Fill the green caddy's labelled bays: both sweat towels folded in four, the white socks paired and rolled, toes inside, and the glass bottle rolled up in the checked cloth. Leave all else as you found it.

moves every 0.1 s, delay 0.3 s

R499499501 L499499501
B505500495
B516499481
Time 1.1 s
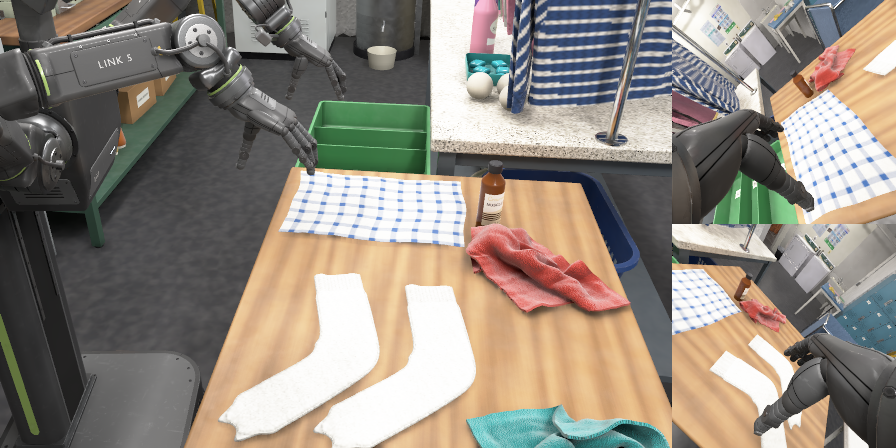C532 R478607464500600500600500502081t513490603i518589604m503590605r489590602l476588586e390572427 L490617558500600500400500498081t513510603i518411604m503410605r489410602l476412586e425570622

B529498465
B537497455
B538497454
B531498463
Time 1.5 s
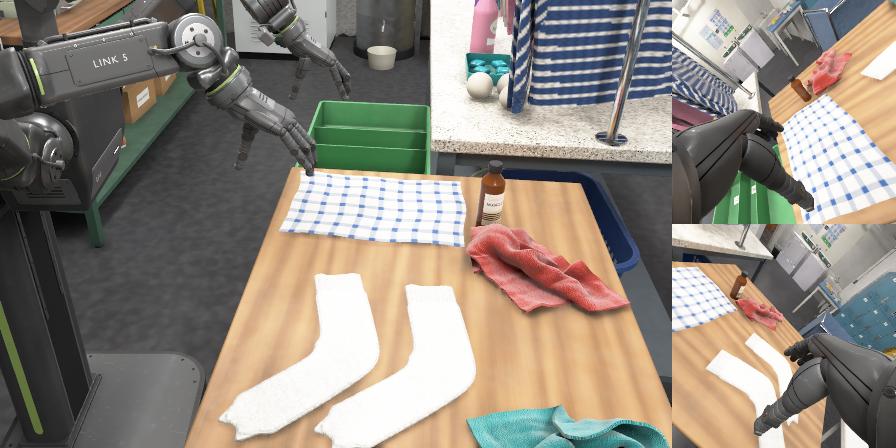C532 R479607460500600500600500499081t513490603i518589604m503590605r489590602l476588586e390572426 L493617553500600500400500501081t513510603i518411604m503410605r489410602l476412586e430570620

B517499479
hold
hold
hold
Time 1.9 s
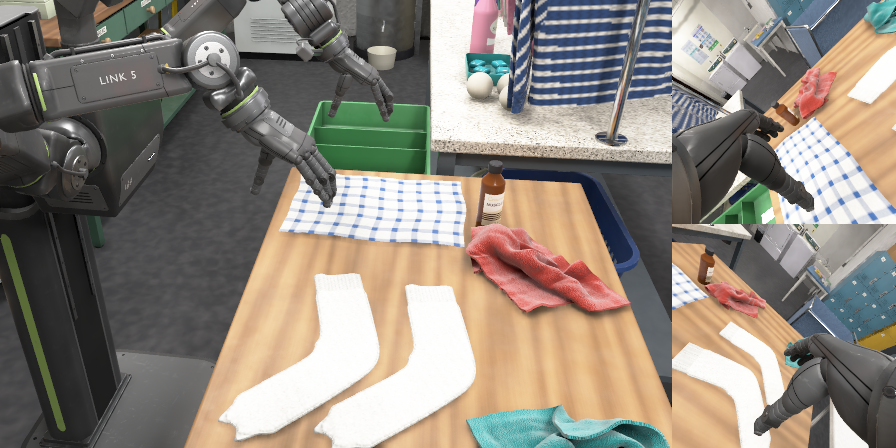C532 R486608444499600501599501486081t513490603i518589604m503590605r489590602l476588586e390572421 L512618534499600500401499514081t513510603i518411604m503410605r489410602l476412586e457569608

hold
hold
hold
hold
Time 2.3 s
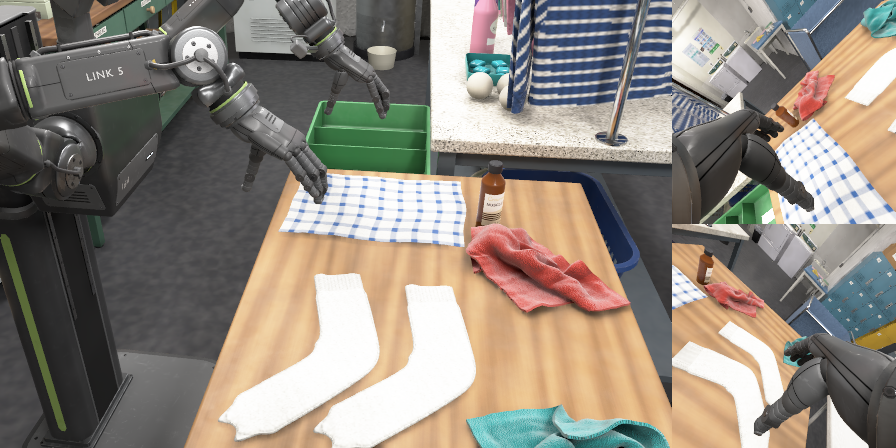C532 R483607444500600500599500486081t513490603i518589604m503590605r489590602l476588586e390572421 L509617535500600500401500514081t513510603i518411604m503410605r489410602l476412586e456570608

hold
R499496501 L499497501
R500490501e502490501 L500491501e501492499
R500481501e502481501 L500481501e501483499
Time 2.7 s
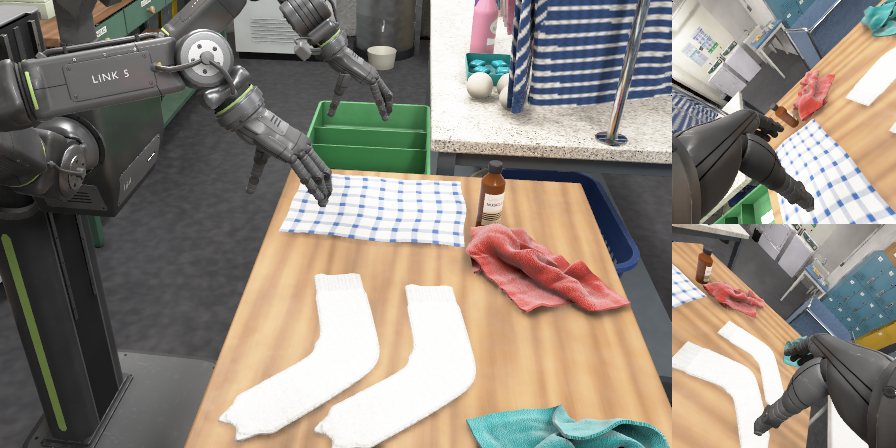C532 R484607444500600500599500486081t513490603i518589604m503590605r489590602l476588586e390572421 L510617535500600500401500514081t513510603i518411604m503410605r489410602l476412586e456570608

R499473501e501475500 L499473501e500475499
R498472501e501474501 L498471501e500474499
R498475501e501475500 L499475501e501476499
R499482501e501479499 L499483501e502481500
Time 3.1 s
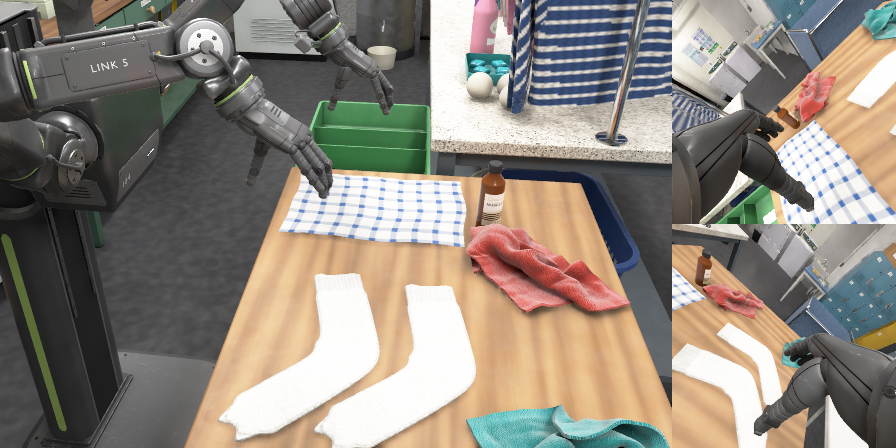C532 R484602444500600500599500486081t513490603i518589604m503590605r489590602l476588586e390567421 L510612535500600500401500514081t513510603i518411604m503410605r489410602l476412586e456565608

hold
hold
L499499501
R499499501
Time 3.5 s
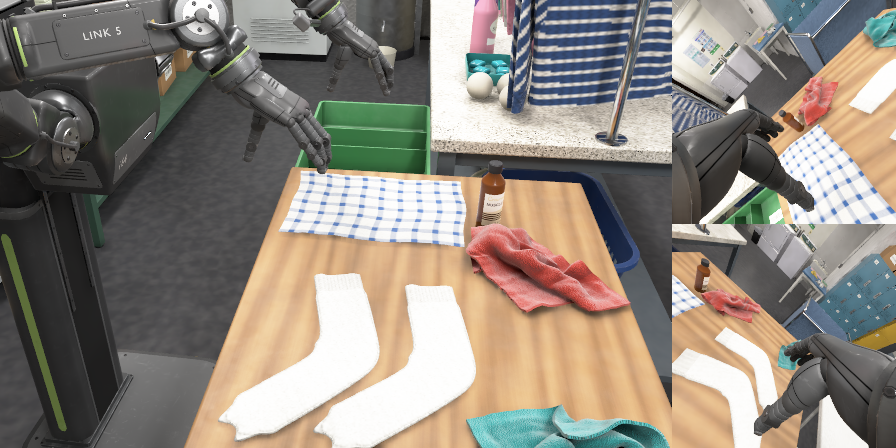C532 R484595444500600500599500486081t513490603i518589604m503590605r489590602l476588586e390560421 L510605535500600500401500514081t513510603i518411604m503410605r489410602l476412586e456557608

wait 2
L500500503499499500500
L501501504497498499500
L504502507494497498500
L506503510491496497500
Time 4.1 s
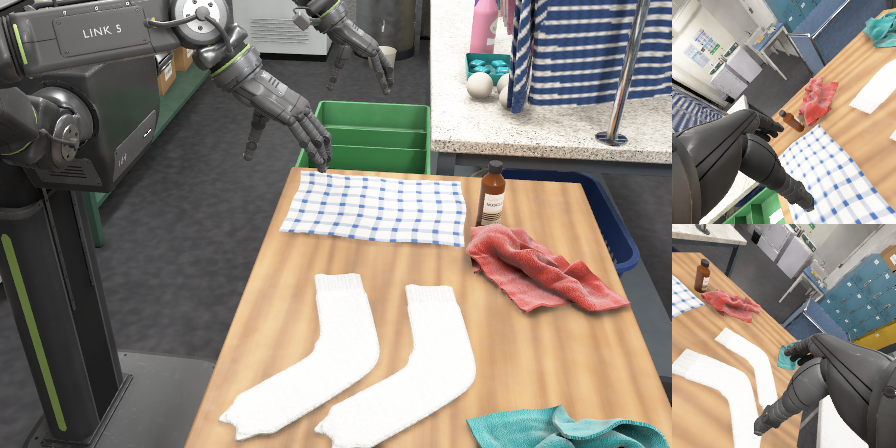C532 R484595444500600500599500486081t513490603i518589604m503590605r489590602l476588586e390560421 L510605535500600500401500514081t513510603i518411604m503410605r489410602l476412586e456557608

L509505514487493496500
L512508515485492494500
L514510516483490494500
L515512516482490493500
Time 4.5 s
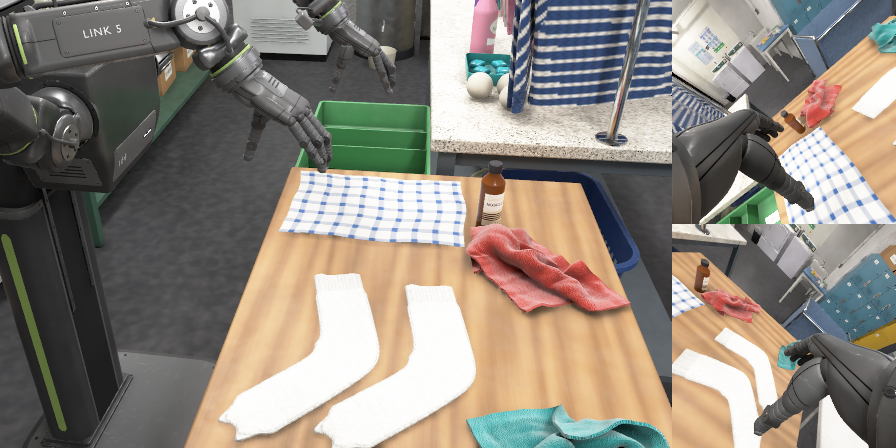C532 R484595444500600500599500486081t513490603i518589604m503590605r489590602l476588586e390560421 L512606536502600494401502510081t513510603i518411604m503410605r489410602l476412586e456559611

L516514515482490494500e500517521
L517515514482490493500e500518519
L517517512482490494500e503520516
L517518511482490494500e505523515
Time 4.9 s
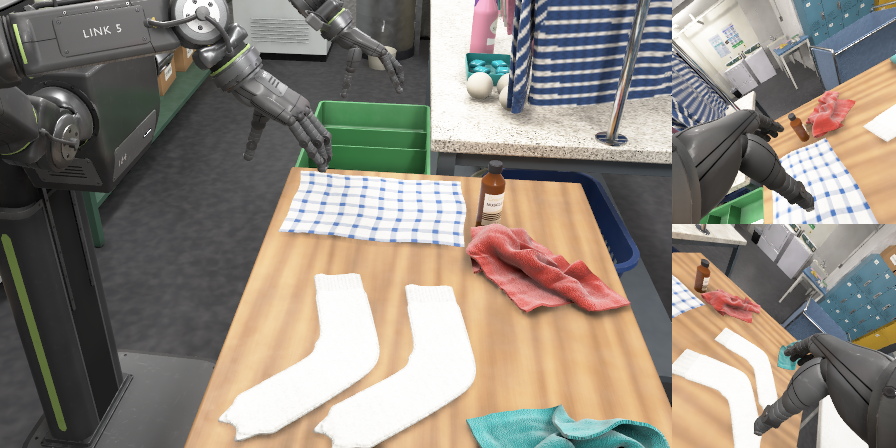C532 R484595444500600500599500486081t513490603i518589604m503590605r489590602l476588586e390560421 L518610541512595473401511496081t513510603i518411604m503410605r489410602l476412586e456565622

L518519511482490494500e506525513
L519521510482490493500
L520521508482490493500
L520522507482490493500
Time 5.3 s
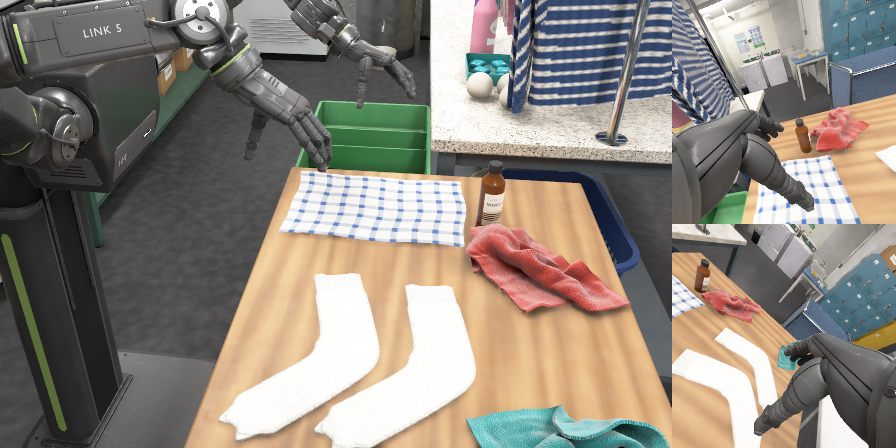C532 R484595444500600500599500486081t513490603i518589604m503590605r489590602l476588586e390560421 L525615545523586455403516481081t513510603i518411604m503410605r489410602l476412586e457573628

L520523506482490493500
L521523506481490493500
L521524505481490493500
L521524504481490493500
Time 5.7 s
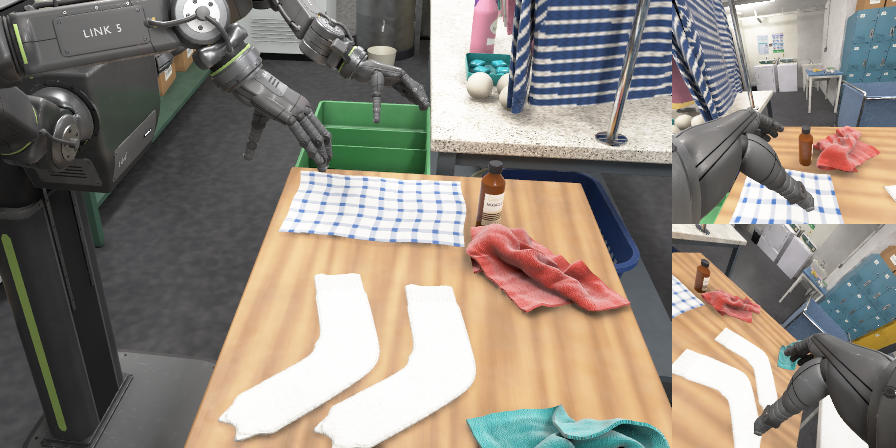C532 R484595444500600500599500486081t513490603i518589604m503590605r489590602l476588586e390560421 L532623547536572441408518466081t513510603i518411604m503410605r489410602l476412586e460584631

L521525503482490493500e510545495
Re501501500 L522526502482490494500e509553493
L523528500482490494500e507558490
L525530499481489493500e505561485
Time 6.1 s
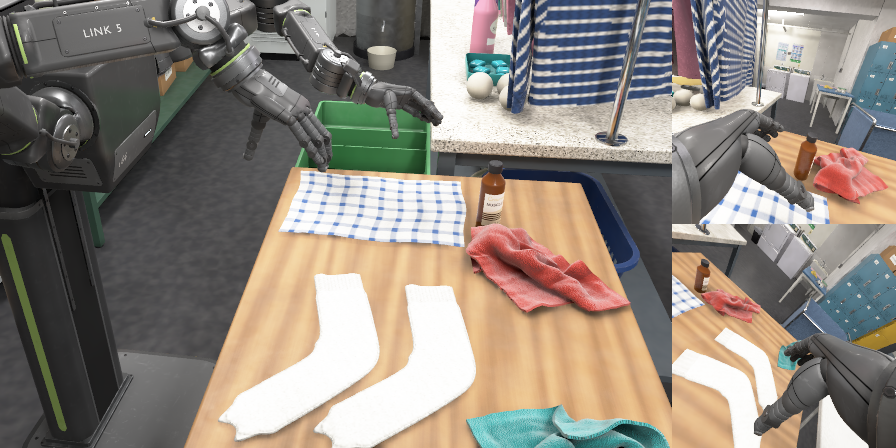C532 R484595444500600500599500486081t513490603i518589604m503590605r489590602l476588586e390560421 L541631548549554432414515451081t513510603i518411604m503410605r489410602l476412586e464598630

L525533498482489493500e504561478
L525533496482490493500e500565473
L523530496485491494500e495564471
L519526497487493495500e491560470
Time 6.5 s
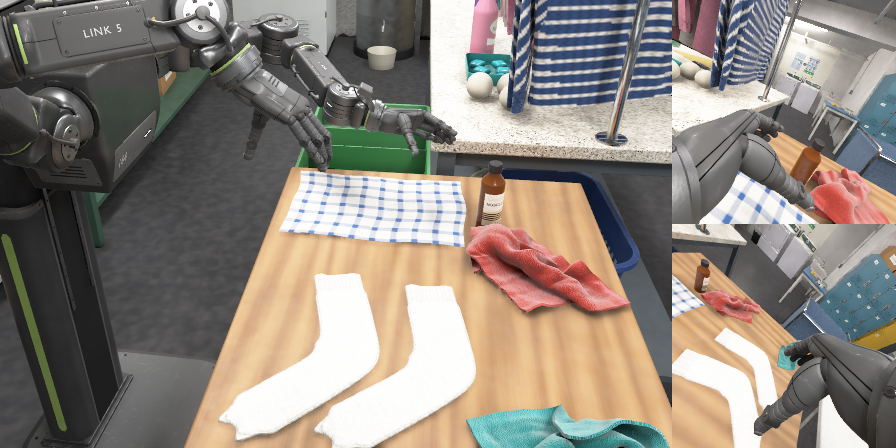C532 R484595444500600500599500486081t513490603i518589604m503590605r489590602l476588586e390560421 L550641548561535428422509438081t513510603i518411604m503410605r489410602l476412586e466619626

L513520498491494497500e490546475
L508513499494496498500e493531480
L504506500
L501502500498499499500
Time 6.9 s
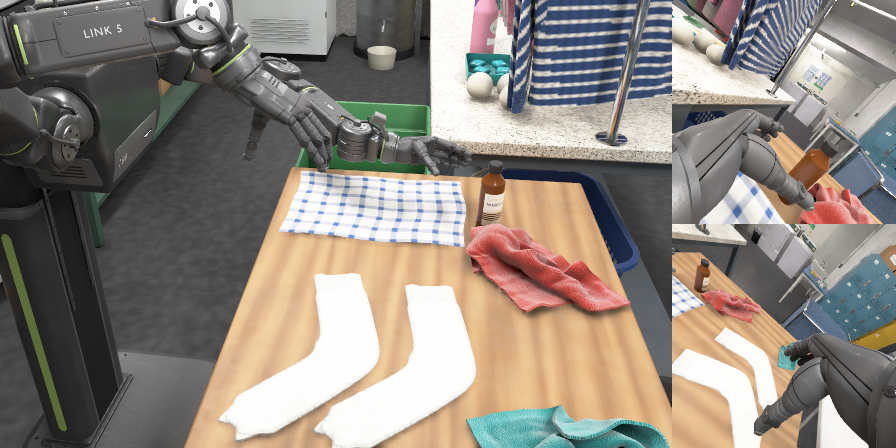C532 R484595444500600500599500486081t513490603i518589604m503590605r489590602l476588586e390560421 L559651547569518430429502430081t513510603i518411604m503410605r489410602l476412586e463639616

hold
hold
hold
hold
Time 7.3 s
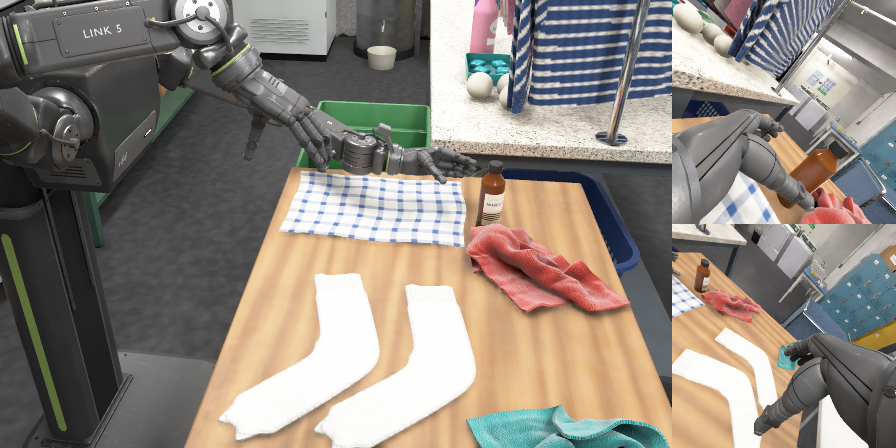C532 R484595444500600500599500486081t513490603i518589604m503590605r489590602l476588586e390560421 L560653546571514431431500428081t513510603i518411604m503410605r489410602l476412586e462643614

hold
L499498501
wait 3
L502500498t500498501i500502501m500503500r500503500l500502501
L506501494t500496501i500505501m500505500r500505500l500503502e502505488
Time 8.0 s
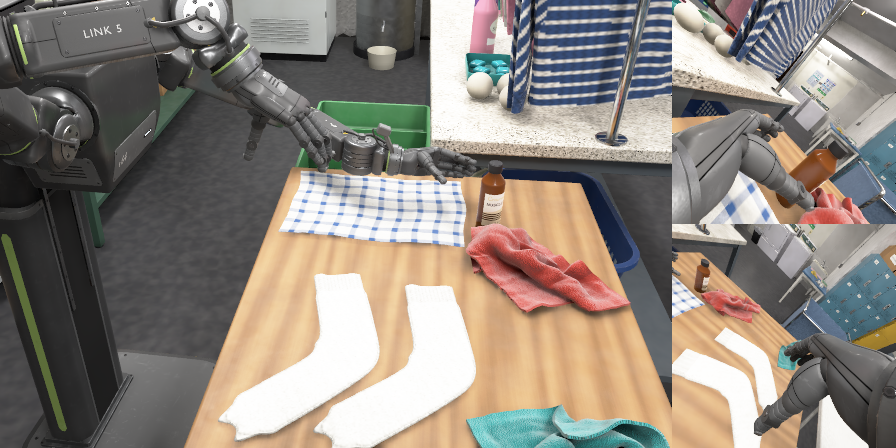C532 R484595444500600500599500486081t513490603i518589604m503590605r489590602l476588586e390560421 L560653546572514431431500428081t513510603i518411604m503410605r489410602l476412586e462643614

L512504488t500496501m500505500r500505500e503509477
L517506482t500497501m500501500r500503500l500502501e504511467
L521507479t500490502i500504501m500502500r500502500l500502501e505510460
L522507478t500498500i500501500e506508456
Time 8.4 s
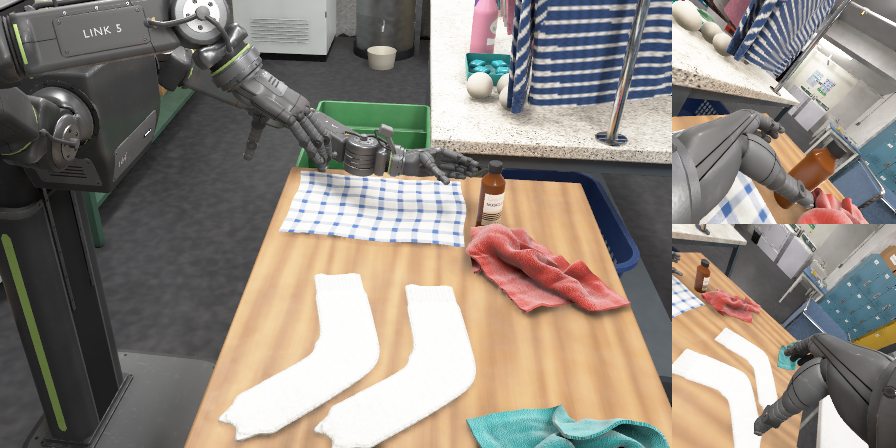C532 R484595444500600500599500486081t513490603i518589604m503590605r489590602l476588586e390560421 L562653544571514431431500428079t513507604i518416605m503415605r490415602l476415587e463645610

L522508478t500493501i500504501m500502500e505504454
L521507479t500487501i500507501m500504500e505500453
L517506483t500503499i500499499m500501500e504497459
L512504488501499500500i500496499m500499500e503496468
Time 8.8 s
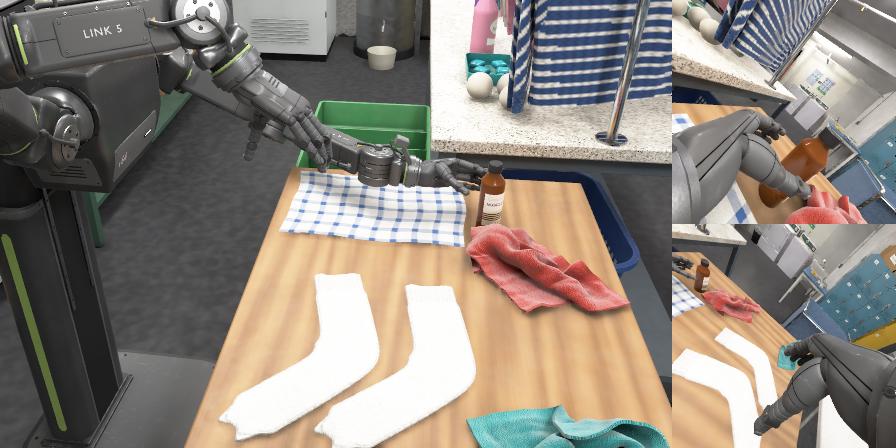C532 R484595444500600500599500486081t513490603i518589604m503590605r489590602l476588586e390560421 L570656537571514431431500428071t513501605i518418606m503417605r490416602l476417588e465648596

L506502494
hold
L499500500500500500500
L499499501t500501500
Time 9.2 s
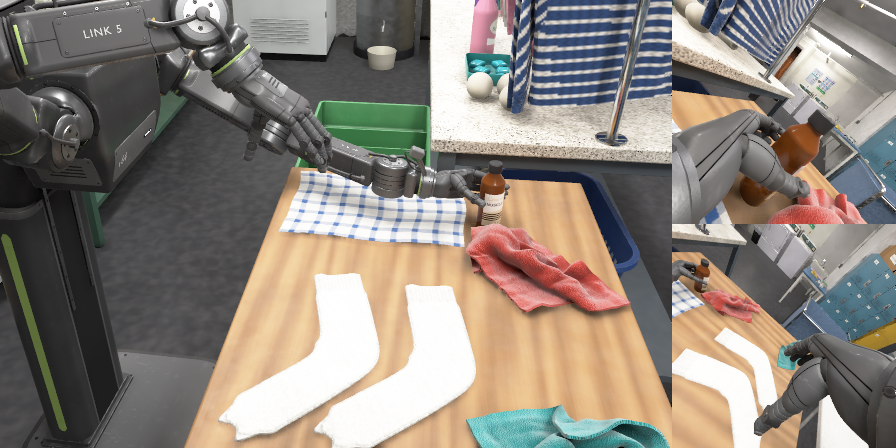C532 R484595444500600500599500486081t513490603i518589604m503590605r489590602l476588586e390560421 L576658531572514432431500428073t513503605i518417605m503417605r490416602l476417588e466647584

hold
Lt500497500i500503500m500503500r500503500
Lt500495500i500505500m500505500r500505500l500501501
L499499501499500500500t500495500m500505500r500505500
Lt500495500i500504500m500505500r500505500l500503501
Lt500495500i500505500m500505500r500505500l501504502
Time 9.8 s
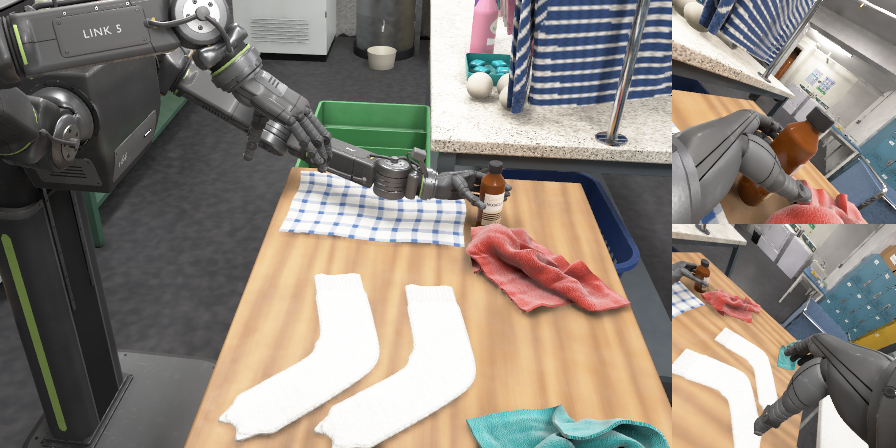C532 R484595444500600500599500486081t513490603i518589604m503590605r489590602l476588586e390560421 L576659531572514432431500428071t513503605i518419605m503418605r490418602l476417588e466647584

Lt500495500m500505500r500505500l500505502
Lt500495500i500505500m500505500r500505500l500505501
Lt500495500i500505500m500505500r500505500
Lt500496500i500505500m500505500r500505500l500506500
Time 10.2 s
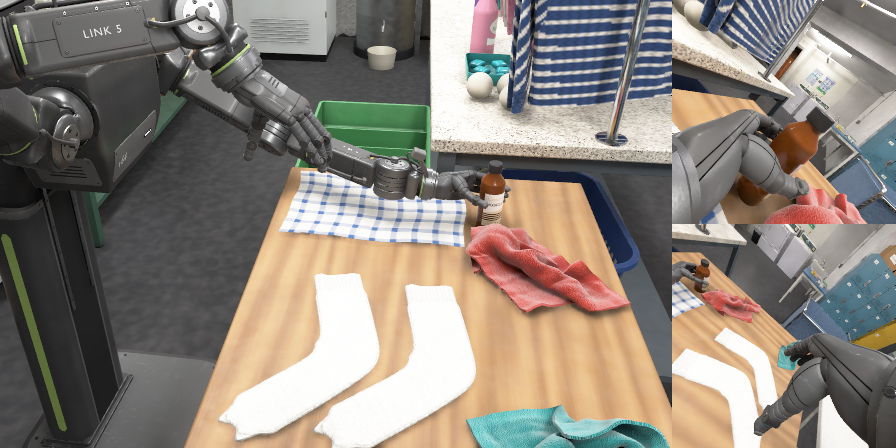C532 R484595444500600500599500486081t513490603i518589604m503590605r489590602l476588586e390560421 L576659531572514432431500428059t513496605i518425605m503425605r490425602l477422591e466647584

Lt500496500i500505500m500505500r500505500l500506500
Lt500496500i500505500m500505500r500505500l500506500
Lt500496500i500505500m500505500r500505500l500506500
Lt500496500i500505500m500505500r499500500l500506500
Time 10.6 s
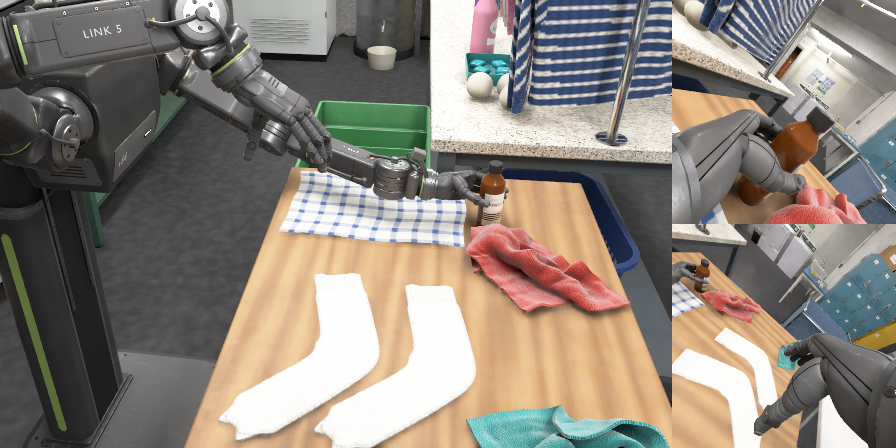C532 R484595444500600500599500486081t513490603i518589604m503590605r489590602l476588586e390560421 L576659531572514432431500428047t513491605i518431605m504431605r490431602l477429592e466647584

Lt500501500i500505500m500505500r500499500l500506500
Li500505500m500499500l500505500
Lt500492499i500503499m500501499r500501500l500501500
Lt501478496i500507498m500504498r500502500
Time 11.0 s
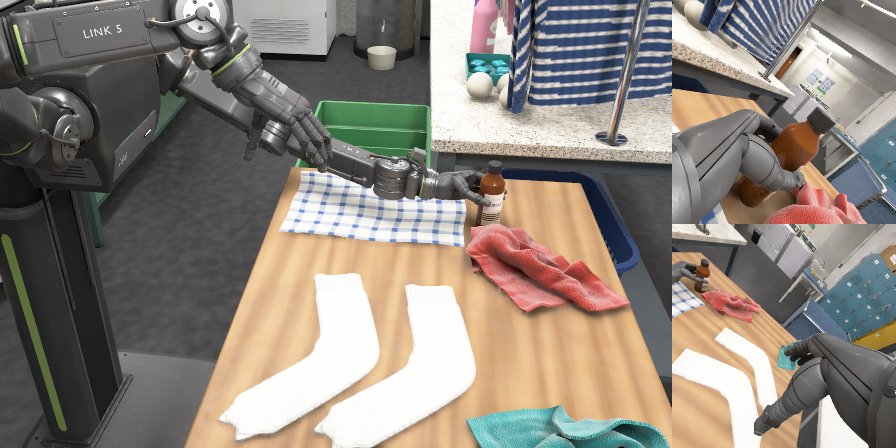C532 R484595444500600500599500486081t513490603i518589604m503590605r489590602l476588586e390560421 L576659531572514432431500428040t513489605i518437605m504436605r489434602l477436592e466647584

Lt502467492i500512497m500508498r500504499l500501500
Li500514496m500508498r500504499
L499496502t501471492i499516496m500510498r500504500l501503500
L498492502i499517496
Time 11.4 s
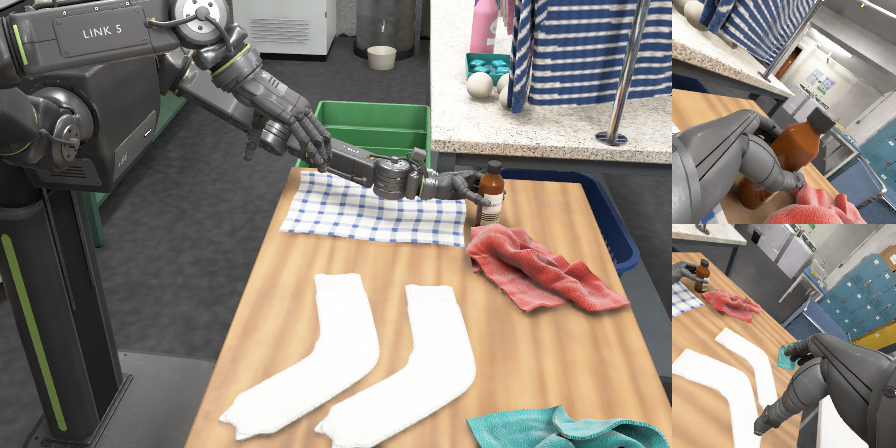C532 R484595444500600500599500486081t513490603i518589604m503590605r489590602l476588586e390560421 L576659531572514432431500428036t514487604i518438605m504437605r489435602l477437592e466647584

L495484504
L492474505t500471491i500516496r501504499
L489471507502501500500e499501519
L486473509505503501500e497503521
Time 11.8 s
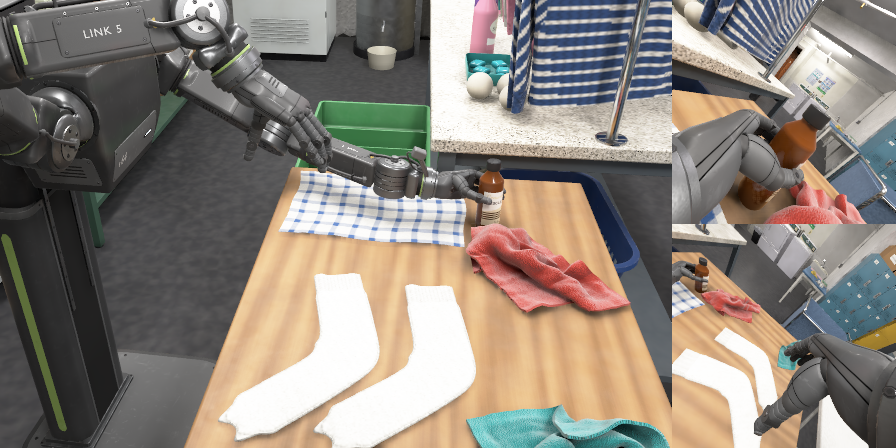C532 R484595444500600500599500486081t513490603i518589604m503590605r489590602l476588586e390560421 L576657531572514432431500428035t514485604i517439605m503438605r489436602l476438592e466647585

L484479512509505503500e497501526
L482482513512506504500e499495531
L481486513514507505500e501489535
L479488513515508505500e502485536
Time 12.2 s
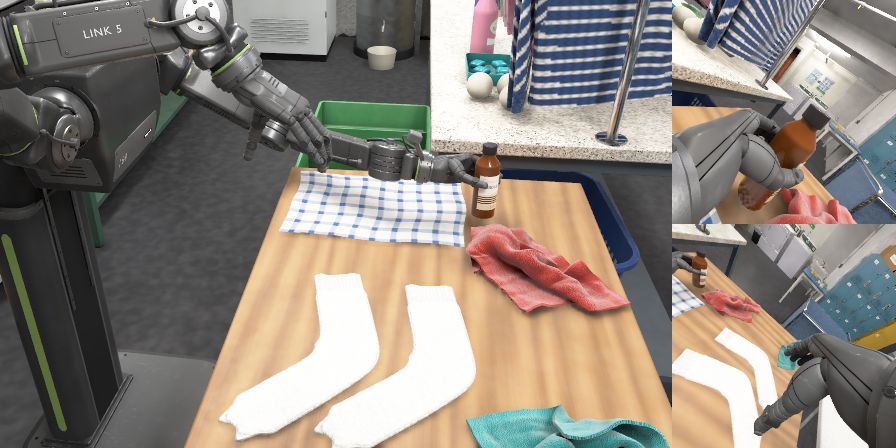C532 R484595444500600500599500486081t513490603i518589604m503590605r489590602l476588586e390560421 L572649534570517431430502429034t514485604i517439605m503438605r490436602l476438592e465647593

L478490514516508505500e501483535
L477491514516508505500e500481533
L477492514516508505500e499480531
L477492514516508506500e499480529
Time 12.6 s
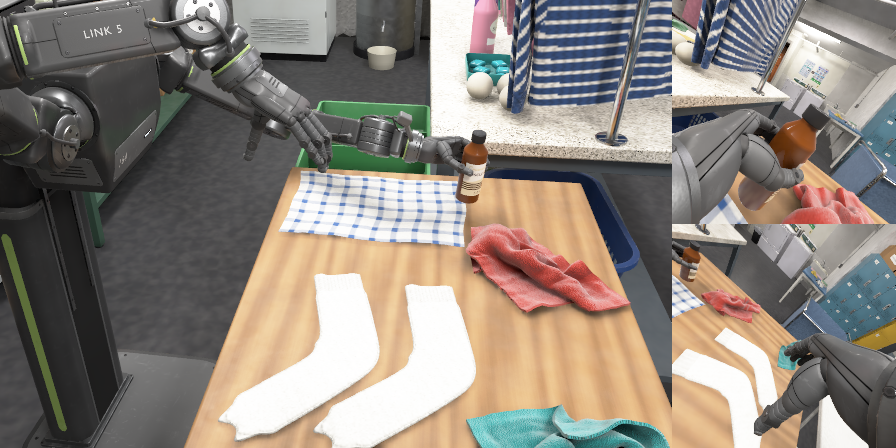C532 R484595444500600500599500486081t513490603i518589604m503590605r489590602l476588586e390560421 L565645538563533430424509436034t514485604i517439605m503438605r490436602l476438592e465643606

L476493514516508506500t499471491m501510497l502502500e498480527
L476494513515508506500e498480524
L476494512515508505500e498480522
L476496511515508505500e498481519
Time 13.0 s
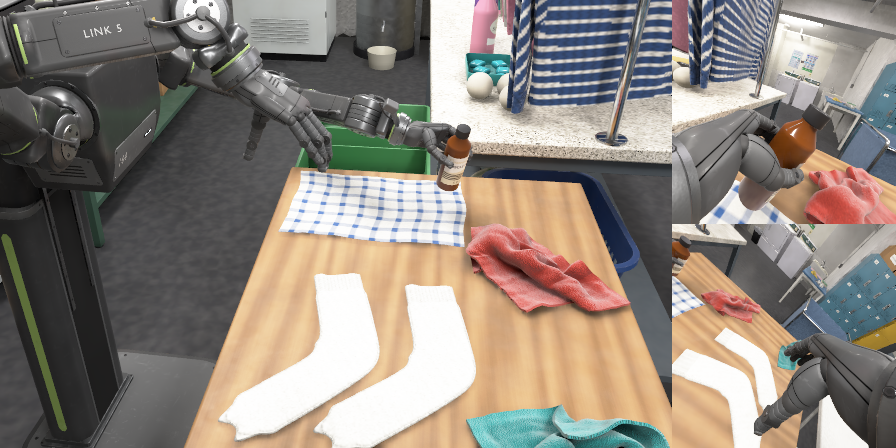C532 R484595444500600500599500486081t513490603i518589604m503590605r489590602l476588586e390560421 L557643543554551433417515446034t514485604i517439605m503438605r490436602l476438592e465637617

L476496510516508506500
L477496509516507506500
L477497509516507506500
L477498509516508505500
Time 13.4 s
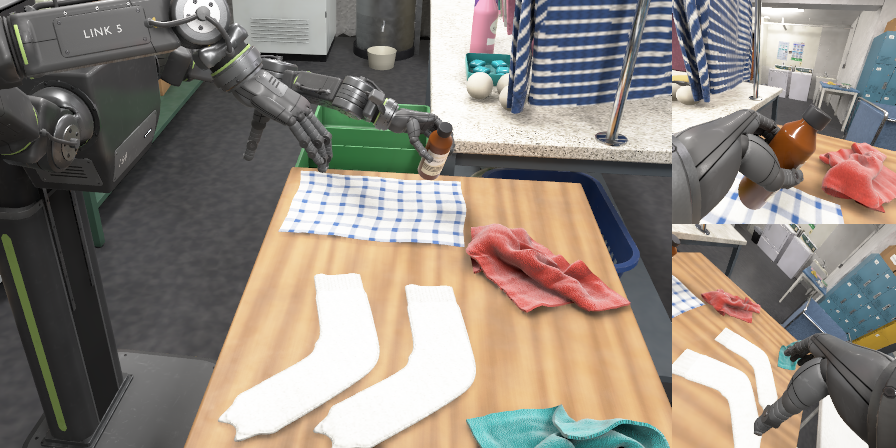C532 R484595444500600500599500486081t513490603i518589604m503590605r489590602l476588586e390560421 L548642547544566439412519457035t513485604i517439605m504438605r490436602l477438592e463630624

L477499508516508505500e499480511
L477500508516508505500e499480510
L477501507515507506500e500482507
L476502507515507506500
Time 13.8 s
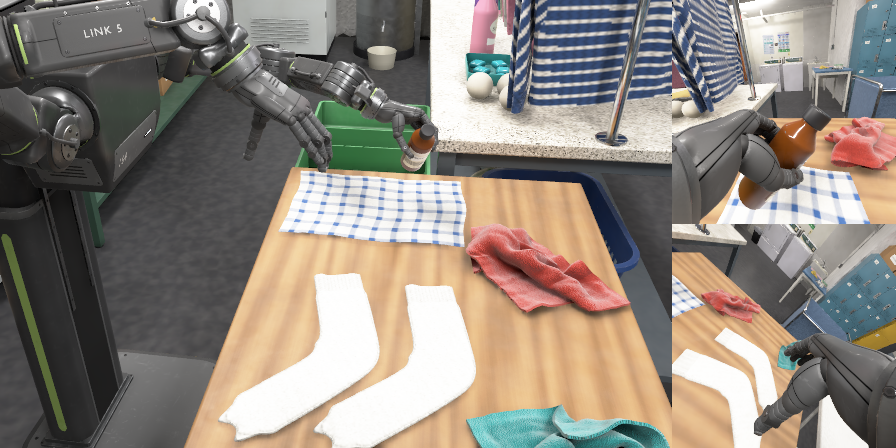C532 R484595444500600500599500486081t513490603i518589604m503590605r489590602l476588586e390560421 L540642550534579449407520469035t513486604i517439605m504438605r490436602l477438592e462625629

L476503507515507506500
L476504507516507506500
L476506506516508506500e501487502
L476507505516508506500e502484501
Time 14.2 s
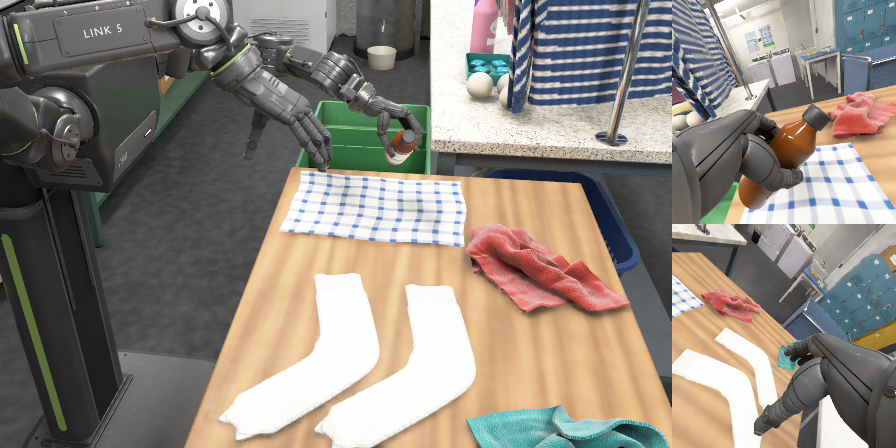C532 R484595444500600500599500486081t513490603i518589604m503590605r489590602l476588586e390560421 L531644553524590463403518481035t513486604i517439605m504438605r490436602l477438592e462620632

L477508504516508505500e503480500
L477509503516507505500e504481498
L477510503515507505500e504481497
L478512502515507506500e506481493
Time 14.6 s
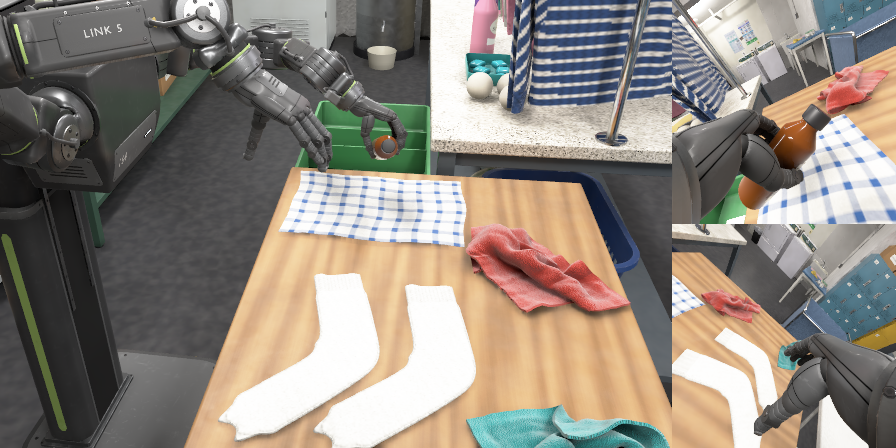C532 R484595444500600500599500486081t513490603i518589604m503590605r489590602l476588586e390560421 L523646555515597479401514494035t513486604i517439605m504438605r490436602l477438592e462615633

L479514501515507506500e507482491
L480517499514507505500e508484490
L482521499512506504500e508488490
Re501498501 L484526499510505504500e507492489
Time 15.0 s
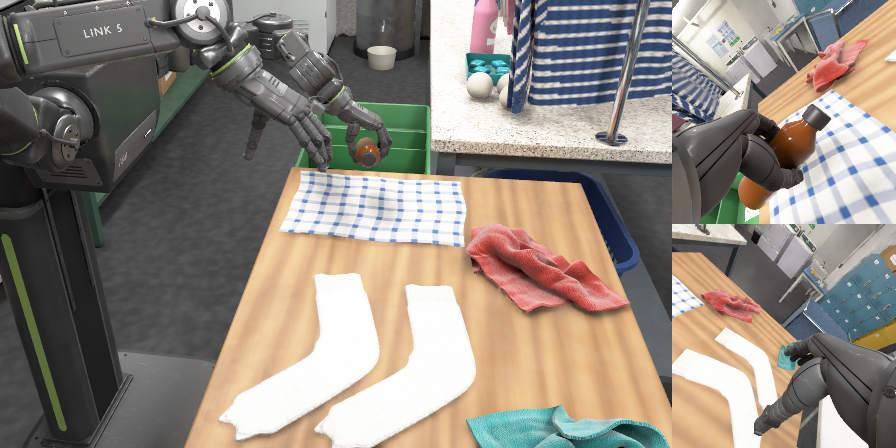C532 R484595444500600500599500486081t513490603i518589604m503590605r489590602l476588586e390560421 L515651556508600497400508504035t513485604i517439605m504438605r490436602l477438592e464608631

L488525499507503503500e506493491
L492519500504502502500e505494491
L496511500
hold
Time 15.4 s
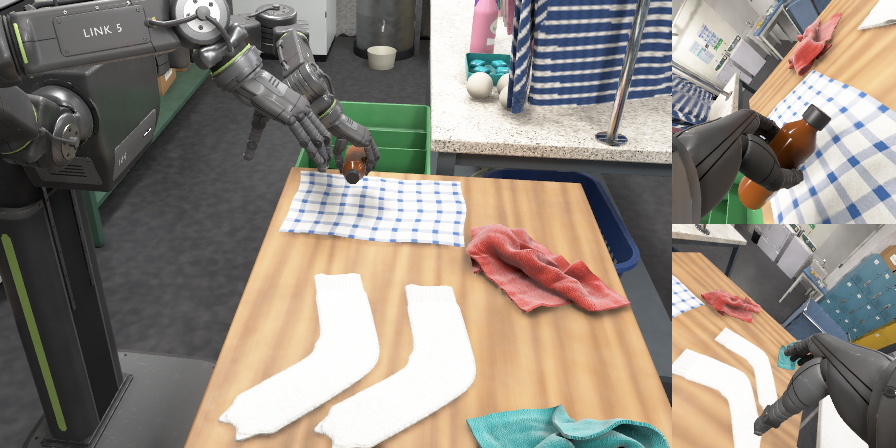C532 R484595444500600500599500486081t513490603i518589604m503590605r489590602l476588586e390559421 L508660556503599511401501512035t513485604i517439605m504438605r490436602l477438592e466605628

hold
hold
hold
L499500500501500500500
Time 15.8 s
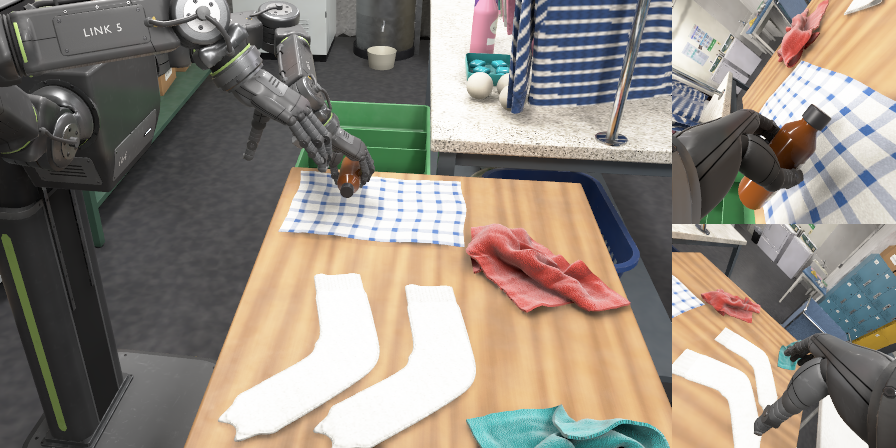C532 R484595444500600500599500486081t513490603i518589604m503590605r489590602l476588586e390559421 L507664556502599513401500513035t513485604i517439605m504438605r490436602l477438592e466604627

L499502500502501500500e502495497
L499504500e503493494
L499504500502501499500e503492494
L498505500502501499500e503494494
L498505500502501499500e503495494
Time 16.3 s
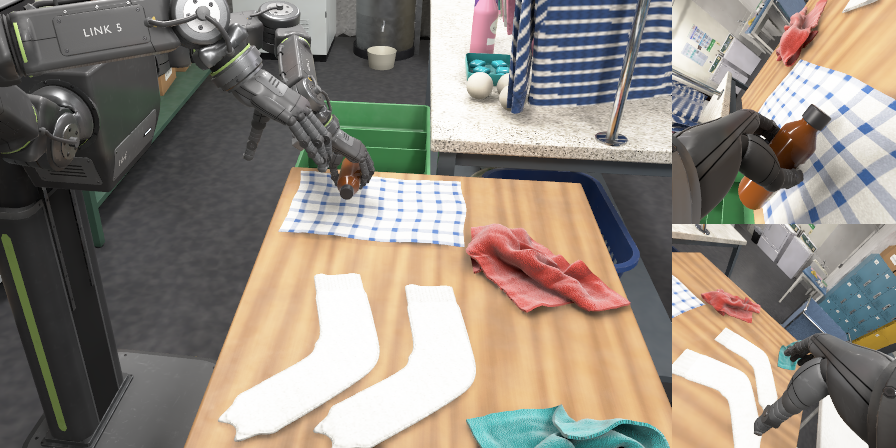C532 R484595444500600500599500486081t513490603i518589604m503590605r489590602l476588586e390559421 L507665556502599514401499514035t513485604i517439605m504438605r490436602l477438592e467604626

L499505500502501500500e503494494
L499505501502501500500e503494493
L499505501502501500500e503494492
L499505500502501499500t499471492i500515497m500511497r500503499l500501500e503494493
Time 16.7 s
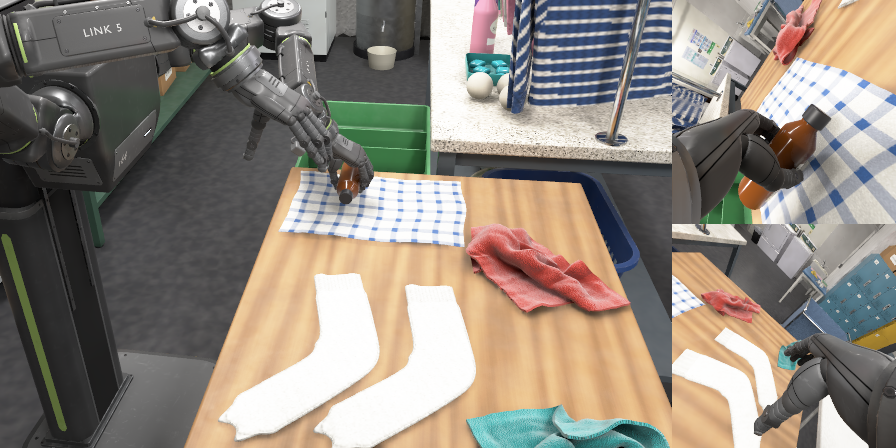C532 R484595444500600500599500486081t513490603i518589604m503590605r489590602l476588586e390559421 L507667556503599517401500515035t513485604i517439605m504438605r490436602l477438592e468601624

L499505500502501499500e503494493
L499505500e503494493
L499505500e503496493
L499505501501500500500
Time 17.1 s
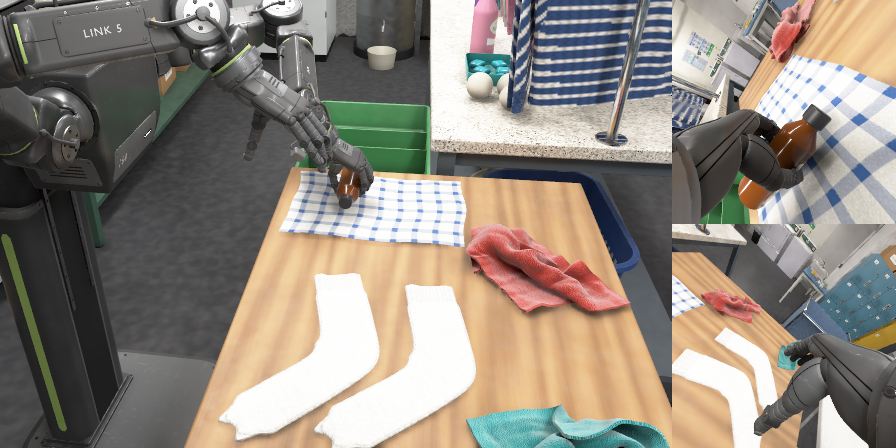C532 R484595444500600500599500486081t513490603i518589604m503590605r489590602l476588586e390560421 L507669556503598519401500517035t513486604i518439605m503438605r490436602l477437592e469598622

L499505501
L499505501
L499505500
L499505500
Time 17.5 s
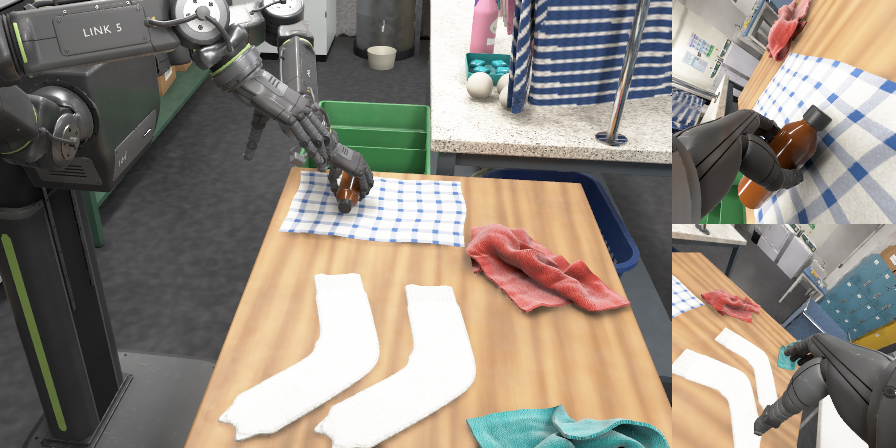C532 R484595444500600500599500486081t513490603i518589604m503590605r489590602l476588586e390559421 L507672556503598521401500517035t513486604i518439606m503438605r490436602l477437592e470598620

L499504500
L499499500
Lr500503500l502502500
hold
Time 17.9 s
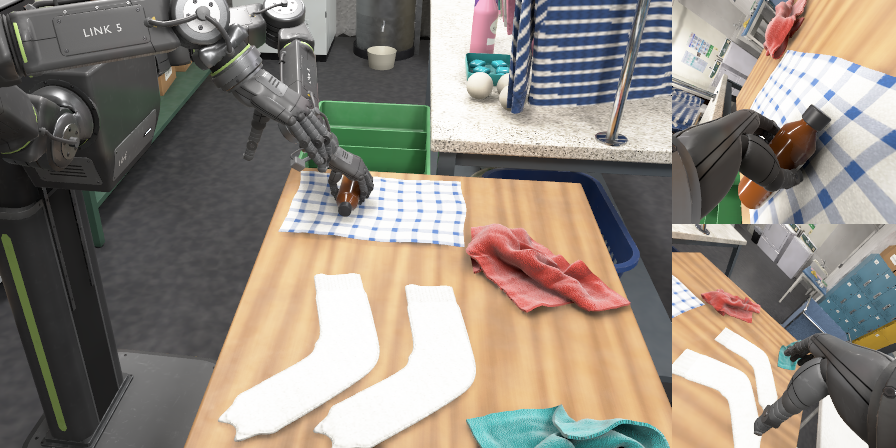C532 R484595444500600500599500486081t513490603i518589604m503590605r489590602l476588586e390559421 L507673556503598521401500517034t512485604i518440605m503438605r490436602l477437592e470599620

hold
hold
hold
L499499501t500473492i499513496l501501500
Lt500486498i500506499m500505499r500502500l500501500
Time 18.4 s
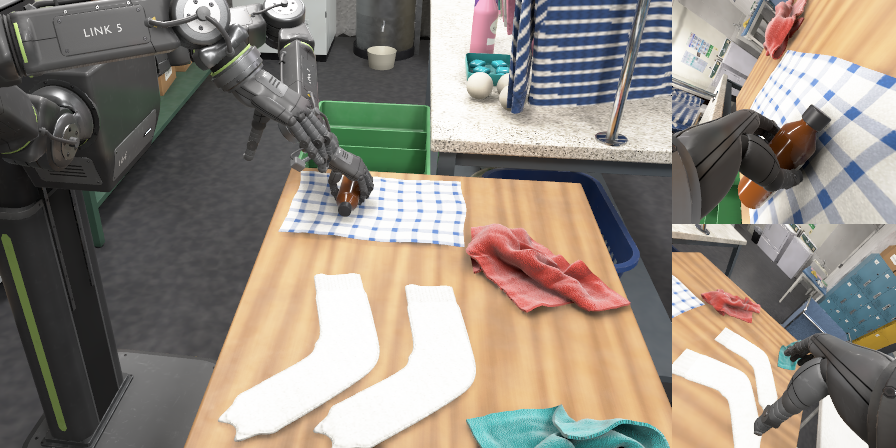C532 R484595444500600500599500486081t513490603i518589604m503590605r489590602l476588586e390559421 L507673556503598521401500517034t512485604i518440606m503438605r489436602l477437592e470599620

Lt500501500i501500500m500500501r500499500l500499500
Li500499500m500499500
Lt500501500i500499500m500498500r500498500l500498500
Lt500501500i500498500m500498499r500497500l500497500
Lt499502500i500497500m500497500r500496500l500496500
Lt499507500i500490500m500492500r500492500l500491500
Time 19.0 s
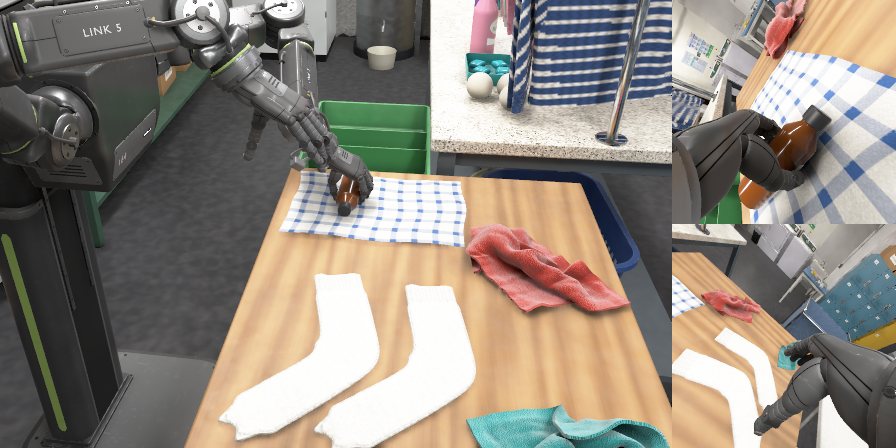C532 R484595444500600500599500486081t513490603i518589604m503590605r489590602l476588586e390559421 L507673556503598521401500517038t513488604i518438606m503436606r489435602l477436592e470599620

Lt500510500i499487500m500488500r500488500l500489499
Lt500508500m500491500r500492500
Lt500504500r500497500l500496499
Lt500501500
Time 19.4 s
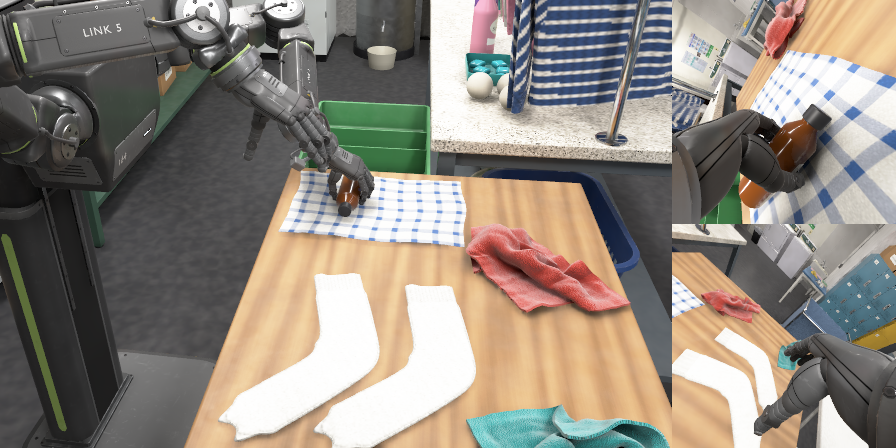C532 R484595444500600500599500486081t513490603i518589604m503590605r489590602l476588586e390559421 L507673556503598521401500517045t512491605i518434606m503432606r489430602l477430592e470599620

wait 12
L499495501
L499488501
L499477501
L499469501e495477504
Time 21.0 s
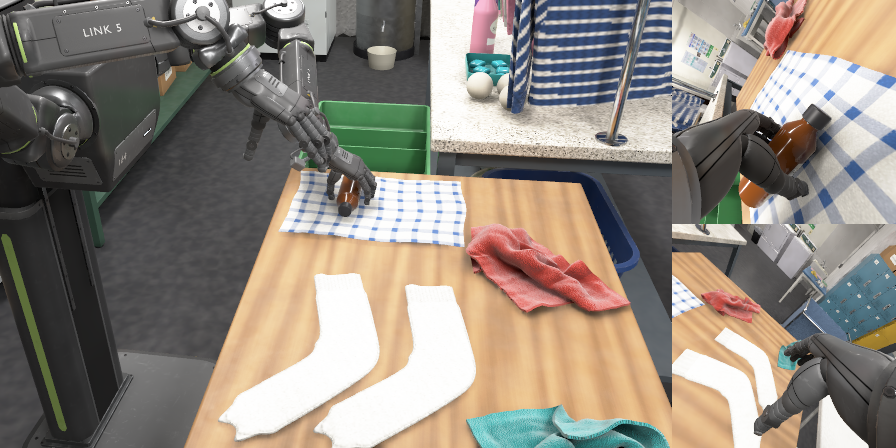C532 R484595444500600500599500486081t513490603i518589604m503590605r489590602l476588586e390559421 L507673556503598521401500517062t512498605i517423606m503423606r489422602l476422591e470599620

L499467501499501500500e494471502
L498470503498502500500e492475505
L493478514496504501500e484487523
L487485526493506502500e474502542
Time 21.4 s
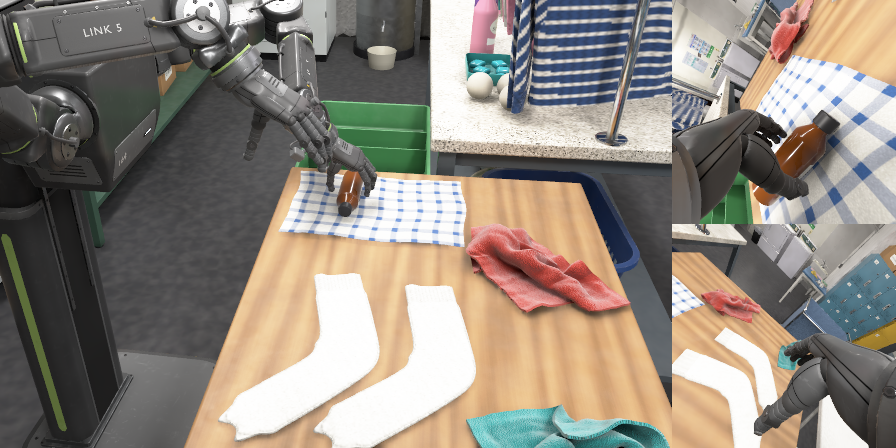C532 R484595444500600500599500486081t513490603i518589604m503590605r489590602l476588586e390559421 L507665556503598520401500517062t512498605i517423606m503423606r489422602l476422591e468592621

L480491539491507502500
L475495545491508502500
L473500542492508502500
L473505535493508502500
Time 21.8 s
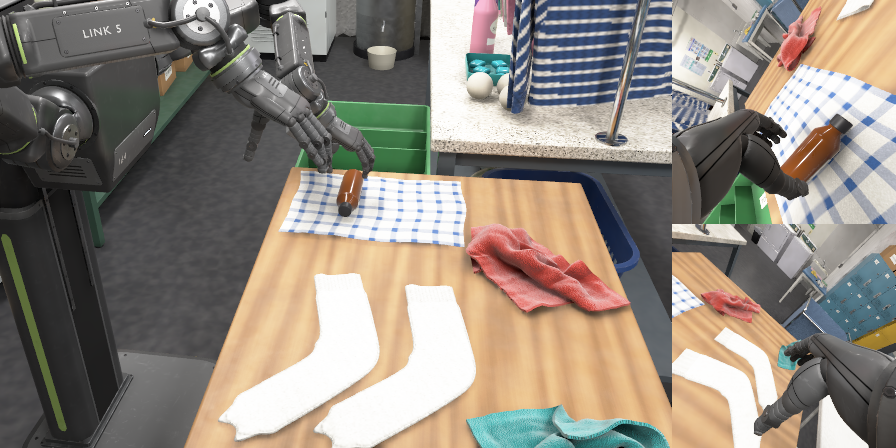C532 R484595444500600500599500486081t513490603i518589604m503590605r489590602l476588586e390559421 L504658562503599515403500522062t512498605i517423606m503423606r489422602l476422591e460590634

L475511528494508502500
L477516522495507502500
L482515516496506502500
L487511510
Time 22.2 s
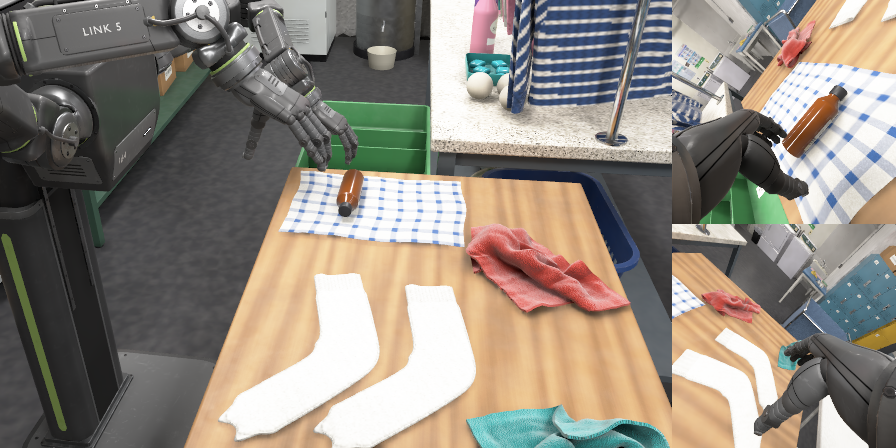C532 R484595444500600500599500486081t513490603i518589604m503590605r489590602l476588586e390559421 L495658576502600504405501532062t512498605i517423606m503423606r489422602l476422591e442597651

L493506505499502501500
hold
hold
hold
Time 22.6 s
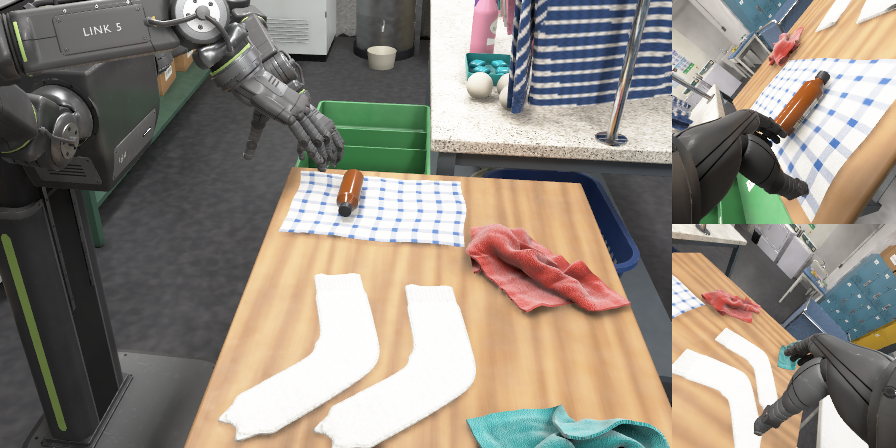C532 R484595444500600500599500486081t513490603i518589604m503590605r489590602l476588586e390559421 L489663581500600500408500538062t512498605i517423606m503423606r489422602l476422591e434601656

hold
R498500498501501500500
R496501492502503499500
R493503482504506498500
R489506473507510497500e484517489
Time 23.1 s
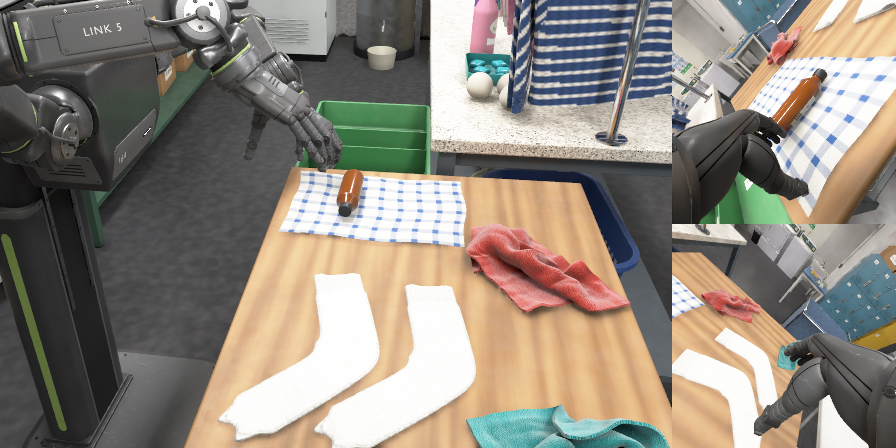C532 R484595444500600500599500486081t513490603i518589604m503590605r489590602l476588586e390559421 L489664581500600500408500539062t512498605i517423606m503423606r489422602l476422591e434601656

R486511466510513497500e479523485
R484517463514515497500e477531483
R484525464517516497500e477541480
R486535469520516497500e480551479
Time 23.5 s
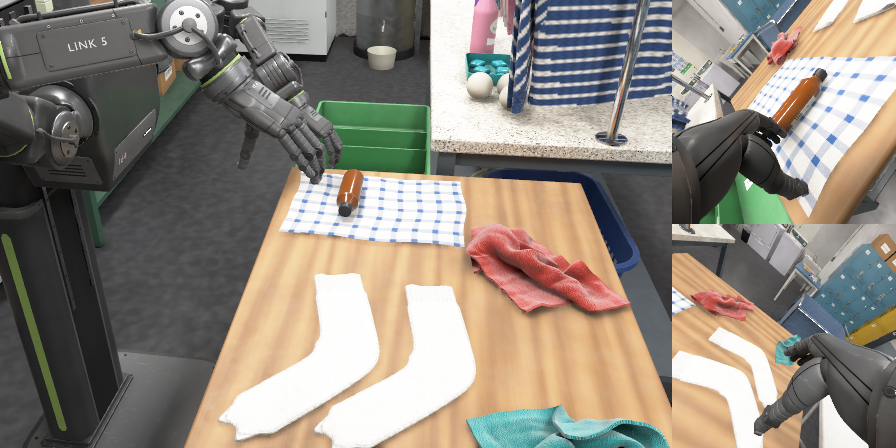C532 R481597436503600508597499476081t513490603i518589604m503590605r489590602l476588586e385565417 L489664581500600499408500539062t512498605i517423606m503423606r489422602l476422591e434601656

R492544480523514498500e487560479
R500551496525511499500e499565482
R511554517526507500500e513569485
R521553541525502501500
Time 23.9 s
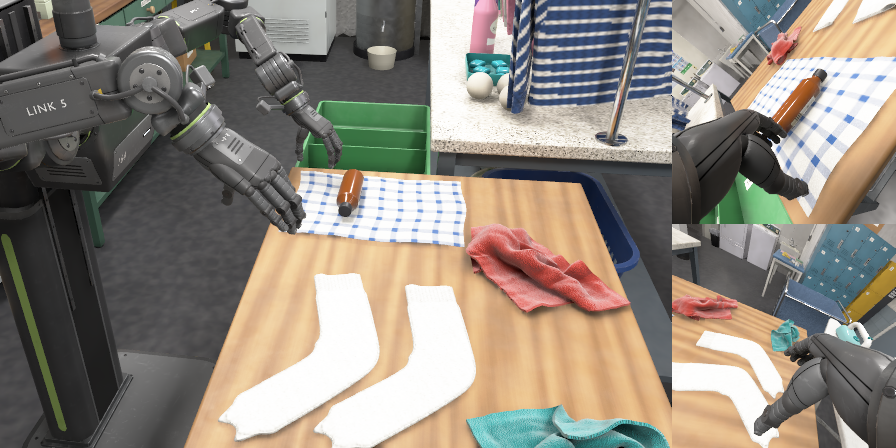C532 R477606426510596527591502460081t513490603i518589604m503590605r489590602l476588586e379577412 L489663581500600499408500539062t512498605i517423606m503423606r489422602l476422591e434601656

R530547566524497501500e544568496
R535538588521491502500e559556505
R536525610516485502500e571536512
R530514626509481502500e585524521
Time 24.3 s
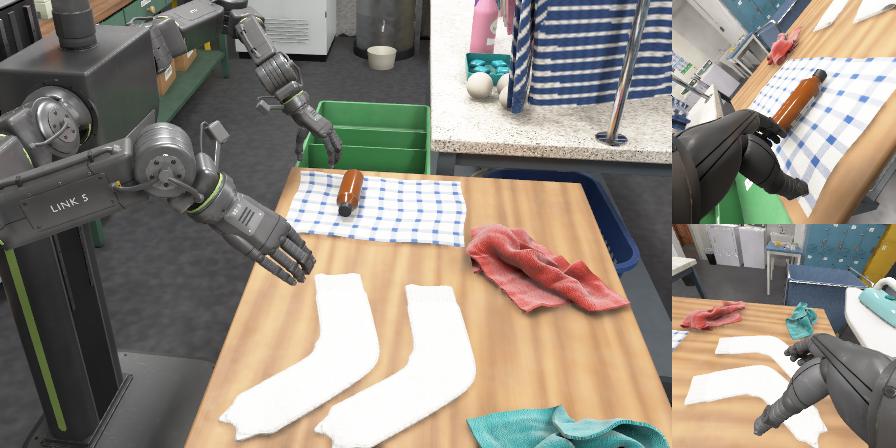C532 R483627437512581558589518457081t513490603i518589604m503590605r489590602l476588586e386609406 L489663581500600500408500539062t512498605i517423606m503423606r489422602l476422591e434601656

R520504633502478501500e589506529
R506498632495477500500e589487537
R493498625489477498500e584472545
R482501611484479496500e574458549
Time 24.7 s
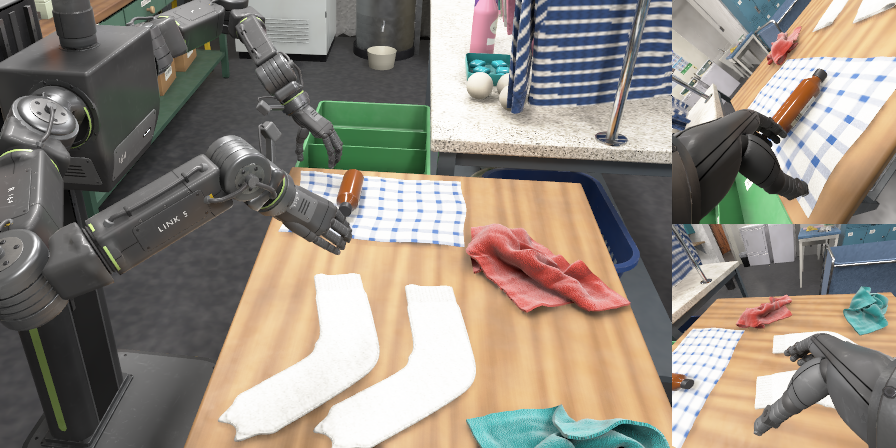C532 R494634479496572570594526479081t513490603i518589604m503590605r489590602l476588586e414619412 L489664581500600500408500539062t512498605i517423606m503423606r489422602l476422591e434601656

R476506593480481493500e561447552
R474512572476484491500e549441555
R476516552474487490500e536439553
R481519534475490489500e525442552
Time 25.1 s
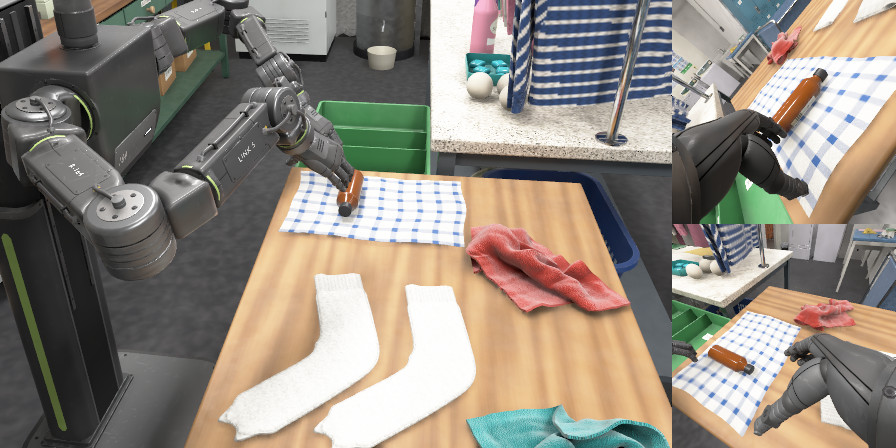C532 R490635520482583553598521501081t513490603i518589604m503590605r489590602l476588586e441607429 L489664581500600500408500539062t512498605i517423606m503423606r489422602l476422591e434602656

R486519519476492489500e515447547
R492516507478495489500e507452541
R496513500481497490500e503462536
R499509496485498491500e500470529
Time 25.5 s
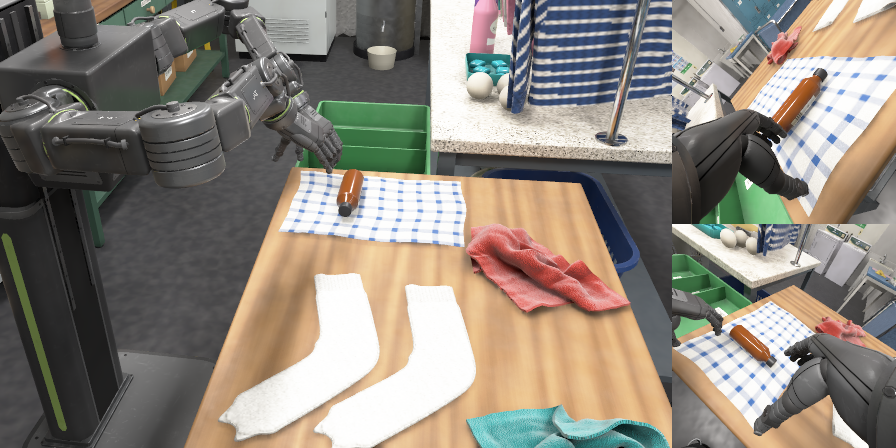C532 R483642534488597523599510510081t513490603i518589604m503590605r489590602l476588586e452586447 L489664581500600500408500539062t512498605i517423606m503423606r489422602l476422591e434601656

R500506495489499493500e499479521
R500503495494499496500e498486513
Re499494506
R499500498499500499500
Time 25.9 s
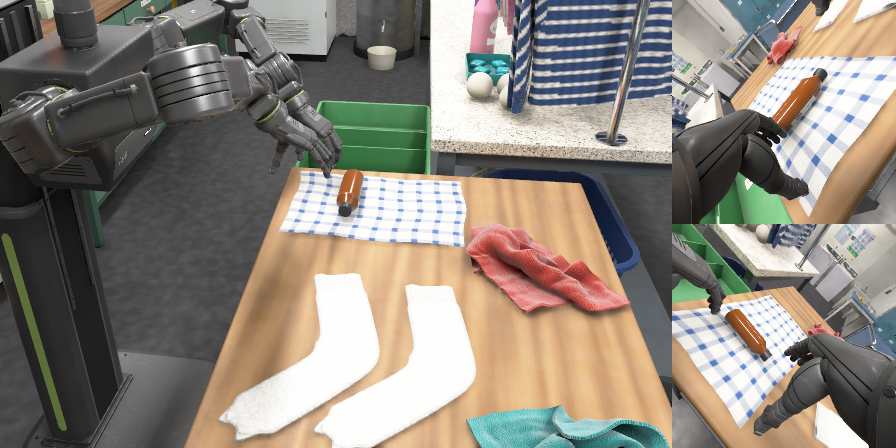C532 R483646533498600502599501512081t513490603i518589604m503590605r489590602l476588586e452574458 L489664581500600499408500539062t512498605i517423606m503423606r489422602l476422591e434601656

hold
hold
hold
hold
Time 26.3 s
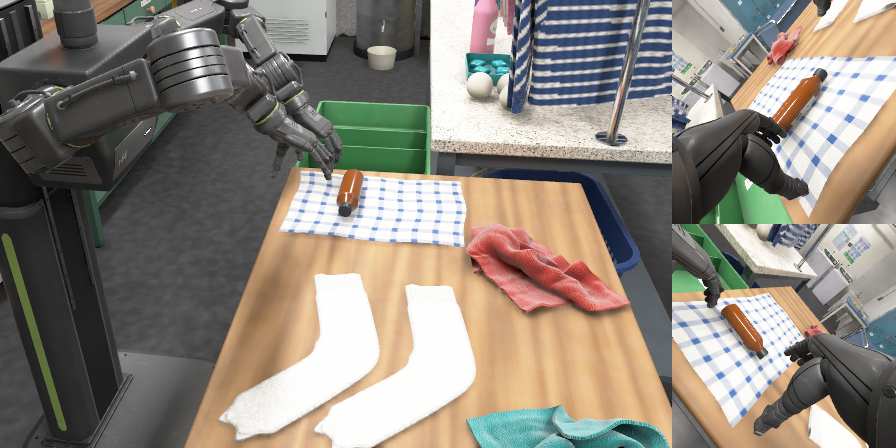C532 R483646532500600500599500512081t513490603i518589604m503590605r489590602l476588586e452572460 L489664581500600500408500539062t512498605i517423606m503423606r489422602l476422591e434601656

hold
R498498499
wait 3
R499501500t500503501i500497501m500497500r500497500l500498501 Lt500497500i500502500m500503500r500503500l500503501
R499504501t500509501i500491501m500491500r500491500l500494503 Lt500491500i500507500m500509500r500508500l500509501
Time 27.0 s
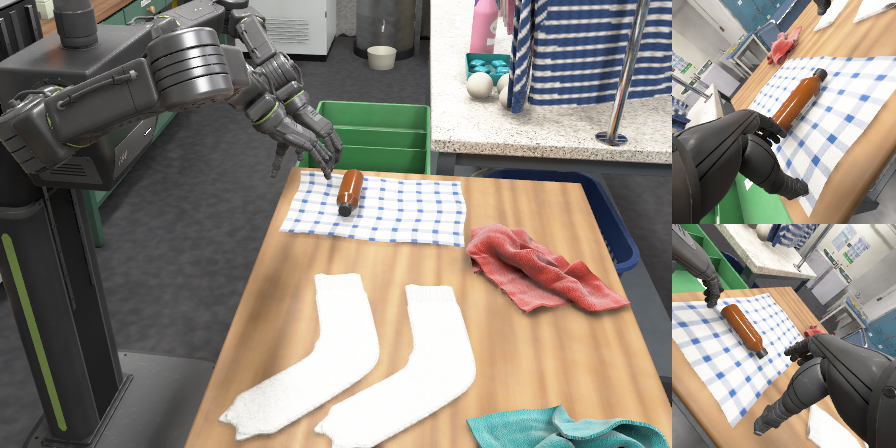C532 R483646532500600500599500512081t513490603i518589604m503590605r489590602l476588586e452572460 L489664581500600499408500539062t512498605i517423606m503423606r489422602l476422591e434601656

R499508502t500512501i500488501m500488500r500488500l500492504 Lt500489500i500510500m500510500r500511500l500510501
R499512504t500512500i500488500m500488500r500488500 L499500499t500496500i500501500m500501500r500505500l500503500
R499516505t500511500i500490500m500488500r500488500l501494503 L499501499t501486498i500506499m500503499r500504500l500502500
R500519506t500511500i500489500m500488500r500489500l501491502 L499502499t500498500i500503500
R500521506t500512500i500495500m500497500r500494500l500491502 L499504499t501492499i500505499m500505499
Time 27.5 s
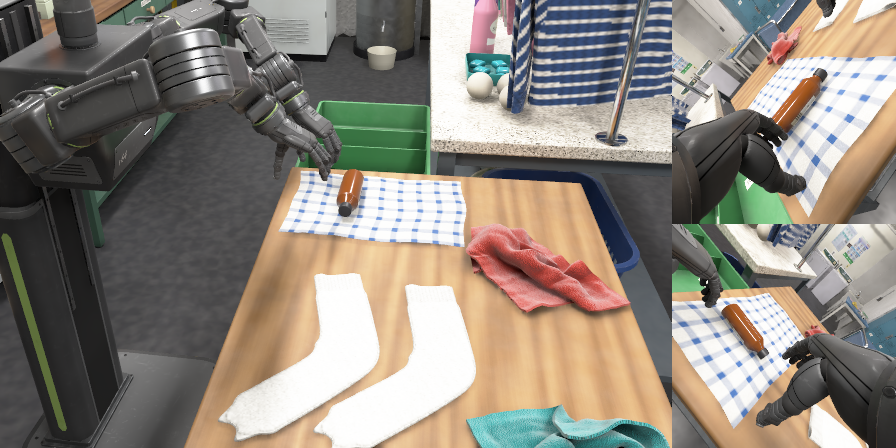C532 R483648533500600500599500512066t513500605i518578606m503579605r490579602l476581589e453573461 L489664581500600499408500539046t512490605i517431606m503432606r489431602l477431592e434601656

R500522505t500501500i500500499m500499500r500499500l500497501 L499505499t500504500i500501500m500502500
R500522505t500501500i500498500m500499500r500498500l499499499 L499506499t500503500
R500522503501499500500t501517497i500488499m500492499l499499498e506513508 L499506499
R499523502t500501500i500498500m500498500l500504499 L499506498
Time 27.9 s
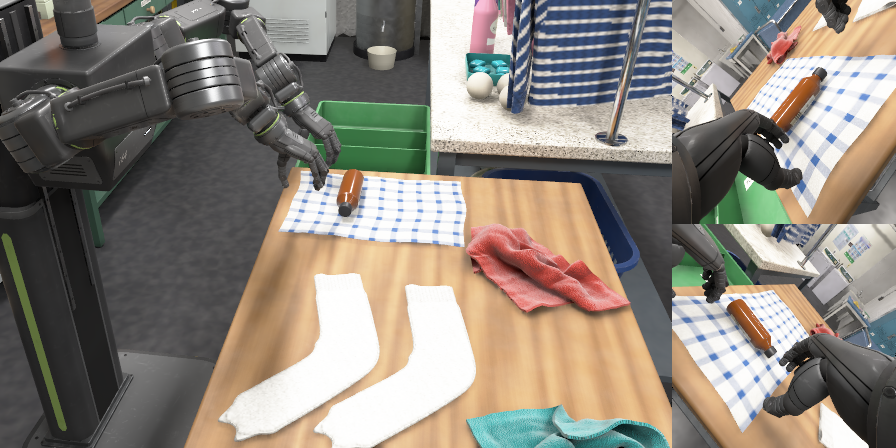C532 R483655535500600500599500512042t513513605i518568606m503569605r490568602l477569593e456578464 L489665581500600500408500539035t513483604i517435605m503435605r489434602l477432592e435601656

R499522501m500499500l501496499 L499507499
R499522501500500500500l500498499 L499509499
R499522500 L499511499
R499520500 L499511499e504507498
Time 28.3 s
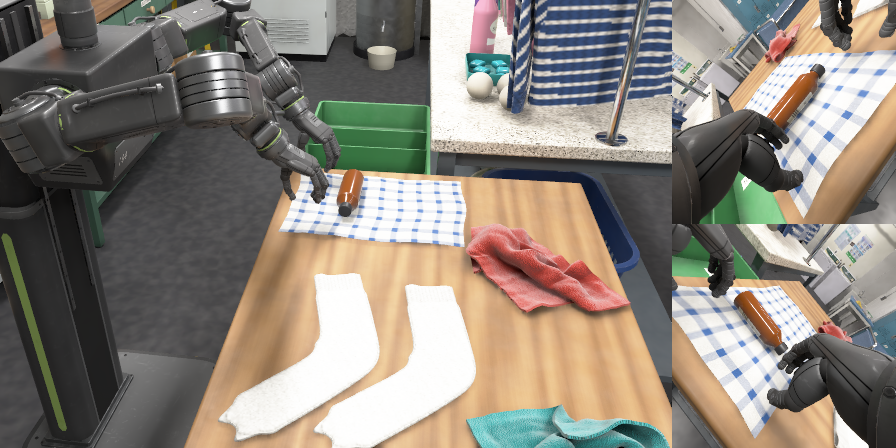C532 R484663537500600500599500513032t513519604i518563605m503565605r490566602l477571593e458583467 L489667581500600499408500539039t513486604i517435605m503435605r489434602l477432592e436602655

R499517499e504518499 L499510499e503508499
R499512499e503519497 L499508499
R499507499e502516495 L499505500
R499503499e501510496
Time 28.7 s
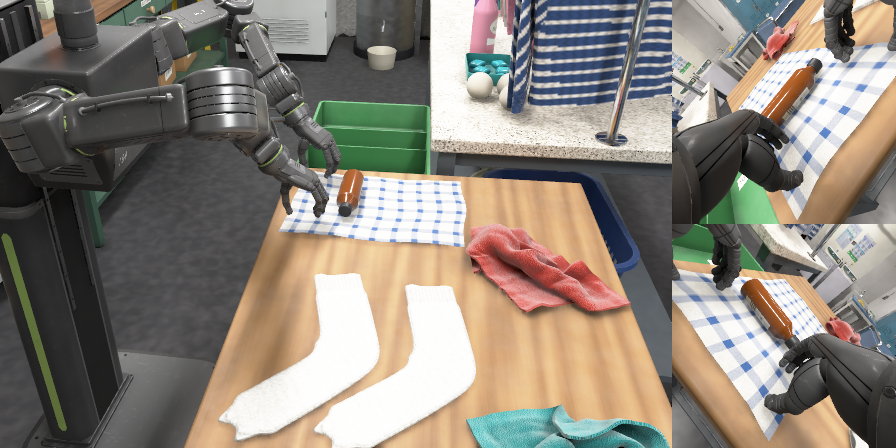C532 R484671537500600500599500513040t513513605i518566605m503565605r490566602l477567592e460589468 L489671581500600500408500539039t513487604i517435605m503435605r489434602l477432592e437604655

hold
L499500499
hold
hold
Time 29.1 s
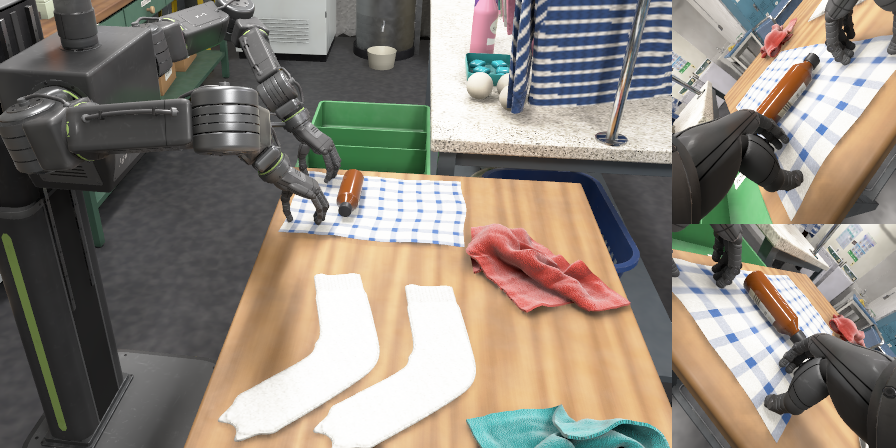C532 R484673537500600500599500513040t513513605i518566605m503565605r490566602l477567592e461594467 L489673581500600499408500539039t513487604i517435605m503435605r489434602l477432592e437605655

hold
hold
hold
L499499499
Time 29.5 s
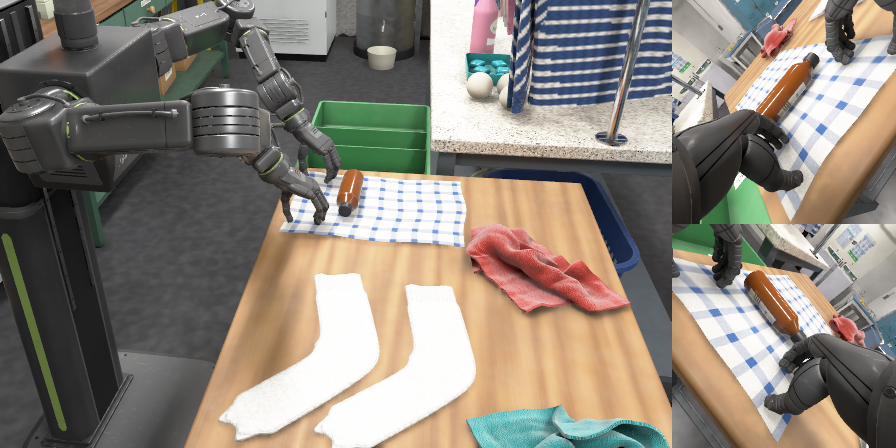C532 R484673537500600500599500513040t513513605i518566605m503565605r490566602l477567592e461594467 L489673581500600499408500539039t513487604i517435605m503435605r489434602l477432592e437605655

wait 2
R499500499 L499500499
R499501499 L499501499501500499500
R499501500500501500500 L499502499
L498502499
R499500500 L498502499
R499501499
L499502499
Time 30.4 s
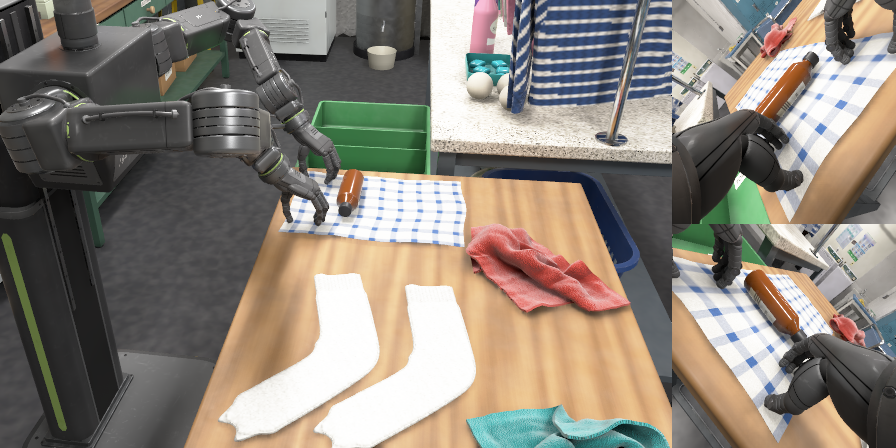C532 R484674537500600500599500513040t513513605i518566605m503565605r490566602l477567592e461594467 L489674581501600500408500539039t513487604i517435605m503435605r489434602l477432592e437605655

hold
R499501499 L499501500
R499502499 Lt500501501
Li501500500
Lt500502501
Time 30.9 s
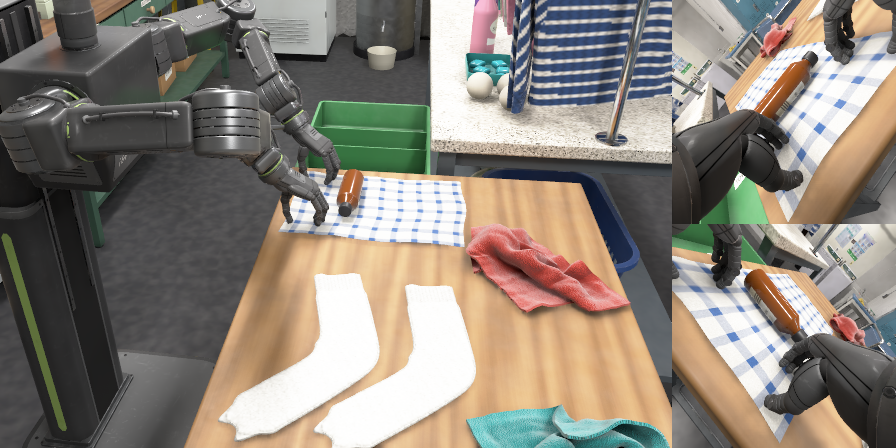C532 R484674537500600500599500512040t513513605i518566605m503565605r490566602l477567592e461594467 L489674581501600500408501539039t513486604i517434605m503435605r489434602l477432592e437606655

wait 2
R500502499t500506500i500495500m500495500r500495500l500495500 L500501499t500495500i500505500m500505500r500506500l500504500
R501501499
Rr500495500l500495500 L501501499i499505500r500506500l500504500
R502502500t500505500i500495500m500495500r500495500l500495500 L502501499t500494499i499505500m500504500r500506500l500504500
R502502500t500505500r500495500l500495500 L503501498i500505500m500504500r500506500l500504500
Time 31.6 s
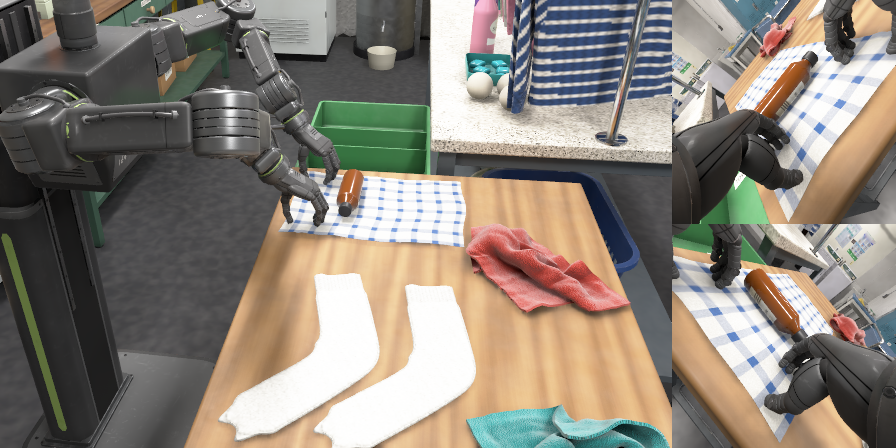C532 R484674537500600500599500512035t513515605i518563605m503562605r490563602l477564592e461594467 L489674580500600500408500539034t512485605i518438605m503438605r489438603l477435592e438605654

R502501500t500505500i500495500m500495500r500495500l500495500 Lt500495500i500505500m500504500r500506500l500505500
R502502500t500506500i500495500m500495500r500495500l500495500 L502501498t500496500i500505500m500504500r500506500l500505500
R502501499t500506499i500495500m500495500r500495500l500495500 Lt501496500i500505500m500504500r500506500l501505500
Rt500507499i500495500m500495500r500494500l500495500 L502501499t501495500i500505500m500504500r500506500l501506500
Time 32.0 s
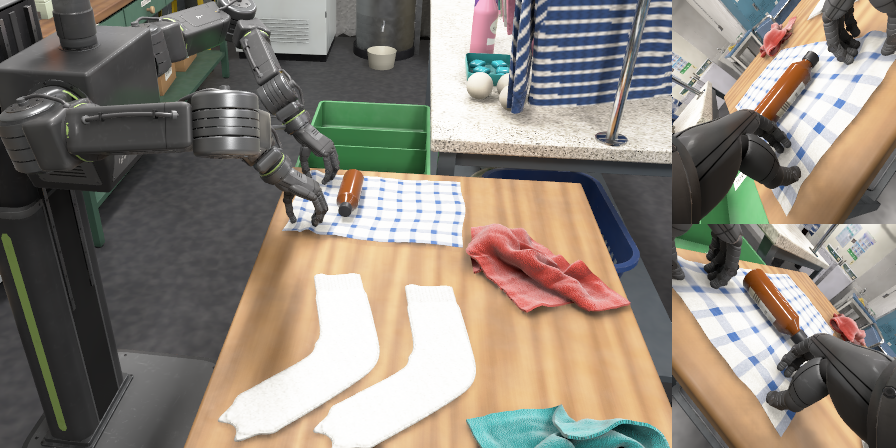C532 R484674537500600500599500512027t512519605i518558605m504557605r490557602l477558592e461594467 L490674580500600500408500539024t512480604i518444605m503443605r489445603l476440592e438605654

R502502499i500494500m500495500r500494500l500495500 L502501499t501495500i500505500m500504500r500506499l500506500
Rt500504500i500494500m500495500r500494500l500495500 Lt500495500i500506500m500504500r500506499l500505500
R501502500t500503500i500494500m500495500r500494500l500495500 L501501499t500495500i500506500m500505500r500506500l500506500
R501502500t500504500i500493499m500495500r500494500l501494500 L501502499t500495500i500507499m500505500r500505500l500506500
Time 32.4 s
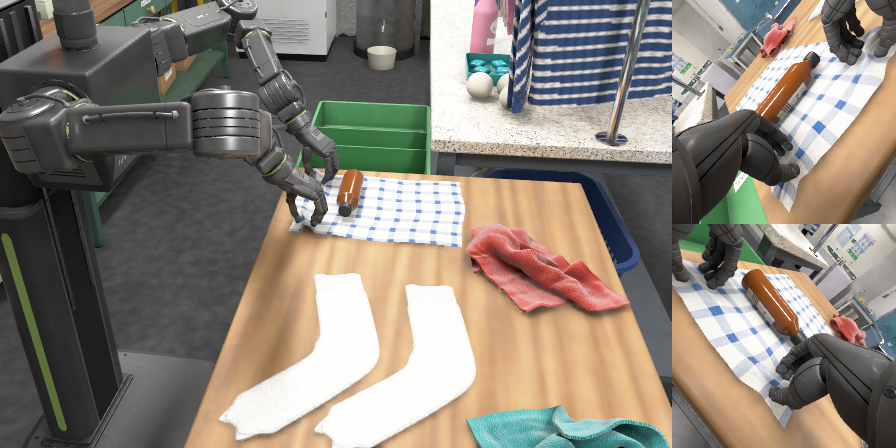C532 R485674537500600500599500512014t512525604i518553606m504551605r490550602l476551592e461594467 L491674580501600500408500539015t513476605i518449606m503448605r489453602l477448592e439605654

R501502500t500504500i500493499m500495500r500494500l501494500 L501502498t500495500i500508499m500505500r500505500l500506500
R501501499t500504500i500493499m500495500r500494499l500494500 L501501499t500495500i500507499m500505500r500504500l500506500
R501501499t500505500m500495500l500495500 L501501499t500494500i500507498m500505500l500505500
R501502499t500506500i499494499m500494500 L502501499m500505500
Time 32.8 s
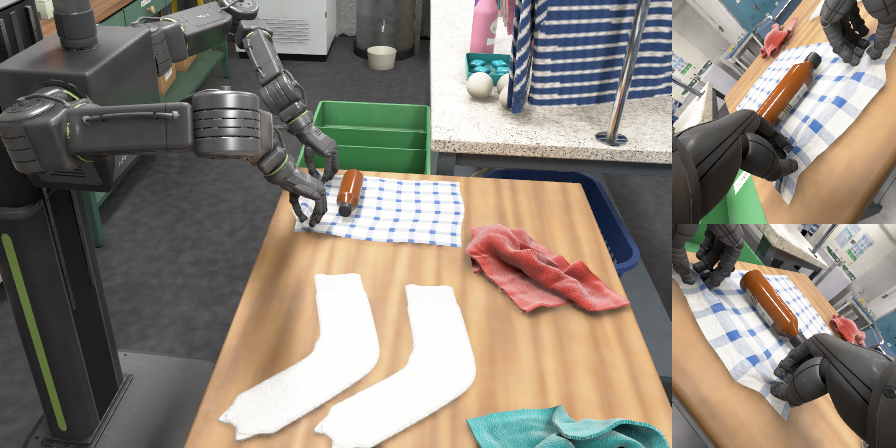C532 R486674537500600500599500512004t512529604i518547606m504545605r489542603l477544592e461595467 L491674579501600500408501539004t512471605i518455606m503454605r489459602l476455592e439605653

R501502499t500502499i499494498r500499500 L502502498t500499499i499503499m500505500
R501502499i500494498m500498499 Lt501488496i499507497m500502498
Rt501514496i499494498m500496498 L501501499t503472487i498516493m501506496
Rt503531487i498487494m501493495 Lt506459476i497523488m501510494
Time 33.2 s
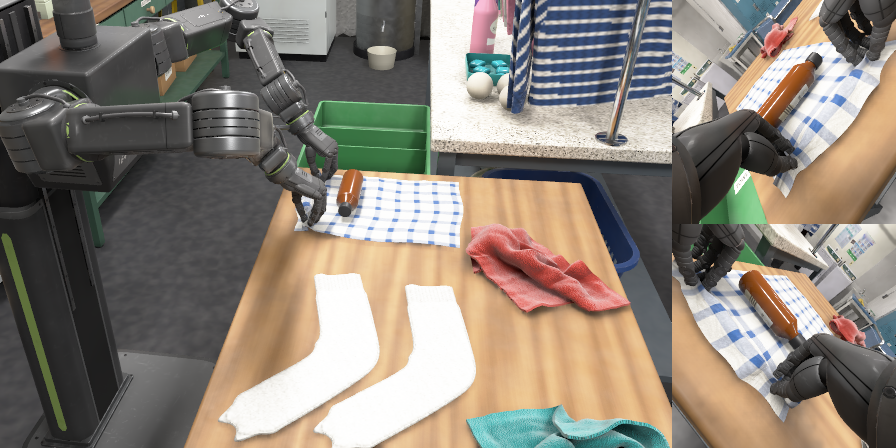C532 R487674538500600500599500512001t512528606i518544606m503541606r489538602l477540592e461595467 L492674579501600500408500539000t513470606i518456606m503459606r489462602l476460592e440605653

Rt506542476i497480489m501489493 Lt507457472i497525486m501512493
Rt506543472i496477487m501487492
hold
Lm501513492
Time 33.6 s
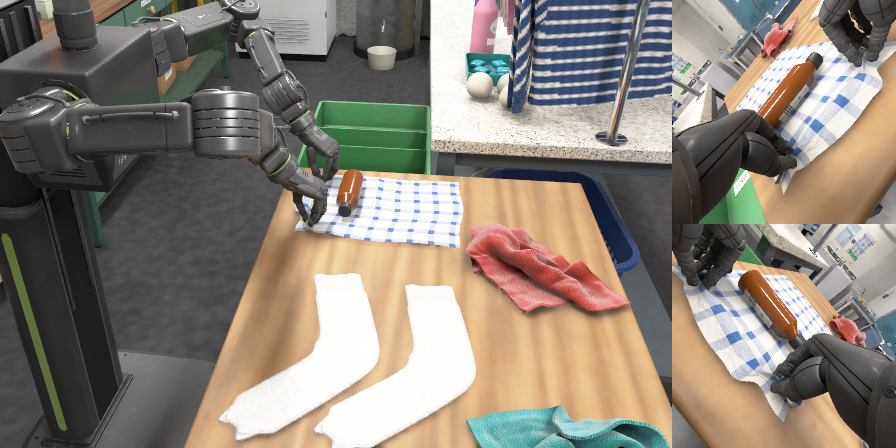C532 R487674538500600500599500512000t513532605i520542606m505541606r489538602l477539592e461595467 L492674579501600500408500539000t513468605i518458605m504457606r489462602l476460592e440605653

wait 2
R499501499
R499500498 L500499500
R500497498 L500496500
R500494498 L501493500
R500491498 L502490500500500501500
R500488497 L503487500
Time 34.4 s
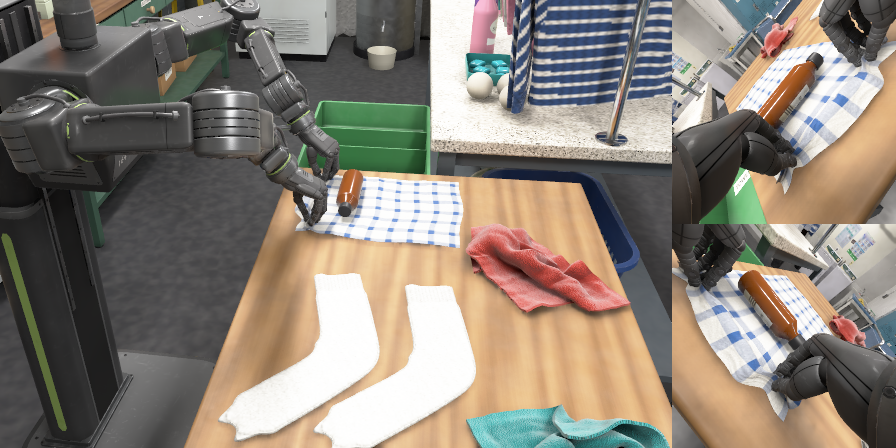C532 R487674538500600500599500512000t513532605i518543606m504541606r489538602l477539592e461595467 L493674579500600500408500539000t513467605i518458606m503458606r489462602l476460592e440605653

R503486497 L505486500
R505486497 L506485499
R507487498 L507486498
R508487498 L508487498
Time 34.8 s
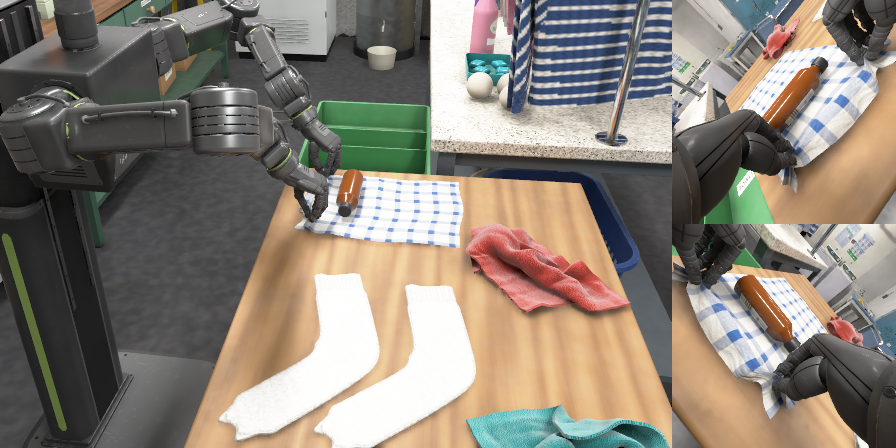C532 R488670537500600500599500512000t512533604i518543606m504541606r489538602l477539592e460592466 L494670579499600500408499539000t513465604i518457606m503459605r489462602l476460592e440604653

R509488498e498491498 L509489498
R510489498e498491498 L509490499
R511491497 L510491498
R512492497 L512491498
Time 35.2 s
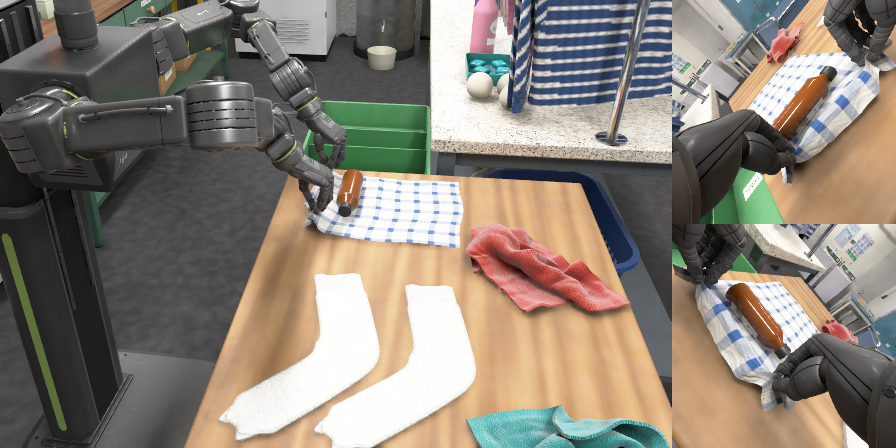C532 R491666537500600500599500512000t512533604i518543606m504541606r489538602l477539592e459590465 L497666579499600500408499539000t513465604i518457606m503459605r489462602l476460592e441602652

R513493497 L513492497
R513494497 L513494498
R513495497 L513496498
R513497497 L513497498
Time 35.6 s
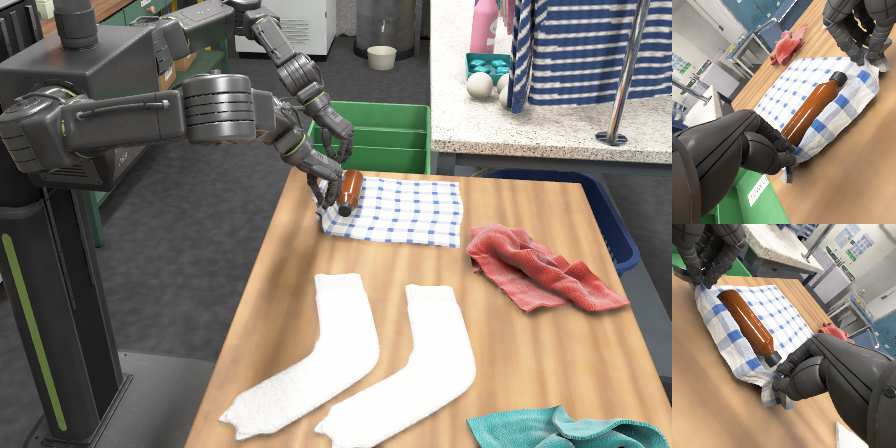C532 R496663536500600500599500512000t512533604i518543606m504541606r489538602l477539592e459588465 L501663578499600500408499539000t513465604i518457606m503459605r489462602l476460592e443600651

R513498497 L513498497e511495491
R514499497 L514499497
R514500497 L514499497
R513500497 L514500498
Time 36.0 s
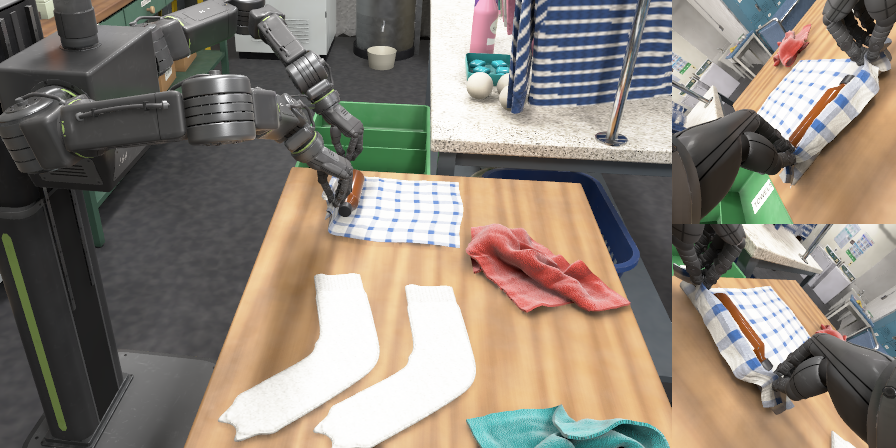C532 R501662535500600500599500512000t512533604i518543606m504541606r489538602l477539592e459588464 L506662578499600500408499539000t513465604i518457606m503459605r489462602l476460592e446599649

R513500497 L513500498
R513500497e501502503 L513500498
R511500497e501501503 L511499498
R509500497e501501503 L509499498
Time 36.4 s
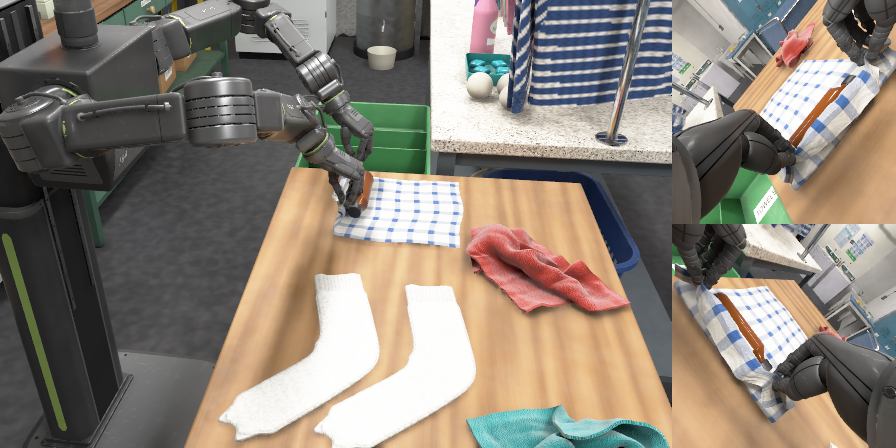C532 R506662535500600500599500512000t512533604i518543606m504541606r489538602l477539592e459589465 L512662577499600500408499539000t513465604i518457606m503459605r489462602l476460592e449598646

R506500498 L506499499
R504500498 L504500499
hold
hold
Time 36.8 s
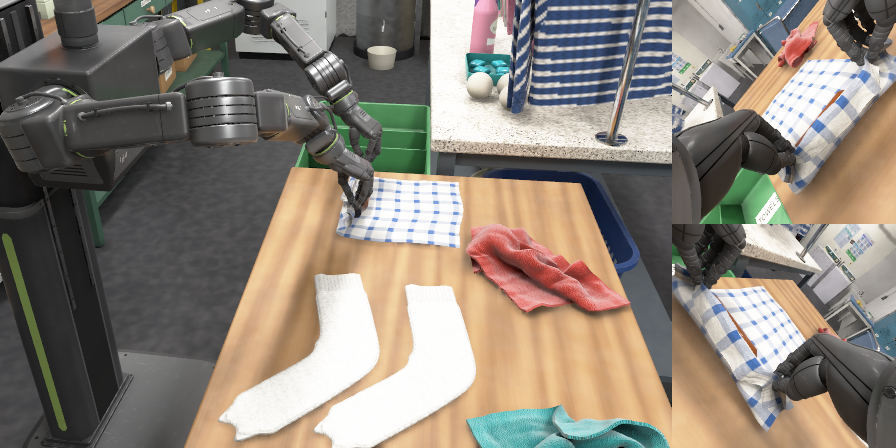C532 R510662534500600500599500512000t512533604i518543606m504541606r489538602l477539592e460589466 L516662576499600500408499539000t513465604i518457606m503459605r489462602l476460592e451598644

R499499499
hold
hold
R500499499 L500499499
R501499499 L502499499
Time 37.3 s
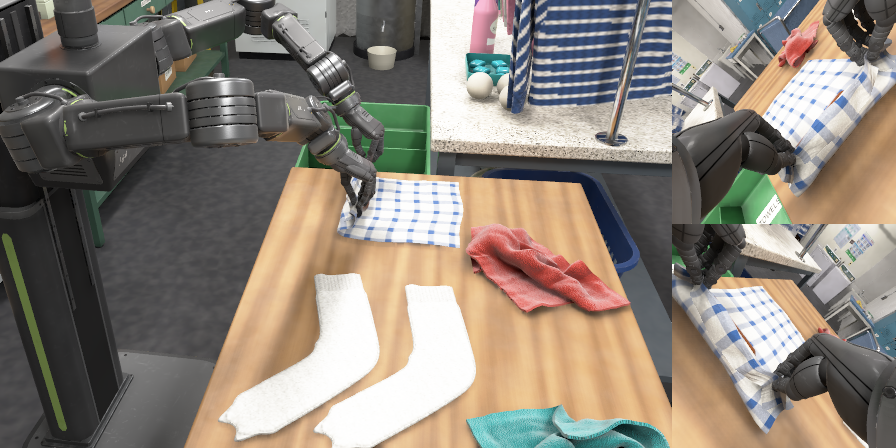C532 R511662534500600500599500512000t512533604i518543606m504541606r489538602l477539592e460589466 L516662576499600500408499539000t513465604i518457606m503459605r489462602l476460592e452598644

R504500499500499500500 L504499498
R506500499 L506499498
R509500499 L509499497
R511499498 L511499497500500499500
R512499498 L512500496
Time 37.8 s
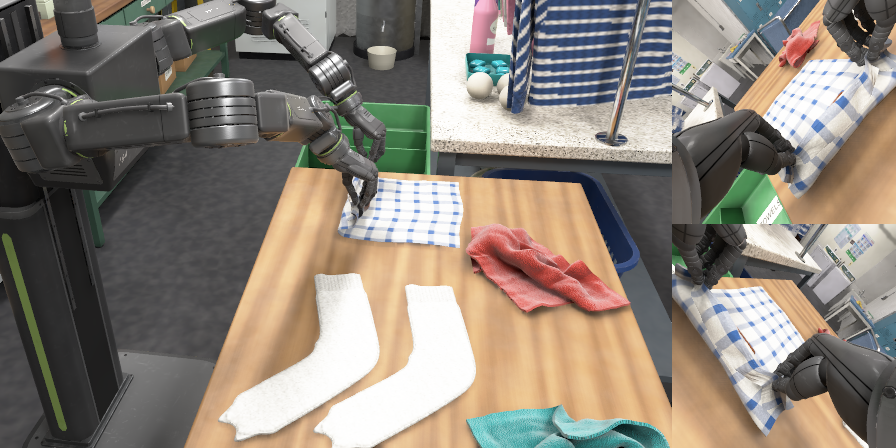C532 R512662534500600500599500513000t512533604i518543606m504541606r489538602l477539592e460590466 L518662576499600500408499539000t513465604i518457606m503459605r489462602l476460592e452598643

R512499498 L512500497
R512500499 L511500497
R512501499 L511501497
R511503498 L511503497
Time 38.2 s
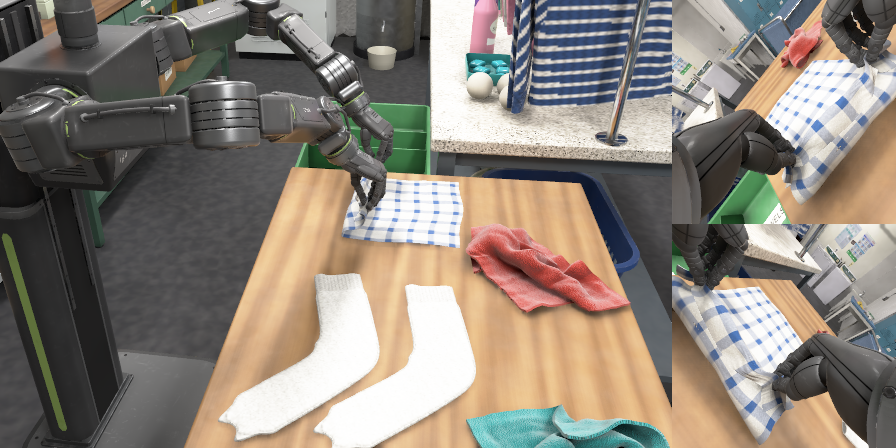C532 R517662534499600500599501513000t512533604i518543606m504542606r489538602l477539592e460591467 L522662575500600500408500539000t513465604i518457606m503459605r489462602l476460592e455598641

R511505497 L511505497e509499490
R510507497 L510507498
R509509498 L509509498
R507510498 L507510498
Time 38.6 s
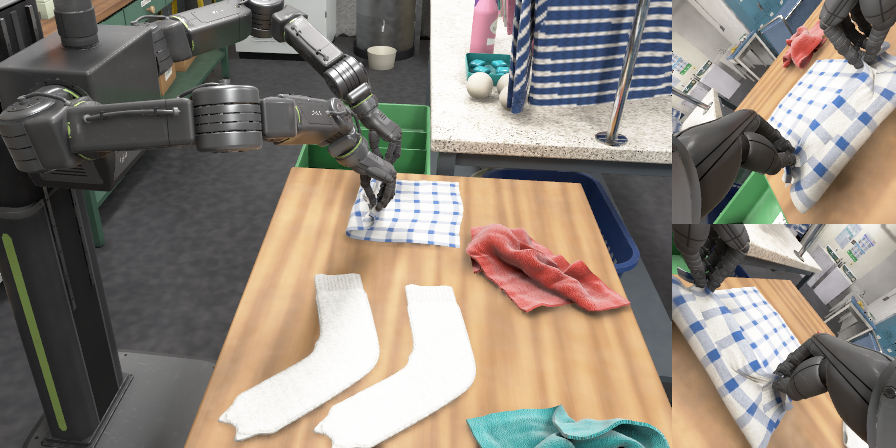C532 R521663533499600500599501513000t512533604i518543606m504542607r489538602l477539592e461593468 L527663574500600500408500539000t513465604i518457606m503459605r489462602l476460592e458598638

R505510499500500499500 L506510499
R504510499e501507504 L503510499
R502509499e501504505 L502509499
R501506499 L500507499
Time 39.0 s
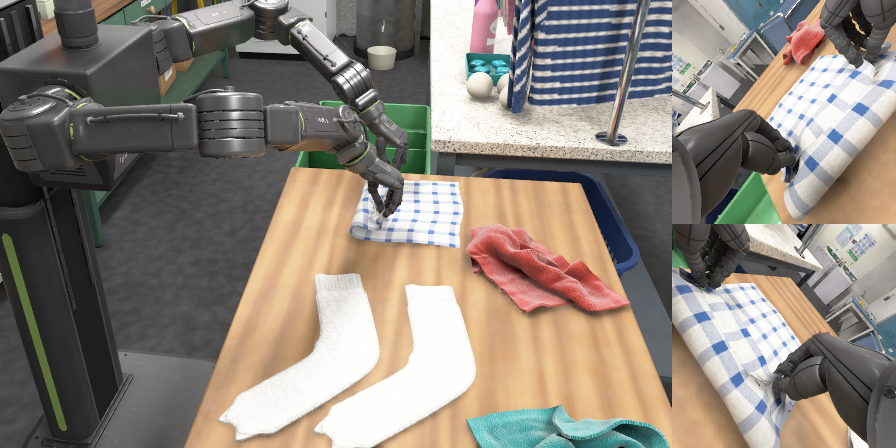C532 R524667533500600500599500513000t512534604i518543606m504542607r489538602l477539592e462596470 L530667574500600500408500539000t513465604i518457606m503459605r489462602l476460592e460599636

R500503499 L500504499
hold
hold
hold
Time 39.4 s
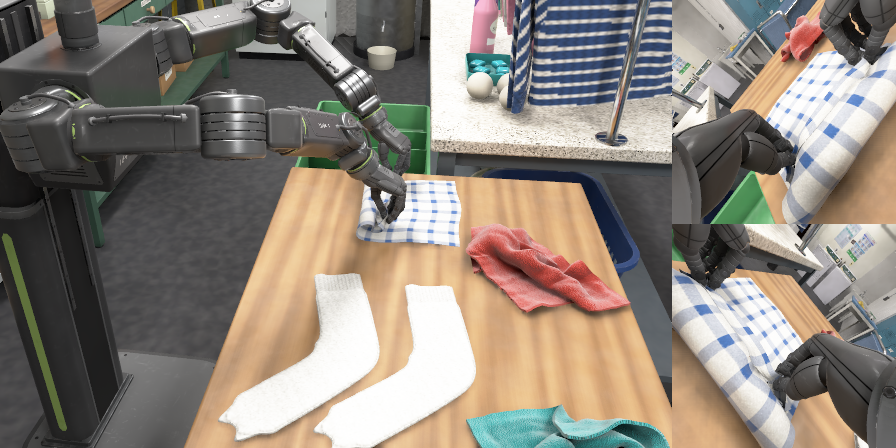C532 R525669533500600500599500513000t512534604i518543606m504542607r489538602l477539592e462597471 L531670574500600500408500539000t513465604i518456606m503459605r489462602l476460592e461600635

R500500499t507539474l500501500 L500500500m502511494
R501500498t505529483i498485492m500493494r499505501l499504500 L501500499t504471483i498517491m501505496r500495501l499496500
R502500498t502506496i499502498m500508499r499515502l498512501 L502500499t501495496i499498499m501492500r499488501l498488501
R502499498t501488500i500513500m500515500r499517501l499521501 L502499499t500513500i499489499m500487500r500483501l500480501
R502499499t501483501i500514499m501514499r500514499l501516500 L502499499t499518501i500486499m501485501r500485499l501485500
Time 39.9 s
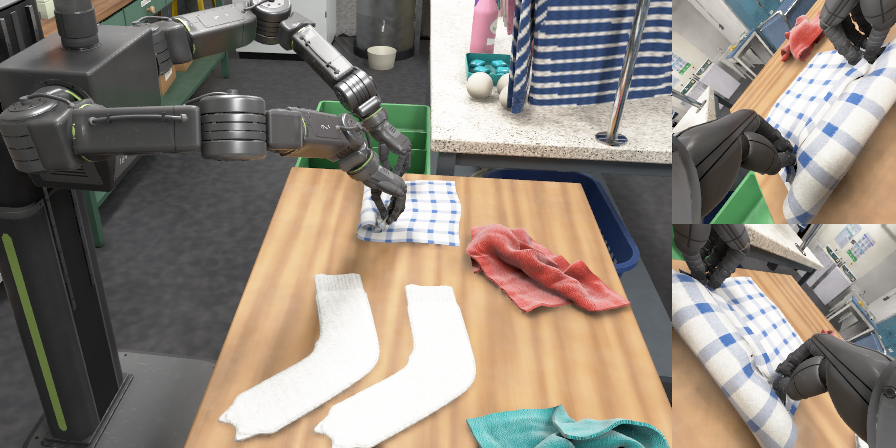C532 R526670533500600500599500513000t512534604i518543606m503542607r489538602l477540592e462597471 L531670574500600500408500539000t513465604i518456606m502459605r489462602l476460592e461601635

R502499499t500482502i500512500m501511500r501508499 L502498499t499518502i500487499m501486501r501490499l501493499
R502499499t500492501i500505500m501505500l501503499 L502499498t499508501i500494500m501494501l501497499
R502499499t500498500r501502500 L502499498t500501500m500499500l501498499
R502499499t500501500i500499500 L502499499
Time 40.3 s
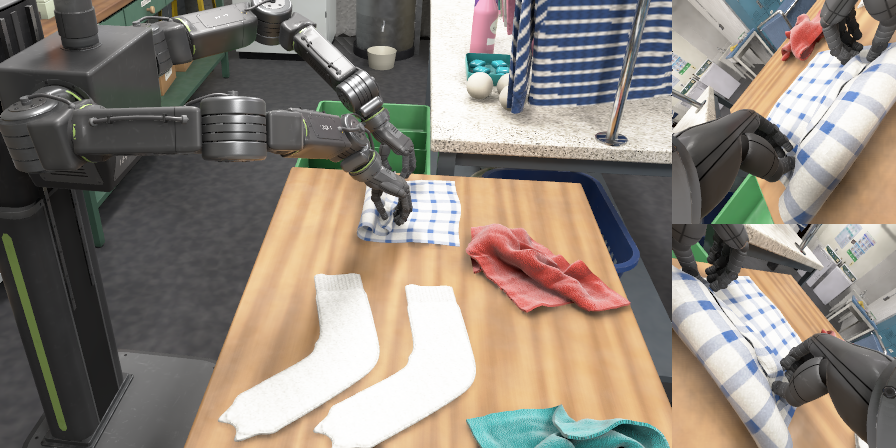C532 R527670532500600500599500513020t513524604i518556605m503556605r488556603l476559593e462598472 L532670574500600500408500539019t513476604i517444605m503445605r489444603l476441593e461601634

R502499499 L502499499i500501500
Rm500499500
L500499499
hold
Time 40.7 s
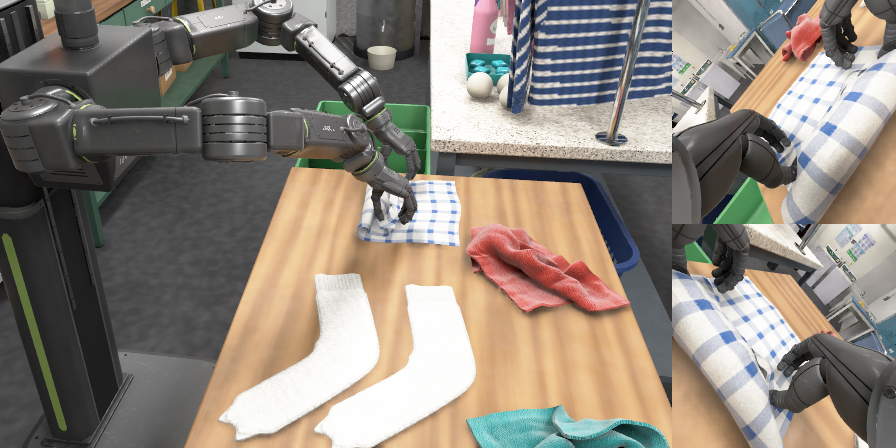C532 R528670532500600500599500513027t513519604i518559605m504559605r490559602l476561592e462598472 L533670573500600500408500539027t513480604i517441605m503441605r489441602l477439592e462601633

hold
R500495499 L499494499
R501490499 L500489499
R501480499 L501479499
R500472498500501500500 L501472499
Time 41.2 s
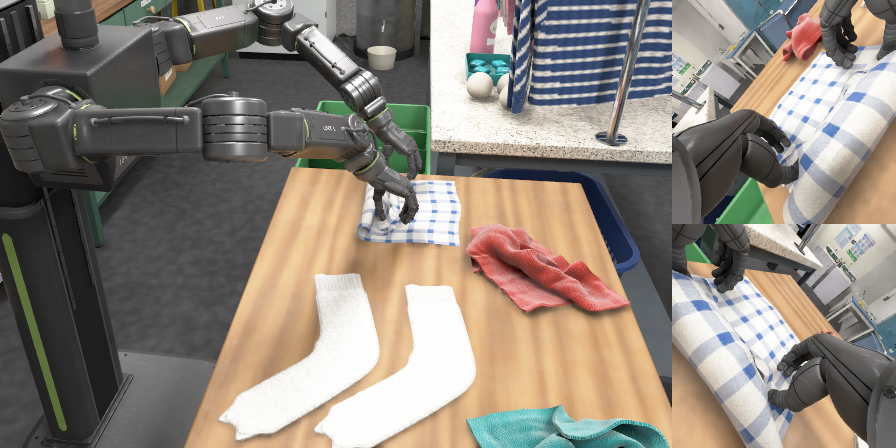C532 R528670532500600500599500513026t513520604i518559605m504558605r490559602l476561592e462598472 L534670573500600500408500539026t513480604i517441605m503441605r489441602l477439592e462601633

R496464493 L498468497500498497500e497487502
R490460485 L494468495499496495500e494486505
R481459474 L488471491498494492500e493490507
R474461464 L484475487497493491500e493493507
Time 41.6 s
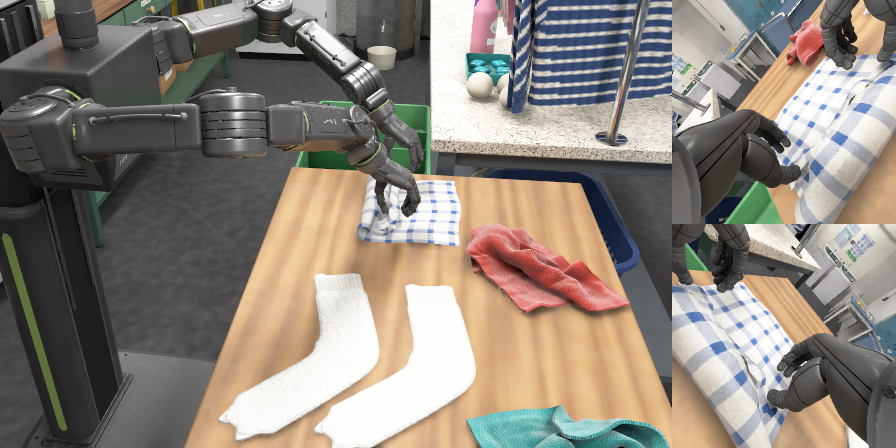C532 R529663532500600500599500513026t513520604i518558605m504558605r490559602l476561592e461594470 L535663573500600500408500538026t513480604i517441605m503441605r489441602l477439592e461597634

R470465458 L482481486497493492500
R469470456500501501500e475477455 L481488486497494492500
R470474457e473480458 L482493487498495493500
R470476457500502501500e471483460 L482496488498496493500
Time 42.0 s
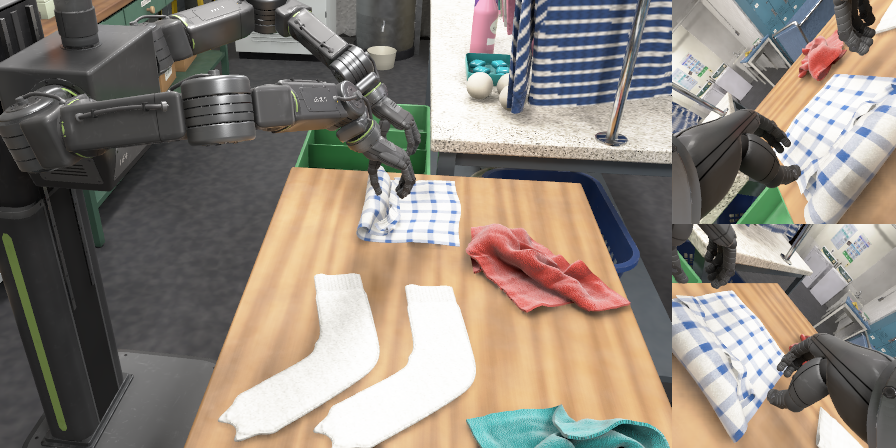C532 R523649523501600500599499512026t513520604i518558605m504558605r490559602l476561592e456584457 L531653570510599498406510531026t513480604i517441605m503441605r489441602l477439592e458594637

R470477457500503501500 L482497488498496494500
R469478456500503501500 L481497488499496494500
R468479456500503501500 L480497488499496494500
R468481455500503501500 L480498488499496494500
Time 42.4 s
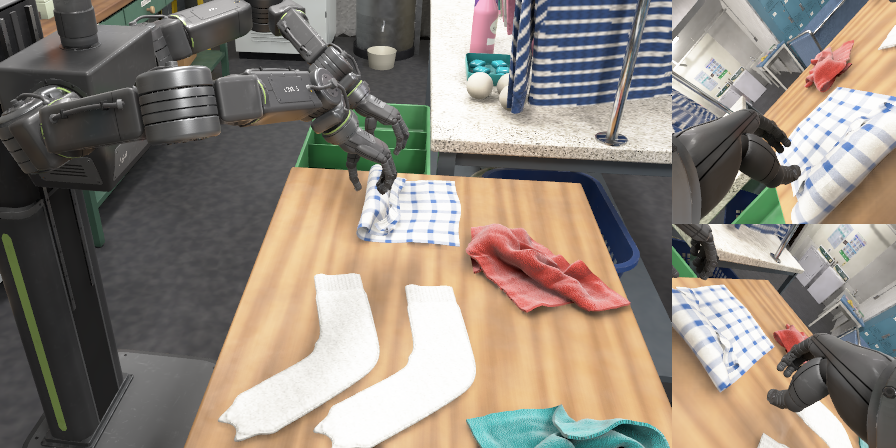C532 R512639508501600500599499510026t513520604i518558605m504558605r490559602l476561592e445577442 L525650566519598496405519525026t513480604i517441605m503441605r489441602l477439592e457595638

R467482454500503501500e458499463 L480498488498496494500
R467484453499503501500e455502463 L479499489499496494500
R466487452e453507465 L479499489499496494500
R467490453499502501500e454513468 L479499490499497494500
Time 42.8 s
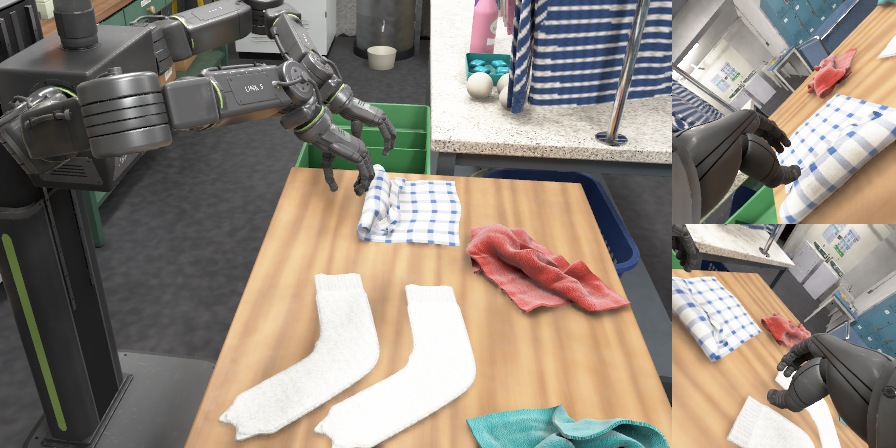C532 R501632492500600501600499507026t513520604i518558605m504558605r490559602l476561592e432576428 L519649562526596495406527520026t513480604i517441605m503441605r489441602l477439592e458597638

R470494458500502501500e457515473 L481500491499497495500
R475496465500502501500 L484500492499497496500
R482498475 L489500495
R488499483 L493500497
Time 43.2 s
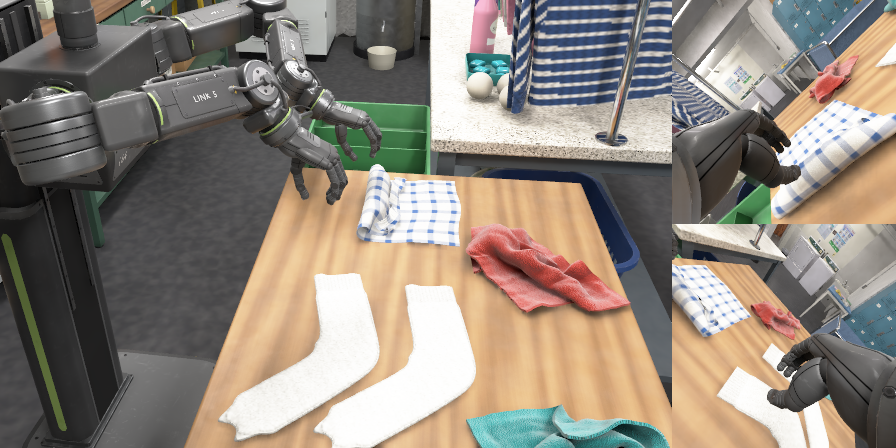C532 R490628476500600500600500504026t513520604i518558605m504558605r490559602l476561592e415580416 L512649558534594495407534515026t513480604i517441605m503441605r489441602l477439592e460598636

R493500491500501500500 L496500499500500499500
hold
R498499500
R499499501
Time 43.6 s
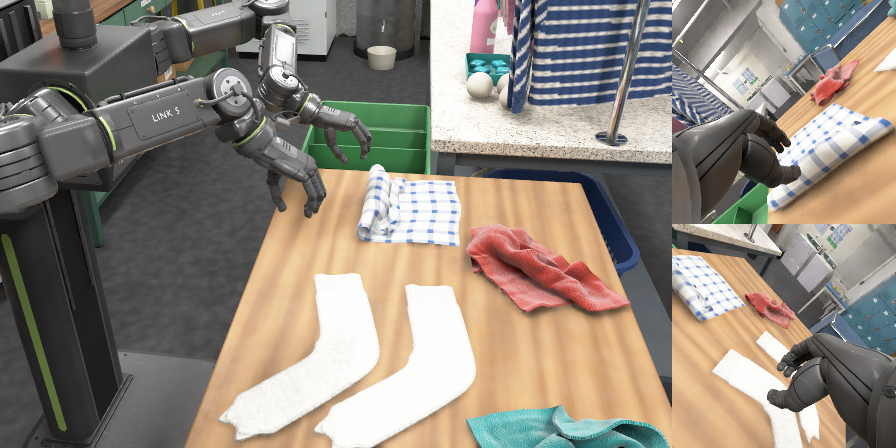C532 R484627467500600501600500503026t513520604i518558605m504558605r490559602l476561592e407584412 L508649556537593496408537513026t513480604i517441605m503441605r489441602l477439592e461599634

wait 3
L499499501
R499499501
L499500502
L499500501
hold
hold
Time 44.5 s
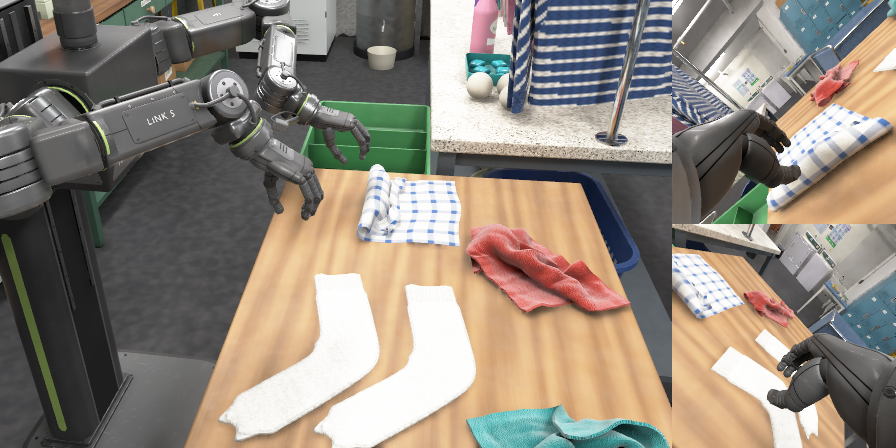C532 R484627466500600501600500502026t513520604i518558605m504558605r490559602l476561592e407584412 L508649556537593496408537513026t513480604i517441605m503441605r489441602l477439592e461599635

hold
R499500501 Lt513496500i501490501m500496501r500499500
Lt533479494i502470497m500478503r499490501l499496500
Lt542462481i503454488m500452496r498471500l495485498
Lt529451468i504453478m500441483r497450488l492471491
Lt501450463i503472483m501460483r497452480l492466483
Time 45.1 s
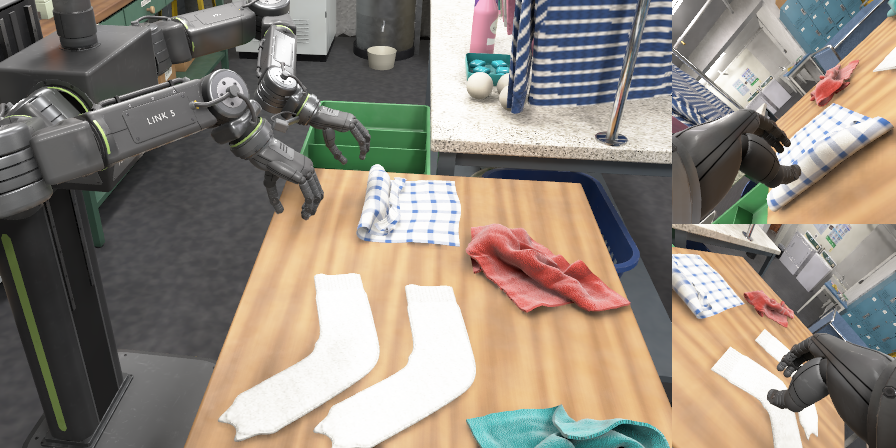C532 R484627467500600501600500502026t513520604i518558605m504558605r490559602l476561592e407584412 L508649556537593496408537513028t520478605i518435606m503438606r489440602l477439592e461599635

Lt491468475i501488491m501482487r498469481l495474483
Lt490486489i501493493m500493493
Lt493496499m500494493r500495495l499495495
L499500501t496498500r500498498
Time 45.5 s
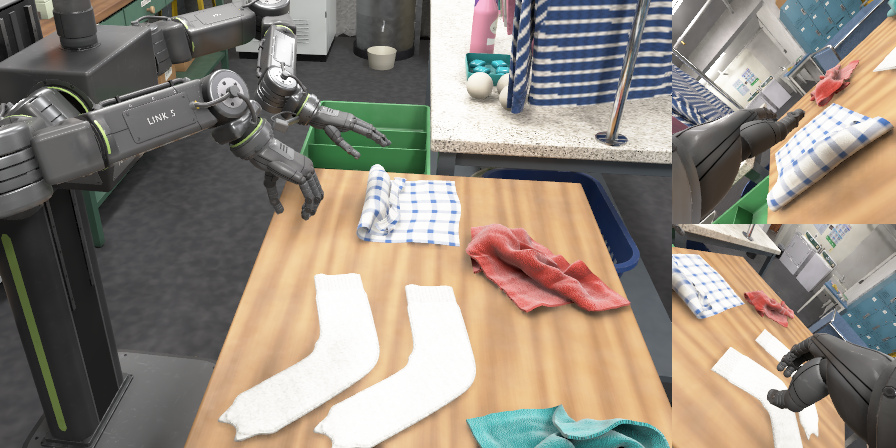C532 R484627467500600501600500502026t513520604i518558605m504558605r490559602l476561592e407584412 L508649556537593496408537513027t557421567i522385587m504378593r486387590l468406580e461599635

L499507501499500499500
L500516501499500497500l500500499
L501527501499499495500e505516495
L502536502499499494500t501500499m500500501e506520494
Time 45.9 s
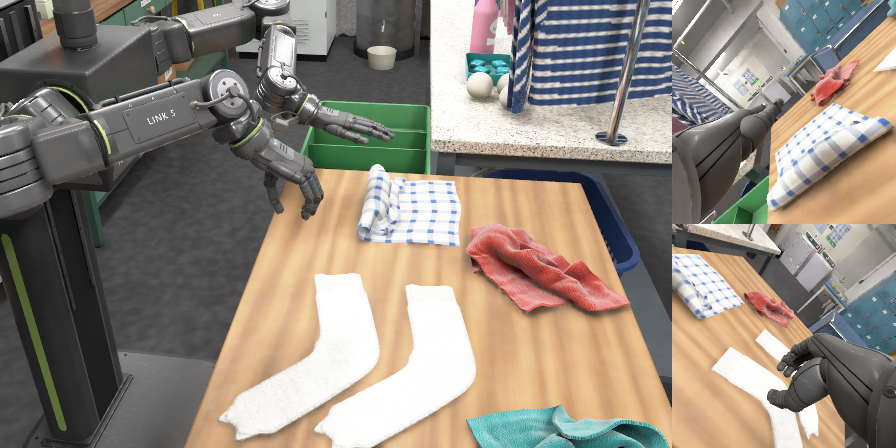C532 R484627467500600501600500502026t513520604i518558605m504558605r490559602l476561592e407584412 L508649556537593496408538513025t547413563i523379581m504372586r485378582l467397572e461600635

L502541501499500493500
L502542501499500493500t500500499
L501535501499500493500
L500527502499500495500
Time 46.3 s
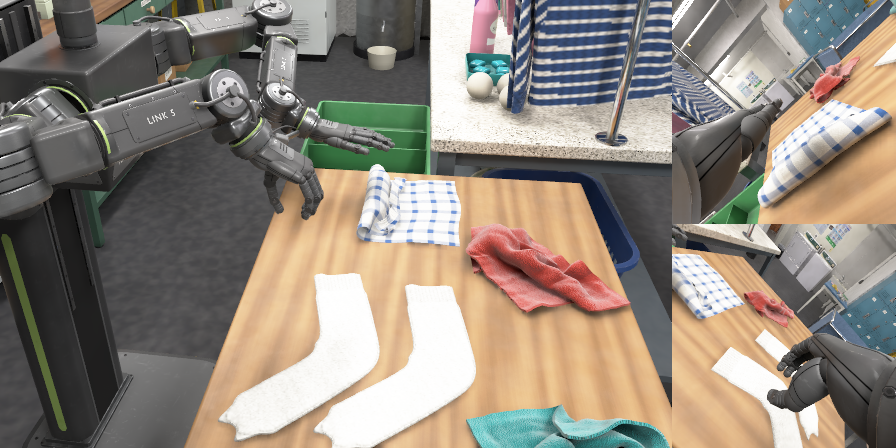C532 R484627467500600501600500502026t513520604i518558605m504558605r490559602l476561592e407584412 L509659556543590495410543512025t547413563i523379581m504371585r485378582l467397571e462607633

L499516501m500500499
Lt500500501
hold
Lm500499500
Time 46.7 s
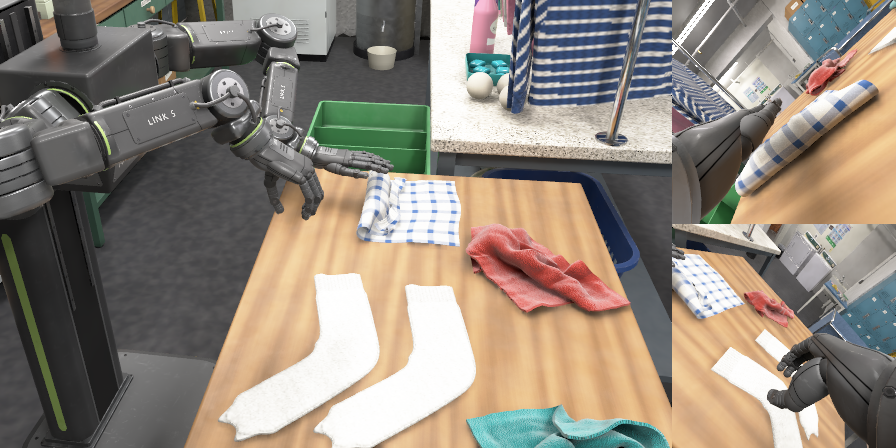C532 R484627467500600501600500502026t513520604i518558605m504558605r490559602l476561592e407584412 L510671557549587494414549511025t547413562i523379581m504372586r485378582l467397571e463614631

hold
hold
L500502501
L500504501m500499499
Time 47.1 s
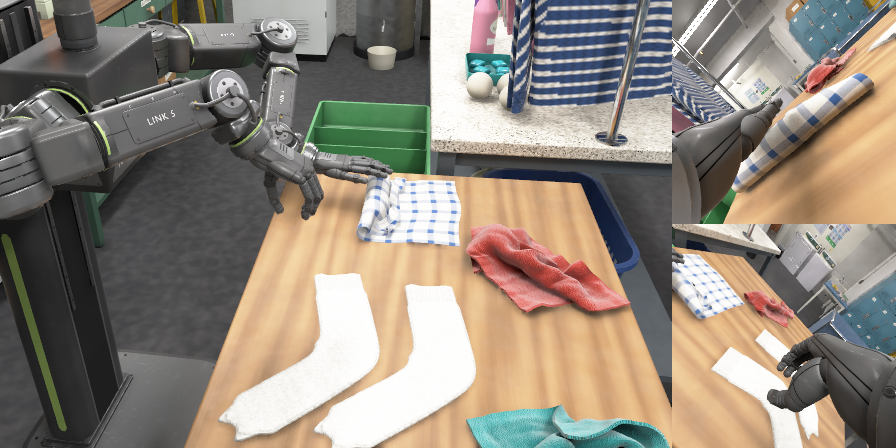C532 R484627467500600501600500502026t513520604i518558605m504558605r490559602l476561592e407584412 L510673557549587494414550511025t547413563i523379581m504371585r485378582l467397571e463615631

L499506501e501501498
L499506500e501502498
L499506500e502501497
L499507500m500500499
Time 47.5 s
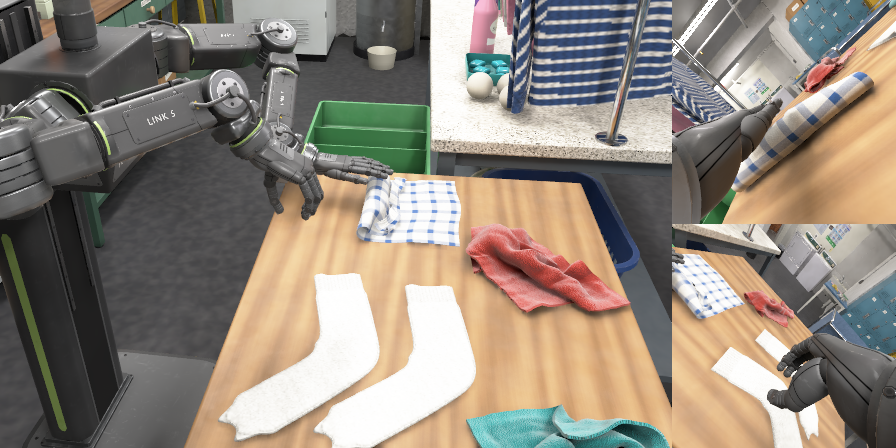C532 R484627467500600501600500502026t513520604i518558605m504558605r490559602l476561592e407584412 L510674557549587494414550511025t547413563i523379581m504370585r485378582l467397571e463615631

L499506500499501499500
L500506500
L500506501m500499498
L500505501m500499499
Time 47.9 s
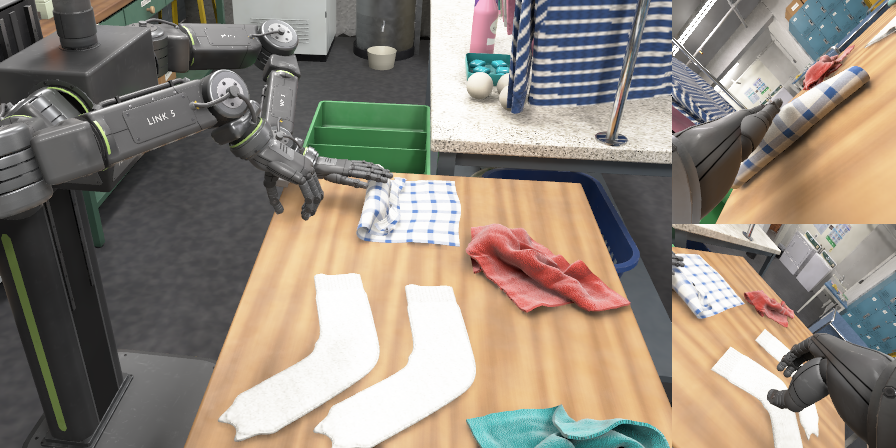C532 R484627467500600501600500502026t513520604i518558605m504558605r490559602l476561592e407584412 L510676557549587494414550511025t547413563i523379581m504371586r485378582l467397571e463616630

L499503500m500498498
hold
Lm500498497
hold
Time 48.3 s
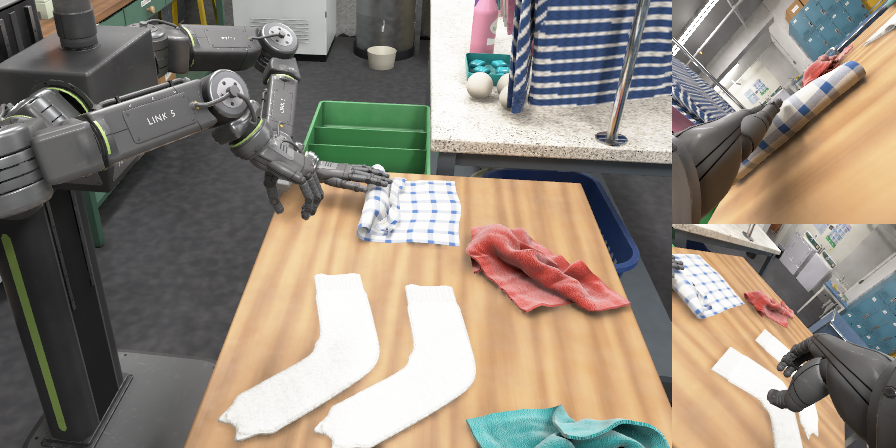C532 R484627467500600501600500502026t513520604i518558605m504558605r490559602l476561592e407584412 L510678557550586493414550512025t547413563i523379581m504372587r485378582l467397571e463618630

hold
L499500501m500499498
Lm500499499
hold
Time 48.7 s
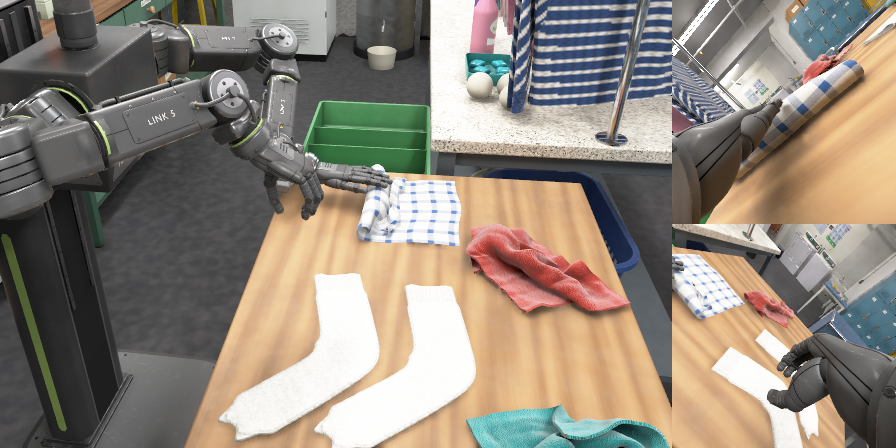C532 R484627467500600501600500502026t513520604i518558605m504558605r490559602l476561592e407584412 L510678557550586493414550512025t547413563i523379581m504371586r485378582l467397571e463618630

L499500500
L502501500m500498497
L506500499
L509500499
L511499499m500499498l500500501
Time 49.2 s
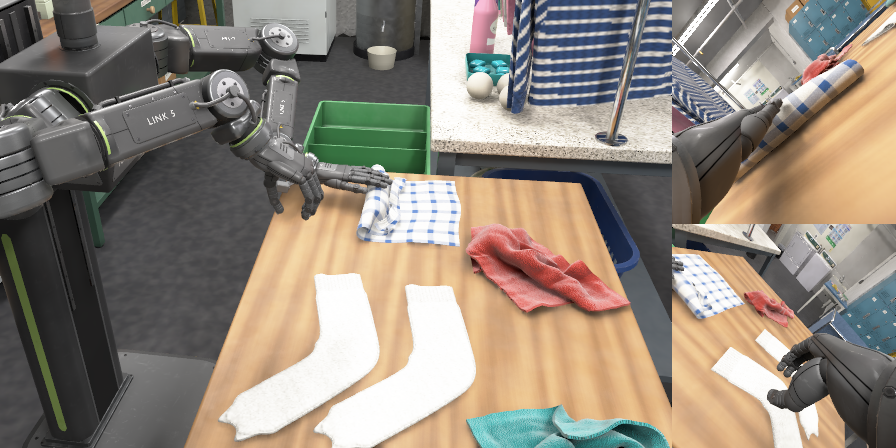C532 R484627467500600501600500502026t513520604i518558605m504558605r490559602l476561592e407584412 L510679557550586493414550512025t547413563i523379581m504371586r485378582l467397571e463618630

L512500499m500499498
L512500499
L512501499
L511501499
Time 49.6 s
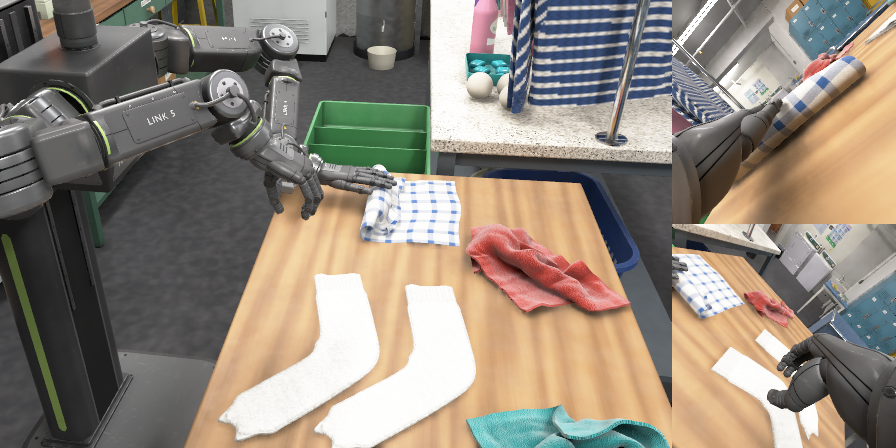C532 R484627467500600501600500502026t513520604i518558605m504558605r490559602l476561592e407584412 L514679556550586493414550512024t547413563i523379581m504372587r485378582l467396571e464618629

L512501499l500500499
L512501499
L512500499m500498497l500501500
L512501499
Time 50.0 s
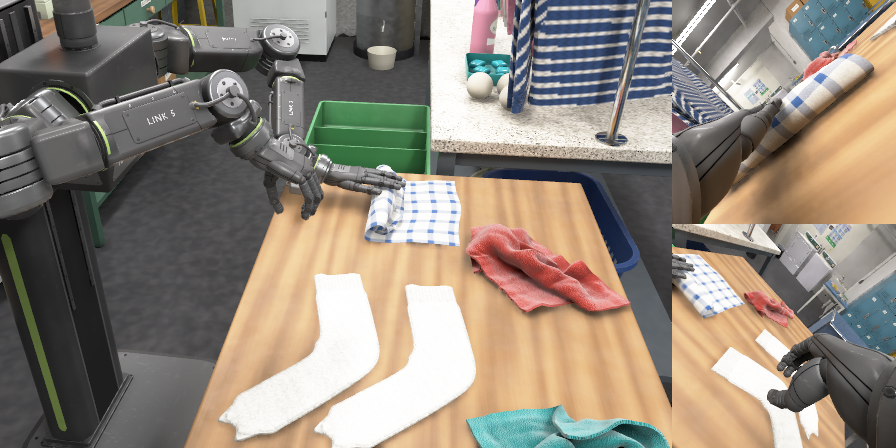C532 R484627467500600501600500502026t513520604i518558605m504558605r490559602l476561592e407584412 L518679556550586492414551511024t547412562i523379581m504373588r485378582l467396571e464618628

L512501499l500500501
L512500499l500500501
L512500498t501502503l499500500
L512501499
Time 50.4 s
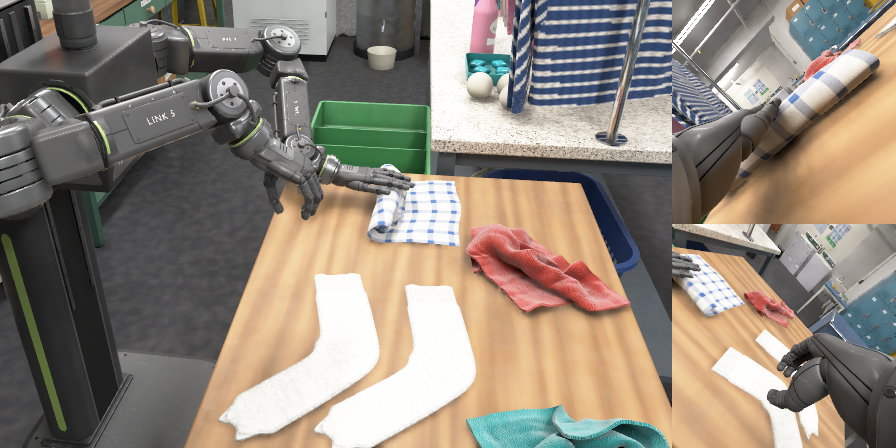C532 R484627467500600501600500502026t513520604i518558605m504558605r490559602l476561592e407584412 L523679555550586492415551511023t546412561i523379581m504373589r485378582l467397571e465618627

L512501499
L512502499t501502503
L512502499t502503503l501500500
L513502499
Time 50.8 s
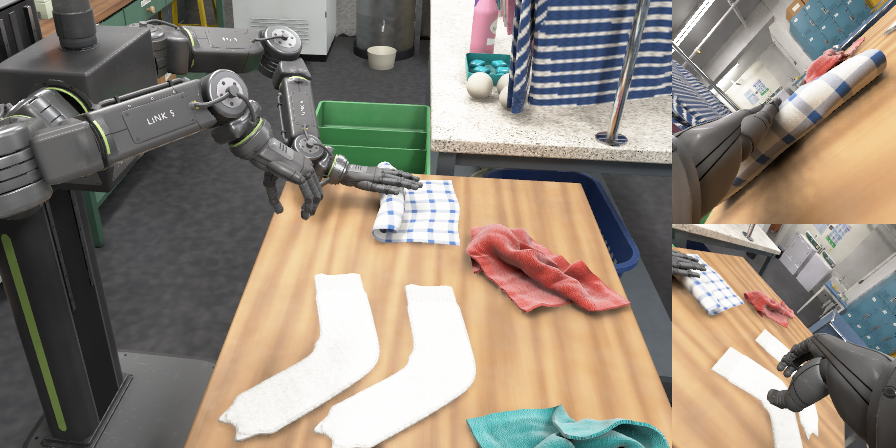C532 R484627467500600501600500502026t513520604i518558605m504558605r490559602l476561592e407584412 L527678554550586492415551511023t547412561i523379581m504373589r485378582l466397572e466618625

L510502499t501503503
hold
L502503500
Lt501502503
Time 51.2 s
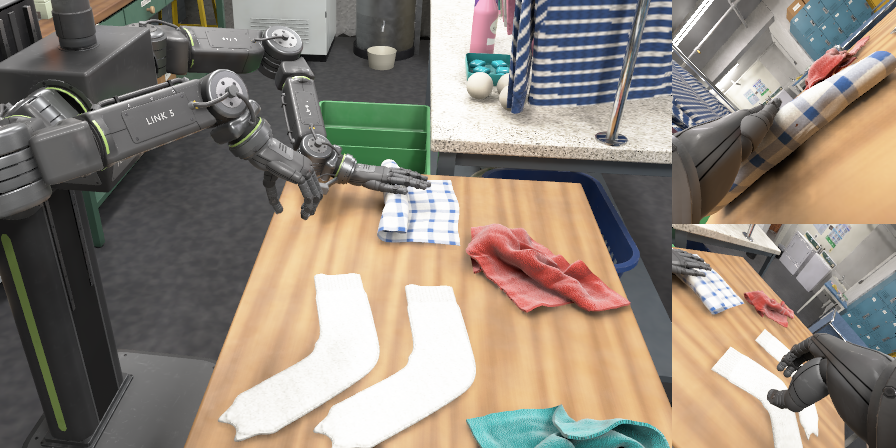C532 R484627467500600501600500502026t513520604i518558605m504558605r490559602l476561592e407584412 L531678554550586492415551511023t546412562i523379581m504373589r485378582l467397571e467618624

Lt502502503
Lt501502503
Lt502502503
hold
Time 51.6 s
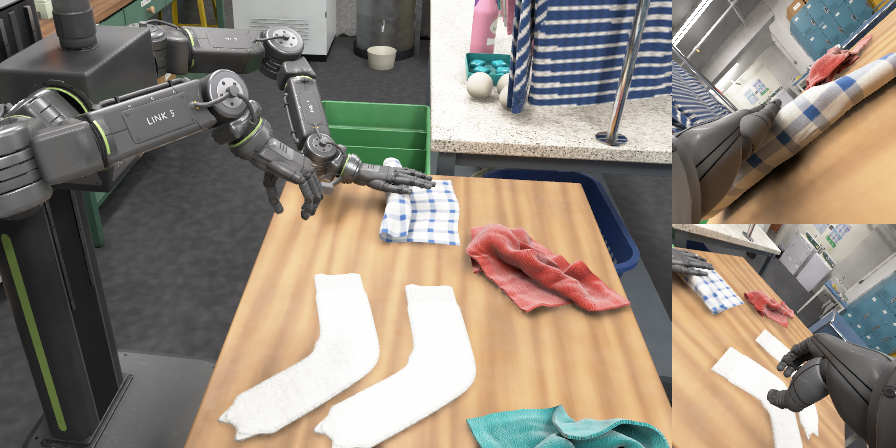C532 R484627467500600501600500502026t513520604i518558605m504558605r490559602l476561592e407584412 L533677554550586492415551511024t546413562i523379581m504373589r485378582l467397571e467618624

L501503500
L505502500t501502502
L508502500t502502502
L510501500t502502502
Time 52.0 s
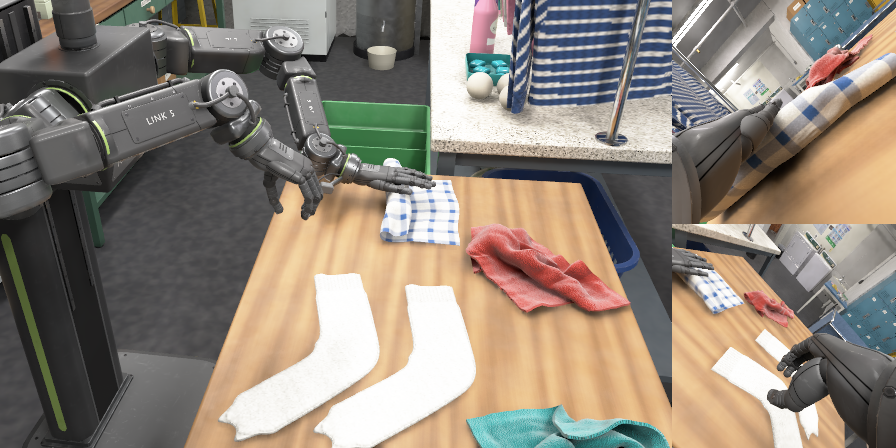C532 R484627467500600501600500502026t513520604i518558605m504558605r490559602l476561592e407584412 L533677553550586492415551511024t547413563i523379581m504373589r485378582l467397571e467618624

L510501499501501500500
L510501499
L510501499501501500500t500501501
L510500499
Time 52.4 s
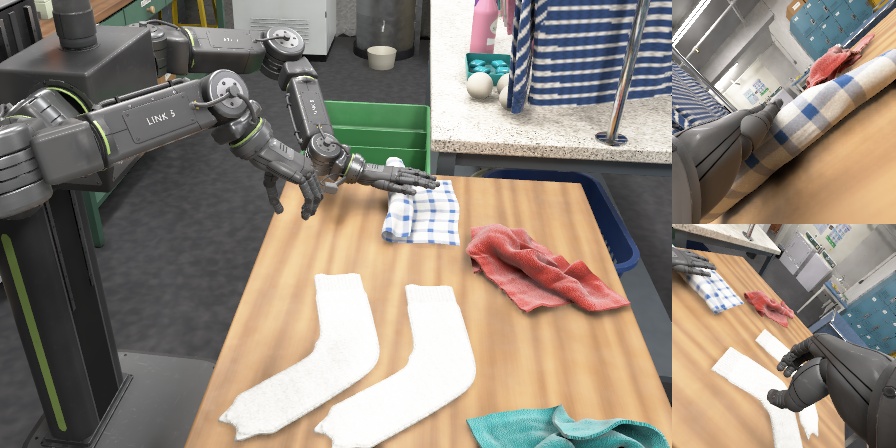C532 R484627467500600501600500502026t513520604i518558605m504558605r490559602l476561592e407584412 L536677553550586492414551511025t548414564i523379581m504373589r485378582l467397571e468617622

L510500499t500500499
L510500499500501500500
L510500499t500499499
L510500499
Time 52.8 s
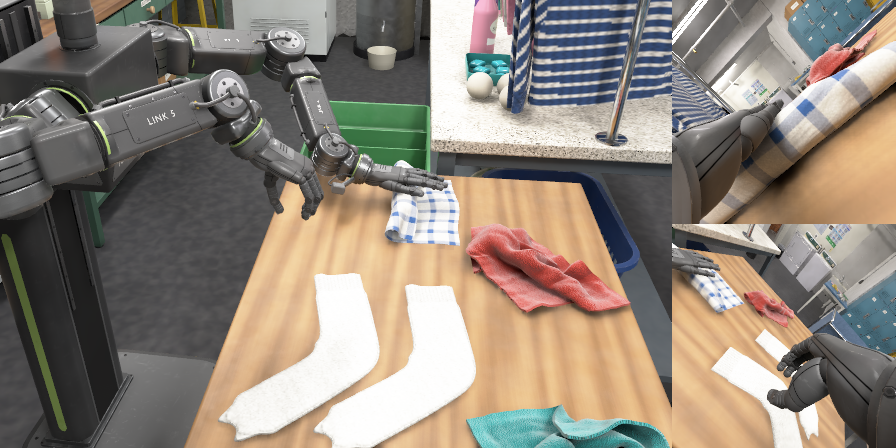C532 R484627467500600501600500502026t513520604i518558605m504558605r490559602l476561592e407584412 L539677553550587492414550512025t547414564i523379581m504373588r485378582l467397571e469618621

L510500499t500499499
L510500499500501499500
L510500499
L510500500t501500500
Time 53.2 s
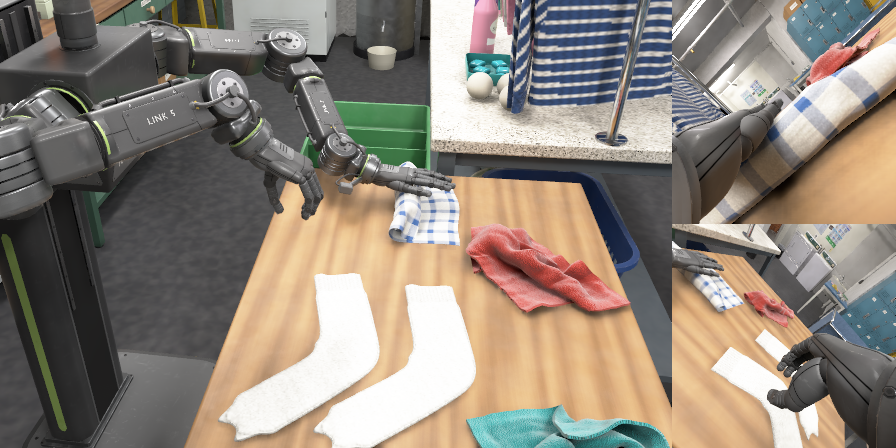C532 R484627467500600501600500502026t513520604i518558605m504558605r490559602l476561592e407584412 L543677552549587491414550513024t547413563i523379581m504373588r485378582l467397571e470618619

L510501500501501500500
L510501499t501501500
L508500499t499500500
L505500500t498499500
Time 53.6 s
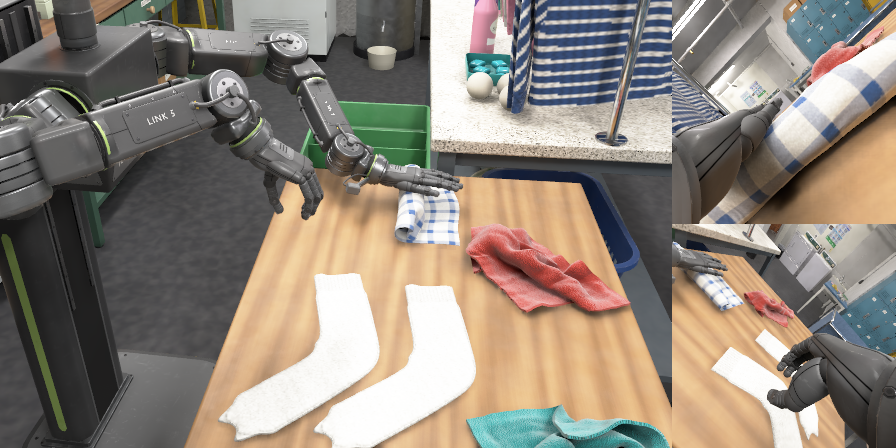C532 R484627467500600501600500502026t513520604i518558605m504558605r490559602l476561592e407584412 L547677552550586491415550514024t548413562i523379581m504373588r485378582l467397571e470618617

hold
Lt499500500
hold
hold
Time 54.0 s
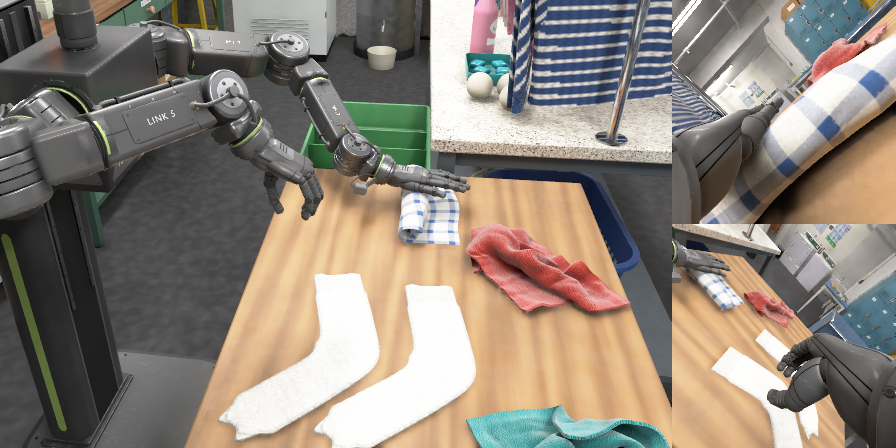C532 R484627467500600501600500502026t513520604i518558605m504558605r490559602l476561592e407584412 L550677551549587491415550515024t547413562i523379581m504373588r485378582l467397571e471618616

L499495500
L498489500
L493483501500499499500
L486481502500498499500
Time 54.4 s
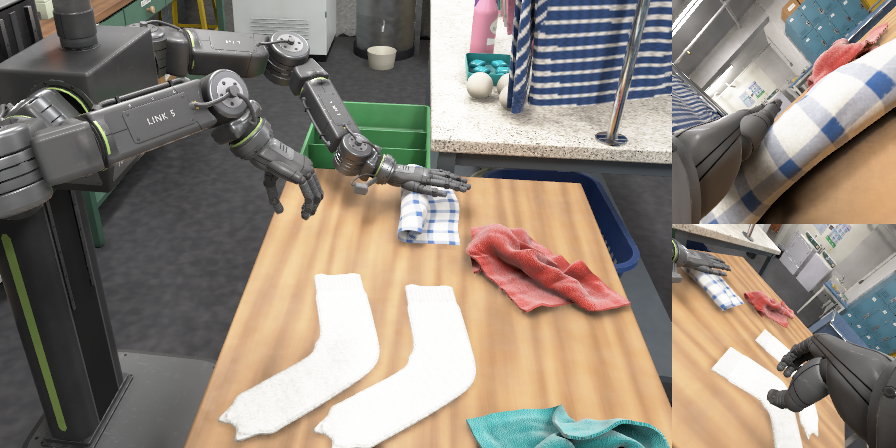C532 R484627467500600501600500502026t513520604i518558605m504558605r490559602l476561592e407584412 L550677551549587491415550515024t546413562i523379581m504373588r485378582l467397571e471618616

L476484503500497500500t500499500e495490513
L468489505500497500500e494493514
L464495505m500498497e493496515
L465500505e493498514
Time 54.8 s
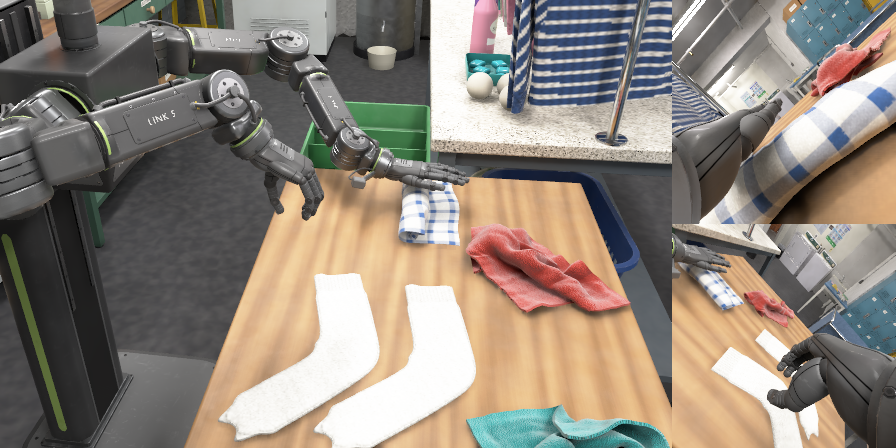C532 R484627467500600501600500502026t513520604i518558605m504558605r490559602l476561592e407584412 L547672552550586492415551514025t547413562i523379581m504373588r485378582l467397571e470615619

L472502504
L480503503
L488503502
Lm500498497
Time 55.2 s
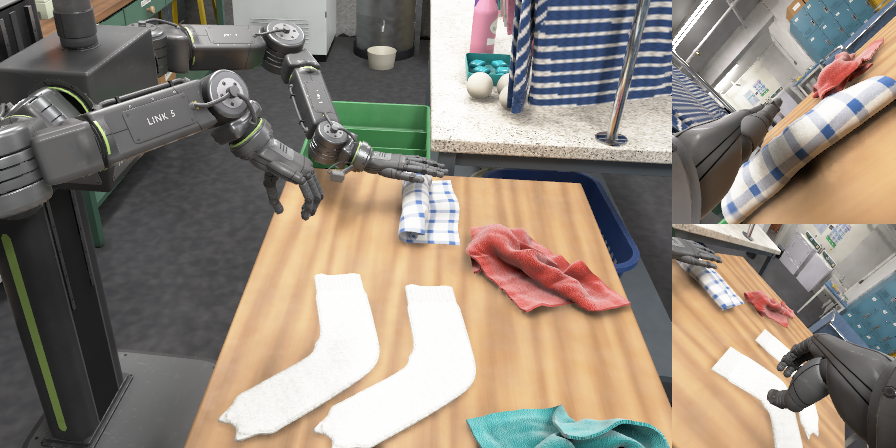C532 R484627467500600501600500502026t513520604i518558605m504558605r490559602l476561592e407584412 L535670553550586493415551512024t547413562i523379581m504373588r485378582l467397571e467614624

hold
hold
L499501500
L498503501
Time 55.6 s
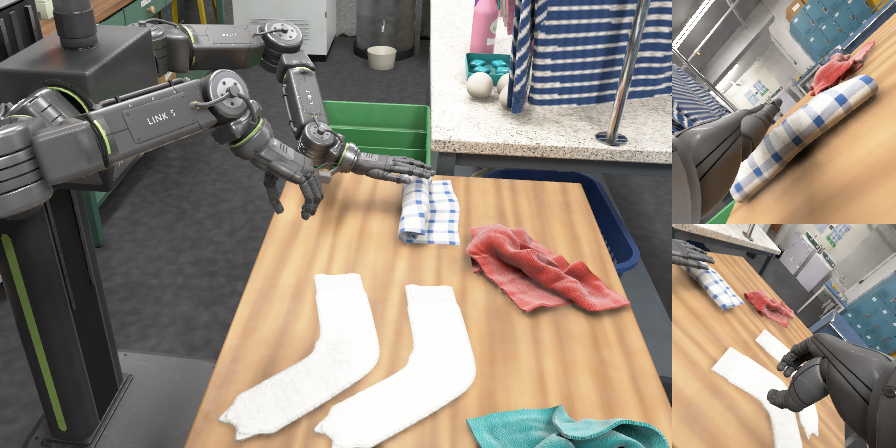C532 R484627467500600501600500502026t513520604i518558605m504558605r490559602l476561592e407584412 L531671554550586493414550512024t547412562i523379581m504374589r485378582l467397571e467614626

L497506501
L497509501
L497510501
L497510501500499501500
L497508501
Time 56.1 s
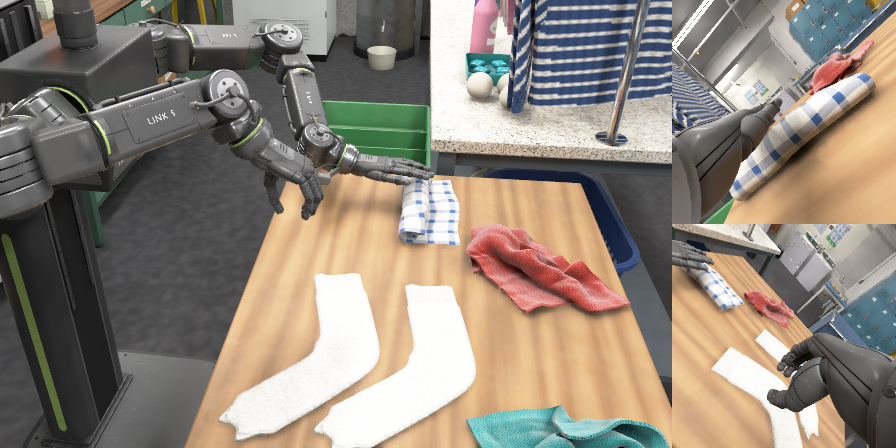C532 R484627467500600501600500502026t513520604i518558605m504558605r490559602l476561592e407584412 L531673554550586493414550512023t547412562i523379581m504374589r485378582l467397571e466616625

L497506500
L498504500
hold
hold
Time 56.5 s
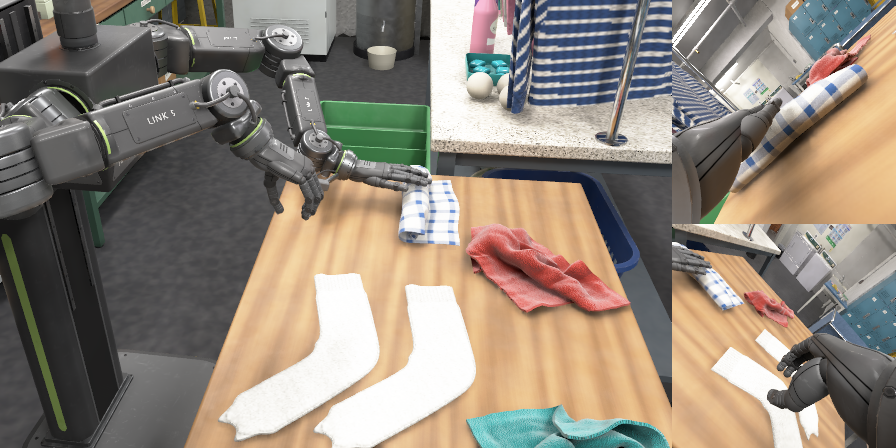C532 R484627467500600501600500502026t513520604i518558605m504558605r490559602l476561592e407584412 L530676554549587493414550511023t547412562i523379581m504374589r485378582l467397571e466618625

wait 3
L499500501
hold
L500501500
L504501500
L508501499
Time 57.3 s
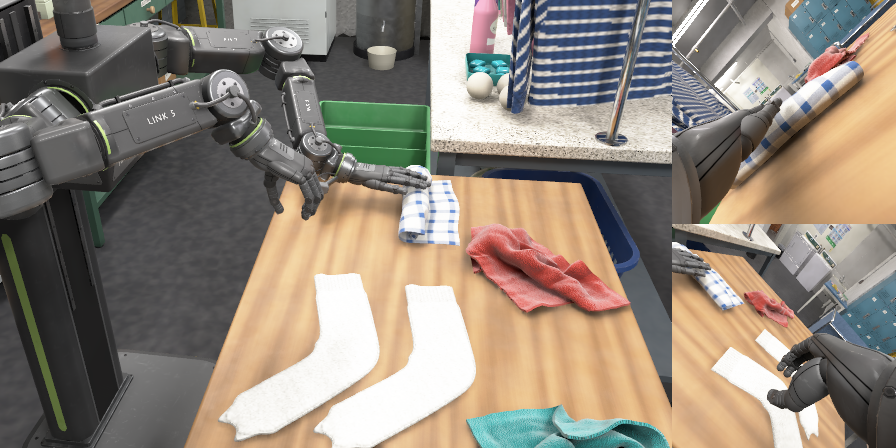C532 R484627467500600501600500502026t513520604i518558605m504558605r490559602l476561592e407584412 L530677554549587493414550511023t547412562i523379581m504374589r485378582l467397571e466618625

L511500499m500497496
L512500498
L512499498m500497495
L512500499m500497497
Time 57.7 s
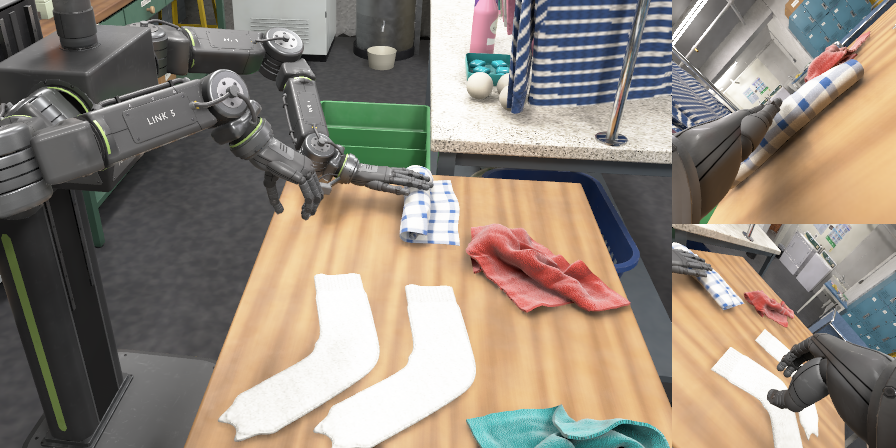C532 R484627467500600501600500502026t513520604i518558605m504558605r490559602l476561592e407584412 L532678554549587494414550511024t547412562i523379581m504373589r485378582l467397571e467619624

L513500499
L513501499
L512501499m500499498
L512500499
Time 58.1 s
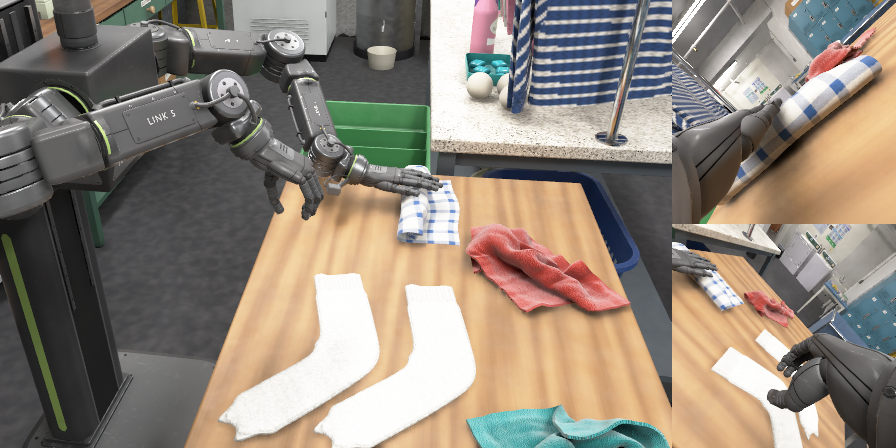C532 R484627467500600501600500502026t513520604i518558605m504558605r490559602l476561592e407584412 L537678553549587493414549511025t547412562i523379581m504371586r485378582l467397571e468619622

L512500499t500501501m500501500
L513500498
L513501498t500501502
L512501499
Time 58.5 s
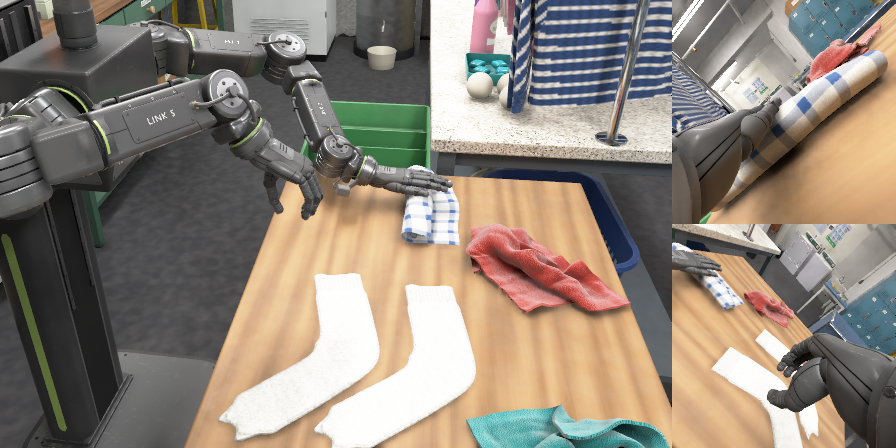C532 R484627467500600501600500502026t513520604i518558605m504558605r490559602l476561592e407584412 L542678552549587493414550511024t547412561i523379581m504371585r485378582l467397571e469619619

L512501499
L513501499
L513501499t501502502
L513501499
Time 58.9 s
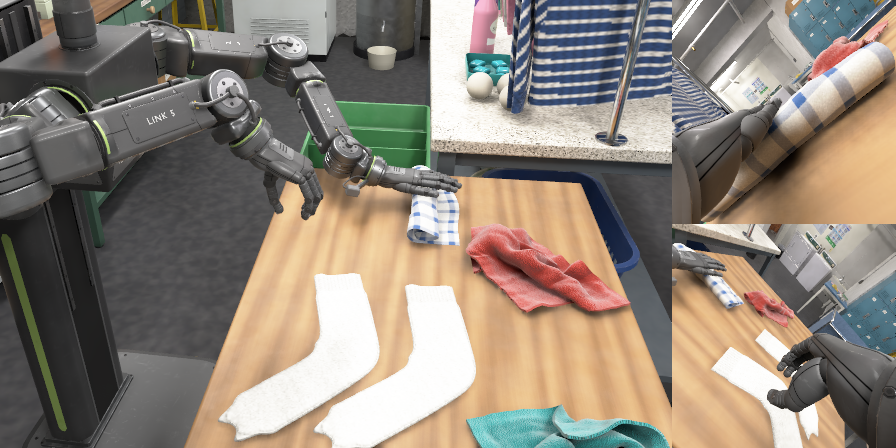C532 R484627467500600501600500502026t513520604i518558605m504558605r490559602l476561592e407584412 L546678552549587493414550511024t547412562i523379581m504372585r485378582l467397571e470620617

L513501499t501501502
L513501498
L512501498
L513502499
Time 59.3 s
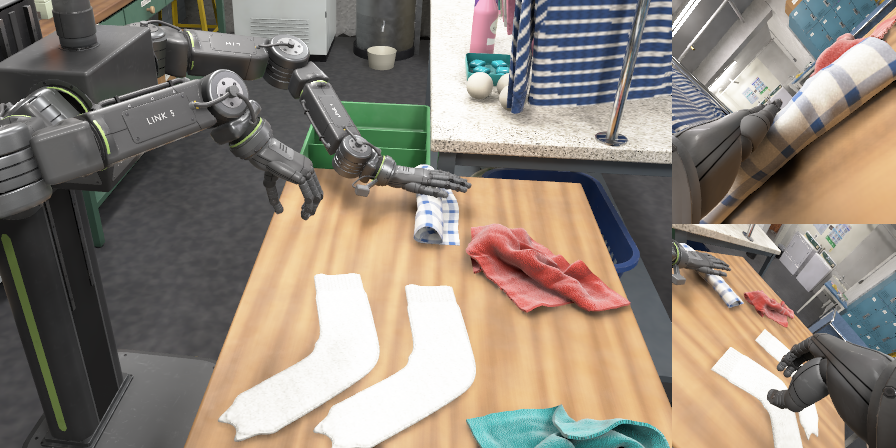C532 R484627467500600501600500502026t513520604i518558605m504558605r490559602l476561592e407584412 L551678551549587493414550511025t547413563i523379581m504372585r485378582l467397571e471620614

L513501499t501500500
L513502499t501500499
L513502499
L512501499t499499499
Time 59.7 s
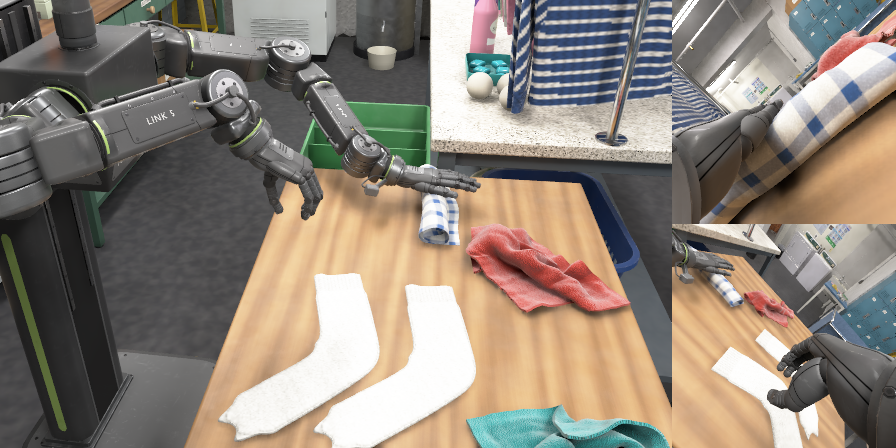C532 R484627467500600501600500502026t513520604i518558605m504558605r490559602l476561592e407584412 L556677550549587493414549511025t547413564i523379581m504372585r485378582l467397571e472620611

L512501499
L512501499t501500499
L513500499
L513500499
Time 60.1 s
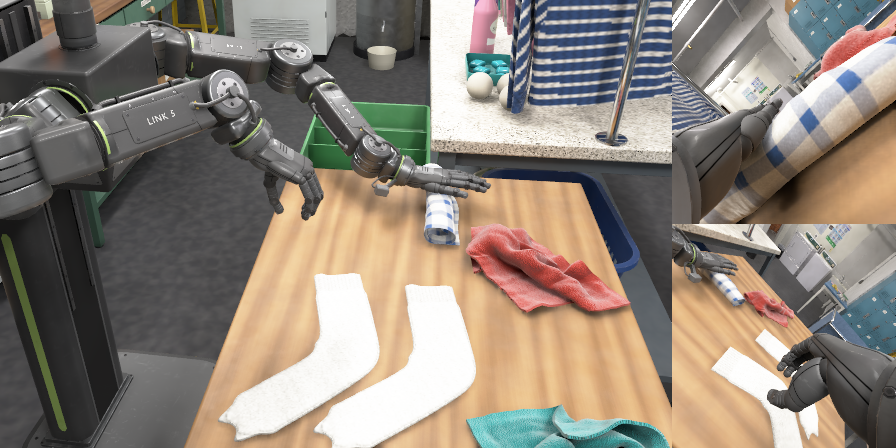C532 R484627467500600501600500502026t513520604i518558605m504558605r490559602l476561592e407584412 L561677550549587493414549511024t546413563i523379581m504372585r485378582l467397571e473620608

L512500498t501501500
L512500498
L512500499
L512499499500500499500t501500501
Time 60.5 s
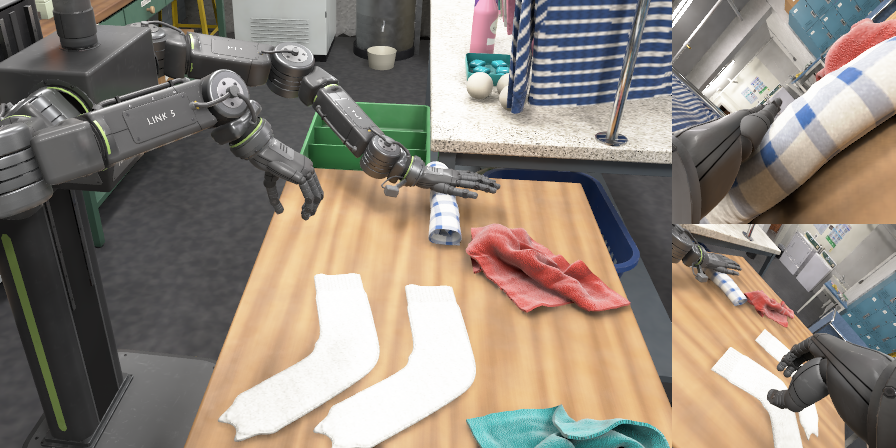C532 R484627467500600501600500502026t513520604i518558605m504558605r490559602l476561592e407584412 L565677549549587493414549511025t547413562i523379581m504372585r485378582l467397571e474621604

L513500499t500500501
L513500499
L512500499
L512500499
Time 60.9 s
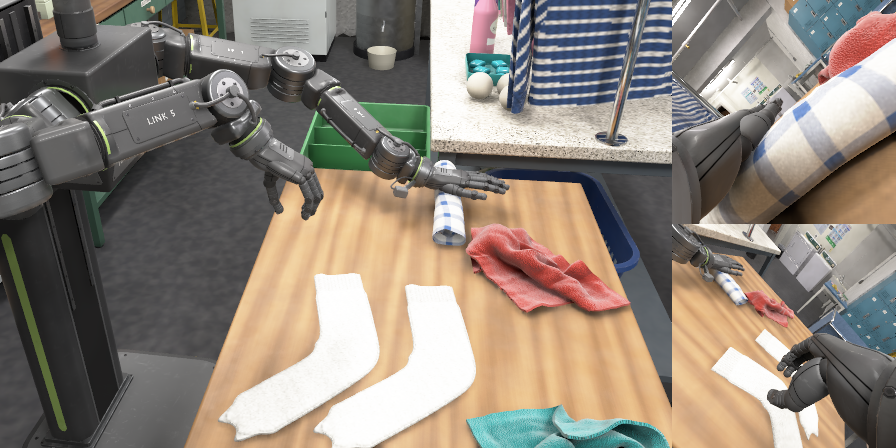C532 R484627467500600501600500502026t513520604i518558605m504558605r490559602l476561592e407584412 L570677548549587493414549511025t548413563i523379581m504372585r485378582l467397571e475622599

L512500499
L512500499
L512500498t499499500
L511499499
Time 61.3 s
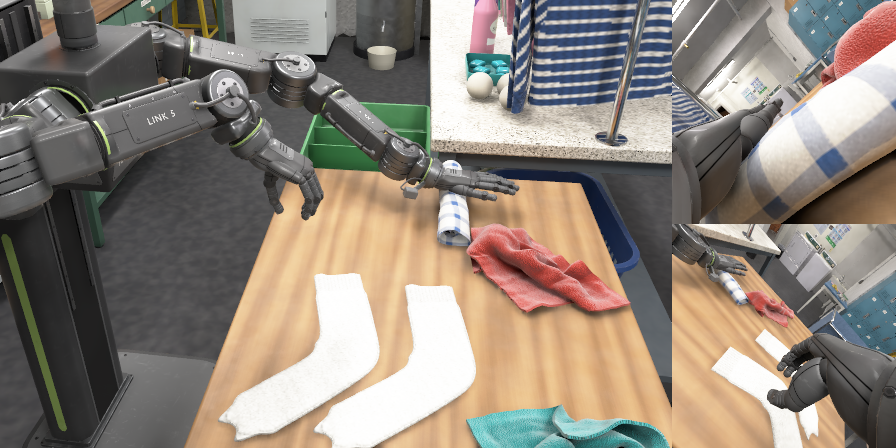C532 R484627467500600501600500502026t513520604i518558605m504558605r490559602l476561592e407584412 L575677548549587493414549511025t547413563i523379581m504372585r485378582l467397571e475623594

L508499500
hold
R499499501
hold
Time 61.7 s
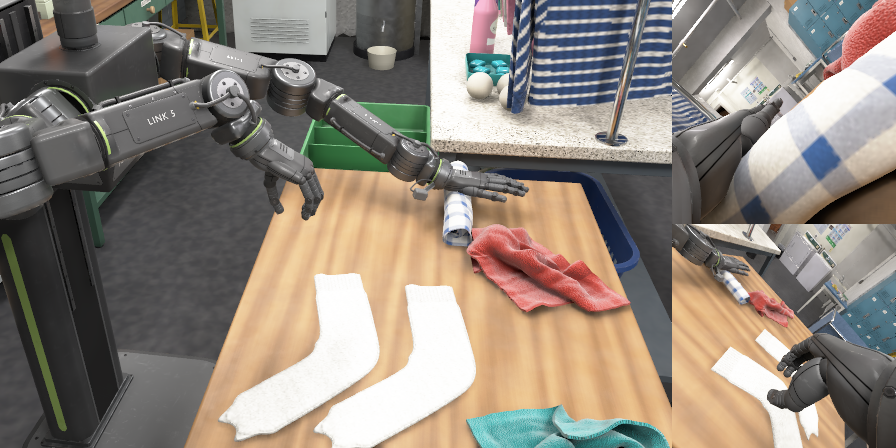C532 R484627466500600501600500502026t513520604i518558605m504558605r490559602l476561592e407584412 L579678547549587493414549511025t547413563i523379581m504372585r485378582l467397571e475625586

hold
L498495500
L498489500
L498480501499500501500
L496473502498501502500
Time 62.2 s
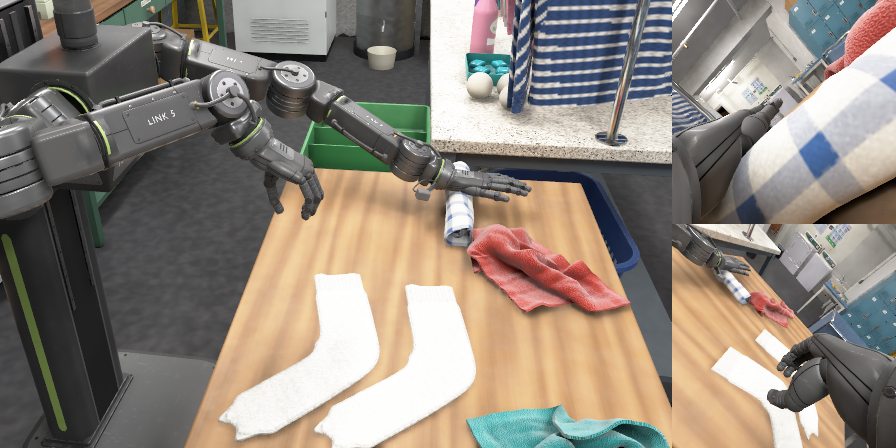C532 R484627467500600501600500502026t513520604i518558605m504558605r490559602l476561592e407584412 L580677547549587493414550511025t547413563i523379581m504372585r485378582l467397571e475625586

L489468503496502506500
L482466504495503510500
L475467505493503513500e500460533
L472469506492503514500e498463532
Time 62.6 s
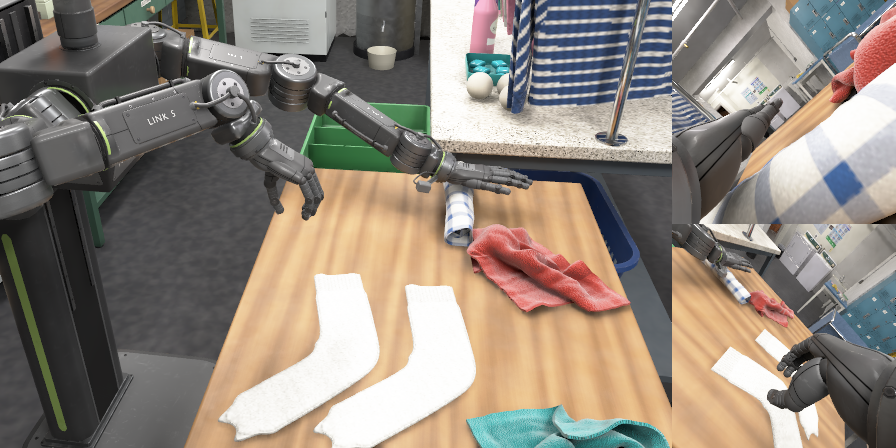C532 R484627466500600501600500502026t513520604i518558605m504558605r490559602l476561592e407584412 L579671547548587492413549511025t547413563i523379581m504372585r485378582l467397571e476619592

Re502500501 L475471509492503514500e496467528
L479472512491502514500e494475525
L483473515490502513500e493478523
L485474517490502513500
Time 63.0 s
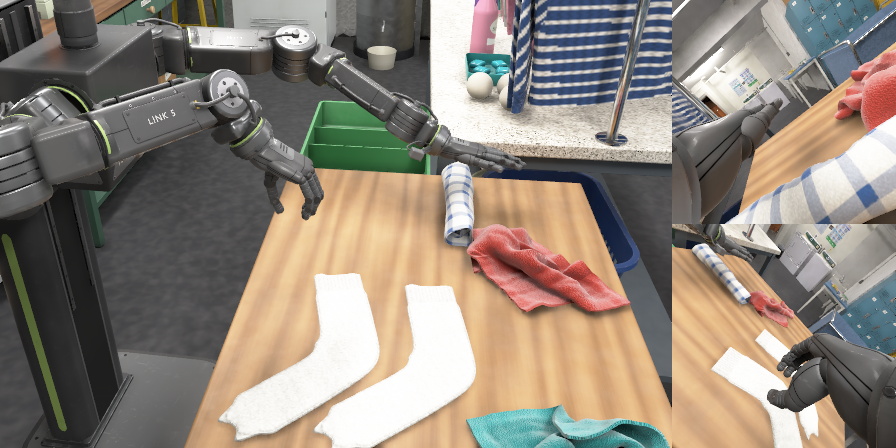C532 R484627467500600501600500502026t513520604i518558605m504558605r490559602l476561592e407584412 L571659548535592483407536510025t547413563i523379581m504372585r485378582l467397571e476606604

L488477518491502511500
L490480517492502510500
L493486514494502508500
L496490510496501505500
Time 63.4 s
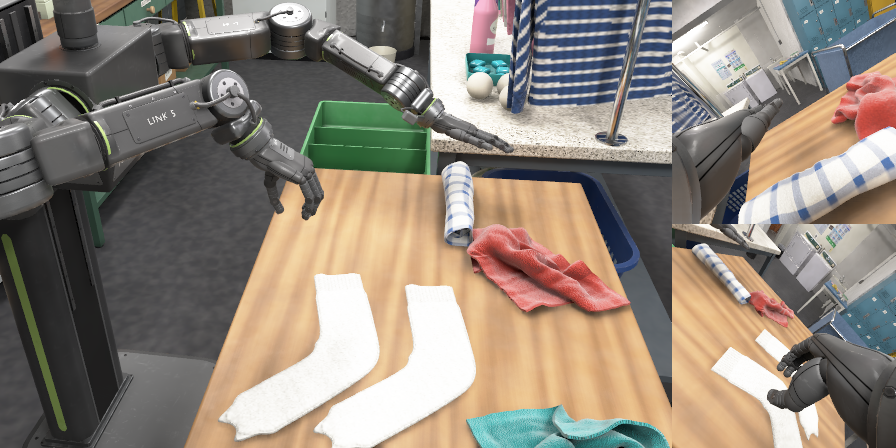C532 R484627467500600501600500502026t513520604i518558605m504558605r490559602l476561592e407584412 L565650553519594472403523509025t547413563i523379581m504372585r485378582l467397571e473599612

L497495505
L498498502499500501500
hold
hold
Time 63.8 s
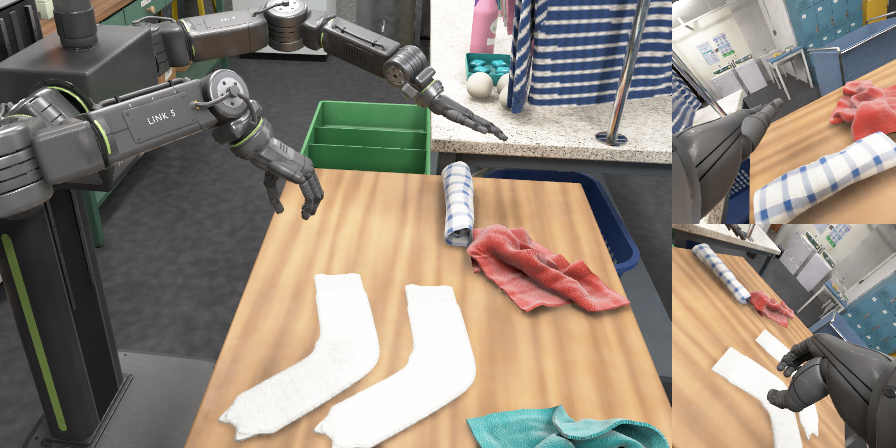C532 R484627467500600501600500502026t513520604i518558605m504558605r490559602l476561592e407584412 L563646557511593465402515510025t547413563i523379581m504372585r485378582l467397571e472599616

hold
Lt502501501i499502502m500500501
Lt515515509i498508509m500505506r500502502
Lt518539525i497519517m500518514r501509509l501502503
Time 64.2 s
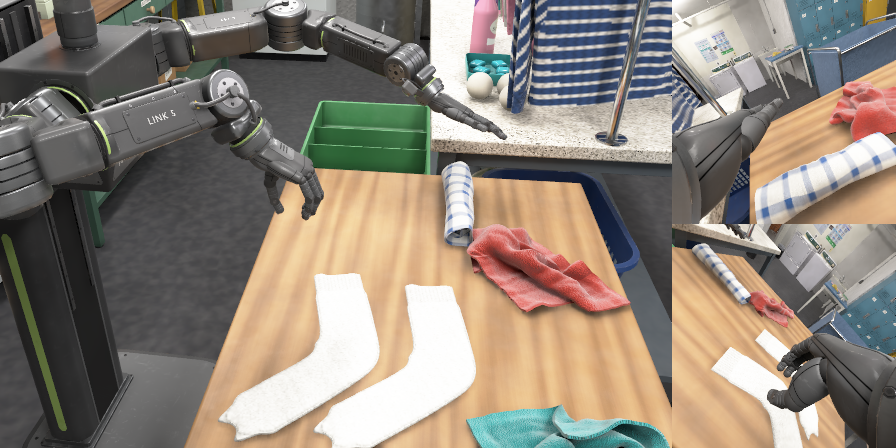C532 R484627467500600501600500502026t513520604i518558605m504558605r490559602l476561592e407584412 L563646558510593465401514510025t547413563i523379581m504372585r485378582l467397571e472599616

Lt501563536i496526519m500527516r502513512l504505506
Lt465576533i497519512m500531512r504526516l507510510
Lt451561518i498514507m500521506r503522512l507511510
Lt464537504r502516507l505508507
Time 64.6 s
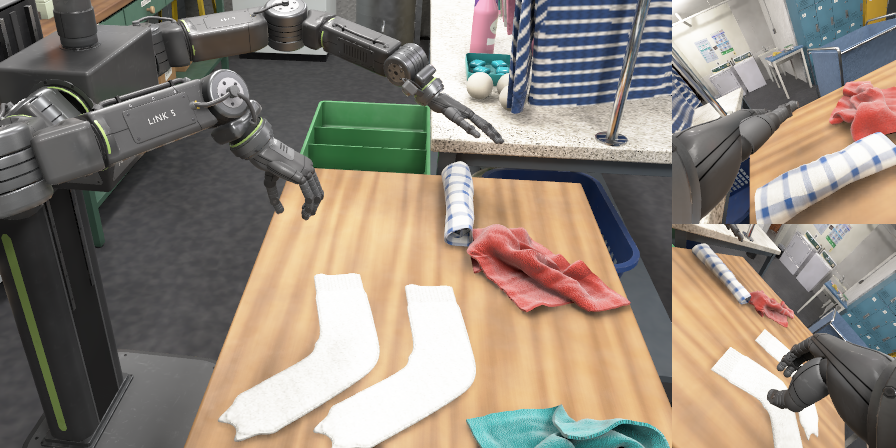C532 R484627467500600501600500502026t513520604i518558605m504558605r490559602l476561592e407584412 L563646558510593465401514510043t564448586i520397597m504389599r486386590l468399574e472599616

Lt484517497l502503503
Lt492507498l501503502
L499501500t495498500i500505501m500506500r500506500l501506504
L499504498502500501500t497487503m500504501
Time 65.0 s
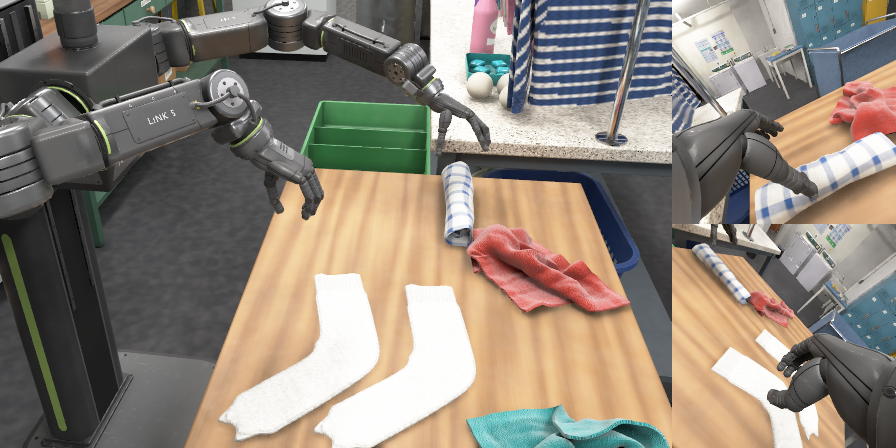C532 R484627467500600501600500502026t513520604i518558605m504558605r490559602l476561592e407584412 L563646558510593465401514510081t518508604i518411604m504409605r489409602l475409584e472599616

L500510494504501502500t499496501i500503501m500502500r500501500l501501501
L500518490507501503500m500502500r500501500l501500500
L501524488508501504500
L501528487509501504500
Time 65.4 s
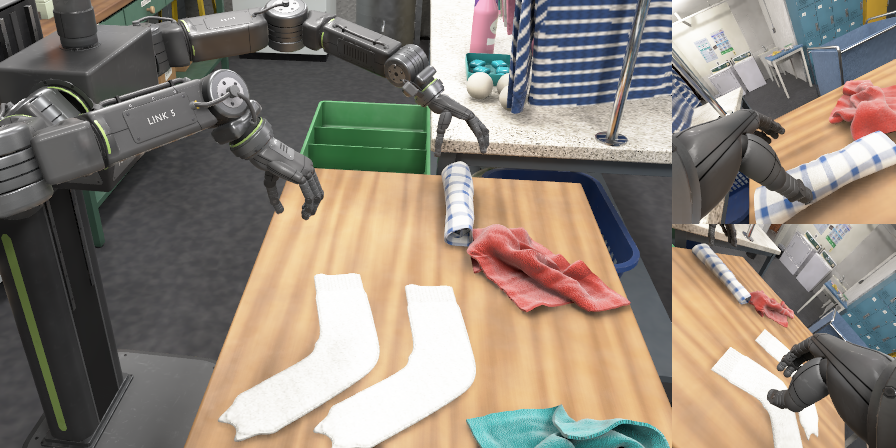C532 R484627467500600501600500502026t513520604i518558605m504558605r490559602l476561592e407584412 L563647557509594466401513510075t513502605i518415605m504413605r490414602l476415588e472599614

L500530489508501504500
L500531491506501502500e506514478
L499531493e505515482
L499530495e504515485
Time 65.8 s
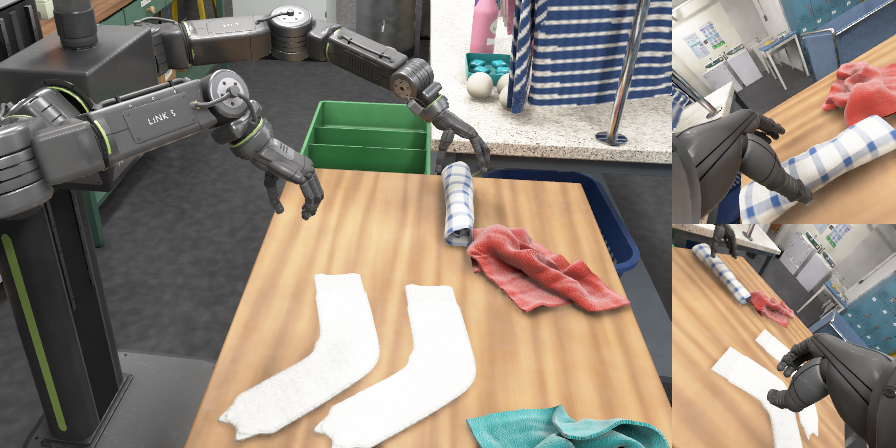C532 R484627467500600501600500502026t513520604i518558605m504558605r490559602l476561592e407584412 L563657553504597476401507513078t513506605i517415606m504415605r490415602l477415587e475603606

L498526496500500500500
L499520499
L498513499
hold
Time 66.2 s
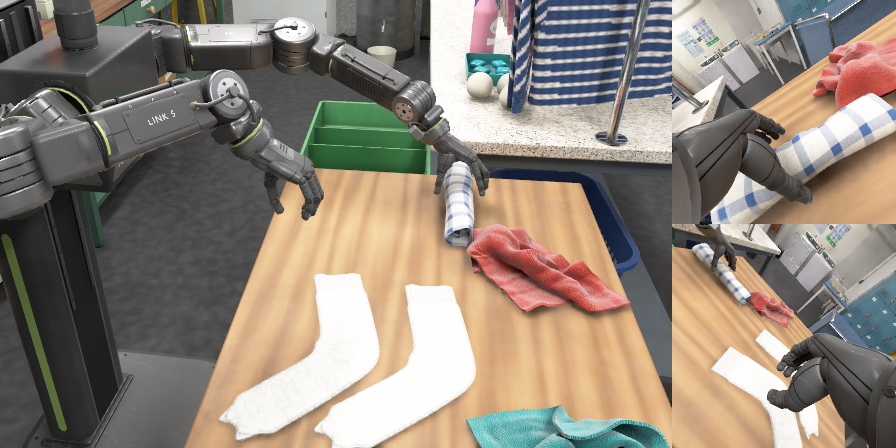C532 R484627467500600501600500502026t513520604i518558605m504558605r490559602l476561592e407584412 L563668551502598479401505513078t513506605i517415606m504415605r490415602l477415587e476608601

hold
hold
hold
hold
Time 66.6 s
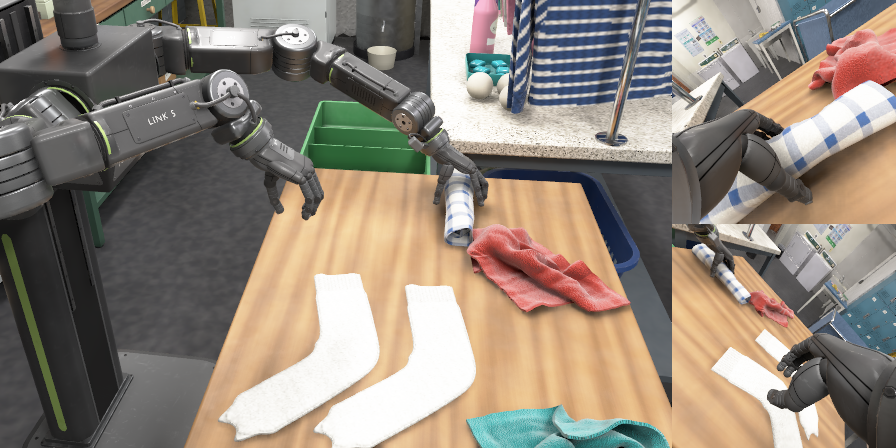C532 R484627467500600501600500502026t513520604i518558605m504558605r490559602l476561592e407584412 L563671550502598479401505513078t513506605i517415606m504415605r490415602l477415587e476610600

Lt500495500i500503500m499505500r500504500l500504502
L499499501
Lt500496500i500503499m500505500r500504500l500504502
Lt500496500i500503499m500505500r500504500l500504502
Lt500496500i500504500m500505500r500504500l500504502
Lt500496500i500505500m500505500r500504500l500504502
Lt500496500i500506500m500505500r500505500l500504501
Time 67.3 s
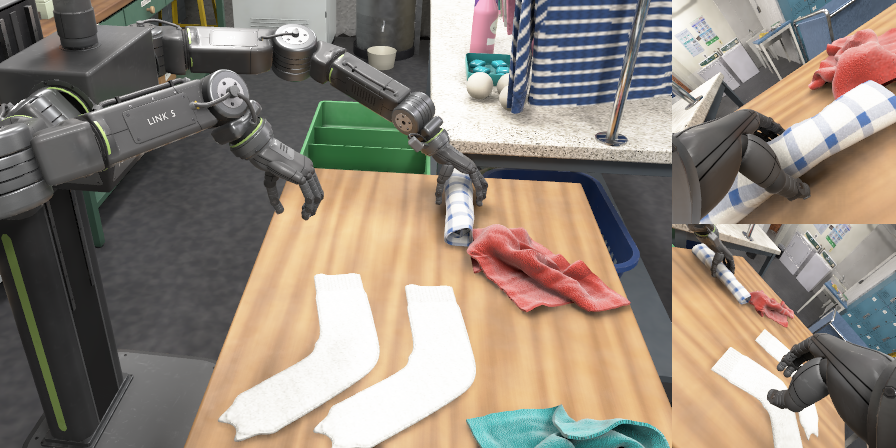C532 R484627467500600501600500502026t513520604i518558605m504558605r490559602l476561592e407584412 L563671550502598479401505513068t513501605i517420605m503421605r490420602l477419590e476610600

Lt500496500m500505500r500505500l500505501
Lt500496500i500505500m500505500r500505500l500504500
Lt500496500i500505500m500505500r500505500l500501499
Lt500496500i500505500m500505500r500505500l499499499
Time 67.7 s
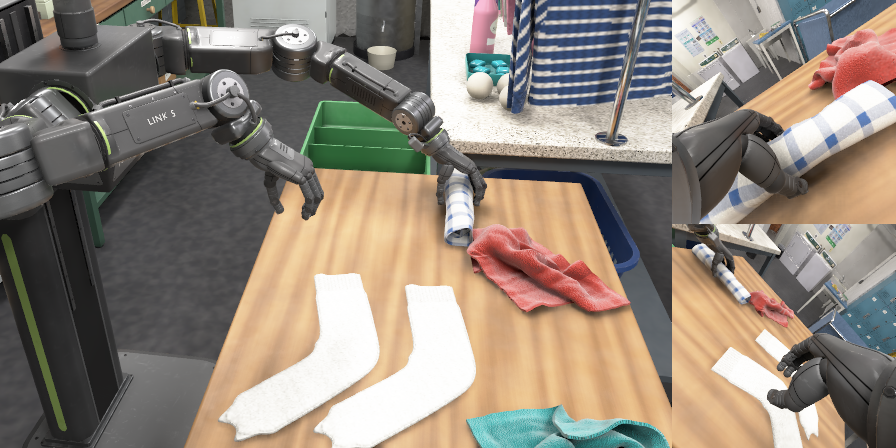C532 R484627467500600501600500502026t513520604i518558605m504558605r490559602l476561592e407584412 L563671550502598479401505513056t513496605i517426605m503427605r490425602l477426592e476610600

Lt500496500i500505500m500505500r500505500l499498499
Li500505500m500505500r500505500l499498498
Lt499496500i500505500m500505500r500505500
Lt499500500i500505500m500506500r500505500l500494498
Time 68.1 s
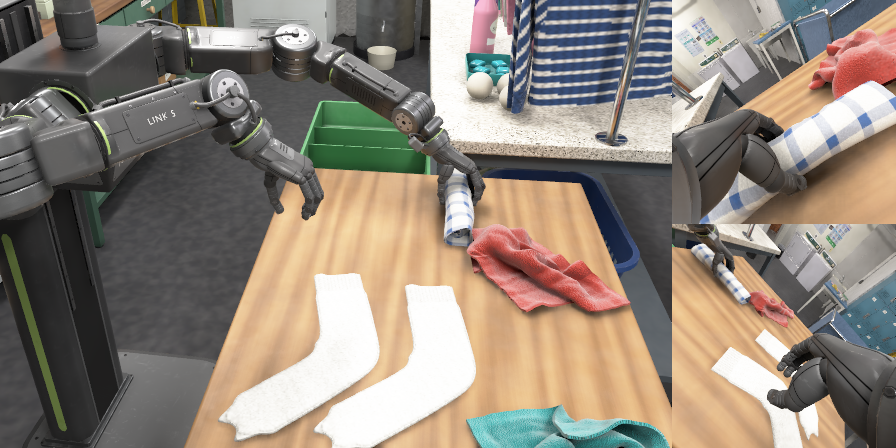C532 R484627467500600501600500502026t513520604i518558605m504558605r490559602l476561592e407584412 L564671550502598479401505513048t513493605i517431605m503432605r490431602l478431593e476610600

Li500505500r500505500
Lt500499500i500505500m500506500r500505500
Lt500499500i500505500m500506499r500506500
Lt500499500i500506500m500507499r500506500
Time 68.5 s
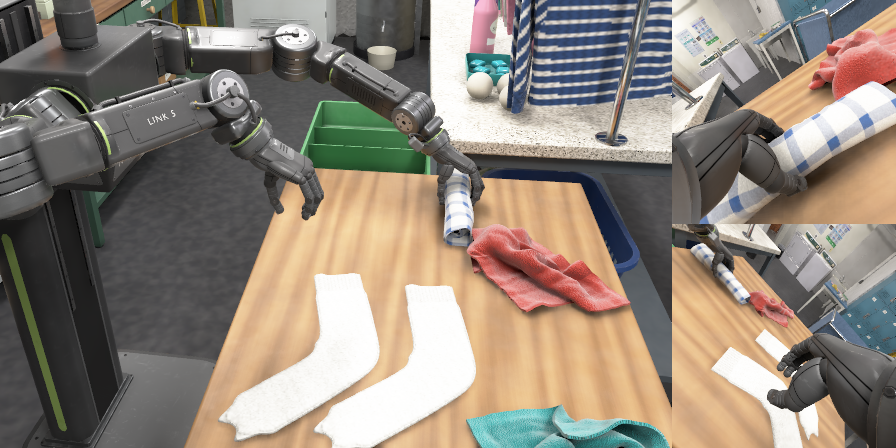C532 R484627467500600501600500502026t513520604i518558605m504558605r490559602l476561592e407584412 L564671550502598479401505513048t513496605i517435605m503436606r490436602l477426591e476610600

Li500506500m500507499r500506499
Lt499498500i500506499r500507499
Li500507499m500506499r500506499
L497499501t499497500m500506499r500506500
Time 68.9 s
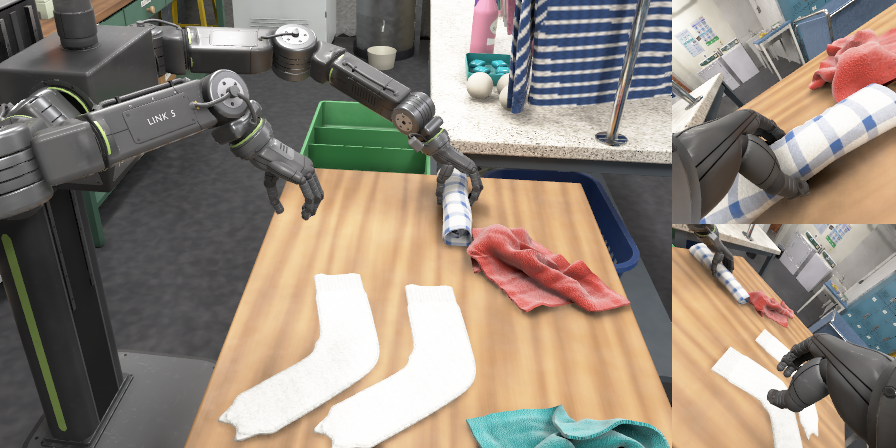C532 R484627467500600501600500502026t513520604i518558605m504558605r490559602l476561592e407584412 L564671550502598479401505513048t513500604i517439606m503440606r490441603l477424591e476610600

Lm500506500r500506500
Lt499497501i500501500m501504500r500507499
Lt499483501i500508498m501505498r500505499l500502501
Lt500468498i500515495m501508496r501506498l500503501
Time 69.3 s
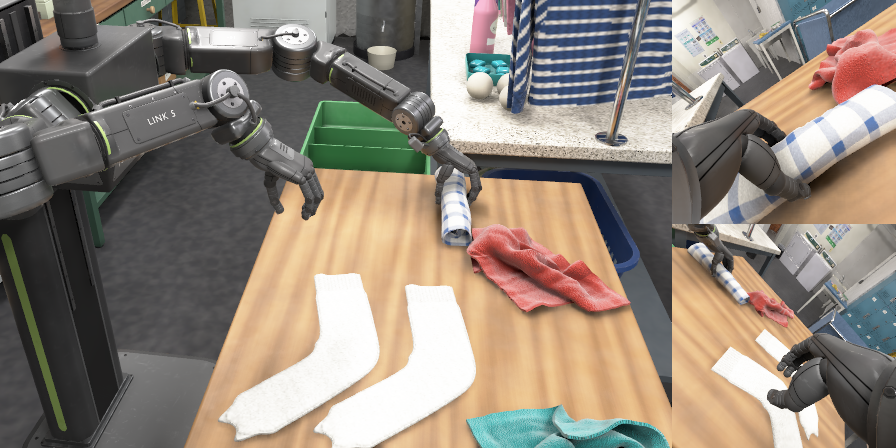C532 R484627467500600501600500502026t513520604i518558605m504558605r490559602l476561592e407584412 L563671550502598479401505513047t514502604i517442606m503443606r489444603l477424591e476610600

Lt501457494i500520493m500511495r501508497
L499497500l500501500
L498492500r501507497
L497484500l500501500
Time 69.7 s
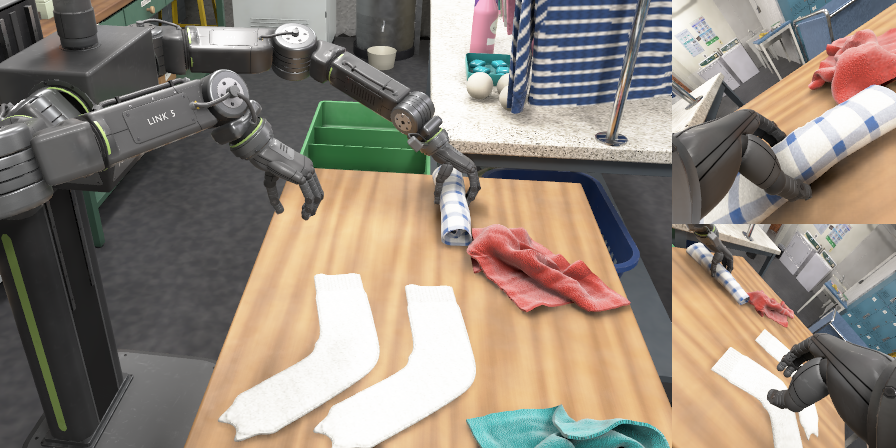C532 R484627467500600501600500502026t513520604i518558605m504558605r490559602l476561592e407584412 L563671550502598479401505513045t515502604i518443605m503444606r489446603l477427592e476609600

L495474501500499500500
L491467502501498500500t500459493r500506498
L488464505500496500500
L485466510500495500500t500459493e494473518
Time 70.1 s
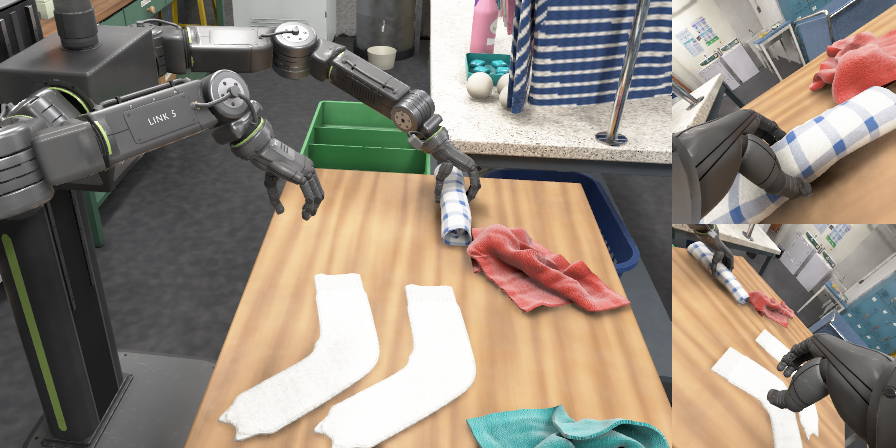C532 R484627467500600501600500502026t513520604i518558605m504558605r490559602l476561592e407584412 L563668550502598479401505513045t515501604i518443606m503444606r490445603l477428592e476607602

L482468514500494500500
L481473515500494501500t500459493
L483480513
L488487509500497501500
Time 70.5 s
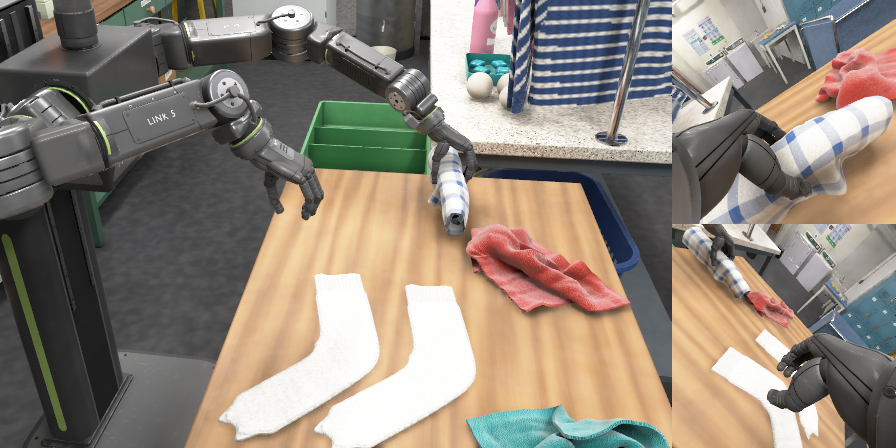C532 R484627467500600501600500502026t513520604i518558605m504558605r490559602l476561592e407584412 L559657552504598479401506508045t515500604i519442606m503444606r489445603l477428592e474597609

hold
hold
hold
hold
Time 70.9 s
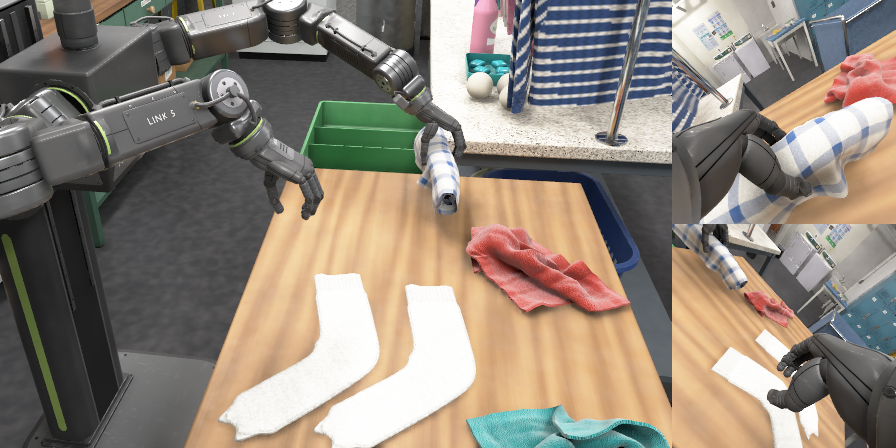C532 R484627467500600501600500502026t513520604i518558605m504558605r490559602l476561592e407584412 L554650556504598479400505503045t515500604i519442606m503443606r489445603l477428592e472593614

hold
hold
L497498503500499500500
L495497507500498500500
L491496513500495500500
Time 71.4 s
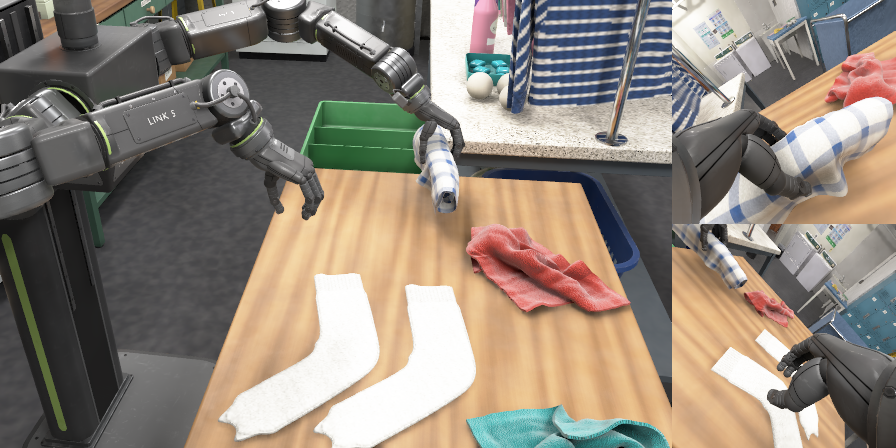C532 R484627467500600501600500502026t513520604i518558605m504558605r490559602l476561592e407584412 L554650556504598479400505503045t515500604i519442606m503443606r489445603l477428592e472593614

L488494519500493500500
L484493525500489500500
L481493531501487500500
L479493534501485500500e485491524
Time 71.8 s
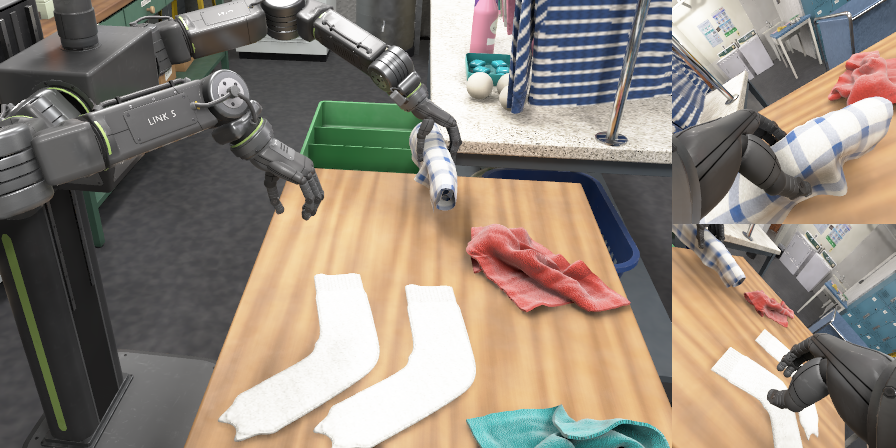C532 R484627467500600501600500502026t513520604i518558605m504558605r490559602l476561592e407584412 L552649560505598479400505498045t515500604i519442606m503443606r489445603l477428592e470592618

L478494536500485500500e484492524
L479493536500485500500
L480494536500485501500
L480495535501485501500
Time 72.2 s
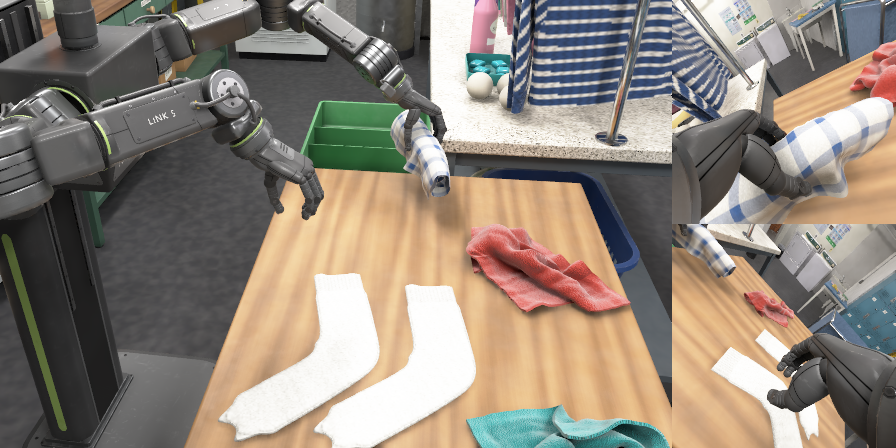C532 R484627467500600501600500502026t513520604i518558605m504558605r490559602l476561592e407584412 L545647571509598481402506481045t515500604i519442606m503443606r489445603l477428592e464589627

L481496535501484501500
L482497535501484500500
L483497534500484500500
L484498534500485500500e486501515
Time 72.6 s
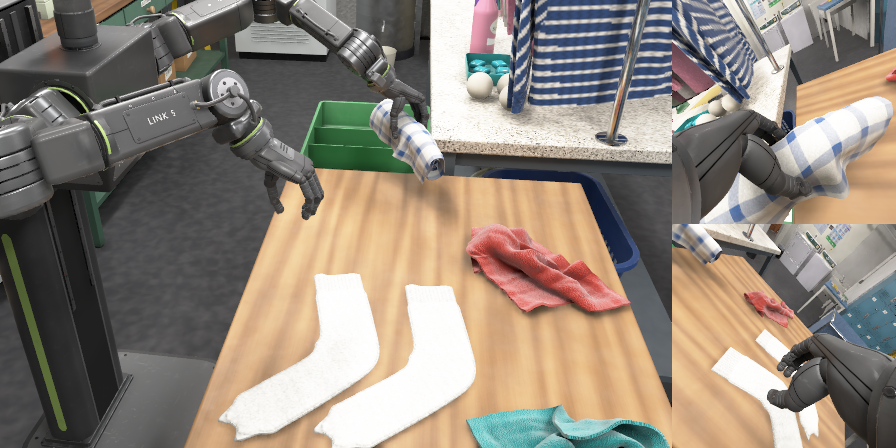C532 R484627467500600501600500502026t513520604i518558605m504558605r490559602l476561592e407584412 L539646584513598483407505463045t515500604i519442606m503443606r489445603l477428592e458588635

L485498534500485501500e487500513
L485498533500485501500e487500512
L486500533500484501500
L486501532501484500500t500459493
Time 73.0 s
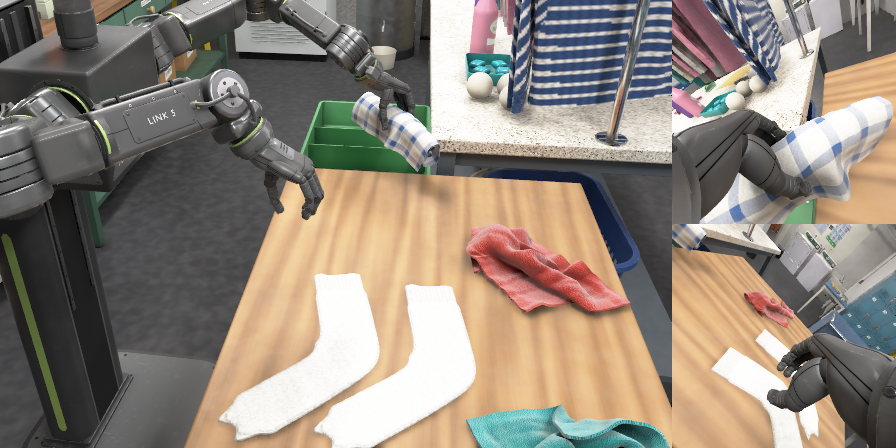C532 R484627467500600501600500502026t513520604i518558605m504558605r490559602l476561592e407584412 L534646596516598485416506446045t515500604i519442606m503443606r489445603l477428592e452589642

L487501533501485500500
L487501532501485500500
L487502532500485501500
L488503532500484500500
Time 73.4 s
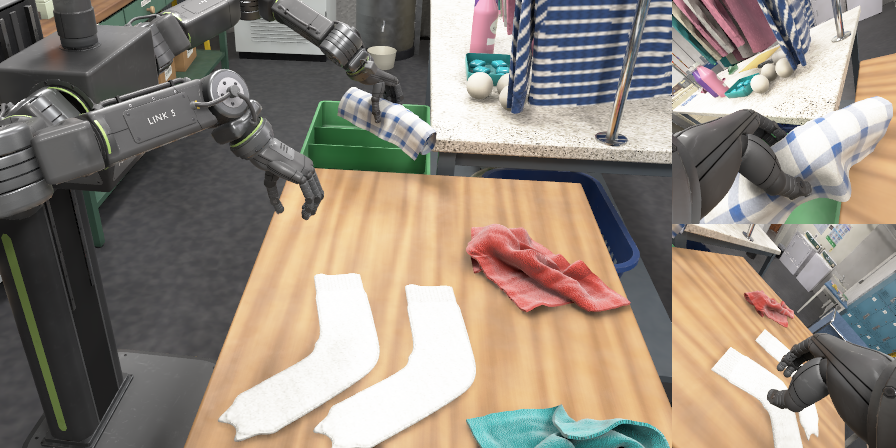C532 R484627467500600501600500502026t513520604i518558605m504558605r490559602l476561592e407584412 L529646608518598489428506431045t515500604i519442606m503443606r489445603l477428592e447590646

L488504532500484500500
L489504532500484500500e492503506
L489505531500485501500e494501504
L490505530501485501500e495499503
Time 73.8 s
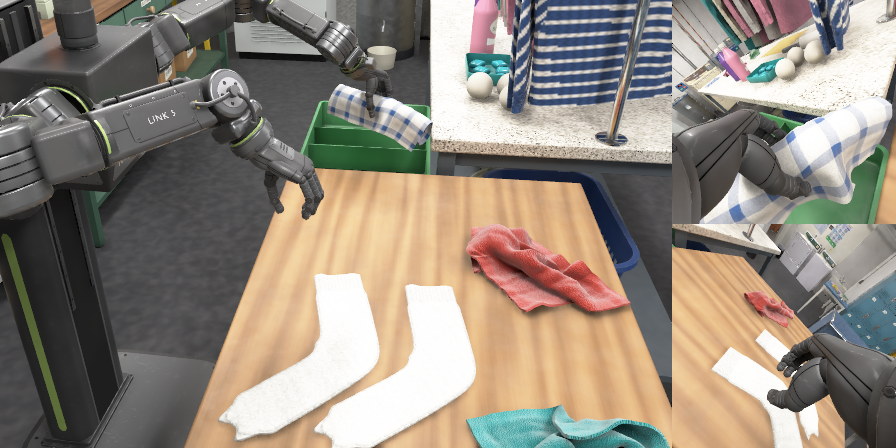C532 R484627467500600501600500502026t513520604i518558605m504558605r490559602l476561592e407584412 L525648620520598492442505419045t515500604i519442606m503443606r489445603l477428592e443593650

L491505528501485500500e496497502
L493504525500487500500e498494500
L494504521500489500500e498494500
L496502515500492500500
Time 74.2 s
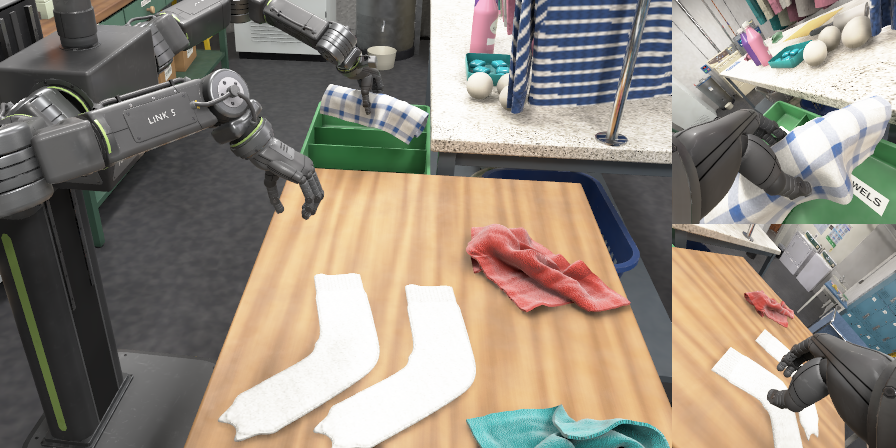C532 R484627467500600501600500502026t513520604i518558605m504558605r490559602l476561592e407584412 L522650631520598496458505409045t515500604i519442606m503443606r489445603l477428592e440593652

L497501509
L498500504500497500500
hold
hold
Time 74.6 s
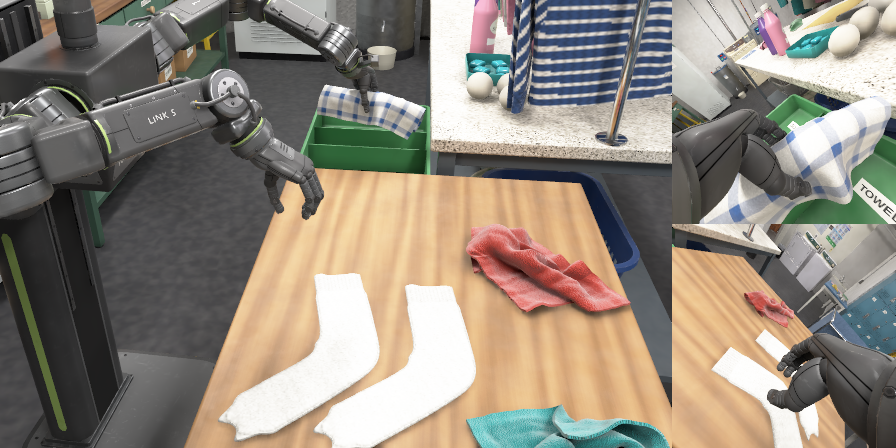C532 R484627467500600501600500502026t513520604i518558605m504558605r490559602l476561592e407584412 L521652637521598498468505405045t515500604i519442606m503443606r489445603l477428592e439592652

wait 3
L499497499
hold
hold
L499498499
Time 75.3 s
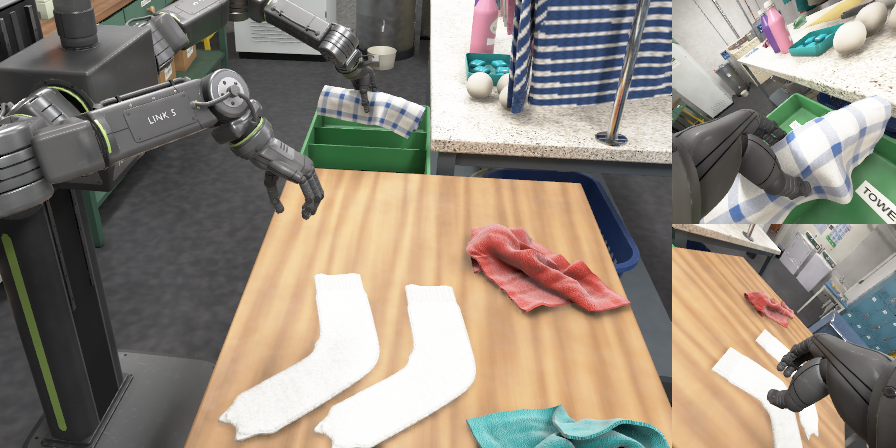C532 R484627467500600501600500502026t513520604i518558605m504558605r490559602l476561592e407584412 L521652638521598499469505405045t515500604i519442606m503443606r489445603l477428592e439592652

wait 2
L499500503
L499501508500499500500
L499505516500497500500
L500509522500496500500
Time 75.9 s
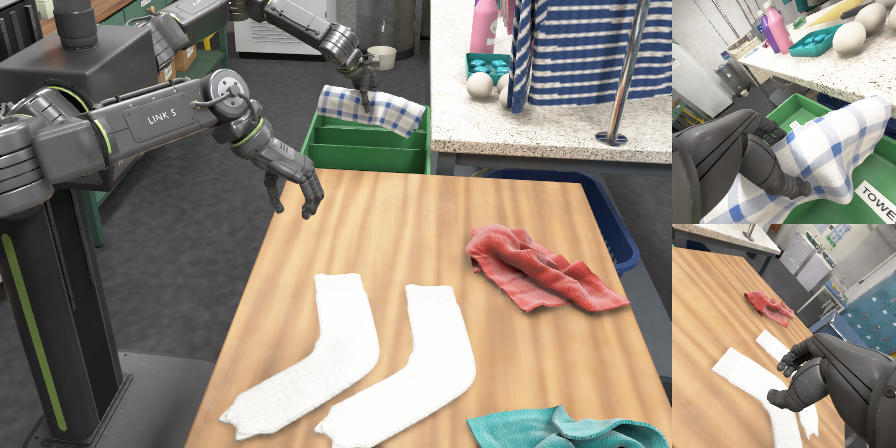C532 R484627467500600501600500502026t513520604i518558605m504558605r490559602l476561592e407584412 L521652638521598499469505405045t515500604i519442606m503443606r489445603l477428592e439592652

L500515527500495500500
L501519527500494499500
L500523523500494499500
L500525518500495499500
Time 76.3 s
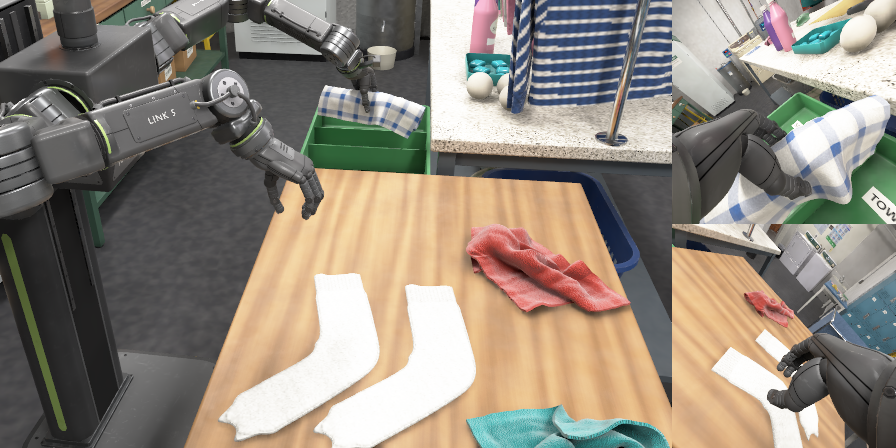C532 R484627467500600501600500502026t513520604i518558605m504558605r490559602l476561592e407584412 L521655643521598499473505404045t515500604i519442606m503443606r489445603l477428592e438594653

L499529513e507514498
L499533509e506515498
L498535506e507520498
L498535503
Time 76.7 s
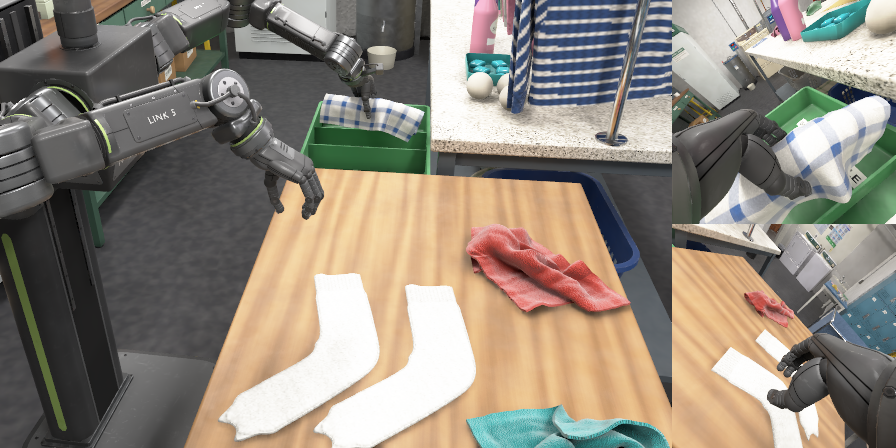C532 R484627467500600501600500502026t513520604i518558605m504558605r490559602l476561592e407584412 L522664652522598500479505402045t515500604i519442606m503443606r489445603l477428592e439598653

L498532501
L499527500
L499520499
Re501500500 L499513499e504509497
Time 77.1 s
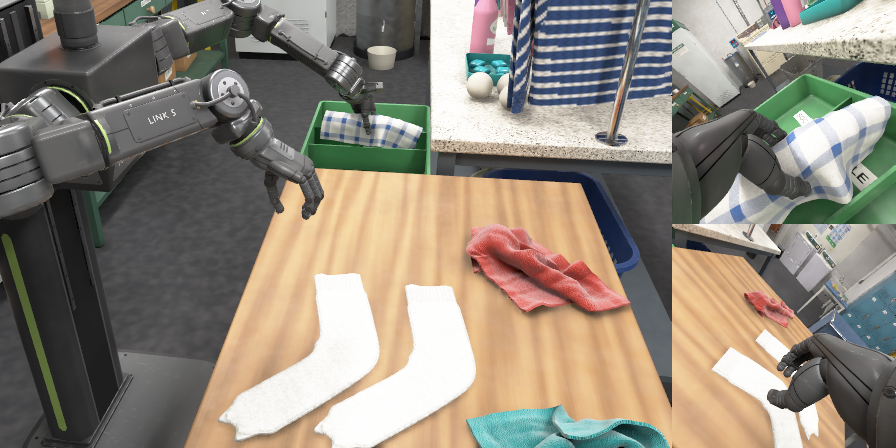C532 R484627467500600501600500502026t513520604i518558605m504558605r490559602l476561592e407584412 L521677654522598501479505402045t515500604i519442606m503443606r489445603l477428592e442604652

Le502506499
hold
hold
hold
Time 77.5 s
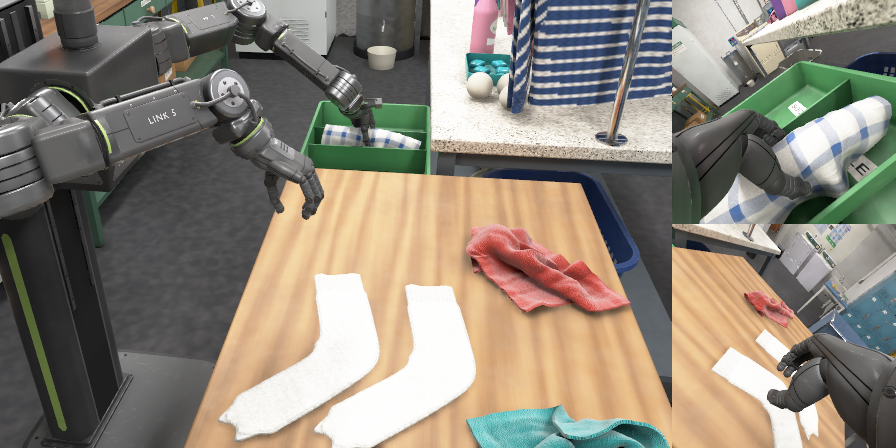C532 R484627467500600501600500502026t513520604i518558605m504558605r490559602l476561592e407584412 L522684654522598501479505402045t515500604i519442606m503443606r489445603l477428592e443606651

hold
L499499500
L498501499
L498502499
L498503499
L498504499
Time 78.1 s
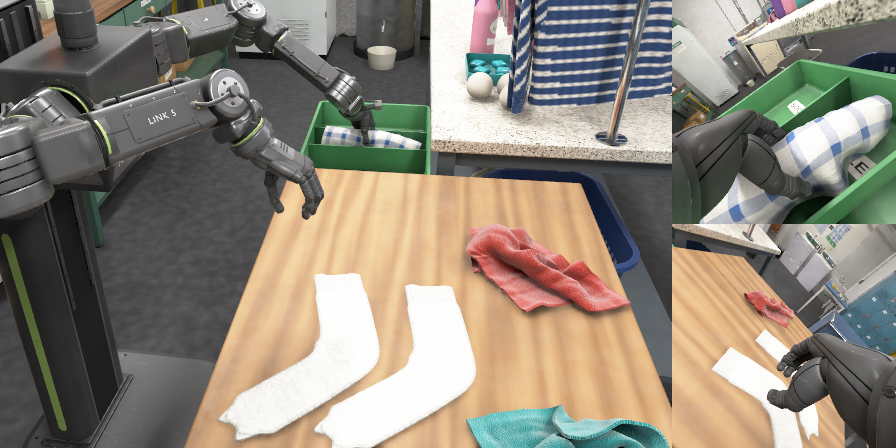C532 R484627467500600501600500502026t513520604i518558605m504558605r490559602l476561592e407584412 L522685654522598501479505402045t515500604i519442606m503443606r489445603l477428592e443607651

L498504499
L498504499500499501500
L498504499
L498504498
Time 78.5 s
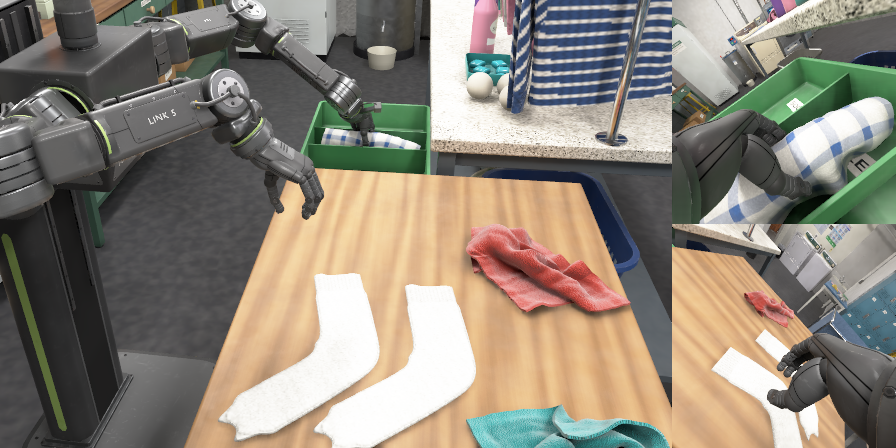C532 R484627467500600501600500502026t513520604i518558605m504558605r490559602l476561592e407584412 L521686654522598501479505402045t515500604i519442606m503443606r489445603l477428592e444607651

L498505499
L499505499
L499504499
L498504499m501512495
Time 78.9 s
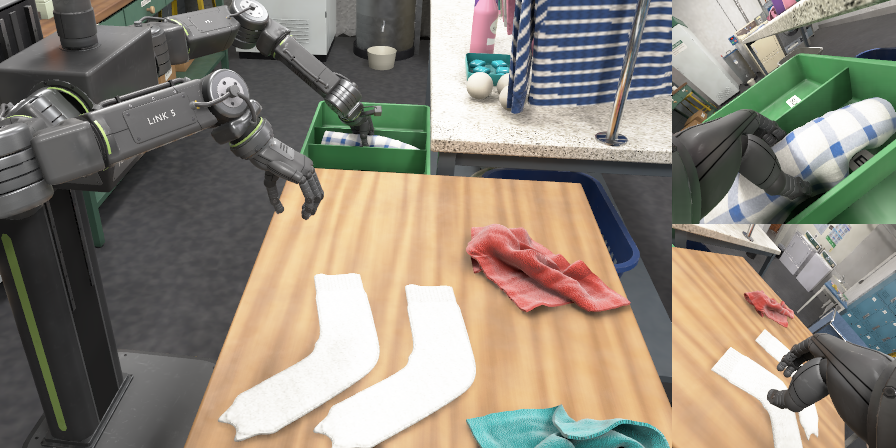C532 R484627467500600501600500502026t513520604i518558605m504558605r490559602l476561592e407584412 L521688653521598501480505402045t515500604i519442606m503443606r489445603l477428592e445608650

L498503498
L498503498
L499503498
L499504498
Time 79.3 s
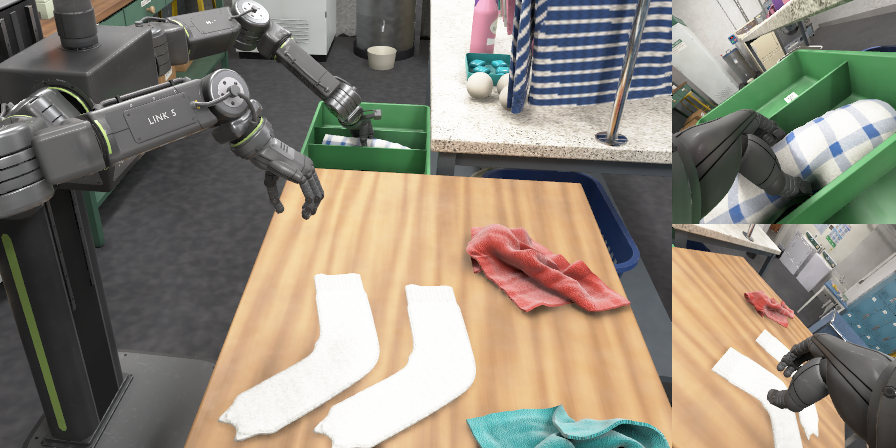C532 R484627467500600501600500502026t513520604i518558605m504558605r490559602l476561592e407584412 L521691653521598501480505402045t515500604i519442606m503443606r489445603l477428592e446609649

L499504498e500506499
L498504498e501508499
L498504498
L498505498i498522492m501513495
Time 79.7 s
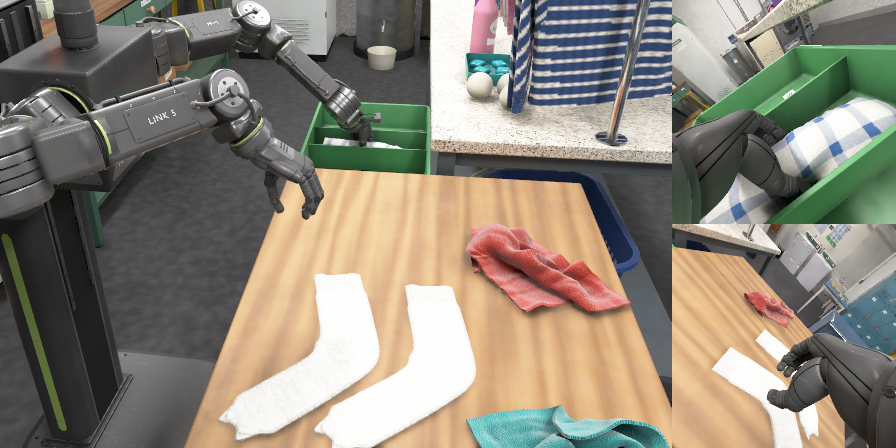C532 R484627467500600501600500502026t513520604i518558605m504558605r490559602l476561592e407584412 L521693652521598501480505402045t515500604i519442606m503443606r489445603l477428592e446610649

L499498500t500459492
hold
hold
hold
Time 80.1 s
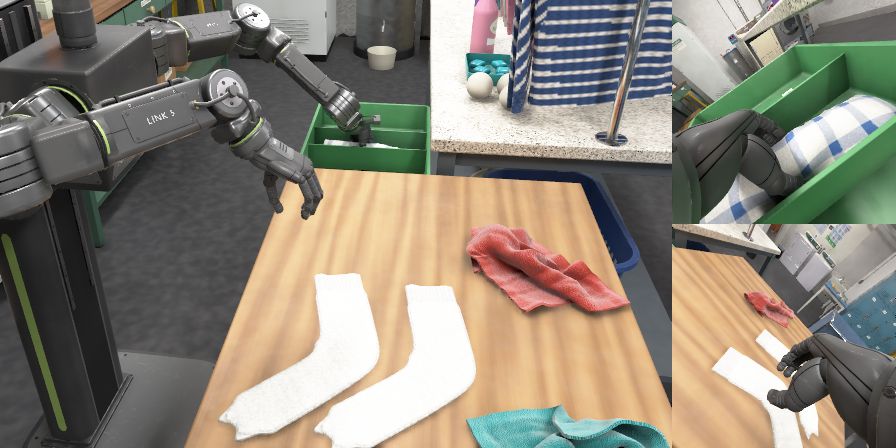C532 R484627467500600501600500502026t513520604i518558605m504558605r490559602l476561592e407584412 L520693652521598501480505402044t516499604i519442606m503443606r489445603l477428592e446611649

hold
hold
L499499500t499462494i498519494m501510496r501504498
Lt498477499i498504499m500498499r501493500l500496499
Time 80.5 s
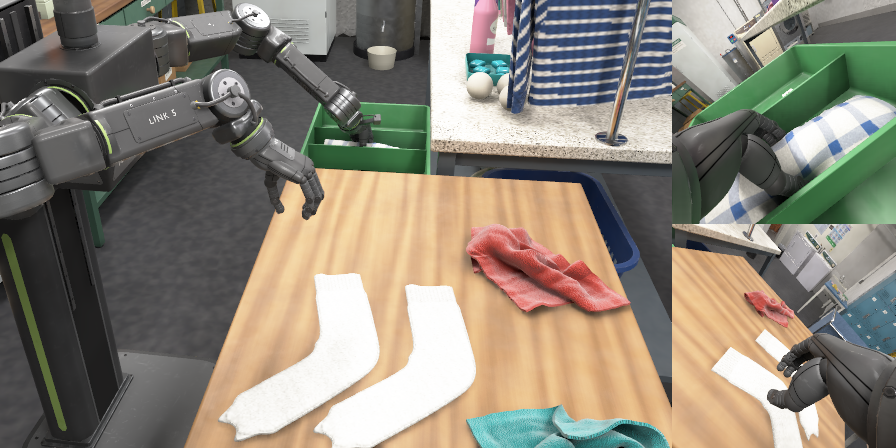C532 R484627467500600501600500502026t513520604i518558605m504558605r490559602l476561592e407584412 L521693652521598501480505402044t516499604i519442606m503443606r489445603l477428592e445611649

Lt497494501i499486500m500484500r501485500l501495499
Lt497502500i499481499m500480499r500482500l500493498
Lt497505500i500483499m501484499r500484499
Li500491499m501485498r500489499
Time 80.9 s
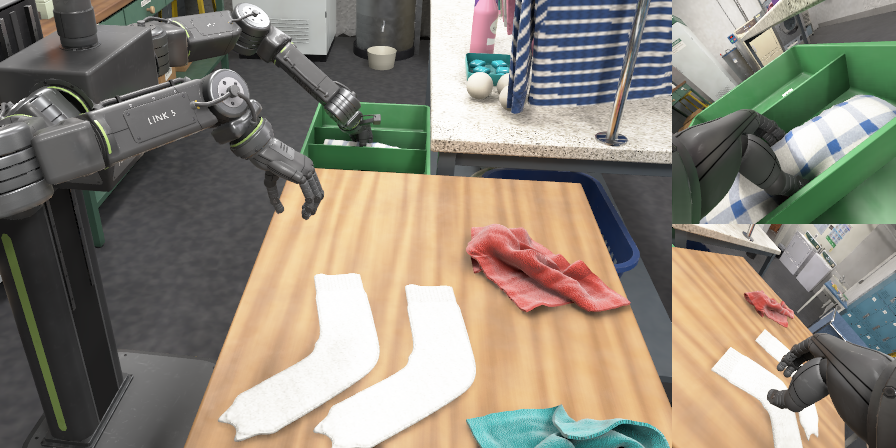C532 R484627467500600501600500502026t513520604i518558605m504558605r490559602l476561592e407584412 L521693652521598501480505402047t515496605i518436606m503436606r490437603l477425591e446611649

Lt499502500i500498500m500489498r500495499
Li500501500m500492498r500499500
Lt501497500i500503500m500501499r500505500l500503501
Lt501489500i500507500m500506500r500506500
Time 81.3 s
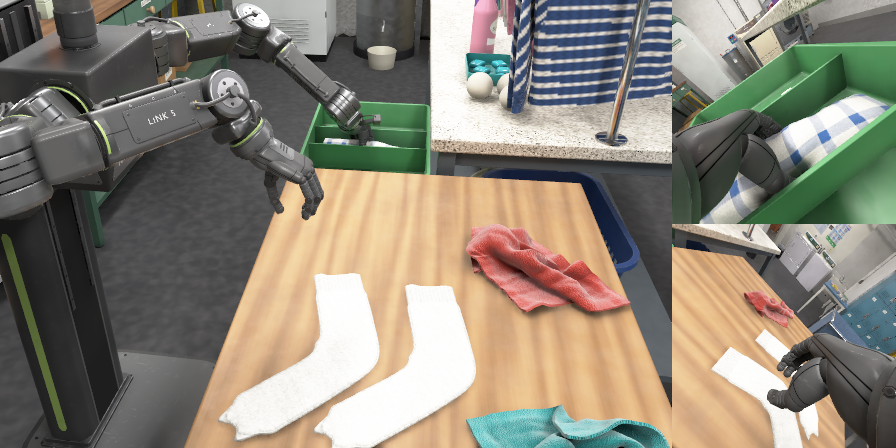C532 R484627467500600501600500502026t513520604i518558605m504558605r490559602l476561592e407584412 L521693652521598501480505402067t512499605i518420605m504420605r490420602l477421590e446611649

Lt501480499i500511500m500509500l500503501
Lt500505499i500498500m500500501r500496500l500495498
Li500494500r500495500
Lt500514499i500493500
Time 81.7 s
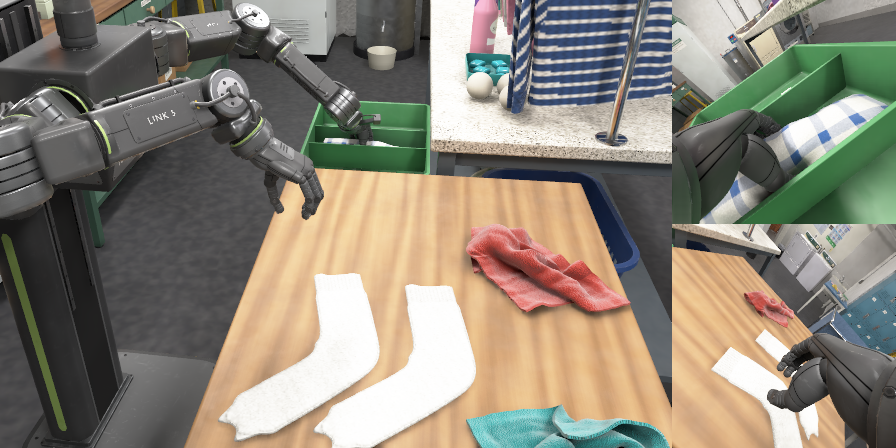C532 R484627467500600501600500502026t513520604i518558605m504558605r490559602l476561592e407584412 L520693652521598501480505402050t513488605i518428605m504424605r490426602l477426592e445611649

Lt500506500i500498500
hold
hold
hold
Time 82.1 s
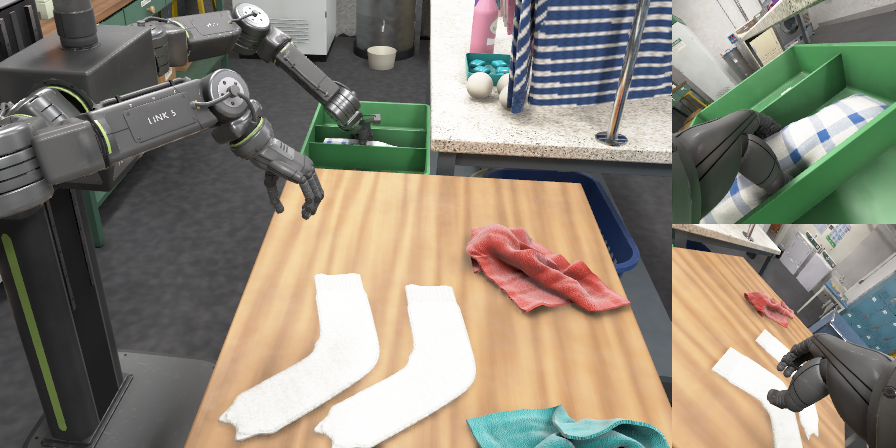C532 R484627467500600501600500502026t513520604i518558605m504558605r490559602l476561592e407584412 L520693652521598501480505402065t513499605i518421606m504421605r489421602l477421590e445611649

L499496499t500503499
L499491499
L499482499
L499473499
L500465499501500499500
L499461499501501499500
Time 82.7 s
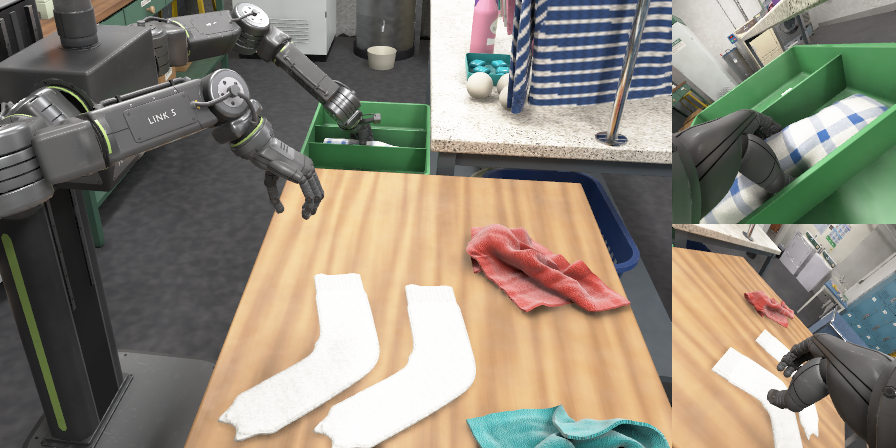C532 R484627467500600501600500502026t513520604i518558605m504558605r490559602l476561592e407584412 L520691652521598501480505402065t512499605i518421606m504421605r489421602l477421590e445610650

L499459498500504500500t501503500e487487509
L498458497500507500500t500499500e484488510
L496458495500509500500e482490509
L494459494500510500500e479493510
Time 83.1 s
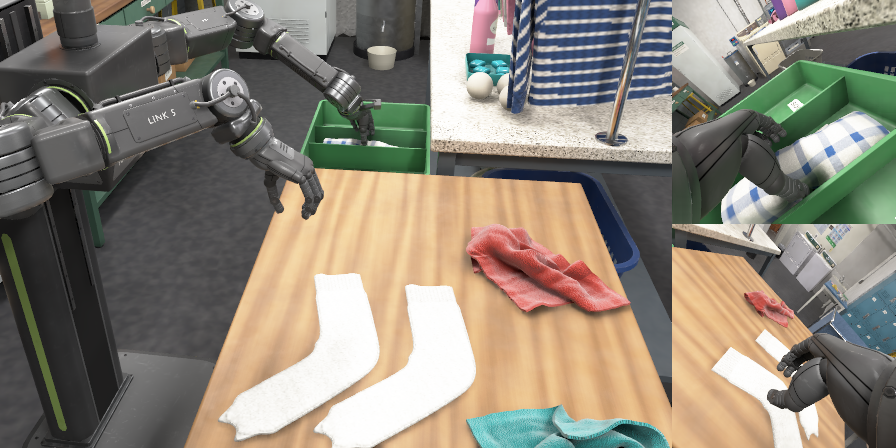C532 R484627467500600501600500502026t513520604i518558605m504558605r490559602l476561592e407584412 L521679652522598501479506402068t512502604i518421606m504421605r490421602l477421590e440607653

L492459492500511500500e480494509
L491460490500511500500
L491463490500510500500
L491468490500508500500
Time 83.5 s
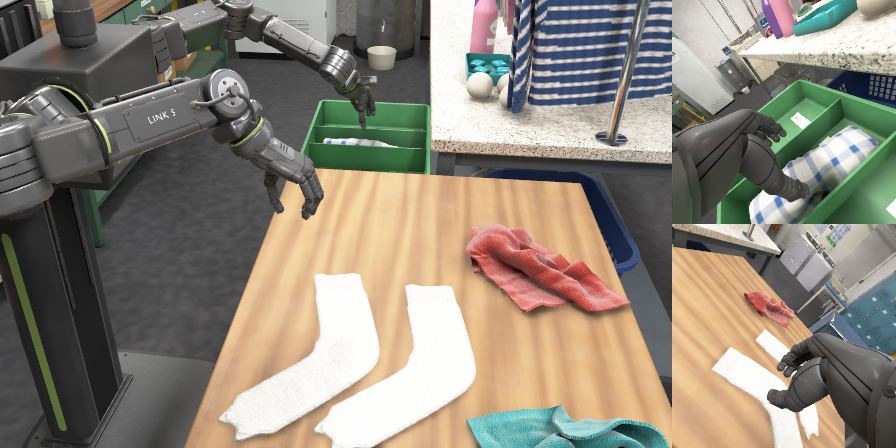C532 R484627467500600501600500502026t513520604i518558605m504558605r490559602l476561592e407584412 L519665650521598499469506405067t513500604i518421606m504421605r490421602l477421590e433604657

L492476493500506500500
L494484494500504500500
L497491497
hold
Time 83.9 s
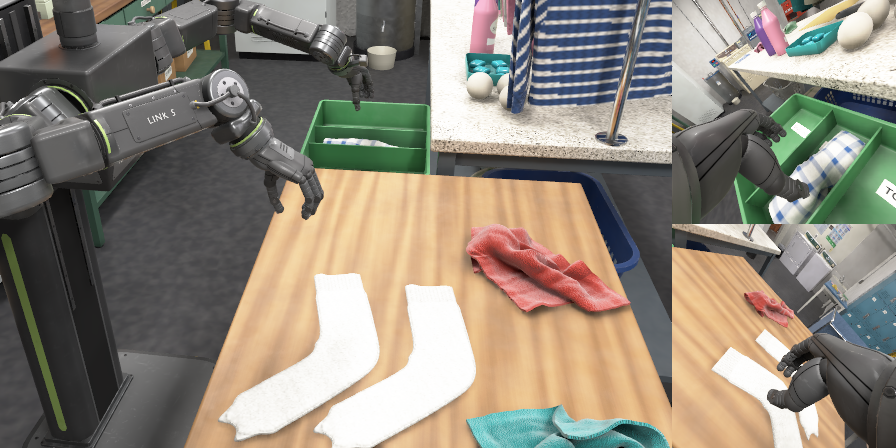C532 R484627467500600501600500502026t513520604i518558605m504558605r490559602l476561592e407584412 L516652647521598496458506409066t512500604i518421606m504421605r490421602l477421590e427603659

hold
hold
B500499500
B501493500
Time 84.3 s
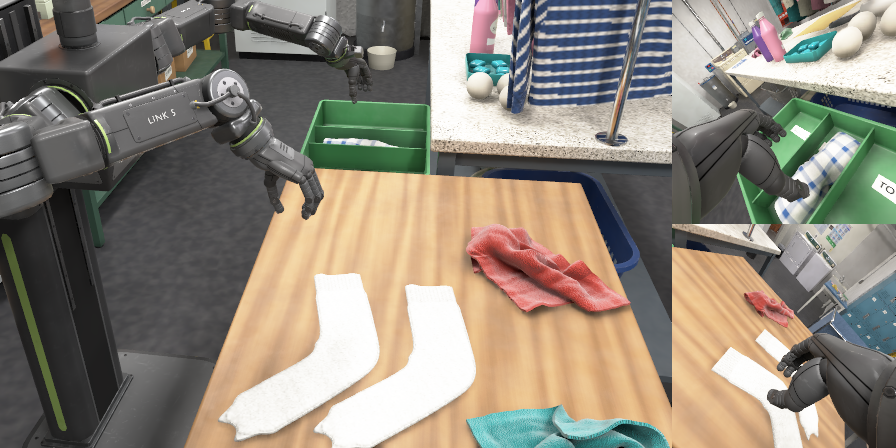C532 R484627467500600501600500502026t513520604i518558605m504558605r490559602l476561592e407584412 L515649646521598496456506411066t512500604i518421606m504421605r490421602l477421590e427603659

B503482500
R499500497 B505468500
B506456500
B507447500
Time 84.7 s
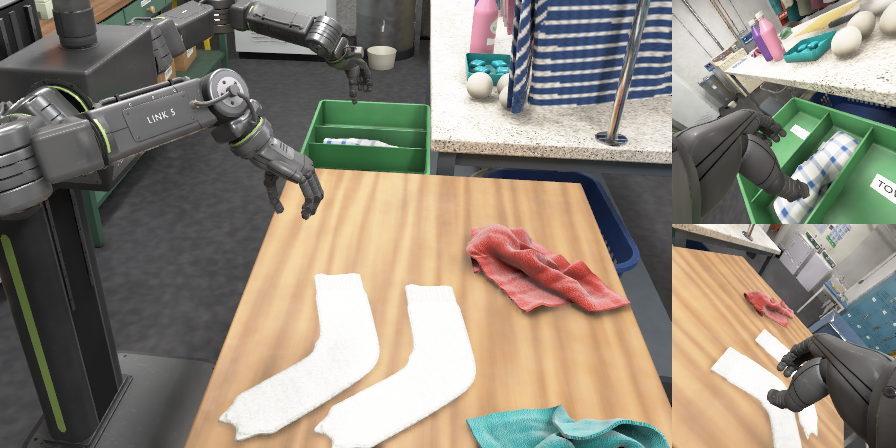C532 R484627466500600500600500502026t513520604i518558605m504558605r490559602l476561592e407584410 L515650645521598495456505411066t512500604i518421606m504421605r490421602l477421590e427603658

B508441500
B509438500
B509438500
B508442500
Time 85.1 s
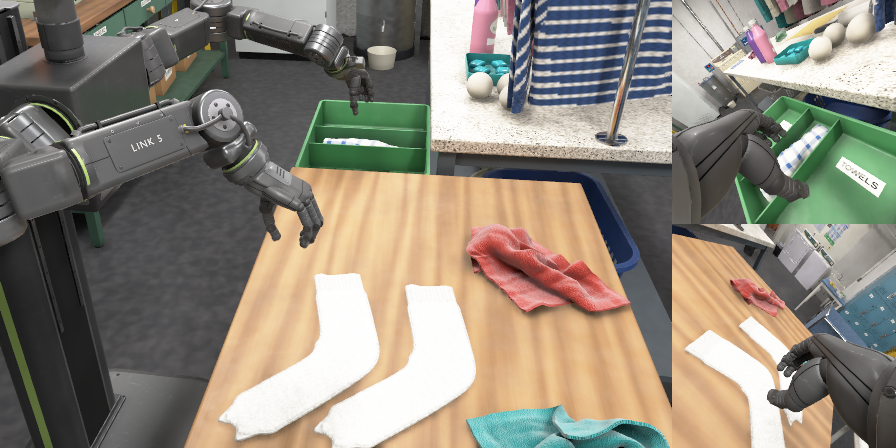C532 R484627441500600501600500502026t513520604i518558605m504558605r490559602l476561592e407584386 L516649620521598496456506411066t512500604i518421606m504421605r490421602l477421590e427603634

B507449500
B506458500
B505469500
B503481500
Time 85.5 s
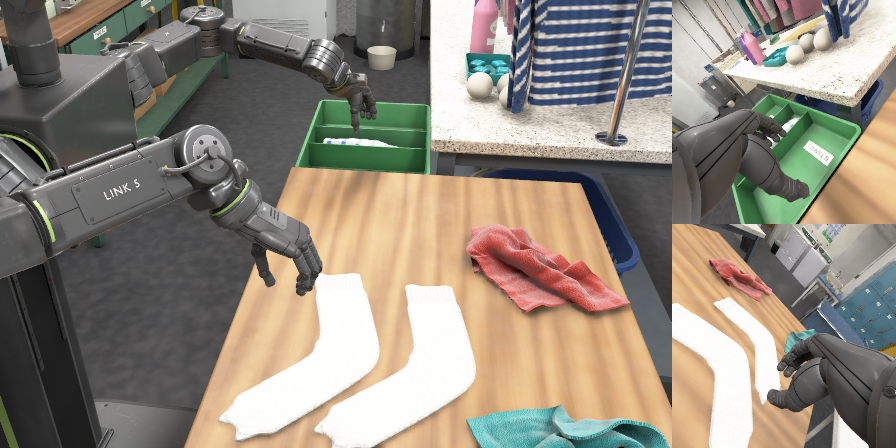C532 R484627415500600501600500502026t513520604i518558605m504558605r490559602l476561592e407584361 L516649594521598496456506411066t512500604i518421606m504421605r490421602l477421590e427603609

hold
hold
hold
hold
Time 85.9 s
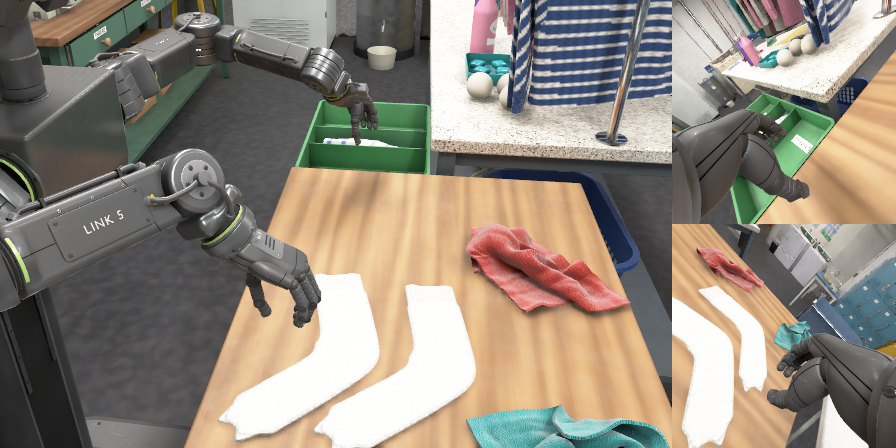C532 R484627406500600501600500502026t513520604i518558605m504558605r490559602l476561592e407584352 L516649585521598496456506411066t512500604i518421606m504421605r490421602l477421590e427603599

hold
Rt500498500i500502500m500502500r500502500l501502500 L500498496500501500500t500497500i500501500m500501500r500502500l500502501
R499500499500499500500t500493500i500507500m500507500r500507500l501507500 L500498496501503500500t500491500i500507500m500507500r500507500l500507502
R499501500 L502497493501506501500t500487500i500511500m500512500r500512500l500511501
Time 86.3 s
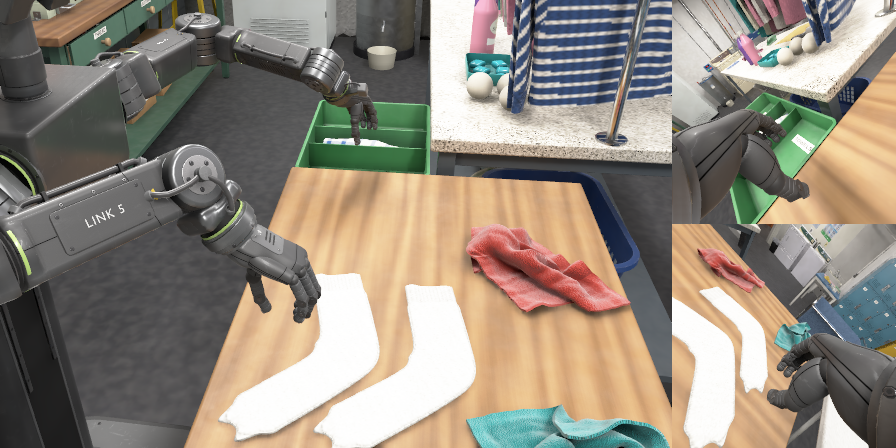C532 R484627407500600501600500502026t513520604i518558605m504558605r490559602l476561592e407584352 L516649586521598496456506411066t512500604i518421606m504421605r490421602l477421590e427603600

R500502500500498500500 L504496488501510501500t500494500i500511500m500511500r500510500l500506500
R501503499500497500500 L506495482502514501500t500495500i500504500m500505500r500505500l499503500
R501504499500497500500 L507494478502516501500t500497500r500502500
R501505499500497500500 L507493476502518502500t501485498i500506499m500503499l500501500
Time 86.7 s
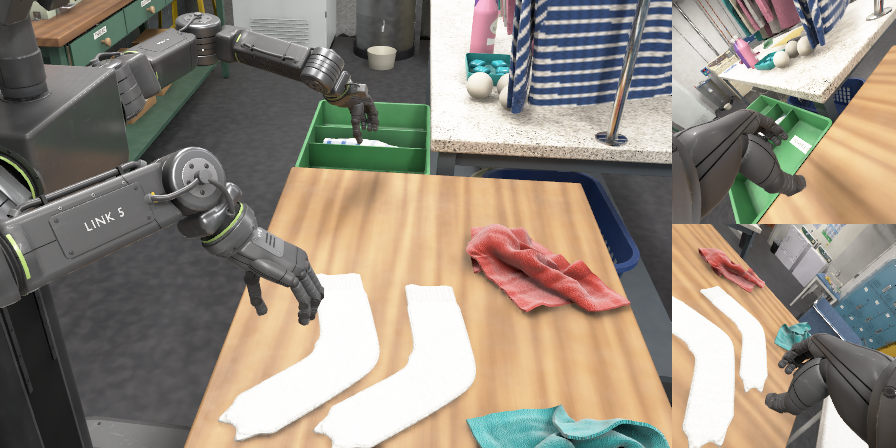C532 R484627407500600500600500503039t512514604i518565605m504565605r490565602l477567592e407584352 L517649584520598495450506414046t513490604i518432606m504432605r490432602l477431592e428602599

R502505499500496500500 L508493475502519502500t500499500i500501500m500501500r500501500
R502505499500496499500 L508494474503520502500i500501500
R503506499500496499500 L508495473503520501500
R503507499500496500500 L508496473502519502500
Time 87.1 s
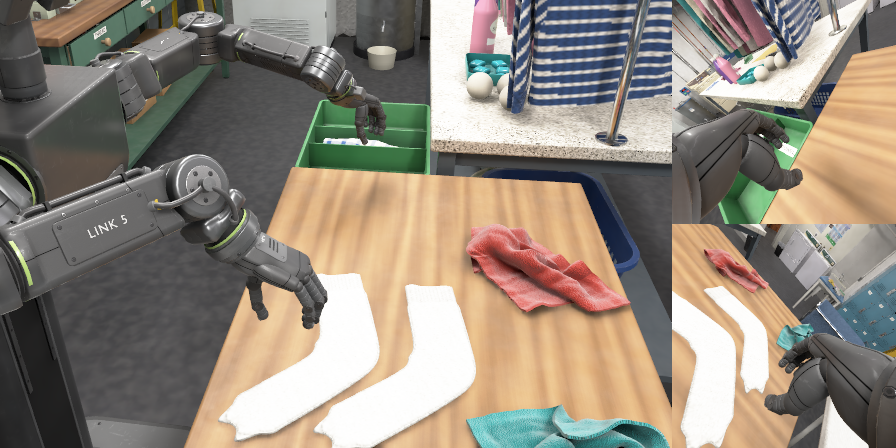C532 R485629407500600500600500508040t512513604i518565605m504565605r490566602l477568592e408585351 L519647576517598494433507426033t513481604i518436605m504434605r490433602l477432592e430602598

R503507499500496500500 L508496473502519502500
R503506500500496500500 L508496473502519502500
R503506499500496500500 L507496472502519501500
R503506499500496500500 L507496472502520501500
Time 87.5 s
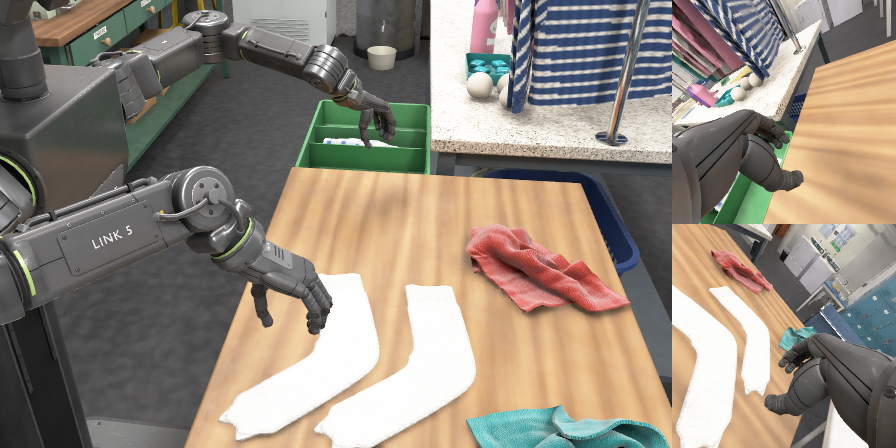C532 R487631407500600500599500513040t512513604i518565605m504565605r490566602l477568592e408586351 L523646566512599494417507445040t512487604i518435605m504434605r490434602l477432592e433601597

R503507499500496500500 L507497471502520502500e512491493
R503507500500496500500 L507498471502520502500e515492491
R504508500500497499500 L507498471502519502500
R504508499500497499500 L507498471502519502500
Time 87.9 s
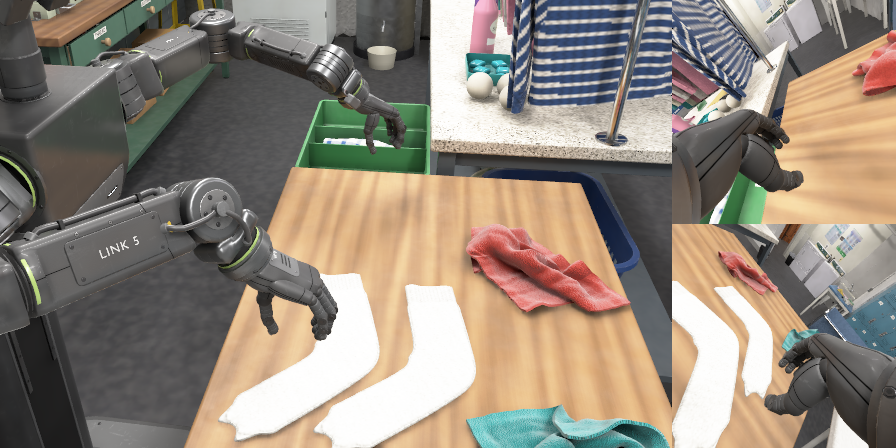C532 R488634406500600500598500518040t512513604i518565605m504565605r490566602l477568592e409587351 L525645556509599494406507467040t512487604i518435605m504434605r490434602l477432592e437599595

R504507499500496500500 L506498470502519501500
R504507499500496500500 L506498470503519501500
R504508500500496500500 L506499469503519502500
R505508500500496500500 L506499469502520502500
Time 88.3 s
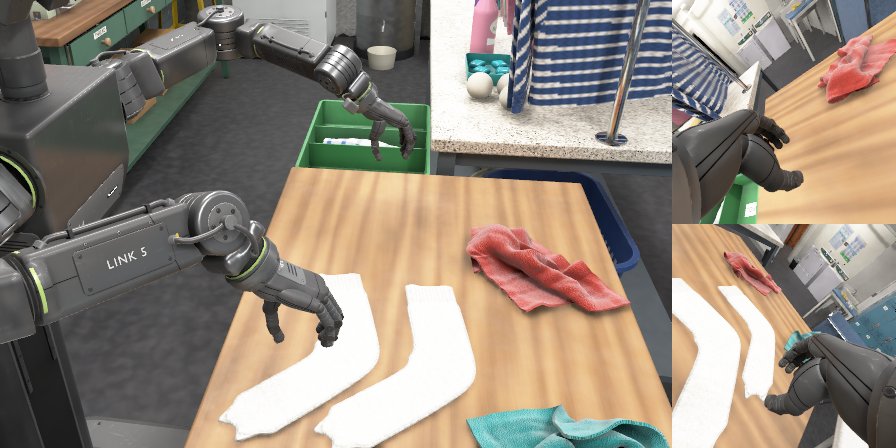C532 R490637406500600500598500522040t512513604i518565605m504565605r490566602l477568592e410588351 L528644546505600496401505490040t512487604i518435605m504434605r490434602l477432592e442597592

R505508499500496500500 L506499469502520502500
R505508500500496500500 L506499469502519501500e518493484
R504508500500496499500 L505499468502519501500
R505508500500496499500 L505499466501519501500
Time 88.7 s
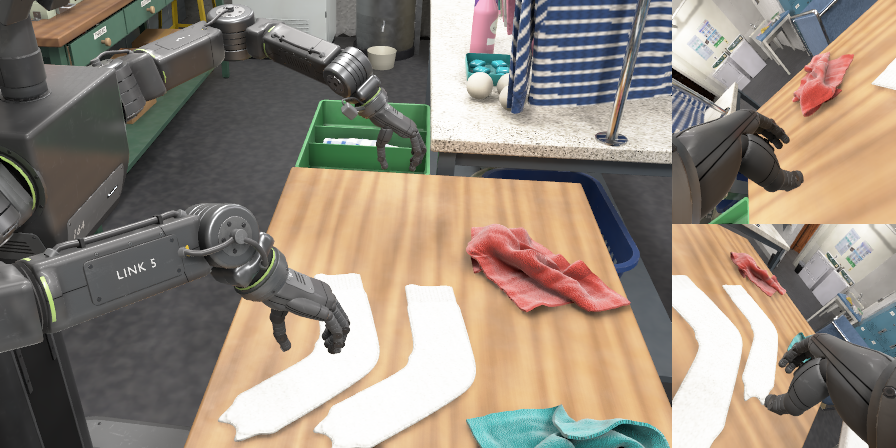C532 R492640406500600500596500527040t512513604i518565605m504565605r490566602l477568592e411589352 L531644535502600498401502514040t512487604i518435605m504434605r490434602l477432592e448596587

R506508500500495499500 L505500464501520501500
R507508500500494500500 L505501462500520500500
R508507500500494500500e509498504 L506502459500520500500
R509507500500494500500 L506503456499519500500
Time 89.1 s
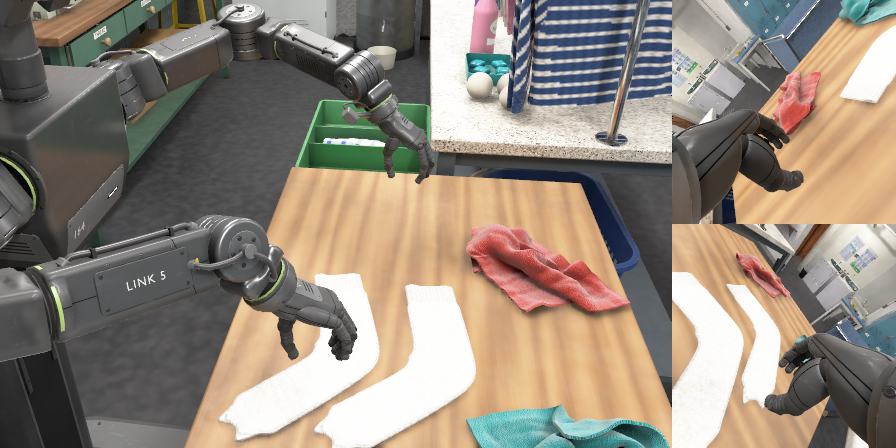C532 R494643406500600500595500532040t512513604i518565605m504565605r490566602l477568592e413590352 L533644523500600500407500538040t512487604i518435605m504434605r490434602l477432592e455594581

R510507499500494500500 L506504454499519500500
R510507500500494500500 L505506453499519499500
R510507500500494500500 L505507454500520499500e522508468
R510508500500494499500 L505508454500520499500e521507465
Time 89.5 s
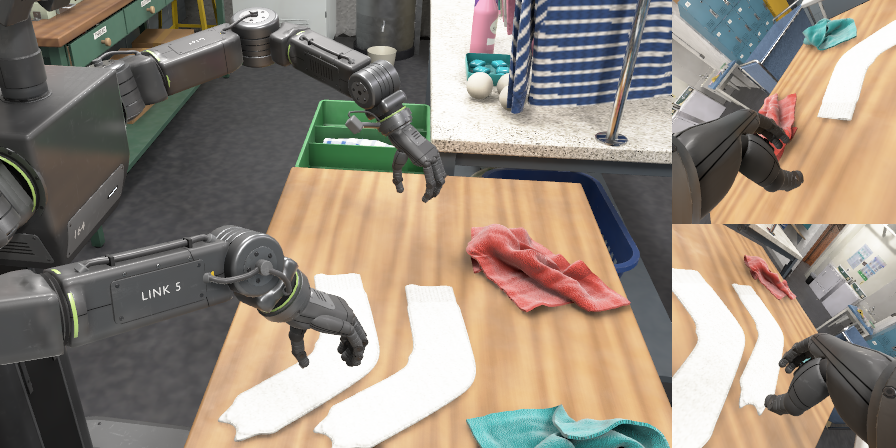C532 R498646406500600500592500539040t512513604i518565605m504565605r490566602l477568592e416590353 L535645507500600500419500559040t512487604i518435605m504434605r490434602l477432592e462595572

R510509500501493499500 L505509456500520500500
R509510500501494500500 L504511458499519500500
R509510500500494500500 L504511461499519500500
R508512501500494500500 L503513465499519499500
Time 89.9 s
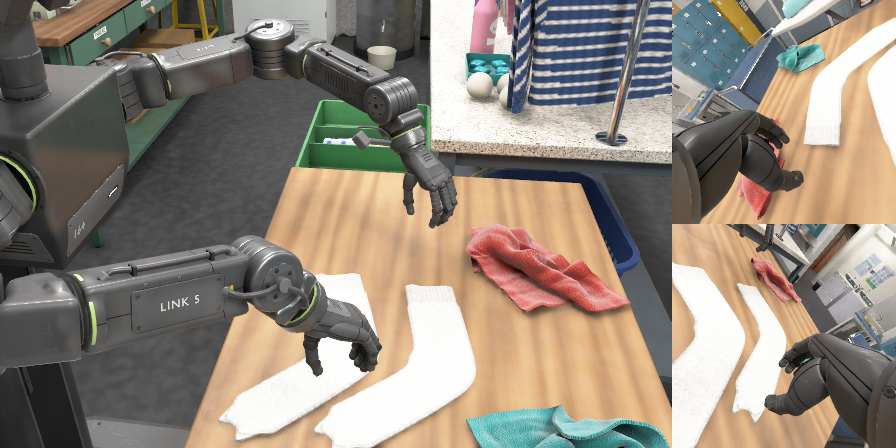C532 R501649406500600500589500546040t512513604i518565605m504565605r490566602l477568592e419591355 L538649491500600500436500577040t512487604i518435605m504434605r490434602l477432592e470597561

R507514501500494499500 L503514470500520499500
R505515501500494499500 L502516476500520499500
R504517500500494500500 L501517481500519500500
R502521501500494500500e509506504 L500520488499516500500
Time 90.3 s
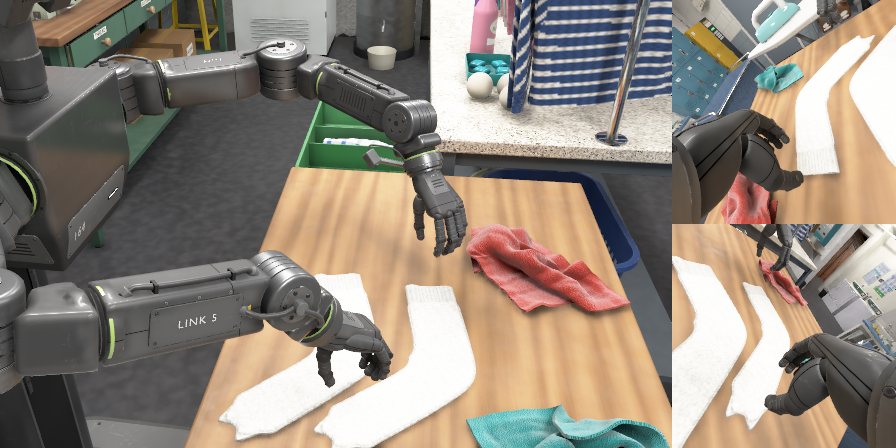C532 R505653406500600501585500553040t512513604i518565605m504565605r490566602l477568592e423593356 L539653478500600500456500590040t512487604i518435605m504434605r490434602l477432592e475604548

R501525501500496500500e509507504 L499524494499513500500
R499531501 L499530499
R499533501 L499534501500503499500
R499529501 L499529501
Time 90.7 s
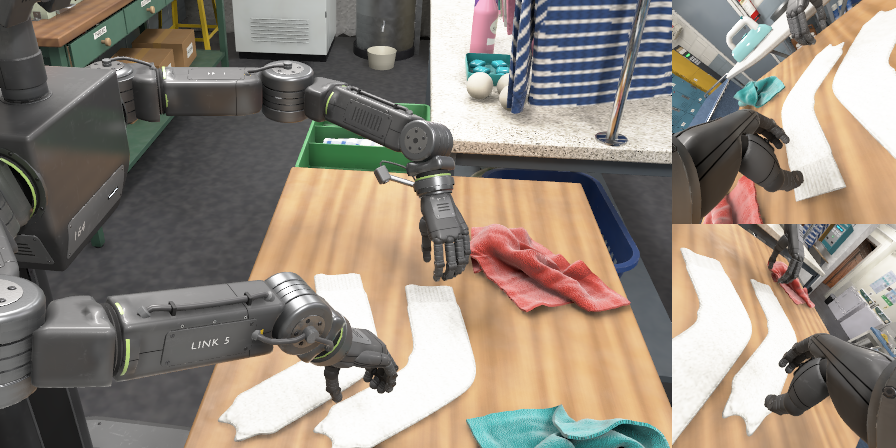C532 R506661406500600501581500559040t512513604i518565605m504565605r490566602l477568592e425596357 L540660472499600500476500597040t512487604i518435605m504434605r490434602l477432592e477610539

R499520501 L499520501
R499510500 L499510501
hold
hold
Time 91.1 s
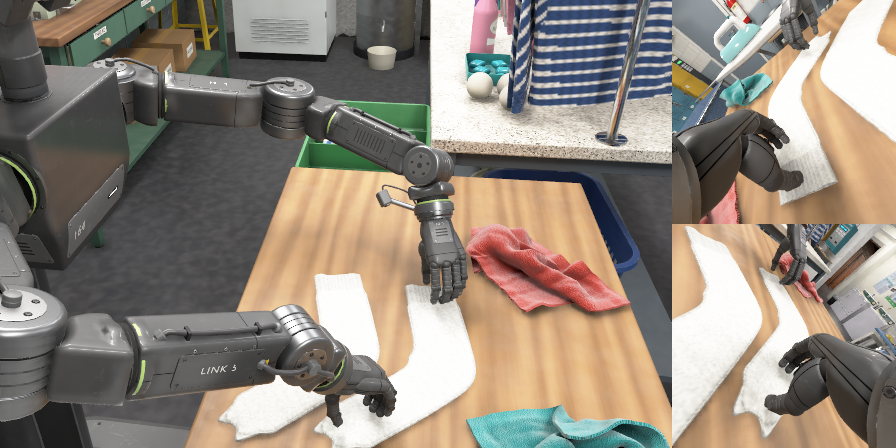C532 R506671406500600501581500559040t512513604i518565605m504565605r490566602l477568592e428600358 L540671472500600499479501598040t512487604i518435605m504434605r490434602l477432592e477616537

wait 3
R499499502
L498499502
hold
hold
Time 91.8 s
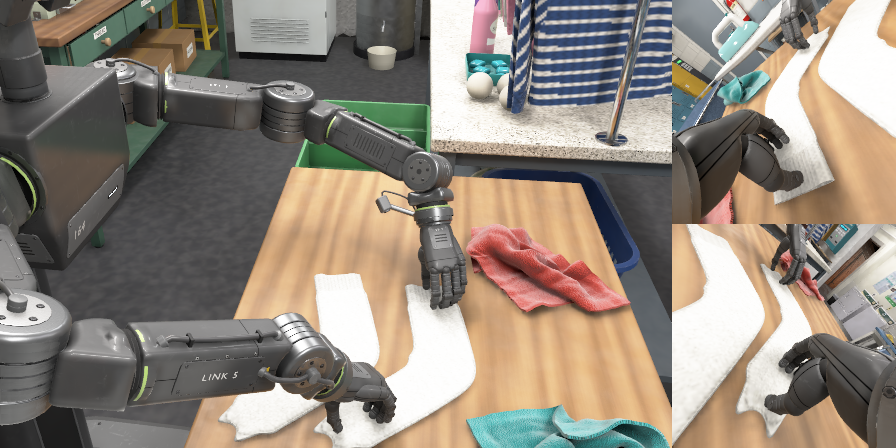C532 R506672406500600501581500559040t512513604i518565605m504565605r490566602l477568592e428600358 L540672472500600500478500598040t512487604i518435605m504434605r490434602l477432592e476617537

hold
L499499501
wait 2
R499500501 L499500501
R499501501 L499501501
hold
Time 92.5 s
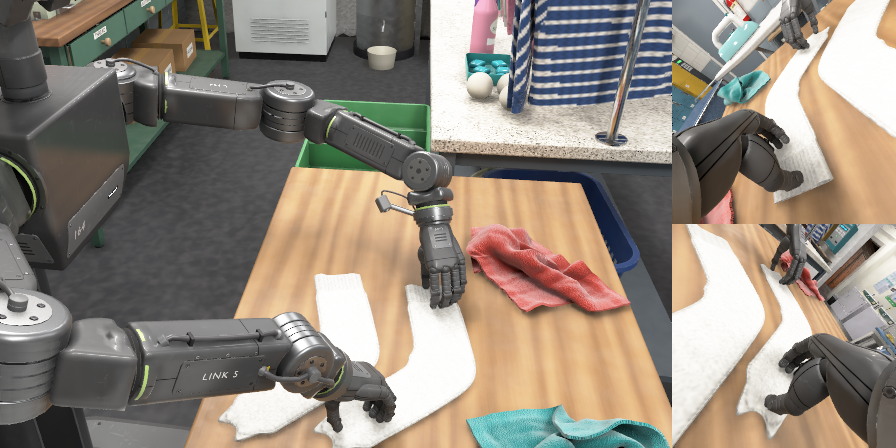C532 R506672406500600501581500559040t512513604i518565605m504565605r490566602l477568592e428600358 L540672473500600500478500598040t512487604i518435605m504434605r490434602l477432592e476617537

R499502501 L498501501
R499502501
R498502501
R499502501 L499500501
L499501501
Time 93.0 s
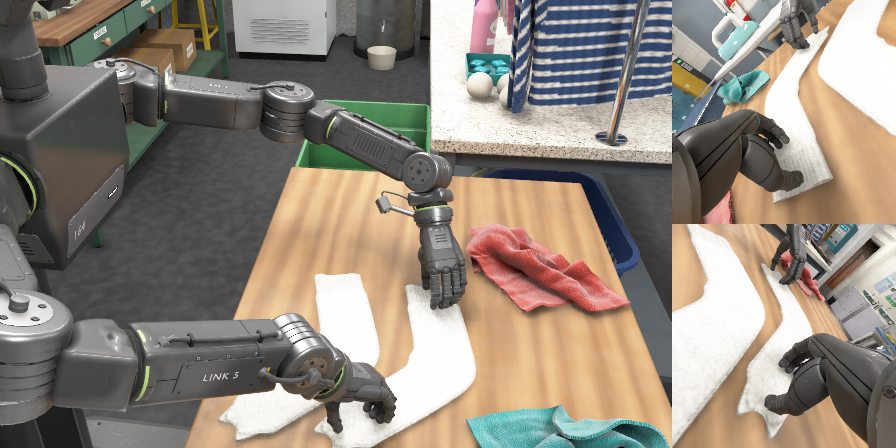C532 R506673406500600501581500559040t512513604i518565605m504565605r490566602l477568592e428601358 L540672473500600500478500598040t512487604i518435605m504434605r490434602l477432592e476617537

hold
hold
Rm499501500
hold
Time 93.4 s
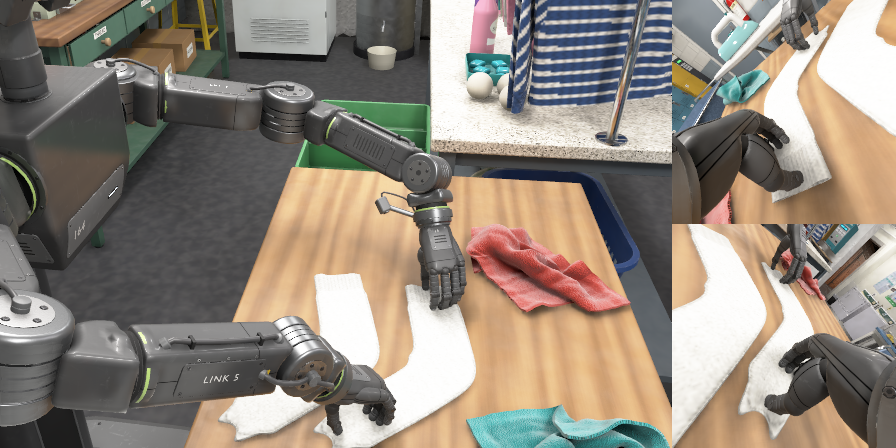C532 R506674406500600501581500559040t512513604i518565605m504565605r490566602l477568592e428601358 L540673473500600500478500598040t512487604i518435605m504434605r490434602l477432592e476618537

hold
R499500501m500501500 L499500500
R499501501 L499501500
hold
L499502501
R499501500 L499502501
L499503501
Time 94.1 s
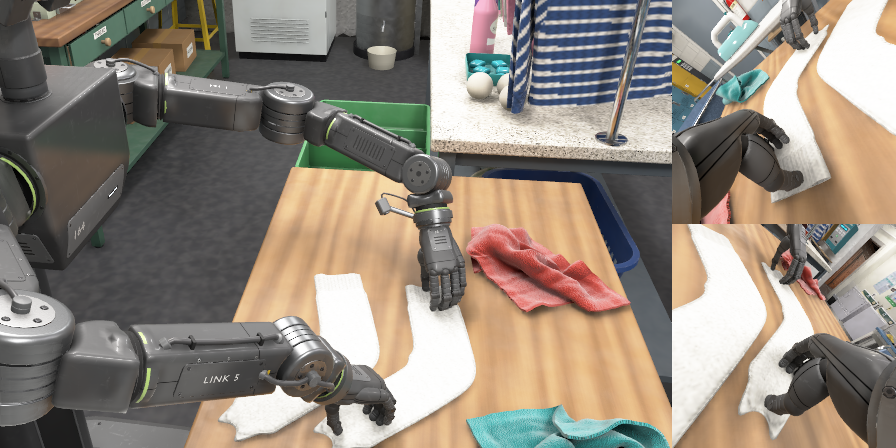C532 R506674406500600501581500559040t512513604i518565605m503565605r490566602l477568592e428601358 L540673473500600500478500598040t512487604i518435605m504434605r490434602l477432592e476618537

Ri500501501
R499502501m500501501 Li500499500m499501500
hold
R499502501i500501500
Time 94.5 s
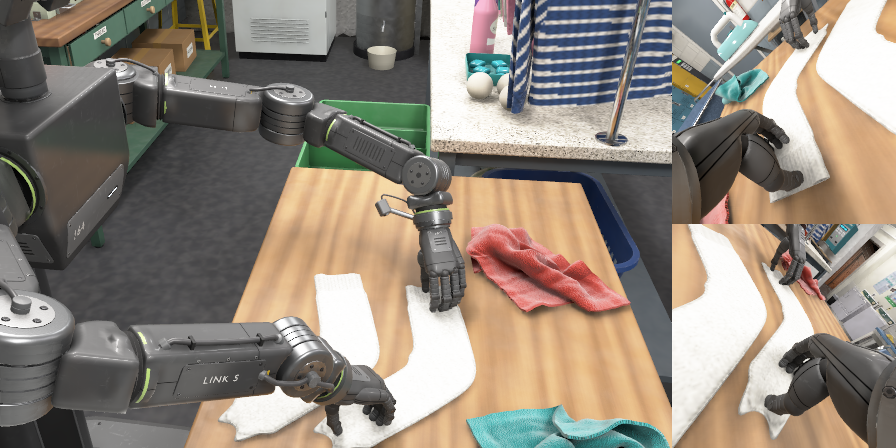C532 R506674406500600501581499559040t512513604i518566606m503566605r490566602l477568592e428601358 L540674473500600499479501598040t512487604i518435605m504434605r490434602l477432592e476618536

L499502501
R499501501
hold
Lt501500501
Rt501500501
hold
Lt501500500
hold
Rt500506500i500494500m500495500r500495500l500497500 L499503500t500494500i500505500m500505500r500505500l500505500
R500502501 L499502499t500495500
R501502502t500507500i500494500m500495500r500495500l500497500 L499502498i500505500m500505500r500505500l500505500
R502501502t500507500i500493500m500495500r500494500l500497500 L500502498t500494500i500505500m500505500r500505500l500505500
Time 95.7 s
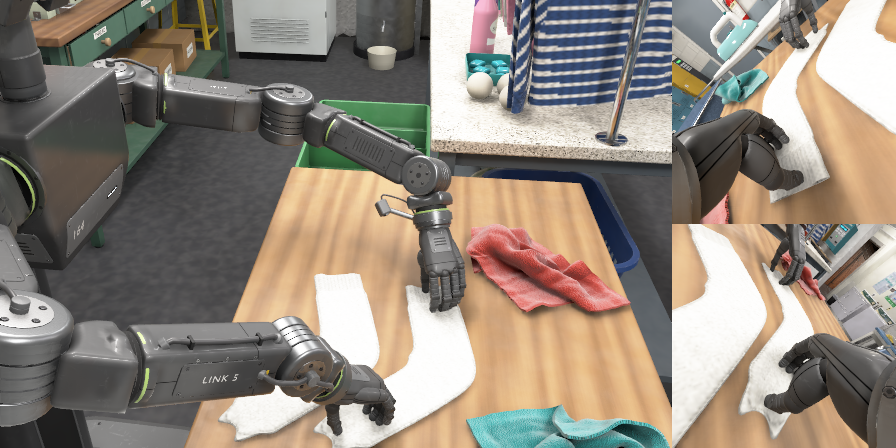C532 R506674406500600501581500559040t513513605i517566606m503566605r490566602l477568592e428601358 L540674473500600500479500598040t512487605i518435605m503435605r490434602l477432592e476618536

R502501502t500507499i500493500m500495500r500494500l500497500 L500502498i500505500m500505500r500505500l500505500
R502502502t500507499i500493499m500495500r500494500l500496500 L500502498t501494500i500505500m500505500r500505500l500505500
R502502502t500506500i500493500m500495500r500494500l500496500 L500502498t501493500i500505500m500505500r500505500l500505500
R502502502t500504500i500493500m500495500r500494500l500496500 L499501498t501493499i500505500m500505500r500505500l500505500
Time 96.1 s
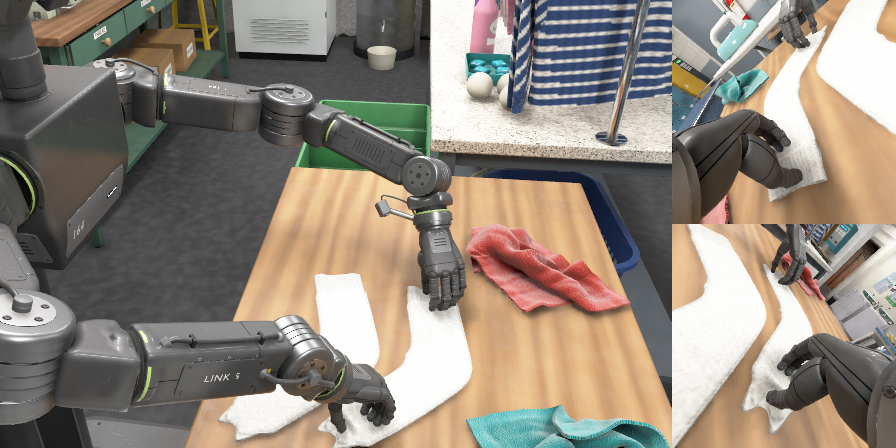C532 R507674406500600501581500559026t512520605i517558606m503559605r490558603l477563592e429601359 L540674472500600500478500598030t512483605i518441605m503441605r490441602l477439592e476618535

R502501502t500505500i500494500m500495500r500494500l500496500 L499502497t500493499i500506500m500505500r500505500l500505500
Rt500506500i500492499m500495500r500494500l500495500 L499502497t500493500i500506500m500506500r500505500l500505500
R501502501i500492500m500495500r500494500l500495500 L500501497t500495500i500506500m500506500r500505500l500505500
R501502501t500506500i500493500m500495500r500494499l500494500 Lt500495500i500506500m500506500r500506500l500505500
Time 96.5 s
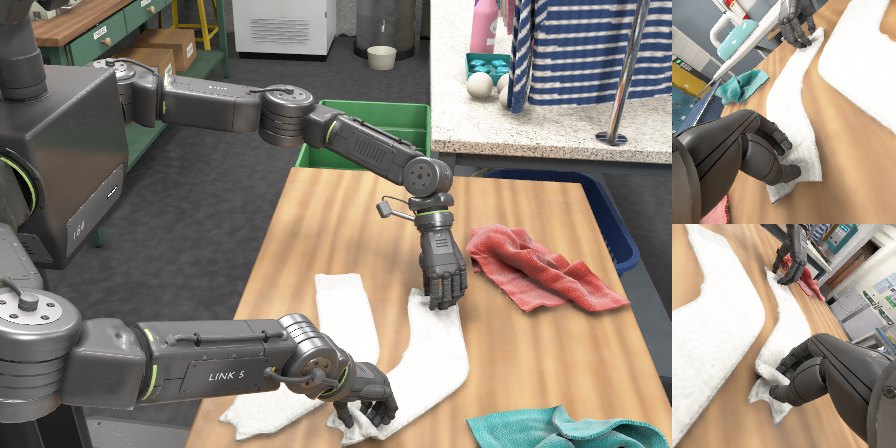C532 R508674407500600501581499559013t512527605i517551606m503553605r490551603l477558592e430601359 L540674471500600500479500598018t513477605i518447606m503447605r490447602l477446592e477618534

R501502502t500507500i500493499m500495500r500494499l500494500 L500502498t500494500i500507500m500506500r500506500l500505500
R501502502t500508499i500493498m500494500r500494500l500494500 L499502498t500494500i500507499m500506500r500506500l500505500
R502502502t500504498m500494499l500494500 L499502498t500493499i500507498m500506499r500506500l500505500
R502502502m500493499l500494500 L500502498t501492499i500506498m500506499r500505500l500505500
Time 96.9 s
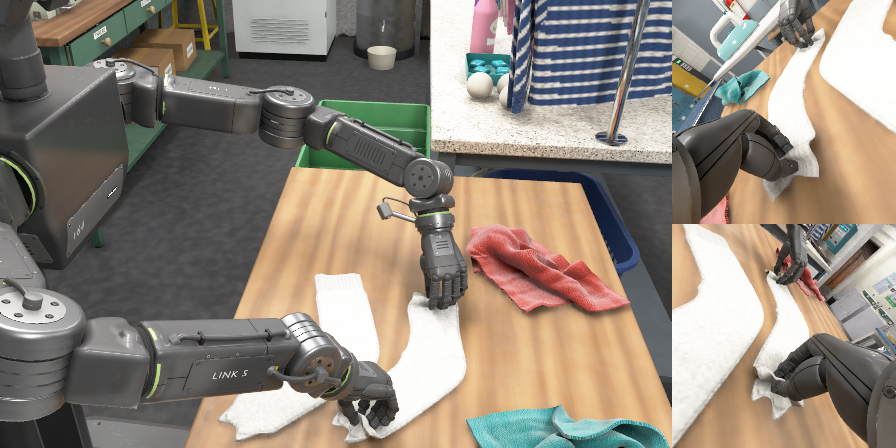C532 R509674408500600501581499559002t512531606i518544606m503547606r490543602l477552592e431601360 L541674470500600500479500598006t512472605i518453606m503454606r490454603l477452592e477618533

R502502502t501507498i499497499m500497499l500493500 L500503498t503480493i499510496m501505497l501505500
R502502502t502524492i498490496m501496497 L500502498t505465482i497518491m501509494
Rt505539481i498483491m501492495 L499502498t508455470i496525486m502513492
R501502501t508547470i498476486m501488493
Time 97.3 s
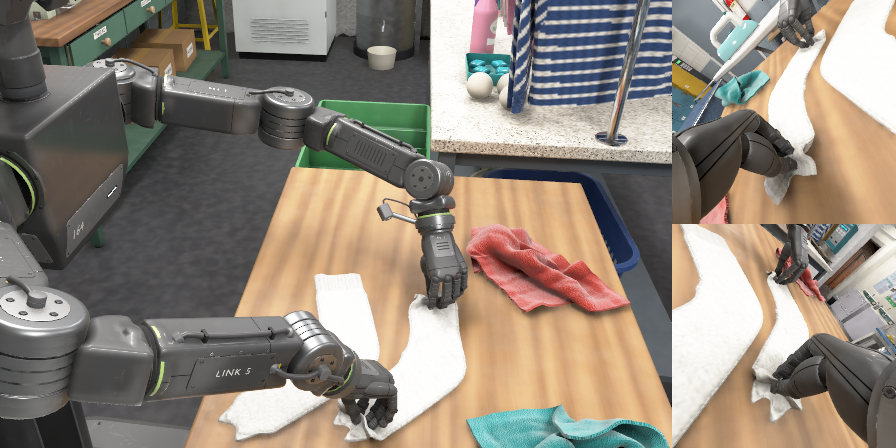C532 R509674408500600501581500559000t512529606i518541605m503542606r490538603l476544592e431601360 L541674469500600500478500598000t512471606i518458606m503458606r489461603l476458592e477619531

Rt508545470
hold
hold
hold
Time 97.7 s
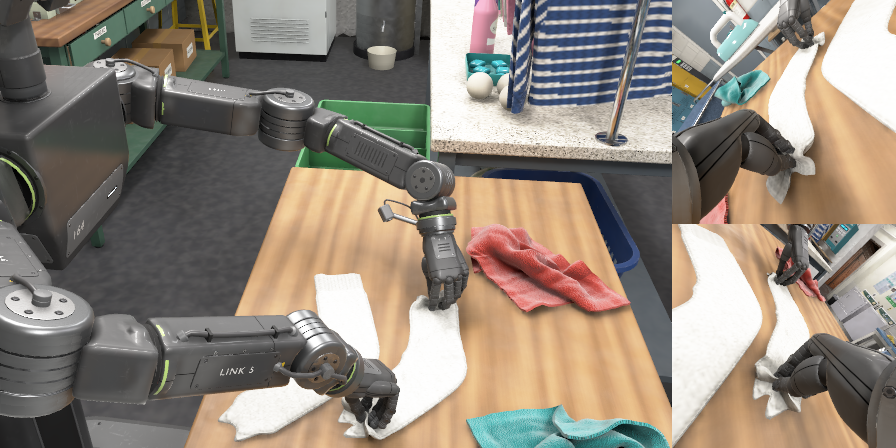C532 R510674409500600501581500559000t512535605i518543606m504543605r490538603l476540592e432602361 L541674468500600500478500598000t512468605i518457606m502458606r489461603l477461592e477619531

R499501501 L499501500
R499499501 L499499500
R500496501 L498496499
R500492502 L498492499
R500487502 L498487499
R499484503 L497484499
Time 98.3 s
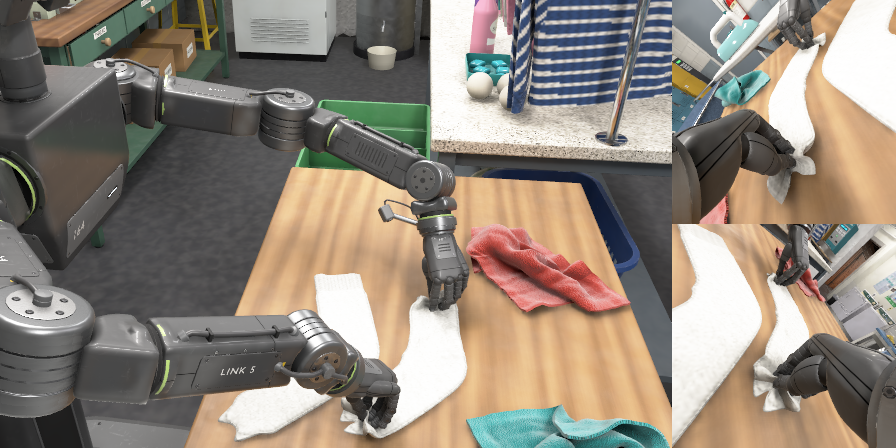C532 R510674409500600501581500559000t512536605i518543606m505543606r490538603l476540592e432601361 L541674468500600500479500598000t512467605i518457606m502458606r489461603l477461592e477618531

R499482503 L497482500
R498483503 L496482500
R497482503500499500500 L495482501
R495481502 L493481502
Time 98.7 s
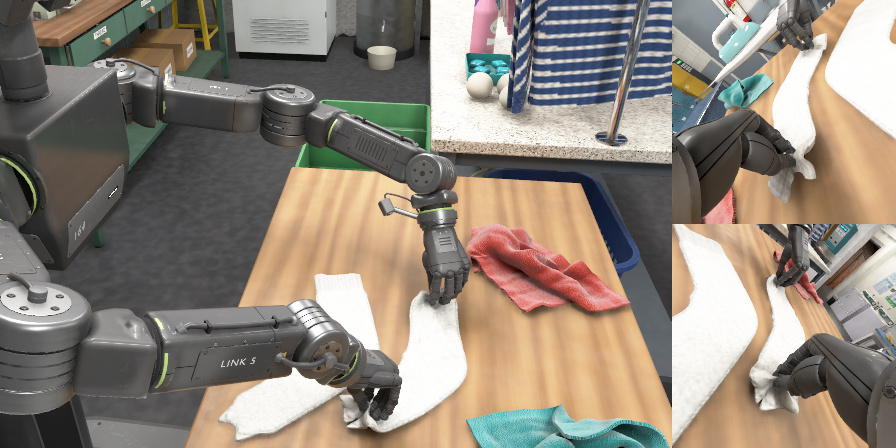C532 R511669409500600501581500559000t512536605i518543606m505543606r490538603l476540592e431600360 L541669467500600500479500598000t512467605i518457606m502458606r489461603l477461592e477616532

R493481502 L491481503500499500500
R491482503500499500500 L489483503
R489486503 L487486503
R488489503500499500500e494494497 L486489503500499501500
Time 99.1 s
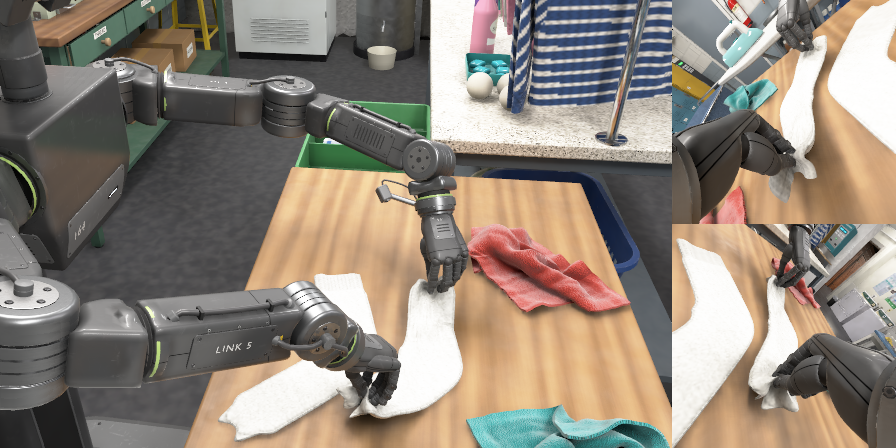C532 R509663410500600501580500560000t512537604i518543606m505544606r490538603l476540592e429597359 L539662467500600500478500598000t512467605i518457606m502458606r489461603l477461592e477613536

R488494503e495493498 L486493503
R488497503500499500500e495496498 L486496503500499500500e497494512
R488499502 L486499503500499500500e498496511
R487499503500499500500 L485500504500499500500e497495513
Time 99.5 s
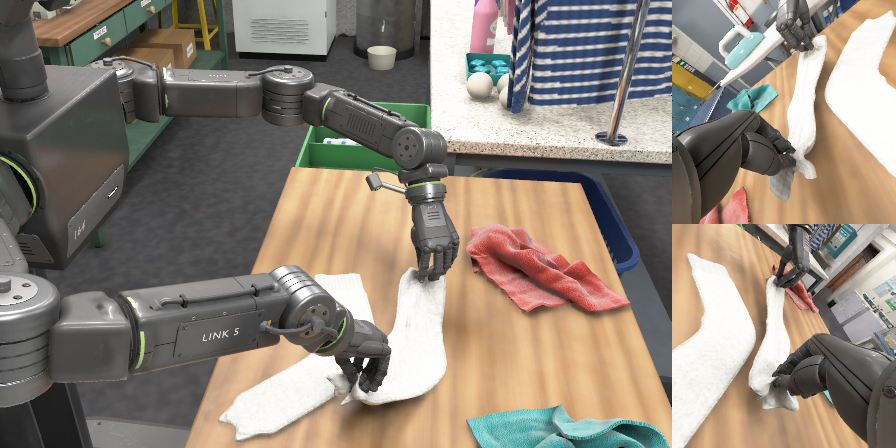C532 R506658411500600501580500560000t512537604i518543606m505544606r490538603l477540592e427595358 L535658468500600500477500597000t512467605i518457606m502458606r489461603l477461592e476610541

R487499503 L484500504
R486499503500498500500 L483500505500499500500
R485499503 L482499504
R484499503 L481499505500499500500
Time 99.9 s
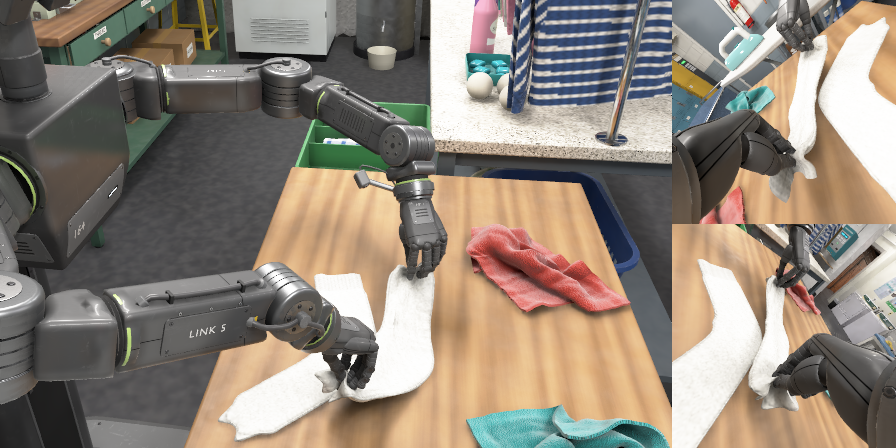C532 R502658411500600501579500561000t512537604i518543606m505544606r490538603l476540592e424595356 L530658469500600500476500597000t512467605i518457606m502458606r489461603l477461592e475608546

R483500504 L480499505
R483500504500499500500 L480499505500499501500
R484500503 L482499504
R487499502 L485499503
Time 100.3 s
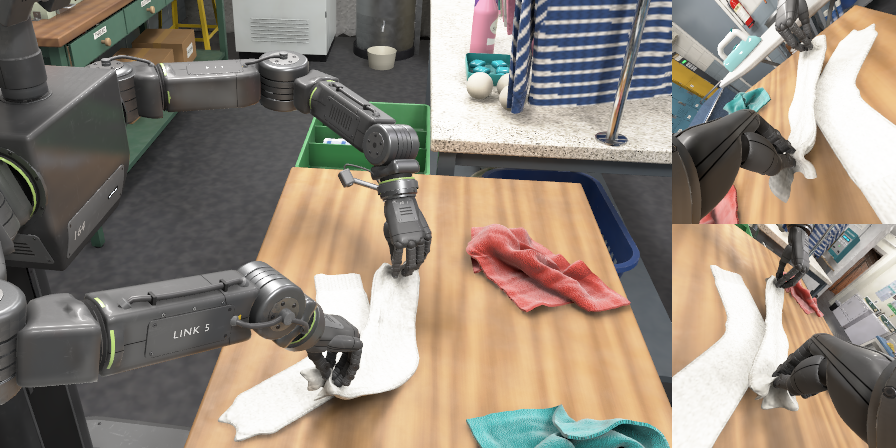C532 R496658412500600501578499562000t512537604i518543606m505544606r490538603l476540592e420595354 L523658471501600500475500597000t512467605i518457606m502458606r489461603l477461592e474607552

R490499502 L489500503
R494500502 L493500502500499500500
R496500501
L498499501
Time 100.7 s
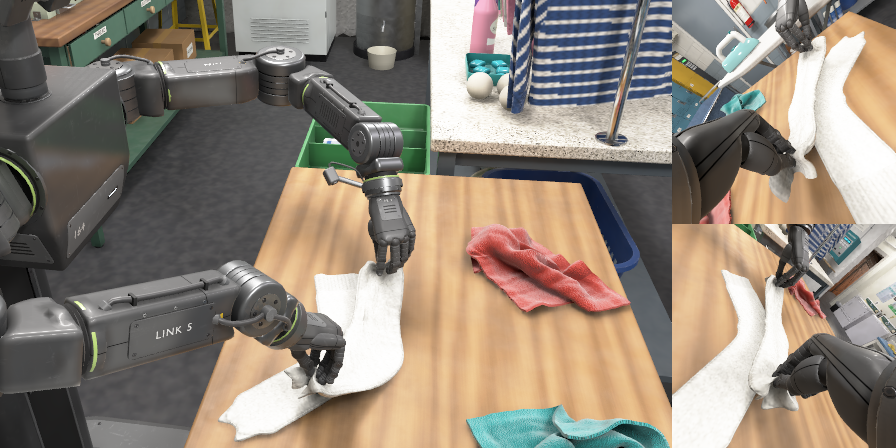C532 R492658413500600501578499563000t512537604i518543606m505544606r490538603l476540592e417595353 L518658472500600500474500597000t512467605i518457606m502458606r489461603l477461592e472607556

hold
R499499501
hold
R499499501499499500500
R499500501 L498500501
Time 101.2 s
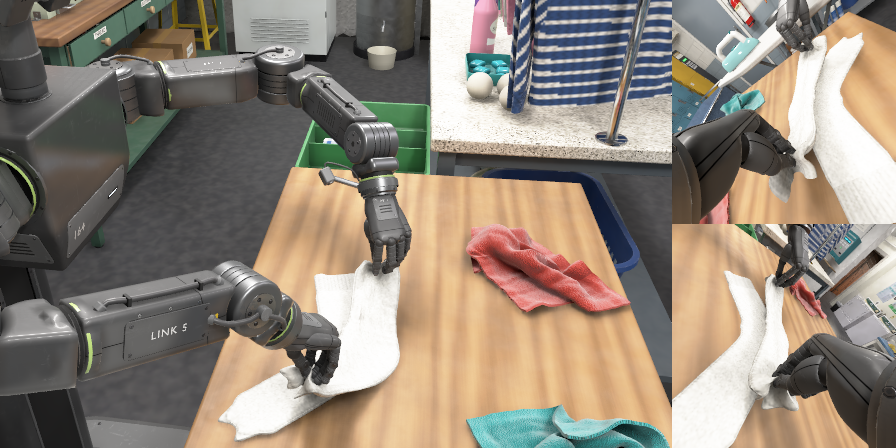C532 R491658413500600501578499563000t512537604i518543606m505544606r490538603l476540592e417596353 L517658472500600500473500596000t512467605i518457606m502458606r489461603l477461592e472606556

R498501501 L497502501
R497504501 L496504501
R496506502 L495506501
R494508502 L493508501
R493510502500499500500 L492510501
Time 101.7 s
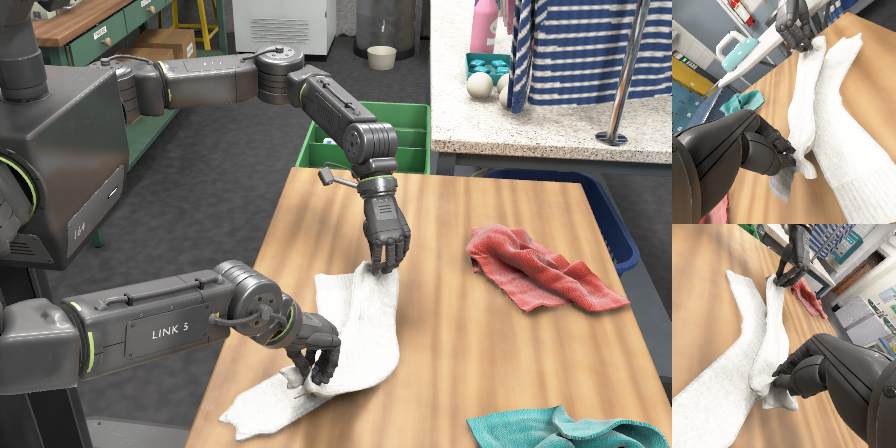C532 R491659413500600500577500564000t512537604i518543606m505544606r490538603l476540592e417596353 L517659472500600500473500596000t512467605i518457606m502458606r489461603l477461592e472607557

R492511503 L490511501499499499500
R492511503 L490511502
R491510503 L489511502
R491510503500499500500e500501500 L489510502e498501503
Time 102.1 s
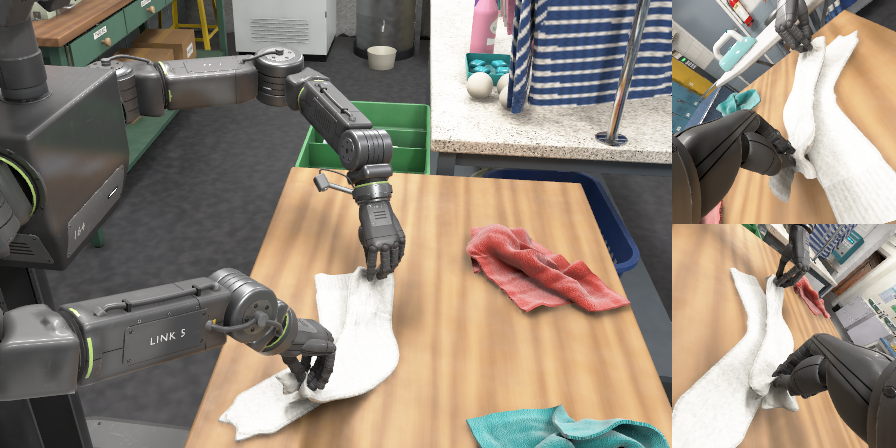C532 R489663414500600500577500564000t512537604i518543606m505544606r490538603l476540592e417597352 L515662472500600500473500596000t512467605i518457606m502458606r489461603l477461592e471608558

R490510503 L488510502500499500500e498500504
R490509503 L488509502e498501504
R490509503500499500500 L487509502e498502504
R490508503 L488508502
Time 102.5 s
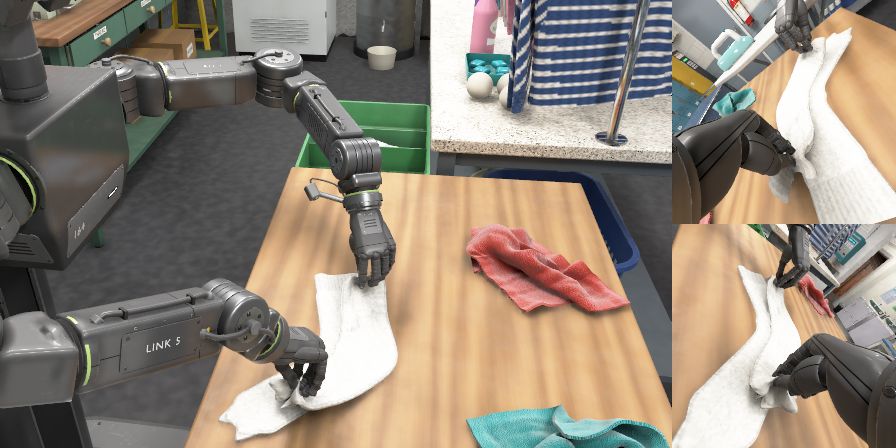C532 R486666415500600500576500565000t512537604i518543606m505544606r490538603l476540592e416598352 L511666473501600499472501596000t512467605i518457606m502458606r489461603l477461592e471609560

R490508503 L487508502500499500500
R490507503500499500500 L487508502
R490506503 L488506501
R491505503 L490505501500499500500
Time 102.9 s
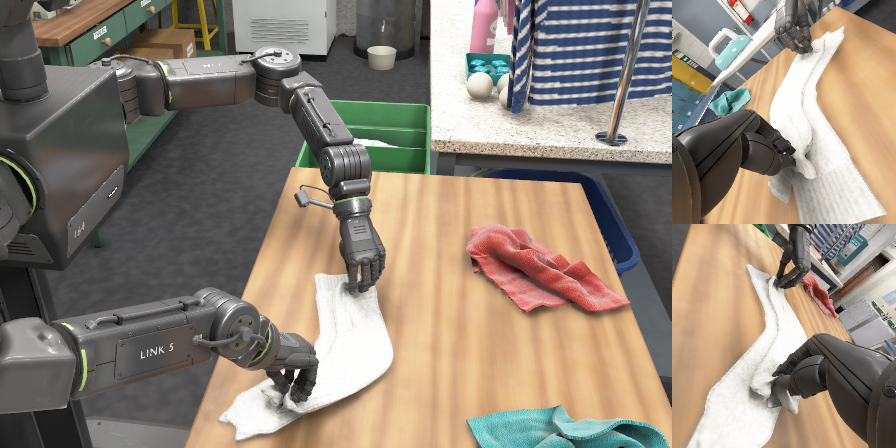C532 R483670416500600500576500565000t512537604i518543606m505544606r490538603l476540592e415599351 L507670473501600499471501596000t512467605i518457606m502458606r489461603l477461592e470609562

R494503502 L493503501
R496502501 L495502502
hold
L498500501
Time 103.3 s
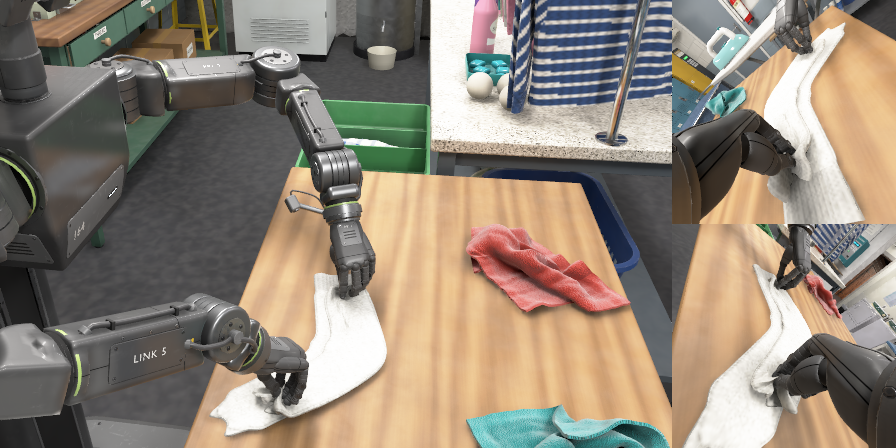C532 R480672416500600500575500566000t512537604i518543606m505544606r490538603l477540592e414601351 L503672473501600499470501595000t512467605i518457606m502458606r489461603l477461592e469610563

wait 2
R499498501 L499498500
R499495501 L499496501
R499492501 L499492501
R499488501 L499488501
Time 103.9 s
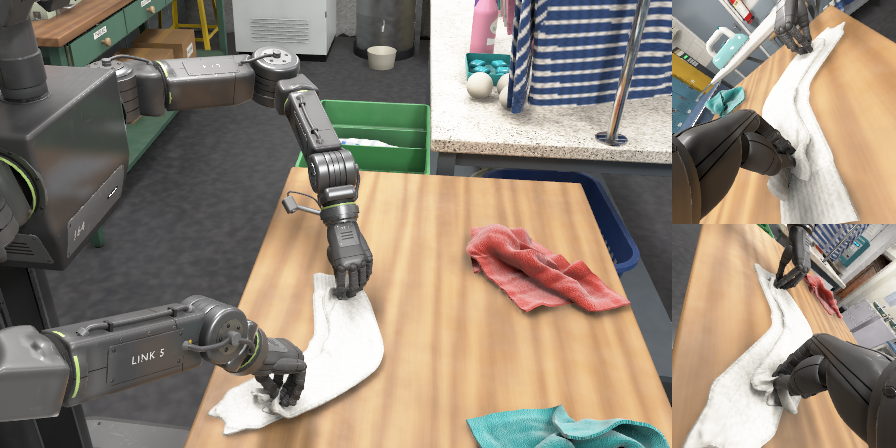C532 R479672416500600500575500566000t512537604i518543606m505544606r490538603l476540592e414601351 L503672474501600500470501595000t512467605i518457606m502458606r489461603l477461592e469610563

R498486501 L499485500
R498484501 L498484500
R498485501 L498485501
R498487501 L498487501
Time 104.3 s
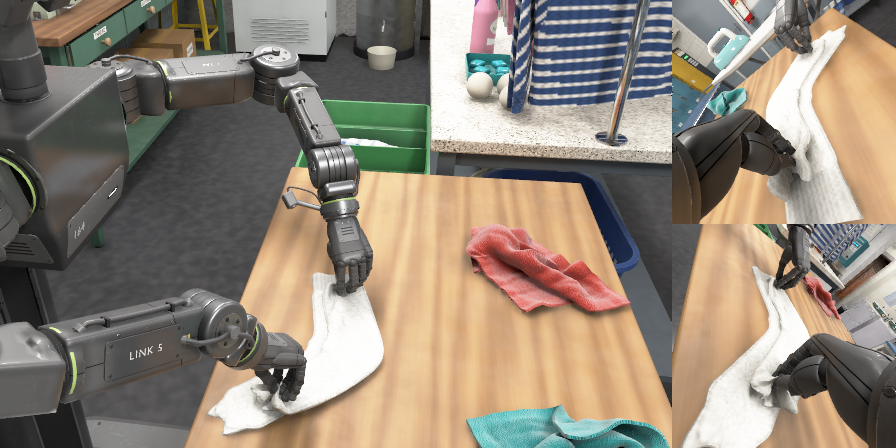C532 R479668416500600500575500566000t512537604i518543606m505544606r490538603l476540592e413600351 L503669474501600500470501595000t512467605i518457606m502458606r489461603l477461592e469608564

R497491501 L498491501
R496494501 L498494502
R493498502 L496498503
R490501504 L494501504
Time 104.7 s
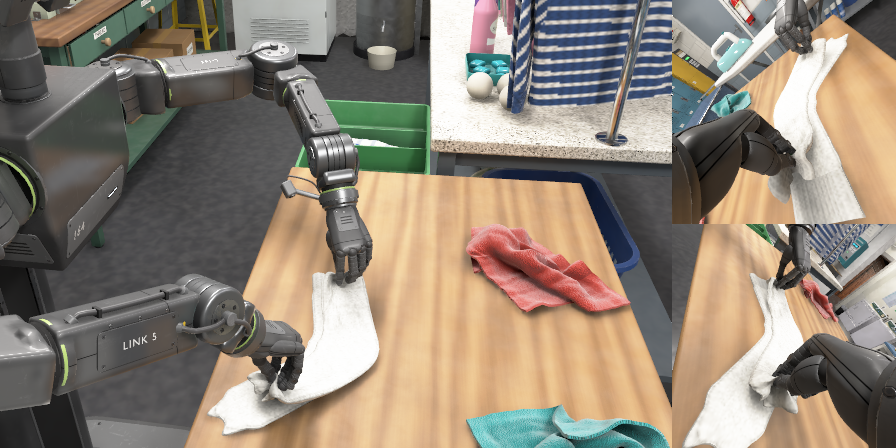C532 R479664417500600500575500566000t512537604i518543606m505544606r490538603l476540592e411599350 L502664474501600499470501595000t512467605i518457606m502458606r489461603l477461592e468607564

R489504505 L492504505
R490506504 L493506505
R493508503e501500500 L495508503
R496509502 L497510502
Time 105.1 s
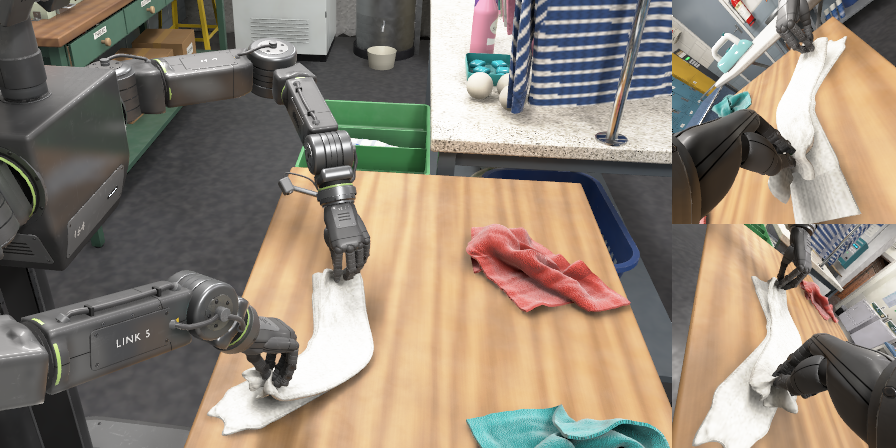C532 R476664417500600500575500566000t512537604i518543606m505544606r490538603l476540592e410599350 L501664475501600499470501595000t512467605i518457606m502458606r489461603l477461592e468607566

R497511501 L498511501
R498512501 L498512501e501503498
R498512501 L499511501
R499510501 L499510501
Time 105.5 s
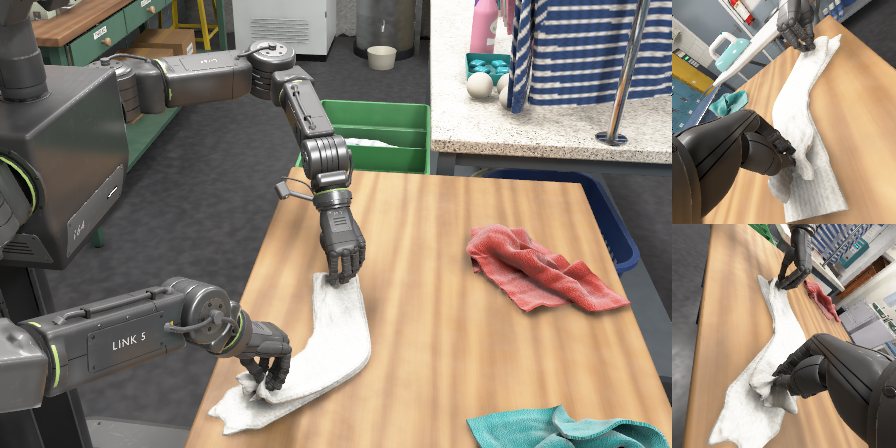C532 R475667418500600500575500566000t512537604i518543606m505544606r490538603l476540592e410600350 L500668476501600499470501595000t512467605i518457606m502458606r489461603l477461592e467608566

R499507500 L499508500
R499505500 L499505500
hold
hold
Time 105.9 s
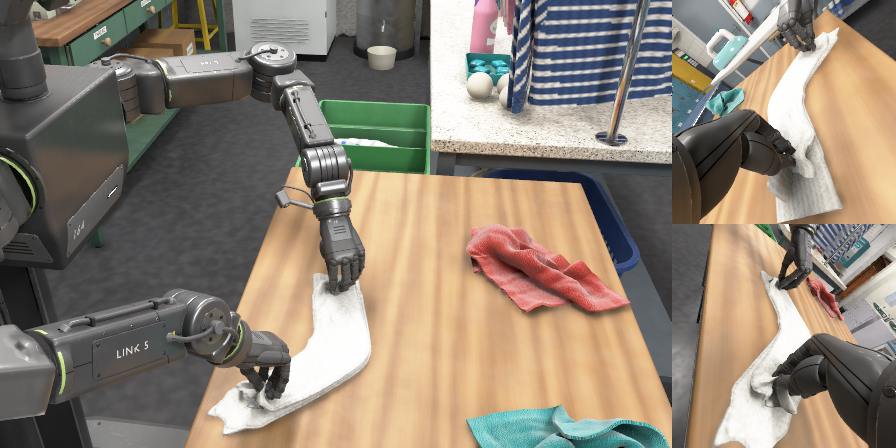C532 R474671418500600500575500566000t512537604i518543606m505544606r490538603l476540592e411601350 L500671476501600499470501595000t512467605i518457606m502458606r489461603l477461592e467609566

hold
R498500500t507539472i497475486m499488493 L499500502t507459473l499499500
R497501499t504526484i498486493m499497496r499508501l498506501 L499501503t505471484i498514493m501504496r499492501l497492502
R496502498t501497498i500509500m499513500r498521502l497520502e497504499 L499502504t502500497i499489501m500485500r498476502l496482502
R496502498t500473501i499521500m498521500r499531501l500530500e494507497 L499502505t501522500i500477500m500475500r499472500l500472500
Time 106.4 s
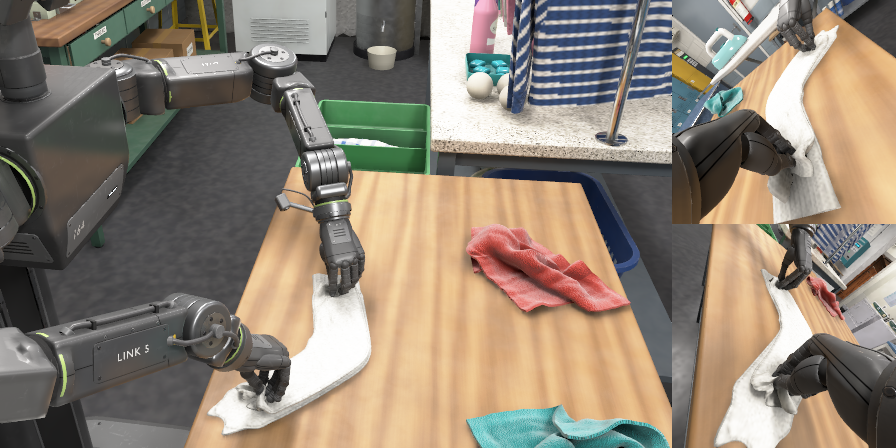C532 R474672418500600500575500566000t512537604i518543606m505544606r490538603l476540592e411601350 L500672476501600500470501595000t512467605i518457606m502458606r489461603l477461592e467610566

R496501498t501468500i499524499m499524500r501521499 L499501505t501528500i500477499m501478500r501477499l501478499
R497499498t500473500i499521499r502509498 L499500505i500481498m501484499r502489498
R497499498t500489499i500511499r501505498l502505498 L498499504t500510500i500491499m501493500r501495499l502493498
R497499498t500498500i500504500m500502500 L498499504l502496499
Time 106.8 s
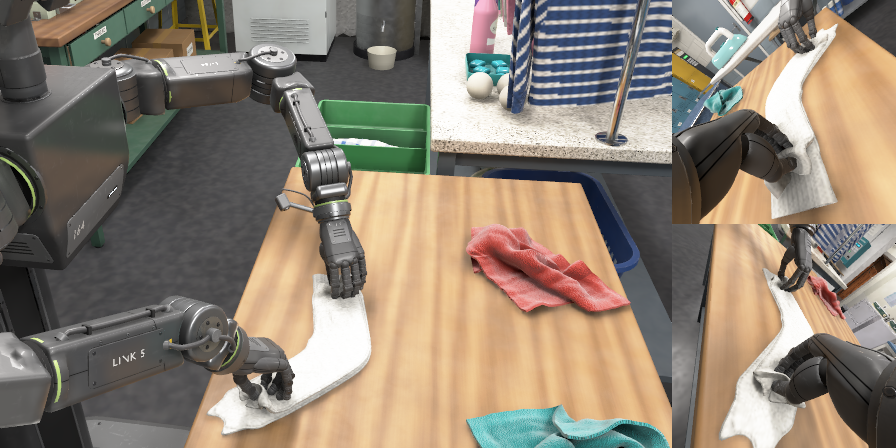C532 R473673417500600500575500566032t513518605i518561606m504563605r488566604l475567593e409603349 L500673477501600499470501595033t513482605i518438606m502436606r488434603l475434593e467610567

R496500498 L498499504
R496499498l500501500 L499500504
R496499498i500499500 L499500504
R496499498 L499500504
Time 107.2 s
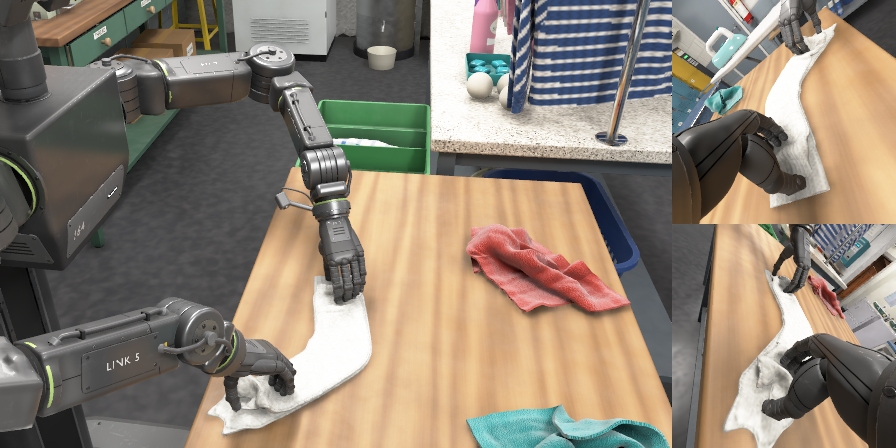C532 R472673416500600500575500566051t513507604i518571605m503571605r489571602l477572591e408603349 L499673479501600499470501595051t513493605i518429605m503429605r489429602l477427592e466610568

R496500498 L499499505
R496500498 L499499505
R496500498 L499499505
R496499498 L498500504
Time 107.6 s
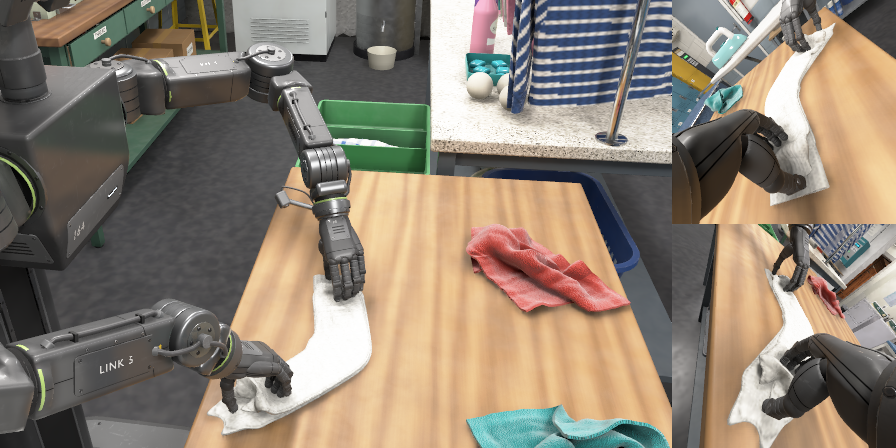C532 R471673415500600500575500566050t513508604i518571605m503571605r489571602l477573592e406604348 L499673480501600499470501595051t513492605i518429605m503429606r489429602l477427592e465610569

R497499498 L498500504
R497499498 L499500504
L499499503
R498500500
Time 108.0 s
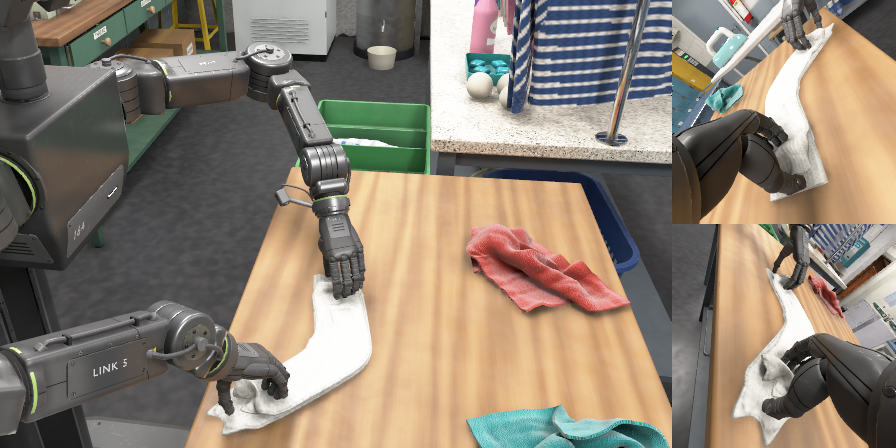C532 R470673414500600500575500566050t513508604i518571605m503571605r489571602l477573592e404604348 L499673481501600499470501595051t513492605i518429605m503429606r489429602l477427592e465610570

hold
hold
hold
hold
R499497500 L499497500
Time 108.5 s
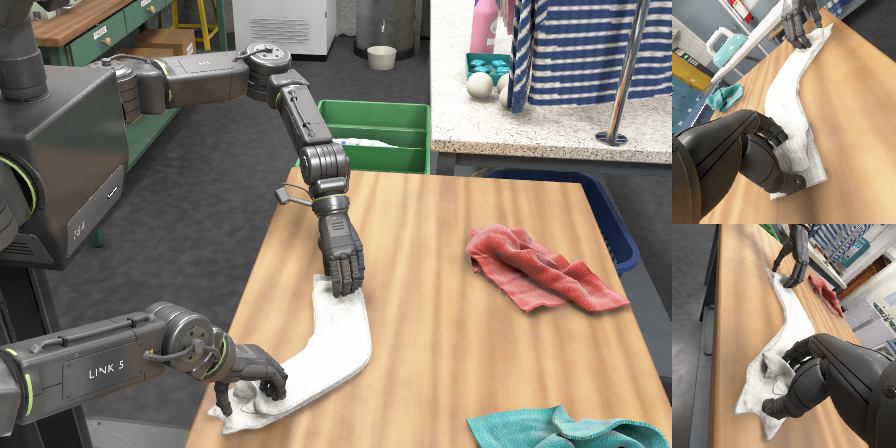C532 R470673414500600500575500566050t513508604i518571605m503571605r489571602l477573592e404604348 L499673482501600499470501595051t513492605i518429605m503429606r489429602l477427592e464610571

R499495500 L499494500
R499491501 L499489501
R499487501 L499485501
R499485501 L499482501
R499484501 L499481500
R499485500 L499481500e500490501
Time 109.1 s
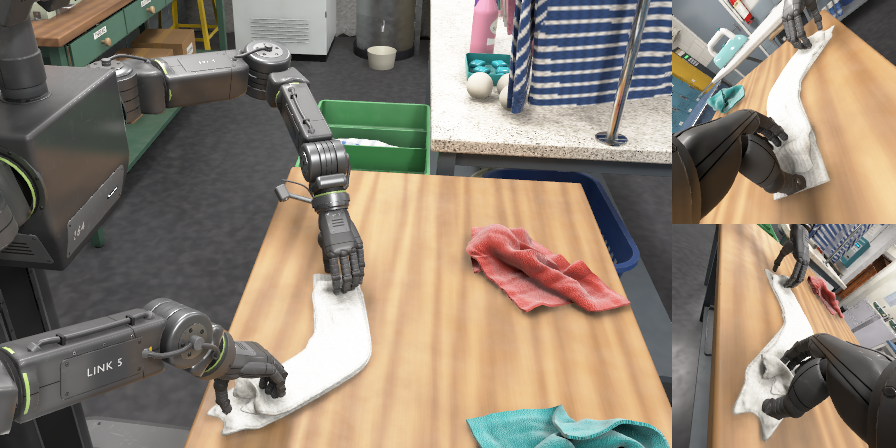C532 R470670414500600500575500566050t513508604i518570605m503571605r489571602l477573592e403604348 L499670482501600500470501595051t513492605i518429605m503429606r489429602l477427592e464609571

R500485500 L500481500e501490500
R500488500 L499485500e499490500
R499491501 L499489500e500495500
R499495501 L499494501
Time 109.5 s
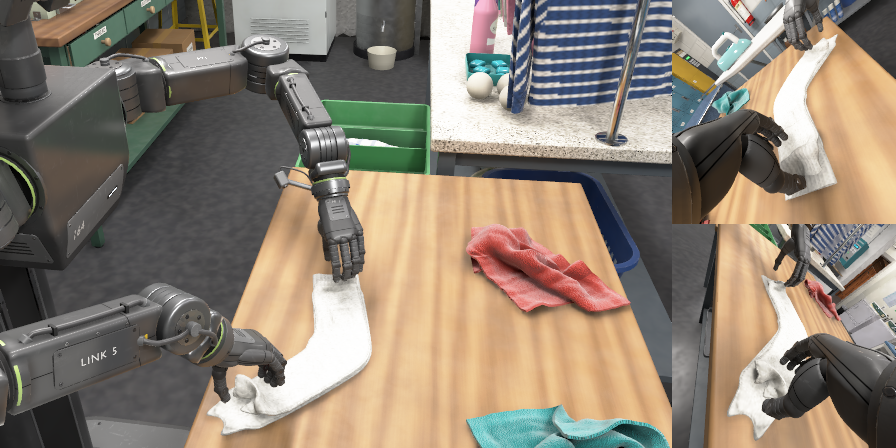C532 R470665414500600500575500566050t513508604i518570605m503571605r489571602l477573592e401602347 L499663482501600499470501595051t513492605i518429605m503429606r489429602l477427592e464606572

hold
hold
L499499500
hold
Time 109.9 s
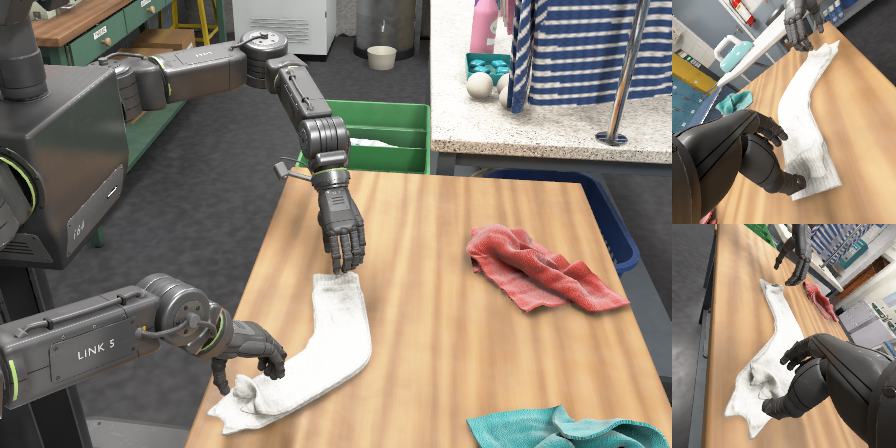C532 R470663414500600500575500566050t513508604i518570605m503571605r489571602l477573592e401602347 L499660482501600500470501595051t513492605i518429605m503429606r489429602l477427592e463604572

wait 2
R499501501t500499500i500501500m500501500r500501500l500501500
R499504501
R499508501
R498512502
R498514502500501500500
R498515503
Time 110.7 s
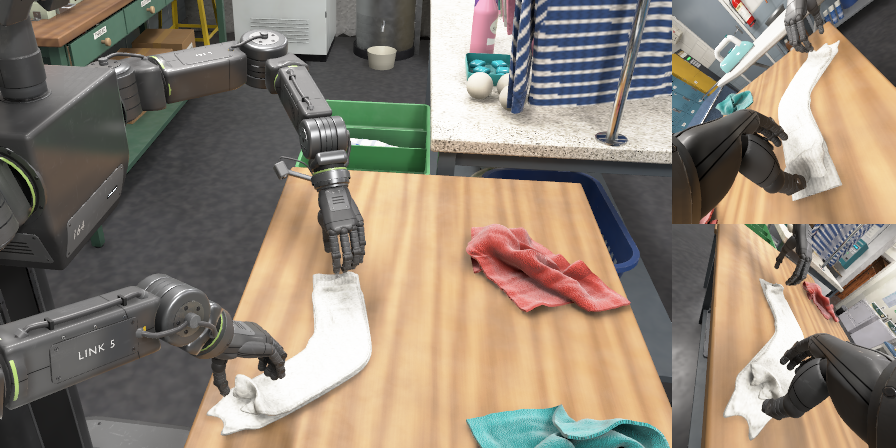C532 R470664414500600500575500566052t513507604i518571605m503571605r489572602l477574592e401602347 L499660482501600500470501595051t513492605i518429605m503429606r489429602l477427592e464604572

R499515502
R499514502500501499500
R499512502
R498508501500501500500
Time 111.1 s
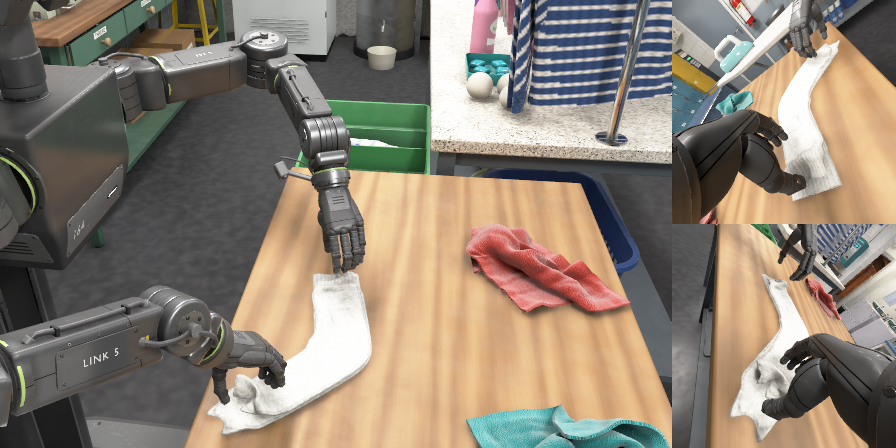C532 R469669415500600500576500566052t513507604i518571605m503572605r489572602l477574592e403604348 L499660482501600500470501595051t513492605i518429605m503429606r489429602l477427592e464604572

R499504501
hold
R499500501
hold
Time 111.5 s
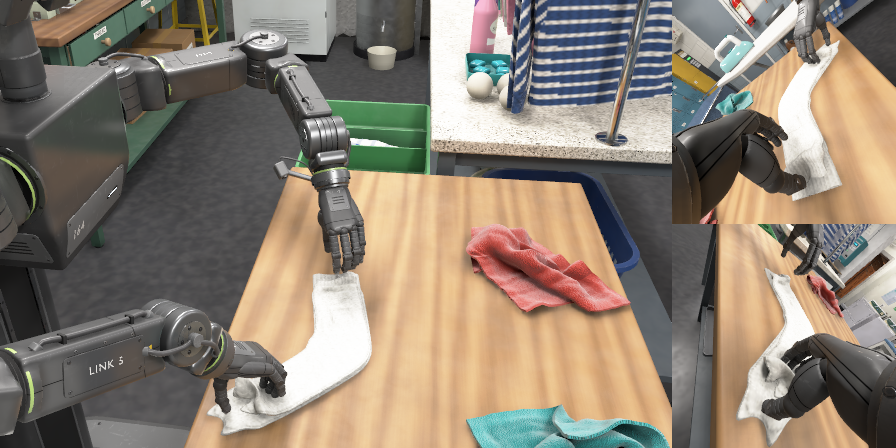C532 R469673415500600500576500565052t513507604i518571605m503572605r489572602l477574592e404605348 L499660482501600500470501595051t513492605i518429605m503429606r489429602l477427592e464604572

hold
hold
R499501500
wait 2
Rm500500501
R499501501
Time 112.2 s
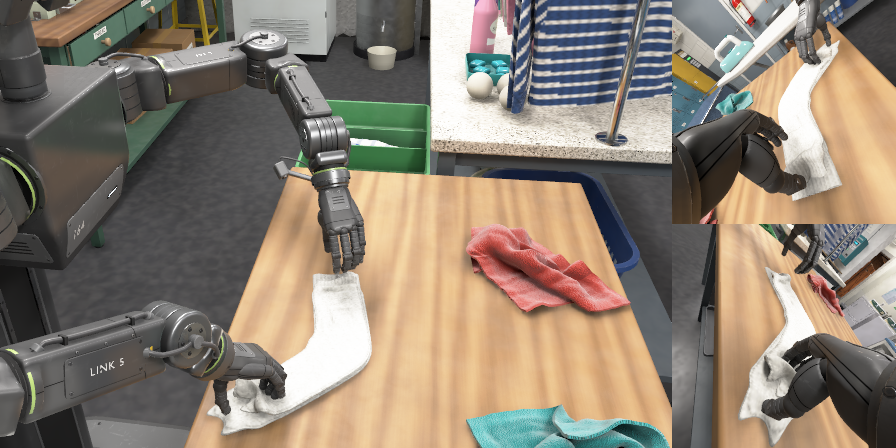C532 R469673415500600500576500565052t513507604i518571605m503572605r489572602l477574592e404605348 L499660482501600500470501595051t513492605i518429605m503429606r489429602l477427592e464604572

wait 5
R499502500
hold
R499501500
hold
hold
Rt500504500i500497500m500497500r500497500l500497500
R500501501t500506500i500495500m500495500r500495500l500495500
R501501502i500495500m500495500r500495500l500495500
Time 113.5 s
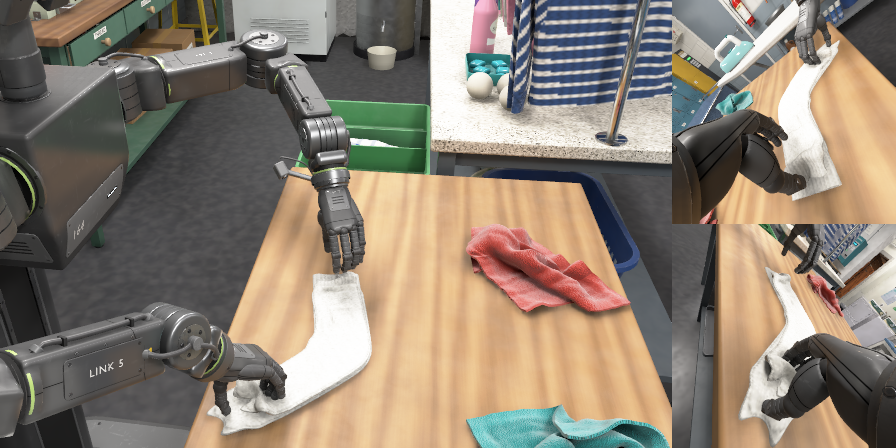C532 R469674415500600500576499565052t513507604i518571605m503571605r489572602l477574592e404605348 L499660482501600499470501595051t513492605i518429605m503429606r489429602l477427592e464604572

R501501502t500505500i500495500m500495500r500495500l500495500
R501501502t500504500i500495500m500495500r500495500l500495500
Rt500504500i500495500m500495500r500495500l500495500
R501501502t500504500i500495500m500495500r500495500l500495500
Rt500504500i500495500m500495500r500495500l500495500
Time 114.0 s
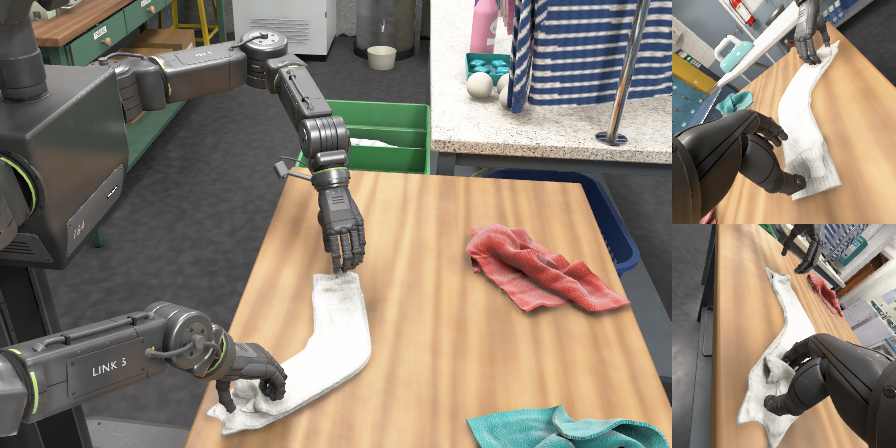C532 R470674416500600500576500565041t513513604i518566605m503567605r489565602l477567592e405605348 L499660482501600499470501595051t513492605i518429605m503429606r489429602l477427592e464604572

R501501502t500504500i500495500m500495500r500495500l500495500
R501501501t499504500i500495500m500495500r500495500l500495500
R501501501t499504500i500495500m500495500r500495500l500495500
R501502501t500504500i500495500m500495500r500495500l500495500
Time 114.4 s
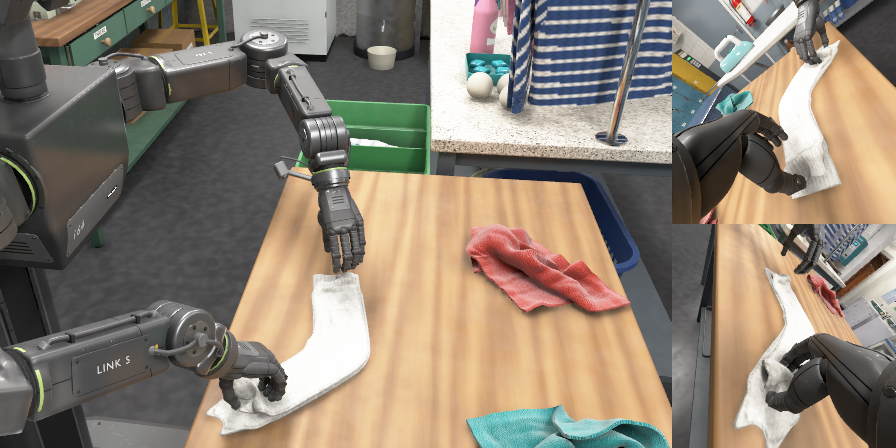C532 R470674416500600500576500565031t513518604i518561605m503561605r489559602l477560592e406605348 L499660482501600499470501595051t513492605i518429605m503429606r489429602l477427592e464604572

R501502502t500504500i500495500m500495500r500495500l500495500
R501502502t500504500i500495500m500495500r500495500l501495500
R501501501t500504500i500495500m500496500r500495500l501495500
R501501501t500505500i500495500m500496500r500495500l500495500
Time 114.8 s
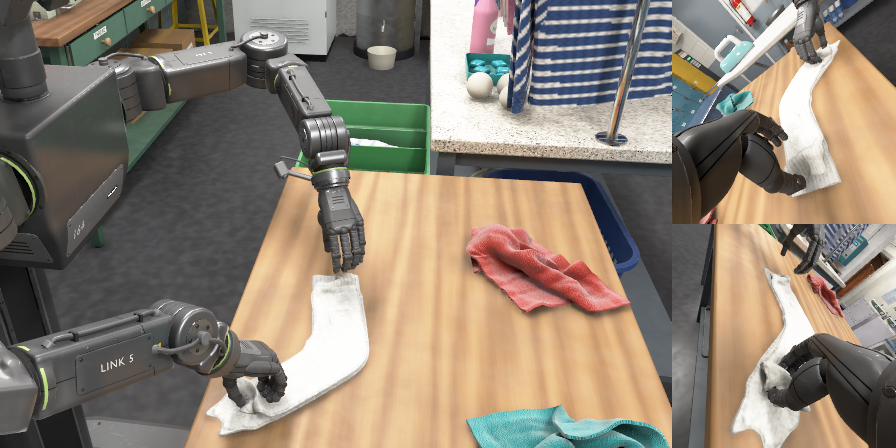C532 R471674417500600500576500565021t513522604i518556605m503555605r489553602l476554592e407605349 L499660482501600499470501595051t513492605i518429605m503429606r489429602l477427592e464604572

R501502501t500505500i500495500m500496500r500495500l500495500
R501502501t500505500i500494500m500496500r500495500l500495500
R501502501t500505500i500494500m500496500r500495500l500495500
R501502502t500505500i500494500m500496501r500494500l500494500
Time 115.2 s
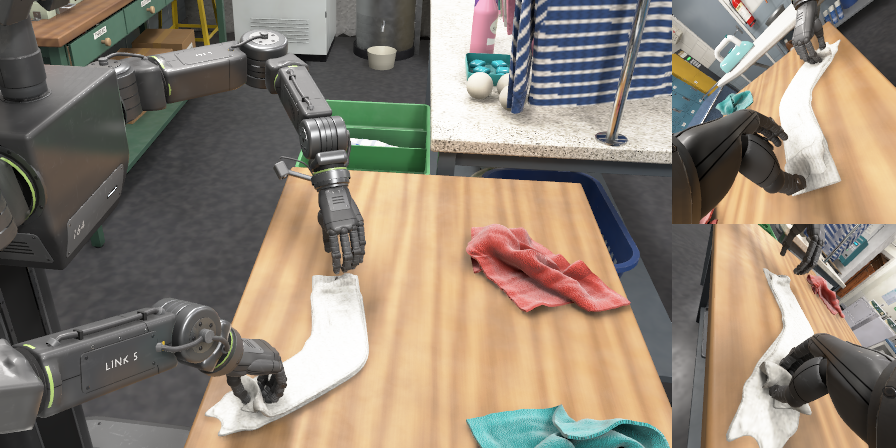C532 R472674418500600500576500565011t513527605i518550606m503550605r489547602l477548592e408605349 L499660482501600499470501595051t513492605i518429605m503429606r489429602l477427592e464604572

R501502502t500506500i500493499m500496500
R501502502t500507500i500493498m500495500
R501501501t500504499m500494500
Ri500497499
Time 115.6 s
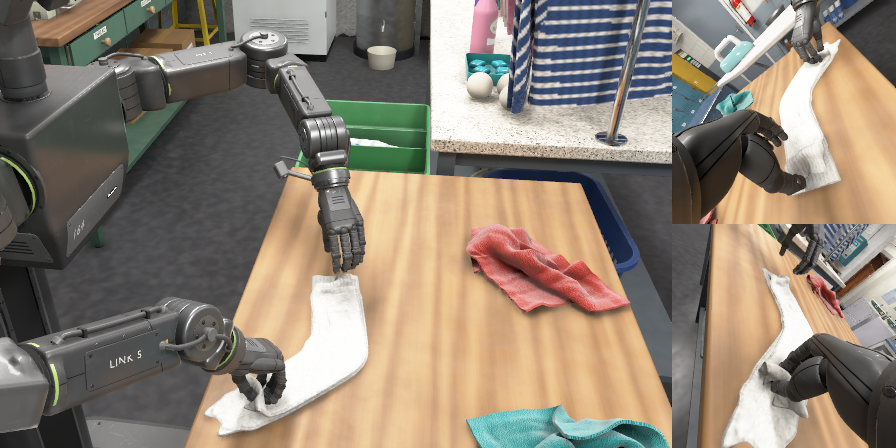C532 R473673418500600500576500565002t513530605i518544606m503546605r489540603l476541592e410604349 L499660482501600499470501595051t513492605i518429605m503429606r489429602l477427592e464604572

R500502500t500509498m500499499
Rt501522494i499492497m501497498
Rt503533487i498487494m501495496
Rt504538481i497482491m501492495
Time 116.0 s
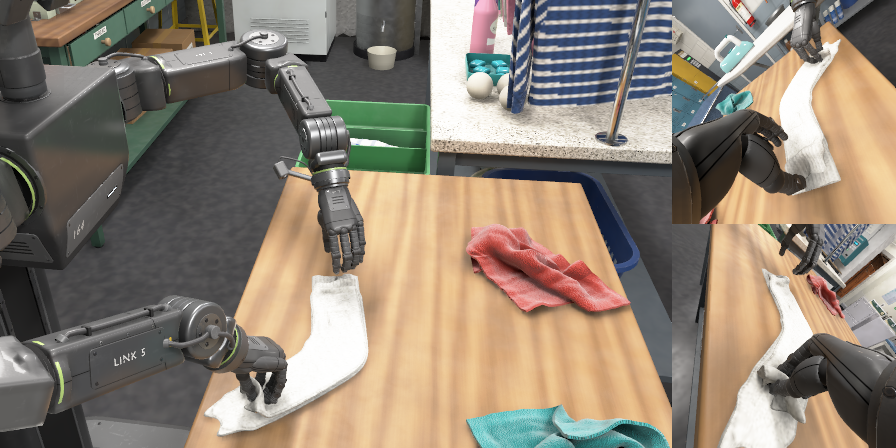C532 R473673419500600500576500565001t513528606i518542605m503542606r489539602l477539592e410604350 L499660482501600499470501595051t513492605i518429605m503429606r489429602l477427592e464604572

hold
hold
hold
hold
R498501500t503530486i497486494m499495497r500503501l499504501
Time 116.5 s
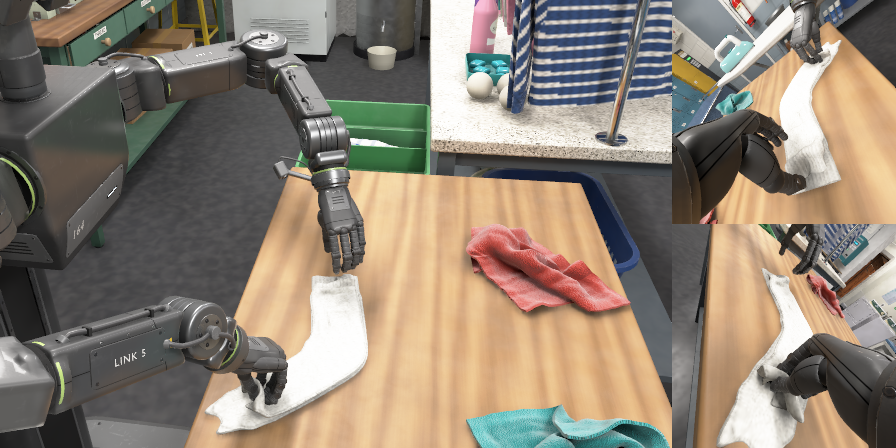C532 R473673419500600500576500565000t513532606i519544606m504544605r489539602l477539592e410604350 L499660482501600499470501595051t513492605i518429605m503429606r489429602l477427592e464604572

R497501499500501499500t500507496i499504500m499509500r499513502l497515502
R496500498501501499500t499483499i498521500m499521500r499528501l498526501
R496500498501500499500t500474499i497526500m500524500r500526500l500527499
R496500498501500499500t500472499i498525498m501522499r501516498l503519498
R497500498501500499500t500486499i497520497m501517499r501509498l502510498
R497499498501500498500i497514497m501511499r501505499l502504499
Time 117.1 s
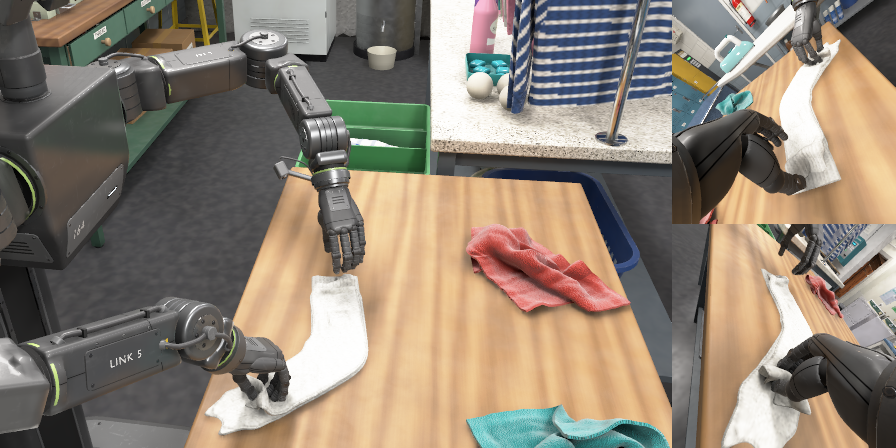C532 R472673418501600501577499564027t513520605i519559606m503561605r488563604l474564594e408605349 L499660482501600499470501595051t513492605i518429605m503429606r489429602l477427592e464604572

R496499498i498506499
R496499498i501496501m499500500
R496499498501500499500i502493502m499495501
R497499498t500501500m500494501
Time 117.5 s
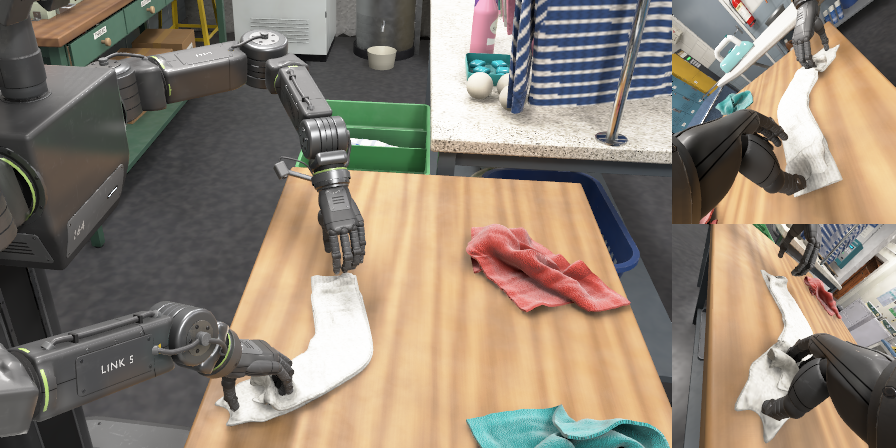C532 R472673417503600502577496564060t513506604i516579603m504578604r490571602l477574592e406605348 L499660482501600499470501595051t513492605i518429605m503429606r489429602l477427592e464604572

R496499498501501499500
R496499499501501499500
R496500499501500498500m500499500
R497500498501500498500
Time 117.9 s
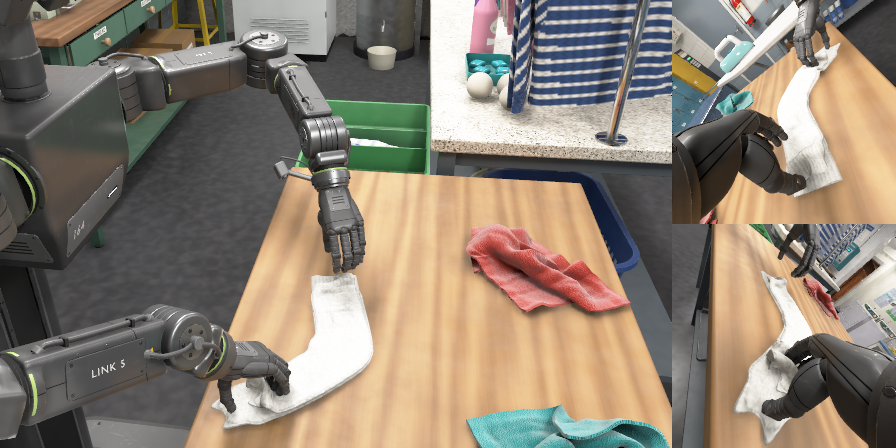C532 R471673416504600503577495564053t513507604i518572605m504573605r490572602l477574592e404606348 L499660482501600499470501595051t513492605i518429605m503429606r489429602l477427592e464604572

R497500498
R496500498501500499500
R496500498501500499500
hold
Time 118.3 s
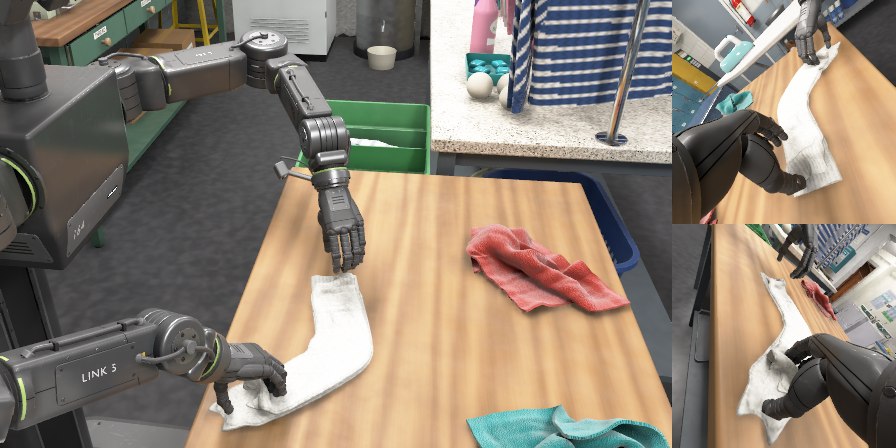C532 R470673416506600504577493564052t513507604i518572605m504572605r490572602l477574592e401606347 L499660482501600499470501595051t513492605i518429605m503429606r489429602l477427592e464604572

hold
hold
R499500501
R499501501
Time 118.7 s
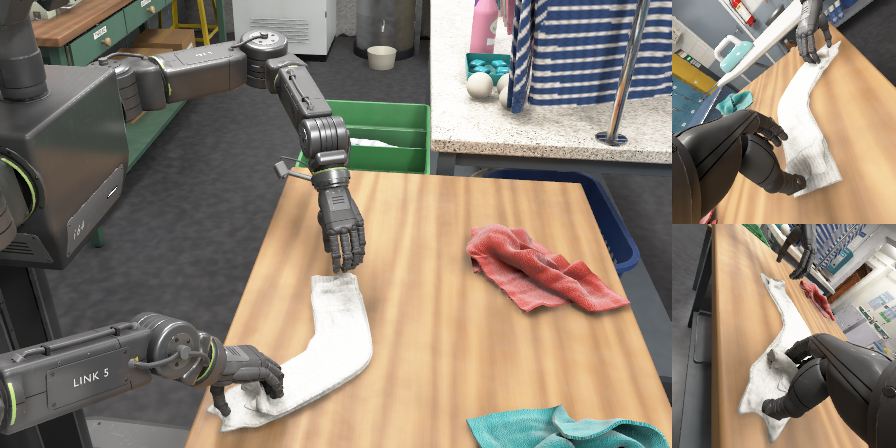C532 R469673415507600505577492564052t513507604i518572605m504572605r490572602l477574592e400606347 L499660482501600500470501595051t513492605i518429605m503429606r489429602l477427592e464604572

R499502501
R500503501
Rt501499500
R500502500
Rt501500501
hold
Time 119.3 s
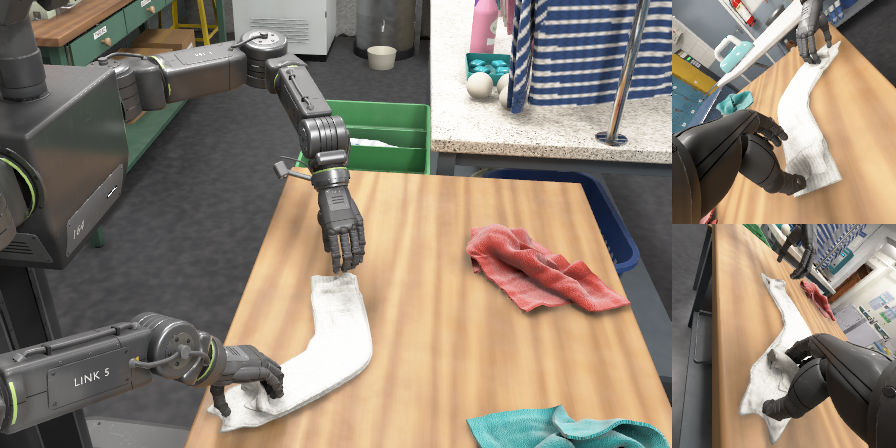C532 R469674415506600505577492564053t512507604i518572605m504572605r490572602l477574592e400606347 L499660482501600499470501595051t513492605i518429605m503429606r489429602l477427592e464604572

Rt501501501
hold
hold
Rt502501500
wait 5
R499502500500500500500
R499503500499500502500t502501500
R499503500498500502500
hold
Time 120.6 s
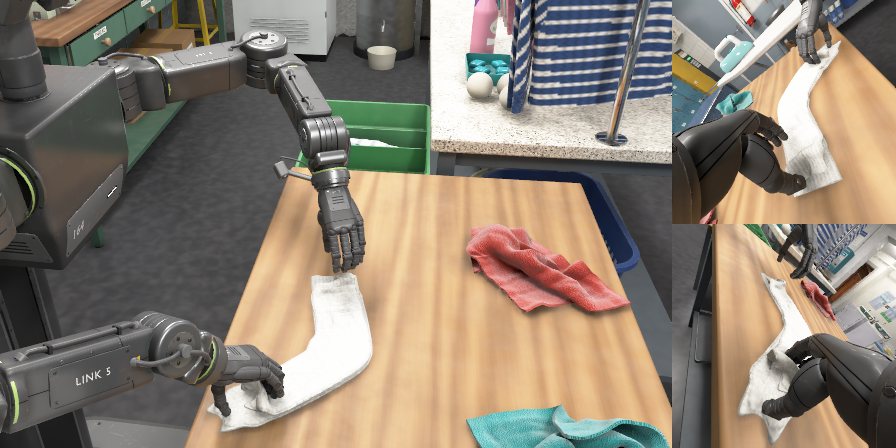C532 R469674415506600505577492564053t512507605i518572605m504572605r490572602l477574592e401606347 L499660482501600499470501595051t513492605i518429605m503429606r489429602l477427592e464604572

hold
R499501500
Ri500499500
hold
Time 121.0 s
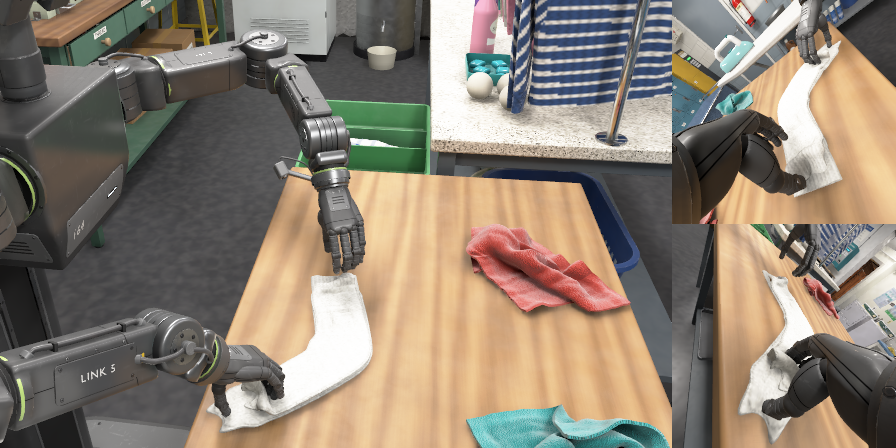C532 R469674415504600503577495564052t512507604i518572605m504572605r490572602l477574592e402606347 L499660482501600499470501595051t513492605i518429605m503429606r489429602l477427592e464604572

hold
Rt501505500i500494500m500495500r500495500l500495500
R500501501t500505500
R501501502t500505500i500495500m500495500r500495500l500496500
R502501502t500505500i500495500m500495500r500495500l500496500
R502501502i500495500m500495500r500495500l500495500
R501501502t500504500i500495500m500495500r500495500
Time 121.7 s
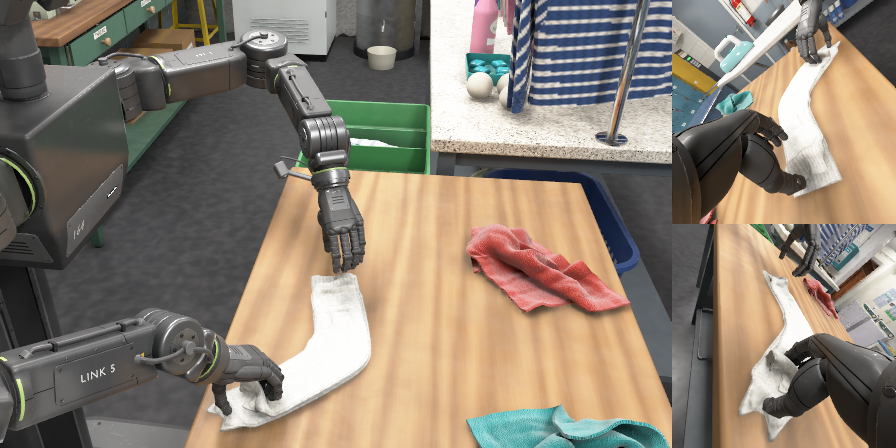C532 R469674415504600503577495564045t513510604i518567605m504568605r490567602l477569592e402606347 L499660482501600499470501595051t513492605i518429605m503429606r489429602l477427592e464604572

R501501502t500504500i500495500m500496500r500494500l500496500
R501502502t500505500i500495500m500495500r500494500l500495500
R501502502t500505500i500495500m500496500r500494500l500495500
R501501502t500505500i500495500m500496500r500494500l500495500
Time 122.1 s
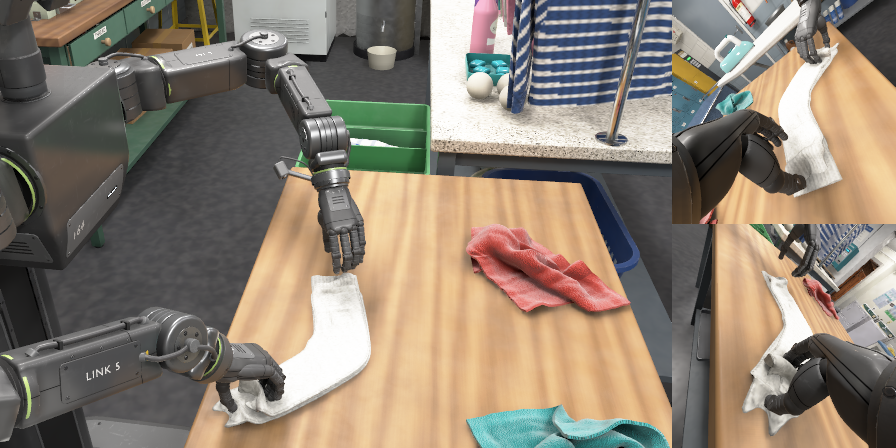C532 R470674416504600503577495564036t512514604i518562605m504562605r490560602l477563592e403606348 L499660482501600499470501595051t513492605i518429605m503429606r489429602l477427592e464604572

R501501501t500505500i500495500m500496500r500494500l500495500
R502502501t500505500i500494500m500496500r500494500l500495500
R501502502t500505500i500494500m500496500r500494500l500495500
R501502502t500506500i500494500m500496501r500494499l500495500
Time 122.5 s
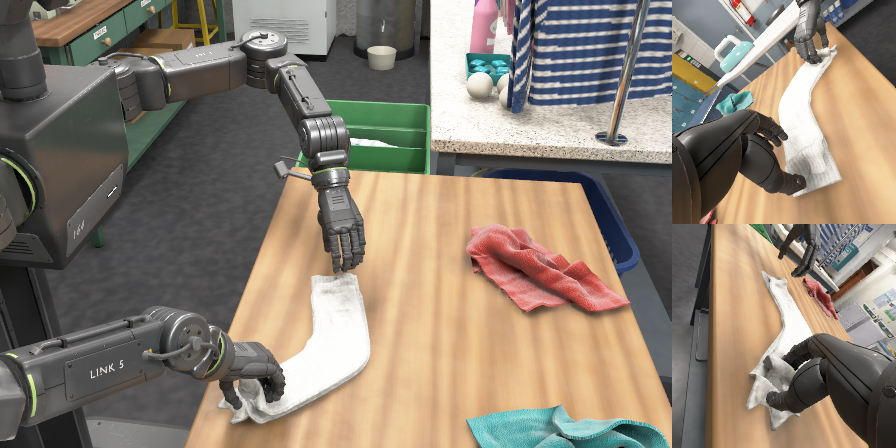C532 R471674417504600503577495564027t512518605i518557605m504558605r490554603l477558592e404606348 L499660482501600499470501595051t513492605i518429605m503429606r489429602l477427592e464604572

R501502502t500506500i500493500m500496501r500494499l500495500
R501502501t500506500i500493500m500495500r500494500l500494500
R501502501t500506500i500492499m500495500r500495500l500494500
R501502501t500507500i500492499m500495500r500494500l501494500
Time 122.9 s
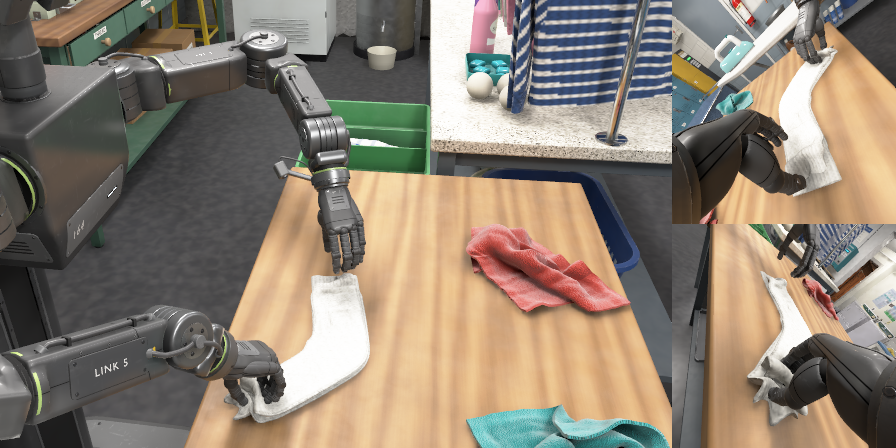C532 R472674418505600503577494564015t512524605i518551606m504552605r490546602l476550592e406606348 L499660482501600499470501595051t513492605i518429605m503429606r489429602l477427592e464604572

R501502501t500507500i500492499m500495500l501494500
R501502502t500509499i500492498m500495500l500495500
R501502502t500505499i499495499m500494500
R501503502t500505498i499498499m500494499
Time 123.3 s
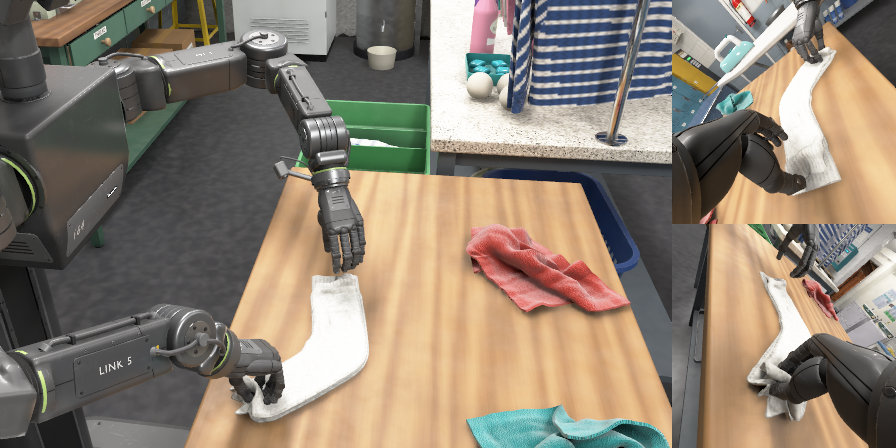C532 R472674418505600503577494564006t513527606i518545606m504547606r489540603l477543592e407606348 L499660482501600499470501595051t513492605i518429605m503429606r489429602l477427592e464604572

R501503501m500494499
R500502500t501520494i499493497m500497498
R500502500t503531489i499488495m500495497
Rt504539482i498484492m501493495
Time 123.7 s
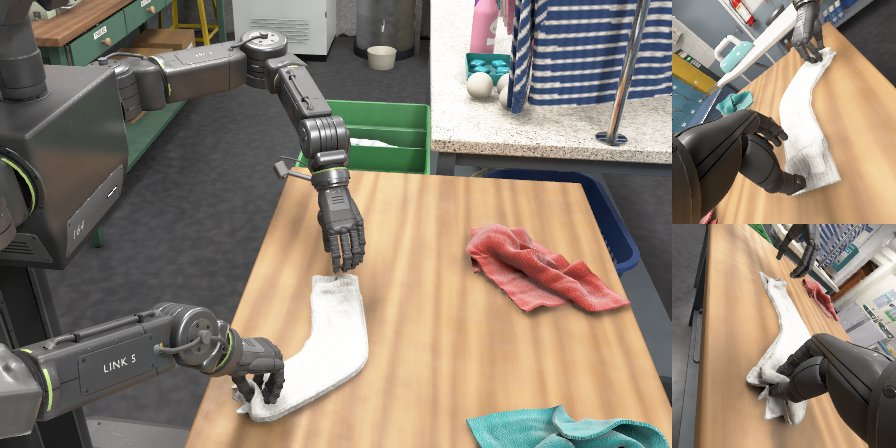C532 R473674419504600503577495564004t512525606i518541605m503542606r489539603l476540592e408606349 L499660482501600499470501595051t513492605i518429605m503429606r489429602l477427592e464604572

hold
hold
hold
R499501500500501501500
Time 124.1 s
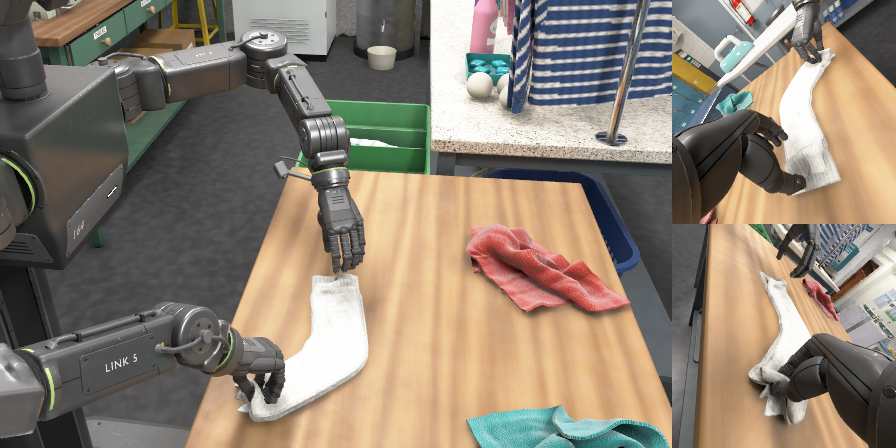C532 R473674419504600503577495564002t512528606i517542605m505542605r489539603l476540592e408606349 L499660482501600499470501595051t513492605i518429605m503429606r489429602l477427592e464604572

R500500501499501502500
R501498501498500503500
R502495502497500504500
R502492503495500505500
R503490504494500507500
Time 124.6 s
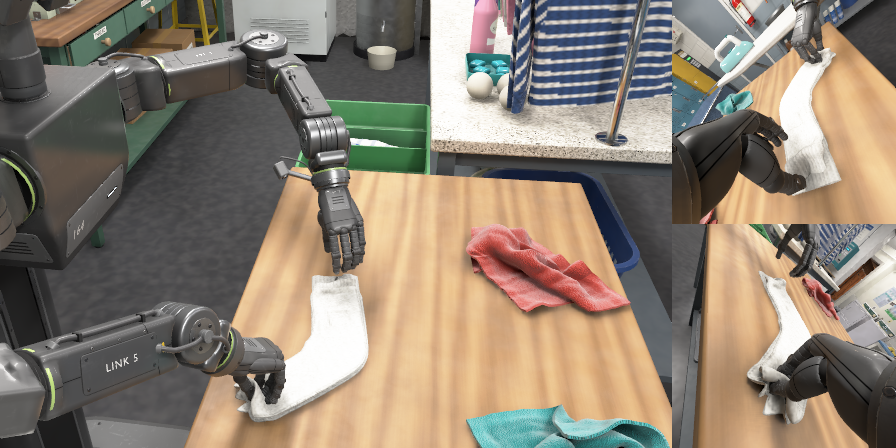C532 R473674419503600502577496563001t513528606i518542605m505543605r489539603l476540592e409606349 L499660482501600500470501595051t513492605i518429605m503429606r489429602l477427592e464604572

R504490505494500508500
R504491505494500508500
R505492505493500508500
R505492506493500508500
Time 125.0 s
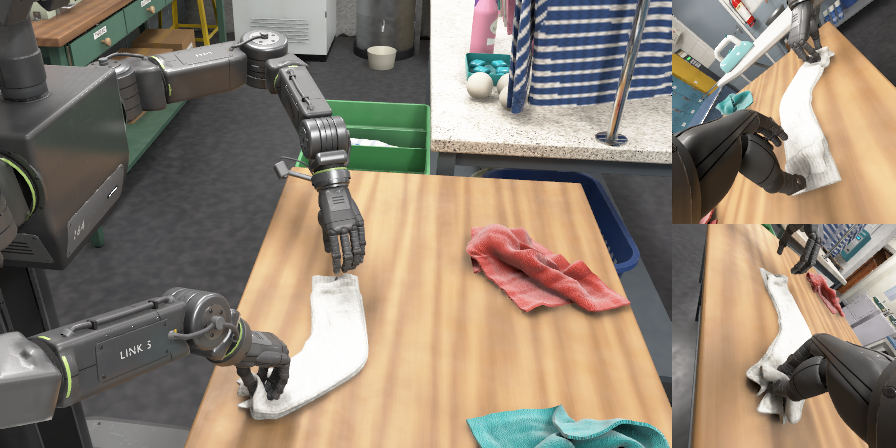C532 R474671420496600497577505564001t513529606i518542605m505543605r489539603l476540592e414603351 L499660482501600500470501595051t513492605i518429605m503429606r489429602l477427592e464604572

R506493506493500508500
R506494507493500508500
R507495507493500508500
R507495507493500508500
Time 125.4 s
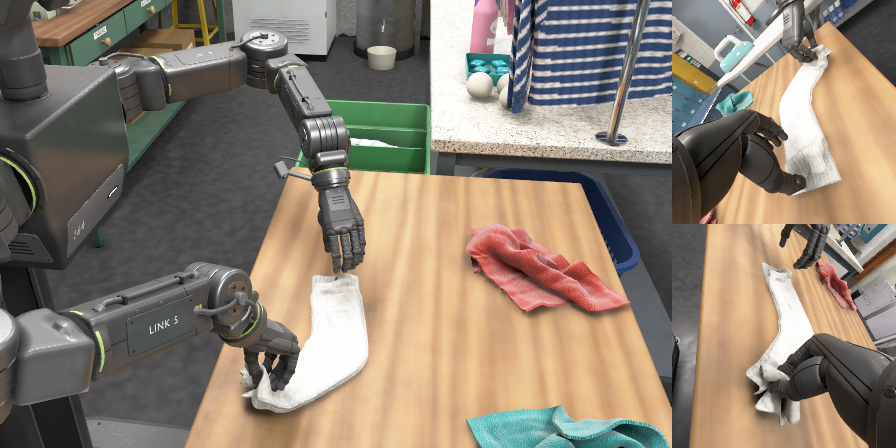C532 R476668421486598489576518563001t513529606i518542605m505543605r489539603l476540592e422599355 L499660482501600500470501595051t513492605i518429605m503429606r489429602l477427592e464604572

R507497507493500508500
R507498507493500508500
R508499507493500507500
R508500508493500507500
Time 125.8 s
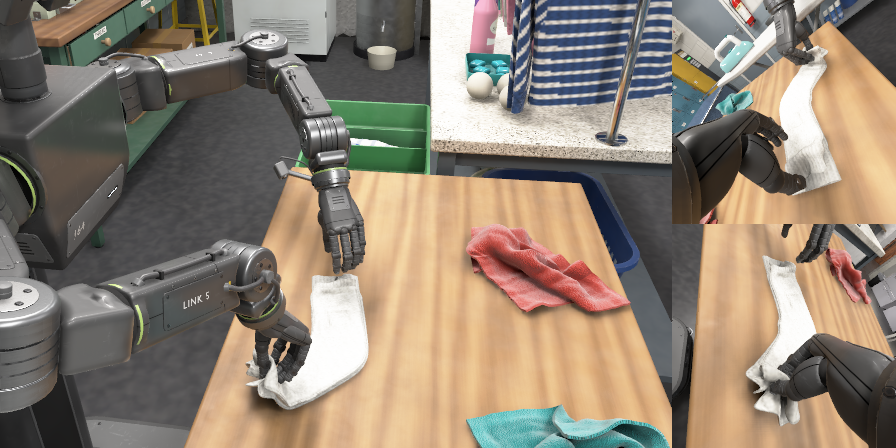C532 R478667423476595480573531560001t513529606i518542605m505543605r489539603l476540592e430596360 L499660482501600500470501595051t513492605i518429605m503429606r489429602l477427592e463604572

R508502508494500508500e522494520
R507503508494500508500
R507504507493500508500
R507505507493500507500
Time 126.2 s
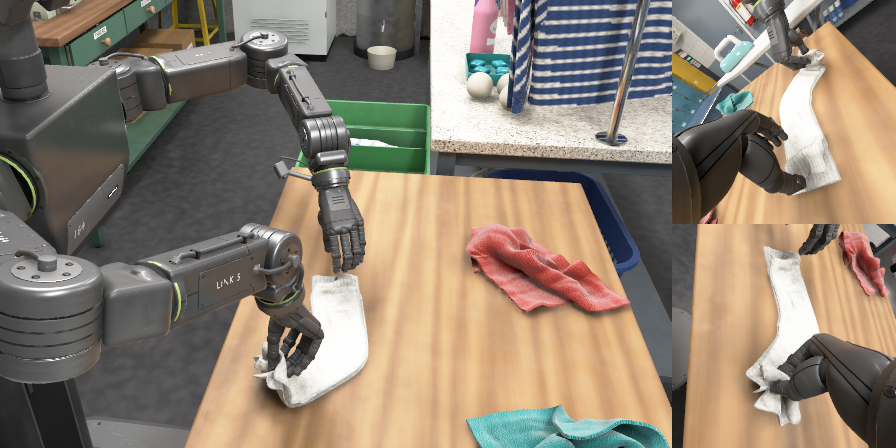C532 R481666425467590472570543557001t513529606i518542605m505543605r489539603l476540592e438594367 L499660482501600500470501595051t513492605i518429605m503429606r489429602l477427592e463604572

R507507506493500507500
R506507505494500507500
R504507505494500507500
R503507504495500506500
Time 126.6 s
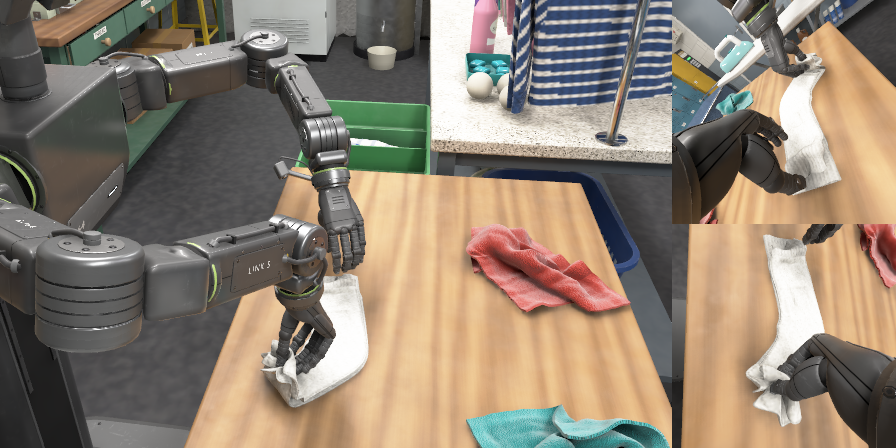C532 R484668428458584466565554553001t513529606i518542605m505543605r489539603l476540592e445594374 L499660482501600500470501595051t513492605i518429605m503429606r489429602l477427592e463604572

R502506503
R501504501498500502500
hold
hold
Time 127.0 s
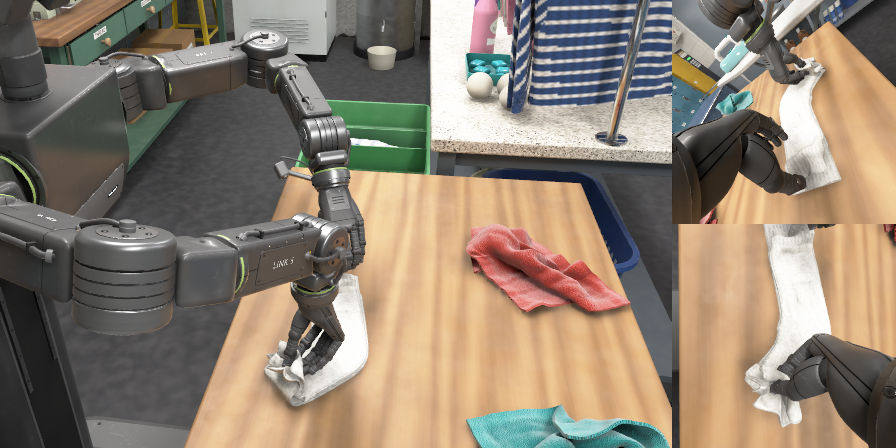C532 R485670429451578460560563549001t513529606i518542605m505543605r489539603l476540592e450596380 L499660482501600499470501595051t513492605i518429605m503429606r489429602l477427592e463604572

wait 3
R499500500
hold
R499500499
hold
hold
R499500500
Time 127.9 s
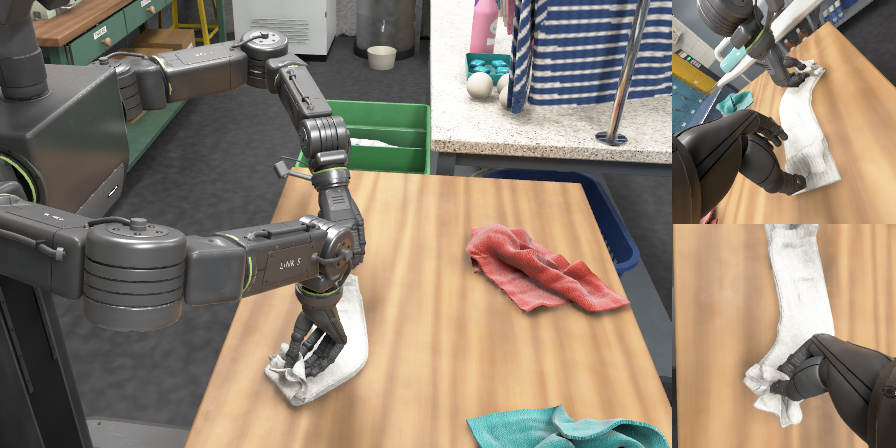C532 R486671429450577459559564548001t513529606i518542605m505543605r489539603l476540592e450596381 L499660482501600499470501595051t513492605i518429605m503429606r489429602l477427592e463604572

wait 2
R500499501t504535483m499492496
R501499502t503526489i498490495m499497498r500503500l499504500
R502498502t501508496i500504500m499506500r500511500l499511501e502497504
R502498502t500495499i501513501m499512500r500513500l500515500e503495506
R502498502t501492499i502512499m499512500e503492507
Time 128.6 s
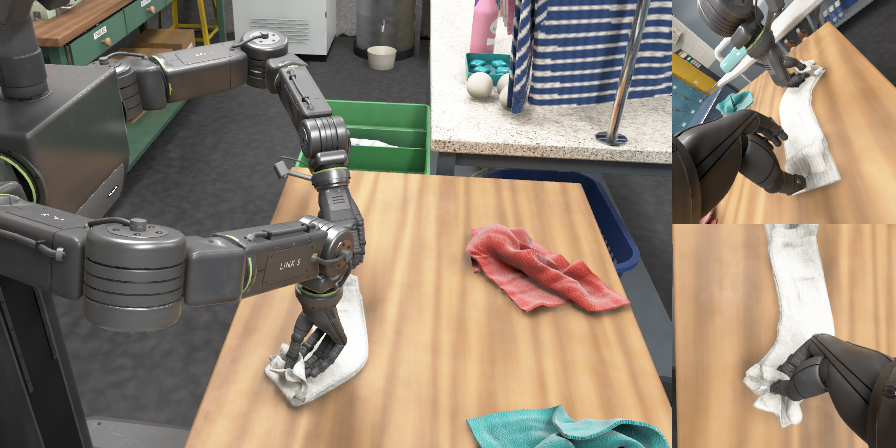C532 R486671429450577459559564548001t513529606i518542605m505543605r489539603l476540592e451596381 L499660482501600499470501595051t513492605i518429605m503429606r489429602l477427592e463604572

R502498503t500490500i501511499r500508500e504494508
R502498503t500495500i500504499m500503500l501504499e503496506
R502498502t500499500e502498504
R502498502i500499500
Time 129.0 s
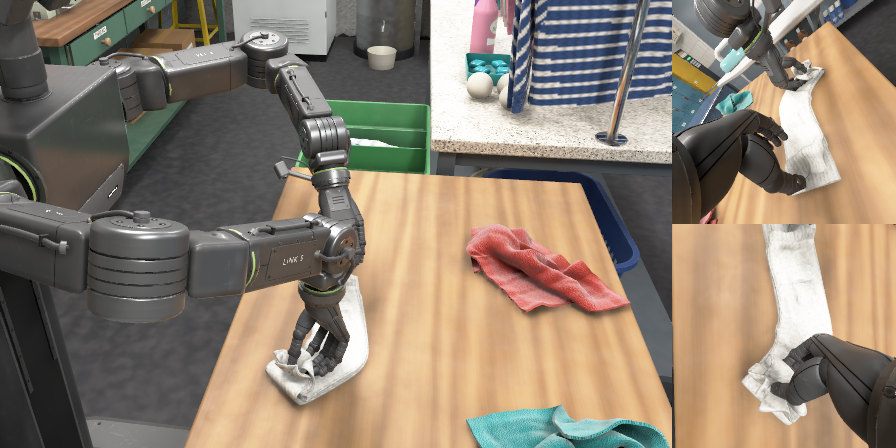C532 R487671430450576459559564548016t513525604i518554605m503554605r489552603l476554592e451594383 L499660482501600499470501595051t513492605i518429605m503429606r489429602l477427592e463604572

R502498502l500501500
hold
hold
hold
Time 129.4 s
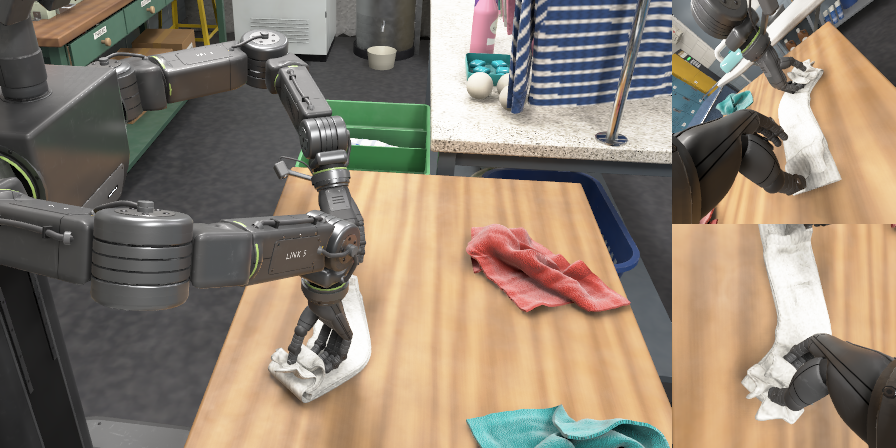C532 R488670431450577459559564548021t513523604i518556605m504556605r489556603l477557591e452593384 L499660482501600499470501595051t513492605i518429605m503429606r489429602l477427592e463604572

hold
R501499502
R504497505501500499500
R508494508502499498500
R509491510503499497500
R507488507505499494500
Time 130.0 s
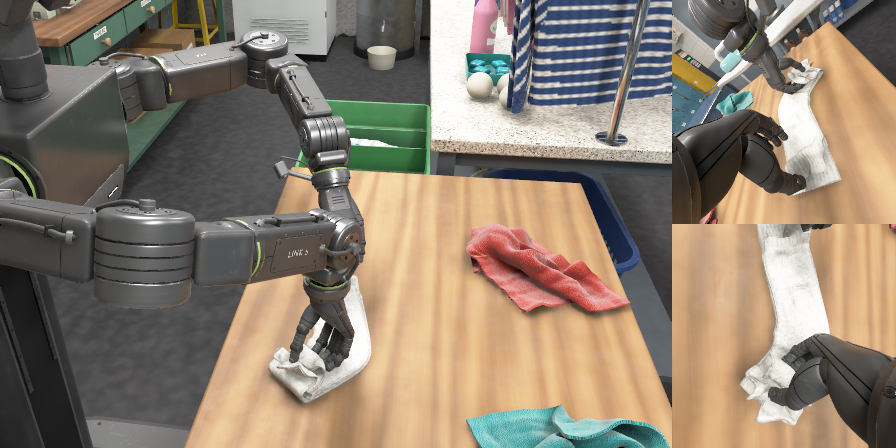C532 R489670432450577459559564548021t513523604i518556605m504556605r489556603l477558591e453593385 L499660482501600499470501595051t513492605i518429605m503429606r489429602l477427592e463604572

R503486503507500492500
R500485500508500490500
R498486500509500489500
R498487499509500489500
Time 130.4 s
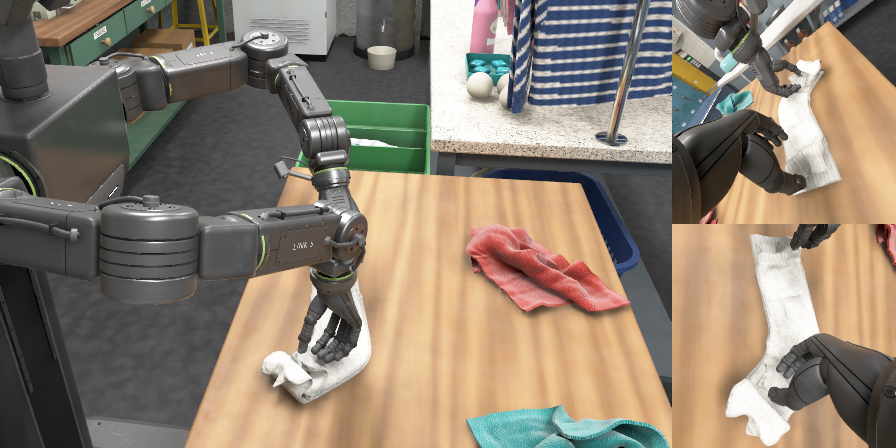C532 R492667435455581462562559552021t513523604i518556605m504556605r489556603l477558591e452592384 L499660482501600499470501595051t513492605i518429605m503429606r489429602l477427592e463604572

R498489499509500489500
R497489498509500490500
R495490497509500490500e483499480
R494491495509500490500e481499479
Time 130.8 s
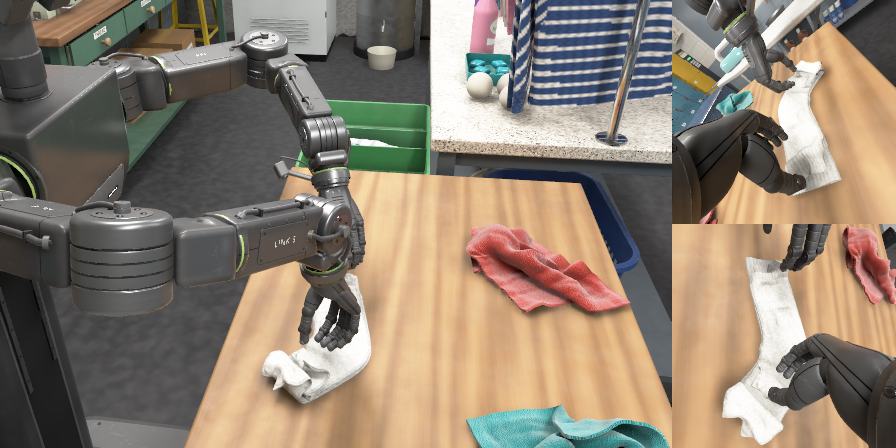C532 R492663435466589471569545557021t513523604i518556605m504556605r489556603l477558591e446590377 L499660482501600499470501595051t513492605i518429605m503429606r489429602l477427592e463604572

R492492494509500489500e479501478
R490492493509500489500e477504477
R489492492509500489500e475505477
R488493491509500490500
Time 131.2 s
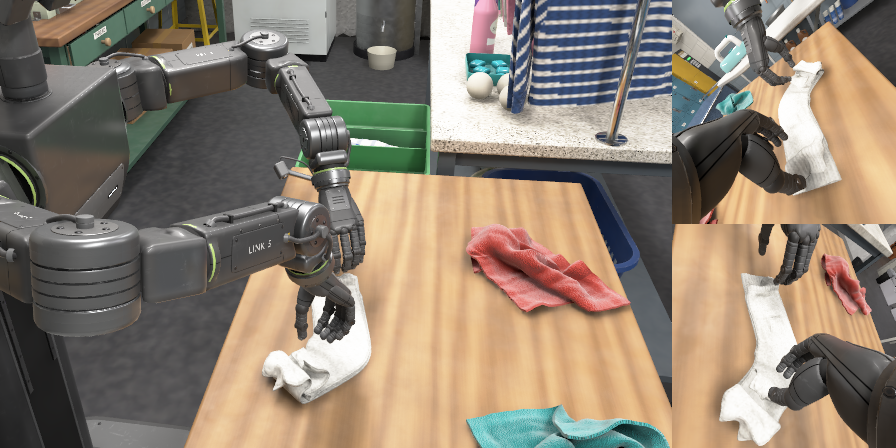C532 R491660434478596481573529561021t513523604i518556605m504556605r489556603l477558591e440590369 L499660482501600499470501595051t513492605i518429605m503429606r489429602l477427592e463604572

R487494490509500490500
R486495489509500490500
R486496489508500490500
R487497490507500492500
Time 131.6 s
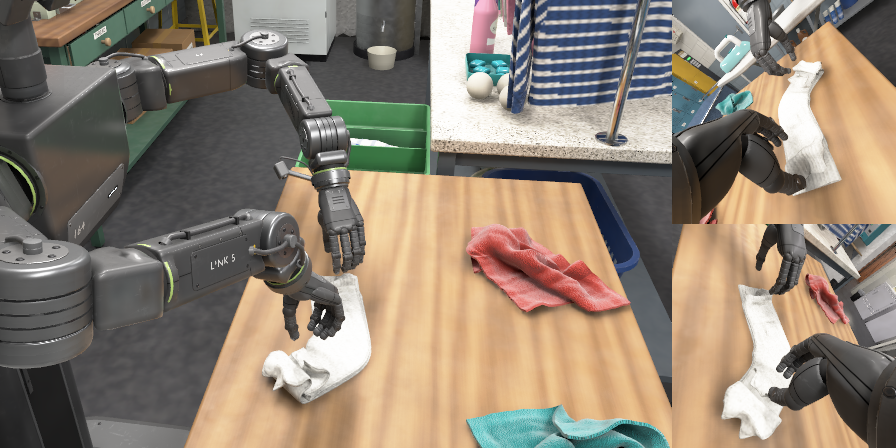C532 R488657432491599492576512564021t513523604i518556605m504556605r489556603l477558591e430592361 L499660482501600499470501595051t513492605i518429605m503429606r489429602l477427592e463604572

R489498491506500493500
R491499494505500495500
R494499496503500497500
R496500498
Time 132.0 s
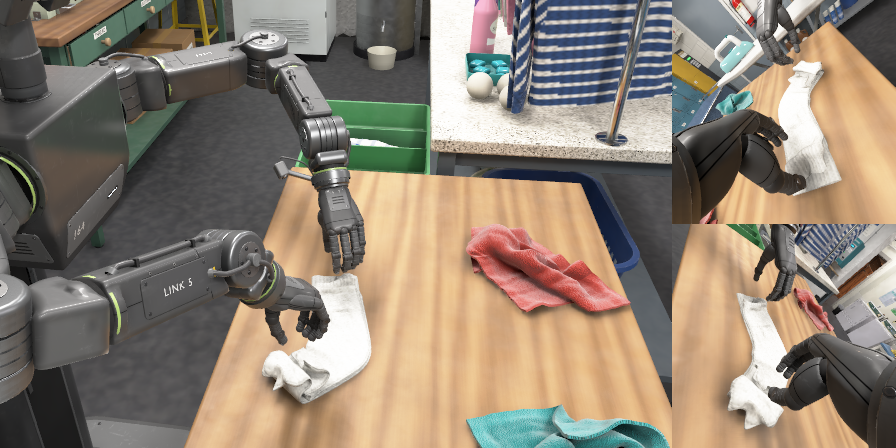C532 R484656428503600502577497564021t513523604i518556605m504556605r489556603l477558591e420596354 L499660482501600499470501595051t513492605i518429605m503429606r489429602l477427592e463604572

hold
hold
hold
R499504498t500496500i500504500m500504500r500504500l500504500
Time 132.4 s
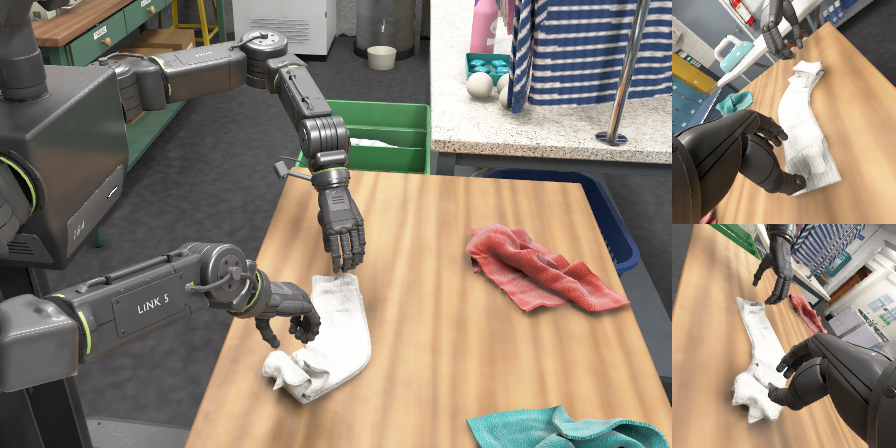C532 R482656427506600506576492564021t513523604i518556605m504556605r489556603l477558591e416597352 L499660482501600499470501595051t513492605i518429605m503429606r489429602l477427592e463604572

R498511496500499499500t500491500i500509500m500509500r500510500l500510500
R497520495500498499500t500486500i500514500m500514500r500514500l500514500
R497526496t500484500i500516500m500516500r500515500l501513500
R498530497i500511500m500511500r500511499
R499531499500499500500
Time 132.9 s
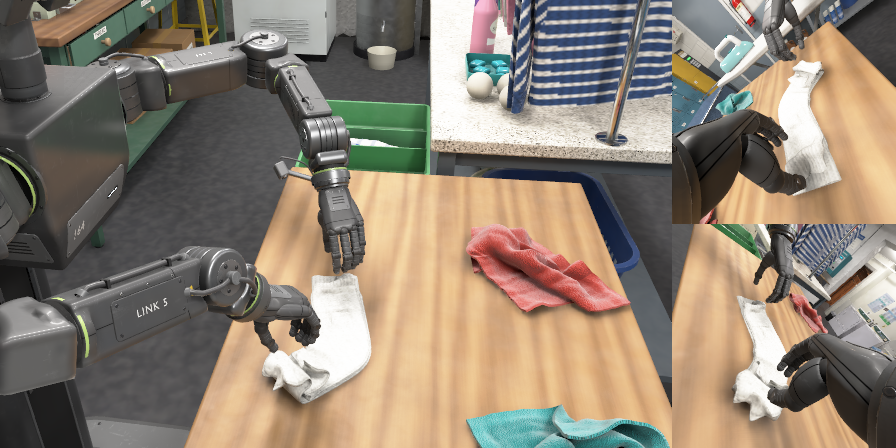C532 R482658426507600505576491564033t513517604i518562605m504562605r489563603l477565592e415599352 L499660482501600499470501595051t513492605i518429605m503429606r489429602l477427592e464604572

R499527500l500502499e508508503
R499521501l499502499
R499512501
hold
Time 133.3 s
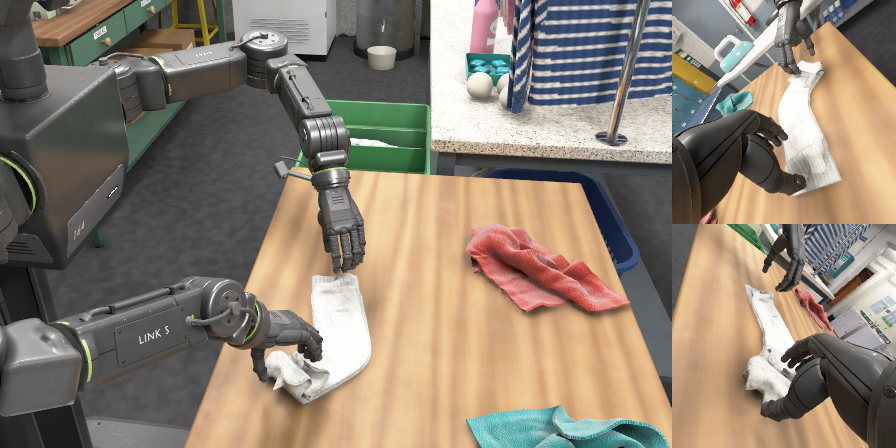C532 R482669425507600506575491566059t513504604i518575605m504575605r489576602l477575592e417603352 L499660482501600500470501595051t513492605i518429605m503429606r489429602l477427592e463604572

hold
hold
R500500501t500504500i500496500m500497500r500496500l500493501
R501500501t500510500i500490500m500492500r500491500l500488501
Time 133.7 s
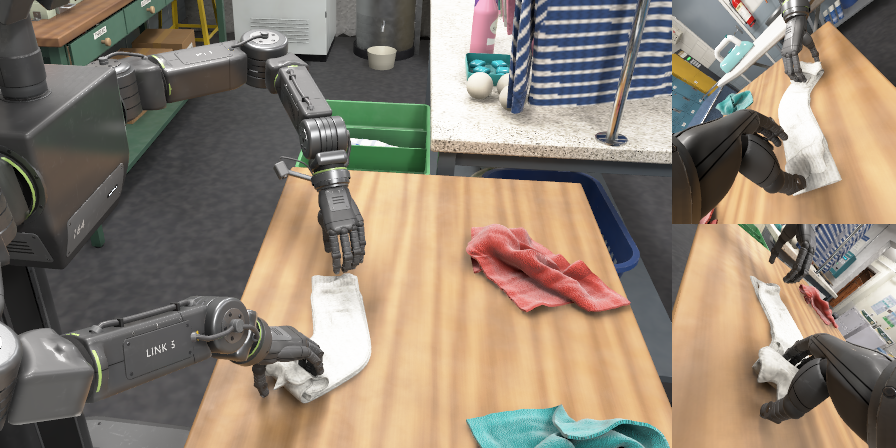C532 R482673425507600506575491566060t513503604i518576605m503576605r489576602l476577591e418604352 L499660482501600499470501595051t513492605i518429605m503429606r489429602l477427592e464604572

R502500502500500501500t500513500i500487500m500488500r500487500l500485501
R502500502t500512500i500487500m500488500r500488500l500487500
R502500503499500501500t500510500i500488500m500488500r500488500l501488500
R502500502t500509500i500488500m500488500r500488500l501495500
R502500502t500509500i500489500m500488500r500490500l500495500
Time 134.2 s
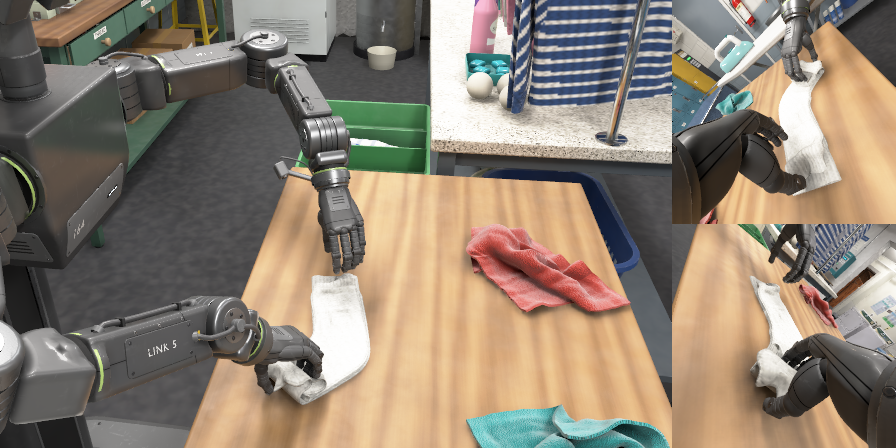C532 R483673425506600506575491566040t513513604i518565605m503567605r489566602l476563592e419604353 L499660482501600499470501595051t513492605i518429605m503429606r489429602l477427592e464604572

R502500502499500501500t500509500i500494500m500495500r500495500l500497500
R502501502t500503500i500496500m500495500r500497500l500497500
R502501502t500502500m500499500r500498500l500498500
R502501503499500501500t500507498i499494499m500497500r500494500l500494500
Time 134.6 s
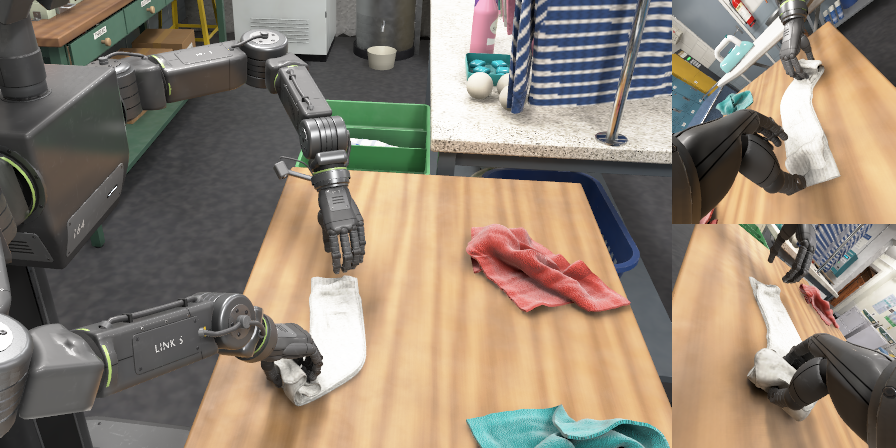C532 R484673426506600505575492566016t513524605i518553606m503553605r489552602l477554592e421603354 L499660482501600499470501595051t513492605i518429605m503429606r489429602l477427592e464604572

R502501503t500503500i500499500m500499500r500499500l501500500
R502501503t500508498i500496499m500499500r500497500l500497500
R502501502t500501500i500501500r500503500l500502500
R502501503499500501500i500502500m500501501l500502500
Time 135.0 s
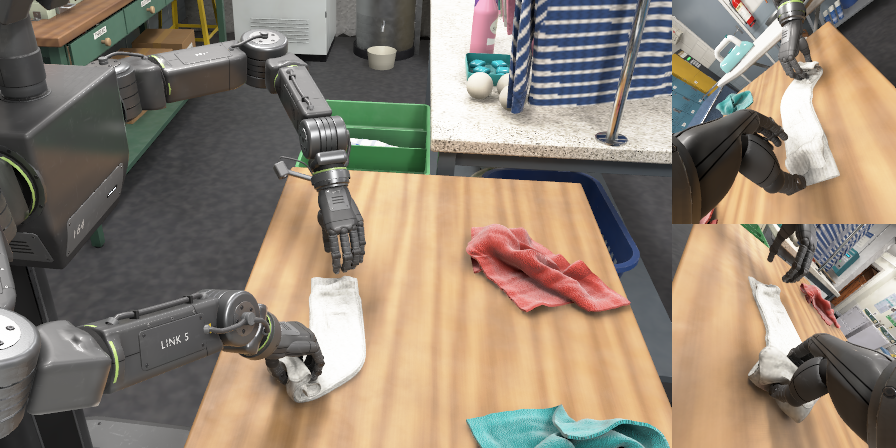C532 R484673427505600504575494566008t513528604i518548605m503550605r489548602l476549592e423603355 L499660482501600499470501595051t513492605i518429605m503429606r489429602l477427592e464604572

R503501503i500503500
R503501503r500501500
R503501503i500503501
R502501503t500502500
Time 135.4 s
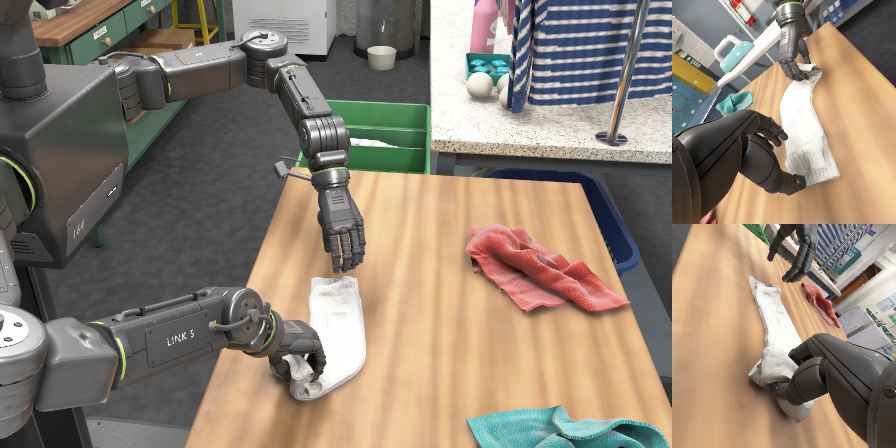C532 R485673428504600503575495566008t513528605i518548605m503549605r489550602l477551592e424603356 L499660482501600500470501595051t513492605i518429605m503429606r489429602l477427592e464604572

R502501503499501501500
Rm500502501
hold
R500501500
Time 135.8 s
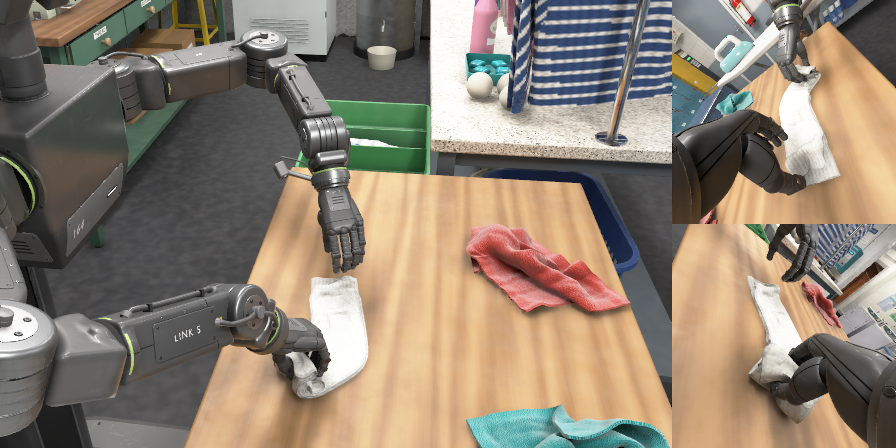C532 R486673429503600503575495566008t513528605i518549605m503549605r489550602l477552592e426603356 L499660482501600499470501595051t513492605i518429605m503429606r489429602l477427592e464604572

hold
Rt500502499
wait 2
R500501501m500502502
R500500501499499501500 L499499501
R501499501497499503500t499502500 L500498502
R501498502495498506500 L500496504
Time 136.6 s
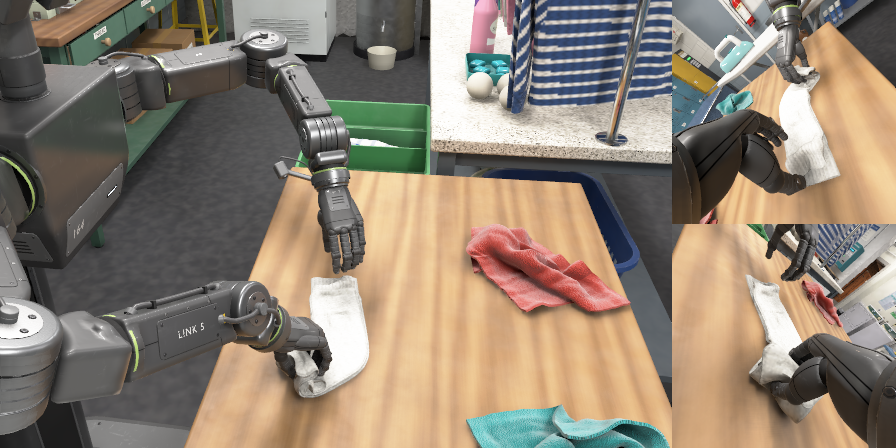C532 R487673429503600502575496566008t513529604i518550605m503550605r489550602l477552592e426603357 L499660482501600499470501595051t513492605i518429605m503429606r489429602l477427592e464604572

R502497503493498508500 L500495505
R503496504492498509500 L500495507
R503495505491498510500m500502500 L500494508
R503495505490497510500 L500494508
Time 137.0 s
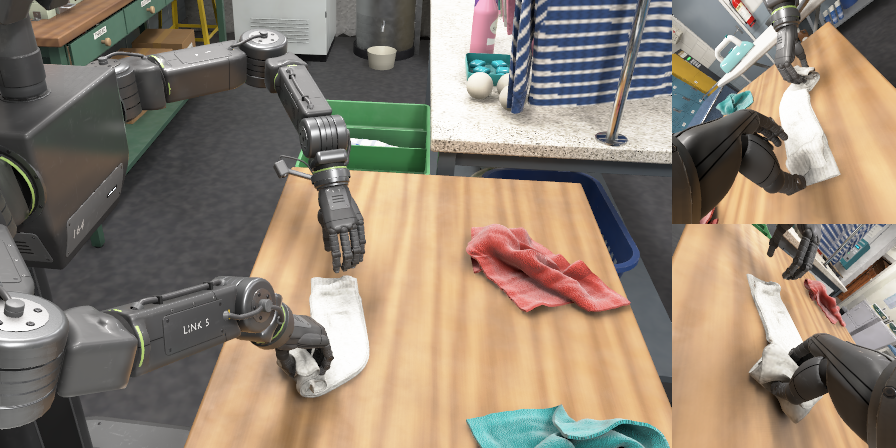C532 R487672429498600499574502567008t512529605i518550605m503550606r489550602l477552592e429600359 L499660483501600499470501595051t513492605i518429605m503429606r489429602l477427592e463604573

R503496505490497510500i500499500 L500493508
R503496505490497510500m500499500 L500494509
R503496505490497510500t500500499m500498499e521489522 L500493510
R503497506490497509500e522490525 L500494511
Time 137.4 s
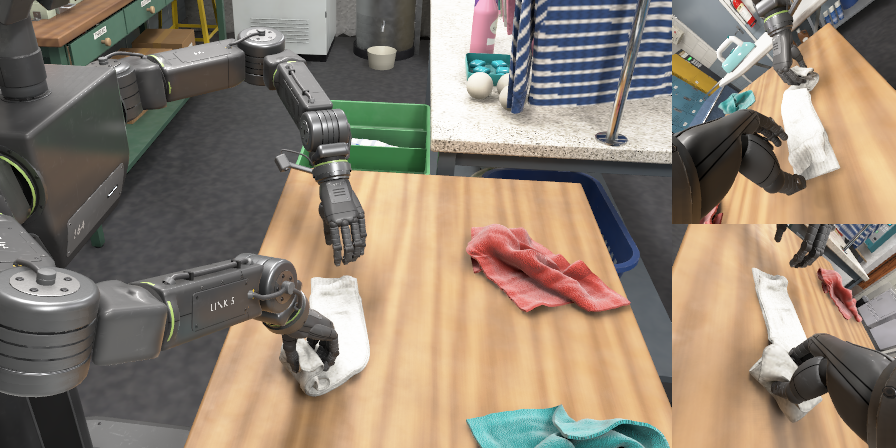C532 R488671430486598487571519568009t512530605i518551606m503551606r489550602l477552592e436596365 L500658485501600499470501595051t513492605i518429605m503429606r489429602l477427592e461603575

R503497506490496509500 L501494512
R504498506490496509500t501500500 L501494512
R504498506490496509500t501500500 L501494513
R504499506490497509500 L501494513
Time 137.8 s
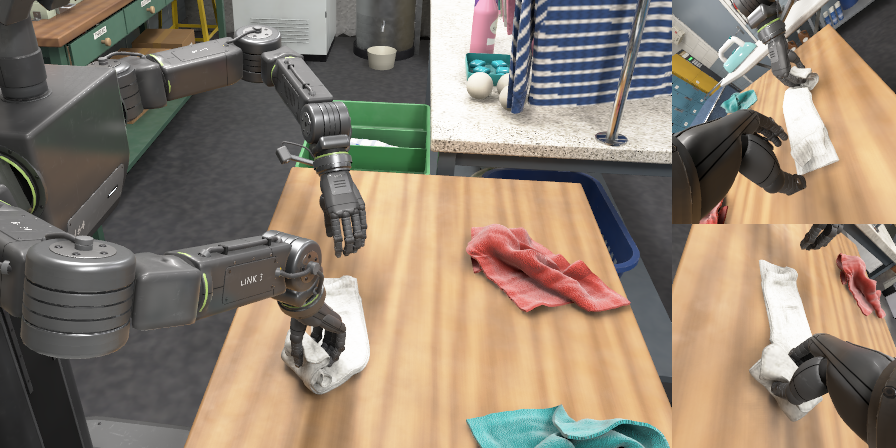C532 R489670432475594475565535567008t512530604i518550606m503550605r489550602l477552592e444592373 L500656489501600499470501595051t513492605i518429605m503429606r489429602l477427592e459603577

R503499506489497509500 L501494514
R503500506489496509500t500500501 L501494514
R503501506489496509500 L501495514
R503501506490496509500 L501495514
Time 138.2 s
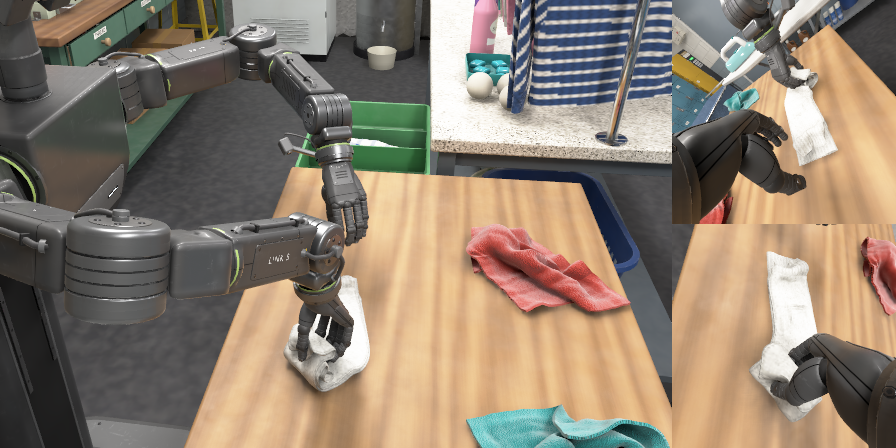C532 R490669433466586462557551565008t513529604i518550606m503550605r489550602l477552592e450592381 L501654494501600499470501595051t513492605i518429605m503429606r489429602l477427592e457603580

R503502505490497508500 L501495515
R503503505490497508500e514500532 L500495515
R502503505491497507500e512498531 L500496513
R502502504492497506500e510497529 L500496511
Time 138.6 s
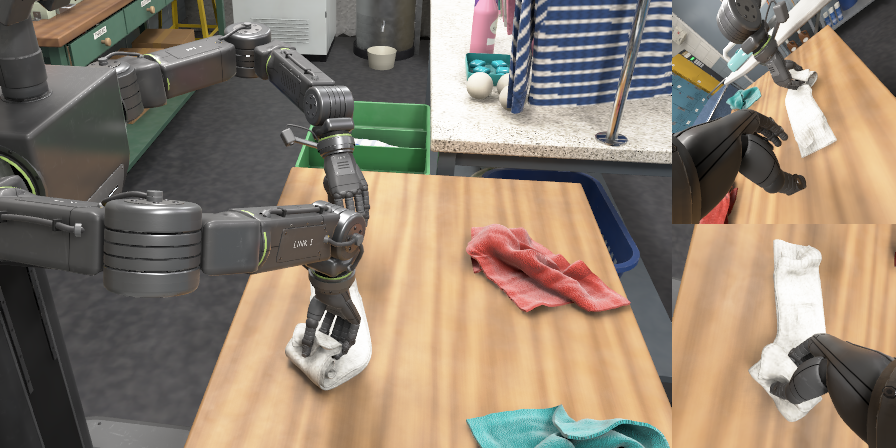C532 R492669435459576450548565559009t513529605i518550606m503550605r489550602l477552592e456593391 L502652499501600499470501595051t513492605i518429605m503429606r489429602l477427592e454603583

R501502502494498504500 L500497507
R500501501 L500498505
hold
Rt500500499 L499499500
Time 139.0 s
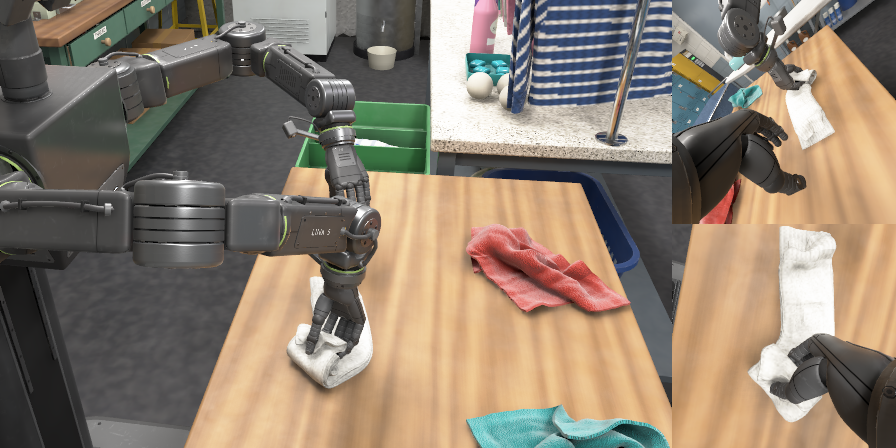C532 R493670436455566440540575553009t513529605i518550606m503550605r489550602l477552592e459592400 L502651504501600499470501595051t513492605i518429605m503429606r489429602l477427592e451603585

R499500499500499500500
Rt500501499
hold
hold
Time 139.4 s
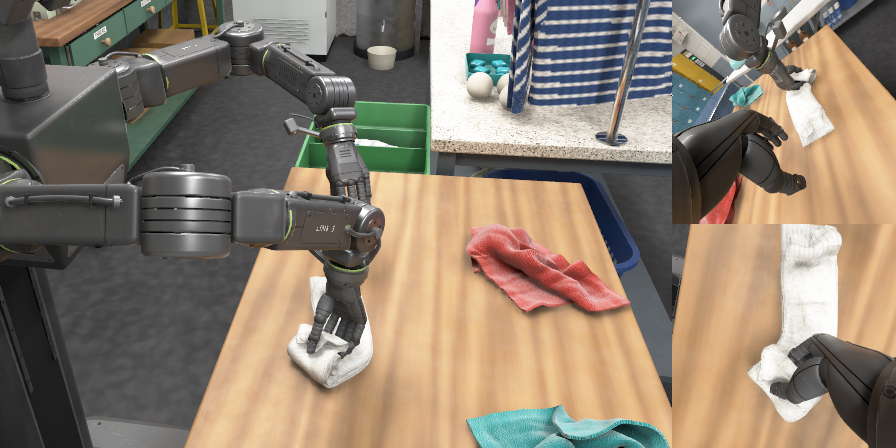C532 R493670437454565439538576552009t513529605i518550606m503550605r489550602l477552592e459592401 L502650505501600499470501595051t513492605i518429605m503429606r489429602l477427592e451603586

hold
L499499498
Rt500501500
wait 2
R500498501506501495500t499497501i500503500m500504501r500503500l500503500
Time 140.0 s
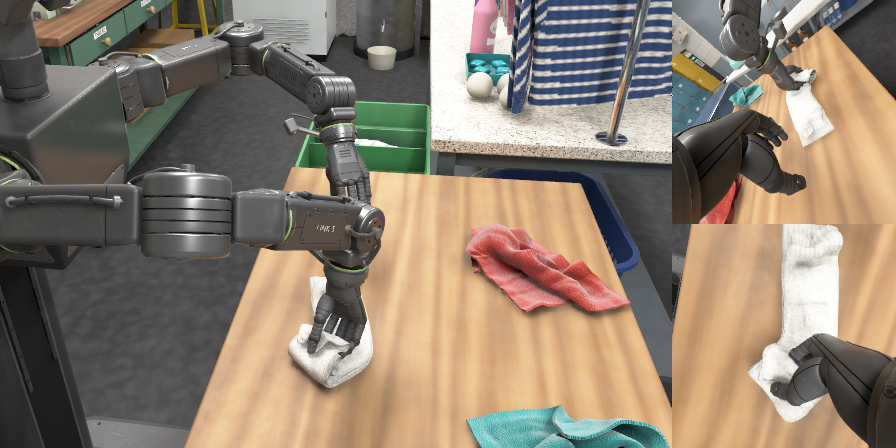C532 R493670437455565439538576552008t513529604i518550606m503550605r489550602l477552592e459592401 L502650504501600499470501595051t513492605i518429605m503429606r489429602l477427592e451603585

R501497502512501491500t499490500i500509499m500510500r500509500l500508500
R501497501517501487500t500484500i500514500m500518500r500513500l500512500
R501498501518501486500t500483499i500517500m500519499r500516500l500516500
R501497501519500486500t500487500i500516500m500519499r500513500
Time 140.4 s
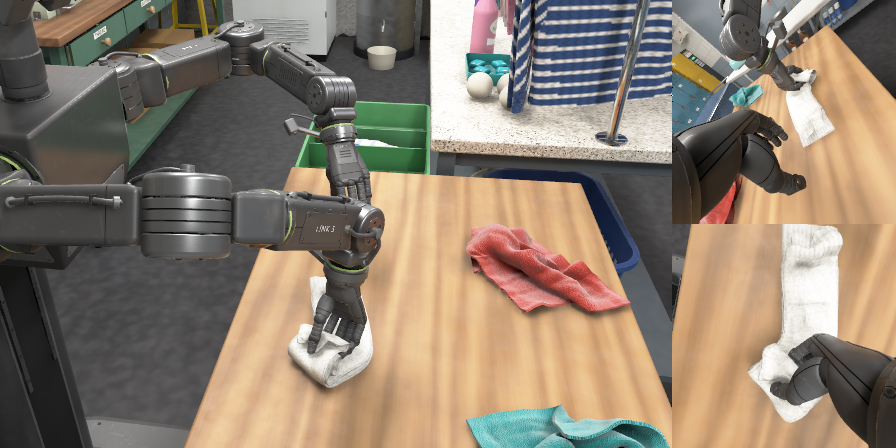C532 R493670437456568441540573555012t512527605i518551605m503552605r489552602l477553592e458591398 L502650504501600499470501595051t513492605i518429605m503429606r489429602l477427592e451603585

R501498502518500487500i500515500m500516499r500509500l501507500 L499500499
R501499502515500489500i500513499m500511499l500504500e487502476
R501500503512500491500i500511500
R501500503509500494500i500508499m500502500
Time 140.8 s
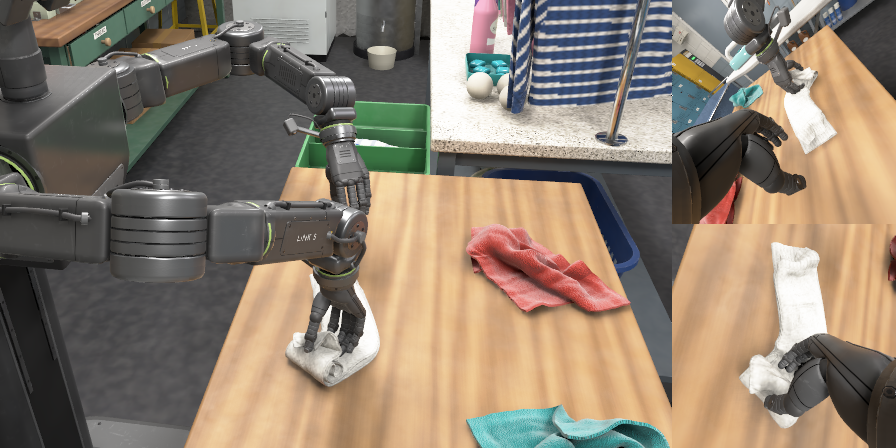C532 R494670438469585458551552568048t512509604i518567605m503572604r489570602l477570592e453591386 L502650504501600499470501595051t513492605i518429605m503429606r489429602l477427592e451603585

R501500503508500495500i500505500m500496501
R502500503506500496500i500502500m500493502
R502500503506500496500i500499500m500493501
R502500503505500496500i500495501
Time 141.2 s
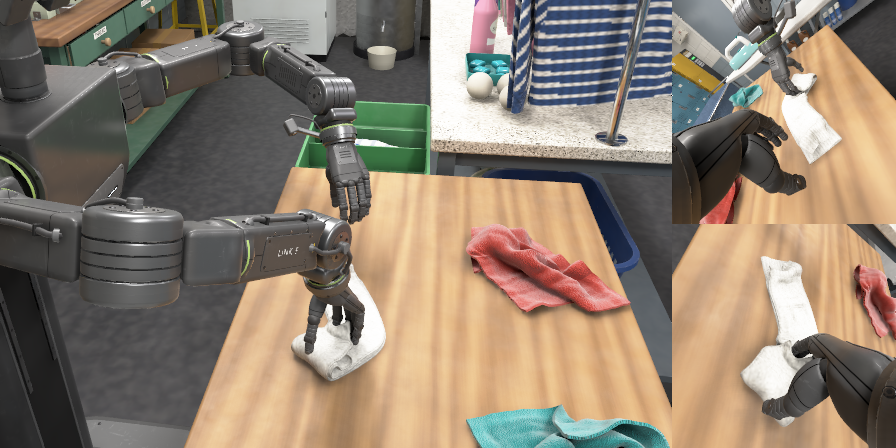C532 R495670440479593471556536575059t512507605i517577605m503580604r489572602l477573592e449592380 L502651504501600499470501595051t513492605i518429605m503429606r489429602l477427592e451603585

R501500503505501496500i500494501
R501500503504500497500
R501500503503500497500t501506500m500498500r500496500l500497500
R501500502t501515499i500494500m500496500
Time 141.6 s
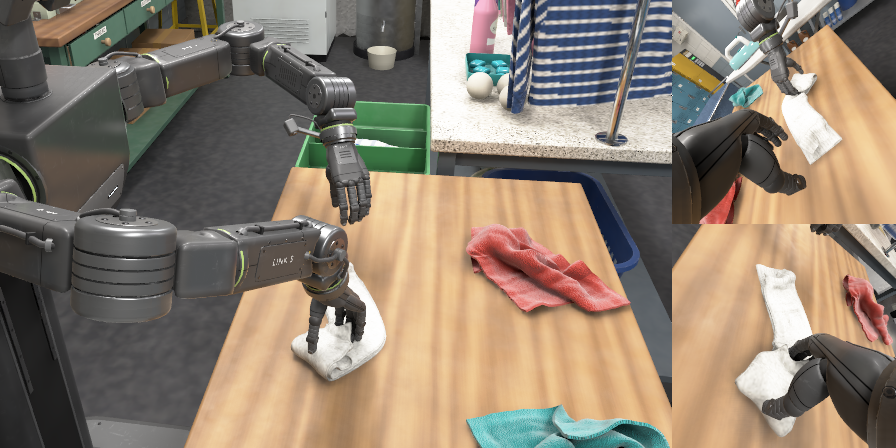C532 R497670441483596478557528577054t512507605i517575605m503572605r489572602l477573592e448593378 L502651504501600499470501595051t513492605i518429605m503429606r489429602l477427592e451603585

R500499501501500499500t502521497i500490499m500494499r500496500l500497499
Rt501514497i500492499m500494499r500495500l500496499
Rt500506499i500494499m500493500r500492500l500492500
Rt499499501r500492500l500492500
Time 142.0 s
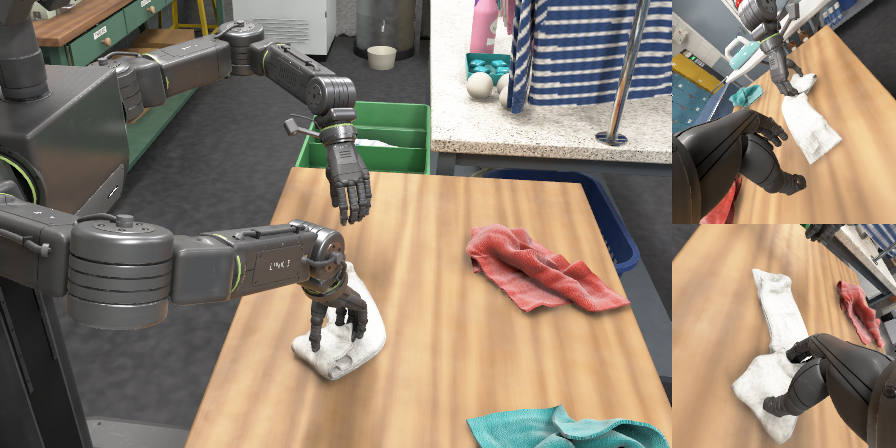C532 R497670442486597481558524578040t513517604i517569606m503569605r489569602l477570592e448593378 L502650504501600499470501595051t513492605i518429605m503429606r489429602l477427592e451603585

Rt499497501m500496500r500493500l500494500
Rm500497500r500495500l500496500
Rt500498500l500497500
R499496501t500497501i500500501
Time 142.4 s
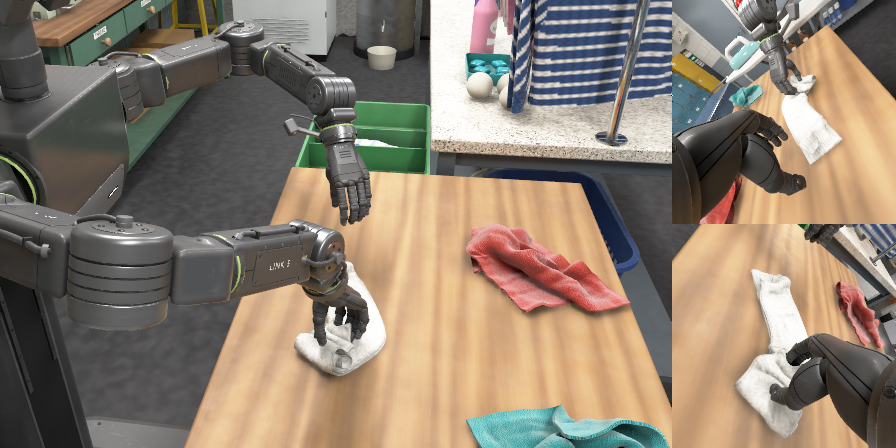C532 R498670442486597481558523578024t513525603i517561605m504562605r489561602l477562592e448594378 L502650504501600499470501595051t513492605i518429605m503429606r489429602l477427592e451603585

R500489502r500499500
R501483502502500499500l500499500
R500479501504500497500r500498500l500498500
R499479499507500495500t500496501i500501500m500503501r500506500l500506500
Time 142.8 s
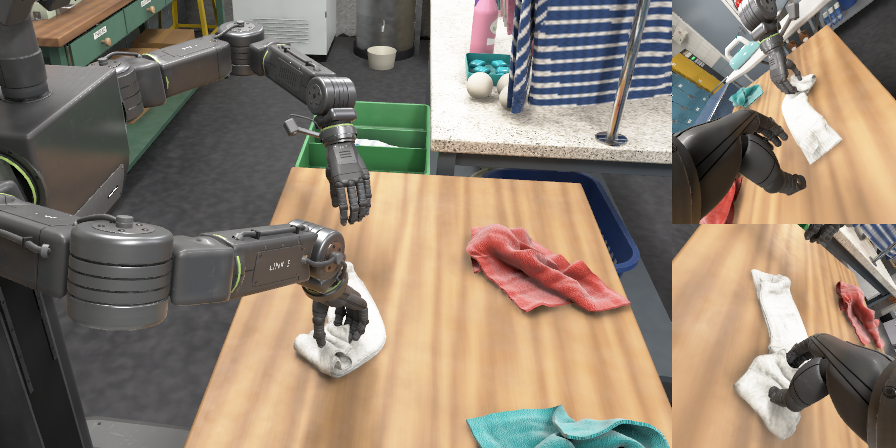C532 R498669443486597481558523578026t513522604i517561605m504559605r489557602l477558592e448593378 L502651504501600499470501595051t513492605i518429605m503429606r489429602l477427592e451603585

R498481498510500493500t500490501i500506500m500508501r500512500l500512500e486496484
R497485497512500491500t500487500i500510500m500512500r501511500l500513500e484502481
R497489497512500491500r500510500l501508500e483505480
R497493497511500492500r500506500e485509482
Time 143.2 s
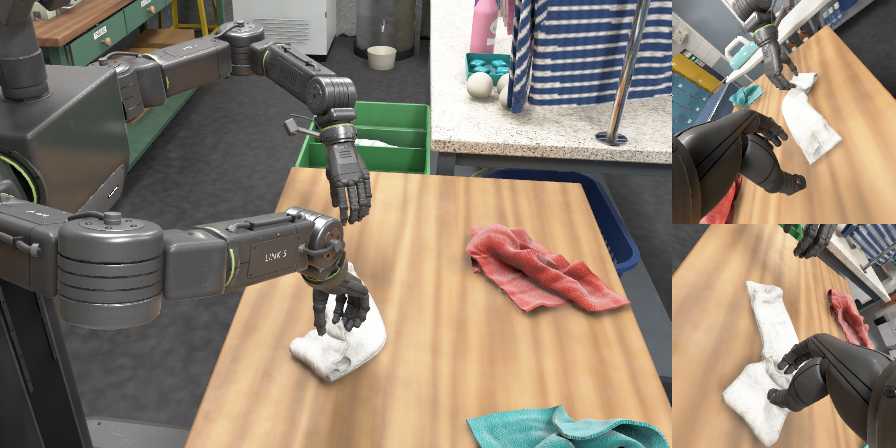C532 R498663443490599487559516579030t513519605i517562606m504561605r489559602l476561592e445591374 L502651504501600499470501595051t513492605i518429605m503429606r489429602l477427592e451603585

R497496497508500494500l500503500e489506488
R497499498505500496500
R498499498503500498500
hold
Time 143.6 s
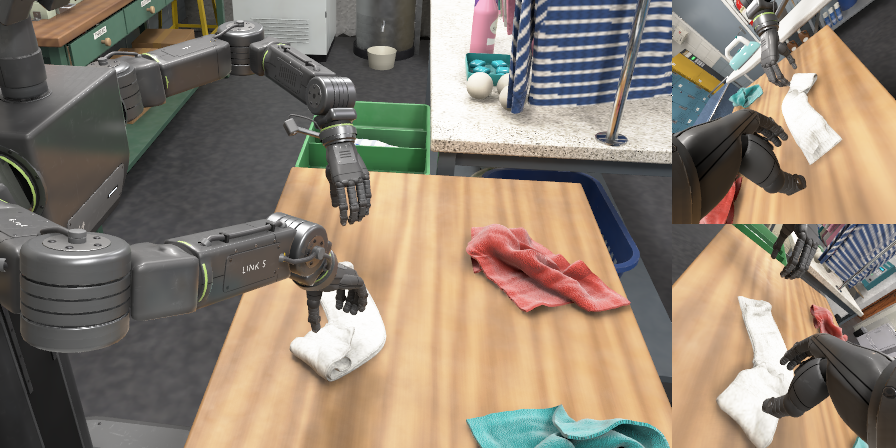C532 R498659443500600501560499580051t513508605i517571606m503572605r489571602l477572592e439593368 L502650504501600499470501595051t513492605i518429605m503429606r489429602l477427592e451603585

hold
hold
R496501496500501500500t500498500i500502500m500502500r500502500l500501500
R492502492501503499500
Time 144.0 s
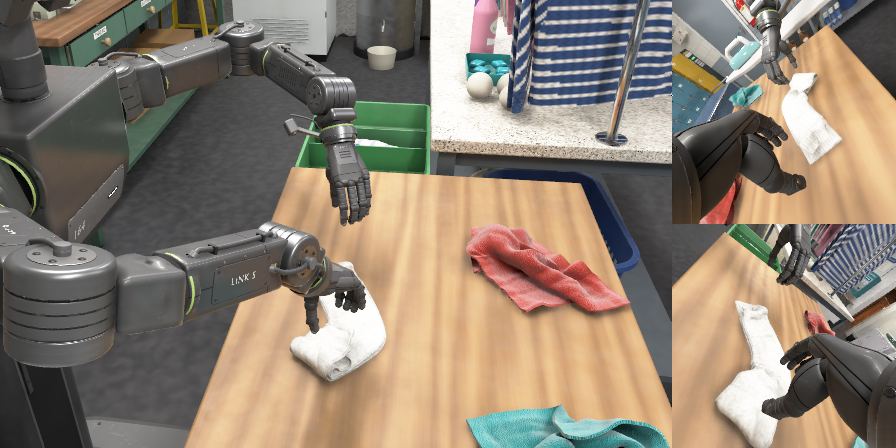C532 R497659442503600504560495580052t513507605i517571606m503572605r489572602l477574592e438593366 L502650504501600499470501595051t513492605i518429605m503429606r489429602l477427592e451603585

R488505486502506498500i500502500r500502500l500501500
R486508483502508498500
R488512486502508498500
R491516491502506498500
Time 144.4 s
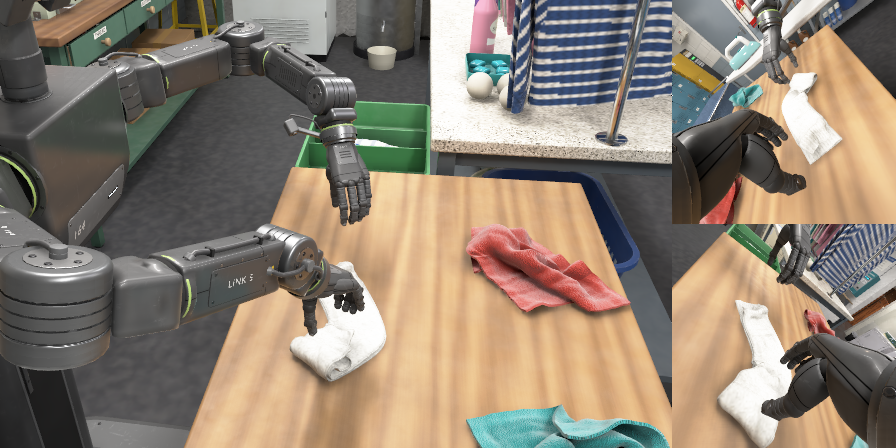C532 R496659441504600505561494579055t513506605i517573606m503573605r489573602l476575592e435594364 L502651504501600499470501595051t513492605i518429605m503429606r489429602l477427592e451603585

R495522496501504499500
R498526498
R499525500
R499520500
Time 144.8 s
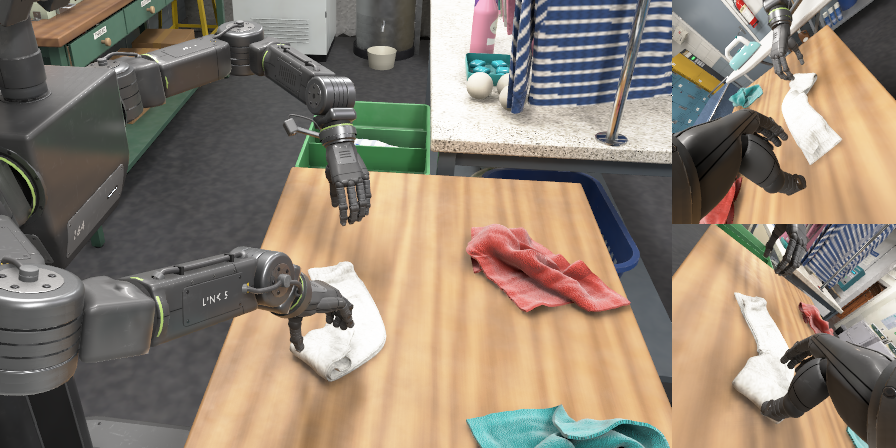C532 R493664436507599507568490573056t513505605i517573606m503574605r489574602l476575592e431598360 L502650504501600499470501595051t513492605i518429605m503429606r489429602l477427592e451603585

R498511500
hold
hold
R499500500
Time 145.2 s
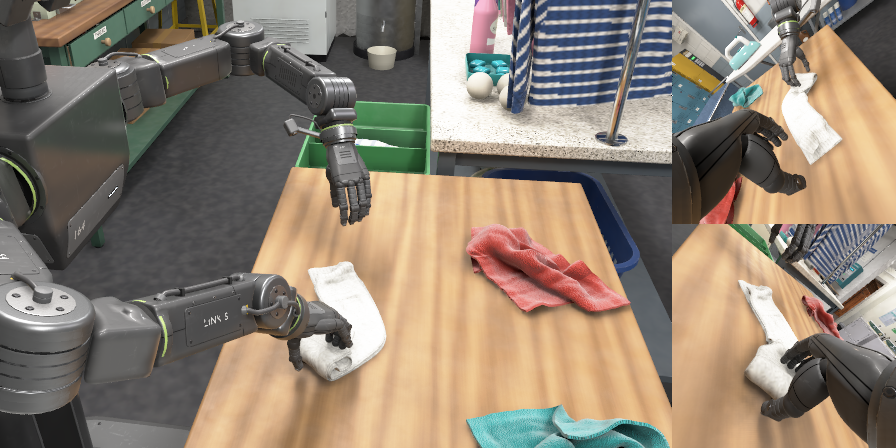C532 R493672436507600507569490572056t513505605i517573606m503574605r489574602l476575592e432601361 L502651504501600499470501595051t513492605i518429605m503429606r489429602l477427592e451603585

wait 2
R500500501t500506500i500496500m500494501r500494500l501495500
R502500502t500511500i500490500m500489500r500489500l501489500
R502500503t500512500i500489500m500488500r500488500l500489500
R502500503t500511500i500489500m500488500r500488500l500490499
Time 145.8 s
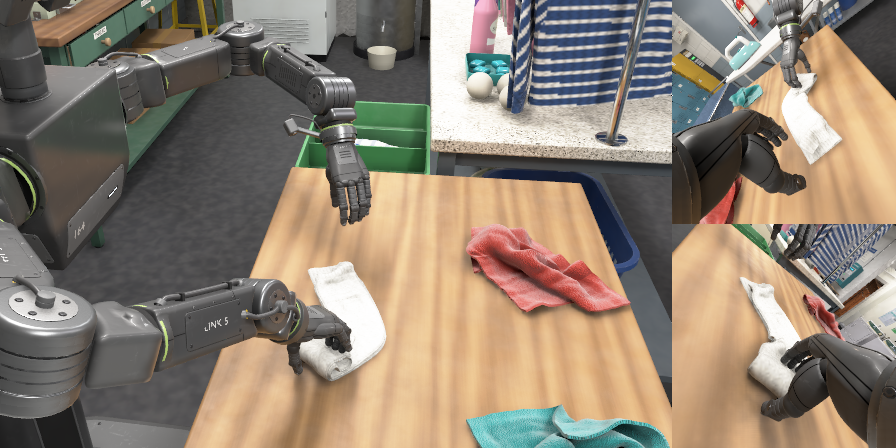C532 R492673436507599507569490572056t513505605i517574606m503574605r489574602l476575592e432602361 L502650504501600499470501595051t513492605i518429605m503429606r489429602l477427592e451603585

R502501502500500501500t500510500i500487500m500488500r500488500l500489500
R502501502499500501500t500510500i500488500m500489500r500494500l500495500
R502501502t501510498i500493499m500496499r500496500l500496500
R501501502499500501500t502521493i500488496m500493498r500495500l500495500e506495505
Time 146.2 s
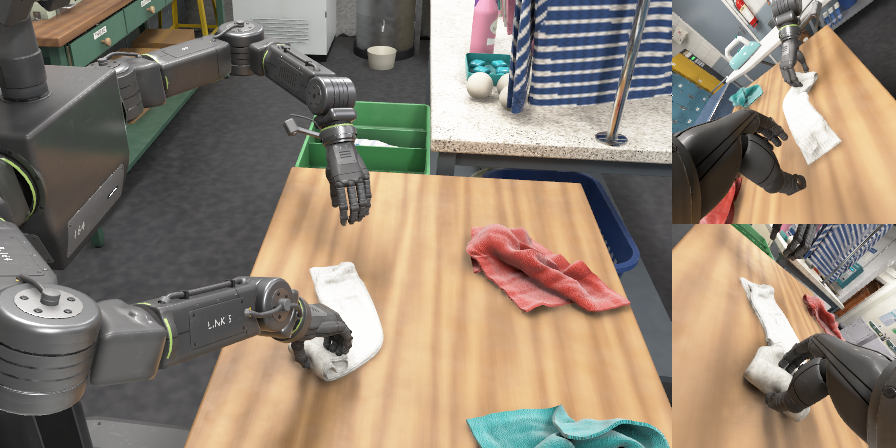C532 R493673437507599507569490572030t513519605i517562606m503561606r489559602l477560592e434602362 L502650504501600499470501595051t513492605i518429605m503429606r489429602l477427592e451603585

R501501502499500501500t503528487i500483493m500491496r500493500l500493500
R501501502499500501500t503523489
R501501502499500501500t503520490i499487495
R501501502499500501500
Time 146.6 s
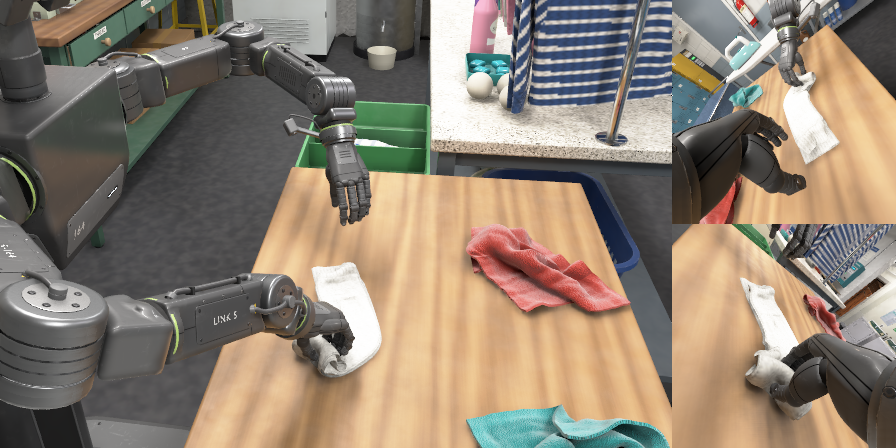C532 R494673438506600506569491572007t513533602i518551605m503552604r489552603l477553592e435601363 L502650504501600499470501595051t513492605i518429605m503429606r489429602l477427592e451603585

R502501503499500501500m501493498l500499500
R502500503t502518492i499488496r501497499
R502500503499500501500t502516494i499489497m500494499l500499500
R502501502t502514495i500490497m500495499l500499500
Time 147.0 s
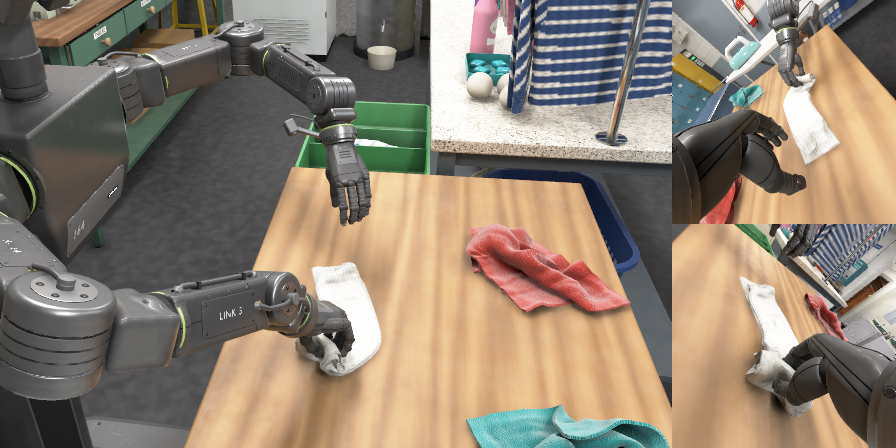C532 R495673438505600505569493572005t513533602i518551604m503551604r489549603l477549592e437600365 L502650504501600499470501595051t513492605i518429605m503429606r489429602l477427592e451603585

R502501502499500501500t501511496i500492498r500497499l500498500
R502501502t501508497i500494498m500497499
R501501502t500505499i500495499m500498500r500497500
Rt500503499i500496499
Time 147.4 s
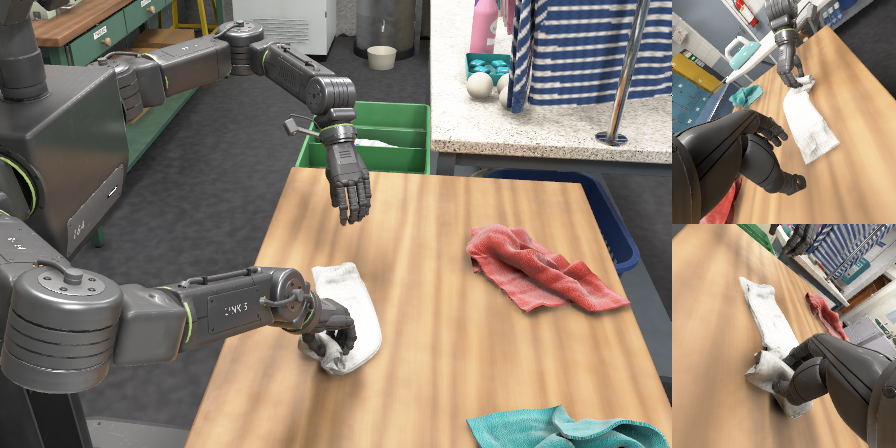C532 R496673439504600505569494572006t513532603i517550605m503550605r490548603l477548592e438600365 L502650504501600499470501595051t513492605i518429605m503429606r489429602l477427592e451603585

Rt500502500i500498500m500499500
Rt500502500r500498499
Rt500502500i500499500
Rt500502500l500499500
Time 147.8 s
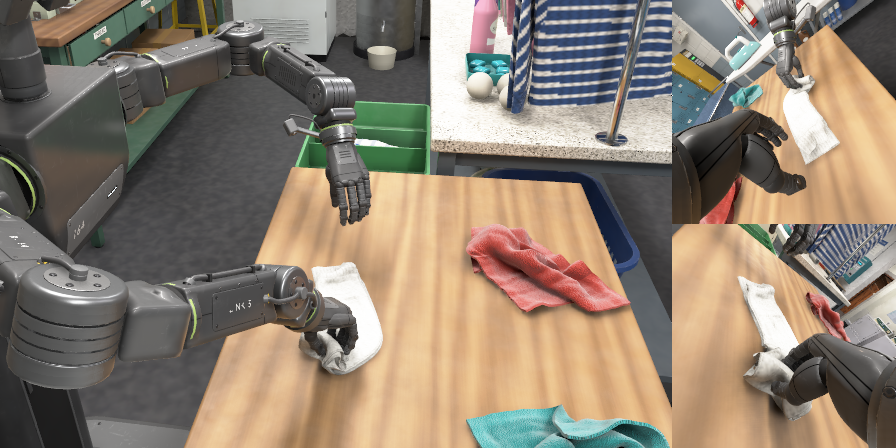C532 R496672440503600504569495573008t513528605i518549605m503549604r489545602l477546592e439599366 L502650504501600499470501595051t513492605i518429605m503429606r489429602l477427592e451603585

hold
R500501500499501500500
R500500500499500501500t500502499r500498500
R500499501498500502500m500500501
R501498501497499503500
R501496501495498504500
R502493502492497506500
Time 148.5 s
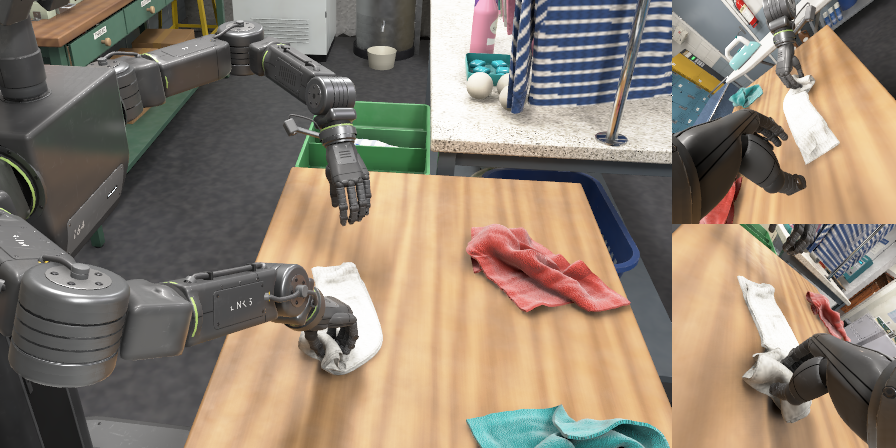C532 R497672440502600503569496573009t513527605i518549605m503548605r489544603l477545592e439599367 L502650504501600499470501595051t513492605i518429605m503429606r489429602l477427592e451603585

R502491503491496507500
R502490505490496508500
R503490505490496508500
R503492505489495509500
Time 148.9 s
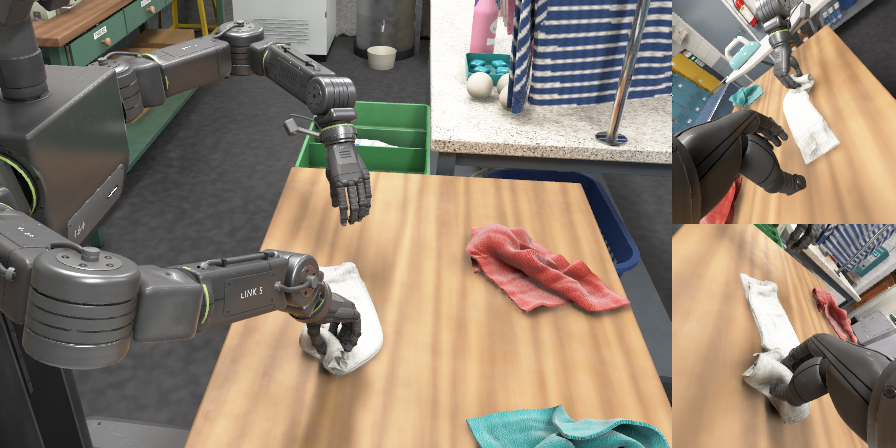C532 R497671440496600495566507574009t513527604i518549605m503549605r489544603l477545592e442595371 L502650504501600499470501595051t513492605i518429605m503429606r489429602l477427592e451603585

R503493505489494508500
R502494505489494508500
R503495505489494507500
R503496506489494507500
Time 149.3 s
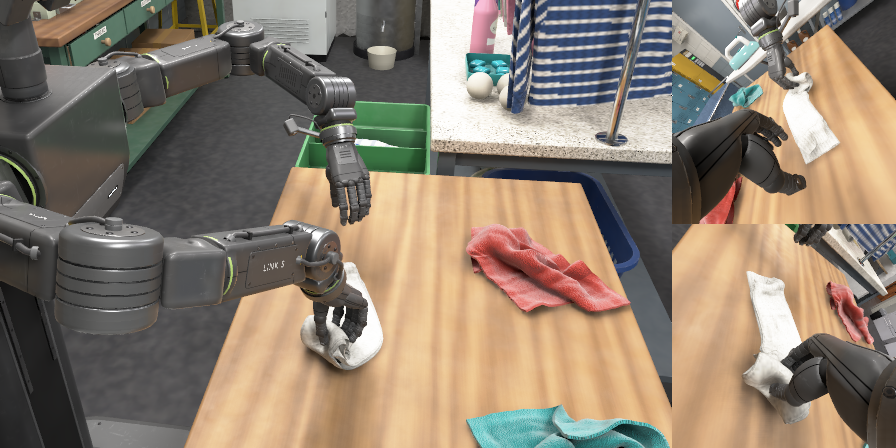C532 R498668442486597481560524576009t513527604i518549605m503549605r489544603l477545592e448592378 L502650504501600499470501595051t513492605i518429605m503429606r489429602l477427592e451603585

R503497506489494507500
R503497506489493507500e514496528
R503498506490493507500
R503499507489493506500
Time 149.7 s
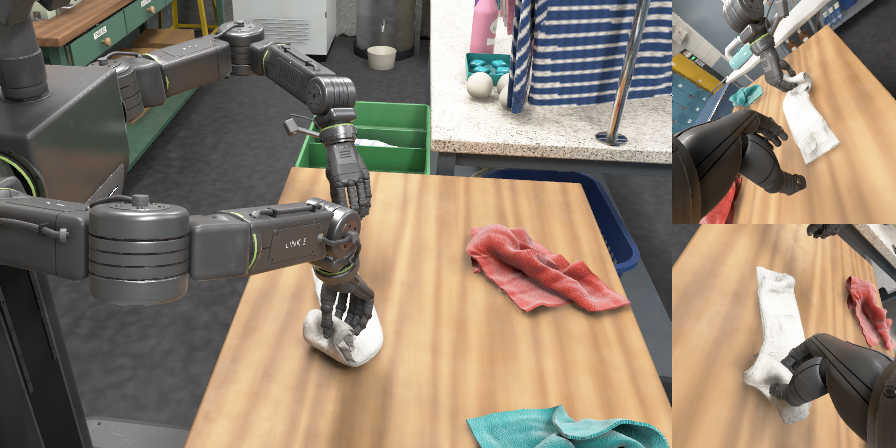C532 R499666443479592467552539576009t513527604i518549605m503549605r489544603l477545592e453591386 L502650504501600499470501595051t513492605i518429605m503429606r489429602l477427592e451603585

R503501507489493506500
R502502507489493505500
R502502506489493505500
R502503506488493504500
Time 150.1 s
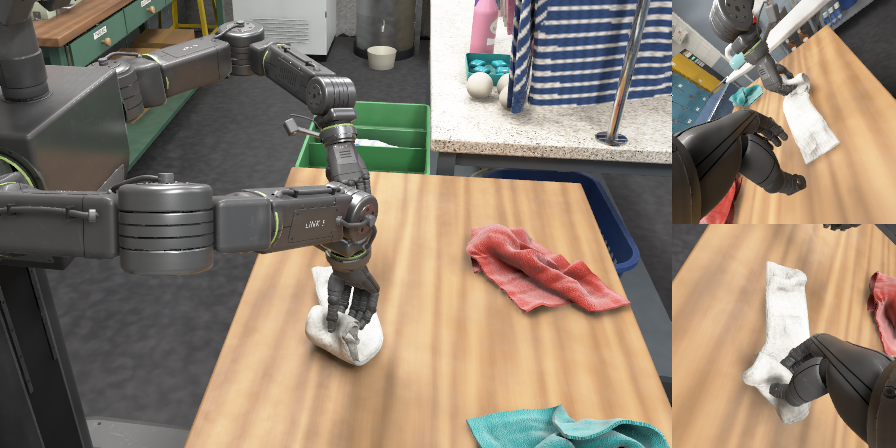C532 R501666445475585453541553574009t513527604i518549605m503549605r489544603l477545592e457590396 L502650504501600499470501595051t513492605i518429605m503429606r489429602l477427592e451603585

R502504507488493504500
R502506508489493504500
R502507507489493505500
R502506506491493504500
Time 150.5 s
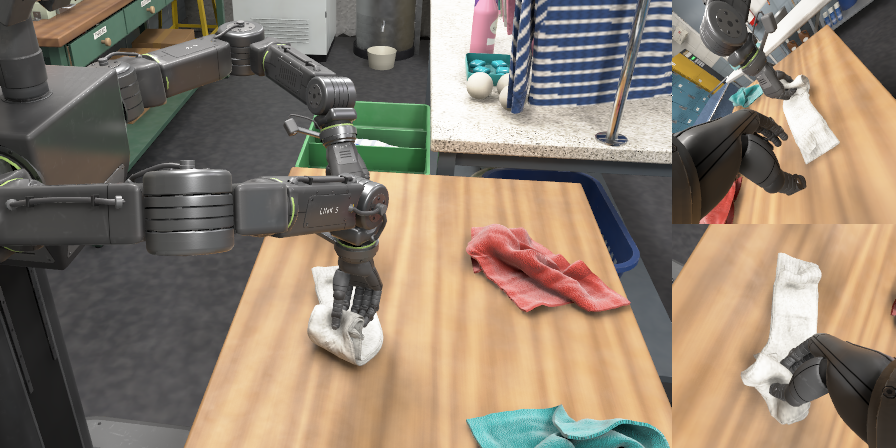C532 R502667447475576440532565569009t513527604i518549605m503549605r489544603l477545592e460592406 L502650504501600499470501595051t513492605i518429605m503429606r489429602l477427592e451603585

R501505504492494503500
R500504503495496502500
R500502502496498501500
R499501501
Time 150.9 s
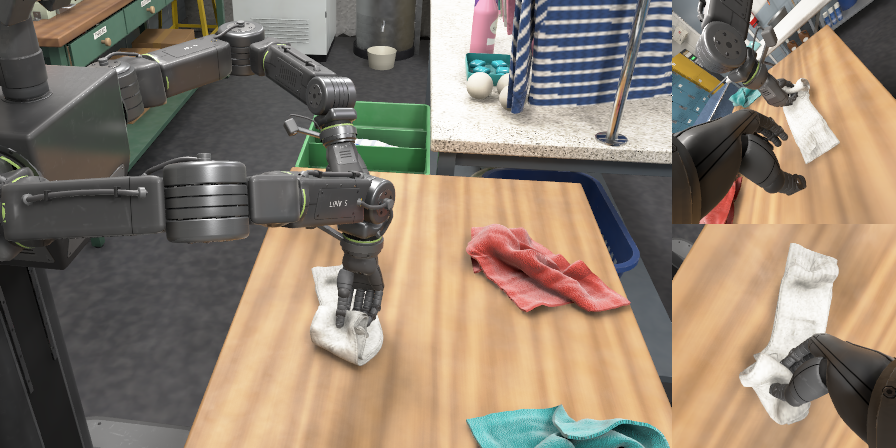C532 R503669450476567429522575563009t513527604i518549605m503549605r489544603l477545592e463595415 L502651504501600499470501595051t513492605i518429605m503429606r489429602l477427592e451603585

hold
hold
hold
hold
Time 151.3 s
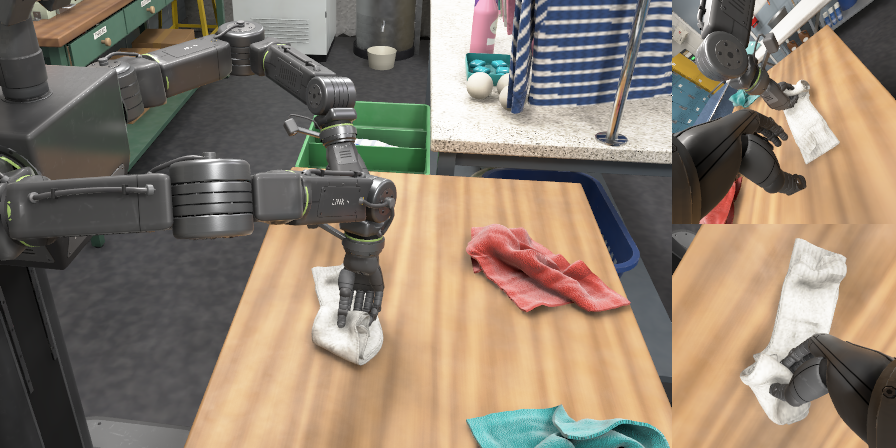C532 R503669450477564426520577560009t513527604i518549605m503549605r489544603l477545592e463596418 L502651504501600499470501595051t513492605i518429605m503429606r489429602l477427592e451603585

R499499498
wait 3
R498498500508499498500
R498497500515499496500t499497501i500505501m500505501r500507501l499506501e496495473
R498496499521499495500t499488501i500514501m500515501r500514501l499515502
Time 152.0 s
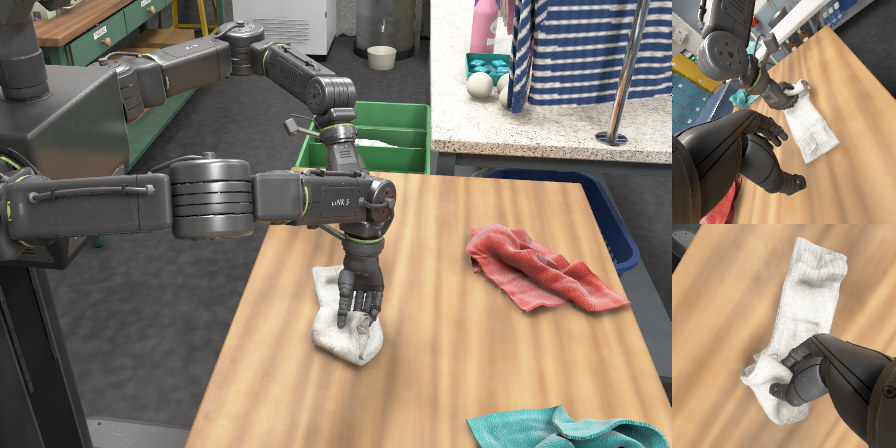C532 R503669450477564427520577560009t513527604i518549605m503549605r489544603l477545592e463596418 L502651504501600499470501595051t513492605i518429605m503429606r489429602l477427592e451603585

R499497500522500494500t499482500i500520500m500519500r500522500l500522500
R499497501521500494500t500485499i500516499m500515499r501516499l501519499e492501465
R499498501520500494500m500509499r501510499l501512498
R499498502517500495500r500507499l501506499
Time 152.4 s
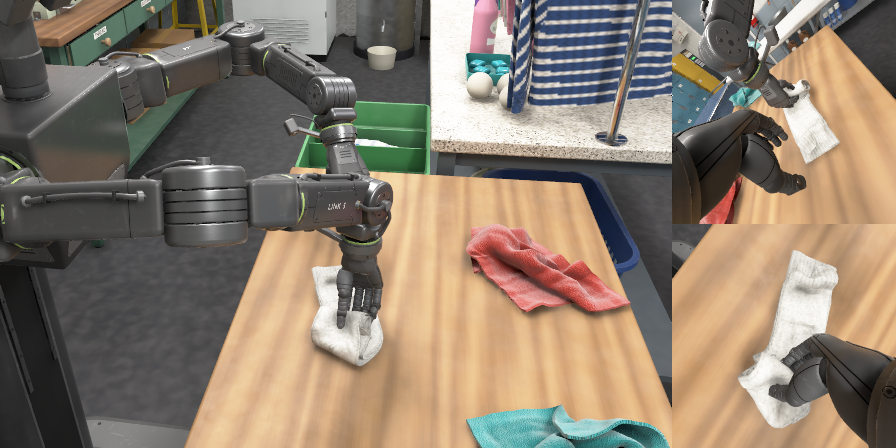C532 R503669451481577439523564573025t512520605i518558606m503558606r489554603l475556594e461595406 L502650504501600499470501595051t513492605i518429605m503429606r489429602l477427592e451603585

R500499501514501496500
R500499502511501496500t500499500
R500499502510500497500
R500499503509500497500
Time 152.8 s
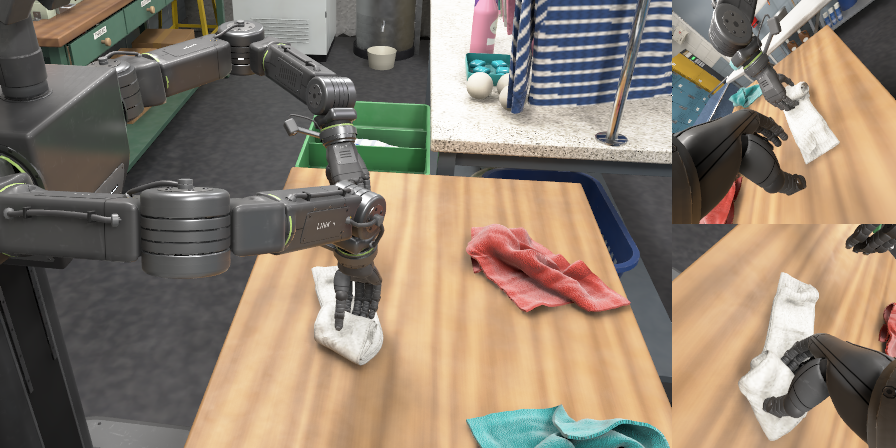C532 R504669452487590458526544586049t512509604i518570605m503570605r490569602l477572592e458596396 L502651504501600499470501595051t513492605i518429605m503429606r489429602l477427592e451603585

R500499502508500498500
R499500502506500498500
R500500502506500498500
R500499503505500498500
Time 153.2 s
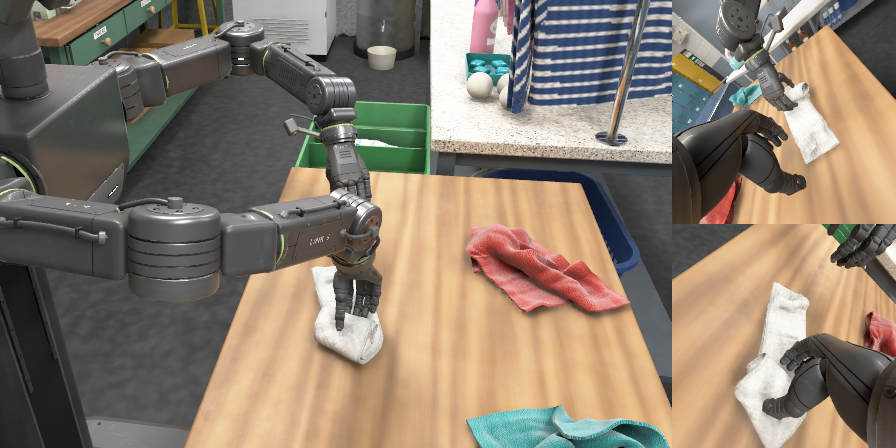C532 R504669453490595469528532590050t512508604i518571605m503571605r489571602l477573592e457598392 L502651504501600499470501595051t513492605i518429605m503429606r489429602l477427592e451603585

R500499502505500498500
hold
R499500500
hold
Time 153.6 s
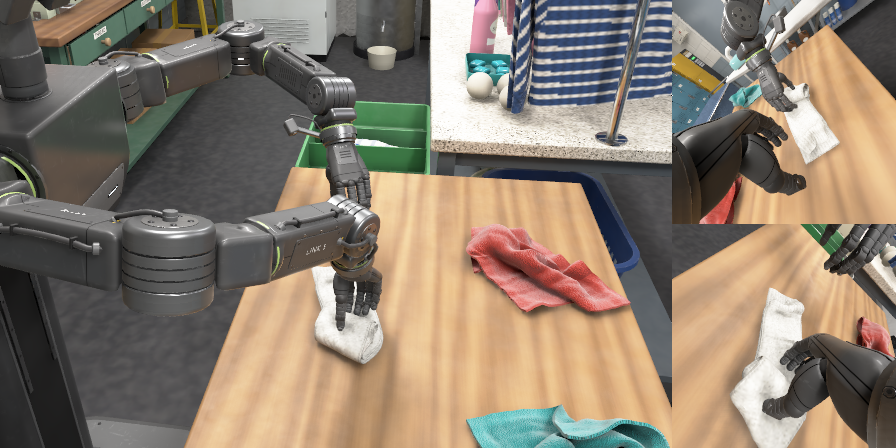C532 R505669455492597476529525592050t512508604i518571605m503571605r489571602l477573592e456600390 L502651504501600499470501595051t513492605i518429605m503429606r489429602l477427592e451603585

hold
hold
hold
R499492501e501494503
R499485502501500500500
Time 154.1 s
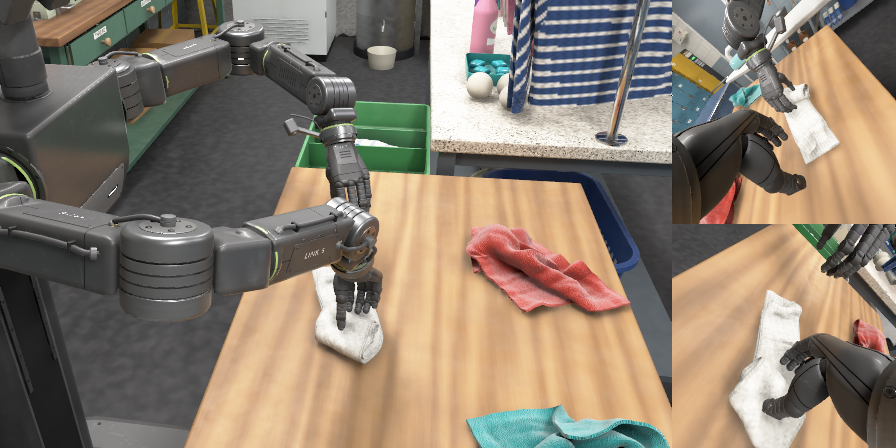C532 R505669455493597478529523593050t512508604i518571605m503571605r489571602l477573592e456600389 L502651504501600499470501595051t513492605i518429605m503429606r489429602l477427592e451603585

R499479502503500499500
R499478501507500498500
R499480499511500497500
R499483497513501496500
R498488495514501496500
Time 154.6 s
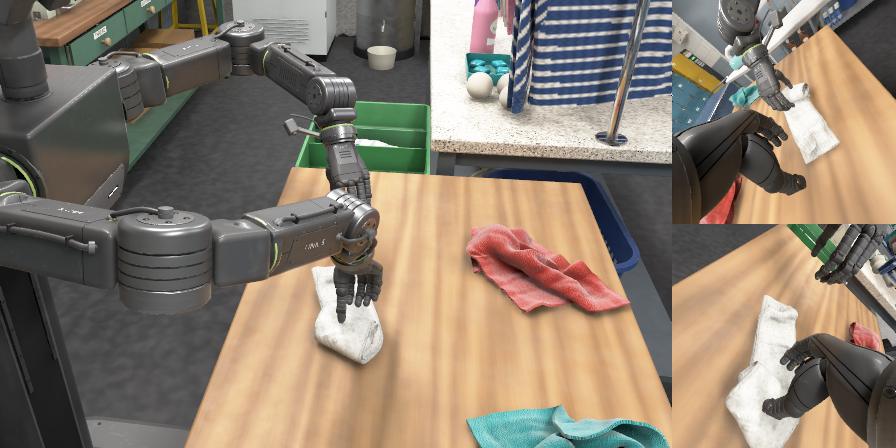C532 R505665456493598479529522593050t512508604i518571605m503571605r489571602l477573592e455597389 L502651504501600499470501595051t513492605i518429605m503429606r489429602l477427592e451603585

R498491495514500496500
R498495496512500496500
R498497497508500497500
hold
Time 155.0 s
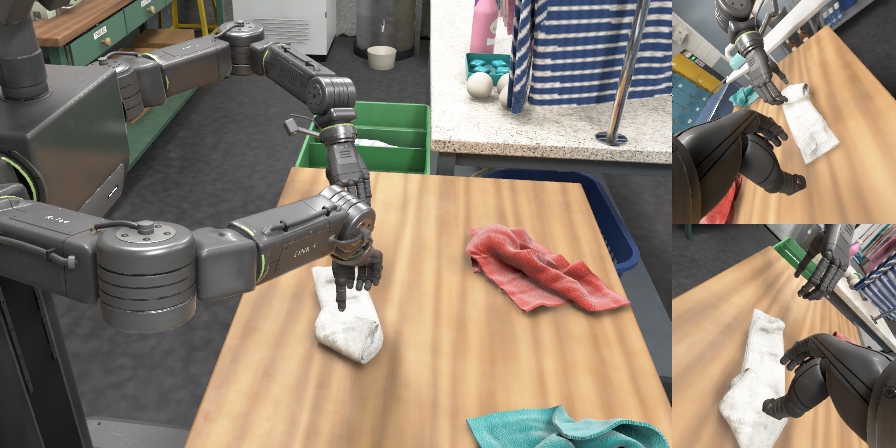C532 R505659456498600495530505595050t512508604i518571605m503571605r489571602l477573592e451600380 L502650504501600499470501595051t513492605i518429605m503429606r489429602l477427592e451603585

R498499499502500500500
hold
R499500499
hold
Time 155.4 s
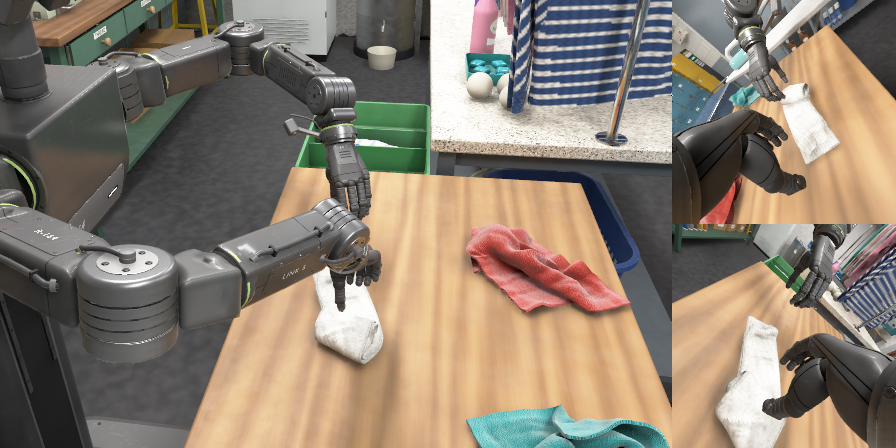C532 R505658455501600504530496595050t512508604i518571605m503571605r489571602l477573592e449602377 L502650504501600499470501595051t513492605i518429605m503429606r489429602l477427592e451603585

hold
R498499496501501499500t500498500i500502500m500502500r500503500l500503500
R497500492501503499500t500497500i500503500m500503500l501501500e495496494
R495501484502506499500r500503500 Le501498499
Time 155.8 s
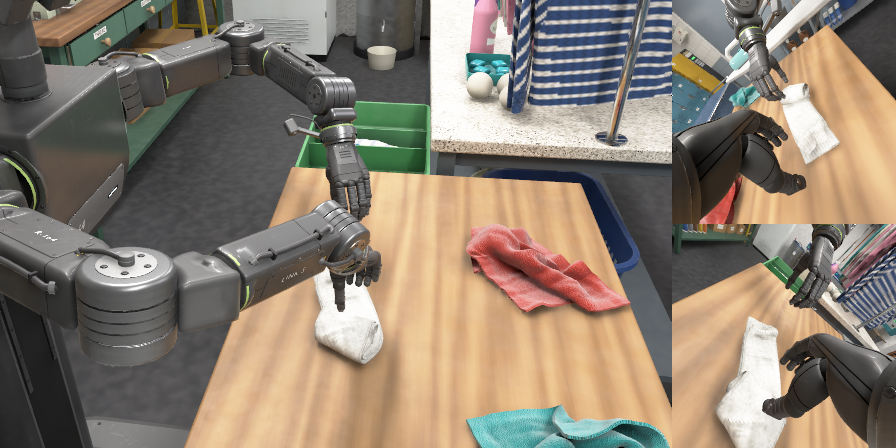C532 R505658455501600505530495595050t512508604i518571605m503571605r489571602l477573592e449603377 L502651504501600499470501595051t513492605i518429605m503429606r489429602l477427592e451603585

R494503479503509499500l500501500
R494505477504510498500
R494509479504511498500
R496512485504510498500
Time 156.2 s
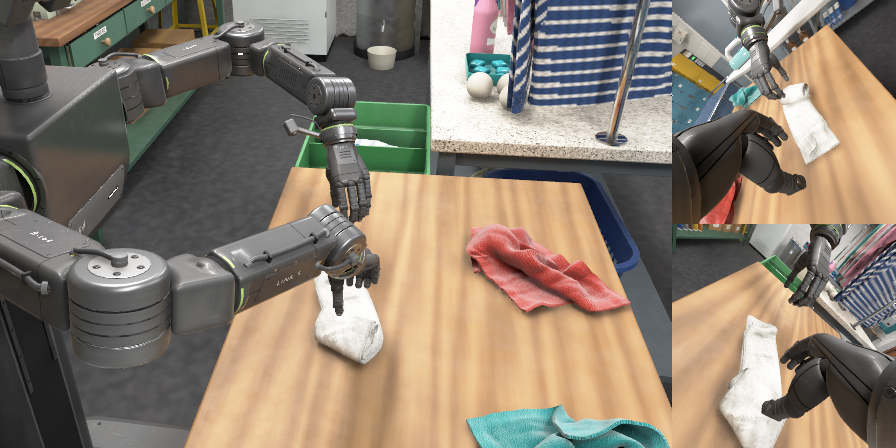C532 R504658451502600507535493594055t512505604i518573605m503573605r489574602l478574592e445601373 L502651504501600499470501595051t513492605i518429605m503429606r489429602l477427592e451602585

R497515491503509498500
R498521496
R498527498
R498526500
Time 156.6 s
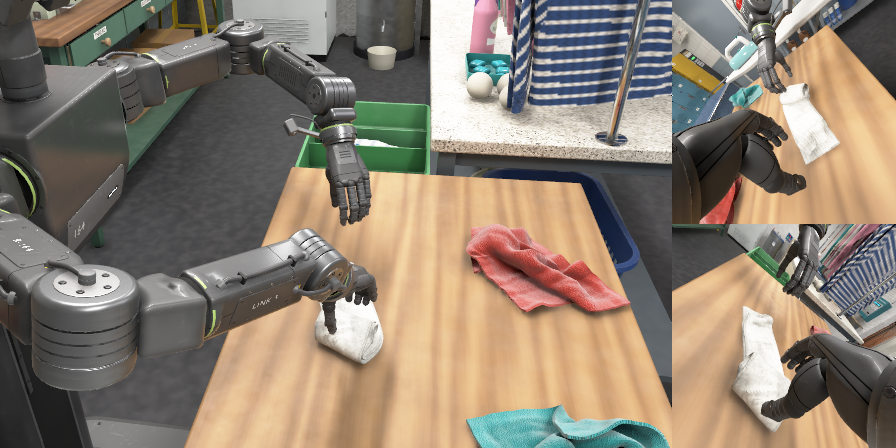C532 R502662445506599511546488588056t512505604i518573605m503574605r489574602l477576591e440603367 L502650504501600499470501595051t513492605i518429605m503429606r489429602l477427592e451602585

R499520500
R499511500
hold
hold
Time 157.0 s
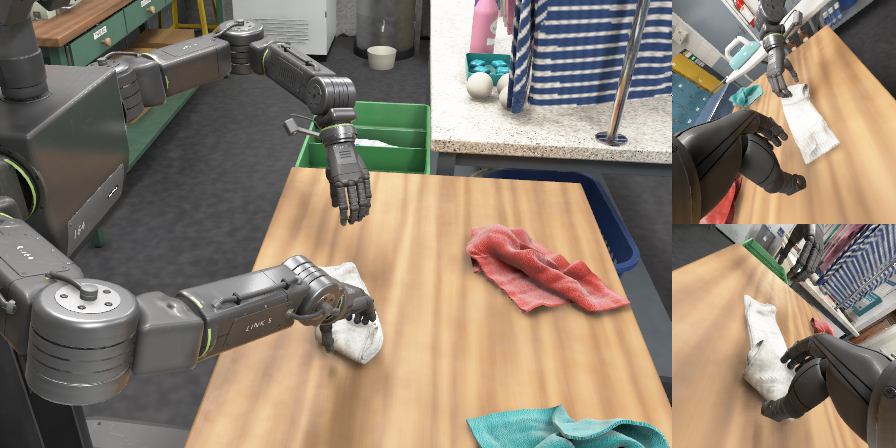C532 R502670444507599512549486586056t512505604i518573605m503574605r489574602l477576591e440607368 L502651504501600499470501595051t513492605i518429605m503429606r489429602l477427592e451602585

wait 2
R500501501500500501500t500506500i500493500m500494500r500494500l500495500
R501502502t500512500i500488500m500489500r500489500l500489500
R501502503499500501500t500512500i500487500m500488500r500488500l500489500
R501501503498500501500t500511500i500488500m500488500r500488500l500489500
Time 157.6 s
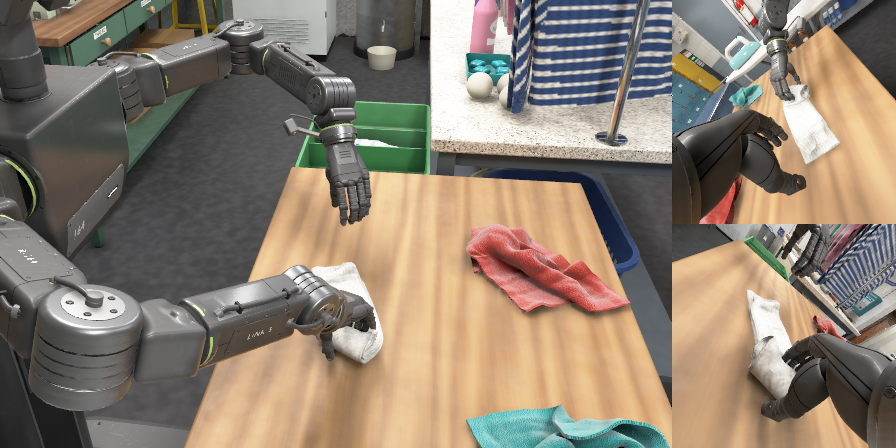C532 R502672444507599512549486586056t512505604i518573605m503574605r489574602l477575592e441608368 L502650504501600499470501595051t513492605i518429605m503429606r489429602l477427592e451602585

R501501503t500510500i500488500m500488500r500488500l500489500
R501502502498500502500t500509500i500495500m500490500r500495500l500496500
R500502502498500502500t500503500i500494500m500495500r500495500l500496500
R500503502t500504500m501500500
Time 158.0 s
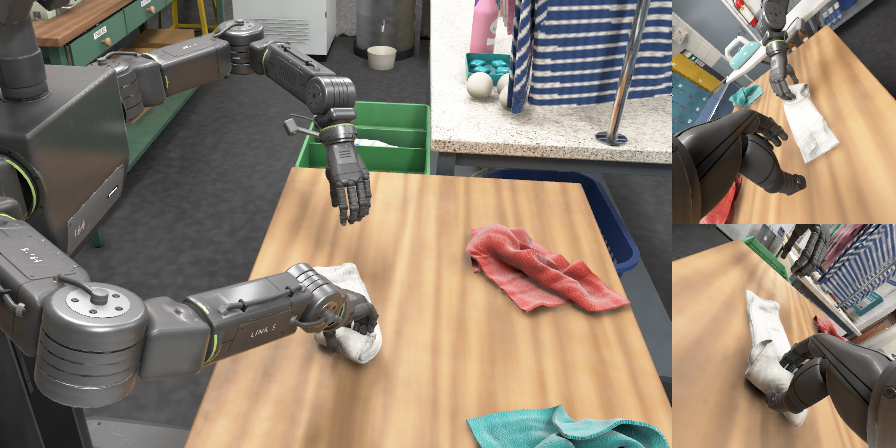C532 R503672446507599511549487586029t512519605i518560605m503561605r489559602l477561592e442607369 L502650504501600499470501595051t513492605i518429605m503429606r489429602l477427592e451602585

R500503502498500501500t501506498i500495499m500498499r500495500l500494500
R501503503498500501500t502518494i499490497m500494499r500495500l500495500
R501502503498500502500t503527489i499485495m500491498
R501502503498500502500t503526488i499484494
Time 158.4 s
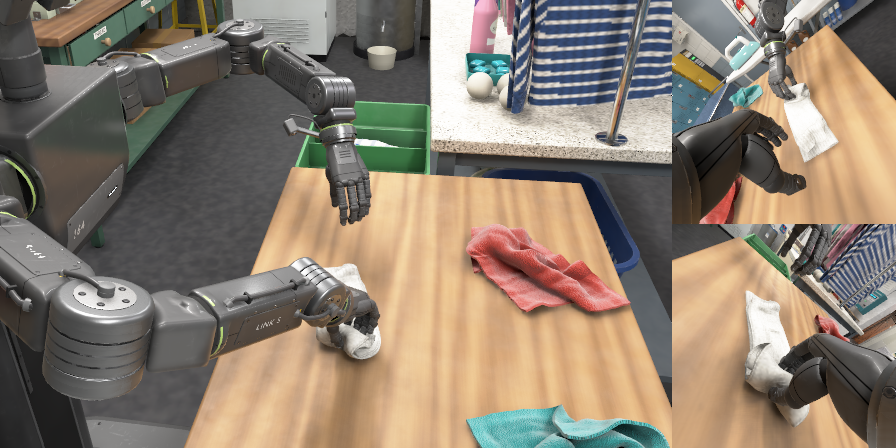C532 R504672447505599510549489586020t512523605i518555606m503556605r489553602l477555592e443607371 L502650504501600499470501595051t513492605i518429605m503429606r489429602l477427592e451602585

R501502502498501502500t503523490m501493498r500497499l500499500
R500503502498501501500t503521491l500499500
R500503503498500501500t502519492i499486495l500498500
R501503503498500501500t502515494i499488496m500495499r501497500
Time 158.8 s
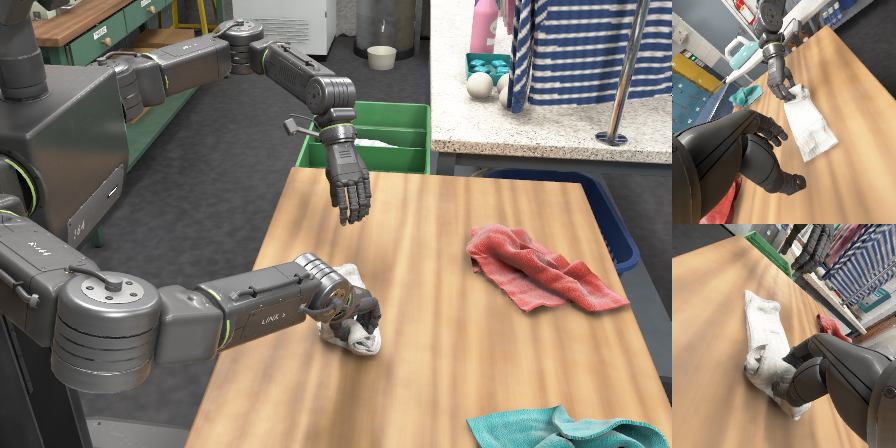C532 R504672448504600508549491587009t513531603i518552605m503552604r489550603l477551592e445606373 L502650504501600499470501595051t513492605i518429605m503429606r489429602l477427592e451602585

Rt501511496i499491497m500496499
R500502501t501508498i500493498m500497500
Rt501506499i500494499m500499500l500499500
Rt500504499i500495499
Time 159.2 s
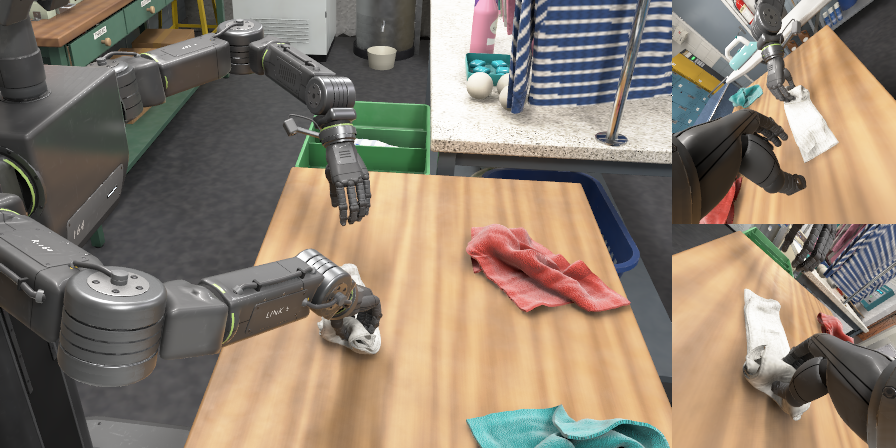C532 R505672449503600506550493587009t513530603i518552605m503551604r489549603l477549592e446605374 L502650504501600499470501595051t513492605i518429605m503429606r489429602l477427592e451602585

R499503500t500504499i500496499r500498499
Rt500503499i500497499
Rt500503500i500498500m500500501
Rt500502500
Rm500501501r500499500
Rr500498500l500499500
Rm500501501
R499502500499499501500
R499501501498498501500 L500499502
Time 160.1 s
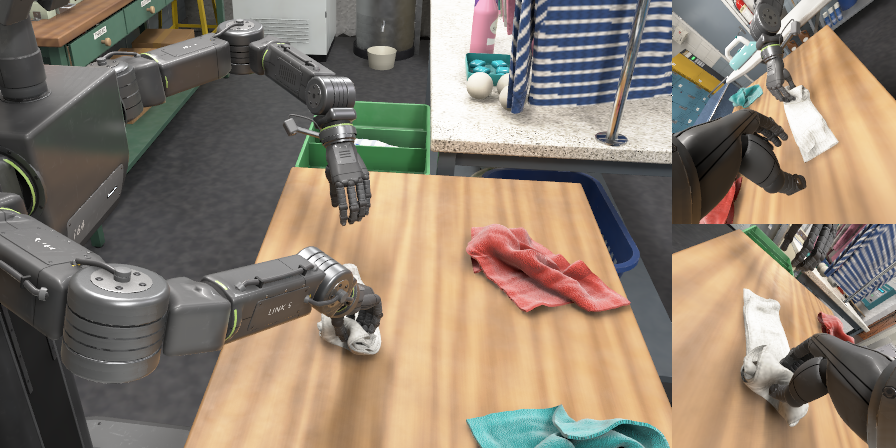C532 R505672449503600506550494587012t513526605i518551606m503550604r490546602l476547592e446605374 L502650504501600499470501595051t513492605i518429605m503429606r489429602l477427592e451602585

R499498501496497502500 L500499504
R499496502494496503500 L500500506
R500493503492495504500 L500500508
R500491504491494504500e511487516 L500500509
R500490505490494504500e512487518 L500499510
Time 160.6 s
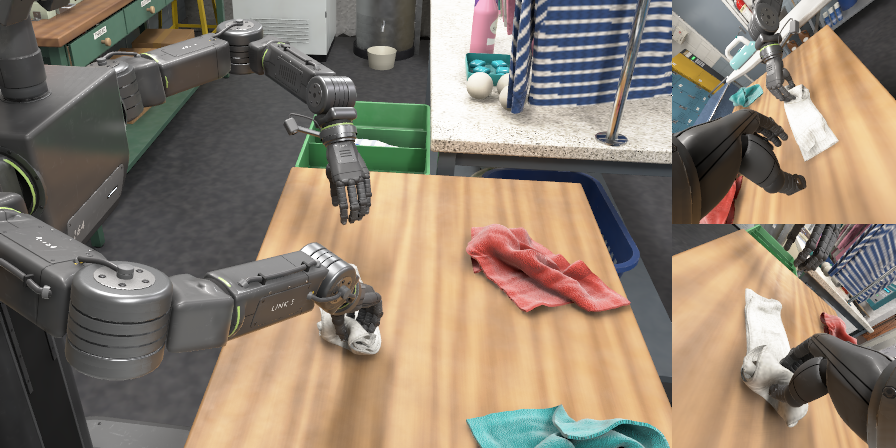C532 R505671449501600502547498588012t513525605i518551606m503550605r490546602l476547592e447604376 L502650505501600499470501595051t513492605i518429605m503429606r489429602l477427592e450602586

R500490505490493505500e512489519 L500499510
R500491506489493505500 L500499510
R499492506489492504500 L500499509
R499493507489492503500 L501499509
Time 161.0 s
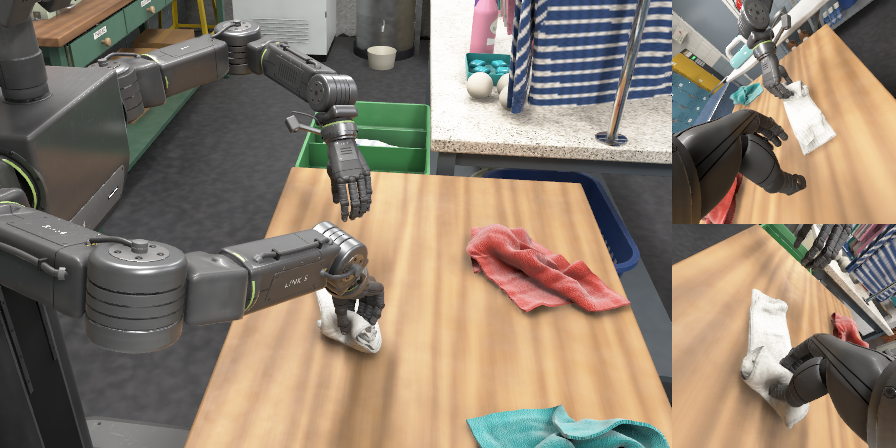C532 R505668450496599490540511591013t513525605i518551606m503551605r490546602l476547592e451600381 L503650509501600499470501595051t513492605i518429605m503429606r489429602l477427592e449603588

R499494506489492503500 L501499509
R499495507489492503500 L500500509
R499495507489492503500 L500500509
R499496508489492503500 L500499508
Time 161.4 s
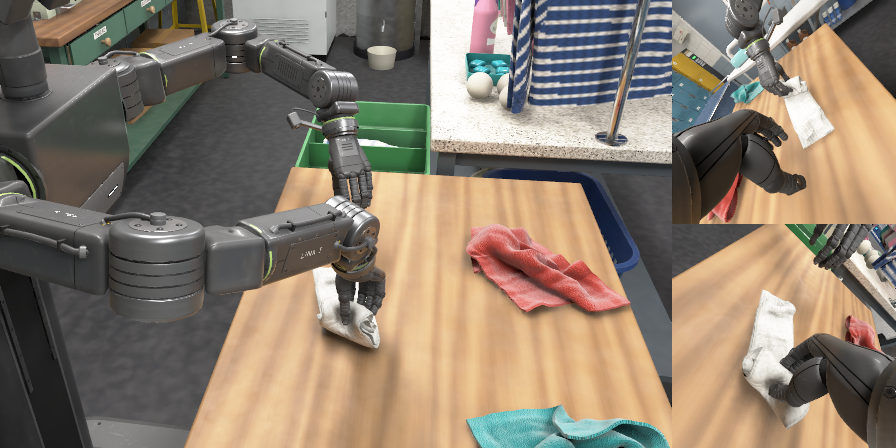C532 R505666452493597476530525592013t513526605i518551606m503551605r490545602l476547592e455597388 L503650512501600499470501595051t513492605i518429605m503429606r489429602l477427592e447603589

R499496508489492503500 L500499508
R499497508489492503500 L500499508
R498498508490492502500 L500500508
R498500508490492501500 L500499508
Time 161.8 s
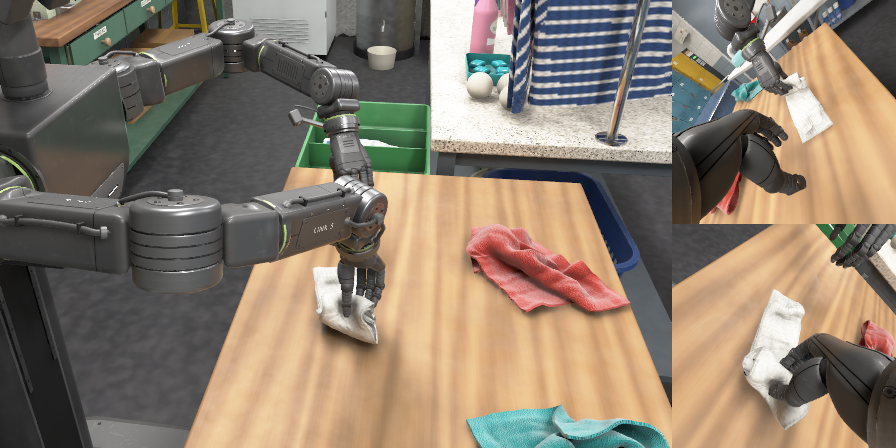C532 R505664455492592462520539590013t513526605i518551606m503551605r490545602l476547592e458595397 L504650516501600499470501595051t513492605i518429605m503429606r489429602l477427592e445603590

R498501509489492501500 L500499508
R497502509489492500500 L500499508
R497503509489492500500 L500499508
R497504509489492500500e504499528 L500499508
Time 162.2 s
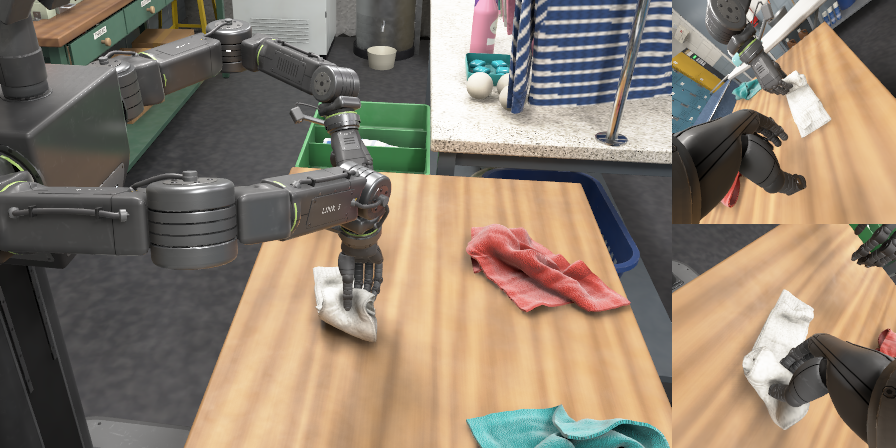C532 R505664457494586450510550586013t513526605i518551606m503551605r490545602l476547592e461595405 L504650519501600499470501595051t513492605i518429605m503429606r489429602l477427592e444603591

R497505509489492500500e504501529 L500499508
R497506510490492500500e503502528 L500499508
R496507509490492500500 L500499508
R496507508491493500500 L500499506
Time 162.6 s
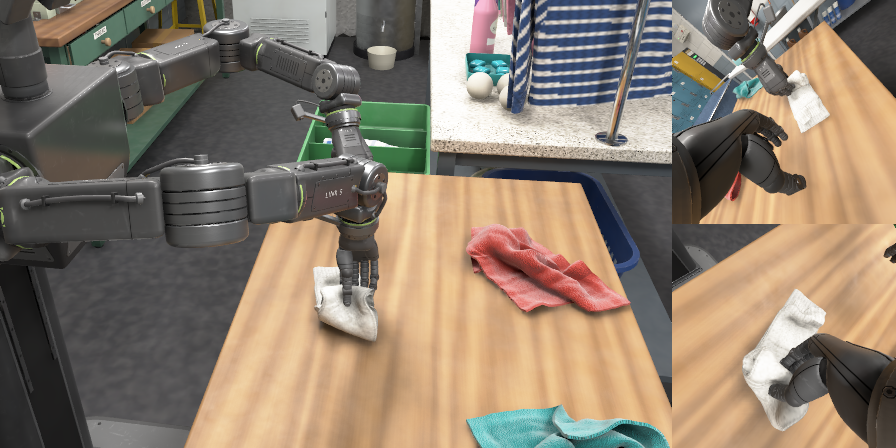C532 R505666461499579438502562579013t513526605i518551606m503551605r490545602l476547592e462594415 L505651522501600499470501595051t513492605i518429605m503429606r489429602l477427592e442604592

R496506506493494500500e502510517 L500499505
R498504505495496500500e501512511 L499499503
R498502503497497500500 L499499502
L499499500
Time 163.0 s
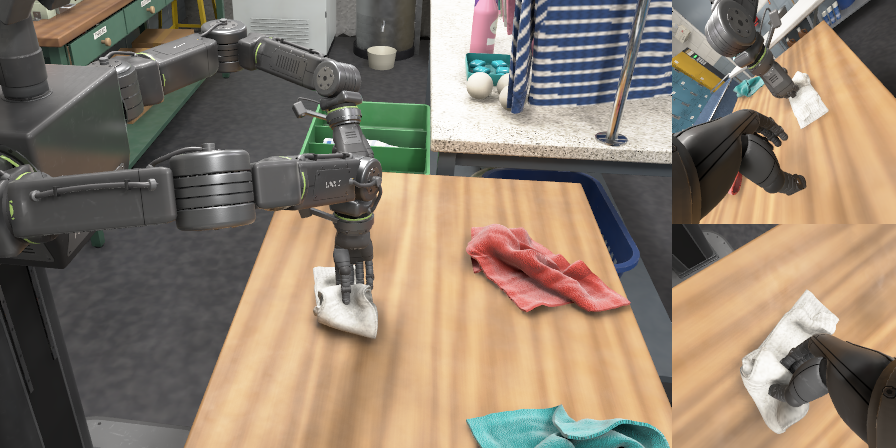C532 R504668464505571430495570571013t513526605i518551606m503551605r490545602l476547592e463596422 L505650525501600499470501595051t513492605i518429605m503429606r489429602l477427592e441604593

hold
hold
R499500499
hold
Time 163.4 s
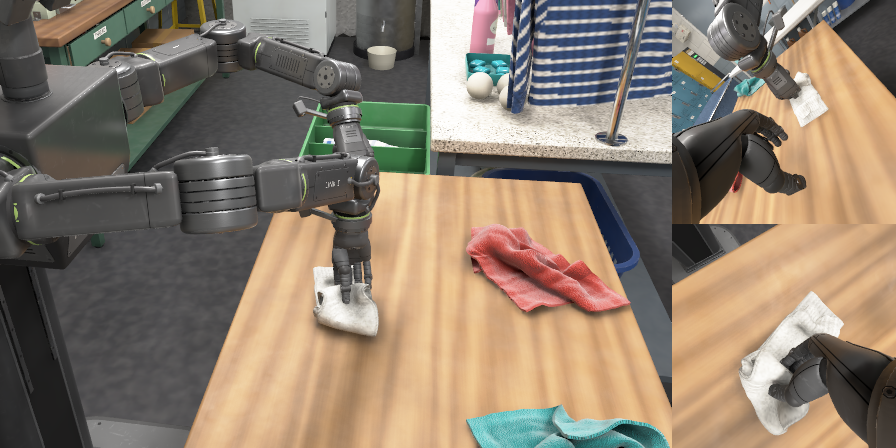C532 R504669464507569428493572569013t513526605i518551606m503551605r490545602l476547592e463598424 L505650525501600499470501595051t513492605i518429605m503429606r489429602l477427592e441604593

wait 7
R498499499504500500500t499502500i500499500r500501500l500501500e500504492
R497498499509500500500t499495500i500507500m500507500r499509501l499509502e500502484
R498498499515500501500t499486500i500516500m500516500r500520501l501515501
R498497500519500502500t499483499i500519499m500518500r500523500l500520500
R498498500520500502500t500486500m500514500l500515499
R499497501519501502500r500509499l501511498
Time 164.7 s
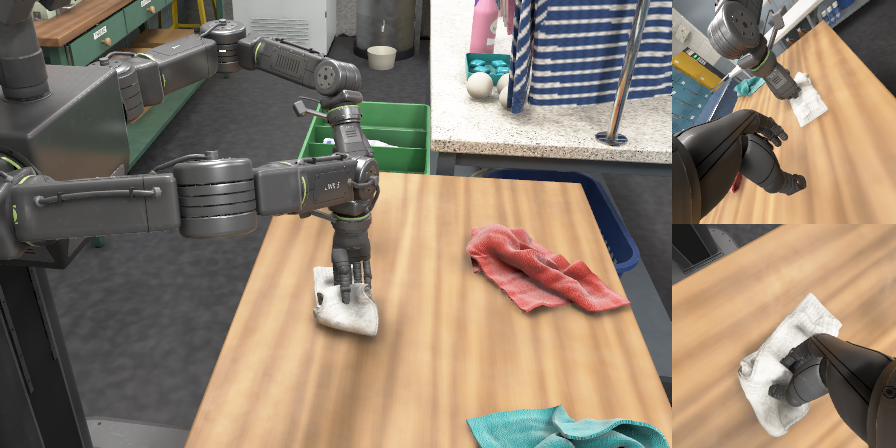C532 R504668465507574433493568573019t513523605i518555606m503555605r489551603l476552593e463598419 L505650525501600499470501595051t513492605i518429605m503429606r489429602l477427592e441604593

R499498501516501501500t500497500l501507499
R499499502514500501500
R499499502511500501500
R498499502510500501500
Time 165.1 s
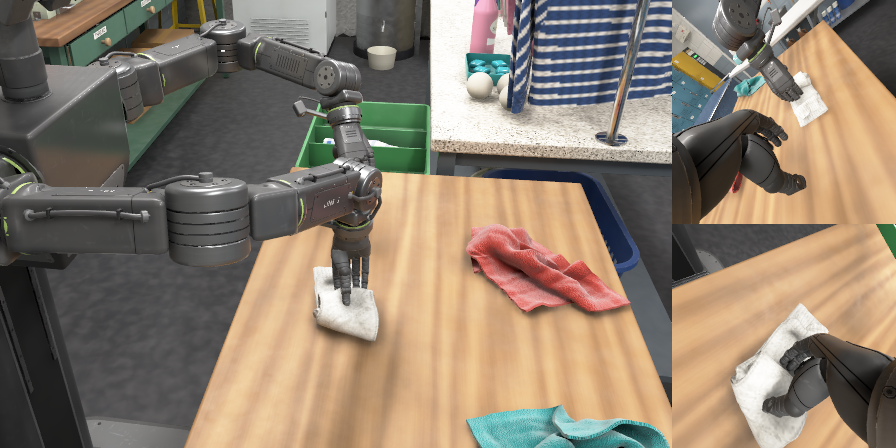C532 R504668466505587452492549587052t512507605i518571605m503571605r489571603l477571592e462601409 L505650525501600499470501595051t513492605i518429605m503429606r489429602l477427592e441604593

R498499502509500501500e499505493
R498499503508500501500
R499499503507500501500
R499500502506500501500
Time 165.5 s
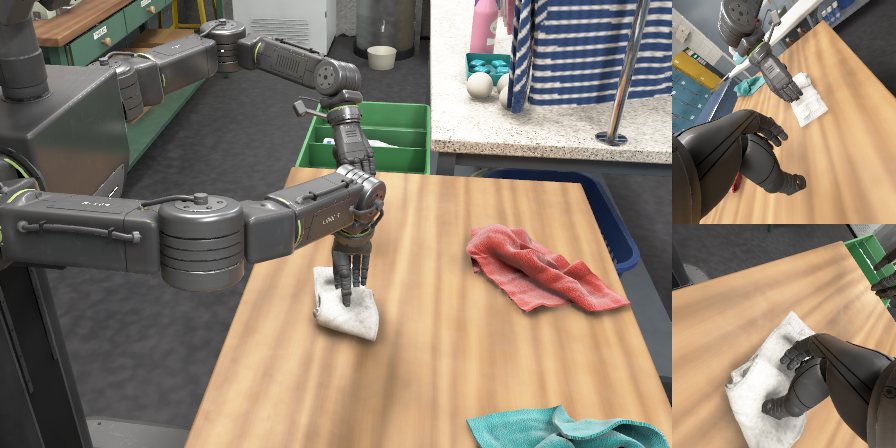C532 R504668467503593464492536593052t512507605i518572605m503572605r489572602l477574592e461604404 L505650525501600499470501595051t513492605i518429605m503429606r489429602l477427592e441604593

R499500502505500500500
R498500502505500500500
hold
hold
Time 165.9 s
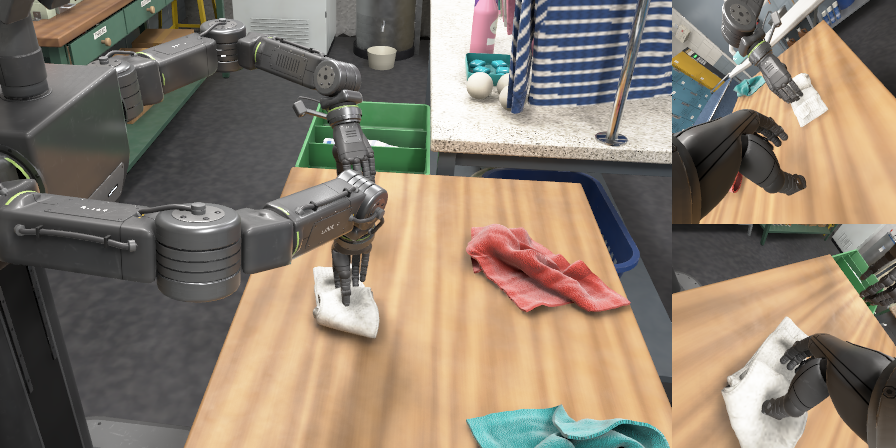C532 R503668469502596472491528596052t512507605i518572605m503572605r489572602l477574592e461605402 L505650525501600499470501595051t513492605i518429605m503429606r489429602l477427592e441604593

R499499500
hold
hold
hold
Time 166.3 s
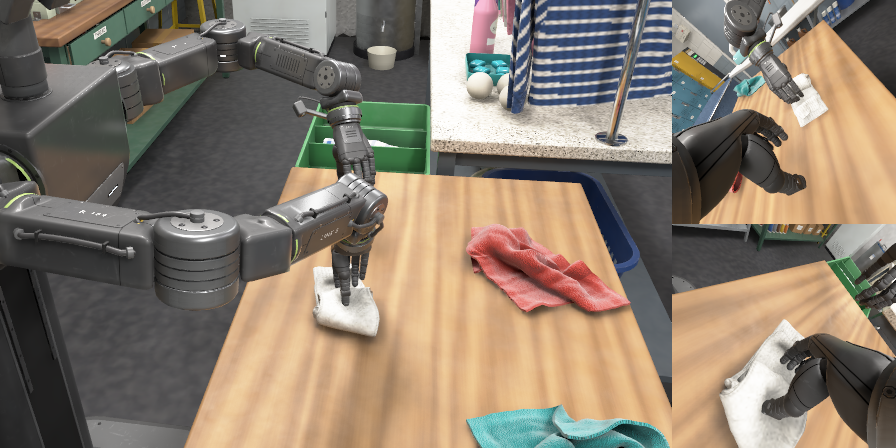C532 R503668469502597476491524597052t512507605i518572605m503572605r489572602l477574592e461606402 L505650525501600499470501595051t513492605i518429605m503429606r489429602l477427592e441604593

R499493500
R499485502501500500500
R498479502504500500500
R498478500508500501500
R499480498512500501500
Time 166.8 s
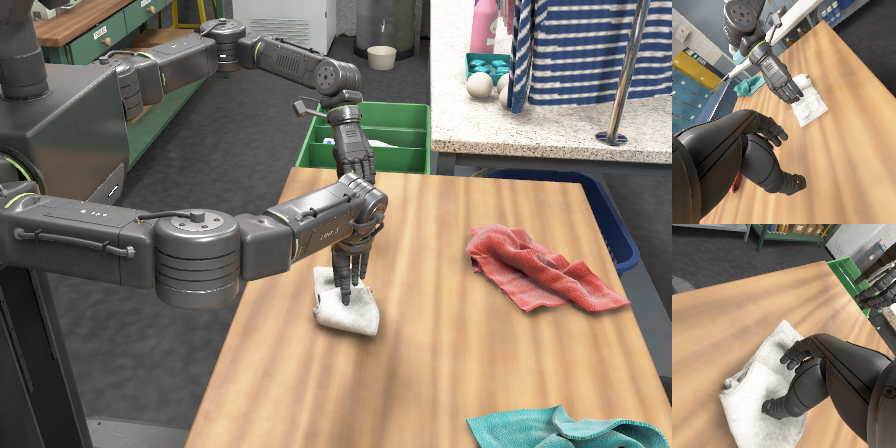C532 R503667470502597476491524597052t512507605i518572605m503572605r489572602l477574592e461605402 L505650525501600499470501595051t513492605i518429605m503429606r489429602l477427592e441604593

R500484496514500501500
R500488495515500501500
R499491495515500501500e494512484
R499494496512500501500e495509488
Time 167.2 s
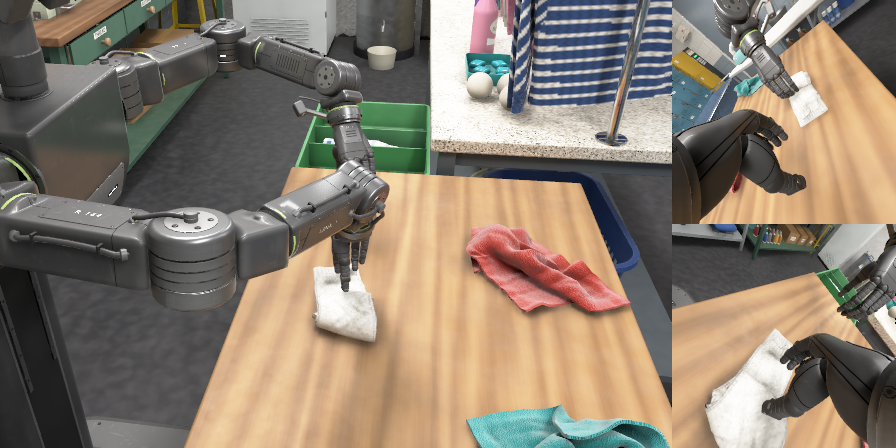C532 R503660470501599486491514599052t512507605i518572605m503572605r489572602l477574592e459605397 L505650525501600499470501595051t513492605i518429605m503429606r489429602l477427592e441604593

R499497496509500501500
hold
hold
R499500499501500500500
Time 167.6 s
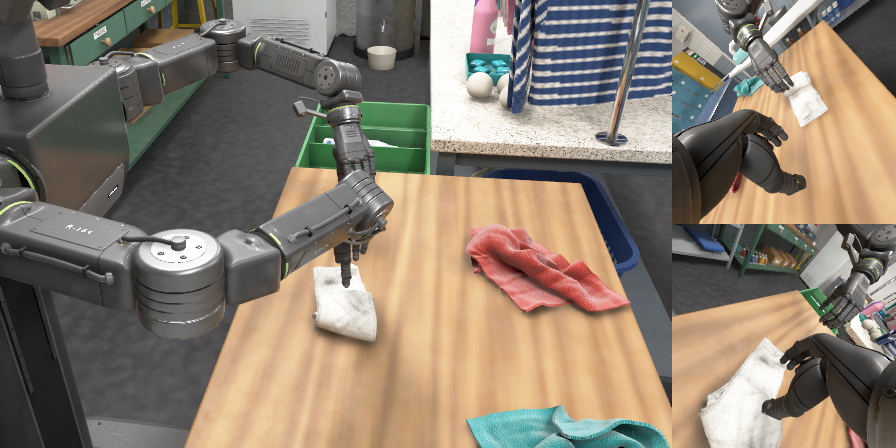C532 R503657469500600502491498600052t512507605i518572605m503572605r489572602l477574592e457609392 L505650525501600499470501595051t513492605i518429605m503429606r489429602l477427592e441604593

hold
hold
hold
R498499497500501500500t500499500i500501500m500501500r500501500l500501500
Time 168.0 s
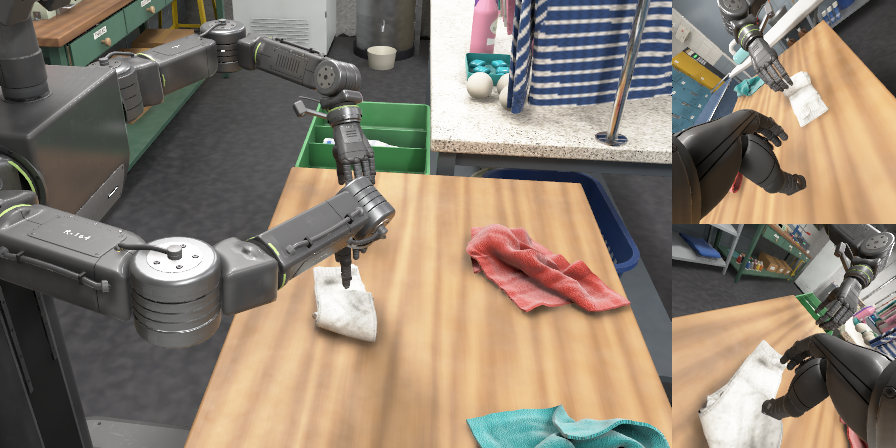C532 R503657469500600505491495599052t512507605i518572605m503572605r489572602l477574592e457609391 L505650525501600499470501595051t513492605i518429605m503429606r489429602l477427592e441604593

R498499495501502500500t500497500i500503500m500503500r500503500l500502499
R498499490501505500500
R498500485502507500500
R498501480502509500500
R498502477503511500500
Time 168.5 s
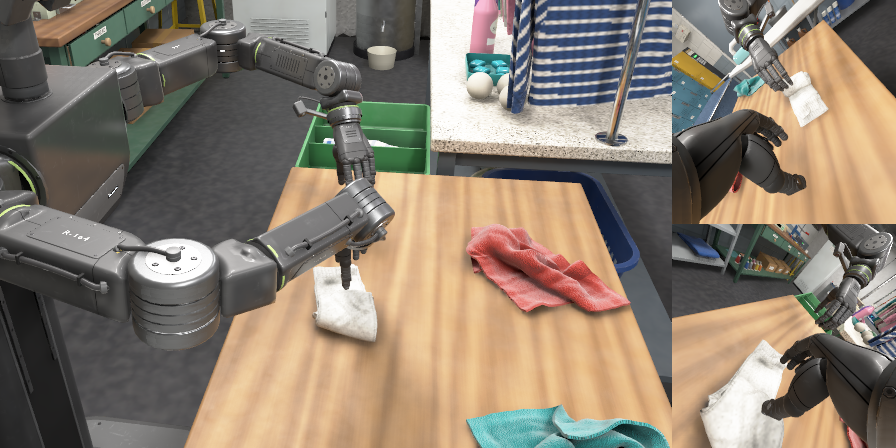C532 R503657468500600506492494600056t512505605i518573605m503574605r489574602l477574592e456610389 L505650525501600499470501595051t513492605i518429605m503429606r489429602l477427592e441604593

R499503477503512500500
R499504479503512500500
R499505482503512500500
R498505485503512499500e487501483
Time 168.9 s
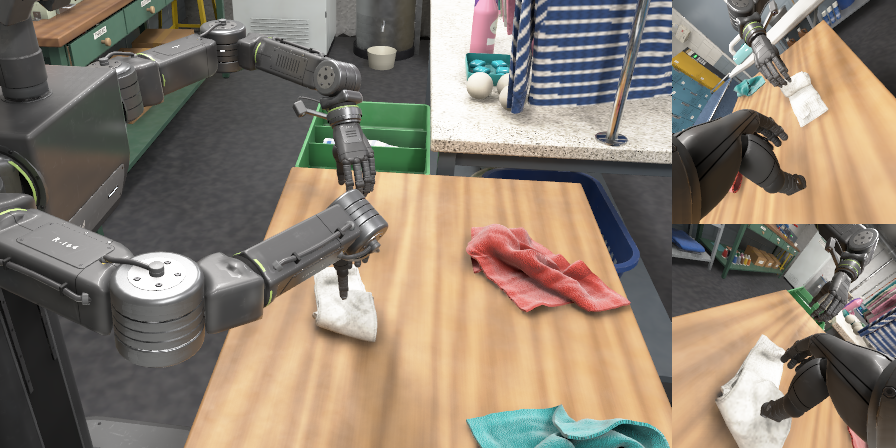C532 R503658462501600509504491600058t512504605i518574605m503575605r489575602l478573592e451610381 L505650525501600499470501595051t513492605i518429605m503429606r489429602l477427592e441604593

R498506488504512499500e489498485
R498508491504512499500e491501489 Le501498498
R499513494503510500500e494504493
R499516497502507500500
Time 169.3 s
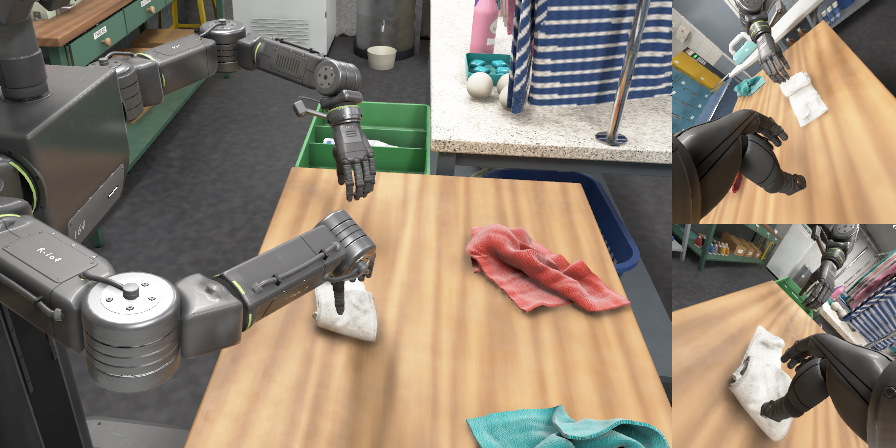C532 R503660456503599512519488597058t512504605i518574605m503575605r489575602l478573592e447610375 L505650525501600499470501595051t513492605i518429605m503429606r489429602l477427592e441604593

R499522499
R499524500
R499521500
R499515500
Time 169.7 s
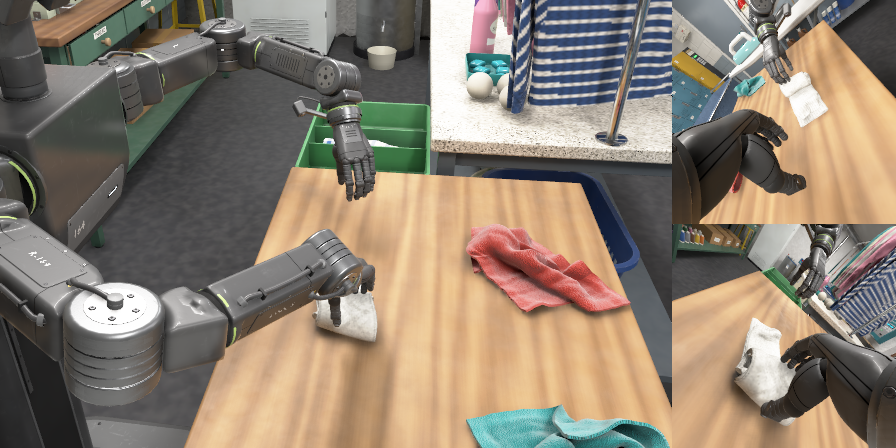C532 R503665454504599515530484594058t512504605i518574605m503575605r489575602l478573592e445613373 L505650525501600499470501595051t513492605i518429605m503429606r489429602l477427592e441604593

R499508499
hold
hold
Ri499500501
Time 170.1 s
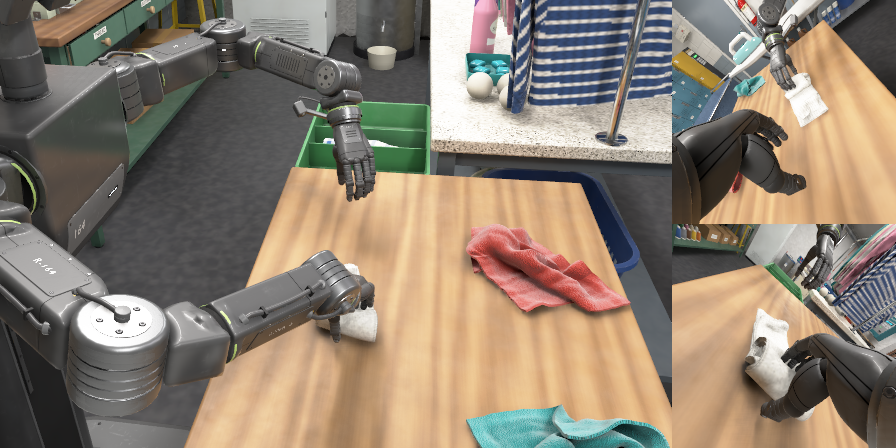C532 R503671454505599516530484594058t512504605i518575605m503575605r489575602l478573592e445616374 L505650525501600499470501595051t513492605i518429605m503429606r489429602l477427592e441604593

R499500500
hold
R499500501499500500500t500505500i500494500m500494500r500495500l499497500
R500501502498500500500t500511500i500491500m500489500r500489500l499491500
R500501503497500501500t500511500i500491500m500488500r500489500
R500501503t500510500i500490500m500488500r500488500l500495498
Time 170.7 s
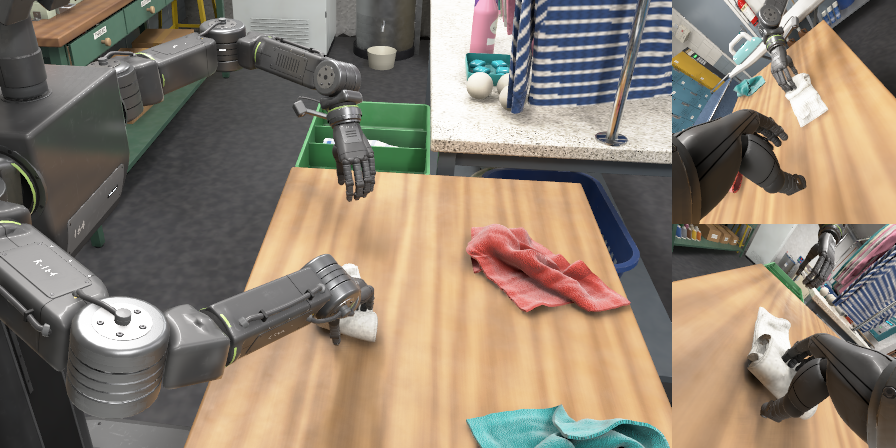C532 R503672454505599516530484594058t512504605i517575606m503575605r489575602l478573592e445616374 L505650525501600499470501595051t513492605i518429605m503429606r489429602l477427592e441604593

R500501503498500501500t500510500i500488500m500488500r500488500l500494499
R500501502498500501500t500510500i500488500m500489500r500494500
R500502502t501510498i500493498m500496499r500496499l500494500
R501502502498501501500t502522493i500486496m500492498r500494500l500493500
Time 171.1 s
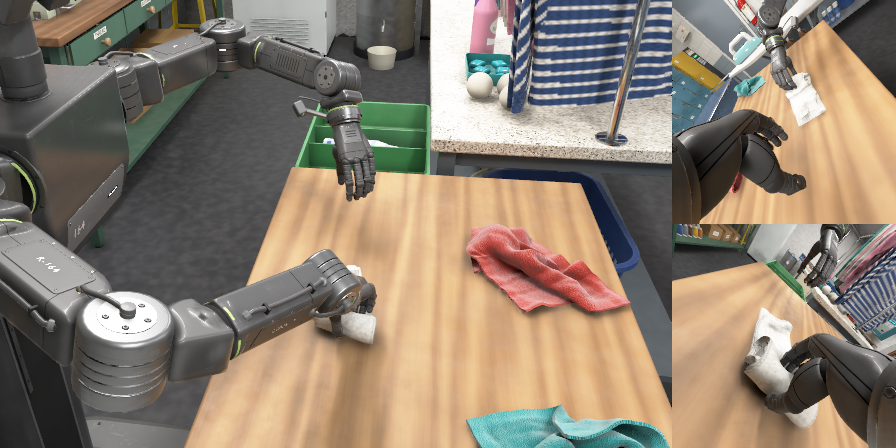C532 R503672455504599513530486594035t512516605i517564606m503563606r489561603l477563592e446615375 L505650525501600499470501595051t513492605i518429605m503429606r489429602l477427592e441604593

R501502503497501501500t503529488i500482494m501490497r500494500l500493500
R500501503
R500502503498500500500m500492498r501497499
R500502503498500500500t502519492r501496499l500498500
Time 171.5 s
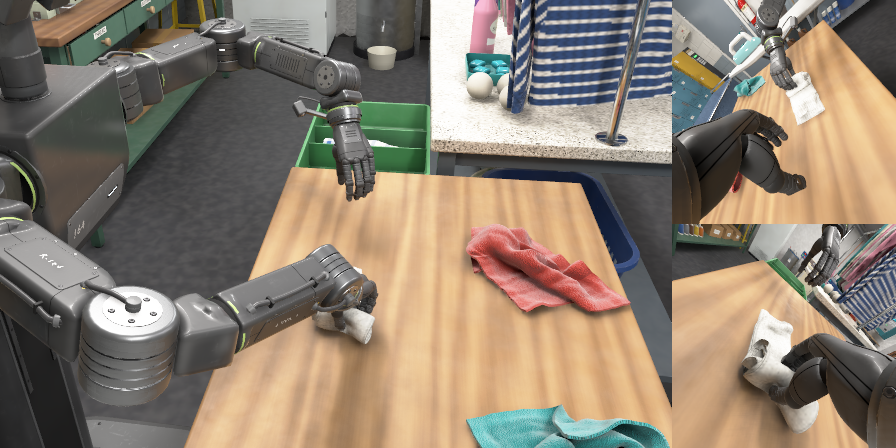C532 R504672456503599511531488595012t513530603i518554605m503555605r489554603l477555592e448614377 L505650525501600499470501595051t513492605i518429605m503429606r489429602l477427592e441604593

R500502503498500501500t502516493i499488496m500494498
R500502503498500501500t501512496i499491498m500495499r500496500l500498500
R500502503498500501500t500508498i499493499m500496500
R500502504498500501500t500505499i499495499m500497500
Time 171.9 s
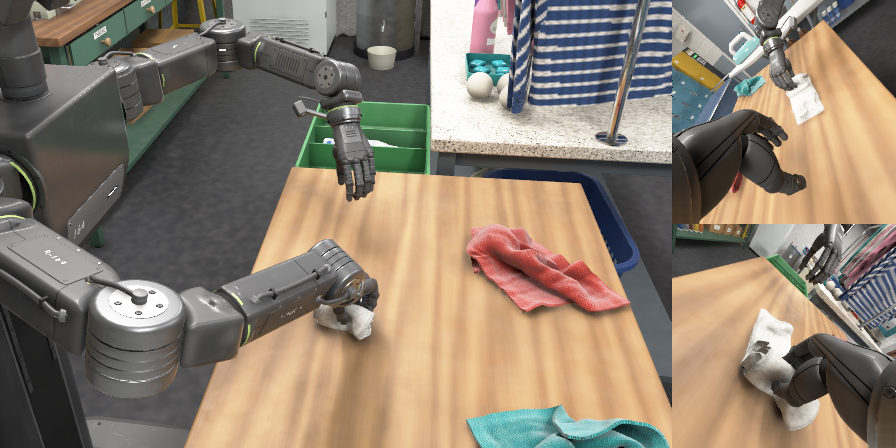C532 R504672458503600509531491595009t513531603i518553605m503552605r490551602l477551592e449613378 L505650525501600499470501595051t513492605i518429605m503429606r489429602l477427592e441604593

R500502503t500505499r500497499l500498500
R500502502499500500500t500504499i500497499r500497499
Rt500503499i500498500m500499500
hold
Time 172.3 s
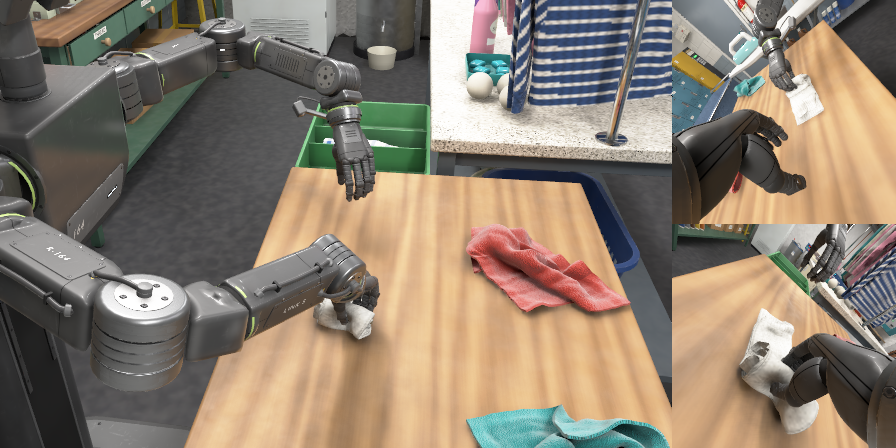C532 R504672459502600506531493595011t513528604i518552605m503551605r489549603l477549592e450613380 L505650525501600499470501595051t513492605i518429605m503429606r489429602l477427592e441604593

Rt499503499i500499500
Rt499503500
hold
hold
Rt500503499
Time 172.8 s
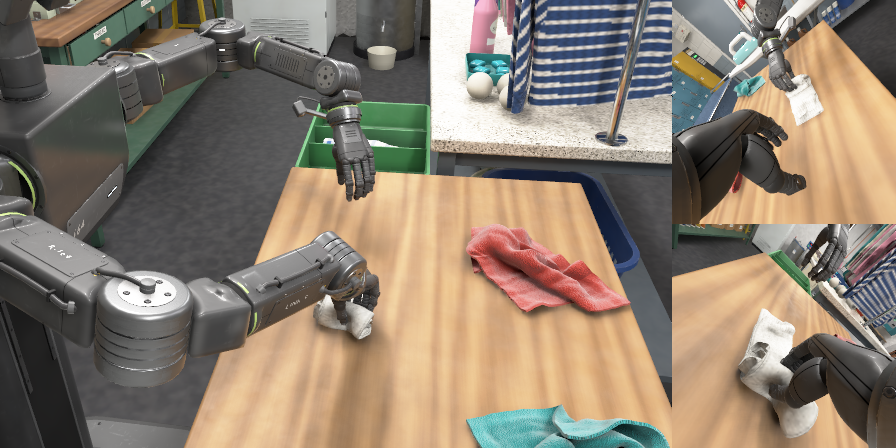C532 R505672459502600506531494595013t513524605i518550605m503550605r489547602l476547592e450613380 L505650525501600499470501595051t513492605i518429605m503429606r489429602l477427592e441604593

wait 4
R499501500499499501500
R500500500498499501500
R500498501496498501500
R500495502495498501500
R500492504493496502500
R500490504491496502500e510485515
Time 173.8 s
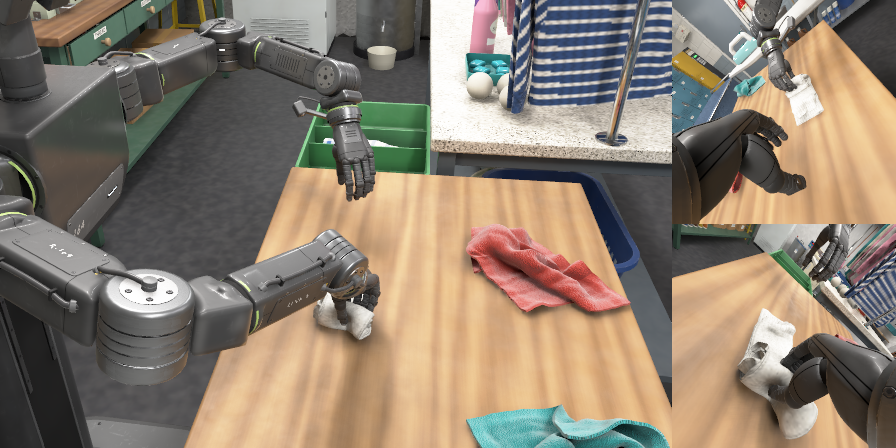C532 R505671459501600504530496595013t513524605i518551605m503550605r489547602l476547592e451612381 L505650525501600499470501595051t513492605i518429605m503429606r489429602l477427592e441604593

R499489506490495503500e511483518
R499489506489495503500r500499500
R499490507489495503500i500499500
R499491506489495502500t499503500
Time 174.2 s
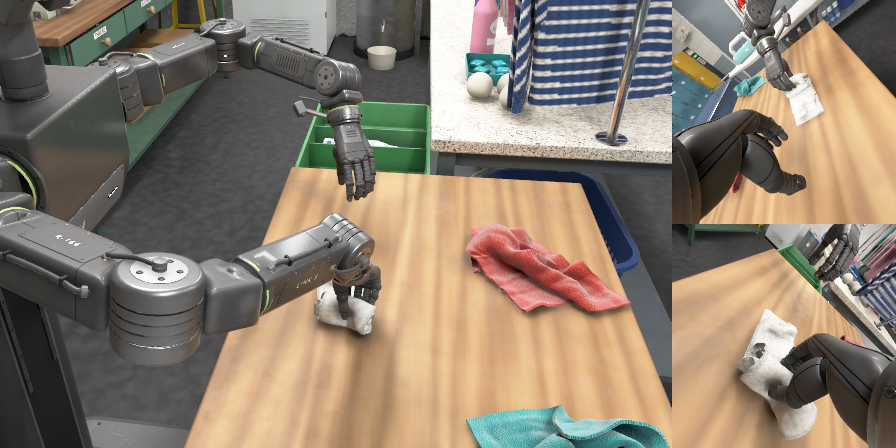C532 R505669460498600493525507597014t513524605i518551605m503550605r489547602l476547592e454607386 L505651525501600499470501595051t513492605i518429605m503429606r489429602l477427592e441604593

R499492507489494502500
R498492508490494501500
R498493509490494501500r500499500l500499500
R497493509490494501500t499503499
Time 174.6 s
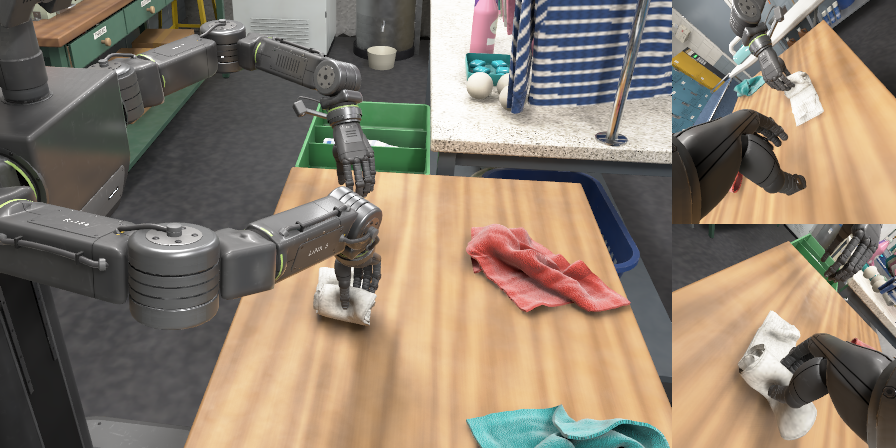C532 R505666462496598480518520596014t513525605i518552606m503550605r489546602l476547592e458603393 L505650525501600499470501595051t513492605i518429605m503429606r489429602l477427592e441604593

R497494510489493501500
R496495510489493501500
R496496511489494501500
R496497511490494501500
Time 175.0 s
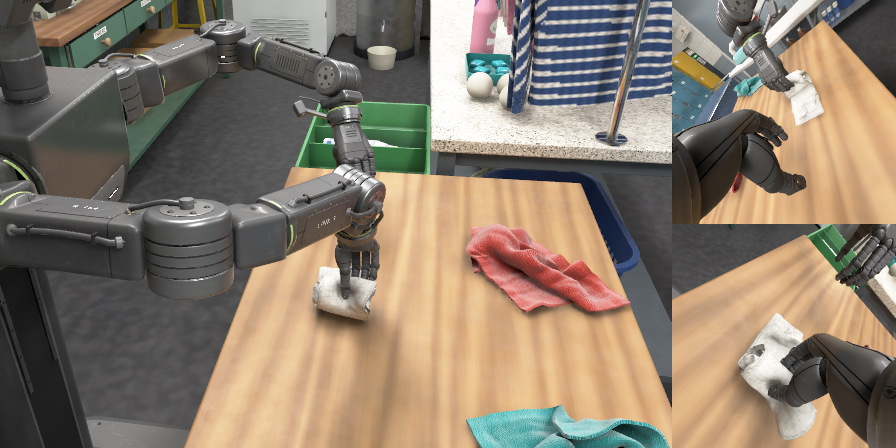C532 R504663465496594467510533594014t513525605i518552606m503550605r489546602l476547592e460600401 L505650525501600499470501595051t513492605i518429605m503429606r489429602l477427592e441604593

R496498511490494500500
R496500511490493500500
R496501511490493499500
R495503511490492499500
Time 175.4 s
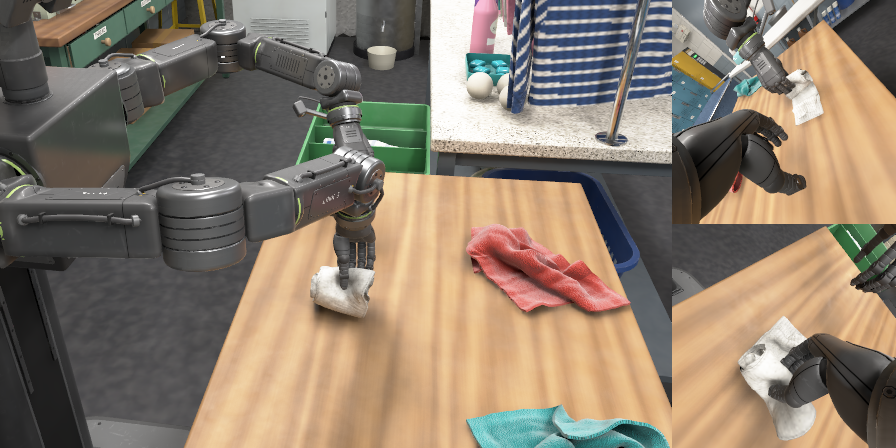C532 R504662469498589455503545589013t513525605i518552606m503550605r489546602l476546592e462598410 L505650525501600499470501595051t513492605i518429605m503429606r489429602l477427592e441604593

R495504511490492499500
R495506512490493499500
R496507512490493499500e501510526
R495508512491493499500e501514524
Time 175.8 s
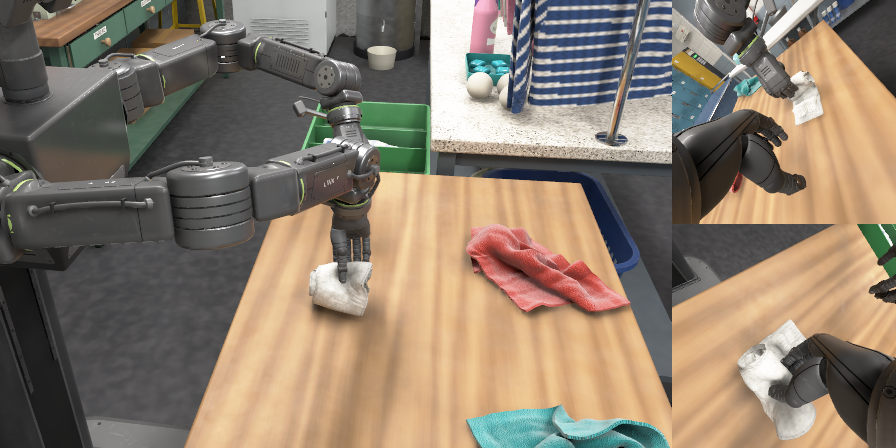C532 R503663473504583444495556583013t513525605i518552606m503550605r489546602l476546592e463597419 L505650525501600499470501595051t513492605i518429605m503429606r489429602l477427592e441604593

R495507510492494499500
R496507508494495499500
R497505506495496499500
hold
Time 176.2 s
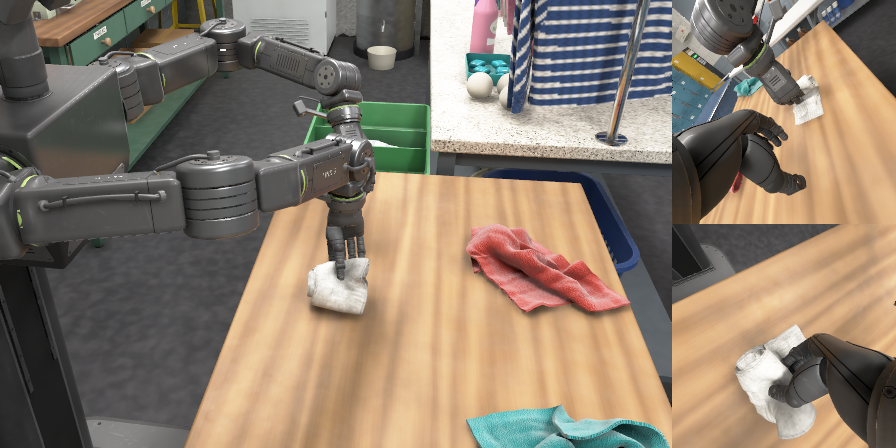C532 R502666477509576436489565575013t513525605i518552606m503550605r489546602l476546592e463601427 L505650525501600499470501595051t513492605i518429605m503429606r489429602l477427592e441604593

R498501501
hold
hold
hold
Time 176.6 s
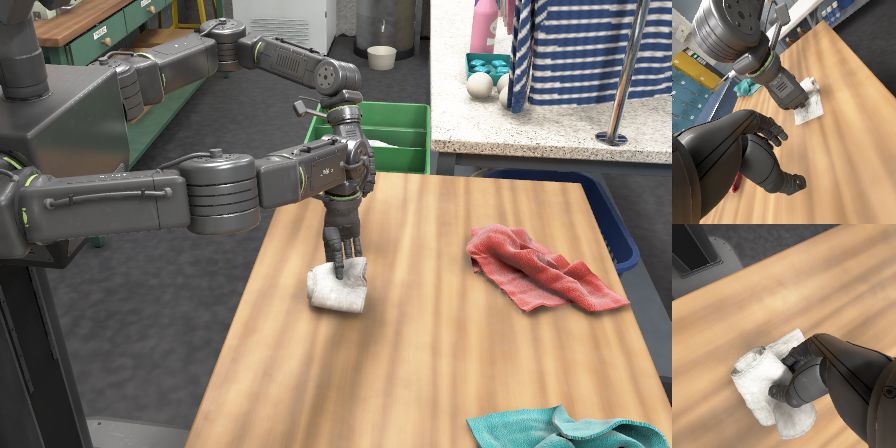C532 R501667479512573433487568572013t513525605i518552606m503550605r489546602l476546592e463601431 L505650525501600499470501595051t513492605i518429605m503429606r489429602l477427592e441604593

hold
R498498499507499502500i500499500m500500501l500501500
R498497499515499503500t499496500i500506500m500507501r500508501l499509502
R498496499520500503500t499486500i500515500m500516500r500518501l498517502
R498496499520500503500t499482500i500519500m500517500r501521500l501523500e501505471
R498497500518500503500m500515499l501516499e500505476
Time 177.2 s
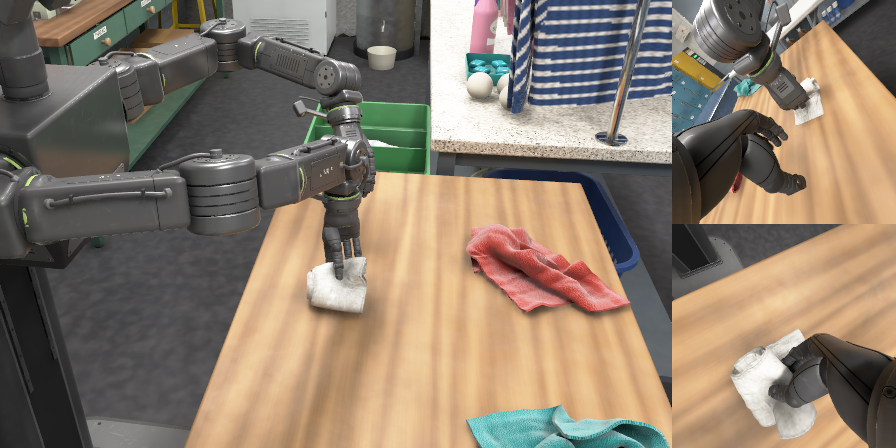C532 R501667479512576436486565575014t513525605i518552606m503551606r489546602l476547592e463602427 L505650525501600499470501595051t513492605i518429605m503429606r489429602l477427592e441604593

R499498502515500503500r500511499l501511498
R499499502513500503500r500507499l501505498
R499500502511500502500
R498499502509500502500
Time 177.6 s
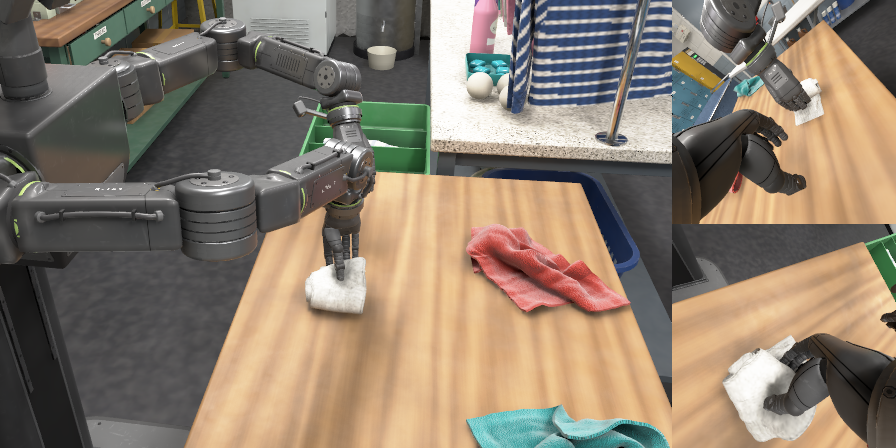C532 R501666480509589455484545588050t512508605i518571606m503570605r490568603l476571593e463604418 L505650525501600499470501595051t513492605i518429605m503429606r489429602l477427592e441603593

R498499502508501501500
R498499502507500501500
R498500502506500501500
R498500503506500501500
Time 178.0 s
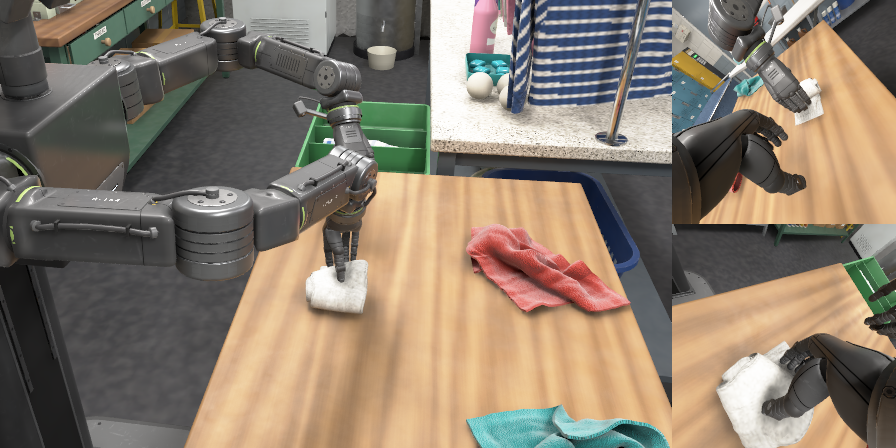C532 R500667481506594467482533593054t512506605i518572606m503572605r490573602l477572593e463607414 L505650525501600499470501595051t513492605i518429605m503429606r489429602l477427592e441603593

R498500503505500501500
R498499503505500501500
R498499502504500501500
hold
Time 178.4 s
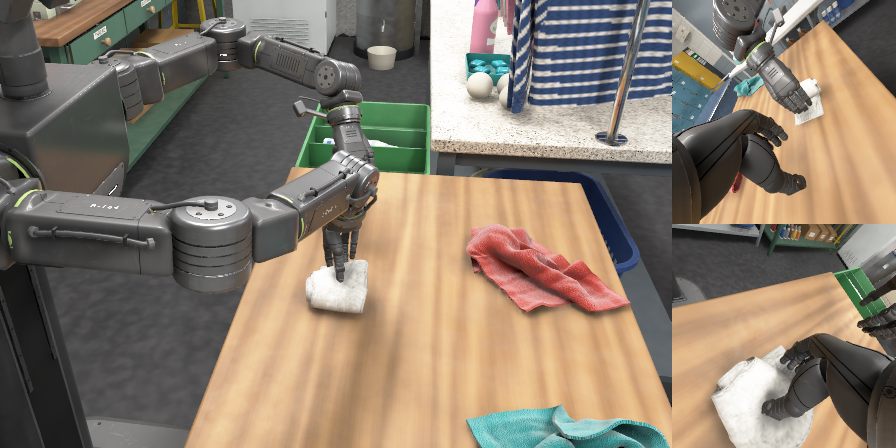C532 R500667483505597475482526595054t512506605i518572606m503572605r490573602l478572593e463609412 L505650525501600499470501595051t513492605i518429605m503429606r489429602l477427592e441603593

R499500500
hold
hold
hold
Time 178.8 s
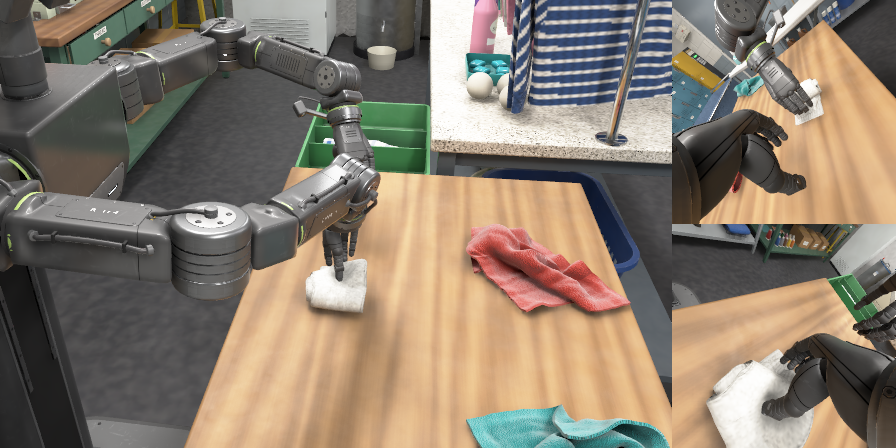C532 R500667484504598479482521596054t512506605i518572606m503572605r490573602l478572593e463610411 L505650525501600499470501595051t513492605i518429605m503429606r489429602l477427592e441603593

R498493501
R498486502501500500500e501491502
R498479502504500500500
R499477500507500501500
R499479498510500502500
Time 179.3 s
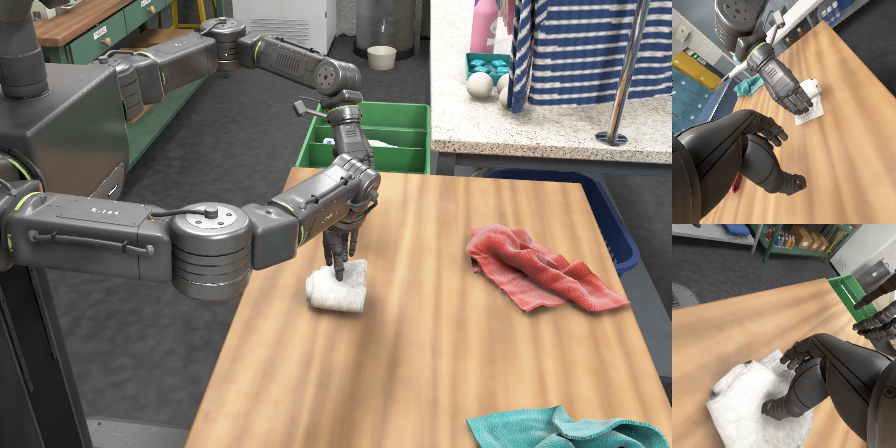C532 R500666484503598479482521596054t512506605i518572606m503572605r490573602l478572593e463609411 L505650525501600499470501595051t513492605i518429605m503429606r489429602l477427592e441603593

R500483497512500502500
R499488496513500502500
R499491495514500502500
R500494495511501502500
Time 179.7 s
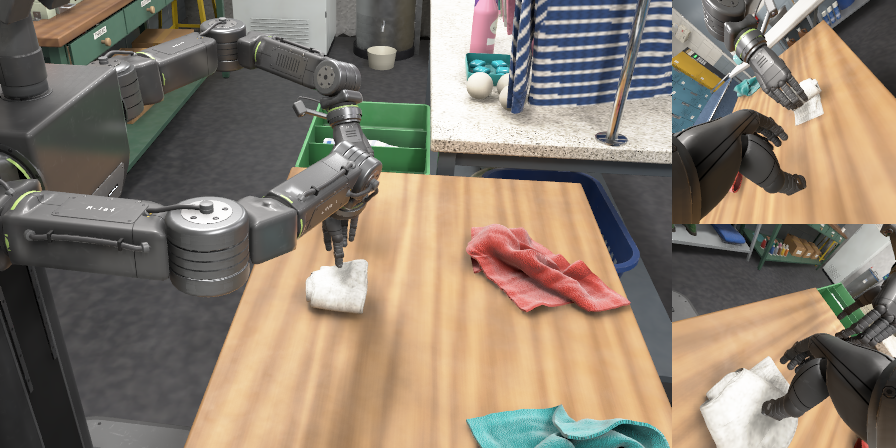C532 R500658485502599488482513598054t512506605i518572606m503572605r490573602l478572593e462608407 L505650525501600499470501595051t513492605i518429605m503429606r489429602l477427592e441603593

R500497496508501502500
R499499498505500501500
hold
hold
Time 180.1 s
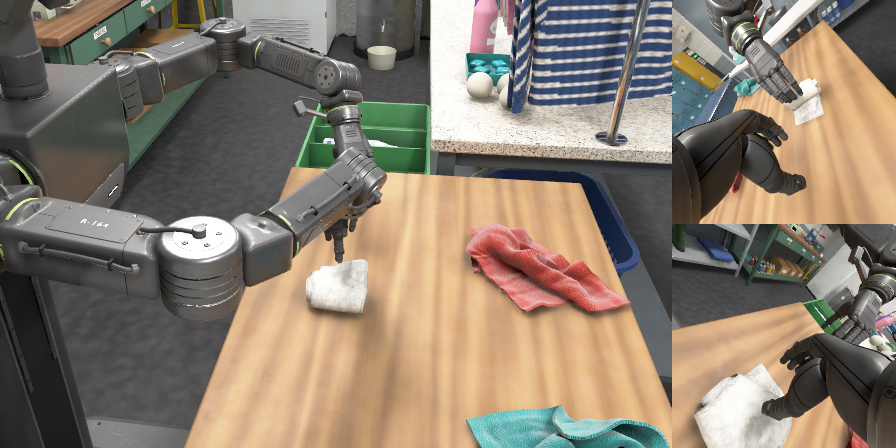C532 R500656484500600503482497598054t512506605i518572606m503572605r490573602l478572593e461611402 L505650525501600499470501595051t513492605i518429605m503429606r489429602l477427592e441603593

hold
R499499495500501500500t501496500i500504500m500504501r500504500l499506498
R499500490501503500500
R499501482502506500500m500503500l499506498
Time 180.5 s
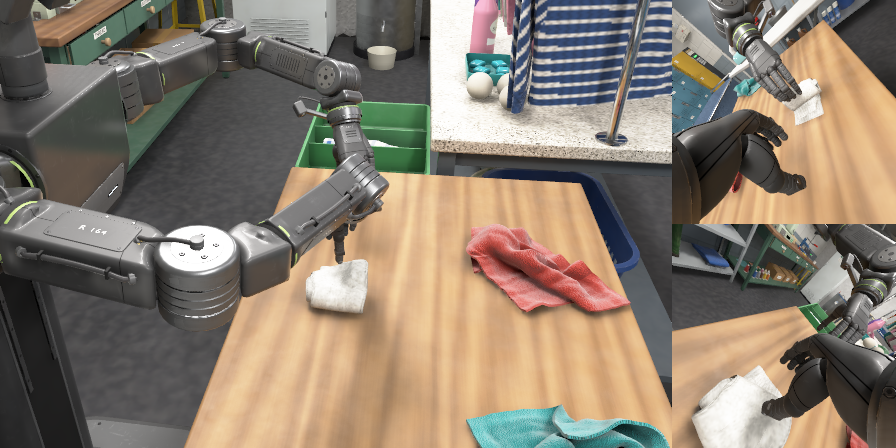C532 R500656484499600506482494598054t512506605i518572606m503572605r490573602l478572593e460612402 L505650525501600499470501595051t513492605i518429605m503429606r489429602l477427592e441603593

R499502476503508500500e491503475
R499504472504510500500t500499500e488502470
R499506472505511500500
R499508476505512500500
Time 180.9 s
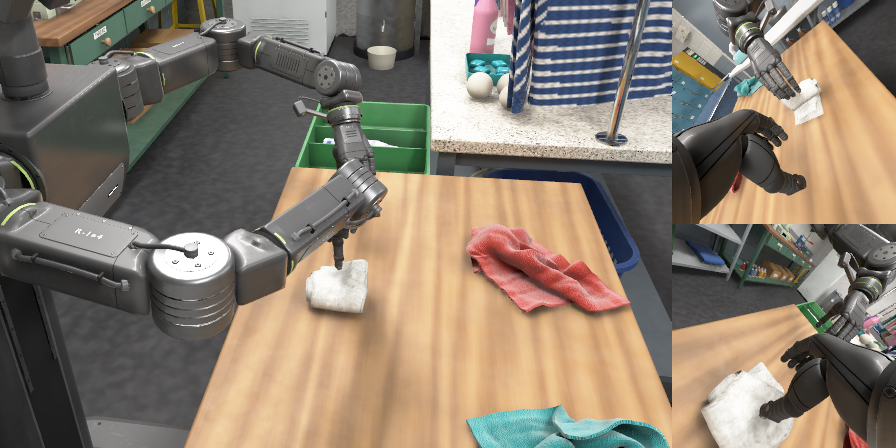C532 R500656479500600508488492599061t513502605i518576606m503576605r490577602l477576591e458613396 L505650525501600499470501595051t513492605i518429605m503429606r489429602l477427592e441603593

R499511480505512500500
R498514486505510501500
R499517492504508500500
R499523496502505500500
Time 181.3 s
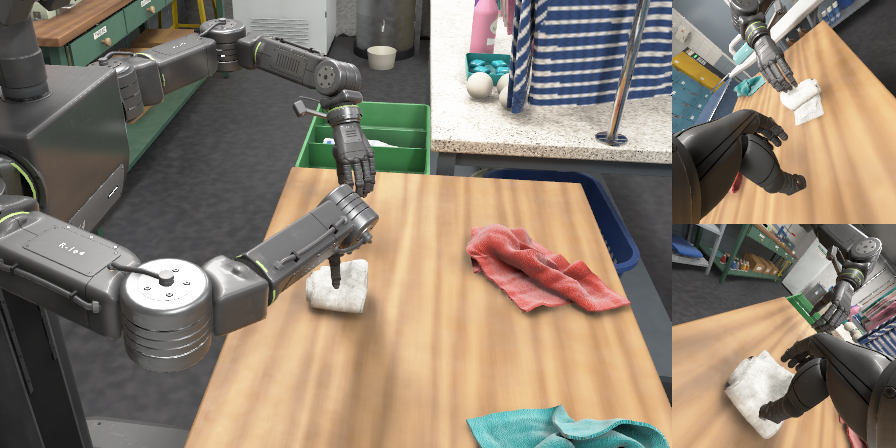C532 R500659471501599514502486599062t513502605i518576606m503576605r490577602l477577591e453615385 L505650525501600499470501595051t513492605i518429605m503429606r489429602l477427592e441604593

R499527499
R498526499
R498519500
R499510499
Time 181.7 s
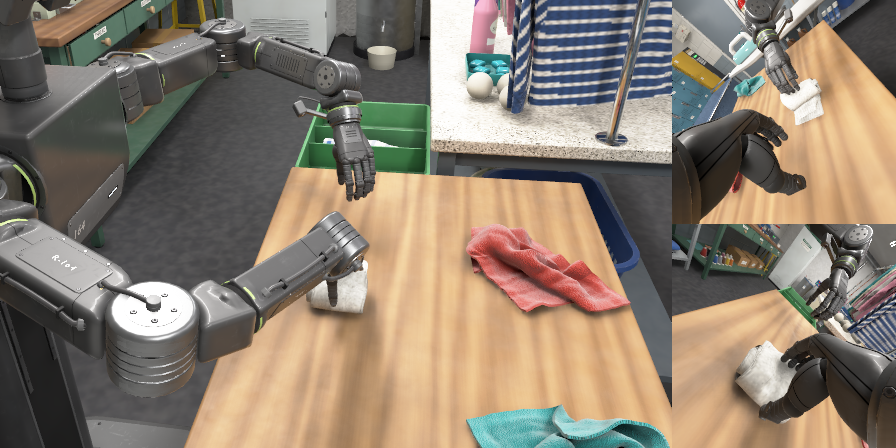C532 R500667469502599517510483598062t513502605i518576606m503576605r490577602l477577591e451620383 L505650525501600499470501595051t513492605i518429605m503429606r489429602l477427592e441604593

R499504499
Ri500500499m501500500
hold
hold
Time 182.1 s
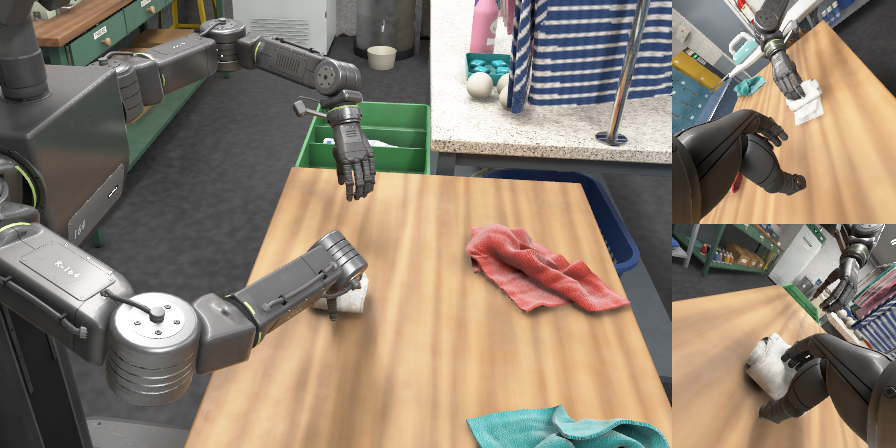C532 R500671469502598517510483598063t513502605i518577606m503577605r490577602l477577591e450623383 L505650525501600499470501595051t513492605i518429605m503429606r489429602l477427592e441604593

Ri499499500
R499501500t500505500i500492501m500494501r500494500l500494501
R499502502499500501500t500510500i500487501m500488501r500489500l500489501
R500502503498500501500t500511499i500487500m500488500r500488500l500489500
R500502503497500501500t500510500i500489500m500488500r500488500l500493499
R499502502t500511500i500488500m500488500r500488500l500493499
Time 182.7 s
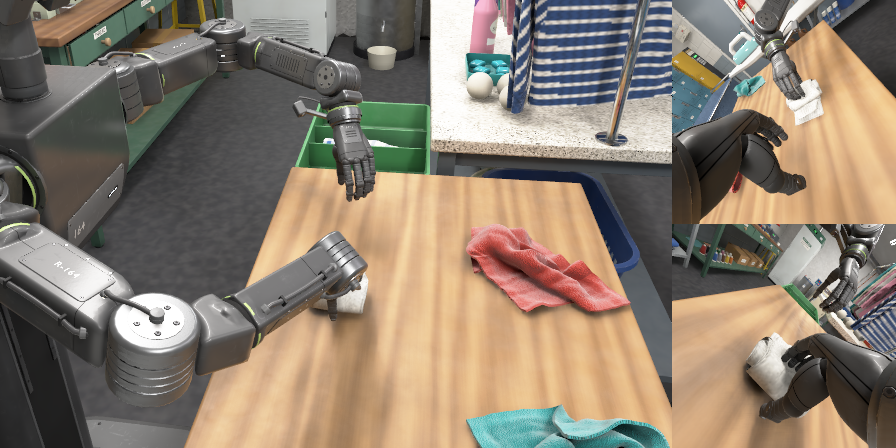C532 R500671469502598517510483598054t513506605i518572606m503573605r490571602l477570593e451623384 L505650525501600499470501595051t513492605i518429605m503429606r489429602l477427592e441604593

R499502502497500500500t500510500i500488500m500488500r500495500l500496500
R499503502497500500500t500503499i500496499m500498499r500498500
R499503503497500501500t501515496i499490497m500494498r500497500l500496500
R500504503497500501500t502525492i499484496m500491498r500495500l500495500e505494507
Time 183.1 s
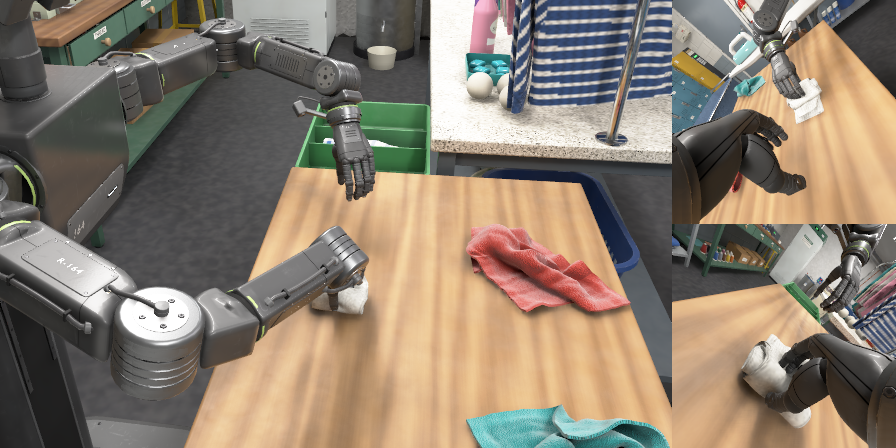C532 R500671471502599515510485598031t513518605i518561606m503562606r490558602l477560592e452622385 L505650525501600499470501595051t513492605i518429605m503429606r489429602l477427592e441604593

R500503503497500501500t503526490i499483495m500491498e505494507
R500503502496500500500t502519492i500486496m501492499l500497500
R499503502t502516493i500485495m501492498r500497500l500497500
R499503502497500500500
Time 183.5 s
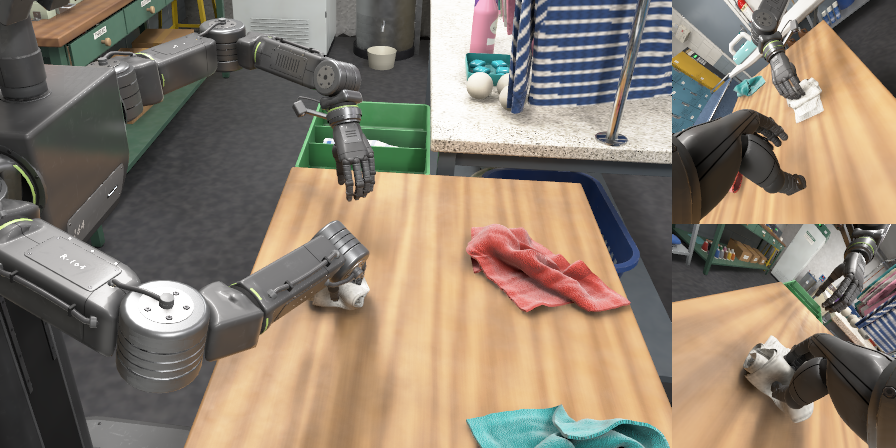C532 R500671472501599513510487599011t513533601i518555605m503558604r490554602l477556592e453620387 L505650525501600499470501595051t513492605i518429605m503429606r489429602l477427592e441604593

R499504503497500501500t502517493m500492499r500496500l500498500
R499504503497500501500t502515493i498487496l500498500
R499504503497500501500t501513495i499488497m500494499r500496499
R499504503t501510497i499490498l500498500
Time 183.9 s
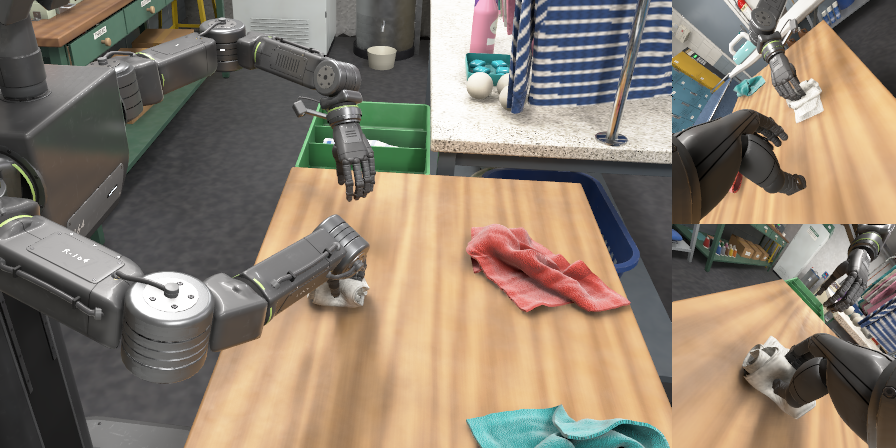C532 R501671473501600510510490599009t514533602i519554604m503555604r490553603l477553592e454619389 L505650525501600499470501595051t513492605i518429605m503429606r489429602l477427592e441604593

Rt501506499i500492499m500497500
Rt500504499i499495499r500497500
R499504500499500500500t500503499r500497500l500499500
Rt500502500i500497500l500499500
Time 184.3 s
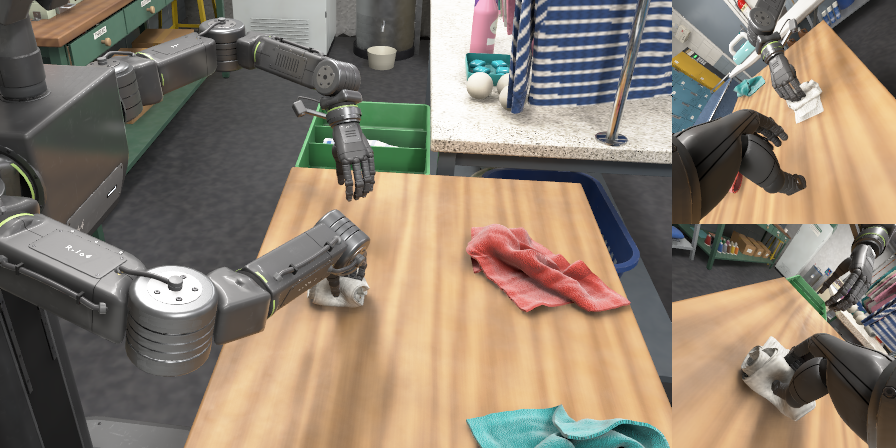C532 R501671474501600508510492599010t513530603i518552605m503553604r489550602l477550592e455618390 L505650525501600499470501595051t513492605i518429605m503429606r489429602l477427592e441604593

Rt500502500i500498500m500500501
Rt500501500i500499500
Rl500499500
Rt500501500
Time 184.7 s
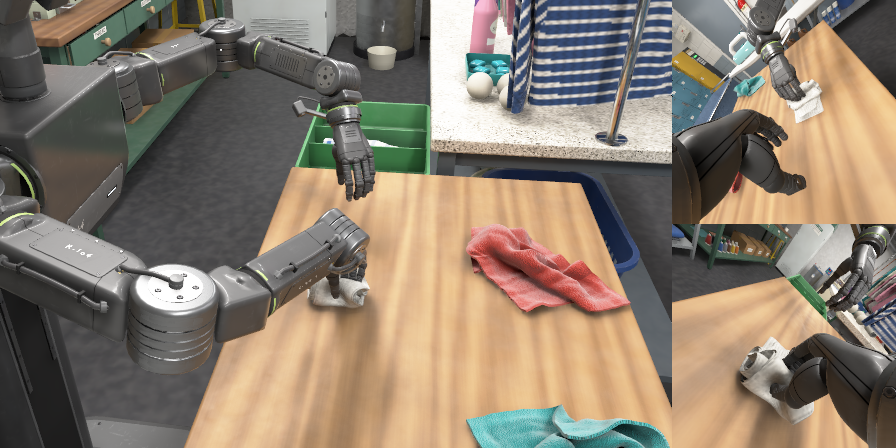C532 R501671474501600507510493599013t513525604i518550605m503552604r489548603l476549592e455618390 L505650525501600499470501595051t513492605i518429605m503429606r489429602l477427592e441604593

Ri500501500
R499504499499500501500 L500500500
R500503500498500501500 L500500501
R500501500496500501500 L500500503
R500499501494500500500t499501500 L500499505
R500497501492499501500r500499500 L500499506
R500495502491499501500 L500499507
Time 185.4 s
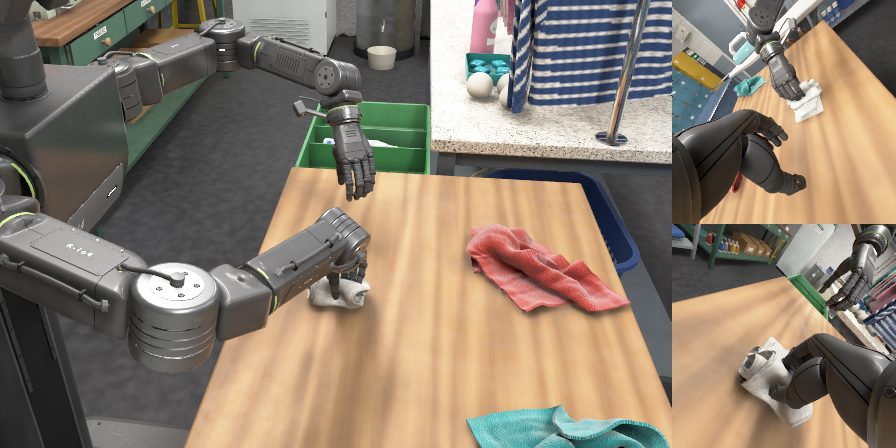C532 R501671474500600506510494599014t513525604i518550605m503552604r489548602l476548592e456617391 L505650526501600499470501595051t513492605i518429605m503429606r489429602l477427592e441604593

R500493503491499501500 L500500508
R500492504491500501500 L500499508
R500492504490499501500 L500499507
R500492504490499501500 L500499507
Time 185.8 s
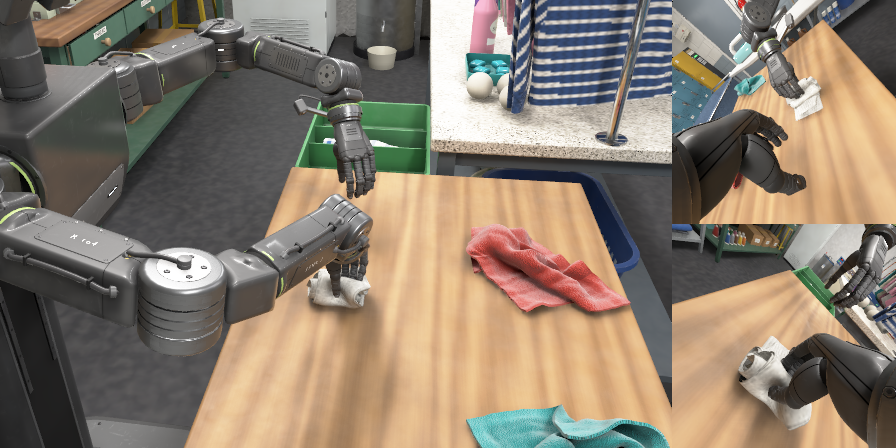C532 R501669475499600496509504599015t513524605i518551605m503552605r489547603l476548592e458613395 L505651528501600499470501595051t513492605i518429605m503429606r489429602l477427592e440604594

R500492504490499500500 L500499507
R499492505490499500500 L500499506
R499493506490499500500 L500499506
R499493508490499501500 L500499506
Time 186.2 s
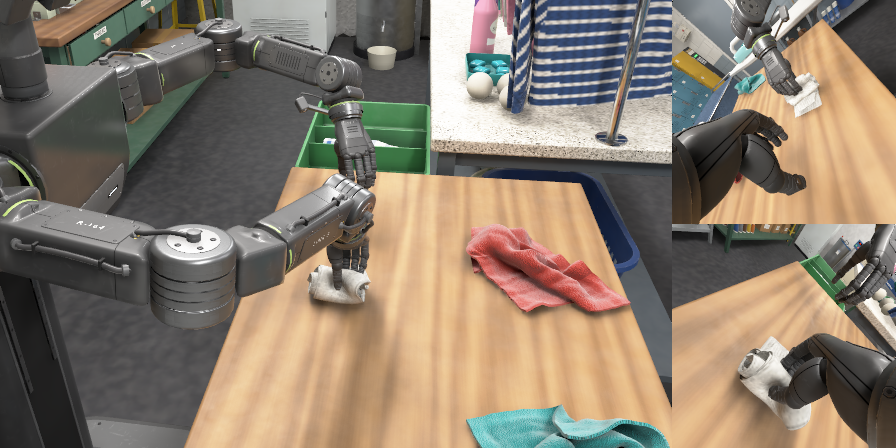C532 R501666476498599484508516598016t513524605i518552605m503553605r489547603l476548592e460609400 L506651531501600499470501595051t513492605i518429605m503429606r489429602l477427592e438604594

R499493509491499501500 L500499506
R499493510491499500500 L499499506
R500494510490499500500 L499500505
R500495511490498500500 L499499505
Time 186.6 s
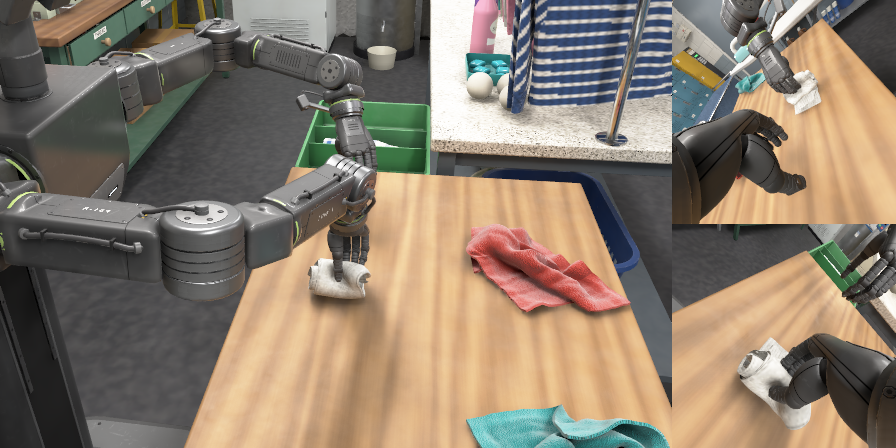C532 R501664479497596472507528596016t513524605i518552605m503553605r489547603l476548592e462605408 L506650534501600499470501595051t513492605i518429605m503429606r489429602l477427592e438604595

R499497511490498500500e502491529 L500499505
R499498511491498500500 L500499505
R500500511491499500500 L500500505
R500502511490499500500e500505531 L499500505
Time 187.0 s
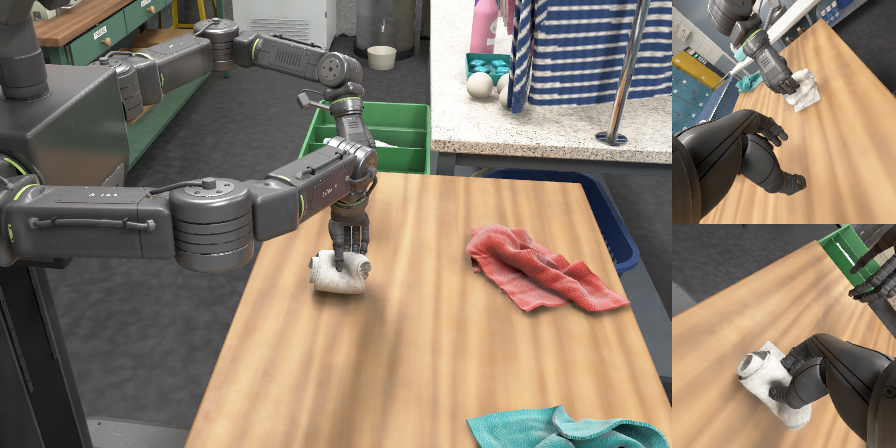C532 R502662482498592460505540592015t513524605i518552605m503553605r489547603l476548592e463602417 L506650536501600499470501595051t513492605i518429605m503429606r489429602l477427592e437604595

R500504512490499500500e499509532 L499499504
R499506513490498500500e498511534 L499499504
R499507512491498500500 L500499504
R499508512491499500500 L500500504
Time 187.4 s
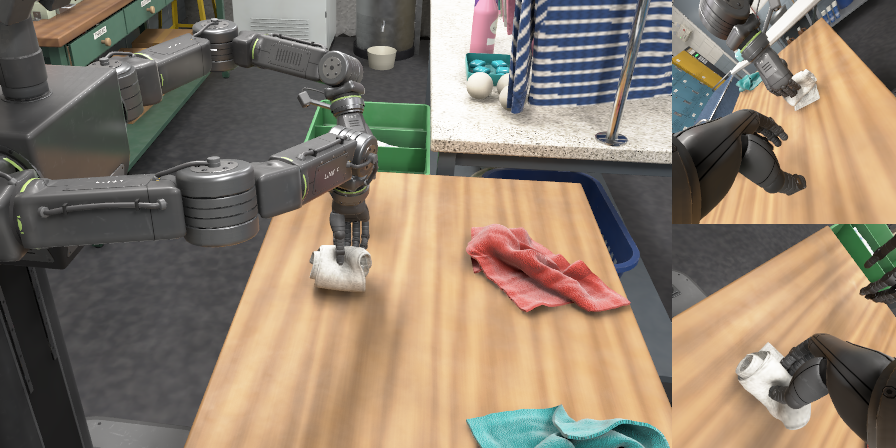C532 R502663486498586450503550586015t513524604i518552605m503553605r489547603l476548592e463602427 L507651538501600499470501595051t513492605i518429605m503429606r489429602l477427592e436605595

R499507510492499500500 L500499503
R499506509494499500500 L499499502
R499504506496499499500e495501521 L499499501e501501500
R499503503497499499500e497499515 L499499501e501500499
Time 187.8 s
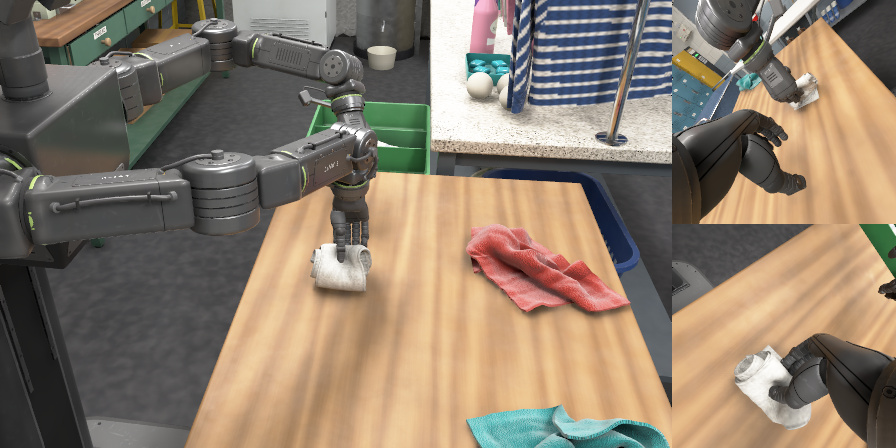C532 R502666490498580440502560580015t513524604i518552605m503553605r489547603l476548592e462605439 L507651540501600499470501595051t513492605i518429605m503429606r489429602l477427592e436605596

R499501501 L499499500e500500499
Le501499499
hold
hold
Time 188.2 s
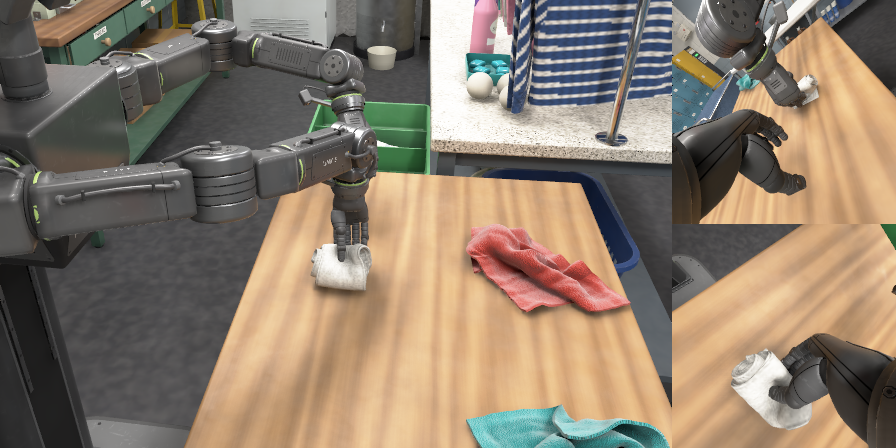C532 R502667492499577437501563577015t513524604i518552605m503553605r489547603l476548592e461605444 L507651540501600499470501595051t513492605i518429605m503429606r489429602l477427592e436604596

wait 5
R499499500506500500500
R499498500511500500500t500497500i500504500m500505500r500505500l500505501e505506480 Le501499499
R499498501515500500500t500489501i500514501m500513501r500516501l498515502
R499498502516500500500t500483500i500520500m500517500r500525500l500522501
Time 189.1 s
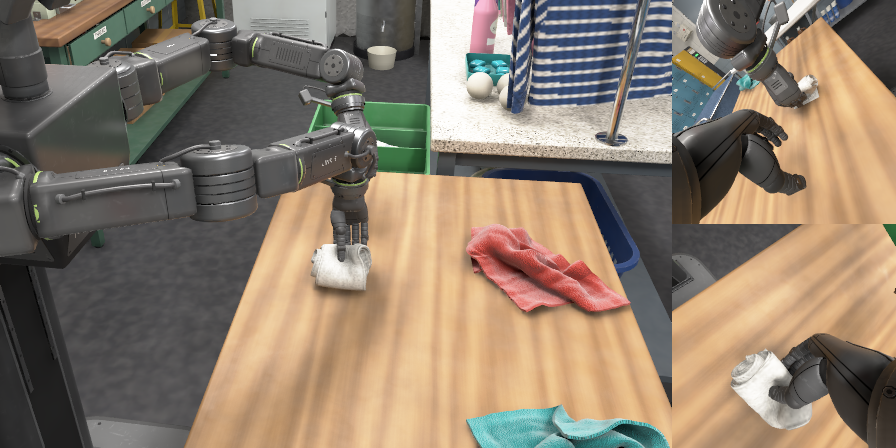C532 R502667492499577437501563577015t513524604i518552605m503553605r489547603l476548592e461605443 L507651540501600499470501595051t513492605i518429605m503429606r489429602l477427592e436604596

R499498503516500500500t500484500i500517500m501516500r500519499l501518499
R498498504514500500500t500487498i500509499r500511499
R499499504512501500500t500495500m500504500r500505499l501506498
R499499504510501500500t500499500
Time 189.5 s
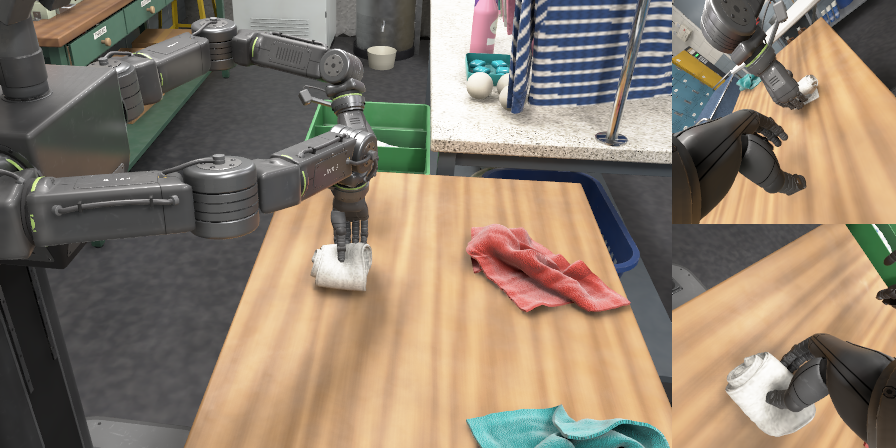C532 R503667494499587451501549587043t513511605i518568606m503567606r489567603l475567594e463607434 L507650540501600499470501595051t513492605i518429605m503429606r489429602l477427592e436604596

R499500504509500500500
R499499505508500500500t500502500
R499499505507500500500
R499499504506500500500
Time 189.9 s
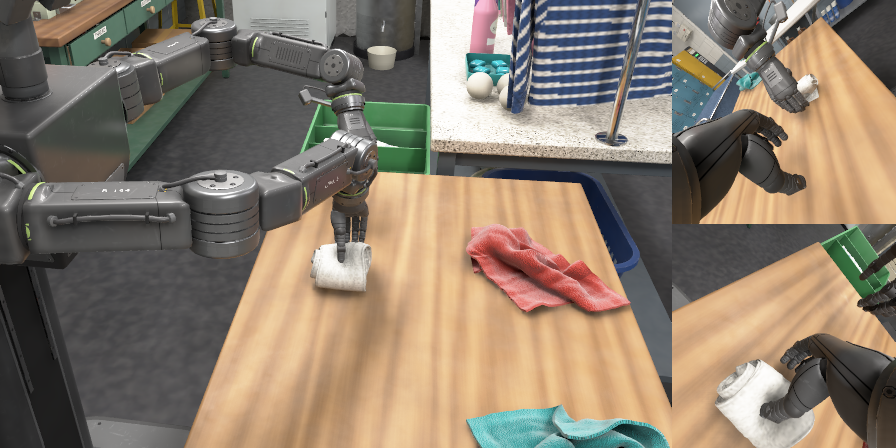C532 R503667496499593464502536593057t513504605i518573605m503573605r489574602l477575591e463609429 L507651540501600499470501595051t513492605i518429605m503429606r489429602l477427592e436604596

R499500504506500500500
R499500505505500500500
R498500505505500500500
R498499504504500500500
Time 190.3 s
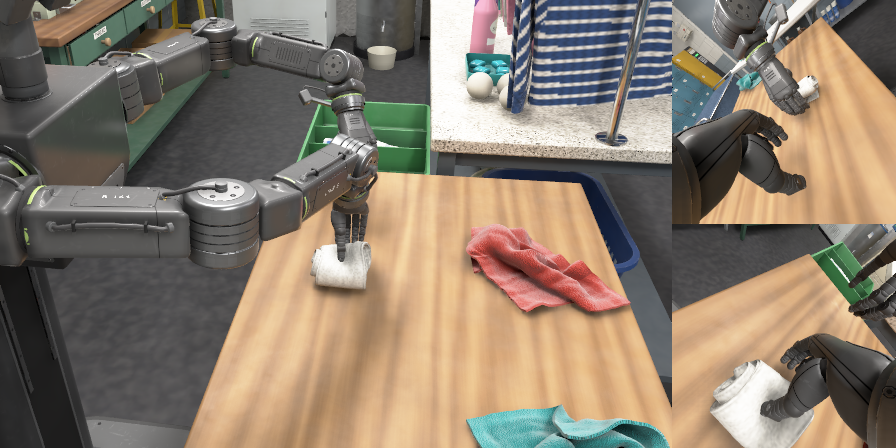C532 R503667498499596472501528596056t513505605i518573605m503573605r489574602l477575591e463611427 L507651540501600499470501595051t513492605i518429605m503429606r489429602l477427592e436604596

R499499502
R499499501t499501500
hold
hold
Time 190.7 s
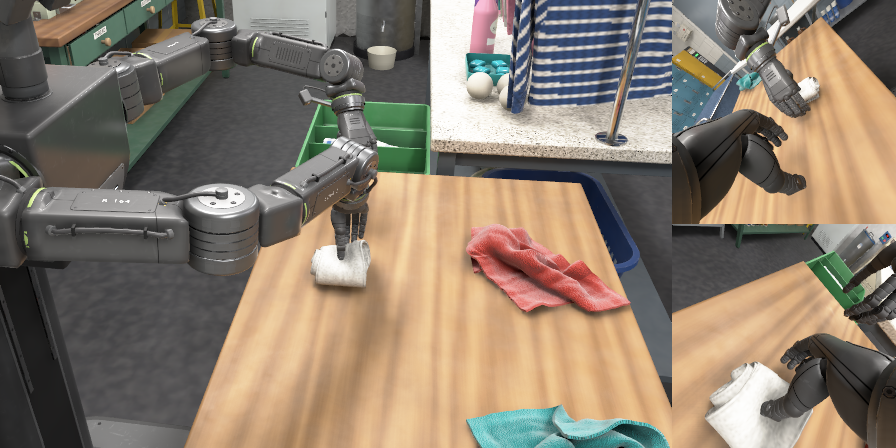C532 R502667500499597477501523597056t513505605i518573605m503573605r489574602l477575591e463612426 L507651540501600499470501595051t513492605i518429605m503429606r489429602l477427592e436604596

hold
R499493500
R499486501501500499500
R499480502504500499500
R499478501507500499500
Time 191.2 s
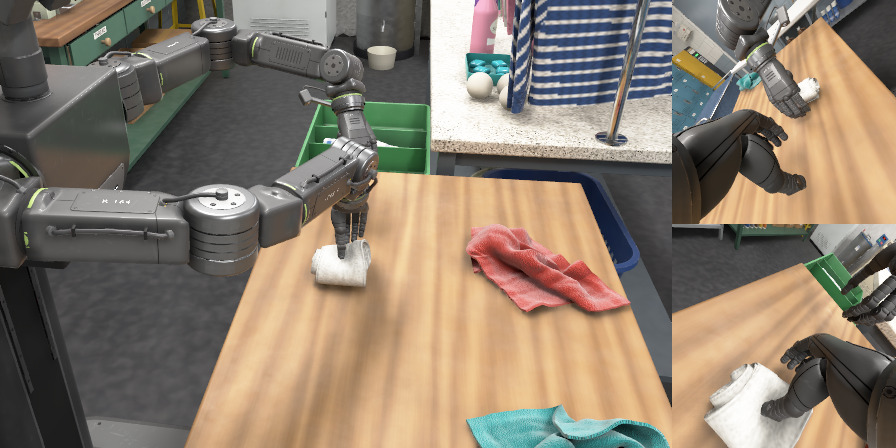C532 R503667500499598478501522597056t512505605i518573605m503573605r489574602l477575591e463612427 L507651540501600499470501595051t513492605i518429605m503429606r489429602l477427592e436604596

R499479498511500500500t501500500
R498483497513500500500e500500480
R498487495514500500500e499506478
R499491495514500499500e498508478
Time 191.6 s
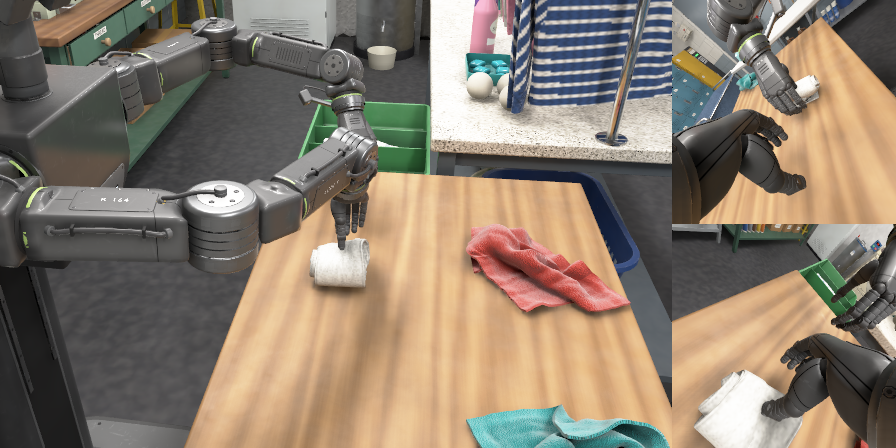C532 R503660501500599483501517599055t512505605i518573605m503573605r489574602l477575591e463610423 L507651540501600499470501595051t513492605i518429605m503429606r489429602l477427592e436604596

R499494495512500499500e498510482
R499497496509500499500e498511488
Re499507495
hold
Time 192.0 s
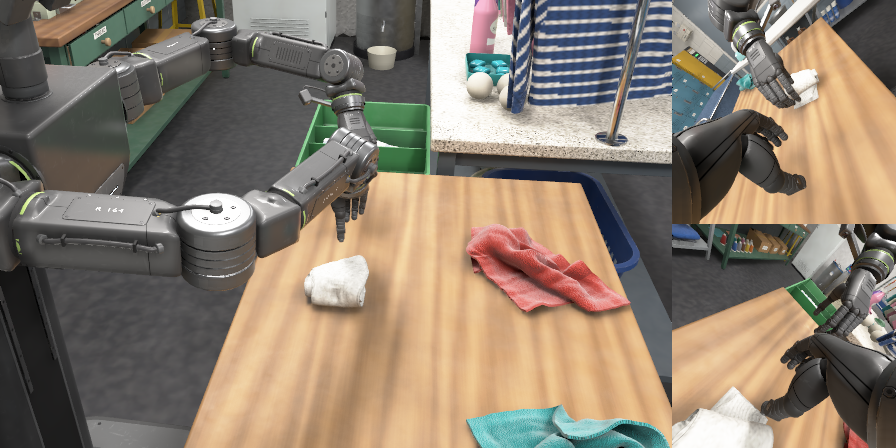C532 R503656501500600500501500600056t513505605i518573605m503573605r489574602l477575591e463612415 L507651540501600499470501595051t513492605i518429605m503429606r489429602l477427592e436604596

hold
hold
hold
hold
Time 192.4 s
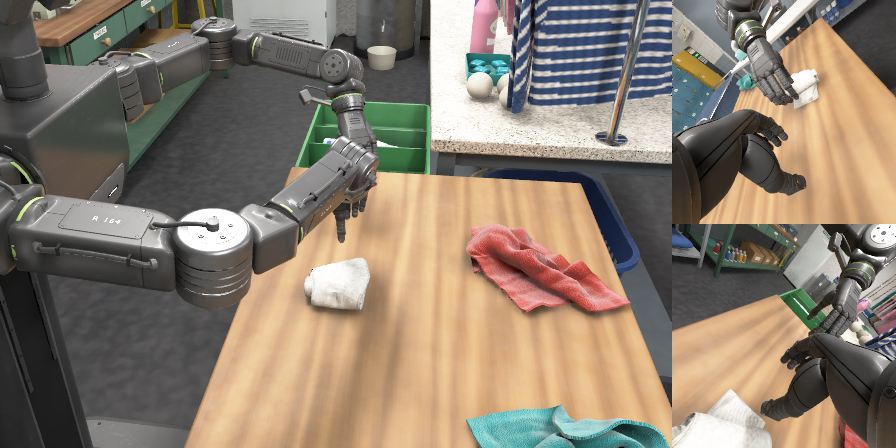C532 R503656500501600506501494600056t513505605i518573605m503573605r489574602l477575591e463614413 L507651540501600499470501595051t513492605i518429605m503429606r489429602l477427592e436604596

hold
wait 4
R498497495500501500500
R497495490500503500500
R496491481500507500500
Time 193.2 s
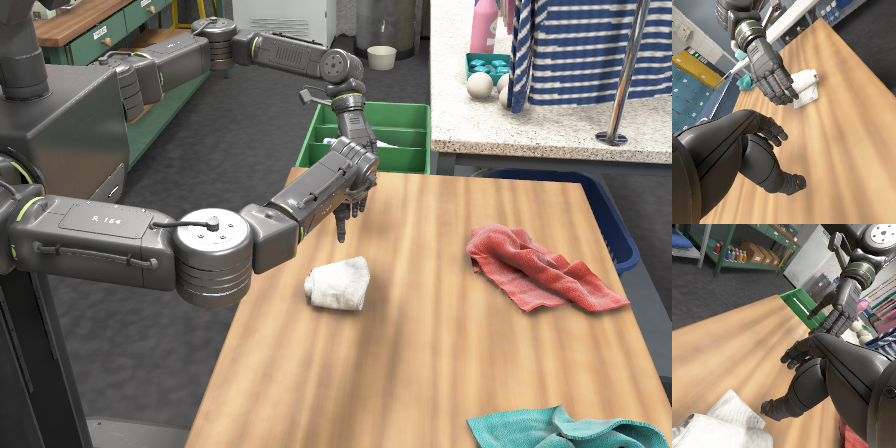C532 R503656500501600505501495600056t513505605i518573605m503573605r489574602l477575591e463614413 L507651540501600499470501595051t513492605i518429605m503429606r489429602l477427592e436604596

R495488473500511501500
R494484463500515501500
R494483456500517501500
R495483453500519501500e485483455
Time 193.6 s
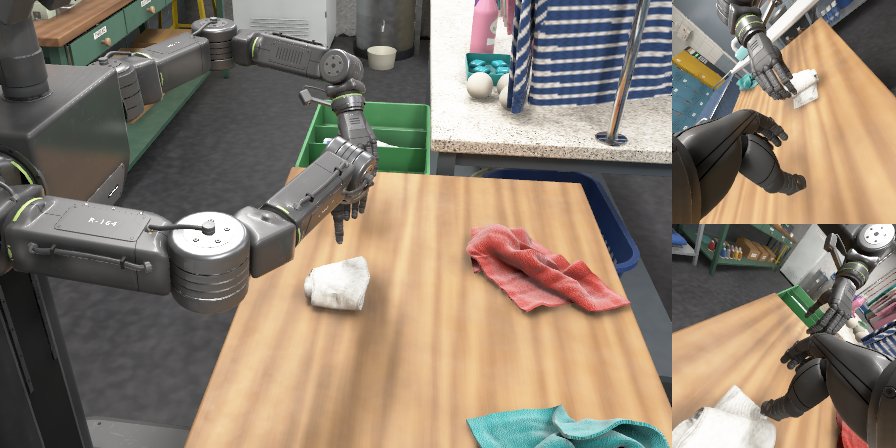C532 R502653495501600505509495599056t513505605i518573605m503573605r489574602l477575591e462612407 L507651540501600499470501595051t513492605i518429605m503429606r489429602l477427592e436604596

R497485452500520501500e483482457
R498486453499521501500
R498487453499521501500
R499486454499522501500
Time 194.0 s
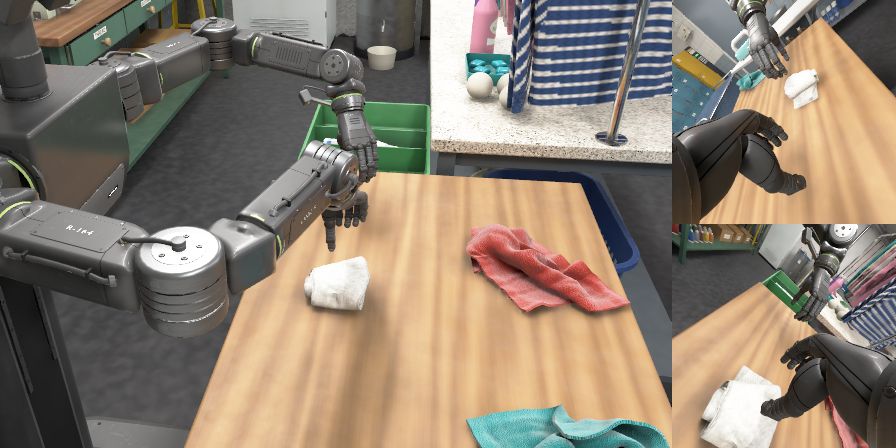C532 R500648479502600505531494595056t513505605i518573605m503573605r489574602l477575591e456606390 L507650540501600499470501595051t513492605i518429605m503429606r489429602l477427592e436604596

R499487454499521501500
R499488455499521501500
R499489455499521501500e477489473
R499490457499521501500
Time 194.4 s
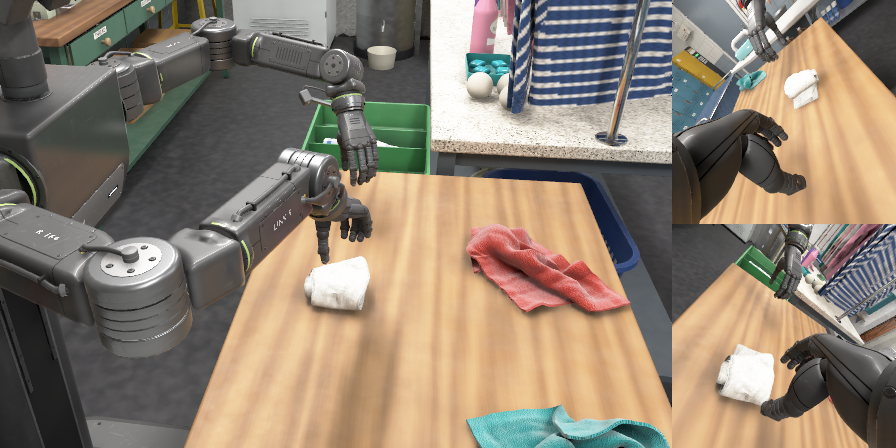C532 R500643463502600504555496583056t513505605i518573605m503573605r489574602l477575591e449602377 L507651540501600499470501595051t513492605i518429605m503429606r489429602l477427592e436604596

R499490458499521501500
R499492459499521501500
R500492460499521501500
R500494462499521501500
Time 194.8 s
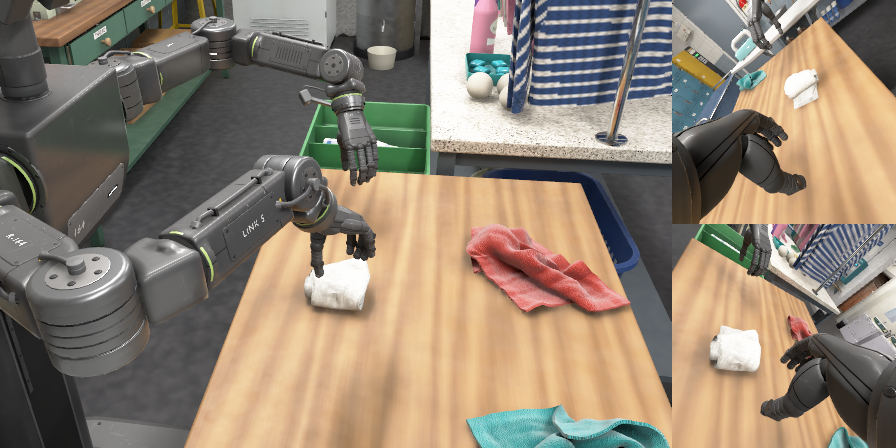C532 R500640447501600503575497566056t513505605i518573605m503573605r489574602l477575591e440598368 L507651540501600499470501595051t513492605i518429605m503429606r489429602l477427592e436604596

R500495464499520501500
R499497469499518501500
R499498475499515501500e490494494
R499498482499511501500e494494497
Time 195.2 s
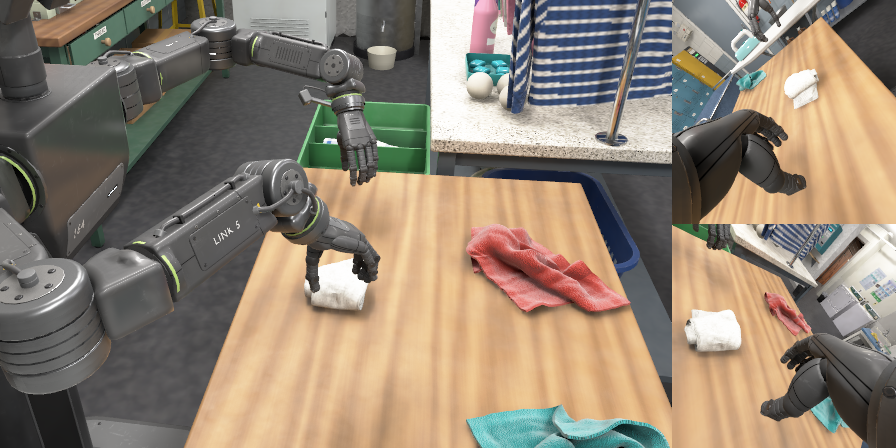C532 R501637434501600502589499545056t513505605i518573605m503573605r489574602l477575591e433597362 L507651540501600499470501595051t513492605i518429605m503429606r489429602l477427592e436604596

R499499489499507500500e496496498
R499499494e499501499
Re501500501
hold
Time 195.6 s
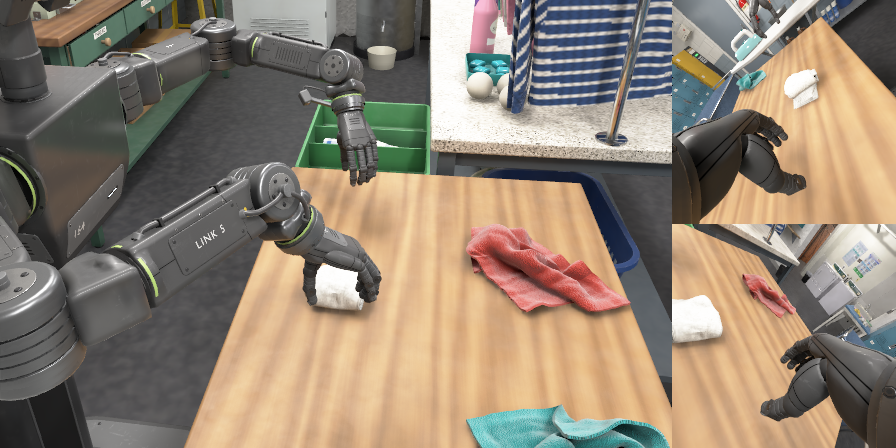C532 R501637426500600501595500531056t513505605i518573605m503573605r489574602l477575591e430596360 L507650540501600499470501595051t513492605i518429605m503429606r489429602l477427592e436604596

hold
hold
L499499496500501500500t500501500m500499500r500499500l500499500
L498499491
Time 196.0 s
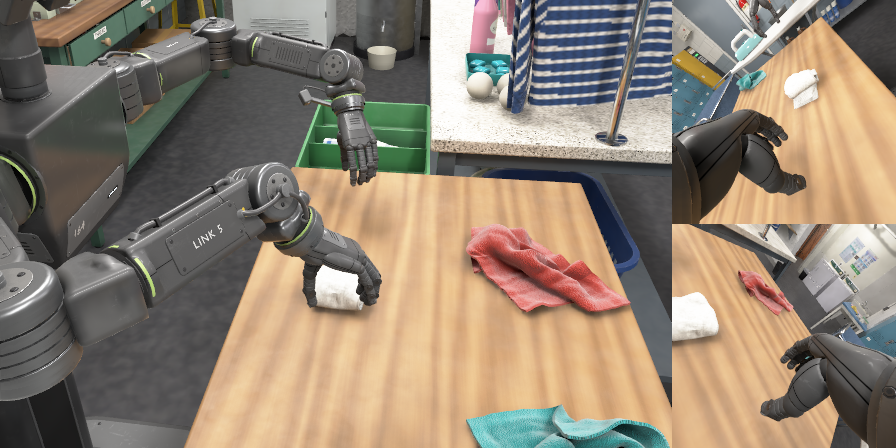C532 R501637426500600500595500530056t513505605i518573605m503573605r489574602l477575591e430596360 L507651540501600499470501595051t513492605i518429605m503429606r489429602l477427592e436604596

L498499483501503500500
L497500475501504500500
L496500465502506500500
L495501457502507501500
L495501452503507501500
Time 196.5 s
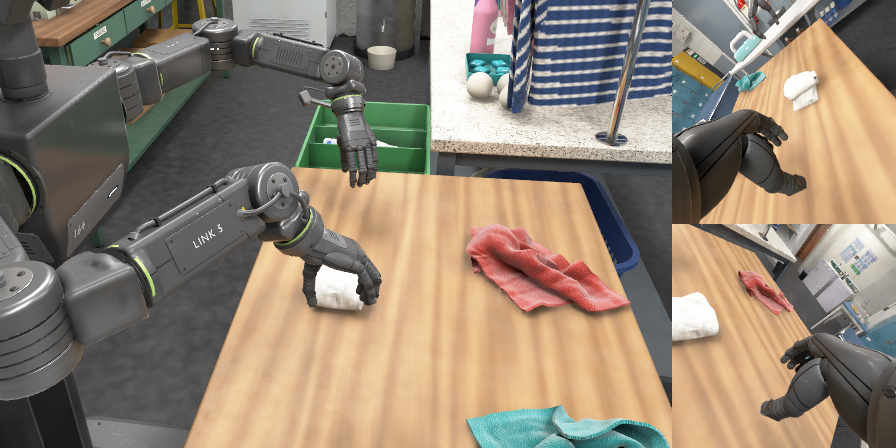C532 R501637426500600500595500530056t513505605i518573605m503573605r489574602l477575591e430596360 L507650536501600500472500596052t513493605i518429605m503429606r489428602l477426592e438604594

L495501450503508501500
L494501450503508500500
L494502450502508500500e530495474
L493503450502508500500
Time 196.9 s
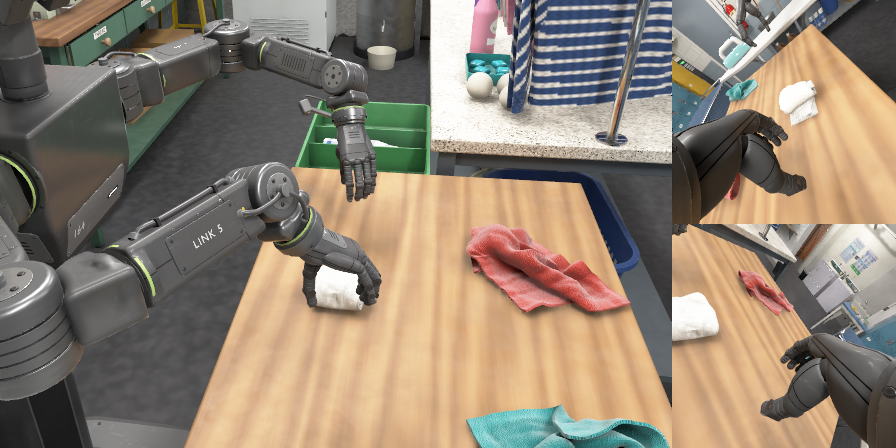C532 R501637426500600500595500530056t513505605i518573605m503573605r489574602l477575591e430596360 L505651522499600503480497598052t513493605i518429605m503428606r489428602l477426592e447604589

L493503450502508500500
L493504449503508500500
L493504447504508500500
L492506443506508500500e532495453
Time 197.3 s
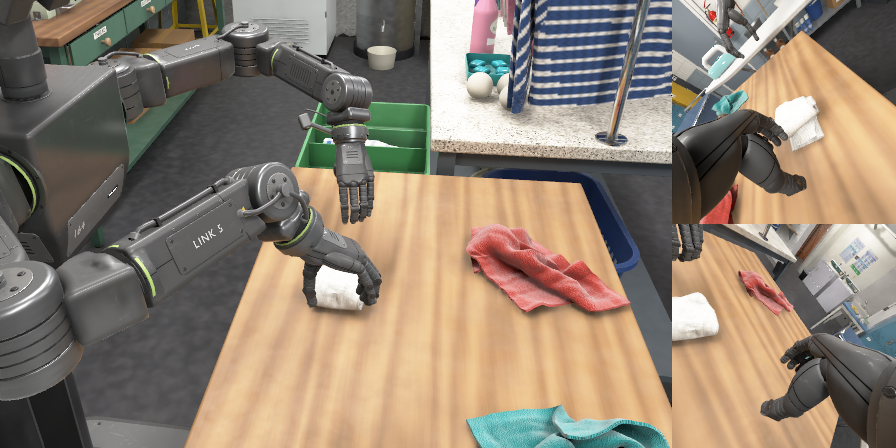C532 R501637426500600500595500530056t513505605i518573605m503573605r489574602l477575591e430595360 L504652504499600507490493599052t513493605i518429605m503428606r489428602l477426592e457602579

L491507440507508500500e531493447
L491510444507508499500e527494446
L492513452507507499500
L494518469506506499500
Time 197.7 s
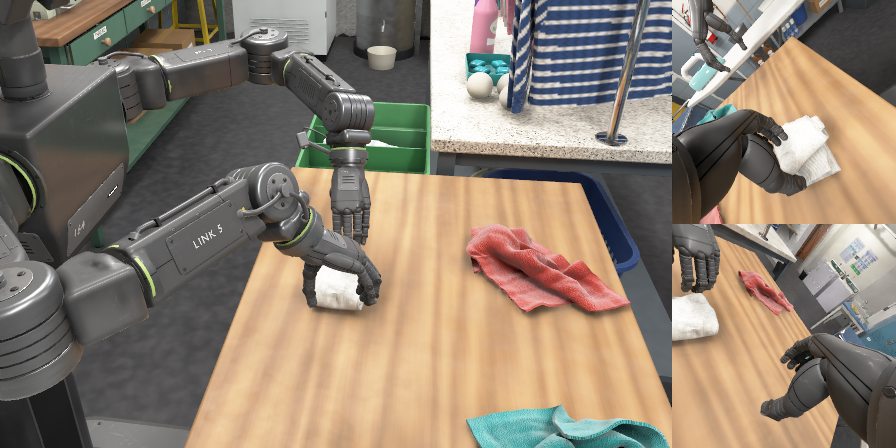C532 R501637426500600500595500530056t513505605i518573605m503573605r489574602l477575591e430595360 L502654487500599512499488599052t513493605i518429605m503428606r489428602l477426592e466602568

L496523484504504500500
L498529495
L499531500
L499526501
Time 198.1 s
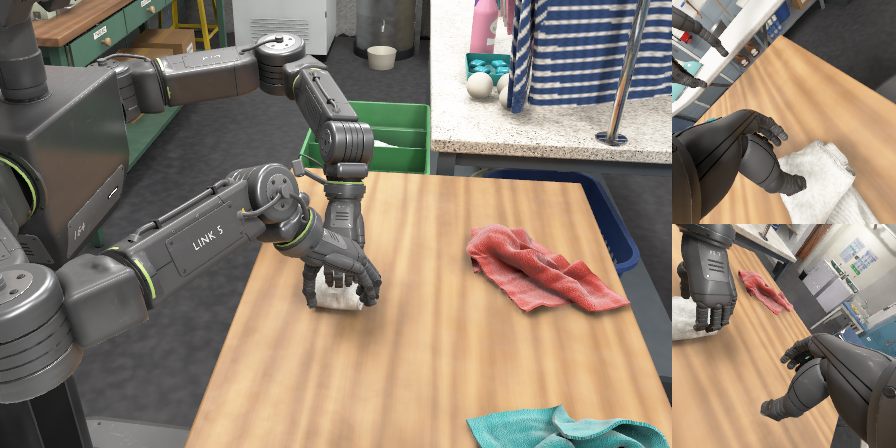C532 R501637425500600500595500530056t513505605i518573605m503573605r489574602l477575591e430596360 L499660469502598522508478597052t513493605i518429605m503428606r489428602l477426592e475601549

L499518501
L499509501
L499504501
hold
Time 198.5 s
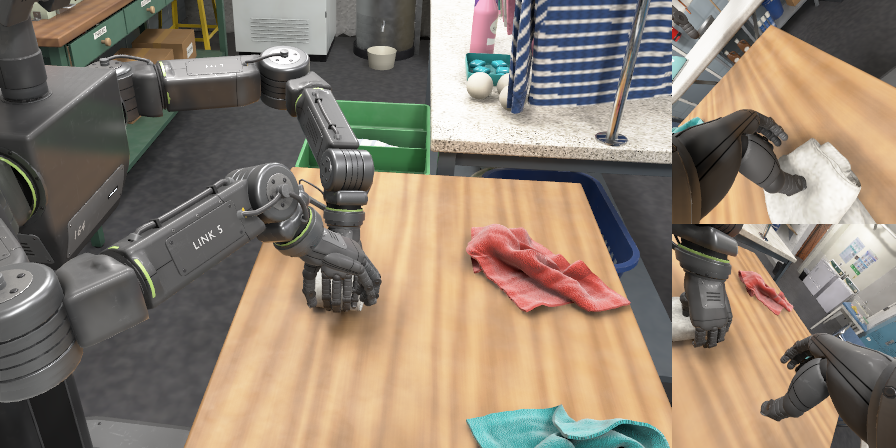C532 R501637425500600500595500530056t513505605i518573605m503573605r489574602l477575591e430596360 L499670469501597522509478597052t513493605i518429605m503428606r489428602l477426592e475606548

hold
Lt500499500
hold
hold
L499500501
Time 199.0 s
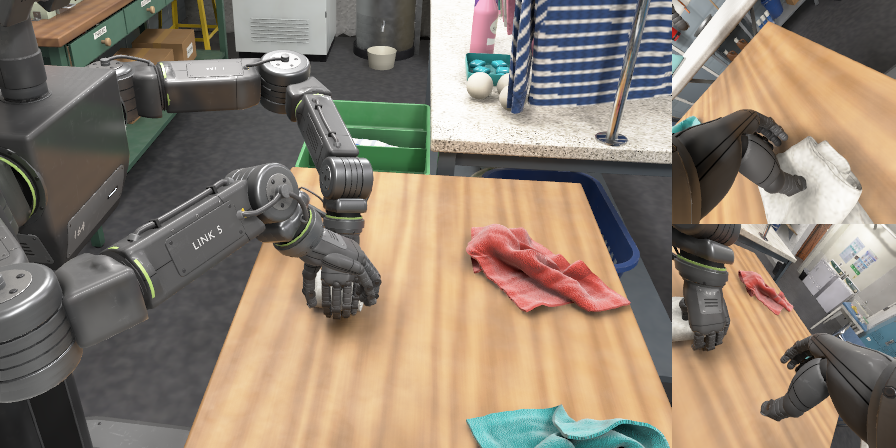C532 R501637425500600501595500530056t513505605i518573605m503573605r489574602l477575591e430596360 L499671469502597522509478597052t513493605i518429605m503428606r489428602l477426592e475607548

L499500502
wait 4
L500500502499501499500t500495500i500506500m500506500r500505500l500505500
L500501503t500489500i500512500m500511500r500511500l500511500
L500501503t500488500i500512500m500512500r500512500l500511500
L500500504499500500500t500489500i500511500m500511500r500511500l500510500
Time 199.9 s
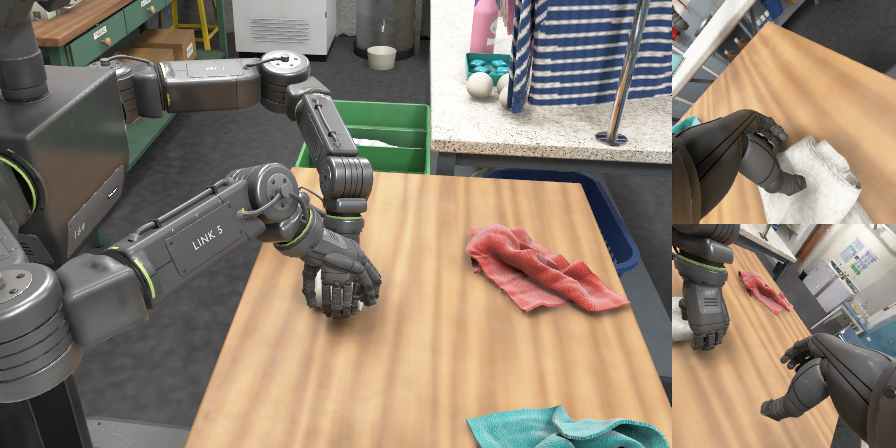C532 R501637425500600501595500530056t513505605i518573605m503573605r489574602l477575591e430596360 L499671469502597522510478597049t513492605i518430605m503430606r489429602l477428592e475607548

L500500504t500490500i500505500m500506500r500506500l500504500
L499500504498500500500t500496500i500503500m500504500r500504500l500504500
L499500504t500494499
Lt501484495i500508498m500505498r500506500l500507500
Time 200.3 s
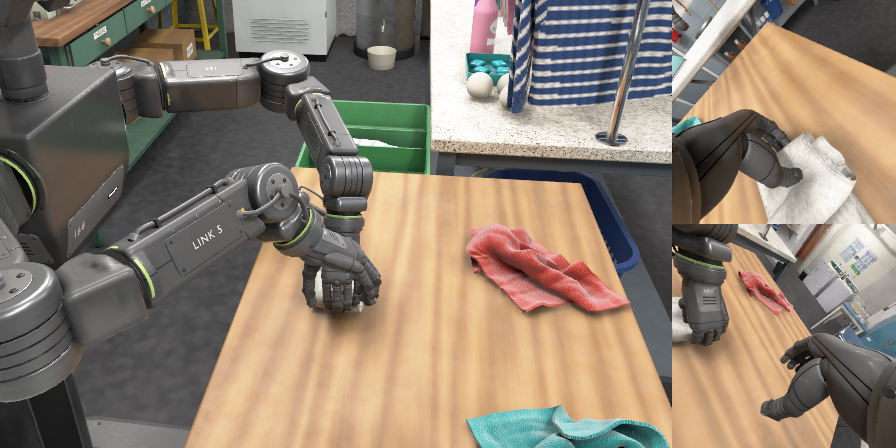C532 R501637425500600500595500530056t513505605i518573605m503573605r489574602l477575591e430596360 L500671470502598521510479597025t513482605i518444605m503443606r489443603l477441592e475607550

L500501504499500500500t503471489i499515495m500509496r500507500l500507500
L500501504498500500500t503471488i499515495m500509497
L500501504t502483493i500509497m500506498r500504499l500503500
L500500504t501491497i500507498m500503499l500502500
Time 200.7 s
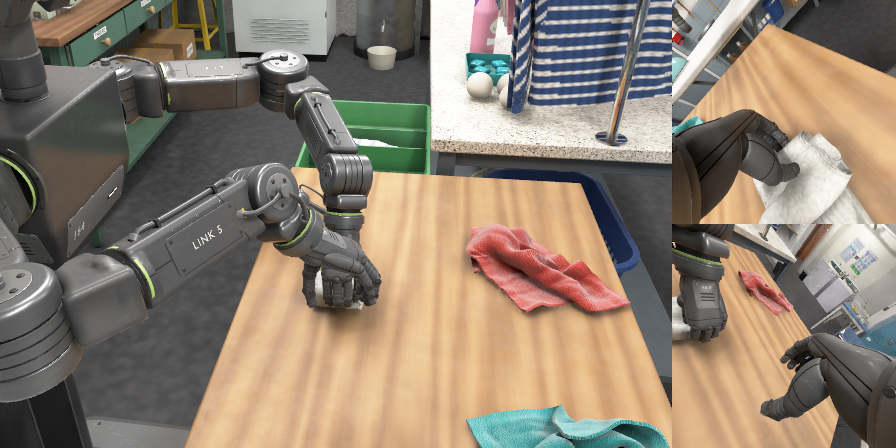C532 R501637425500600500595500530056t513505605i518573605m503573605r489574602l477575591e430596360 L500671471503598520510480597008t513469602i517450604m503448604r489448603l477447592e474608551

L500500504499500500500t500495499i500505499m500503500r500503499l500503500
L499501504t500498500i500504499r500503500
L499501503499500501500t500499501i500503500m500502500r500503500l500503500
Lt500500501r500503500e500499500
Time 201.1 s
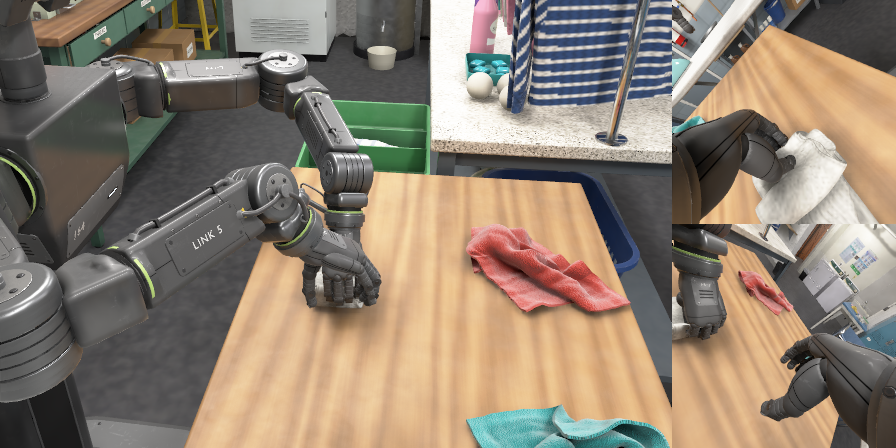C532 R501637425500600501595500530056t513505605i518573605m503573605r489574602l477575591e430596360 L500671472503598518510482598005t514468602i517450604m503449604r489452602l477451592e473608553

Lt499501501i500502500
Lr501503499l500501500
Lt499501500l500501500
hold
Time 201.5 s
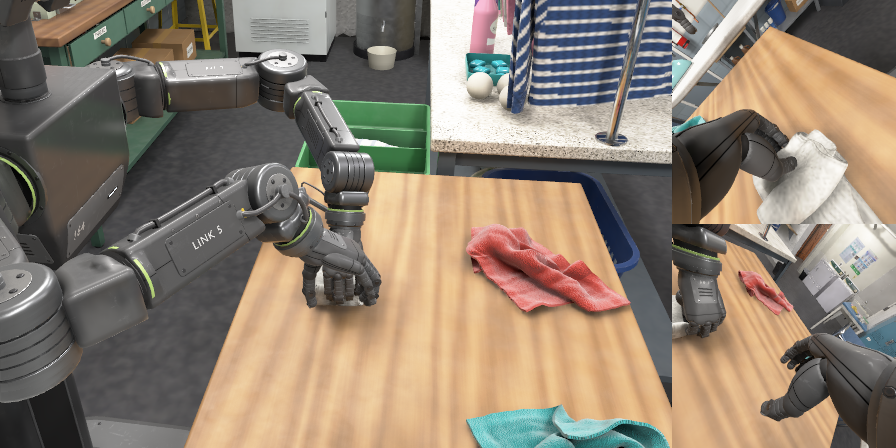C532 R501637425500600501595500530056t513505605i518573605m503573605r489574602l477575591e430596360 L500671473502598517510483598007t514469603i518450605m503450605r489454603l477453592e473608553

Lt499501500
Lt499501500i500501500m500501500
hold
Lt500501501r500501500
L499500502499500500500
L500498502
L500495503497500500500m500501500r500502500l500501500
L500492504496500500500m500502500
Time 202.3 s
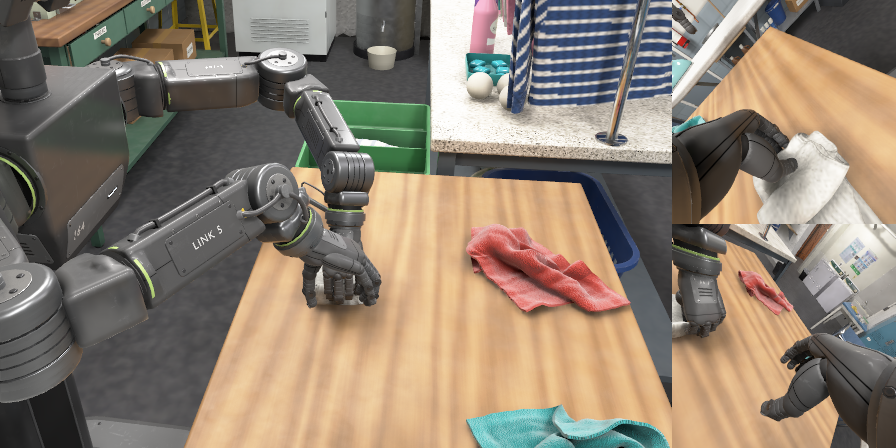C532 R501637425500600501595500530056t513505605i518573605m503573605r489574602l477575591e430596360 L500671473502599517510483598008t513471604i518451605m503451605r490455602l477454592e473608553

L499489506494500500500
R499499501 L499487507494500501500i500502500
L500486508493499501500t499499500l500501500
L500487508492500501500r500501500
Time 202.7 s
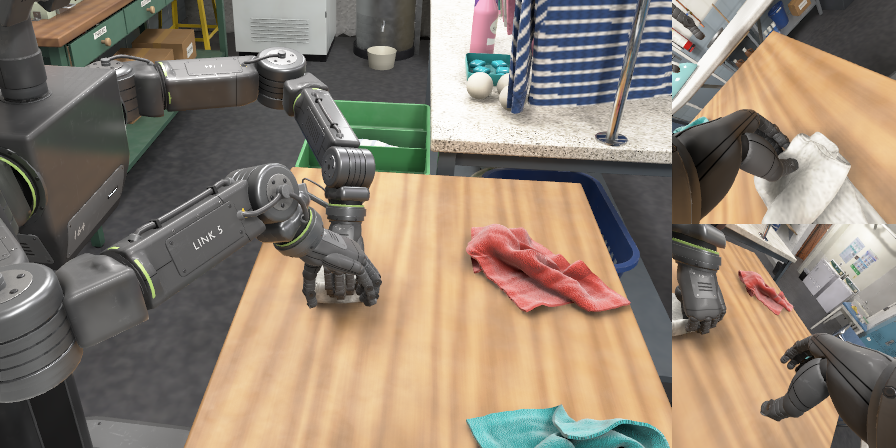C532 R501637425500600501595500530056t513505605i518573605m503573605r489574602l477575591e430596360 L500669474502599513510487599008t513472605i518451605m503452605r490457603l477455592e472608556

L500488509492500501500m501501500r500502500
L500488510492500501500t500498500i500502500m501502500l500501500
L501489511492500501500m500502500
L501489512492500501500t500497499l500501500
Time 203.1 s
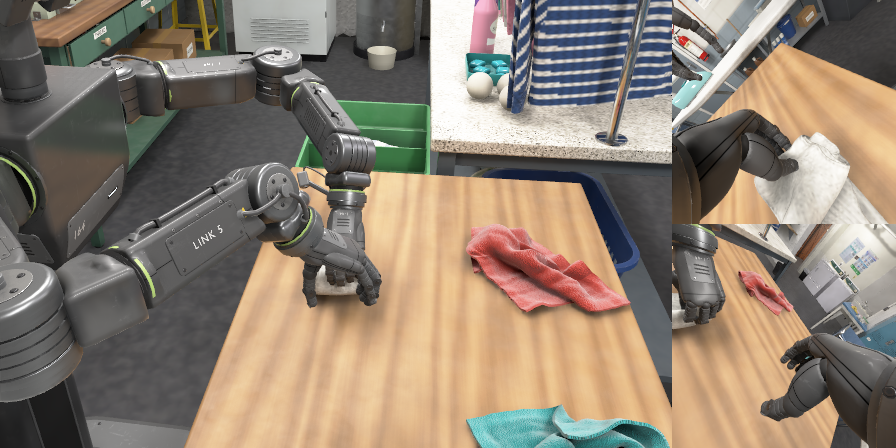C532 R501637426500600501595500530056t513505605i518573605m503573605r489574602l477575591e430596360 L500664476501600504510496599008t513472605i518452606m503452605r489458603l476456592e470609562

L501490513493500500500i500502499m500502499r500502499l501502500
L501491513493500500500t500497499
L501492514492500501500i500502499
L501494515492500501500m500502500
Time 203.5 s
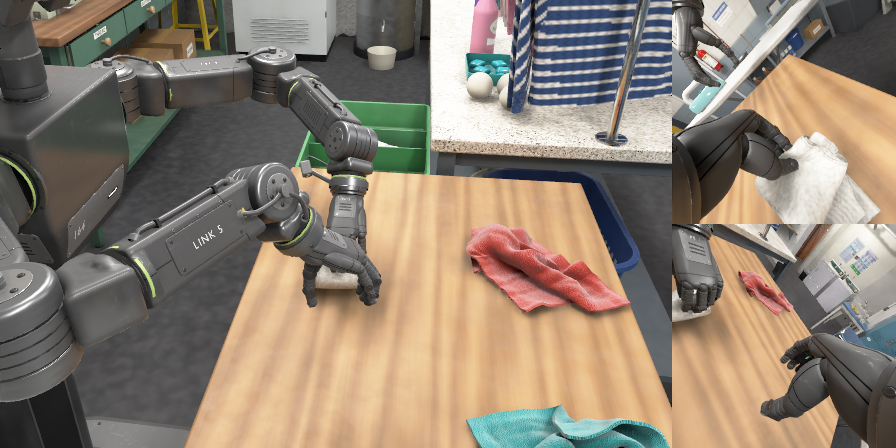C532 R501637426500600501595500530056t513505605i518573605m503573605r489574602l477575591e430596360 L501661480500600494510506599006t513472605i518453606m503453606r489459603l477457592e466610567

L501496515492500501500
L501498515493500501500e490506512
L501500515492500501500e490504512
L501502515492500501500e490506511
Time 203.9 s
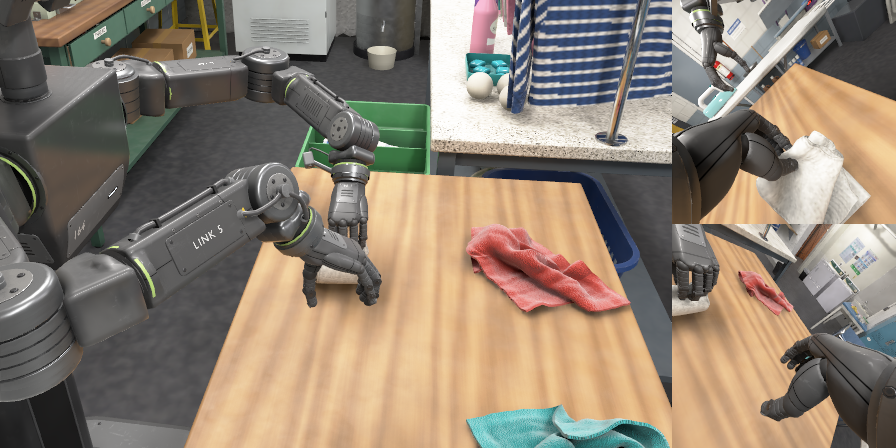C532 R501637426500600501595500530056t513505605i518573605m503573605r489574602l477575591e430596360 L501658485499599485510515598006t513472605i518453605m503454606r489460602l477459592e462612573

L501503515492500501500
L501503515493500501500
L501504516493500501500
L501505516493500500500
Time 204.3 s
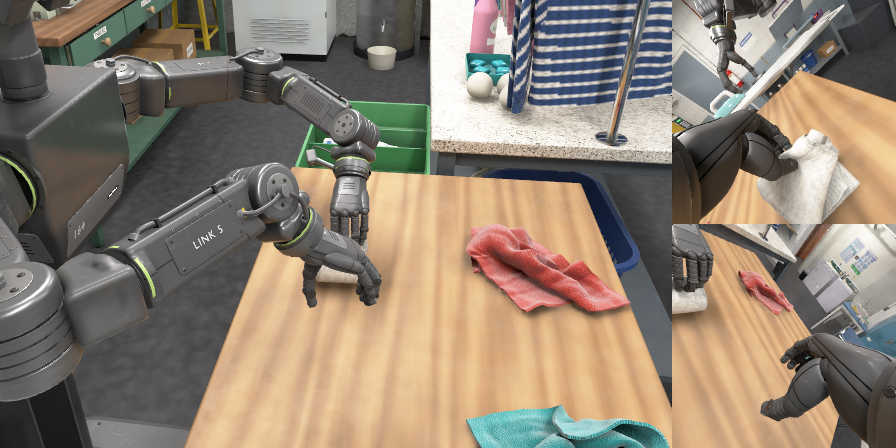C532 R501637426500600500595500530056t513505605i518573605m503573605r489574602l477575591e430595360 L502659490498597475510525596006t513472605i518453605m503454606r489460602l477459592e459615577

L501505516492500500500
L501506515492500501500
L501507515492500501500
L501508514492500501500
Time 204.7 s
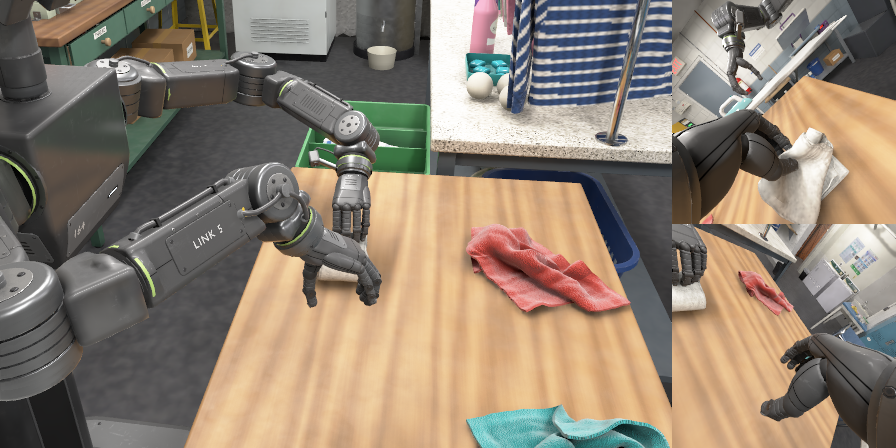C532 R501637426500600500595500530056t513505605i518573605m503573605r489574602l477575591e430595360 L503660495497594466510534594006t513472605i518453605m503454606r489460602l477459592e455618581

L501510514493500501500
L501511513493500501500
L501511512494500501500
L500509510494500500500
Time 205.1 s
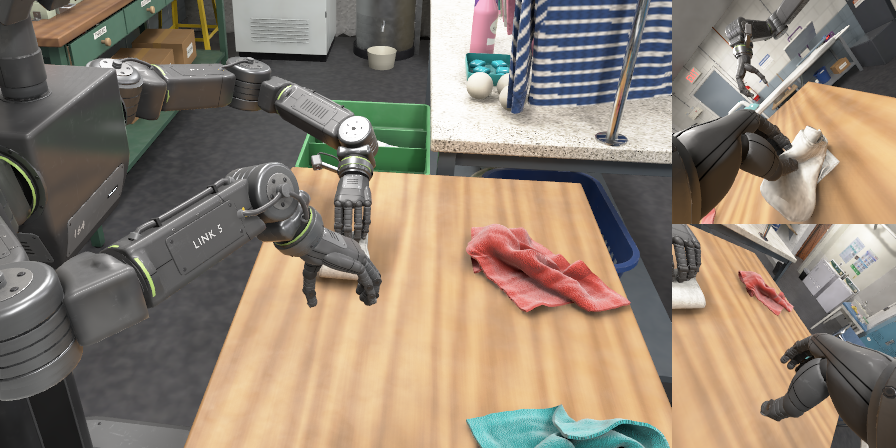C532 R501637426500600500595500530056t513505605i518573605m503573605r489574602l477575591e430595360 L503663500496590457509543590006t513472605i518453605m503454606r489460602l477459592e452622583

L500507507
L499505504498500500500
L499502502499500500500
hold
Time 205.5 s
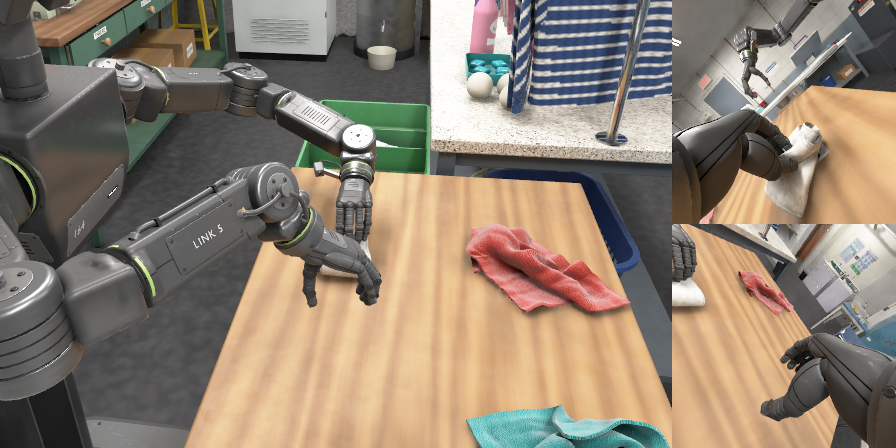C532 R501637426500600500595500530056t513505605i518573605m503573605r489574602l477575591e430595360 L504667503495587451509549587006t513472605i518453605m503454606r489460602l477459592e450625583

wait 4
L499499499
hold
hold
L499500499
hold
hold
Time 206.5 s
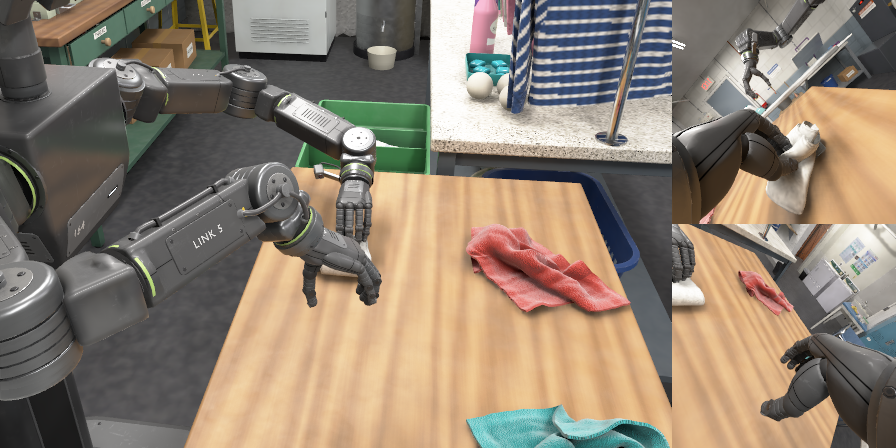C532 R501637426500600500595500530056t513505605i518573605m503573605r489574602l477575591e430595360 L504667504495587450509550586006t513472605i518453605m503454606r489460602l477459592e449625583

hold
L499500502503500500500t500499500i500500501m500499500r500497501l499497500
L500500504505500500500t499507500i500490501m500489500r500491501l496488502
L500500505507500499500t500517500i500480500m500481500r499476501l497476501
L500500505507500499500t500519499i499480499m500479499r499475500l501474499
L500500505507500499500i499485499r501482499
L499500505507500499500i500493499m500493499r501490499l502491498
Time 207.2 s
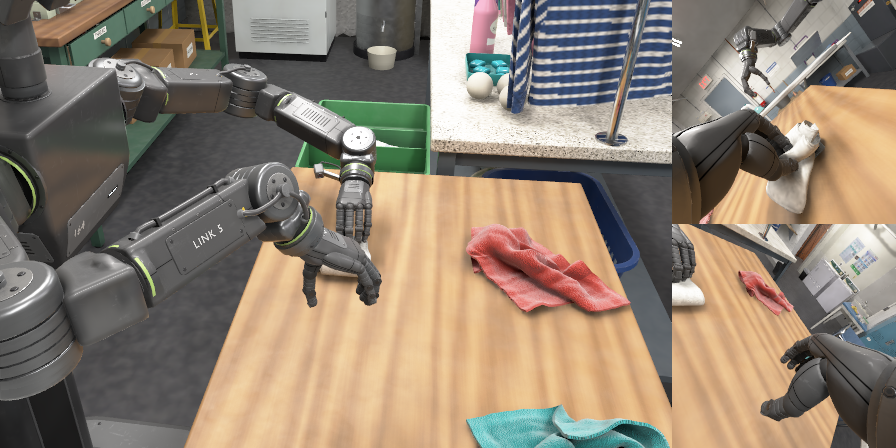C532 R501637426500600500595500530056t513505605i518573605m503573605r489574602l477575591e430595360 L504668505495588453509547588015t513475605i518448606m503448606r489454603l475451594e450624583

L499500505507500499500t500502500m500497500l501496499
L500499505507500499500
L500500506507500500500e503491500
L500499506507500500500
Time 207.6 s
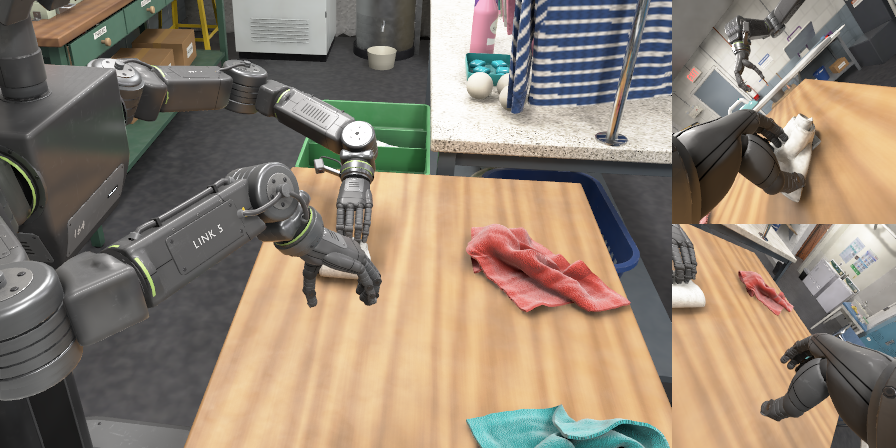C532 R501637426500600500595500530056t513505605i518573605m503573605r489574602l477575591e430595360 L504668507496592461509539592049t513492604i518429605m503430605r490431602l476428592e450622584

L500499506507500499500
L500499505507500499500
L500499505507500499500
L499499505507500499500
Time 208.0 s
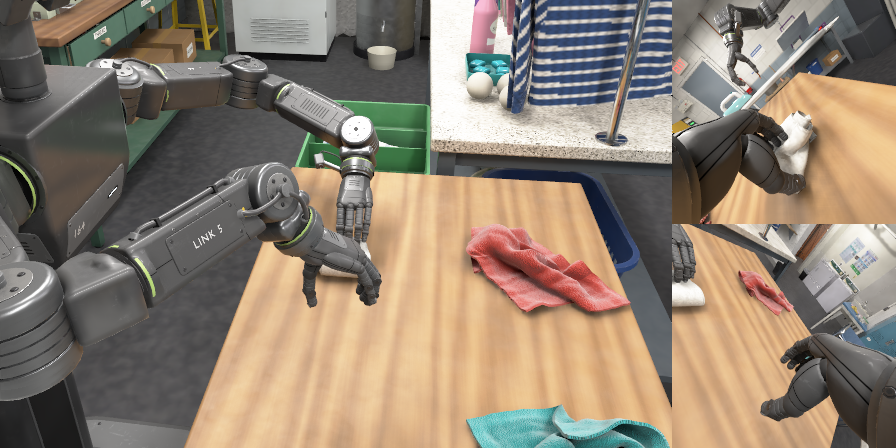C532 R501637426500600500595500530056t513505605i518573605m503573605r489574602l477575591e430596360 L504668509497595469509531595050t513492604i518429605m503429605r490429602l477427592e451619584

L500499505507500499500
L500499505507500499500
L500499505507500499500
L499498505506500499500
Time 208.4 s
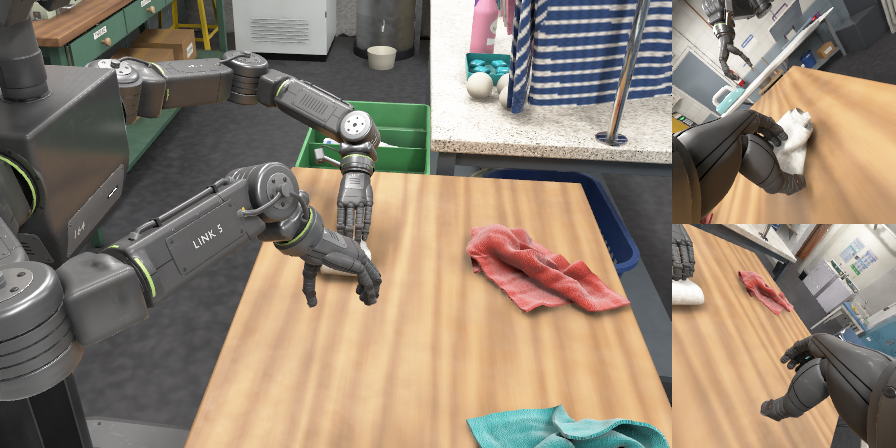C532 R501637426500600500595500530056t513505605i518573605m503573605r489574602l477575591e430596360 L505668511498597477510523597050t513492604i518429605m503429605r490429602l477427592e451617584

L499499504504500500500
L499499502502500500500
hold
hold
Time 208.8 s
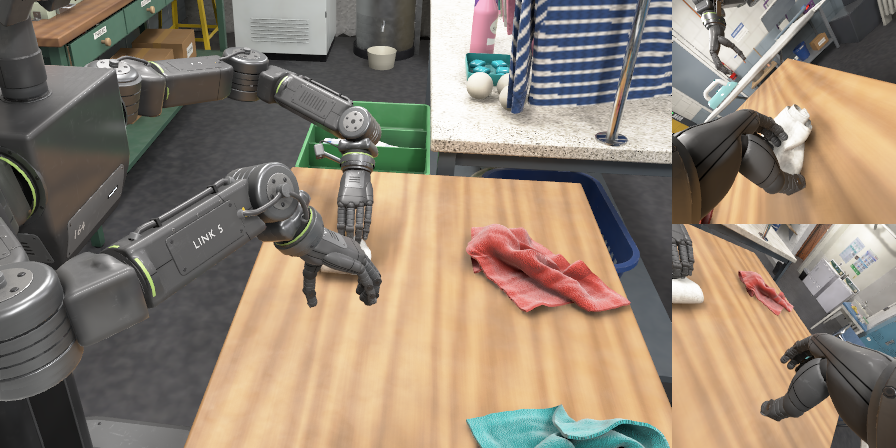C532 R501637426500600500595500530056t513505605i518573605m503573605r489574602l477575591e430596360 L505668513499599485510515598050t513492604i518429605m503429605r490429602l477427592e451616585

L499498500i500501500
L499493501t500506500i500495500m500495500r500494500l500495499
L499487502t500511500i500489500m500489500r500488500l500491497
L499479502502500500500t500516500i500485500m500485500r500484500l500488495
L499474501504500500500t500514499m500486500r500490500l500490495
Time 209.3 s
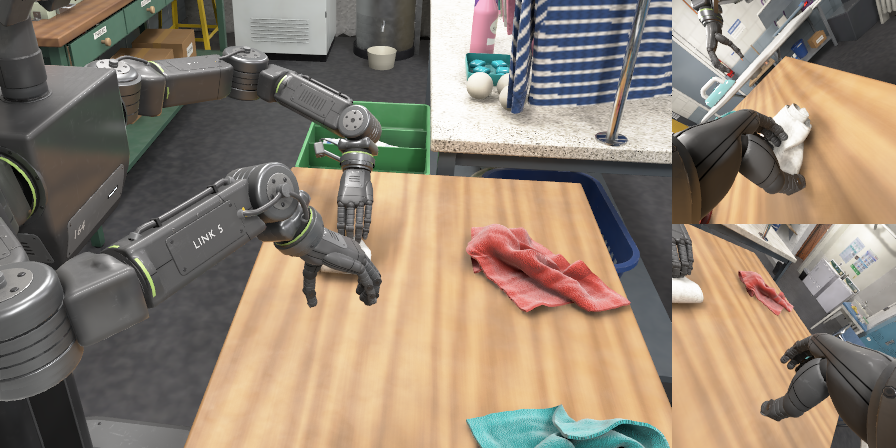C532 R501637426500600500595500530056t513505605i518573605m503573605r489574602l477575591e430596360 L505668514499599486510514599050t513492604i518429605m503429605r490429602l477427591e451616585

L499472499507500499500i500493499r500492499
L499473498509500499500
L499478496509500499500r500497500
L499484496507500499500
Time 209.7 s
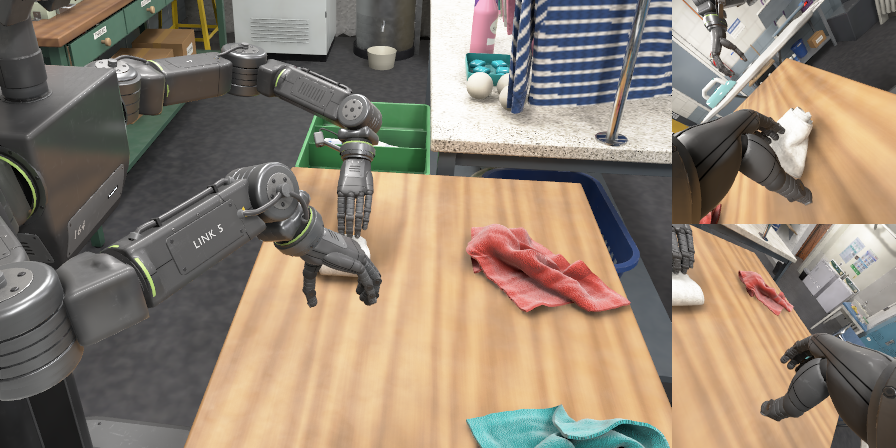C532 R501637426500600500595500530056t513505605i518573605m503573605r489574602l477575591e430596360 L505660514499599489510511599081t513509604i518413605m503412606r489413603l477414586e451612585

L499491497505500500500
hold
hold
hold
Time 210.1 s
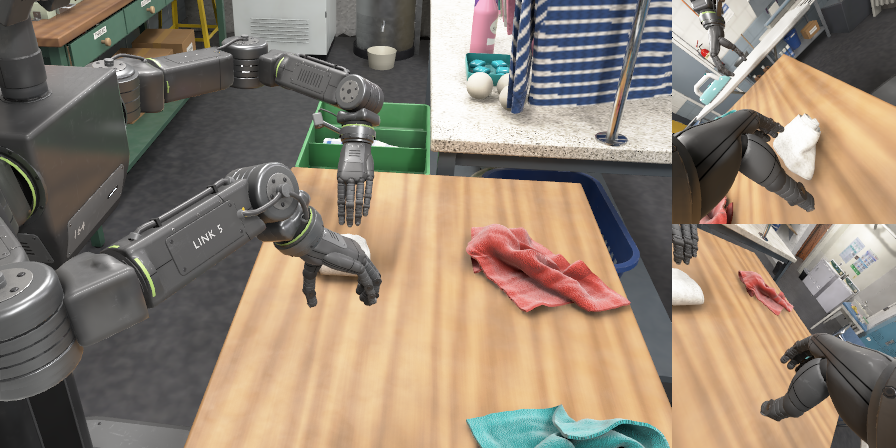C532 R501637426500600500595500530056t513505605i518573605m503573605r489574602l477575591e430596360 L505653513500600499510501600081t513511603i518412605m503410605r489409602l477412585e453609584

Ll500502501
Lt500503499i500495498m500499499
Lt500509496i500488494m500493496r500496498l500500501
Lt499515491i500482489m500487492r500492495l499492495
Lt499516489i500484489m500486491r500484490l498486490
Lt498511490i500487489m500487490r500484488l498485487
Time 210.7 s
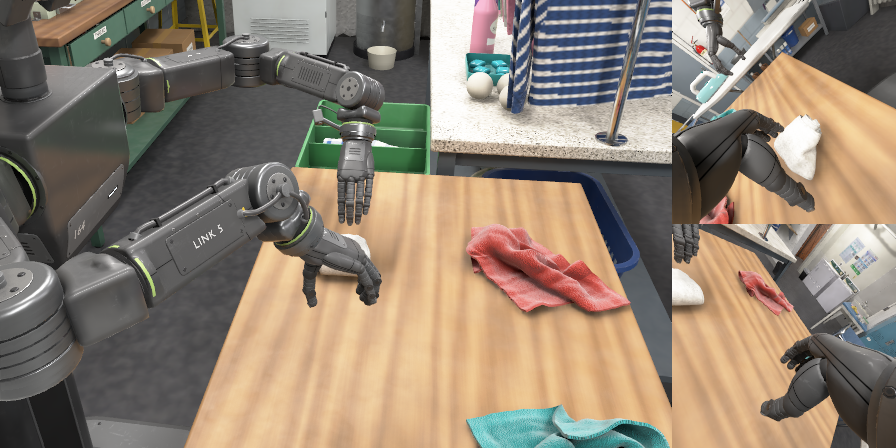C532 R501637426500600500595500530056t513505605i518573605m503573605r489574602l477575591e430596360 L505653513500600500510500600081t513512603i518410604m503410605r489409602l477414586e453609583

Li500493493m500491493
Li500496495r500494495l499495494
Lt502501498i500498497l500497496
L499499499t502501499r500499499
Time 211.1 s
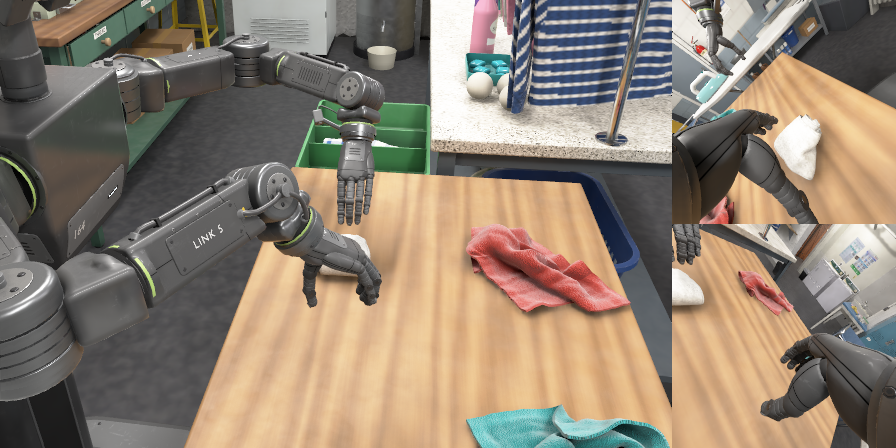C532 R501637426500600500595500530056t513505605i518573605m503573605r489574602l477575591e430596360 L505653513500600500510500600081t511530591i518392593m503393594r489393591l475399575e453609583

L498500492e503497497
L496502483500501499500e507499493
L495507471e513501487
L494513464499502500500e516506483
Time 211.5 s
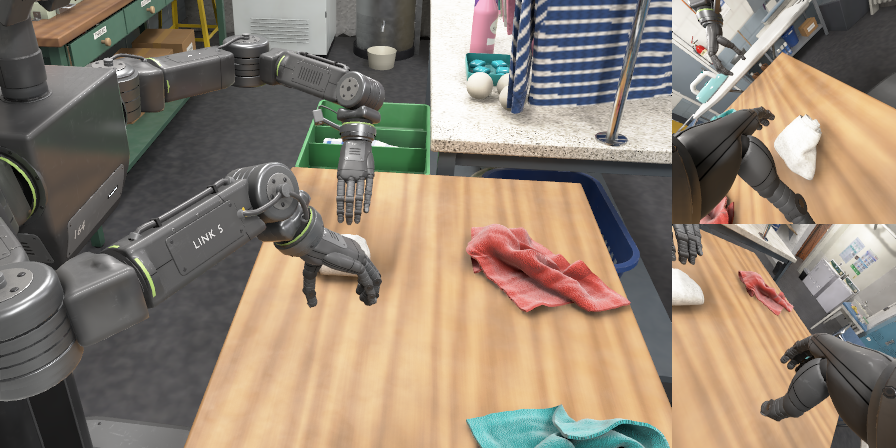C532 R501637426500600500595500530056t513505605i518573605m503573605r489574602l477575591e430595360 L505653513500600500510500600081t513531589i518390589m503390591r489389588l475396572e454609583

L495518468e515506484
L496523477499501500500e510509488
L497530488
L498535495
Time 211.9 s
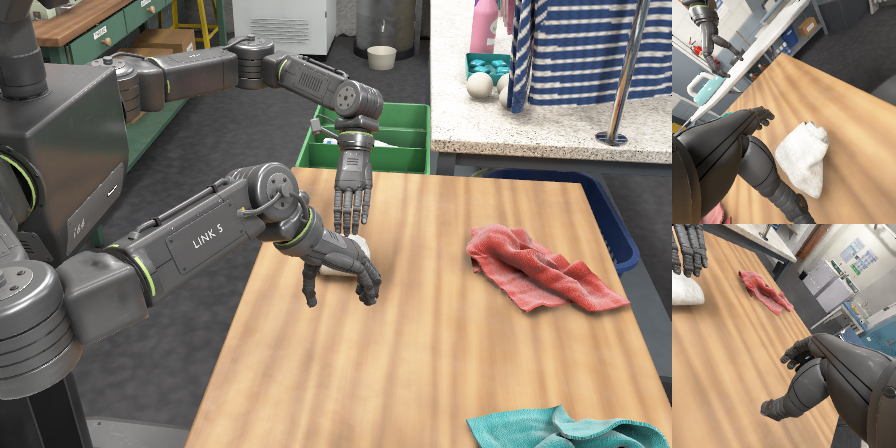C532 R501637426500600500595500530056t513505605i518573605m503573605r489574602l477575591e430595360 L504655505500600500511500599081t513531589i518390589m503390591r489389588l475396571e457609580

L499533499
L499526500
L499515500
hold
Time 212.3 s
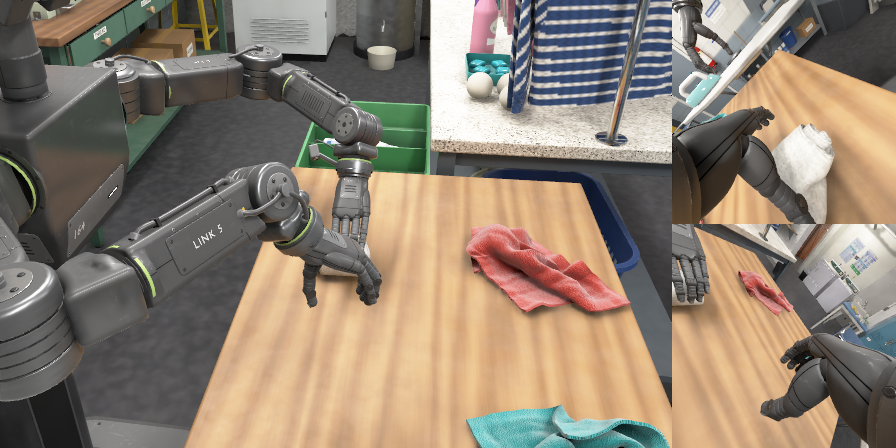C532 R501637426500600500595500530056t513505605i518573605m503573605r489574602l477575591e430595360 L503667499500600500512500599081t513531589i518390589m503390591r489389588l474396571e460614576

hold
L499500500
hold
Lt500498503i500503503m500503503r500503502l501503504
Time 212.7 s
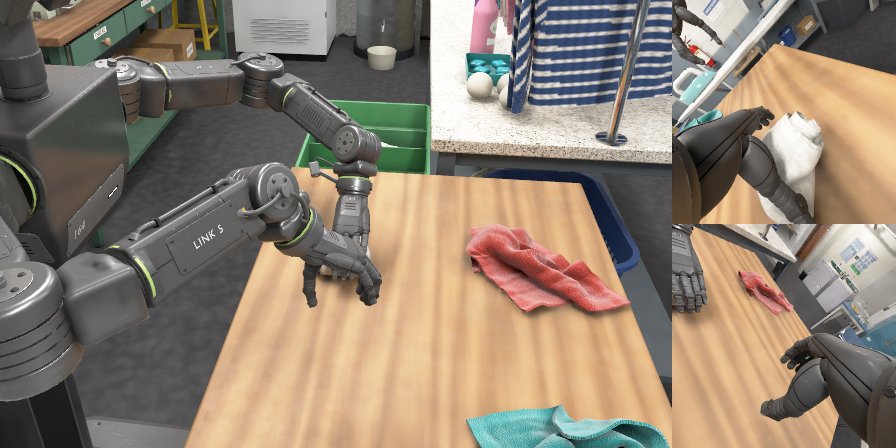C532 R501637426500600500595500530056t513505605i518573605m503573605r489574602l477575591e430595360 L503672499500600500512500599081t513531589i518390589m503390591r489389588l474396571e460616576

Lt500492507i500509507m500509507r500508507l502508508
L499499500501500500500t500489509i500512509m500513509r500512509l502511510
Lt500490507i500512509m500513509r500512509l501510509
Li500511507m500513507r500513508l500510508
L499500500t500496502i500512507m500513505r500513505l500510507
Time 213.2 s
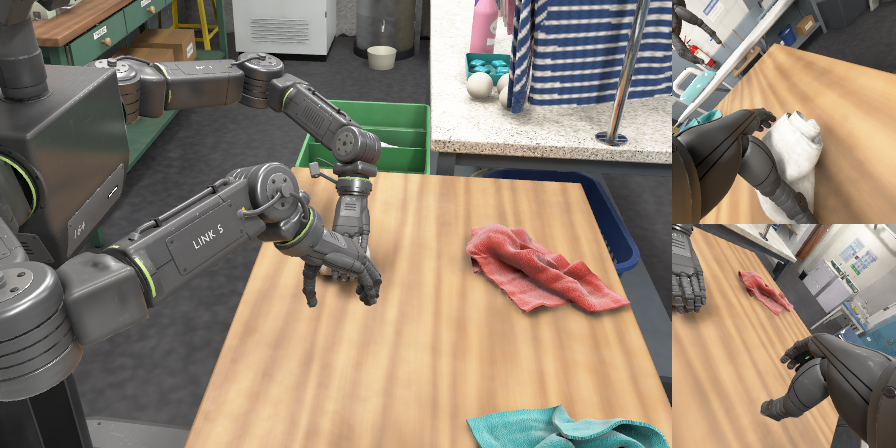C532 R501637426500600500595500530056t513505605i518573605m503573605r489574602l477575591e430596360 L503673499500600500512500599081t513525595i518397596m503398598r489396594l476403579e460616576

Lt500495502i500513504m500513502r500513503l500510506
Lt500494504i500512503m500511501r500511501l500508504
Lt500493504i500508501m500512500r500511500l501510504
Lt500492503i500510500m500512500r500512500l501510503
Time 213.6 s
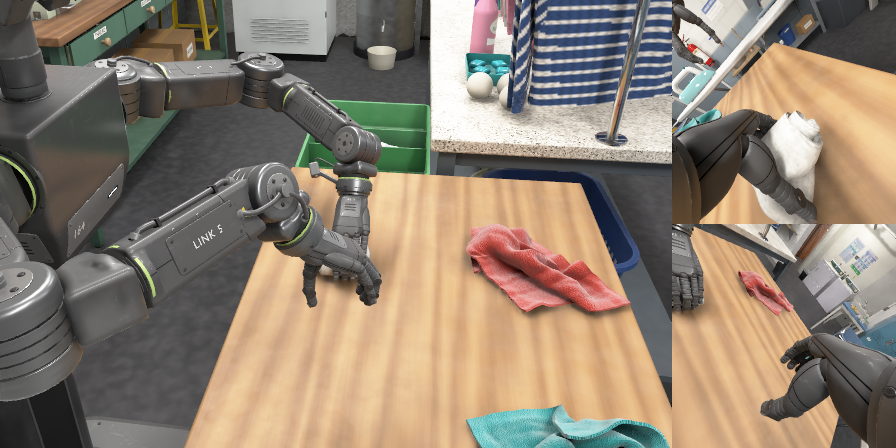C532 R501637426500600500595500530056t513505605i518573605m503573605r489574602l477575591e430596360 L503673499500600500512500599081t513517600i518412604m503414605r489413602l476416588e460616575

Lt500488502i500512500m500512500r500512500l500509502
Lt500486501i500512500m500512500r500512500l500506500
Lt500489500i500511500m500505500r500505500l500504500
Lt500489500i500505500m500505500r500505500l500504500
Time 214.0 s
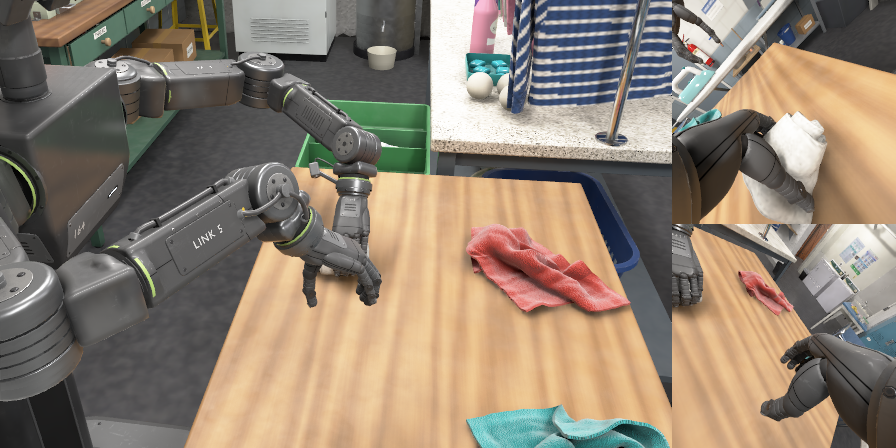C532 R501637426500600500595500530056t513505605i518573605m503573605r489574602l477575591e430596360 L503673499500600500512500599067t513507604i518426605m503429605r489428602l477428592e460616575

Lt500488500i500504500l500504500
Lt500488500
Lt500497500i500504500m500502500r500506500l500507500
Lt500494499i500507499m500505499r500509500l500508500
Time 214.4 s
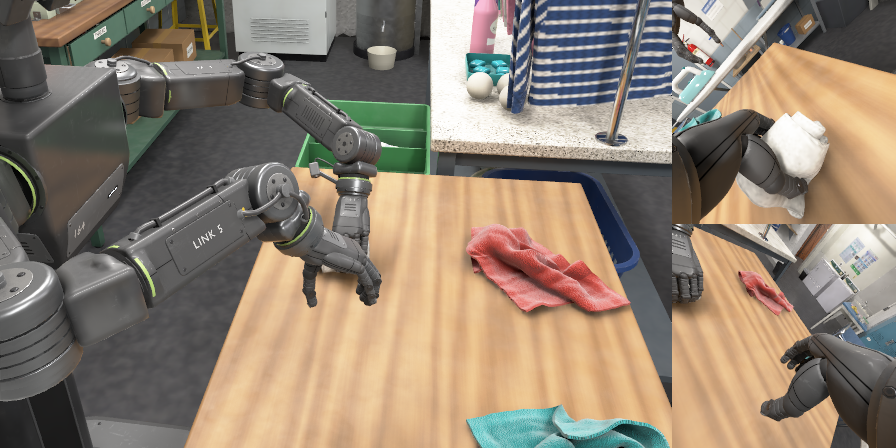C532 R501637426500600500595500530056t513505605i518573605m503573605r489574602l477575591e430596360 L503673499500600500512500599045t513493605i518435605m503436605r489435602l477434592e460616575

Lt501489499i500510499m500506499r500508500l500508500
Lm500506499r500506500l500505500
Li500507499m500505500r500505500l500505500
Lt500496499m500504500r500505500l500505500
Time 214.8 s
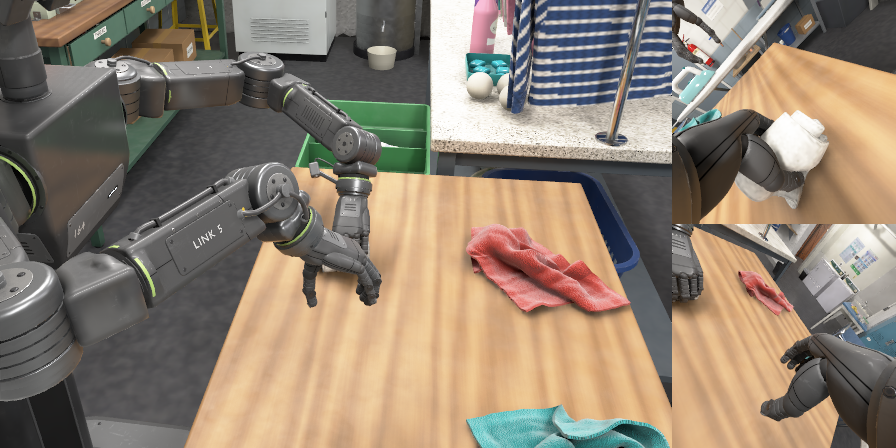C532 R501637426500600500595500530056t513505605i518573605m503573605r489574602l477575591e430596360 L503673499500600500512500599031t513485604i518442605m503441605r489443602l477442592e460616575

Lt500498500i500504500m500504500r500505500l500505500
Lr500504500
Lt500498500r500503500l500502500
Lm500502500r500503500l500502500
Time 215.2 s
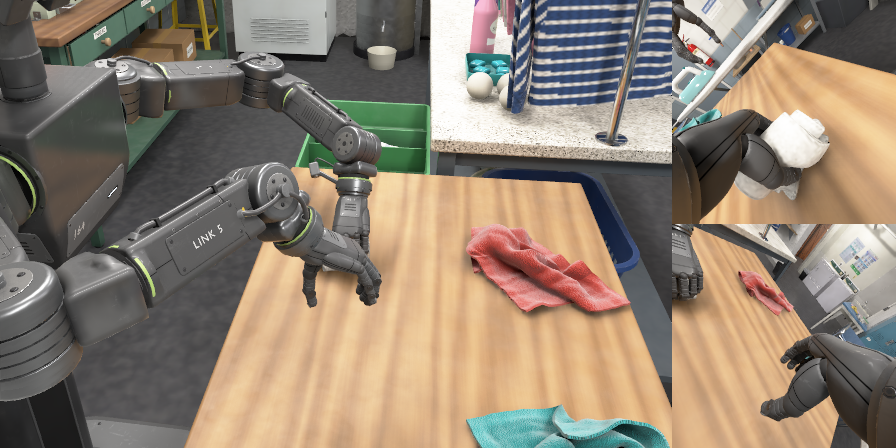C532 R501637426500600500595500530056t513505605i518573605m503573605r489574602l477575591e430596360 L503673499500600500512500599023t513482604i518446605m503446605r489449602l477448592e460616575

Lr500503499l500502500
Lt500498500
Lm500502500l500501500
Lr500502500l500501500
hold
Li500503500l500501500
hold
Lr501502500
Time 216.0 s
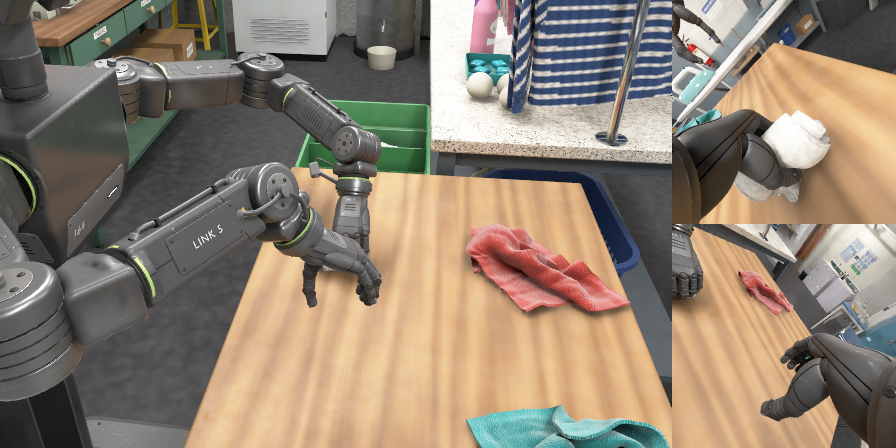C532 R501637426500600500595500530056t513505605i518573605m503573605r489574602l477575591e430596360 L503673499500600500512500599024t513484605i518447605m503449605r489453603l476452592e460616575

Lt500496500m500502500l500501500
hold
Lr500502499
Lt500495499i500504499m500502499r500503499l501502500
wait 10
L500500500499500499500i499500500m500499500r500497500l499495500
Lt500495500i500496500m500495500r500492500l499490500
Li500494500m501493500r500491499l500491500
L499500500500500500500t500495500i500495500m501494500r500491499l499490500
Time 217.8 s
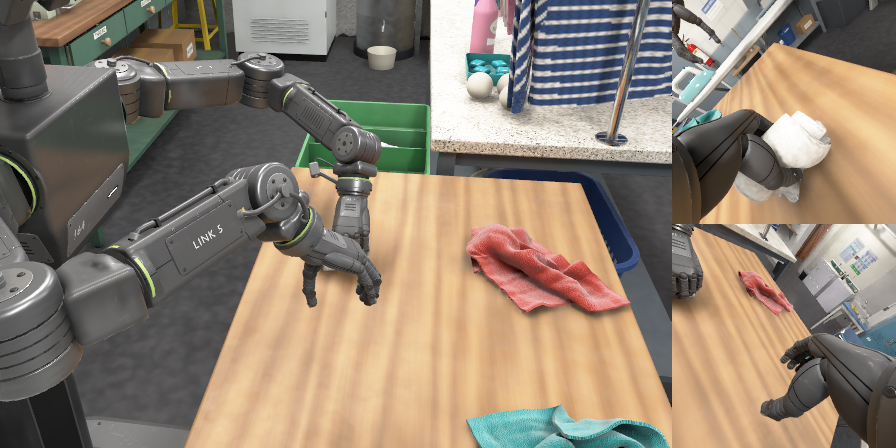C532 R501637426500600500595500530056t513505605i518573605m503573605r489574602l477575591e430596360 L503673499500600500512500599022t513484605i518449605m503450605r489455603l477455592e460616575

L499499500t500495500m501496500r500493500l500493500
L499497500t500495499i500499499m500497500r500496500
L499493500r500499500
L499489500t500496499m500501500
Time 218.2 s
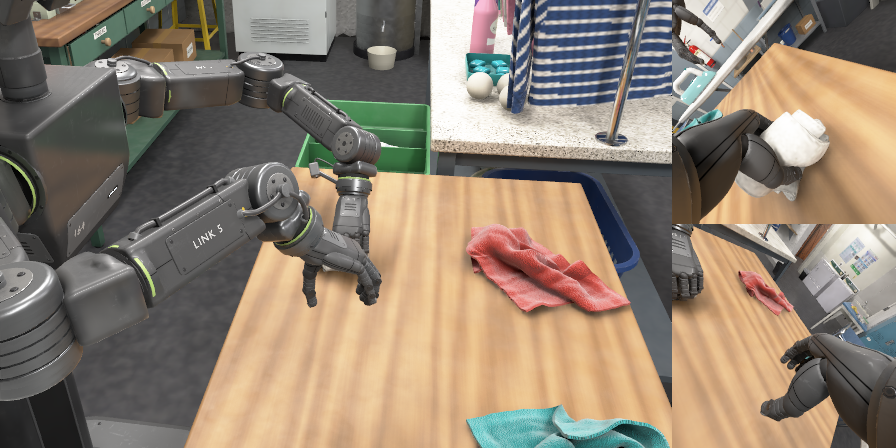C532 R501637426500600500595500530056t513505605i518573605m503573605r489574602l477575591e430596360 L503673499501600500512500599027t513481605i518442606m504442605r489444602l476443592e460616576

L499485500m500502500
L499480500t500496499m500501500r500504500l500504500
L499476500t500492498i500503499m500501499
L499472500t501488497i499506499m500502499e501486501
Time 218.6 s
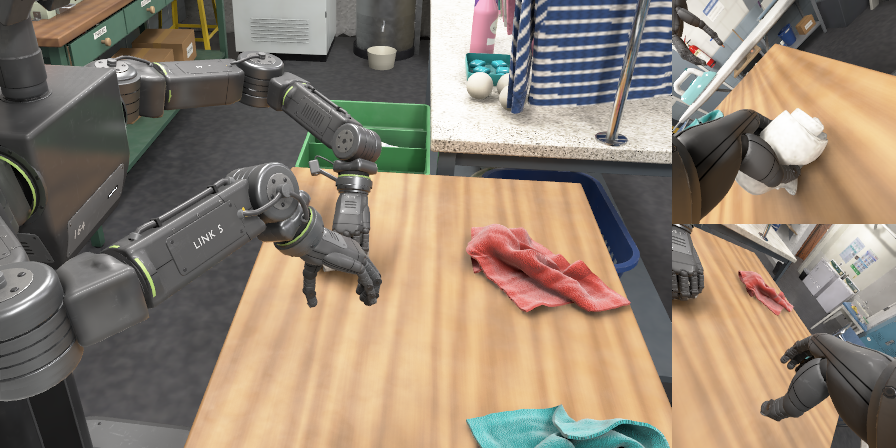C532 R501637426500600500595500530056t513505605i518573605m503573605r489574602l477575591e430596360 L503670499500600500512500599025t513479604i518441605m504441605r489441602l476440592e460615576

L499470500
L499469500
L499469500m500502499r500502500
L499473500t501494499m500502500
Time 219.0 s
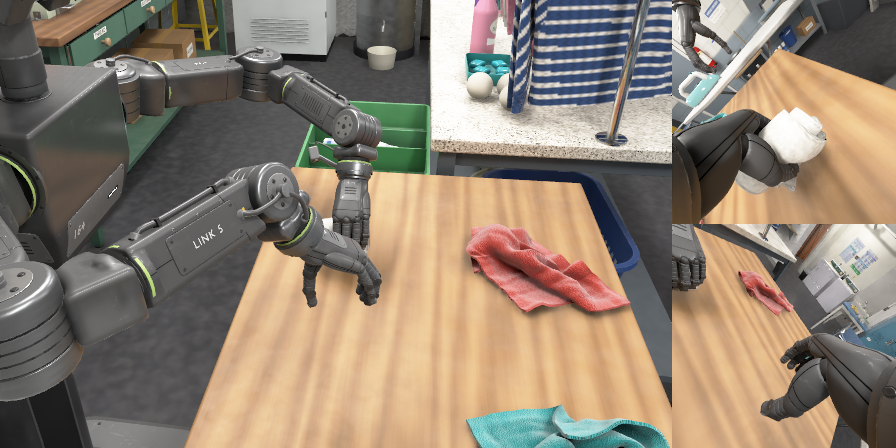C532 R501637426500600500595500530056t513505605i518573605m503573605r489574602l477575591e430596360 L503662499501600500512500599020t513474603i517442605m504442605r489444602l476444592e459611577

L499478500t501495499i500503500m500501500l501501500
L499486500t500497499i500502500
Lt500498500r500502500
Lt500498500i500502500l500501500
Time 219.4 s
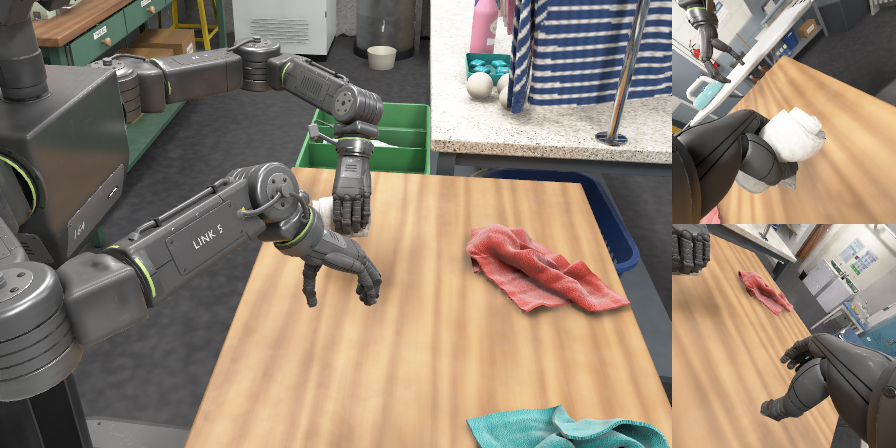C532 R501637426500600500595500530056t513505605i518573605m503573605r489574602l477575591e430596360 L503652499501600500512500599019t513474604i517442605m504442605r489445602l476444592e459607577

Lt500499500i500501500
hold
hold
Lt500498500
hold
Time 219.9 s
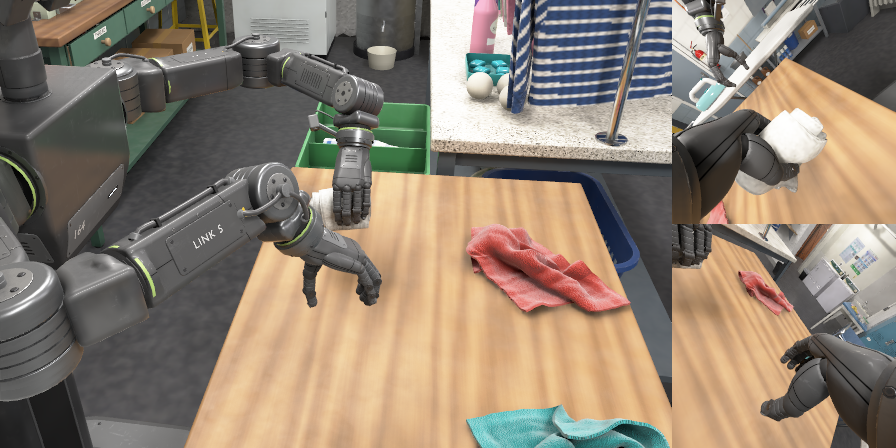C532 R501637426500600500595500530056t513505605i518573605m503573605r489574602l477575591e430596360 L503649499500600500512500599023t513478605i517442605m504442605r489446603l477446592e460607577

hold
hold
hold
Ll500501500
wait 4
B500501500
B500503500
B500505500
B501506500
B501507500
B501508500
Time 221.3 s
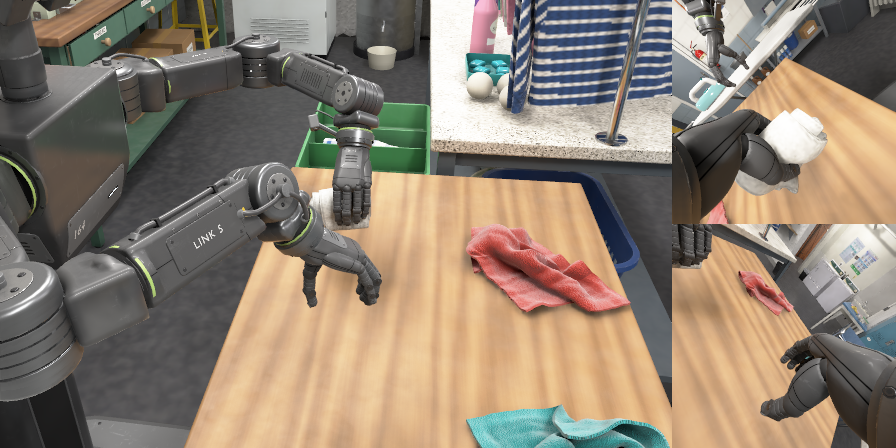C532 R501637426500600501595500530056t513505605i518573605m503573605r489574602l477575591e430596361 L503649499500600500512500599023t513478605i517442605m504442605r489446603l477446592e460607578

B501509500
B501510500
B501510500
B501510500
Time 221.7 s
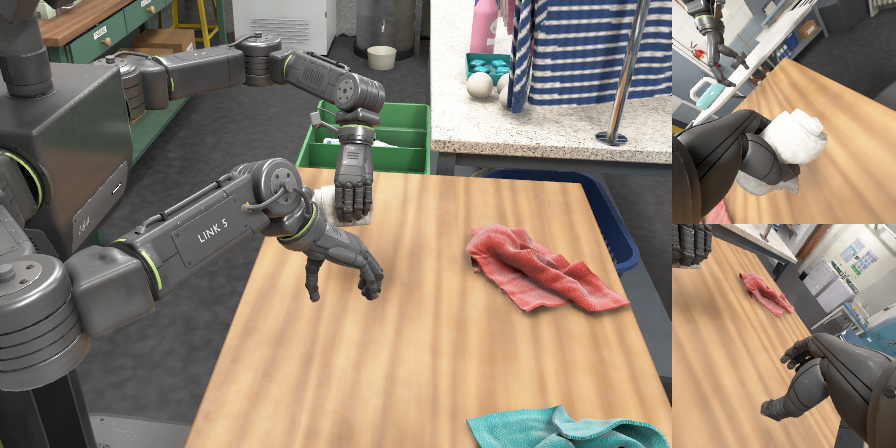C532 R502637429500600500595500530056t513505605i518573605m503573605r489574602l477575591e431596364 L504649503500600500512500599023t513478605i517442605m504442605r489446603l477446592e461607581

B501510500
B501510500
B501509500
B501508500
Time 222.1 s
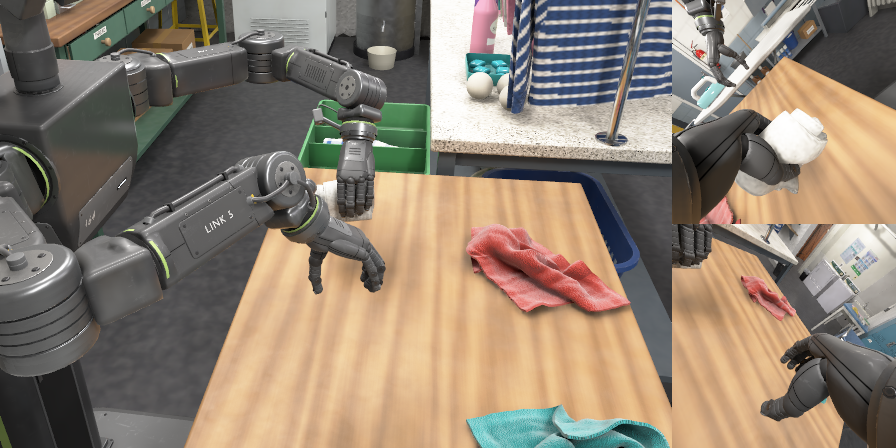C532 R503637434500600500595500530056t513505605i518573605m503573605r489574602l477575591e432596369 L505649507500600500512500599023t513478605i517442605m504442605r489446603l477446592e462607586

B500507500
B500505500
B500503500
B501502500
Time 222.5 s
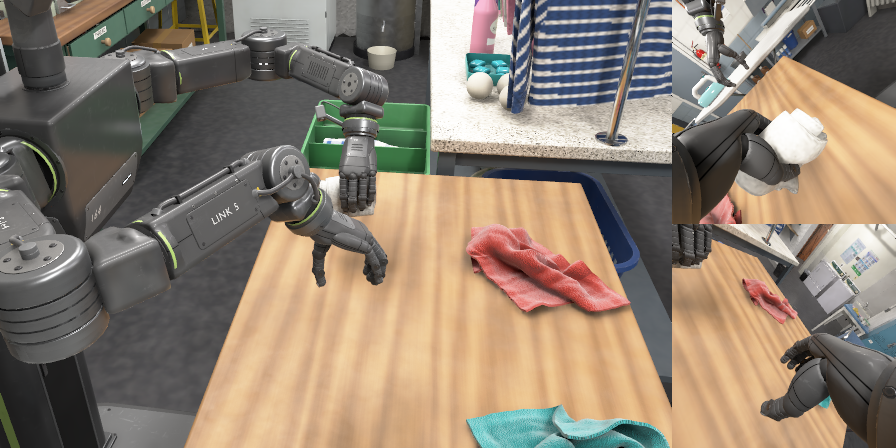C532 R504637438500600500595500530056t513505605i518573605m503573605r489574602l477575591e433596372 L506649511500600500512500599023t513478605i517442605m504442605r489446603l477446592e462607589

hold
B500501500
B500503500
B500505500
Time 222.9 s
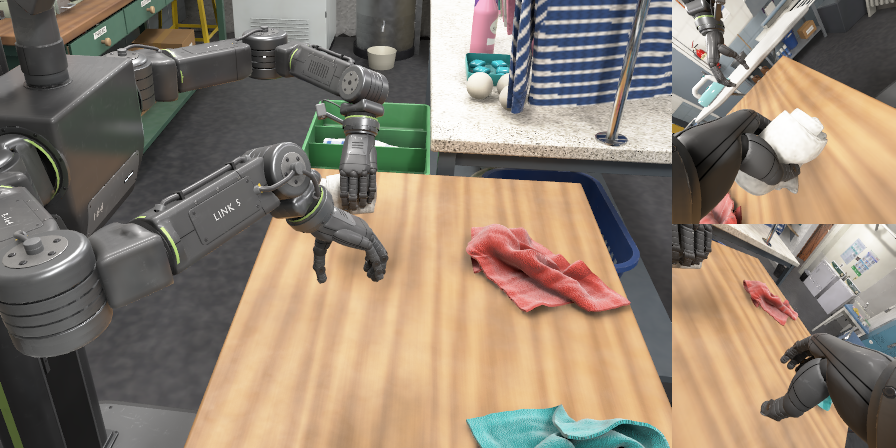C532 R504637439500600500595500530056t513505605i518573605m503573605r489574602l477575591e433596373 L507649512500600500512500599023t513478605i517442605m504442605r489446603l477446592e463607590

B500506500
B501507500
B501508500
B501509500
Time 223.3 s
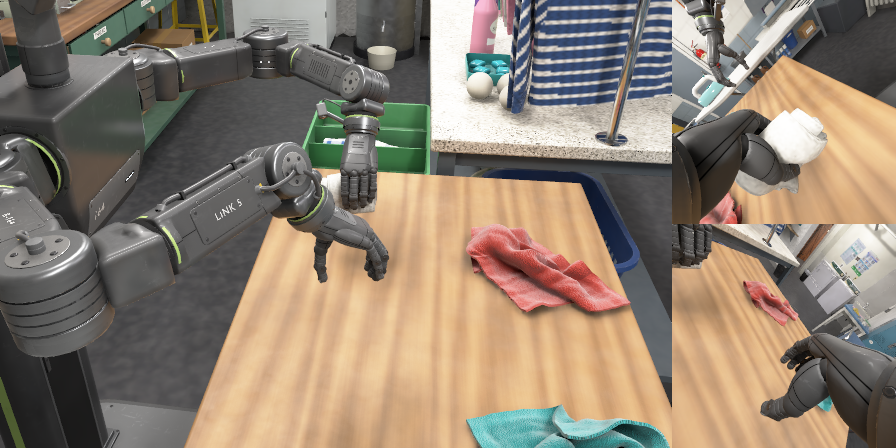C532 R504637440500600501595500530056t513505605i518573605m503573605r489574602l477575591e433596375 L507649513500600500512500599023t513478605i517442605m504442605r489446603l477446592e463607592

B501510500
B501510500
B501510500
B501510500
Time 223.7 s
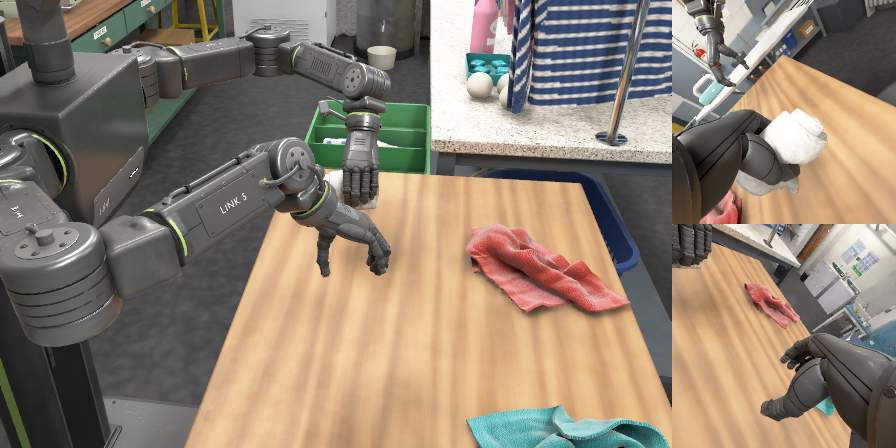C532 R505637444500600500595500530056t513505605i518573605m503573605r489574602l477575591e434596378 L508649517500600500512500599023t513478605i517442605m504442605r489446603l477446592e464607596

B501510500
B501509500
B501508500
B501507500
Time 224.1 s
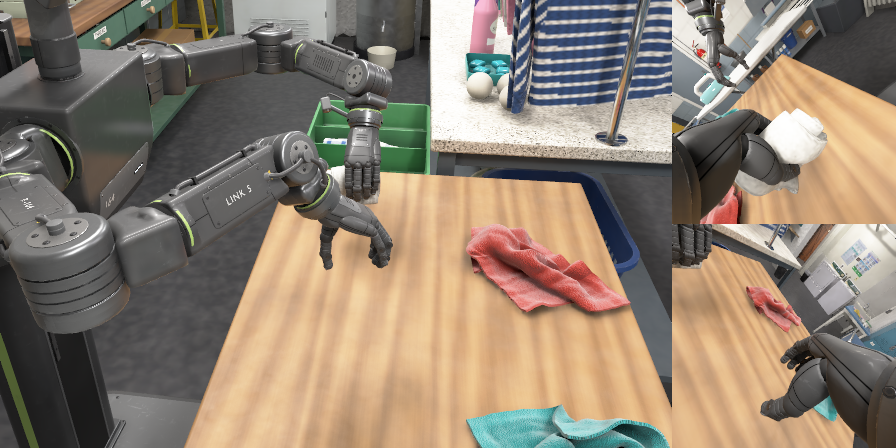C532 R506637448500600500595500530056t513505605i518573605m503573605r489574602l477575591e435596383 L509649521500600500512500599023t513478605i517442605m504442605r489446603l477446592e465607600

B500506500
B500504500
B500503500
hold
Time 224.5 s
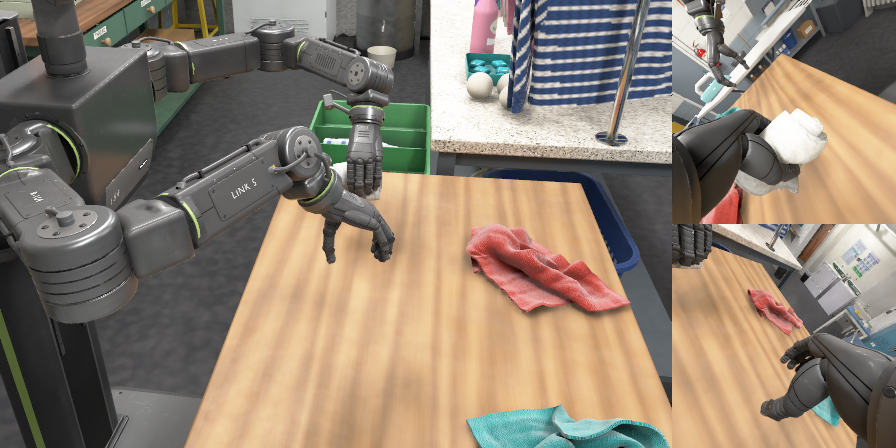C532 R507637451500600500595500530056t513505605i518573605m503573605r489574602l477575591e436596386 L510649524500600500512500599023t513478605i517442605m504442605r489446603l477446592e466607603

hold
B500502500
B501504500
B501505500
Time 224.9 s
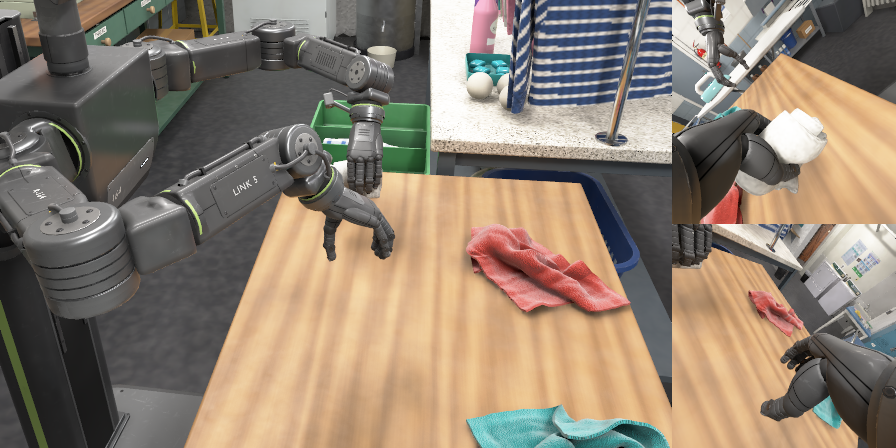C532 R507637452500600500595500530056t513505605i518573605m503573605r489574602l477575591e436596387 L510649526500600500512500599023t513478605i517442605m504442605r489446603l477446592e466607604

B501507501
B500508501
B501509500
B501509500
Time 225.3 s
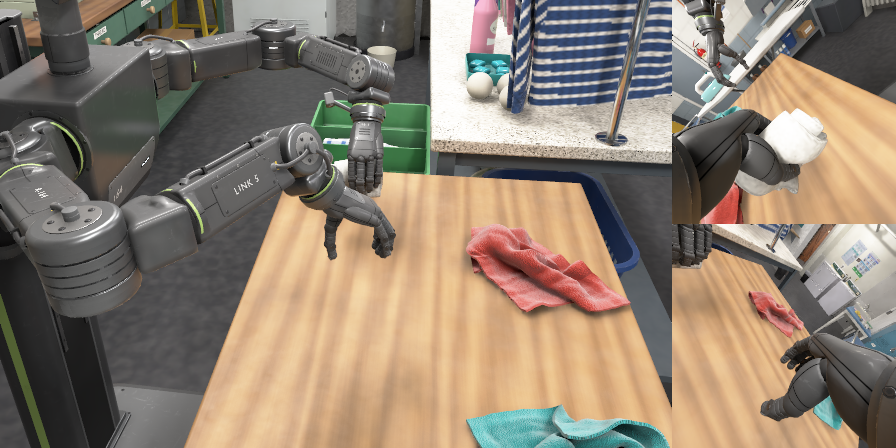C532 R508637454500600500595500530056t513505605i518573605m503573605r489574602l477575591e437596389 L510649527500600500512500599023t513478605i517442605m504442605r489446603l477446592e466607606

B501510500
B501510500
B501510500
B501510500
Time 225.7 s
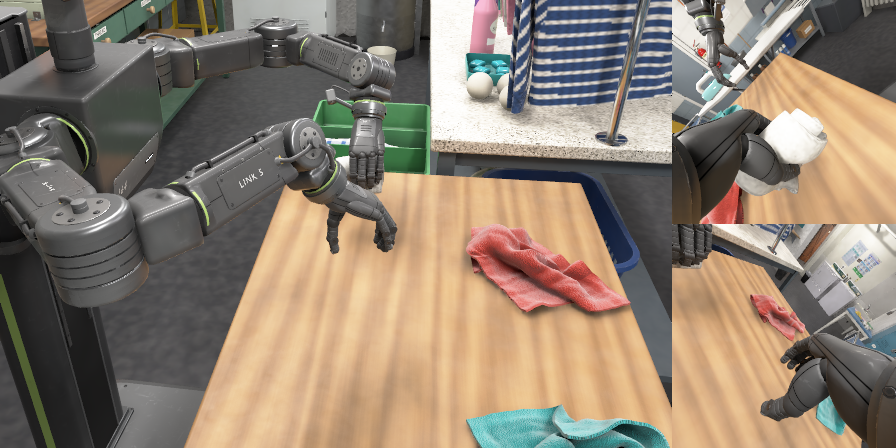C532 R508637458500600500595500530056t513505605i518573605m503573605r489574602l477575591e438596393 L511649531500600500512500599023t513478605i517442605m504442605r489446603l477446592e467607610

B501510500
B501509500
B500507500
B500506500
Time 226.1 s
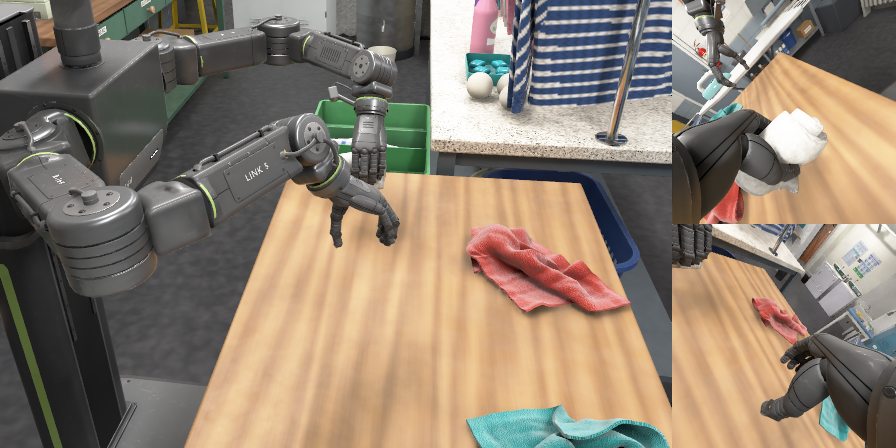C532 R509637462500600500595500530056t513505605i518573605m503573605r489574602l477575591e439596397 L512649535500600500512500599023t513478605i517442605m504442605r489446603l477446592e468607614

B501505500
hold
hold
B500501500
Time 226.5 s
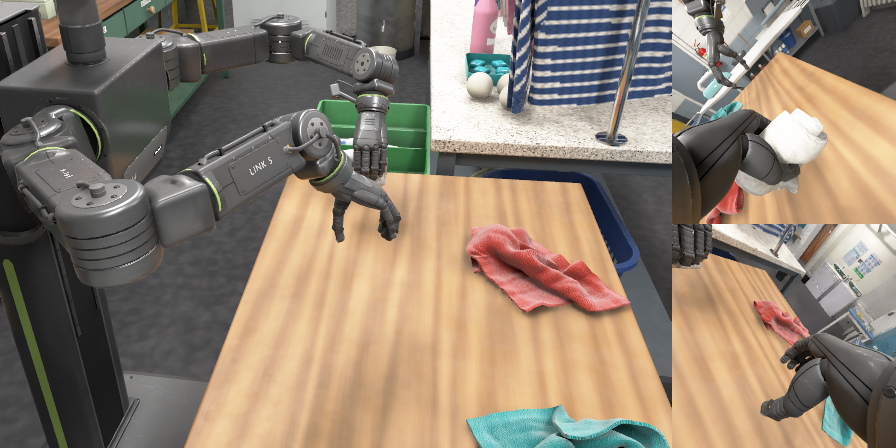C532 R510637465500600500595500530056t513505605i518573605m503573605r489574602l477575591e439596400 L513649538500600500512500599023t513478605i517442605m504442605r489446603l477446592e469607617

B500502500
B500504500
B500505500
B501507500
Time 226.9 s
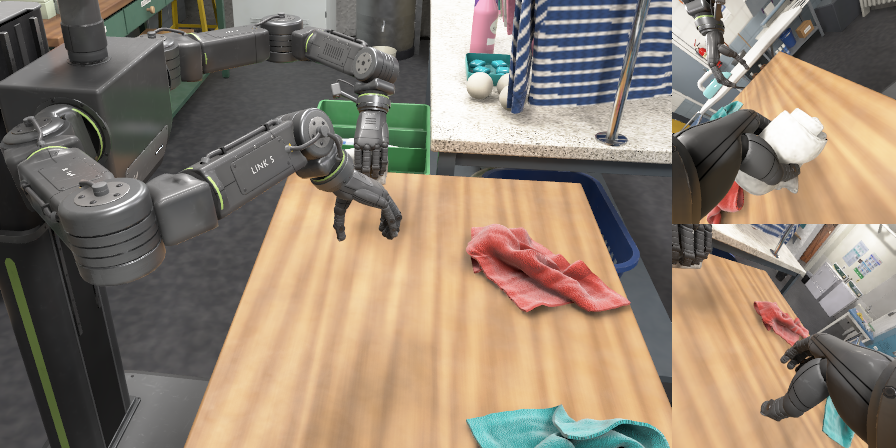C532 R510637466500600501595500530056t513505605i518573605m503573605r489574602l477575591e440596400 L513649539500600500512500599023t513478605i517442605m504442605r489446603l477446592e469607617

B501508500
B501509500
B501509500
B501510500
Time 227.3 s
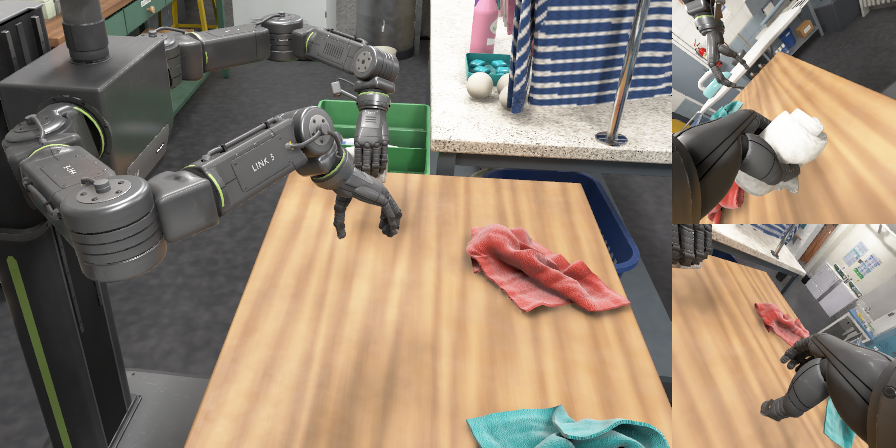C532 R511637468500600500595500530056t513505605i518573605m503573605r489574602l477575591e440596403 L513649541500600500512500599023t513478605i517442605m504442605r489446603l477446592e470607620

B501510500
B501510500
B501510500
B501509500
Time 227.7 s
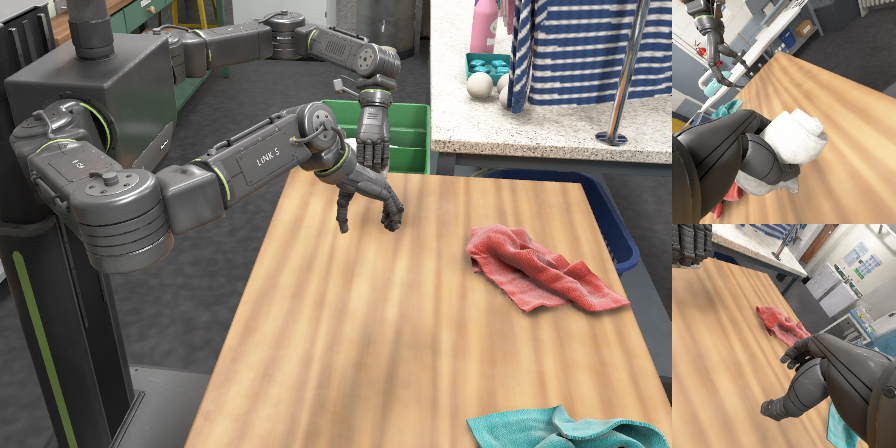C532 R512637472500600500595500530056t513505605i518573605m503573605r489574602l477575591e441596407 L514649545500600500512500599023t513478605i517442605m504442605r489446603l477446592e471607624

B500508500
B500507500
B501506500
B501505500
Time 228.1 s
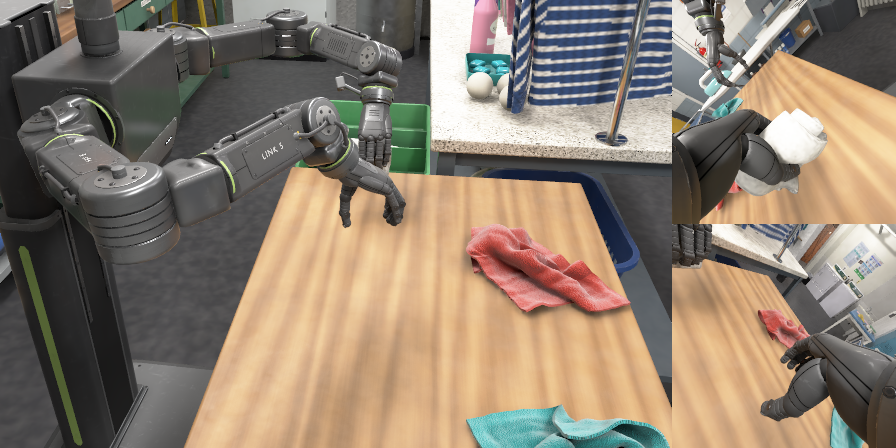C532 R513637476500600500595500530056t513505605i518573605m503573605r489574602l477575591e442596410 L515649549500600500512500599023t513478605i517442605m504442605r489446603l477446592e471607627

hold
B500501500
B500501500
B500503500
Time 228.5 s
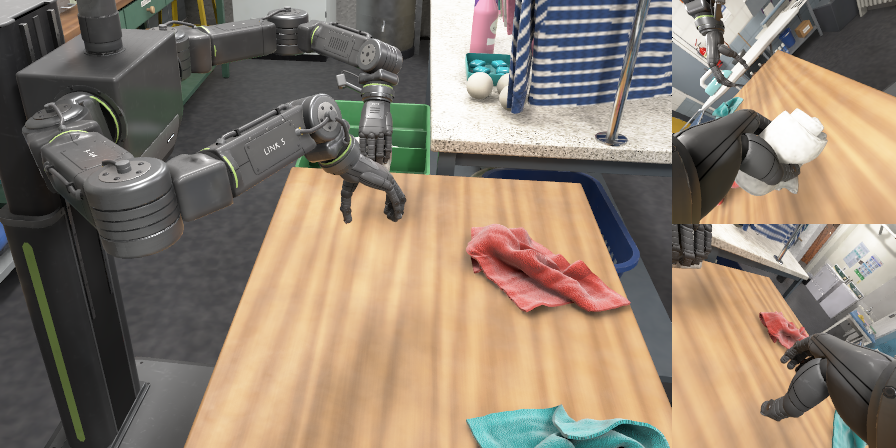C532 R513637479500600500595500530056t513505605i518573605m503573605r489574602l477575591e443596413 L516649552500600500512500599023t513478605i517442605m504442605r489446603l477446592e472607630

B500504500
B501506500
B501508500
B501509500
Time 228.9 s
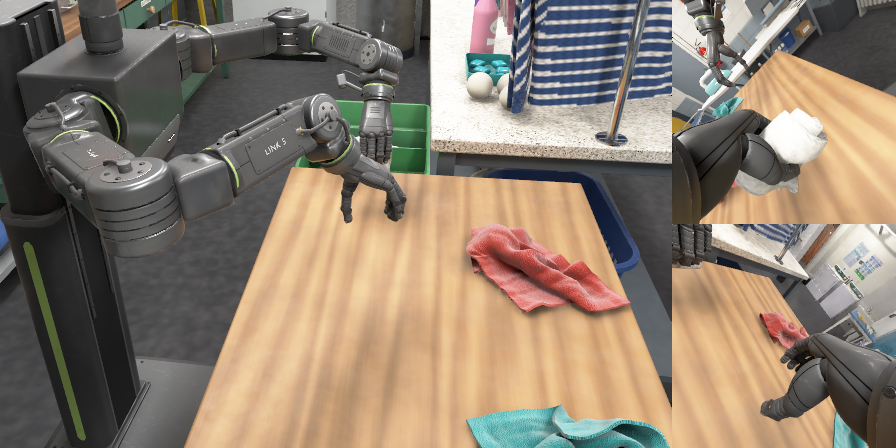C532 R513637479500600501595500530056t513505605i518573605m503573605r489574602l477575591e443596414 L516649552500600500512500599023t513478605i517442605m504442605r489446603l477446592e472607631

B501509500
B501510500
B501510500
B501509500
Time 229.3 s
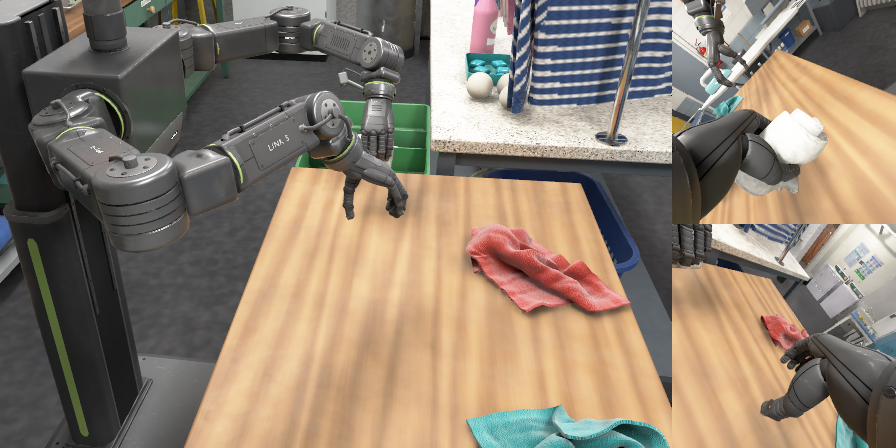C532 R514637483500600500595500530056t513505605i518573605m503573605r489574602l477575591e444596417 L517649556500600500512500599023t513478605i517442605m504442605r489446603l477446592e473607634

B501508500
B500508500
B500506500
B500504500
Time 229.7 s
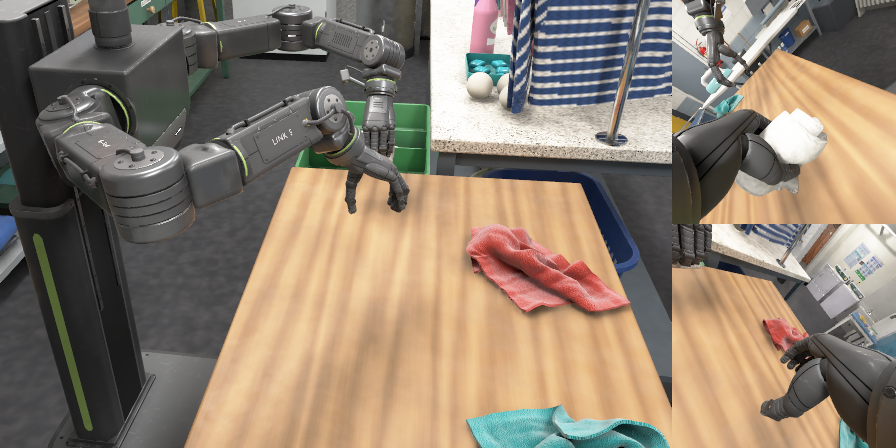C532 R515637487500600500595500530056t513505605i518573605m503573605r489574602l477575591e445596421 L518649560500600500512500599023t513478605i517442605m504442605r489446603l477446592e474607638

hold
hold
hold
hold
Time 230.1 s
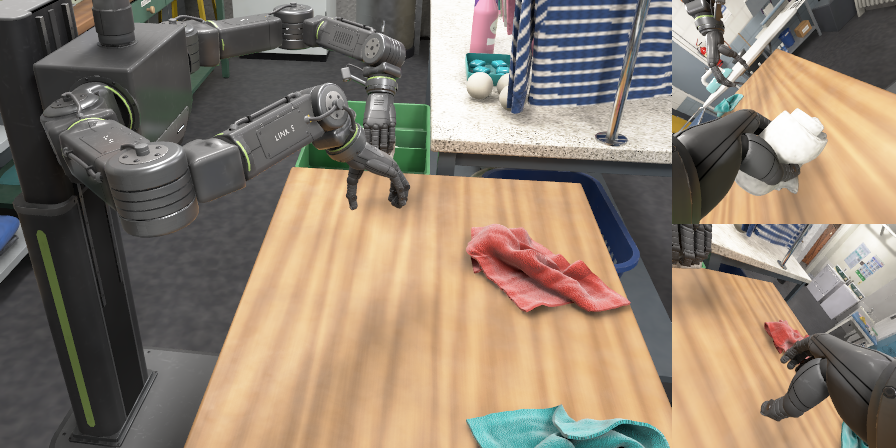C532 R516637489500600500595500530056t513505605i518573605m503573605r489574602l477575591e445596423 L518649562500600500512500599023t513478605i517442605m504442605r489446603l477446592e474607640

hold
hold
hold
hold
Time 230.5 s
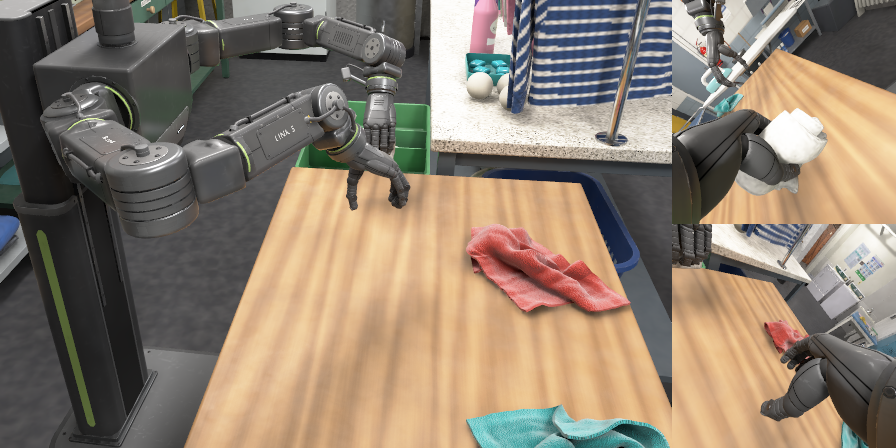C532 R516637489500600500595500530056t513505605i518573605m503573605r489574602l477575591e445596423 L518649562500600500512500599023t513478605i517442605m504442605r489446603l477446592e474607640

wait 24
L499499502500499500500
L499498504500497500500
L499497509500494500500
L500497514500491500500
L500496520500487500500
L500496525500485500500
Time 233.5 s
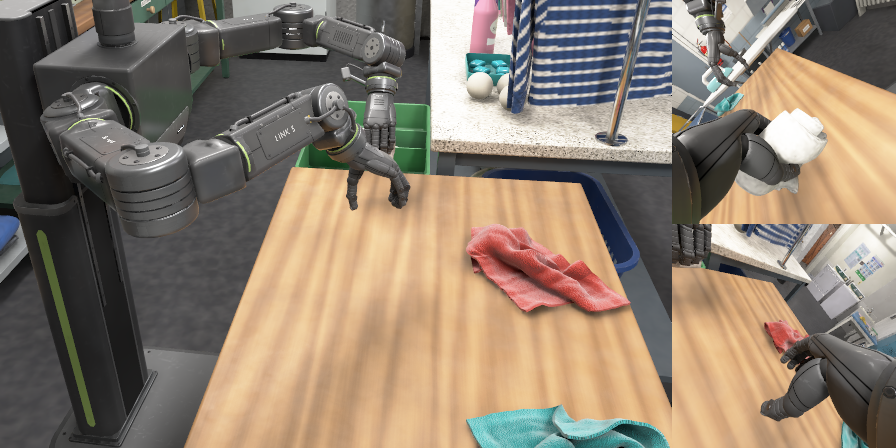C532 R516637489500600500595500530056t513505605i518573605m503573605r489574602l477575591e445596423 L518649563500600500510500600023t513478605i517442605m504442605r489446603l477446592e473607641

L501496529500483500500
L501496532500482500500
L501497533500482500500
L500497534500482500500
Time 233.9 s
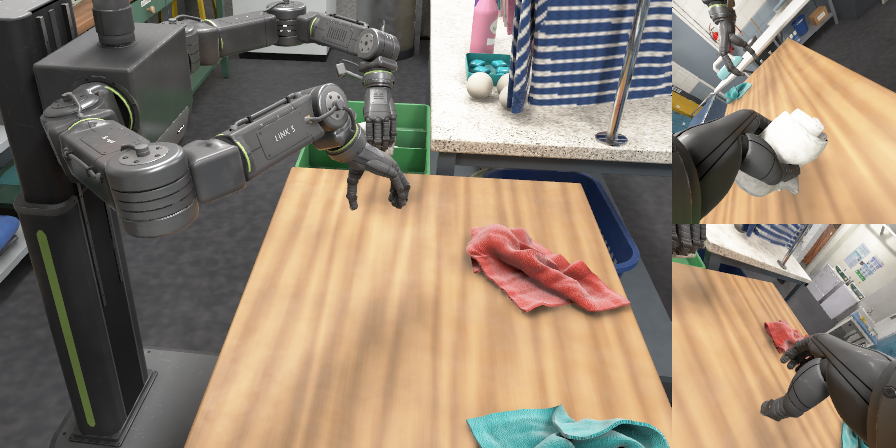C532 R516637489500600500595500530056t513505605i518573605m503573605r489574602l477575591e445596423 L519648570500600500494500600023t512478605i517442605m504442605r489446603l477446592e467606648

L500498536501482500500
L500498537501482500500
L501498538500482500500
L501498539500482500500
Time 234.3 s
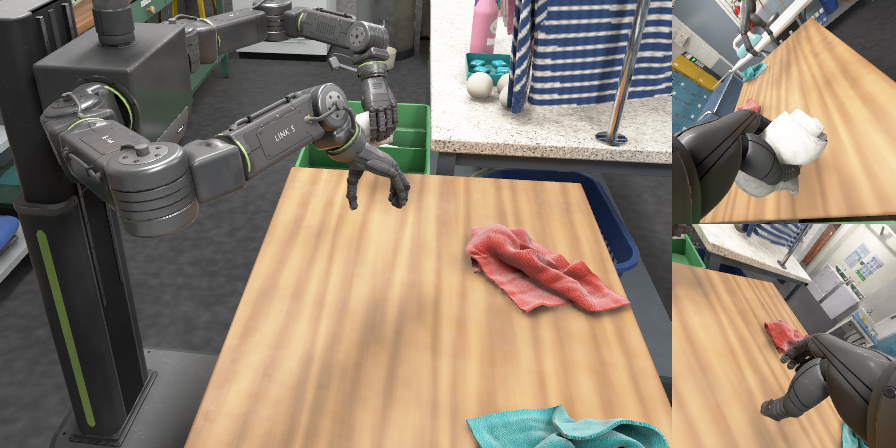C532 R516637489500600500595500530056t513505605i518573605m503573605r489574602l477575591e445596423 L519647582500600500472500596023t512478605i517442605m504442605r489446603l477446592e458606655

L501499540500481500500
L500499541501481500500r500501500
L500499543501482500500
L500500545501482500500
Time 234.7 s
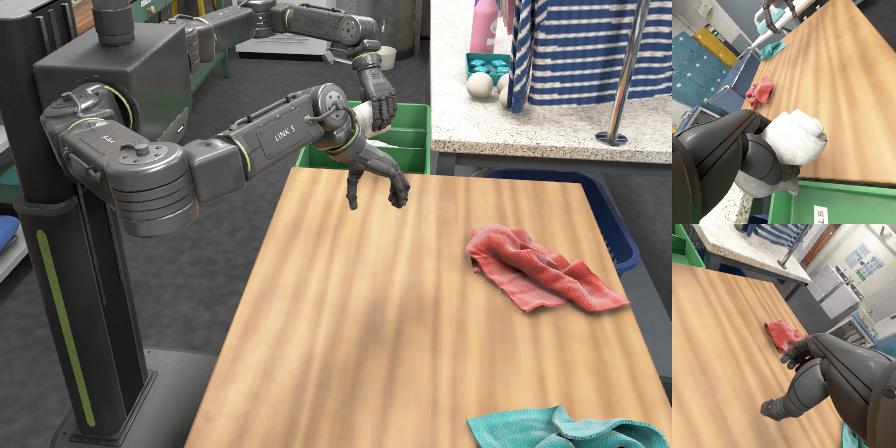C532 R516637489500600500595500530056t513505605i518573605m503573605r489574602l477575591e445596423 L520647596500600500451500587023t512478605i517442605m504442605r489446603l477446592e448606660

L500501547500482500500
L501502549500482500500
L501502551500483500500
L501503553500483500500
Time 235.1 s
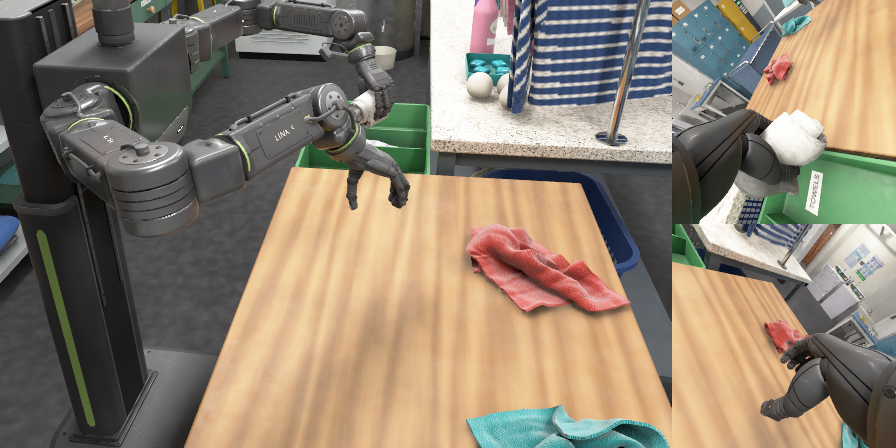C532 R516637489500600500595500530056t513505605i518573605m503573605r489574602l477575591e445596423 L520647612500600500433500574023t512478605i517442605m504442605r489447603l477446592e439605664

L500504555501482500500
L500505555501482500500
L500505555501482500500
L500505555501482500500
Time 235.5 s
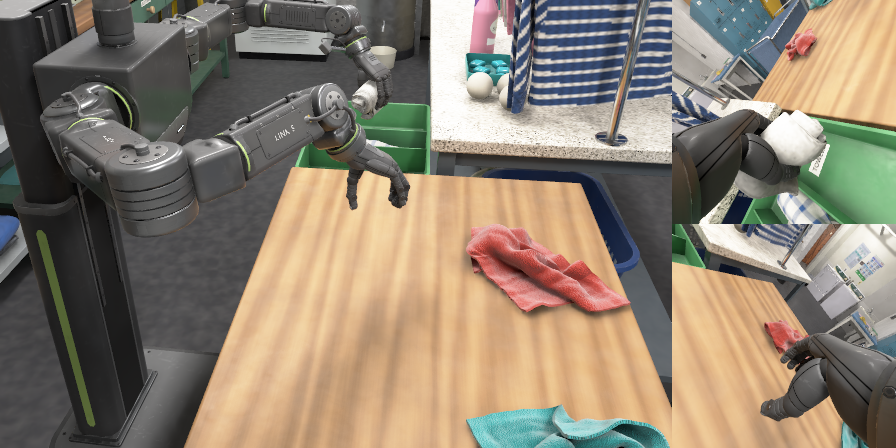C532 R516637489500600500595500530056t513505605i518573605m503573605r489574602l477575591e445596423 L521648630500600499418500558023t512478605i517442605m504442605r489447603l477446592e431605666

L499506554501483500500
L499507553501483500500e493503501
L498509551500484500500
L498512550500486500500
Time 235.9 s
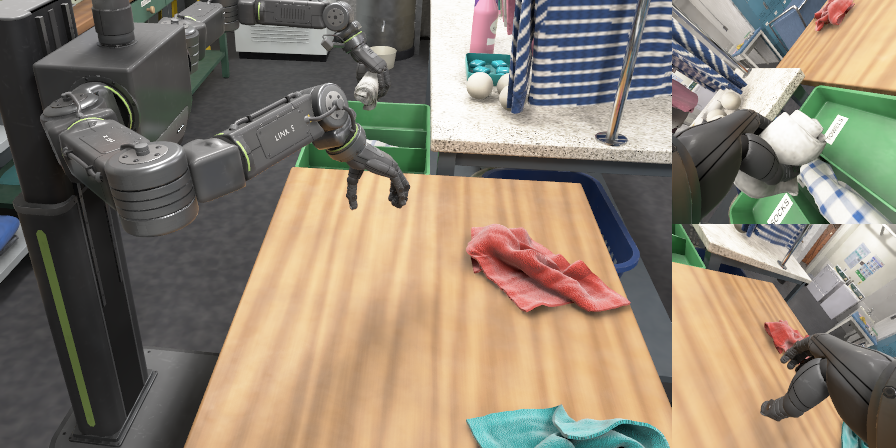C532 R516637489500600500595500530056t513505605i518573605m503573605r489574602l477575591e445596423 L521650650500600500408500538023t512478605i517442605m504442605r489447603l477446592e426604666

L498515548501487500500
L499517546501488499500
L499517540501489499500
L498515533501491500500
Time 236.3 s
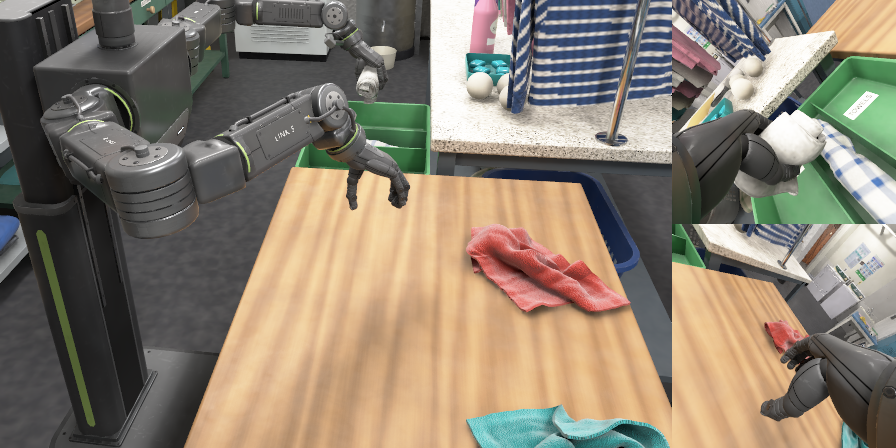C532 R516637489500600500595500530056t513505605i518573605m503573605r489574602l477575591e445596423 L521654669499600499402499520023t512477605i517442605m504442605r489447603l477446592e426605667

L499511522501494500500
L499507514501496500500
L499503507
hold
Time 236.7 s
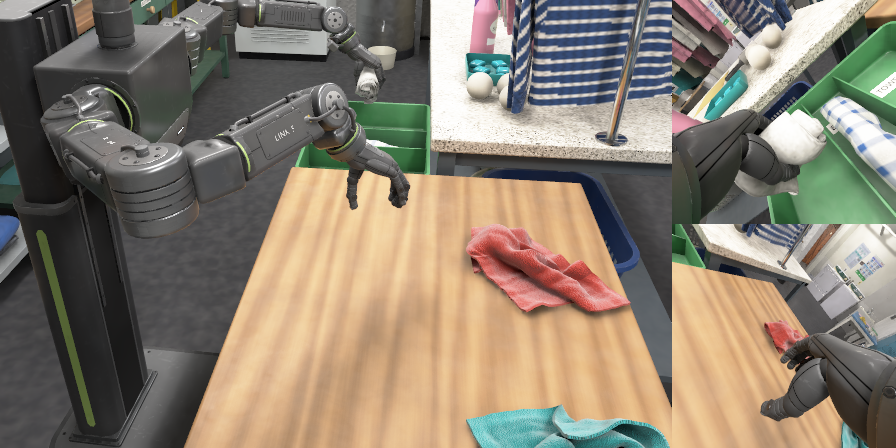C532 R516637489500600500595500530056t513505605i518573605m503573605r489574602l477575591e445596423 L521660683499600500400499508023t512477605i517442605m504442605r489447603l477446592e428606666

hold
hold
hold
hold
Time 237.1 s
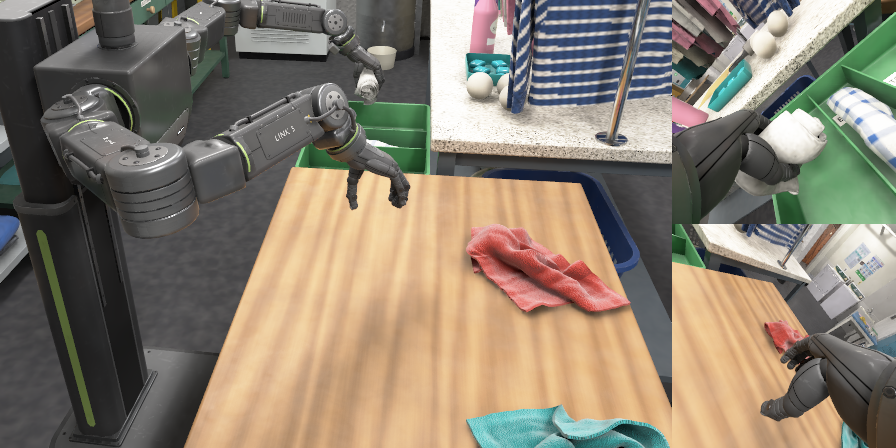C532 R516637489500600500595500530056t513505605i518573605m503573605r489574602l477575591e445596423 L521662685499600500400499505023t512477605i517442605m504442605r489447603l477446592e428606666

L499498499
L499498498
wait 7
L499499500
L499505501500501499500
L499514503500502499500
L500525504
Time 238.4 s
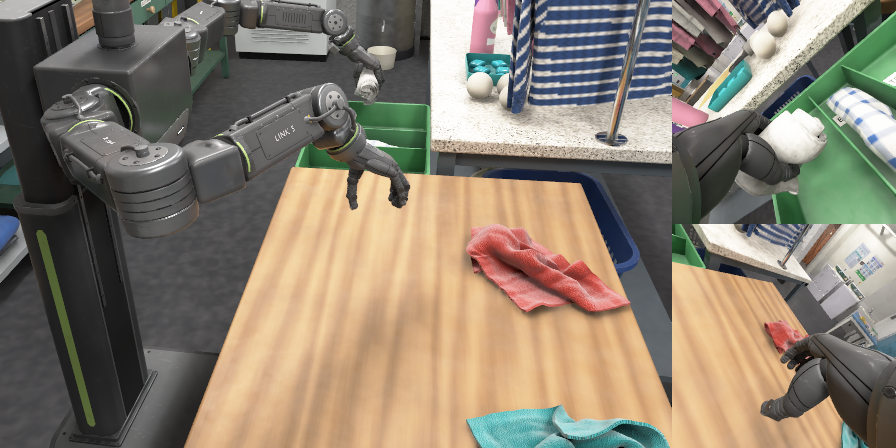C532 R516637489500600500595500530056t513505605i518573605m503573605r489574602l477575591e445596423 L521662685500600500400500505023t512477605i517442605m504442605r489447603l477446592e428606666

L500534504500501500500
L500539503
L499540502
L499537500
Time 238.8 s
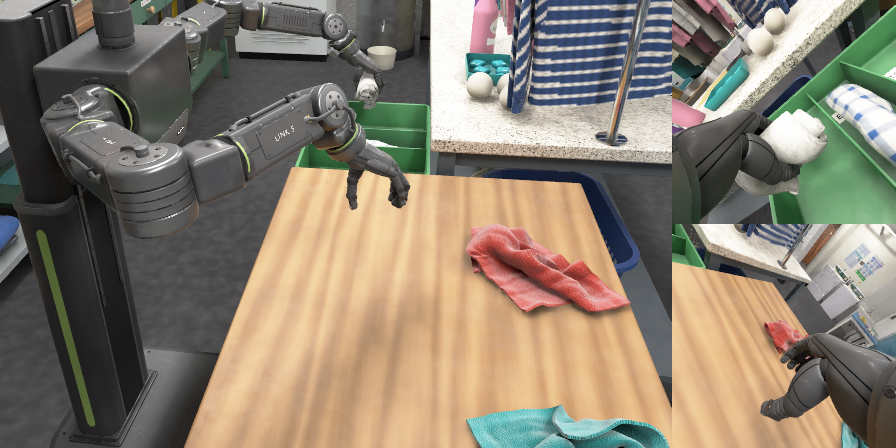C532 R516637489500600500595500530056t513505605i518573605m503573605r489574602l477575591e445596423 L521668686500600500400500507023t512477605i517442605m504442605r489447603l477446592e431607666

L501533499
L503527499
L506521498
L508516498
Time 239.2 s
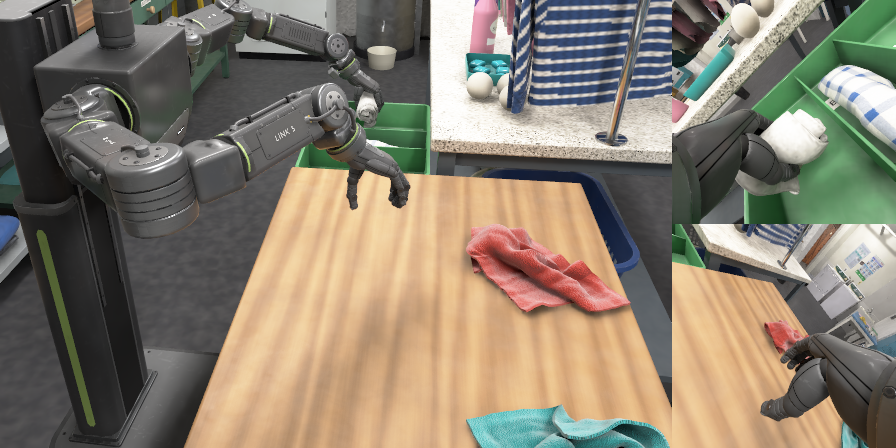C532 R516637489500600500595500530056t513505605i518573605m503573605r489574602l477575591e445596423 L521682687500600500400500507023t512477605i517442605m504442605r489447603l477446592e435611665

L509512498
L509509498
L508506498
L506504498
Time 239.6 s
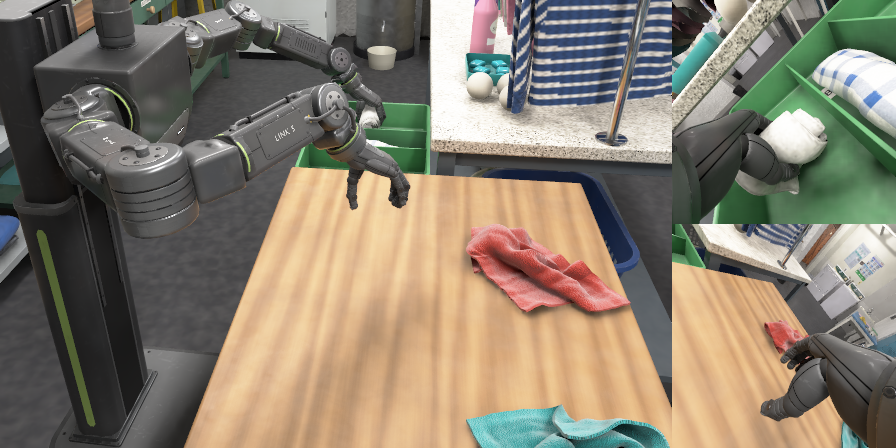C532 R516637489500600500595500530056t513505605i518573605m503573605r489574602l477575591e445596423 L524690687500600500400500507023t512477605i517442605m504442605r489447603l477446592e441614663

L504503498
L502501499
hold
hold
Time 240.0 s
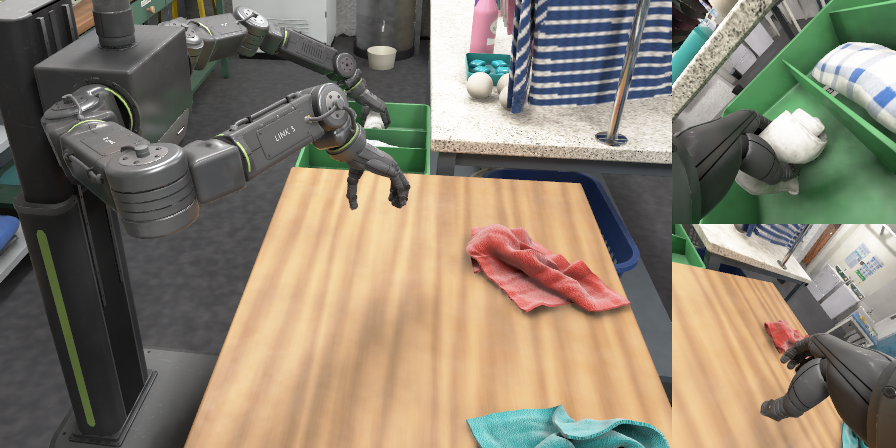C532 R516637489500600500595500530056t513505605i518573605m503573605r489574602l477575591e445596423 L527693686500600500400500507023t512477605i517442605m504442605r489447603l477446592e444616661

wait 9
L499499499500501500500t501499500i501500500m500500501l500499500
Lt500509501i501491501m500490502r500490502l499490500
Lt500526500i500476500m500478502r500477502l499473497
Lt500533497i500469497m500469498r500465498l499469493
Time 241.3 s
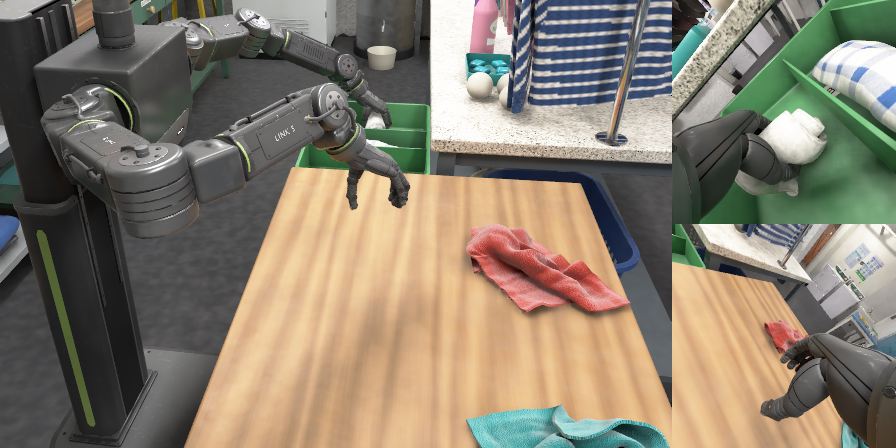C532 R516637489500600500595500530056t513505605i518573605m503573605r489574602l477575591e445596423 L527693686500600500400500508023t512478605i517442605m504442605r489447603l477446592e445617661

L499499500t501527495i500477496m500476497r501473496l500480494
Lm500485497r501483496l501490495
Lt500505498m500494498l501493496
Lr500497499
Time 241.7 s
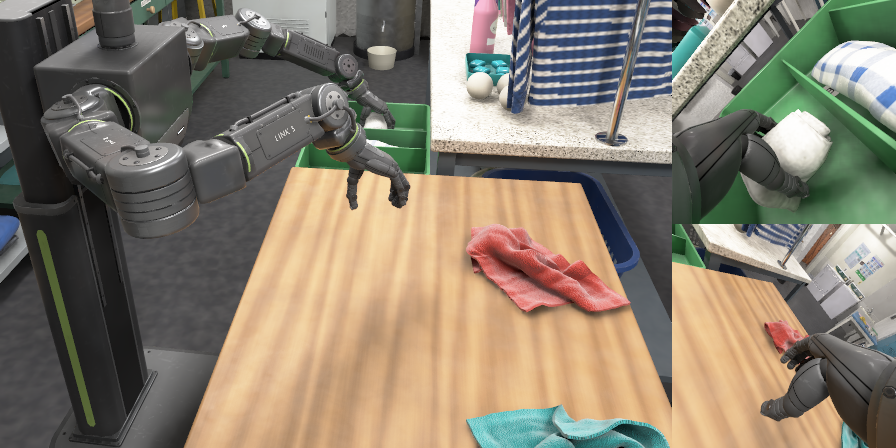C532 R516637489500600500595500530056t513505605i518573605m503573605r489574602l477575591e445596423 L527693686500600500400500508081t512509603i518411604m504413605r489414603l476415587e445617661

hold
hold
hold
hold
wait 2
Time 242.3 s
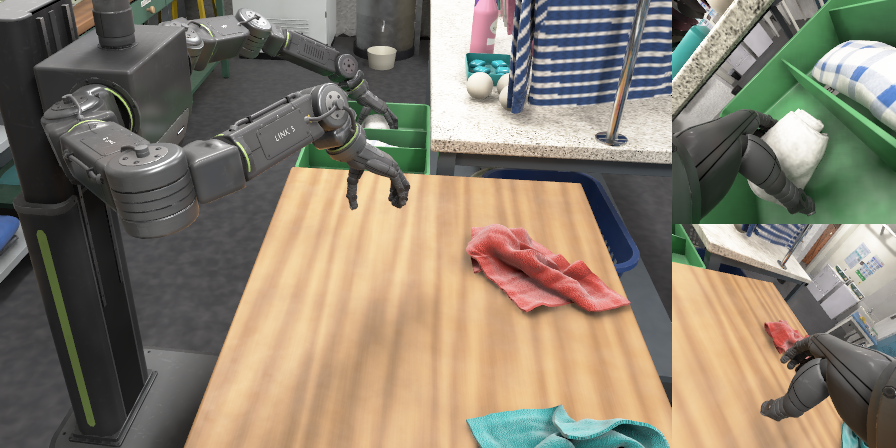C532 R516637489500600500595500530056t513505605i518573605m503573605r489574602l477575591e445596423 L527693686500600500400500508081t512514602i518408603m504407603r490407600l476408583e445617661

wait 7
R501500501500501500500t500494500i500506500m500506500r500505500l500505498 L499497499t500506497i500494496m500495497r500494496l500496496
R504500504t500490500i500510500m500510500r500509500l500508497 L499495499t500510494i500489493m500490493r500490493l500495495
R510500509500503500500 L499490499t500509495l500493494
R516501513500505500500i500504500 L499485499t498505496
R522502517500507500500 L499479499t500502498m500498499
R527503520500508500500 L499475500l500499499
R529504520500508499500 L498472500
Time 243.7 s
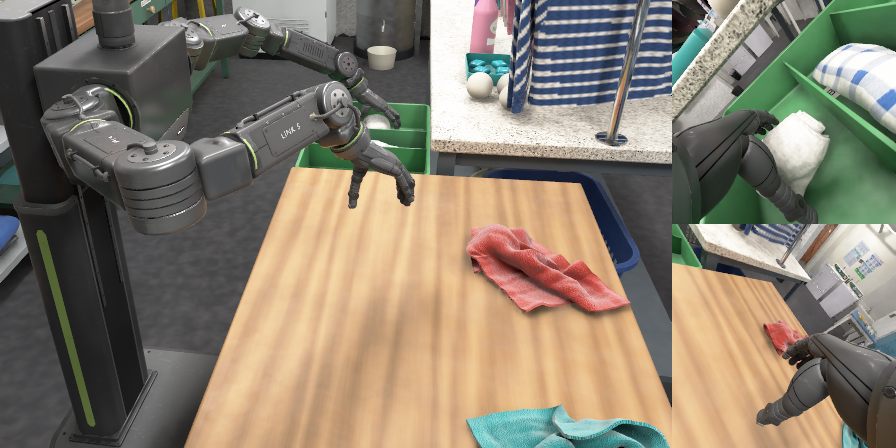C532 R518637491500600500596500528074t513496605i518583605m503583606r489583602l476583588e447596425 L527691686500600500400500508081t512523597i518398596m503398597r490398594l476402577e444616661

R530504520500508499500 L498470499
R529504518500509499500 L497468498500502500500
R529505517500509499500 L497467498500503500500
R529507515500509499500e522499531 L497466496500505500500
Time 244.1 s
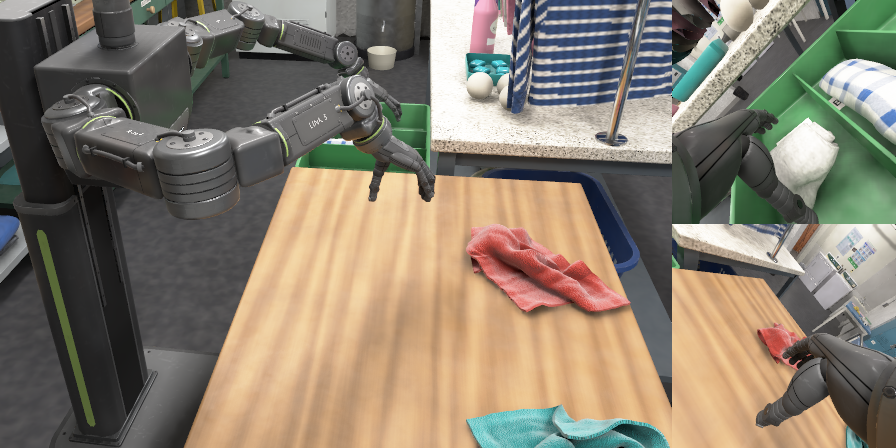C532 R529639499499600500598500518075t513495605i518583605m503583606r489583602l477583588e459596435 L527682687500600500400500508081t512524595i518397596m503396597r490397594l476400576e440612663

R529508514500508499500e520502530 L496465493500506500500
R529508512500508499500e519503531 L495463490500506500500
R528509510500508499500 L494462488500506500500
R526509508500507499500 L494465487500506500500
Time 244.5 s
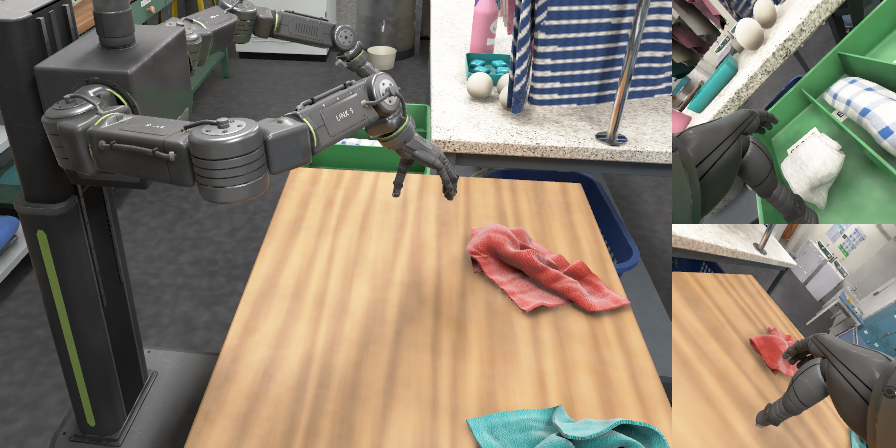C532 R540641505499600500600501507075t513495605i518583605m503583606r489583602l477583588e467596446 L526670685500600500401500513081t512524595i518397596m503396597r490397594l476400576e436609664

R522508507500506499500 L494470488499505500500
R516506505500505499500 L496478491499504500500
R510504502 L496485494
L498491496
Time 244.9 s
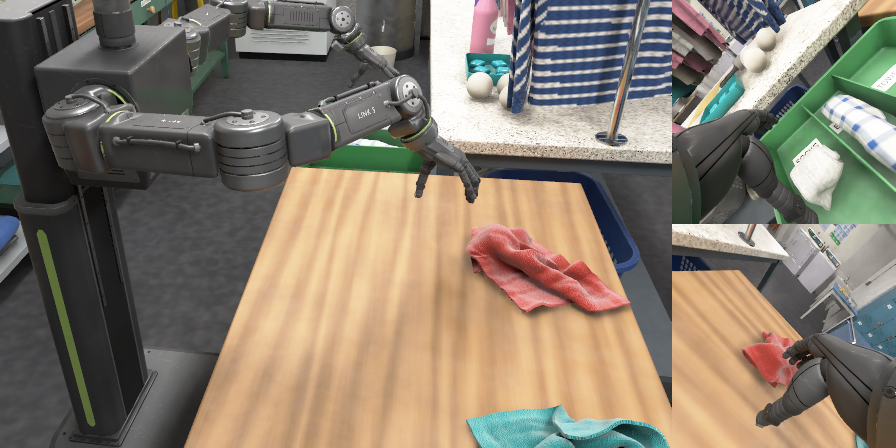C532 R550644509499600500600501498075t513495605i518583605m503583606r489583602l477583588e472598456 L525658681500600500402500520081t512524595i518397596m503396597r490397594l476400576e432607666

R501500499
hold
hold
hold
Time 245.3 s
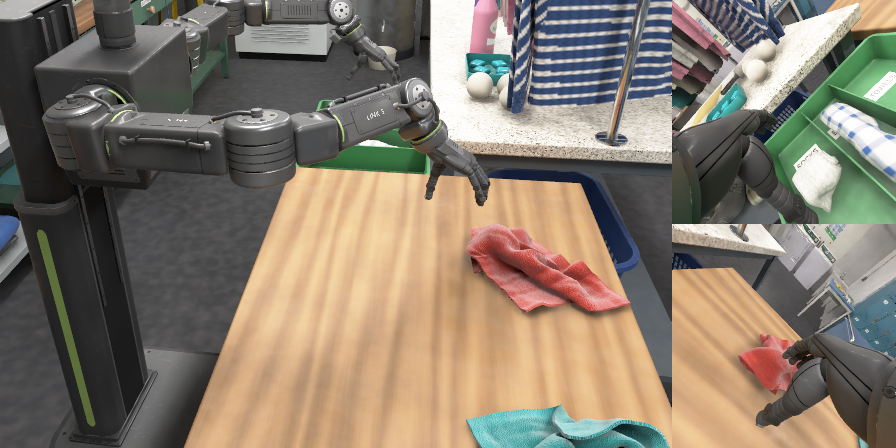C532 R553646510500600500600500495075t513495605i518583605m503583606r489583602l477583588e473599458 L524654680500600500402500522081t512524595i518397596m503396597r490397594l476400576e431606666

Li500501500
Lt500497502i500504503m500502502r500501501
Lt501493505i500508506m500507505r500504503l500502502
Lt500489507i499512508m500511507r500507505l500506505
Lt499489506m500511507r499507505l500507506
Lt500493503i500506503m500508504r500508505l500508507
Lr500507504
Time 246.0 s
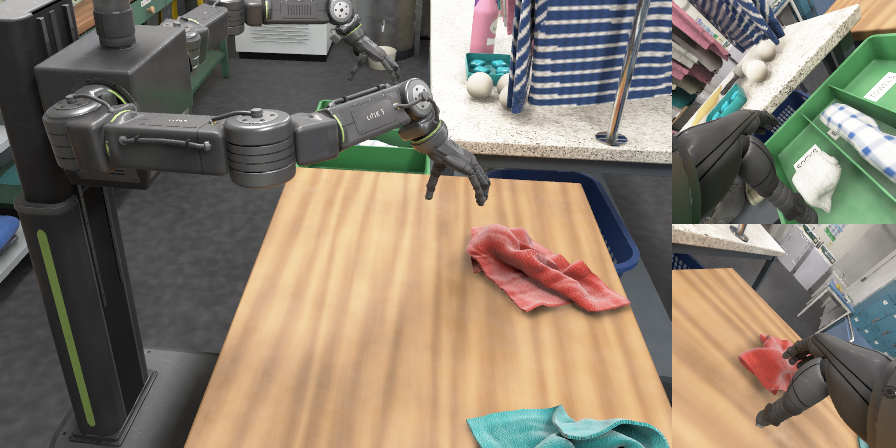C532 R553646510500600500600500495075t513495605i518583605m503583606r489583602l477583588e473599458 L524654680500600500402500522081t513519599i518402600m503401600r490399595l476401577e431606666

Ll500504503
Ll500502501
Rt500505500i500494500m500495500r500494500l500496502 L499498497t500490501i500506501m500506500r500507500l500504503
R501500499t500511500i500489500m500489500r500488500l500491503 L499497494500501500500t500485501i500511501m500511500r500512500l501508504
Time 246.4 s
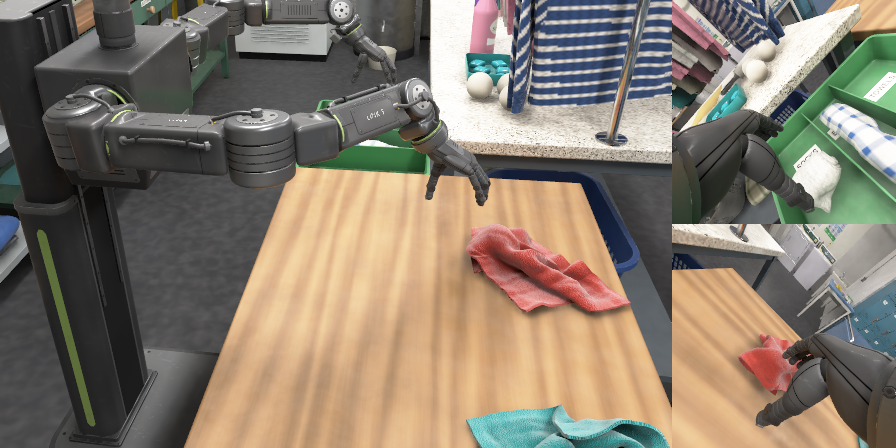C532 R553646510500600500600500495075t513495605i518583605m503583606r489583602l477583588e473599458 L524654680500600500402500522081t513511603i518410604m504410605r490409602l476411585e431606666

R504500499500501500500t500511500i500488500m500489500r500488500l500490503 L499495488t500484501i500512501m500512500r500512500l501508504
R508500499t500510500i500489500m500488500r500489500l500491501 L498493481500502500500t500487500i500512500m500512500r500512500
R512501498500502499500t500504500i500495500m500495500r500495500l500494500 L498491473500503500500t500494500i500512500m500512500r500512500l500507503
R516502498t500503500i500496500m500495500r500496500l500496500 L498488465500504500500t500495500i500510500m500510500r500510500l500510502
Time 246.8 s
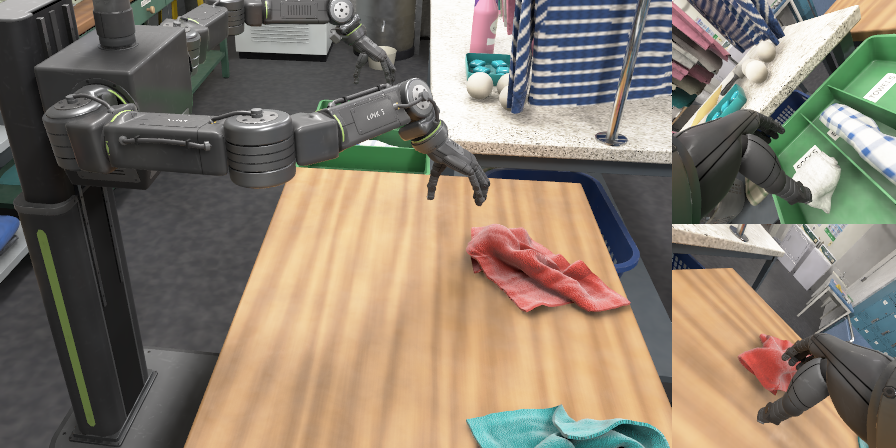C532 R553646510500600500600500495060t513503605i518575605m503576606r489575602l477577591e473599459 L524654679500600500403500523067t513499604i518419605m504419605r490419602l477417588e430606666

R518503497500502498500t500503500 L499487458500505500500t500496500i500505500m500505500r500505500
R518504498500502498500t500504500 L499486455500506500500i500501500m499500500r500502500l500506500
R517506498500502498500t500502500i500498500 L500487453500506500500t500492500i500502500m500501500r500501500
R516507498500502498500t500511498i500493499m500496499 L499488453500506500500t499500500i500501500m500501500
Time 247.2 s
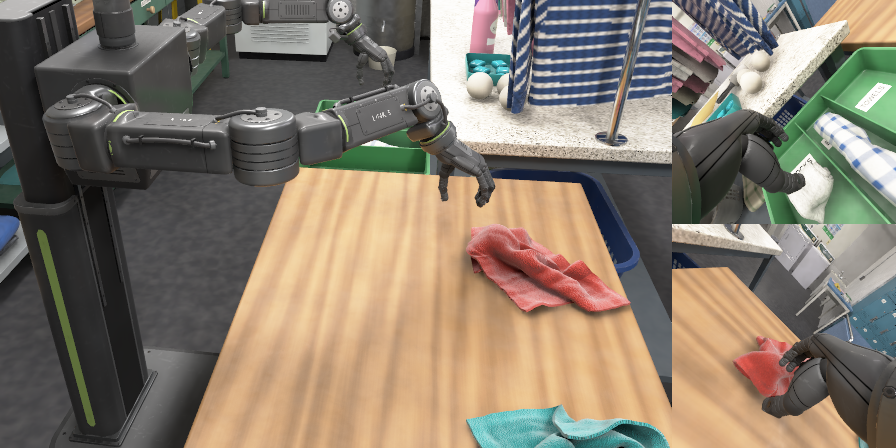C532 R558646509501600500600499494045t513509605i518567605m503567606r489567602l477569591e475601464 L524651669500600500403500526044t513489604i518433605m504432605r490432602l477428592e428605666

R515508498500502498500t500501500i500500499m500500499 L499489453500505500500t500496500i500504500m500503500
R514509498500503498500i500502500m500501500 L499490453499505500500t500503500i500499500m500501500
R513511499499503497500 L500492453499505500500t500502500i500499500
R512514499 L500493453499506500500
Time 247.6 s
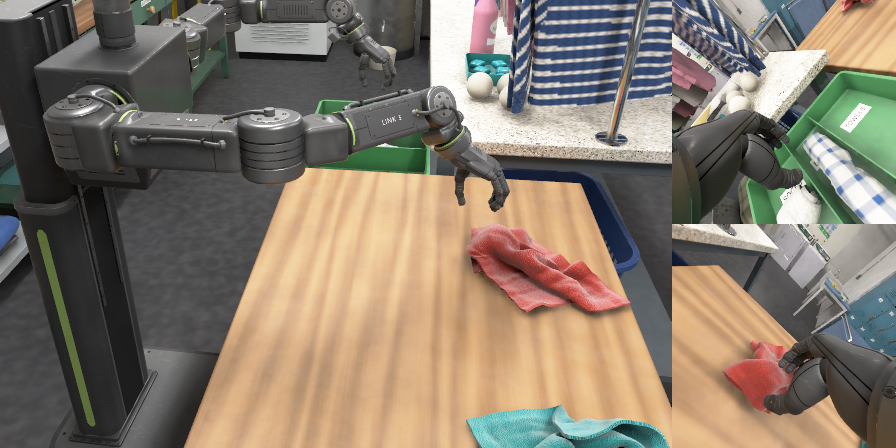C532 R565649509502600500600498491034t513517604i518562605m503564605r489566602l477568592e477603470 L524647653500600501406500533038t513485604i518435605m503433605r490434602l477432592e429605666

R510517499500502497500 L501495453500506500500
R508518499500502498500 L502495452500506500500
R505519499500502498500 L503495453500505500500
R502518499e501508508 L504495453499505500500e523499493
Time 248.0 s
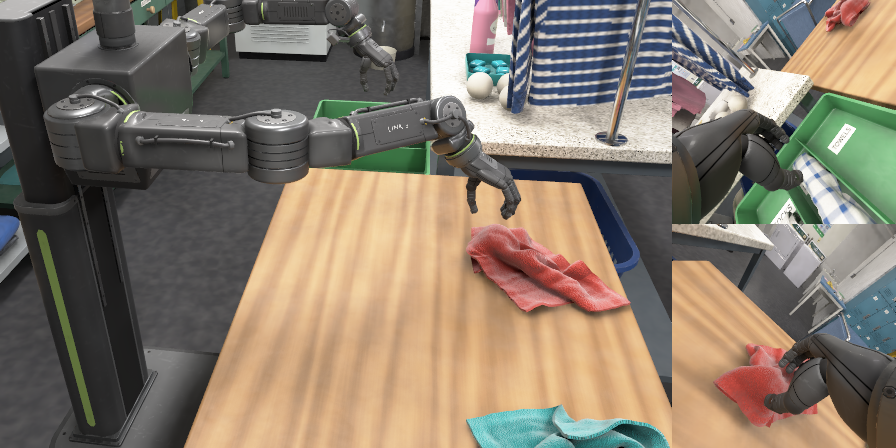C532 R569652508504600499599496488040t513513605i518566605m503566605r489566602l477568592e478606474 L524644639500600500407500538039t512486604i518435605m503434605r490434602l477432592e431605666

R500519499 L505495453499506500500
R499519499 L506495452500506499500
R499519499 L507497452500506500500
R499519498 L508497454500505500500
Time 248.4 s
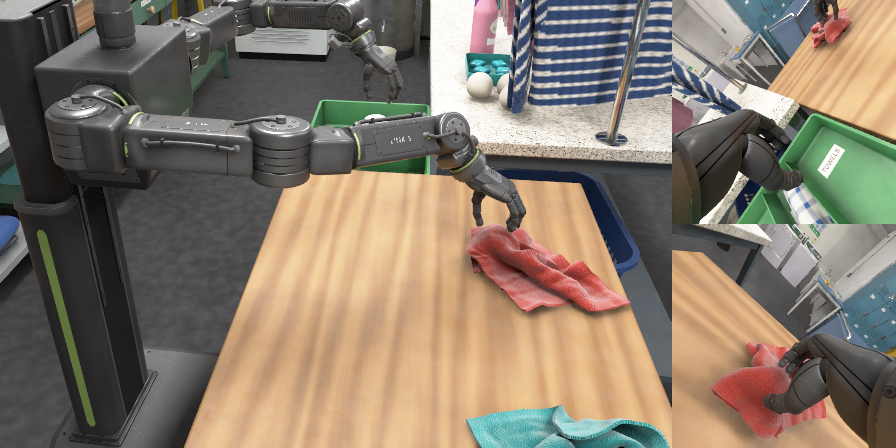C532 R572660508506600499599494486040t513513605i518566605m503566605r489566602l477568592e478610479 L526643620500600500411500545040t512487604i518435605m503434605r490434602l477432592e440606663

R499518499 L507497457500504500500
R499516499 L506498463500504499500
R498513500 L505499471499503499500
R498511499 L504499480
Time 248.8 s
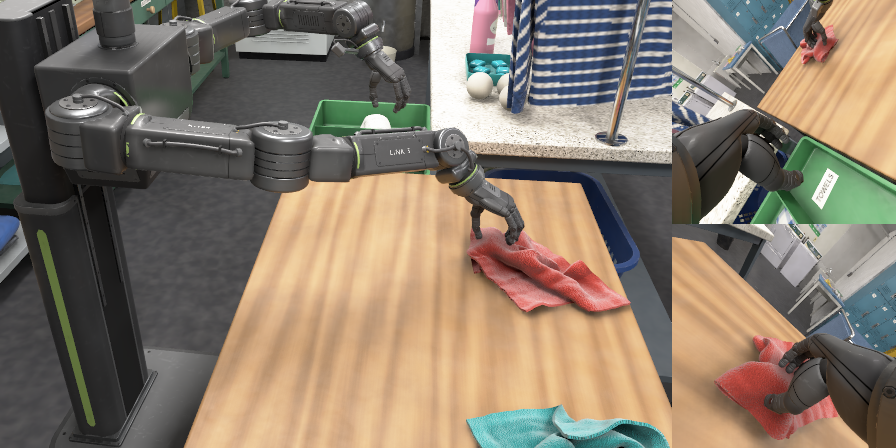C532 R573667508507600499599493486040t513513605i518566605m503566605r489566602l477568592e478614481 L529642604500600501414499551040t512487604i518434605m503434605r490434602l477432592e451606659

R498510499 L502500488500501500500
Rt499500499m501500501 L501500494500501500500
Rr500501501 L501500498
hold
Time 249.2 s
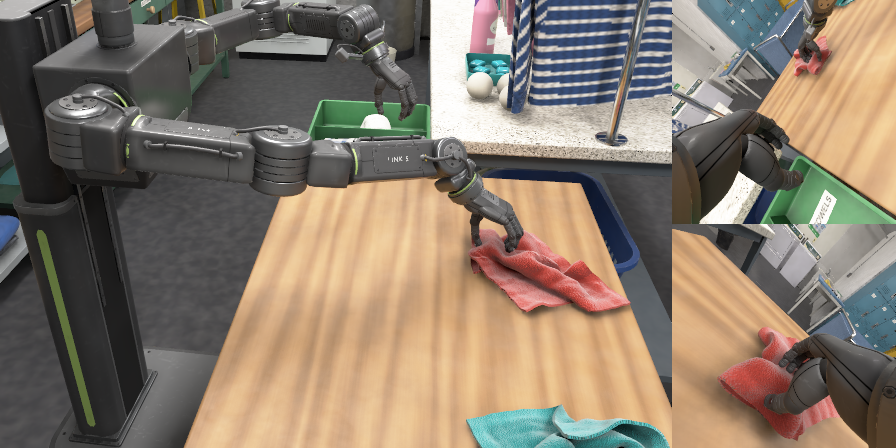C532 R573670508508600499599492486040t513513605i518565605m503566604r489565602l477568592e478616482 L531641594500600500416500554040t512487604i518434605m503434605r490434602l477432592e456606656

Rr500502501
Ri500501501m500501502
Rt500500501
hold
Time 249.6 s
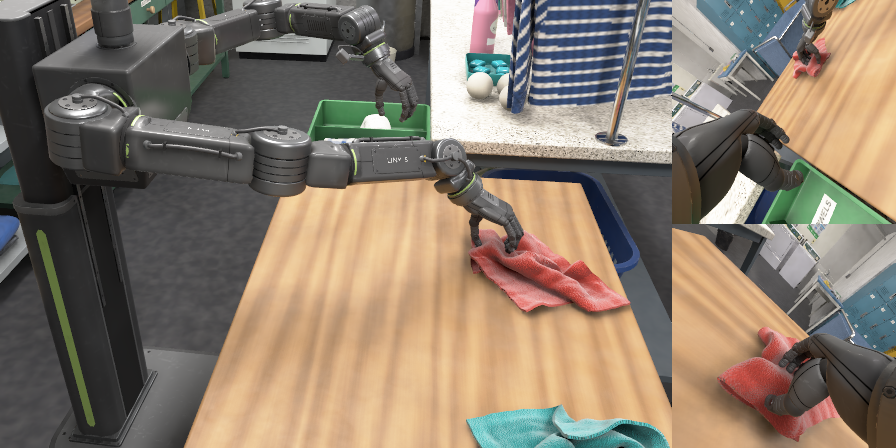C532 R573670508508600498599491486040t512513604i518565605m503565604r490565602l477568592e478616482 L531642593500600500416500554040t512487604i518434605m503434605r490434602l477432592e456606656

Rm501501502r500502500 L501501499
hold
Rr500502500
Ri500502500r500502500
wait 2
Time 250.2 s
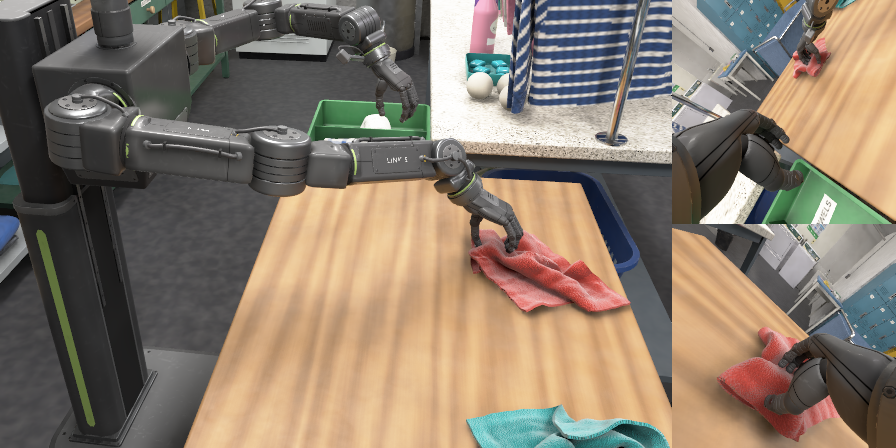C532 R573670508508600498599491486040t512513605i518565605m503565605r490566602l477568592e478616482 L531642593500600500416500554040t512487604i518434605m503434605r490434602l477432592e457607656

R495506500501498502500
R489503500501495502500m500502502
R483502501501492502500
R479501501501491502500
R476502502501490502500i500498500m501498501
R473503502501489503500t500505499m500497499r500495500l500496500
R471503502501487503500t501511498i500494499m500495498r500494500 L499499500
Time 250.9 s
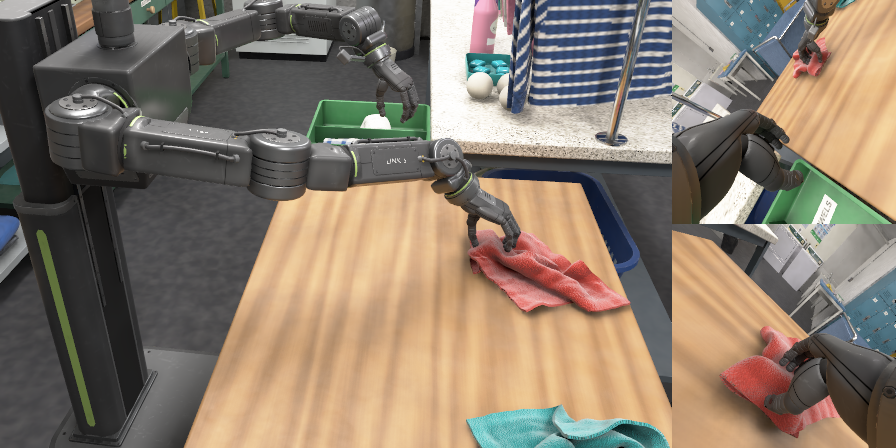C532 R570669509509600499599491492044t512513605i518569606m503569606r490569602l477568592e477614473 L531642593500600500416500554040t512487604i518434605m503434605r490434602l477432592e456607656

R470503502501486503500t501516497i500491499m500494498
R468503502500486502500t501512498m500494499r500496500l500498500
R467503503500485502500t500505499i500495500r500496500l500497500
R465503503500484502500t500499501r500495500l500497500
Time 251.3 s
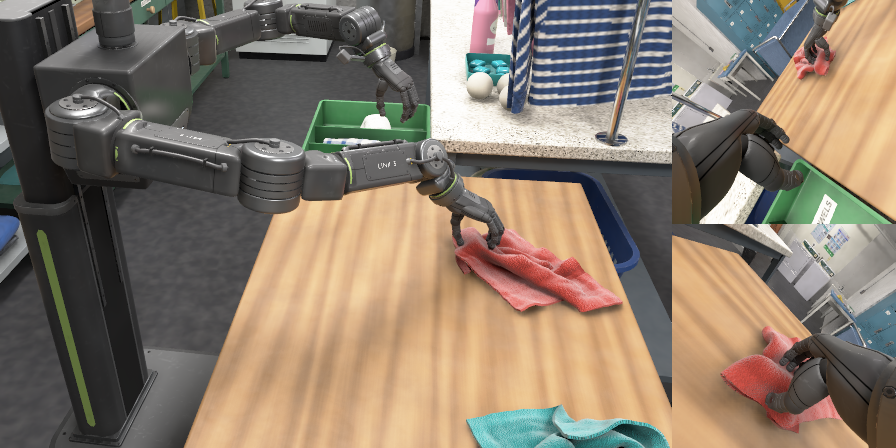C532 R562669510508600500600492506035t513520604i518567605m503567605r490565602l477565592e474613462 L531642593500600500416500554040t512487604i518434605m503434605r490434602l477432592e456607656

R464503503500484502500t500497501i500498500m500497501l500497500
R463504503500483502500t499497501
R462504504500483502500r500497500l500498500
R462504504500483503500t499498500
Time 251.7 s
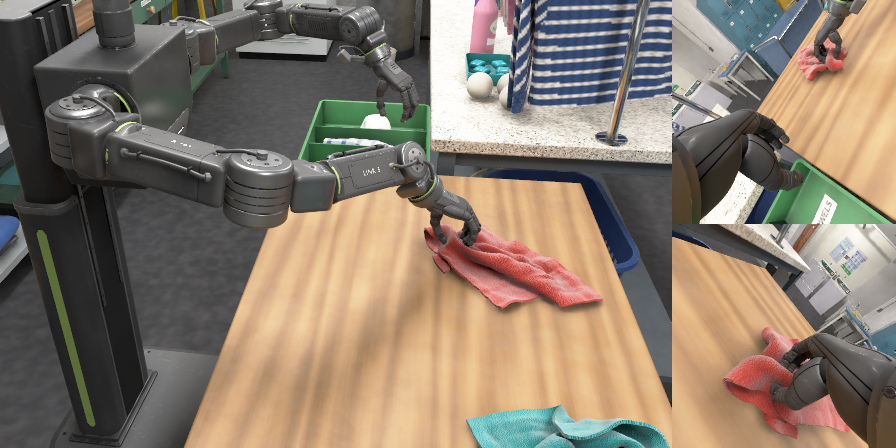C532 R551669511507600501597493524027t514525603i517564605m503564604r490561602l476562592e470613452 L531642593500600500416500554040t512487604i518434605m503434605r490434602l477432592e456607656

R462504503500483503500i500499500
R462504503500482503500
R462504503500482502500
R463503504500483502500t500499500
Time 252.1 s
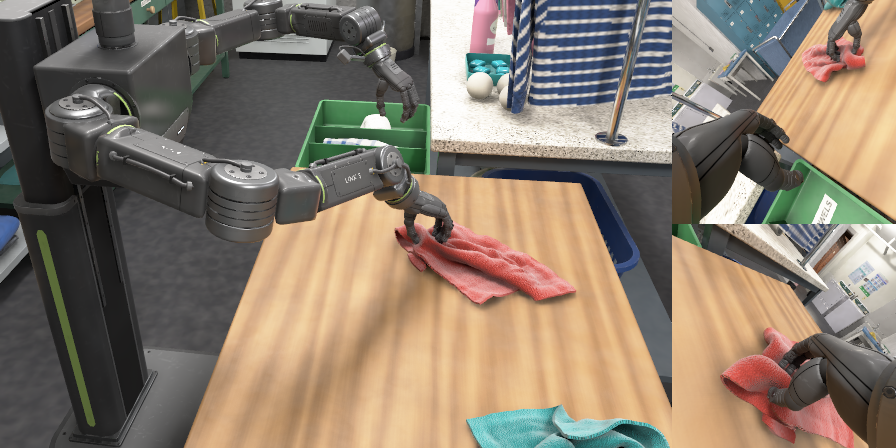C532 R538669512506600502590494543029t513521604i517564605m503563605r489559602l476559592e466613444 L531642593500600500416500554040t512487604i518434605m503434605r490434602l477432592e456607656

R464503503500483502500
R465503503500484502500
R466503503499485502500
R468503503499486502500
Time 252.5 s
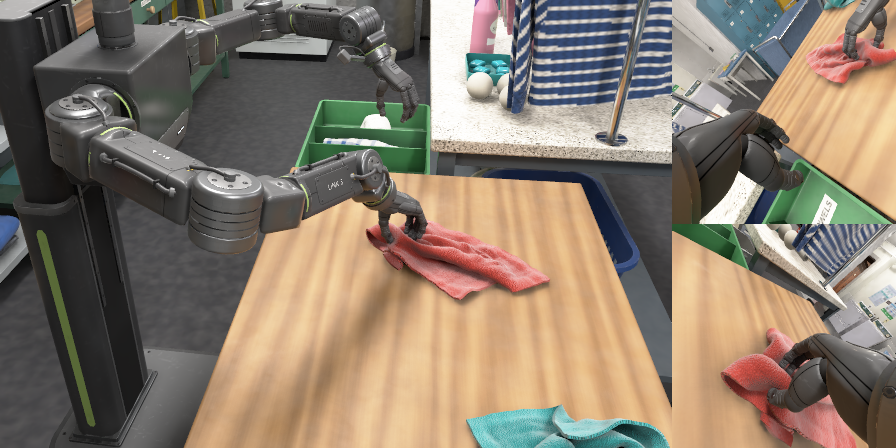C532 R526669514505600503579494560031t513520604i517564605m503563605r489558602l476559592e461613438 L531642593500600500416500554040t512487604i518434605m503434605r490434602l477432592e456607656

R470503503499486502500
R472503503500487502500
R474503502499488502500
R476503502499489502500
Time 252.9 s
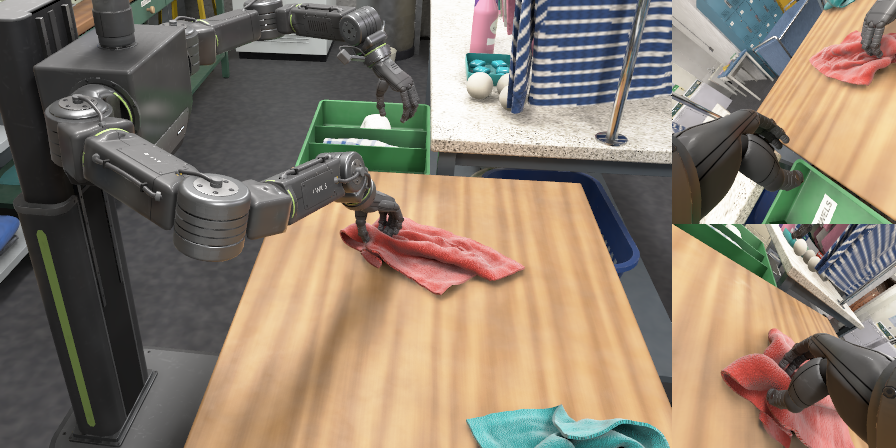C532 R515669515504600503568495574031t514520604i517564605m503562605r489558602l476559592e458612434 L531642593500600500416500554040t512487604i518434605m503434605r490434602l477432592e456607656

R478502502499490502500
R483502501500492502500
R489503500
hold
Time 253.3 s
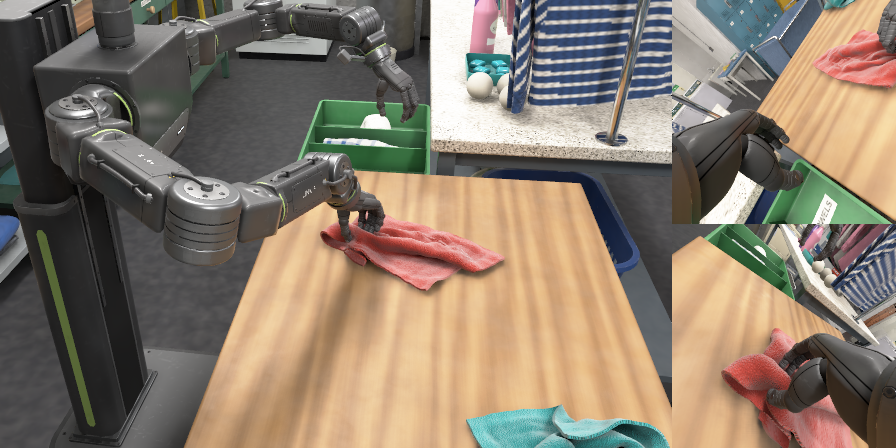C532 R508669516503600503558496581031t514520604i517564605m503562605r489558602l476559592e456612432 L531642593500600500416500554040t512487604i518434605m503434605r490434602l477432592e456607656

hold
hold
R497503499
R494502495499498500500
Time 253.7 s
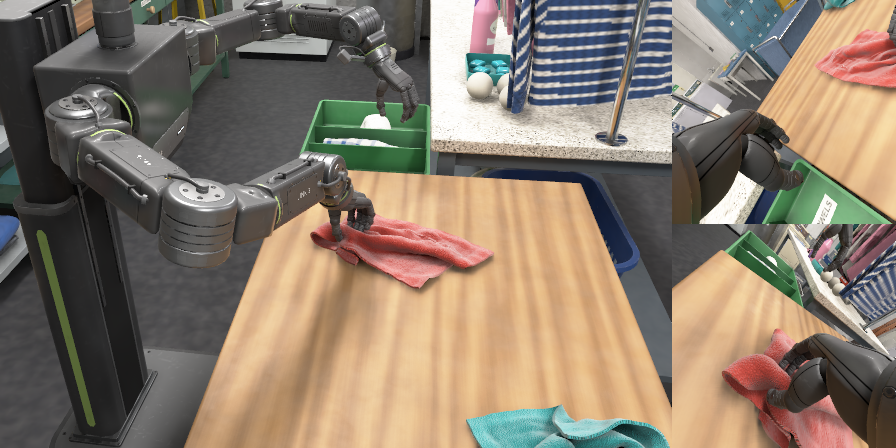C532 R504669516502600504552496585031t514520604i517564605m503562605r489557602l476559592e455612431 L531642593500600500416500554040t512487604i518434605m503434605r490434602l477432592e456607656

R491502491499495500500
R488502486499493501500
R486503483499491501500
R484503480499490501500
R482503479499488501500
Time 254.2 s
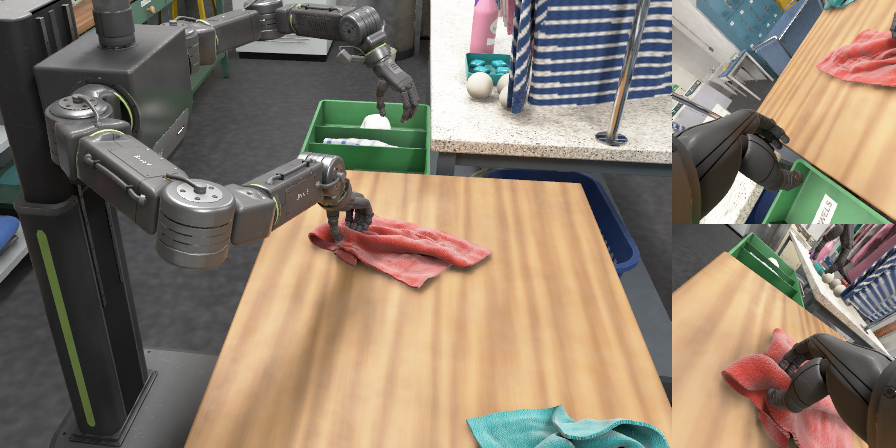C532 R503669515502600504550496587031t514520604i517564605m503562605r489558602l476559592e453612429 L531642593500600500416500554040t512487604i518434605m503434605r490434602l477432592e456607656

R481503477499488501500
R481503476500487501500
R481503476500488501500
R482502477499488501500
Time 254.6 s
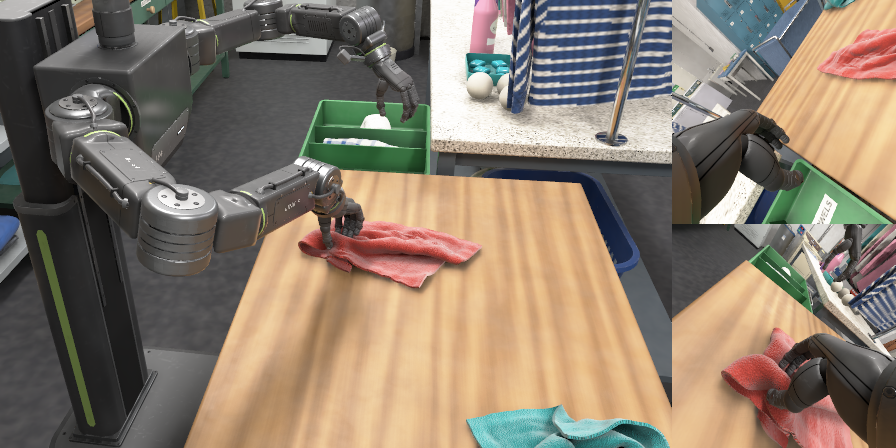C532 R498669508502600504538496592031t514520604i517564605m503563605r489558602l476559592e447612424 L531642593500600500416500554040t512487604i518434605m503434605r490434602l477432592e456607656

R483502479499488501500
R484503481499489501500
R485503483499491501500
R488502485499492501500
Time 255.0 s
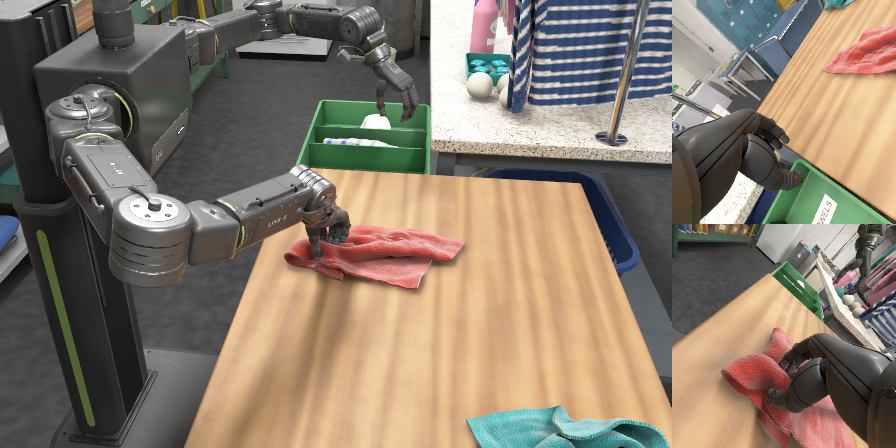C532 R492669501501600504525496597031t514520604i517564605m503563605r489558602l476559592e440613420 L531642593500600500416500554040t512487604i518434605m503434605r490434602l477432592e456607656

R492502490
hold
R497503497
hold
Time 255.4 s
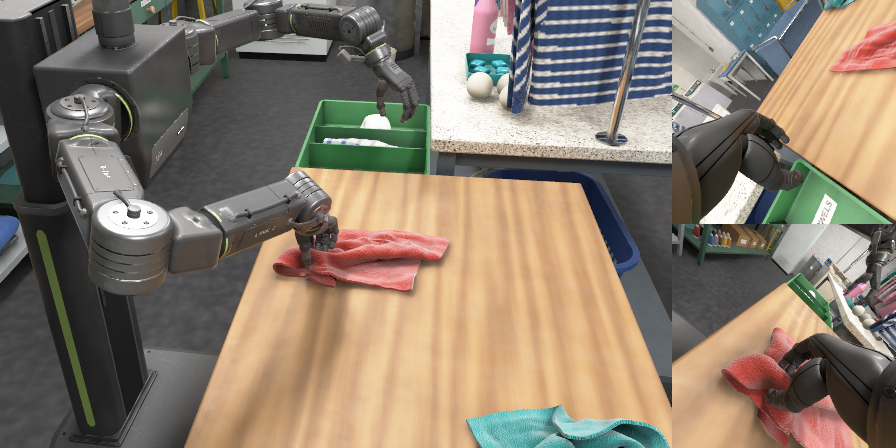C532 R488669495501600504514496599031t514520604i517564605m503563605r489558602l476559592e436613417 L531642593500600500416500554040t512487604i518434605m503434605r490434602l477432592e456607656

hold
Le501497500
hold
R498502499 L500499496
R498501499 L500500492
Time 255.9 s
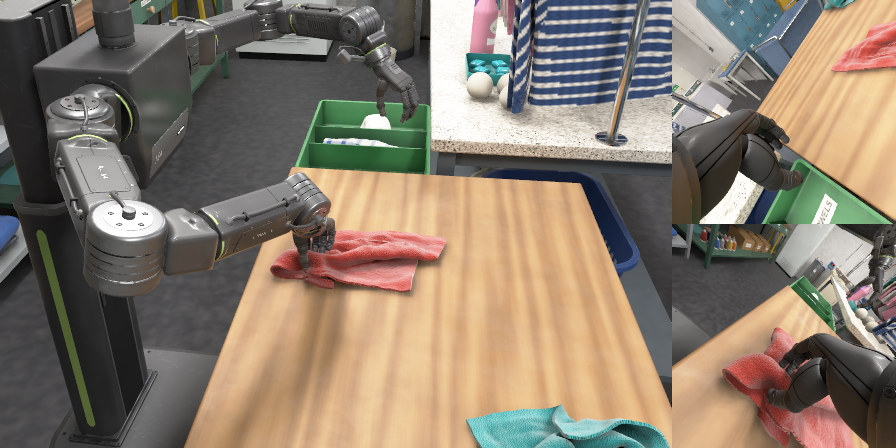C532 R487669495500600504513496599031t514520604i517564605m503563605r489558602l476559592e436613417 L531642593500600500416500554040t512487604i518434605m503434605r490434602l477432592e456607656

R498498499 L502501483500499500500
R498495499 L503502473
R498492499 L504503461500498500500
R499489499 L506504453500497500500e532499476
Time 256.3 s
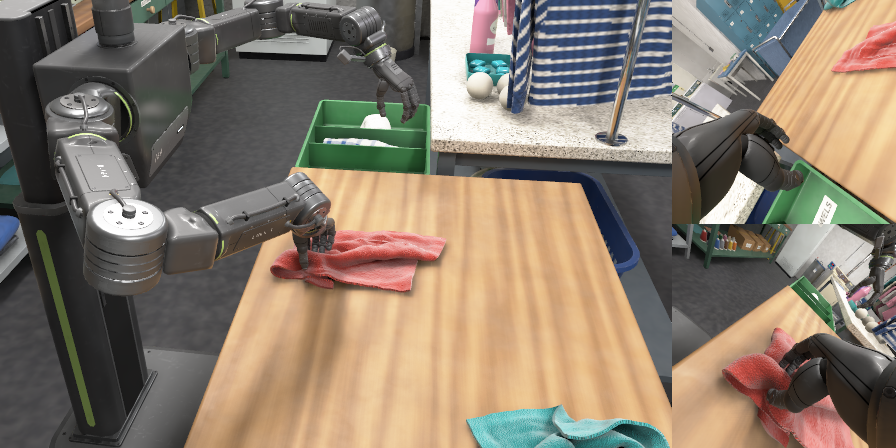C532 R487669495500600504513496599031t514520604i517564605m503563605r489558602l476559592e436612417 L532642592500600500416500554040t512487604i518434605m503434605r490434602l477432592e458606655

R499487499 L507505447500497500500e535499470
R499487499 L507505446500497500500e535499466
R499487500 L506505447500497500500e533501465
R499487500 L506505450500496499500e530501464
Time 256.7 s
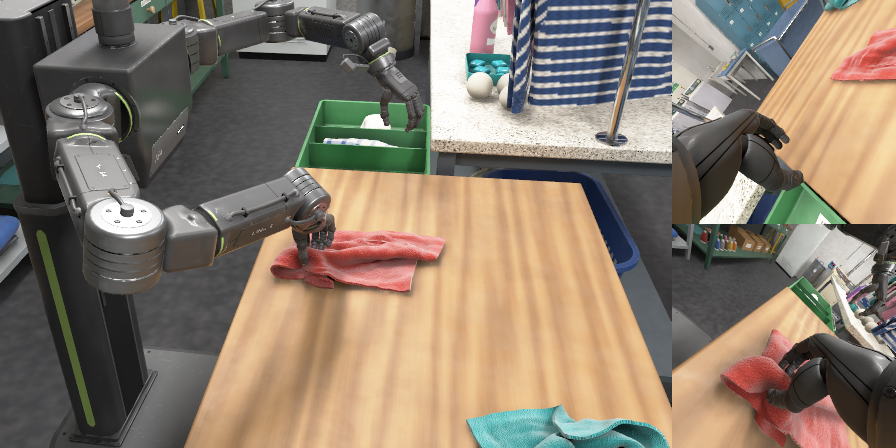C532 R487666494500600503513497599031t513520604i517563605m503562605r489558602l476559592e435611417 L534644578500600500414500552040t512487604i518434605m503434605r490434602l477432592e468606647

R498488500 L506506453500496499500
R499489500t499494500i500502500m500503500r500508500l501508500 L506506456500497499500
R499490500i500503500m500504500r500509500 L505507459500497499500
R499490501t499494500 L505507462500497500500
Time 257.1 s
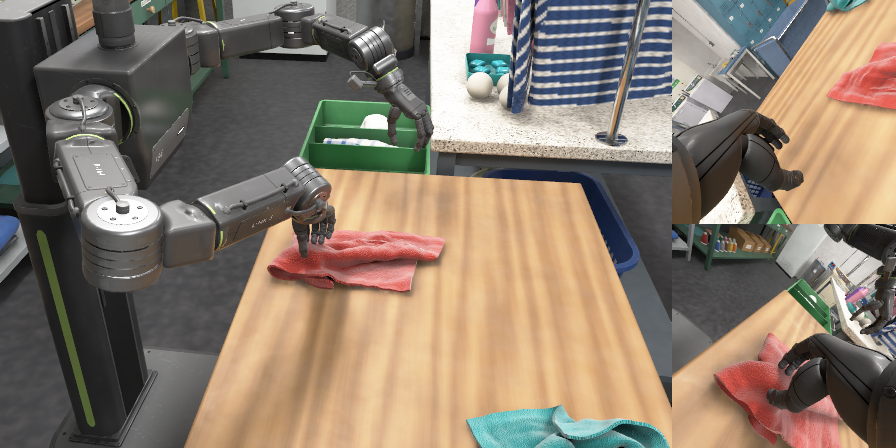C532 R487661494500600503513497599030t513520604i517563605m503562605r489557602l476559592e435610417 L537646560499600501412499548040t512487604i518434605m503434605r490434602l477432592e479606634

R499491500500503500500 L504508466500497500500
R500493499500507500500l500501500 L503508469499497500500
R502494497500512500500 L503509472
R503494494499515500500 L503509473500498499500
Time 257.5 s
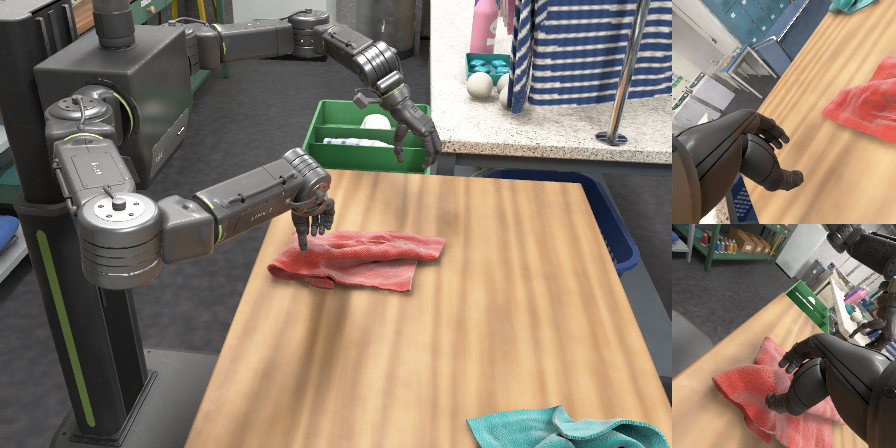C532 R487658494500600503513497599039t512514604i517566605m503565605r489566602l477567592e435609417 L539648545499600501411499545040t512487604i518434605m503434605r490434602l477432592e486607622

R506494490499516501500 L503509474e509501473
R508494487499516500500 L503509474500498499500
R510494485499517500500 L503509475
R511494483499517500500 L503510477
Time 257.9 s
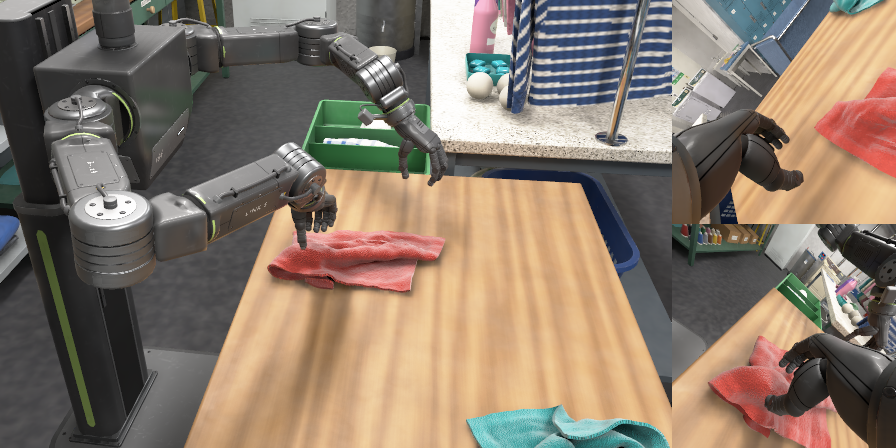C532 R488656493500600503528497596040t512513604i517566605m503566605r489566602l477568592e432608415 L540652535499600501409499542040t512487604i518434605m503434605r490434602l477432592e489609613

R512495482499517500500e492495496 L503511479499498500500
R512496481499517500500e493495498 L502511481
R513496481499517500500e494495498 L501511484500498500500
R513497481499517500500 L501510486500498499500
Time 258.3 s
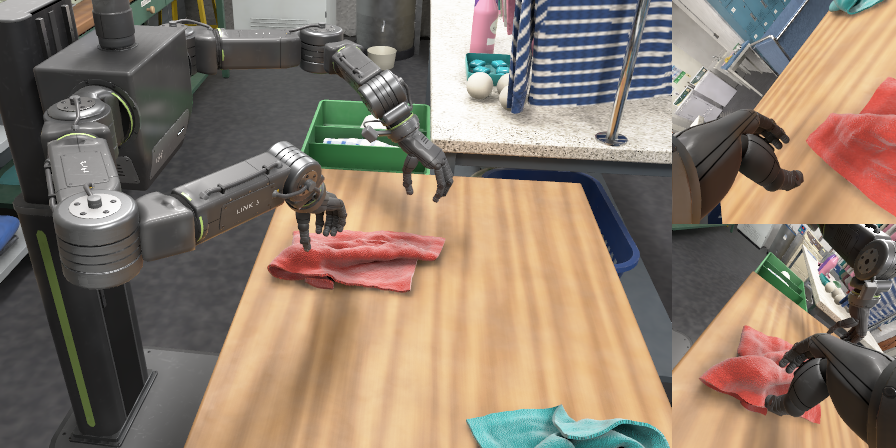C532 R492654487500600502547499588040t512513604i517566605m503566605r489566602l477568592e428607414 L542655526500600501409499541040t512487604i518434605m503434605r490434602l477432592e491610604

R513497483499517501500 L501510489
R513498484499517501500 L501510492
R512498486499517500500 L501510495500499500500
R512499487499517500500 L500509497
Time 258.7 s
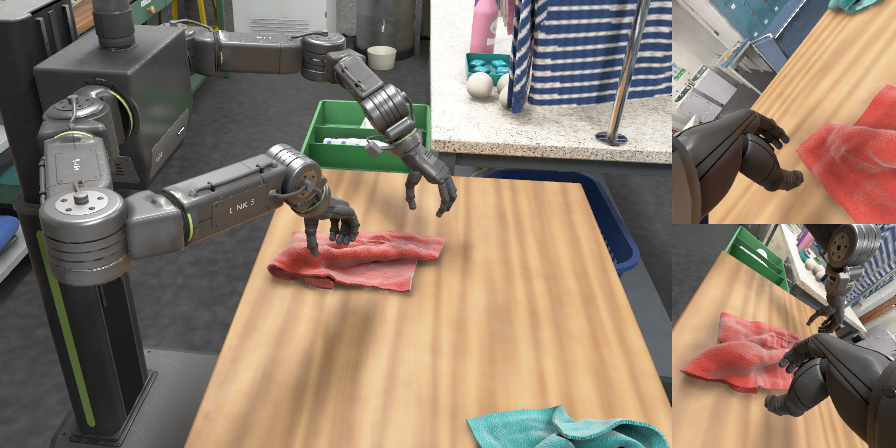C532 R497653480500600501564500577040t512513604i517566605m503566605r489566602l477568592e426605413 L543659519500600501408499538040t512487604i518434605m503434605r490434602l477432592e492612598

R511499488499517499500 L499509497
R511500489500517500500 L499508498
R511500489500517499500 L500509498
R512501489500516500500 L500509499
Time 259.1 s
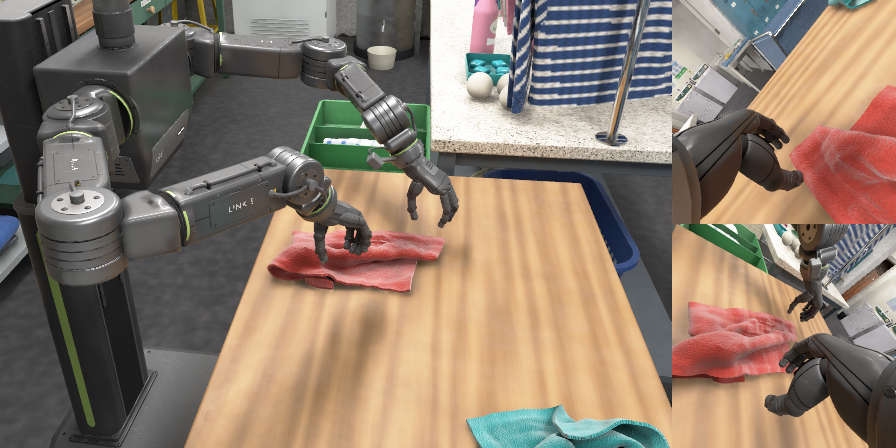C532 R502653474499600500579501561040t512513604i517566605m503566605r489566602l477568592e426605413 L543663517499600501407499537040t512487604i518434605m503434605r490434602l477432592e492614596

R512501489499516500500 L500509499
R512502490499517500500 L500508499
R512502491499517499500 L499507499
R512503491500516499500 L499507499
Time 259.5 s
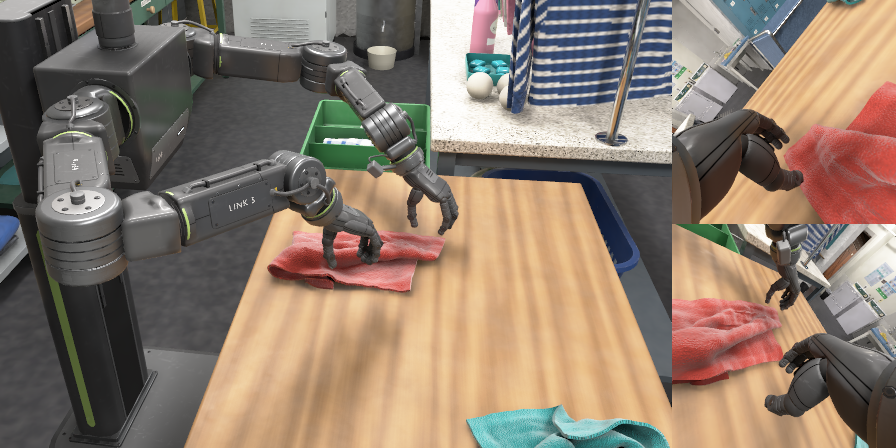C532 R506653470499600501590501544040t512513604i517566605m503566605r489566602l477568592e427605413 L544667516499600501407499537040t512487604i518434605m503434605r490434602l477432592e492616595

R511503492500514500500 L499507500
R510502493500513500500e507497503 L499506501
R507501496499510500500 L499504501
R504501498499506500500 L499502501
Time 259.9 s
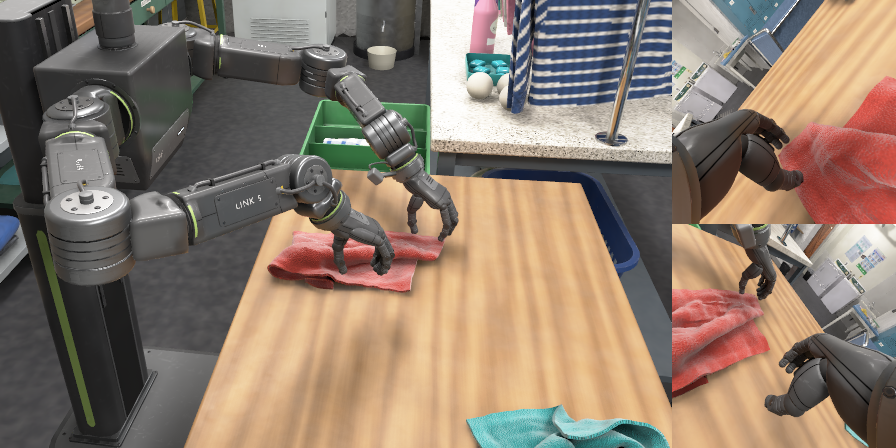C532 R511654466499600501597501525040t512513604i517566605m503566605r489566602l477568592e429606414 L544669515500600501407499537040t512487604i518434605m503434605r490434602l477432592e492618594

R502500499500503500500 L499501501
R500500500
hold
hold
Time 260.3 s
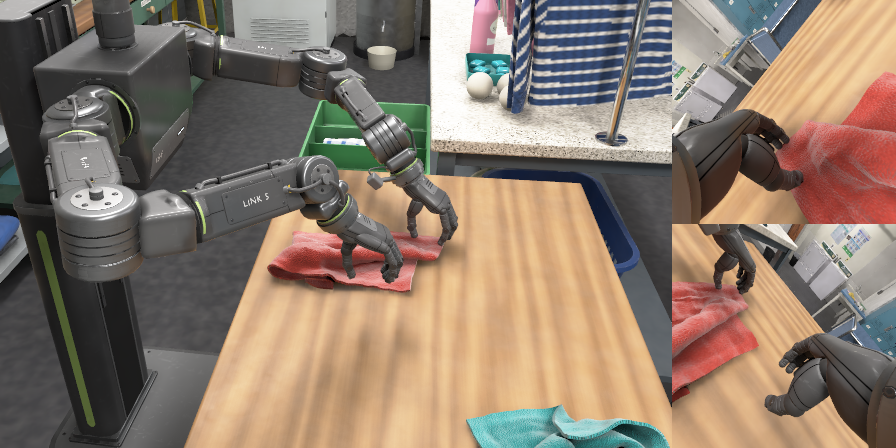C532 R513655464499600500599501514040t512513604i517566605m503566605r489566602l477568592e431605415 L544671515500600501407499537040t512487604i518434605m503434605r490434602l477432592e492619594

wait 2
R500499502 L499499502
R500499503 L498499503
hold
L499499502
hold
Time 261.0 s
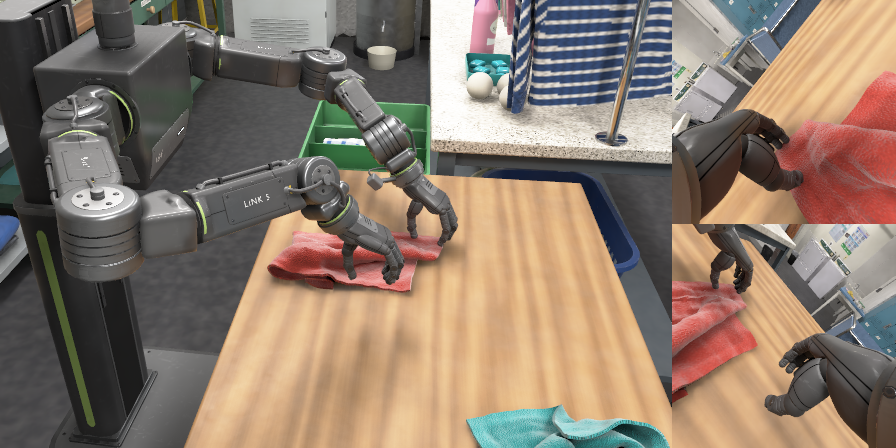C532 R513655464499600501599501513040t512513604i517566605m503566605r489566602l477568592e431605415 L544671516500600501407499537040t512487604i518434605m503434605r490434602l477432592e492619594

hold
hold
hold
L499501501
L499502501
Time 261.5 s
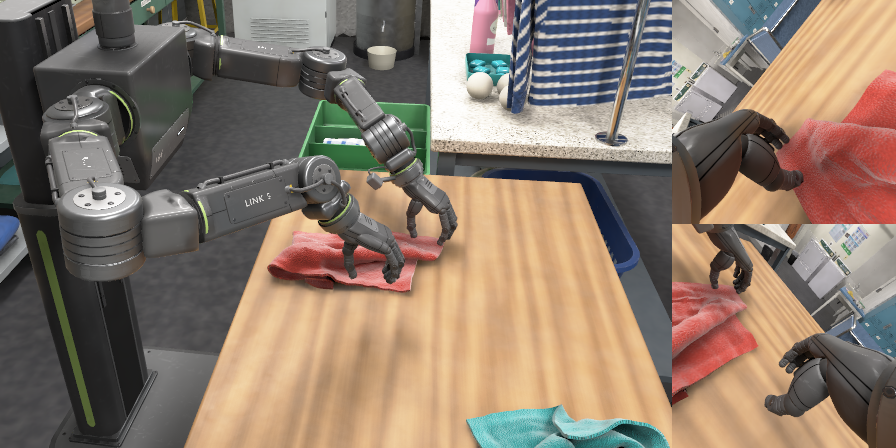C532 R514655464499600501599501513040t512513604i517566605m503566605r489566602l477568592e431605415 L543671516500600501407499537040t512487604i518434605m503434605r490434602l477432592e492619594

L499503501
L499502501
L499502501
L499502501
L499503501
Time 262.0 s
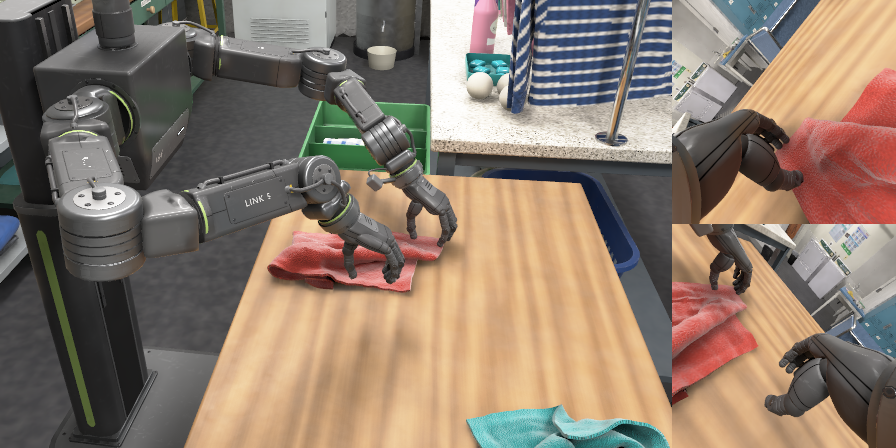C532 R514655464499600501599501513040t512513604i517566605m503566605r489566602l477568592e431605415 L543672516500600501407499537040t512487604i518434605m503434605r490434602l477432592e492619594

hold
L499502501
L499502501
R499499501 L499502501
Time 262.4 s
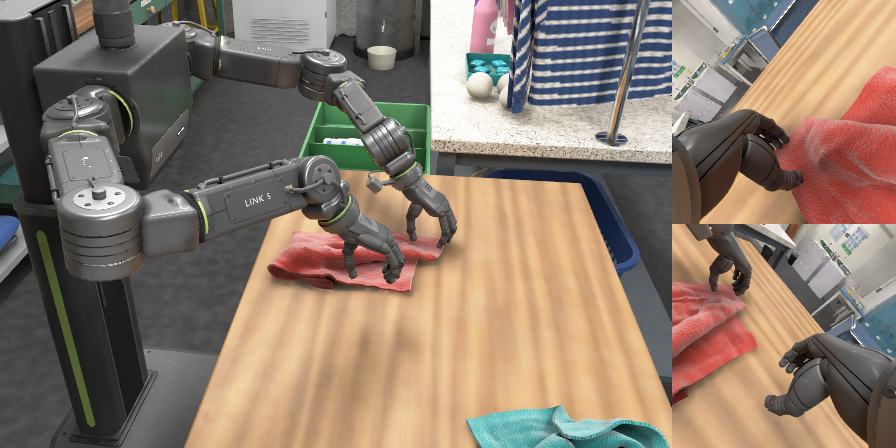C532 R514655464499600501599501513040t512513604i517566605m503566605r489566602l477568592e431605415 L543673516500600501407499537040t512487604i518434605m503434605r490434602l477432592e491620594

L499502501
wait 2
Lt500497500i500504500m500503500r500503500l500503500
L498502502t500495500i500505500m500505500r500505500l500505500
L497502502i500505500r500505500
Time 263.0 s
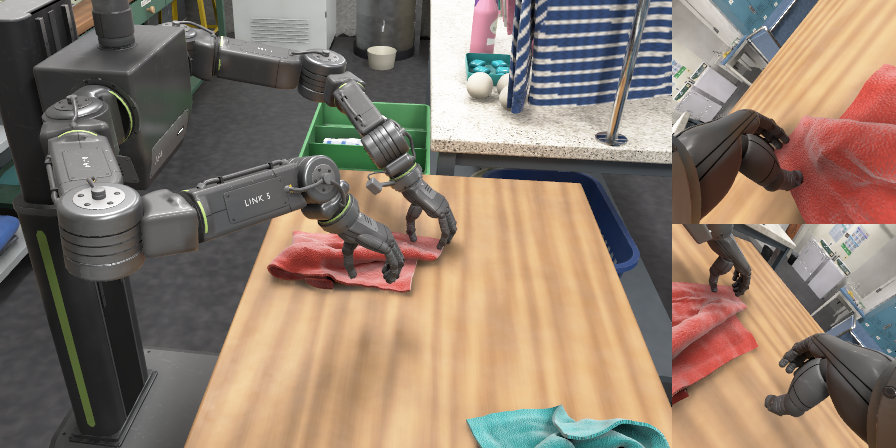C532 R513655464499600501599501513040t512513604i517566605m503566605r489566602l477568592e431605415 L543674516500600501407500537040t512487604i518435605m503434605r490434602l477432592e491620594

L496502503t500495500i500506500m500505500r500505500l500505500
L496501503t500496500i500506500m500505500r500505500l500505500
L496502503t500496500i500506500m500505500r500505500l500505500
L496502502t500496500i500506500m500505500r500505500l500505500
L495502502t500495500i500506500m500505500r500505500l500505500
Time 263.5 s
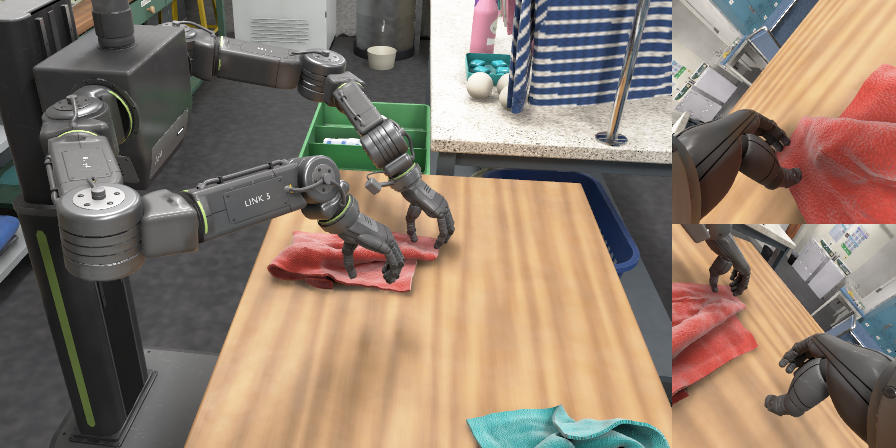C532 R513655464499600501599501513040t512513604i517566605m503566605r489566602l477568592e431605415 L543674516500600500407500537030t512482605i518440606m503440605r490440602l477438592e491620595

L495502503t500495500i500507500m500504500r500505500l500505500
L496502503t500495500i500507499m500504500r500505500l500505500
L496502503t500495500i500507499m500504500r500505500l500505500
L496502503t500495500i500506500m500504501r500505500l500505500
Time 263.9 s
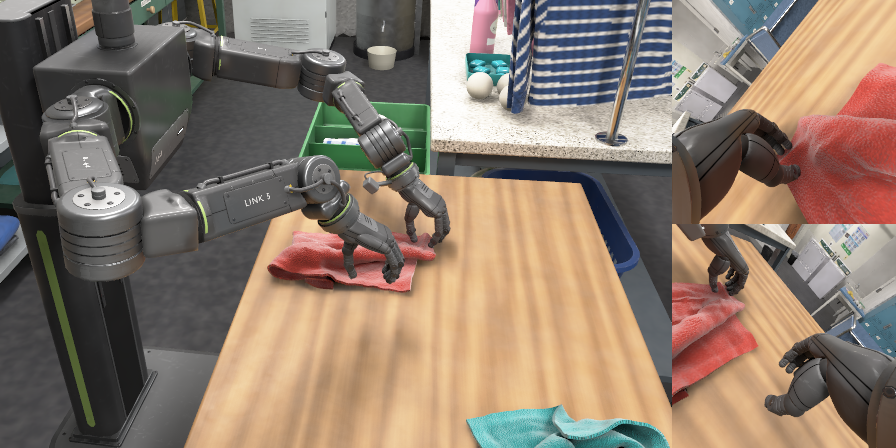C532 R513655464499600501599501513040t512513604i517566605m503566605r489566602l477568592e431605415 L542674516500600500407500537019t512478605i518447606m503446605r490447602l477445592e491620596

L496502503t500494500i500505500m500504500r500505500l500506500
L497502502t500494500i500506499m500505500r500505500l500506500
Lt500493499i500507498m500506499r500505500l500506500
Lt500492499i500507498r500506500l501506500
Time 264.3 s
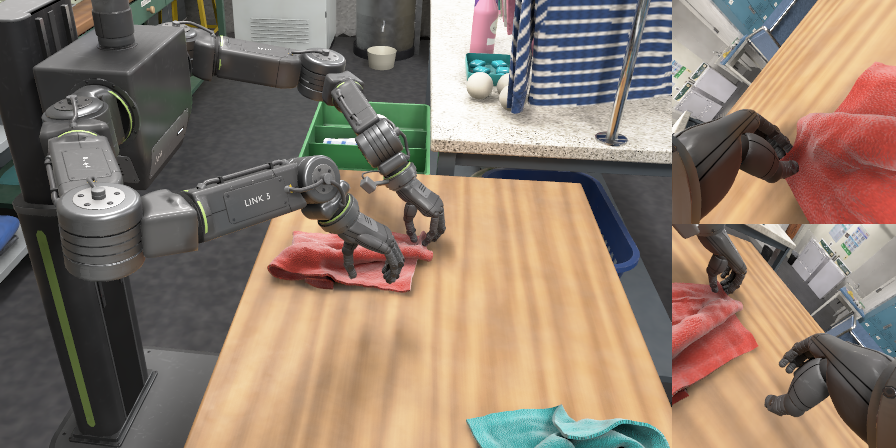C532 R513655464499600501599501513040t512513604i517566605m503566605r489566602l477568592e431605415 L541674517500600500407500537008t513473605i518453606m503451606r490453602l477451592e491620596

Lt500497499i499502499m500506499r500505500
hold
Lt500495498i499502499m500503499
Lt501482495i499509497m501503498
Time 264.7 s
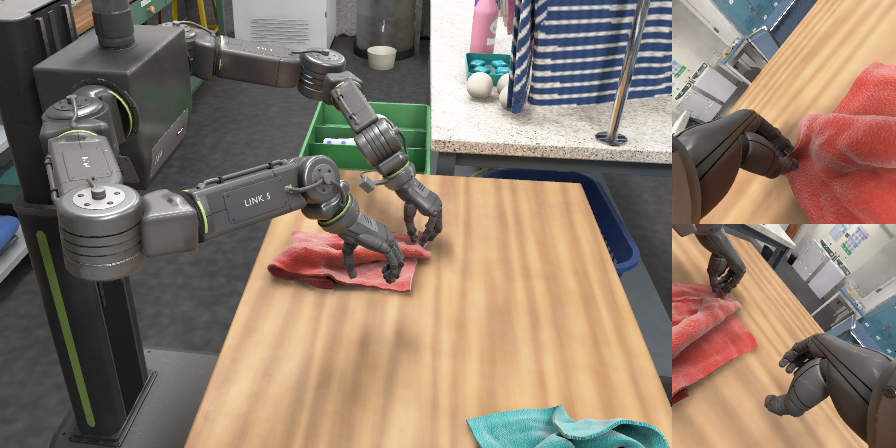C532 R513655464499600501599501513040t512513604i517566605m503566605r489566602l477568592e431605415 L540673517500600501407500537004t513471606i519456606m503454606r490459603l477458592e491620597

Lt502472489i499514494m501506496
Lt504466483i499518492m501509495
L499502501
hold
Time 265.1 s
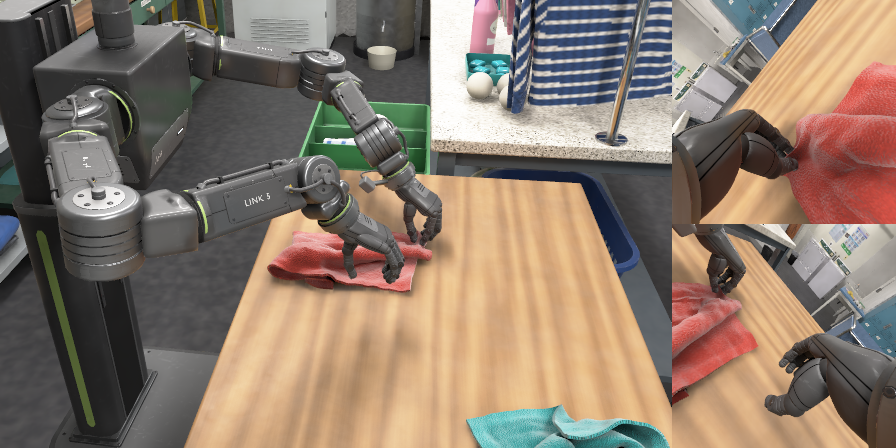C532 R513655464499600501599501513040t512513604i517566605m503566605r489566602l477568592e431605415 L540674517500600501407500537002t513470605i517456606m504455606r490461603l477460592e491620597

hold
R502500504499501499500 L499499501
R505501509499503499500 L499495501t504468484
R510503516499505499500 L499489501
R513504521499508499500 L499484502
R514505523500508499500 L499483504
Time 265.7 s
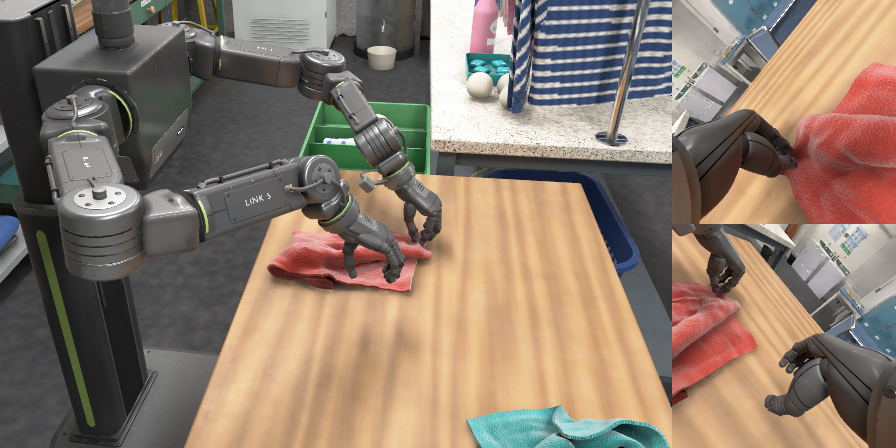C532 R514655465500600500599500512040t512513604i517566605m503566605r489566602l477568592e432605415 L540673517500600501407499537001t513469605i516455606m504455605r490461603l477460592e491620597

R513506523500508499500 L499485508500499500500
R511507522500506500500 L500488516500498500500
R510508521500506500500 L500490525500498500500
R509508519500505500500 L501493535499498500500
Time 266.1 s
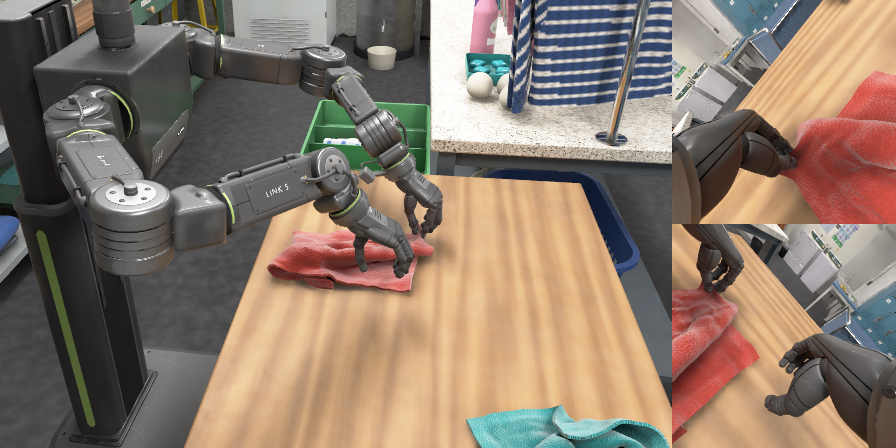C532 R519657473500600500600500503040t512513604i517566605m503566605r489566602l477568592e441606420 L540668518500600501407499537001t512469605i516455606m504455605r490461603l477460592e492618598

R507508516500505500500 L501494539499498500500e494495533
R504506512499504499500 L500497535
R501504507 L500498526500499500500
R500502504500501500500 L500499515
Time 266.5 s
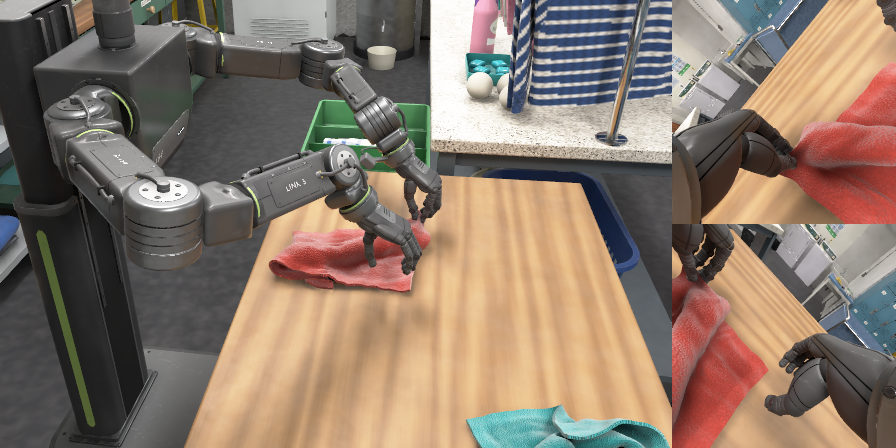C532 R523660479500600500600500496040t512513604i517566605m503566605r489566602l477568592e448608425 L541665529500600500406500535001t512469605i516455606m504455605r490461603l477460592e490616608

hold
L499499501
hold
hold
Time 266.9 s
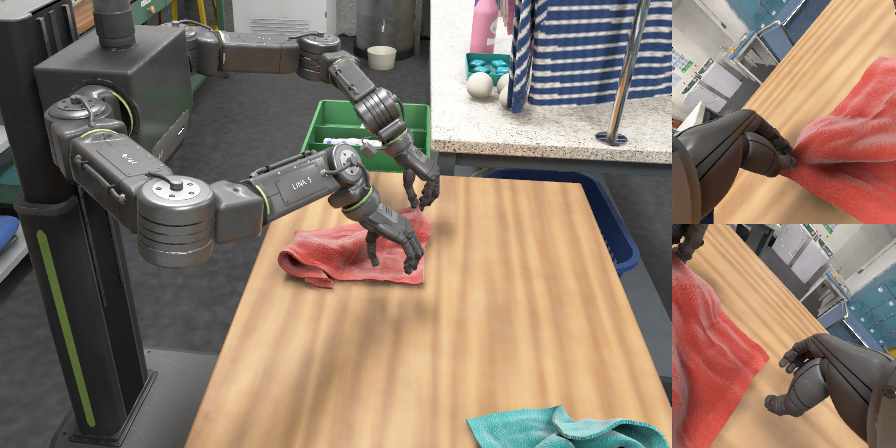C532 R524662481500600500600500493040t512513604i517566605m503566605r489566602l477568592e450608426 L541665535500600500406500534001t512469605i516455606m504455605r490461603l477460592e489616614

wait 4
R504501504
R509503509500499499500
R514507514500498499500e516501514 L499500500
R517512517500497499500
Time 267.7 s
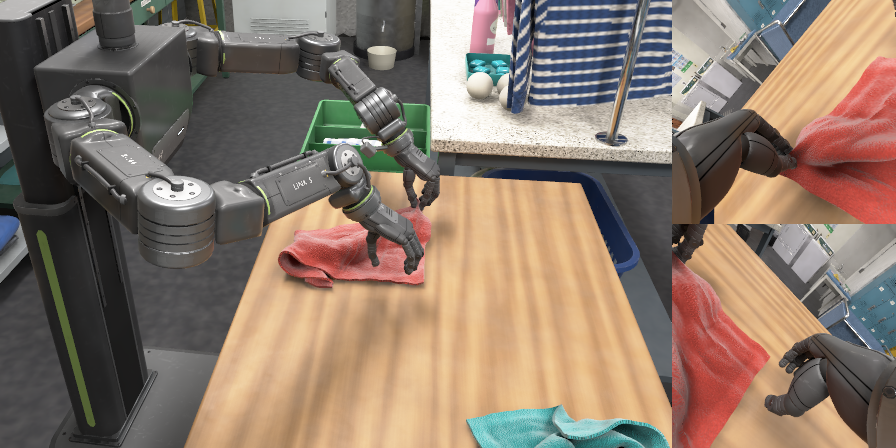C532 R524662481500600500600500494040t512513604i517566605m503566605r489566602l477568592e450608426 L541665535500600500406500534001t512469605i516455606m504455605r490461603l477460592e489616613

R515516516500497500500
R511520513500497500500
R507519509
R503516505500499499500
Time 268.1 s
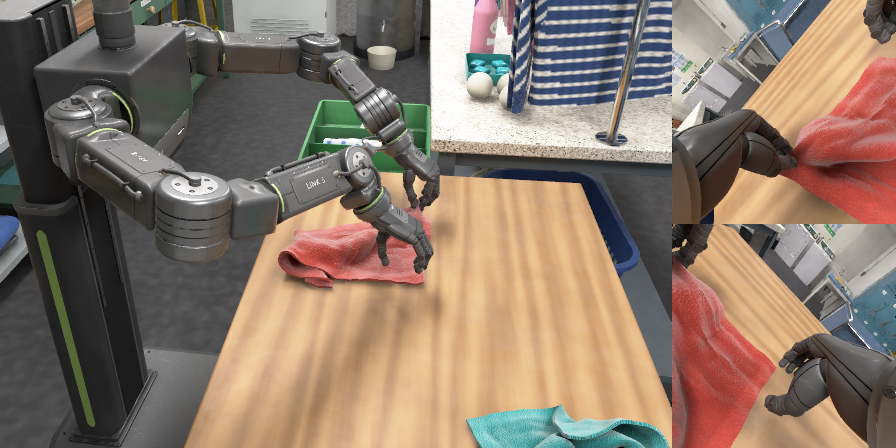C532 R530666486500600500600500497040t512513604i517566605m503566605r489566602l477568592e456610431 L541665535500600500406500534001t512469605i516455606m504455605r490461603l477460592e489616613

R501510503
hold
R499501500
hold
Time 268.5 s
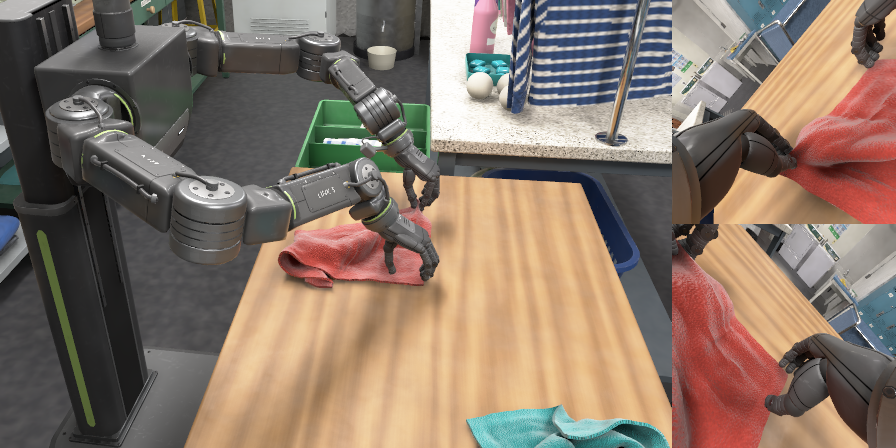C532 R532672489500600500600500498040t512513604i517566605m503566605r489566602l477568592e458613434 L541665535500600500406500534001t512469605i516455606m504455605r490461603l477460592e489616613

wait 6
R499500500
R500501500
R499502500
R499502500
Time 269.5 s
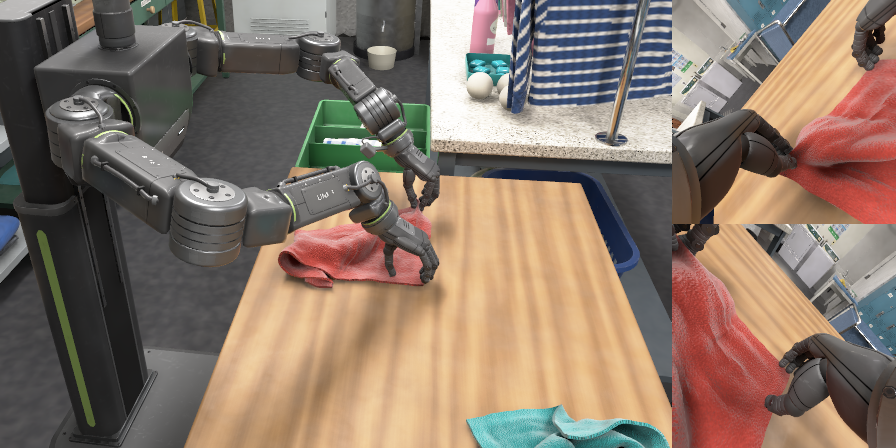C532 R532672489501600500600499498040t512513604i517566605m503566605r489566602l477568592e458613434 L541665535500600500406500534001t512469605i516455606m504455605r490461603l477460592e489616613

R499502500
R499502500
R499502500
R499502500
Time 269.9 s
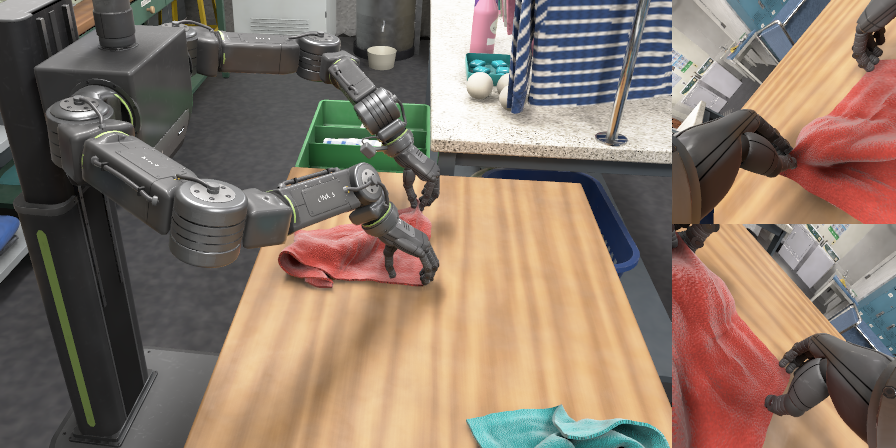C532 R532673488501600500600499498040t512513604i517566605m503566605r489566602l477568592e458614434 L541665535500600500406500534001t512469605i516455606m504455605r490461603l477460592e489616613

hold
Rt501500501
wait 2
R499502500500500501500t500505500i500495500m500495500r500495500l500495500
R498502500500500503500
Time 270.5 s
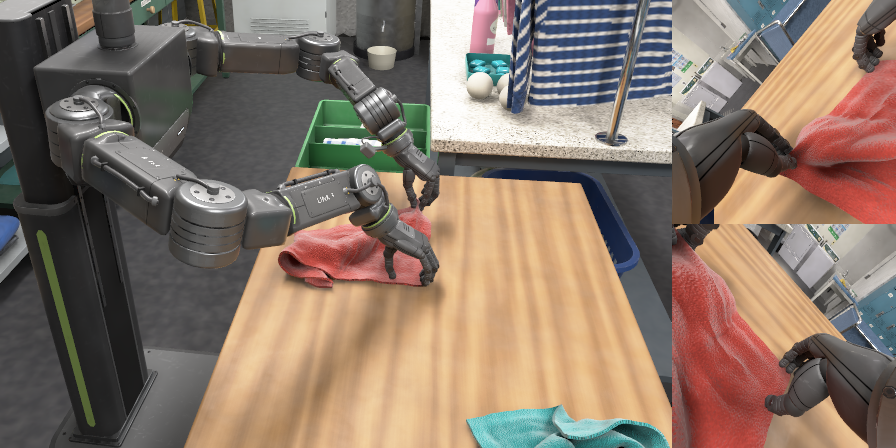C532 R532674488501600500600499498040t512513605i517566605m503565605r489566602l477568592e458614434 L541665535500600500406500534001t512469605i516455606m504455605r490461603l477460592e489616613

R497501501t500505500m500495500r500495500l500495500
R496501501500500502500t500505500i500496500m500495500r500495500l500495500
R495501501t500505500i500496500r500494500l500495500
R495502500t500505499i500496500m500495500r500494500l500495500
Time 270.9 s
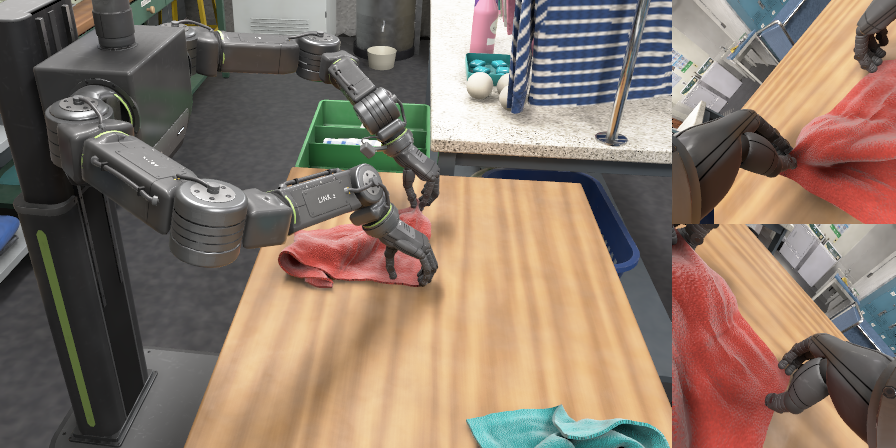C532 R532674488498600500600502498033t512516605i517562605m503561605r489562602l477563592e458614434 L541665535500600500406500534001t512469605i516455606m504455605r490461603l477460592e489616613

R495502500t500505499i500496500m500496500r500494500l500495500
R496501500t500505500i500496500m500496500r500494500l500495500
R496501500i500496500m500496500r500494500l500495500
R495501500t500504500i500496500m500496500r500494500l500495500
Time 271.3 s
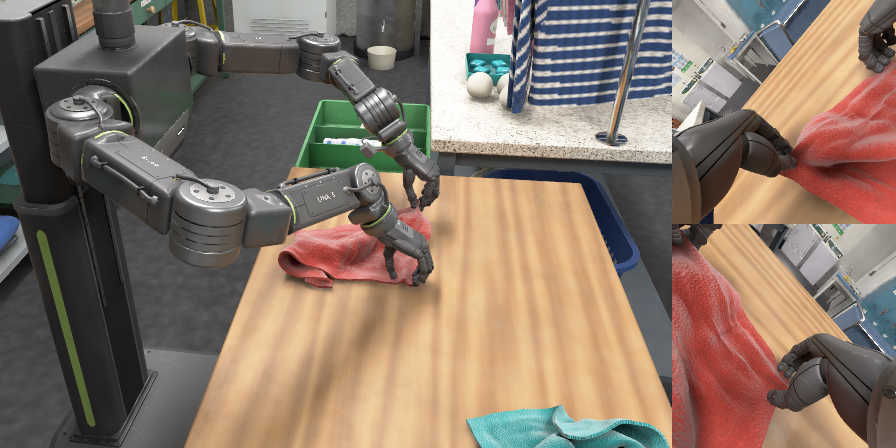C532 R530674488498600500600502499023t512521604i517557605m503556605r489554602l477556592e458614434 L541665535500600500406500534001t512469605i516455606m504455605r490461603l477460592e489616613

R495502500t500505500i500496500m500496500r500494500l500495500
R495502500t500505500i500496500m500496500r500494500l500495500
Rt500505500i500496500m500496500r500494500l500495500
Rt500505500i500496500m500495500r500494499l500495500
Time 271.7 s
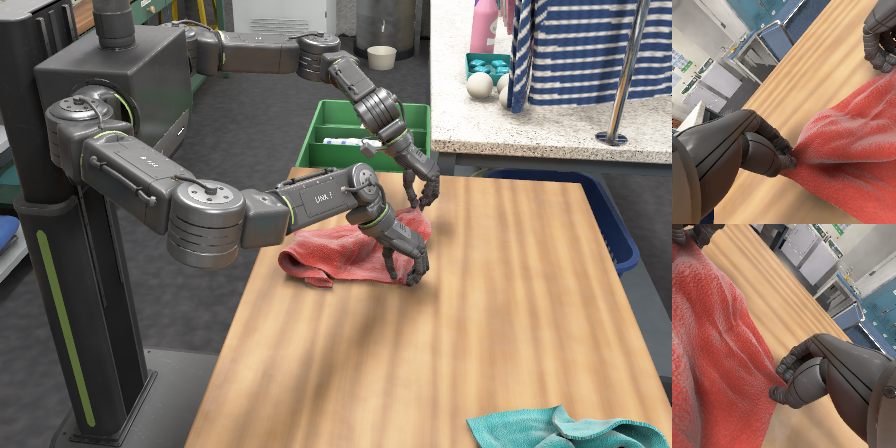C532 R529674488498600500600502499014t512526604i517553605m503551605r489547603l477550592e457614433 L541665535500600500406500534001t512469605i516455606m504455605r490461603l477460592e489616613

R498502501t500506500i500496500m500495500r500495499l500495500
Rt500507500i500495500m500494500l500495500
Rt500508499i501495500m500494499
R499502500t500504499i501494500m500494500
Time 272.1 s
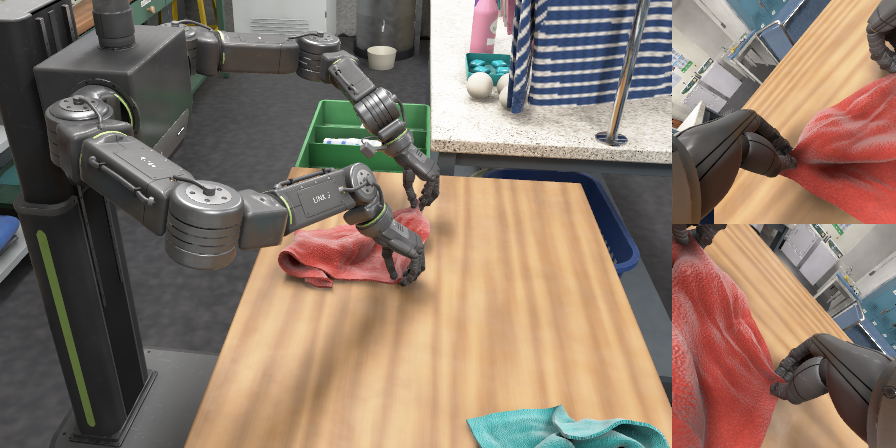C532 R529674488498600500600502498007t513529605i517549605m503548606r489540602l476544592e457614433 L541665535500600500406500534001t512469605i516455606m504455605r490461603l477460592e489616613

R499502500i500493499m501498499l501499500
Ri500492498
Rt501513497i499494498m501496498
Rt502524491i499490495m500493497
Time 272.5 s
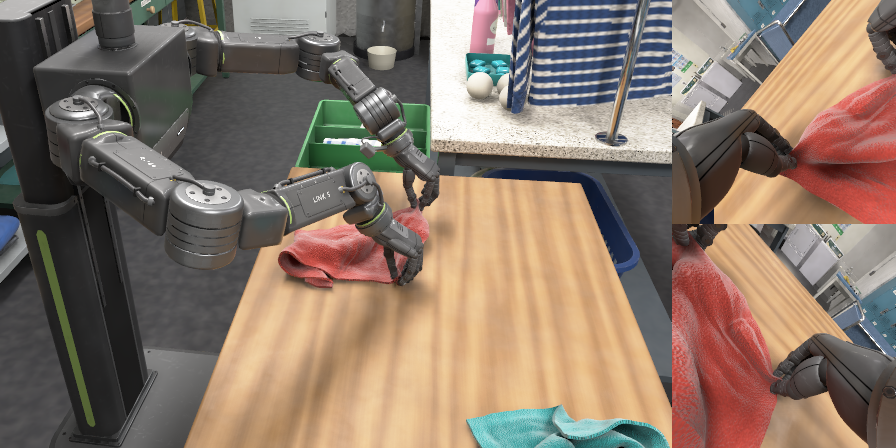C532 R529673488498600500600502498003t513529606i518546606m503544606r489538602l476540592e457614433 L541665535500600500406500534001t512469605i516455606m504455605r490461603l477460592e489616613

Rt503534485i498484493m500491496
Rt504536482i498483492m501490495
Ri498483492
hold
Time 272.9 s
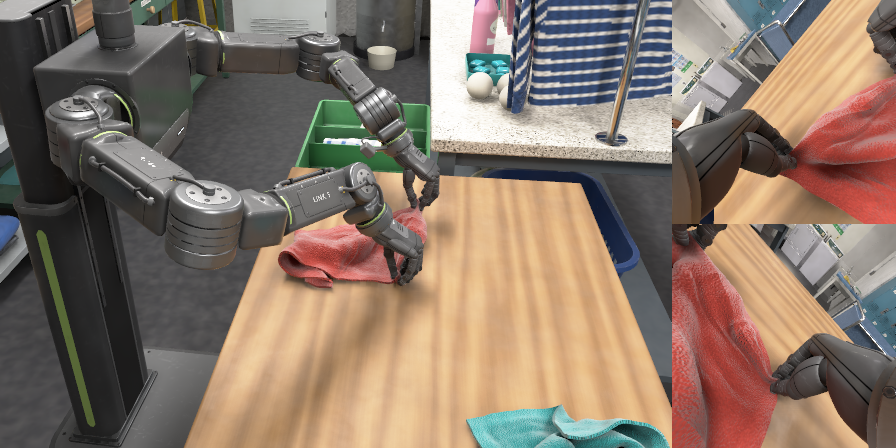C532 R529674488498600500600502498000t513530606i518543606m503542605r489538602l477540592e457614433 L541665535500600500406500534001t512469605i516455606m504455605r490461603l477460592e489616613

hold
R499498501 L499498501
R500494501500499499500 L499495501500499499500
R500486502500499498500 L498491502
R501477503500499497500 L497486504500499498500
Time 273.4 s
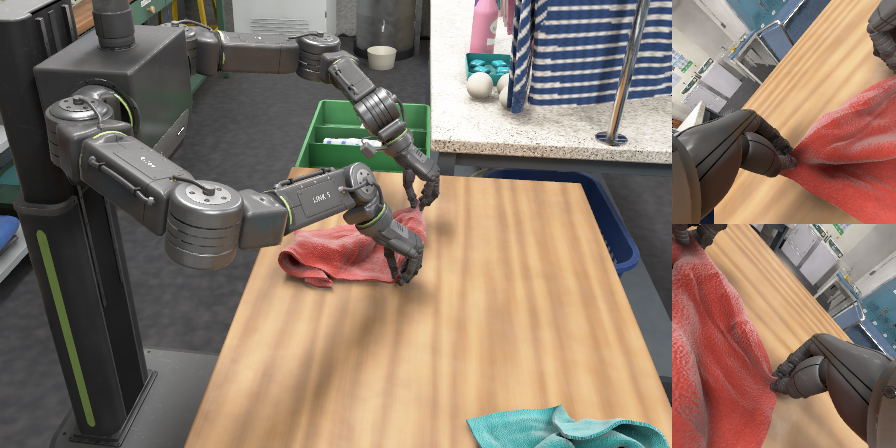C532 R528674488498600500600502498000t514531606i518544606m507543605r489538602l477540592e457614433 L541665535500600500406500534001t512469605i516455606m504455605r490461603l477460592e489616613

R501468504500499495500 L497480505499499497500
R502461504500498494500 L496474505499498496500
R502456502500498494500e498482497 L497469505498498495500
R502454502501499494500e497480497 L496465504498499494500e499493504
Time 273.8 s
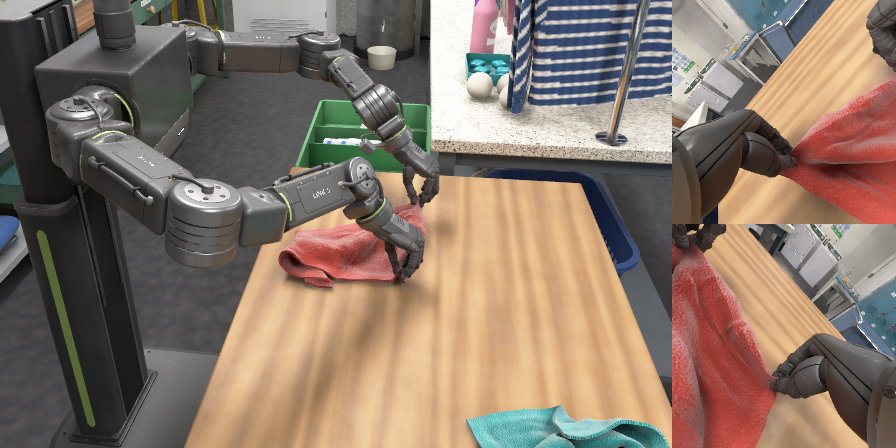C532 R529670489499600500600501499000t514531606i518544606m507543605r489538602l477540592e456612432 L541663536501600500406501533001t512469605i516455606m504455605r490461603l477460592e489615614

R501454501500499493500 L496462504498499494500e498483508
R501454502500499493500 L496460504498499494500
R501453501500499493500 L496457503498498494500e498468505
R501454501500500494500i498481491 L496456503498499494500e497469505
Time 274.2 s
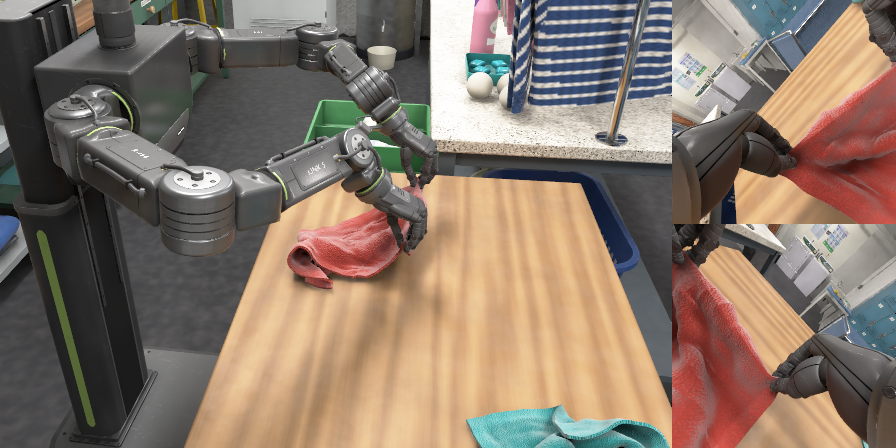C532 R530653490508600501600492501000t514532606i518544606m507543606r489538602l477540592e455605430 L540651537508600498405508531001t512469605i516455606m504455605r490461603l477460592e488610618

R502454501500500494500 L497456503498498494500e496464503
R502455501500500493500 L498456503498499494500e495469503
R503453502500499492500 L499456502498499493500e495474503
R504454501500499491500 L500456502498500492500e494475503
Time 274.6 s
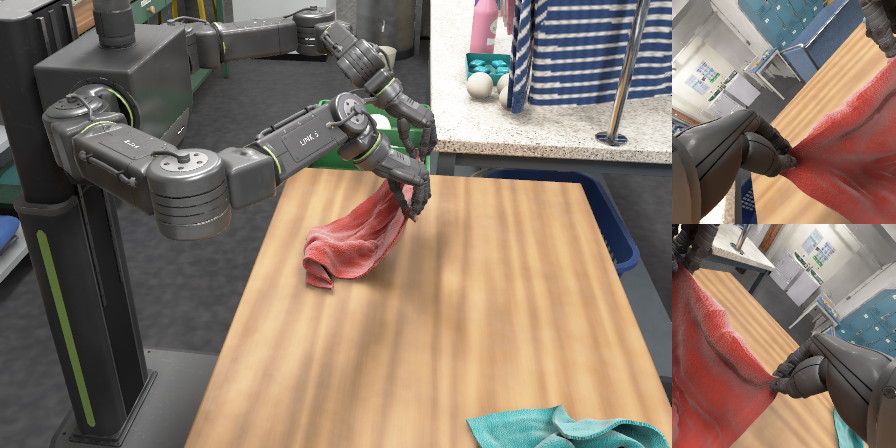C532 R531637490516599500599484502000t514532606i518544606m507543606r489538602l477540592e454599430 L539636538516599495406516529001t512469605i516455606m504455605r490461603l477460592e486599620

R505454502500500491500 L502455502497500491500e492473504
R505455502500500491500 L505455502497500491500i499519491e493476502
R506455502501500491500 L507454502497500491500e494480500
R506455502501500491500 L508454502498500491500
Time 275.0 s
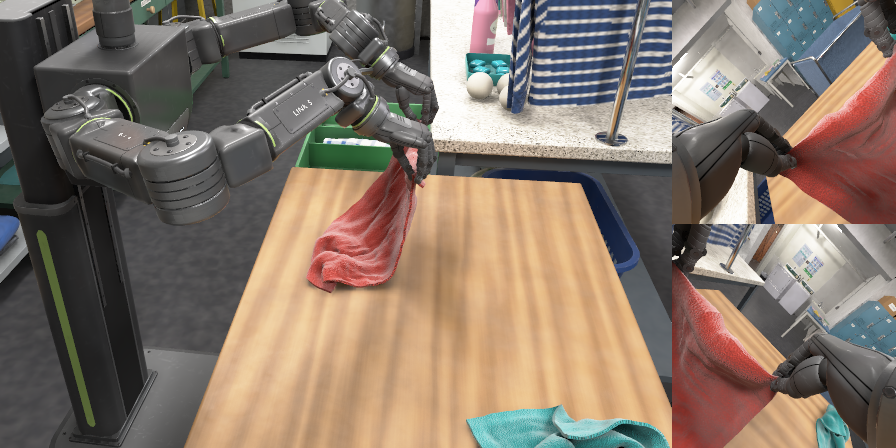C532 R533620491525597501597475503000t514532606i518545606m507543606r489538602l477540592e453593430 L539620539524597493407525528001t512469605i516455606m504455605r490461603l477460592e484589622

R507455501500500491500 L508454502497500491500i497519491
R507454501500500490500 L508454502497500491500
R507455501500500490500e501486506 L508455502497500491500
R507455501500500490500e501485507 L508455501497500490500
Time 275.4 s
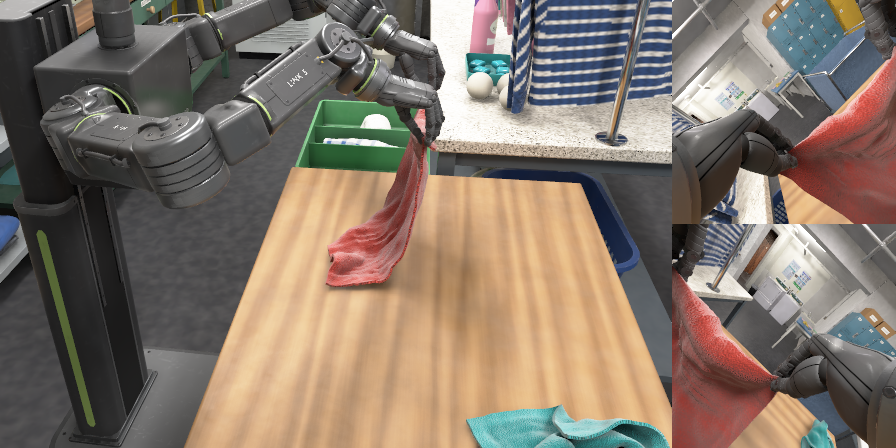C532 R536604491535594501594465502000t514532606i518545606m507543606r489538602l477540592e453588432 L543604539535593490411536527001t514469605i520455606m504455606r490461603l477460592e482582622

R507456500500500490500e501485507 L508455501497500490500
R508455501500500490500e502487508 L507455500497500490500
R508456500501500490500e502488508 L507456500497500491500
R508458500501500490500 L507458501497500491500
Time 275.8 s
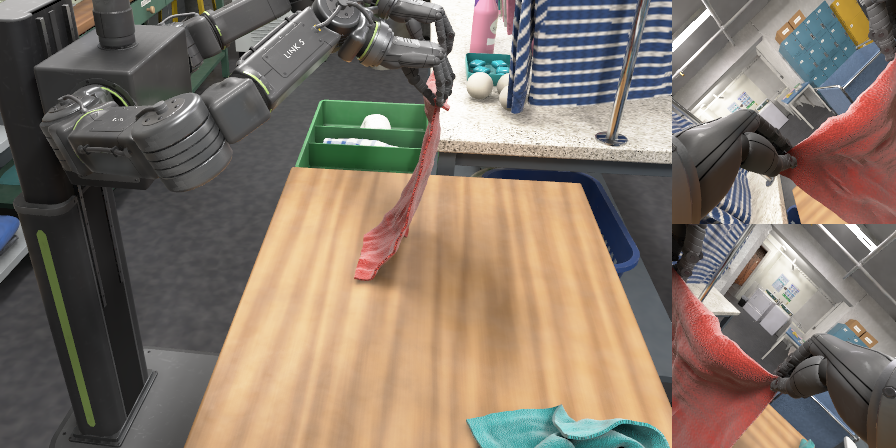C532 R539588491546589501589454503000t514532605i518545606m507543606r489538602l477540592e453583434 L546588540545588487415547525001t513468605i518454606m504455606r490461603l477460592e481578621

R506463500500500491500 L507463501498500492500
R505469500500500492500 L505469500498500493500
R503477500500500494500 L504478500499500494500
R502485500500500496500 L502485500499500496500
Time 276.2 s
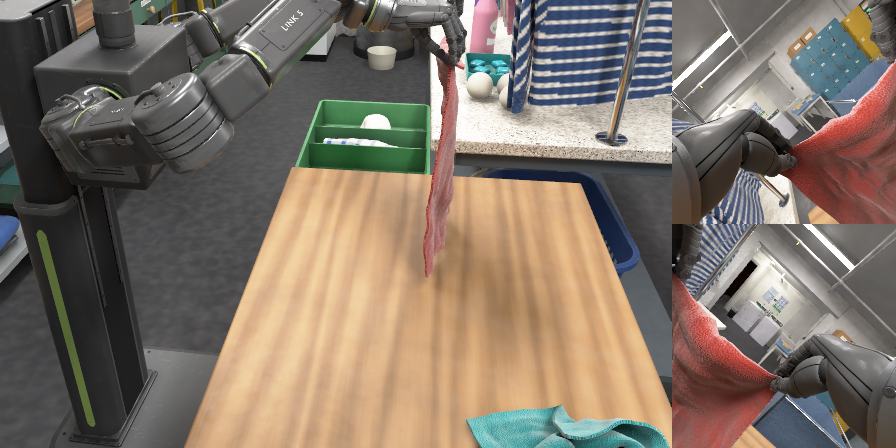C532 R543573491556583502583444502000t514532605i518545606m507543606r489538602l477540592e454578437 L550572540554583483421556524001t513468605i518454606m504455606r490461603l477460592e480574619

R501492500
L499496500
hold
hold
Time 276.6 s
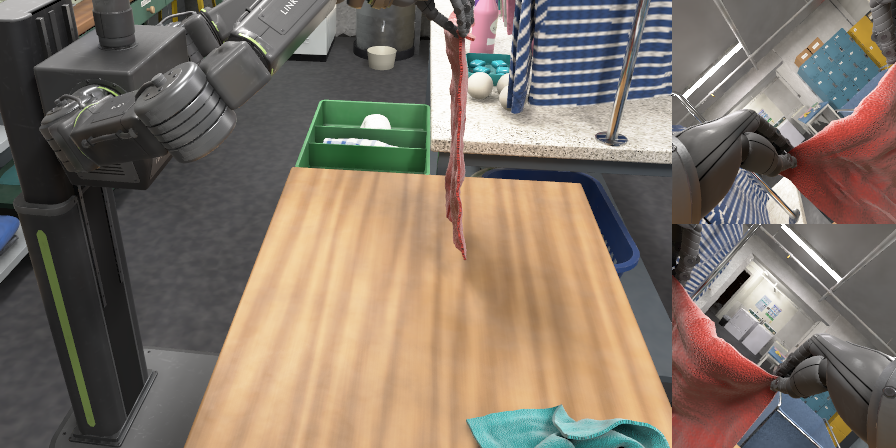C532 R545565491561579502579439502000t514532605i518545606m507543606r489538602l477540592e454577438 L551565540559579483424561523001t513468605i518454606m504455606r490461603l477460592e480573617

hold
hold
hold
hold
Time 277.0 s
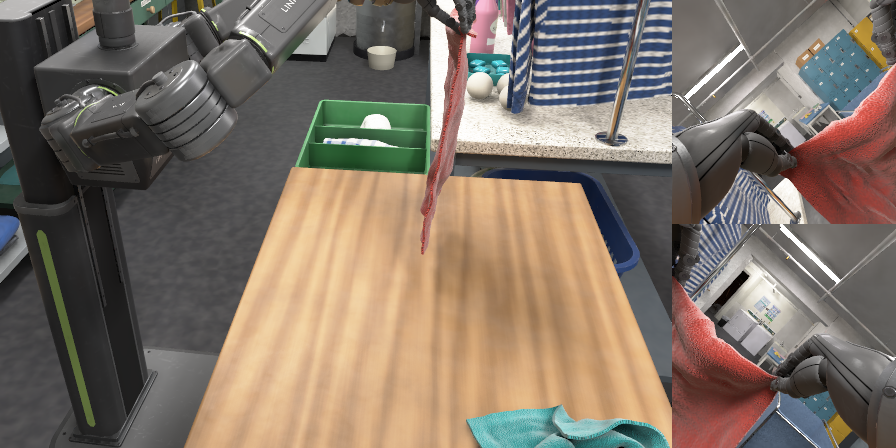C532 R545565491561579502579439502000t514532605i518545606m507543606r489538602l477540592e454577438 L551564539559579482424561523001t513468605i518454606m504455606r490461603l477460592e480573617

hold
hold
hold
hold
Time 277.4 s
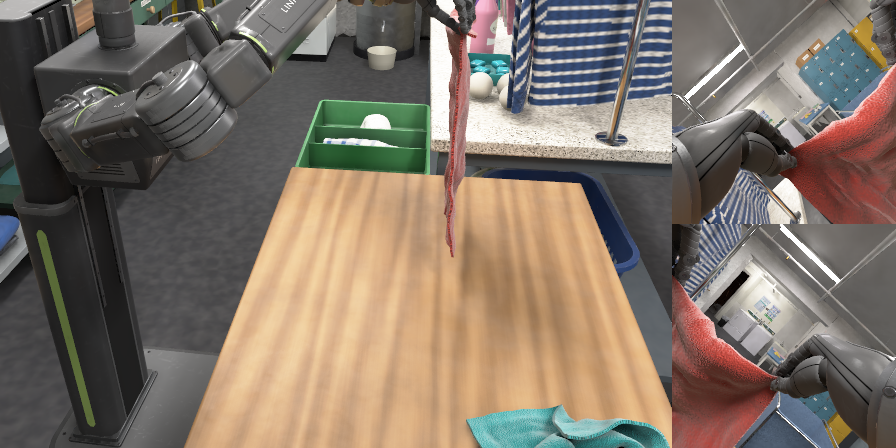C532 R545565491561579502579439502000t514532605i518545606m507543606r489538602l477540592e454577438 L551564539559579482424561523001t513468605i518454606m504455606r490461603l477460592e480573617

hold
hold
hold
hold
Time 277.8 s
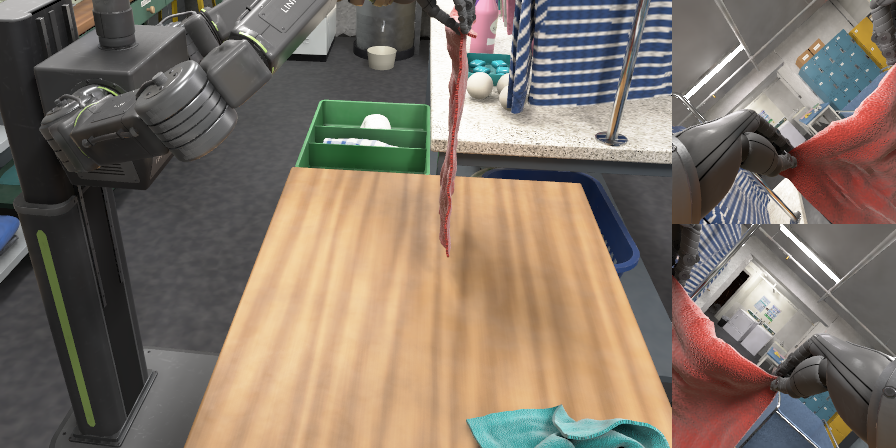C532 R545565491561579502579439502000t514532605i518545606m507543606r489538602l477540592e454577438 L551564539559579482424561523001t513468605i518454606m504455606r490461603l477460592e480573617

hold
hold
hold
hold
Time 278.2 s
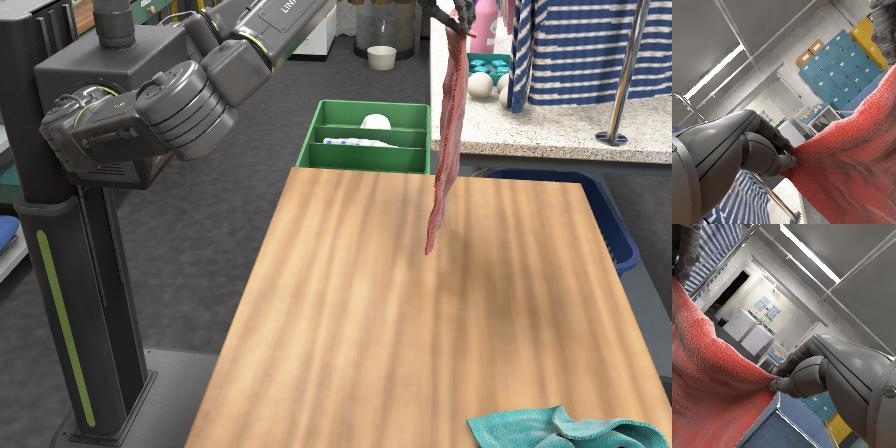C532 R545565491561579502579439502000t514532605i518545606m507543606r489538602l477540592e454577438 L551564539559579482424561523001t513468605i518454606m504455606r490461603l477460592e480573617

hold
hold
hold
hold
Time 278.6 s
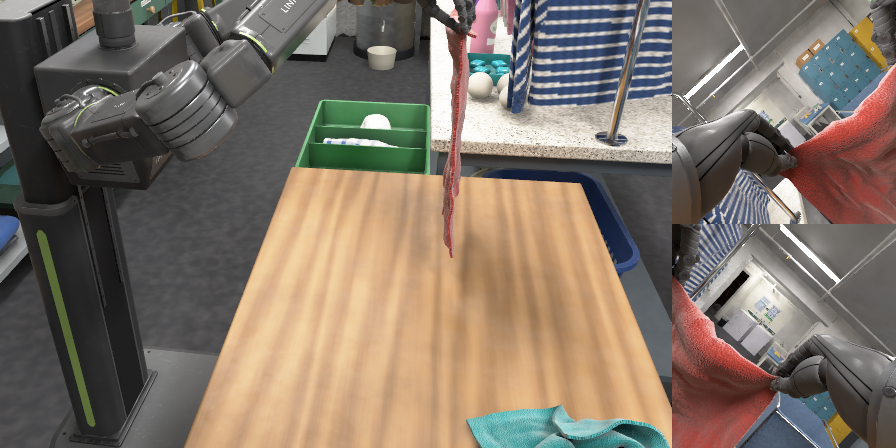C532 R545565491561579502579439502000t514532605i518545606m507543606r489538602l477540592e454577438 L551564539559579482424561523001t513468605i518454606m504455606r490461603l477460592e480573617

hold
hold
hold
hold
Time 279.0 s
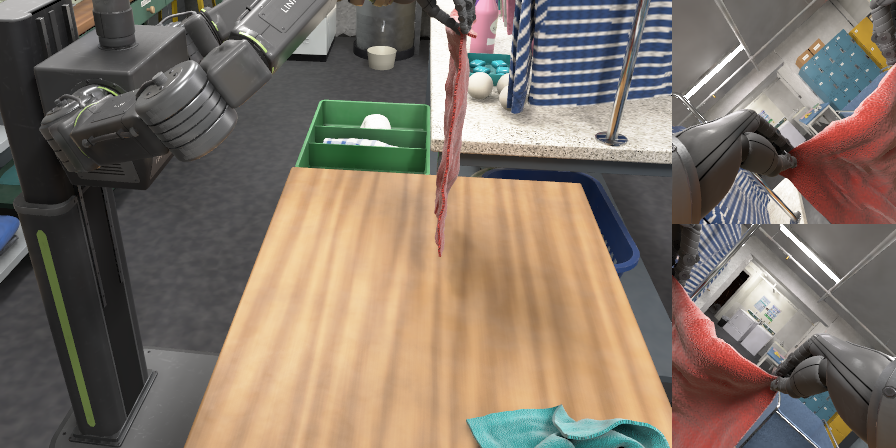C532 R545565491561579502579439502000t514532605i518545606m507543606r489538602l477540592e454577438 L551564539559579482424561523001t513468605i518454606m504455606r490461603l477460592e480573617

hold
hold
hold
hold
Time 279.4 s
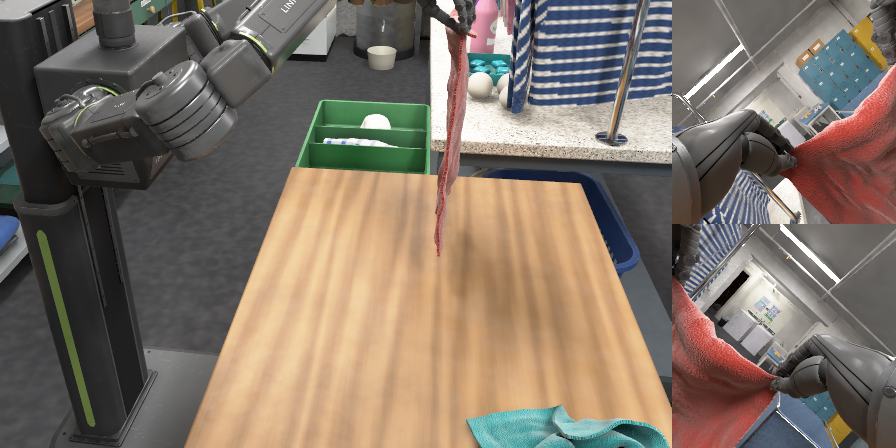C532 R545565491561579502579439502000t514532605i518545606m507543606r489538602l477540592e454577438 L551564539559579482424561523001t513468605i518454606m504455606r490461603l477460592e480573617

hold
hold
hold
hold
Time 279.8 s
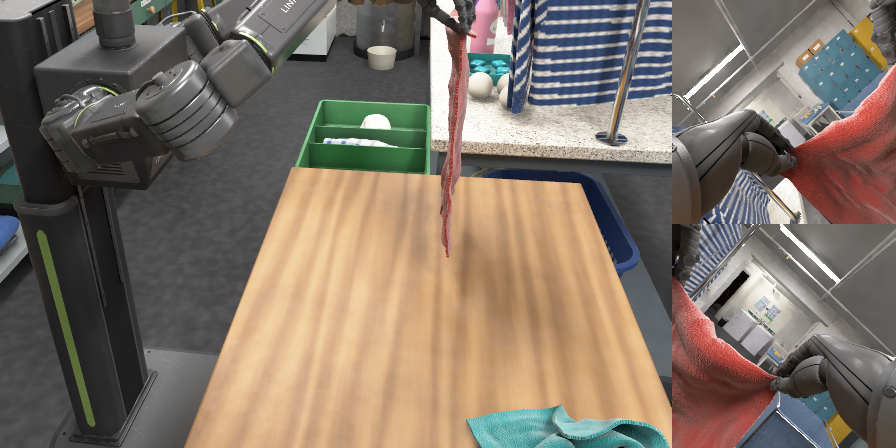C532 R545565491561579502579439502000t514532605i518545606m507543606r489538602l477540592e454577438 L551564539559579482424561523001t513468605i518454606m504455606r490461603l477460592e480573617

hold
hold
hold
hold
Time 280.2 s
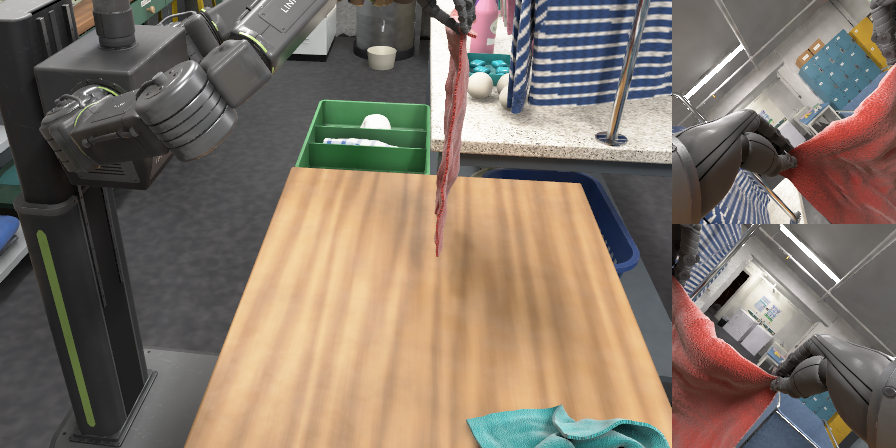C532 R545565491561579502579439502000t514532605i518545606m507543606r489538602l477540592e454577438 L551564539559579482424561523001t513468605i518454606m504455606r490461603l477460592e480573617

hold
hold
hold
hold
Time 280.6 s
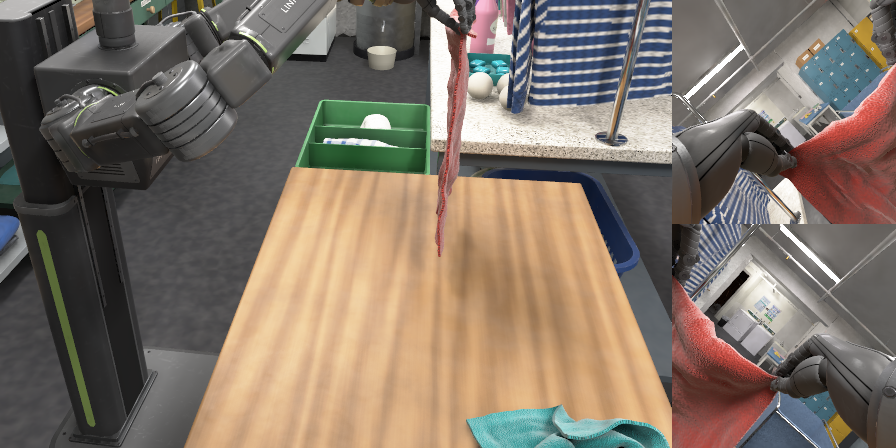C532 R545565491561579502579439502000t514532605i518545606m507543606r489538602l477540592e454577438 L551564539559579482424561523001t513468605i518454606m504455606r490461603l477460592e480573617

hold
hold
hold
hold
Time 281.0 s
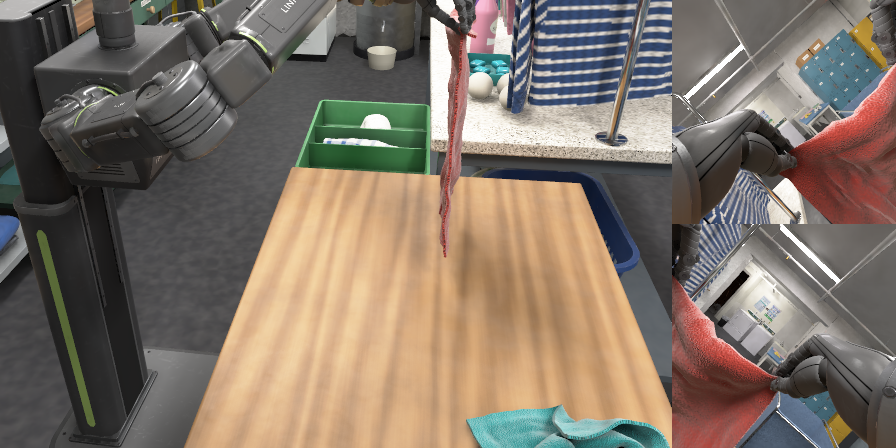C532 R545565491561579502579439502000t514532605i518545606m507543606r489538602l477540592e454577438 L551564539559579482424561523001t513468605i518454606m504455606r490461603l477460592e480573617

hold
hold
hold
hold
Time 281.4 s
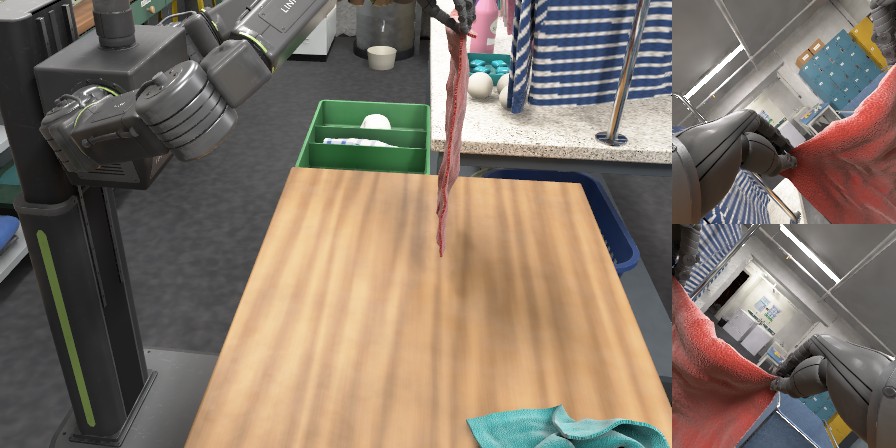C532 R545565491561579502579439502000t514532605i518545606m507543606r489538602l477540592e454577438 L551564539559579482424561523001t513468605i518454606m504455606r490461603l477460592e480573617

R501501501 L502501501
R505503501 L506503501e501500498
R511507501500500501500 L511508501500500501500
R514511501500500502500 L514512502
R512516501500500503500 L512518503501500503500
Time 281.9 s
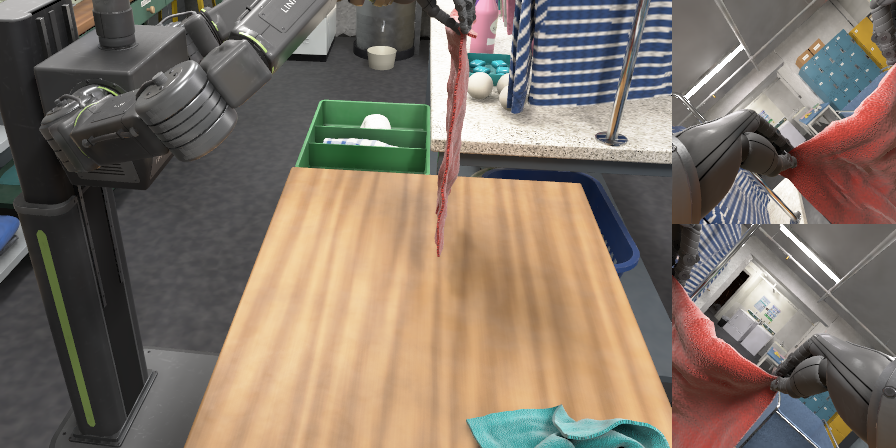C532 R545565491561579502579439502000t514532605i518545606m507543606r489538602l477540592e455577438 L552565540559579482424561523001t513468605i518454606m504455606r490461603l477460592e480573617

R506521503500500503500 L506523504501500503500
R494525505500500504500e500507496 L494526507501501504500
R483527508500499504500e496506492 L483527508501501504500
R475526509500498505500 L475527509501501505500
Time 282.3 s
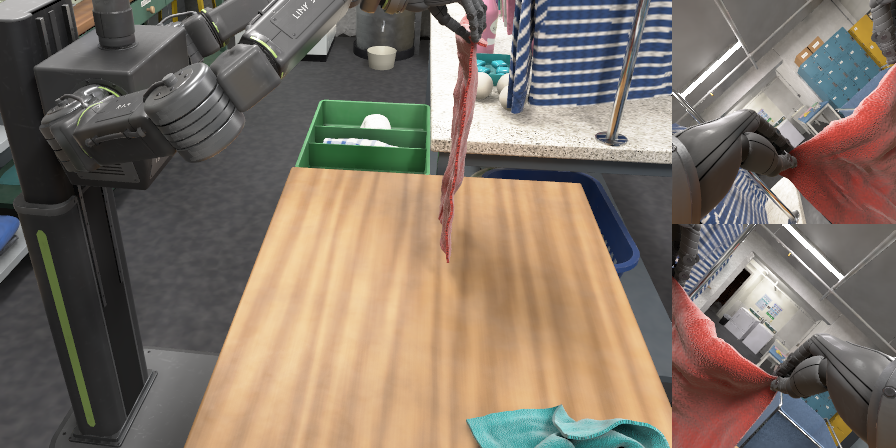C532 R550570491559581502581441502000t514532605i518545606m507543606r489538602l477540592e457579440 L557570540557581483423559523001t513468605i518454606m504455606r490461603l477460592e481575617

R472525509500498506500 L472525508502501506500
R471523507500499507500 L471522507502501507500
R470521506499499507500 L470521506502501507500e493502514
R470520505499499507500 L470520506502501507500
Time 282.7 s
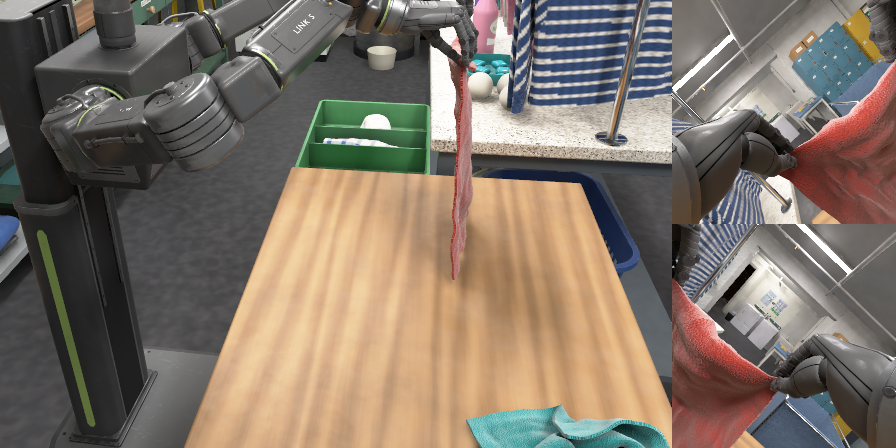C532 R544580494555584502584445503000t514532605i518545606m507543606r489538602l477540592e455581436 L551580543553583483420555525001t513468605i518454606m504455606r490461603l477460592e480579623

R469520505499498507500 L470521505503502507500
R471522505500498508500e489495492 L471522505503502507500
R472523504499498509500e488492493 L472523504503502508500
R473524504499498509500e487488494 L473524504503502509500e495501508
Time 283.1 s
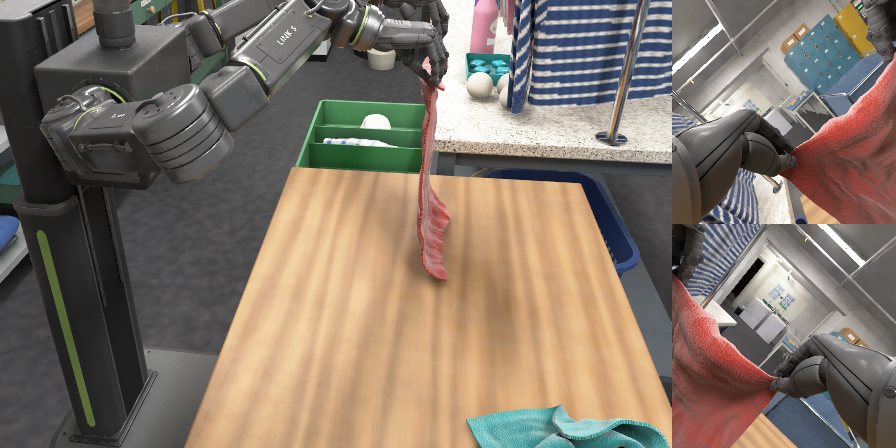C532 R534588496548588502588452505000t514532605i518545606m507543606r489538602l477540592e452583433 L541588545545588485417548527001t513468605i518454606m504455606r490461603l477460592e477580629

R473525503499498509500e489492494 L473525503503502509500e492495508
R474525503500498509500e492497495 L474525503503502508500e493495507
R474526503500498509500e493497496 L474526503503502508500e494498506
R474526503499498510500e492495497 L474526503504502509500e494496505
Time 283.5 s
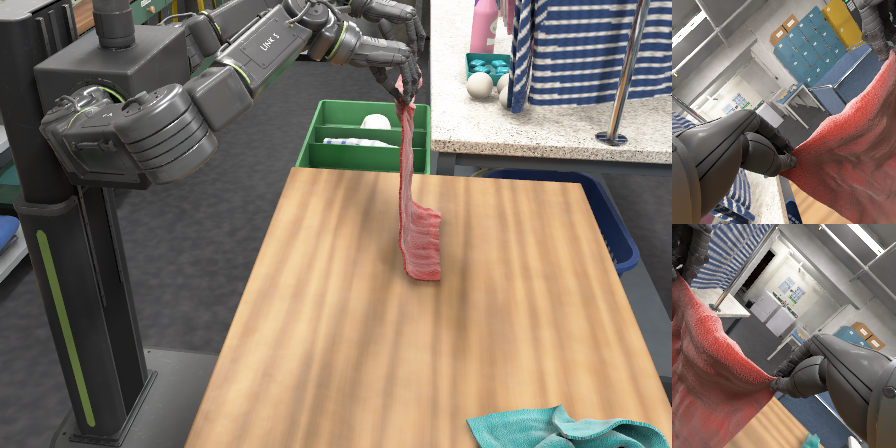C532 R524596498539592503592461507000t514532606i518545606m507543606r489538602l477540592e447580430 L531596547537592487413539531001t513468605i518454606m504455606r490461603l477460592e475580632

R475526504499498509500e494497497 L475526503504502509500e494495504
R474526504499498509500e496501497 L474526503504502509500
R474526504499498509500e498503497 L474526503503502509500
R475526503499498510500e497497499 L475526503503502509500e496498503
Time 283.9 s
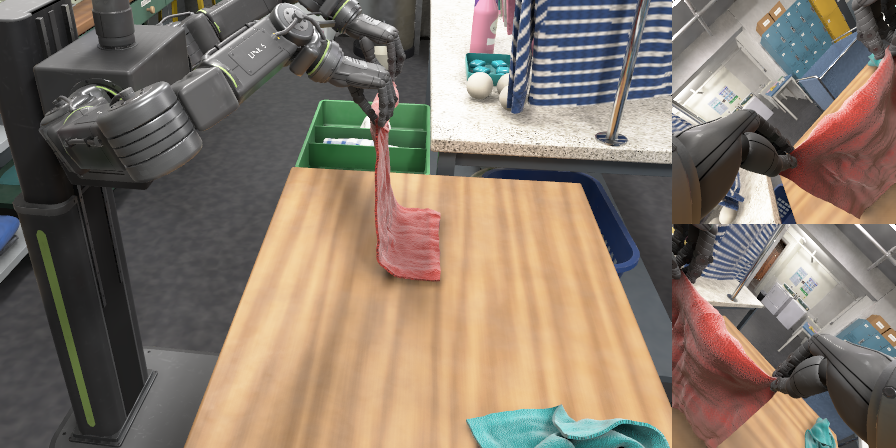C532 R515606499529596503595471510000t514532606i518545606m507543606r489538602l477540592e444579428 L522606548527596490411529534001t513469605i518455606m504455606r490461603l477460592e472579635

R475526504498498510500e497495500 L475526504504502509500e496495502
R475526504498498510500e498497500 L475526504504502509500e498497501
R474526504499498510500 L474526503504502509500
R475526503499498510500 L475526503504502509500
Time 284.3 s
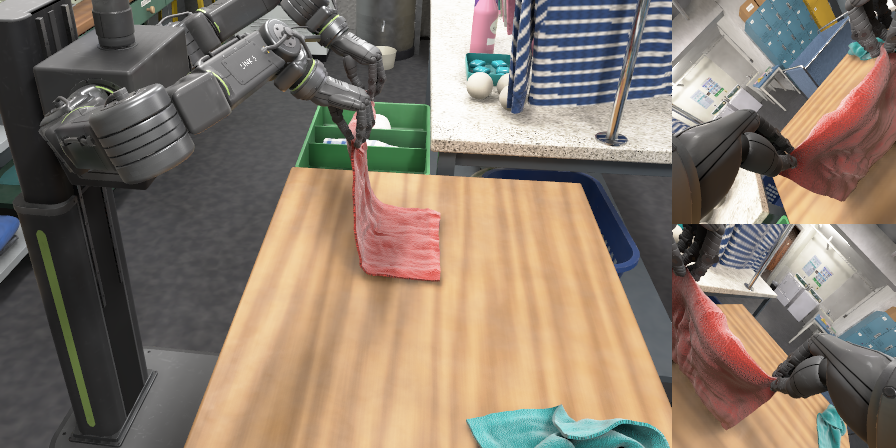C532 R506616500518598502598482512000t514532606i518545606m507543606r489538602l477540592e443579427 L513616549517598493409518537001t513469605i518455606m504455606r490461603l477460592e471578636

R477525503499499510500 L477525503504502509500
R480522503499499508500e501499502 L479522502503501508500e501499498
R482518503499499507500e500494503 L482518502503501507500e499493497
R487512502499499505500e499493503 L487512502e499493497
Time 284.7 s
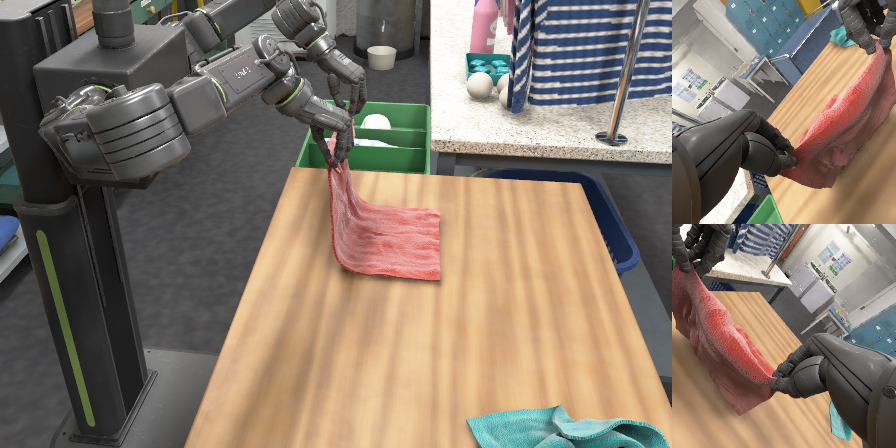C532 R497625501506600501599494515000t514532606i518545606m507543606r489538602l477540592e443580427 L504625550506600498409506540001t513469605i518455606m504455605r490461603l477460592e471580636

R491508501 L491508501502501503500e500496499
R496503501500499502500
R498501500 L498501500
R499500500
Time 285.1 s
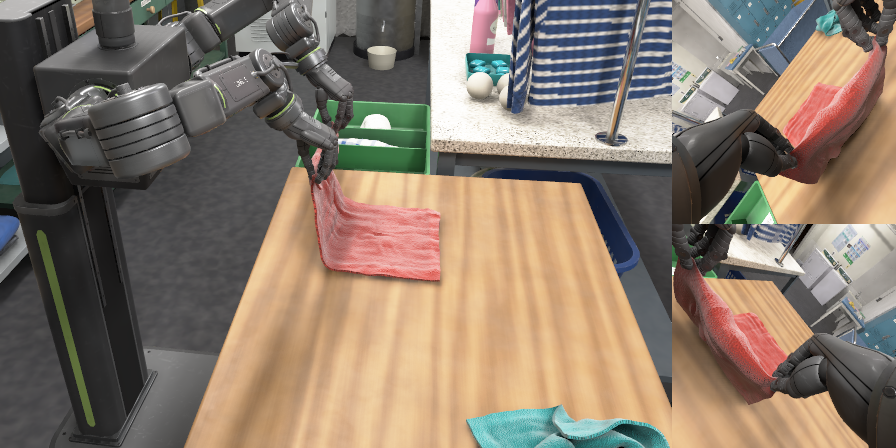C532 R491632502498600500599502515000t514532606i518545606m507543606r489538602l477540592e443578427 L498632551499600501409498541001t513469605i518455606m504455605r490461603l477460592e471578636

hold
hold
hold
hold
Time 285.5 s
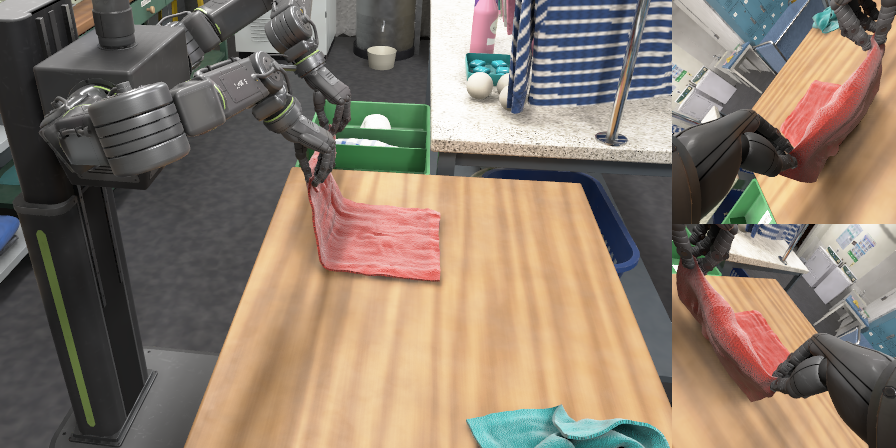C532 R490632502497600500599503516000t514532606i518545606m507543606r489538602l477540592e443578427 L497632551498600502409497542001t513469605i518455606m504455605r490461603l477460592e471577635

hold
R501500500 L501500500
R504501499500501499500 L504501499499499500500
R510503497500501498500 L510504498499499499500
R515505495500502497500 L515506497499499497500
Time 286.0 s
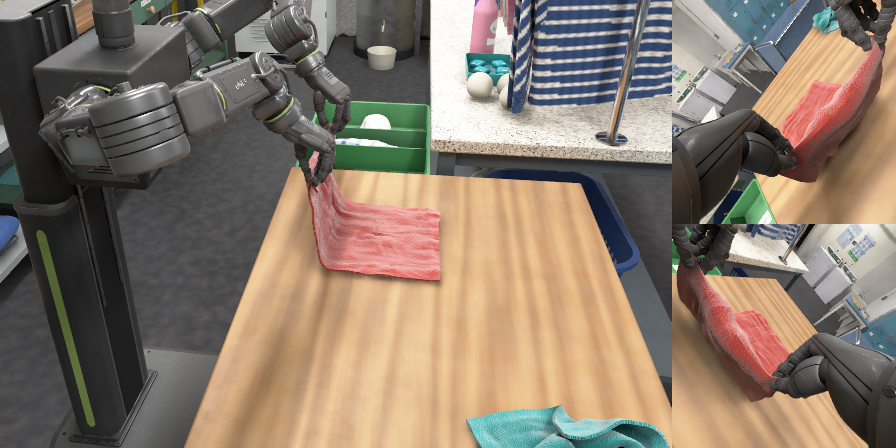C532 R491632502497600500599503516000t514532606i518545606m507543606r489538602l477540592e443578427 L497632551498600502409497542001t513469605i518455606m504455605r490461603l477460592e471578635

R521508494500502495500 L521508495498498496500
R525511493500503494500 L526511494498497495500
R528513493500503494500 L528513494497497495500
R529515493501503494500 L529515494497497494500
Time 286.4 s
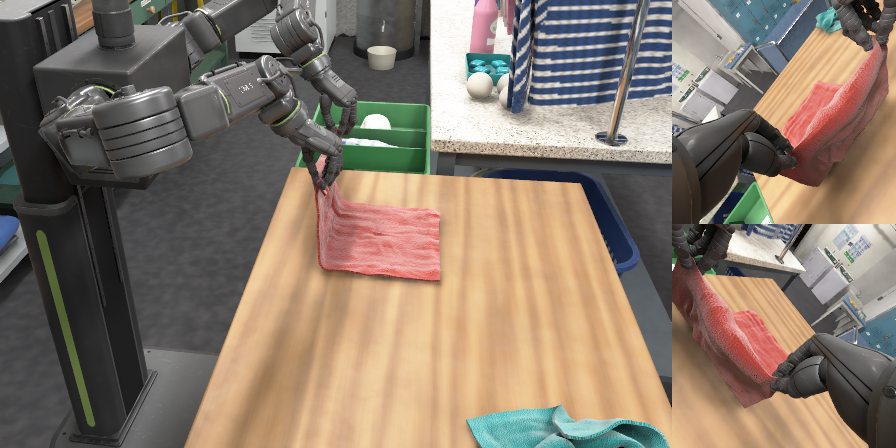C532 R496634501500600500599500514000t514532606i518545606m507543606r489538602l477540592e444580427 L502634550500600500408500540001t513469605i518455606m504455605r490461603l477460592e473579634

R529516493501503494500e509510503 L529516494498497495500
R528517493501503495500 L528518494498497495500
R527519493500503495500 L527519494499497496500e511509489
R527520494500503496500 L527521494498497496500e511511487
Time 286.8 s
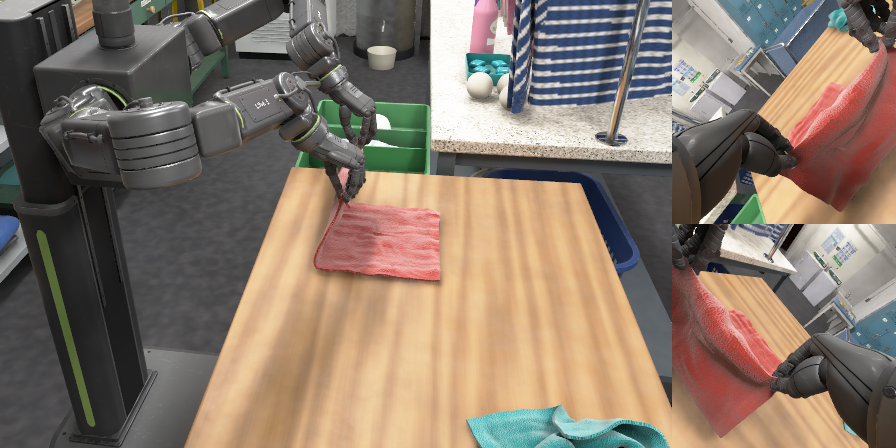C532 R507640498507600501599493511000t514532606i518545606m507543606r489538602l477540592e447584428 L513639547506600497407507537001t513469605i518455606m504455605r490461603l477460592e477583631

R526522494500503496500 L526522494499498496500
R525523495500503496500 L525523495499497496500
R525523495500502498500 L525523495499497498500
R525524495500502500500 L525524495
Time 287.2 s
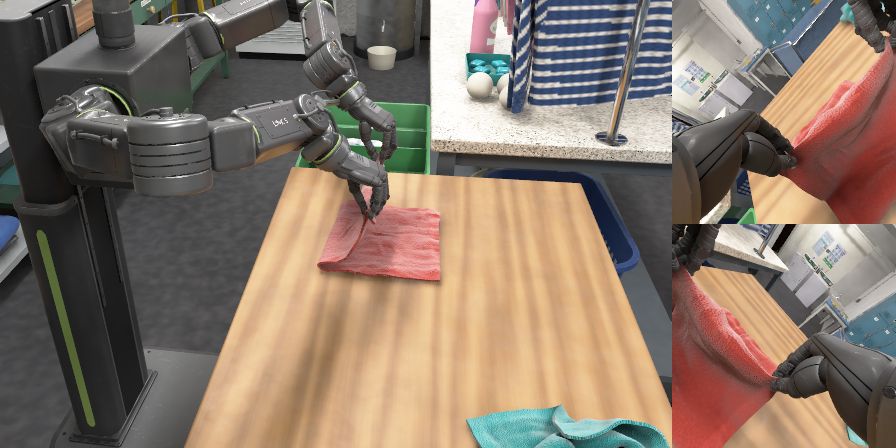C532 R517647496511599500599489507000t514532606i518545606m507543606r489538602l477540592e451588430 L524647545510599496406511533001t513469605i518455606m504455605r490461603l477460592e481587627

R524525496500502501500 L524525496500498501500
R523526496500502501500e515511513 L523526496501498502500
R521527497500502503500 L521527497501498503500
R518526497500503504500 L518527497501498504500
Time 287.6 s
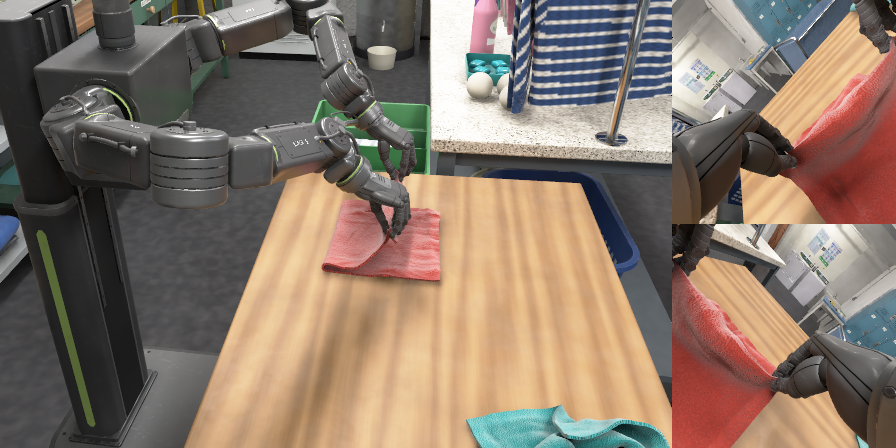C532 R526656494512599500599488504000t514532606i518545606m507543606r489538602l477540592e456594433 L533656543511599496406512531001t513469605i518455606m504455605r490461603l477460592e484593622

R514525498500502506500 L514524498501498505500e508511483
R510521499500502506500 L510521498502498506500e507507483
R506515499500501505500 L507515499
R503509500 L503510500501499503500
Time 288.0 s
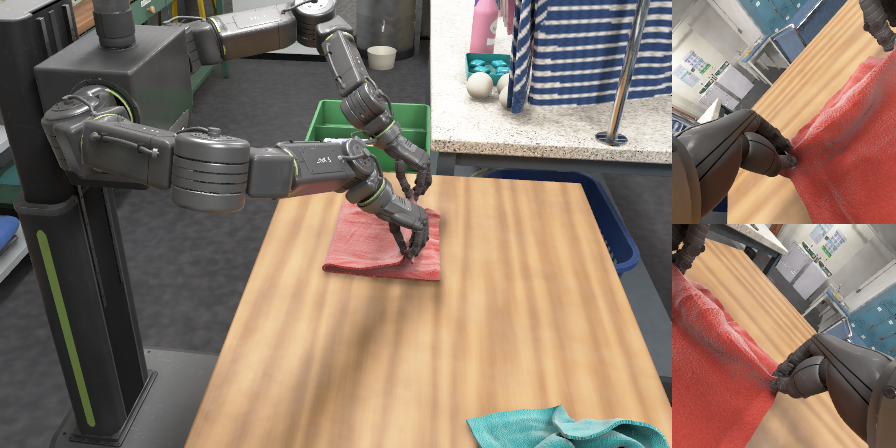C532 R533665493507600500600493502000t513532606i518545606m507543606r489538602l477540592e461597437 L540666542506600498404506528001t513469605i518455606m504455605r490461603l477460592e488598617

R501504500 L501504500
hold
hold
hold
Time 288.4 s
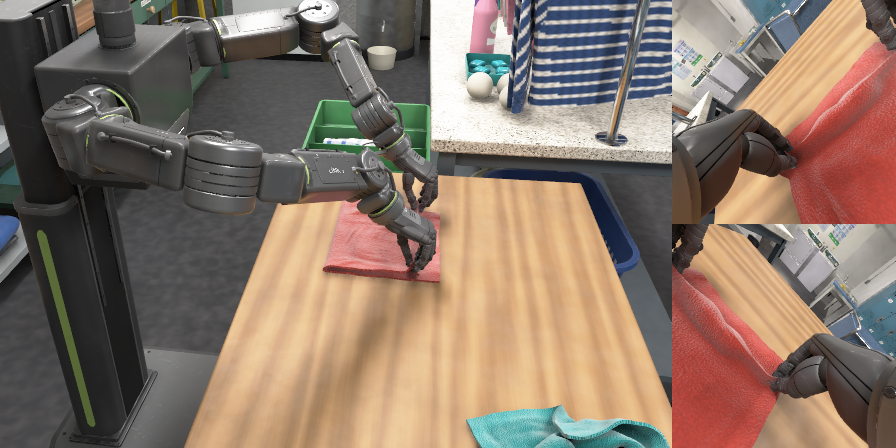C532 R535670493502600500600498501000t513532606i518544606m507543606r489538602l477540592e463599440 L542670542501600499404502527001t513469605i518455606m504455605r490461603l477460592e489599614

R501501500t503529486i498485493m497492496r500503501l499502500 L500501500t503472486i498516493m500506496r499498500l499498500
R502501500t500510495i499500499m497504499r499514502l497511502 L502502500t501491495i500500498m499494499r499490501l496487502
R503501500t499487499i499517500m498519500r499526502l498525501 L503502500t499513499i500480500m499481500r498477501l498477501
R503500500t499478499i499520500m499522500r499525500l501526500 L503501500t499521500i498479500m500479500r500476500l499475500
R503500500t500474499i499522498m499518499r501513499 L503500500t500524500i498479499m500481500l502483498
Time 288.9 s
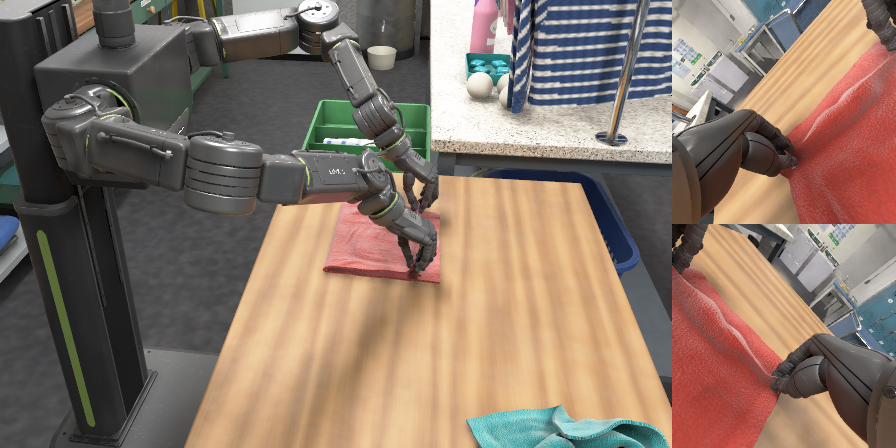C532 R535670493502600500600498501000t514533605i520545606m504544606r489543603l476543593e463600440 L542670542501600499404502527002t514469605i521455606m504453605r489458603l476456593e489599613

R503499500t500486500i499512499m499510500r501508498l502508498 L503499500t500513500i498490499m500492500r502490499
R503499500t500495500i499505499r501504499l501504499 L503499500t500504500i499497499m500498500r501494499l502496499
R503499499 L503499499
R503499499t500501500 L503499499
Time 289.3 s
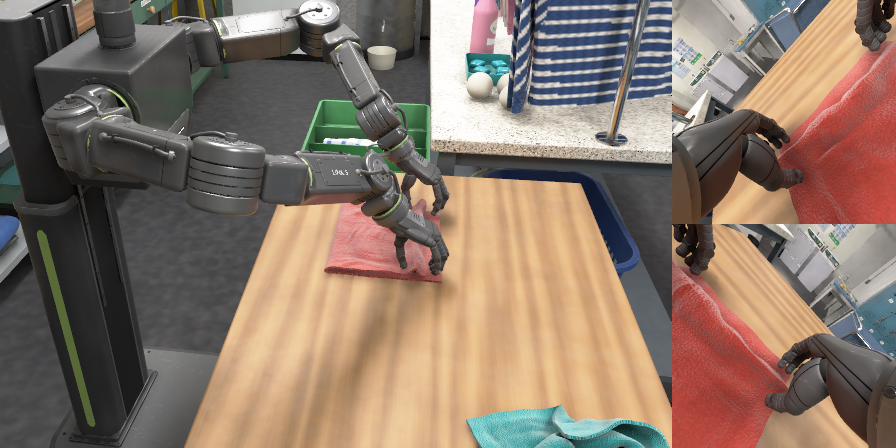C532 R537671493502600500600498501045t513510604i518568605m503567605r489566603l477569593e464600441 L544671542501600499404502527046t513490604i518431605m503431605r489434603l476432592e489600613

R503499499 L503499500
R503500500 L502499500
R502500500 L502499500
R503499500 L503499499
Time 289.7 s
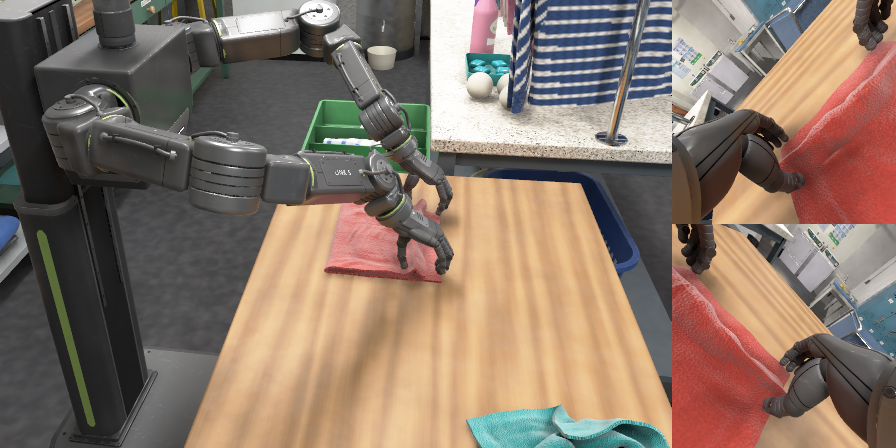C532 R538670492502600500600498501047t513510604i517569605m503569606r489569602l477571592e464600441 L545671541501600499404502527046t513490605i518432605m503431605r489431602l477429592e489600612

R503499500 L503499500
L502500500
hold
hold
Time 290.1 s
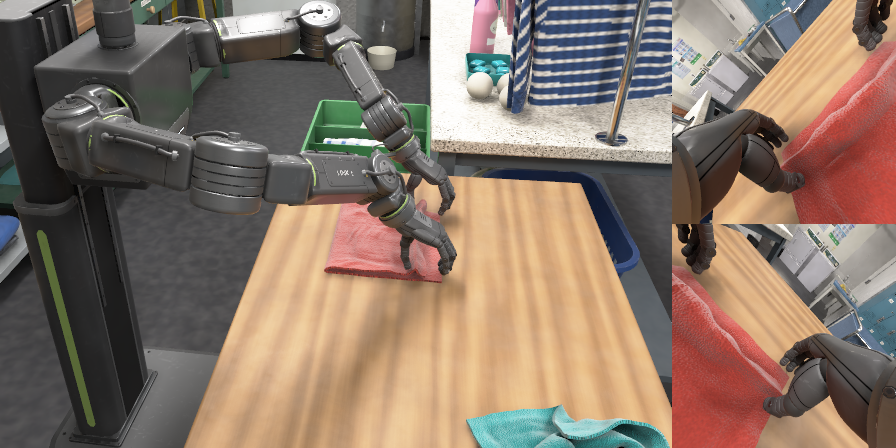C532 R540670492502600500600498501046t513510604i517569605m503569606r489569602l477571592e464600442 L546671541501600499404502527046t513490605i518432605m503431605r489431602l477429592e490600611

hold
R499495500t500498500i500501500m500502499r500502500l500502500 L499494500t500502500i500498500m500498500r500498500l500498500
R499489500 L499489500
R499480500m500502500l500501500 L499480500
R498474500 L498474500500501500500e498485501
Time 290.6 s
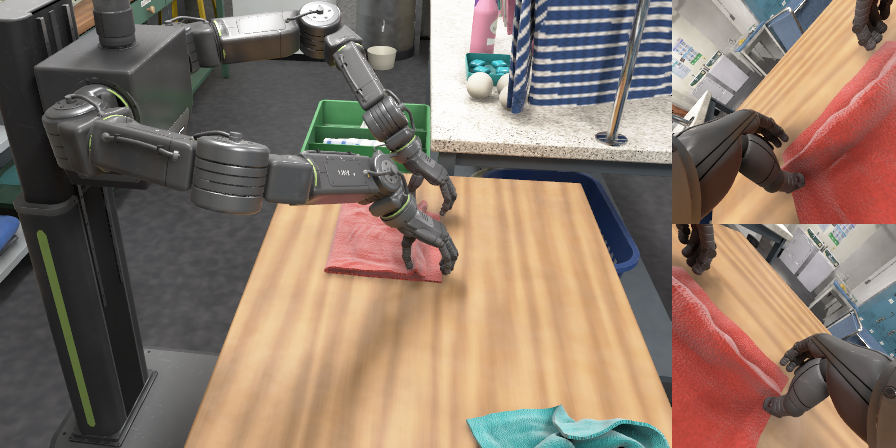C532 R540670492502600500600498501047t513510604i517569605m503569605r489569602l477572592e465600442 L547670541501600499404502527047t513490605i518431605m503431605r489430602l477429592e490600611

R499474501500495500500 L497474500500505500500
R498480501500490501500 L496480500500510500500
R498486501500485501500e496493496 L492486500500515500500
R498489502500483501500e496495496 L488489500500517500500
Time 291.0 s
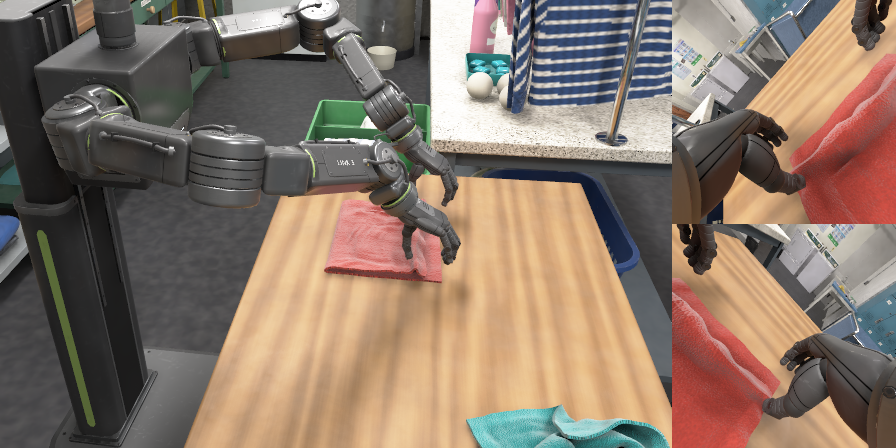C532 R540663492502600500600498502050t513508604i517570605m503571605r489571602l477573592e463597441 L547663541502600499404502529050t513492605i518430605m503429605r489429602l477427592e489596612

R497491503500482500500e497496497 L483490499500518500500
R497491504500482500500 L480491499500518501500
R496493505500482500500 L477493498501519501500
R496494505500482500500 L475494498501519501500
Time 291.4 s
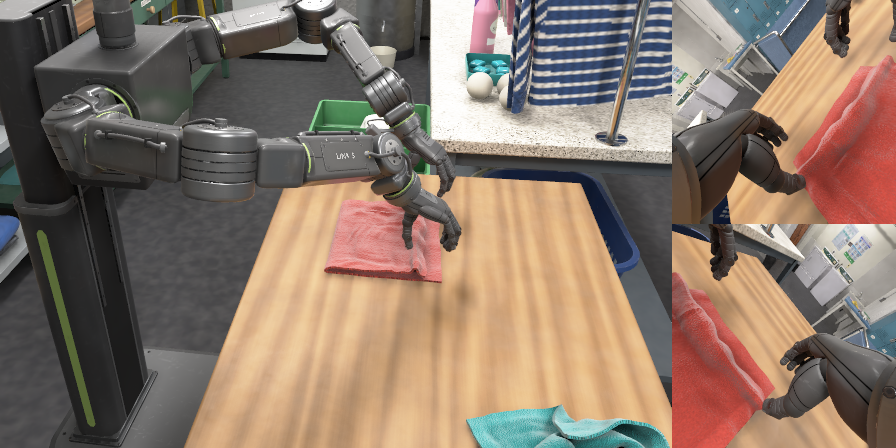C532 R540658493501600500598499522050t513508604i517570605m503571605r489571602l477573592e462594439 L543658541501600499412502547050t513492605i518430605m503429605r489429602l477427592e487593617

R495495506500481501500 L473495497500519500500
R495496506500481501500 L473496498500518500500
R496496507500482500500 L473497498500518501500
R496497508500482500500 L474497497500518501500e496499508
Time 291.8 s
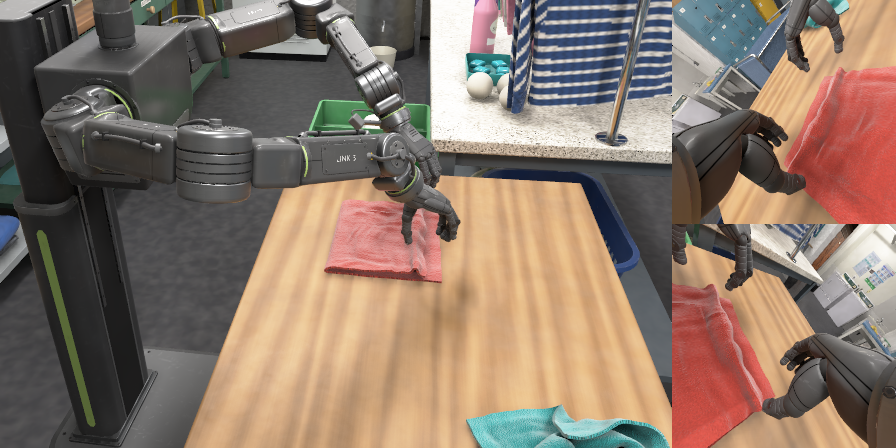C532 R538656494501600500590499543050t513508604i517570605m503571605r489571602l477573592e461595438 L535656540501600500425501566050t513492605i518430605m503429605r489429602l477427592e485593621

R496499508500482500500 L476498496500518501500e497499506
R496499509500481501500 L478499496500518500500e498500504
R497500509500481500500 L480500495500518500500
R497501511500481500500 L481501494500519500500
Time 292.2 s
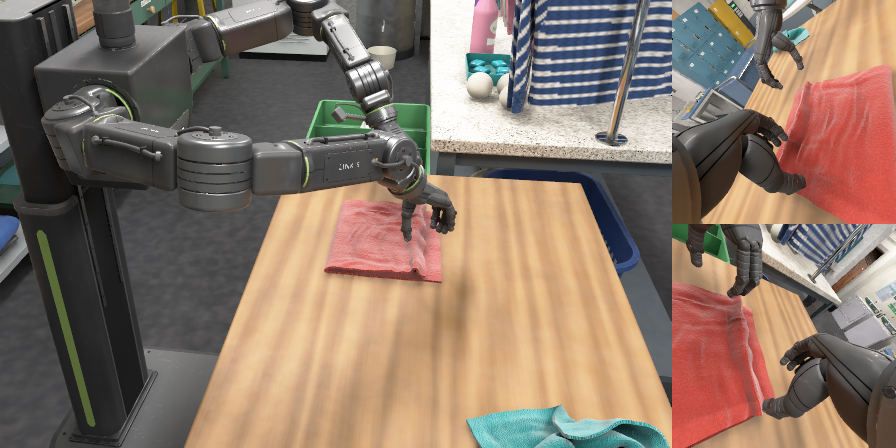C532 R537655497500600500578500562050t513508604i517570605m503571605r489571602l477573592e461597438 L526655539500600500441500581050t513492605i518430605m503429605r489429602l477427592e483592625

R497502512500482500500 L481502492500519501500
R497502514500482500500 L482503490500518501500
R497503516500482500500 L482504488500518500500
R497504518500482500500 L482504486500518500500
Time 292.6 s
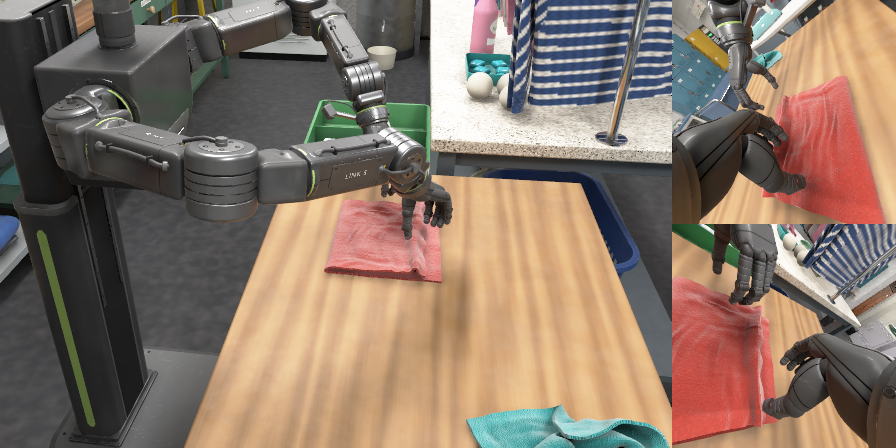C532 R537656501500600500562500579050t513508604i517570605m503571605r489571602l477573592e463602440 L519656537500600500461500592050t513492605i518430605m503429605r489429602l477427592e483594626

R497506519500482500500e512509517 L482505485500518500500
R497506520500482500500 L483506484500518500500
R497507520500482500500 L484507483500518500500
R497507520500483499500 L484508483500518500500
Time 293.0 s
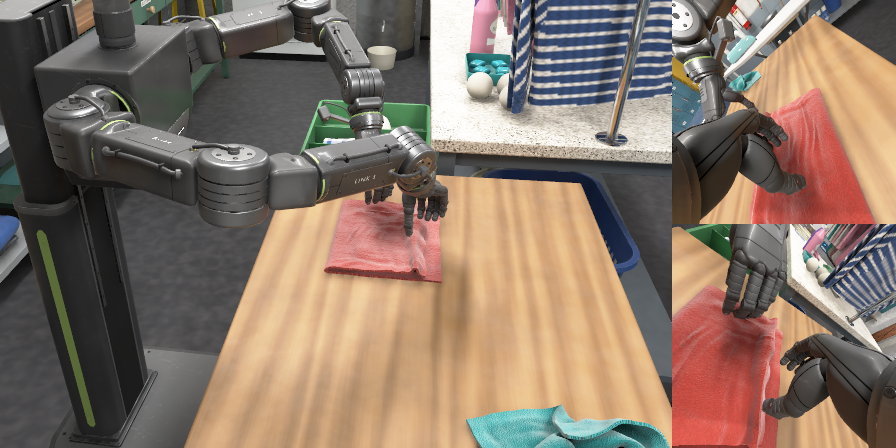C532 R536658507500600500543501590050t513508604i517570605m503571605r489571602l477573592e466606445 L513657532500600500483500599050t513492605i518430605m503429605r489429602l477427592e485597623

R498507519500485499500 L486507485500516500500
R498506516500487500500 L488506487500513500500
R498504512500491500500 L492504491500509500500e504506490
R498503508500494500500 L494503494500505500500e503503492
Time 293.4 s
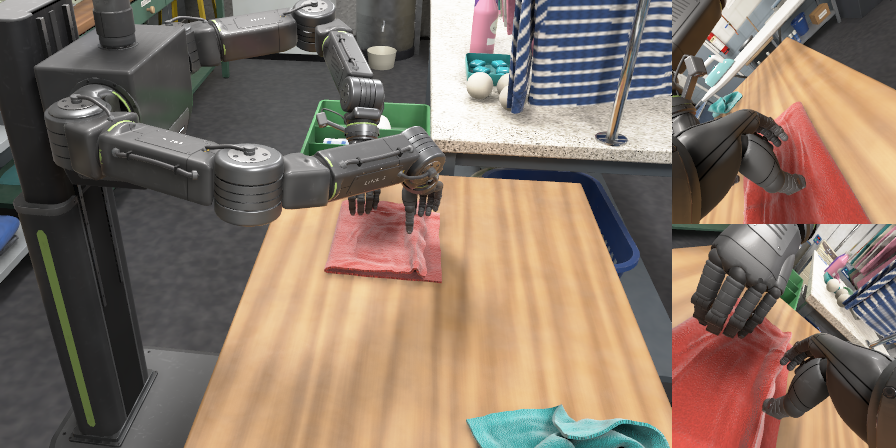C532 R535660514500600499523500597050t513508604i517570605m503571605r489571602l477573592e470609451 L508660526500600500505500600050t513492605i518430605m503429605r489429602l477427592e487601618

Le501501497
L498500499500501500500
hold
hold
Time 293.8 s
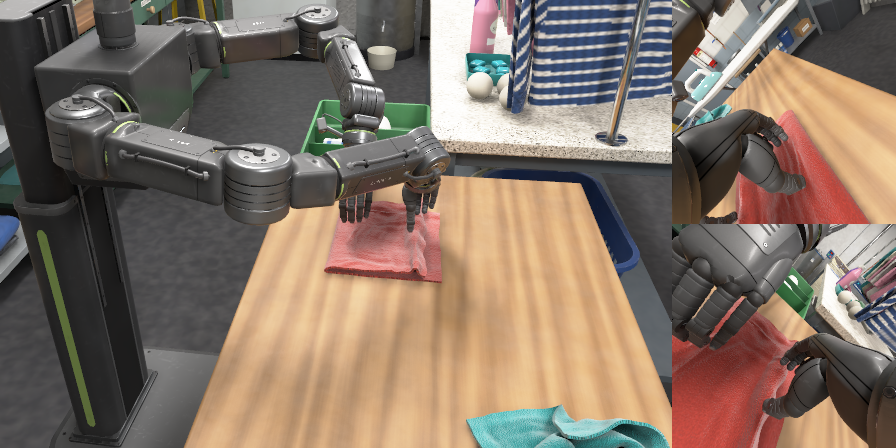C532 R535662517500600500514500599050t513508604i517570605m503571605r489571602l477573592e472611455 L506662524500600500513500599050t513492605i518430605m503429605r489429602l477427592e488602615

hold
R498504501 L498504500
R496509503 L498509499
R495514505 L497515499
R494517505e501506503 L497518499499500500500
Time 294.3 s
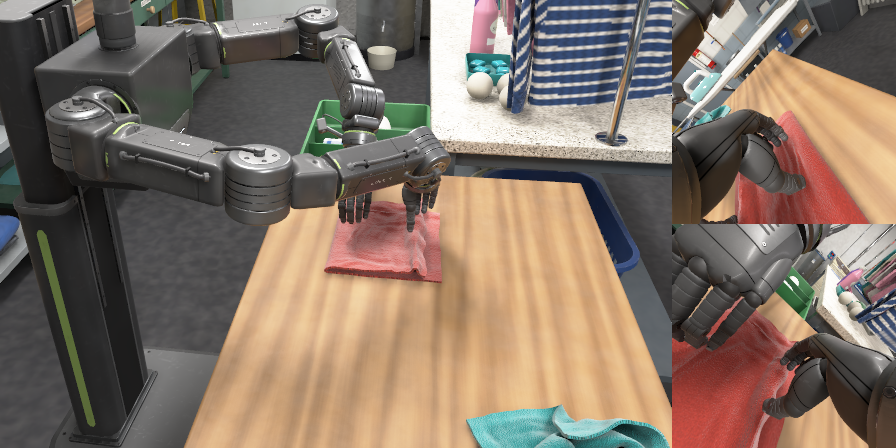C532 R535662517500600499514500599050t513508604i517570605m503571605r489571602l477573592e472611455 L506662524500600500513500599050t513492605i518430605m503429605r489429602l477427592e489603615

R494517505501499500500 L497518500
R495514504 L498515500
R496509503 L498509500
L499504500500500500500
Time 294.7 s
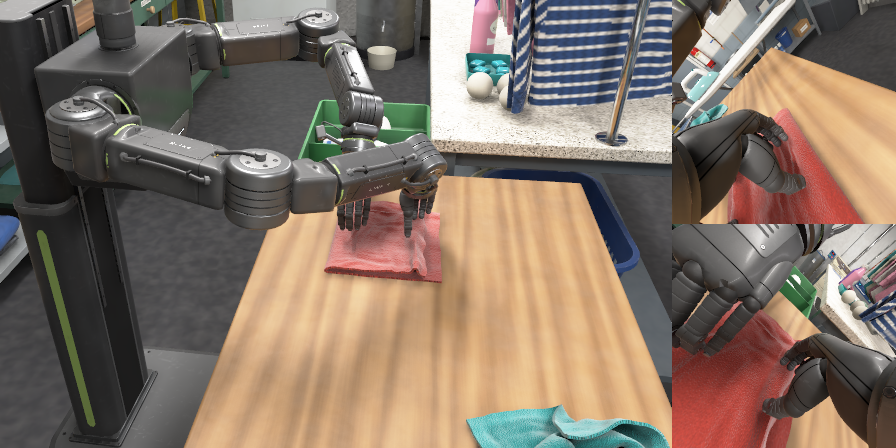C532 R534667519500600499514501599050t513508604i517570605m503571605r489571602l477573592e472613455 L505667523500600500513500599050t513492605i518430605m503429605r489429602l477427592e489606615

hold
hold
hold
hold
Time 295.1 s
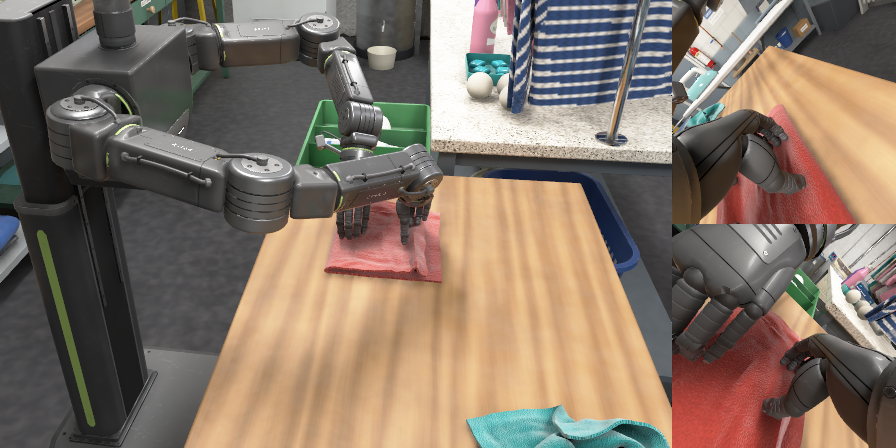C532 R533670520500600500513500599050t513508604i517570605m503571605r489571602l477573592e472615456 L505670523500600500513500599050t513492605i518430605m503429605r489429602l477427592e489607615

R499500500 L499500500
R499501500 L499501500
R499502500 L499502500
R499502500 L499503500
R499502500 L499503500
L498503500
R499501500 L498502500
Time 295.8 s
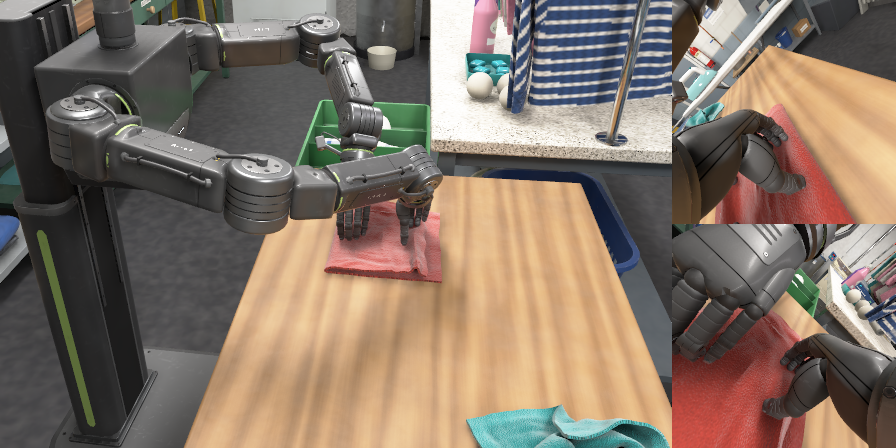C532 R533671520500600500513500599050t513508604i517570605m503571605r489571602l477573592e472615456 L505671523500600500513500599050t513492605i518430605m503429605r489429602l477427592e489608614

R498501500 L499502500
R498502500 L499502500
L499503500
R499501500
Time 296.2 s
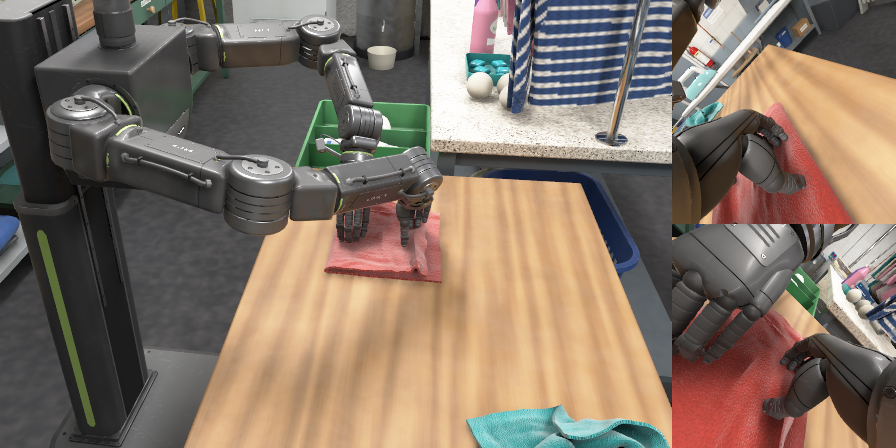C532 R533672520500600500513500599050t513508604i517570605m503571605r489571602l477573592e472615456 L505672523500600500513500599050t513492605i518430605m503429605r489429602l477427592e489608614

Li500499501
hold
R499500500
hold
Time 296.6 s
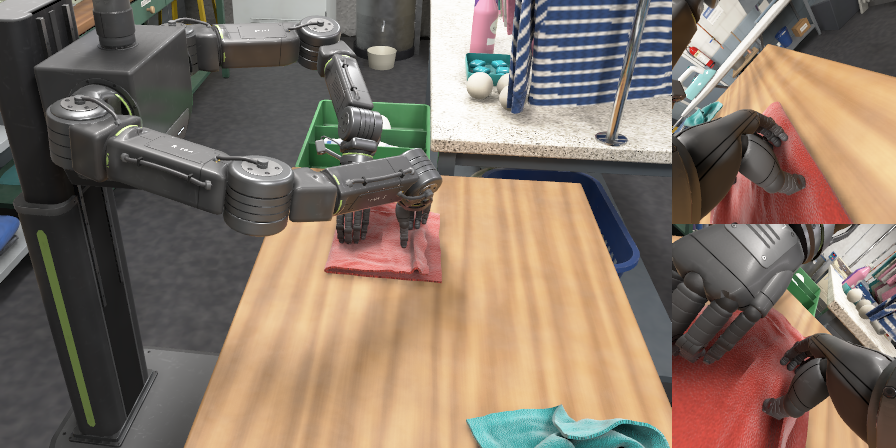C532 R533672520500600500513500599050t513508604i517570605m503571605r489571602l477573592e472616456 L505673523500600499513501599050t512492605i517430605m503429605r489429602l477427592e489609614

hold
R499501500 L499501500
R499503500m501499500 L499502500
R499503500
Ri500501500 L499502500i501499500
Li501499499
Ri501501501
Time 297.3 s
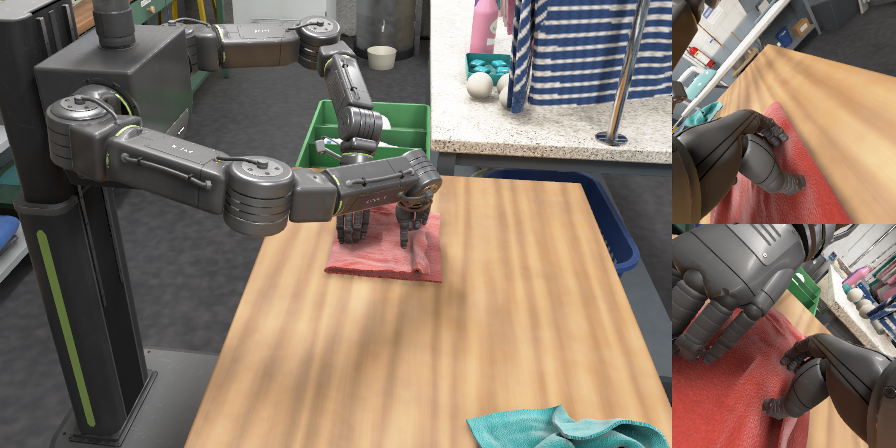C532 R533673520500600500513500599050t513508604i517570605m503571605r489571602l477573592e472616456 L505673523500600499513501599050t512492605i517430606m503429605r489429602l477427592e489609614

L499502500
hold
L499502500
Ri500502500
hold
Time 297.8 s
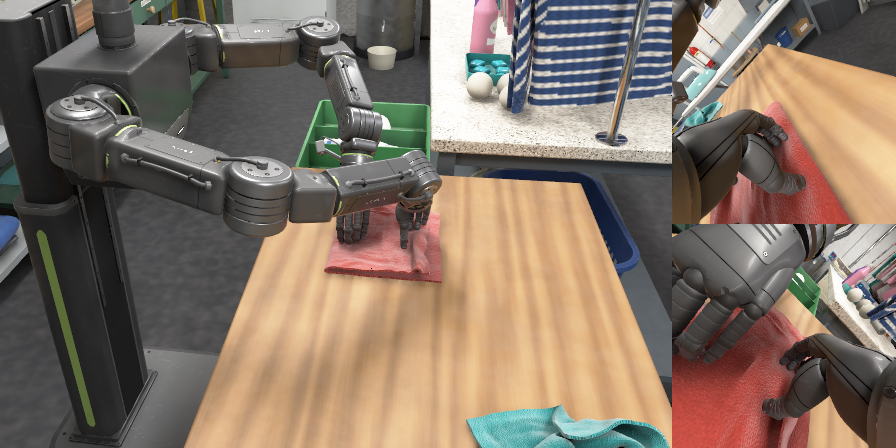C532 R533673520500600501513499599050t513508604i518570606m504571605r489571602l477573592e472616456 L505673523500600499513501599050t512492605i518430605m503430605r489429602l477427592e489609614

hold
R499502500t500506500i500496499m500495500r500495500l500496500 Lt500495500i500506501m500505501r500505500l500505500
Lm500505500
Ri500496500m500495500r500495500l500496500 Lm500505500r500505500l500504500
Rt500505500i500495500m500495500r500495500l500497500 Lt500495500i500505500m500505500r500505500l500504500
Rm500495500r500495500l500497500 Li500505500m500505500r500505500l500504500
Rt500504500i500495500m500495500r500495500l500497500 Lt500496500i500506500m500505500r500505500l500504500
Rt500504500i500495500m500495500r500495500l500497500 Lt500495500i500506500m500505500r500505500l500504500
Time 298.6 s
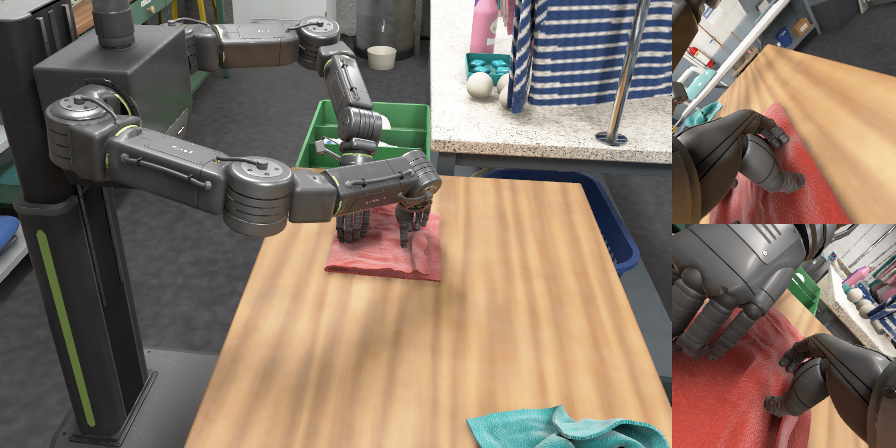C532 R533673520500600501513499599041t512512604i518566605m504566605r489565602l477568592e472616456 L505673523500600499513501599042t512489605i518434606m503434605r489435602l477433592e489609614

Rt500505500i500495500m500495500r500495500l500496500 Li500507500m500505500r500505500l500505500
Ri500495500m500495500r500495500 Lt500495500i500507500m500505500r500505500l500505500
Rt500505500i500495500m500495500r500495500l500496500 Lt501495500i500507500m500505500r500505500l500505500
Rt500505500i500495500m500495500r500495500l500496500 Lt501494500i500508499m500505500r500505500l500505500
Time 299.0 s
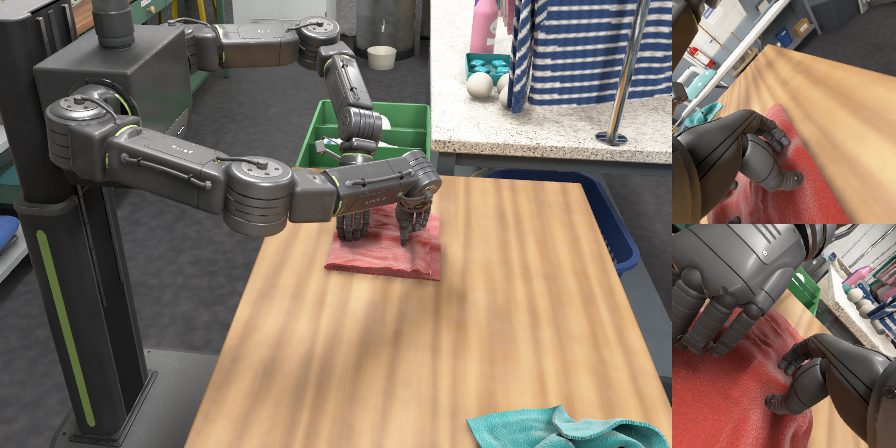C532 R533673520500600500513500599033t512515605i518561605m504560605r489559602l477564592e472616456 L505673523500600499514501599033t512486605i517440606m503440605r490441602l477439592e489609614

R499503499t500505500i500495500m500495500r500494500l500496500 Lt500494500i500508499m500505500r500505500l500505500
Rt500506500i500495500m500495500r500494500l500495500 Lt500493500i500508499m500505500r500505500l500506500
R499502499t500506500i500495500m500495500r500494500l500495500 Lt500493500m500505500r500505500l500506500
Rt501507500i500494500m500495500r500494500l500494500 Lt500492500i500506500m500505500r500505500l500506500
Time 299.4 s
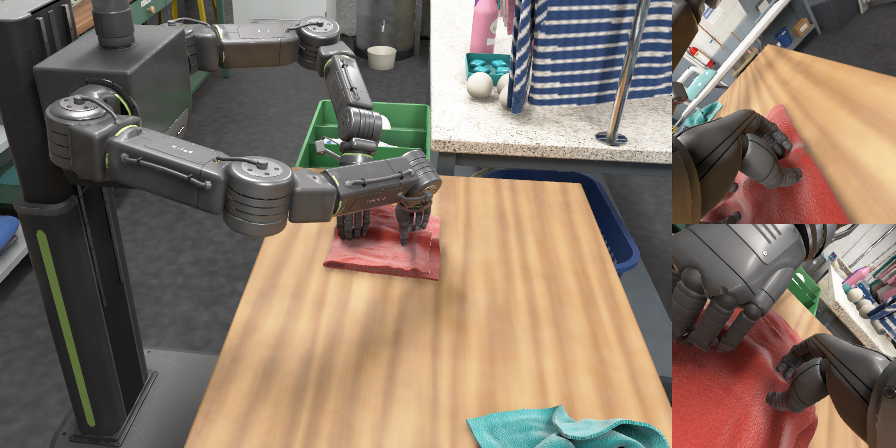C532 R533673520500600500513500599024t512518605i518556605m504554605r489553602l477559592e472616456 L505673523500600499514501599023t512482605i517448606m503446605r489447602l477445592e489609614

Rt501508500i500494500m500495500r500494499l500494500 Li500506500m500505500r500505500l500506500
Rt501509499i500493499m500495500r500493499l500494500 Lt501496499i500507499m500506500r500506500l500506500
Rt501504499i500492499m500494500r500494499l500494500 Li500509498m500506500r500506500l501506500
Ri500492499m500494499r501494500l501494500 Li500504499m500507499r500506500l501505500
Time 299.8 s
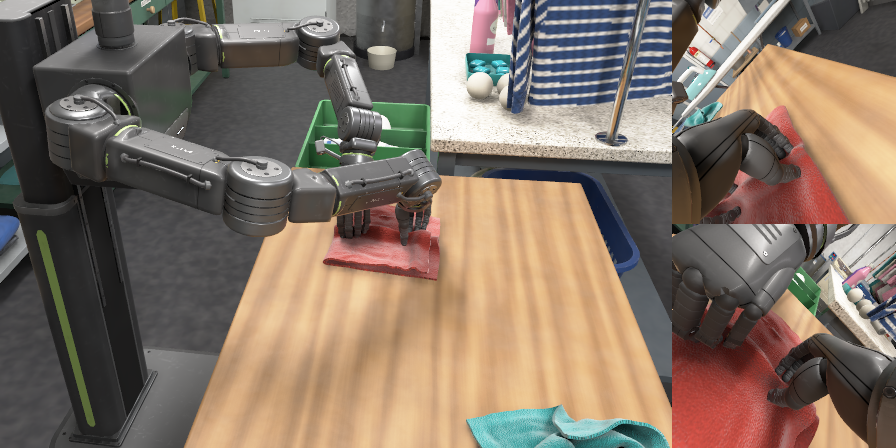C532 R533673520500600500513500599017t512521606i518551606m504549606r489546603l476552592e472616456 L505673523500600499513501599016t512480606i518452607m503451606r489453602l476453592e489609614

Ri500497499m500493499l501494500 L500502501m500507499r500505499
R500502499m500493499l501494499 Lt501489498i499505498m500504498
Rt500505499 Lt502477494i499511496m501506497
Rt500513497i499493498m500497498r500498499 Lt504466488i498516493m501508495
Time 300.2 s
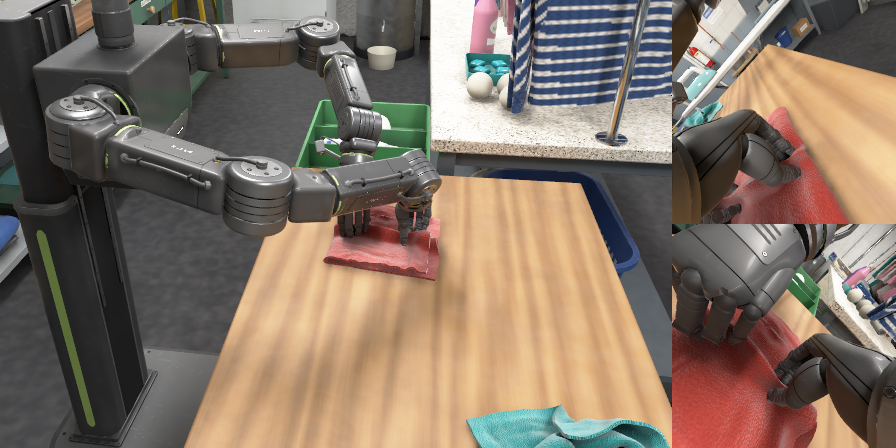C532 R533673520500600500513500599014t513520605i518547606m504545606r489541603l477544592e472616456 L505673523500600499514501599013t512481605i518457606m503455607r489460603l477459592e489609614

Rt501524493i499487496m500495496l500499500 Lt504464486i498517492m501510495
Rt503533487i498483493m500492495 Lt504465485
Rt503534486i498482492 Lt504465485i497518491m500511495
Rm501491495
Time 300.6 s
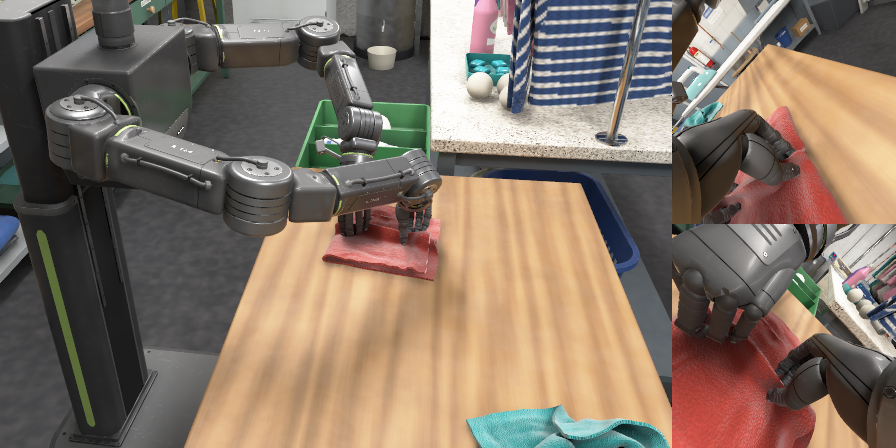C532 R533673520500600500513500599011t513522605i518546606m503544606r489539603l477540591e472616456 L505673523500600499514501599008t512478605i519459605m504456606r489461602l477460592e489609614

hold
Rt502532486i497482492m502490495 Lt505465485m500512494
Ri497481492
hold
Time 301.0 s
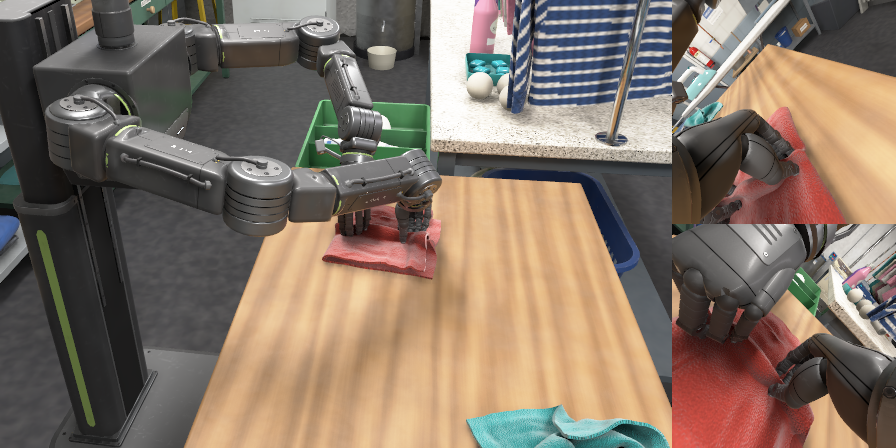C532 R533673520500600500513500599006t514525604i519545606m502543605r489540603l477540592e472616456 L505673523500600499514500599007t512477605i518458605m504456606r489460602l477460592e489609614

Rt503533485i498480491m503490495 Lm497510495
Rm503489495 L498502500
hold
hold
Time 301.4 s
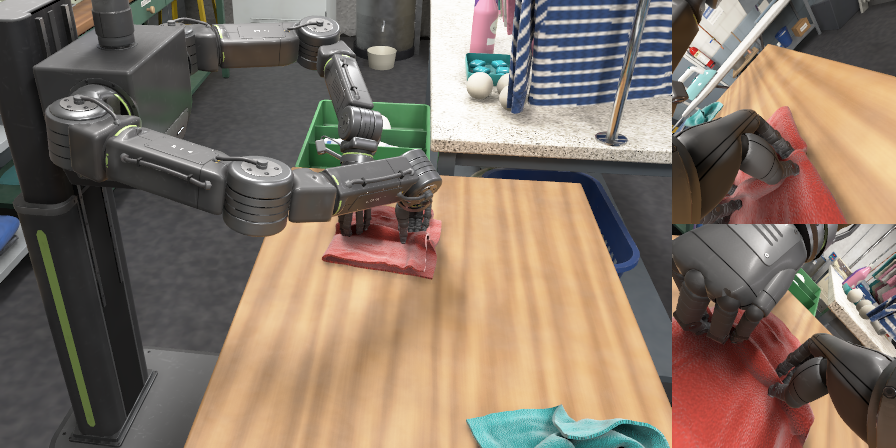C532 R533673520500600500513500599006t514525605i519544606m501542605r489539603l477540592e472616456 L505673523500600499514501599007t512477605i518458605m507457606r489460602l477460592e489609614

L499503500
Rt502534485
R500502499
hold
L499502500
hold
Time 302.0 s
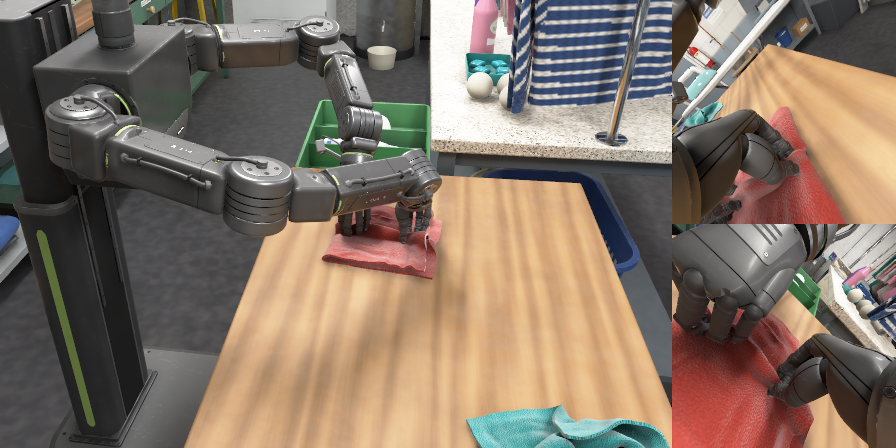C532 R533673520500600500513500599006t514525605i518544606m505542606r489539603l477540592e472616456 L505672523500600499514500599007t512477605i518458605m506457606r489460602l477460592e489609614

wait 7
R500500499 L499500500m498511494
R500496499 L498496501
R500489499 L499489501t505465485i497519490
R500482499500501499500 L499482500
R499474499 L498475500t505465485
R498469499499501500500 L498470500
R498467500 L498467501501499500500
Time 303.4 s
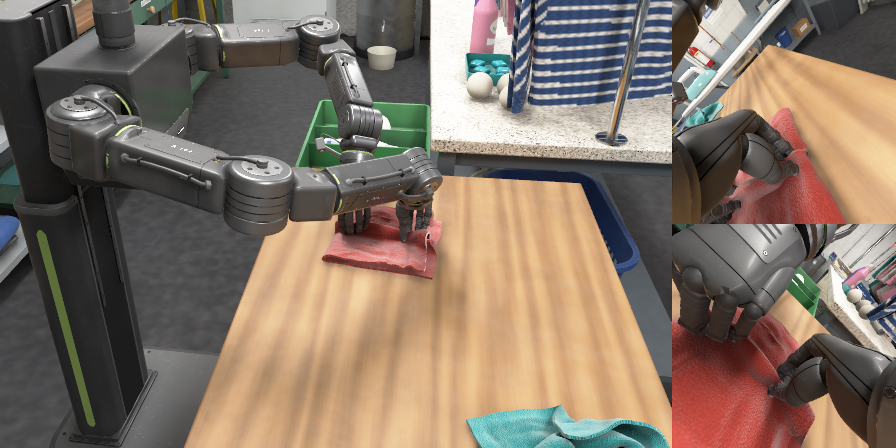C532 R533670520500600500513500599006t514525605i517544606m505542606r489539603l477540592e472615455 L505670523500600500514500599006t512476605i518458606m503458606r489460602l477460592e489607615

R499467500 L498467501e499484501
R499467500 L497467501e499484500
R498467500 L497468500e498484502
R497468500 L497468500e498485501
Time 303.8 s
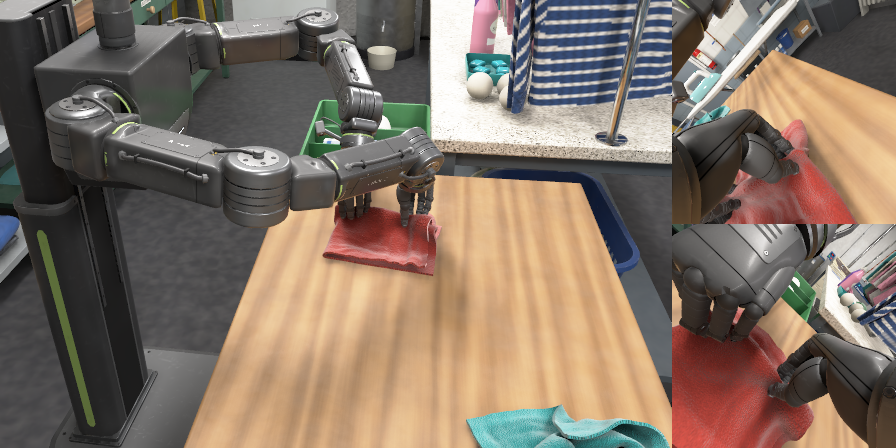C532 R533660519500600499514500599006t514525605i517544606m505542606r489539603l477540592e472609454 L505660524500600500513500599006t512476605i519458606m503458606r489460602l477460592e488602616

R496468500 L497468500e498485500
R496470500 L496470500e498487500
R497473501 L496474500e498488500
R497480501 L497480500
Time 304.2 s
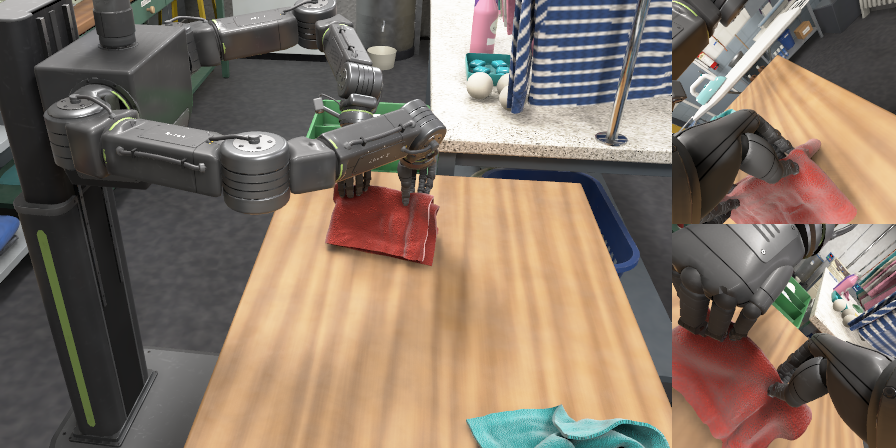C532 R533649519500600499514501599006t514525605i517544606m505542606r489539603l477540592e471603453 L504649524500600500513500599006t512476605i519458606m503458606r489460602l477460592e487596617

R498487501 L498487500
R498493500 L499493500
L499497500
hold
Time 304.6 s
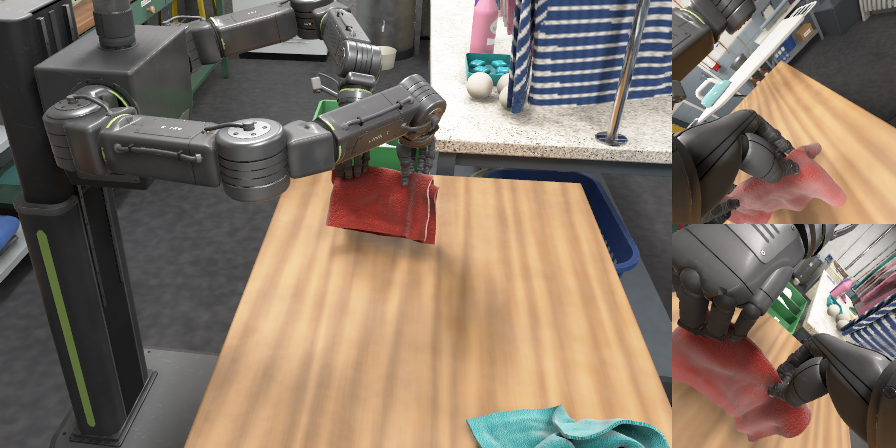C532 R532640520500600499514500599006t514525605i517544606m505542606r489539603l477540592e471600453 L504640524500600500513500599006t512476605i519458606m503458606r489460602l477460592e487592617

hold
hold
hold
hold
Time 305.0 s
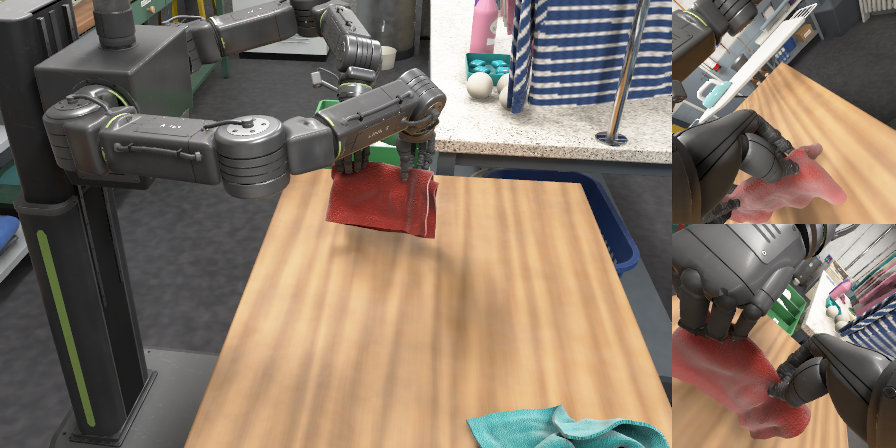C532 R532639520500600500514500599006t514525605i517544606m505542606r489539603l477540592e471599453 L504639524500600500513500599006t512476605i519458606m503458606r489460602l477460592e487592617

hold
hold
hold
hold
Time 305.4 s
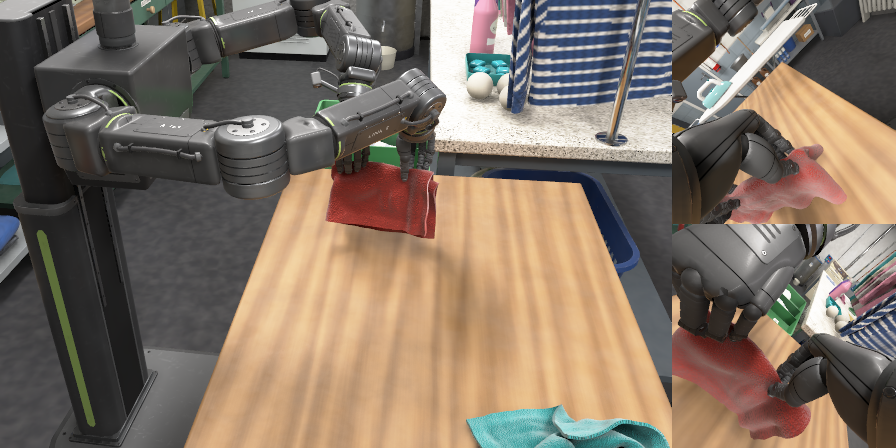C532 R532639520500600500514500599006t514525605i517544606m505542606r489539603l477540592e471599453 L504639524500600500513500599006t512476605i519458606m503458606r489460602l477460592e487592617

hold
hold
hold
hold
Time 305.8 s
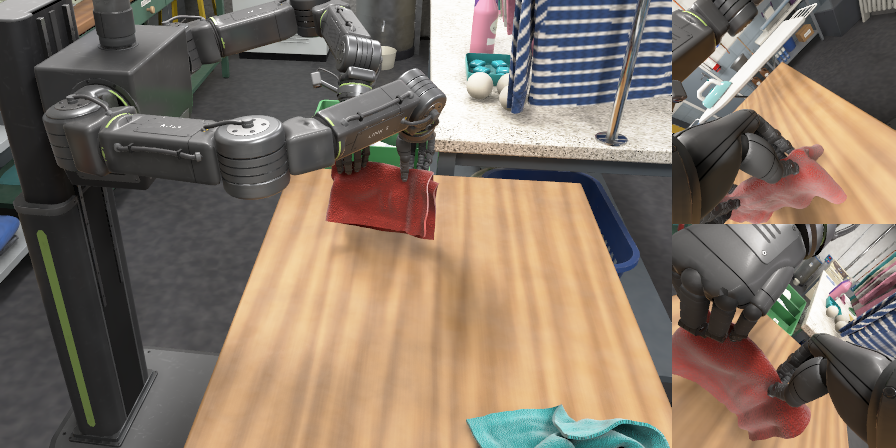C532 R532639520500600500514500599006t514525605i517544606m505542606r489539603l477540592e471599453 L504639524500600500513500599006t512476605i519458606m503458606r489460602l477460592e487592617

hold
hold
hold
hold
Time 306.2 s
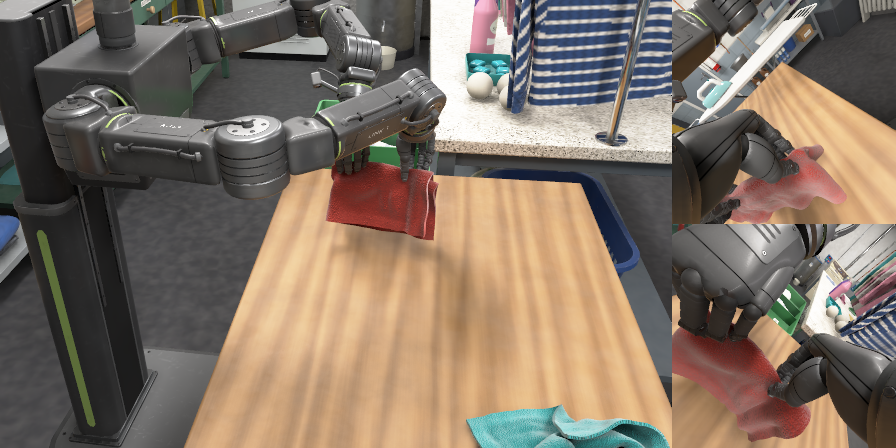C532 R532639520500600500514500599006t514525605i517544606m505542606r489539603l477540592e471599453 L504639524500600500513500599006t512476605i519458606m503458606r489460602l477460592e487592617

hold
hold
hold
hold
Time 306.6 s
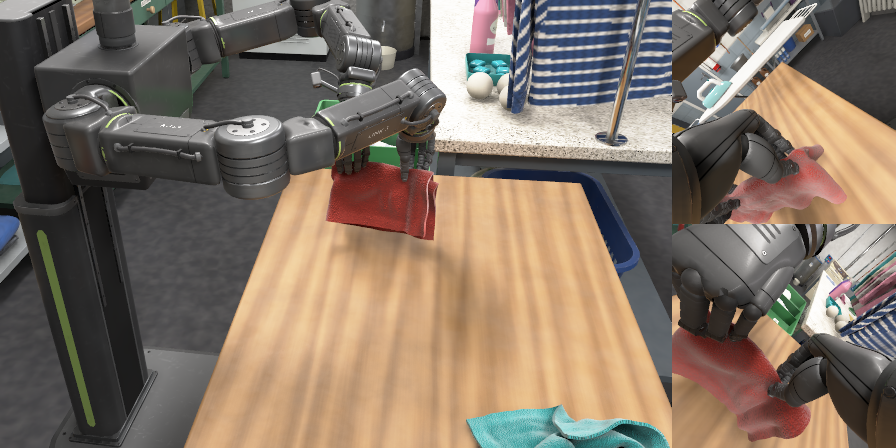C532 R532639520500600500514500599006t514525605i517544606m505542606r489539603l477540592e471599453 L504639524500600500513500599006t512476605i519458606m503458606r489460602l477460592e487592617

R498499500499500500500 L497499501498500501500
R496499501498500500500e500494502 L495499502496500501500
R492499503495500500500 L492500503492501501500
R488500505492500501500 L489500505488501501500
R486500506490500501500 L487500507485500502500
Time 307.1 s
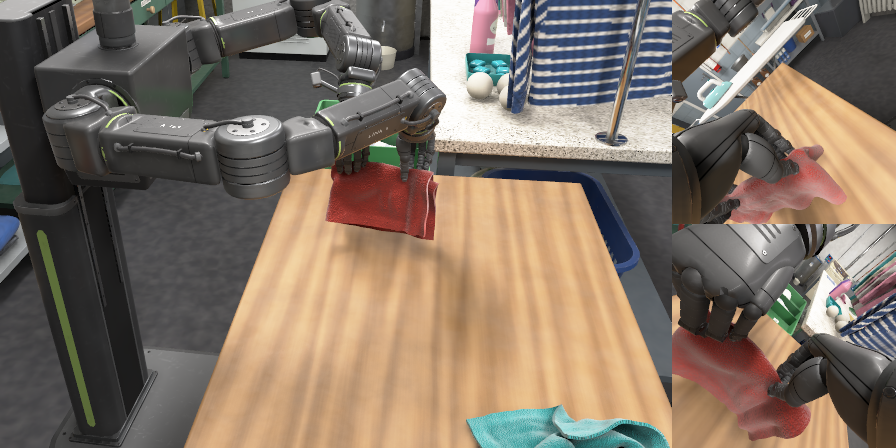C532 R531639520500600499514501599006t514525605i517544606m505542606r489539603l477540592e471599453 L503639524499600499513502599006t512476605i519457606m503458606r489460602l477460592e486593618

R485501507489500502500 L485501508484500502500
R485501508489500502500 L485502509483500502500
R485502509489500502500 L485503509483500502500
R486503509488500501500 L486505510483500503500
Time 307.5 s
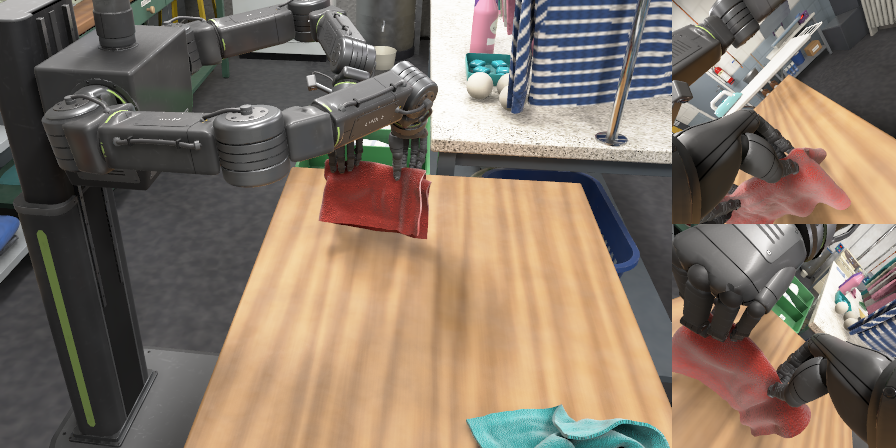C532 R527639521499599488514512598006t514524605i517544606m505541605r489539603l477540592e471595455 L499639525497598482513518598005t512475605i519457606m503457606r489460602l477460592e484599626

R486505510488500501500i498481491 L486507511483500503500
R487507511489500501500 L488508511484500502500e482529522
R488508510490500502500t502535484 L488509510485500502500e482526520
R491506508492500501500e503493515 L491507508488500502500
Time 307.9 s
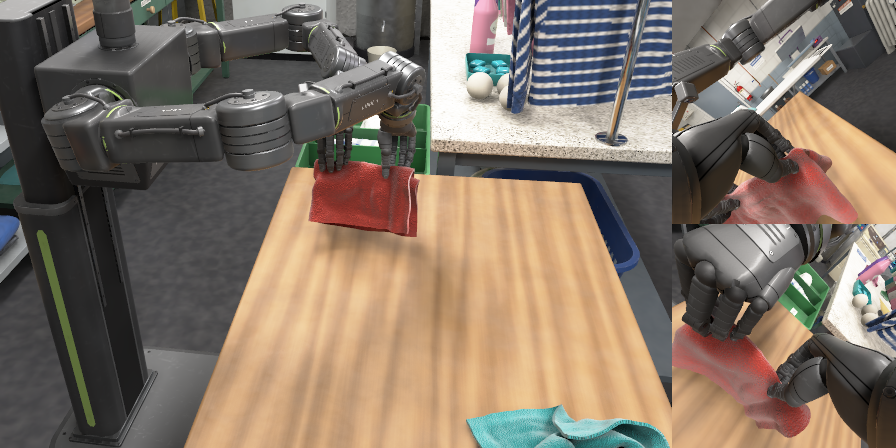C532 R522640524497596474513526596005t514524605i518543606m505541605r489539602l477540592e472591459 L494640528495593462512538592005t512475605i519457606m503457607r489460603l477460592e478608636

R494504505494500501500e501492512 L493505505492500501500
R496501502 L496502502
Rt502536484
hold
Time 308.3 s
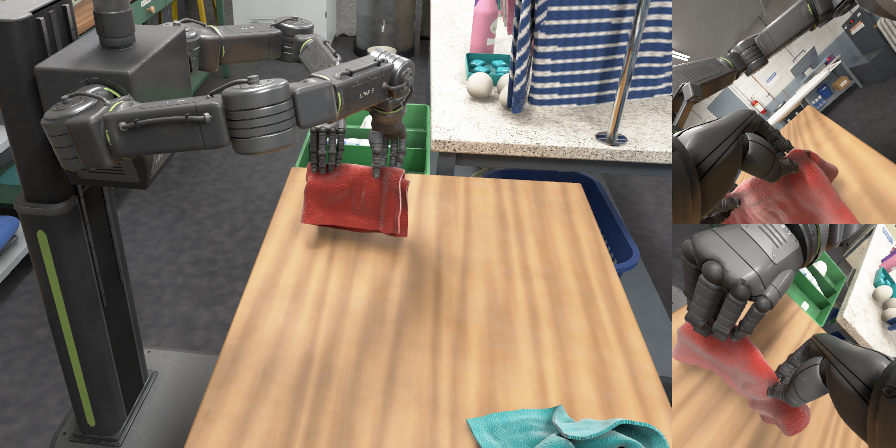C532 R519643527495593464513536592005t515523605i518542606m505540605r489539602l477540592e473588464 L491643531493585449511552585005t512474605i519457606m503457607r489460603l477460592e472616641

hold
Rm499490495
hold
hold
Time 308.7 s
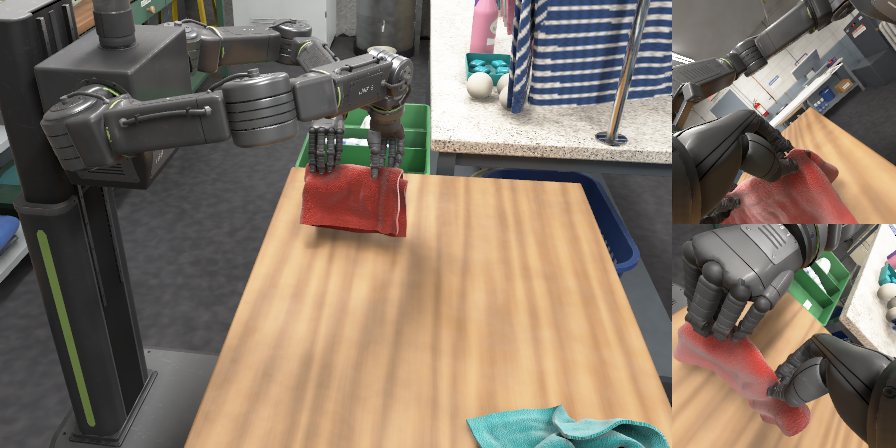C532 R519643527495593463513537592005t515523605i518542606m505540605r489539602l477540592e473587465 L491643531493585448512553584005t512474605i519456606m503457607r489460603l477460592e472616642

Ri497482491 L498500499499500500500
R499500498
hold
hold
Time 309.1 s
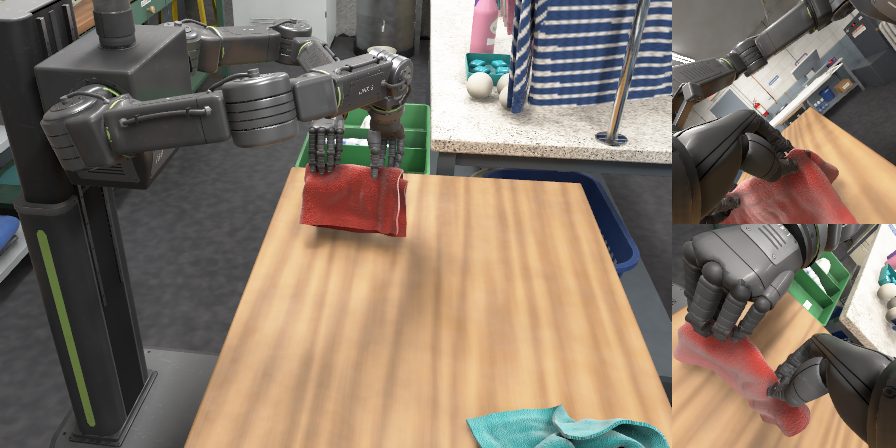C532 R519643527495593463513537592005t515523606i518542606m505540605r489539602l477540592e473587465 L491643531493585448512553584005t512474605i519456606m503457607r489460603l477460592e472617642

hold
hold
hold
hold
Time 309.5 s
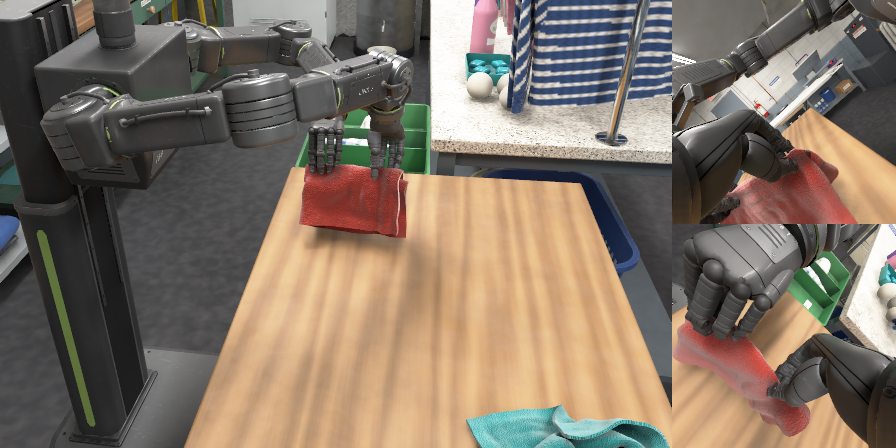C532 R519643527495593463513537592005t515523606i518542606m505540605r489539602l477540592e473587465 L491643531493585447512553584005t512474605i519457606m503457607r489460603l477460592e472617642

hold
hold
hold
hold
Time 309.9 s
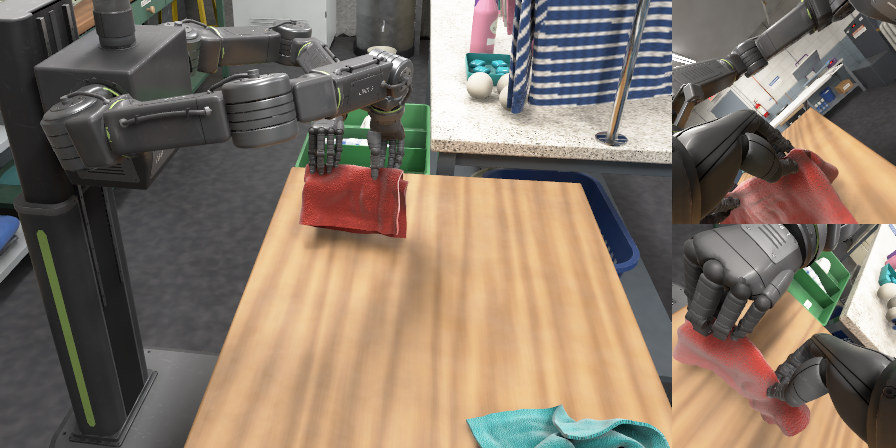C532 R519643527495593463513537592005t515523606i518542606m505540605r489539602l477540592e473587465 L491643531493585447512553584005t512474605i519457606m503457607r489460603l477460592e472617642

hold
hold
R499504504 L499504503498500501500
R500509509500499500500 L500509508497500501500
R500513512 L501514512495500501500
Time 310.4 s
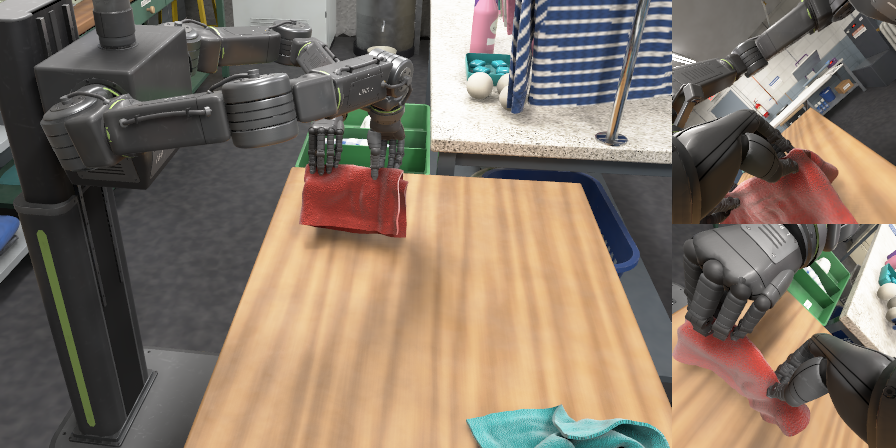C532 R519643527495593463513537592005t515523606i518542606m505540605r489539602l477540592e473587465 L491643531493585447512553584005t512474605i519457606m503457607r489460603l477460592e472617642

R500513512 L501514512495500501500
R500509508 L500510508
hold
R499501500
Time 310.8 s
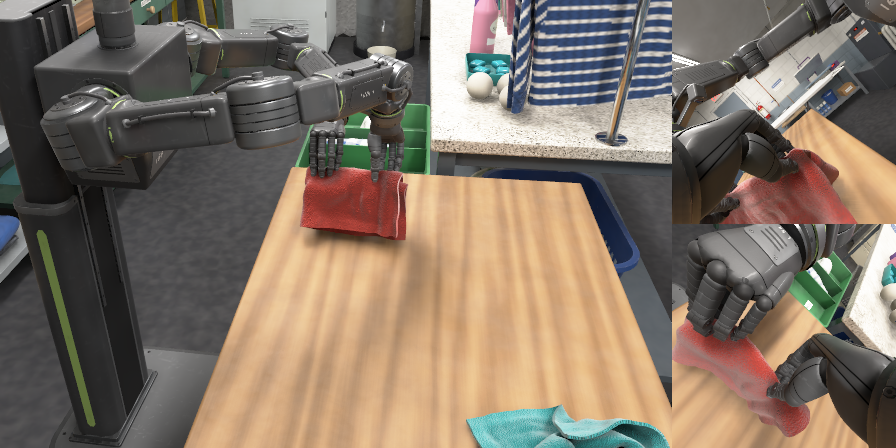C532 R519647531495593463512537592005t515523606i518542606m505540605r489539602l477540592e475590468 L491647534492582443511558581005t512474605i519456606m503457607r489460603l477460592e468622644

hold
hold
hold
B500503500
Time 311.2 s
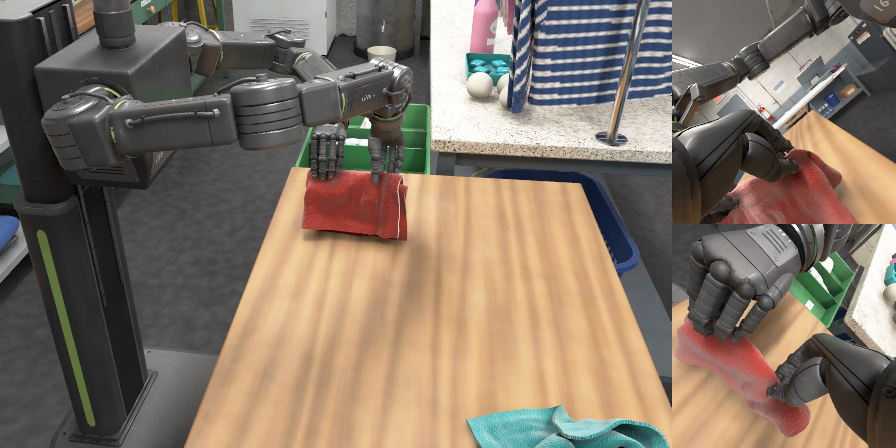C532 R519648532495593463512537592005t515523606i518542606m505540605r489539602l477540592e475590469 L491649535492581442511558580005t512474605i519456606m503457607r489460603l477460592e467623645

B499511500
B498523500
B497535500
B496545500
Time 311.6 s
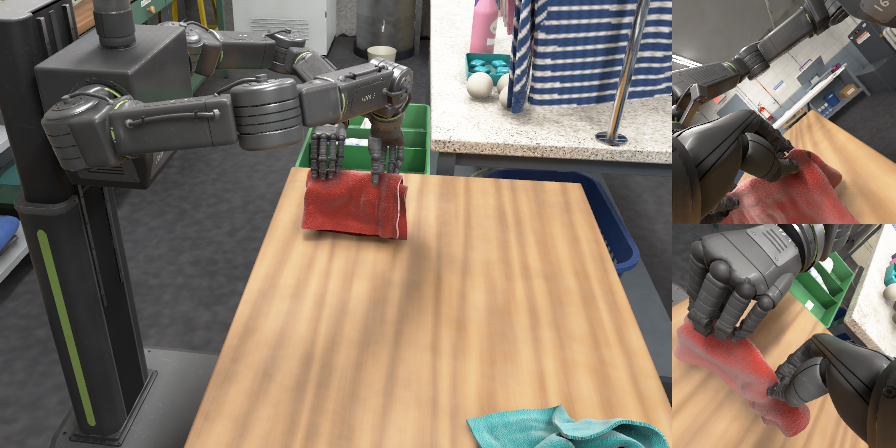C532 R520649533495593463512537592005t515523606i518542606m505540605r489539602l477540592e475591471 L492649536492581443511558581005t512474605i519456606m503457607r489460603l477460592e467623647

B495553500
B495558500
B495559500
B495558500
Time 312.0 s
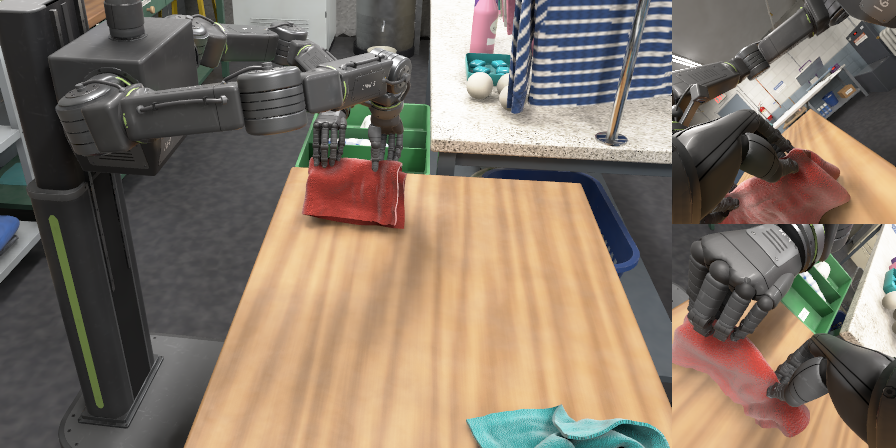C532 R520649552495593463512537592005t515523606i518542606m505540605r489539602l477540592e476590489 L492649555492581442511558581005t512474605i519456606m503457607r489460603l477460592e468623665

B495554500
B496547500
B497538500
B498527500
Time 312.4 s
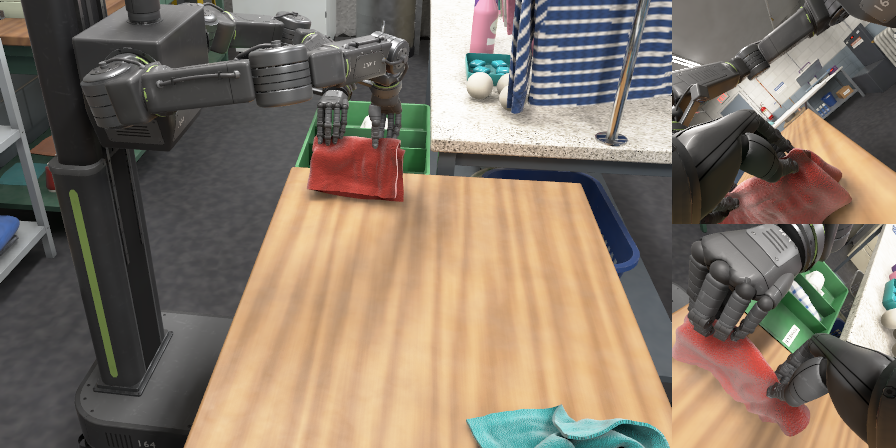C532 R522649577495593463512538592005t515523606i518542606m505540605r489539602l477540592e477590514 L494649581492581442511559580005t512474605i519456606m503457607r489460603l477460592e469623690

B499515500
hold
hold
hold
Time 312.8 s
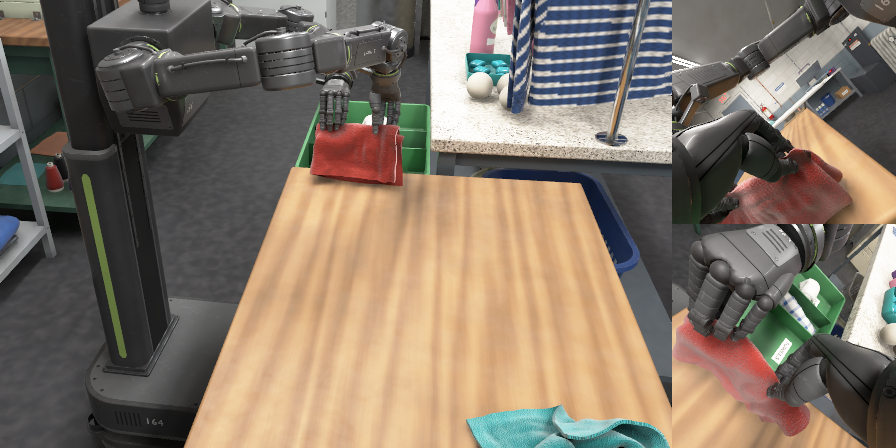C532 R522649590495593463512538592005t515523606i518542606m505540605r489539602l477540592e478591526 L494649594492581442511559580005t512474605i519456606m503457607r489460603l477460592e471623702

hold
hold
hold
hold
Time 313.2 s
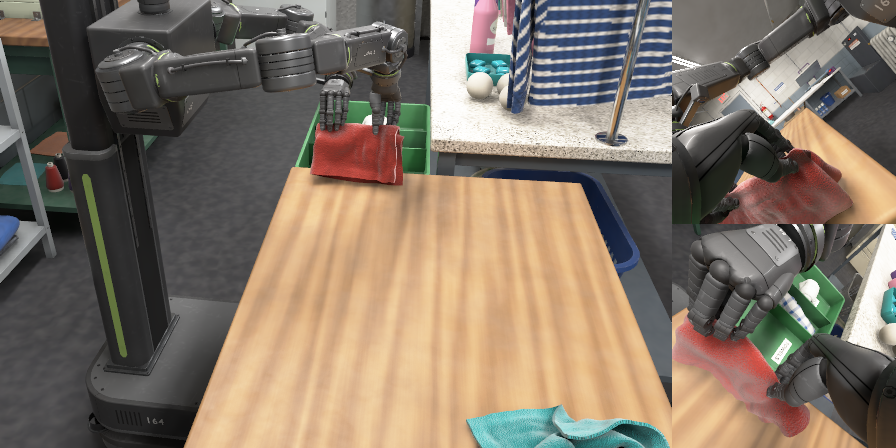C532 R522649589495593463512537592005t515523606i518542606m505540605r489539602l477540592e478591526 L494649592492581442511558581005t512474605i519456606m503457607r489460603l477460592e470623702

hold
hold
hold
hold
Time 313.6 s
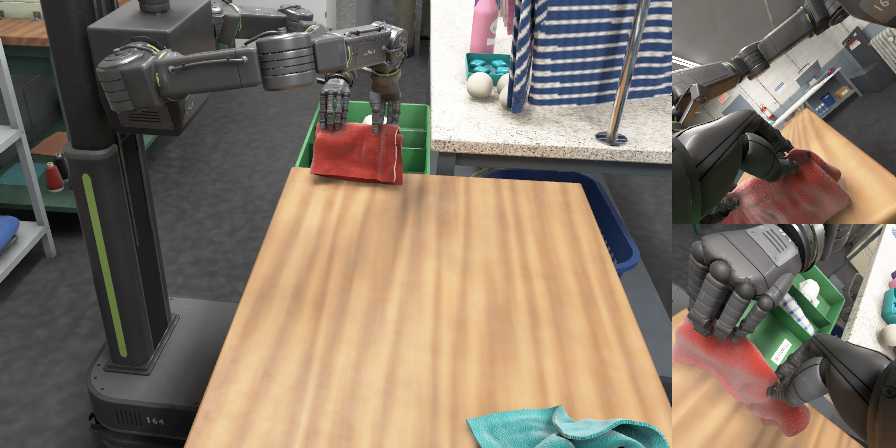C532 R522649589495593463512537592005t515523606i518542606m505540605r489539602l477540592e478590526 L494649593492581442511558580005t512474605i519456606m503457607r489460603l477460592e470623703

hold
R499499500 L499499500
R499499503 L500499503
R500499508 L500499508
R502500516 L502500517
R503500524 L503500524
R503500527 L504500528
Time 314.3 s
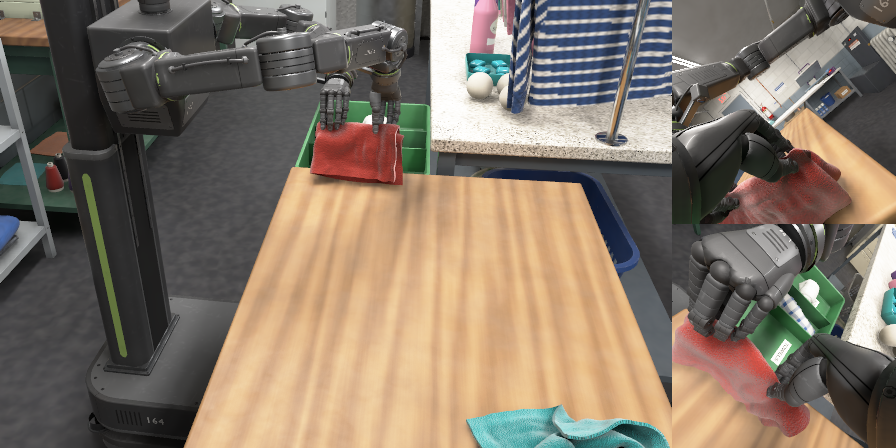C532 R522648590495593463512537592005t515523606i518542606m505540605r489539602l477540592e478591528 L495649594492581442511558581005t512474605i519456606m503457607r489460603l477460592e469623703

R503500526 L503501527
R502504519 L502504520499500499500
R501509512 L501510512
R500520506 L501520506499500500500
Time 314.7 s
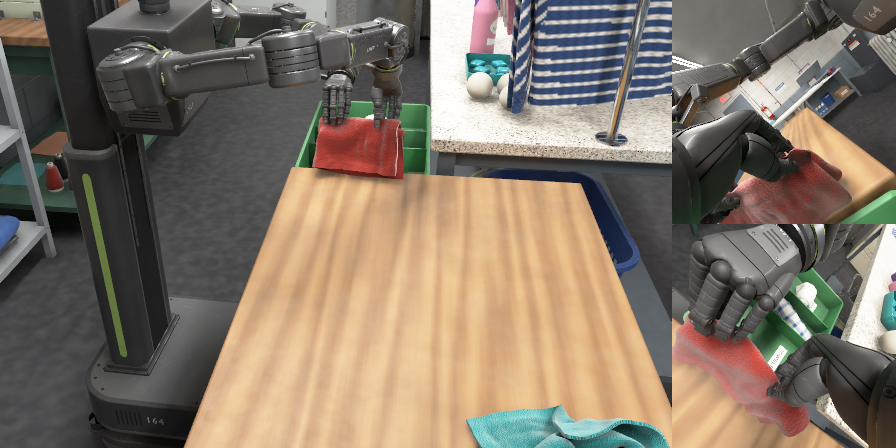C532 R524649599495593463512538592005t515523606i518542606m505540605r489539602l477540592e480592536 L496649603492581442511559580005t512474605i519456606m503457607r489460603l477460592e464623708

R500529503500501499500e502513506 L500529503499500500500
R499533500e502515503 L499533500
R498532497e502515501 L498532497
R498528495e501515498 L498528495500500500500e504512493
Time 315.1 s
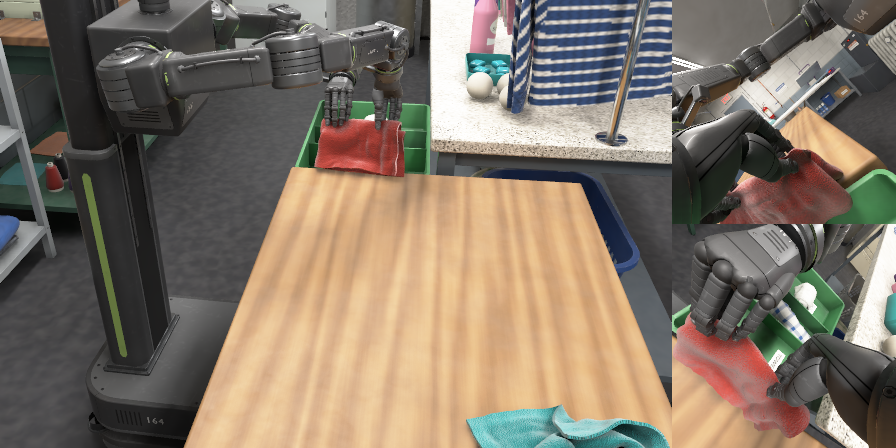C532 R525655603495593463512537592005t515523606i518542606m505540605r489539602l477540592e481596540 L497655607492580441511560580005t512474605i519456606m503457607r489460603l477460592e461625709

R498524493e501513497 L498524493e504511493
R498517493 L498517494e504508494
R498512495 L498512495
L498506497
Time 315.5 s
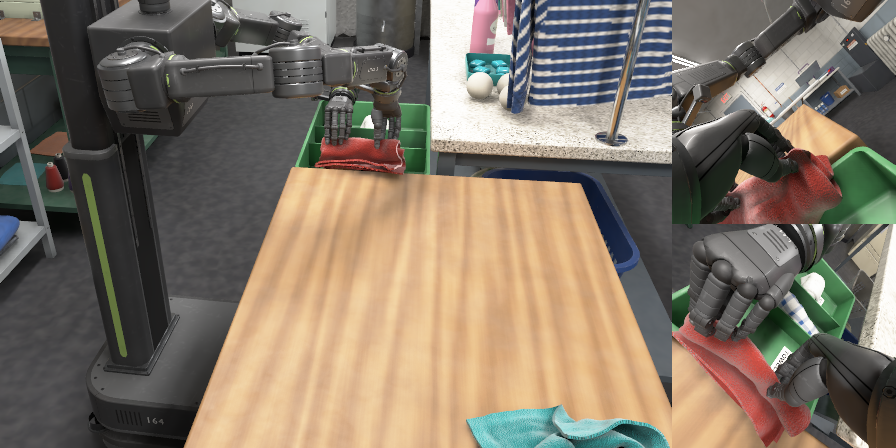C532 R524666602495593463513538592005t515523606i518542606m505540605r489539602l477540592e481601539 L497666606492580440511560579005t512474605i519456606m503457607r489460603l477460592e462630707

R499502498
hold
hold
hold
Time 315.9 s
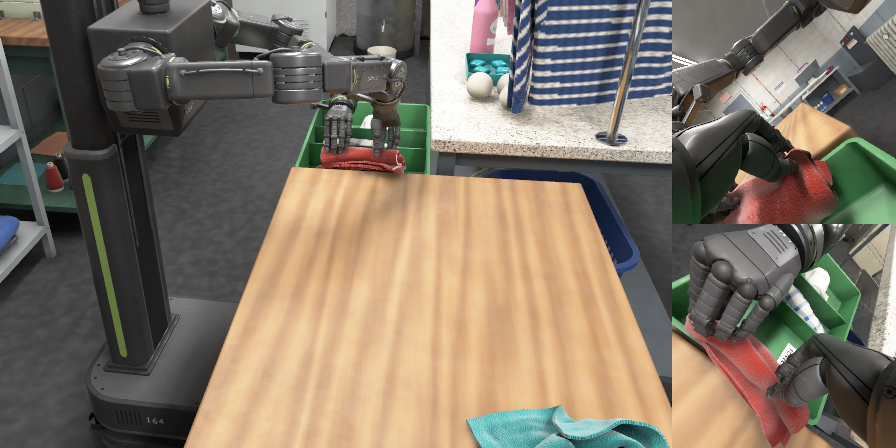C532 R524669601495593463513538592005t515523606i518542605m505540605r489539602l477540592e481602539 L496669605492580441511560579005t512474605i519456606m503457607r489460602l477460592e462631706

hold
hold
hold
hold
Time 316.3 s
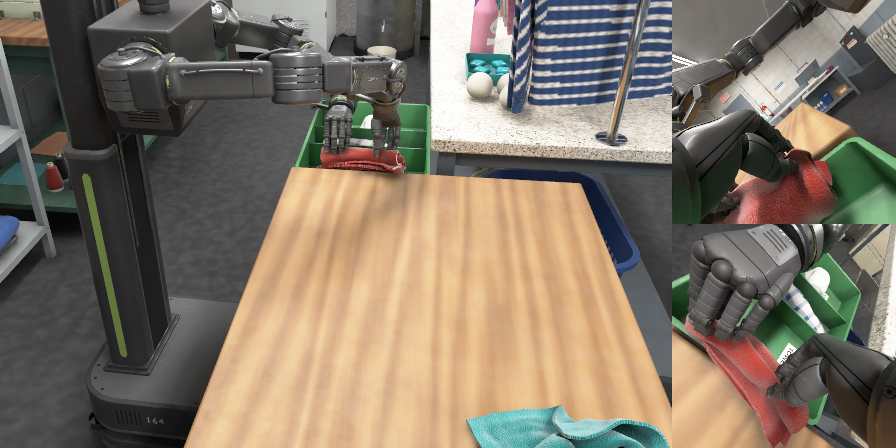C532 R524669601495593463513537592005t515523606i518542605m505540605r489539602l477540592e481602539 L496669605492580441511560579005t512474605i519456606m503457607r489460603l477460592e462631706

hold
hold
hold
hold
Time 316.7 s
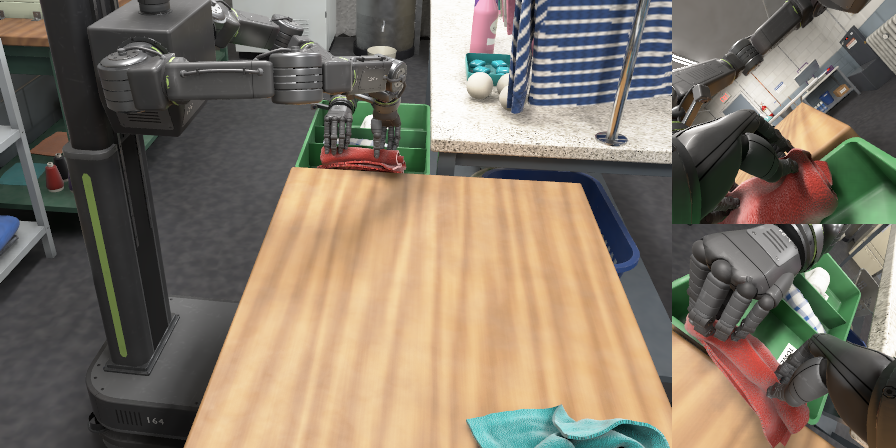C532 R524669601495593463513537592005t515523606i518542605m505540605r489539602l477540592e481602538 L496669605492580441511560579005t512474605i519456606m503457607r489460603l477460592e462631706

hold
hold
hold
hold
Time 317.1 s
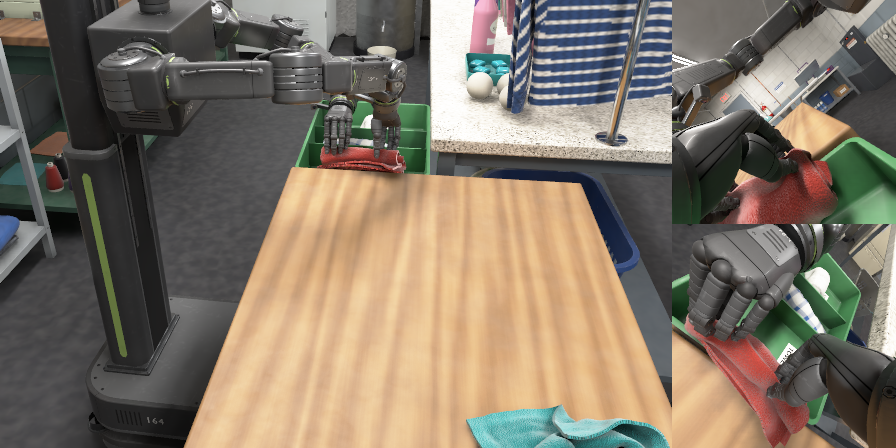C532 R524669601495593463513537592005t515523606i518542605m505540605r489539602l477540592e481602538 L496669605492580441511560579005t512474605i519456606m503457607r489460603l477460592e462631706

hold
hold
hold
hold
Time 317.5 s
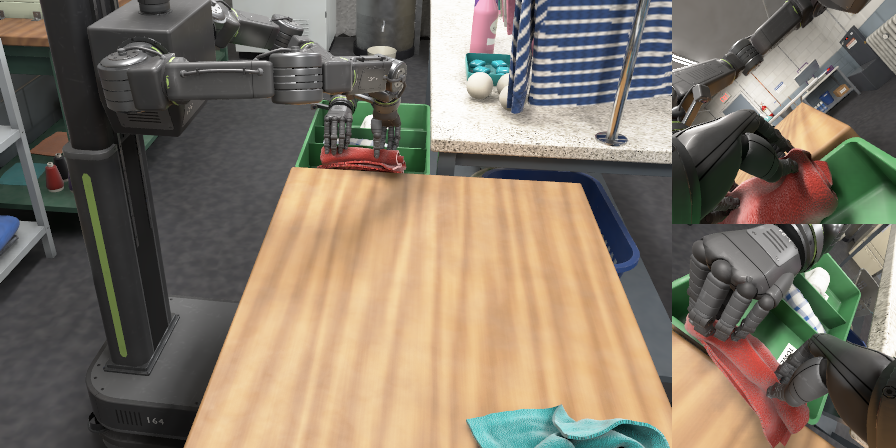C532 R524669601495593463513537592005t515523606i518542605m505540605r489539602l477540592e481602538 L496669605492580441511560579005t512474605i519456606m503457607r489460603l477460592e462631706

hold
L499500499
R499500501 L499500501
R500501504501500500500 L500501505501500500500
R501502510 L501501510502500500500
R501503516502500500500 L502503516503500500500
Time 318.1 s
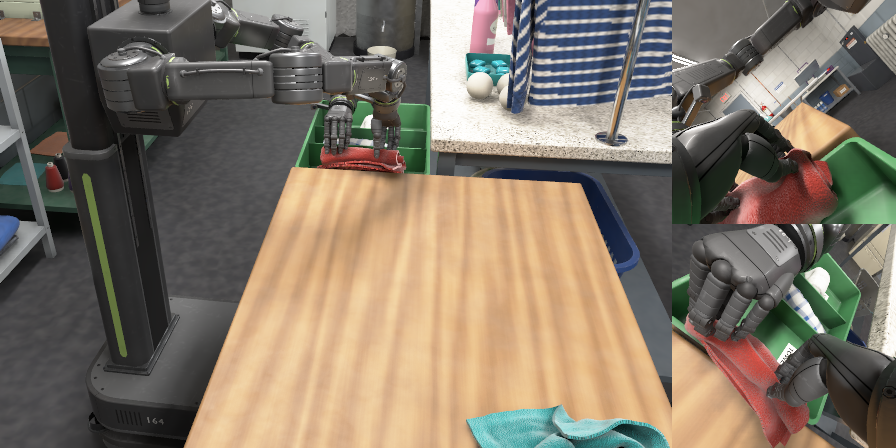C532 R524669601495593463513537592005t515523606i518542605m505540605r489539602l477540592e481602539 L496669605492580441511560579005t512474605i519456606m503457607r489460603l477460592e462631706

R501505521503500500500e501517518 L502504521505500499500e496497503
R502507524504500500500e500522519 L502507524507500499500e493490508
R502510524504500499500e500526521 L502509523509500499500
R503512522505500499500e498526519 L502512522510500499500
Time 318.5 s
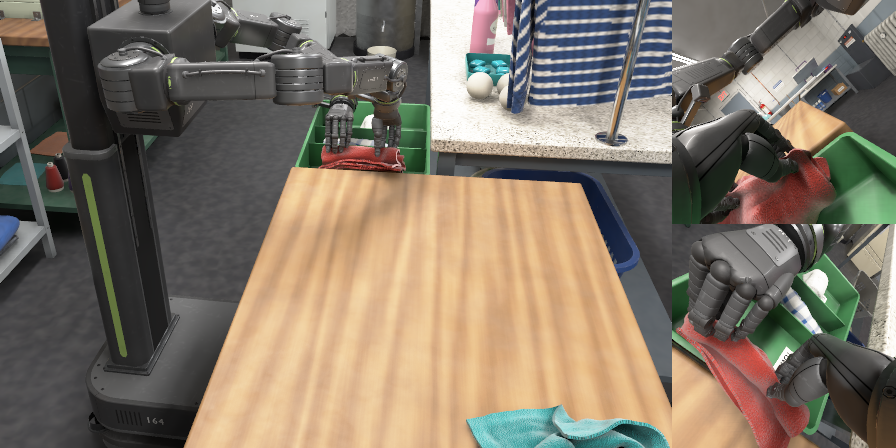C532 R525670606495593465513536593005t515523606i518542606m505540605r489539602l477540592e481605543 L497670610492582444511557581005t512474605i519457606m503457607r489460602l477460592e460630708

R502514520505500499500e496525516 L502514520511500498500
R501515517506500499500 L502514517512500498500
R501515514506500498500 L501514514512500498500
R501514513506500498500 L501514512512500498500
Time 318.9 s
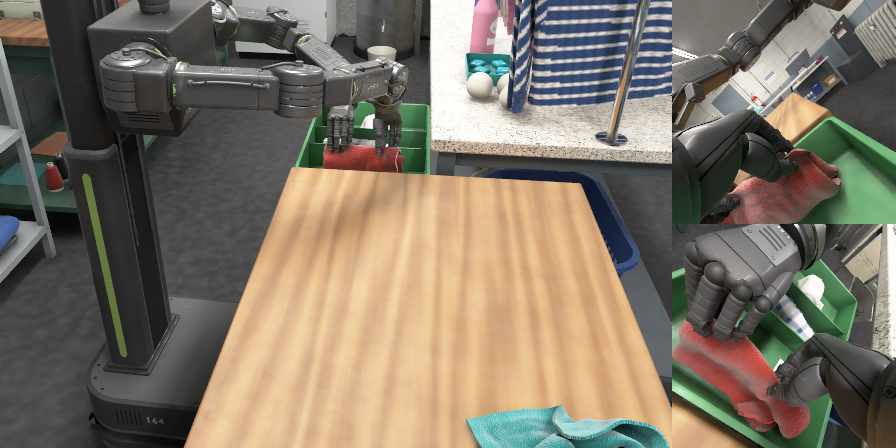C532 R526674615495595470513530594005t515524606i518542606m505540606r489539602l477540592e481614549 L499674619494588453512547587005t512475605i519457606m503457607r489460602l477460592e458626711

R501514511506500498500 L500513510512500498500
R500514509506500499500 L500513509512500499500
R499513508506500499500 L500513507512500498500
R499513507506500499500 L500513506512500498500
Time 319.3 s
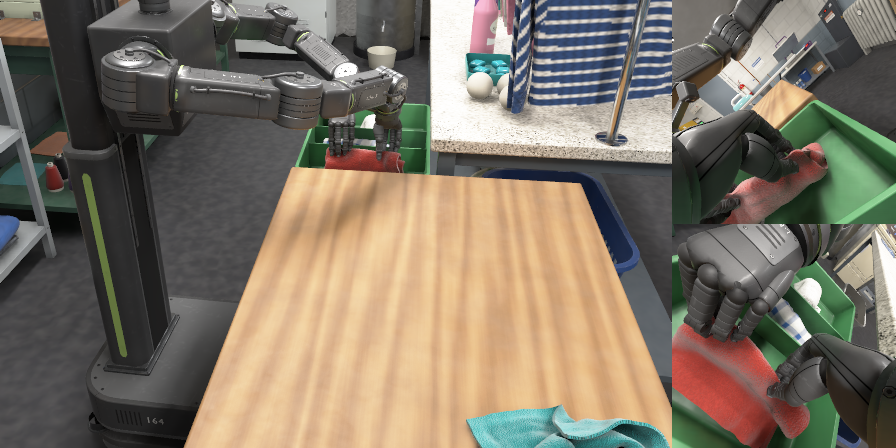C532 R527679620496597476513525596005t515524605i518543606m505540606r489539602l477540592e480618552 L499679623495593465513536593005t512475605i519458606m503457606r489461602l477460592e458625711

R500513506507500499500 L500513505512500498500
R500514505507500499500 L500513504512500499500
R500513503506500499500 L500512503510500499500
R499511502505500499500 L500510502508500499500
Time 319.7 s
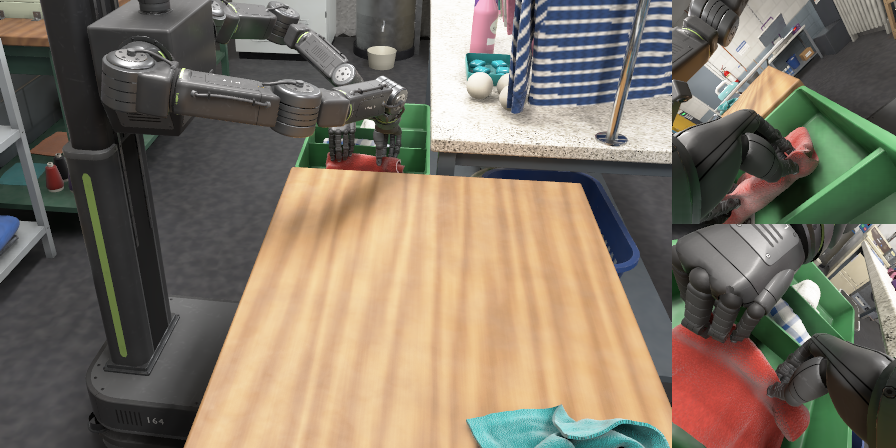C532 R527685623497599484513516598005t515524605i518543606m505541606r489539602l477540592e479624554 L500685627497598480513520597005t512476605i519458605m503458606r489461602l477460592e460624710

R499507501504500499500 L499507502506500499500
R498504500503500499500 L498505501504500499500
L499502499503500499500
R499500499
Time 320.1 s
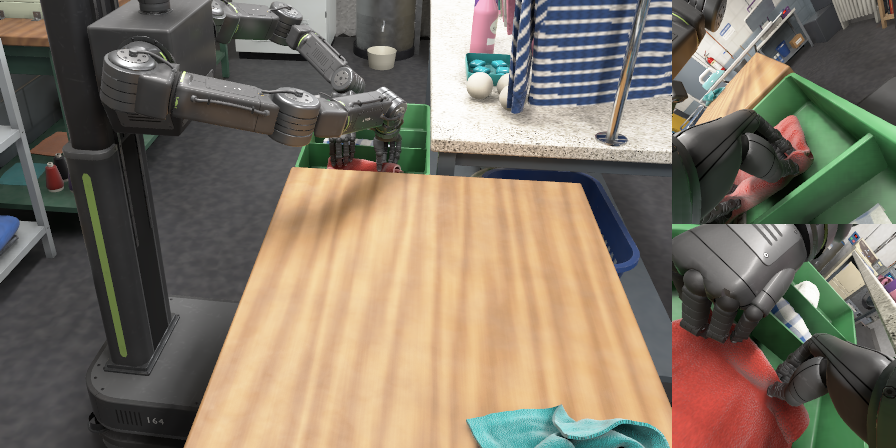C532 R528689625498599490513510599005t515525605i518544606m506541606r489539602l477540592e478628553 L500689629498600491513510599005t512476605i519459605m503458606r489461602l477460592e462624709

Lm501510495
hold
hold
Lt504465484
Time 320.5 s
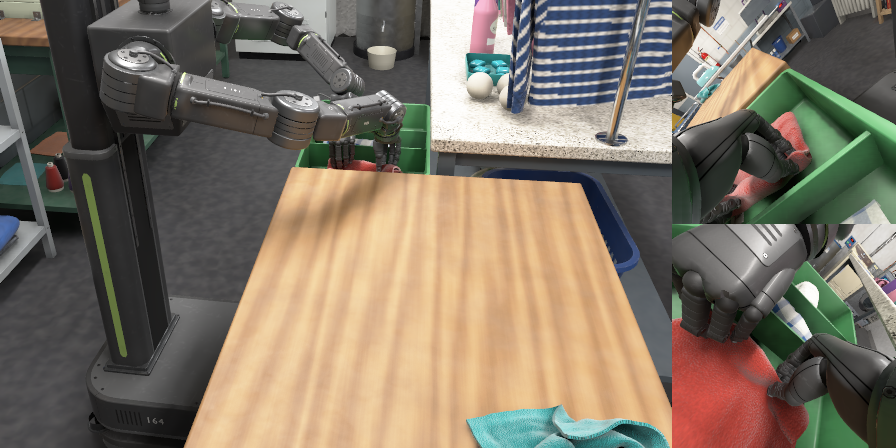C532 R528690625499600491513509599005t515525605i518544606m506541606r489539602l477540592e478628553 L500690629499600493513507599005t512476605i519459605m504458606r489461602l477460592e462624709

Rt502534485m499490494 Li497517491
Rt500524491i498490496m498497497r499506501l498506501 Lt502476491i498508496m498503497r500494501l499496500
Rt499505497i499507499m499513500r499515501l498514501 Lt501494497i500488501m497489499r498482502l498485501
Rt498493499i500516499m501518499r500520500l499520501 Lt500506499i500481500m499481500r500482501l499479501
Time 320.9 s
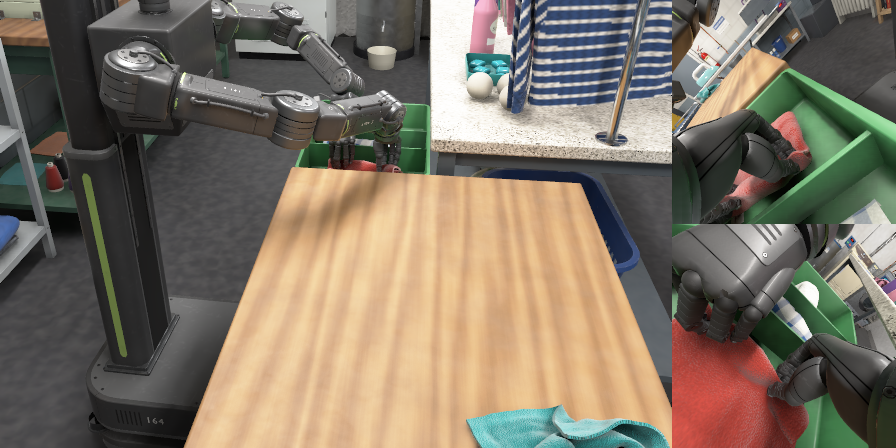C532 R528690625499600491513509599005t515525605i518544606m504541606r489539602l477540592e478628553 L500690629499600493513507599005t512476605i518459605m506459606r489461602l477460592e462624709

Rt498490499i500516498r501514500l501518499 Lt500509499i499481499m498486499r500484500l500485500
Rt498489500i500514499m501511499r501508499l503508499 Lt500511500i499486499m499488500r501492499l501494499
Rt499495500i500505500m500505500r500505499l501505499 Lt500505500i500495500m499495500r501495499l501495499
Rt500499500m500502500r500503499 Lt500501500i500501500l501496499
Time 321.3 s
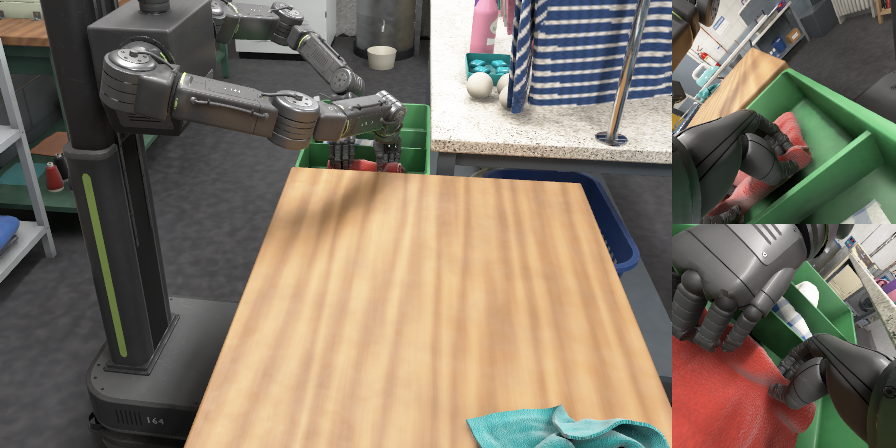C532 R528690625499600491513509599024t513521604i518558605m503557605r489557603l475559593e478628553 L500690629499600493513507599024t512479604i518442605m504443605r489443603l476441593e462624709

Ri500498500l500502500
hold
Ri500499500m499502500
hold
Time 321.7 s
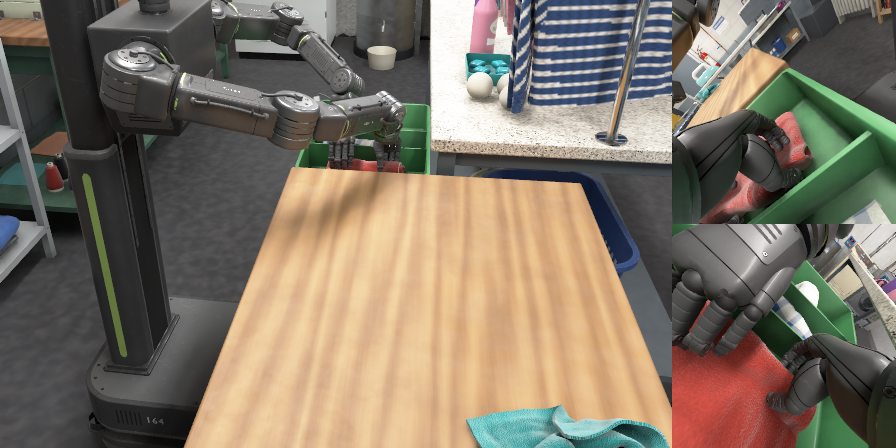C532 R528690625499600491513509599033t512516604i518562605m504561605r489562602l477564592e478628553 L500690629499600493513507599033t512484604i518438605m503438605r490438602l477437592e462624709

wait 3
R498497499 L498497499
R498494499m501501500 L498494499
R498490498 L499490499
R499485498m501500500 L499485498
R499477497 L499477497
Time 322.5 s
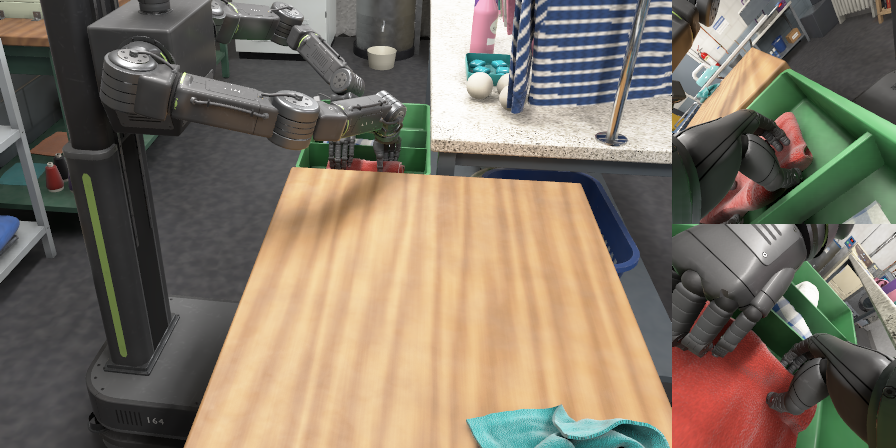C532 R528690625499600491513509599033t512516604i518562605m503562605r489562602l477564592e478628552 L500690629499600493513507599033t512484604i518438605m503438605r490438602l477436592e462624709

R498469496m500499500 L498469496e501488502
R498460495 L498461496e501484503
R498454494e506474488 L498455495
R498451494e505472489 L498452494
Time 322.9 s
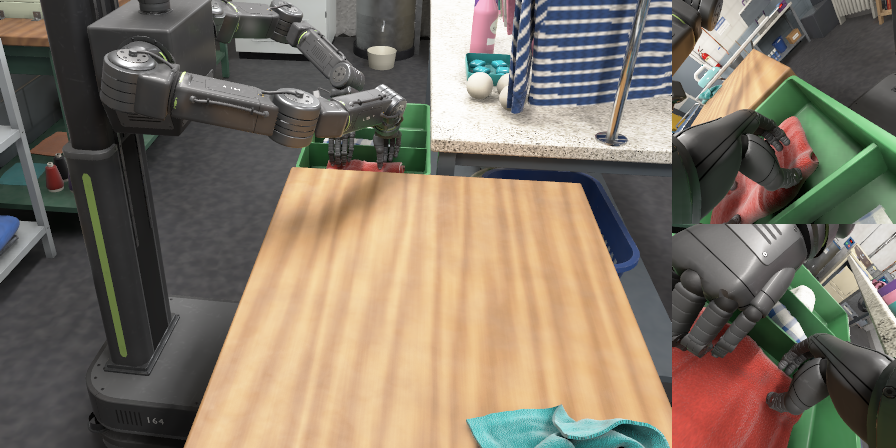C532 R528684624499600491513509599033t512516604i518562605m504563605r489562602l477564592e479624550 L500684628499600493513507599033t512484604i517438605m503438605r490438602l477436592e462621710

R498452494e504473491 L499452495
R498459495e503478495 L499459495
R498467496 L499467496
R499480498 L498481497
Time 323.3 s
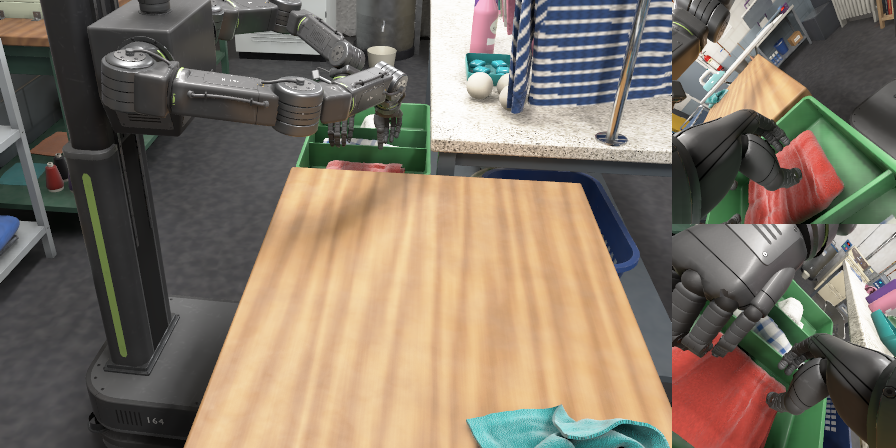C532 R527668623499600491513509599033t512516604i518562605m504562605r489562602l477564592e481615545 L499668627499600493513507599033t512484604i517438605m503438605r490438602l477436592e462615711

hold
R499498499 L499498499
hold
hold
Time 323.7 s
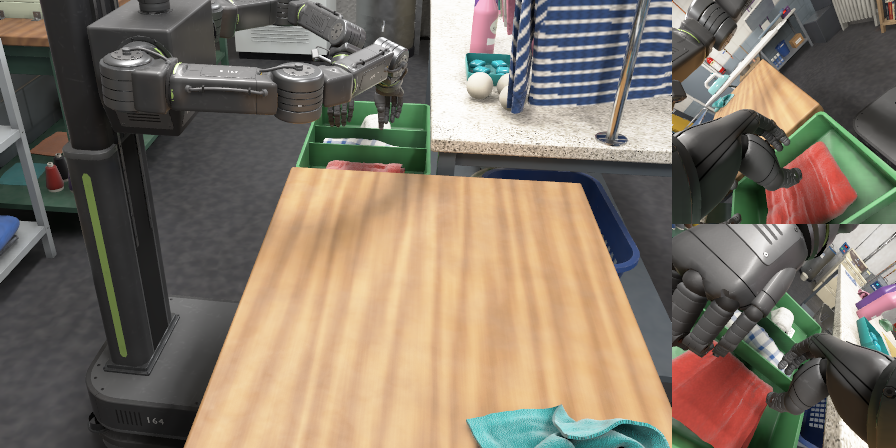C532 R527658622499600492513509599033t512516604i518562605m504562605r489562602l477564592e481611544 L499658626499600493513507599033t512484604i517438605m503438605r490438602l477436592e462613711

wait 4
B500499500
B500495500
R498499498 B501487500
L499499497 B501478500
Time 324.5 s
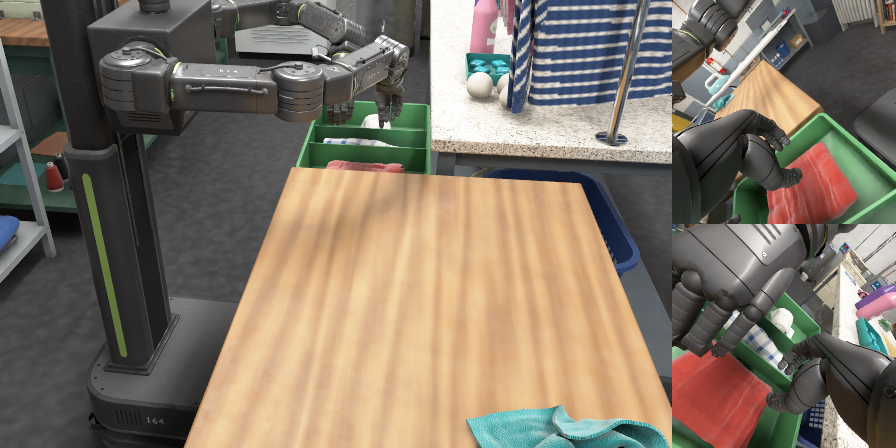C532 R527657622499600491513509599033t512516604i518562605m504562605r489562602l477564592e481610544 L499657626499600493513507599033t512484604i517438605m503438605r490438602l477436592e462613711

B501470500
B501462499
B502455499
B502449499
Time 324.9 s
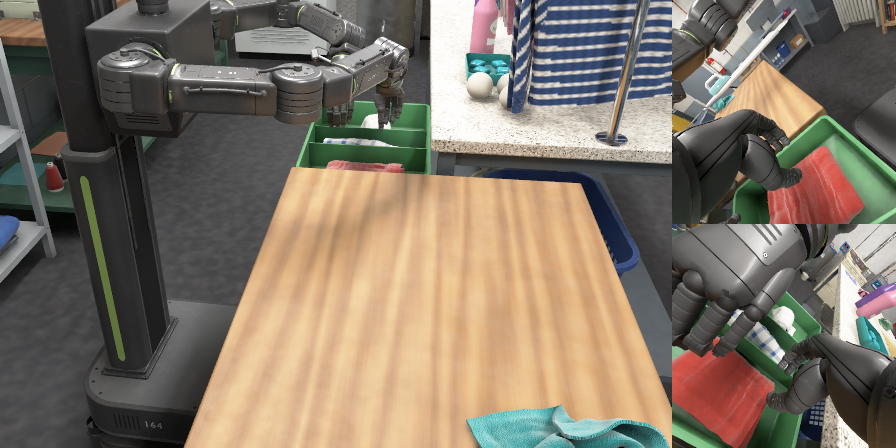C532 R527658615499600491513509599033t512516604i518562605m504562605r489562602l477564592e481610534 L499658619499600493513507599033t512484604i517438605m503438605r490438602l477436592e462613702

B502443500
B503438500
B503434499
B503432499
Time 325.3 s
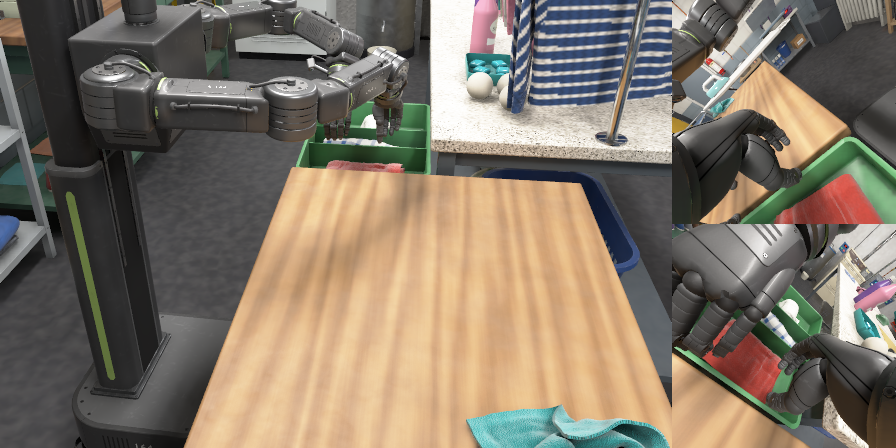C532 R525658594499600491514509599033t512516604i518562605m504562605r489562602l477564592e478610513 L497658598499600493514507599033t512484604i517438605m503438605r490438602l477436592e460613680

B503430499
B503430499
B502430499
B502431499
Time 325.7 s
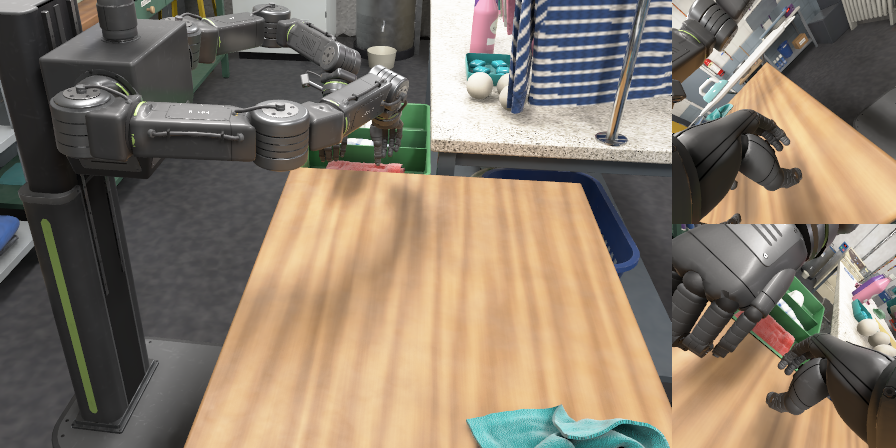C532 R522657565499600492514509599033t512516604i518562605m504562605r489562602l477564592e475610484 L494657569499600493514507599033t512484604i517438605m503438605r490438602l477436592e457613651

B503434499
B503438499
B503443499
B502448500
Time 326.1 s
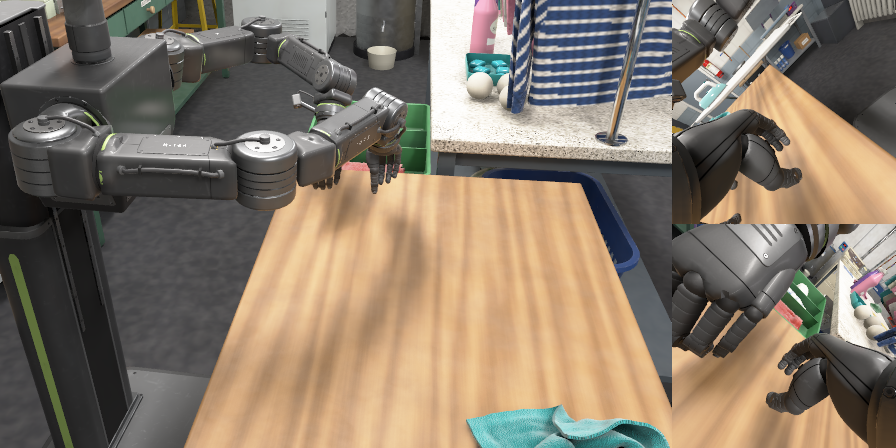C532 R519657535499600492514509599033t512516604i518562605m504562605r489562602l477564592e472610454 L491657539499600493514507599033t512484604i517438605m503438605r490438602l477436592e455613621

B502454500
B501461500
B501469499
B501478499
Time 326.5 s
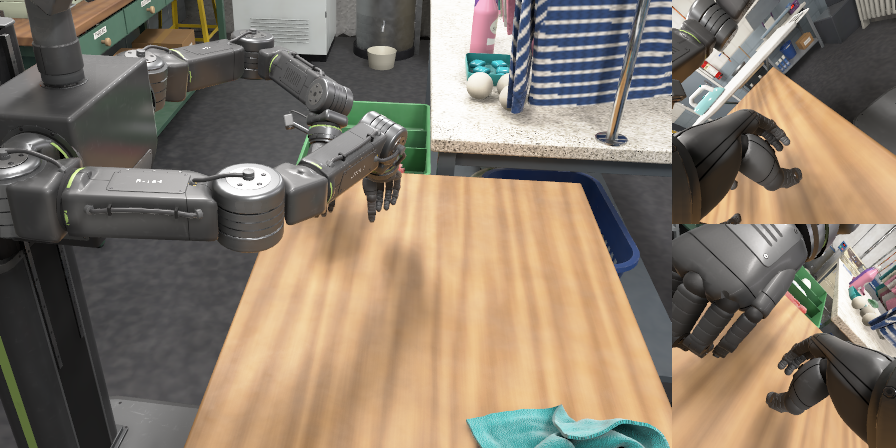C532 R517658511499600492514508599033t512516604i518562605m504562605r489562602l477564592e470610431 L489658515499600493514507599033t512484604i517438605m503438605r490438602l477436592e452613599

B501486500
hold
hold
hold
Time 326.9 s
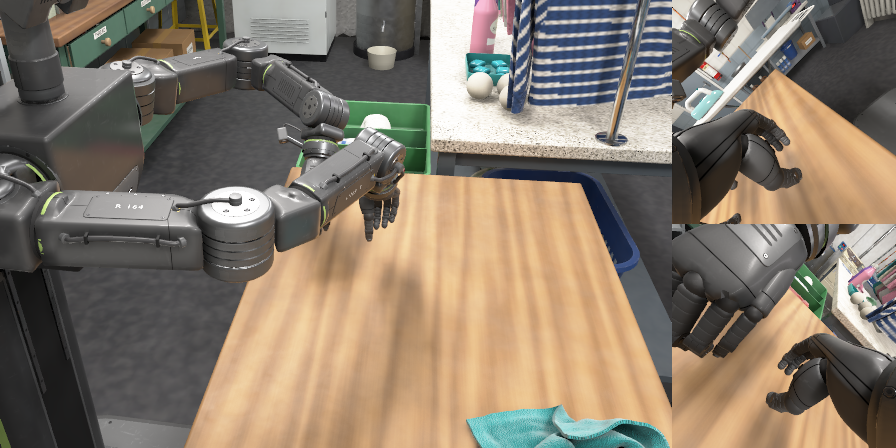C532 R515657498499600492514508599033t512516604i518562605m504562605r489562602l477564592e469610420 L488657502499600493514507599033t512484604i517438605m503438605r490438602l477436592e452613588

R498498496500501500500t500497500i500504500m500504500r500504500l500504500 L499498500500499500500t500503500i500496500m500497500r500496500l500496500 B500499500
R497497489501503500500 L500497498501497500500
R496494480501506499500 L501494497501494500500m500497500
R494492472501509499500 L502492497501491500500
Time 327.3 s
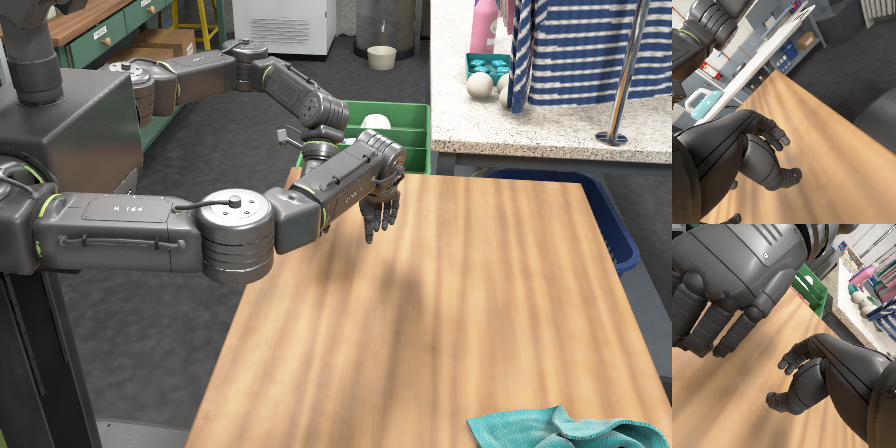C532 R515658498499600491514509599033t512516604i518562605m504562605r489562602l477564592e469610420 L488658503499600493514507599033t512484604i517438605m503438605r490437602l477436592e451613588

R492489464501512499500 L504490497501487500500
R492487456502515499500 L506488496502485500500
R492486450503517499500e487488447 L508487493502483500500
R493486448503518499500e483487448 L510487492502482500500
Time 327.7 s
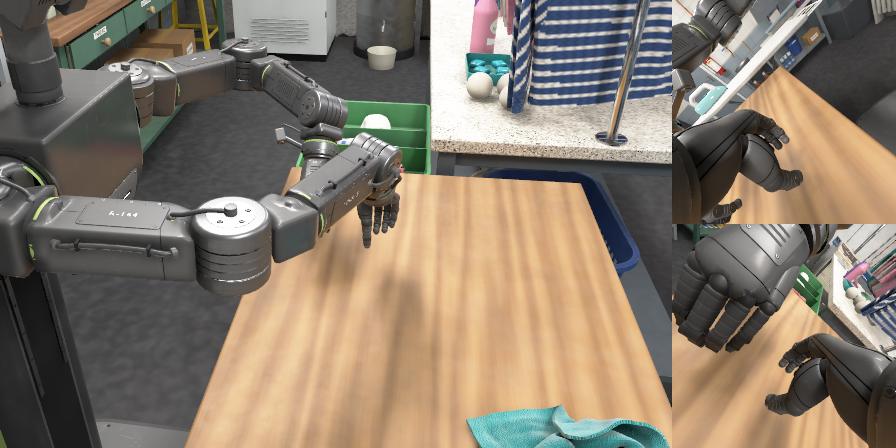C532 R514656491499600493522508597040t512514604i518565605m504566605r489566602l477568592e468609408 L489656502499600494506506600039t512486604i518435605m503434605r490434602l477433592e451612588

R494487449502518500500e480487451 L511488490502482500500
R494489450502518500500 L512489490502482500500
R496489450502518500500 L513489489502481500500
R497491450502518499500 L514490488502481500500
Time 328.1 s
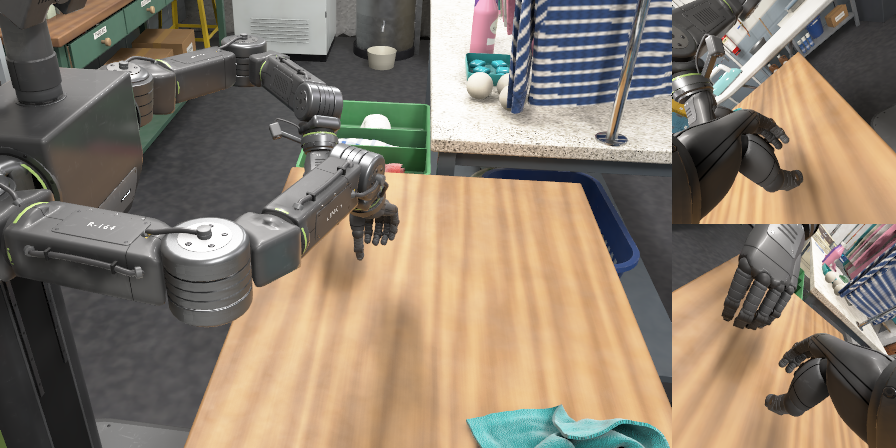C532 R512651474500600496542504591040t512514604i518566605m504566605r489566602l477568592e462604389 L492651499500600496485504599039t512486604i518434605m503434605r490434602l477433592e452610587

R498493451502518499500 L514491487502482499500
R499494452501518499500 L515492486502482499500
R500495453501519500500e476494472 L517493484501482499500
R501496454500519500500 L518493481500483500500
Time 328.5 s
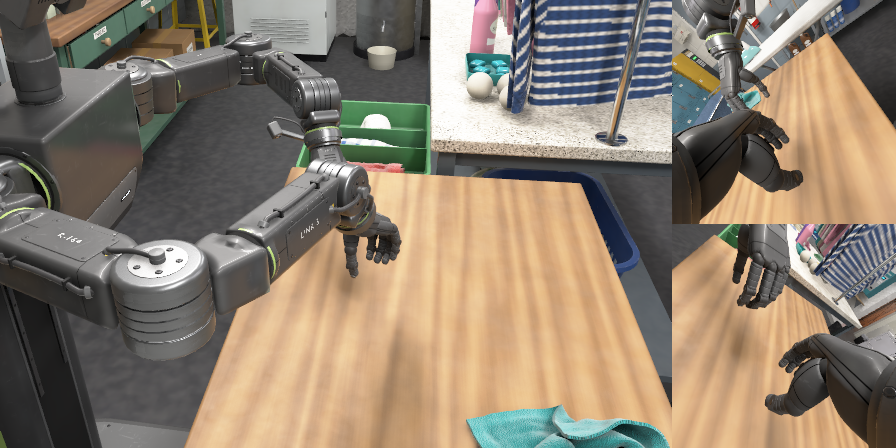C532 R511648458500600499559501581040t512514604i518566605m504566605r489566602l477568592e456603378 L496648496500600498466501594039t512486604i518434605m503434605r490434602l477433592e455608585

R503496454500519500500 L520494477500483500500
R504496455499518500500 L521494473500483500500
R506497455499518500500 L523494469500483499500
R507497456500518500500 L525494466500483499500e527494462
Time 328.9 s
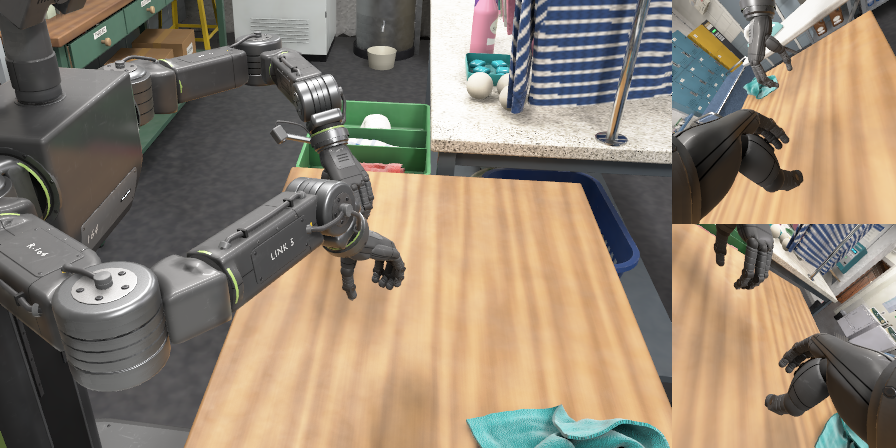C532 R511646440500600500578500563040t512514604i518566605m504566605r489566602l477568592e445601365 L503646490500600500444500583039t512486604i518434605m503434605r490434602l477433592e463607577

R508497456500519500500 L526494463500483499500e527493458
R509497457500519500500 L528495460500483499500e526493454
R510498458499518500500 L529495457500483499500
R511498459499518500500 L530496455500483499500
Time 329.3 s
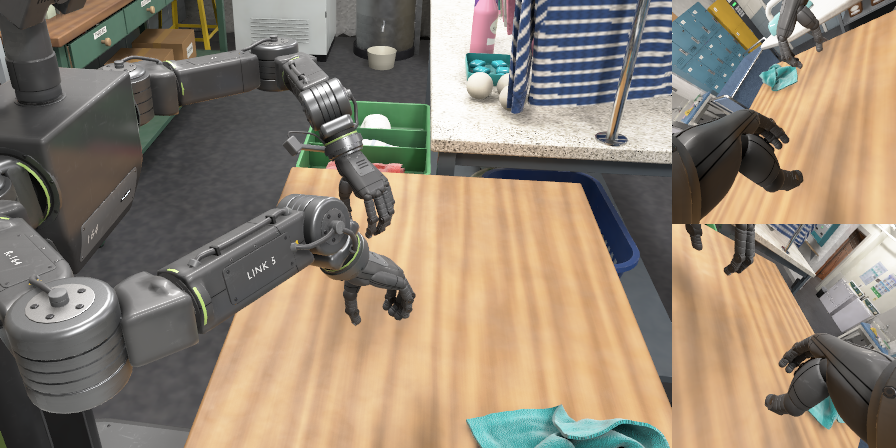C532 R514645424500600500590500544040t512514604i518566605m504566605r489566602l477568592e438601360 L512644479499600500428499569039t512486604i518434605m503434605r490434602l477433592e473605565

R512498460499518500500e494498496 L531497453500483499500
R513498462500518500500e495497497 L531498454500484499500
R512499467500516500500 L528498458500486499500
R510499473500513500500 L523499464500489499500
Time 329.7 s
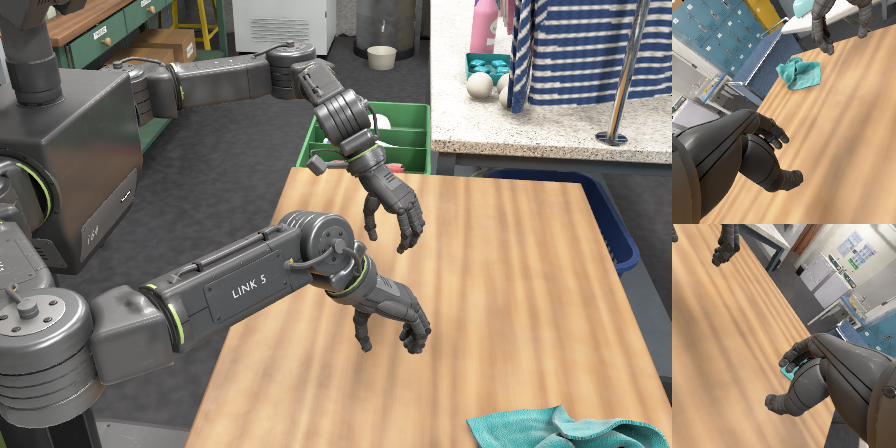C532 R518645408500600500598500522040t512514604i518566605m504566605r489566602l477568592e434601357 L523642464500600501415499553039t512486604i518434605m503434605r490434602l477433592e481603545

R507499482499509500500 L517499475499492499500
R504498489499506500500 L511499484499494499500
R502498496 L505499493
hold
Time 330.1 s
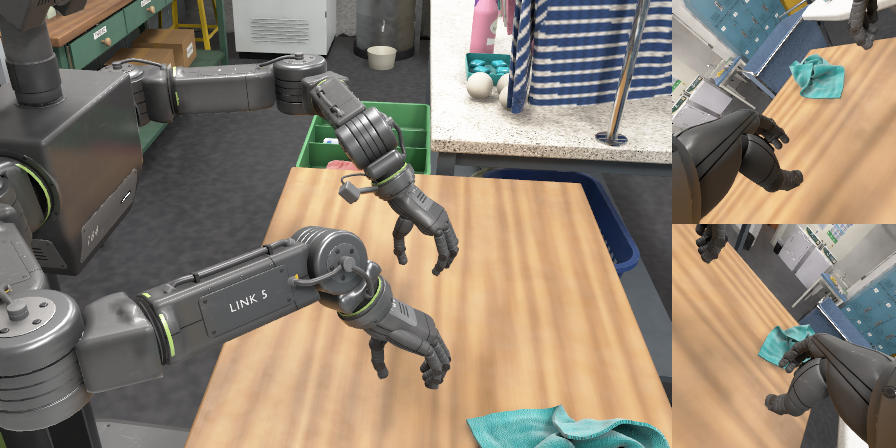C532 R522645397500600500600500504040t512514604i518566605m504566605r489566602l477568592e434600357 L533642449499600501407499538039t512486604i518434605m503434605r490434602l477433592e484602527

hold
L499500501
hold
hold
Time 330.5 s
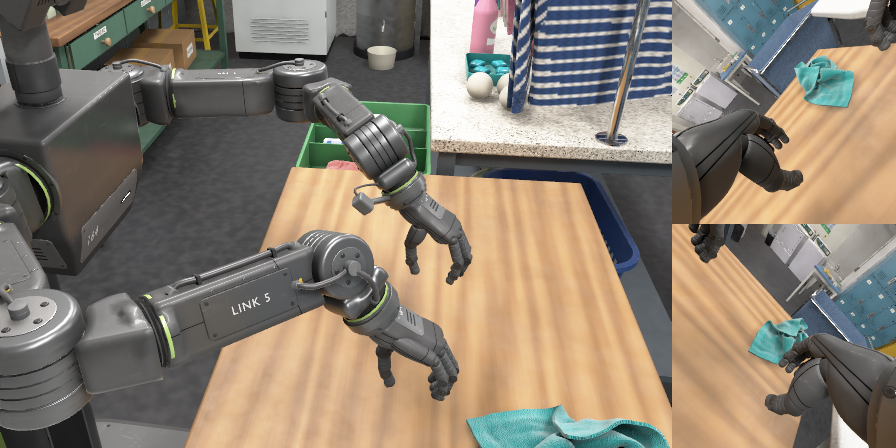C532 R523644394499600500600501500040t512514604i518566605m504566605r489566602l477568592e434600357 L535642446500600500406500534039t512486604i518434605m503434605r490434602l477433592e484602524

hold
L499499502
R499499503 L499499504
hold
R500499503
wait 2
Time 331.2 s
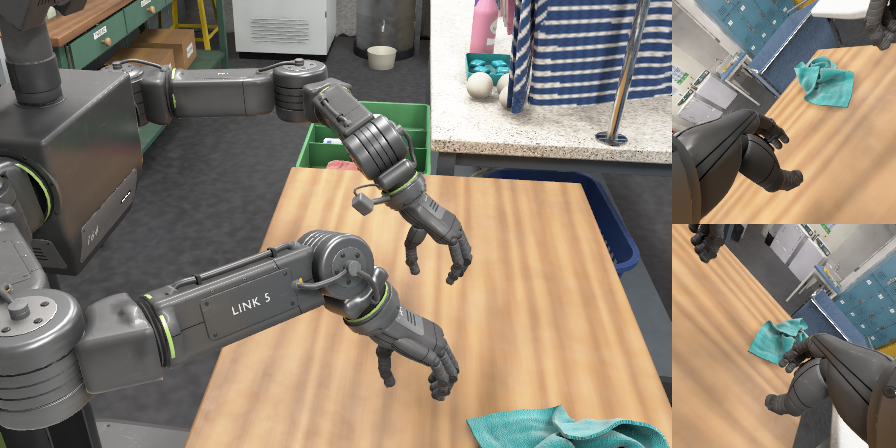C532 R523644395500600500600500500040t512514604i518566605m504566605r489566602l477568592e434600357 L535642446500600500406500534039t512486604i518434605m503434605r490434602l477433592e484603525

hold
R503501501500499499500t500504500i500497500m500497500r500497500l500497500 L499499504
R509504502500498499500t500505500i500495500m500495500r500495500l500496500 L499499508
R519510504500496500500m500495500l500495500 L499500516500501500500
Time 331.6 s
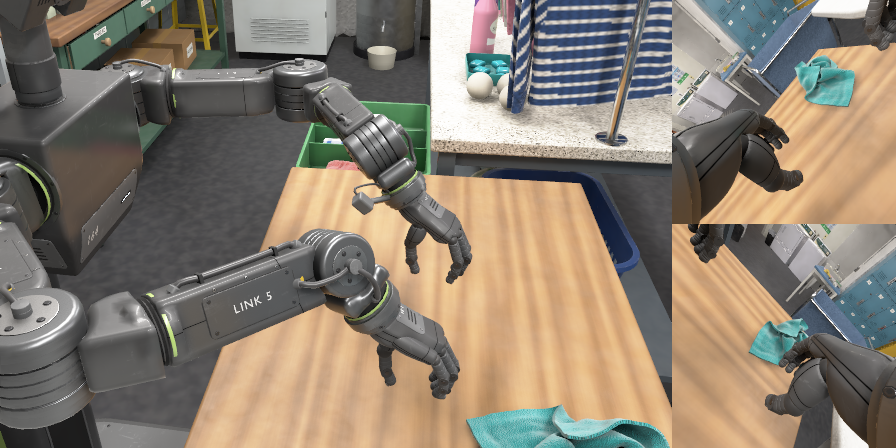C532 R523644395499600500600501500040t512514604i518566605m504566605r489566602l477568592e434600357 L535642446500600500406500534039t512486604i518434605m503434605r490434602l477433592e484603525

R528514505500494500500i500499500m499500500r500497500 L499501523e499498520
R536520505500492500500t501511498i500495499m500498499l500498500 L498502532500502500500
R541522505500490499500t501500500i500499500m500499500e530511527 L496501539
R540524505500489499500t501509498i500494499m500496499 L495501544500502500500
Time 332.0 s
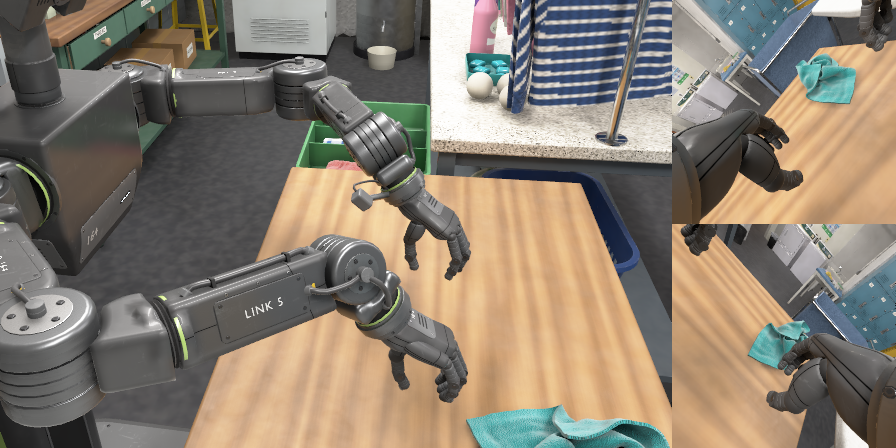C532 R529647396499600500600501504031t512518604i518561605m504561605r489561602l477563592e439602360 L535642451500600500406500535039t512486604i518434605m503434605r490434602l477433592e484603530

R536523504500489498500t500496501i500501500m500499500 L495501546500502501500
R529523503500490499500 L493502547500503501500
R524522502500491499500i500503501m500501501 L491502548501503501500
R519521501500492499500 L489502550501503500500
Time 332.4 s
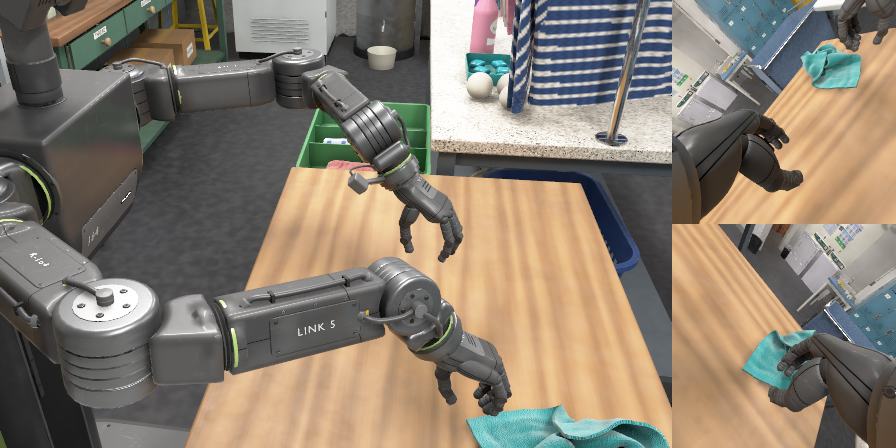C532 R543656397499600500599501517021t513525603i518557604m503559604r489560602l477562592e449606370 L534643465501600500407501537039t512486604i518434605m503434605r490434602l477433592e482603544

R516520501500493499500 L488502551500504500500
R512520500500494499500 L487503551500504500500
R508520500500495499500 L487505549500505501500e474502542
R505518500 L488506544500504501500
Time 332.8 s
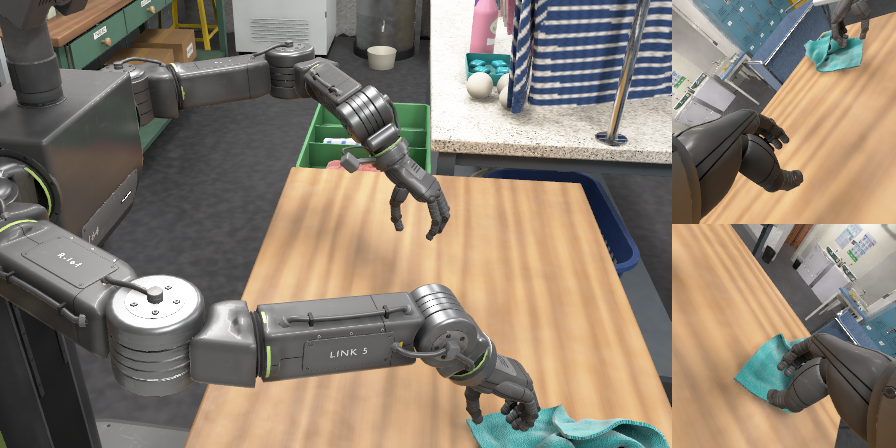C532 R551664397500600501596500527028t513520604i518560605m503560605r489560602l477562592e456613379 L531644482501600500409500541039t512486604i518434605m503434605r490434602l477433592e475605560

R502516500499498499500 L490505536500504501500
R501511499 L492505526
R500507500 L495503517501502500500
R499503500500500500500 L497502509
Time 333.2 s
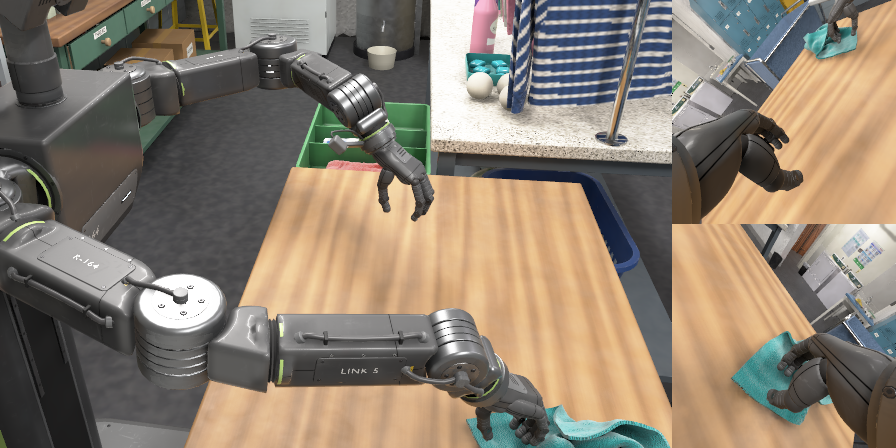C532 R554670397500600501595500532028t513520604i518560605m503560605r489560602l477562592e459617385 L527646498500600500411500546039t512486604i518434605m503434605r490434602l477433592e466606574

hold
hold
hold
hold
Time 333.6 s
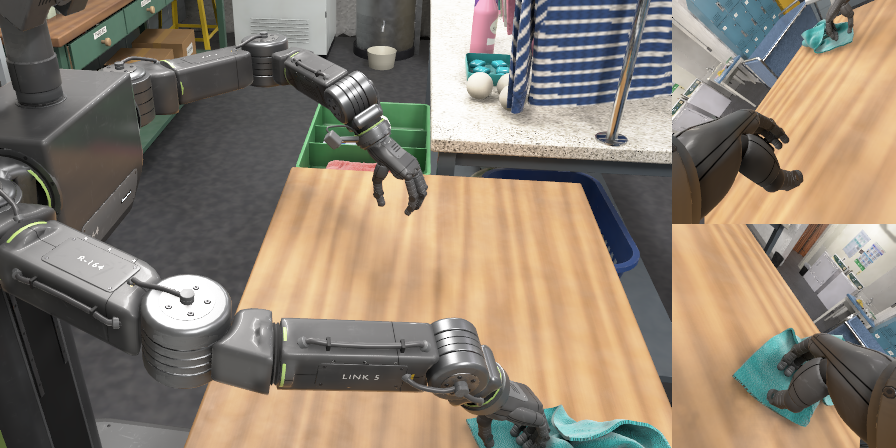C532 R555673397500600500595500532028t513520604i518560605m503560605r489560602l477562592e459618386 L526647503500600500412500547039t512486604i518434605m503434605r490434602l477433592e464606577

hold
L499499499
R497498499 L499499498
hold
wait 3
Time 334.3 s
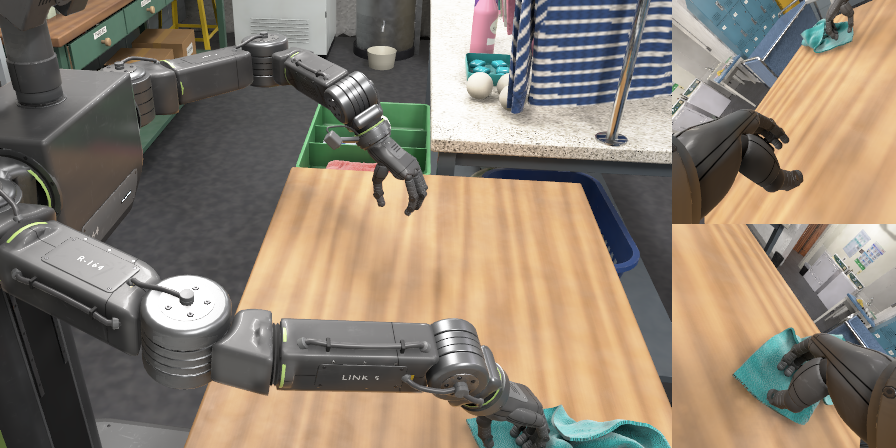C532 R554672397500600500595500532028t513520604i518560605m503560605r489560602l477562592e459618385 L526647503500600501412500547039t512486604i518434605m503434605r490434602l477433592e464606577

hold
R498500500
R498501500
R498502500
R498502501
R498502501
hold
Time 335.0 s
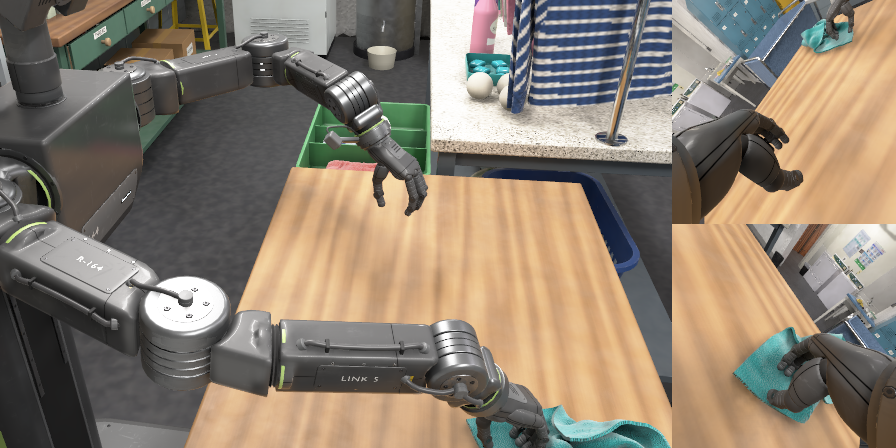C532 R554673397500600500595500532028t513520604i518560605m503560605r489560602l477562592e459618386 L526647503500600501412500547039t512486604i518434605m503434605r490434602l477433592e464606577

R498501500
L499499500
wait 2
R497501502t500499501
R495501507500501500500
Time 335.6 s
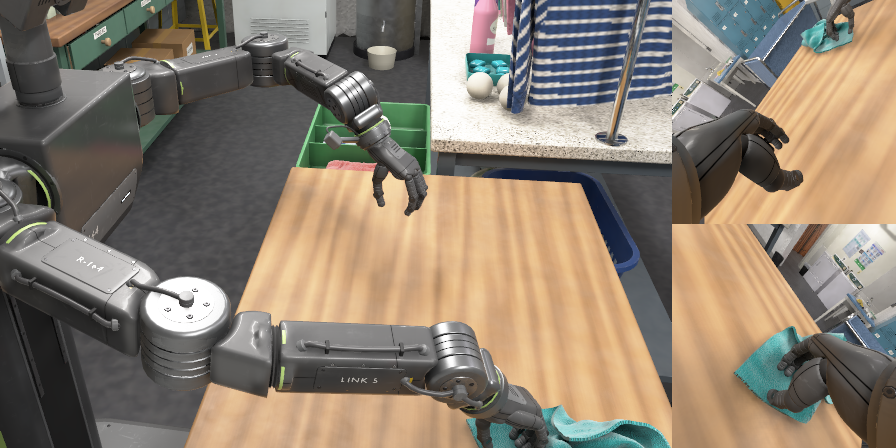C532 R554673397500600500595500532028t513520604i518560605m503560605r489560602l477562592e459619386 L526647503500600501412500547039t512486604i518434605m503434605r490434602l477433592e464606577

R493501512500503500500
R491501516500504500500t500499500
R490501519500504500500i500499500
R489501521500504500500
R487501524501505500500
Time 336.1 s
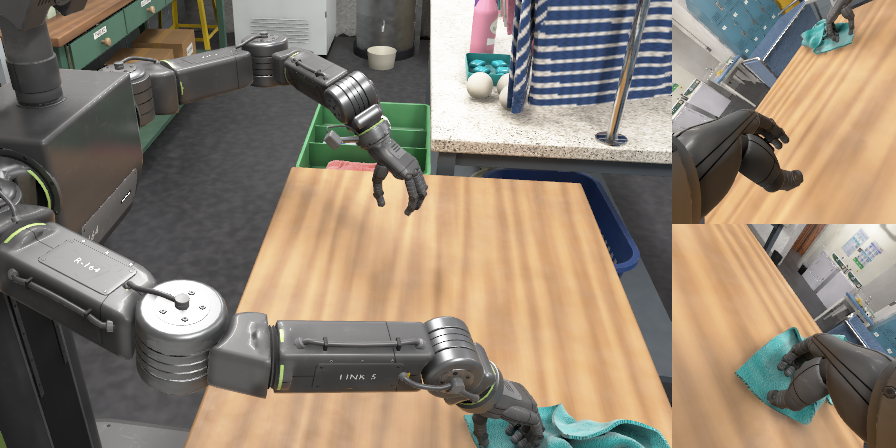C532 R553674400501600500596500529028t512519605i518560605m503560605r489560602l477562592e458618383 L526647503500600501412500547039t512486604i518434605m503434605r490434602l477433592e464606577

R486501526501506500500
R485501528500507500500t501500500
R485501530500507501500i500501500
R484501532500507501500t502500500
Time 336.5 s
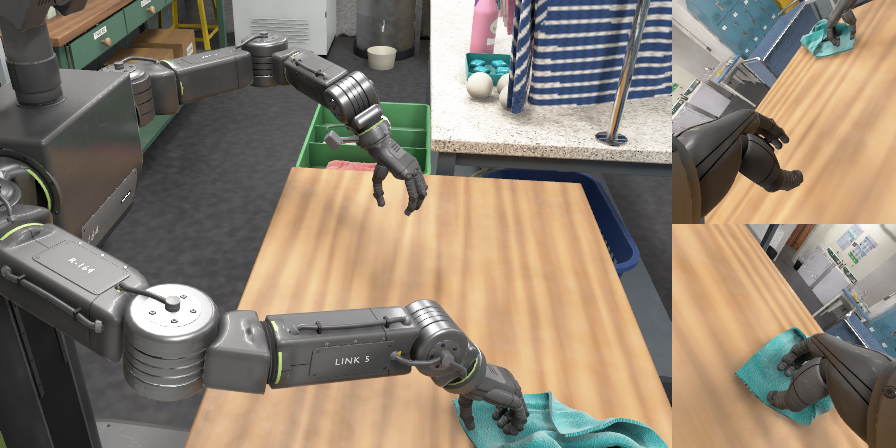C532 R549674408501600500597499524028t512519605i517559605m503560605r489560602l477562592e456617380 L526647503500600501412500547039t512486604i518434605m503434605r490434602l477433592e464606577

R484501533501507500500
R483501533501507500500
R483501534500508500500
R483501534500508500500
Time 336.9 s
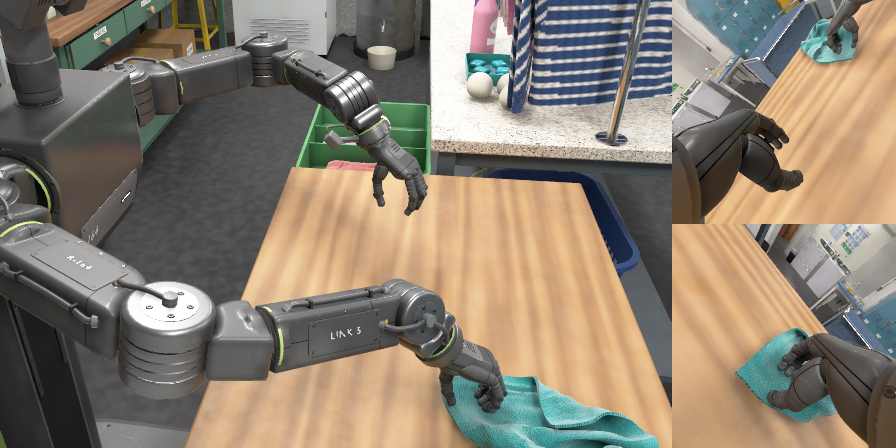C532 R544674419500600500599500515028t512519605i517560605m503560605r489560602l477562592e456615379 L526647503500600501412500547039t512486604i518434605m503434605r490434602l477433592e464606577

R483501534500508500500i501500501
R483501534500508500500
R483501533500507501500t501499500i501500500
R484502532501507501500
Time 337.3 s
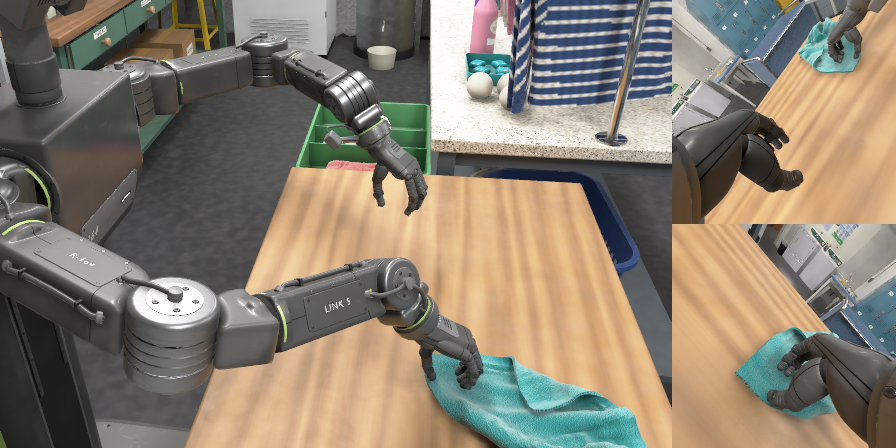C532 R539674430501600500600499505028t513519605i518560605m503560605r489560602l477562592e457615382 L526647503500600501412500547039t512486604i518434605m503434605r490434602l477433592e464606577

R485502530501507501500
R486501529500506500500i500499500
R487501526500506500500
R487501525500505500500t501499500
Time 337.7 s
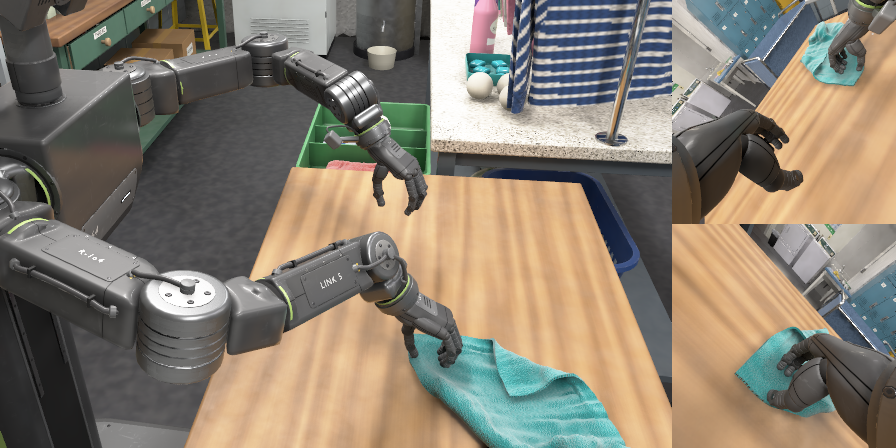C532 R534674441500600500600500496028t513519604i518560605m503560605r489560602l477562592e460616386 L526647503500600501412500547039t512486604i518434605m503434605r490434602l477433592e464606577

R488501522500505500500i499499500
R490502519500504500500
R491501516500504500500
R493501512
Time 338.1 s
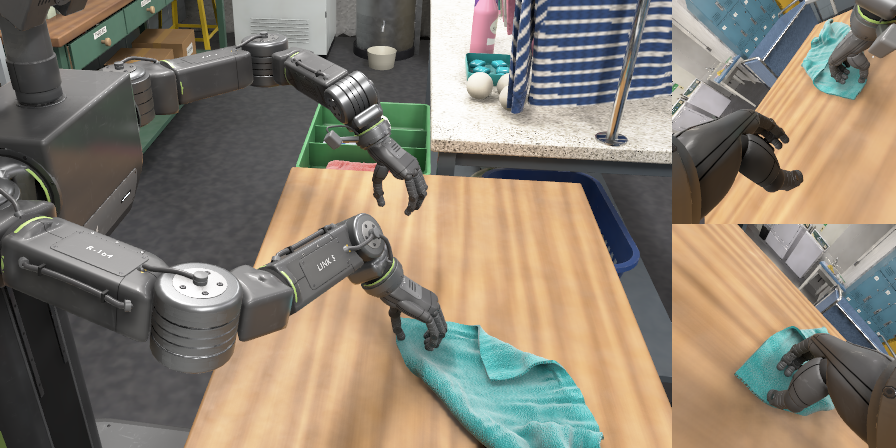C532 R530674450501600500599499490028t513519604i518559606m503560605r489560602l477562592e462617391 L526647503500600501412500547039t512486604i518434605m503434605r490434602l477433592e464606577

hold
Ri500500499
hold
hold
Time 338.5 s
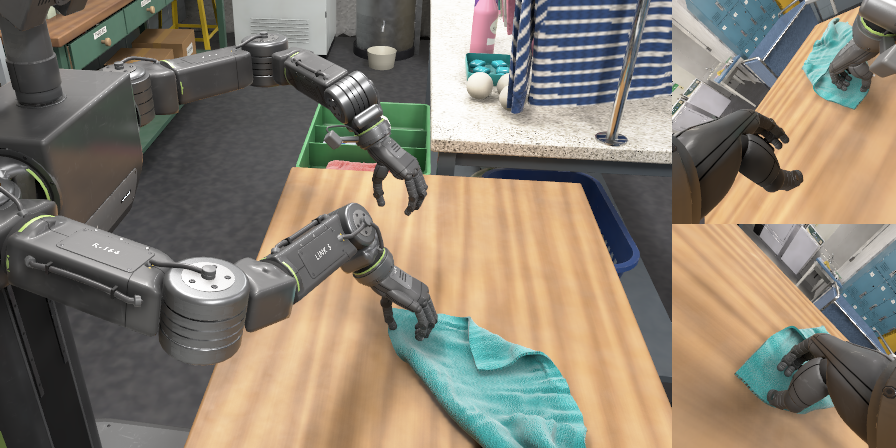C532 R528674454501600500599499486028t513519604i517559606m503560605r489560602l477562592e463618394 L526647503500600500412500547039t512486604i518434605m503434605r490434602l477433592e464606577

Ri501500500
R498499500t501494500i501505500m500504499r500504500l500504500 Lt500497500i500501500m500501500r500502500l500502500
R498495500t501493501i501506501m500505500 Lt501490499i500505500m500503500
R499487500t501493500m500505500e502490501 L499500498t500497500i500502500m500501500
R499477500e503480501 L499500497499499500500t500502500m500501500
R498470498t499501500i499499500m500500501e502468498 L500501493499498500500
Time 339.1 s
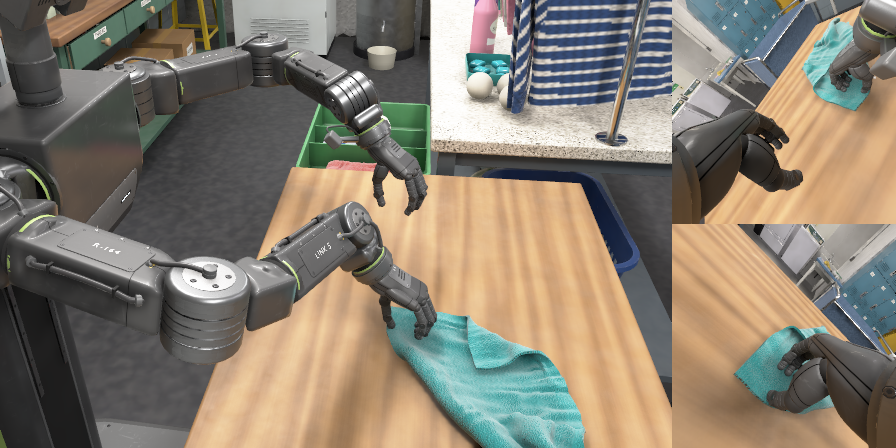C532 R528673454501600500599499486035t513516604i518563605m503562605r489563602l477565592e463617394 L526647503500600500412500547035t513483604i518436605m503435605r490435602l477434592e464606577

R496466494501498500500m500499500e500464493 L501502489500497500500
R493467484501496501500t499503500e493468482 L502504482500497500500
R489469470500494501500e486476470 L503505475500496500500
R485472457500494501500t500501500e478482459 L504506467500496500500
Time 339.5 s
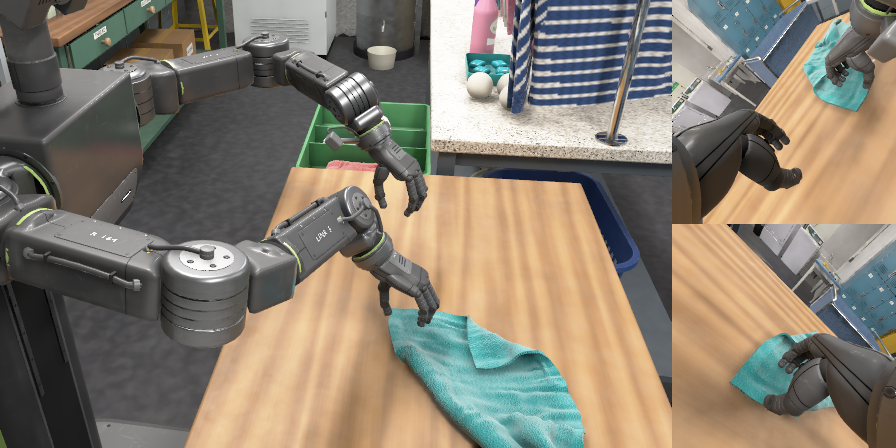C532 R527664454501600500599499487038t513513605i518564605m503565605r489564602l477566592e463608393 L526647501500600500411500545035t512484604i518437605m503436605r490436602l477434592e465606576

R483475448500494501500 L504506463500496500500
R484478444500494501500 L504507462500496499500
R488481444500494501500 L503509463500496499500
R492483446500495500500 L502511466500496499500
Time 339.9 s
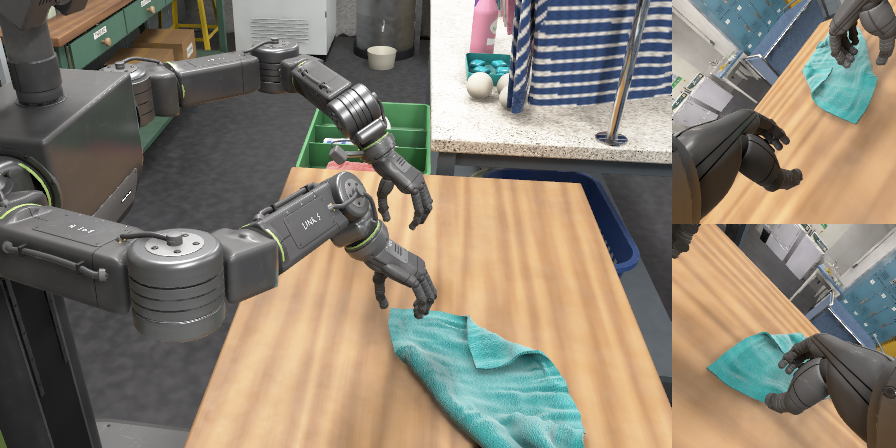C532 R523654441500600500600500494036t513515605i517564605m503564605r489564602l477566592e457600380 L528650491499600500409499541036t512485604i518437605m503436605r490436602l477434592e471607568

R496485449500496500500 L502512468500496500500e514503471
R497486450500496500500 L502514470500496500500
R498487450 L501515471500497500500
R499488449500497501500 L501517471500497499500
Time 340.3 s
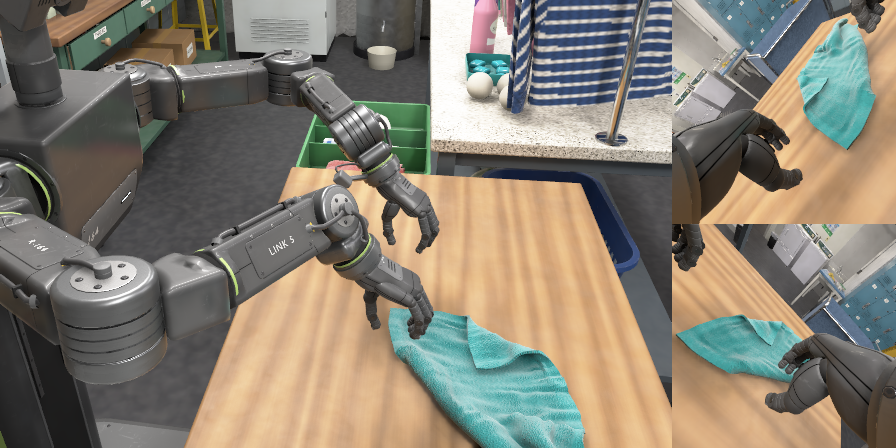C532 R520648422500600501600500500036t513515605i517564605m503564605r489564602l477566592e445599366 L529653478500600500407500536036t512485604i518437605m503436605r490436602l477434592e477609557

R499490449 L501519472500497499500
R499491453500498500500 L500519475500497499500
R499494460499498500500 L500516479499497500500
R499496469499498500500 L500513485
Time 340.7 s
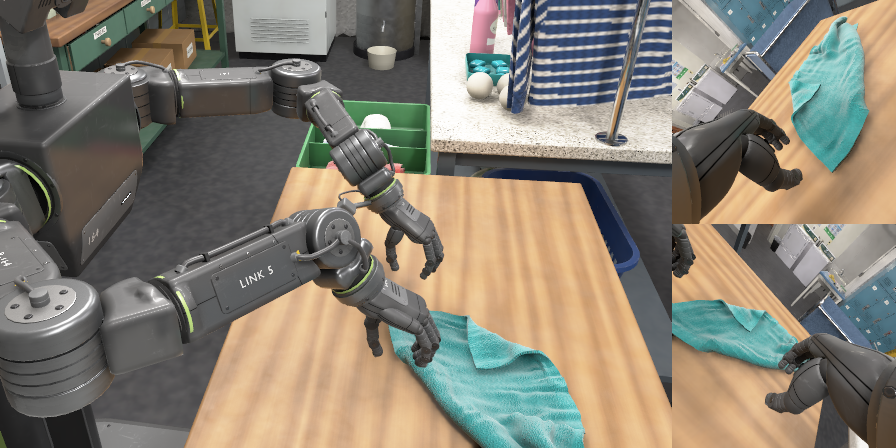C532 R520644404499600501600501504036t513515605i517564605m503564605r489564602l477566592e435600358 L530660468500600500405500533036t512485604i518437605m503436605r490436602l477434592e481612547

R499497479 L499509490
R500498488 L499505495500499499500
hold
hold
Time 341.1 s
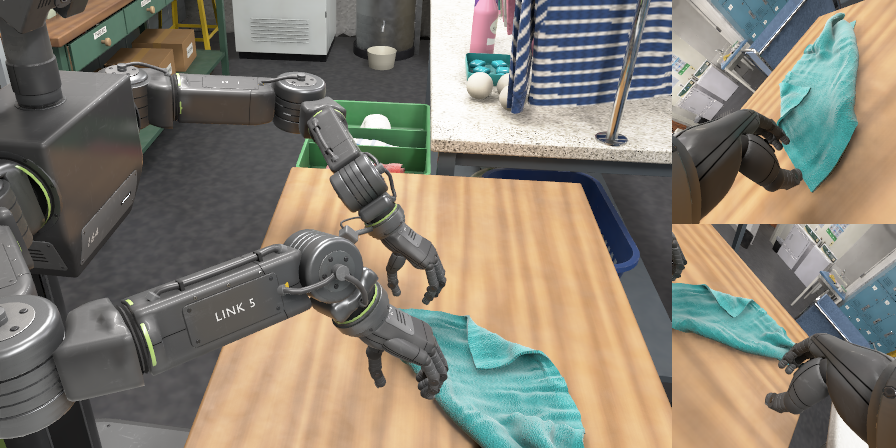C532 R520642391499600500600501506036t513515605i517564605m503564605r489564602l477566592e430601354 L531665461499600500405500530036t512485604i518437605m503436605r490436602l477434592e482615540

R499499501
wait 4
R500499502e502498501 L500499502
Re502498501
L499500502
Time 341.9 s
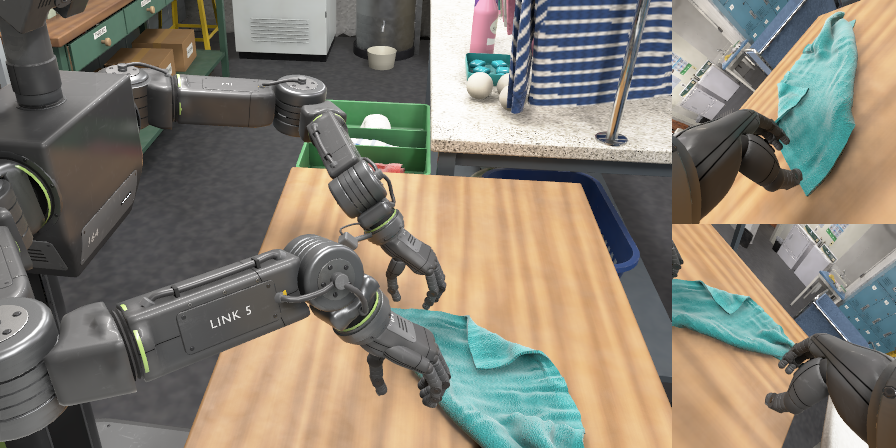C532 R520642390499600500600501506036t513515605i517564605m503564605r489564602l477566592e429601354 L531666460500600500404500529036t512485604i518437605m503436605r490436602l477434592e482615539

hold
R499500501
hold
L499500501
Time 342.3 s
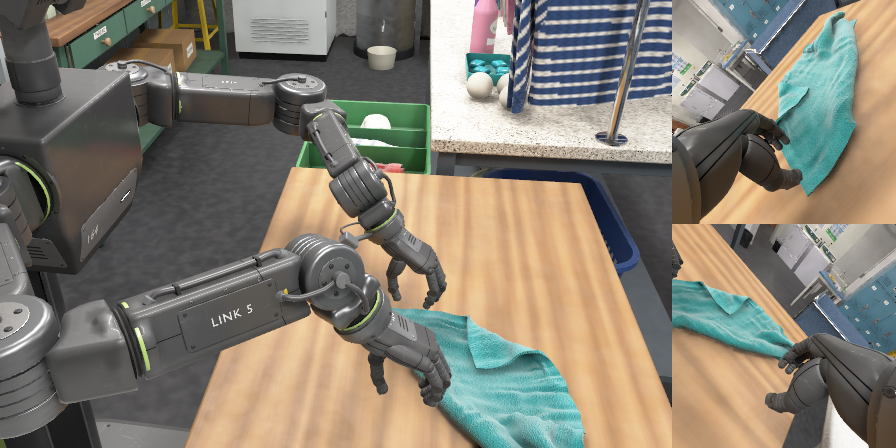C532 R520642390499600500600501506036t513515605i517564605m503564605r489564602l477566592e430600354 L531666461500600500404500529036t512485604i518437605m503436605r490436602l477434592e482615540

L499506501500499500500
L499513500500498500500
L499517499500498500500
L499518499500498500500
L498512499
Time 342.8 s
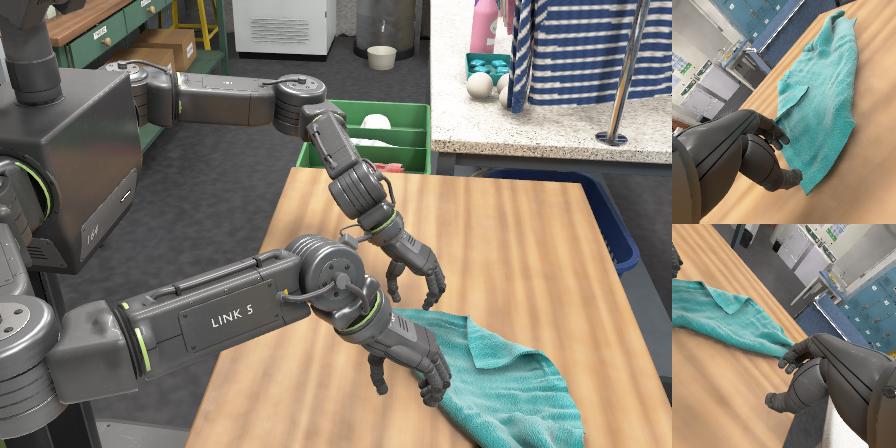C532 R520642390499600500600501506036t513515605i517564605m503564605r489564602l477566592e430600354 L531668461500600500404500528036t512485604i518437605m503436605r490436602l477434592e482616539

L498506500
hold
hold
hold
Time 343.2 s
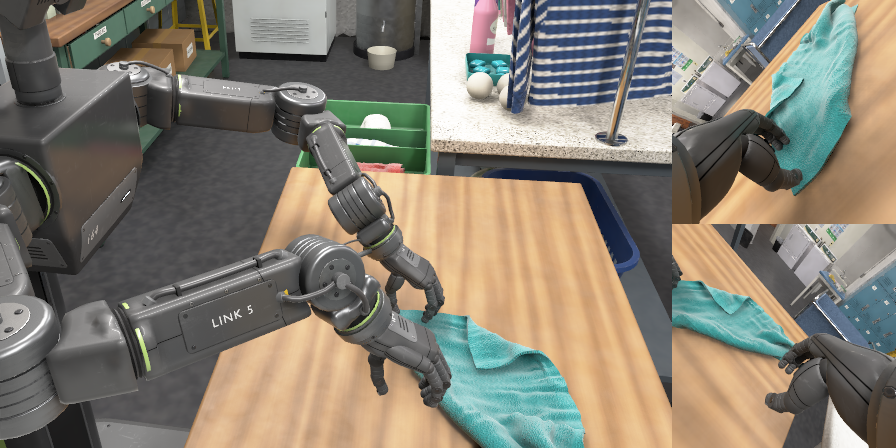C532 R520642390499600500600501506036t513515605i517564605m503564605r489564602l477566592e430600354 L530673460500600500404500527036t512485604i518437605m503436605r490436602l477434592e482619538

hold
L500500501
L500501501
hold
L499501501
hold
L499501501
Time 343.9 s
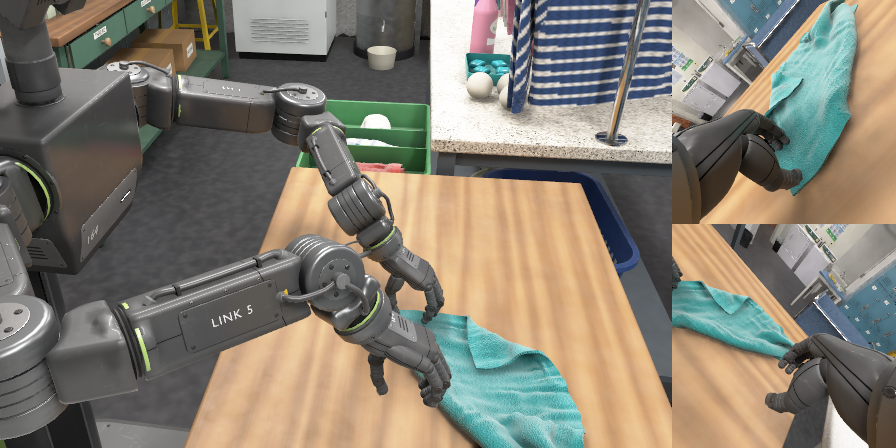C532 R520642390499600500600501506036t513515605i517564605m503564605r489564602l477566592e430600354 L531673460500600500404500527036t512485604i518437605m503436605r490436602l477434592e482619538

hold
L499501501
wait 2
Lt500500501
L499501501
hold
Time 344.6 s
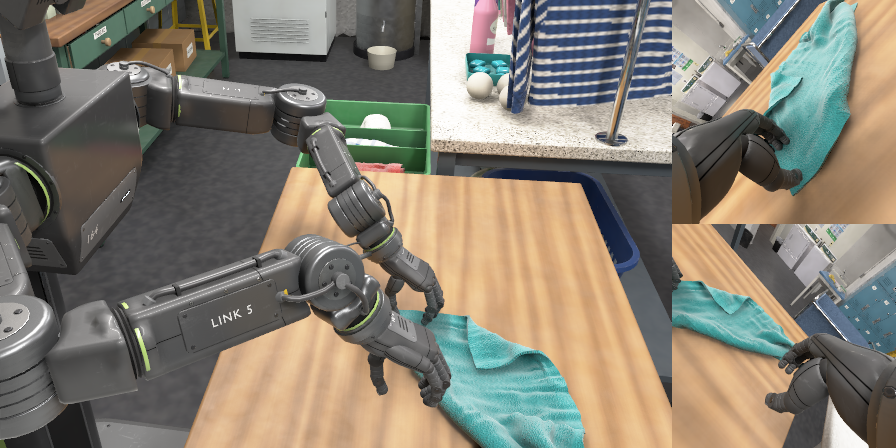C532 R520642390499600500600501506036t513515605i517564605m503564605r489564602l477566592e430600354 L530674460500600500404500527035t512485605i518437605m503436605r490436602l477434592e482619538

Lt500501500
L499502501
hold
hold
Li500499501
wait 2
Lt500495500i500505500m500505500r500505500l500505500
L500501500i500507500
L501501500t500495500r500505500l500505500
L502502500t500495500i500507499m500505500r500505500l500505500
L502502500t500495500i500507499r500505500l500505500
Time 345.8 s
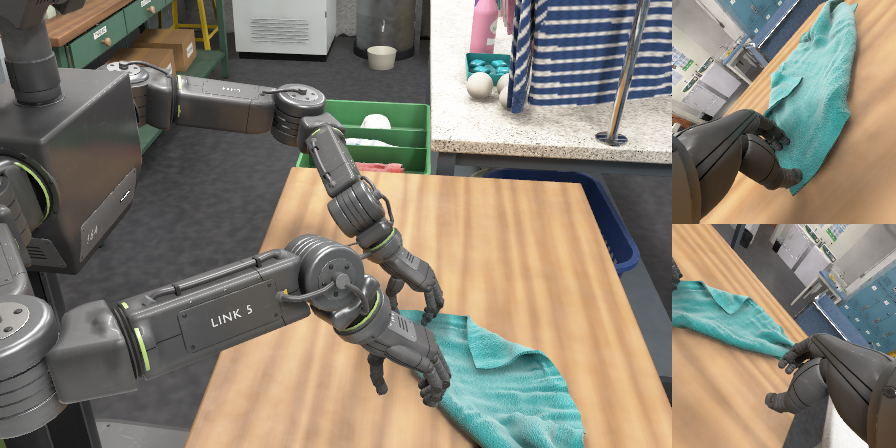C532 R520642390499600500600501506036t513515605i517564605m503564605r489564602l477566592e430600354 L531674460500600500404500527030t512482605i517440606m503440605r490439602l477438592e482619538

L502502500t500495500i500507500m500504501r500506500l500505500
L502501500t500495500m500504500r500506500l500505500
L503502501t500495500i500505500m500505500r500506500l500505500
L503502501t500494500i500507500m500505500r500506500l500505500
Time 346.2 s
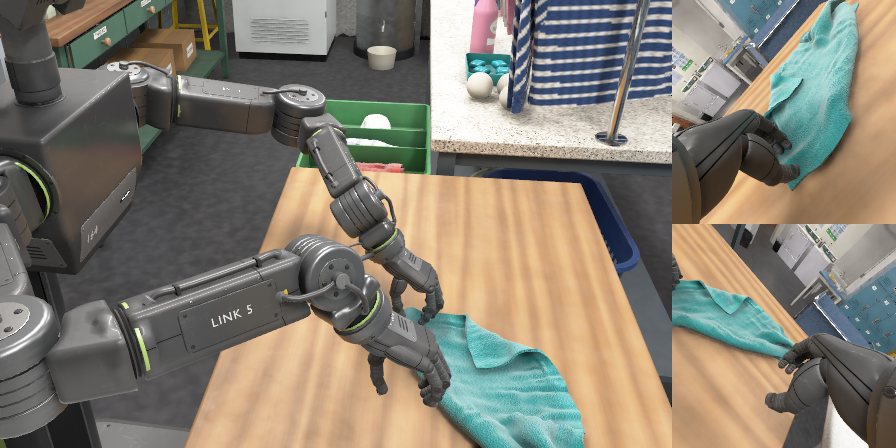C532 R520642390499600500600501506036t513515605i517564605m503564605r489564602l477566592e430600354 L532674460500600500404500527019t512478605i517447605m503445605r490445602l477444592e482619537

L502502501t500494500i500506500m500504501r500506500l500505500
L502502500t500494499i500507499m500505500r500506500l500505500
L502502500t500493499i500508498m500505500r500506500l500505500
Lt500494499m500506499r500506500l500505500
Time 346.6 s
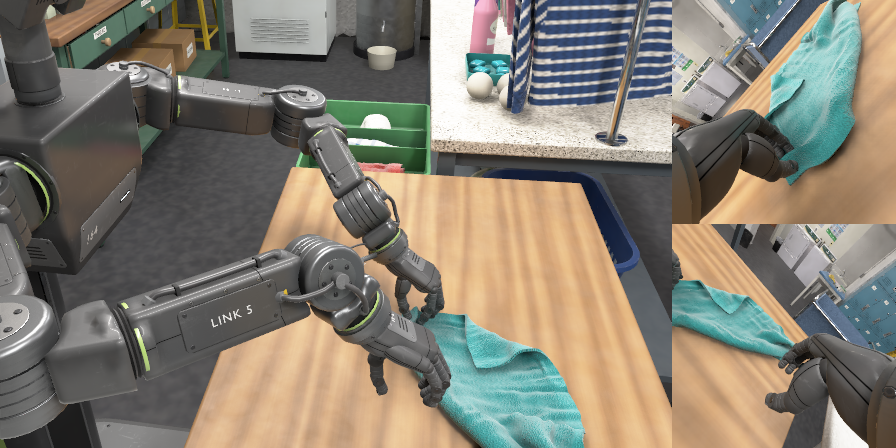C532 R520642390499600500600501506036t513515605i517564605m503564605r489564602l477566592e430600354 L533673459500600500404500527008t512472605i517453606m503450605r490453603l477450592e482619536

L501502501t500497499i500503499m500506500r500505499l500505500
L500502501i500501500m500506500l500505500
Lm500506500
Lt501489497i499505498m500502498l501502500
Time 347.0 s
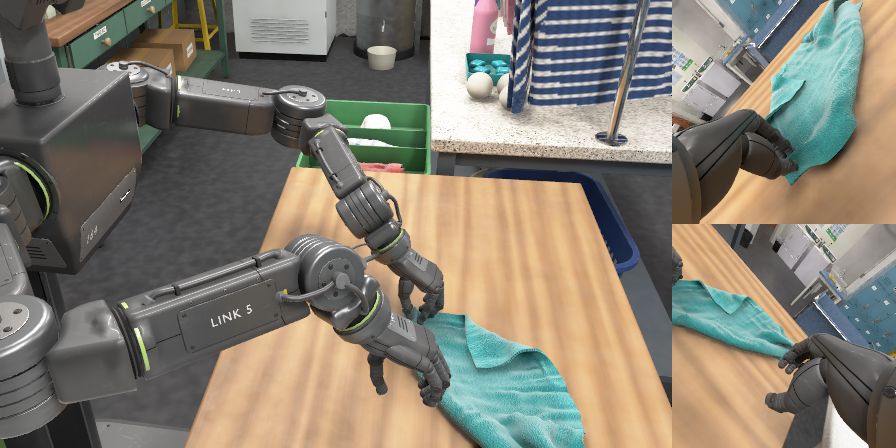C532 R520642390499600500600501506036t513515605i517564605m503564605r489564602l477566592e430600354 L534673459500600500404500527004t512473606i518456606m503456606r489460603l476457592e482619536

Lt502477493i499511496m501504497
Lt504467486i498516493m501507495
Lt504466484i498517492m501509495
Lt504466484i497517492
Lt504466483m502510495
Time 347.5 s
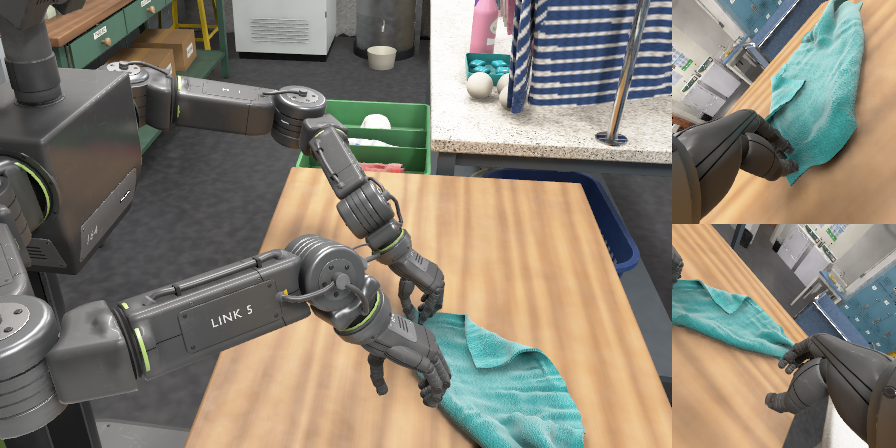C532 R520642390499600500600501506036t513515605i517564605m503564605r489564602l477566592e430600354 L534674459500600500404500527002t512472605i518457606m503457606r489461602l477460592e482619536

L500500501
L499497501
L499490501
R499499501 L499480501
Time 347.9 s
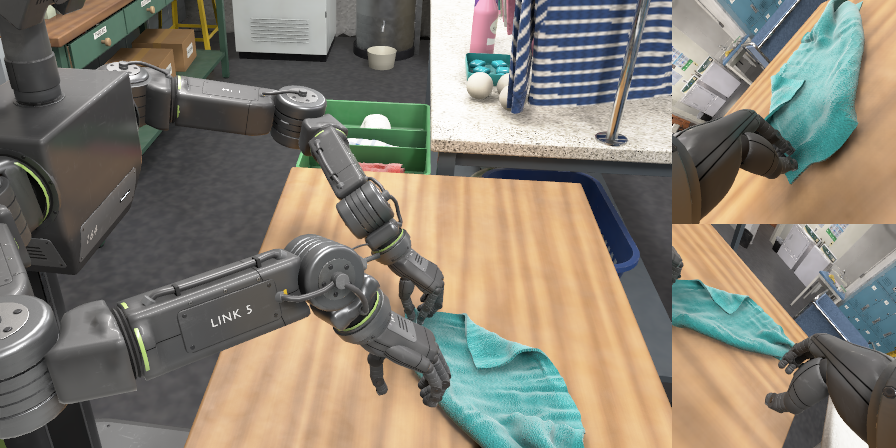C532 R520642390499600500600501506036t513515605i517564605m503564605r489564602l477566592e430600354 L534674459500600500404500527001t513471605i518458605m505457606r489461602l477460592e482619536

L498470502499502500500
L497462505499506499500
L495457509499511498500
L494454514499514498500
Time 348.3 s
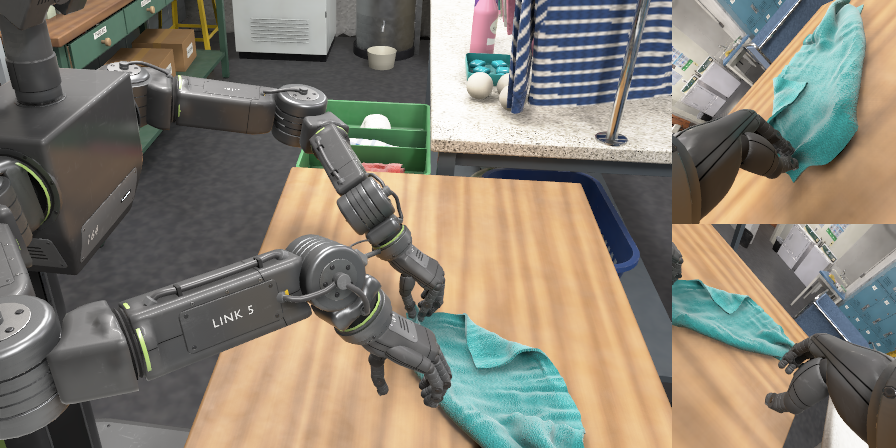C532 R520643390499600500600501506036t513515605i517564605m503564605r489564602l477566592e430600354 L534670459500600500404500527001t513471605i518458605m507457606r489461602l477460592e482617537

L492453518499515498500e495476528
L491453520499515498500e493478529
Re502502501 L491453519499516498500e492480527
L492453517498516497500e492484523
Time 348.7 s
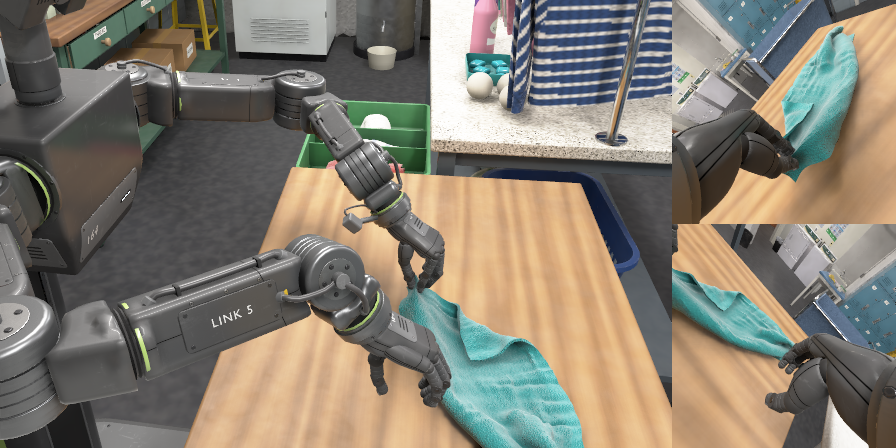C532 R520642390499600500600501506036t513515605i517564605m503564605r489564602l477566592e430600354 L532654462502600499408502539001t514471605i518458605m507457606r489461602l477460592e481610545

L493454514497516497500e492485520
Re501497501 L494455512496516497500e492486518
L495455512496516496500
L495454511496516496500
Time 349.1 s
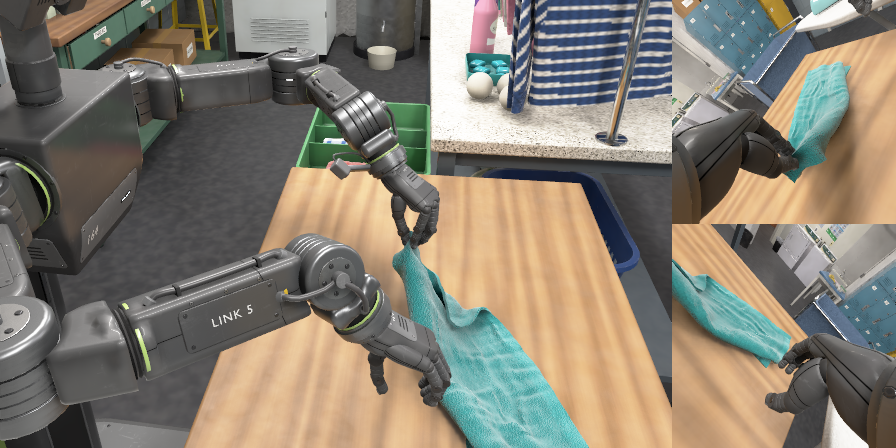C532 R520642390499600500600501506036t513515605i517564605m503564605r489564602l477566592e430601354 L530638469505600496417506556001t514471605i518458606m507457606r489462602l477460592e478603554

L495455510496516496500
L495456510496515497500
L496460508496514497500
L497466507496512497500
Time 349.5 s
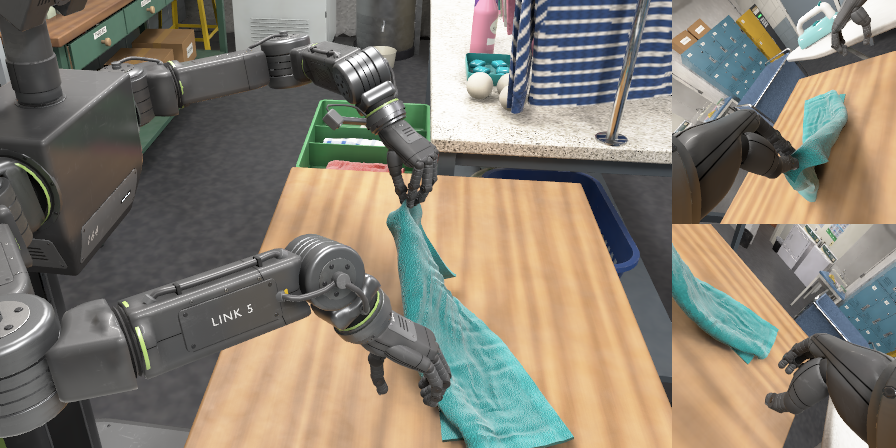C532 R520642390499600500600501506036t513515605i517564605m503564605r489564602l477566592e430600354 L528622472509599490430513571001t514471605i518458606m507457606r489462602l477460592e476599559

L497474505497510497500
L498482503498507498500
L498489502
hold
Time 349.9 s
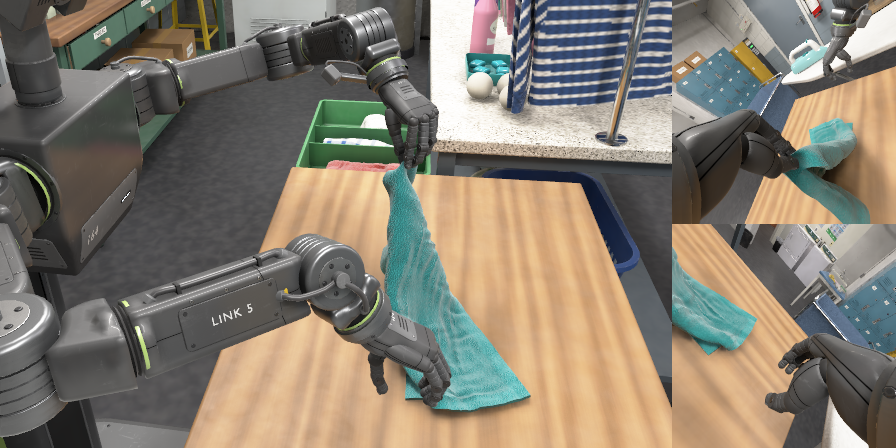C532 R520642390499600500600501506036t513515605i517564605m503564605r489564602l477566592e430600354 L527608475510598484444519580001t514471605i519458606m507457606r489461602l477460592e475597561

hold
hold
hold
hold
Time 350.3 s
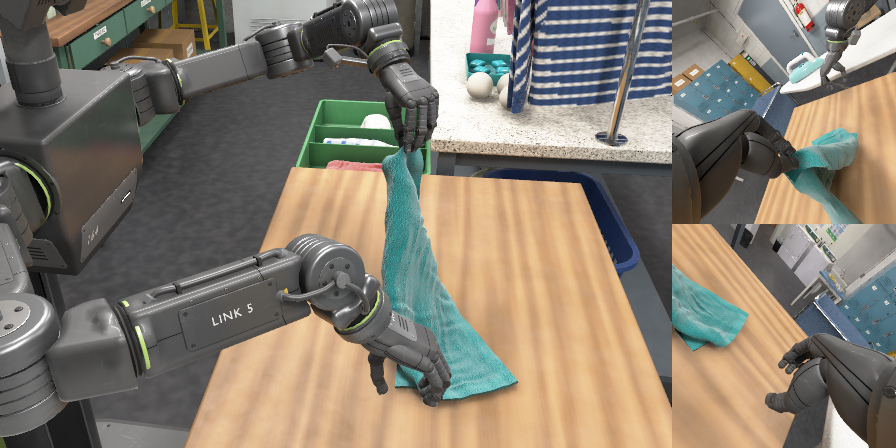C532 R520642390499600500600501506036t513515605i517564605m503564605r489564602l477566592e430600354 L527605475511598482448521583001t514471605i519458606m507457606r489461602l477460592e475596561

hold
hold
hold
hold
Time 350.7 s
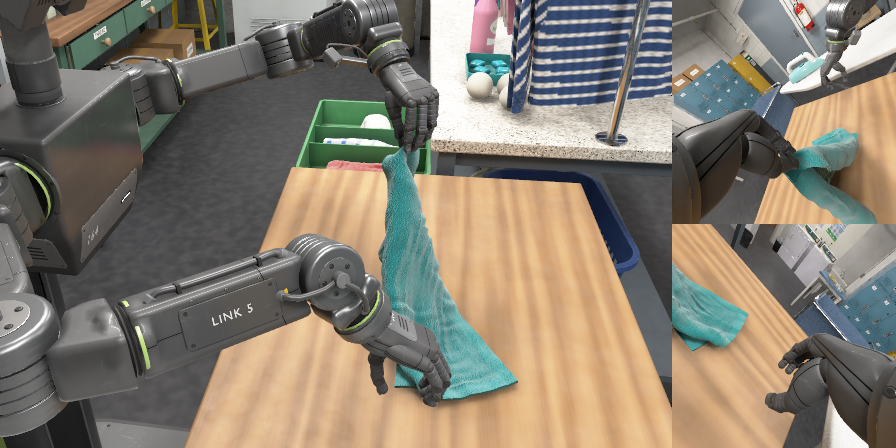C532 R520642390499600500600501506036t513515605i517564605m503564605r489564602l477566592e430600354 L527605475511598482448521583001t514471605i519458606m507457606r489461602l477460592e475596561

hold
hold
hold
hold
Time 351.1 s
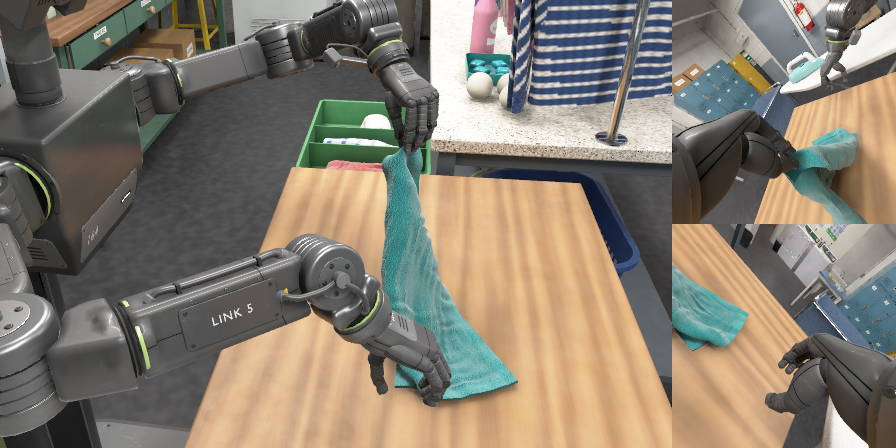C532 R520642390499600500600501506036t513515605i517564605m503564605r489564602l477566592e430600354 L527605475511598482448521583001t514471605i519458606m507457606r489461602l477460592e475596561

hold
hold
hold
hold
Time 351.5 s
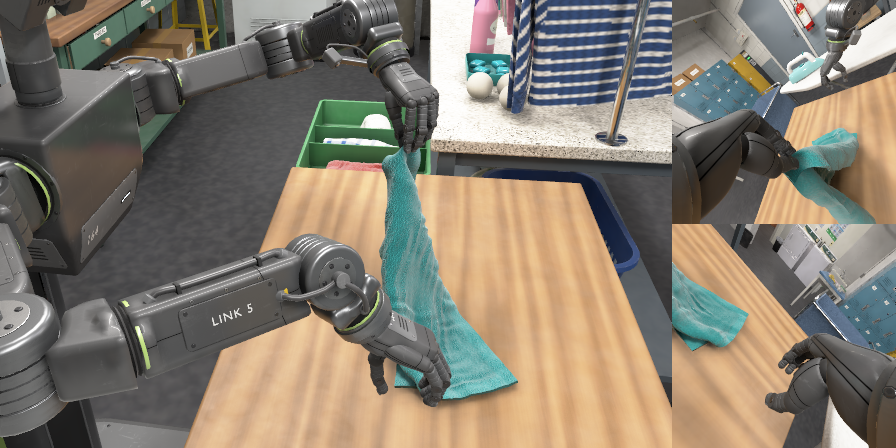C532 R520642390499600500600501506036t513515605i517564605m503564605r489564602l477566592e430600354 L527605475511598482448521583001t514471605i519458606m507457606r489461602l477460592e475596561

hold
hold
hold
hold
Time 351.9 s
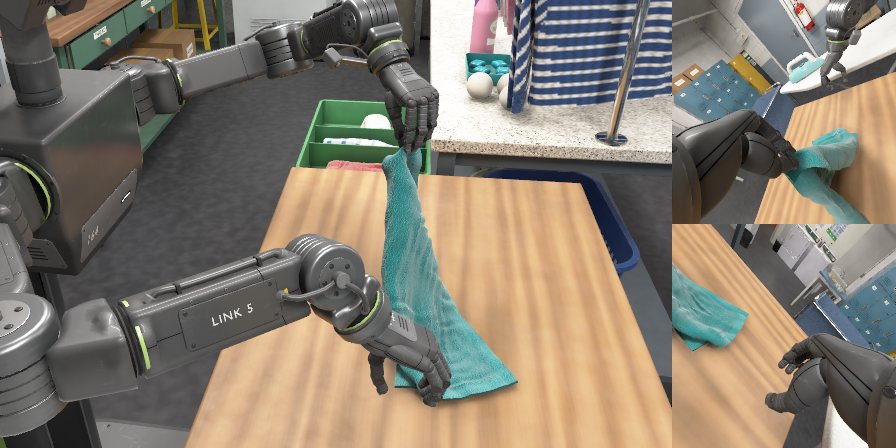C532 R520642390499600500600501506036t513515605i517564605m503564605r489564602l477566592e430600354 L527605475511598482448521583001t514471605i519458606m507457606r489461602l477460592e475596561

hold
hold
hold
hold
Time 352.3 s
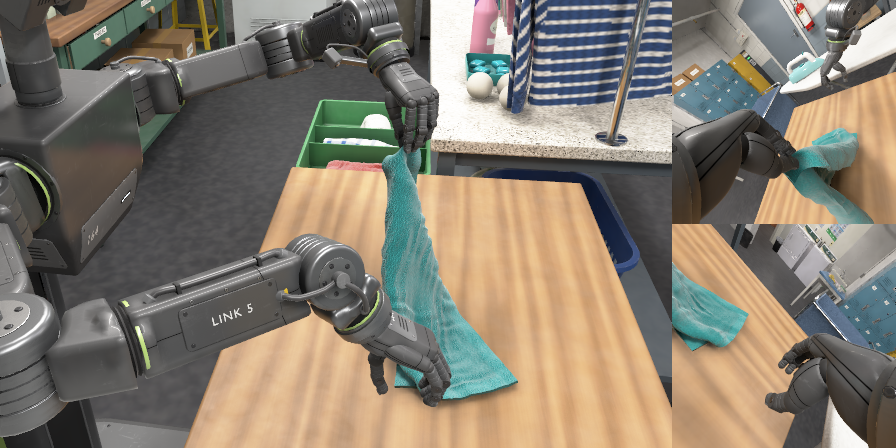C532 R520642390499600500600501506036t513515605i517564605m503564605r489564602l477566592e430600354 L527605475511598482448521583001t514471605i519458606m507457606r489462602l477460592e475596561

hold
hold
hold
hold
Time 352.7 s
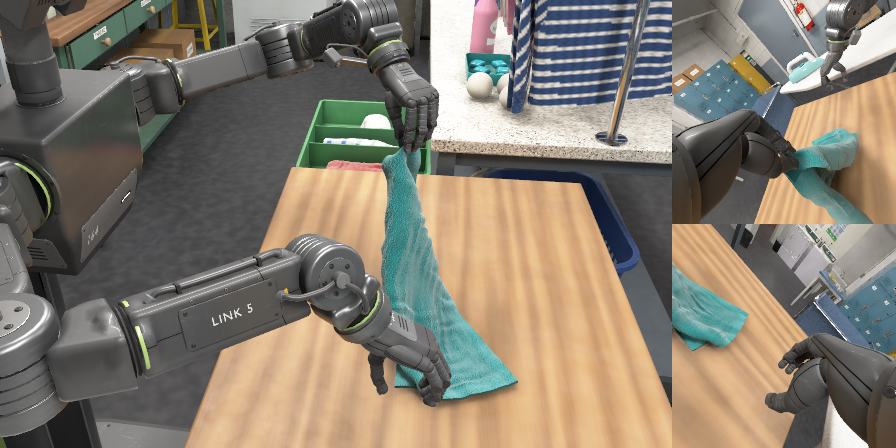C532 R520642390499600500600501506036t513515605i517564605m503564605r489564602l477566592e430600354 L527605475511598482448521583001t514471605i519458606m507457606r489462602l477460592e475596561

hold
hold
hold
hold
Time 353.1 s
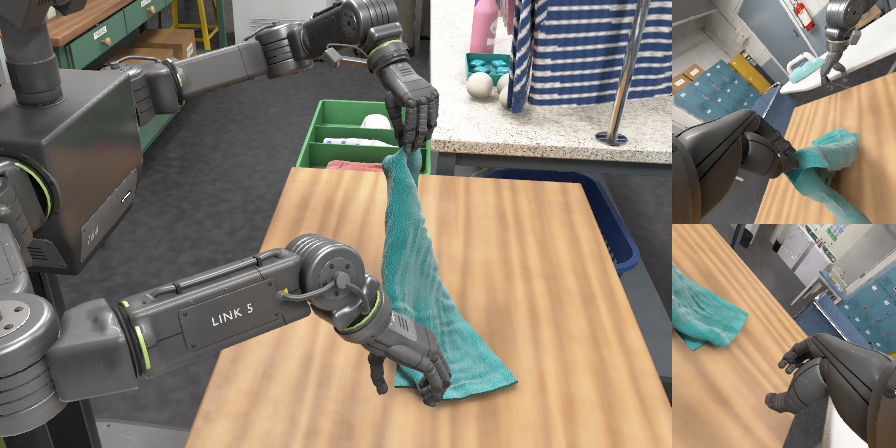C532 R520642390499600500600501506036t513515605i517564605m503564605r489564602l477566592e430600354 L527605475511598482448521583001t514471605i519458606m507457606r489462602l477460592e475596561

hold
hold
hold
hold
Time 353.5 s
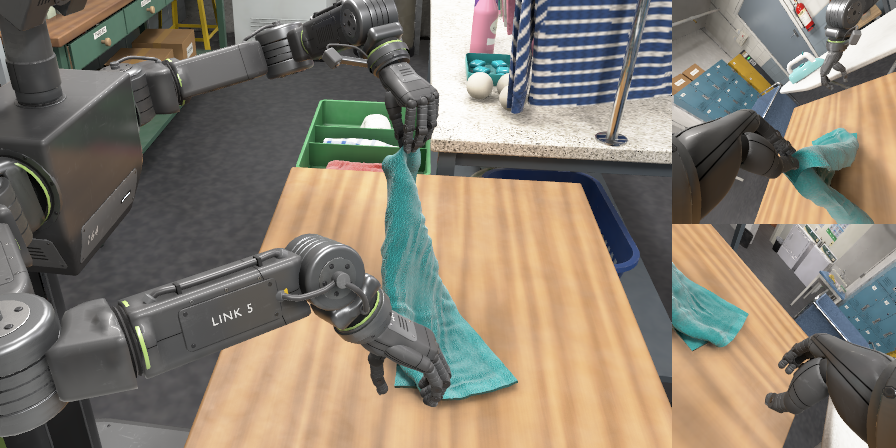C532 R520642390499600500600501506036t513515605i517564605m503564605r489564602l477566592e430600354 L527605475511598482448521583001t514471605i519458606m507457606r489462602l477460592e475596561

hold
hold
hold
hold
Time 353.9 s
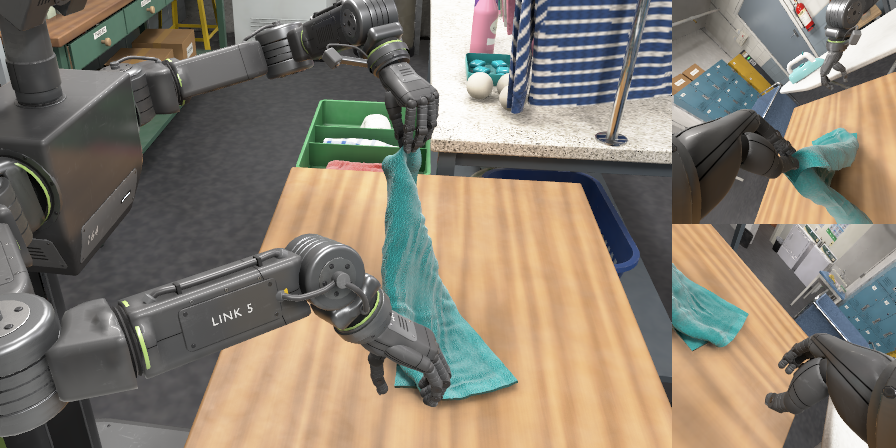C532 R520642390499600500600501506036t513515605i517564605m503564605r489564602l477566592e430600354 L527605475511598482448521583001t514471605i519458606m507457606r489462602l477460592e475596561

hold
R498501504
R497504508
R496509517500501500500
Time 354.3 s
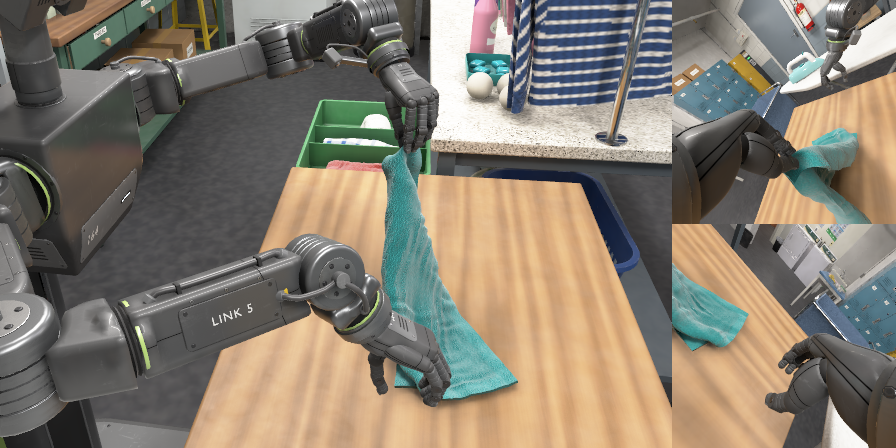C532 R520642390499600500600501506036t513515605i517564605m503564605r489564602l477566592e430600354 L527605475511598482448521583001t514471605i519458606m507457606r489462602l477460592e475596561

R495514524500502500500
R494519531500503500500
R493523535500503500500
R494524538500503500500
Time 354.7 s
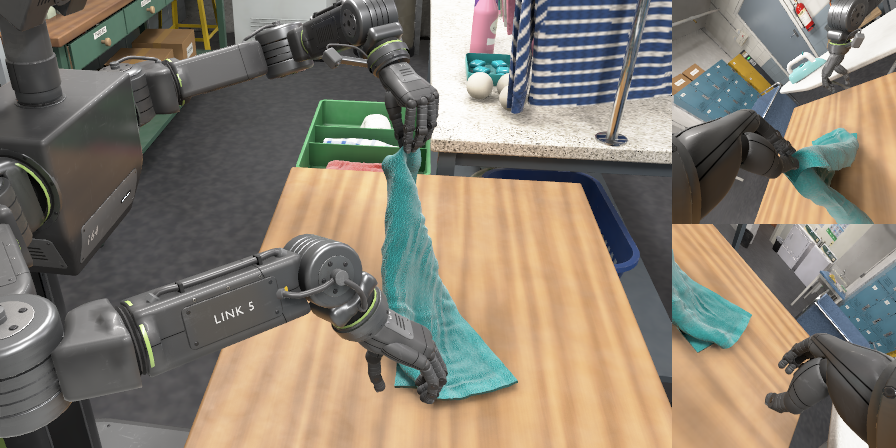C532 R519645395499600500600501505036t513515605i517564605m503564605r489564602l477566592e431601355 L527605475511598482448521583001t514471605i519458606m507457606r489462602l477460592e475596561

R495525538500503500500
R496525539500503501500e521507515
R497526539e524509518
R498526540500502501500e525508521
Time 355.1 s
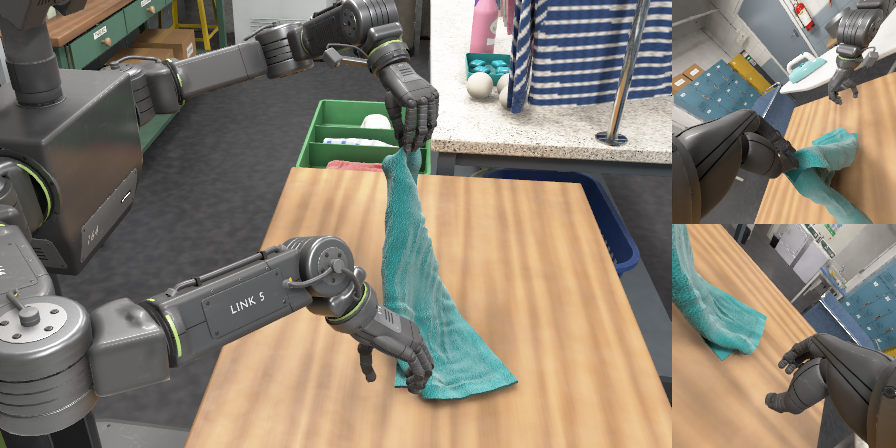C532 R517654407499600500600501501036t513515605i517564605m503564605r489564602l477566592e436603358 L527605475511598482448520583001t514471605i519458606m507457606r489461602l477460592e475596561

R499527538500503501500
R500527530500503501500
R501526520500503500500
R502522510501502500500
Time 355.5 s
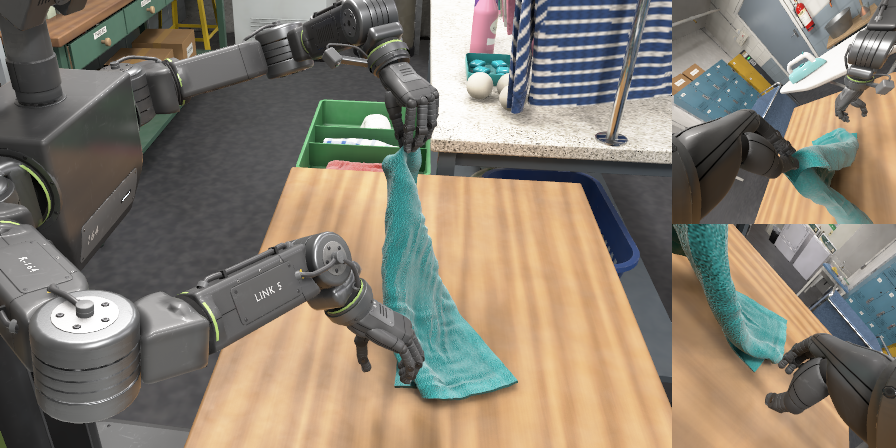C532 R517664421497600500600503498036t513515605i517564605m503564605r489564602l477566592e445606365 L527605475511598482448521583001t514471605i519458606m507457606r489462602l477460592e475596561

R502516504
R501508501500501500500
hold
hold
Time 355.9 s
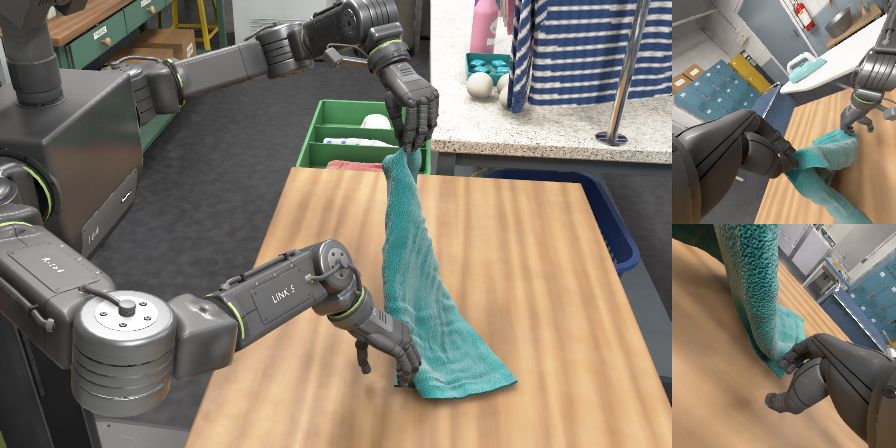C532 R518672427497600500600503495036t513515605i517564605m503564605r489564602l477566592e449611369 L527605475511598482448521583001t514471605i519458606m507457606r489461602l477460592e475596561

hold
hold
hold
R499500499
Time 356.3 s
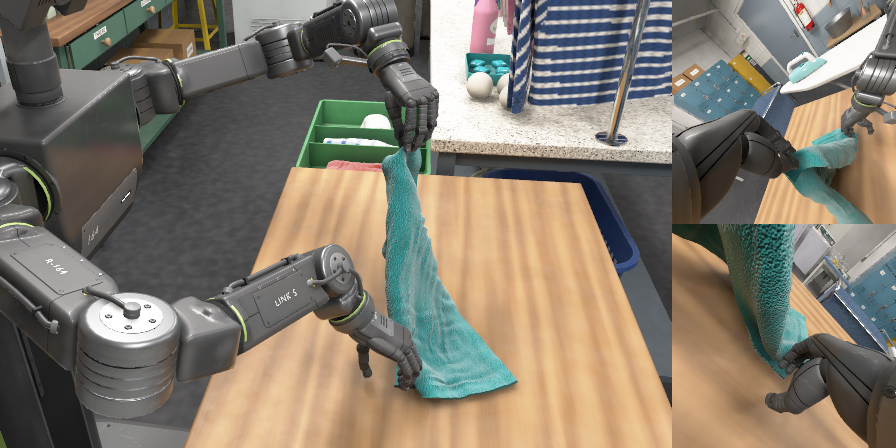C532 R518673427497600500600503495036t513515605i517564605m503564605r489564602l477566592e449611370 L527605475511598482448521583001t514471605i519458606m507457606r489462602l477460592e475596561

Ri501500500
hold
hold
hold
hold
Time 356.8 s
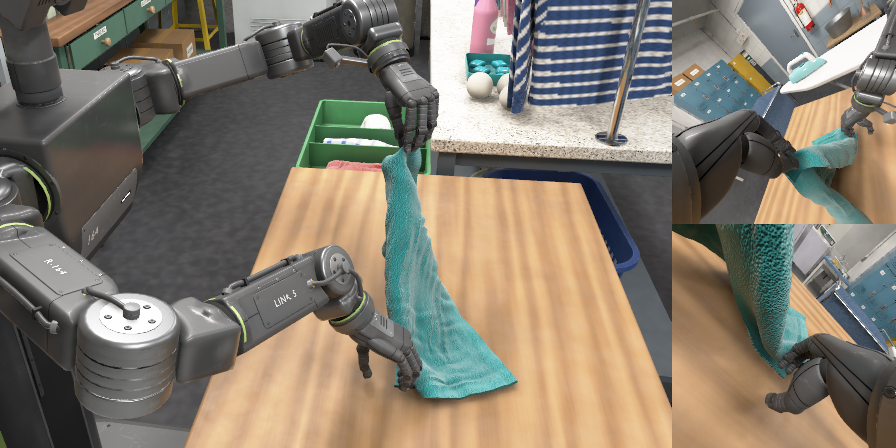C532 R518673426497600500600503495036t513515605i518564605m503564605r489564602l477566592e449612370 L527605475511598482448521583001t514471605i519458606m507457606r489461602l477460592e475596561

R499500500
Ri499500500
R499501500
hold
hold
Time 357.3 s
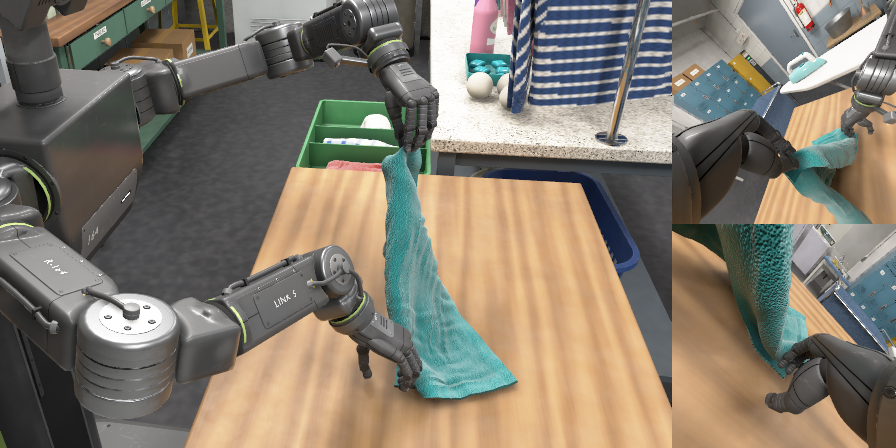C532 R518673426497600500600503495036t513515605i518563605m503564605r489564602l477566592e449612370 L527605475511598482448521583001t514471605i519458606m507457606r489462602l477460592e475596561

hold
R499500500
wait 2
R499500500
R499501500
R497501500
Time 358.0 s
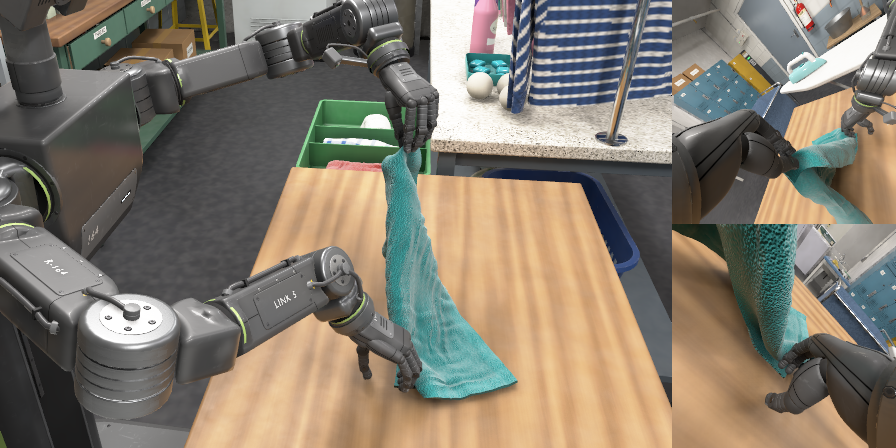C532 R518673426497600500600503495036t513515605i517563605m503564605r489564602l477566592e449612370 L527605475511598482448521583001t514471605i519458606m507457606r489462602l477460592e475596561

R493501500500499500500i501501500
R487500501m500500501
R481500501500498500500
R476500502500497500500i500499500
R472500502500496500500m500499500
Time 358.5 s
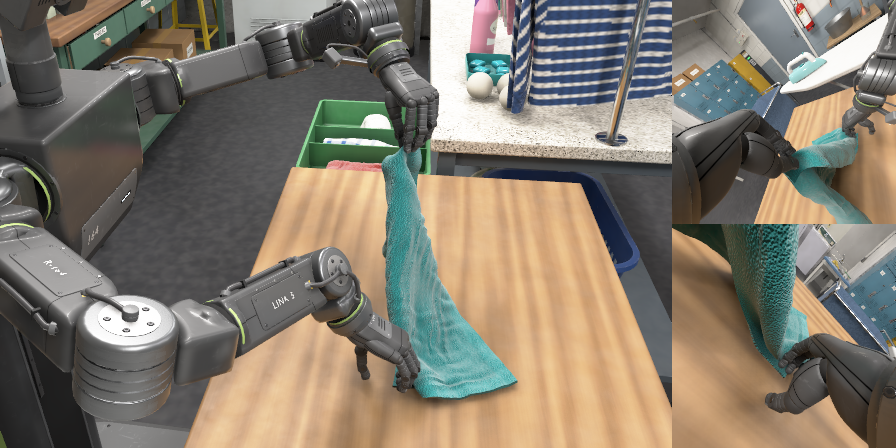C532 R516673426497600500600503495037t513515605i518565605m503564605r489564602l477566592e448612369 L527605475511598482448521583001t514471605i519458606m507457606r489461602l477460592e475596561

R470500502500496501500i500498500
R469500502500496501500m500498500
R471500502
R475500503500497500500
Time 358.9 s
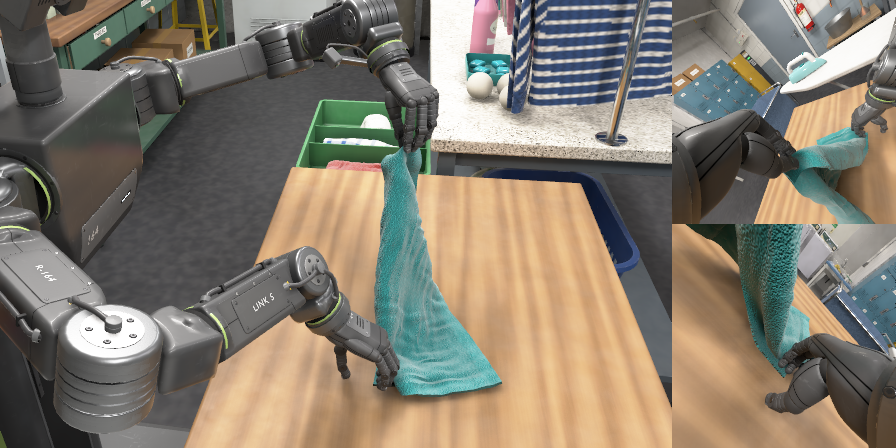C532 R507673427497600500600503499037t513515605i518564605m503564606r489564602l477566592e444612365 L527605475511598482448521583001t514471605i519458606m507457606r489462602l477460592e475596561

R481501502m500500499
R487500501
R492500501500499501500i499499499
hold
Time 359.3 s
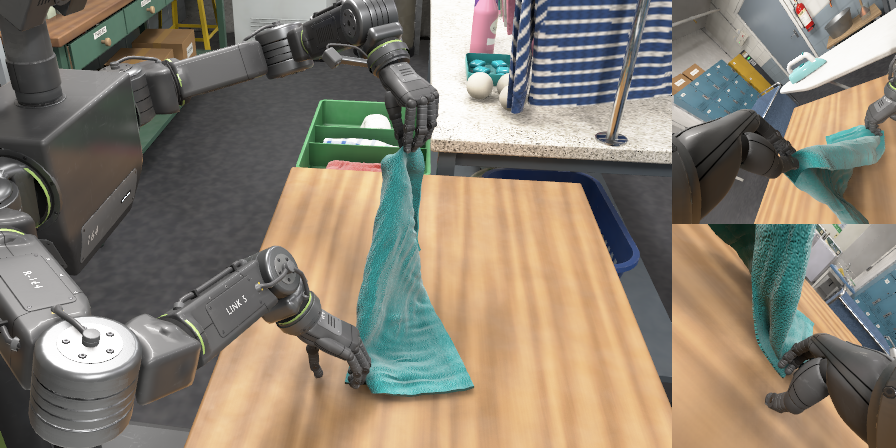C532 R499673428498600500600502503036t513515605i518563605m503563605r489564602l477566592e440613362 L527605475511598482448521583001t514471605i519458606m507457606r489462602l477460592e475596561

hold
hold
Ri500500501
hold
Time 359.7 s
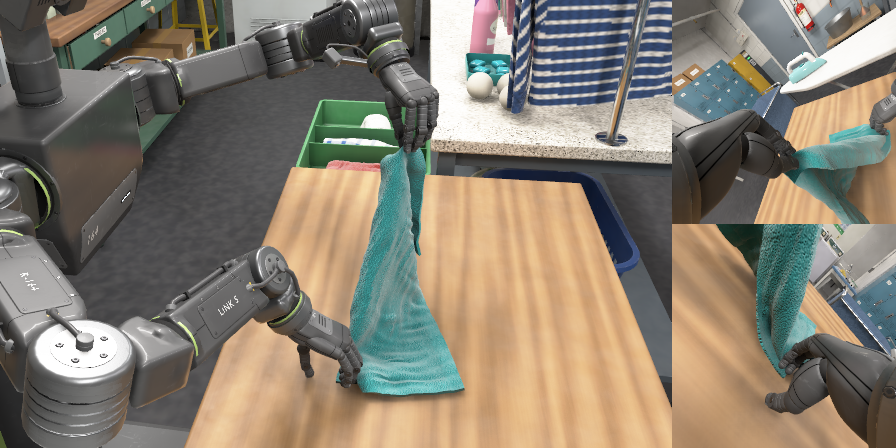C532 R497673428497600500600503504035t513515605i517563605m503563605r489564602l477566592e440613361 L527605475511598482448521583001t514471605i519458606m507457606r489461602l477460592e475596560

Rm500501501
R499500500i501500500
L500499500
L503498498499500499500
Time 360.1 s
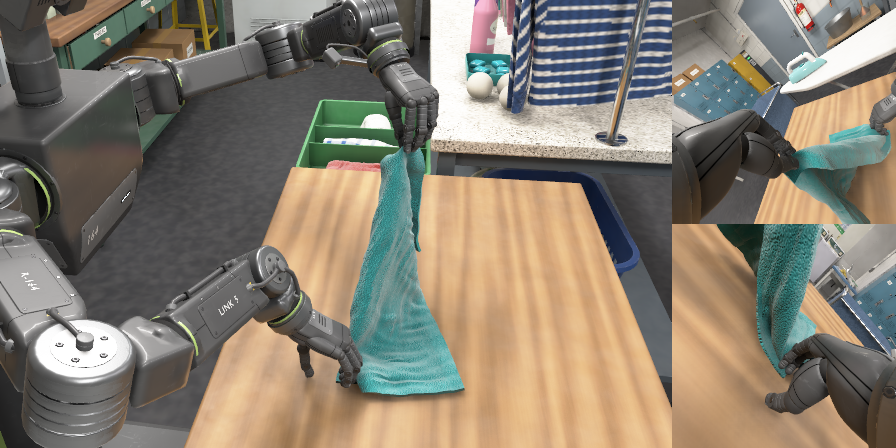C532 R497673428497600500600503504036t513515605i517563605m503563605r489564602l477566592e440613361 L527605475511598482448521583001t514471605i519458606m507457606r489461602l477460592e475596560

L508495496498499499500
L516492493497497498500
L524490489496496497500e506495485
L529490484495495495500
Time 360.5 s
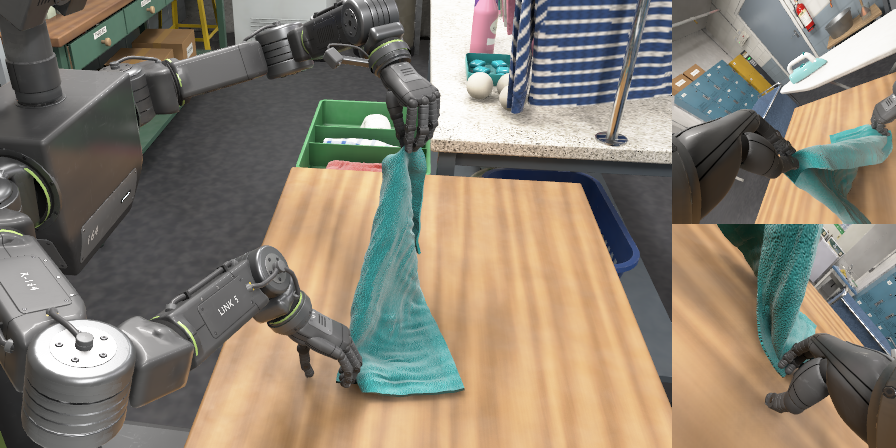C532 R497673428497600500600503504036t513515605i518563605m503563605r489564602l477566592e440613361 L528604474511598481447522582001t514471605i519458606m507457606r489461602l477460592e475596560

L531491481494494495500
Rm500501500 L532495479494494494500
L531498477494494495500
L530500474494494494500
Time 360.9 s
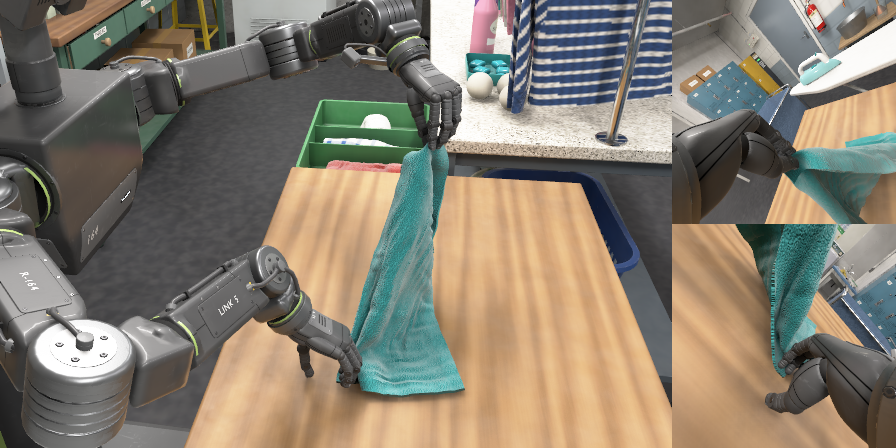C532 R497673428497600500600503504036t513515605i518563605m503563605r489564602l477566592e440613361 L538601469516596477444528578001t514471605i519458606m507457606r489461602l477460592e478595553

Ri499500500 L529501472494493494500
L526502472494493494500
L523503474495494495500
Ri500501500 L516503479496496496500
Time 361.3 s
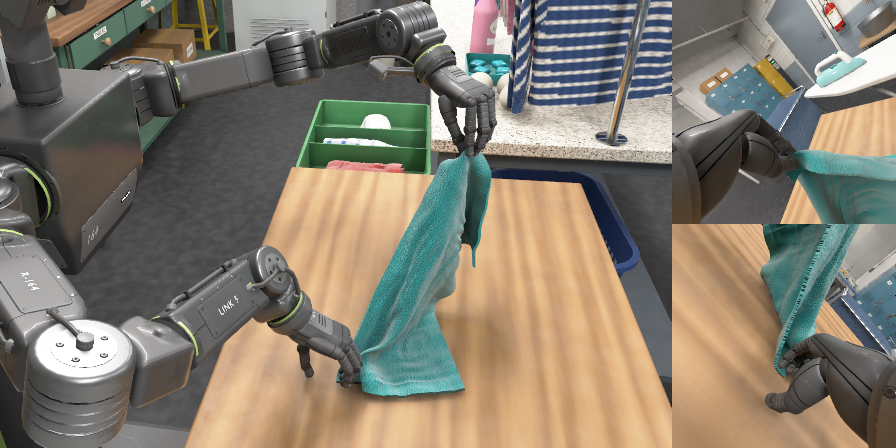C532 R497673428497600500600503504036t513515605i518563605m503564605r489564602l477566592e440613361 L550601460524593472440537571001t514471605i519457606m507457606r489461602l477460592e481595543

L510502485497497497500i497518491
hold
L501500498
hold
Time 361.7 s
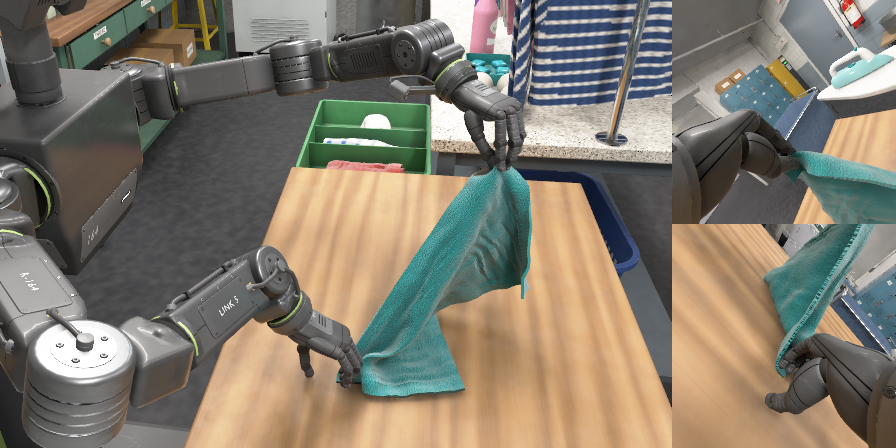C532 R497673428497600500600503504036t513515605i517564605m503564605r489564602l477566592e440613361 L557602452530590469438543566001t514471605i519457606m507457606r489461602l477460592e483596534

hold
hold
Ri501500501
Rm499501500
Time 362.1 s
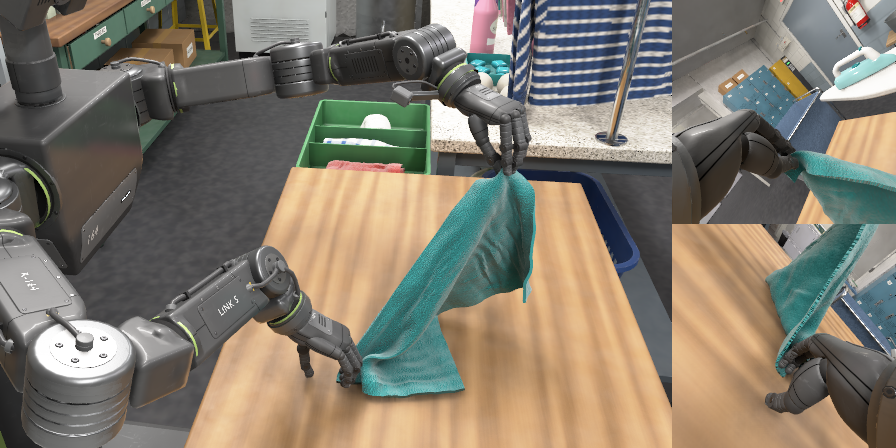C532 R497673428497600500600503504036t513515605i517564605m503564605r489564602l477566592e440613361 L557602452531590468438544565001t514470605i518457606m507457606r489461602l477460592e483597534

hold
Ri500499500
hold
hold
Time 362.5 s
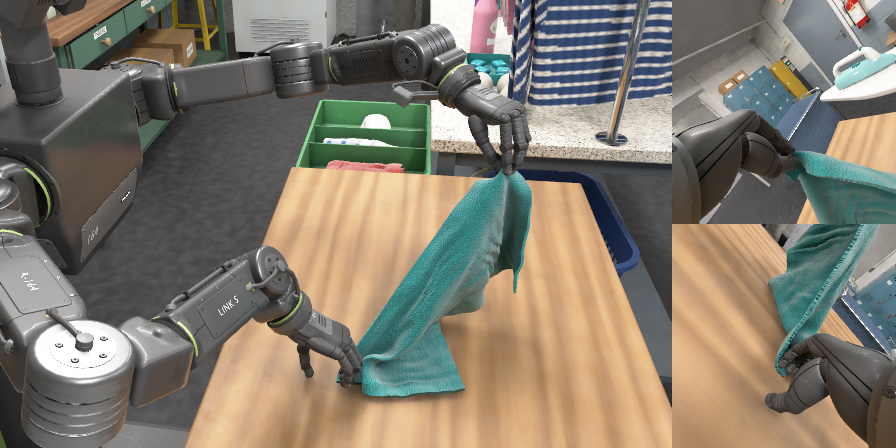C532 R497673428497600500600503504037t513515605i518564606m503564605r489564602l477566592e440613361 L557602451531590468438544565001t514470605i518457606m507457606r489462602l477460592e483597534

Rm501500500
hold
hold
Ri500499499
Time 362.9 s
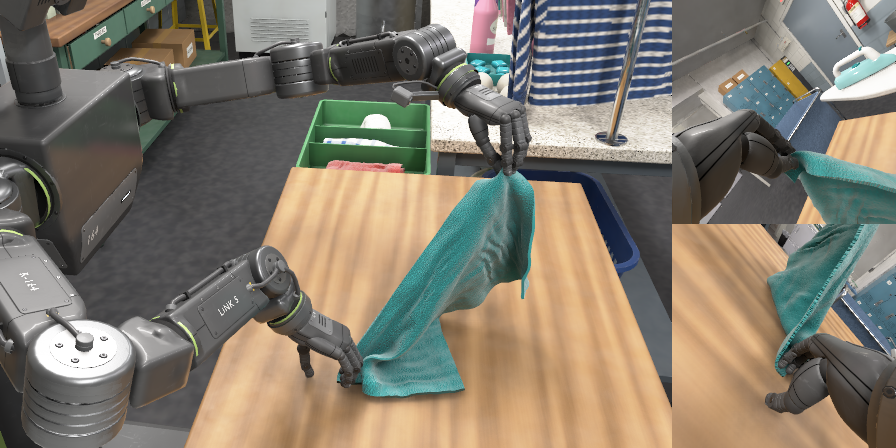C532 R497673428497600500600503504036t513515605i518564606m503564605r489564602l477566592e440613361 L558602451531590468438544565001t514470605i518457606m507457606r489462602l477460592e483597534

hold
Rm500499500
hold
hold
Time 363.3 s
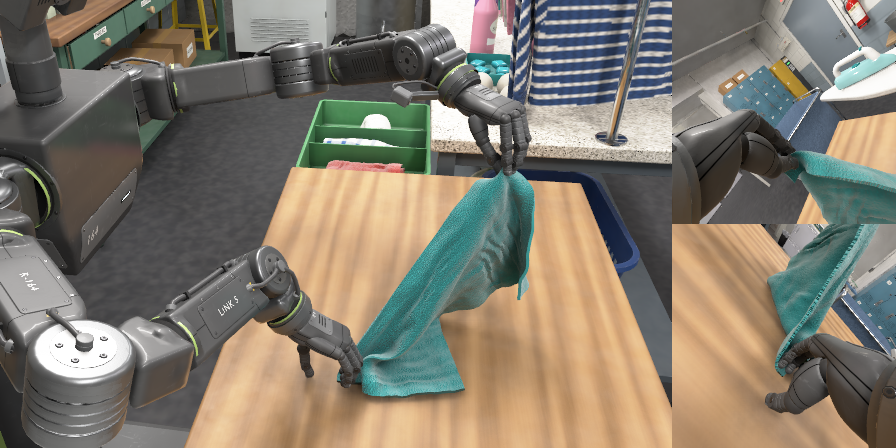C532 R497673428497600500600503504036t513515605i518563605m504564605r489564602l477566592e440613361 L558602451531590468438544565001t514470605i518457606m507457606r489462602l477460592e483597534

hold
hold
hold
hold
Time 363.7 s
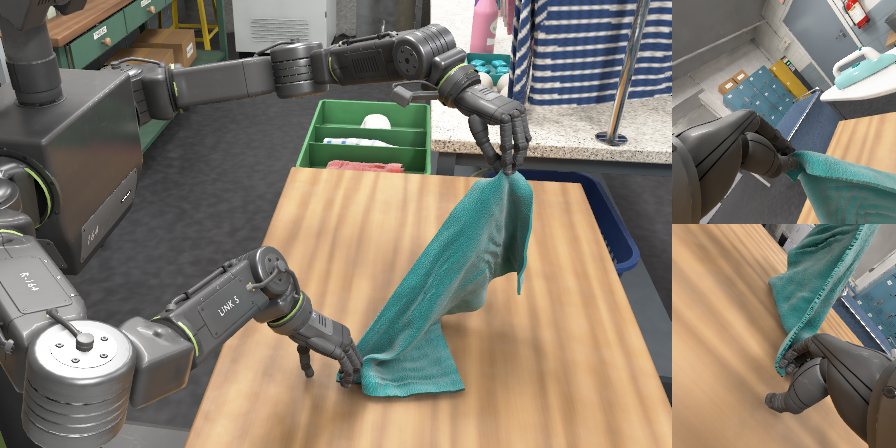C532 R497673428497600500600503504036t513515605i518563605m504563605r489564602l477566592e440613361 L558602451531590468438544565001t514470605i518457606m507457606r489461602l477460592e483597534

hold
Ri500500501
hold
hold
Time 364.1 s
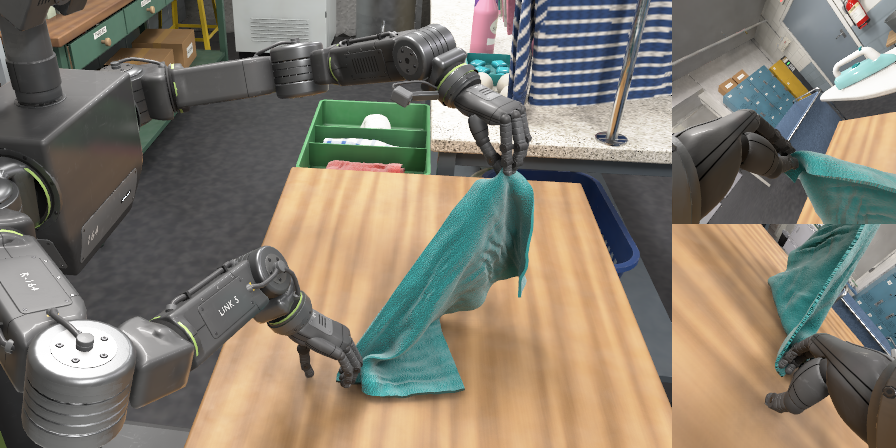C532 R497673428497600500600503504036t513515605i518563605m504563605r489564602l477566592e440613361 L558602451531590468438544565001t514470605i518457606m507457606r489461602l477460592e483597534

hold
Ri499500500
Rm499500501
hold
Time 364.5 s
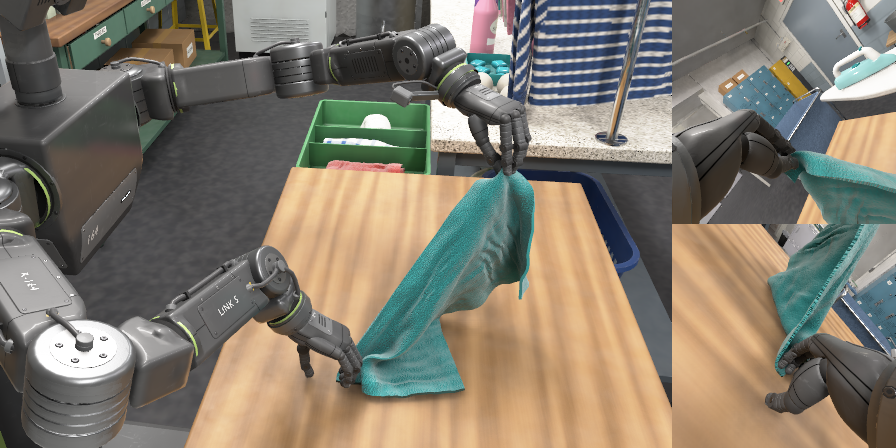C532 R497673428497600500600503504036t513515605i518563606m504563605r489564602l477566592e440613361 L557602451531590468438544565001t514470605i518457606m507457606r489461602l477460592e483597534

Ri500500499
Rm500501500
hold
hold
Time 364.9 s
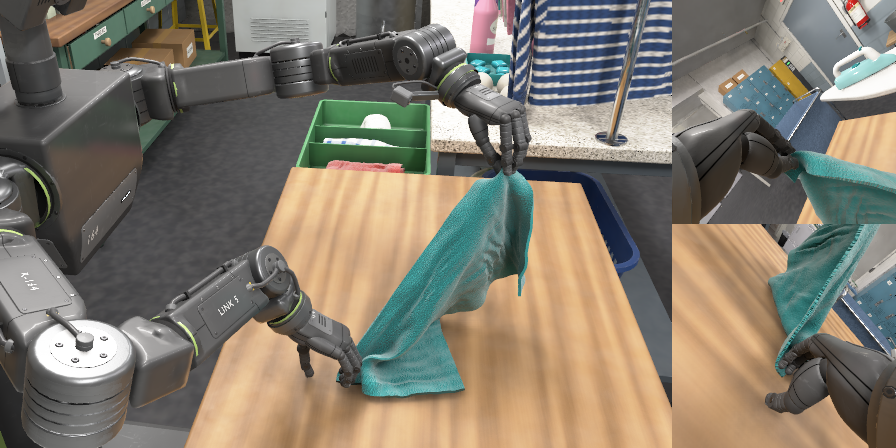C532 R497673428497600500600503504036t513515605i517564605m503563606r489564602l477566592e440613361 L557602452531590468438544565001t514470605i518457606m507457606r489462602l477460592e483597534

hold
Rm501501500
Ri501500501
hold
Rm500501500
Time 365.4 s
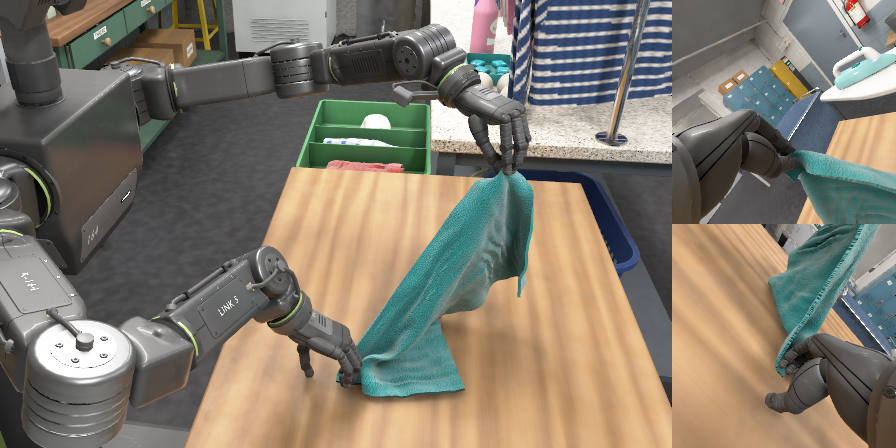C532 R497673428497600500600503504036t513515605i517564605m503563605r489564602l477566592e440613361 L557602451531590468438544565001t514470605i518457606m507457606r489462602l477460592e483597534

hold
hold
hold
hold
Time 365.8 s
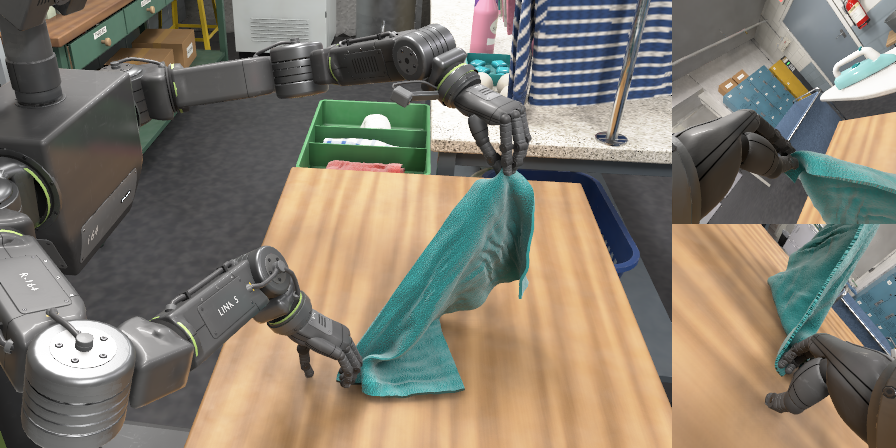C532 R497673428497600500600503504036t513515605i518564606m504564605r489564602l477566592e440613361 L557602451531590468438544565001t514470605i518457606m507457606r489462602l477460592e483597534

hold
hold
hold
R498496499t500495500i500505499m499506500r500505500l500505500
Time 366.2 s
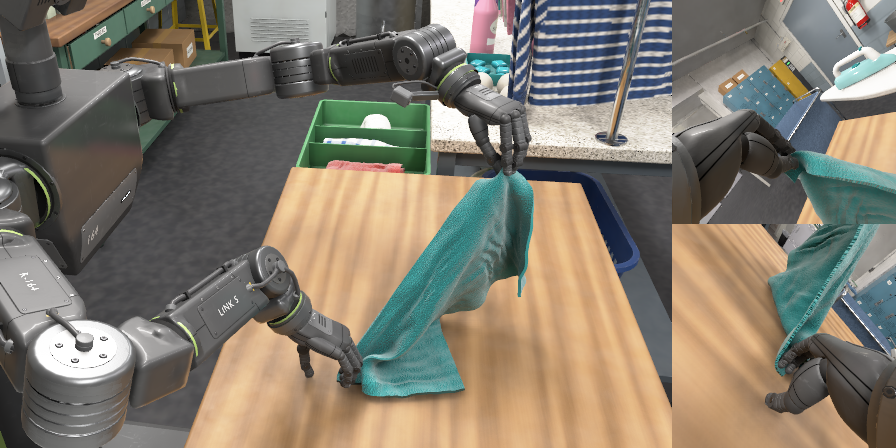C532 R497673428497600500600503504036t513515605i518564606m504564605r489564602l477566592e440613361 L557602451531590468438544565001t514470605i518457606m507457606r489461602l477460592e483597534

R498492497t500490500i499511499m499512500r500509500l501507500
R498484493501500500500t500491500i499512499m500512500
R498479489502500500500i500506500m500504500r500505500
R500476482507502499500i500500501
R503477477512503498500m500498500l500501500
R507479472516504497500i500498500
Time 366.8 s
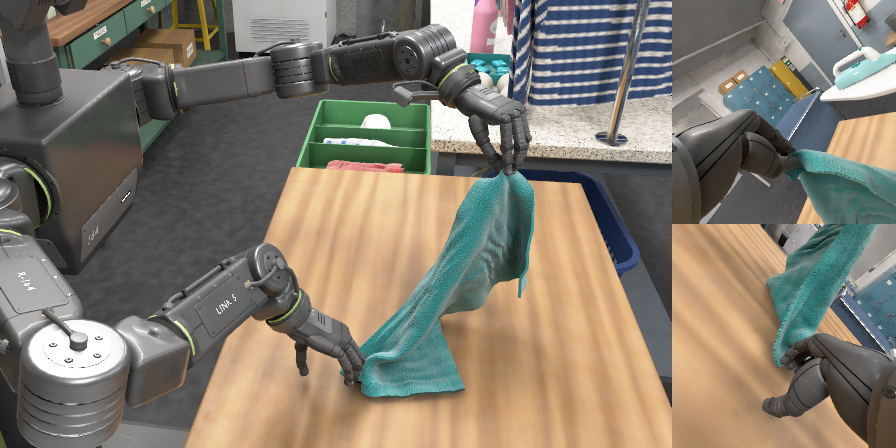C532 R497671427497600500600503504054t513507605i517573605m503574605r489572602l477572592e439612360 L558602451531590468438544565001t514470605i518457606m507457606r489462602l477460592e483597534

R511481469517504497500l500501500
R514483467517504497500l499502500
R517485468518504498500 L499499501
R520487469518504498500
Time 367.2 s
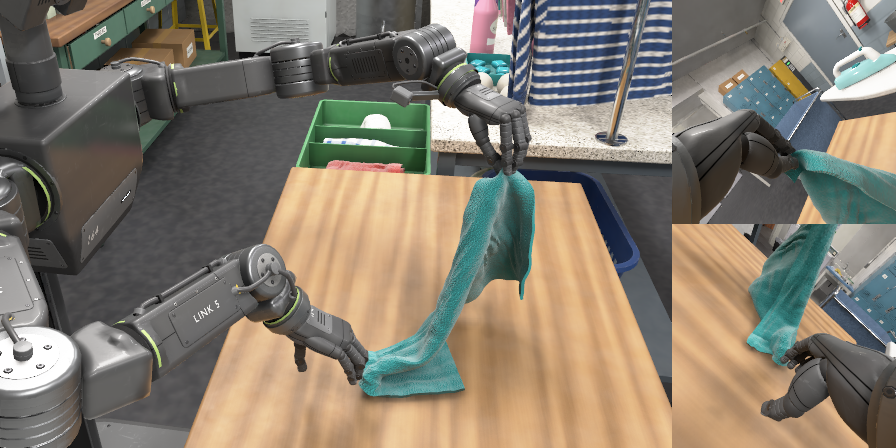C532 R498662418499599515600501501056t513505605i517573605m503574605r489574602l477574592e426609352 L557602451531590468438544565001t514470605i518457606m507457606r489461602l477460592e483597534

R522488471518504497500
R523489475517504497500
R524489479518504497500e500501500
R524490485518505497500e505502502
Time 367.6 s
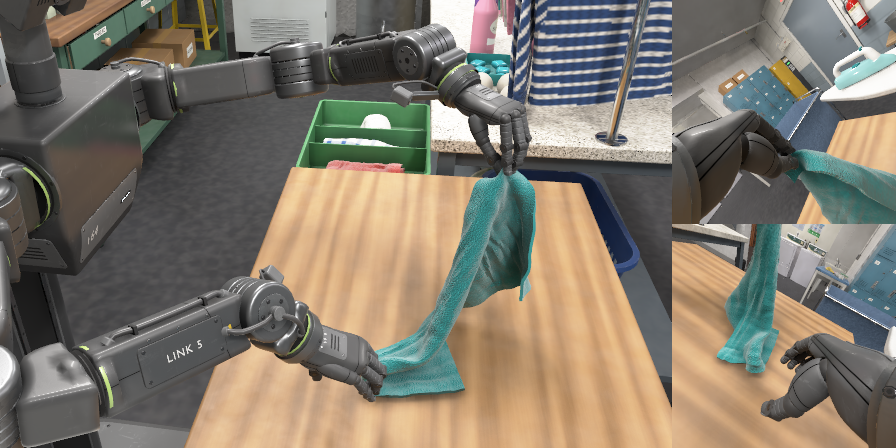C532 R505657408502593536600499496056t513505605i517573605m503574605r489574602l476576592e418609349 L558602451531590468438544565001t514470605i518457606m507457606r489461602l477460592e483597534

R524490490518505497500e508503503
R525490495517505497500
R526489498517504497500
R528489499518504497500
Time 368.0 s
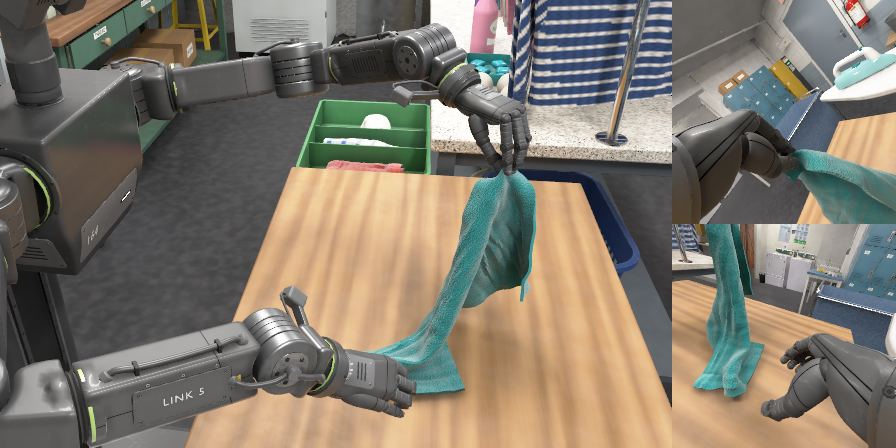C532 R514653401508583556599497490056t513505605i517573605m503574605r489574602l476576592e419610349 L558602451531590468438544565001t514470605i518457606m507457606r489461602l477460592e483597534

R529490501518504497500
R532491502518505497500
R533492503518505497500
R535492505518505497500
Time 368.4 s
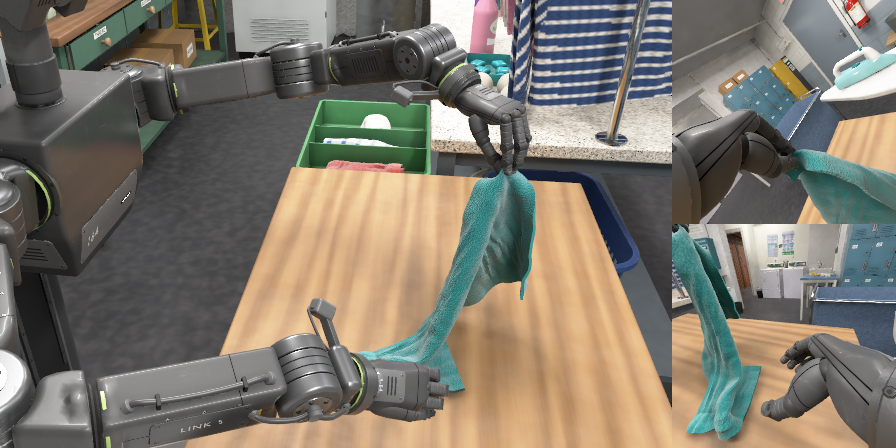C532 R524649400513568572599497485056t513505605i517573605m503574605r489574602l476576592e424614351 L558602451531590468438544565001t514470605i518457606m507457606r489462602l477460592e483597534

R537492506517505497500
R538493508517504497500
R538493509517504497500
R534494510515504497500
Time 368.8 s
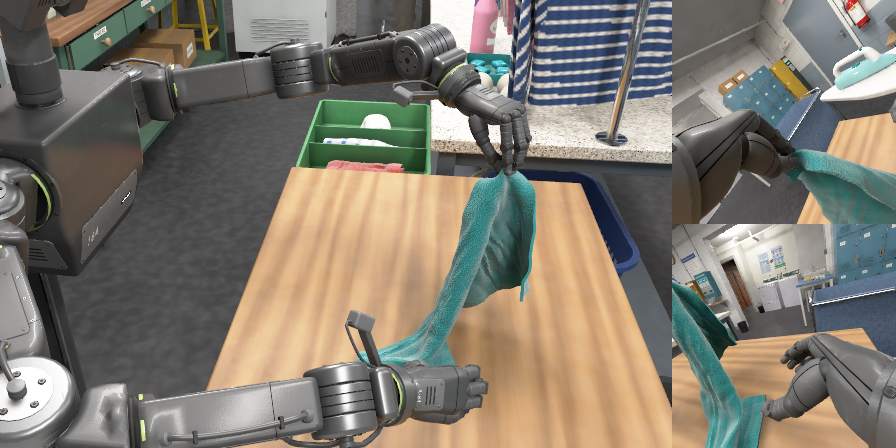C532 R536646401519550584598498479056t513505605i517573605m503574605r489574602l476576592e432621357 L558602451531590468438544565001t514470605i518457606m507457606r489462602l477460592e483597534

R529495510512504498500
R520497508509503498500
R513498506506502499500
hold
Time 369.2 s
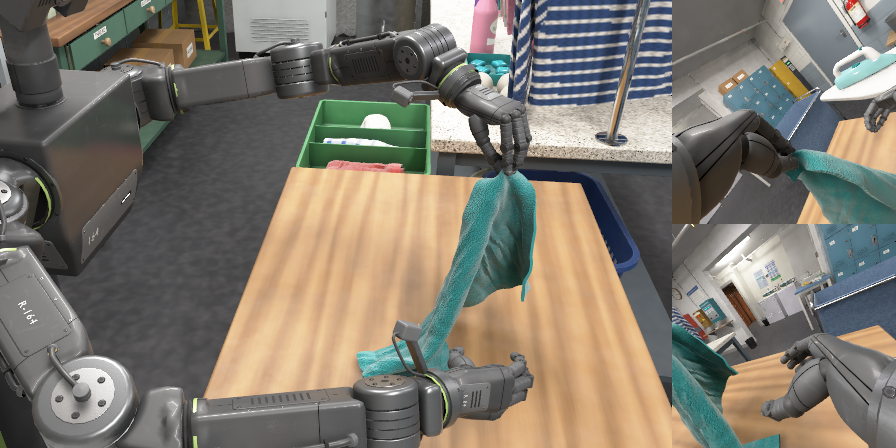C532 R549643404524534591597499475056t513505605i517573605m503574605r489574602l476576592e441627365 L558602451531590468438544565001t514470605i518457606m507457606r489462602l477460592e483597534

hold
hold
hold
hold
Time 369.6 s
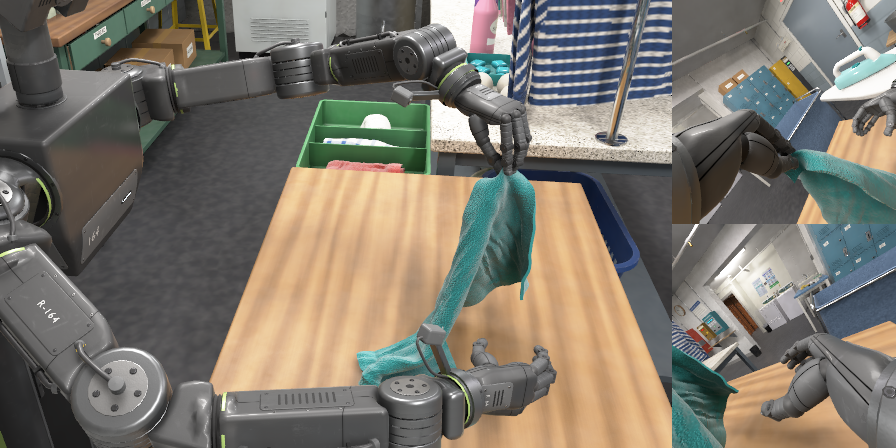C532 R555643406526525593596500473056t513505605i517573605m503574605r489574602l476576592e446630371 L558602451531590468438544565001t514470605i518457606m507457606r489461602l477460592e483597534

hold
R499498502
hold
hold
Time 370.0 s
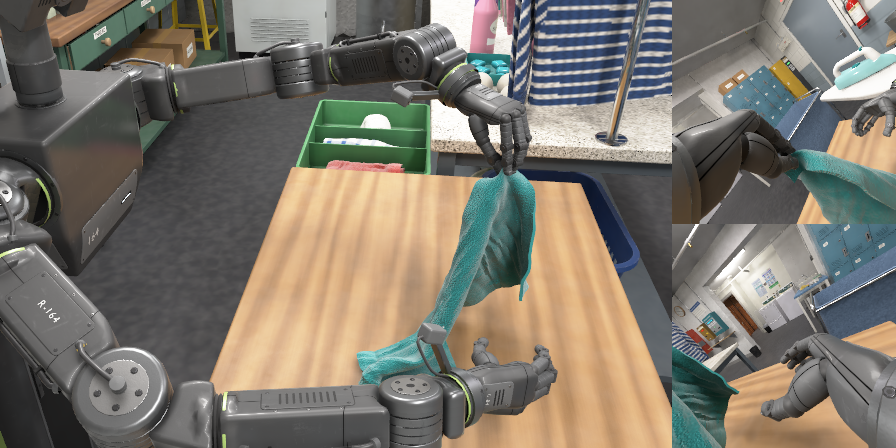C532 R555643406527526593596500472056t513505605i517573605m503574605r489574602l476576592e446630371 L558602451531590468438544565001t514470605i518457606m507457606r489462602l477460592e483597534

hold
R500498504t500502500i500497500m500497500r500497500l500497500
R502498508t500508500i500494500m500495500r500495500l500492500
R505497516t500505500m500495500r500495500l500496500e508497509
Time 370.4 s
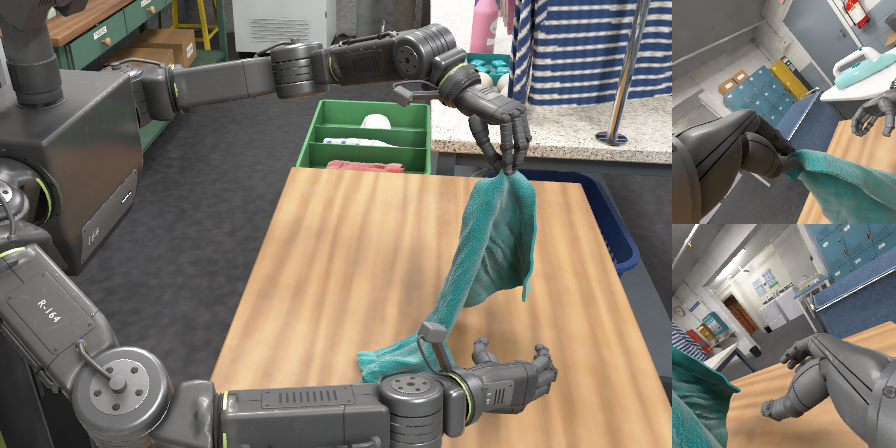C532 R555642406527526593596500472056t513505605i517573605m503574605r489574602l476576592e446630371 L558602451531590468438544565001t514470605i518457606m507457606r489461602l477460592e483597534

R508497523500501500500t500504500i500495500m500495500r500495500l500496500e511495511
R511498529t500504500i500496500m500495500r500495500l500497500
R512498533500502500500m500496500
R513498535t500502500m500499500
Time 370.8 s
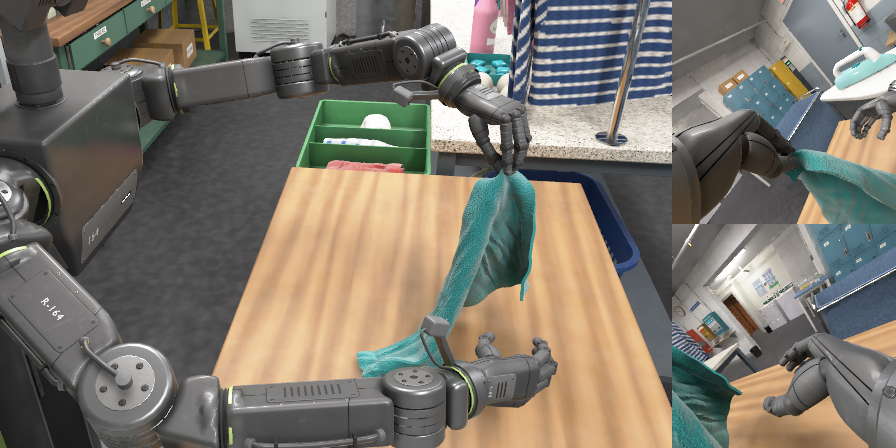C532 R557642410527525593596500472044t513511605i517567605m503568605r489568602l476569592e448629373 L558602451531590468438544565001t514470605i518457606m507457606r489461602l477460592e483597534

R512498537t501512498i500493499m500497499
R512498537499501500500t500503500i500499500m500499500
R511499537499502500500t500499500
R511502536
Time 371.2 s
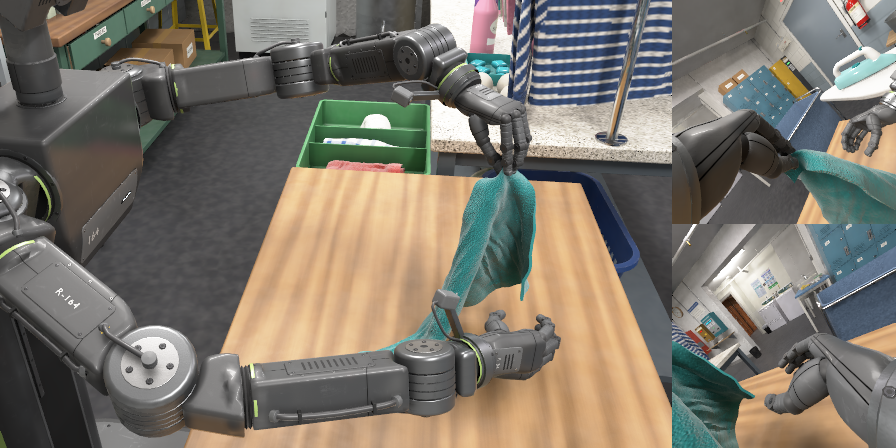C532 R562642422528525592596500471035t513516604i517562605m503564605r489565602l477566592e453628379 L558602451531590468438544565001t514470605i518457606m507457606r489462602l477460592e483597534

R510505535
R509507532i500501500
R507507529
R504506522
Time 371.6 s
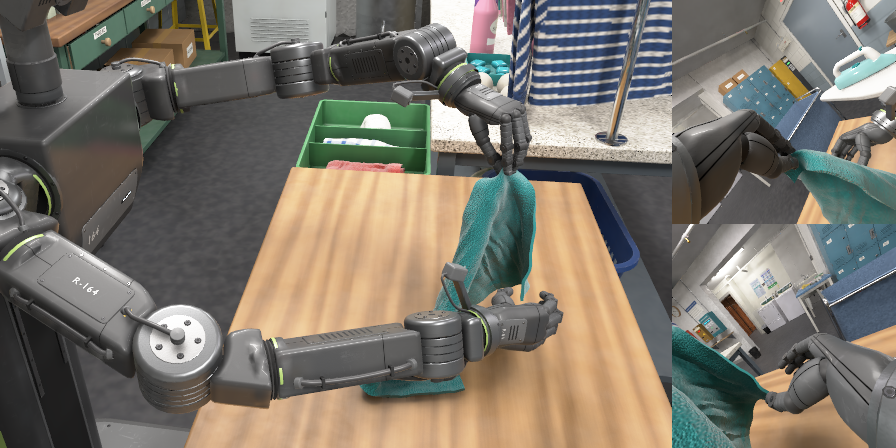C532 R567643435530526592595500469035t513516604i517563605m503564605r489564602l477566592e458627387 L558602451531590468438544565001t514470605i518457606m507457606r489461602l477460592e483597534

R502504515
R500502507
hold
hold
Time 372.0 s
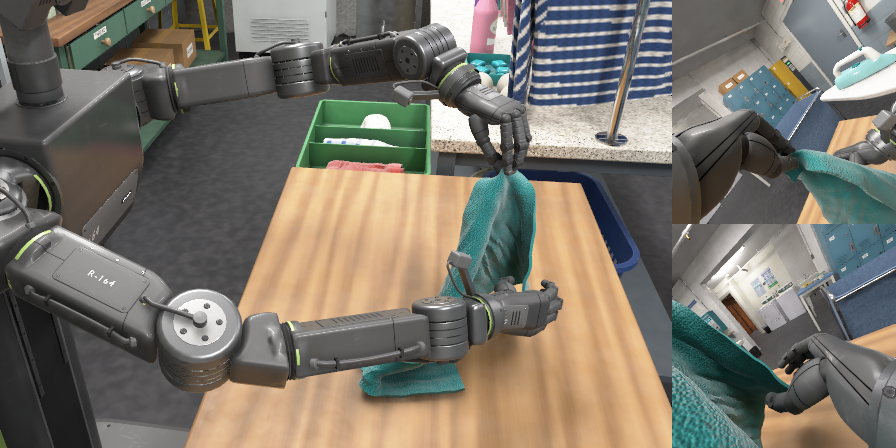C532 R569645443530526592595500469036t513515604i517564605m503564605r489564602l477566592e461629395 L558602452531590468438544565001t514470605i518457606m507457606r489462602l477460592e483597534

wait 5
R497500502t500505500i500495500m500495500r500495500l500495500
R497501505501500499500
R498501507i500495500m500495500r500495500l500495500
R498501508t500504500i500495500m500495500r500495500l500495500
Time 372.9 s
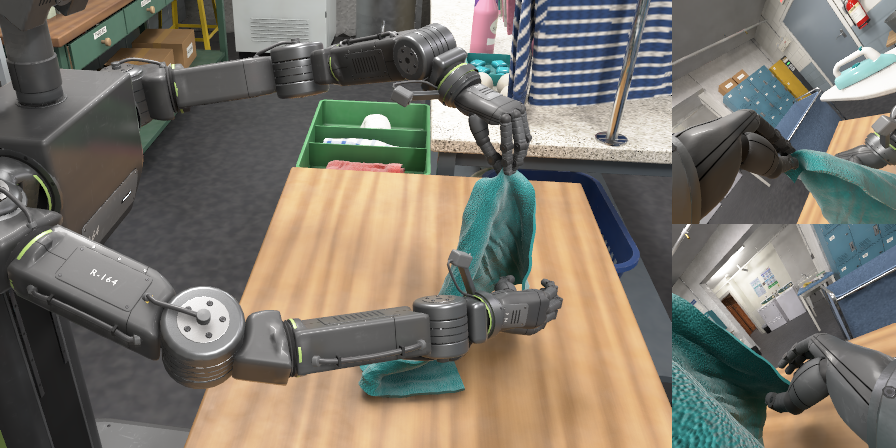C532 R569646444530526592595500469034t513516604i517563605m503563605r489563602l476565592e461629395 L558602452531590468438544565001t514470605i518457606m507457606r489461602l477460592e483597534

Ri500496500m500495500r500495500l500495500
R498499503t500504500i500495500m500495500r500495500l501495500
Rt500504500i500495500m500495500r500495500l501494500
Rt500504500i500495500m500495500r500495500l500495500
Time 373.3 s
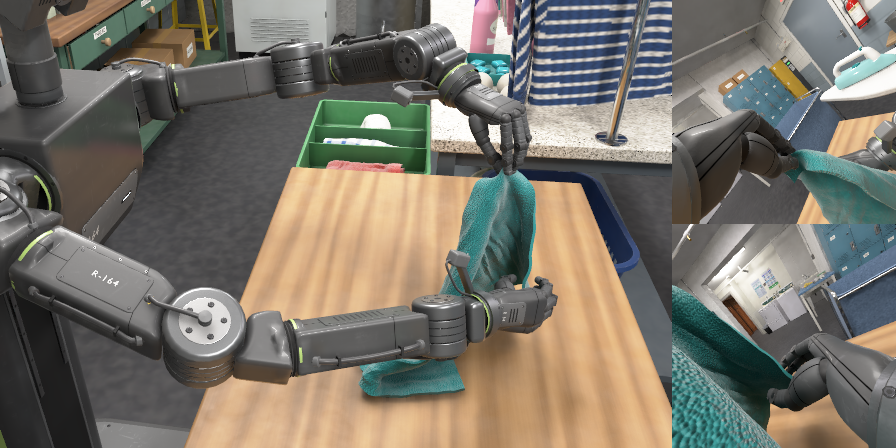C532 R569647446530525592595500469022t513522604i517556605m503556605r489556602l476558592e461630397 L558602452531590468438544565001t514470605i518457606m507457606r489461602l477460592e483597534

Rt500504500i500495500m500495500r500495500l500495500
Rt500504500i500495500m500494500r500495500l500495500
Rt500504500i500495500m500494500r500495500l500495500
Rt500505500i500495500m500494500r500495500l500494500
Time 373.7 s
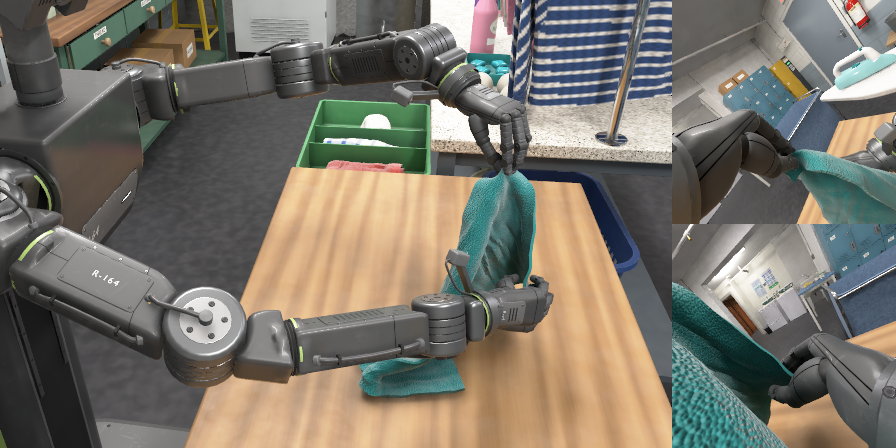C532 R569646446530525592595500469011t513526604i517550605m503550606r489550602l477552592e461630397 L558602452531590468438544565001t514470605i518457606m507457606r489462602l477460592e483597534

Rt499505500i500495500m500494500r500495500l500494500
Rt500505500i500494499m500494499r500495500l500494500
Rt500507499i500493498r500494500l500495500
Rt500506499i500497499m501497499
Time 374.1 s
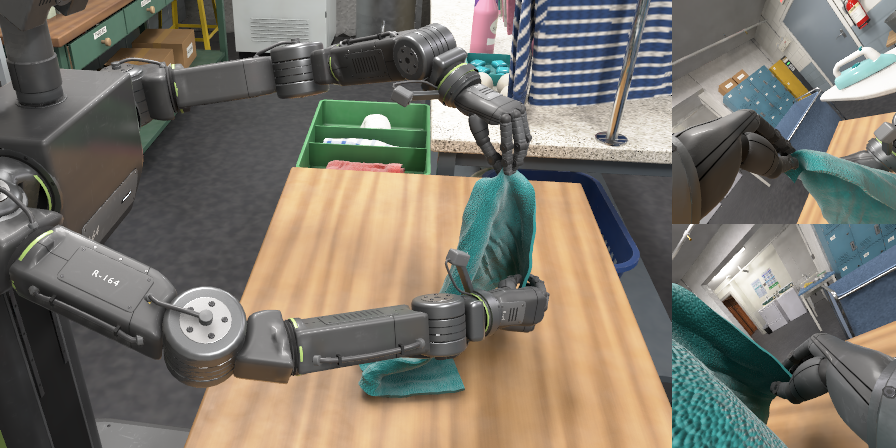C532 R569646446530525592595500469002t513530605i518545606m503543606r489544602l476545592e461630397 L558602452531590468438544565001t514470605i518457606m507457606r489461602l477460592e483597534

Rt501517494i499491497m501494497
Rt502527488i498485494m501491495
Rt504533483i498481491m501489494
Rt503533483m502488494
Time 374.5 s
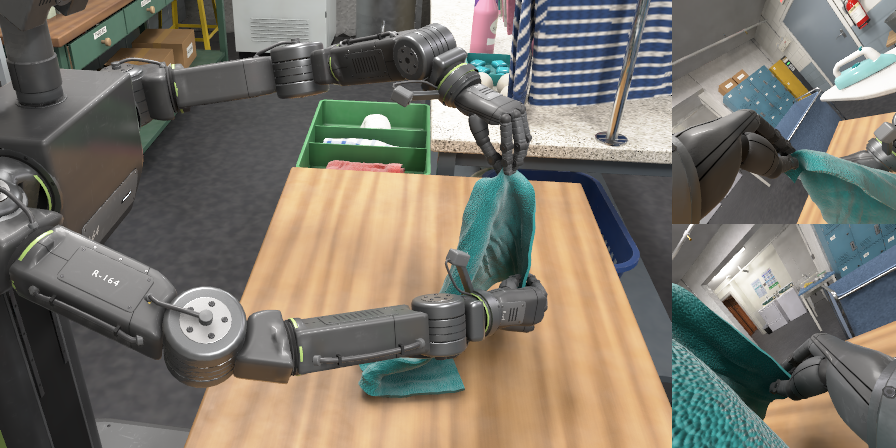C532 R569646446530525592595500469000t513530606i518544606m503542607r489538602l476540592e461630397 L558602452531590468438544565001t514470605i518457606m507457606r489461602l477460592e483597534

hold
hold
Ri498481491
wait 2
Re500507507
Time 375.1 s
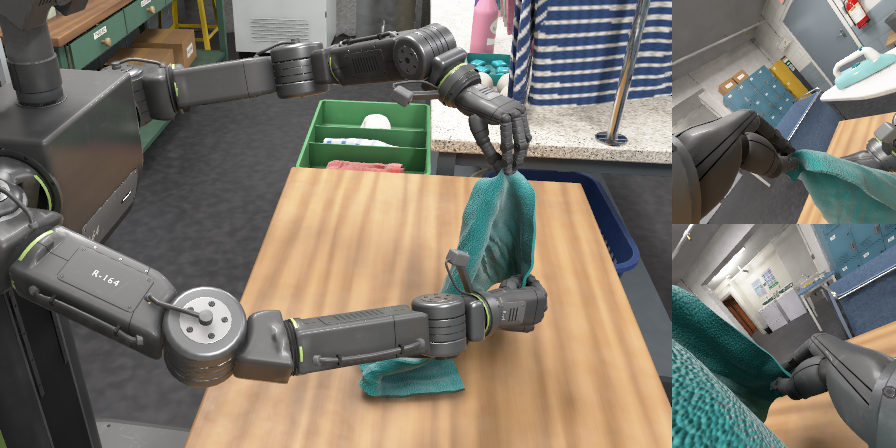C532 R569646446530525592595500469000t514532605i518543606m503541606r489538602l476540592e461630397 L558602452531590468438544565001t514470605i518457606m507457606r489462602l477460592e483597534

Re499511509
Re499513511
R497498500499500500500 L498498501
R496495499498500500500 L498496503501501499500
R495490498496500499500 L497493505502502498500
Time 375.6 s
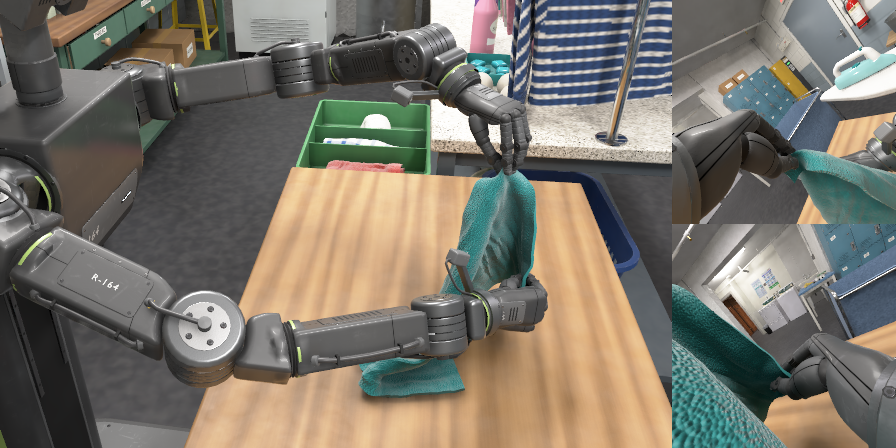C532 R569646446530525592595500469000t514532605i518543606m503541607r489538602l476540592e461632398 L558602452531590468438544565001t514470605i518457606m507457606r489462602l477460592e483597534

R494485497494501498500 L496490507503502496500
R492480496491501498500 L495487509504503494500
R490475495489501498500 L494485512506504493500
R488473494488501498500e498469475 L493483513506505493500e497490508
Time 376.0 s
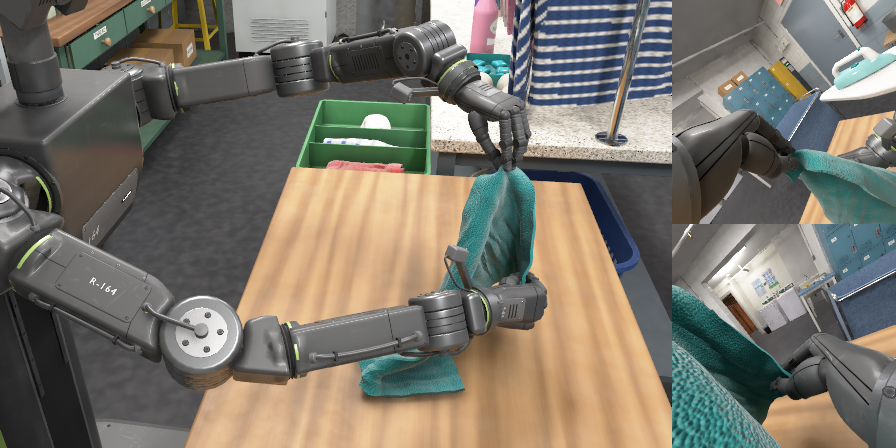C532 R569644446530529591595498469000t514532605i518543606m503541607r489538602l476540592e460632396 L557600453532590470440544567001t514470605i518457606m507457606r489462602l477460592e483596535

R487472495487501497500e496468477 L493482514507505492500
R487471495487502497500 L494482514506505492500
R487471496487502497500 L494482513506505492500
R487471496487502498500 L494483513506505492500
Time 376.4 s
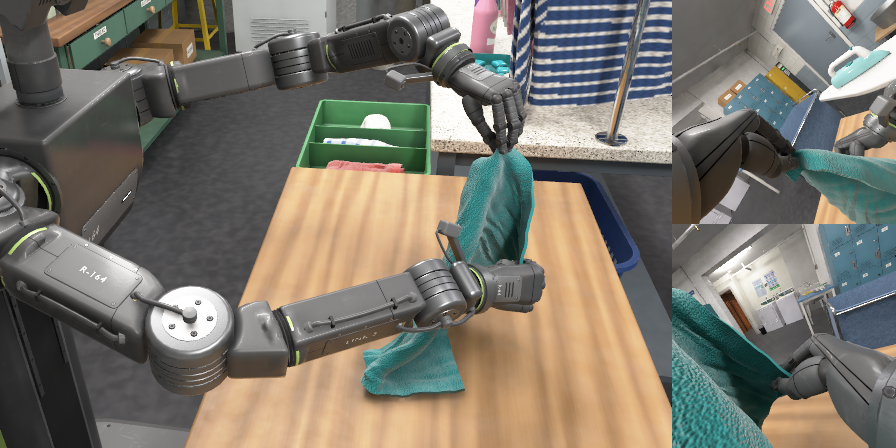C532 R566636443533541585594490468000t514532605i518543606m503541607r489538602l476540592e459621386 L556595457538589474448544573001t514470605i518457606m507457606r489462602l477460592e482593539

R488470496487502497500 L494483512507506492500
R488469497487501497500 L494483512507506492500
R488469497487501497500 L494484512507505492500
R488470497487501497500 L494485512506505492500
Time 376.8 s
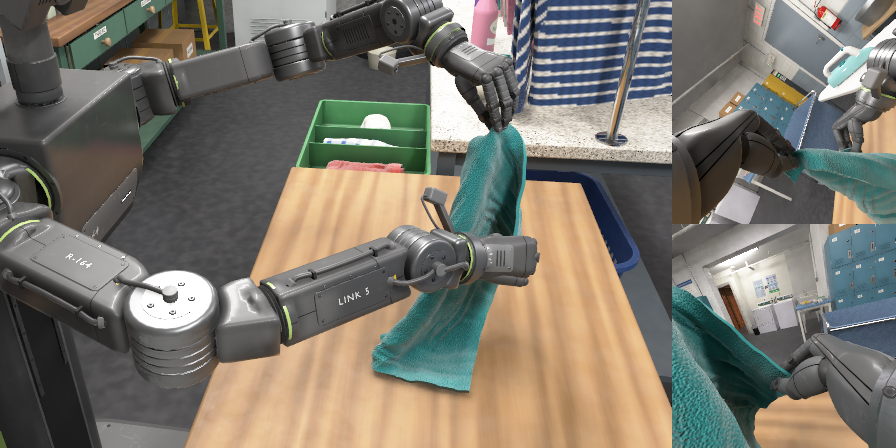C532 R562626441537553577593482468000t514532605i518543606m503541607r489538602l476540592e457612381 L554589462546586478457543580001t514470605i518457606m507457606r489462602l477460592e480590542

R488470497487502497500e498477496 L494485511506505492500
R488469498487502497500 L494484511506505492500
R488469498487502498500 L494485511507505492500
R488469499487501498500 L494486511507505492500
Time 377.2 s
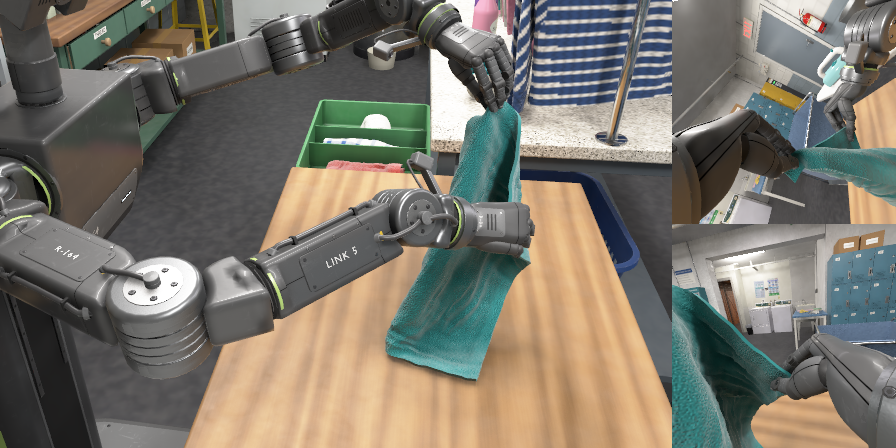C532 R558616440540563567592473470000t514533605i518543606m503541607r489538602l476540592e456605378 L553583466553583482467540585001t515470605i518457606m507457606r489462602l477460592e479588545

R488468499487501497500 L494486510507505492500
R488468499487501497500 L494485510506505492500
R488468499487502497500 L494485510506505492500
R489469500487502497500e498476505 L494486510507505492500
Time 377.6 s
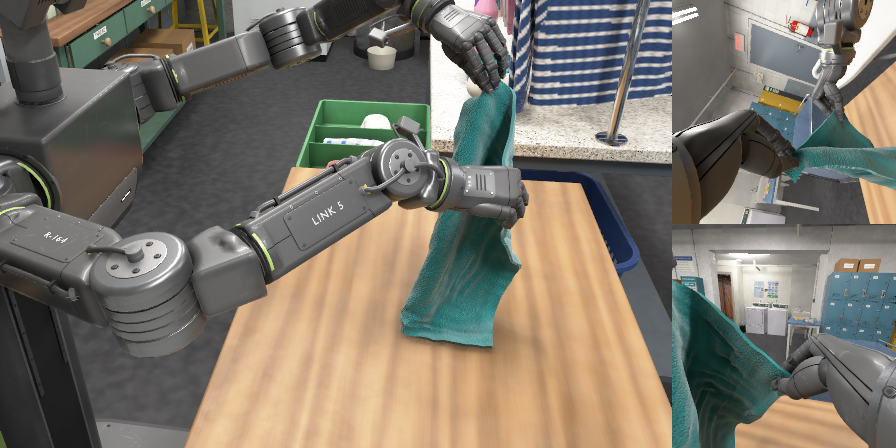C532 R555605439543571555590466473000t514533605i518543606m503541607r489538602l476540592e454597377 L552578470560579485476535590001t515470605i518457606m507457606r489462602l477460592e478586547

R489469501487501497500 L494487509507505492500
R489468501487501497500 L494487509507505492500
R488467500487502498500 L494487508506505492500
R488468500487502498500 L494487508506505492500
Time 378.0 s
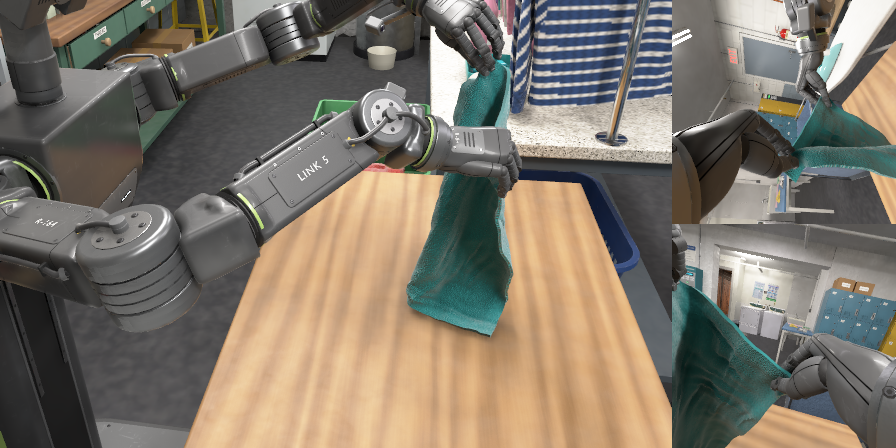C532 R551595438547577542588459477000t514533605i518543606m503541607r489538602l476540592e453589378 L550573474567574488485530594001t515470605i518457606m507457606r489462602l477460592e477585549

R488468501486502497500 L495487508506505492500
R488468502486501497500 L495487507507506492500
R488468503487502497500e496477510 L494487506507506492500
R489468503487502497500e496477511 L494488506507505492500
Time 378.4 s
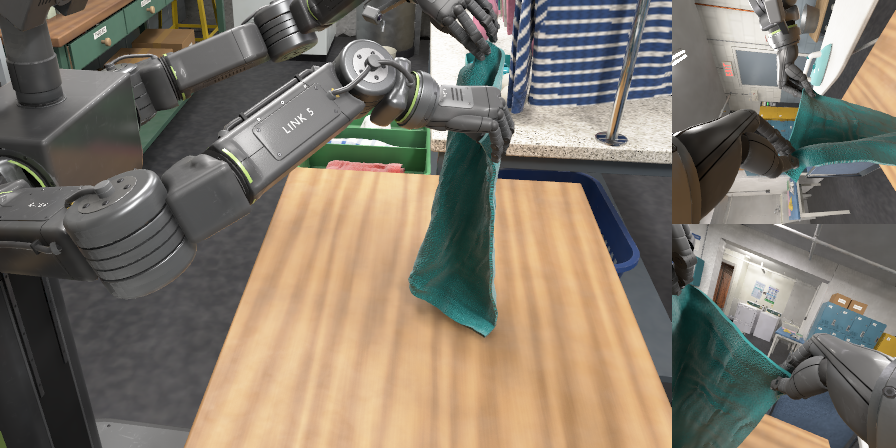C532 R548583438550582528586453483000t514533605i518543606m503541607r489538602l476540592e452581380 L549569477573568489493523597001t515470605i518456606m507457606r489461602l477460592e476583551

R489468503487502497500e496477513 L494488505506505492500
R489468504487501497500 L494488505506505492500
R489469504488501497500 L494489505506505493500
R490472504489501498500 L495490504506504493500
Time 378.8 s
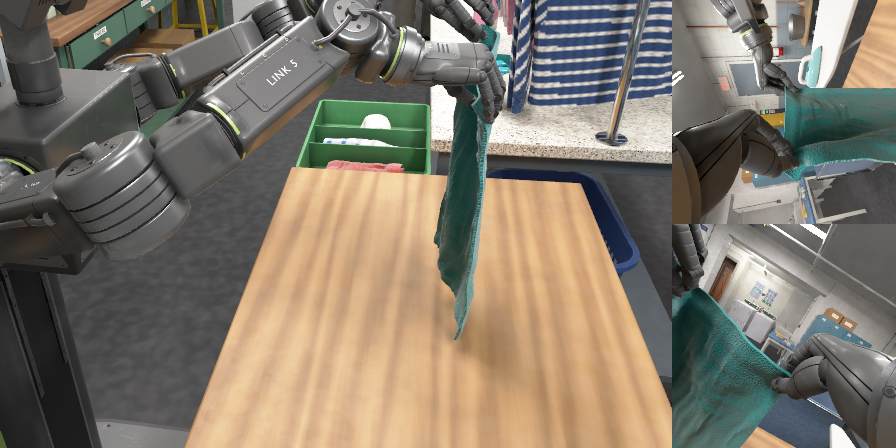C532 R544572438554583513584447489000t514533605i518543606m503541607r489538602l476540592e450573383 L548564479579561489502515599001t515470605i518456606m507457606r489462602l477460592e475582552

R491476503491502498500e495482512 L496492503505503494500
R493482502493501498500e495485509 L497494502503503496500
R495488501 L497496501502502497500
R497494500498500499500
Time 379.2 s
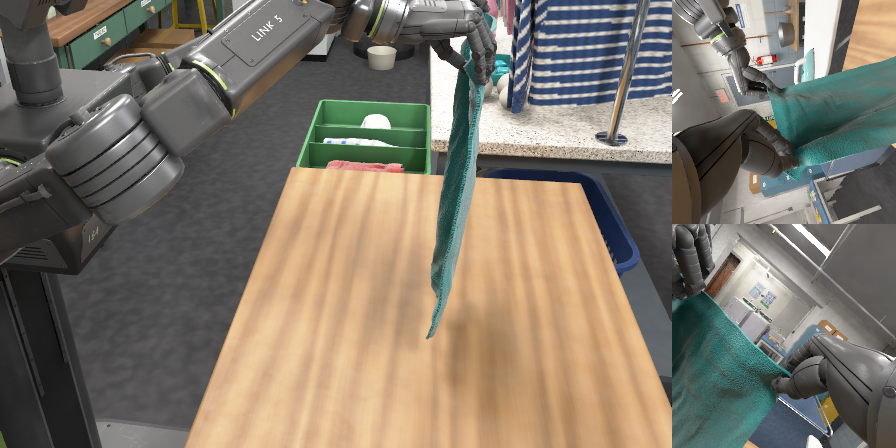C532 R541562439556583501583444495000t514533605i518543606m503541607r489538602l476540592e448566387 L547561480583555489508508599001t515470605i518456606m507457606r489461602l477460592e474581552

hold
hold
L498499500
hold
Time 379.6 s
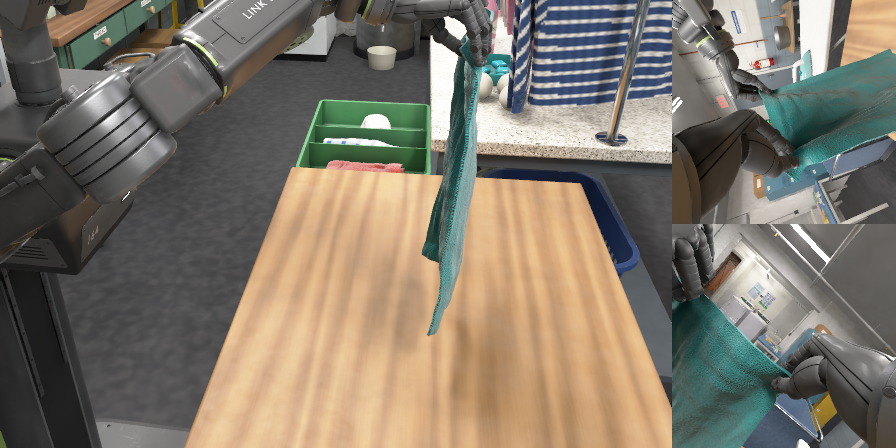C532 R540559439557582498582443497000t514533605i518543606m503541607r489538602l476540592e447564388 L546560481584553488510506599001t515470605i518456606m507457606r489462602l477460592e474581552

hold
hold
L498499499
R499500500 L498499498
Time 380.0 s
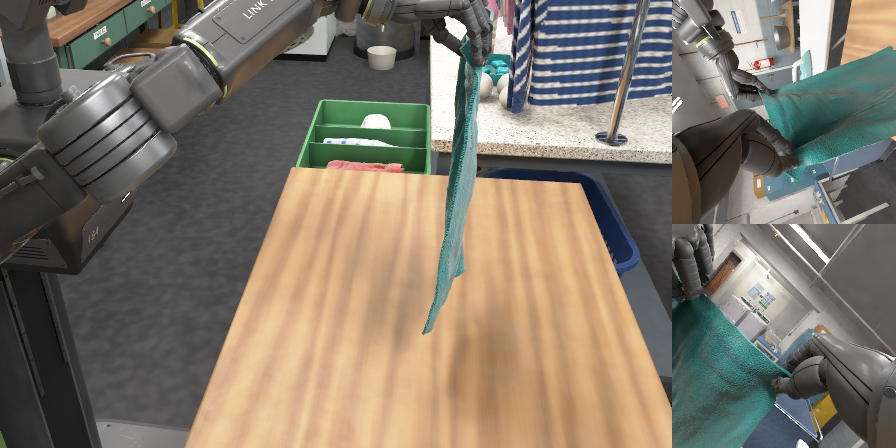C532 R540559439557582498582443497000t514533605i518543606m503541607r489538602l476540592e447564388 L546560481584553488510506599001t515470605i518456606m507457606r489462602l477460592e474581552

hold
hold
hold
hold
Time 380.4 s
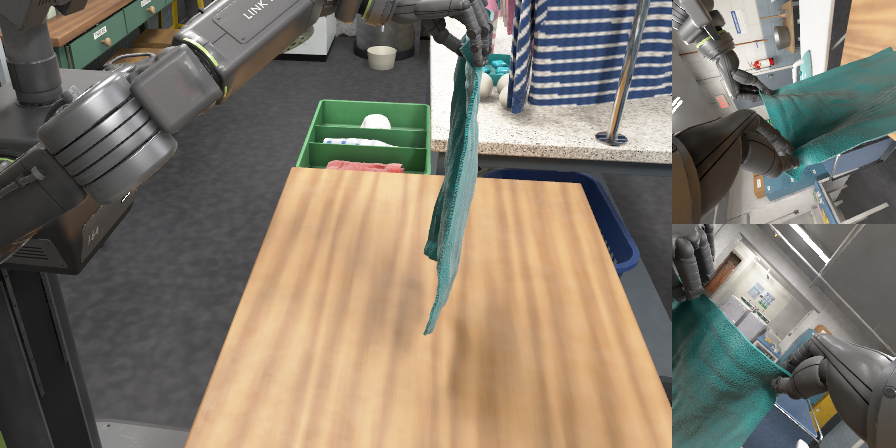C532 R540559439557582498582443497000t514533605i518543606m503541607r489538602l476540592e447564388 L546560480584553488510506599001t515470605i518456606m507457606r489461602l477460592e474581552

hold
hold
hold
hold
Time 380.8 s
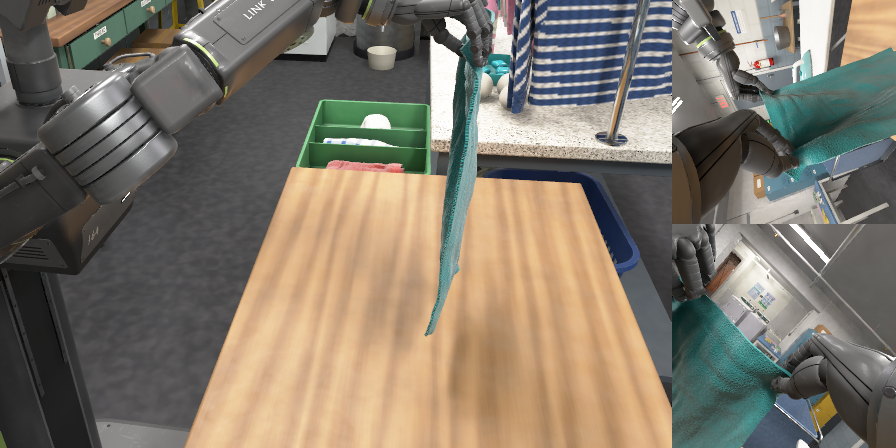C532 R540560439557582498582443497000t514533605i518543606m503541607r489538602l476540592e447564389 L546560480584553488510506599001t515470605i518456606m507457606r489462602l477460592e474580552

hold
hold
hold
hold
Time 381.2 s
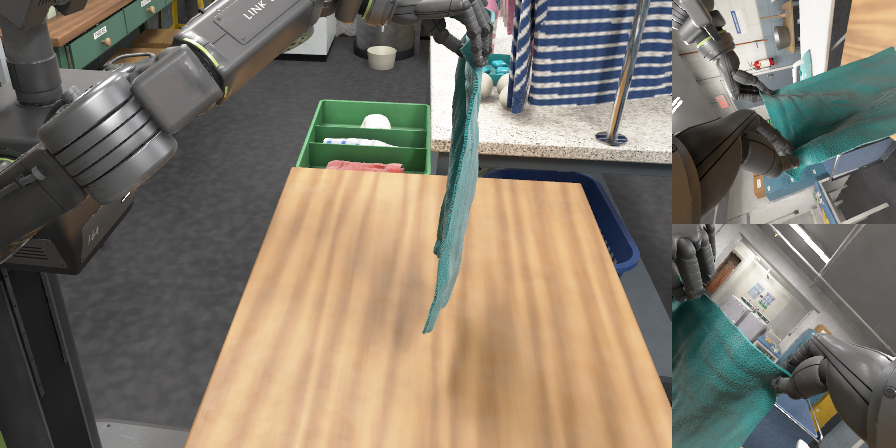C532 R540560439557582498582443497000t514533605i518543606m503541607r489538602l476540592e447564389 L546560480584553488510506599001t515470605i518456606m507457606r489461602l477460592e474580552

hold
hold
hold
hold
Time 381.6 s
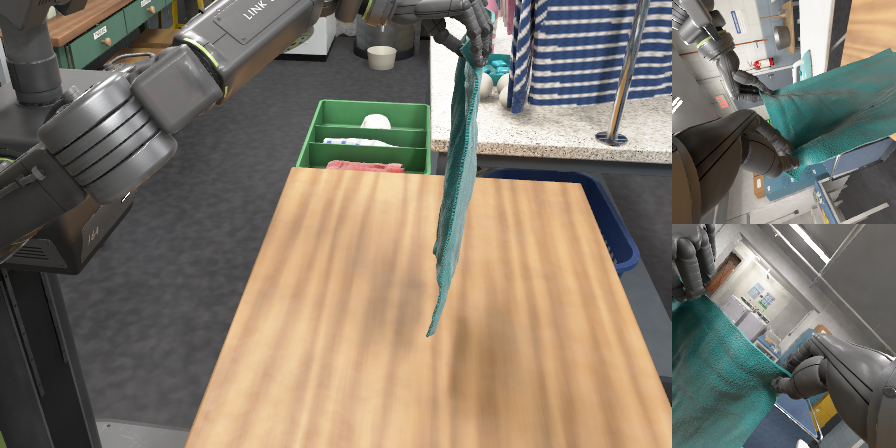C532 R540560439557582498582443497000t514533605i518543606m503541607r489538602l476540592e447564389 L546560480584553488510506599001t515470605i518456606m507457606r489462602l477460592e474580552

hold
hold
hold
hold
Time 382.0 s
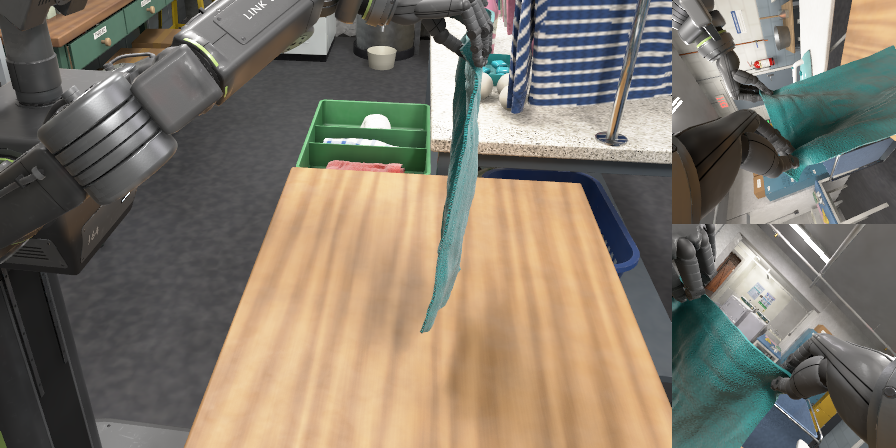C532 R540560439557582498582443497000t514533605i518543606m503541607r489538602l476540592e447564389 L546560480584553488510506599001t515470605i518456606m507457606r489461602l477460592e474580552

hold
hold
hold
hold
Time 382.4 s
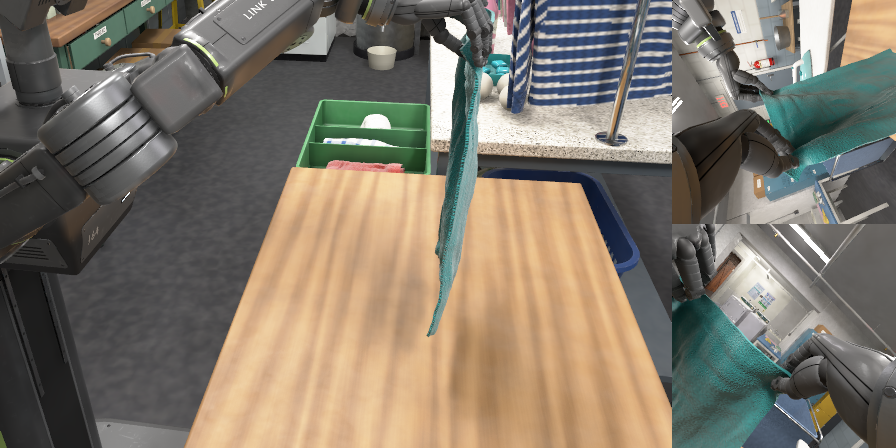C532 R540560439557582498582443497000t514533605i518543606m503541607r489538602l476540592e447564389 L546560480584553488510506599001t515470605i518456606m507457606r489462602l477460592e474580552

hold
hold
hold
hold
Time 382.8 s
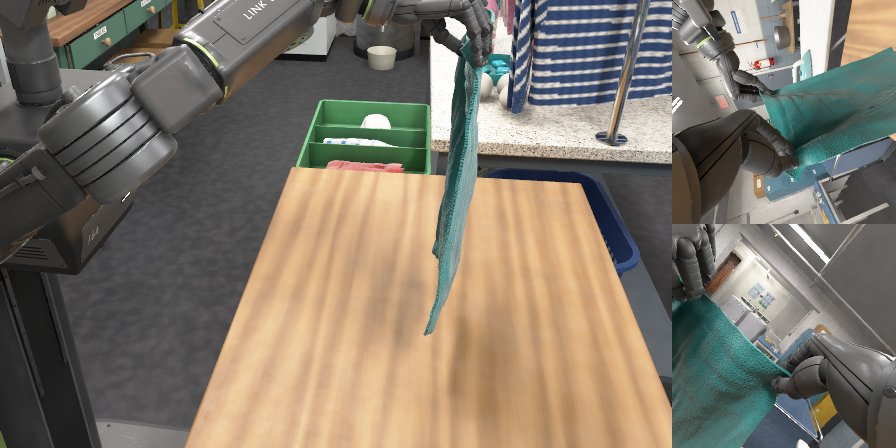C532 R540560439557582498582443497000t514533605i518543606m503541607r489538602l476540592e447564389 L546560480584553488510506599001t515470605i518456606m507457606r489462602l477460592e474580552

hold
hold
hold
hold
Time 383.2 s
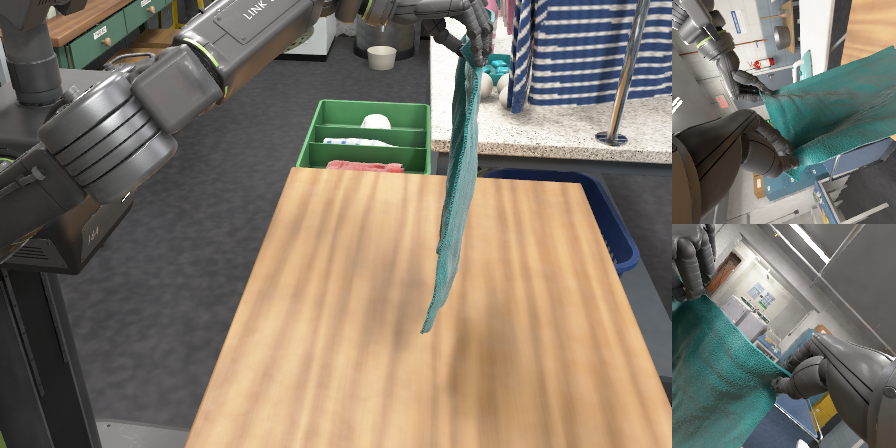C532 R540560439557582498582443497000t514533605i518543606m503541607r489538602l476540592e447564389 L546560480584553488510506599001t515470605i518456606m507457606r489462602l477460592e474580552

hold
hold
hold
hold
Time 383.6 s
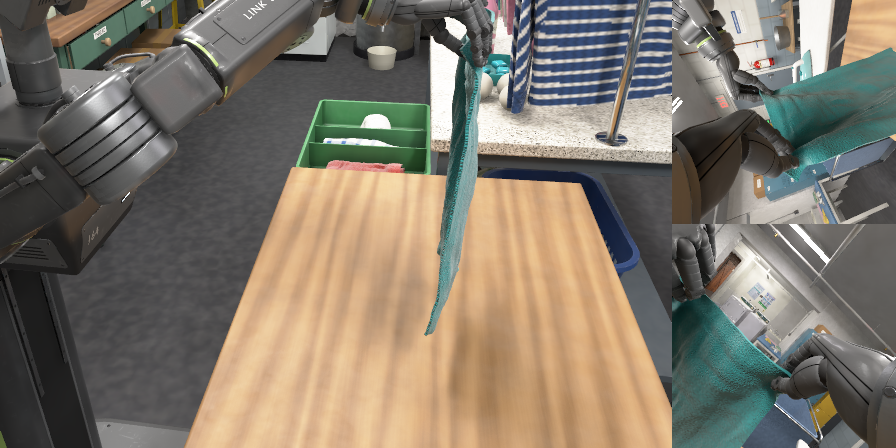C532 R540560439557582498582443497000t514533605i518543606m503541607r489538602l476540592e447564389 L546560480584553488510506599001t515470605i518456606m507457606r489462602l477460592e474580552

hold
hold
hold
hold
hold
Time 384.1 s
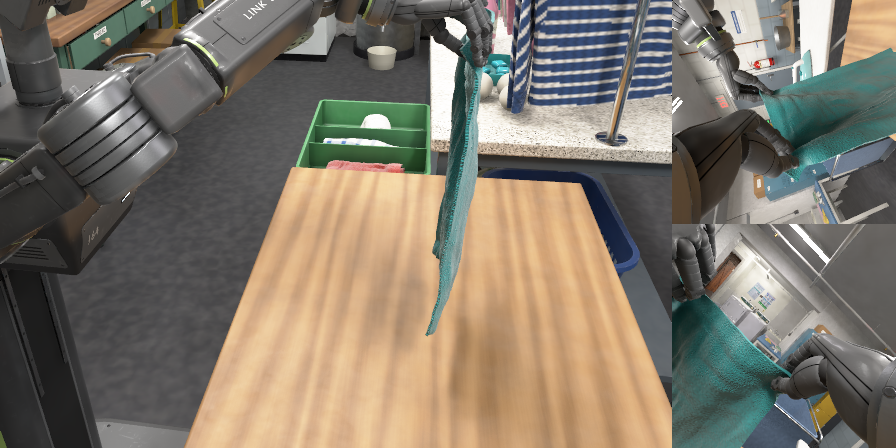C532 R540560439557582498582443497000t514533605i518543606m503541607r489538602l476540592e447564389 L546560480584553488510506599001t515470605i518456606m507457606r489462602l477460592e474580552

hold
hold
hold
hold
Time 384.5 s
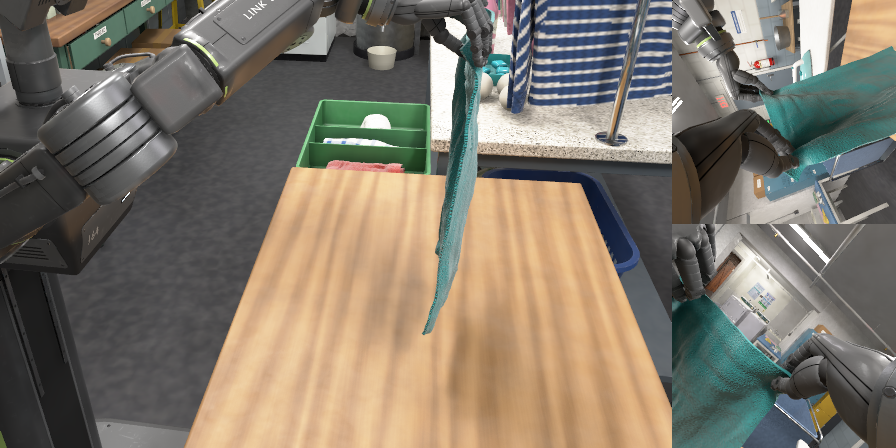C532 R540560439557582498582443497000t514533605i518543606m503541607r489538602l476540592e447564389 L546560480584553488510506599001t515470605i518456606m507457606r489461602l477460592e474580552

R501501499 L501501501
R504504500 L504504502501500501500
R508508500 L509508503
R511513501 L512513504501501502500
R510519502500500501500 L511519504501501502500e503507500
R506524502 L506524504502501503500
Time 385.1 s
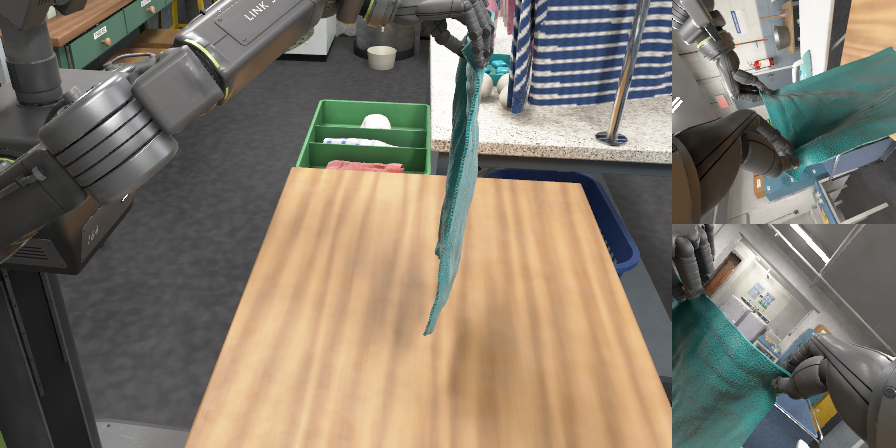C532 R541560439557582498582443497000t514533605i518543606m503541607r489538602l476540592e448564389 L547561481584554489510506599001t515470605i518456606m507457606r489462602l477460592e475581552

R495527502500499502500 L495527504501501503500
R485528502500499504500 L485528504501500503500
R478526503500498505500 L478527503501500504500
R475524503500498506500e494504487 L475524503501500504500
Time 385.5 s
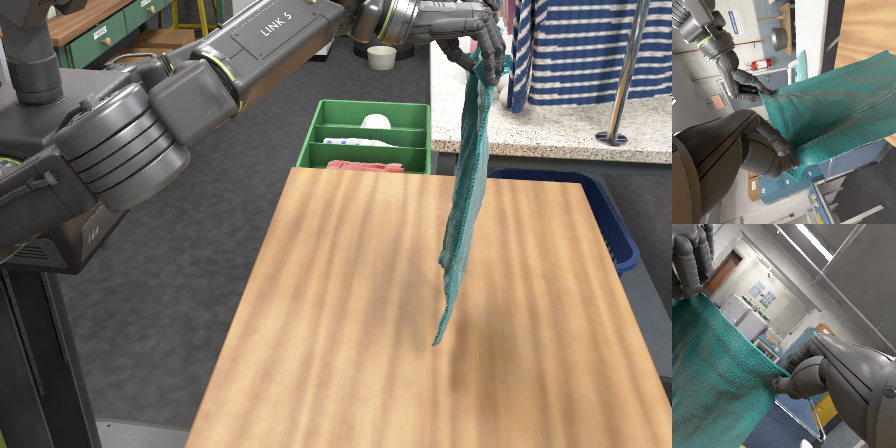C532 R545568440556583498583444497000t514533605i518543606m503541607r489538602l476540592e450568388 L551568482582556489511504599001t515470605i518456606m507457606r489462602l477460592e475584553

R472523503500498506500e493502488 L473522503501500505500
R471520503500498506500 L472520503501500505500
R469519504500498506500 L471519504501500505500
R469518504500498506500 L470518504501501505500e490505518
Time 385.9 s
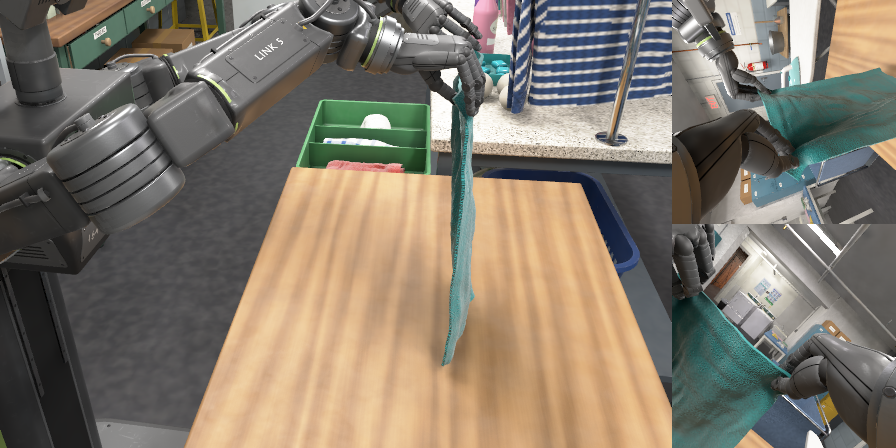C532 R538577441552586499586448499000t514533605i518543606m503541607r489538602l476540592e448569383 L544577483580560489511504599001t515470605i518456606m507457606r489462602l477460592e473589561

R470519504500498507500 L471519504501501506500
R471520504500498507500 L472520503501500506500
R473522503500498508500e491495493 L474522503501500507500
R474523503500498508500e490492495 L475523503501500507500
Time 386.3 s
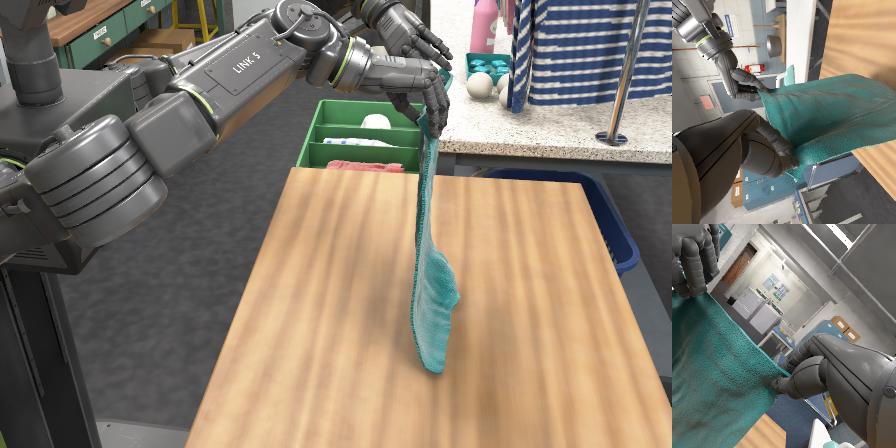C532 R527585443546589500589454501000t514534605i518543606m503541607r489538602l476540592e445570379 L534585485576564490511504599001t515470605i518456606m507457606r489462602l477460592e469591568

R474523503500498508500e492495495 L476524503501501507500
R474524503500499508500e493495496 L476524503501500506500
R475525503499499508500e493493498 L476524503501500506500
R475525503499498508500e494495498 L476524503501500507500
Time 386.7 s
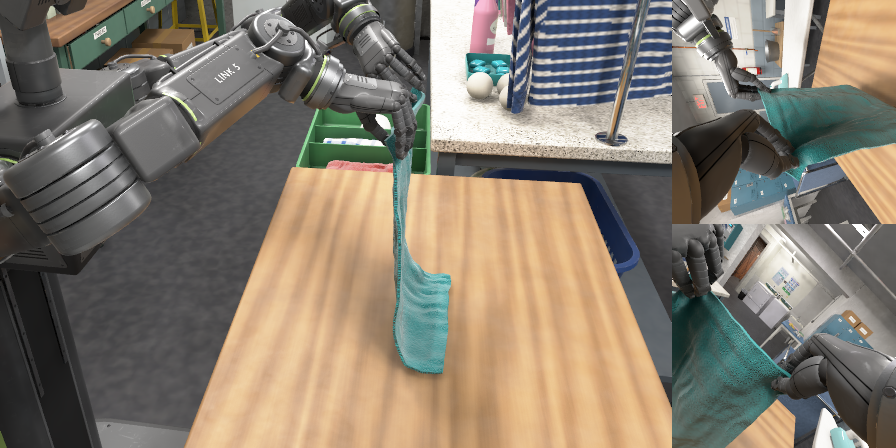C532 R518593444538593501593462503000t514534605i518543606m503541607r489538602l476540592e442569376 L524593486571570490510503599001t515470605i518456606m507457606r489462602l477460592e466594573

R475525503500498508500e497500497 L476525503501500507500
R475525503500498508500 L476525503501500507500
R476525503500498508500e499502498 L477525503501500507500
R475525503499499509500e496495501 L476525503501500507500
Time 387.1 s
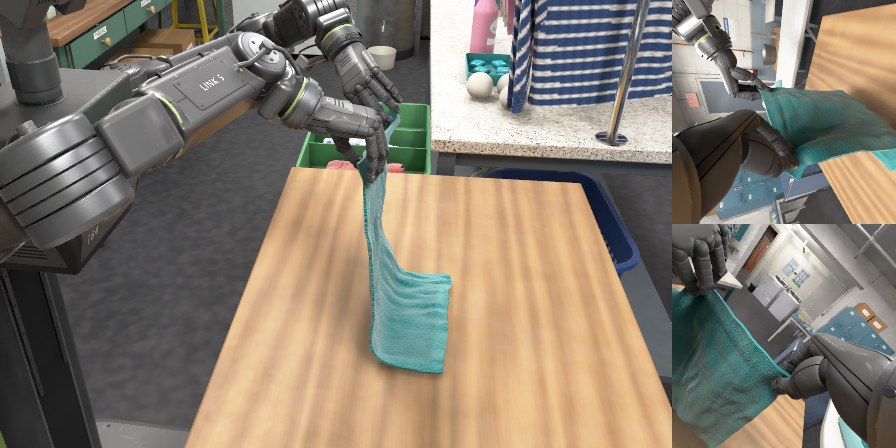C532 R509602445529596501596471505000t514534605i518543606m503541607r489538602l476540592e440567375 L516602487565575491510503599001t515470605i518456606m507457606r489462602l477460592e463597577

R475524503499499509500e496494502 L476524503501501507500
R475524503499499508500e499498501 L476524503501501508500
R475525503499498508500e502502500 L477524503501500508500
R476525503499499508500 L477524502501500508500
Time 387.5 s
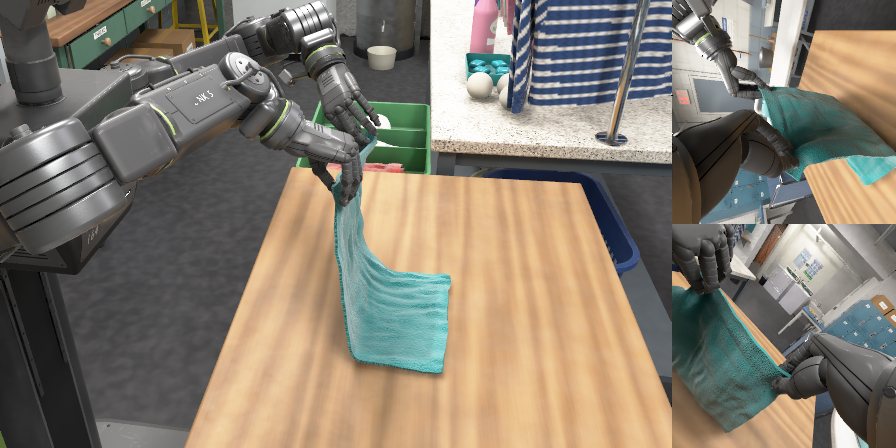C532 R501610446521598501598479507000t514534605i518544606m503541607r489538602l476540592e439567374 L509610488560580492509503600001t515470605i518456606m507457606r489461602l477460592e461599580

R476525503500499508500 L477524502502500507500
R477524503500499508500 L478523502502500507500
R479521503500499507500 L481521503501500506500
R482517502499499506500 L484517502501500506500
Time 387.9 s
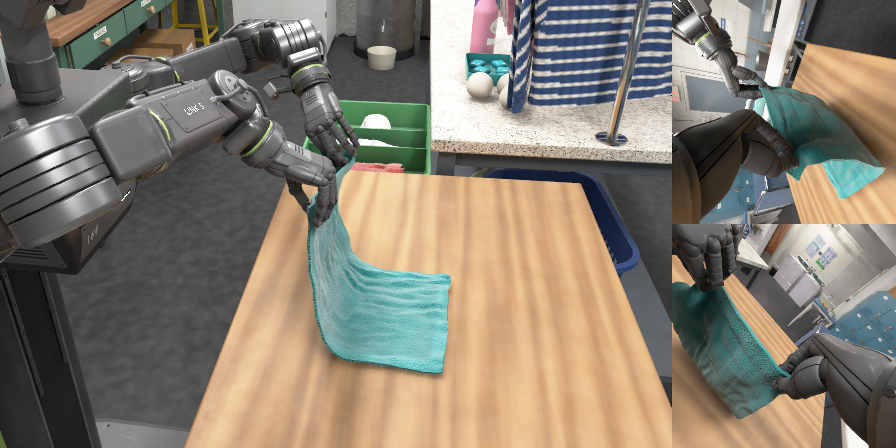C532 R491620448510600500599490509000t514534605i518544606m503541607r489538602l476540592e439567374 L499620489551586492510503599001t515470605i518456606m507457606r489462602l477460592e457602583

R487512502499499504500 L488512501
R491508501500499503500 L491508500500500503500
R495503500500500502500
hold
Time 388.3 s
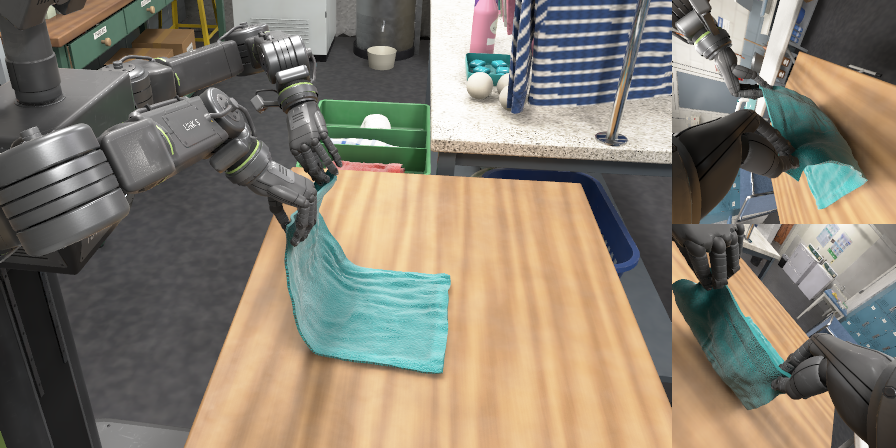C532 R484628449502600500599498510000t514534605i518544606m503541607r489538602l476540592e441569374 L493628491545589494509502600001t515470605i518456606m507457606r489462602l477460592e455604585

hold
hold
R500500500
R502500499 L501500500
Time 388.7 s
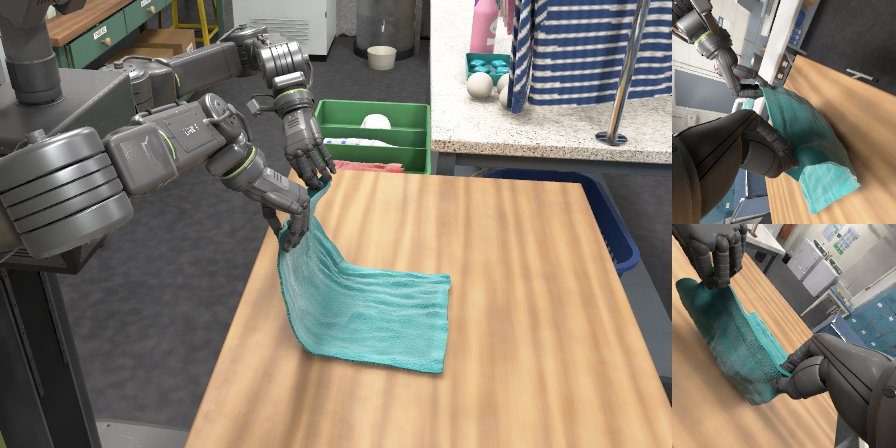C532 R483629449500600500599500510000t514534605i518544606m503541607r489538602l476540592e441569374 L492629491543590494509503600001t515470605i518456606m507457606r489462602l477460592e455604585

R504501498 L504501499501501500500
R509502497 L509503497
R514504496500501500500 L515504495
R520507494 L521507494501501501500
R524509493e505507501 L525509493
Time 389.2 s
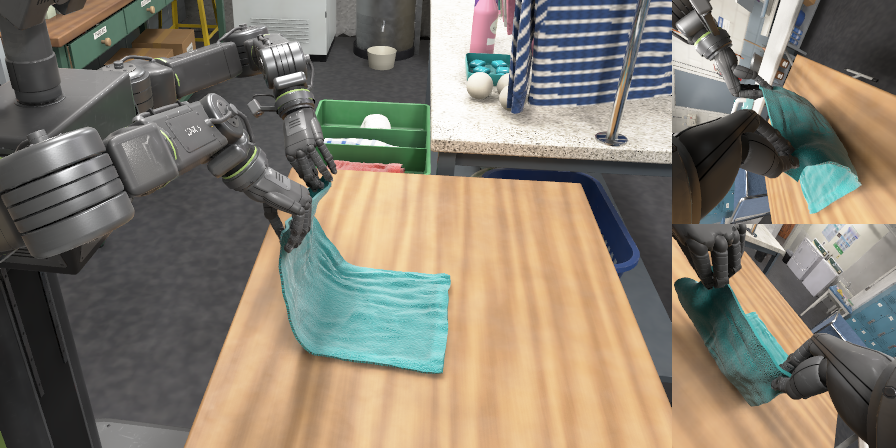C532 R484629449500600500599500510000t514534605i518544606m503541607r489538602l476540592e441570374 L493630490543590494510502599001t515470605i518456606m507457606r489462602l477460592e456605584

R527510492501501499500 L527510493501501501500
R527511492500502499500 L528511492501502501500e516503484
R527512492500503499500 L528512492e515503484
R527513492 L528514492501501502500e515503484
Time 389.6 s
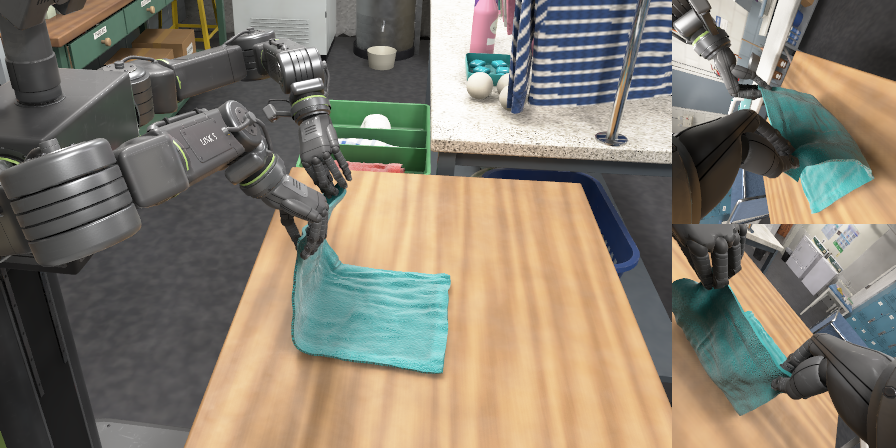C532 R491632447499600500600501509000t514534605i518544606m503541607r489538602l476540592e443573374 L500633488542591494511501599001t515470605i518456606m507457606r489462602l477460592e460606580

R526515492500503499500 L528515493501500502500
R525515492500503499500 L527515493501500502500
R525517492500503500500 L527516492500500502500
R525518493501503500500 L526517492500500502500
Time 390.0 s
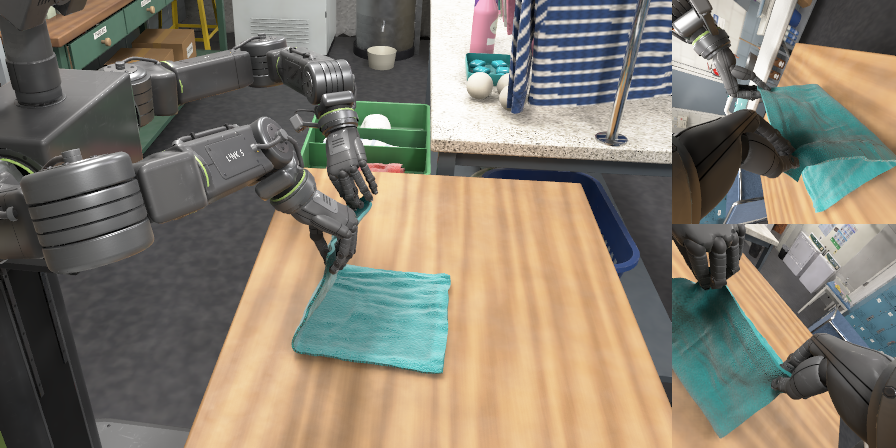C532 R502637444500600500600500506000t514534605i518544606m503541607r489538602l476540592e446577375 L511637486539592495513500599001t515470605i518456606m507457606r489462602l477460592e466608575

R524519493500503500500e511511507 L526518493500500503500
R523519493500503499500e511511508 L525519493501500503500
R523520493500503500500e512511510 L524520494501499503500
R523521493500504502500 L523521493501499504500
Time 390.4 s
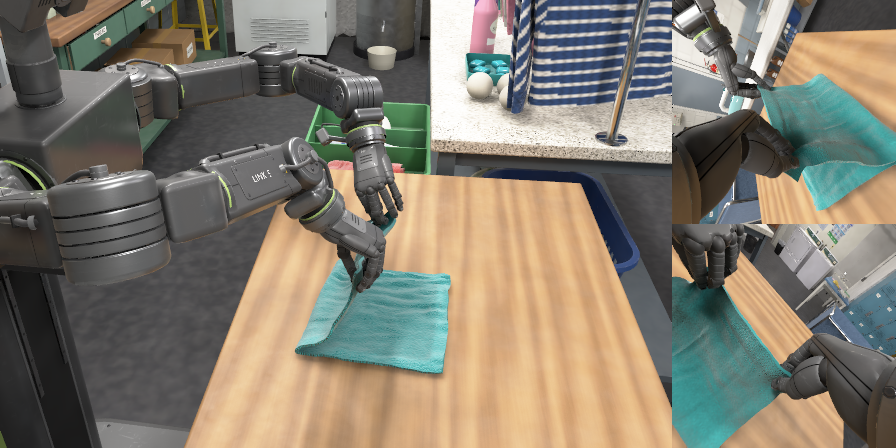C532 R511643441499600500600501503000t514534605i518544606m503541607r489538602l476540592e450581377 L521643483536593495513501599001t515470605i518456606m507457606r489462602l477460592e470611568

R523521493500504503500 L523521493501500504500
R522522494500504504500 L523522494501500505500
R521524495501504504500 L522523494501500505500
R520524495500504504500 L521524495501500505500
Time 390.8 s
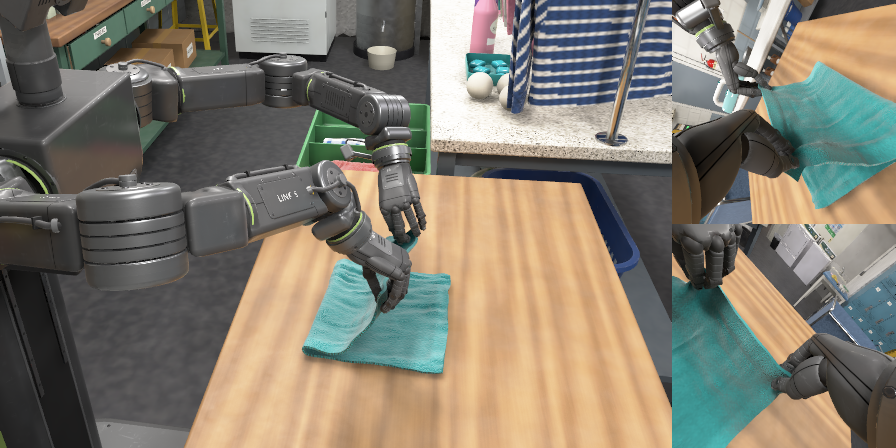C532 R520651439498600500600502498000t514534605i518544606m503541607r489538602l476540592e454585381 L530651481531595496512500599001t515470605i518456606m507457606r489462602l477460592e475614561

R518525496500503505500 L519524495501500506500
R516525496500503506500 L517525496501500507500
R513523497501503506500 L514522497501500507500
R510519497501503505500 L510519497501500506500
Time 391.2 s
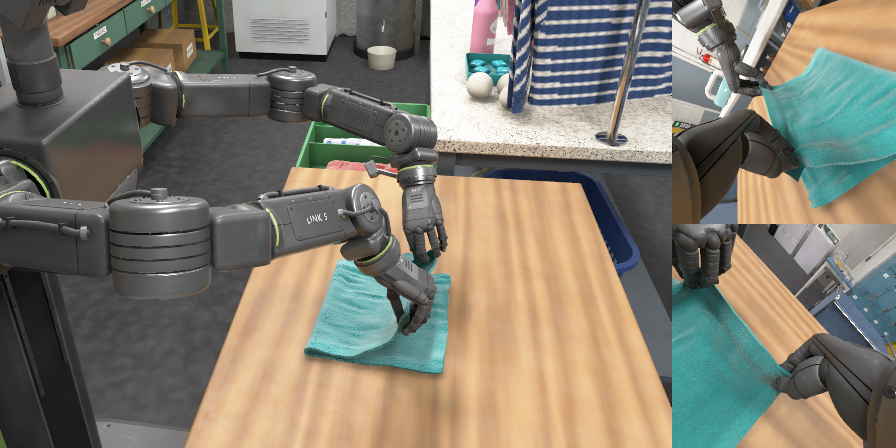C532 R527659437492600500599508494000t514534605i518544606m503541607r489538602l476540592e458592385 L538660479524597497513500599001t515470605i518456606m507457606r489462602l477460592e478618551

R506514498500502504500 L506513498501499504500
R503509499 L503508499501499503500
R501504500500501501500
L500501500500500500500
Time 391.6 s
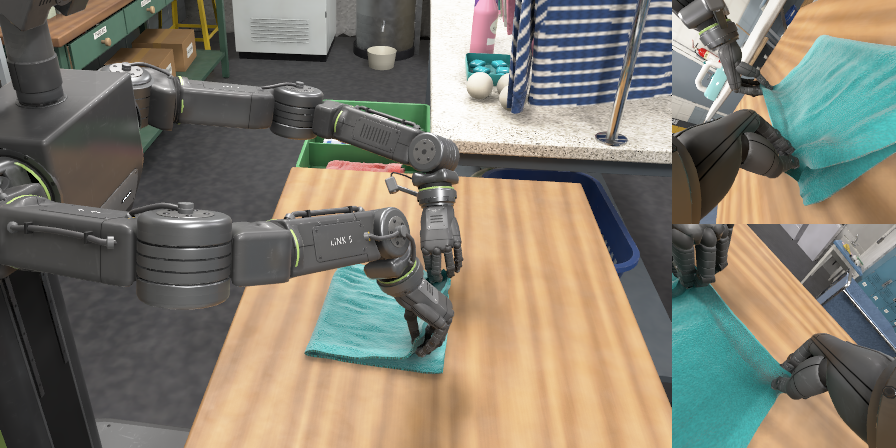C532 R532667436484599502598516490000t514534605i518544606m503541607r489538602l476540592e461597389 L543668478516599498513500599001t515470605i518456606m507457606r489462602l477460592e481621542

R499499500
hold
hold
R500499500t502525487i498484493m501492495r500503500l499503500 L499499502t501471487i498515493m497508496r500497501l499498501
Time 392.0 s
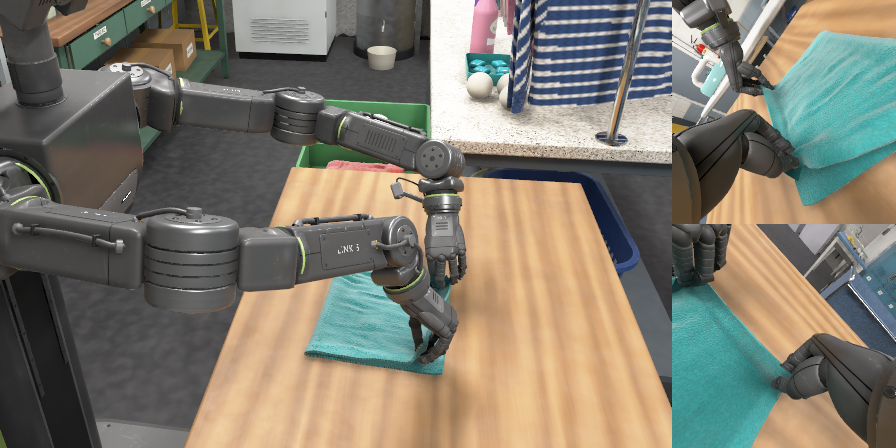C532 R533669436483598502598517489000t514534605i518544606m503541607r489538602l476540592e462598390 L544670478514599498513500599001t515470605i518456606m507457606r489462602l477460592e481621541

R502499500t500506496i499501499m500508499r499513502l497513502 L499499503t499490496i500497500m497495500r499485503l497490502
R503499499t499483501i500519501m500524500r498528502l498526501 L499499504t498513500i500480501m498479501r498473501l498475501
R503498499t499474500i500523499m501527499r500528500l501526500 L499499504t498522499i500478499m499474499r499473499l499473499
R503498499t500472500i500521498m502520498e502499505 L499498504t498525500i499479498m499479498r501483498l502481499
R503498500t500485499i500512498m501510498r502509498l501510498 L499498504t499514499r502491499l501490498
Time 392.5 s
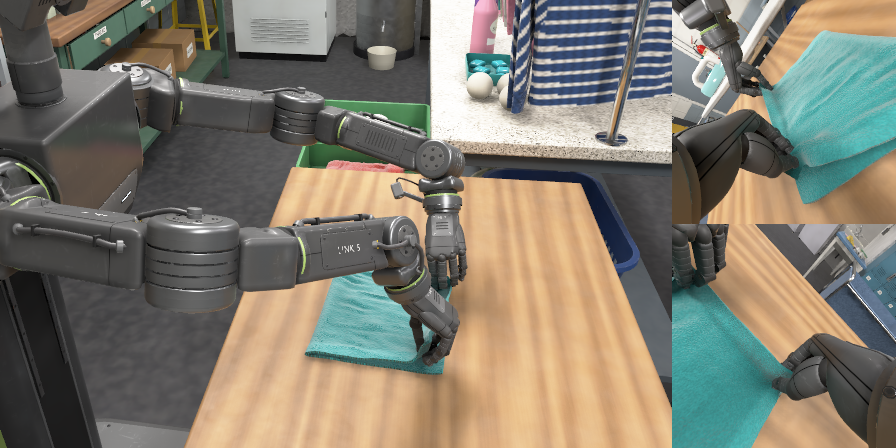C532 R533669436483599502598517489000t513534604i518547607m502546606r489546604l474548593e462598390 L544670478514599498513500599003t515469605i518453607m505453606r489452604l475454594e481621541

R503499500t500495500r501503499l502505499 L499498504t500505500m499497500l502495499
R503499499i500501500m500501500 L499498504i500499500
R503499499 L499498504
R503499499 L499498504
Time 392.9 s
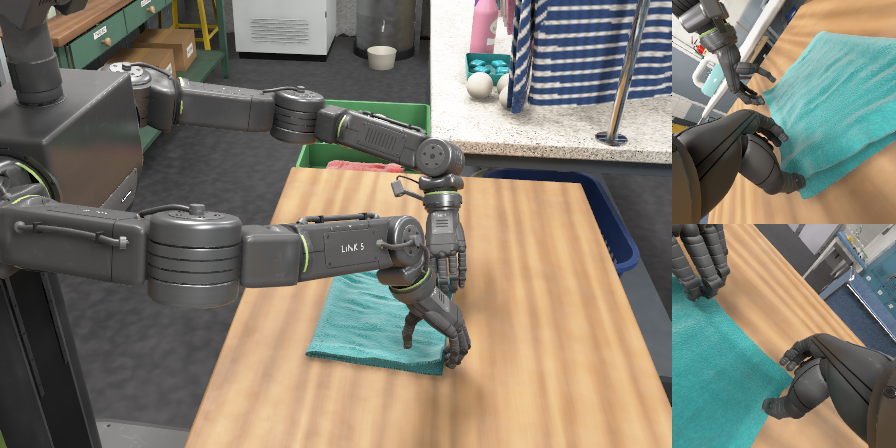C532 R535669436483598502598517489051t513507604i518571605m503571605r489571602l476572592e463598392 L544669480514599498513500599051t513492604i517429605m503429605r490429602l476429592e481621542

R503499499 L499498504
R503499499 L499499504
R503498499 L499499504
R503498500 L499499504
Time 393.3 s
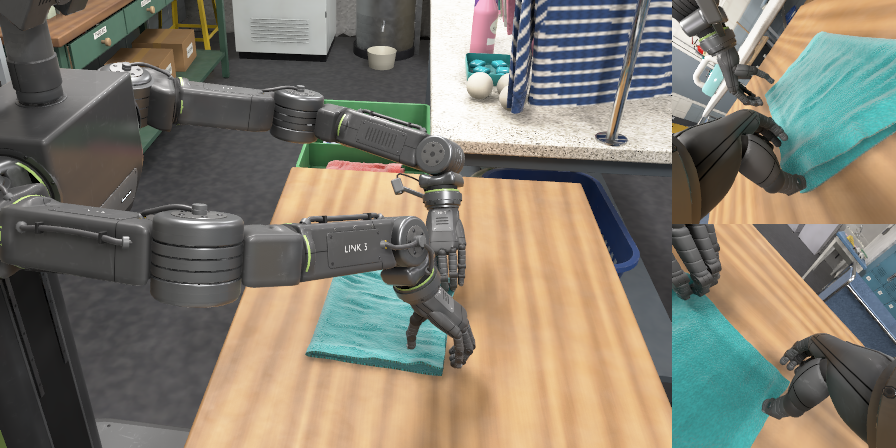C532 R537669435483598502598517489050t513508605i518570605m503571605r490571602l477573592e463599393 L544669481514599498512500599050t513493605i517429605m503430605r490429602l477427592e480621543

hold
hold
hold
R499497499500498500500 L498496500
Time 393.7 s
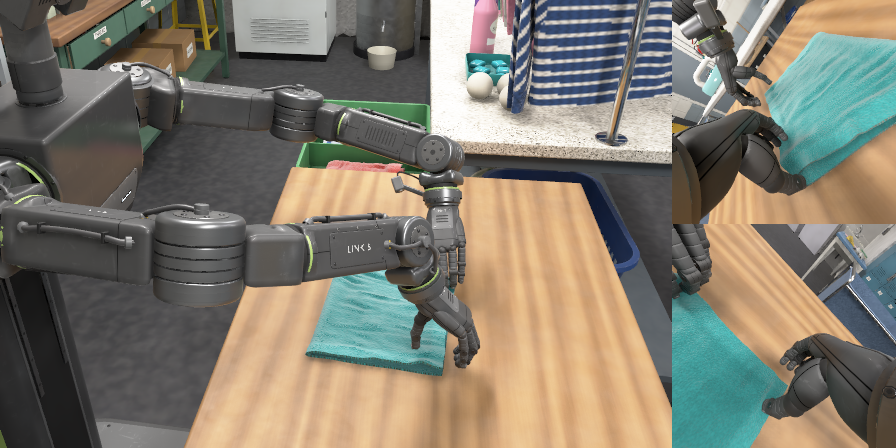C532 R538668435483598502598517489050t513508605i518570605m503571605r490571602l477573592e463599394 L544669483514599498513500599050t513493605i517429605m503430605r490429602l477427592e480621544

R499494500500497499500 L497493500
R499488500500494498500 L494487501
R498484500501491498500 L492483501
R498483500501487497500 L488483501500500501500e499492509
R497486500501485497500 L485487499500501502500e499492508
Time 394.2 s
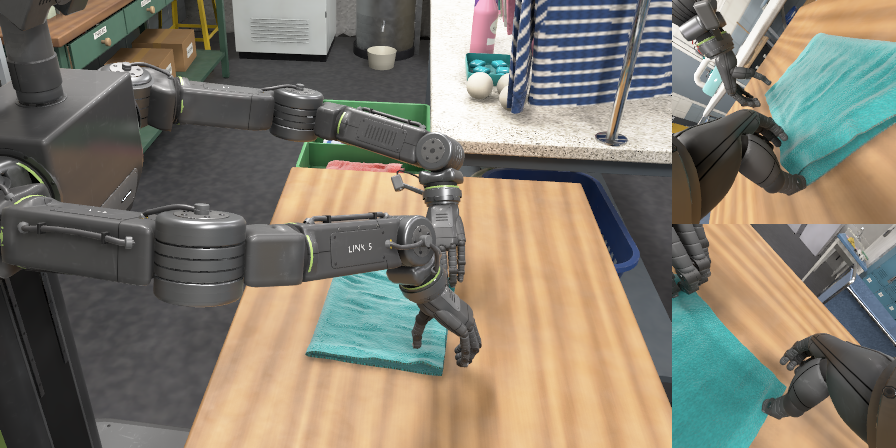C532 R538667435483599501598517492050t513508605i518570605m503571605r490571602l477573592e463598393 L544668483514599498513500599050t513493605i517429605m503430605r490429602l477427592e480620545

R497489502501483496500 L482491499501502503500
R497491503501483496500 L479493497501502504500
R495493505502482496500 L477493497501502504500
R495494506502482496500 L476494496500502504500
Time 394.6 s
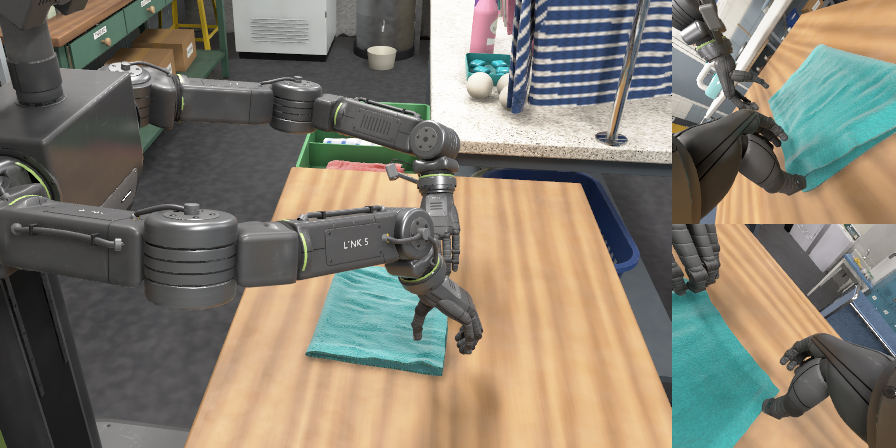C532 R538662435487599500599513508050t513508605i518570605m503571605r490571602l477573592e461597389 L540662483513599498513500599050t513493605i517429605m503430605r490429602l477427592e479618549

R494495507502482496500 L475495495500502504500
R494495508501482496500 L474496494501502504500
R494496509501482496500e499504497 L474496493501502504500
R495496510501482496500 L475497493501502504500
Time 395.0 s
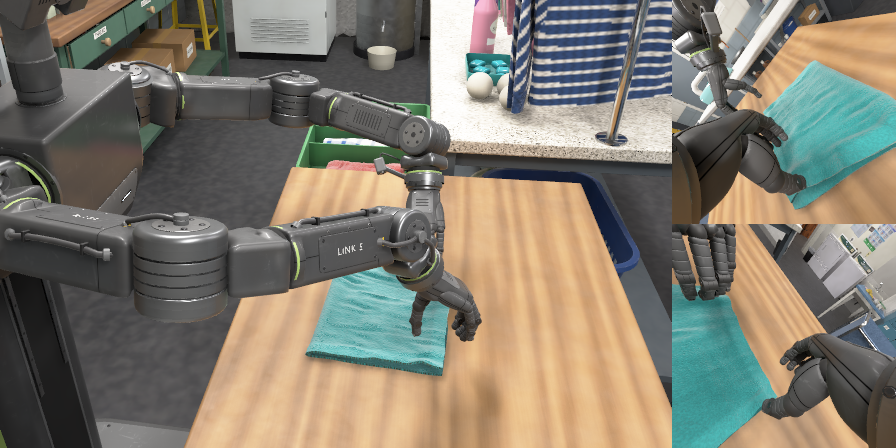C532 R537660437492600499595508529050t513508605i518570605m503571605r490571602l477573592e460598385 L532660482508600499516500599050t513493605i517429605m503430605r490429602l477427592e478617553

R495497510502482496500 L476497493500502504500
R496498510502482497500 L476498493500502504500e499498503
R497499510501482497500 L477499493
R498499511501482498500 L478499493501501502500
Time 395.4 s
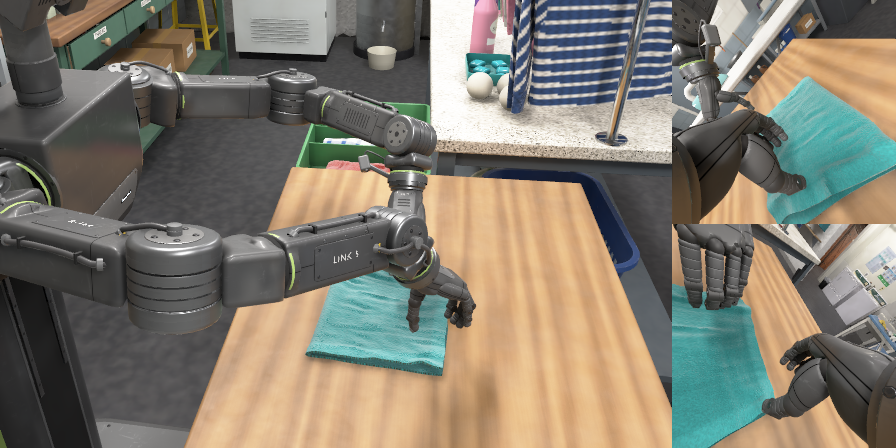C532 R536658440497600499587503550050t513508605i518570605m503571605r490571602l477573592e459600384 L523659479504600500518499598050t513493605i517429605m503430605r490429602l477427592e477618555

R498500513501481499500 L478500491
R498501516500481500500 L478500489500501501500
R499502518500481500500 L478502487
R499503519500482500500 L478503487
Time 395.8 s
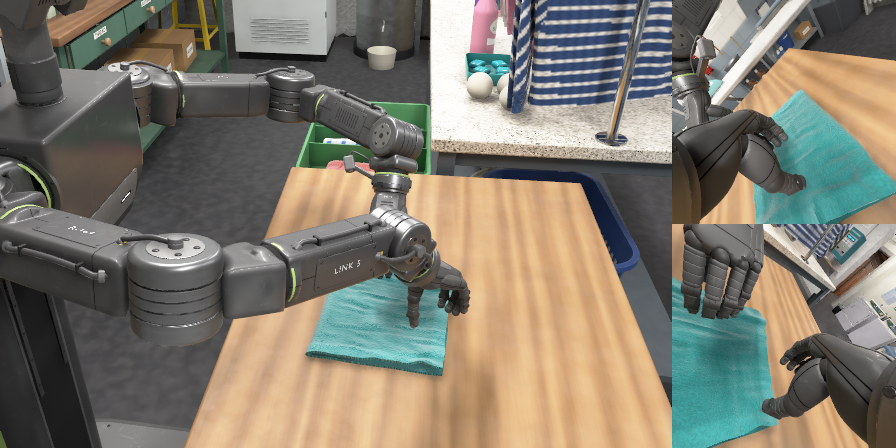C532 R535658444500600500573500568050t513508605i518570605m503571605r490571602l477573592e460604385 L515659477501600501519499598050t513493605i517429605m503430605r490429602l477427592e476617557

R499504519500482499500 L478503486500501500500
R498505519500482499500 L479504487500502500500
R498507517500481500500 L481505488
R499508515500481500500 L484506489
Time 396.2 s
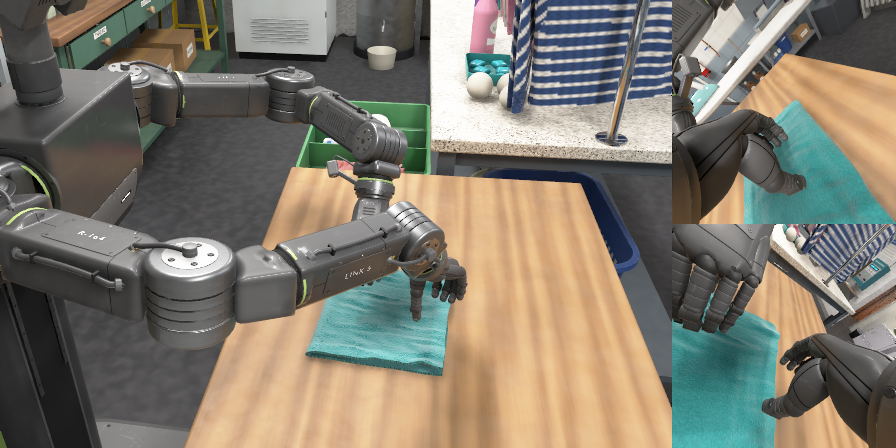C532 R535659451500600500556500583050t513508605i518570605m503571605r490571602l477573592e462608391 L508660472500600500520500598050t513493605i517429605m503430605r490429602l477427592e476618557

R499509512500482500500 L488507491500501500500
R499510508501483500500 L492509494
R498517504500488500500 L495515497
R499522501e502511514 L498521499e499508498
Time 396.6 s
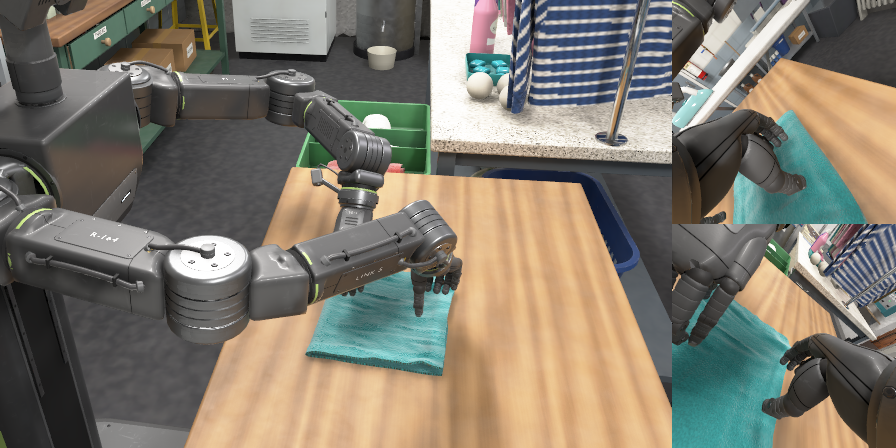C532 R535662457500600500535500594050t513508605i518570605m503571605r490571602l477573592e465613399 L502662468500600501522499598050t513493605i517429605m503430605r490429602l477427592e476619556

R499522500e501509508 L499521500e498507498
R499516500 L499517500
R498509500
hold
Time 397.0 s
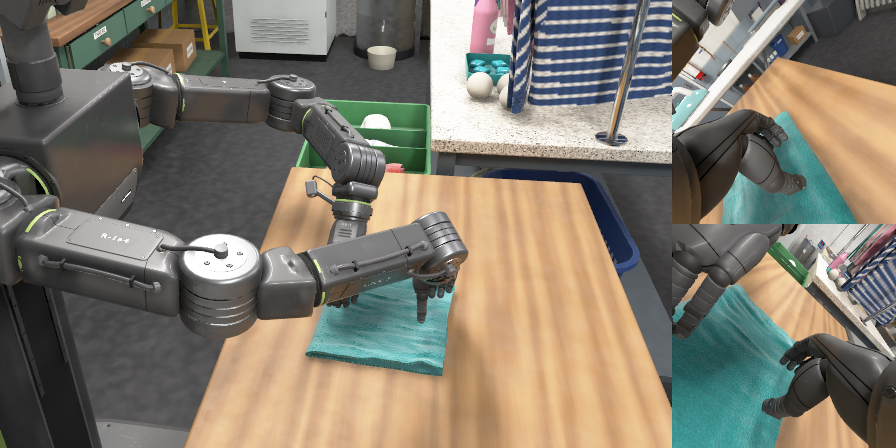C532 R535668458499600500522500598050t513508605i518570605m503571605r490571602l477573592e466617404 L500668467500600501523499597050t513493605i517429605m503430605r490429602l477427592e476621555

L499500500
hold
hold
hold
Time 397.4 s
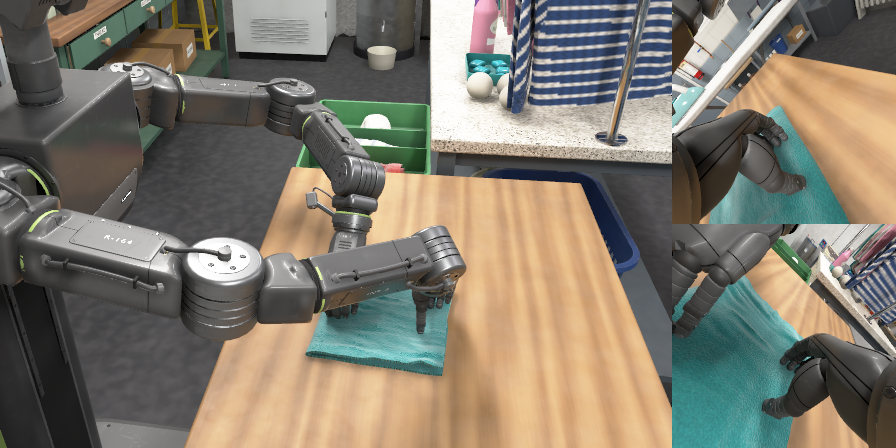C532 R535672458500600500522500598050t513508605i518570605m503571605r490571602l477573592e466618404 L500671467500600501522499597050t513493605i517429605m503430605r490429602l477427592e476622555

hold
L500499499
hold
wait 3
R499501499 L499502500
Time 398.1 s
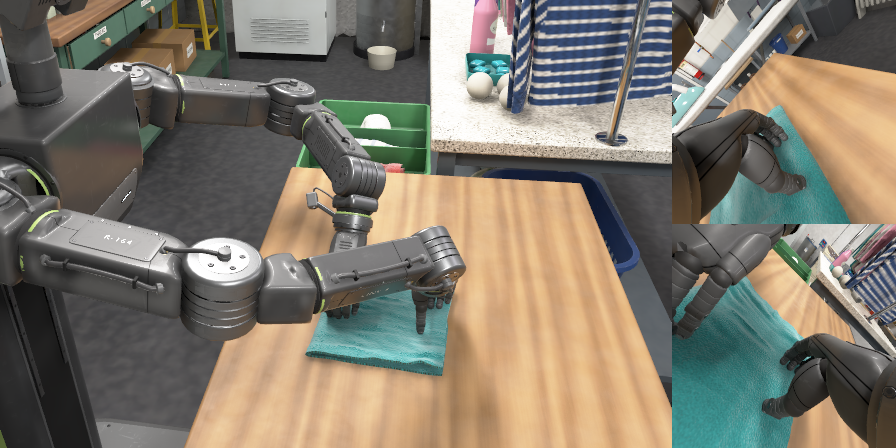C532 R535672458500600500522500597050t513508605i518570605m503571605r490571602l477573592e466618404 L501671467500600501522499597050t513493605i517429605m503430605r490429602l477427592e476622555

R499503499 L499504500
R498504500 L499506500
R498504500 L499506500
R498503500 L499505500
Rm500500501 Lt500499500
Lm501499500
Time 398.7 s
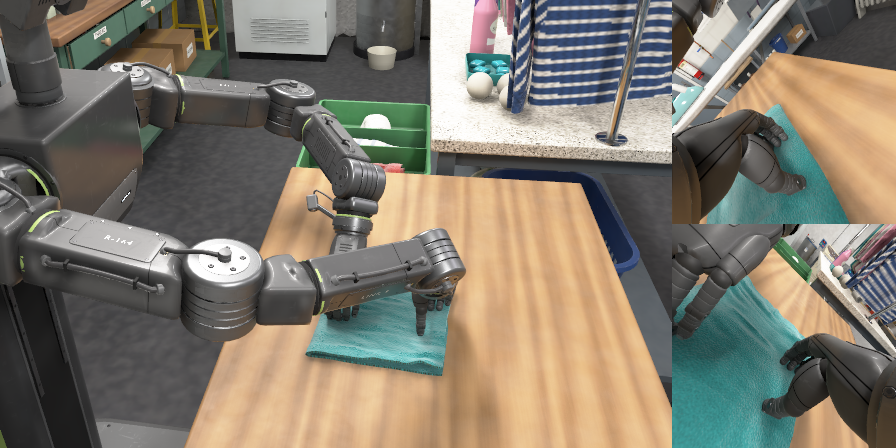C532 R535673458500600500522500597050t513508605i518570605m503571605r490571602l477573592e466619404 L501673467500600500522500597050t513493605i517430605m503430605r490429602l477427592e476623555

L499502500
Ri500501501 Lt499499500
Li500500501
hold
R499502500500500500500
hold
L499503500i501499500
Rt500501500 Lt500499500
Rt500503500i500500499m500497500r500497500l500499500 Lt500497500i500500499m500502501r500503500l500502500
Rt500505500i500497500m500495500r500495500l500496500 Lt500495500i500504499m500505500r500505500l500504500
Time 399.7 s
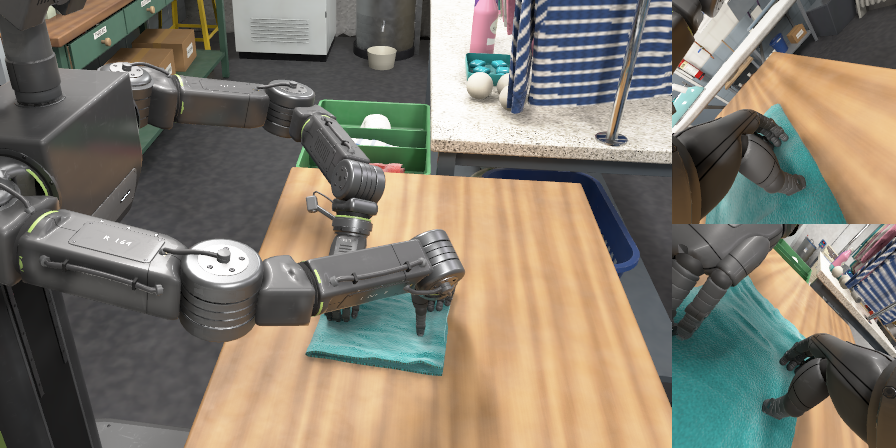C532 R535673458500600500522500597050t513508605i518570606m503570605r490570602l477573592e466619405 L501673467500600500522500597050t513492605i518430606m503430605r490429602l477428592e476623555

Ri500496500m500495500 L499502500
Rt500505500i500495500m500495500r500495500l500497500 Lt500495500i500505500m500505500r500505500l500503500
Rt500505500i500495500m500495500r500495500l500497500 Lt500495500i500505500m500505500r500505500l500504500
Ri500495500m500495500r500495500l500497500 L499503500m500505500r500505500
R499501499t500504500i500495500m500495500r500494500l500497500 Lt500496500i500505500m500505500r500505500l500503500
Rt500505500i500494500m500495500r500494500l500497500 Lt500496500m500505500r500506500l500503500
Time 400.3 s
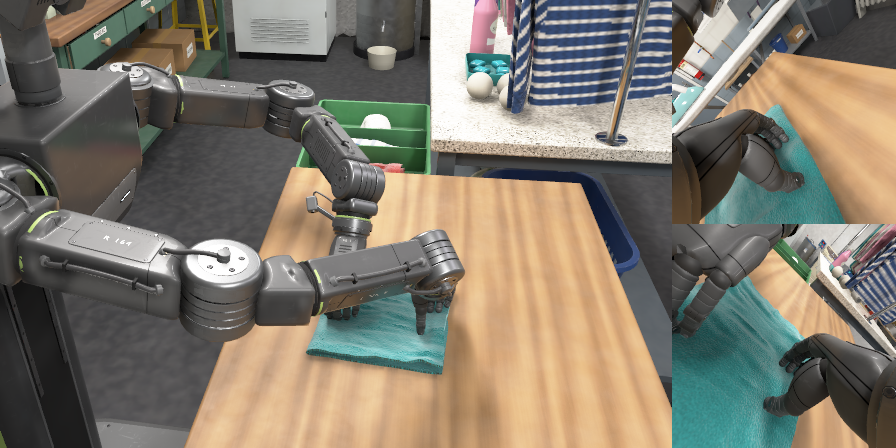C532 R535673458500600500522500597042t512511605i518566605m503565605r490564602l477568592e466619405 L501673467500600500522500597041t512488605i518434605m503435605r490435602l477433592e476623555

R499502499i500494500m500495500r500494500l500497500 L499502501t501495500i500504500r500506500l500503500
Rt500505500i500494500m500495500r500494500l500497500 Lt501495500i500504501m500504501r500506500l500503500
Rt500505500i500494500m500495500r500494500l500497500 Lt501494499i500504500m500504500r500506500l500504500
Rt500506500i500493500m500495500r500494500l500497500 Lt500494500i500505500m500505500r500506500l500504500
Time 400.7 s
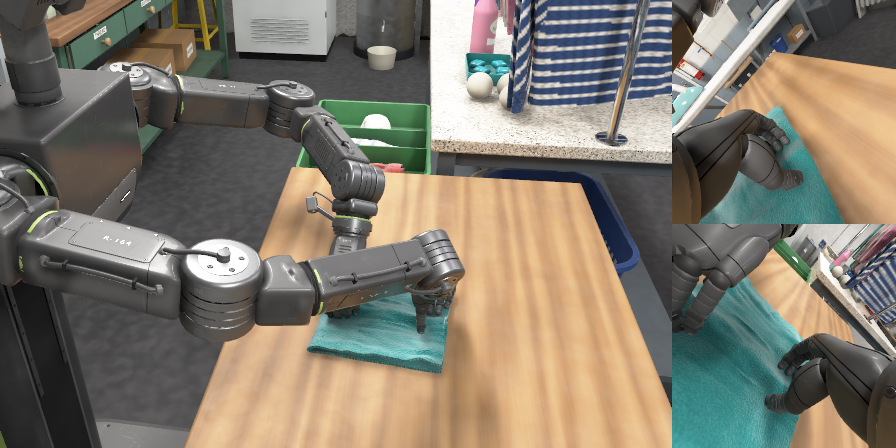C532 R535673458500600500522500597032t513515605i518560606m503559605r490558603l477564592e466619405 L501673467500600500523500597034t512485605i518438605m503440605r490442603l477437592e476623555

Rt500506500i500493500m500495500r500494500l500496500 L499503500t500495500i500506500m500506500r500506499l500504500
Rt500507499i500493499m500495500r500494499l500496500 Lt500496500m500505500r500506499l500505500
Rt500507499i500492499m500495500r500494499l500496500 Lt501494500i500505500m500505500r500506500l500505500
Rt500507499i500493499m500495500r500494500l500495500 Li500506500m500506500r500505500l500506500
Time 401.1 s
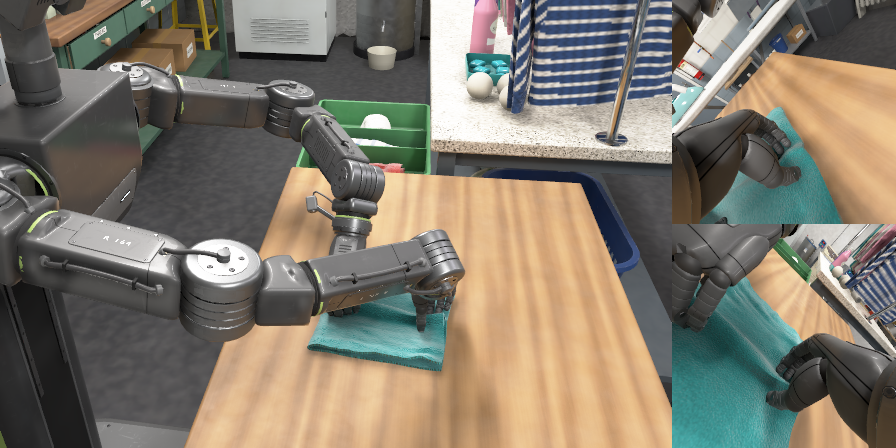C532 R535673458500600500522500597024t513518605i518554606m503554605r489552603l477561592e466619405 L501673467500600500523500597025t512481605i517442605m503443605r490448603l477441592e476623555

R499501500t500506500i500493500m500495500r500495500l500494500 Lt501494500i500506500r500505500l500506500
Rt500502500i500493500m500495500r500494500l500494500 Lt501493500i500507500m500506500r500506500l500506500
R499502500i500491498m500494499r500494499l500494500 Lt500491499i500508499m500507499r500506500l500506500
Ri500491497m500494499l500494500 L500502501t500496499i500509499m500507499r500506499l500506500
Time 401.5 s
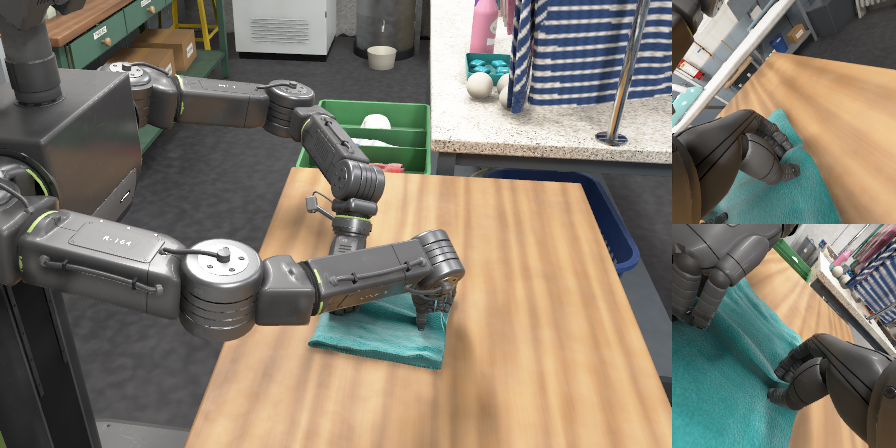C532 R535673458500600500522500597015t513521605i518549606m503549606r489544603l477554592e466619405 L501673467501600500523500597017t512478605i517448606m503449606r490454603l477448592e476623555

Ri500496499m500494500l500494499 Li500509499m500507499l500506499
Rm500495500l500494499 Li500508498m500502499l501506499
Rt500507499i499497499m500498500l501494500 L499503500t501489498m501503499
Rt501519496i498490496m500497498 Lt503477493i499509496m501505497
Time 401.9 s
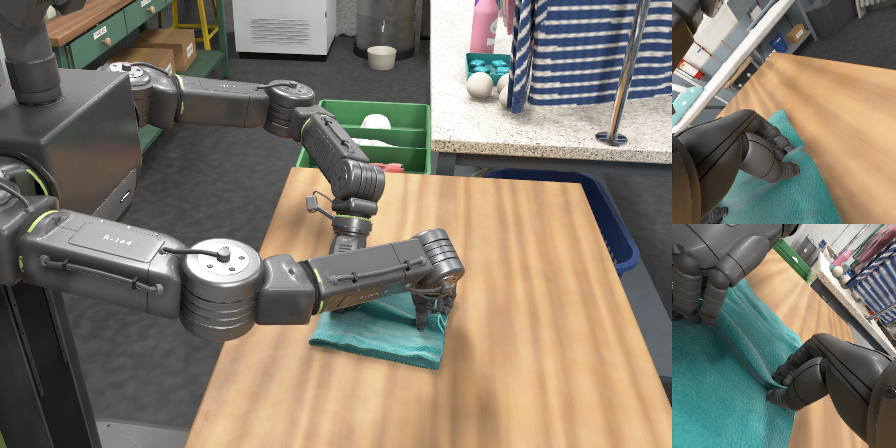C532 R535673458500600500522500597011t513518605i518541605m503543606r489539602l476546592e466619405 L501673467500600500523500597011t511478605i518454606m503454606r489459603l476456592e476623555

Rt502529491i498485493m501494496 Lt504467487i498514493m501508496
Rt503536486i498482491m501492495 Lt505464484i498516492m500509495
Lt506466485m500508496
Rt503533486
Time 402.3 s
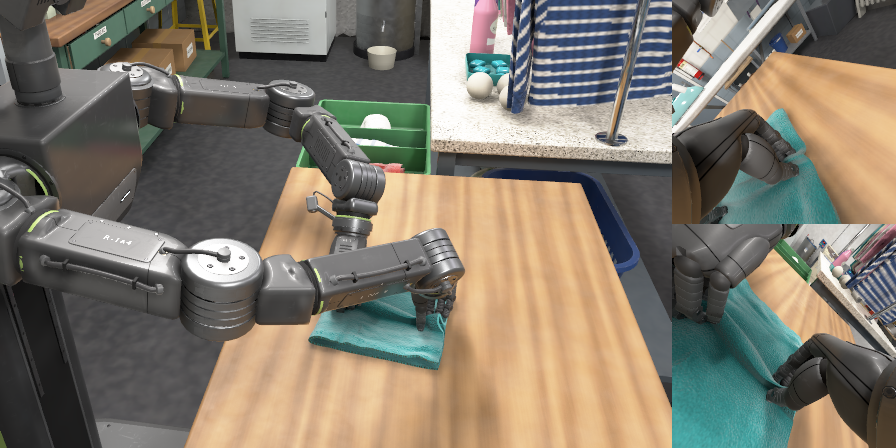C532 R535673458500600500522500597008t513520605i517540605m503542606r489539602l477541592e466619405 L501673467501600500522499597006t511476605i518459605m504456605r489460603l477460591e476623555

Rm501491496
Rt503533486 L499503500m502509496
Rm500491495
hold
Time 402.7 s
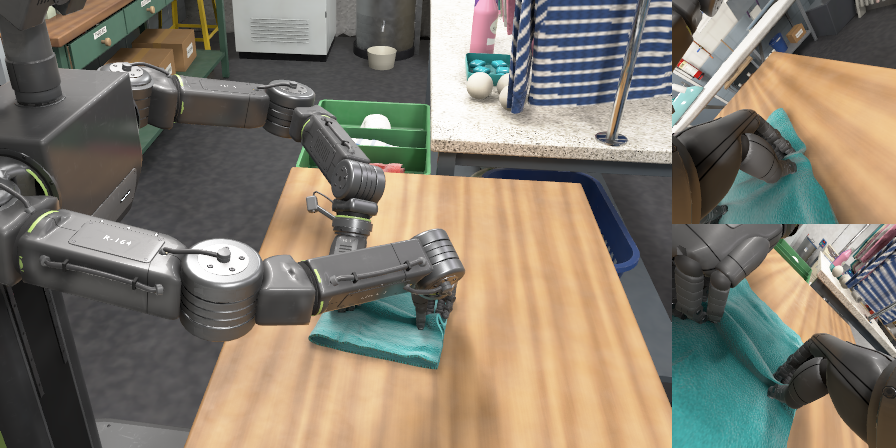C532 R535673458500600500522500597005t514523605i518540605m504542605r489539602l477540592e466619405 L501673467501600501523499597004t510473604i518458606m502456605r489459603l477460591e476623555

L498502500i498517492r501505497
hold
R499502499
L499503500t506467485i498518491
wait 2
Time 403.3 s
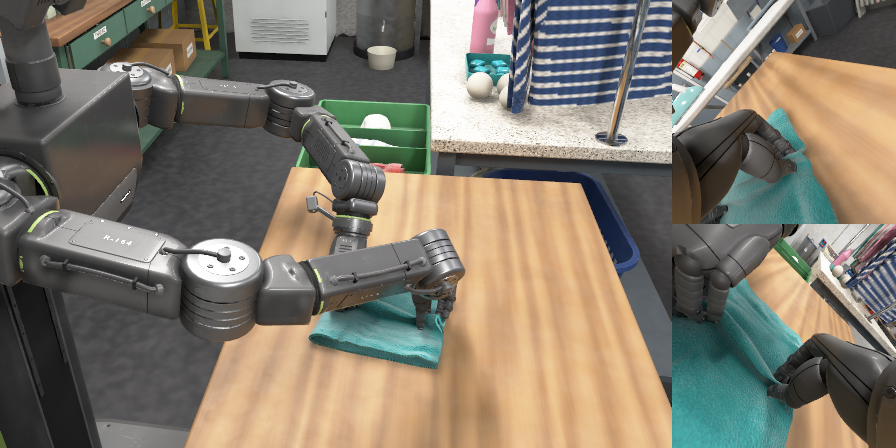C532 R535673458500600500522500597005t514524605i518540605m507541605r489539602l477540592e466619405 L501673467501600500523499597003t510473605i518458606m504457605r489460602l477460591e476623555

R499502500
L498502500
hold
L499503500
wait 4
R499499500 L498500500
R499496500 L498496500
R498489499 L498489500
R498481499 L498481500499500501500
R498473499 L498473500
R497469500 L497469500
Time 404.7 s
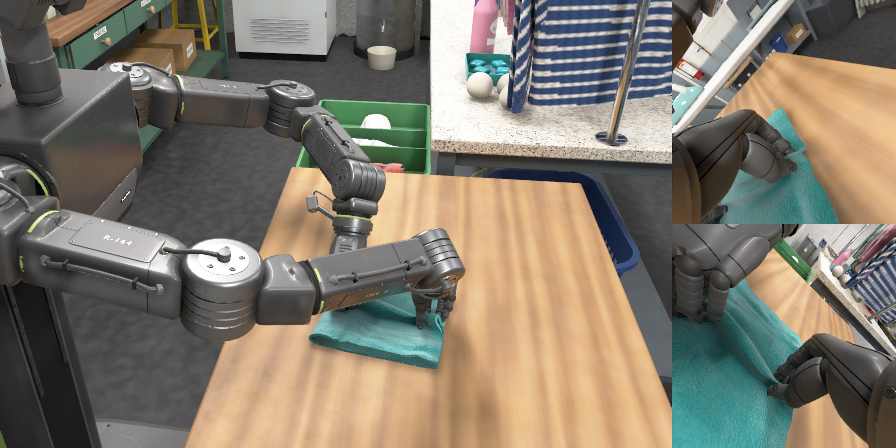C532 R535672458500600500522500597005t515524605i518540605m507541605r489539602l477540592e466618404 L501672467500600501523499597003t510473605i518457606m504457605r489460602l477460591e476623555

R497467501500499500500 L496468500500499500500
R496468502500498500500 L495468501500498500500
R494468502500497500500 L494468501500497500500
R493468504500497500500e501482499 L492468501e501484502
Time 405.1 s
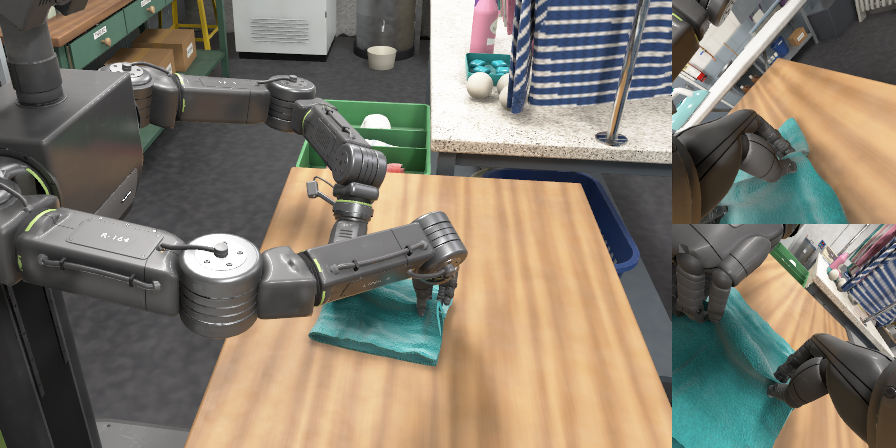C532 R535663458500600500522500597005t515524605i518541605m507542605r489539602l477540592e466613402 L500663467500600500523500597003t510473605i518457606m504457605r489460602l477460591e476619556

R491467505500497500500 L490469501500498500500e501483502
R490468506500497500500 L490469501500497500500e500482504
R490471507 L489472502
R490474507500498500500 L489475502500497501500
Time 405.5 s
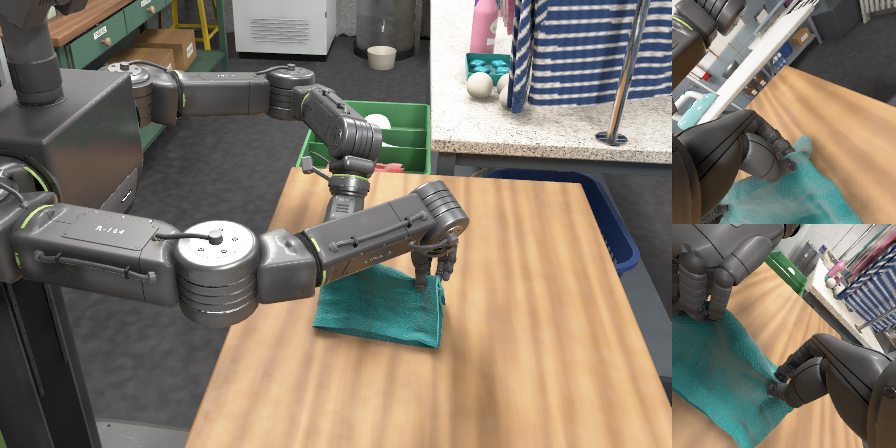C532 R533652459500600500519500598004t515524605i518541605m507542605r489539602l477540592e466607401 L499652467500600500520500598003t510473604i518457606m504456605r489460602l477460591e476613558

R492480505500498500500 L491481501
R494487503 L494487500
R496493501 L496494500
hold
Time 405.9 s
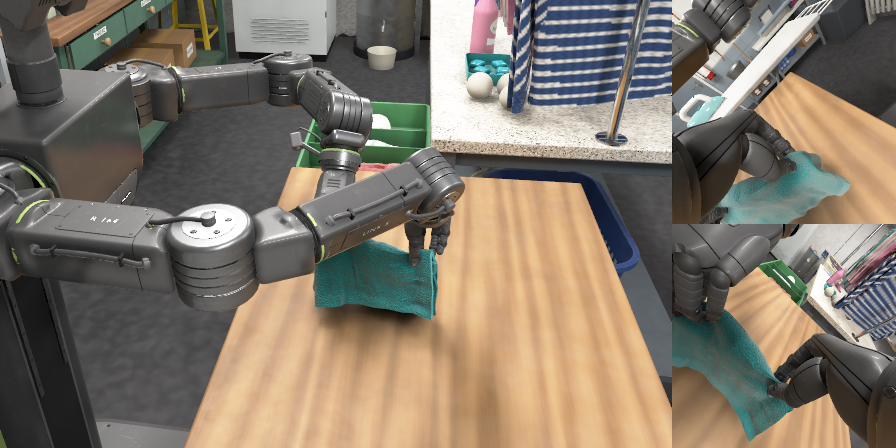C532 R530642462500600500517500599004t515524605i518541605m507542605r489539602l477540592e466603400 L495642468500600499517501599003t510473604i518457606m504456605r489460602l477460591e476609559

hold
L499499500
hold
hold
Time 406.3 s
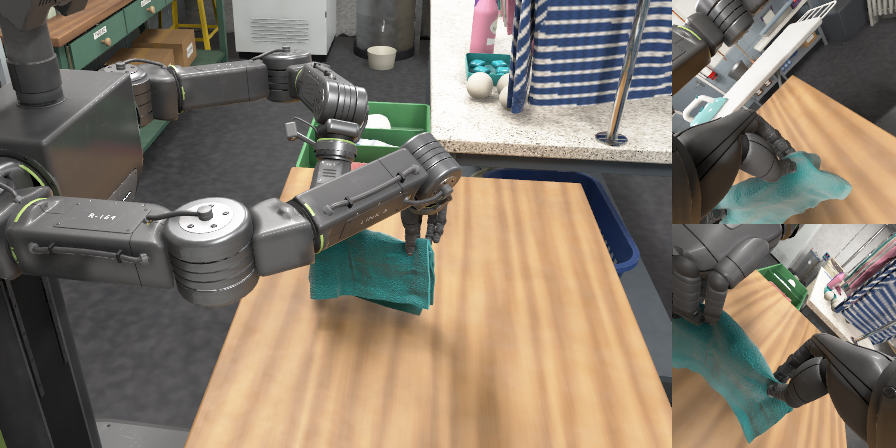C532 R529640462500600500516500599004t515524605i518541605m507542605r489539602l477540592e466602400 L494640468499600499516501599003t510473604i518457606m504456605r489460602l477460591e476608559

hold
hold
hold
hold
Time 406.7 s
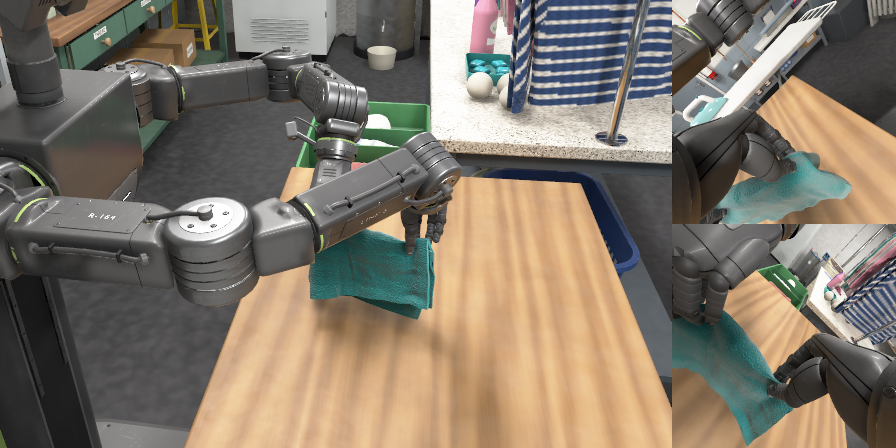C532 R529640462500600500516500599004t515524605i518541605m507542605r489539602l477540592e466602400 L494640468499600499516501599003t510473604i518457606m504456605r489460602l477460591e476608559

hold
hold
hold
hold
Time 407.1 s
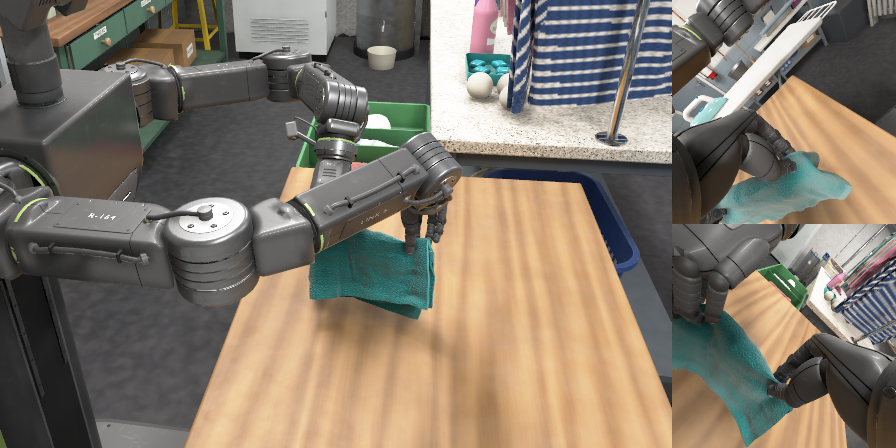C532 R529640462500600500516500599004t515524605i518541605m507542605r489539602l477540592e466602400 L494640468499600499516501599003t510473604i518457606m504456605r489460602l477460591e476608559

hold
hold
hold
hold
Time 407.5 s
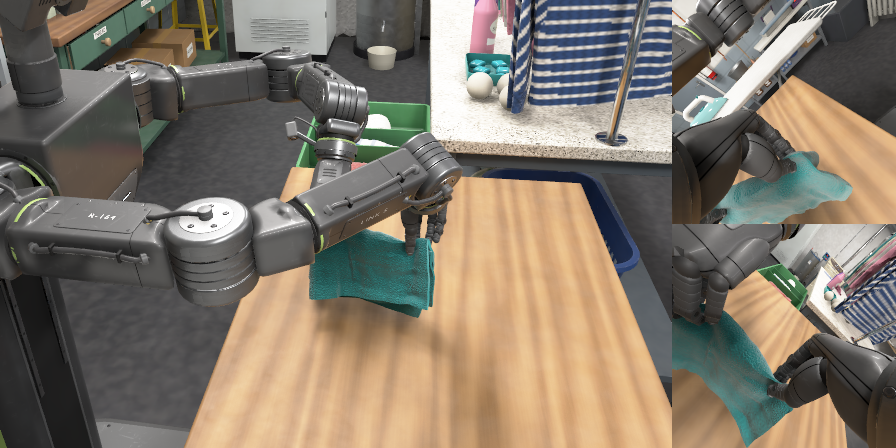C532 R529640462500600500516500599004t515524605i518541605m507542605r489539602l477540592e466602400 L494640468499600499516501599003t510473604i518457606m504456605r489460602l477460591e476608559

hold
hold
hold
hold
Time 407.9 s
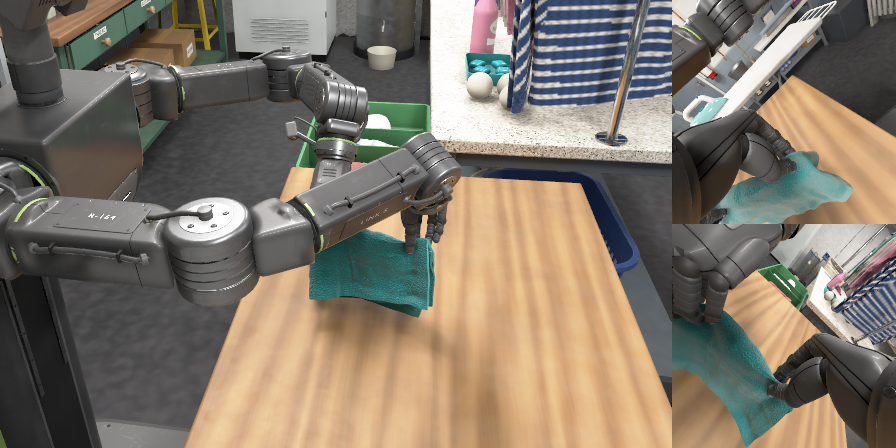C532 R529640462500600500516500599004t515524605i518541605m507542605r489539602l477540592e466602400 L494640468499600499516501599003t510473604i518457606m504456605r489460602l477460591e476608559

hold
hold
hold
hold
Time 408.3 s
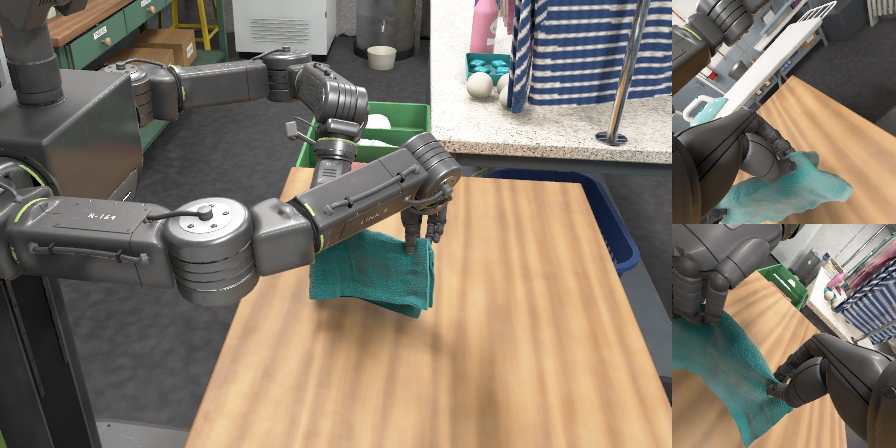C532 R529640462500600500516500599004t515524605i518541605m507542605r489539602l477540592e466602400 L494640468499600499516501599003t510473604i518457606m504456605r489460602l477460591e476608559

hold
hold
hold
hold
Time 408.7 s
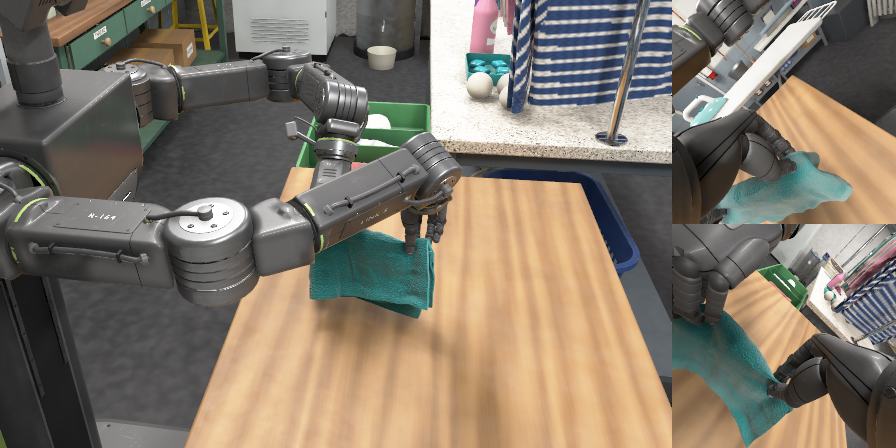C532 R529640462500600500516500599004t515524605i518541605m507542605r489539602l477540592e466602400 L494640468499600499516501599003t510473604i518457606m504456605r489460602l477460591e476608559

hold
R497499499499500500500 L497499499499500500500
R495499497498500500500 L494499497497499500500
R490499494495500500500 L490499495493499501500
R486499492493499501500 L486499492489499501500
R483498490491499501500 L483498490486499502500
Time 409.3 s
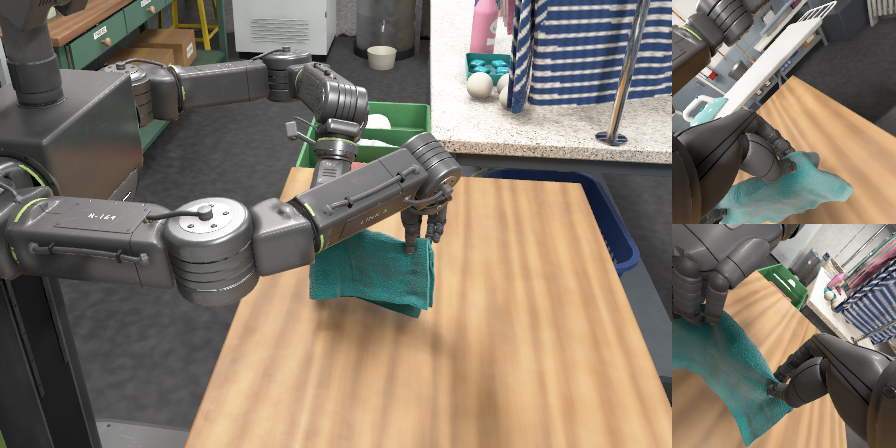C532 R529640462500600499516501599004t515524605i518541605m507542605r489539602l477540592e466602399 L494640468499600499516501599003t510473604i518457606m504456605r489460602l477460591e476608560

R481498489490499502500 L481498489484500502500
R481498488489500502500e496486493 L481498489483499502500
R480498488488500502500e496481495 L480499489483499502500
R480498488488499502500e495477496 L480499489483499503500
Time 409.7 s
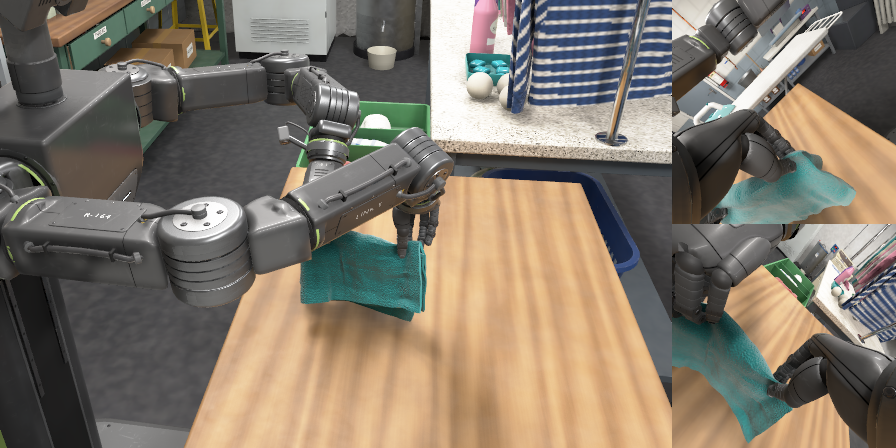C532 R524640459499600491515509598004t515524605i518541605m507542605r489539602l477540592e464599396 L489640465498599485515515598003t510472604i518457606m504456606r489460602l477460591e474613563

R480498488489499502500e494477496 L480499489483500503500m500510495
R481499489489499502500e494476499 L482499489484499503500
R483499489490500501500 L483500490485499502500
R487499491492500501500 L486499492488499501500
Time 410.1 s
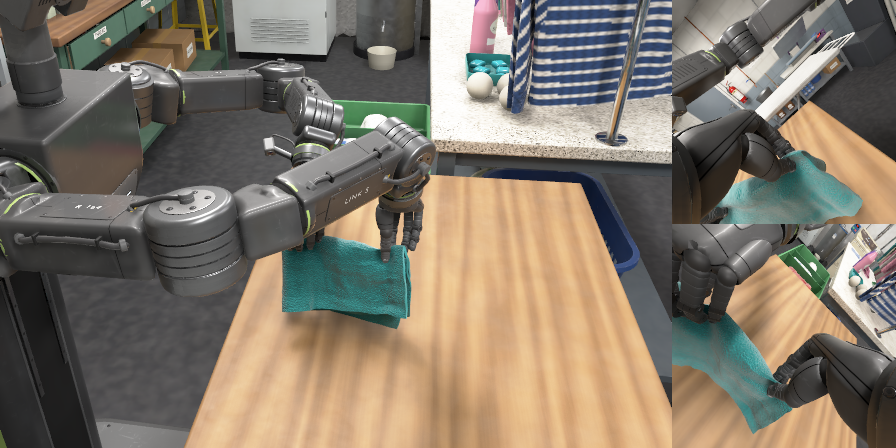C532 R518639455497597477514523596004t515524605i518540605m507541605r489539602l477540592e462591393 L483639460495594465513535593003t510471604i518456606m504456606r489460602l477460591e470619567

R491498494495500501500e497489501 L490500495492500501500
R495499497 L495500497
hold
hold
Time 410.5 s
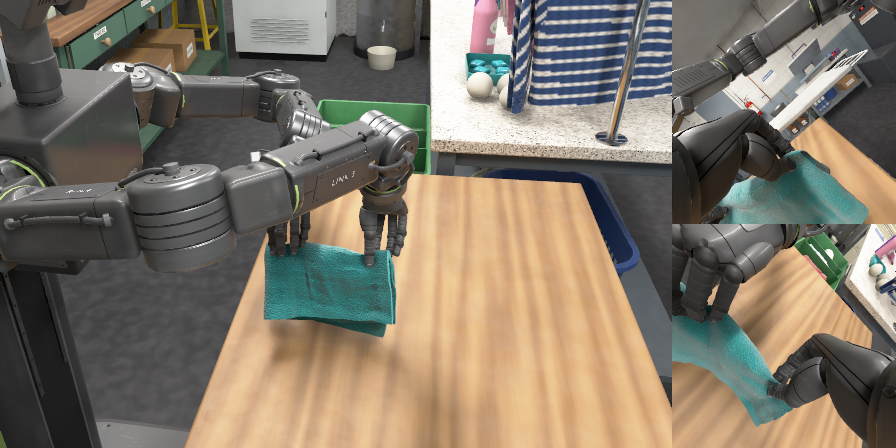C532 R512639451496594467513534593004t515524605i518540605m507541605r489539602l477540592e460585392 L477639456494586450512550586003t510471604i518456606m505455606r488459603l477460591e468624569

hold
hold
B500502500
B500508500
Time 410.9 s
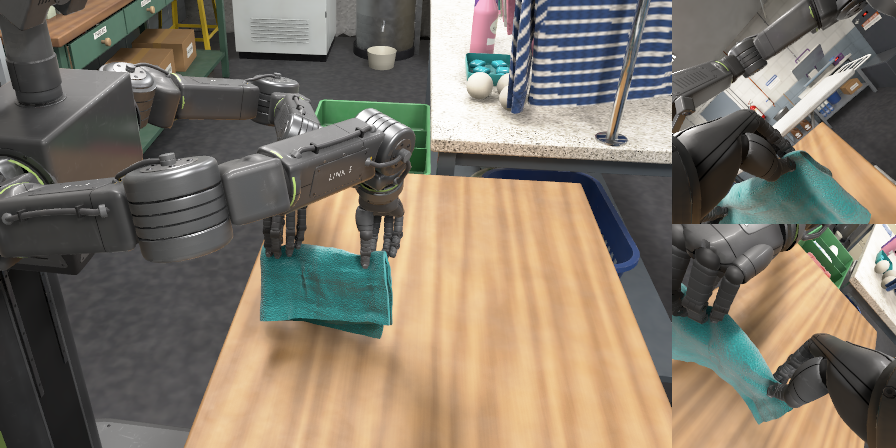C532 R512639451495594465513535593004t515524605i518540605m507541605r489539602l477540592e460584393 L477639456493585448512552584003t510471604i518456606m505455606r488459603l477460591e468624569

L498499500 B500515500
R499499502 B500523500
L499499503499500500500 B500531500
B500538500
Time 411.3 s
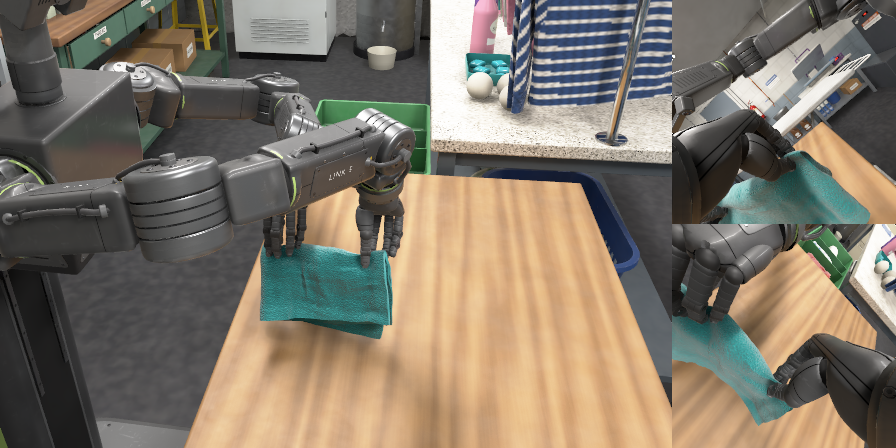C532 R512639452495594466513535593004t515524605i518540605m507541605r489539602l477540592e460584396 L477639457493585449512552585003t510471604i518456606m505455606r488459603l477460591e468624572

B499545499
B499551499
B499556500
B500560500
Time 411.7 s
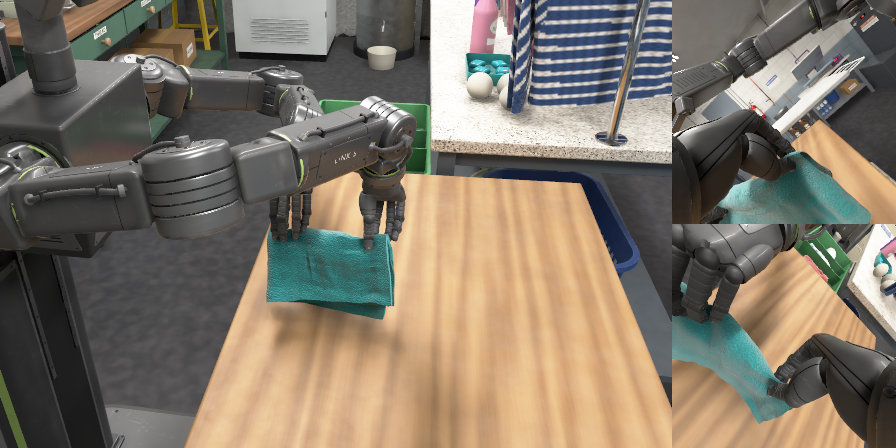C532 R514639466495594466513535593004t515524605i518540605m507541605r489539602l477540592e463584411 L479639471493585448512552584003t510471604i518456606m505455606r488459603l477460591e470625587

B500563499
B499566499
B499568500
B499569500
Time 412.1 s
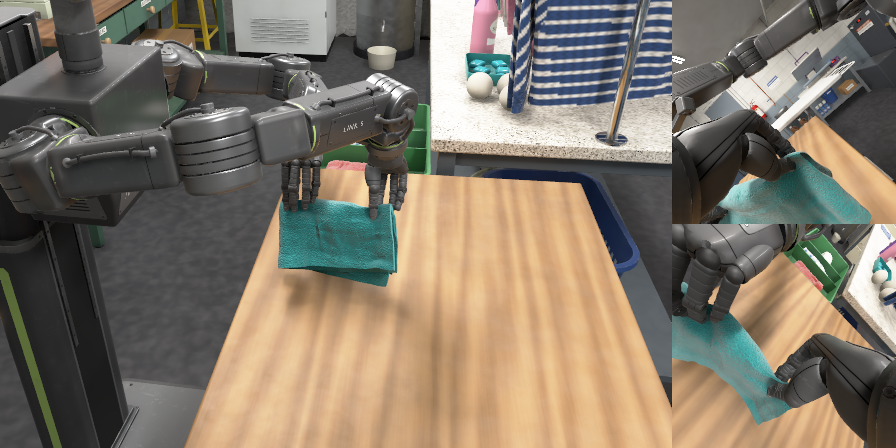C532 R517639491495594465513535593004t515524605i518540605m507541605r489539602l477540592e466584437 L482639496493585448512553584003t510471604i518456606m505455606r488459603l477460591e474625613

B499569499
B499569499
B500567500
B500563500
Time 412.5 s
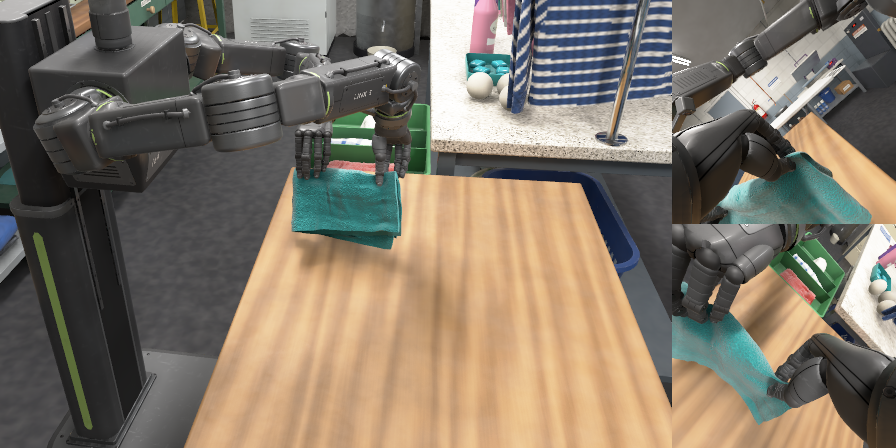C532 R521639520495594465513535593004t515524605i518540605m507541605r489539602l477540592e470584466 L486639525493585448512553584003t510471604i518456606m505455606r488459603l477460591e478625642

B500559499
B499555499
B499550500
B500544500
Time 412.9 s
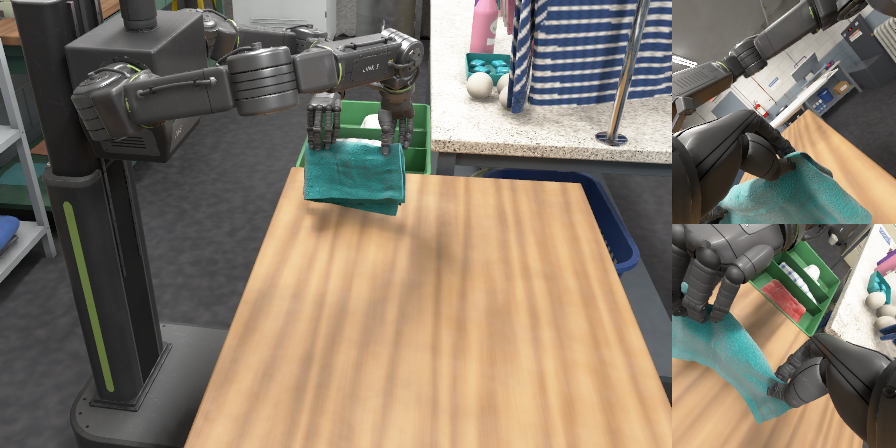C532 R525639548495594465514535593004t515524605i518540605m507541605r489539602l477540592e474584493 L491639554493585448512553584003t510471604i518456606m505455606r488459603l477460591e482625669

B500537500
B500530500
B500523500
B500515499
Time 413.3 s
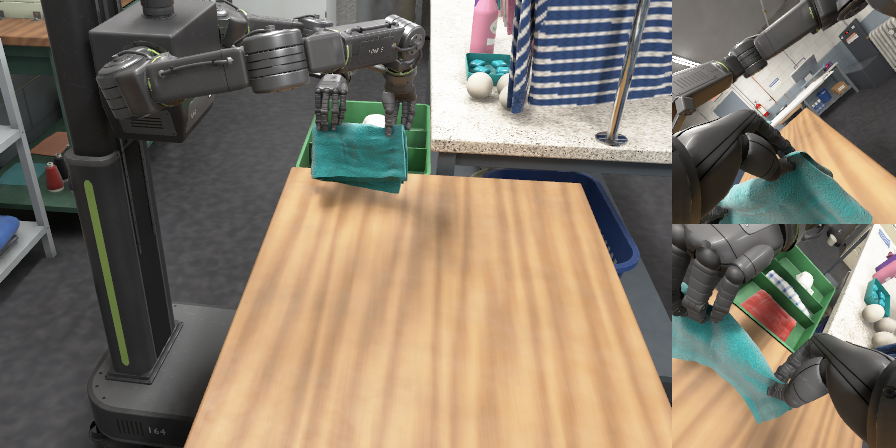C532 R528639569495594465514535593004t515524605i518540605m507541605r489539602l477540592e476584512 L493639574493585448512553584003t510471604i518456606m505455606r488459603l477460591e485625688

hold
hold
hold
hold
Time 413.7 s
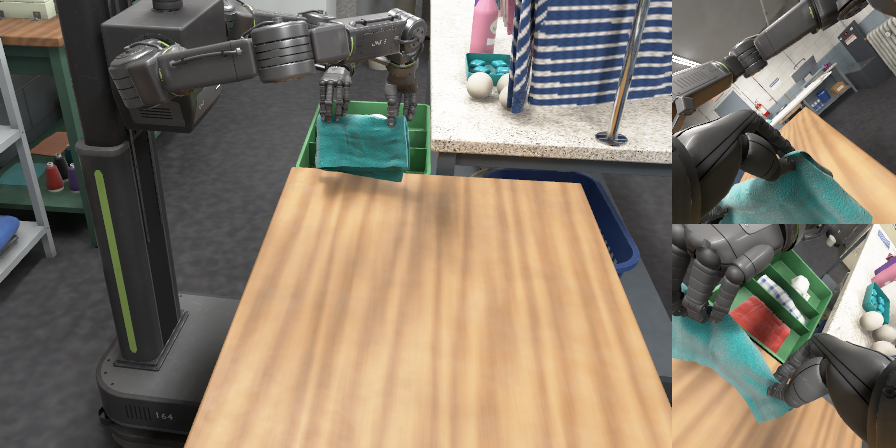C532 R530639577495594465514535593004t515524605i518540605m507541605r489539602l477540592e477584519 L495639583492585448512553584003t510471604i518456606m505455606r488459603l477460591e486625695

hold
hold
hold
hold
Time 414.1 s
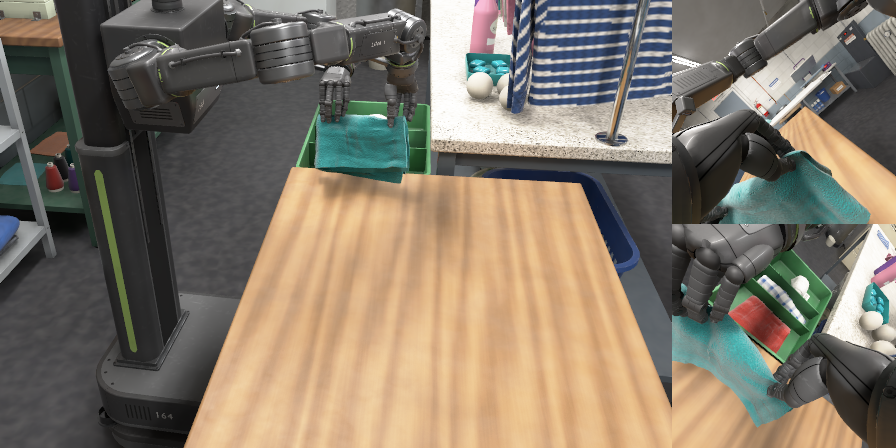C532 R529639576495594465514535593004t515524605i518540605m507541605r489539602l477540592e477584519 L495639582492585448512553584003t510471604i518456606m505455606r488459603l477460591e486625695

hold
hold
hold
hold
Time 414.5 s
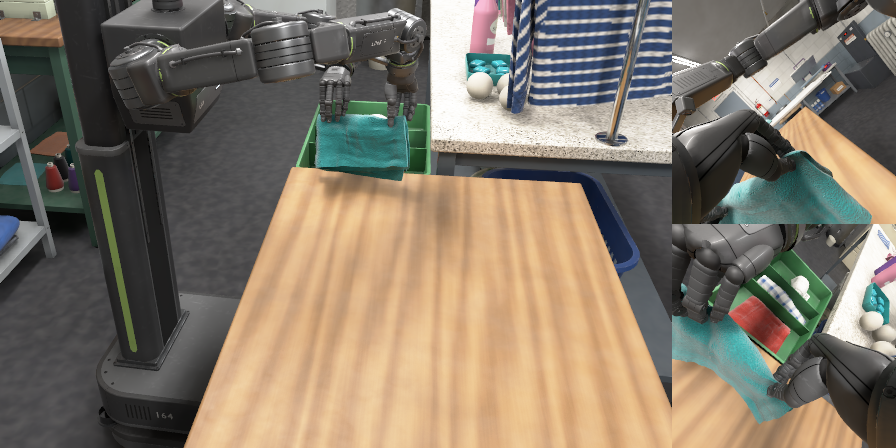C532 R529639577495594465514535593004t515524605i518540605m507541605r489539602l477540592e477584519 L495639582492585448512553584003t510471604i518456606m505455606r488459603l477460591e486625695

hold
hold
hold
hold
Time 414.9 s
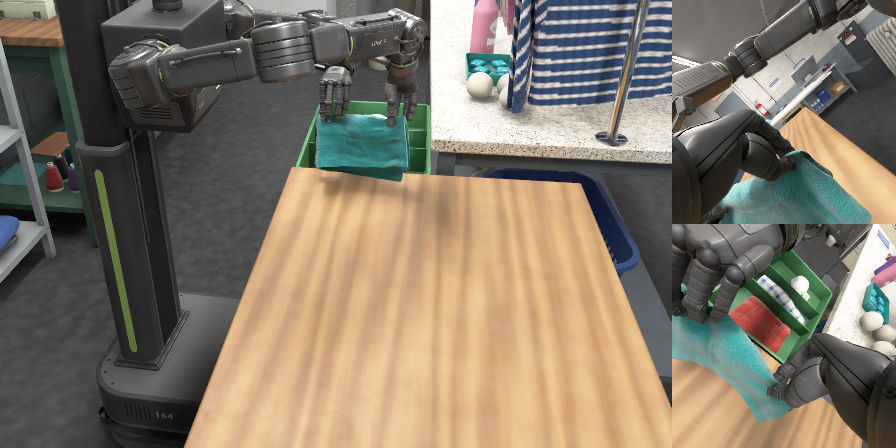C532 R529639577495594465514535593004t515524605i518540605m507541605r489539602l477540592e477584519 L495639582492585448512553584003t510471604i518456606m505455606r488459603l477460591e486625695

hold
hold
hold
hold
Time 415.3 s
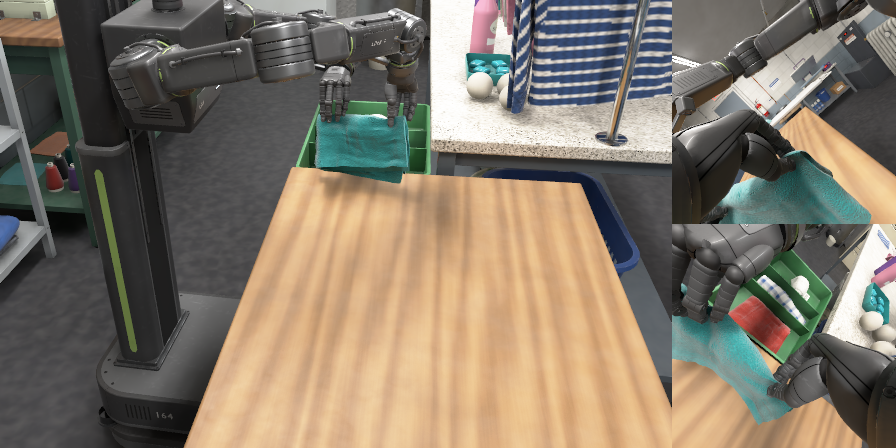C532 R529639577495594465514535593004t515524605i518540605m507541605r489539602l477540592e477584519 L495639582492585448512553584003t510471604i518456606m505455606r488459603l477460591e486625695

hold
hold
hold
hold
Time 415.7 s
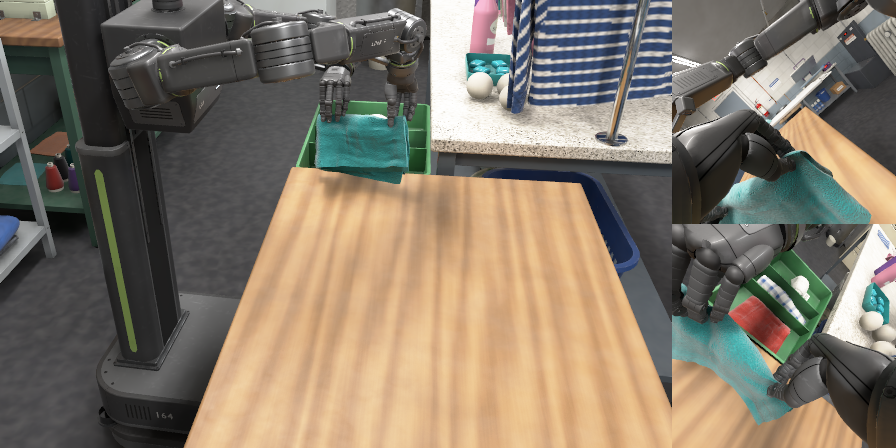C532 R529639577495594465514535593004t515524605i518540605m507541605r489539602l477540592e477584519 L495639582492585448512553584003t510471604i518456606m505455606r488459603l477460591e486625695

hold
hold
hold
hold
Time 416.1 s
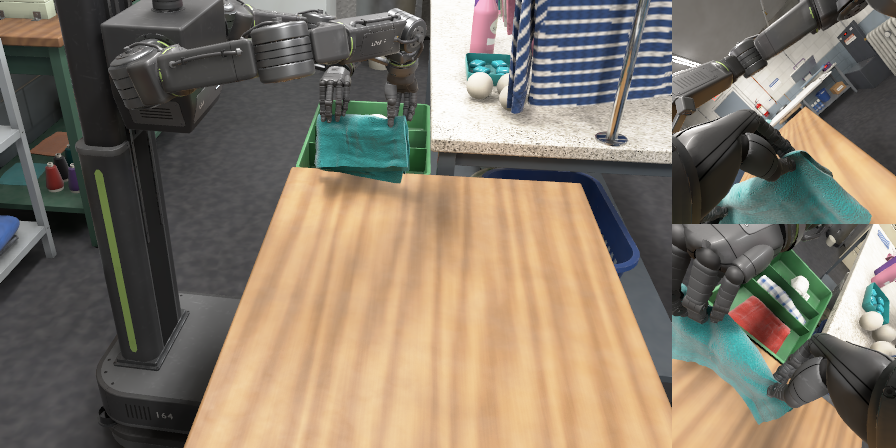C532 R529639577495594465514535593004t515524605i518540605m507541605r489539602l477540592e477584519 L495639582492585448512553584003t510471604i518456606m505455606r488459603l477460591e486625695

R499499502 L499499502
R499499505 L499499505
R500499511 L500500511
R501500517 L500500516
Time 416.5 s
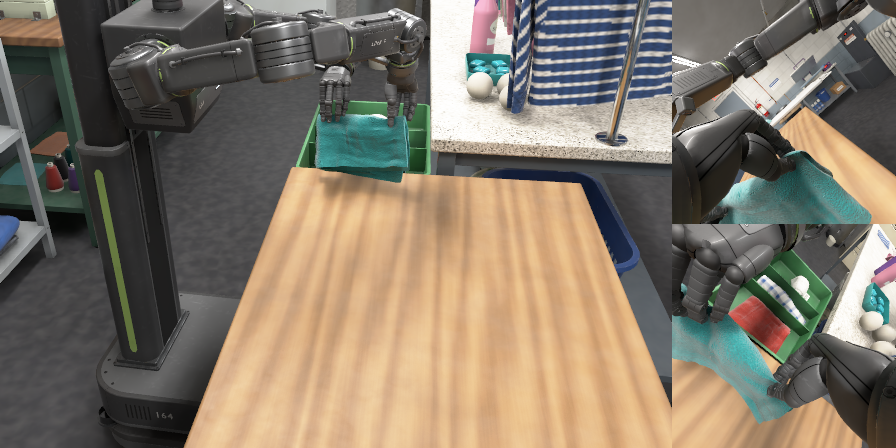C532 R529639577495594465514535593004t515524605i518540605m507541605r489539602l477540592e477584519 L495639582492585448512553584003t510471604i518456606m505455606r488459603l477460591e486625695

R502500523 L501500522499500500500
R502500527 L501500527
R502499529 L502500529
R502499530499499500500 L502500529499500500500
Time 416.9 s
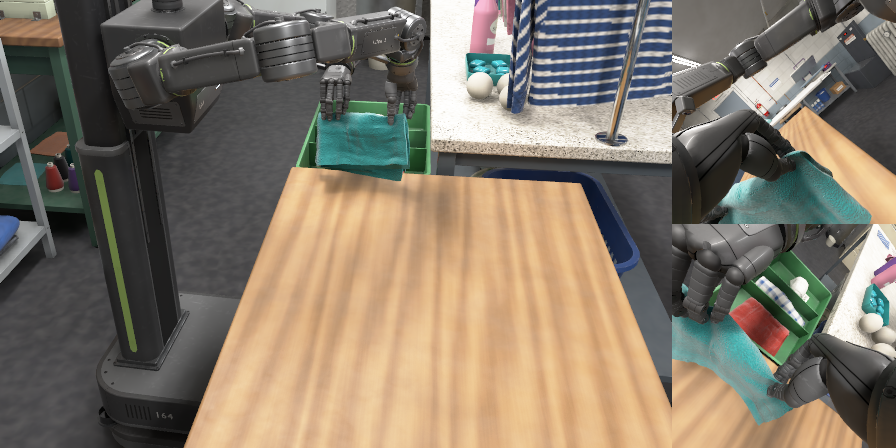C532 R530639581495594465514535593004t515524605i518540605m507541605r489539602l477540592e479585523 L495639586493585448512553584003t510471604i518456606m505455606r488459603l477460591e483625699

R502499529e506500529 L502500528
R501501528 L501501527499500500500
R501505527 L501506528499500501500
R501511527499500500500 L500512527499500501500
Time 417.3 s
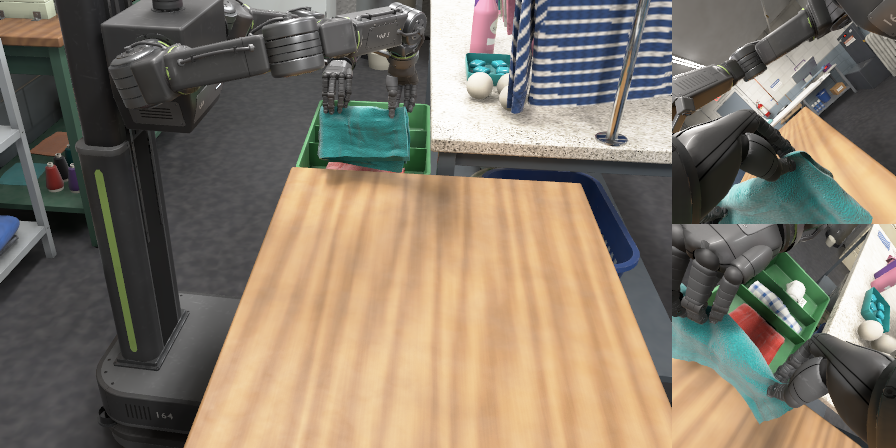C532 R531639591494593465513536592004t515524605i518540605m507541605r489539602l477540592e482585533 L496639596493584447512554583003t510471604i518456606m505455606r488459603l477460591e475625707

R500518522 L500518522499500501500
R500523514 L500523514498500500500
R499527505499500499500 L499527505e492507503
R499529498 L499529499499500500500
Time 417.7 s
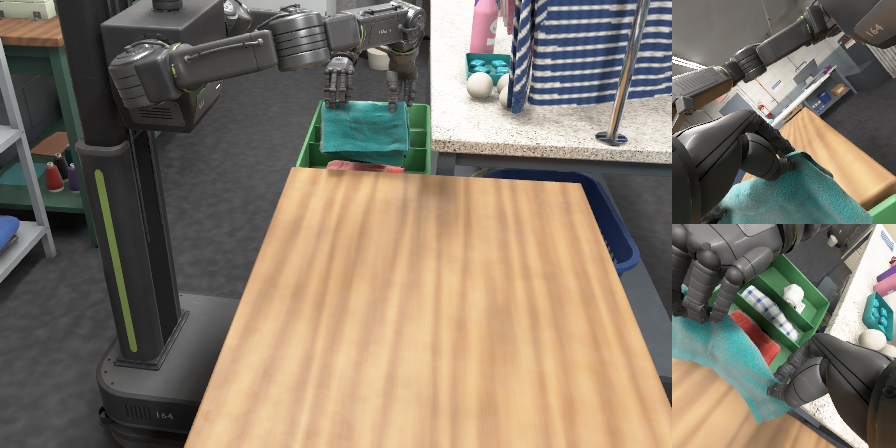C532 R532642601494593464513537592004t515524605i518540605m507541605r489539602l477540592e484588542 L497642606492583445512555583003t510471604i518456606m505455606r488459603l477460591e468625713

R498529495 L498529495499500500500
R498528494e502514497 L498529495
R498525494e501511497 L498525494
R498520494e502510499 L498520495
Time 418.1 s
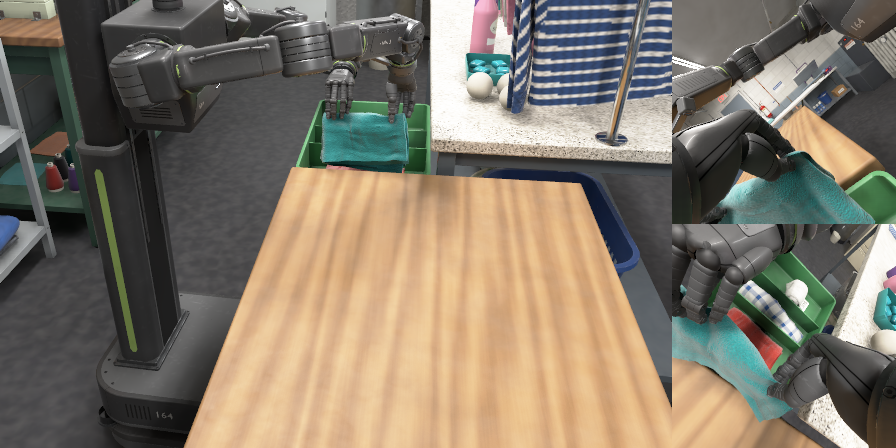C532 R532651603495593463513538592004t515524605i518540605m507541605r489539602l477540592e485593543 L497651608492582444512557581003t510471604i518456606m505455607r488459603l477460591e466629713

R498514495e501508498 L498514496
R498509496e501505500 L498509497
hold
R499501499
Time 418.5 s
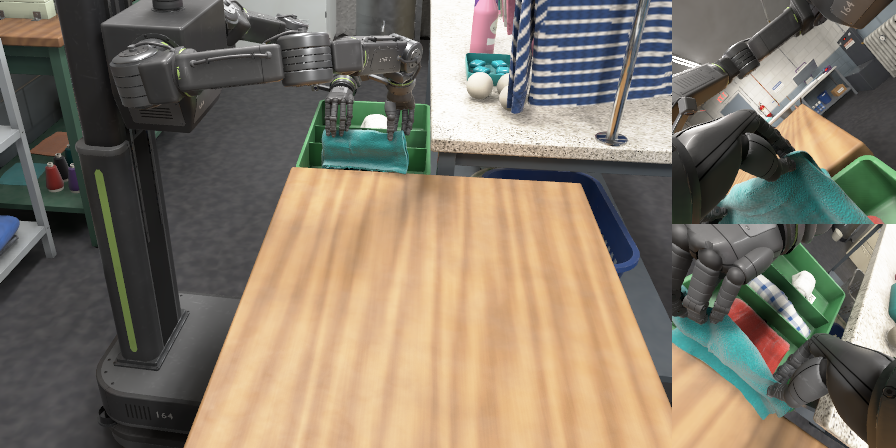C532 R532660602495593463513538592004t515524605i518540605m507541605r489539602l477540592e485596542 L497660607492582443512557581003t510471604i518456606m505455607r488459603l477460591e466633712

L499500499
hold
hold
hold
hold
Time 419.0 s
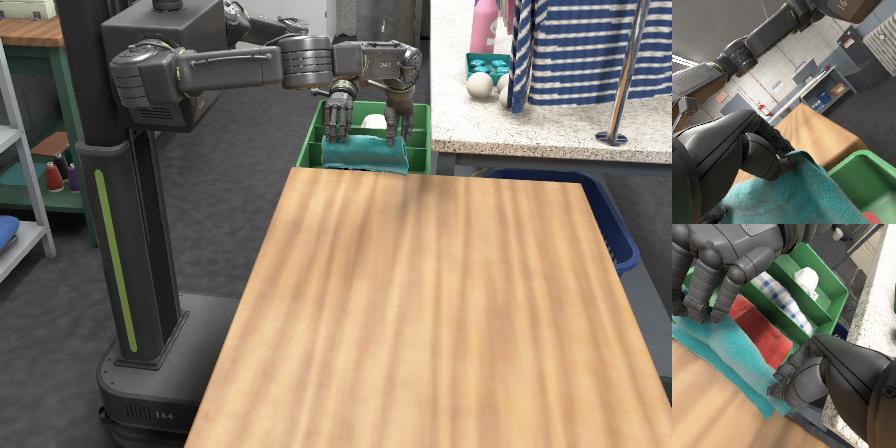C532 R532662601495593463513538592004t515524605i518540605m507541605r489539602l477540592e485596542 L497662606492582443512557581003t510471604i518456606m505455607r488459603l477460591e466634711

R499499498 L498499499
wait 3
R500499501 L499499500
R500499503 L499499503
R500499507 L500500507
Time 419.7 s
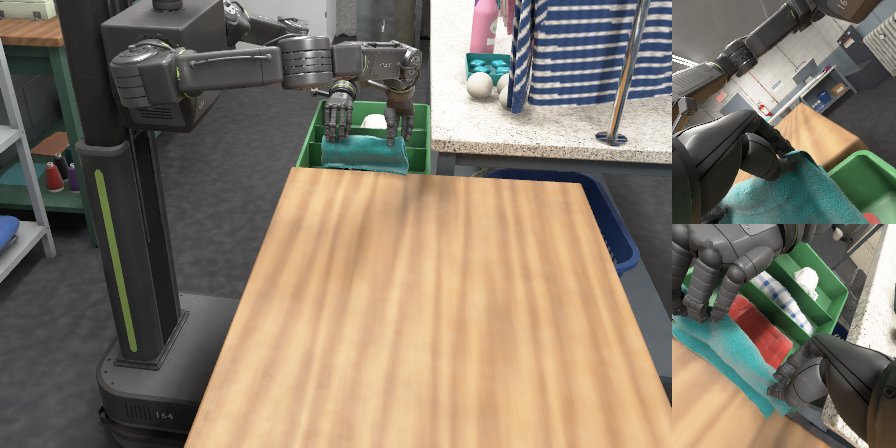C532 R532662601495593463513538592004t515524605i518540605m507541605r489539602l477540592e485596541 L497662606492582443512557581003t510471604i518456606m505455607r488459603l477460591e466633711

R500499511 L500500511
R501499516 L501499515
R502499519e502513520 L502499519
R502501521501500500500e502517521 L502501521
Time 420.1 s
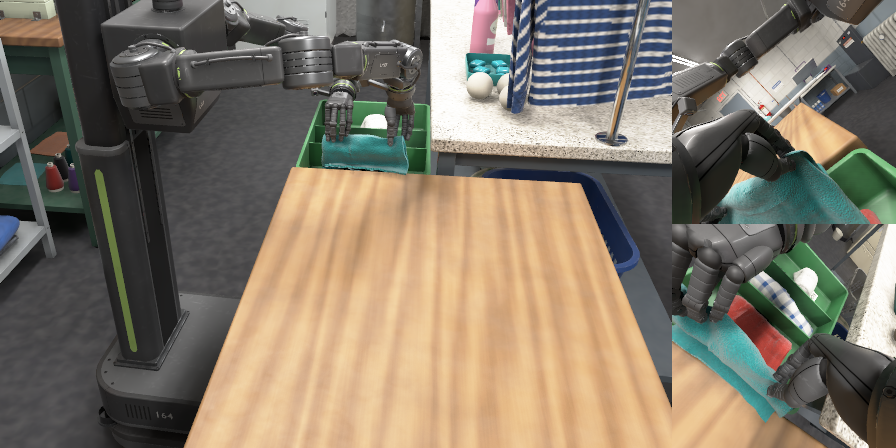C532 R532662603495593463513538592004t515524605i518540605m507541605r489539602l477540592e486597544 L497662608492582443512557581003t510471604i518456606m505455607r488459603l477460591e464633712

R502504521e501520521 L502504521502500500500
R502508520e500521522 L502508520
R502511520501500499500e499523521 L502511520503500500500e495496503
R501514518502500499500 L501514519504500500500e494495505
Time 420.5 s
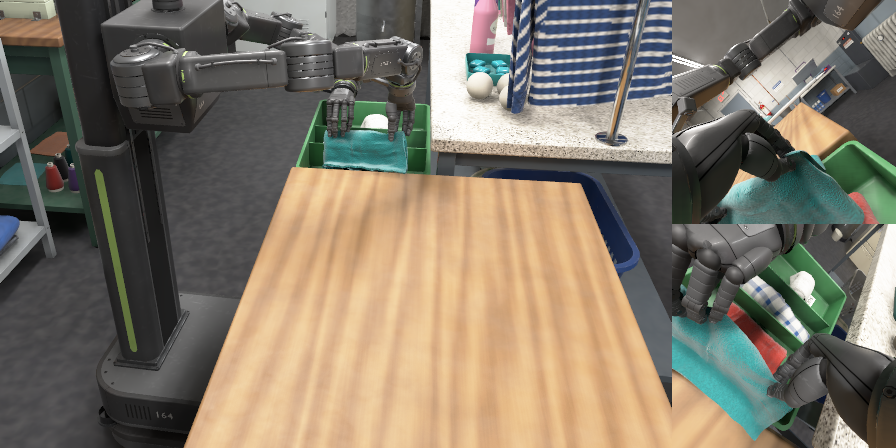C532 R533662611494593463513537592004t515524605i518540605m507541605r489539602l477540592e486601550 L498662616492582444512557581003t510471604i518456606m505455607r488459603l477460591e461631716

R501515518 L501515518505500500500
R501516516503500499500 L501516517506499499500
R501517515503500499500e497519520 L501517515506500499500
R501518513503500499500e496520518 L500517512507500499500
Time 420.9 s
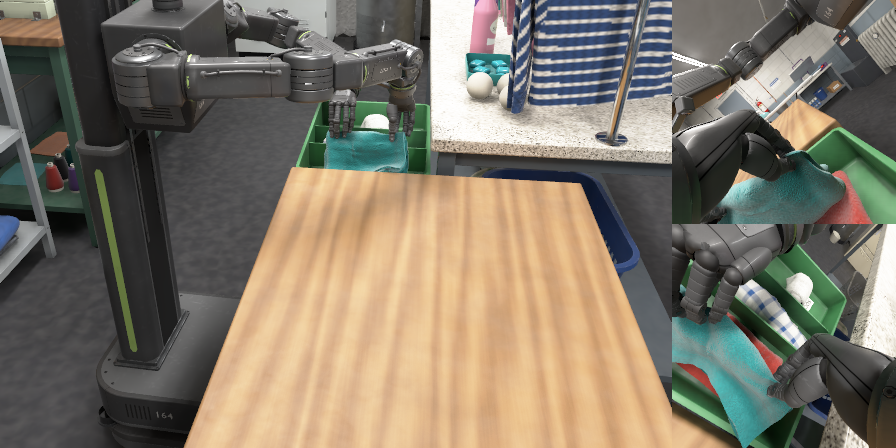C532 R534667618495593465513536593004t515524605i518540605m507541605r489539602l477540592e486608557 L499667623492585447512553584003t510471604i518456606m505455607r488459603l477460591e458629718

R500518510503500499500 L500517510508500499500
R500517507503500499500 L500517508508500499500
R500516506503500499500 L500516506508500499500
R499514504503500499500 L500514504507500499500
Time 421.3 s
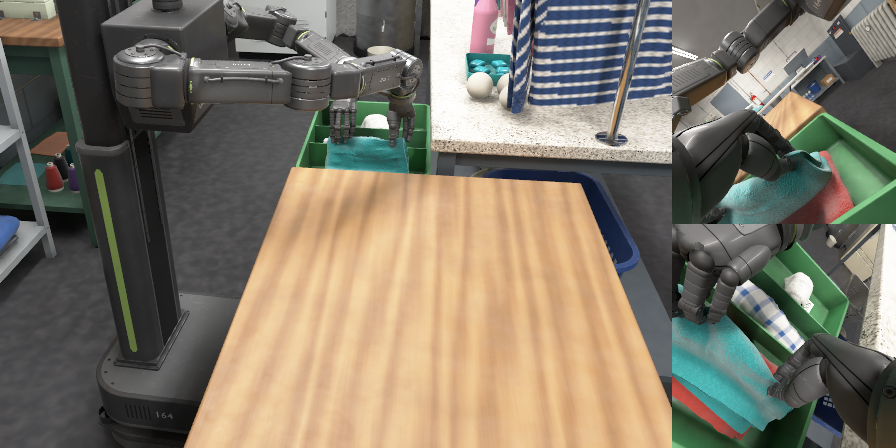C532 R535674623495595468513532594004t515524605i518540605m507541605r489539602l477540592e484615563 L500674628493589454512546588003t510471604i518456606m505455606r488459603l477460591e457628718

R499511503503500499500 L499511502506500499500
R499508501 L499508501505500499500
R499505500 L499505500
R499502499
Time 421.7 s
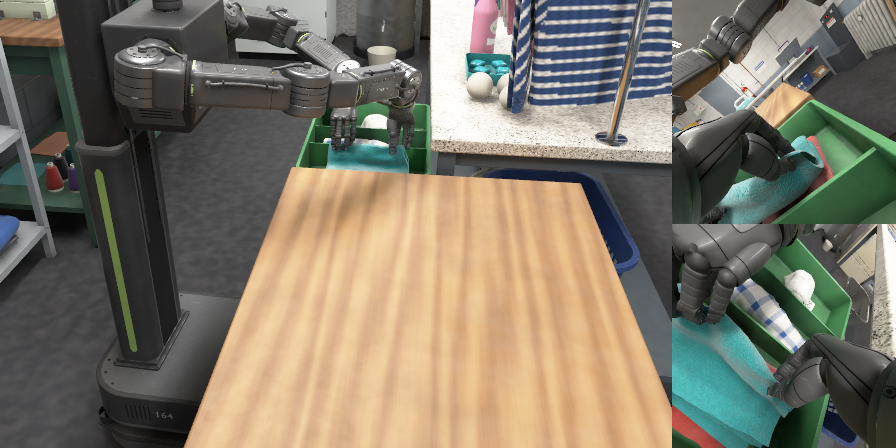C532 R535679625496596472514529595004t515524605i518540605m507541605r489539602l477540592e483618565 L500679630494592462513539591003t510471604i518456606m505455606r489460602l477460591e458628718

hold
hold
hold
R499499501502499500500t501529488i498486493m497494497r500501500l499502500 L499499502t506473488i498516493m499508495r501502499l499498501
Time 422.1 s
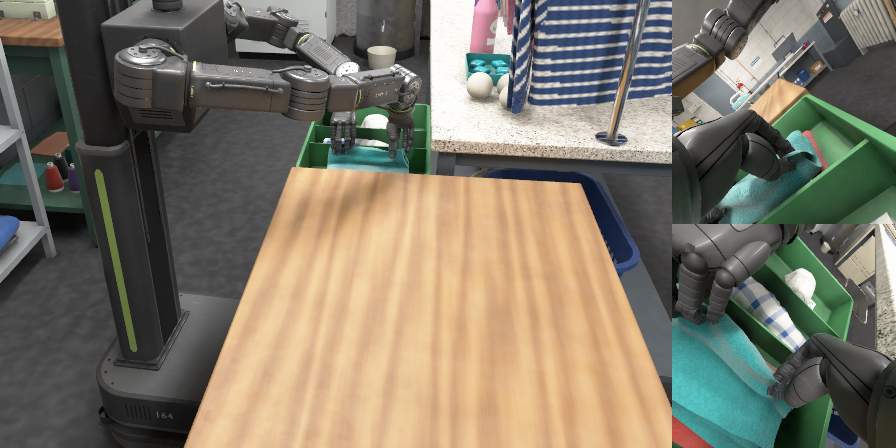C532 R535681626496596472514528595004t515524605i518540605m507541605r489539602l477540592e483619565 L500681631495593464513536592003t510471604i518456606m505455606r489460602l477460591e458629718

R499498503503499500500t499515495i500500499m497502499r500508501l498510501 L499498504501500499500t504488496i500502498m499498498r500493500l498493501
R499497505503500500500t498500499i500514501m498513500r500516501l499515501 L499498506t503504500i499489500m499489499r500484500l499485501
R499497506503500499500t498495500i500518501m499517500r500515500l500515500 L500497506t502509500i499488499m500487499l500484500
R498497504t498493500i499516499m499515500r501509499l501510499 L500497505501500500500t502511500i498486498m500488499r501491499
R498497502m500508500r501507499 L500497502502500500500t501508500i499491499m500494500r501494500l501493499
R499497500501500500500t500498500i500502499m500502500l501505499 L499498500t500503500i500496500m500499500l501496499
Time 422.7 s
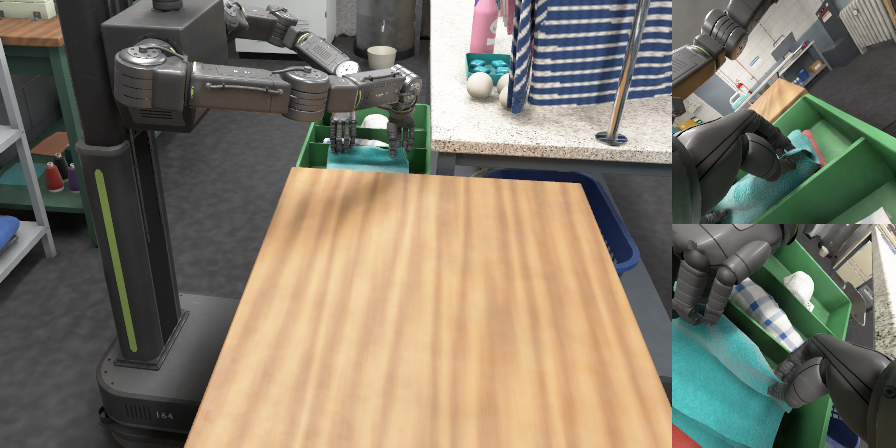C532 R536680627496597475513525596012t514525604i518549606m504550605r489550603l476552593e483620566 L500681632495593465513536593011t511473604i518449606m504448605r488449602l476449593e457628718

R499497500502500500500i500499500m500499500r500503500 L499498499i500501500
R498497500m500499500l500502500 L499497500t500499500i500502500
R498496500 L499495501
R499492501501500500500 L499491502501500500500
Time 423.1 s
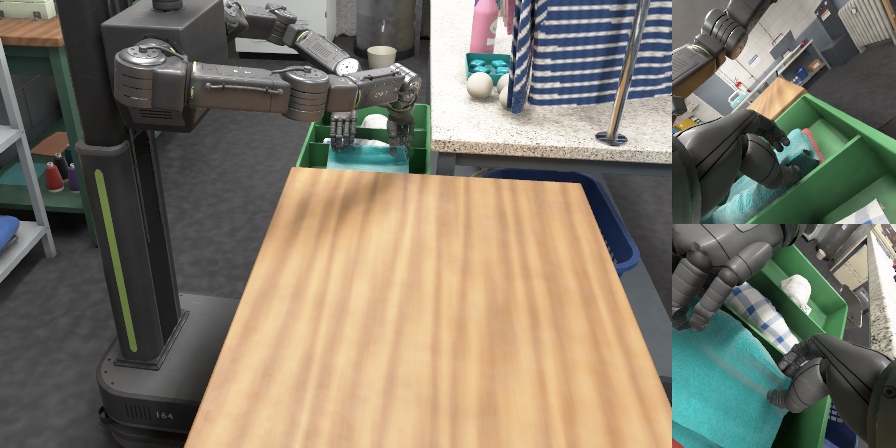C532 R536680628497597477513523596029t513519604i518560605m503560605r490559602l477560592e483620566 L500680633495594466513534593029t513482604i517439605m504440605r489441602l477440591e457627719

R499487501502500500500 L499488502502500499500
R499482502504500499500 L500483503503500499500
R499479502505500499500 L500480503503500499500
R499475499506500499500 L499475500504500500500
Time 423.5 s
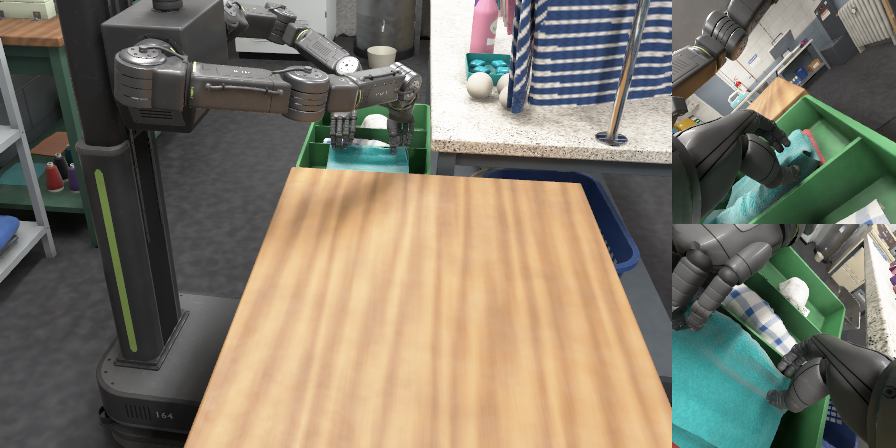C532 R536678629497598479513522597028t513519605i517559605m503559605r490560602l477561592e483619565 L500678634495594467513533593027t513481604i517441605m504441605r489441602l477439591e457626719

R498471496506500499500e505486482 L499471496505500500500
R497467491506500499500 L498467492505500499500
R497464487505500499500 L497464487505500499500
R496464484505500500500 L496464484506500499500
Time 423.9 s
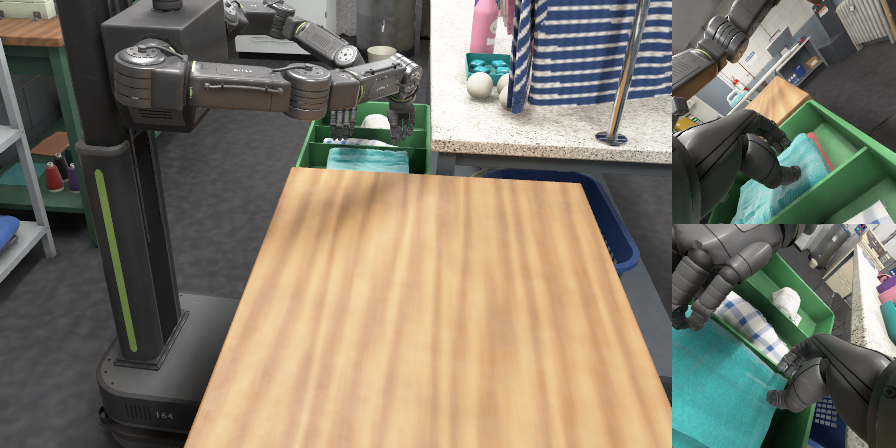C532 R536671630498599484513516598028t513519605i517559605m503559605r490560602l477561592e485616559 L501671635496596471513529595027t513481604i517441605m504441605r489441602l477439591e457622720

R496466482504500500500 L496465482506500499500
R496469483503500500500 L497469482506500499500e518494492
R497473484502500500500 L497473484505500500500e518495491
R497478487 L497479487503500500500
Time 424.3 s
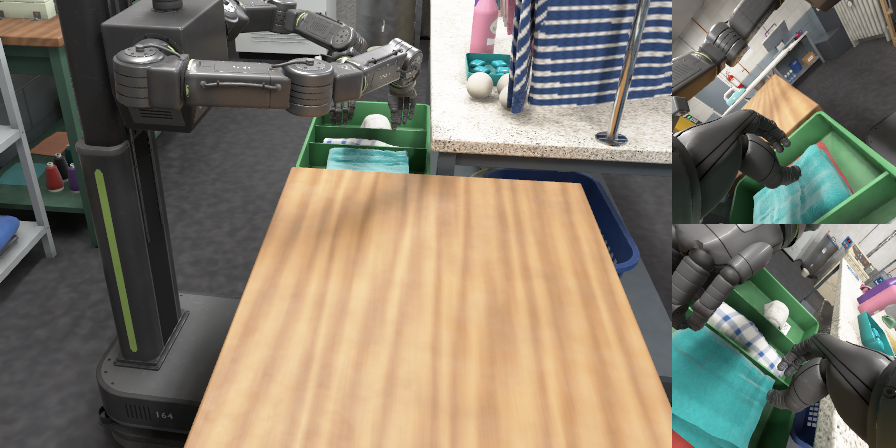C532 R535658626499600491514509599028t513519605i517559605m503559605r490560602l477561592e486610549 L500658631497597478514522597027t513481604i517441605m504441605r489441602l477439591e461620719

R497484490501500500500 L497485490
L498491494
hold
hold
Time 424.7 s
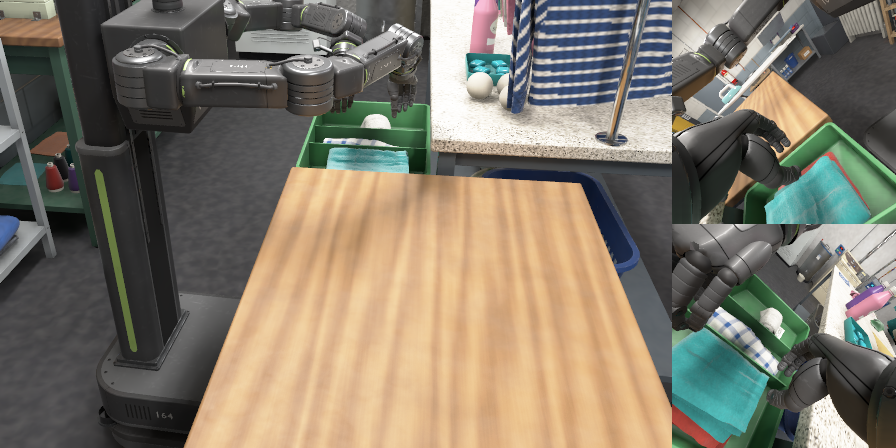C532 R535649621499600493514507599028t513519605i517559605m503559605r490560602l477561592e486607543 L499650626498599483514517598027t513481604i517441605m504441605r489441602l477439591e466619716

R499499499
hold
Rt500497500i500503500m500503500r500503500l500503500 Lt500504500i500496500m500496500r500496500l500496500
R498498496t500492500i500509500m500509500r500509500l500509500 L498499499t500509500i500490500m500491500r500490500l500490500
R496497493500501500500t500486500i500514500m500514500r500513500l500514500 L498497499t500514500i500486500m500486500r500487500l500488501
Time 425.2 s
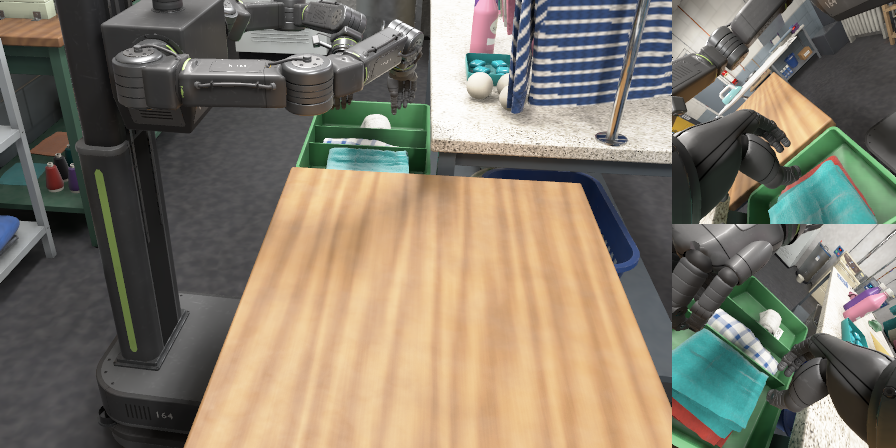C532 R534648620499600493514507599028t513519605i517559605m503559605r490560602l477561592e486606543 L499648625498599483514517598027t513481604i517441605m504441605r489441602l477439591e466619716

R493495487t500483500i500516500m500516500r500516500l500515498 L497495499500499500500t500517500i500483500m500484500r500485500l500487499
R490492481500502500500t500482500i500517500m500517500r500515500l500513496 L497492500500498500500t500518500i500483500m500483500r500483500l500488497
R486489474500503500500t500483499i500513500m500516500r500514500l500511495e495492469 L495490500500497500500t500516498i500486499m500484500r500484500l500489495
R483487468500504500500i500508499e492490462 L495488500500497500500t500510498i500492499r500489499
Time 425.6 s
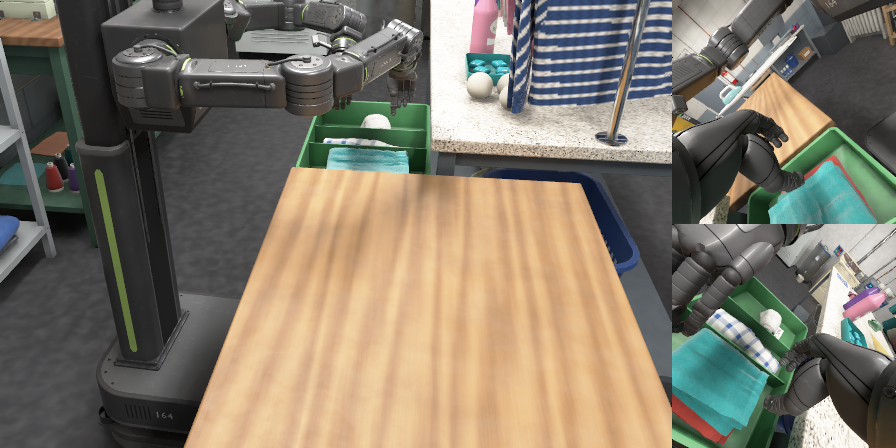C532 R534647618499600493515507599055t513506605i517573605m503573605r490573602l476576591e486606540 L499647625498599483513517598055t513494605i517426605m503427605r489427603l477425592e466618716

R481486464500504501500i500505499r500507500l500505497 L494486499500497500500t500505499i500495499l499494497
R481486463500505501500 L494486499500496500500l499495497
R481486462500505501500t500499500m500501500 L494485500500496500500i500499500
R481485462500505500500 L494486501500496500500
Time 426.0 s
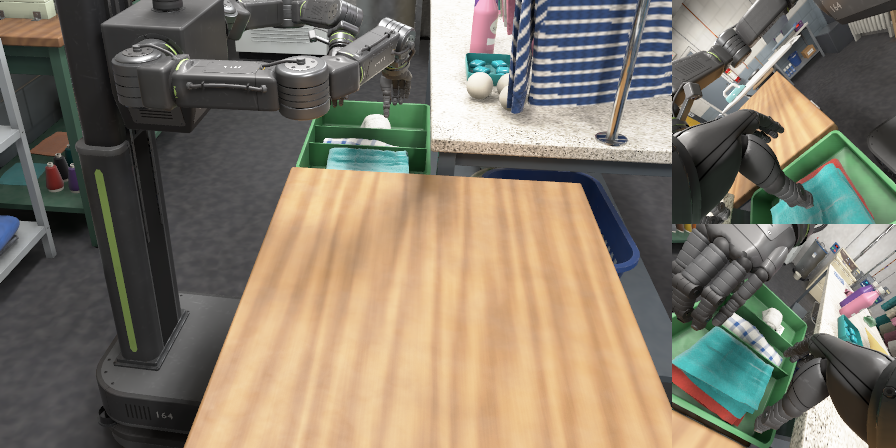C532 R528643608499600493519507598081t513490603i517586605m503589605r490587602l476587586e483603527 L498644625498598483510517598081t513510603i517412604m503411605r489411602l477416588e465617717

R481485462500504500500 L494485500500497500500
R481485462500504501500e481492465 L494485500500496500500
R481486462500504501500e480492467 L494486500500496500500
R481486462500504501500e479492469 L494486500500496500500
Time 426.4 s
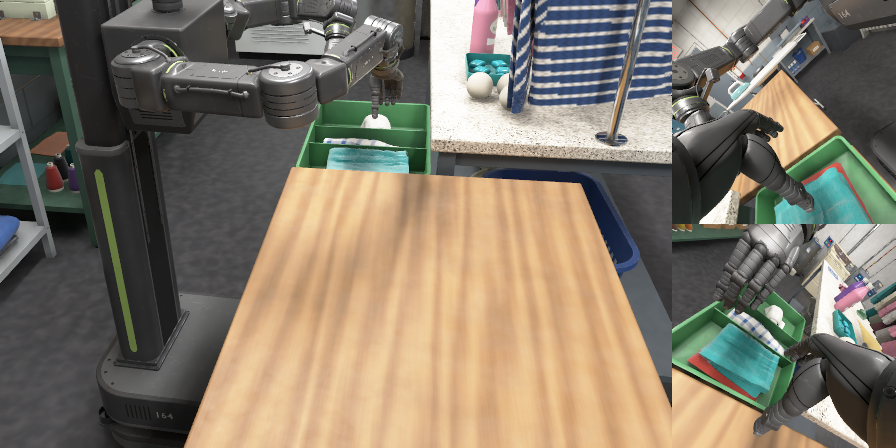C532 R522638595499600494525506597081t513489603i518589604m503590605r490590602l477586587e478601513 L496639625499598483505517598081t512511603i517410604m503411605r489410602l477415587e464615718

R481486463499505501500 L494486500500497500500
R482486464499505501500 L495486500500497500500
R484487468 L495488500500497500500
R487489474500503500500 L496490500
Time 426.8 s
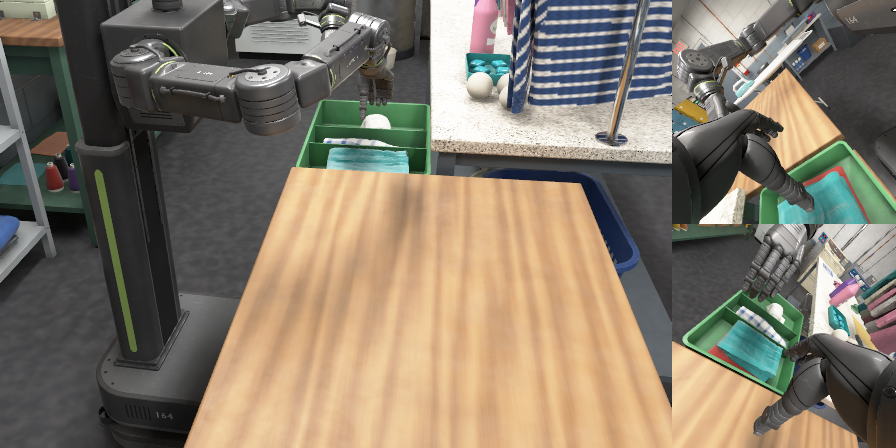C532 R516634581498600494530506595081t513489603i518589604m503590605r490590602l477586587e470598501 L494634626500598483500517598081t512511603i517411604m503411605r489410602l477415587e462612719

R491493481 L496493500500498500500
R494495488 L498495500
R496497494
hold
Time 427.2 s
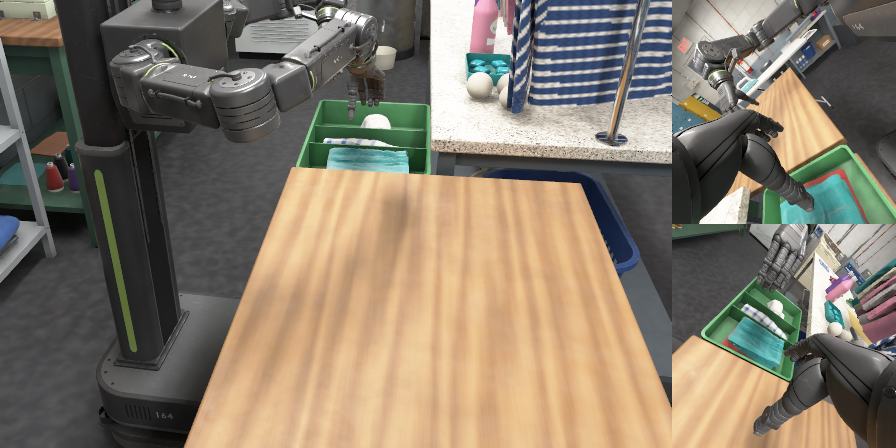C532 R511630572498600494534507594081t513489603i518589604m503590605r490590602l477586587e463597493 L493630626500598483497517598081t512511603i517411604m503411605r489410602l477415587e462611719

hold
hold
hold
hold
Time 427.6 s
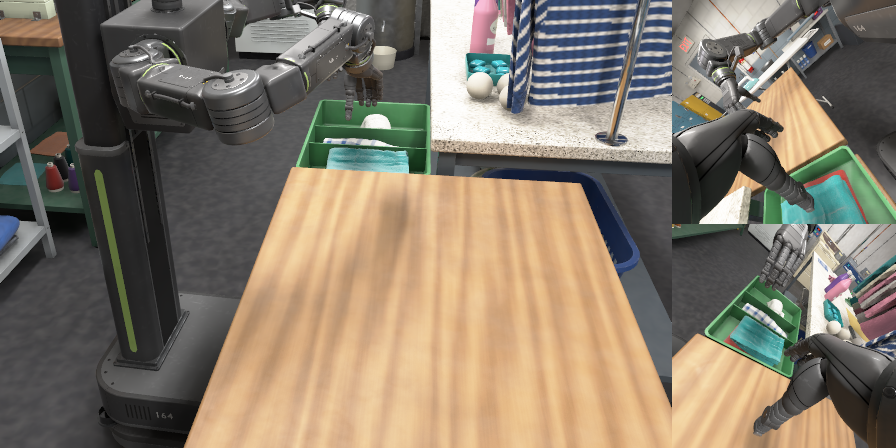C532 R510629570498600494534507594081t513489603i518589604m503590605r490590602l477586587e462597492 L493629626500598482497518598081t512511603i517411604m503411605r489410602l477415587e462611719

R499500500
hold
hold
hold
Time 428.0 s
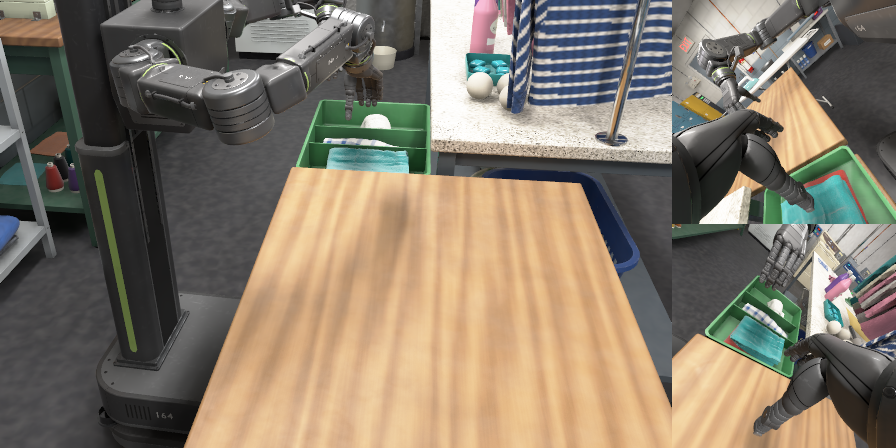C532 R510629570498600493534507594081t513489603i518589604m503590605r490590602l477586587e462597492 L493629626500598482497518598081t512511603i517411604m503411605r489410602l477415587e462611719

hold
hold
hold
hold
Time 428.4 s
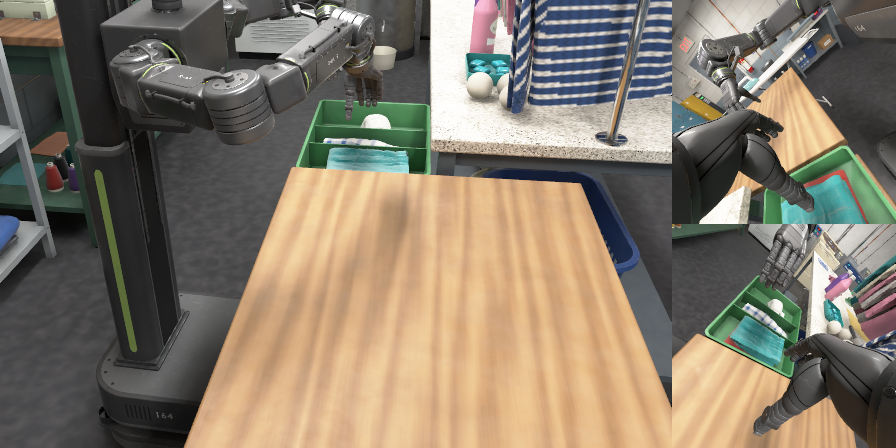C532 R510629570498600493534507594081t513489603i518589604m503590605r490590602l477586587e462597492 L493629626500598482497518598081t512511603i517411604m503411605r489410602l477415587e462611719

done
